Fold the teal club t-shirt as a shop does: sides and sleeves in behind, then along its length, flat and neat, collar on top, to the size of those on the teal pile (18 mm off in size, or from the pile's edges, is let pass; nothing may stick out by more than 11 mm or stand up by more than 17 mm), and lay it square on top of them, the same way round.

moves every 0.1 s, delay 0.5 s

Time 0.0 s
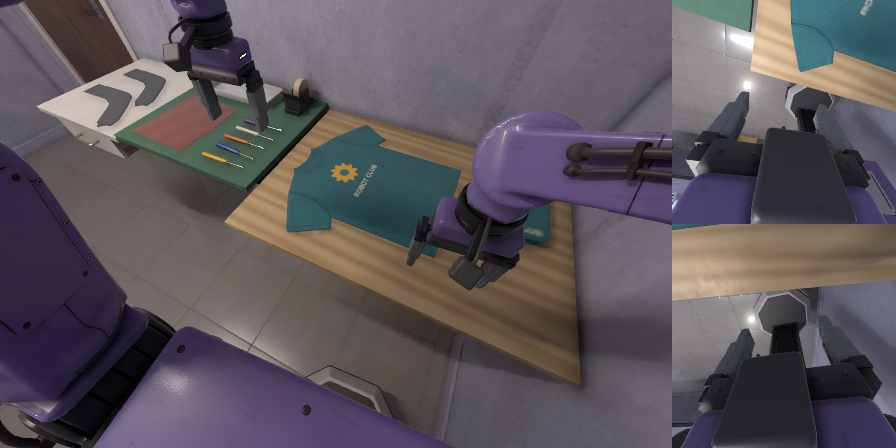C554 R542593297500600500593500464094e575502228 L453569362500600500593500464094e449502279 E521554

hold
B500500503
B501500511
B502500524
L499500500 B503500537
B504500548
R498500501 L498500500 B505500557
L498500500 B506500565
B507500572
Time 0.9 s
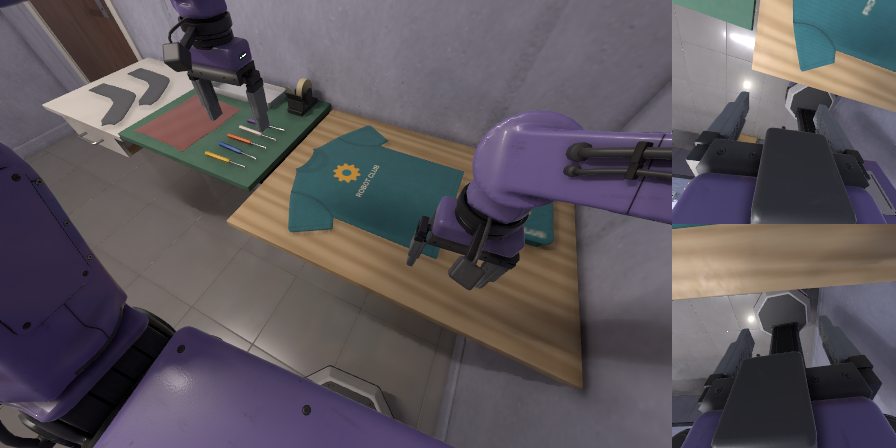C554 R542593297500600500593500464094e575502228 L453569362500600500593500464094e448502279 E521554

B507500577
L499500500 B507501581
L499500499 B507501582
B507501582
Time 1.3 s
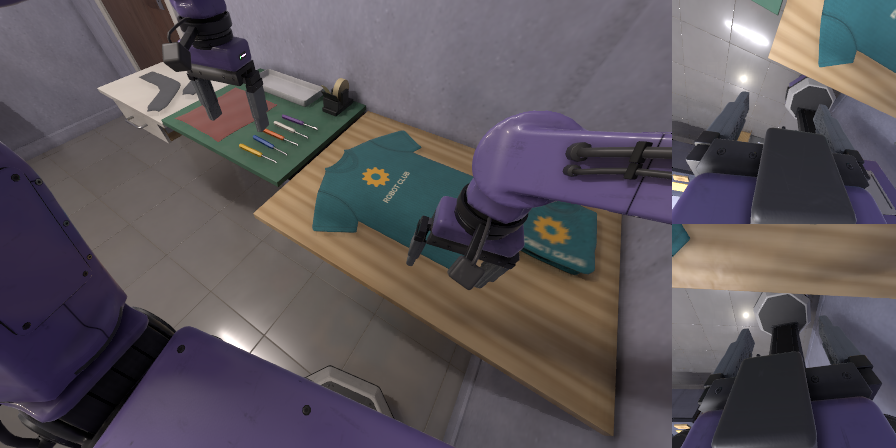C554 R542593297500600500593500464094e575502228 L453569362500600500593500464094e448502279 E521554

B507501579
B507501576
B506500569
B505500562
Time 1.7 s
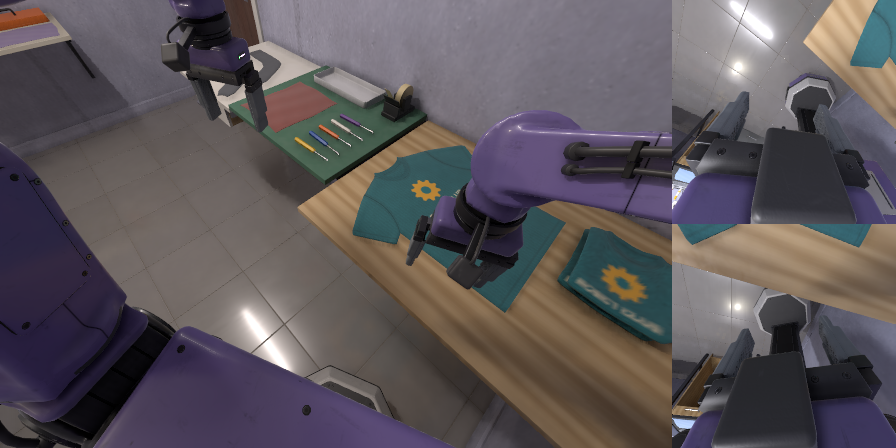C554 R542593297500600500593500464094e575502225 L453569362500600500593500464094e450502280 E521554

B505500553
L501499499 B504500543
L502500500 B503500531
R501500499 B502500519
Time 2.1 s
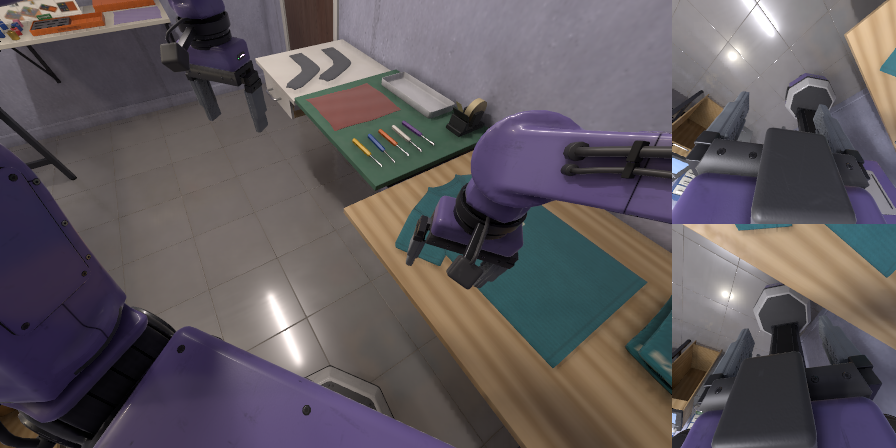C554 R542593297500600500593500464094e575502226 L453569362500600500593500464094e450502279 E521554

L502500500 B502500508
R502500499 L502499500 B510500501
B526500499
L502501503 B542500499
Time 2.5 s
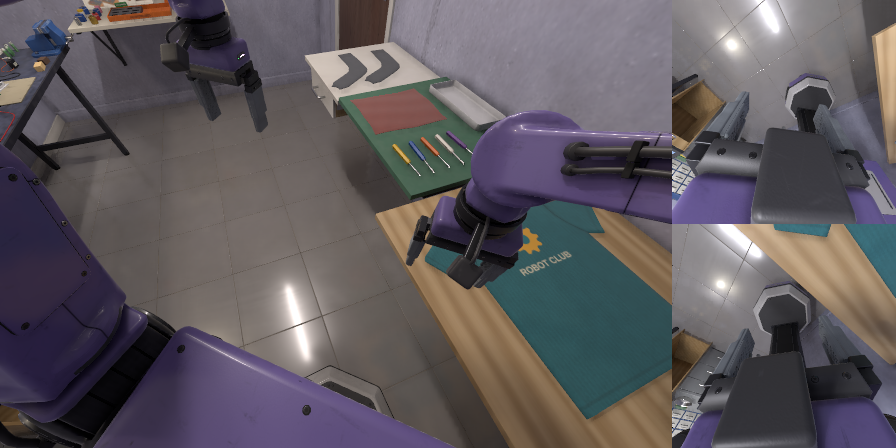C554 R542593297500600500593500464094e575502227 L453569362500600500593500464094e449502279 E521554

B551500499
B552500499
B547500500
B534500500
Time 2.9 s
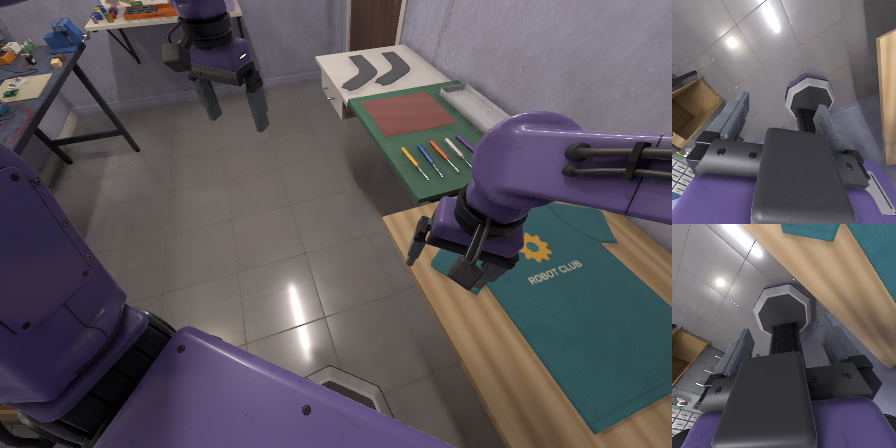C553 R542592297500600501593500464094e575503229 L453568362500600501593500464094e449502279 E521554

B518500500
R498498496 B505500495
B501500486
B501500474
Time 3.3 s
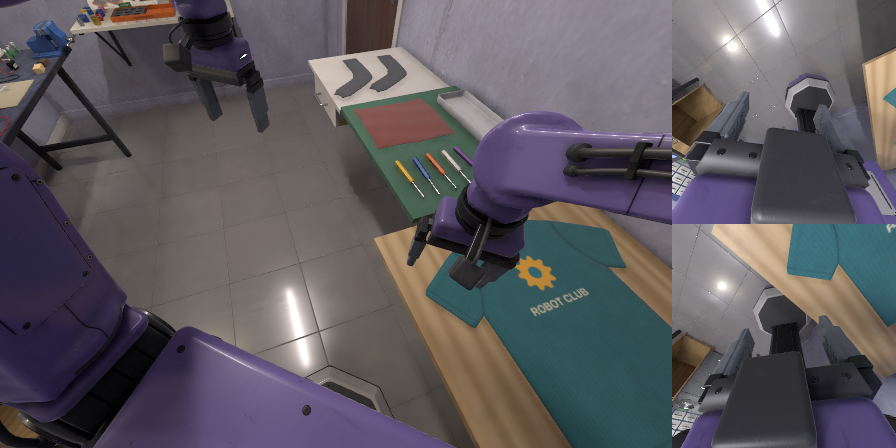C554 R542593296500600499593500464094e574502224 L453569362500600500593500464094e447502275 E521554

L502500501 B503500462
R503501502 B504500451
B505500442
L502499499 B506500434
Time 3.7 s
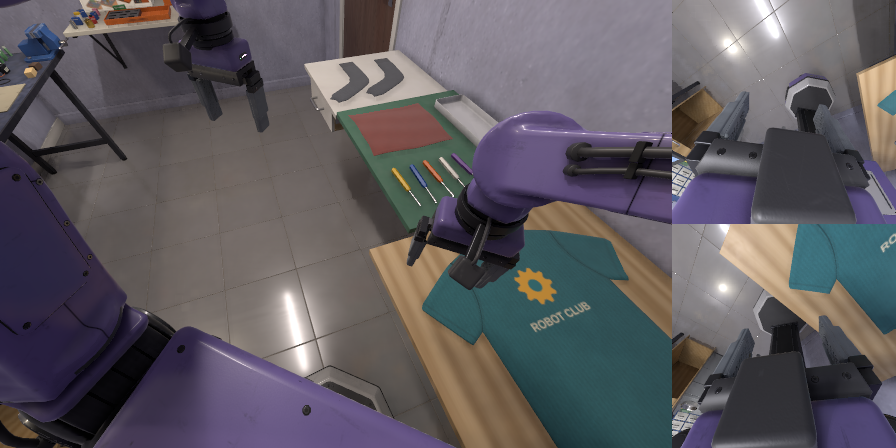C554 R542593297500600500593500464094e575502228 L453569362500600500593500464094e448502278 E521554

L501499499 B506500428
R501500499 B506499422
L501500501 B507499419
B508499418
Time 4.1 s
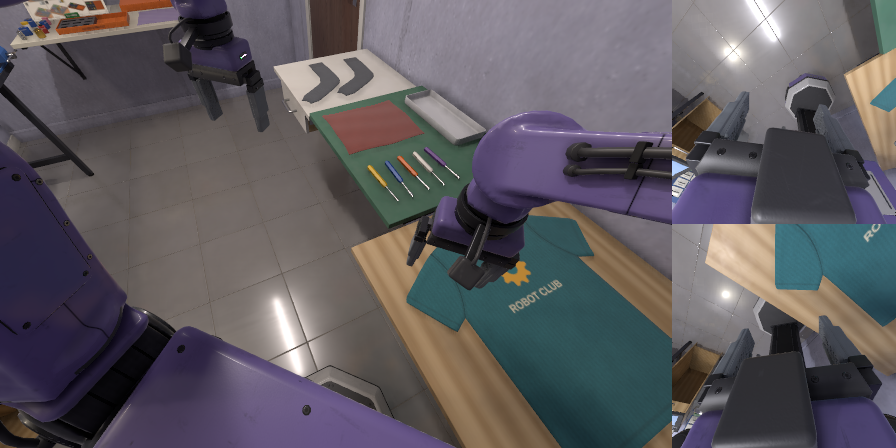C554 R542593297500600500593500464094e575502228 L453569362500600500593500464094e449502278 E521554

B507499419
B507499421
B506499425
B506500431
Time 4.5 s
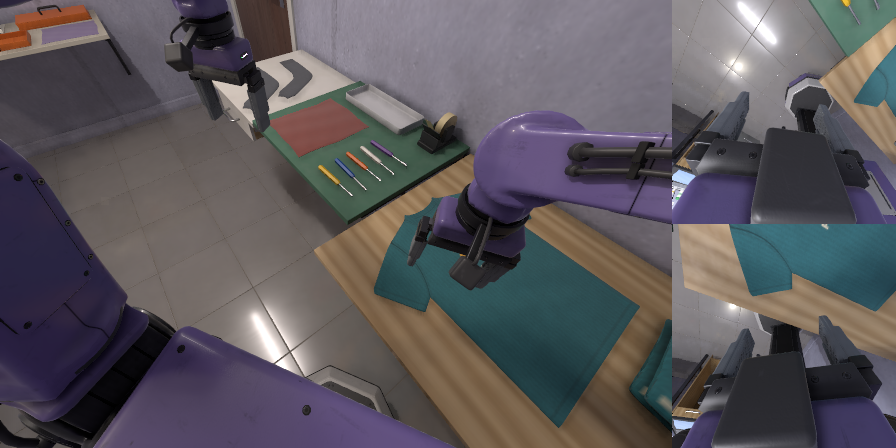C554 R542593297500600500593500464094e575502230 L454569362500600500593500464094e447502277 E521554

B505500438
B505500446
R499500500 L499500499 B504500456
B503500468
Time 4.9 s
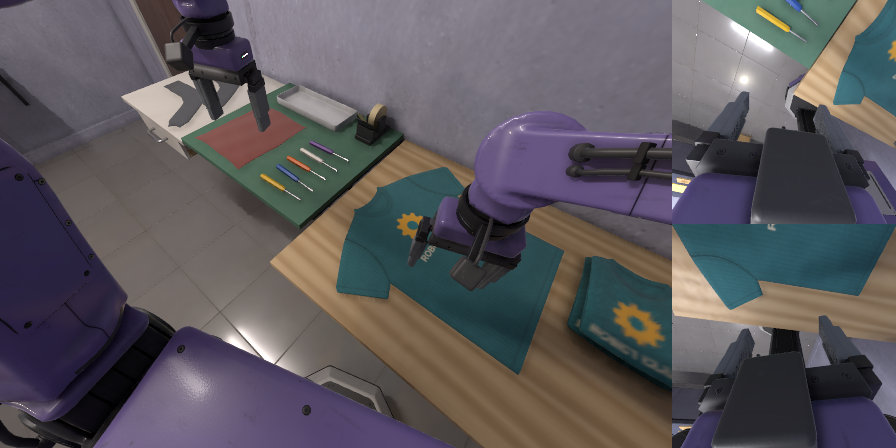C554 R542593297500600500593500464094e575502230 L454569362500600500593500464094e447502277 E521554

L498500499 B502500480
hold
R498500500
L498500500
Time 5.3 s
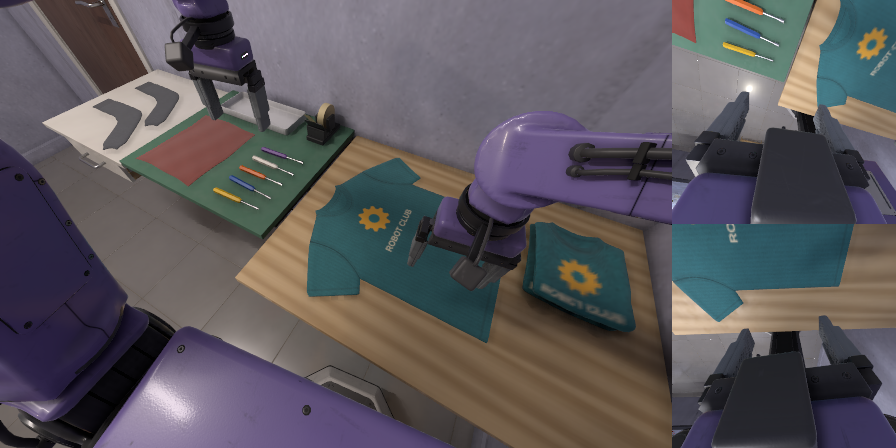C554 R542593297500600500593500464094e575502228 L454569362500600500593500464094e449502279 E521554

hold
hold
hold
E498500
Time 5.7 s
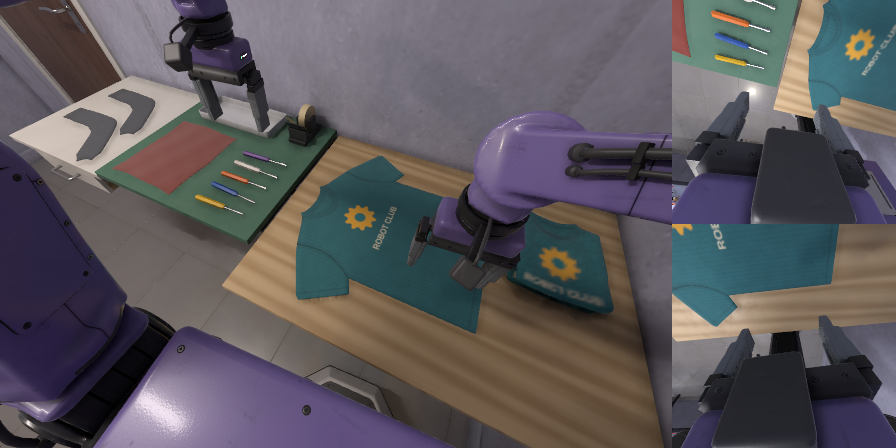C554 R542593297500600500593500464094e575502228 L453569362500600500593500464094e449502279 E521554

E481499
E453497
E424494
E409493
E418494
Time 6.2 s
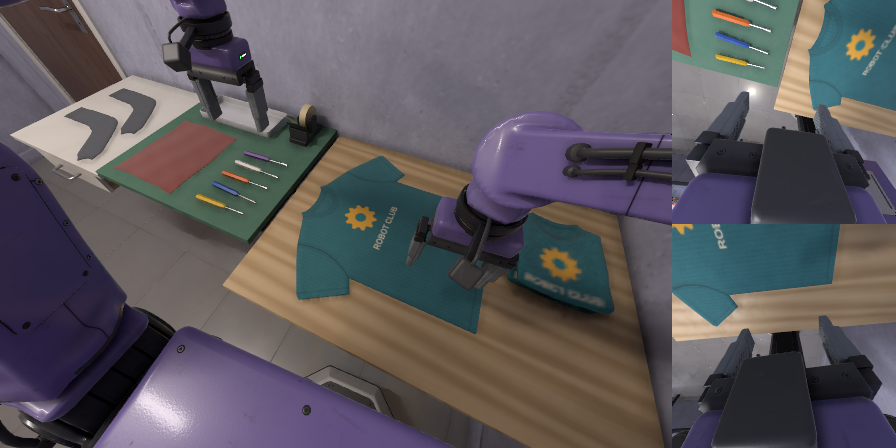C554 R542593297500600500593500464094e575502228 L453569362500600500593500464094e448502279 E521554

E446496
hold
hold
hold
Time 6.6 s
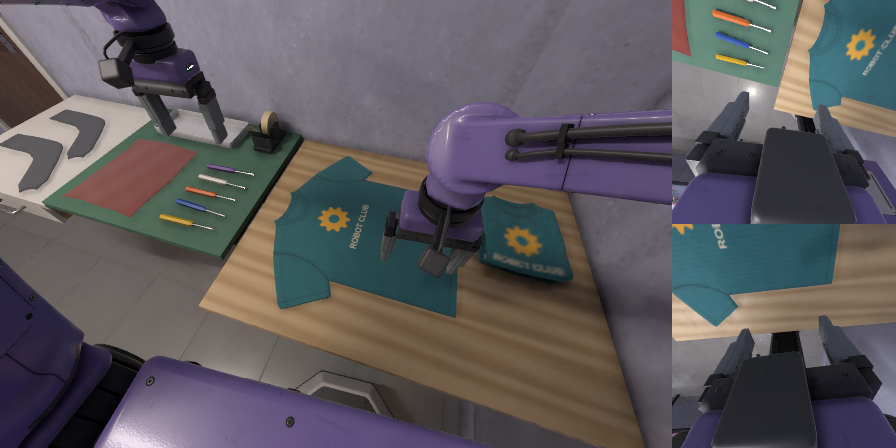C553 R525593305500600500599500488094e574503247 L423569347500600500599500488094e439502265 E507553

hold
hold
hold
R504502503500497500500 L504505500500503500500
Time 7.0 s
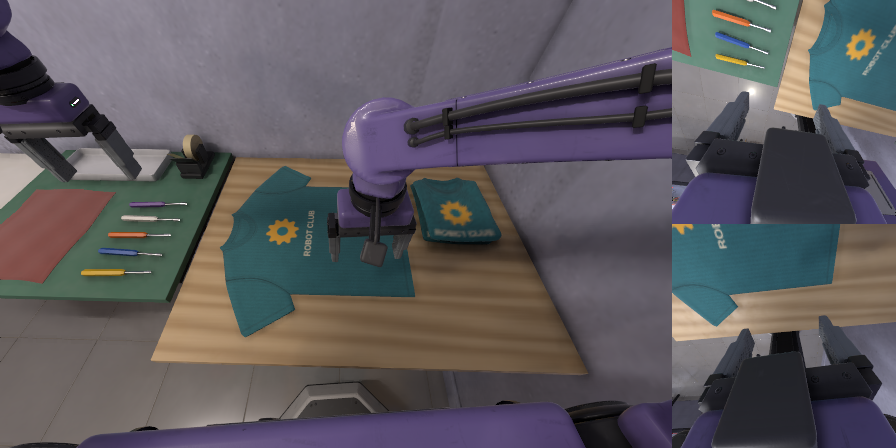C552 R511593308500600500600500506094e570503260 L403569331500600500600500506094e434503253 E496552

R507505506500495500497e511505511 L508510501500506500497
R511508509500492500507e519509518 L512515502500509500500
R514510511500490500497e524513523 L515518502500511500497
R516512512500488500500e527516524 L516521502500513500500
R517513513500487500497e528518525 L518523502500515500497
R517514514500486500500e525518522 L518525502500516500500
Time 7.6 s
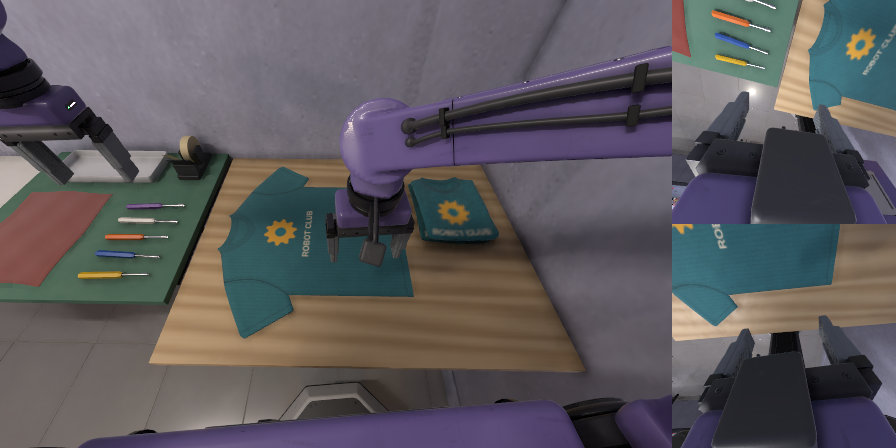C552 R511593309500600500600500508094e570503260 L403570330500600500600500505094e434503253 E496552

R518515515500485500497 L519527502500517500496
R519516515500484500500 L520529503500518500500
R519517515501483500496 L520530503500520500497
R519518515501482500500 L520531502500521500500
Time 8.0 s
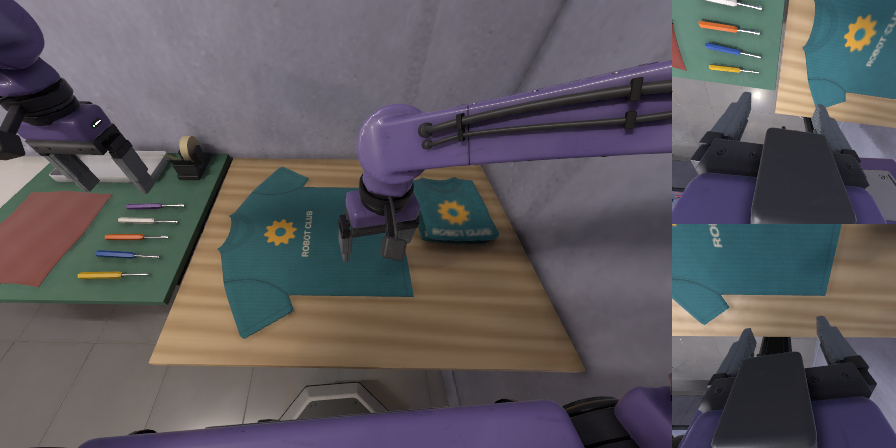C552 R516597313500600500598500522085e579508269 L409577331500600500599500490085e434503253 E496552

R519520514501481500497 L520532502500521500496
R518520514500481500500 L519533502500521500500
R518521514500480499496e516519514 L519534502500522500497
R517522514500480499500 L517535502500523499500
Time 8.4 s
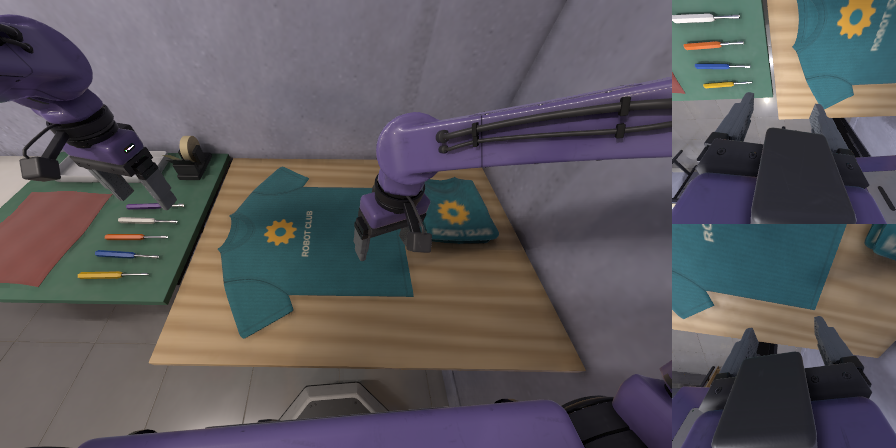C552 R523603318500600500592501539078e586514275 L415587332500600500595500469078e434503255 E496552

R516522513500480500496 L517535502501523499496
R515523512500480500500 L516534502501523499500
R513523511501480500496 L515534502501523500496
R512523510501480500500 L513533502500522500500
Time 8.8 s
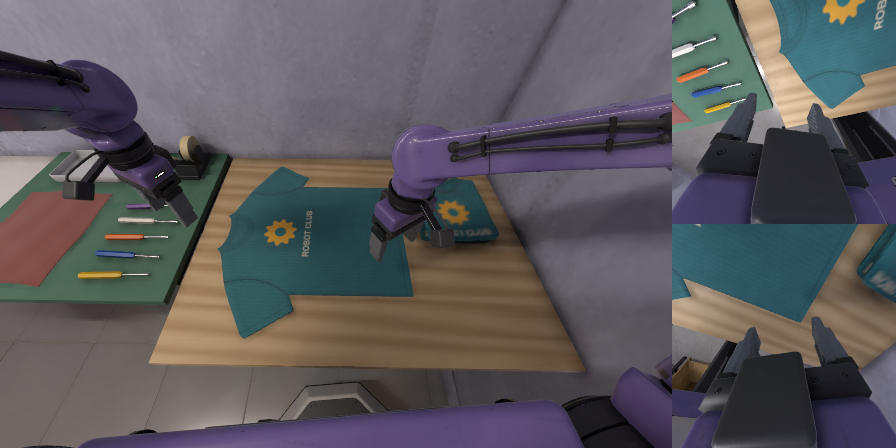C552 R528609322499600500583501556071e590518278 L421596333499600500586500450071e433504258 E496552

R511523509501480500497 L512533501500522500497
R510523508500480500500e510520511 L510532501500522500500
R509523506500480500497 L510531501500522500496
R508522505500481500500 L508530501500521500500
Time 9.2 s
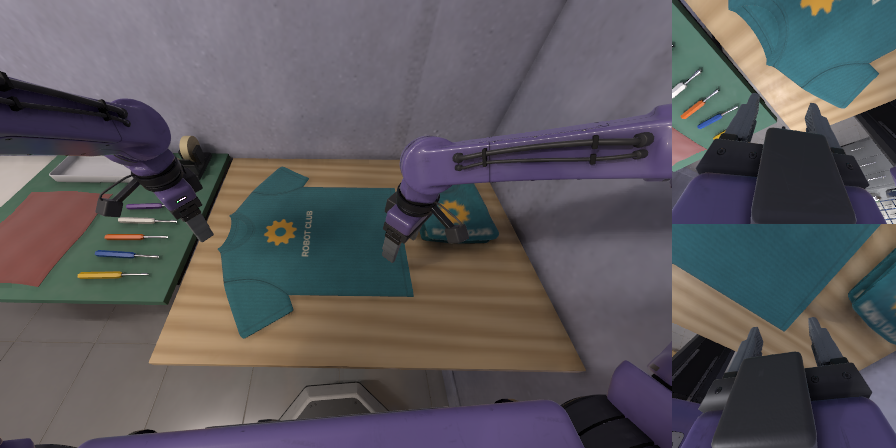C552 R533616326500600499567501574063e595524283 L427608333500600500570500428063e430506263 E496552

R507521505500482500497 L507529501500520500500
R505520504500483500500 L505528500501519500500
R504520504501484500497 L504526500501518500495
R503519502501484500500 L504524500500517499500
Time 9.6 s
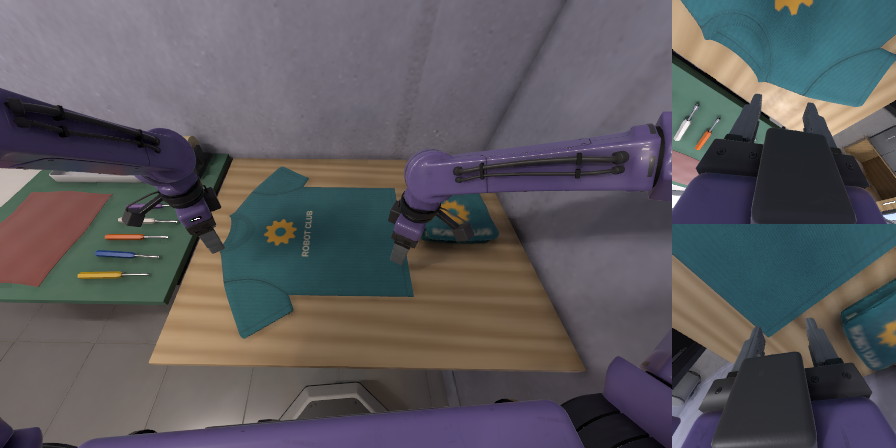C552 R538625330500600500545500589057e599532287 L431620334500600499546500411056e427511270 E496552

R502518502500485500500 L503522500500517499500
R502516501500487500500e502513506 L502520500500515500500
R501515501500488500497e502512506 L501519500500514500497
R501513500500490500500e502511505 L501516500501511500500
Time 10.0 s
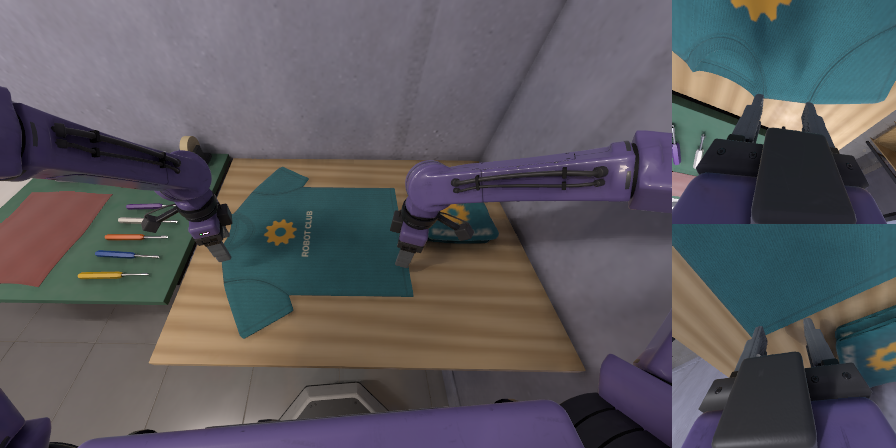C552 R539631331500600499529501596051e601536289 L433629334500600500527500404051e426514275 E496552

R501511500500491500500 L501513500500510500500
L500508500
R500503500
L500501500
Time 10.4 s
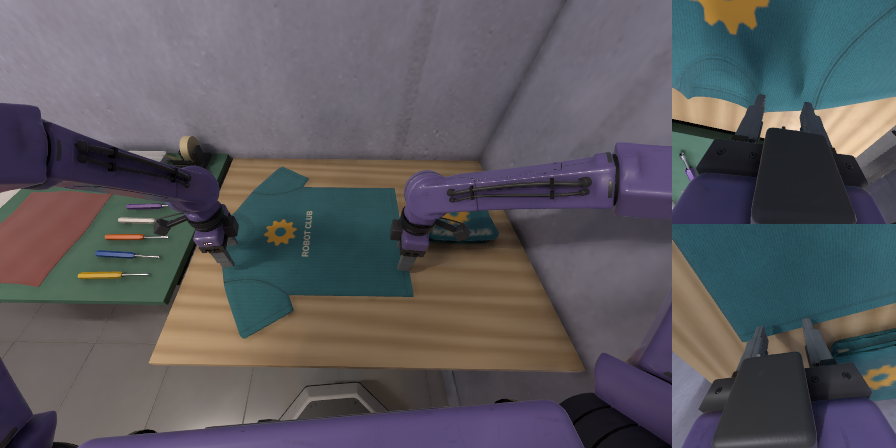C552 R540637332500600500512500599048e601540291 L434636334500600500509500400048e423518279 E496552

hold
hold
R500502500 L500502500
R499505499501500500500 L500505499
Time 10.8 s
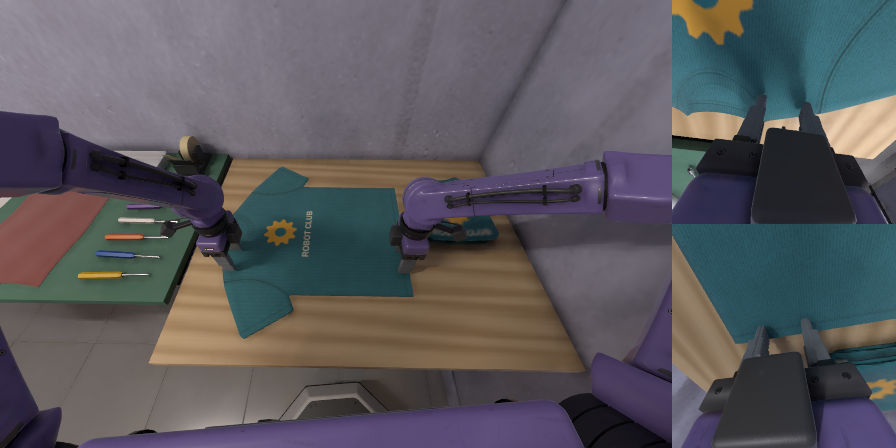C552 R540641332500600499502501600048e602543293 L434641334500600499498499400048e422521282 E496552

R499506499 L500508499501500500500
R500505498 L500509498
R500504499 L500509498
L500507499
R500503500 L500505500
hold
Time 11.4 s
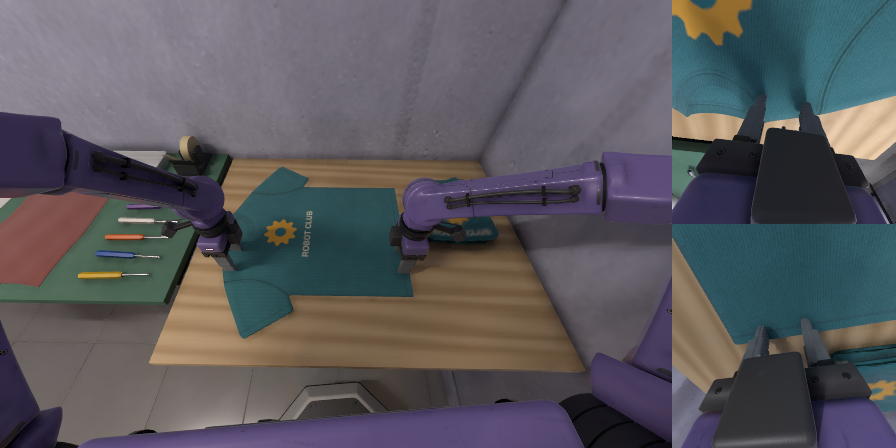C552 R540641332500600500502500600048e601544293 L434641334500600500498500400048e422521283 E496552

R500503500
R500503501 L500503500
R500504501
hold
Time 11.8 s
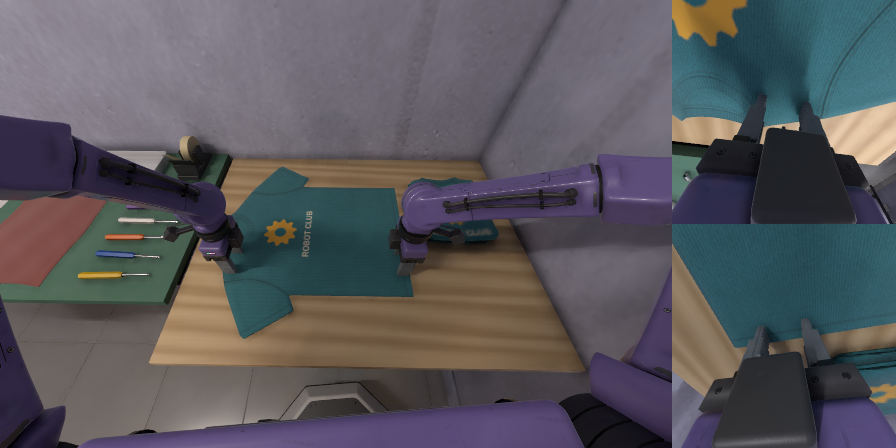C552 R540643331500600500502500600048e601544294 L434644334500600500498500400048e423522284 E496552

hold
R500502500 L500502500
R500503500500500500492 L500503500500500500492
hold
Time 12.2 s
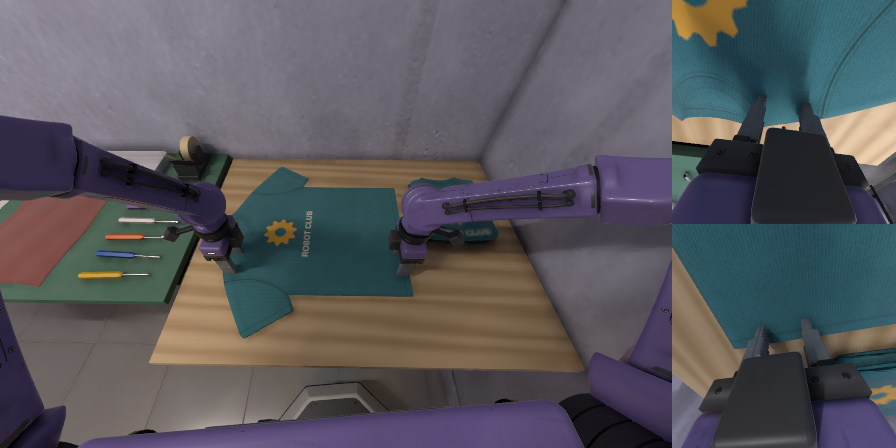C552 R540644332500600501502499600048e601545294 L434644334500600500498500400048e423522284 E496552

R500502500
R500502500500500500503 L499502500
R500502501500500500497 L499502500500500500497
R500503500 L499503500500500500497
L500503500
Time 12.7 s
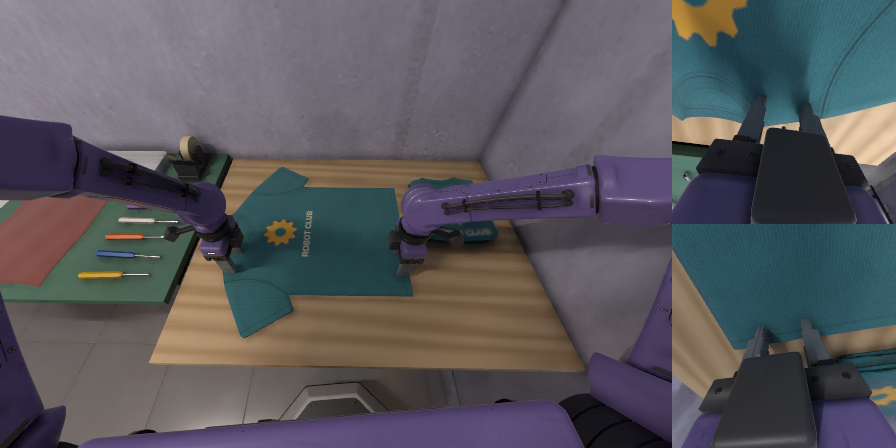C552 R540644332500600500502500600042e601545294 L434644334500600501498501400043e423522284 E496552

hold
R500502500500500500494 L500503500500500500493
hold
R500503501
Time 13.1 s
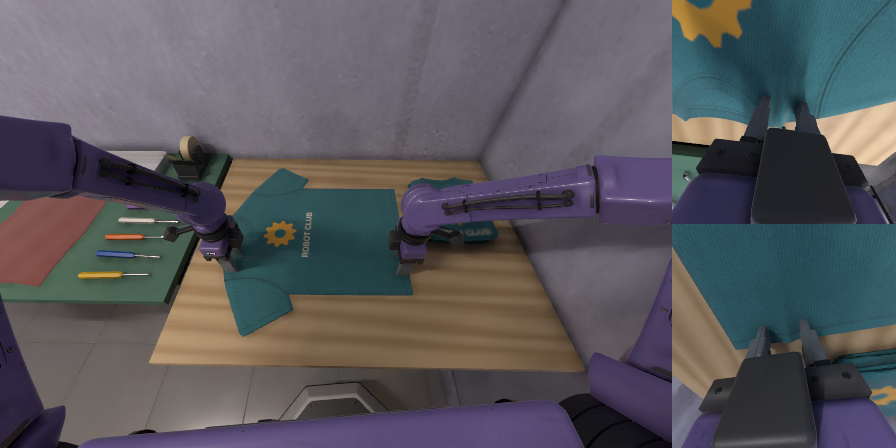C552 R540644332500600501502499600038e601545294 L434644334500600501498501400038e422522284 E496552

hold
R500503501500500500495 L499502500499500500496
hold
R500502500 L500503501
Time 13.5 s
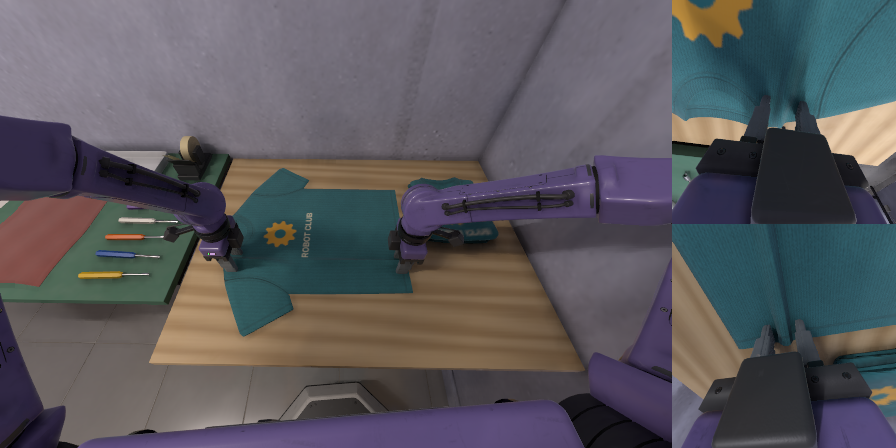C552 R540644332500600501502499600032e601544295 L434644334500600501498501400033e423522284 E496552

hold
R500502500500500500495 L500503501500500500494
hold
R500503501
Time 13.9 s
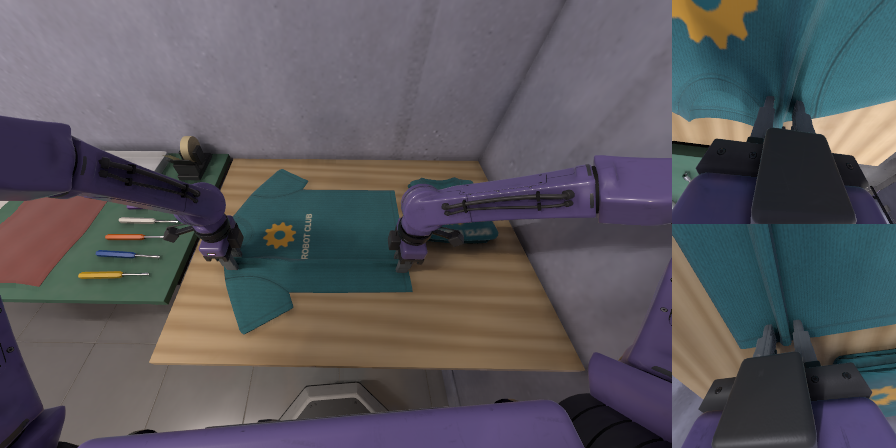C552 R540644332500600501502499600027e601544295 L434644334500600501498501400028e422522284 E496552

hold
R500503501499500500494 L499503500500500500495
hold
hold
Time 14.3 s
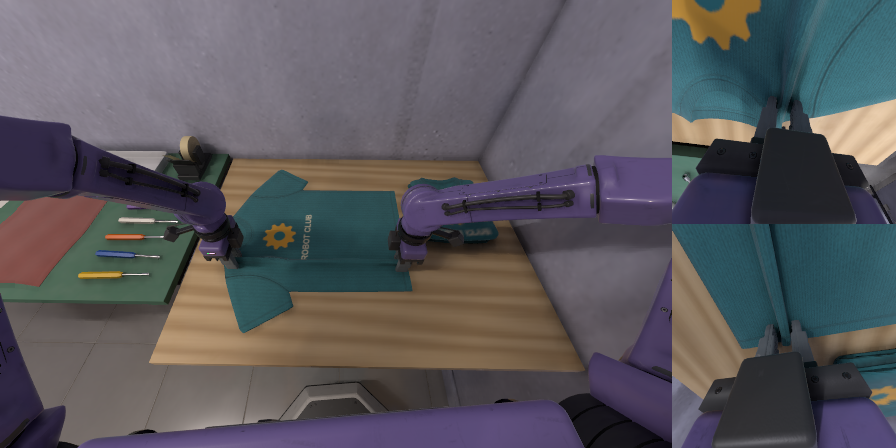C552 R540644332500600501502499600023e601544294 L434644334500600500498500400022e422523284 E496552

R501502500
R501502500500500500495 L500503500500500500495
R500503500
R500503500
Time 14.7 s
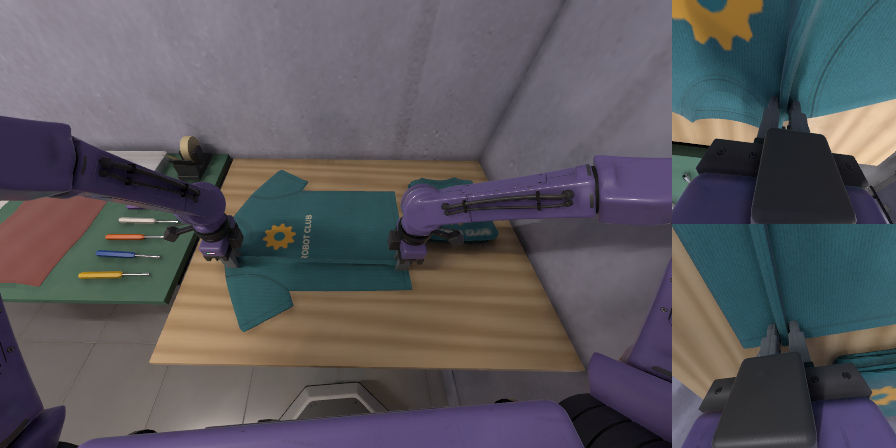C552 R540644332500600501502499600017e601544295 L434644334500600501498501400017e422523284 E496552

hold
R500503500500500500496 L500503500499500500496
hold
hold
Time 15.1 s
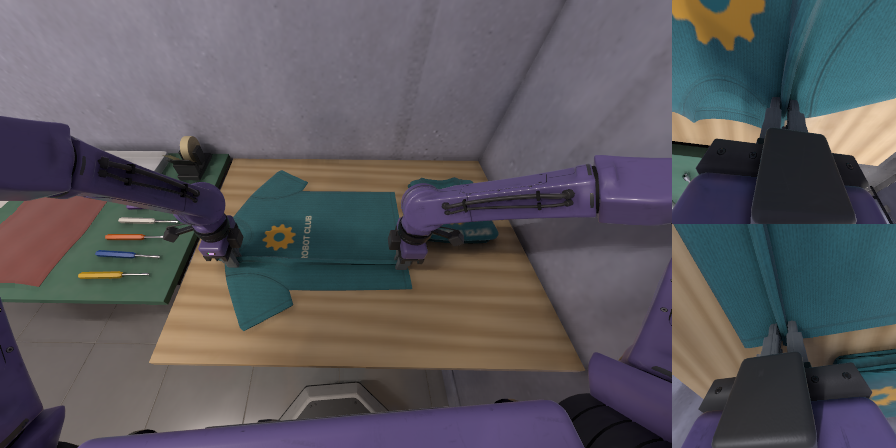C552 R540644332500600501502499600013e601544294 L434644334500600501498501400013e422522284 E496552

hold
R500502500500500500496 L500503500500500500497
L500503500500500500497
R500503500
R500503500499500500503
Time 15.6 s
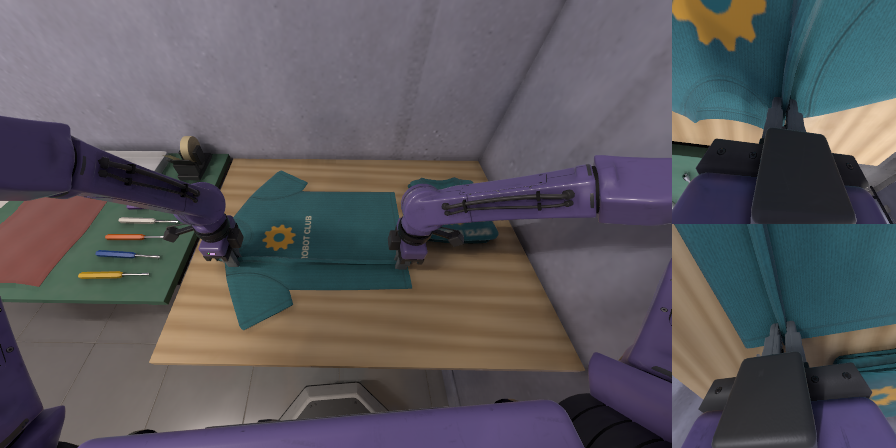C552 R540644332500600501502499600010e601544294 L434644334500600500498500400009e422522284 E496552

R500503500499500500495
hold
hold
hold
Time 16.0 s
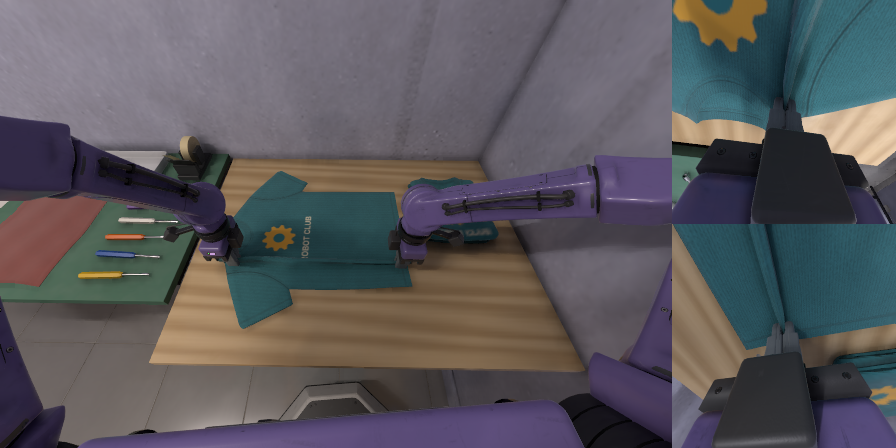C552 R540644332500600501502499600005e601544294 L434644334500600501498501400005e422522284 E496552

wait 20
R501504500
hold
R500503500
hold
hold
hold
hold
hold
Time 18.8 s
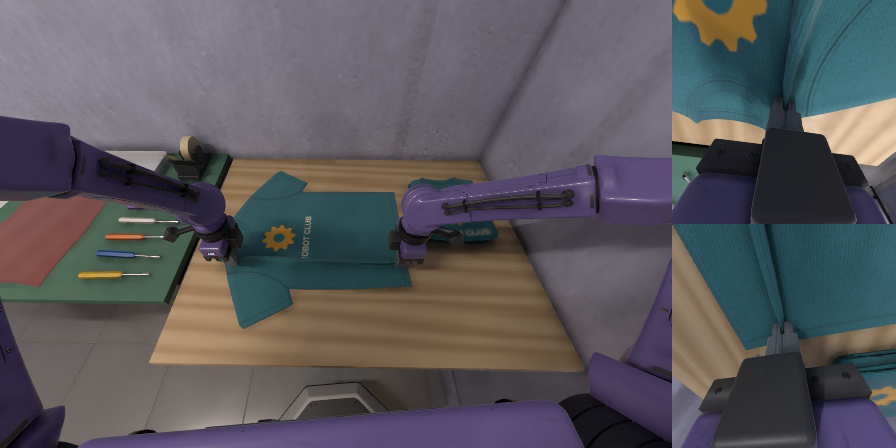C552 R540644332500600501502499600004e601544295 L434644334500600501498501400005e422522284 E496552

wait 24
R501499501 L499500502
R501496503 L499496504
R501491505 L499492506
R500487507 L500487507
R500483508 L500483508
R500481509 L500481509
R500479511 L500480511
R500478514 L500478513
R501477515 L500476516
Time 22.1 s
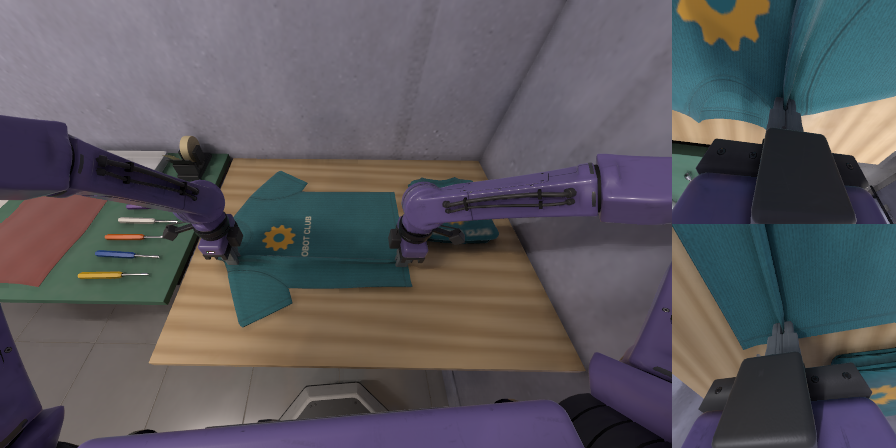C552 R540642332500600500502500600004e601543293 L434642335500600500498500400005e422522283 E496552

R501475517e498496499 L500475517
R501474519e497496500 L500474519
R501473521500500499500e495496501 L500473521
R501472523 L500472523
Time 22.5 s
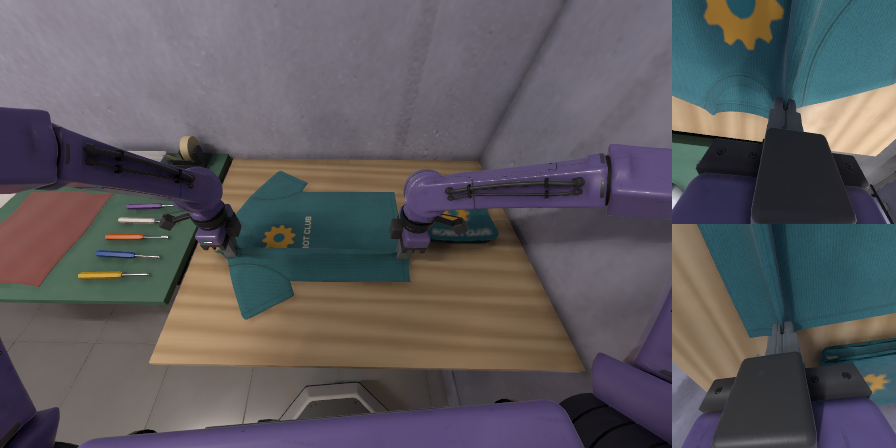C552 R540636336500600500502500600004e601541292 L434636338500600500498500400005e421520281 E496552

R500471524 L500472524
R500471525 L500471526
R500471526 L501471527
R501471528 L501472528
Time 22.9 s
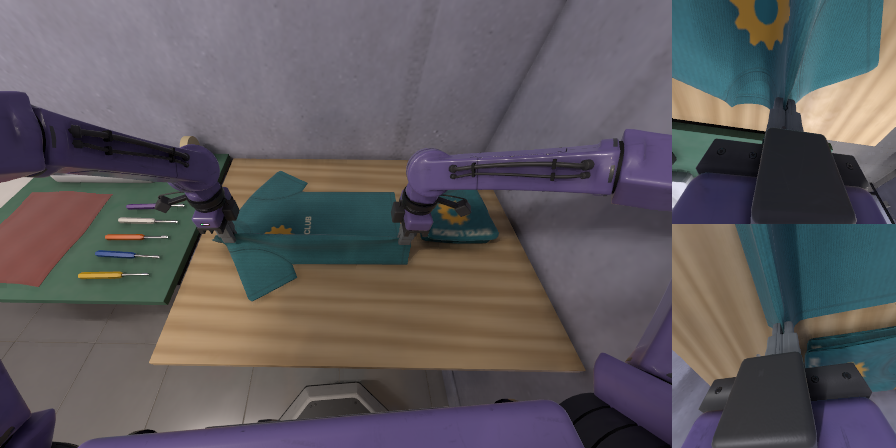C552 R541628341500600500502500600004e600539292 L434628344500600500498500400005e421519280 E496552

R501472529 L501472528
R501473529500500500500 L500473529500501501500
R500474529 L500473529
R500475528 L500475528
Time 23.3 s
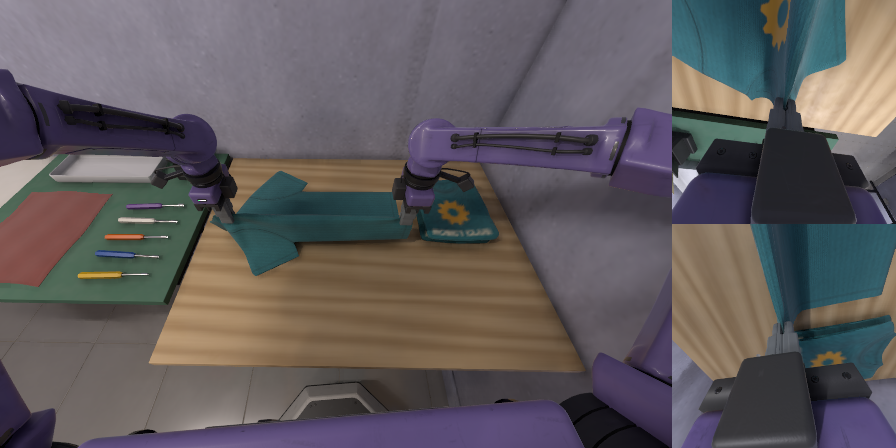C552 R541619348500600500502500600004e597538293 L434619351500600500498500400005e421520281 E496552

R500476527 L501476527500500500500
R500478525 L501478525
R501480524e485504510 L500481524
R501482521 L500483521
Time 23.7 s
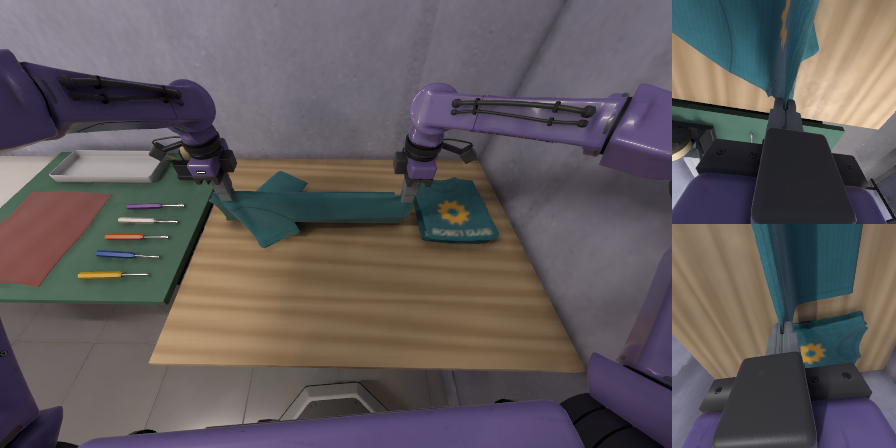C552 R541608359500600500502500600004e591536295 L434609361500600500498500400005e423523285 E496552

R501486518 L500486518
R501490512 L501491512
hold
R500498501
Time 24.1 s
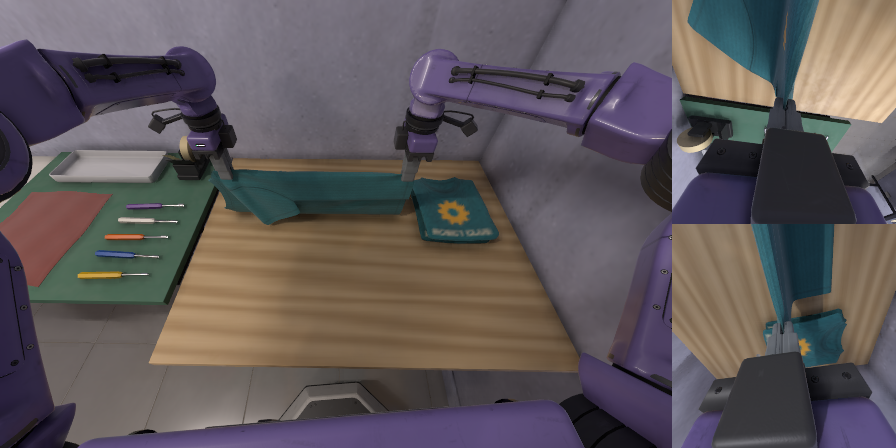C552 R541600368500600500502500600004e585536298 L434601370500600500497500400005e426528290 E496552

hold
hold
hold
hold
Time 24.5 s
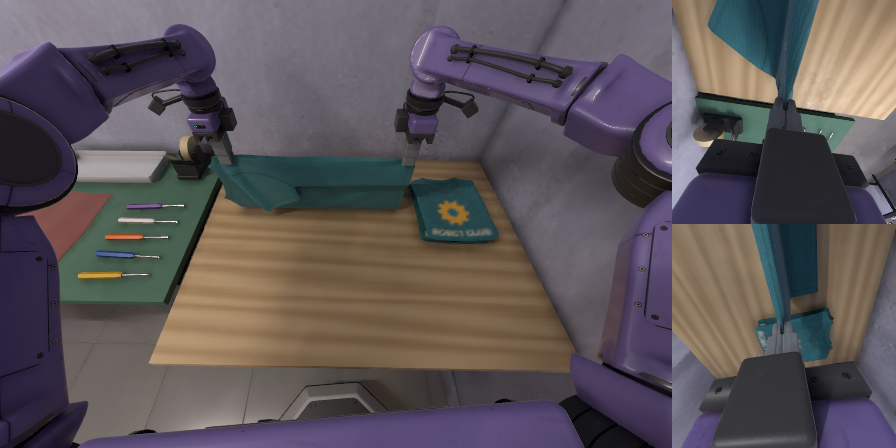C552 R541596373500600500502500600004e582537300 L434597376500600500497500400005e427532293 E496552

hold
hold
hold
hold
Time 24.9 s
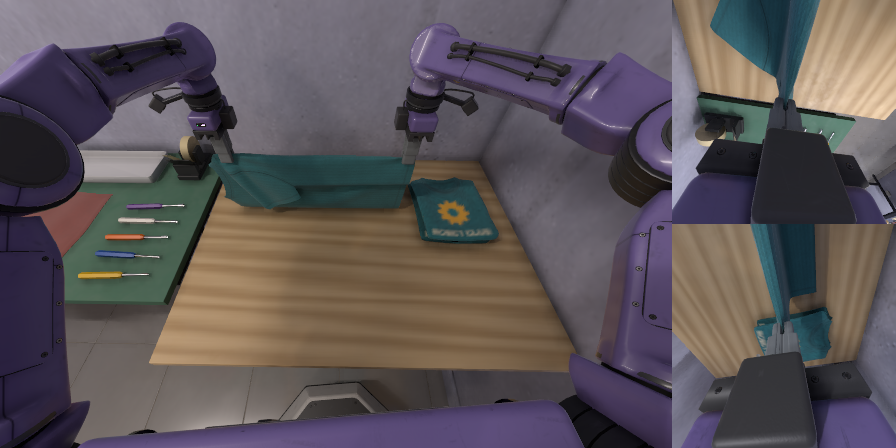C552 R541596374500600500502500600004e582537300 L435596376500600500497500400005e428532293 E496552

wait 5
Re495495499
Re491490497
Re487486495
hold
Re492492497
L500499500
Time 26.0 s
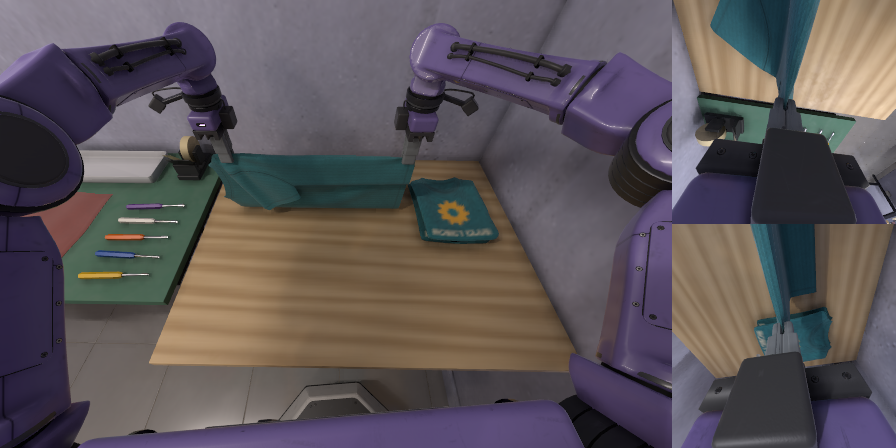C552 R541596374500600500502500600004e582536300 L435596376500600500497500400005e428532293 E496552

hold
hold
hold
R500501497 L500501497
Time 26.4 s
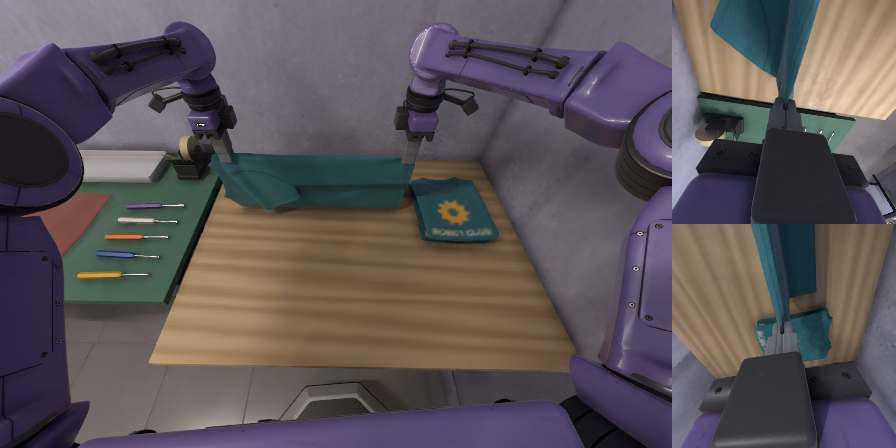C552 R541596374500600500502500600004e579533299 L435596376500600500497500400005e428532293 E496552

R500503494 L500503494
R500505491 L499505491
R500505490501500500500 L499506489501500500500
R500506489 L499506488
R500507488501500500500 L500507488
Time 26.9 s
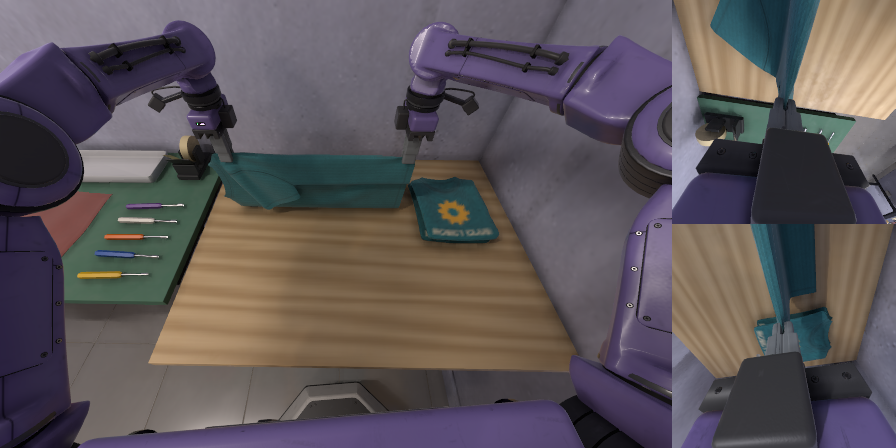C552 R541596374500600500502500600004e578532299 L435596376500600500497500400005e428532293 E496552

R500509486 L500508487501500500500
R500509486501500500500 L500509486
R500511485501500500500 L500510485501500500500
R500511484 L499511484501500500500
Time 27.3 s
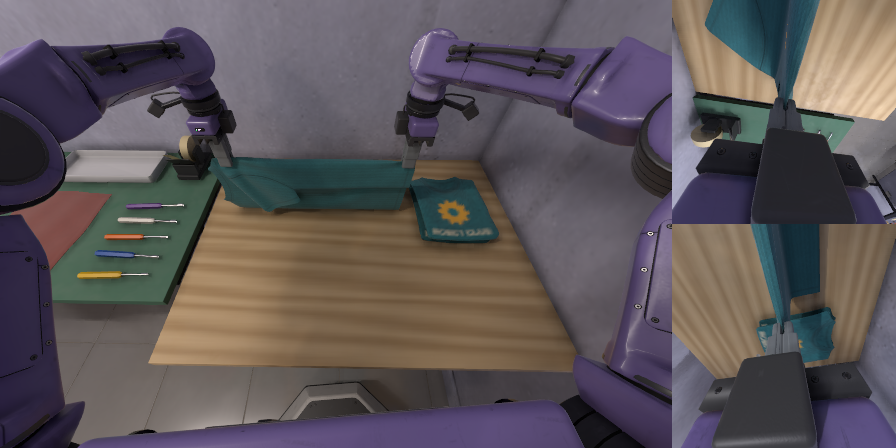C552 R541597371500600501502499600004e579531297 L434598374500600501497501400005e427530291 E496552

R499512483501500500500 L499511483502500500500
R500512483502500500500 L499512483
R500513483 L500513482502500500500
R500514482 L500514482
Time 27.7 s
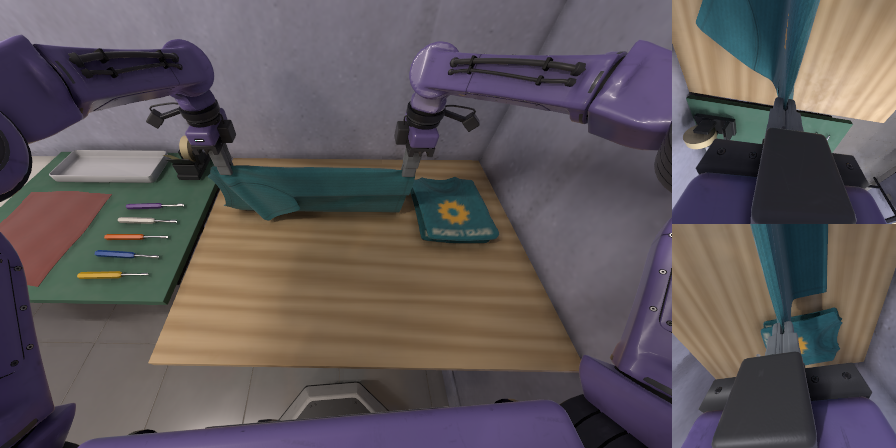C552 R541600367500600502502498600004e583529295 L434600369500600502497502400005e425526288 E496552

R500515482501500500500 L500515481501500500500
R499515481502500500500 L499515482501500500500
R500516481 L499516481502500500500
R500516481502500500500e511500494 L499516481
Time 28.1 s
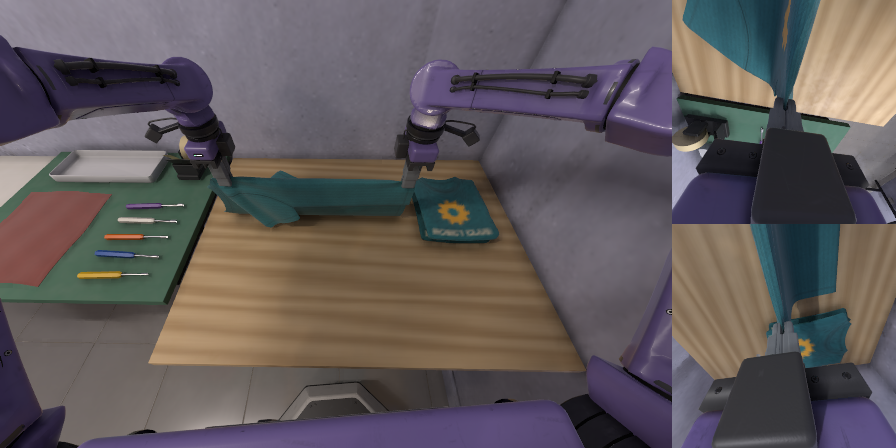C552 R541604361500600504502496600004e586528292 L434604364500600503497503400005e424522284 E496552

R500517481 L500516480502500500500
R500518481502500500500 L500517481
R500518481 L500517481502500500500
R499517481 L499518481
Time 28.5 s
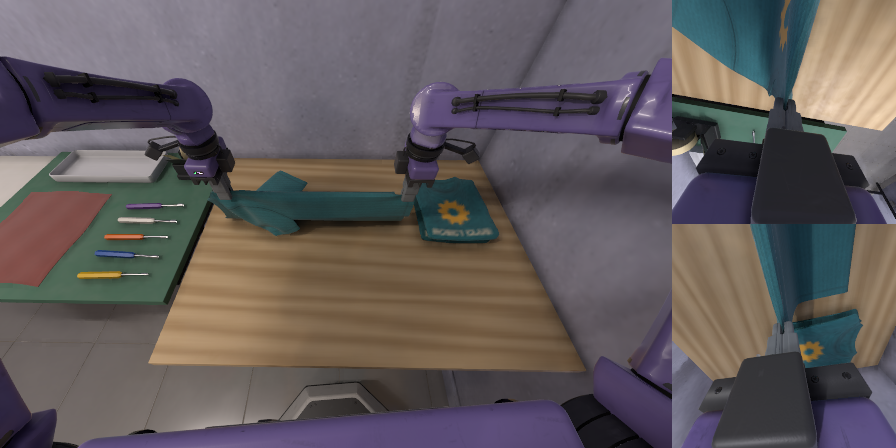C552 R541610354500600506502494600004e589526289 L434610357500600505497505400005e422518279 E496552

R499517481501500500500 L499517481502500500500
R500517481502500500500 L499518481
R500518482 L500518482502499500500
R500518482502500500500 L500517482
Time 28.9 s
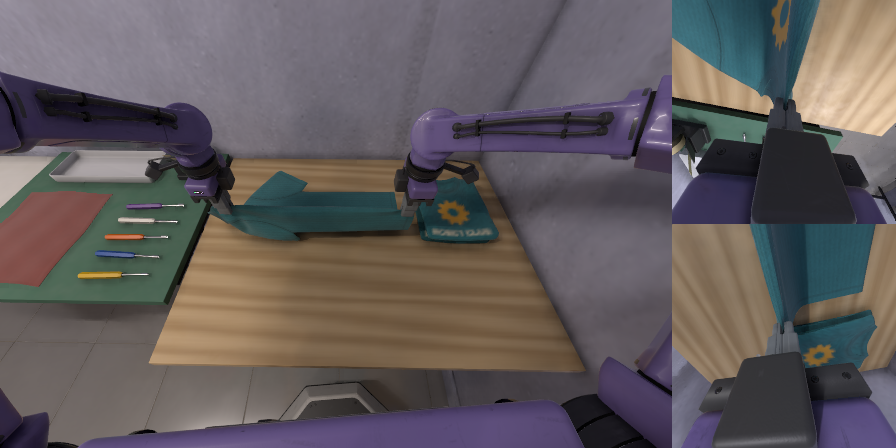C552 R541616348500600508502492600004e592527287 L434616351500600507497507400005e421516277 E496552

R500517482 L500517482502500500500
R500517482502499500500 L499517482
R500516483e503501499 L499517483501500500500
R500516484502500500500 L499516483501500500500
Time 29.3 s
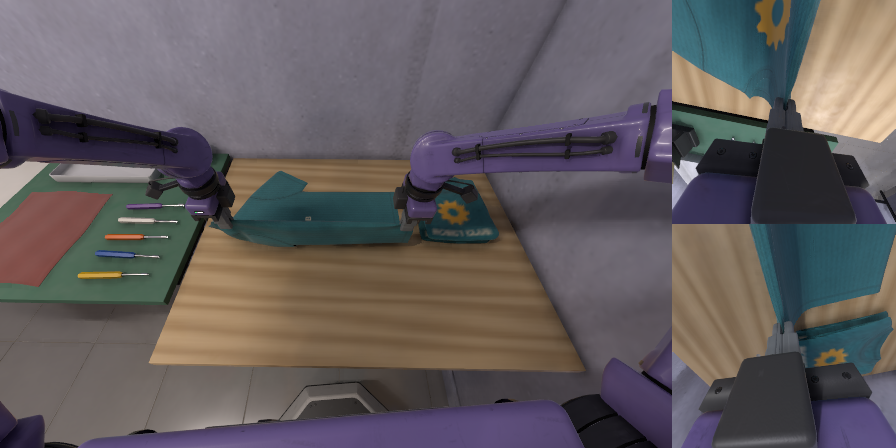C552 R541621343501600509502491600004e593526287 L434622345500600509497509400005e421515275 E496552

R500515484 L500515484502500500500
R500515484502500500500 L500514484
R500514485 L500513485502500500500
R500513486502500500500 L499513486
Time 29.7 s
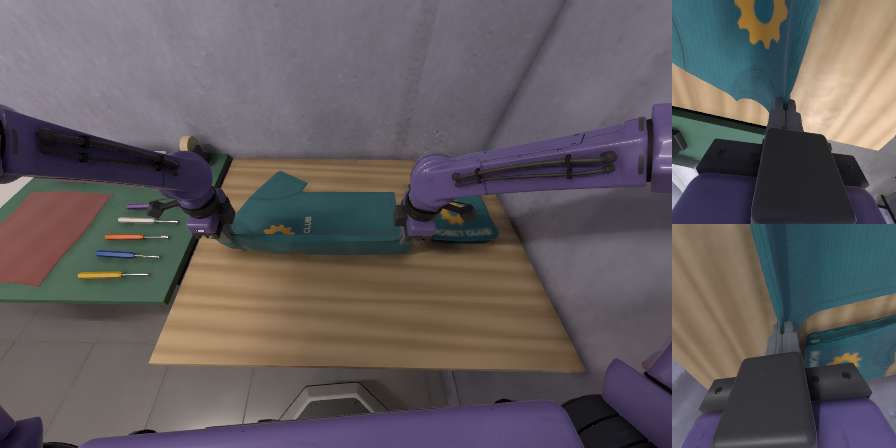C552 R541627337500599511502489599004e593526286 L434627339500599511498511401005e421514274 E496552

R500512487 L500512487502500500500
R500512487501500500500 L500512487
R500511487501500500500 L500510488
R500510488501500500500 L499510488501500500500
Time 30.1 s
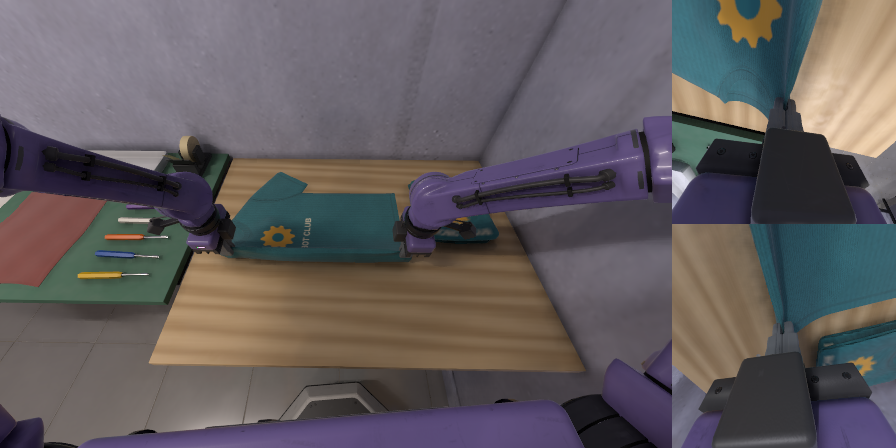C552 R540633332500599513502487599004e593526286 L433632334500599513498513401005e422514274 E496552

R500509489 L499509489
R500508490501500500500e497500502 L499509490501500500500
R500508491501500500500e498500502 L500507491501500500500
R500507492501500500500e498500501 L500507492
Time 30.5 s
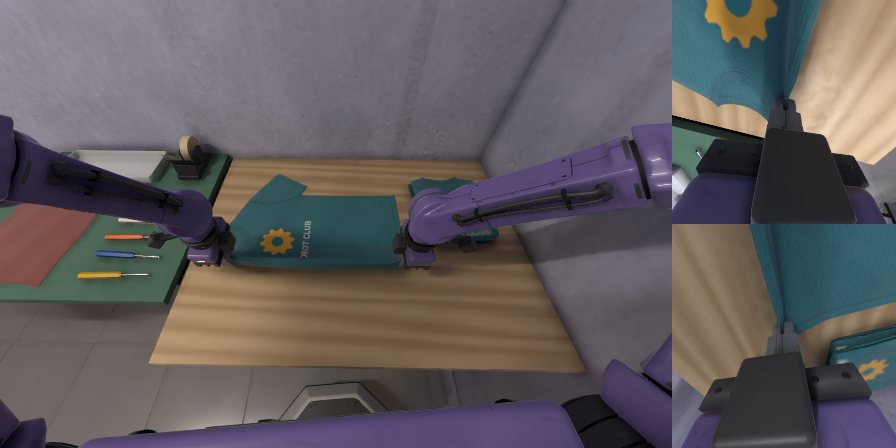C552 R540637327500599515502485599004e591525286 L433637329500599515498515401005e424514274 E496552

R500506493501500500500e496499501 L500506493501500500500
R500504494501500500500e497499501 L500505493
R500503496
hold
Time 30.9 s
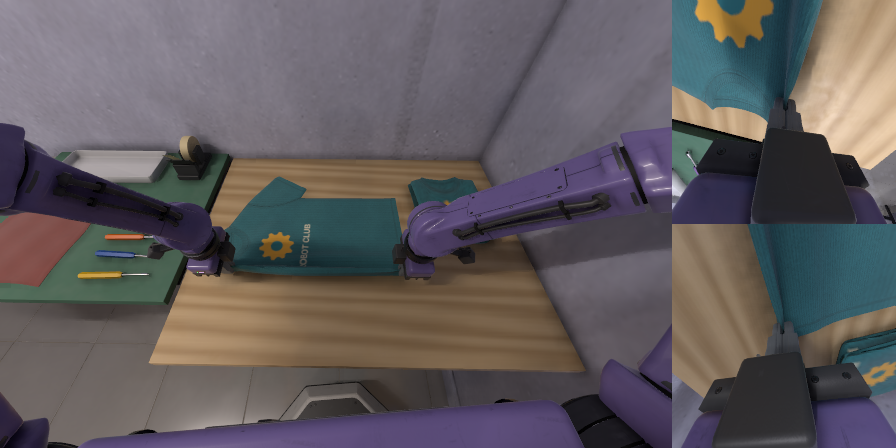C552 R540640323500599516502484599004e590525287 L433640326500599516498516401005e425514274 E496552

R500501499
hold
hold
hold
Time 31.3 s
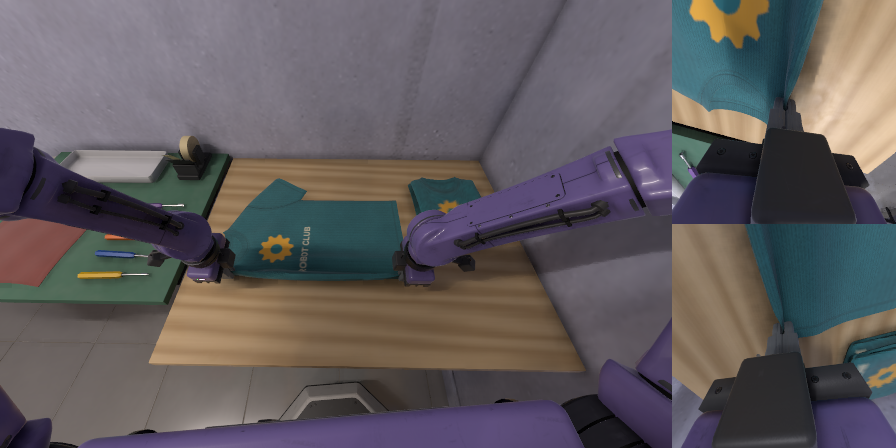C552 R540642321500599517502483599004e589524287 L433642324500599517498517401005e426514275 E496552

R500500498500500500514 L500500498500500500510
R500499497500500500519 L500499496500500500518
R500499495 L500499495
R500498494500500500509 L500498494500500500509
R500498494 L500498494
R500498494500500500508 L500498495500500500508
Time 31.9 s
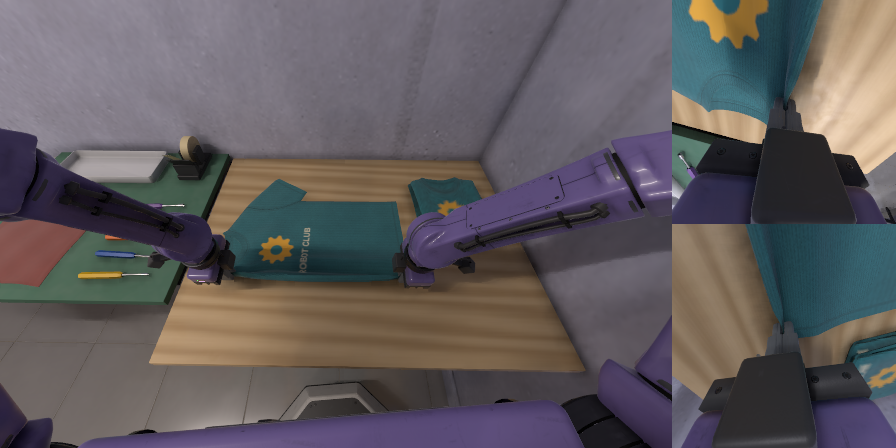C552 R540642321500599517502483599004e589524287 L433642323500599517498517401005e427514275 E496552

R500499495 L500499495
R500498495 L500498495
R500494497 L500494496
R500489499499500500500 L500489499499500500500
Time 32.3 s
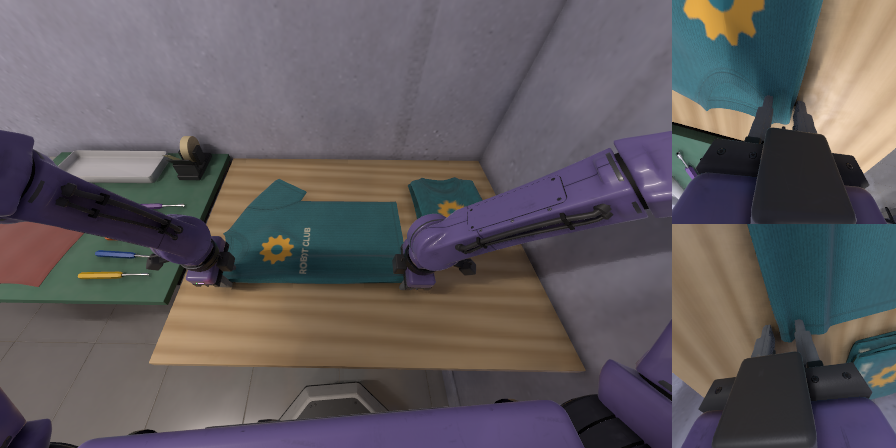C552 R540642320500599517502483599032e589524286 L433642322500599517498517401032e427513274 E496552

R500484502 L500484502
R500481505498500500505 L500481505498500500505
R500480510498500500500 L500480510498500500500
R500480514497500500500 L500480515497500500503
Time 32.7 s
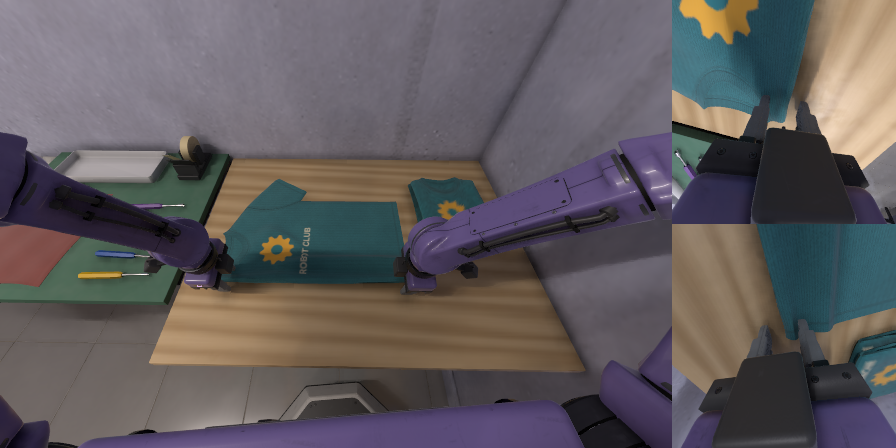C552 R540641318500599517502483599040e589523285 L433641320500599517498517401040e427512272 E496552

R500482520497500500500 L500482520497500500500
R500484525496500500500e507508503 L500483525497500500500
R500487531e504510508 L501487530497500500500
R500489535497500500500e501512513 L501489535497500500500
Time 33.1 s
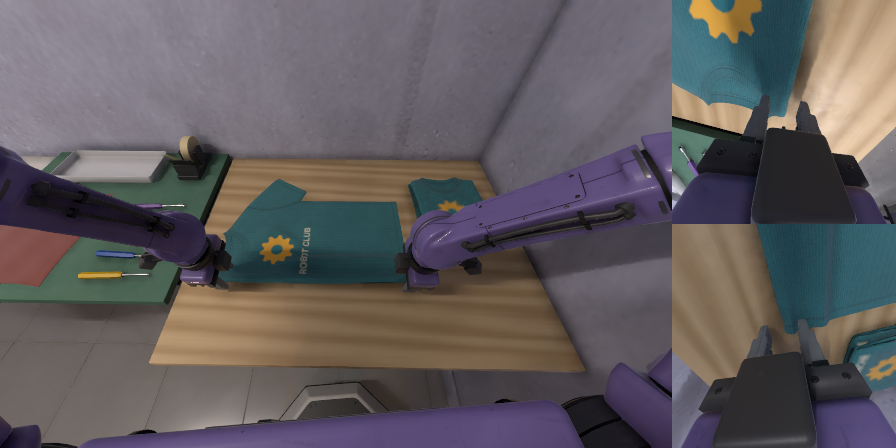C552 R540637318500599516502484599041e591521282 L433637320500599516498516401040e425510269 E496552

R500493539497500500500 L501493539497500500500
R501496541496500500500 L501497542497500500500
R501501543496500500500 L501501543497500500505
R500504543497500500505 L501504543497500500503
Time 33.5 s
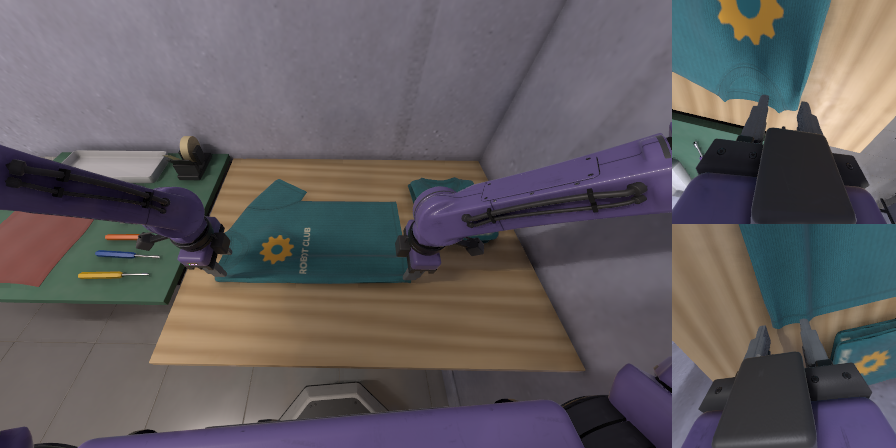C552 R540630325500599512502488599045e594523282 L433630327500599512498512401043e421511269 E496552

R500507541497500500500 L501507541497500500500
R500509539498500500500 L501510539497500500500
R500512535498500500497 L500512535497500500500
R501513531498500500500e490522519 L501513531
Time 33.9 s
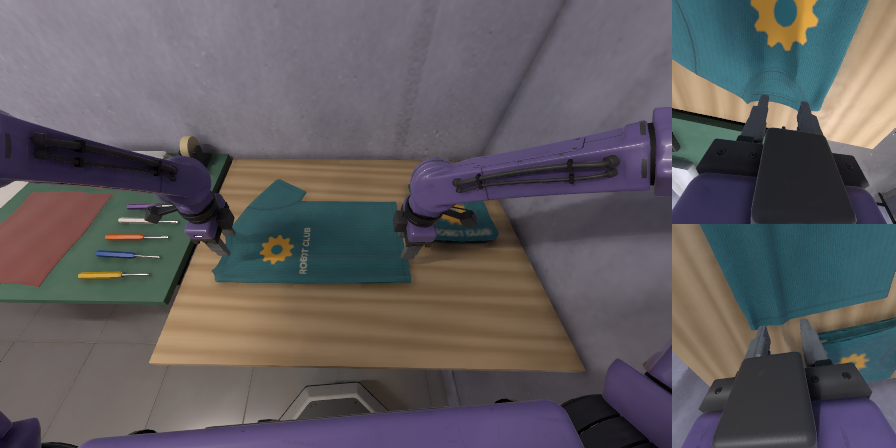C552 R541628338500600508502492600045e593528288 L434628340500600508498508400043e421517277 E496552

R500514526498500500500 L500514526498500500500
R501514521498500500500 L501514521
R500513516 L500513517499500500505
R500511512499500500500 L500511512499500500500
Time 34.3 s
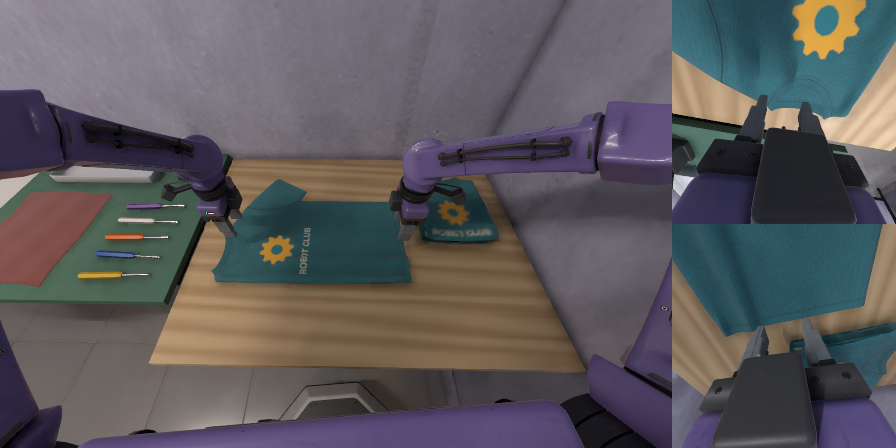C552 R541630350500600504502496600050e589532294 L434629352500600504498504400046e421523284 E496552

R500507507500500500504 L500508507499500500497
hold
R500501501500500501497
hold
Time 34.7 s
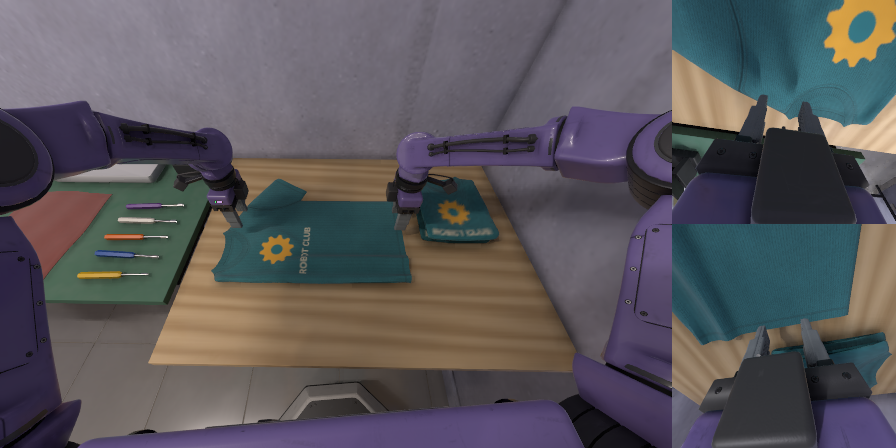C552 R541634360501600501502499600047e585540301 L434634363500600501498501400047e423534293 E496552

R500500500
hold
hold
hold
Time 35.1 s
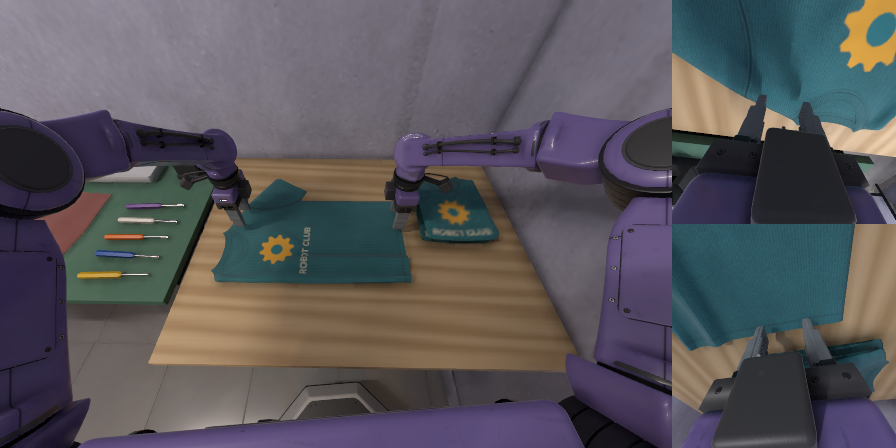C552 R541637363501600500502500600051e584542302 L434637365500600500498500400048e424537295 E496552

R500500499 L500499499
R501500497 L500499497 B502500500
R501500494 L500499494 B505500500
R501500492 L500500492 B509500500
R501500489 L501501489 B511500500
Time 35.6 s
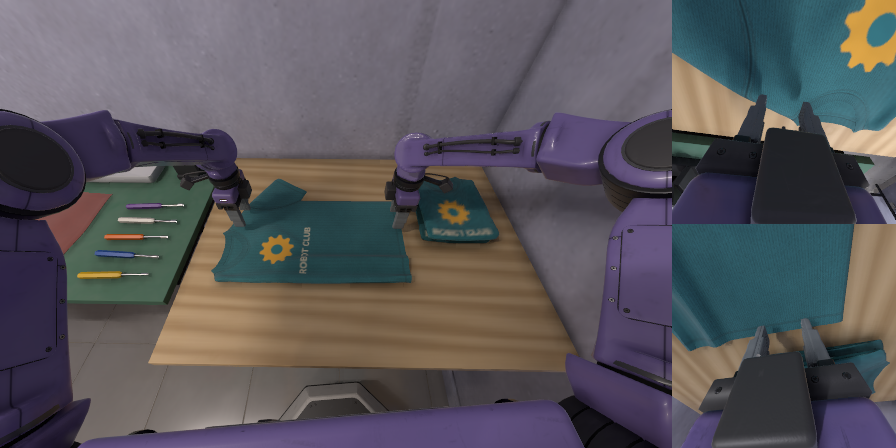C552 R541637363500600500502500600048e584542303 L434637365500600500498500400048e424537295 E496552

R501500486 L501501486 B513500499
R501500483 L501500483 B514500499
R501500481 L501499481 B515500500
R501500481 L502500481 B515500500
R501500481 L502500481 B515500500
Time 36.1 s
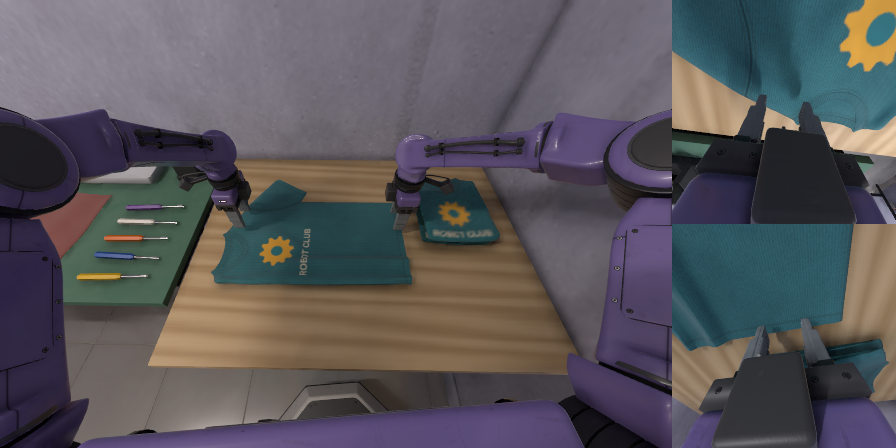C552 R541637362500600500502500600048e585541302 L434636364500600501498501400048e423535294 E496552

R501500481 L502500482 B515500500
R501500482 L501500482 B514500500
R501500484 L501499484 B513500500
R501500486e506497495 L500500486 B511500500
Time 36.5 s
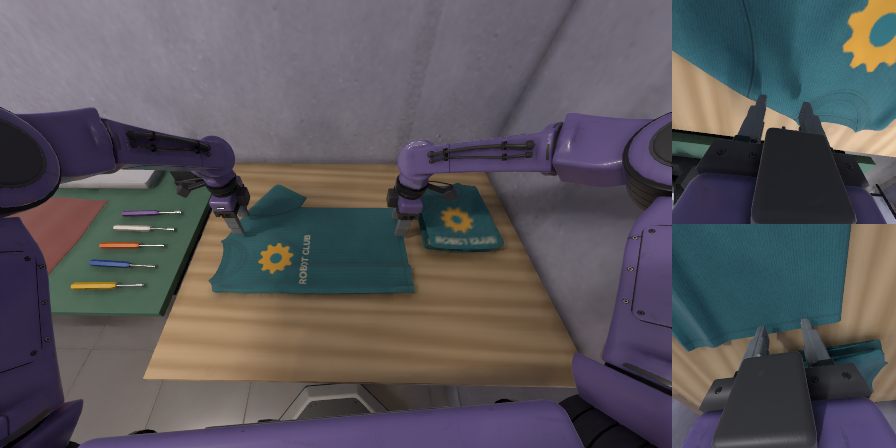C552 R541637356500600500502500600048e586539300 L435637358500600500498500400048e423532292 E496552

R501499489e506498496 L501499489 B508500500
R501499492e504499497 L500500492 B505500500
Re502499499 L501499495
hold
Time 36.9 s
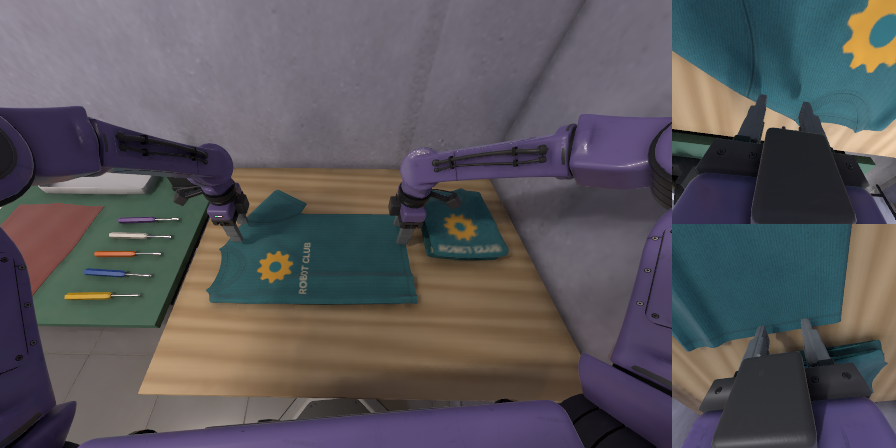C552 R542637350500600500502500600048e588536297 L435637352500600500498500400048e422528289 E496552

hold
hold
hold
R500501500 L500501500
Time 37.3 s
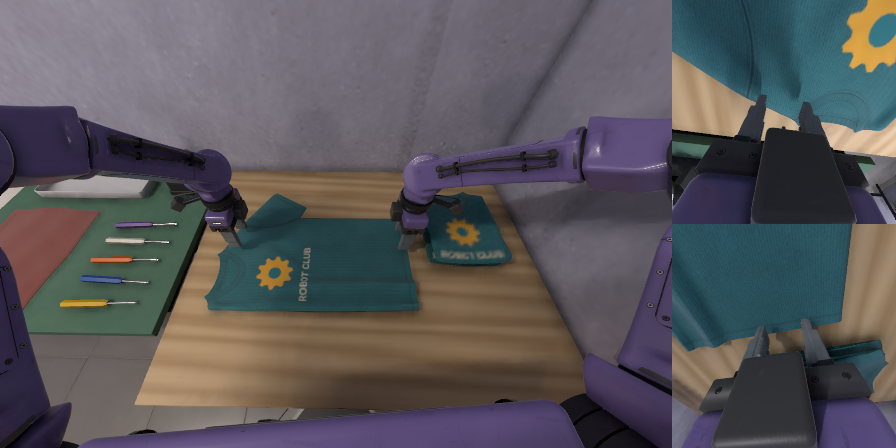C552 R542637346500600500502500600048e590535295 L435637348500600500498500400048e422526287 E496552

R500505500 L500505500
R499509501 L500509500
R499511502 L500512500
R499512503 L500513500
R499512502 L500513500
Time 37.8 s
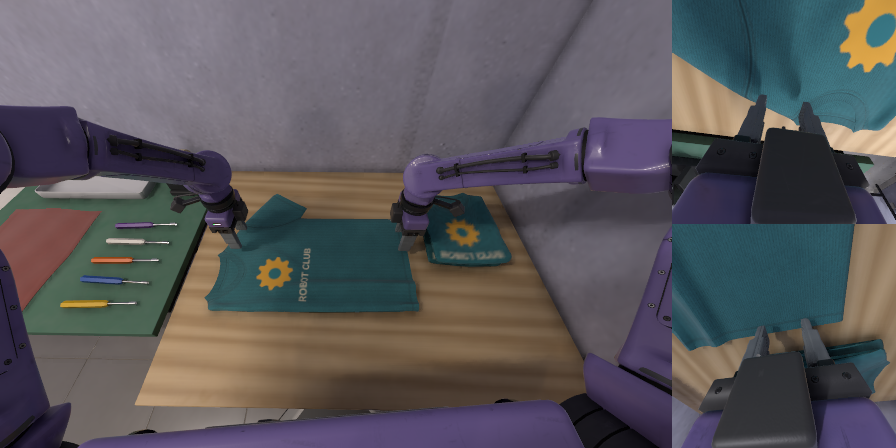C552 R542637345500600500502500600048e591535295 L435637348500600500498500400048e422526287 E496552

R499512501 L500512500
R499512502 L500513499
R499511502 L500512499
R500508501 L500509500
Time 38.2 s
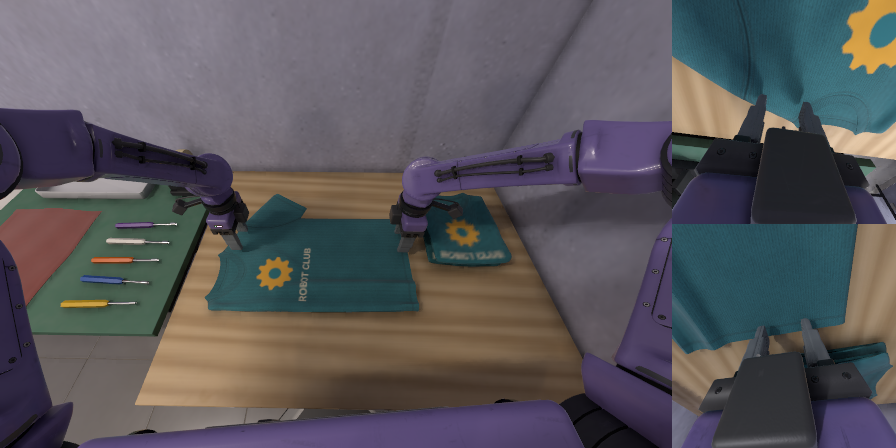C552 R542639346500600500502500600048e590536297 L435639348500600500498500400048e422527288 E496552

hold
R500504501 L500506500499500500500
L500505500
R500503501 L500504500
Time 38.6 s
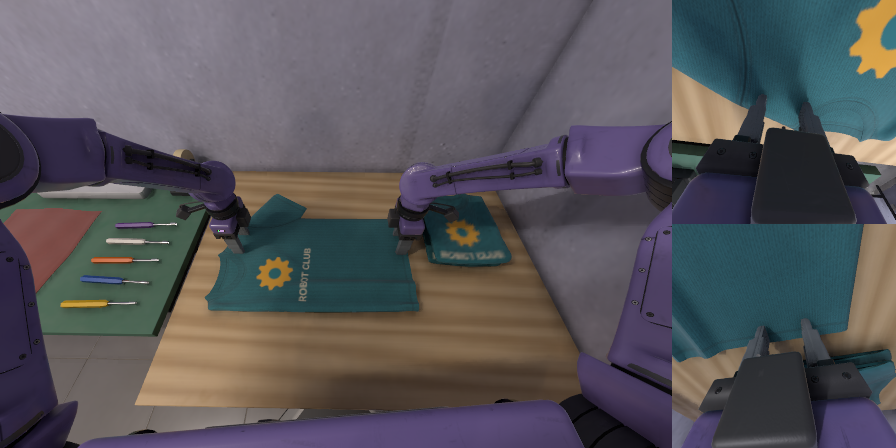C552 R542644346500600500502500600048e588538298 L435644348500600500498500400048e423529290 E496552

hold
hold
R500503501500500500490 L500503500500500500490
R500502501500500500490 L500503500500500500490
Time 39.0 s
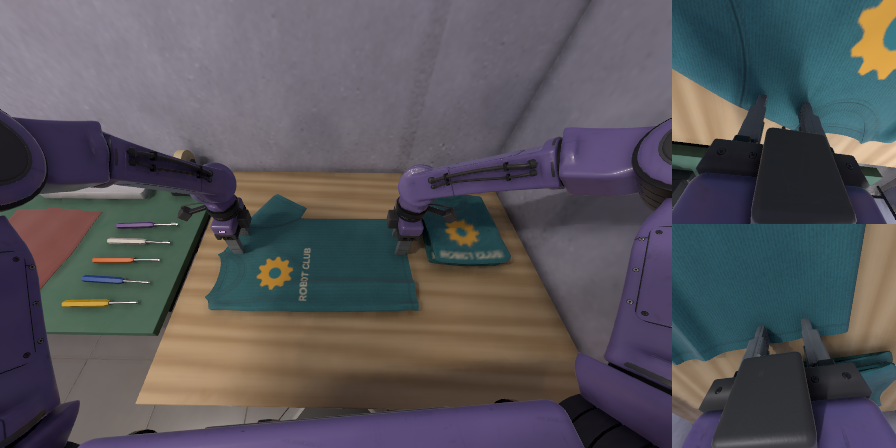C552 R541644347500600500502500600048e588539300 L435644349500600500498500400048e423530291 E496552

L500504500500500500490
R500503500500501500504
L500503500
R500502500 L500503500500500500503
R500502500500500500490 L500503500500500500496
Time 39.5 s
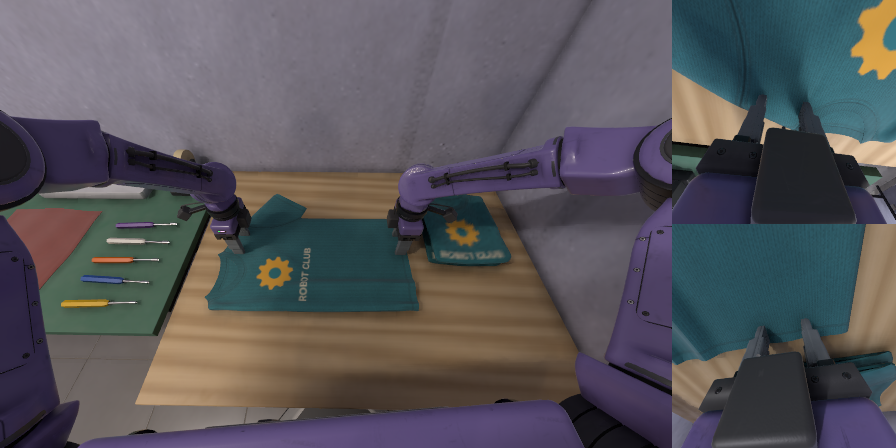C552 R541644347500600500502500600041e588538299 L435644348500600500498500400048e423530291 E496552

R500503500500500500490 L500503500499500500490
R500503500500500500490
R500503501500500500504 L500504500500500500504
L500504500500500500500
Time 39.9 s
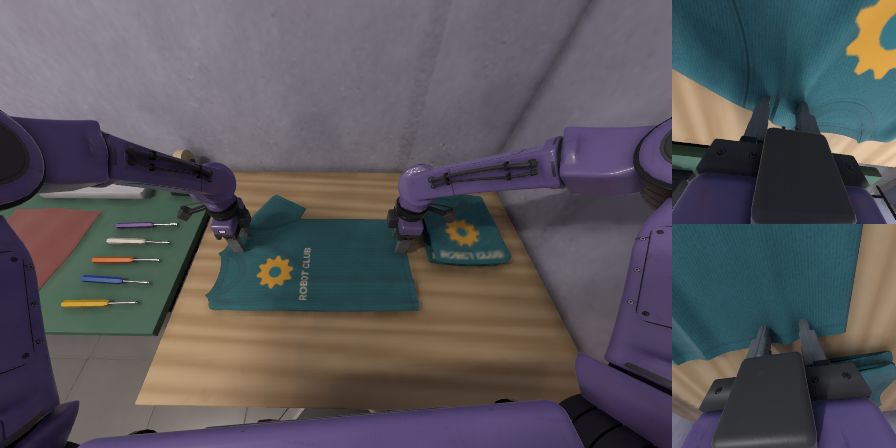C552 R541644347500600500502500600042e588538299 L435644348500600500498500400038e423530291 E496552

hold
R500502501499500500490 L500503500499500500491
R500502501499500500490
L500503500500500500503
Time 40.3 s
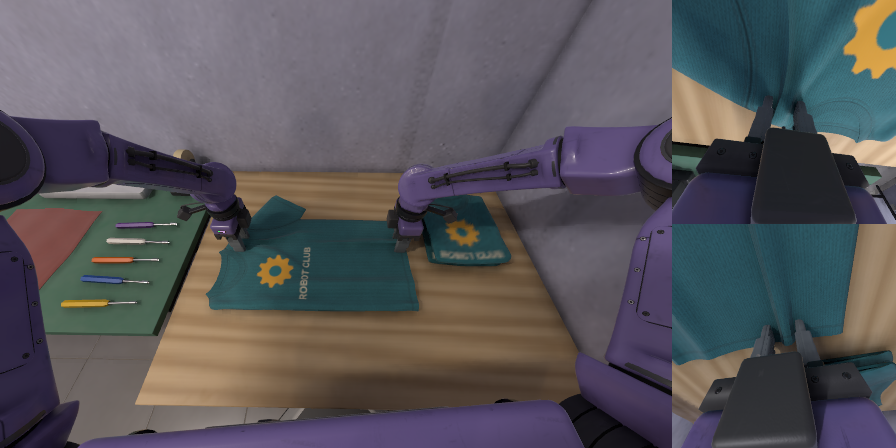C552 R541644347500600501502499600036e588538299 L435644348500600500498500400033e423530291 E496552

R500503500500500500504
R500503500500500500497 L499504500500500500490
L499504500500500500490
L500503500500500500503
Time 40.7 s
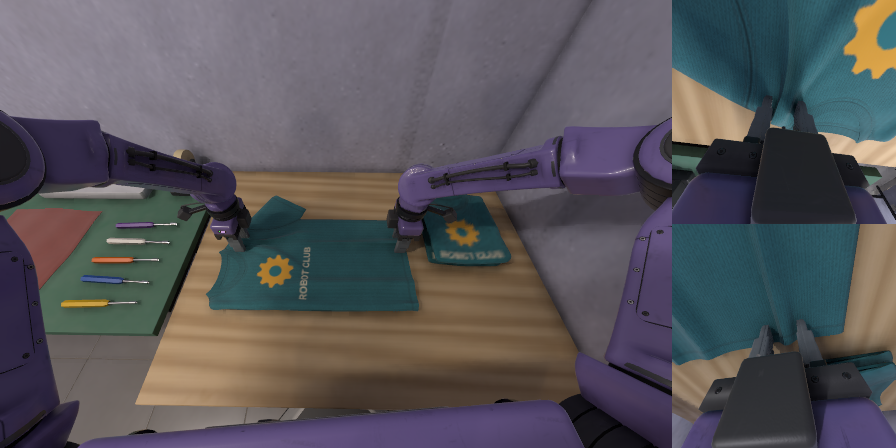C552 R541644347500600500502500600027e588538299 L435644348500600500498500400027e423530291 E496552

hold
R501502500500500500490 L500503500499500500490
R501503500500500500490 L500504500499500500490
R501503500500500500504 L500504500499500500497
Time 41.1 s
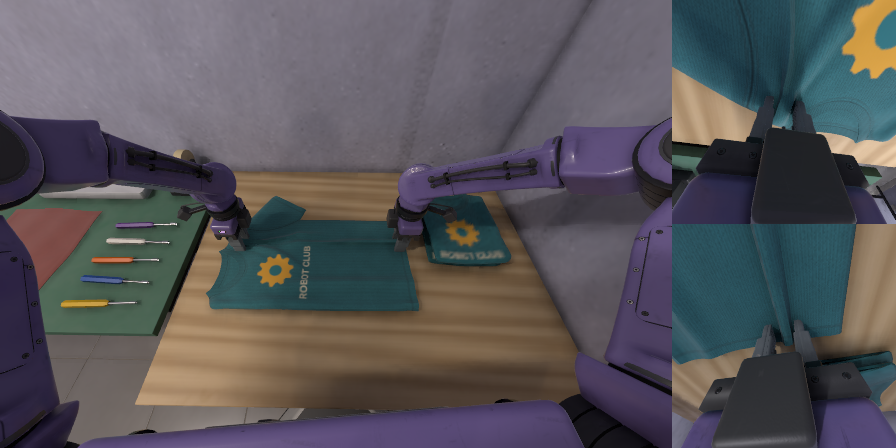C552 R541644347500600500502500600024e588538299 L435644348500600500498500400021e423530291 E496552

L500503500500500500504
hold
hold
R500503501500500500491 L500504500500500500491
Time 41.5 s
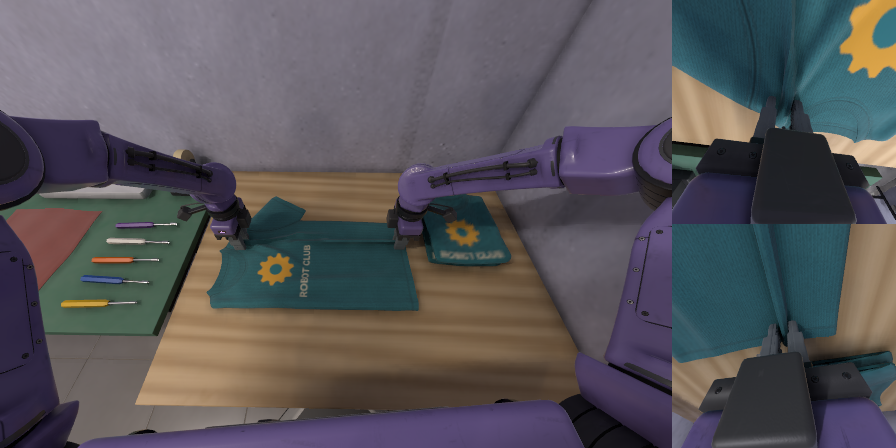C552 R541644347500600500502500600014e588538299 L436644348500600500498500400014e423530291 E496552

R500503501500500500491 L500504500499500500491
R500503501500500500497 L500504500499500500503
R500503500499500500503 L500503500
R501503500499500500496 L500503500500500500494
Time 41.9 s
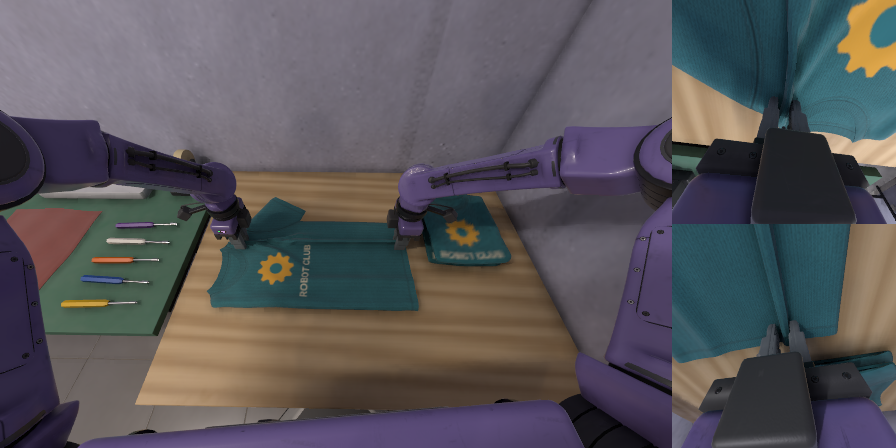C552 R541644347500600500502500600018e588538299 L436644348500600500498500400018e423530291 E496552

L500504500500500500494
R501503500500500500500 L499504500500500500503
hold
L500503500500500500495
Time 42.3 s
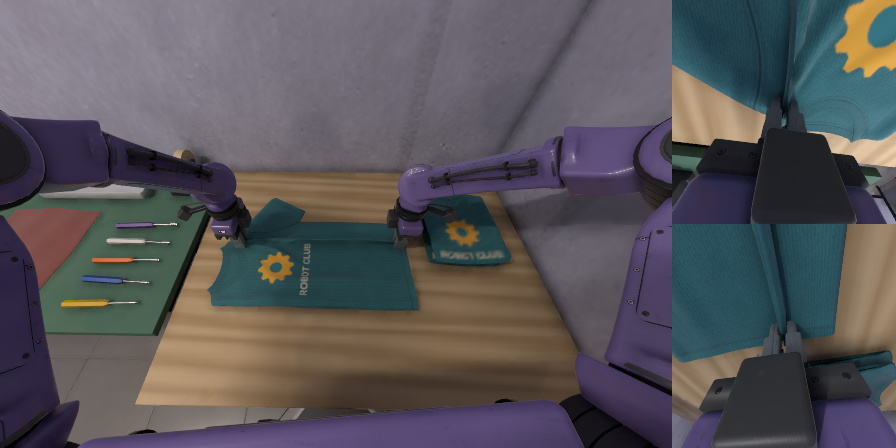C552 R541644347500600501502499600011e588538299 L435644348500600500498500400011e423530291 E496552

hold
hold
L500504500
hold
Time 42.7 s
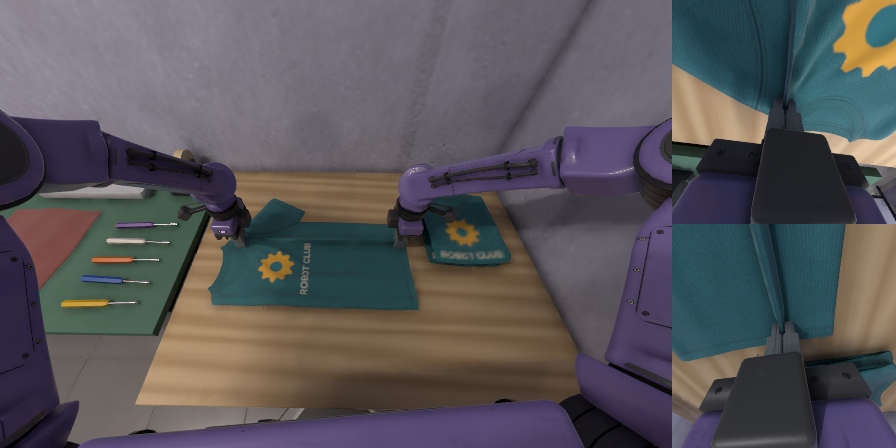C552 R541644347500600500502500600006e588538299 L436644348500600500498500400006e423530291 E496552

L499504500499500500500
R500502501 L499503500
hold
R500503501 L500504500
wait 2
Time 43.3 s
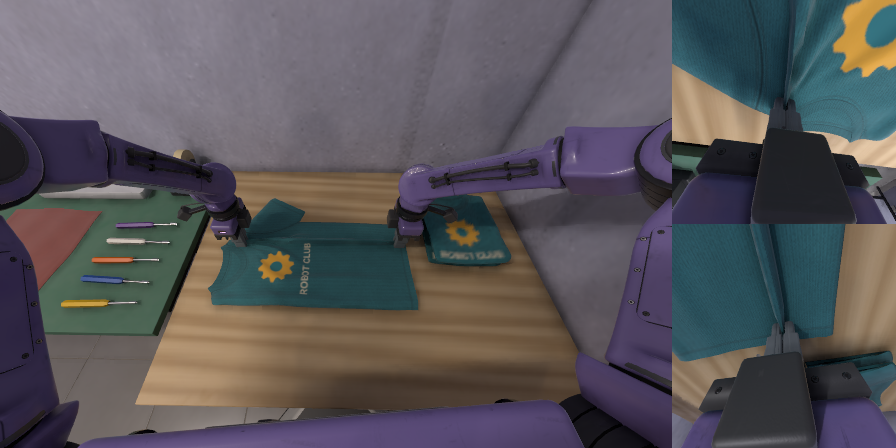C552 R541644347500600500502500600006e588538299 L436644348500600501498501400004e423530291 E496552

hold
L500503500
hold
L500504500
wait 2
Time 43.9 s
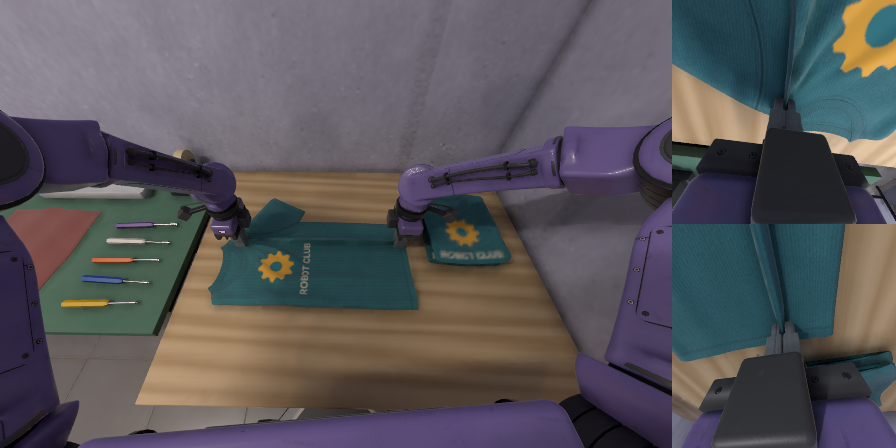C552 R541644347500600500502500600006e588538299 L436644348500600500498500400004e423530291 E496552

hold
hold
hold
hold
L500503500
hold
L500504500
hold
hold
hold
hold
L499503500
hold
L500504500
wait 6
L500503500
hold
L499504500
R501502500
hold
hold
R500503501 L500503500
hold
hold
L500504500
hold
hold
hold
hold
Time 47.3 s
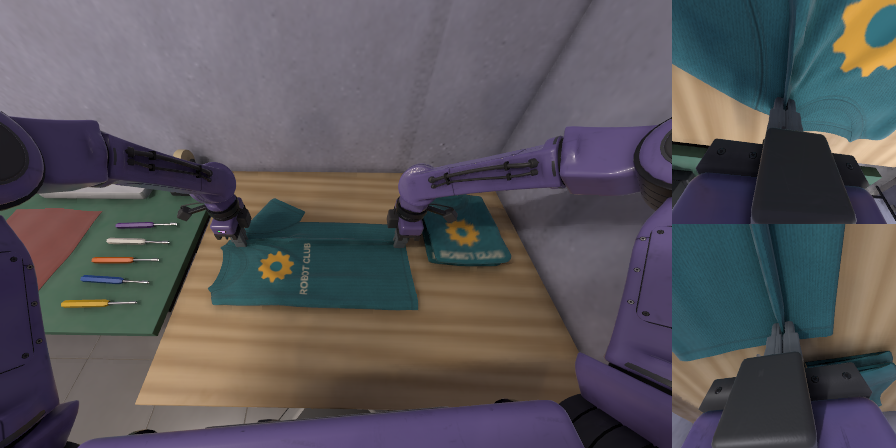C552 R541644347500600500502500600006e588538299 L436644348500600500498500400004e423530291 E496552

hold
hold
L499503500
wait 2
R501498498499500500500 L499499497499500500500
R502493495498500499500 L499495494498500500500
R502489492497500499500 L499490491497500500500
R501485489496500500500 L499485490496500500500
R500483487496500500500 L499483488495500500500
R500482486495500500500 L500482486495500500500
R500482485495500500500 L500482485495500500500
R499482484495500500500 L500482483495500500500
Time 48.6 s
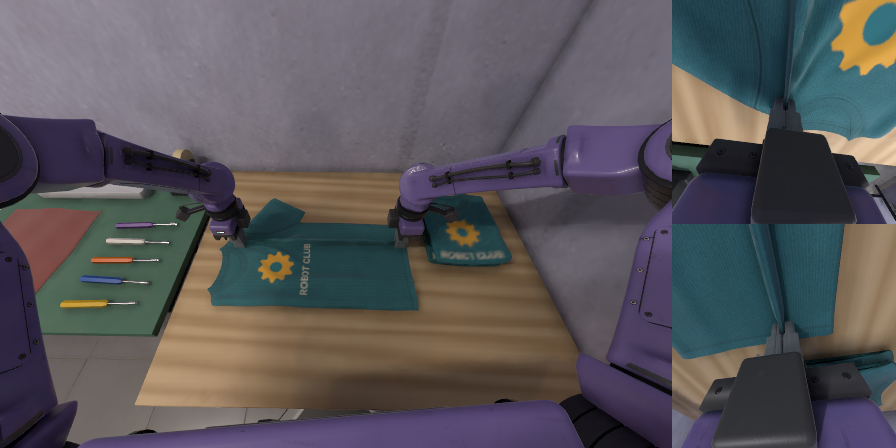C552 R542643346500600499502501600005e588538298 L435643346500600499498499400004e422529289 E496552

R499481481494500500500 L499481482494501501500
R500480480494500500500 L500480480494501501500
R500480479494500500500 L500480480493500500500
R500480479493500500500 L500480479493500500500
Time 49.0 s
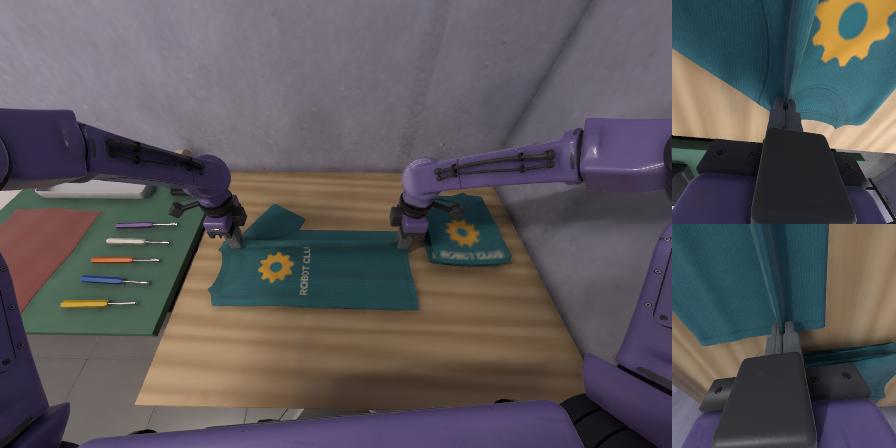C552 R542637342500600494502506600005e590535296 L435638343500600494498494400004e421526287 E496552

R499480478493500500500 L499479478493500500500
R499479478493500500500e508494489 L499479477493500500500
R500479477493500500500 L499479477493500500500
R500478477493500500500 L500479477493500500500
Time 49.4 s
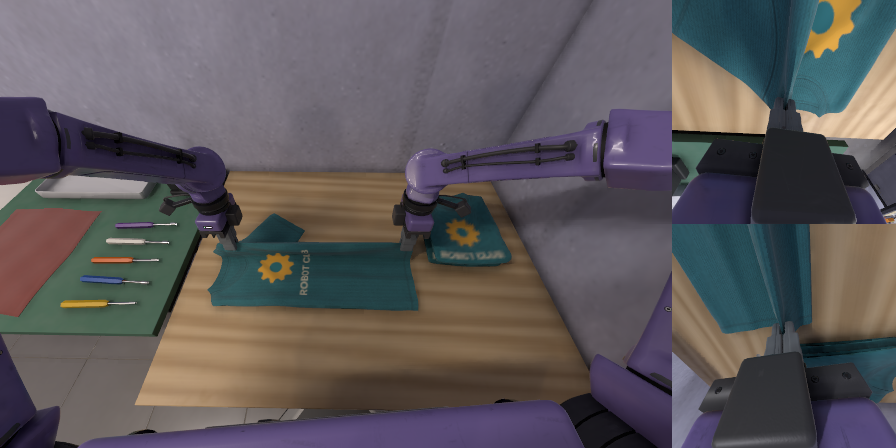C552 R542630335500599487502513599005e592531291 L435630336499599487497487401004e421521281 E496552

R500478478493500500500 L500478478493500500500
R500478478494500500500 L499478478493500500500
R500479478494500500500 L499478478494500500500
R500479478494500500500 L499478478494500500500
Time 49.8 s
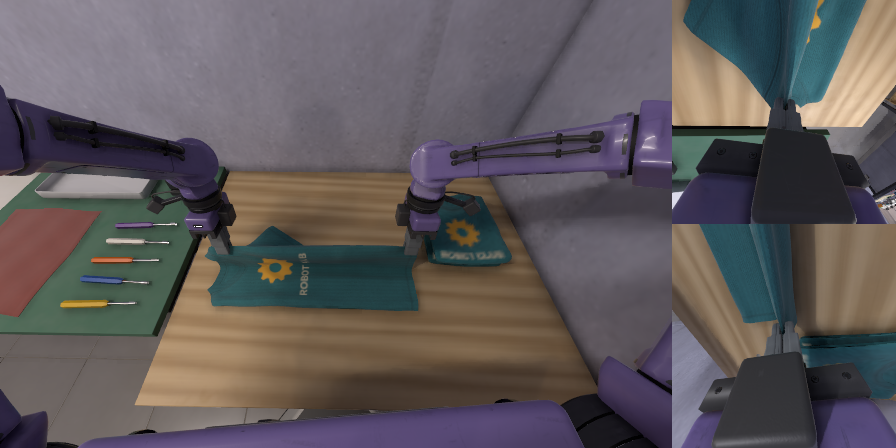C552 R541624328500598481502519598005e593528288 L435624329500598481498481402004e420517277 E496552

R499479479494500500500 L500479479494500500500
R499479480494500500500 L500480480494500501500
R499480481495500500500 L499481480494500501500
R500481481495500500500 L499481481495500500500
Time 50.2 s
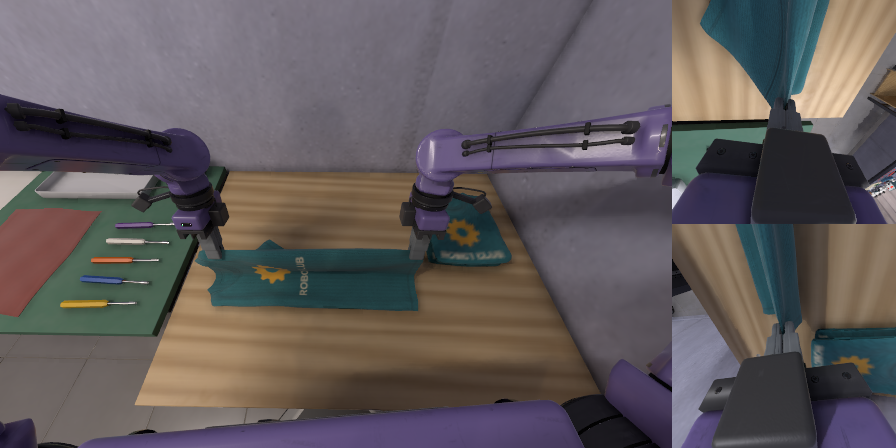C552 R541617321499597474502526597005e596526284 L435617322500597474498474404004e419514272 E496552

R500482483495500500500 L499481483495500500500
R500482484495500500500 L500482484495500500500
R500483486495499500500 L499483486495500500500
R500484487495499500500 L500484487495500500500
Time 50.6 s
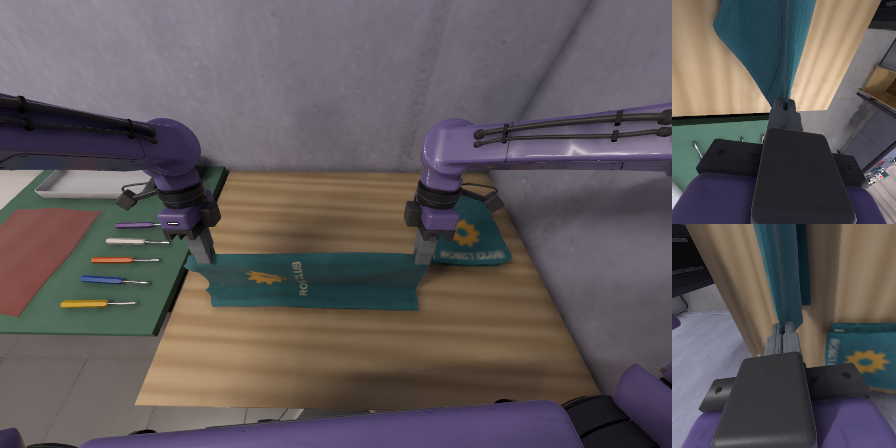C552 R541609313499594467502533594005e597522278 L435609314499595467498467406004e419510265 E496552

R500486489495500500500 L500486489495500500500
R500488490496500500500 L500487491495500500500
R500492494497500500500 L500492494
R500496497
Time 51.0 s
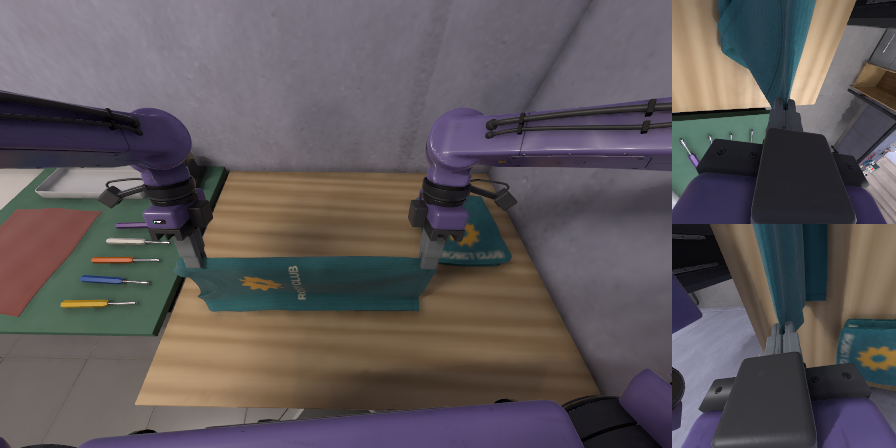C552 R541603308499593463502537593005e598521276 L434604309499593463498463407004e418508261 E496552

hold
hold
hold
L500499500
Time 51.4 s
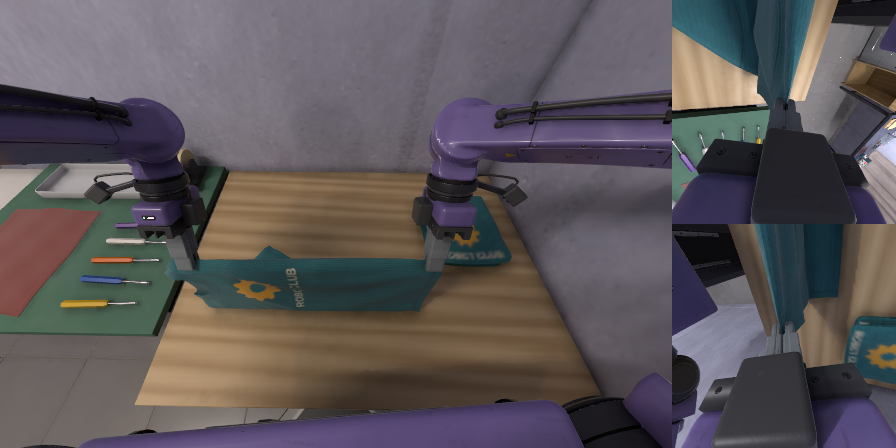C552 R541599305499591459502541591005e598519273 L434599306499591458498458409004e419507258 E496552

hold
hold
hold
hold
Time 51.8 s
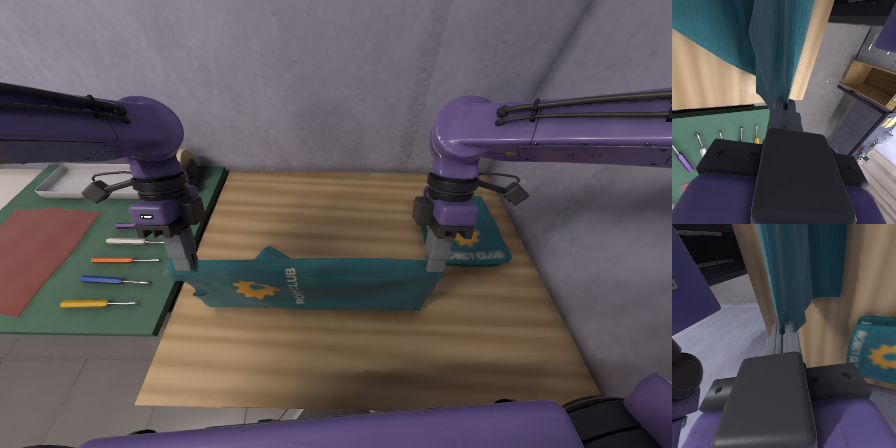C552 R541598304499591458502542591005e598519273 L434598305499590457498457410004e419506258 E496552

hold
hold
hold
R500501502499500500500 L500501502
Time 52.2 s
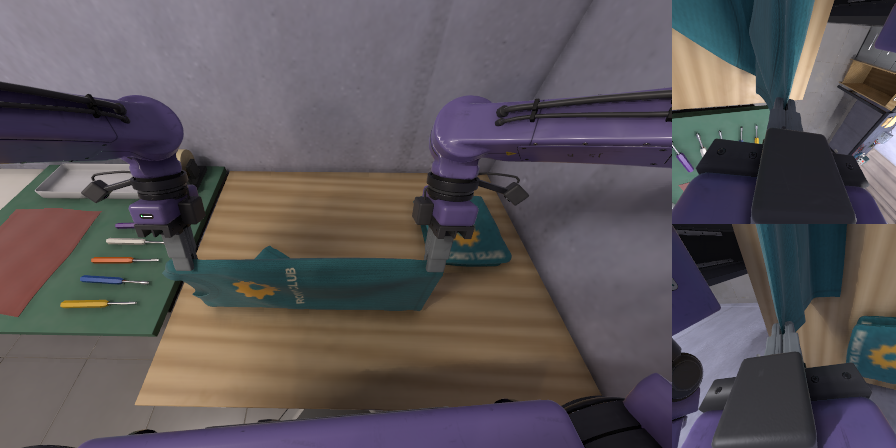C552 R541598304499591458502542591005e598519273 L434598305499590457498457410004e419506258 E496552

R500502504 L500501504499500501500
R500504506498501500500 L500503506
R500506508498501500500e498505510 L500505508498500500500
R501507509497500500500e498506512 L500507509498500500500
R500508510 L500508510497500500500
R501509510497500500500 L500509511497500500500
R500510511497500500500 L500510511497500500500
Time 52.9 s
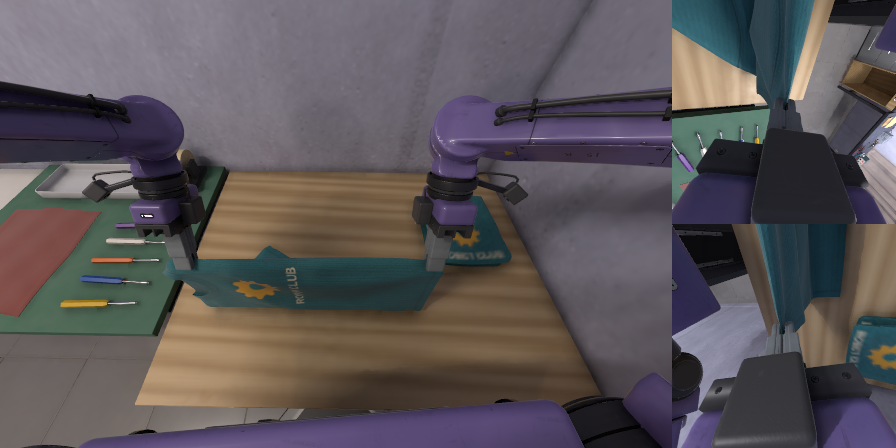C552 R541598305499590457502543590005e597519273 L434598306499590457498457410004e419507259 E496552

R501510512496500500500 L500510512496500500500
R500510513496500500500 L501510512496500500500
R500510513496500500500 L501510513495500500500
R500511513495500500500 L501511513495500500500
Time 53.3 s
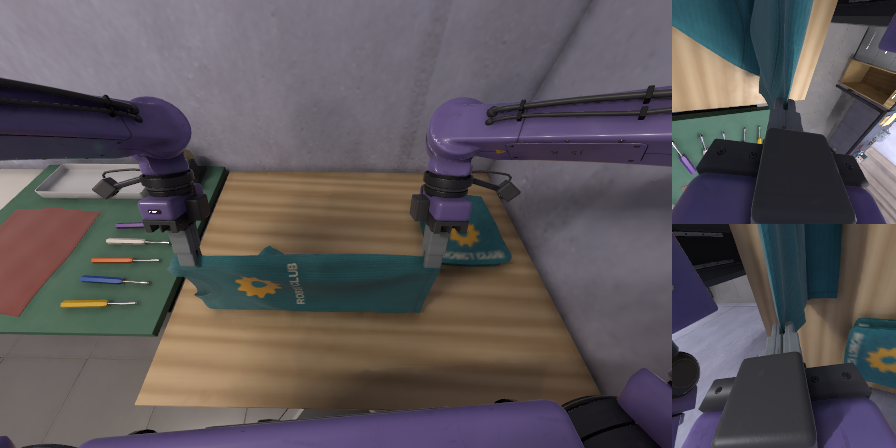C552 R541601307499589455502545589005e597521277 L434600309499589455498455411004e420508263 E496552

R501512513495500500500 L500512513495500500500
R501513513495500500500 L500513513495500500500
R500513513495500500500 L500513514495500500500
R500513513495500500500 L500513514495500500500
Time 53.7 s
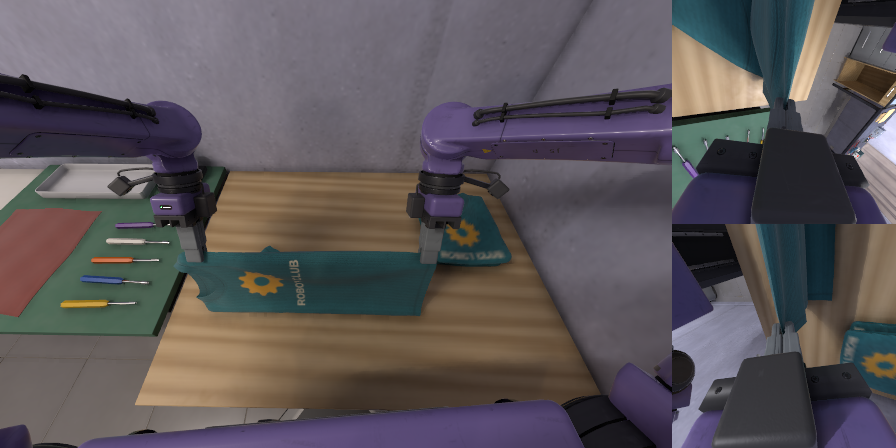C552 R541604311499587451502549587005e594523282 L434604313499587451498451413004e421512270 E496552

R500514514495500500500 L500514514495500500500
R500514514495500500500 L500515513495500500500
R501515514495500500500 L500515513495500501500
R501515514495500500500 L500515514495500501500
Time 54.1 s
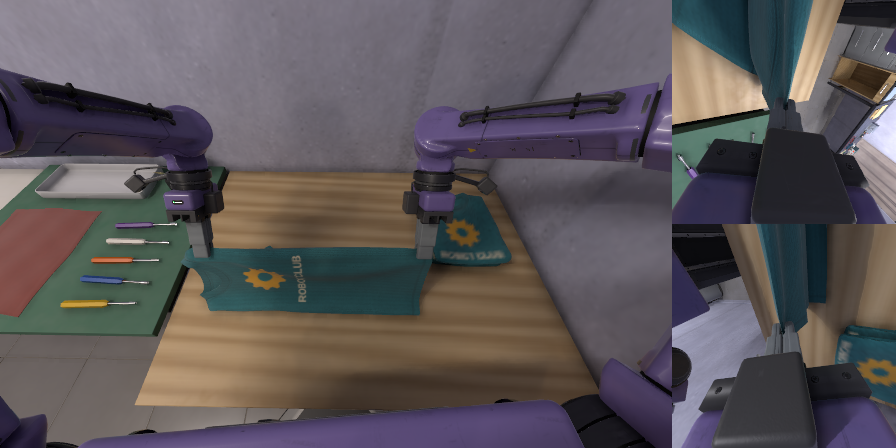C552 R541608316499584445502555584005e590527289 L435608317499584445498445416004e423518279 E496552

R501515514495500500500 L500515514495500500500
R500515514495500500500 L500515514495500500500
R500515514496500500500 L500515514495500500500
R500515514496500500500 L500515514495500500500
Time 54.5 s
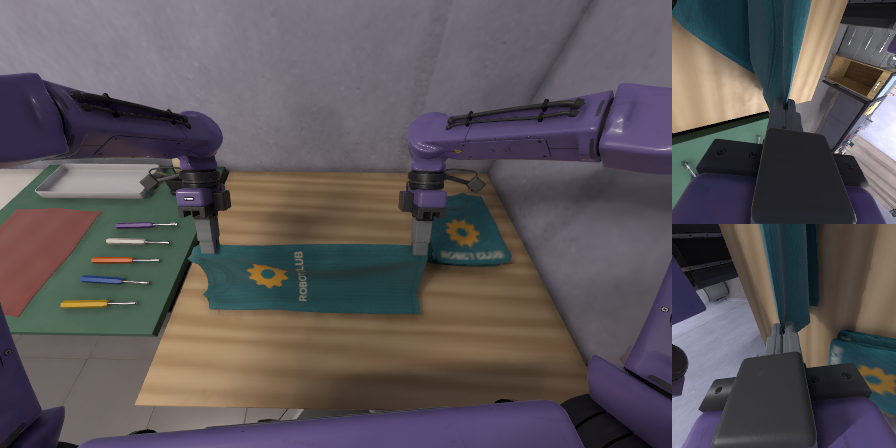C552 R541613321499580440502560580005e586531295 L435613322499580441498441420004e424524286 E496552

R500516514496500500500 L501515514495500500500
R501516514495500500500 L501516514496500500500
R500516514496500500500 L500516514496501500500
R500515514497500500500 L500515514497500500500
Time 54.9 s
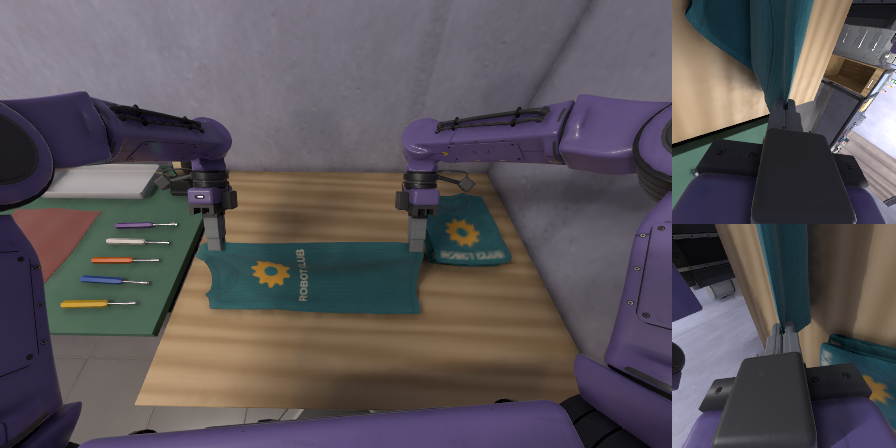C552 R541618326499576435502565576005e582536300 L435618327499577436499436423004e426532293 E496552

R500515514498500500500 L500515514497500500500
R501515513498500500500 L500515513
R501515513499500500500 L500515513
R501514513 L500515513
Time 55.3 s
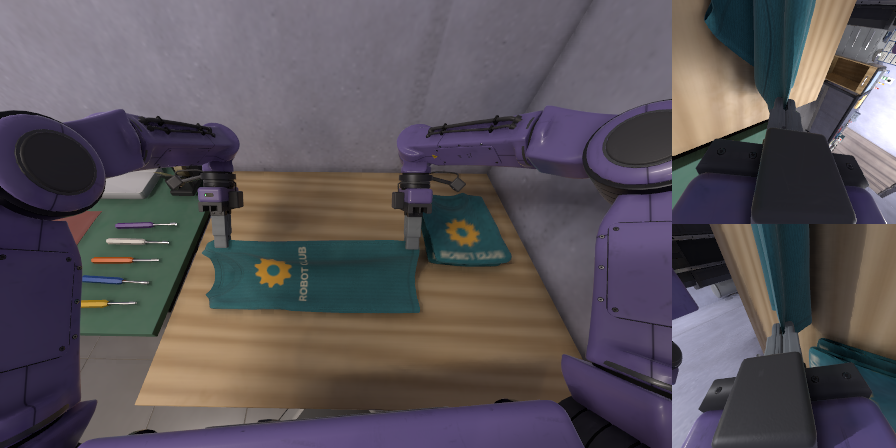C552 R542623331499573431502569573005e578543305 L435623332499573432498432427004e428541298 E496552

R500514512502500500500 L501515512502500500500
R500514511503500500500 L500514511503500500500
R500514511504500500500 L500514511504500500500
R500513510504500500500 L500513510504500500500
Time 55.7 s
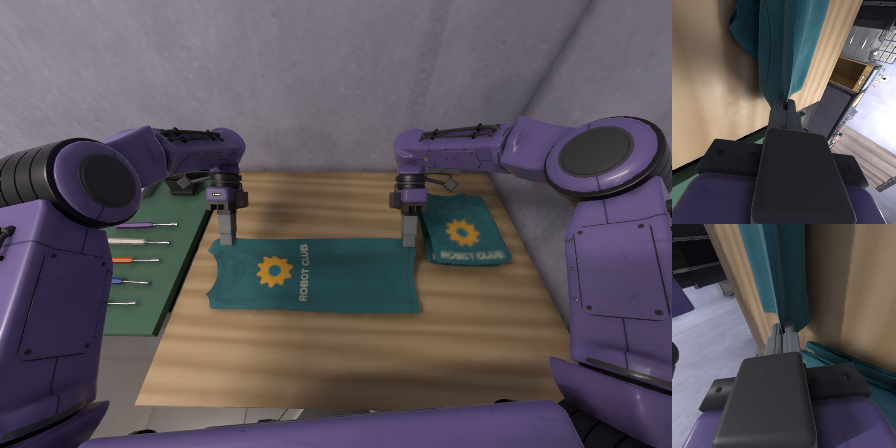C552 R542628335499571429502571571005e575548308 L435627336499571429498429429004e429548301 E496552

R500512510505500500500 L500513510504500500500
R500512509505500500500 L500511509505500500500
R500511508506500500500 L500510508506500500500
R501510507507500500500 L500509507507500500500
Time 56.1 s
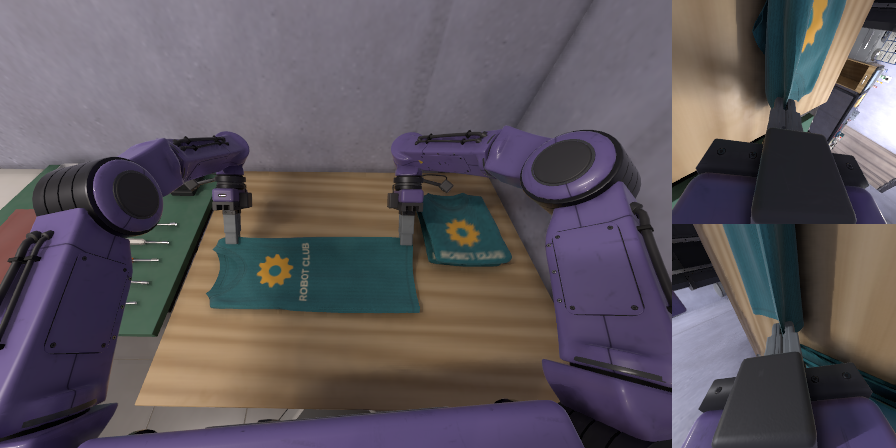C552 R542633339499572430502570572005e572554310 L435633341499572431498431428004e431557304 E496552

R501509506508500500500 L500509507508501500500
R501508506508500500500 L500508506508500500500
R500507506508500500500 L500507505508500500500
R500506505507500499500e506497498 L500506505507500500500
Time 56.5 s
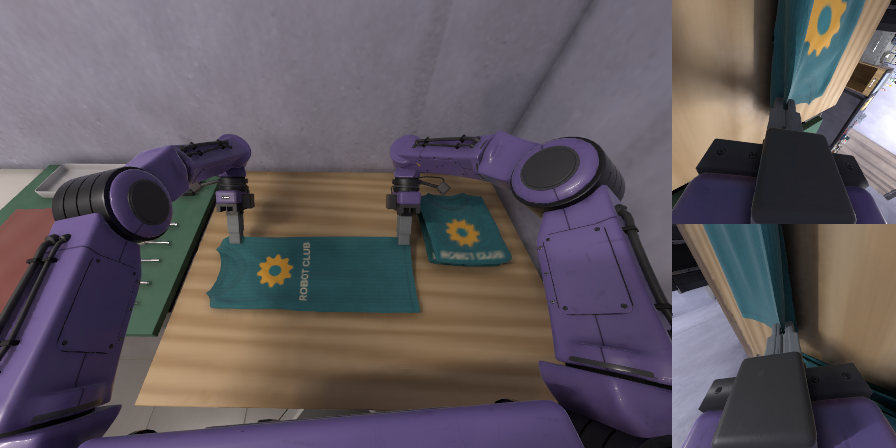C552 R542637342498575433502567575005e571555311 L435637344499575434498434425004e431560304 E496552

R500504503505500499500 L500504503505500500500
R500502501503500500500
hold
L500500501501500500500
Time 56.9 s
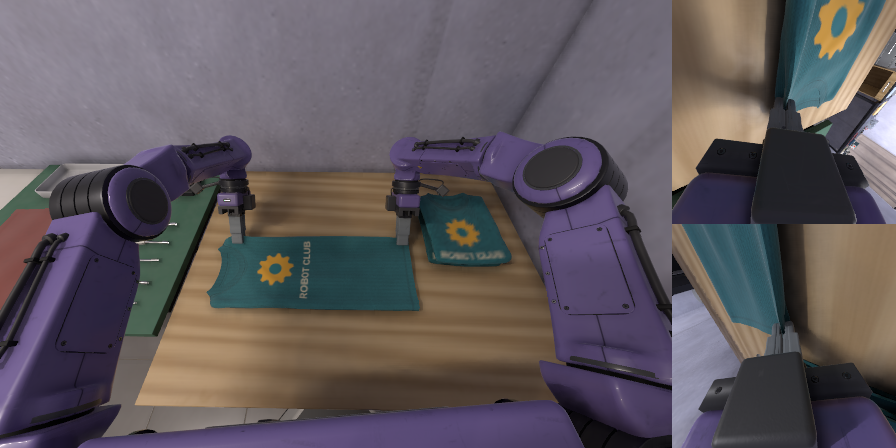C552 R542640345498580440502560580005e572555311 L435640346499580440498440420004e431558304 E496552

hold
hold
hold
R500498501500500500509 L500498500500500500514
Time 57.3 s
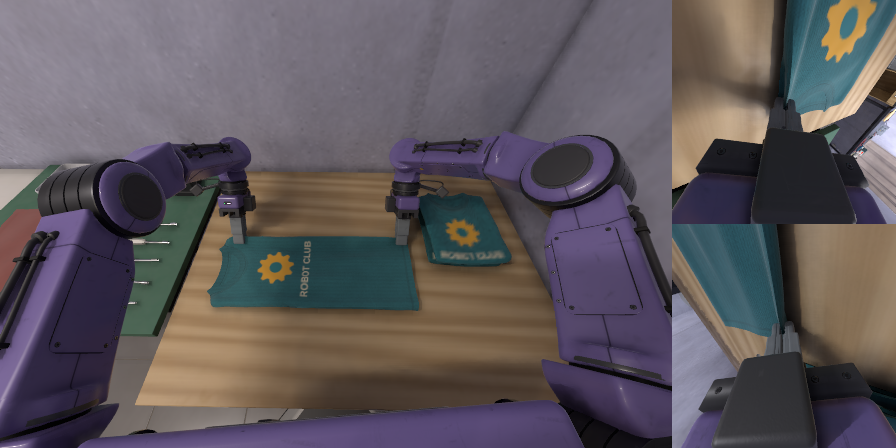C552 R542642346499583445502555583005e573554310 L435642347499584445498445416004e431556304 E496552

R500496501500500500513 L500496501
R500495502 L500495501
R500494502 L500494502
R500492504 L500492503
R500489506 L500489506
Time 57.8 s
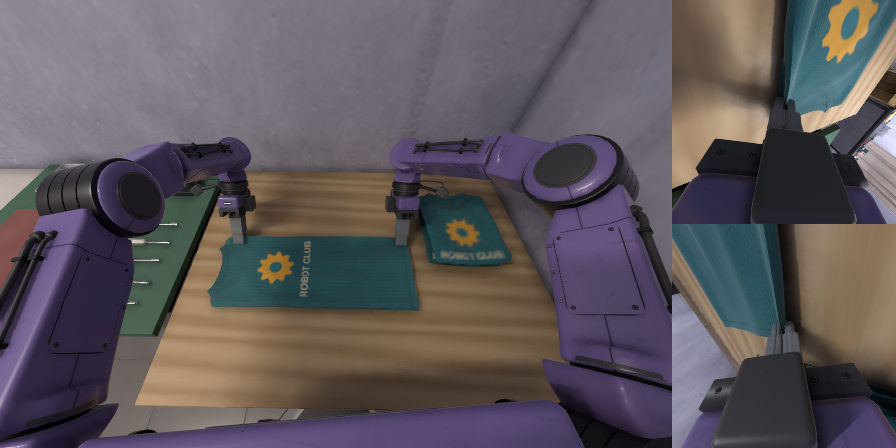C552 R542642346499584445502555584005e574554310 L435642347499584446498446416004e431555303 E496552

R500487508 L500487508
R500486508500500500504 L500487508500500500504
R500486508 L501487508
R500487508 L501487508
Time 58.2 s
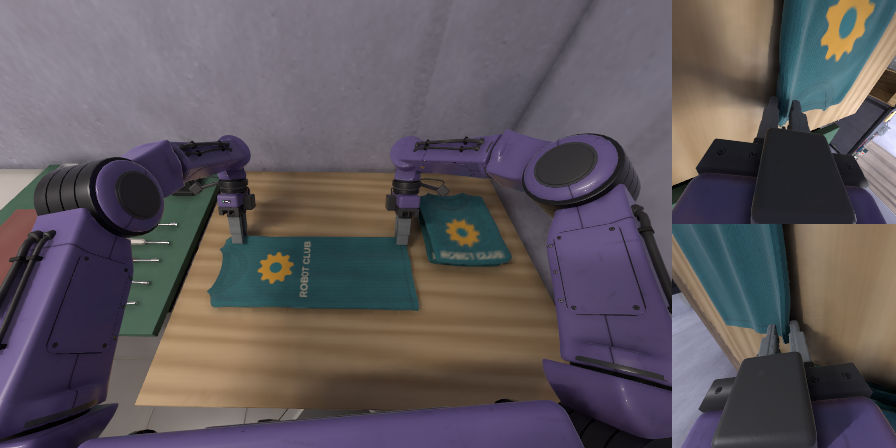C552 R542641346499584445502555584018e574553310 L435640348499584446498446416018e431555303 E496552

R500489507501502499500 L501488506500498501500
R499491505501505498500 L501490505501495501500
R498491504502508497500 L501491502502492502500
R497490503503510497504 L502491501504490502504
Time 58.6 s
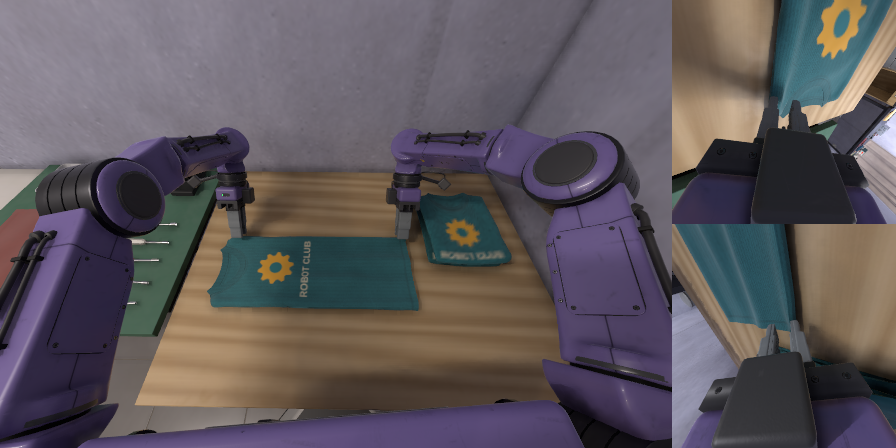C552 R542637349499584445502555584022e573553310 L435636350499584446498446416022e431555303 E496552

R496490503503511497500 L504490499504489503500
R494489503504512496500 L506490497504487503503
R492490502504513496500 L508489494505486503500
R489489502504515496504 L509489491505485503500
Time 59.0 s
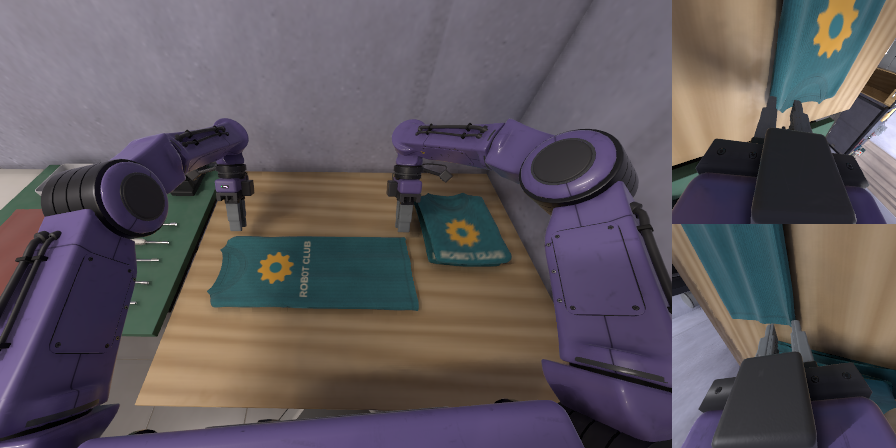C552 R542633351498584446504554584022e572552310 L436632352499584446500446416022e431556304 E496552

R487490501504516495500 L511490488505484504500
R484490500505517495503 L513490485505484504505
R481492500505517495500 L516491481506483504500
R479492499506517495500 L518492478506482504500
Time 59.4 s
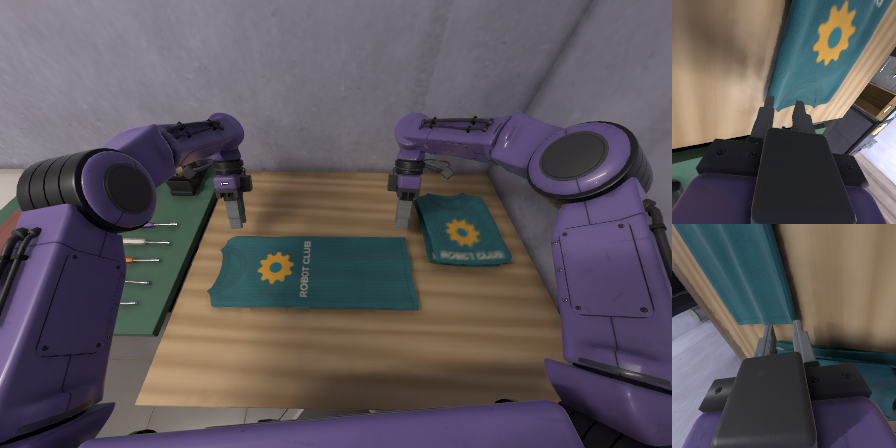C552 R541630352495586449516551584026e572549309 L437629352503586450512450414029e431550302 E496552

R476493498506518495500 L519493474506481505500
R474494497506519494505 L521494471506481505505
R471496496505519494500 L523496468507481505500
R470497496505520494503 L526497467507480504503e521467469
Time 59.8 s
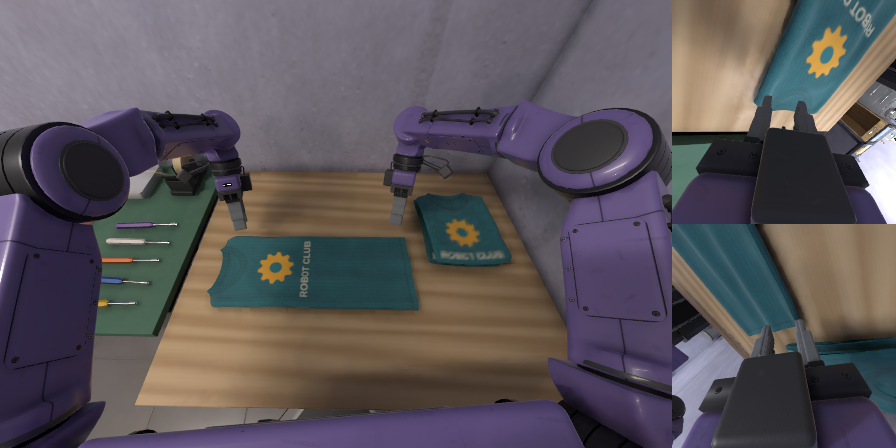C552 R537626353491589455534545582033e571544307 L440626349508590456530456415034e431540298 E496552

R468499495506520495500 L527499466507480504500
R468501494506520495503 L528500465506480504500
R467502494506520494500 L529502464506480505500
R467503494506519494500 L529503465506480505505
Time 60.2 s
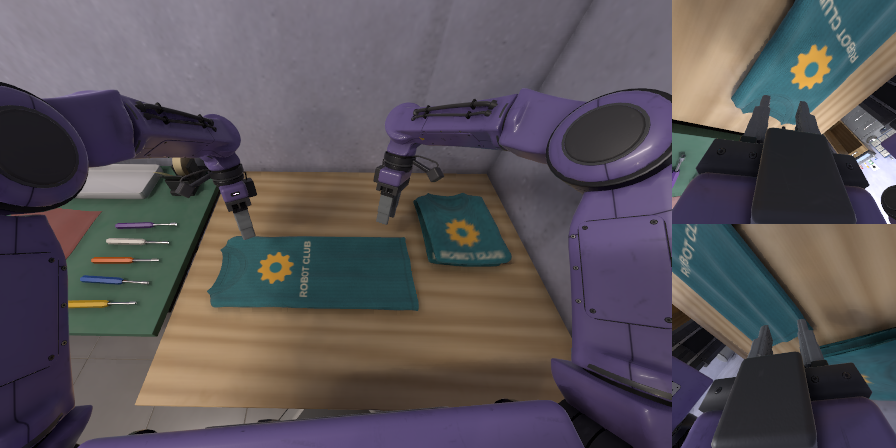C552 R529624352489592463553537576038e569538304 L446624341511593465550464421039e433527290 E496552

R467505494506519494500 L528505466506480505500e519482470
R468506494506519495505 L528506468506480504503e511485473
R469507494506519495500 L528507471506481504500e506488477
R470507494506519495500 L528507474506481504500e507491480
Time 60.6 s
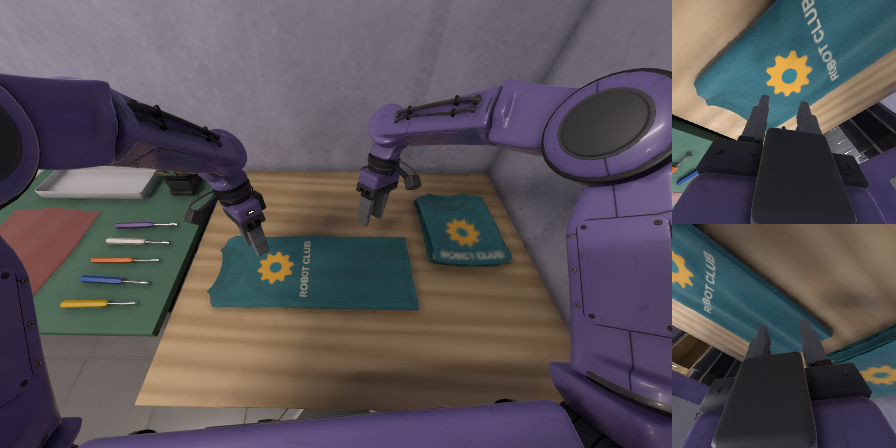C552 R519623351488595472572528564044e562532302 L455623330513596476568474432042e441516279 E496552

R472508494506518495500 L526508477506482504500e510494483
R474509495505517495504 L525509479506483504504e514496485
R476510496505516495500e474501492 L524509483506484504500e517498488
R478510496505515495500e479503495 L522509487505484504500e519500490
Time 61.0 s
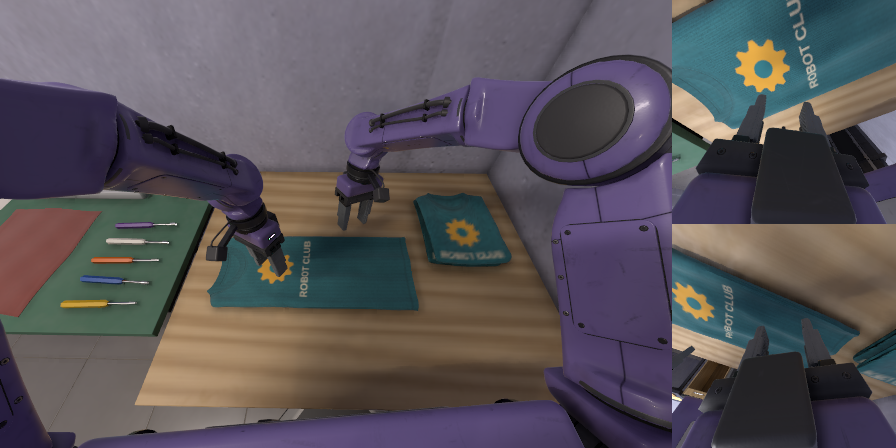C552 R508625349489598481586519547049e553529299 L465625318512598486584483448050e448510269 E496552

R481510497505515496500e484504497 L520510490505485503500e519502493
R484509497504513497500e488505498 L518510493504487503500e516503496
R489506498503509498500e492504499 L512507496503491502500e502502503
R494503499501505499505 L507503498502495501505e485501511
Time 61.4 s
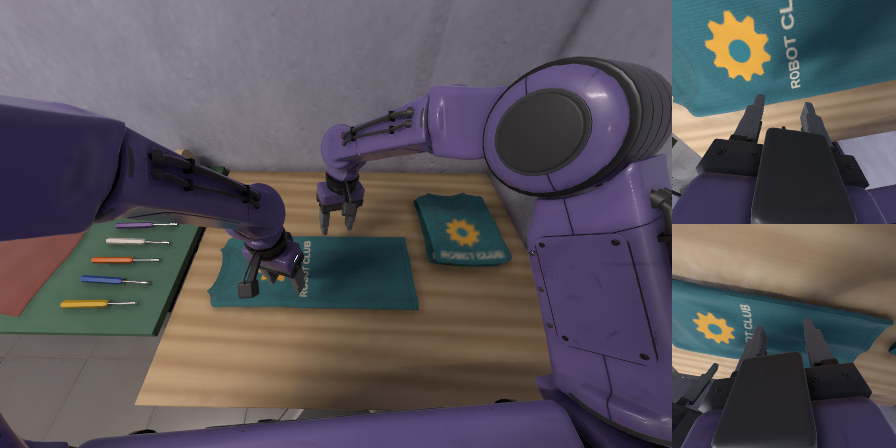C552 R497628347493599490596510527053e540527295 L475628309508600497595491469054e453507261 E496552

Le473500517
R500500500500500500497 L500500500500500499500e468501520
R500500500 L500500500500500499497e467503521
L500500500e465505521
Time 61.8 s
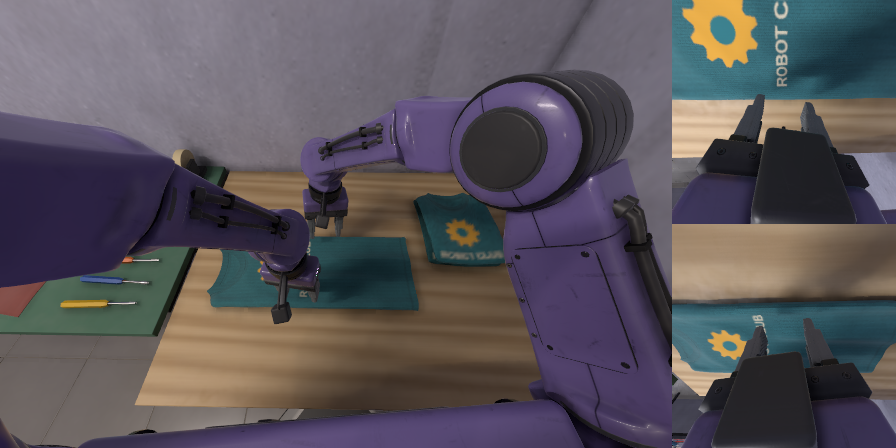C552 R491631346496600495599504512053e536528294 L481631306504600503598496483054e458508259 E496552

L500500500500500500500e464508522
Le463511522
Le462514523
R499500500500501500505 L501500501e465516522
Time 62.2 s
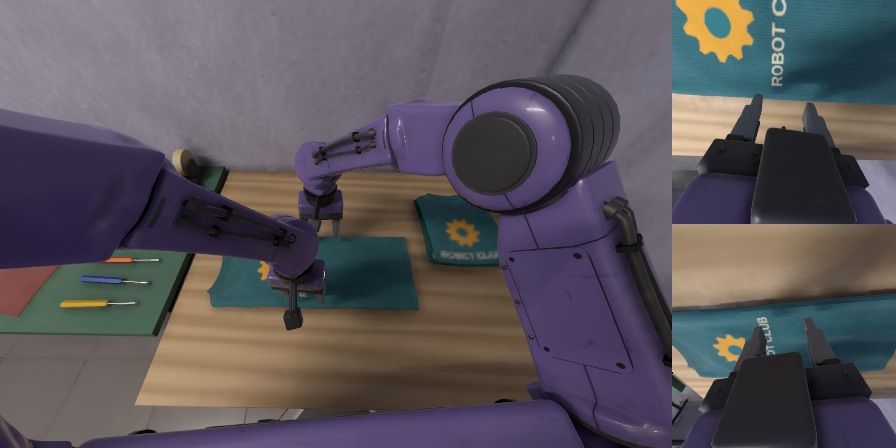C552 R490632346497600497600503508055e535529294 L483632306504600505599497487059e449508266 E496552

R497503500501504499500 L505502501502496501504e483512516
R494505499502507498500e492503499 L508505500503493502500e503507509
R493507498503508497500e490505499 L510507500503491503500
R493506498502508497500e492505500 L510506501503492502500
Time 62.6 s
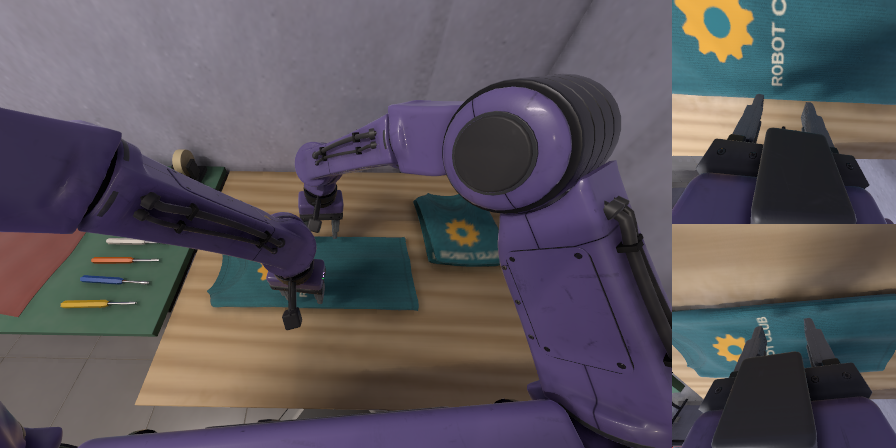C552 R490632346497600497600503508055e535529294 L482632306504600504599497487056e440511271 E496552

L507504501
R497502500501503499503
L501501500500499500503
R500500500501500500496 L500500500500500500500
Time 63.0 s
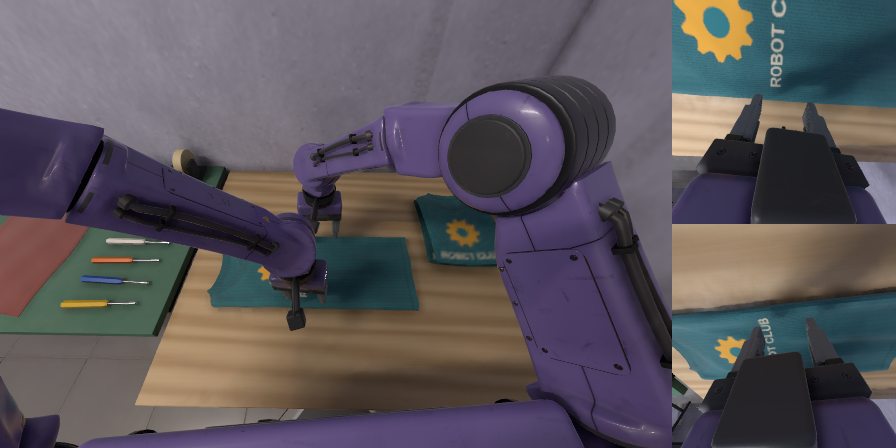C552 R489633345498600498600502504060e533530293 L484633306502600507600498492060e434515277 E496552

L500500500500500500496
hold
R500500500
hold
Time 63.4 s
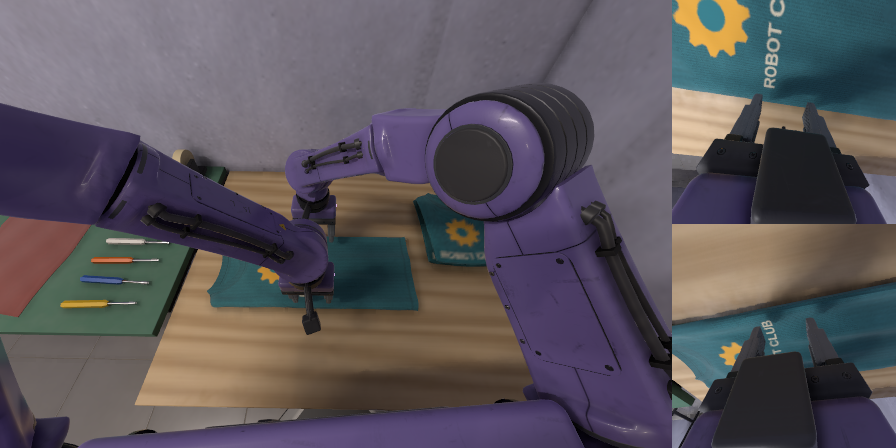C552 R487634345500600500600500498062e531531293 L486634306500600509600500498060e438515277 E496552

hold
R500501500 L500501500
R500505500 L500505500
R500508501499500500500 L500511501
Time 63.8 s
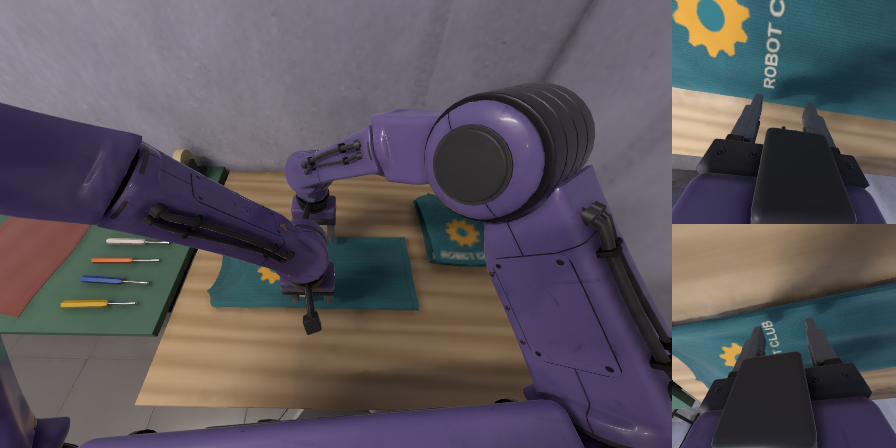C552 R487634345500600500600500498058e531530293 L486634306500600509600500498058e438515277 E496552

R500511501 L500514502
R500512502 L501515502
R500514502 L501515502
R500515501 L501515502
R500516501 L500515502
R500514501500500501500 L500515501
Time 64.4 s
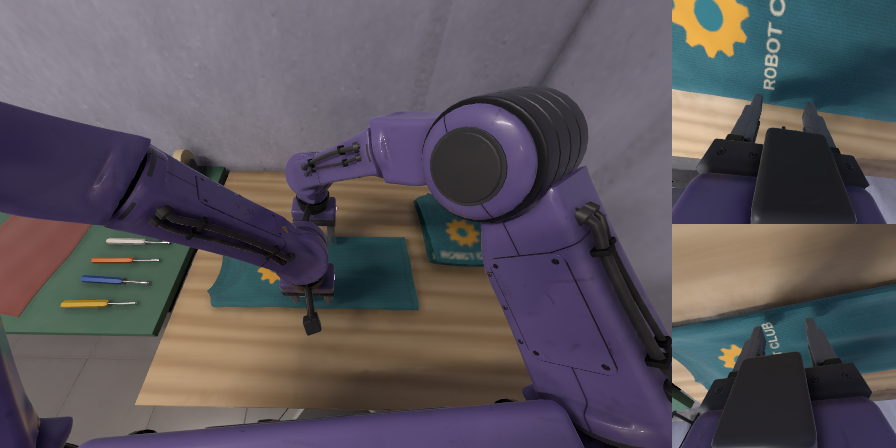C552 R487636345500600500600500498058e531532294 L486637306500600509600500498058e440516278 E496552

R500511501 L500511501
R501504501 L500508501
R501500500 L500504500
R500500501 L500503500
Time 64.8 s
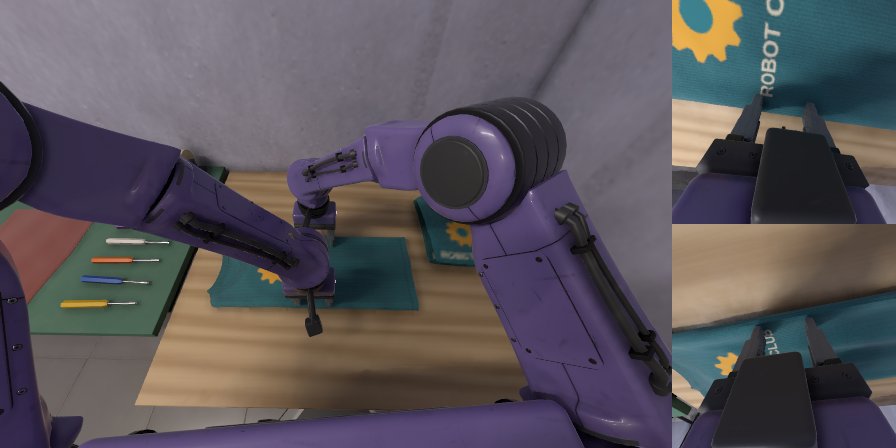C552 R487641346501600499600499498058e530535296 L486642307500600509600500498058e444518281 E496552

R500502501 L500502500
R500503501
hold
R500503500500500500490 L500503501500500500490
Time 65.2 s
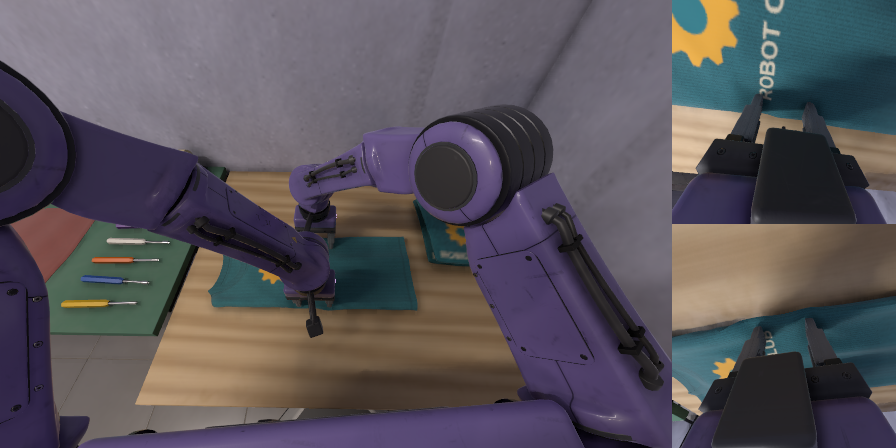C552 R487643346500600500600500498058e530536297 L486644308500600509600500498058e446519282 E496552

R500503501500500500490 L500503501500500500490
hold
R500503500500500500504 L500502500500500500503
R500503500500500500497 L500502500500500500496
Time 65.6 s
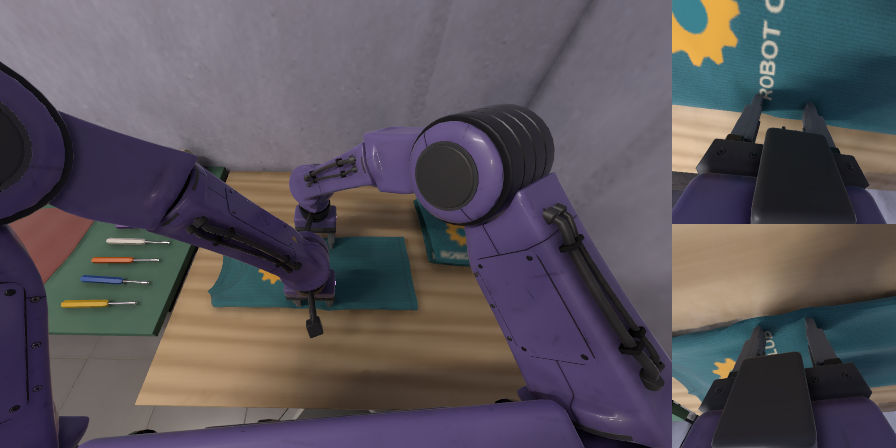C552 R487644346500600499600500498058e530536297 L486644308500600509600500498058e446519282 E496552

L500503500
hold
L499503501
R500503500499500500490 L499503501499500500493
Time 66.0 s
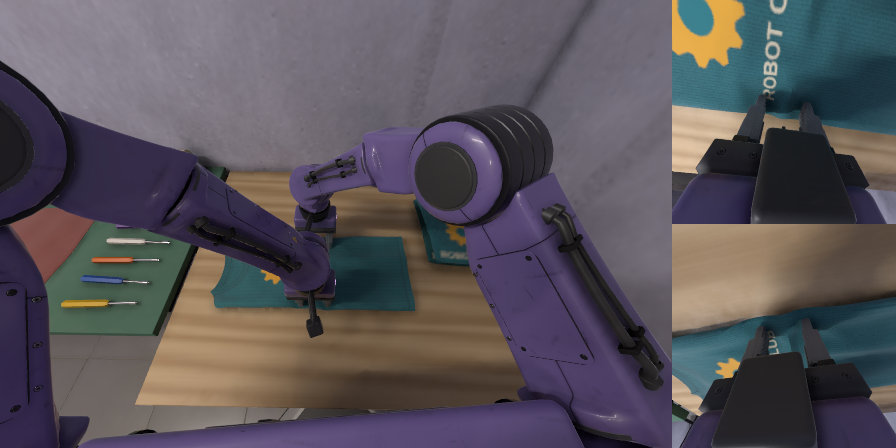C552 R487644347500600500600500498052e530536297 L486644308500600509600500498049e446519282 E496552

R500503500499500500490
R500504500499500500504
L500502500
R500503500500500499491 L500502500500500500494
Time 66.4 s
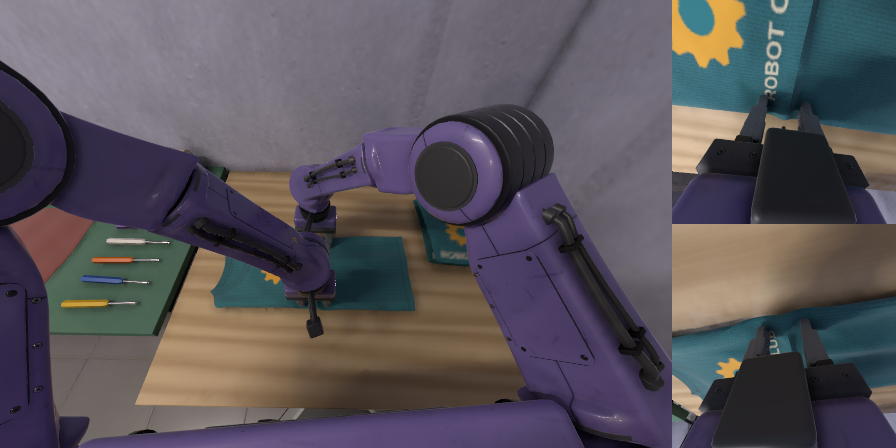C552 R487644346499600500600501498046e530536297 L486644308500600509600500498045e446519281 E496552

L500503501
hold
R501503500500500500503
R501504500500500500496 L500503500500500500493
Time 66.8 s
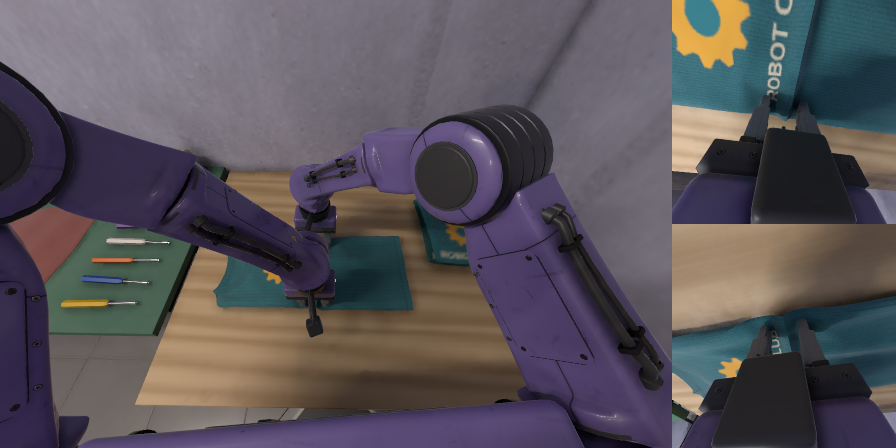C552 R487644347499600500600501498040e530536297 L486644308500600508600500498039e445519282 E496552

hold
R500503500499500500500
hold
R500504500499500500492 L499503500500500500494
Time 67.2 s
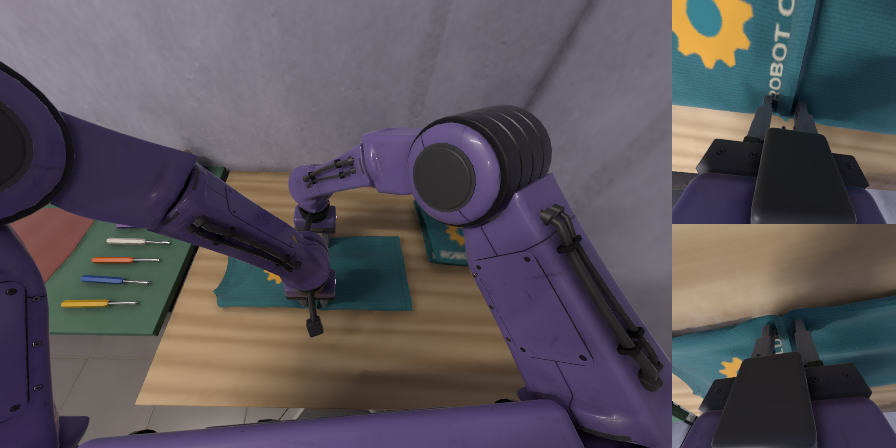C552 R487644346500600500600500498033e529536297 L486644308500600509600500498033e445519282 E496552

hold
R501504500500500500494 L499503501500500500492
hold
R501503501500500500493 L500503501499500501493
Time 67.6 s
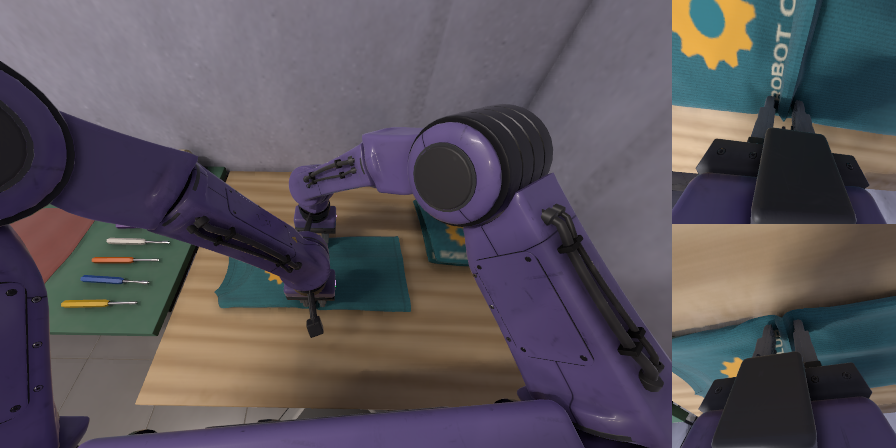C552 R487644346500600500600500498028e530536297 L487644308500600509600500498027e446519282 E496552

hold
R500504501499500500494 L500502500500500500496
R500504500499500500494
R500504500499500500495 L499503500500500500500
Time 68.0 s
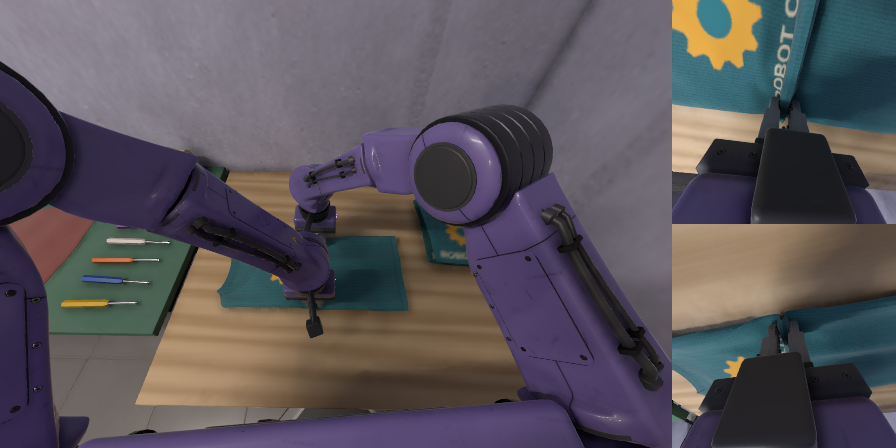C552 R487644347500600500600500498016e530536297 L486644308501600509600500498016e446519282 E496552

R500503500500500499495
hold
hold
R500504500
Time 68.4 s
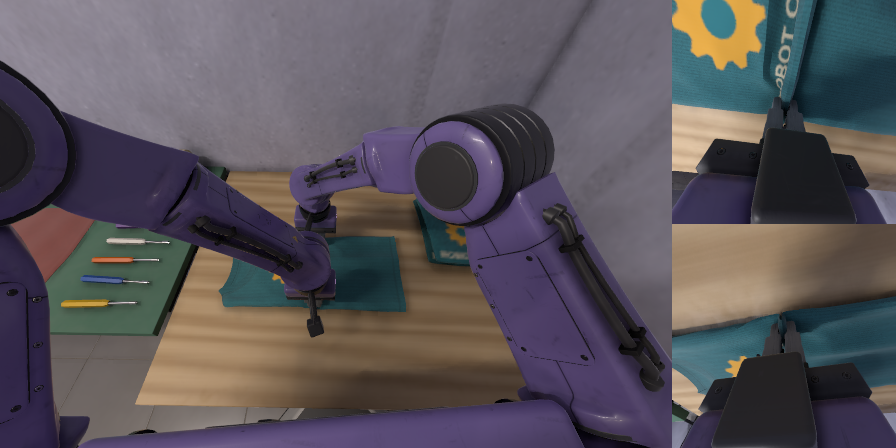C552 R487644347499600500600501498009e530536297 L486644308500600509600500498009e446519281 E496552

hold
hold
hold
R500503501
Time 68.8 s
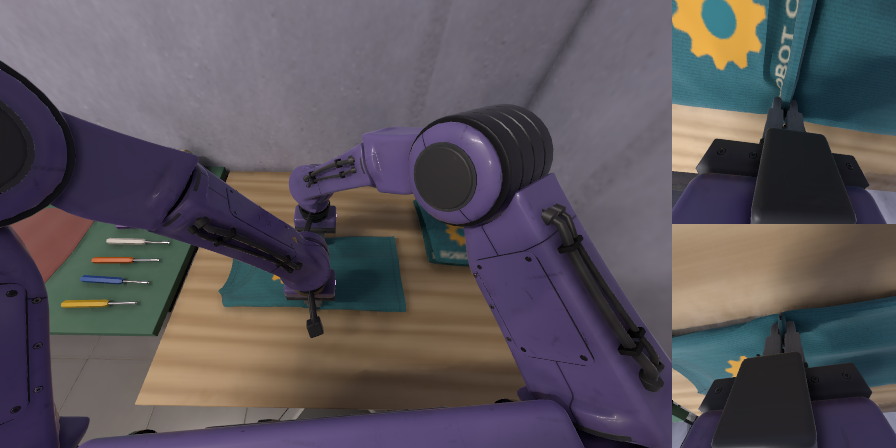C552 R487644346500600500600500498008e529536297 L486644308500600509600500498009e446519281 E496552

hold
hold
hold
R500504500
hold
R500503500
hold
hold
hold
hold
R500504501
hold
hold
R500503500
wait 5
R500504500
hold
hold
hold
hold
R500503501
hold
hold
R500504500
hold
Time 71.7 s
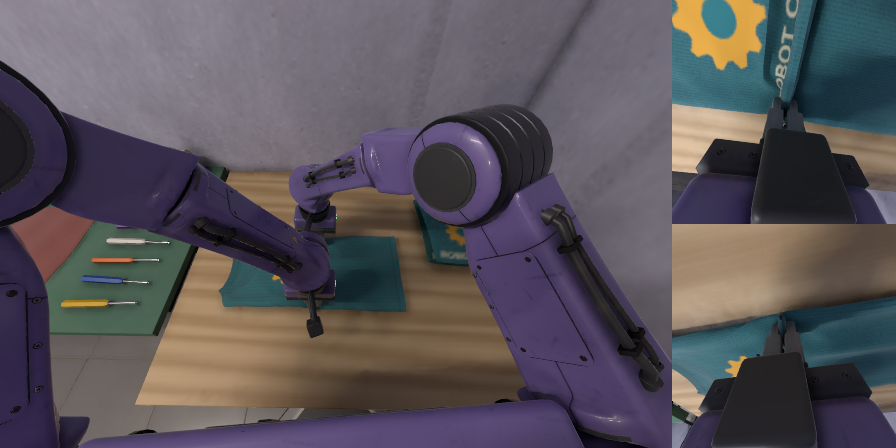C552 R487643347500600500600500498008e529536297 L486644308500600509600500498009e446519281 E496552

hold
hold
R500503500
hold
hold
R500504501
hold
hold
hold
R500503500
hold
R500504500
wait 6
R500499501 L499499501
R500495502499499500500e507499503 L499495500
R500491502e509497503 L500491500
R500488502e511496503 L500487500
R500485500e510494501 L500485500
R500484500e510493500 L500483500500501500500
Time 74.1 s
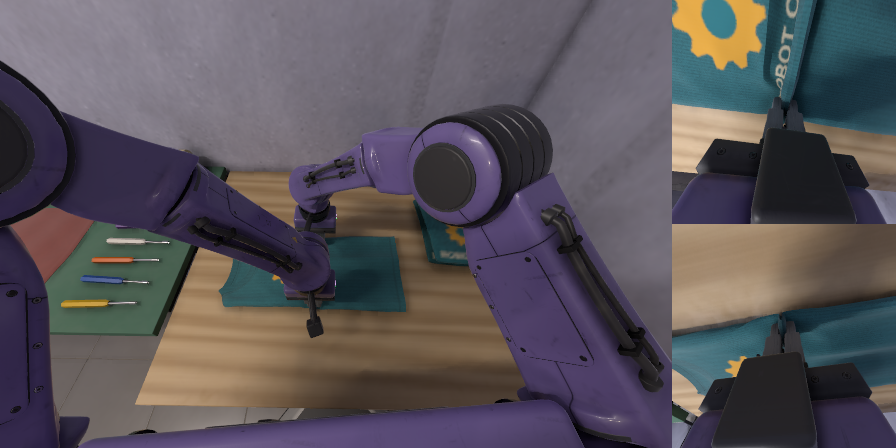C552 R487644346500600500600500498008e529536297 L486644308500600509600500498009e446519282 E496552

R500482500e511493500 L500482500
R500481501e510492499 L500481500
R500480500 L500481500
R500480500 L500480499
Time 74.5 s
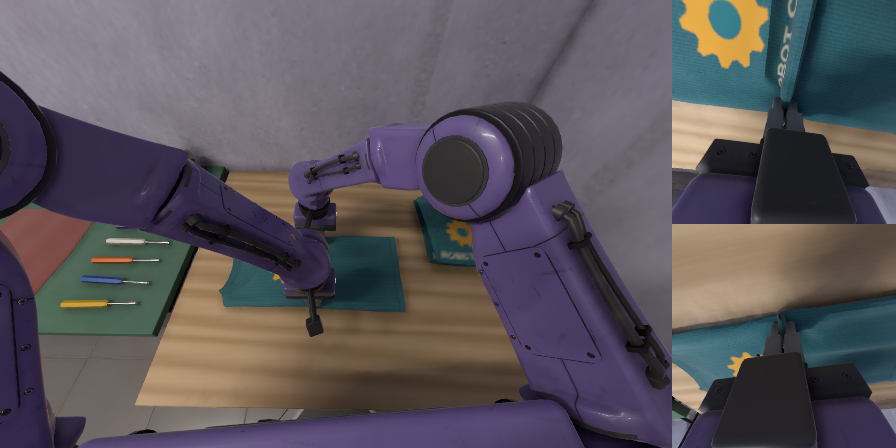C552 R487641346500600499600500499008e532535297 L486641307500600509600500498008e444517280 E496552

R500479500 L500479499
R500478500 L500478499
R500477500 L500477500
R500477500 L501477500
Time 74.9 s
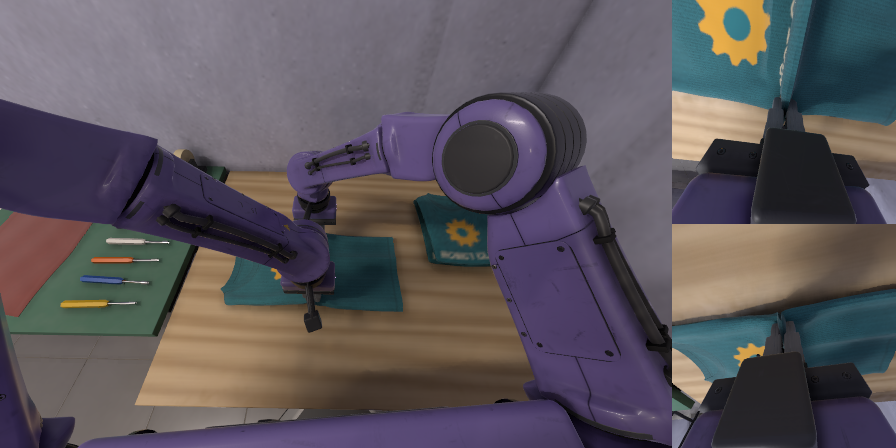C552 R487635347500600499600500498008e535533297 L486635307500600509600500497008e440515278 E496552

R501476500 L500476500
R500475500 L500476500e484496491
R500475500 L500475500
R500475500 L500475500
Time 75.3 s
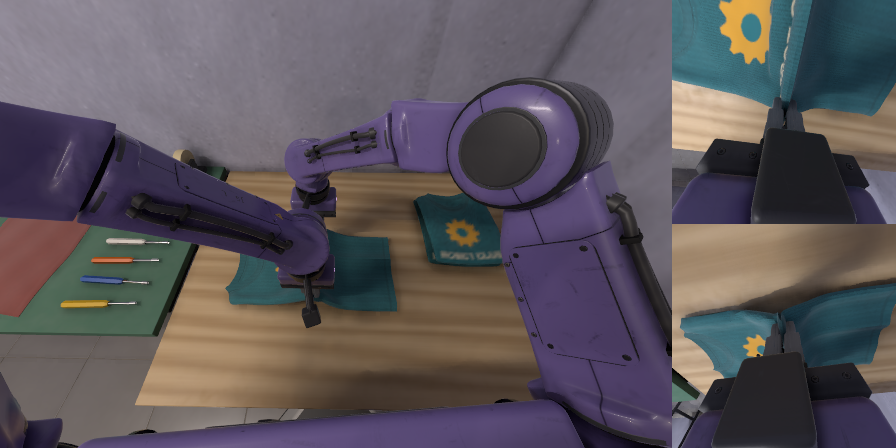C552 R487628347500600499600500499008e537530295 L486628307500600509600500497008e436513274 E496552

R500475501 L500475500
R500474501 L500475500
R500474501 L500474500
R500474500 L500474500
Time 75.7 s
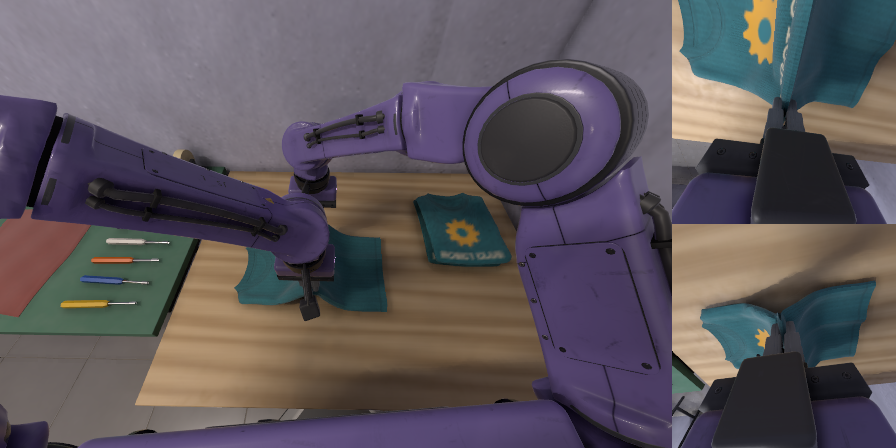C552 R487620347500600499600500498008e538526293 L486620307500600509600500497008e431510271 E496552

R500475500 L500474500
R500474500 L500475500e490498492
R500475500 L500475499e486501497
R500475500 L500475500e484504500
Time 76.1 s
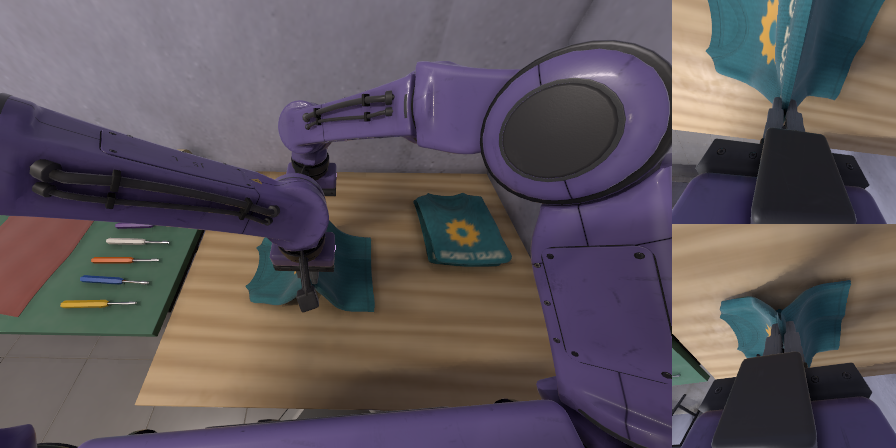C552 R487611347500600499600500498008e540523290 L486611307500600509600500497008e426509266 E496552

R500476500 L500475500e486504500
R500476500 L500476500e487504500
R501476500 L500477500e487504502
R501477500 L501477500e490503501
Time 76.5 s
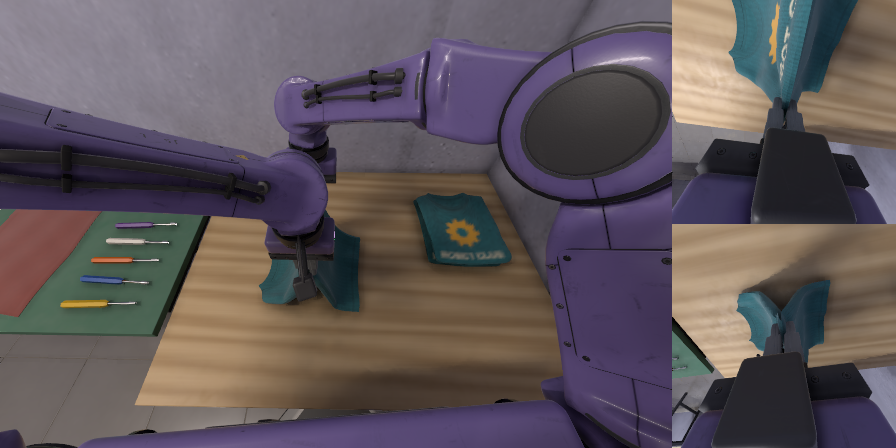C552 R487602347500600499600500498008e541520288 L486602308500600509600500497008e423508263 E496552

R500478501 L500478500e493502499
R500478501 L500479500e493502499
R500479500 L500480500e492504502
R500480500 L500480499e493503502
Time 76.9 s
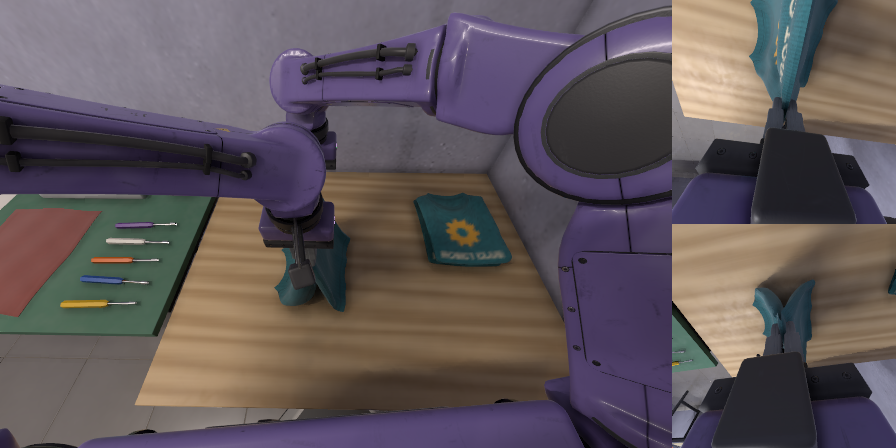C552 R487594347500600499600500498008e542518286 L486594307500600509600500497008e418509263 E496552

R500481500 L500481500
R500482500 L500482500
R500484500 L500484500e498500498
R500485500 L500484499e497502500
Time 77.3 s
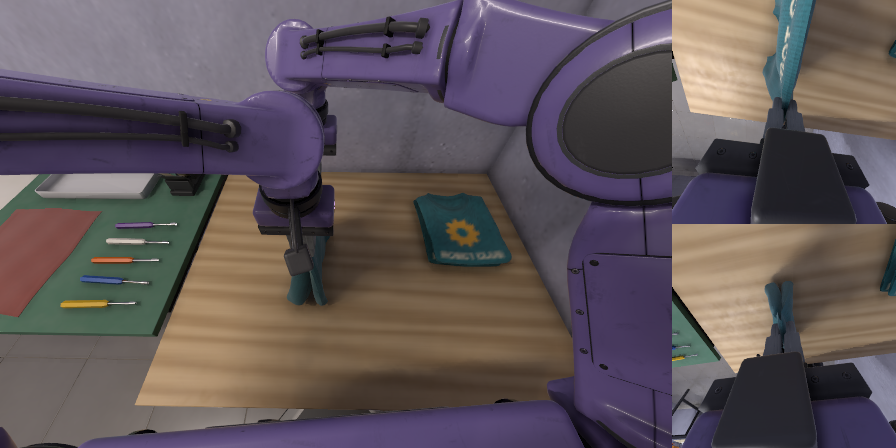C552 R487587347500600499600500498008e542518286 L486587308500600509600500497008e416510263 E496552

R500486500 L500486500e496503503
R500488500 L500488500e496503503
R500491500 L500492500e497502503
hold
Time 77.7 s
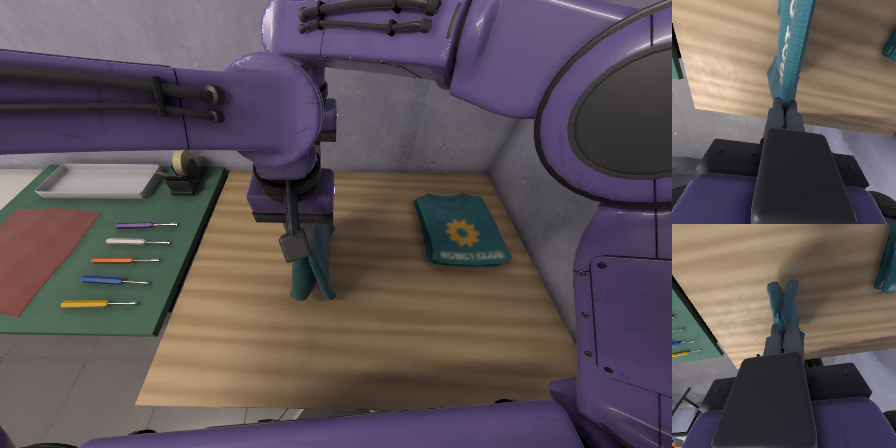C552 R487580347500600499600500498008e542517284 L486580308500600509600500497008e414510263 E496552

hold
hold
hold
hold
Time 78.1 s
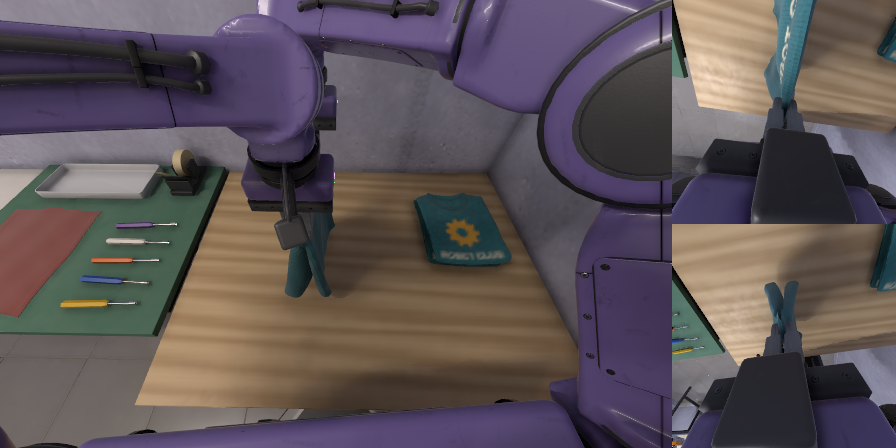C552 R487576347500600499600500498008e542516284 L486576308500600509600500497008e413511264 E496552

hold
hold
hold
hold
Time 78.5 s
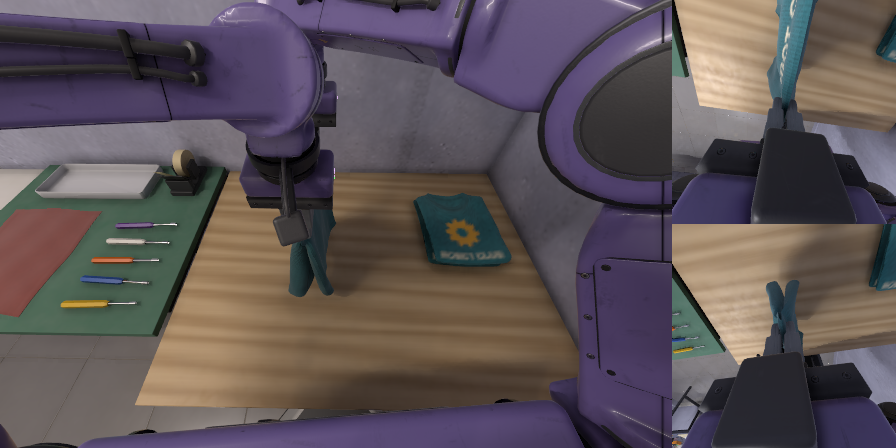C552 R487575347500600499600500498008e542516284 L486575308500600509600500497008e412511264 E496552

hold
hold
hold
B501500494
B503500482
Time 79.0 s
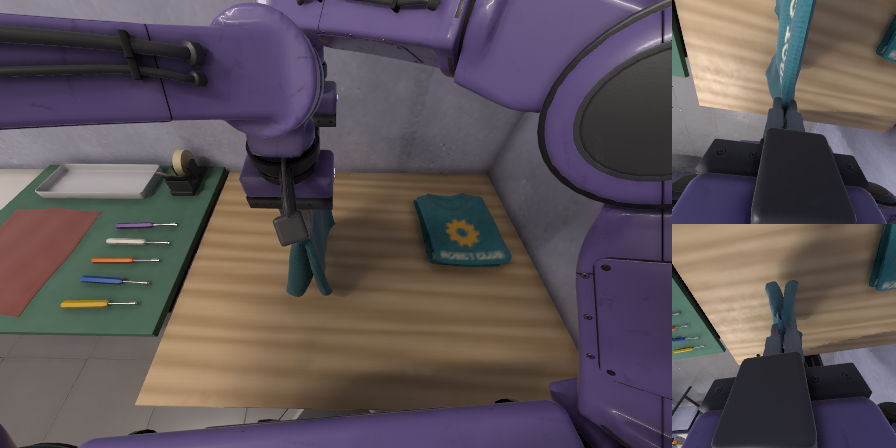C552 R487575347500600499600500498008e542516284 L486575308500600509600500497008e412511264 E496552

R501500501 L501500500 B505500466
L502500501 B508500450
R503500502 L503500501 B510499438
R503500501500501501500 B511499430
B511499428
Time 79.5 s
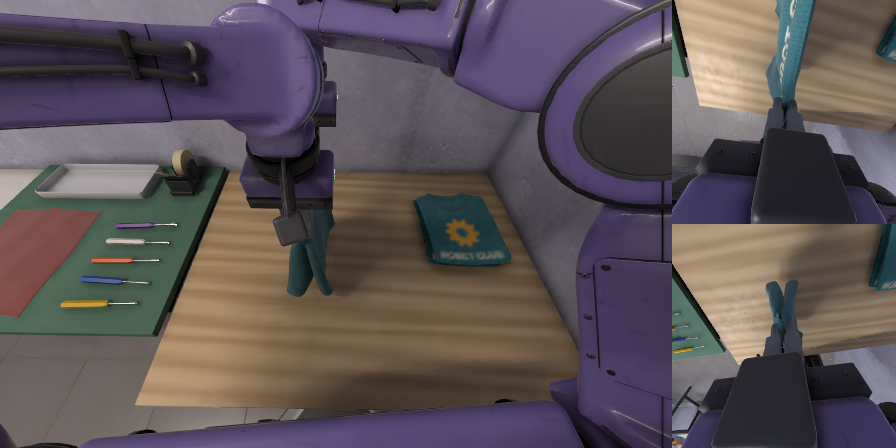C552 R487575347500600499600500498008e542516284 L486575308500600509600500497008e412511264 E496552

B511499429
B511499433
B509499441
B507500454
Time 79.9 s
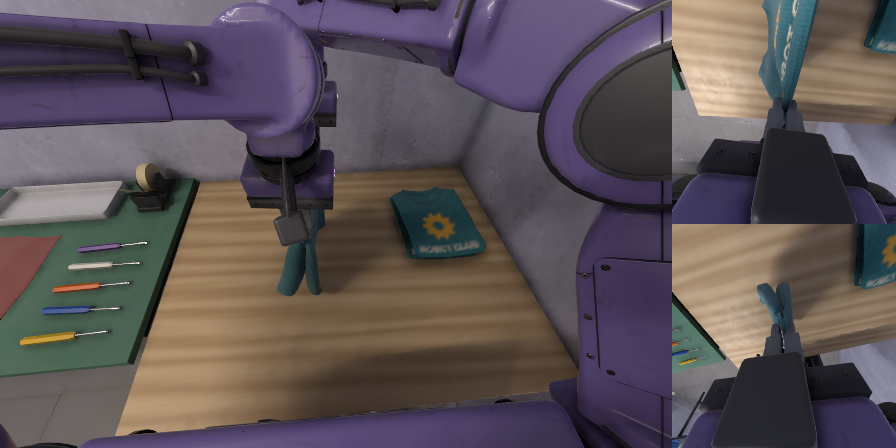C552 R488575347500600499600500499008e544516283 L487575308500600509600500497008e414511267 E496552

B505500470
R498499498 B503500486
R497499499 L498499498
hold
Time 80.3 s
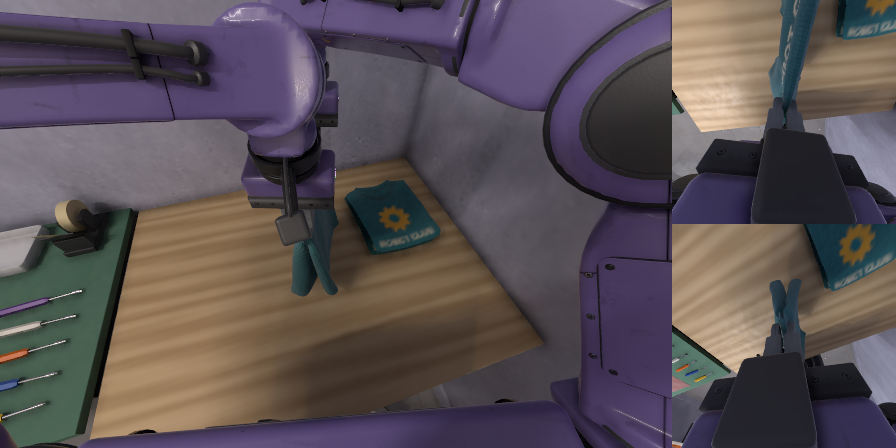C552 R488575347499600499600501498008e543516284 L487575308500600509600500497008e413511264 E496552

hold
L500500500
R501500500500500500500
hold
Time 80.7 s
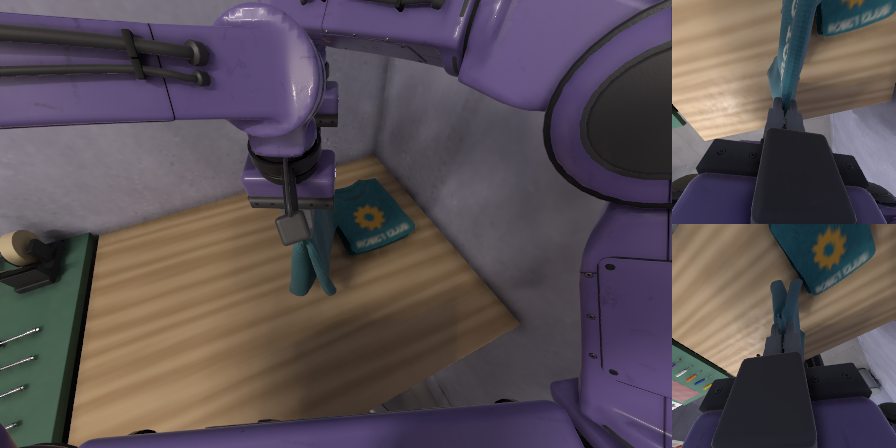C552 R488575347499600499600501498008e542516284 L486575308500600509600500497008e412511264 E496552

R500500500
hold
hold
hold
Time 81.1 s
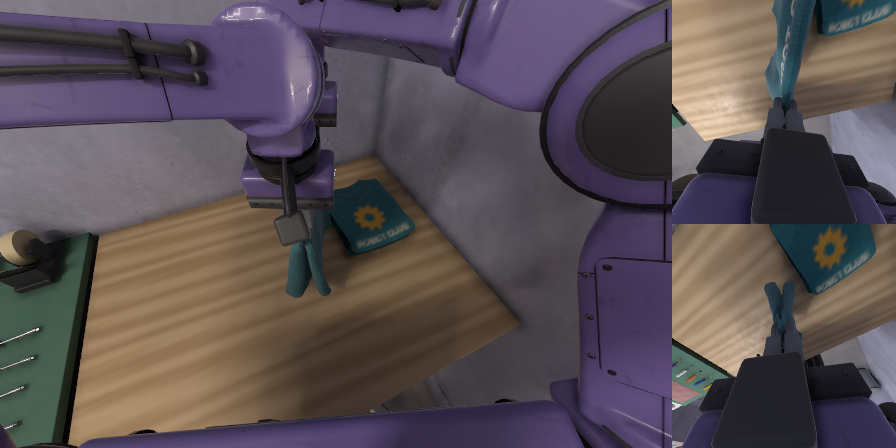C552 R487575347499600499600500498008e542516284 L486575308500600509600500497008e412511264 E496552

hold
hold
hold
hold
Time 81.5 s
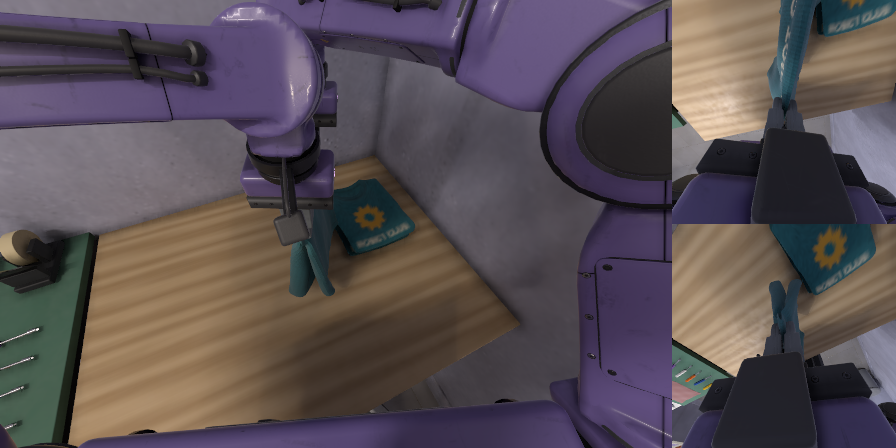C552 R487575347500600499600500498008e543516284 L486575308500600509600500497008e412511264 E496552

hold
hold
hold
hold
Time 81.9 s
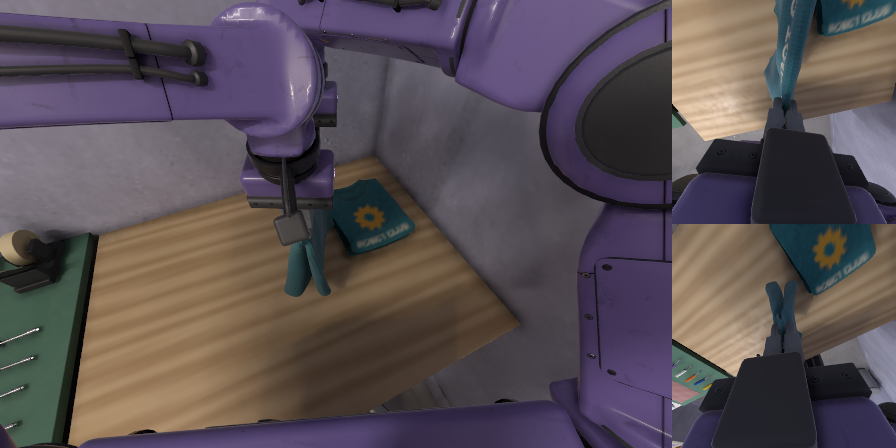C552 R487575347500600499600500498008e543516284 L486575308500600509600500497008e412511264 E496552

hold
hold
hold
hold
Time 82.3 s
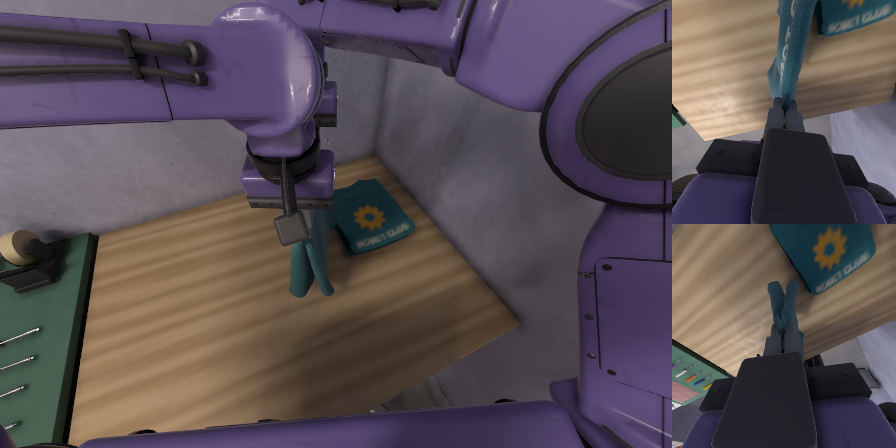C552 R487575347500600499600500498008e542516284 L486575308500600509600500497008e412511264 E496552

hold
R501499501501501500500 L500499502500501500500
R503498503501502500500 L501498504500502500500
R506497506501504501500 L502497507500503501500
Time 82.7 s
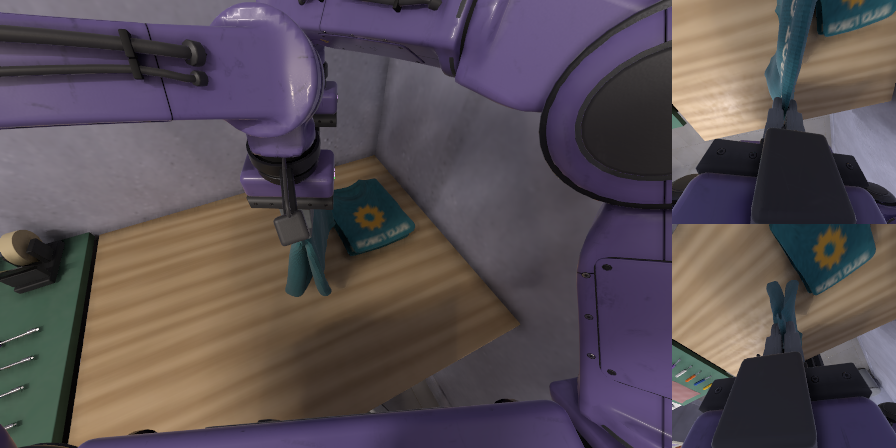C552 R487575347500600499600500498008e542516284 L486575308500600509600500497008e412511264 E496552

R508498508500505501500 L503498509500504501500
R511498511500506502500 L503498512500505502500
R512499513500506502500 L503499514500506502500
R513499516501507503500 L504498517500507503500
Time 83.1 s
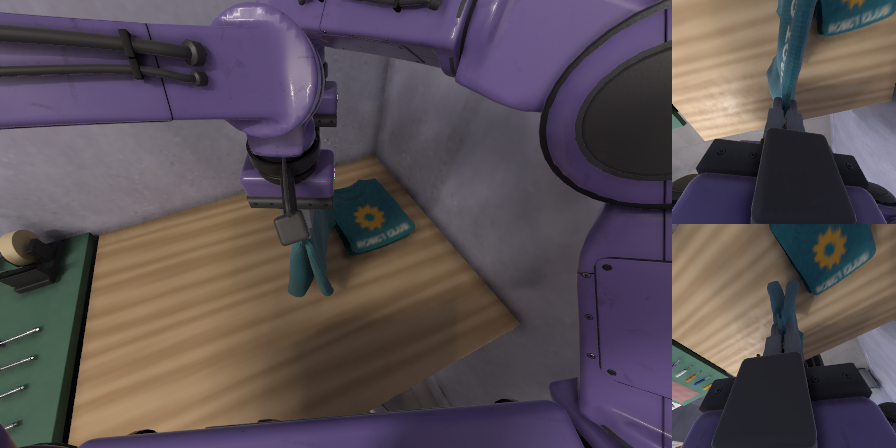C552 R487575347500600500600500498008e543516284 L486575308500600509600500497008e413511264 E496552

R515499518501508503500 L504498519501508503500
R517499520501510503500 L504498521501509504500
R518498521501511504500 L504499523501510504500e512507516
R518498523501511504500 L504499526501511505500e513508518
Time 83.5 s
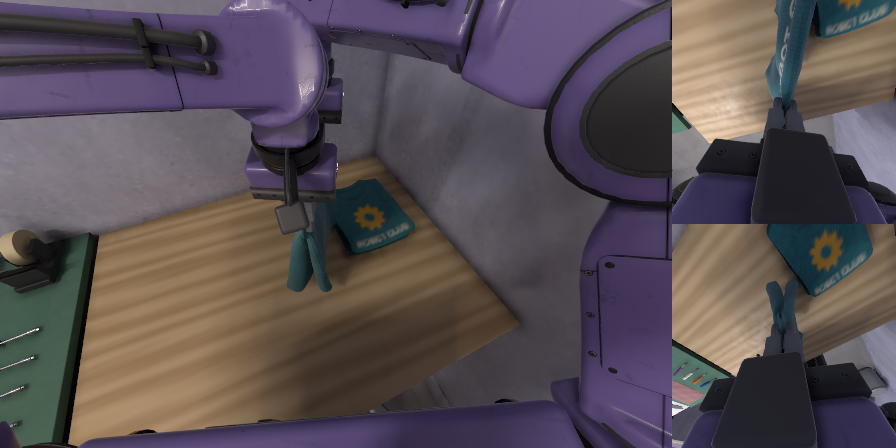C552 R490574349499600500600501493008e544516284 L487574311499600509600501493008e414512266 E496552

R519498525501511505500 L504499528502511505500
R519499526502512505500 L504499530502512505500
R520499527502512506500 L504499531502512505500
R519499527503513506500 L503499532502513506500
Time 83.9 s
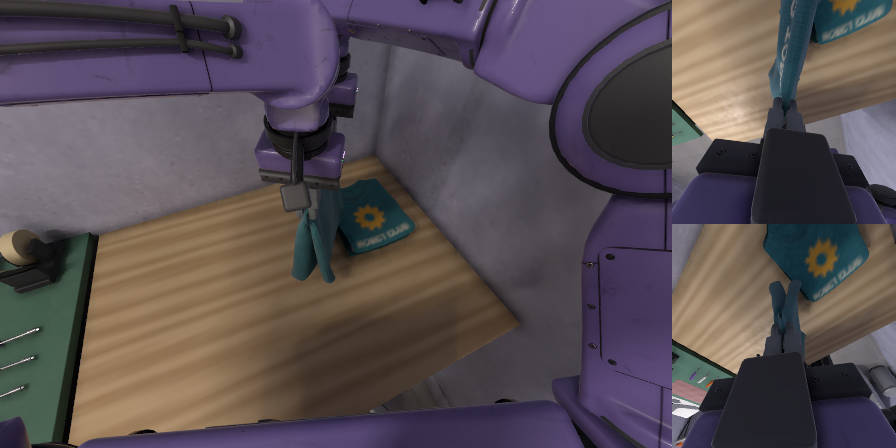C552 R495574355495600501599505484008e546517286 L488574317497600509599505484008e418512270 E496552

R519499527503513506500 L503499533503513506500
R518500528503514507500 L502500535504514507500e516512517
R518500528504514507500 L501500536504514507500e515514518
R517500529504514507500 L500500538504514507500
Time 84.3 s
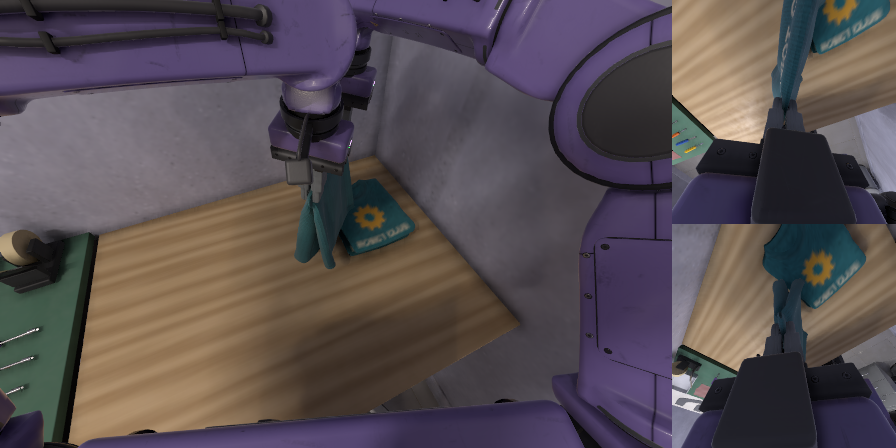C552 R501574363490599503595510472008e549519289 L490574326492599511595511472008e423515275 E496552

R516499529505514507500 L500499538505513507500
R515499529505514507500 L499500538505513507500
R514499528505514507500 L499500539506514507500
R513500528506513507500 L498500539506514507500e511516514
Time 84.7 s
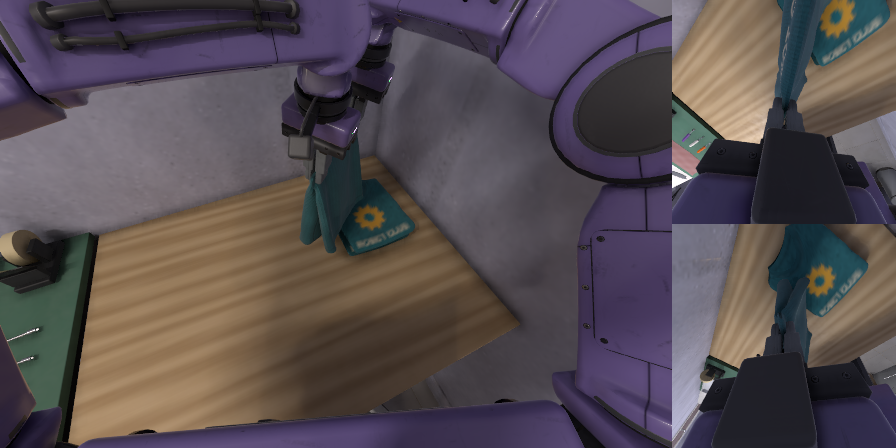C552 R508573373483598508588519457008e553522293 L491573338487598516588519457008e430519282 E496552

R512501527506513507500 L497500539507514506500e509516514
R510501527507513507500 L496501539507513506500e509516513
R509501527507513506500 L496501539507513507500e510516512
R508502526507513506500 L497502538507512507500
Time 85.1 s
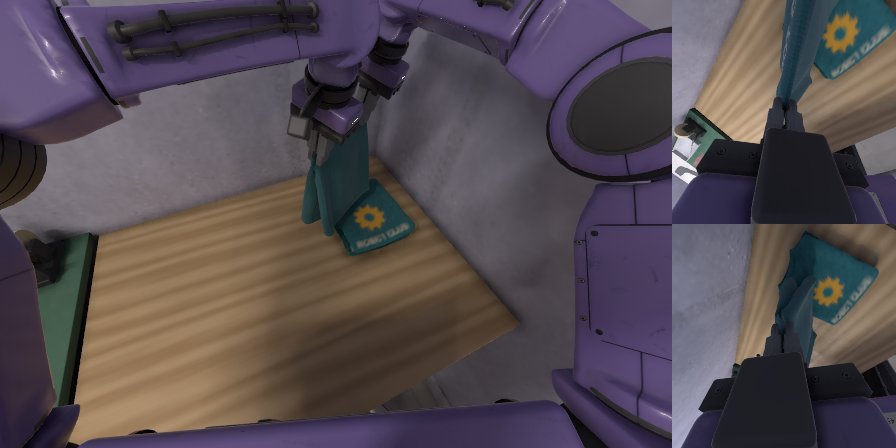C552 R512573382478596515580527446008e555524295 L491573349482596522580527446008e434523286 E496552

R507502526507512506500 L497502538508512506500
R506502525507512506500 L496503537508512506500
R505502524508511506500 L495503536509511506500
R504502522508510506500 L495502534508511505500
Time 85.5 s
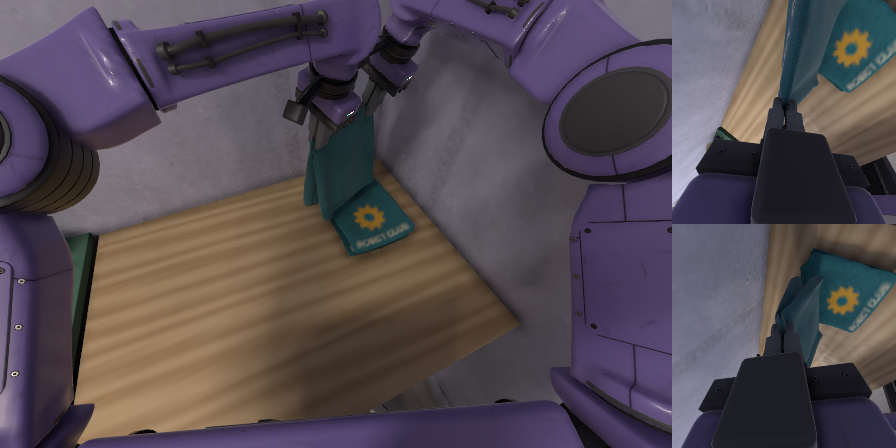C552 R517574392473592526566538436007e557526297 L490574364479593532567537435008e439530292 E496552

R503502521508510505500 L495502532508510505500
R503503519507509505500 L496502530508509504500e501513507
R502503518507508504500 L496503528508508504500
R502503516506507504500 L496502525507508503500
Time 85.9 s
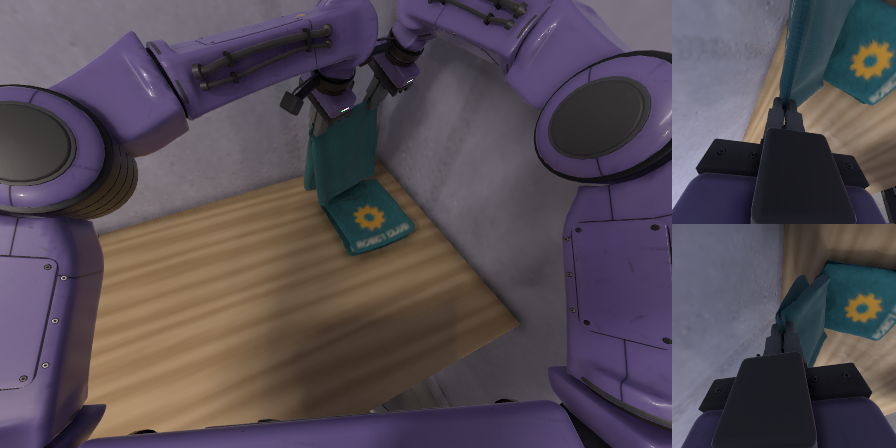C552 R519575400471589536556546431007e557528299 L489575375478589540556546431008e441533294 E496552

R501502515506507503500 L496502523506507503500
R500502512505506503500 L497501519506506503500
R499501510505505502500 L497501516505505502500
R500501508504504502500 L498500512504504502500
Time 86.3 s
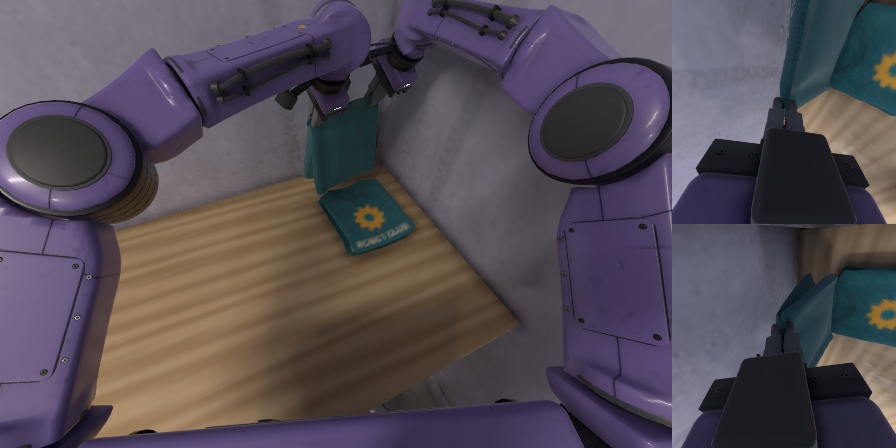C552 R520576407470583547545555430007e557529300 L487576386478584550545554429008e443537296 E496552

R500500506 L498500509503503501500
L499500506
hold
R500500500500501500500
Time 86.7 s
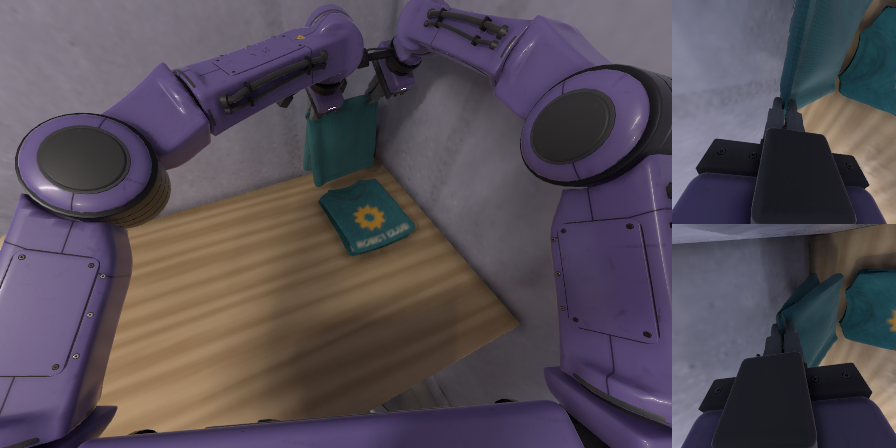C552 R521577412471579555536562430007e556531301 L486577395479579558536561430008e444541298 E496552

hold
hold
hold
hold
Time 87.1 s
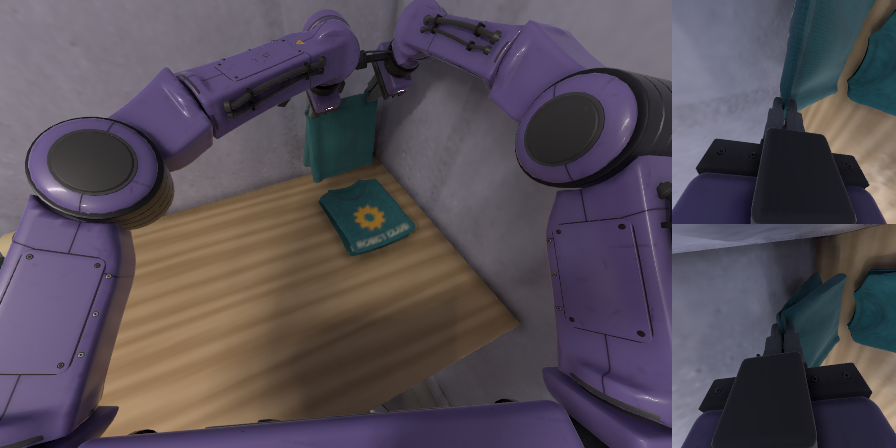C552 R521577414472577558533564431007e555531301 L486577397480577561533564431008e444542299 E496552

hold
hold
hold
hold
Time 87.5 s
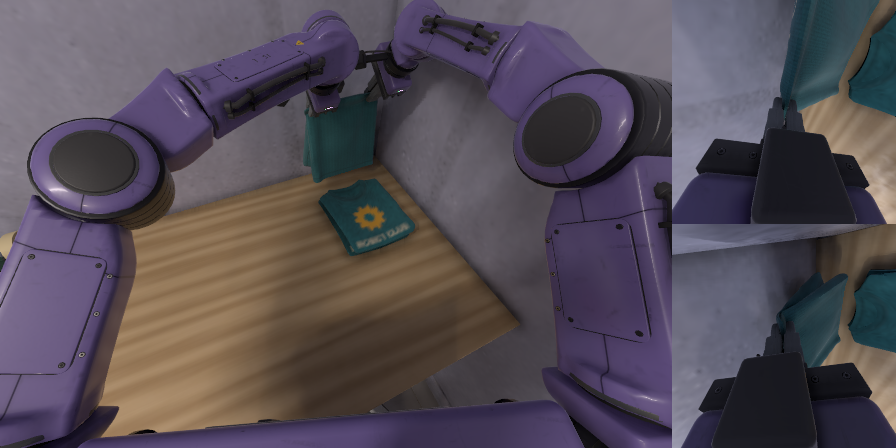C552 R521577414472577558533564431007e555531301 L486577398480577561533564431008e444542299 E496552

R500500500 L500500499
R500503500 L499503499
R500506501 L499506498
R500509500 L499509499
R500510500 L500510499
R500511500 L500511499
R500511500 L500511499
R500512499 L500511499
R501512499 L500511499
R502511497 L501511497
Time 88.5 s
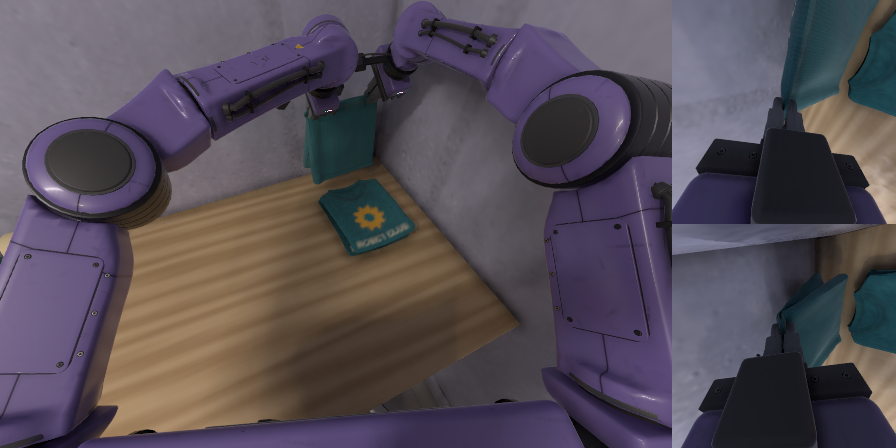C552 R521579415472577558533564431007e555532301 L485579397480576561533564431008e443542299 E496552

R503511495 L502512495e494503501
R504511492 L504511491
R505510489 L505510489
R506508487 L506508487
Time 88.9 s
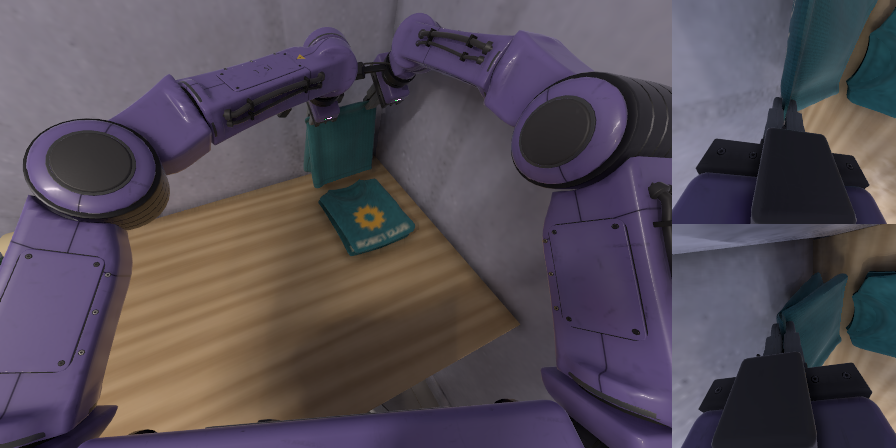C552 R521583415472577558533564431007e555532301 L485583397480577561533564431008e443543299 E496552

R507505486 L506506486
R507503485 L507503485
R508502484499500500500 L507502484499500500500
R508502483 L508502483
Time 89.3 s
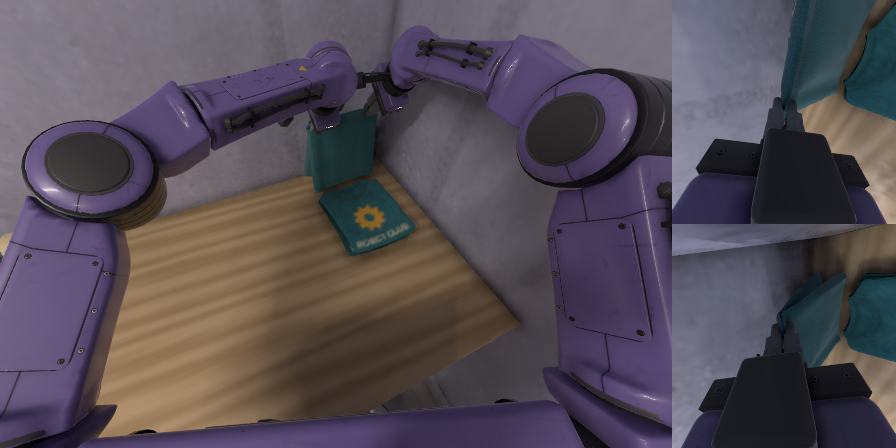C552 R522587413472577558533564431007e557530300 L486587395480577561533564431008e441543299 E496552

R508502483498500499500 L508501483498500499500
R508502483498500499500 L508502483498500499500
R508502483497500499500 L508502483498500499500e497497498
R508504484 L507504484498500499500
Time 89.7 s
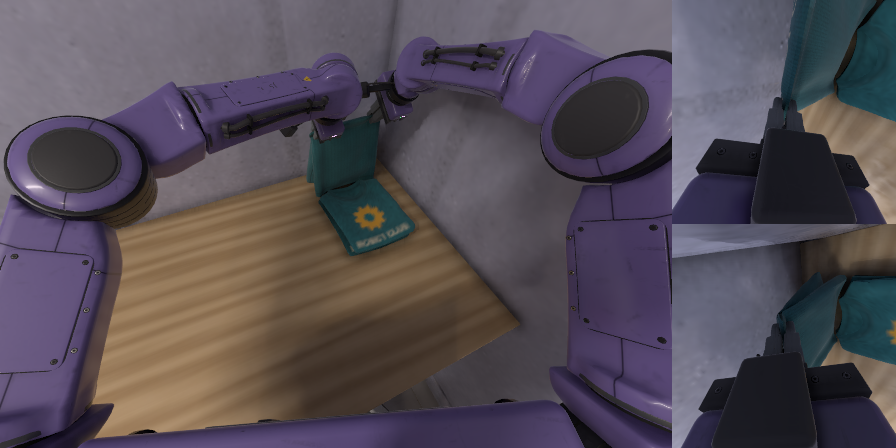C552 R523589409472577558533564431007e558527298 L488589392480576561533564431008e440541299 E496552

R507505485497500499500 L507506484497500499500
R507508486 L507508485497500499500
R507509486497500499500 L506510486497500499500
R507512486497500499500e507496496 L506512486497500499500
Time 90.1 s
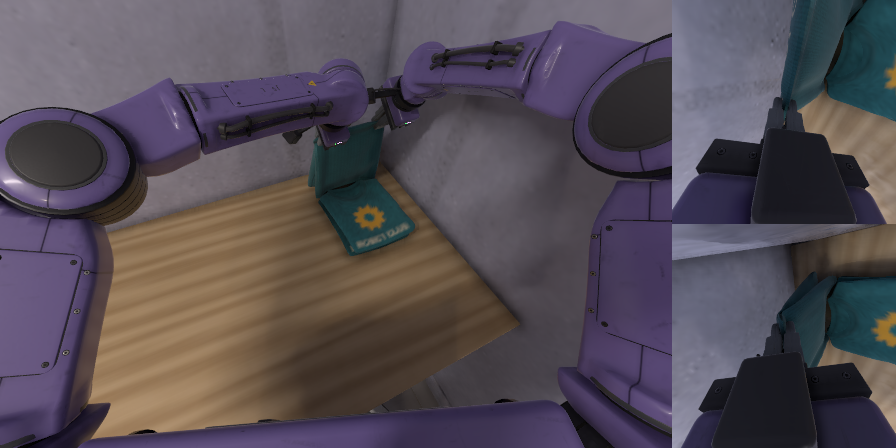C552 R526589403473578557534563430007e561523294 L491589386481577560534563430008e439539297 E496552

R507512487497500498500e506497497 L506512487497500499500
R506513487497500498500 L506512487497500499500
R506513487 L506513487497500499500
R506512487498500499500 L506512487
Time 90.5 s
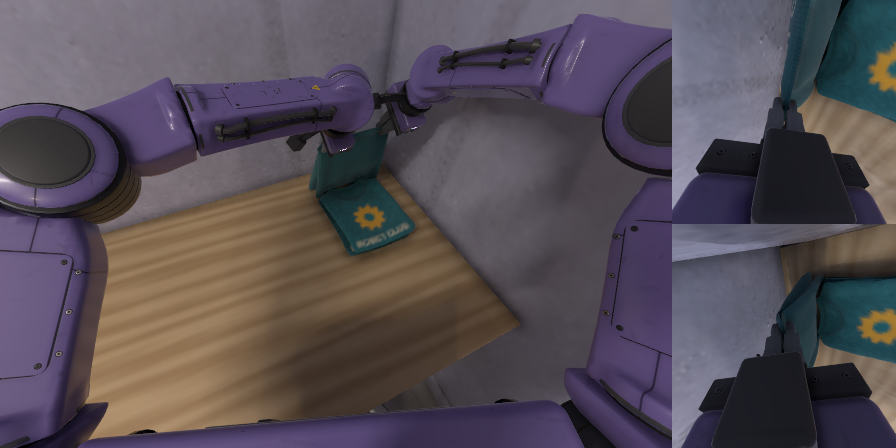C552 R529591398474580554534560428007e563519291 L494591380482580558535560428008e438538297 E496552

R506512488498500499500 L506512487498500499500
R506511488497500499500 L506511488498500499500
R506511489 L506511488498500498500
R505511489498500499500 L505511489498500499500e498503502
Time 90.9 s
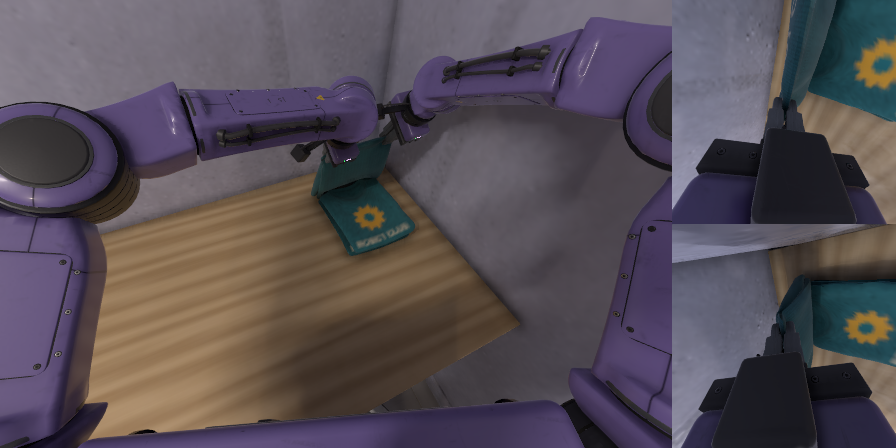C552 R531595394475582552536558427007e564519290 L495595376483581556535558426008e438538297 E496552

R505511489498500499500 L505511489498500499500
R505511489 L504511490498500499500
R505511490498500499500 L504510490498500499500
R505510491 L504510491
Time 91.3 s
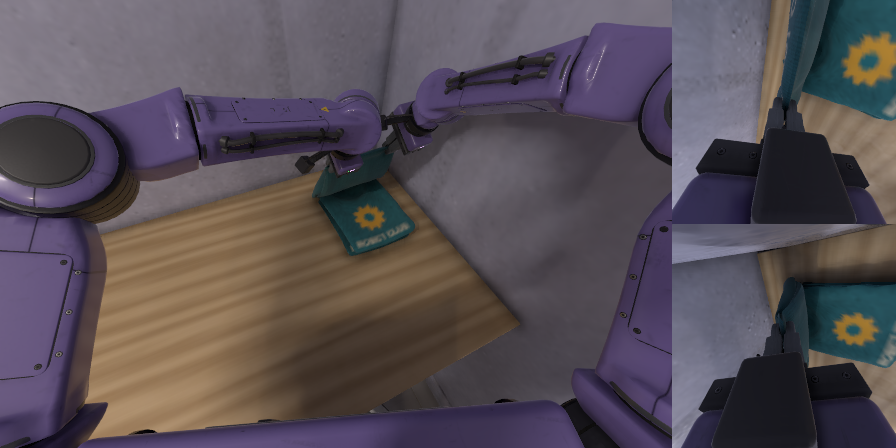C552 R533600389476583550536555425007e566518288 L498600372484583553536555425008e438537297 E496552

R504510491498501499500 L504510491
R504509492 L504509492499500499500
R504509492 L504509492498500499500
R503508493499500499500 L503508492
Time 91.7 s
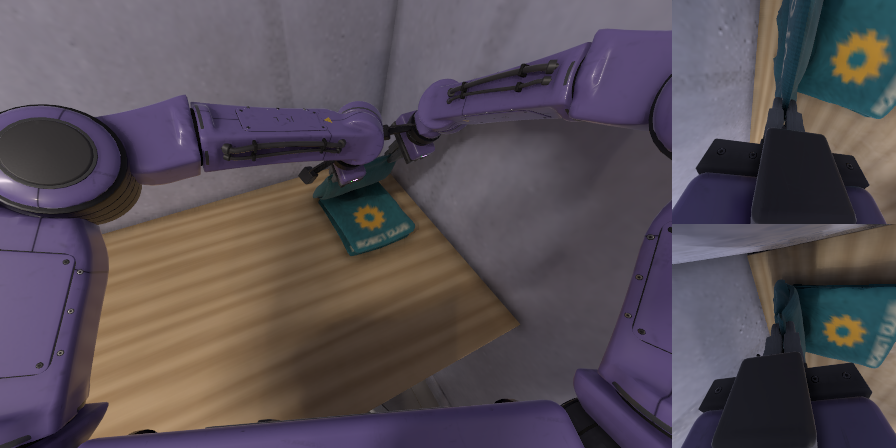C552 R535604385477585548537553424007e567517288 L499604368485584552537553424007e438538297 E496552

R503508493 L503508493
R503507494 L503507494
R503507494499500500500 L502507494499501500500
R502504496499500500500
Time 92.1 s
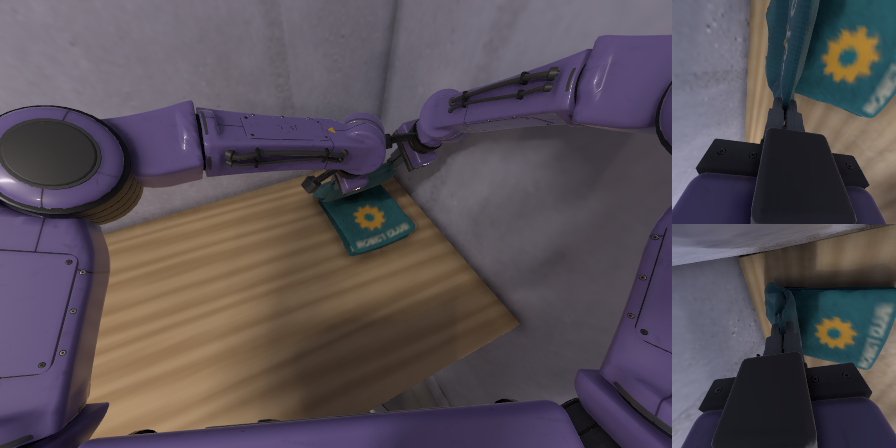C552 R536607383478586547537552423007e567517287 L501607366485585551537552423007e438539297 E496552

hold
hold
R500500500 L500500500
hold
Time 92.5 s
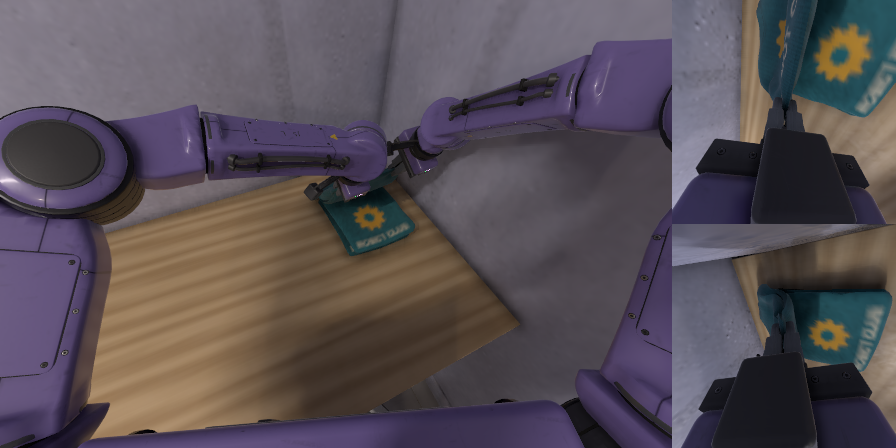C552 R537610380478586546538551423007e567517287 L502610363486586549538551423007e439539297 E496552

hold
R501502499 L502501498500499500500
R502503497499500500500 L503502497
R503505495 L503504495499499499500
R504506493498500499500 L503506494
R504507492 L503507493e499504502
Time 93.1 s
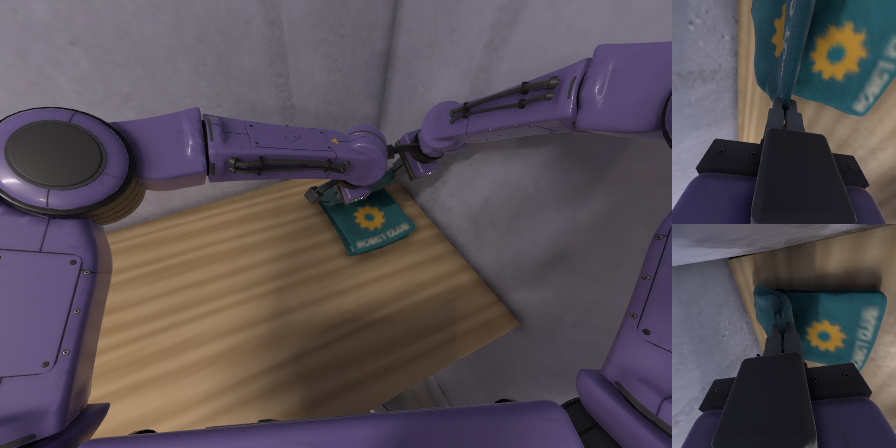C552 R537610380478586545538550422007e567517287 L502611363486586549537550422007e439539298 E496552

R504508492 L504508492499500499500
R504509491499500499500 L504509491498500499500
R505510490498500499500 L505510490
R505510490 L505511489
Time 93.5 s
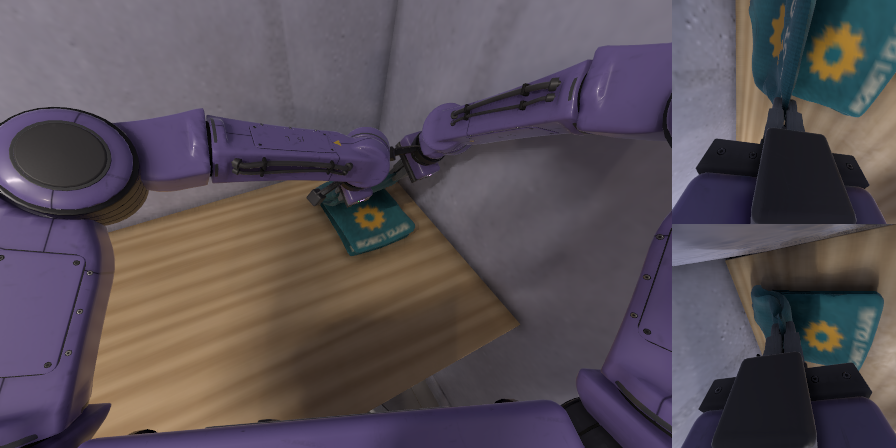C552 R538612378478587544538549422007e568517287 L503612361486587548538549422007e439539298 E496552

R505510489498501499500 L505511489498500499500
R505511489498501499500 L505511489
R506511488498500499500 L506511488498500499500
R506512488498500499500 L506512487498501499500
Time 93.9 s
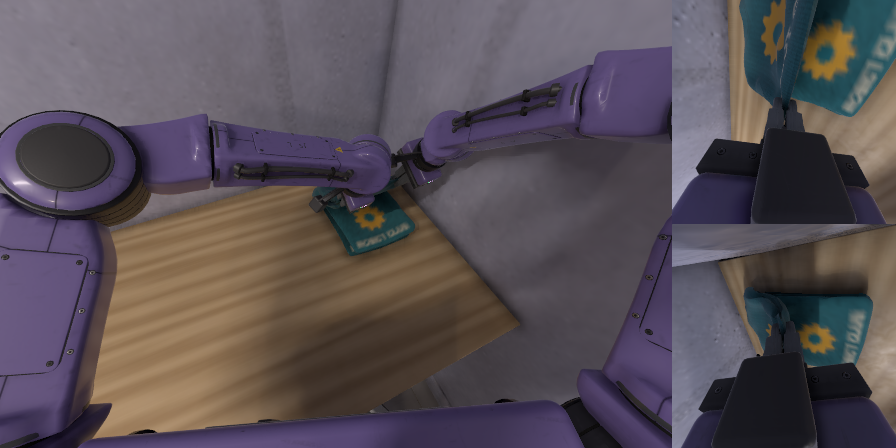C552 R540615376479588543539548421007e568516287 L504615359487587547539548421007e440540298 E496552

R506512488 L506512487
R506512488498500499500 L506512488498500499500
R506512487 L506512488e503505502
R506512488498500499500 L506511488498500499500
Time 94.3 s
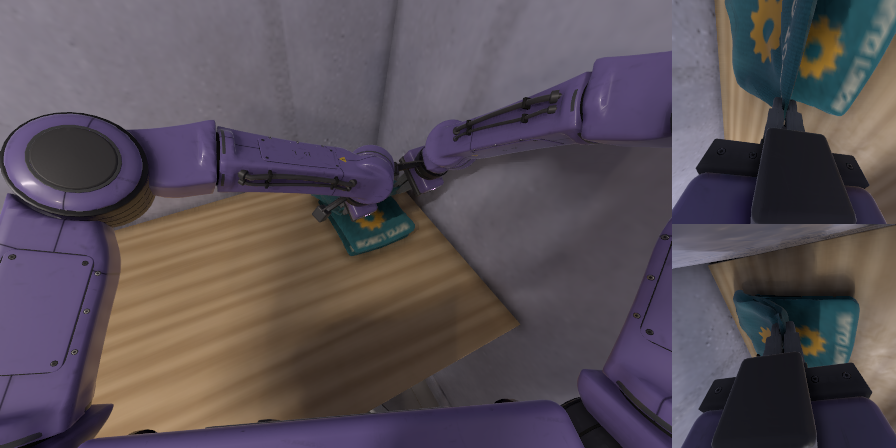C552 R541618373480589542538546420007e568516286 L506618356488588545539546421007e440541298 E496552

R506512488 L506511488
R506511488 L506511488
R506511488498500500500 L505511488499500500500
R506510488 L505510488498500500500
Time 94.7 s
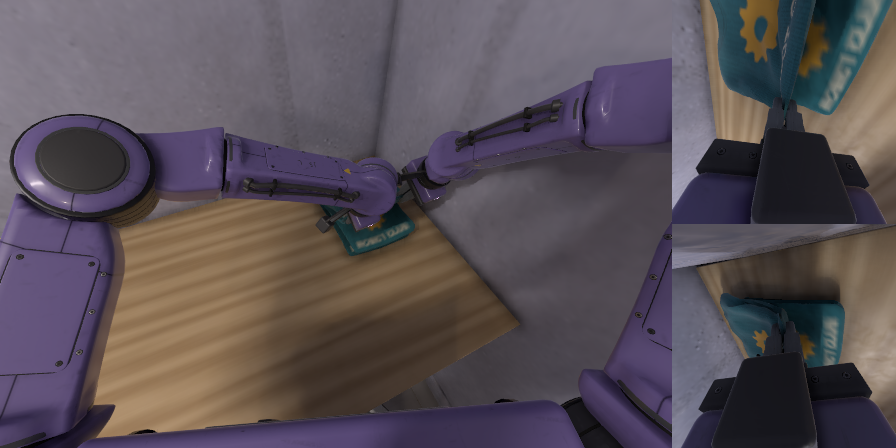C552 R543622369481590540539544419007e569516286 L508622351489589544539545420007e442541298 E496552

R505510489498500499500 L505510488
R505509489 L505509489
R504508490 L505508490499500499500
R504507490 L504507491
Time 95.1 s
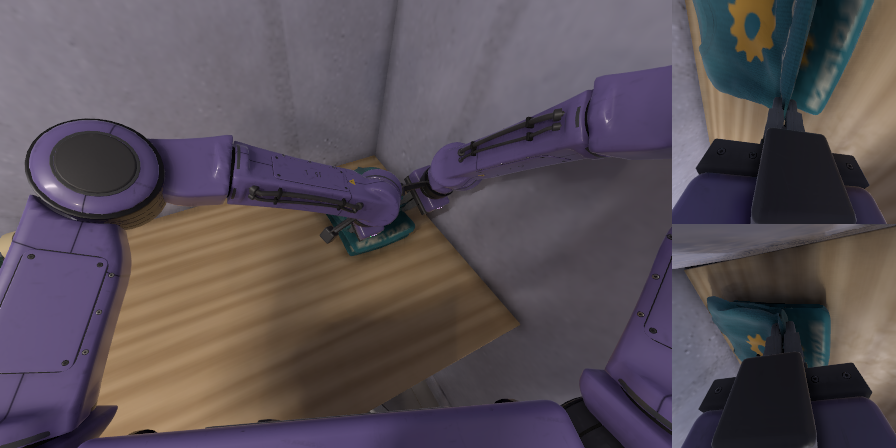C552 R545626365481590539539543419007e570516286 L510626348489590543540543419007e443542299 E496552

R504506492499500500500 L504506492
R504506493 L503506493
R503505494 L503505494499500500500
R502504496499500499500
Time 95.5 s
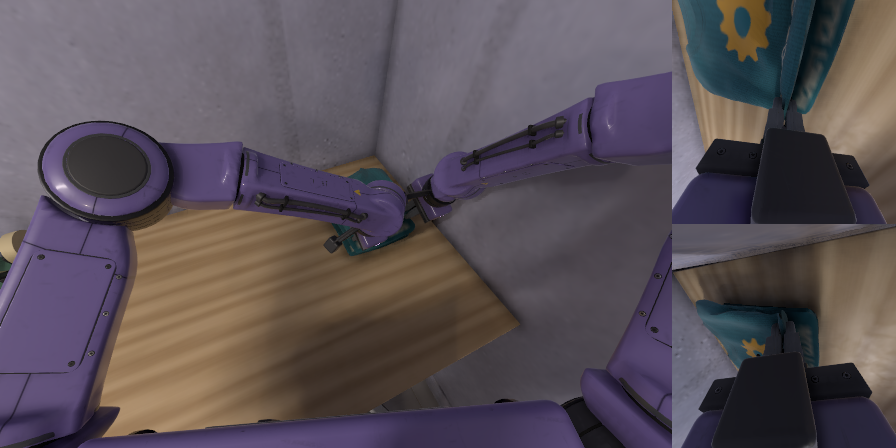C552 R547630360482591537540541418007e571516286 L512629343489591541540542418008e445543299 E496552

L501502497
R501502498
hold
hold
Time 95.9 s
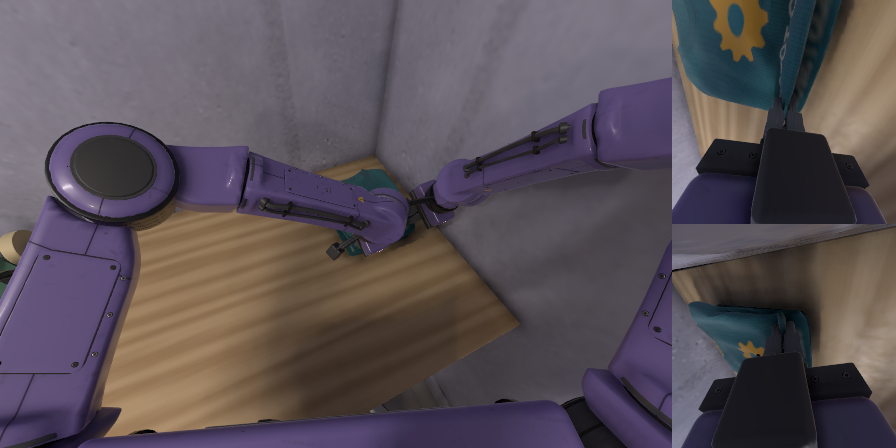C552 R548631358482591537540541418008e572517286 L513631341490591541540541418008e446543299 E496552

hold
R501498500 L499496501e495502501
R500494502 L498492503499501499500
R499490503 L498488504
R498487505 L498486505
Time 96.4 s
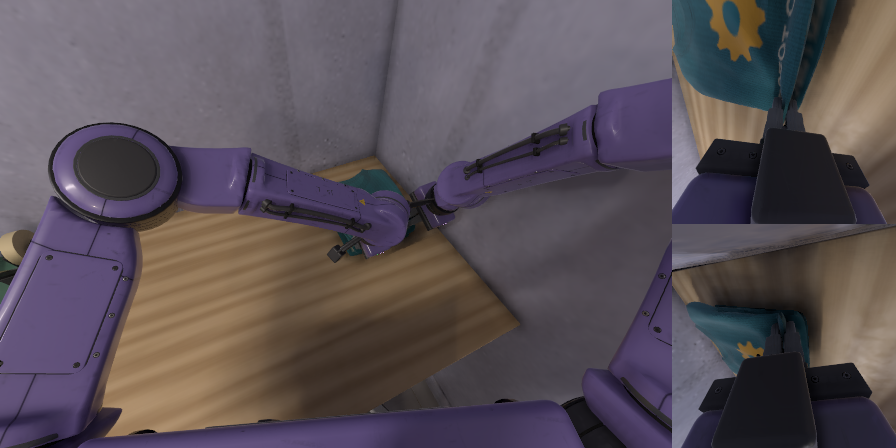C552 R548631358482591537540541418008e572516286 L513632341490591541540541418008e447543299 E496552

R497485506 L497484506500500500500
R497484507 L496484506
R496484508 L496484507
R496484509 L496484509
R495483510 L495483510
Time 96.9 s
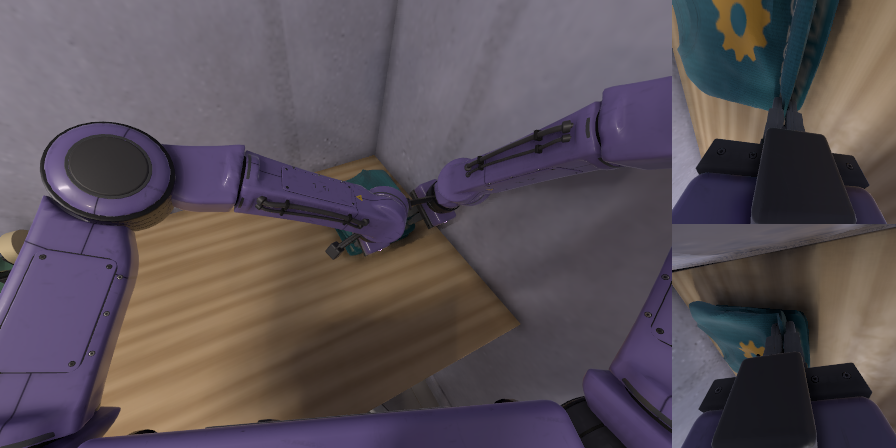C552 R548630358482592536540540418007e572516285 L513630341491591540540540417008e445543299 E496552

R495483511500500501500 L494483511501500500500
R494482512 L494482512e490498500
R493482513 L494482513501501499500e490498500
R493482514500500501500 L493482515501501499500e489498500
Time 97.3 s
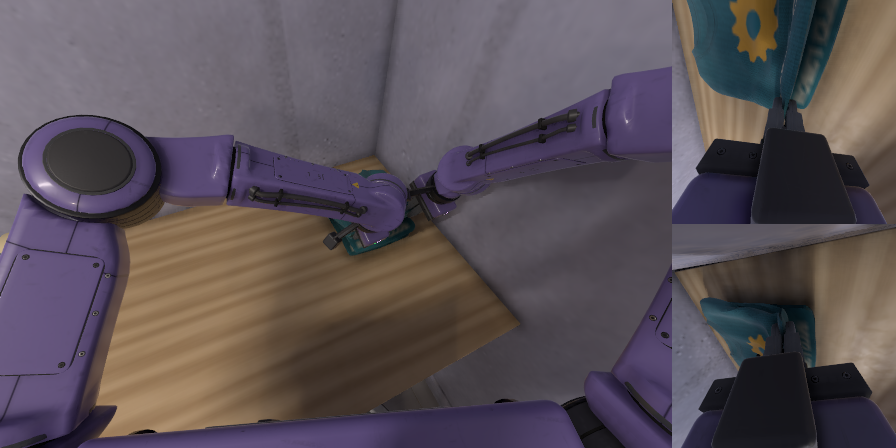C552 R547624361483592536540540418007e570514283 L511624344491591540540540417007e443540298 E496552

R492482515500500501500 L492482516502501499500e490497499
R492482516500500502500 L492481517502501499500
R491481517 L492481517502501498500
R491481518501499502500 L492481518502501498500
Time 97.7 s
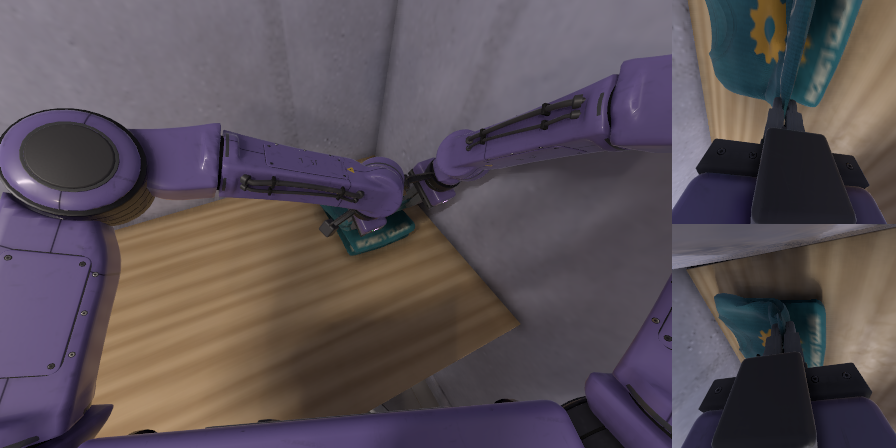C552 R545619364482591536540540418007e570513282 L510619347491591541540541418007e441539298 E496552

R491481519501499502500 L491482518503501498500
R491481519501499502500 L491481519503501498500
R491482519500499502500e502506507 L491481520503501498500
R490482519500499502500 L491481520503501498500
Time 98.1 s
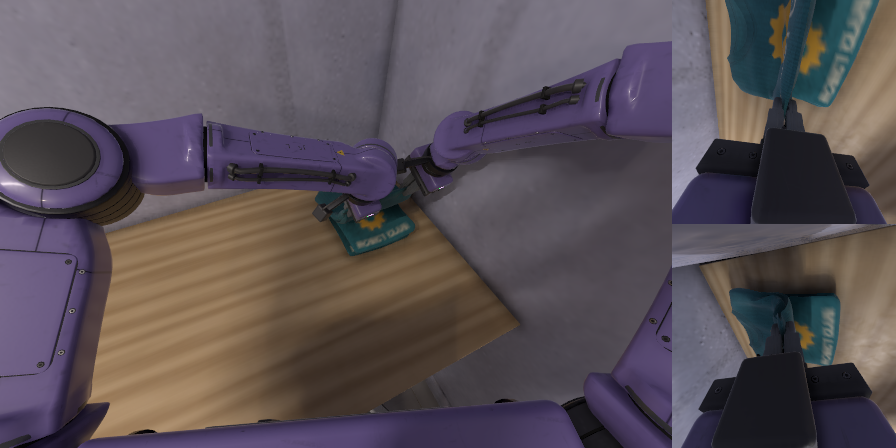C552 R543613369481591536539541418007e569514283 L508613352493590542539541418007e438539298 E496552

R490482520501500502500 L491482520503501498500
R490482520501500503500 L491482520503502498500e491503501
R490482519 L491482520503502498500
R490481519501499503500 L490482520503502498500
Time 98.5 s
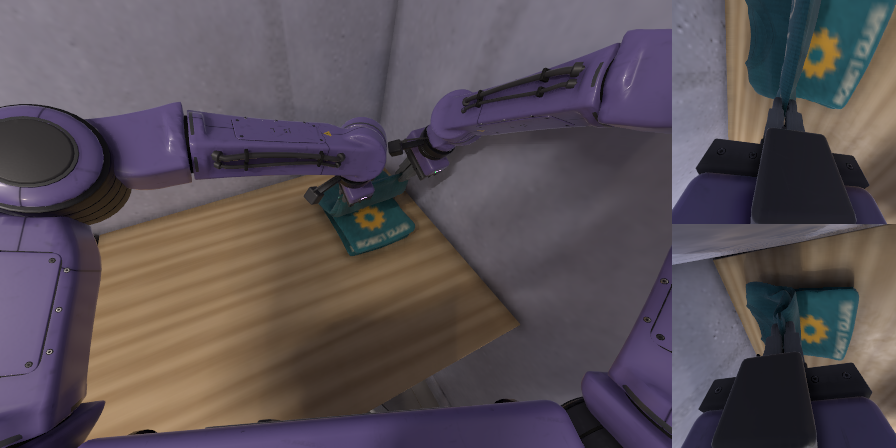C552 R540607375478591536539542418007e568515284 L505607358495589545539543418007e434538297 E496552

R490482519 L491482519503501498500
R491482519501499502500 L492482519503501498500
R491483519501499502500 L492482518503501498500
R491483518501499503500 L491483519503502498500
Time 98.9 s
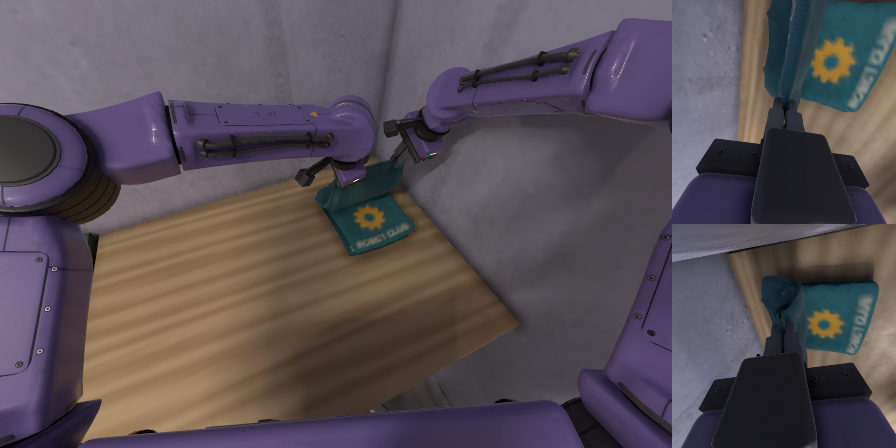C552 R537601381476590537539543419007e568517287 L502601365498588547539544419007e432538297 E496552

R490484518501499503500 L491483519503502498500
R491484518502499503500 L491484519504502497500e493504501
R491485518 L492484518504502497500e493505501
R491485518502499503500 L492485517504502497500e493505502
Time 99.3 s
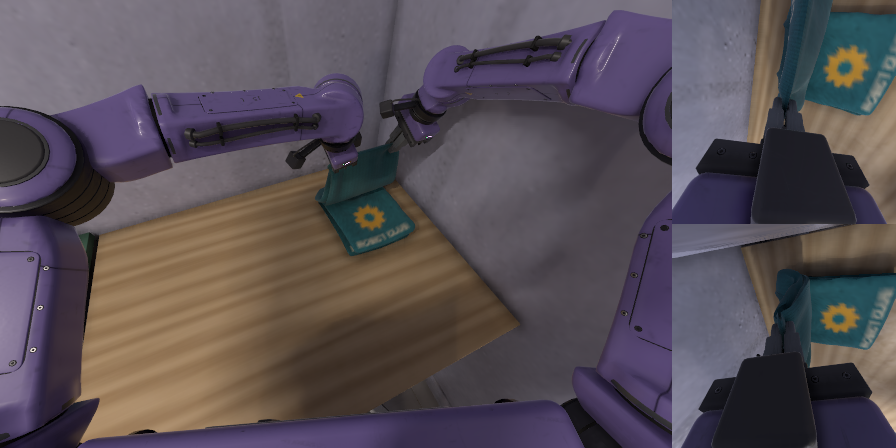C552 R533595388473589537538545419007e567519290 L499595371501587550539546420007e429539297 E496552

R491486517 L492485517504502498500
R492486517501499503500 L492486517504502498500
R492487516501499503500 L493487517504502498500
R492488516 L493487516504502498500
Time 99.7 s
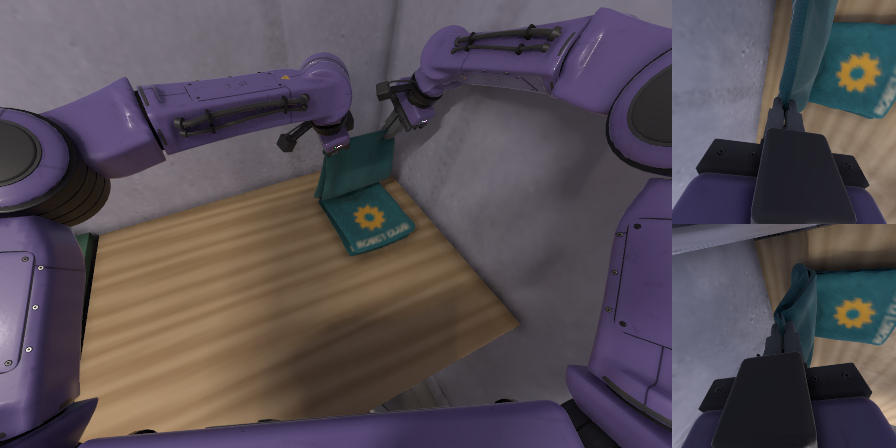C552 R530590394470588537538547420007e566523294 L496589378504585553538548421007e428539297 E496552

R492488515502500502500 L493488515503502498500
R492489514502500502500 L493489514503502498500
R492489514502499503500 L493489514503502498500
R493490513 L494490513503502498500
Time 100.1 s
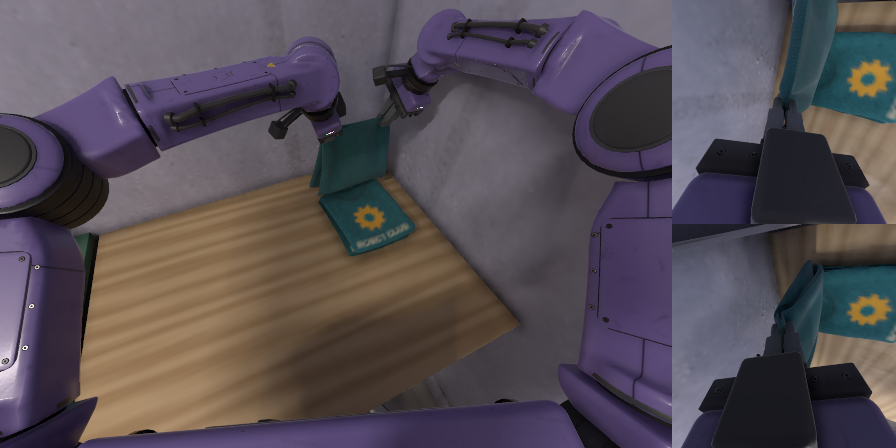C552 R528585400468586538538549422007e564527297 L494584384508582556538550422007e426541297 E496552

R494491512501499503500 L495490512503502498500
R495492511 L496492511503501498500
R495493510501499502500 L495492510503501498500
hold
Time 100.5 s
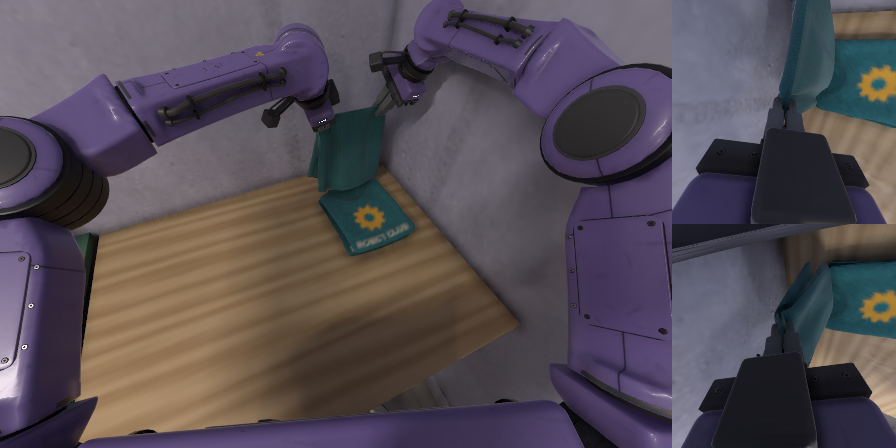C552 R525581405465585539537551422007e561532301 L491580389511580559537552423007e425541298 E496552

R498497503
hold
R500499500 L500499500
hold
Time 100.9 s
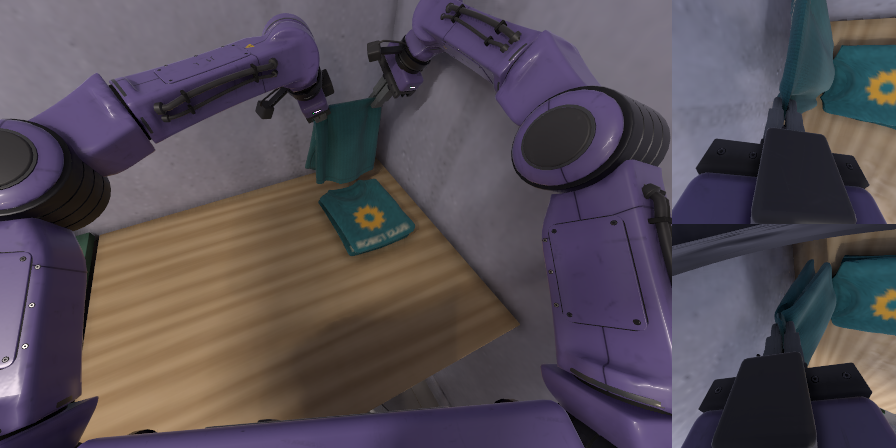C552 R523578410462584540537553423007e558539306 L489577394514578561537553424007e425542298 E496552

hold
hold
hold
hold
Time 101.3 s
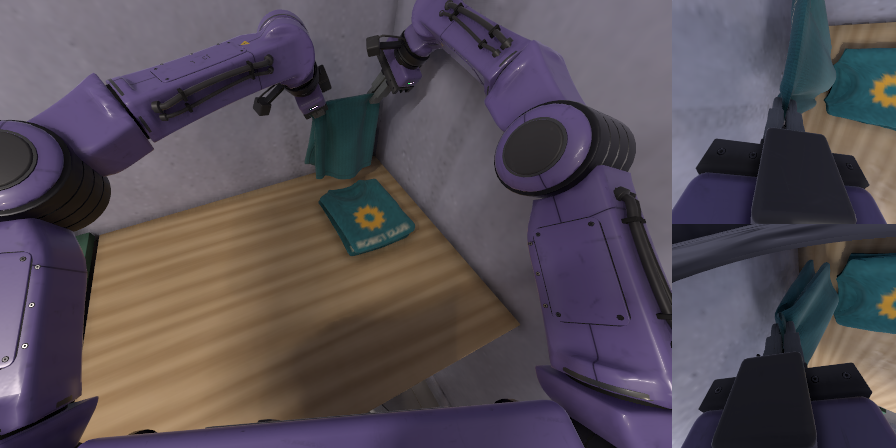C552 R522577411461583540537554424007e557541307 L489576395515577562537554424007e425542298 E496552

hold
hold
hold
hold
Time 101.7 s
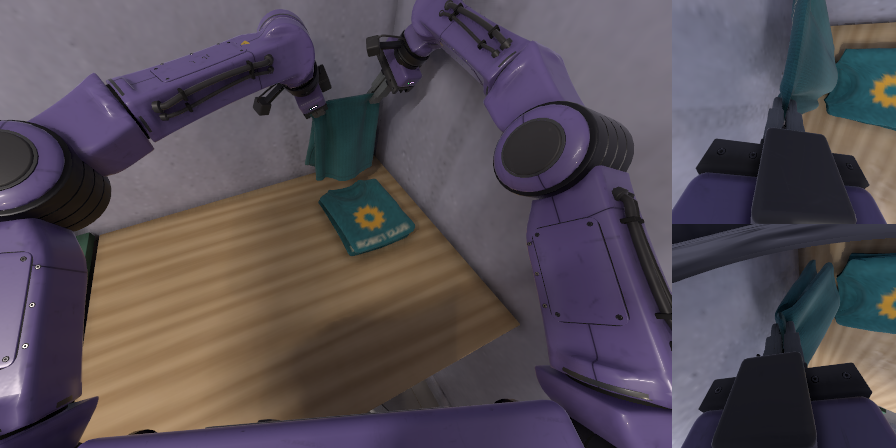C552 R522577411461583540537554424007e557541307 L489576395515577562537554424007e425542298 E496552

hold
hold
hold
hold
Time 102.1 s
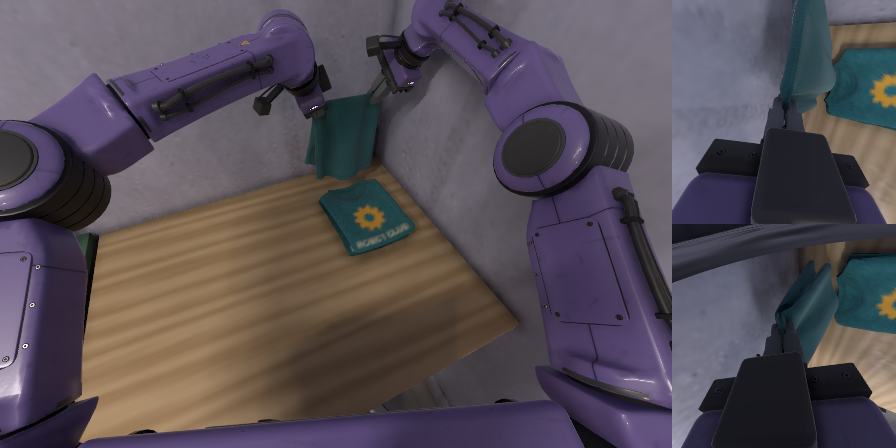C552 R522577411461583540537554424007e557541307 L489576395515577562537554424007e425542298 E496552

hold
hold
R500500500501502501500 L500500500501499500500
R500500501501503502500 L499500500501497500500
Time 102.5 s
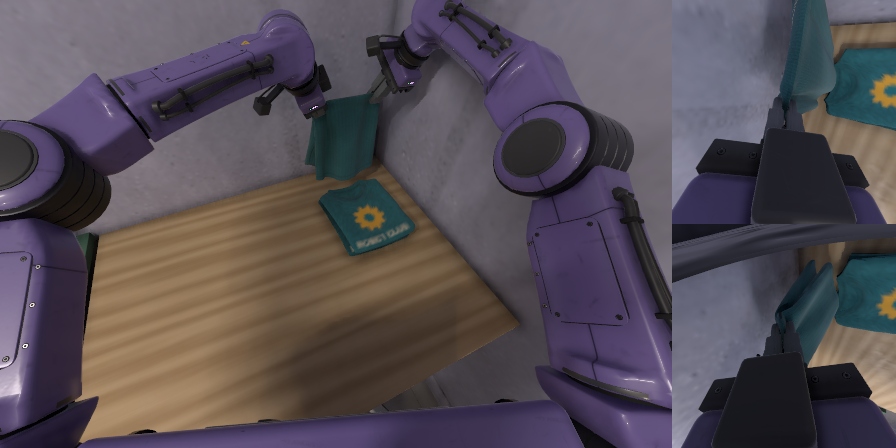C552 R522577411461583540537554424007e557541307 L489576395515577562537554424007e425542298 E496552

R499500501501504503500 L499500501502495500500e501501500
R499499501500505504500 L498500501502493500500
R499500502500506505500 L498500502502492500500
R499500502500506505500 L498501502502491500500
R499500503501506505500 L498500502502491500500
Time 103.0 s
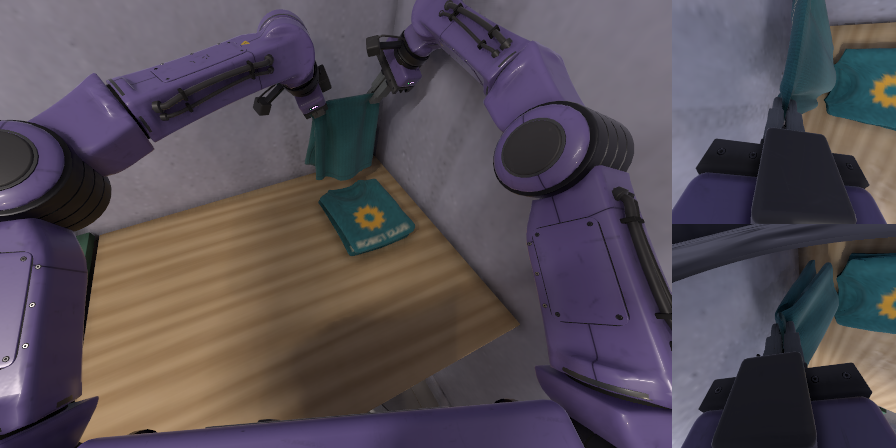C552 R522577411461583540536554424007e557541307 L489576395515577562537554424007e425542298 E496552

R499500502501507505500 L498500502502491500500
R498500502501507505500 L497501502502491500500
R498500502501507505500 L498501502503491500500
R498500502501506505500 L498501501502491500500
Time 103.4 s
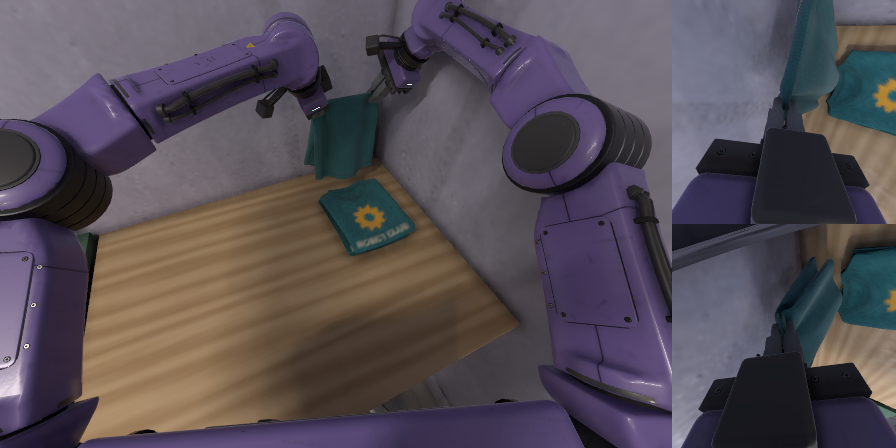C552 R521577411460581543530555422007e558539306 L488576395511575565542556428007e426542298 E496552

R499500502500506505500 L498501501502491500500
R499500502500505504500 L498500501502493500500
R499500502500504504500 L499501501502494500500
hold
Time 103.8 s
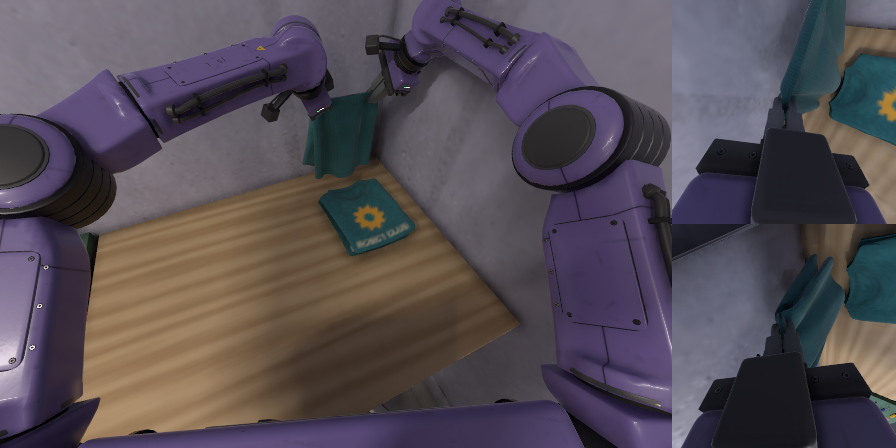C552 R521577412459578546521558421007e559537304 L487576396504574567549557434007e428541298 E496552

hold
hold
hold
hold
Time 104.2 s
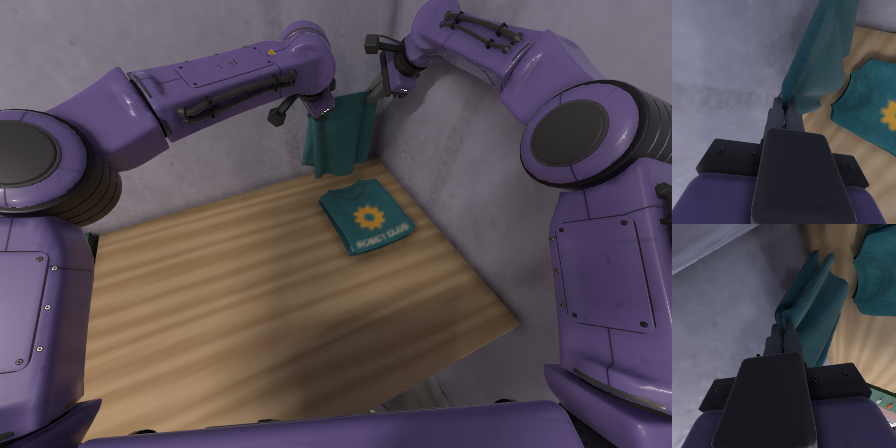C552 R521577413458576549512559420007e560535303 L487577397497572569555558441007e431539298 E496552

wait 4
R500502499 L500502500
R500505499500501499500 L499505500499500499500
R500508499 L499509500
R500509500 L499510500
R500510500 L500510500
R500510500 L500510500
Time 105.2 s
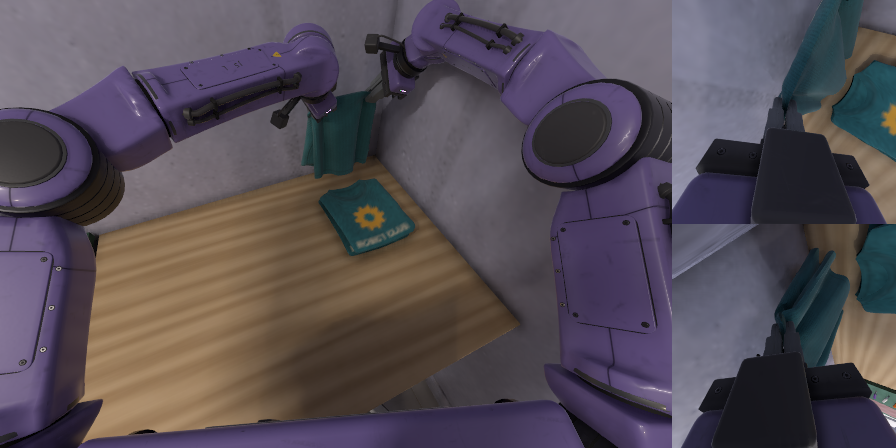C552 R520577413457575550510559420007e560535303 L487577397495572570557559443007e432539297 E496552

R500510500500500499500 L500510500
R500510500 L500510499e497505502
R500510498501500499500 L500510498
R501511497501500499500 L501510497
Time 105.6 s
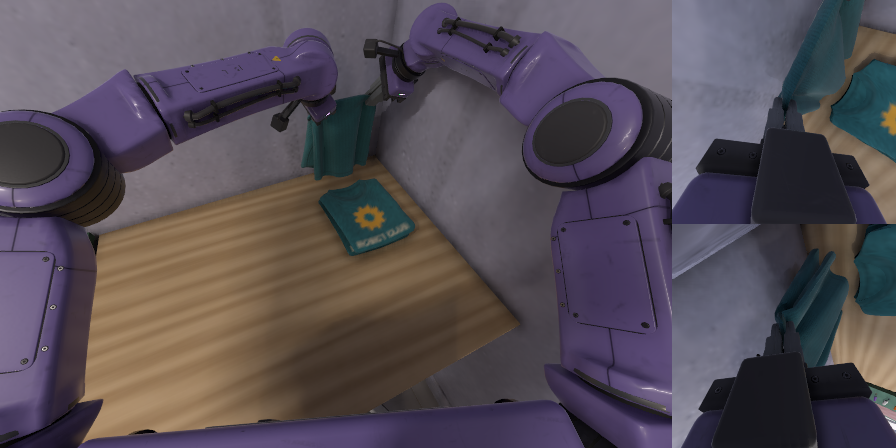C552 R520579413458576551510559420007e560535303 L487579397496572569558558442007e431540298 E496552

R503510494501499499500 L503510494500501500500
R505509491 L505509491
R506508489500499499500 L505508489
R506506487 L506506487
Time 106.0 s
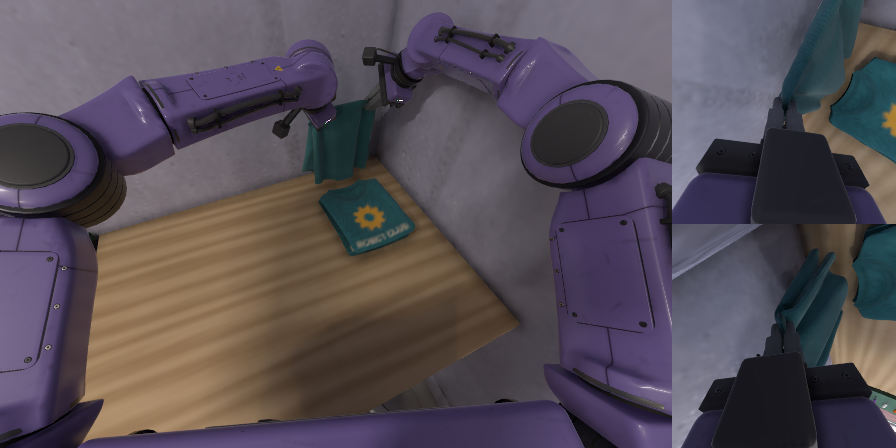C552 R520583413459576551510559420007e560535304 L487583397496572569558558442007e431541298 E496552

R506504487 L506504487500501500500
R507503486 L507503486
R507502485 L507502486
R507502484499499500500 L507502485e497497498
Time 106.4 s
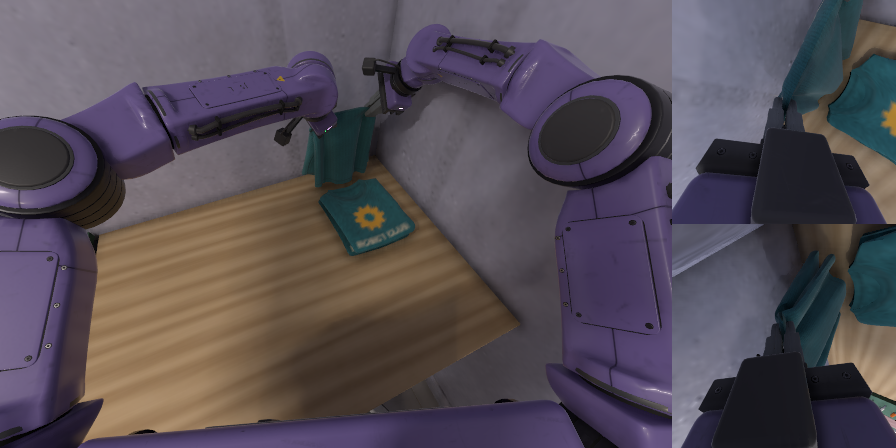C552 R521586412459576551512560421007e562533302 L487586396496572569557558442007e430541298 E496552

R507502484 L507502485499500499500
R507502485 L507501485
R507503485499500499500 L507502485
R507503485499500499500 L507503485499500500500
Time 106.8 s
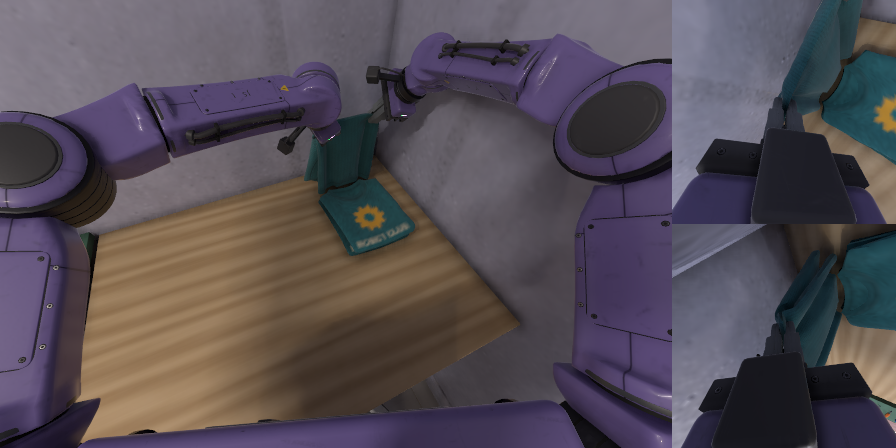C552 R523588408460576551512560421007e564530300 L489588391497572569557558442007e429540298 E496552

R507506485498500499500 L507506485
R507507486 L507508485499501499500
R507510487 L507509486499501499500
R507511487499499499500 L506511487
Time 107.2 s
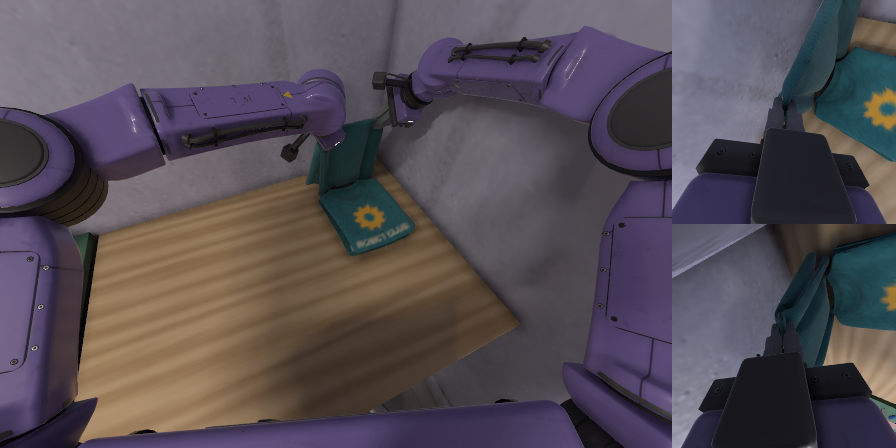C552 R525589403459576550513559420007e568526296 L492589387497573569557557441007e428539297 E496552

R506512487 L506512487498500499500
R506512487498500498500 L507513487e500503502
R506512487 L507513487
R506512487498500498500 L507513487499501499500
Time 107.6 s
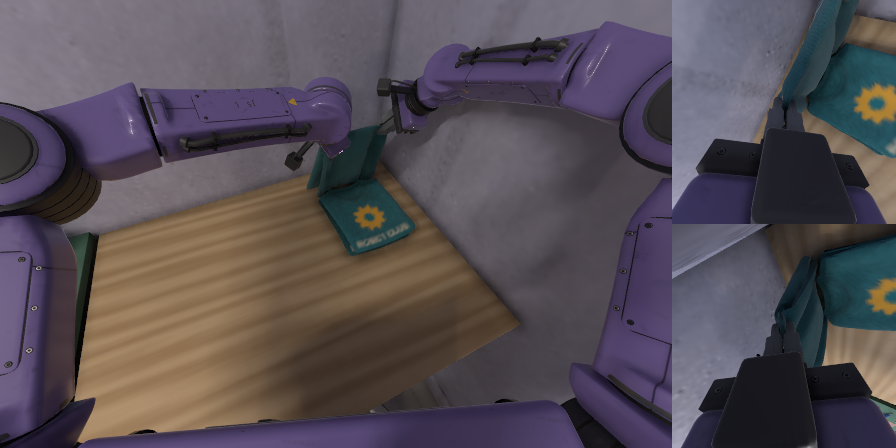C552 R528591398460578549514558420007e570523293 L494591382498573568557557441007e428537296 E496552

R506513487 L506512487498501499500
R507513487499499499500 L506512487
R507513487499499499500 L506512487498501500500
R506513487499499499500 L506513487
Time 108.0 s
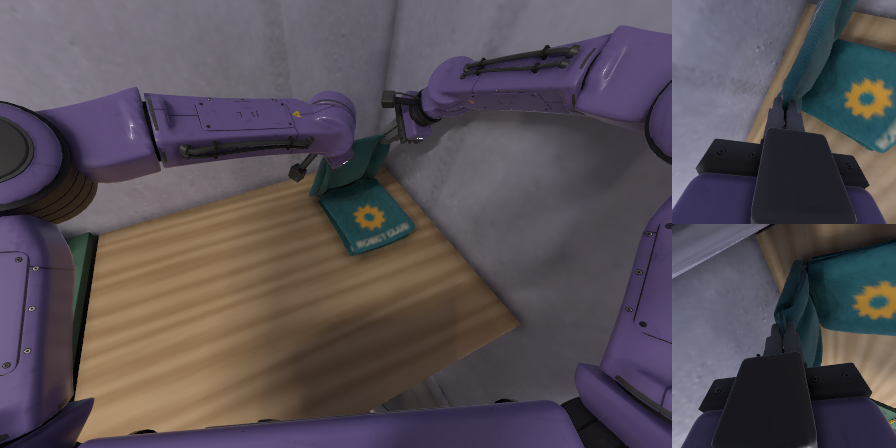C552 R530595393461579548515556419007e572521291 L497595377499575567557555439007e428537296 E496552

R506513488499499498500 L506513487498501500500
R505514487 L506513487498501500500
R506514487499499498500 L506513487498501500500
R506513487498499498500 L506513487498501500500
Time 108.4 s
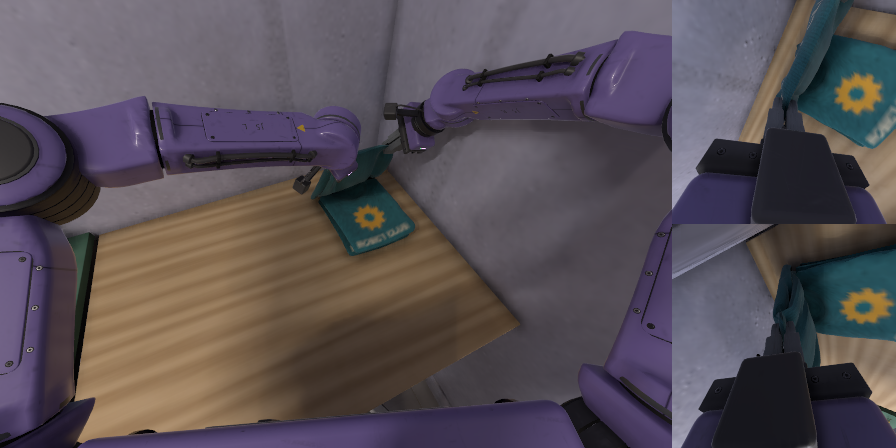C552 R532599389462580546516555418007e573520290 L498599373500576565557554438007e428537296 E496552

R507513488 L506513487498501501500
R506512488498499498500 L505513488497501501500e502505503
R506513488 L505513488497502501500
R506512488499499498500 L506513487497502500500
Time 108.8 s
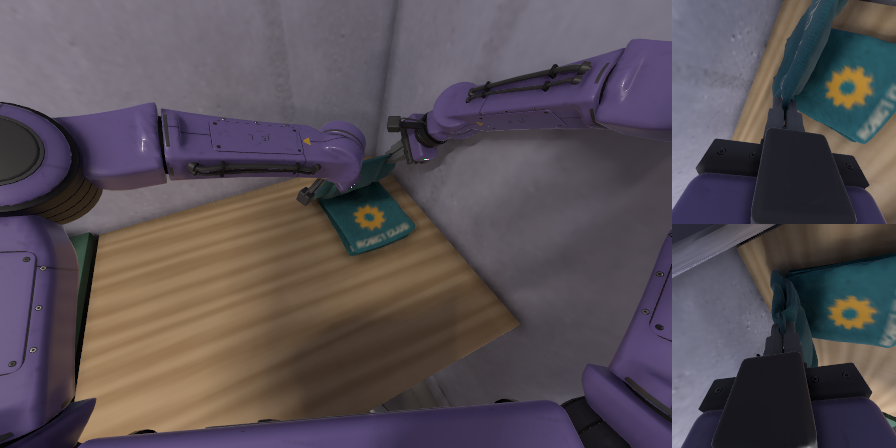C552 R534603385463581545518554418007e575520289 L500603369501577564557552436007e429537296 E496552

R506513487499499498500 L506513487497501500500
R506512487498499497500 L506512487497501501500
R506512487498499497500 L506512487497501501500
R506512488498498497500 L505512488496502502500
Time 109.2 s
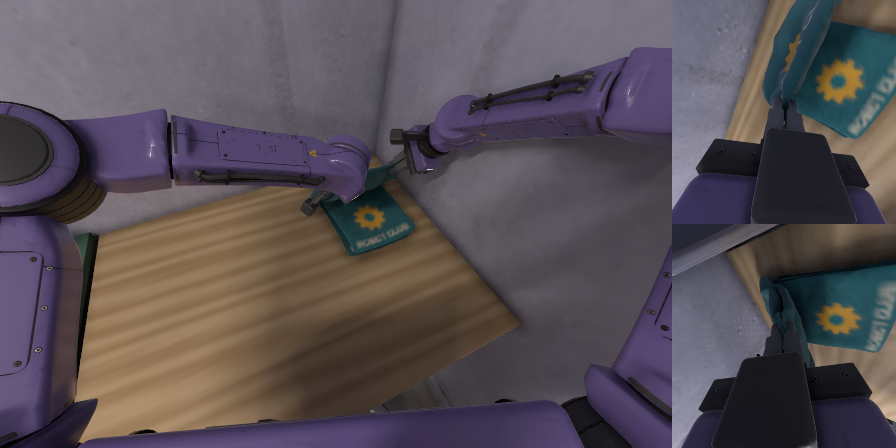C552 R536608380464583543520552417007e577519288 L503608364501579562555551434007e430538297 E496552

R505512489498498497500 L505512488496502502500
R506511489498498497500 L505511488496502502500
R506511488498499496500 L506511488496501502500
R506510488499499496500 L505511488496501502500
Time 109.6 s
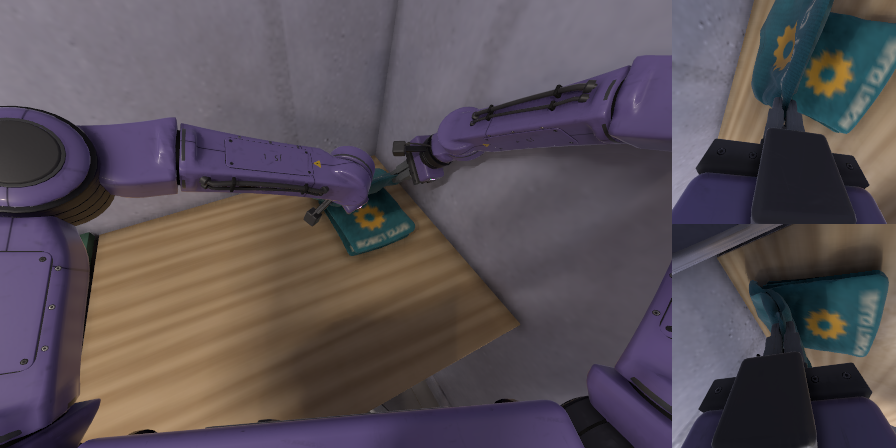C552 R538612377465584542522551417007e577519287 L504612360502580559554549432007e431539297 E496552

R506510488499499496500 L505510488496501502500e505506503
R505510489499499497500 L505510488496502502500
R505510489499499497500 L505510488496502502500
R506510489499499497500 L505510489497502502500
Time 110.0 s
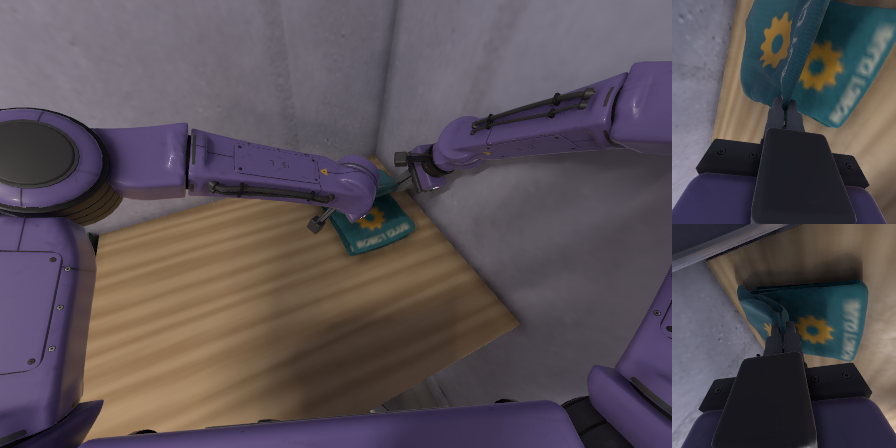C552 R540616373467586539526548416007e577519287 L506616356501583556551548429007e433539298 E496552

R506509489499498496500 L505509489497501502500
R506509489499498496500 L504509489497501503500
R505508490499499496500 L504508489496501503500
R505508490500499497500 L504508490496501503500
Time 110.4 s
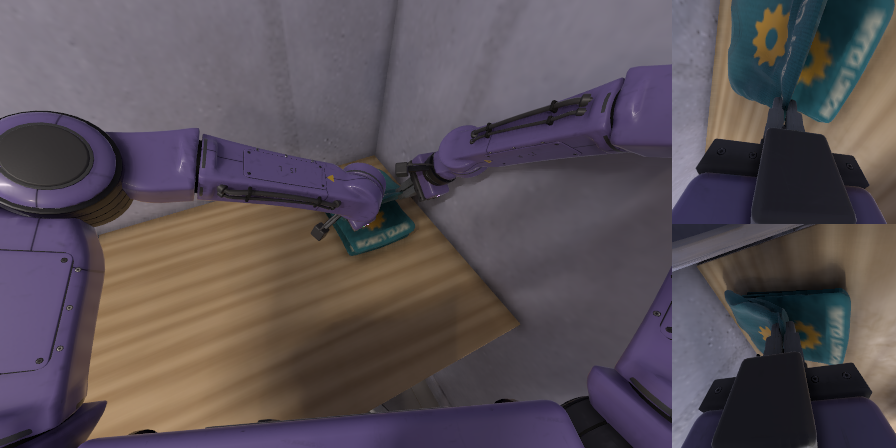C552 R542620369471588538529546416007e576518286 L508619353500585552549545426007e435541298 E496552

R505508491500499497500 L504508490496501503500
R505507491500499497500 L504507490497501503500
R505507491500499496500 L504507490497501503500
R505506491500499496500 L504507491497501503500
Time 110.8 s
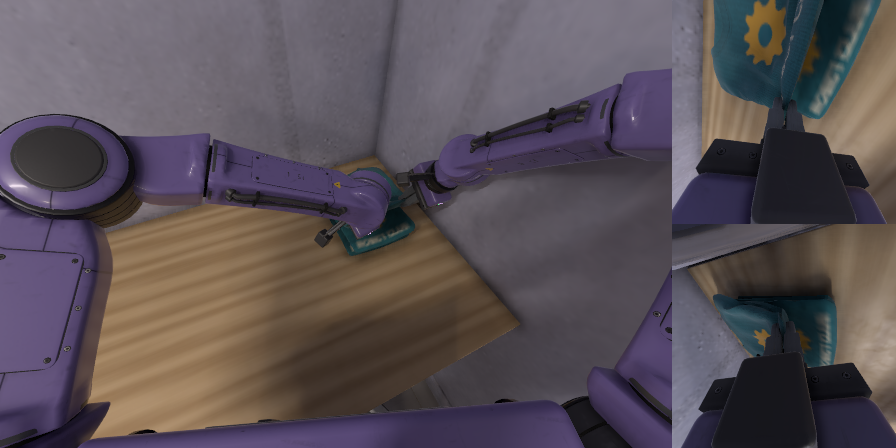C552 R544623366473589537532544416007e576517286 L510623349498587549547544424007e437541299 E496552

R504506492500499496500 L503506492
R504506492500499497500 L503506492497501502500
R504506493500499497500 L503505492498501502500
R504505493500500497500 L503505492497501503500e506505502
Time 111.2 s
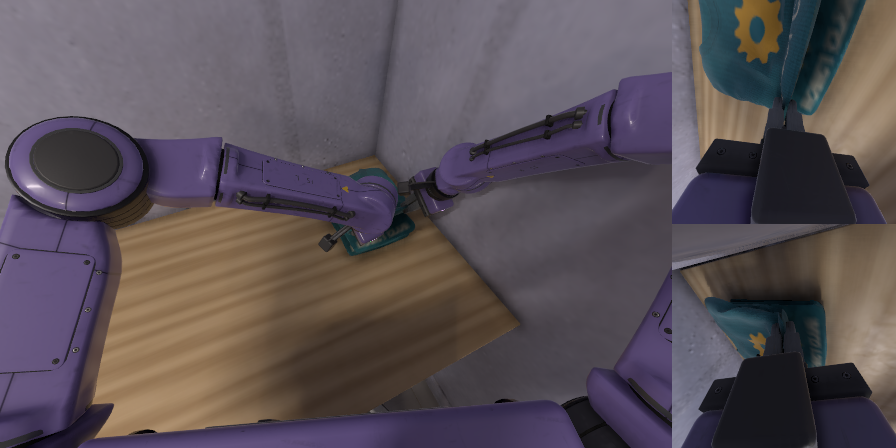C552 R546626362476590537535543417007e574516285 L511626345495589545544542421007e440542299 E496552

R504505493500500497500 L503505492498501503500
R503504494500500497500 L503505493498501503500
R502503496
hold
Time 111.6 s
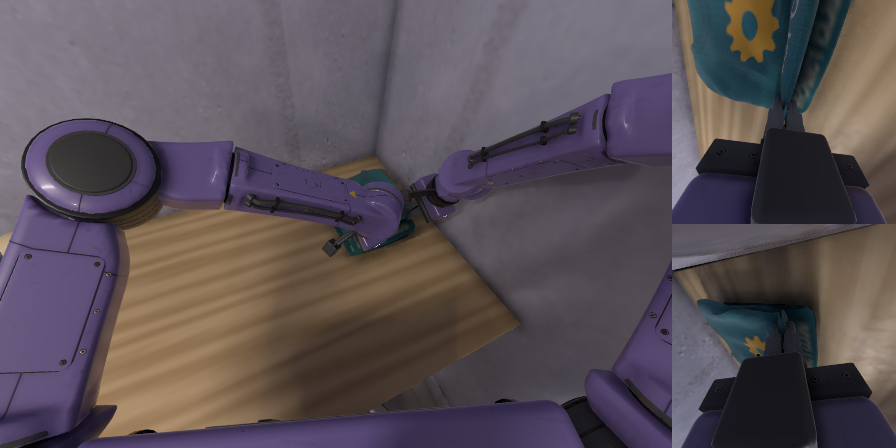C552 R547628360479591537537542417007e573516285 L512628343493590543542541419007e442542299 E496552

hold
R500500499
hold
hold
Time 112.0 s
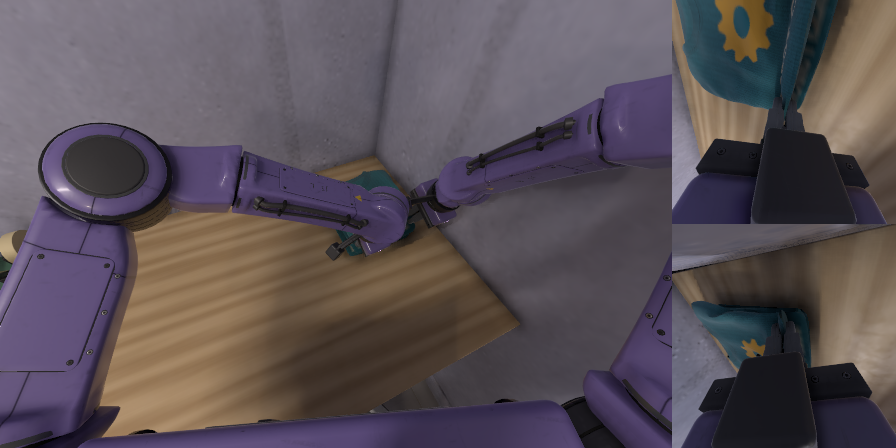C552 R548630357482591537539541417007e571515284 L513630340491591541540541418007e445544299 E496552

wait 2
R500498501500499500500 L499497500499500499500
R500495501499499500500 L498494501
R499491502 L498491502
R498488503498499499500 L498489503499500500500
R498486503e498496495 L498486504498500499500
R497484504498500499500e498495494 L497484505
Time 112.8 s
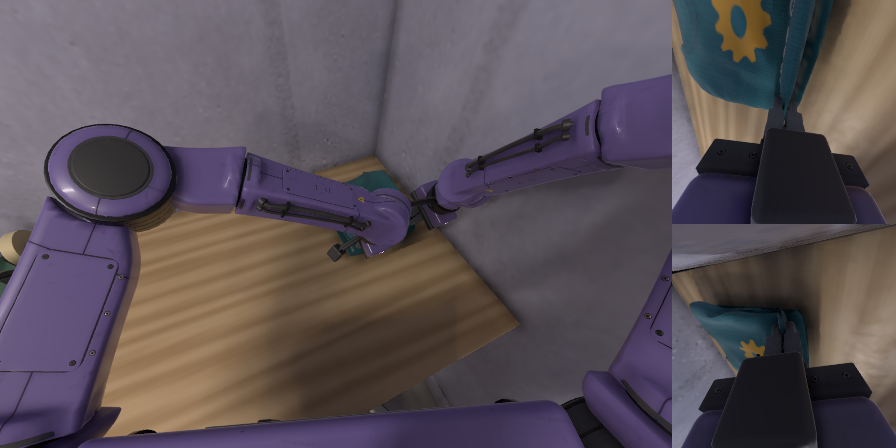C552 R548630357483591537539541417007e570515284 L513630340490591540540541418007e445544299 E496552

R497482505498500499500 L496482505497500499500
R497480505497500498500 L496480505
R497478504497500498500 L496478504497500499500e490496498
R496476504497500498500 L496476504497500499500e490496498
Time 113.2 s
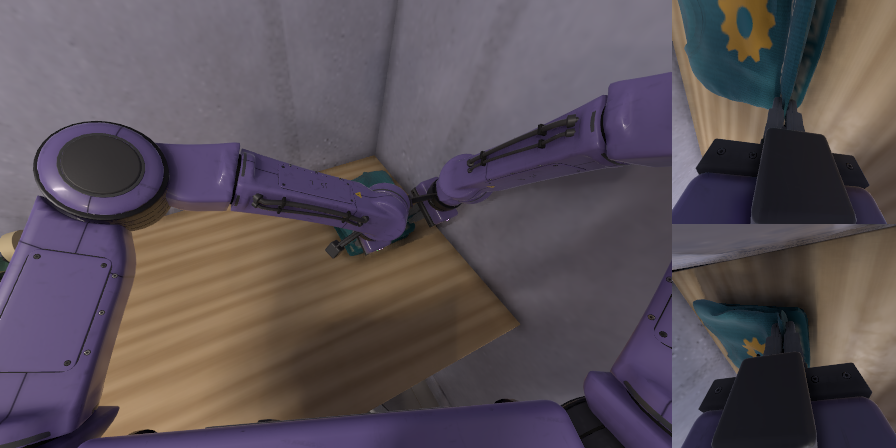C552 R548628357482592536540540417007e570514283 L513628340491591539540540417007e444543299 E496552

R496474503497500498500 L496474503497500498500
R496472503497500498500 L496472503496500498500
R496469502496500498500 L496470503496500498500
R495467502496500498500 L495467502496500498500
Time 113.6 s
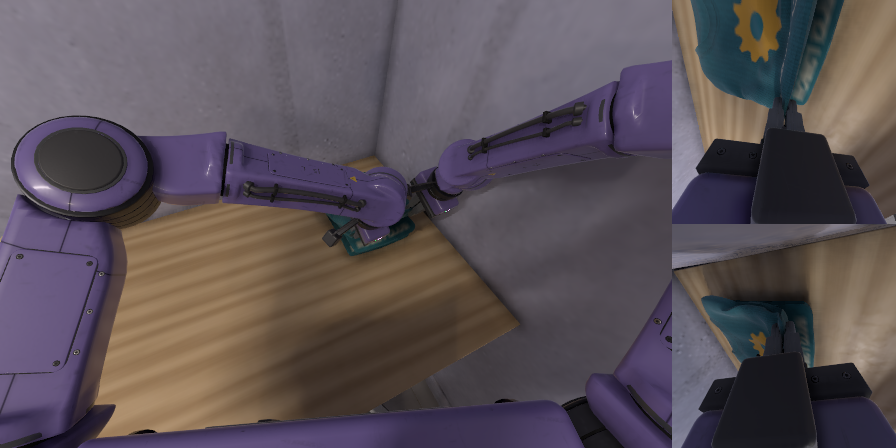C552 R547622359484593533541537417007e569513281 L512622342492593537540537416007e441541299 E496552

R495465501495500498500 L495465502496501498500e490491495
R494464501495500498500 L494463501495500498500e490493496
R494463501495501498500 L493463501495500498500
R494463500495501497500 L493463500495500498500
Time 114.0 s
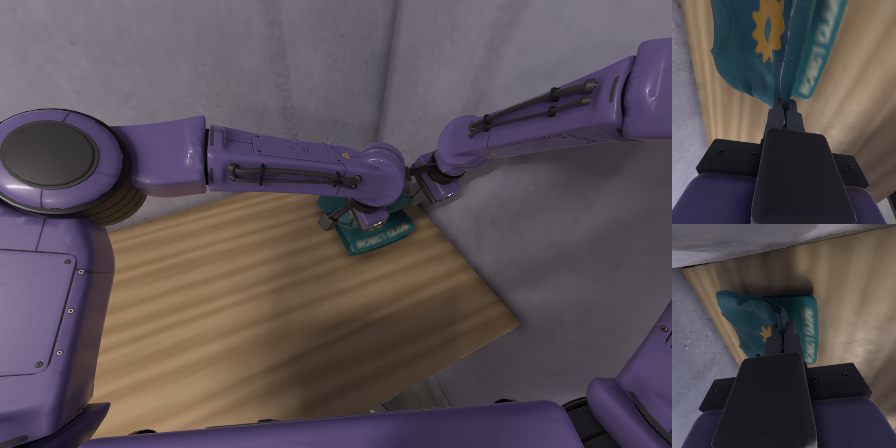C552 R546613360486594530541534415007e567510278 L511613343494594534541533415007e438539298 E496552

R493464499494501497500 L493464500494501498500
R492465498494500497500 L492466499494501497500
R491469497493500497500 L491469497493501497500
R490472495493500497500 L489472495493500497500
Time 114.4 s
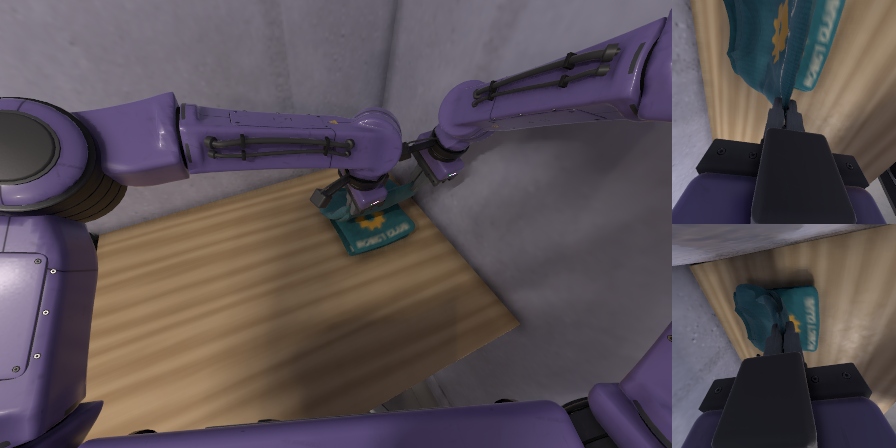C552 R544602361488596526542529414007e564508275 L509602344496596529541528413007e434536296 E496552

R487475490492500496500 L485474490492500497500e485496495
R483476484491501496500 L482475485491500496500
R478477477490501495500 L478476479490501495500
R475477472489501495500 L474478475490501495500
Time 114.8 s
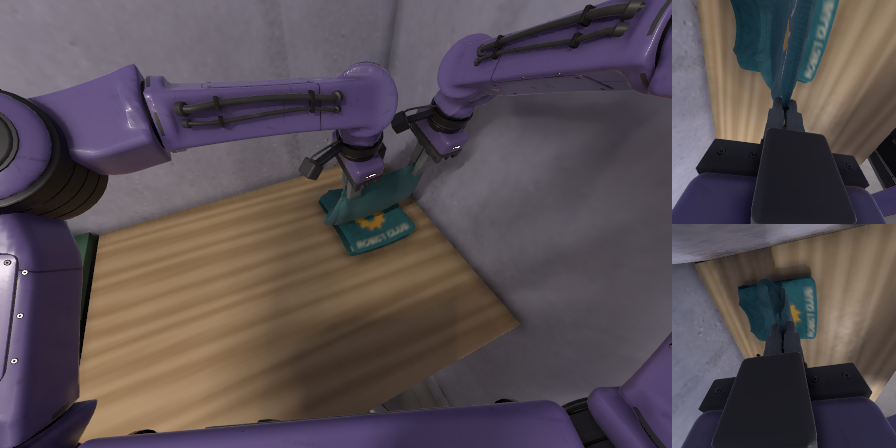C552 R542589361491598519542521412007e560507272 L506589344499597522541520411007e431532294 E496552

R473480469489501495500 L473480470489501495500
R473484467489501495500 L472483468489501496500
R475489467489500495500 L474488467489501496500e468500488
R477493467490500495500 L476493468490500496500
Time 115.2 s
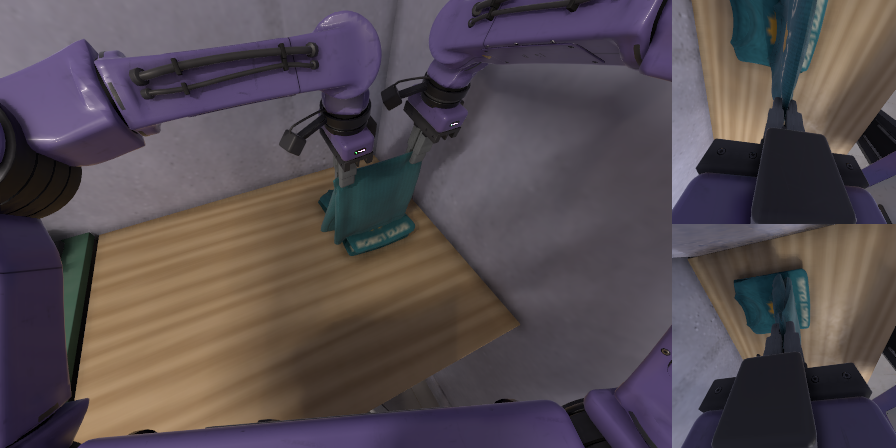C552 R537580357495599510542511410007e556506271 L501580340504599513542510410007e425531291 E496552

R479497468490500496500 L478497468491500496500
R480501467491500496500 L479500468491500497500
R481502467492500497500e497498492 L481502467491500497500
R482503466492500497500e505497494 L482503466492500497500
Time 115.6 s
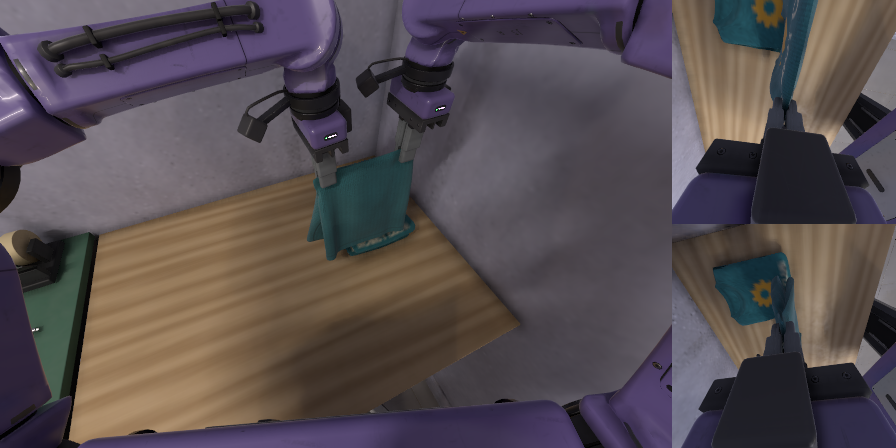C552 R528574347501600498541498409007e550505268 L493573331510600501541497409007e414529287 E496552

R484504465492500497500e507497495 L483504466492500497500
R485505465493500497500e508497495 L484504466493500498500
R486506465493500497500e510498496 L486505466493500498500
R487506466493500497500e512498498 L487505466493500498500
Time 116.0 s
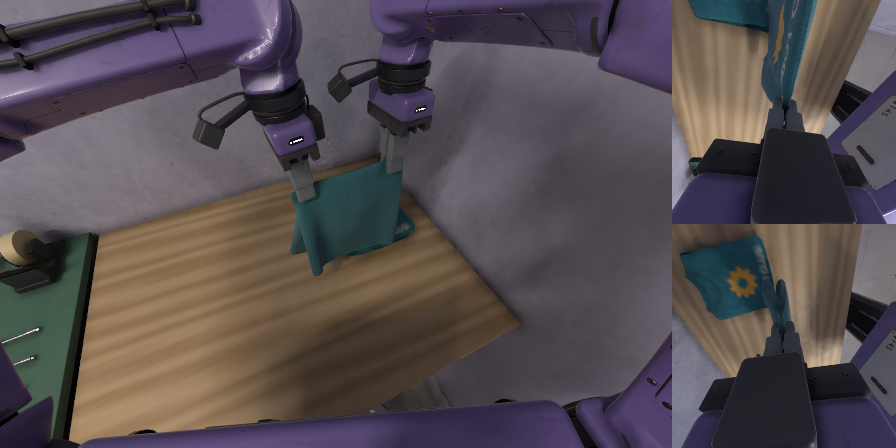C552 R522572338506599489541488410007e547505266 L486572322514599493541488409007e407530284 E496552

R488506467493501498500e514499501 L488506467493500498500
R490506469494500498500e514499503 L489506469494501498500
R491506471494500498500e515500505 L491506471494501498500
R492507472494500498500e515501506 L492506473494500498500
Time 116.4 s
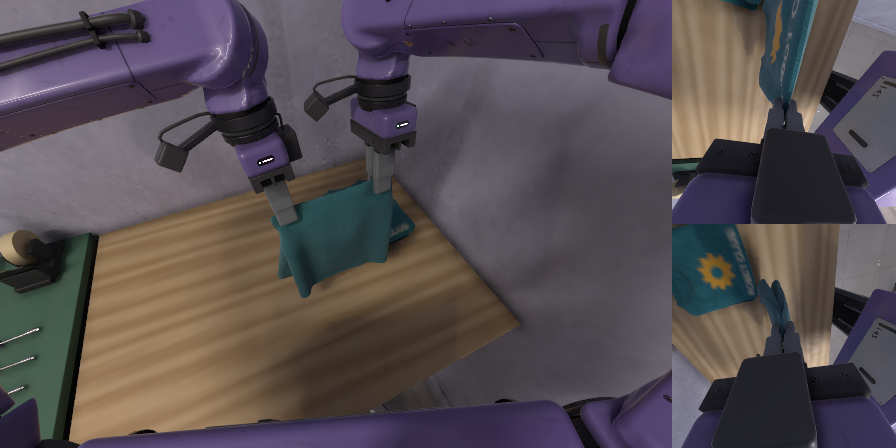C552 R516574326509598481541479411007e548504263 L480574311517597484540479411007e398532279 E496552

R493507474494500498500e514502508 L494506475495500498500
R494507476495500498500e509501505 L494507476495500498500
R496508478495500498500 L496508478495500498500
R497509480496500498500 L496509479495500498500
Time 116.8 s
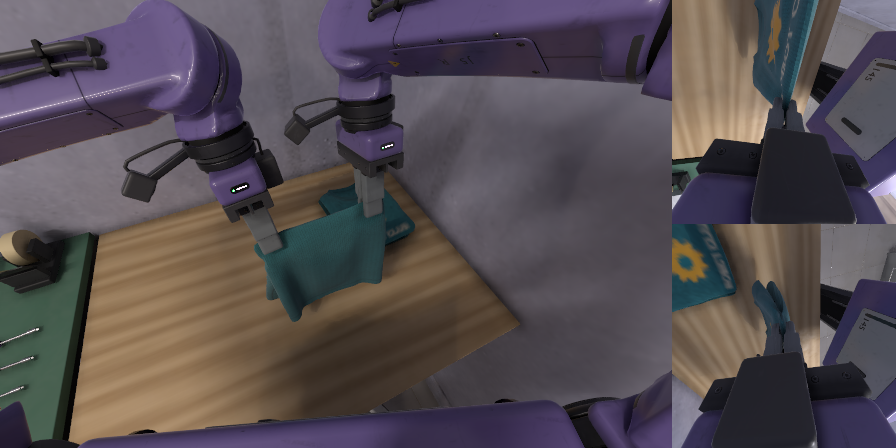C552 R512576314512596473539471413007e554503263 L475576298520595477539471413007e389535273 E496552

R498509481496500498500 L497509481496500498500
R498509483497500498500 L498509483497500498500
R499509485497500499500e502501502 L499508485497500499500
R499508487497500499500e505502505 L499508487497500499500
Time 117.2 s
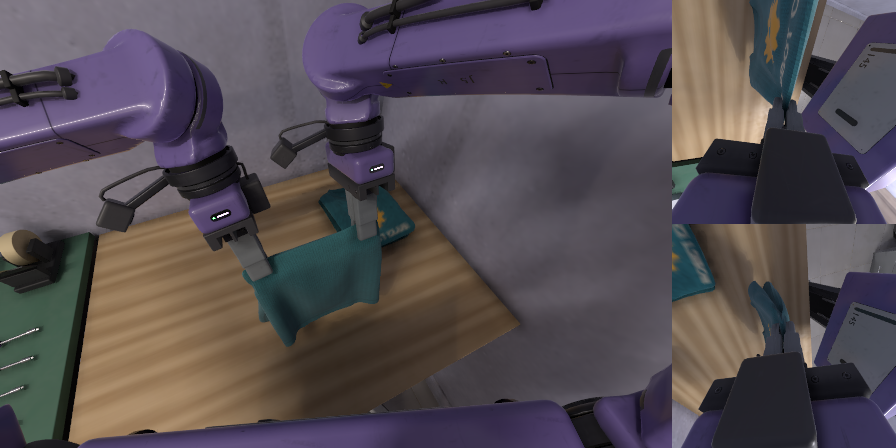C552 R509578306515594468539465415007e557504265 L473578290522593472538465415007e385537270 E496552

R499507490e508503508 L499506490
R500505492498500499500e507502508 L500505492498500499500
R500503495 L499503495
hold
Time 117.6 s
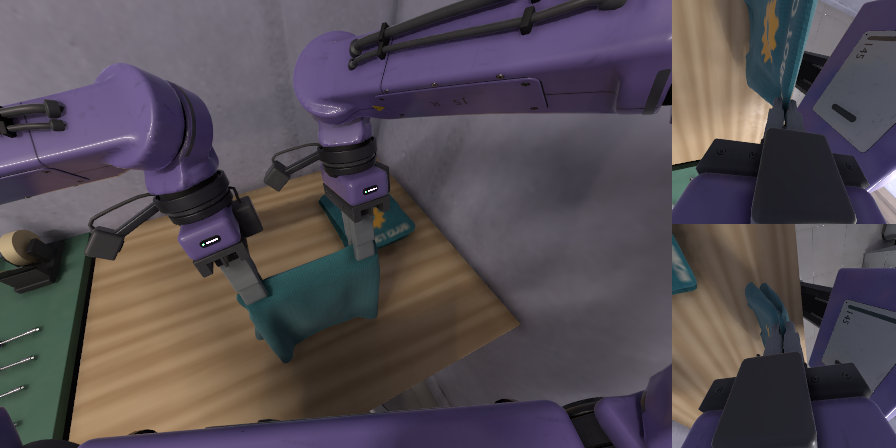C552 R508581300517592465538461416007e556503264 L472581284524592468538461416007e383539268 E496552

hold
L500500500
hold
hold
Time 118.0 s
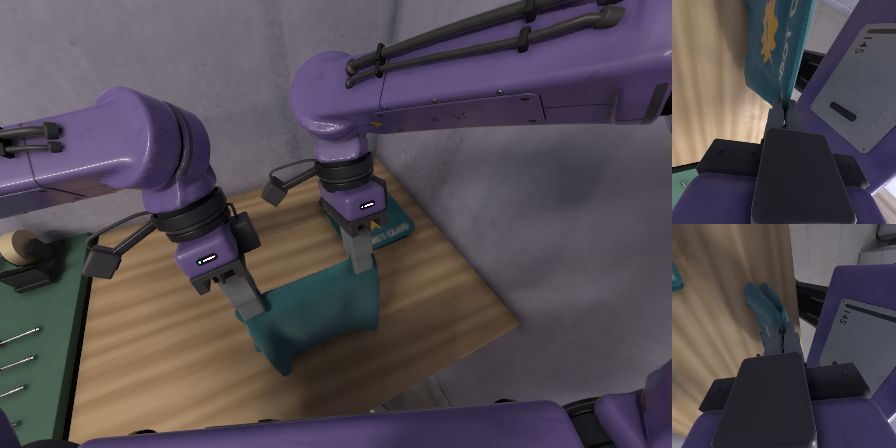C552 R508583296518591462538458417007e559504266 L472583280526590465537458417007e381541267 E496552

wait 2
B498500507
B494500520
B489500537
B484499553
R498499497 B481499565
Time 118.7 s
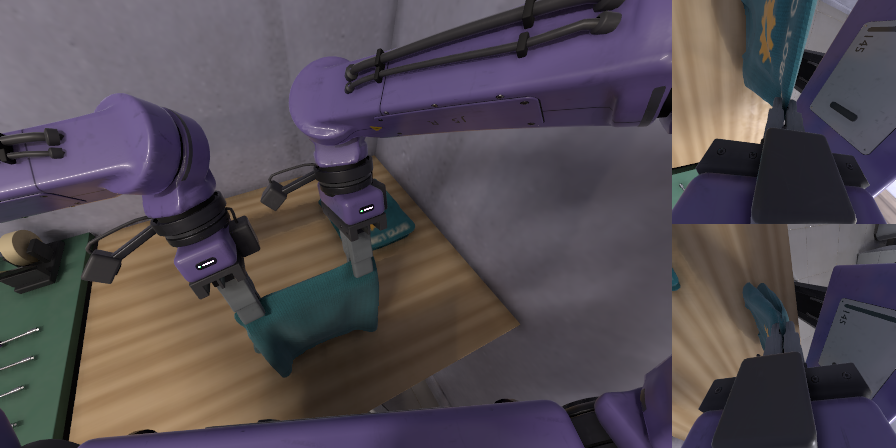C552 R508584296518591462538458417007e559504266 L472584280526590465537457418007e381541267 E496552

B479499571
L499500499 B478499573
B478499571
R501500500 B481499565
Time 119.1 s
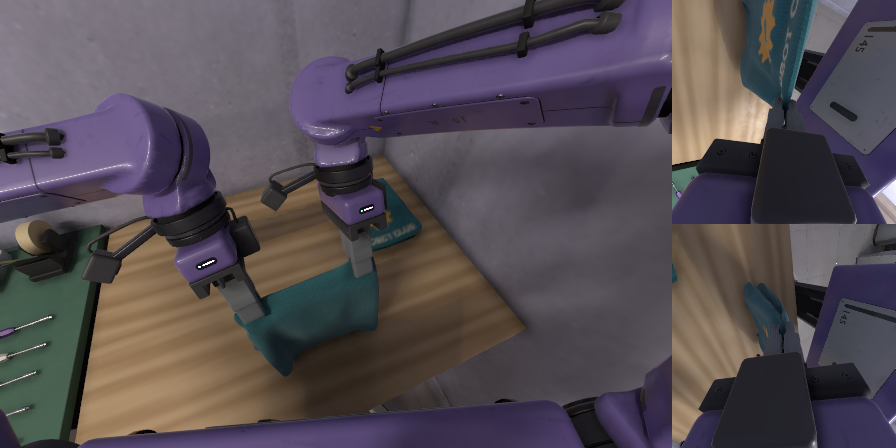C552 R508584295518591462538458418007e558504266 L472584280525590465537457418007e380541266 E496552

B484499554
L501500501 B488499539
B493500521
hold
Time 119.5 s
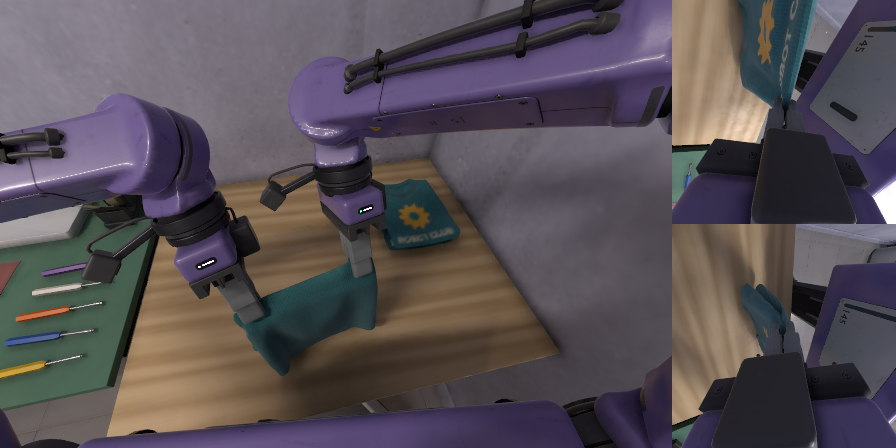C552 R508584295518591462537458417007e559504266 L472584280526590465537457418007e381541267 E496552

L502500502
R502500501
hold
hold
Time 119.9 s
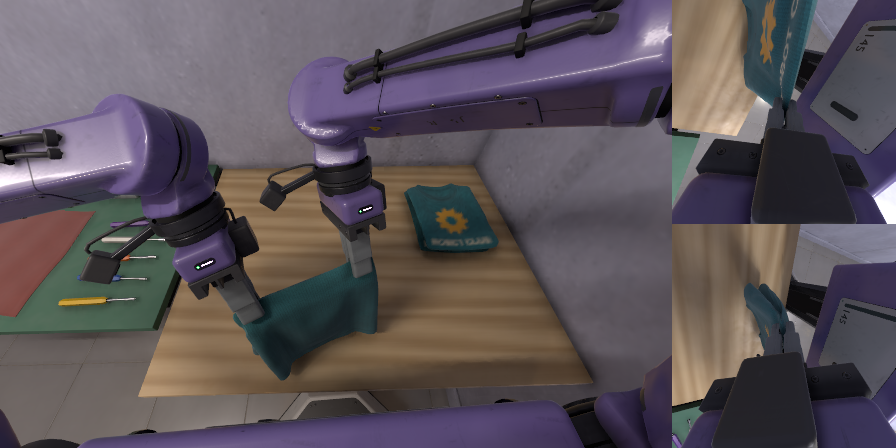C552 R508584296518591462537458417007e559504267 L472584280526590465537458417007e381541267 E496552

hold
hold
hold
hold
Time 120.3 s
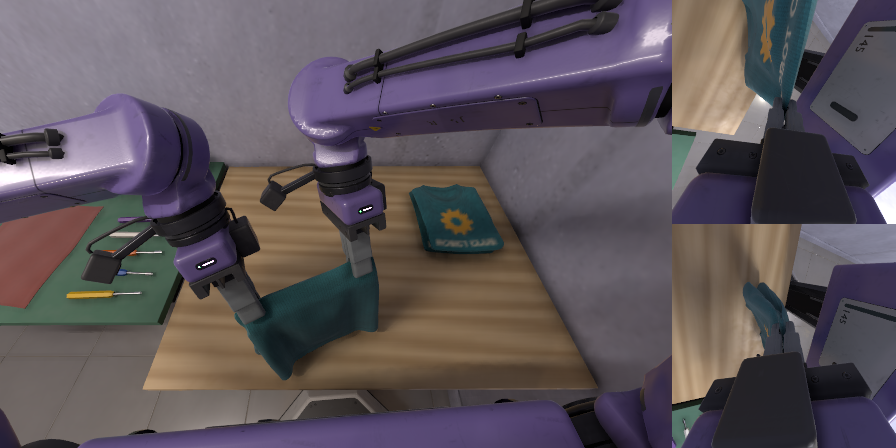C552 R508584295518591462537458418007e559504266 L472584280526590465537457418007e381541267 E496552

hold
hold
R502499503501502501500 L501499505501502501500
R503499507502504501500 L503499510502504501500
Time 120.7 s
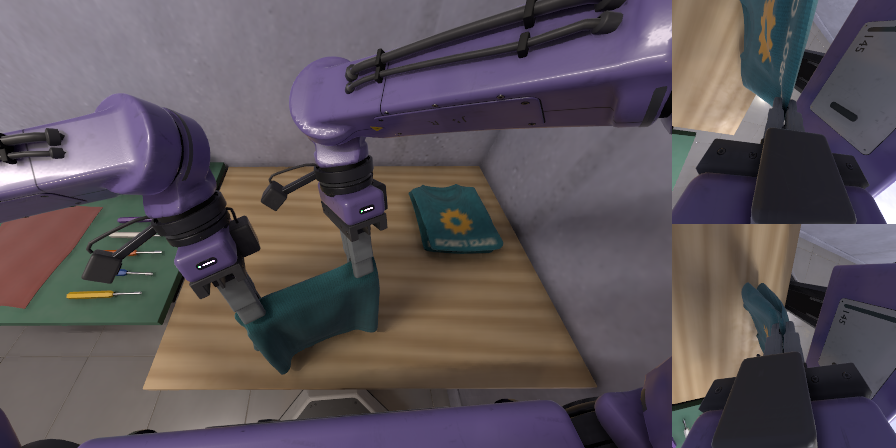C552 R508584296518591462537458417007e559504266 L472584280526590465537457417007e381541267 E496552

R506498513504505502500 L505498517504505502500
R508498517505505502500 L506498521506505503500
R509497521507505503500 L507497527507505503500
R511496524508506503500 L508496531508505503500
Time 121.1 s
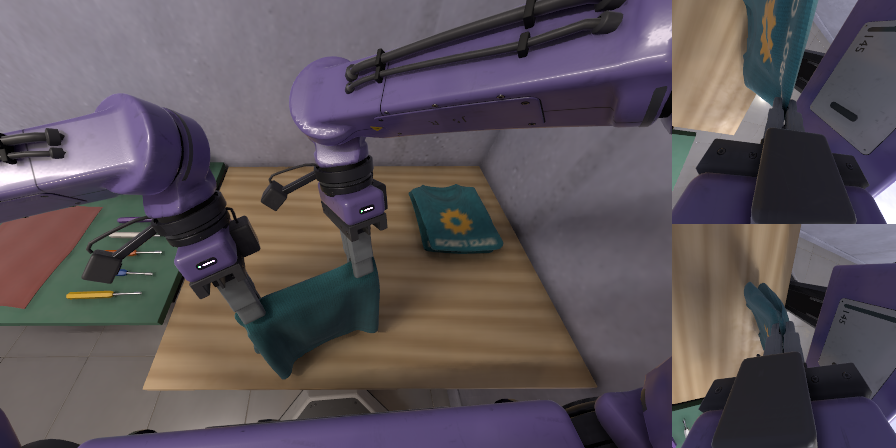C552 R508584296518591462537458417007e559504266 L472584280526590465537457417007e381541267 E496552

R511496528509506503500 L509496536509506503500
R513497531510507503500 L509497540510507503500e521494519
R513498534511507503500 L510498543511507503500e522496520
R514498536512507503500 L511498546512508503500e523497520
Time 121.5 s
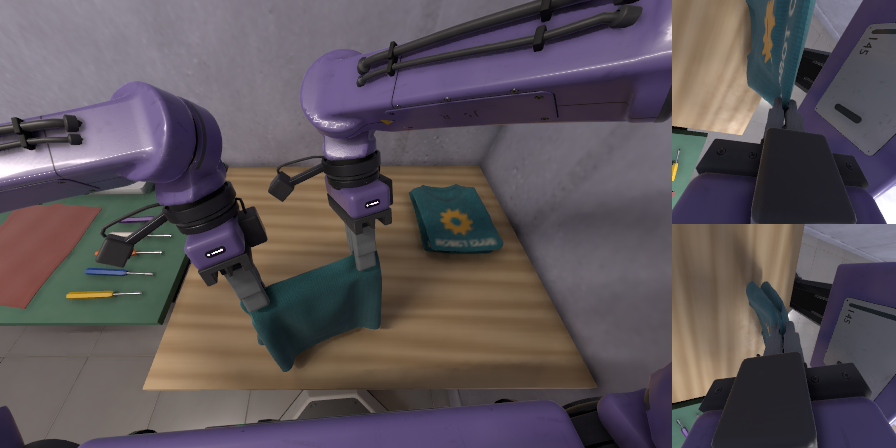C552 R510583299514592464534461414007e560504266 L473583285522592467534461414007e384539270 E496552

R514497538513507503500 L512498548513507503500e524497519
R514497540513507503500 L512498551514508503500e524498518
R514498542513508503500 L511498552514507503500e523500518
R513499543513507503500 L511499553514507502500e523502518
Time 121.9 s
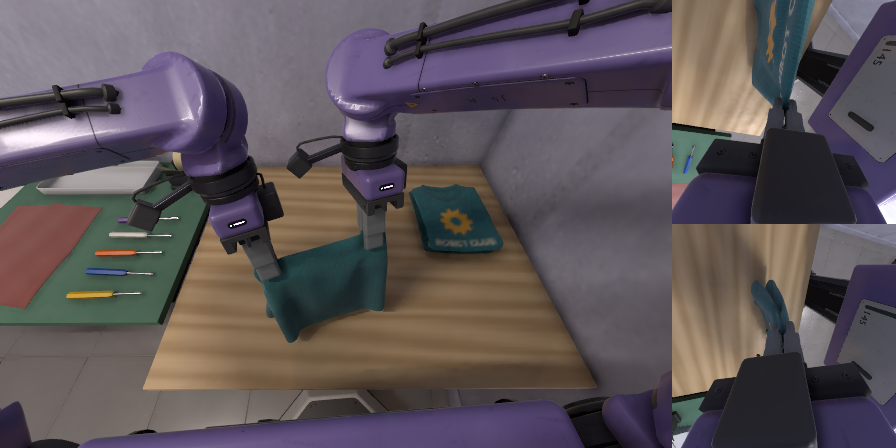C552 R513582308509596472529471409007e563504265 L476582296517595475529471409007e390536275 E496552

R512500544514507502500 L511499554514507502500e522504517
R512500545514507502500 L511500554514507502500e521506517
R512501545514506502500 L510501553514506502500e520508516
R511502544514506502500 L510502553514506501500
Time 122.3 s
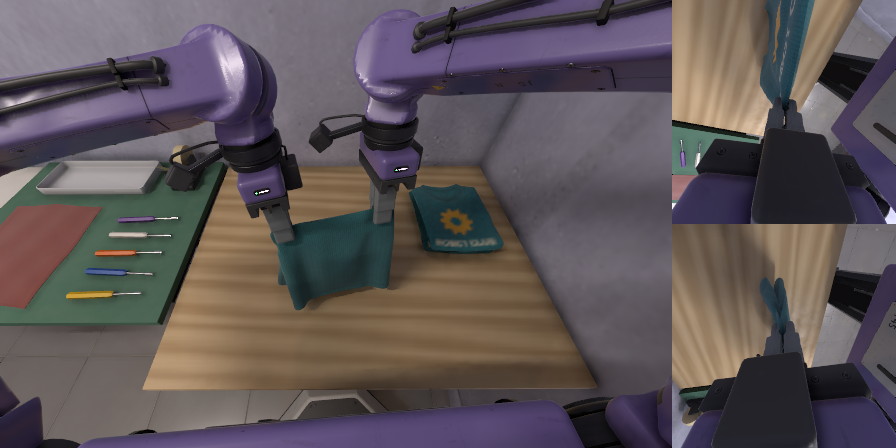C552 R518581320504599485522485404007e565504265 L480581312512598487522484404007e398535282 E496552

R510503543513505501500e499505510 L510503551514505501500
R509504542513505501500e497505511 L509503550513505500500
R508504540512505500500e497505512 L508504547513505500500
R508505538512504500500 L507505545512504500500
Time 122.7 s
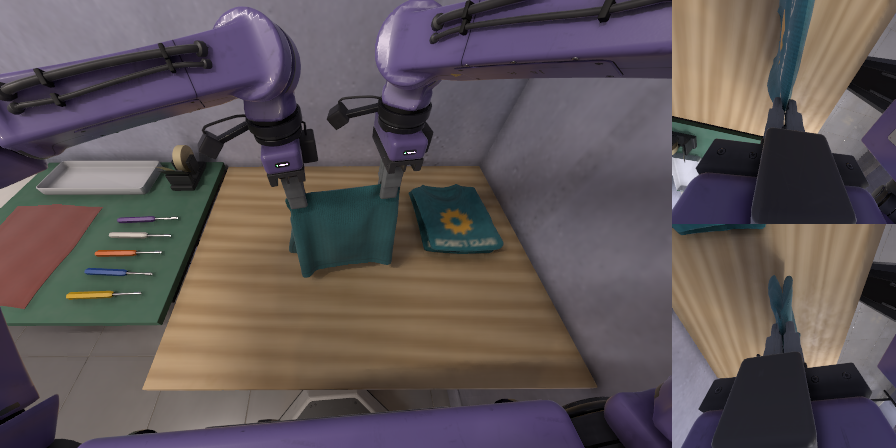C552 R522581335500600500514500401007e566505267 L483581329508600501514499401007e406536288 E496552

R507505536511504500500 L506505541511504500500
R506505533510503500500 L506505537510503500500
R505505529508503501500 L505504533509503500500e511510508
R504505524507502500500 L504504528508502500500e509511508
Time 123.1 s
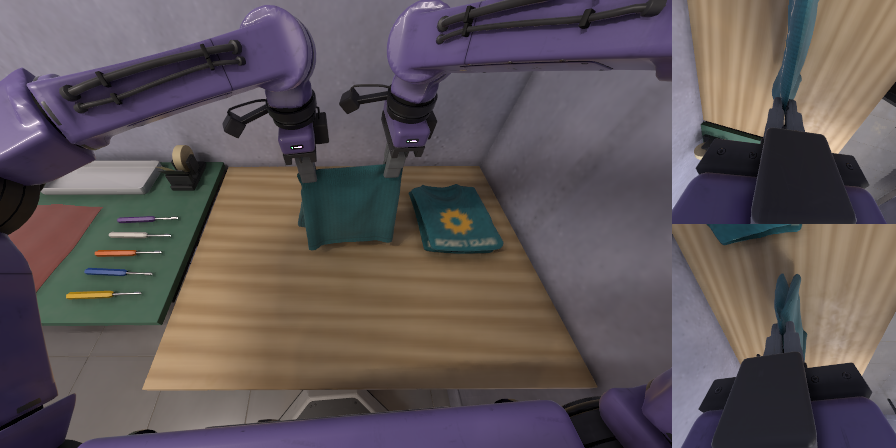C552 R526582349499599514507514401007e566506270 L487582346507599515507514401007e413539293 E496552

R503503520506502500500 L503503523506502500500
R502503515505501500500 L503503518505501500500
R501506509504501500500 L501507511504501500500
R501511504503500500500 L501511505504500500500
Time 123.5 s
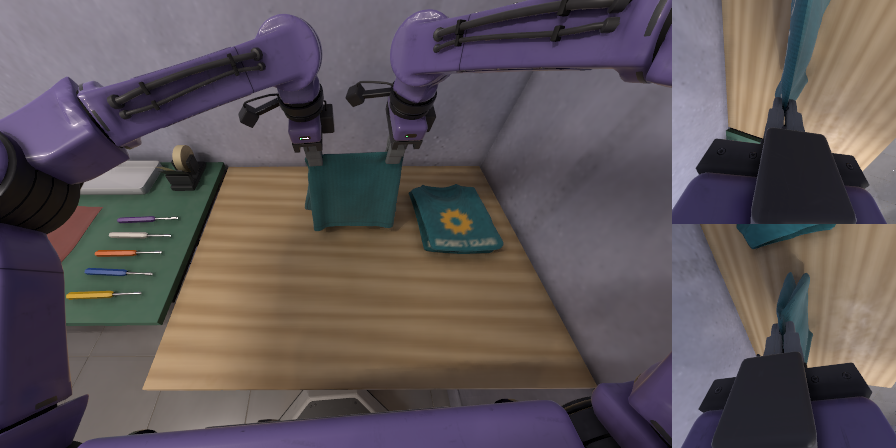C552 R528584362500597526503526404007e564508274 L489584360508596526502526403007e418542296 E496552

R500515501503500500500 L500515501
R500517500503500500500 L500516500503500500500
R500516500 L500516500
R500515499502500500500 L500515499502500500500
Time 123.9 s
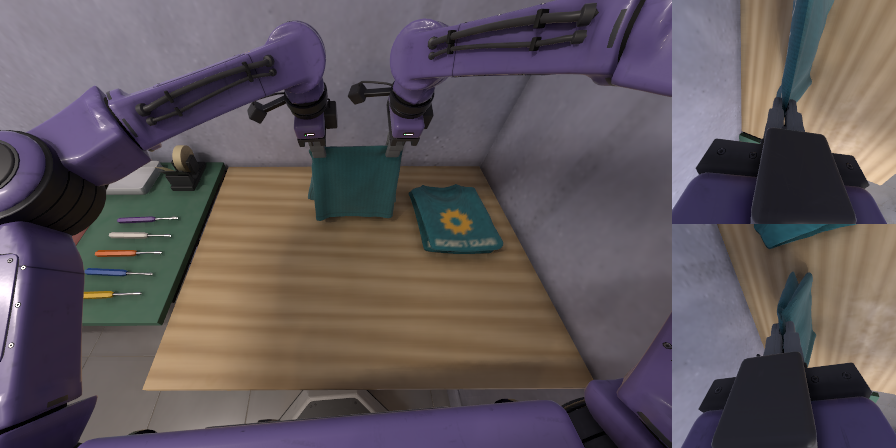C552 R530585369500595533500533405007e562509277 L490585369508594532500532405007e421545299 E496552

R500512497 L500512497
R500510494 L500509494
R500507488 L500507488e491503498
R500506482 L500506482e488503497
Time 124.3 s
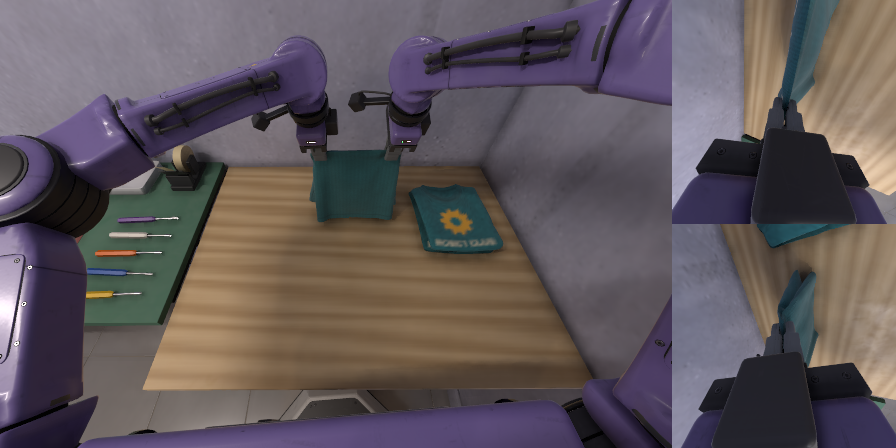C552 R530591370500593536500536407007e561510278 L491590370508593536500536407007e420547299 E496552

R500504476 L499505476
R500504472e503490481 L500505472
R501505471e503491481 L500505470
R501507471500501500500e502492482 L500507471
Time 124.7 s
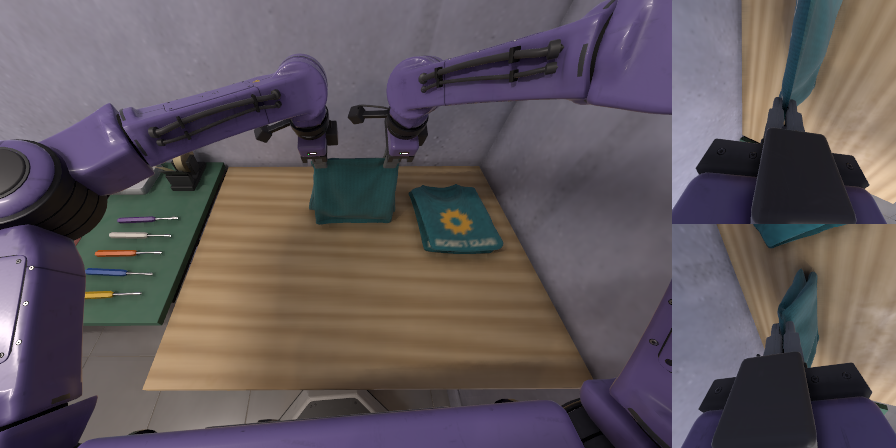C552 R530594369500593537500537407007e560510278 L491594370508592537500537407007e419548299 E496552

R501510474 L500509474
R500512476 L500512476499501500500
R500514477498500500500 L500514477498500500500
R500516477 L500516478497500500500
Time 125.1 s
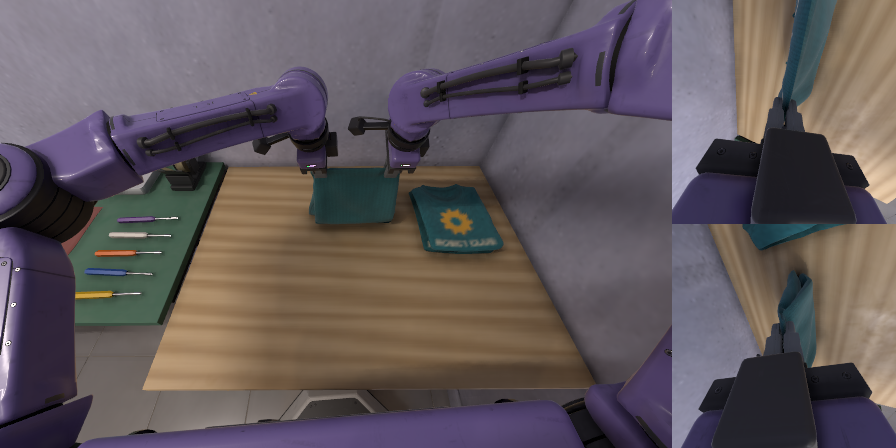C552 R530596363500593537501537407007e560507273 L490596363508592537500538407007e415548298 E496552

R500517478497500500500 L500517478497500500500
R500518478497500500500 L500518478497500500500
R500519478497500500500 L499519477497500500500e493506499
R500519477497500500500 L499519477497500500500
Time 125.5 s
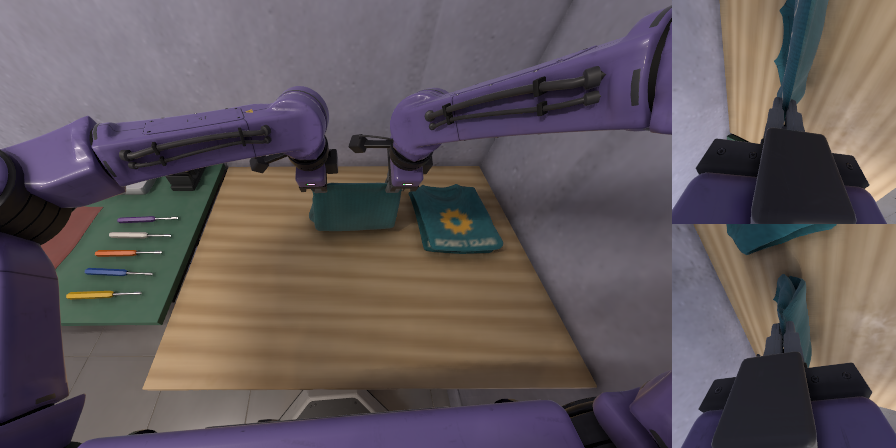C552 R530599354500593538500538407007e560505268 L491599354509592537500538407007e411547296 E496552

R500519478497500500500 L500519478497500500500
R500518478497500500500 L500519478497500500500
R500519478497500500500 L501519478497500500500
R500519478 L500519479
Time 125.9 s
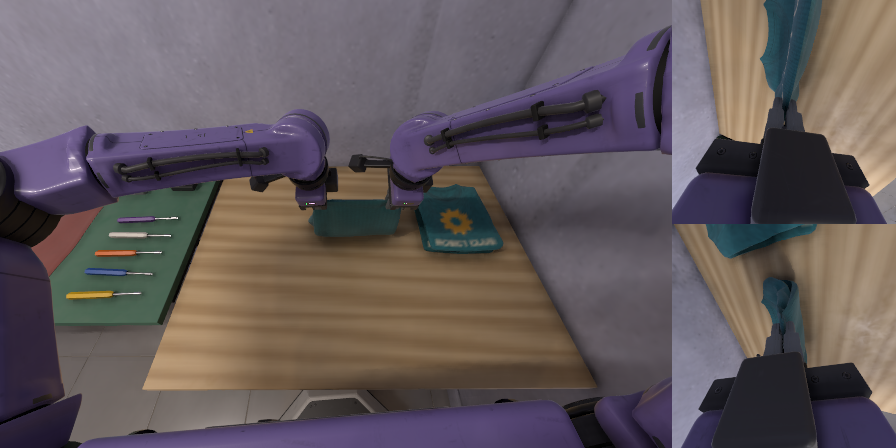C552 R530605345500594534500534406007e559504265 L490605345509594534500534406007e408547295 E496552

R500519479498500500500 L500519479497500500500e497507501
R500519479498500500500 L500519479
R500519480497500500500 L500519479497500500500
R500519480497500500500 L500519480497501500500
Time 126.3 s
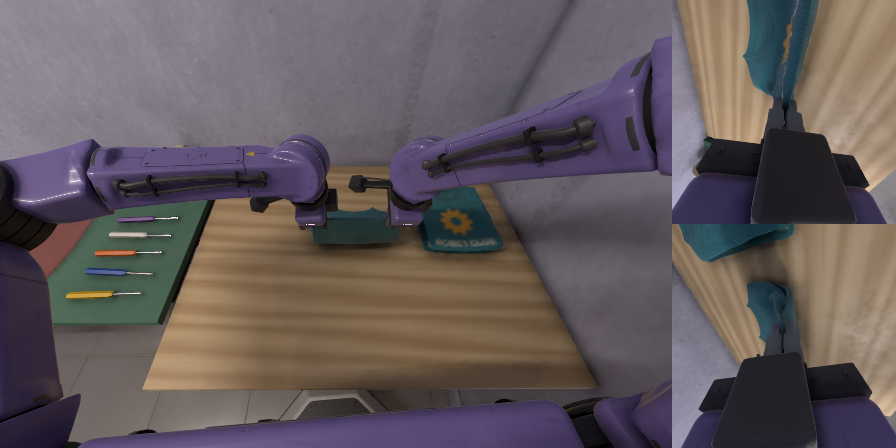C552 R530611339500595532500532405007e557504265 L490611339509594532500532405007e407549295 E496552

R500518481497500500500 L500519481497500500500
R501518481497500500500e496502505 L500518481497500500500
R501517481 L500517482497500500500
R500517482497500501500 L500517482
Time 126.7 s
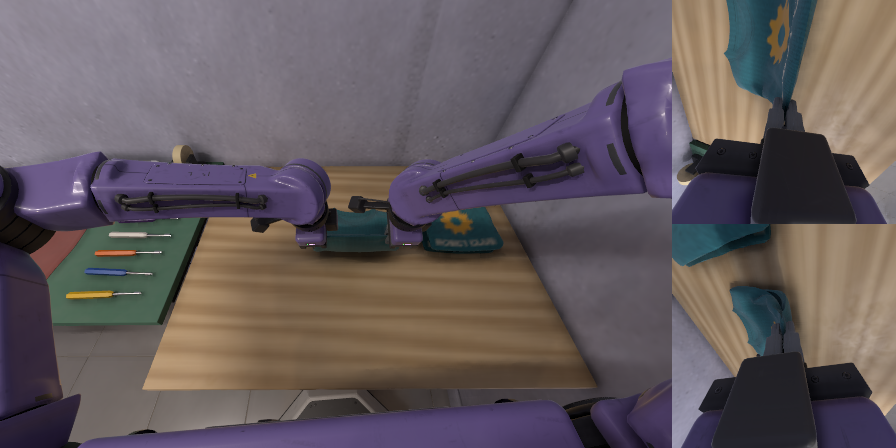C552 R530617332500596529500529404007e555504264 L491617332509595529500529404007e406550295 E496552

R500517483 L500517483497500500500e500510503
R500517483497500500500 L500516483
R500516484497500500500 L500516484497500500500
R500515485 L500515485
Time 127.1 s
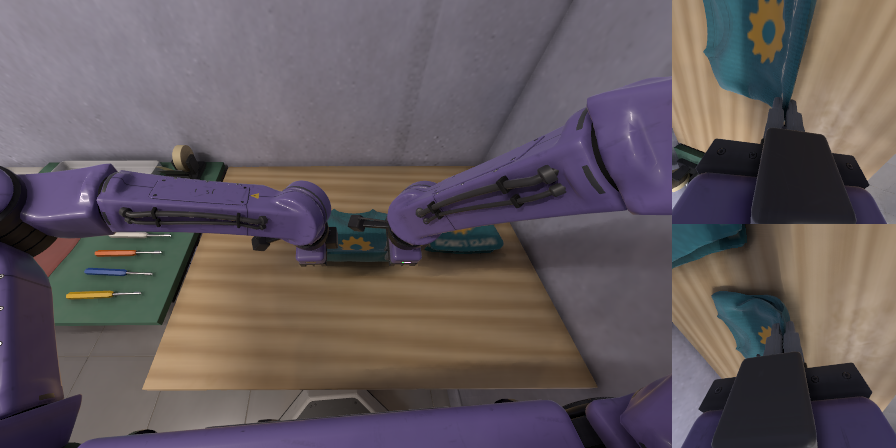C552 R530624325500597526500526403007e552504265 L490624325509596526500526403007e405552295 E496552

R500514486497500500500 L500515486497501500500
R501513487 L500514486497500500500
R500513487498500500500 L500512487
R500512488498500500500 L500511488498500500500
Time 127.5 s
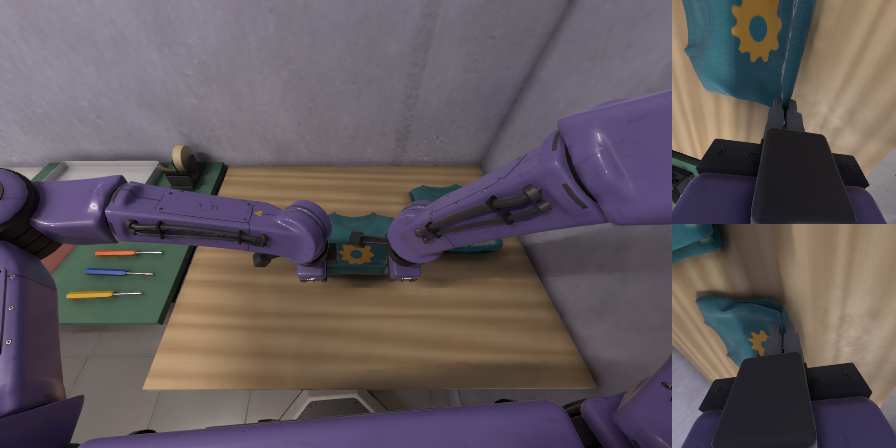C552 R530630319500597523500523403007e550505267 L490630320509597523500523403007e405555296 E496552

R500511489498500500500 L500511489498500500500
R500509491498500500500 L500510491498500500500
R500507494 L500507494
hold
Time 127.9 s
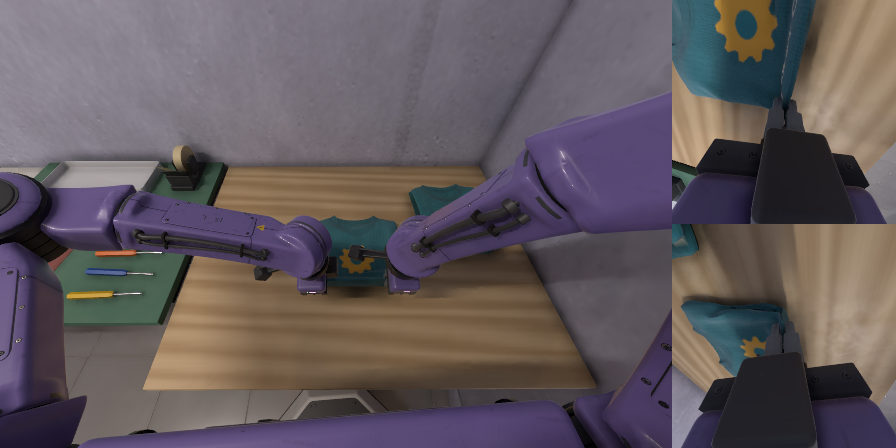C552 R530635315500598520500520402007e547506269 L490635315509598520500520402007e405557297 E496552

hold
hold
hold
R500499498500500500511 L500500498500500500511
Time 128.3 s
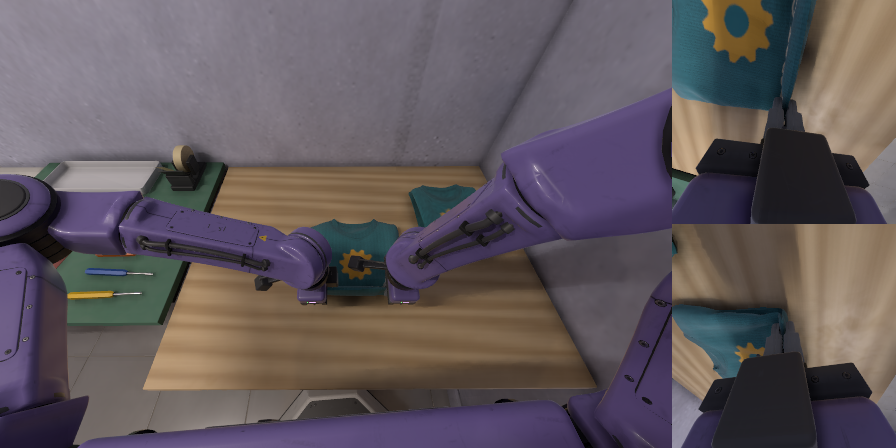C552 R530639311500598518500518402007e544508270 L490639311509598518500518402007e406558297 E496552

R500499497500500500517 L500499497500500500517
R500499495 L500499495
R500499495500500500506 L500498495500500500506
R500498495 L500498495e500503500
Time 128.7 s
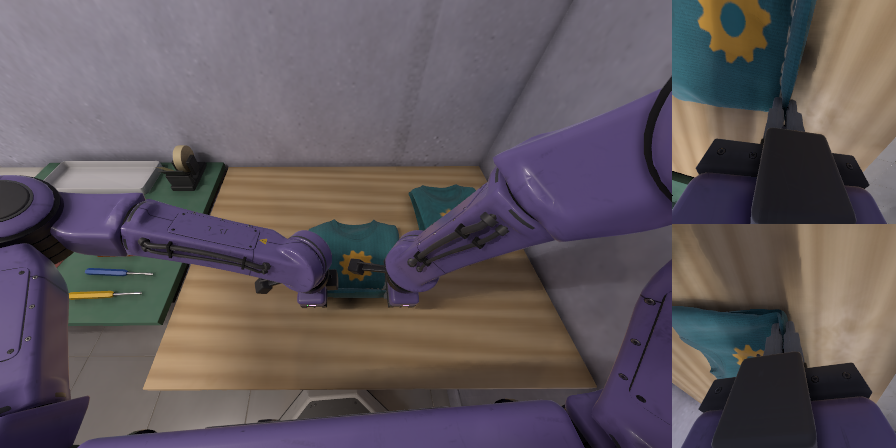C552 R530639310500598518500518402007e544508271 L490639310509598518500518402007e406558298 E496552

R500496495 L500497496e498500499
R500489497 L500489497e499497498
R500480498 L500480498
R500473499 L500473499
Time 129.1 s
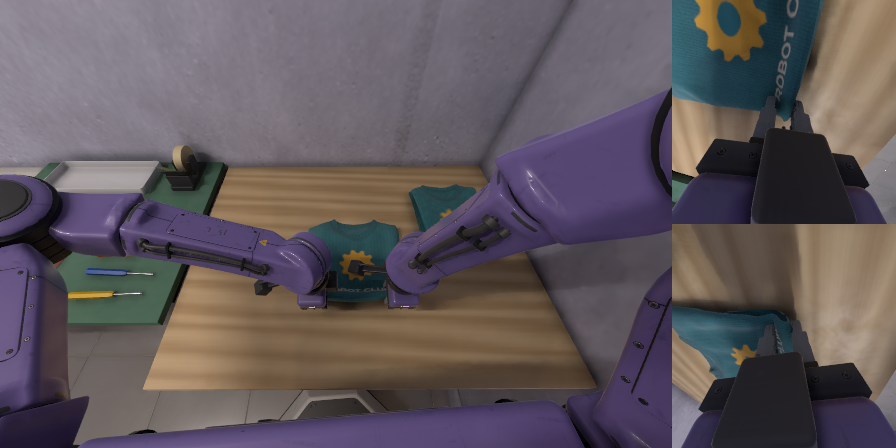C552 R530639309500598518500518402030e543508270 L490639309509598518500518402030e406558297 E496552

R501472499 L500472499
R501478501499495500500e529493487 L499478500499502500500
R502485502499490500500e528497496 L498486500499505501500
R502491503499486500500e528499502 L497492501499507501500
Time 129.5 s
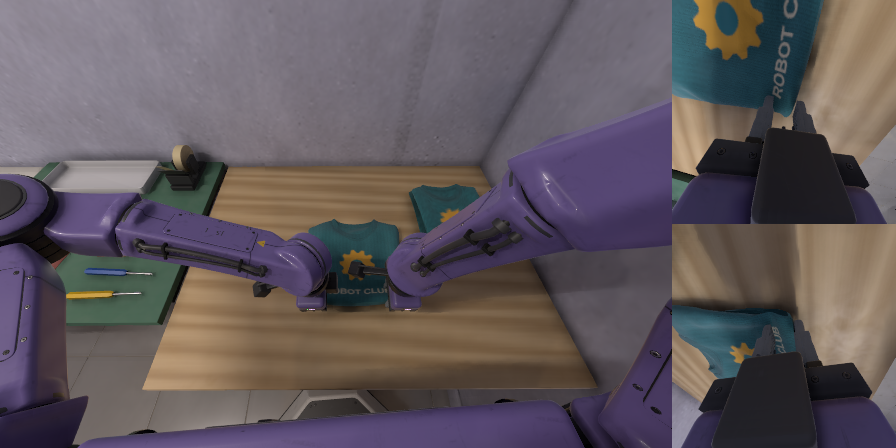C552 R530637308500598518500518402030e544506268 L491637308509598518500518402030e406558297 E496552

R503493504499484500500 L497494502499508501500
R503493503499483500500 L497494502499508500500
R503492503499482500504 L496494502499508500500
R503492503499481499500 L496494503499509500500
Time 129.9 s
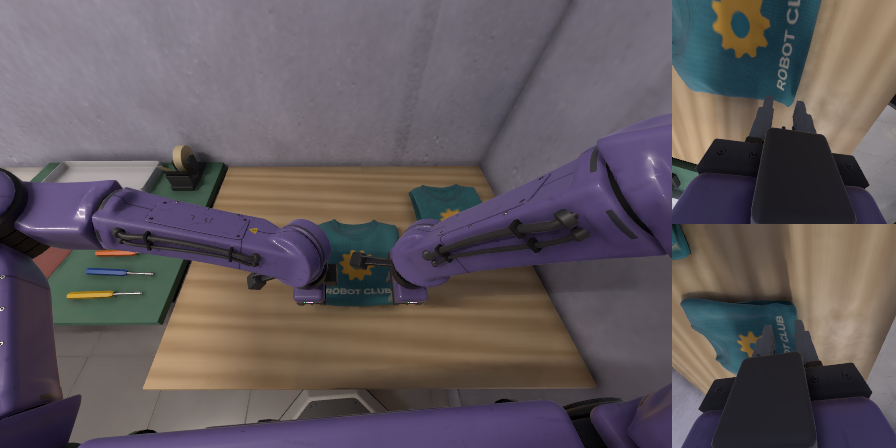C552 R530628308499598518503518402030e552503261 L490628308509598517499517402030e405552295 E496552

R504492504499480499497 L496494505499509501500
R504493504499480499500 L496495506499510501500e496507499
R504493504499480500500 L496495507499510501500
R503493505499479500500 L496495507499510501500
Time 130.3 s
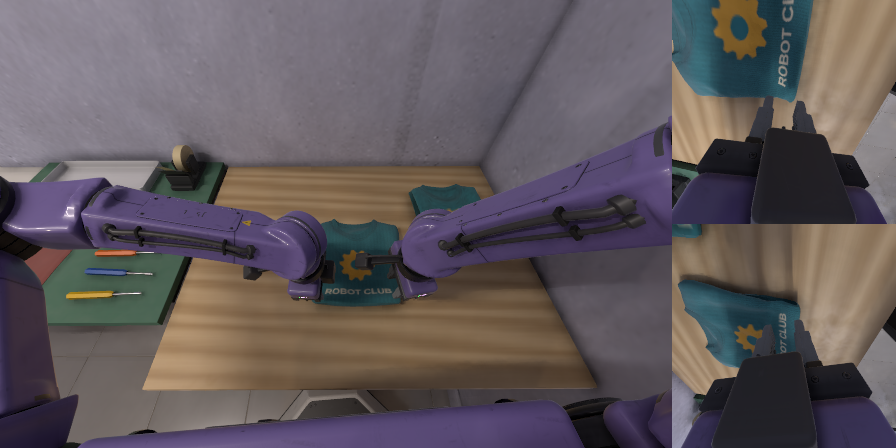C552 R531626309496599516521516404031e562503262 L489626308510598515490516402030e403552294 E496552

R503492505499479499500 L496495508499510501500
R504492505499478499500e530512506 L496495510499511501500
R504492505499478499505e530513506 L496496511499511501500
R504492506499478499500e529514507 L496496512499511501500
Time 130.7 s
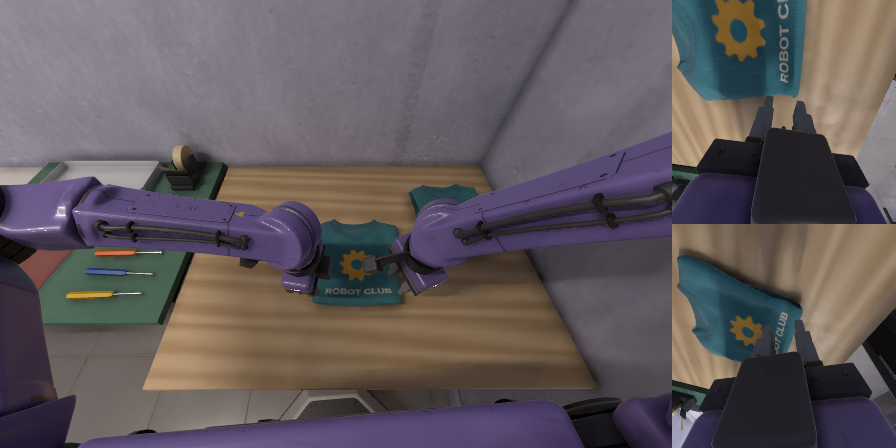C552 R532623310493599513545515412031e573505263 L488624310511599513478515404030e400554293 E496552

R504492506499477499500 L497497513499512501500
R504493506499477499500 L497497514499512501500
R504493507499477499503 L497498515499512501504
R504493507499476499500 L496498515499512502500
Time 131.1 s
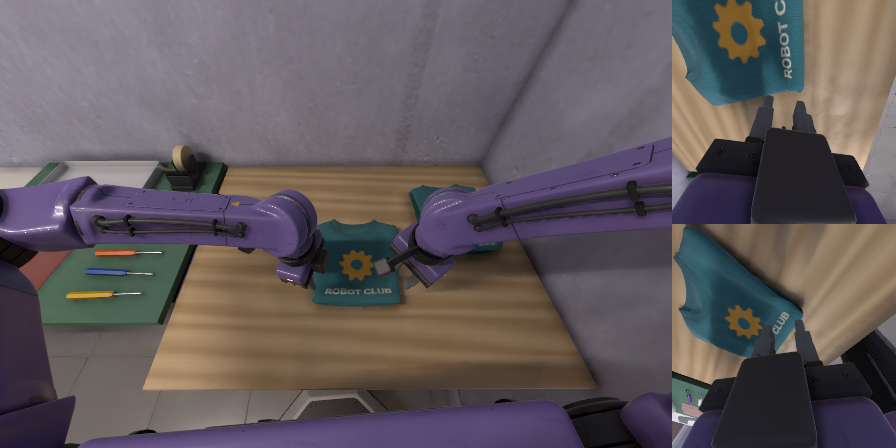C552 R533620312491599510566514426031e584508265 L486622313511599510466513407030e399555293 E496552

R503493507499476498500 L496499516500512502500
R504493507500476498500e516514508 L497499517500512501500
R504493508500476498500 L497499518500513501504
R504493509500476499500 L497500518499513501497
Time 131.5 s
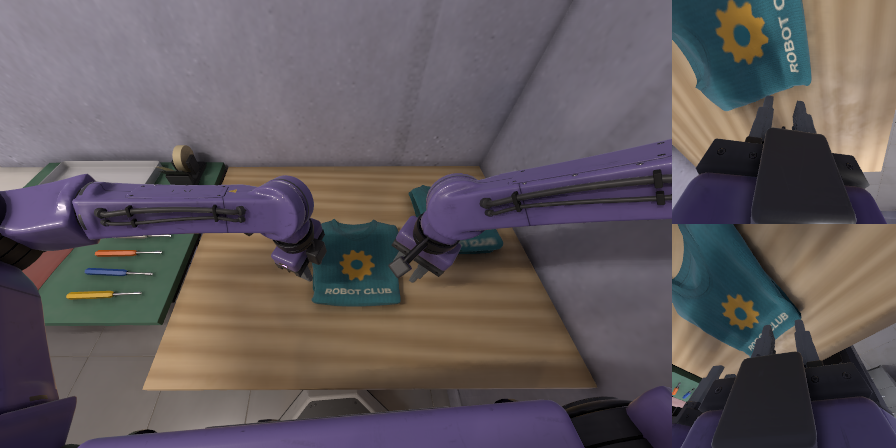C552 R535618314490599507581513443033e590512267 L485622317511599508455512412030e398557293 E496552

R504494509500476499504 L497501518499513502500e505509505
R504494509500475499500 L497502518499513502500
R504494510500475499500 L498502519500513501500
R503494510500475498500 L498502519500512501500
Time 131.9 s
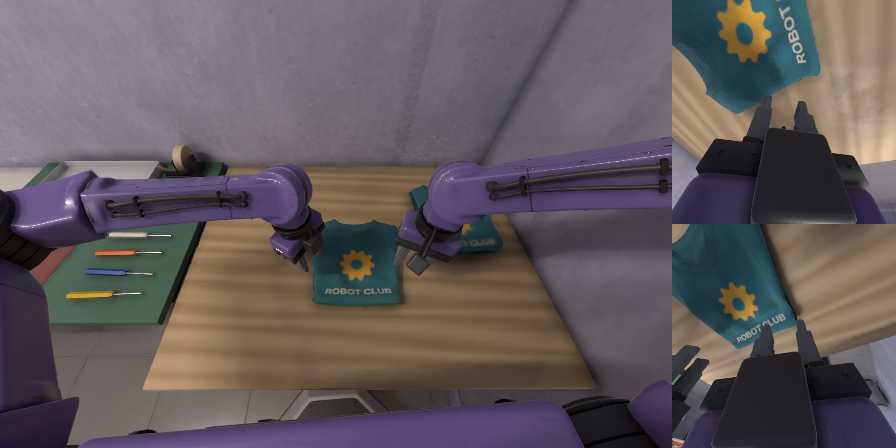C552 R536616316490599503594511468034e596516269 L484621322510599505443511419034e399558293 E496552

R504495510500476498500e506512510 L498503519500512501500
R503495510500476498500 L498504519500512502500
R504495511500476499503 L498504519500513502504
R504495511500476499500 L498505518500513502500
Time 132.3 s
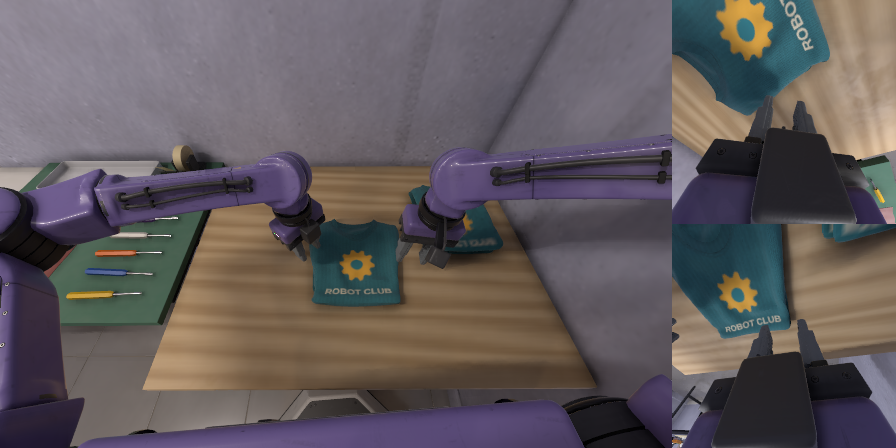C552 R537613319491600500600509500038e601521272 L483622329509600502429508430031e401561295 E496552

R504496511501476499500 L498505517500513501500
R503496511501476499496 L498505516500512501497
R503497511501476499500 L498505516500512501500e508511505
R503496512501476499500 L498506515501512502500
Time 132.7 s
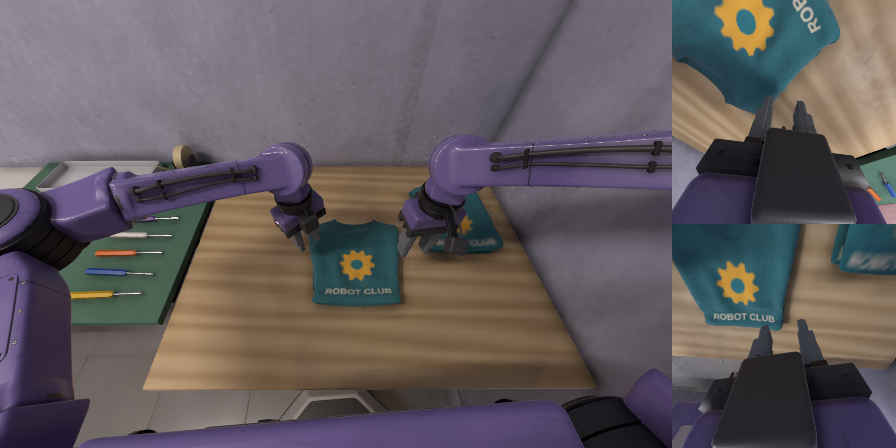C552 R539611323493600498596507527039e603525275 L483623336508600501420507441035e404563297 E496552

R503497512501477499500e501510509 L499507515501512502500
R503497513501477499500e501510509 L499507513501512502500
R503497512501477499500e501509508 L499507512500511501500
R503497513501478499504e500508508 L499507511500511501500
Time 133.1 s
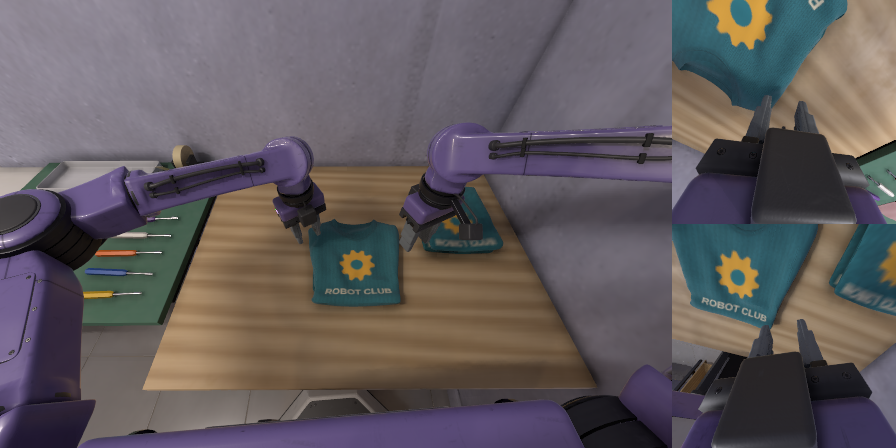C552 R540610326495600497586506550037e603527277 L482624341506600499413505452032e406565298 E496552

R502497512501478499500e500507508 L499508511500511501500
R502498512501479499497 L499508510501511501500
R502498512502479499500 L499508508501510501504
R502499512501480500500 L499508507501510501500
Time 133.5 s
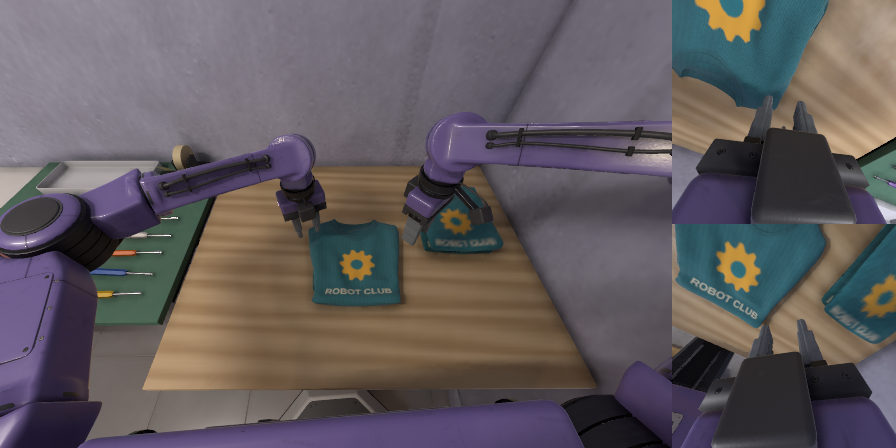C552 R541609330497600496570505572037e604530280 L482626346504600499407504465032e409568300 E496552

R502498512501480500500 L500507506501509501500
R502499512501481500500 L500508505501509501497
R502499512502481500500 L500508504500509501500
R501499512502482500505 L499508503500509501500
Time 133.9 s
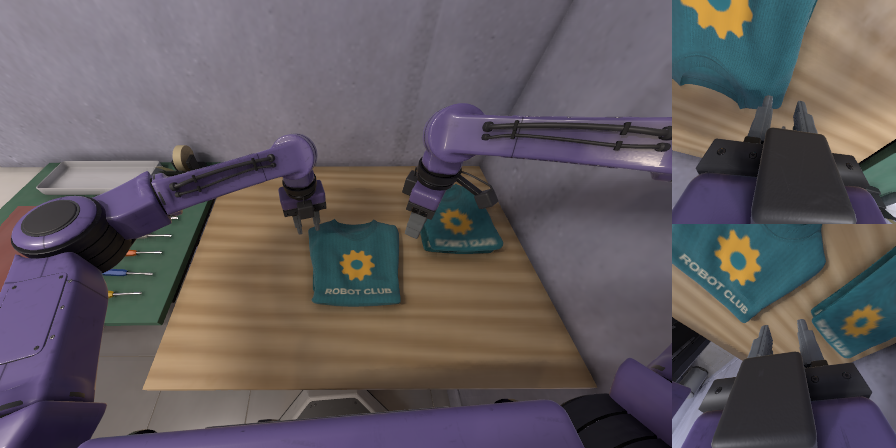C552 R542608334499600497549504587038e604532283 L481629349503600499403502477032e411571301 E496552

R501499511501482499500 L499507502500508501500
R501499511501483500500e500508506 L500507502501508501500
R501499510501485500497e500508506 L500506501501507501500
R501500507501490500500e501507504 L500504501
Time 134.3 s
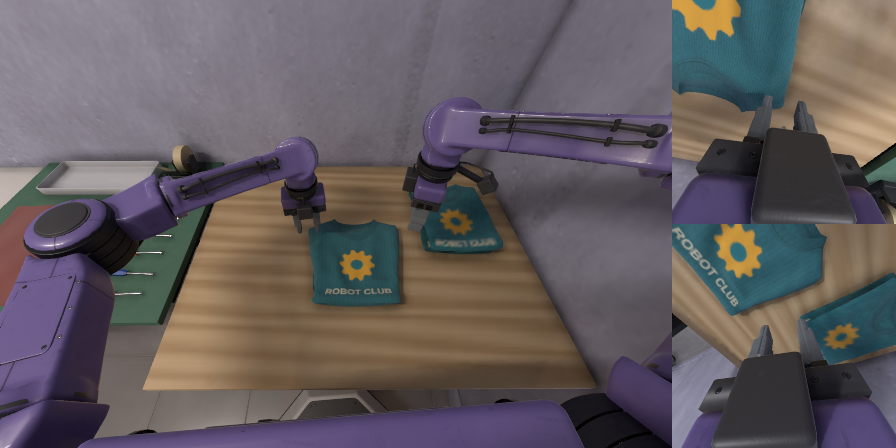C552 R542608338499600498528502596038e604534285 L481632351501600499401501487033e413572302 E496552

L500502500
R500500501
hold
hold
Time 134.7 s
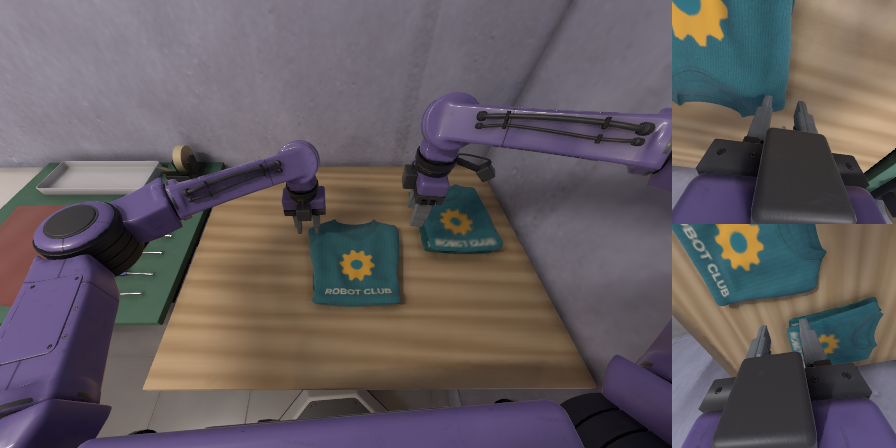C552 R543608343500600499505501600041e603537287 L481635352500600500400500498033e414574302 E496552

hold
hold
hold
L500503500
L500507501
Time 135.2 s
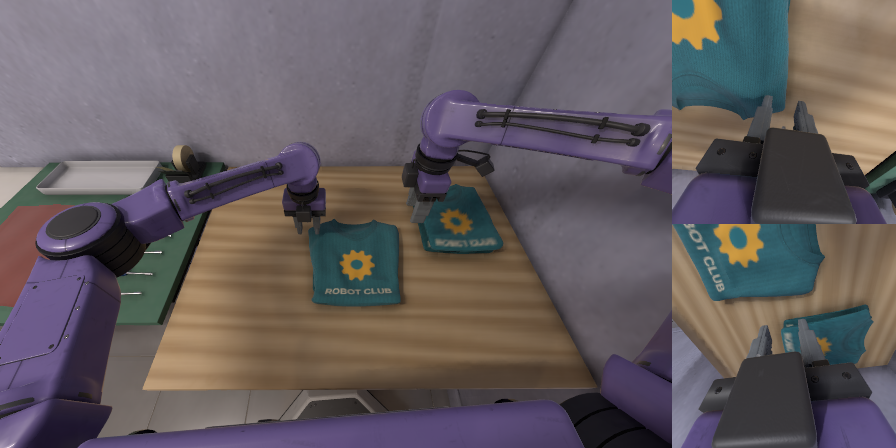C552 R543608344500600500501500600040e603538288 L481635352500600500400500500033e414575302 E496552

L500512502
L499514503
L499515503
L499515502
L500516502
L500515502
L500513502
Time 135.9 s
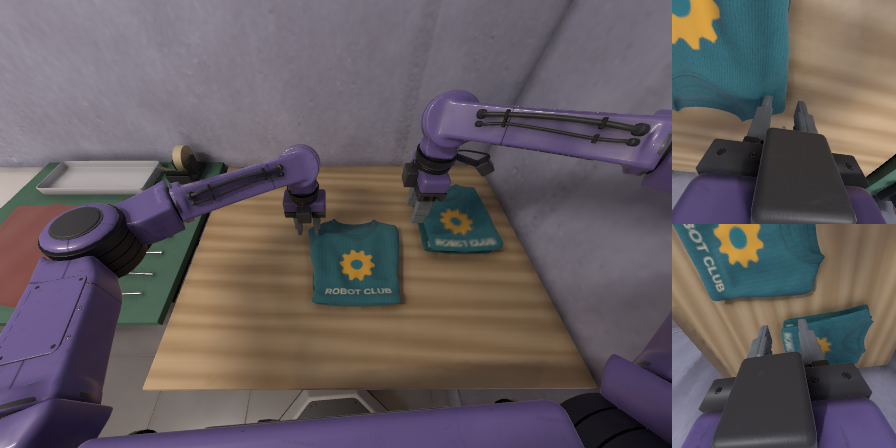C552 R543608344500600500501500600040e603538288 L481637352500600500400500500033e414576302 E496552

L499509502
L499506501
L499504501
hold
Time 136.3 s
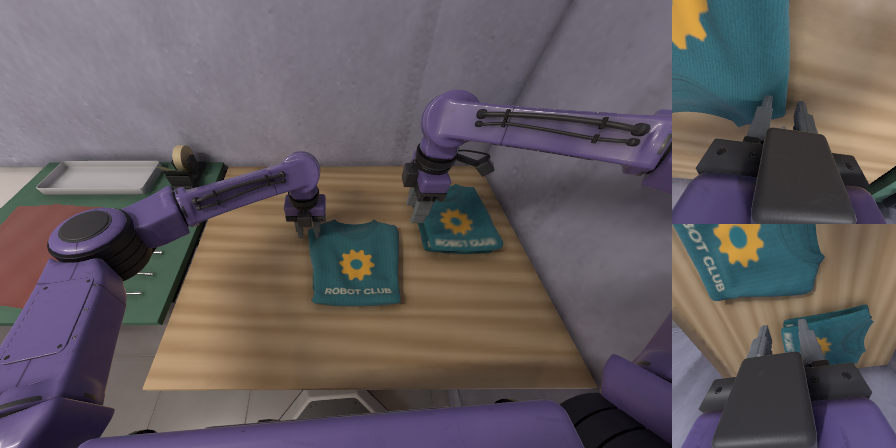C552 R543608344500600500501500600040e603538288 L481643353500600500400500500033e415578302 E496552

L499503501
hold
hold
L499503501500500501495
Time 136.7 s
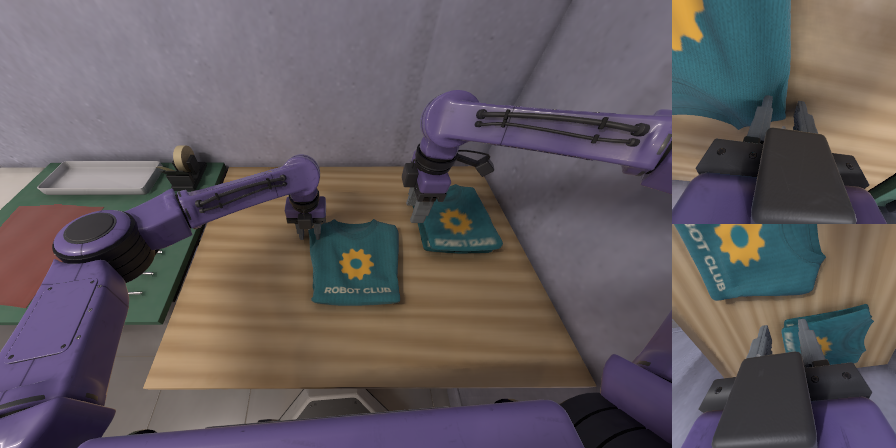C552 R543607344500600500501500600040e603538288 L481644354501600500400501500033e415579303 E496552

hold
hold
hold
L498502501500500501494
hold
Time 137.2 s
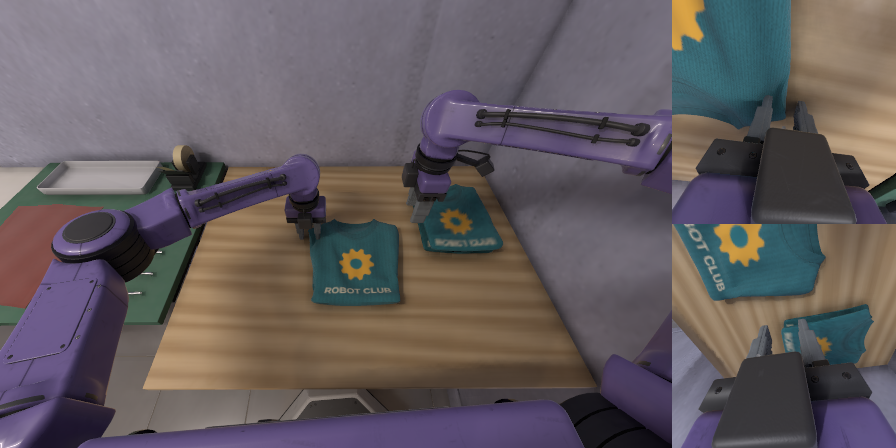C552 R543607344500600500501500600040e603538288 L481644354501600500400501500033e415578303 E496552

L498503500
hold
L498503500500500501490
L498503501500500501490
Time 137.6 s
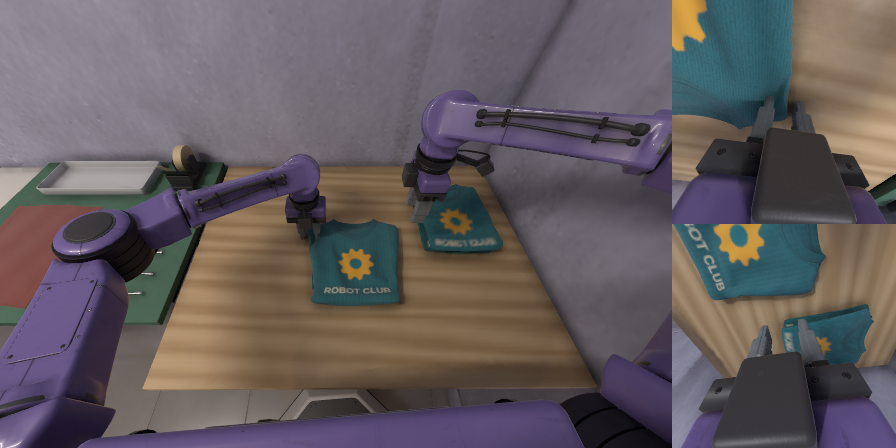C552 R543607344500600500501500600040e603538288 L481643354501600500400501500023e415578303 E496552

L498503501500500501504
hold
L499502500500500500491
L499503500500500500491
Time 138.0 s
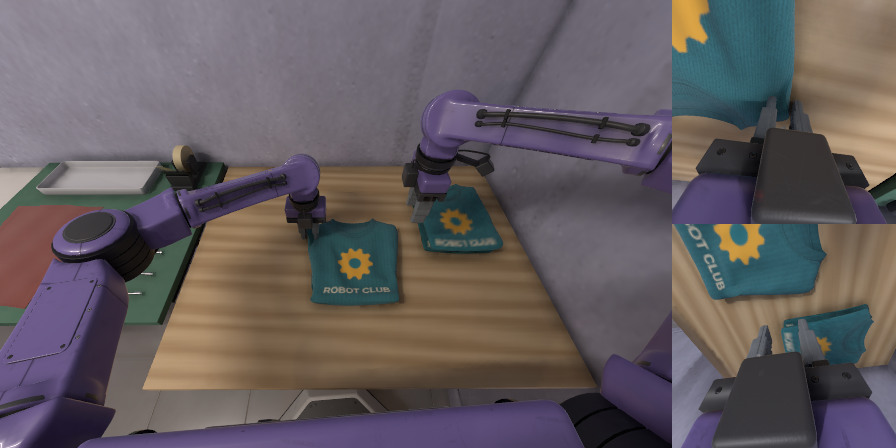C552 R543608344500600500501500600040e603538288 L481643354501600500400501500014e415578303 E496552

L499503500
L499503500500500501503
L499502500500500501497
L500502500500500501494
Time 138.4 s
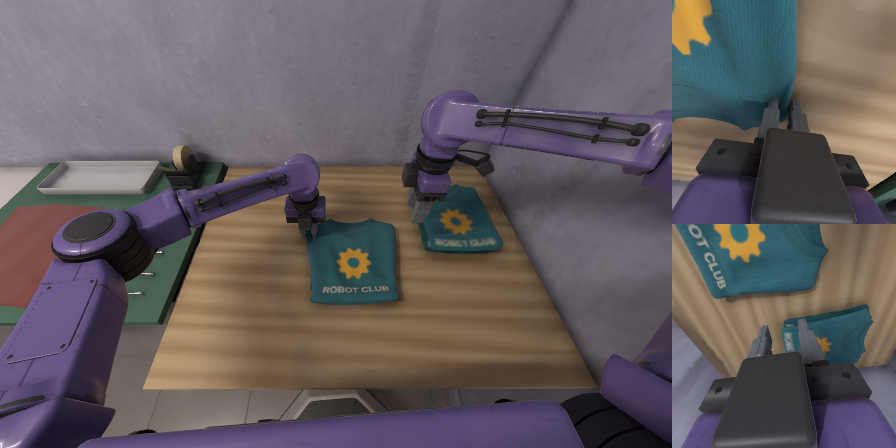C552 R543607344500600500501500600040e603538288 L481643354500600500400500500017e415578303 E496552

hold
L499503500500500500503
L499503500500500500495
hold
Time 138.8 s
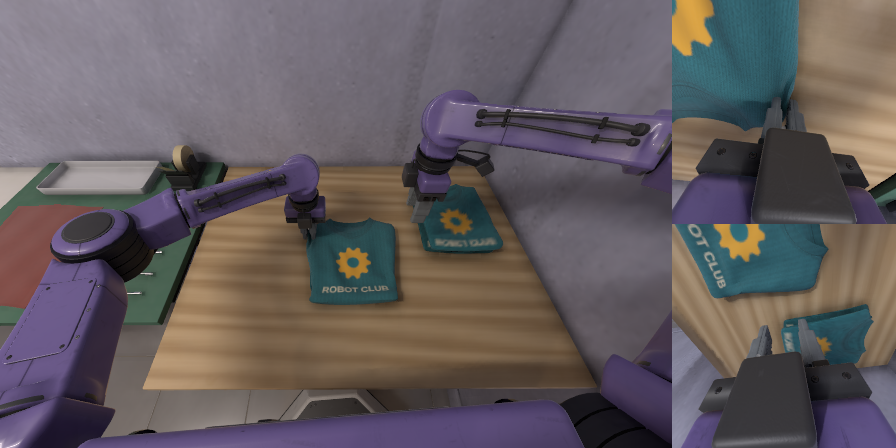C552 R543608344500600500501500600040e603538288 L481643354501600500400501500011e415578302 E496552

hold
hold
hold
hold
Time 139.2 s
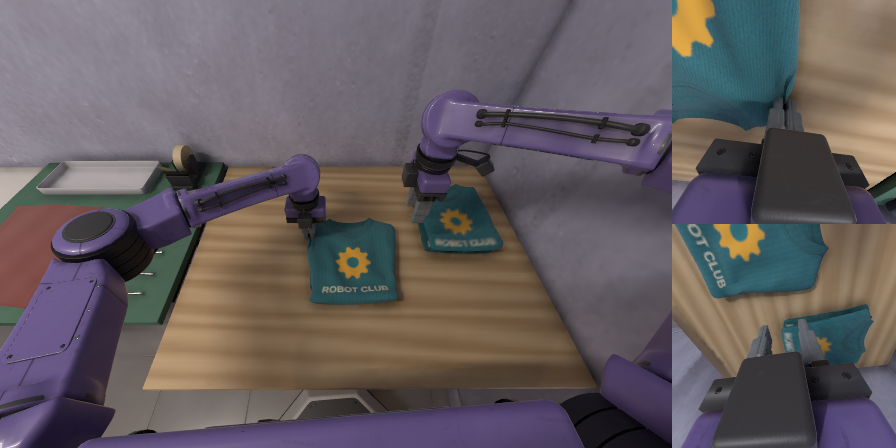C552 R543608344500600500501500600040e603538288 L481643354500600500400500500006e415578302 E496552

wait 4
R498500502500497500500 L499498498500499501500
R497500503500495500500 L498493496499497501500
R495500504500493500500 L498487494499496501500
R494500504500492500500 L498482492499495501500
R492500505500491500500 L498479489499495501500
R492500505500490500500 L498476487499494501500
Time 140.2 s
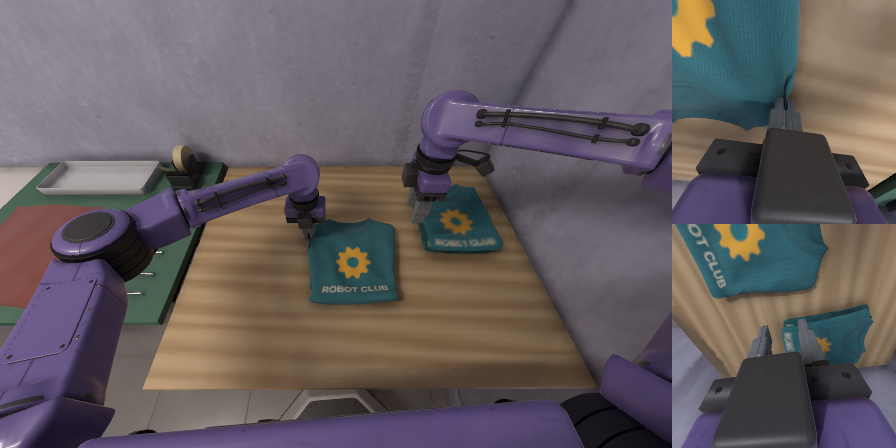C552 R543608344500600500501500600040e603538288 L481644354501600500400501500004e415578303 E496552

R491501506500489500500 L497475485498493501500e492485497
R490501507500488500500 L497474483498492501500e492485497
R489501507500488500500 L497473481498492501500
R488501508500487500500 L496472479498492502500
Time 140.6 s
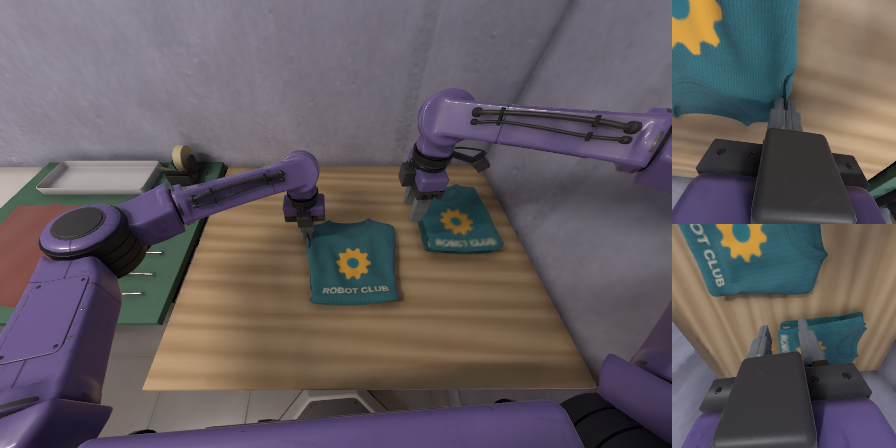C552 R541607345500600500493500600040e602538289 L480639352499600499400499496004e414576302 E496552

R488501508501486500500 L496472477497492502500
R487501508501485500500 L496472474497491501500
R487501508500485501500e491508509 L496472473497491501500
R487501508500485501500e491508509 L496472471497490501500
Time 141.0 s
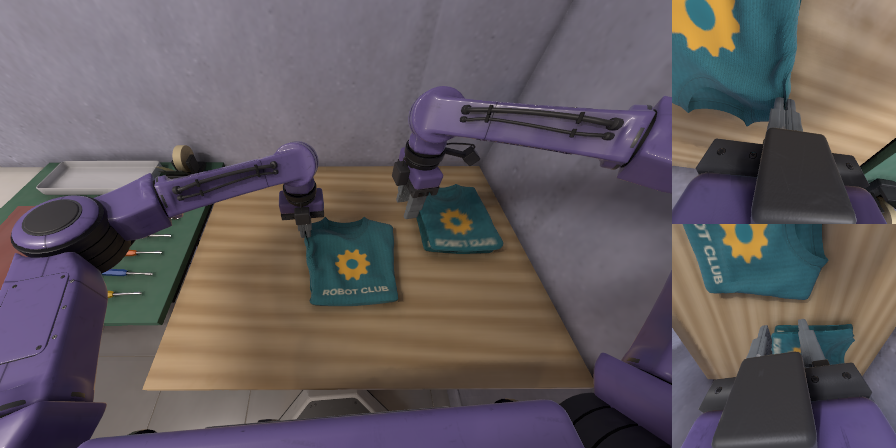C552 R538608347500600499480501598040e600539291 L480631347499600498401498488004e411571301 E496552

R486502507500485500500e490508510 L496473470497490502500
R486502508501485500500 L496474468497490501500
R485503507500484500500 L496476467497491501500
R485502508500484500500 L496478467497491501500
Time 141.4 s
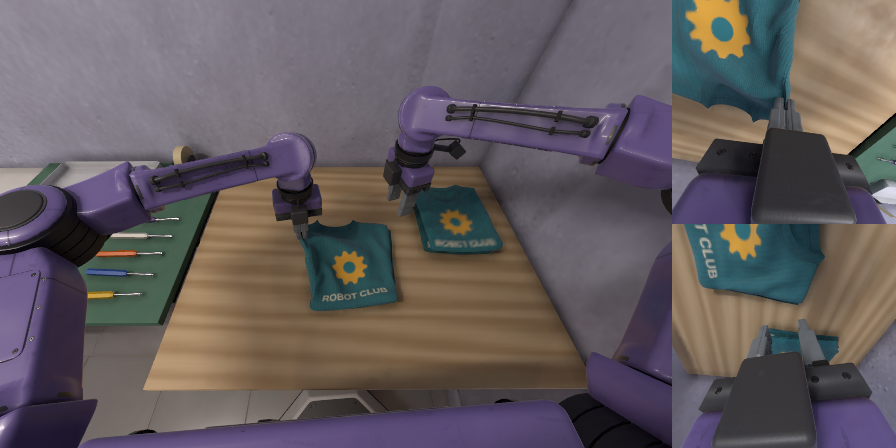C552 R534609350501600500464500593040e596540295 L478622339498600496402497478004e408564299 E496552

R485502507500484500500 L496480467497490501500e490484488
R485502507501485500500 L496482468497490501500
R485503507501485501500 L496483468497490501500
R485503507500485501500 L496485469497491501500
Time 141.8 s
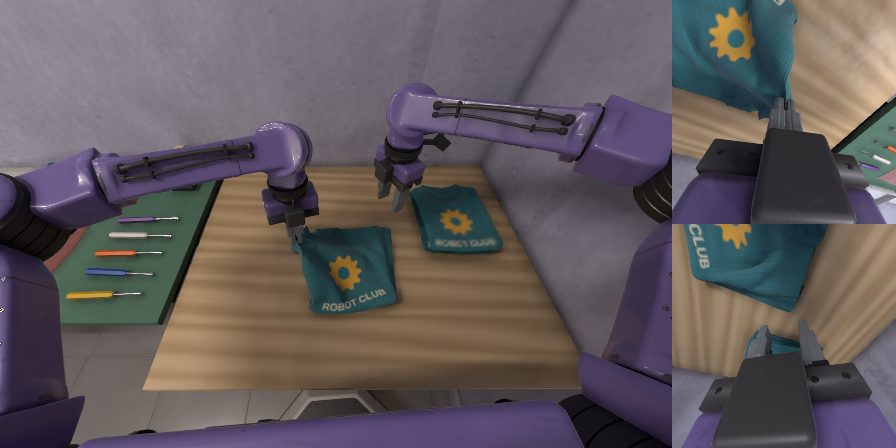C552 R529609352500600500449500586040e593542298 L477613329497600493406495467004e404556296 E496552

R486503506500485500500 L496487469497491501500
R486503506500486500500 L496490471497491500500
R487503506501487500500 L497492473497492500500
R486504505500487500500 L497493475497492500500e492495491
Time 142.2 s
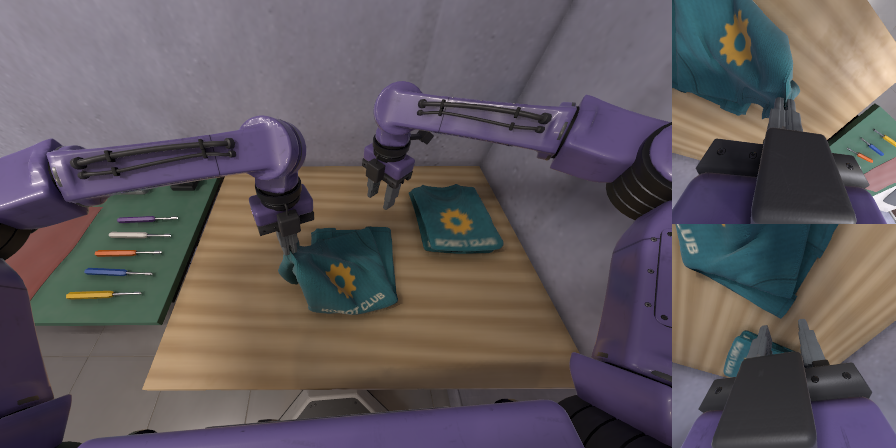C552 R525609355500600500434501575040e588543301 L475606318497599490410493457004e400549292 E496552

R487503505500488500500 L498495476497493500500
R488504504500489500500 L497497479498493500500
R490503504500490501500 L498498481498494500500
R490502503501491501500 L498499483498494501500
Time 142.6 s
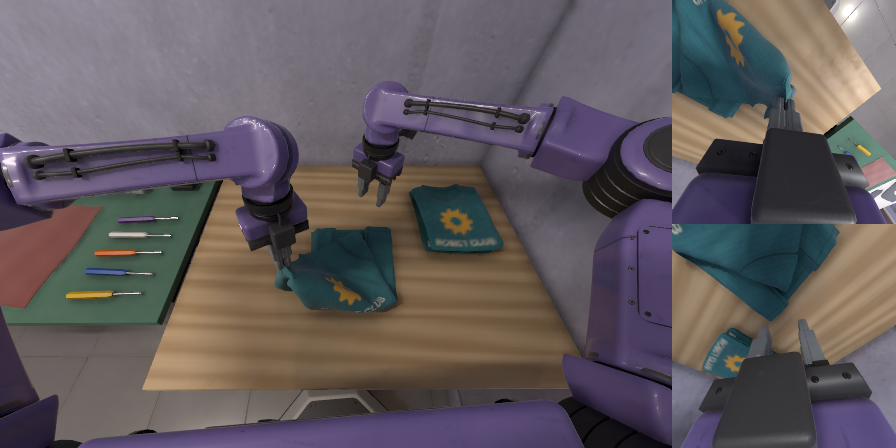C552 R520610357500600499422501563040e584545304 L474602308498599487415491448004e397544287 E496552

R492502503501492500500 L498500485498495501500
R493502503501493500500 L499500488499496500500
L499500492499497500500
hold
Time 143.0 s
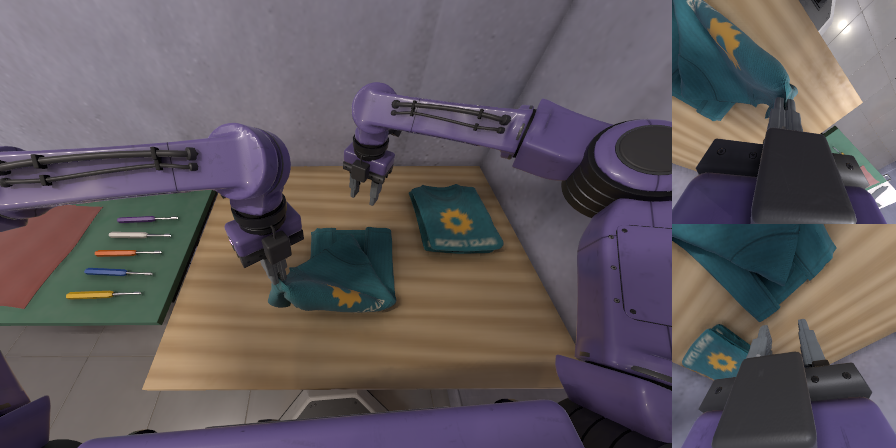C552 R515612359500600499413501550040e580547306 L473600300499599484420490441004e394542283 E496552

hold
hold
hold
hold
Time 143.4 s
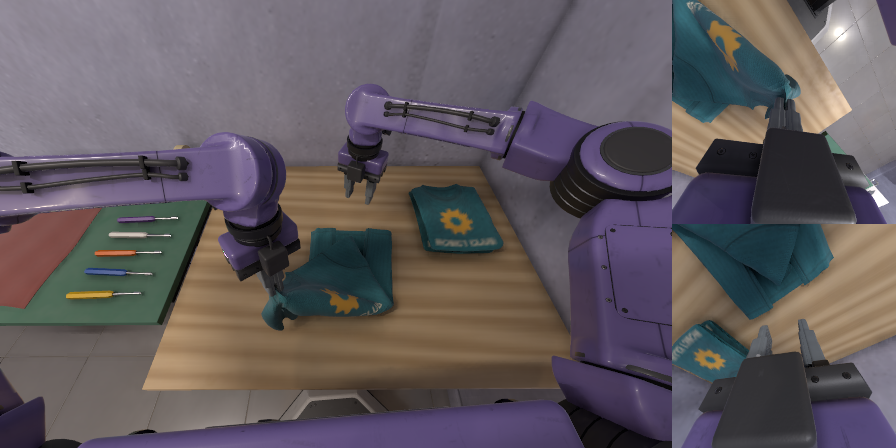C552 R513612360500600500410500543040e578548307 L473600296499599483423489437004e393542282 E496552

hold
hold
L500500500
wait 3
L500500500
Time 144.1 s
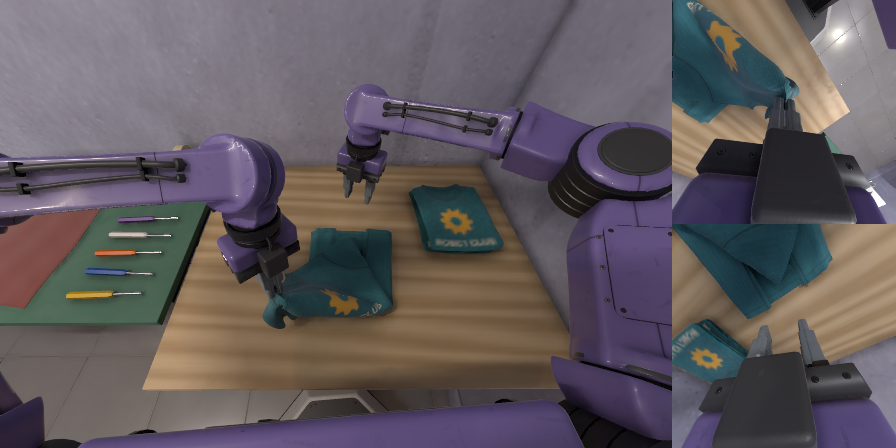C552 R513612360500600500409500542040e578548307 L473600295499598482423488437004e392541282 E496552

R496501499500499500500
R490503497500497500500e494505504
R482506495499496500500
R476509493500494500500
R472511492500493500503
R470513492500492500500
R469515491500491500500
R469518492500490500495
R470519492500490500500
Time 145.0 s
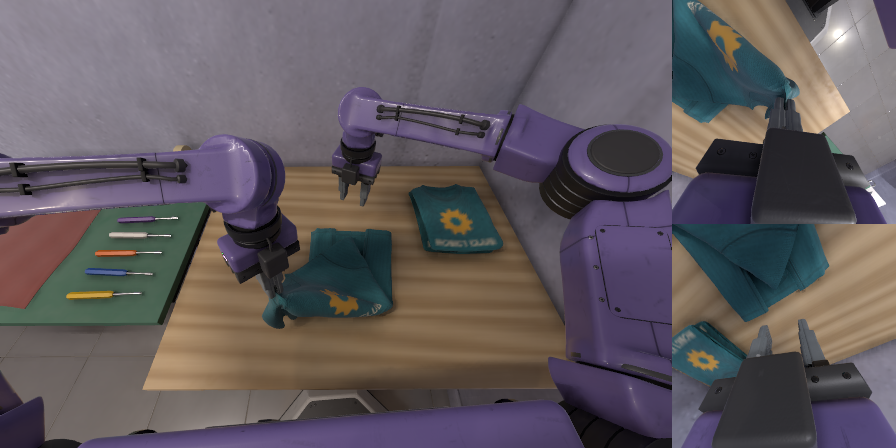C552 R508614359500600500408500539040e574550309 L473601295499598482423488437004e392542282 E496552

R473521493500490500500e481516505
R476522493500490501500
R479523494500489501500
R483523495500489501500
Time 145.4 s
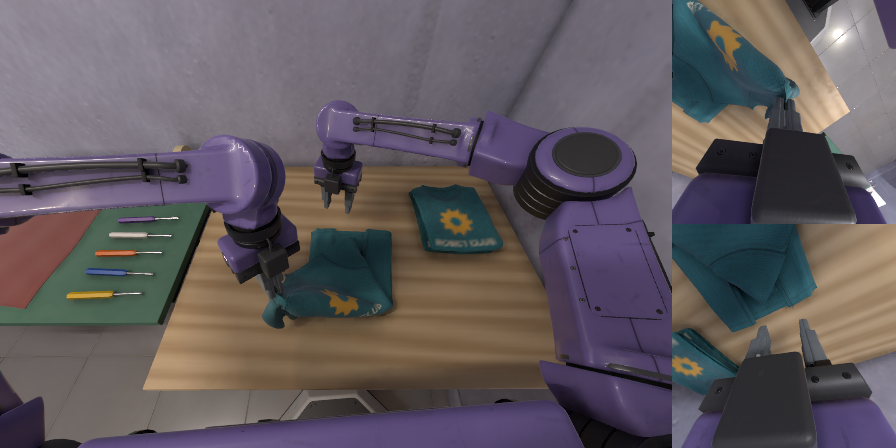C552 R499618357500600500405500531043e569552310 L473601295499598482423488437004e392542282 E496552

R487523496501490500503
R490522497501491500500
R493521498501492500496
R496519499500493500495
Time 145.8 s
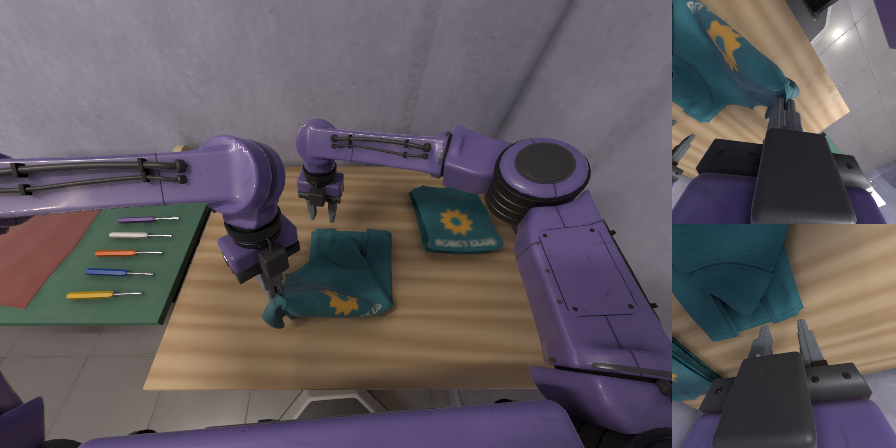C552 R489627354500600499402500517038e561558312 L473601295499598482423488437004e392542282 E496552

R498517499500494500500
R499512500500495500500
R500507500
R500502500
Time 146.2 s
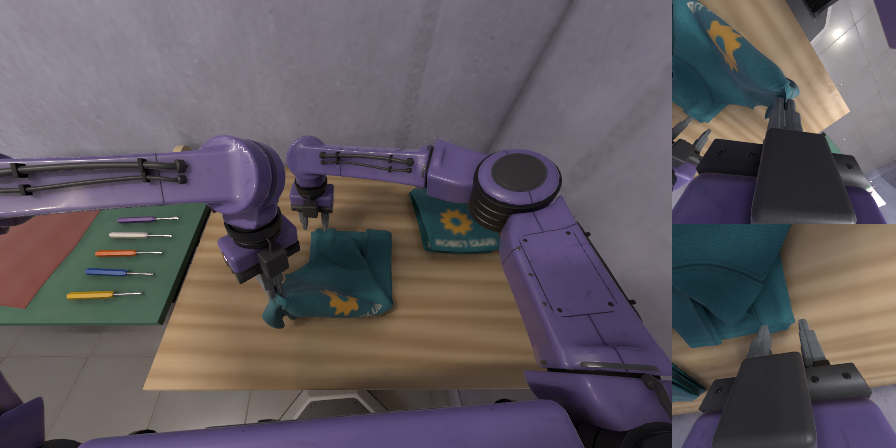C552 R485634353500600500400500506038e557562313 L473601295499598482423488437004e392542282 E496552

hold
hold
R500502500
R500506501
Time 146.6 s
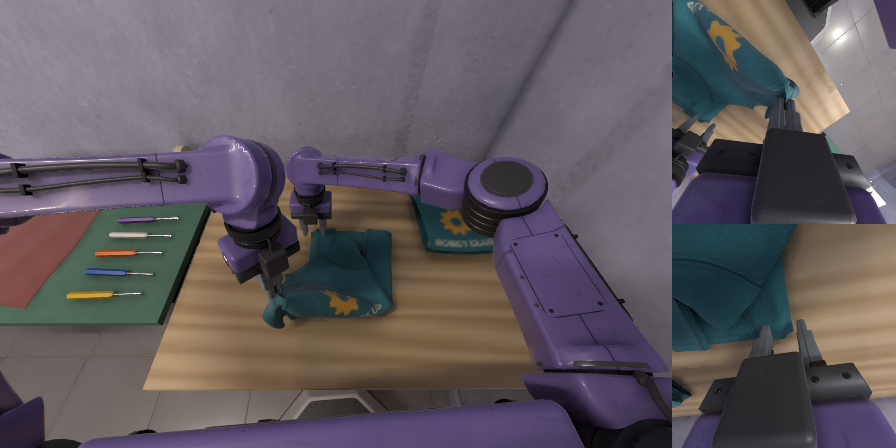C552 R485639353500600500400500500036e556565313 L473601295499598482423488437004e392542282 E496552

R500509501500501501500
R500508502
R500505502
hold
R499502500
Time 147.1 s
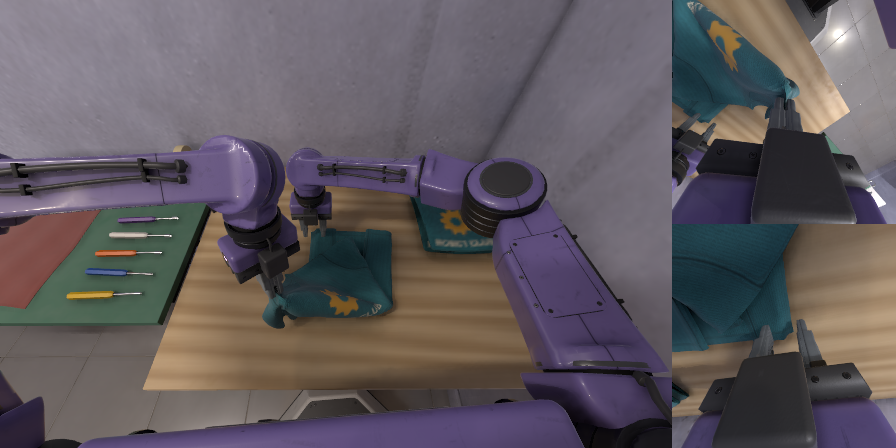C552 R485639353500600500400500500036e556565313 L473601295499598482423488437004e392542282 E496552

hold
R500502500
R500502500
hold
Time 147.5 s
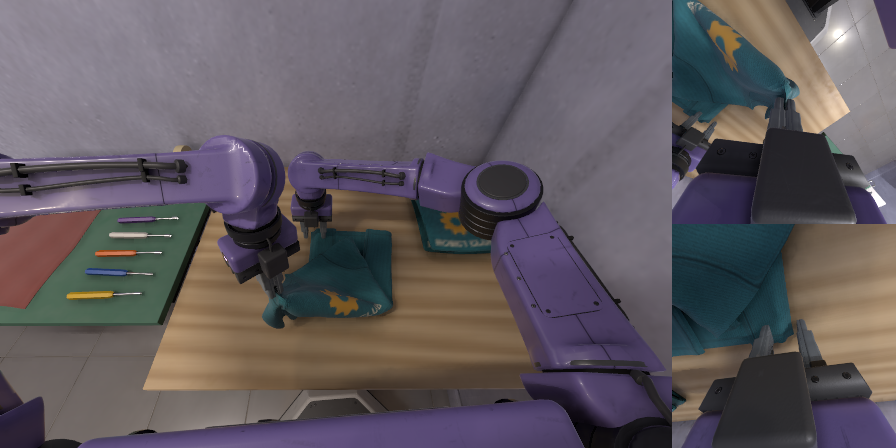C552 R485642353500600500400500501036e556566313 L473601295499598482423488437004e392542282 E496552

hold
R500501500500500500494
hold
R500502500
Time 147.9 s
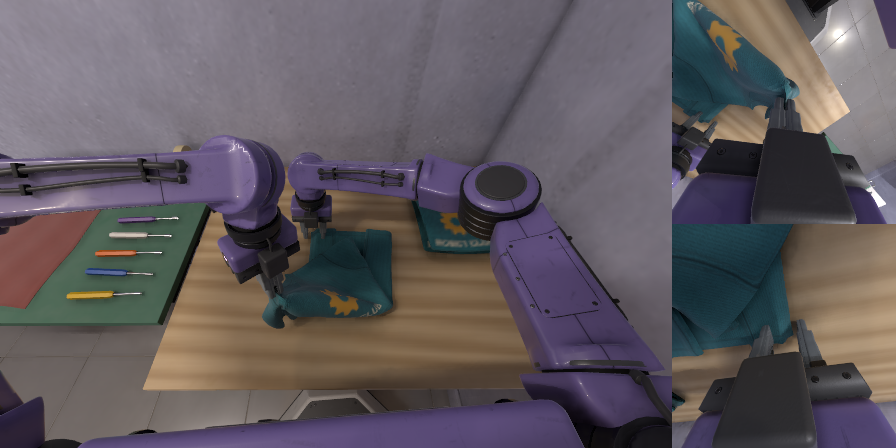C552 R485642353500600500400500501036e556566313 L473601295499598482423488437004e392542282 E496552

hold
R500501500500500500494
R500501500
hold
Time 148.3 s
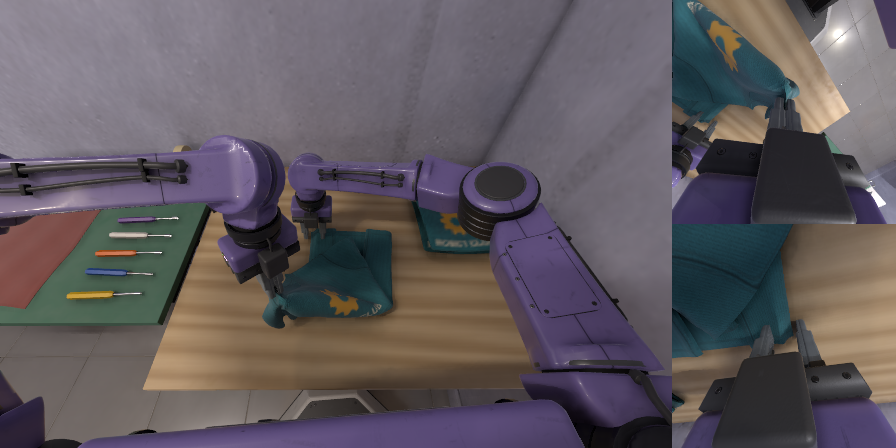C552 R484643353499600500400499501030e556567313 L473601295499598482423488437004e392542282 E496552

R500502500
R500502500500500500494
hold
hold
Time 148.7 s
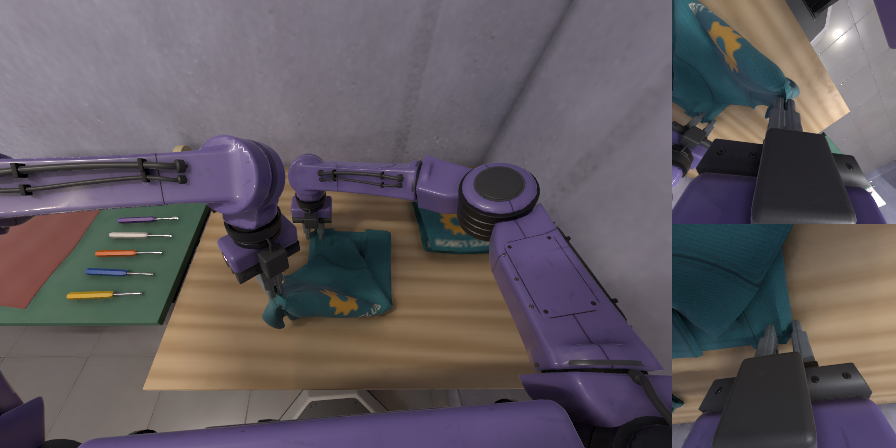C552 R484643353499600500400499501024e555567314 L473601295499598482423488437004e392542282 E496552

R500501499
R500502499500500500491
R500502500500500500491
R501502500500500500503
hold
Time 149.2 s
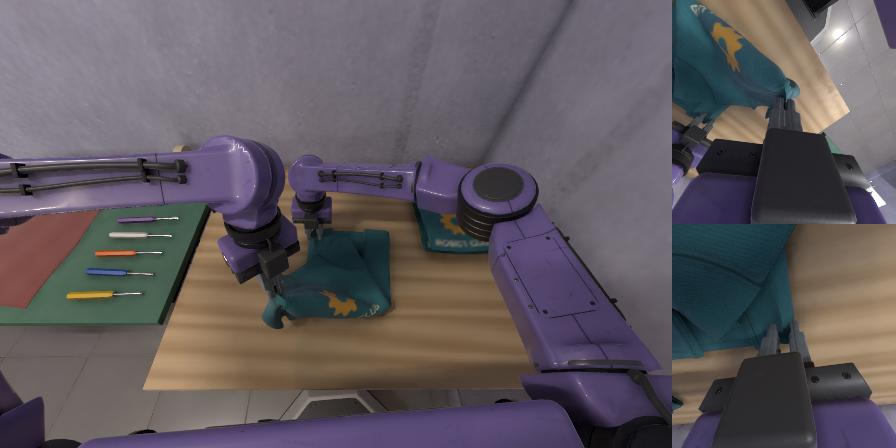C552 R484644353500600500400500501018e555567314 L473601295499598482423488437004e392542282 E496552

R501501500500500500494
R500501500500500500494
R500502500
R500502500500500500503
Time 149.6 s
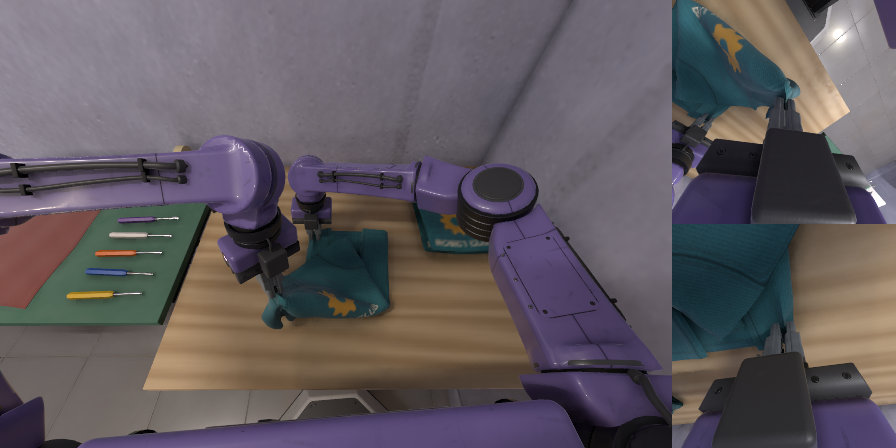C552 R484644353499600500400499501012e555567314 L473601295499598482423488437004e392542282 E496552

R501502500500500500495
hold
hold
hold
hold
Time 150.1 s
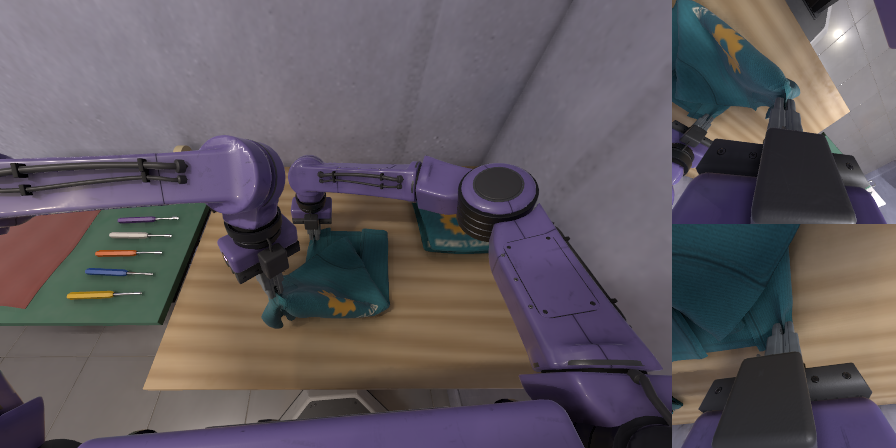C552 R484644353499600500400499501005e555567314 L473601295499598482423488437004e392542282 E496552

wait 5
R501498501500501500500 L498498502501499499500
R502493501500503501500 L495496504502498499500
R503488501500505502500 L492494507502497498500
R503484501500506503500 L490493508503497498500
R503482502500507504500 L489492509503496497500
R504481502500507504500 L488491509503496497500
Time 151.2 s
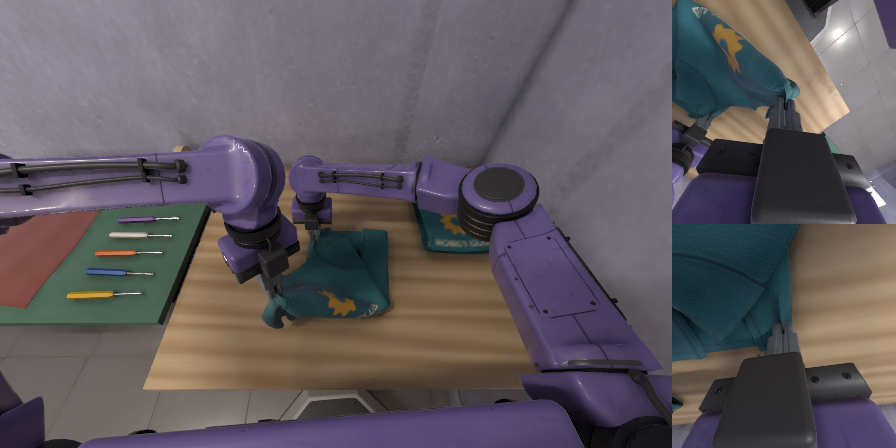C552 R484644353499600500400499501003e556567314 L473601295499598482423488437004e392542282 E496552

R505478503500508504500 L488490511503495497500
R505477503500508504500 L487489512504495498500
R506475504500508505500e516490498 L487488513505495497500e488506488
R507474504501509505500e517490497 L486487514505495497500
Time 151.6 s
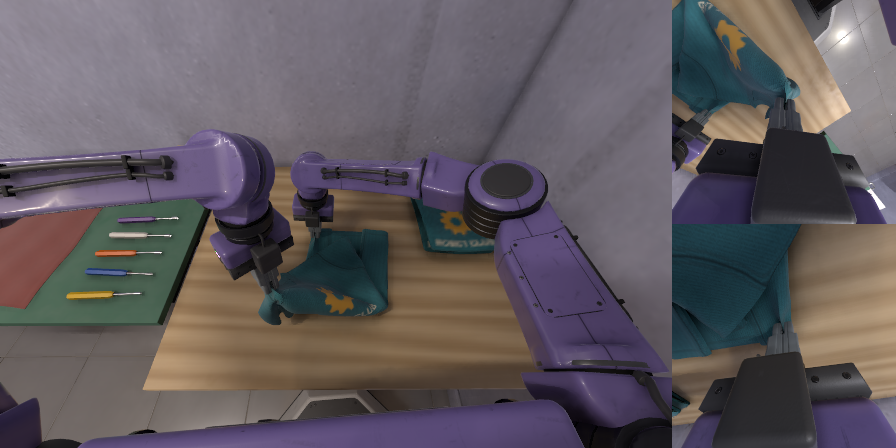C552 R485640354497600500400497506003e558564313 L470599297502599485425492434004e389542278 E496552

R508472505501510505500 L485486516505494497500
R509471505501510505500 L484485518505494497500
R510470506501510505500 L484484519505494497500
R511468507501511505500 L484483519506494496500
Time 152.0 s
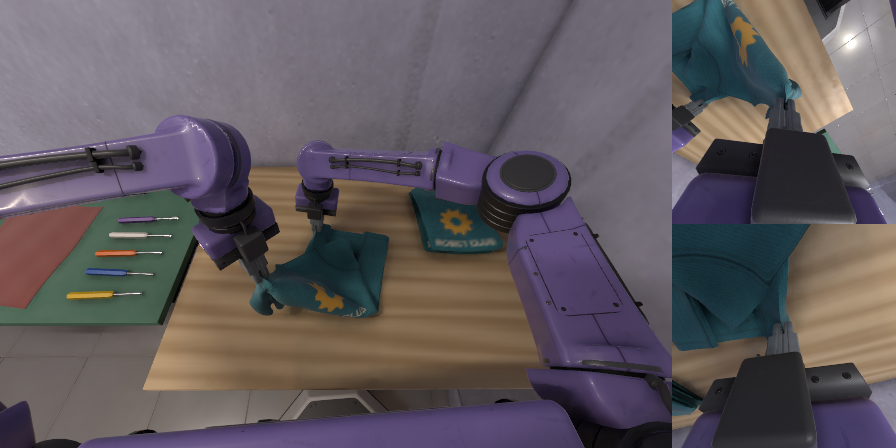C552 R487634355493600501401493514003e562561313 L466596301506599489428496430004e385543275 E496552

R512467508502511506500 L484482521506493496500
R513467508502512506500 L484482522506493496500
R513466509502512506500e520488492 L484482524506493497500
R514465510502512506500e519489492 L484481525507493497500
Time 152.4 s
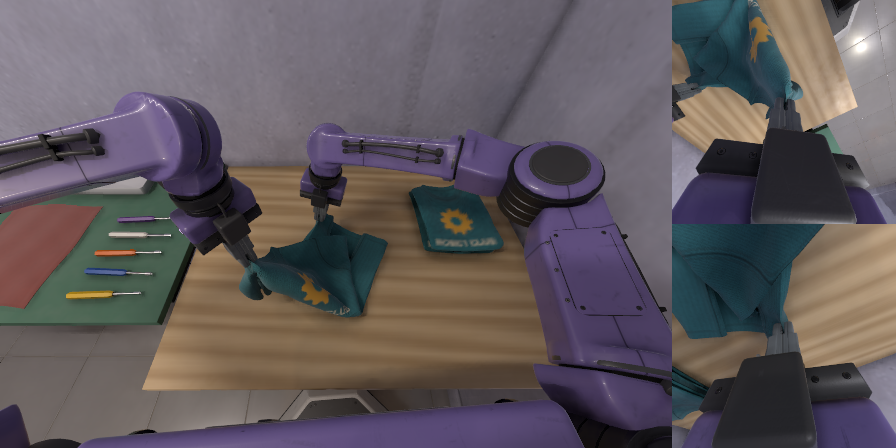C552 R489625356487599503404487524003e567557312 L461591306510599495433503426004e381544271 E496552

R515465511503512506500e518489492 L484480526507492497500
R516464512503512505500e517487490 L484479527507492496500
R516464512503513505500 L484479528507492496500
R517463513503513506500 L484479530508492497500
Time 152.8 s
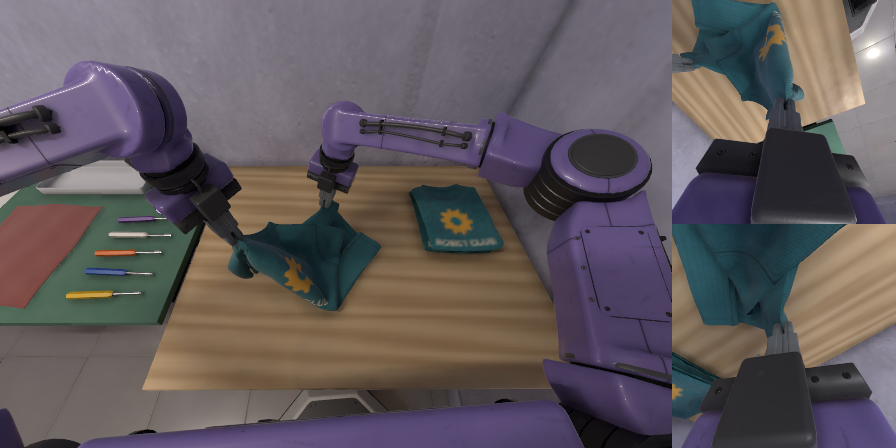C552 R494613359481598508410479537003e575550309 L456584314515599503440512421004e378546266 E496552

R518464514504513506500 L485478531508492497500
R518464514505513506500 L486478531508492497500
R518464515505513505500 L486478532508492497500e502500504
R518465516505514505500 L486478533508492497500
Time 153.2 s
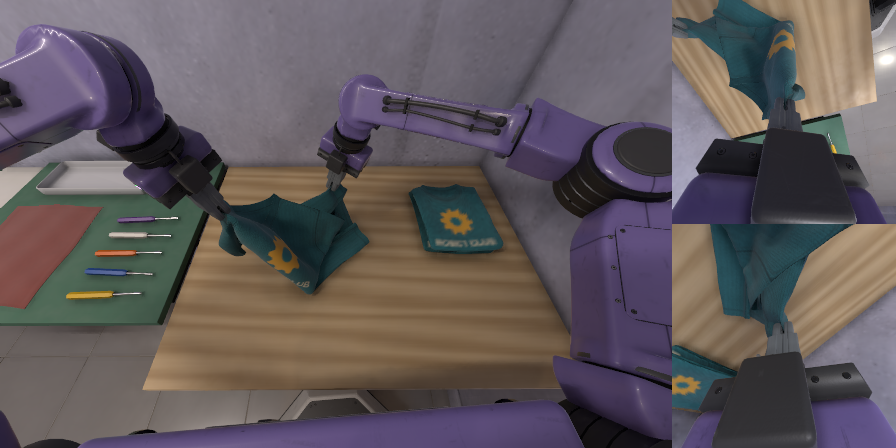C552 R498603362476596514416473547003e580548306 L451579321518598511446519418003e377546265 E496552

R518465517505514505500e510492491 L486479534509492498500
R519466517505514505500 L486479535509492498500
R519467518505513505500 L488479536509492498500
R519467518506513505500 L488479536508492498500
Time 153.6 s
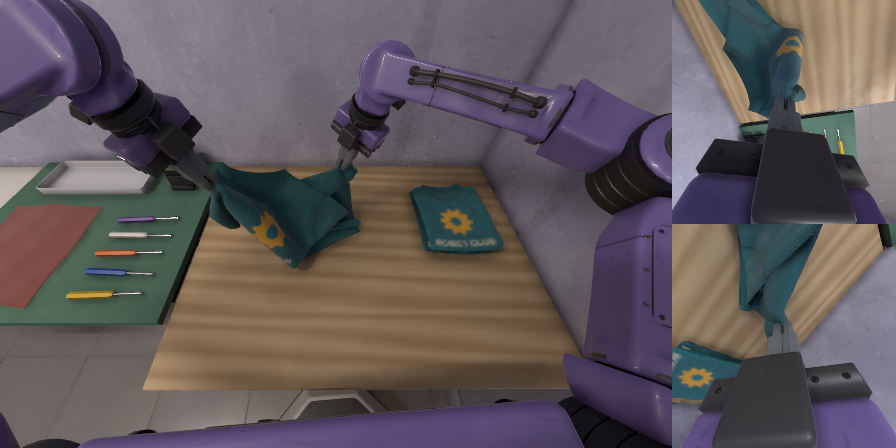C552 R504589367472593523428464559003e586542302 L445571333521595522456529415003e377545265 E496552

R518469519506513504500 L489480537508492498500
R517469519506514504500 L489481537509492498500
R517471520506513503500 L490481537509492498500e510498513
R516472520506513503500 L490482537509492499500
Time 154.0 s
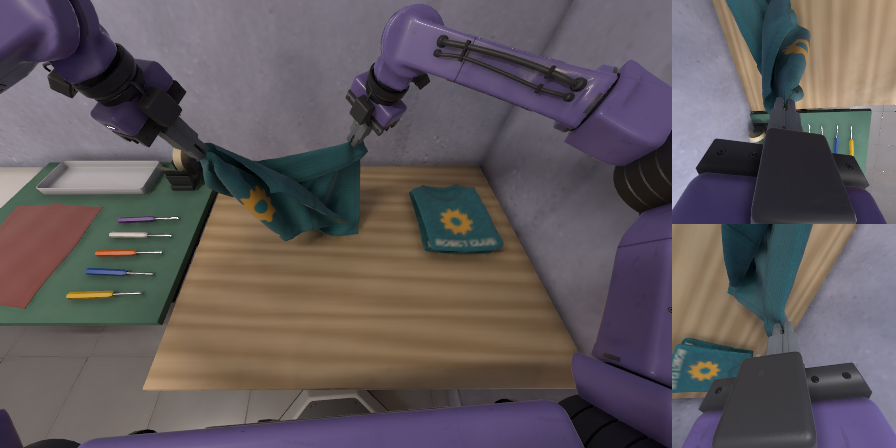C552 R510579372471591531439458567003e588540300 L441565343521593531463537415003e379545267 E496552

R516474520506513503500 L491482537509492499500
R515475520506513503500 L492484537508492499500
R514477520506512503500 L493484536508493499500
R514478519507512503500e496496500 L493486536508493500500
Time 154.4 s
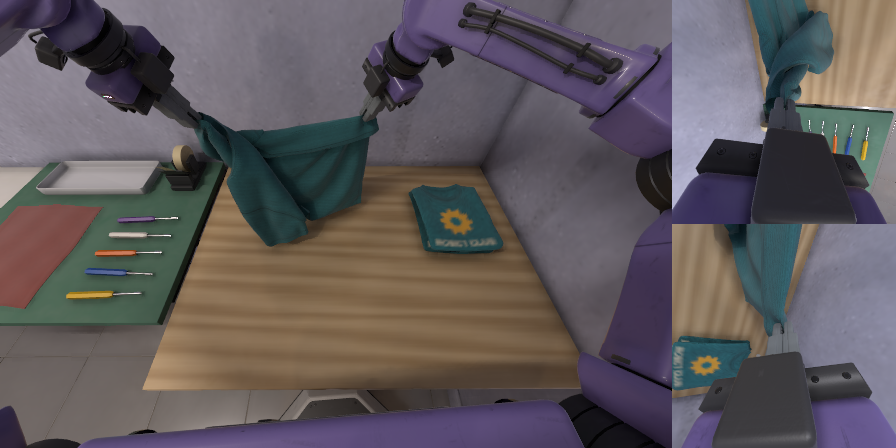C552 R516568378472587541452450572003e589536297 L437558355520589541472545415003e382543270 E496552

R512479519507512502500 L493487535508493500500
R511480519506512502500 L494488535508493500500
R510482519506511501500 L495488534508493500500
R510484519506511501500 L495490533508493500500e516500515
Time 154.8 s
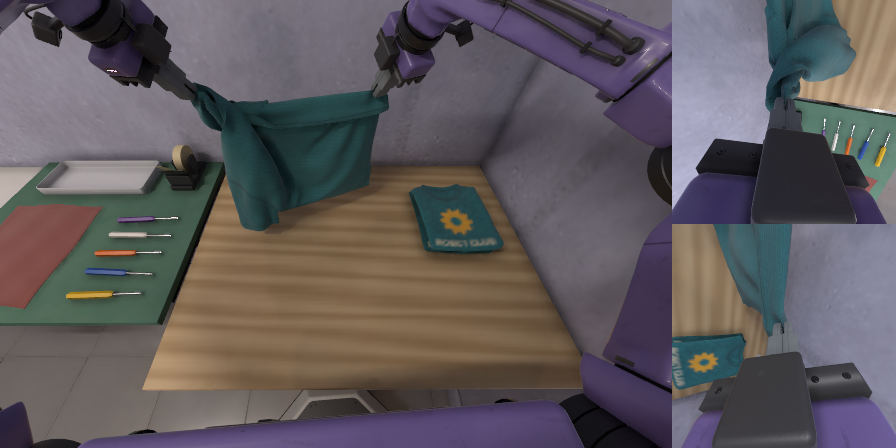C552 R522558386477582552466443575003e587533295 L434551369517584552481554418003e387541276 E496552

R509486518506510501500 L496491532507493500500
R509487518506510501500 L496492531507494500500
R507488517505509501500 L497492530506494500500
R506488516505509501500 L497493528506494500500
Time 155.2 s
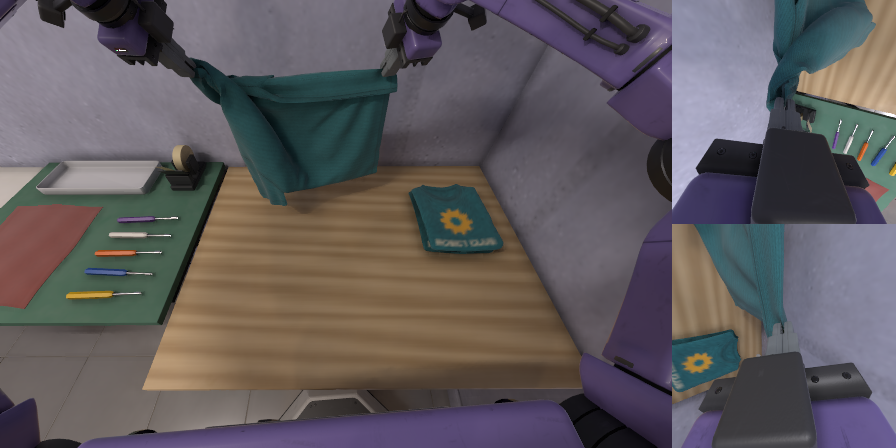C552 R525552391481578559476438575003e586532295 L432547379513580559487560421003e391540279 E496552

R505490515505508501500 L498494526506495501500
R504491514505508500500 L498495525506495501500
R504493513504507500500 L498496523505496501500
R503494512504507500500 L498496522505496500500
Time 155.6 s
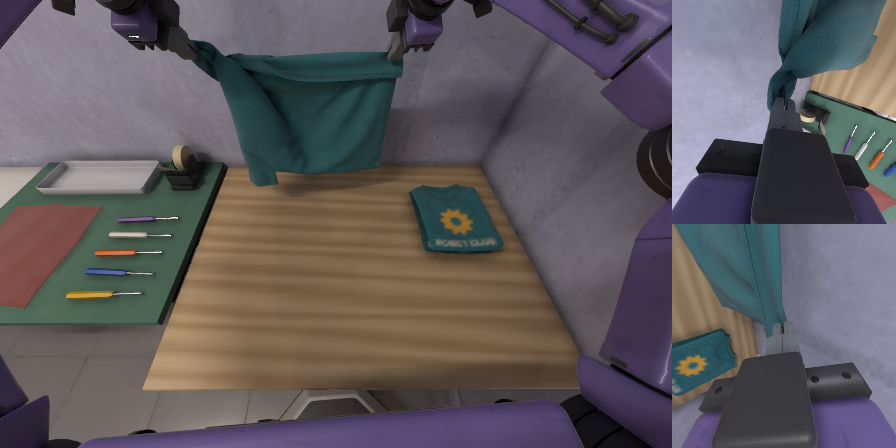C552 R529547398489574567487432572003e581530296 L430544392508575566493566426003e399539285 E496552

R503495511503506500500 L499497519504496501500
R502496510503505500500 L499497516504496500500
R501497506502504500500 L500497511
R501498503 L499498505
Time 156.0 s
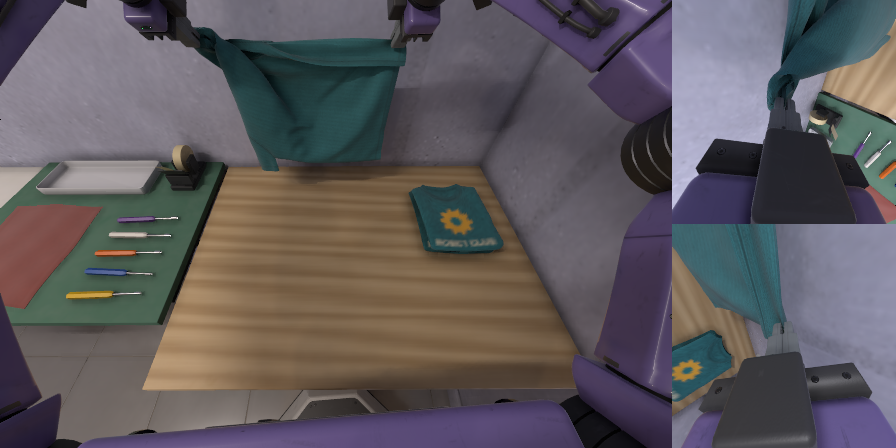C552 R530543404495570571494429570003e577529297 L430542400504571571497571430003e405539289 E496552

hold
hold
hold
hold
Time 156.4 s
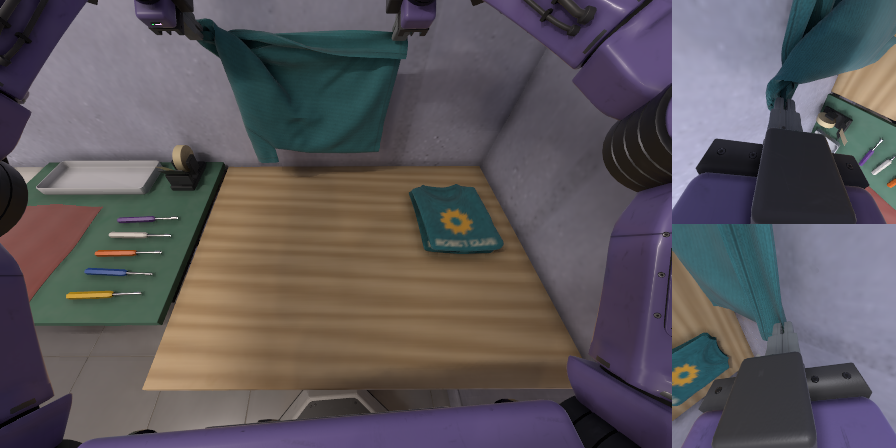C552 R531542407499568574499426568003e573529298 L429541407501568574500574432003e411539292 E496552

hold
hold
hold
hold
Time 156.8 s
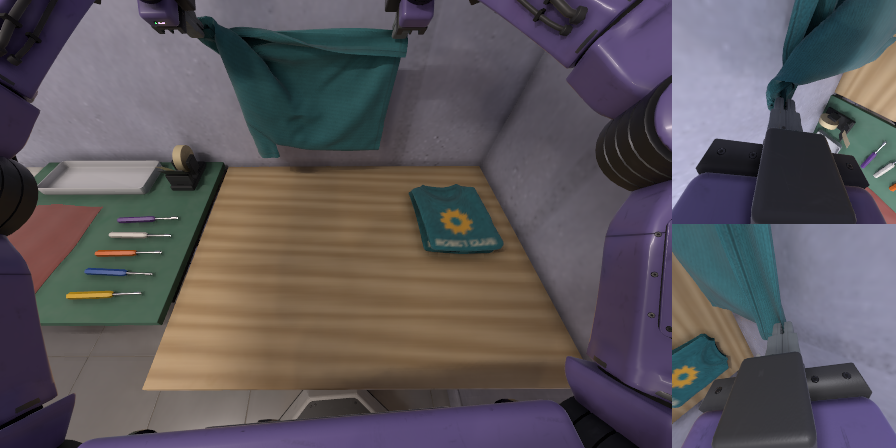C552 R531542408500567574500426567003e573529298 L429541408500567574500574433003e411539292 E496552

hold
hold
hold
hold
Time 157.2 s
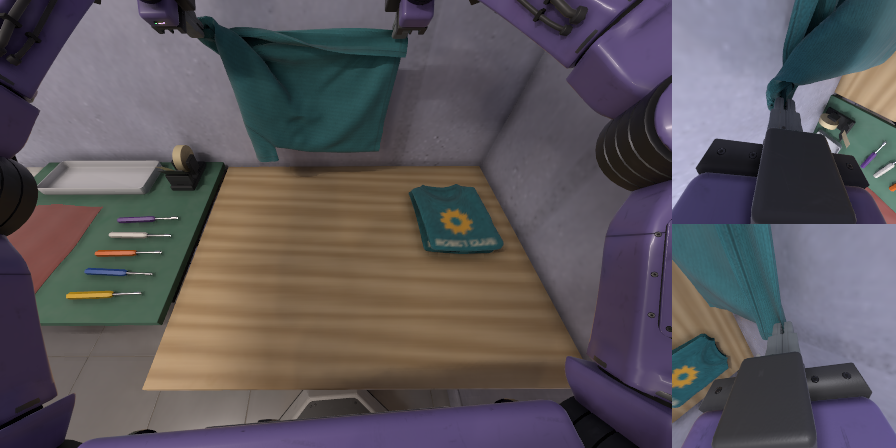C552 R531542408500567574500426567003e572529298 L429541408500567574500574433003e411539292 E496552

hold
hold
hold
hold
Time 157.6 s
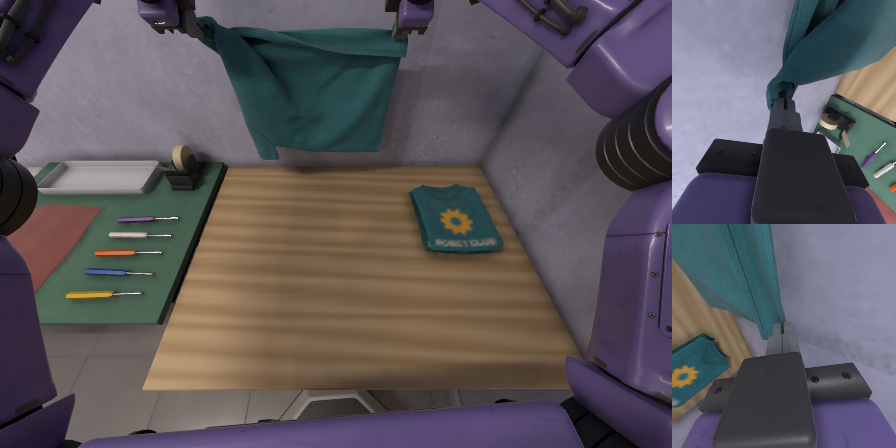C552 R531542408500567574500426567003e572529298 L429541408500567574500574433003e411539292 E496552

hold
R500504499 L500505500500500501500
R501509498 L500511500
R501514498 L500516499e488508499
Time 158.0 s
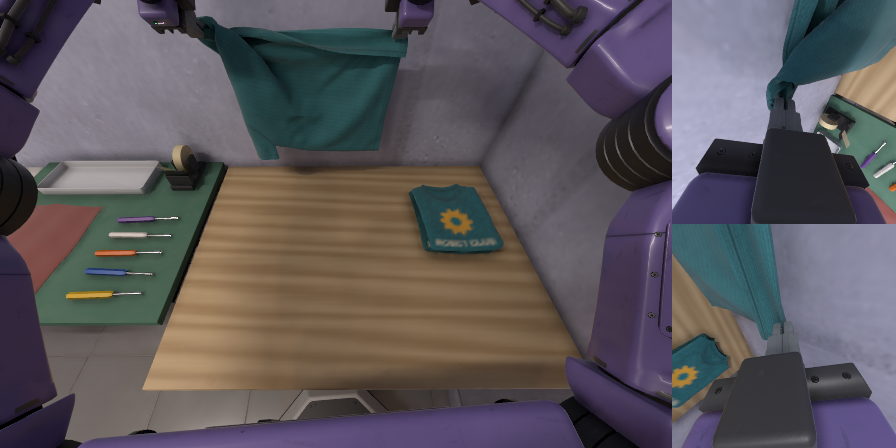C552 R531542408500567574500426567003e573529298 L429541408500567574500574433003e411539292 E496552

R501517498e512504499 L499518498
R500518497e513505500 L499519497
R500519496e513505500 L499519496
R500520495e512503498 L500520495
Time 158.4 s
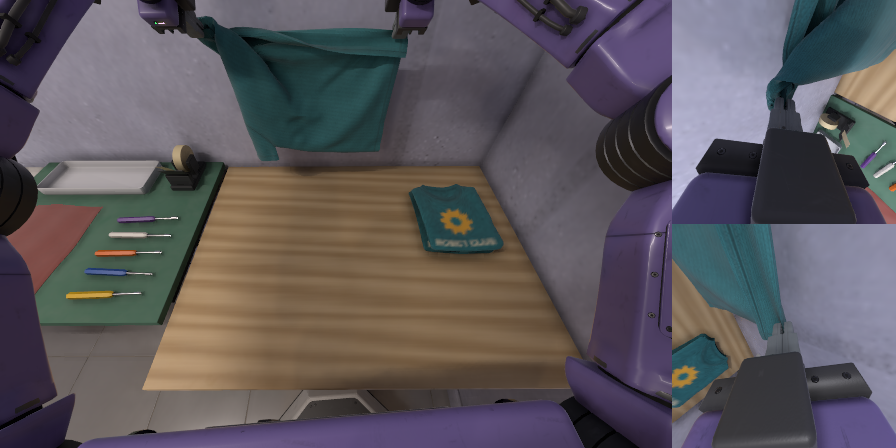C552 R531542408500567574500426567003e573529298 L429541408500567574500574433003e411539292 E496552

R500520494 L500520494
R501520493 L500520493
R500519491 L499519492
R501519489499500500500 L500519489499500500500
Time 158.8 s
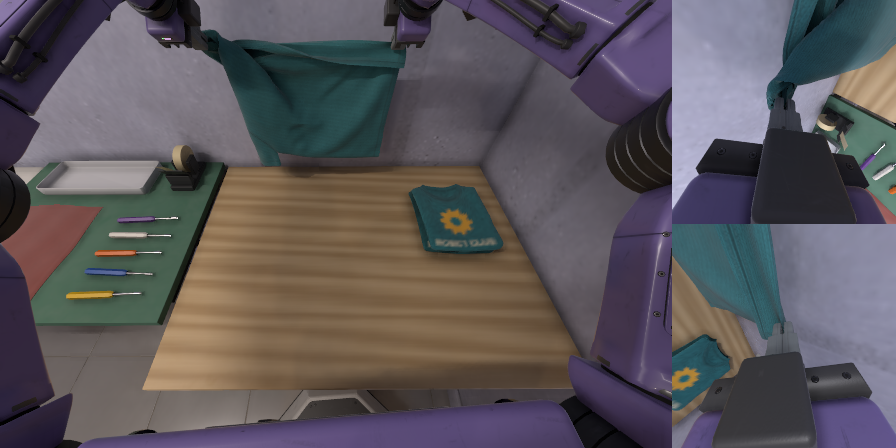C552 R531548407500567574500426567003e577531298 L429548407500567574499574433003e405542291 E496552

R500519486498500501500 L500518486498500500500
R500518482497500501500 L500518482497500500500
R501518479496500500500 L500518480496500500500
R500518476495500500500 L500519477495500500500
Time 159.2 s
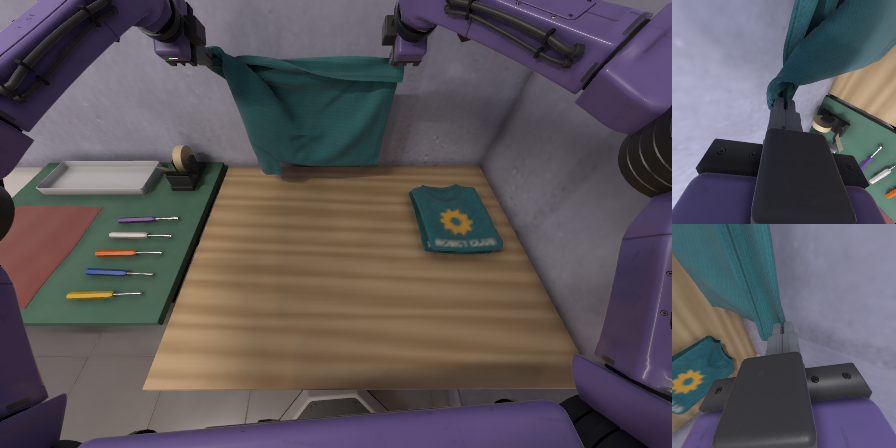C552 R531554405500567574500426567003e580531297 L429554406500567574499574433003e402544290 E496552

R501518475495500500500e513500493 L499519475495500500500e484506489
R500519475494500500500e513501494 L500519474495500500500
R501519475494500500500 L500519474494500500500
R500520475494500500500 L500519475494500500500
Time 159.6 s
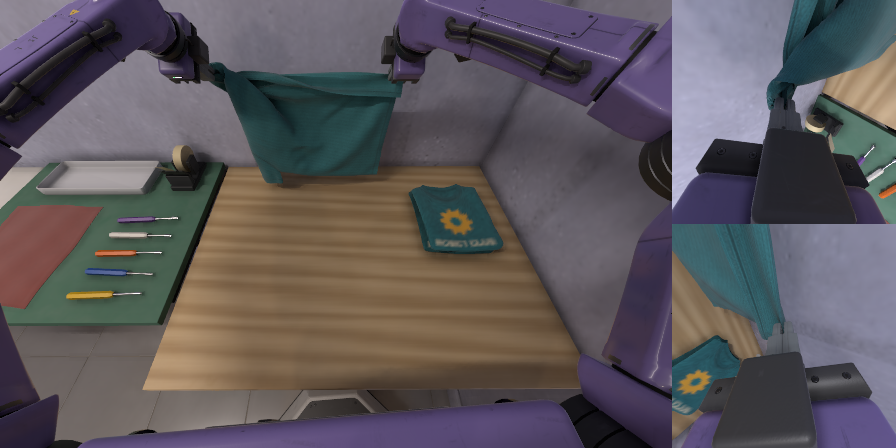C552 R531561401500568573500427568003e584531296 L429560401500568573499573432003e396545287 E496552

R501521476495500500500 L499520476494500500500
R500521476494500500500 L499520476494499500500
R500521476494500500500 L500521476494500500500
R500522475494500500500 L500522476494500500500
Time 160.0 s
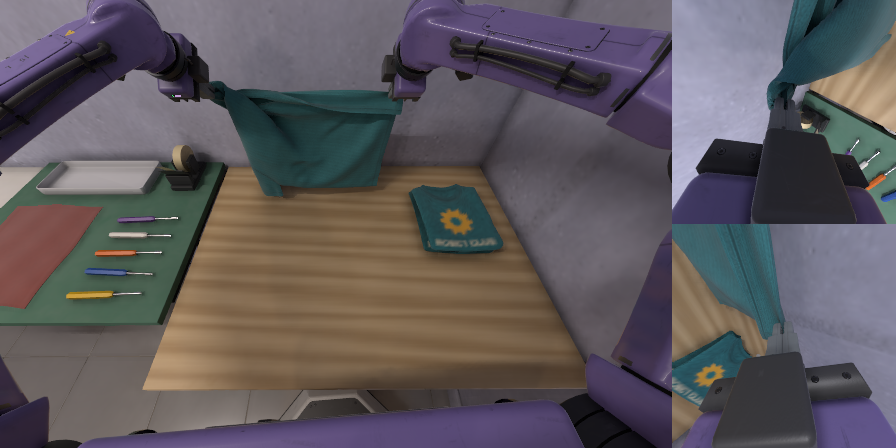C552 R531566393500572570500430572003e588530293 L429567394500572570499570428003e391546283 E496552

R501522475494500499500e508503496 L500522476494500500500
R501522475493500499500 L500523475493500500500
R500522475493500500500 L500522475493500500500
R500522475493501500500 L500522475493500500500e491507492
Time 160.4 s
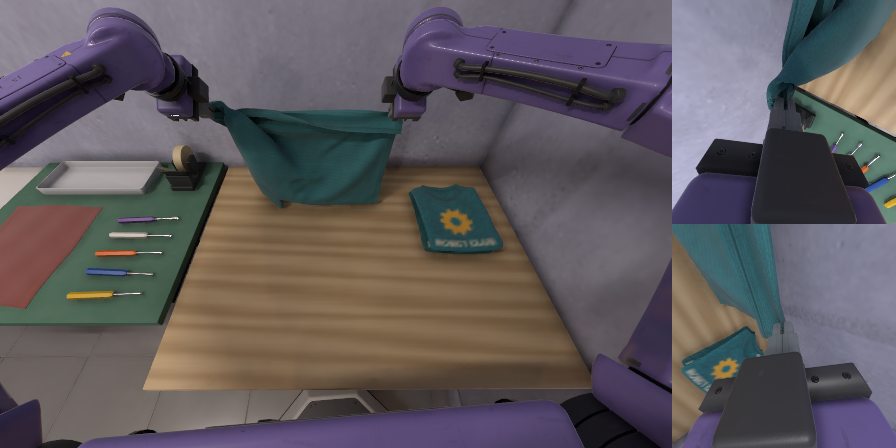C552 R531573385499576565500435576003e592530291 L429573385500576565499565424003e386547279 E496552

R500522475493501500500 L499522475493499500500e491508492
R501523475493500500500 L500523475492499500500
R500523475493500500500 L499523475492500500500
R500523474492500500500 L500523475492500500500
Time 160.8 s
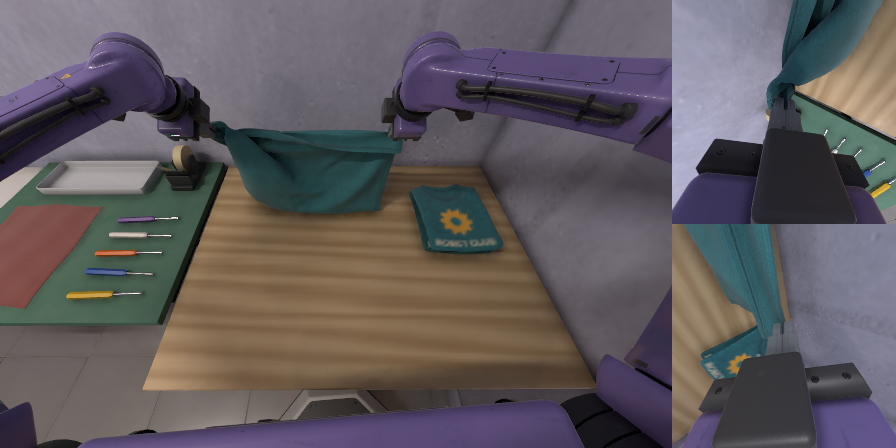C552 R531582376500581559499441581003e595531289 L429582376500581559499559419003e382549274 E496552

R501523474492500500500 L500523475493500500500
R501523475493500500500 L500523475493500500500
R500523475493500500500e506505500 L500523475493500500500
R500523475493500500500e505506501 L500523475492500500500
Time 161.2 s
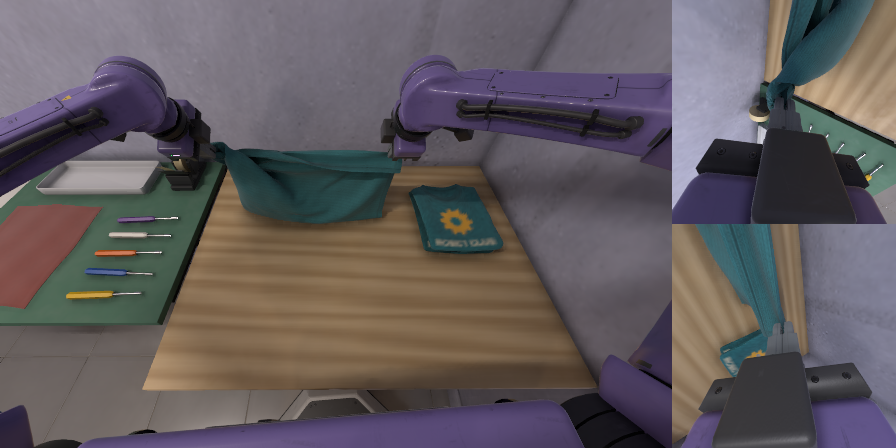C552 R531588369500584554500446584003e597531288 L429588369500584554500554416003e380551272 E496552

R500523475492500500500 L500523475493500500500
R500523476492500500500 L500523475493500500500
R500523476493500499500 L500523475493500500500
R500523476493500499500 L499522476492500500500
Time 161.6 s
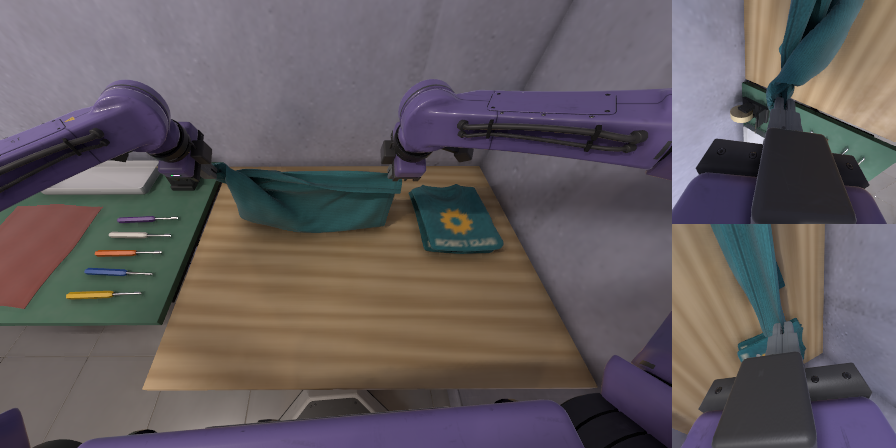C552 R531596360500589546500454589003e599532287 L429596361500588547500547412003e377552269 E496552

R501522476493500500500 L499523477492500500500
R501522477493500500500 L500522477492500500500
R501522477493500500500e504507502 L500522477493500500500e495509495
R500521477493500500500 L500521477493500500500
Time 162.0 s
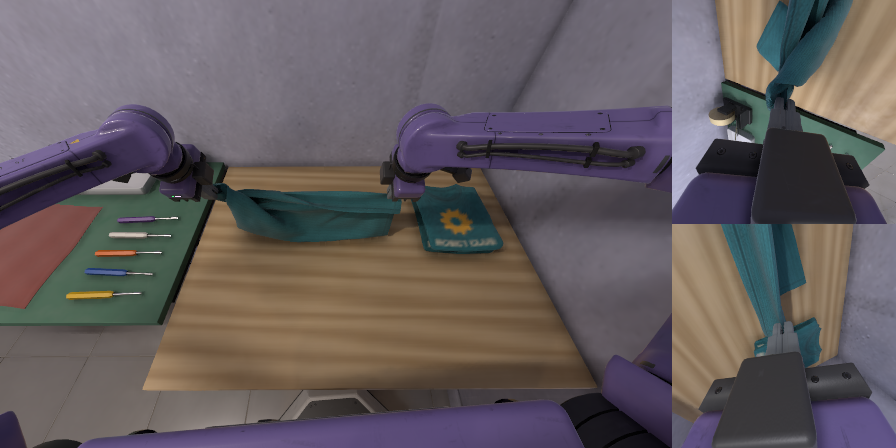C552 R531605351500592538500462592003e601534287 L429605351500592539499539408003e374555266 E496552

R500521478493500500500 L500521478493500500500
R500520478493500500500 L500521479493499501500
R500520479493500500500 L500521479493500501500
R500519479493500500500 L500520479494500500500
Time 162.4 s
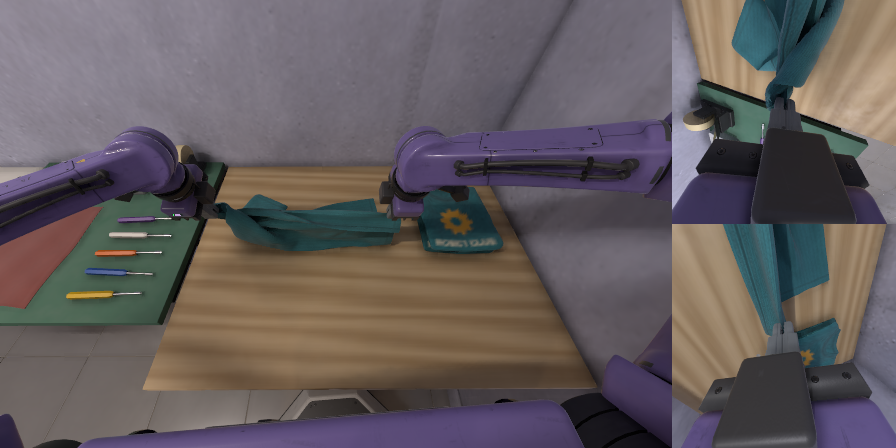C552 R531612343500595531500469595003e601535287 L429612344500595531499531405003e373557264 E496552

R501519480493500500500 L499519480494500500500
R500519480494500500500 L500518480494500500500
R500518481494500500500 L500518481493500500500
R500518482494500500500e501508505 L500518481493500500500
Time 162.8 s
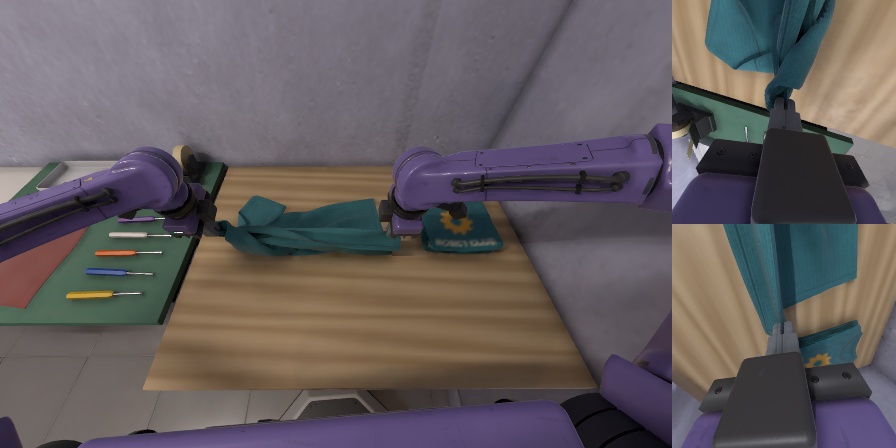C552 R531618337500597524500476597003e602536288 L429618337500597524500524403003e372559263 E496552

R501517482494500500500 L500517482494500500500
R501516483495500500500 L499516483495500500500
R500515484495500500500 L500515484495500500500
R500515484495500500500 L500515485495500500500
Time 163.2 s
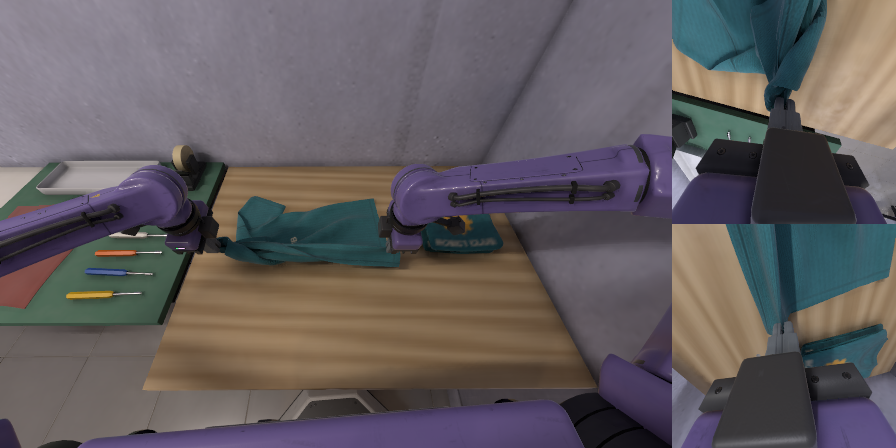C552 R531625330500599517500483599003e602537289 L429625331500598518499518402003e371561261 E496552

R500515485495500500500 L500514486495500500500
R501514486495500500500 L500514486495500500500
R500512487495500500500 L500513486495500500500
R500511488496500500500 L500511487496500500500
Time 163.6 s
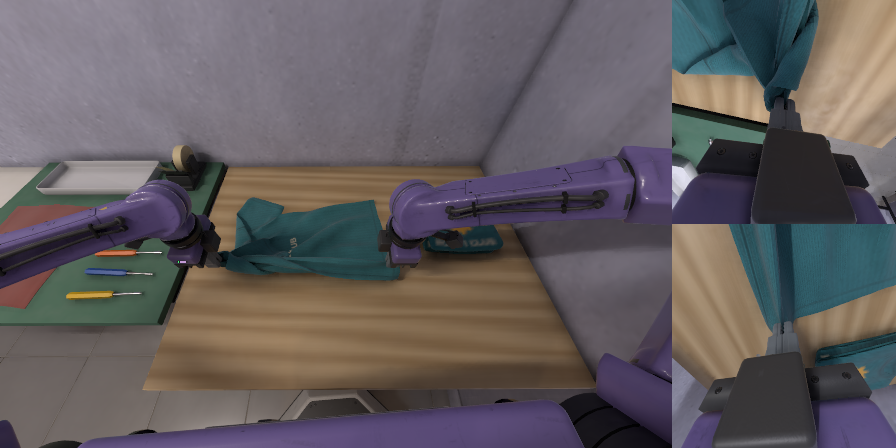C552 R531631324500599510500490599003e602540290 L429631324500599511499511401003e370562260 E496552

R500510489496500500500 L500510489496500500500
R501507492
L500504496
hold
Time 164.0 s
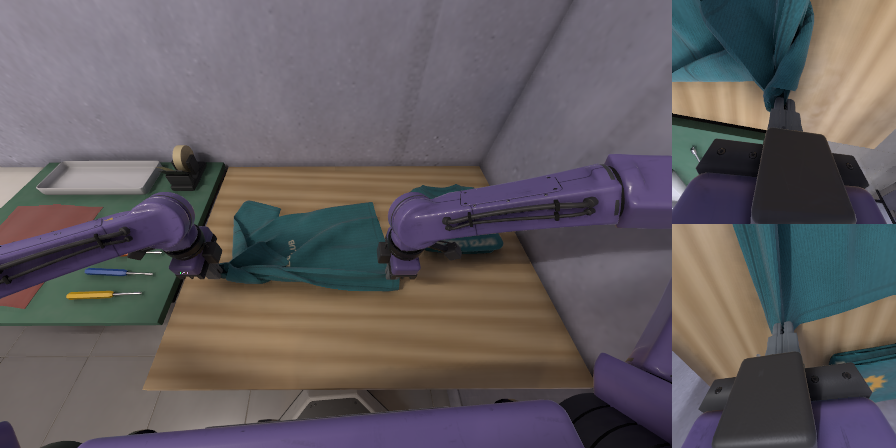C552 R531636319500600505500495600003e602541292 L429636320500600505499505400003e370563259 E496552

hold
R500500500 L499500500
hold
R500500500500500499515 L499500500500500500517
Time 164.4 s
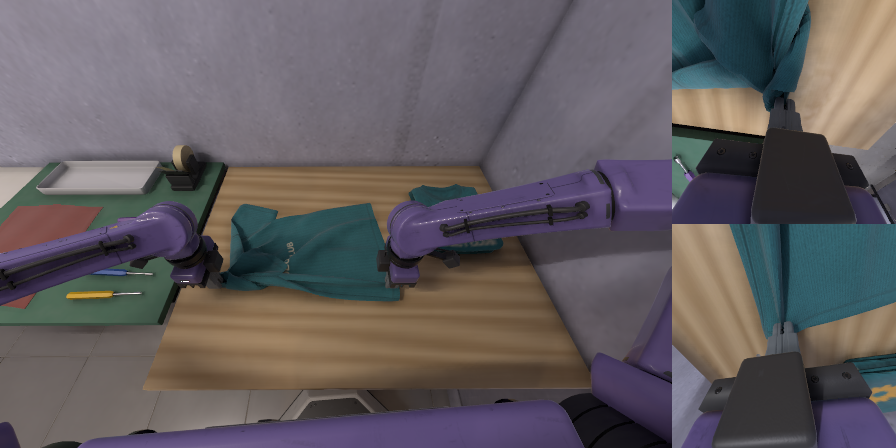C552 R531639315500600500500500600003e601543293 L429639316500600501499501400003e370564259 E496552

hold
R500499500 L500499500
R500499500500500500500
R500499500500500500506 L501499500500500501508
Le500503501
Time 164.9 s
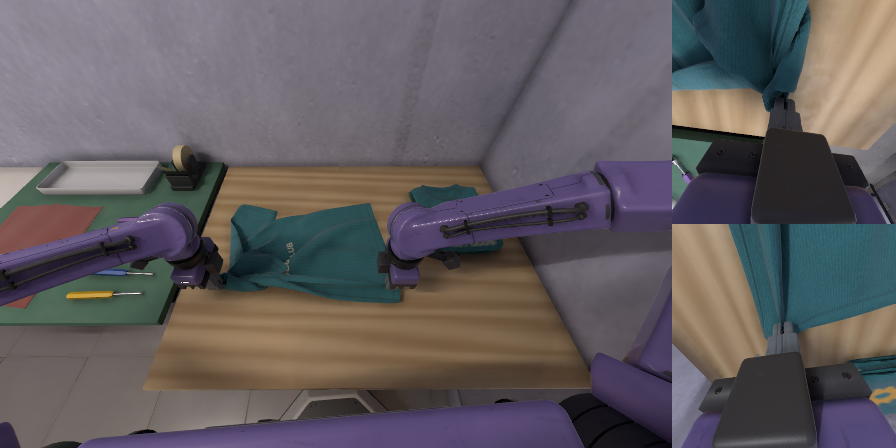C552 R531640315499600500500500600003e601543293 L429640316500600500499500400003e369564259 E496552

R500499500500500500506 L500499500500500500508
hold
hold
R500493500 L500493500
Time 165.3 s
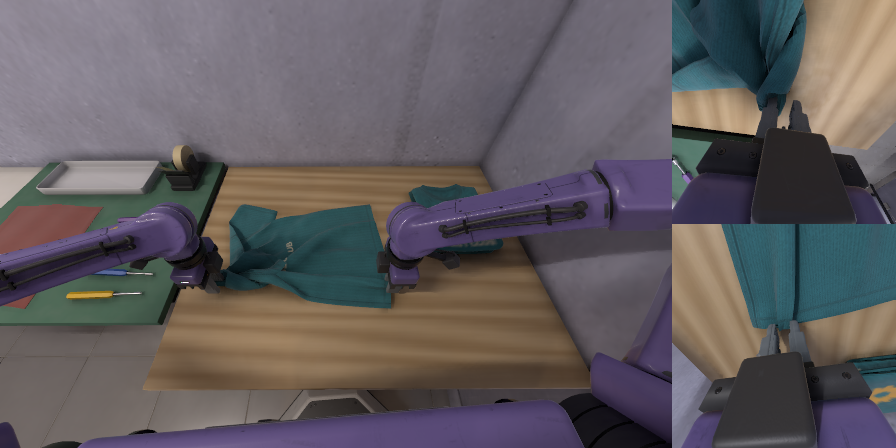C552 R531639315500600500500500600024e601542293 L429640316500600500499500400028e369564259 E496552

R500487500e505498495 L500486500
R500480500 L500480500
R500478499 L500478500
R500477500 L500478500
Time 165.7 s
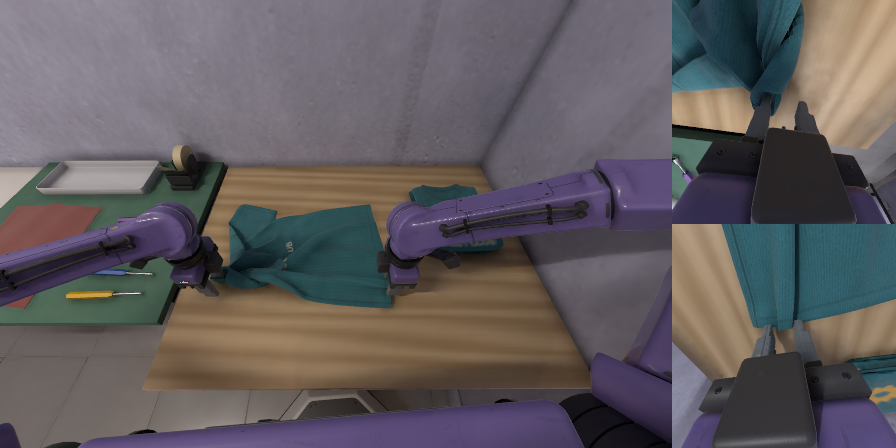C552 R531639315500600500500500600030e601542293 L429639316500600500499500400036e369565259 E496552

R500478501500500500504 L500478500
R500483504 L500482502
R500488509500499500503 L501487503500500500504
R499492516500498500500 L501492506
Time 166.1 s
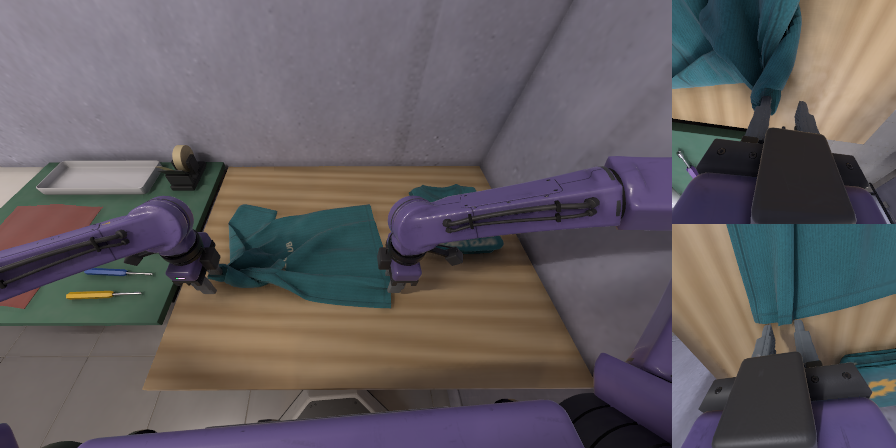C552 R531635315500600500500500600030e602541292 L428635315500600500499500400036e369564258 E496552

R499494521500497500500 L501493508
R498495525499497500500 L501494511
R498495528500496500505e494505509 L501493512
R498496532500496500500e492506511 L502494514
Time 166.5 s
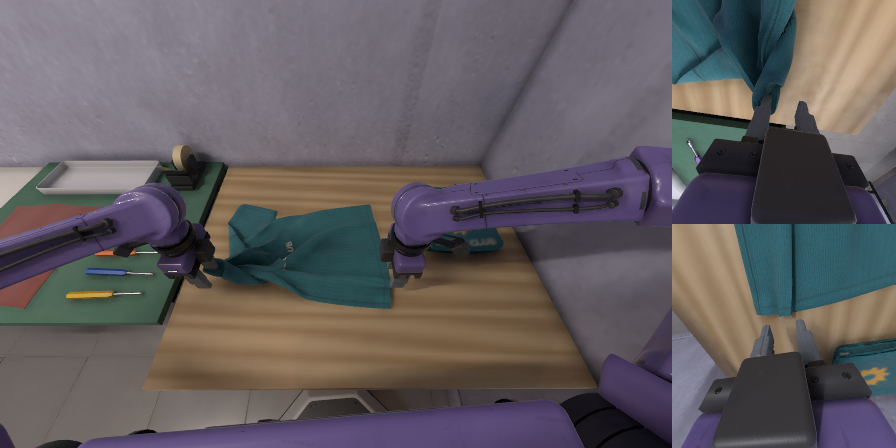C552 R531628316500600500500500600034e603539289 L429628316500600501499501400037e369562257 E496552

R497498535500496500500e490507513 L503494515
R496500537500495500500e487507514 L504496517
R495502538500495500505e485508515 L505497518500499500504
R494505539501495500500e483510516 L505499519
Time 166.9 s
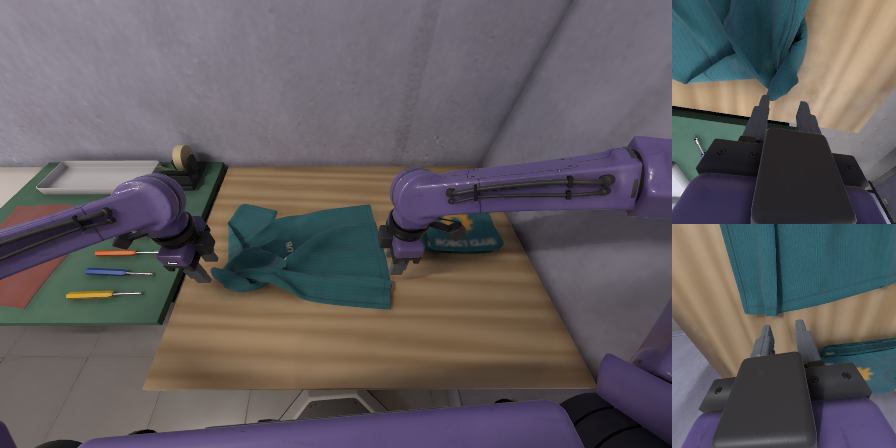C552 R531626323500600500497500600034e602538290 L429626319500600500500500400040e370560259 E496552

R494507539501496500500e482511517 L506500520
R493509538501496500500e481512517 L507502520500500500500
R493510538501496500504e480513517 L507503520
R493511536501496500500e480514516 L507504519
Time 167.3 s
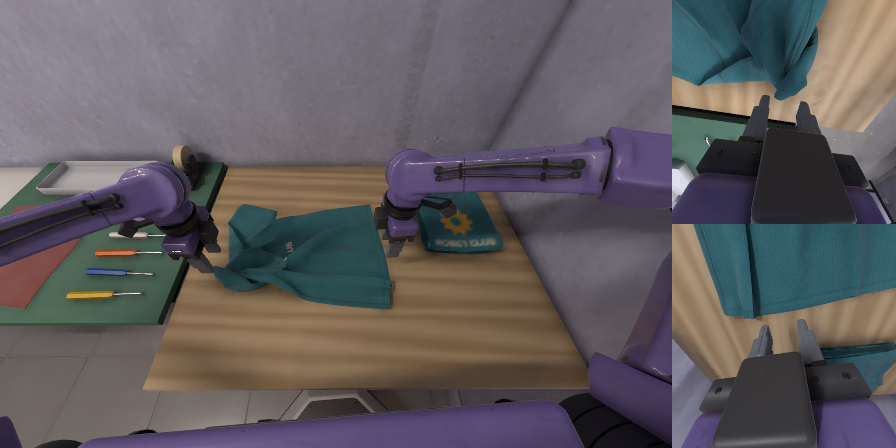C552 R530625334500600499492501600043e598541294 L430624324500600500500500400040e372558263 E496552

R494512533500496500500e481515515 L507505517
R494511528 L507505515
R495510523501498500500 L506504513
R496507516 L504503509
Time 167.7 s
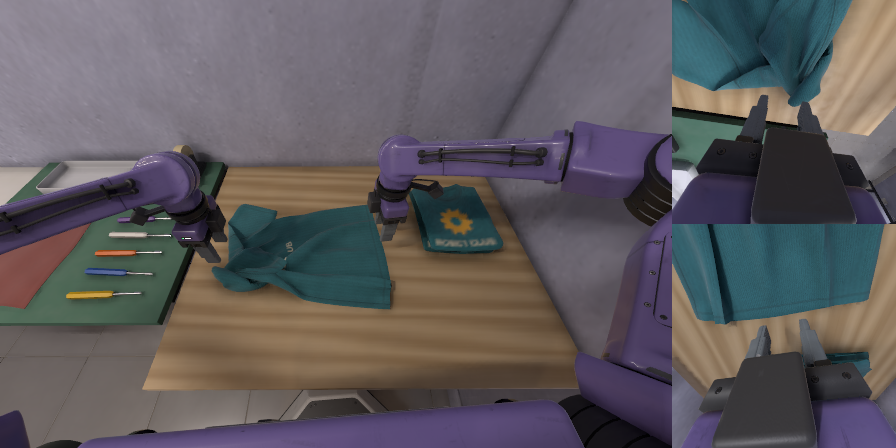C552 R528627347500600499486501599047e592544300 L432624330500600500500500400044e375557268 E496552

R498504508501499500504
R499501503
hold
R500500500500500500497
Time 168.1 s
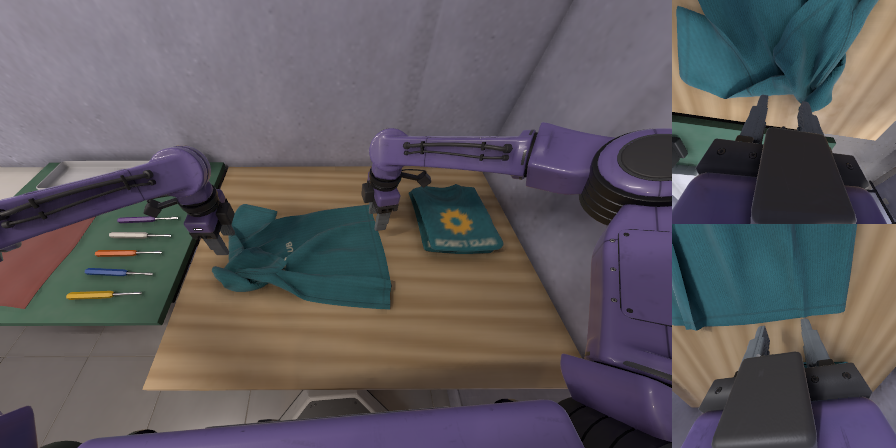C552 R526632359501600499482501598047e584550306 L434626336500600500500500400044e379556275 E496552

R500500500
hold
hold
hold
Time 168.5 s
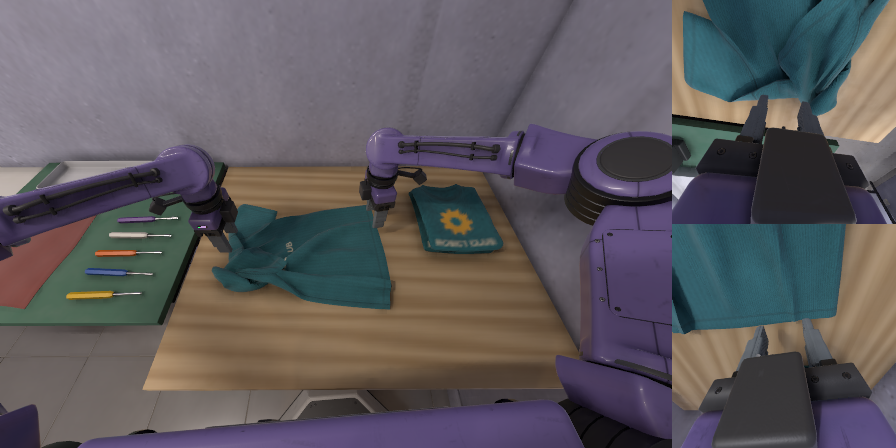C552 R525633361501600500481501598051e583551307 L435626338500600500500500400044e380556276 E496552

hold
Re494489498
Re486480497
Re482474495
Re480474494
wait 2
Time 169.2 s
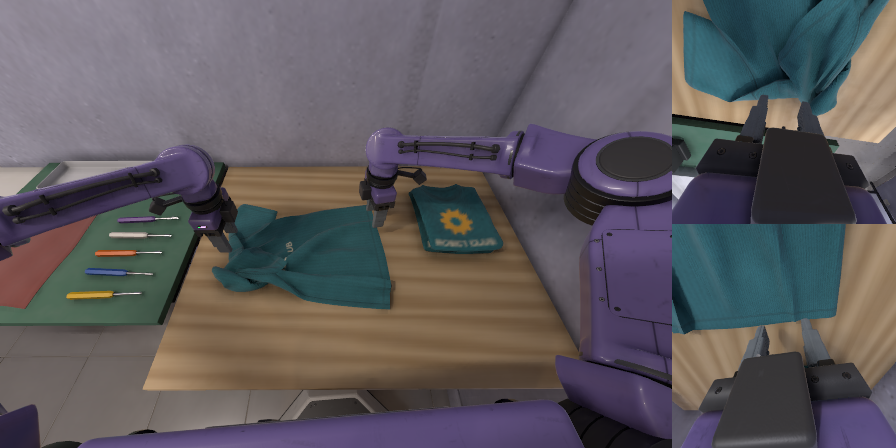C552 R525633361501600500481501598048e583551307 L435626338500600500500500400044e380556276 E496552

hold
hold
hold
R499500504500500500503 L498500508500499500500
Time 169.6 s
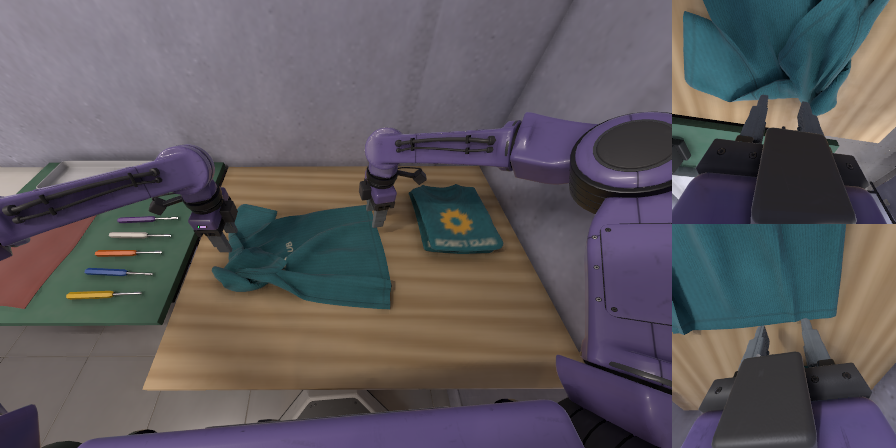C552 R525633361501600499481501598048e578544306 L435626338500600500500500400044e380556276 E496552

R498500509500499500497 L496500517500498500503
R497500515 L494501527500497500500e510503514
R497501520500499500494 L493502532500496500497e513504517
R496501522 L492504536500495500500e515506519
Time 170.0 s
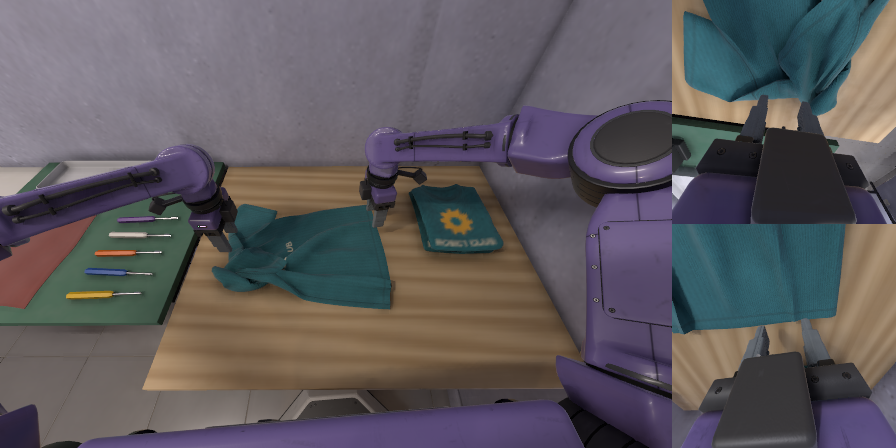C552 R525633361501600500481501598048e576542305 L435626338500600500500500400044e380556276 E496552

R496502522 L492505537500494501500e518504520
R496502522501499501500 L492507537500494501500e519507521
R496504522501499501495 L493508537500493500500
R497505521 L493511534501493500500
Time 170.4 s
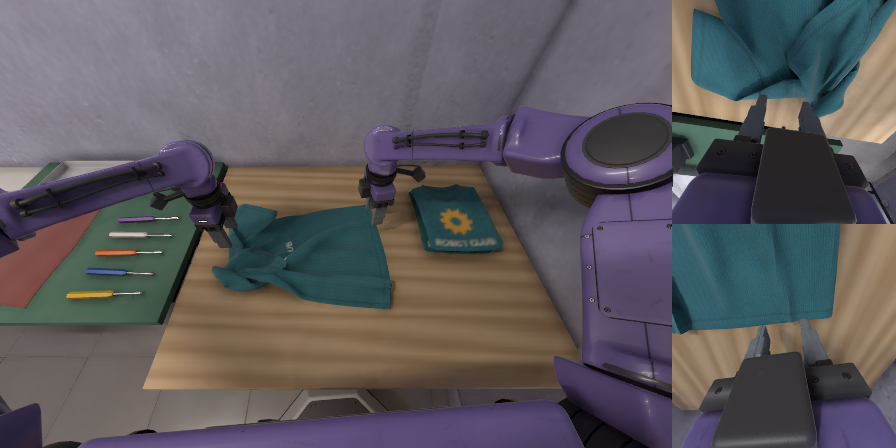C552 R524633364501600499480501598043e573544307 L434626344500600500503500400046e383557279 E496552

R497506519501499500500 L494512531501493500497
R497506516 L494514527501494500507
R497507514500499500497 L496515523501494500500
R497507512500499500500 L497515519501494500500
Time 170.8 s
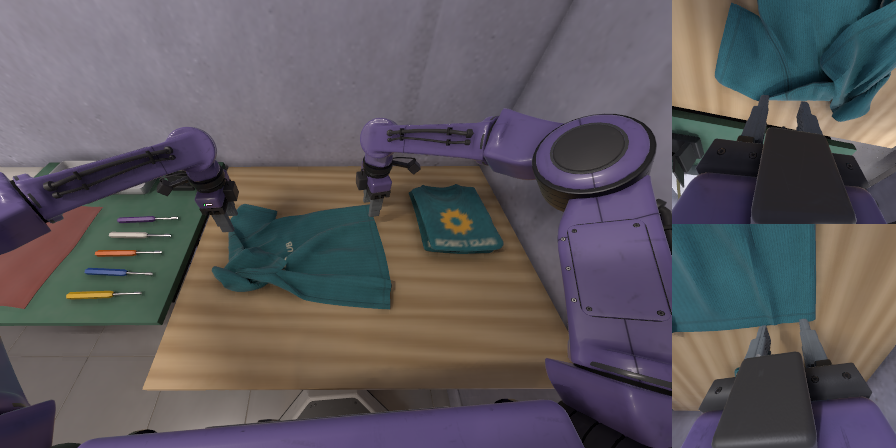C552 R523633371500600499480501598043e570547309 L431628354500600499508499400042e388558285 E496552

R498507510 L497515515501495500500
R498506507 L498513511500496500500
R499505505 L499512508500496500500
hold
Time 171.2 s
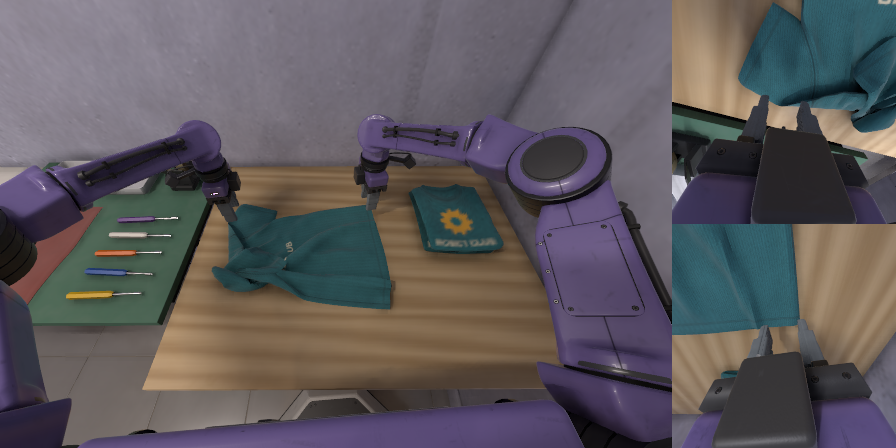C552 R522635378500600500479500598036e565554311 L429632366500600499517499401042e396562292 E496552

R500502501501499500503 L500504502
hold
R500500500500500500496
hold
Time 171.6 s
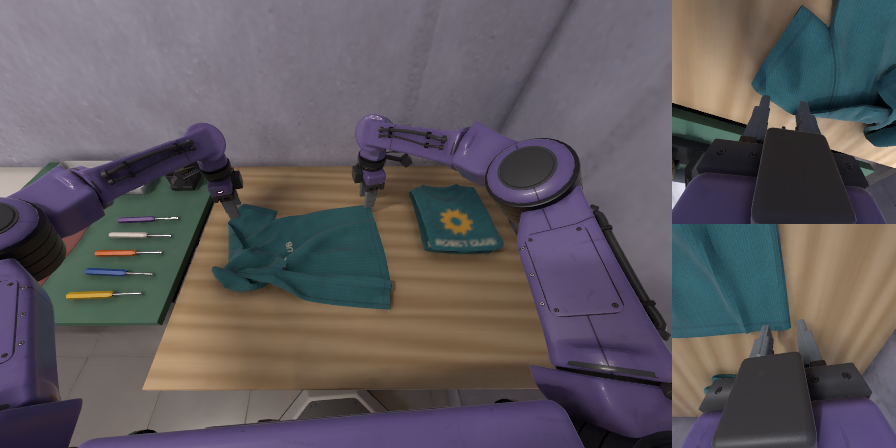C552 R521638381500600500478500598035e562557312 L428637371500600499522499403039e399565295 E496552

hold
hold
hold
R500502500 L500502499
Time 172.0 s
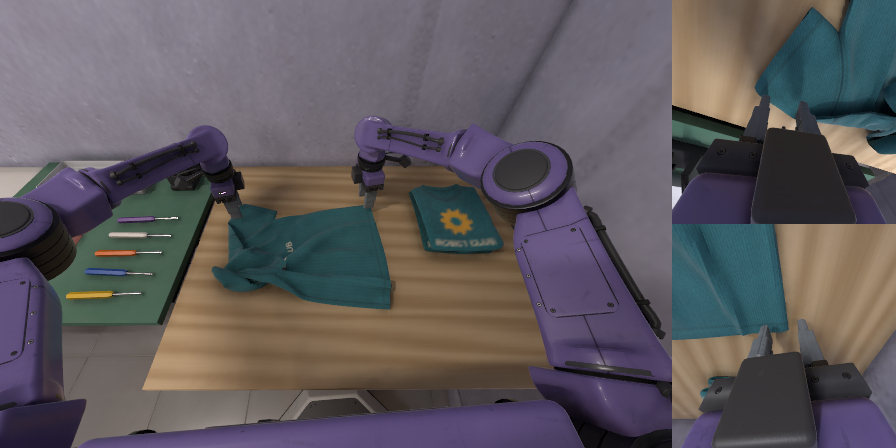C552 R521638381500600500477500597038e562558312 L428639372500600499524499403039e400565295 E496552

R499506500 L499506499
R499510500 L499510499
R499512500 L499513499
R499513500 L500513499
R499514500 L500513498
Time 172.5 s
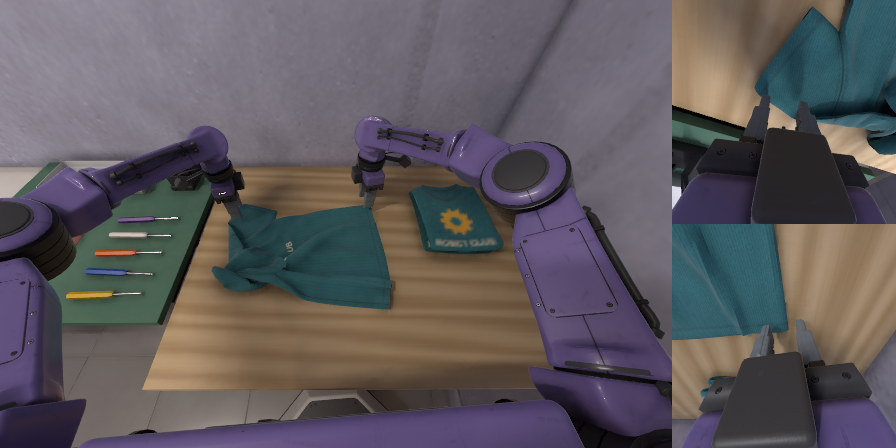C552 R521638381500600500478500597034e561558312 L428639372500600500524500403039e400565295 E496552

R499512500 L500512498
R499509501 L500510499
R500506500 L500507499500500500497
R500505501
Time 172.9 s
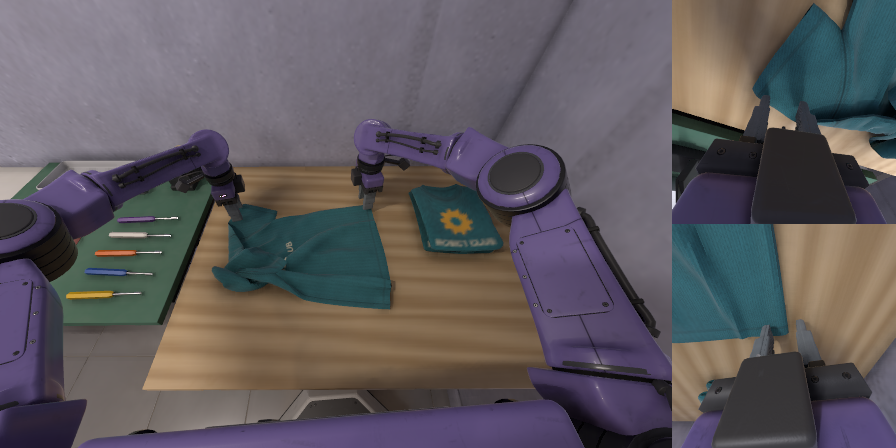C552 R521641382500600500478500597034e561560313 L428642372500600500524500403039e400567295 E496552

R500504501 L499506500
L499505500
hold
L499504500
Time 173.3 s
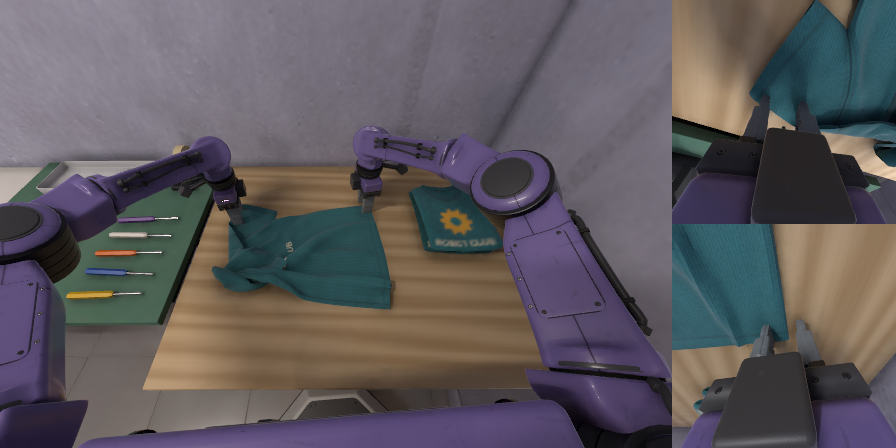C552 R521645382500600500478500597034e559562314 L428644372500600500524500403039e400568296 E496552

R500504500501500500496 L499504500500500501495
hold
R500504501 L500504501500500500490
hold
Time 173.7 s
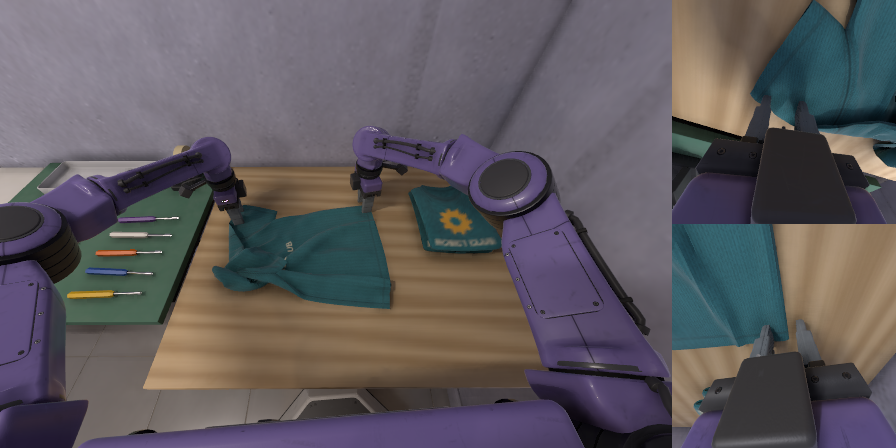C552 R521644382500600500478500597034e559562314 L428644372500600500524500403036e400567296 E496552

R500504501500500500495 L500504501500500500505
hold
hold
hold
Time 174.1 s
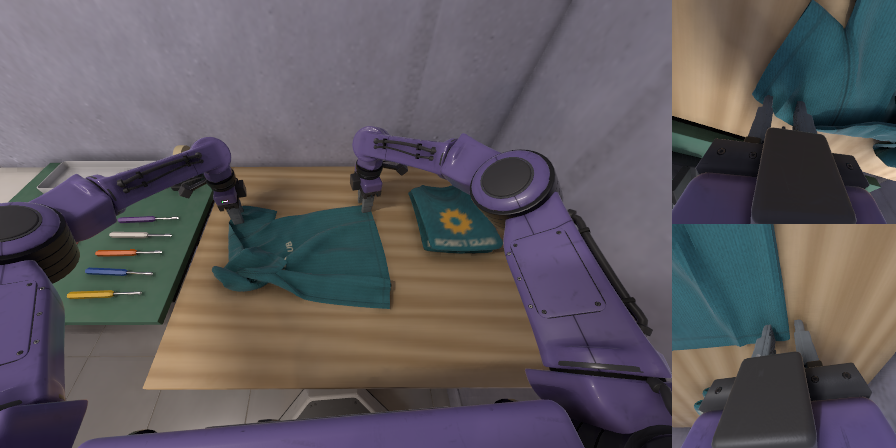C552 R521644382500600501478499597030e560561314 L428644371500600500524500403024e399567296 E496552

R500504501500500501496 L500505500500500500493
R500503501
R500503501500500500497 L499504501
R500504501
R500504501500500500497 L499504501499500500496
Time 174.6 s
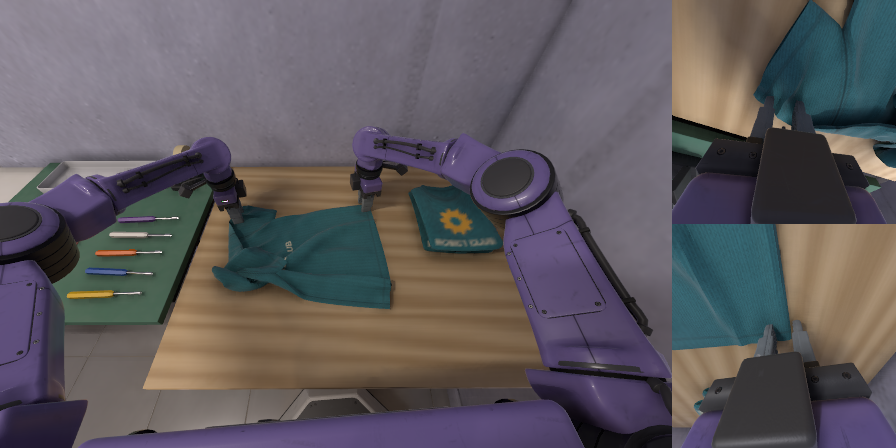C552 R521644382500600501478499597025e560561314 L428644372500600500524501403028e400567296 E496552

hold
L500505501
hold
R500504501500500500494 L500504501500500500493
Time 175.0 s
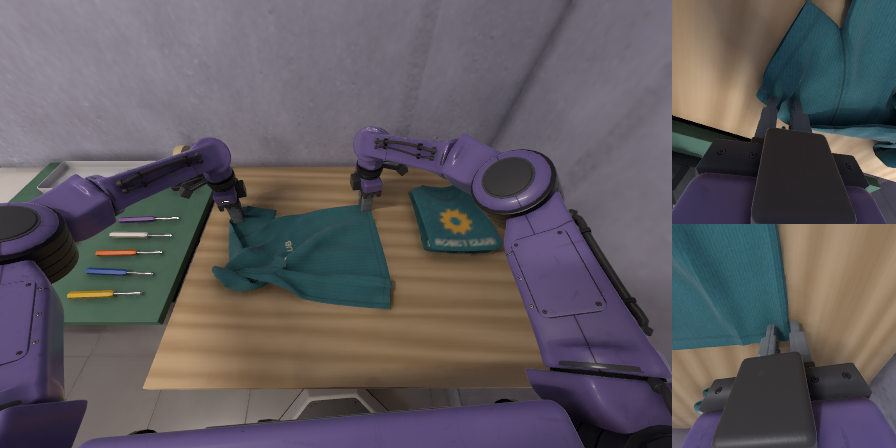C552 R521644382500600501478499598019e560561314 L428644371500600501524501403022e399567296 E496552

hold
hold
hold
R500504501500499500497 L500505501500500500497
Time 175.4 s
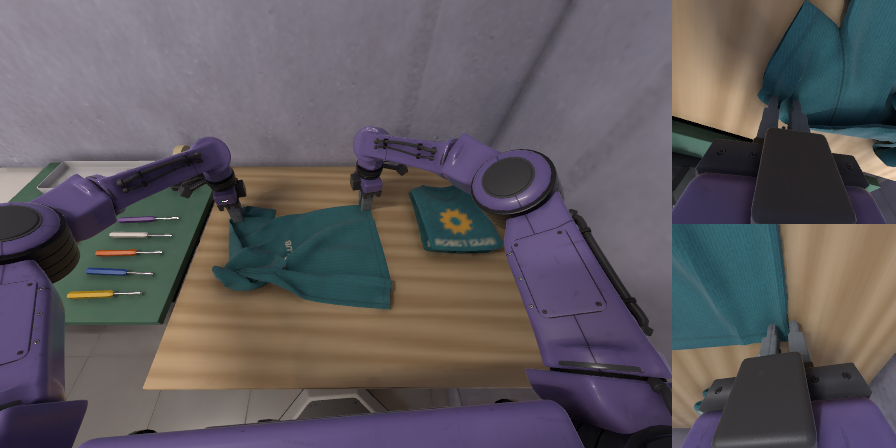C552 R521644382500600501478499598017e560561314 L428644372500600500524500403018e400567296 E496552

hold
hold
L499504500
R500503501499500500497 L499504500500500501497
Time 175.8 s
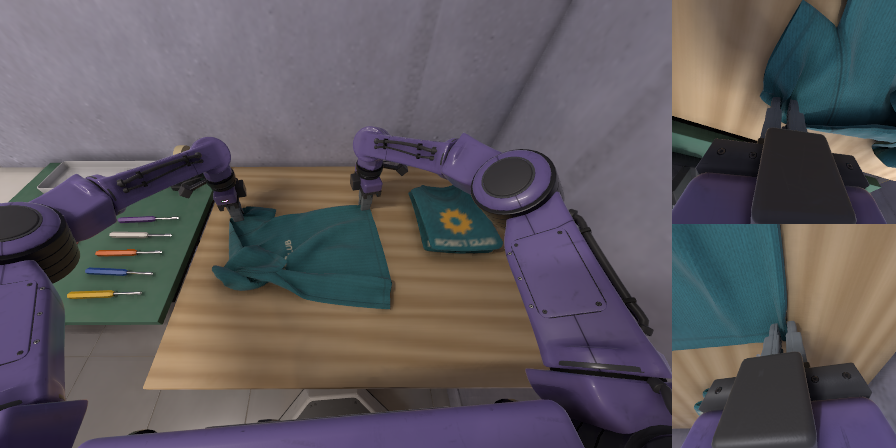C552 R521644382500600501478499598011e560561314 L428644372500600500524500403012e400567296 E496552

R500504501 L500504501500500501497
R500504501500500500504 L500505501499500500503
hold
R500504501500500500495 L500504500499500500495
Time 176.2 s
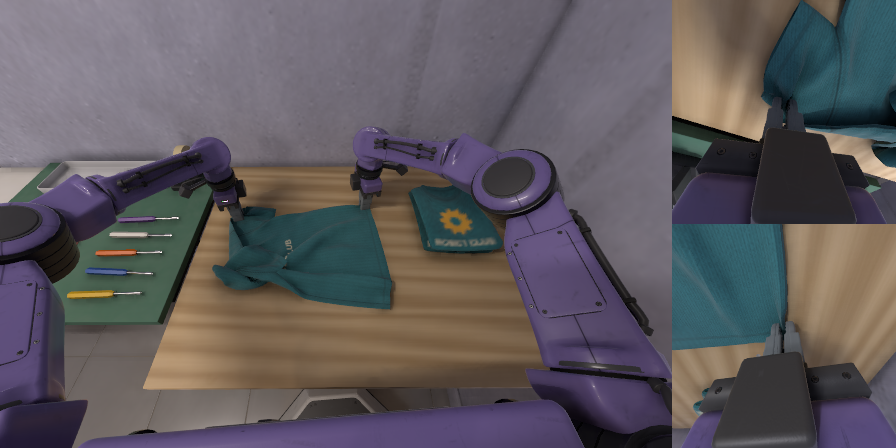C552 R520644382500600501477499597008e560561314 L428644372500600500524500403009e399567296 E496552

hold
hold
L500505501
hold
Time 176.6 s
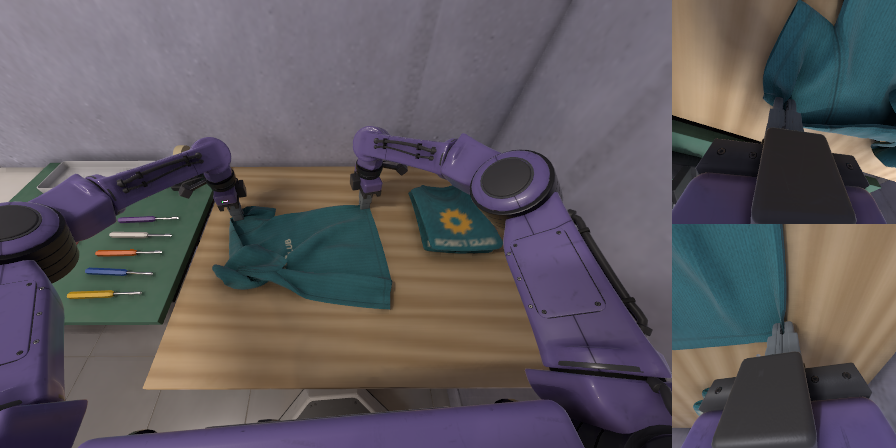C552 R520644382500600501477499597004e560561314 L428644372500600500524500403006e400567296 E496552

hold
L500504501
L500504501500500500500
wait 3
R500497500501500500500 L500497499501501500500
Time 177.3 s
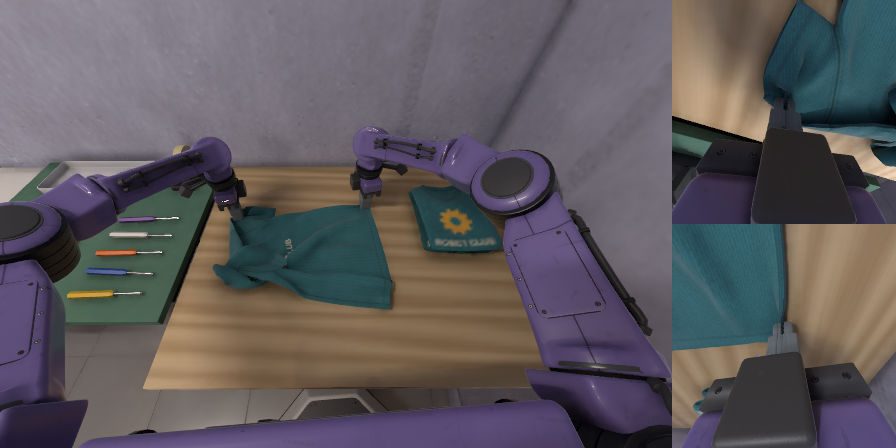C552 R520644382500600501477499597003e560561314 L428644372500600500524500403004e400567296 E496552

R501489498502500500500 L500489498503501500500
R501480497504500500500 L500481497505501500500
R501473496506500501500 L500474495506501500500
R500470495507500501500 L500470494506501501500
R500469496507500501500 L499469495507500501500
R500468496507500501500 L500468496507500501500e485486485
R501466497507500501500 L500466496508500501500
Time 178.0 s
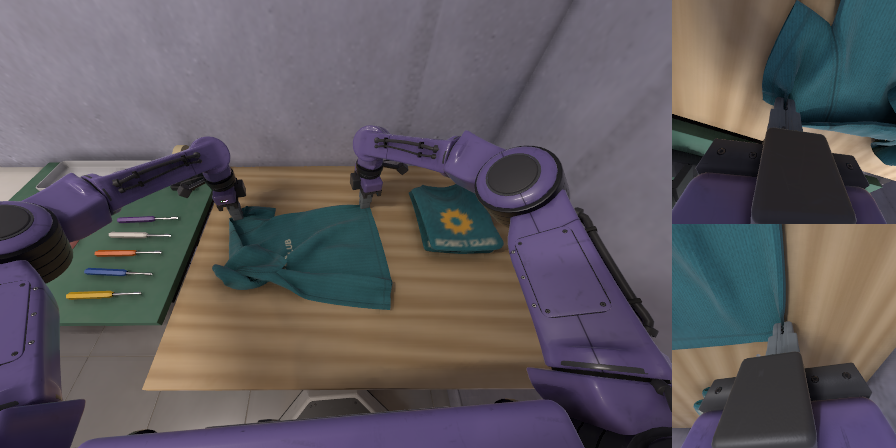C552 R521642381500600503477497597002e562557312 L428642370500600503523503403004e398565293 E496552

R501464496508500501500 L500464496509500501500
R501462497509500501500 L500462496509500501500
R500461497510500501500e514474484 L500461496509500501500
R500459498510500502500 L500460497510501502500
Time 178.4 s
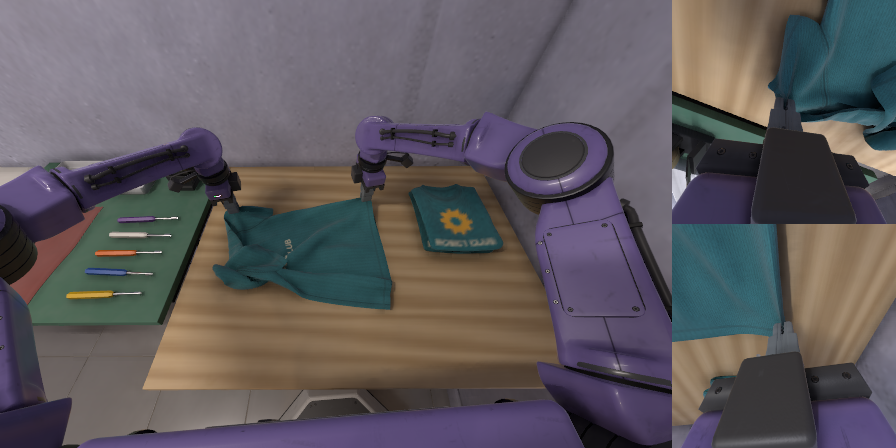C552 R521633380499599510477490597002e565550310 L428633369499599510523510403004e394560291 E496552

R500458499510501502500 L500459498511501502500
R500457500511501502500 L500457499511500502500
R501456501512500501500 L501456499511500501500e491489484
R500455501512500502500 L500455500512500502500e491491485
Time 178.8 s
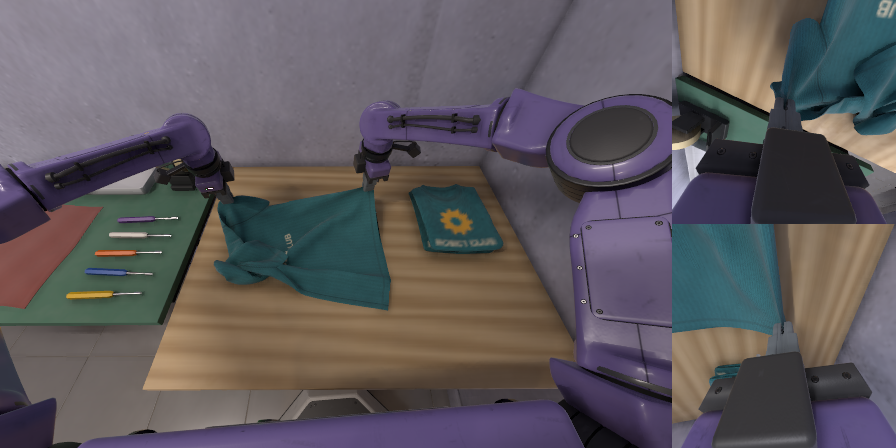C552 R521621379498598520477480595002e569540306 L428621368498598520522520405004e389555285 E496552

R501454502513500502500 L500454500513500502500
R500454502513501502500 L500453501513500502500
R501453503513500502500e509482480 L501453501513500502500
R501452504514500502500e509484480 L500452502514501502500
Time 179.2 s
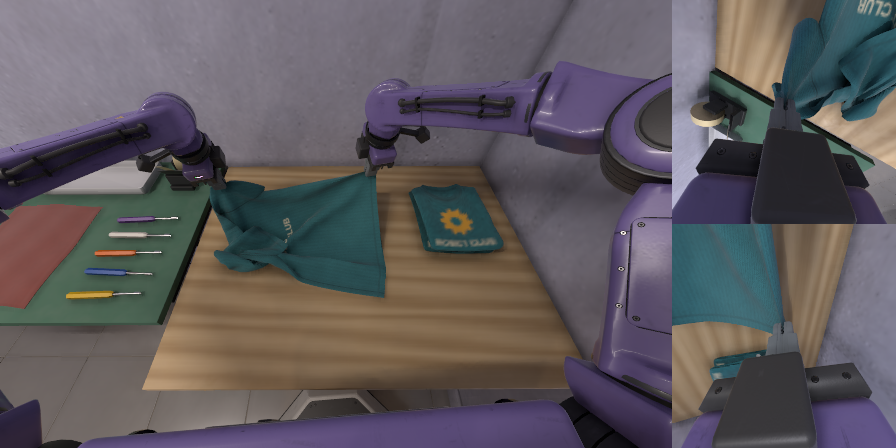C552 R521607379496595532479468592002e574532300 L428607367496595532521532408004e386550279 E496552

R501452504514500502500e509486481 L500452503514500503500
R500452505514501502500 L500452503514500503500
R500452505514501502500 L500452504514500503500
R500452506514500503500 L500452504514500502500
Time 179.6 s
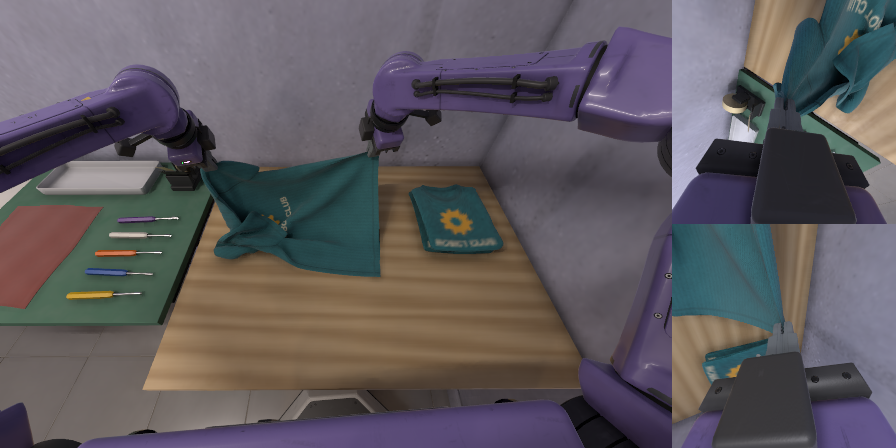C552 R521592379494589545480454587002e577524293 L428592367494589545521545413004e383547274 E496552

R500453506514500503500 L500453504514501502500e499494493
R501453506514500503500 L500453504514501502500e499495494
R501453507513500503500 L500453505514500503500e501494496
R500453508513500502500 L500453507513500503500e503492497
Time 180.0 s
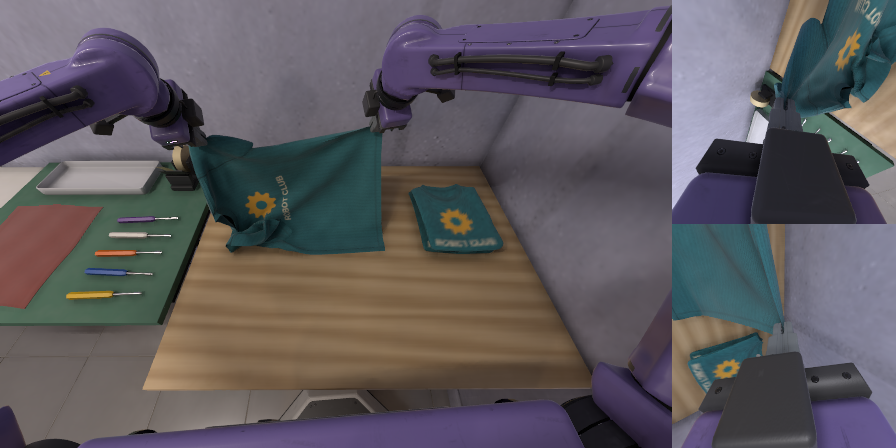C552 R521576381492581559481441579002e579519286 L428576368492580559519559422004e382543270 E496552

R500453510512500502500 L501453509512500503500e505491499
R500453512512501502500 L501453511512500503500e507491501
R500453514512501503500 L500453513512500502500
R499454515512501503500 L500454514512500502500
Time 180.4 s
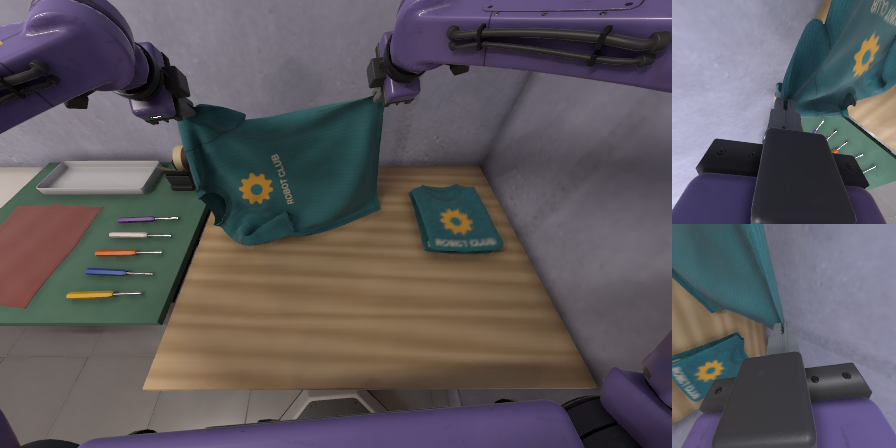C552 R521560383490570571483429568002e580515281 L428560370491570571517571432004e381540267 E496552

R499456517511500503500 L499457516511500503500
R500460518511500502500e495501505 L499459517511500503500
R500464519510500503500 L500463518510501503500
R500467520509500503500 L500466519509501502500
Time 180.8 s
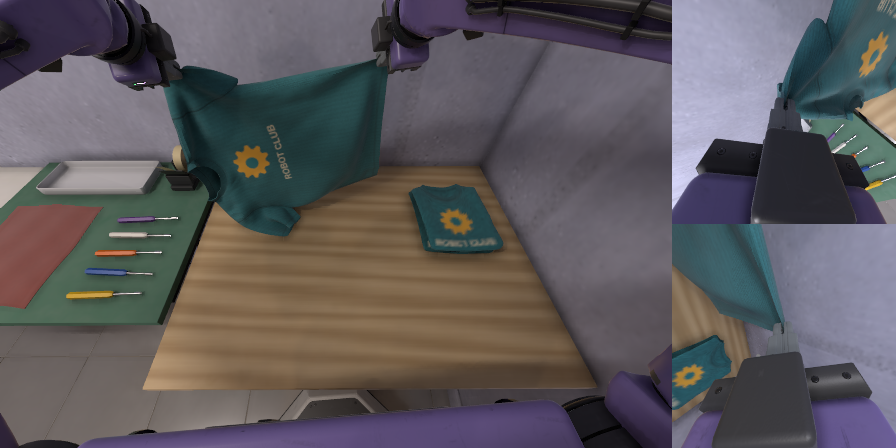C552 R521544386489559580486420558002e580513277 L428544373489559580514580442003e383537267 E496552

R500470521508501503500 L500471520508501502500
R500474521508501502500 L499474520508500502500e511498512
R499477523508501502500 L499478522508500503500
R499480525507500502500 L499481524507501503500
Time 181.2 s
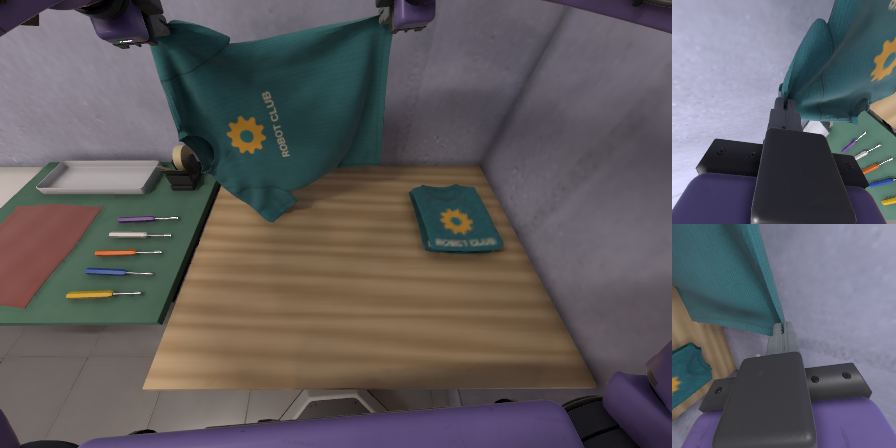C552 R521530392488549586488413548002e578512277 L428530378487549586512587453003e386534269 E496552

R499483526506501503500 L500483526506501503500
R500486526505501503500 L499485527505501502500
R499488525505501503500 L500487526505500502500
R500489523 L499490523505500502500
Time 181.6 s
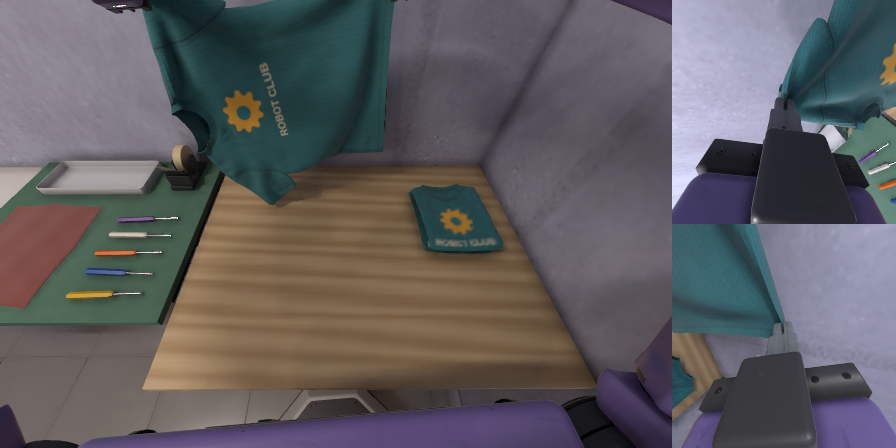C552 R521519400487539591491408539002e574514282 L428519386487539591509592461003e391532273 E496552

R499492516503500501500 L499493515
L499496508
hold
hold
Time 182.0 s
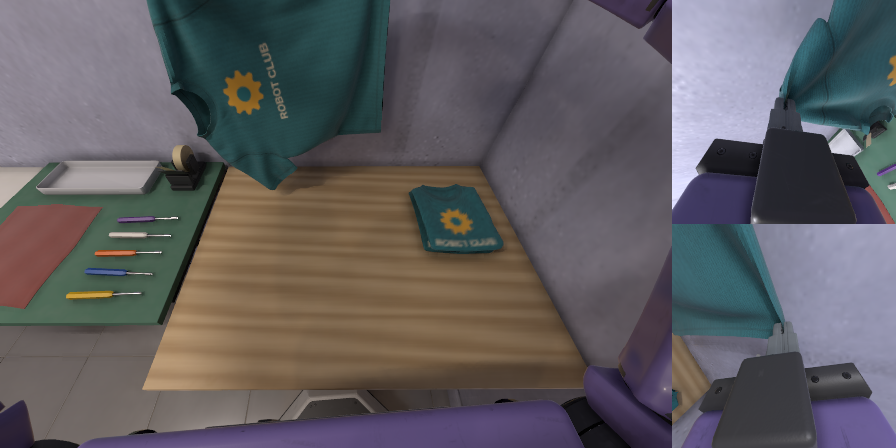C552 R521515407486534593494406534002e571516286 L428514393487534593506594466003e395531276 E496552

hold
hold
hold
hold
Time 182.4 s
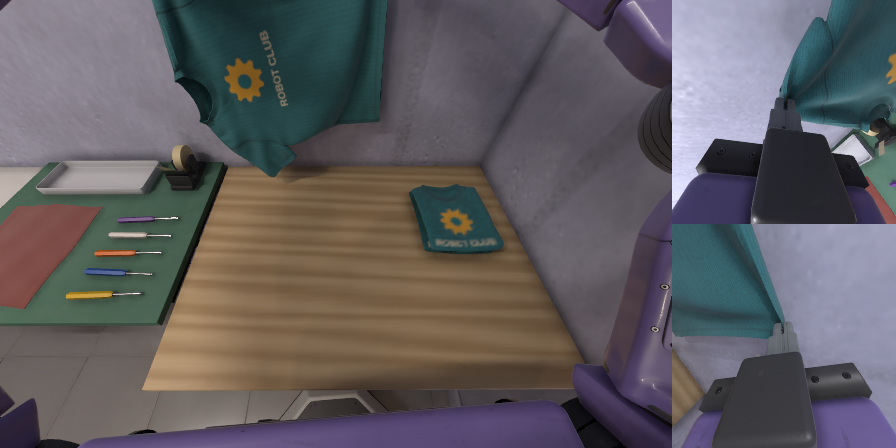C552 R521512413486532594495405531002e567519290 L427512399486531594505595469003e399531279 E496552

hold
hold
hold
hold
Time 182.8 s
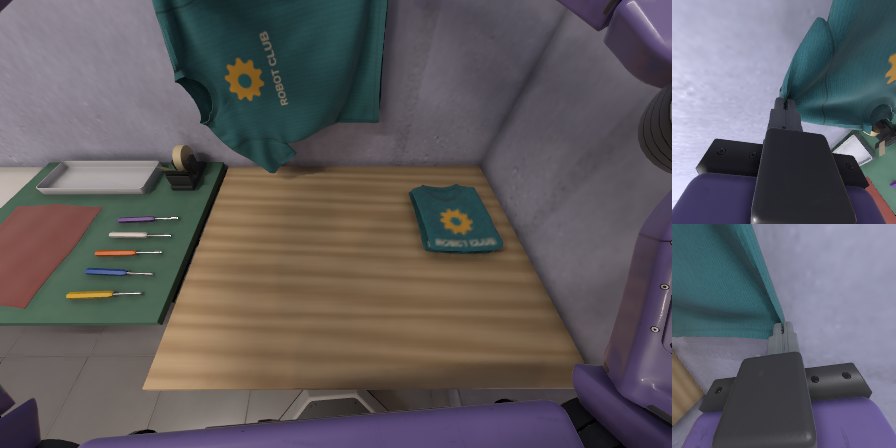C552 R521512413486531594495405531002e566519290 L427512399486531594505595470003e399531279 E496552

hold
hold
hold
hold
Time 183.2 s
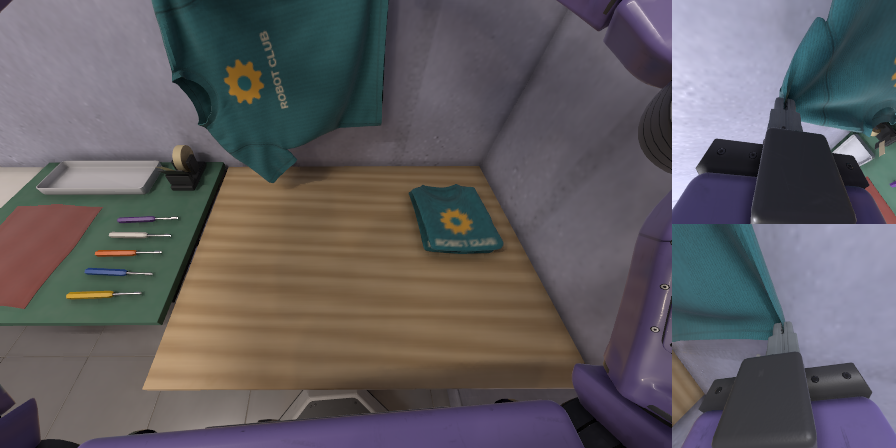C552 R521512413486531594495405531002e566519290 L427512399486531594505595470003e399531279 E496552

R496505499 L497504498499500500500
R492510498498500500500 L493510498497500500500
R489517497497500500500 L490517498496500500500
R489521498496500500500 L489521499495500500500
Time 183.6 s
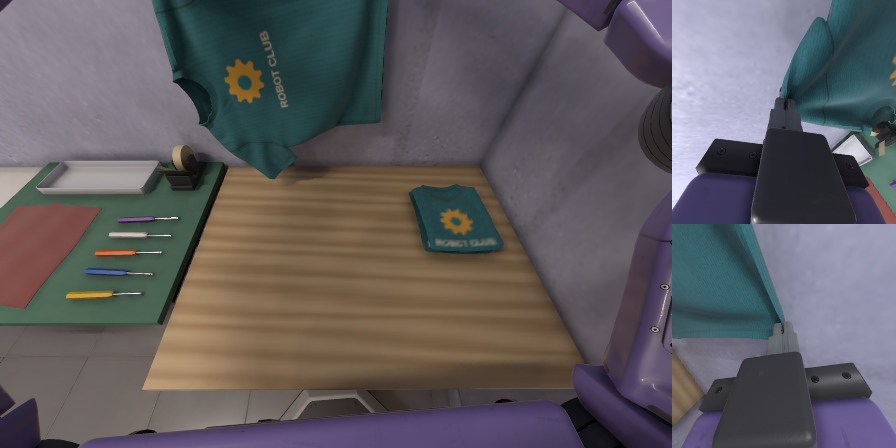C552 R521512413486531594495405531002e566519290 L427512399486531594505595470003e399531279 E496552

R491524499495500499500 L491523499495500499500e491509500
R494524498494500499500 L494524498494500499500
R496525494492500499500 L497525494493500499500
R497525489492500499500e506500500 L497525489492500499500
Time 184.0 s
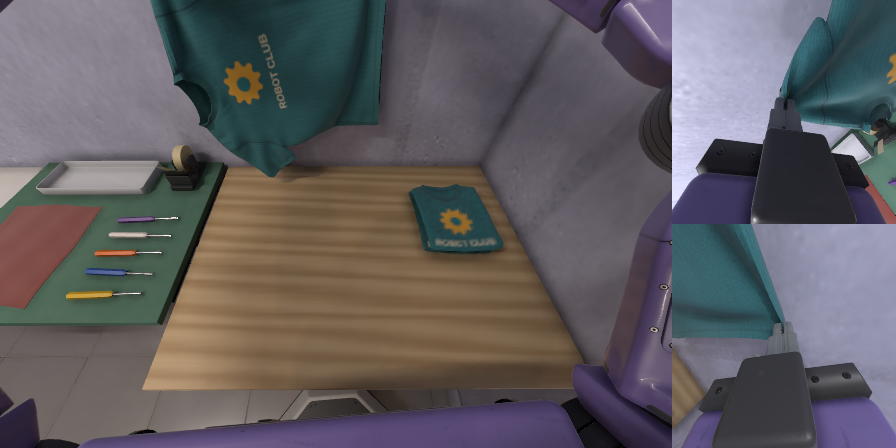C552 R519514412486532594495405532002e566519290 L426514398486532594505595468003e398531279 E496552

R498525482491500499500 L497525482490500499500
R498525477490500498500 L498524477490500498500
R499524474489500498500 L498524474489500498500
R499524472488500498500 L499524472488500498500
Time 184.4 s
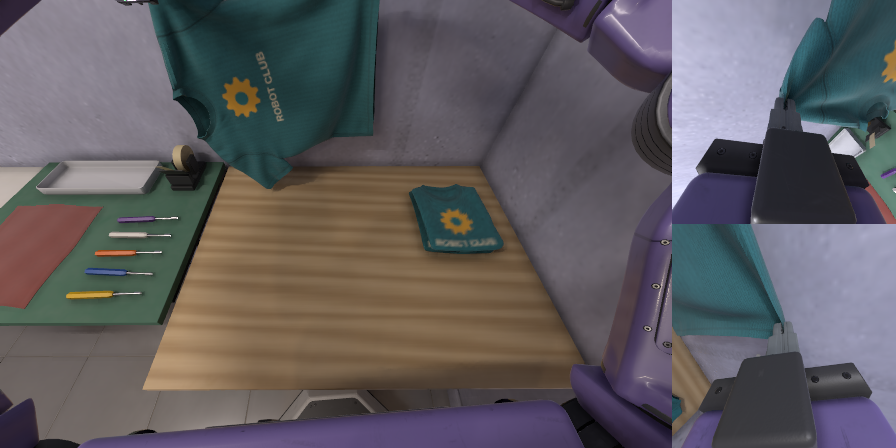C552 R516522412486538592495407537002e565519290 L423522398486538591505592462003e396533279 E496552

R500523472488500498500 L500524472488500498500
R500523472488500498500 L501523472488500499500e489504491
R501522471488500498500 L502521471488500499500
R502521470488500499500 L502520470487500498500
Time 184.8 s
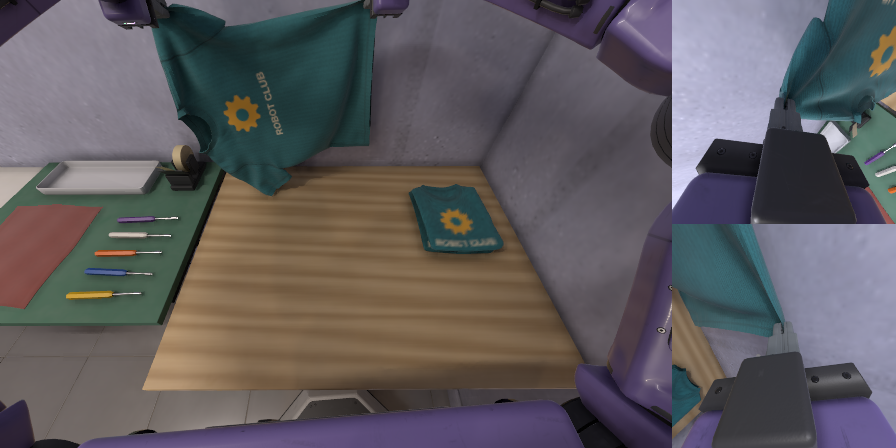C552 R515532405487549586493413548002e568518289 L422531391487549586507587452003e391535275 E496552

R503520468487500498500e512498493 L503519468487500498500
R504519467487500498500 L504519467487500498500
R505519467487500498500 L505519466487500498500
R505518466487500498500 L505518466487500498500
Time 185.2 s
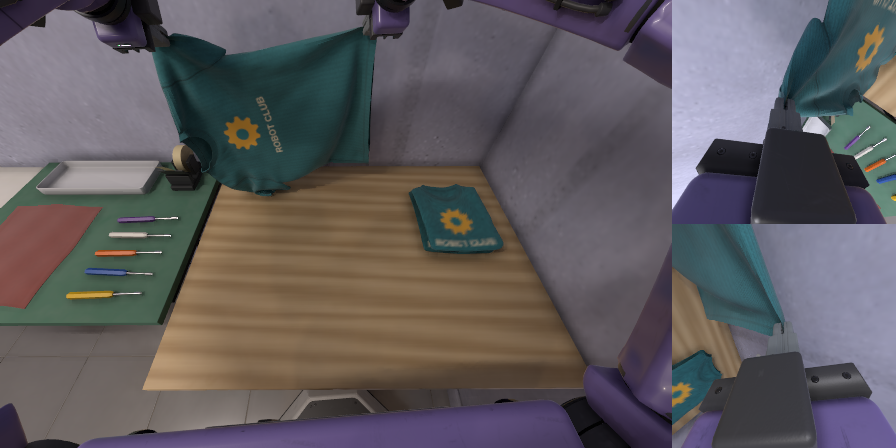C552 R515538397488558580491419558002e571516286 L422538383488559580508581442003e388536272 E496552

R506518465487500498500 L505518465487500498500
R506519465487500498500 L505518465487500498500
R506519466487500498500 L506519465487500498500e494502492
R506519466487500498500 L505519466487500498500
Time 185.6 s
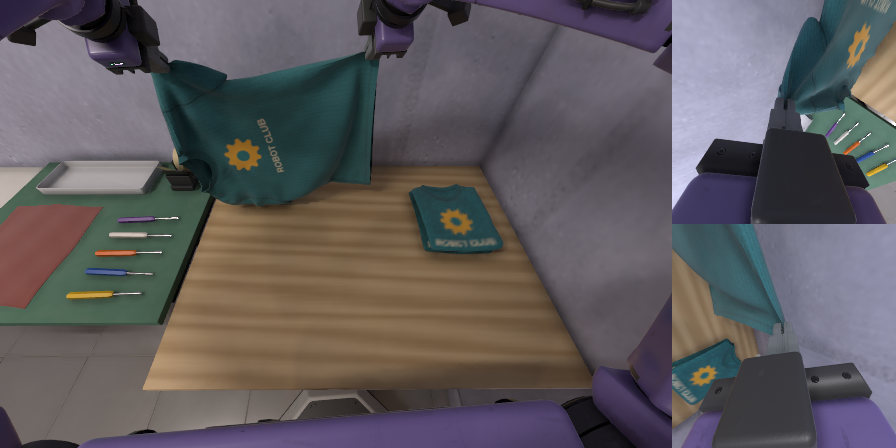C552 R516545386490569571490428569002e575515283 L423545372489569571510572431003e385536269 E496552

R505519467488500498500 L505520467487500499500
R504520468488500498500 L505520468488500499500
R504521469489500499500 L505520469488500499500
R504522469489500499500e509502496 L505521469489500498500
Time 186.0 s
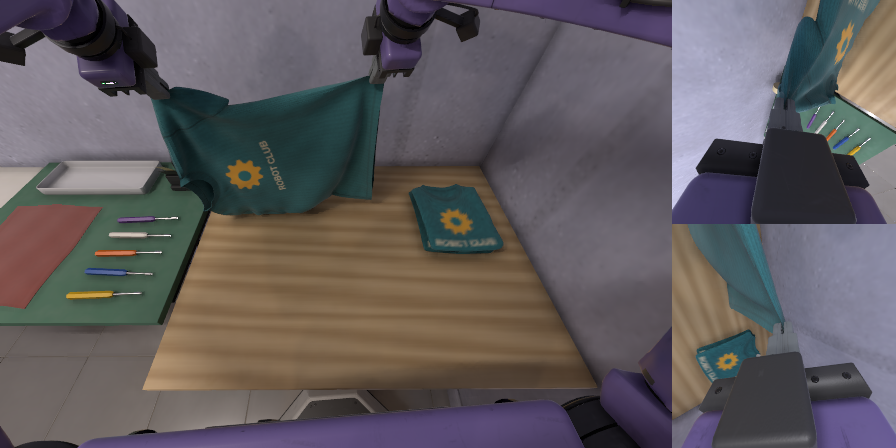C552 R518552374491580559489440579002e579513279 L425552359491580559512560421003e382536264 E496552

R505522470489500499500e510502497 L504521470489500498500
R505522471489500498500e508502498 L504521471490500498500
R504521472490500498500 L504521472490500499500
R504521473490500498500 L504521473490500499500
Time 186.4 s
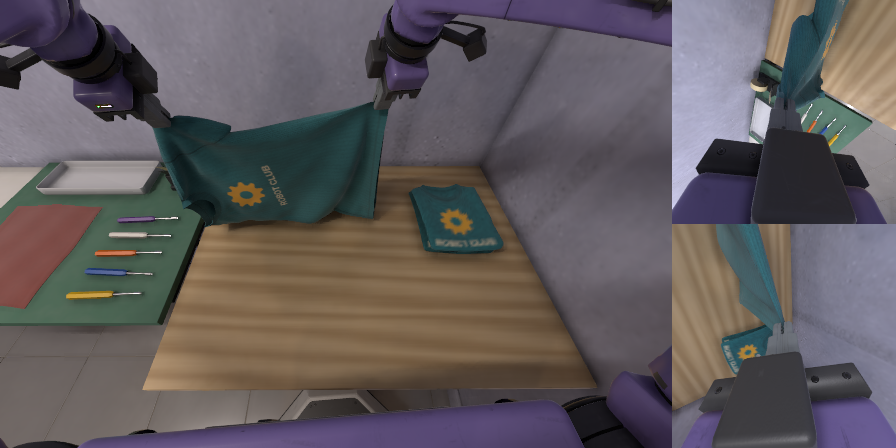C552 R520558364493586550488450586002e582513276 L427558350493587549512550414003e380537262 E496552

R504520474491500499500 L504520474490500499500
R504520475491500499500 L504520475491500499500
R504519476492500499500 L504519476492500499500
R503519477492500499500 L504519477492500499500
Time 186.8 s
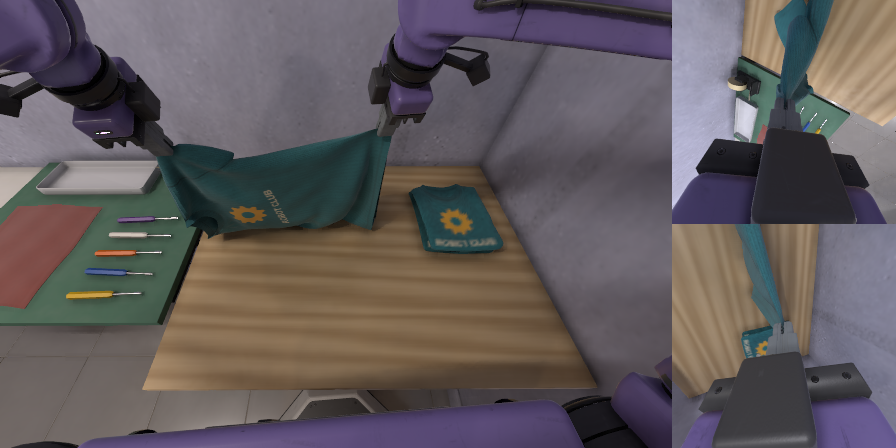C552 R521565354494592539487460591002e585513275 L428565340494592539513539409003e378538258 E496552

R503518478493500499500 L503518478492500499500e494508496
R503517480493500499500 L503517479493500499500
R503516481493500499500 L503516481494500499500
R503514483494500499500 L503514483495500499500
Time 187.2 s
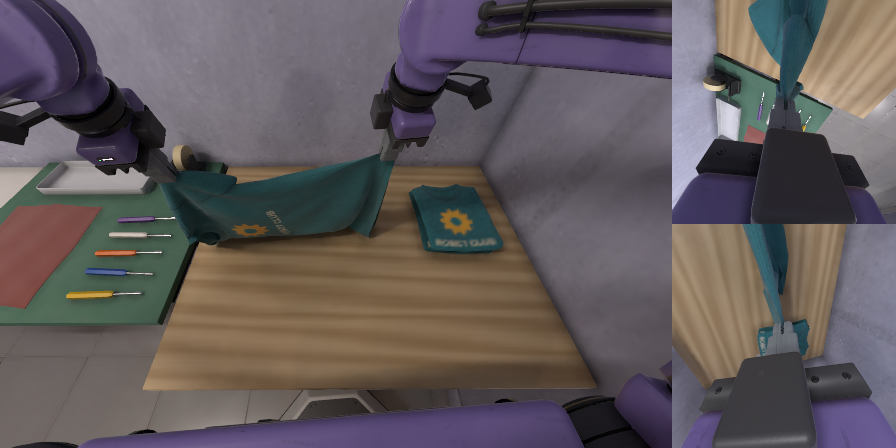C552 R522572346495595530486470594002e587513273 L429572331495596529513529405003e376539256 E496552

R502510488 L502510489496500499500
L501505494
hold
hold
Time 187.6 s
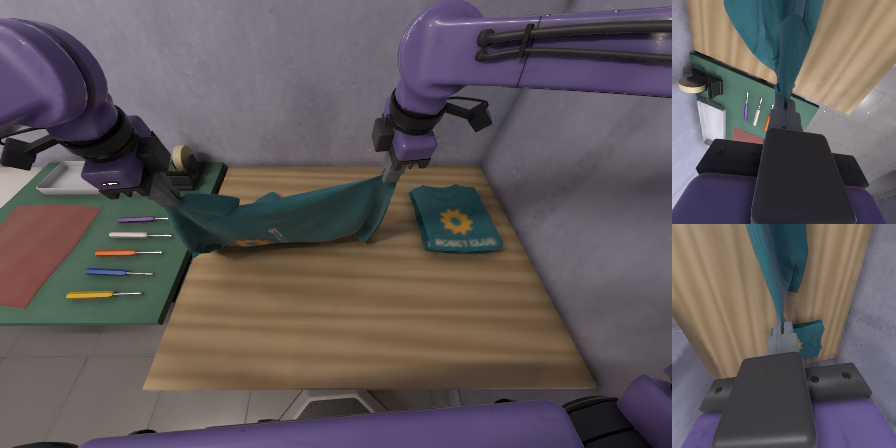C552 R523578338496598522486478597002e589513272 L430578324496598521514522403003e374542254 E496552

hold
hold
hold
hold
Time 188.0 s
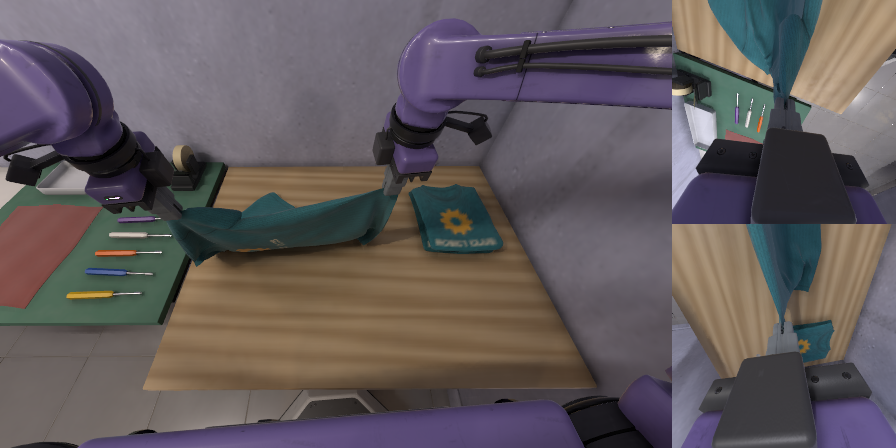C552 R524581335497598518486482597002e589514272 L431581320497598517514517403003e373543253 E496552

hold
hold
R500503496498500499500 L499504496498500500500
R498507491496499499500 L497507492497499500500
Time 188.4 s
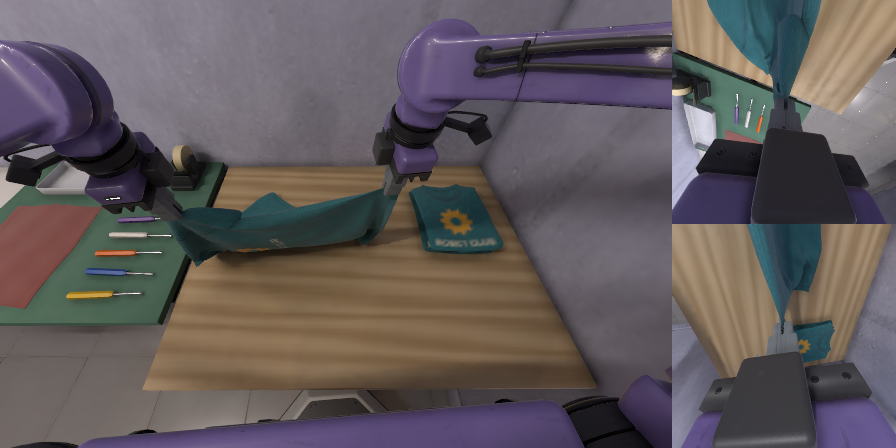C552 R524581335497598518486482597002e589514272 L431581320497598517514517403003e373543253 E496552

R497510487495499498500 L496511488495499499500
R495512485494500499500 L495512486495499499500
R494513484494500499500 L495513485494500499500
R494514483493500499500e498502506 L494514483494500499500
R495515483493500499500 L495515483493500499500
R496516482493500499500 L495516482492500499500
R497517481492500499500 L496517482492500499500
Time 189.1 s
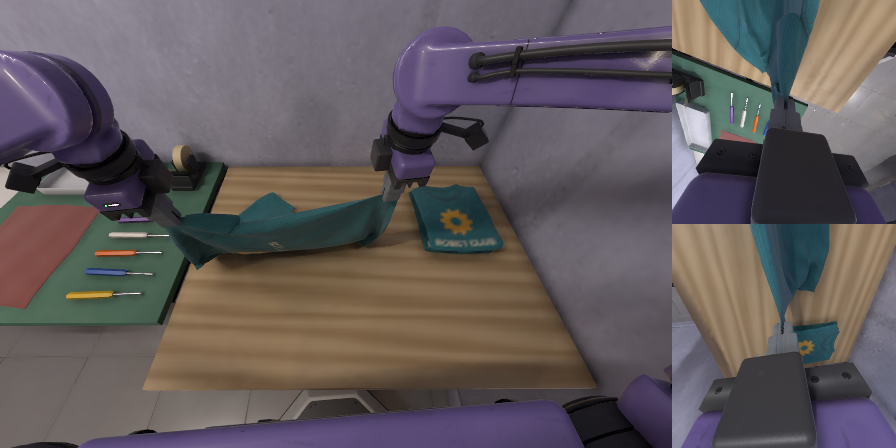C552 R523584332498599514485486598002e589514273 L430584318498599514515514402003e373544252 E496552

R497518481492500499500 L497518481492500499500
R498518481491500499500 L498518481491500499500
R499519481491500499500 L500519480490500499500
R501520481490500498500 L500519481490500499500
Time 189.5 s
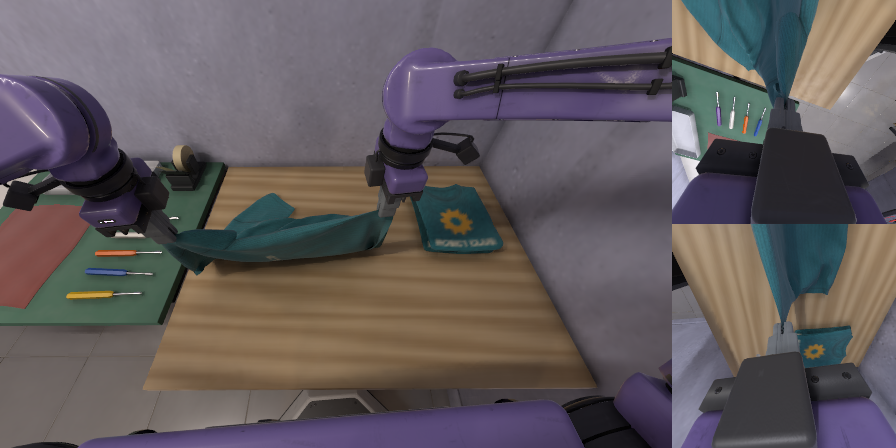C552 R521588326499600506485494599002e587514274 L428588312499600507515507401003e371548250 E496552

R501520481489500498500 L501520481489500499500
R502520481489500498500 L502520481489500498500
R502521481489500499500 L502521481489500498500
R503521481489500499500 L503521481489500498500
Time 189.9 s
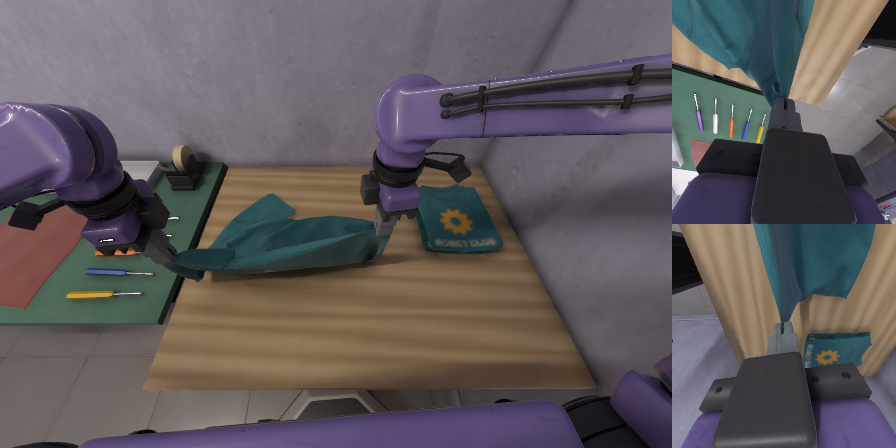C552 R520594320501600497485503599002e586515276 L427594306500600497515497401003e369551248 E496552

R504521481489500499500 L504520481489500498500
R506520482489500498500 L505519483489500498500
R508519483490500498500 L507519483490500498500
R511519484490500498500 L511519484490500499500e500505509
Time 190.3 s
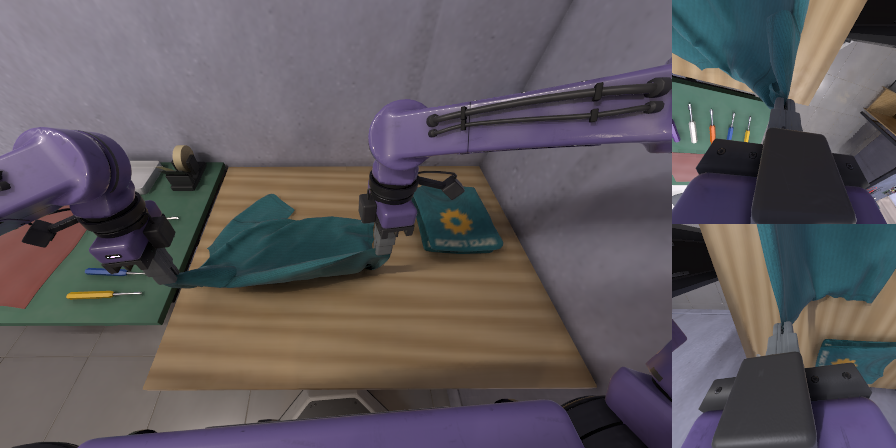C552 R521601314503599485485515598002e585516279 L427601300502599485515485402003e368553248 E496552

R514518484491500499500 L514519484491500499500e502502511
R516518485491500499500 L516518485491500499500
R517517486492500499500e511512507 L517518486492500499500
R517517486492500498500 L517517486493500498500
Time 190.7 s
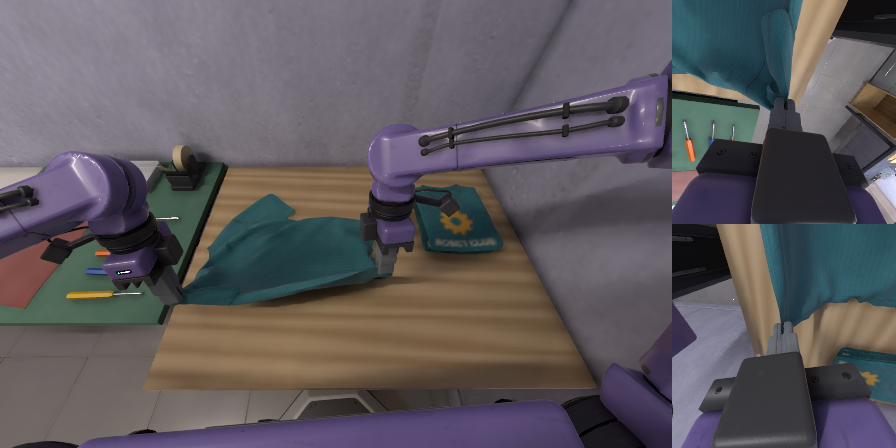C552 R522608308504596473486527595002e584518283 L429608294504596473515473405003e368555248 E496552

R516517487493500499500 L516517487493500498500
R515516487494500499500 L515516487494500499500
R515515488495500499500 L514515488495500499500
R514514489495500499500 L514514489496500499500
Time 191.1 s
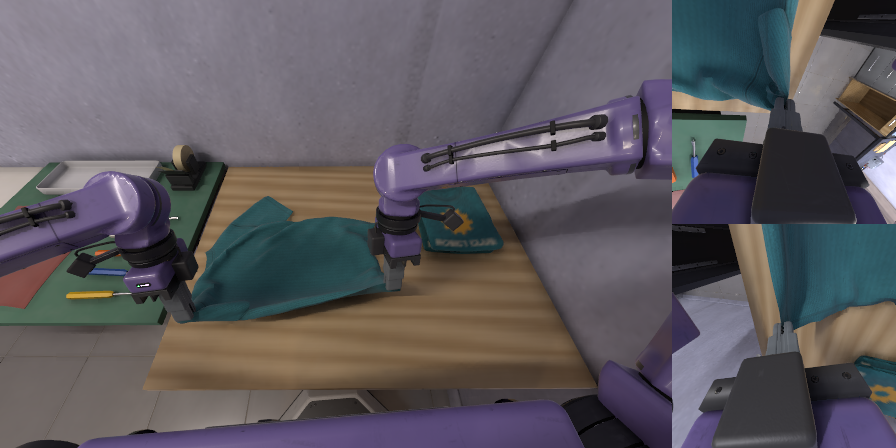C552 R527615302506592462486539591002e587522286 L434615288505592462514461409003e369555253 E496552

R514514490495500499500 L513513490496500499500
R512513491496500499500 L513513491496500499500
R511512492497500499500 L511511492496500499500
R508508494 L508508494
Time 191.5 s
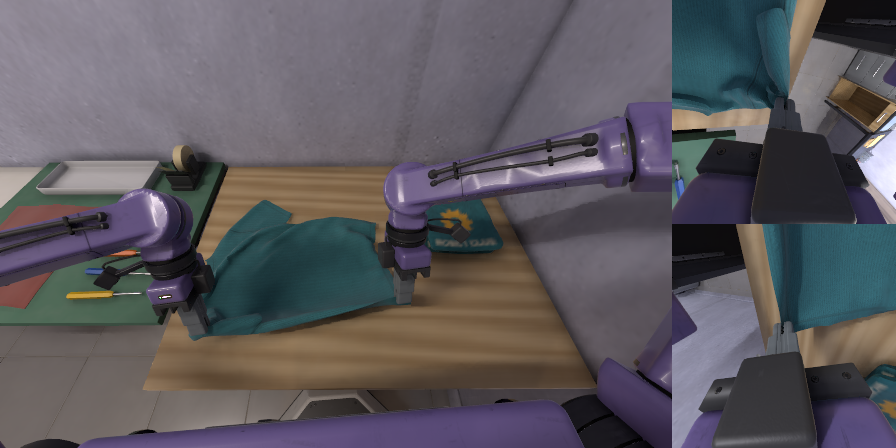C552 R532621297507589455487545588002e590526288 L439621284506589455514454412003e371554258 E496552

hold
hold
hold
hold
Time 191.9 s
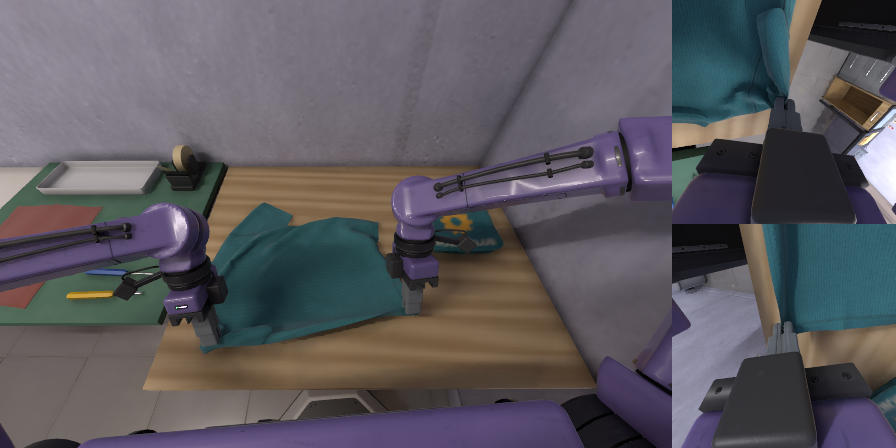C552 R537625294508587451487550586002e592528289 L443625280507587451513450414003e373554262 E496552

hold
hold
R500500501500501501500 L500496503501501500500
R501500502501502501500 L500493506502502500500
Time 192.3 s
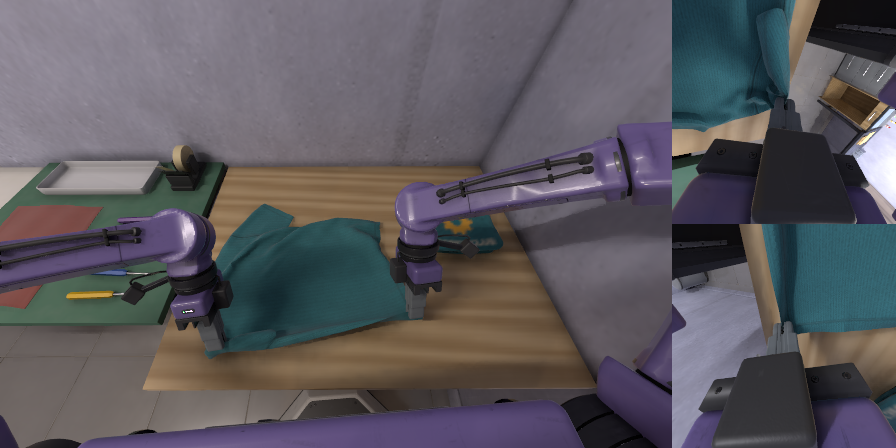C552 R538626294508586450488550586002e592528289 L444626280507586450513449415003e373555263 E496552

R501500503503503501500 L500490509503503500500
R502501503 L500489511504502500500
R501501504504502500500 L500489512504502500500
R501502505504502500500 L500490513504502500500
R501502506 L500491515
R502502507502502500500 L500493518502502500500
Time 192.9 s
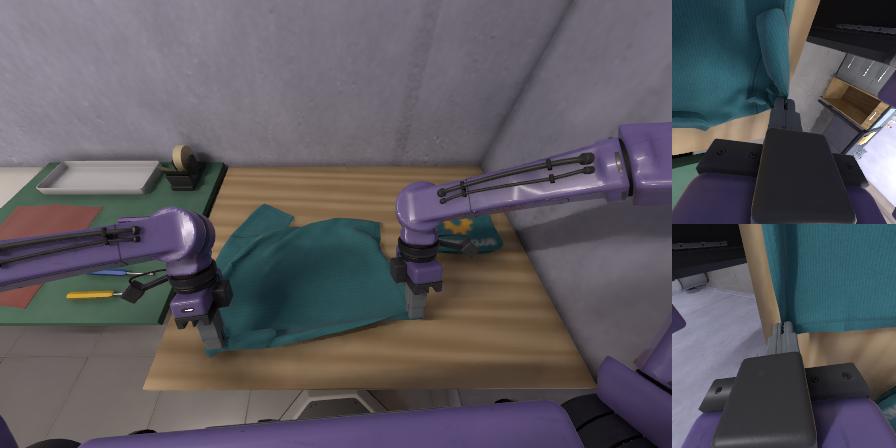C552 R538626294506587451488550586002e593528288 L444625281507587451512451414003e374554263 E496552

R502502508501502500500 L500496520501502501500e506498511
R502503509501503500500 L500499522501503501500e507498513
R501504510 L500502523
R501505510501503501500 L501504525501503500500
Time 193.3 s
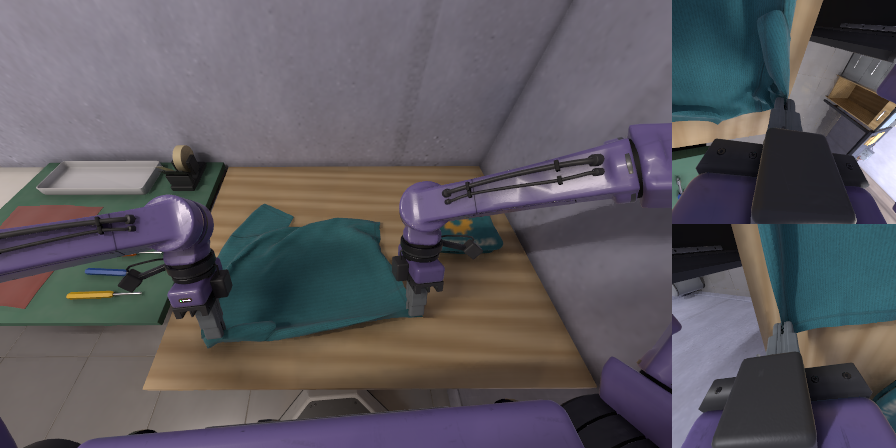C552 R538627295505589454490546588002e594528287 L444622284506589454510454412003e374552263 E496552

R501506511500503501500 L501505526501503501500
R501507511500503501500 L501506527500503501500
R501508511499503500500 L500508527
R501509512499502500500 L500511526499502500500
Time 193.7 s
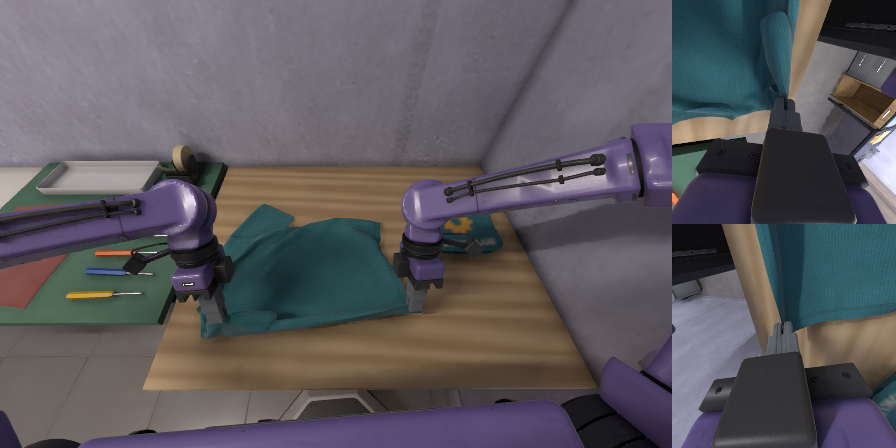C552 R539627298504590456493544589002e594528288 L444620292504590456507456411003e377550268 E496552

R500510511497502500500 L499516525498502500500
R500510511497502501500 L500519524496502500500
R500511510496502500500 L500520523496502500500e515513522
R501511510495502500500 L500520522496502500500
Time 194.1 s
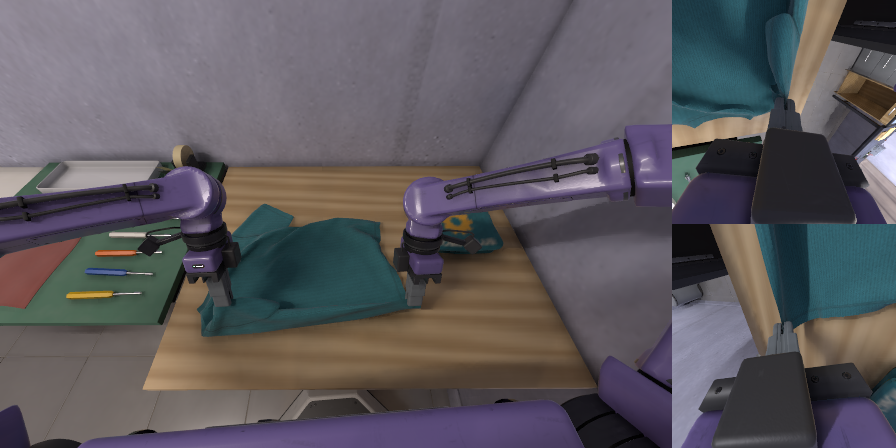C552 R539629301502590456495544589002e594530289 L444621299502590456505456410003e380549273 E496552

R500510509495501500500 L500519520496502500500
R500510508495501500500 L499518518496501499500
R500510507495501499500 L500517516495501499500
R500510507495501499500 L500516514495501499500
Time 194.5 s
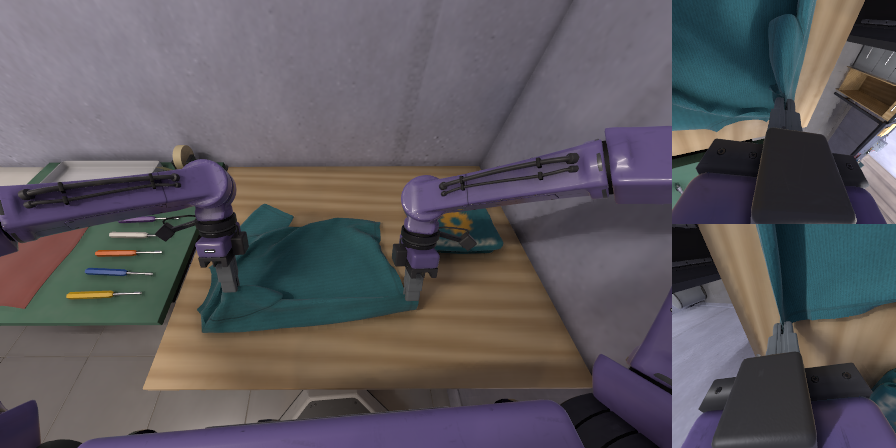C552 R539632305501588453497547588002e593532292 L444626308501588453503453412003e386551280 E496552

R500510506496501499500 L500515513496501500500
R500509505496501500500 L500513512496500500500
R500508504496500500500 L500512510497500500500
R500507503496500500500 L500510508497500500500
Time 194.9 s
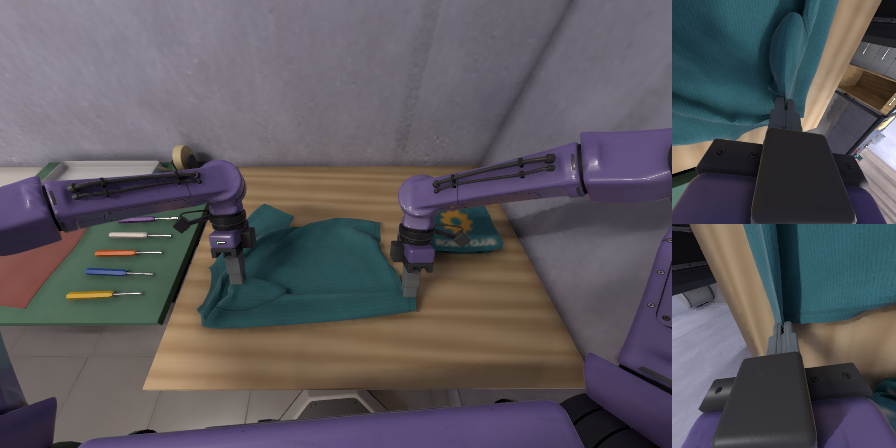C552 R539636308500586448498552586002e591536296 L444632315500586449501449414003e391555286 E496552

L500507505
hold
hold
hold
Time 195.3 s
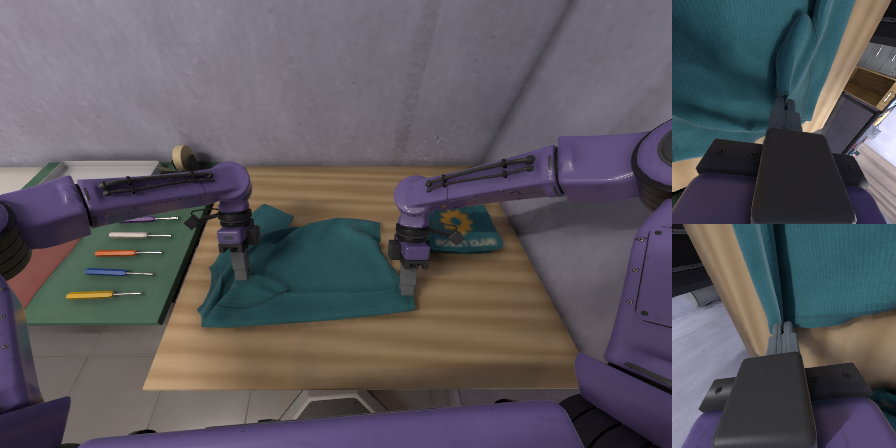C552 R539640310500582443500557582002e588540300 L444638320500582443501443418003e396559292 E496552

hold
R500500502 L500500500499500499500
R500501504499499501500 L500501500498501499500
R500501506498498501500
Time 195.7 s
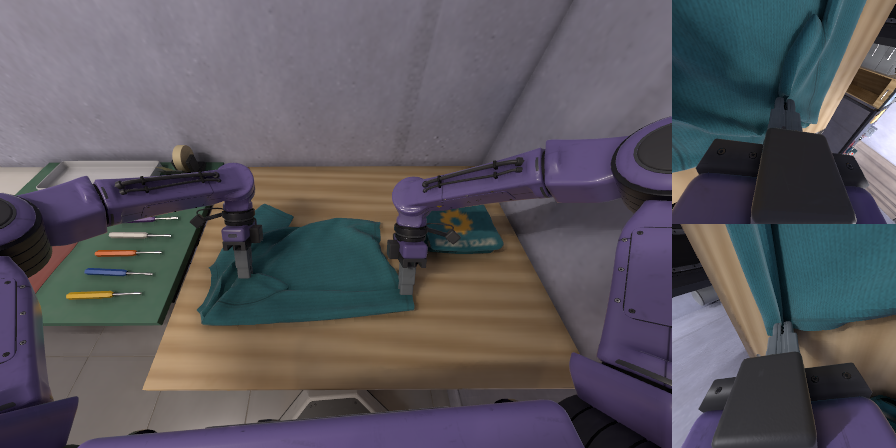C552 R539641311500581441500559581002e587542301 L444640321500581442500442419003e398560293 E496552

R499501507498497502500 L500501499498501500500
R499500508 L500501499498500500500
R499500508499498502500 L500501499498500500500
R500500508499498502500e499508504 L500501499498500500500
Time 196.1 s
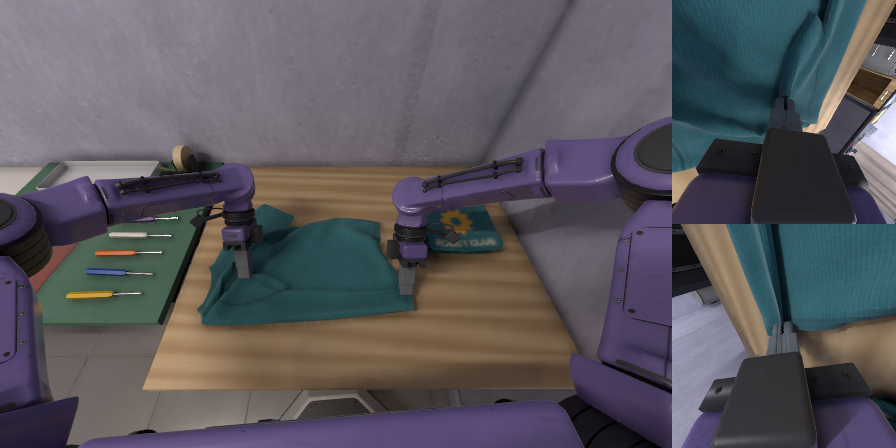C552 R539641311500581441500559581002e587542301 L444640322500581441500441419003e398561293 E496552

R500501506498497502514e500507503 L500500500499500500514
R500500505499498501510e499506503 L500500500499500500509
R500499503499499500503 L500499501499500500513
R500497502500500500500 L500497501
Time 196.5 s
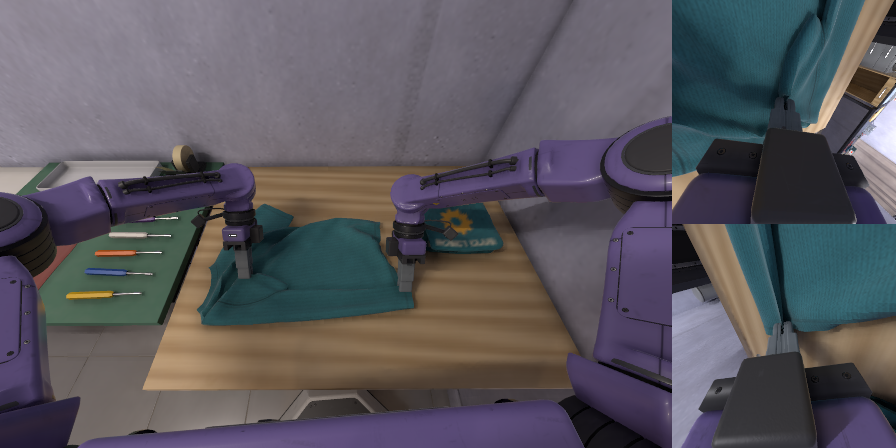C552 R539641313500580440497560580002e586544302 L444641321500580440499440420003e399561294 E496552

R500495502500500500510 L500495502500500500510
R500493503 L500493503
R500492504 L500492504
L500494503
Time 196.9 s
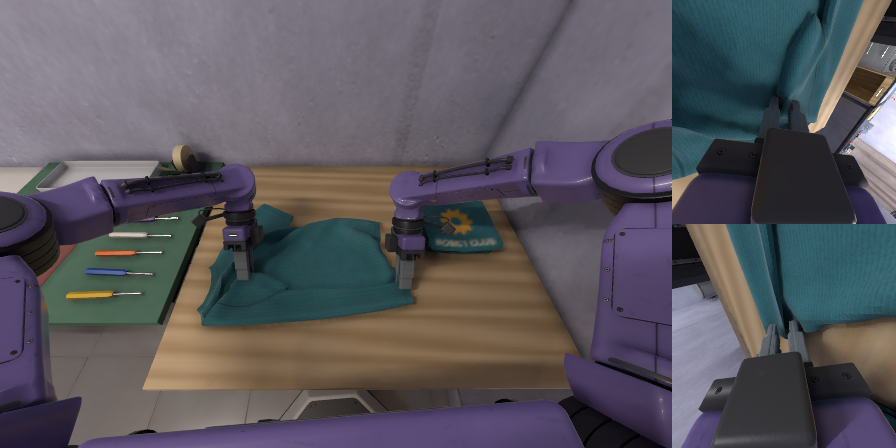C552 R539641316500579438493561579013e585546304 L444641321500579438499438421016e399561294 E496552

R500496502 L500496502
hold
hold
R500500500
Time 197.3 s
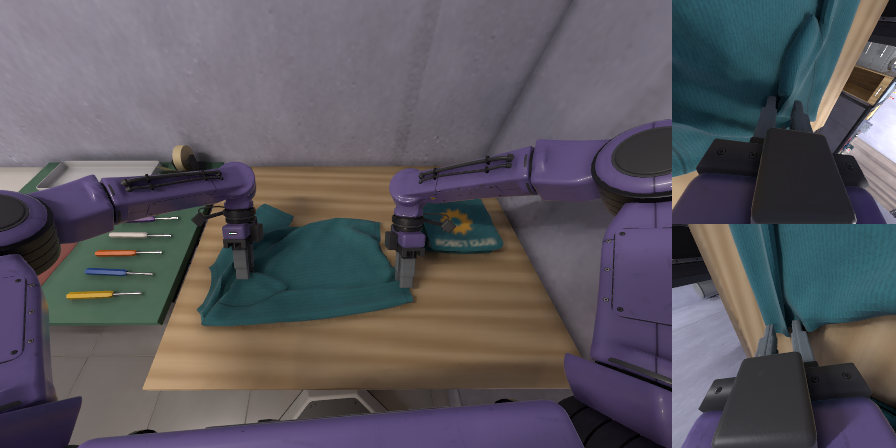C552 R539640317500579438493562578024e585545303 L444640322500579438499438421023e400561294 E496552

hold
R500498502501500500500 L500498502501500500504
R500494506503501500500 L500494507503499500500
R499490511506501500504 L500490512505499500500
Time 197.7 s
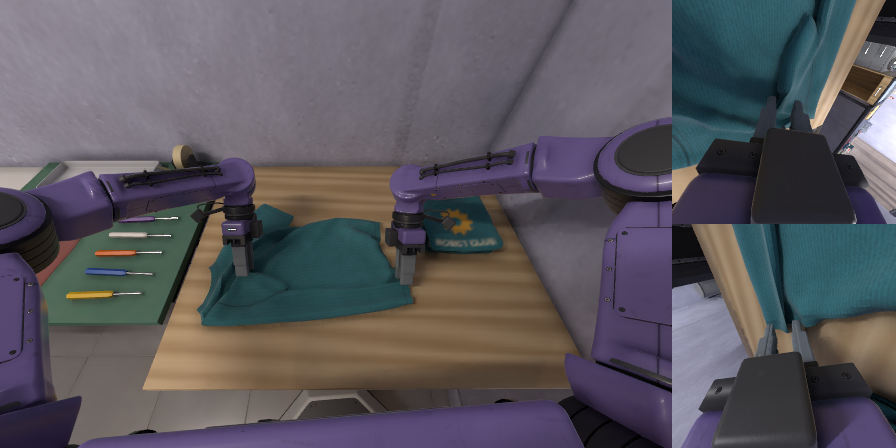C552 R539638318500579438493562578024e585544303 L444638323500579438499438421023e400560295 E496552

R498487515507502499500 L501488517507499501500e500496499
R497487519508502499500 L501487520508499501500
R496487522509502499500 L501487524509499501500
R495487525510502500500 L500487528510499500500
R494488527510502500500 L501488531510499500500
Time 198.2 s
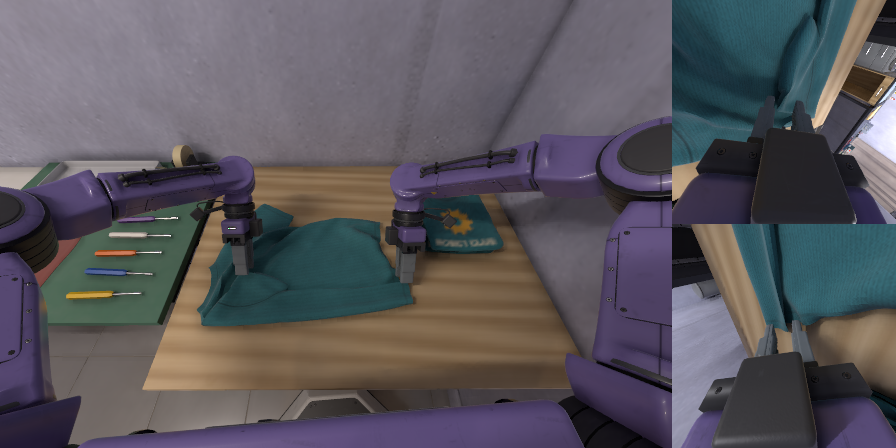C552 R539637319500580440493560580024e585544303 L444637324500580440500440420027e400560294 E496552

R493489529510502499500 L501490534511499501504
R492491531511502499500 L502491537511498501500
R491492532511502499504 L501493540511498501500
R490494533512502499500 L501495541511498500500e514506509
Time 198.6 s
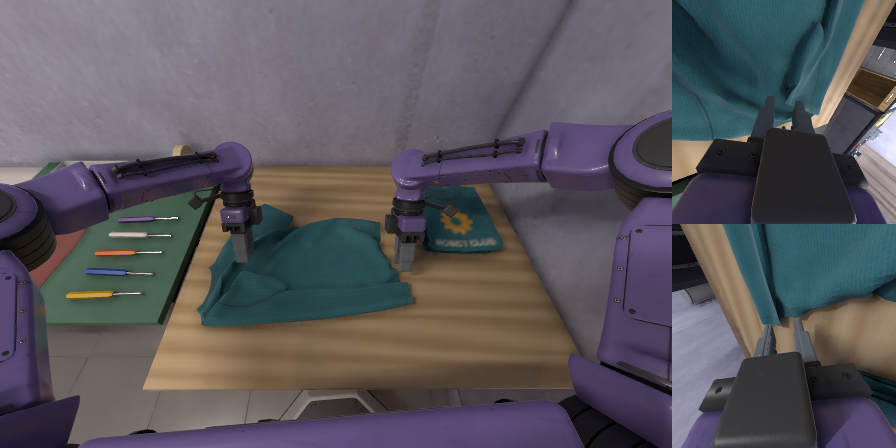C552 R538633326499586449496551586028e585540301 L445632332500586448501448414027e401557294 E496552

R490496534512502499500 L501498542512499501500
R490498534512502499500e490503505 L501500542512499501500
R490501533511503500500 L501502541512499501500
R490503532511503500500 L502504540512498500500
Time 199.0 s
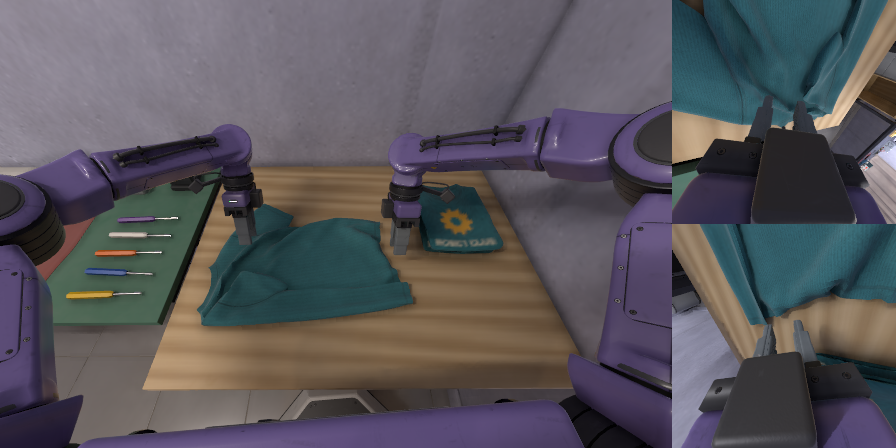C552 R536630335499591458498542591028e582538301 L445629343500591458503458409031e404556296 E496552

R490505530511503500500 L502507538512498500505
R491506528512502499500 L501508536512499501500
R492507525511502499500 L501510533511499501500
R493509523511502499500 L501511530511499501500
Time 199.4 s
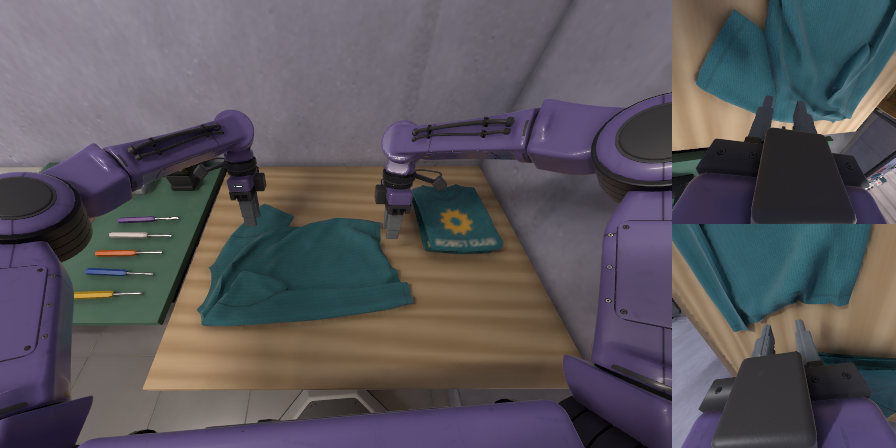C552 R532628347499596472501528596032e578539303 L446628358500596471505471404031e411559300 E496552

R495510520510502500505 L501513526510499500500
R496511517509502500500 L500513522510499500500
R497511514509501500500 L500513518509499501500
R497511511508501499497 L500513515508499501500
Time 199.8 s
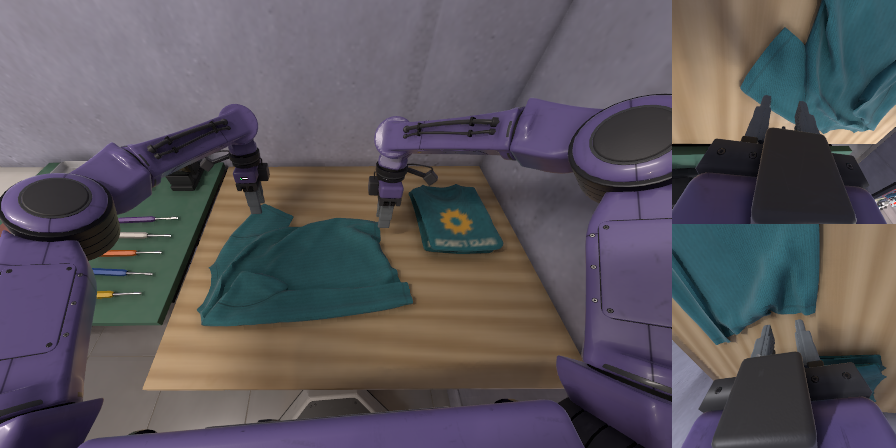C552 R529630357499599484504516599032e574540305 L446631370500599483507483402036e417562302 E496552

R498509507506501499500 L500511510506499501500
R499505504504501500500 L500506506504499500500
hold
hold
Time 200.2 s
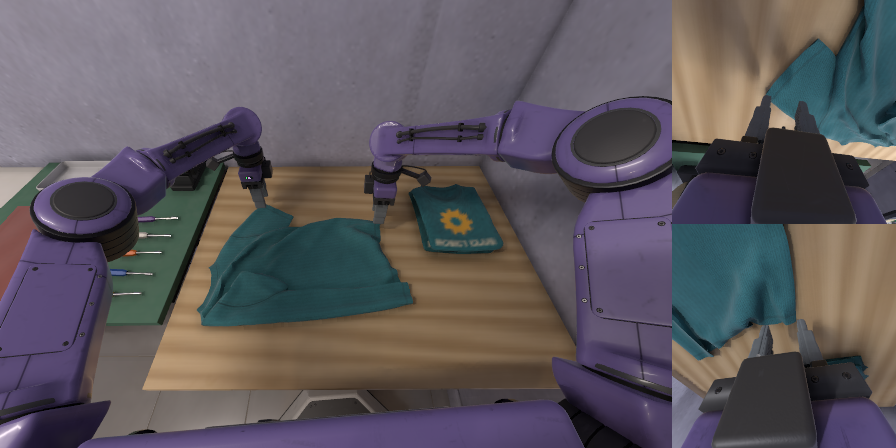C552 R527633363499600493506507600037e572541305 L446634378500600493508493401036e420564303 E496552

hold
L500500500
hold
hold
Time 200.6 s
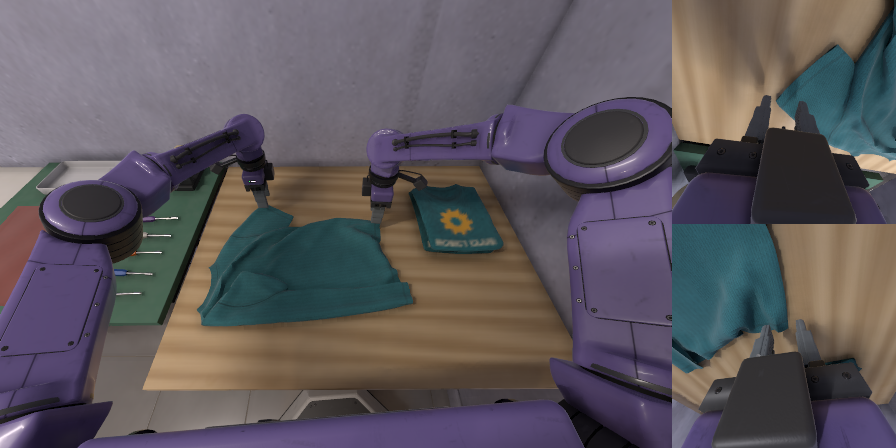C552 R527636365500600500507500600034e570541306 L446638381500600499509499400036e420566303 E496552

R502499495500503500500
R504497490500507500500
R506496485500511500500
R507495482500513500500
R508495478499515500500
R508495476499516500500e508483488
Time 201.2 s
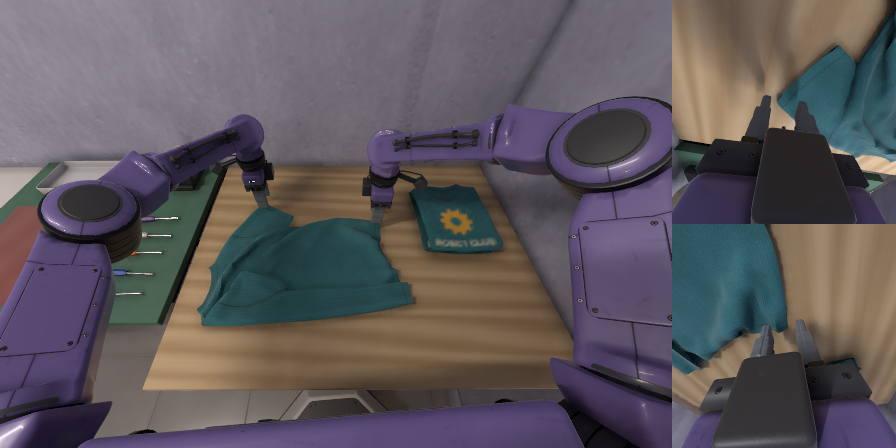C552 R527636365500600500507500600034e571541306 L446638381500600500509500400036e420566303 E496552

R509496474499517500500e508482487
R510496473500518499500e507482485
R511497472500519499500e505480484
R511497470500520500504
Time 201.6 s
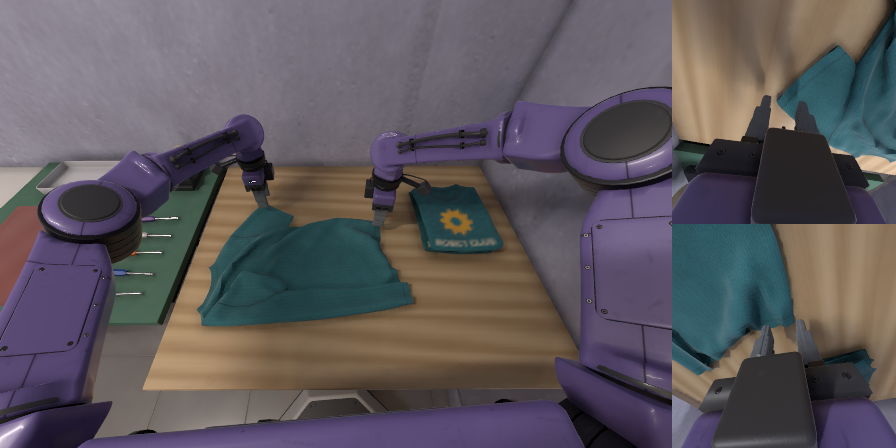C552 R529635361500600501519499598034e572536302 L446638381500600500509500400036e420566303 E496552

R511498469499520500500
R510499468499520500497
R510500468499520500500
R510501468500520500500
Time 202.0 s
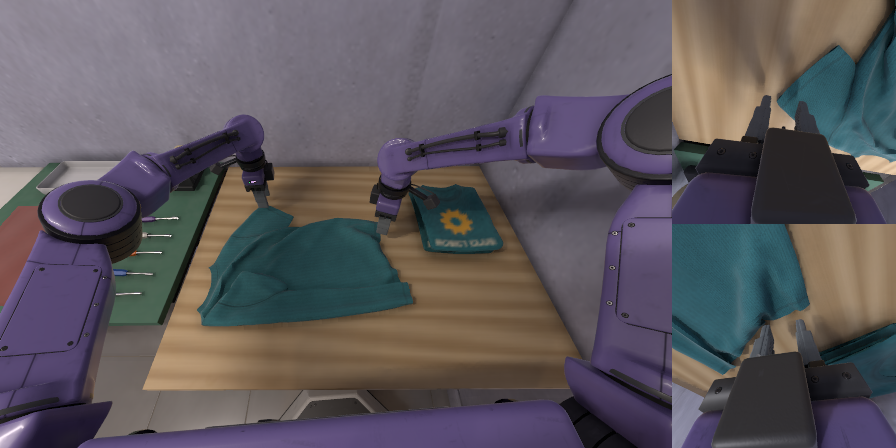C552 R532634352500600501539499592034e575529298 L446638381500600500509500400036e420566303 E496552

R510502468500520500500
R510503469499519500500
R509504470499519500500
R509504472499518500500
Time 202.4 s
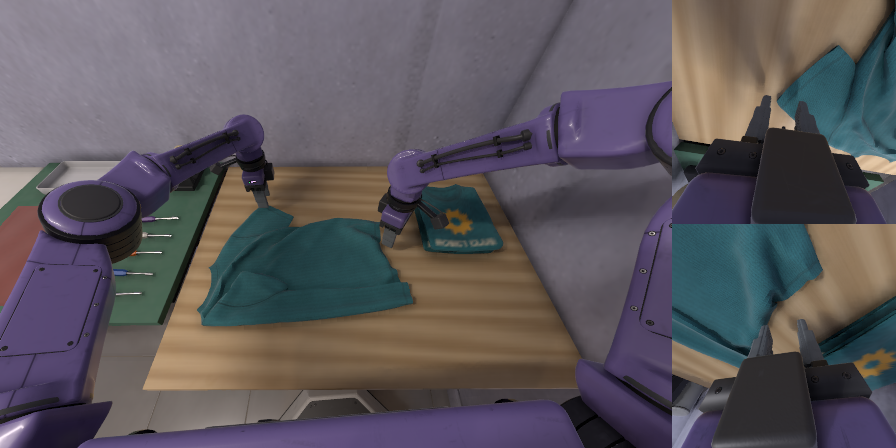C552 R535633343500600500557500582035e576524293 L446638381500600500509500400036e420566303 E496552

R508504473500516500500
R507504475500515500500
R506504478500513499500
R505504481499511500500
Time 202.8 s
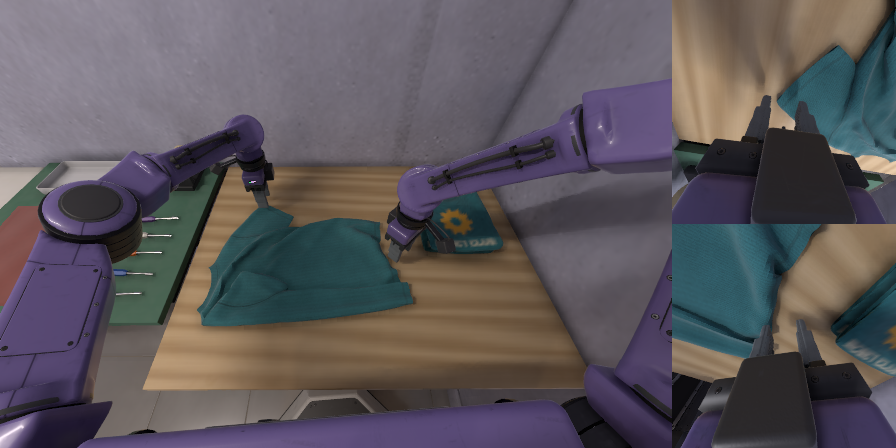C552 R538634332500600501574500567035e574518287 L446638381500600500509500400036e420566304 E496552

R504502488499507500500
hold
hold
hold
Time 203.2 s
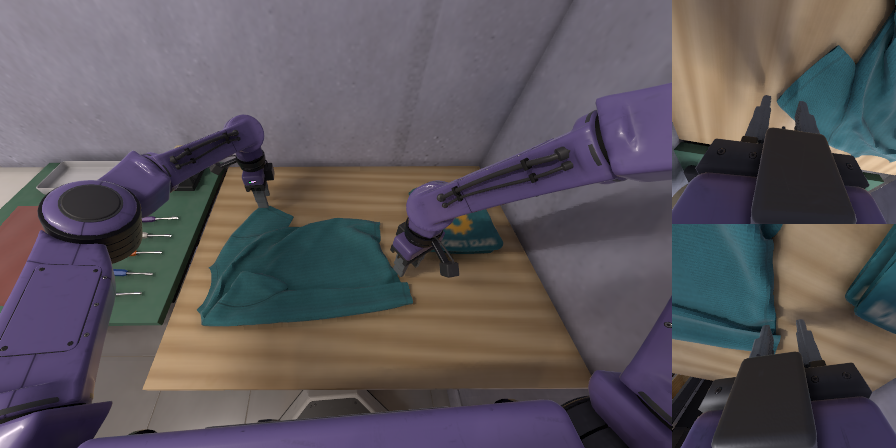C552 R541635323500600500586500551035e572514282 L446638381500600500509500400036e420566303 E496552

hold
R499500500498498501500e510504503
R499500501497496503500
R499500501495493505500
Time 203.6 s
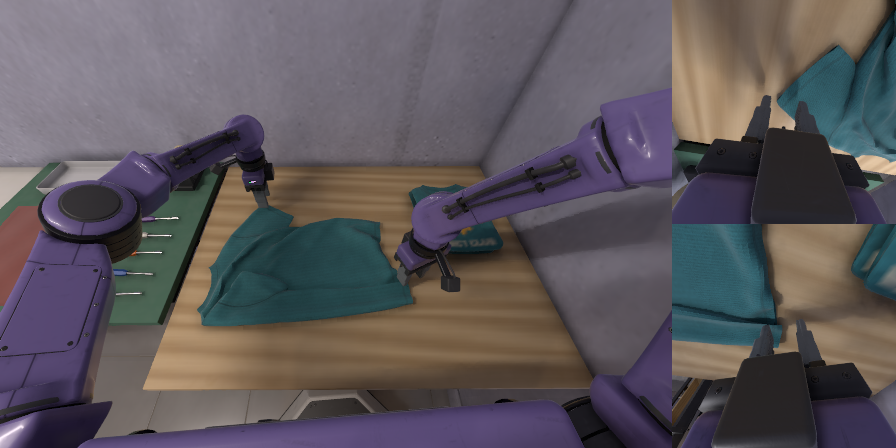C552 R542636318500600500591500542035e570512280 L446638381500600500509500400036e420566303 E496552

R499500502494492506500
R499500502493490506500
R498500502492489507500
R498500502491489508500
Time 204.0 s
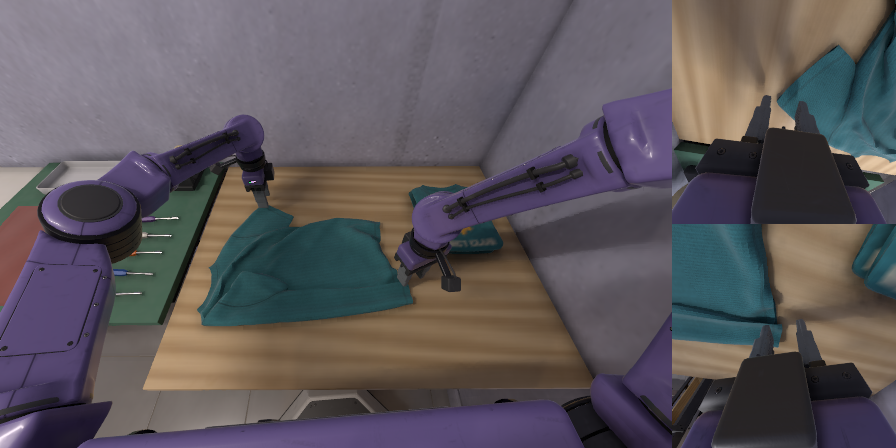C552 R542636318499600498590502544035e573513281 L446638381500600500509500400036e420566304 E496552

R499500501490488508503
R499500501490488509500
R499500501490487509495
R498501501490487509500
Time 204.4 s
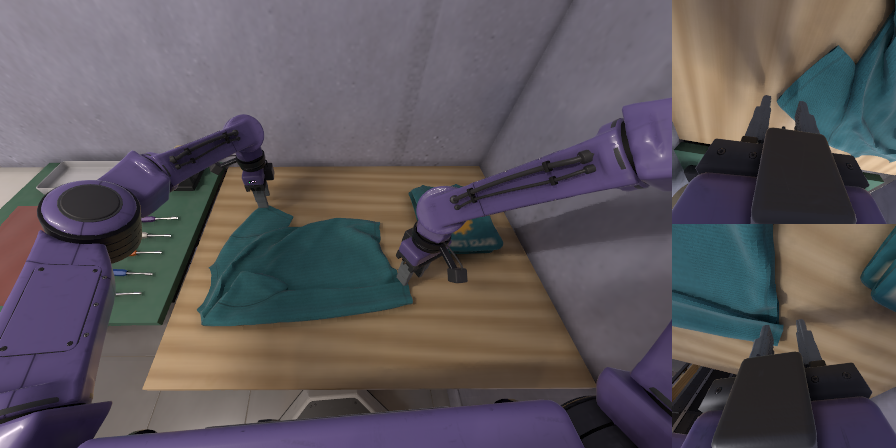C552 R542636319493599491585510551035e580516283 L446638381500600500509500400036e420566303 E496552

R499501500490486509500
R499501500489486510500
R499501499489486510500
R499502499489487510500
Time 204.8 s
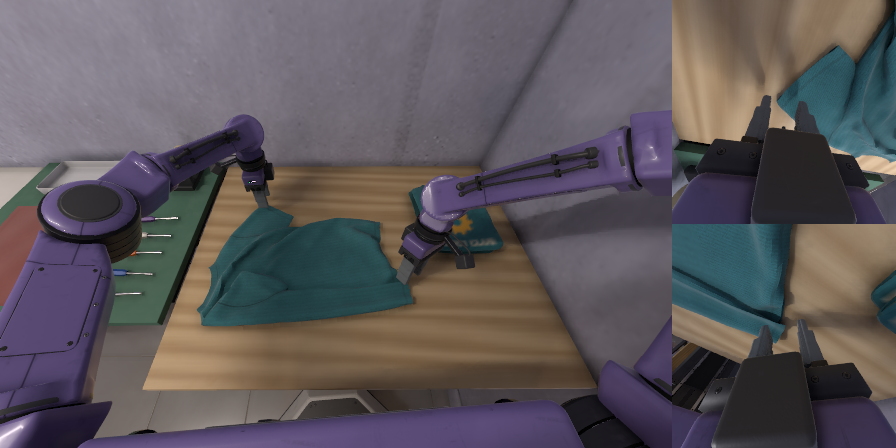C552 R541636319486597479576524561036e588523286 L446638381500600500509500400036e420566303 E496552

R499502499490487509503
R499502499490487509500
R500502498490487509495
R500502498490488508500
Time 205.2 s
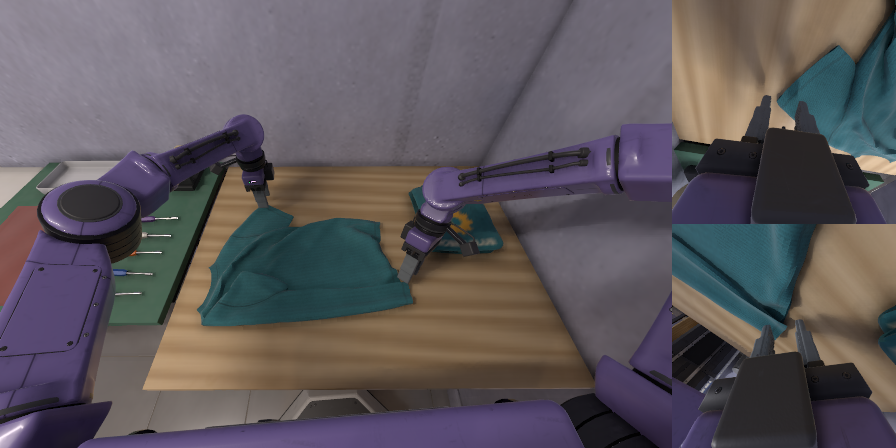C552 R541636320480591465562540568033e594531290 L446638381500600500509500400036e420566303 E496552

R500502498491489508500
R500502498492490507500
R500503498493491507500
R500502498493491506500
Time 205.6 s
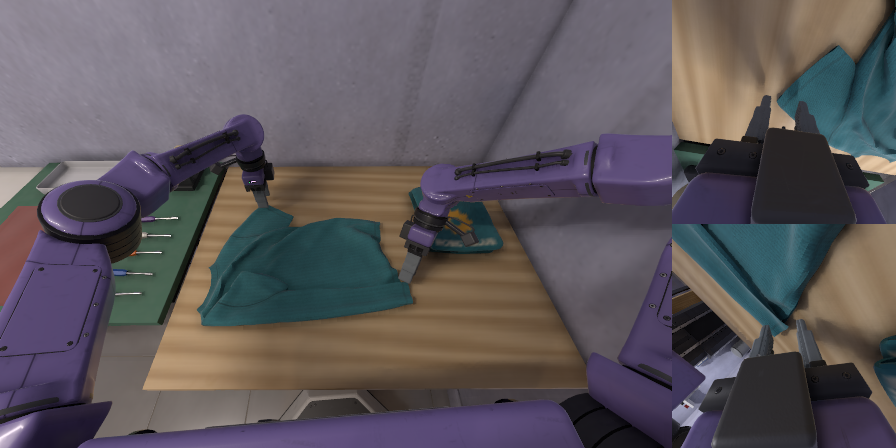C552 R540637319477583449544556571031e595540296 L446638381500600500509500400036e420566303 E496552

R500502499494492505500
hold
hold
hold
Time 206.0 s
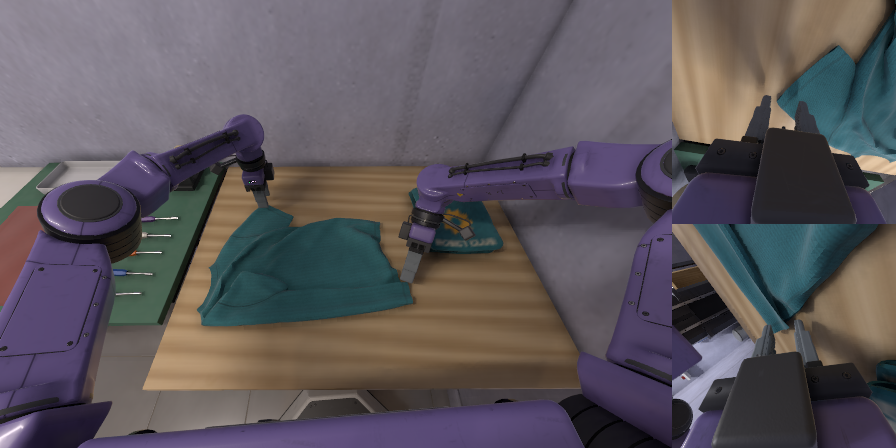C552 R541638319477576439531565569030e594544299 L446638381500600500509500400036e420566303 E496552

hold
R502502499500497500500
R503504498500495501500
R504505496500495501500
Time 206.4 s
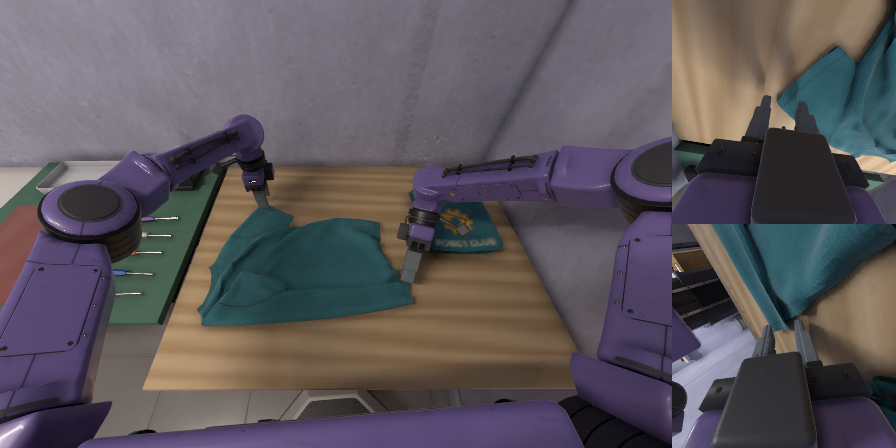C552 R540638318478571433522570567030e592548301 L446638381500600500509500400036e420566303 E496552

R504505495
R503503492
R501502491
R500500490
R499500490
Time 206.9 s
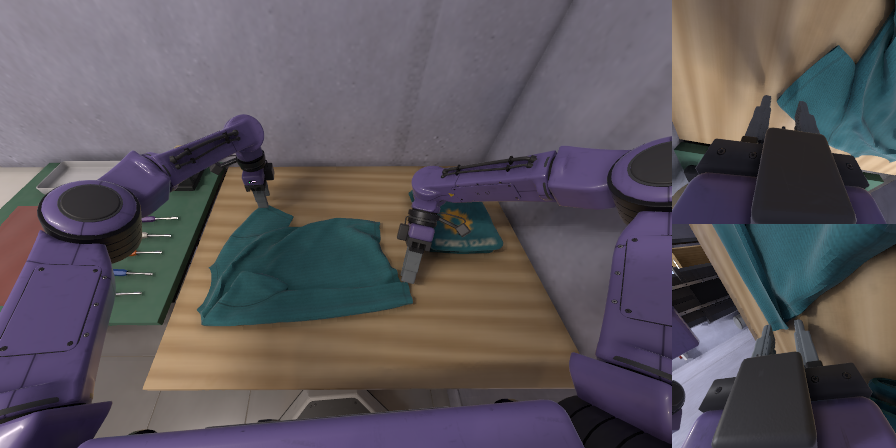C552 R541639318480571432520571568030e592549302 L446638381500600500509500400036e420566303 E496552

R499500491
R499500493500500500495e504501498
R500500496e503502499
R500501499500500500495e502503500
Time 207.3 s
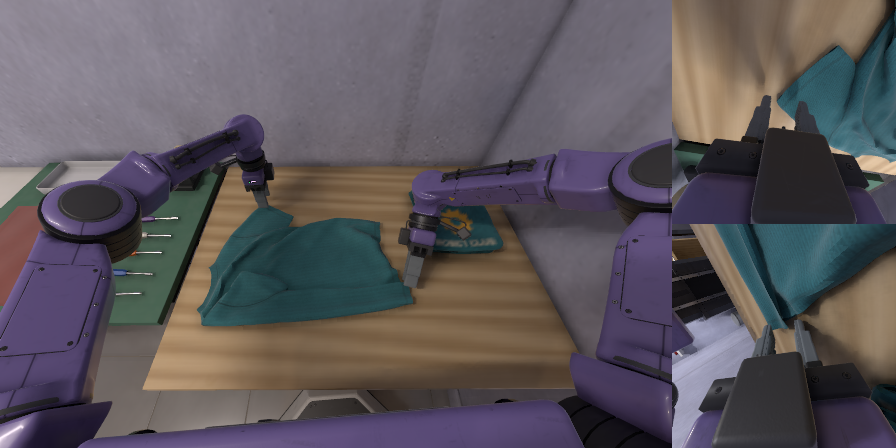C552 R542640316481571432518571568030e593549301 L446638381500600500509500400036e420566303 E496552

R501502501
R501502502500500500495
R501502503
R501502503500500500495
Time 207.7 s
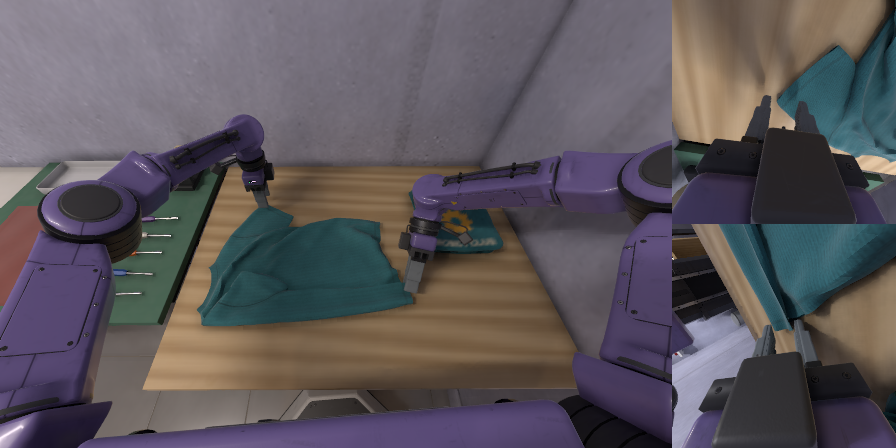C552 R542640313481571432518571568025e594548301 L446638381500600500509500400036e420566303 E496552

hold
R500502502500500500497
R500502502
R501502503500500500495
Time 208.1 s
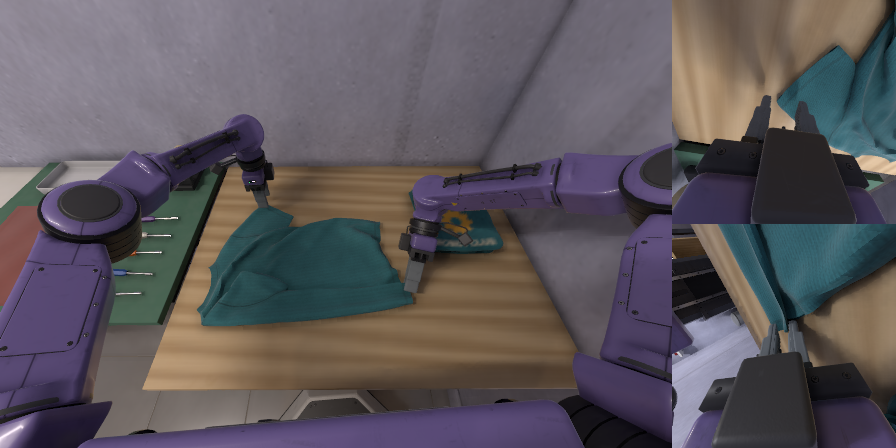C552 R542641313481571432518571568015e594549301 L446638381500600500509500400036e420566303 E496552

R501502503
R501502502
hold
R500501501
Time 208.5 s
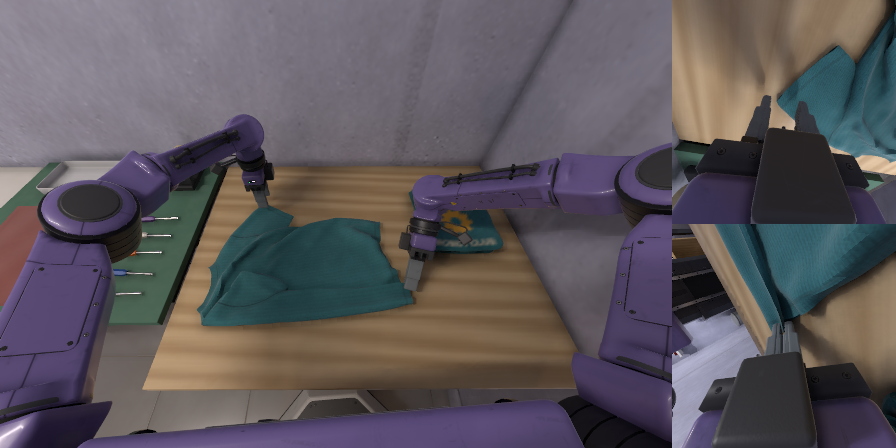C552 R542641314481571432518571568005e594549301 L446638381500600500509500400036e420566303 E496552

hold
hold
hold
R500496498502499499500
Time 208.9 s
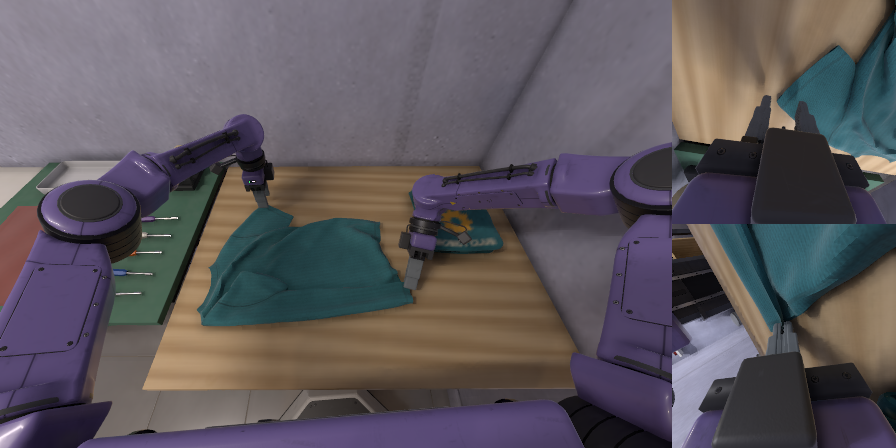C552 R542642315481571432518571568003e594550301 L446638381500600500509500400036e420566303 E496552

R500492497505497498500
R500487496508496497500
R500485495509496497500
R500483493510496497500
R501482492511496498500
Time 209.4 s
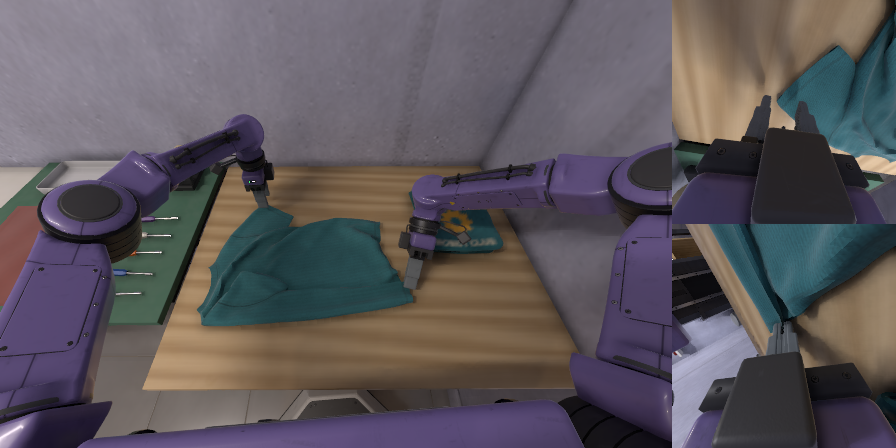C552 R542642315481571432518570569003e593550301 L446638381500600500509500400036e420566303 E496552

R501481490512495498500
R501480489513495498500
R500479486514494497500
R499479484515494498500
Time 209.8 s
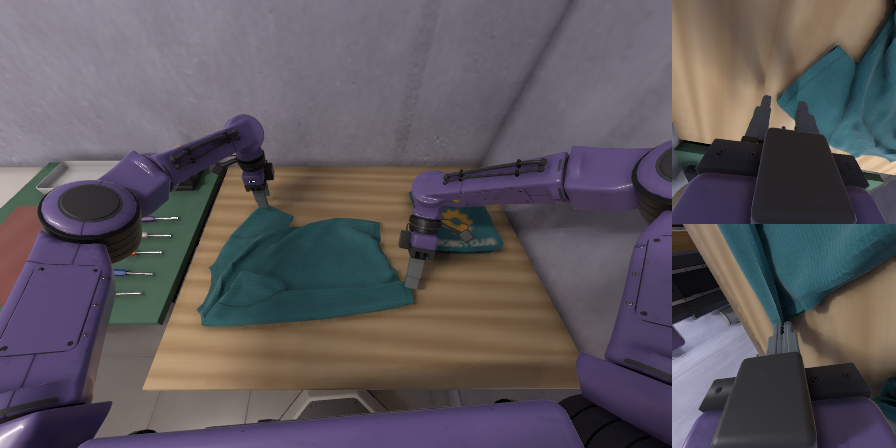C552 R542638314486577438517564575003e594545299 L446638381500600500509500400036e420566303 E496552

R499479482515494498500e513479471
R499480481515494498500e514482470
R500481482514495498500
R499484484512496499500
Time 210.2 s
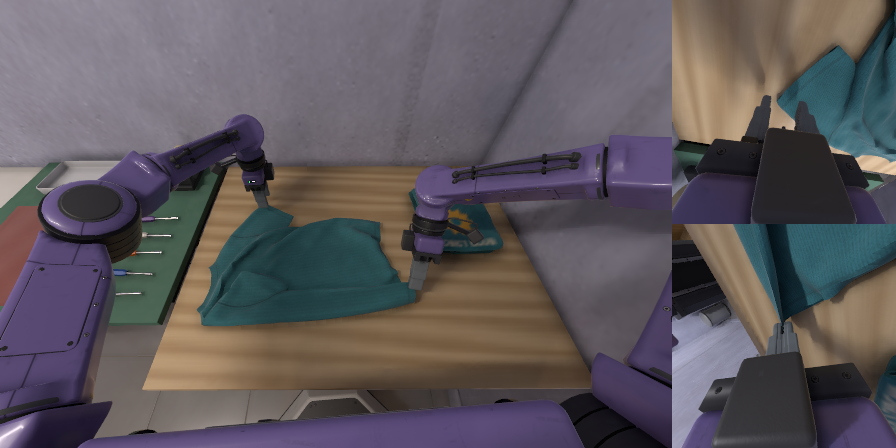C552 R543631310492586450514550585002e598536291 L446638381500600500509500400036e420566303 E496552

R499486486511496499500
R499488487510497499500
R499490489509497499500
R499492490508497499500
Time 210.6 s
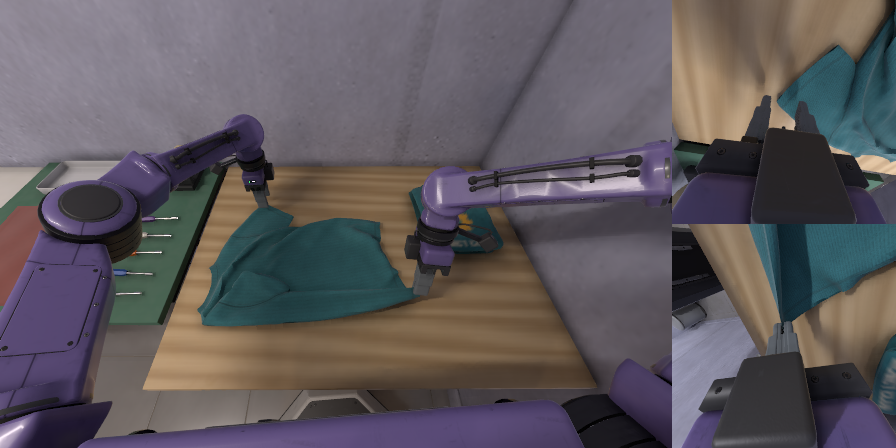C552 R542625305496593464510536593003e601530283 L446638381500600500509500400036e420566303 E496552

R499494492507498500500e507498487
R499495493506498500500e509502490
Re508504494
hold
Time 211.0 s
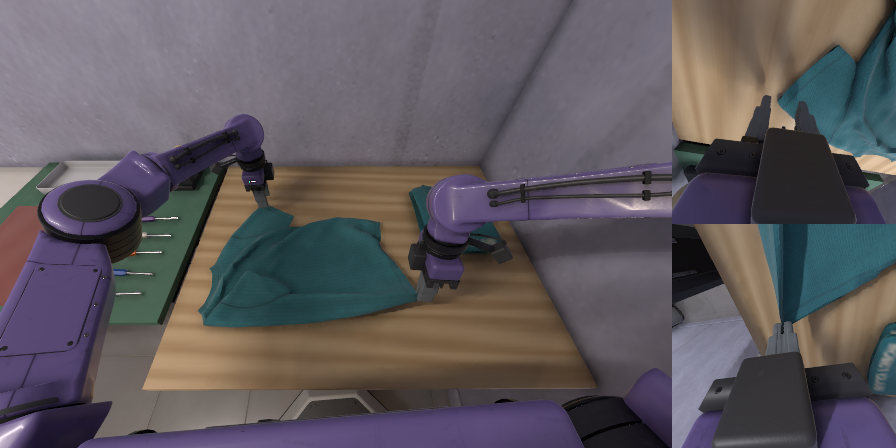C552 R542620300499597477506523597003e605526275 L446637381500600500509500400036e420566303 E496552

R500499499
hold
hold
hold
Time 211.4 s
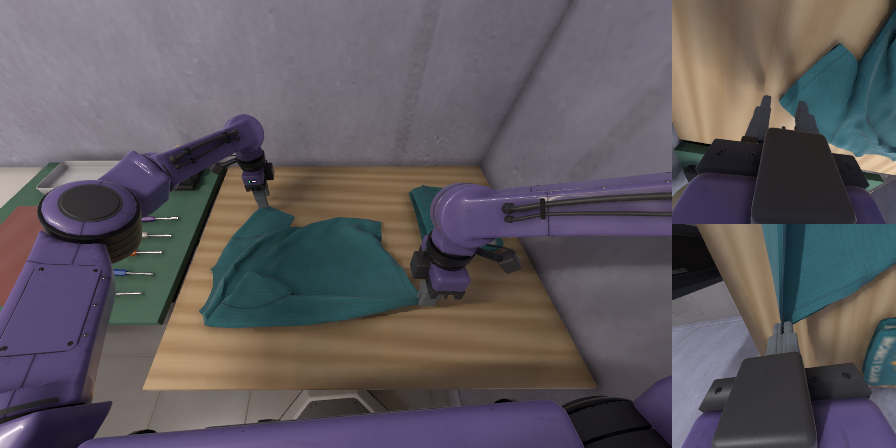C552 R542618297500599485504515599003e607525270 L446638381500600500509500400036e420566303 E496552

R499503497495500500500
R497506495489499500500
R495509492483499501500
R495511491480499501500
R495513489479498501500
R495513487479498500500
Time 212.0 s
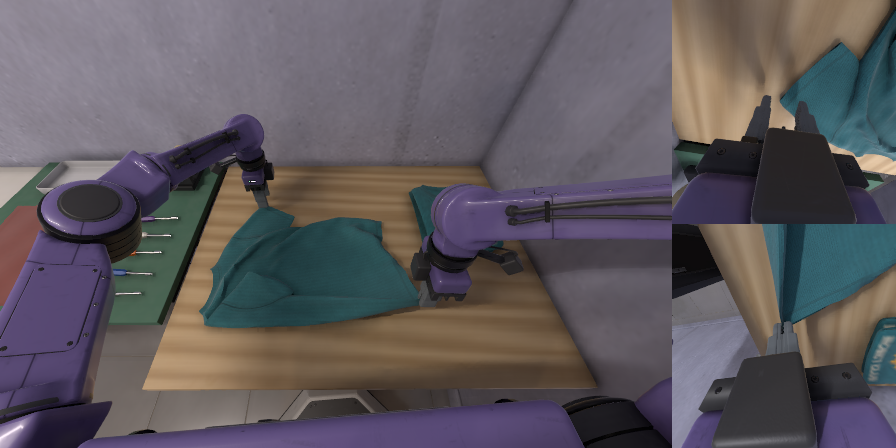C552 R542618297500599485503515599003e607525269 L446637381500600500509500400036e420565303 E496552

R495514486479498500500
R495515485480498500500
R495516484481498500500
R495516483482498500500
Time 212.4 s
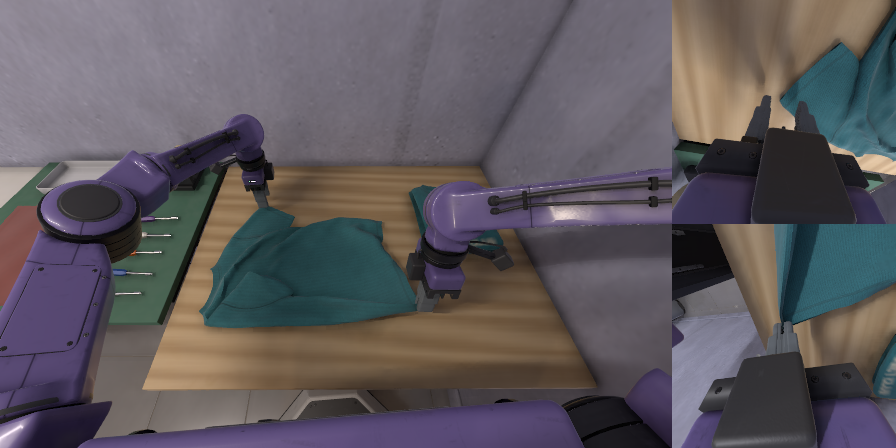C552 R540620295500595470502530595003e605527275 L446637381500600500509500400036e420565303 E496552

R496515483484498500500e489520524
R496514484486498500500
R496512485488498500500
R497511486489498500500
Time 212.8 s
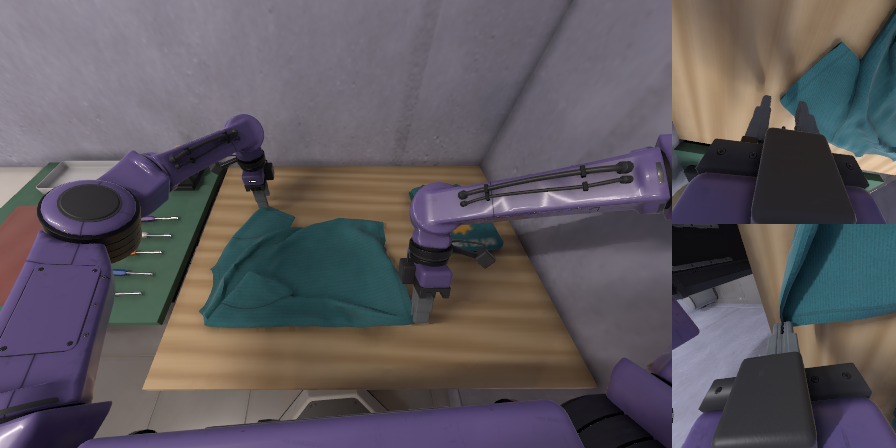C552 R539625290501585448500552585003e599531286 L446637381500600500509500400036e420565303 E496552

R497509487491498500500
R498508489492498500500
R499506490494498500500
R499505492495499500500
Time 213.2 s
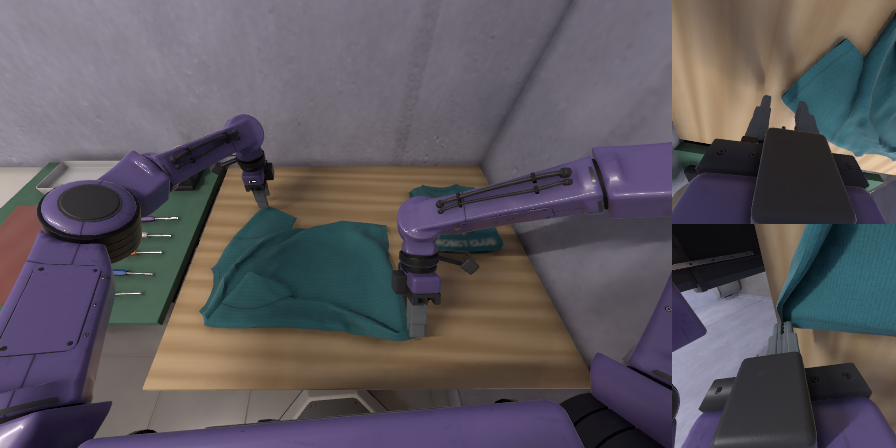C552 R537630285502574433498568574003e595537294 L446638381500600500509500400036e420566303 E496552

R499503495497499499500
hold
R500500499
hold
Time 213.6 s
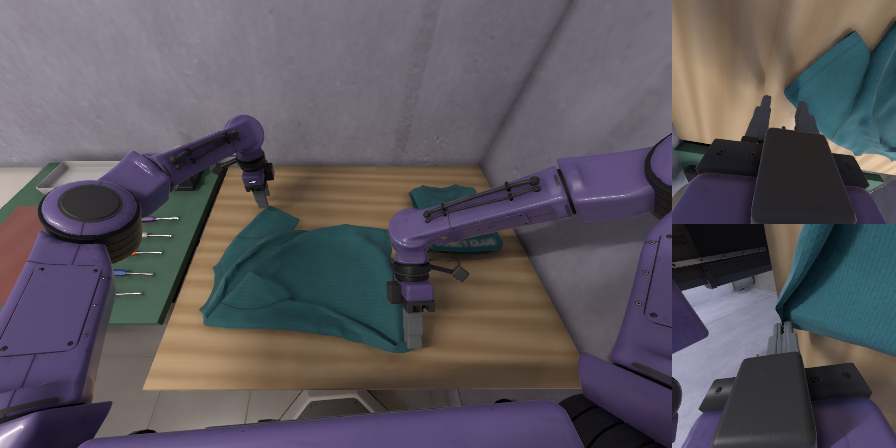C552 R536634280504566425496576565003e592542299 L446638381500600500509500400036e420566303 E496552

hold
hold
hold
hold
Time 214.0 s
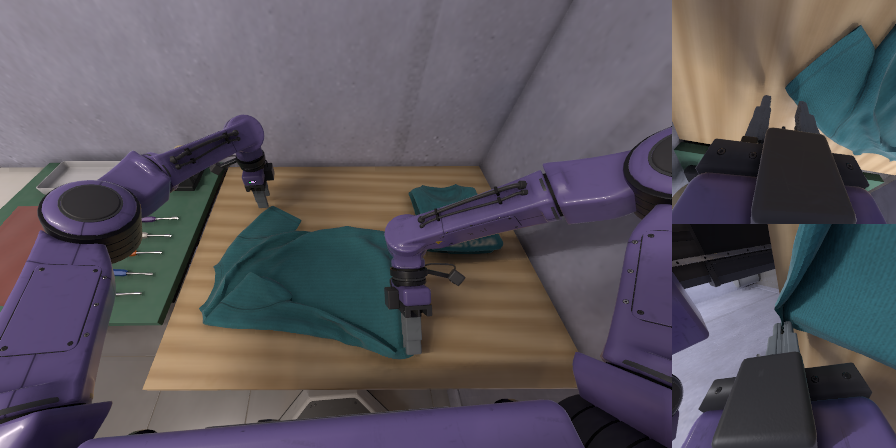C552 R536635278506562422496578562003e590543300 L446638381500600500509500400036e420566303 E496552

R500496503502500501500
R501492506504500501500
R501489510507500501500
R501487511508501501500
R501486513509501501500
R502486515510501501500
R503486518511501500500
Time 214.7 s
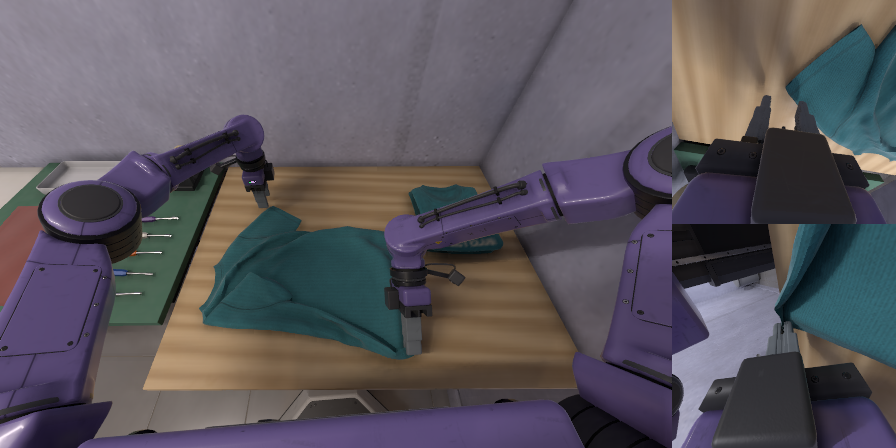C552 R536635278506562422496578562003e590543300 L446638381500600500509500400036e420566303 E496552

R503487519511501500500
R504487522512502500500e511490485
R504488523512502501500e511492485
R506489526512502501500e510493486
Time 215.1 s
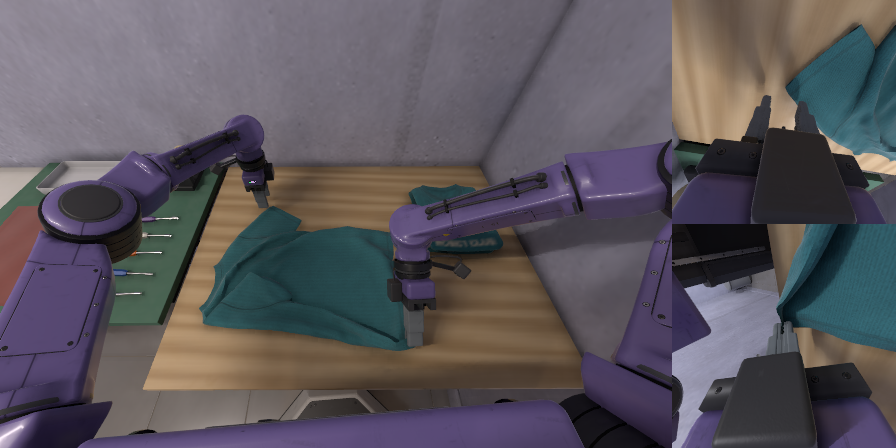C552 R536631282504569428496572569003e593539296 L446638381500600500509500400036e420566303 E496552

R506491526511502500500e507493488
R506494526509502500500
R505497525507502500500
R505499525506501500500
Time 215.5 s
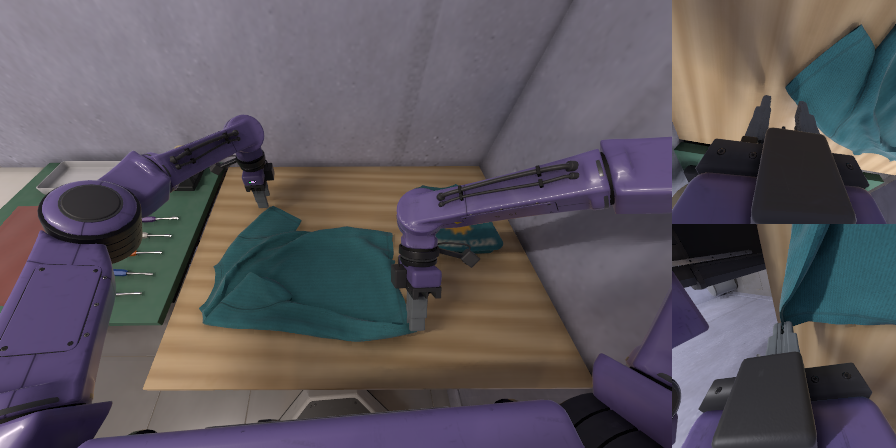C552 R537626288503578437497563578003e596534291 L446638381500600500509500400036e420566303 E496552

R505501524506501500500
R504502522505501500500
R503504520504501500500
R503505518
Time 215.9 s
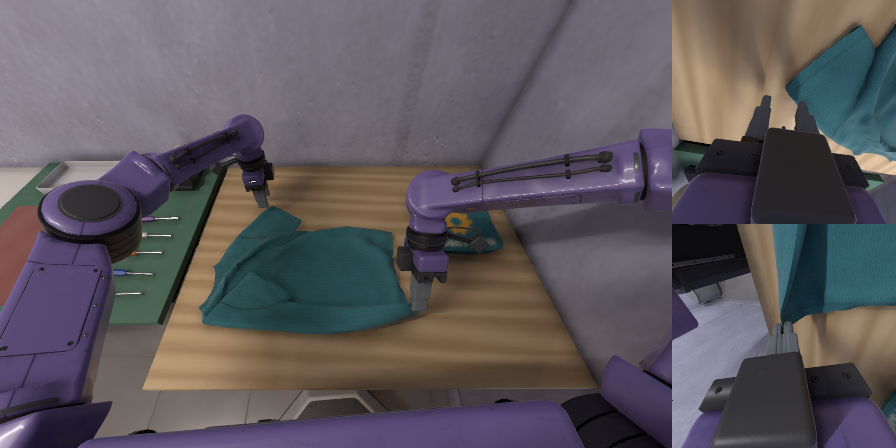C552 R539623298501586448498552586003e599532287 L446637381500600500509500400036e420566304 E496552

R503505515502500500500
R502503511
hold
hold
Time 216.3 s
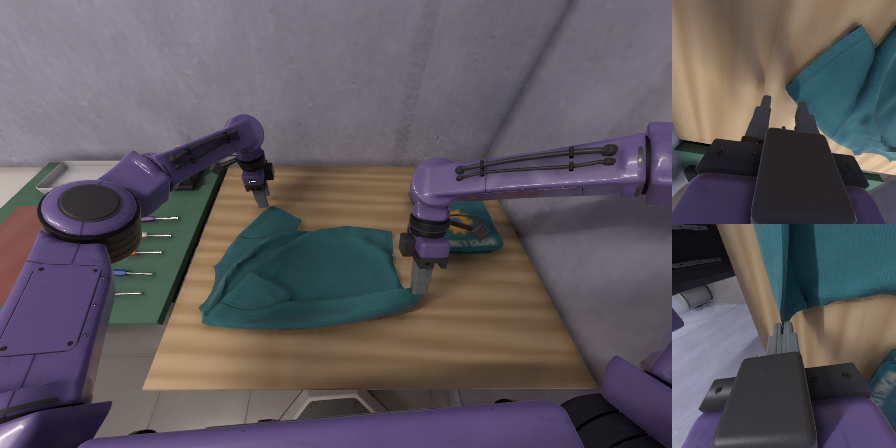C552 R541623306500589454499546589003e598532287 L446637381500600500509500400036e420566303 E496552

hold
hold
hold
hold
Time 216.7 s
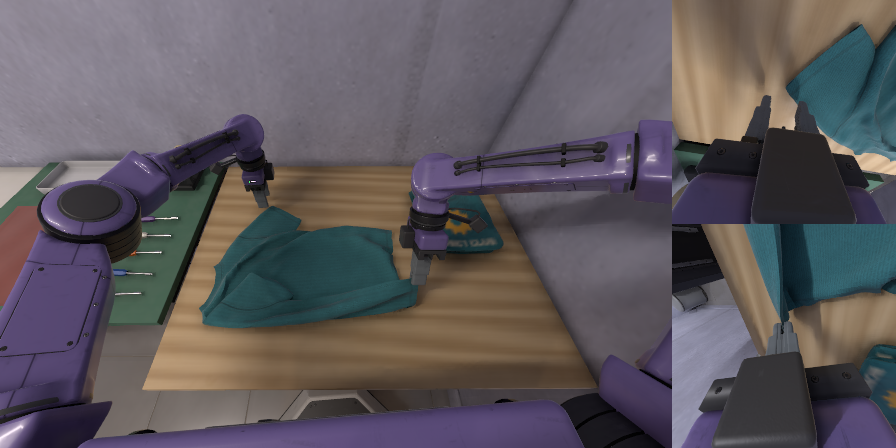C552 R542625311500589455500545589003e597533289 L446637381500600500509500400036e420566303 E496552

R501503502499501499500
R502505504498501499500
R502508506496501499500
R502510507495500500500
R503511507494500500500
R503512507493500500500
R503513507492500500500
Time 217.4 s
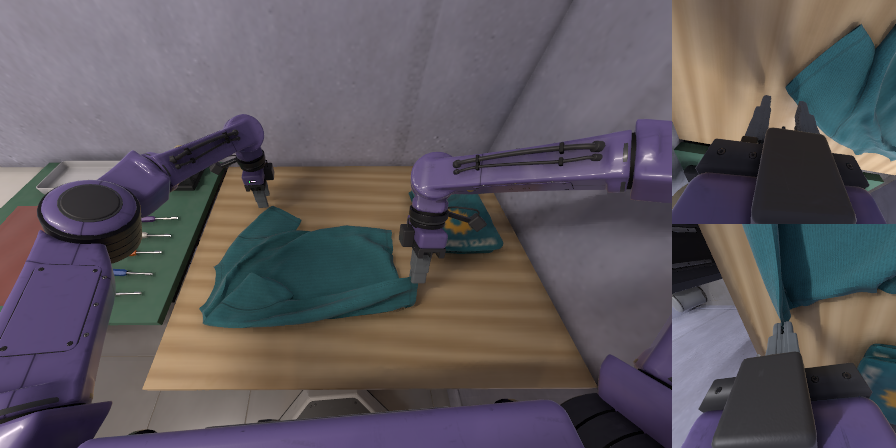C552 R542625311500589455500545589003e597533289 L446637381500600500509500400036e420566304 E496552

R503513506492500500500
R503514505492500500500
R503514504493500500500
R503514504493500500500
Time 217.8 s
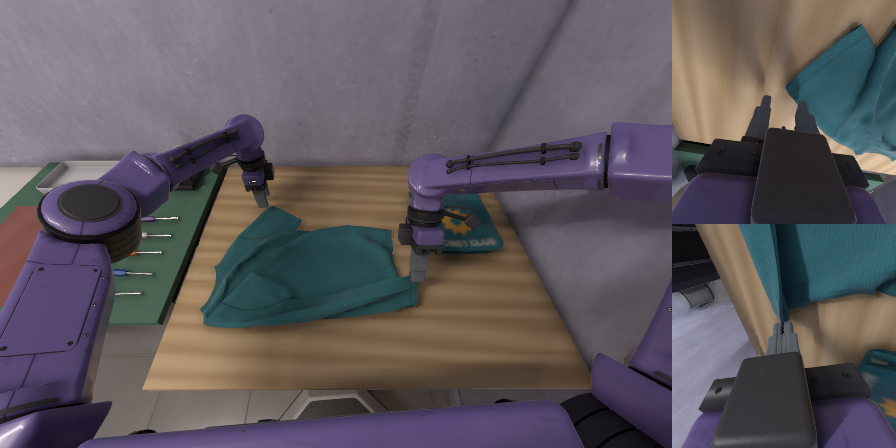C552 R543629314500586449501551586003e595536294 L446637381500600500509500400036e420566303 E496552

R502513503493500500500
R502512502494500500500
R501511502495500500500
R501507501
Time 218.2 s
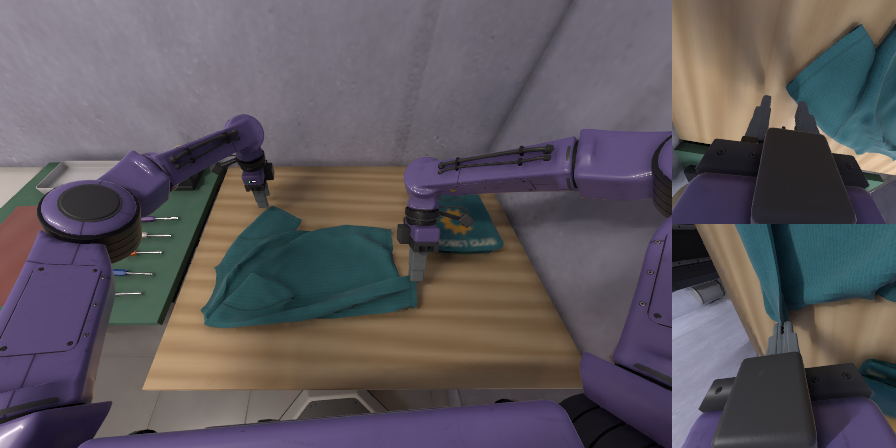C552 R544633315500581441501559581003e592540297 L446637381500600500509500400036e420565303 E496552

R501504500498500500500
hold
hold
hold
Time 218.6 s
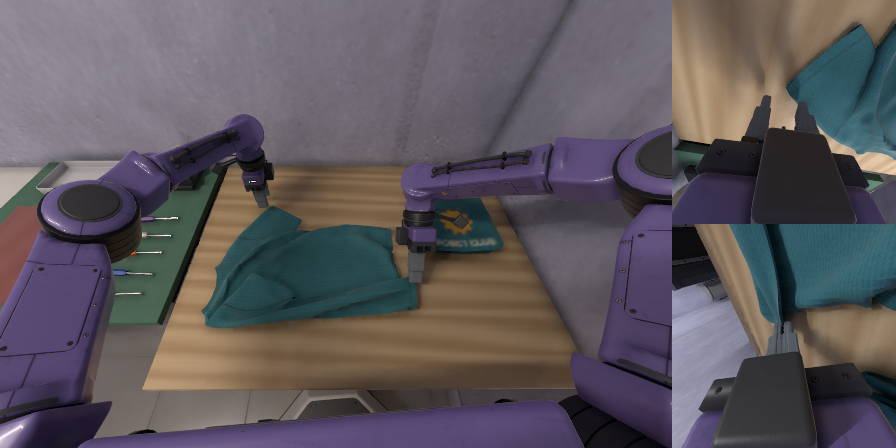C552 R545637316500576435501565576003e589544301 L446637381500600500509500400036e420566303 E496552

hold
R498501500499500500500
R496502500498499500500
R495503500
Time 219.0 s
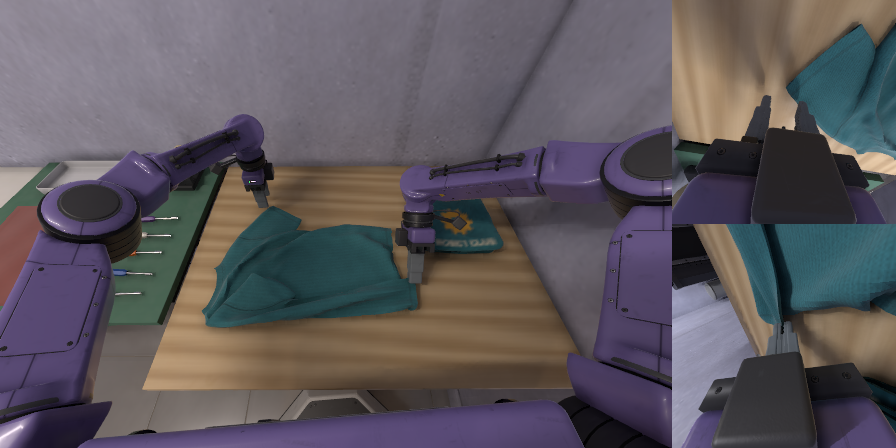C552 R545639317500575434501566575003e588546303 L446637381500600500509500400036e420566303 E496552

R494503500
R494504500499500501500
R494504500
R495504499498500500500
R496503499e499506503
R497503499498500500500e500506502
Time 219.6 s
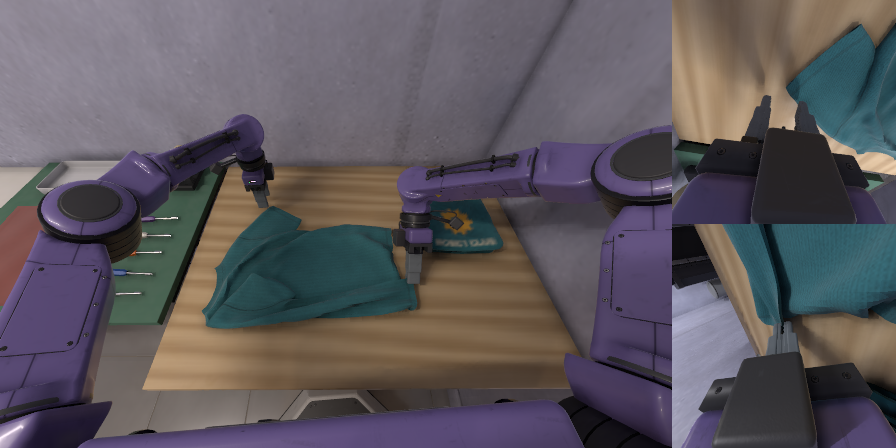C552 R544639317500574432500568574003e587547304 L446638381500600500509500400036e420566303 E496552

R498502499
hold
R499501499
R499500499
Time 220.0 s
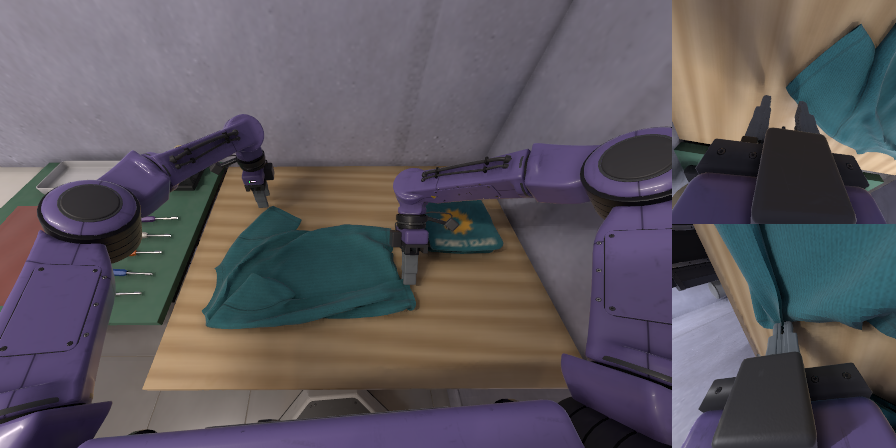C552 R542641317500572431500569572003e585549305 L446637381500600500509500400036e420566303 E496552

hold
hold
hold
hold
R500499501500500500514 L499497493
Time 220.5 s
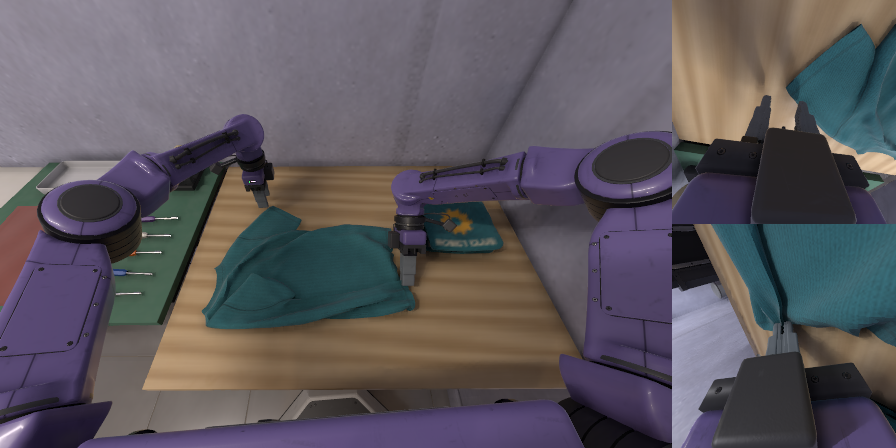C552 R541641316500572430500570572003e585550305 L446637381500600500509500400036e420566303 E496552

L498494487500501500500e480493493
R500497502 L496492481e474487490
R500496503500500500506 L495491478e472487488
R500493505 L495491476500501500500
R500492505 L496491473
R500492504503500500500 L495491471500501500500
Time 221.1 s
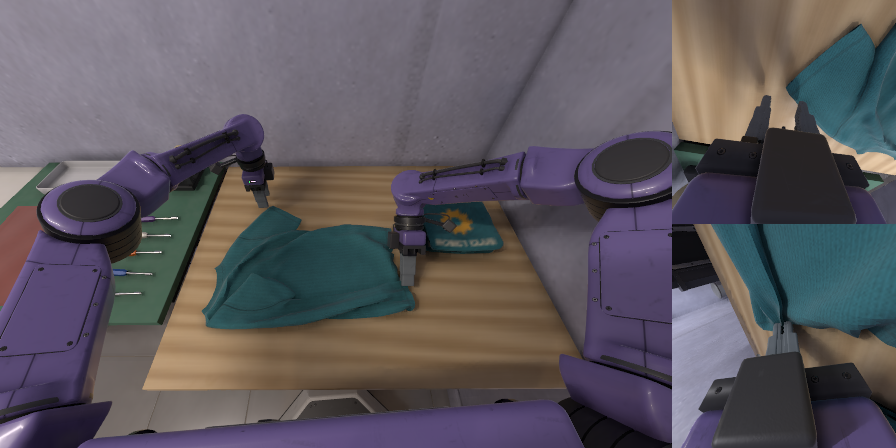C552 R541641316500572430500570572010e585550305 L446637381500600500509500400036e419565303 E496552

R500493503506500500500 L494491469
R499494502508500500500 L494492467499501500500
R499494501510500500503 L494493466499502500500
R499495501511500500500 L494494465
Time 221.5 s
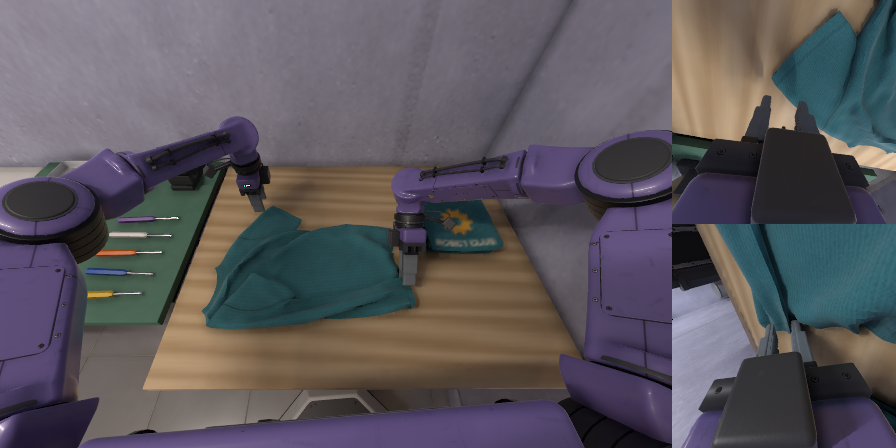C552 R541640318500572430499570572022e585549305 L445634373500600500508500400036e408559299 E496552

R500495500512500500500 L494494464e474492479
R500495500512499500500 L493495462499501500500e474493477
R499495499513499500503 L493497461499501500500e475495477
R498495498514499500500 L493498460499502500500e476496476
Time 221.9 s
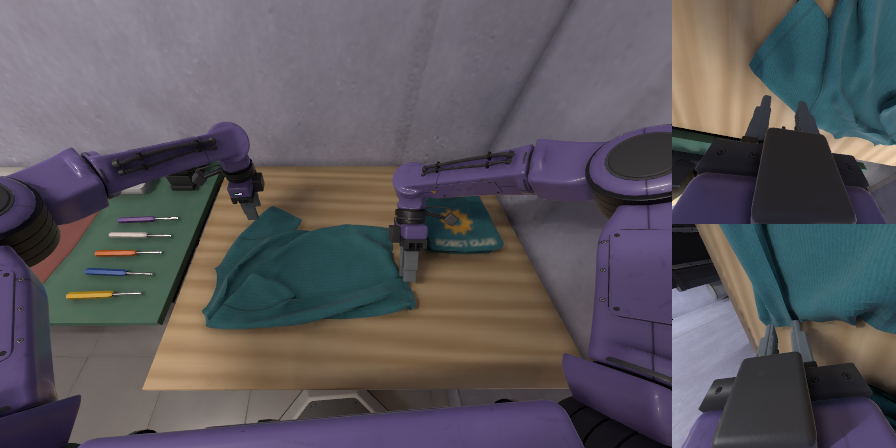C552 R541638319500575434500566575022e586547304 L443632364500600501507501400036e401555294 E496552

R498495498514500500500 L493500460e476498475
R498496497514500500500 L493501459
R497497496514499501503 L493502459499501500500
R497498496514499501500 L493503459499502500500
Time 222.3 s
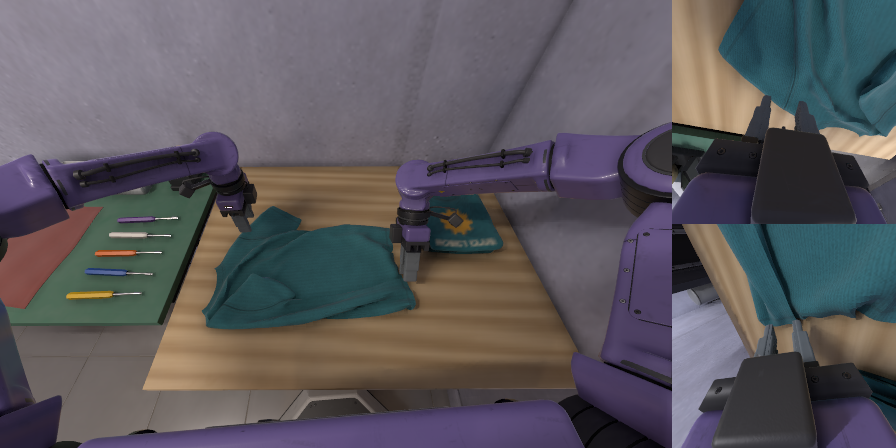C552 R541636319500583444499556583025e589542300 L441630352500600501505501400036e393552287 E496552

R497498495514499500500 L493504460
R497499494514500500500 L493504460
R496500493514500500503e507490487 L493505461500501500500e481509474
R496500493513499500500 L494506462e482512474
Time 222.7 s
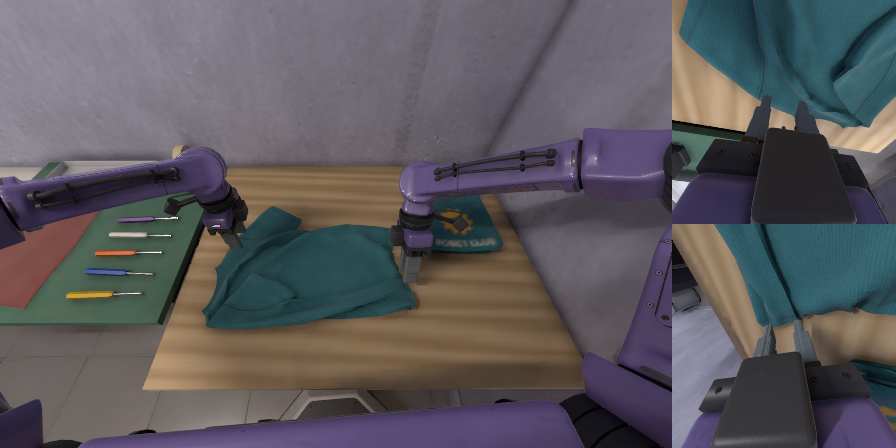C552 R540634318500592460499540592031e594536295 L439629337500600501504501400036e383551277 E496552

R496501493513499500500 L495507464500501500500e484513475
R497501493512499500500 L495508466499501500500e486512477
R497502493511500500500 L495508468499501500500e487513477
R497502493510500500500 L495507470
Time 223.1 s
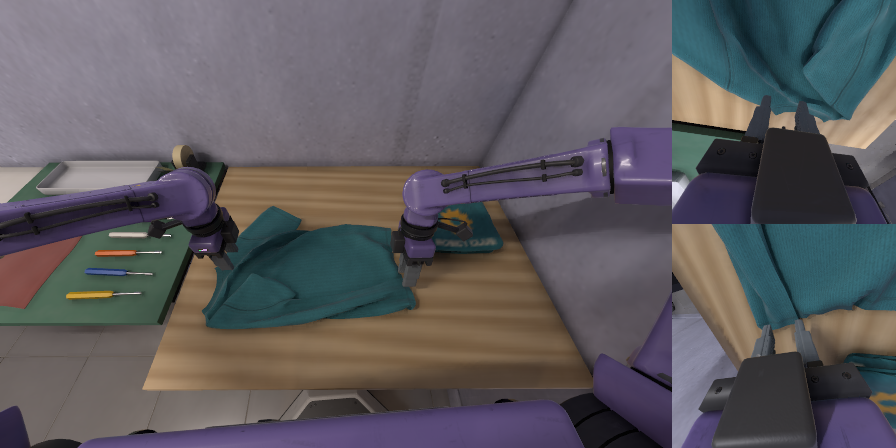C552 R539634317500596474498526596031e595533291 L436630326500600501502501400036e378551270 E496552

R497502494509500500505 L496506473500501500500
R498501496 L497504482
R499500498503500501497
L500501497
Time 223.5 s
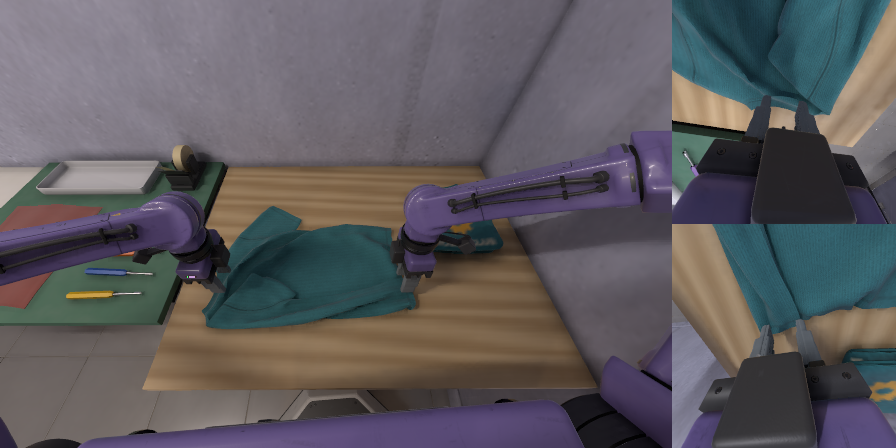C552 R538634314501600490497510599034e597529287 L434633312500600501501501400036e371556259 E496552

hold
hold
L500500500
hold
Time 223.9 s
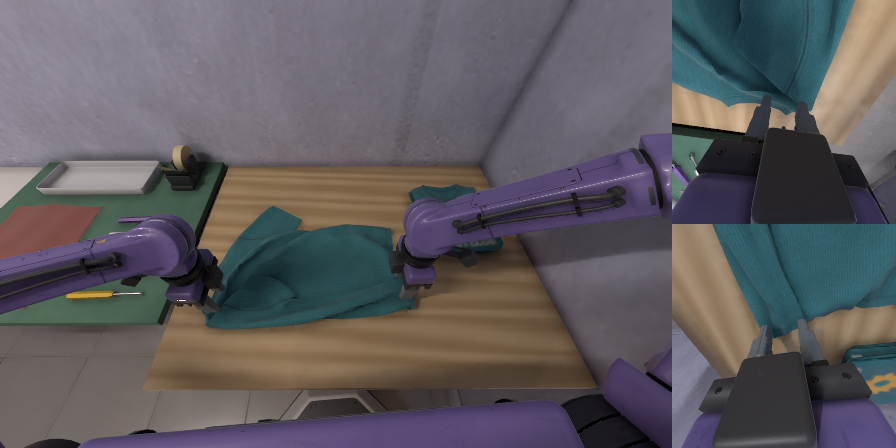C552 R537635312501600500497500600037e596527285 L433635304501600501500501400036e368560254 E496552

hold
B499500500
B491500500
R500500499 B479500500
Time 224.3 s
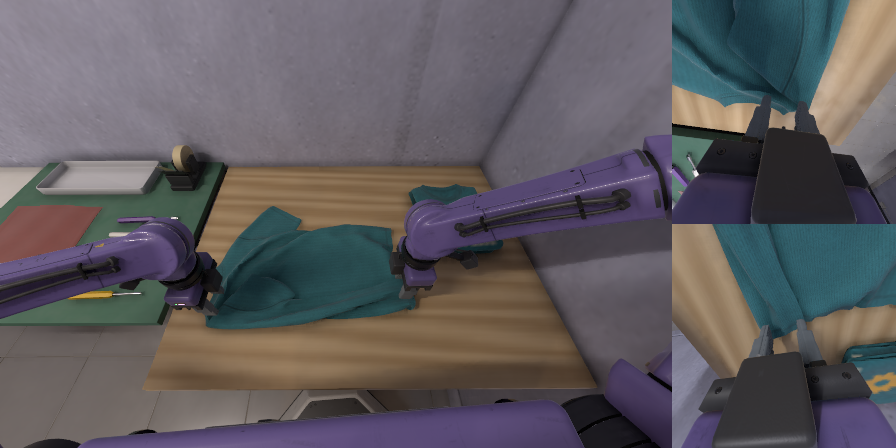C552 R537635312500600500497500600036e596527285 L433635304500600501500501400036e368560254 E496552

B472500501
B476500503
hold
hold
hold
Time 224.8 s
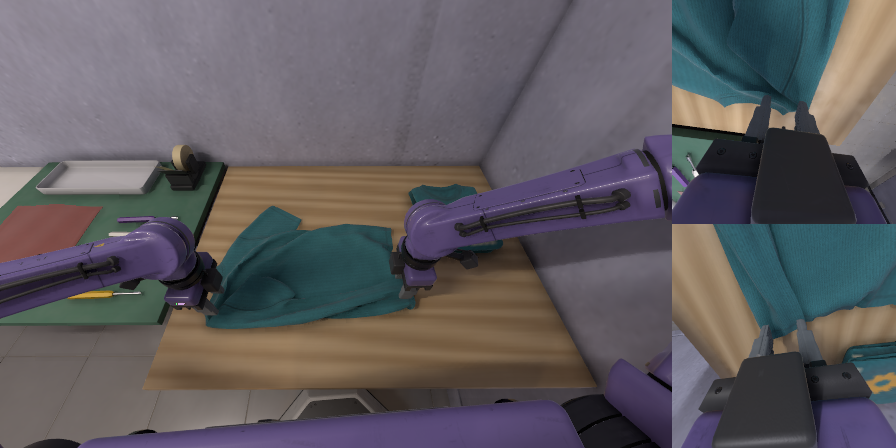C552 R537635312500600500497500600036e596527284 L433635303500600500500500400036e368560253 E496552

hold
hold
hold
hold
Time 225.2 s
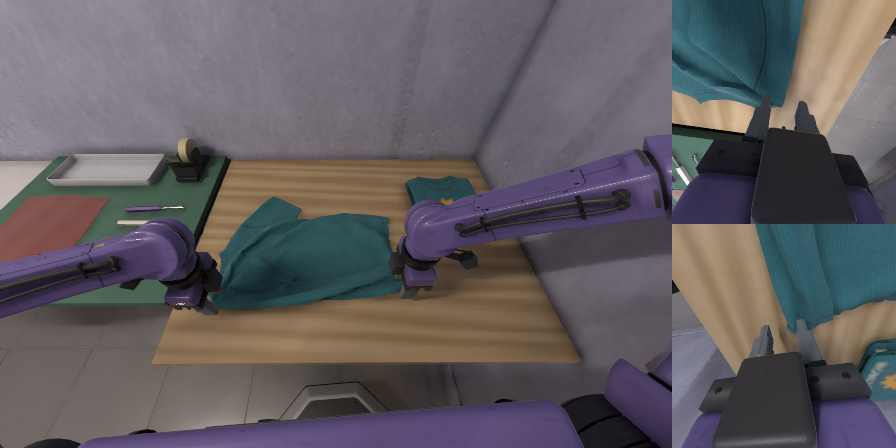C552 R537635313500600501497499600036e596527287 L433635304500600501500501400036e368560256 E496552

hold
hold
hold
hold
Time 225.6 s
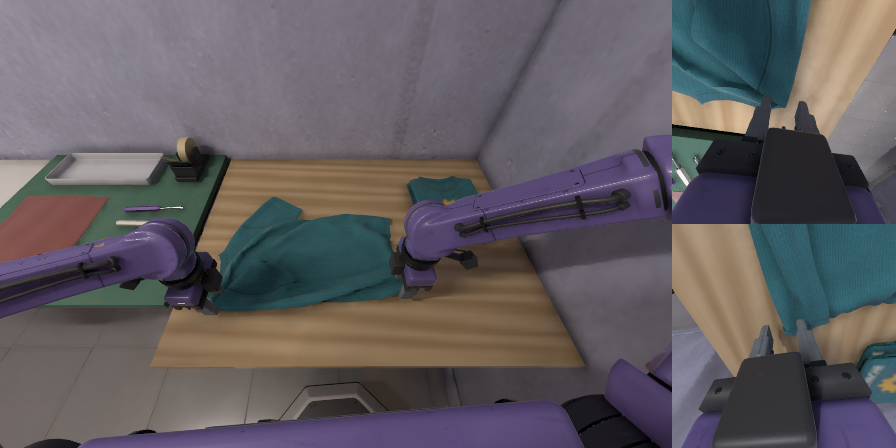C552 R537635312500600500497500600036e596527285 L433635304500600501500501400036e368560254 E496552

R500504500500499500500 L501504500
R500511501500498500500 L502511500500499500500
R501516501500496500500 L502516499500498500500
R501518501500496500500 L502518499
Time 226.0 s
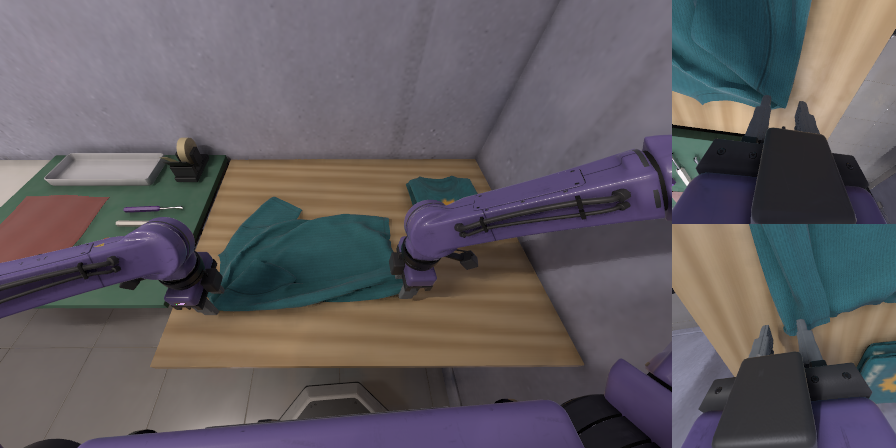C552 R537635312500600500497500600036e596527284 L433635304500600500500500400036e368560254 E496552

R501519501500496500500 L503518499500498500500
R501518501500496500500 L503518499500498500500
R501515500500496500500 L503515500
R501510500 L501511500
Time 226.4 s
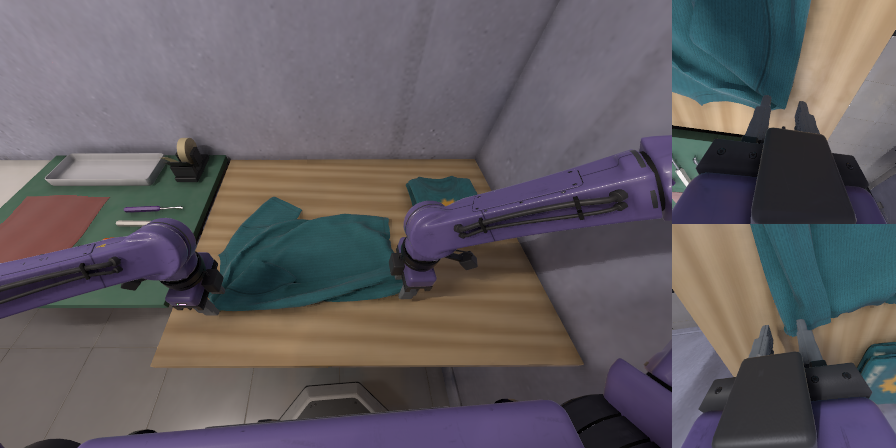C552 R537636312500600500496500600036e596527285 L433636304500600501500501400036e368560254 E496552

L501506500
hold
R500502500 L500504500
L500503500
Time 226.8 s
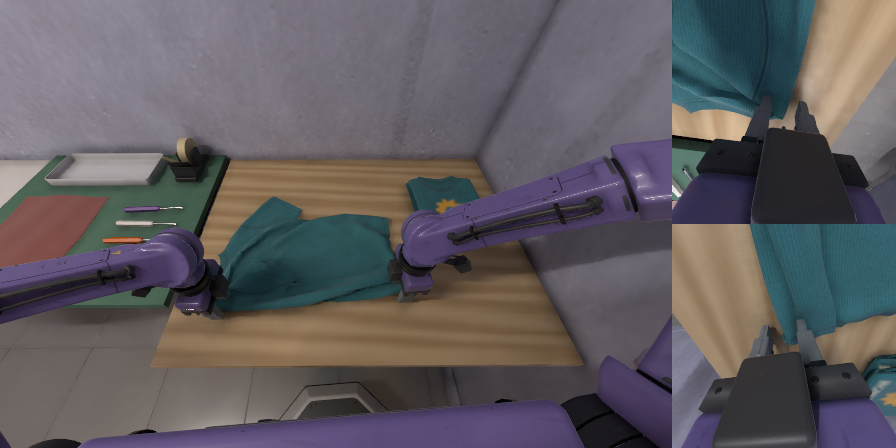C552 R537642313500600500492500600036e594530289 L434642303500600500502500400036e369560257 E496552

hold
R500503500499500500495 L500503499498500500495
L500502499
R500502500
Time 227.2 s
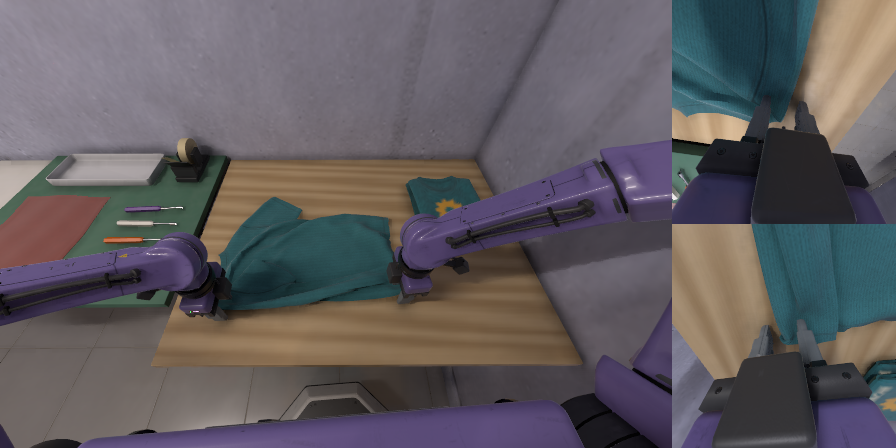C552 R537644313500600501489499599036e593530291 L435644304500600502503502400036e370561259 E496552

hold
R501502499499500500495 L500503499499500500495
hold
R501502499499500500493 L500502500499500500495
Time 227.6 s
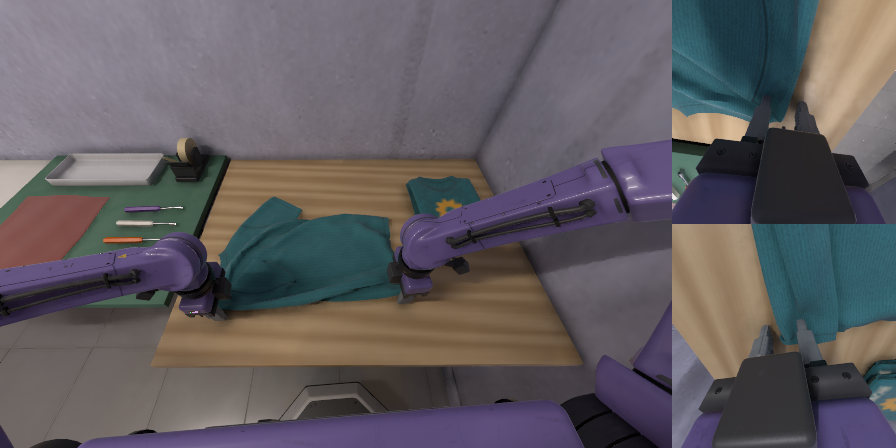C552 R537644313500600501489499599035e593530291 L434644304500600501503501400036e369561258 E496552

hold
R500502499499500499496 L500503499499500500492
L500503499
R500502499499500500494 L500502499499500501497
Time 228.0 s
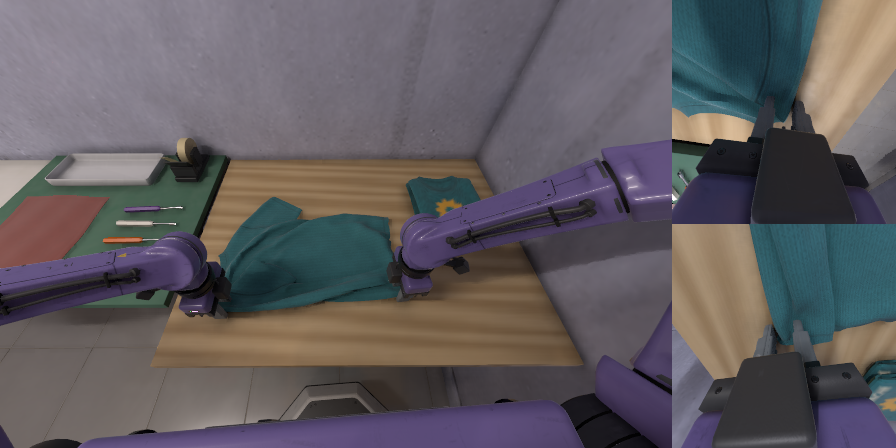C552 R537644313500600501489499599027e593530290 L434644304500600501503501400027e370561258 E496552

hold
R500502500499501500497 L500503499499500500494
hold
R500503500500500500496 L499503499500500500497
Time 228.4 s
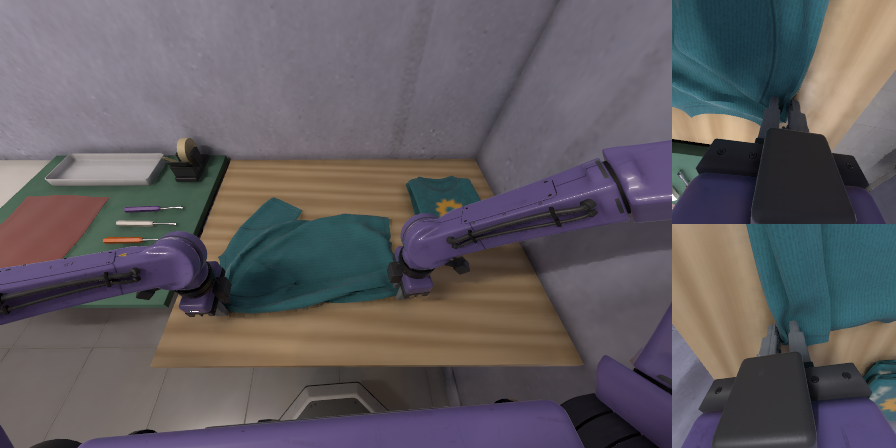C552 R537644313500600501489499599017e593530290 L435644304500600501503501400016e370560258 E496552

R500502499500500500500
L499502500
hold
L499503500499500500500
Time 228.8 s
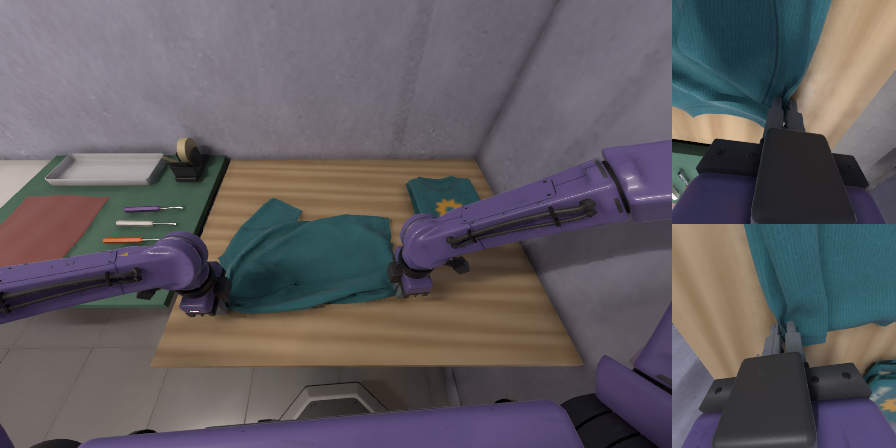C552 R537644313500600500489499599010e593530290 L435644304500600501503501400008e370560259 E496552

R500503500499500500490 L500503500499500500490
hold
R500502500
hold
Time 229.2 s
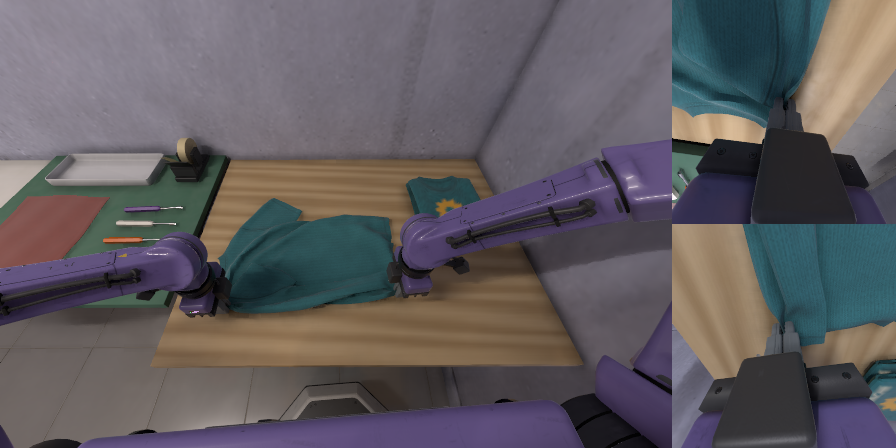C552 R537644313500600501490499599006e593530290 L434644304500600501504501400005e369560258 E496552

L499502500
hold
hold
L500503500
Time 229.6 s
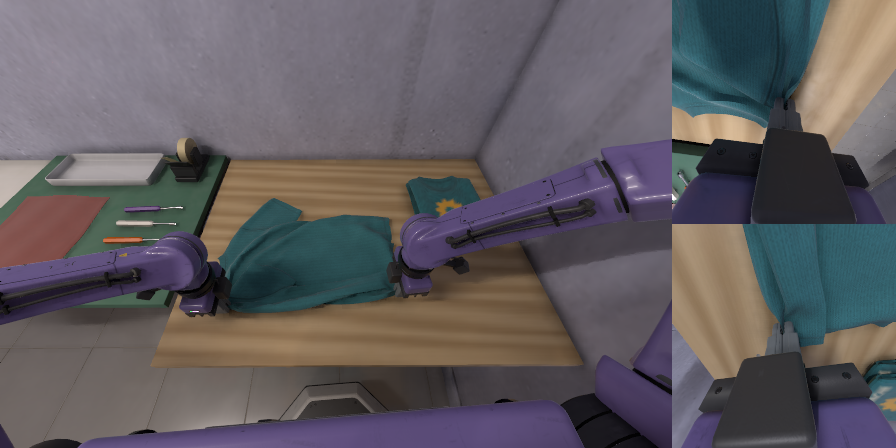C552 R537644313500600501489499599004e593530290 L435644304500600501504501400004e370560259 E496552

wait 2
R500494502498501499500 L498494502498498500500
R500485504496503499500 L497485506496495500500
R500477506496503499500 L496477509495496500500
R499472507496502500500 L496472511496498500500
R499470508497501500500 L497470512497500500500
R499469510497501500500 L497468513497501500500
R499468511e505495491 L496468515
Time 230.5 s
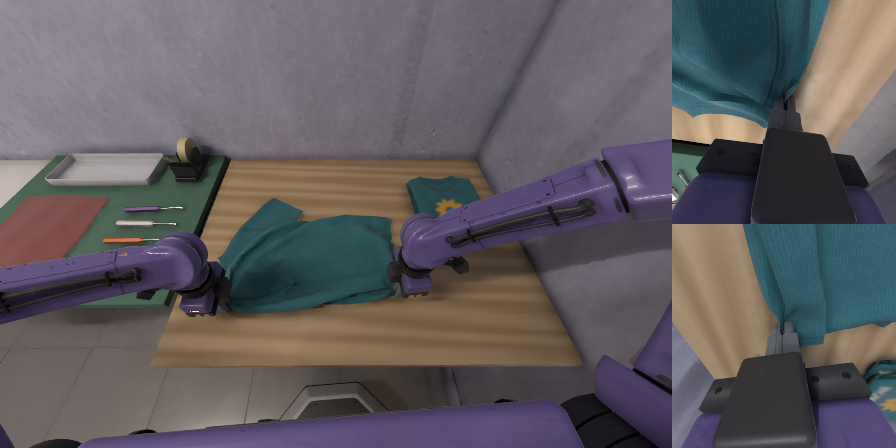C552 R537643313500600500490500599004e593530290 L434643304500600500505500400004e370559258 E496552

R499468513498501499500e504495492 L496468516498501500500
R499467513 L496468517
R499467515499501500500 L497467518499501500500
R499467516 L497467520e507488506
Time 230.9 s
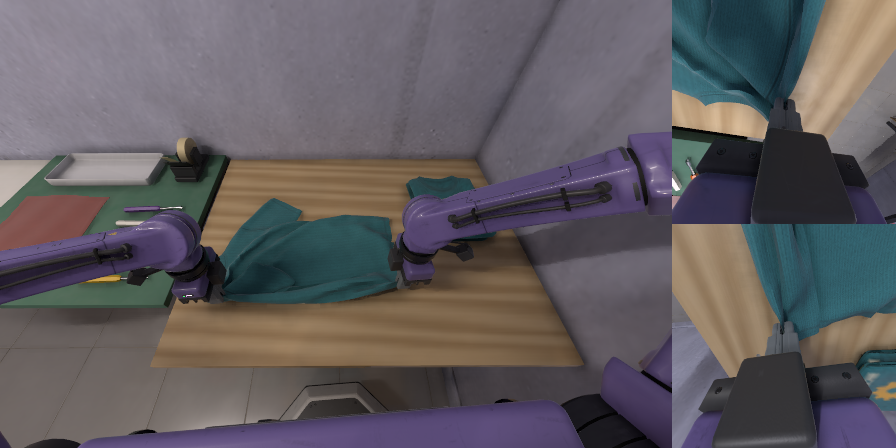C552 R537635315500600496492504600004e595528287 L433635307500600496507496400004e371556258 E496552

R498467518500502500500 L497466522500501500500
R498467520502501500500 L497467524502501500500
R498467522504501500500 L497467525504501501500
R498467524506501500500 L497467527507501501500
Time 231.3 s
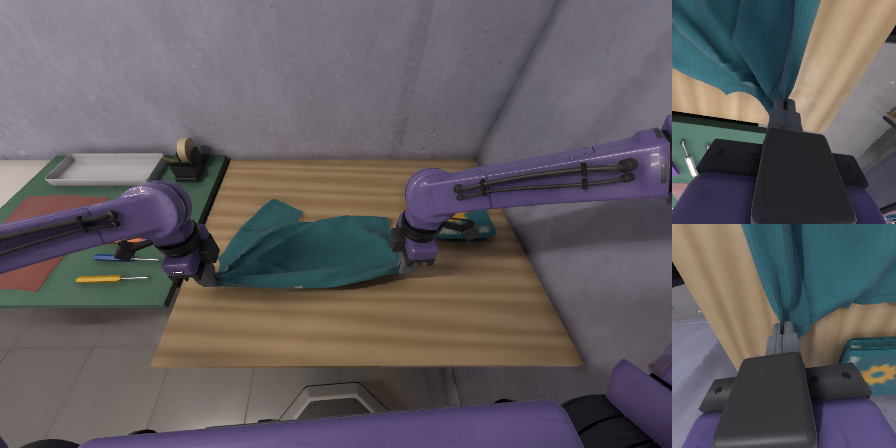C552 R537624319501600494493507600004e597526283 L432625312500600493506493400004e372552259 E496552

R499467526508501500500 L498467529508501501500
R499467527510501500500 L498466531510501500500
R499467529511501500500 L498467533511501500500
R498467530512501500500e498494495 L497467534512501500500e505494505
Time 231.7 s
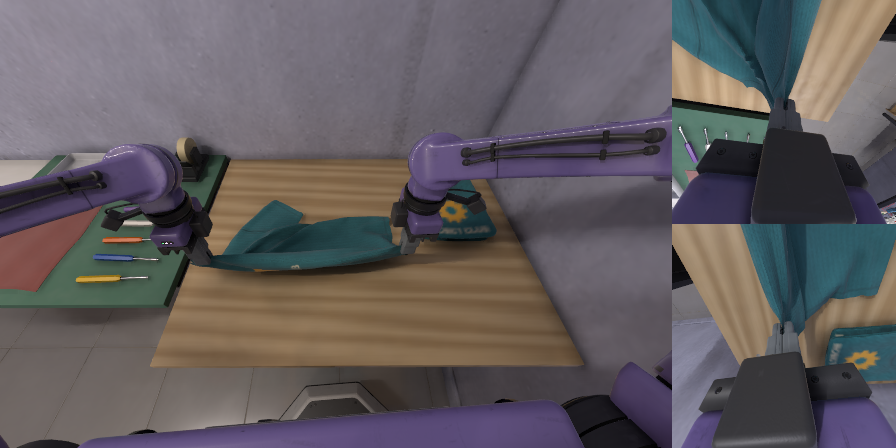C552 R536612326500600494495506600004e596523280 L431612320500600494505494400004e375546261 E496552

R498467531513501500500 L498468534513501501500e505495506
R498468531513501501500 L498468535513501501500
R499469532513501501500 L498469535513501501500
R499469531513501501500 L498469535514501500500
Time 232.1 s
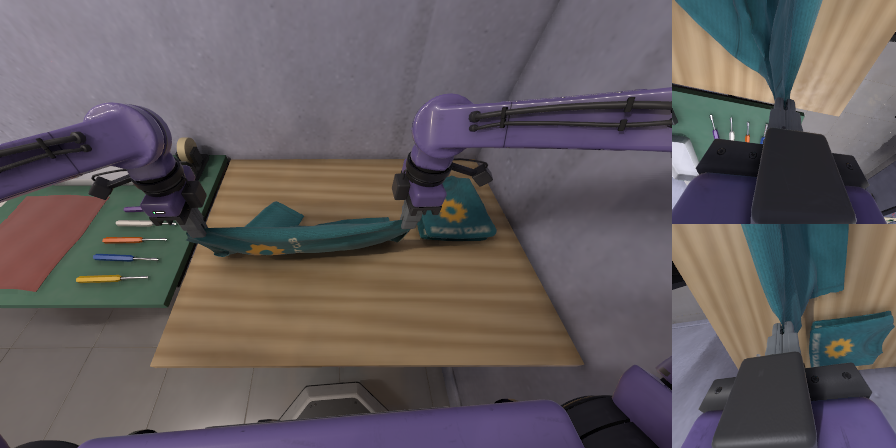C552 R536600334500600503496497600004e594520278 L430601330500600503504503400004e378542263 E496552

R499469531514501500500 L498469534514501500500
R499469530514501500500 L498469534515501500500
R499469530515501500500 L498469533515501501500
R499469530516501500500 L499470533516501501500
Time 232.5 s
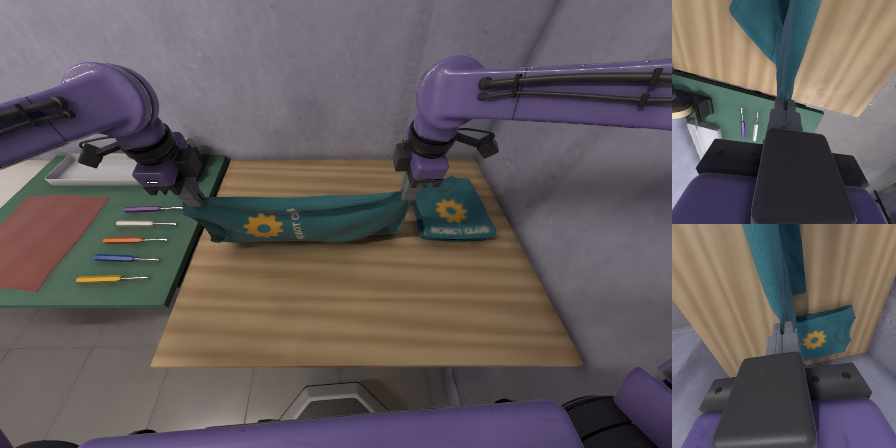C552 R535591343500599516497484599004e593519277 L430592340499599515503515401004e380541265 E496552

R499470530517501500500e497498498 L499470533516501500500
R499470530517501500500 L499471533517501500500
R499472530517501500500 L499471534517501500500e503502506
R499473530517501500500 L499473534517501500500e502503506
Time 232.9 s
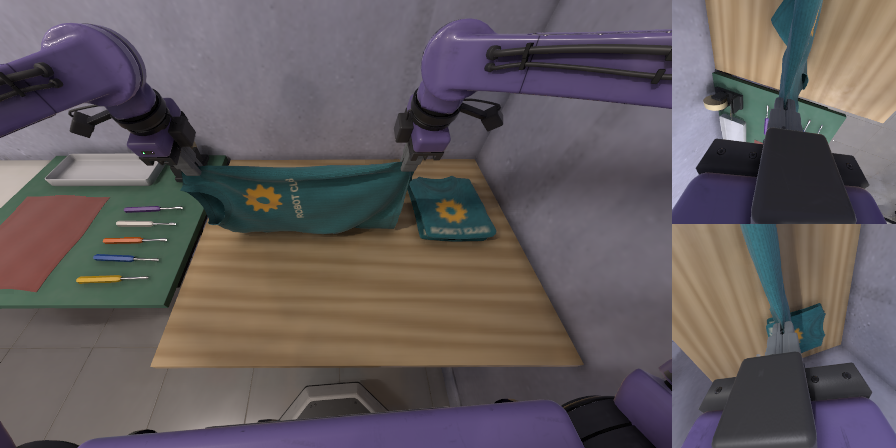C552 R535581354500595530498470595004e591517276 L429581352500595530502530405004e382538266 E496552

R499474530517500500500 L499474534517500500500
R500475531516500500500 L499476533517500500500
R500477532516500500500 L499477533517500500500
R500479532515500500500 L500479533516500500500
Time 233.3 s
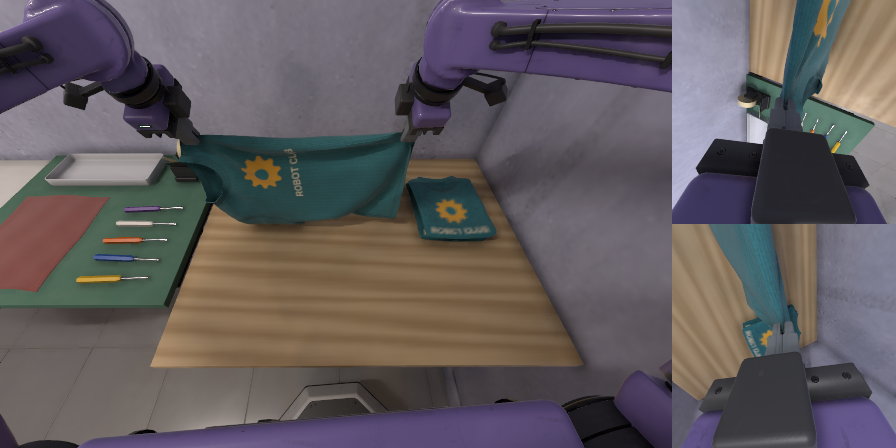C552 R534571364500588547499453588004e590516276 L429571363500589546501546411004e384537268 E496552

R500481532515500500500 L499481533515501500500
R500482533514500500500 L500482534514500500500
R500484533513500500500e492503510 L499483533513500500500e507504512
R500484533513500500500e491504512 L500485533513500500500
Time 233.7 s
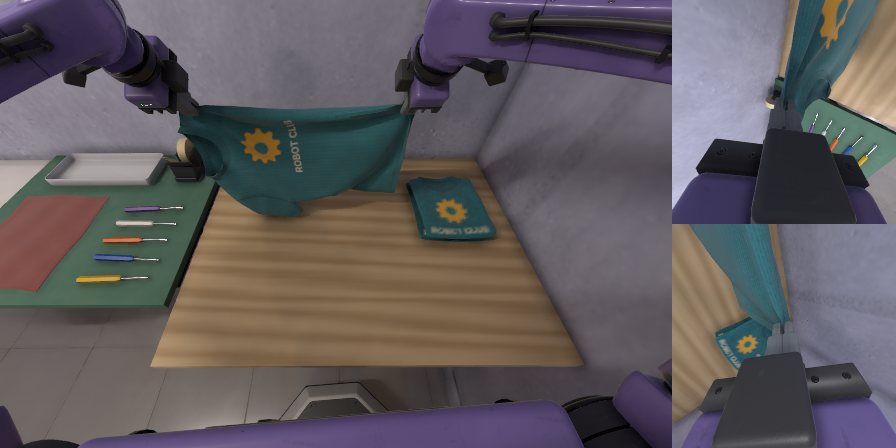C552 R534562374500578563500437578004e588515276 L428562374500578562500562422004e385537270 E496552

R500486533512500500500e491505512 L500486533512500500500
R499487532512500500500e489505512 L500488533512500500500
R499488531511500500500 L500488532511500500500
R500489531510500501500 L499490531511500500500
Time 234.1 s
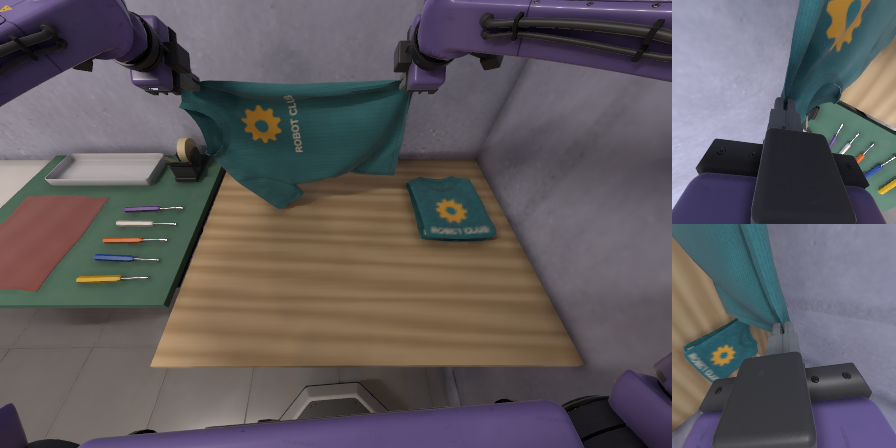C552 R534555385501567575499425567003e585515277 L428556385500567574500574433004e387537273 E496552

R500490530510500500500 L499490530510500500500
R501491529509500500500 L500491529510500500500
R500492528509500500500 L500492528509500500500
R501493527508500500500 L500493526509500500500
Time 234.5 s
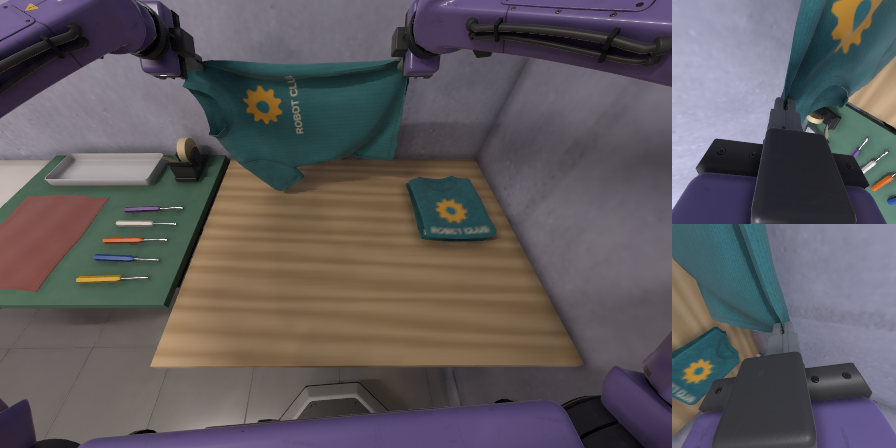C552 R534550396501556583499417556003e582516282 L428551396500556583500583444004e391538278 E496552

R500494524508500500500 L500494524508500500500
R500496517 L499496517
hold
hold
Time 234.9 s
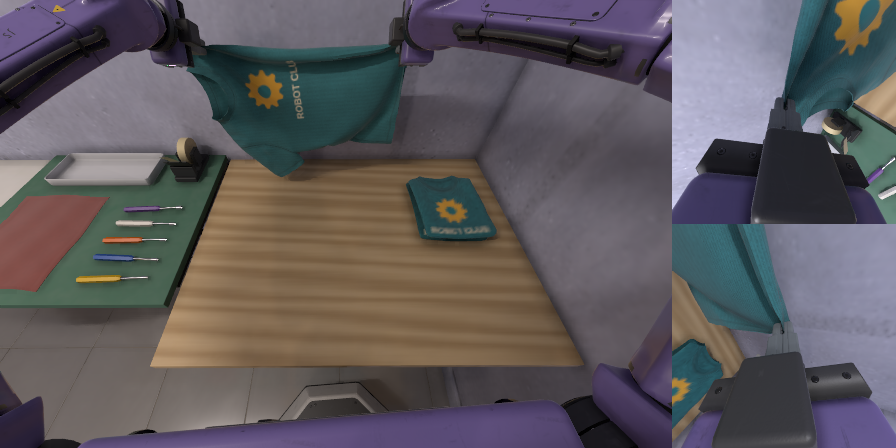C552 R534547406500546589499411546003e578518286 L428547407500547588500588453004e395539283 E496552

hold
hold
hold
hold
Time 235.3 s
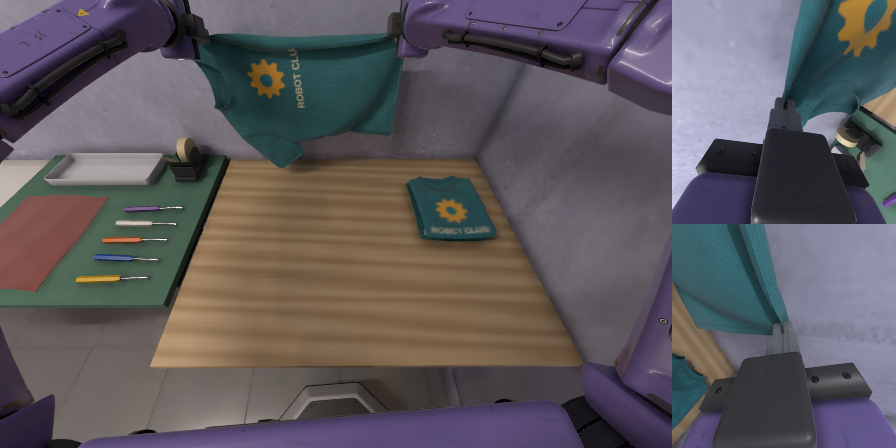C552 R534545414500539592500408539003e574520290 L428545415501539592500592461003e400541287 E496552

hold
hold
hold
hold
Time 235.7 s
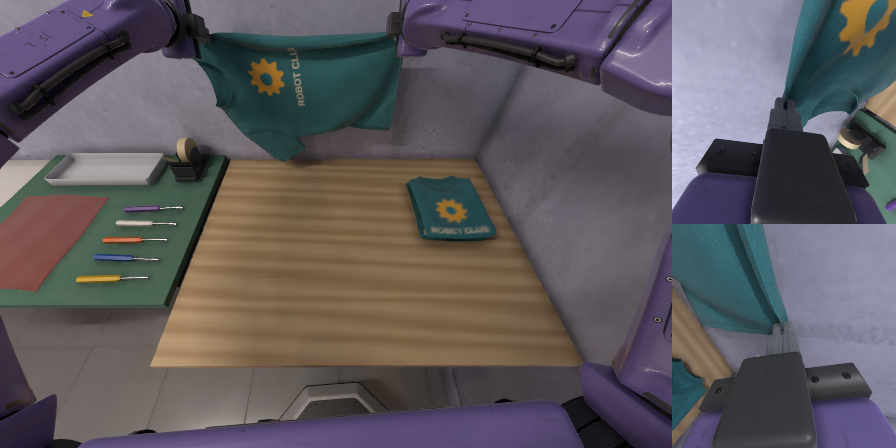C552 R534544415500538592499408538003e573521291 L428545416500538592500592462003e400541287 E496552

hold
hold
hold
hold
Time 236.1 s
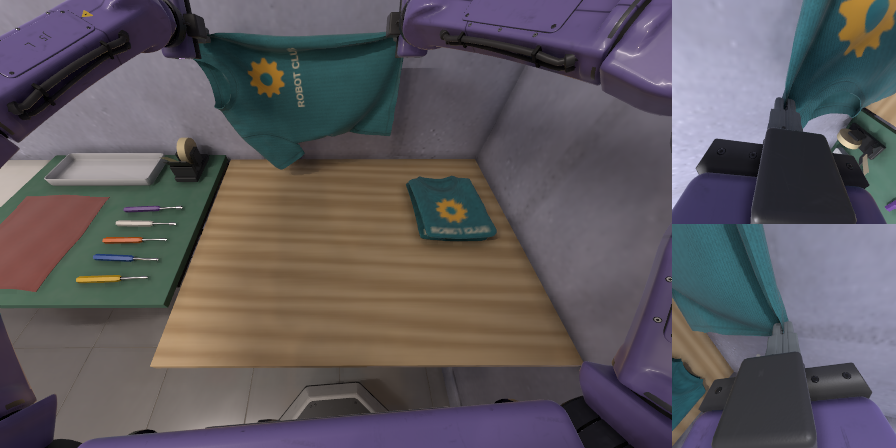C552 R534545415500538592499408538003e573521290 L428545415500538592500592462003e400541287 E496552

hold
hold
hold
hold
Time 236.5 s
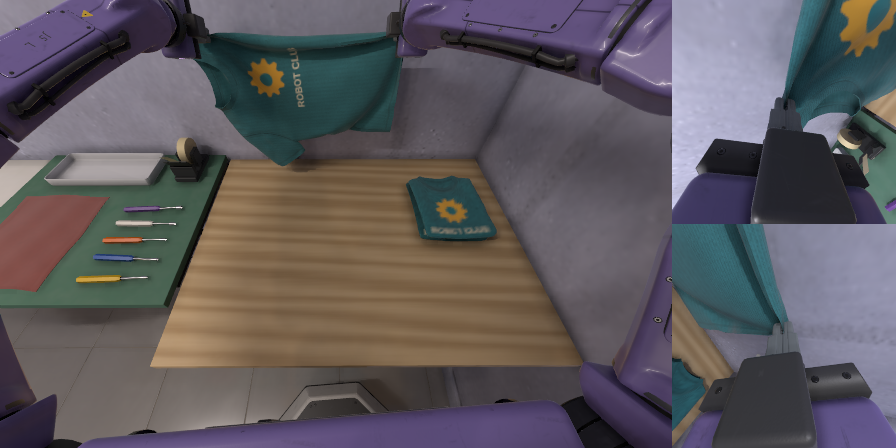C552 R534545415500538592500408538003e573521290 L428545415500538592500592462003e400541287 E496552

hold
hold
hold
hold
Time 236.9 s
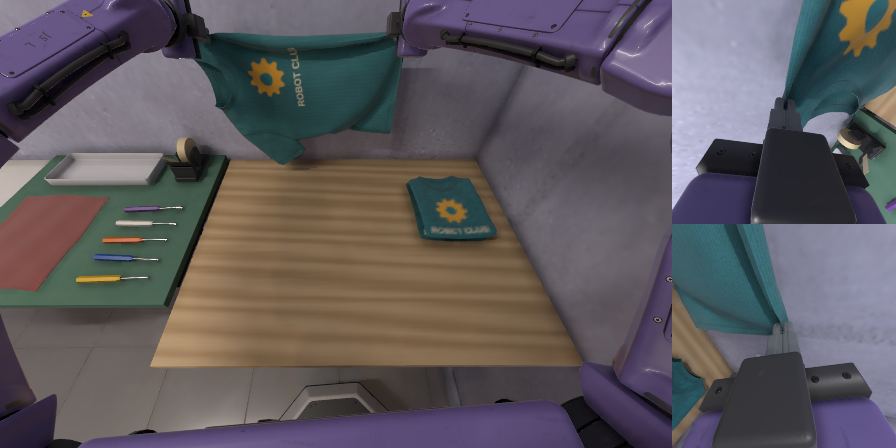C552 R534545415500538592500408538003e573521290 L428545415500538592500592462003e400541287 E496552

hold
hold
hold
hold
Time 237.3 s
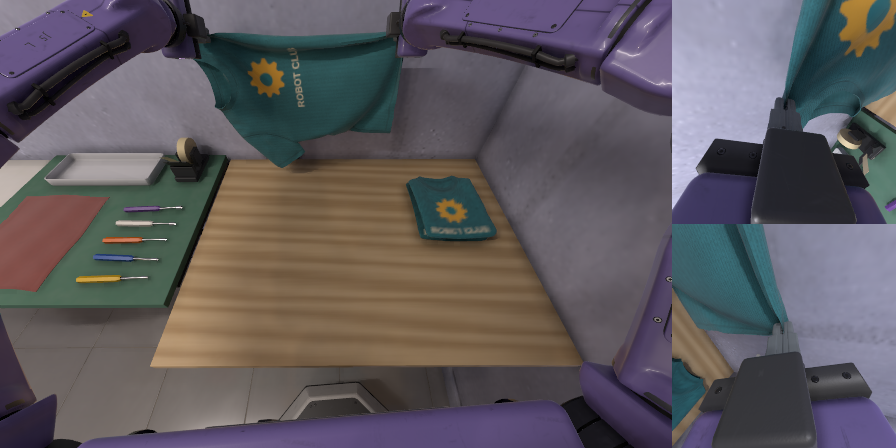C552 R534545415500538592500408538003e573521290 L428545415500538592500592462003e400541287 E496552

hold
hold
hold
hold
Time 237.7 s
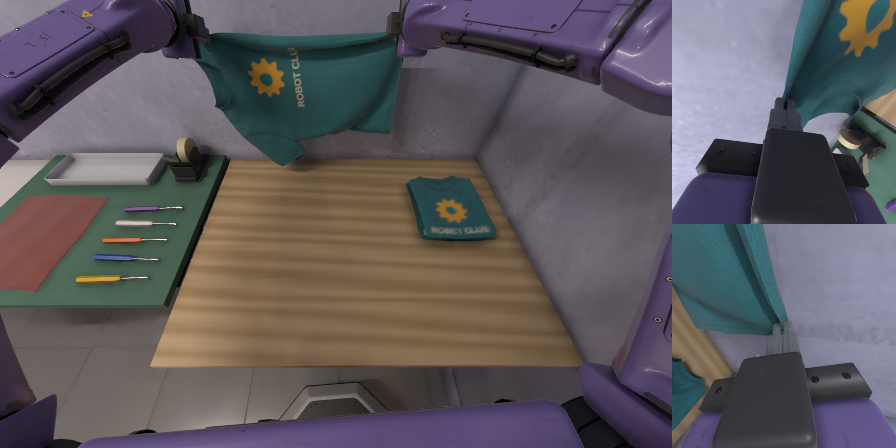C552 R534545415500538592500408538003e573521290 L428545415500538592500592462003e400541287 E496552

hold
hold
hold
R501503500 L499501500
R502506501500500501500 L498504500
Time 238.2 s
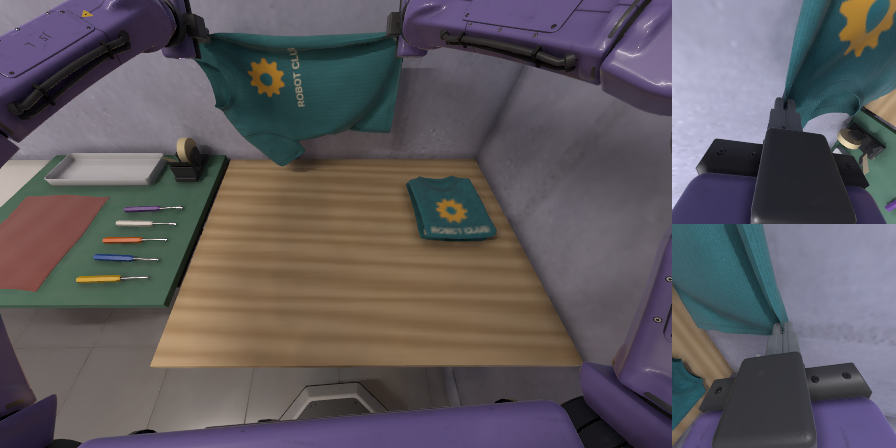C552 R534545415500538592500408538003e573521290 L428545415500538592500592462003e400541287 E496552

R502509501499500501500e504504503 L496507500499499500500
R502510501498500501500 L496509501498499500500
R502510501498500500500 L496510501
R502510500497500500500 L496510500498500500500
R501510500 L496510500498500500500
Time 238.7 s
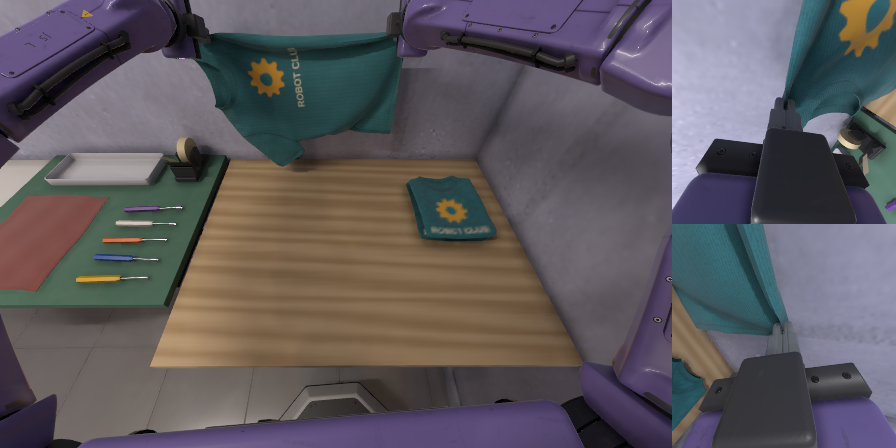C552 R534545415500538592500408538003e573521290 L428545416500538592500592462003e400541287 E496552

R501510499497500500500 L496510499497500500500e498506502
R501510500 L497510500
R501509500498500500500 L498508500498500500500
L499505500
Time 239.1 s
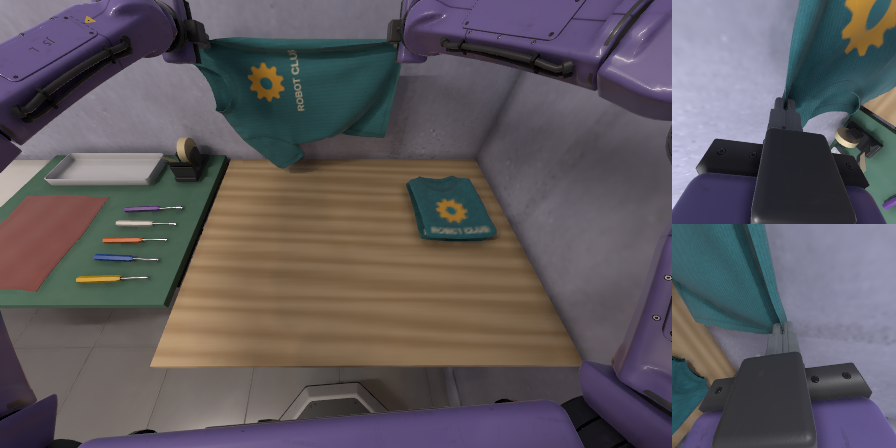C552 R535549416500540591500409540003e574522291 L427549416500540592500592460003e399542287 E496552

hold
hold
hold
hold
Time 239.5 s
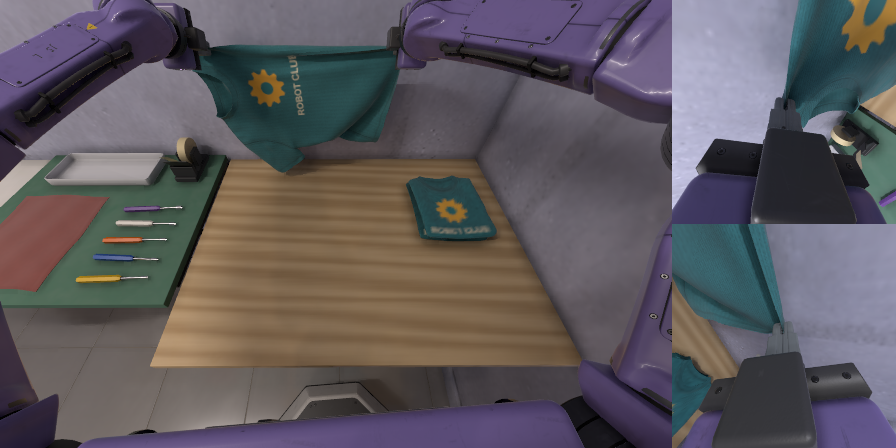C552 R535552416500543590500410543003e575523292 L426552416500543590500590457003e399543288 E496552

hold
hold
hold
hold
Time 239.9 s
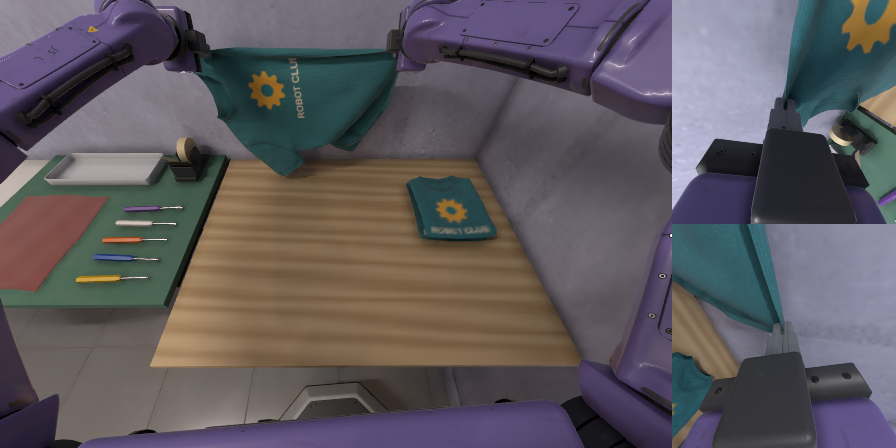C552 R535553416500543590500410543003e575523292 L426553416500543590500590457003e399543288 E496552

hold
hold
hold
hold
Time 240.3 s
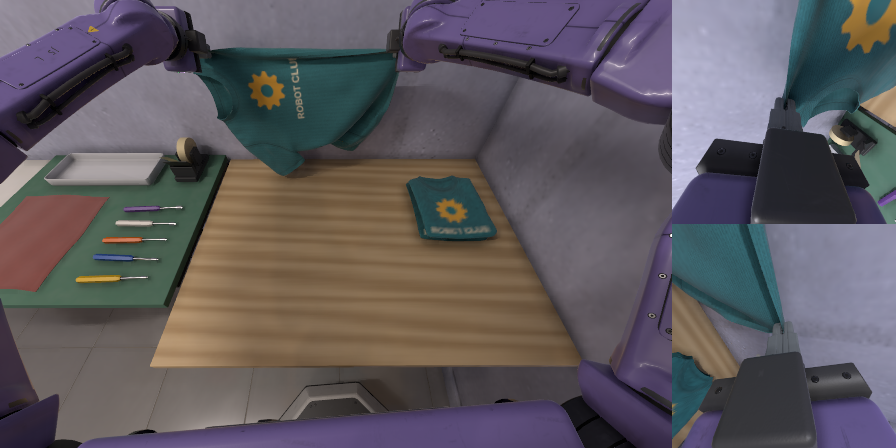C552 R535553416500543590500410543003e575523292 L426553416500543590500590457003e399543288 E496552

hold
hold
hold
R500500499 L501496499
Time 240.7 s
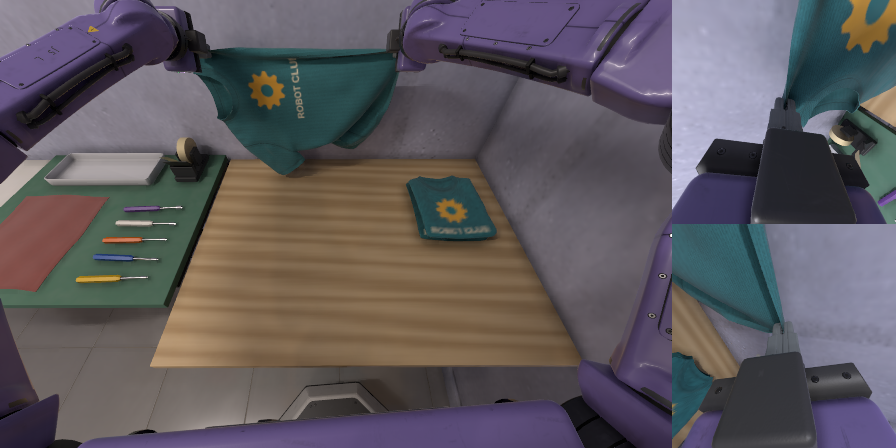C552 R535553416500543590500410543003e575523292 L426553416500543590500590457003e399543288 E496552

R499501499501501499500 L501491499
R499501498502501499500 L502486498501500500500
R499501498 L503483498502500500500
R499500498502500500500 L503482498
R499501498502500500500 L503480499502500500500
L503480499
R499502498 L504480498
L504480498
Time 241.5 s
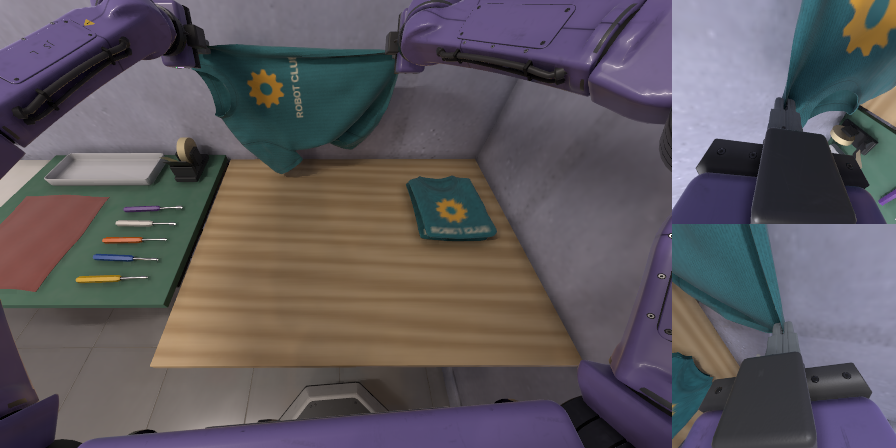C552 R535553415501542591500409542003e574523292 L426550415500543590500590457003e399543288 E496552

R499501498 L503480498
R500501498 L503482498
R500501498 L503484498
L502489499
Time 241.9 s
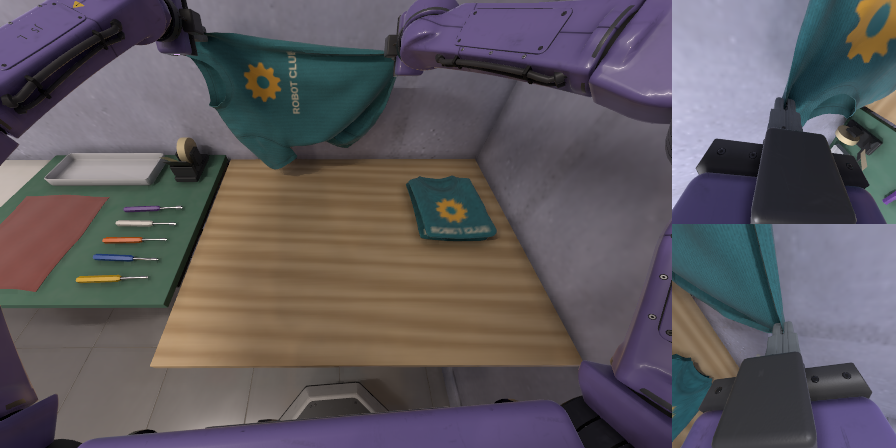C552 R534553415501541591500409541003e574522291 L427544415500541591500591459003e401541288 E496552

hold
hold
hold
hold
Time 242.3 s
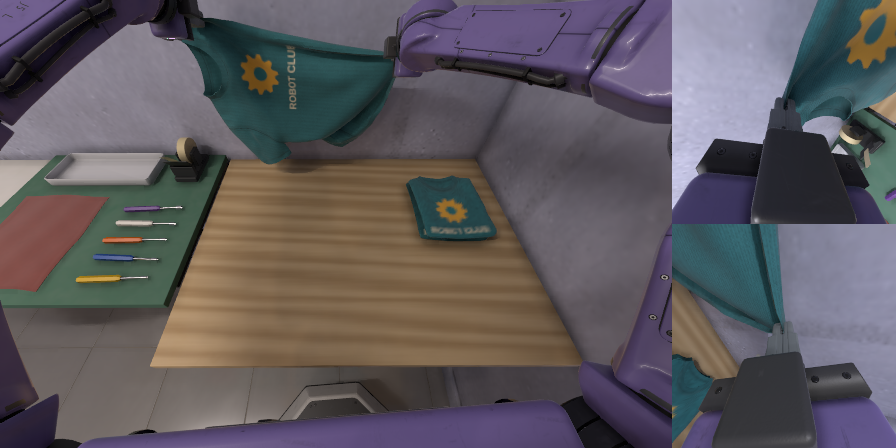C552 R534554414501541591500409541003e574522291 L428537415500541591500591459003e403538288 E496552

hold
hold
hold
hold
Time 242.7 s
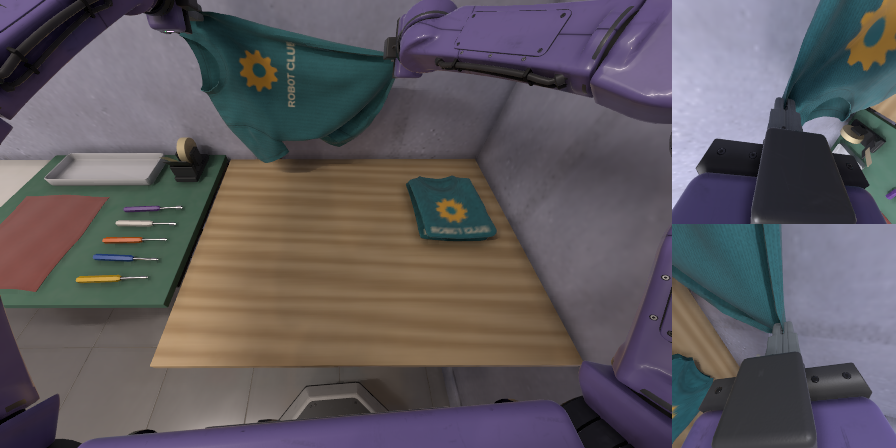C552 R534554414501541591500409541003e574521291 L429535414500541591500591459003e404538288 E496552

hold
L500502499
R500502499499499500500 L499511499499500500500e494505500
R500504499497499500500 L497522498498500500500e490508500
R501506498496499500500 L496531498496500500500e489510499
R501507498495500500500 L496535497495500500500e490509499
R501508496494500500500 L497535496495500500500e491508499
R502509495493500500500 L498533495494499500500e493507499
R502510493493500500500 L499531493493500500500
R502512491493500500500 L499528491492500500500
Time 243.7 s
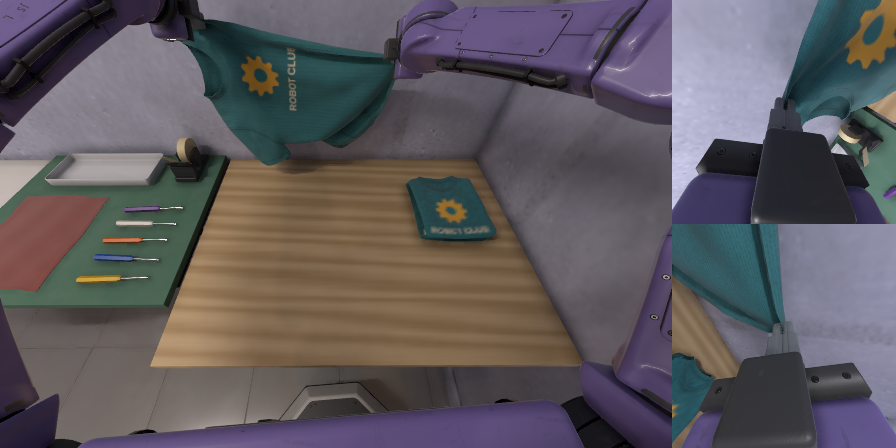C552 R534555414500543590500410543003e574522291 L428541414500543590500590457003e402540288 E496552

R501513487492500500500 L498525487492500500500
R501513484492500500500 L499524484492500500500
R501513480491500500500 L499522480491500500500
R501514477491500500500 L499522477490500500500
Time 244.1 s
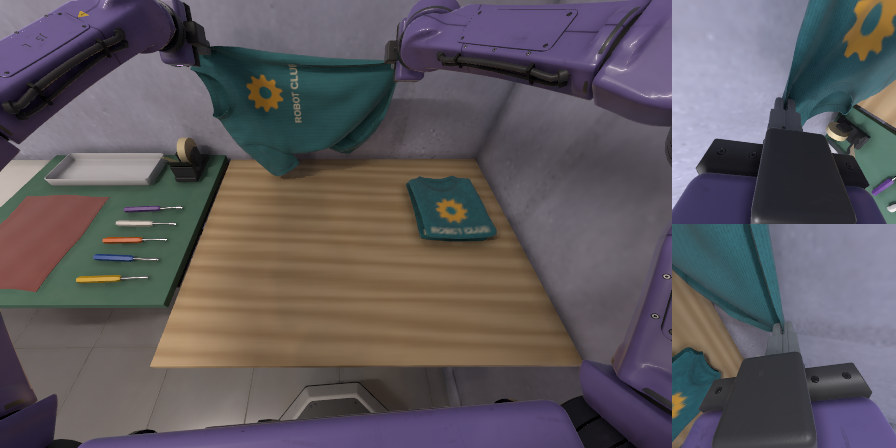C552 R534558413500549587500413549003e575523292 L427551413500548588500588452003e399542287 E496552

R501516475490500500500e511498494 L500521475490500500500
R501516474490500500500e511499494 L500521474490500500500
R500517474490500500500e510499495 L500520474490500500500
R501518474490500500500 L500519474490500500500
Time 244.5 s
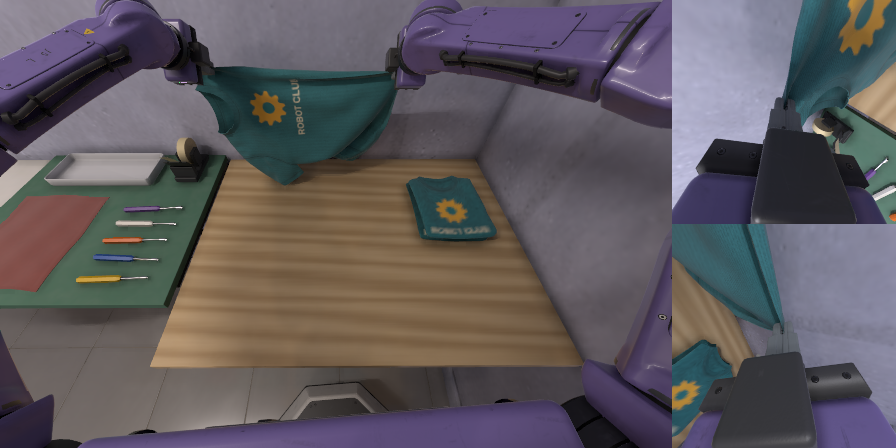C552 R535563408500557582500418557003e578522291 L427561408500557582500582443003e396543285 E496552

R500519474489500500500 L500519474489500500500
R501519474489500500500 L500519474489500500500e492502493
R500519474489500500500 L500519474489500500500e492503494
R500519473489500499500 L500519473489500500500
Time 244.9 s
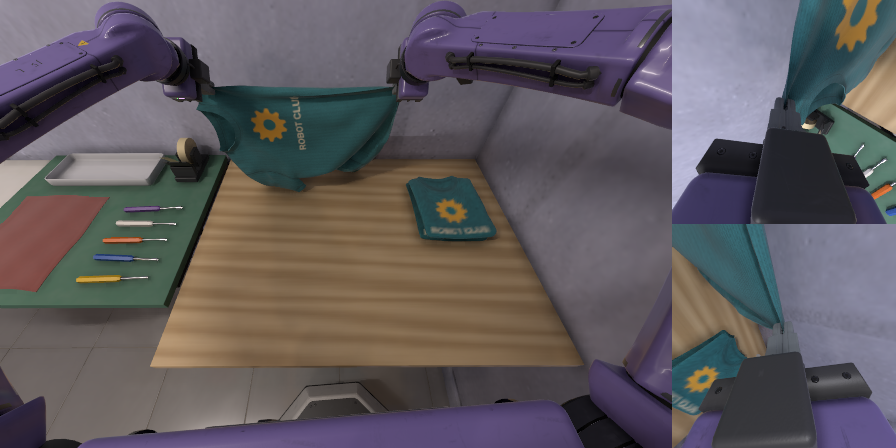C552 R535567400500564576500424564003e580522289 L427567401500564577500577436003e393542283 E496552

R500519472489500499500 L500519472489500500500
R501520471489500500500 L500519472489500500500
R501519472490501500500 L500519472490500500500
R501520472490501500500 L500520472490500500500
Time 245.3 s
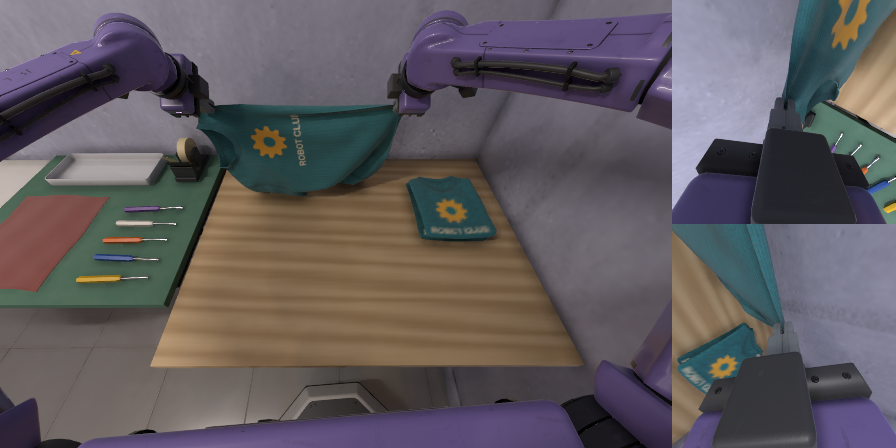C552 R535574392499573568500432573003e583521287 L427574392500573569500569427003e390542280 E496552

R500521472490500500500e507502497 L500520472490500500500
R500521472490500500500e508503498 L500521472490500500500
R500521472490500500500 L500522472490500500500
R501522472490500500500 L500522472490500500500
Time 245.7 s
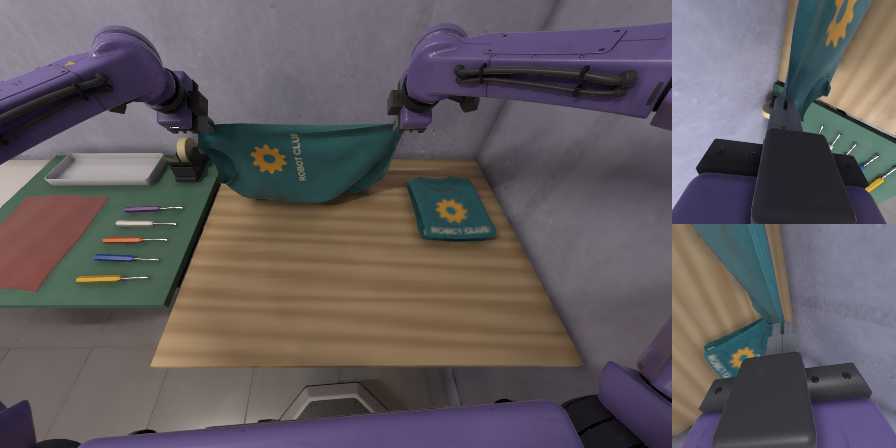C552 R535581381500581558500442581003e586520285 L427581382500581558500558419003e386543276 E496552

R500523473490500500500 L500523473490500500500e493505495
R500523473490500500500 L500523473490500500500e493506495
R500523474491500499500 L500524474490500500500e494506496
R500524474491500500500 L500524474491500500500e494506495
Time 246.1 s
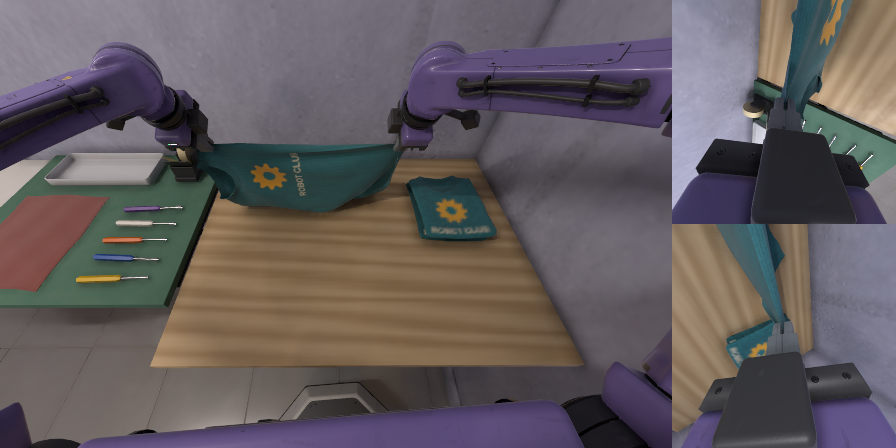C552 R535587373500587550500450587003e588521284 L427587374500586550500550414003e384543274 E496552

R500524474491500500500 L500524475491500500500
R501524475491500500500 L500524475491500500500
R501525475492500500500 L500524475492500500500
R501524476493500500500 L500524475492500500500
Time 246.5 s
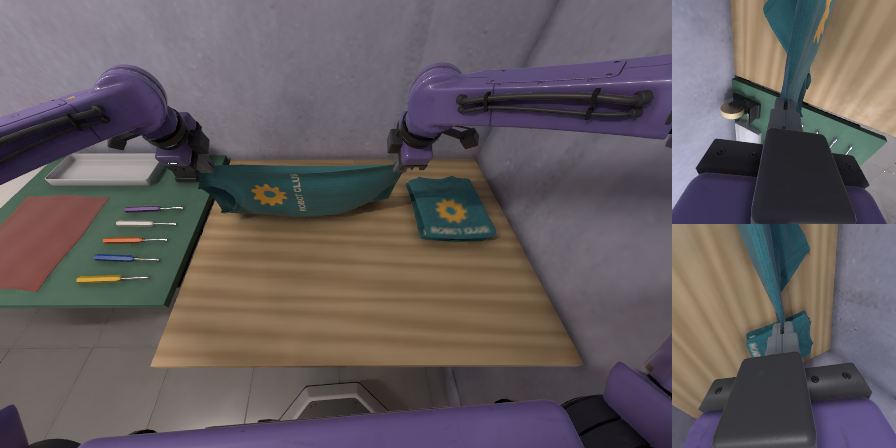C552 R535596363500592539500461592003e590521283 L427596363500592539500539408003e381546271 E496552

R500524476493500500500 L500524476493500500500
R500523476493500500500e504505503 L500523476493500500500
R500524476494500500500e504505503 L500523476494500500500
R501523477495500500500e504505503 L500523477495500501500
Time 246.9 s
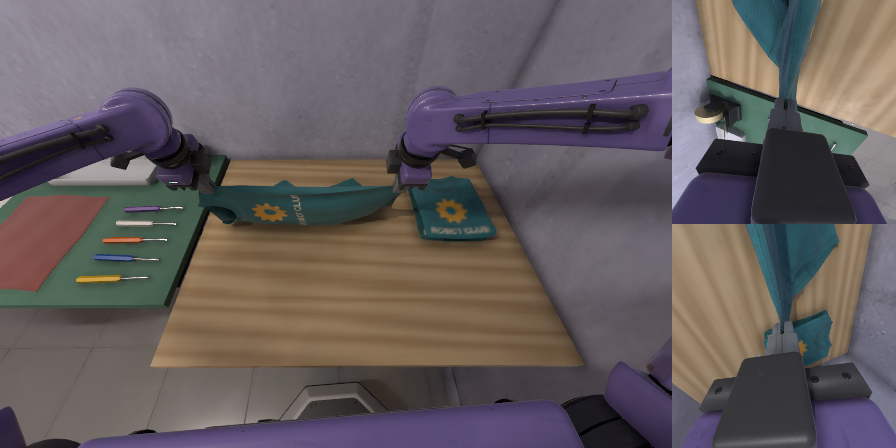C552 R535603356500595531500469595003e591522283 L427603356500595531500531405003e379547270 E496552

R501523477495500499500e502504502 L500523478495500500500
R500522478495500500500e501503503 L500523478495500500500
R500522479496500500500e500503503 L500522478496500500500
R500521479496500500500e500502503 L500521479496500500500
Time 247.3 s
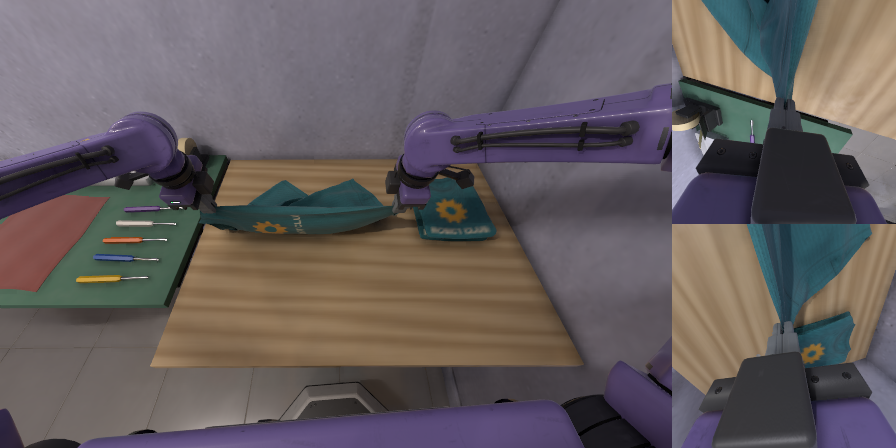C552 R535611348500597523500477597003e592523284 L427611348500597524500524403003e378549268 E496552

R500521479497500500500e500503503 L500521480
R501520480497500500500 L500520481497500500500
R500520481497500500500 L500519481497500500500
R500519482497500500500 L500519482497500500500
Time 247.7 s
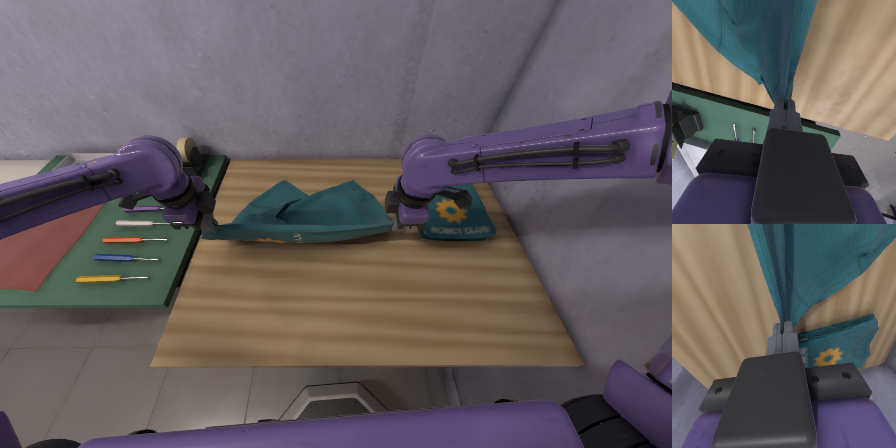C552 R535619340500598518500482598003e593524284 L427619341500598518500518402003e375551266 E496552

R500518483 L500519483497500500500
R500517484498500500500 L500518484
R500516485498500500500 L500516484498500500500
R501515486 L500514486
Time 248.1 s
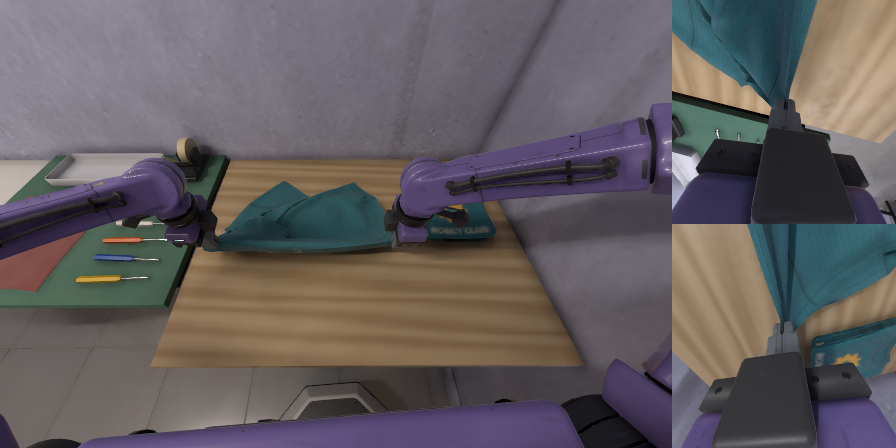C552 R535626334500599515500485599003e593525285 L427626334500599515500515401003e373554263 E496552

R500510490 L500510490e497507496
L500506495499500500500e498504498
R500502498 L500502498e499504500
hold
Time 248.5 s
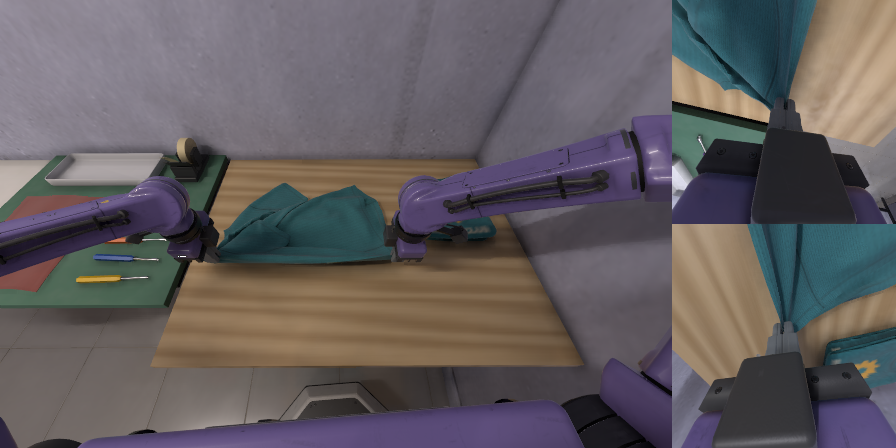C552 R535632328500599512500488599003e592526287 L427632328500599512500512401003e372556262 E496552

hold
hold
hold
R500501496497500500500 L500502496498500501500
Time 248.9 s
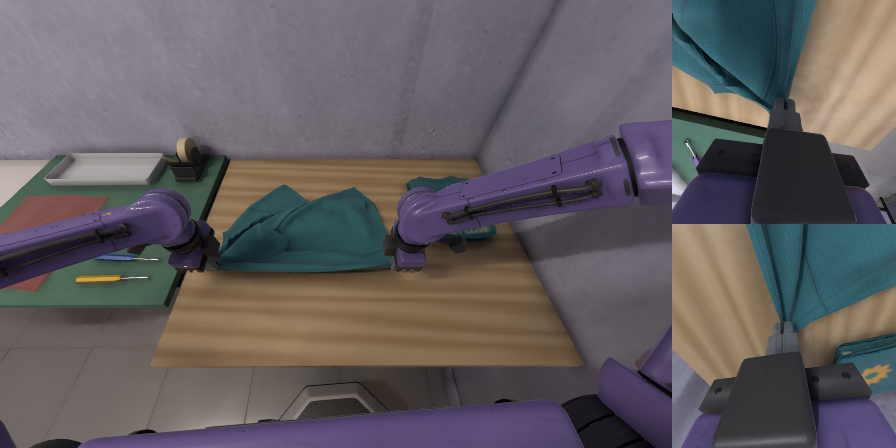C552 R535635325500599511500489599003e591526288 L427635325500599511500511401003e371558260 E496552

R499503492495500500500 L500504492496500501500
R499506488494500500500 L501506488494500500500
R499507487493500500500 L501507486493500500500
R499508485493500499500 L501508485493500500500
R499508485492500500500e502508506 L501508485492500500500
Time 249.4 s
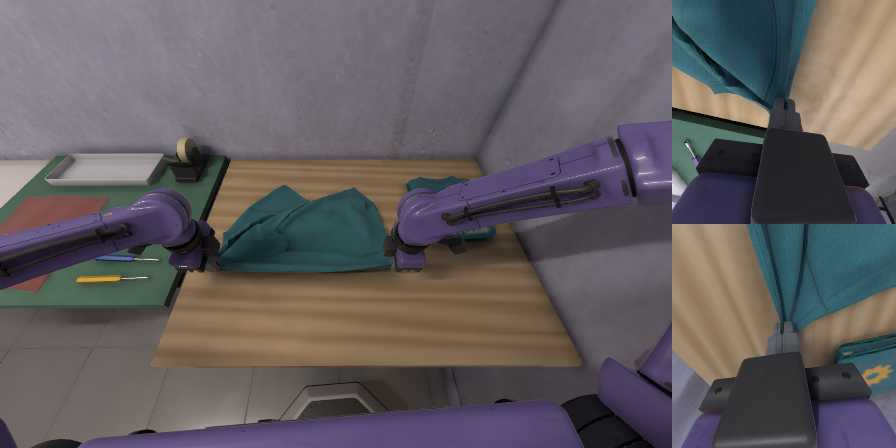C552 R535635325500599511500489599003e591526288 L427635325500599511500511401003e371559260 E496552

R500509485492500500500e502509506 L501508485492500500500
R500508485492500500500e503509505 L501508485492500500500
R500508486493500500500e501507505 L501508486493500500500
R499506488494500500514e501506504 L500506488494500500514
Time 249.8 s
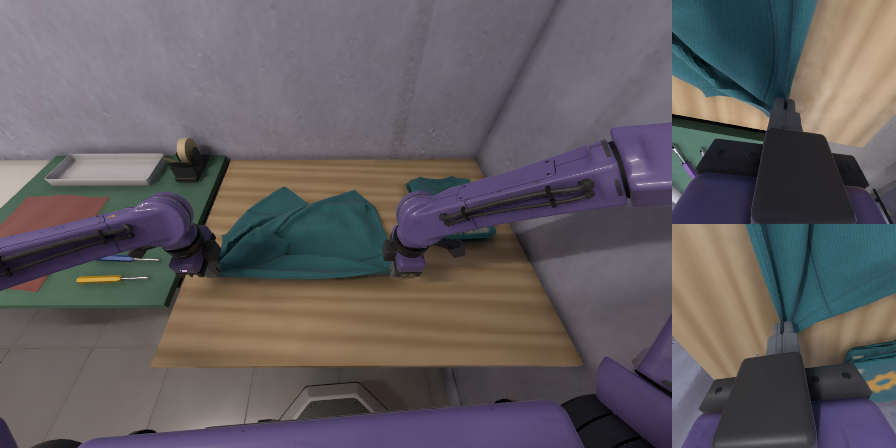C552 R535637321500600504500496600003e591527289 L427637321500600504500504400003e371559261 E496552

R499503492496500500511 L500503492496500500511
R500500496498500500519 L500500496498500500511
R500496499 L500497499
R500494500500500500508 L500494500500500500508
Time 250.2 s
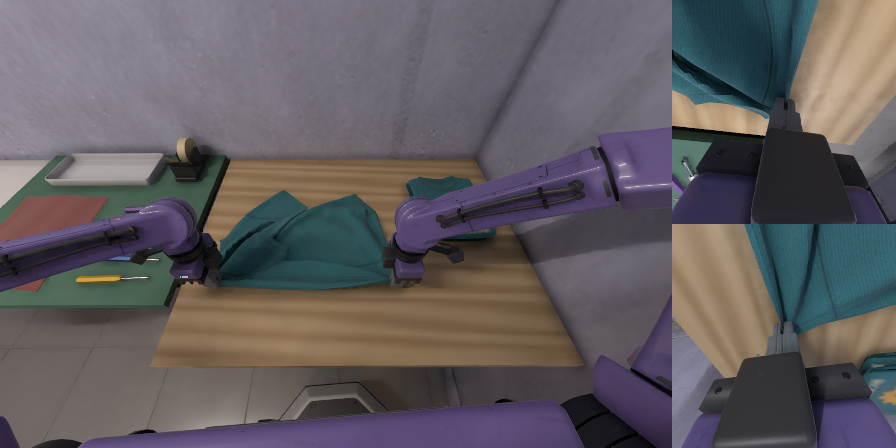C552 R534640316500600494500506600003e591530291 L427640316500600495500495400003e371559262 E496552

R500491500 L500491500
R500490500 L500489500
R500492500 L500491500
hold
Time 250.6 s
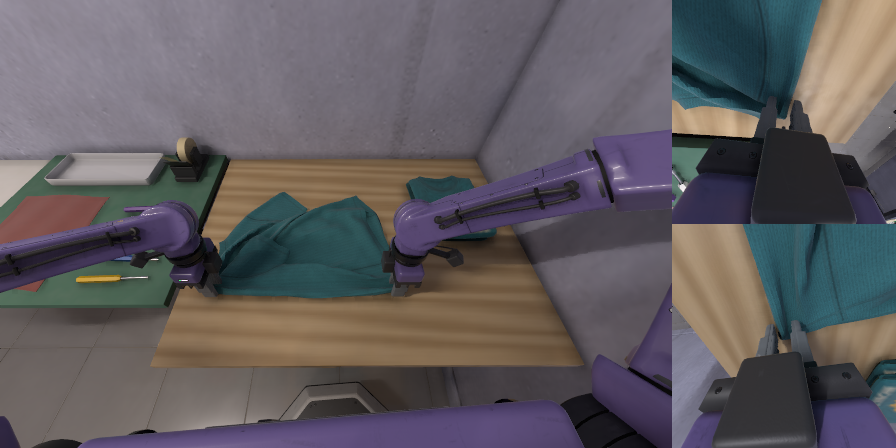C552 R534641314500600491500509600022e591531291 L427641314500600491500491400022e372559262 E496552

hold
hold
hold
R500495501 L501495501500501500500
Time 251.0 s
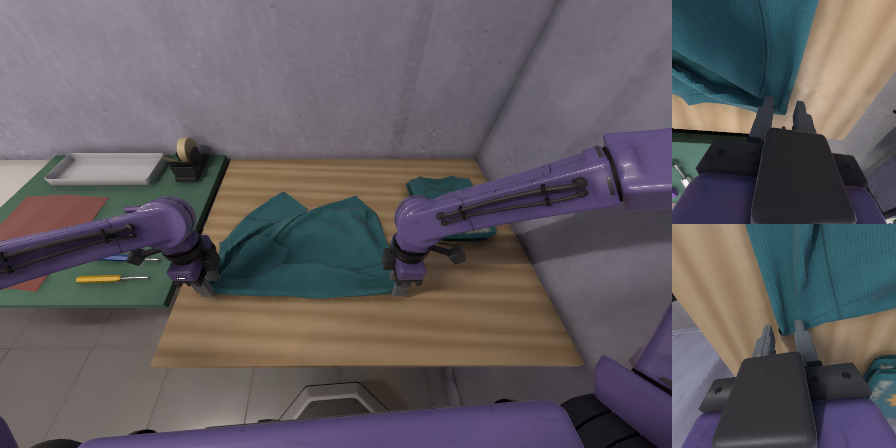C552 R534638314500600491500509600030e592529290 L427638314500600491500491400030e371558261 E496552

R500489502501500500504 L501490502
R500485504 L502485505501502500500
R500484506501499500500 L502484507501502500505
R499484510 L503484511501503500500
R499484514501499500500 L504485515501503500500
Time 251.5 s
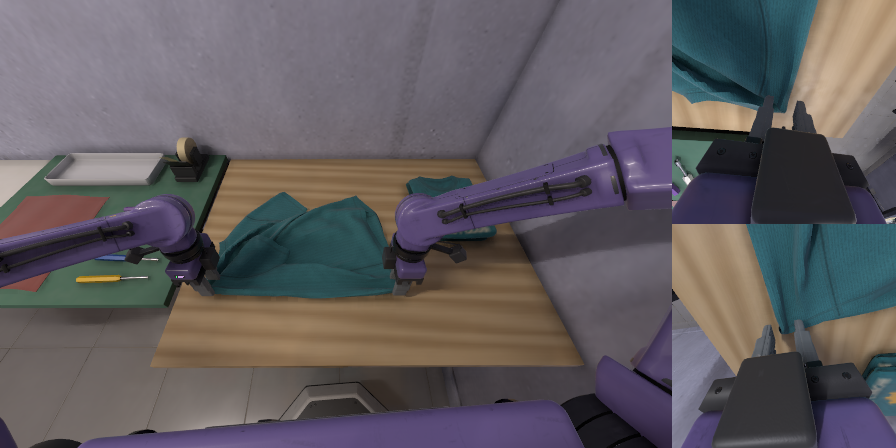C552 R534637314500600491500509600030e592529290 L427637314500600491500491400030e371558261 E496552

R499485519 L506486520501503500497
R499486522 L508486525501503500500
R499488526501500500500e499503505 L509488529501503500500
R498490530502500500500e497505507 L510490533501503500500
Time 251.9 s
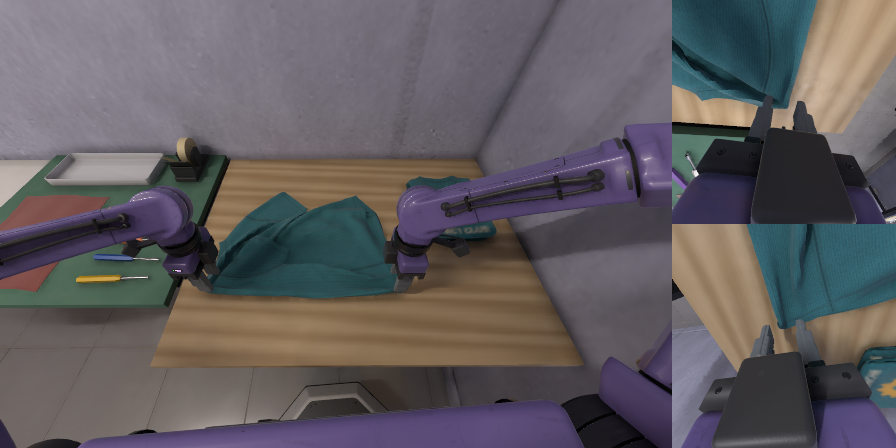C552 R534633315500600492499508600034e593528288 L428633316500600492498492400035e372556261 E496552

R498492533 L511492537502503500500
R498494536502499500504 L512494540502503499503e519499527
R497495538 L513496542502503499500
R497497540 L513499544502503499500
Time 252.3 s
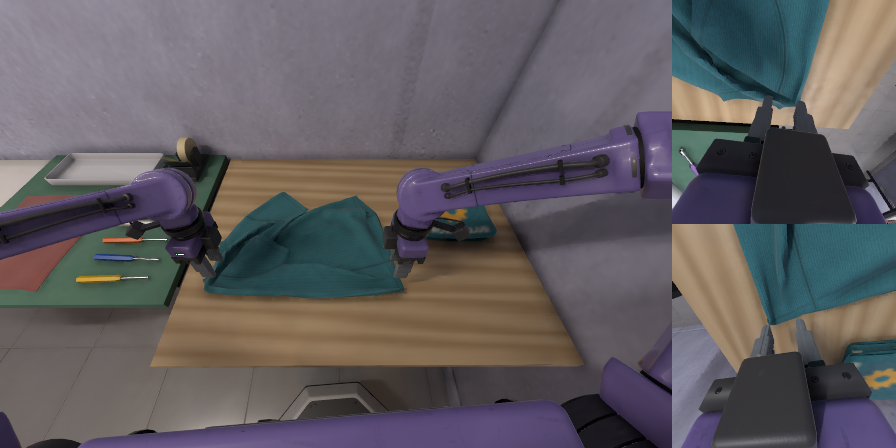C552 R534628321500600493499507600034e593527287 L430628323499600493494493400032e375553265 E496552

R497500541502500500500 L514501545502503500500
R497502541502500500503 L514504546502503500500
R497504540 L514505545502503500500
R497505539502499500500 L513507543502503500503
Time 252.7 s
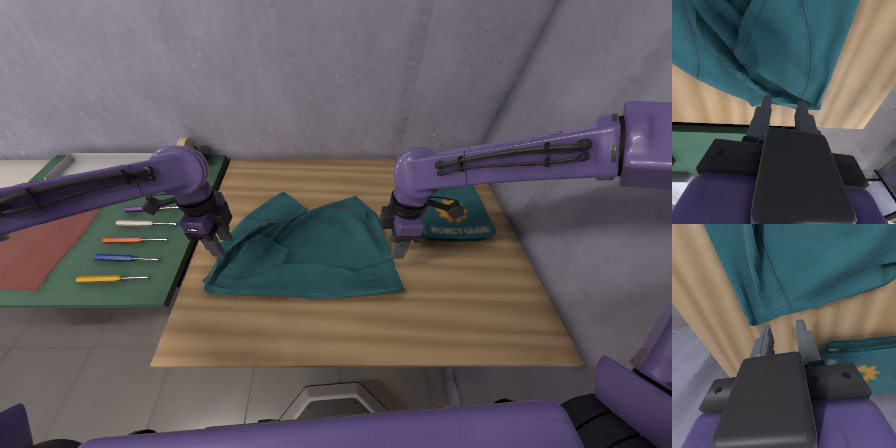C552 R533625333500600495498505600034e591529290 L433625335499600495491495401035e381550274 E496552

R497506537502499500500e488517516 L511509541502503500500e527514525
R497508534 L511510538502503500500
R497509531502500501505 L510511534502503499500
R497510528 L510512531502503499500
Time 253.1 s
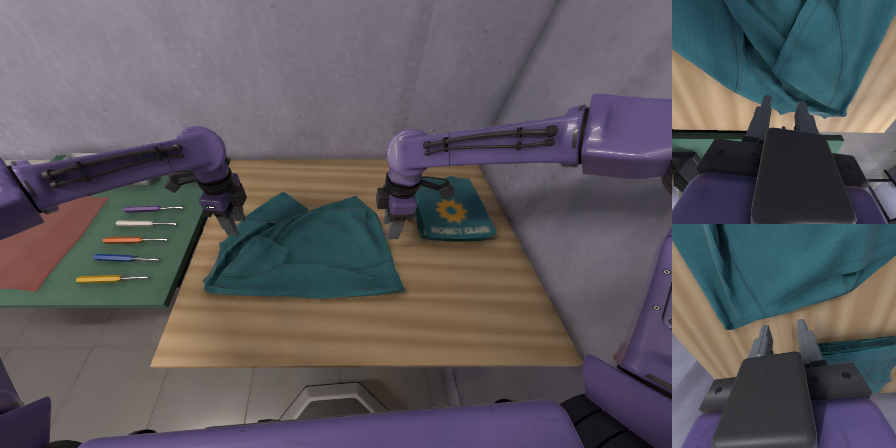C552 R532625346500600496498504600037e586532295 L438626350499600496487496401035e390551284 E496552

R497510524502500500497 L508513526502503500500
R497509521502500500500 L507513523502502500500
R498509517502499500500 L505512519502502500505
R498509513 L504511515502502500500
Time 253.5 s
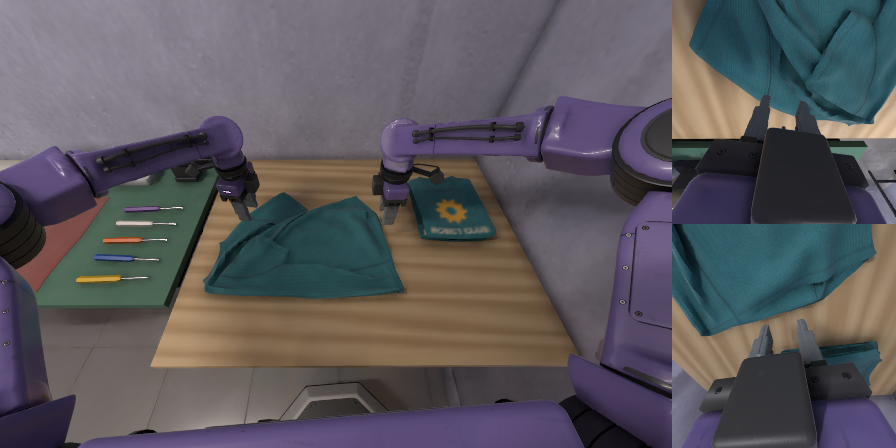C552 R531627358500600497497503600039e582537301 L442629363499600497484497401038e400555293 E496552

R499506508 L502508509502502500497
R499503504501500500500 L501504504501501500500
R499500501501500500504
hold
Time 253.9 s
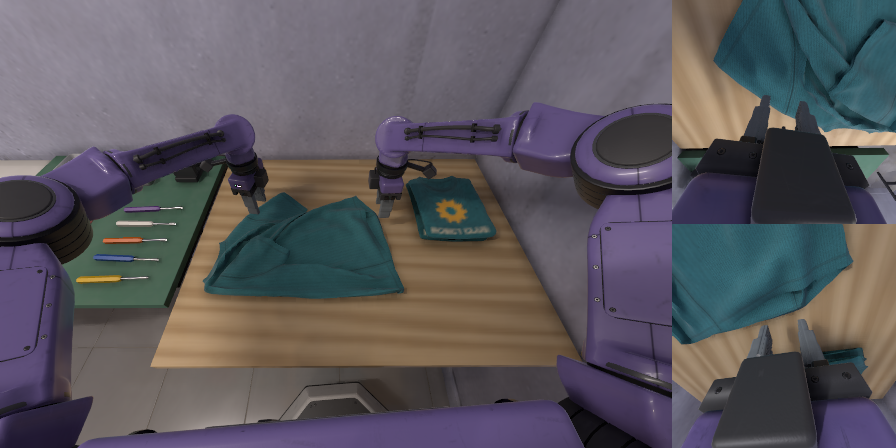C552 R530631366500600499497501600039e577542305 L445633372500600498480498402038e408559299 E496552

hold
R501500500500500500497
hold
hold
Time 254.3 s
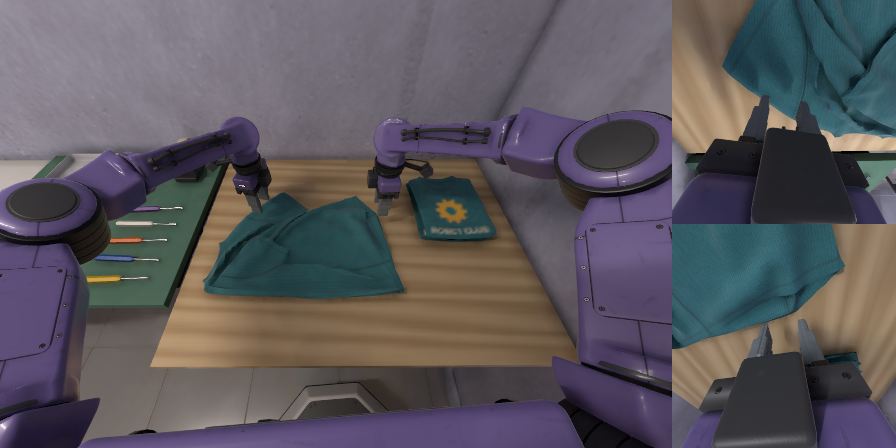C552 R530633369500600500496500600039e575545307 L446635375500600500479500402040e412562300 E496552

hold
R500500500500506500500 L500500500
R500500501500513500497 L500500501
R500501501500518500507 L499501501
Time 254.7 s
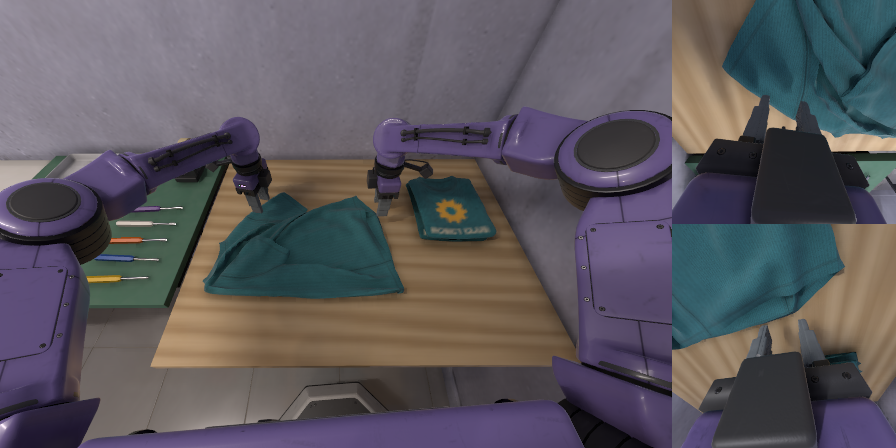C552 R530633369500600500496500600040e575545307 L446635375500600500479500402040e412562301 E496552

R500501501500520500500 L499501501
R500501501500521500500 L499501501
R500501501500522500497e495498500 L500501502
R500501501500523500507 L500501502
R500501501500524500500 L500502502
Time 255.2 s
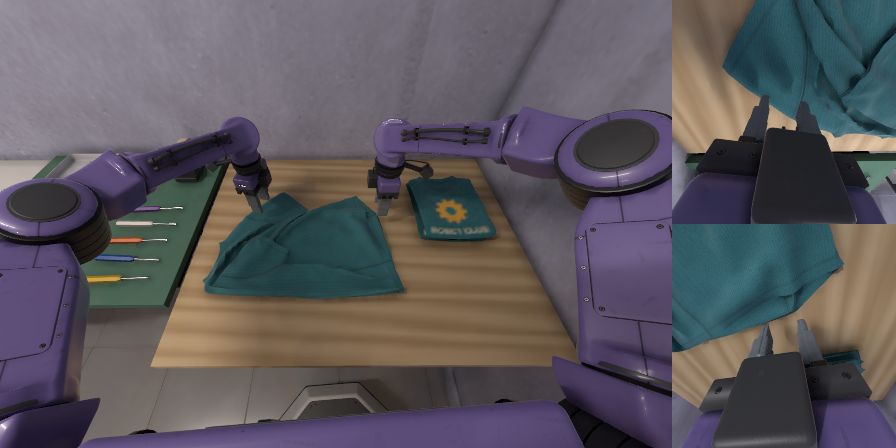C552 R530633369500600500502500600037e575544307 L446635375500600500479500402040e412562301 E496552

R501501501500524500500
R500501501500524500497 L499502501500500500503
R500501501500524500500 L499501501
R500502501500524500497 L499501502501499500496
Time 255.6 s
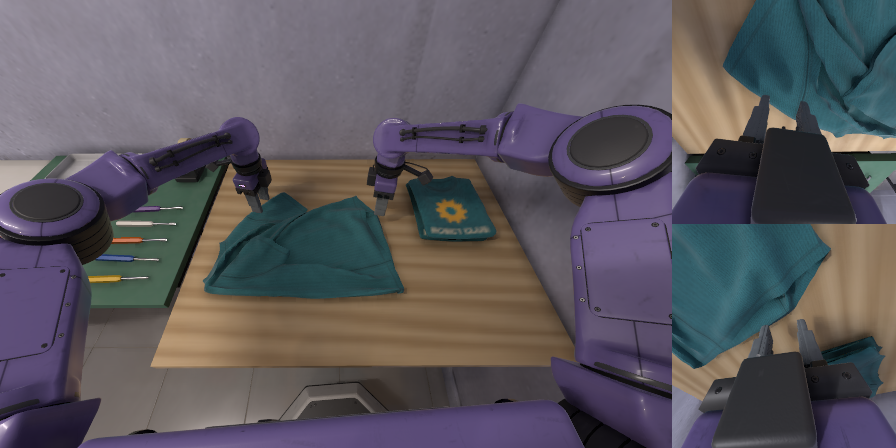C552 R530633370500600500526500597035e573543306 L445636376500600500479500402040e412563301 E496552

R501502501500524500500 L499501502
R500502501500524500500 L499501502
R501501501500524500500e495498500 L499501501500500500500
R500501501500524500497 L500502501
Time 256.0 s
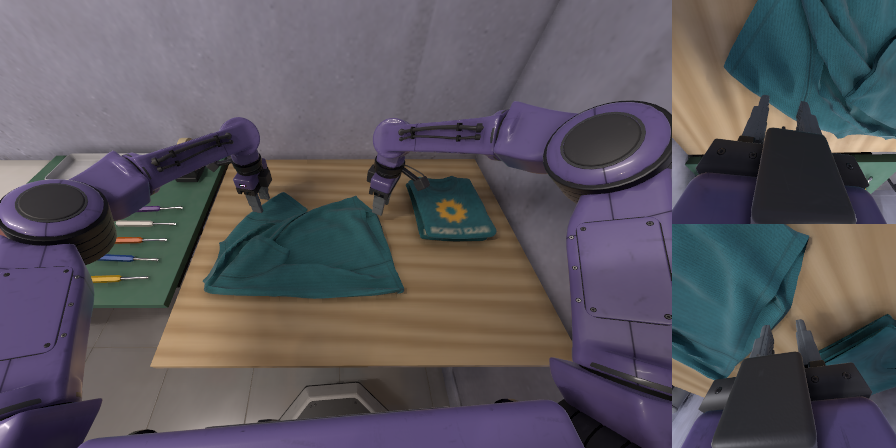C552 R530633370500600500554500584031e570542306 L445636376500600500479500402043e413563301 E496552

R501501502500524500500 L500502501
R500501502500523500500 L500502502
R500501501500522500500
R500501501500521500500 L499501501
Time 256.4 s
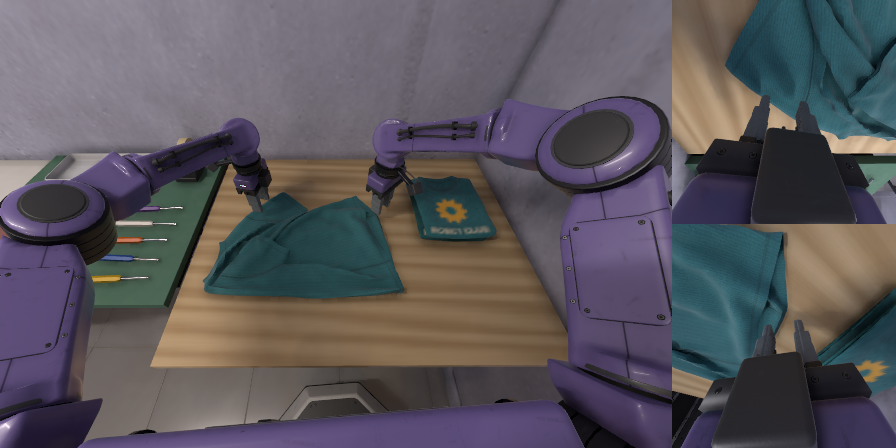C552 R530634371500600500575500566029e567540306 L445637377500600500480500402039e413563301 E496552

R500501500500520500500 L500501501
R501501501500519500503 L500501501
R500501500500513500500
R500500500500507500495
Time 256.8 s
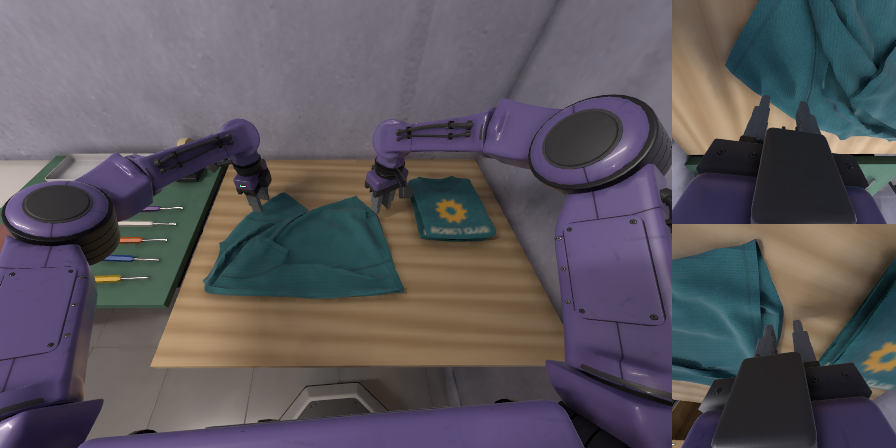C552 R530635371500600500589500545026e566540306 L445638377500600500479500402039e414564301 E496552

hold
hold
hold
hold
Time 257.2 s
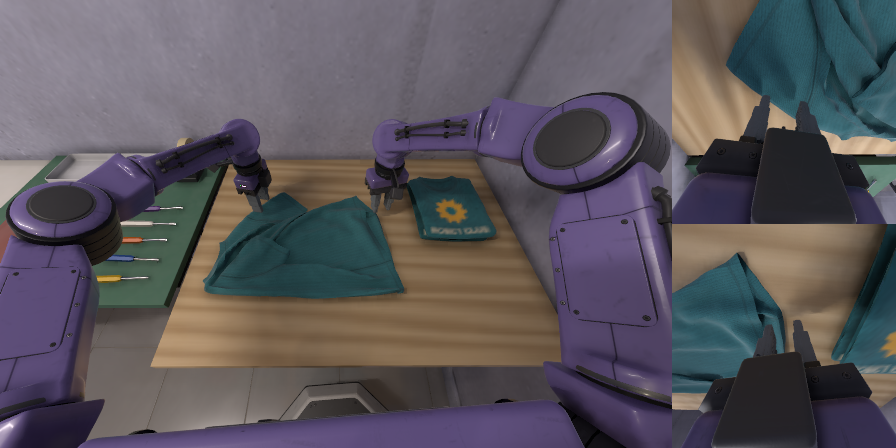C552 R530635371500600500597500523029e563539306 L445638378500600500479500402039e414564302 E496552

hold
R500504500500499500500 L499502500
R499510501500498500500 L499507500
R498516501500497500500 L499511500
R498519501500497500500 L500514500
R498517501501497500500 L500514500
R498514501501497500500 L500515499
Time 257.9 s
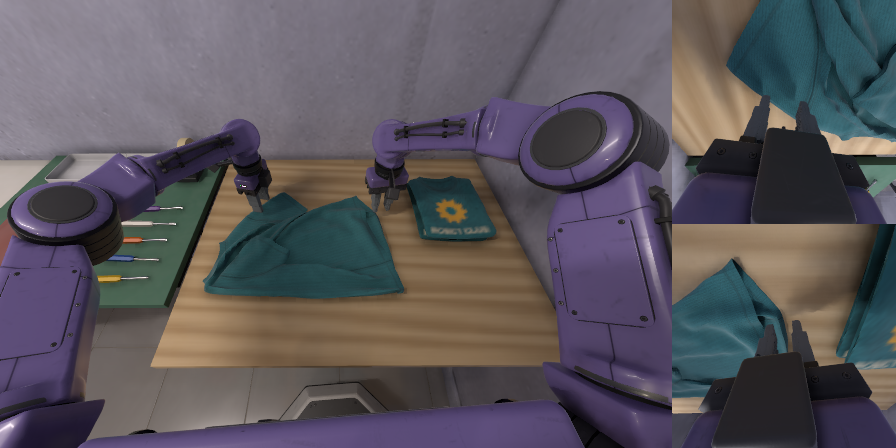C552 R530635371500600500599500517024e563539306 L445638378500600500479500402039e414565302 E496552

R498511501 L500513499
R498508501500498500500 L500509499
R499506500 L500506500500500500497
R500504501
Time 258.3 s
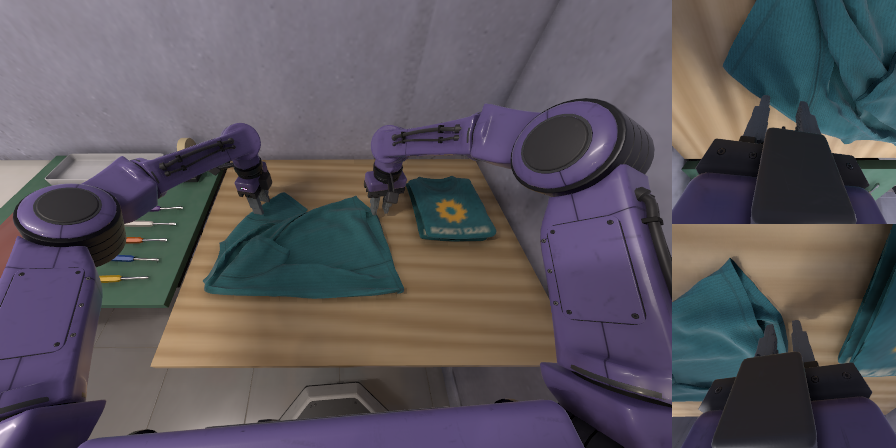C552 R530639372500600500598500520024e562542307 L445641378500600500479500402039e415566302 E496552

R500503501 L500504500
R500503501
L500503500
R500503500
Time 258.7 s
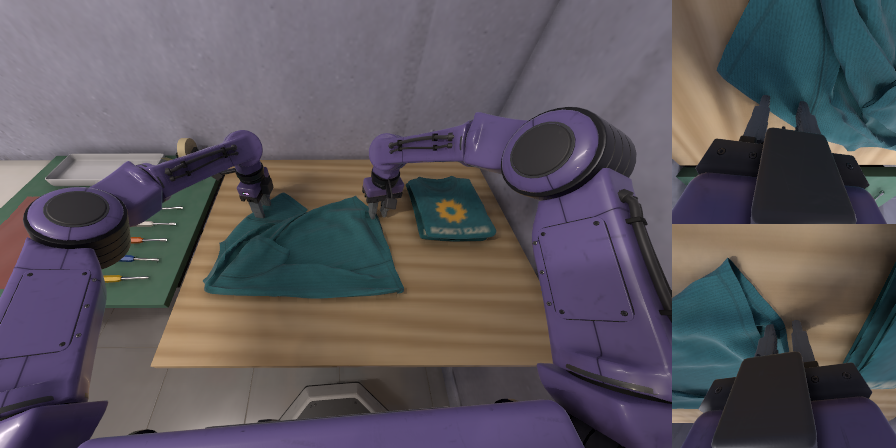C552 R529644372500600500597500522024e561544308 L445645378500600500479500402039e415568303 E496552

R499503500500500500497 L500503500500500500495
hold
R498503500500500500497 L500503501500500500492
R498503500
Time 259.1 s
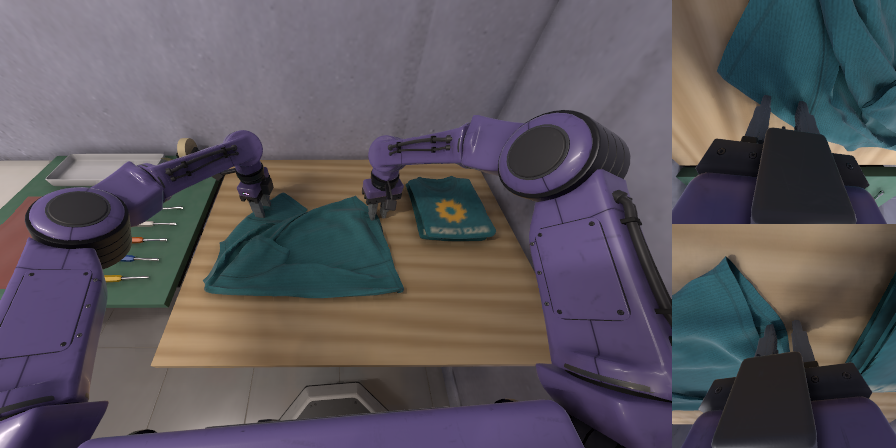C552 R529645372500600500597500523024e561545309 L445645378500600500479500402036e415568303 E496552

R498503500500500500497 L500503501500500500497
R498503500
R498503500500500499495 L500503500500500500493
R497503500
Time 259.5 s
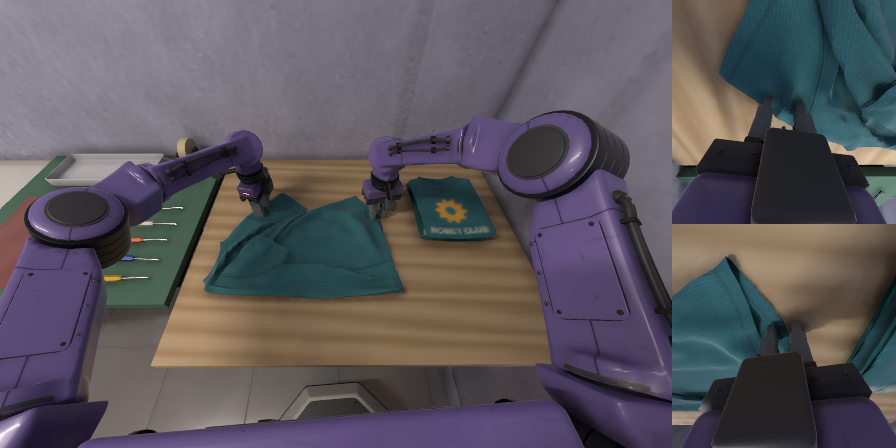C552 R529645372500600500597500523021e561545309 L445645378500600500479500402032e415568303 E496552

R497503500499500500497 L499503501500500500496
hold
R498503500500500500497 L500504501500500500495
R498503500 L500503501
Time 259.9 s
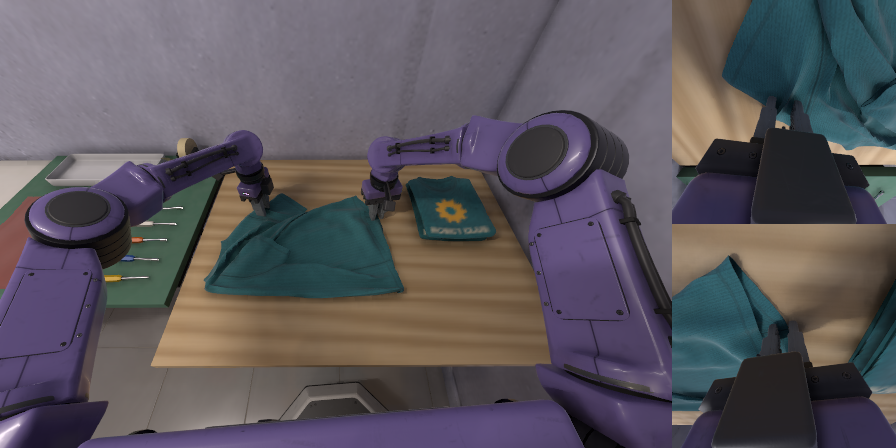C552 R529645372500600501597500523015e561545309 L445645378500600500479500402023e415568303 E496552

R498503500500500500504 L500503500500500500497
R497503500
R497504500499500500495
L500504501
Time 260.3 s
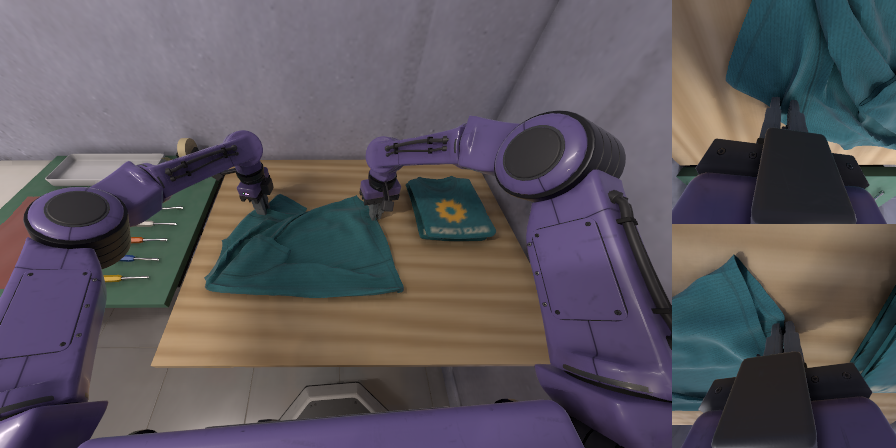C552 R528645372500600500597500523007e560545309 L445645378500600500479500402013e415568303 E496552

R499503500
L500503501
hold
hold
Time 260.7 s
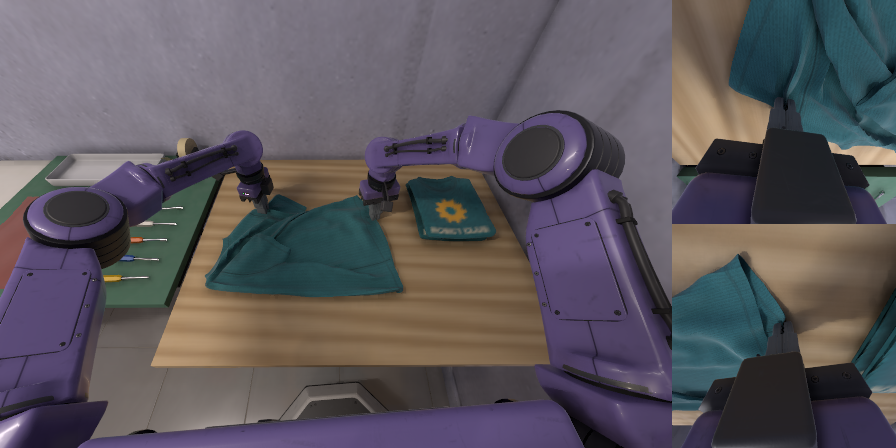C552 R527645372500600501597500523003e560545309 L445645378500600501479500402004e415568303 E496552

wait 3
R499504500
hold
hold
R500503500 L500504501
hold
hold
L500503500
R500504500
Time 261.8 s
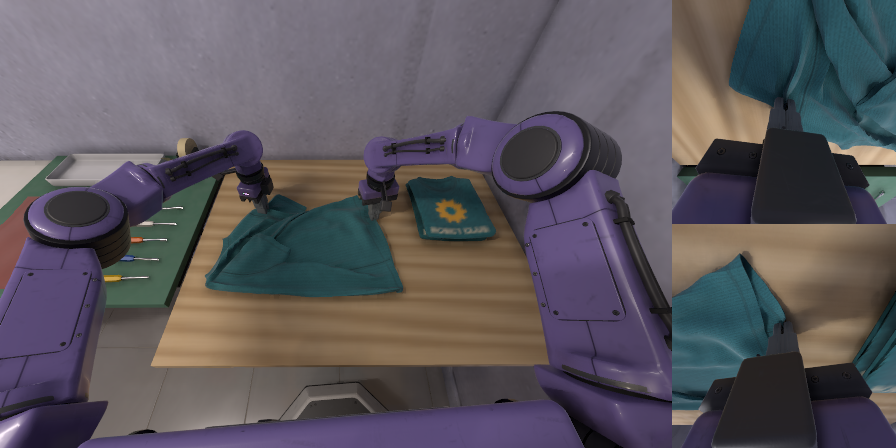C552 R527645372500600500597500523002e559545309 L445645378500600501479500402004e415568303 E496552

hold
R500503500
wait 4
L500504501
hold
hold
L500503500
R500504500
hold
R500503500
hold
L500504501
hold
R500504500
L500503500
hold
R500503500
hold
L500504501
R500504500
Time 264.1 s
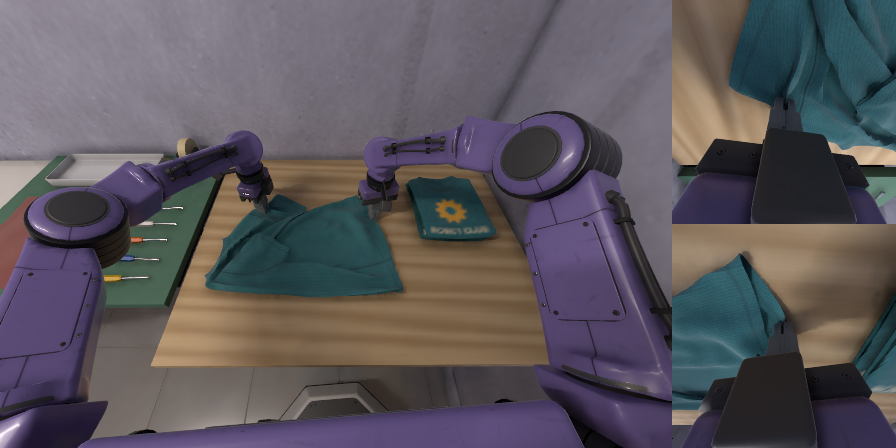C552 R527645372500600500597500523002e559545309 L445645378500600501479500402004e415568303 E496552

hold
R500503500 L500503500
hold
R500504500
L500504501
hold
R500503500
L500503500
hold
R500504500
hold
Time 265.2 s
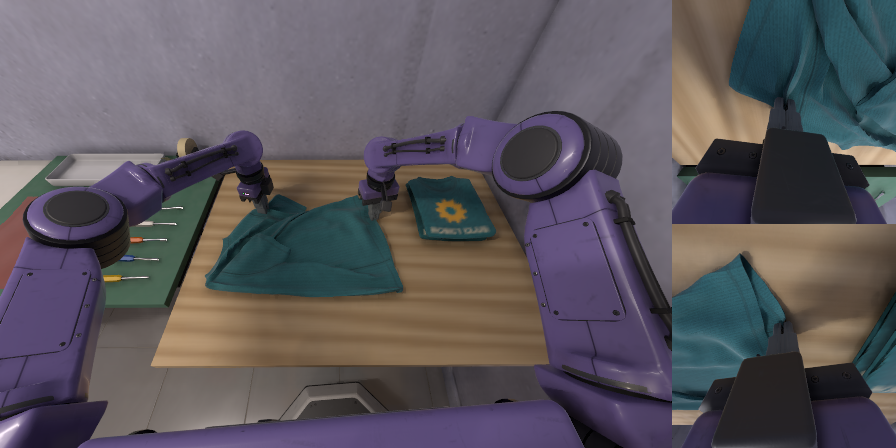C552 R527645372500600500597500523002e559545309 L445645378500600501479501402004e415567303 E496552

L500504501
R500503500
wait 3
R500499500500497499500 L498499500499499500500
R501495500500493499500 L497494499499498500500
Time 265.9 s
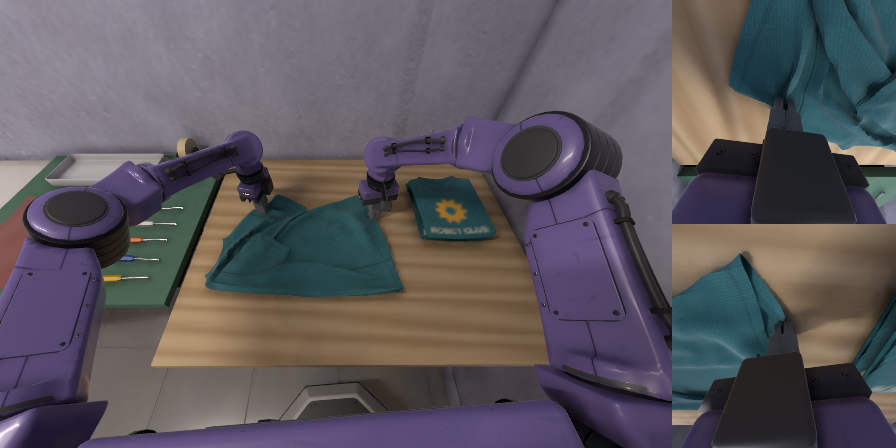C552 R527645372500600500597500523002e559545309 L445645378500600501479501402004e415567303 E496552

R501490499499490498500 L495489499499497500500
R502486499499488498500 L495484497
R502484497500487498500 L495481495500498500500
R502483497500485498500 L495480494500497500500
R501483496500484498500 L494480493
R502481496499483498500 L494479492500497500500
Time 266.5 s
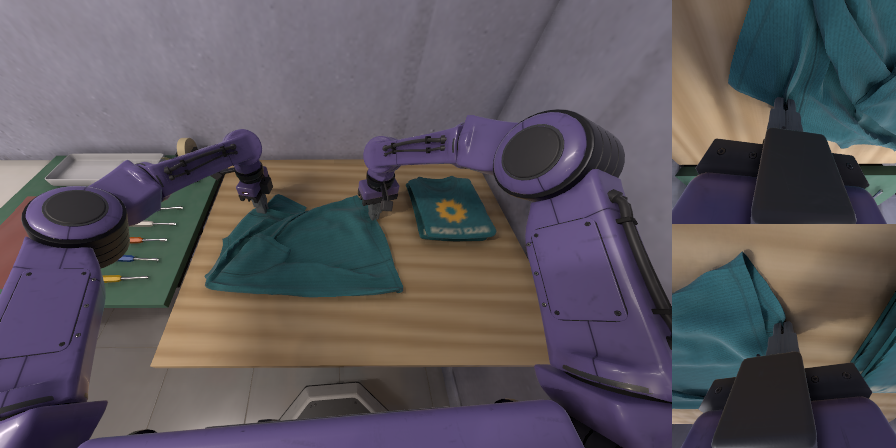C552 R527644371501600500596499527002e559545308 L444644377500600500480500402004e415567302 E496552

R502480495499483498500 L494478490500497500500
R502478494499483498500 L494476488500497500500
R502477493499482497500 L494475487499497500500e486486490
R502476493498481497500 L494475486499497500500e485487489
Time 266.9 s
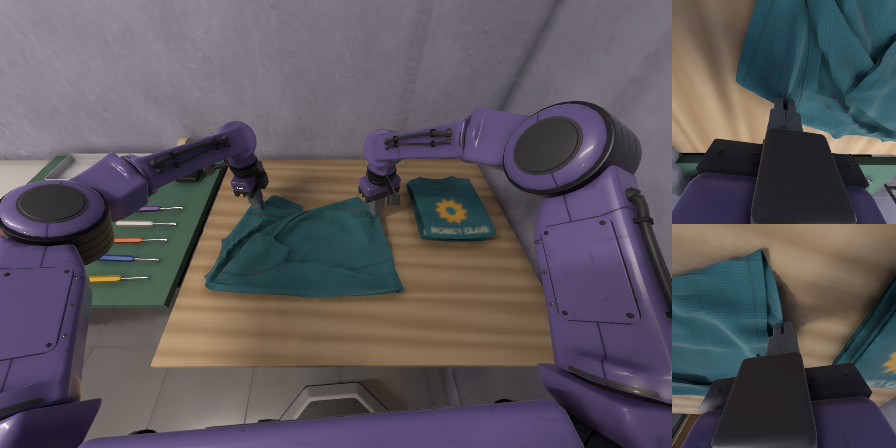C552 R527639371503600500591497542002e560542307 L442638376500600500483500401004e412563301 E496552

R502476492498480497500 L494474485
R501474491498480497500 L493472485500497500500
R502473487498480497500 L493471482
R502471483498479496500 L494470478500497500500
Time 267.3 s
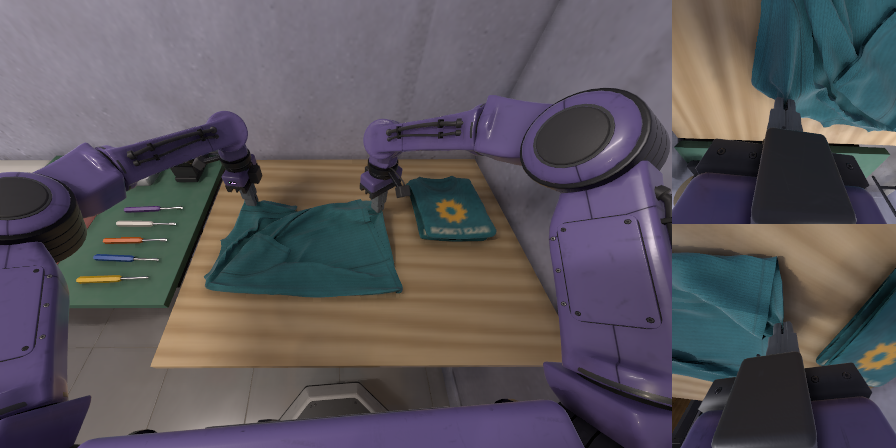C552 R528632369505600500581496559002e562538305 L440630373500600500486500401004e408558298 E496552

R502470478497479496500e512482486 L494469474
R501469473497478496500e514481484 L494468471499497500500
R501467469497478496500e515480481 L494467467
R501467466496478496500 L494467465499497500500
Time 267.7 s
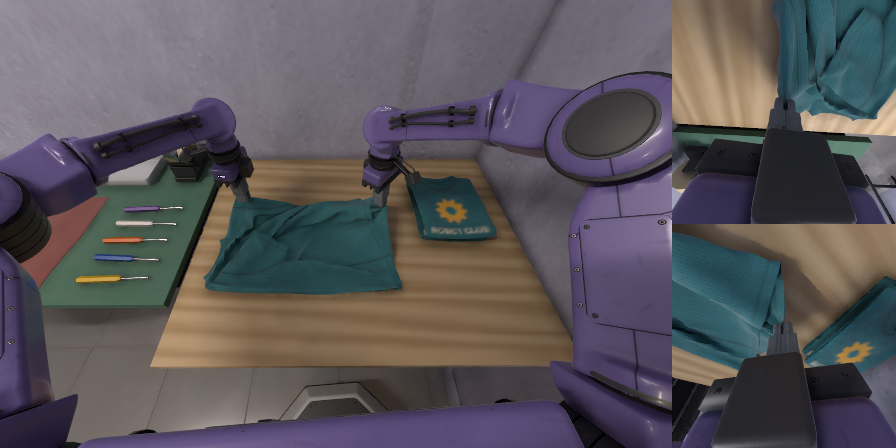C552 R529624366509600500565494576002e564534302 L438621368500600500489500401004e403553294 E496552

R501466464496478495500 L494467463
R502466462496479495500 L495466463499498500500
R501466463496479495500 L495467463499498500500e482488472
R502467464495481496500 L496467465499498500500
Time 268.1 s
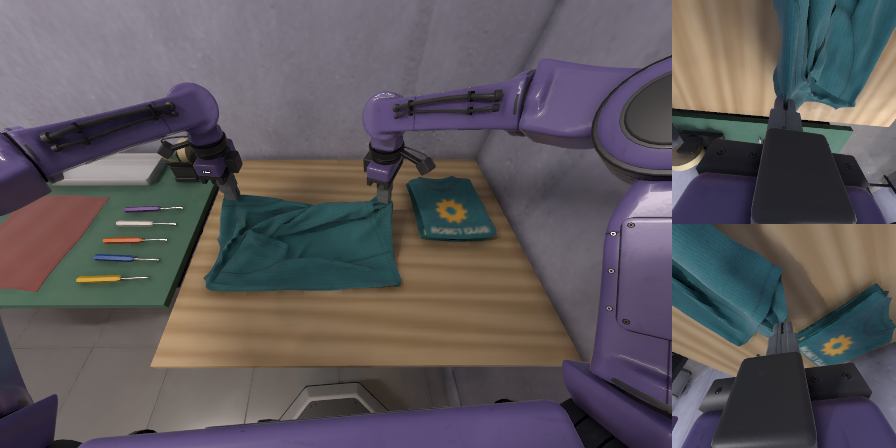C552 R529612358513599500541494591002e569526296 L436610358500600500493500400004e395544285 E496552

R502469467495482496500 L496468467499498500500
R501470469495483496500 L496469469
R501470471496484496500e510490482 L496470470
R501471472496485496500 L497471471499499500500
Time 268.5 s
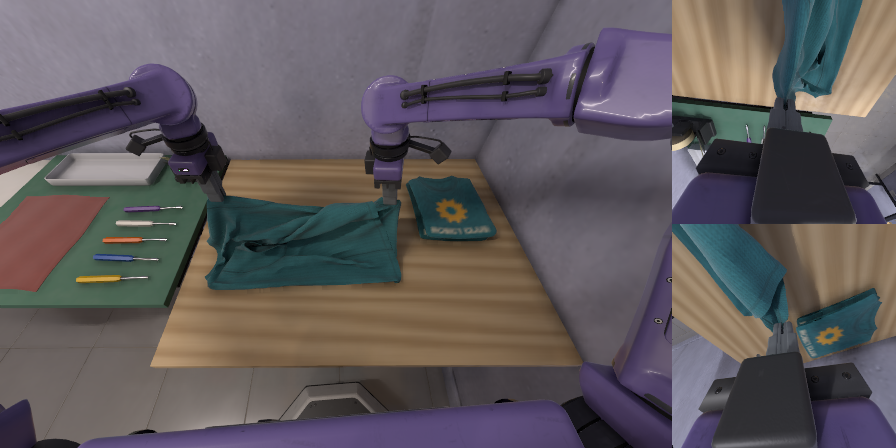C552 R529602347518598501520496598002e573520290 L434600348500600500495500400004e390540278 E496552

R501472472496485497500 L497471473
R502473473496486497500 L498472474499498500500
R501474474496487497500 L498473475
R502474476496488496500e507496488 L498474475
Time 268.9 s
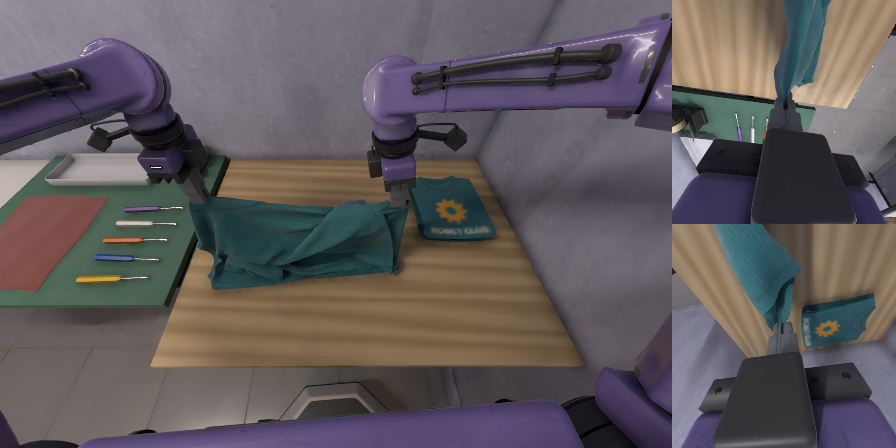C552 R530591335522597500496501600002e577514281 L433588335500600500497500400004e384536267 E496552

R501475477496489496500e510500493 L497476477
R501477478496490497500e512504497 L498477478500499501500
R501479479496491497500e512504498 L498478480
R502480480496491498500e511504499 L499479481e496500489
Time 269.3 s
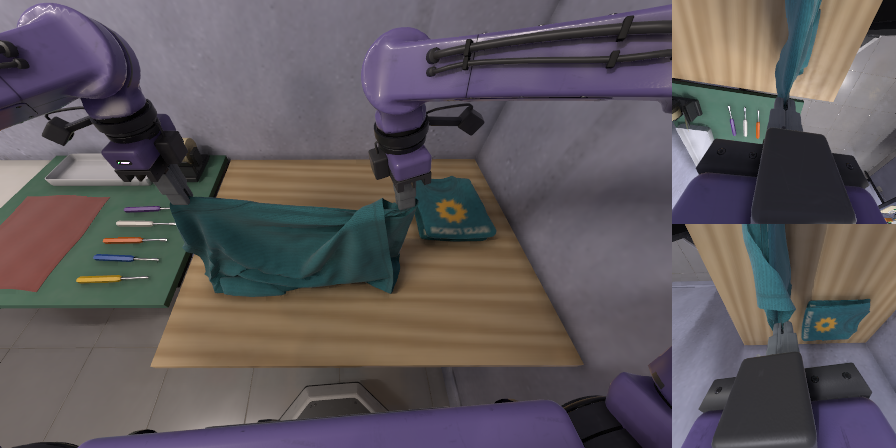C552 R530582327525597501482504598002e580512276 L432580327501600500498500400004e382534261 E496552

R502481482497492497500e509503500 L499480482e495503494
R501483484498493498500e506501497 L499482484e495505497
R501489490498495498500 L498488490
L499494495499499500500
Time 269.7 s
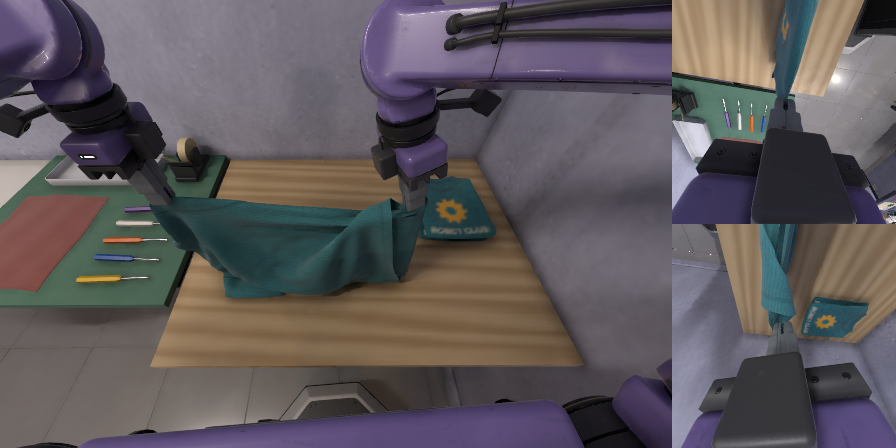C552 R530574319528596500470509595002e583511273 L431572320500600500499500400004e381531255 E496552

R501498498
hold
R500500500
hold
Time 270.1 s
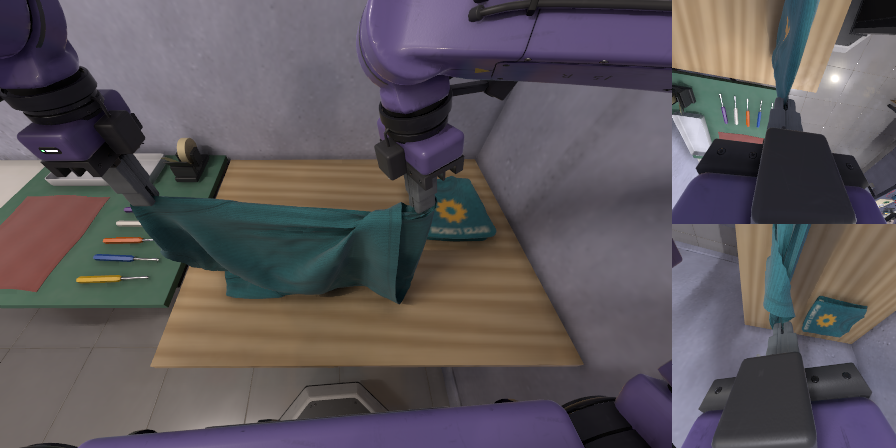C552 R530568313530595500461512591002e586512272 L431565314500600500500500400004e379532252 E496552

L499499500
R501498500 L499497500
R501493501e501493500 L499492501e500493501
R501486501e501486500 L500485501e500486501
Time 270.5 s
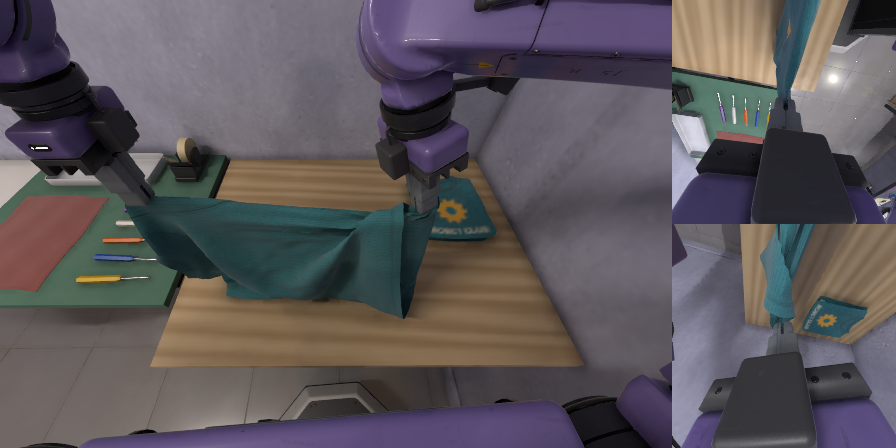C552 R530567312531595499460514591002e587512271 L431564313501600499501499400004e379532251 E496552

R501478500e500478500 L500478501e500478501
R500472500e500474499 L500472500e501473500
R500469500e499472498 L499469500e502471499
R500470500e499472498 L499469500e501471499
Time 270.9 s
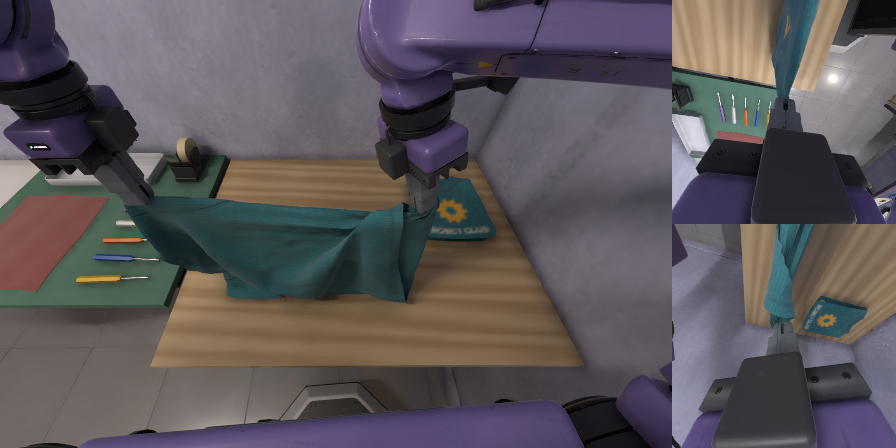C552 R530566312531595499460514591002e586512271 L431564313500600499500499400004e379532251 E496552

R501473500e500473499 L499472500e501473500
R501474500e500473500 L500473500e500473500
R501474500e500473500 L500473500e500473500
R501473500e500473500 L500473501e500473500
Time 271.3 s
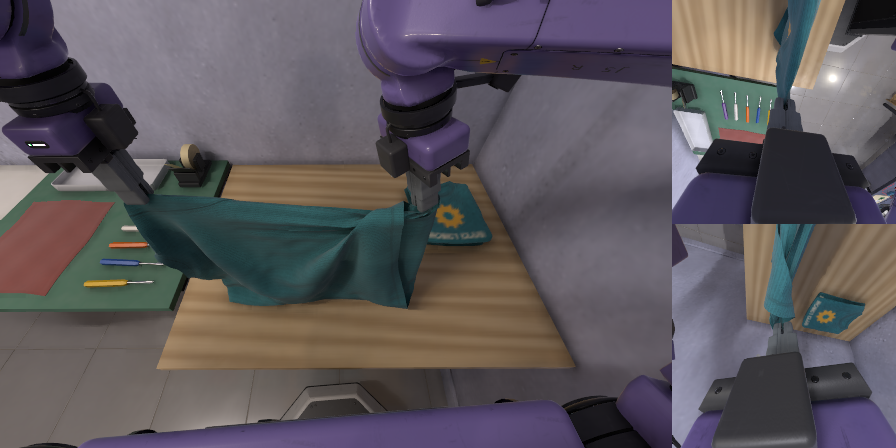C552 R530566312531595499460513591002e586513271 L431563313500600499500499400004e379533251 E496552

R501473500e500473500 L499473500e500473500
R500473500e500473500 L499473500e500473500
R500474500e500473500 L499473500e500473500
R500475500e500473500 L500474500e500473500
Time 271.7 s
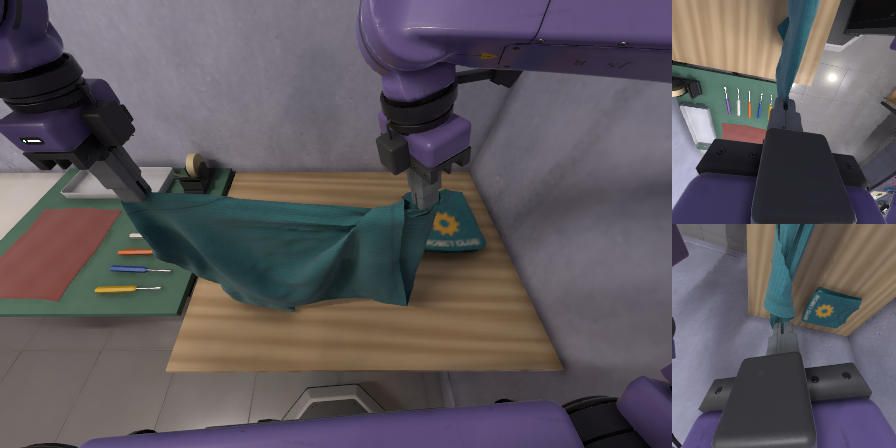C552 R530565312531595500460513591002e586513271 L431563313500600499500499400004e380533251 E496552

R501475500e501473500 L500474500e500473500
R501474500e501473500 L500474500e500473500
R501473500e500473500 L500473500e500473500
R501474500e500474501 L499474501e500474500
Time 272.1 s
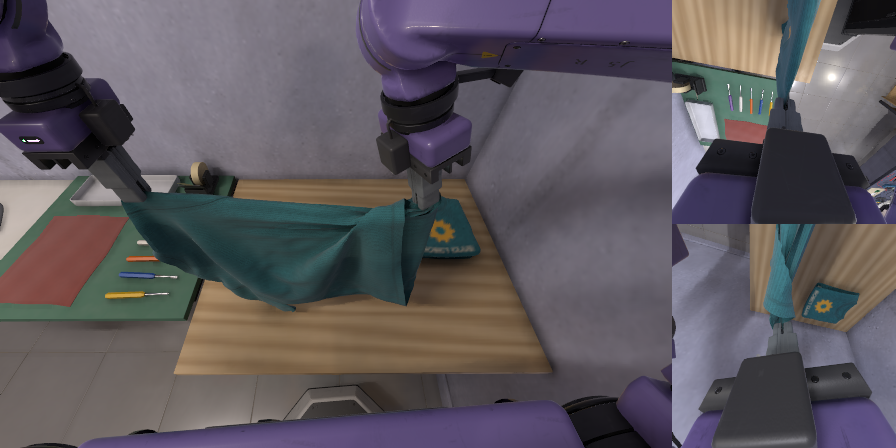C552 R530565312531595500460513591002e586513271 L431562313500600499500499400004e380533251 E496552

R500479500e501475502 L499478501e498476501
R500486500e502481503 L499486501e498482501
L500493500
hold
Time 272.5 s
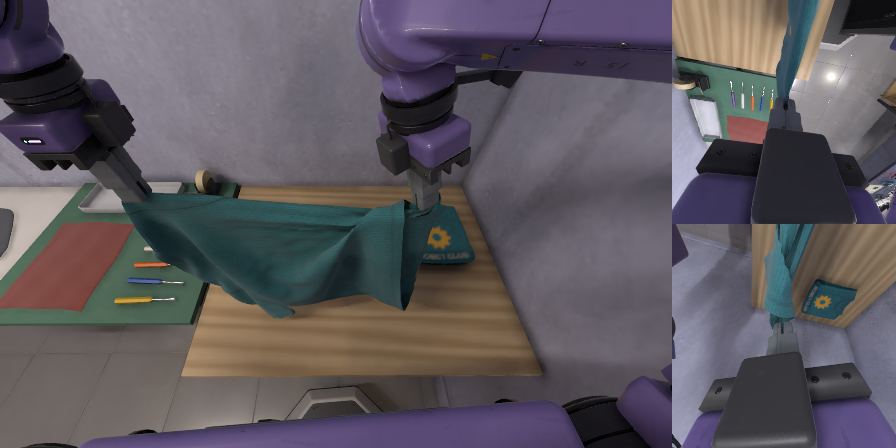C552 R530565312531595500460513591002e586513271 L431563313500600499500499400004e380533251 E496552

hold
hold
hold
hold
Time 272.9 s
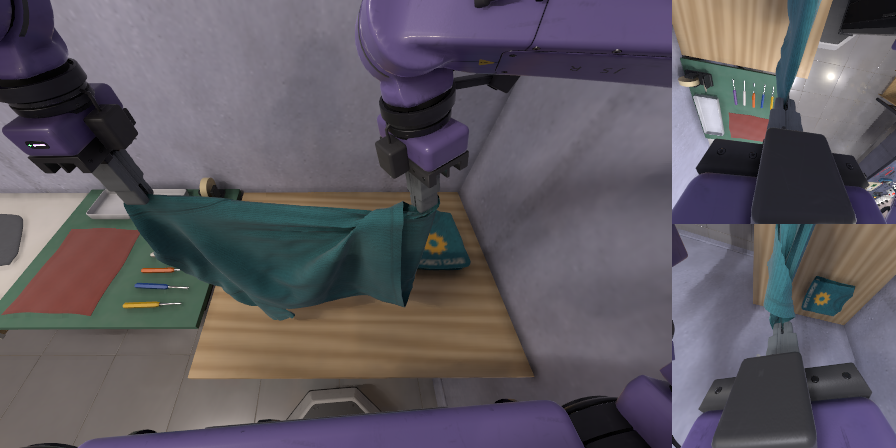C552 R530567312531595499460514591002e586512271 L431564313500600499500499400004e379533252 E496552

hold
hold
hold
hold
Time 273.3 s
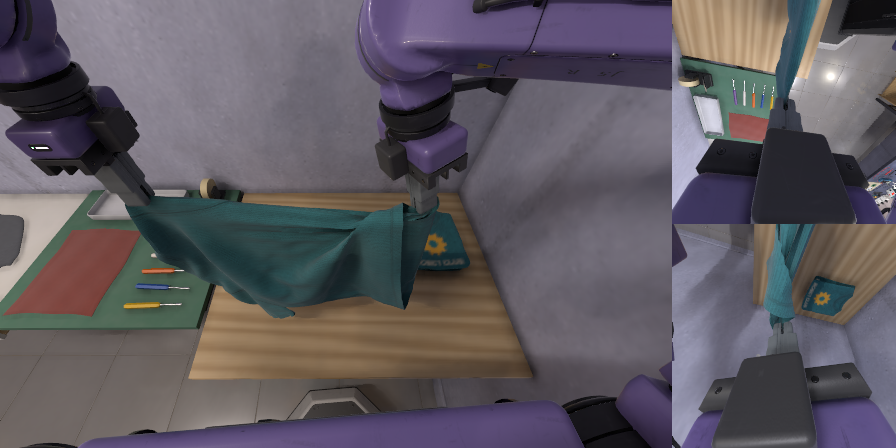C552 R530567312531595499460514591002e586512272 L431564313500600499501499400004e379532251 E496552

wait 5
R501499500499495500500 L499499500501501501500
R501499500498490501500
R502498500496485501500
R502498500495482501500 L499499500
R503498500494480501500
R502498500494479502500 L498499500
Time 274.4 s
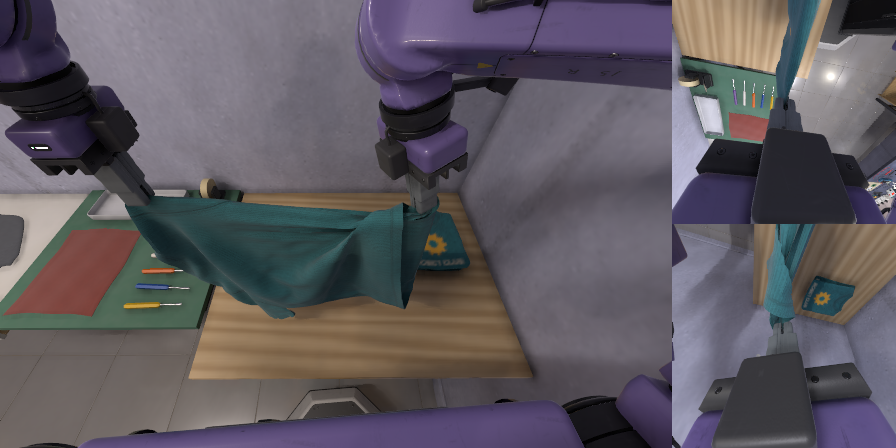C552 R530567312531595499460514591002e587512272 L431564313500600499501499400004e379532251 E496552

R502498500494478502500
R502498500493478502500 L498499500
R502498500493477501500 L498499500
R502498500493477501500e508512510 L498499500
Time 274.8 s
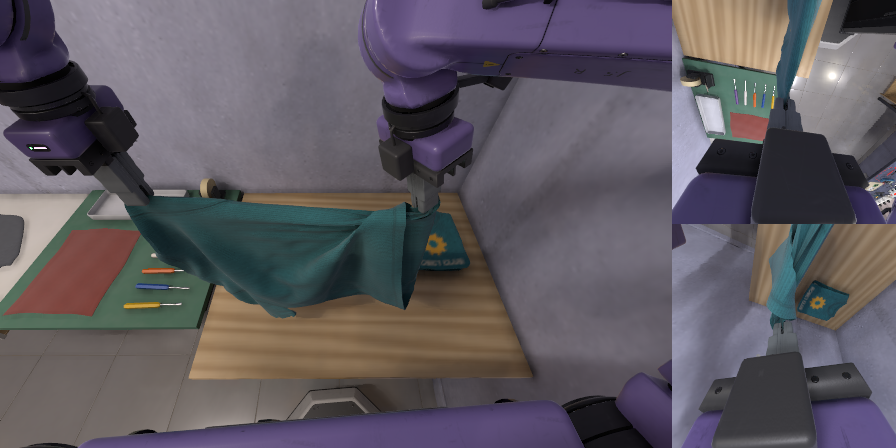C552 R531566312530595500448516584002e588514273 L431564313500600500500500400004e379532251 E496552

R502497500494477502500
R502497500494477502500 L499499499
R502497500494477502500 L499498499
R502498500494477502500
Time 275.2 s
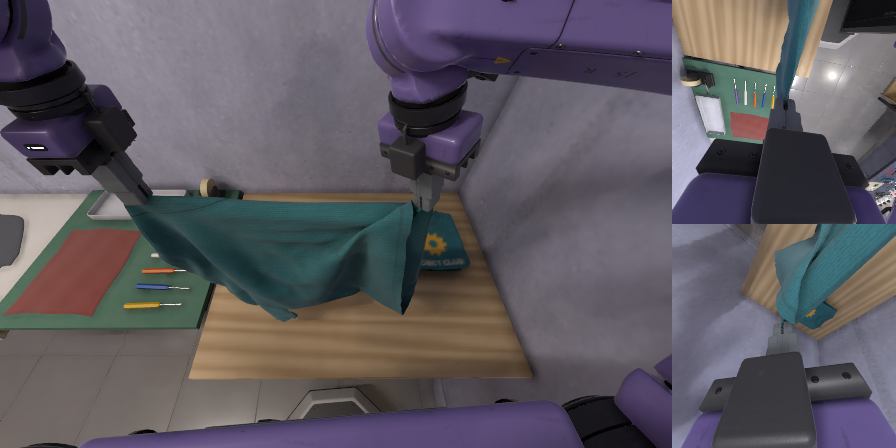C552 R531565312527596501427520565002e592517276 L430564313500600500500500400004e379532251 E496552

R501498500494478502500
R501498500495479502500 L498499500
R501498500495480501500
R502498500496480501500
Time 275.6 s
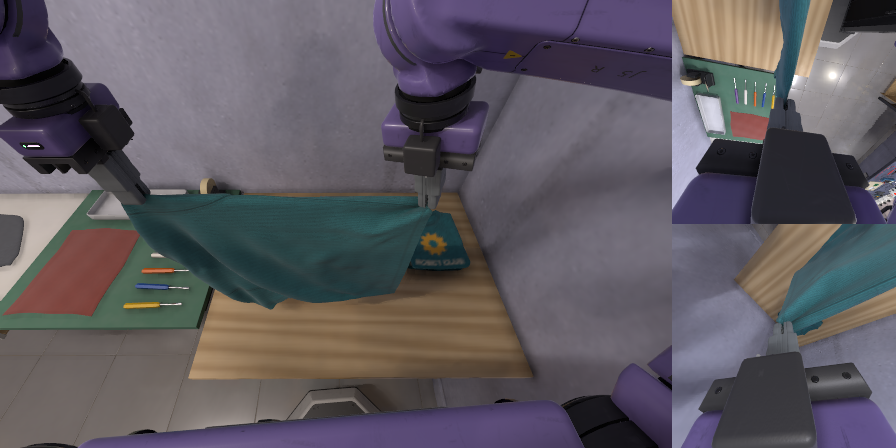C552 R532565312525597500413522544002e594520278 L430564313500600500500500400004e379532251 E496552

R502497500496481501500 L499499499
R502498500496484501500
R501498500497489501500
hold
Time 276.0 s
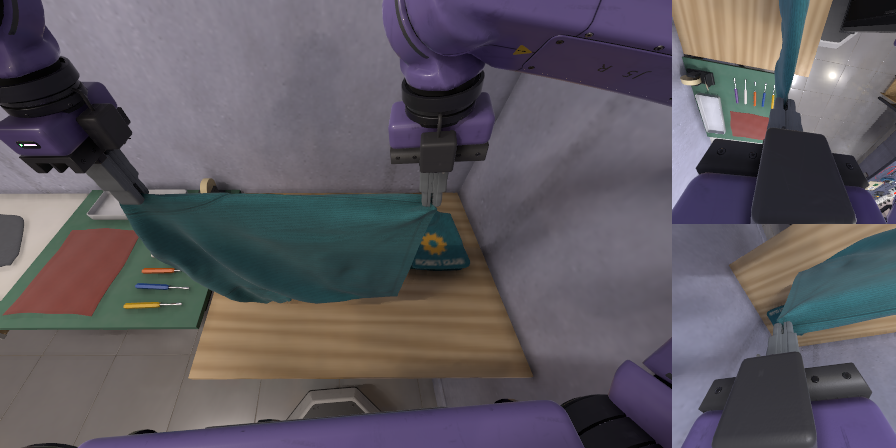C552 R532564312523597500404522519002e596523280 L430563313500600500500500400004e379532251 E496552

R500500500500498500500
hold
hold
hold
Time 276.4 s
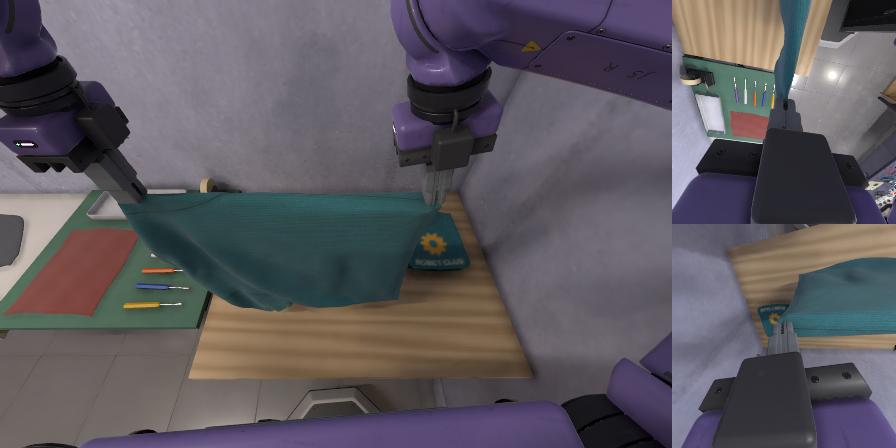C552 R533563313521598500402521495002e597526282 L429563313500600500500500400004e379532250 E496552

hold
hold
hold
hold
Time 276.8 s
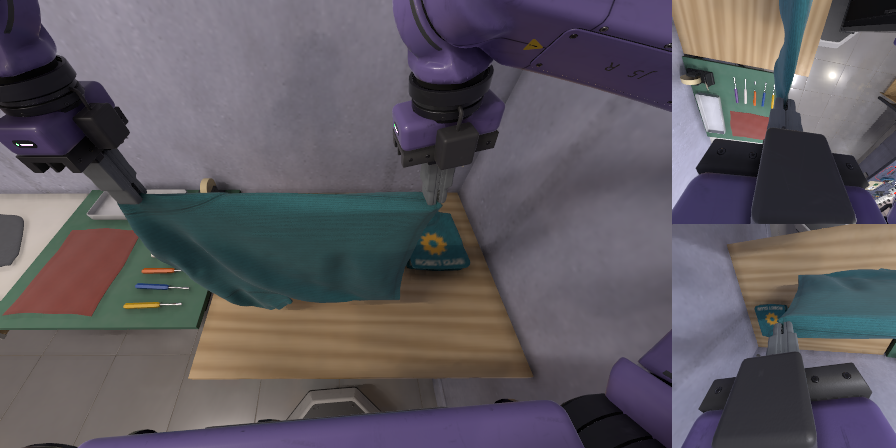C552 R533563313521598500403521491002e598526282 L429563312500600500500500400004e379532250 E496552

hold
hold
hold
hold
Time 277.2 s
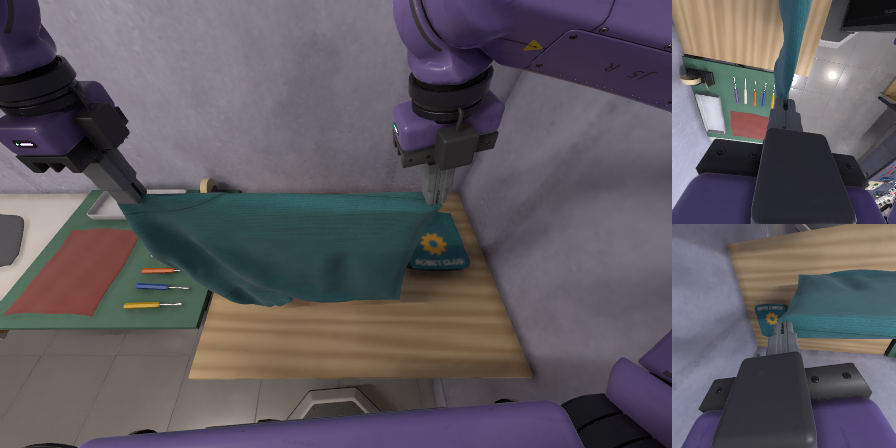C552 R533563313521598501403521492002e598526282 L429563312500600500500500400004e379532250 E496552

hold
R500506493499500498500 L499504494499500500500e496506500
R500512487498500496500 L499508488498500500500e492512499
R500516482497501494500e497499502 L499512483497500500500e490514497
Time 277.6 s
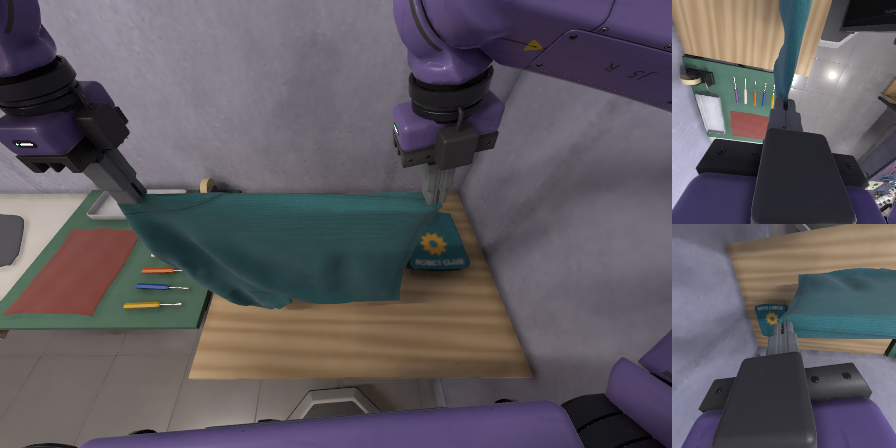C552 R533563313521598501403521492002e598526282 L429563312500600500500500400004e379532250 E496552

R499515482497501493500 L499514482497500500500
R499515483497501494500 L499515483497500500500
R499516485497500494500 L499516486
R500518488498500495500 L499517489498500500500
R500519492498500496500 L500518492
R500519496 L499519496
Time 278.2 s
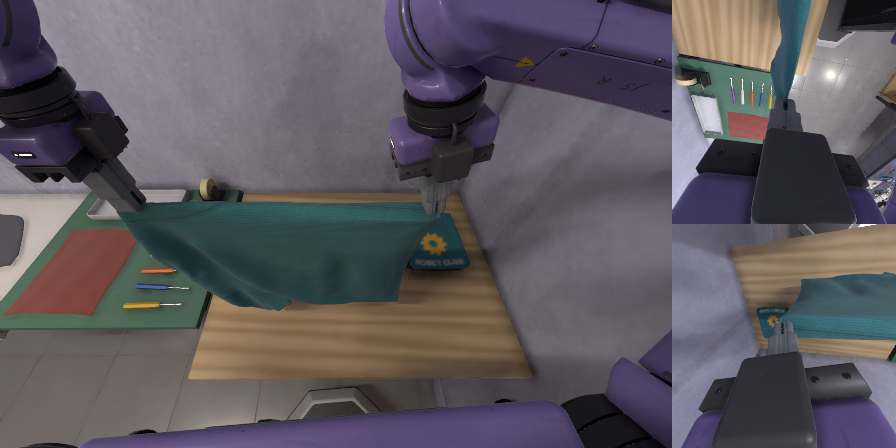C552 R532566309524597499403524492002e597526282 L429565310500600499500499400004e376535250 E496552

R500520500 L500520500499500500500
R501522505 L500522505
R501523509 L500523508
R501524512 L500524512
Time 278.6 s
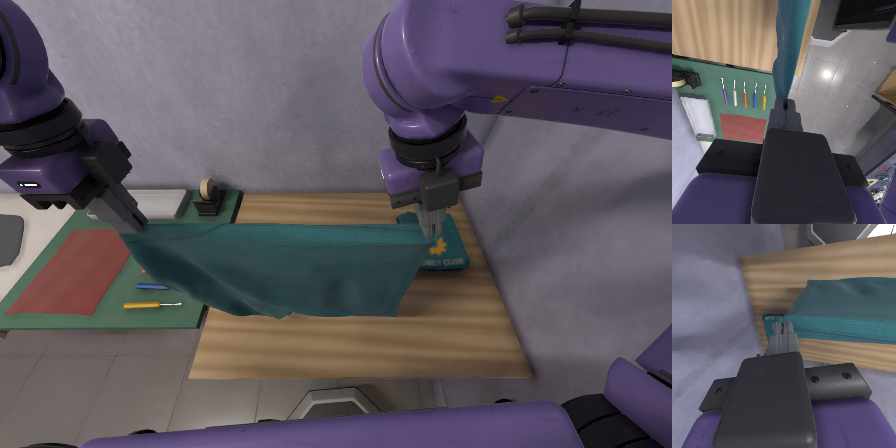C552 R532571304531595496405530491002e596525283 L429570305500600496500496400004e374539248 E496552

R500524514e501518515 L500524514
R500524516501500500500e501519515 L500524516
R500523518e501520515 L499523518501500501500
R501523522502500501500 L500522522502500501500
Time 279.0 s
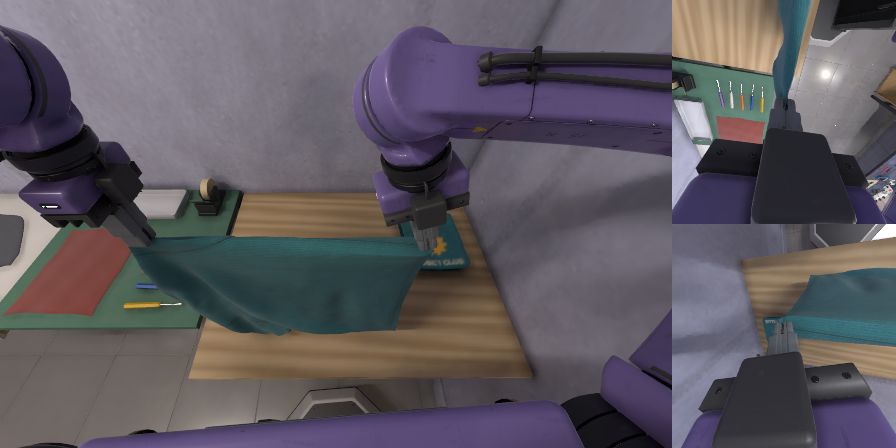C552 R532578304532594495406532491002e596528286 L429577304500600495500495400004e372542248 E496552

R501523525503499502500 L500522525503500500500
R502523528504499503500 L501522528504500500500
R502522530505499503500 L500522530505500500500
R501522532505499504500 L500522532506500500500
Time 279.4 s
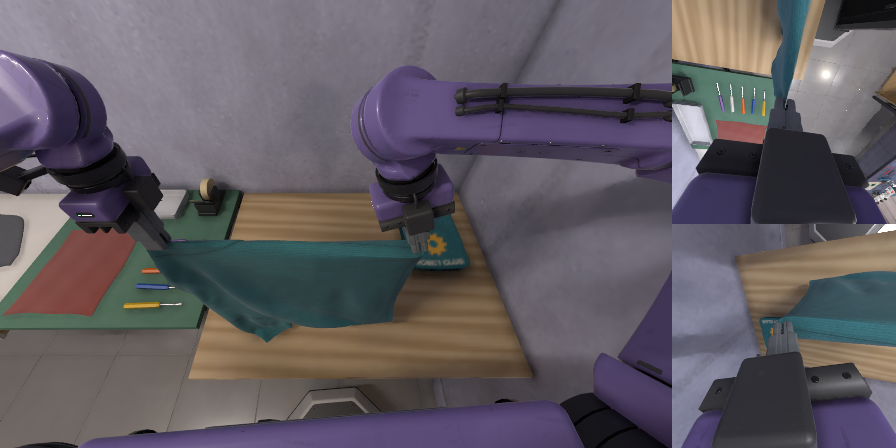C552 R532586308532594495406532491002e596533291 L429585308500600494500494400004e372544251 E496552

R501522533505498504500 L500522533506500500500
R501522534506498504500 L501522534506500500500
R501522534506498503500 L501522534506500500500
R502523534506499503500e503527508 L501523534506500500500
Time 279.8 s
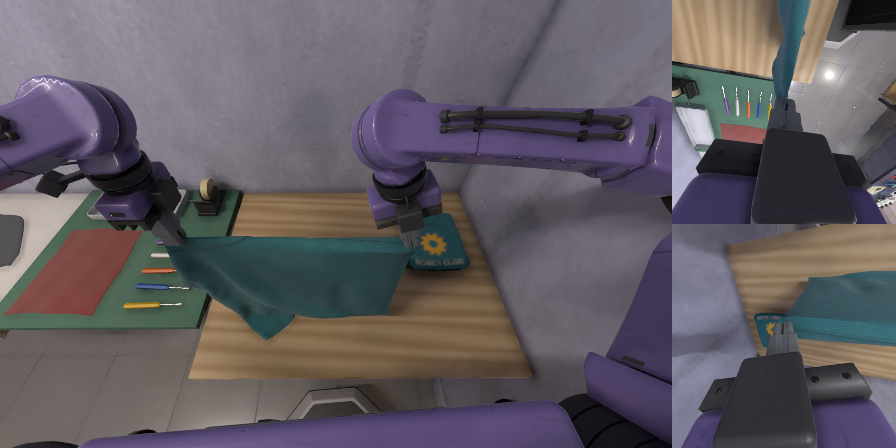C552 R532595317530595498405530491002e597542296 L429594317500600497500497400004e374546257 E496552

R502523533505499503500 L500523533506500500500
R501524532505499503500 L500523532506500500500
R501524532505499503500 L500523532506500500500
R501524532506499503500 L500523532506500500500
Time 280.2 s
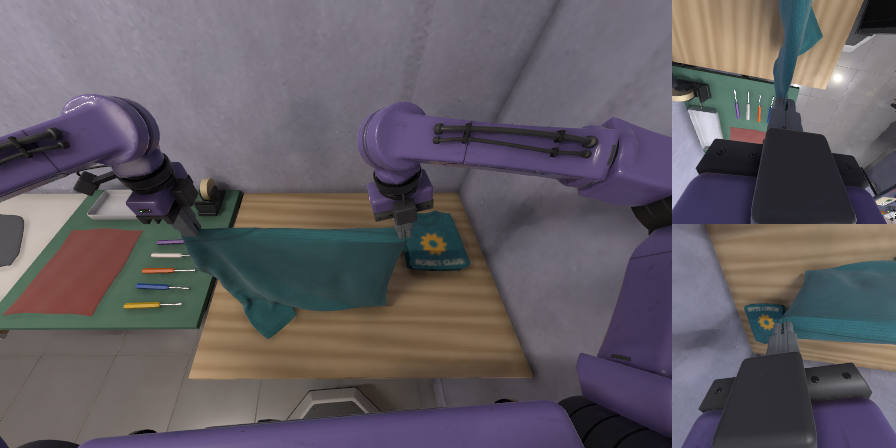C552 R532602326527596502404527491002e597548298 L429601327500600502500502400004e375547261 E496552

R501523532506499503500 L500523532506500500500e508510518
R501523532506499503500 L500523532506500500500e508512518
R501523532505499503500 L501523532506500500500e509511518
R501523532505499503500 L500523532506500500500e509511517
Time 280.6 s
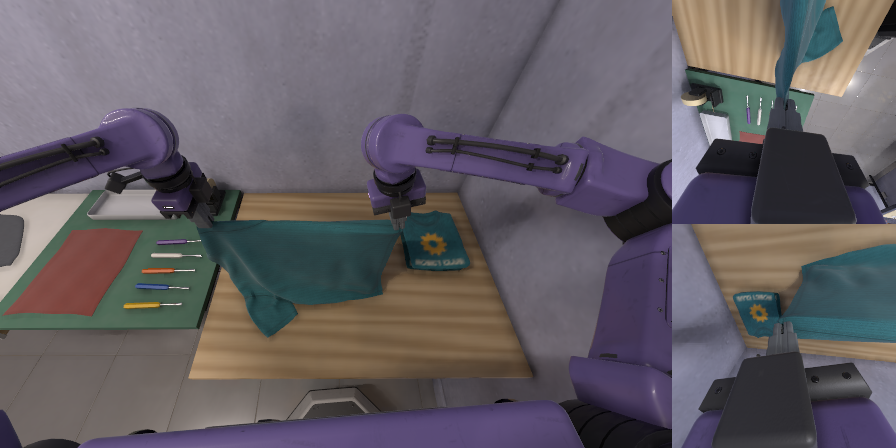C552 R533610339523597509403524492002e597558302 L430609339500600509500509400004e378549269 E496552

R501523531505498503500 L500523531506500500500e510510517
R501523530506498503500 L500523530506500500500e510512517
R501522530506499503500e497521502 L501522530505500500500e507508510
R501522529506499503500e496520502 L501522529505500500500e511512516
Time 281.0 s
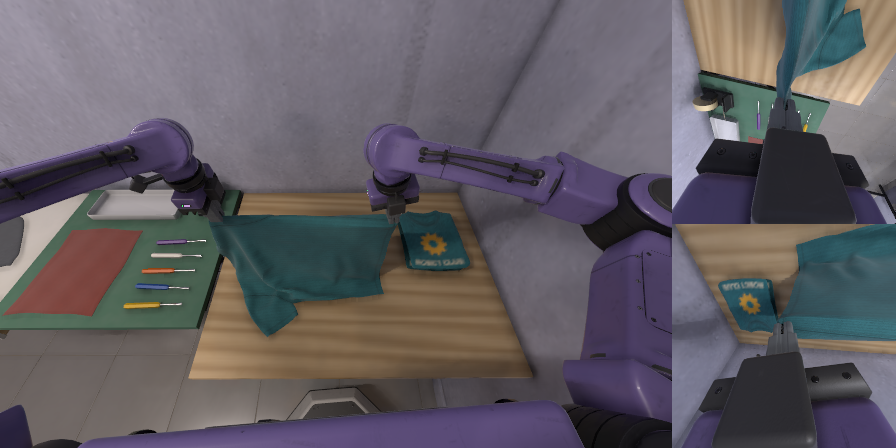C552 R533618349520597515403521492002e597565303 L430617349500599514499514401004e381552275 E496552

R502522529505499503500e497519501 L500522529505500500500
R501522528505499503500e496517501 L500522528506500501500
R501522528505500502500 L500521527506499500500
R501521526506500502500 L501520526506499500500
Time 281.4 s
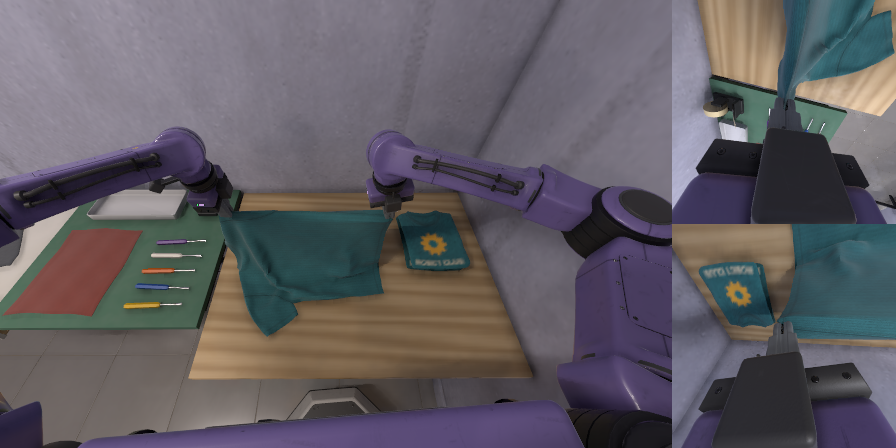C552 R533625358517597519402518491002e596570304 L430624358500598519499519402004e384555279 E496552

R501521525506500502500 L501521525505500500500
R501520525506499502500 L500520525505500500500
R501520524505499502500 L500520524505500500500
R501519523505499502500 L500519524505500500500
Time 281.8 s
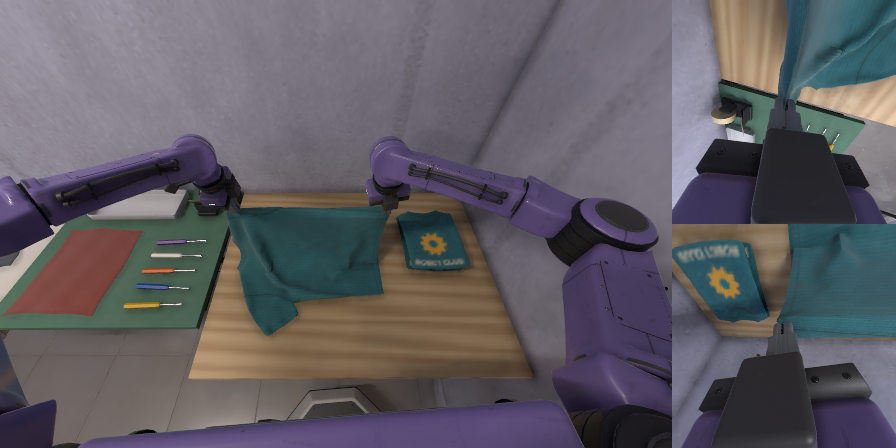C552 R533634368513596525402515491002e593578305 L430633369500597525499525403004e388560286 E496552

R501518522505500502500e493513501 L500518522505500500500
R501518521505500502500 L500517521505500500500
R501517521505500501500 L500517520505499500500
R502516520504499501500 L501516519505500500500
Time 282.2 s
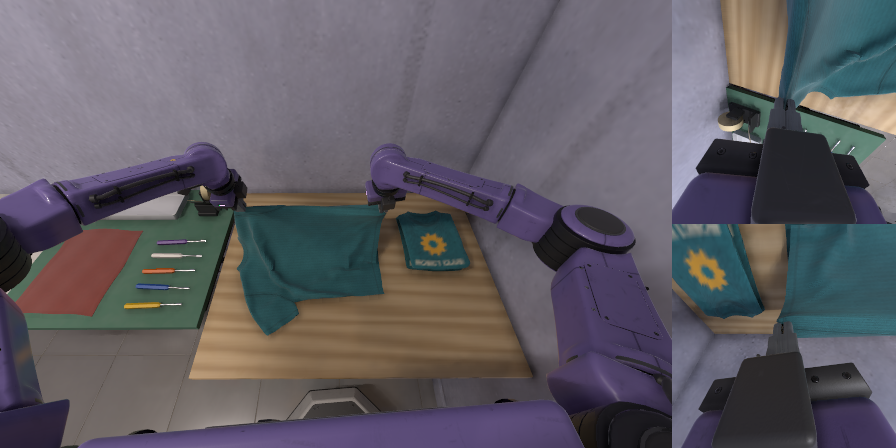C552 R533641377511595530401514492002e591582306 L430640377500595530499530405004e393564290 E496552

R501515519504499501500 L500516519505500500500e511515508
R501515517504500501500 L500515517504500500500e510515507
R501514515504500501500e495507500 L500513516504500500500e511514506
R501509511503500501500e495506500 L500509511e507509505
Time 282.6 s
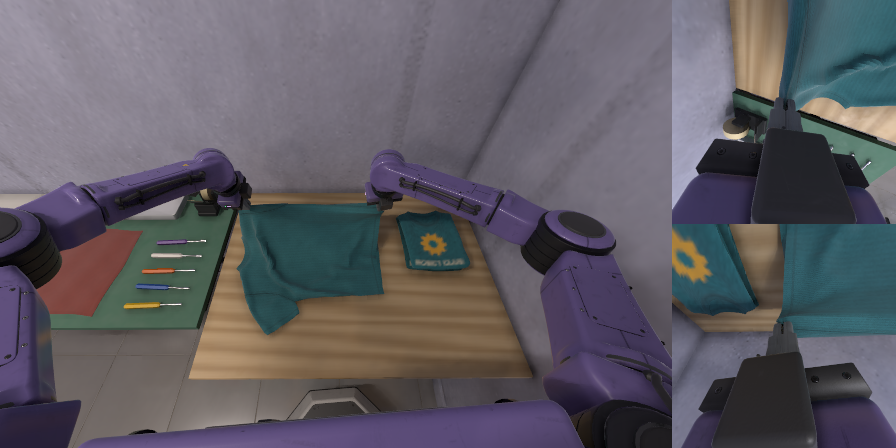C552 R533647383509593535401512492002e589585307 L430646384500594534499534406004e396567293 E496552

hold
hold
hold
hold
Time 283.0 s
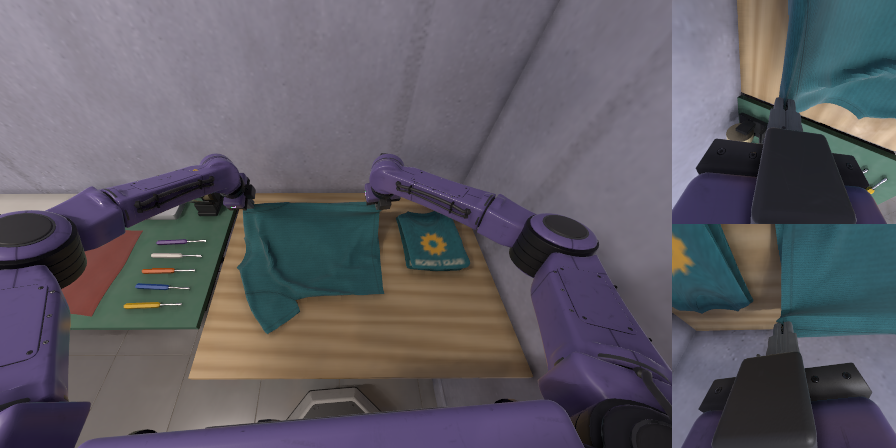C552 R534652390507592538401511492002e586587307 L430651390501592538499538408004e400572296 E496552

hold
hold
hold
hold
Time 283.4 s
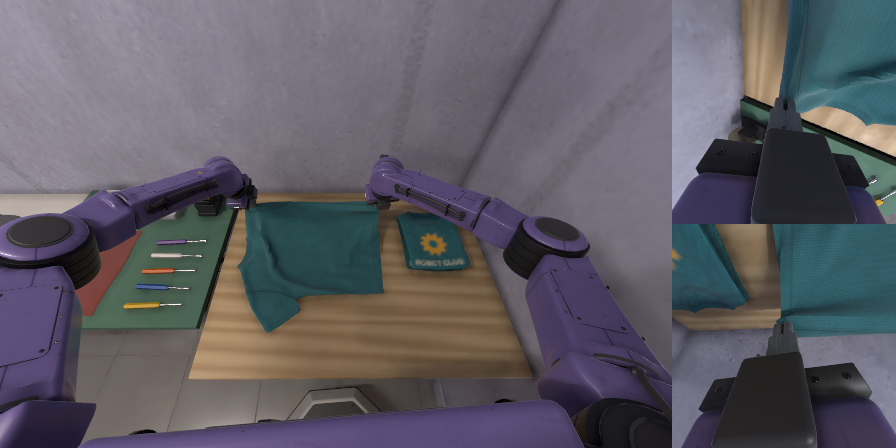C552 R534655392506591541401511492002e584589307 L431654392501591540499540409004e402574297 E496552

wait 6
R499504499 L500503499500499501500
R499508498500499501500 L500507498
R499512497 L500510496
R500513496500498501500 L500512495
R500513494500498501500 L500513494
R500514492500497500500 L499515493
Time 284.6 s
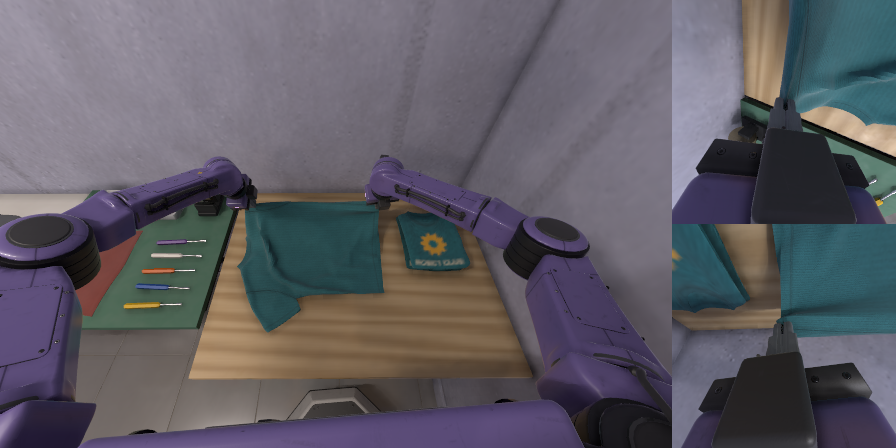C552 R534655392506591541401511492002e584589307 L431654393501591541499541409004e402574297 E496552

R501515491500497500500 L499515491
R501516489500496500500 L500516489501499500500
R501516487501495500500e510510493 L500516486502499500500
R500516484502494500500e514509491 L501517484503500500500
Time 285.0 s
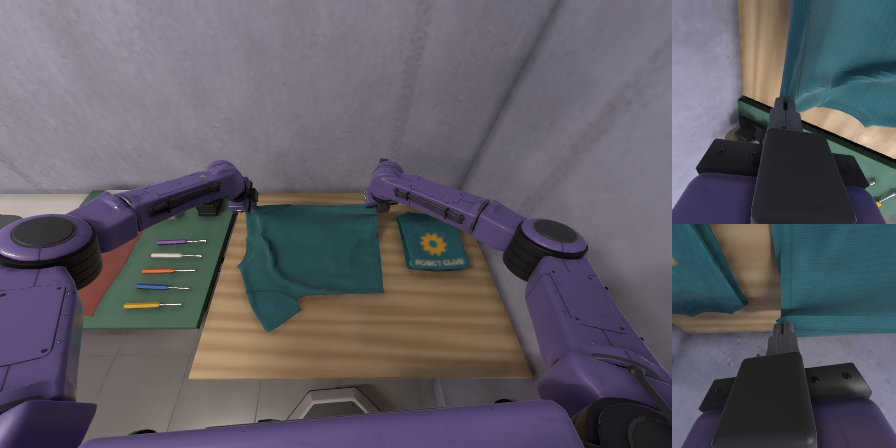C552 R533658392505591541401510491002e584590307 L431657392500591541500541409004e402575297 E496552

R500516483504493500500 L501516482504500500500
R500516483504493499500 L501516482504500500500
R500516485504493498500 L501516484504500500500e490504493
R500516486504493497500 L500517486504500500500e491506493
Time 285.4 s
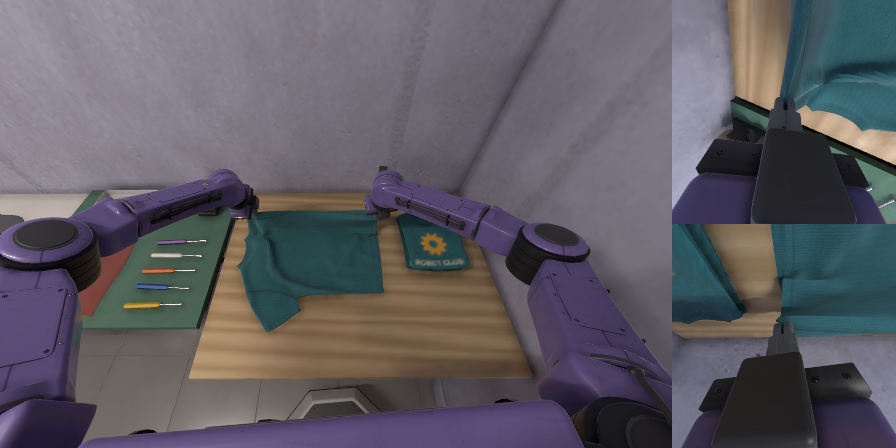C552 R534663389504591541401509487002e586592306 L430662389500591541500541409004e401576296 E496552

R501516488505494497500 L500518488505500500500
R500515489505494497500 L500517490505500500500
R500515491505494497500 L500517491505500500500
R500513493504494497500e503509495 L501515493504500500500
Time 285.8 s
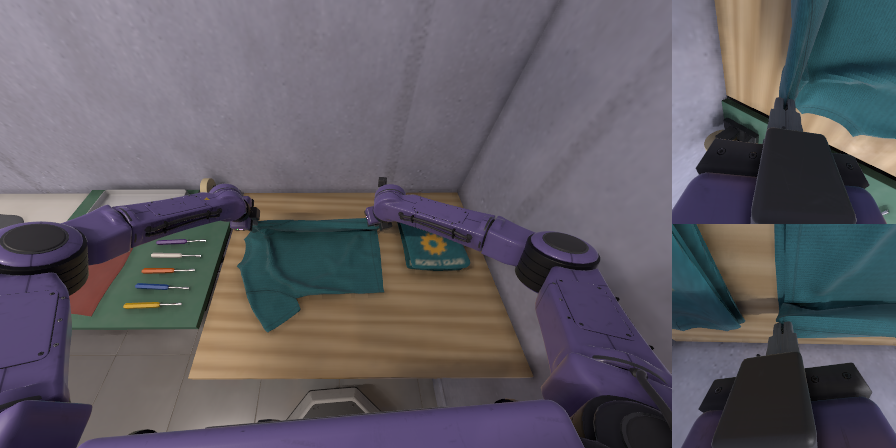C552 R533668384501590544402510481002e591594303 L431667384499590544500544410004e398576294 E496552

R500512495504495497500 L500514495504500500500
R500511496504495497500 L500513496504500500500
R500510497504496497500 L500512496504500500500
R501509497504496497500 L500510497504500500500
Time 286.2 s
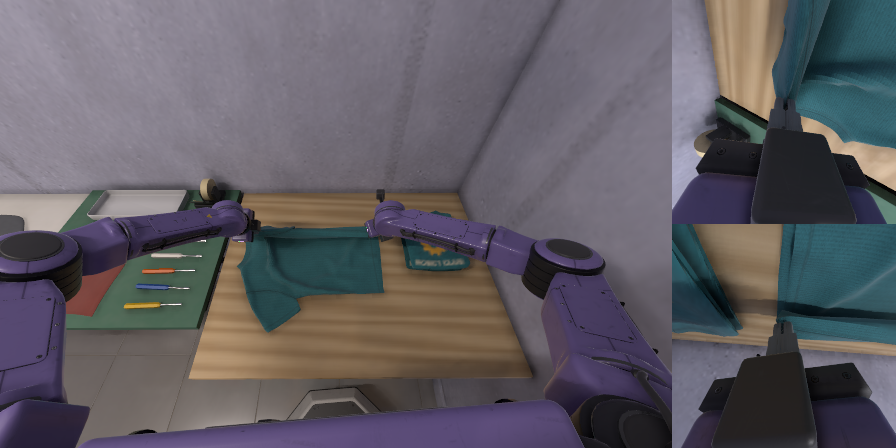C552 R533674379500587549405515474002e593596301 L431673379499587549500549413004e395578292 E496552

R500508498504497498500 L500509498504500500500
R500507499503497498500 L499508499
L499505500502500501500
hold
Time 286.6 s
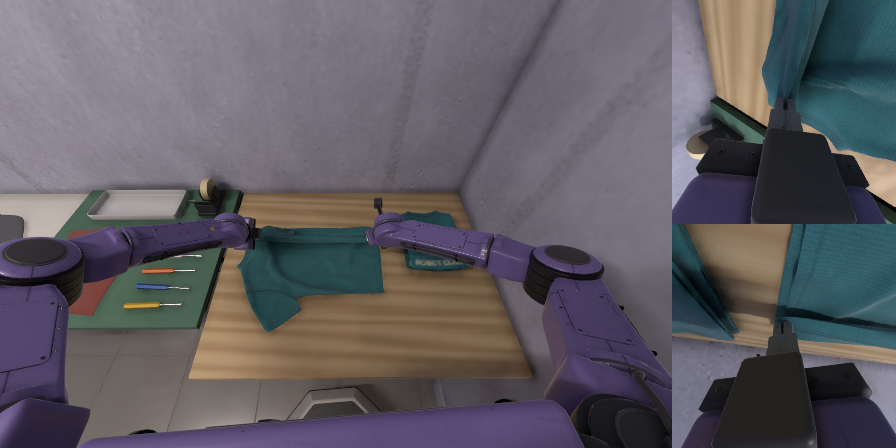C552 R533678377500584554407520468002e594599300 L431679377500584554500554416004e394582291 E496552

L500501500
hold
hold
Re499495503
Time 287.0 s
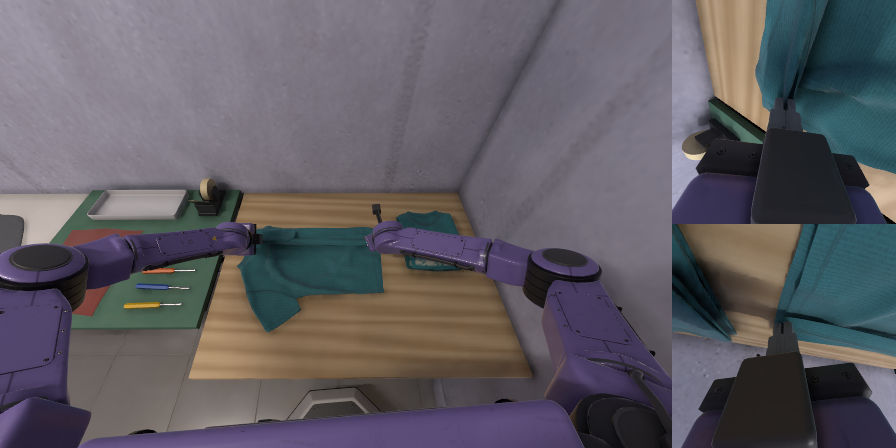C552 R533681377500582557409523466002e594600299 L431681377500582557500557418004e394584291 E496552

Re497484509
Re494474514
Re490468517
Re487464517
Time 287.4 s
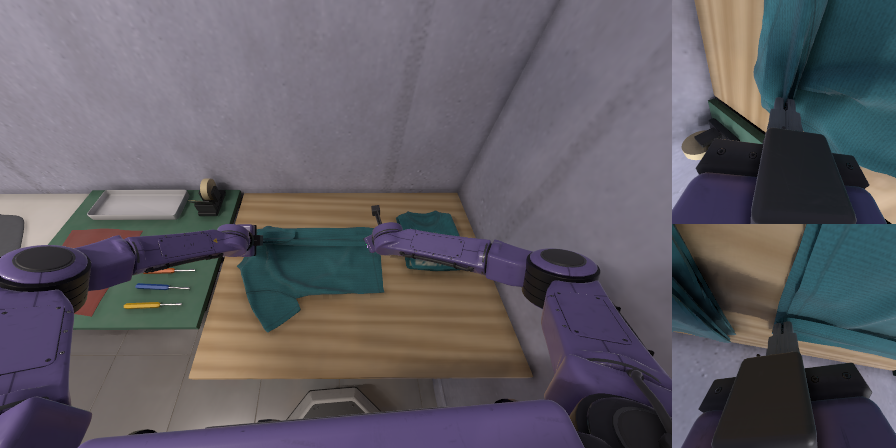C552 R533681377500582557409524465002e594600299 L431682377499582557500557418004e394584291 E496552

Re483465517
Re480465516
Re478465514
Re473467514
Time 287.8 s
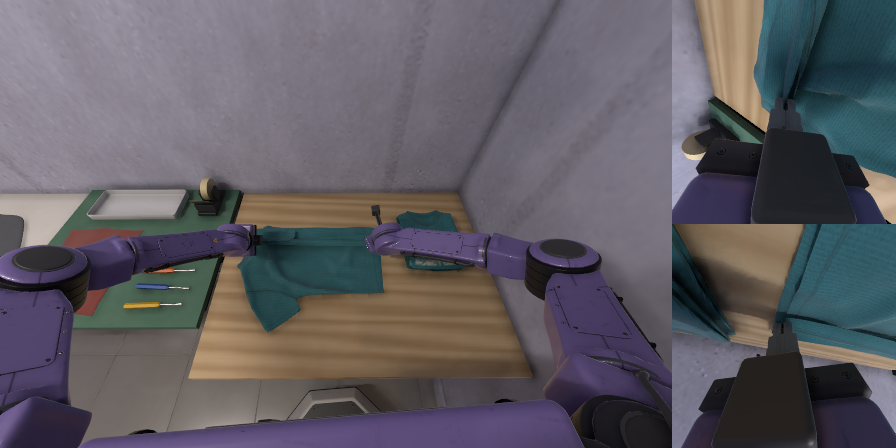C552 R533681377500582557409524465002e593596301 L431682377499582557500557418004e394584291 E496552

Re469467513
Re473472510
hold
hold
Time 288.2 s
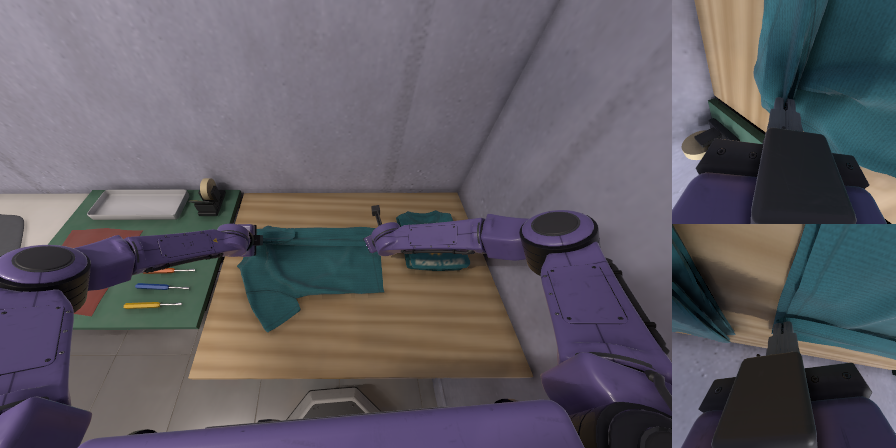C552 R533681377500582557409524465002e588585307 L431682377499582557500557418004e394584291 E496552

R501500499
hold
hold
hold
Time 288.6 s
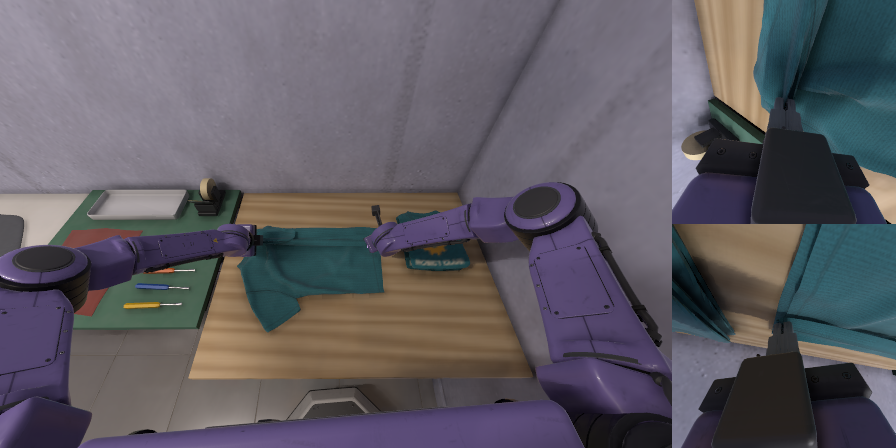C552 R533681377500582557409524465002e578573312 L431682377499582557500557418004e395584291 E496552

hold
R499500500 L500501498501500499500
R499501500501500499500 L500502497
R498501500 L500502495
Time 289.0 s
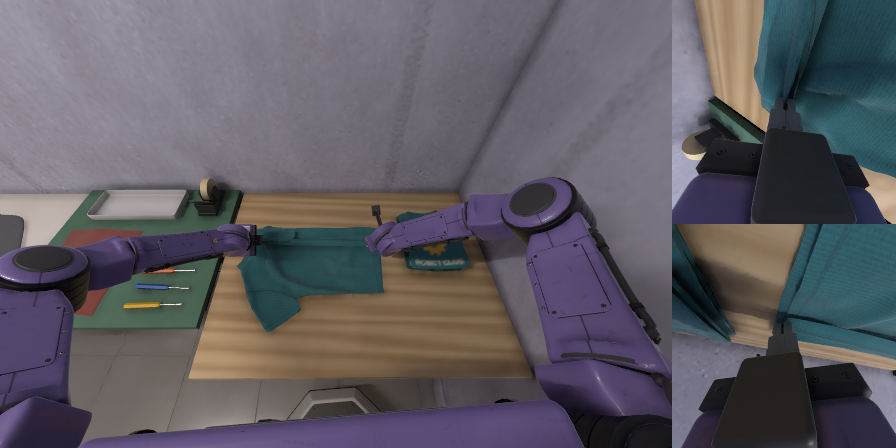C552 R533681377500582557409524465002e577572312 L431682377499582557500557418004e394584291 E496552

R498502499 L500502495501501500500
R498501499 L500502495
R499502498500500500514 L501503495501500500509
R499500498500500500509 L501501496501500500500
L501500497501500500515
R500498499500500500504 L500497498
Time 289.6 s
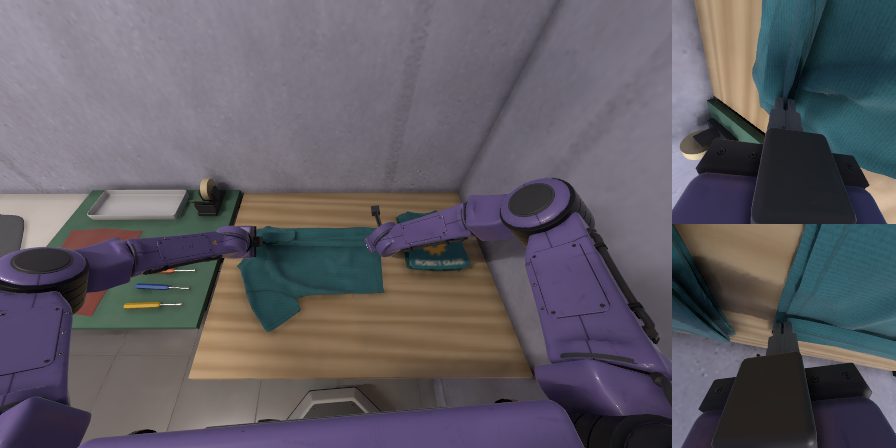C552 R533681377500582558409525466002e576573312 L431682376500582558500558418004e394585290 E496552

R500496499500500500509 L500495497500500500507
R500495498 L500492497
R500494498 L501491496
R500495498 L500493497
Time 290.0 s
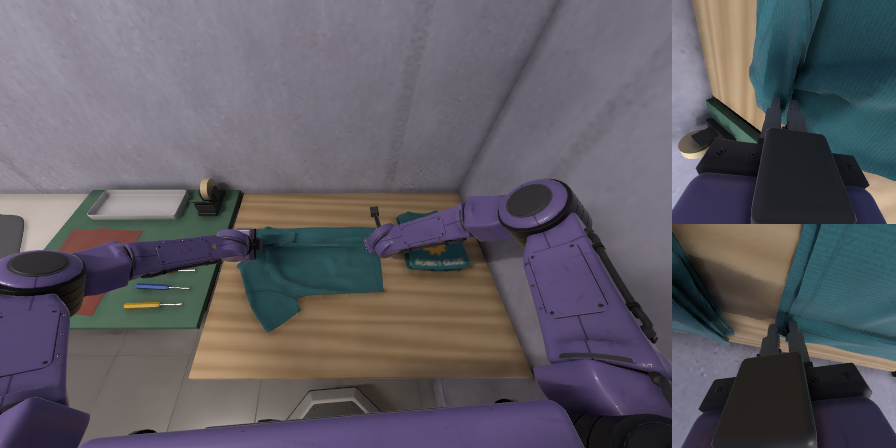C552 R533682376501582558409525466011e576573312 L431683374500581559500559419019e392585289 E496552

L500496498
hold
hold
R501495496498505501500 L500496497499500500500
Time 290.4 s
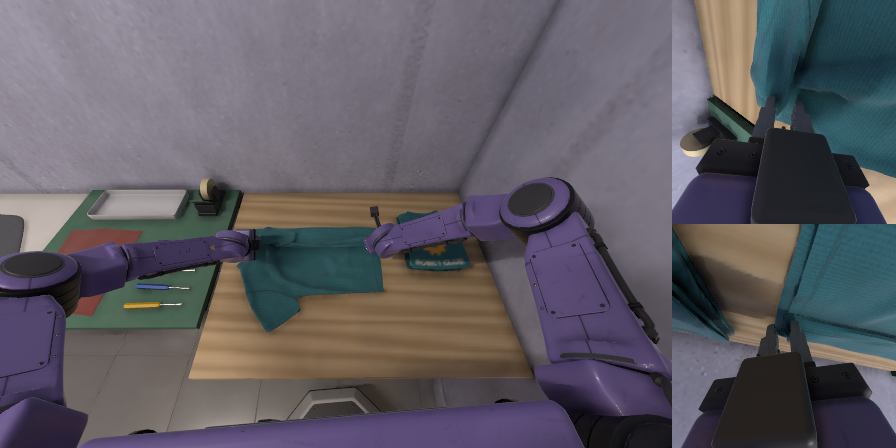C552 R533681376501582558409525466020e577572312 L431682373500581559500559419026e392585289 E496552

R502490492496511501504 L501493494497500500504
R502486489495515501500 L501490491495500500500
R502485487494517501500 L501489489495500500500
R502486487494518501500 L501490487494499500500
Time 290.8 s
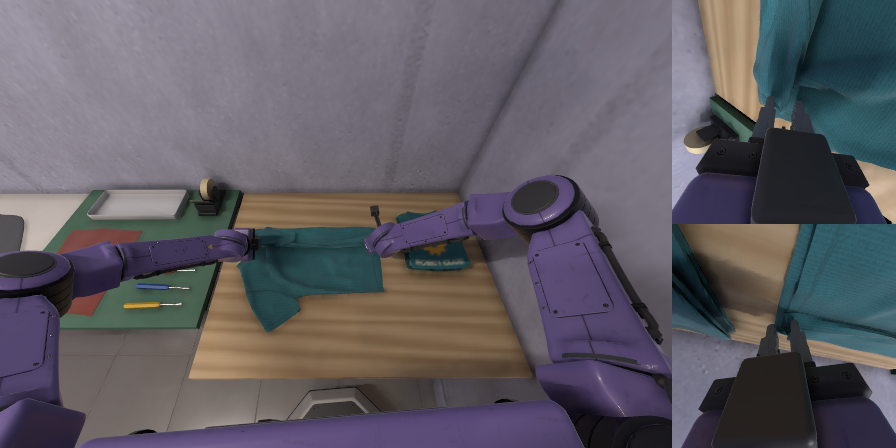C552 R533680375501582558409525466020e577571312 L431680372500581559500559419026e391584288 E496552

R502487486494519501500e496490500 L502490485494499500500
R502488484494520501500e496491500 L502490484494500500500
R502488483494520502500e497492500 L502490483494500500500e493492495
R501489482494521502500e497491500 L503491481493500500500e492492495
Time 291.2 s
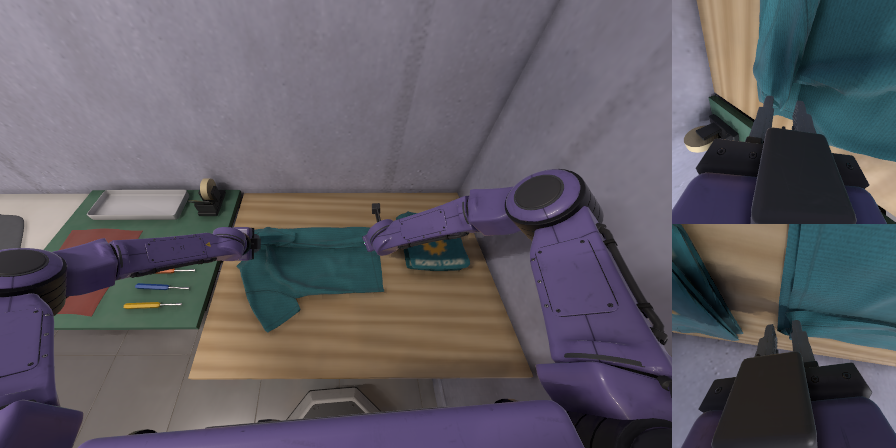C552 R533677373506584554406523475024e576569312 L431678371500583556500556417030e390582288 E496552

R501490481494521503500 L504492480493500500500
R501492481494521503500 L503492479493500500500
R501493480494521503505 L504493478493500500504
R501494480494522503500 L505494477493499500500
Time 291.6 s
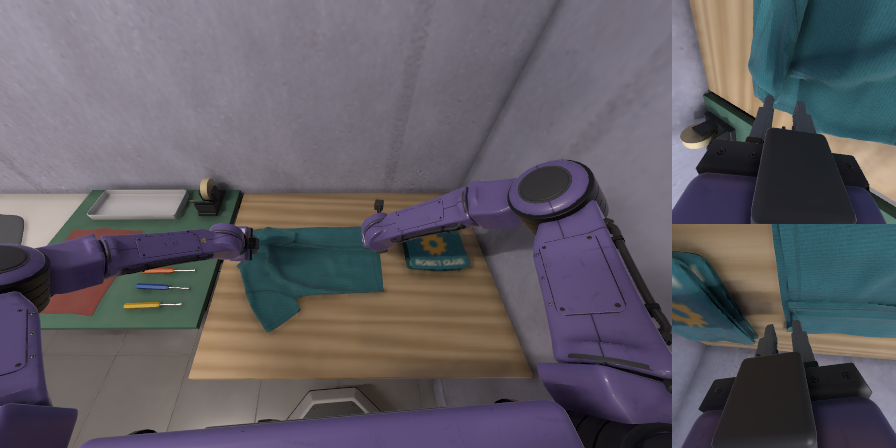C552 R534672368516587546402520495024e575565312 L432674366500586551500551414030e388578287 E496552

R501495479495522504500 L505495477493499500500
R500496478495522504500e501496499 L505495476493499500500
R500498478495522505500 L505496476492500500500
R500498479495522505500 L506497475492500500500
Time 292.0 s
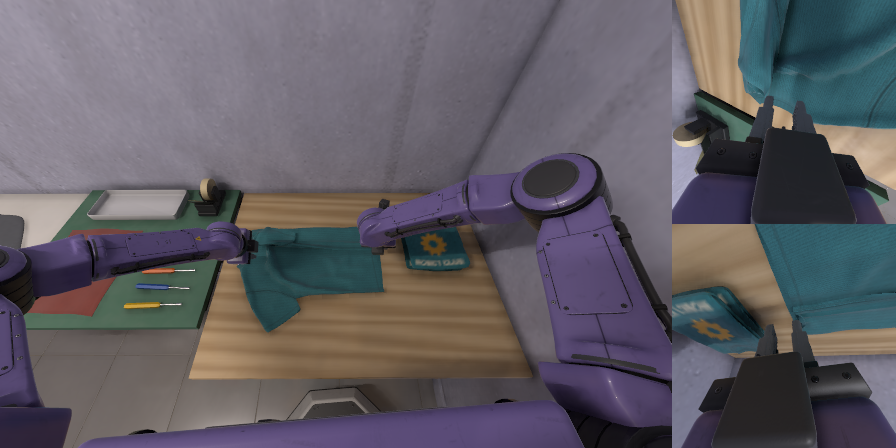C552 R534669362522591535403517518024e574562312 L433672359500590544500544410031e386575285 E496552

R500500479496522506500 L506499475492500500500
R499501479496522506500 L506500475492499500500e496499496
R499503479496522506500 L506501475492499500500
R498504480497522506500e508500498 L506502475492500500500
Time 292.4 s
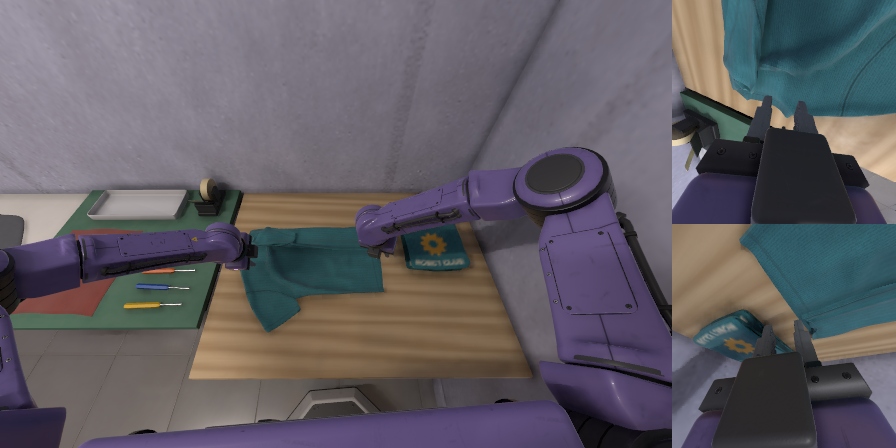C552 R534667354526594522411514544029e574559311 L435670350500593536501536407034e384571283 E496552

R499505480497522506504 L506503476493500500500
R499506481498522506500 L505504477493500500500
R499506482498522506500 L505504478493499500505
R498507483499521507500 L505506479493499499500
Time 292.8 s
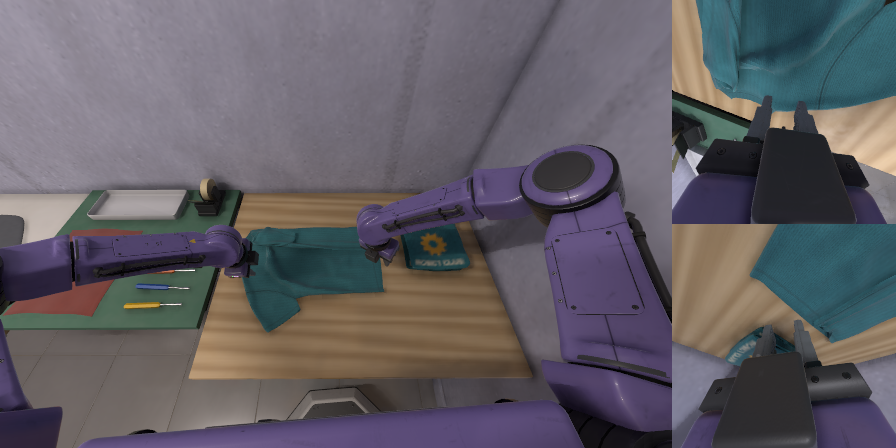C552 R534668347523597512424511564029e575558311 L436670342499596527502527404034e383571282 E496552

R498508484499521507500 L505507480493500499500
R498509486499521507500 L505508480493500500497
R498509487499521506500e510505498 L504508481493500500500
R498510488500520506500 L504509483493500500500
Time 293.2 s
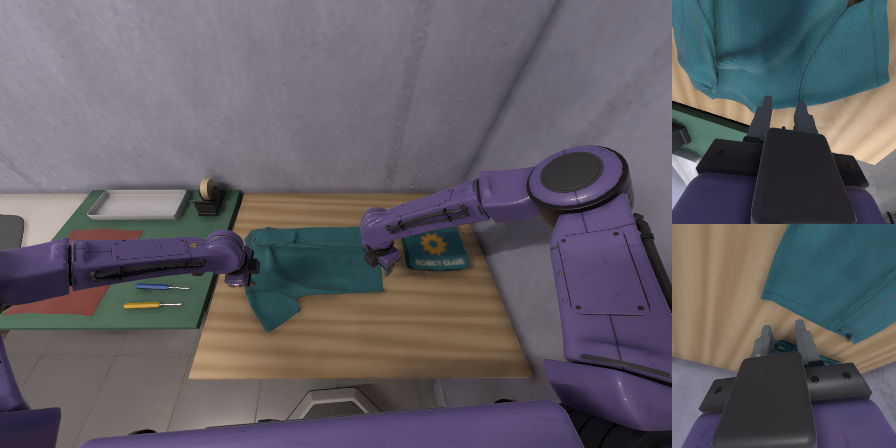C552 R534669341519598505440508580033e577558310 L438670335499598520502520402034e382571281 E496552

R498510489501519506500 L504509485494500500500
R498511490501519506500 L503510487494499500500
R498511491501518506504 L503510488495499500500
R499512493501518505500 L502510489495499500505
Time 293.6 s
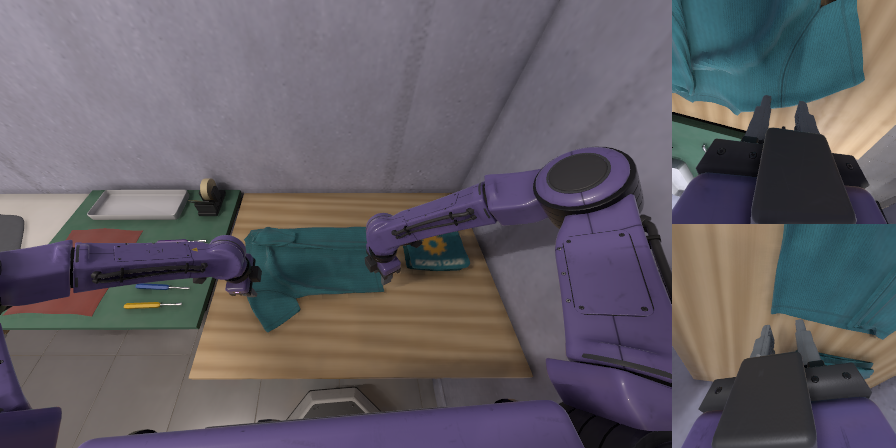C552 R533672336512599500461505592033e579558310 L440673328500599513503513401036e383571282 E496552

R499511494502516505500 L502510490495500500500
R499508496501511503497
R499504497501506502500 L501504496498500500497
L500501499
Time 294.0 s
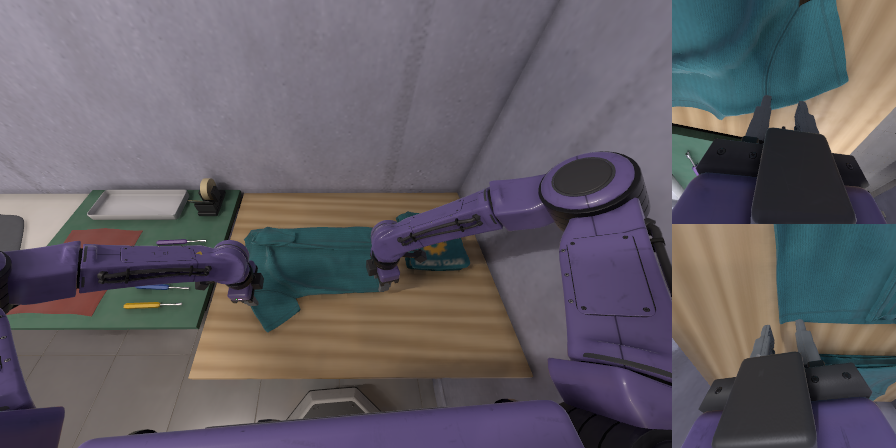C552 R532675333505600499482502598033e582559309 L441676323500600505503505400036e384571283 E496552

hold
hold
hold
hold
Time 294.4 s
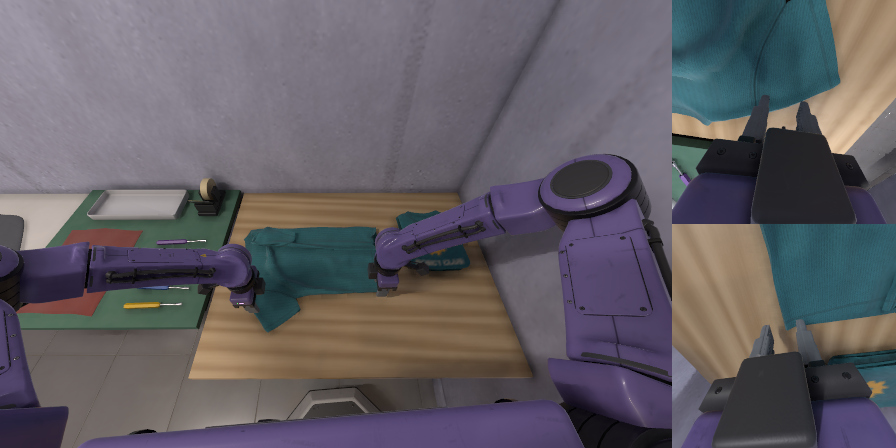C552 R532679331500600500499500600034e583560309 L441679320500600500503500400041e385573284 E496552

hold
L500500499
R500499498 L500500497 B502500499
R500500496 L500500495 B504500498
R500500494 L500500493 B507500497
R499501491 L499500490 B509500497
R499500489500499500500e502498499 L499500487 B510500496
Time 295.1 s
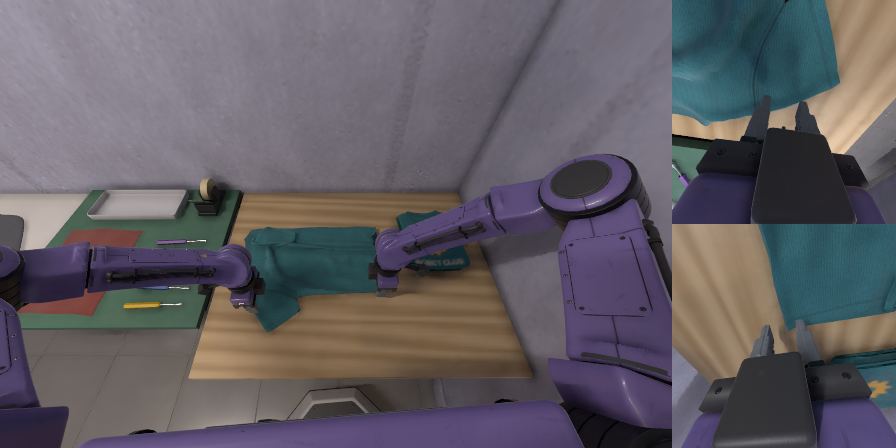C552 R532679330499600500500500600034e583560309 L441679320500600500504500400038e385573284 E496552

R498500486e502499499 L498500485500499500500 B512500495
R498500484 L499500482 B514500494
R498500483500499500500 L498500480e491502490 B515500494
R497501483 L498500479500499500500e490502489 B515500493
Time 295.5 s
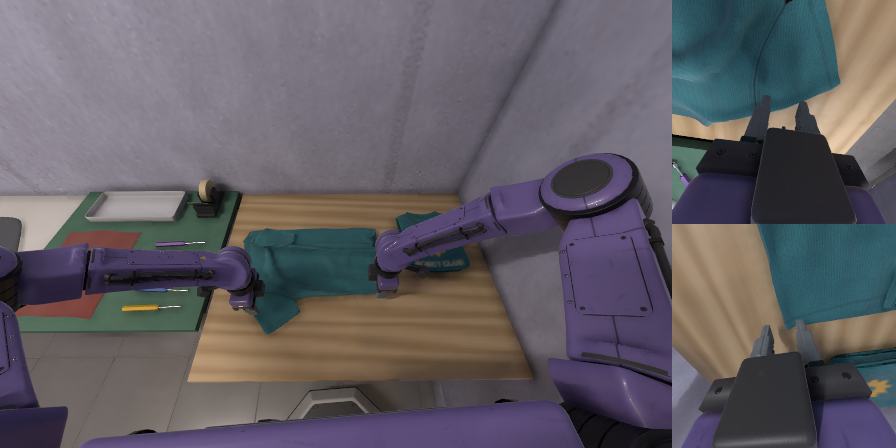C552 R532679329499600500500500600034e582560309 L441679318500600500504500400038e385573284 E496552

R497500482499499500500 L497500477e490504487 B516500493
R496499480499498500500 L497500476500498500500 B517500493
R496499481 L496500476 B517500494
R495500481500498500500 L497500477499498500500 B516500494
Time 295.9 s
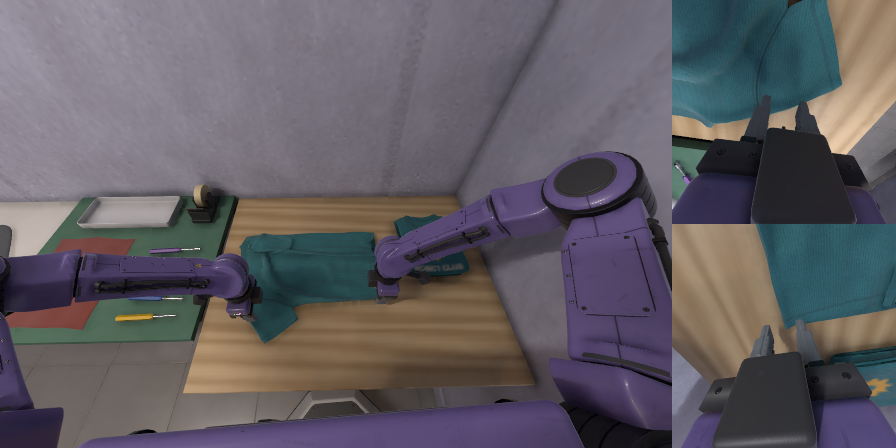C552 R531678325499600500499500600034e583559309 L441679313500600501504501400038e383572281 E496552

R496500482 L497500477 B515500494
R496500482 L497500478500498500500 B515500494
R497500484500499500500 L497500479 B514500494
R497500486500498500500 L497500482 B512500495
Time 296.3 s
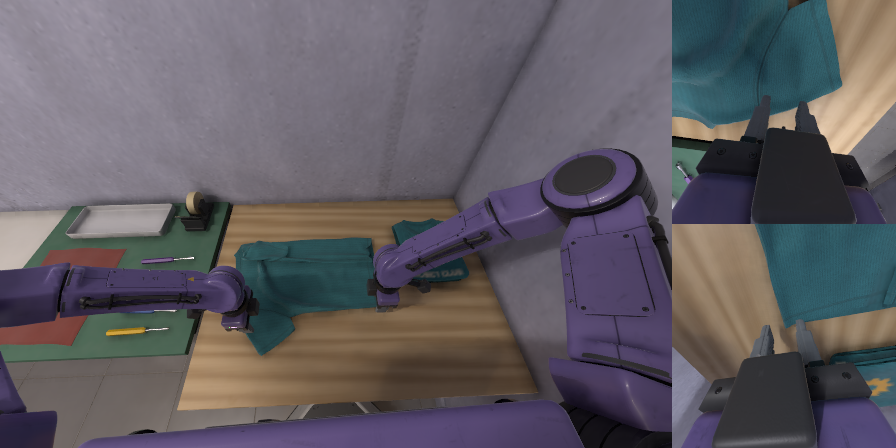C552 R530678318499600500497500600034e582558308 L440679306500600501506501400038e379573277 E496552

R497500488 L498500484500499500500 B510500496
R497500490 L498500486 B508500497
R497500492500499500500e499502501 L498499488500499500500 B506500497
R497500494e499503501 L498499492500499500500 B504500498
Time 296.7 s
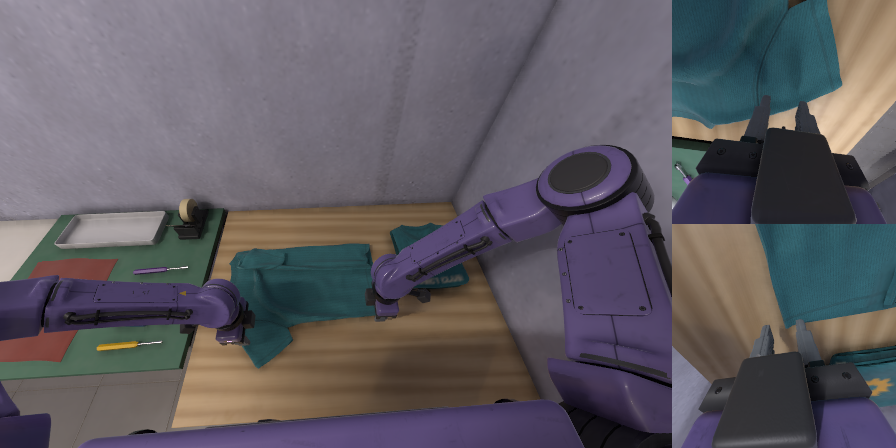C552 R528679312499600500496500600034e580557309 L439679297500600500508500400038e376573273 E496552

R498500497500499500500e500502501 L498500495
R498500499e500501500 L499500497500499500500e498503494
R498500500500499500500 L498500498
hold
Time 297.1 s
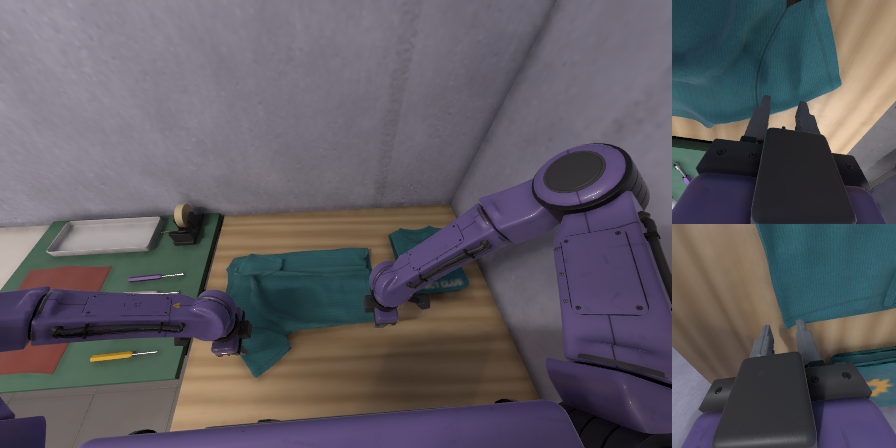C552 R527679308499600500494500600034e579557309 L438679292500600500509500400038e374574270 E496552

hold
L500500500
hold
hold
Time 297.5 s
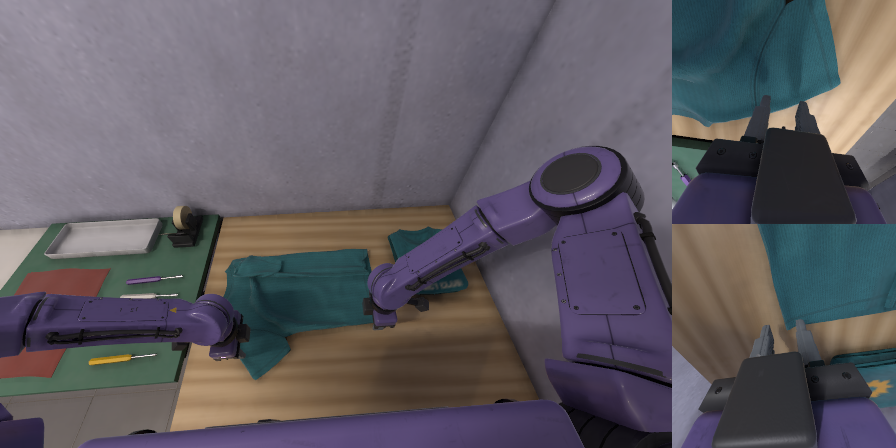C552 R527679308499600500493500600034e578558310 L437679291500600500510500401038e373574268 E496552

hold
R500505501 L500505500
R500511502500501500500 L499511499
R500516502500502500500 L499516499
R500517503 L499517499
R500517503500502500500 L499517499
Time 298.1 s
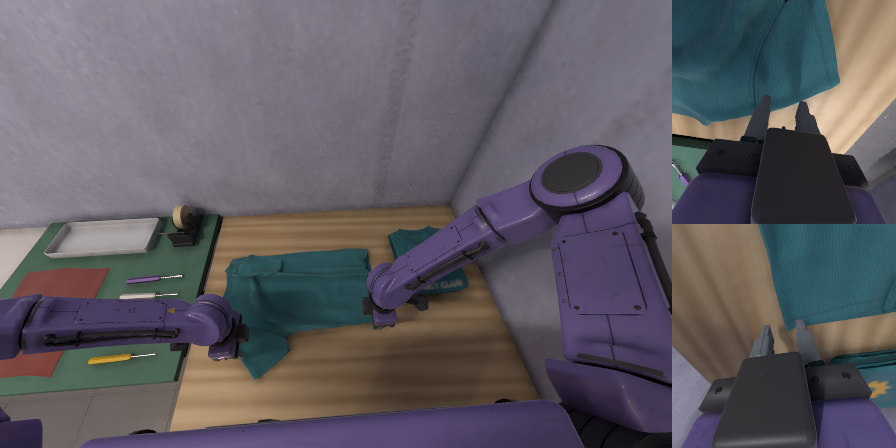C552 R526679308499600500493500600034e578557310 L437679291500600500510500401038e373574268 E496552

R500515503500502500500 L499517499
R500510501500502500500 L499513499
L500509500
R500502500
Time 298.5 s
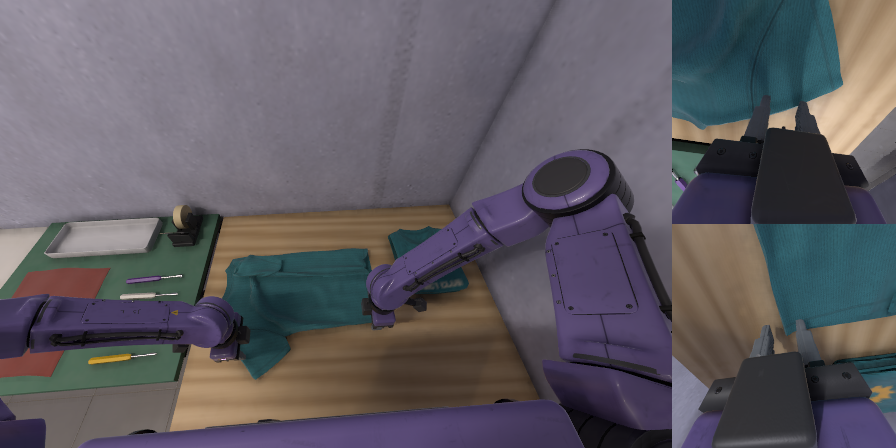C552 R526683308500600500494500600034e577561311 L437683291500600500510500401038e374576270 E496552

L500504500
L499503500499500500500
R500502501500500499496 L499503500499500500493
L500502500
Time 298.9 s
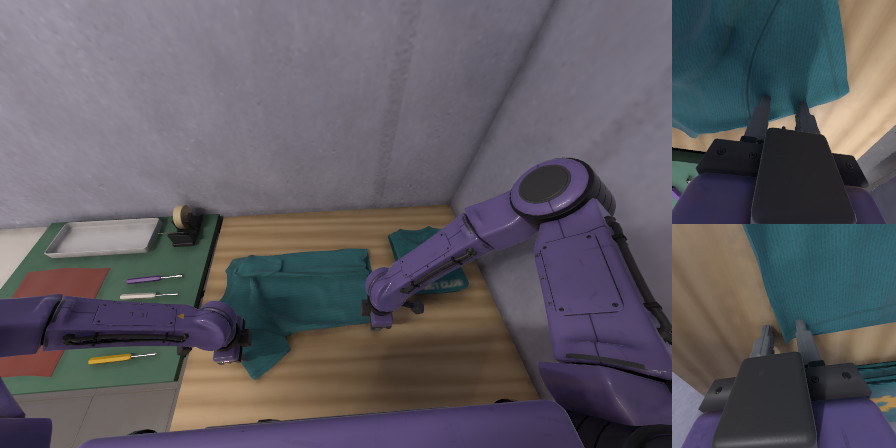C552 R526687309500600500497500600034e575564312 L436687291500600501510501401038e375578272 E496552

hold
hold
R500501500499500500495 L500502500500500500495
hold
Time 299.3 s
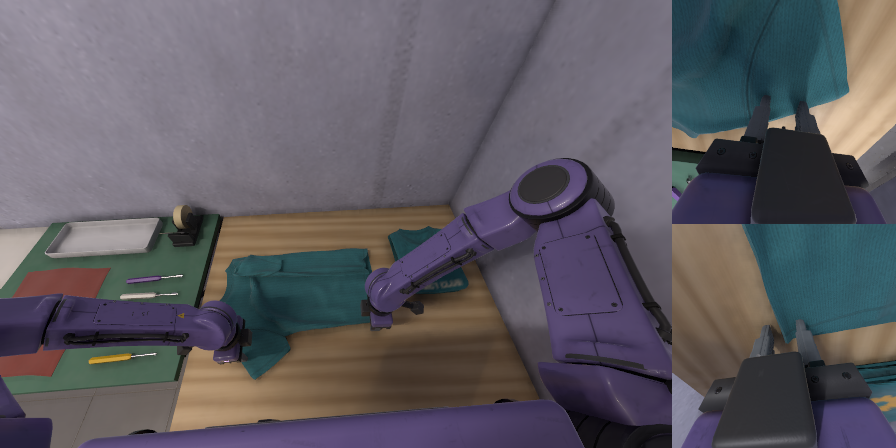C552 R526687309500600500497500600034e575564312 L437687291500600500510500401037e375577272 E496552

R500502499499500501496 L499502499500500500495
hold
hold
R500502499500500500497
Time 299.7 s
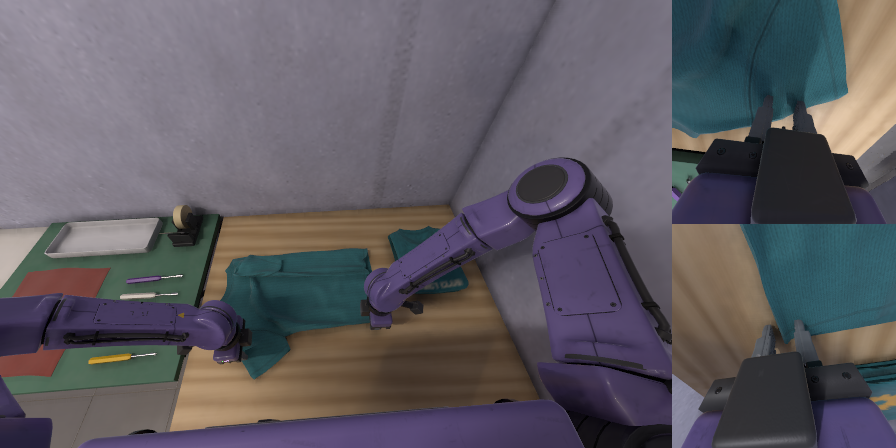C552 R526687310500600501497499600025e575564312 L437687291500600500510500401027e375577272 E496552

hold
hold
R501502499499500500497 L500502500499500500495
hold
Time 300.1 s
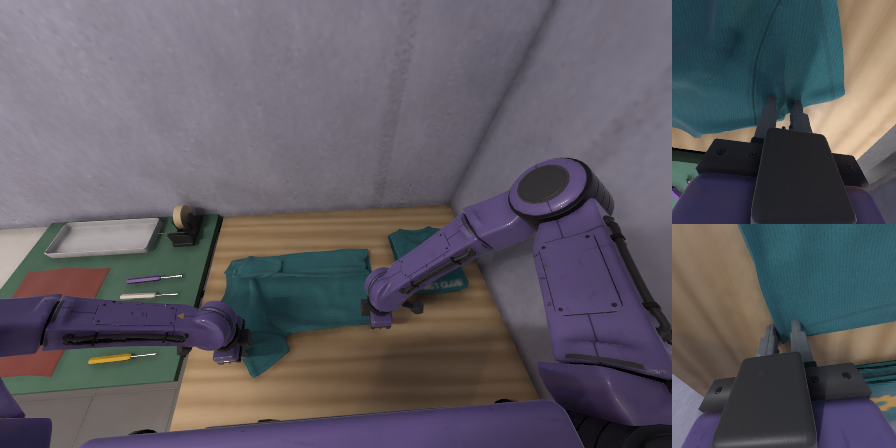C552 R526687310500600500497500600022e575564312 L436687291500600500510500401022e375577272 E496552

hold
hold
R500502499500500500494 L500502500500500500494
hold
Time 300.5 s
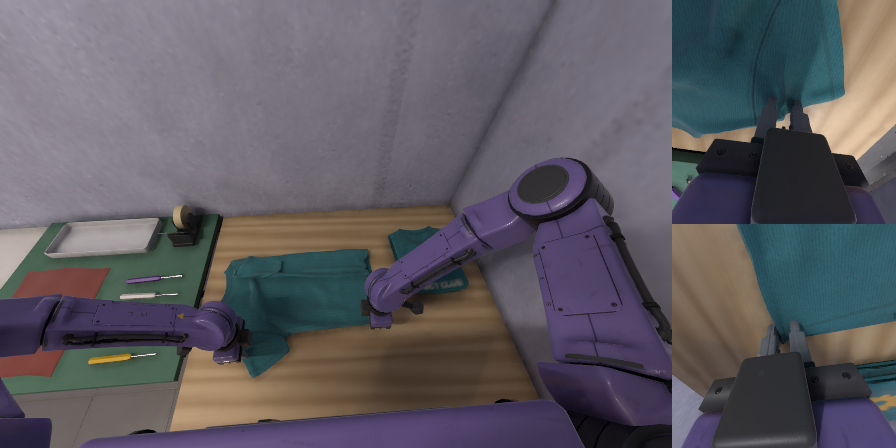C552 R526687310500600501497499600017e575564312 L436687291500600500510500401022e375577272 E496552

R500502499499500500497 L499502500500500500496
hold
R500502500499500500497 L499502500500500500497
hold
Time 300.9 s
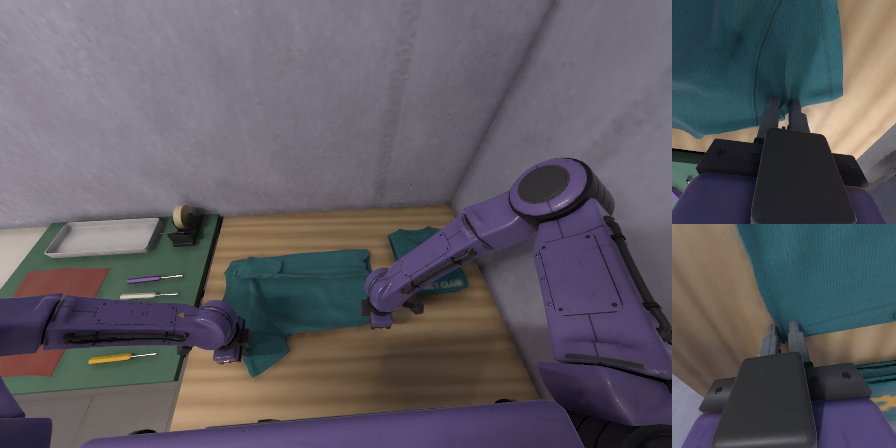C552 R526687310500600501497499600012e575564312 L437687291500600500510500401012e375577272 E496552

hold
hold
hold
L500503500
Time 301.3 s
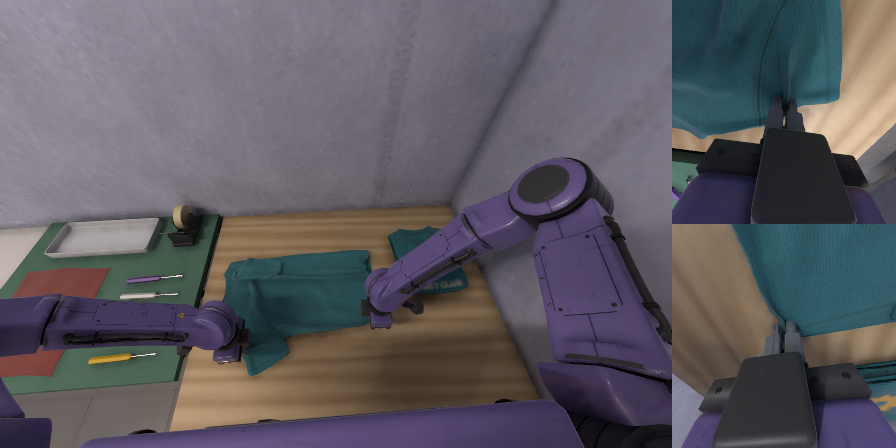C552 R526687309500600500497500600004e575564312 L436687291500600500510500401004e375577272 E496552

hold
L500502500
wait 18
L500503500
hold
L499502500
hold
hold
hold
hold
hold
hold
hold
L500503500
hold
L500502500
hold
hold
hold
hold
hold
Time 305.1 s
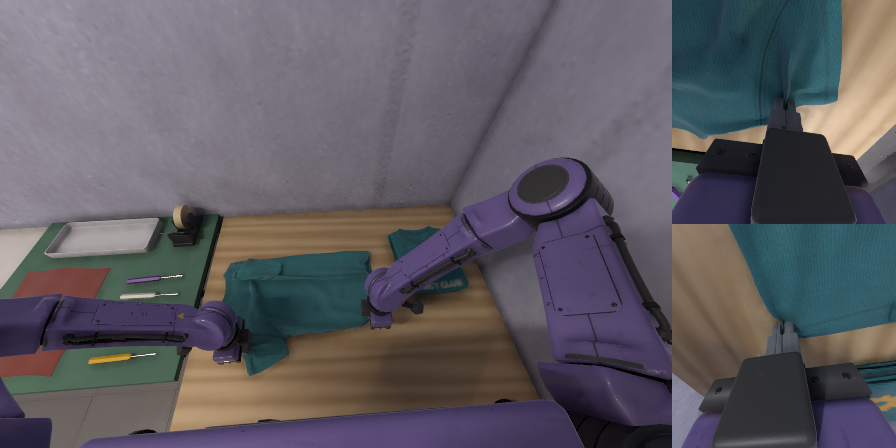C552 R526687309500600500497500600004e575563312 L437687291500600500510500401004e375577272 E496552

hold
R501503500
hold
R501502500
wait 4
R500503500
hold
R500502500
hold
hold
hold
R501498500 L498497501
R501494501 L497491503
R500490502 L496486505
R500487502 L496483506
R500486503 L496481507
R500486503500499499500 L496481508
R500485504 L496480510499501500500
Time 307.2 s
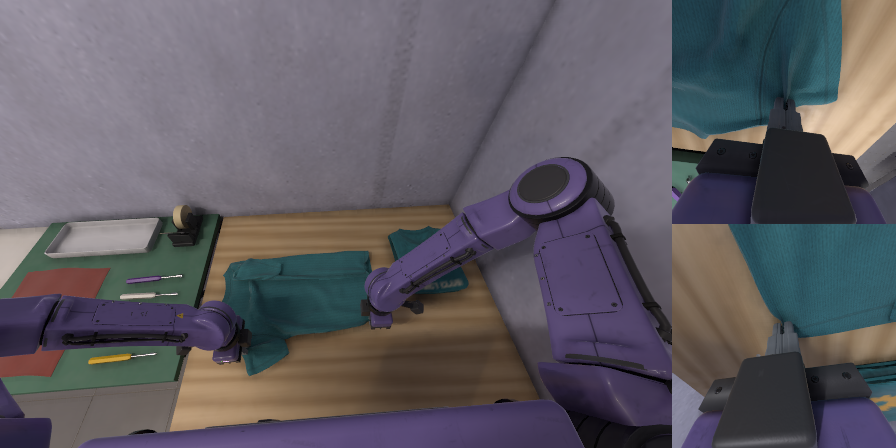C552 R526686309500600500497500600003e575563312 L436686291500600500510500401004e375577272 E496552

R499485505 L495480511
R499485506 L495480513
R499485507 L495481514
R500484508499499500500e509492496 L495481515500501501500e498494493
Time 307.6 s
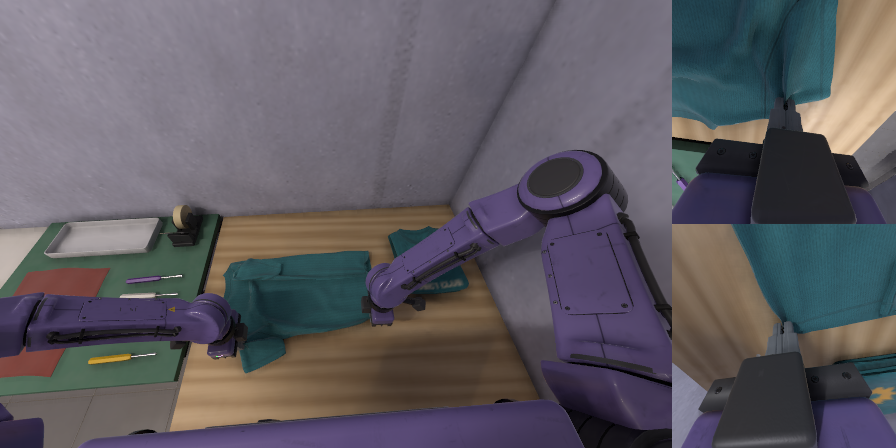C552 R526682310500600500497500600003e576560311 L435681293500600500510500401004e374574269 E496552

R500483509 L495480517499501500500
R499483511497499500500 L494479520498501500500
R499482513496499500500 L494479523496501500500
R499483515494499500500 L494480525494501500500
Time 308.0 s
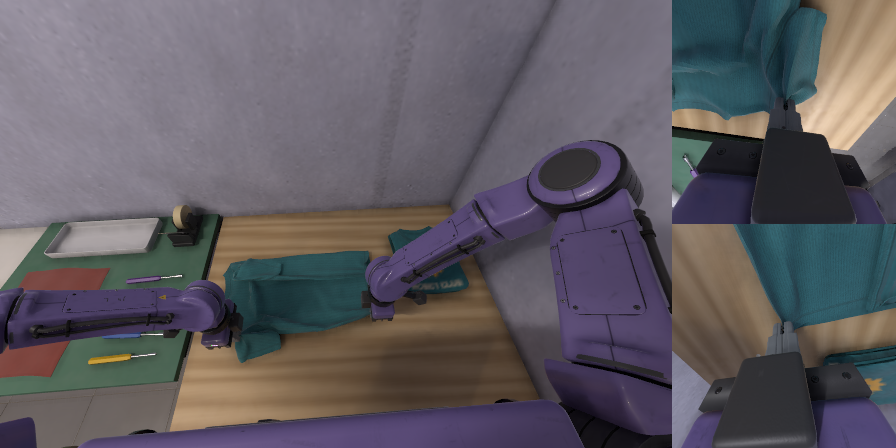C552 R526677312501600500496500600003e577556310 L433674296500600499509499400004e372570266 E496552

R499484516493499500500 L495482526493501500500
R499487516492499500500 L496485527492501499500
R499490517491499500500 L496489526491501499500
R499496516490500499500 L497495526490500499500
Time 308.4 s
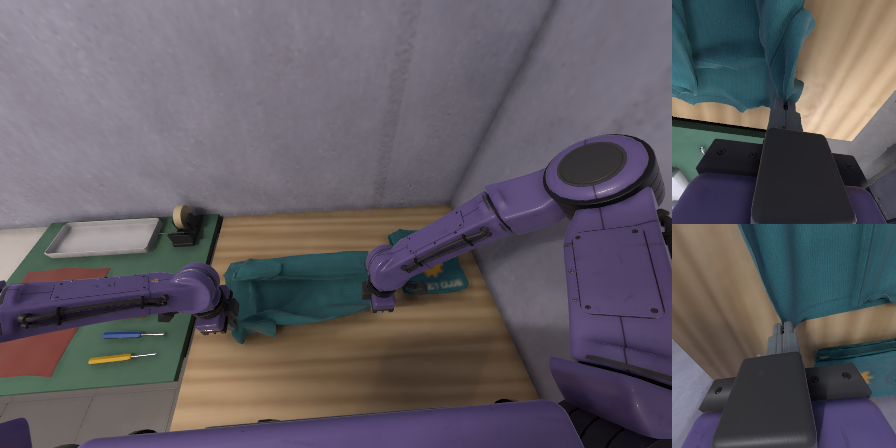C552 R526671316501600497494503600003e580552308 L431666303500600498508498400004e372567265 E496552

R498501517489500499500 L497500526489500500500
R499506517488500499500 L498506525488500500500
R499509517487500499500 L498510524488500499500
R499511514487500499500 L499512521488500499500e522513527
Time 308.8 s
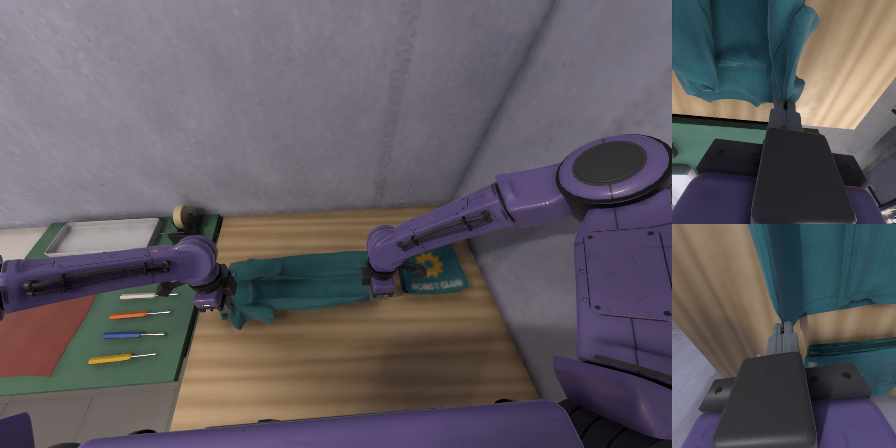C552 R526666320501600490493510599003e582552307 L430661311501599490507490401004e374564269 E496552

R499512511488500499500 L499514517488500499500e521516524
R499513508488500499500 L499516513488500499500
R499515506489500500500 L499519510489500499500
R500517504490500500500 L500522508490500499500
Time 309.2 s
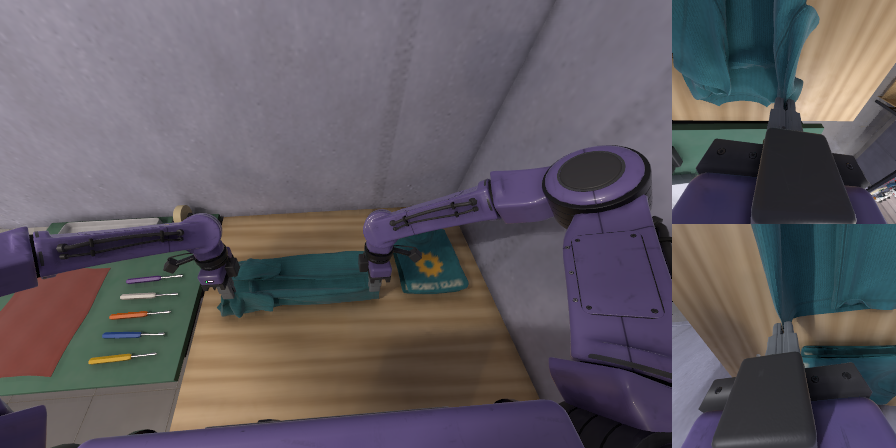C552 R525667326502597477493523597003e581557309 L429661319501597477507477403004e380563278 E496552

R500518503491500500500 L500524507491500499500
R500518503492500499500 L500523504492500499500
R500517502493500499500 L499522503493500500500
R500516501494500499500 L499521501495500500500
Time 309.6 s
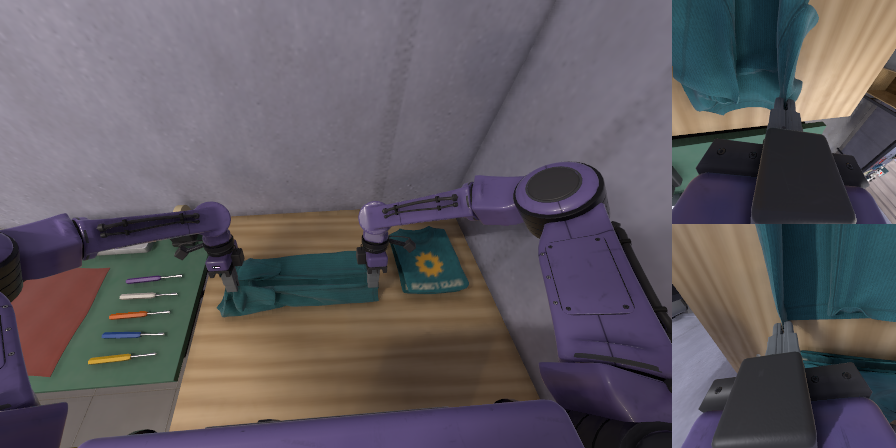C552 R525671330503592462494538592003e576567312 L428667325502592462506462408004e389569288 E496552

R500515500495500500500 L499520501495500500500
R500514500496500500500 L500518500496500500500
R500513500497500500500 L501516500497500500500
L500511500498500500500
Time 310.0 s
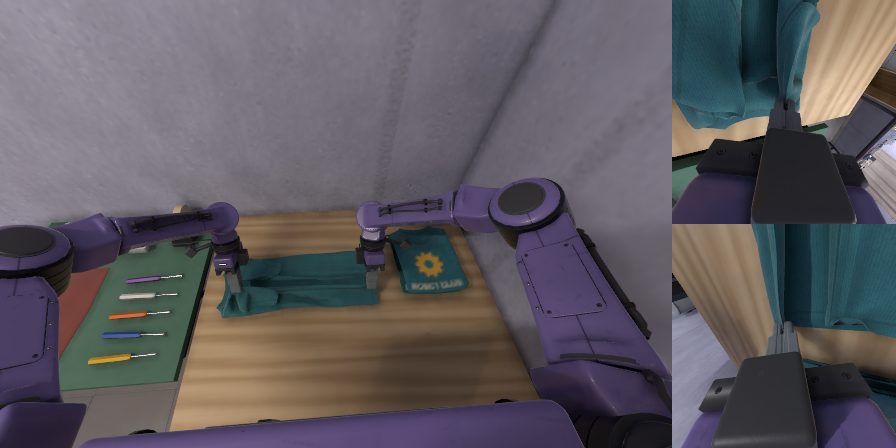C552 R525676331503588453494547588003e572573313 L428674327503588453506453412004e395575292 E496552

R500504500499500500500
hold
hold
hold
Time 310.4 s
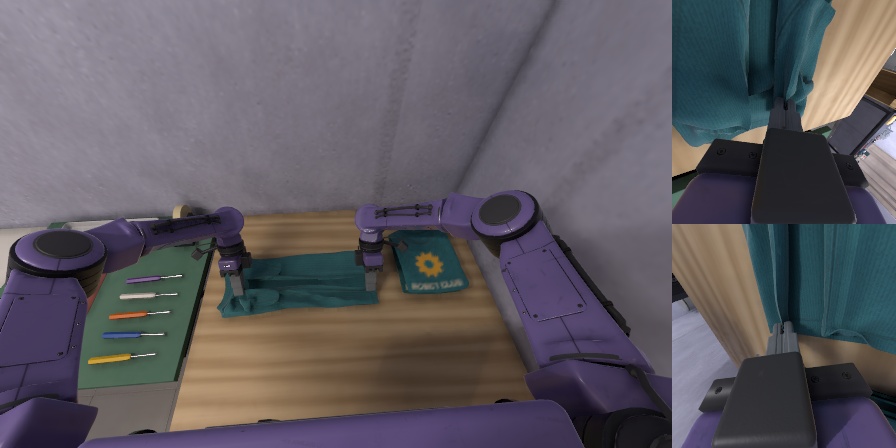C552 R525682331503585448494552585003e567581313 L428681327503585448506448415004e401582296 E496552

R500495498502500500500 L501492496503500500500
R500490496504500500500e511488500 L501484493505500500500e480483491
R500486495505500500500 L502478490507500500500e475477487
R500485493505500500500 L503477489507500500500e476479486
R501487494 L503480489506500500500
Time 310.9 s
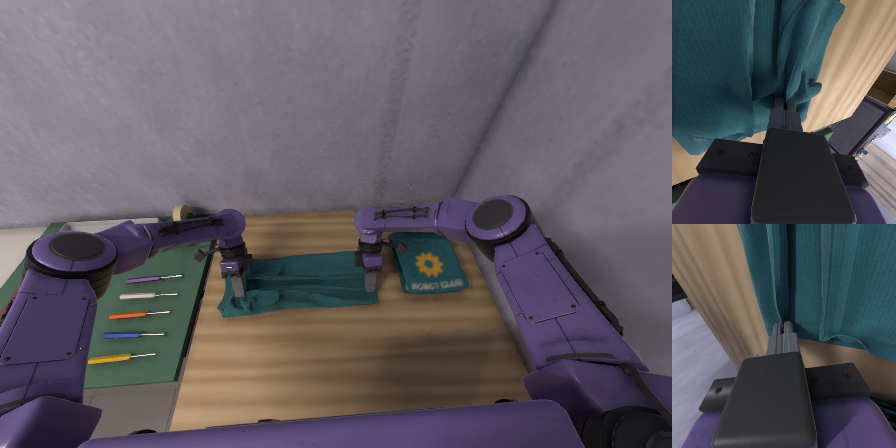C552 R525683331503585447494553584003e567582313 L428682328503585447506447416004e402583296 E496552

R501490495503500500500 L502484490504500500500
R500494497501500500500 L502491492
R499498498 L502497494
R499502499499500500500 L502503494499500500500
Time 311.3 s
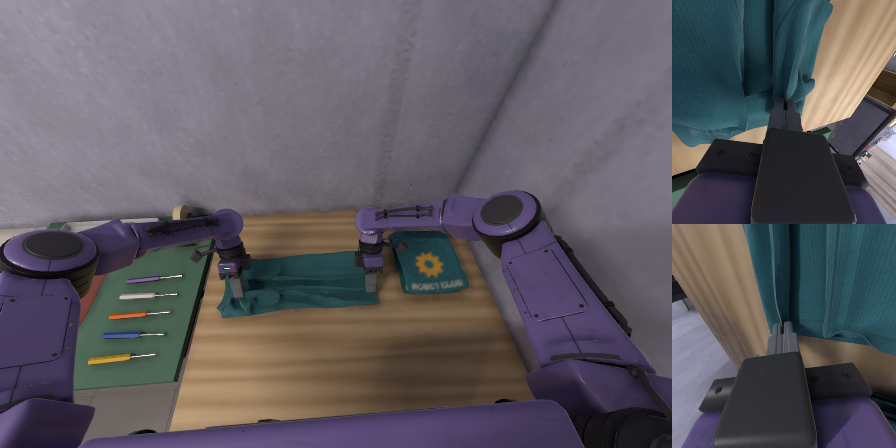C552 R525681330504586450494550586003e569579313 L429679326503587451506451413004e397579293 E496552

R499504499498500500500 L502505495498500500500
R500505499497500500500 L502508496497500500500
R500506500497500500500 L501509498496500500500
R500507500497500500500 L501510499496500500500
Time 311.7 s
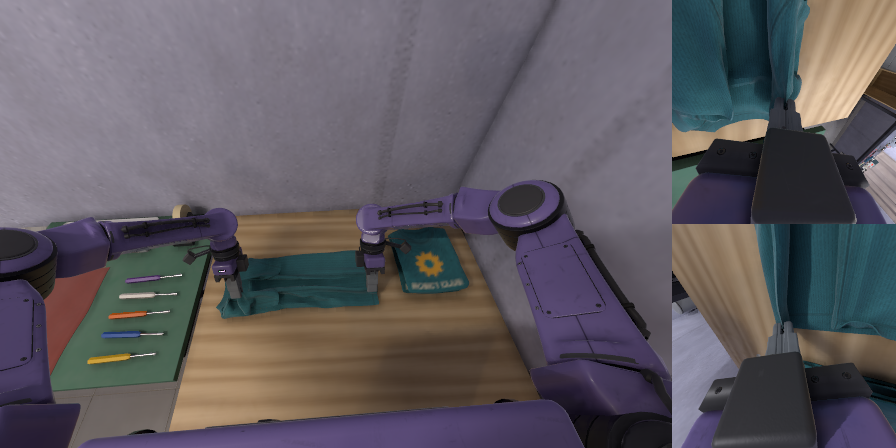C552 R525676328504588453494547588003e573574313 L429672323503590456506456410004e391573290 E496552

R500507501 L501510500497500500500
R500508501498500500500 L501511501497500499500
R500508502498500500500 L500512502497500499500
R500508502 L500513504496500499500
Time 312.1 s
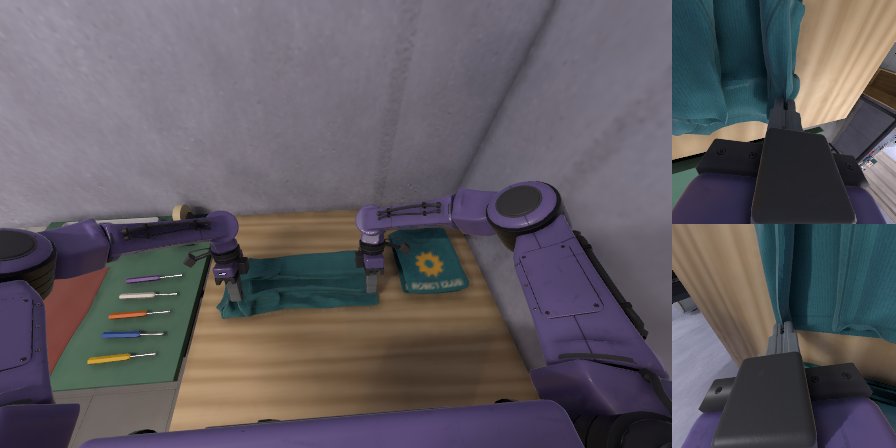C552 R525677328504587452494548587003e572575313 L430674321503589455506455411004e392573290 E496552

R500508502499500500500 L500512504496500500500
R500506501499500499500 L500509503
hold
hold
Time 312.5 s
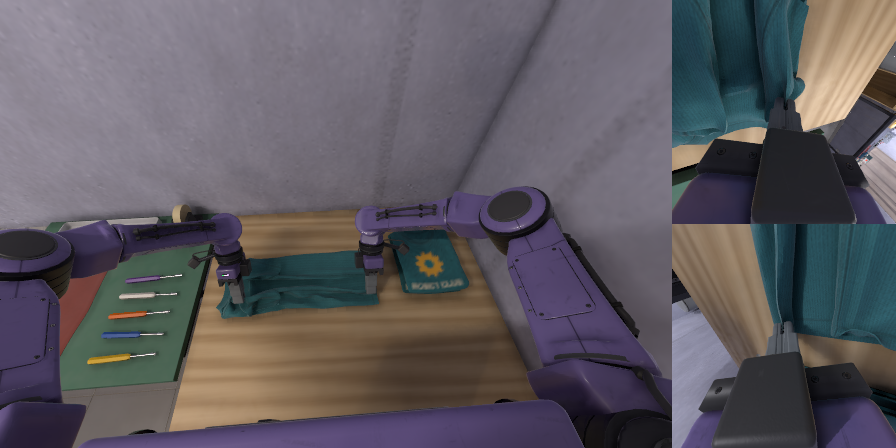C552 R525679328503586449494551586003e570578313 L430677321503587451506451413004e394576292 E496552

R500500500500500500500
hold
R500500500
R500497499501500501500 L500495500501500500500
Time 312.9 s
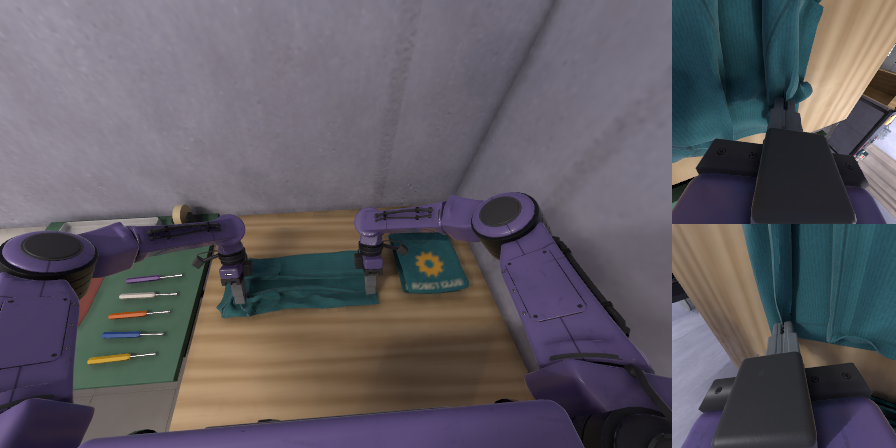C552 R525682329504585447494553585003e568581313 L430681322504585447505447415004e398580294 E496552

R500492497504500501500 L499488499504499500500
R500487495507500501500 L499480498507499501500
R501483493509500501500 L499476496509500501500
R501483492510500501500 L500475493509500501500e478478485
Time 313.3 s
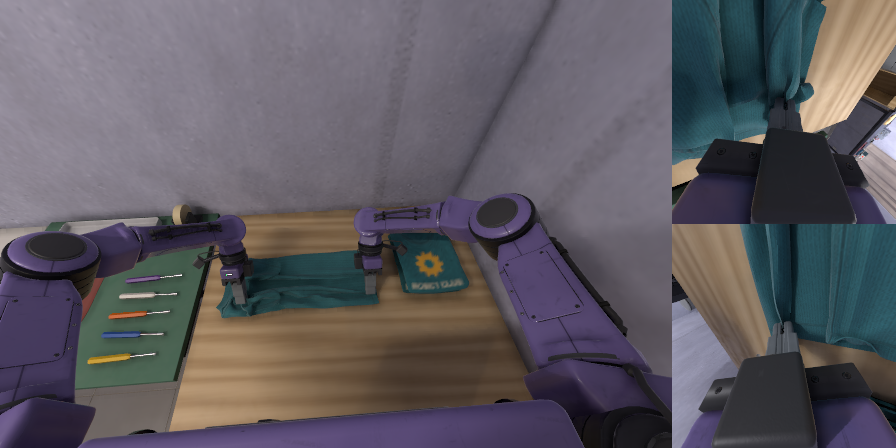C552 R525682329504585447494553585003e568582313 L430681322504585447506447415004e398581294 E496552

R501485491510500501500 L499478491510500501500
R501489490511500501500 L500482490511500501500
R501493489512500501500e514480496 L500489488512500501500
R501496487513500501500 L501494483513500501500
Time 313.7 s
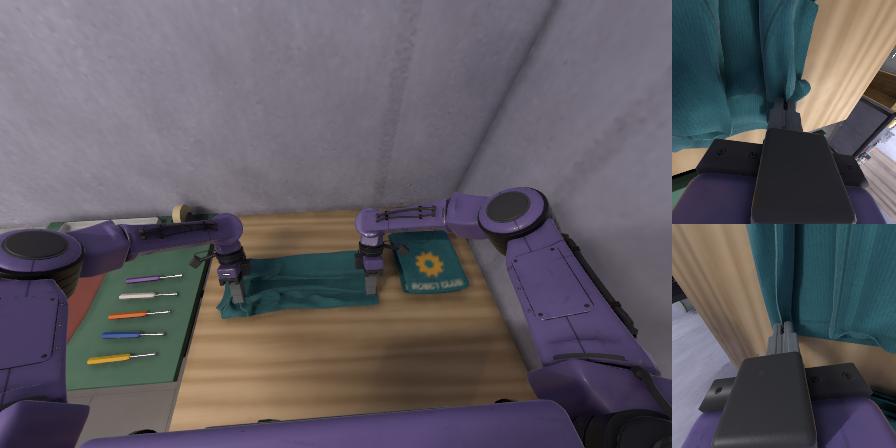C552 R525679328503588453494547588003e572576313 L430676321503588453506453412004e394575292 E496552

R501499484513500501500 L502498478513500501500
R501500482514500501500 L502500473514500501500
R501500481514500501500 L502501470514500501500
R501501481514500501500 L502501469514500500500e478500469
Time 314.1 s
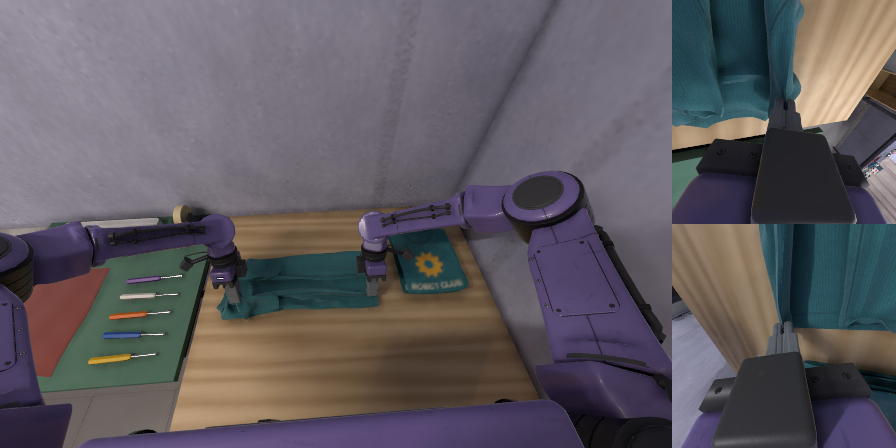C552 R525676325502593463494537593003e575570312 L430671319502593463507462408004e388571287 E496552

R501501482513500501500 L503502471513500500500e480502471
R501503483512500501500e490484499 L503504474512500501500e484506475
R501505485511500501500 L503507477511500501500
R501508486510500501500 L503511479510500501500
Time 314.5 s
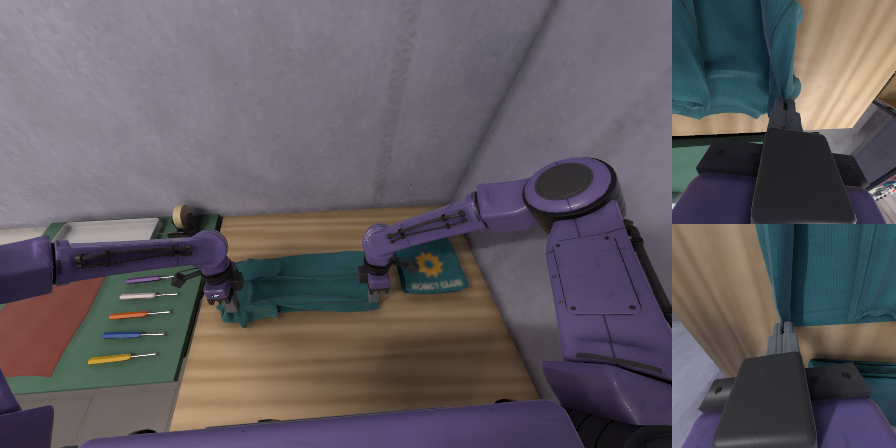C552 R525675320501597478493522597003e579563311 L430670312501597478507478403004e381567279 E496552

R501508488509500501500 L503513481509500500500
R501509488508500501500 L503515483508500500500
R501509490507500500500 L502515485507500500500
R500508492505500500500e492504502 L502512488505500501500
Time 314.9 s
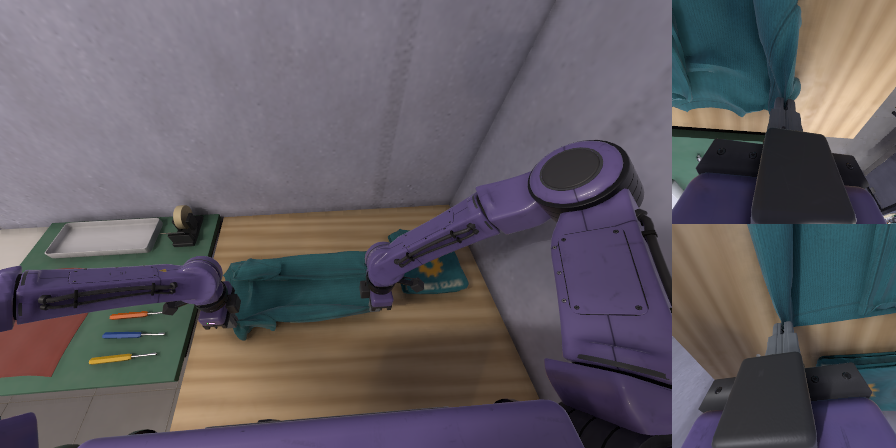C552 R526677314500600494493506600003e576555310 L431672301500600494507494400004e373568269 E496552

R500505495e494503502 L501507493
Re497501501 L501503497
L500501500501500500500
hold
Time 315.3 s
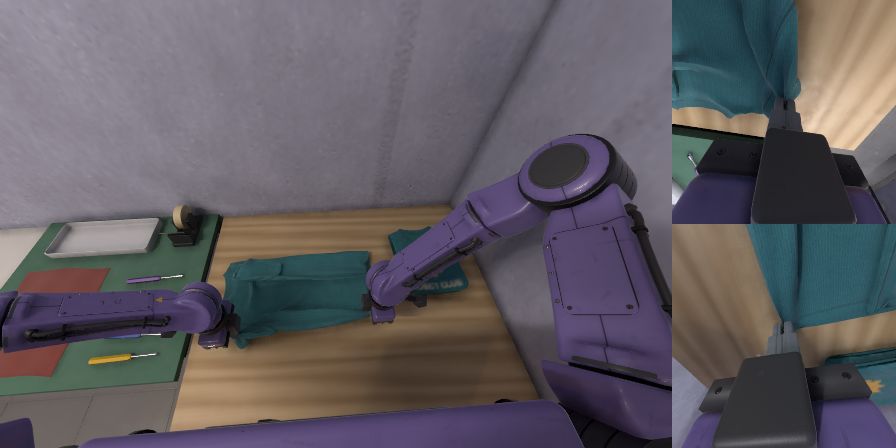C552 R526679310499600503493497600003e573554310 L432676296500600503507503400004e372570265 E496552

L500500500
hold
hold
hold
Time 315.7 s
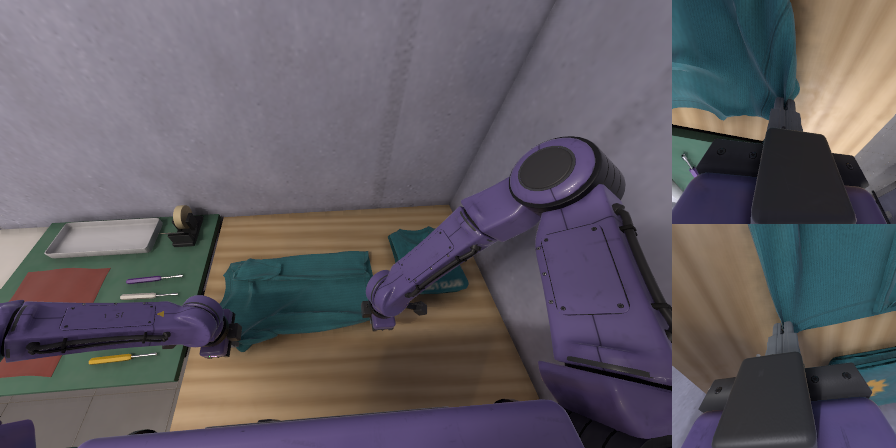C552 R526681308499600507493493600003e571555311 L432679293499600506507506400004e371572265 E496552

R500498502499500500500 L500497503498501500500
R500497504498500500500 L499494507497501500500
R500495506496500500500 L499491511495501499500
R500495507494500500500 L499489513494500499500
R500494508493500499500 L499489514493500499500
R499494509493500499500 L498489516493500500500
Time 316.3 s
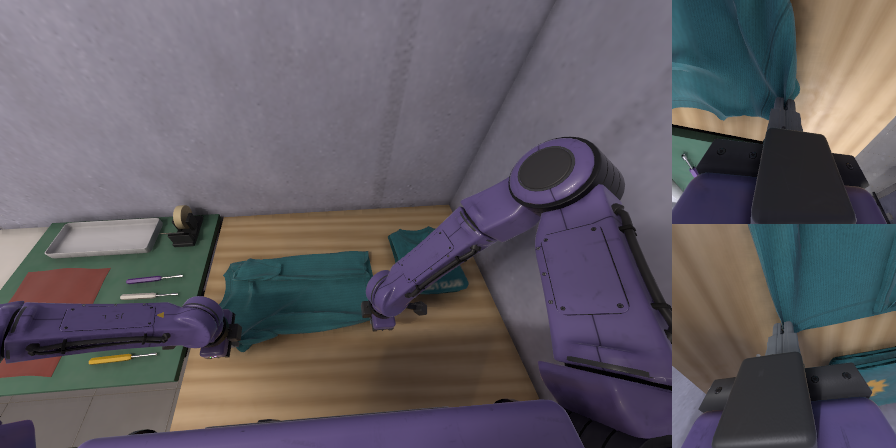C552 R526681308500600507493493600003e571555311 L432679293499600507507507401004e371572264 E496552

R499494510492500499500 L498490517492500500500
R499494511491500500500e509504499 L498491519491500500500e509494515
R499495512490500500500 L499492520490500499500e511495517
R499496513489500500500 L499493521489500499500e513498519
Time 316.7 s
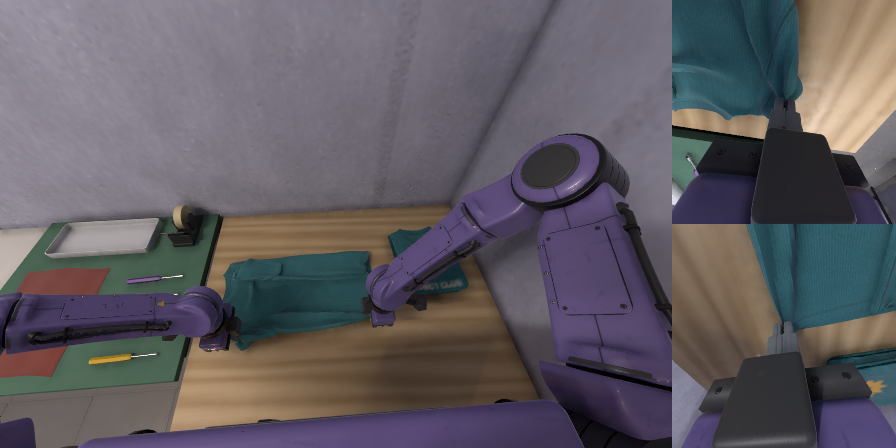C552 R526680310500600503493497600003e571554311 L432676296500600502507502400004e372570266 E496552

R499496514488500499500 L499494523488500499500
R499497515487500499500 L499496523487500499500
R499497515487500499500 L499497524487500499500
R498498515487500500500 L499498523488500499500
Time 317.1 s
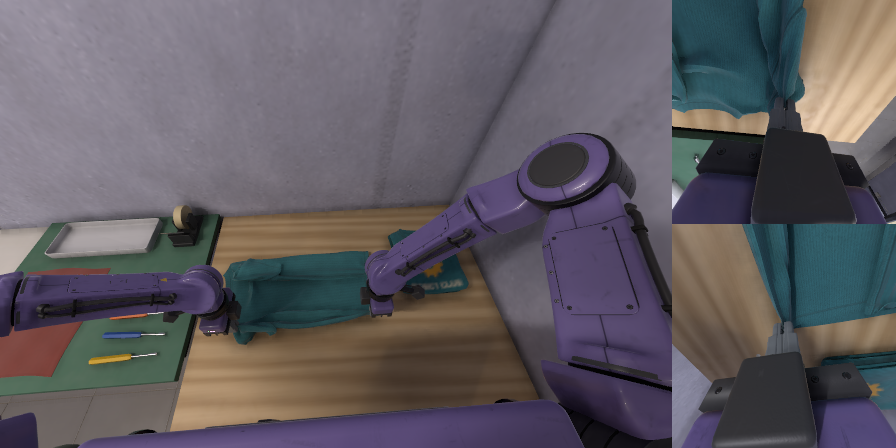C552 R526678313501600494493506600003e573554310 L431673302500600493507493400004e375567270 E496552

R499500514488500500500 L499500522488500499500
R499502514489500499500 L499503520489500499500
R499504513490500499500 L499506520490500499500
R499506513490500499500 L499509518491500499500
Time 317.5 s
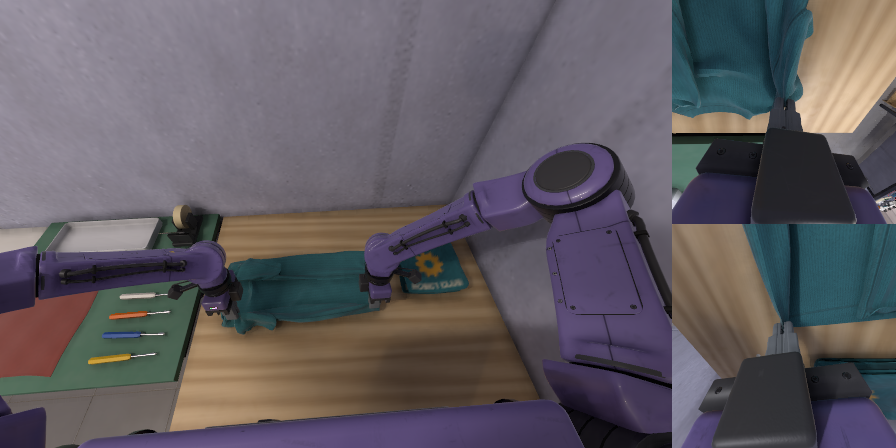C552 R525676319501598479493521598003e576559311 L431670310501598478506478403004e381566279 E496552

R499506511491500499500 L499511516492500499500
R499507509492500500500 L499512514492500500500
R499507507493500500500 L499512512493500500500
R499507506494500500500 L499511510494500500500
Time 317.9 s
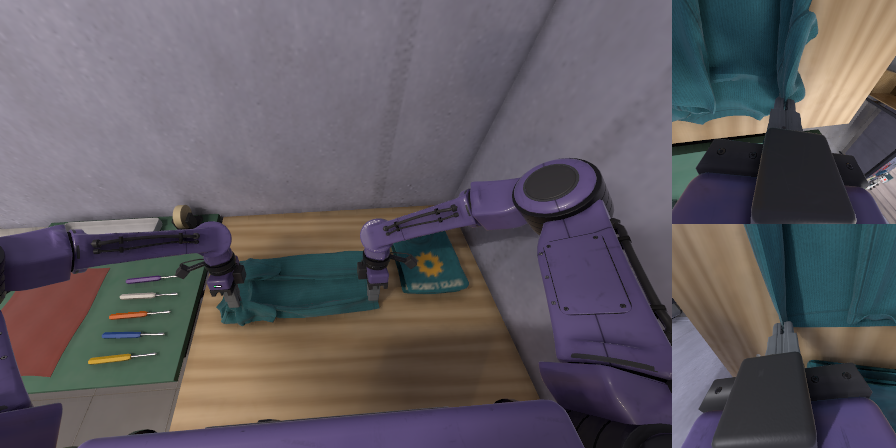C552 R525676323502594465494535594003e575566312 L430671317502594465506465407004e388568286 E496552

R500507505495500500500 L499510508495500500500
R500507504496500500500 L499510507496500500500
R500506504497500500500 L500510505497500500500
R500506503497500499500 L500510504497500500500
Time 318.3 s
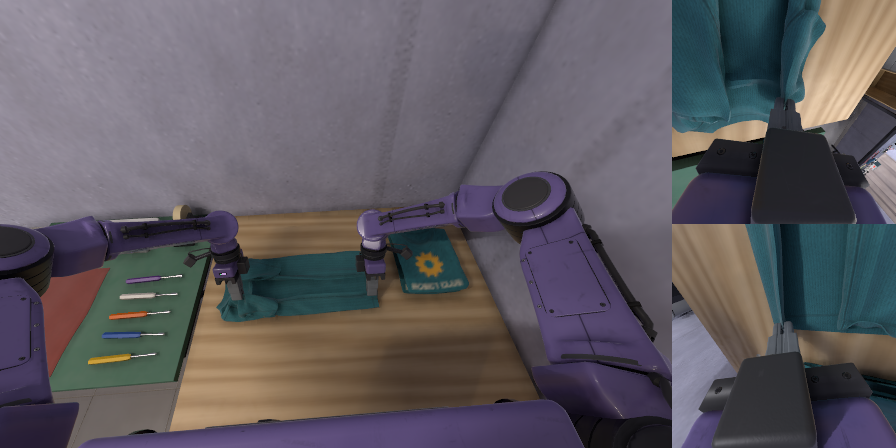C552 R525678327503590457494543590003e572571313 L430674322503590456506456410003e393572291 E496552

R500505502 L500509503
R500505501498500500500 L500508502498500500500
R500503502499500500500
hold
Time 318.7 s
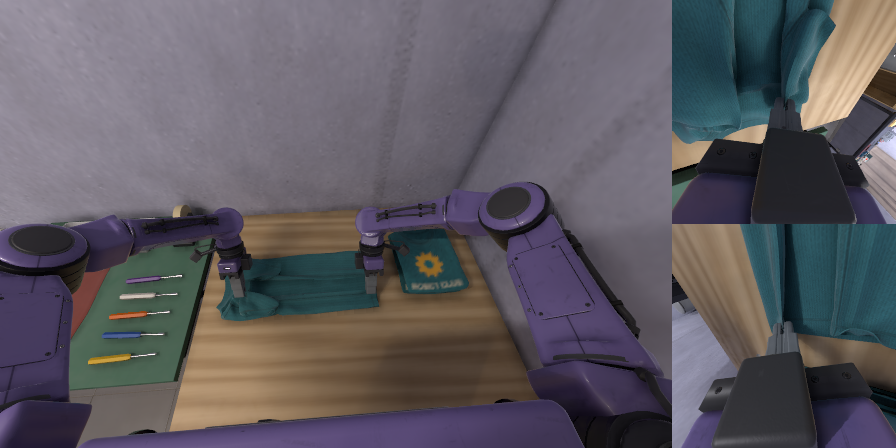C552 R525680328503587451494549587003e569576313 L430677325503587450506450413003e398577294 E496552

hold
hold
R500501499 L500502500
L500503500
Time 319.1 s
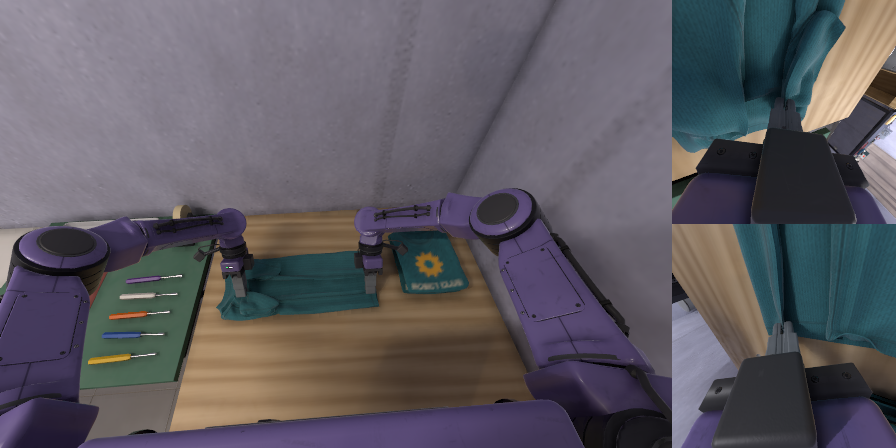C552 R525682330503585448494552585003e567580313 L430681327503585448506447415003e402581296 E496552

R500502500 L500504500
R500502500500500500509 L500504500500500500508
L500502500
R500499500500500500506 L500500500500500500506
R500497501 L500497501
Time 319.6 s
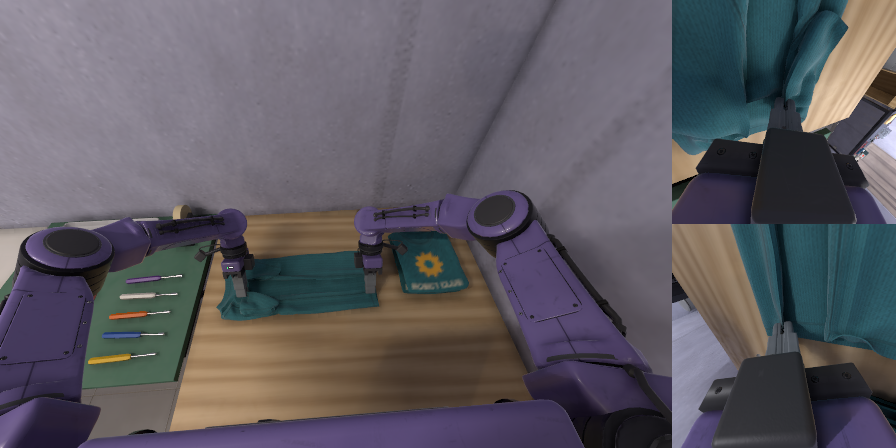C552 R525682330503585448494552585003e567580313 L430681327503585447506447415003e402581296 E496552

R500495502500500500506 L500495502500500500506
R500493503 L500492503e497498498
R500492504 L500491504
R500493503
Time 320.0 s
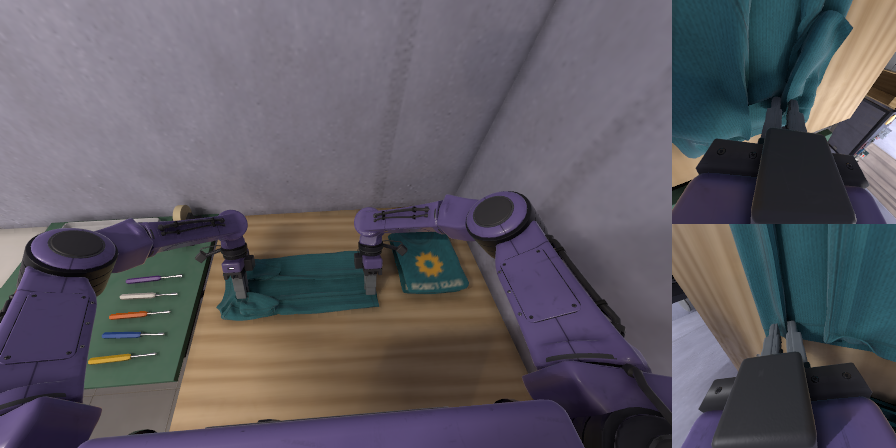C552 R525683330503585448494552585018e566581313 L430682327503585447506447415017e402582296 E496552

R500496502500500500506 L500496502500500500506
R500496503 L500496502
R499495505 L500494503
R499492507 L499491505501499500500
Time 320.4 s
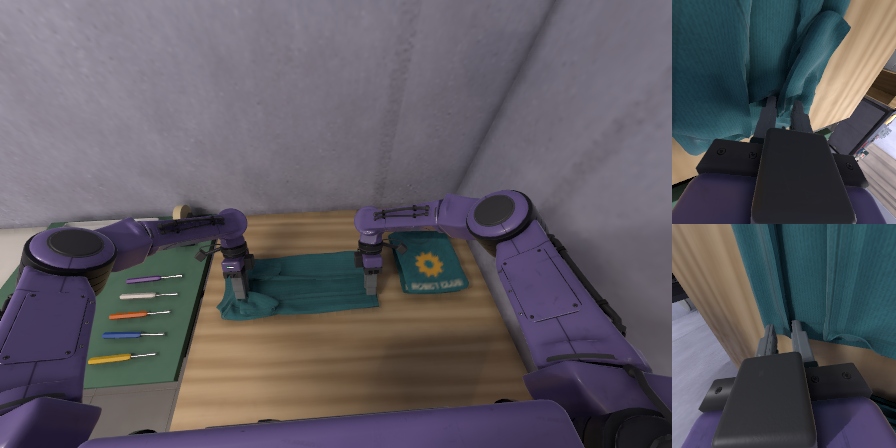C552 R525682330503585448494552585024e567580313 L430681327503585447506447415023e402581296 E496552

R499490508502500500500 L499489506502499500500
R499488508503500500500 L499486508503500500500
R500486507505500500500 L500485509504500500500
R500485504505500500500 L500483509506501500500
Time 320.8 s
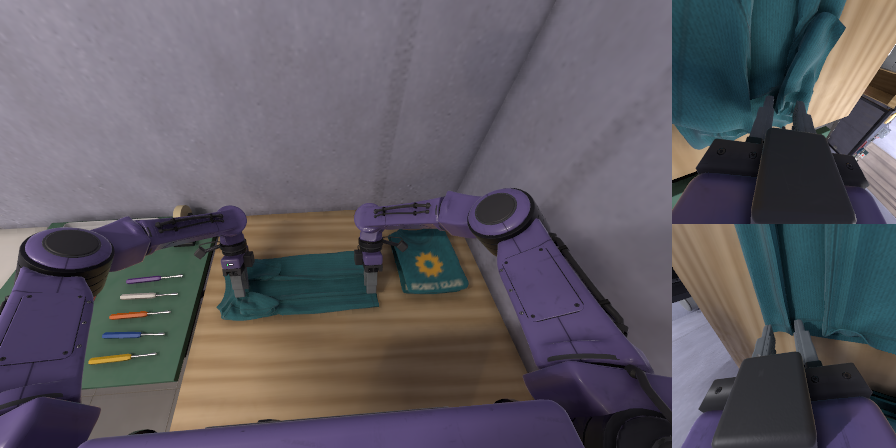C552 R525680331503585448494552585030e566579313 L430679328503585447506447415029e402581296 E496552

R501484503507501499500 L501482509507501500500
R502484500508504498500e513477498 L502481510508503499500
R504483498510508497500e516474497 L504481510509505498500
R506484497511512496500 L506482510511508497500
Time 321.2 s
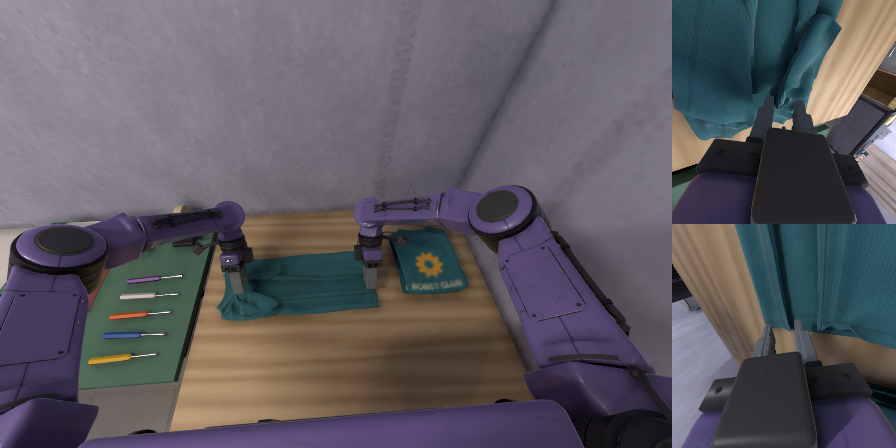C552 R524677334503586449494551586030e566577313 L430676330504586449506449414029e401579296 E496552

R507484496511514496500 L508483509512509497500
R507486495511515496500 L508484508511509497500
R506488495509513496500 L508487507510509497500
R504492496506509497500 L505491505
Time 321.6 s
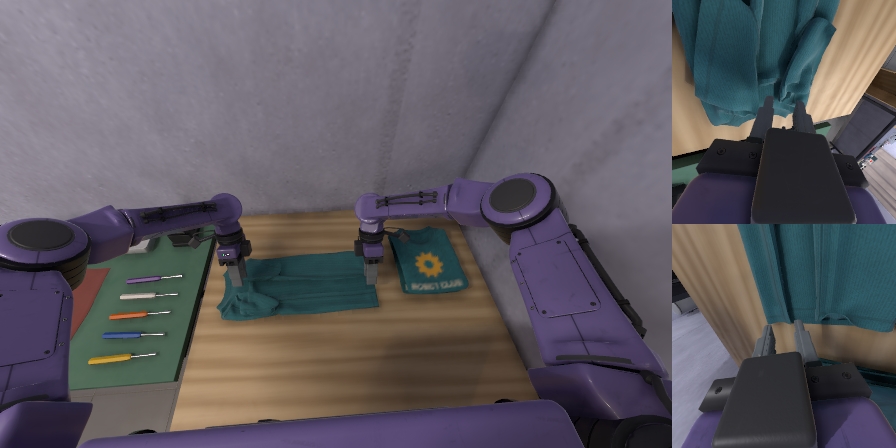C552 R525672335503590457497543590030e571568313 L430670334503590456504456410029e398573294 E496552

hold
L501499501501501500500
R501500500500500500500
L500500500
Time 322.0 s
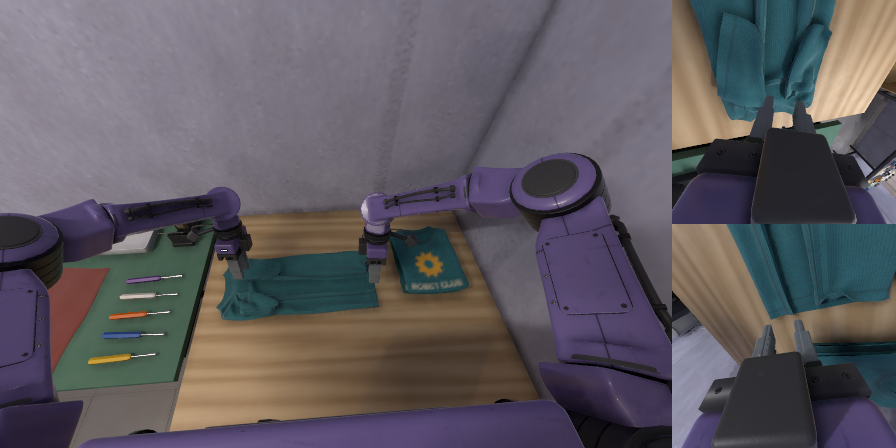C552 R526667334502594467511533594030e574560311 L432664337502594467495467406029e395569293 E496552

hold
R500499498501502500500 L503499500501502500500
R499499496501505499500 L510498501501505499500e503503503
R498498493502509499504 L518497503502508499504
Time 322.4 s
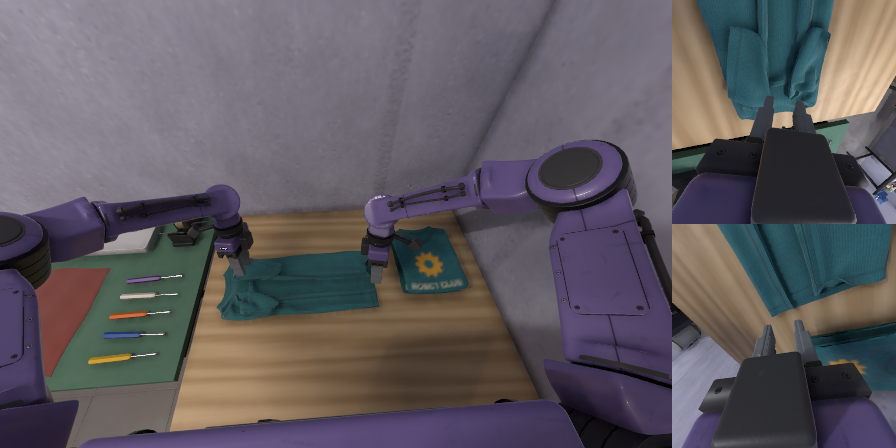C552 R527665333502596472519527594030e576556310 L433662338502596472489473404029e394567292 E496552

R498498491502512498500 L523497503502510499500
R497497489503514498500 L527496504502512498500
R497497489503516498500e501488496 L530495504503514498500
R497496488504517498500e501486495 L533495505503515498500
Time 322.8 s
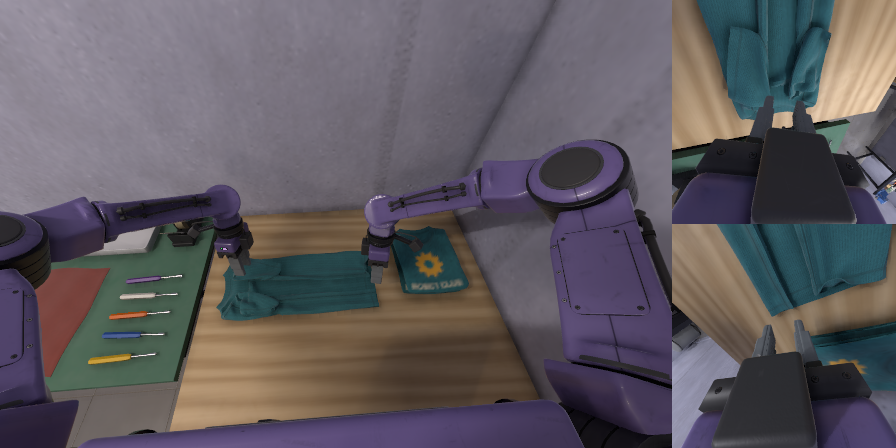C552 R528665333502596472520527594030e576556310 L433662338502596472489473404029e394567292 E496552

R497497487504519498500 L535495505503516498500
R497496486504520498500 L538496505503517498500
R497496485504521498500 L539496505504518498500
R497496484504521498504 L540496506504518498500e523503511
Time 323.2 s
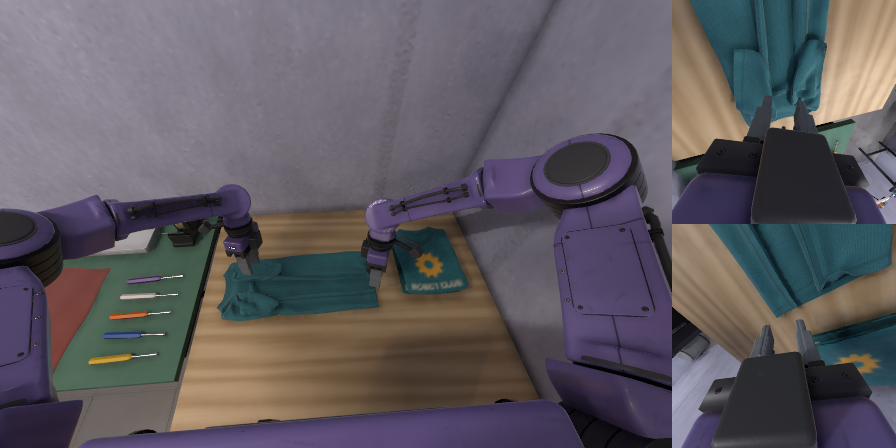C552 R527665330500597474531524592034e576553309 L440662339501597474478475406033e397568294 E496552

R497496484504521497500 L541496506504519497500e522506510
R497496484504521497500 L542497505504519497504
R496496485504522497500 L544497505504520497500
R496496485505522497500 L544497505504520497500
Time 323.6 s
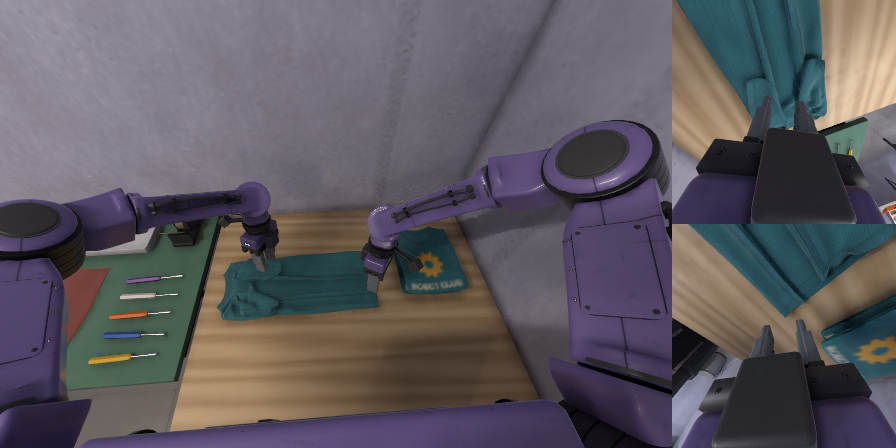C552 R526663325498598480553518583034e574546307 L453660341498598478459479411033e405567298 E496552

R497496485505522497500 L545498505504520497500
R497496485505521498500 L545498504504520497500e528507507
R498496485504520498500 L544499504504520497500e530509507
R498496486504519498504 L543499504504519498500e530510506
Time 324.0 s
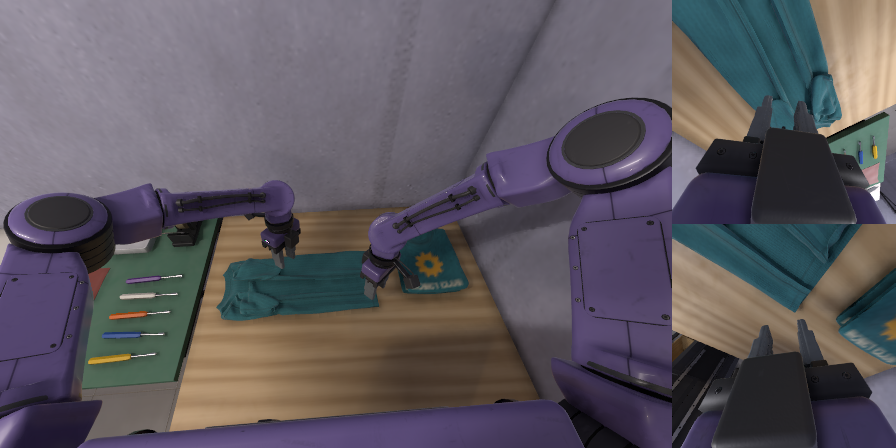C552 R525662320496599486572512568038e569538305 L467658343496598483440484422037e413569302 E496552

R498496487503518497500 L543500504504519498500
R498497487503518498500 L541500504505519497500
R498497488503516498500 L540500503504518497500
R498497489503515498500 L538501502504517497504
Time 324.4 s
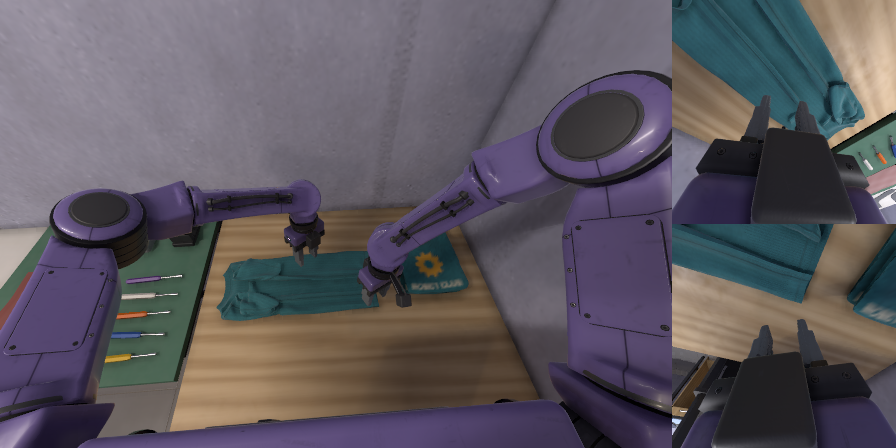C552 R524661316497600492586507550038e561532302 L480658344496599487424489435037e421570304 E496552

R498497490503513498500 L536501502504516498500
R499498493502510499500 L534501502504515498500
R499499496501505500503 L532501502503514498500e524509498
L529501502503513498500e522509498
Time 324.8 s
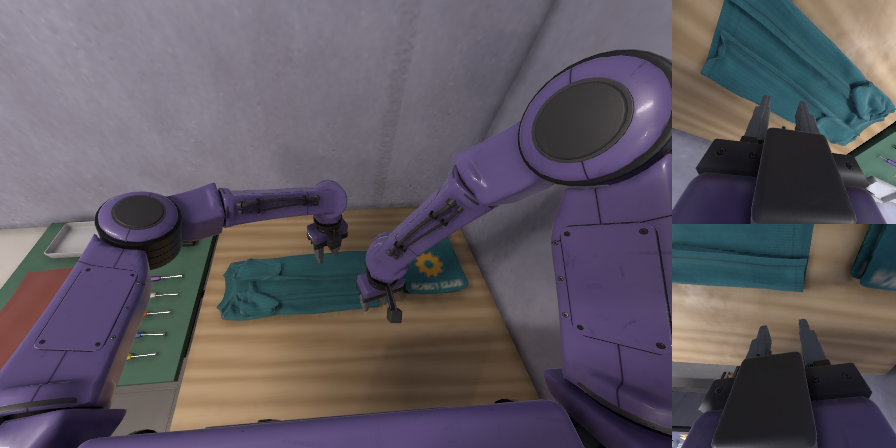C552 R523659311498600496595503531042e551527297 L494658345496600492412493454037e431573306 E496552

R500500499500500500496 L526502502502511498500e519510497
L520501501502508499503
L512501500501505499500
L504500500501502499497
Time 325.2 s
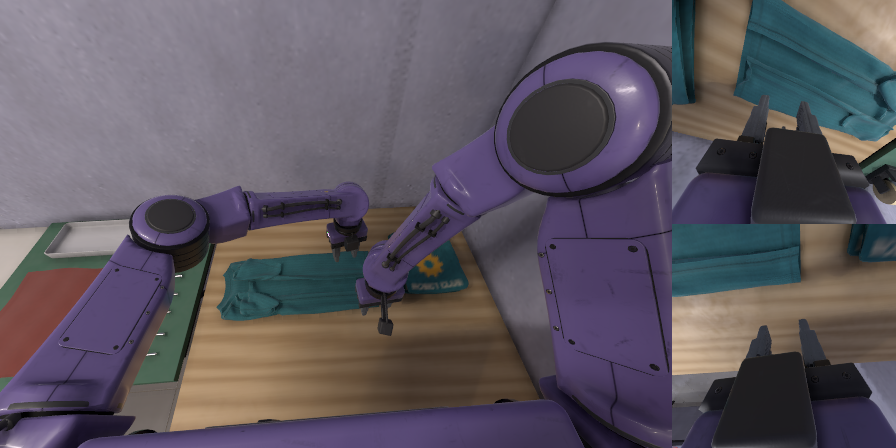C552 R522658308500600500599500514042e543523292 L508658346498600497404497473041e443576306 E496552

hold
hold
hold
hold
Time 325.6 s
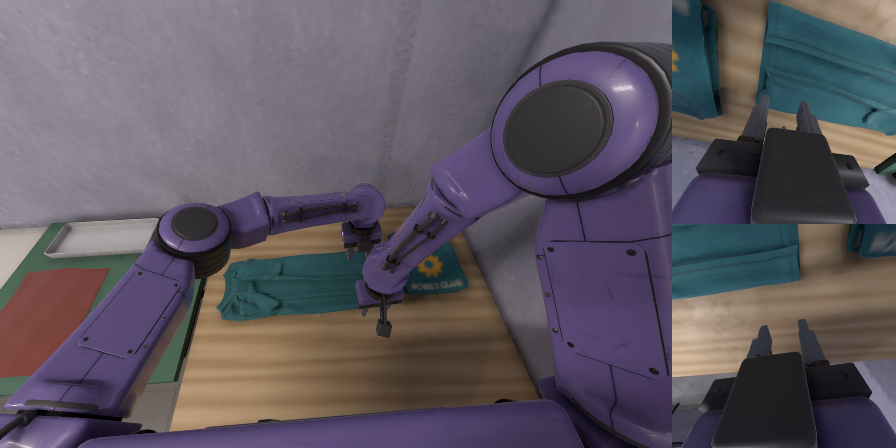C552 R522658308500600500599500514040e542523292 L515659347499600499401499485043e448578305 E496552

hold
B504500497
B517500491
B531500482
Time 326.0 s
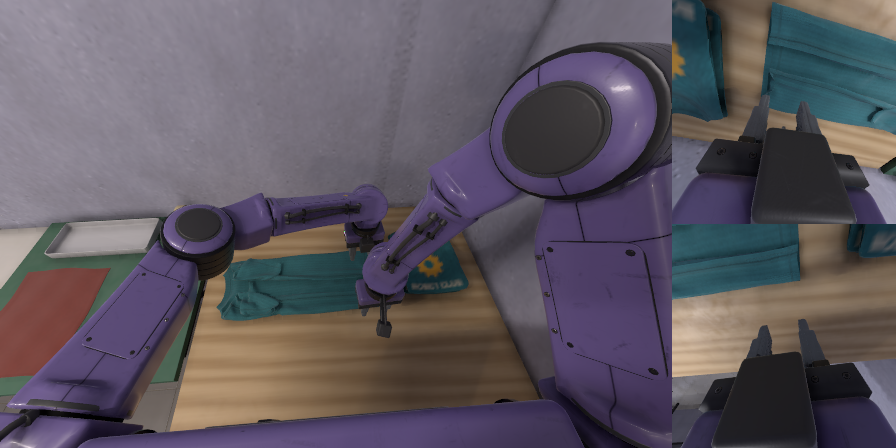C552 R522658308500600500599500514040e542523292 L517659347500600500401500486040e449578305 E496552

B540499477
L501503506 B538499478
L501501502 B526500486
hold
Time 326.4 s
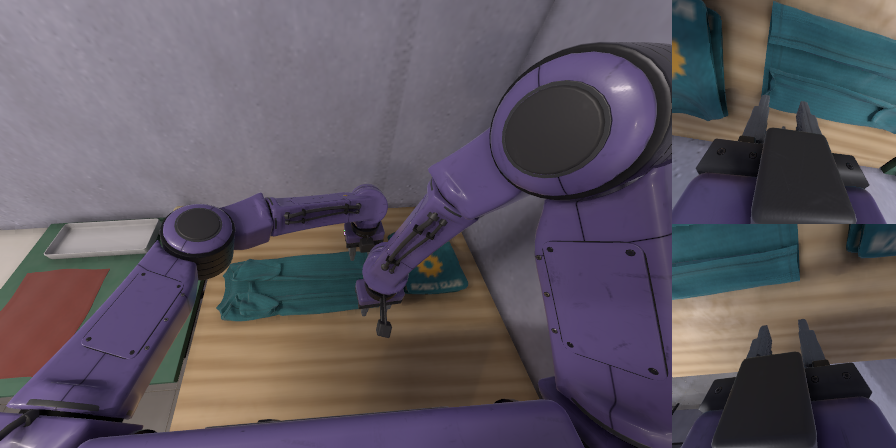C552 R522658308500600501599500514040e542523292 L517658347500600500401500486040e448578305 E496552

hold
hold
hold
hold
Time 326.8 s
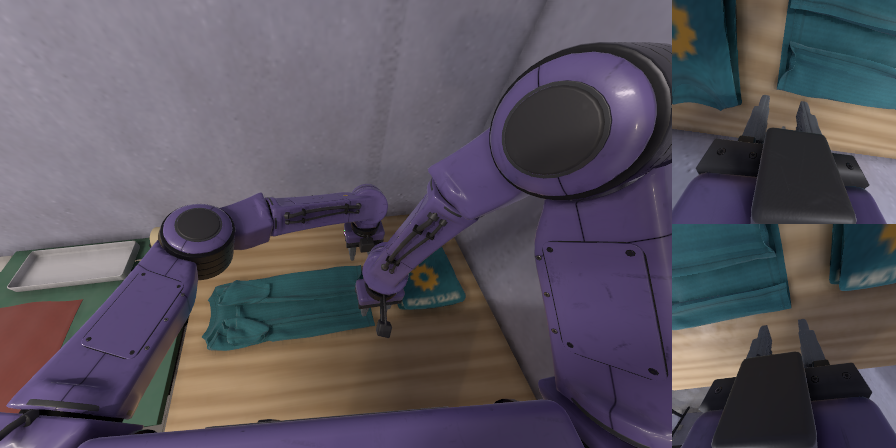C552 R522659307500600500599500514040e542523288 L517659346500600500401500486040e448578300 E496552

hold
hold
hold
hold
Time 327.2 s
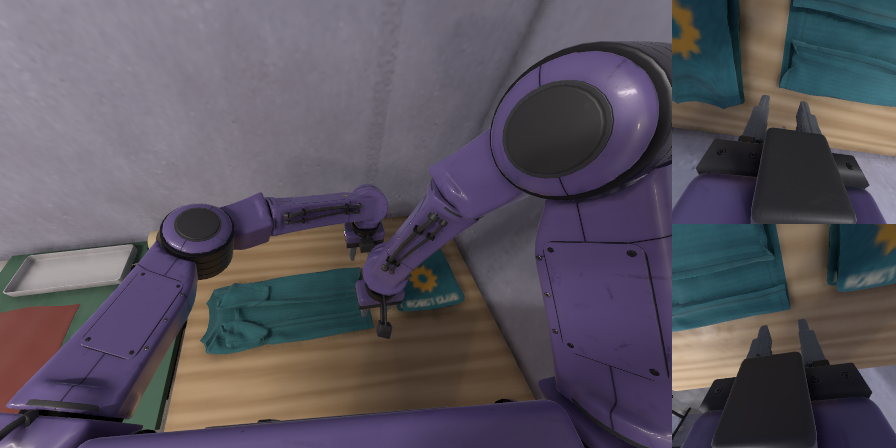C551 R522658308500600501599500514040e542523294 L517658348500600501401500486040e449578307 E496552

hold
hold
hold
hold
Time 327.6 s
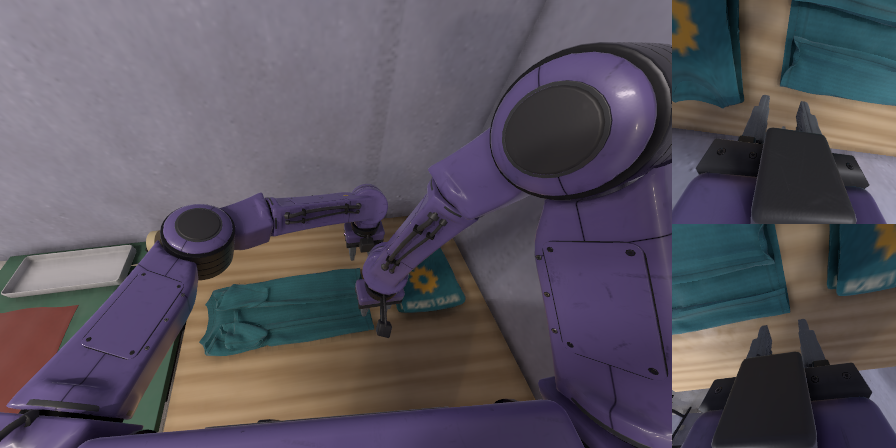C552 R522659307500600500599500514040e542523291 L517659347500600500401500486040e448578304 E496552

R500501499 L500501499
R500507499e500508500 L500507499e500508500
R500517500e500517500 L500517499e500517500
R500527500e499526500 L500527500e500526500
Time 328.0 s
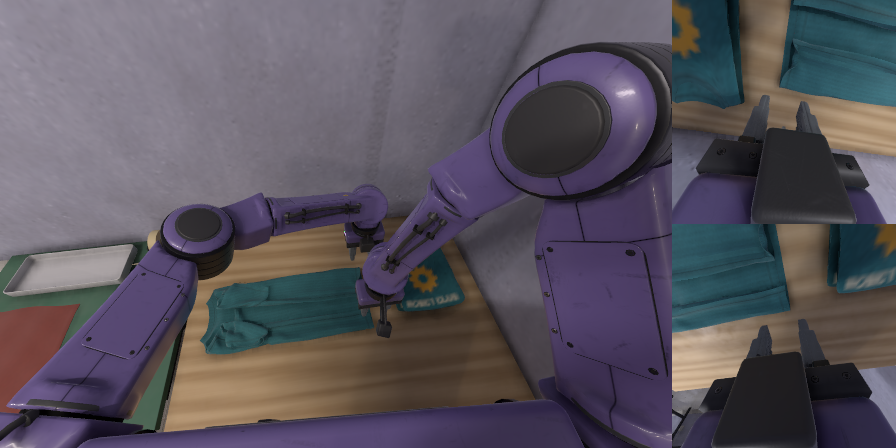C552 R522659308500600500599500514040e542523292 L517659347500600500401500486040e448578304 E496552

R500532501e497531501 L500532501e501530500
R500533500e496532502 L500533501e501531500
R500530500e498529501 L500530500e501529500
R500522500e503524498 L500523499e499525500
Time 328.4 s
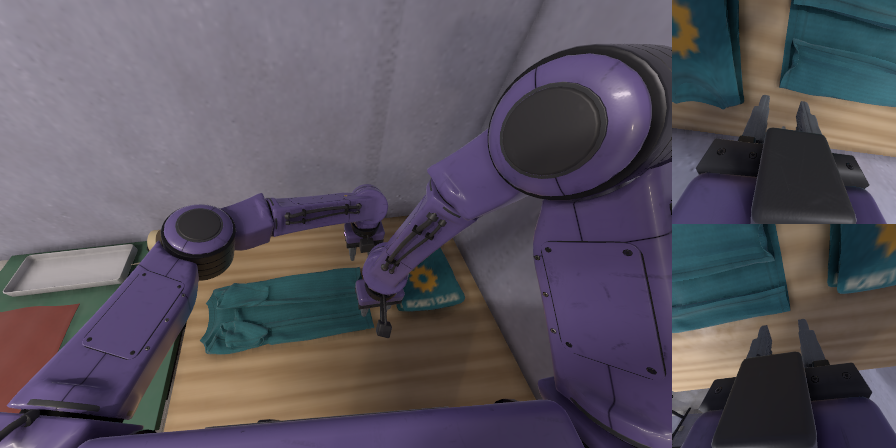C552 R522659308500600501599500514040e542523293 L517659347500600500401500486040e449578305 E496552

R500513500e505515497 Le498516501
hold
hold
hold
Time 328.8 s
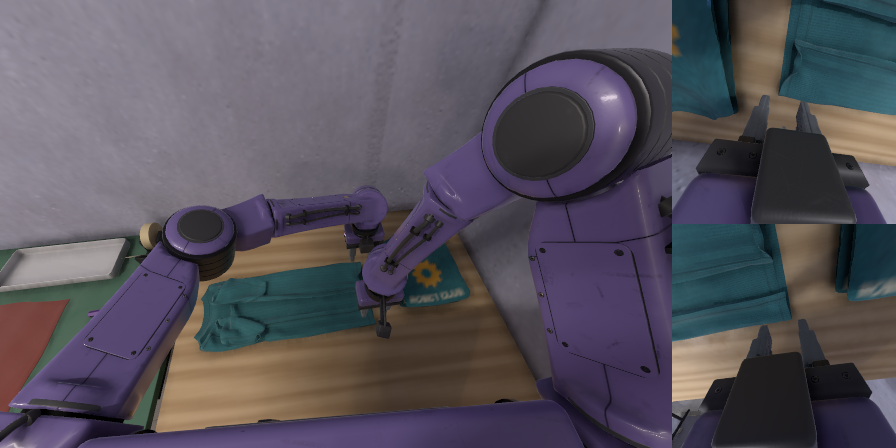C552 R522660307500600500599500514040e541525293 L517660347500600500401500486040e449579304 E496552

hold
hold
R500501500500500500503 L500502500500500500503
R500506500 L500507498
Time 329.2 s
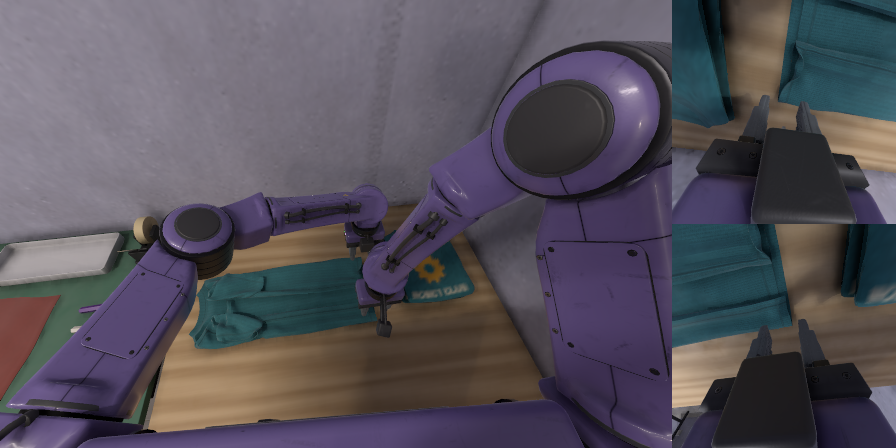C552 R522658308500600500599500514040e542523292 L517658347500600500401500486040e448578304 E496552

R500512501500500500495 L500513496500500500495
R500517502 L500518495
R500518503 L500520495
R500518502 L500520495
R500514502 L500520494
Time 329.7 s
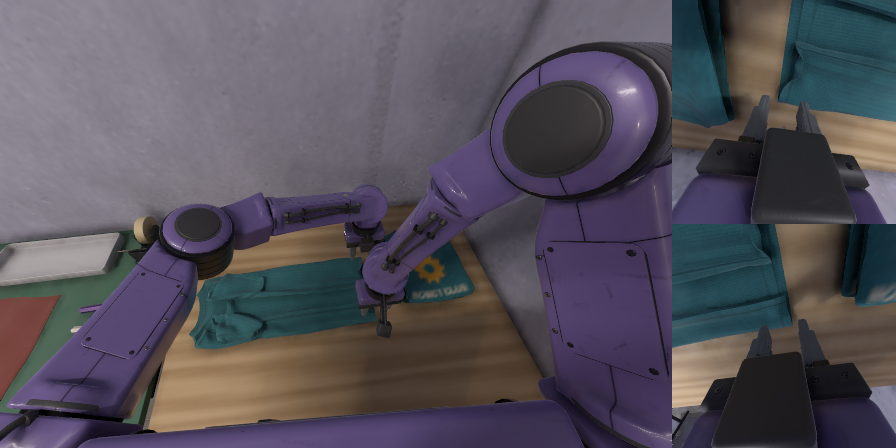C552 R522658308500600500599500514043e542523292 L517658347500600500401500486043e448578305 E496552

R499513502500500500500 L500520494
R500510502 L501519494
R500505501 L501514496
R500499501 L500510497
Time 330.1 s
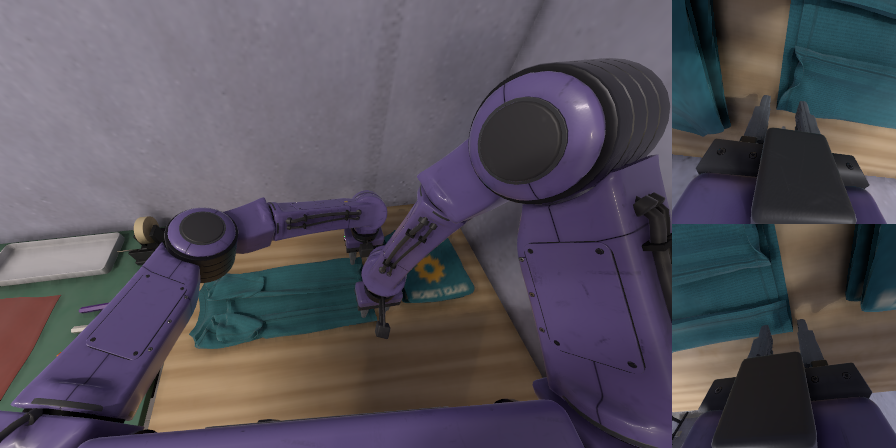C552 R522663308500600500599500514038e539527294 L517663345500600500401500486038e449581304 E496552

L500508498
R500500501 L500506498
R500503501 L500504498
hold
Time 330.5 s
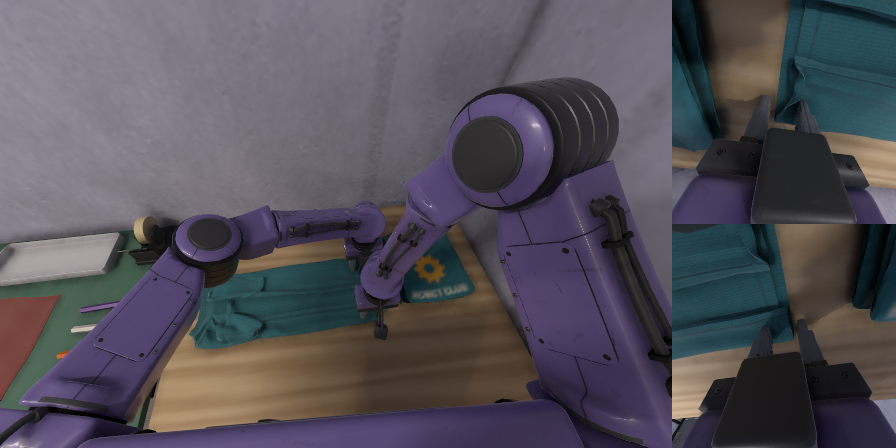C552 R522668309500600500599500514038e537531297 L517670344500600500401500486038e450584304 E496552

R500503500
R500503500500500500495 L500503499499500499495
R500503500
R500503501500500500496 L501503499499500499495
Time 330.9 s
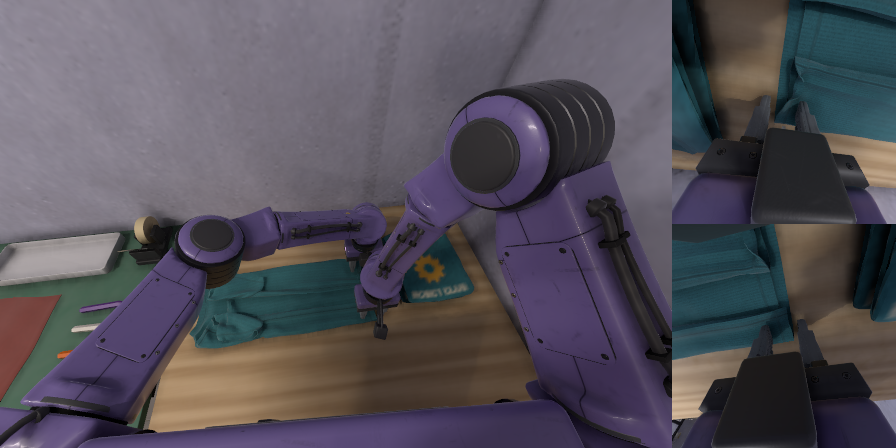C552 R522668309500600500599500514038e537531297 L517670344499600501401499487038e450584304 E496552

R500503501
L501502499500500499497
R500503500
R501502500500500500495 L501503500500500499496
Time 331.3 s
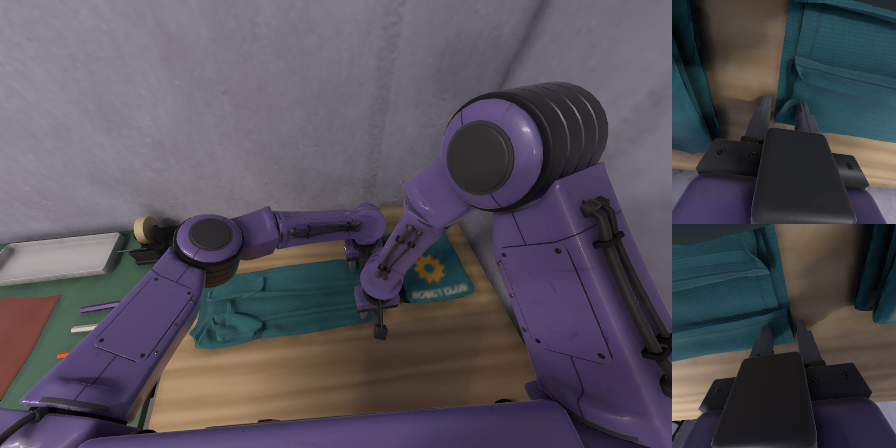C552 R522669309500600500599500514033e536532297 L517670344499600500401499487033e450583304 E496552

hold
hold
R501502501
hold
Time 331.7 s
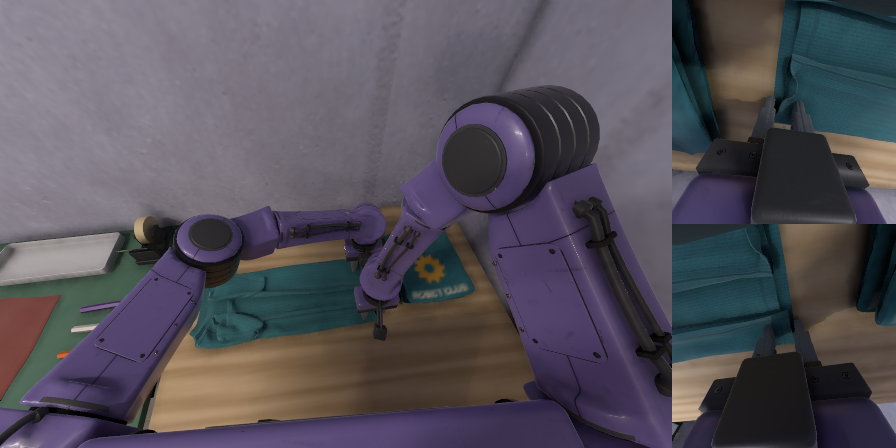C552 R522670309500600500599500514029e536533297 L517670343500600500401500487026e450583304 E496552

hold
L501502500500500500504
L501503500
hold
R500502500 L500503500500500500495
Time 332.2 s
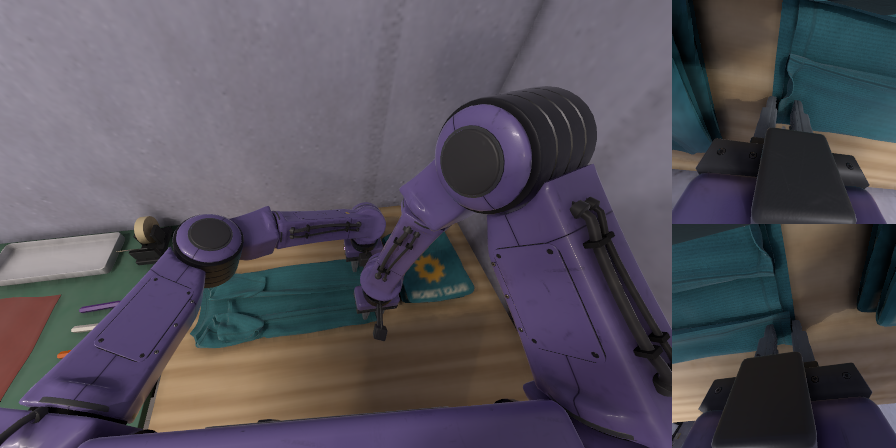C552 R522670309500600500599500514024e535533297 L517670344500600500401500487023e450583304 E496552

hold
hold
hold
hold
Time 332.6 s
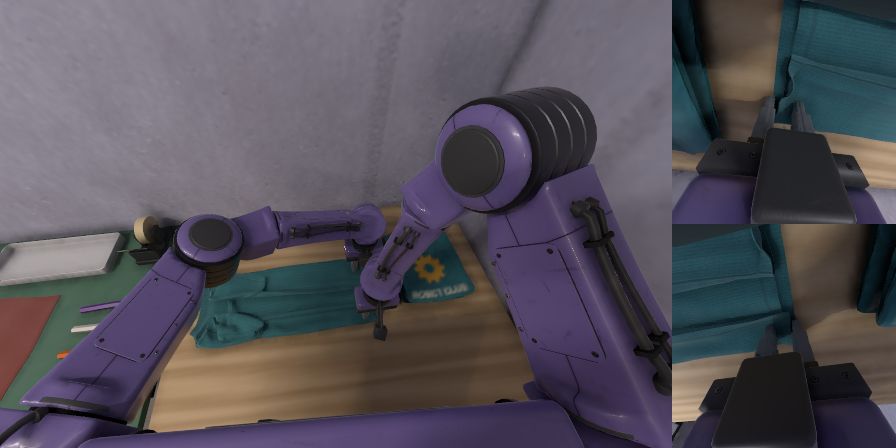C552 R522670309500600500599500514024e535533298 L517670343500600500401500487027e450583304 E496552

R501503501500500500492 L501503500500500499495
hold
R501502500 L501502500
R501502500
R501502500499500499496 L501503500499500499495
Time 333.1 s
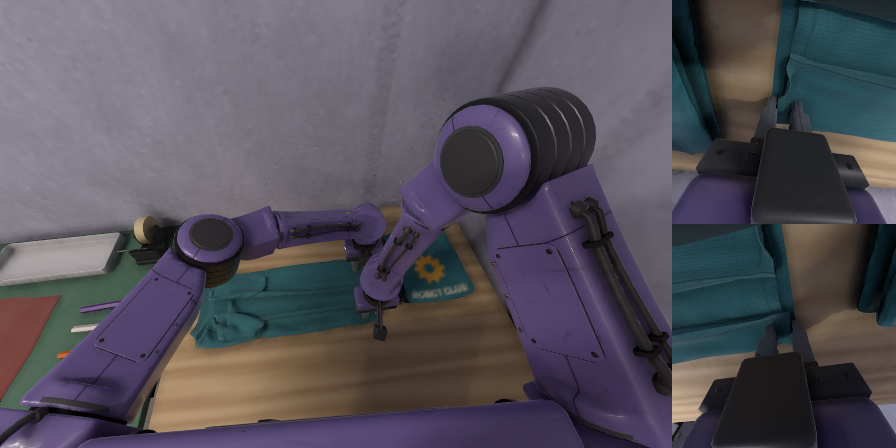C552 R522670309500600500599500514024e535533298 L517670344499600500401499487022e450583304 E496552

hold
R501503501499500499495 L501503500500500500495
R501503501500500500500 L501503500500500500500
R500502501500500500497 L501503500500500500497
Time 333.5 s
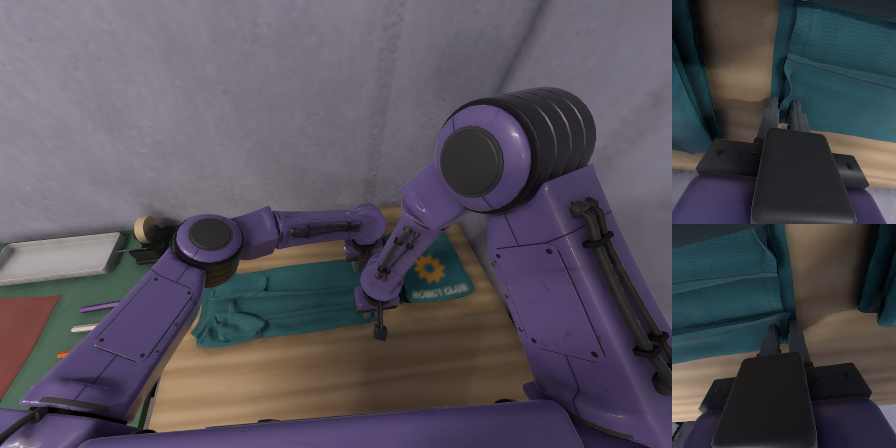C552 R522670309499600501599501514017e536533298 L517670344500600500401500487018e450583304 E496552

hold
hold
R501503501
hold
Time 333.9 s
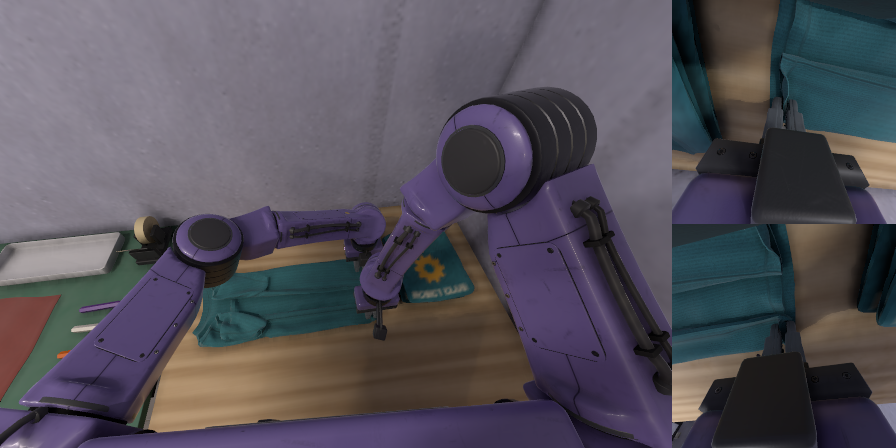C552 R522670309500600500599500514009e536533298 L517670344500600500401500487009e450583304 E496552

hold
R501502500500500500490
hold
hold
R501503501
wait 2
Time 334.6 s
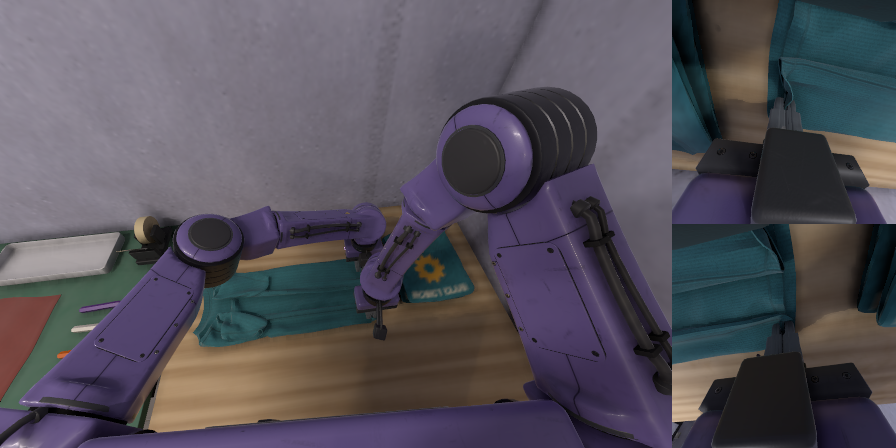C552 R522670309500600500599500514006e536533298 L517670344500600500401500487004e450583304 E496552

hold
hold
R501502500
hold
hold
R501503501
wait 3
R501502500
hold
hold
R501503501
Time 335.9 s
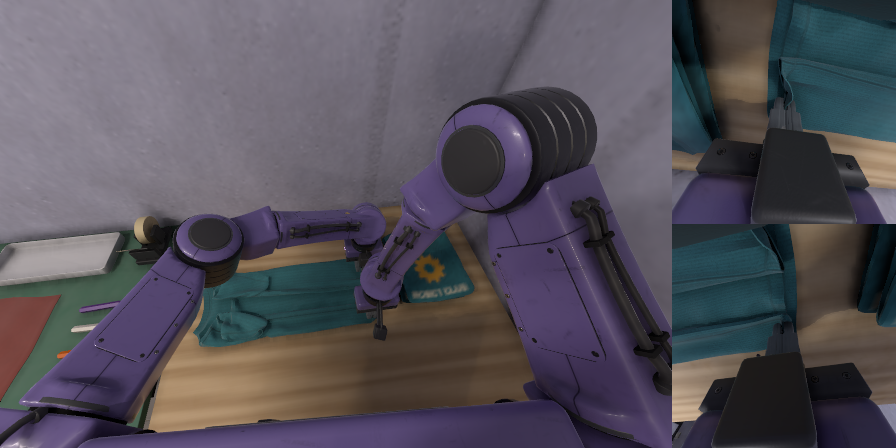C552 R522670309500600500599500514003e536533298 L517670344500600500401500487004e450583304 E496552

hold
hold
hold
hold
R501502500
hold
hold
R501503501
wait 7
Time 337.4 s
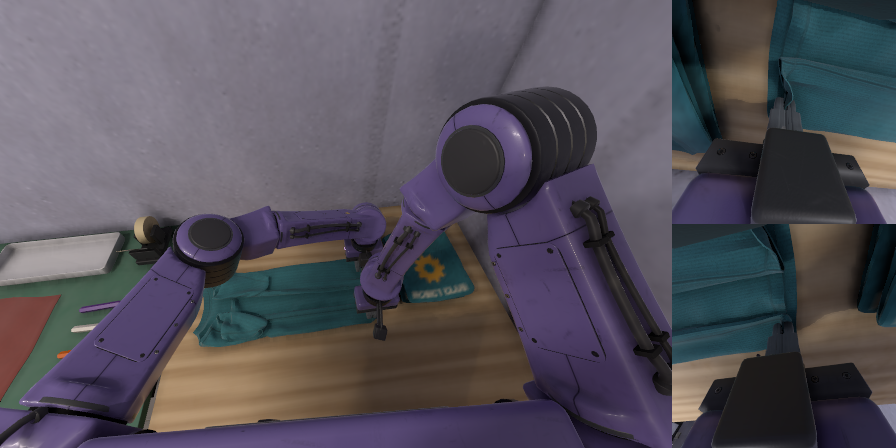C552 R522670309500600500599500514003e536533298 L517670343500600500401500487004e450583304 E496552

hold
hold
L501502500
hold
L501503500
R501502500
hold
hold
R501503501
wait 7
R501502500
hold
hold
R500498501500500499500 L502499500500499499500
R500494501500500498500 L502494500500499498500
R500489501500500497500 L503489500500499497500
R500486500 L502485501500500497500
R501484500500500497500 L502483500500500497500
R503483500500500497500 L503482500500500497500
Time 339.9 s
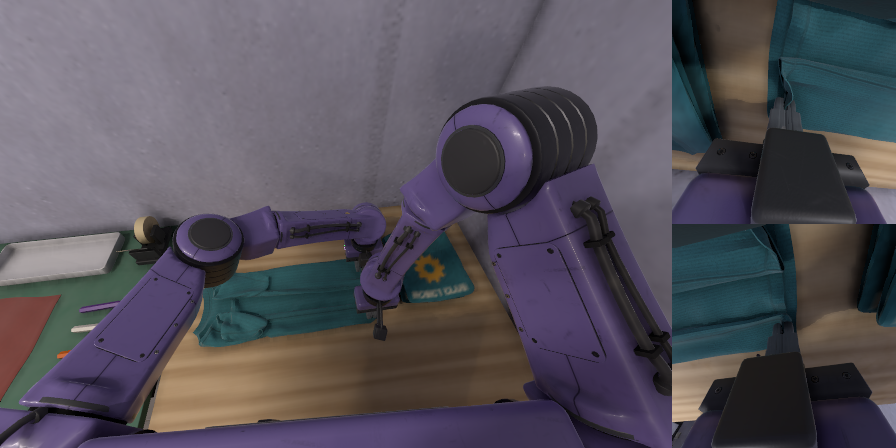C552 R522670309500600500599500514003e536533298 L517670343500600500401500487004e450583304 E496552

R505483501500500496500 L506483501500500496500
R508484501500500496500 L508484501500500496500
R510485501501500496500 L509485502500500496500
R511487501501500496500 L511486501500500497500
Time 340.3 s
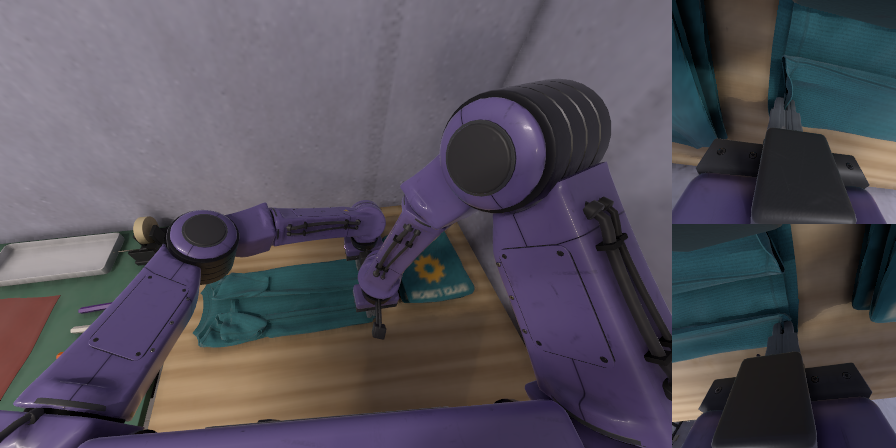C552 R522667309502600500599498514003e536530295 L517667343502600500401502486003e448581304 E496552

R511489502 L511489501501500497500
R510491501500500497500 L510491501501500497500
R507494501 L507494501
L504497501
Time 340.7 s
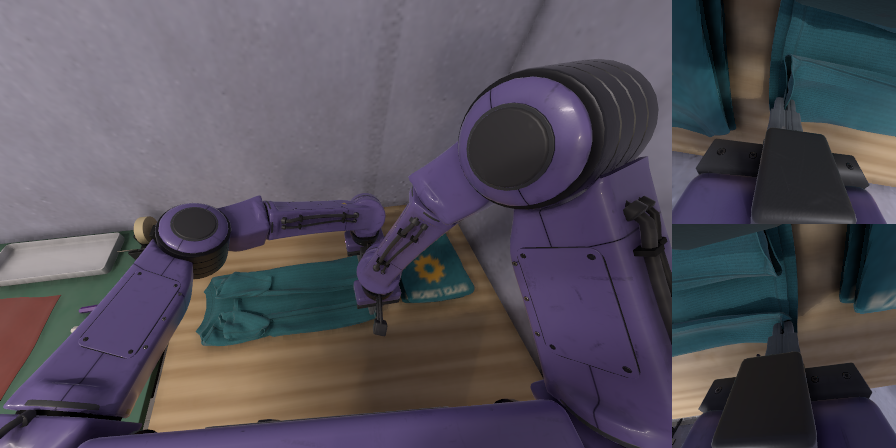C552 R523661309506600500599494514003e537526292 L519662343506600500401506486003e446578305 E496552

hold
hold
hold
hold
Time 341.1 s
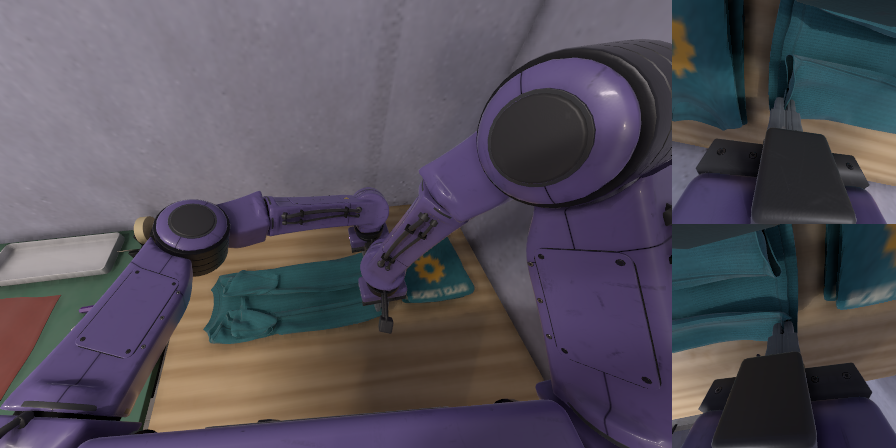C552 R527657310510600501599490514003e539523290 L522657344510600501401510486003e447576305 E496552

R504497501500500499500 L503496500500500499500
R507493501501501497500 L506492501500501497500
R511490502501501496500 L510489501501501496500e498501500
R513489501501500494500 L512489501501500495500
R515489501501500494500 L514488501501500494500
R516488502501500493500 L515488502501500493500
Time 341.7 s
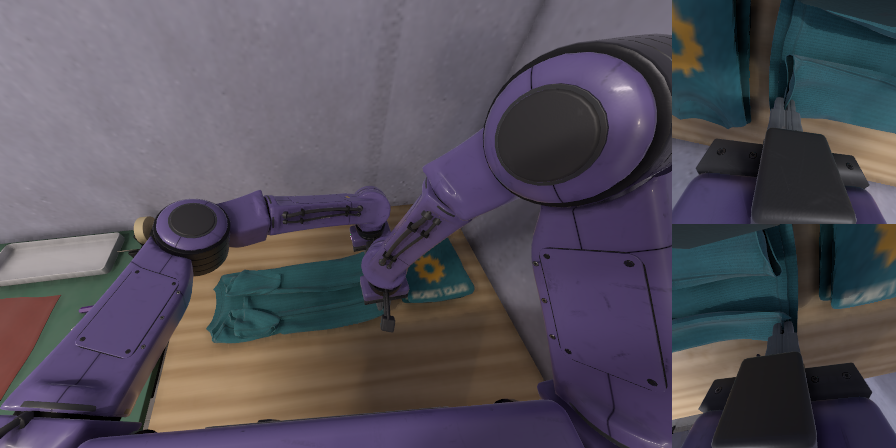C552 R528656310511599501598489514003e539522289 L523657344511599501402511486003e447576305 E496552

R517486502501500493500 L517486503501500493500
R517485502501500492500 L518485503501500493500
R518484502501500492500 L519484503501500493500
R519484503501500492500 L519484502501500492500
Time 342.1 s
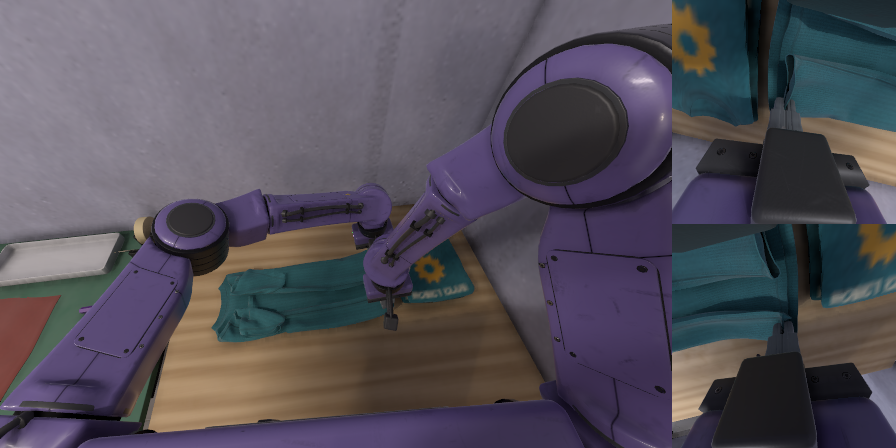C552 R531654310515599502598485513003e539520287 L527654344515599502402515487003e447576305 E496552

R520484503501500492500e505492490 L519483502501500492500
R519484503501500492500e505492490 L519484502501500492500
R519484502501500493500e509492492 L519483503501500493500
R518483502501500493500e510492493 L519483503501500493500
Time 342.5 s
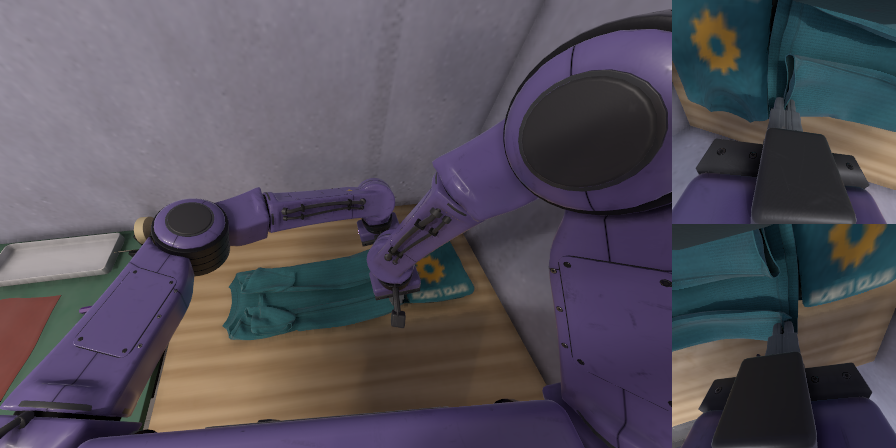C552 R537649311523597503596477513003e539517283 L532649345523597503404523487003e448575305 E496552

R518484502501500493500 L517484502501500493500
R517484502501500493500 L517485502501500494500
R516485502500500494500 L515485502501500494500
R514486502500500495500 L514486502501500495500
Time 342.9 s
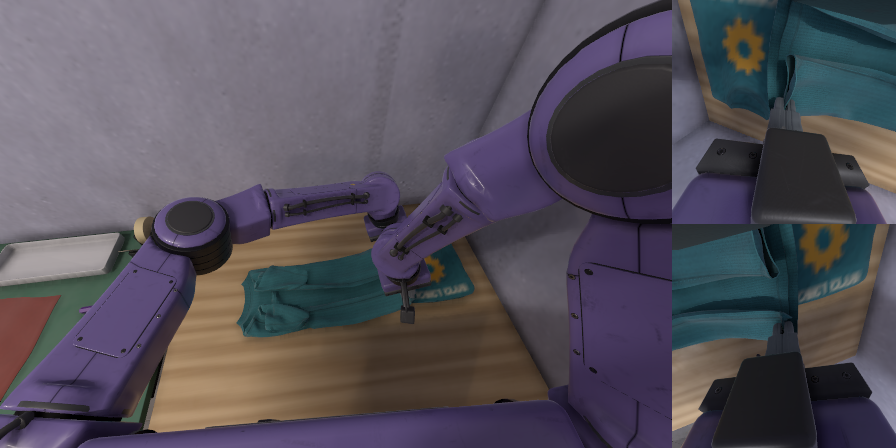C552 R542644312531595504594469513003e540514280 L538644346530595504406531487003e449575305 E496552

R512488502500500496500 L512488502501500495500
R510490501501500496500 L511490502501500496500
R507493501 L507493501
hold
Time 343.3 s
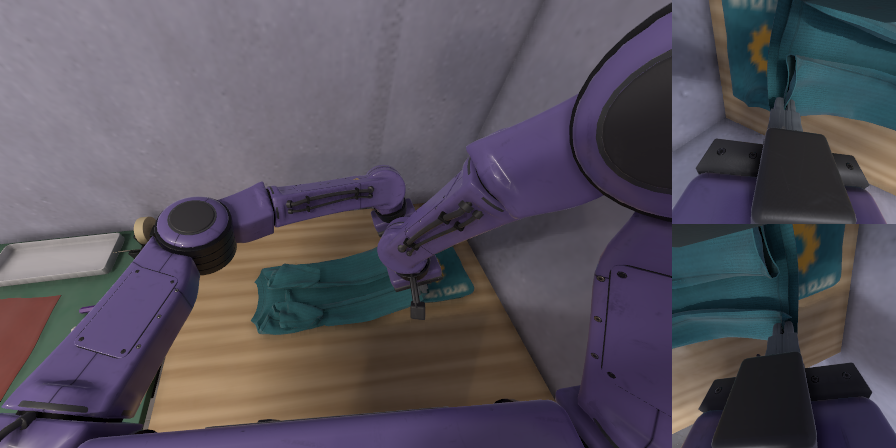C552 R549638313539592506591461512003e543511277 L544638347538592505409539488003e451574304 E496552

R501499500500500499500
L500500500
hold
hold
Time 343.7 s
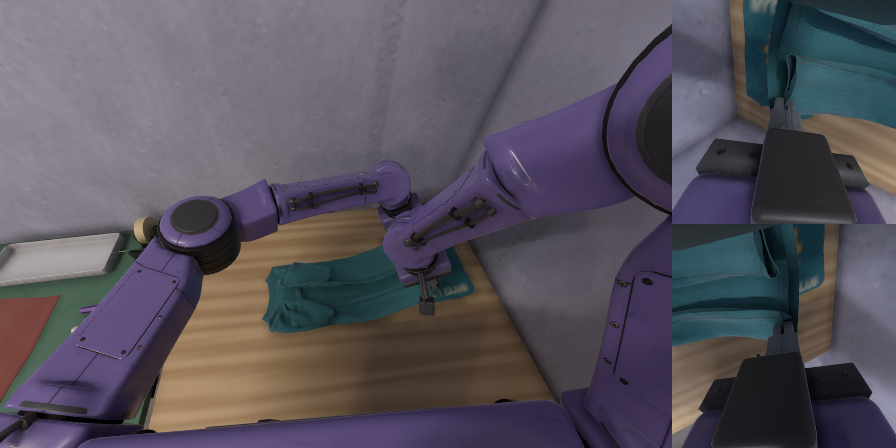C552 R553635313542591506590458512003e544510275 L548635347543590505410543488003e452574304 E496552

hold
Re518500508
Re536502516
Re552505522
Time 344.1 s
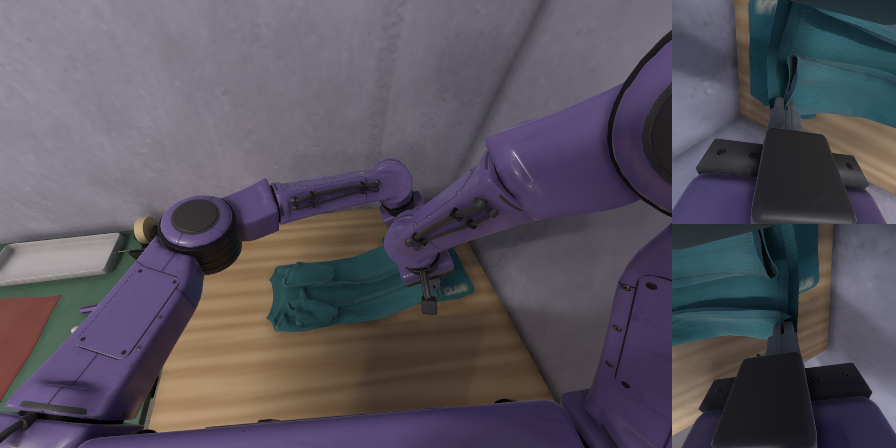C552 R554634313544590506589456512003e543510274 L549634347543590506411544488003e452573304 E496552

Re558511524
Re561516524
R500500500e562523524
Re561529523
Re559535521
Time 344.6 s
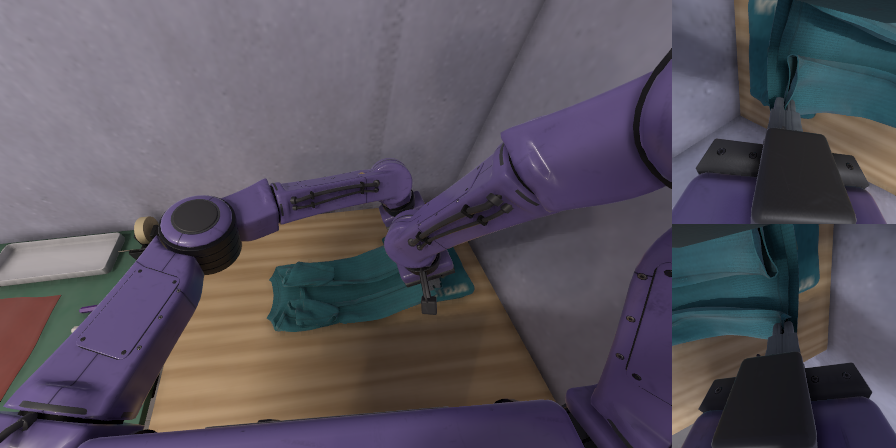C552 R554634313544590506589456512003e548510276 L549634347544590506411544488003e452573304 E496552

Re556540519
Re553544516
Re548548514
Re544550511
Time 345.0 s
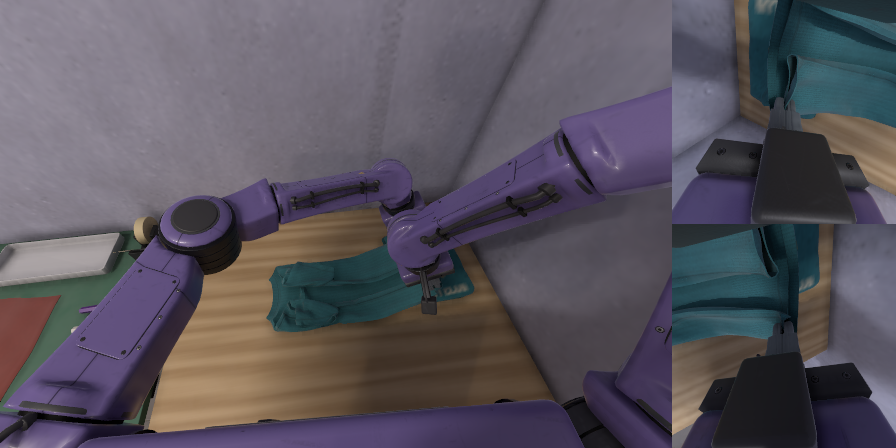C552 R553634313543590506589456512003e568514284 L549634347544590506411544488003e452573304 E496552

Re537552509
Re533552506
R499500500500500500500e526547504 L499499500
R502500501 L502501500
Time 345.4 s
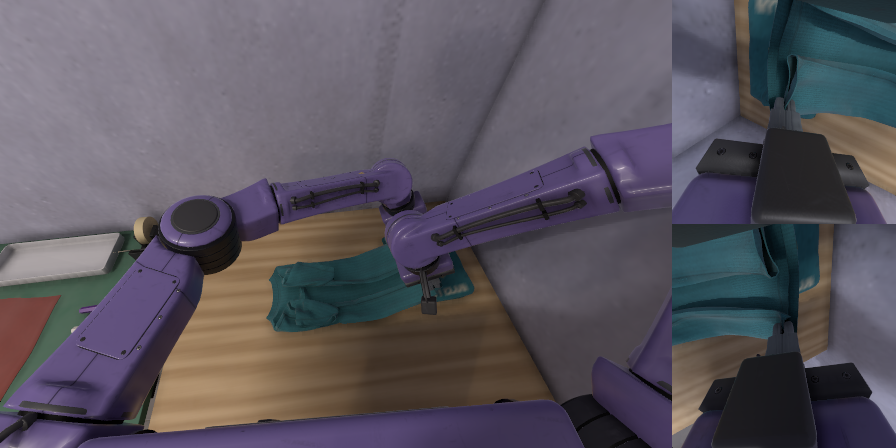C552 R553634313543590506589456512003e587526290 L549634347543590506411544488003e452573304 E496552

R502500501500500500500
hold
hold
hold
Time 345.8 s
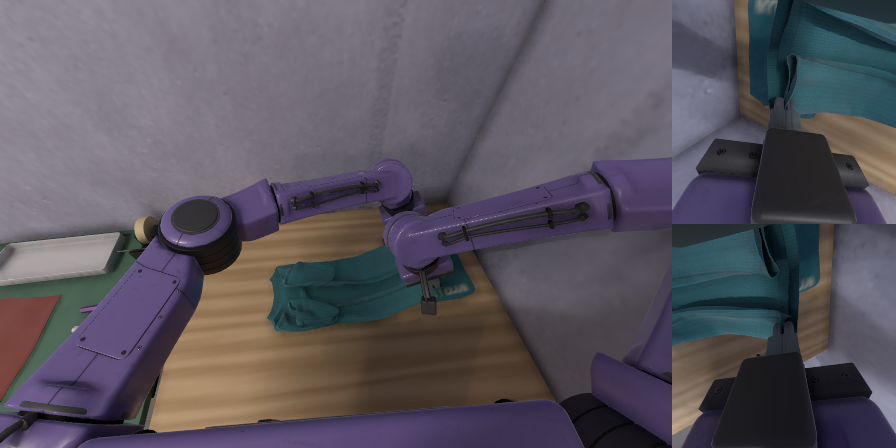C552 R554633313544590506589456512003e600541294 L549633348544590506411544488003e453573305 E496552

hold
hold
hold
hold
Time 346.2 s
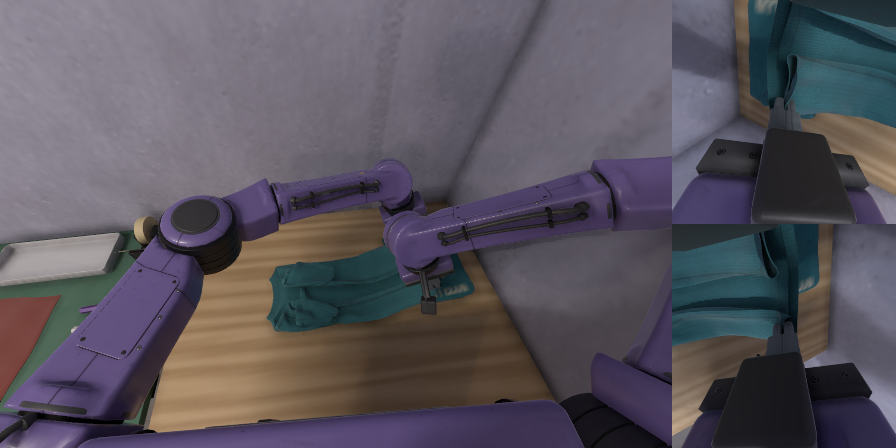C552 R554634313544590506589456512003e599540293 L549634347543590506411544488003e452573304 E496552

Re497495499
Re486481497
Re474466494
Re464457491
Re458456488
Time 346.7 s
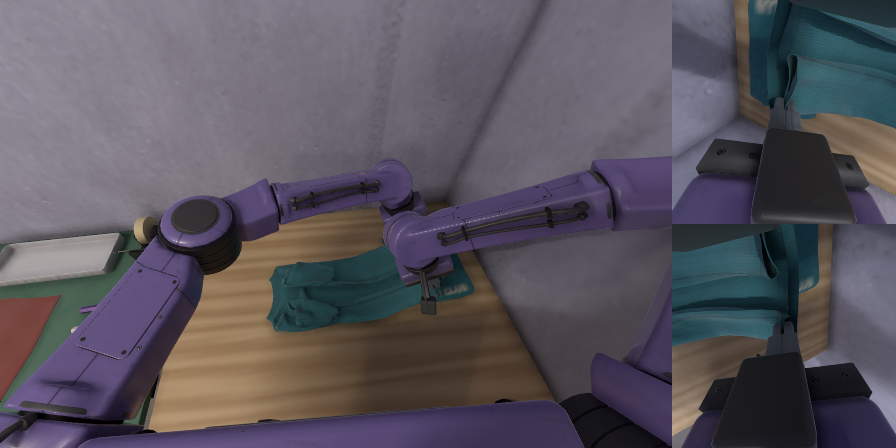C552 R553634313544590506589456512003e599540293 L549634347543590506411544488003e452573304 E496552

Re454458486
Re451461484
Re448465482
Re452472482
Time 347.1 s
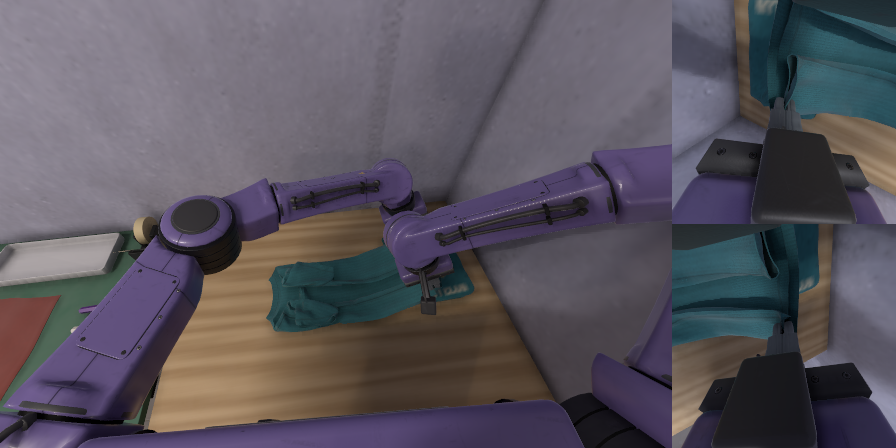C552 R553634313544590506589456512003e595535292 L549634347543590506411544488003e452573304 E496552

hold
hold
hold
hold
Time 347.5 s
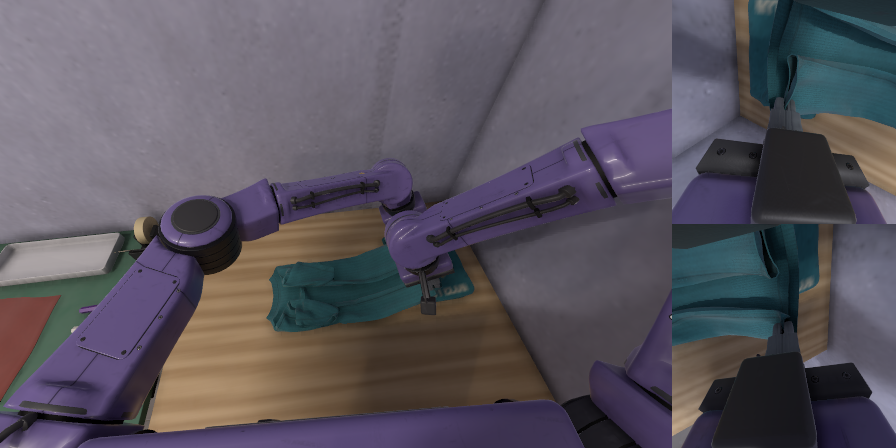C552 R553634313544590506589456512003e580521289 L549634347543590506411544488003e452573304 E496552

hold
hold
R495498499500500501500 L494497500500500501500
R490496498499500503500 L490494499500499502500
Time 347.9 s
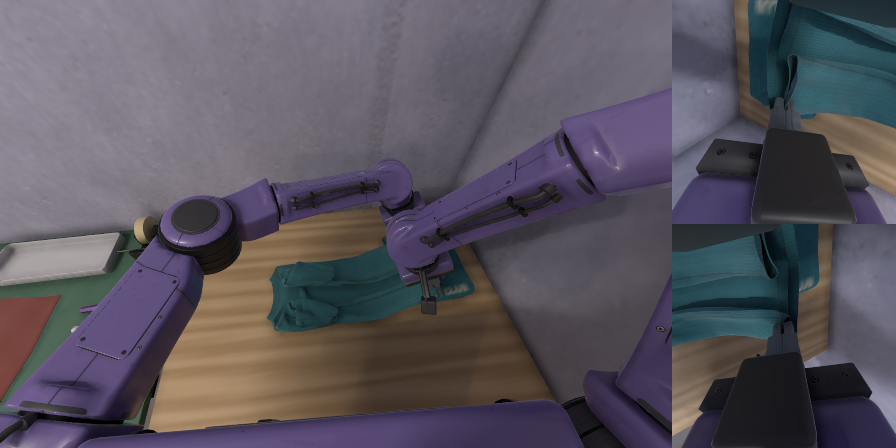C552 R554633313544590506589456512003e569514284 L549634347544590506411544488003e452573304 E496552

R485493498499500504500 L485492499500499504500
R482492497499500505500 L482492498499500505500
R479491497499500505500 L479491497499500505500
R477491497499500505500 L477491496499500505500
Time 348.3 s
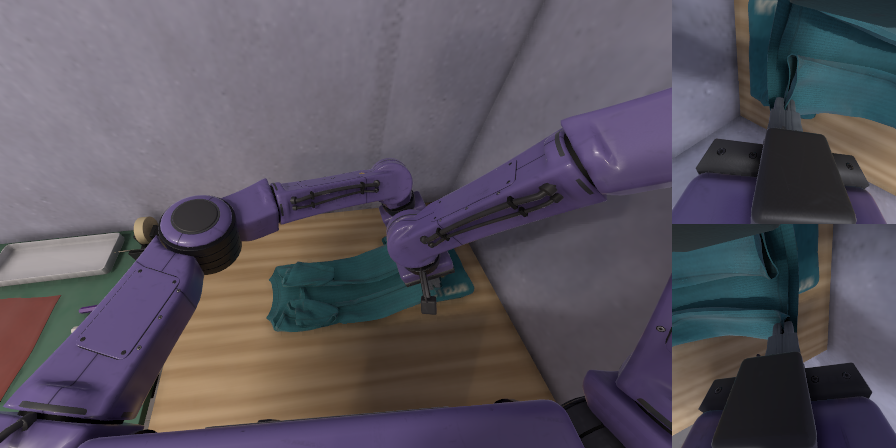C552 R553633313544590506589456512003e569514284 L549634347543590506411544488003e452573304 E496552

R474491497499500505500 L475490496499500505500
R473491496499500505500 L473491497499500505500
R472492496500500505500 L471492496499500505500e479491501
R471493496500500505500 L470493496499500505500e479493501
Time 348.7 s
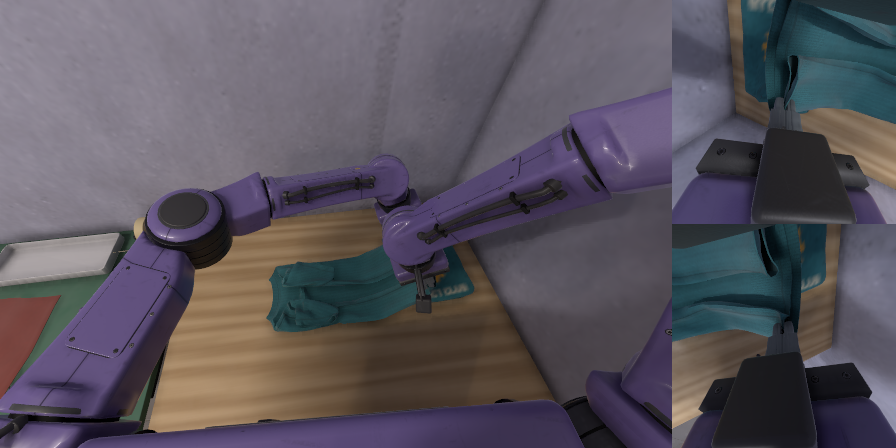C552 R548631312539592505591461512003e569514283 L543631347539592506409539487003e448570305 E496552

R470495496499500505500 L470494496499500505500
R469496496499500505500e493503505 L469496496499500505500
R469497496499500504500e491503505 L469498496
R469498496500500503500e488503505 L469499496499500503500
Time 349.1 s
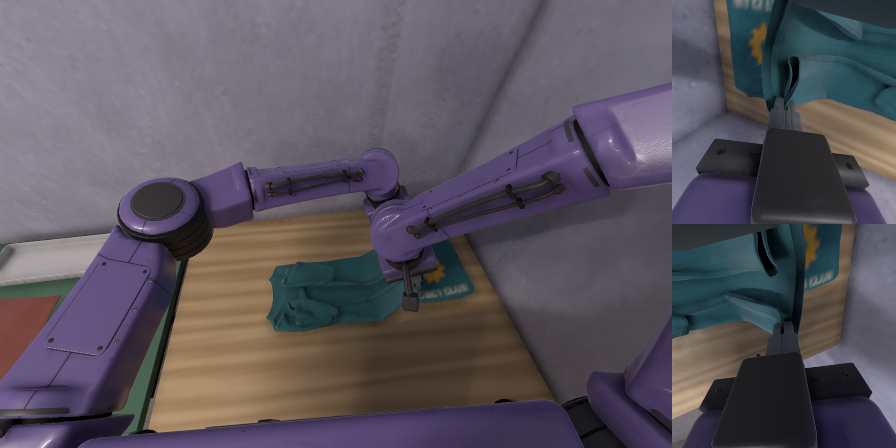C552 R540628312534594504593465513003e569513282 L536628346534594505407535487003e443566305 E496552

R469499496500500503500 L470499496499501503500
R470499495500500503500 L470499496499501503500
R471499496499500503500 L471499495
R473499496 L473499496500500502500
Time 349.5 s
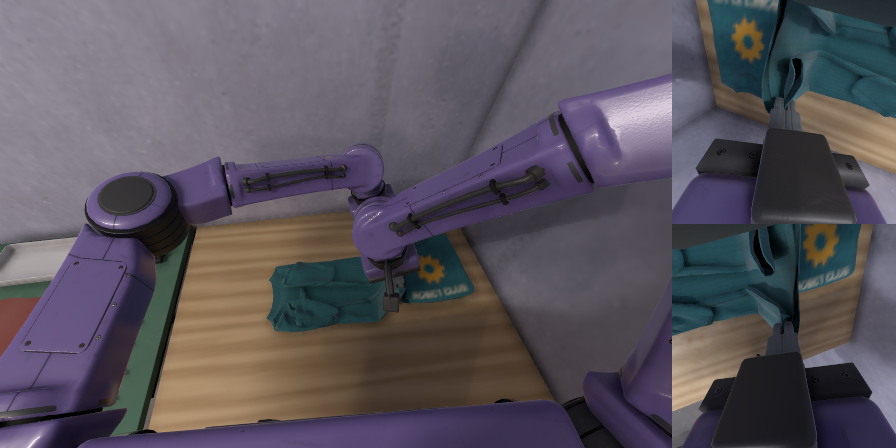C552 R530627310529596504595470513003e566513283 L526627345529595505405530487003e436564305 E496552

R474500497500500502500 L474499496500500502500
R476500497 L476500497
R479500497 L478500497
R482500497500500501500e491504504 L482500498499500501500e485501496
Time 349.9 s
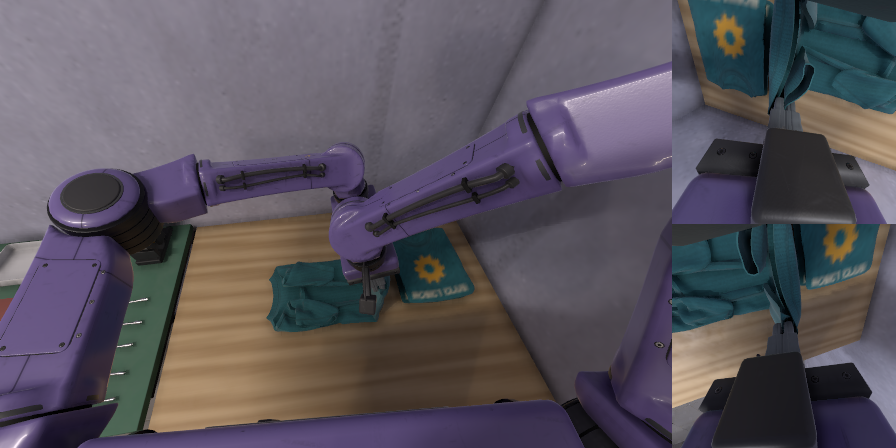C552 R520626309526596504595473513003e561514284 L515626343527596504405527487003e428562304 E496552

R488500498e495503504 L489500498e491502498
hold
hold
L500500500
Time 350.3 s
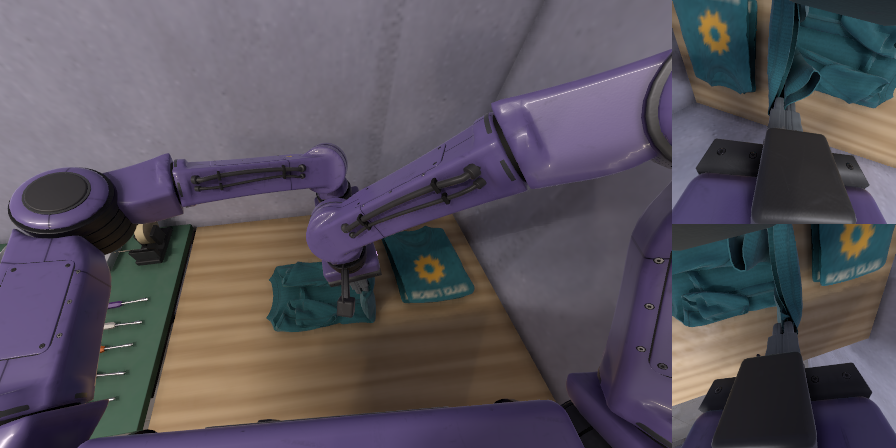C552 R511626308525597504596475513003e554515285 L506626342525597504404525487003e418560302 E496552

hold
hold
hold
hold
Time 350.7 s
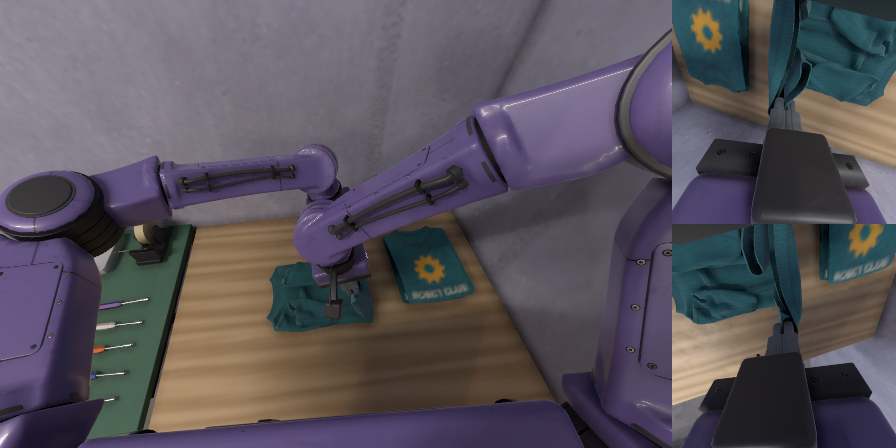C552 R508626307524597503596476513003e553516286 L503626342524597503404525487003e416560302 E496552

hold
Re512509512
Re524519524
Re533530533
Re535537535
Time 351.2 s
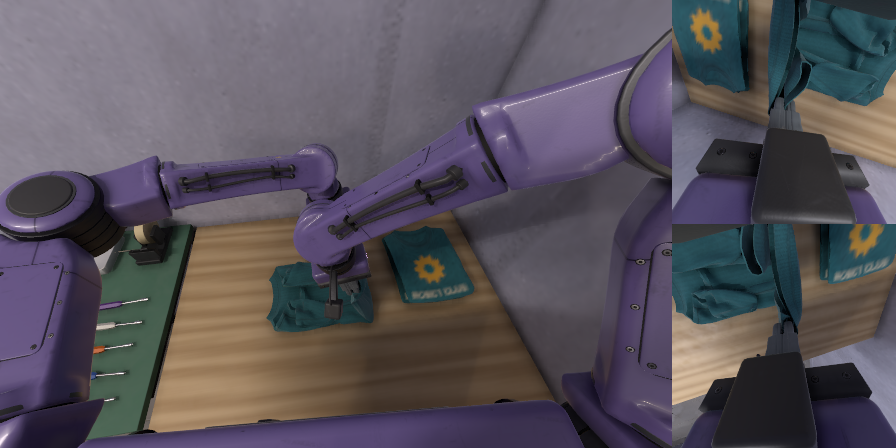C552 R508626307524597503596476513003e553516286 L503626342524597503404524487003e416560302 E496552

Re534542534
R500500500500500500500e531546531
Re528549528
Re524551525
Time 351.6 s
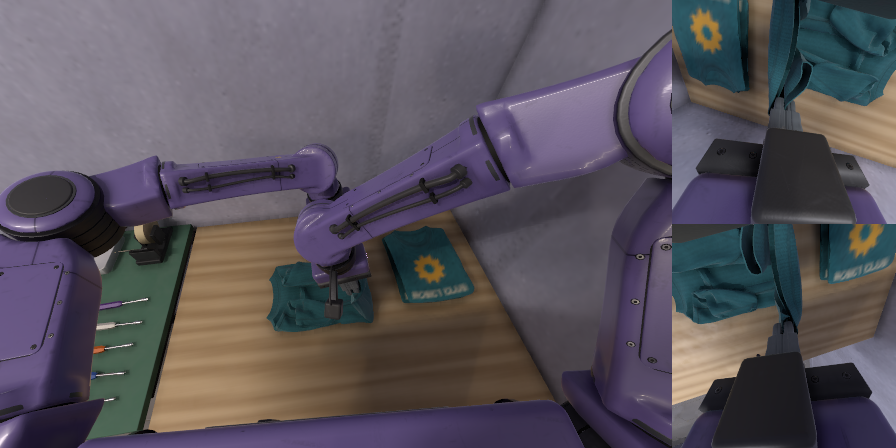C552 R508626307524597503596476513003e556518289 L503626342524597503404524487003e416560302 E496552

Re521553522
Re518553518
R497501500e510546514 L497501499
R492502500e498529509 L492501498
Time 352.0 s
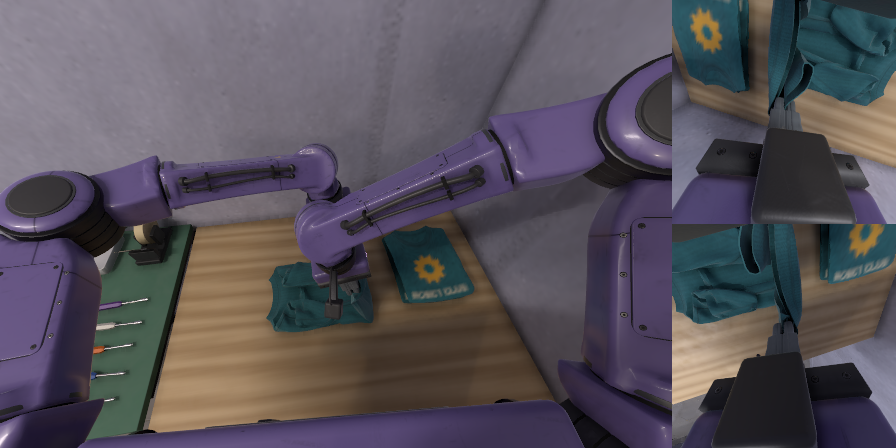C552 R508626307524597503596476513003e569535303 L503626342524597503404524487003e416560302 E496552

R485503499e487513506 L485502498
R480504497e480505505 L480504497501500499500
R477505497500500499500e474501504 L477505497
R476506496e472503504 L476507497500500499500
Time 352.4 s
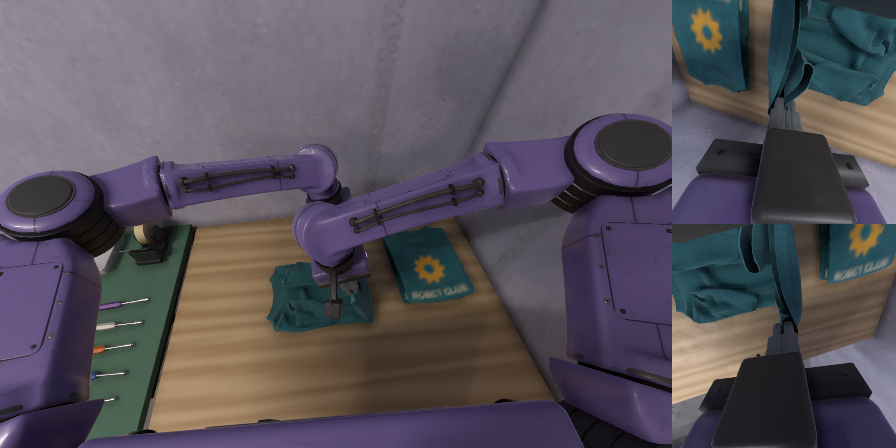C552 R508626307524597503596476513003e575548308 L503626342524597503404524487003e416560302 E496552

R475509496500500499500e470503503 L475509497500500499500
R474510496500500499500e469506503 L474510497500500498500
R473512496501499498500e467507502 L473512496500500498500
R473513496e467508501 L473513496
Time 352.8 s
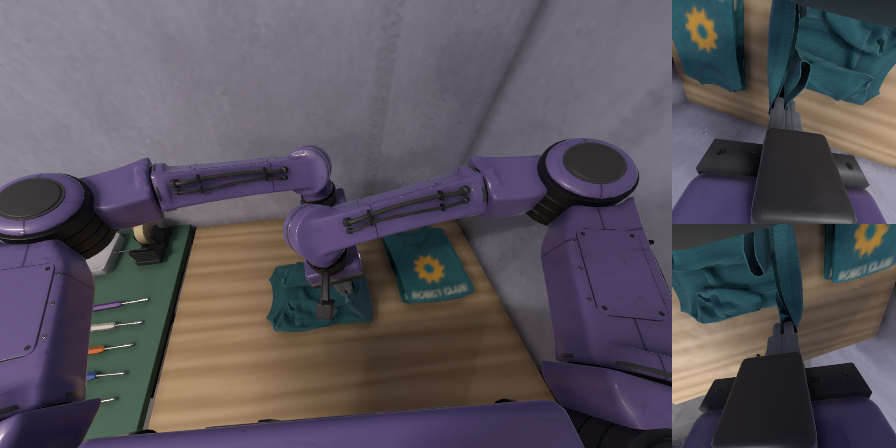C552 R503627307524597503596475513003e570556311 L498627341525597504404525487003e410561300 E496552

R474515496501500499500e469510500 L473515496500500498500
R475515496500500499500e470510499 L475516496
R477517496500500499500e473514499 L476517497500500498500
R477518497500500498500 L478518497
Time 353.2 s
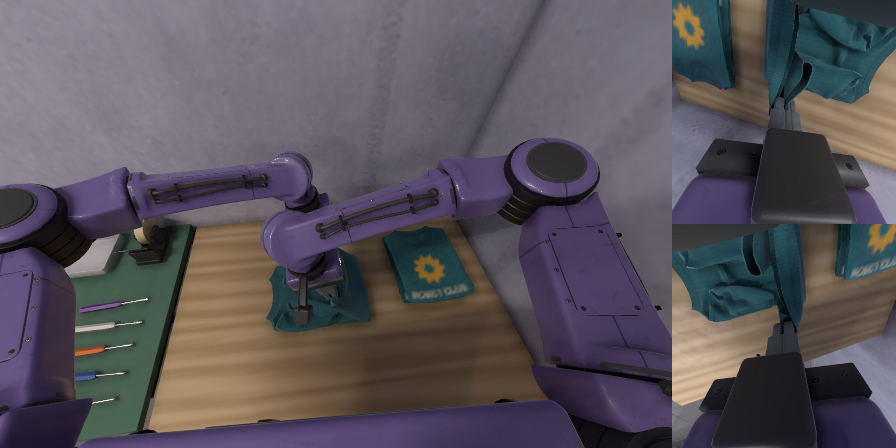C552 R496629306526596503596474513003e562556312 L491629340526596504404526487003e404562297 E496552

R479520497 L479520497500500498500
R480521497501500498500 L480521497
R482522497 L482522497500500498500
R484522497501500499500e479521496 L483523497500500498500
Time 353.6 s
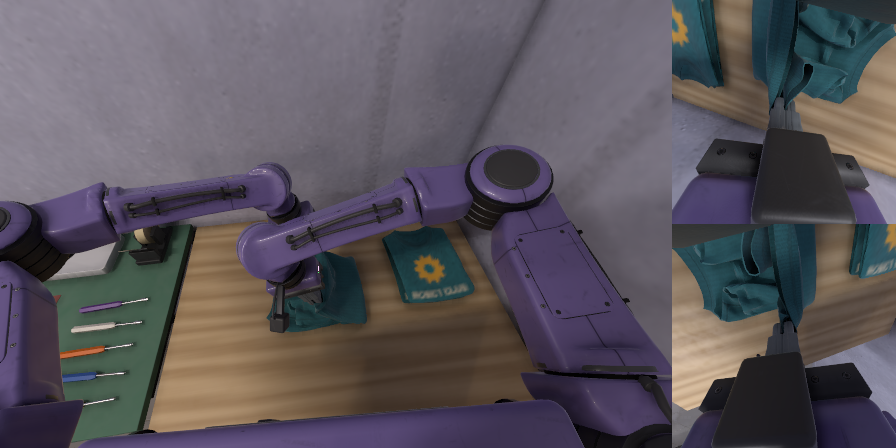C552 R487634305528596504595471513003e552559312 L482634339528596504405529487003e397565293 E496552

R485522498500500499500e485524497 L486522498501500498500
R487522498500500499500e486524497 L487522498e490512491
R489520498e485517495 L489520499501500499500e494512494
R491519498501499499500e487515495 L491519498500499499500
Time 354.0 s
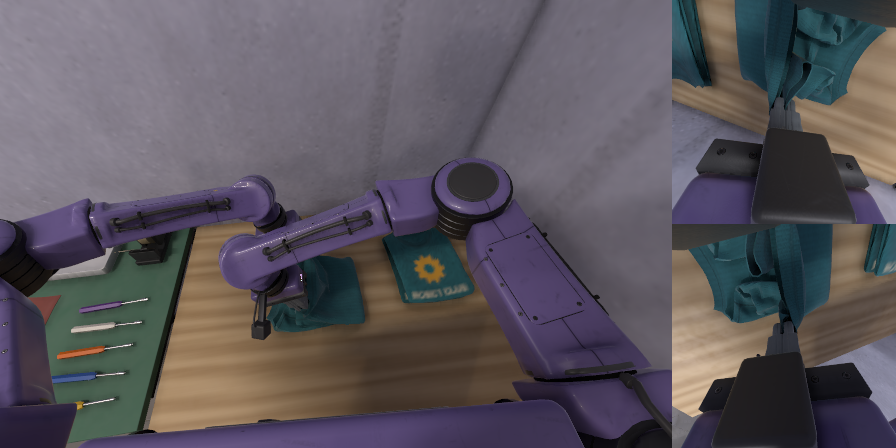C552 R479642304531595504594469513003e540565311 L474642338530595504406531487003e390570289 E496552

R493513499 L493513499
R497508499 L496508499500500499500
hold
hold
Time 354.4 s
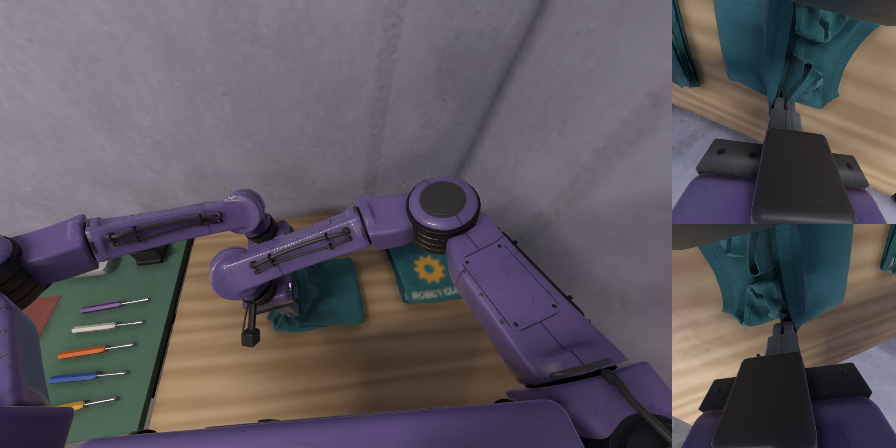C552 R474650303533594504594467513003e535573309 L469650337532594505406533487003e387574286 E496552

R500500500
hold
hold
R498503500500501499500 L499502500
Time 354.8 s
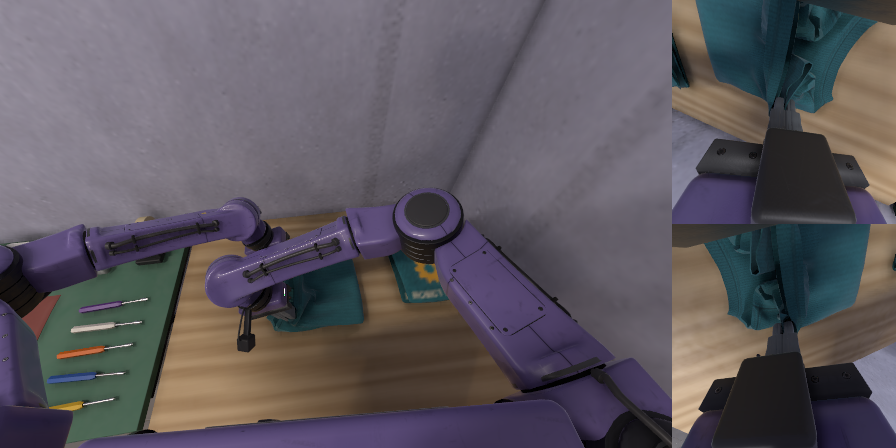C552 R472653303533594505593466513003e533574309 L467653337533594505407534487003e386576285 E496552

R497505500 L498504500
R495508499 L495507501
R494509499 L493509501
R493511499 L493511501
R493512499 L493512500
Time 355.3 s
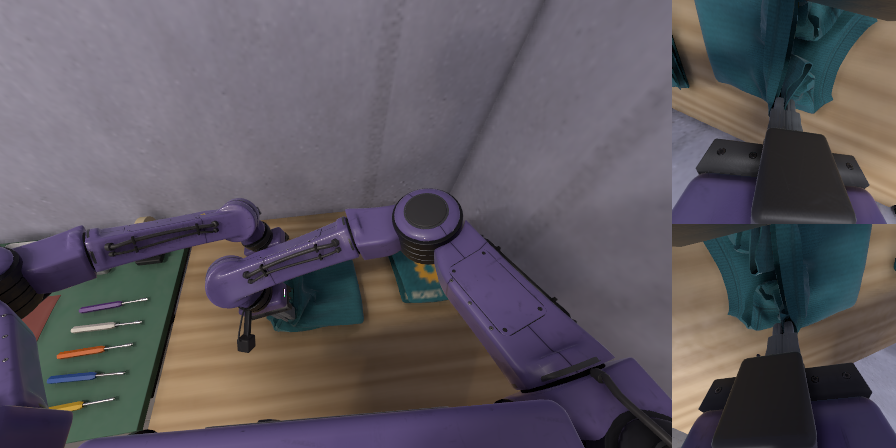C552 R472653303533594505593466513003e532575308 L467653337534594505407534487003e386576285 E496552

R494513499 L494513500
R494514498e495512496 L494514500
R495513499 L495514500
R496513499 L496513501
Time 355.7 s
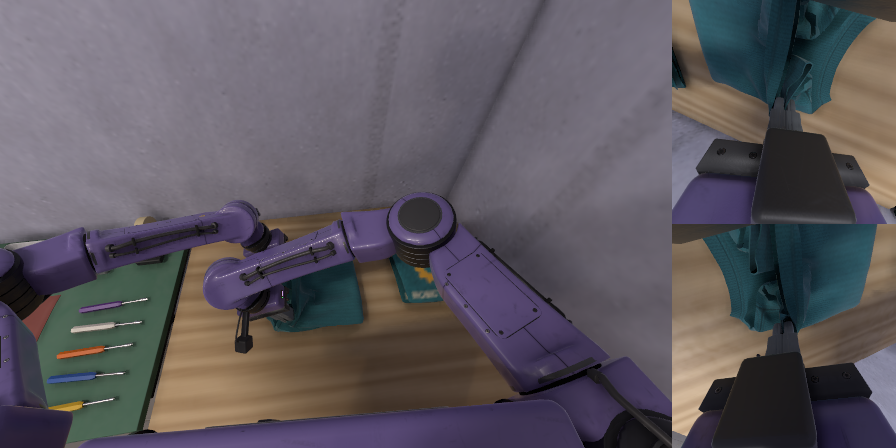C552 R470655303534594504593465513003e530576308 L466655337534594505407534487003e385577284 E496552

R497511500 L497511501
R498510499500500500515 L497509501500500500508
R498506500500500500508
R498502499500500500511 L498502500500500500509
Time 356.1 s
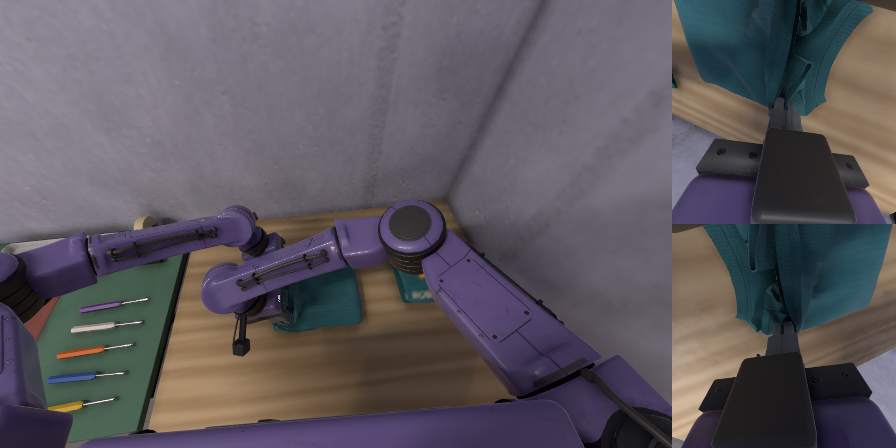C552 R468660302534594504593465513003e528579306 L463660337534594505407534487003e385578284 E496552

R497499500 L498499499
R496498499500500500506 L496498499500500500505
R495496500 L495496499
R494496499 L494496499
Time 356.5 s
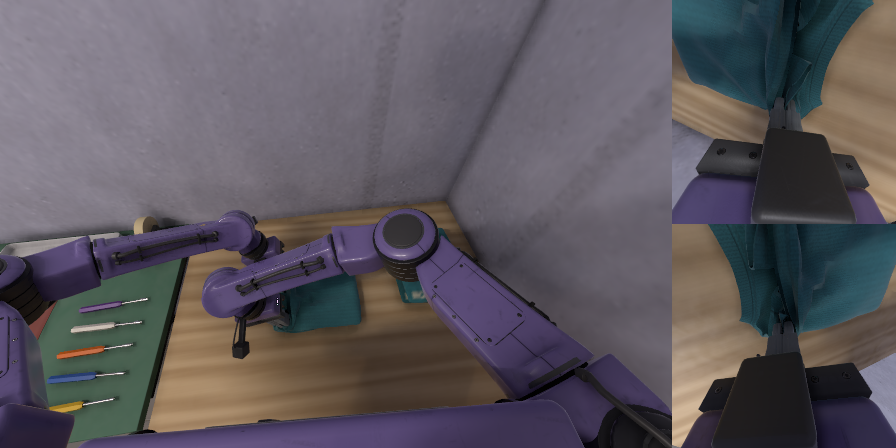C552 R467664302534594504593465512006e526582305 L462664338534594505407534487008e385580284 E496552

R495496499 L495497499
L497498499
R497496500500500501500 L497496499500500501500
R496493500500500502500 L496493499500500502500
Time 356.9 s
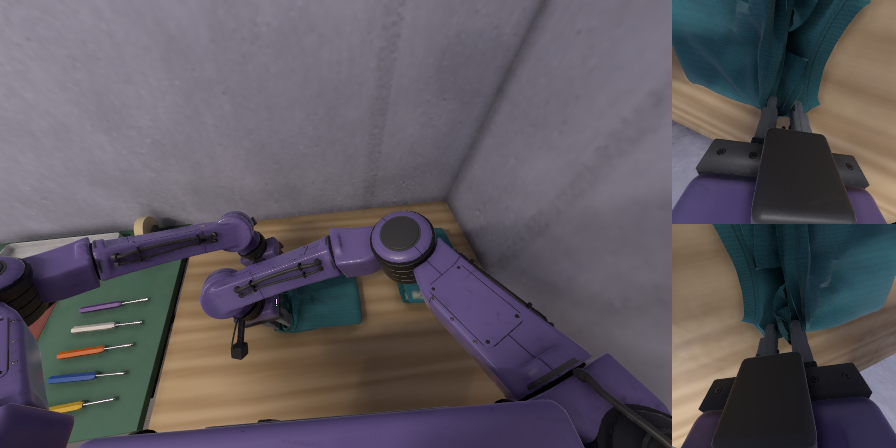C552 R466664302534594504593465513022e525582304 L461664337534594505407534487022e385580283 E496552

R494489499500500504500e505498503 L494489499500500503500
R494486499499500505500 L494486499499500505500
R495485499499500506500 L495484500499499506500e500491501
R498484500499500506500 L498484500499500507500e502491503
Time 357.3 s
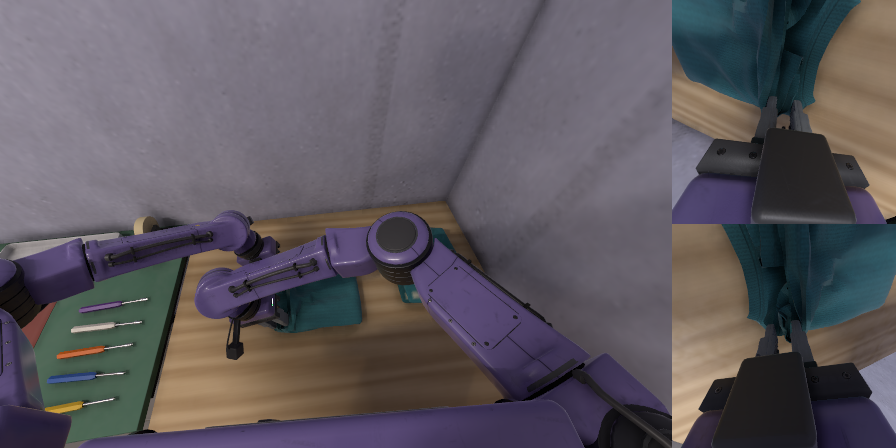C552 R464663302535594504593465513022e524582304 L460663337534594505407534487022e384579282 E496552

R501484500499500507500 L500484501499500507500
R503484500499500507500 L503484501499500507500
R506485500499500507500 L505485502499500507500
R507486500499500507500 L507486502499500508500
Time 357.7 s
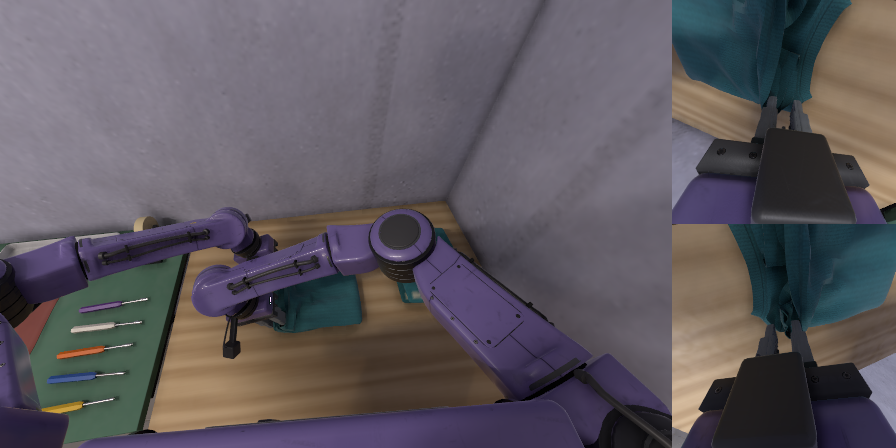C552 R463660301531595504594469513022e525581304 L458660337531595505406531487022e383577282 E496552

R508488500499500507500 L508488502499500507500
R508490500499500506500 L509490502499500506500
R506494499 L507494501499500504500
hold
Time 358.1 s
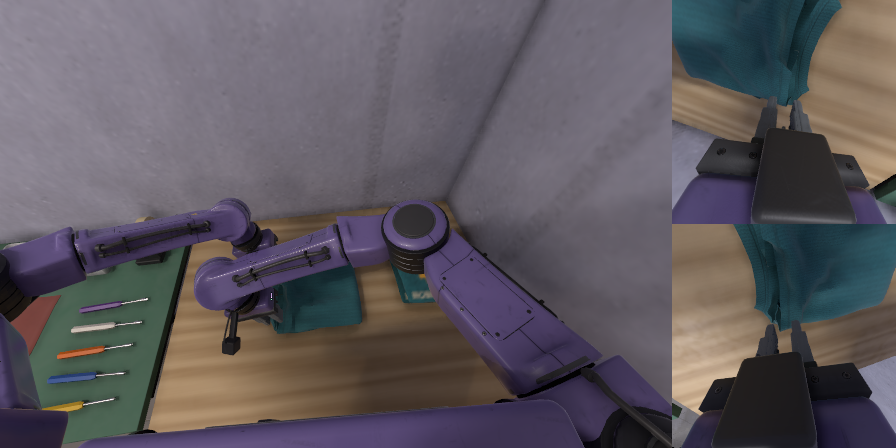C552 R462655301524597503596476513022e530578307 L457655337524597504404524487022e384574283 E496552

R501499500 L501499500
hold
hold
hold
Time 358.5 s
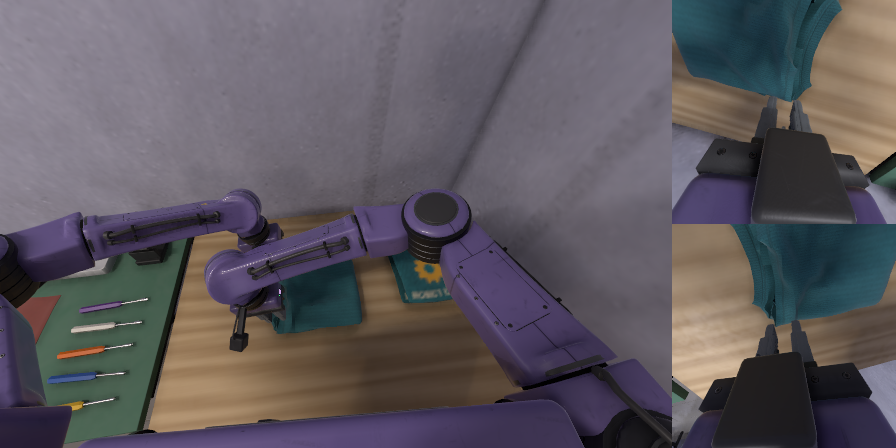C552 R465651301516599502598484513022e537576310 L460651338516599503402516486022e388570287 E496552

hold
R499504499500500500511e502506500 L499504500500500500512
R498508499500500501516 L497508500500500500518
R497513499 L495513501
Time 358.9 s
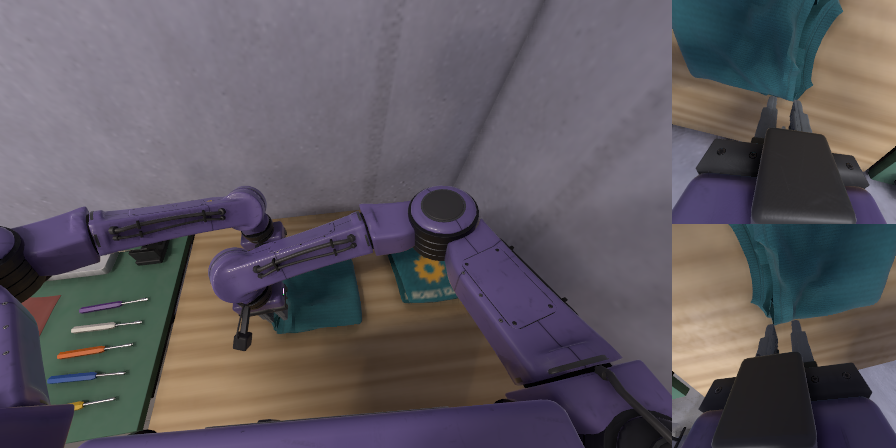C552 R466650301515599502598485513022e538575311 L461650338514599502402514486022e390570288 E496552

R497515499500500500505 L494515502500500500507
R496517499500500500500 L494518502
R496518499500500500505 L494519501500500500505
R496519499e497514497 L494519501
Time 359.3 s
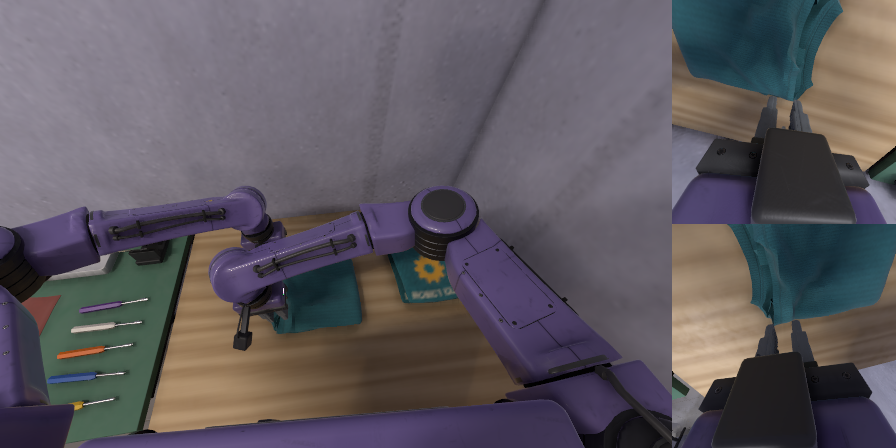C552 R465650301514599502598485513038e538576311 L461650338514599502402514486037e390570288 E496552

R497518498500500501504e497515497 L494517501500500500504e499511499
R497516499 L494516502
R497513499 L495513501
R498509499 L497509500
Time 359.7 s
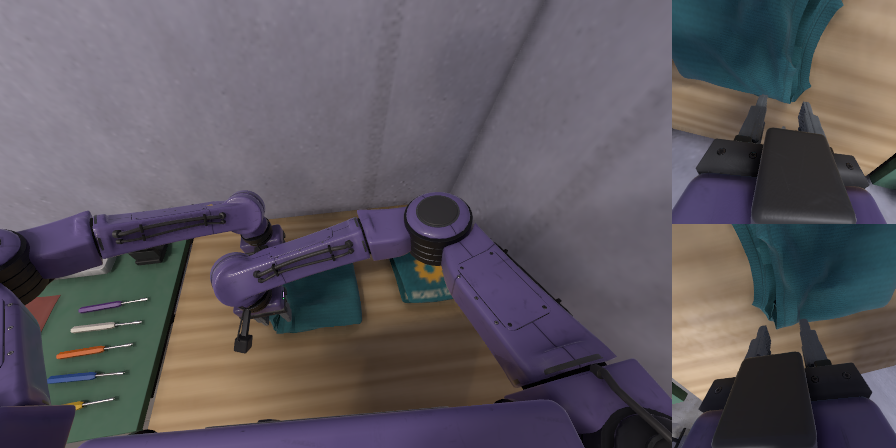C552 R464655301514599502598486513048e537579310 L459655339514599502402514486051e390572288 E496552

hold
hold
hold
R501500500 L502500500
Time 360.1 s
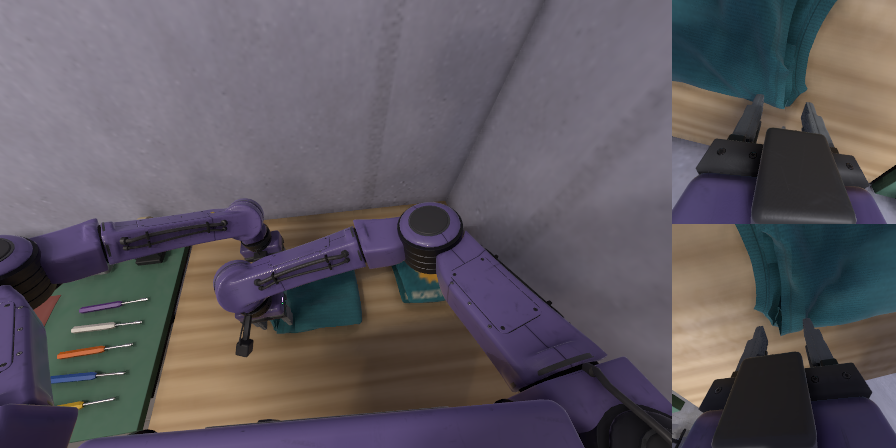C552 R463661301514599502598486513052e536583309 L457661339514599502402514486056e389575288 E496552

R502500501 L503501500
R503502501 L505502500
R504503501500500501500 L506503499500500501503
R505504501 L506504499
R505505501500500501503 L506505498500501501495
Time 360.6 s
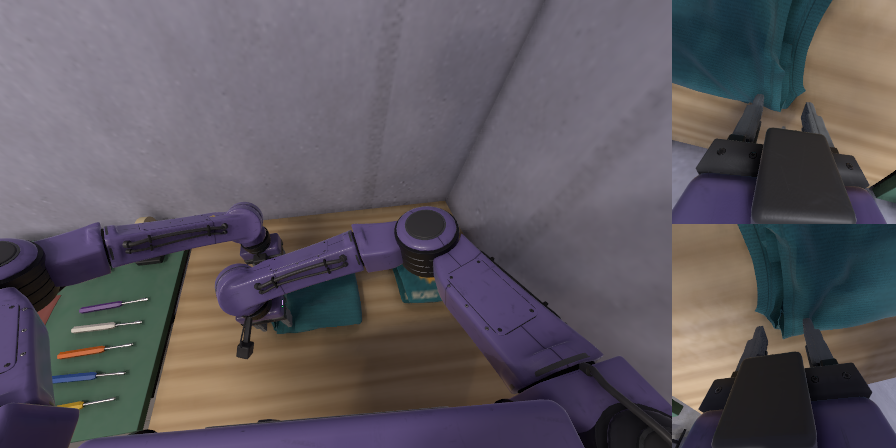C552 R463663301513599502598486513052e535584309 L456663339514599502402514486056e389576288 E496552

R504506501500500501503 L505507499500500501500
R503508500499500501503 L504508499500500501500
R502509500499500501495 L503508499500500502500
R501509500e503509499 L503508499
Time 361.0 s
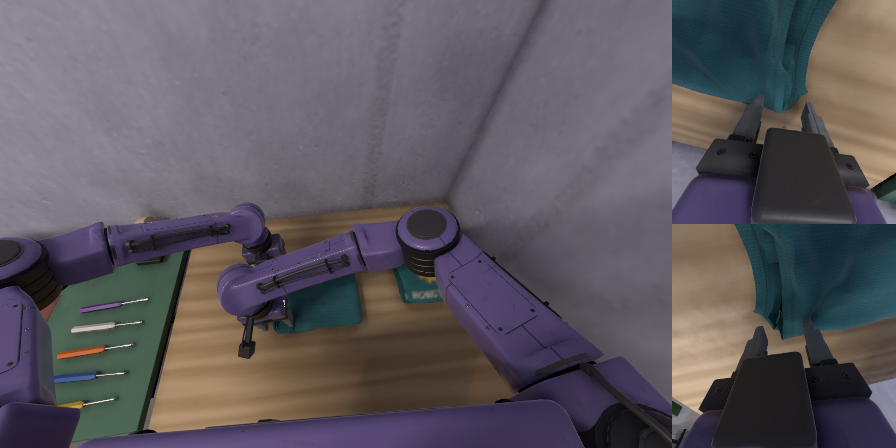C552 R464664301513599502598487513052e537585309 L458664339513599502402513486059e391577289 E496552

R501508501500500501500 L502508500
R501507501 L501507500500500501503
L500505500500500500503
R500502500500500500494 L500502500500500500492
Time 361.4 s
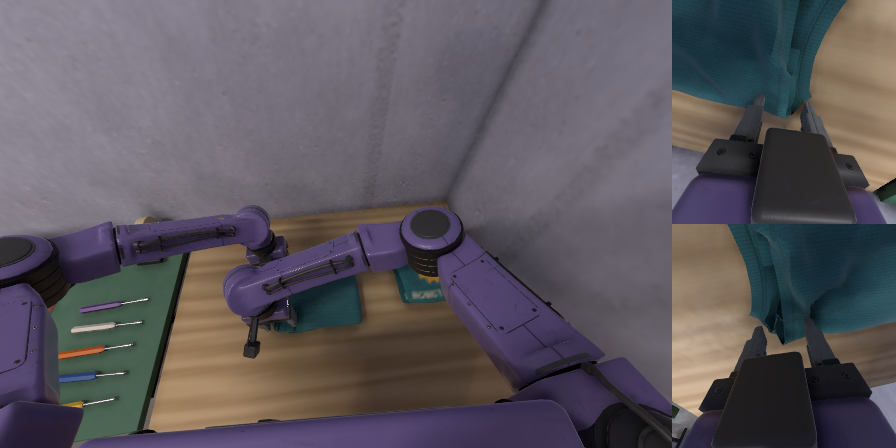C552 R465666301512599502598488513056e538585309 L459666339512599502402512486053e392577290 E496552

R499501500 L499501500
R498500499500500499497 L498501500500500500494
L497501499500500499500
R497500500500500499497 L497501499500500499497
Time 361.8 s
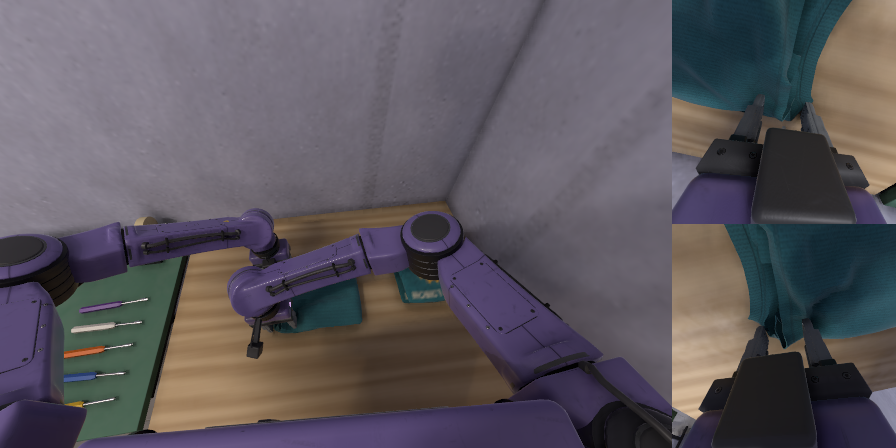C552 R465669301511599501599489513050e539588309 L460669339510599502401511487056e394578291 E496552

R497500500500500499500 L497501499500500499500
R497500499501500499496 L497501500500500499496
R497500499501500499500 L497501500
R497500499500500498496 L497500500500500499496
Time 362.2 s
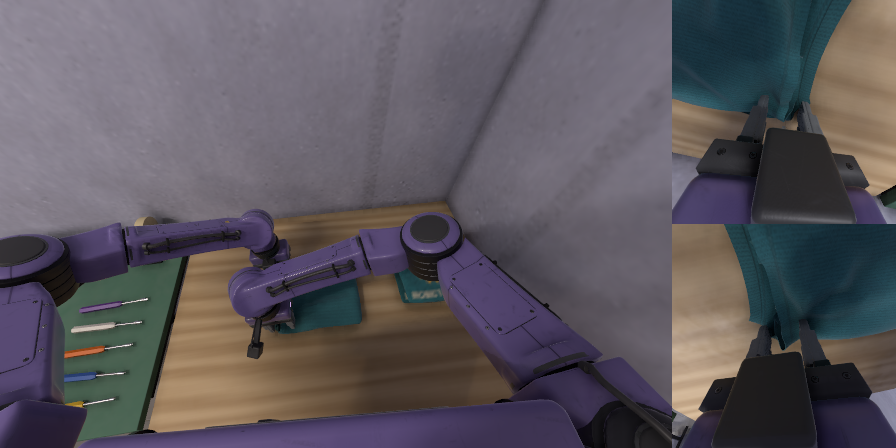C552 R465669301511599501598489513042e537588309 L459669339511599502402511487043e393578291 E496552

R497500500500500498500 L497500499500500499500
R497500500500500498497 L497500499500500498497
L498500500501500498500
R498500500500500498500 L498500500501500498500
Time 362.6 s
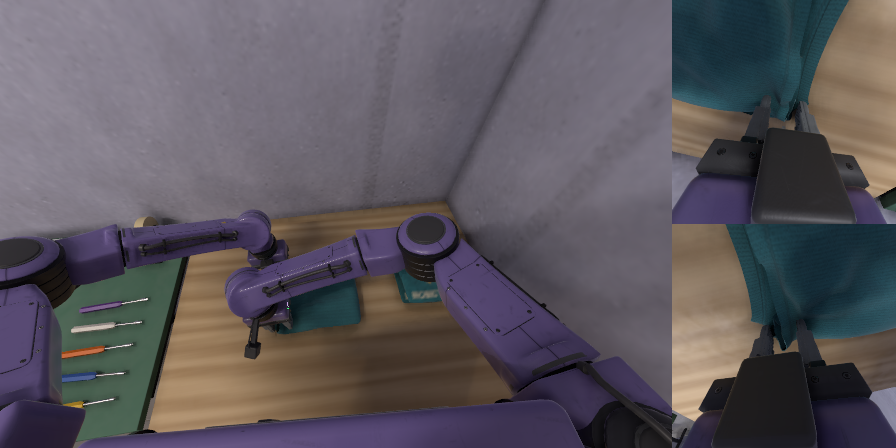C552 R464669301513599501598487513035e536588308 L459669338512599502402512487037e392578290 E496552

hold
R499500500
hold
hold
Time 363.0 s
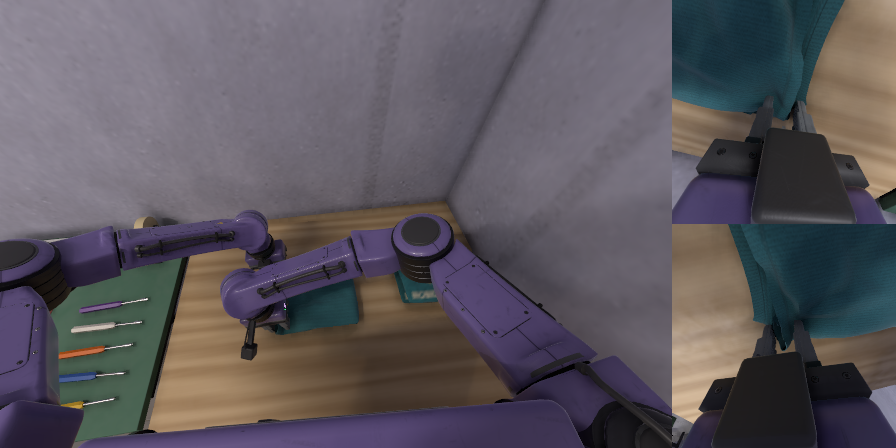C552 R463669301515599502598485513028e534587307 L458669338514599502402514487030e391579289 E496552

L500501500
R500502500500500503500 L500502500499500502500
R500504499500500505500 L500504500499500505500
R500505500499499507500 L500505500499500507500
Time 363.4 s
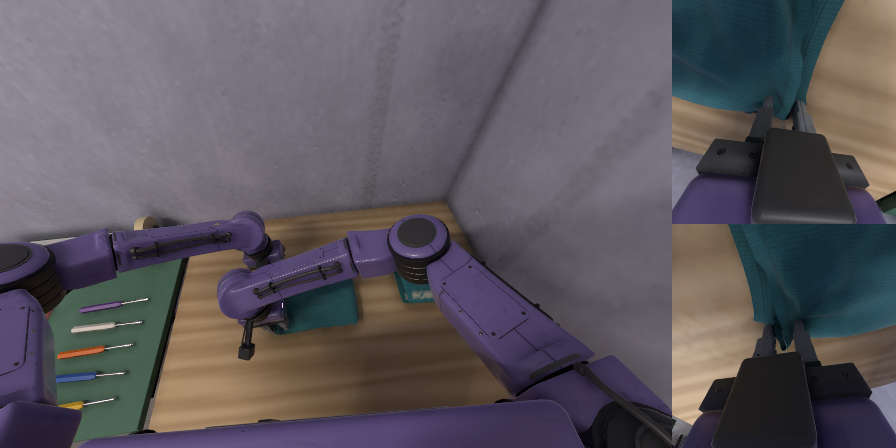C552 R463669301517599502598483513028e533587307 L457669338516599503402516487030e390579288 E496552

R500504500499499508500 L500506500499500508500
R500503500499500508500 L499506500499500508500
R499503500499500508500 L499505500498500508500
R499503500499500506500 L499504500
L499504499499500504500
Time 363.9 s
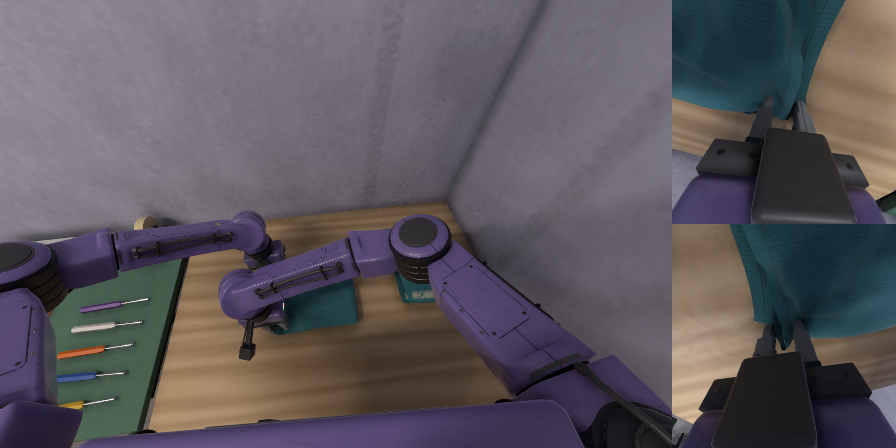C552 R463669301514599502598486513029e534588308 L457669338514599502402514487031e391579289 E496552

hold
R500503500 L498504499
L499503500
R500502501
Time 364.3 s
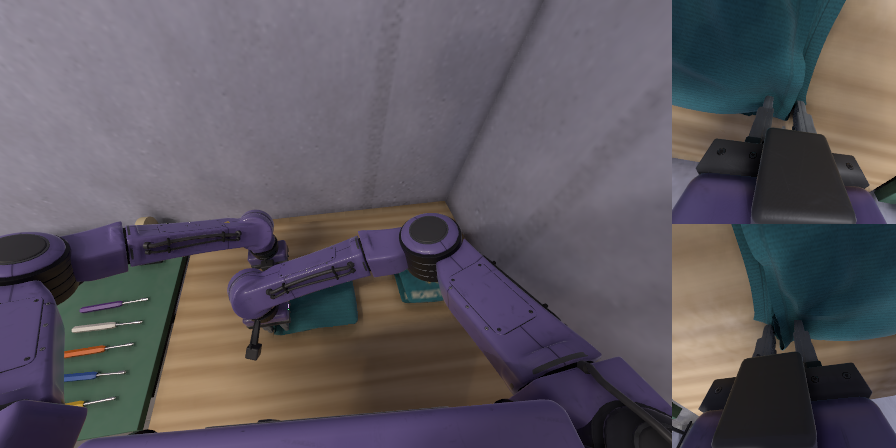C552 R462670301504600501599495514029e539589310 L457670339505600501401505487030e395577293 E496552

hold
R500503501500500500495 L499504500500500501495
hold
R500503500 L499503500
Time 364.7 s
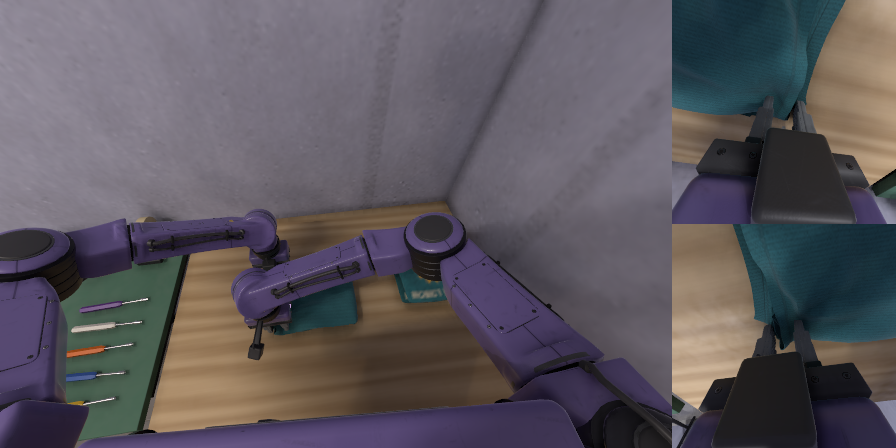C552 R462669301503600501599497514029e540589310 L457669338503600501401503487031e395577293 E496552

hold
R500503500499500500496 L498503500499500501495
hold
R500502501499500501494 L499503500500500501495
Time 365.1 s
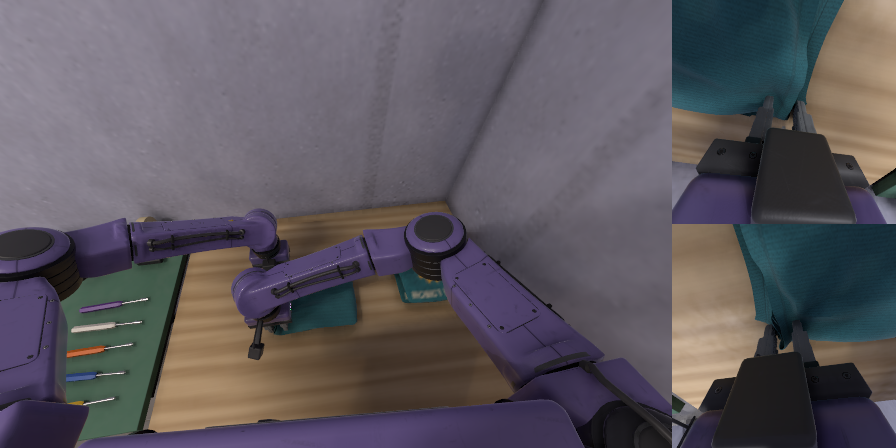C552 R462669301503600501599497514025e540589310 L457669338503600501401503487026e395577293 E496552

hold
R499503501500500500495 L499504500500500501495
hold
R500503500500500500495 L498503500499500500494
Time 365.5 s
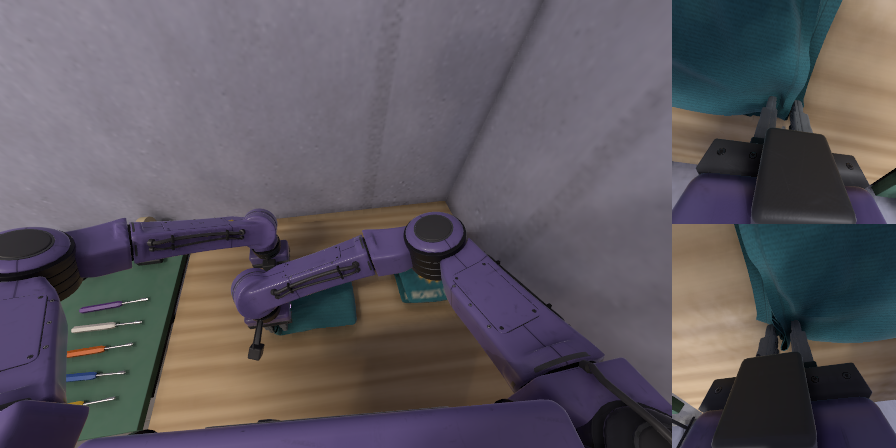C552 R462669301503600501599497514022e540589310 L457669338503600500401503487022e395577293 E496552

hold
R500503500500500500495 L498503500500500500496
hold
R500503500499500500496 L499504500500500501496
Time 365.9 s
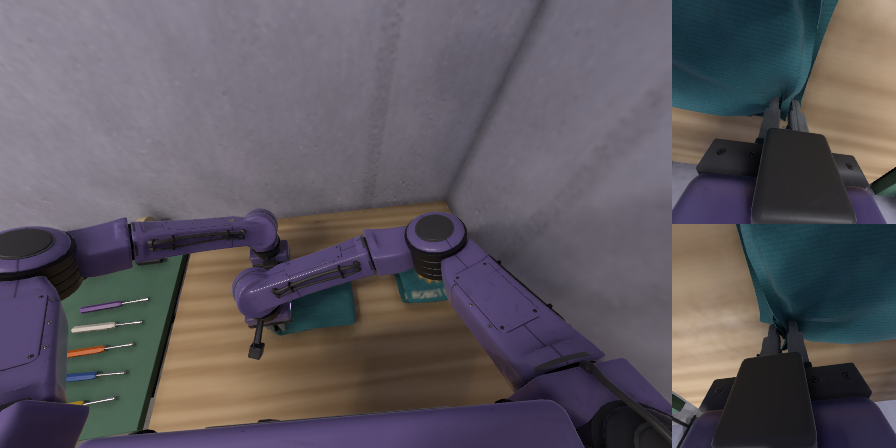C552 R462669301502600501599497514014e540589310 L457669338503600501401503487015e396576293 E496552

hold
L499503500
hold
hold
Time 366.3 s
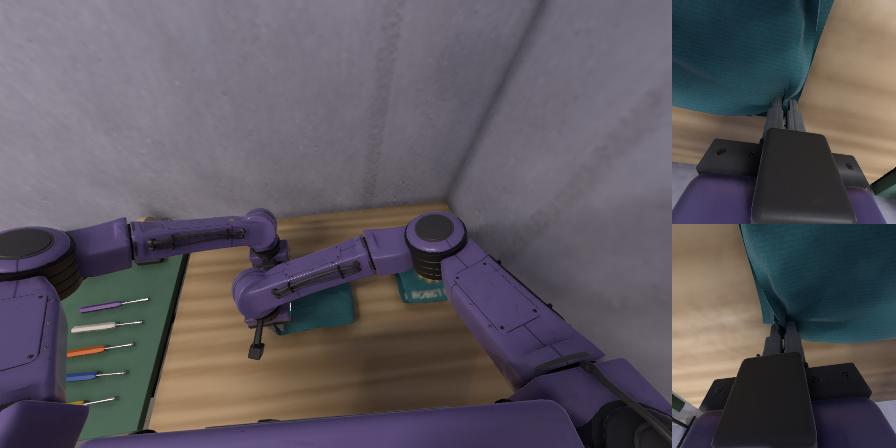C552 R462669301502600501599497514009e540588310 L457669338503600500401503487009e396576293 E496552

hold
hold
hold
hold
hold
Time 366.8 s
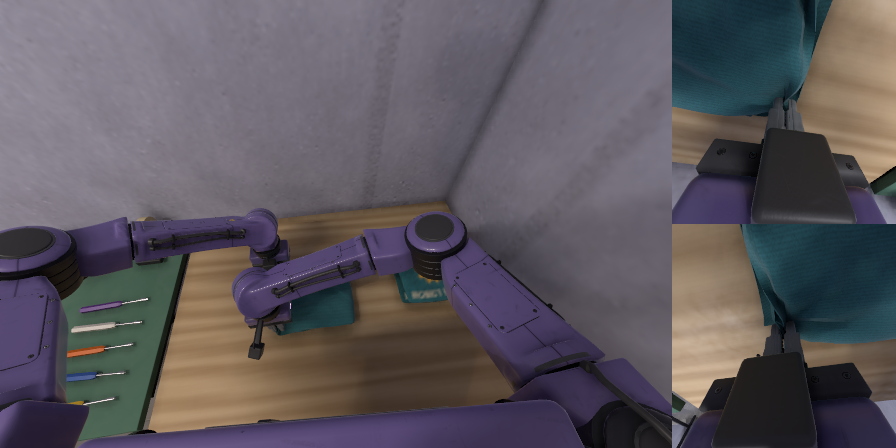C552 R462669301502600501599498514008e540588310 L457669338502600500401502486006e396576293 E496552

R500501500 L500502500
R500499500500501500500 L500500500
R500496500 L500497500
R501494500 L500495500
R501493500 L501493500500500500490
R501492500 L501492500
R501491500 L501491500
R501490500 L501490501
R501491500 L501490501
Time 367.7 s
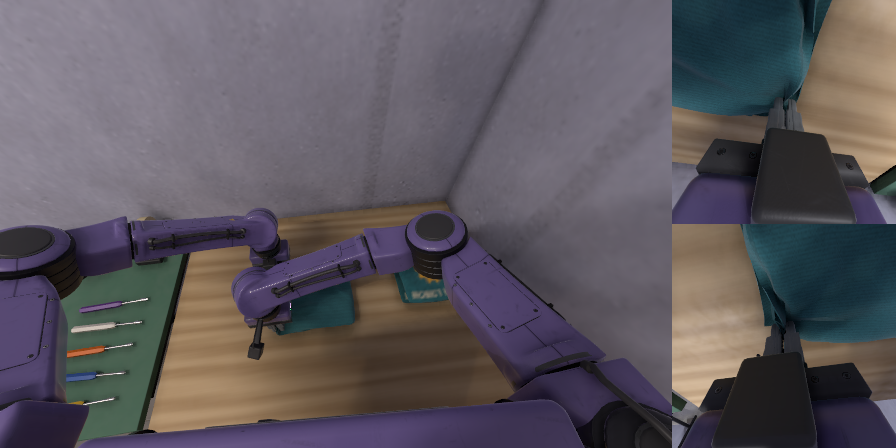C552 R462668301502600501599498513007e541587310 L457668338502600500401502486005e396575293 E496552

R501491500 L501491501
R501492500e503499501 L501493500
R501493500e504499501 L501494500
R500496500499500500500
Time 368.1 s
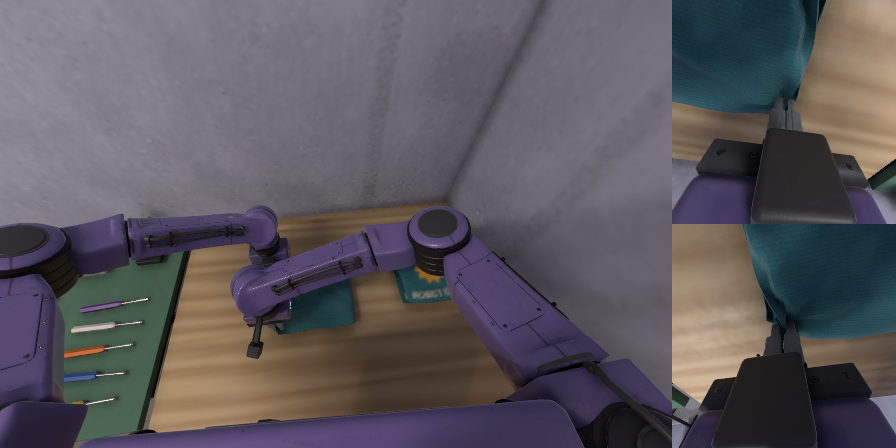C552 R463666301502600501599498513007e541586310 L457666338502600500401502486004e396574293 E496552

hold
L500499500
hold
hold
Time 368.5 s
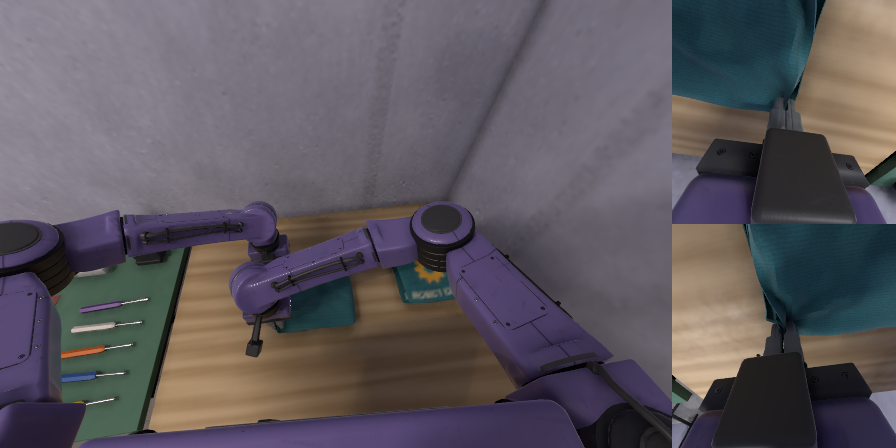C552 R463663301502600501599498513007e542584311 L458663338502600500401502486004e395573293 E496552

R502495500 L502495500
R504490500 L503489500
R505487500 L505486500
R506487500 L505486500
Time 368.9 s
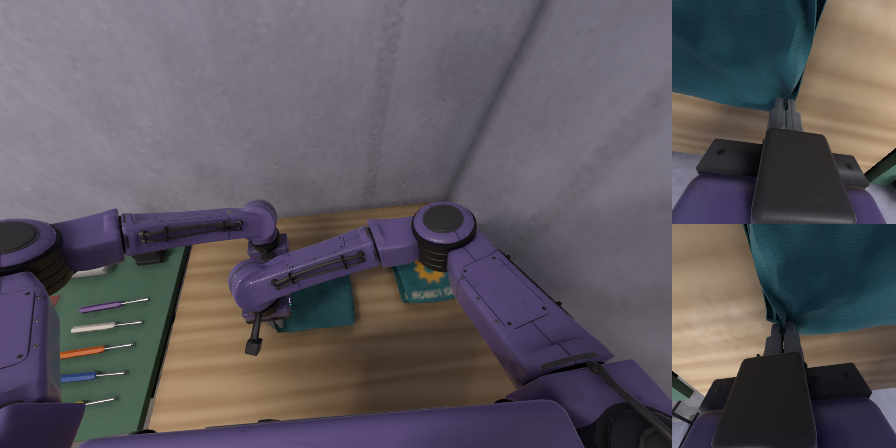C552 R463662301502600500599498513007e542584311 L458662338502600500401502486004e395572293 E496552

R506486500 L506486501
R506485501500499500500 L506485501e502495501
R506485501 L506485501e502495501
R506484501 L506484501e502495501
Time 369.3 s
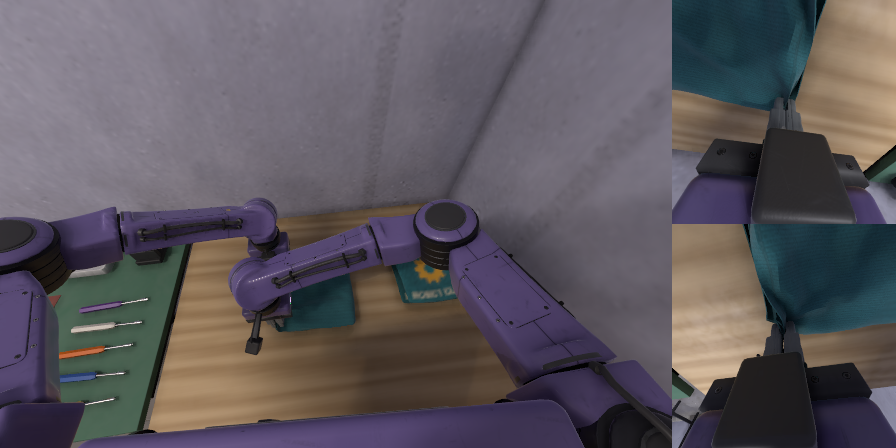C552 R464660301502600500599498513007e543583311 L458660338502600500401502486004e395571293 E496552

R506484500500500500500 L506483501e502494501
R507483500e509492502 L507483500
R507482501 L507482501
R508482501 L508482501
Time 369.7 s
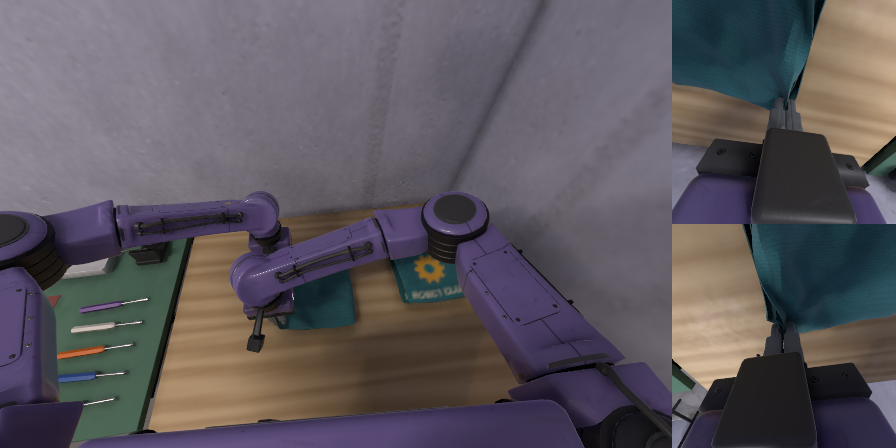C552 R466655301502600500599498514007e545579312 L460655338502600500401502486004e396568293 E496552

R508481501 L508481501
R508480501 L508480501
R508479501e509488501 L508480501
R508479501e511489501 L508479501
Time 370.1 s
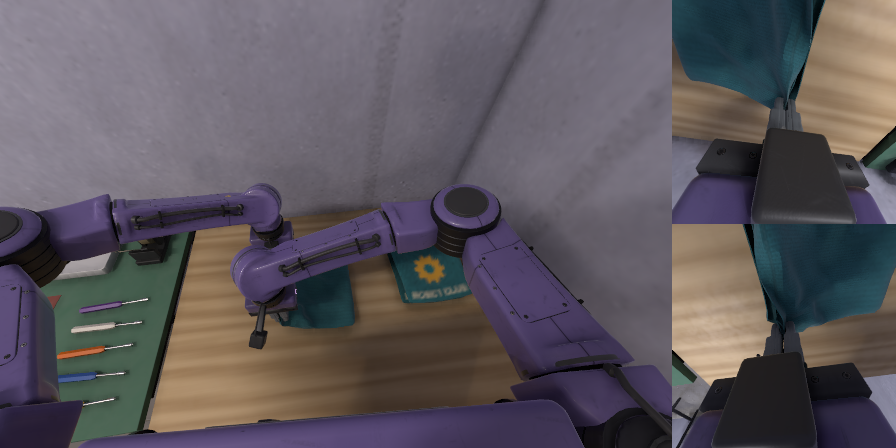C552 R468650301502600500599498514007e547576313 L462650339502600500401502486004e396567293 E496552

R509479501e512490501 L509478501
R509478501 L510477501
R510476501 L510476501
R511476501 L510476501
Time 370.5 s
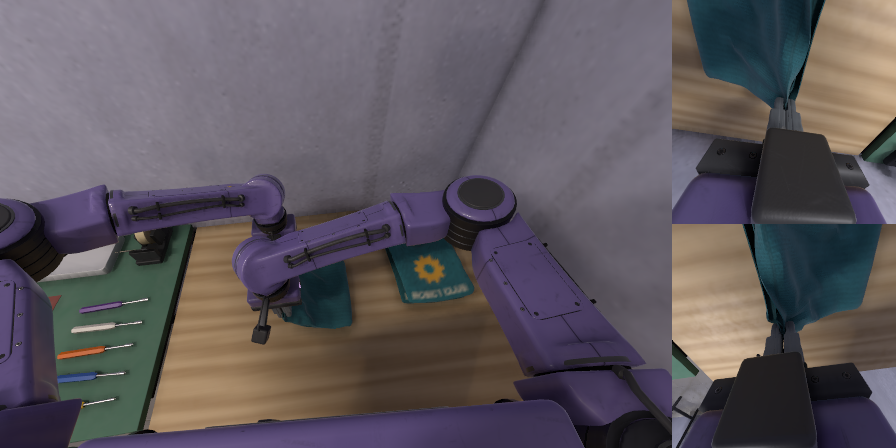C552 R471643302501600500599499514007e551571313 L465643339502600500401502486004e398563294 E496552

R512475501 L510475502e507489501
R512474501500499500500 L511474502500499501500e508489501
R512474501 L511474502
R512474501 L511474501500499501500
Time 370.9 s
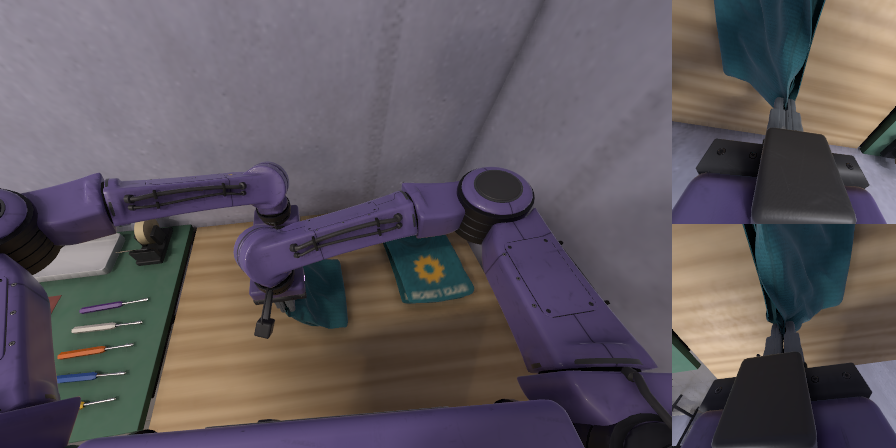C552 R473637302501600500599499514007e554569313 L468636339502600500401502486004e399560294 E496552

R512475501500499501500e516489498 L510475501500499501500
R511476501500498501500 L509476501
R510478501 L508477501500499501500
R509479502499498500500 L507479501500498501500
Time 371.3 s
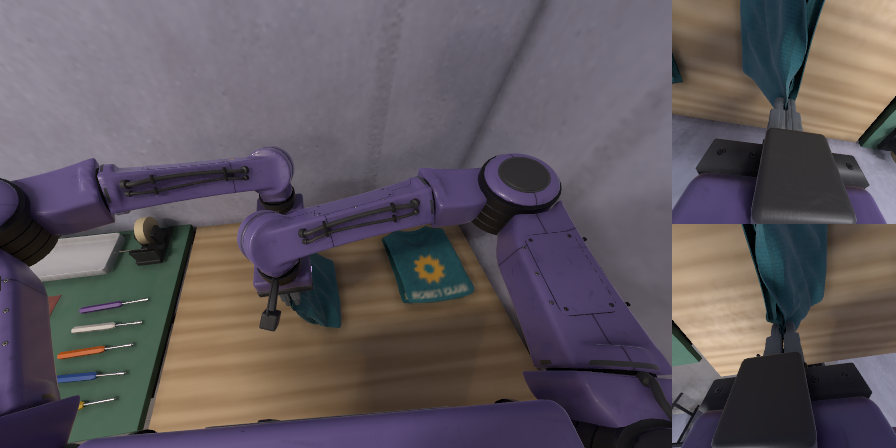C552 R477628303501600500599499514007e558563313 L471628340502600500401502486004e402555294 E496552

R509481502499496500500 L504481500500496501500
R509482501499494500500 L502482500499494501500
R511483502499490501500e513499498 L498483500499490500500e501491497
R513484503499487501500e515503499 L495484499499486501500e500491496
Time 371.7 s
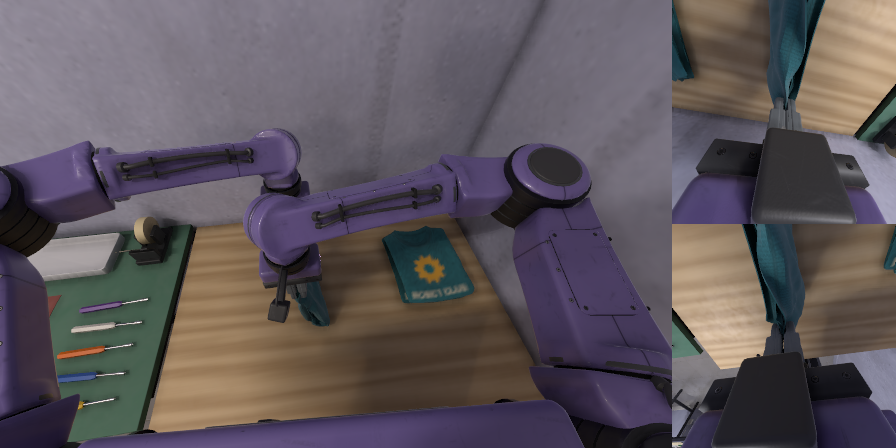C552 R481619303500600501599500516007e563559312 L475619340501600500401501485004e405551295 E496552

R515486504498483501500e516507499 L493485498498483501500
R516487505498481500500e516507499 L492486496498481501500
R515489506498480500500 L491489495497480501500
R514491506497480500500 L491491494497480501500
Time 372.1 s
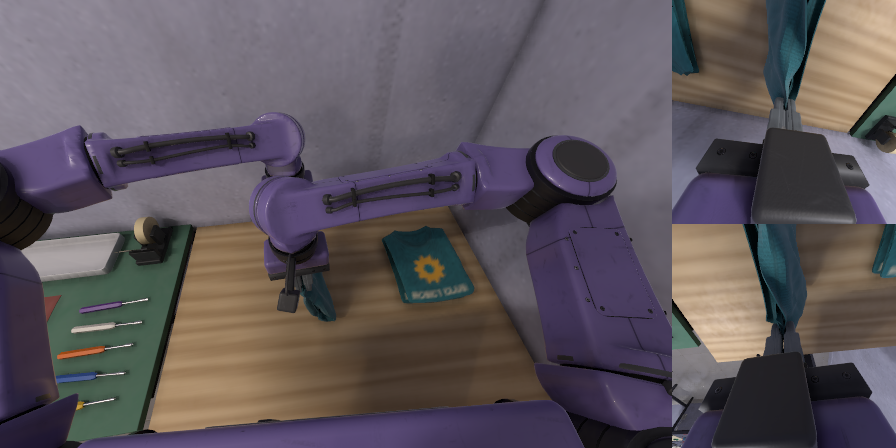C552 R484613304499600500598501521007e567555311 L476613340500600500402500480004e407547294 E496552

R513494506497480500500 L491494494497480501500
R512497507498481500500 L491497494498481501500
R512499507498482500500 L492498494498482501500
R511499507498482500500e508512500 L492499493497482501500
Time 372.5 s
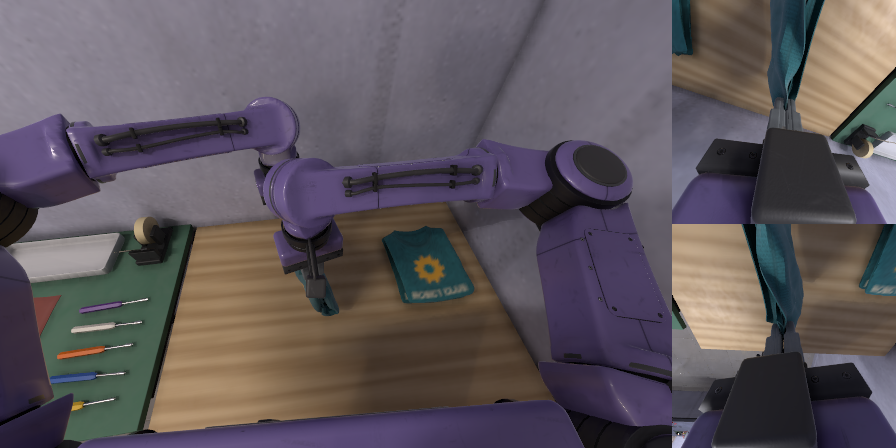C552 R489608305498600498592502539007e573556311 L474608340499600498408498461004e407544293 E496552

R510499508497482500500 L492499492497482500500
R509499508497482500500 L492500491497482500500
R509500509497482500500 L493499491497482500500
R508500508497482500500 L493499491497482501500
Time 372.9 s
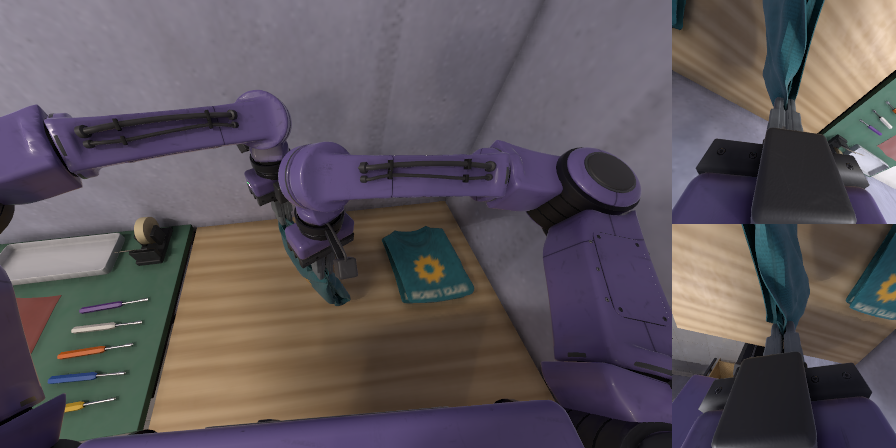C552 R493606307499600495581504558007e577559310 L471606338499600495419496442004e406540290 E496552

R508500509497482500500 L494499490497482501500
R508499509497482500500e501509501 L495499490497483500500e493497493
R507499510497482500500 L495499489497483500500e492498493
R506500509497483500500 L495499489497483500500
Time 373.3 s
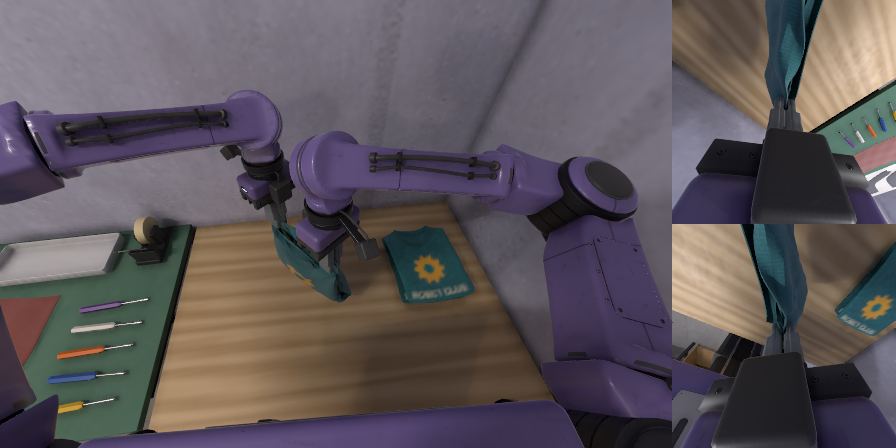C552 R496606310500600491567506574007e579562310 L468606335500600491433494426004e404538288 E496552

R505500510498483499500 L496500489497483500500
R505500509498484499500 L497500489497483499500
R505500510498484499500 L498499489497484499500
R504500509497484499500 L498500489497484499500
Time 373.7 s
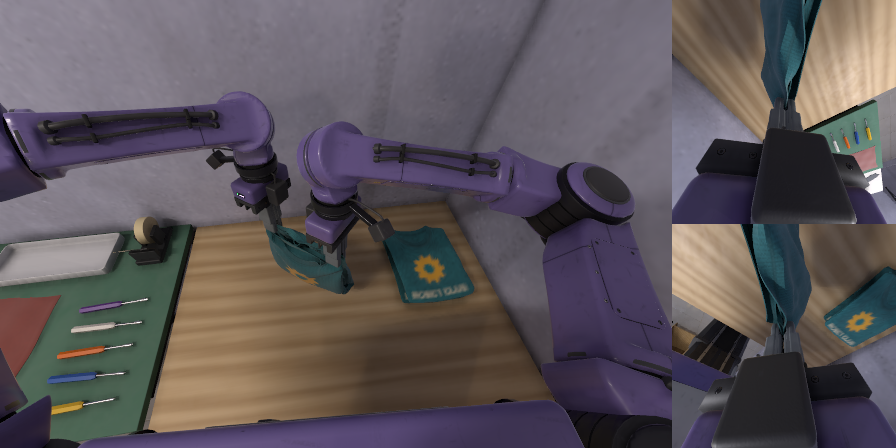C552 R499606313502599488550510586007e580564310 L466606332502599488449491414004e402535285 E496552

R503500509498484499500 L498500490497485499500
R503500509498484499500e494505502 L499500490497485499500
R502500509498485499500 L499500490497485499500
R502499510498486499500 L500499490498486499500
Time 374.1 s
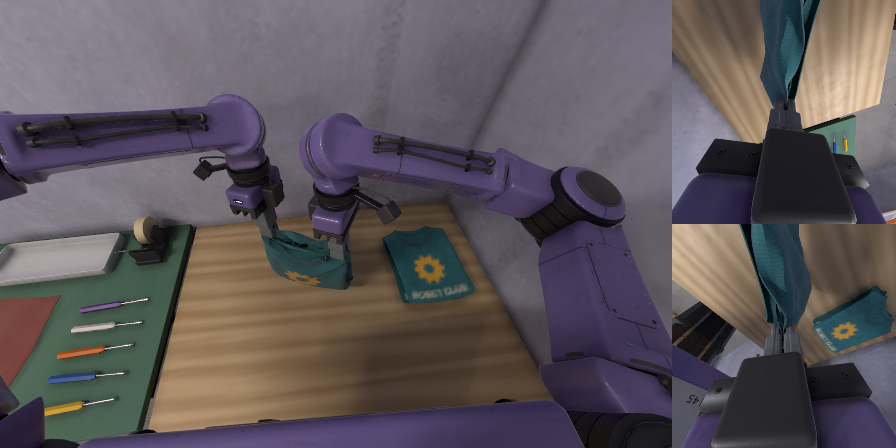C552 R501606316505599486533512594007e580566311 L465605328505599486467488406004e400534283 E496552

R502499509498486498500 L501499491498486499500
R502500509498486498500 L501500491498487499500
R501500508498487498500 L501500491498487499500
R501500508498488499500e493492501 L501500491498488499500
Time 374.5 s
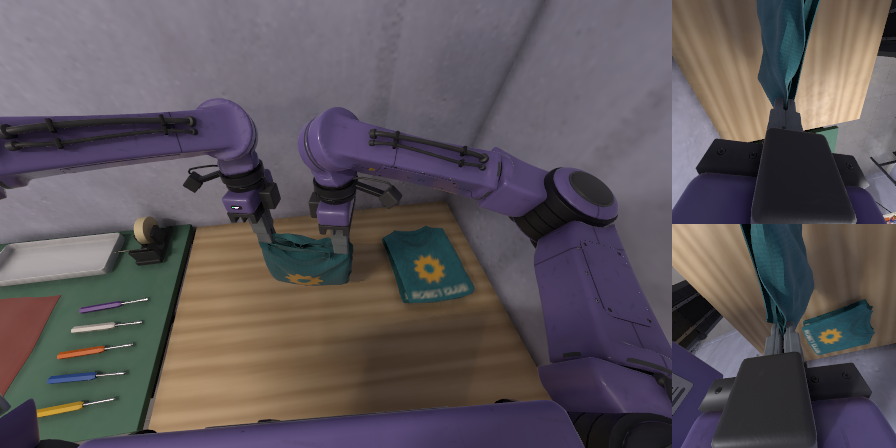C552 R502606319508598484515514598007e578567311 L464606325509598484484485402004e398533280 E496552

R500499507499488499500e494491500 L502500491498488499500e494500494
R500499507499488499500e495490500 L502499491498488499500
R500500507499489498500e492494501 L502499492498489498500
R500500507499489498500e494492500 L502499493498489498500
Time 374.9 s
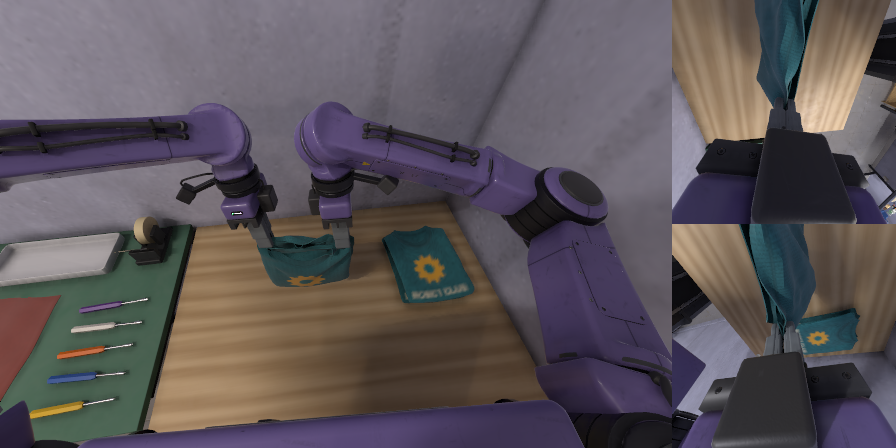C552 R503606323513598483500517599007e576568312 L465606322513598483500483401004e397531278 E496552

R499500506499490498500e494493500 L502500493498490498500
R499500506499490499500e494493500 L503500493499491499500
R499499505499491499500e494493500 L503500494499491499500
R500500505499492499500e495494500 L502500495499492499500
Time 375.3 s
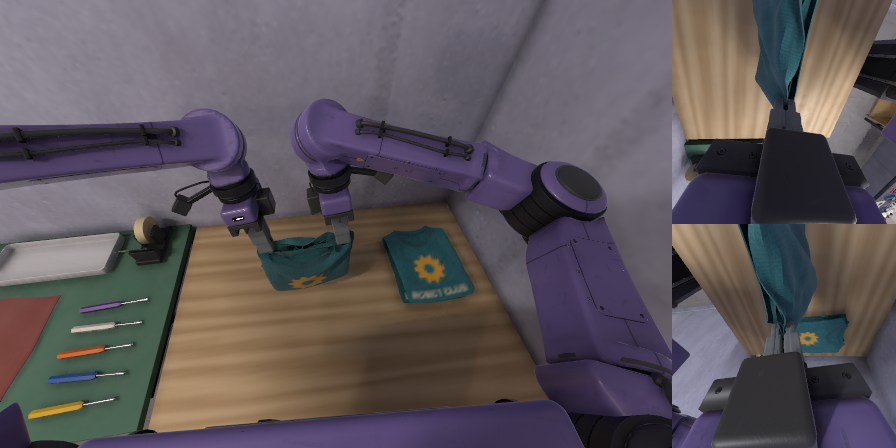C552 R503606325516597483486519597007e574565312 L465606319516597483513481403004e395531275 E496552

Re496495500 L502500496
hold
R500500500500499500500
hold
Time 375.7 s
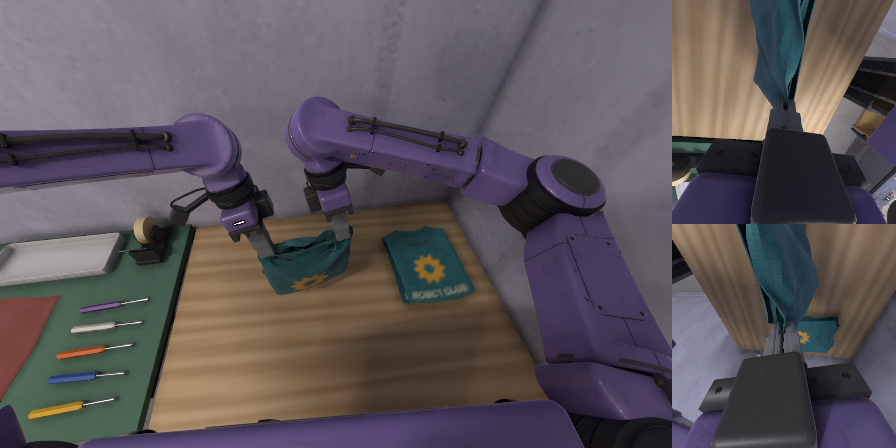C552 R502606327520597484475521595007e572563312 L466605317520597484524479405004e393531273 E496552

hold
hold
hold
hold
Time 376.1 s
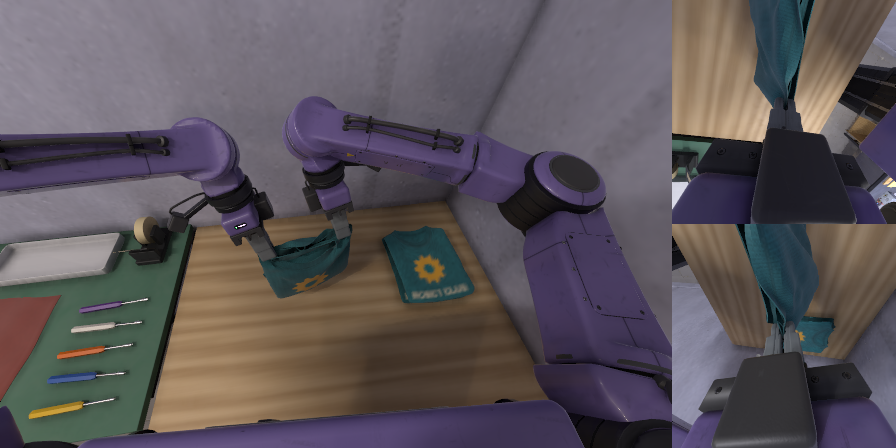C552 R502606328522596484470522593007e570561312 L467606315522596484529478407004e392530272 E496552

hold
Re499492499
Re499478496
R500499500e498460491
Re495449486
Re491445482
Re486445478
Re481446474
Re475448471
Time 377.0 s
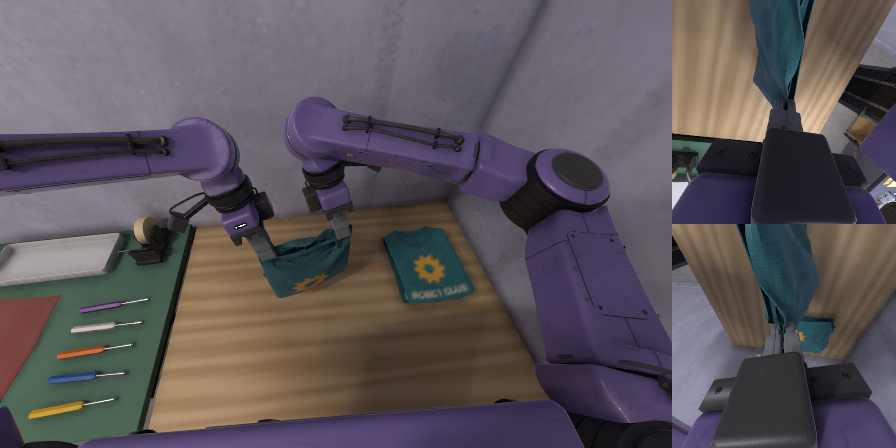C552 R502606328522596484470522593007e570556311 L467606315522596484529478407004e392530272 E496552

Re470451468
Re464455465
Re459461462
Re455467460
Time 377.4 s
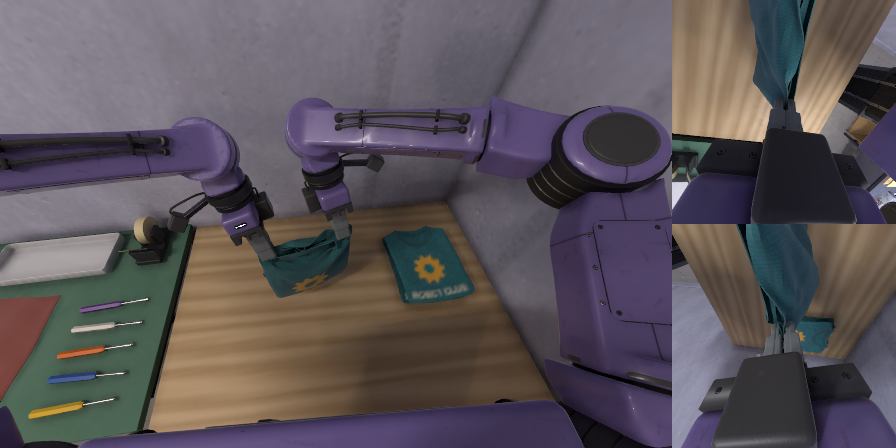C552 R502606328522596484470522593007e566537304 L467606315522596484529478407004e392530272 E496552

Re453475460
R500499501e464484471
Re480493484
hold
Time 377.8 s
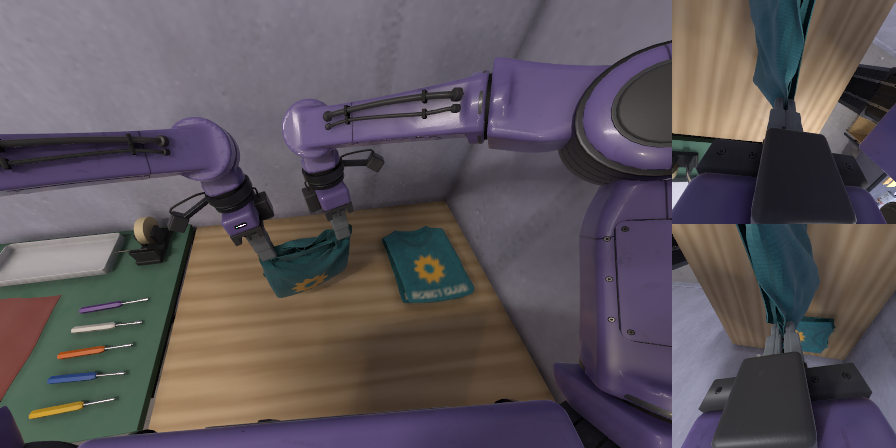C552 R502606328522596484470522593007e555522293 L467606315522596484529478407004e392530272 E496552

hold
hold
hold
hold
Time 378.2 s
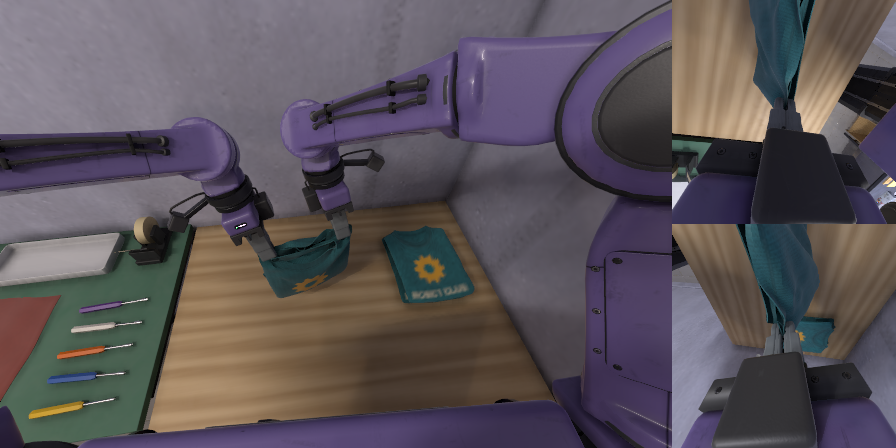C552 R502606328522596484470522593007e544516284 L467606315522596484529478407004e393530272 E496552

hold
R505500500499499499500 L504500500499499500500
R510500501 L509500501
R514500501498499498500 L514500501498499499500
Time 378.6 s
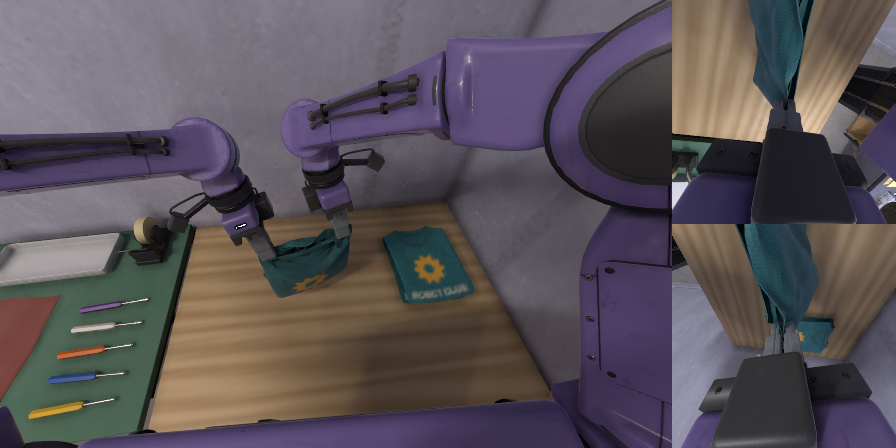C552 R502606328522596484470522593007e542515282 L467606315522596484529478407004e392530272 E496552

R517499501 L517499501
R519500501498500498500 L519500501498499498500
R520500502498500498500 L520500501
R522500502497500498500 L522500501498500498500
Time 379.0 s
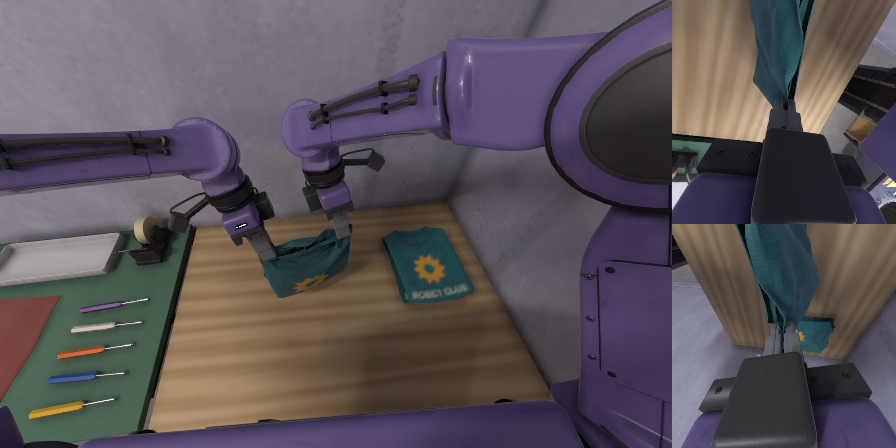C552 R503606328522596484470523593007e543515283 L468606315522596484530477407004e394530273 E496552

R523499502497500498500 L523500501498500498500
R525500502497500498500 L525500500497500498500
R526500502498499498500 L526499501498499498500
R526500501498499498500 L527499500498500498500
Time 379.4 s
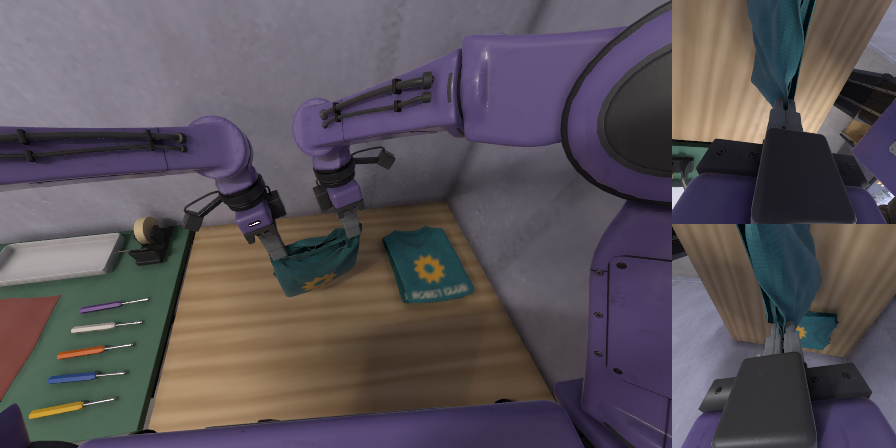C552 R508606329524595482470525592007e545515283 L473606316524595482530475408004e396529275 E496552

R527499501498499497500 L528500500498500497500
R528499501498500497500 L528500500498500497500e516505514
R529499502498500497500 L529500501498499497500
R529500502497500497500 L529500500497499498500
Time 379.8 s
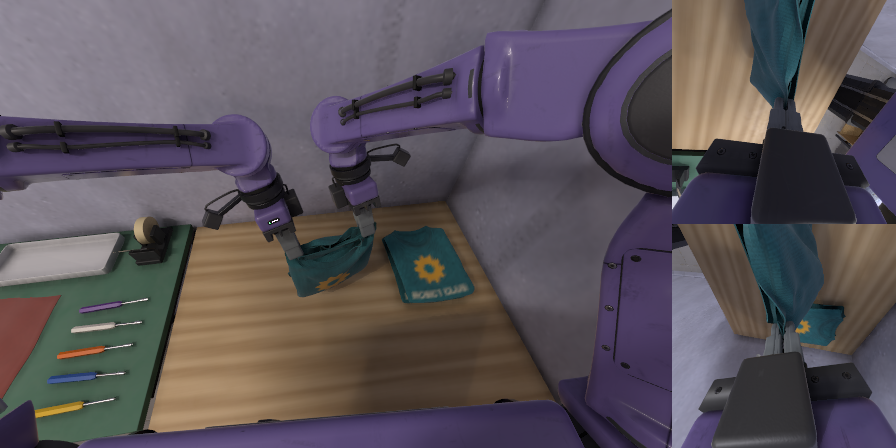C552 R516606329526594479471528591007e548514283 L480606316525595479530472409004e401529279 E496552

R529500501 L530500500497500498500
R530500501497500498500 L530500500498500498500
R530499501498500498500 L530499500498500497500
R530500501498499497500 L529499500
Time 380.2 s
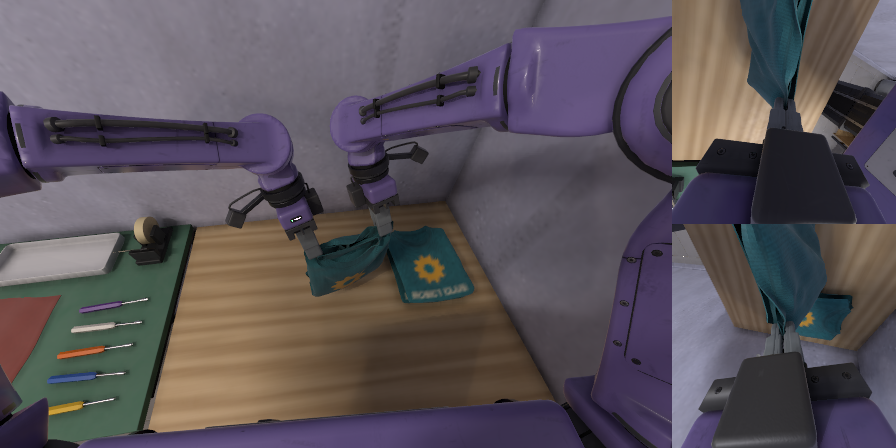C552 R526606330529593477471531591007e553513283 L491606316528593477529469409004e409530285 E496552

R529500500 L529500500498499497500
R528500500498499498500 L528500500
R528499500498500498500 L529500500498500498500
R528499500498500498500 L528500499499500498500
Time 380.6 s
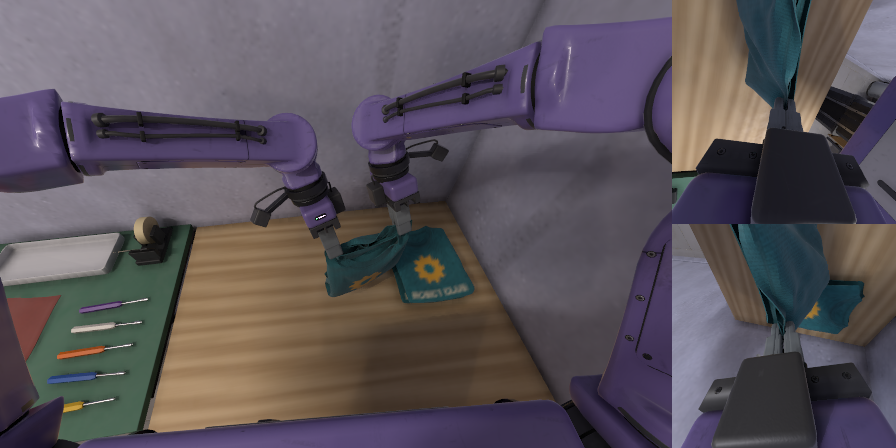C552 R535606330530592474472534590007e557513283 L500606316530592475528466410004e414530288 E496552

R527500500499500498500 L527500499499500498500
R526500500499500498500 L526499499499500498500
R524500500499500498500 L525499499499500498500e517508507
R523499500498500498500 L524500499499500498500
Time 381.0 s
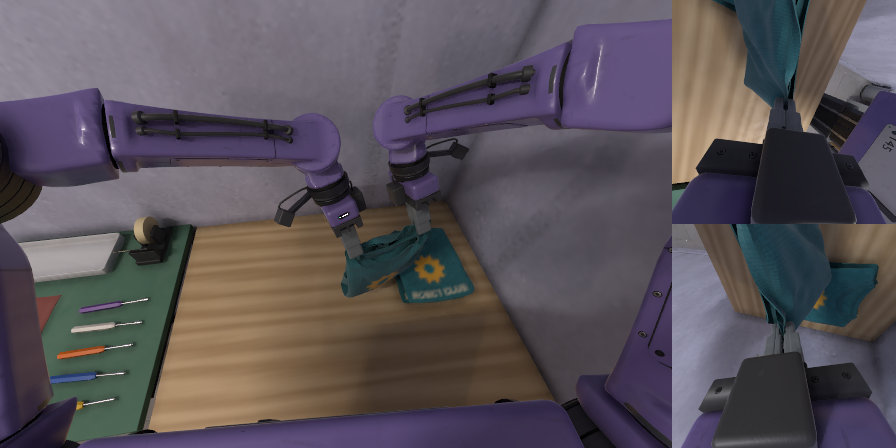C552 R545606331533591473472537589007e561513283 L509606316532591473528463411004e421531291 E496552

R522499499 L522500499499499498500
R521499499499500498500 L520500499
R520500499 L519500499499500499500
R517500499 L517499499499500499500
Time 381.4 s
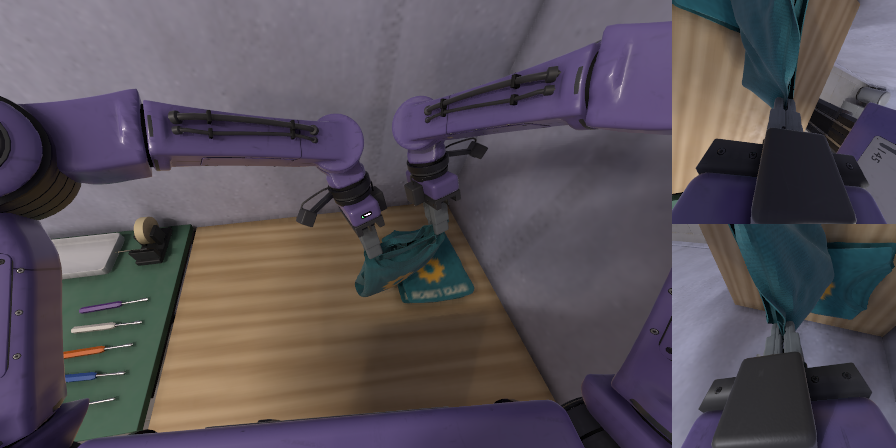C552 R553606331534589471473539588007e565512282 L518606316534590471527462412004e428532293 E496552

R514500500499499499500 L515500499
R510500500
L505500499
hold
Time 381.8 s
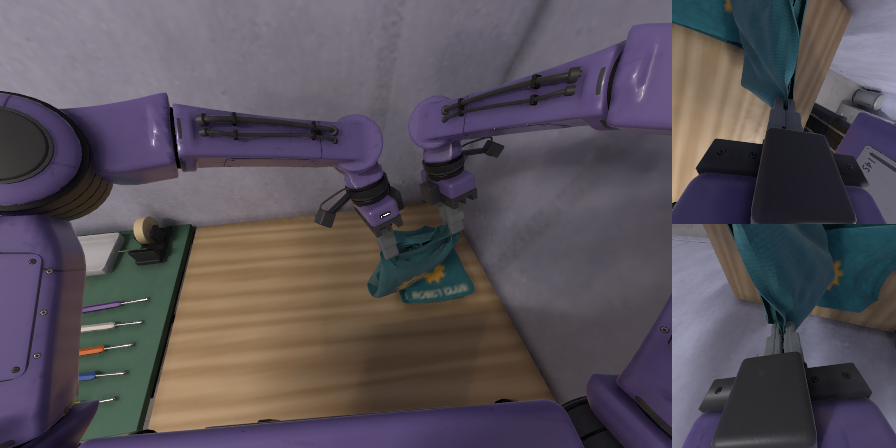C552 R561605330536588470474540588007e568512281 L526606316536589471527460412004e434534295 E496552

hold
hold
hold
hold
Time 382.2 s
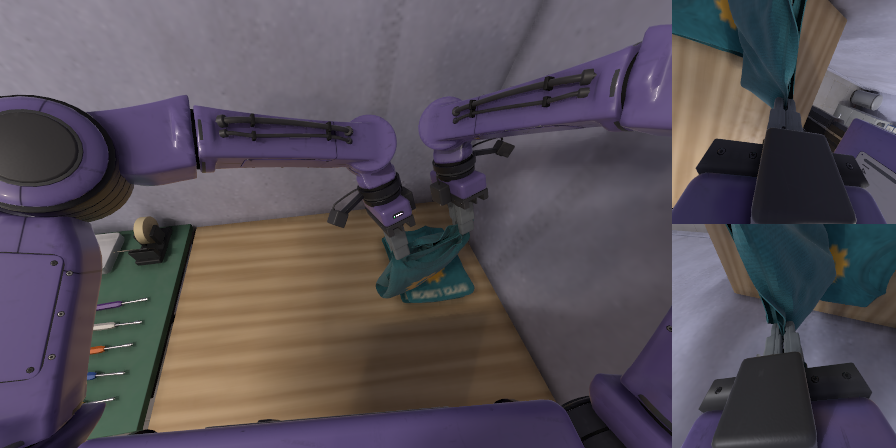C552 R565605330537588470474541587007e570512280 L530606316536588470526459413004e438536296 E496552

hold
hold
hold
hold
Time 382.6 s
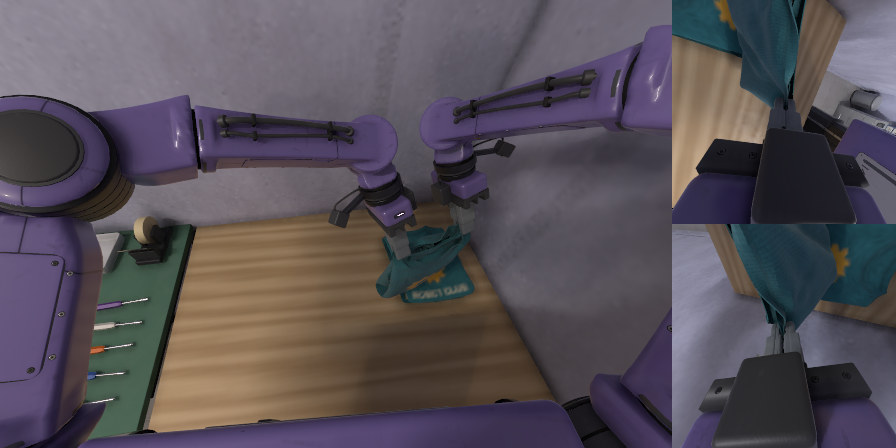C552 R566605330537588470474541587007e571512281 L531605316536588470526459413004e438536296 E496552

hold
B500500492
B501500476
R501499499 B501500457
R503500499500501500500 B502500444
L503500499 B502500439
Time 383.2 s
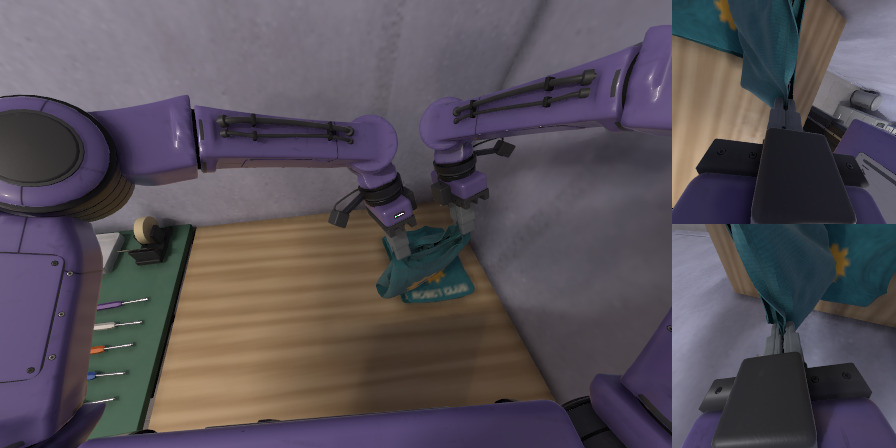C552 R566605330537588470474541587007e571512281 L531605316536588470526459413004e438536296 E496552

B502500444
B501500458
L498499500 B501500478
R497499500
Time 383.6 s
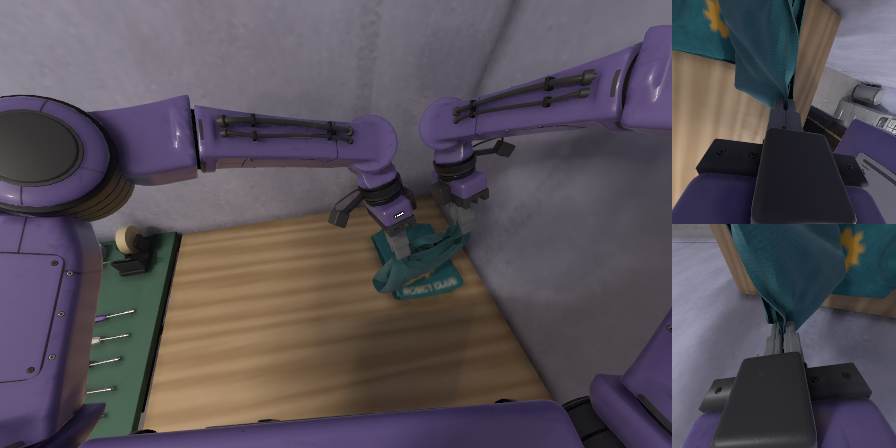C552 R566605330537588470474541587007e570512282 L531605316536588470526459413004e437536294 E496552

R497499501 L497500501
hold
hold
hold
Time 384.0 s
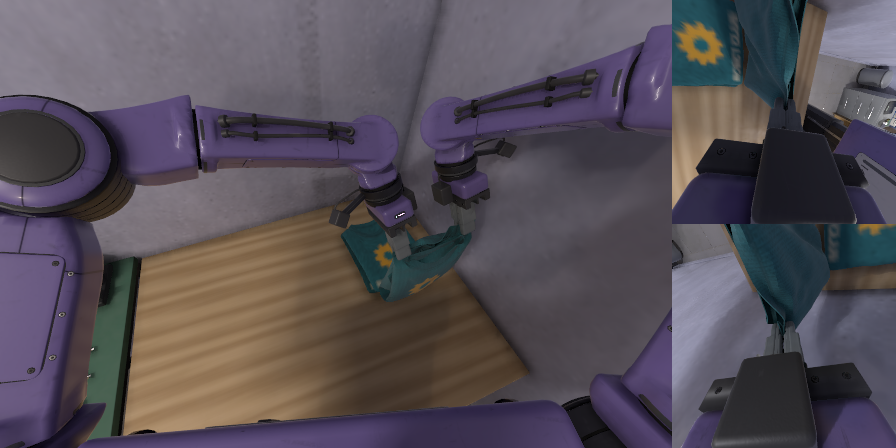C552 R566605330537588469474541587007e569512281 L531606316536588470527459413004e437536295 E496552

hold
hold
hold
hold
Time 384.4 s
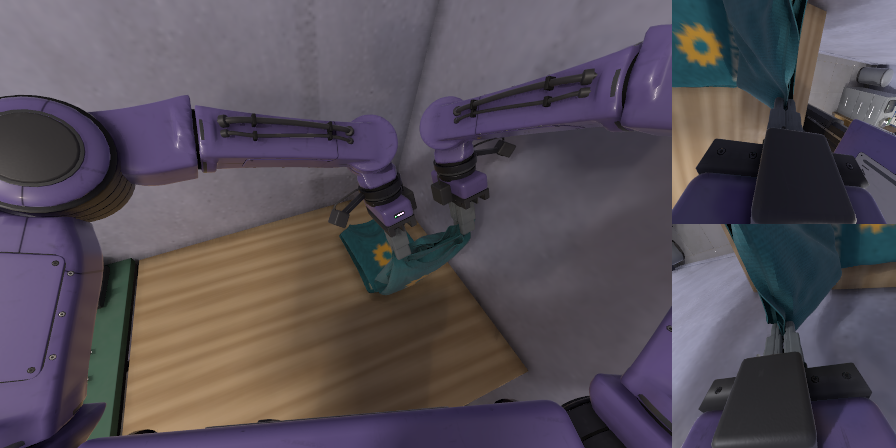C552 R566605330537588469475541587007e571512280 L531606316536588470527459413004e439536296 E496552

hold
hold
hold
hold
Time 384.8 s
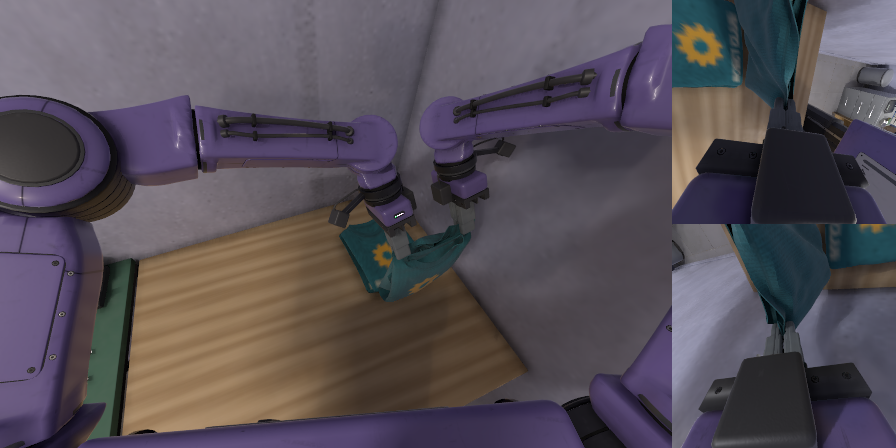C552 R566605330537588469474541587007e570512281 L531606316536588470527459413004e438536296 E496552

hold
hold
hold
hold
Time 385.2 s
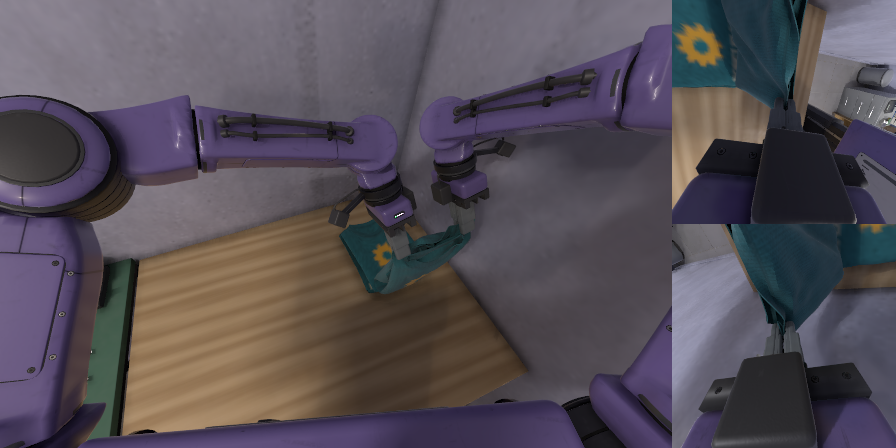C552 R566605330537588469474541587007e570512281 L531606316536588470527459413004e438536296 E496552

hold
hold
hold
hold
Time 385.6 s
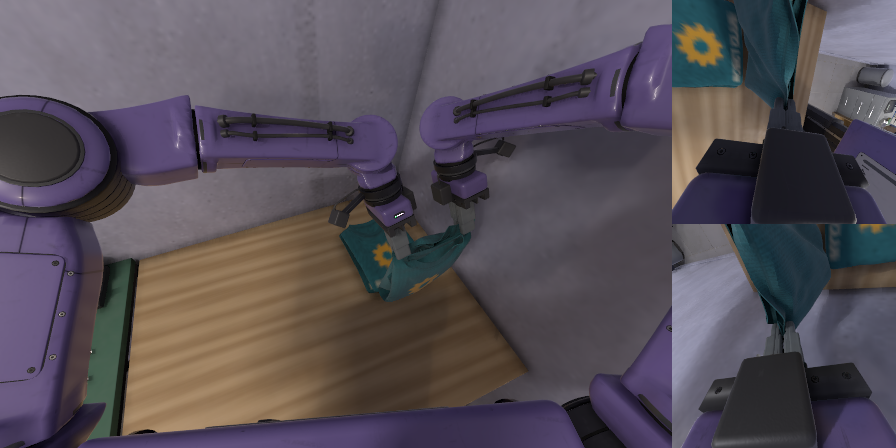C552 R566605330537588469474541587007e570512281 L531606316536588470527459413004e438536296 E496552

hold
hold
hold
R500501500 L500501500
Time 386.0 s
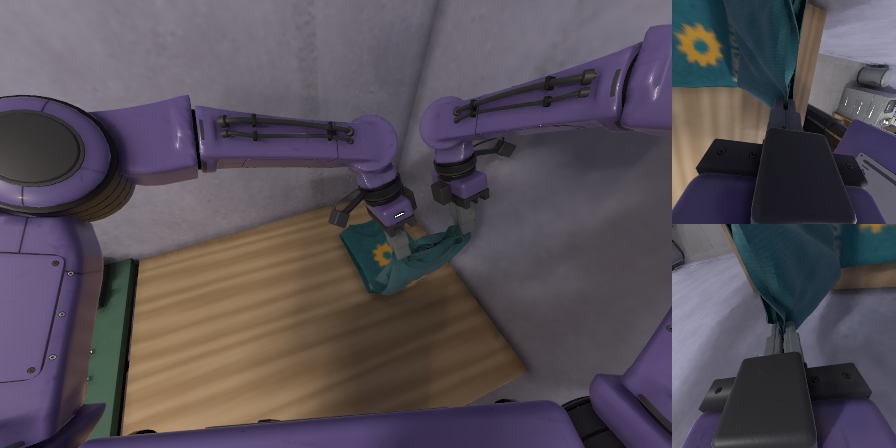C552 R566605330537588469474541587007e570512281 L531606316536588470527459413004e438536296 E496552

R500506500e500507500 L500506500e500507500
R500514500e500515500 L500514500e500515500
R500521500e500521499 L500521500e500521500
R500521500e500521499 L500521500e500521500
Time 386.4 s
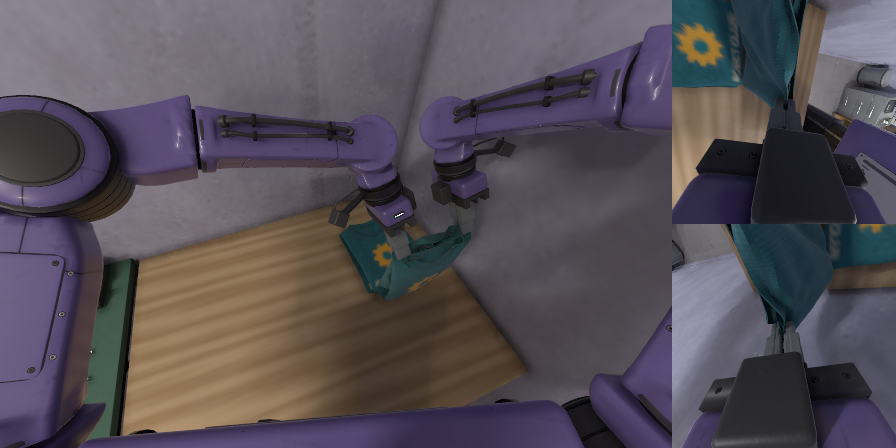C552 R566605330537588469474541587007e570512281 L531606316536588470527459413004e438536296 E496552

R500514500e500515499 L500514500e500515500
hold
hold
hold
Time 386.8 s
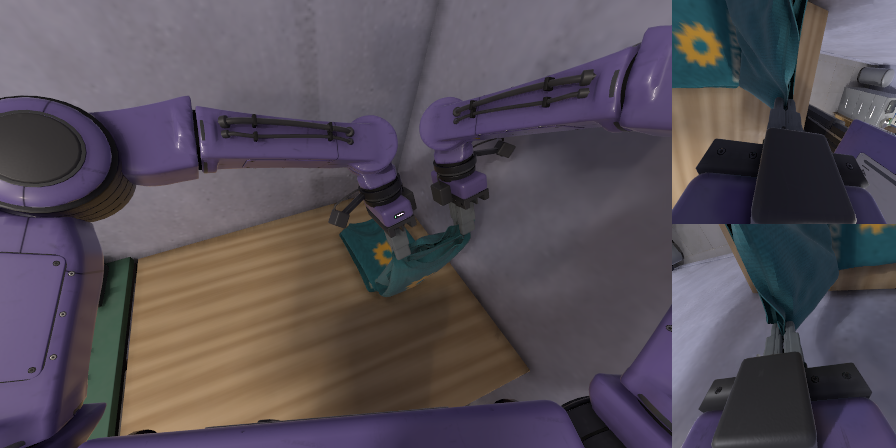C552 R566605330537588469474541587007e570511281 L531606316536588470527459413004e438535296 E496552

hold
hold
R499503503 L499502503
R498505506 L498504505500501499500
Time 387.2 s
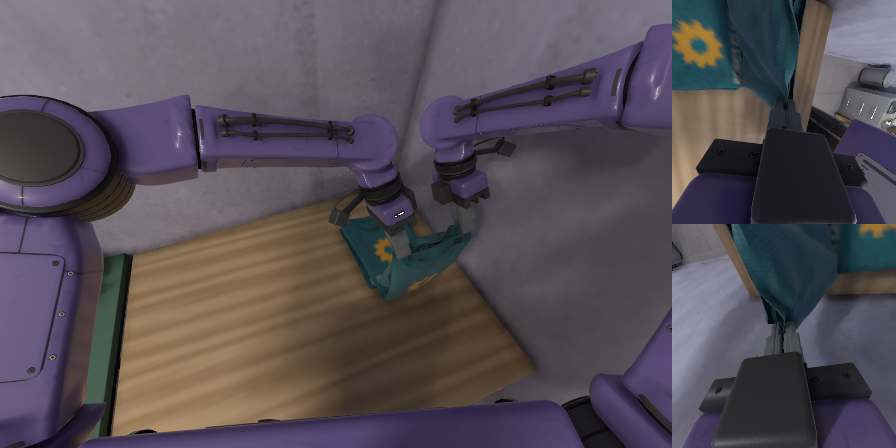C552 R566605330537588469474541587007e570512280 L531605316536588470527459413004e438536296 E496552

R497507509 L497506508
R496507511 L496507511
R496508512 L496508513
R496508513 L496509513
R496510514 L496510513
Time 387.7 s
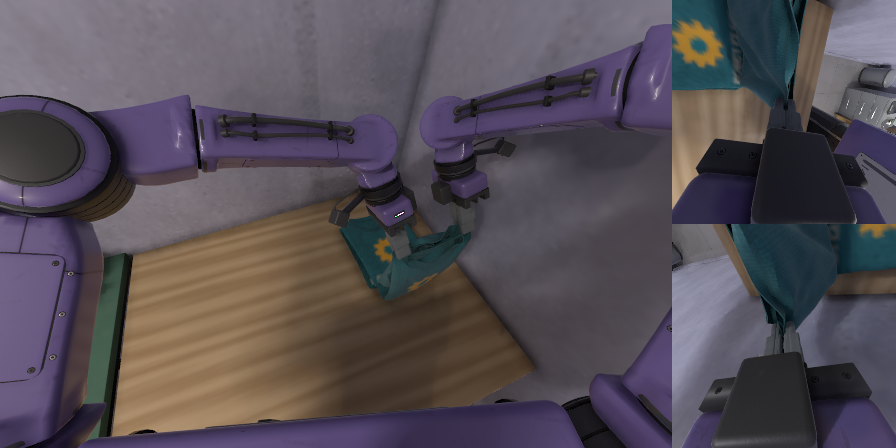C552 R566606331537588469475541587007e570513282 L531606316536588470527459413004e438536296 E496552

R495510515 L495510514
R495511516 L495510515500499500500
R495511516 L494511516
R495512517 L494511517
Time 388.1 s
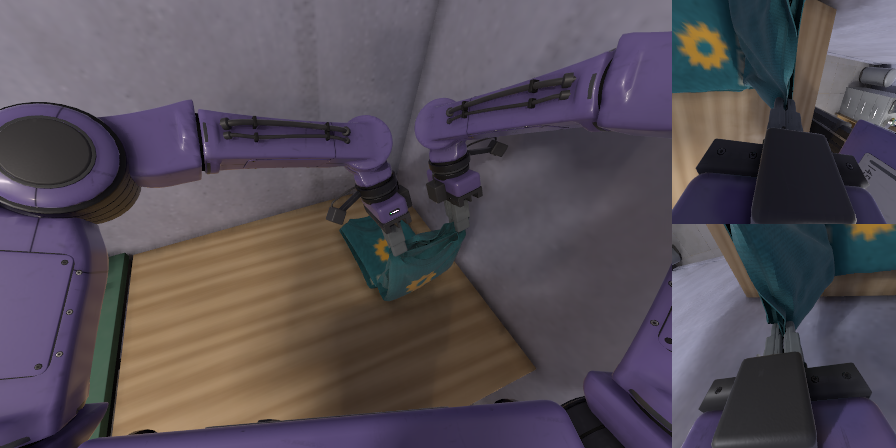C552 R565608334537588469475541587007e569515284 L530608319537588470526459412004e438538297 E496552

R494512517 L494512517
R493513517 L494513517
R493513517501499500500 L493513517
R493513517 L493513517
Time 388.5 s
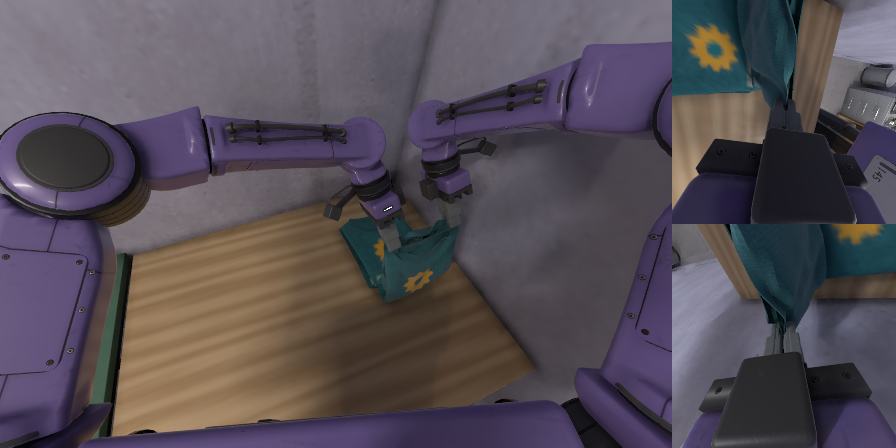C552 R563611339537588469475542587007e567518289 L528611324537588470526459413004e439541299 E496552

R493513517 L493513517501500500500
R493513517 L493513517
R493513517501500501500 L493512517
R493512517 L493512516501500500500
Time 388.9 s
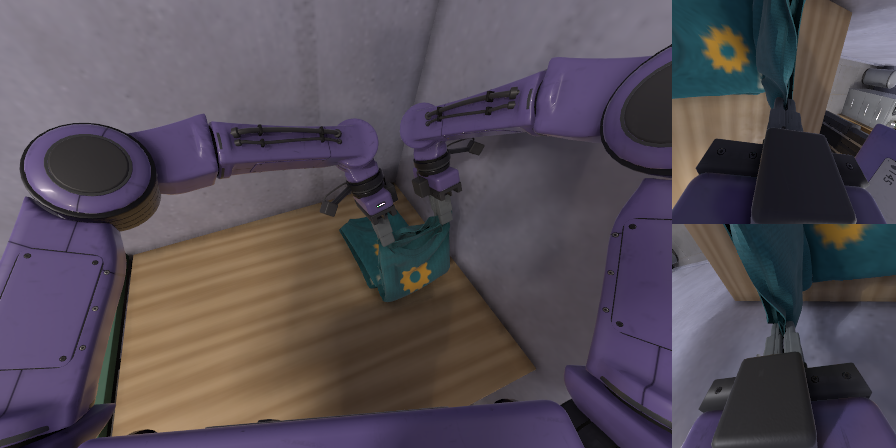C552 R561615344537588469475542587007e564523294 L526615330537588470526459413004e439545300 E496552

R493512516502500501500 L493512515502500500500
R494512515 L493512515
R494512514502499500500 L493512514502499501500
R494511513502499501500 L494511514502499501500
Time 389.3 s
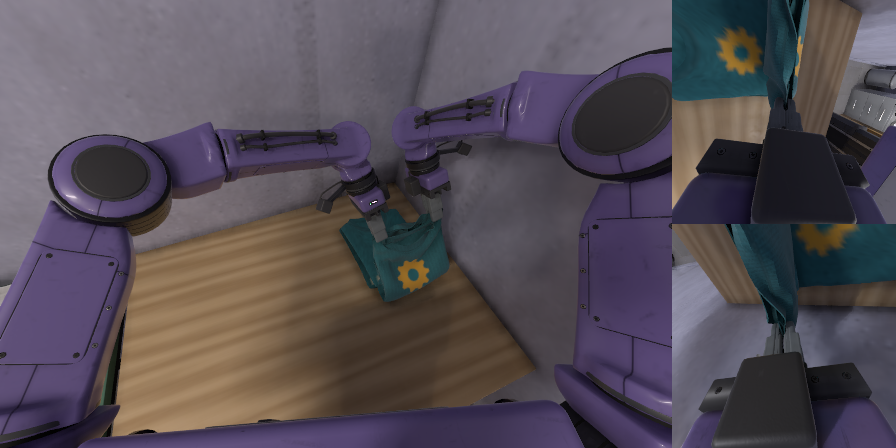C552 R559620351537588470474541587007e561530300 L524620336537588470526459412004e441550302 E496552

R494511513 L494511513
R495510512 L494510512502500500500
R495509511502500500500 L494509511
R495508509 L495508510502500500500
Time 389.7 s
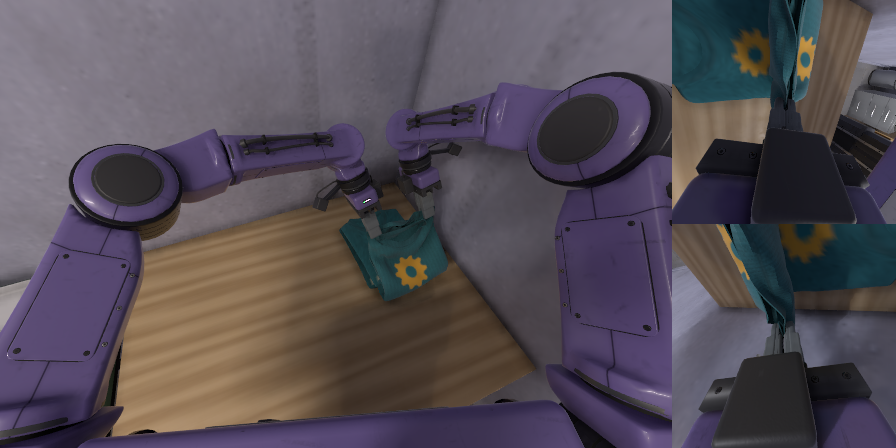C552 R557624356536589471474540588007e560533302 L522624341537588471526461412004e441552303 E496552

R495507508 L496507508
L497504505
R499502503501499501500
hold
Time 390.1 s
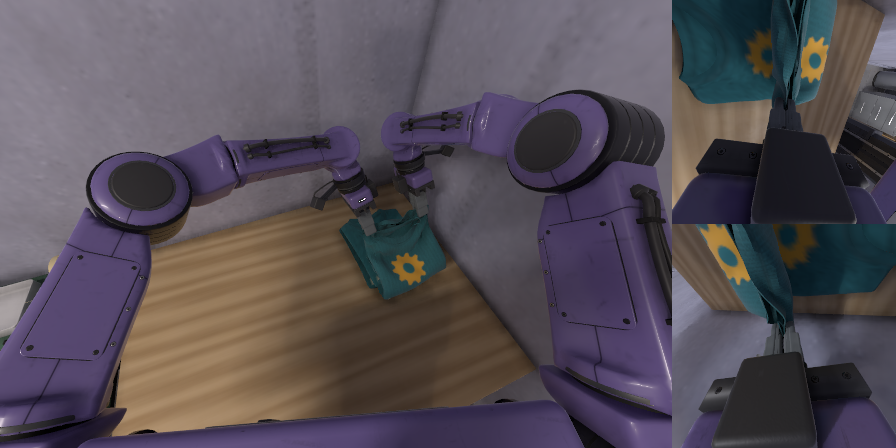C552 R555627360536589473473538588007e558538305 L520627345537589473527462411004e442555303 E496552

hold
R500500499500500500500
hold
R500500500 L500500500
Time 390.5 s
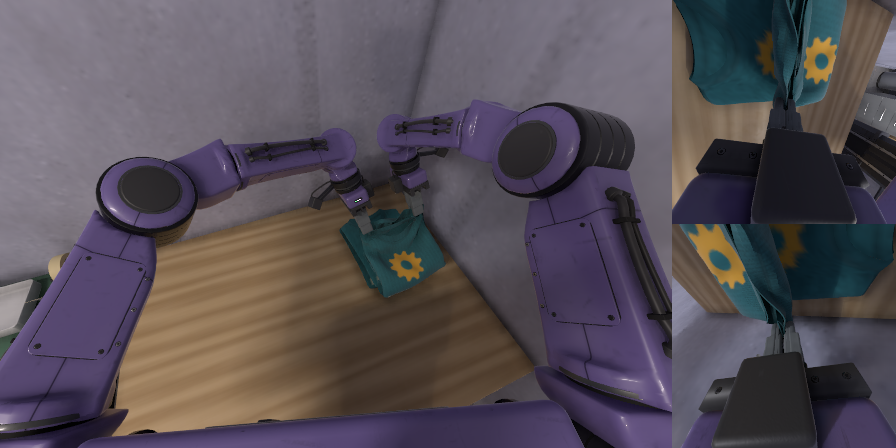C552 R553630363536590474473537589007e557541307 L518630348537590475527464411004e443557304 E496552

R499501502 L500501502
R498501504 L499502504501499500500
R497504507501501500500 L498504507
R496506509 L496506509
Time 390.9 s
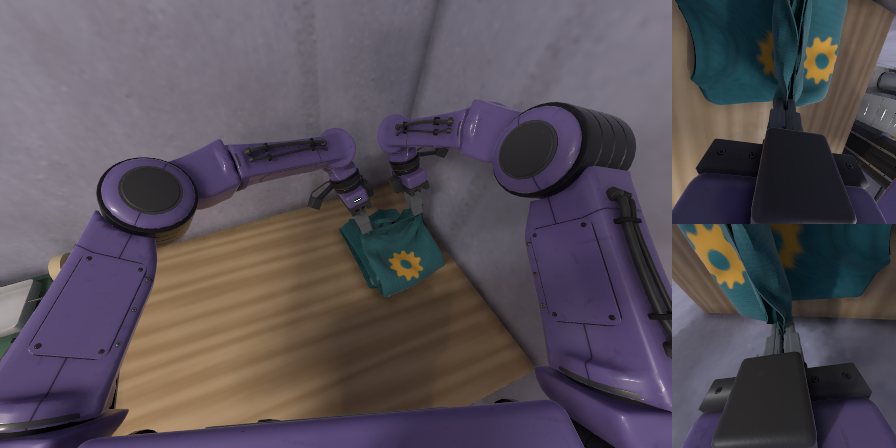C552 R553630363535590475472536589007e557541307 L518630348536590475527464411004e442557304 E496552

R496507510502500500500 L496508510502500500500
R495508511 L495509511
R495509511502499501500 L495509511503499500500
R495510512502499501500 L494510512
R495511512503499501500 L494511512503499501500
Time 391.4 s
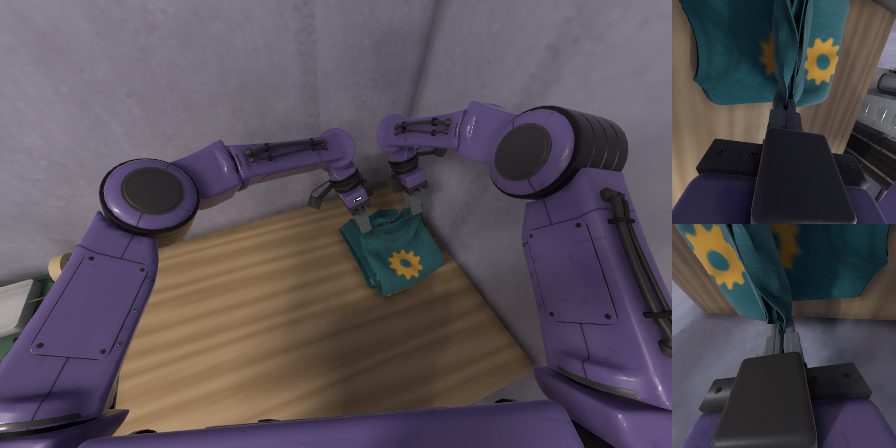C552 R552631365535590475472536589007e556544308 L518631350537590476528465411004e443558304 E496552

R495512512 L494512513
R494512512503499501500 L494512513503499501500
R494513512 L495512512503499500500
R495512512503499501500 L495512511503499500500
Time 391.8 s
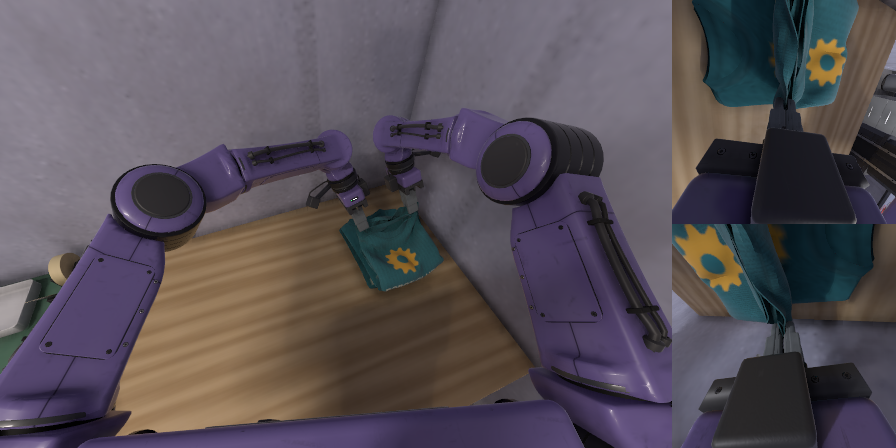C552 R551633368535591476472535589007e555547309 L517633353537590477528466410004e444560304 E496552

R495513511503500501500 L495512511503500500500
R496512511503500501500 L495512510503500500500
R496512510503500501500 L496512510503500500500
R496511509502499501500 L496511509503499500500
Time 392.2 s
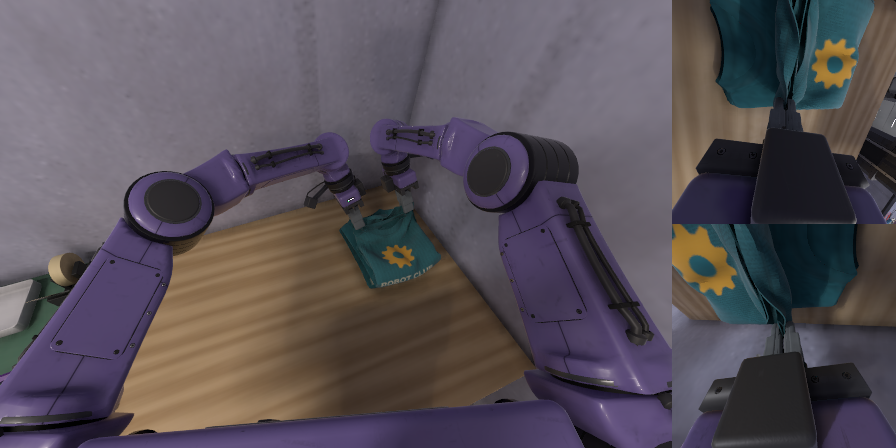C552 R549637372534592479470532590007e553553311 L514638358536591481530469410004e445564305 E496552

R496511508502499501500 L496511508
R497510507502499501500 L497510507502499500500
R498509506 L497508506502499501500
R499506504 L499506504
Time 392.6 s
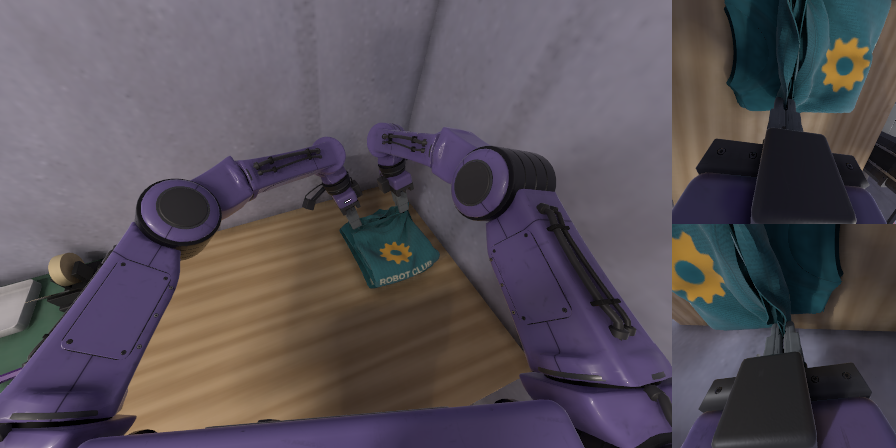C552 R548641376533592481470529591007e552558312 L513641361537592483530471409004e446567305 E496552

R499503502501500500500
hold
hold
hold
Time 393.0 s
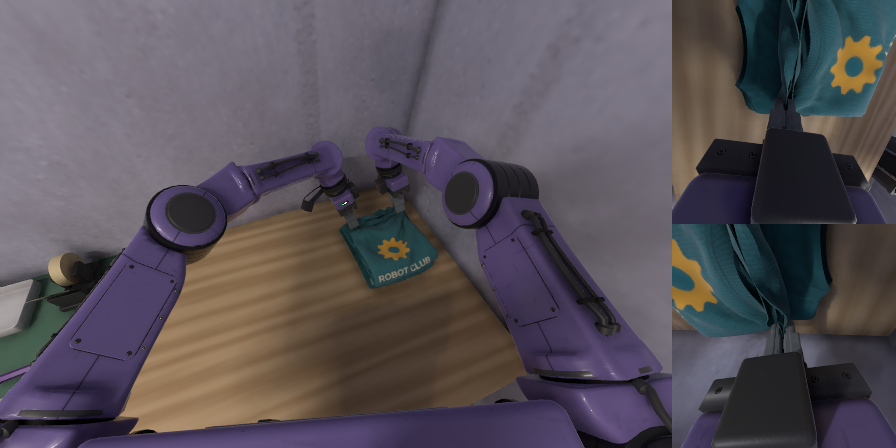C552 R547645379532593484469527591007e550564313 L512645364537592486531474409004e447570305 E496552

R499501502501499501500 L499501501
R499502503 L497502502501501500500
R498503504501499502500 L496504503
R498504505 L496505504501501501500
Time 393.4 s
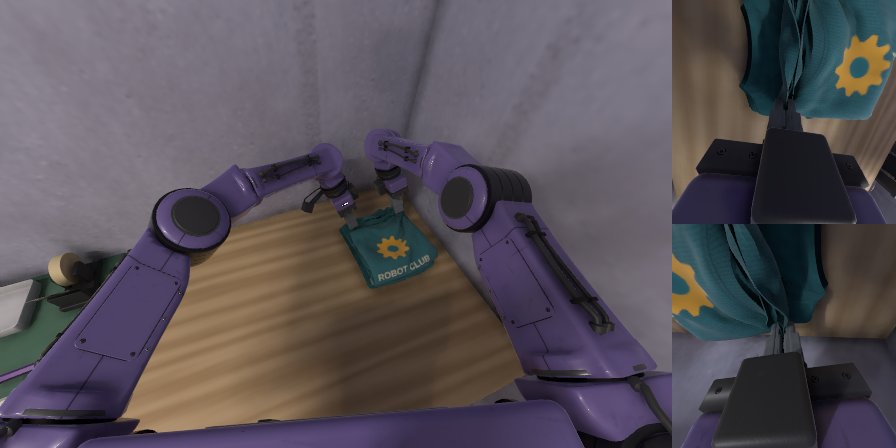C552 R546646380532593484469526591007e550565313 L512646365536592487531475408004e447571305 E496552

R497505505 L496506504500500502500
R498507504500500501500 L497506504
R498508504501500502500 L497507503
R499508504 L498508503500500502500
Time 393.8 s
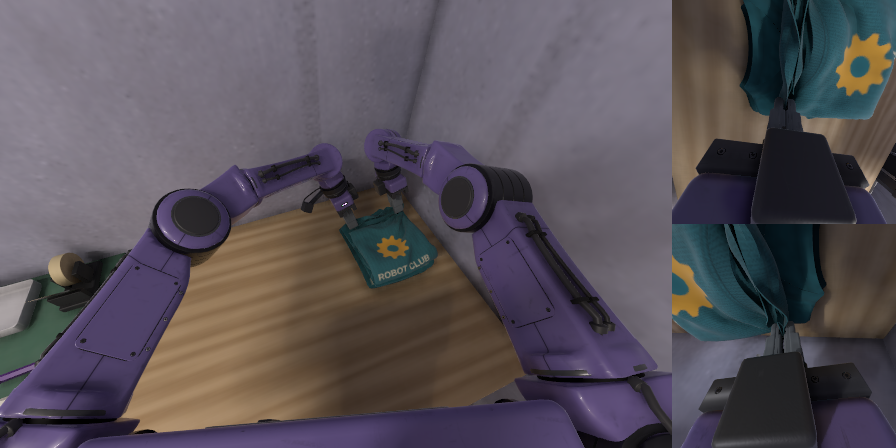C552 R546647380531594485468525591007e550565313 L511647365536592488531476408004e447571305 E496552

R499508504 L498508502
R500509503500500501500 L498509502
R500510502 L498509502
R500510502500500501500 L499509502501500502500
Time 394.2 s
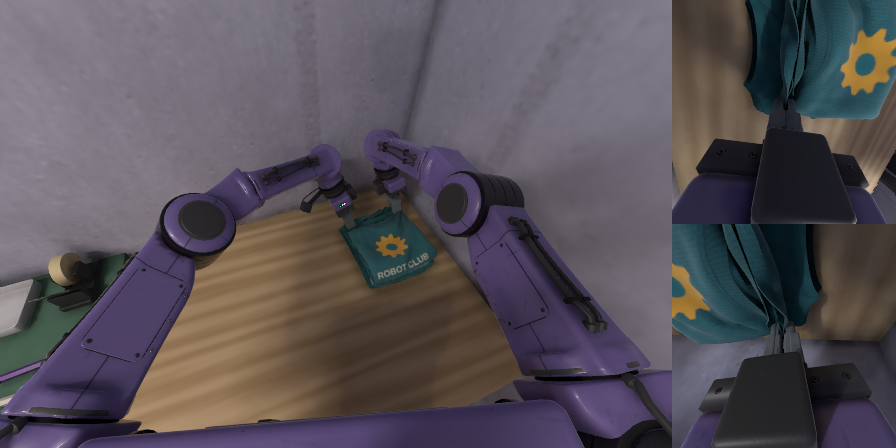C552 R545648381530594486467525591008e549568313 L510648367535593487531476408004e449573305 E496552

R500509502 L500508502
hold
R501508502500500501500
hold
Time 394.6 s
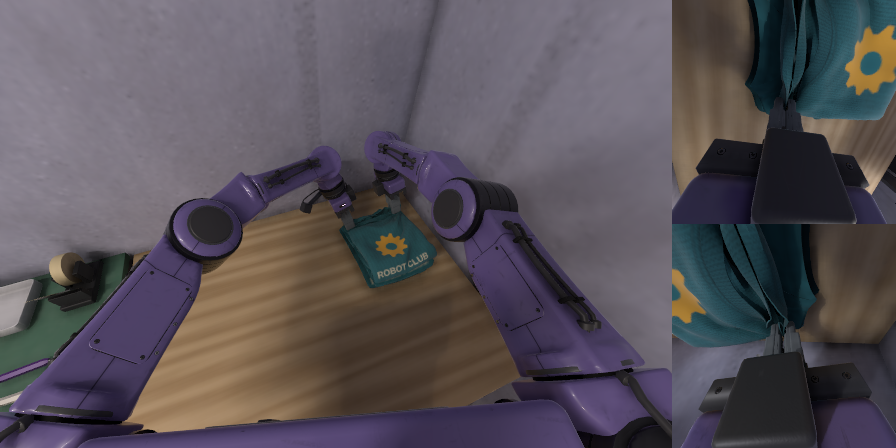C552 R545650383529595486467524591008e549571314 L509650367534593487531476408004e451575305 E496552

hold
hold
R501507502500500500508 L501505504500499500514
R501507502499500500514 L501503505499499500506
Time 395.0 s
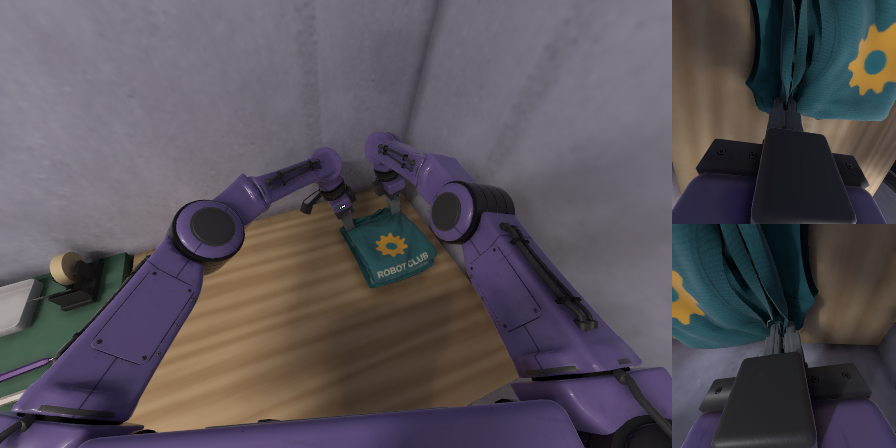C552 R545650383528595486467523591008e549573314 L509651368533594488532477408004e451576305 E496552

R501506503 L501501505
R500501503500500501490 L501499504499500501505
R500501503501500501490 L500498503500500501504
R499501504501500501506 L500499504501500501505
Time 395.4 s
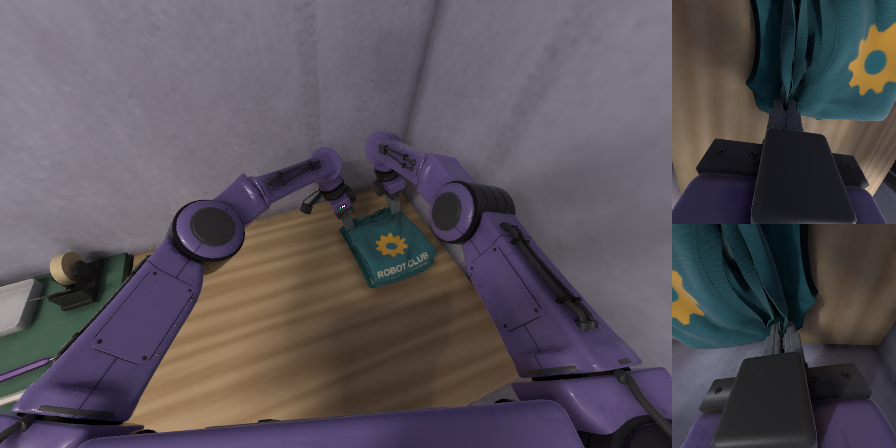C552 R545650383528595486466523591008e549573314 L509651368533594488532477408006e451576305 E496552

R499502505501500500500 L499499505
R498500505501500500503 L498499505502499500508
R498499504502499500500 L498499504502499501500
R499500503503499501500 L498499503503499501500
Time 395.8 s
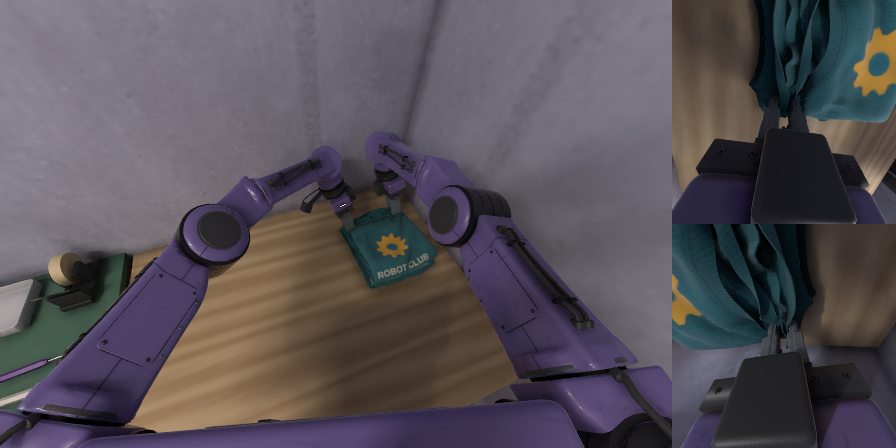C552 R545651383528595485466524591015e549575313 L509651368533594487532476408017e453577304 E496552

R499499504504499501500 L499498504503499501500
R499498505504499502500 L498497505504499501500
R497497506504499502500 L497496506504499502500
R497495507504499502500 L497495506504499502500
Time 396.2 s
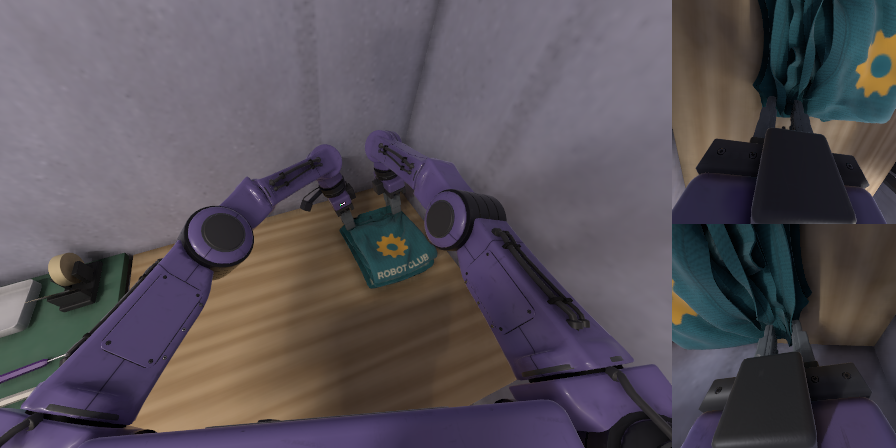C552 R544651384527595486466523591024e548577313 L509651370532594489533478408023e454577304 E496552

R497493507504499502500 L497493506504499502500
R498490506505499502505 L498491505504499502506
R498488505505499502500 L498488505504499502500
R499485502504499502500 L499486502504499502500e491486501
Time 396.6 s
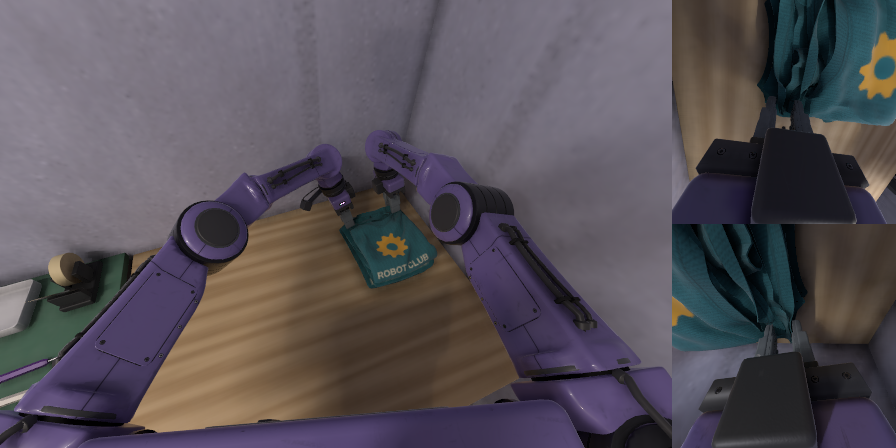C552 R544650386526596490465519592024e549573313 L508650371531595492534481408023e452576304 E496552

R500482499503499501500 L500482499503499501500
R502479496503499501505 L501479496503499501504
R503477493503500501500 L503476494503499501500
R504475491503500502504 L504475491503499501504
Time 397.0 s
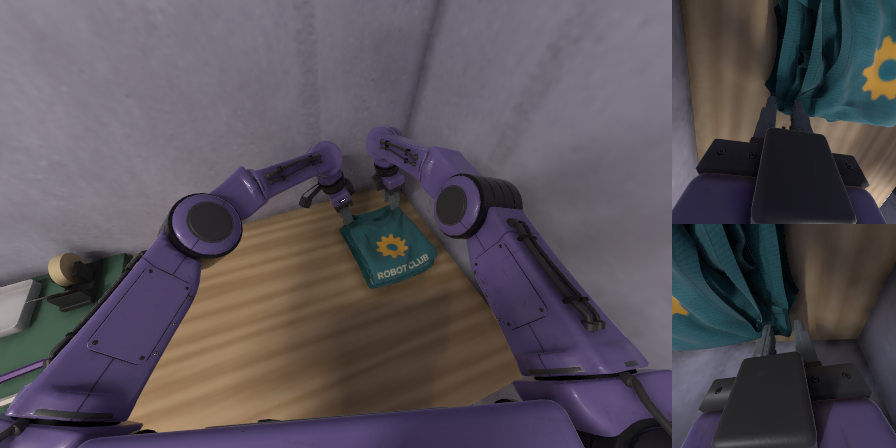C552 R543647388524597496463513592029e550567313 L507647373528596498536487408029e451571304 E496552

R505474488 L505474488503499501500
R506474485502499501500 L506474485
R507477484502499501500 L506477484502500501500
R506482485 L506482486
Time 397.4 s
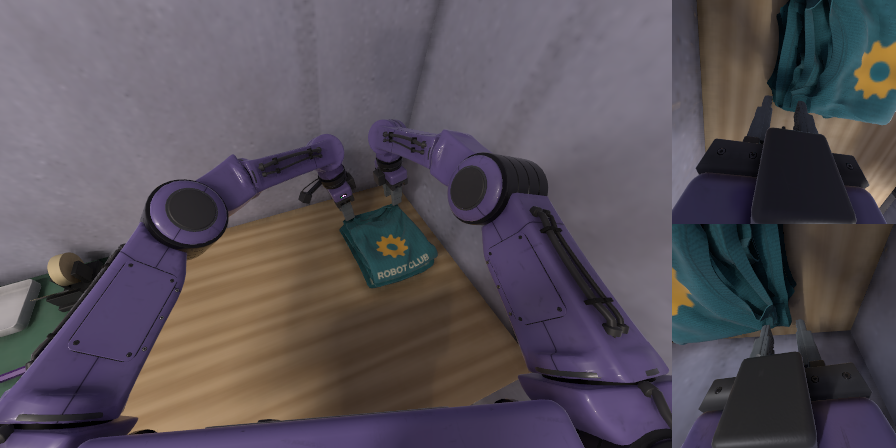C552 R543641387522597500462509592034e553557312 L508640372527596502537491408033e447564304 E496552

R504489490 L505489490
R502495495500500500505 L503495495500500500506
hold
R500500500500500500497
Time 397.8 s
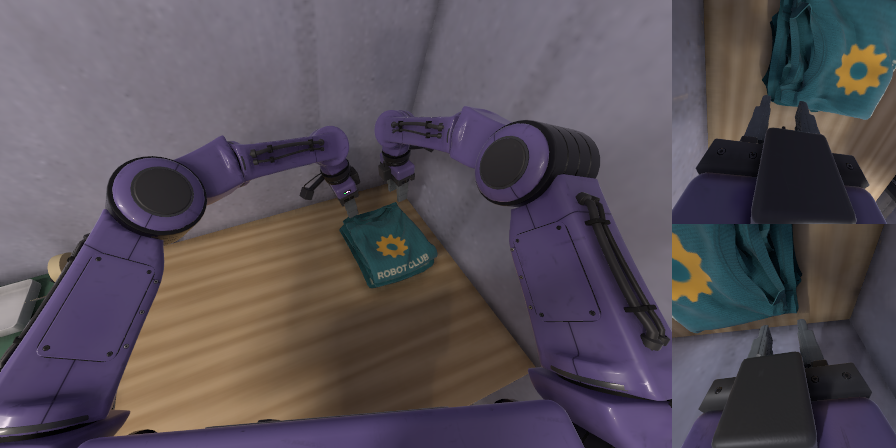C552 R545633384521598503462506592038e555547309 L509633369526596505538494408037e445556303 E496552

L499500500500500500497
hold
hold
hold
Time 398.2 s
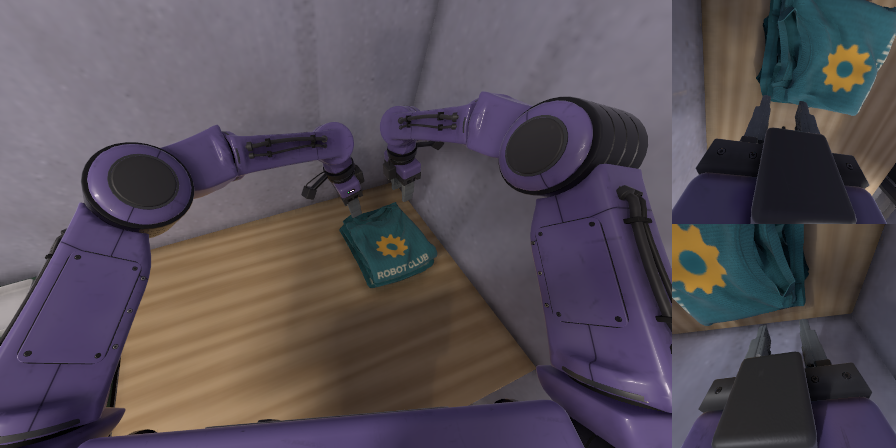C552 R546629380521598504461504592043e557539306 L511629366526596506538496408043e444550302 E496552

hold
R499504500501500501487 L500504501500499502486
R498508500502500502473 L501508501501499504473
R497513500503500504500 L501513501503499506500
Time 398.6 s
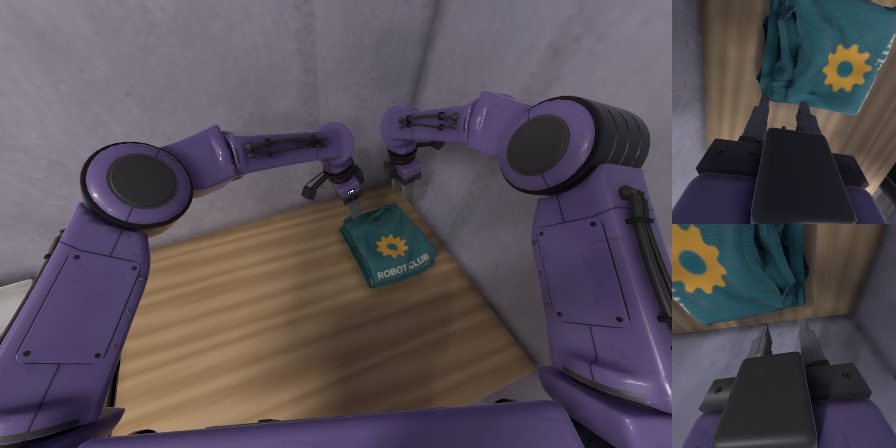C552 R546629380520598504461504592040e558539306 L510629366526596506538496408040e444550302 E496552

R497515500504500505487 L502515501504499506486
R497517500505499506500 L501517502505498507500
R496517500505499506500 L502518502504498507500
R497518500505499505500 L501519502505499507500
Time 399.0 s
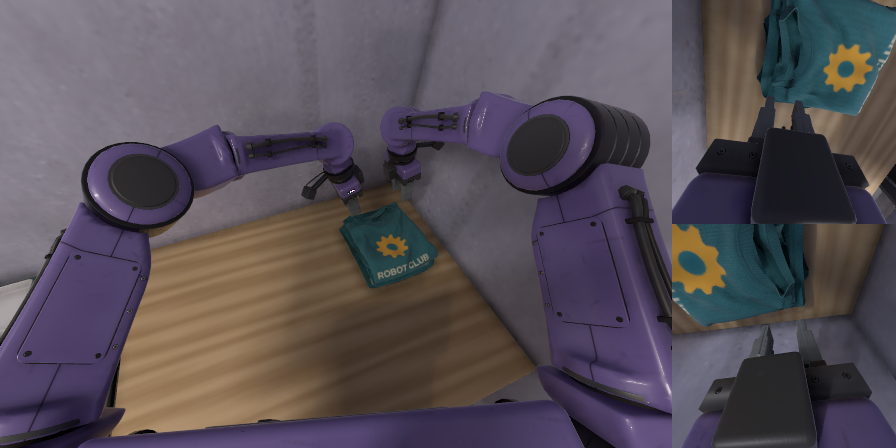C552 R546630380520598505461504592020e558539306 L510630366525597506539496408015e444550302 E496552

R497518500505499505500 L501519502504499506500
R497518500505499504500 L501519502504499505500
R497518500504499504500 L500519502504499505500
R498517500504499503500 L501518501504499504500
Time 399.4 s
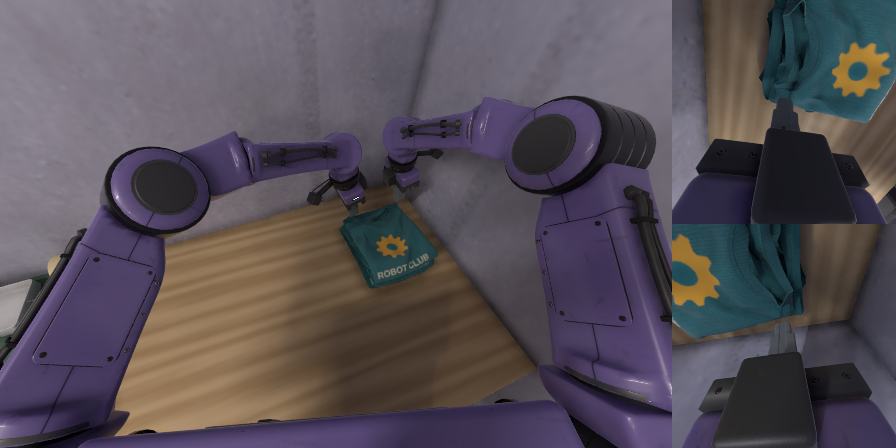C552 R545635380514599509461497592000e559539306 L511635366517598511540503408000e448551302 E496552

R498516500504499503500 L500516501504500504500
R499514500 L501514500503500503500
R498512500502500502500 L500513501
R499510500502500501500 L500511500501500502500
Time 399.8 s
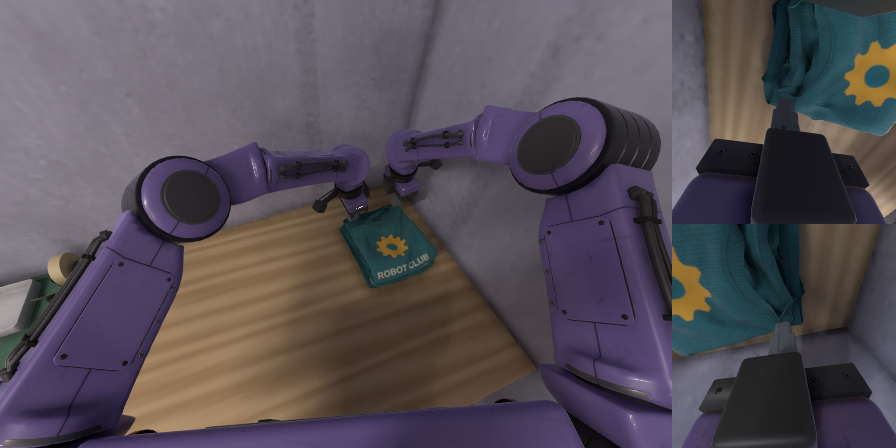C552 R544641381509598515460490591000e561540306 L511641367510598515541510409000e453554301 E496552

R499509500 L500510501501499501500
R499506501 L499506501
R499503502 L499503502
R499500504 L498501503
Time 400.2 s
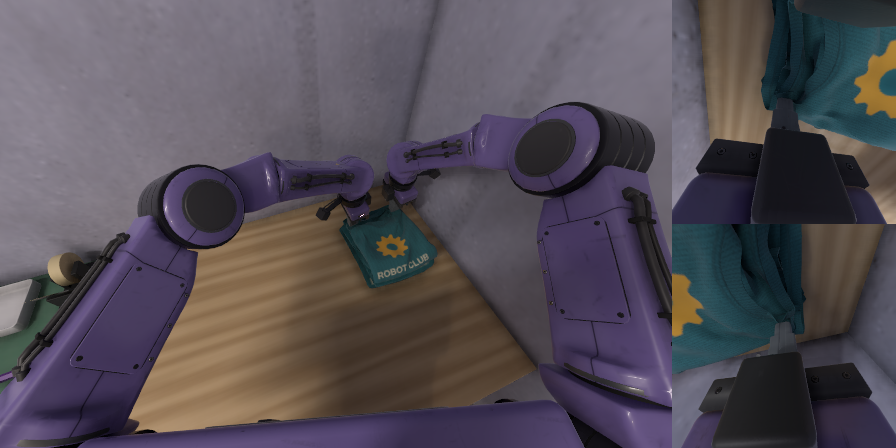C552 R543647381506598519460485590000e562542307 L511647367506598519541515410000e457556301 E496552

R498500504 L498500504
R498501505 L498500505
R498501505 L498500505
R499501505 L498501504
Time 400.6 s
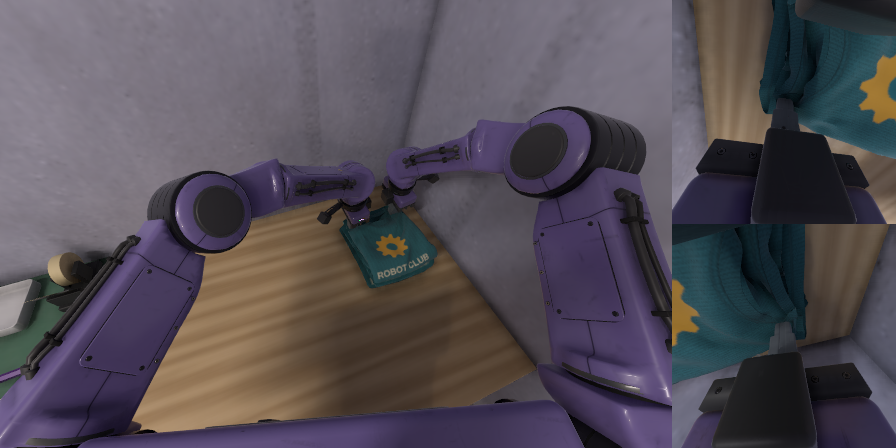C552 R543649381505598520460484590000e561543308 L511650368505598520541516410000e458558301 E496552

R499500505 L498501504
R498500505 L497500505
R498500505 L497500505
R498501505 L497500505
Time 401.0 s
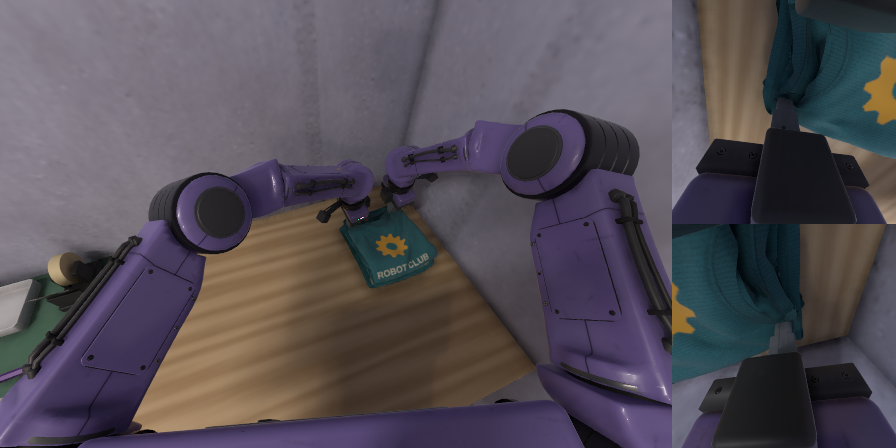C552 R543649382505598520460484590000e561544308 L511649369505598520541516410000e458559301 E496552

R499500505 L498500505
R499500505 L498500505
R499500505 L499500504
R498500504 L498501503
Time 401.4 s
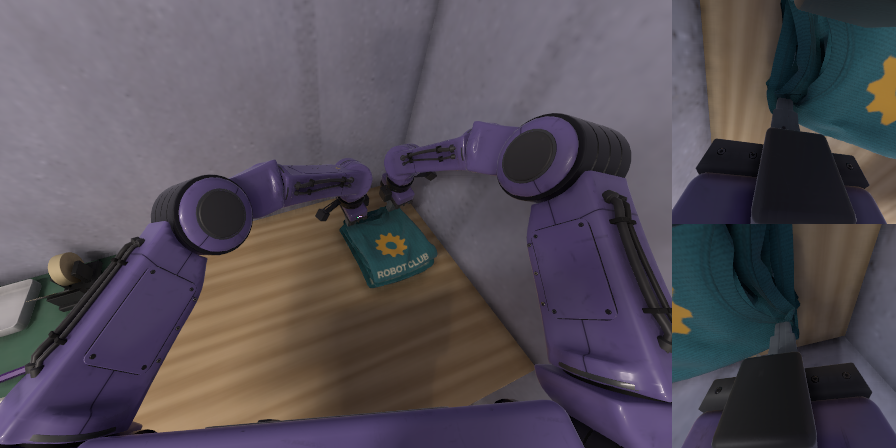C552 R542649384505598520460484590000e561545309 L510650370505598520541516410000e458560302 E496552

R498500504 L498500503
hold
L499500502
hold
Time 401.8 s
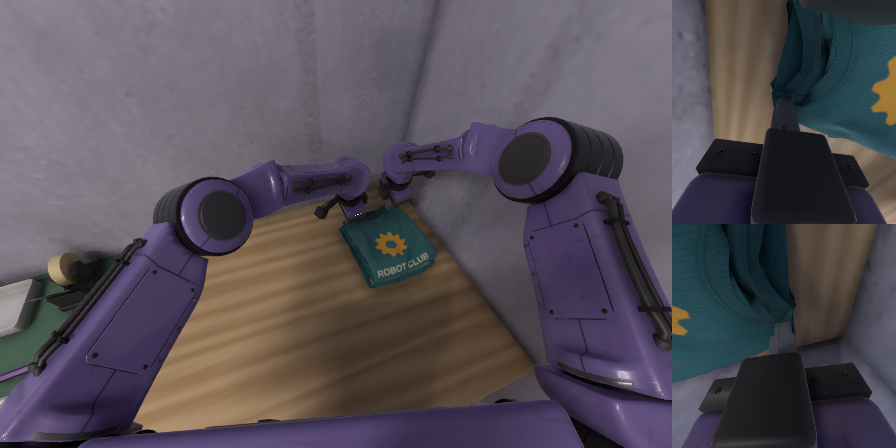C552 R542649385505598520460484590000e560547309 L509650372505598520541516410000e458561302 E496552

hold
hold
R500499500 L501498500500501500500
R500497500 L501496500
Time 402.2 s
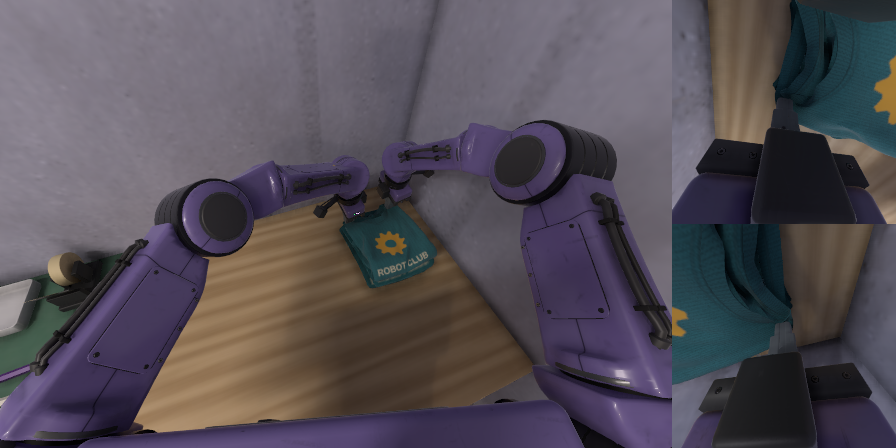C552 R541649386505598520460484590000e560548310 L509650373505598520541516410000e458562302 E496552

R500494500 L501492500
R500491500500500499500 L500490499500500499500
R500488500 L499487499
R500485499500500498500 L499485499500500498500e492489501
R501481497499500498500e503489496 L500480497499501498500e489487501
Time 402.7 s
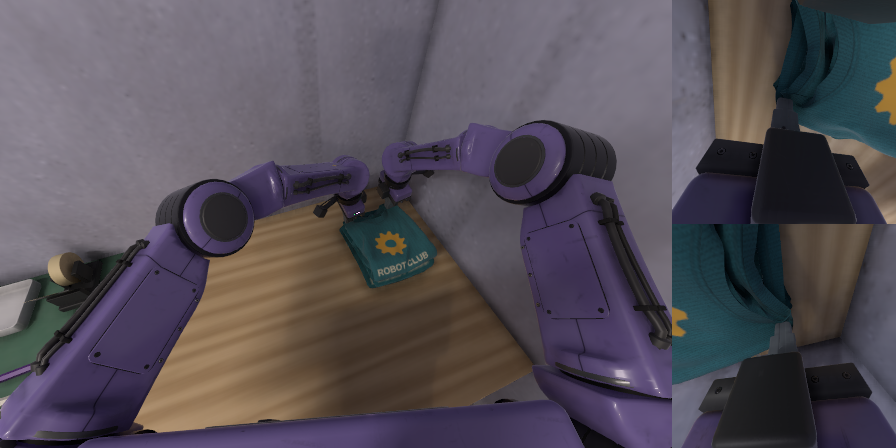C552 R541649386505598520460484590000e560548309 L509649373505598520541516410000e458562302 E496552

R503477494498500497500 L501476494498501497500
R506471488496500496500 L503471487496501496500
R508468482495501495500 L506468480495501495500
R510469477495501495500 L507469475495501495500
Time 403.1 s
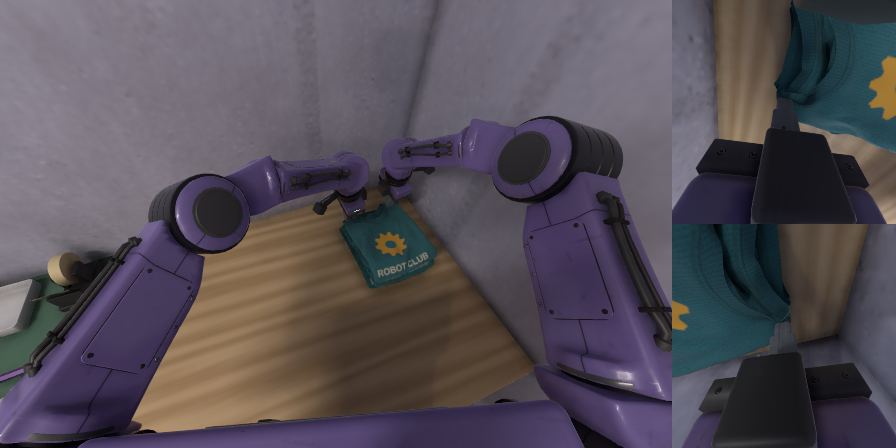C552 R541646386506598520460484590000e560546309 L509646373506598520541516410000e457560302 E496552

R510474476495501496500 L508474474495501496500
R510480477496501497500 L508480476496501497500
R510485479496501497500 L508486478496501499500
R509490481 L508490480497500499500
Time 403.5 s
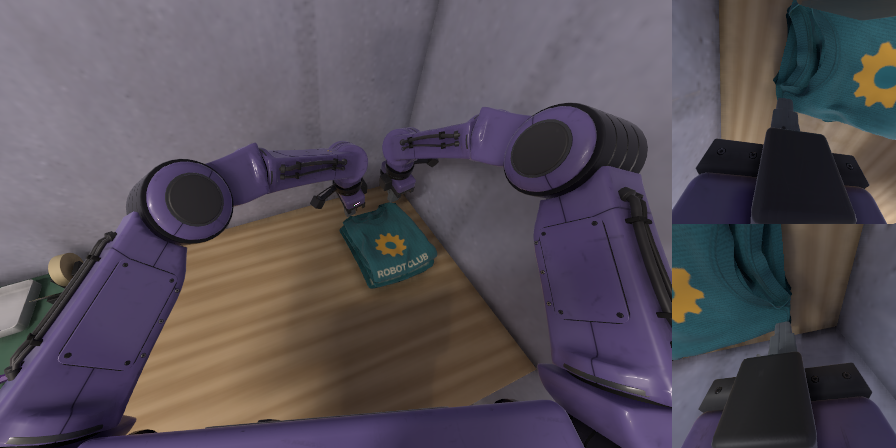C552 R542639384509598518459488590000e561542307 L509639370509598518540512409000e454555301 E496552

R508492482498501498500 L507492482
R506495484 L506495483498500499500
R505497486499500499500 L505496486
R503498491
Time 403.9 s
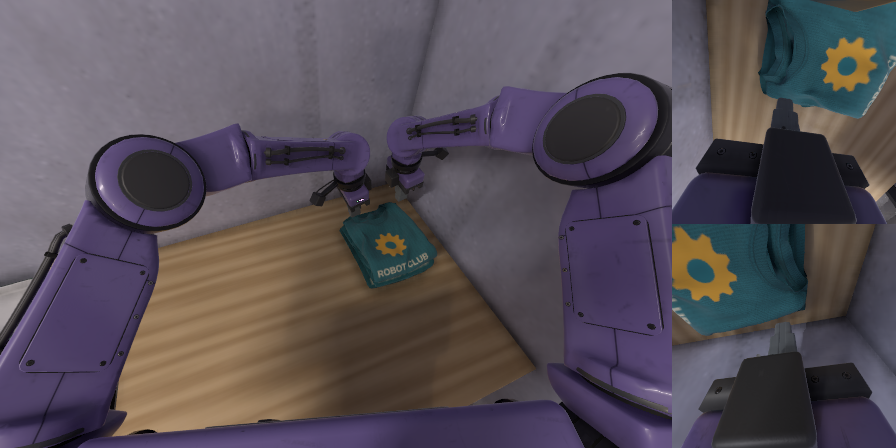C552 R546630377514598513460494591000e562533303 L512630362514598513540506408000e450546300 E496552

R502499495 L502499496
hold
L500500499
hold
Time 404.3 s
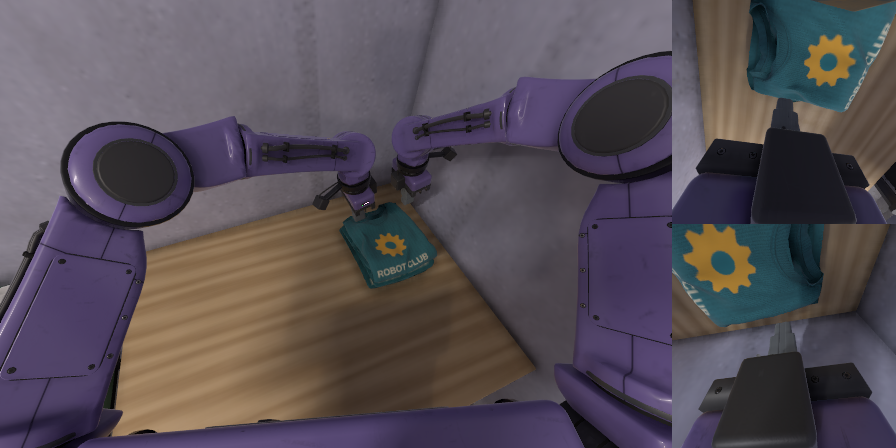C552 R548627370516598511461496592000e563527298 L514627356515598510540504408000e449541298 E496552

hold
R502501494499500500514 L503501494499500501514
R505503488 L506503489498500501500
R507504482498500500500 L509504483498500502500
R509505478498500501508 L511505479498500502508
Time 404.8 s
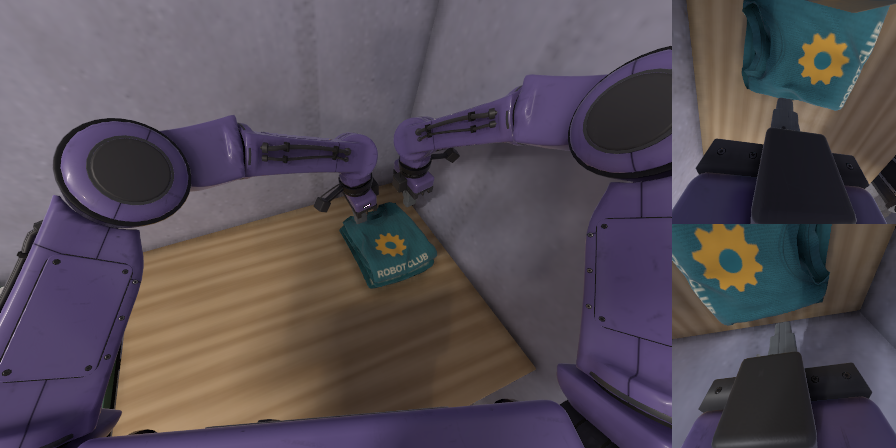C552 R549627369516598510460497592000e564527297 L515627354515598510540503408000e449541297 E496552

R509505476498501501500 L512506477498500502500
R510507475498501501500 L513507476497500502500
R510507475498501501500 L513508476e508499498
R510509475498500502500 L512508476497500502500
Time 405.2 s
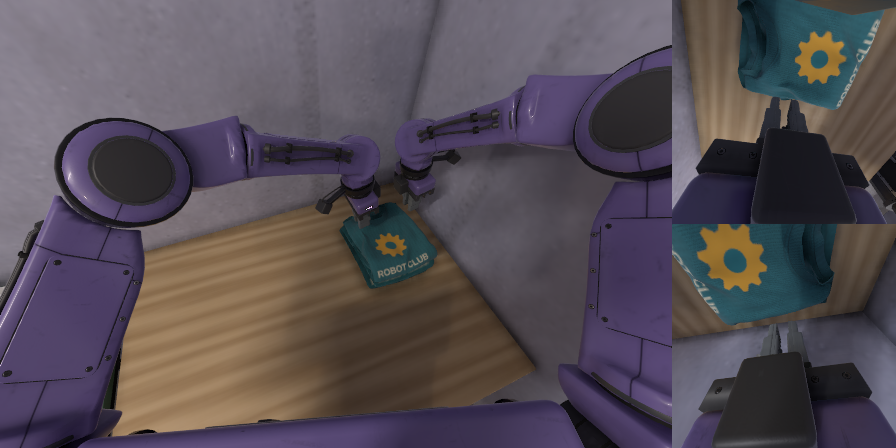C552 R550628366516598510460498592014e564526297 L516628352514599509540502408014e450540297 E496552

R509509477498500502500 L511509477
R508510478498500502500 L510511479498501502500
R507510481 L510511482499501502500
R506511483499500501500 L509512484499500502500
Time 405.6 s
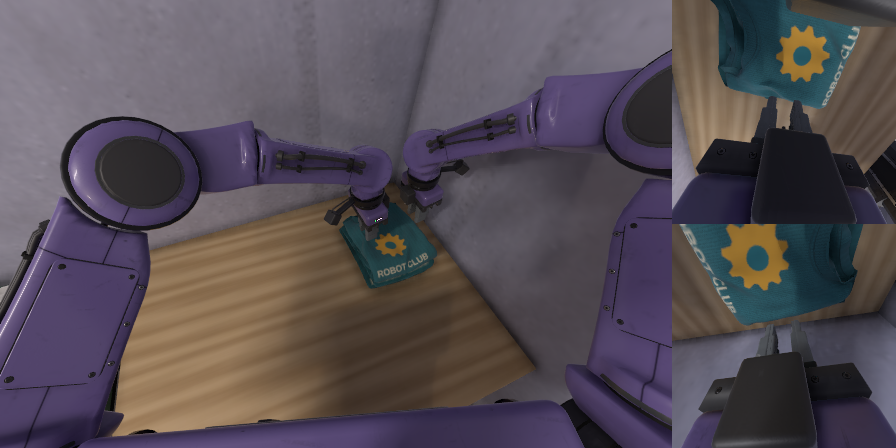C552 R553630358515599507461499592022e567522293 L520630344512599506540501408022e454539296 E496552

R506512485499500501500 L508512485e507505500
R505513486499500501500 L506512486499500501500e502509504
R504513487499500502500 L506512488499500501500e500511505
R503513489 L505512490e501511505
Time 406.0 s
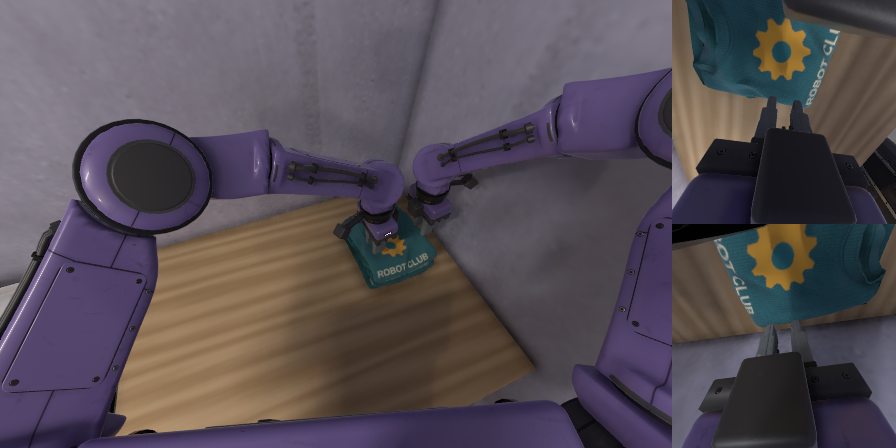C552 R556634350513599505461500592022e570521291 L524634337510599504539500408022e457539295 E496552

R503512491 L504512492500500501500e502510504
R503511493 L504511493500500501500e501509504
R502510495500500501500 L503510494e500509504
R501509497 L502509496e499510505
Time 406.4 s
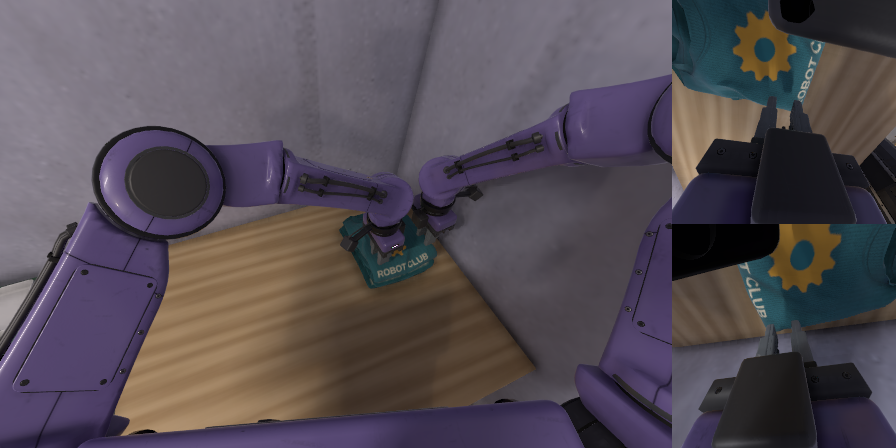C552 R558638345512599504461501592022e572521291 L527638332508600503539499408022e458541295 E496552

R500508498 L500509498e498510505
R500508499 L500508499e497509505
R500509499 L500509500e499509504
R500510500 L500510500
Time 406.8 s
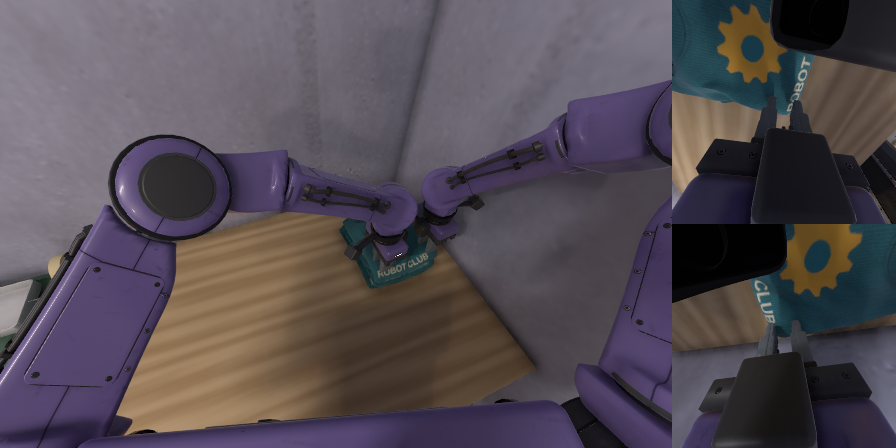C552 R559641343511599504461501592022e572521291 L528641330507600502539500408022e459544296 E496552

R500511500 L500511500
R500511500 L500511500
R500510500 L500510500
R500509499 L500509499
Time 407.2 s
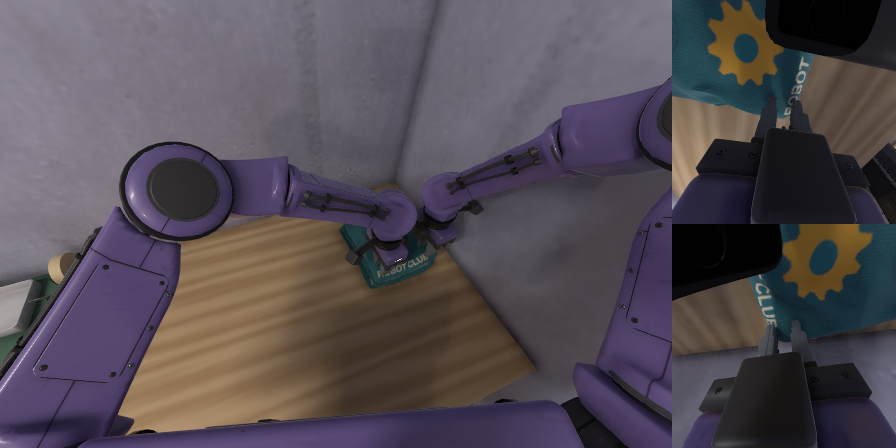C552 R559644342510599504461500592022e572522292 L528644329507600502539500408022e458547298 E496552

hold
L500503500
R500501500
hold
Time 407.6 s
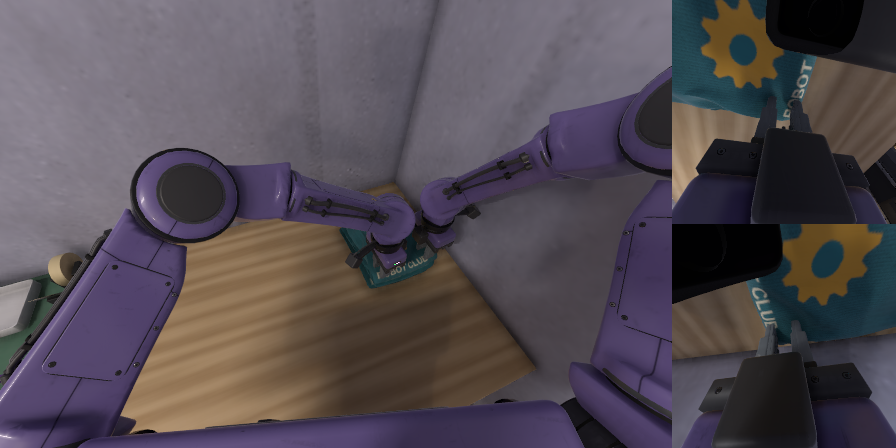C552 R559648342510599504461500592022e571525295 L528648329507600502539500408022e459550299 E496552

hold
hold
R500501500499500500500
L500502500
R500502501 L500502501
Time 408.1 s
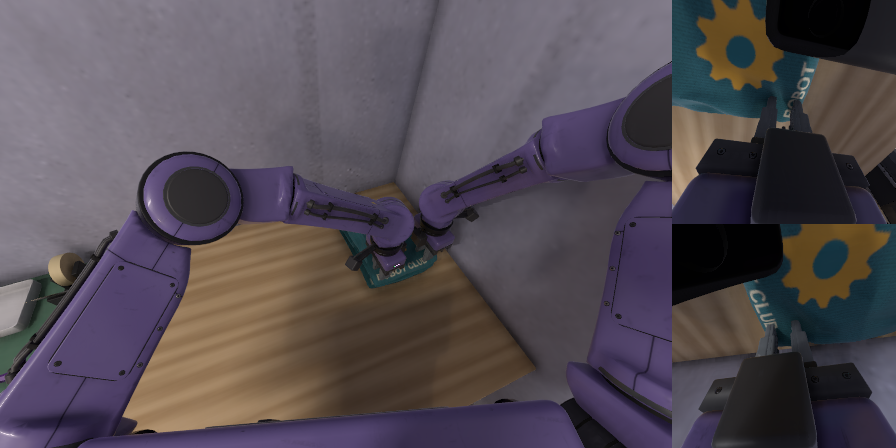C552 R559649342510599504461500592022e571525296 L528649329507600502539500408022e459550299 E496552

hold
L500502501
R500501500
R500502500
L500502500
hold
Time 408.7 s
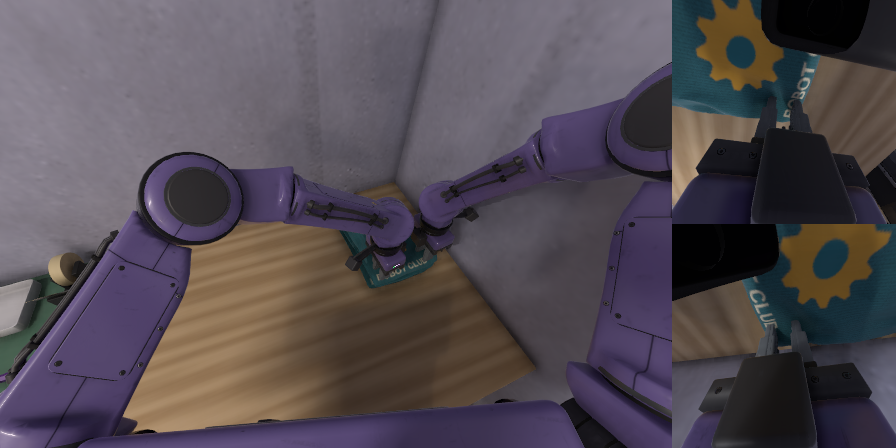C552 R559649342510599503461501592022e571526296 L528649329507600502539500408022e459551299 E496552

hold
R500502501 L500502501
L500503501
hold
hold
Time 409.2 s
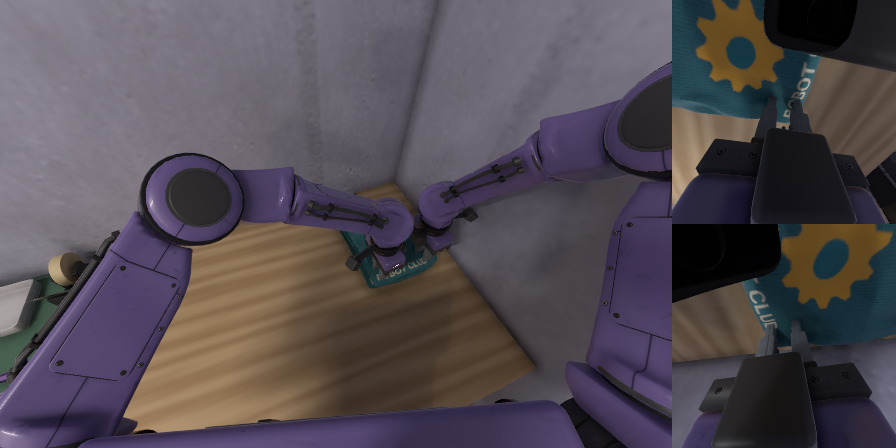C552 R559650343510599503461501592022e571526296 L528650329507600503539500408022e459551299 E496552

hold
hold
hold
hold
R500502500
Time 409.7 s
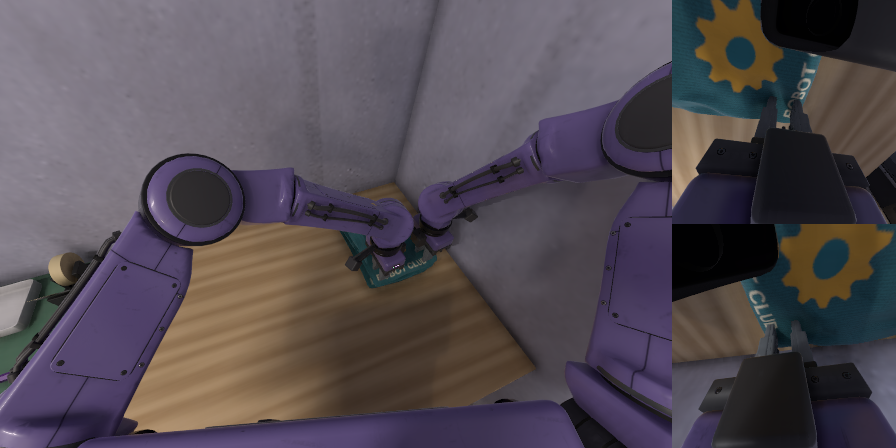C552 R559650343510599503461501592022e571526297 L528650329507600503539500408022e459551299 E496552

L500503500
R500503500
hold
L500503501
R501502501
hold
R501503501
L500504501
hold
hold
L500503501
hold
hold
R500504501
L500504501
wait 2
R501501501 L500501501499500501500
R501498500 L500499501e498503502
R501495500 L500496501e495503503
R500492500 L500493501500500500500e493502503
R500489501500500499500 L500490500e493499502
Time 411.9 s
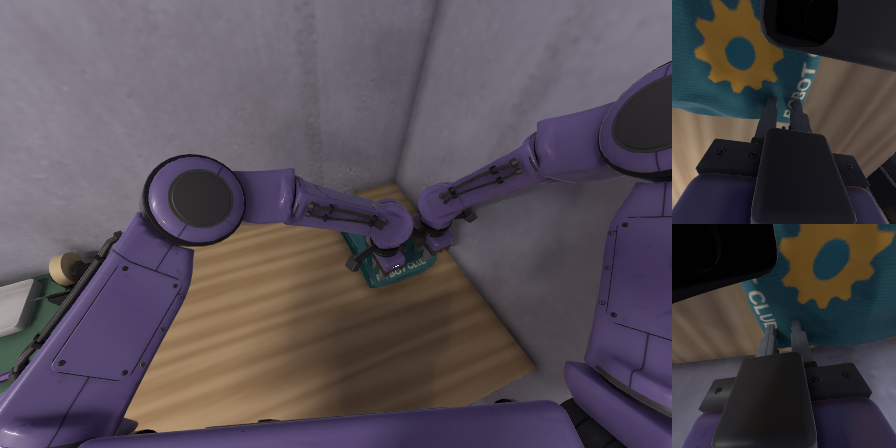C552 R559651343510599504461501592022e571527297 L528650330507600503539500408022e460551299 E496552

R500486500 L500487500e494495500
R500484500 L500485500501500499500
R500483500501500499500 L500484500
R499482503 L499482502500500498500
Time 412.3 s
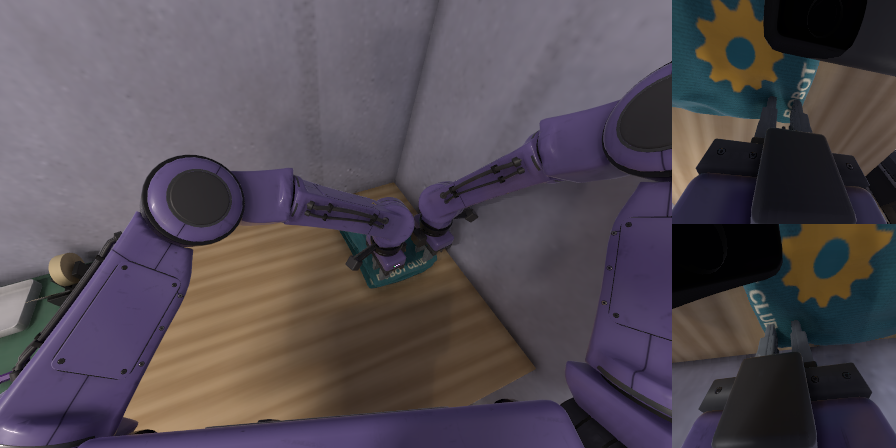C552 R559650342510599503461501592022e571526296 L528650329506600502539500408022e459552299 E496552

R497480506501500498500 L497480506500500498500
R495480512 L493480511500500498500
R493479516500500498500 L490480515501500498500
R493480519 L489480519501500498500
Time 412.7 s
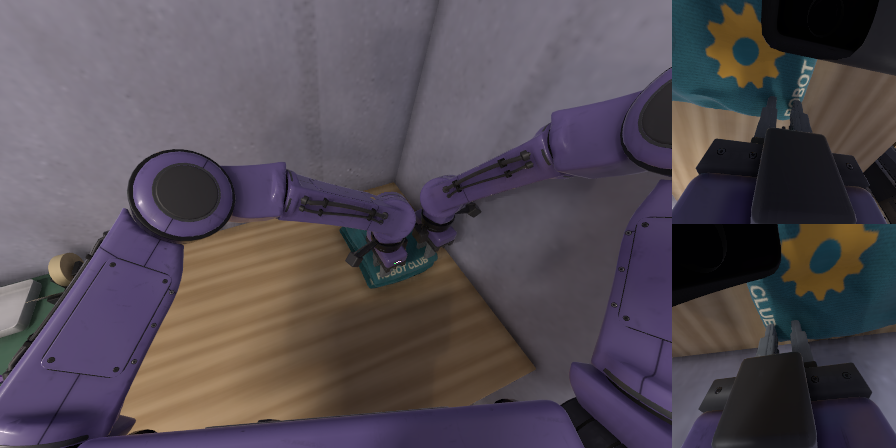C552 R559645343511599504461501592022e571524294 L528645329507600503539500408022e457551299 E496552

R492481521500500499500 L488480520501500498500
R492483520501500499500 L489482519501500498500
R493485518 L490485517501500498500
R495490511500500499500 L493490512
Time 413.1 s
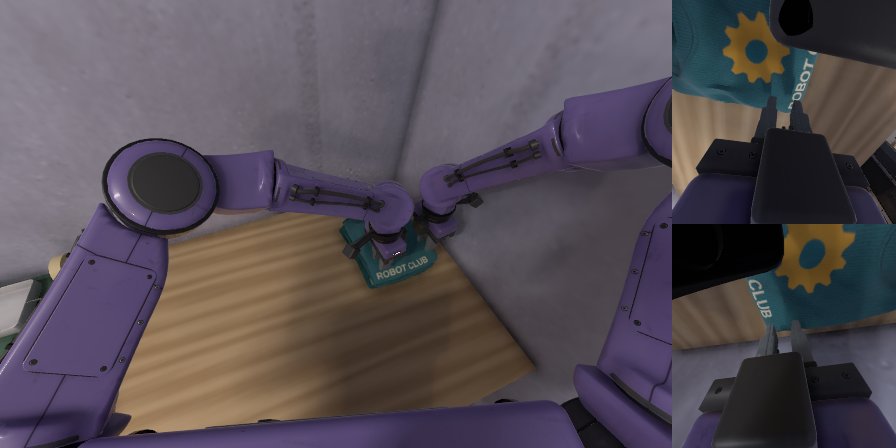C552 R558639345512599505461501592022e571521291 L527639332509600503539499408022e454547299 E496552

R498495506500500499500
hold
hold
hold
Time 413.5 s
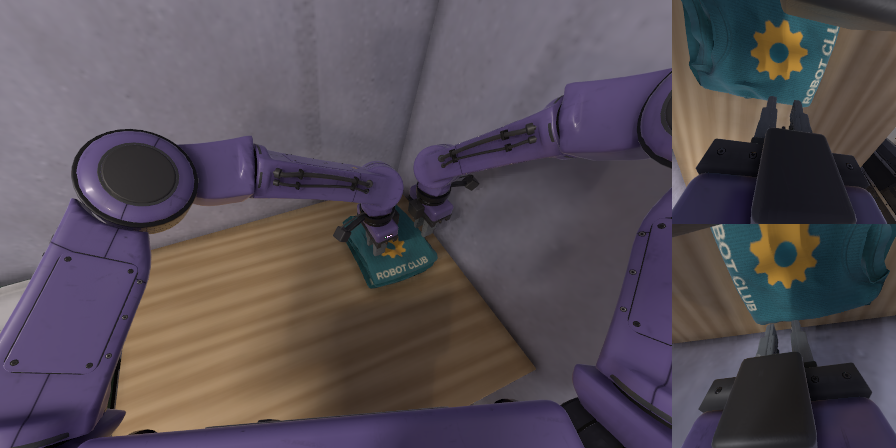C552 R555632352514599505461501592022e570521291 L523633338511599504539500408022e449545299 E496552

hold
R498503502500500501508 L499503502500500500508
R497506505500500501516 L498507505500500500516
R496510509 L497510508
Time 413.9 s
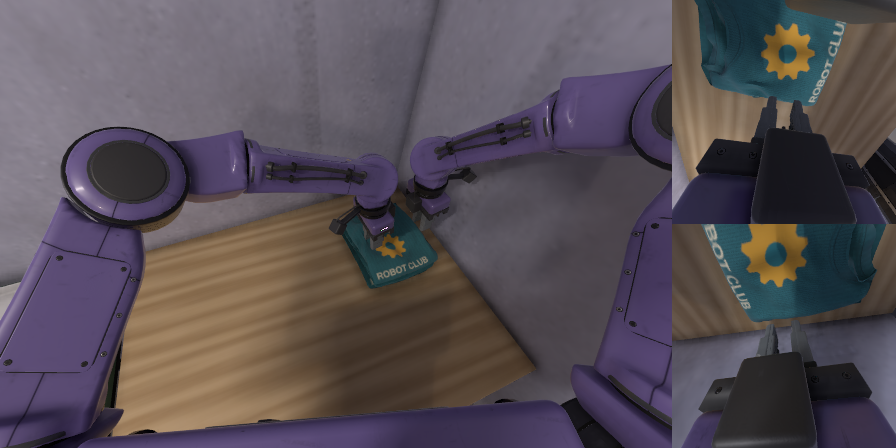C552 R555631354515599505461501592022e569521292 L522631340512599505539500408022e447544299 E496552

R496512511500500501508 L497512510499500501508
R496513512 L497513511
R496514511500500502500 L497514511
R496515510 L497516510500500501500e503516505
R496516509500500502500 L497516509500500501500
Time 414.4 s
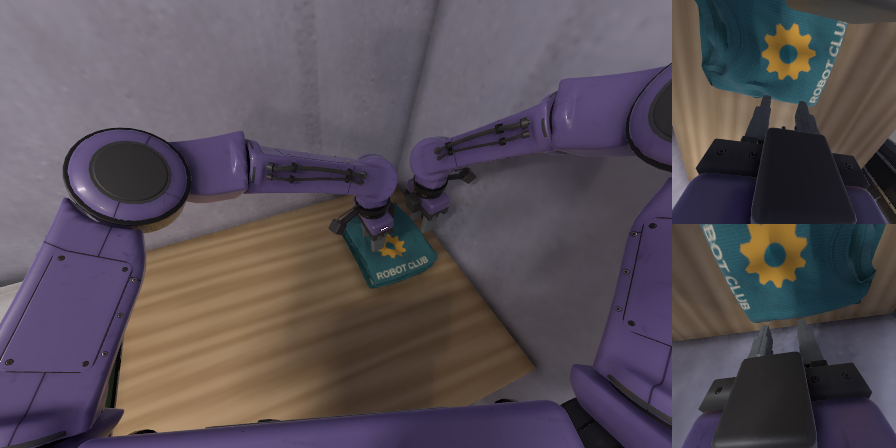C552 R554631355514599505461501592038e569522293 L522631341512599505539500408038e448545300 E496552

R497516507 L498516507
R498515505 L499516505500500501500
R499515503 L500516503
R499514502500500501500 L500515502500500501500
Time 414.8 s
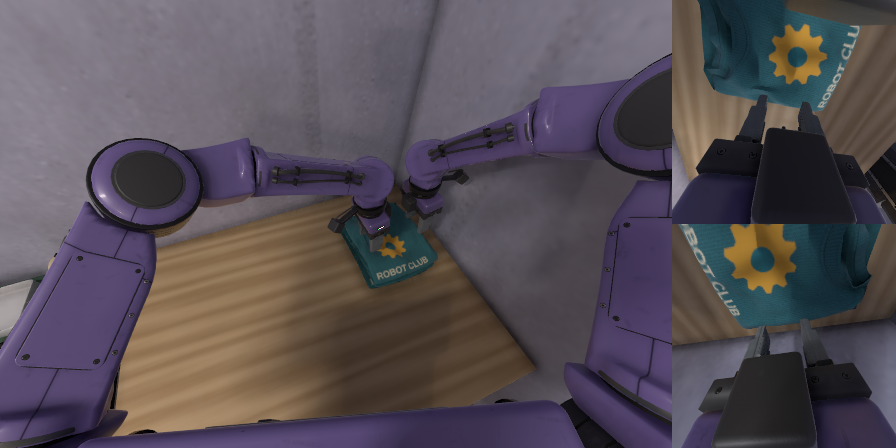C552 R553636358513599505461501592046e568526296 L521636344511599504539499408046e449549301 E496552

R499514501 L500514502500500501500
R499513501 L500513502
R499512501 L500512501500500501500
R500510501 L500511500
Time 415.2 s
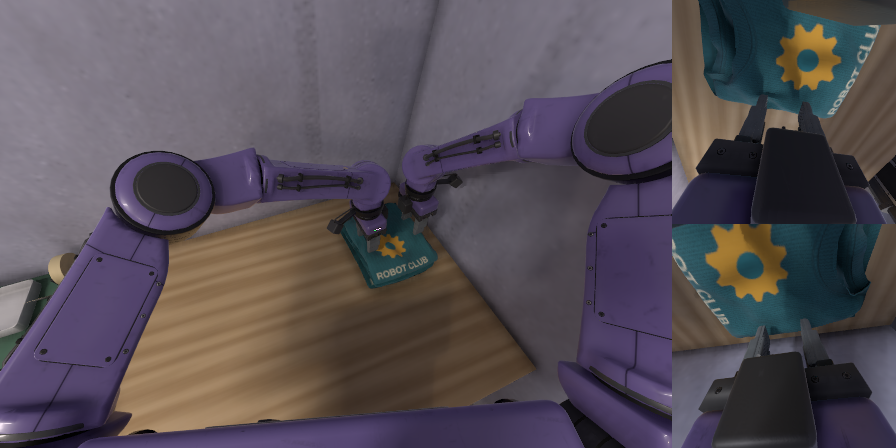C552 R552641361511599504461500592046e567531300 L520642347510599503539499408046e450555302 E496552

R500509500 L499509500
R500508500 L500508500
L500506500
R500503500
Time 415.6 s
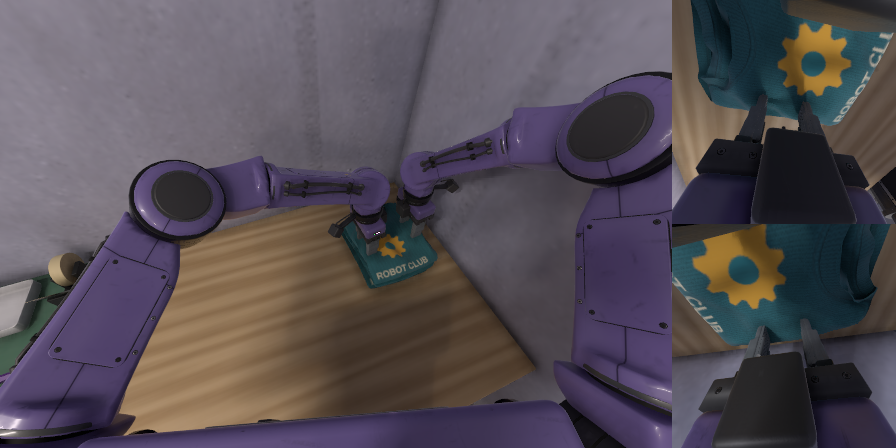C552 R552646361511599504461500592046e567534302 L520647348509600503539499408046e452558303 E496552

hold
L500501500
hold
hold
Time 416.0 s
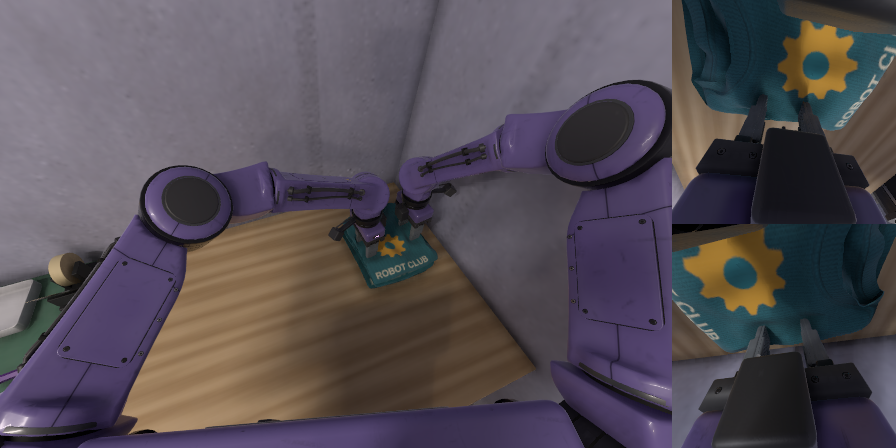C552 R552649362511599504461500592046e567535303 L520649348508600503539500408046e453559303 E496552

hold
L500501500499500500500
R501502500 L500502500499500501500
R501503501499500500500 L500503501
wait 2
R500502500 L500503500
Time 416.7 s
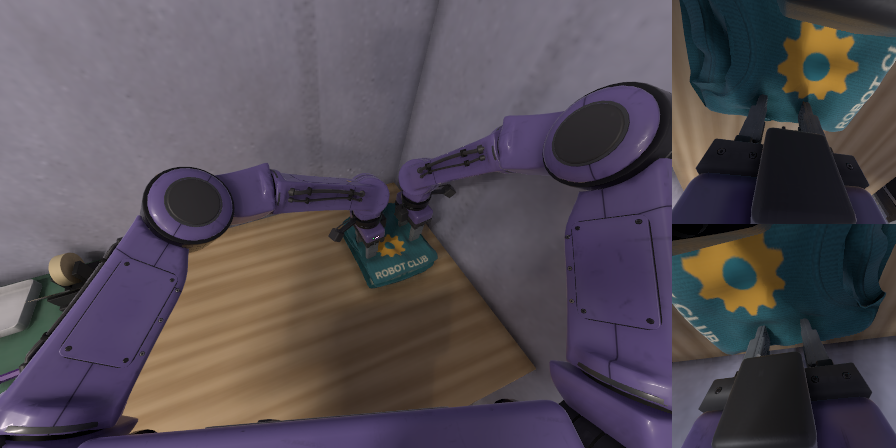C552 R552649362511599504461500592046e567536304 L520650348509600503539500408046e453559303 E496552

R500503501
hold
hold
L500503501
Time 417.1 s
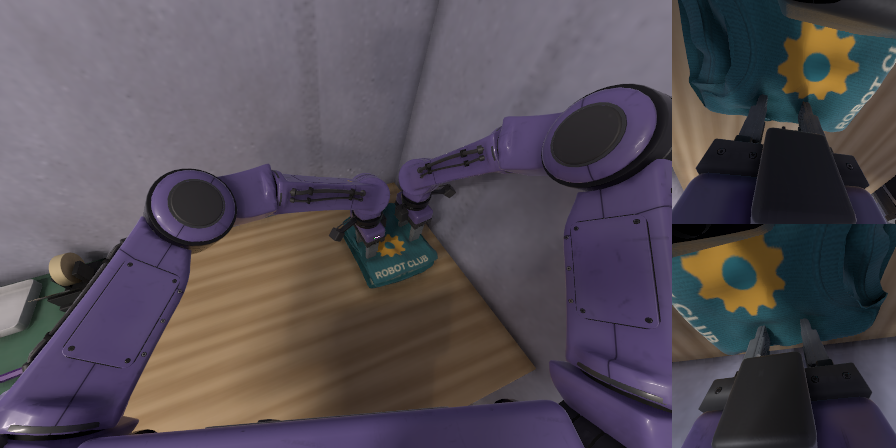C552 R552650362511599504461501592046e567536304 L520650348508600503539499408046e454560303 E496552

R501503500
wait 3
L500504500
R501503501
hold
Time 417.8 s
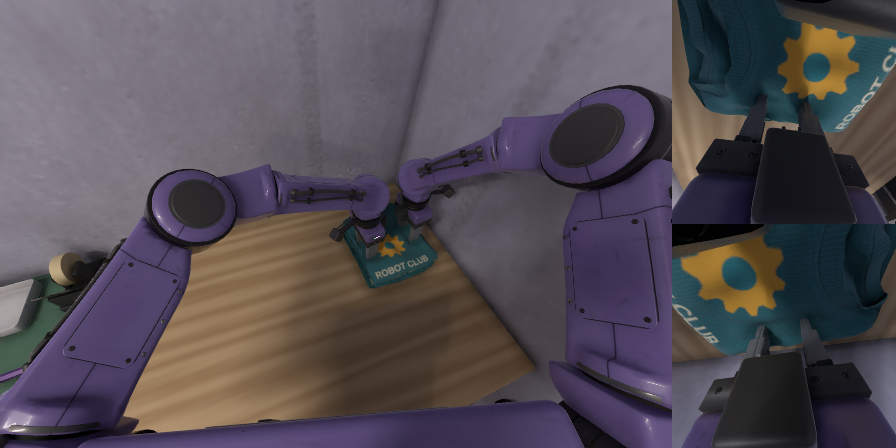C552 R552650362511599504461501592046e567537304 L520650348508600503539500408046e454560303 E496552

L500503501
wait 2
R501500501 L500500500
R501497501 L500497500500500500500
R501493501 L500493501
R500490500500500499500 L500490501
R500487500 L500486500501499499500
R499484500501500499500 L500484500
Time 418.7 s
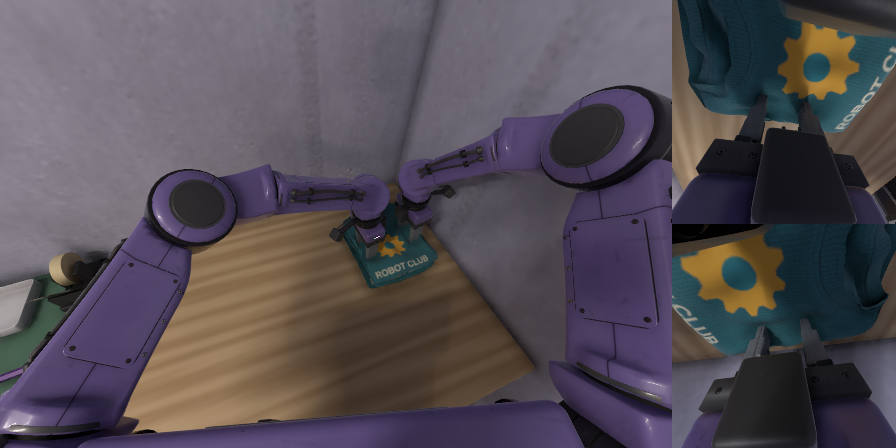C552 R552650362510599504461501592046e567537304 L520650348508600503539500408046e454560303 E496552

R500482500 L499482500502500499500
R500482499 L499481502502500499500
R500481497 L497481504
R499481494 L495481508502500499500
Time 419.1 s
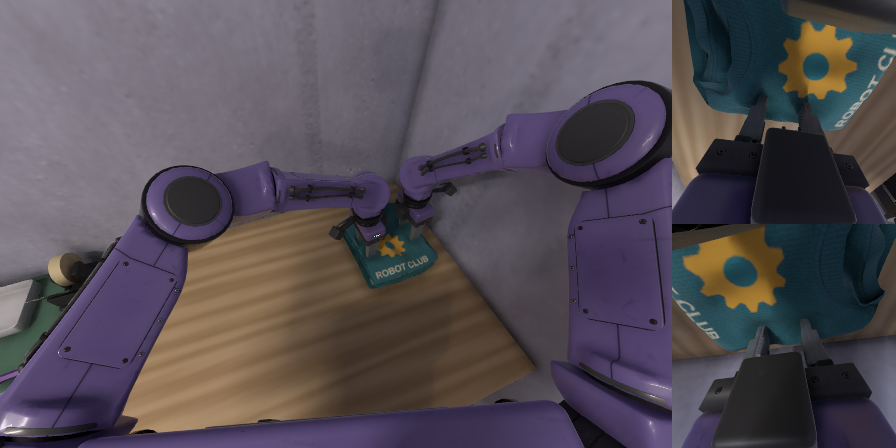C552 R552648362511599504461501592046e567535303 L520648348508600503539500408046e453559302 E496552

R499481491 L492481512502500499500
R499482489 L490482514503500499500
R500484489 L489484514
R500486491 L491486512502500499500
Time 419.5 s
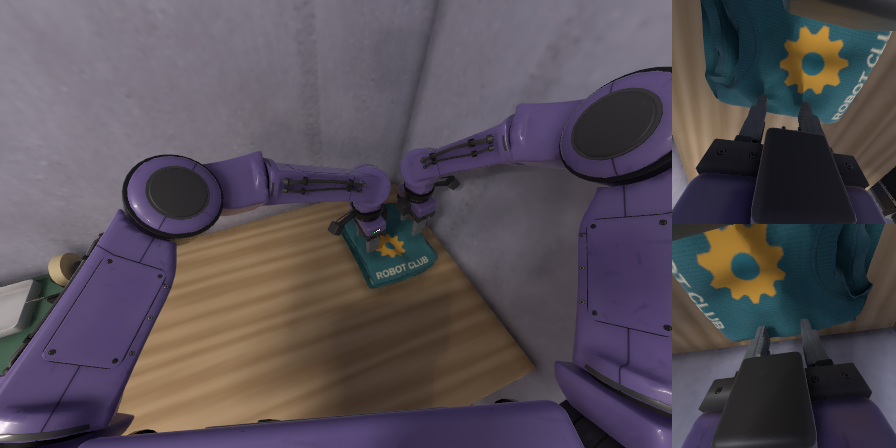C552 R552642362512599504461500592046e567532301 L520642348509599505540501408046e452554302 E496552

R500491493 L494491508
L497495504
hold
hold
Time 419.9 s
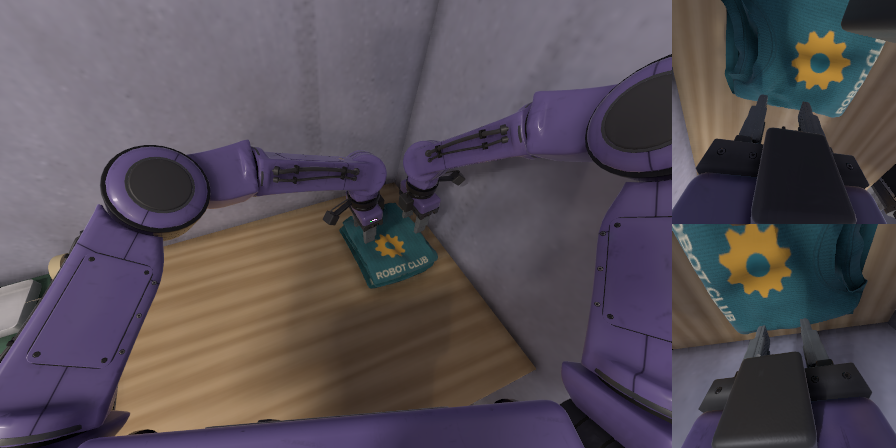C552 R552636359511599505461500592046e568527297 L517636352510599508540503408046e449551301 E496552

hold
R501500495500500501492 L499502504501499500488
R501500490500500502484 L497503508502499500477
R502501485500499503500 L495505512e497508502
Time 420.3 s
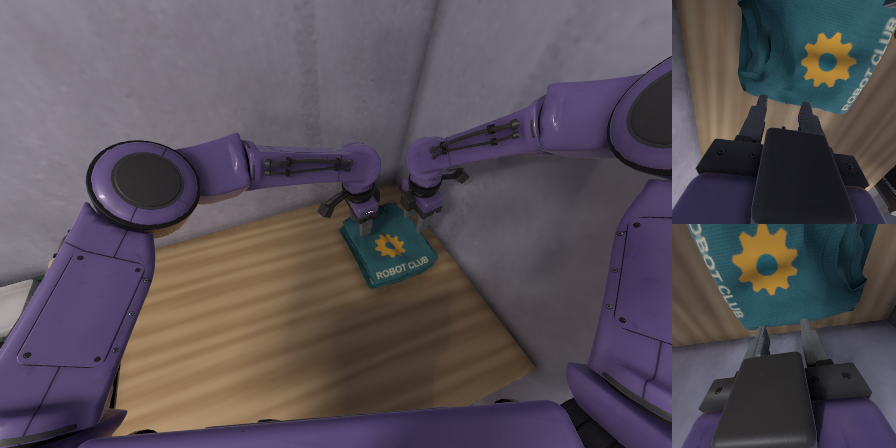C552 R552633357511599505461500592046e569524295 L515633355511599509540504408046e447550301 E496552

R502502482501499503492 L495506513503500499488
R501502481501500503500 L494507515
R500503479501500503500 L494507516503500498489
R498504479501500504500 L493508516
R496505479501500504500 L494508516503499499500
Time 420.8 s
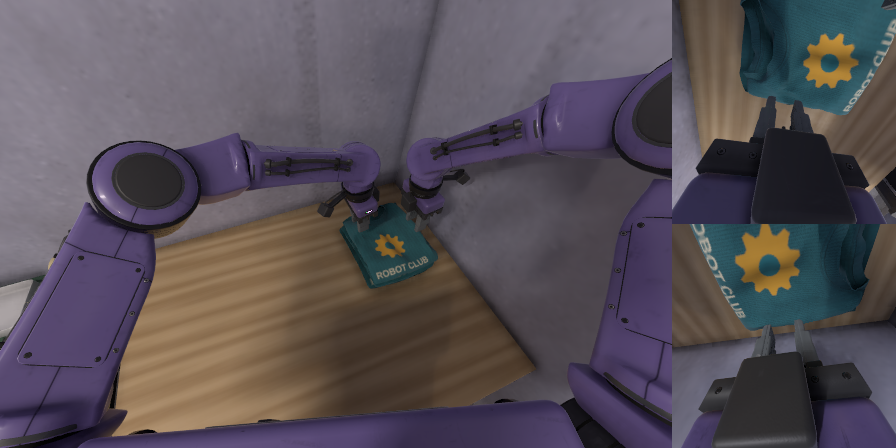C552 R552633355511599504461500592030e569523294 L515633356511599510540505409023e447550301 E496552

R493505481501500504500 L494509515
R491506482500500504500 L495510514503500499500
R487507482500500504500 L495510512
R483509482501500504500 L497510509
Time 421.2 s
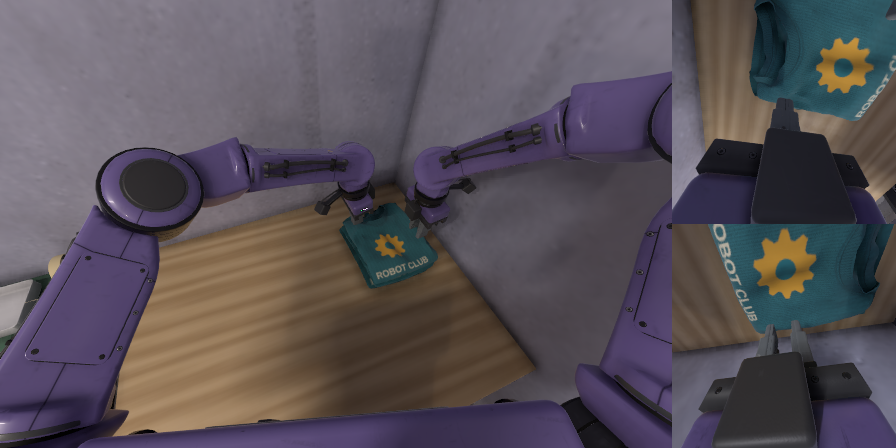C552 R552634349507600506460498592022e572521291 L513635361512598513540507409000e446553302 E496552

R480511482501500504500 L498510506501499500500
R480512484 L499510504
R484513487500500503500 L500511503
R488513491 L500511503501500500500
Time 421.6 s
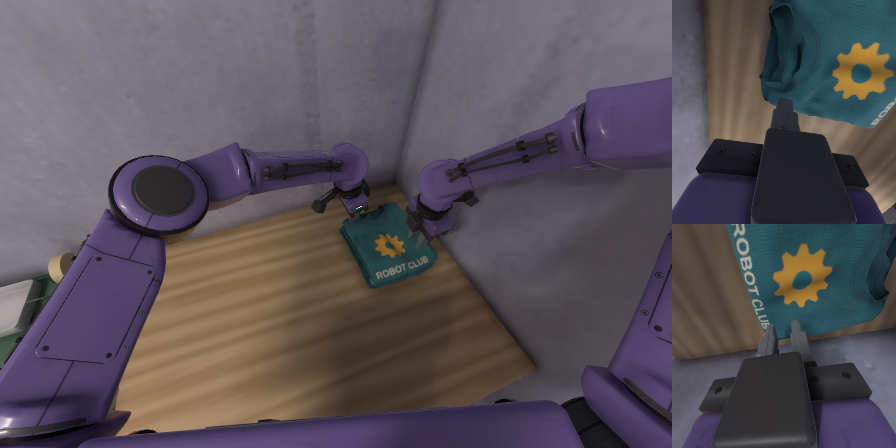C552 R550635343503600507461495592022e573519288 L511638366513598515541509409000e446556303 E496552

R493514494 L500511503
R495514496 L500510502502500500500
R497514497 L500510502
R498514498 L500509501
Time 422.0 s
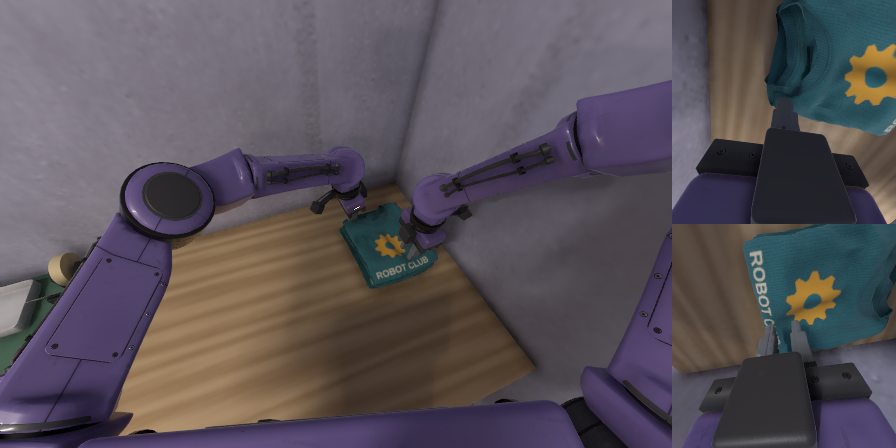C552 R544639337498600508461492592022e571518288 L510642368513598517541510409000e447559304 E496552

R498514499 L501509501
R499514499 L501508501
R499512499 L501507501
R500511499 L500506501
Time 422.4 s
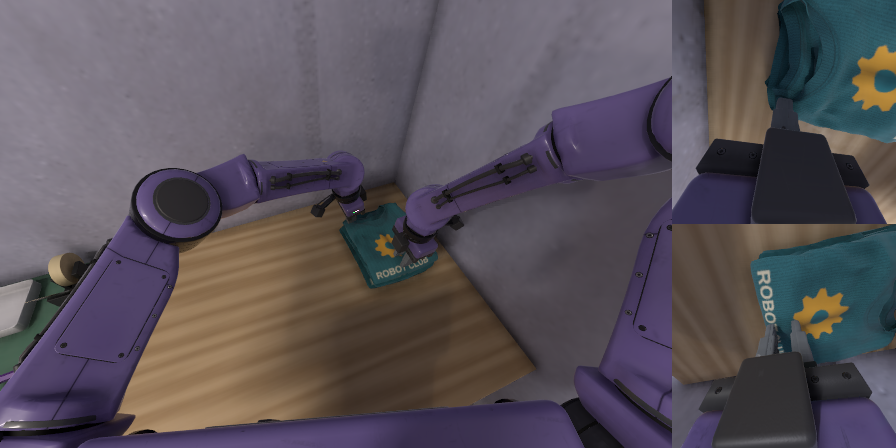C552 R541643334497600508461492592022e568519290 L510645369513598518541511410000e448561304 E496552

L500504501
L499502502
R500502500 L499501503
L499501503
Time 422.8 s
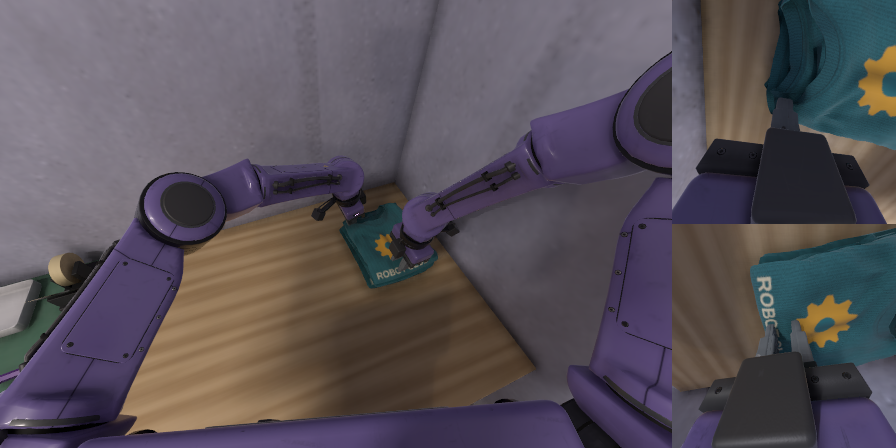C552 R540649334497600507461492592022e566522293 L511649370513597518541511410000e449563304 E496552

L498501503
L498500504
L498500504
L498500504
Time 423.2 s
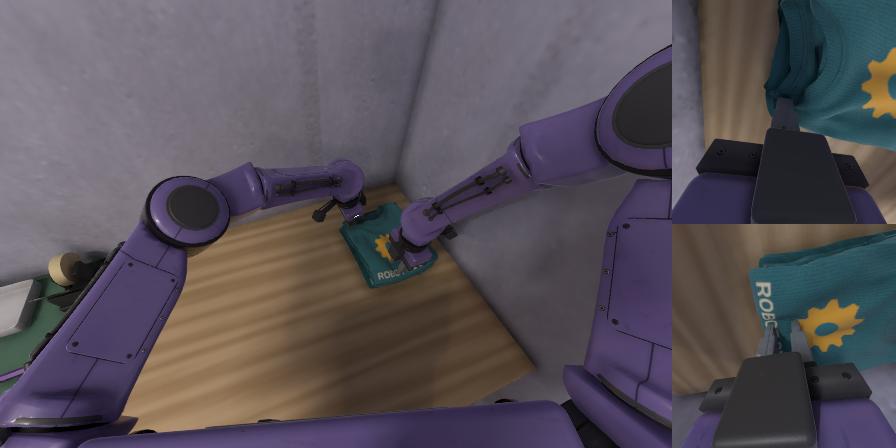C552 R540651334497600508461492592022e565523294 L511650370513597518541511410000e450564304 E496552

L499501504
L498501504
L498501504
L498500504
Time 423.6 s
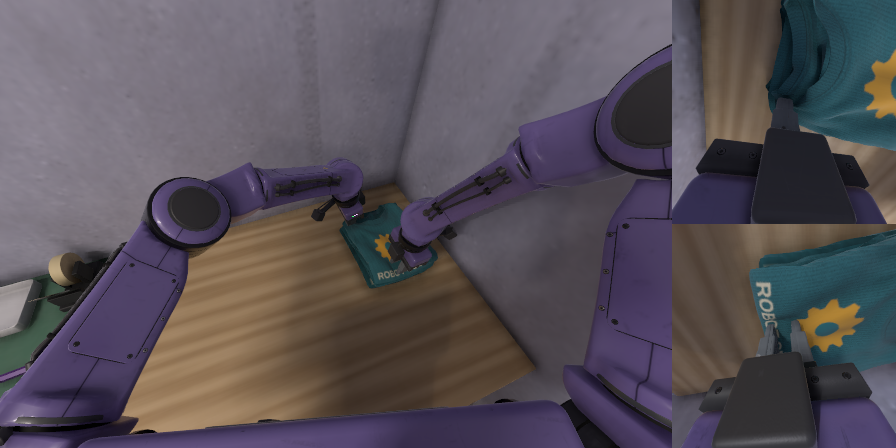C552 R540651334496600508461491592022e565523294 L510650371513597518541511410000e450565304 E496552

L498500504
R501501500 L499500503
R501497500 L499498502
R501491500 L500495501
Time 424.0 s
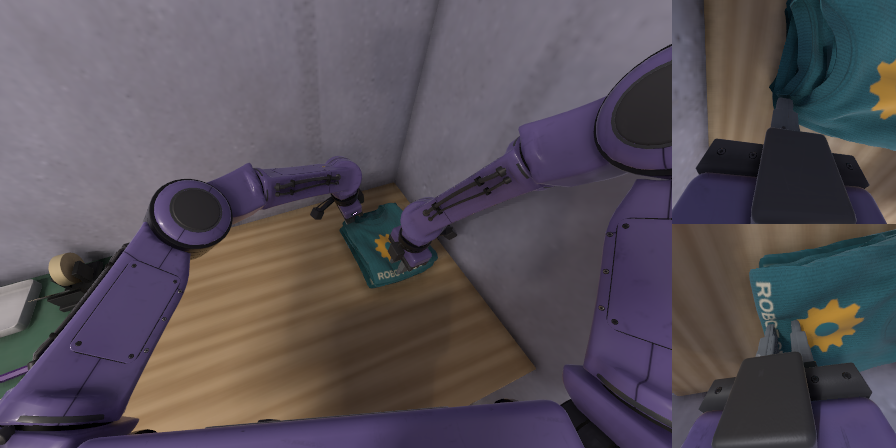C552 R540651334496600508461491592022e565523294 L510650372513597518541511410000e450566305 E496552

R501486501 L500491501
R501481501 L500488500
R502479501 L499486499
R503478502 L499484499e494492500
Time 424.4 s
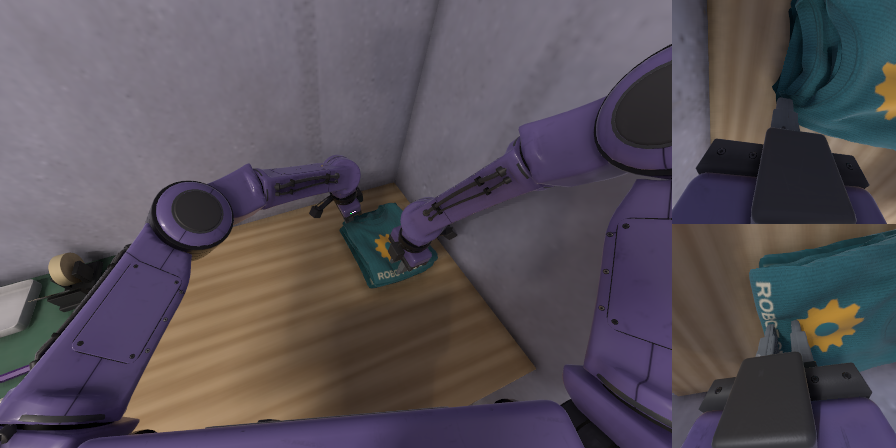C552 R540651334496600508461492592022e565523294 L509650374513597518541511410000e450567305 E496552

R506480505500500499500 L499482497
R510481508499500498500 L500481495499500501500
R516483512499500497500 L499481492498500501500
R521484515498500496500 L499480490497500500500
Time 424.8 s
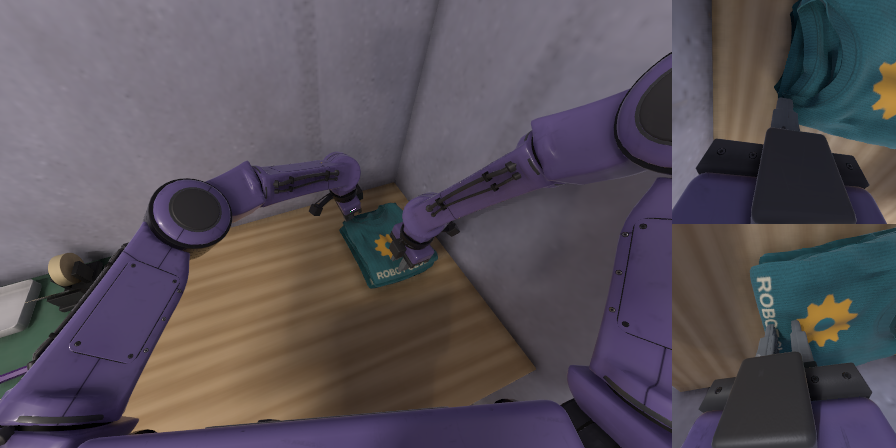C552 R541647334497600508461492592022e567521292 L509648374513597518541511410000e449565304 E496552

R523488516498500495500 L499481488497501500500
R521490516498500495500 L499483489
R514494511 L499489493
L499495496499500500500
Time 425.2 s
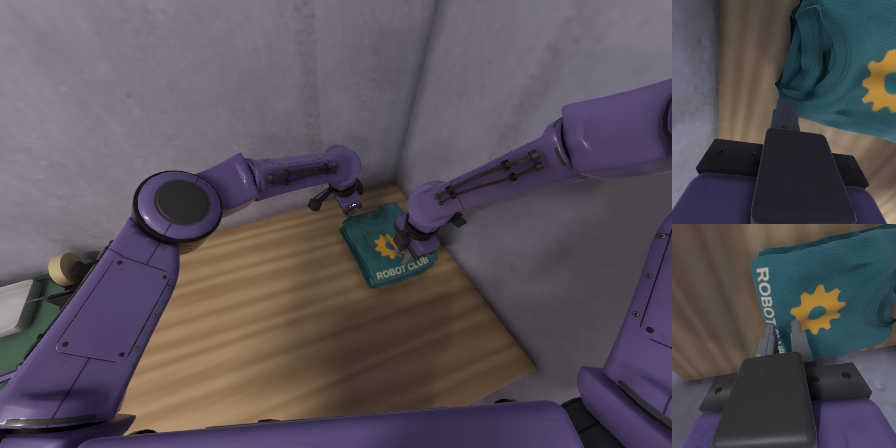C552 R542640335497600508461492592022e570518288 L508642373513597518541511410000e448562304 E496552

hold
R501500500
hold
hold
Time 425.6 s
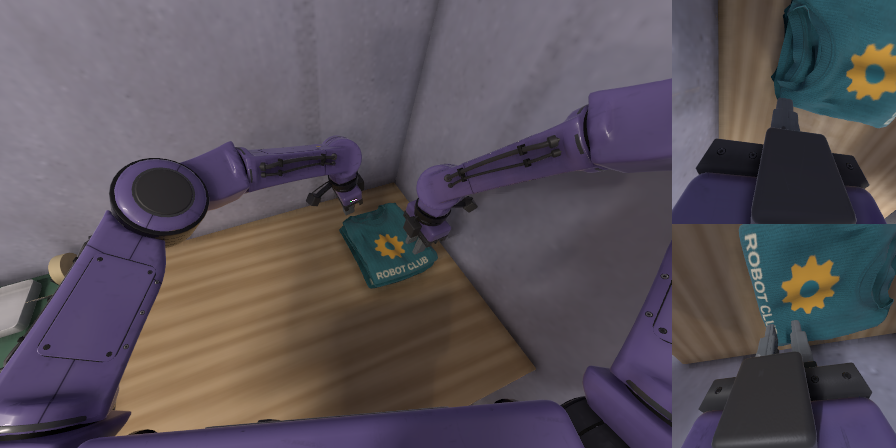C552 R549635340502600505460496592022e574518287 L508636370513598516541509409000e445556303 E496552

R499500507500500500510 L504501495498500501532
R499501515500500499522 L507501490497501501540
R498502523500500498500 L511503484497501501535
R498502527500500497534 L512503482497501501518
R498503529 L513505479497500502500
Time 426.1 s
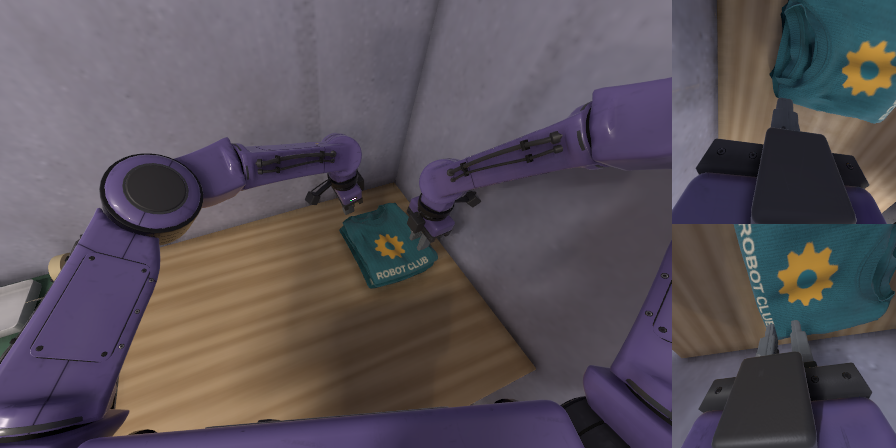C552 R551635342504600505460497592022e574518287 L508635369513598515541508409000e445555303 E496552

R498503530499500497500 L513505479496500502500
R498505529 L514507479496501502500e507503499
R498506528500500498500 L513507481496501501500
R498507523500501498500 L511508484497500501500
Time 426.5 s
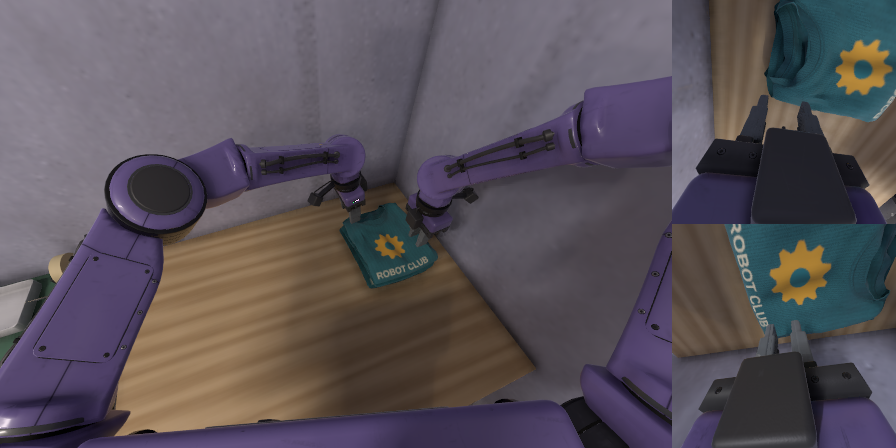C552 R551635346505600505460497592022e573520290 L510635366512598513540507409044e446555303 E496552

R497508519 L509509487497500501500
R497508513 L507510491498500502500
R497510510 L505510494498500502500
R498511507 L504511496498500501500
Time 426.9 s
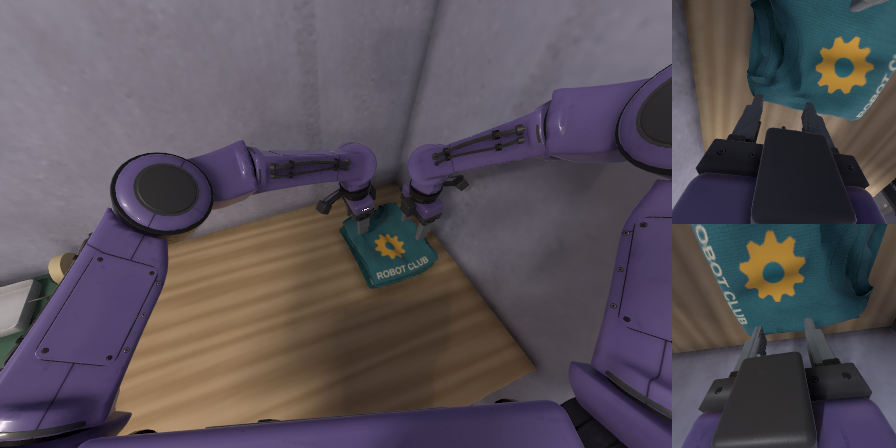C552 R551636355508600504460500592056e570525296 L514637359510599509540504408056e449554303 E496552

R498513506 L503513496498500501500
R498514504 L502513497
R498514504 L502513498499500501500
R498514503 L502513498
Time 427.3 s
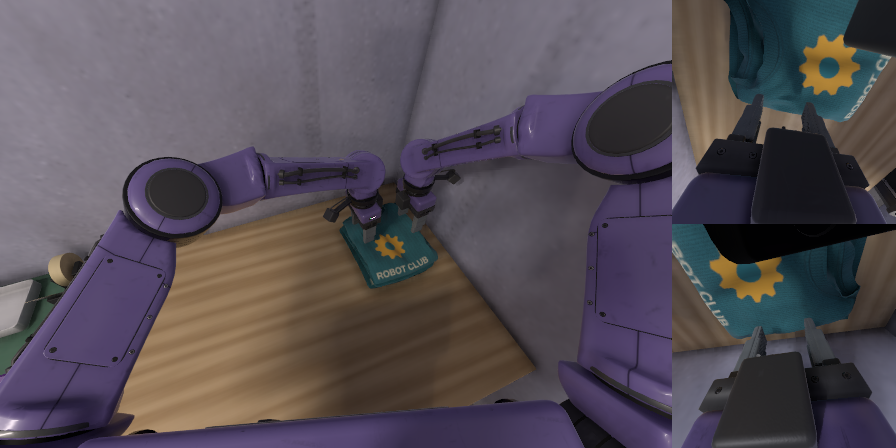C552 R550639362509600503461501592056e568530300 L518640354509599505539501408056e451556302 E496552

R499514502 L502513498499500501500
R499513501 L501511500
R499511500 L500510500
R500507500
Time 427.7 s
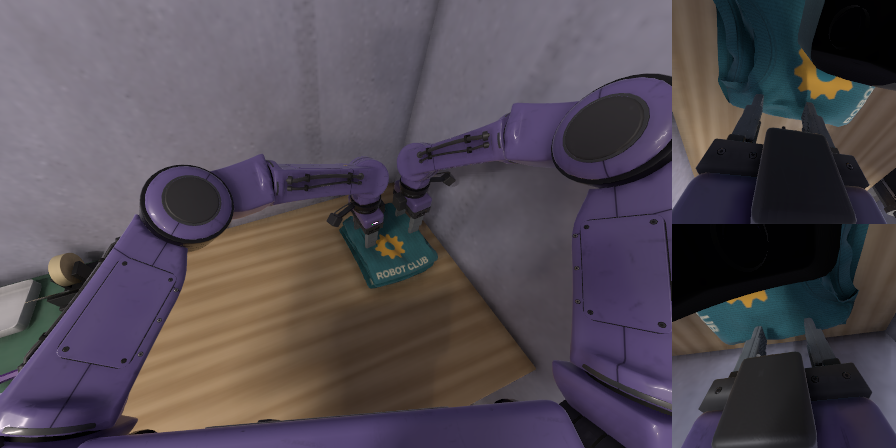C552 R549643364510599503461501592056e567534302 L519644353507600503539500408056e453559302 E496552

L498503499
R502501500 L498501499
R502500501 L497501499
R502500501500500499500 L497501499
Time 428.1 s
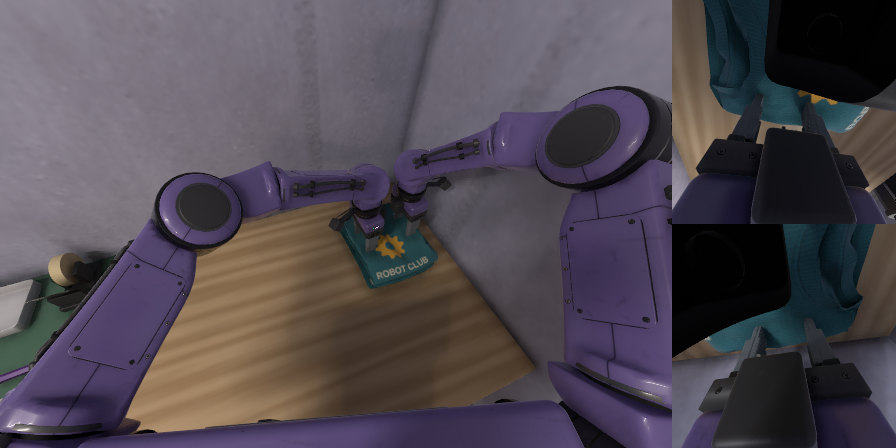C552 R549648365509599503461501592056e565538305 L519648353506600502539499408056e455562303 E496552

R502500501 L497501499
R502500501 L497500499
R502500501 L497500499
R502500501 L497500499
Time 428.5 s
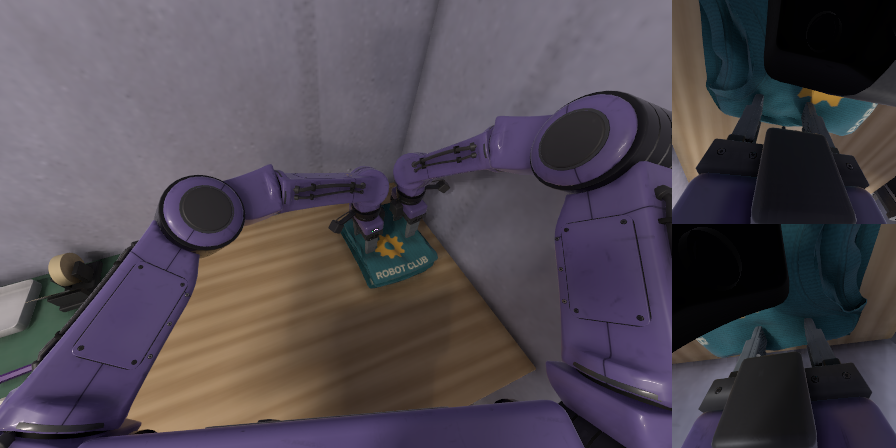C552 R549649365509599503461500592056e566538305 L519650353506600502539500408056e455562303 E496552

R502500501
R502499500 L498499499
R501498500 L499497500
R501496500 L499494500
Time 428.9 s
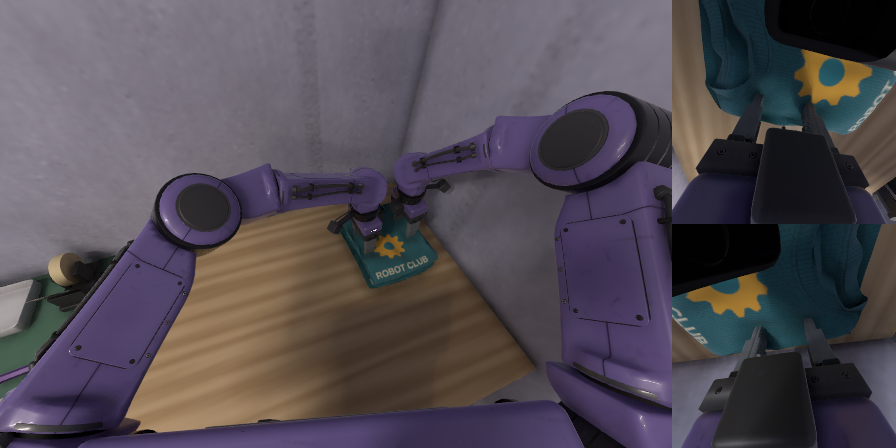C552 R549649366510599503461501592056e565538305 L518650352506600502539500408056e454562303 E496552

R500493500501499499500 L500492500
R500490500 L500489500500500499500
R500488500501500499508 L499487499501500499508
R500485500 L498485499
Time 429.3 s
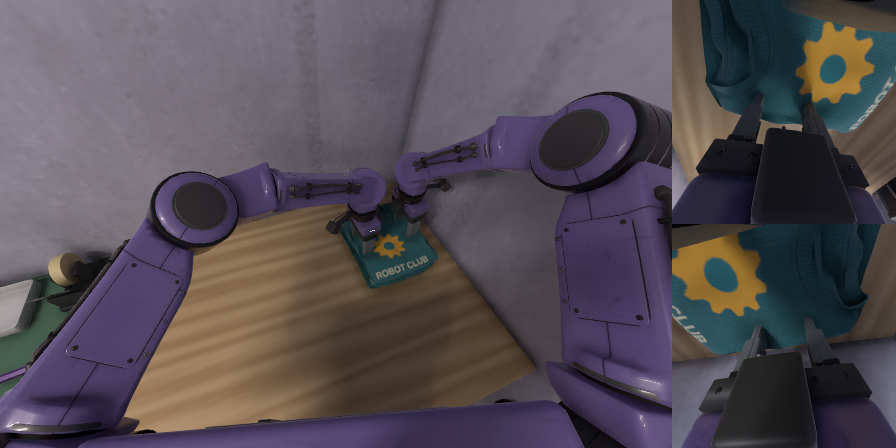C552 R550649366510599503461501592056e566538305 L517649352506600502539500408056e453561303 E496552

R500483499500500499511 L498484498501500499509
R500480497500500499500 L498481497500500498500e488488499
R500477496500500499508 L497480494500500497508e485487500
R500475494501500499500 L496478493501500497500
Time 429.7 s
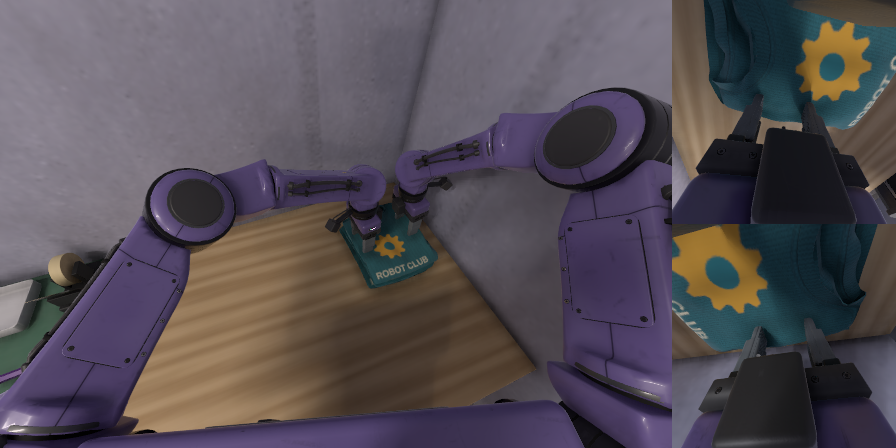C552 R550647366511599504461500592056e566537304 L517647352506600502539499408056e453560303 E496552

R500474494501500498509 L496479492501500497508
R501475493 L496480492
R501478494500500498500 L497483492500500498500
R501486496 L497489495
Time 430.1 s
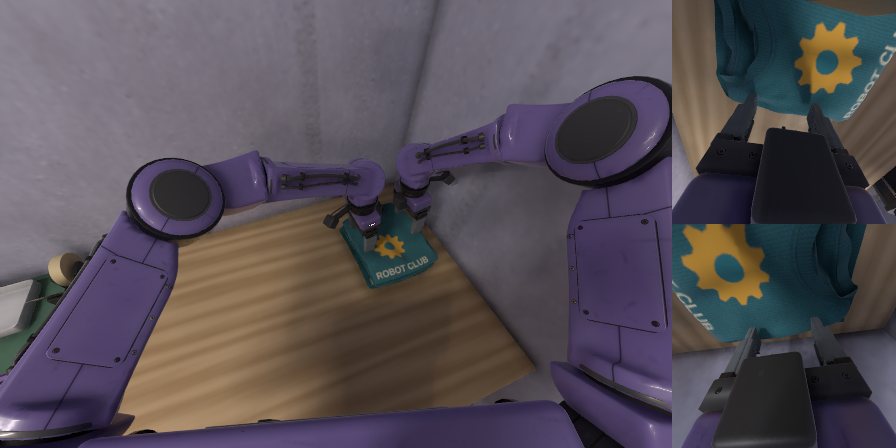C552 R550642366512599505461500592073e566534302 L517642351508600503539500408073e451555302 E496552

hold
R500498500
L500500500
hold
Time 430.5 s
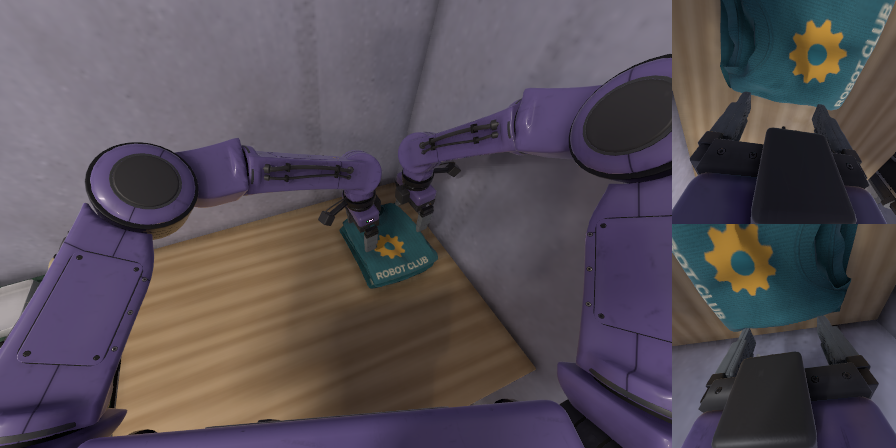C552 R550633364514599506461500592090e566528298 L516635349511599504539500408089e446550302 E496552

hold
R499499500500500500488 L496500498501500499505
R499500501500500500476 L491500496
R498500502 L486500494502501498500
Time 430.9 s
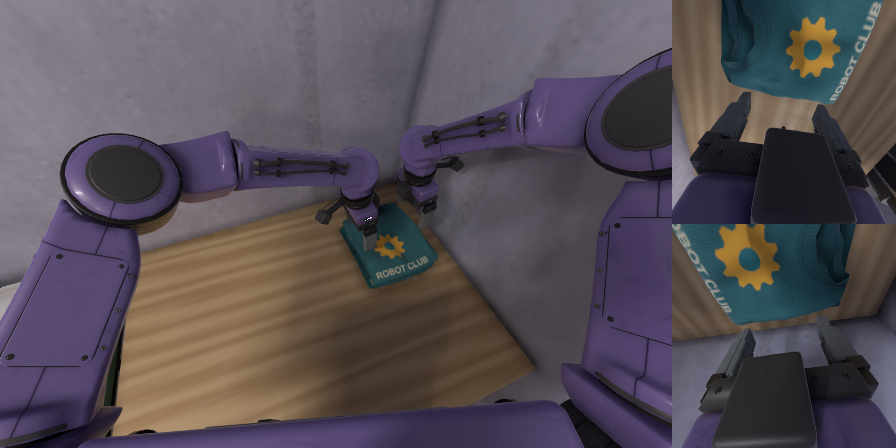C552 R551630363515599506461501592090e566526296 L515632348512599504539499408089e443547301 E496552

R497500503500500500488 L484500492
R495500503500500501500 L482501491501500498500
R494501503500500501488 L481502490
R493502503 L480502490500500498500e476495497
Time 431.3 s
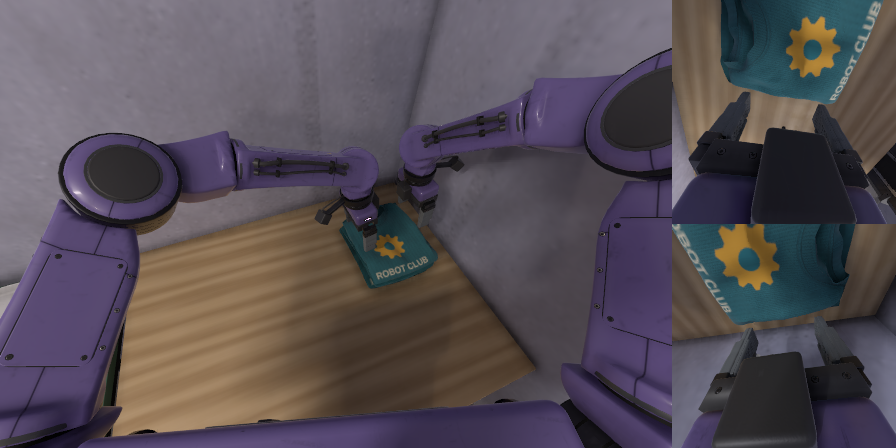C552 R550630363514599505461501592068e566526296 L514632348513599505539499408094e443547301 E496552

R492502504499500501488 L480502489501500498500
R491502505499500502500 L479503489501500497500
R489502505499500502490 L478504489501500497500
R486503506500500503500 L478505489501500497500
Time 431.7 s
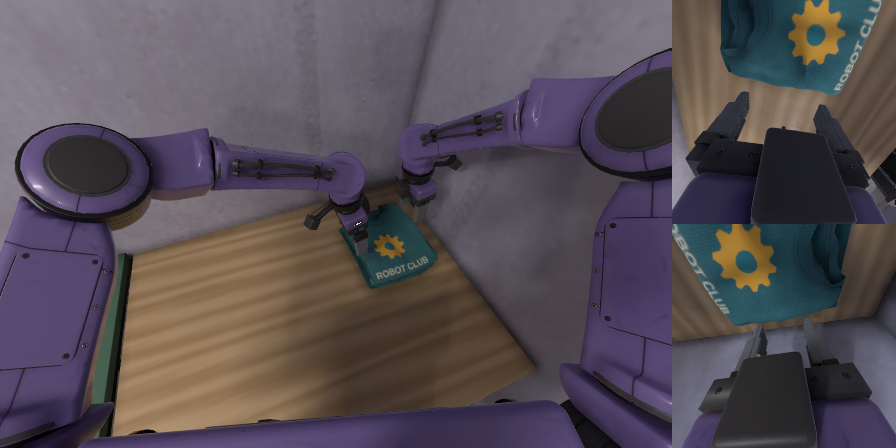C552 R549630364514599505461500592043e566526297 L509633345515599506539500408094e437544300 E496552

R482505506499500503500 L479505489501500497500
R475507506499500503500 L479506489501500497500
R469509506499500504500 L479506489501500497500
R465512506499500504500 L480506489501500496500e475501493
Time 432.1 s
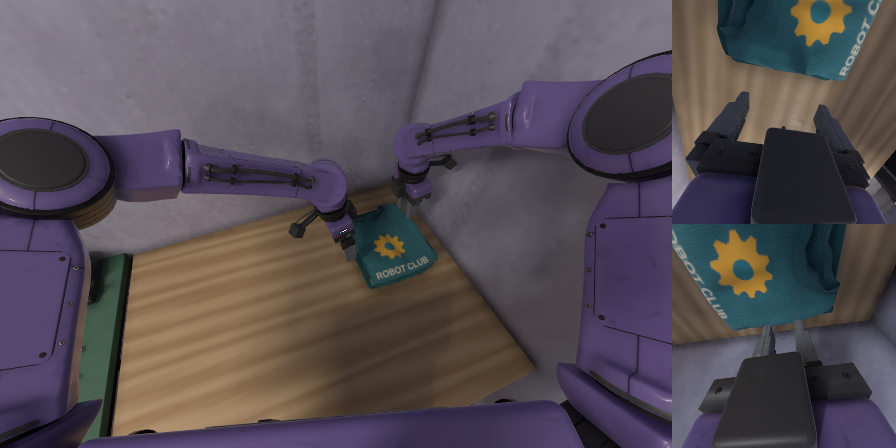C552 R547631365513599504461501592021e565528298 L502634341518598507539500408094e430542299 E496552

R465514505499500504500 L480507489501500496500
R471514504499500504500 L481508490501500496500
R477515503499500504500 L482510490501500496500
R486515502499500503500 L483511491502500496500
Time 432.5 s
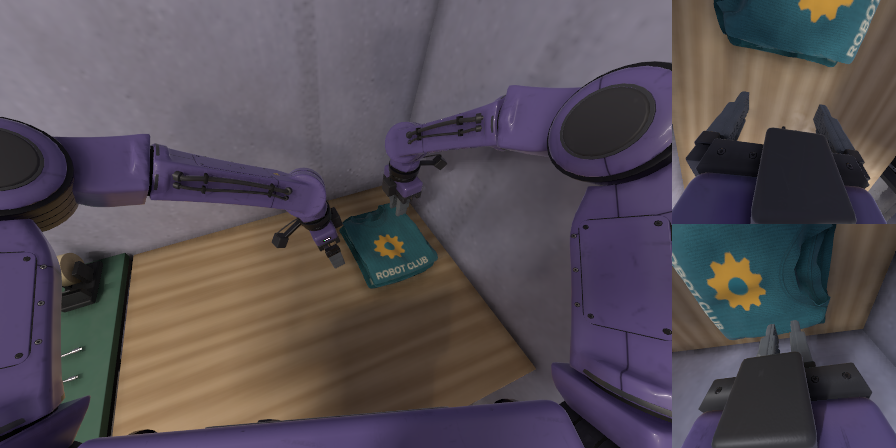C552 R540632367509600503461501592020e563531301 L495635338521597509539500408094e421540296 E496552

R491515501499500503500 L484512491502500496500
R494515501 L485512491502500496500
R495516500500500502500 L485512491501500496500
R496516500 L486512492501500496500
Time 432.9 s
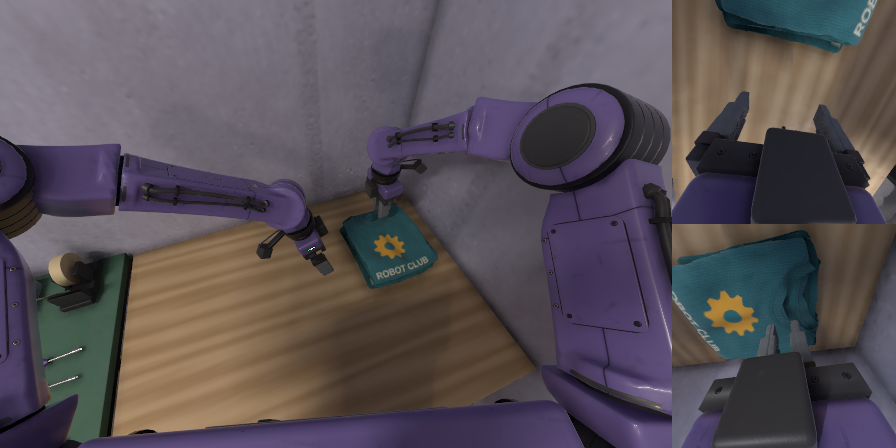C552 R530637369505600502461500592020e558536304 L489638334526596510539499408094e414540294 E496552

R497516500500500501500 L488512493501500496500
R498515500500500501500 L489512494502500496500e484510495
R499514500 L491511495502500496500e486510496
R500513500500500501500 L492511495501500496500
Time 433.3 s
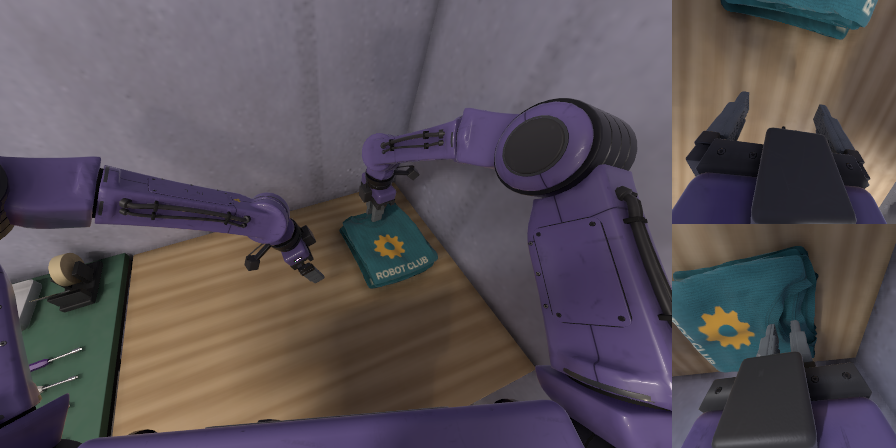C552 R526643370502600501461500592020e557541307 L482642331531594513539499408094e406541291 E496552

R500511501 L493509495501500497500
R500508501 L496506497
R500505501
R499502501
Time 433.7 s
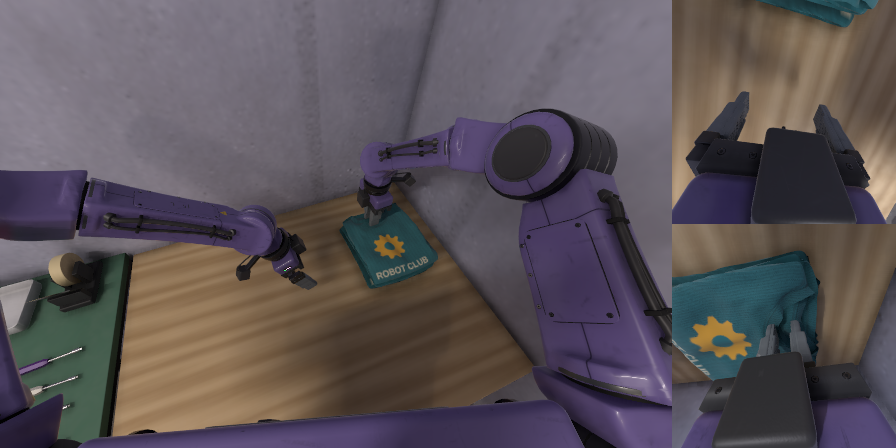C552 R525647370501600501461500592020e556544308 L479646329535593514539499408094e402543290 E496552

R499502501
R499502502
R499502502
R499502502
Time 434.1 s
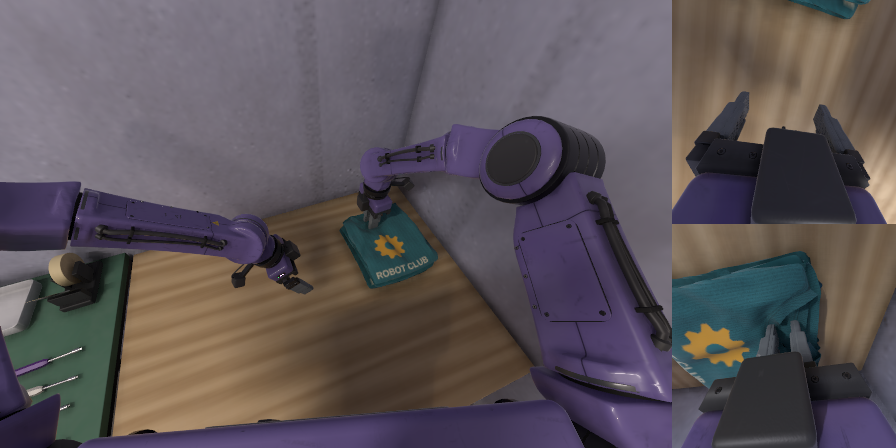C552 R525651370500600500461500592020e556547309 L477649328538591515539499408094e399546289 E496552

R499502502500500500497
R499502502500500500509
R499501502
R499499502
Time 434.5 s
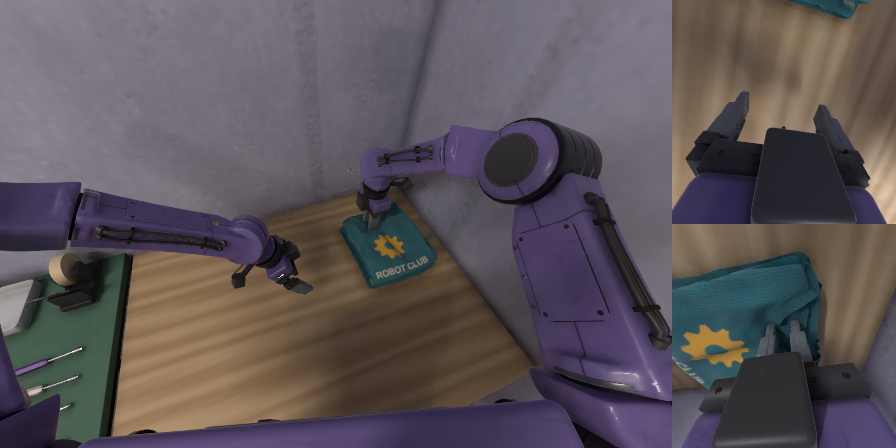C552 R525651370500600500461500592021e556547309 L477649328538591515539499408094e399546289 E496552

R499496501
R500492501
R500489500
R501485500
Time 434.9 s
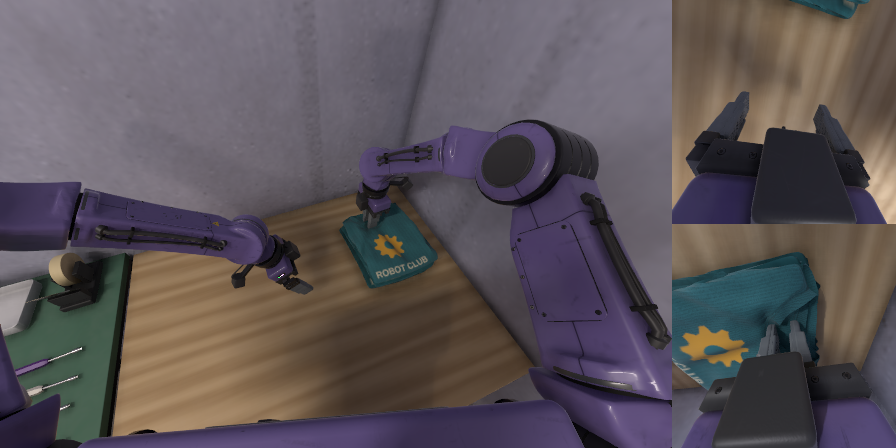C552 R524651371500600500461500592020e555548310 L477649328538591515539499408094e399546289 E496552

R501483500500500499500
R502480499500500498500
R505478498501500498500
R514474495501500497500
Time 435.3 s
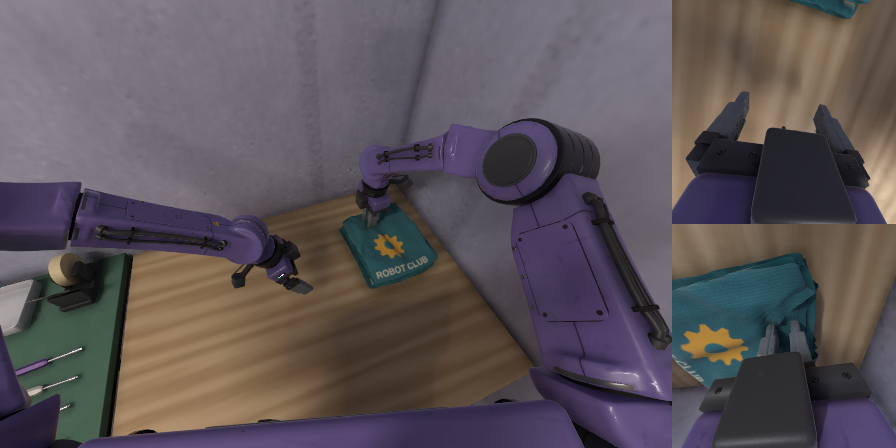C552 R524649371500600500461500592020e555547309 L477649328538591515539499408094e399546289 E496552

R525471491502500496500
R535469487502500495500
R540471483502500494500
R538477481501500494500
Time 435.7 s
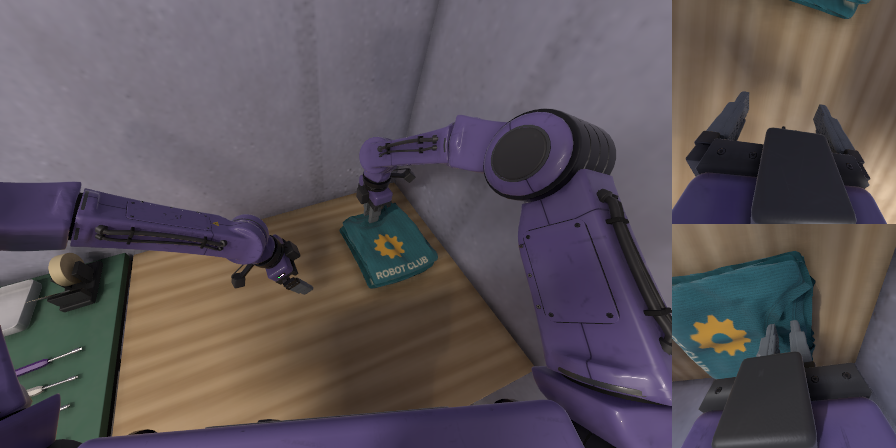C552 R525644371501600500461500592020e556544308 L477649328538591515539499408094e399546289 E496552

R533484480501500495500
R528489481501500496500
R524493481501500496500
R521495481
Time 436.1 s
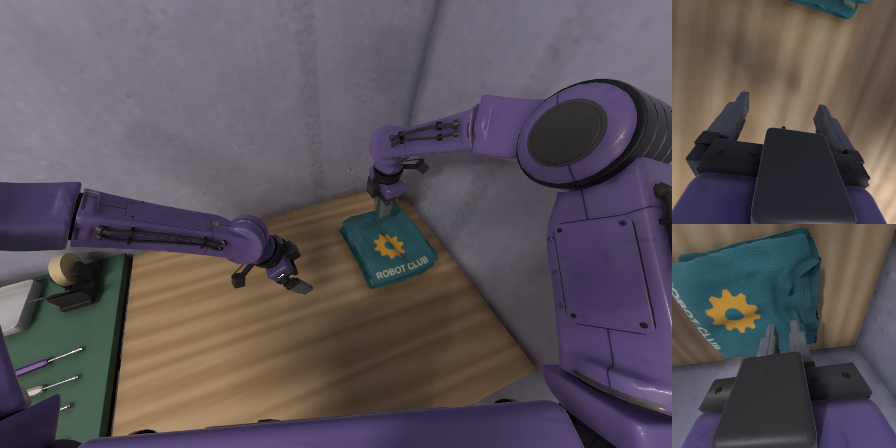C552 R535633367507600504461499592020e561532302 L477649328538591515539499408094e399546289 E496552

R518496481500500497500
R515497483
R512498485500500498500
R508500490
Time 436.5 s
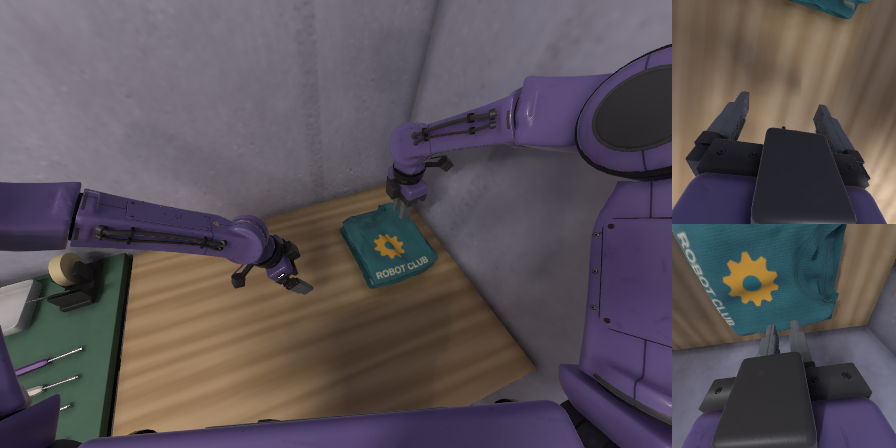C552 R545628361511599505461500592020e565524295 L477649328538591515539499408094e399546289 E496552

hold
R501500498
hold
hold
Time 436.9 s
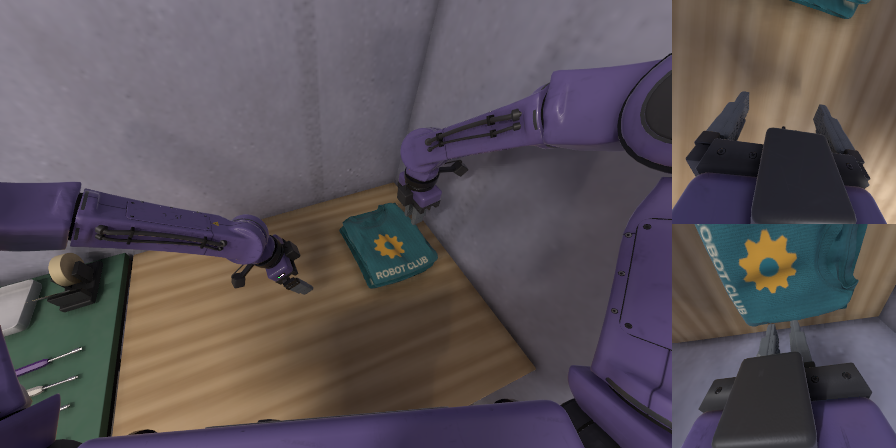C552 R550627355514599506461500592020e567520291 L477649328538591515539499408094e399546289 E496552

L499500500500500498500
L498501501500500496500
L497501502501500494500
L497502502502500494500
L497502502503500493500
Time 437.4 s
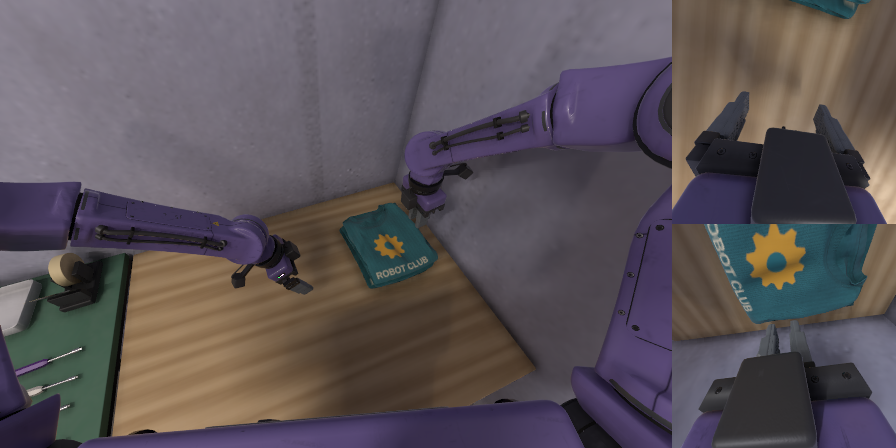C552 R551627353515599506461501592020e567519290 L477649328538591515539499408094e399546289 E496552

L497502502503500493500
L497501503503500493500
L497501503503500493500
L497501502503500494500
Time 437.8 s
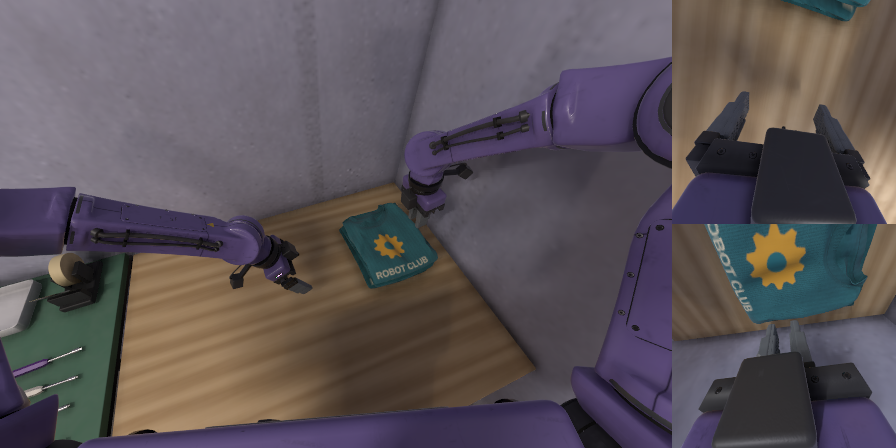C552 R551627353515599506461501592020e567519290 L476649329543589516539498408094e395548287 E496552

L498501502502500494500
hold
hold
hold
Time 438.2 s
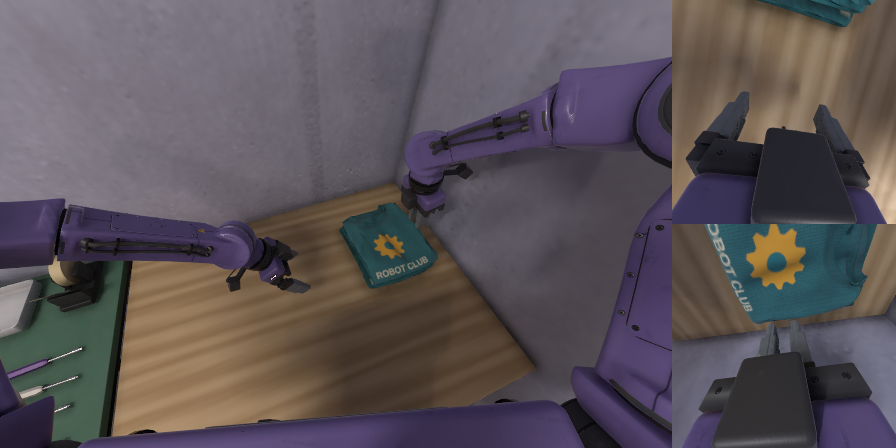C552 R551627353515599506461501592020e567519290 L475649329550585519539498408094e390552285 E496552

L500500500
hold
hold
R499503506500500500516
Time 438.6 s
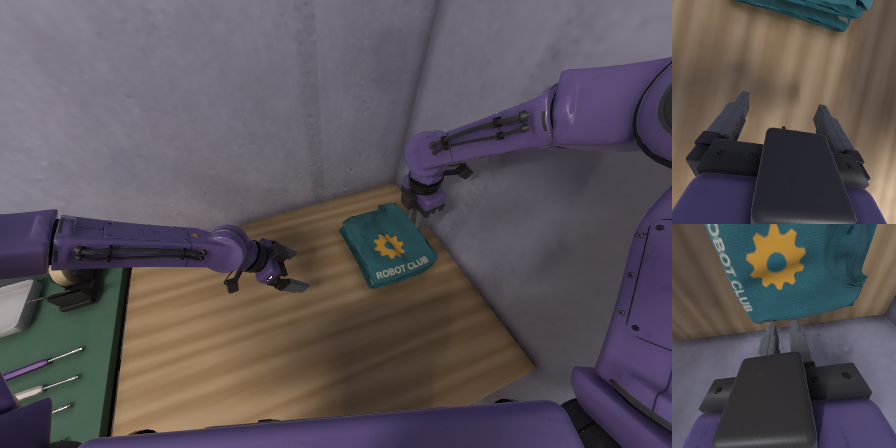C552 R551627353515599506461501592020e567519290 L475650330554582520538498408094e388554284 E496552

R499505512500500500532
R499509518499501500500
R498511522499501500517
R498512524499500500500
R498513524499500500516
R498514523499500500500
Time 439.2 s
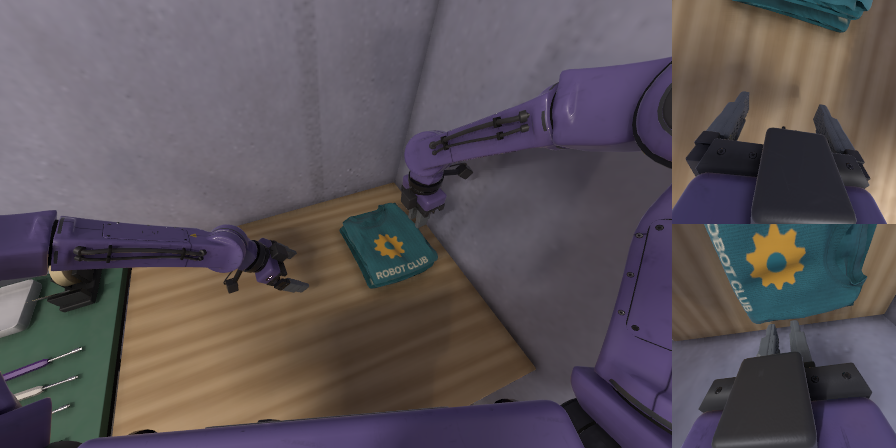C552 R551627354515599506461501592024e567520291 L475650330554582520538497408094e388555284 E496552

R498515521499500500508
R498516518499500501500
R499517515499500501500
R499517511
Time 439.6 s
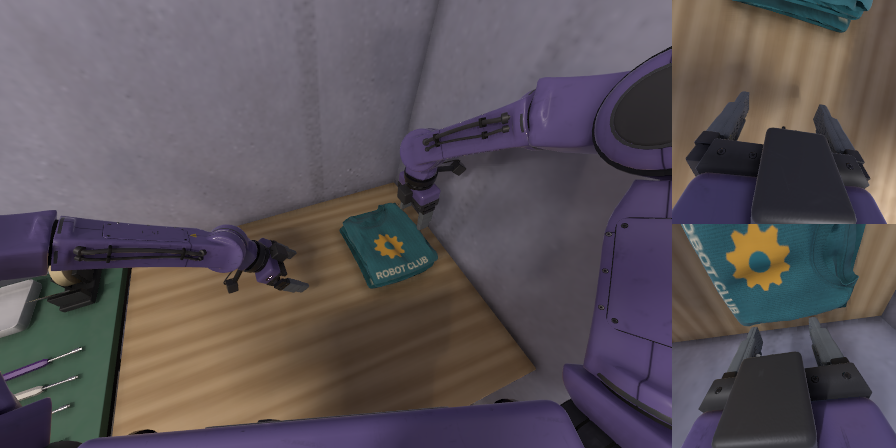C552 R550631360515599504461502592068e566525296 L475650330554582520538497408094e388555283 E496552

R499517507
R499517505500500500500
R499516504
R500516503
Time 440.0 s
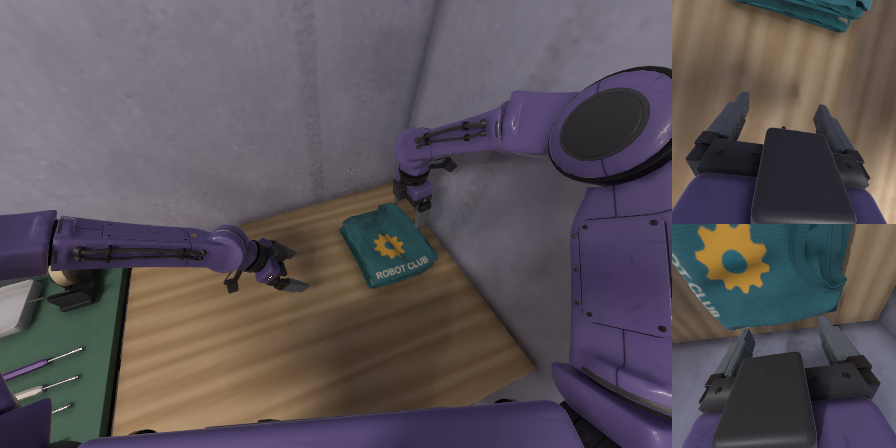C552 R550635368515599502461504592092e564532302 L475650330554582520538497408094e388555283 E496552

R500515503500500500500
R500514502
R500513501
R500512501
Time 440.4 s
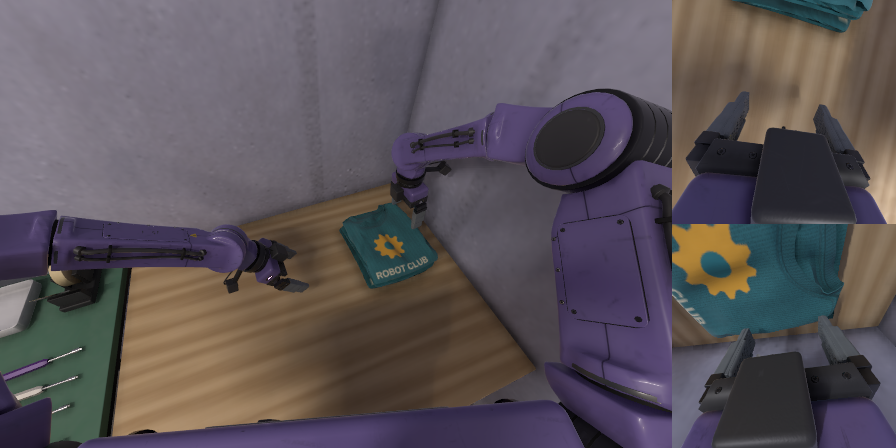C552 R550641371514599502461504592092e563538305 L475650330554582520538497408094e388555284 E496552

R500510501
hold
hold
hold
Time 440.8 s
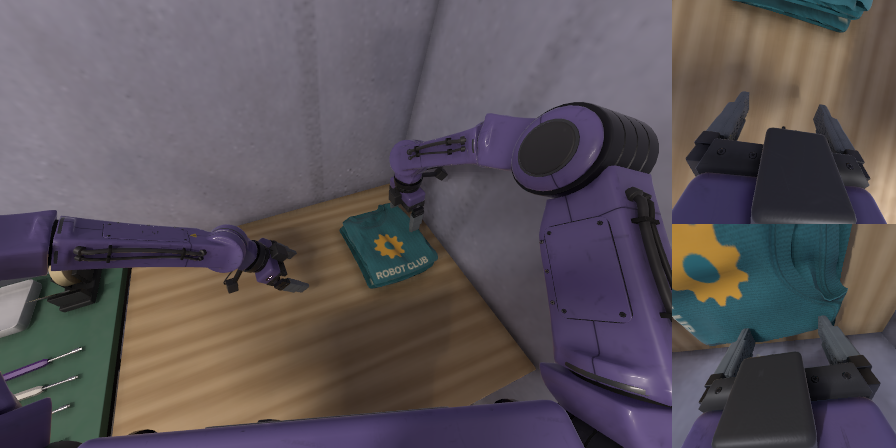C552 R549647372514599501461505592092e562543307 L475650330554582520538497408094e388555283 E496552

hold
R500501500
R500502499499500501500
R500504499
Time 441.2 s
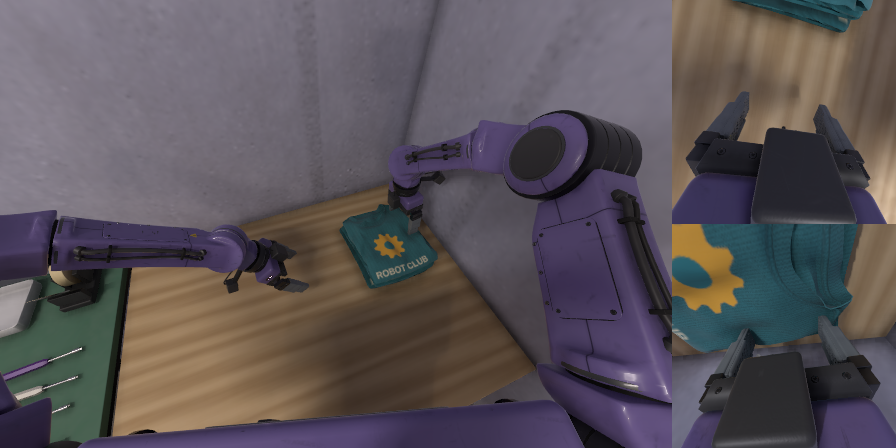C552 R549650372514599501461504592092e562544308 L475650330554582520538497408094e388555284 E496552

hold
R500503499499500500500
R500503499
hold
R500504499
hold
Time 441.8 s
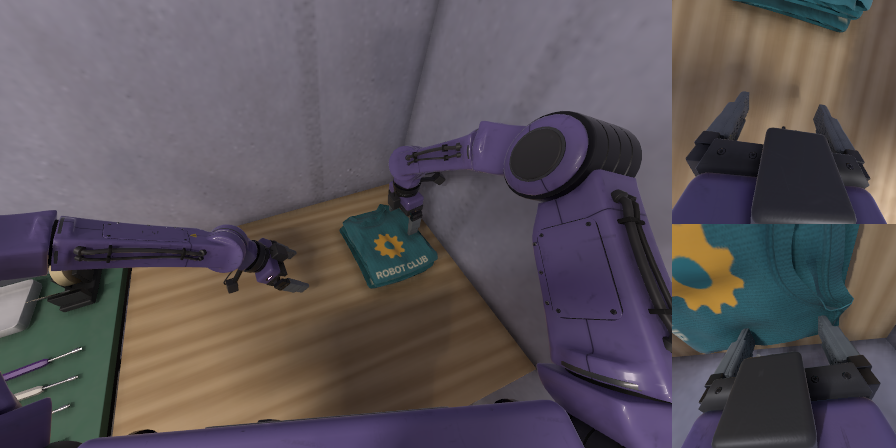C552 R549650372513599501461504592092e563545309 L475650330554582520538497408094e388555284 E496552

R500504499
hold
hold
R500504499
hold
R500505499
hold
hold
R500504499
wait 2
R500501500
R500502499498500499500
R500499499
R500496499499500499500
R500491499 L500500500
R500487499
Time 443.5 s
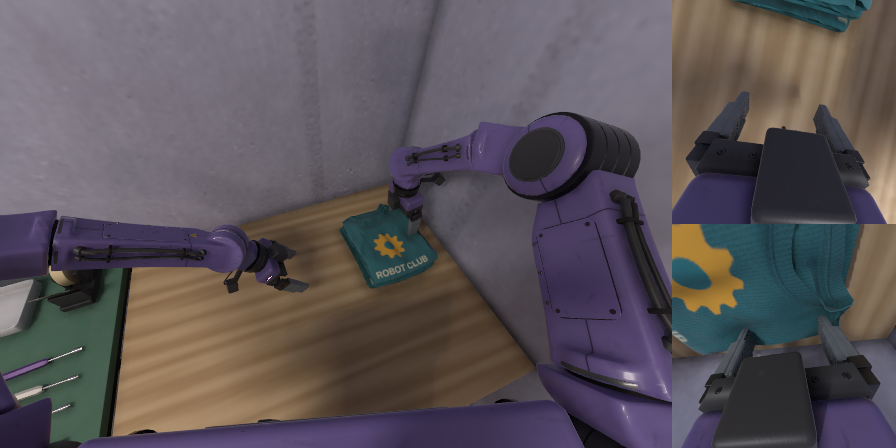C552 R549651372513599501461504592092e563545309 L475650330554582520538498408094e388555284 E496552

R500484499
R500481498500500500500
R499479496501500500500
R499477493
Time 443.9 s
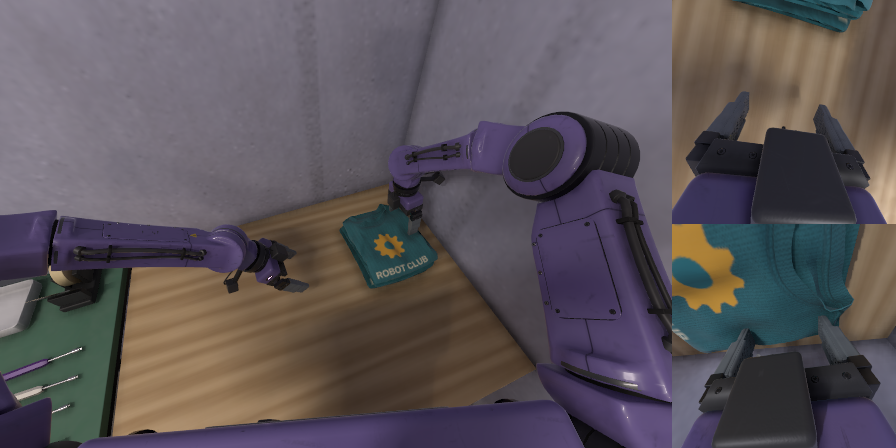C552 R549650372514599500461505592092e562545308 L475650330554582520538497408094e388555284 E496552

R498475488501500500500
R498473484501500500500
R497473481501500501500
R497474480502499501500
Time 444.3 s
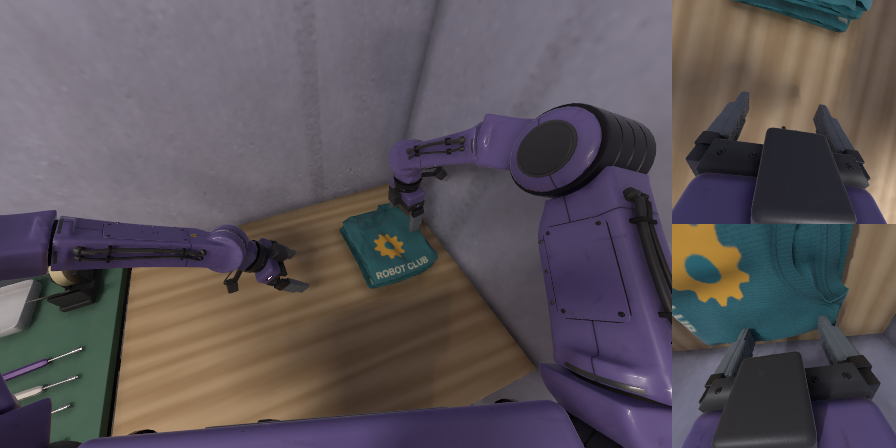C552 R549645372514599500461505592092e563541307 L475650330554582520538497408094e388555283 E496552

R497476480
R497479482
R498486488
R499493494
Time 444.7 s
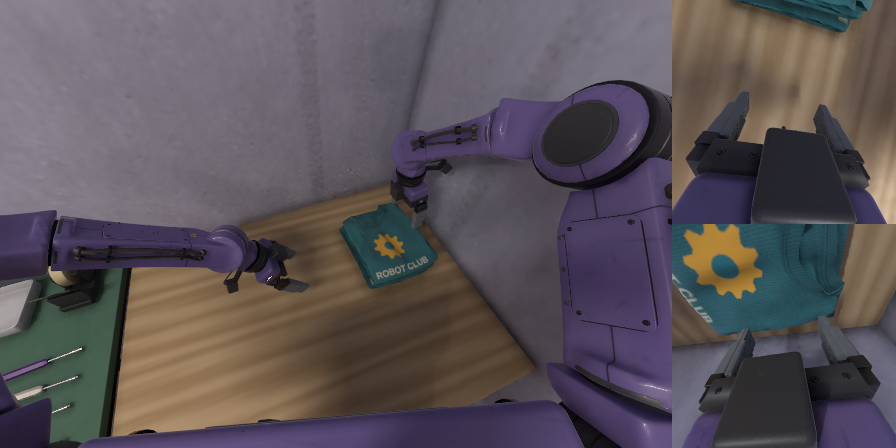C552 R549637368514599502461504592092e564534303 L475650330554582520538497408094e388555283 E496552

hold
hold
hold
hold
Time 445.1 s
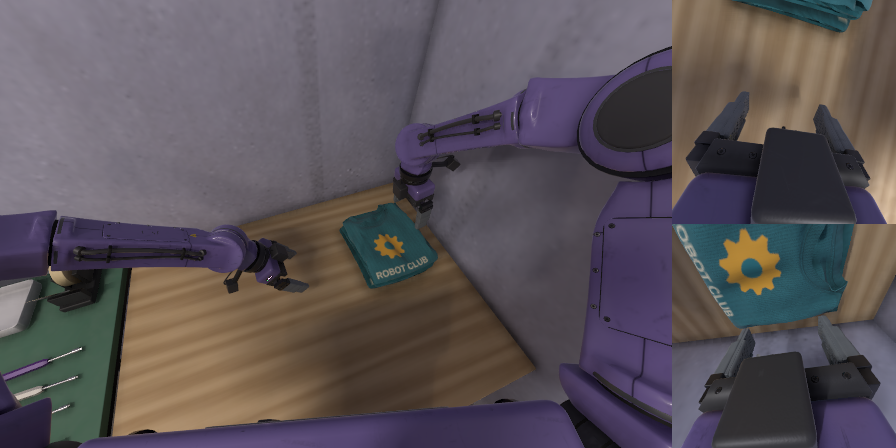C552 R548628361513599504460502592092e565524295 L475650330554582520538497408094e388555284 E496552

R496498497501500501500 L497497499500500501500
R493497494501501502500 L493494498500500503500
R489496491 L489490498499500504500
R487496489500500502500 L487489497498500505500
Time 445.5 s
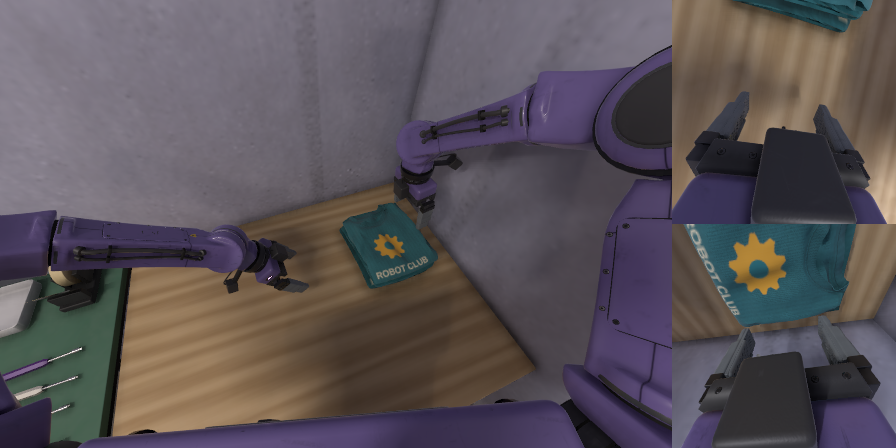C552 R548627360513599504461502592092e565524295 L475650330554582520538497408094e388555283 E496552

R485496488499500503500 L485488496498500506500
R483496487499500503500 L484487496498500506500
R482496485499500504500 L483486495498500506500
R480496484499500504500 L481486495497500507500
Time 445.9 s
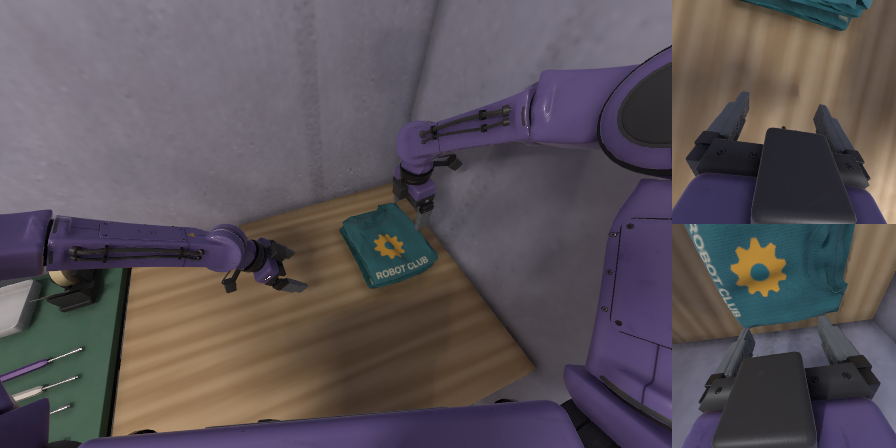C552 R546626359512599504461501592092e565523294 L473649329553583520538498408094e387554283 E496552

R479496483498500504500 L479486494497500507500
R478496483498500504500 L478486494497500508500
R477497482498500504500 L477486494497500508500e492493485
R476497482498500504500 L476487494496500508500
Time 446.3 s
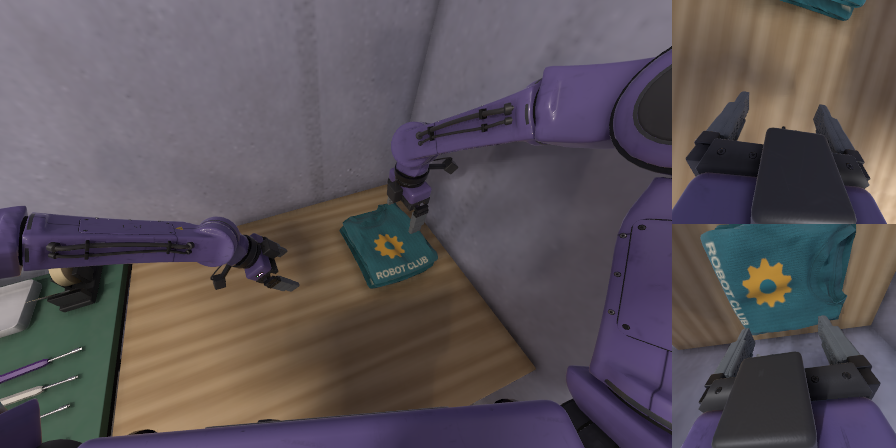C552 R541625355509600504461500592092e565521292 L468645328547586518539499408094e385550279 E496552

R475499480498500505500 L475488492496500508500
R474499480498500505500 L474488492496500509500
R474500479498500505500 L474489491497500509500
R473500480498500505500 L474489492497500509500
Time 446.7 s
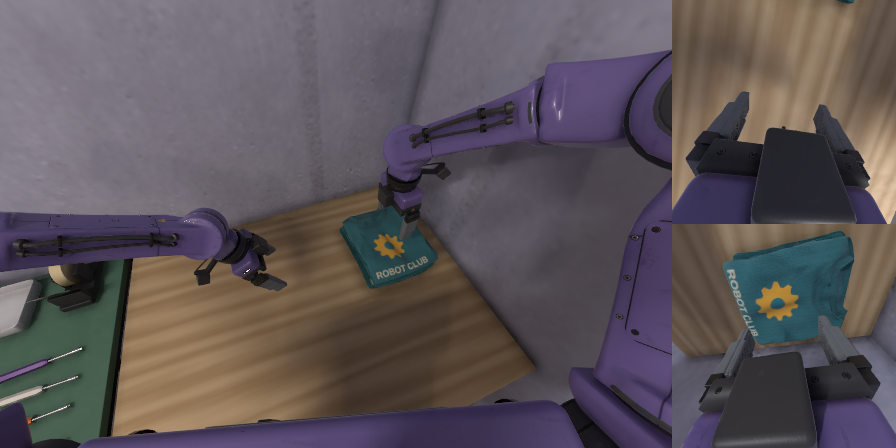C552 R533624349504600502461500592092e564518290 L460639326539591515539499408094e382546273 E496552

R474501479498500505500 L473490491497500509500
R473502480498500505500 L472491491496500509500
R474502480498500505500 L472492491496500508500
R474502480498500505500 L473492491497500508500e495499486
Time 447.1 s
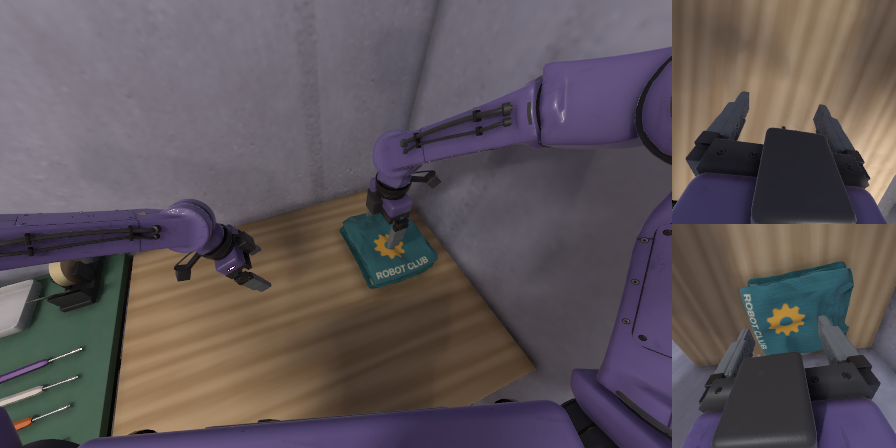C552 R524623343499600500461500592092e563517288 L452635324530595512539499408094e380544268 E496552

R476503481498500505500 L474493492497500508500
R477503482498500505500 L475494492497500508500
R478503484498500505500 L477495492497500507500
R480503484498500504500 L478496493497500506500
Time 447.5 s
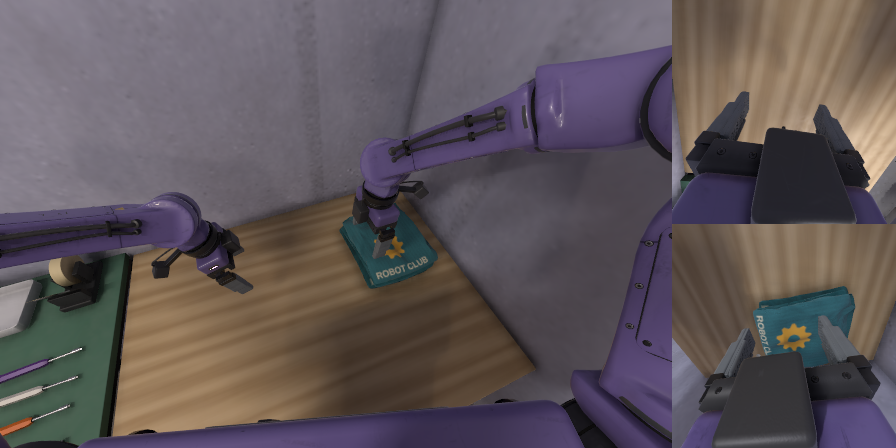C552 R516624336493600498461499592092e561516287 L443632321521597508539499408094e378542263 E496552

R482503486498500504500 L480496493498500506500
R484503488 L483497494498500505500
R489502492 L489498496
R495501496500500501500
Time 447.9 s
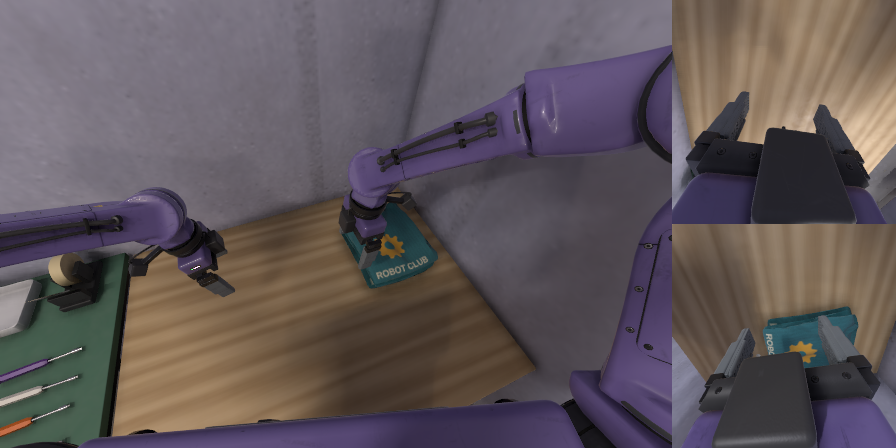C552 R508625330488599496461499592092e560516287 L434630318513599505539500408094e376541258 E496552

hold
R500500500500500501500 L500500500
hold
hold
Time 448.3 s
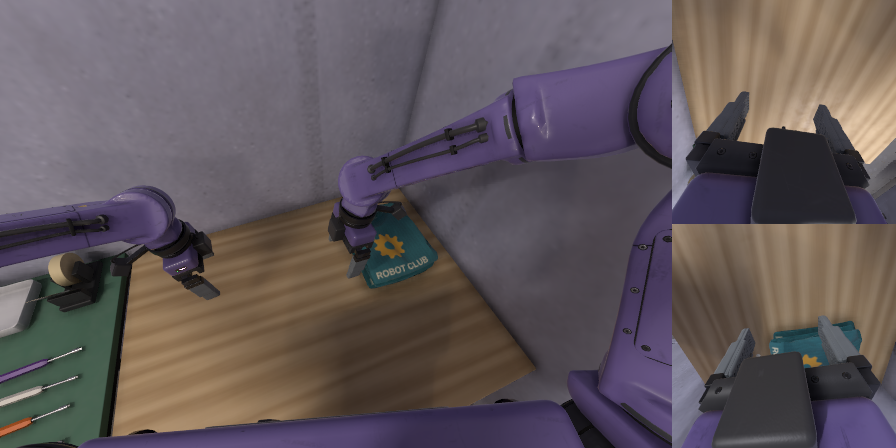C552 R503626326485599494461500592092e559516288 L429629316508600503539500408094e375541255 E496552

hold
hold
hold
hold
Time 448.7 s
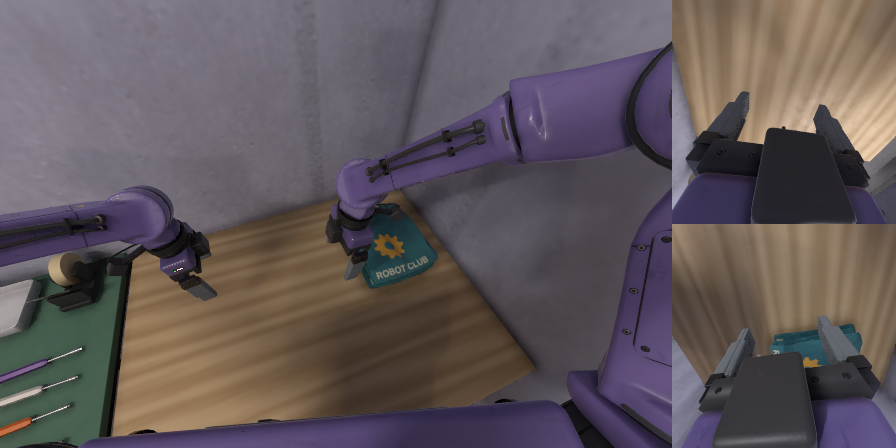C552 R502626325484598494461499592092e559517288 L428629316507600503539500408094e375540255 E496552

hold
hold
hold
hold
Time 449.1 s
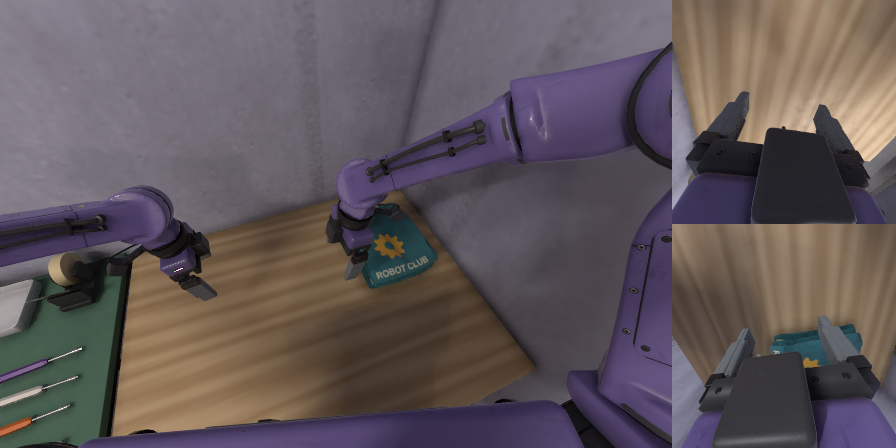C552 R502626325484598494461499592092e559517288 L428629316507600503539500408094e375540255 E496552

hold
hold
hold
hold
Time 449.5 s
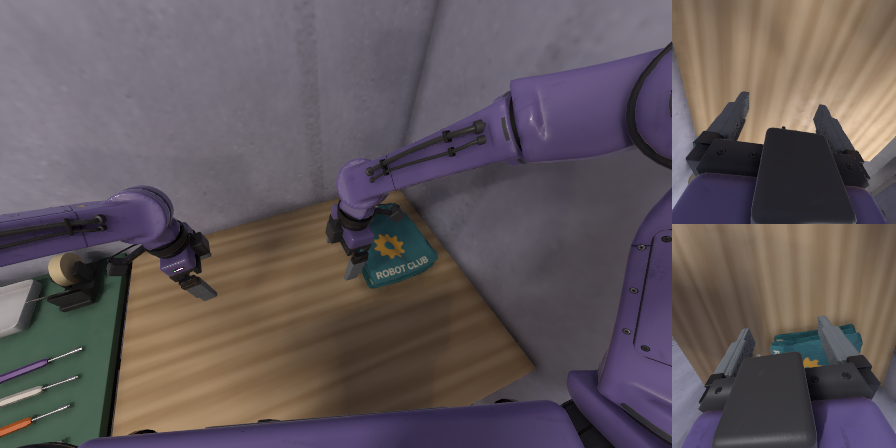C552 R502626325484598494461499592092e559517288 L428629316507600503539500408094e375540255 E496552

done
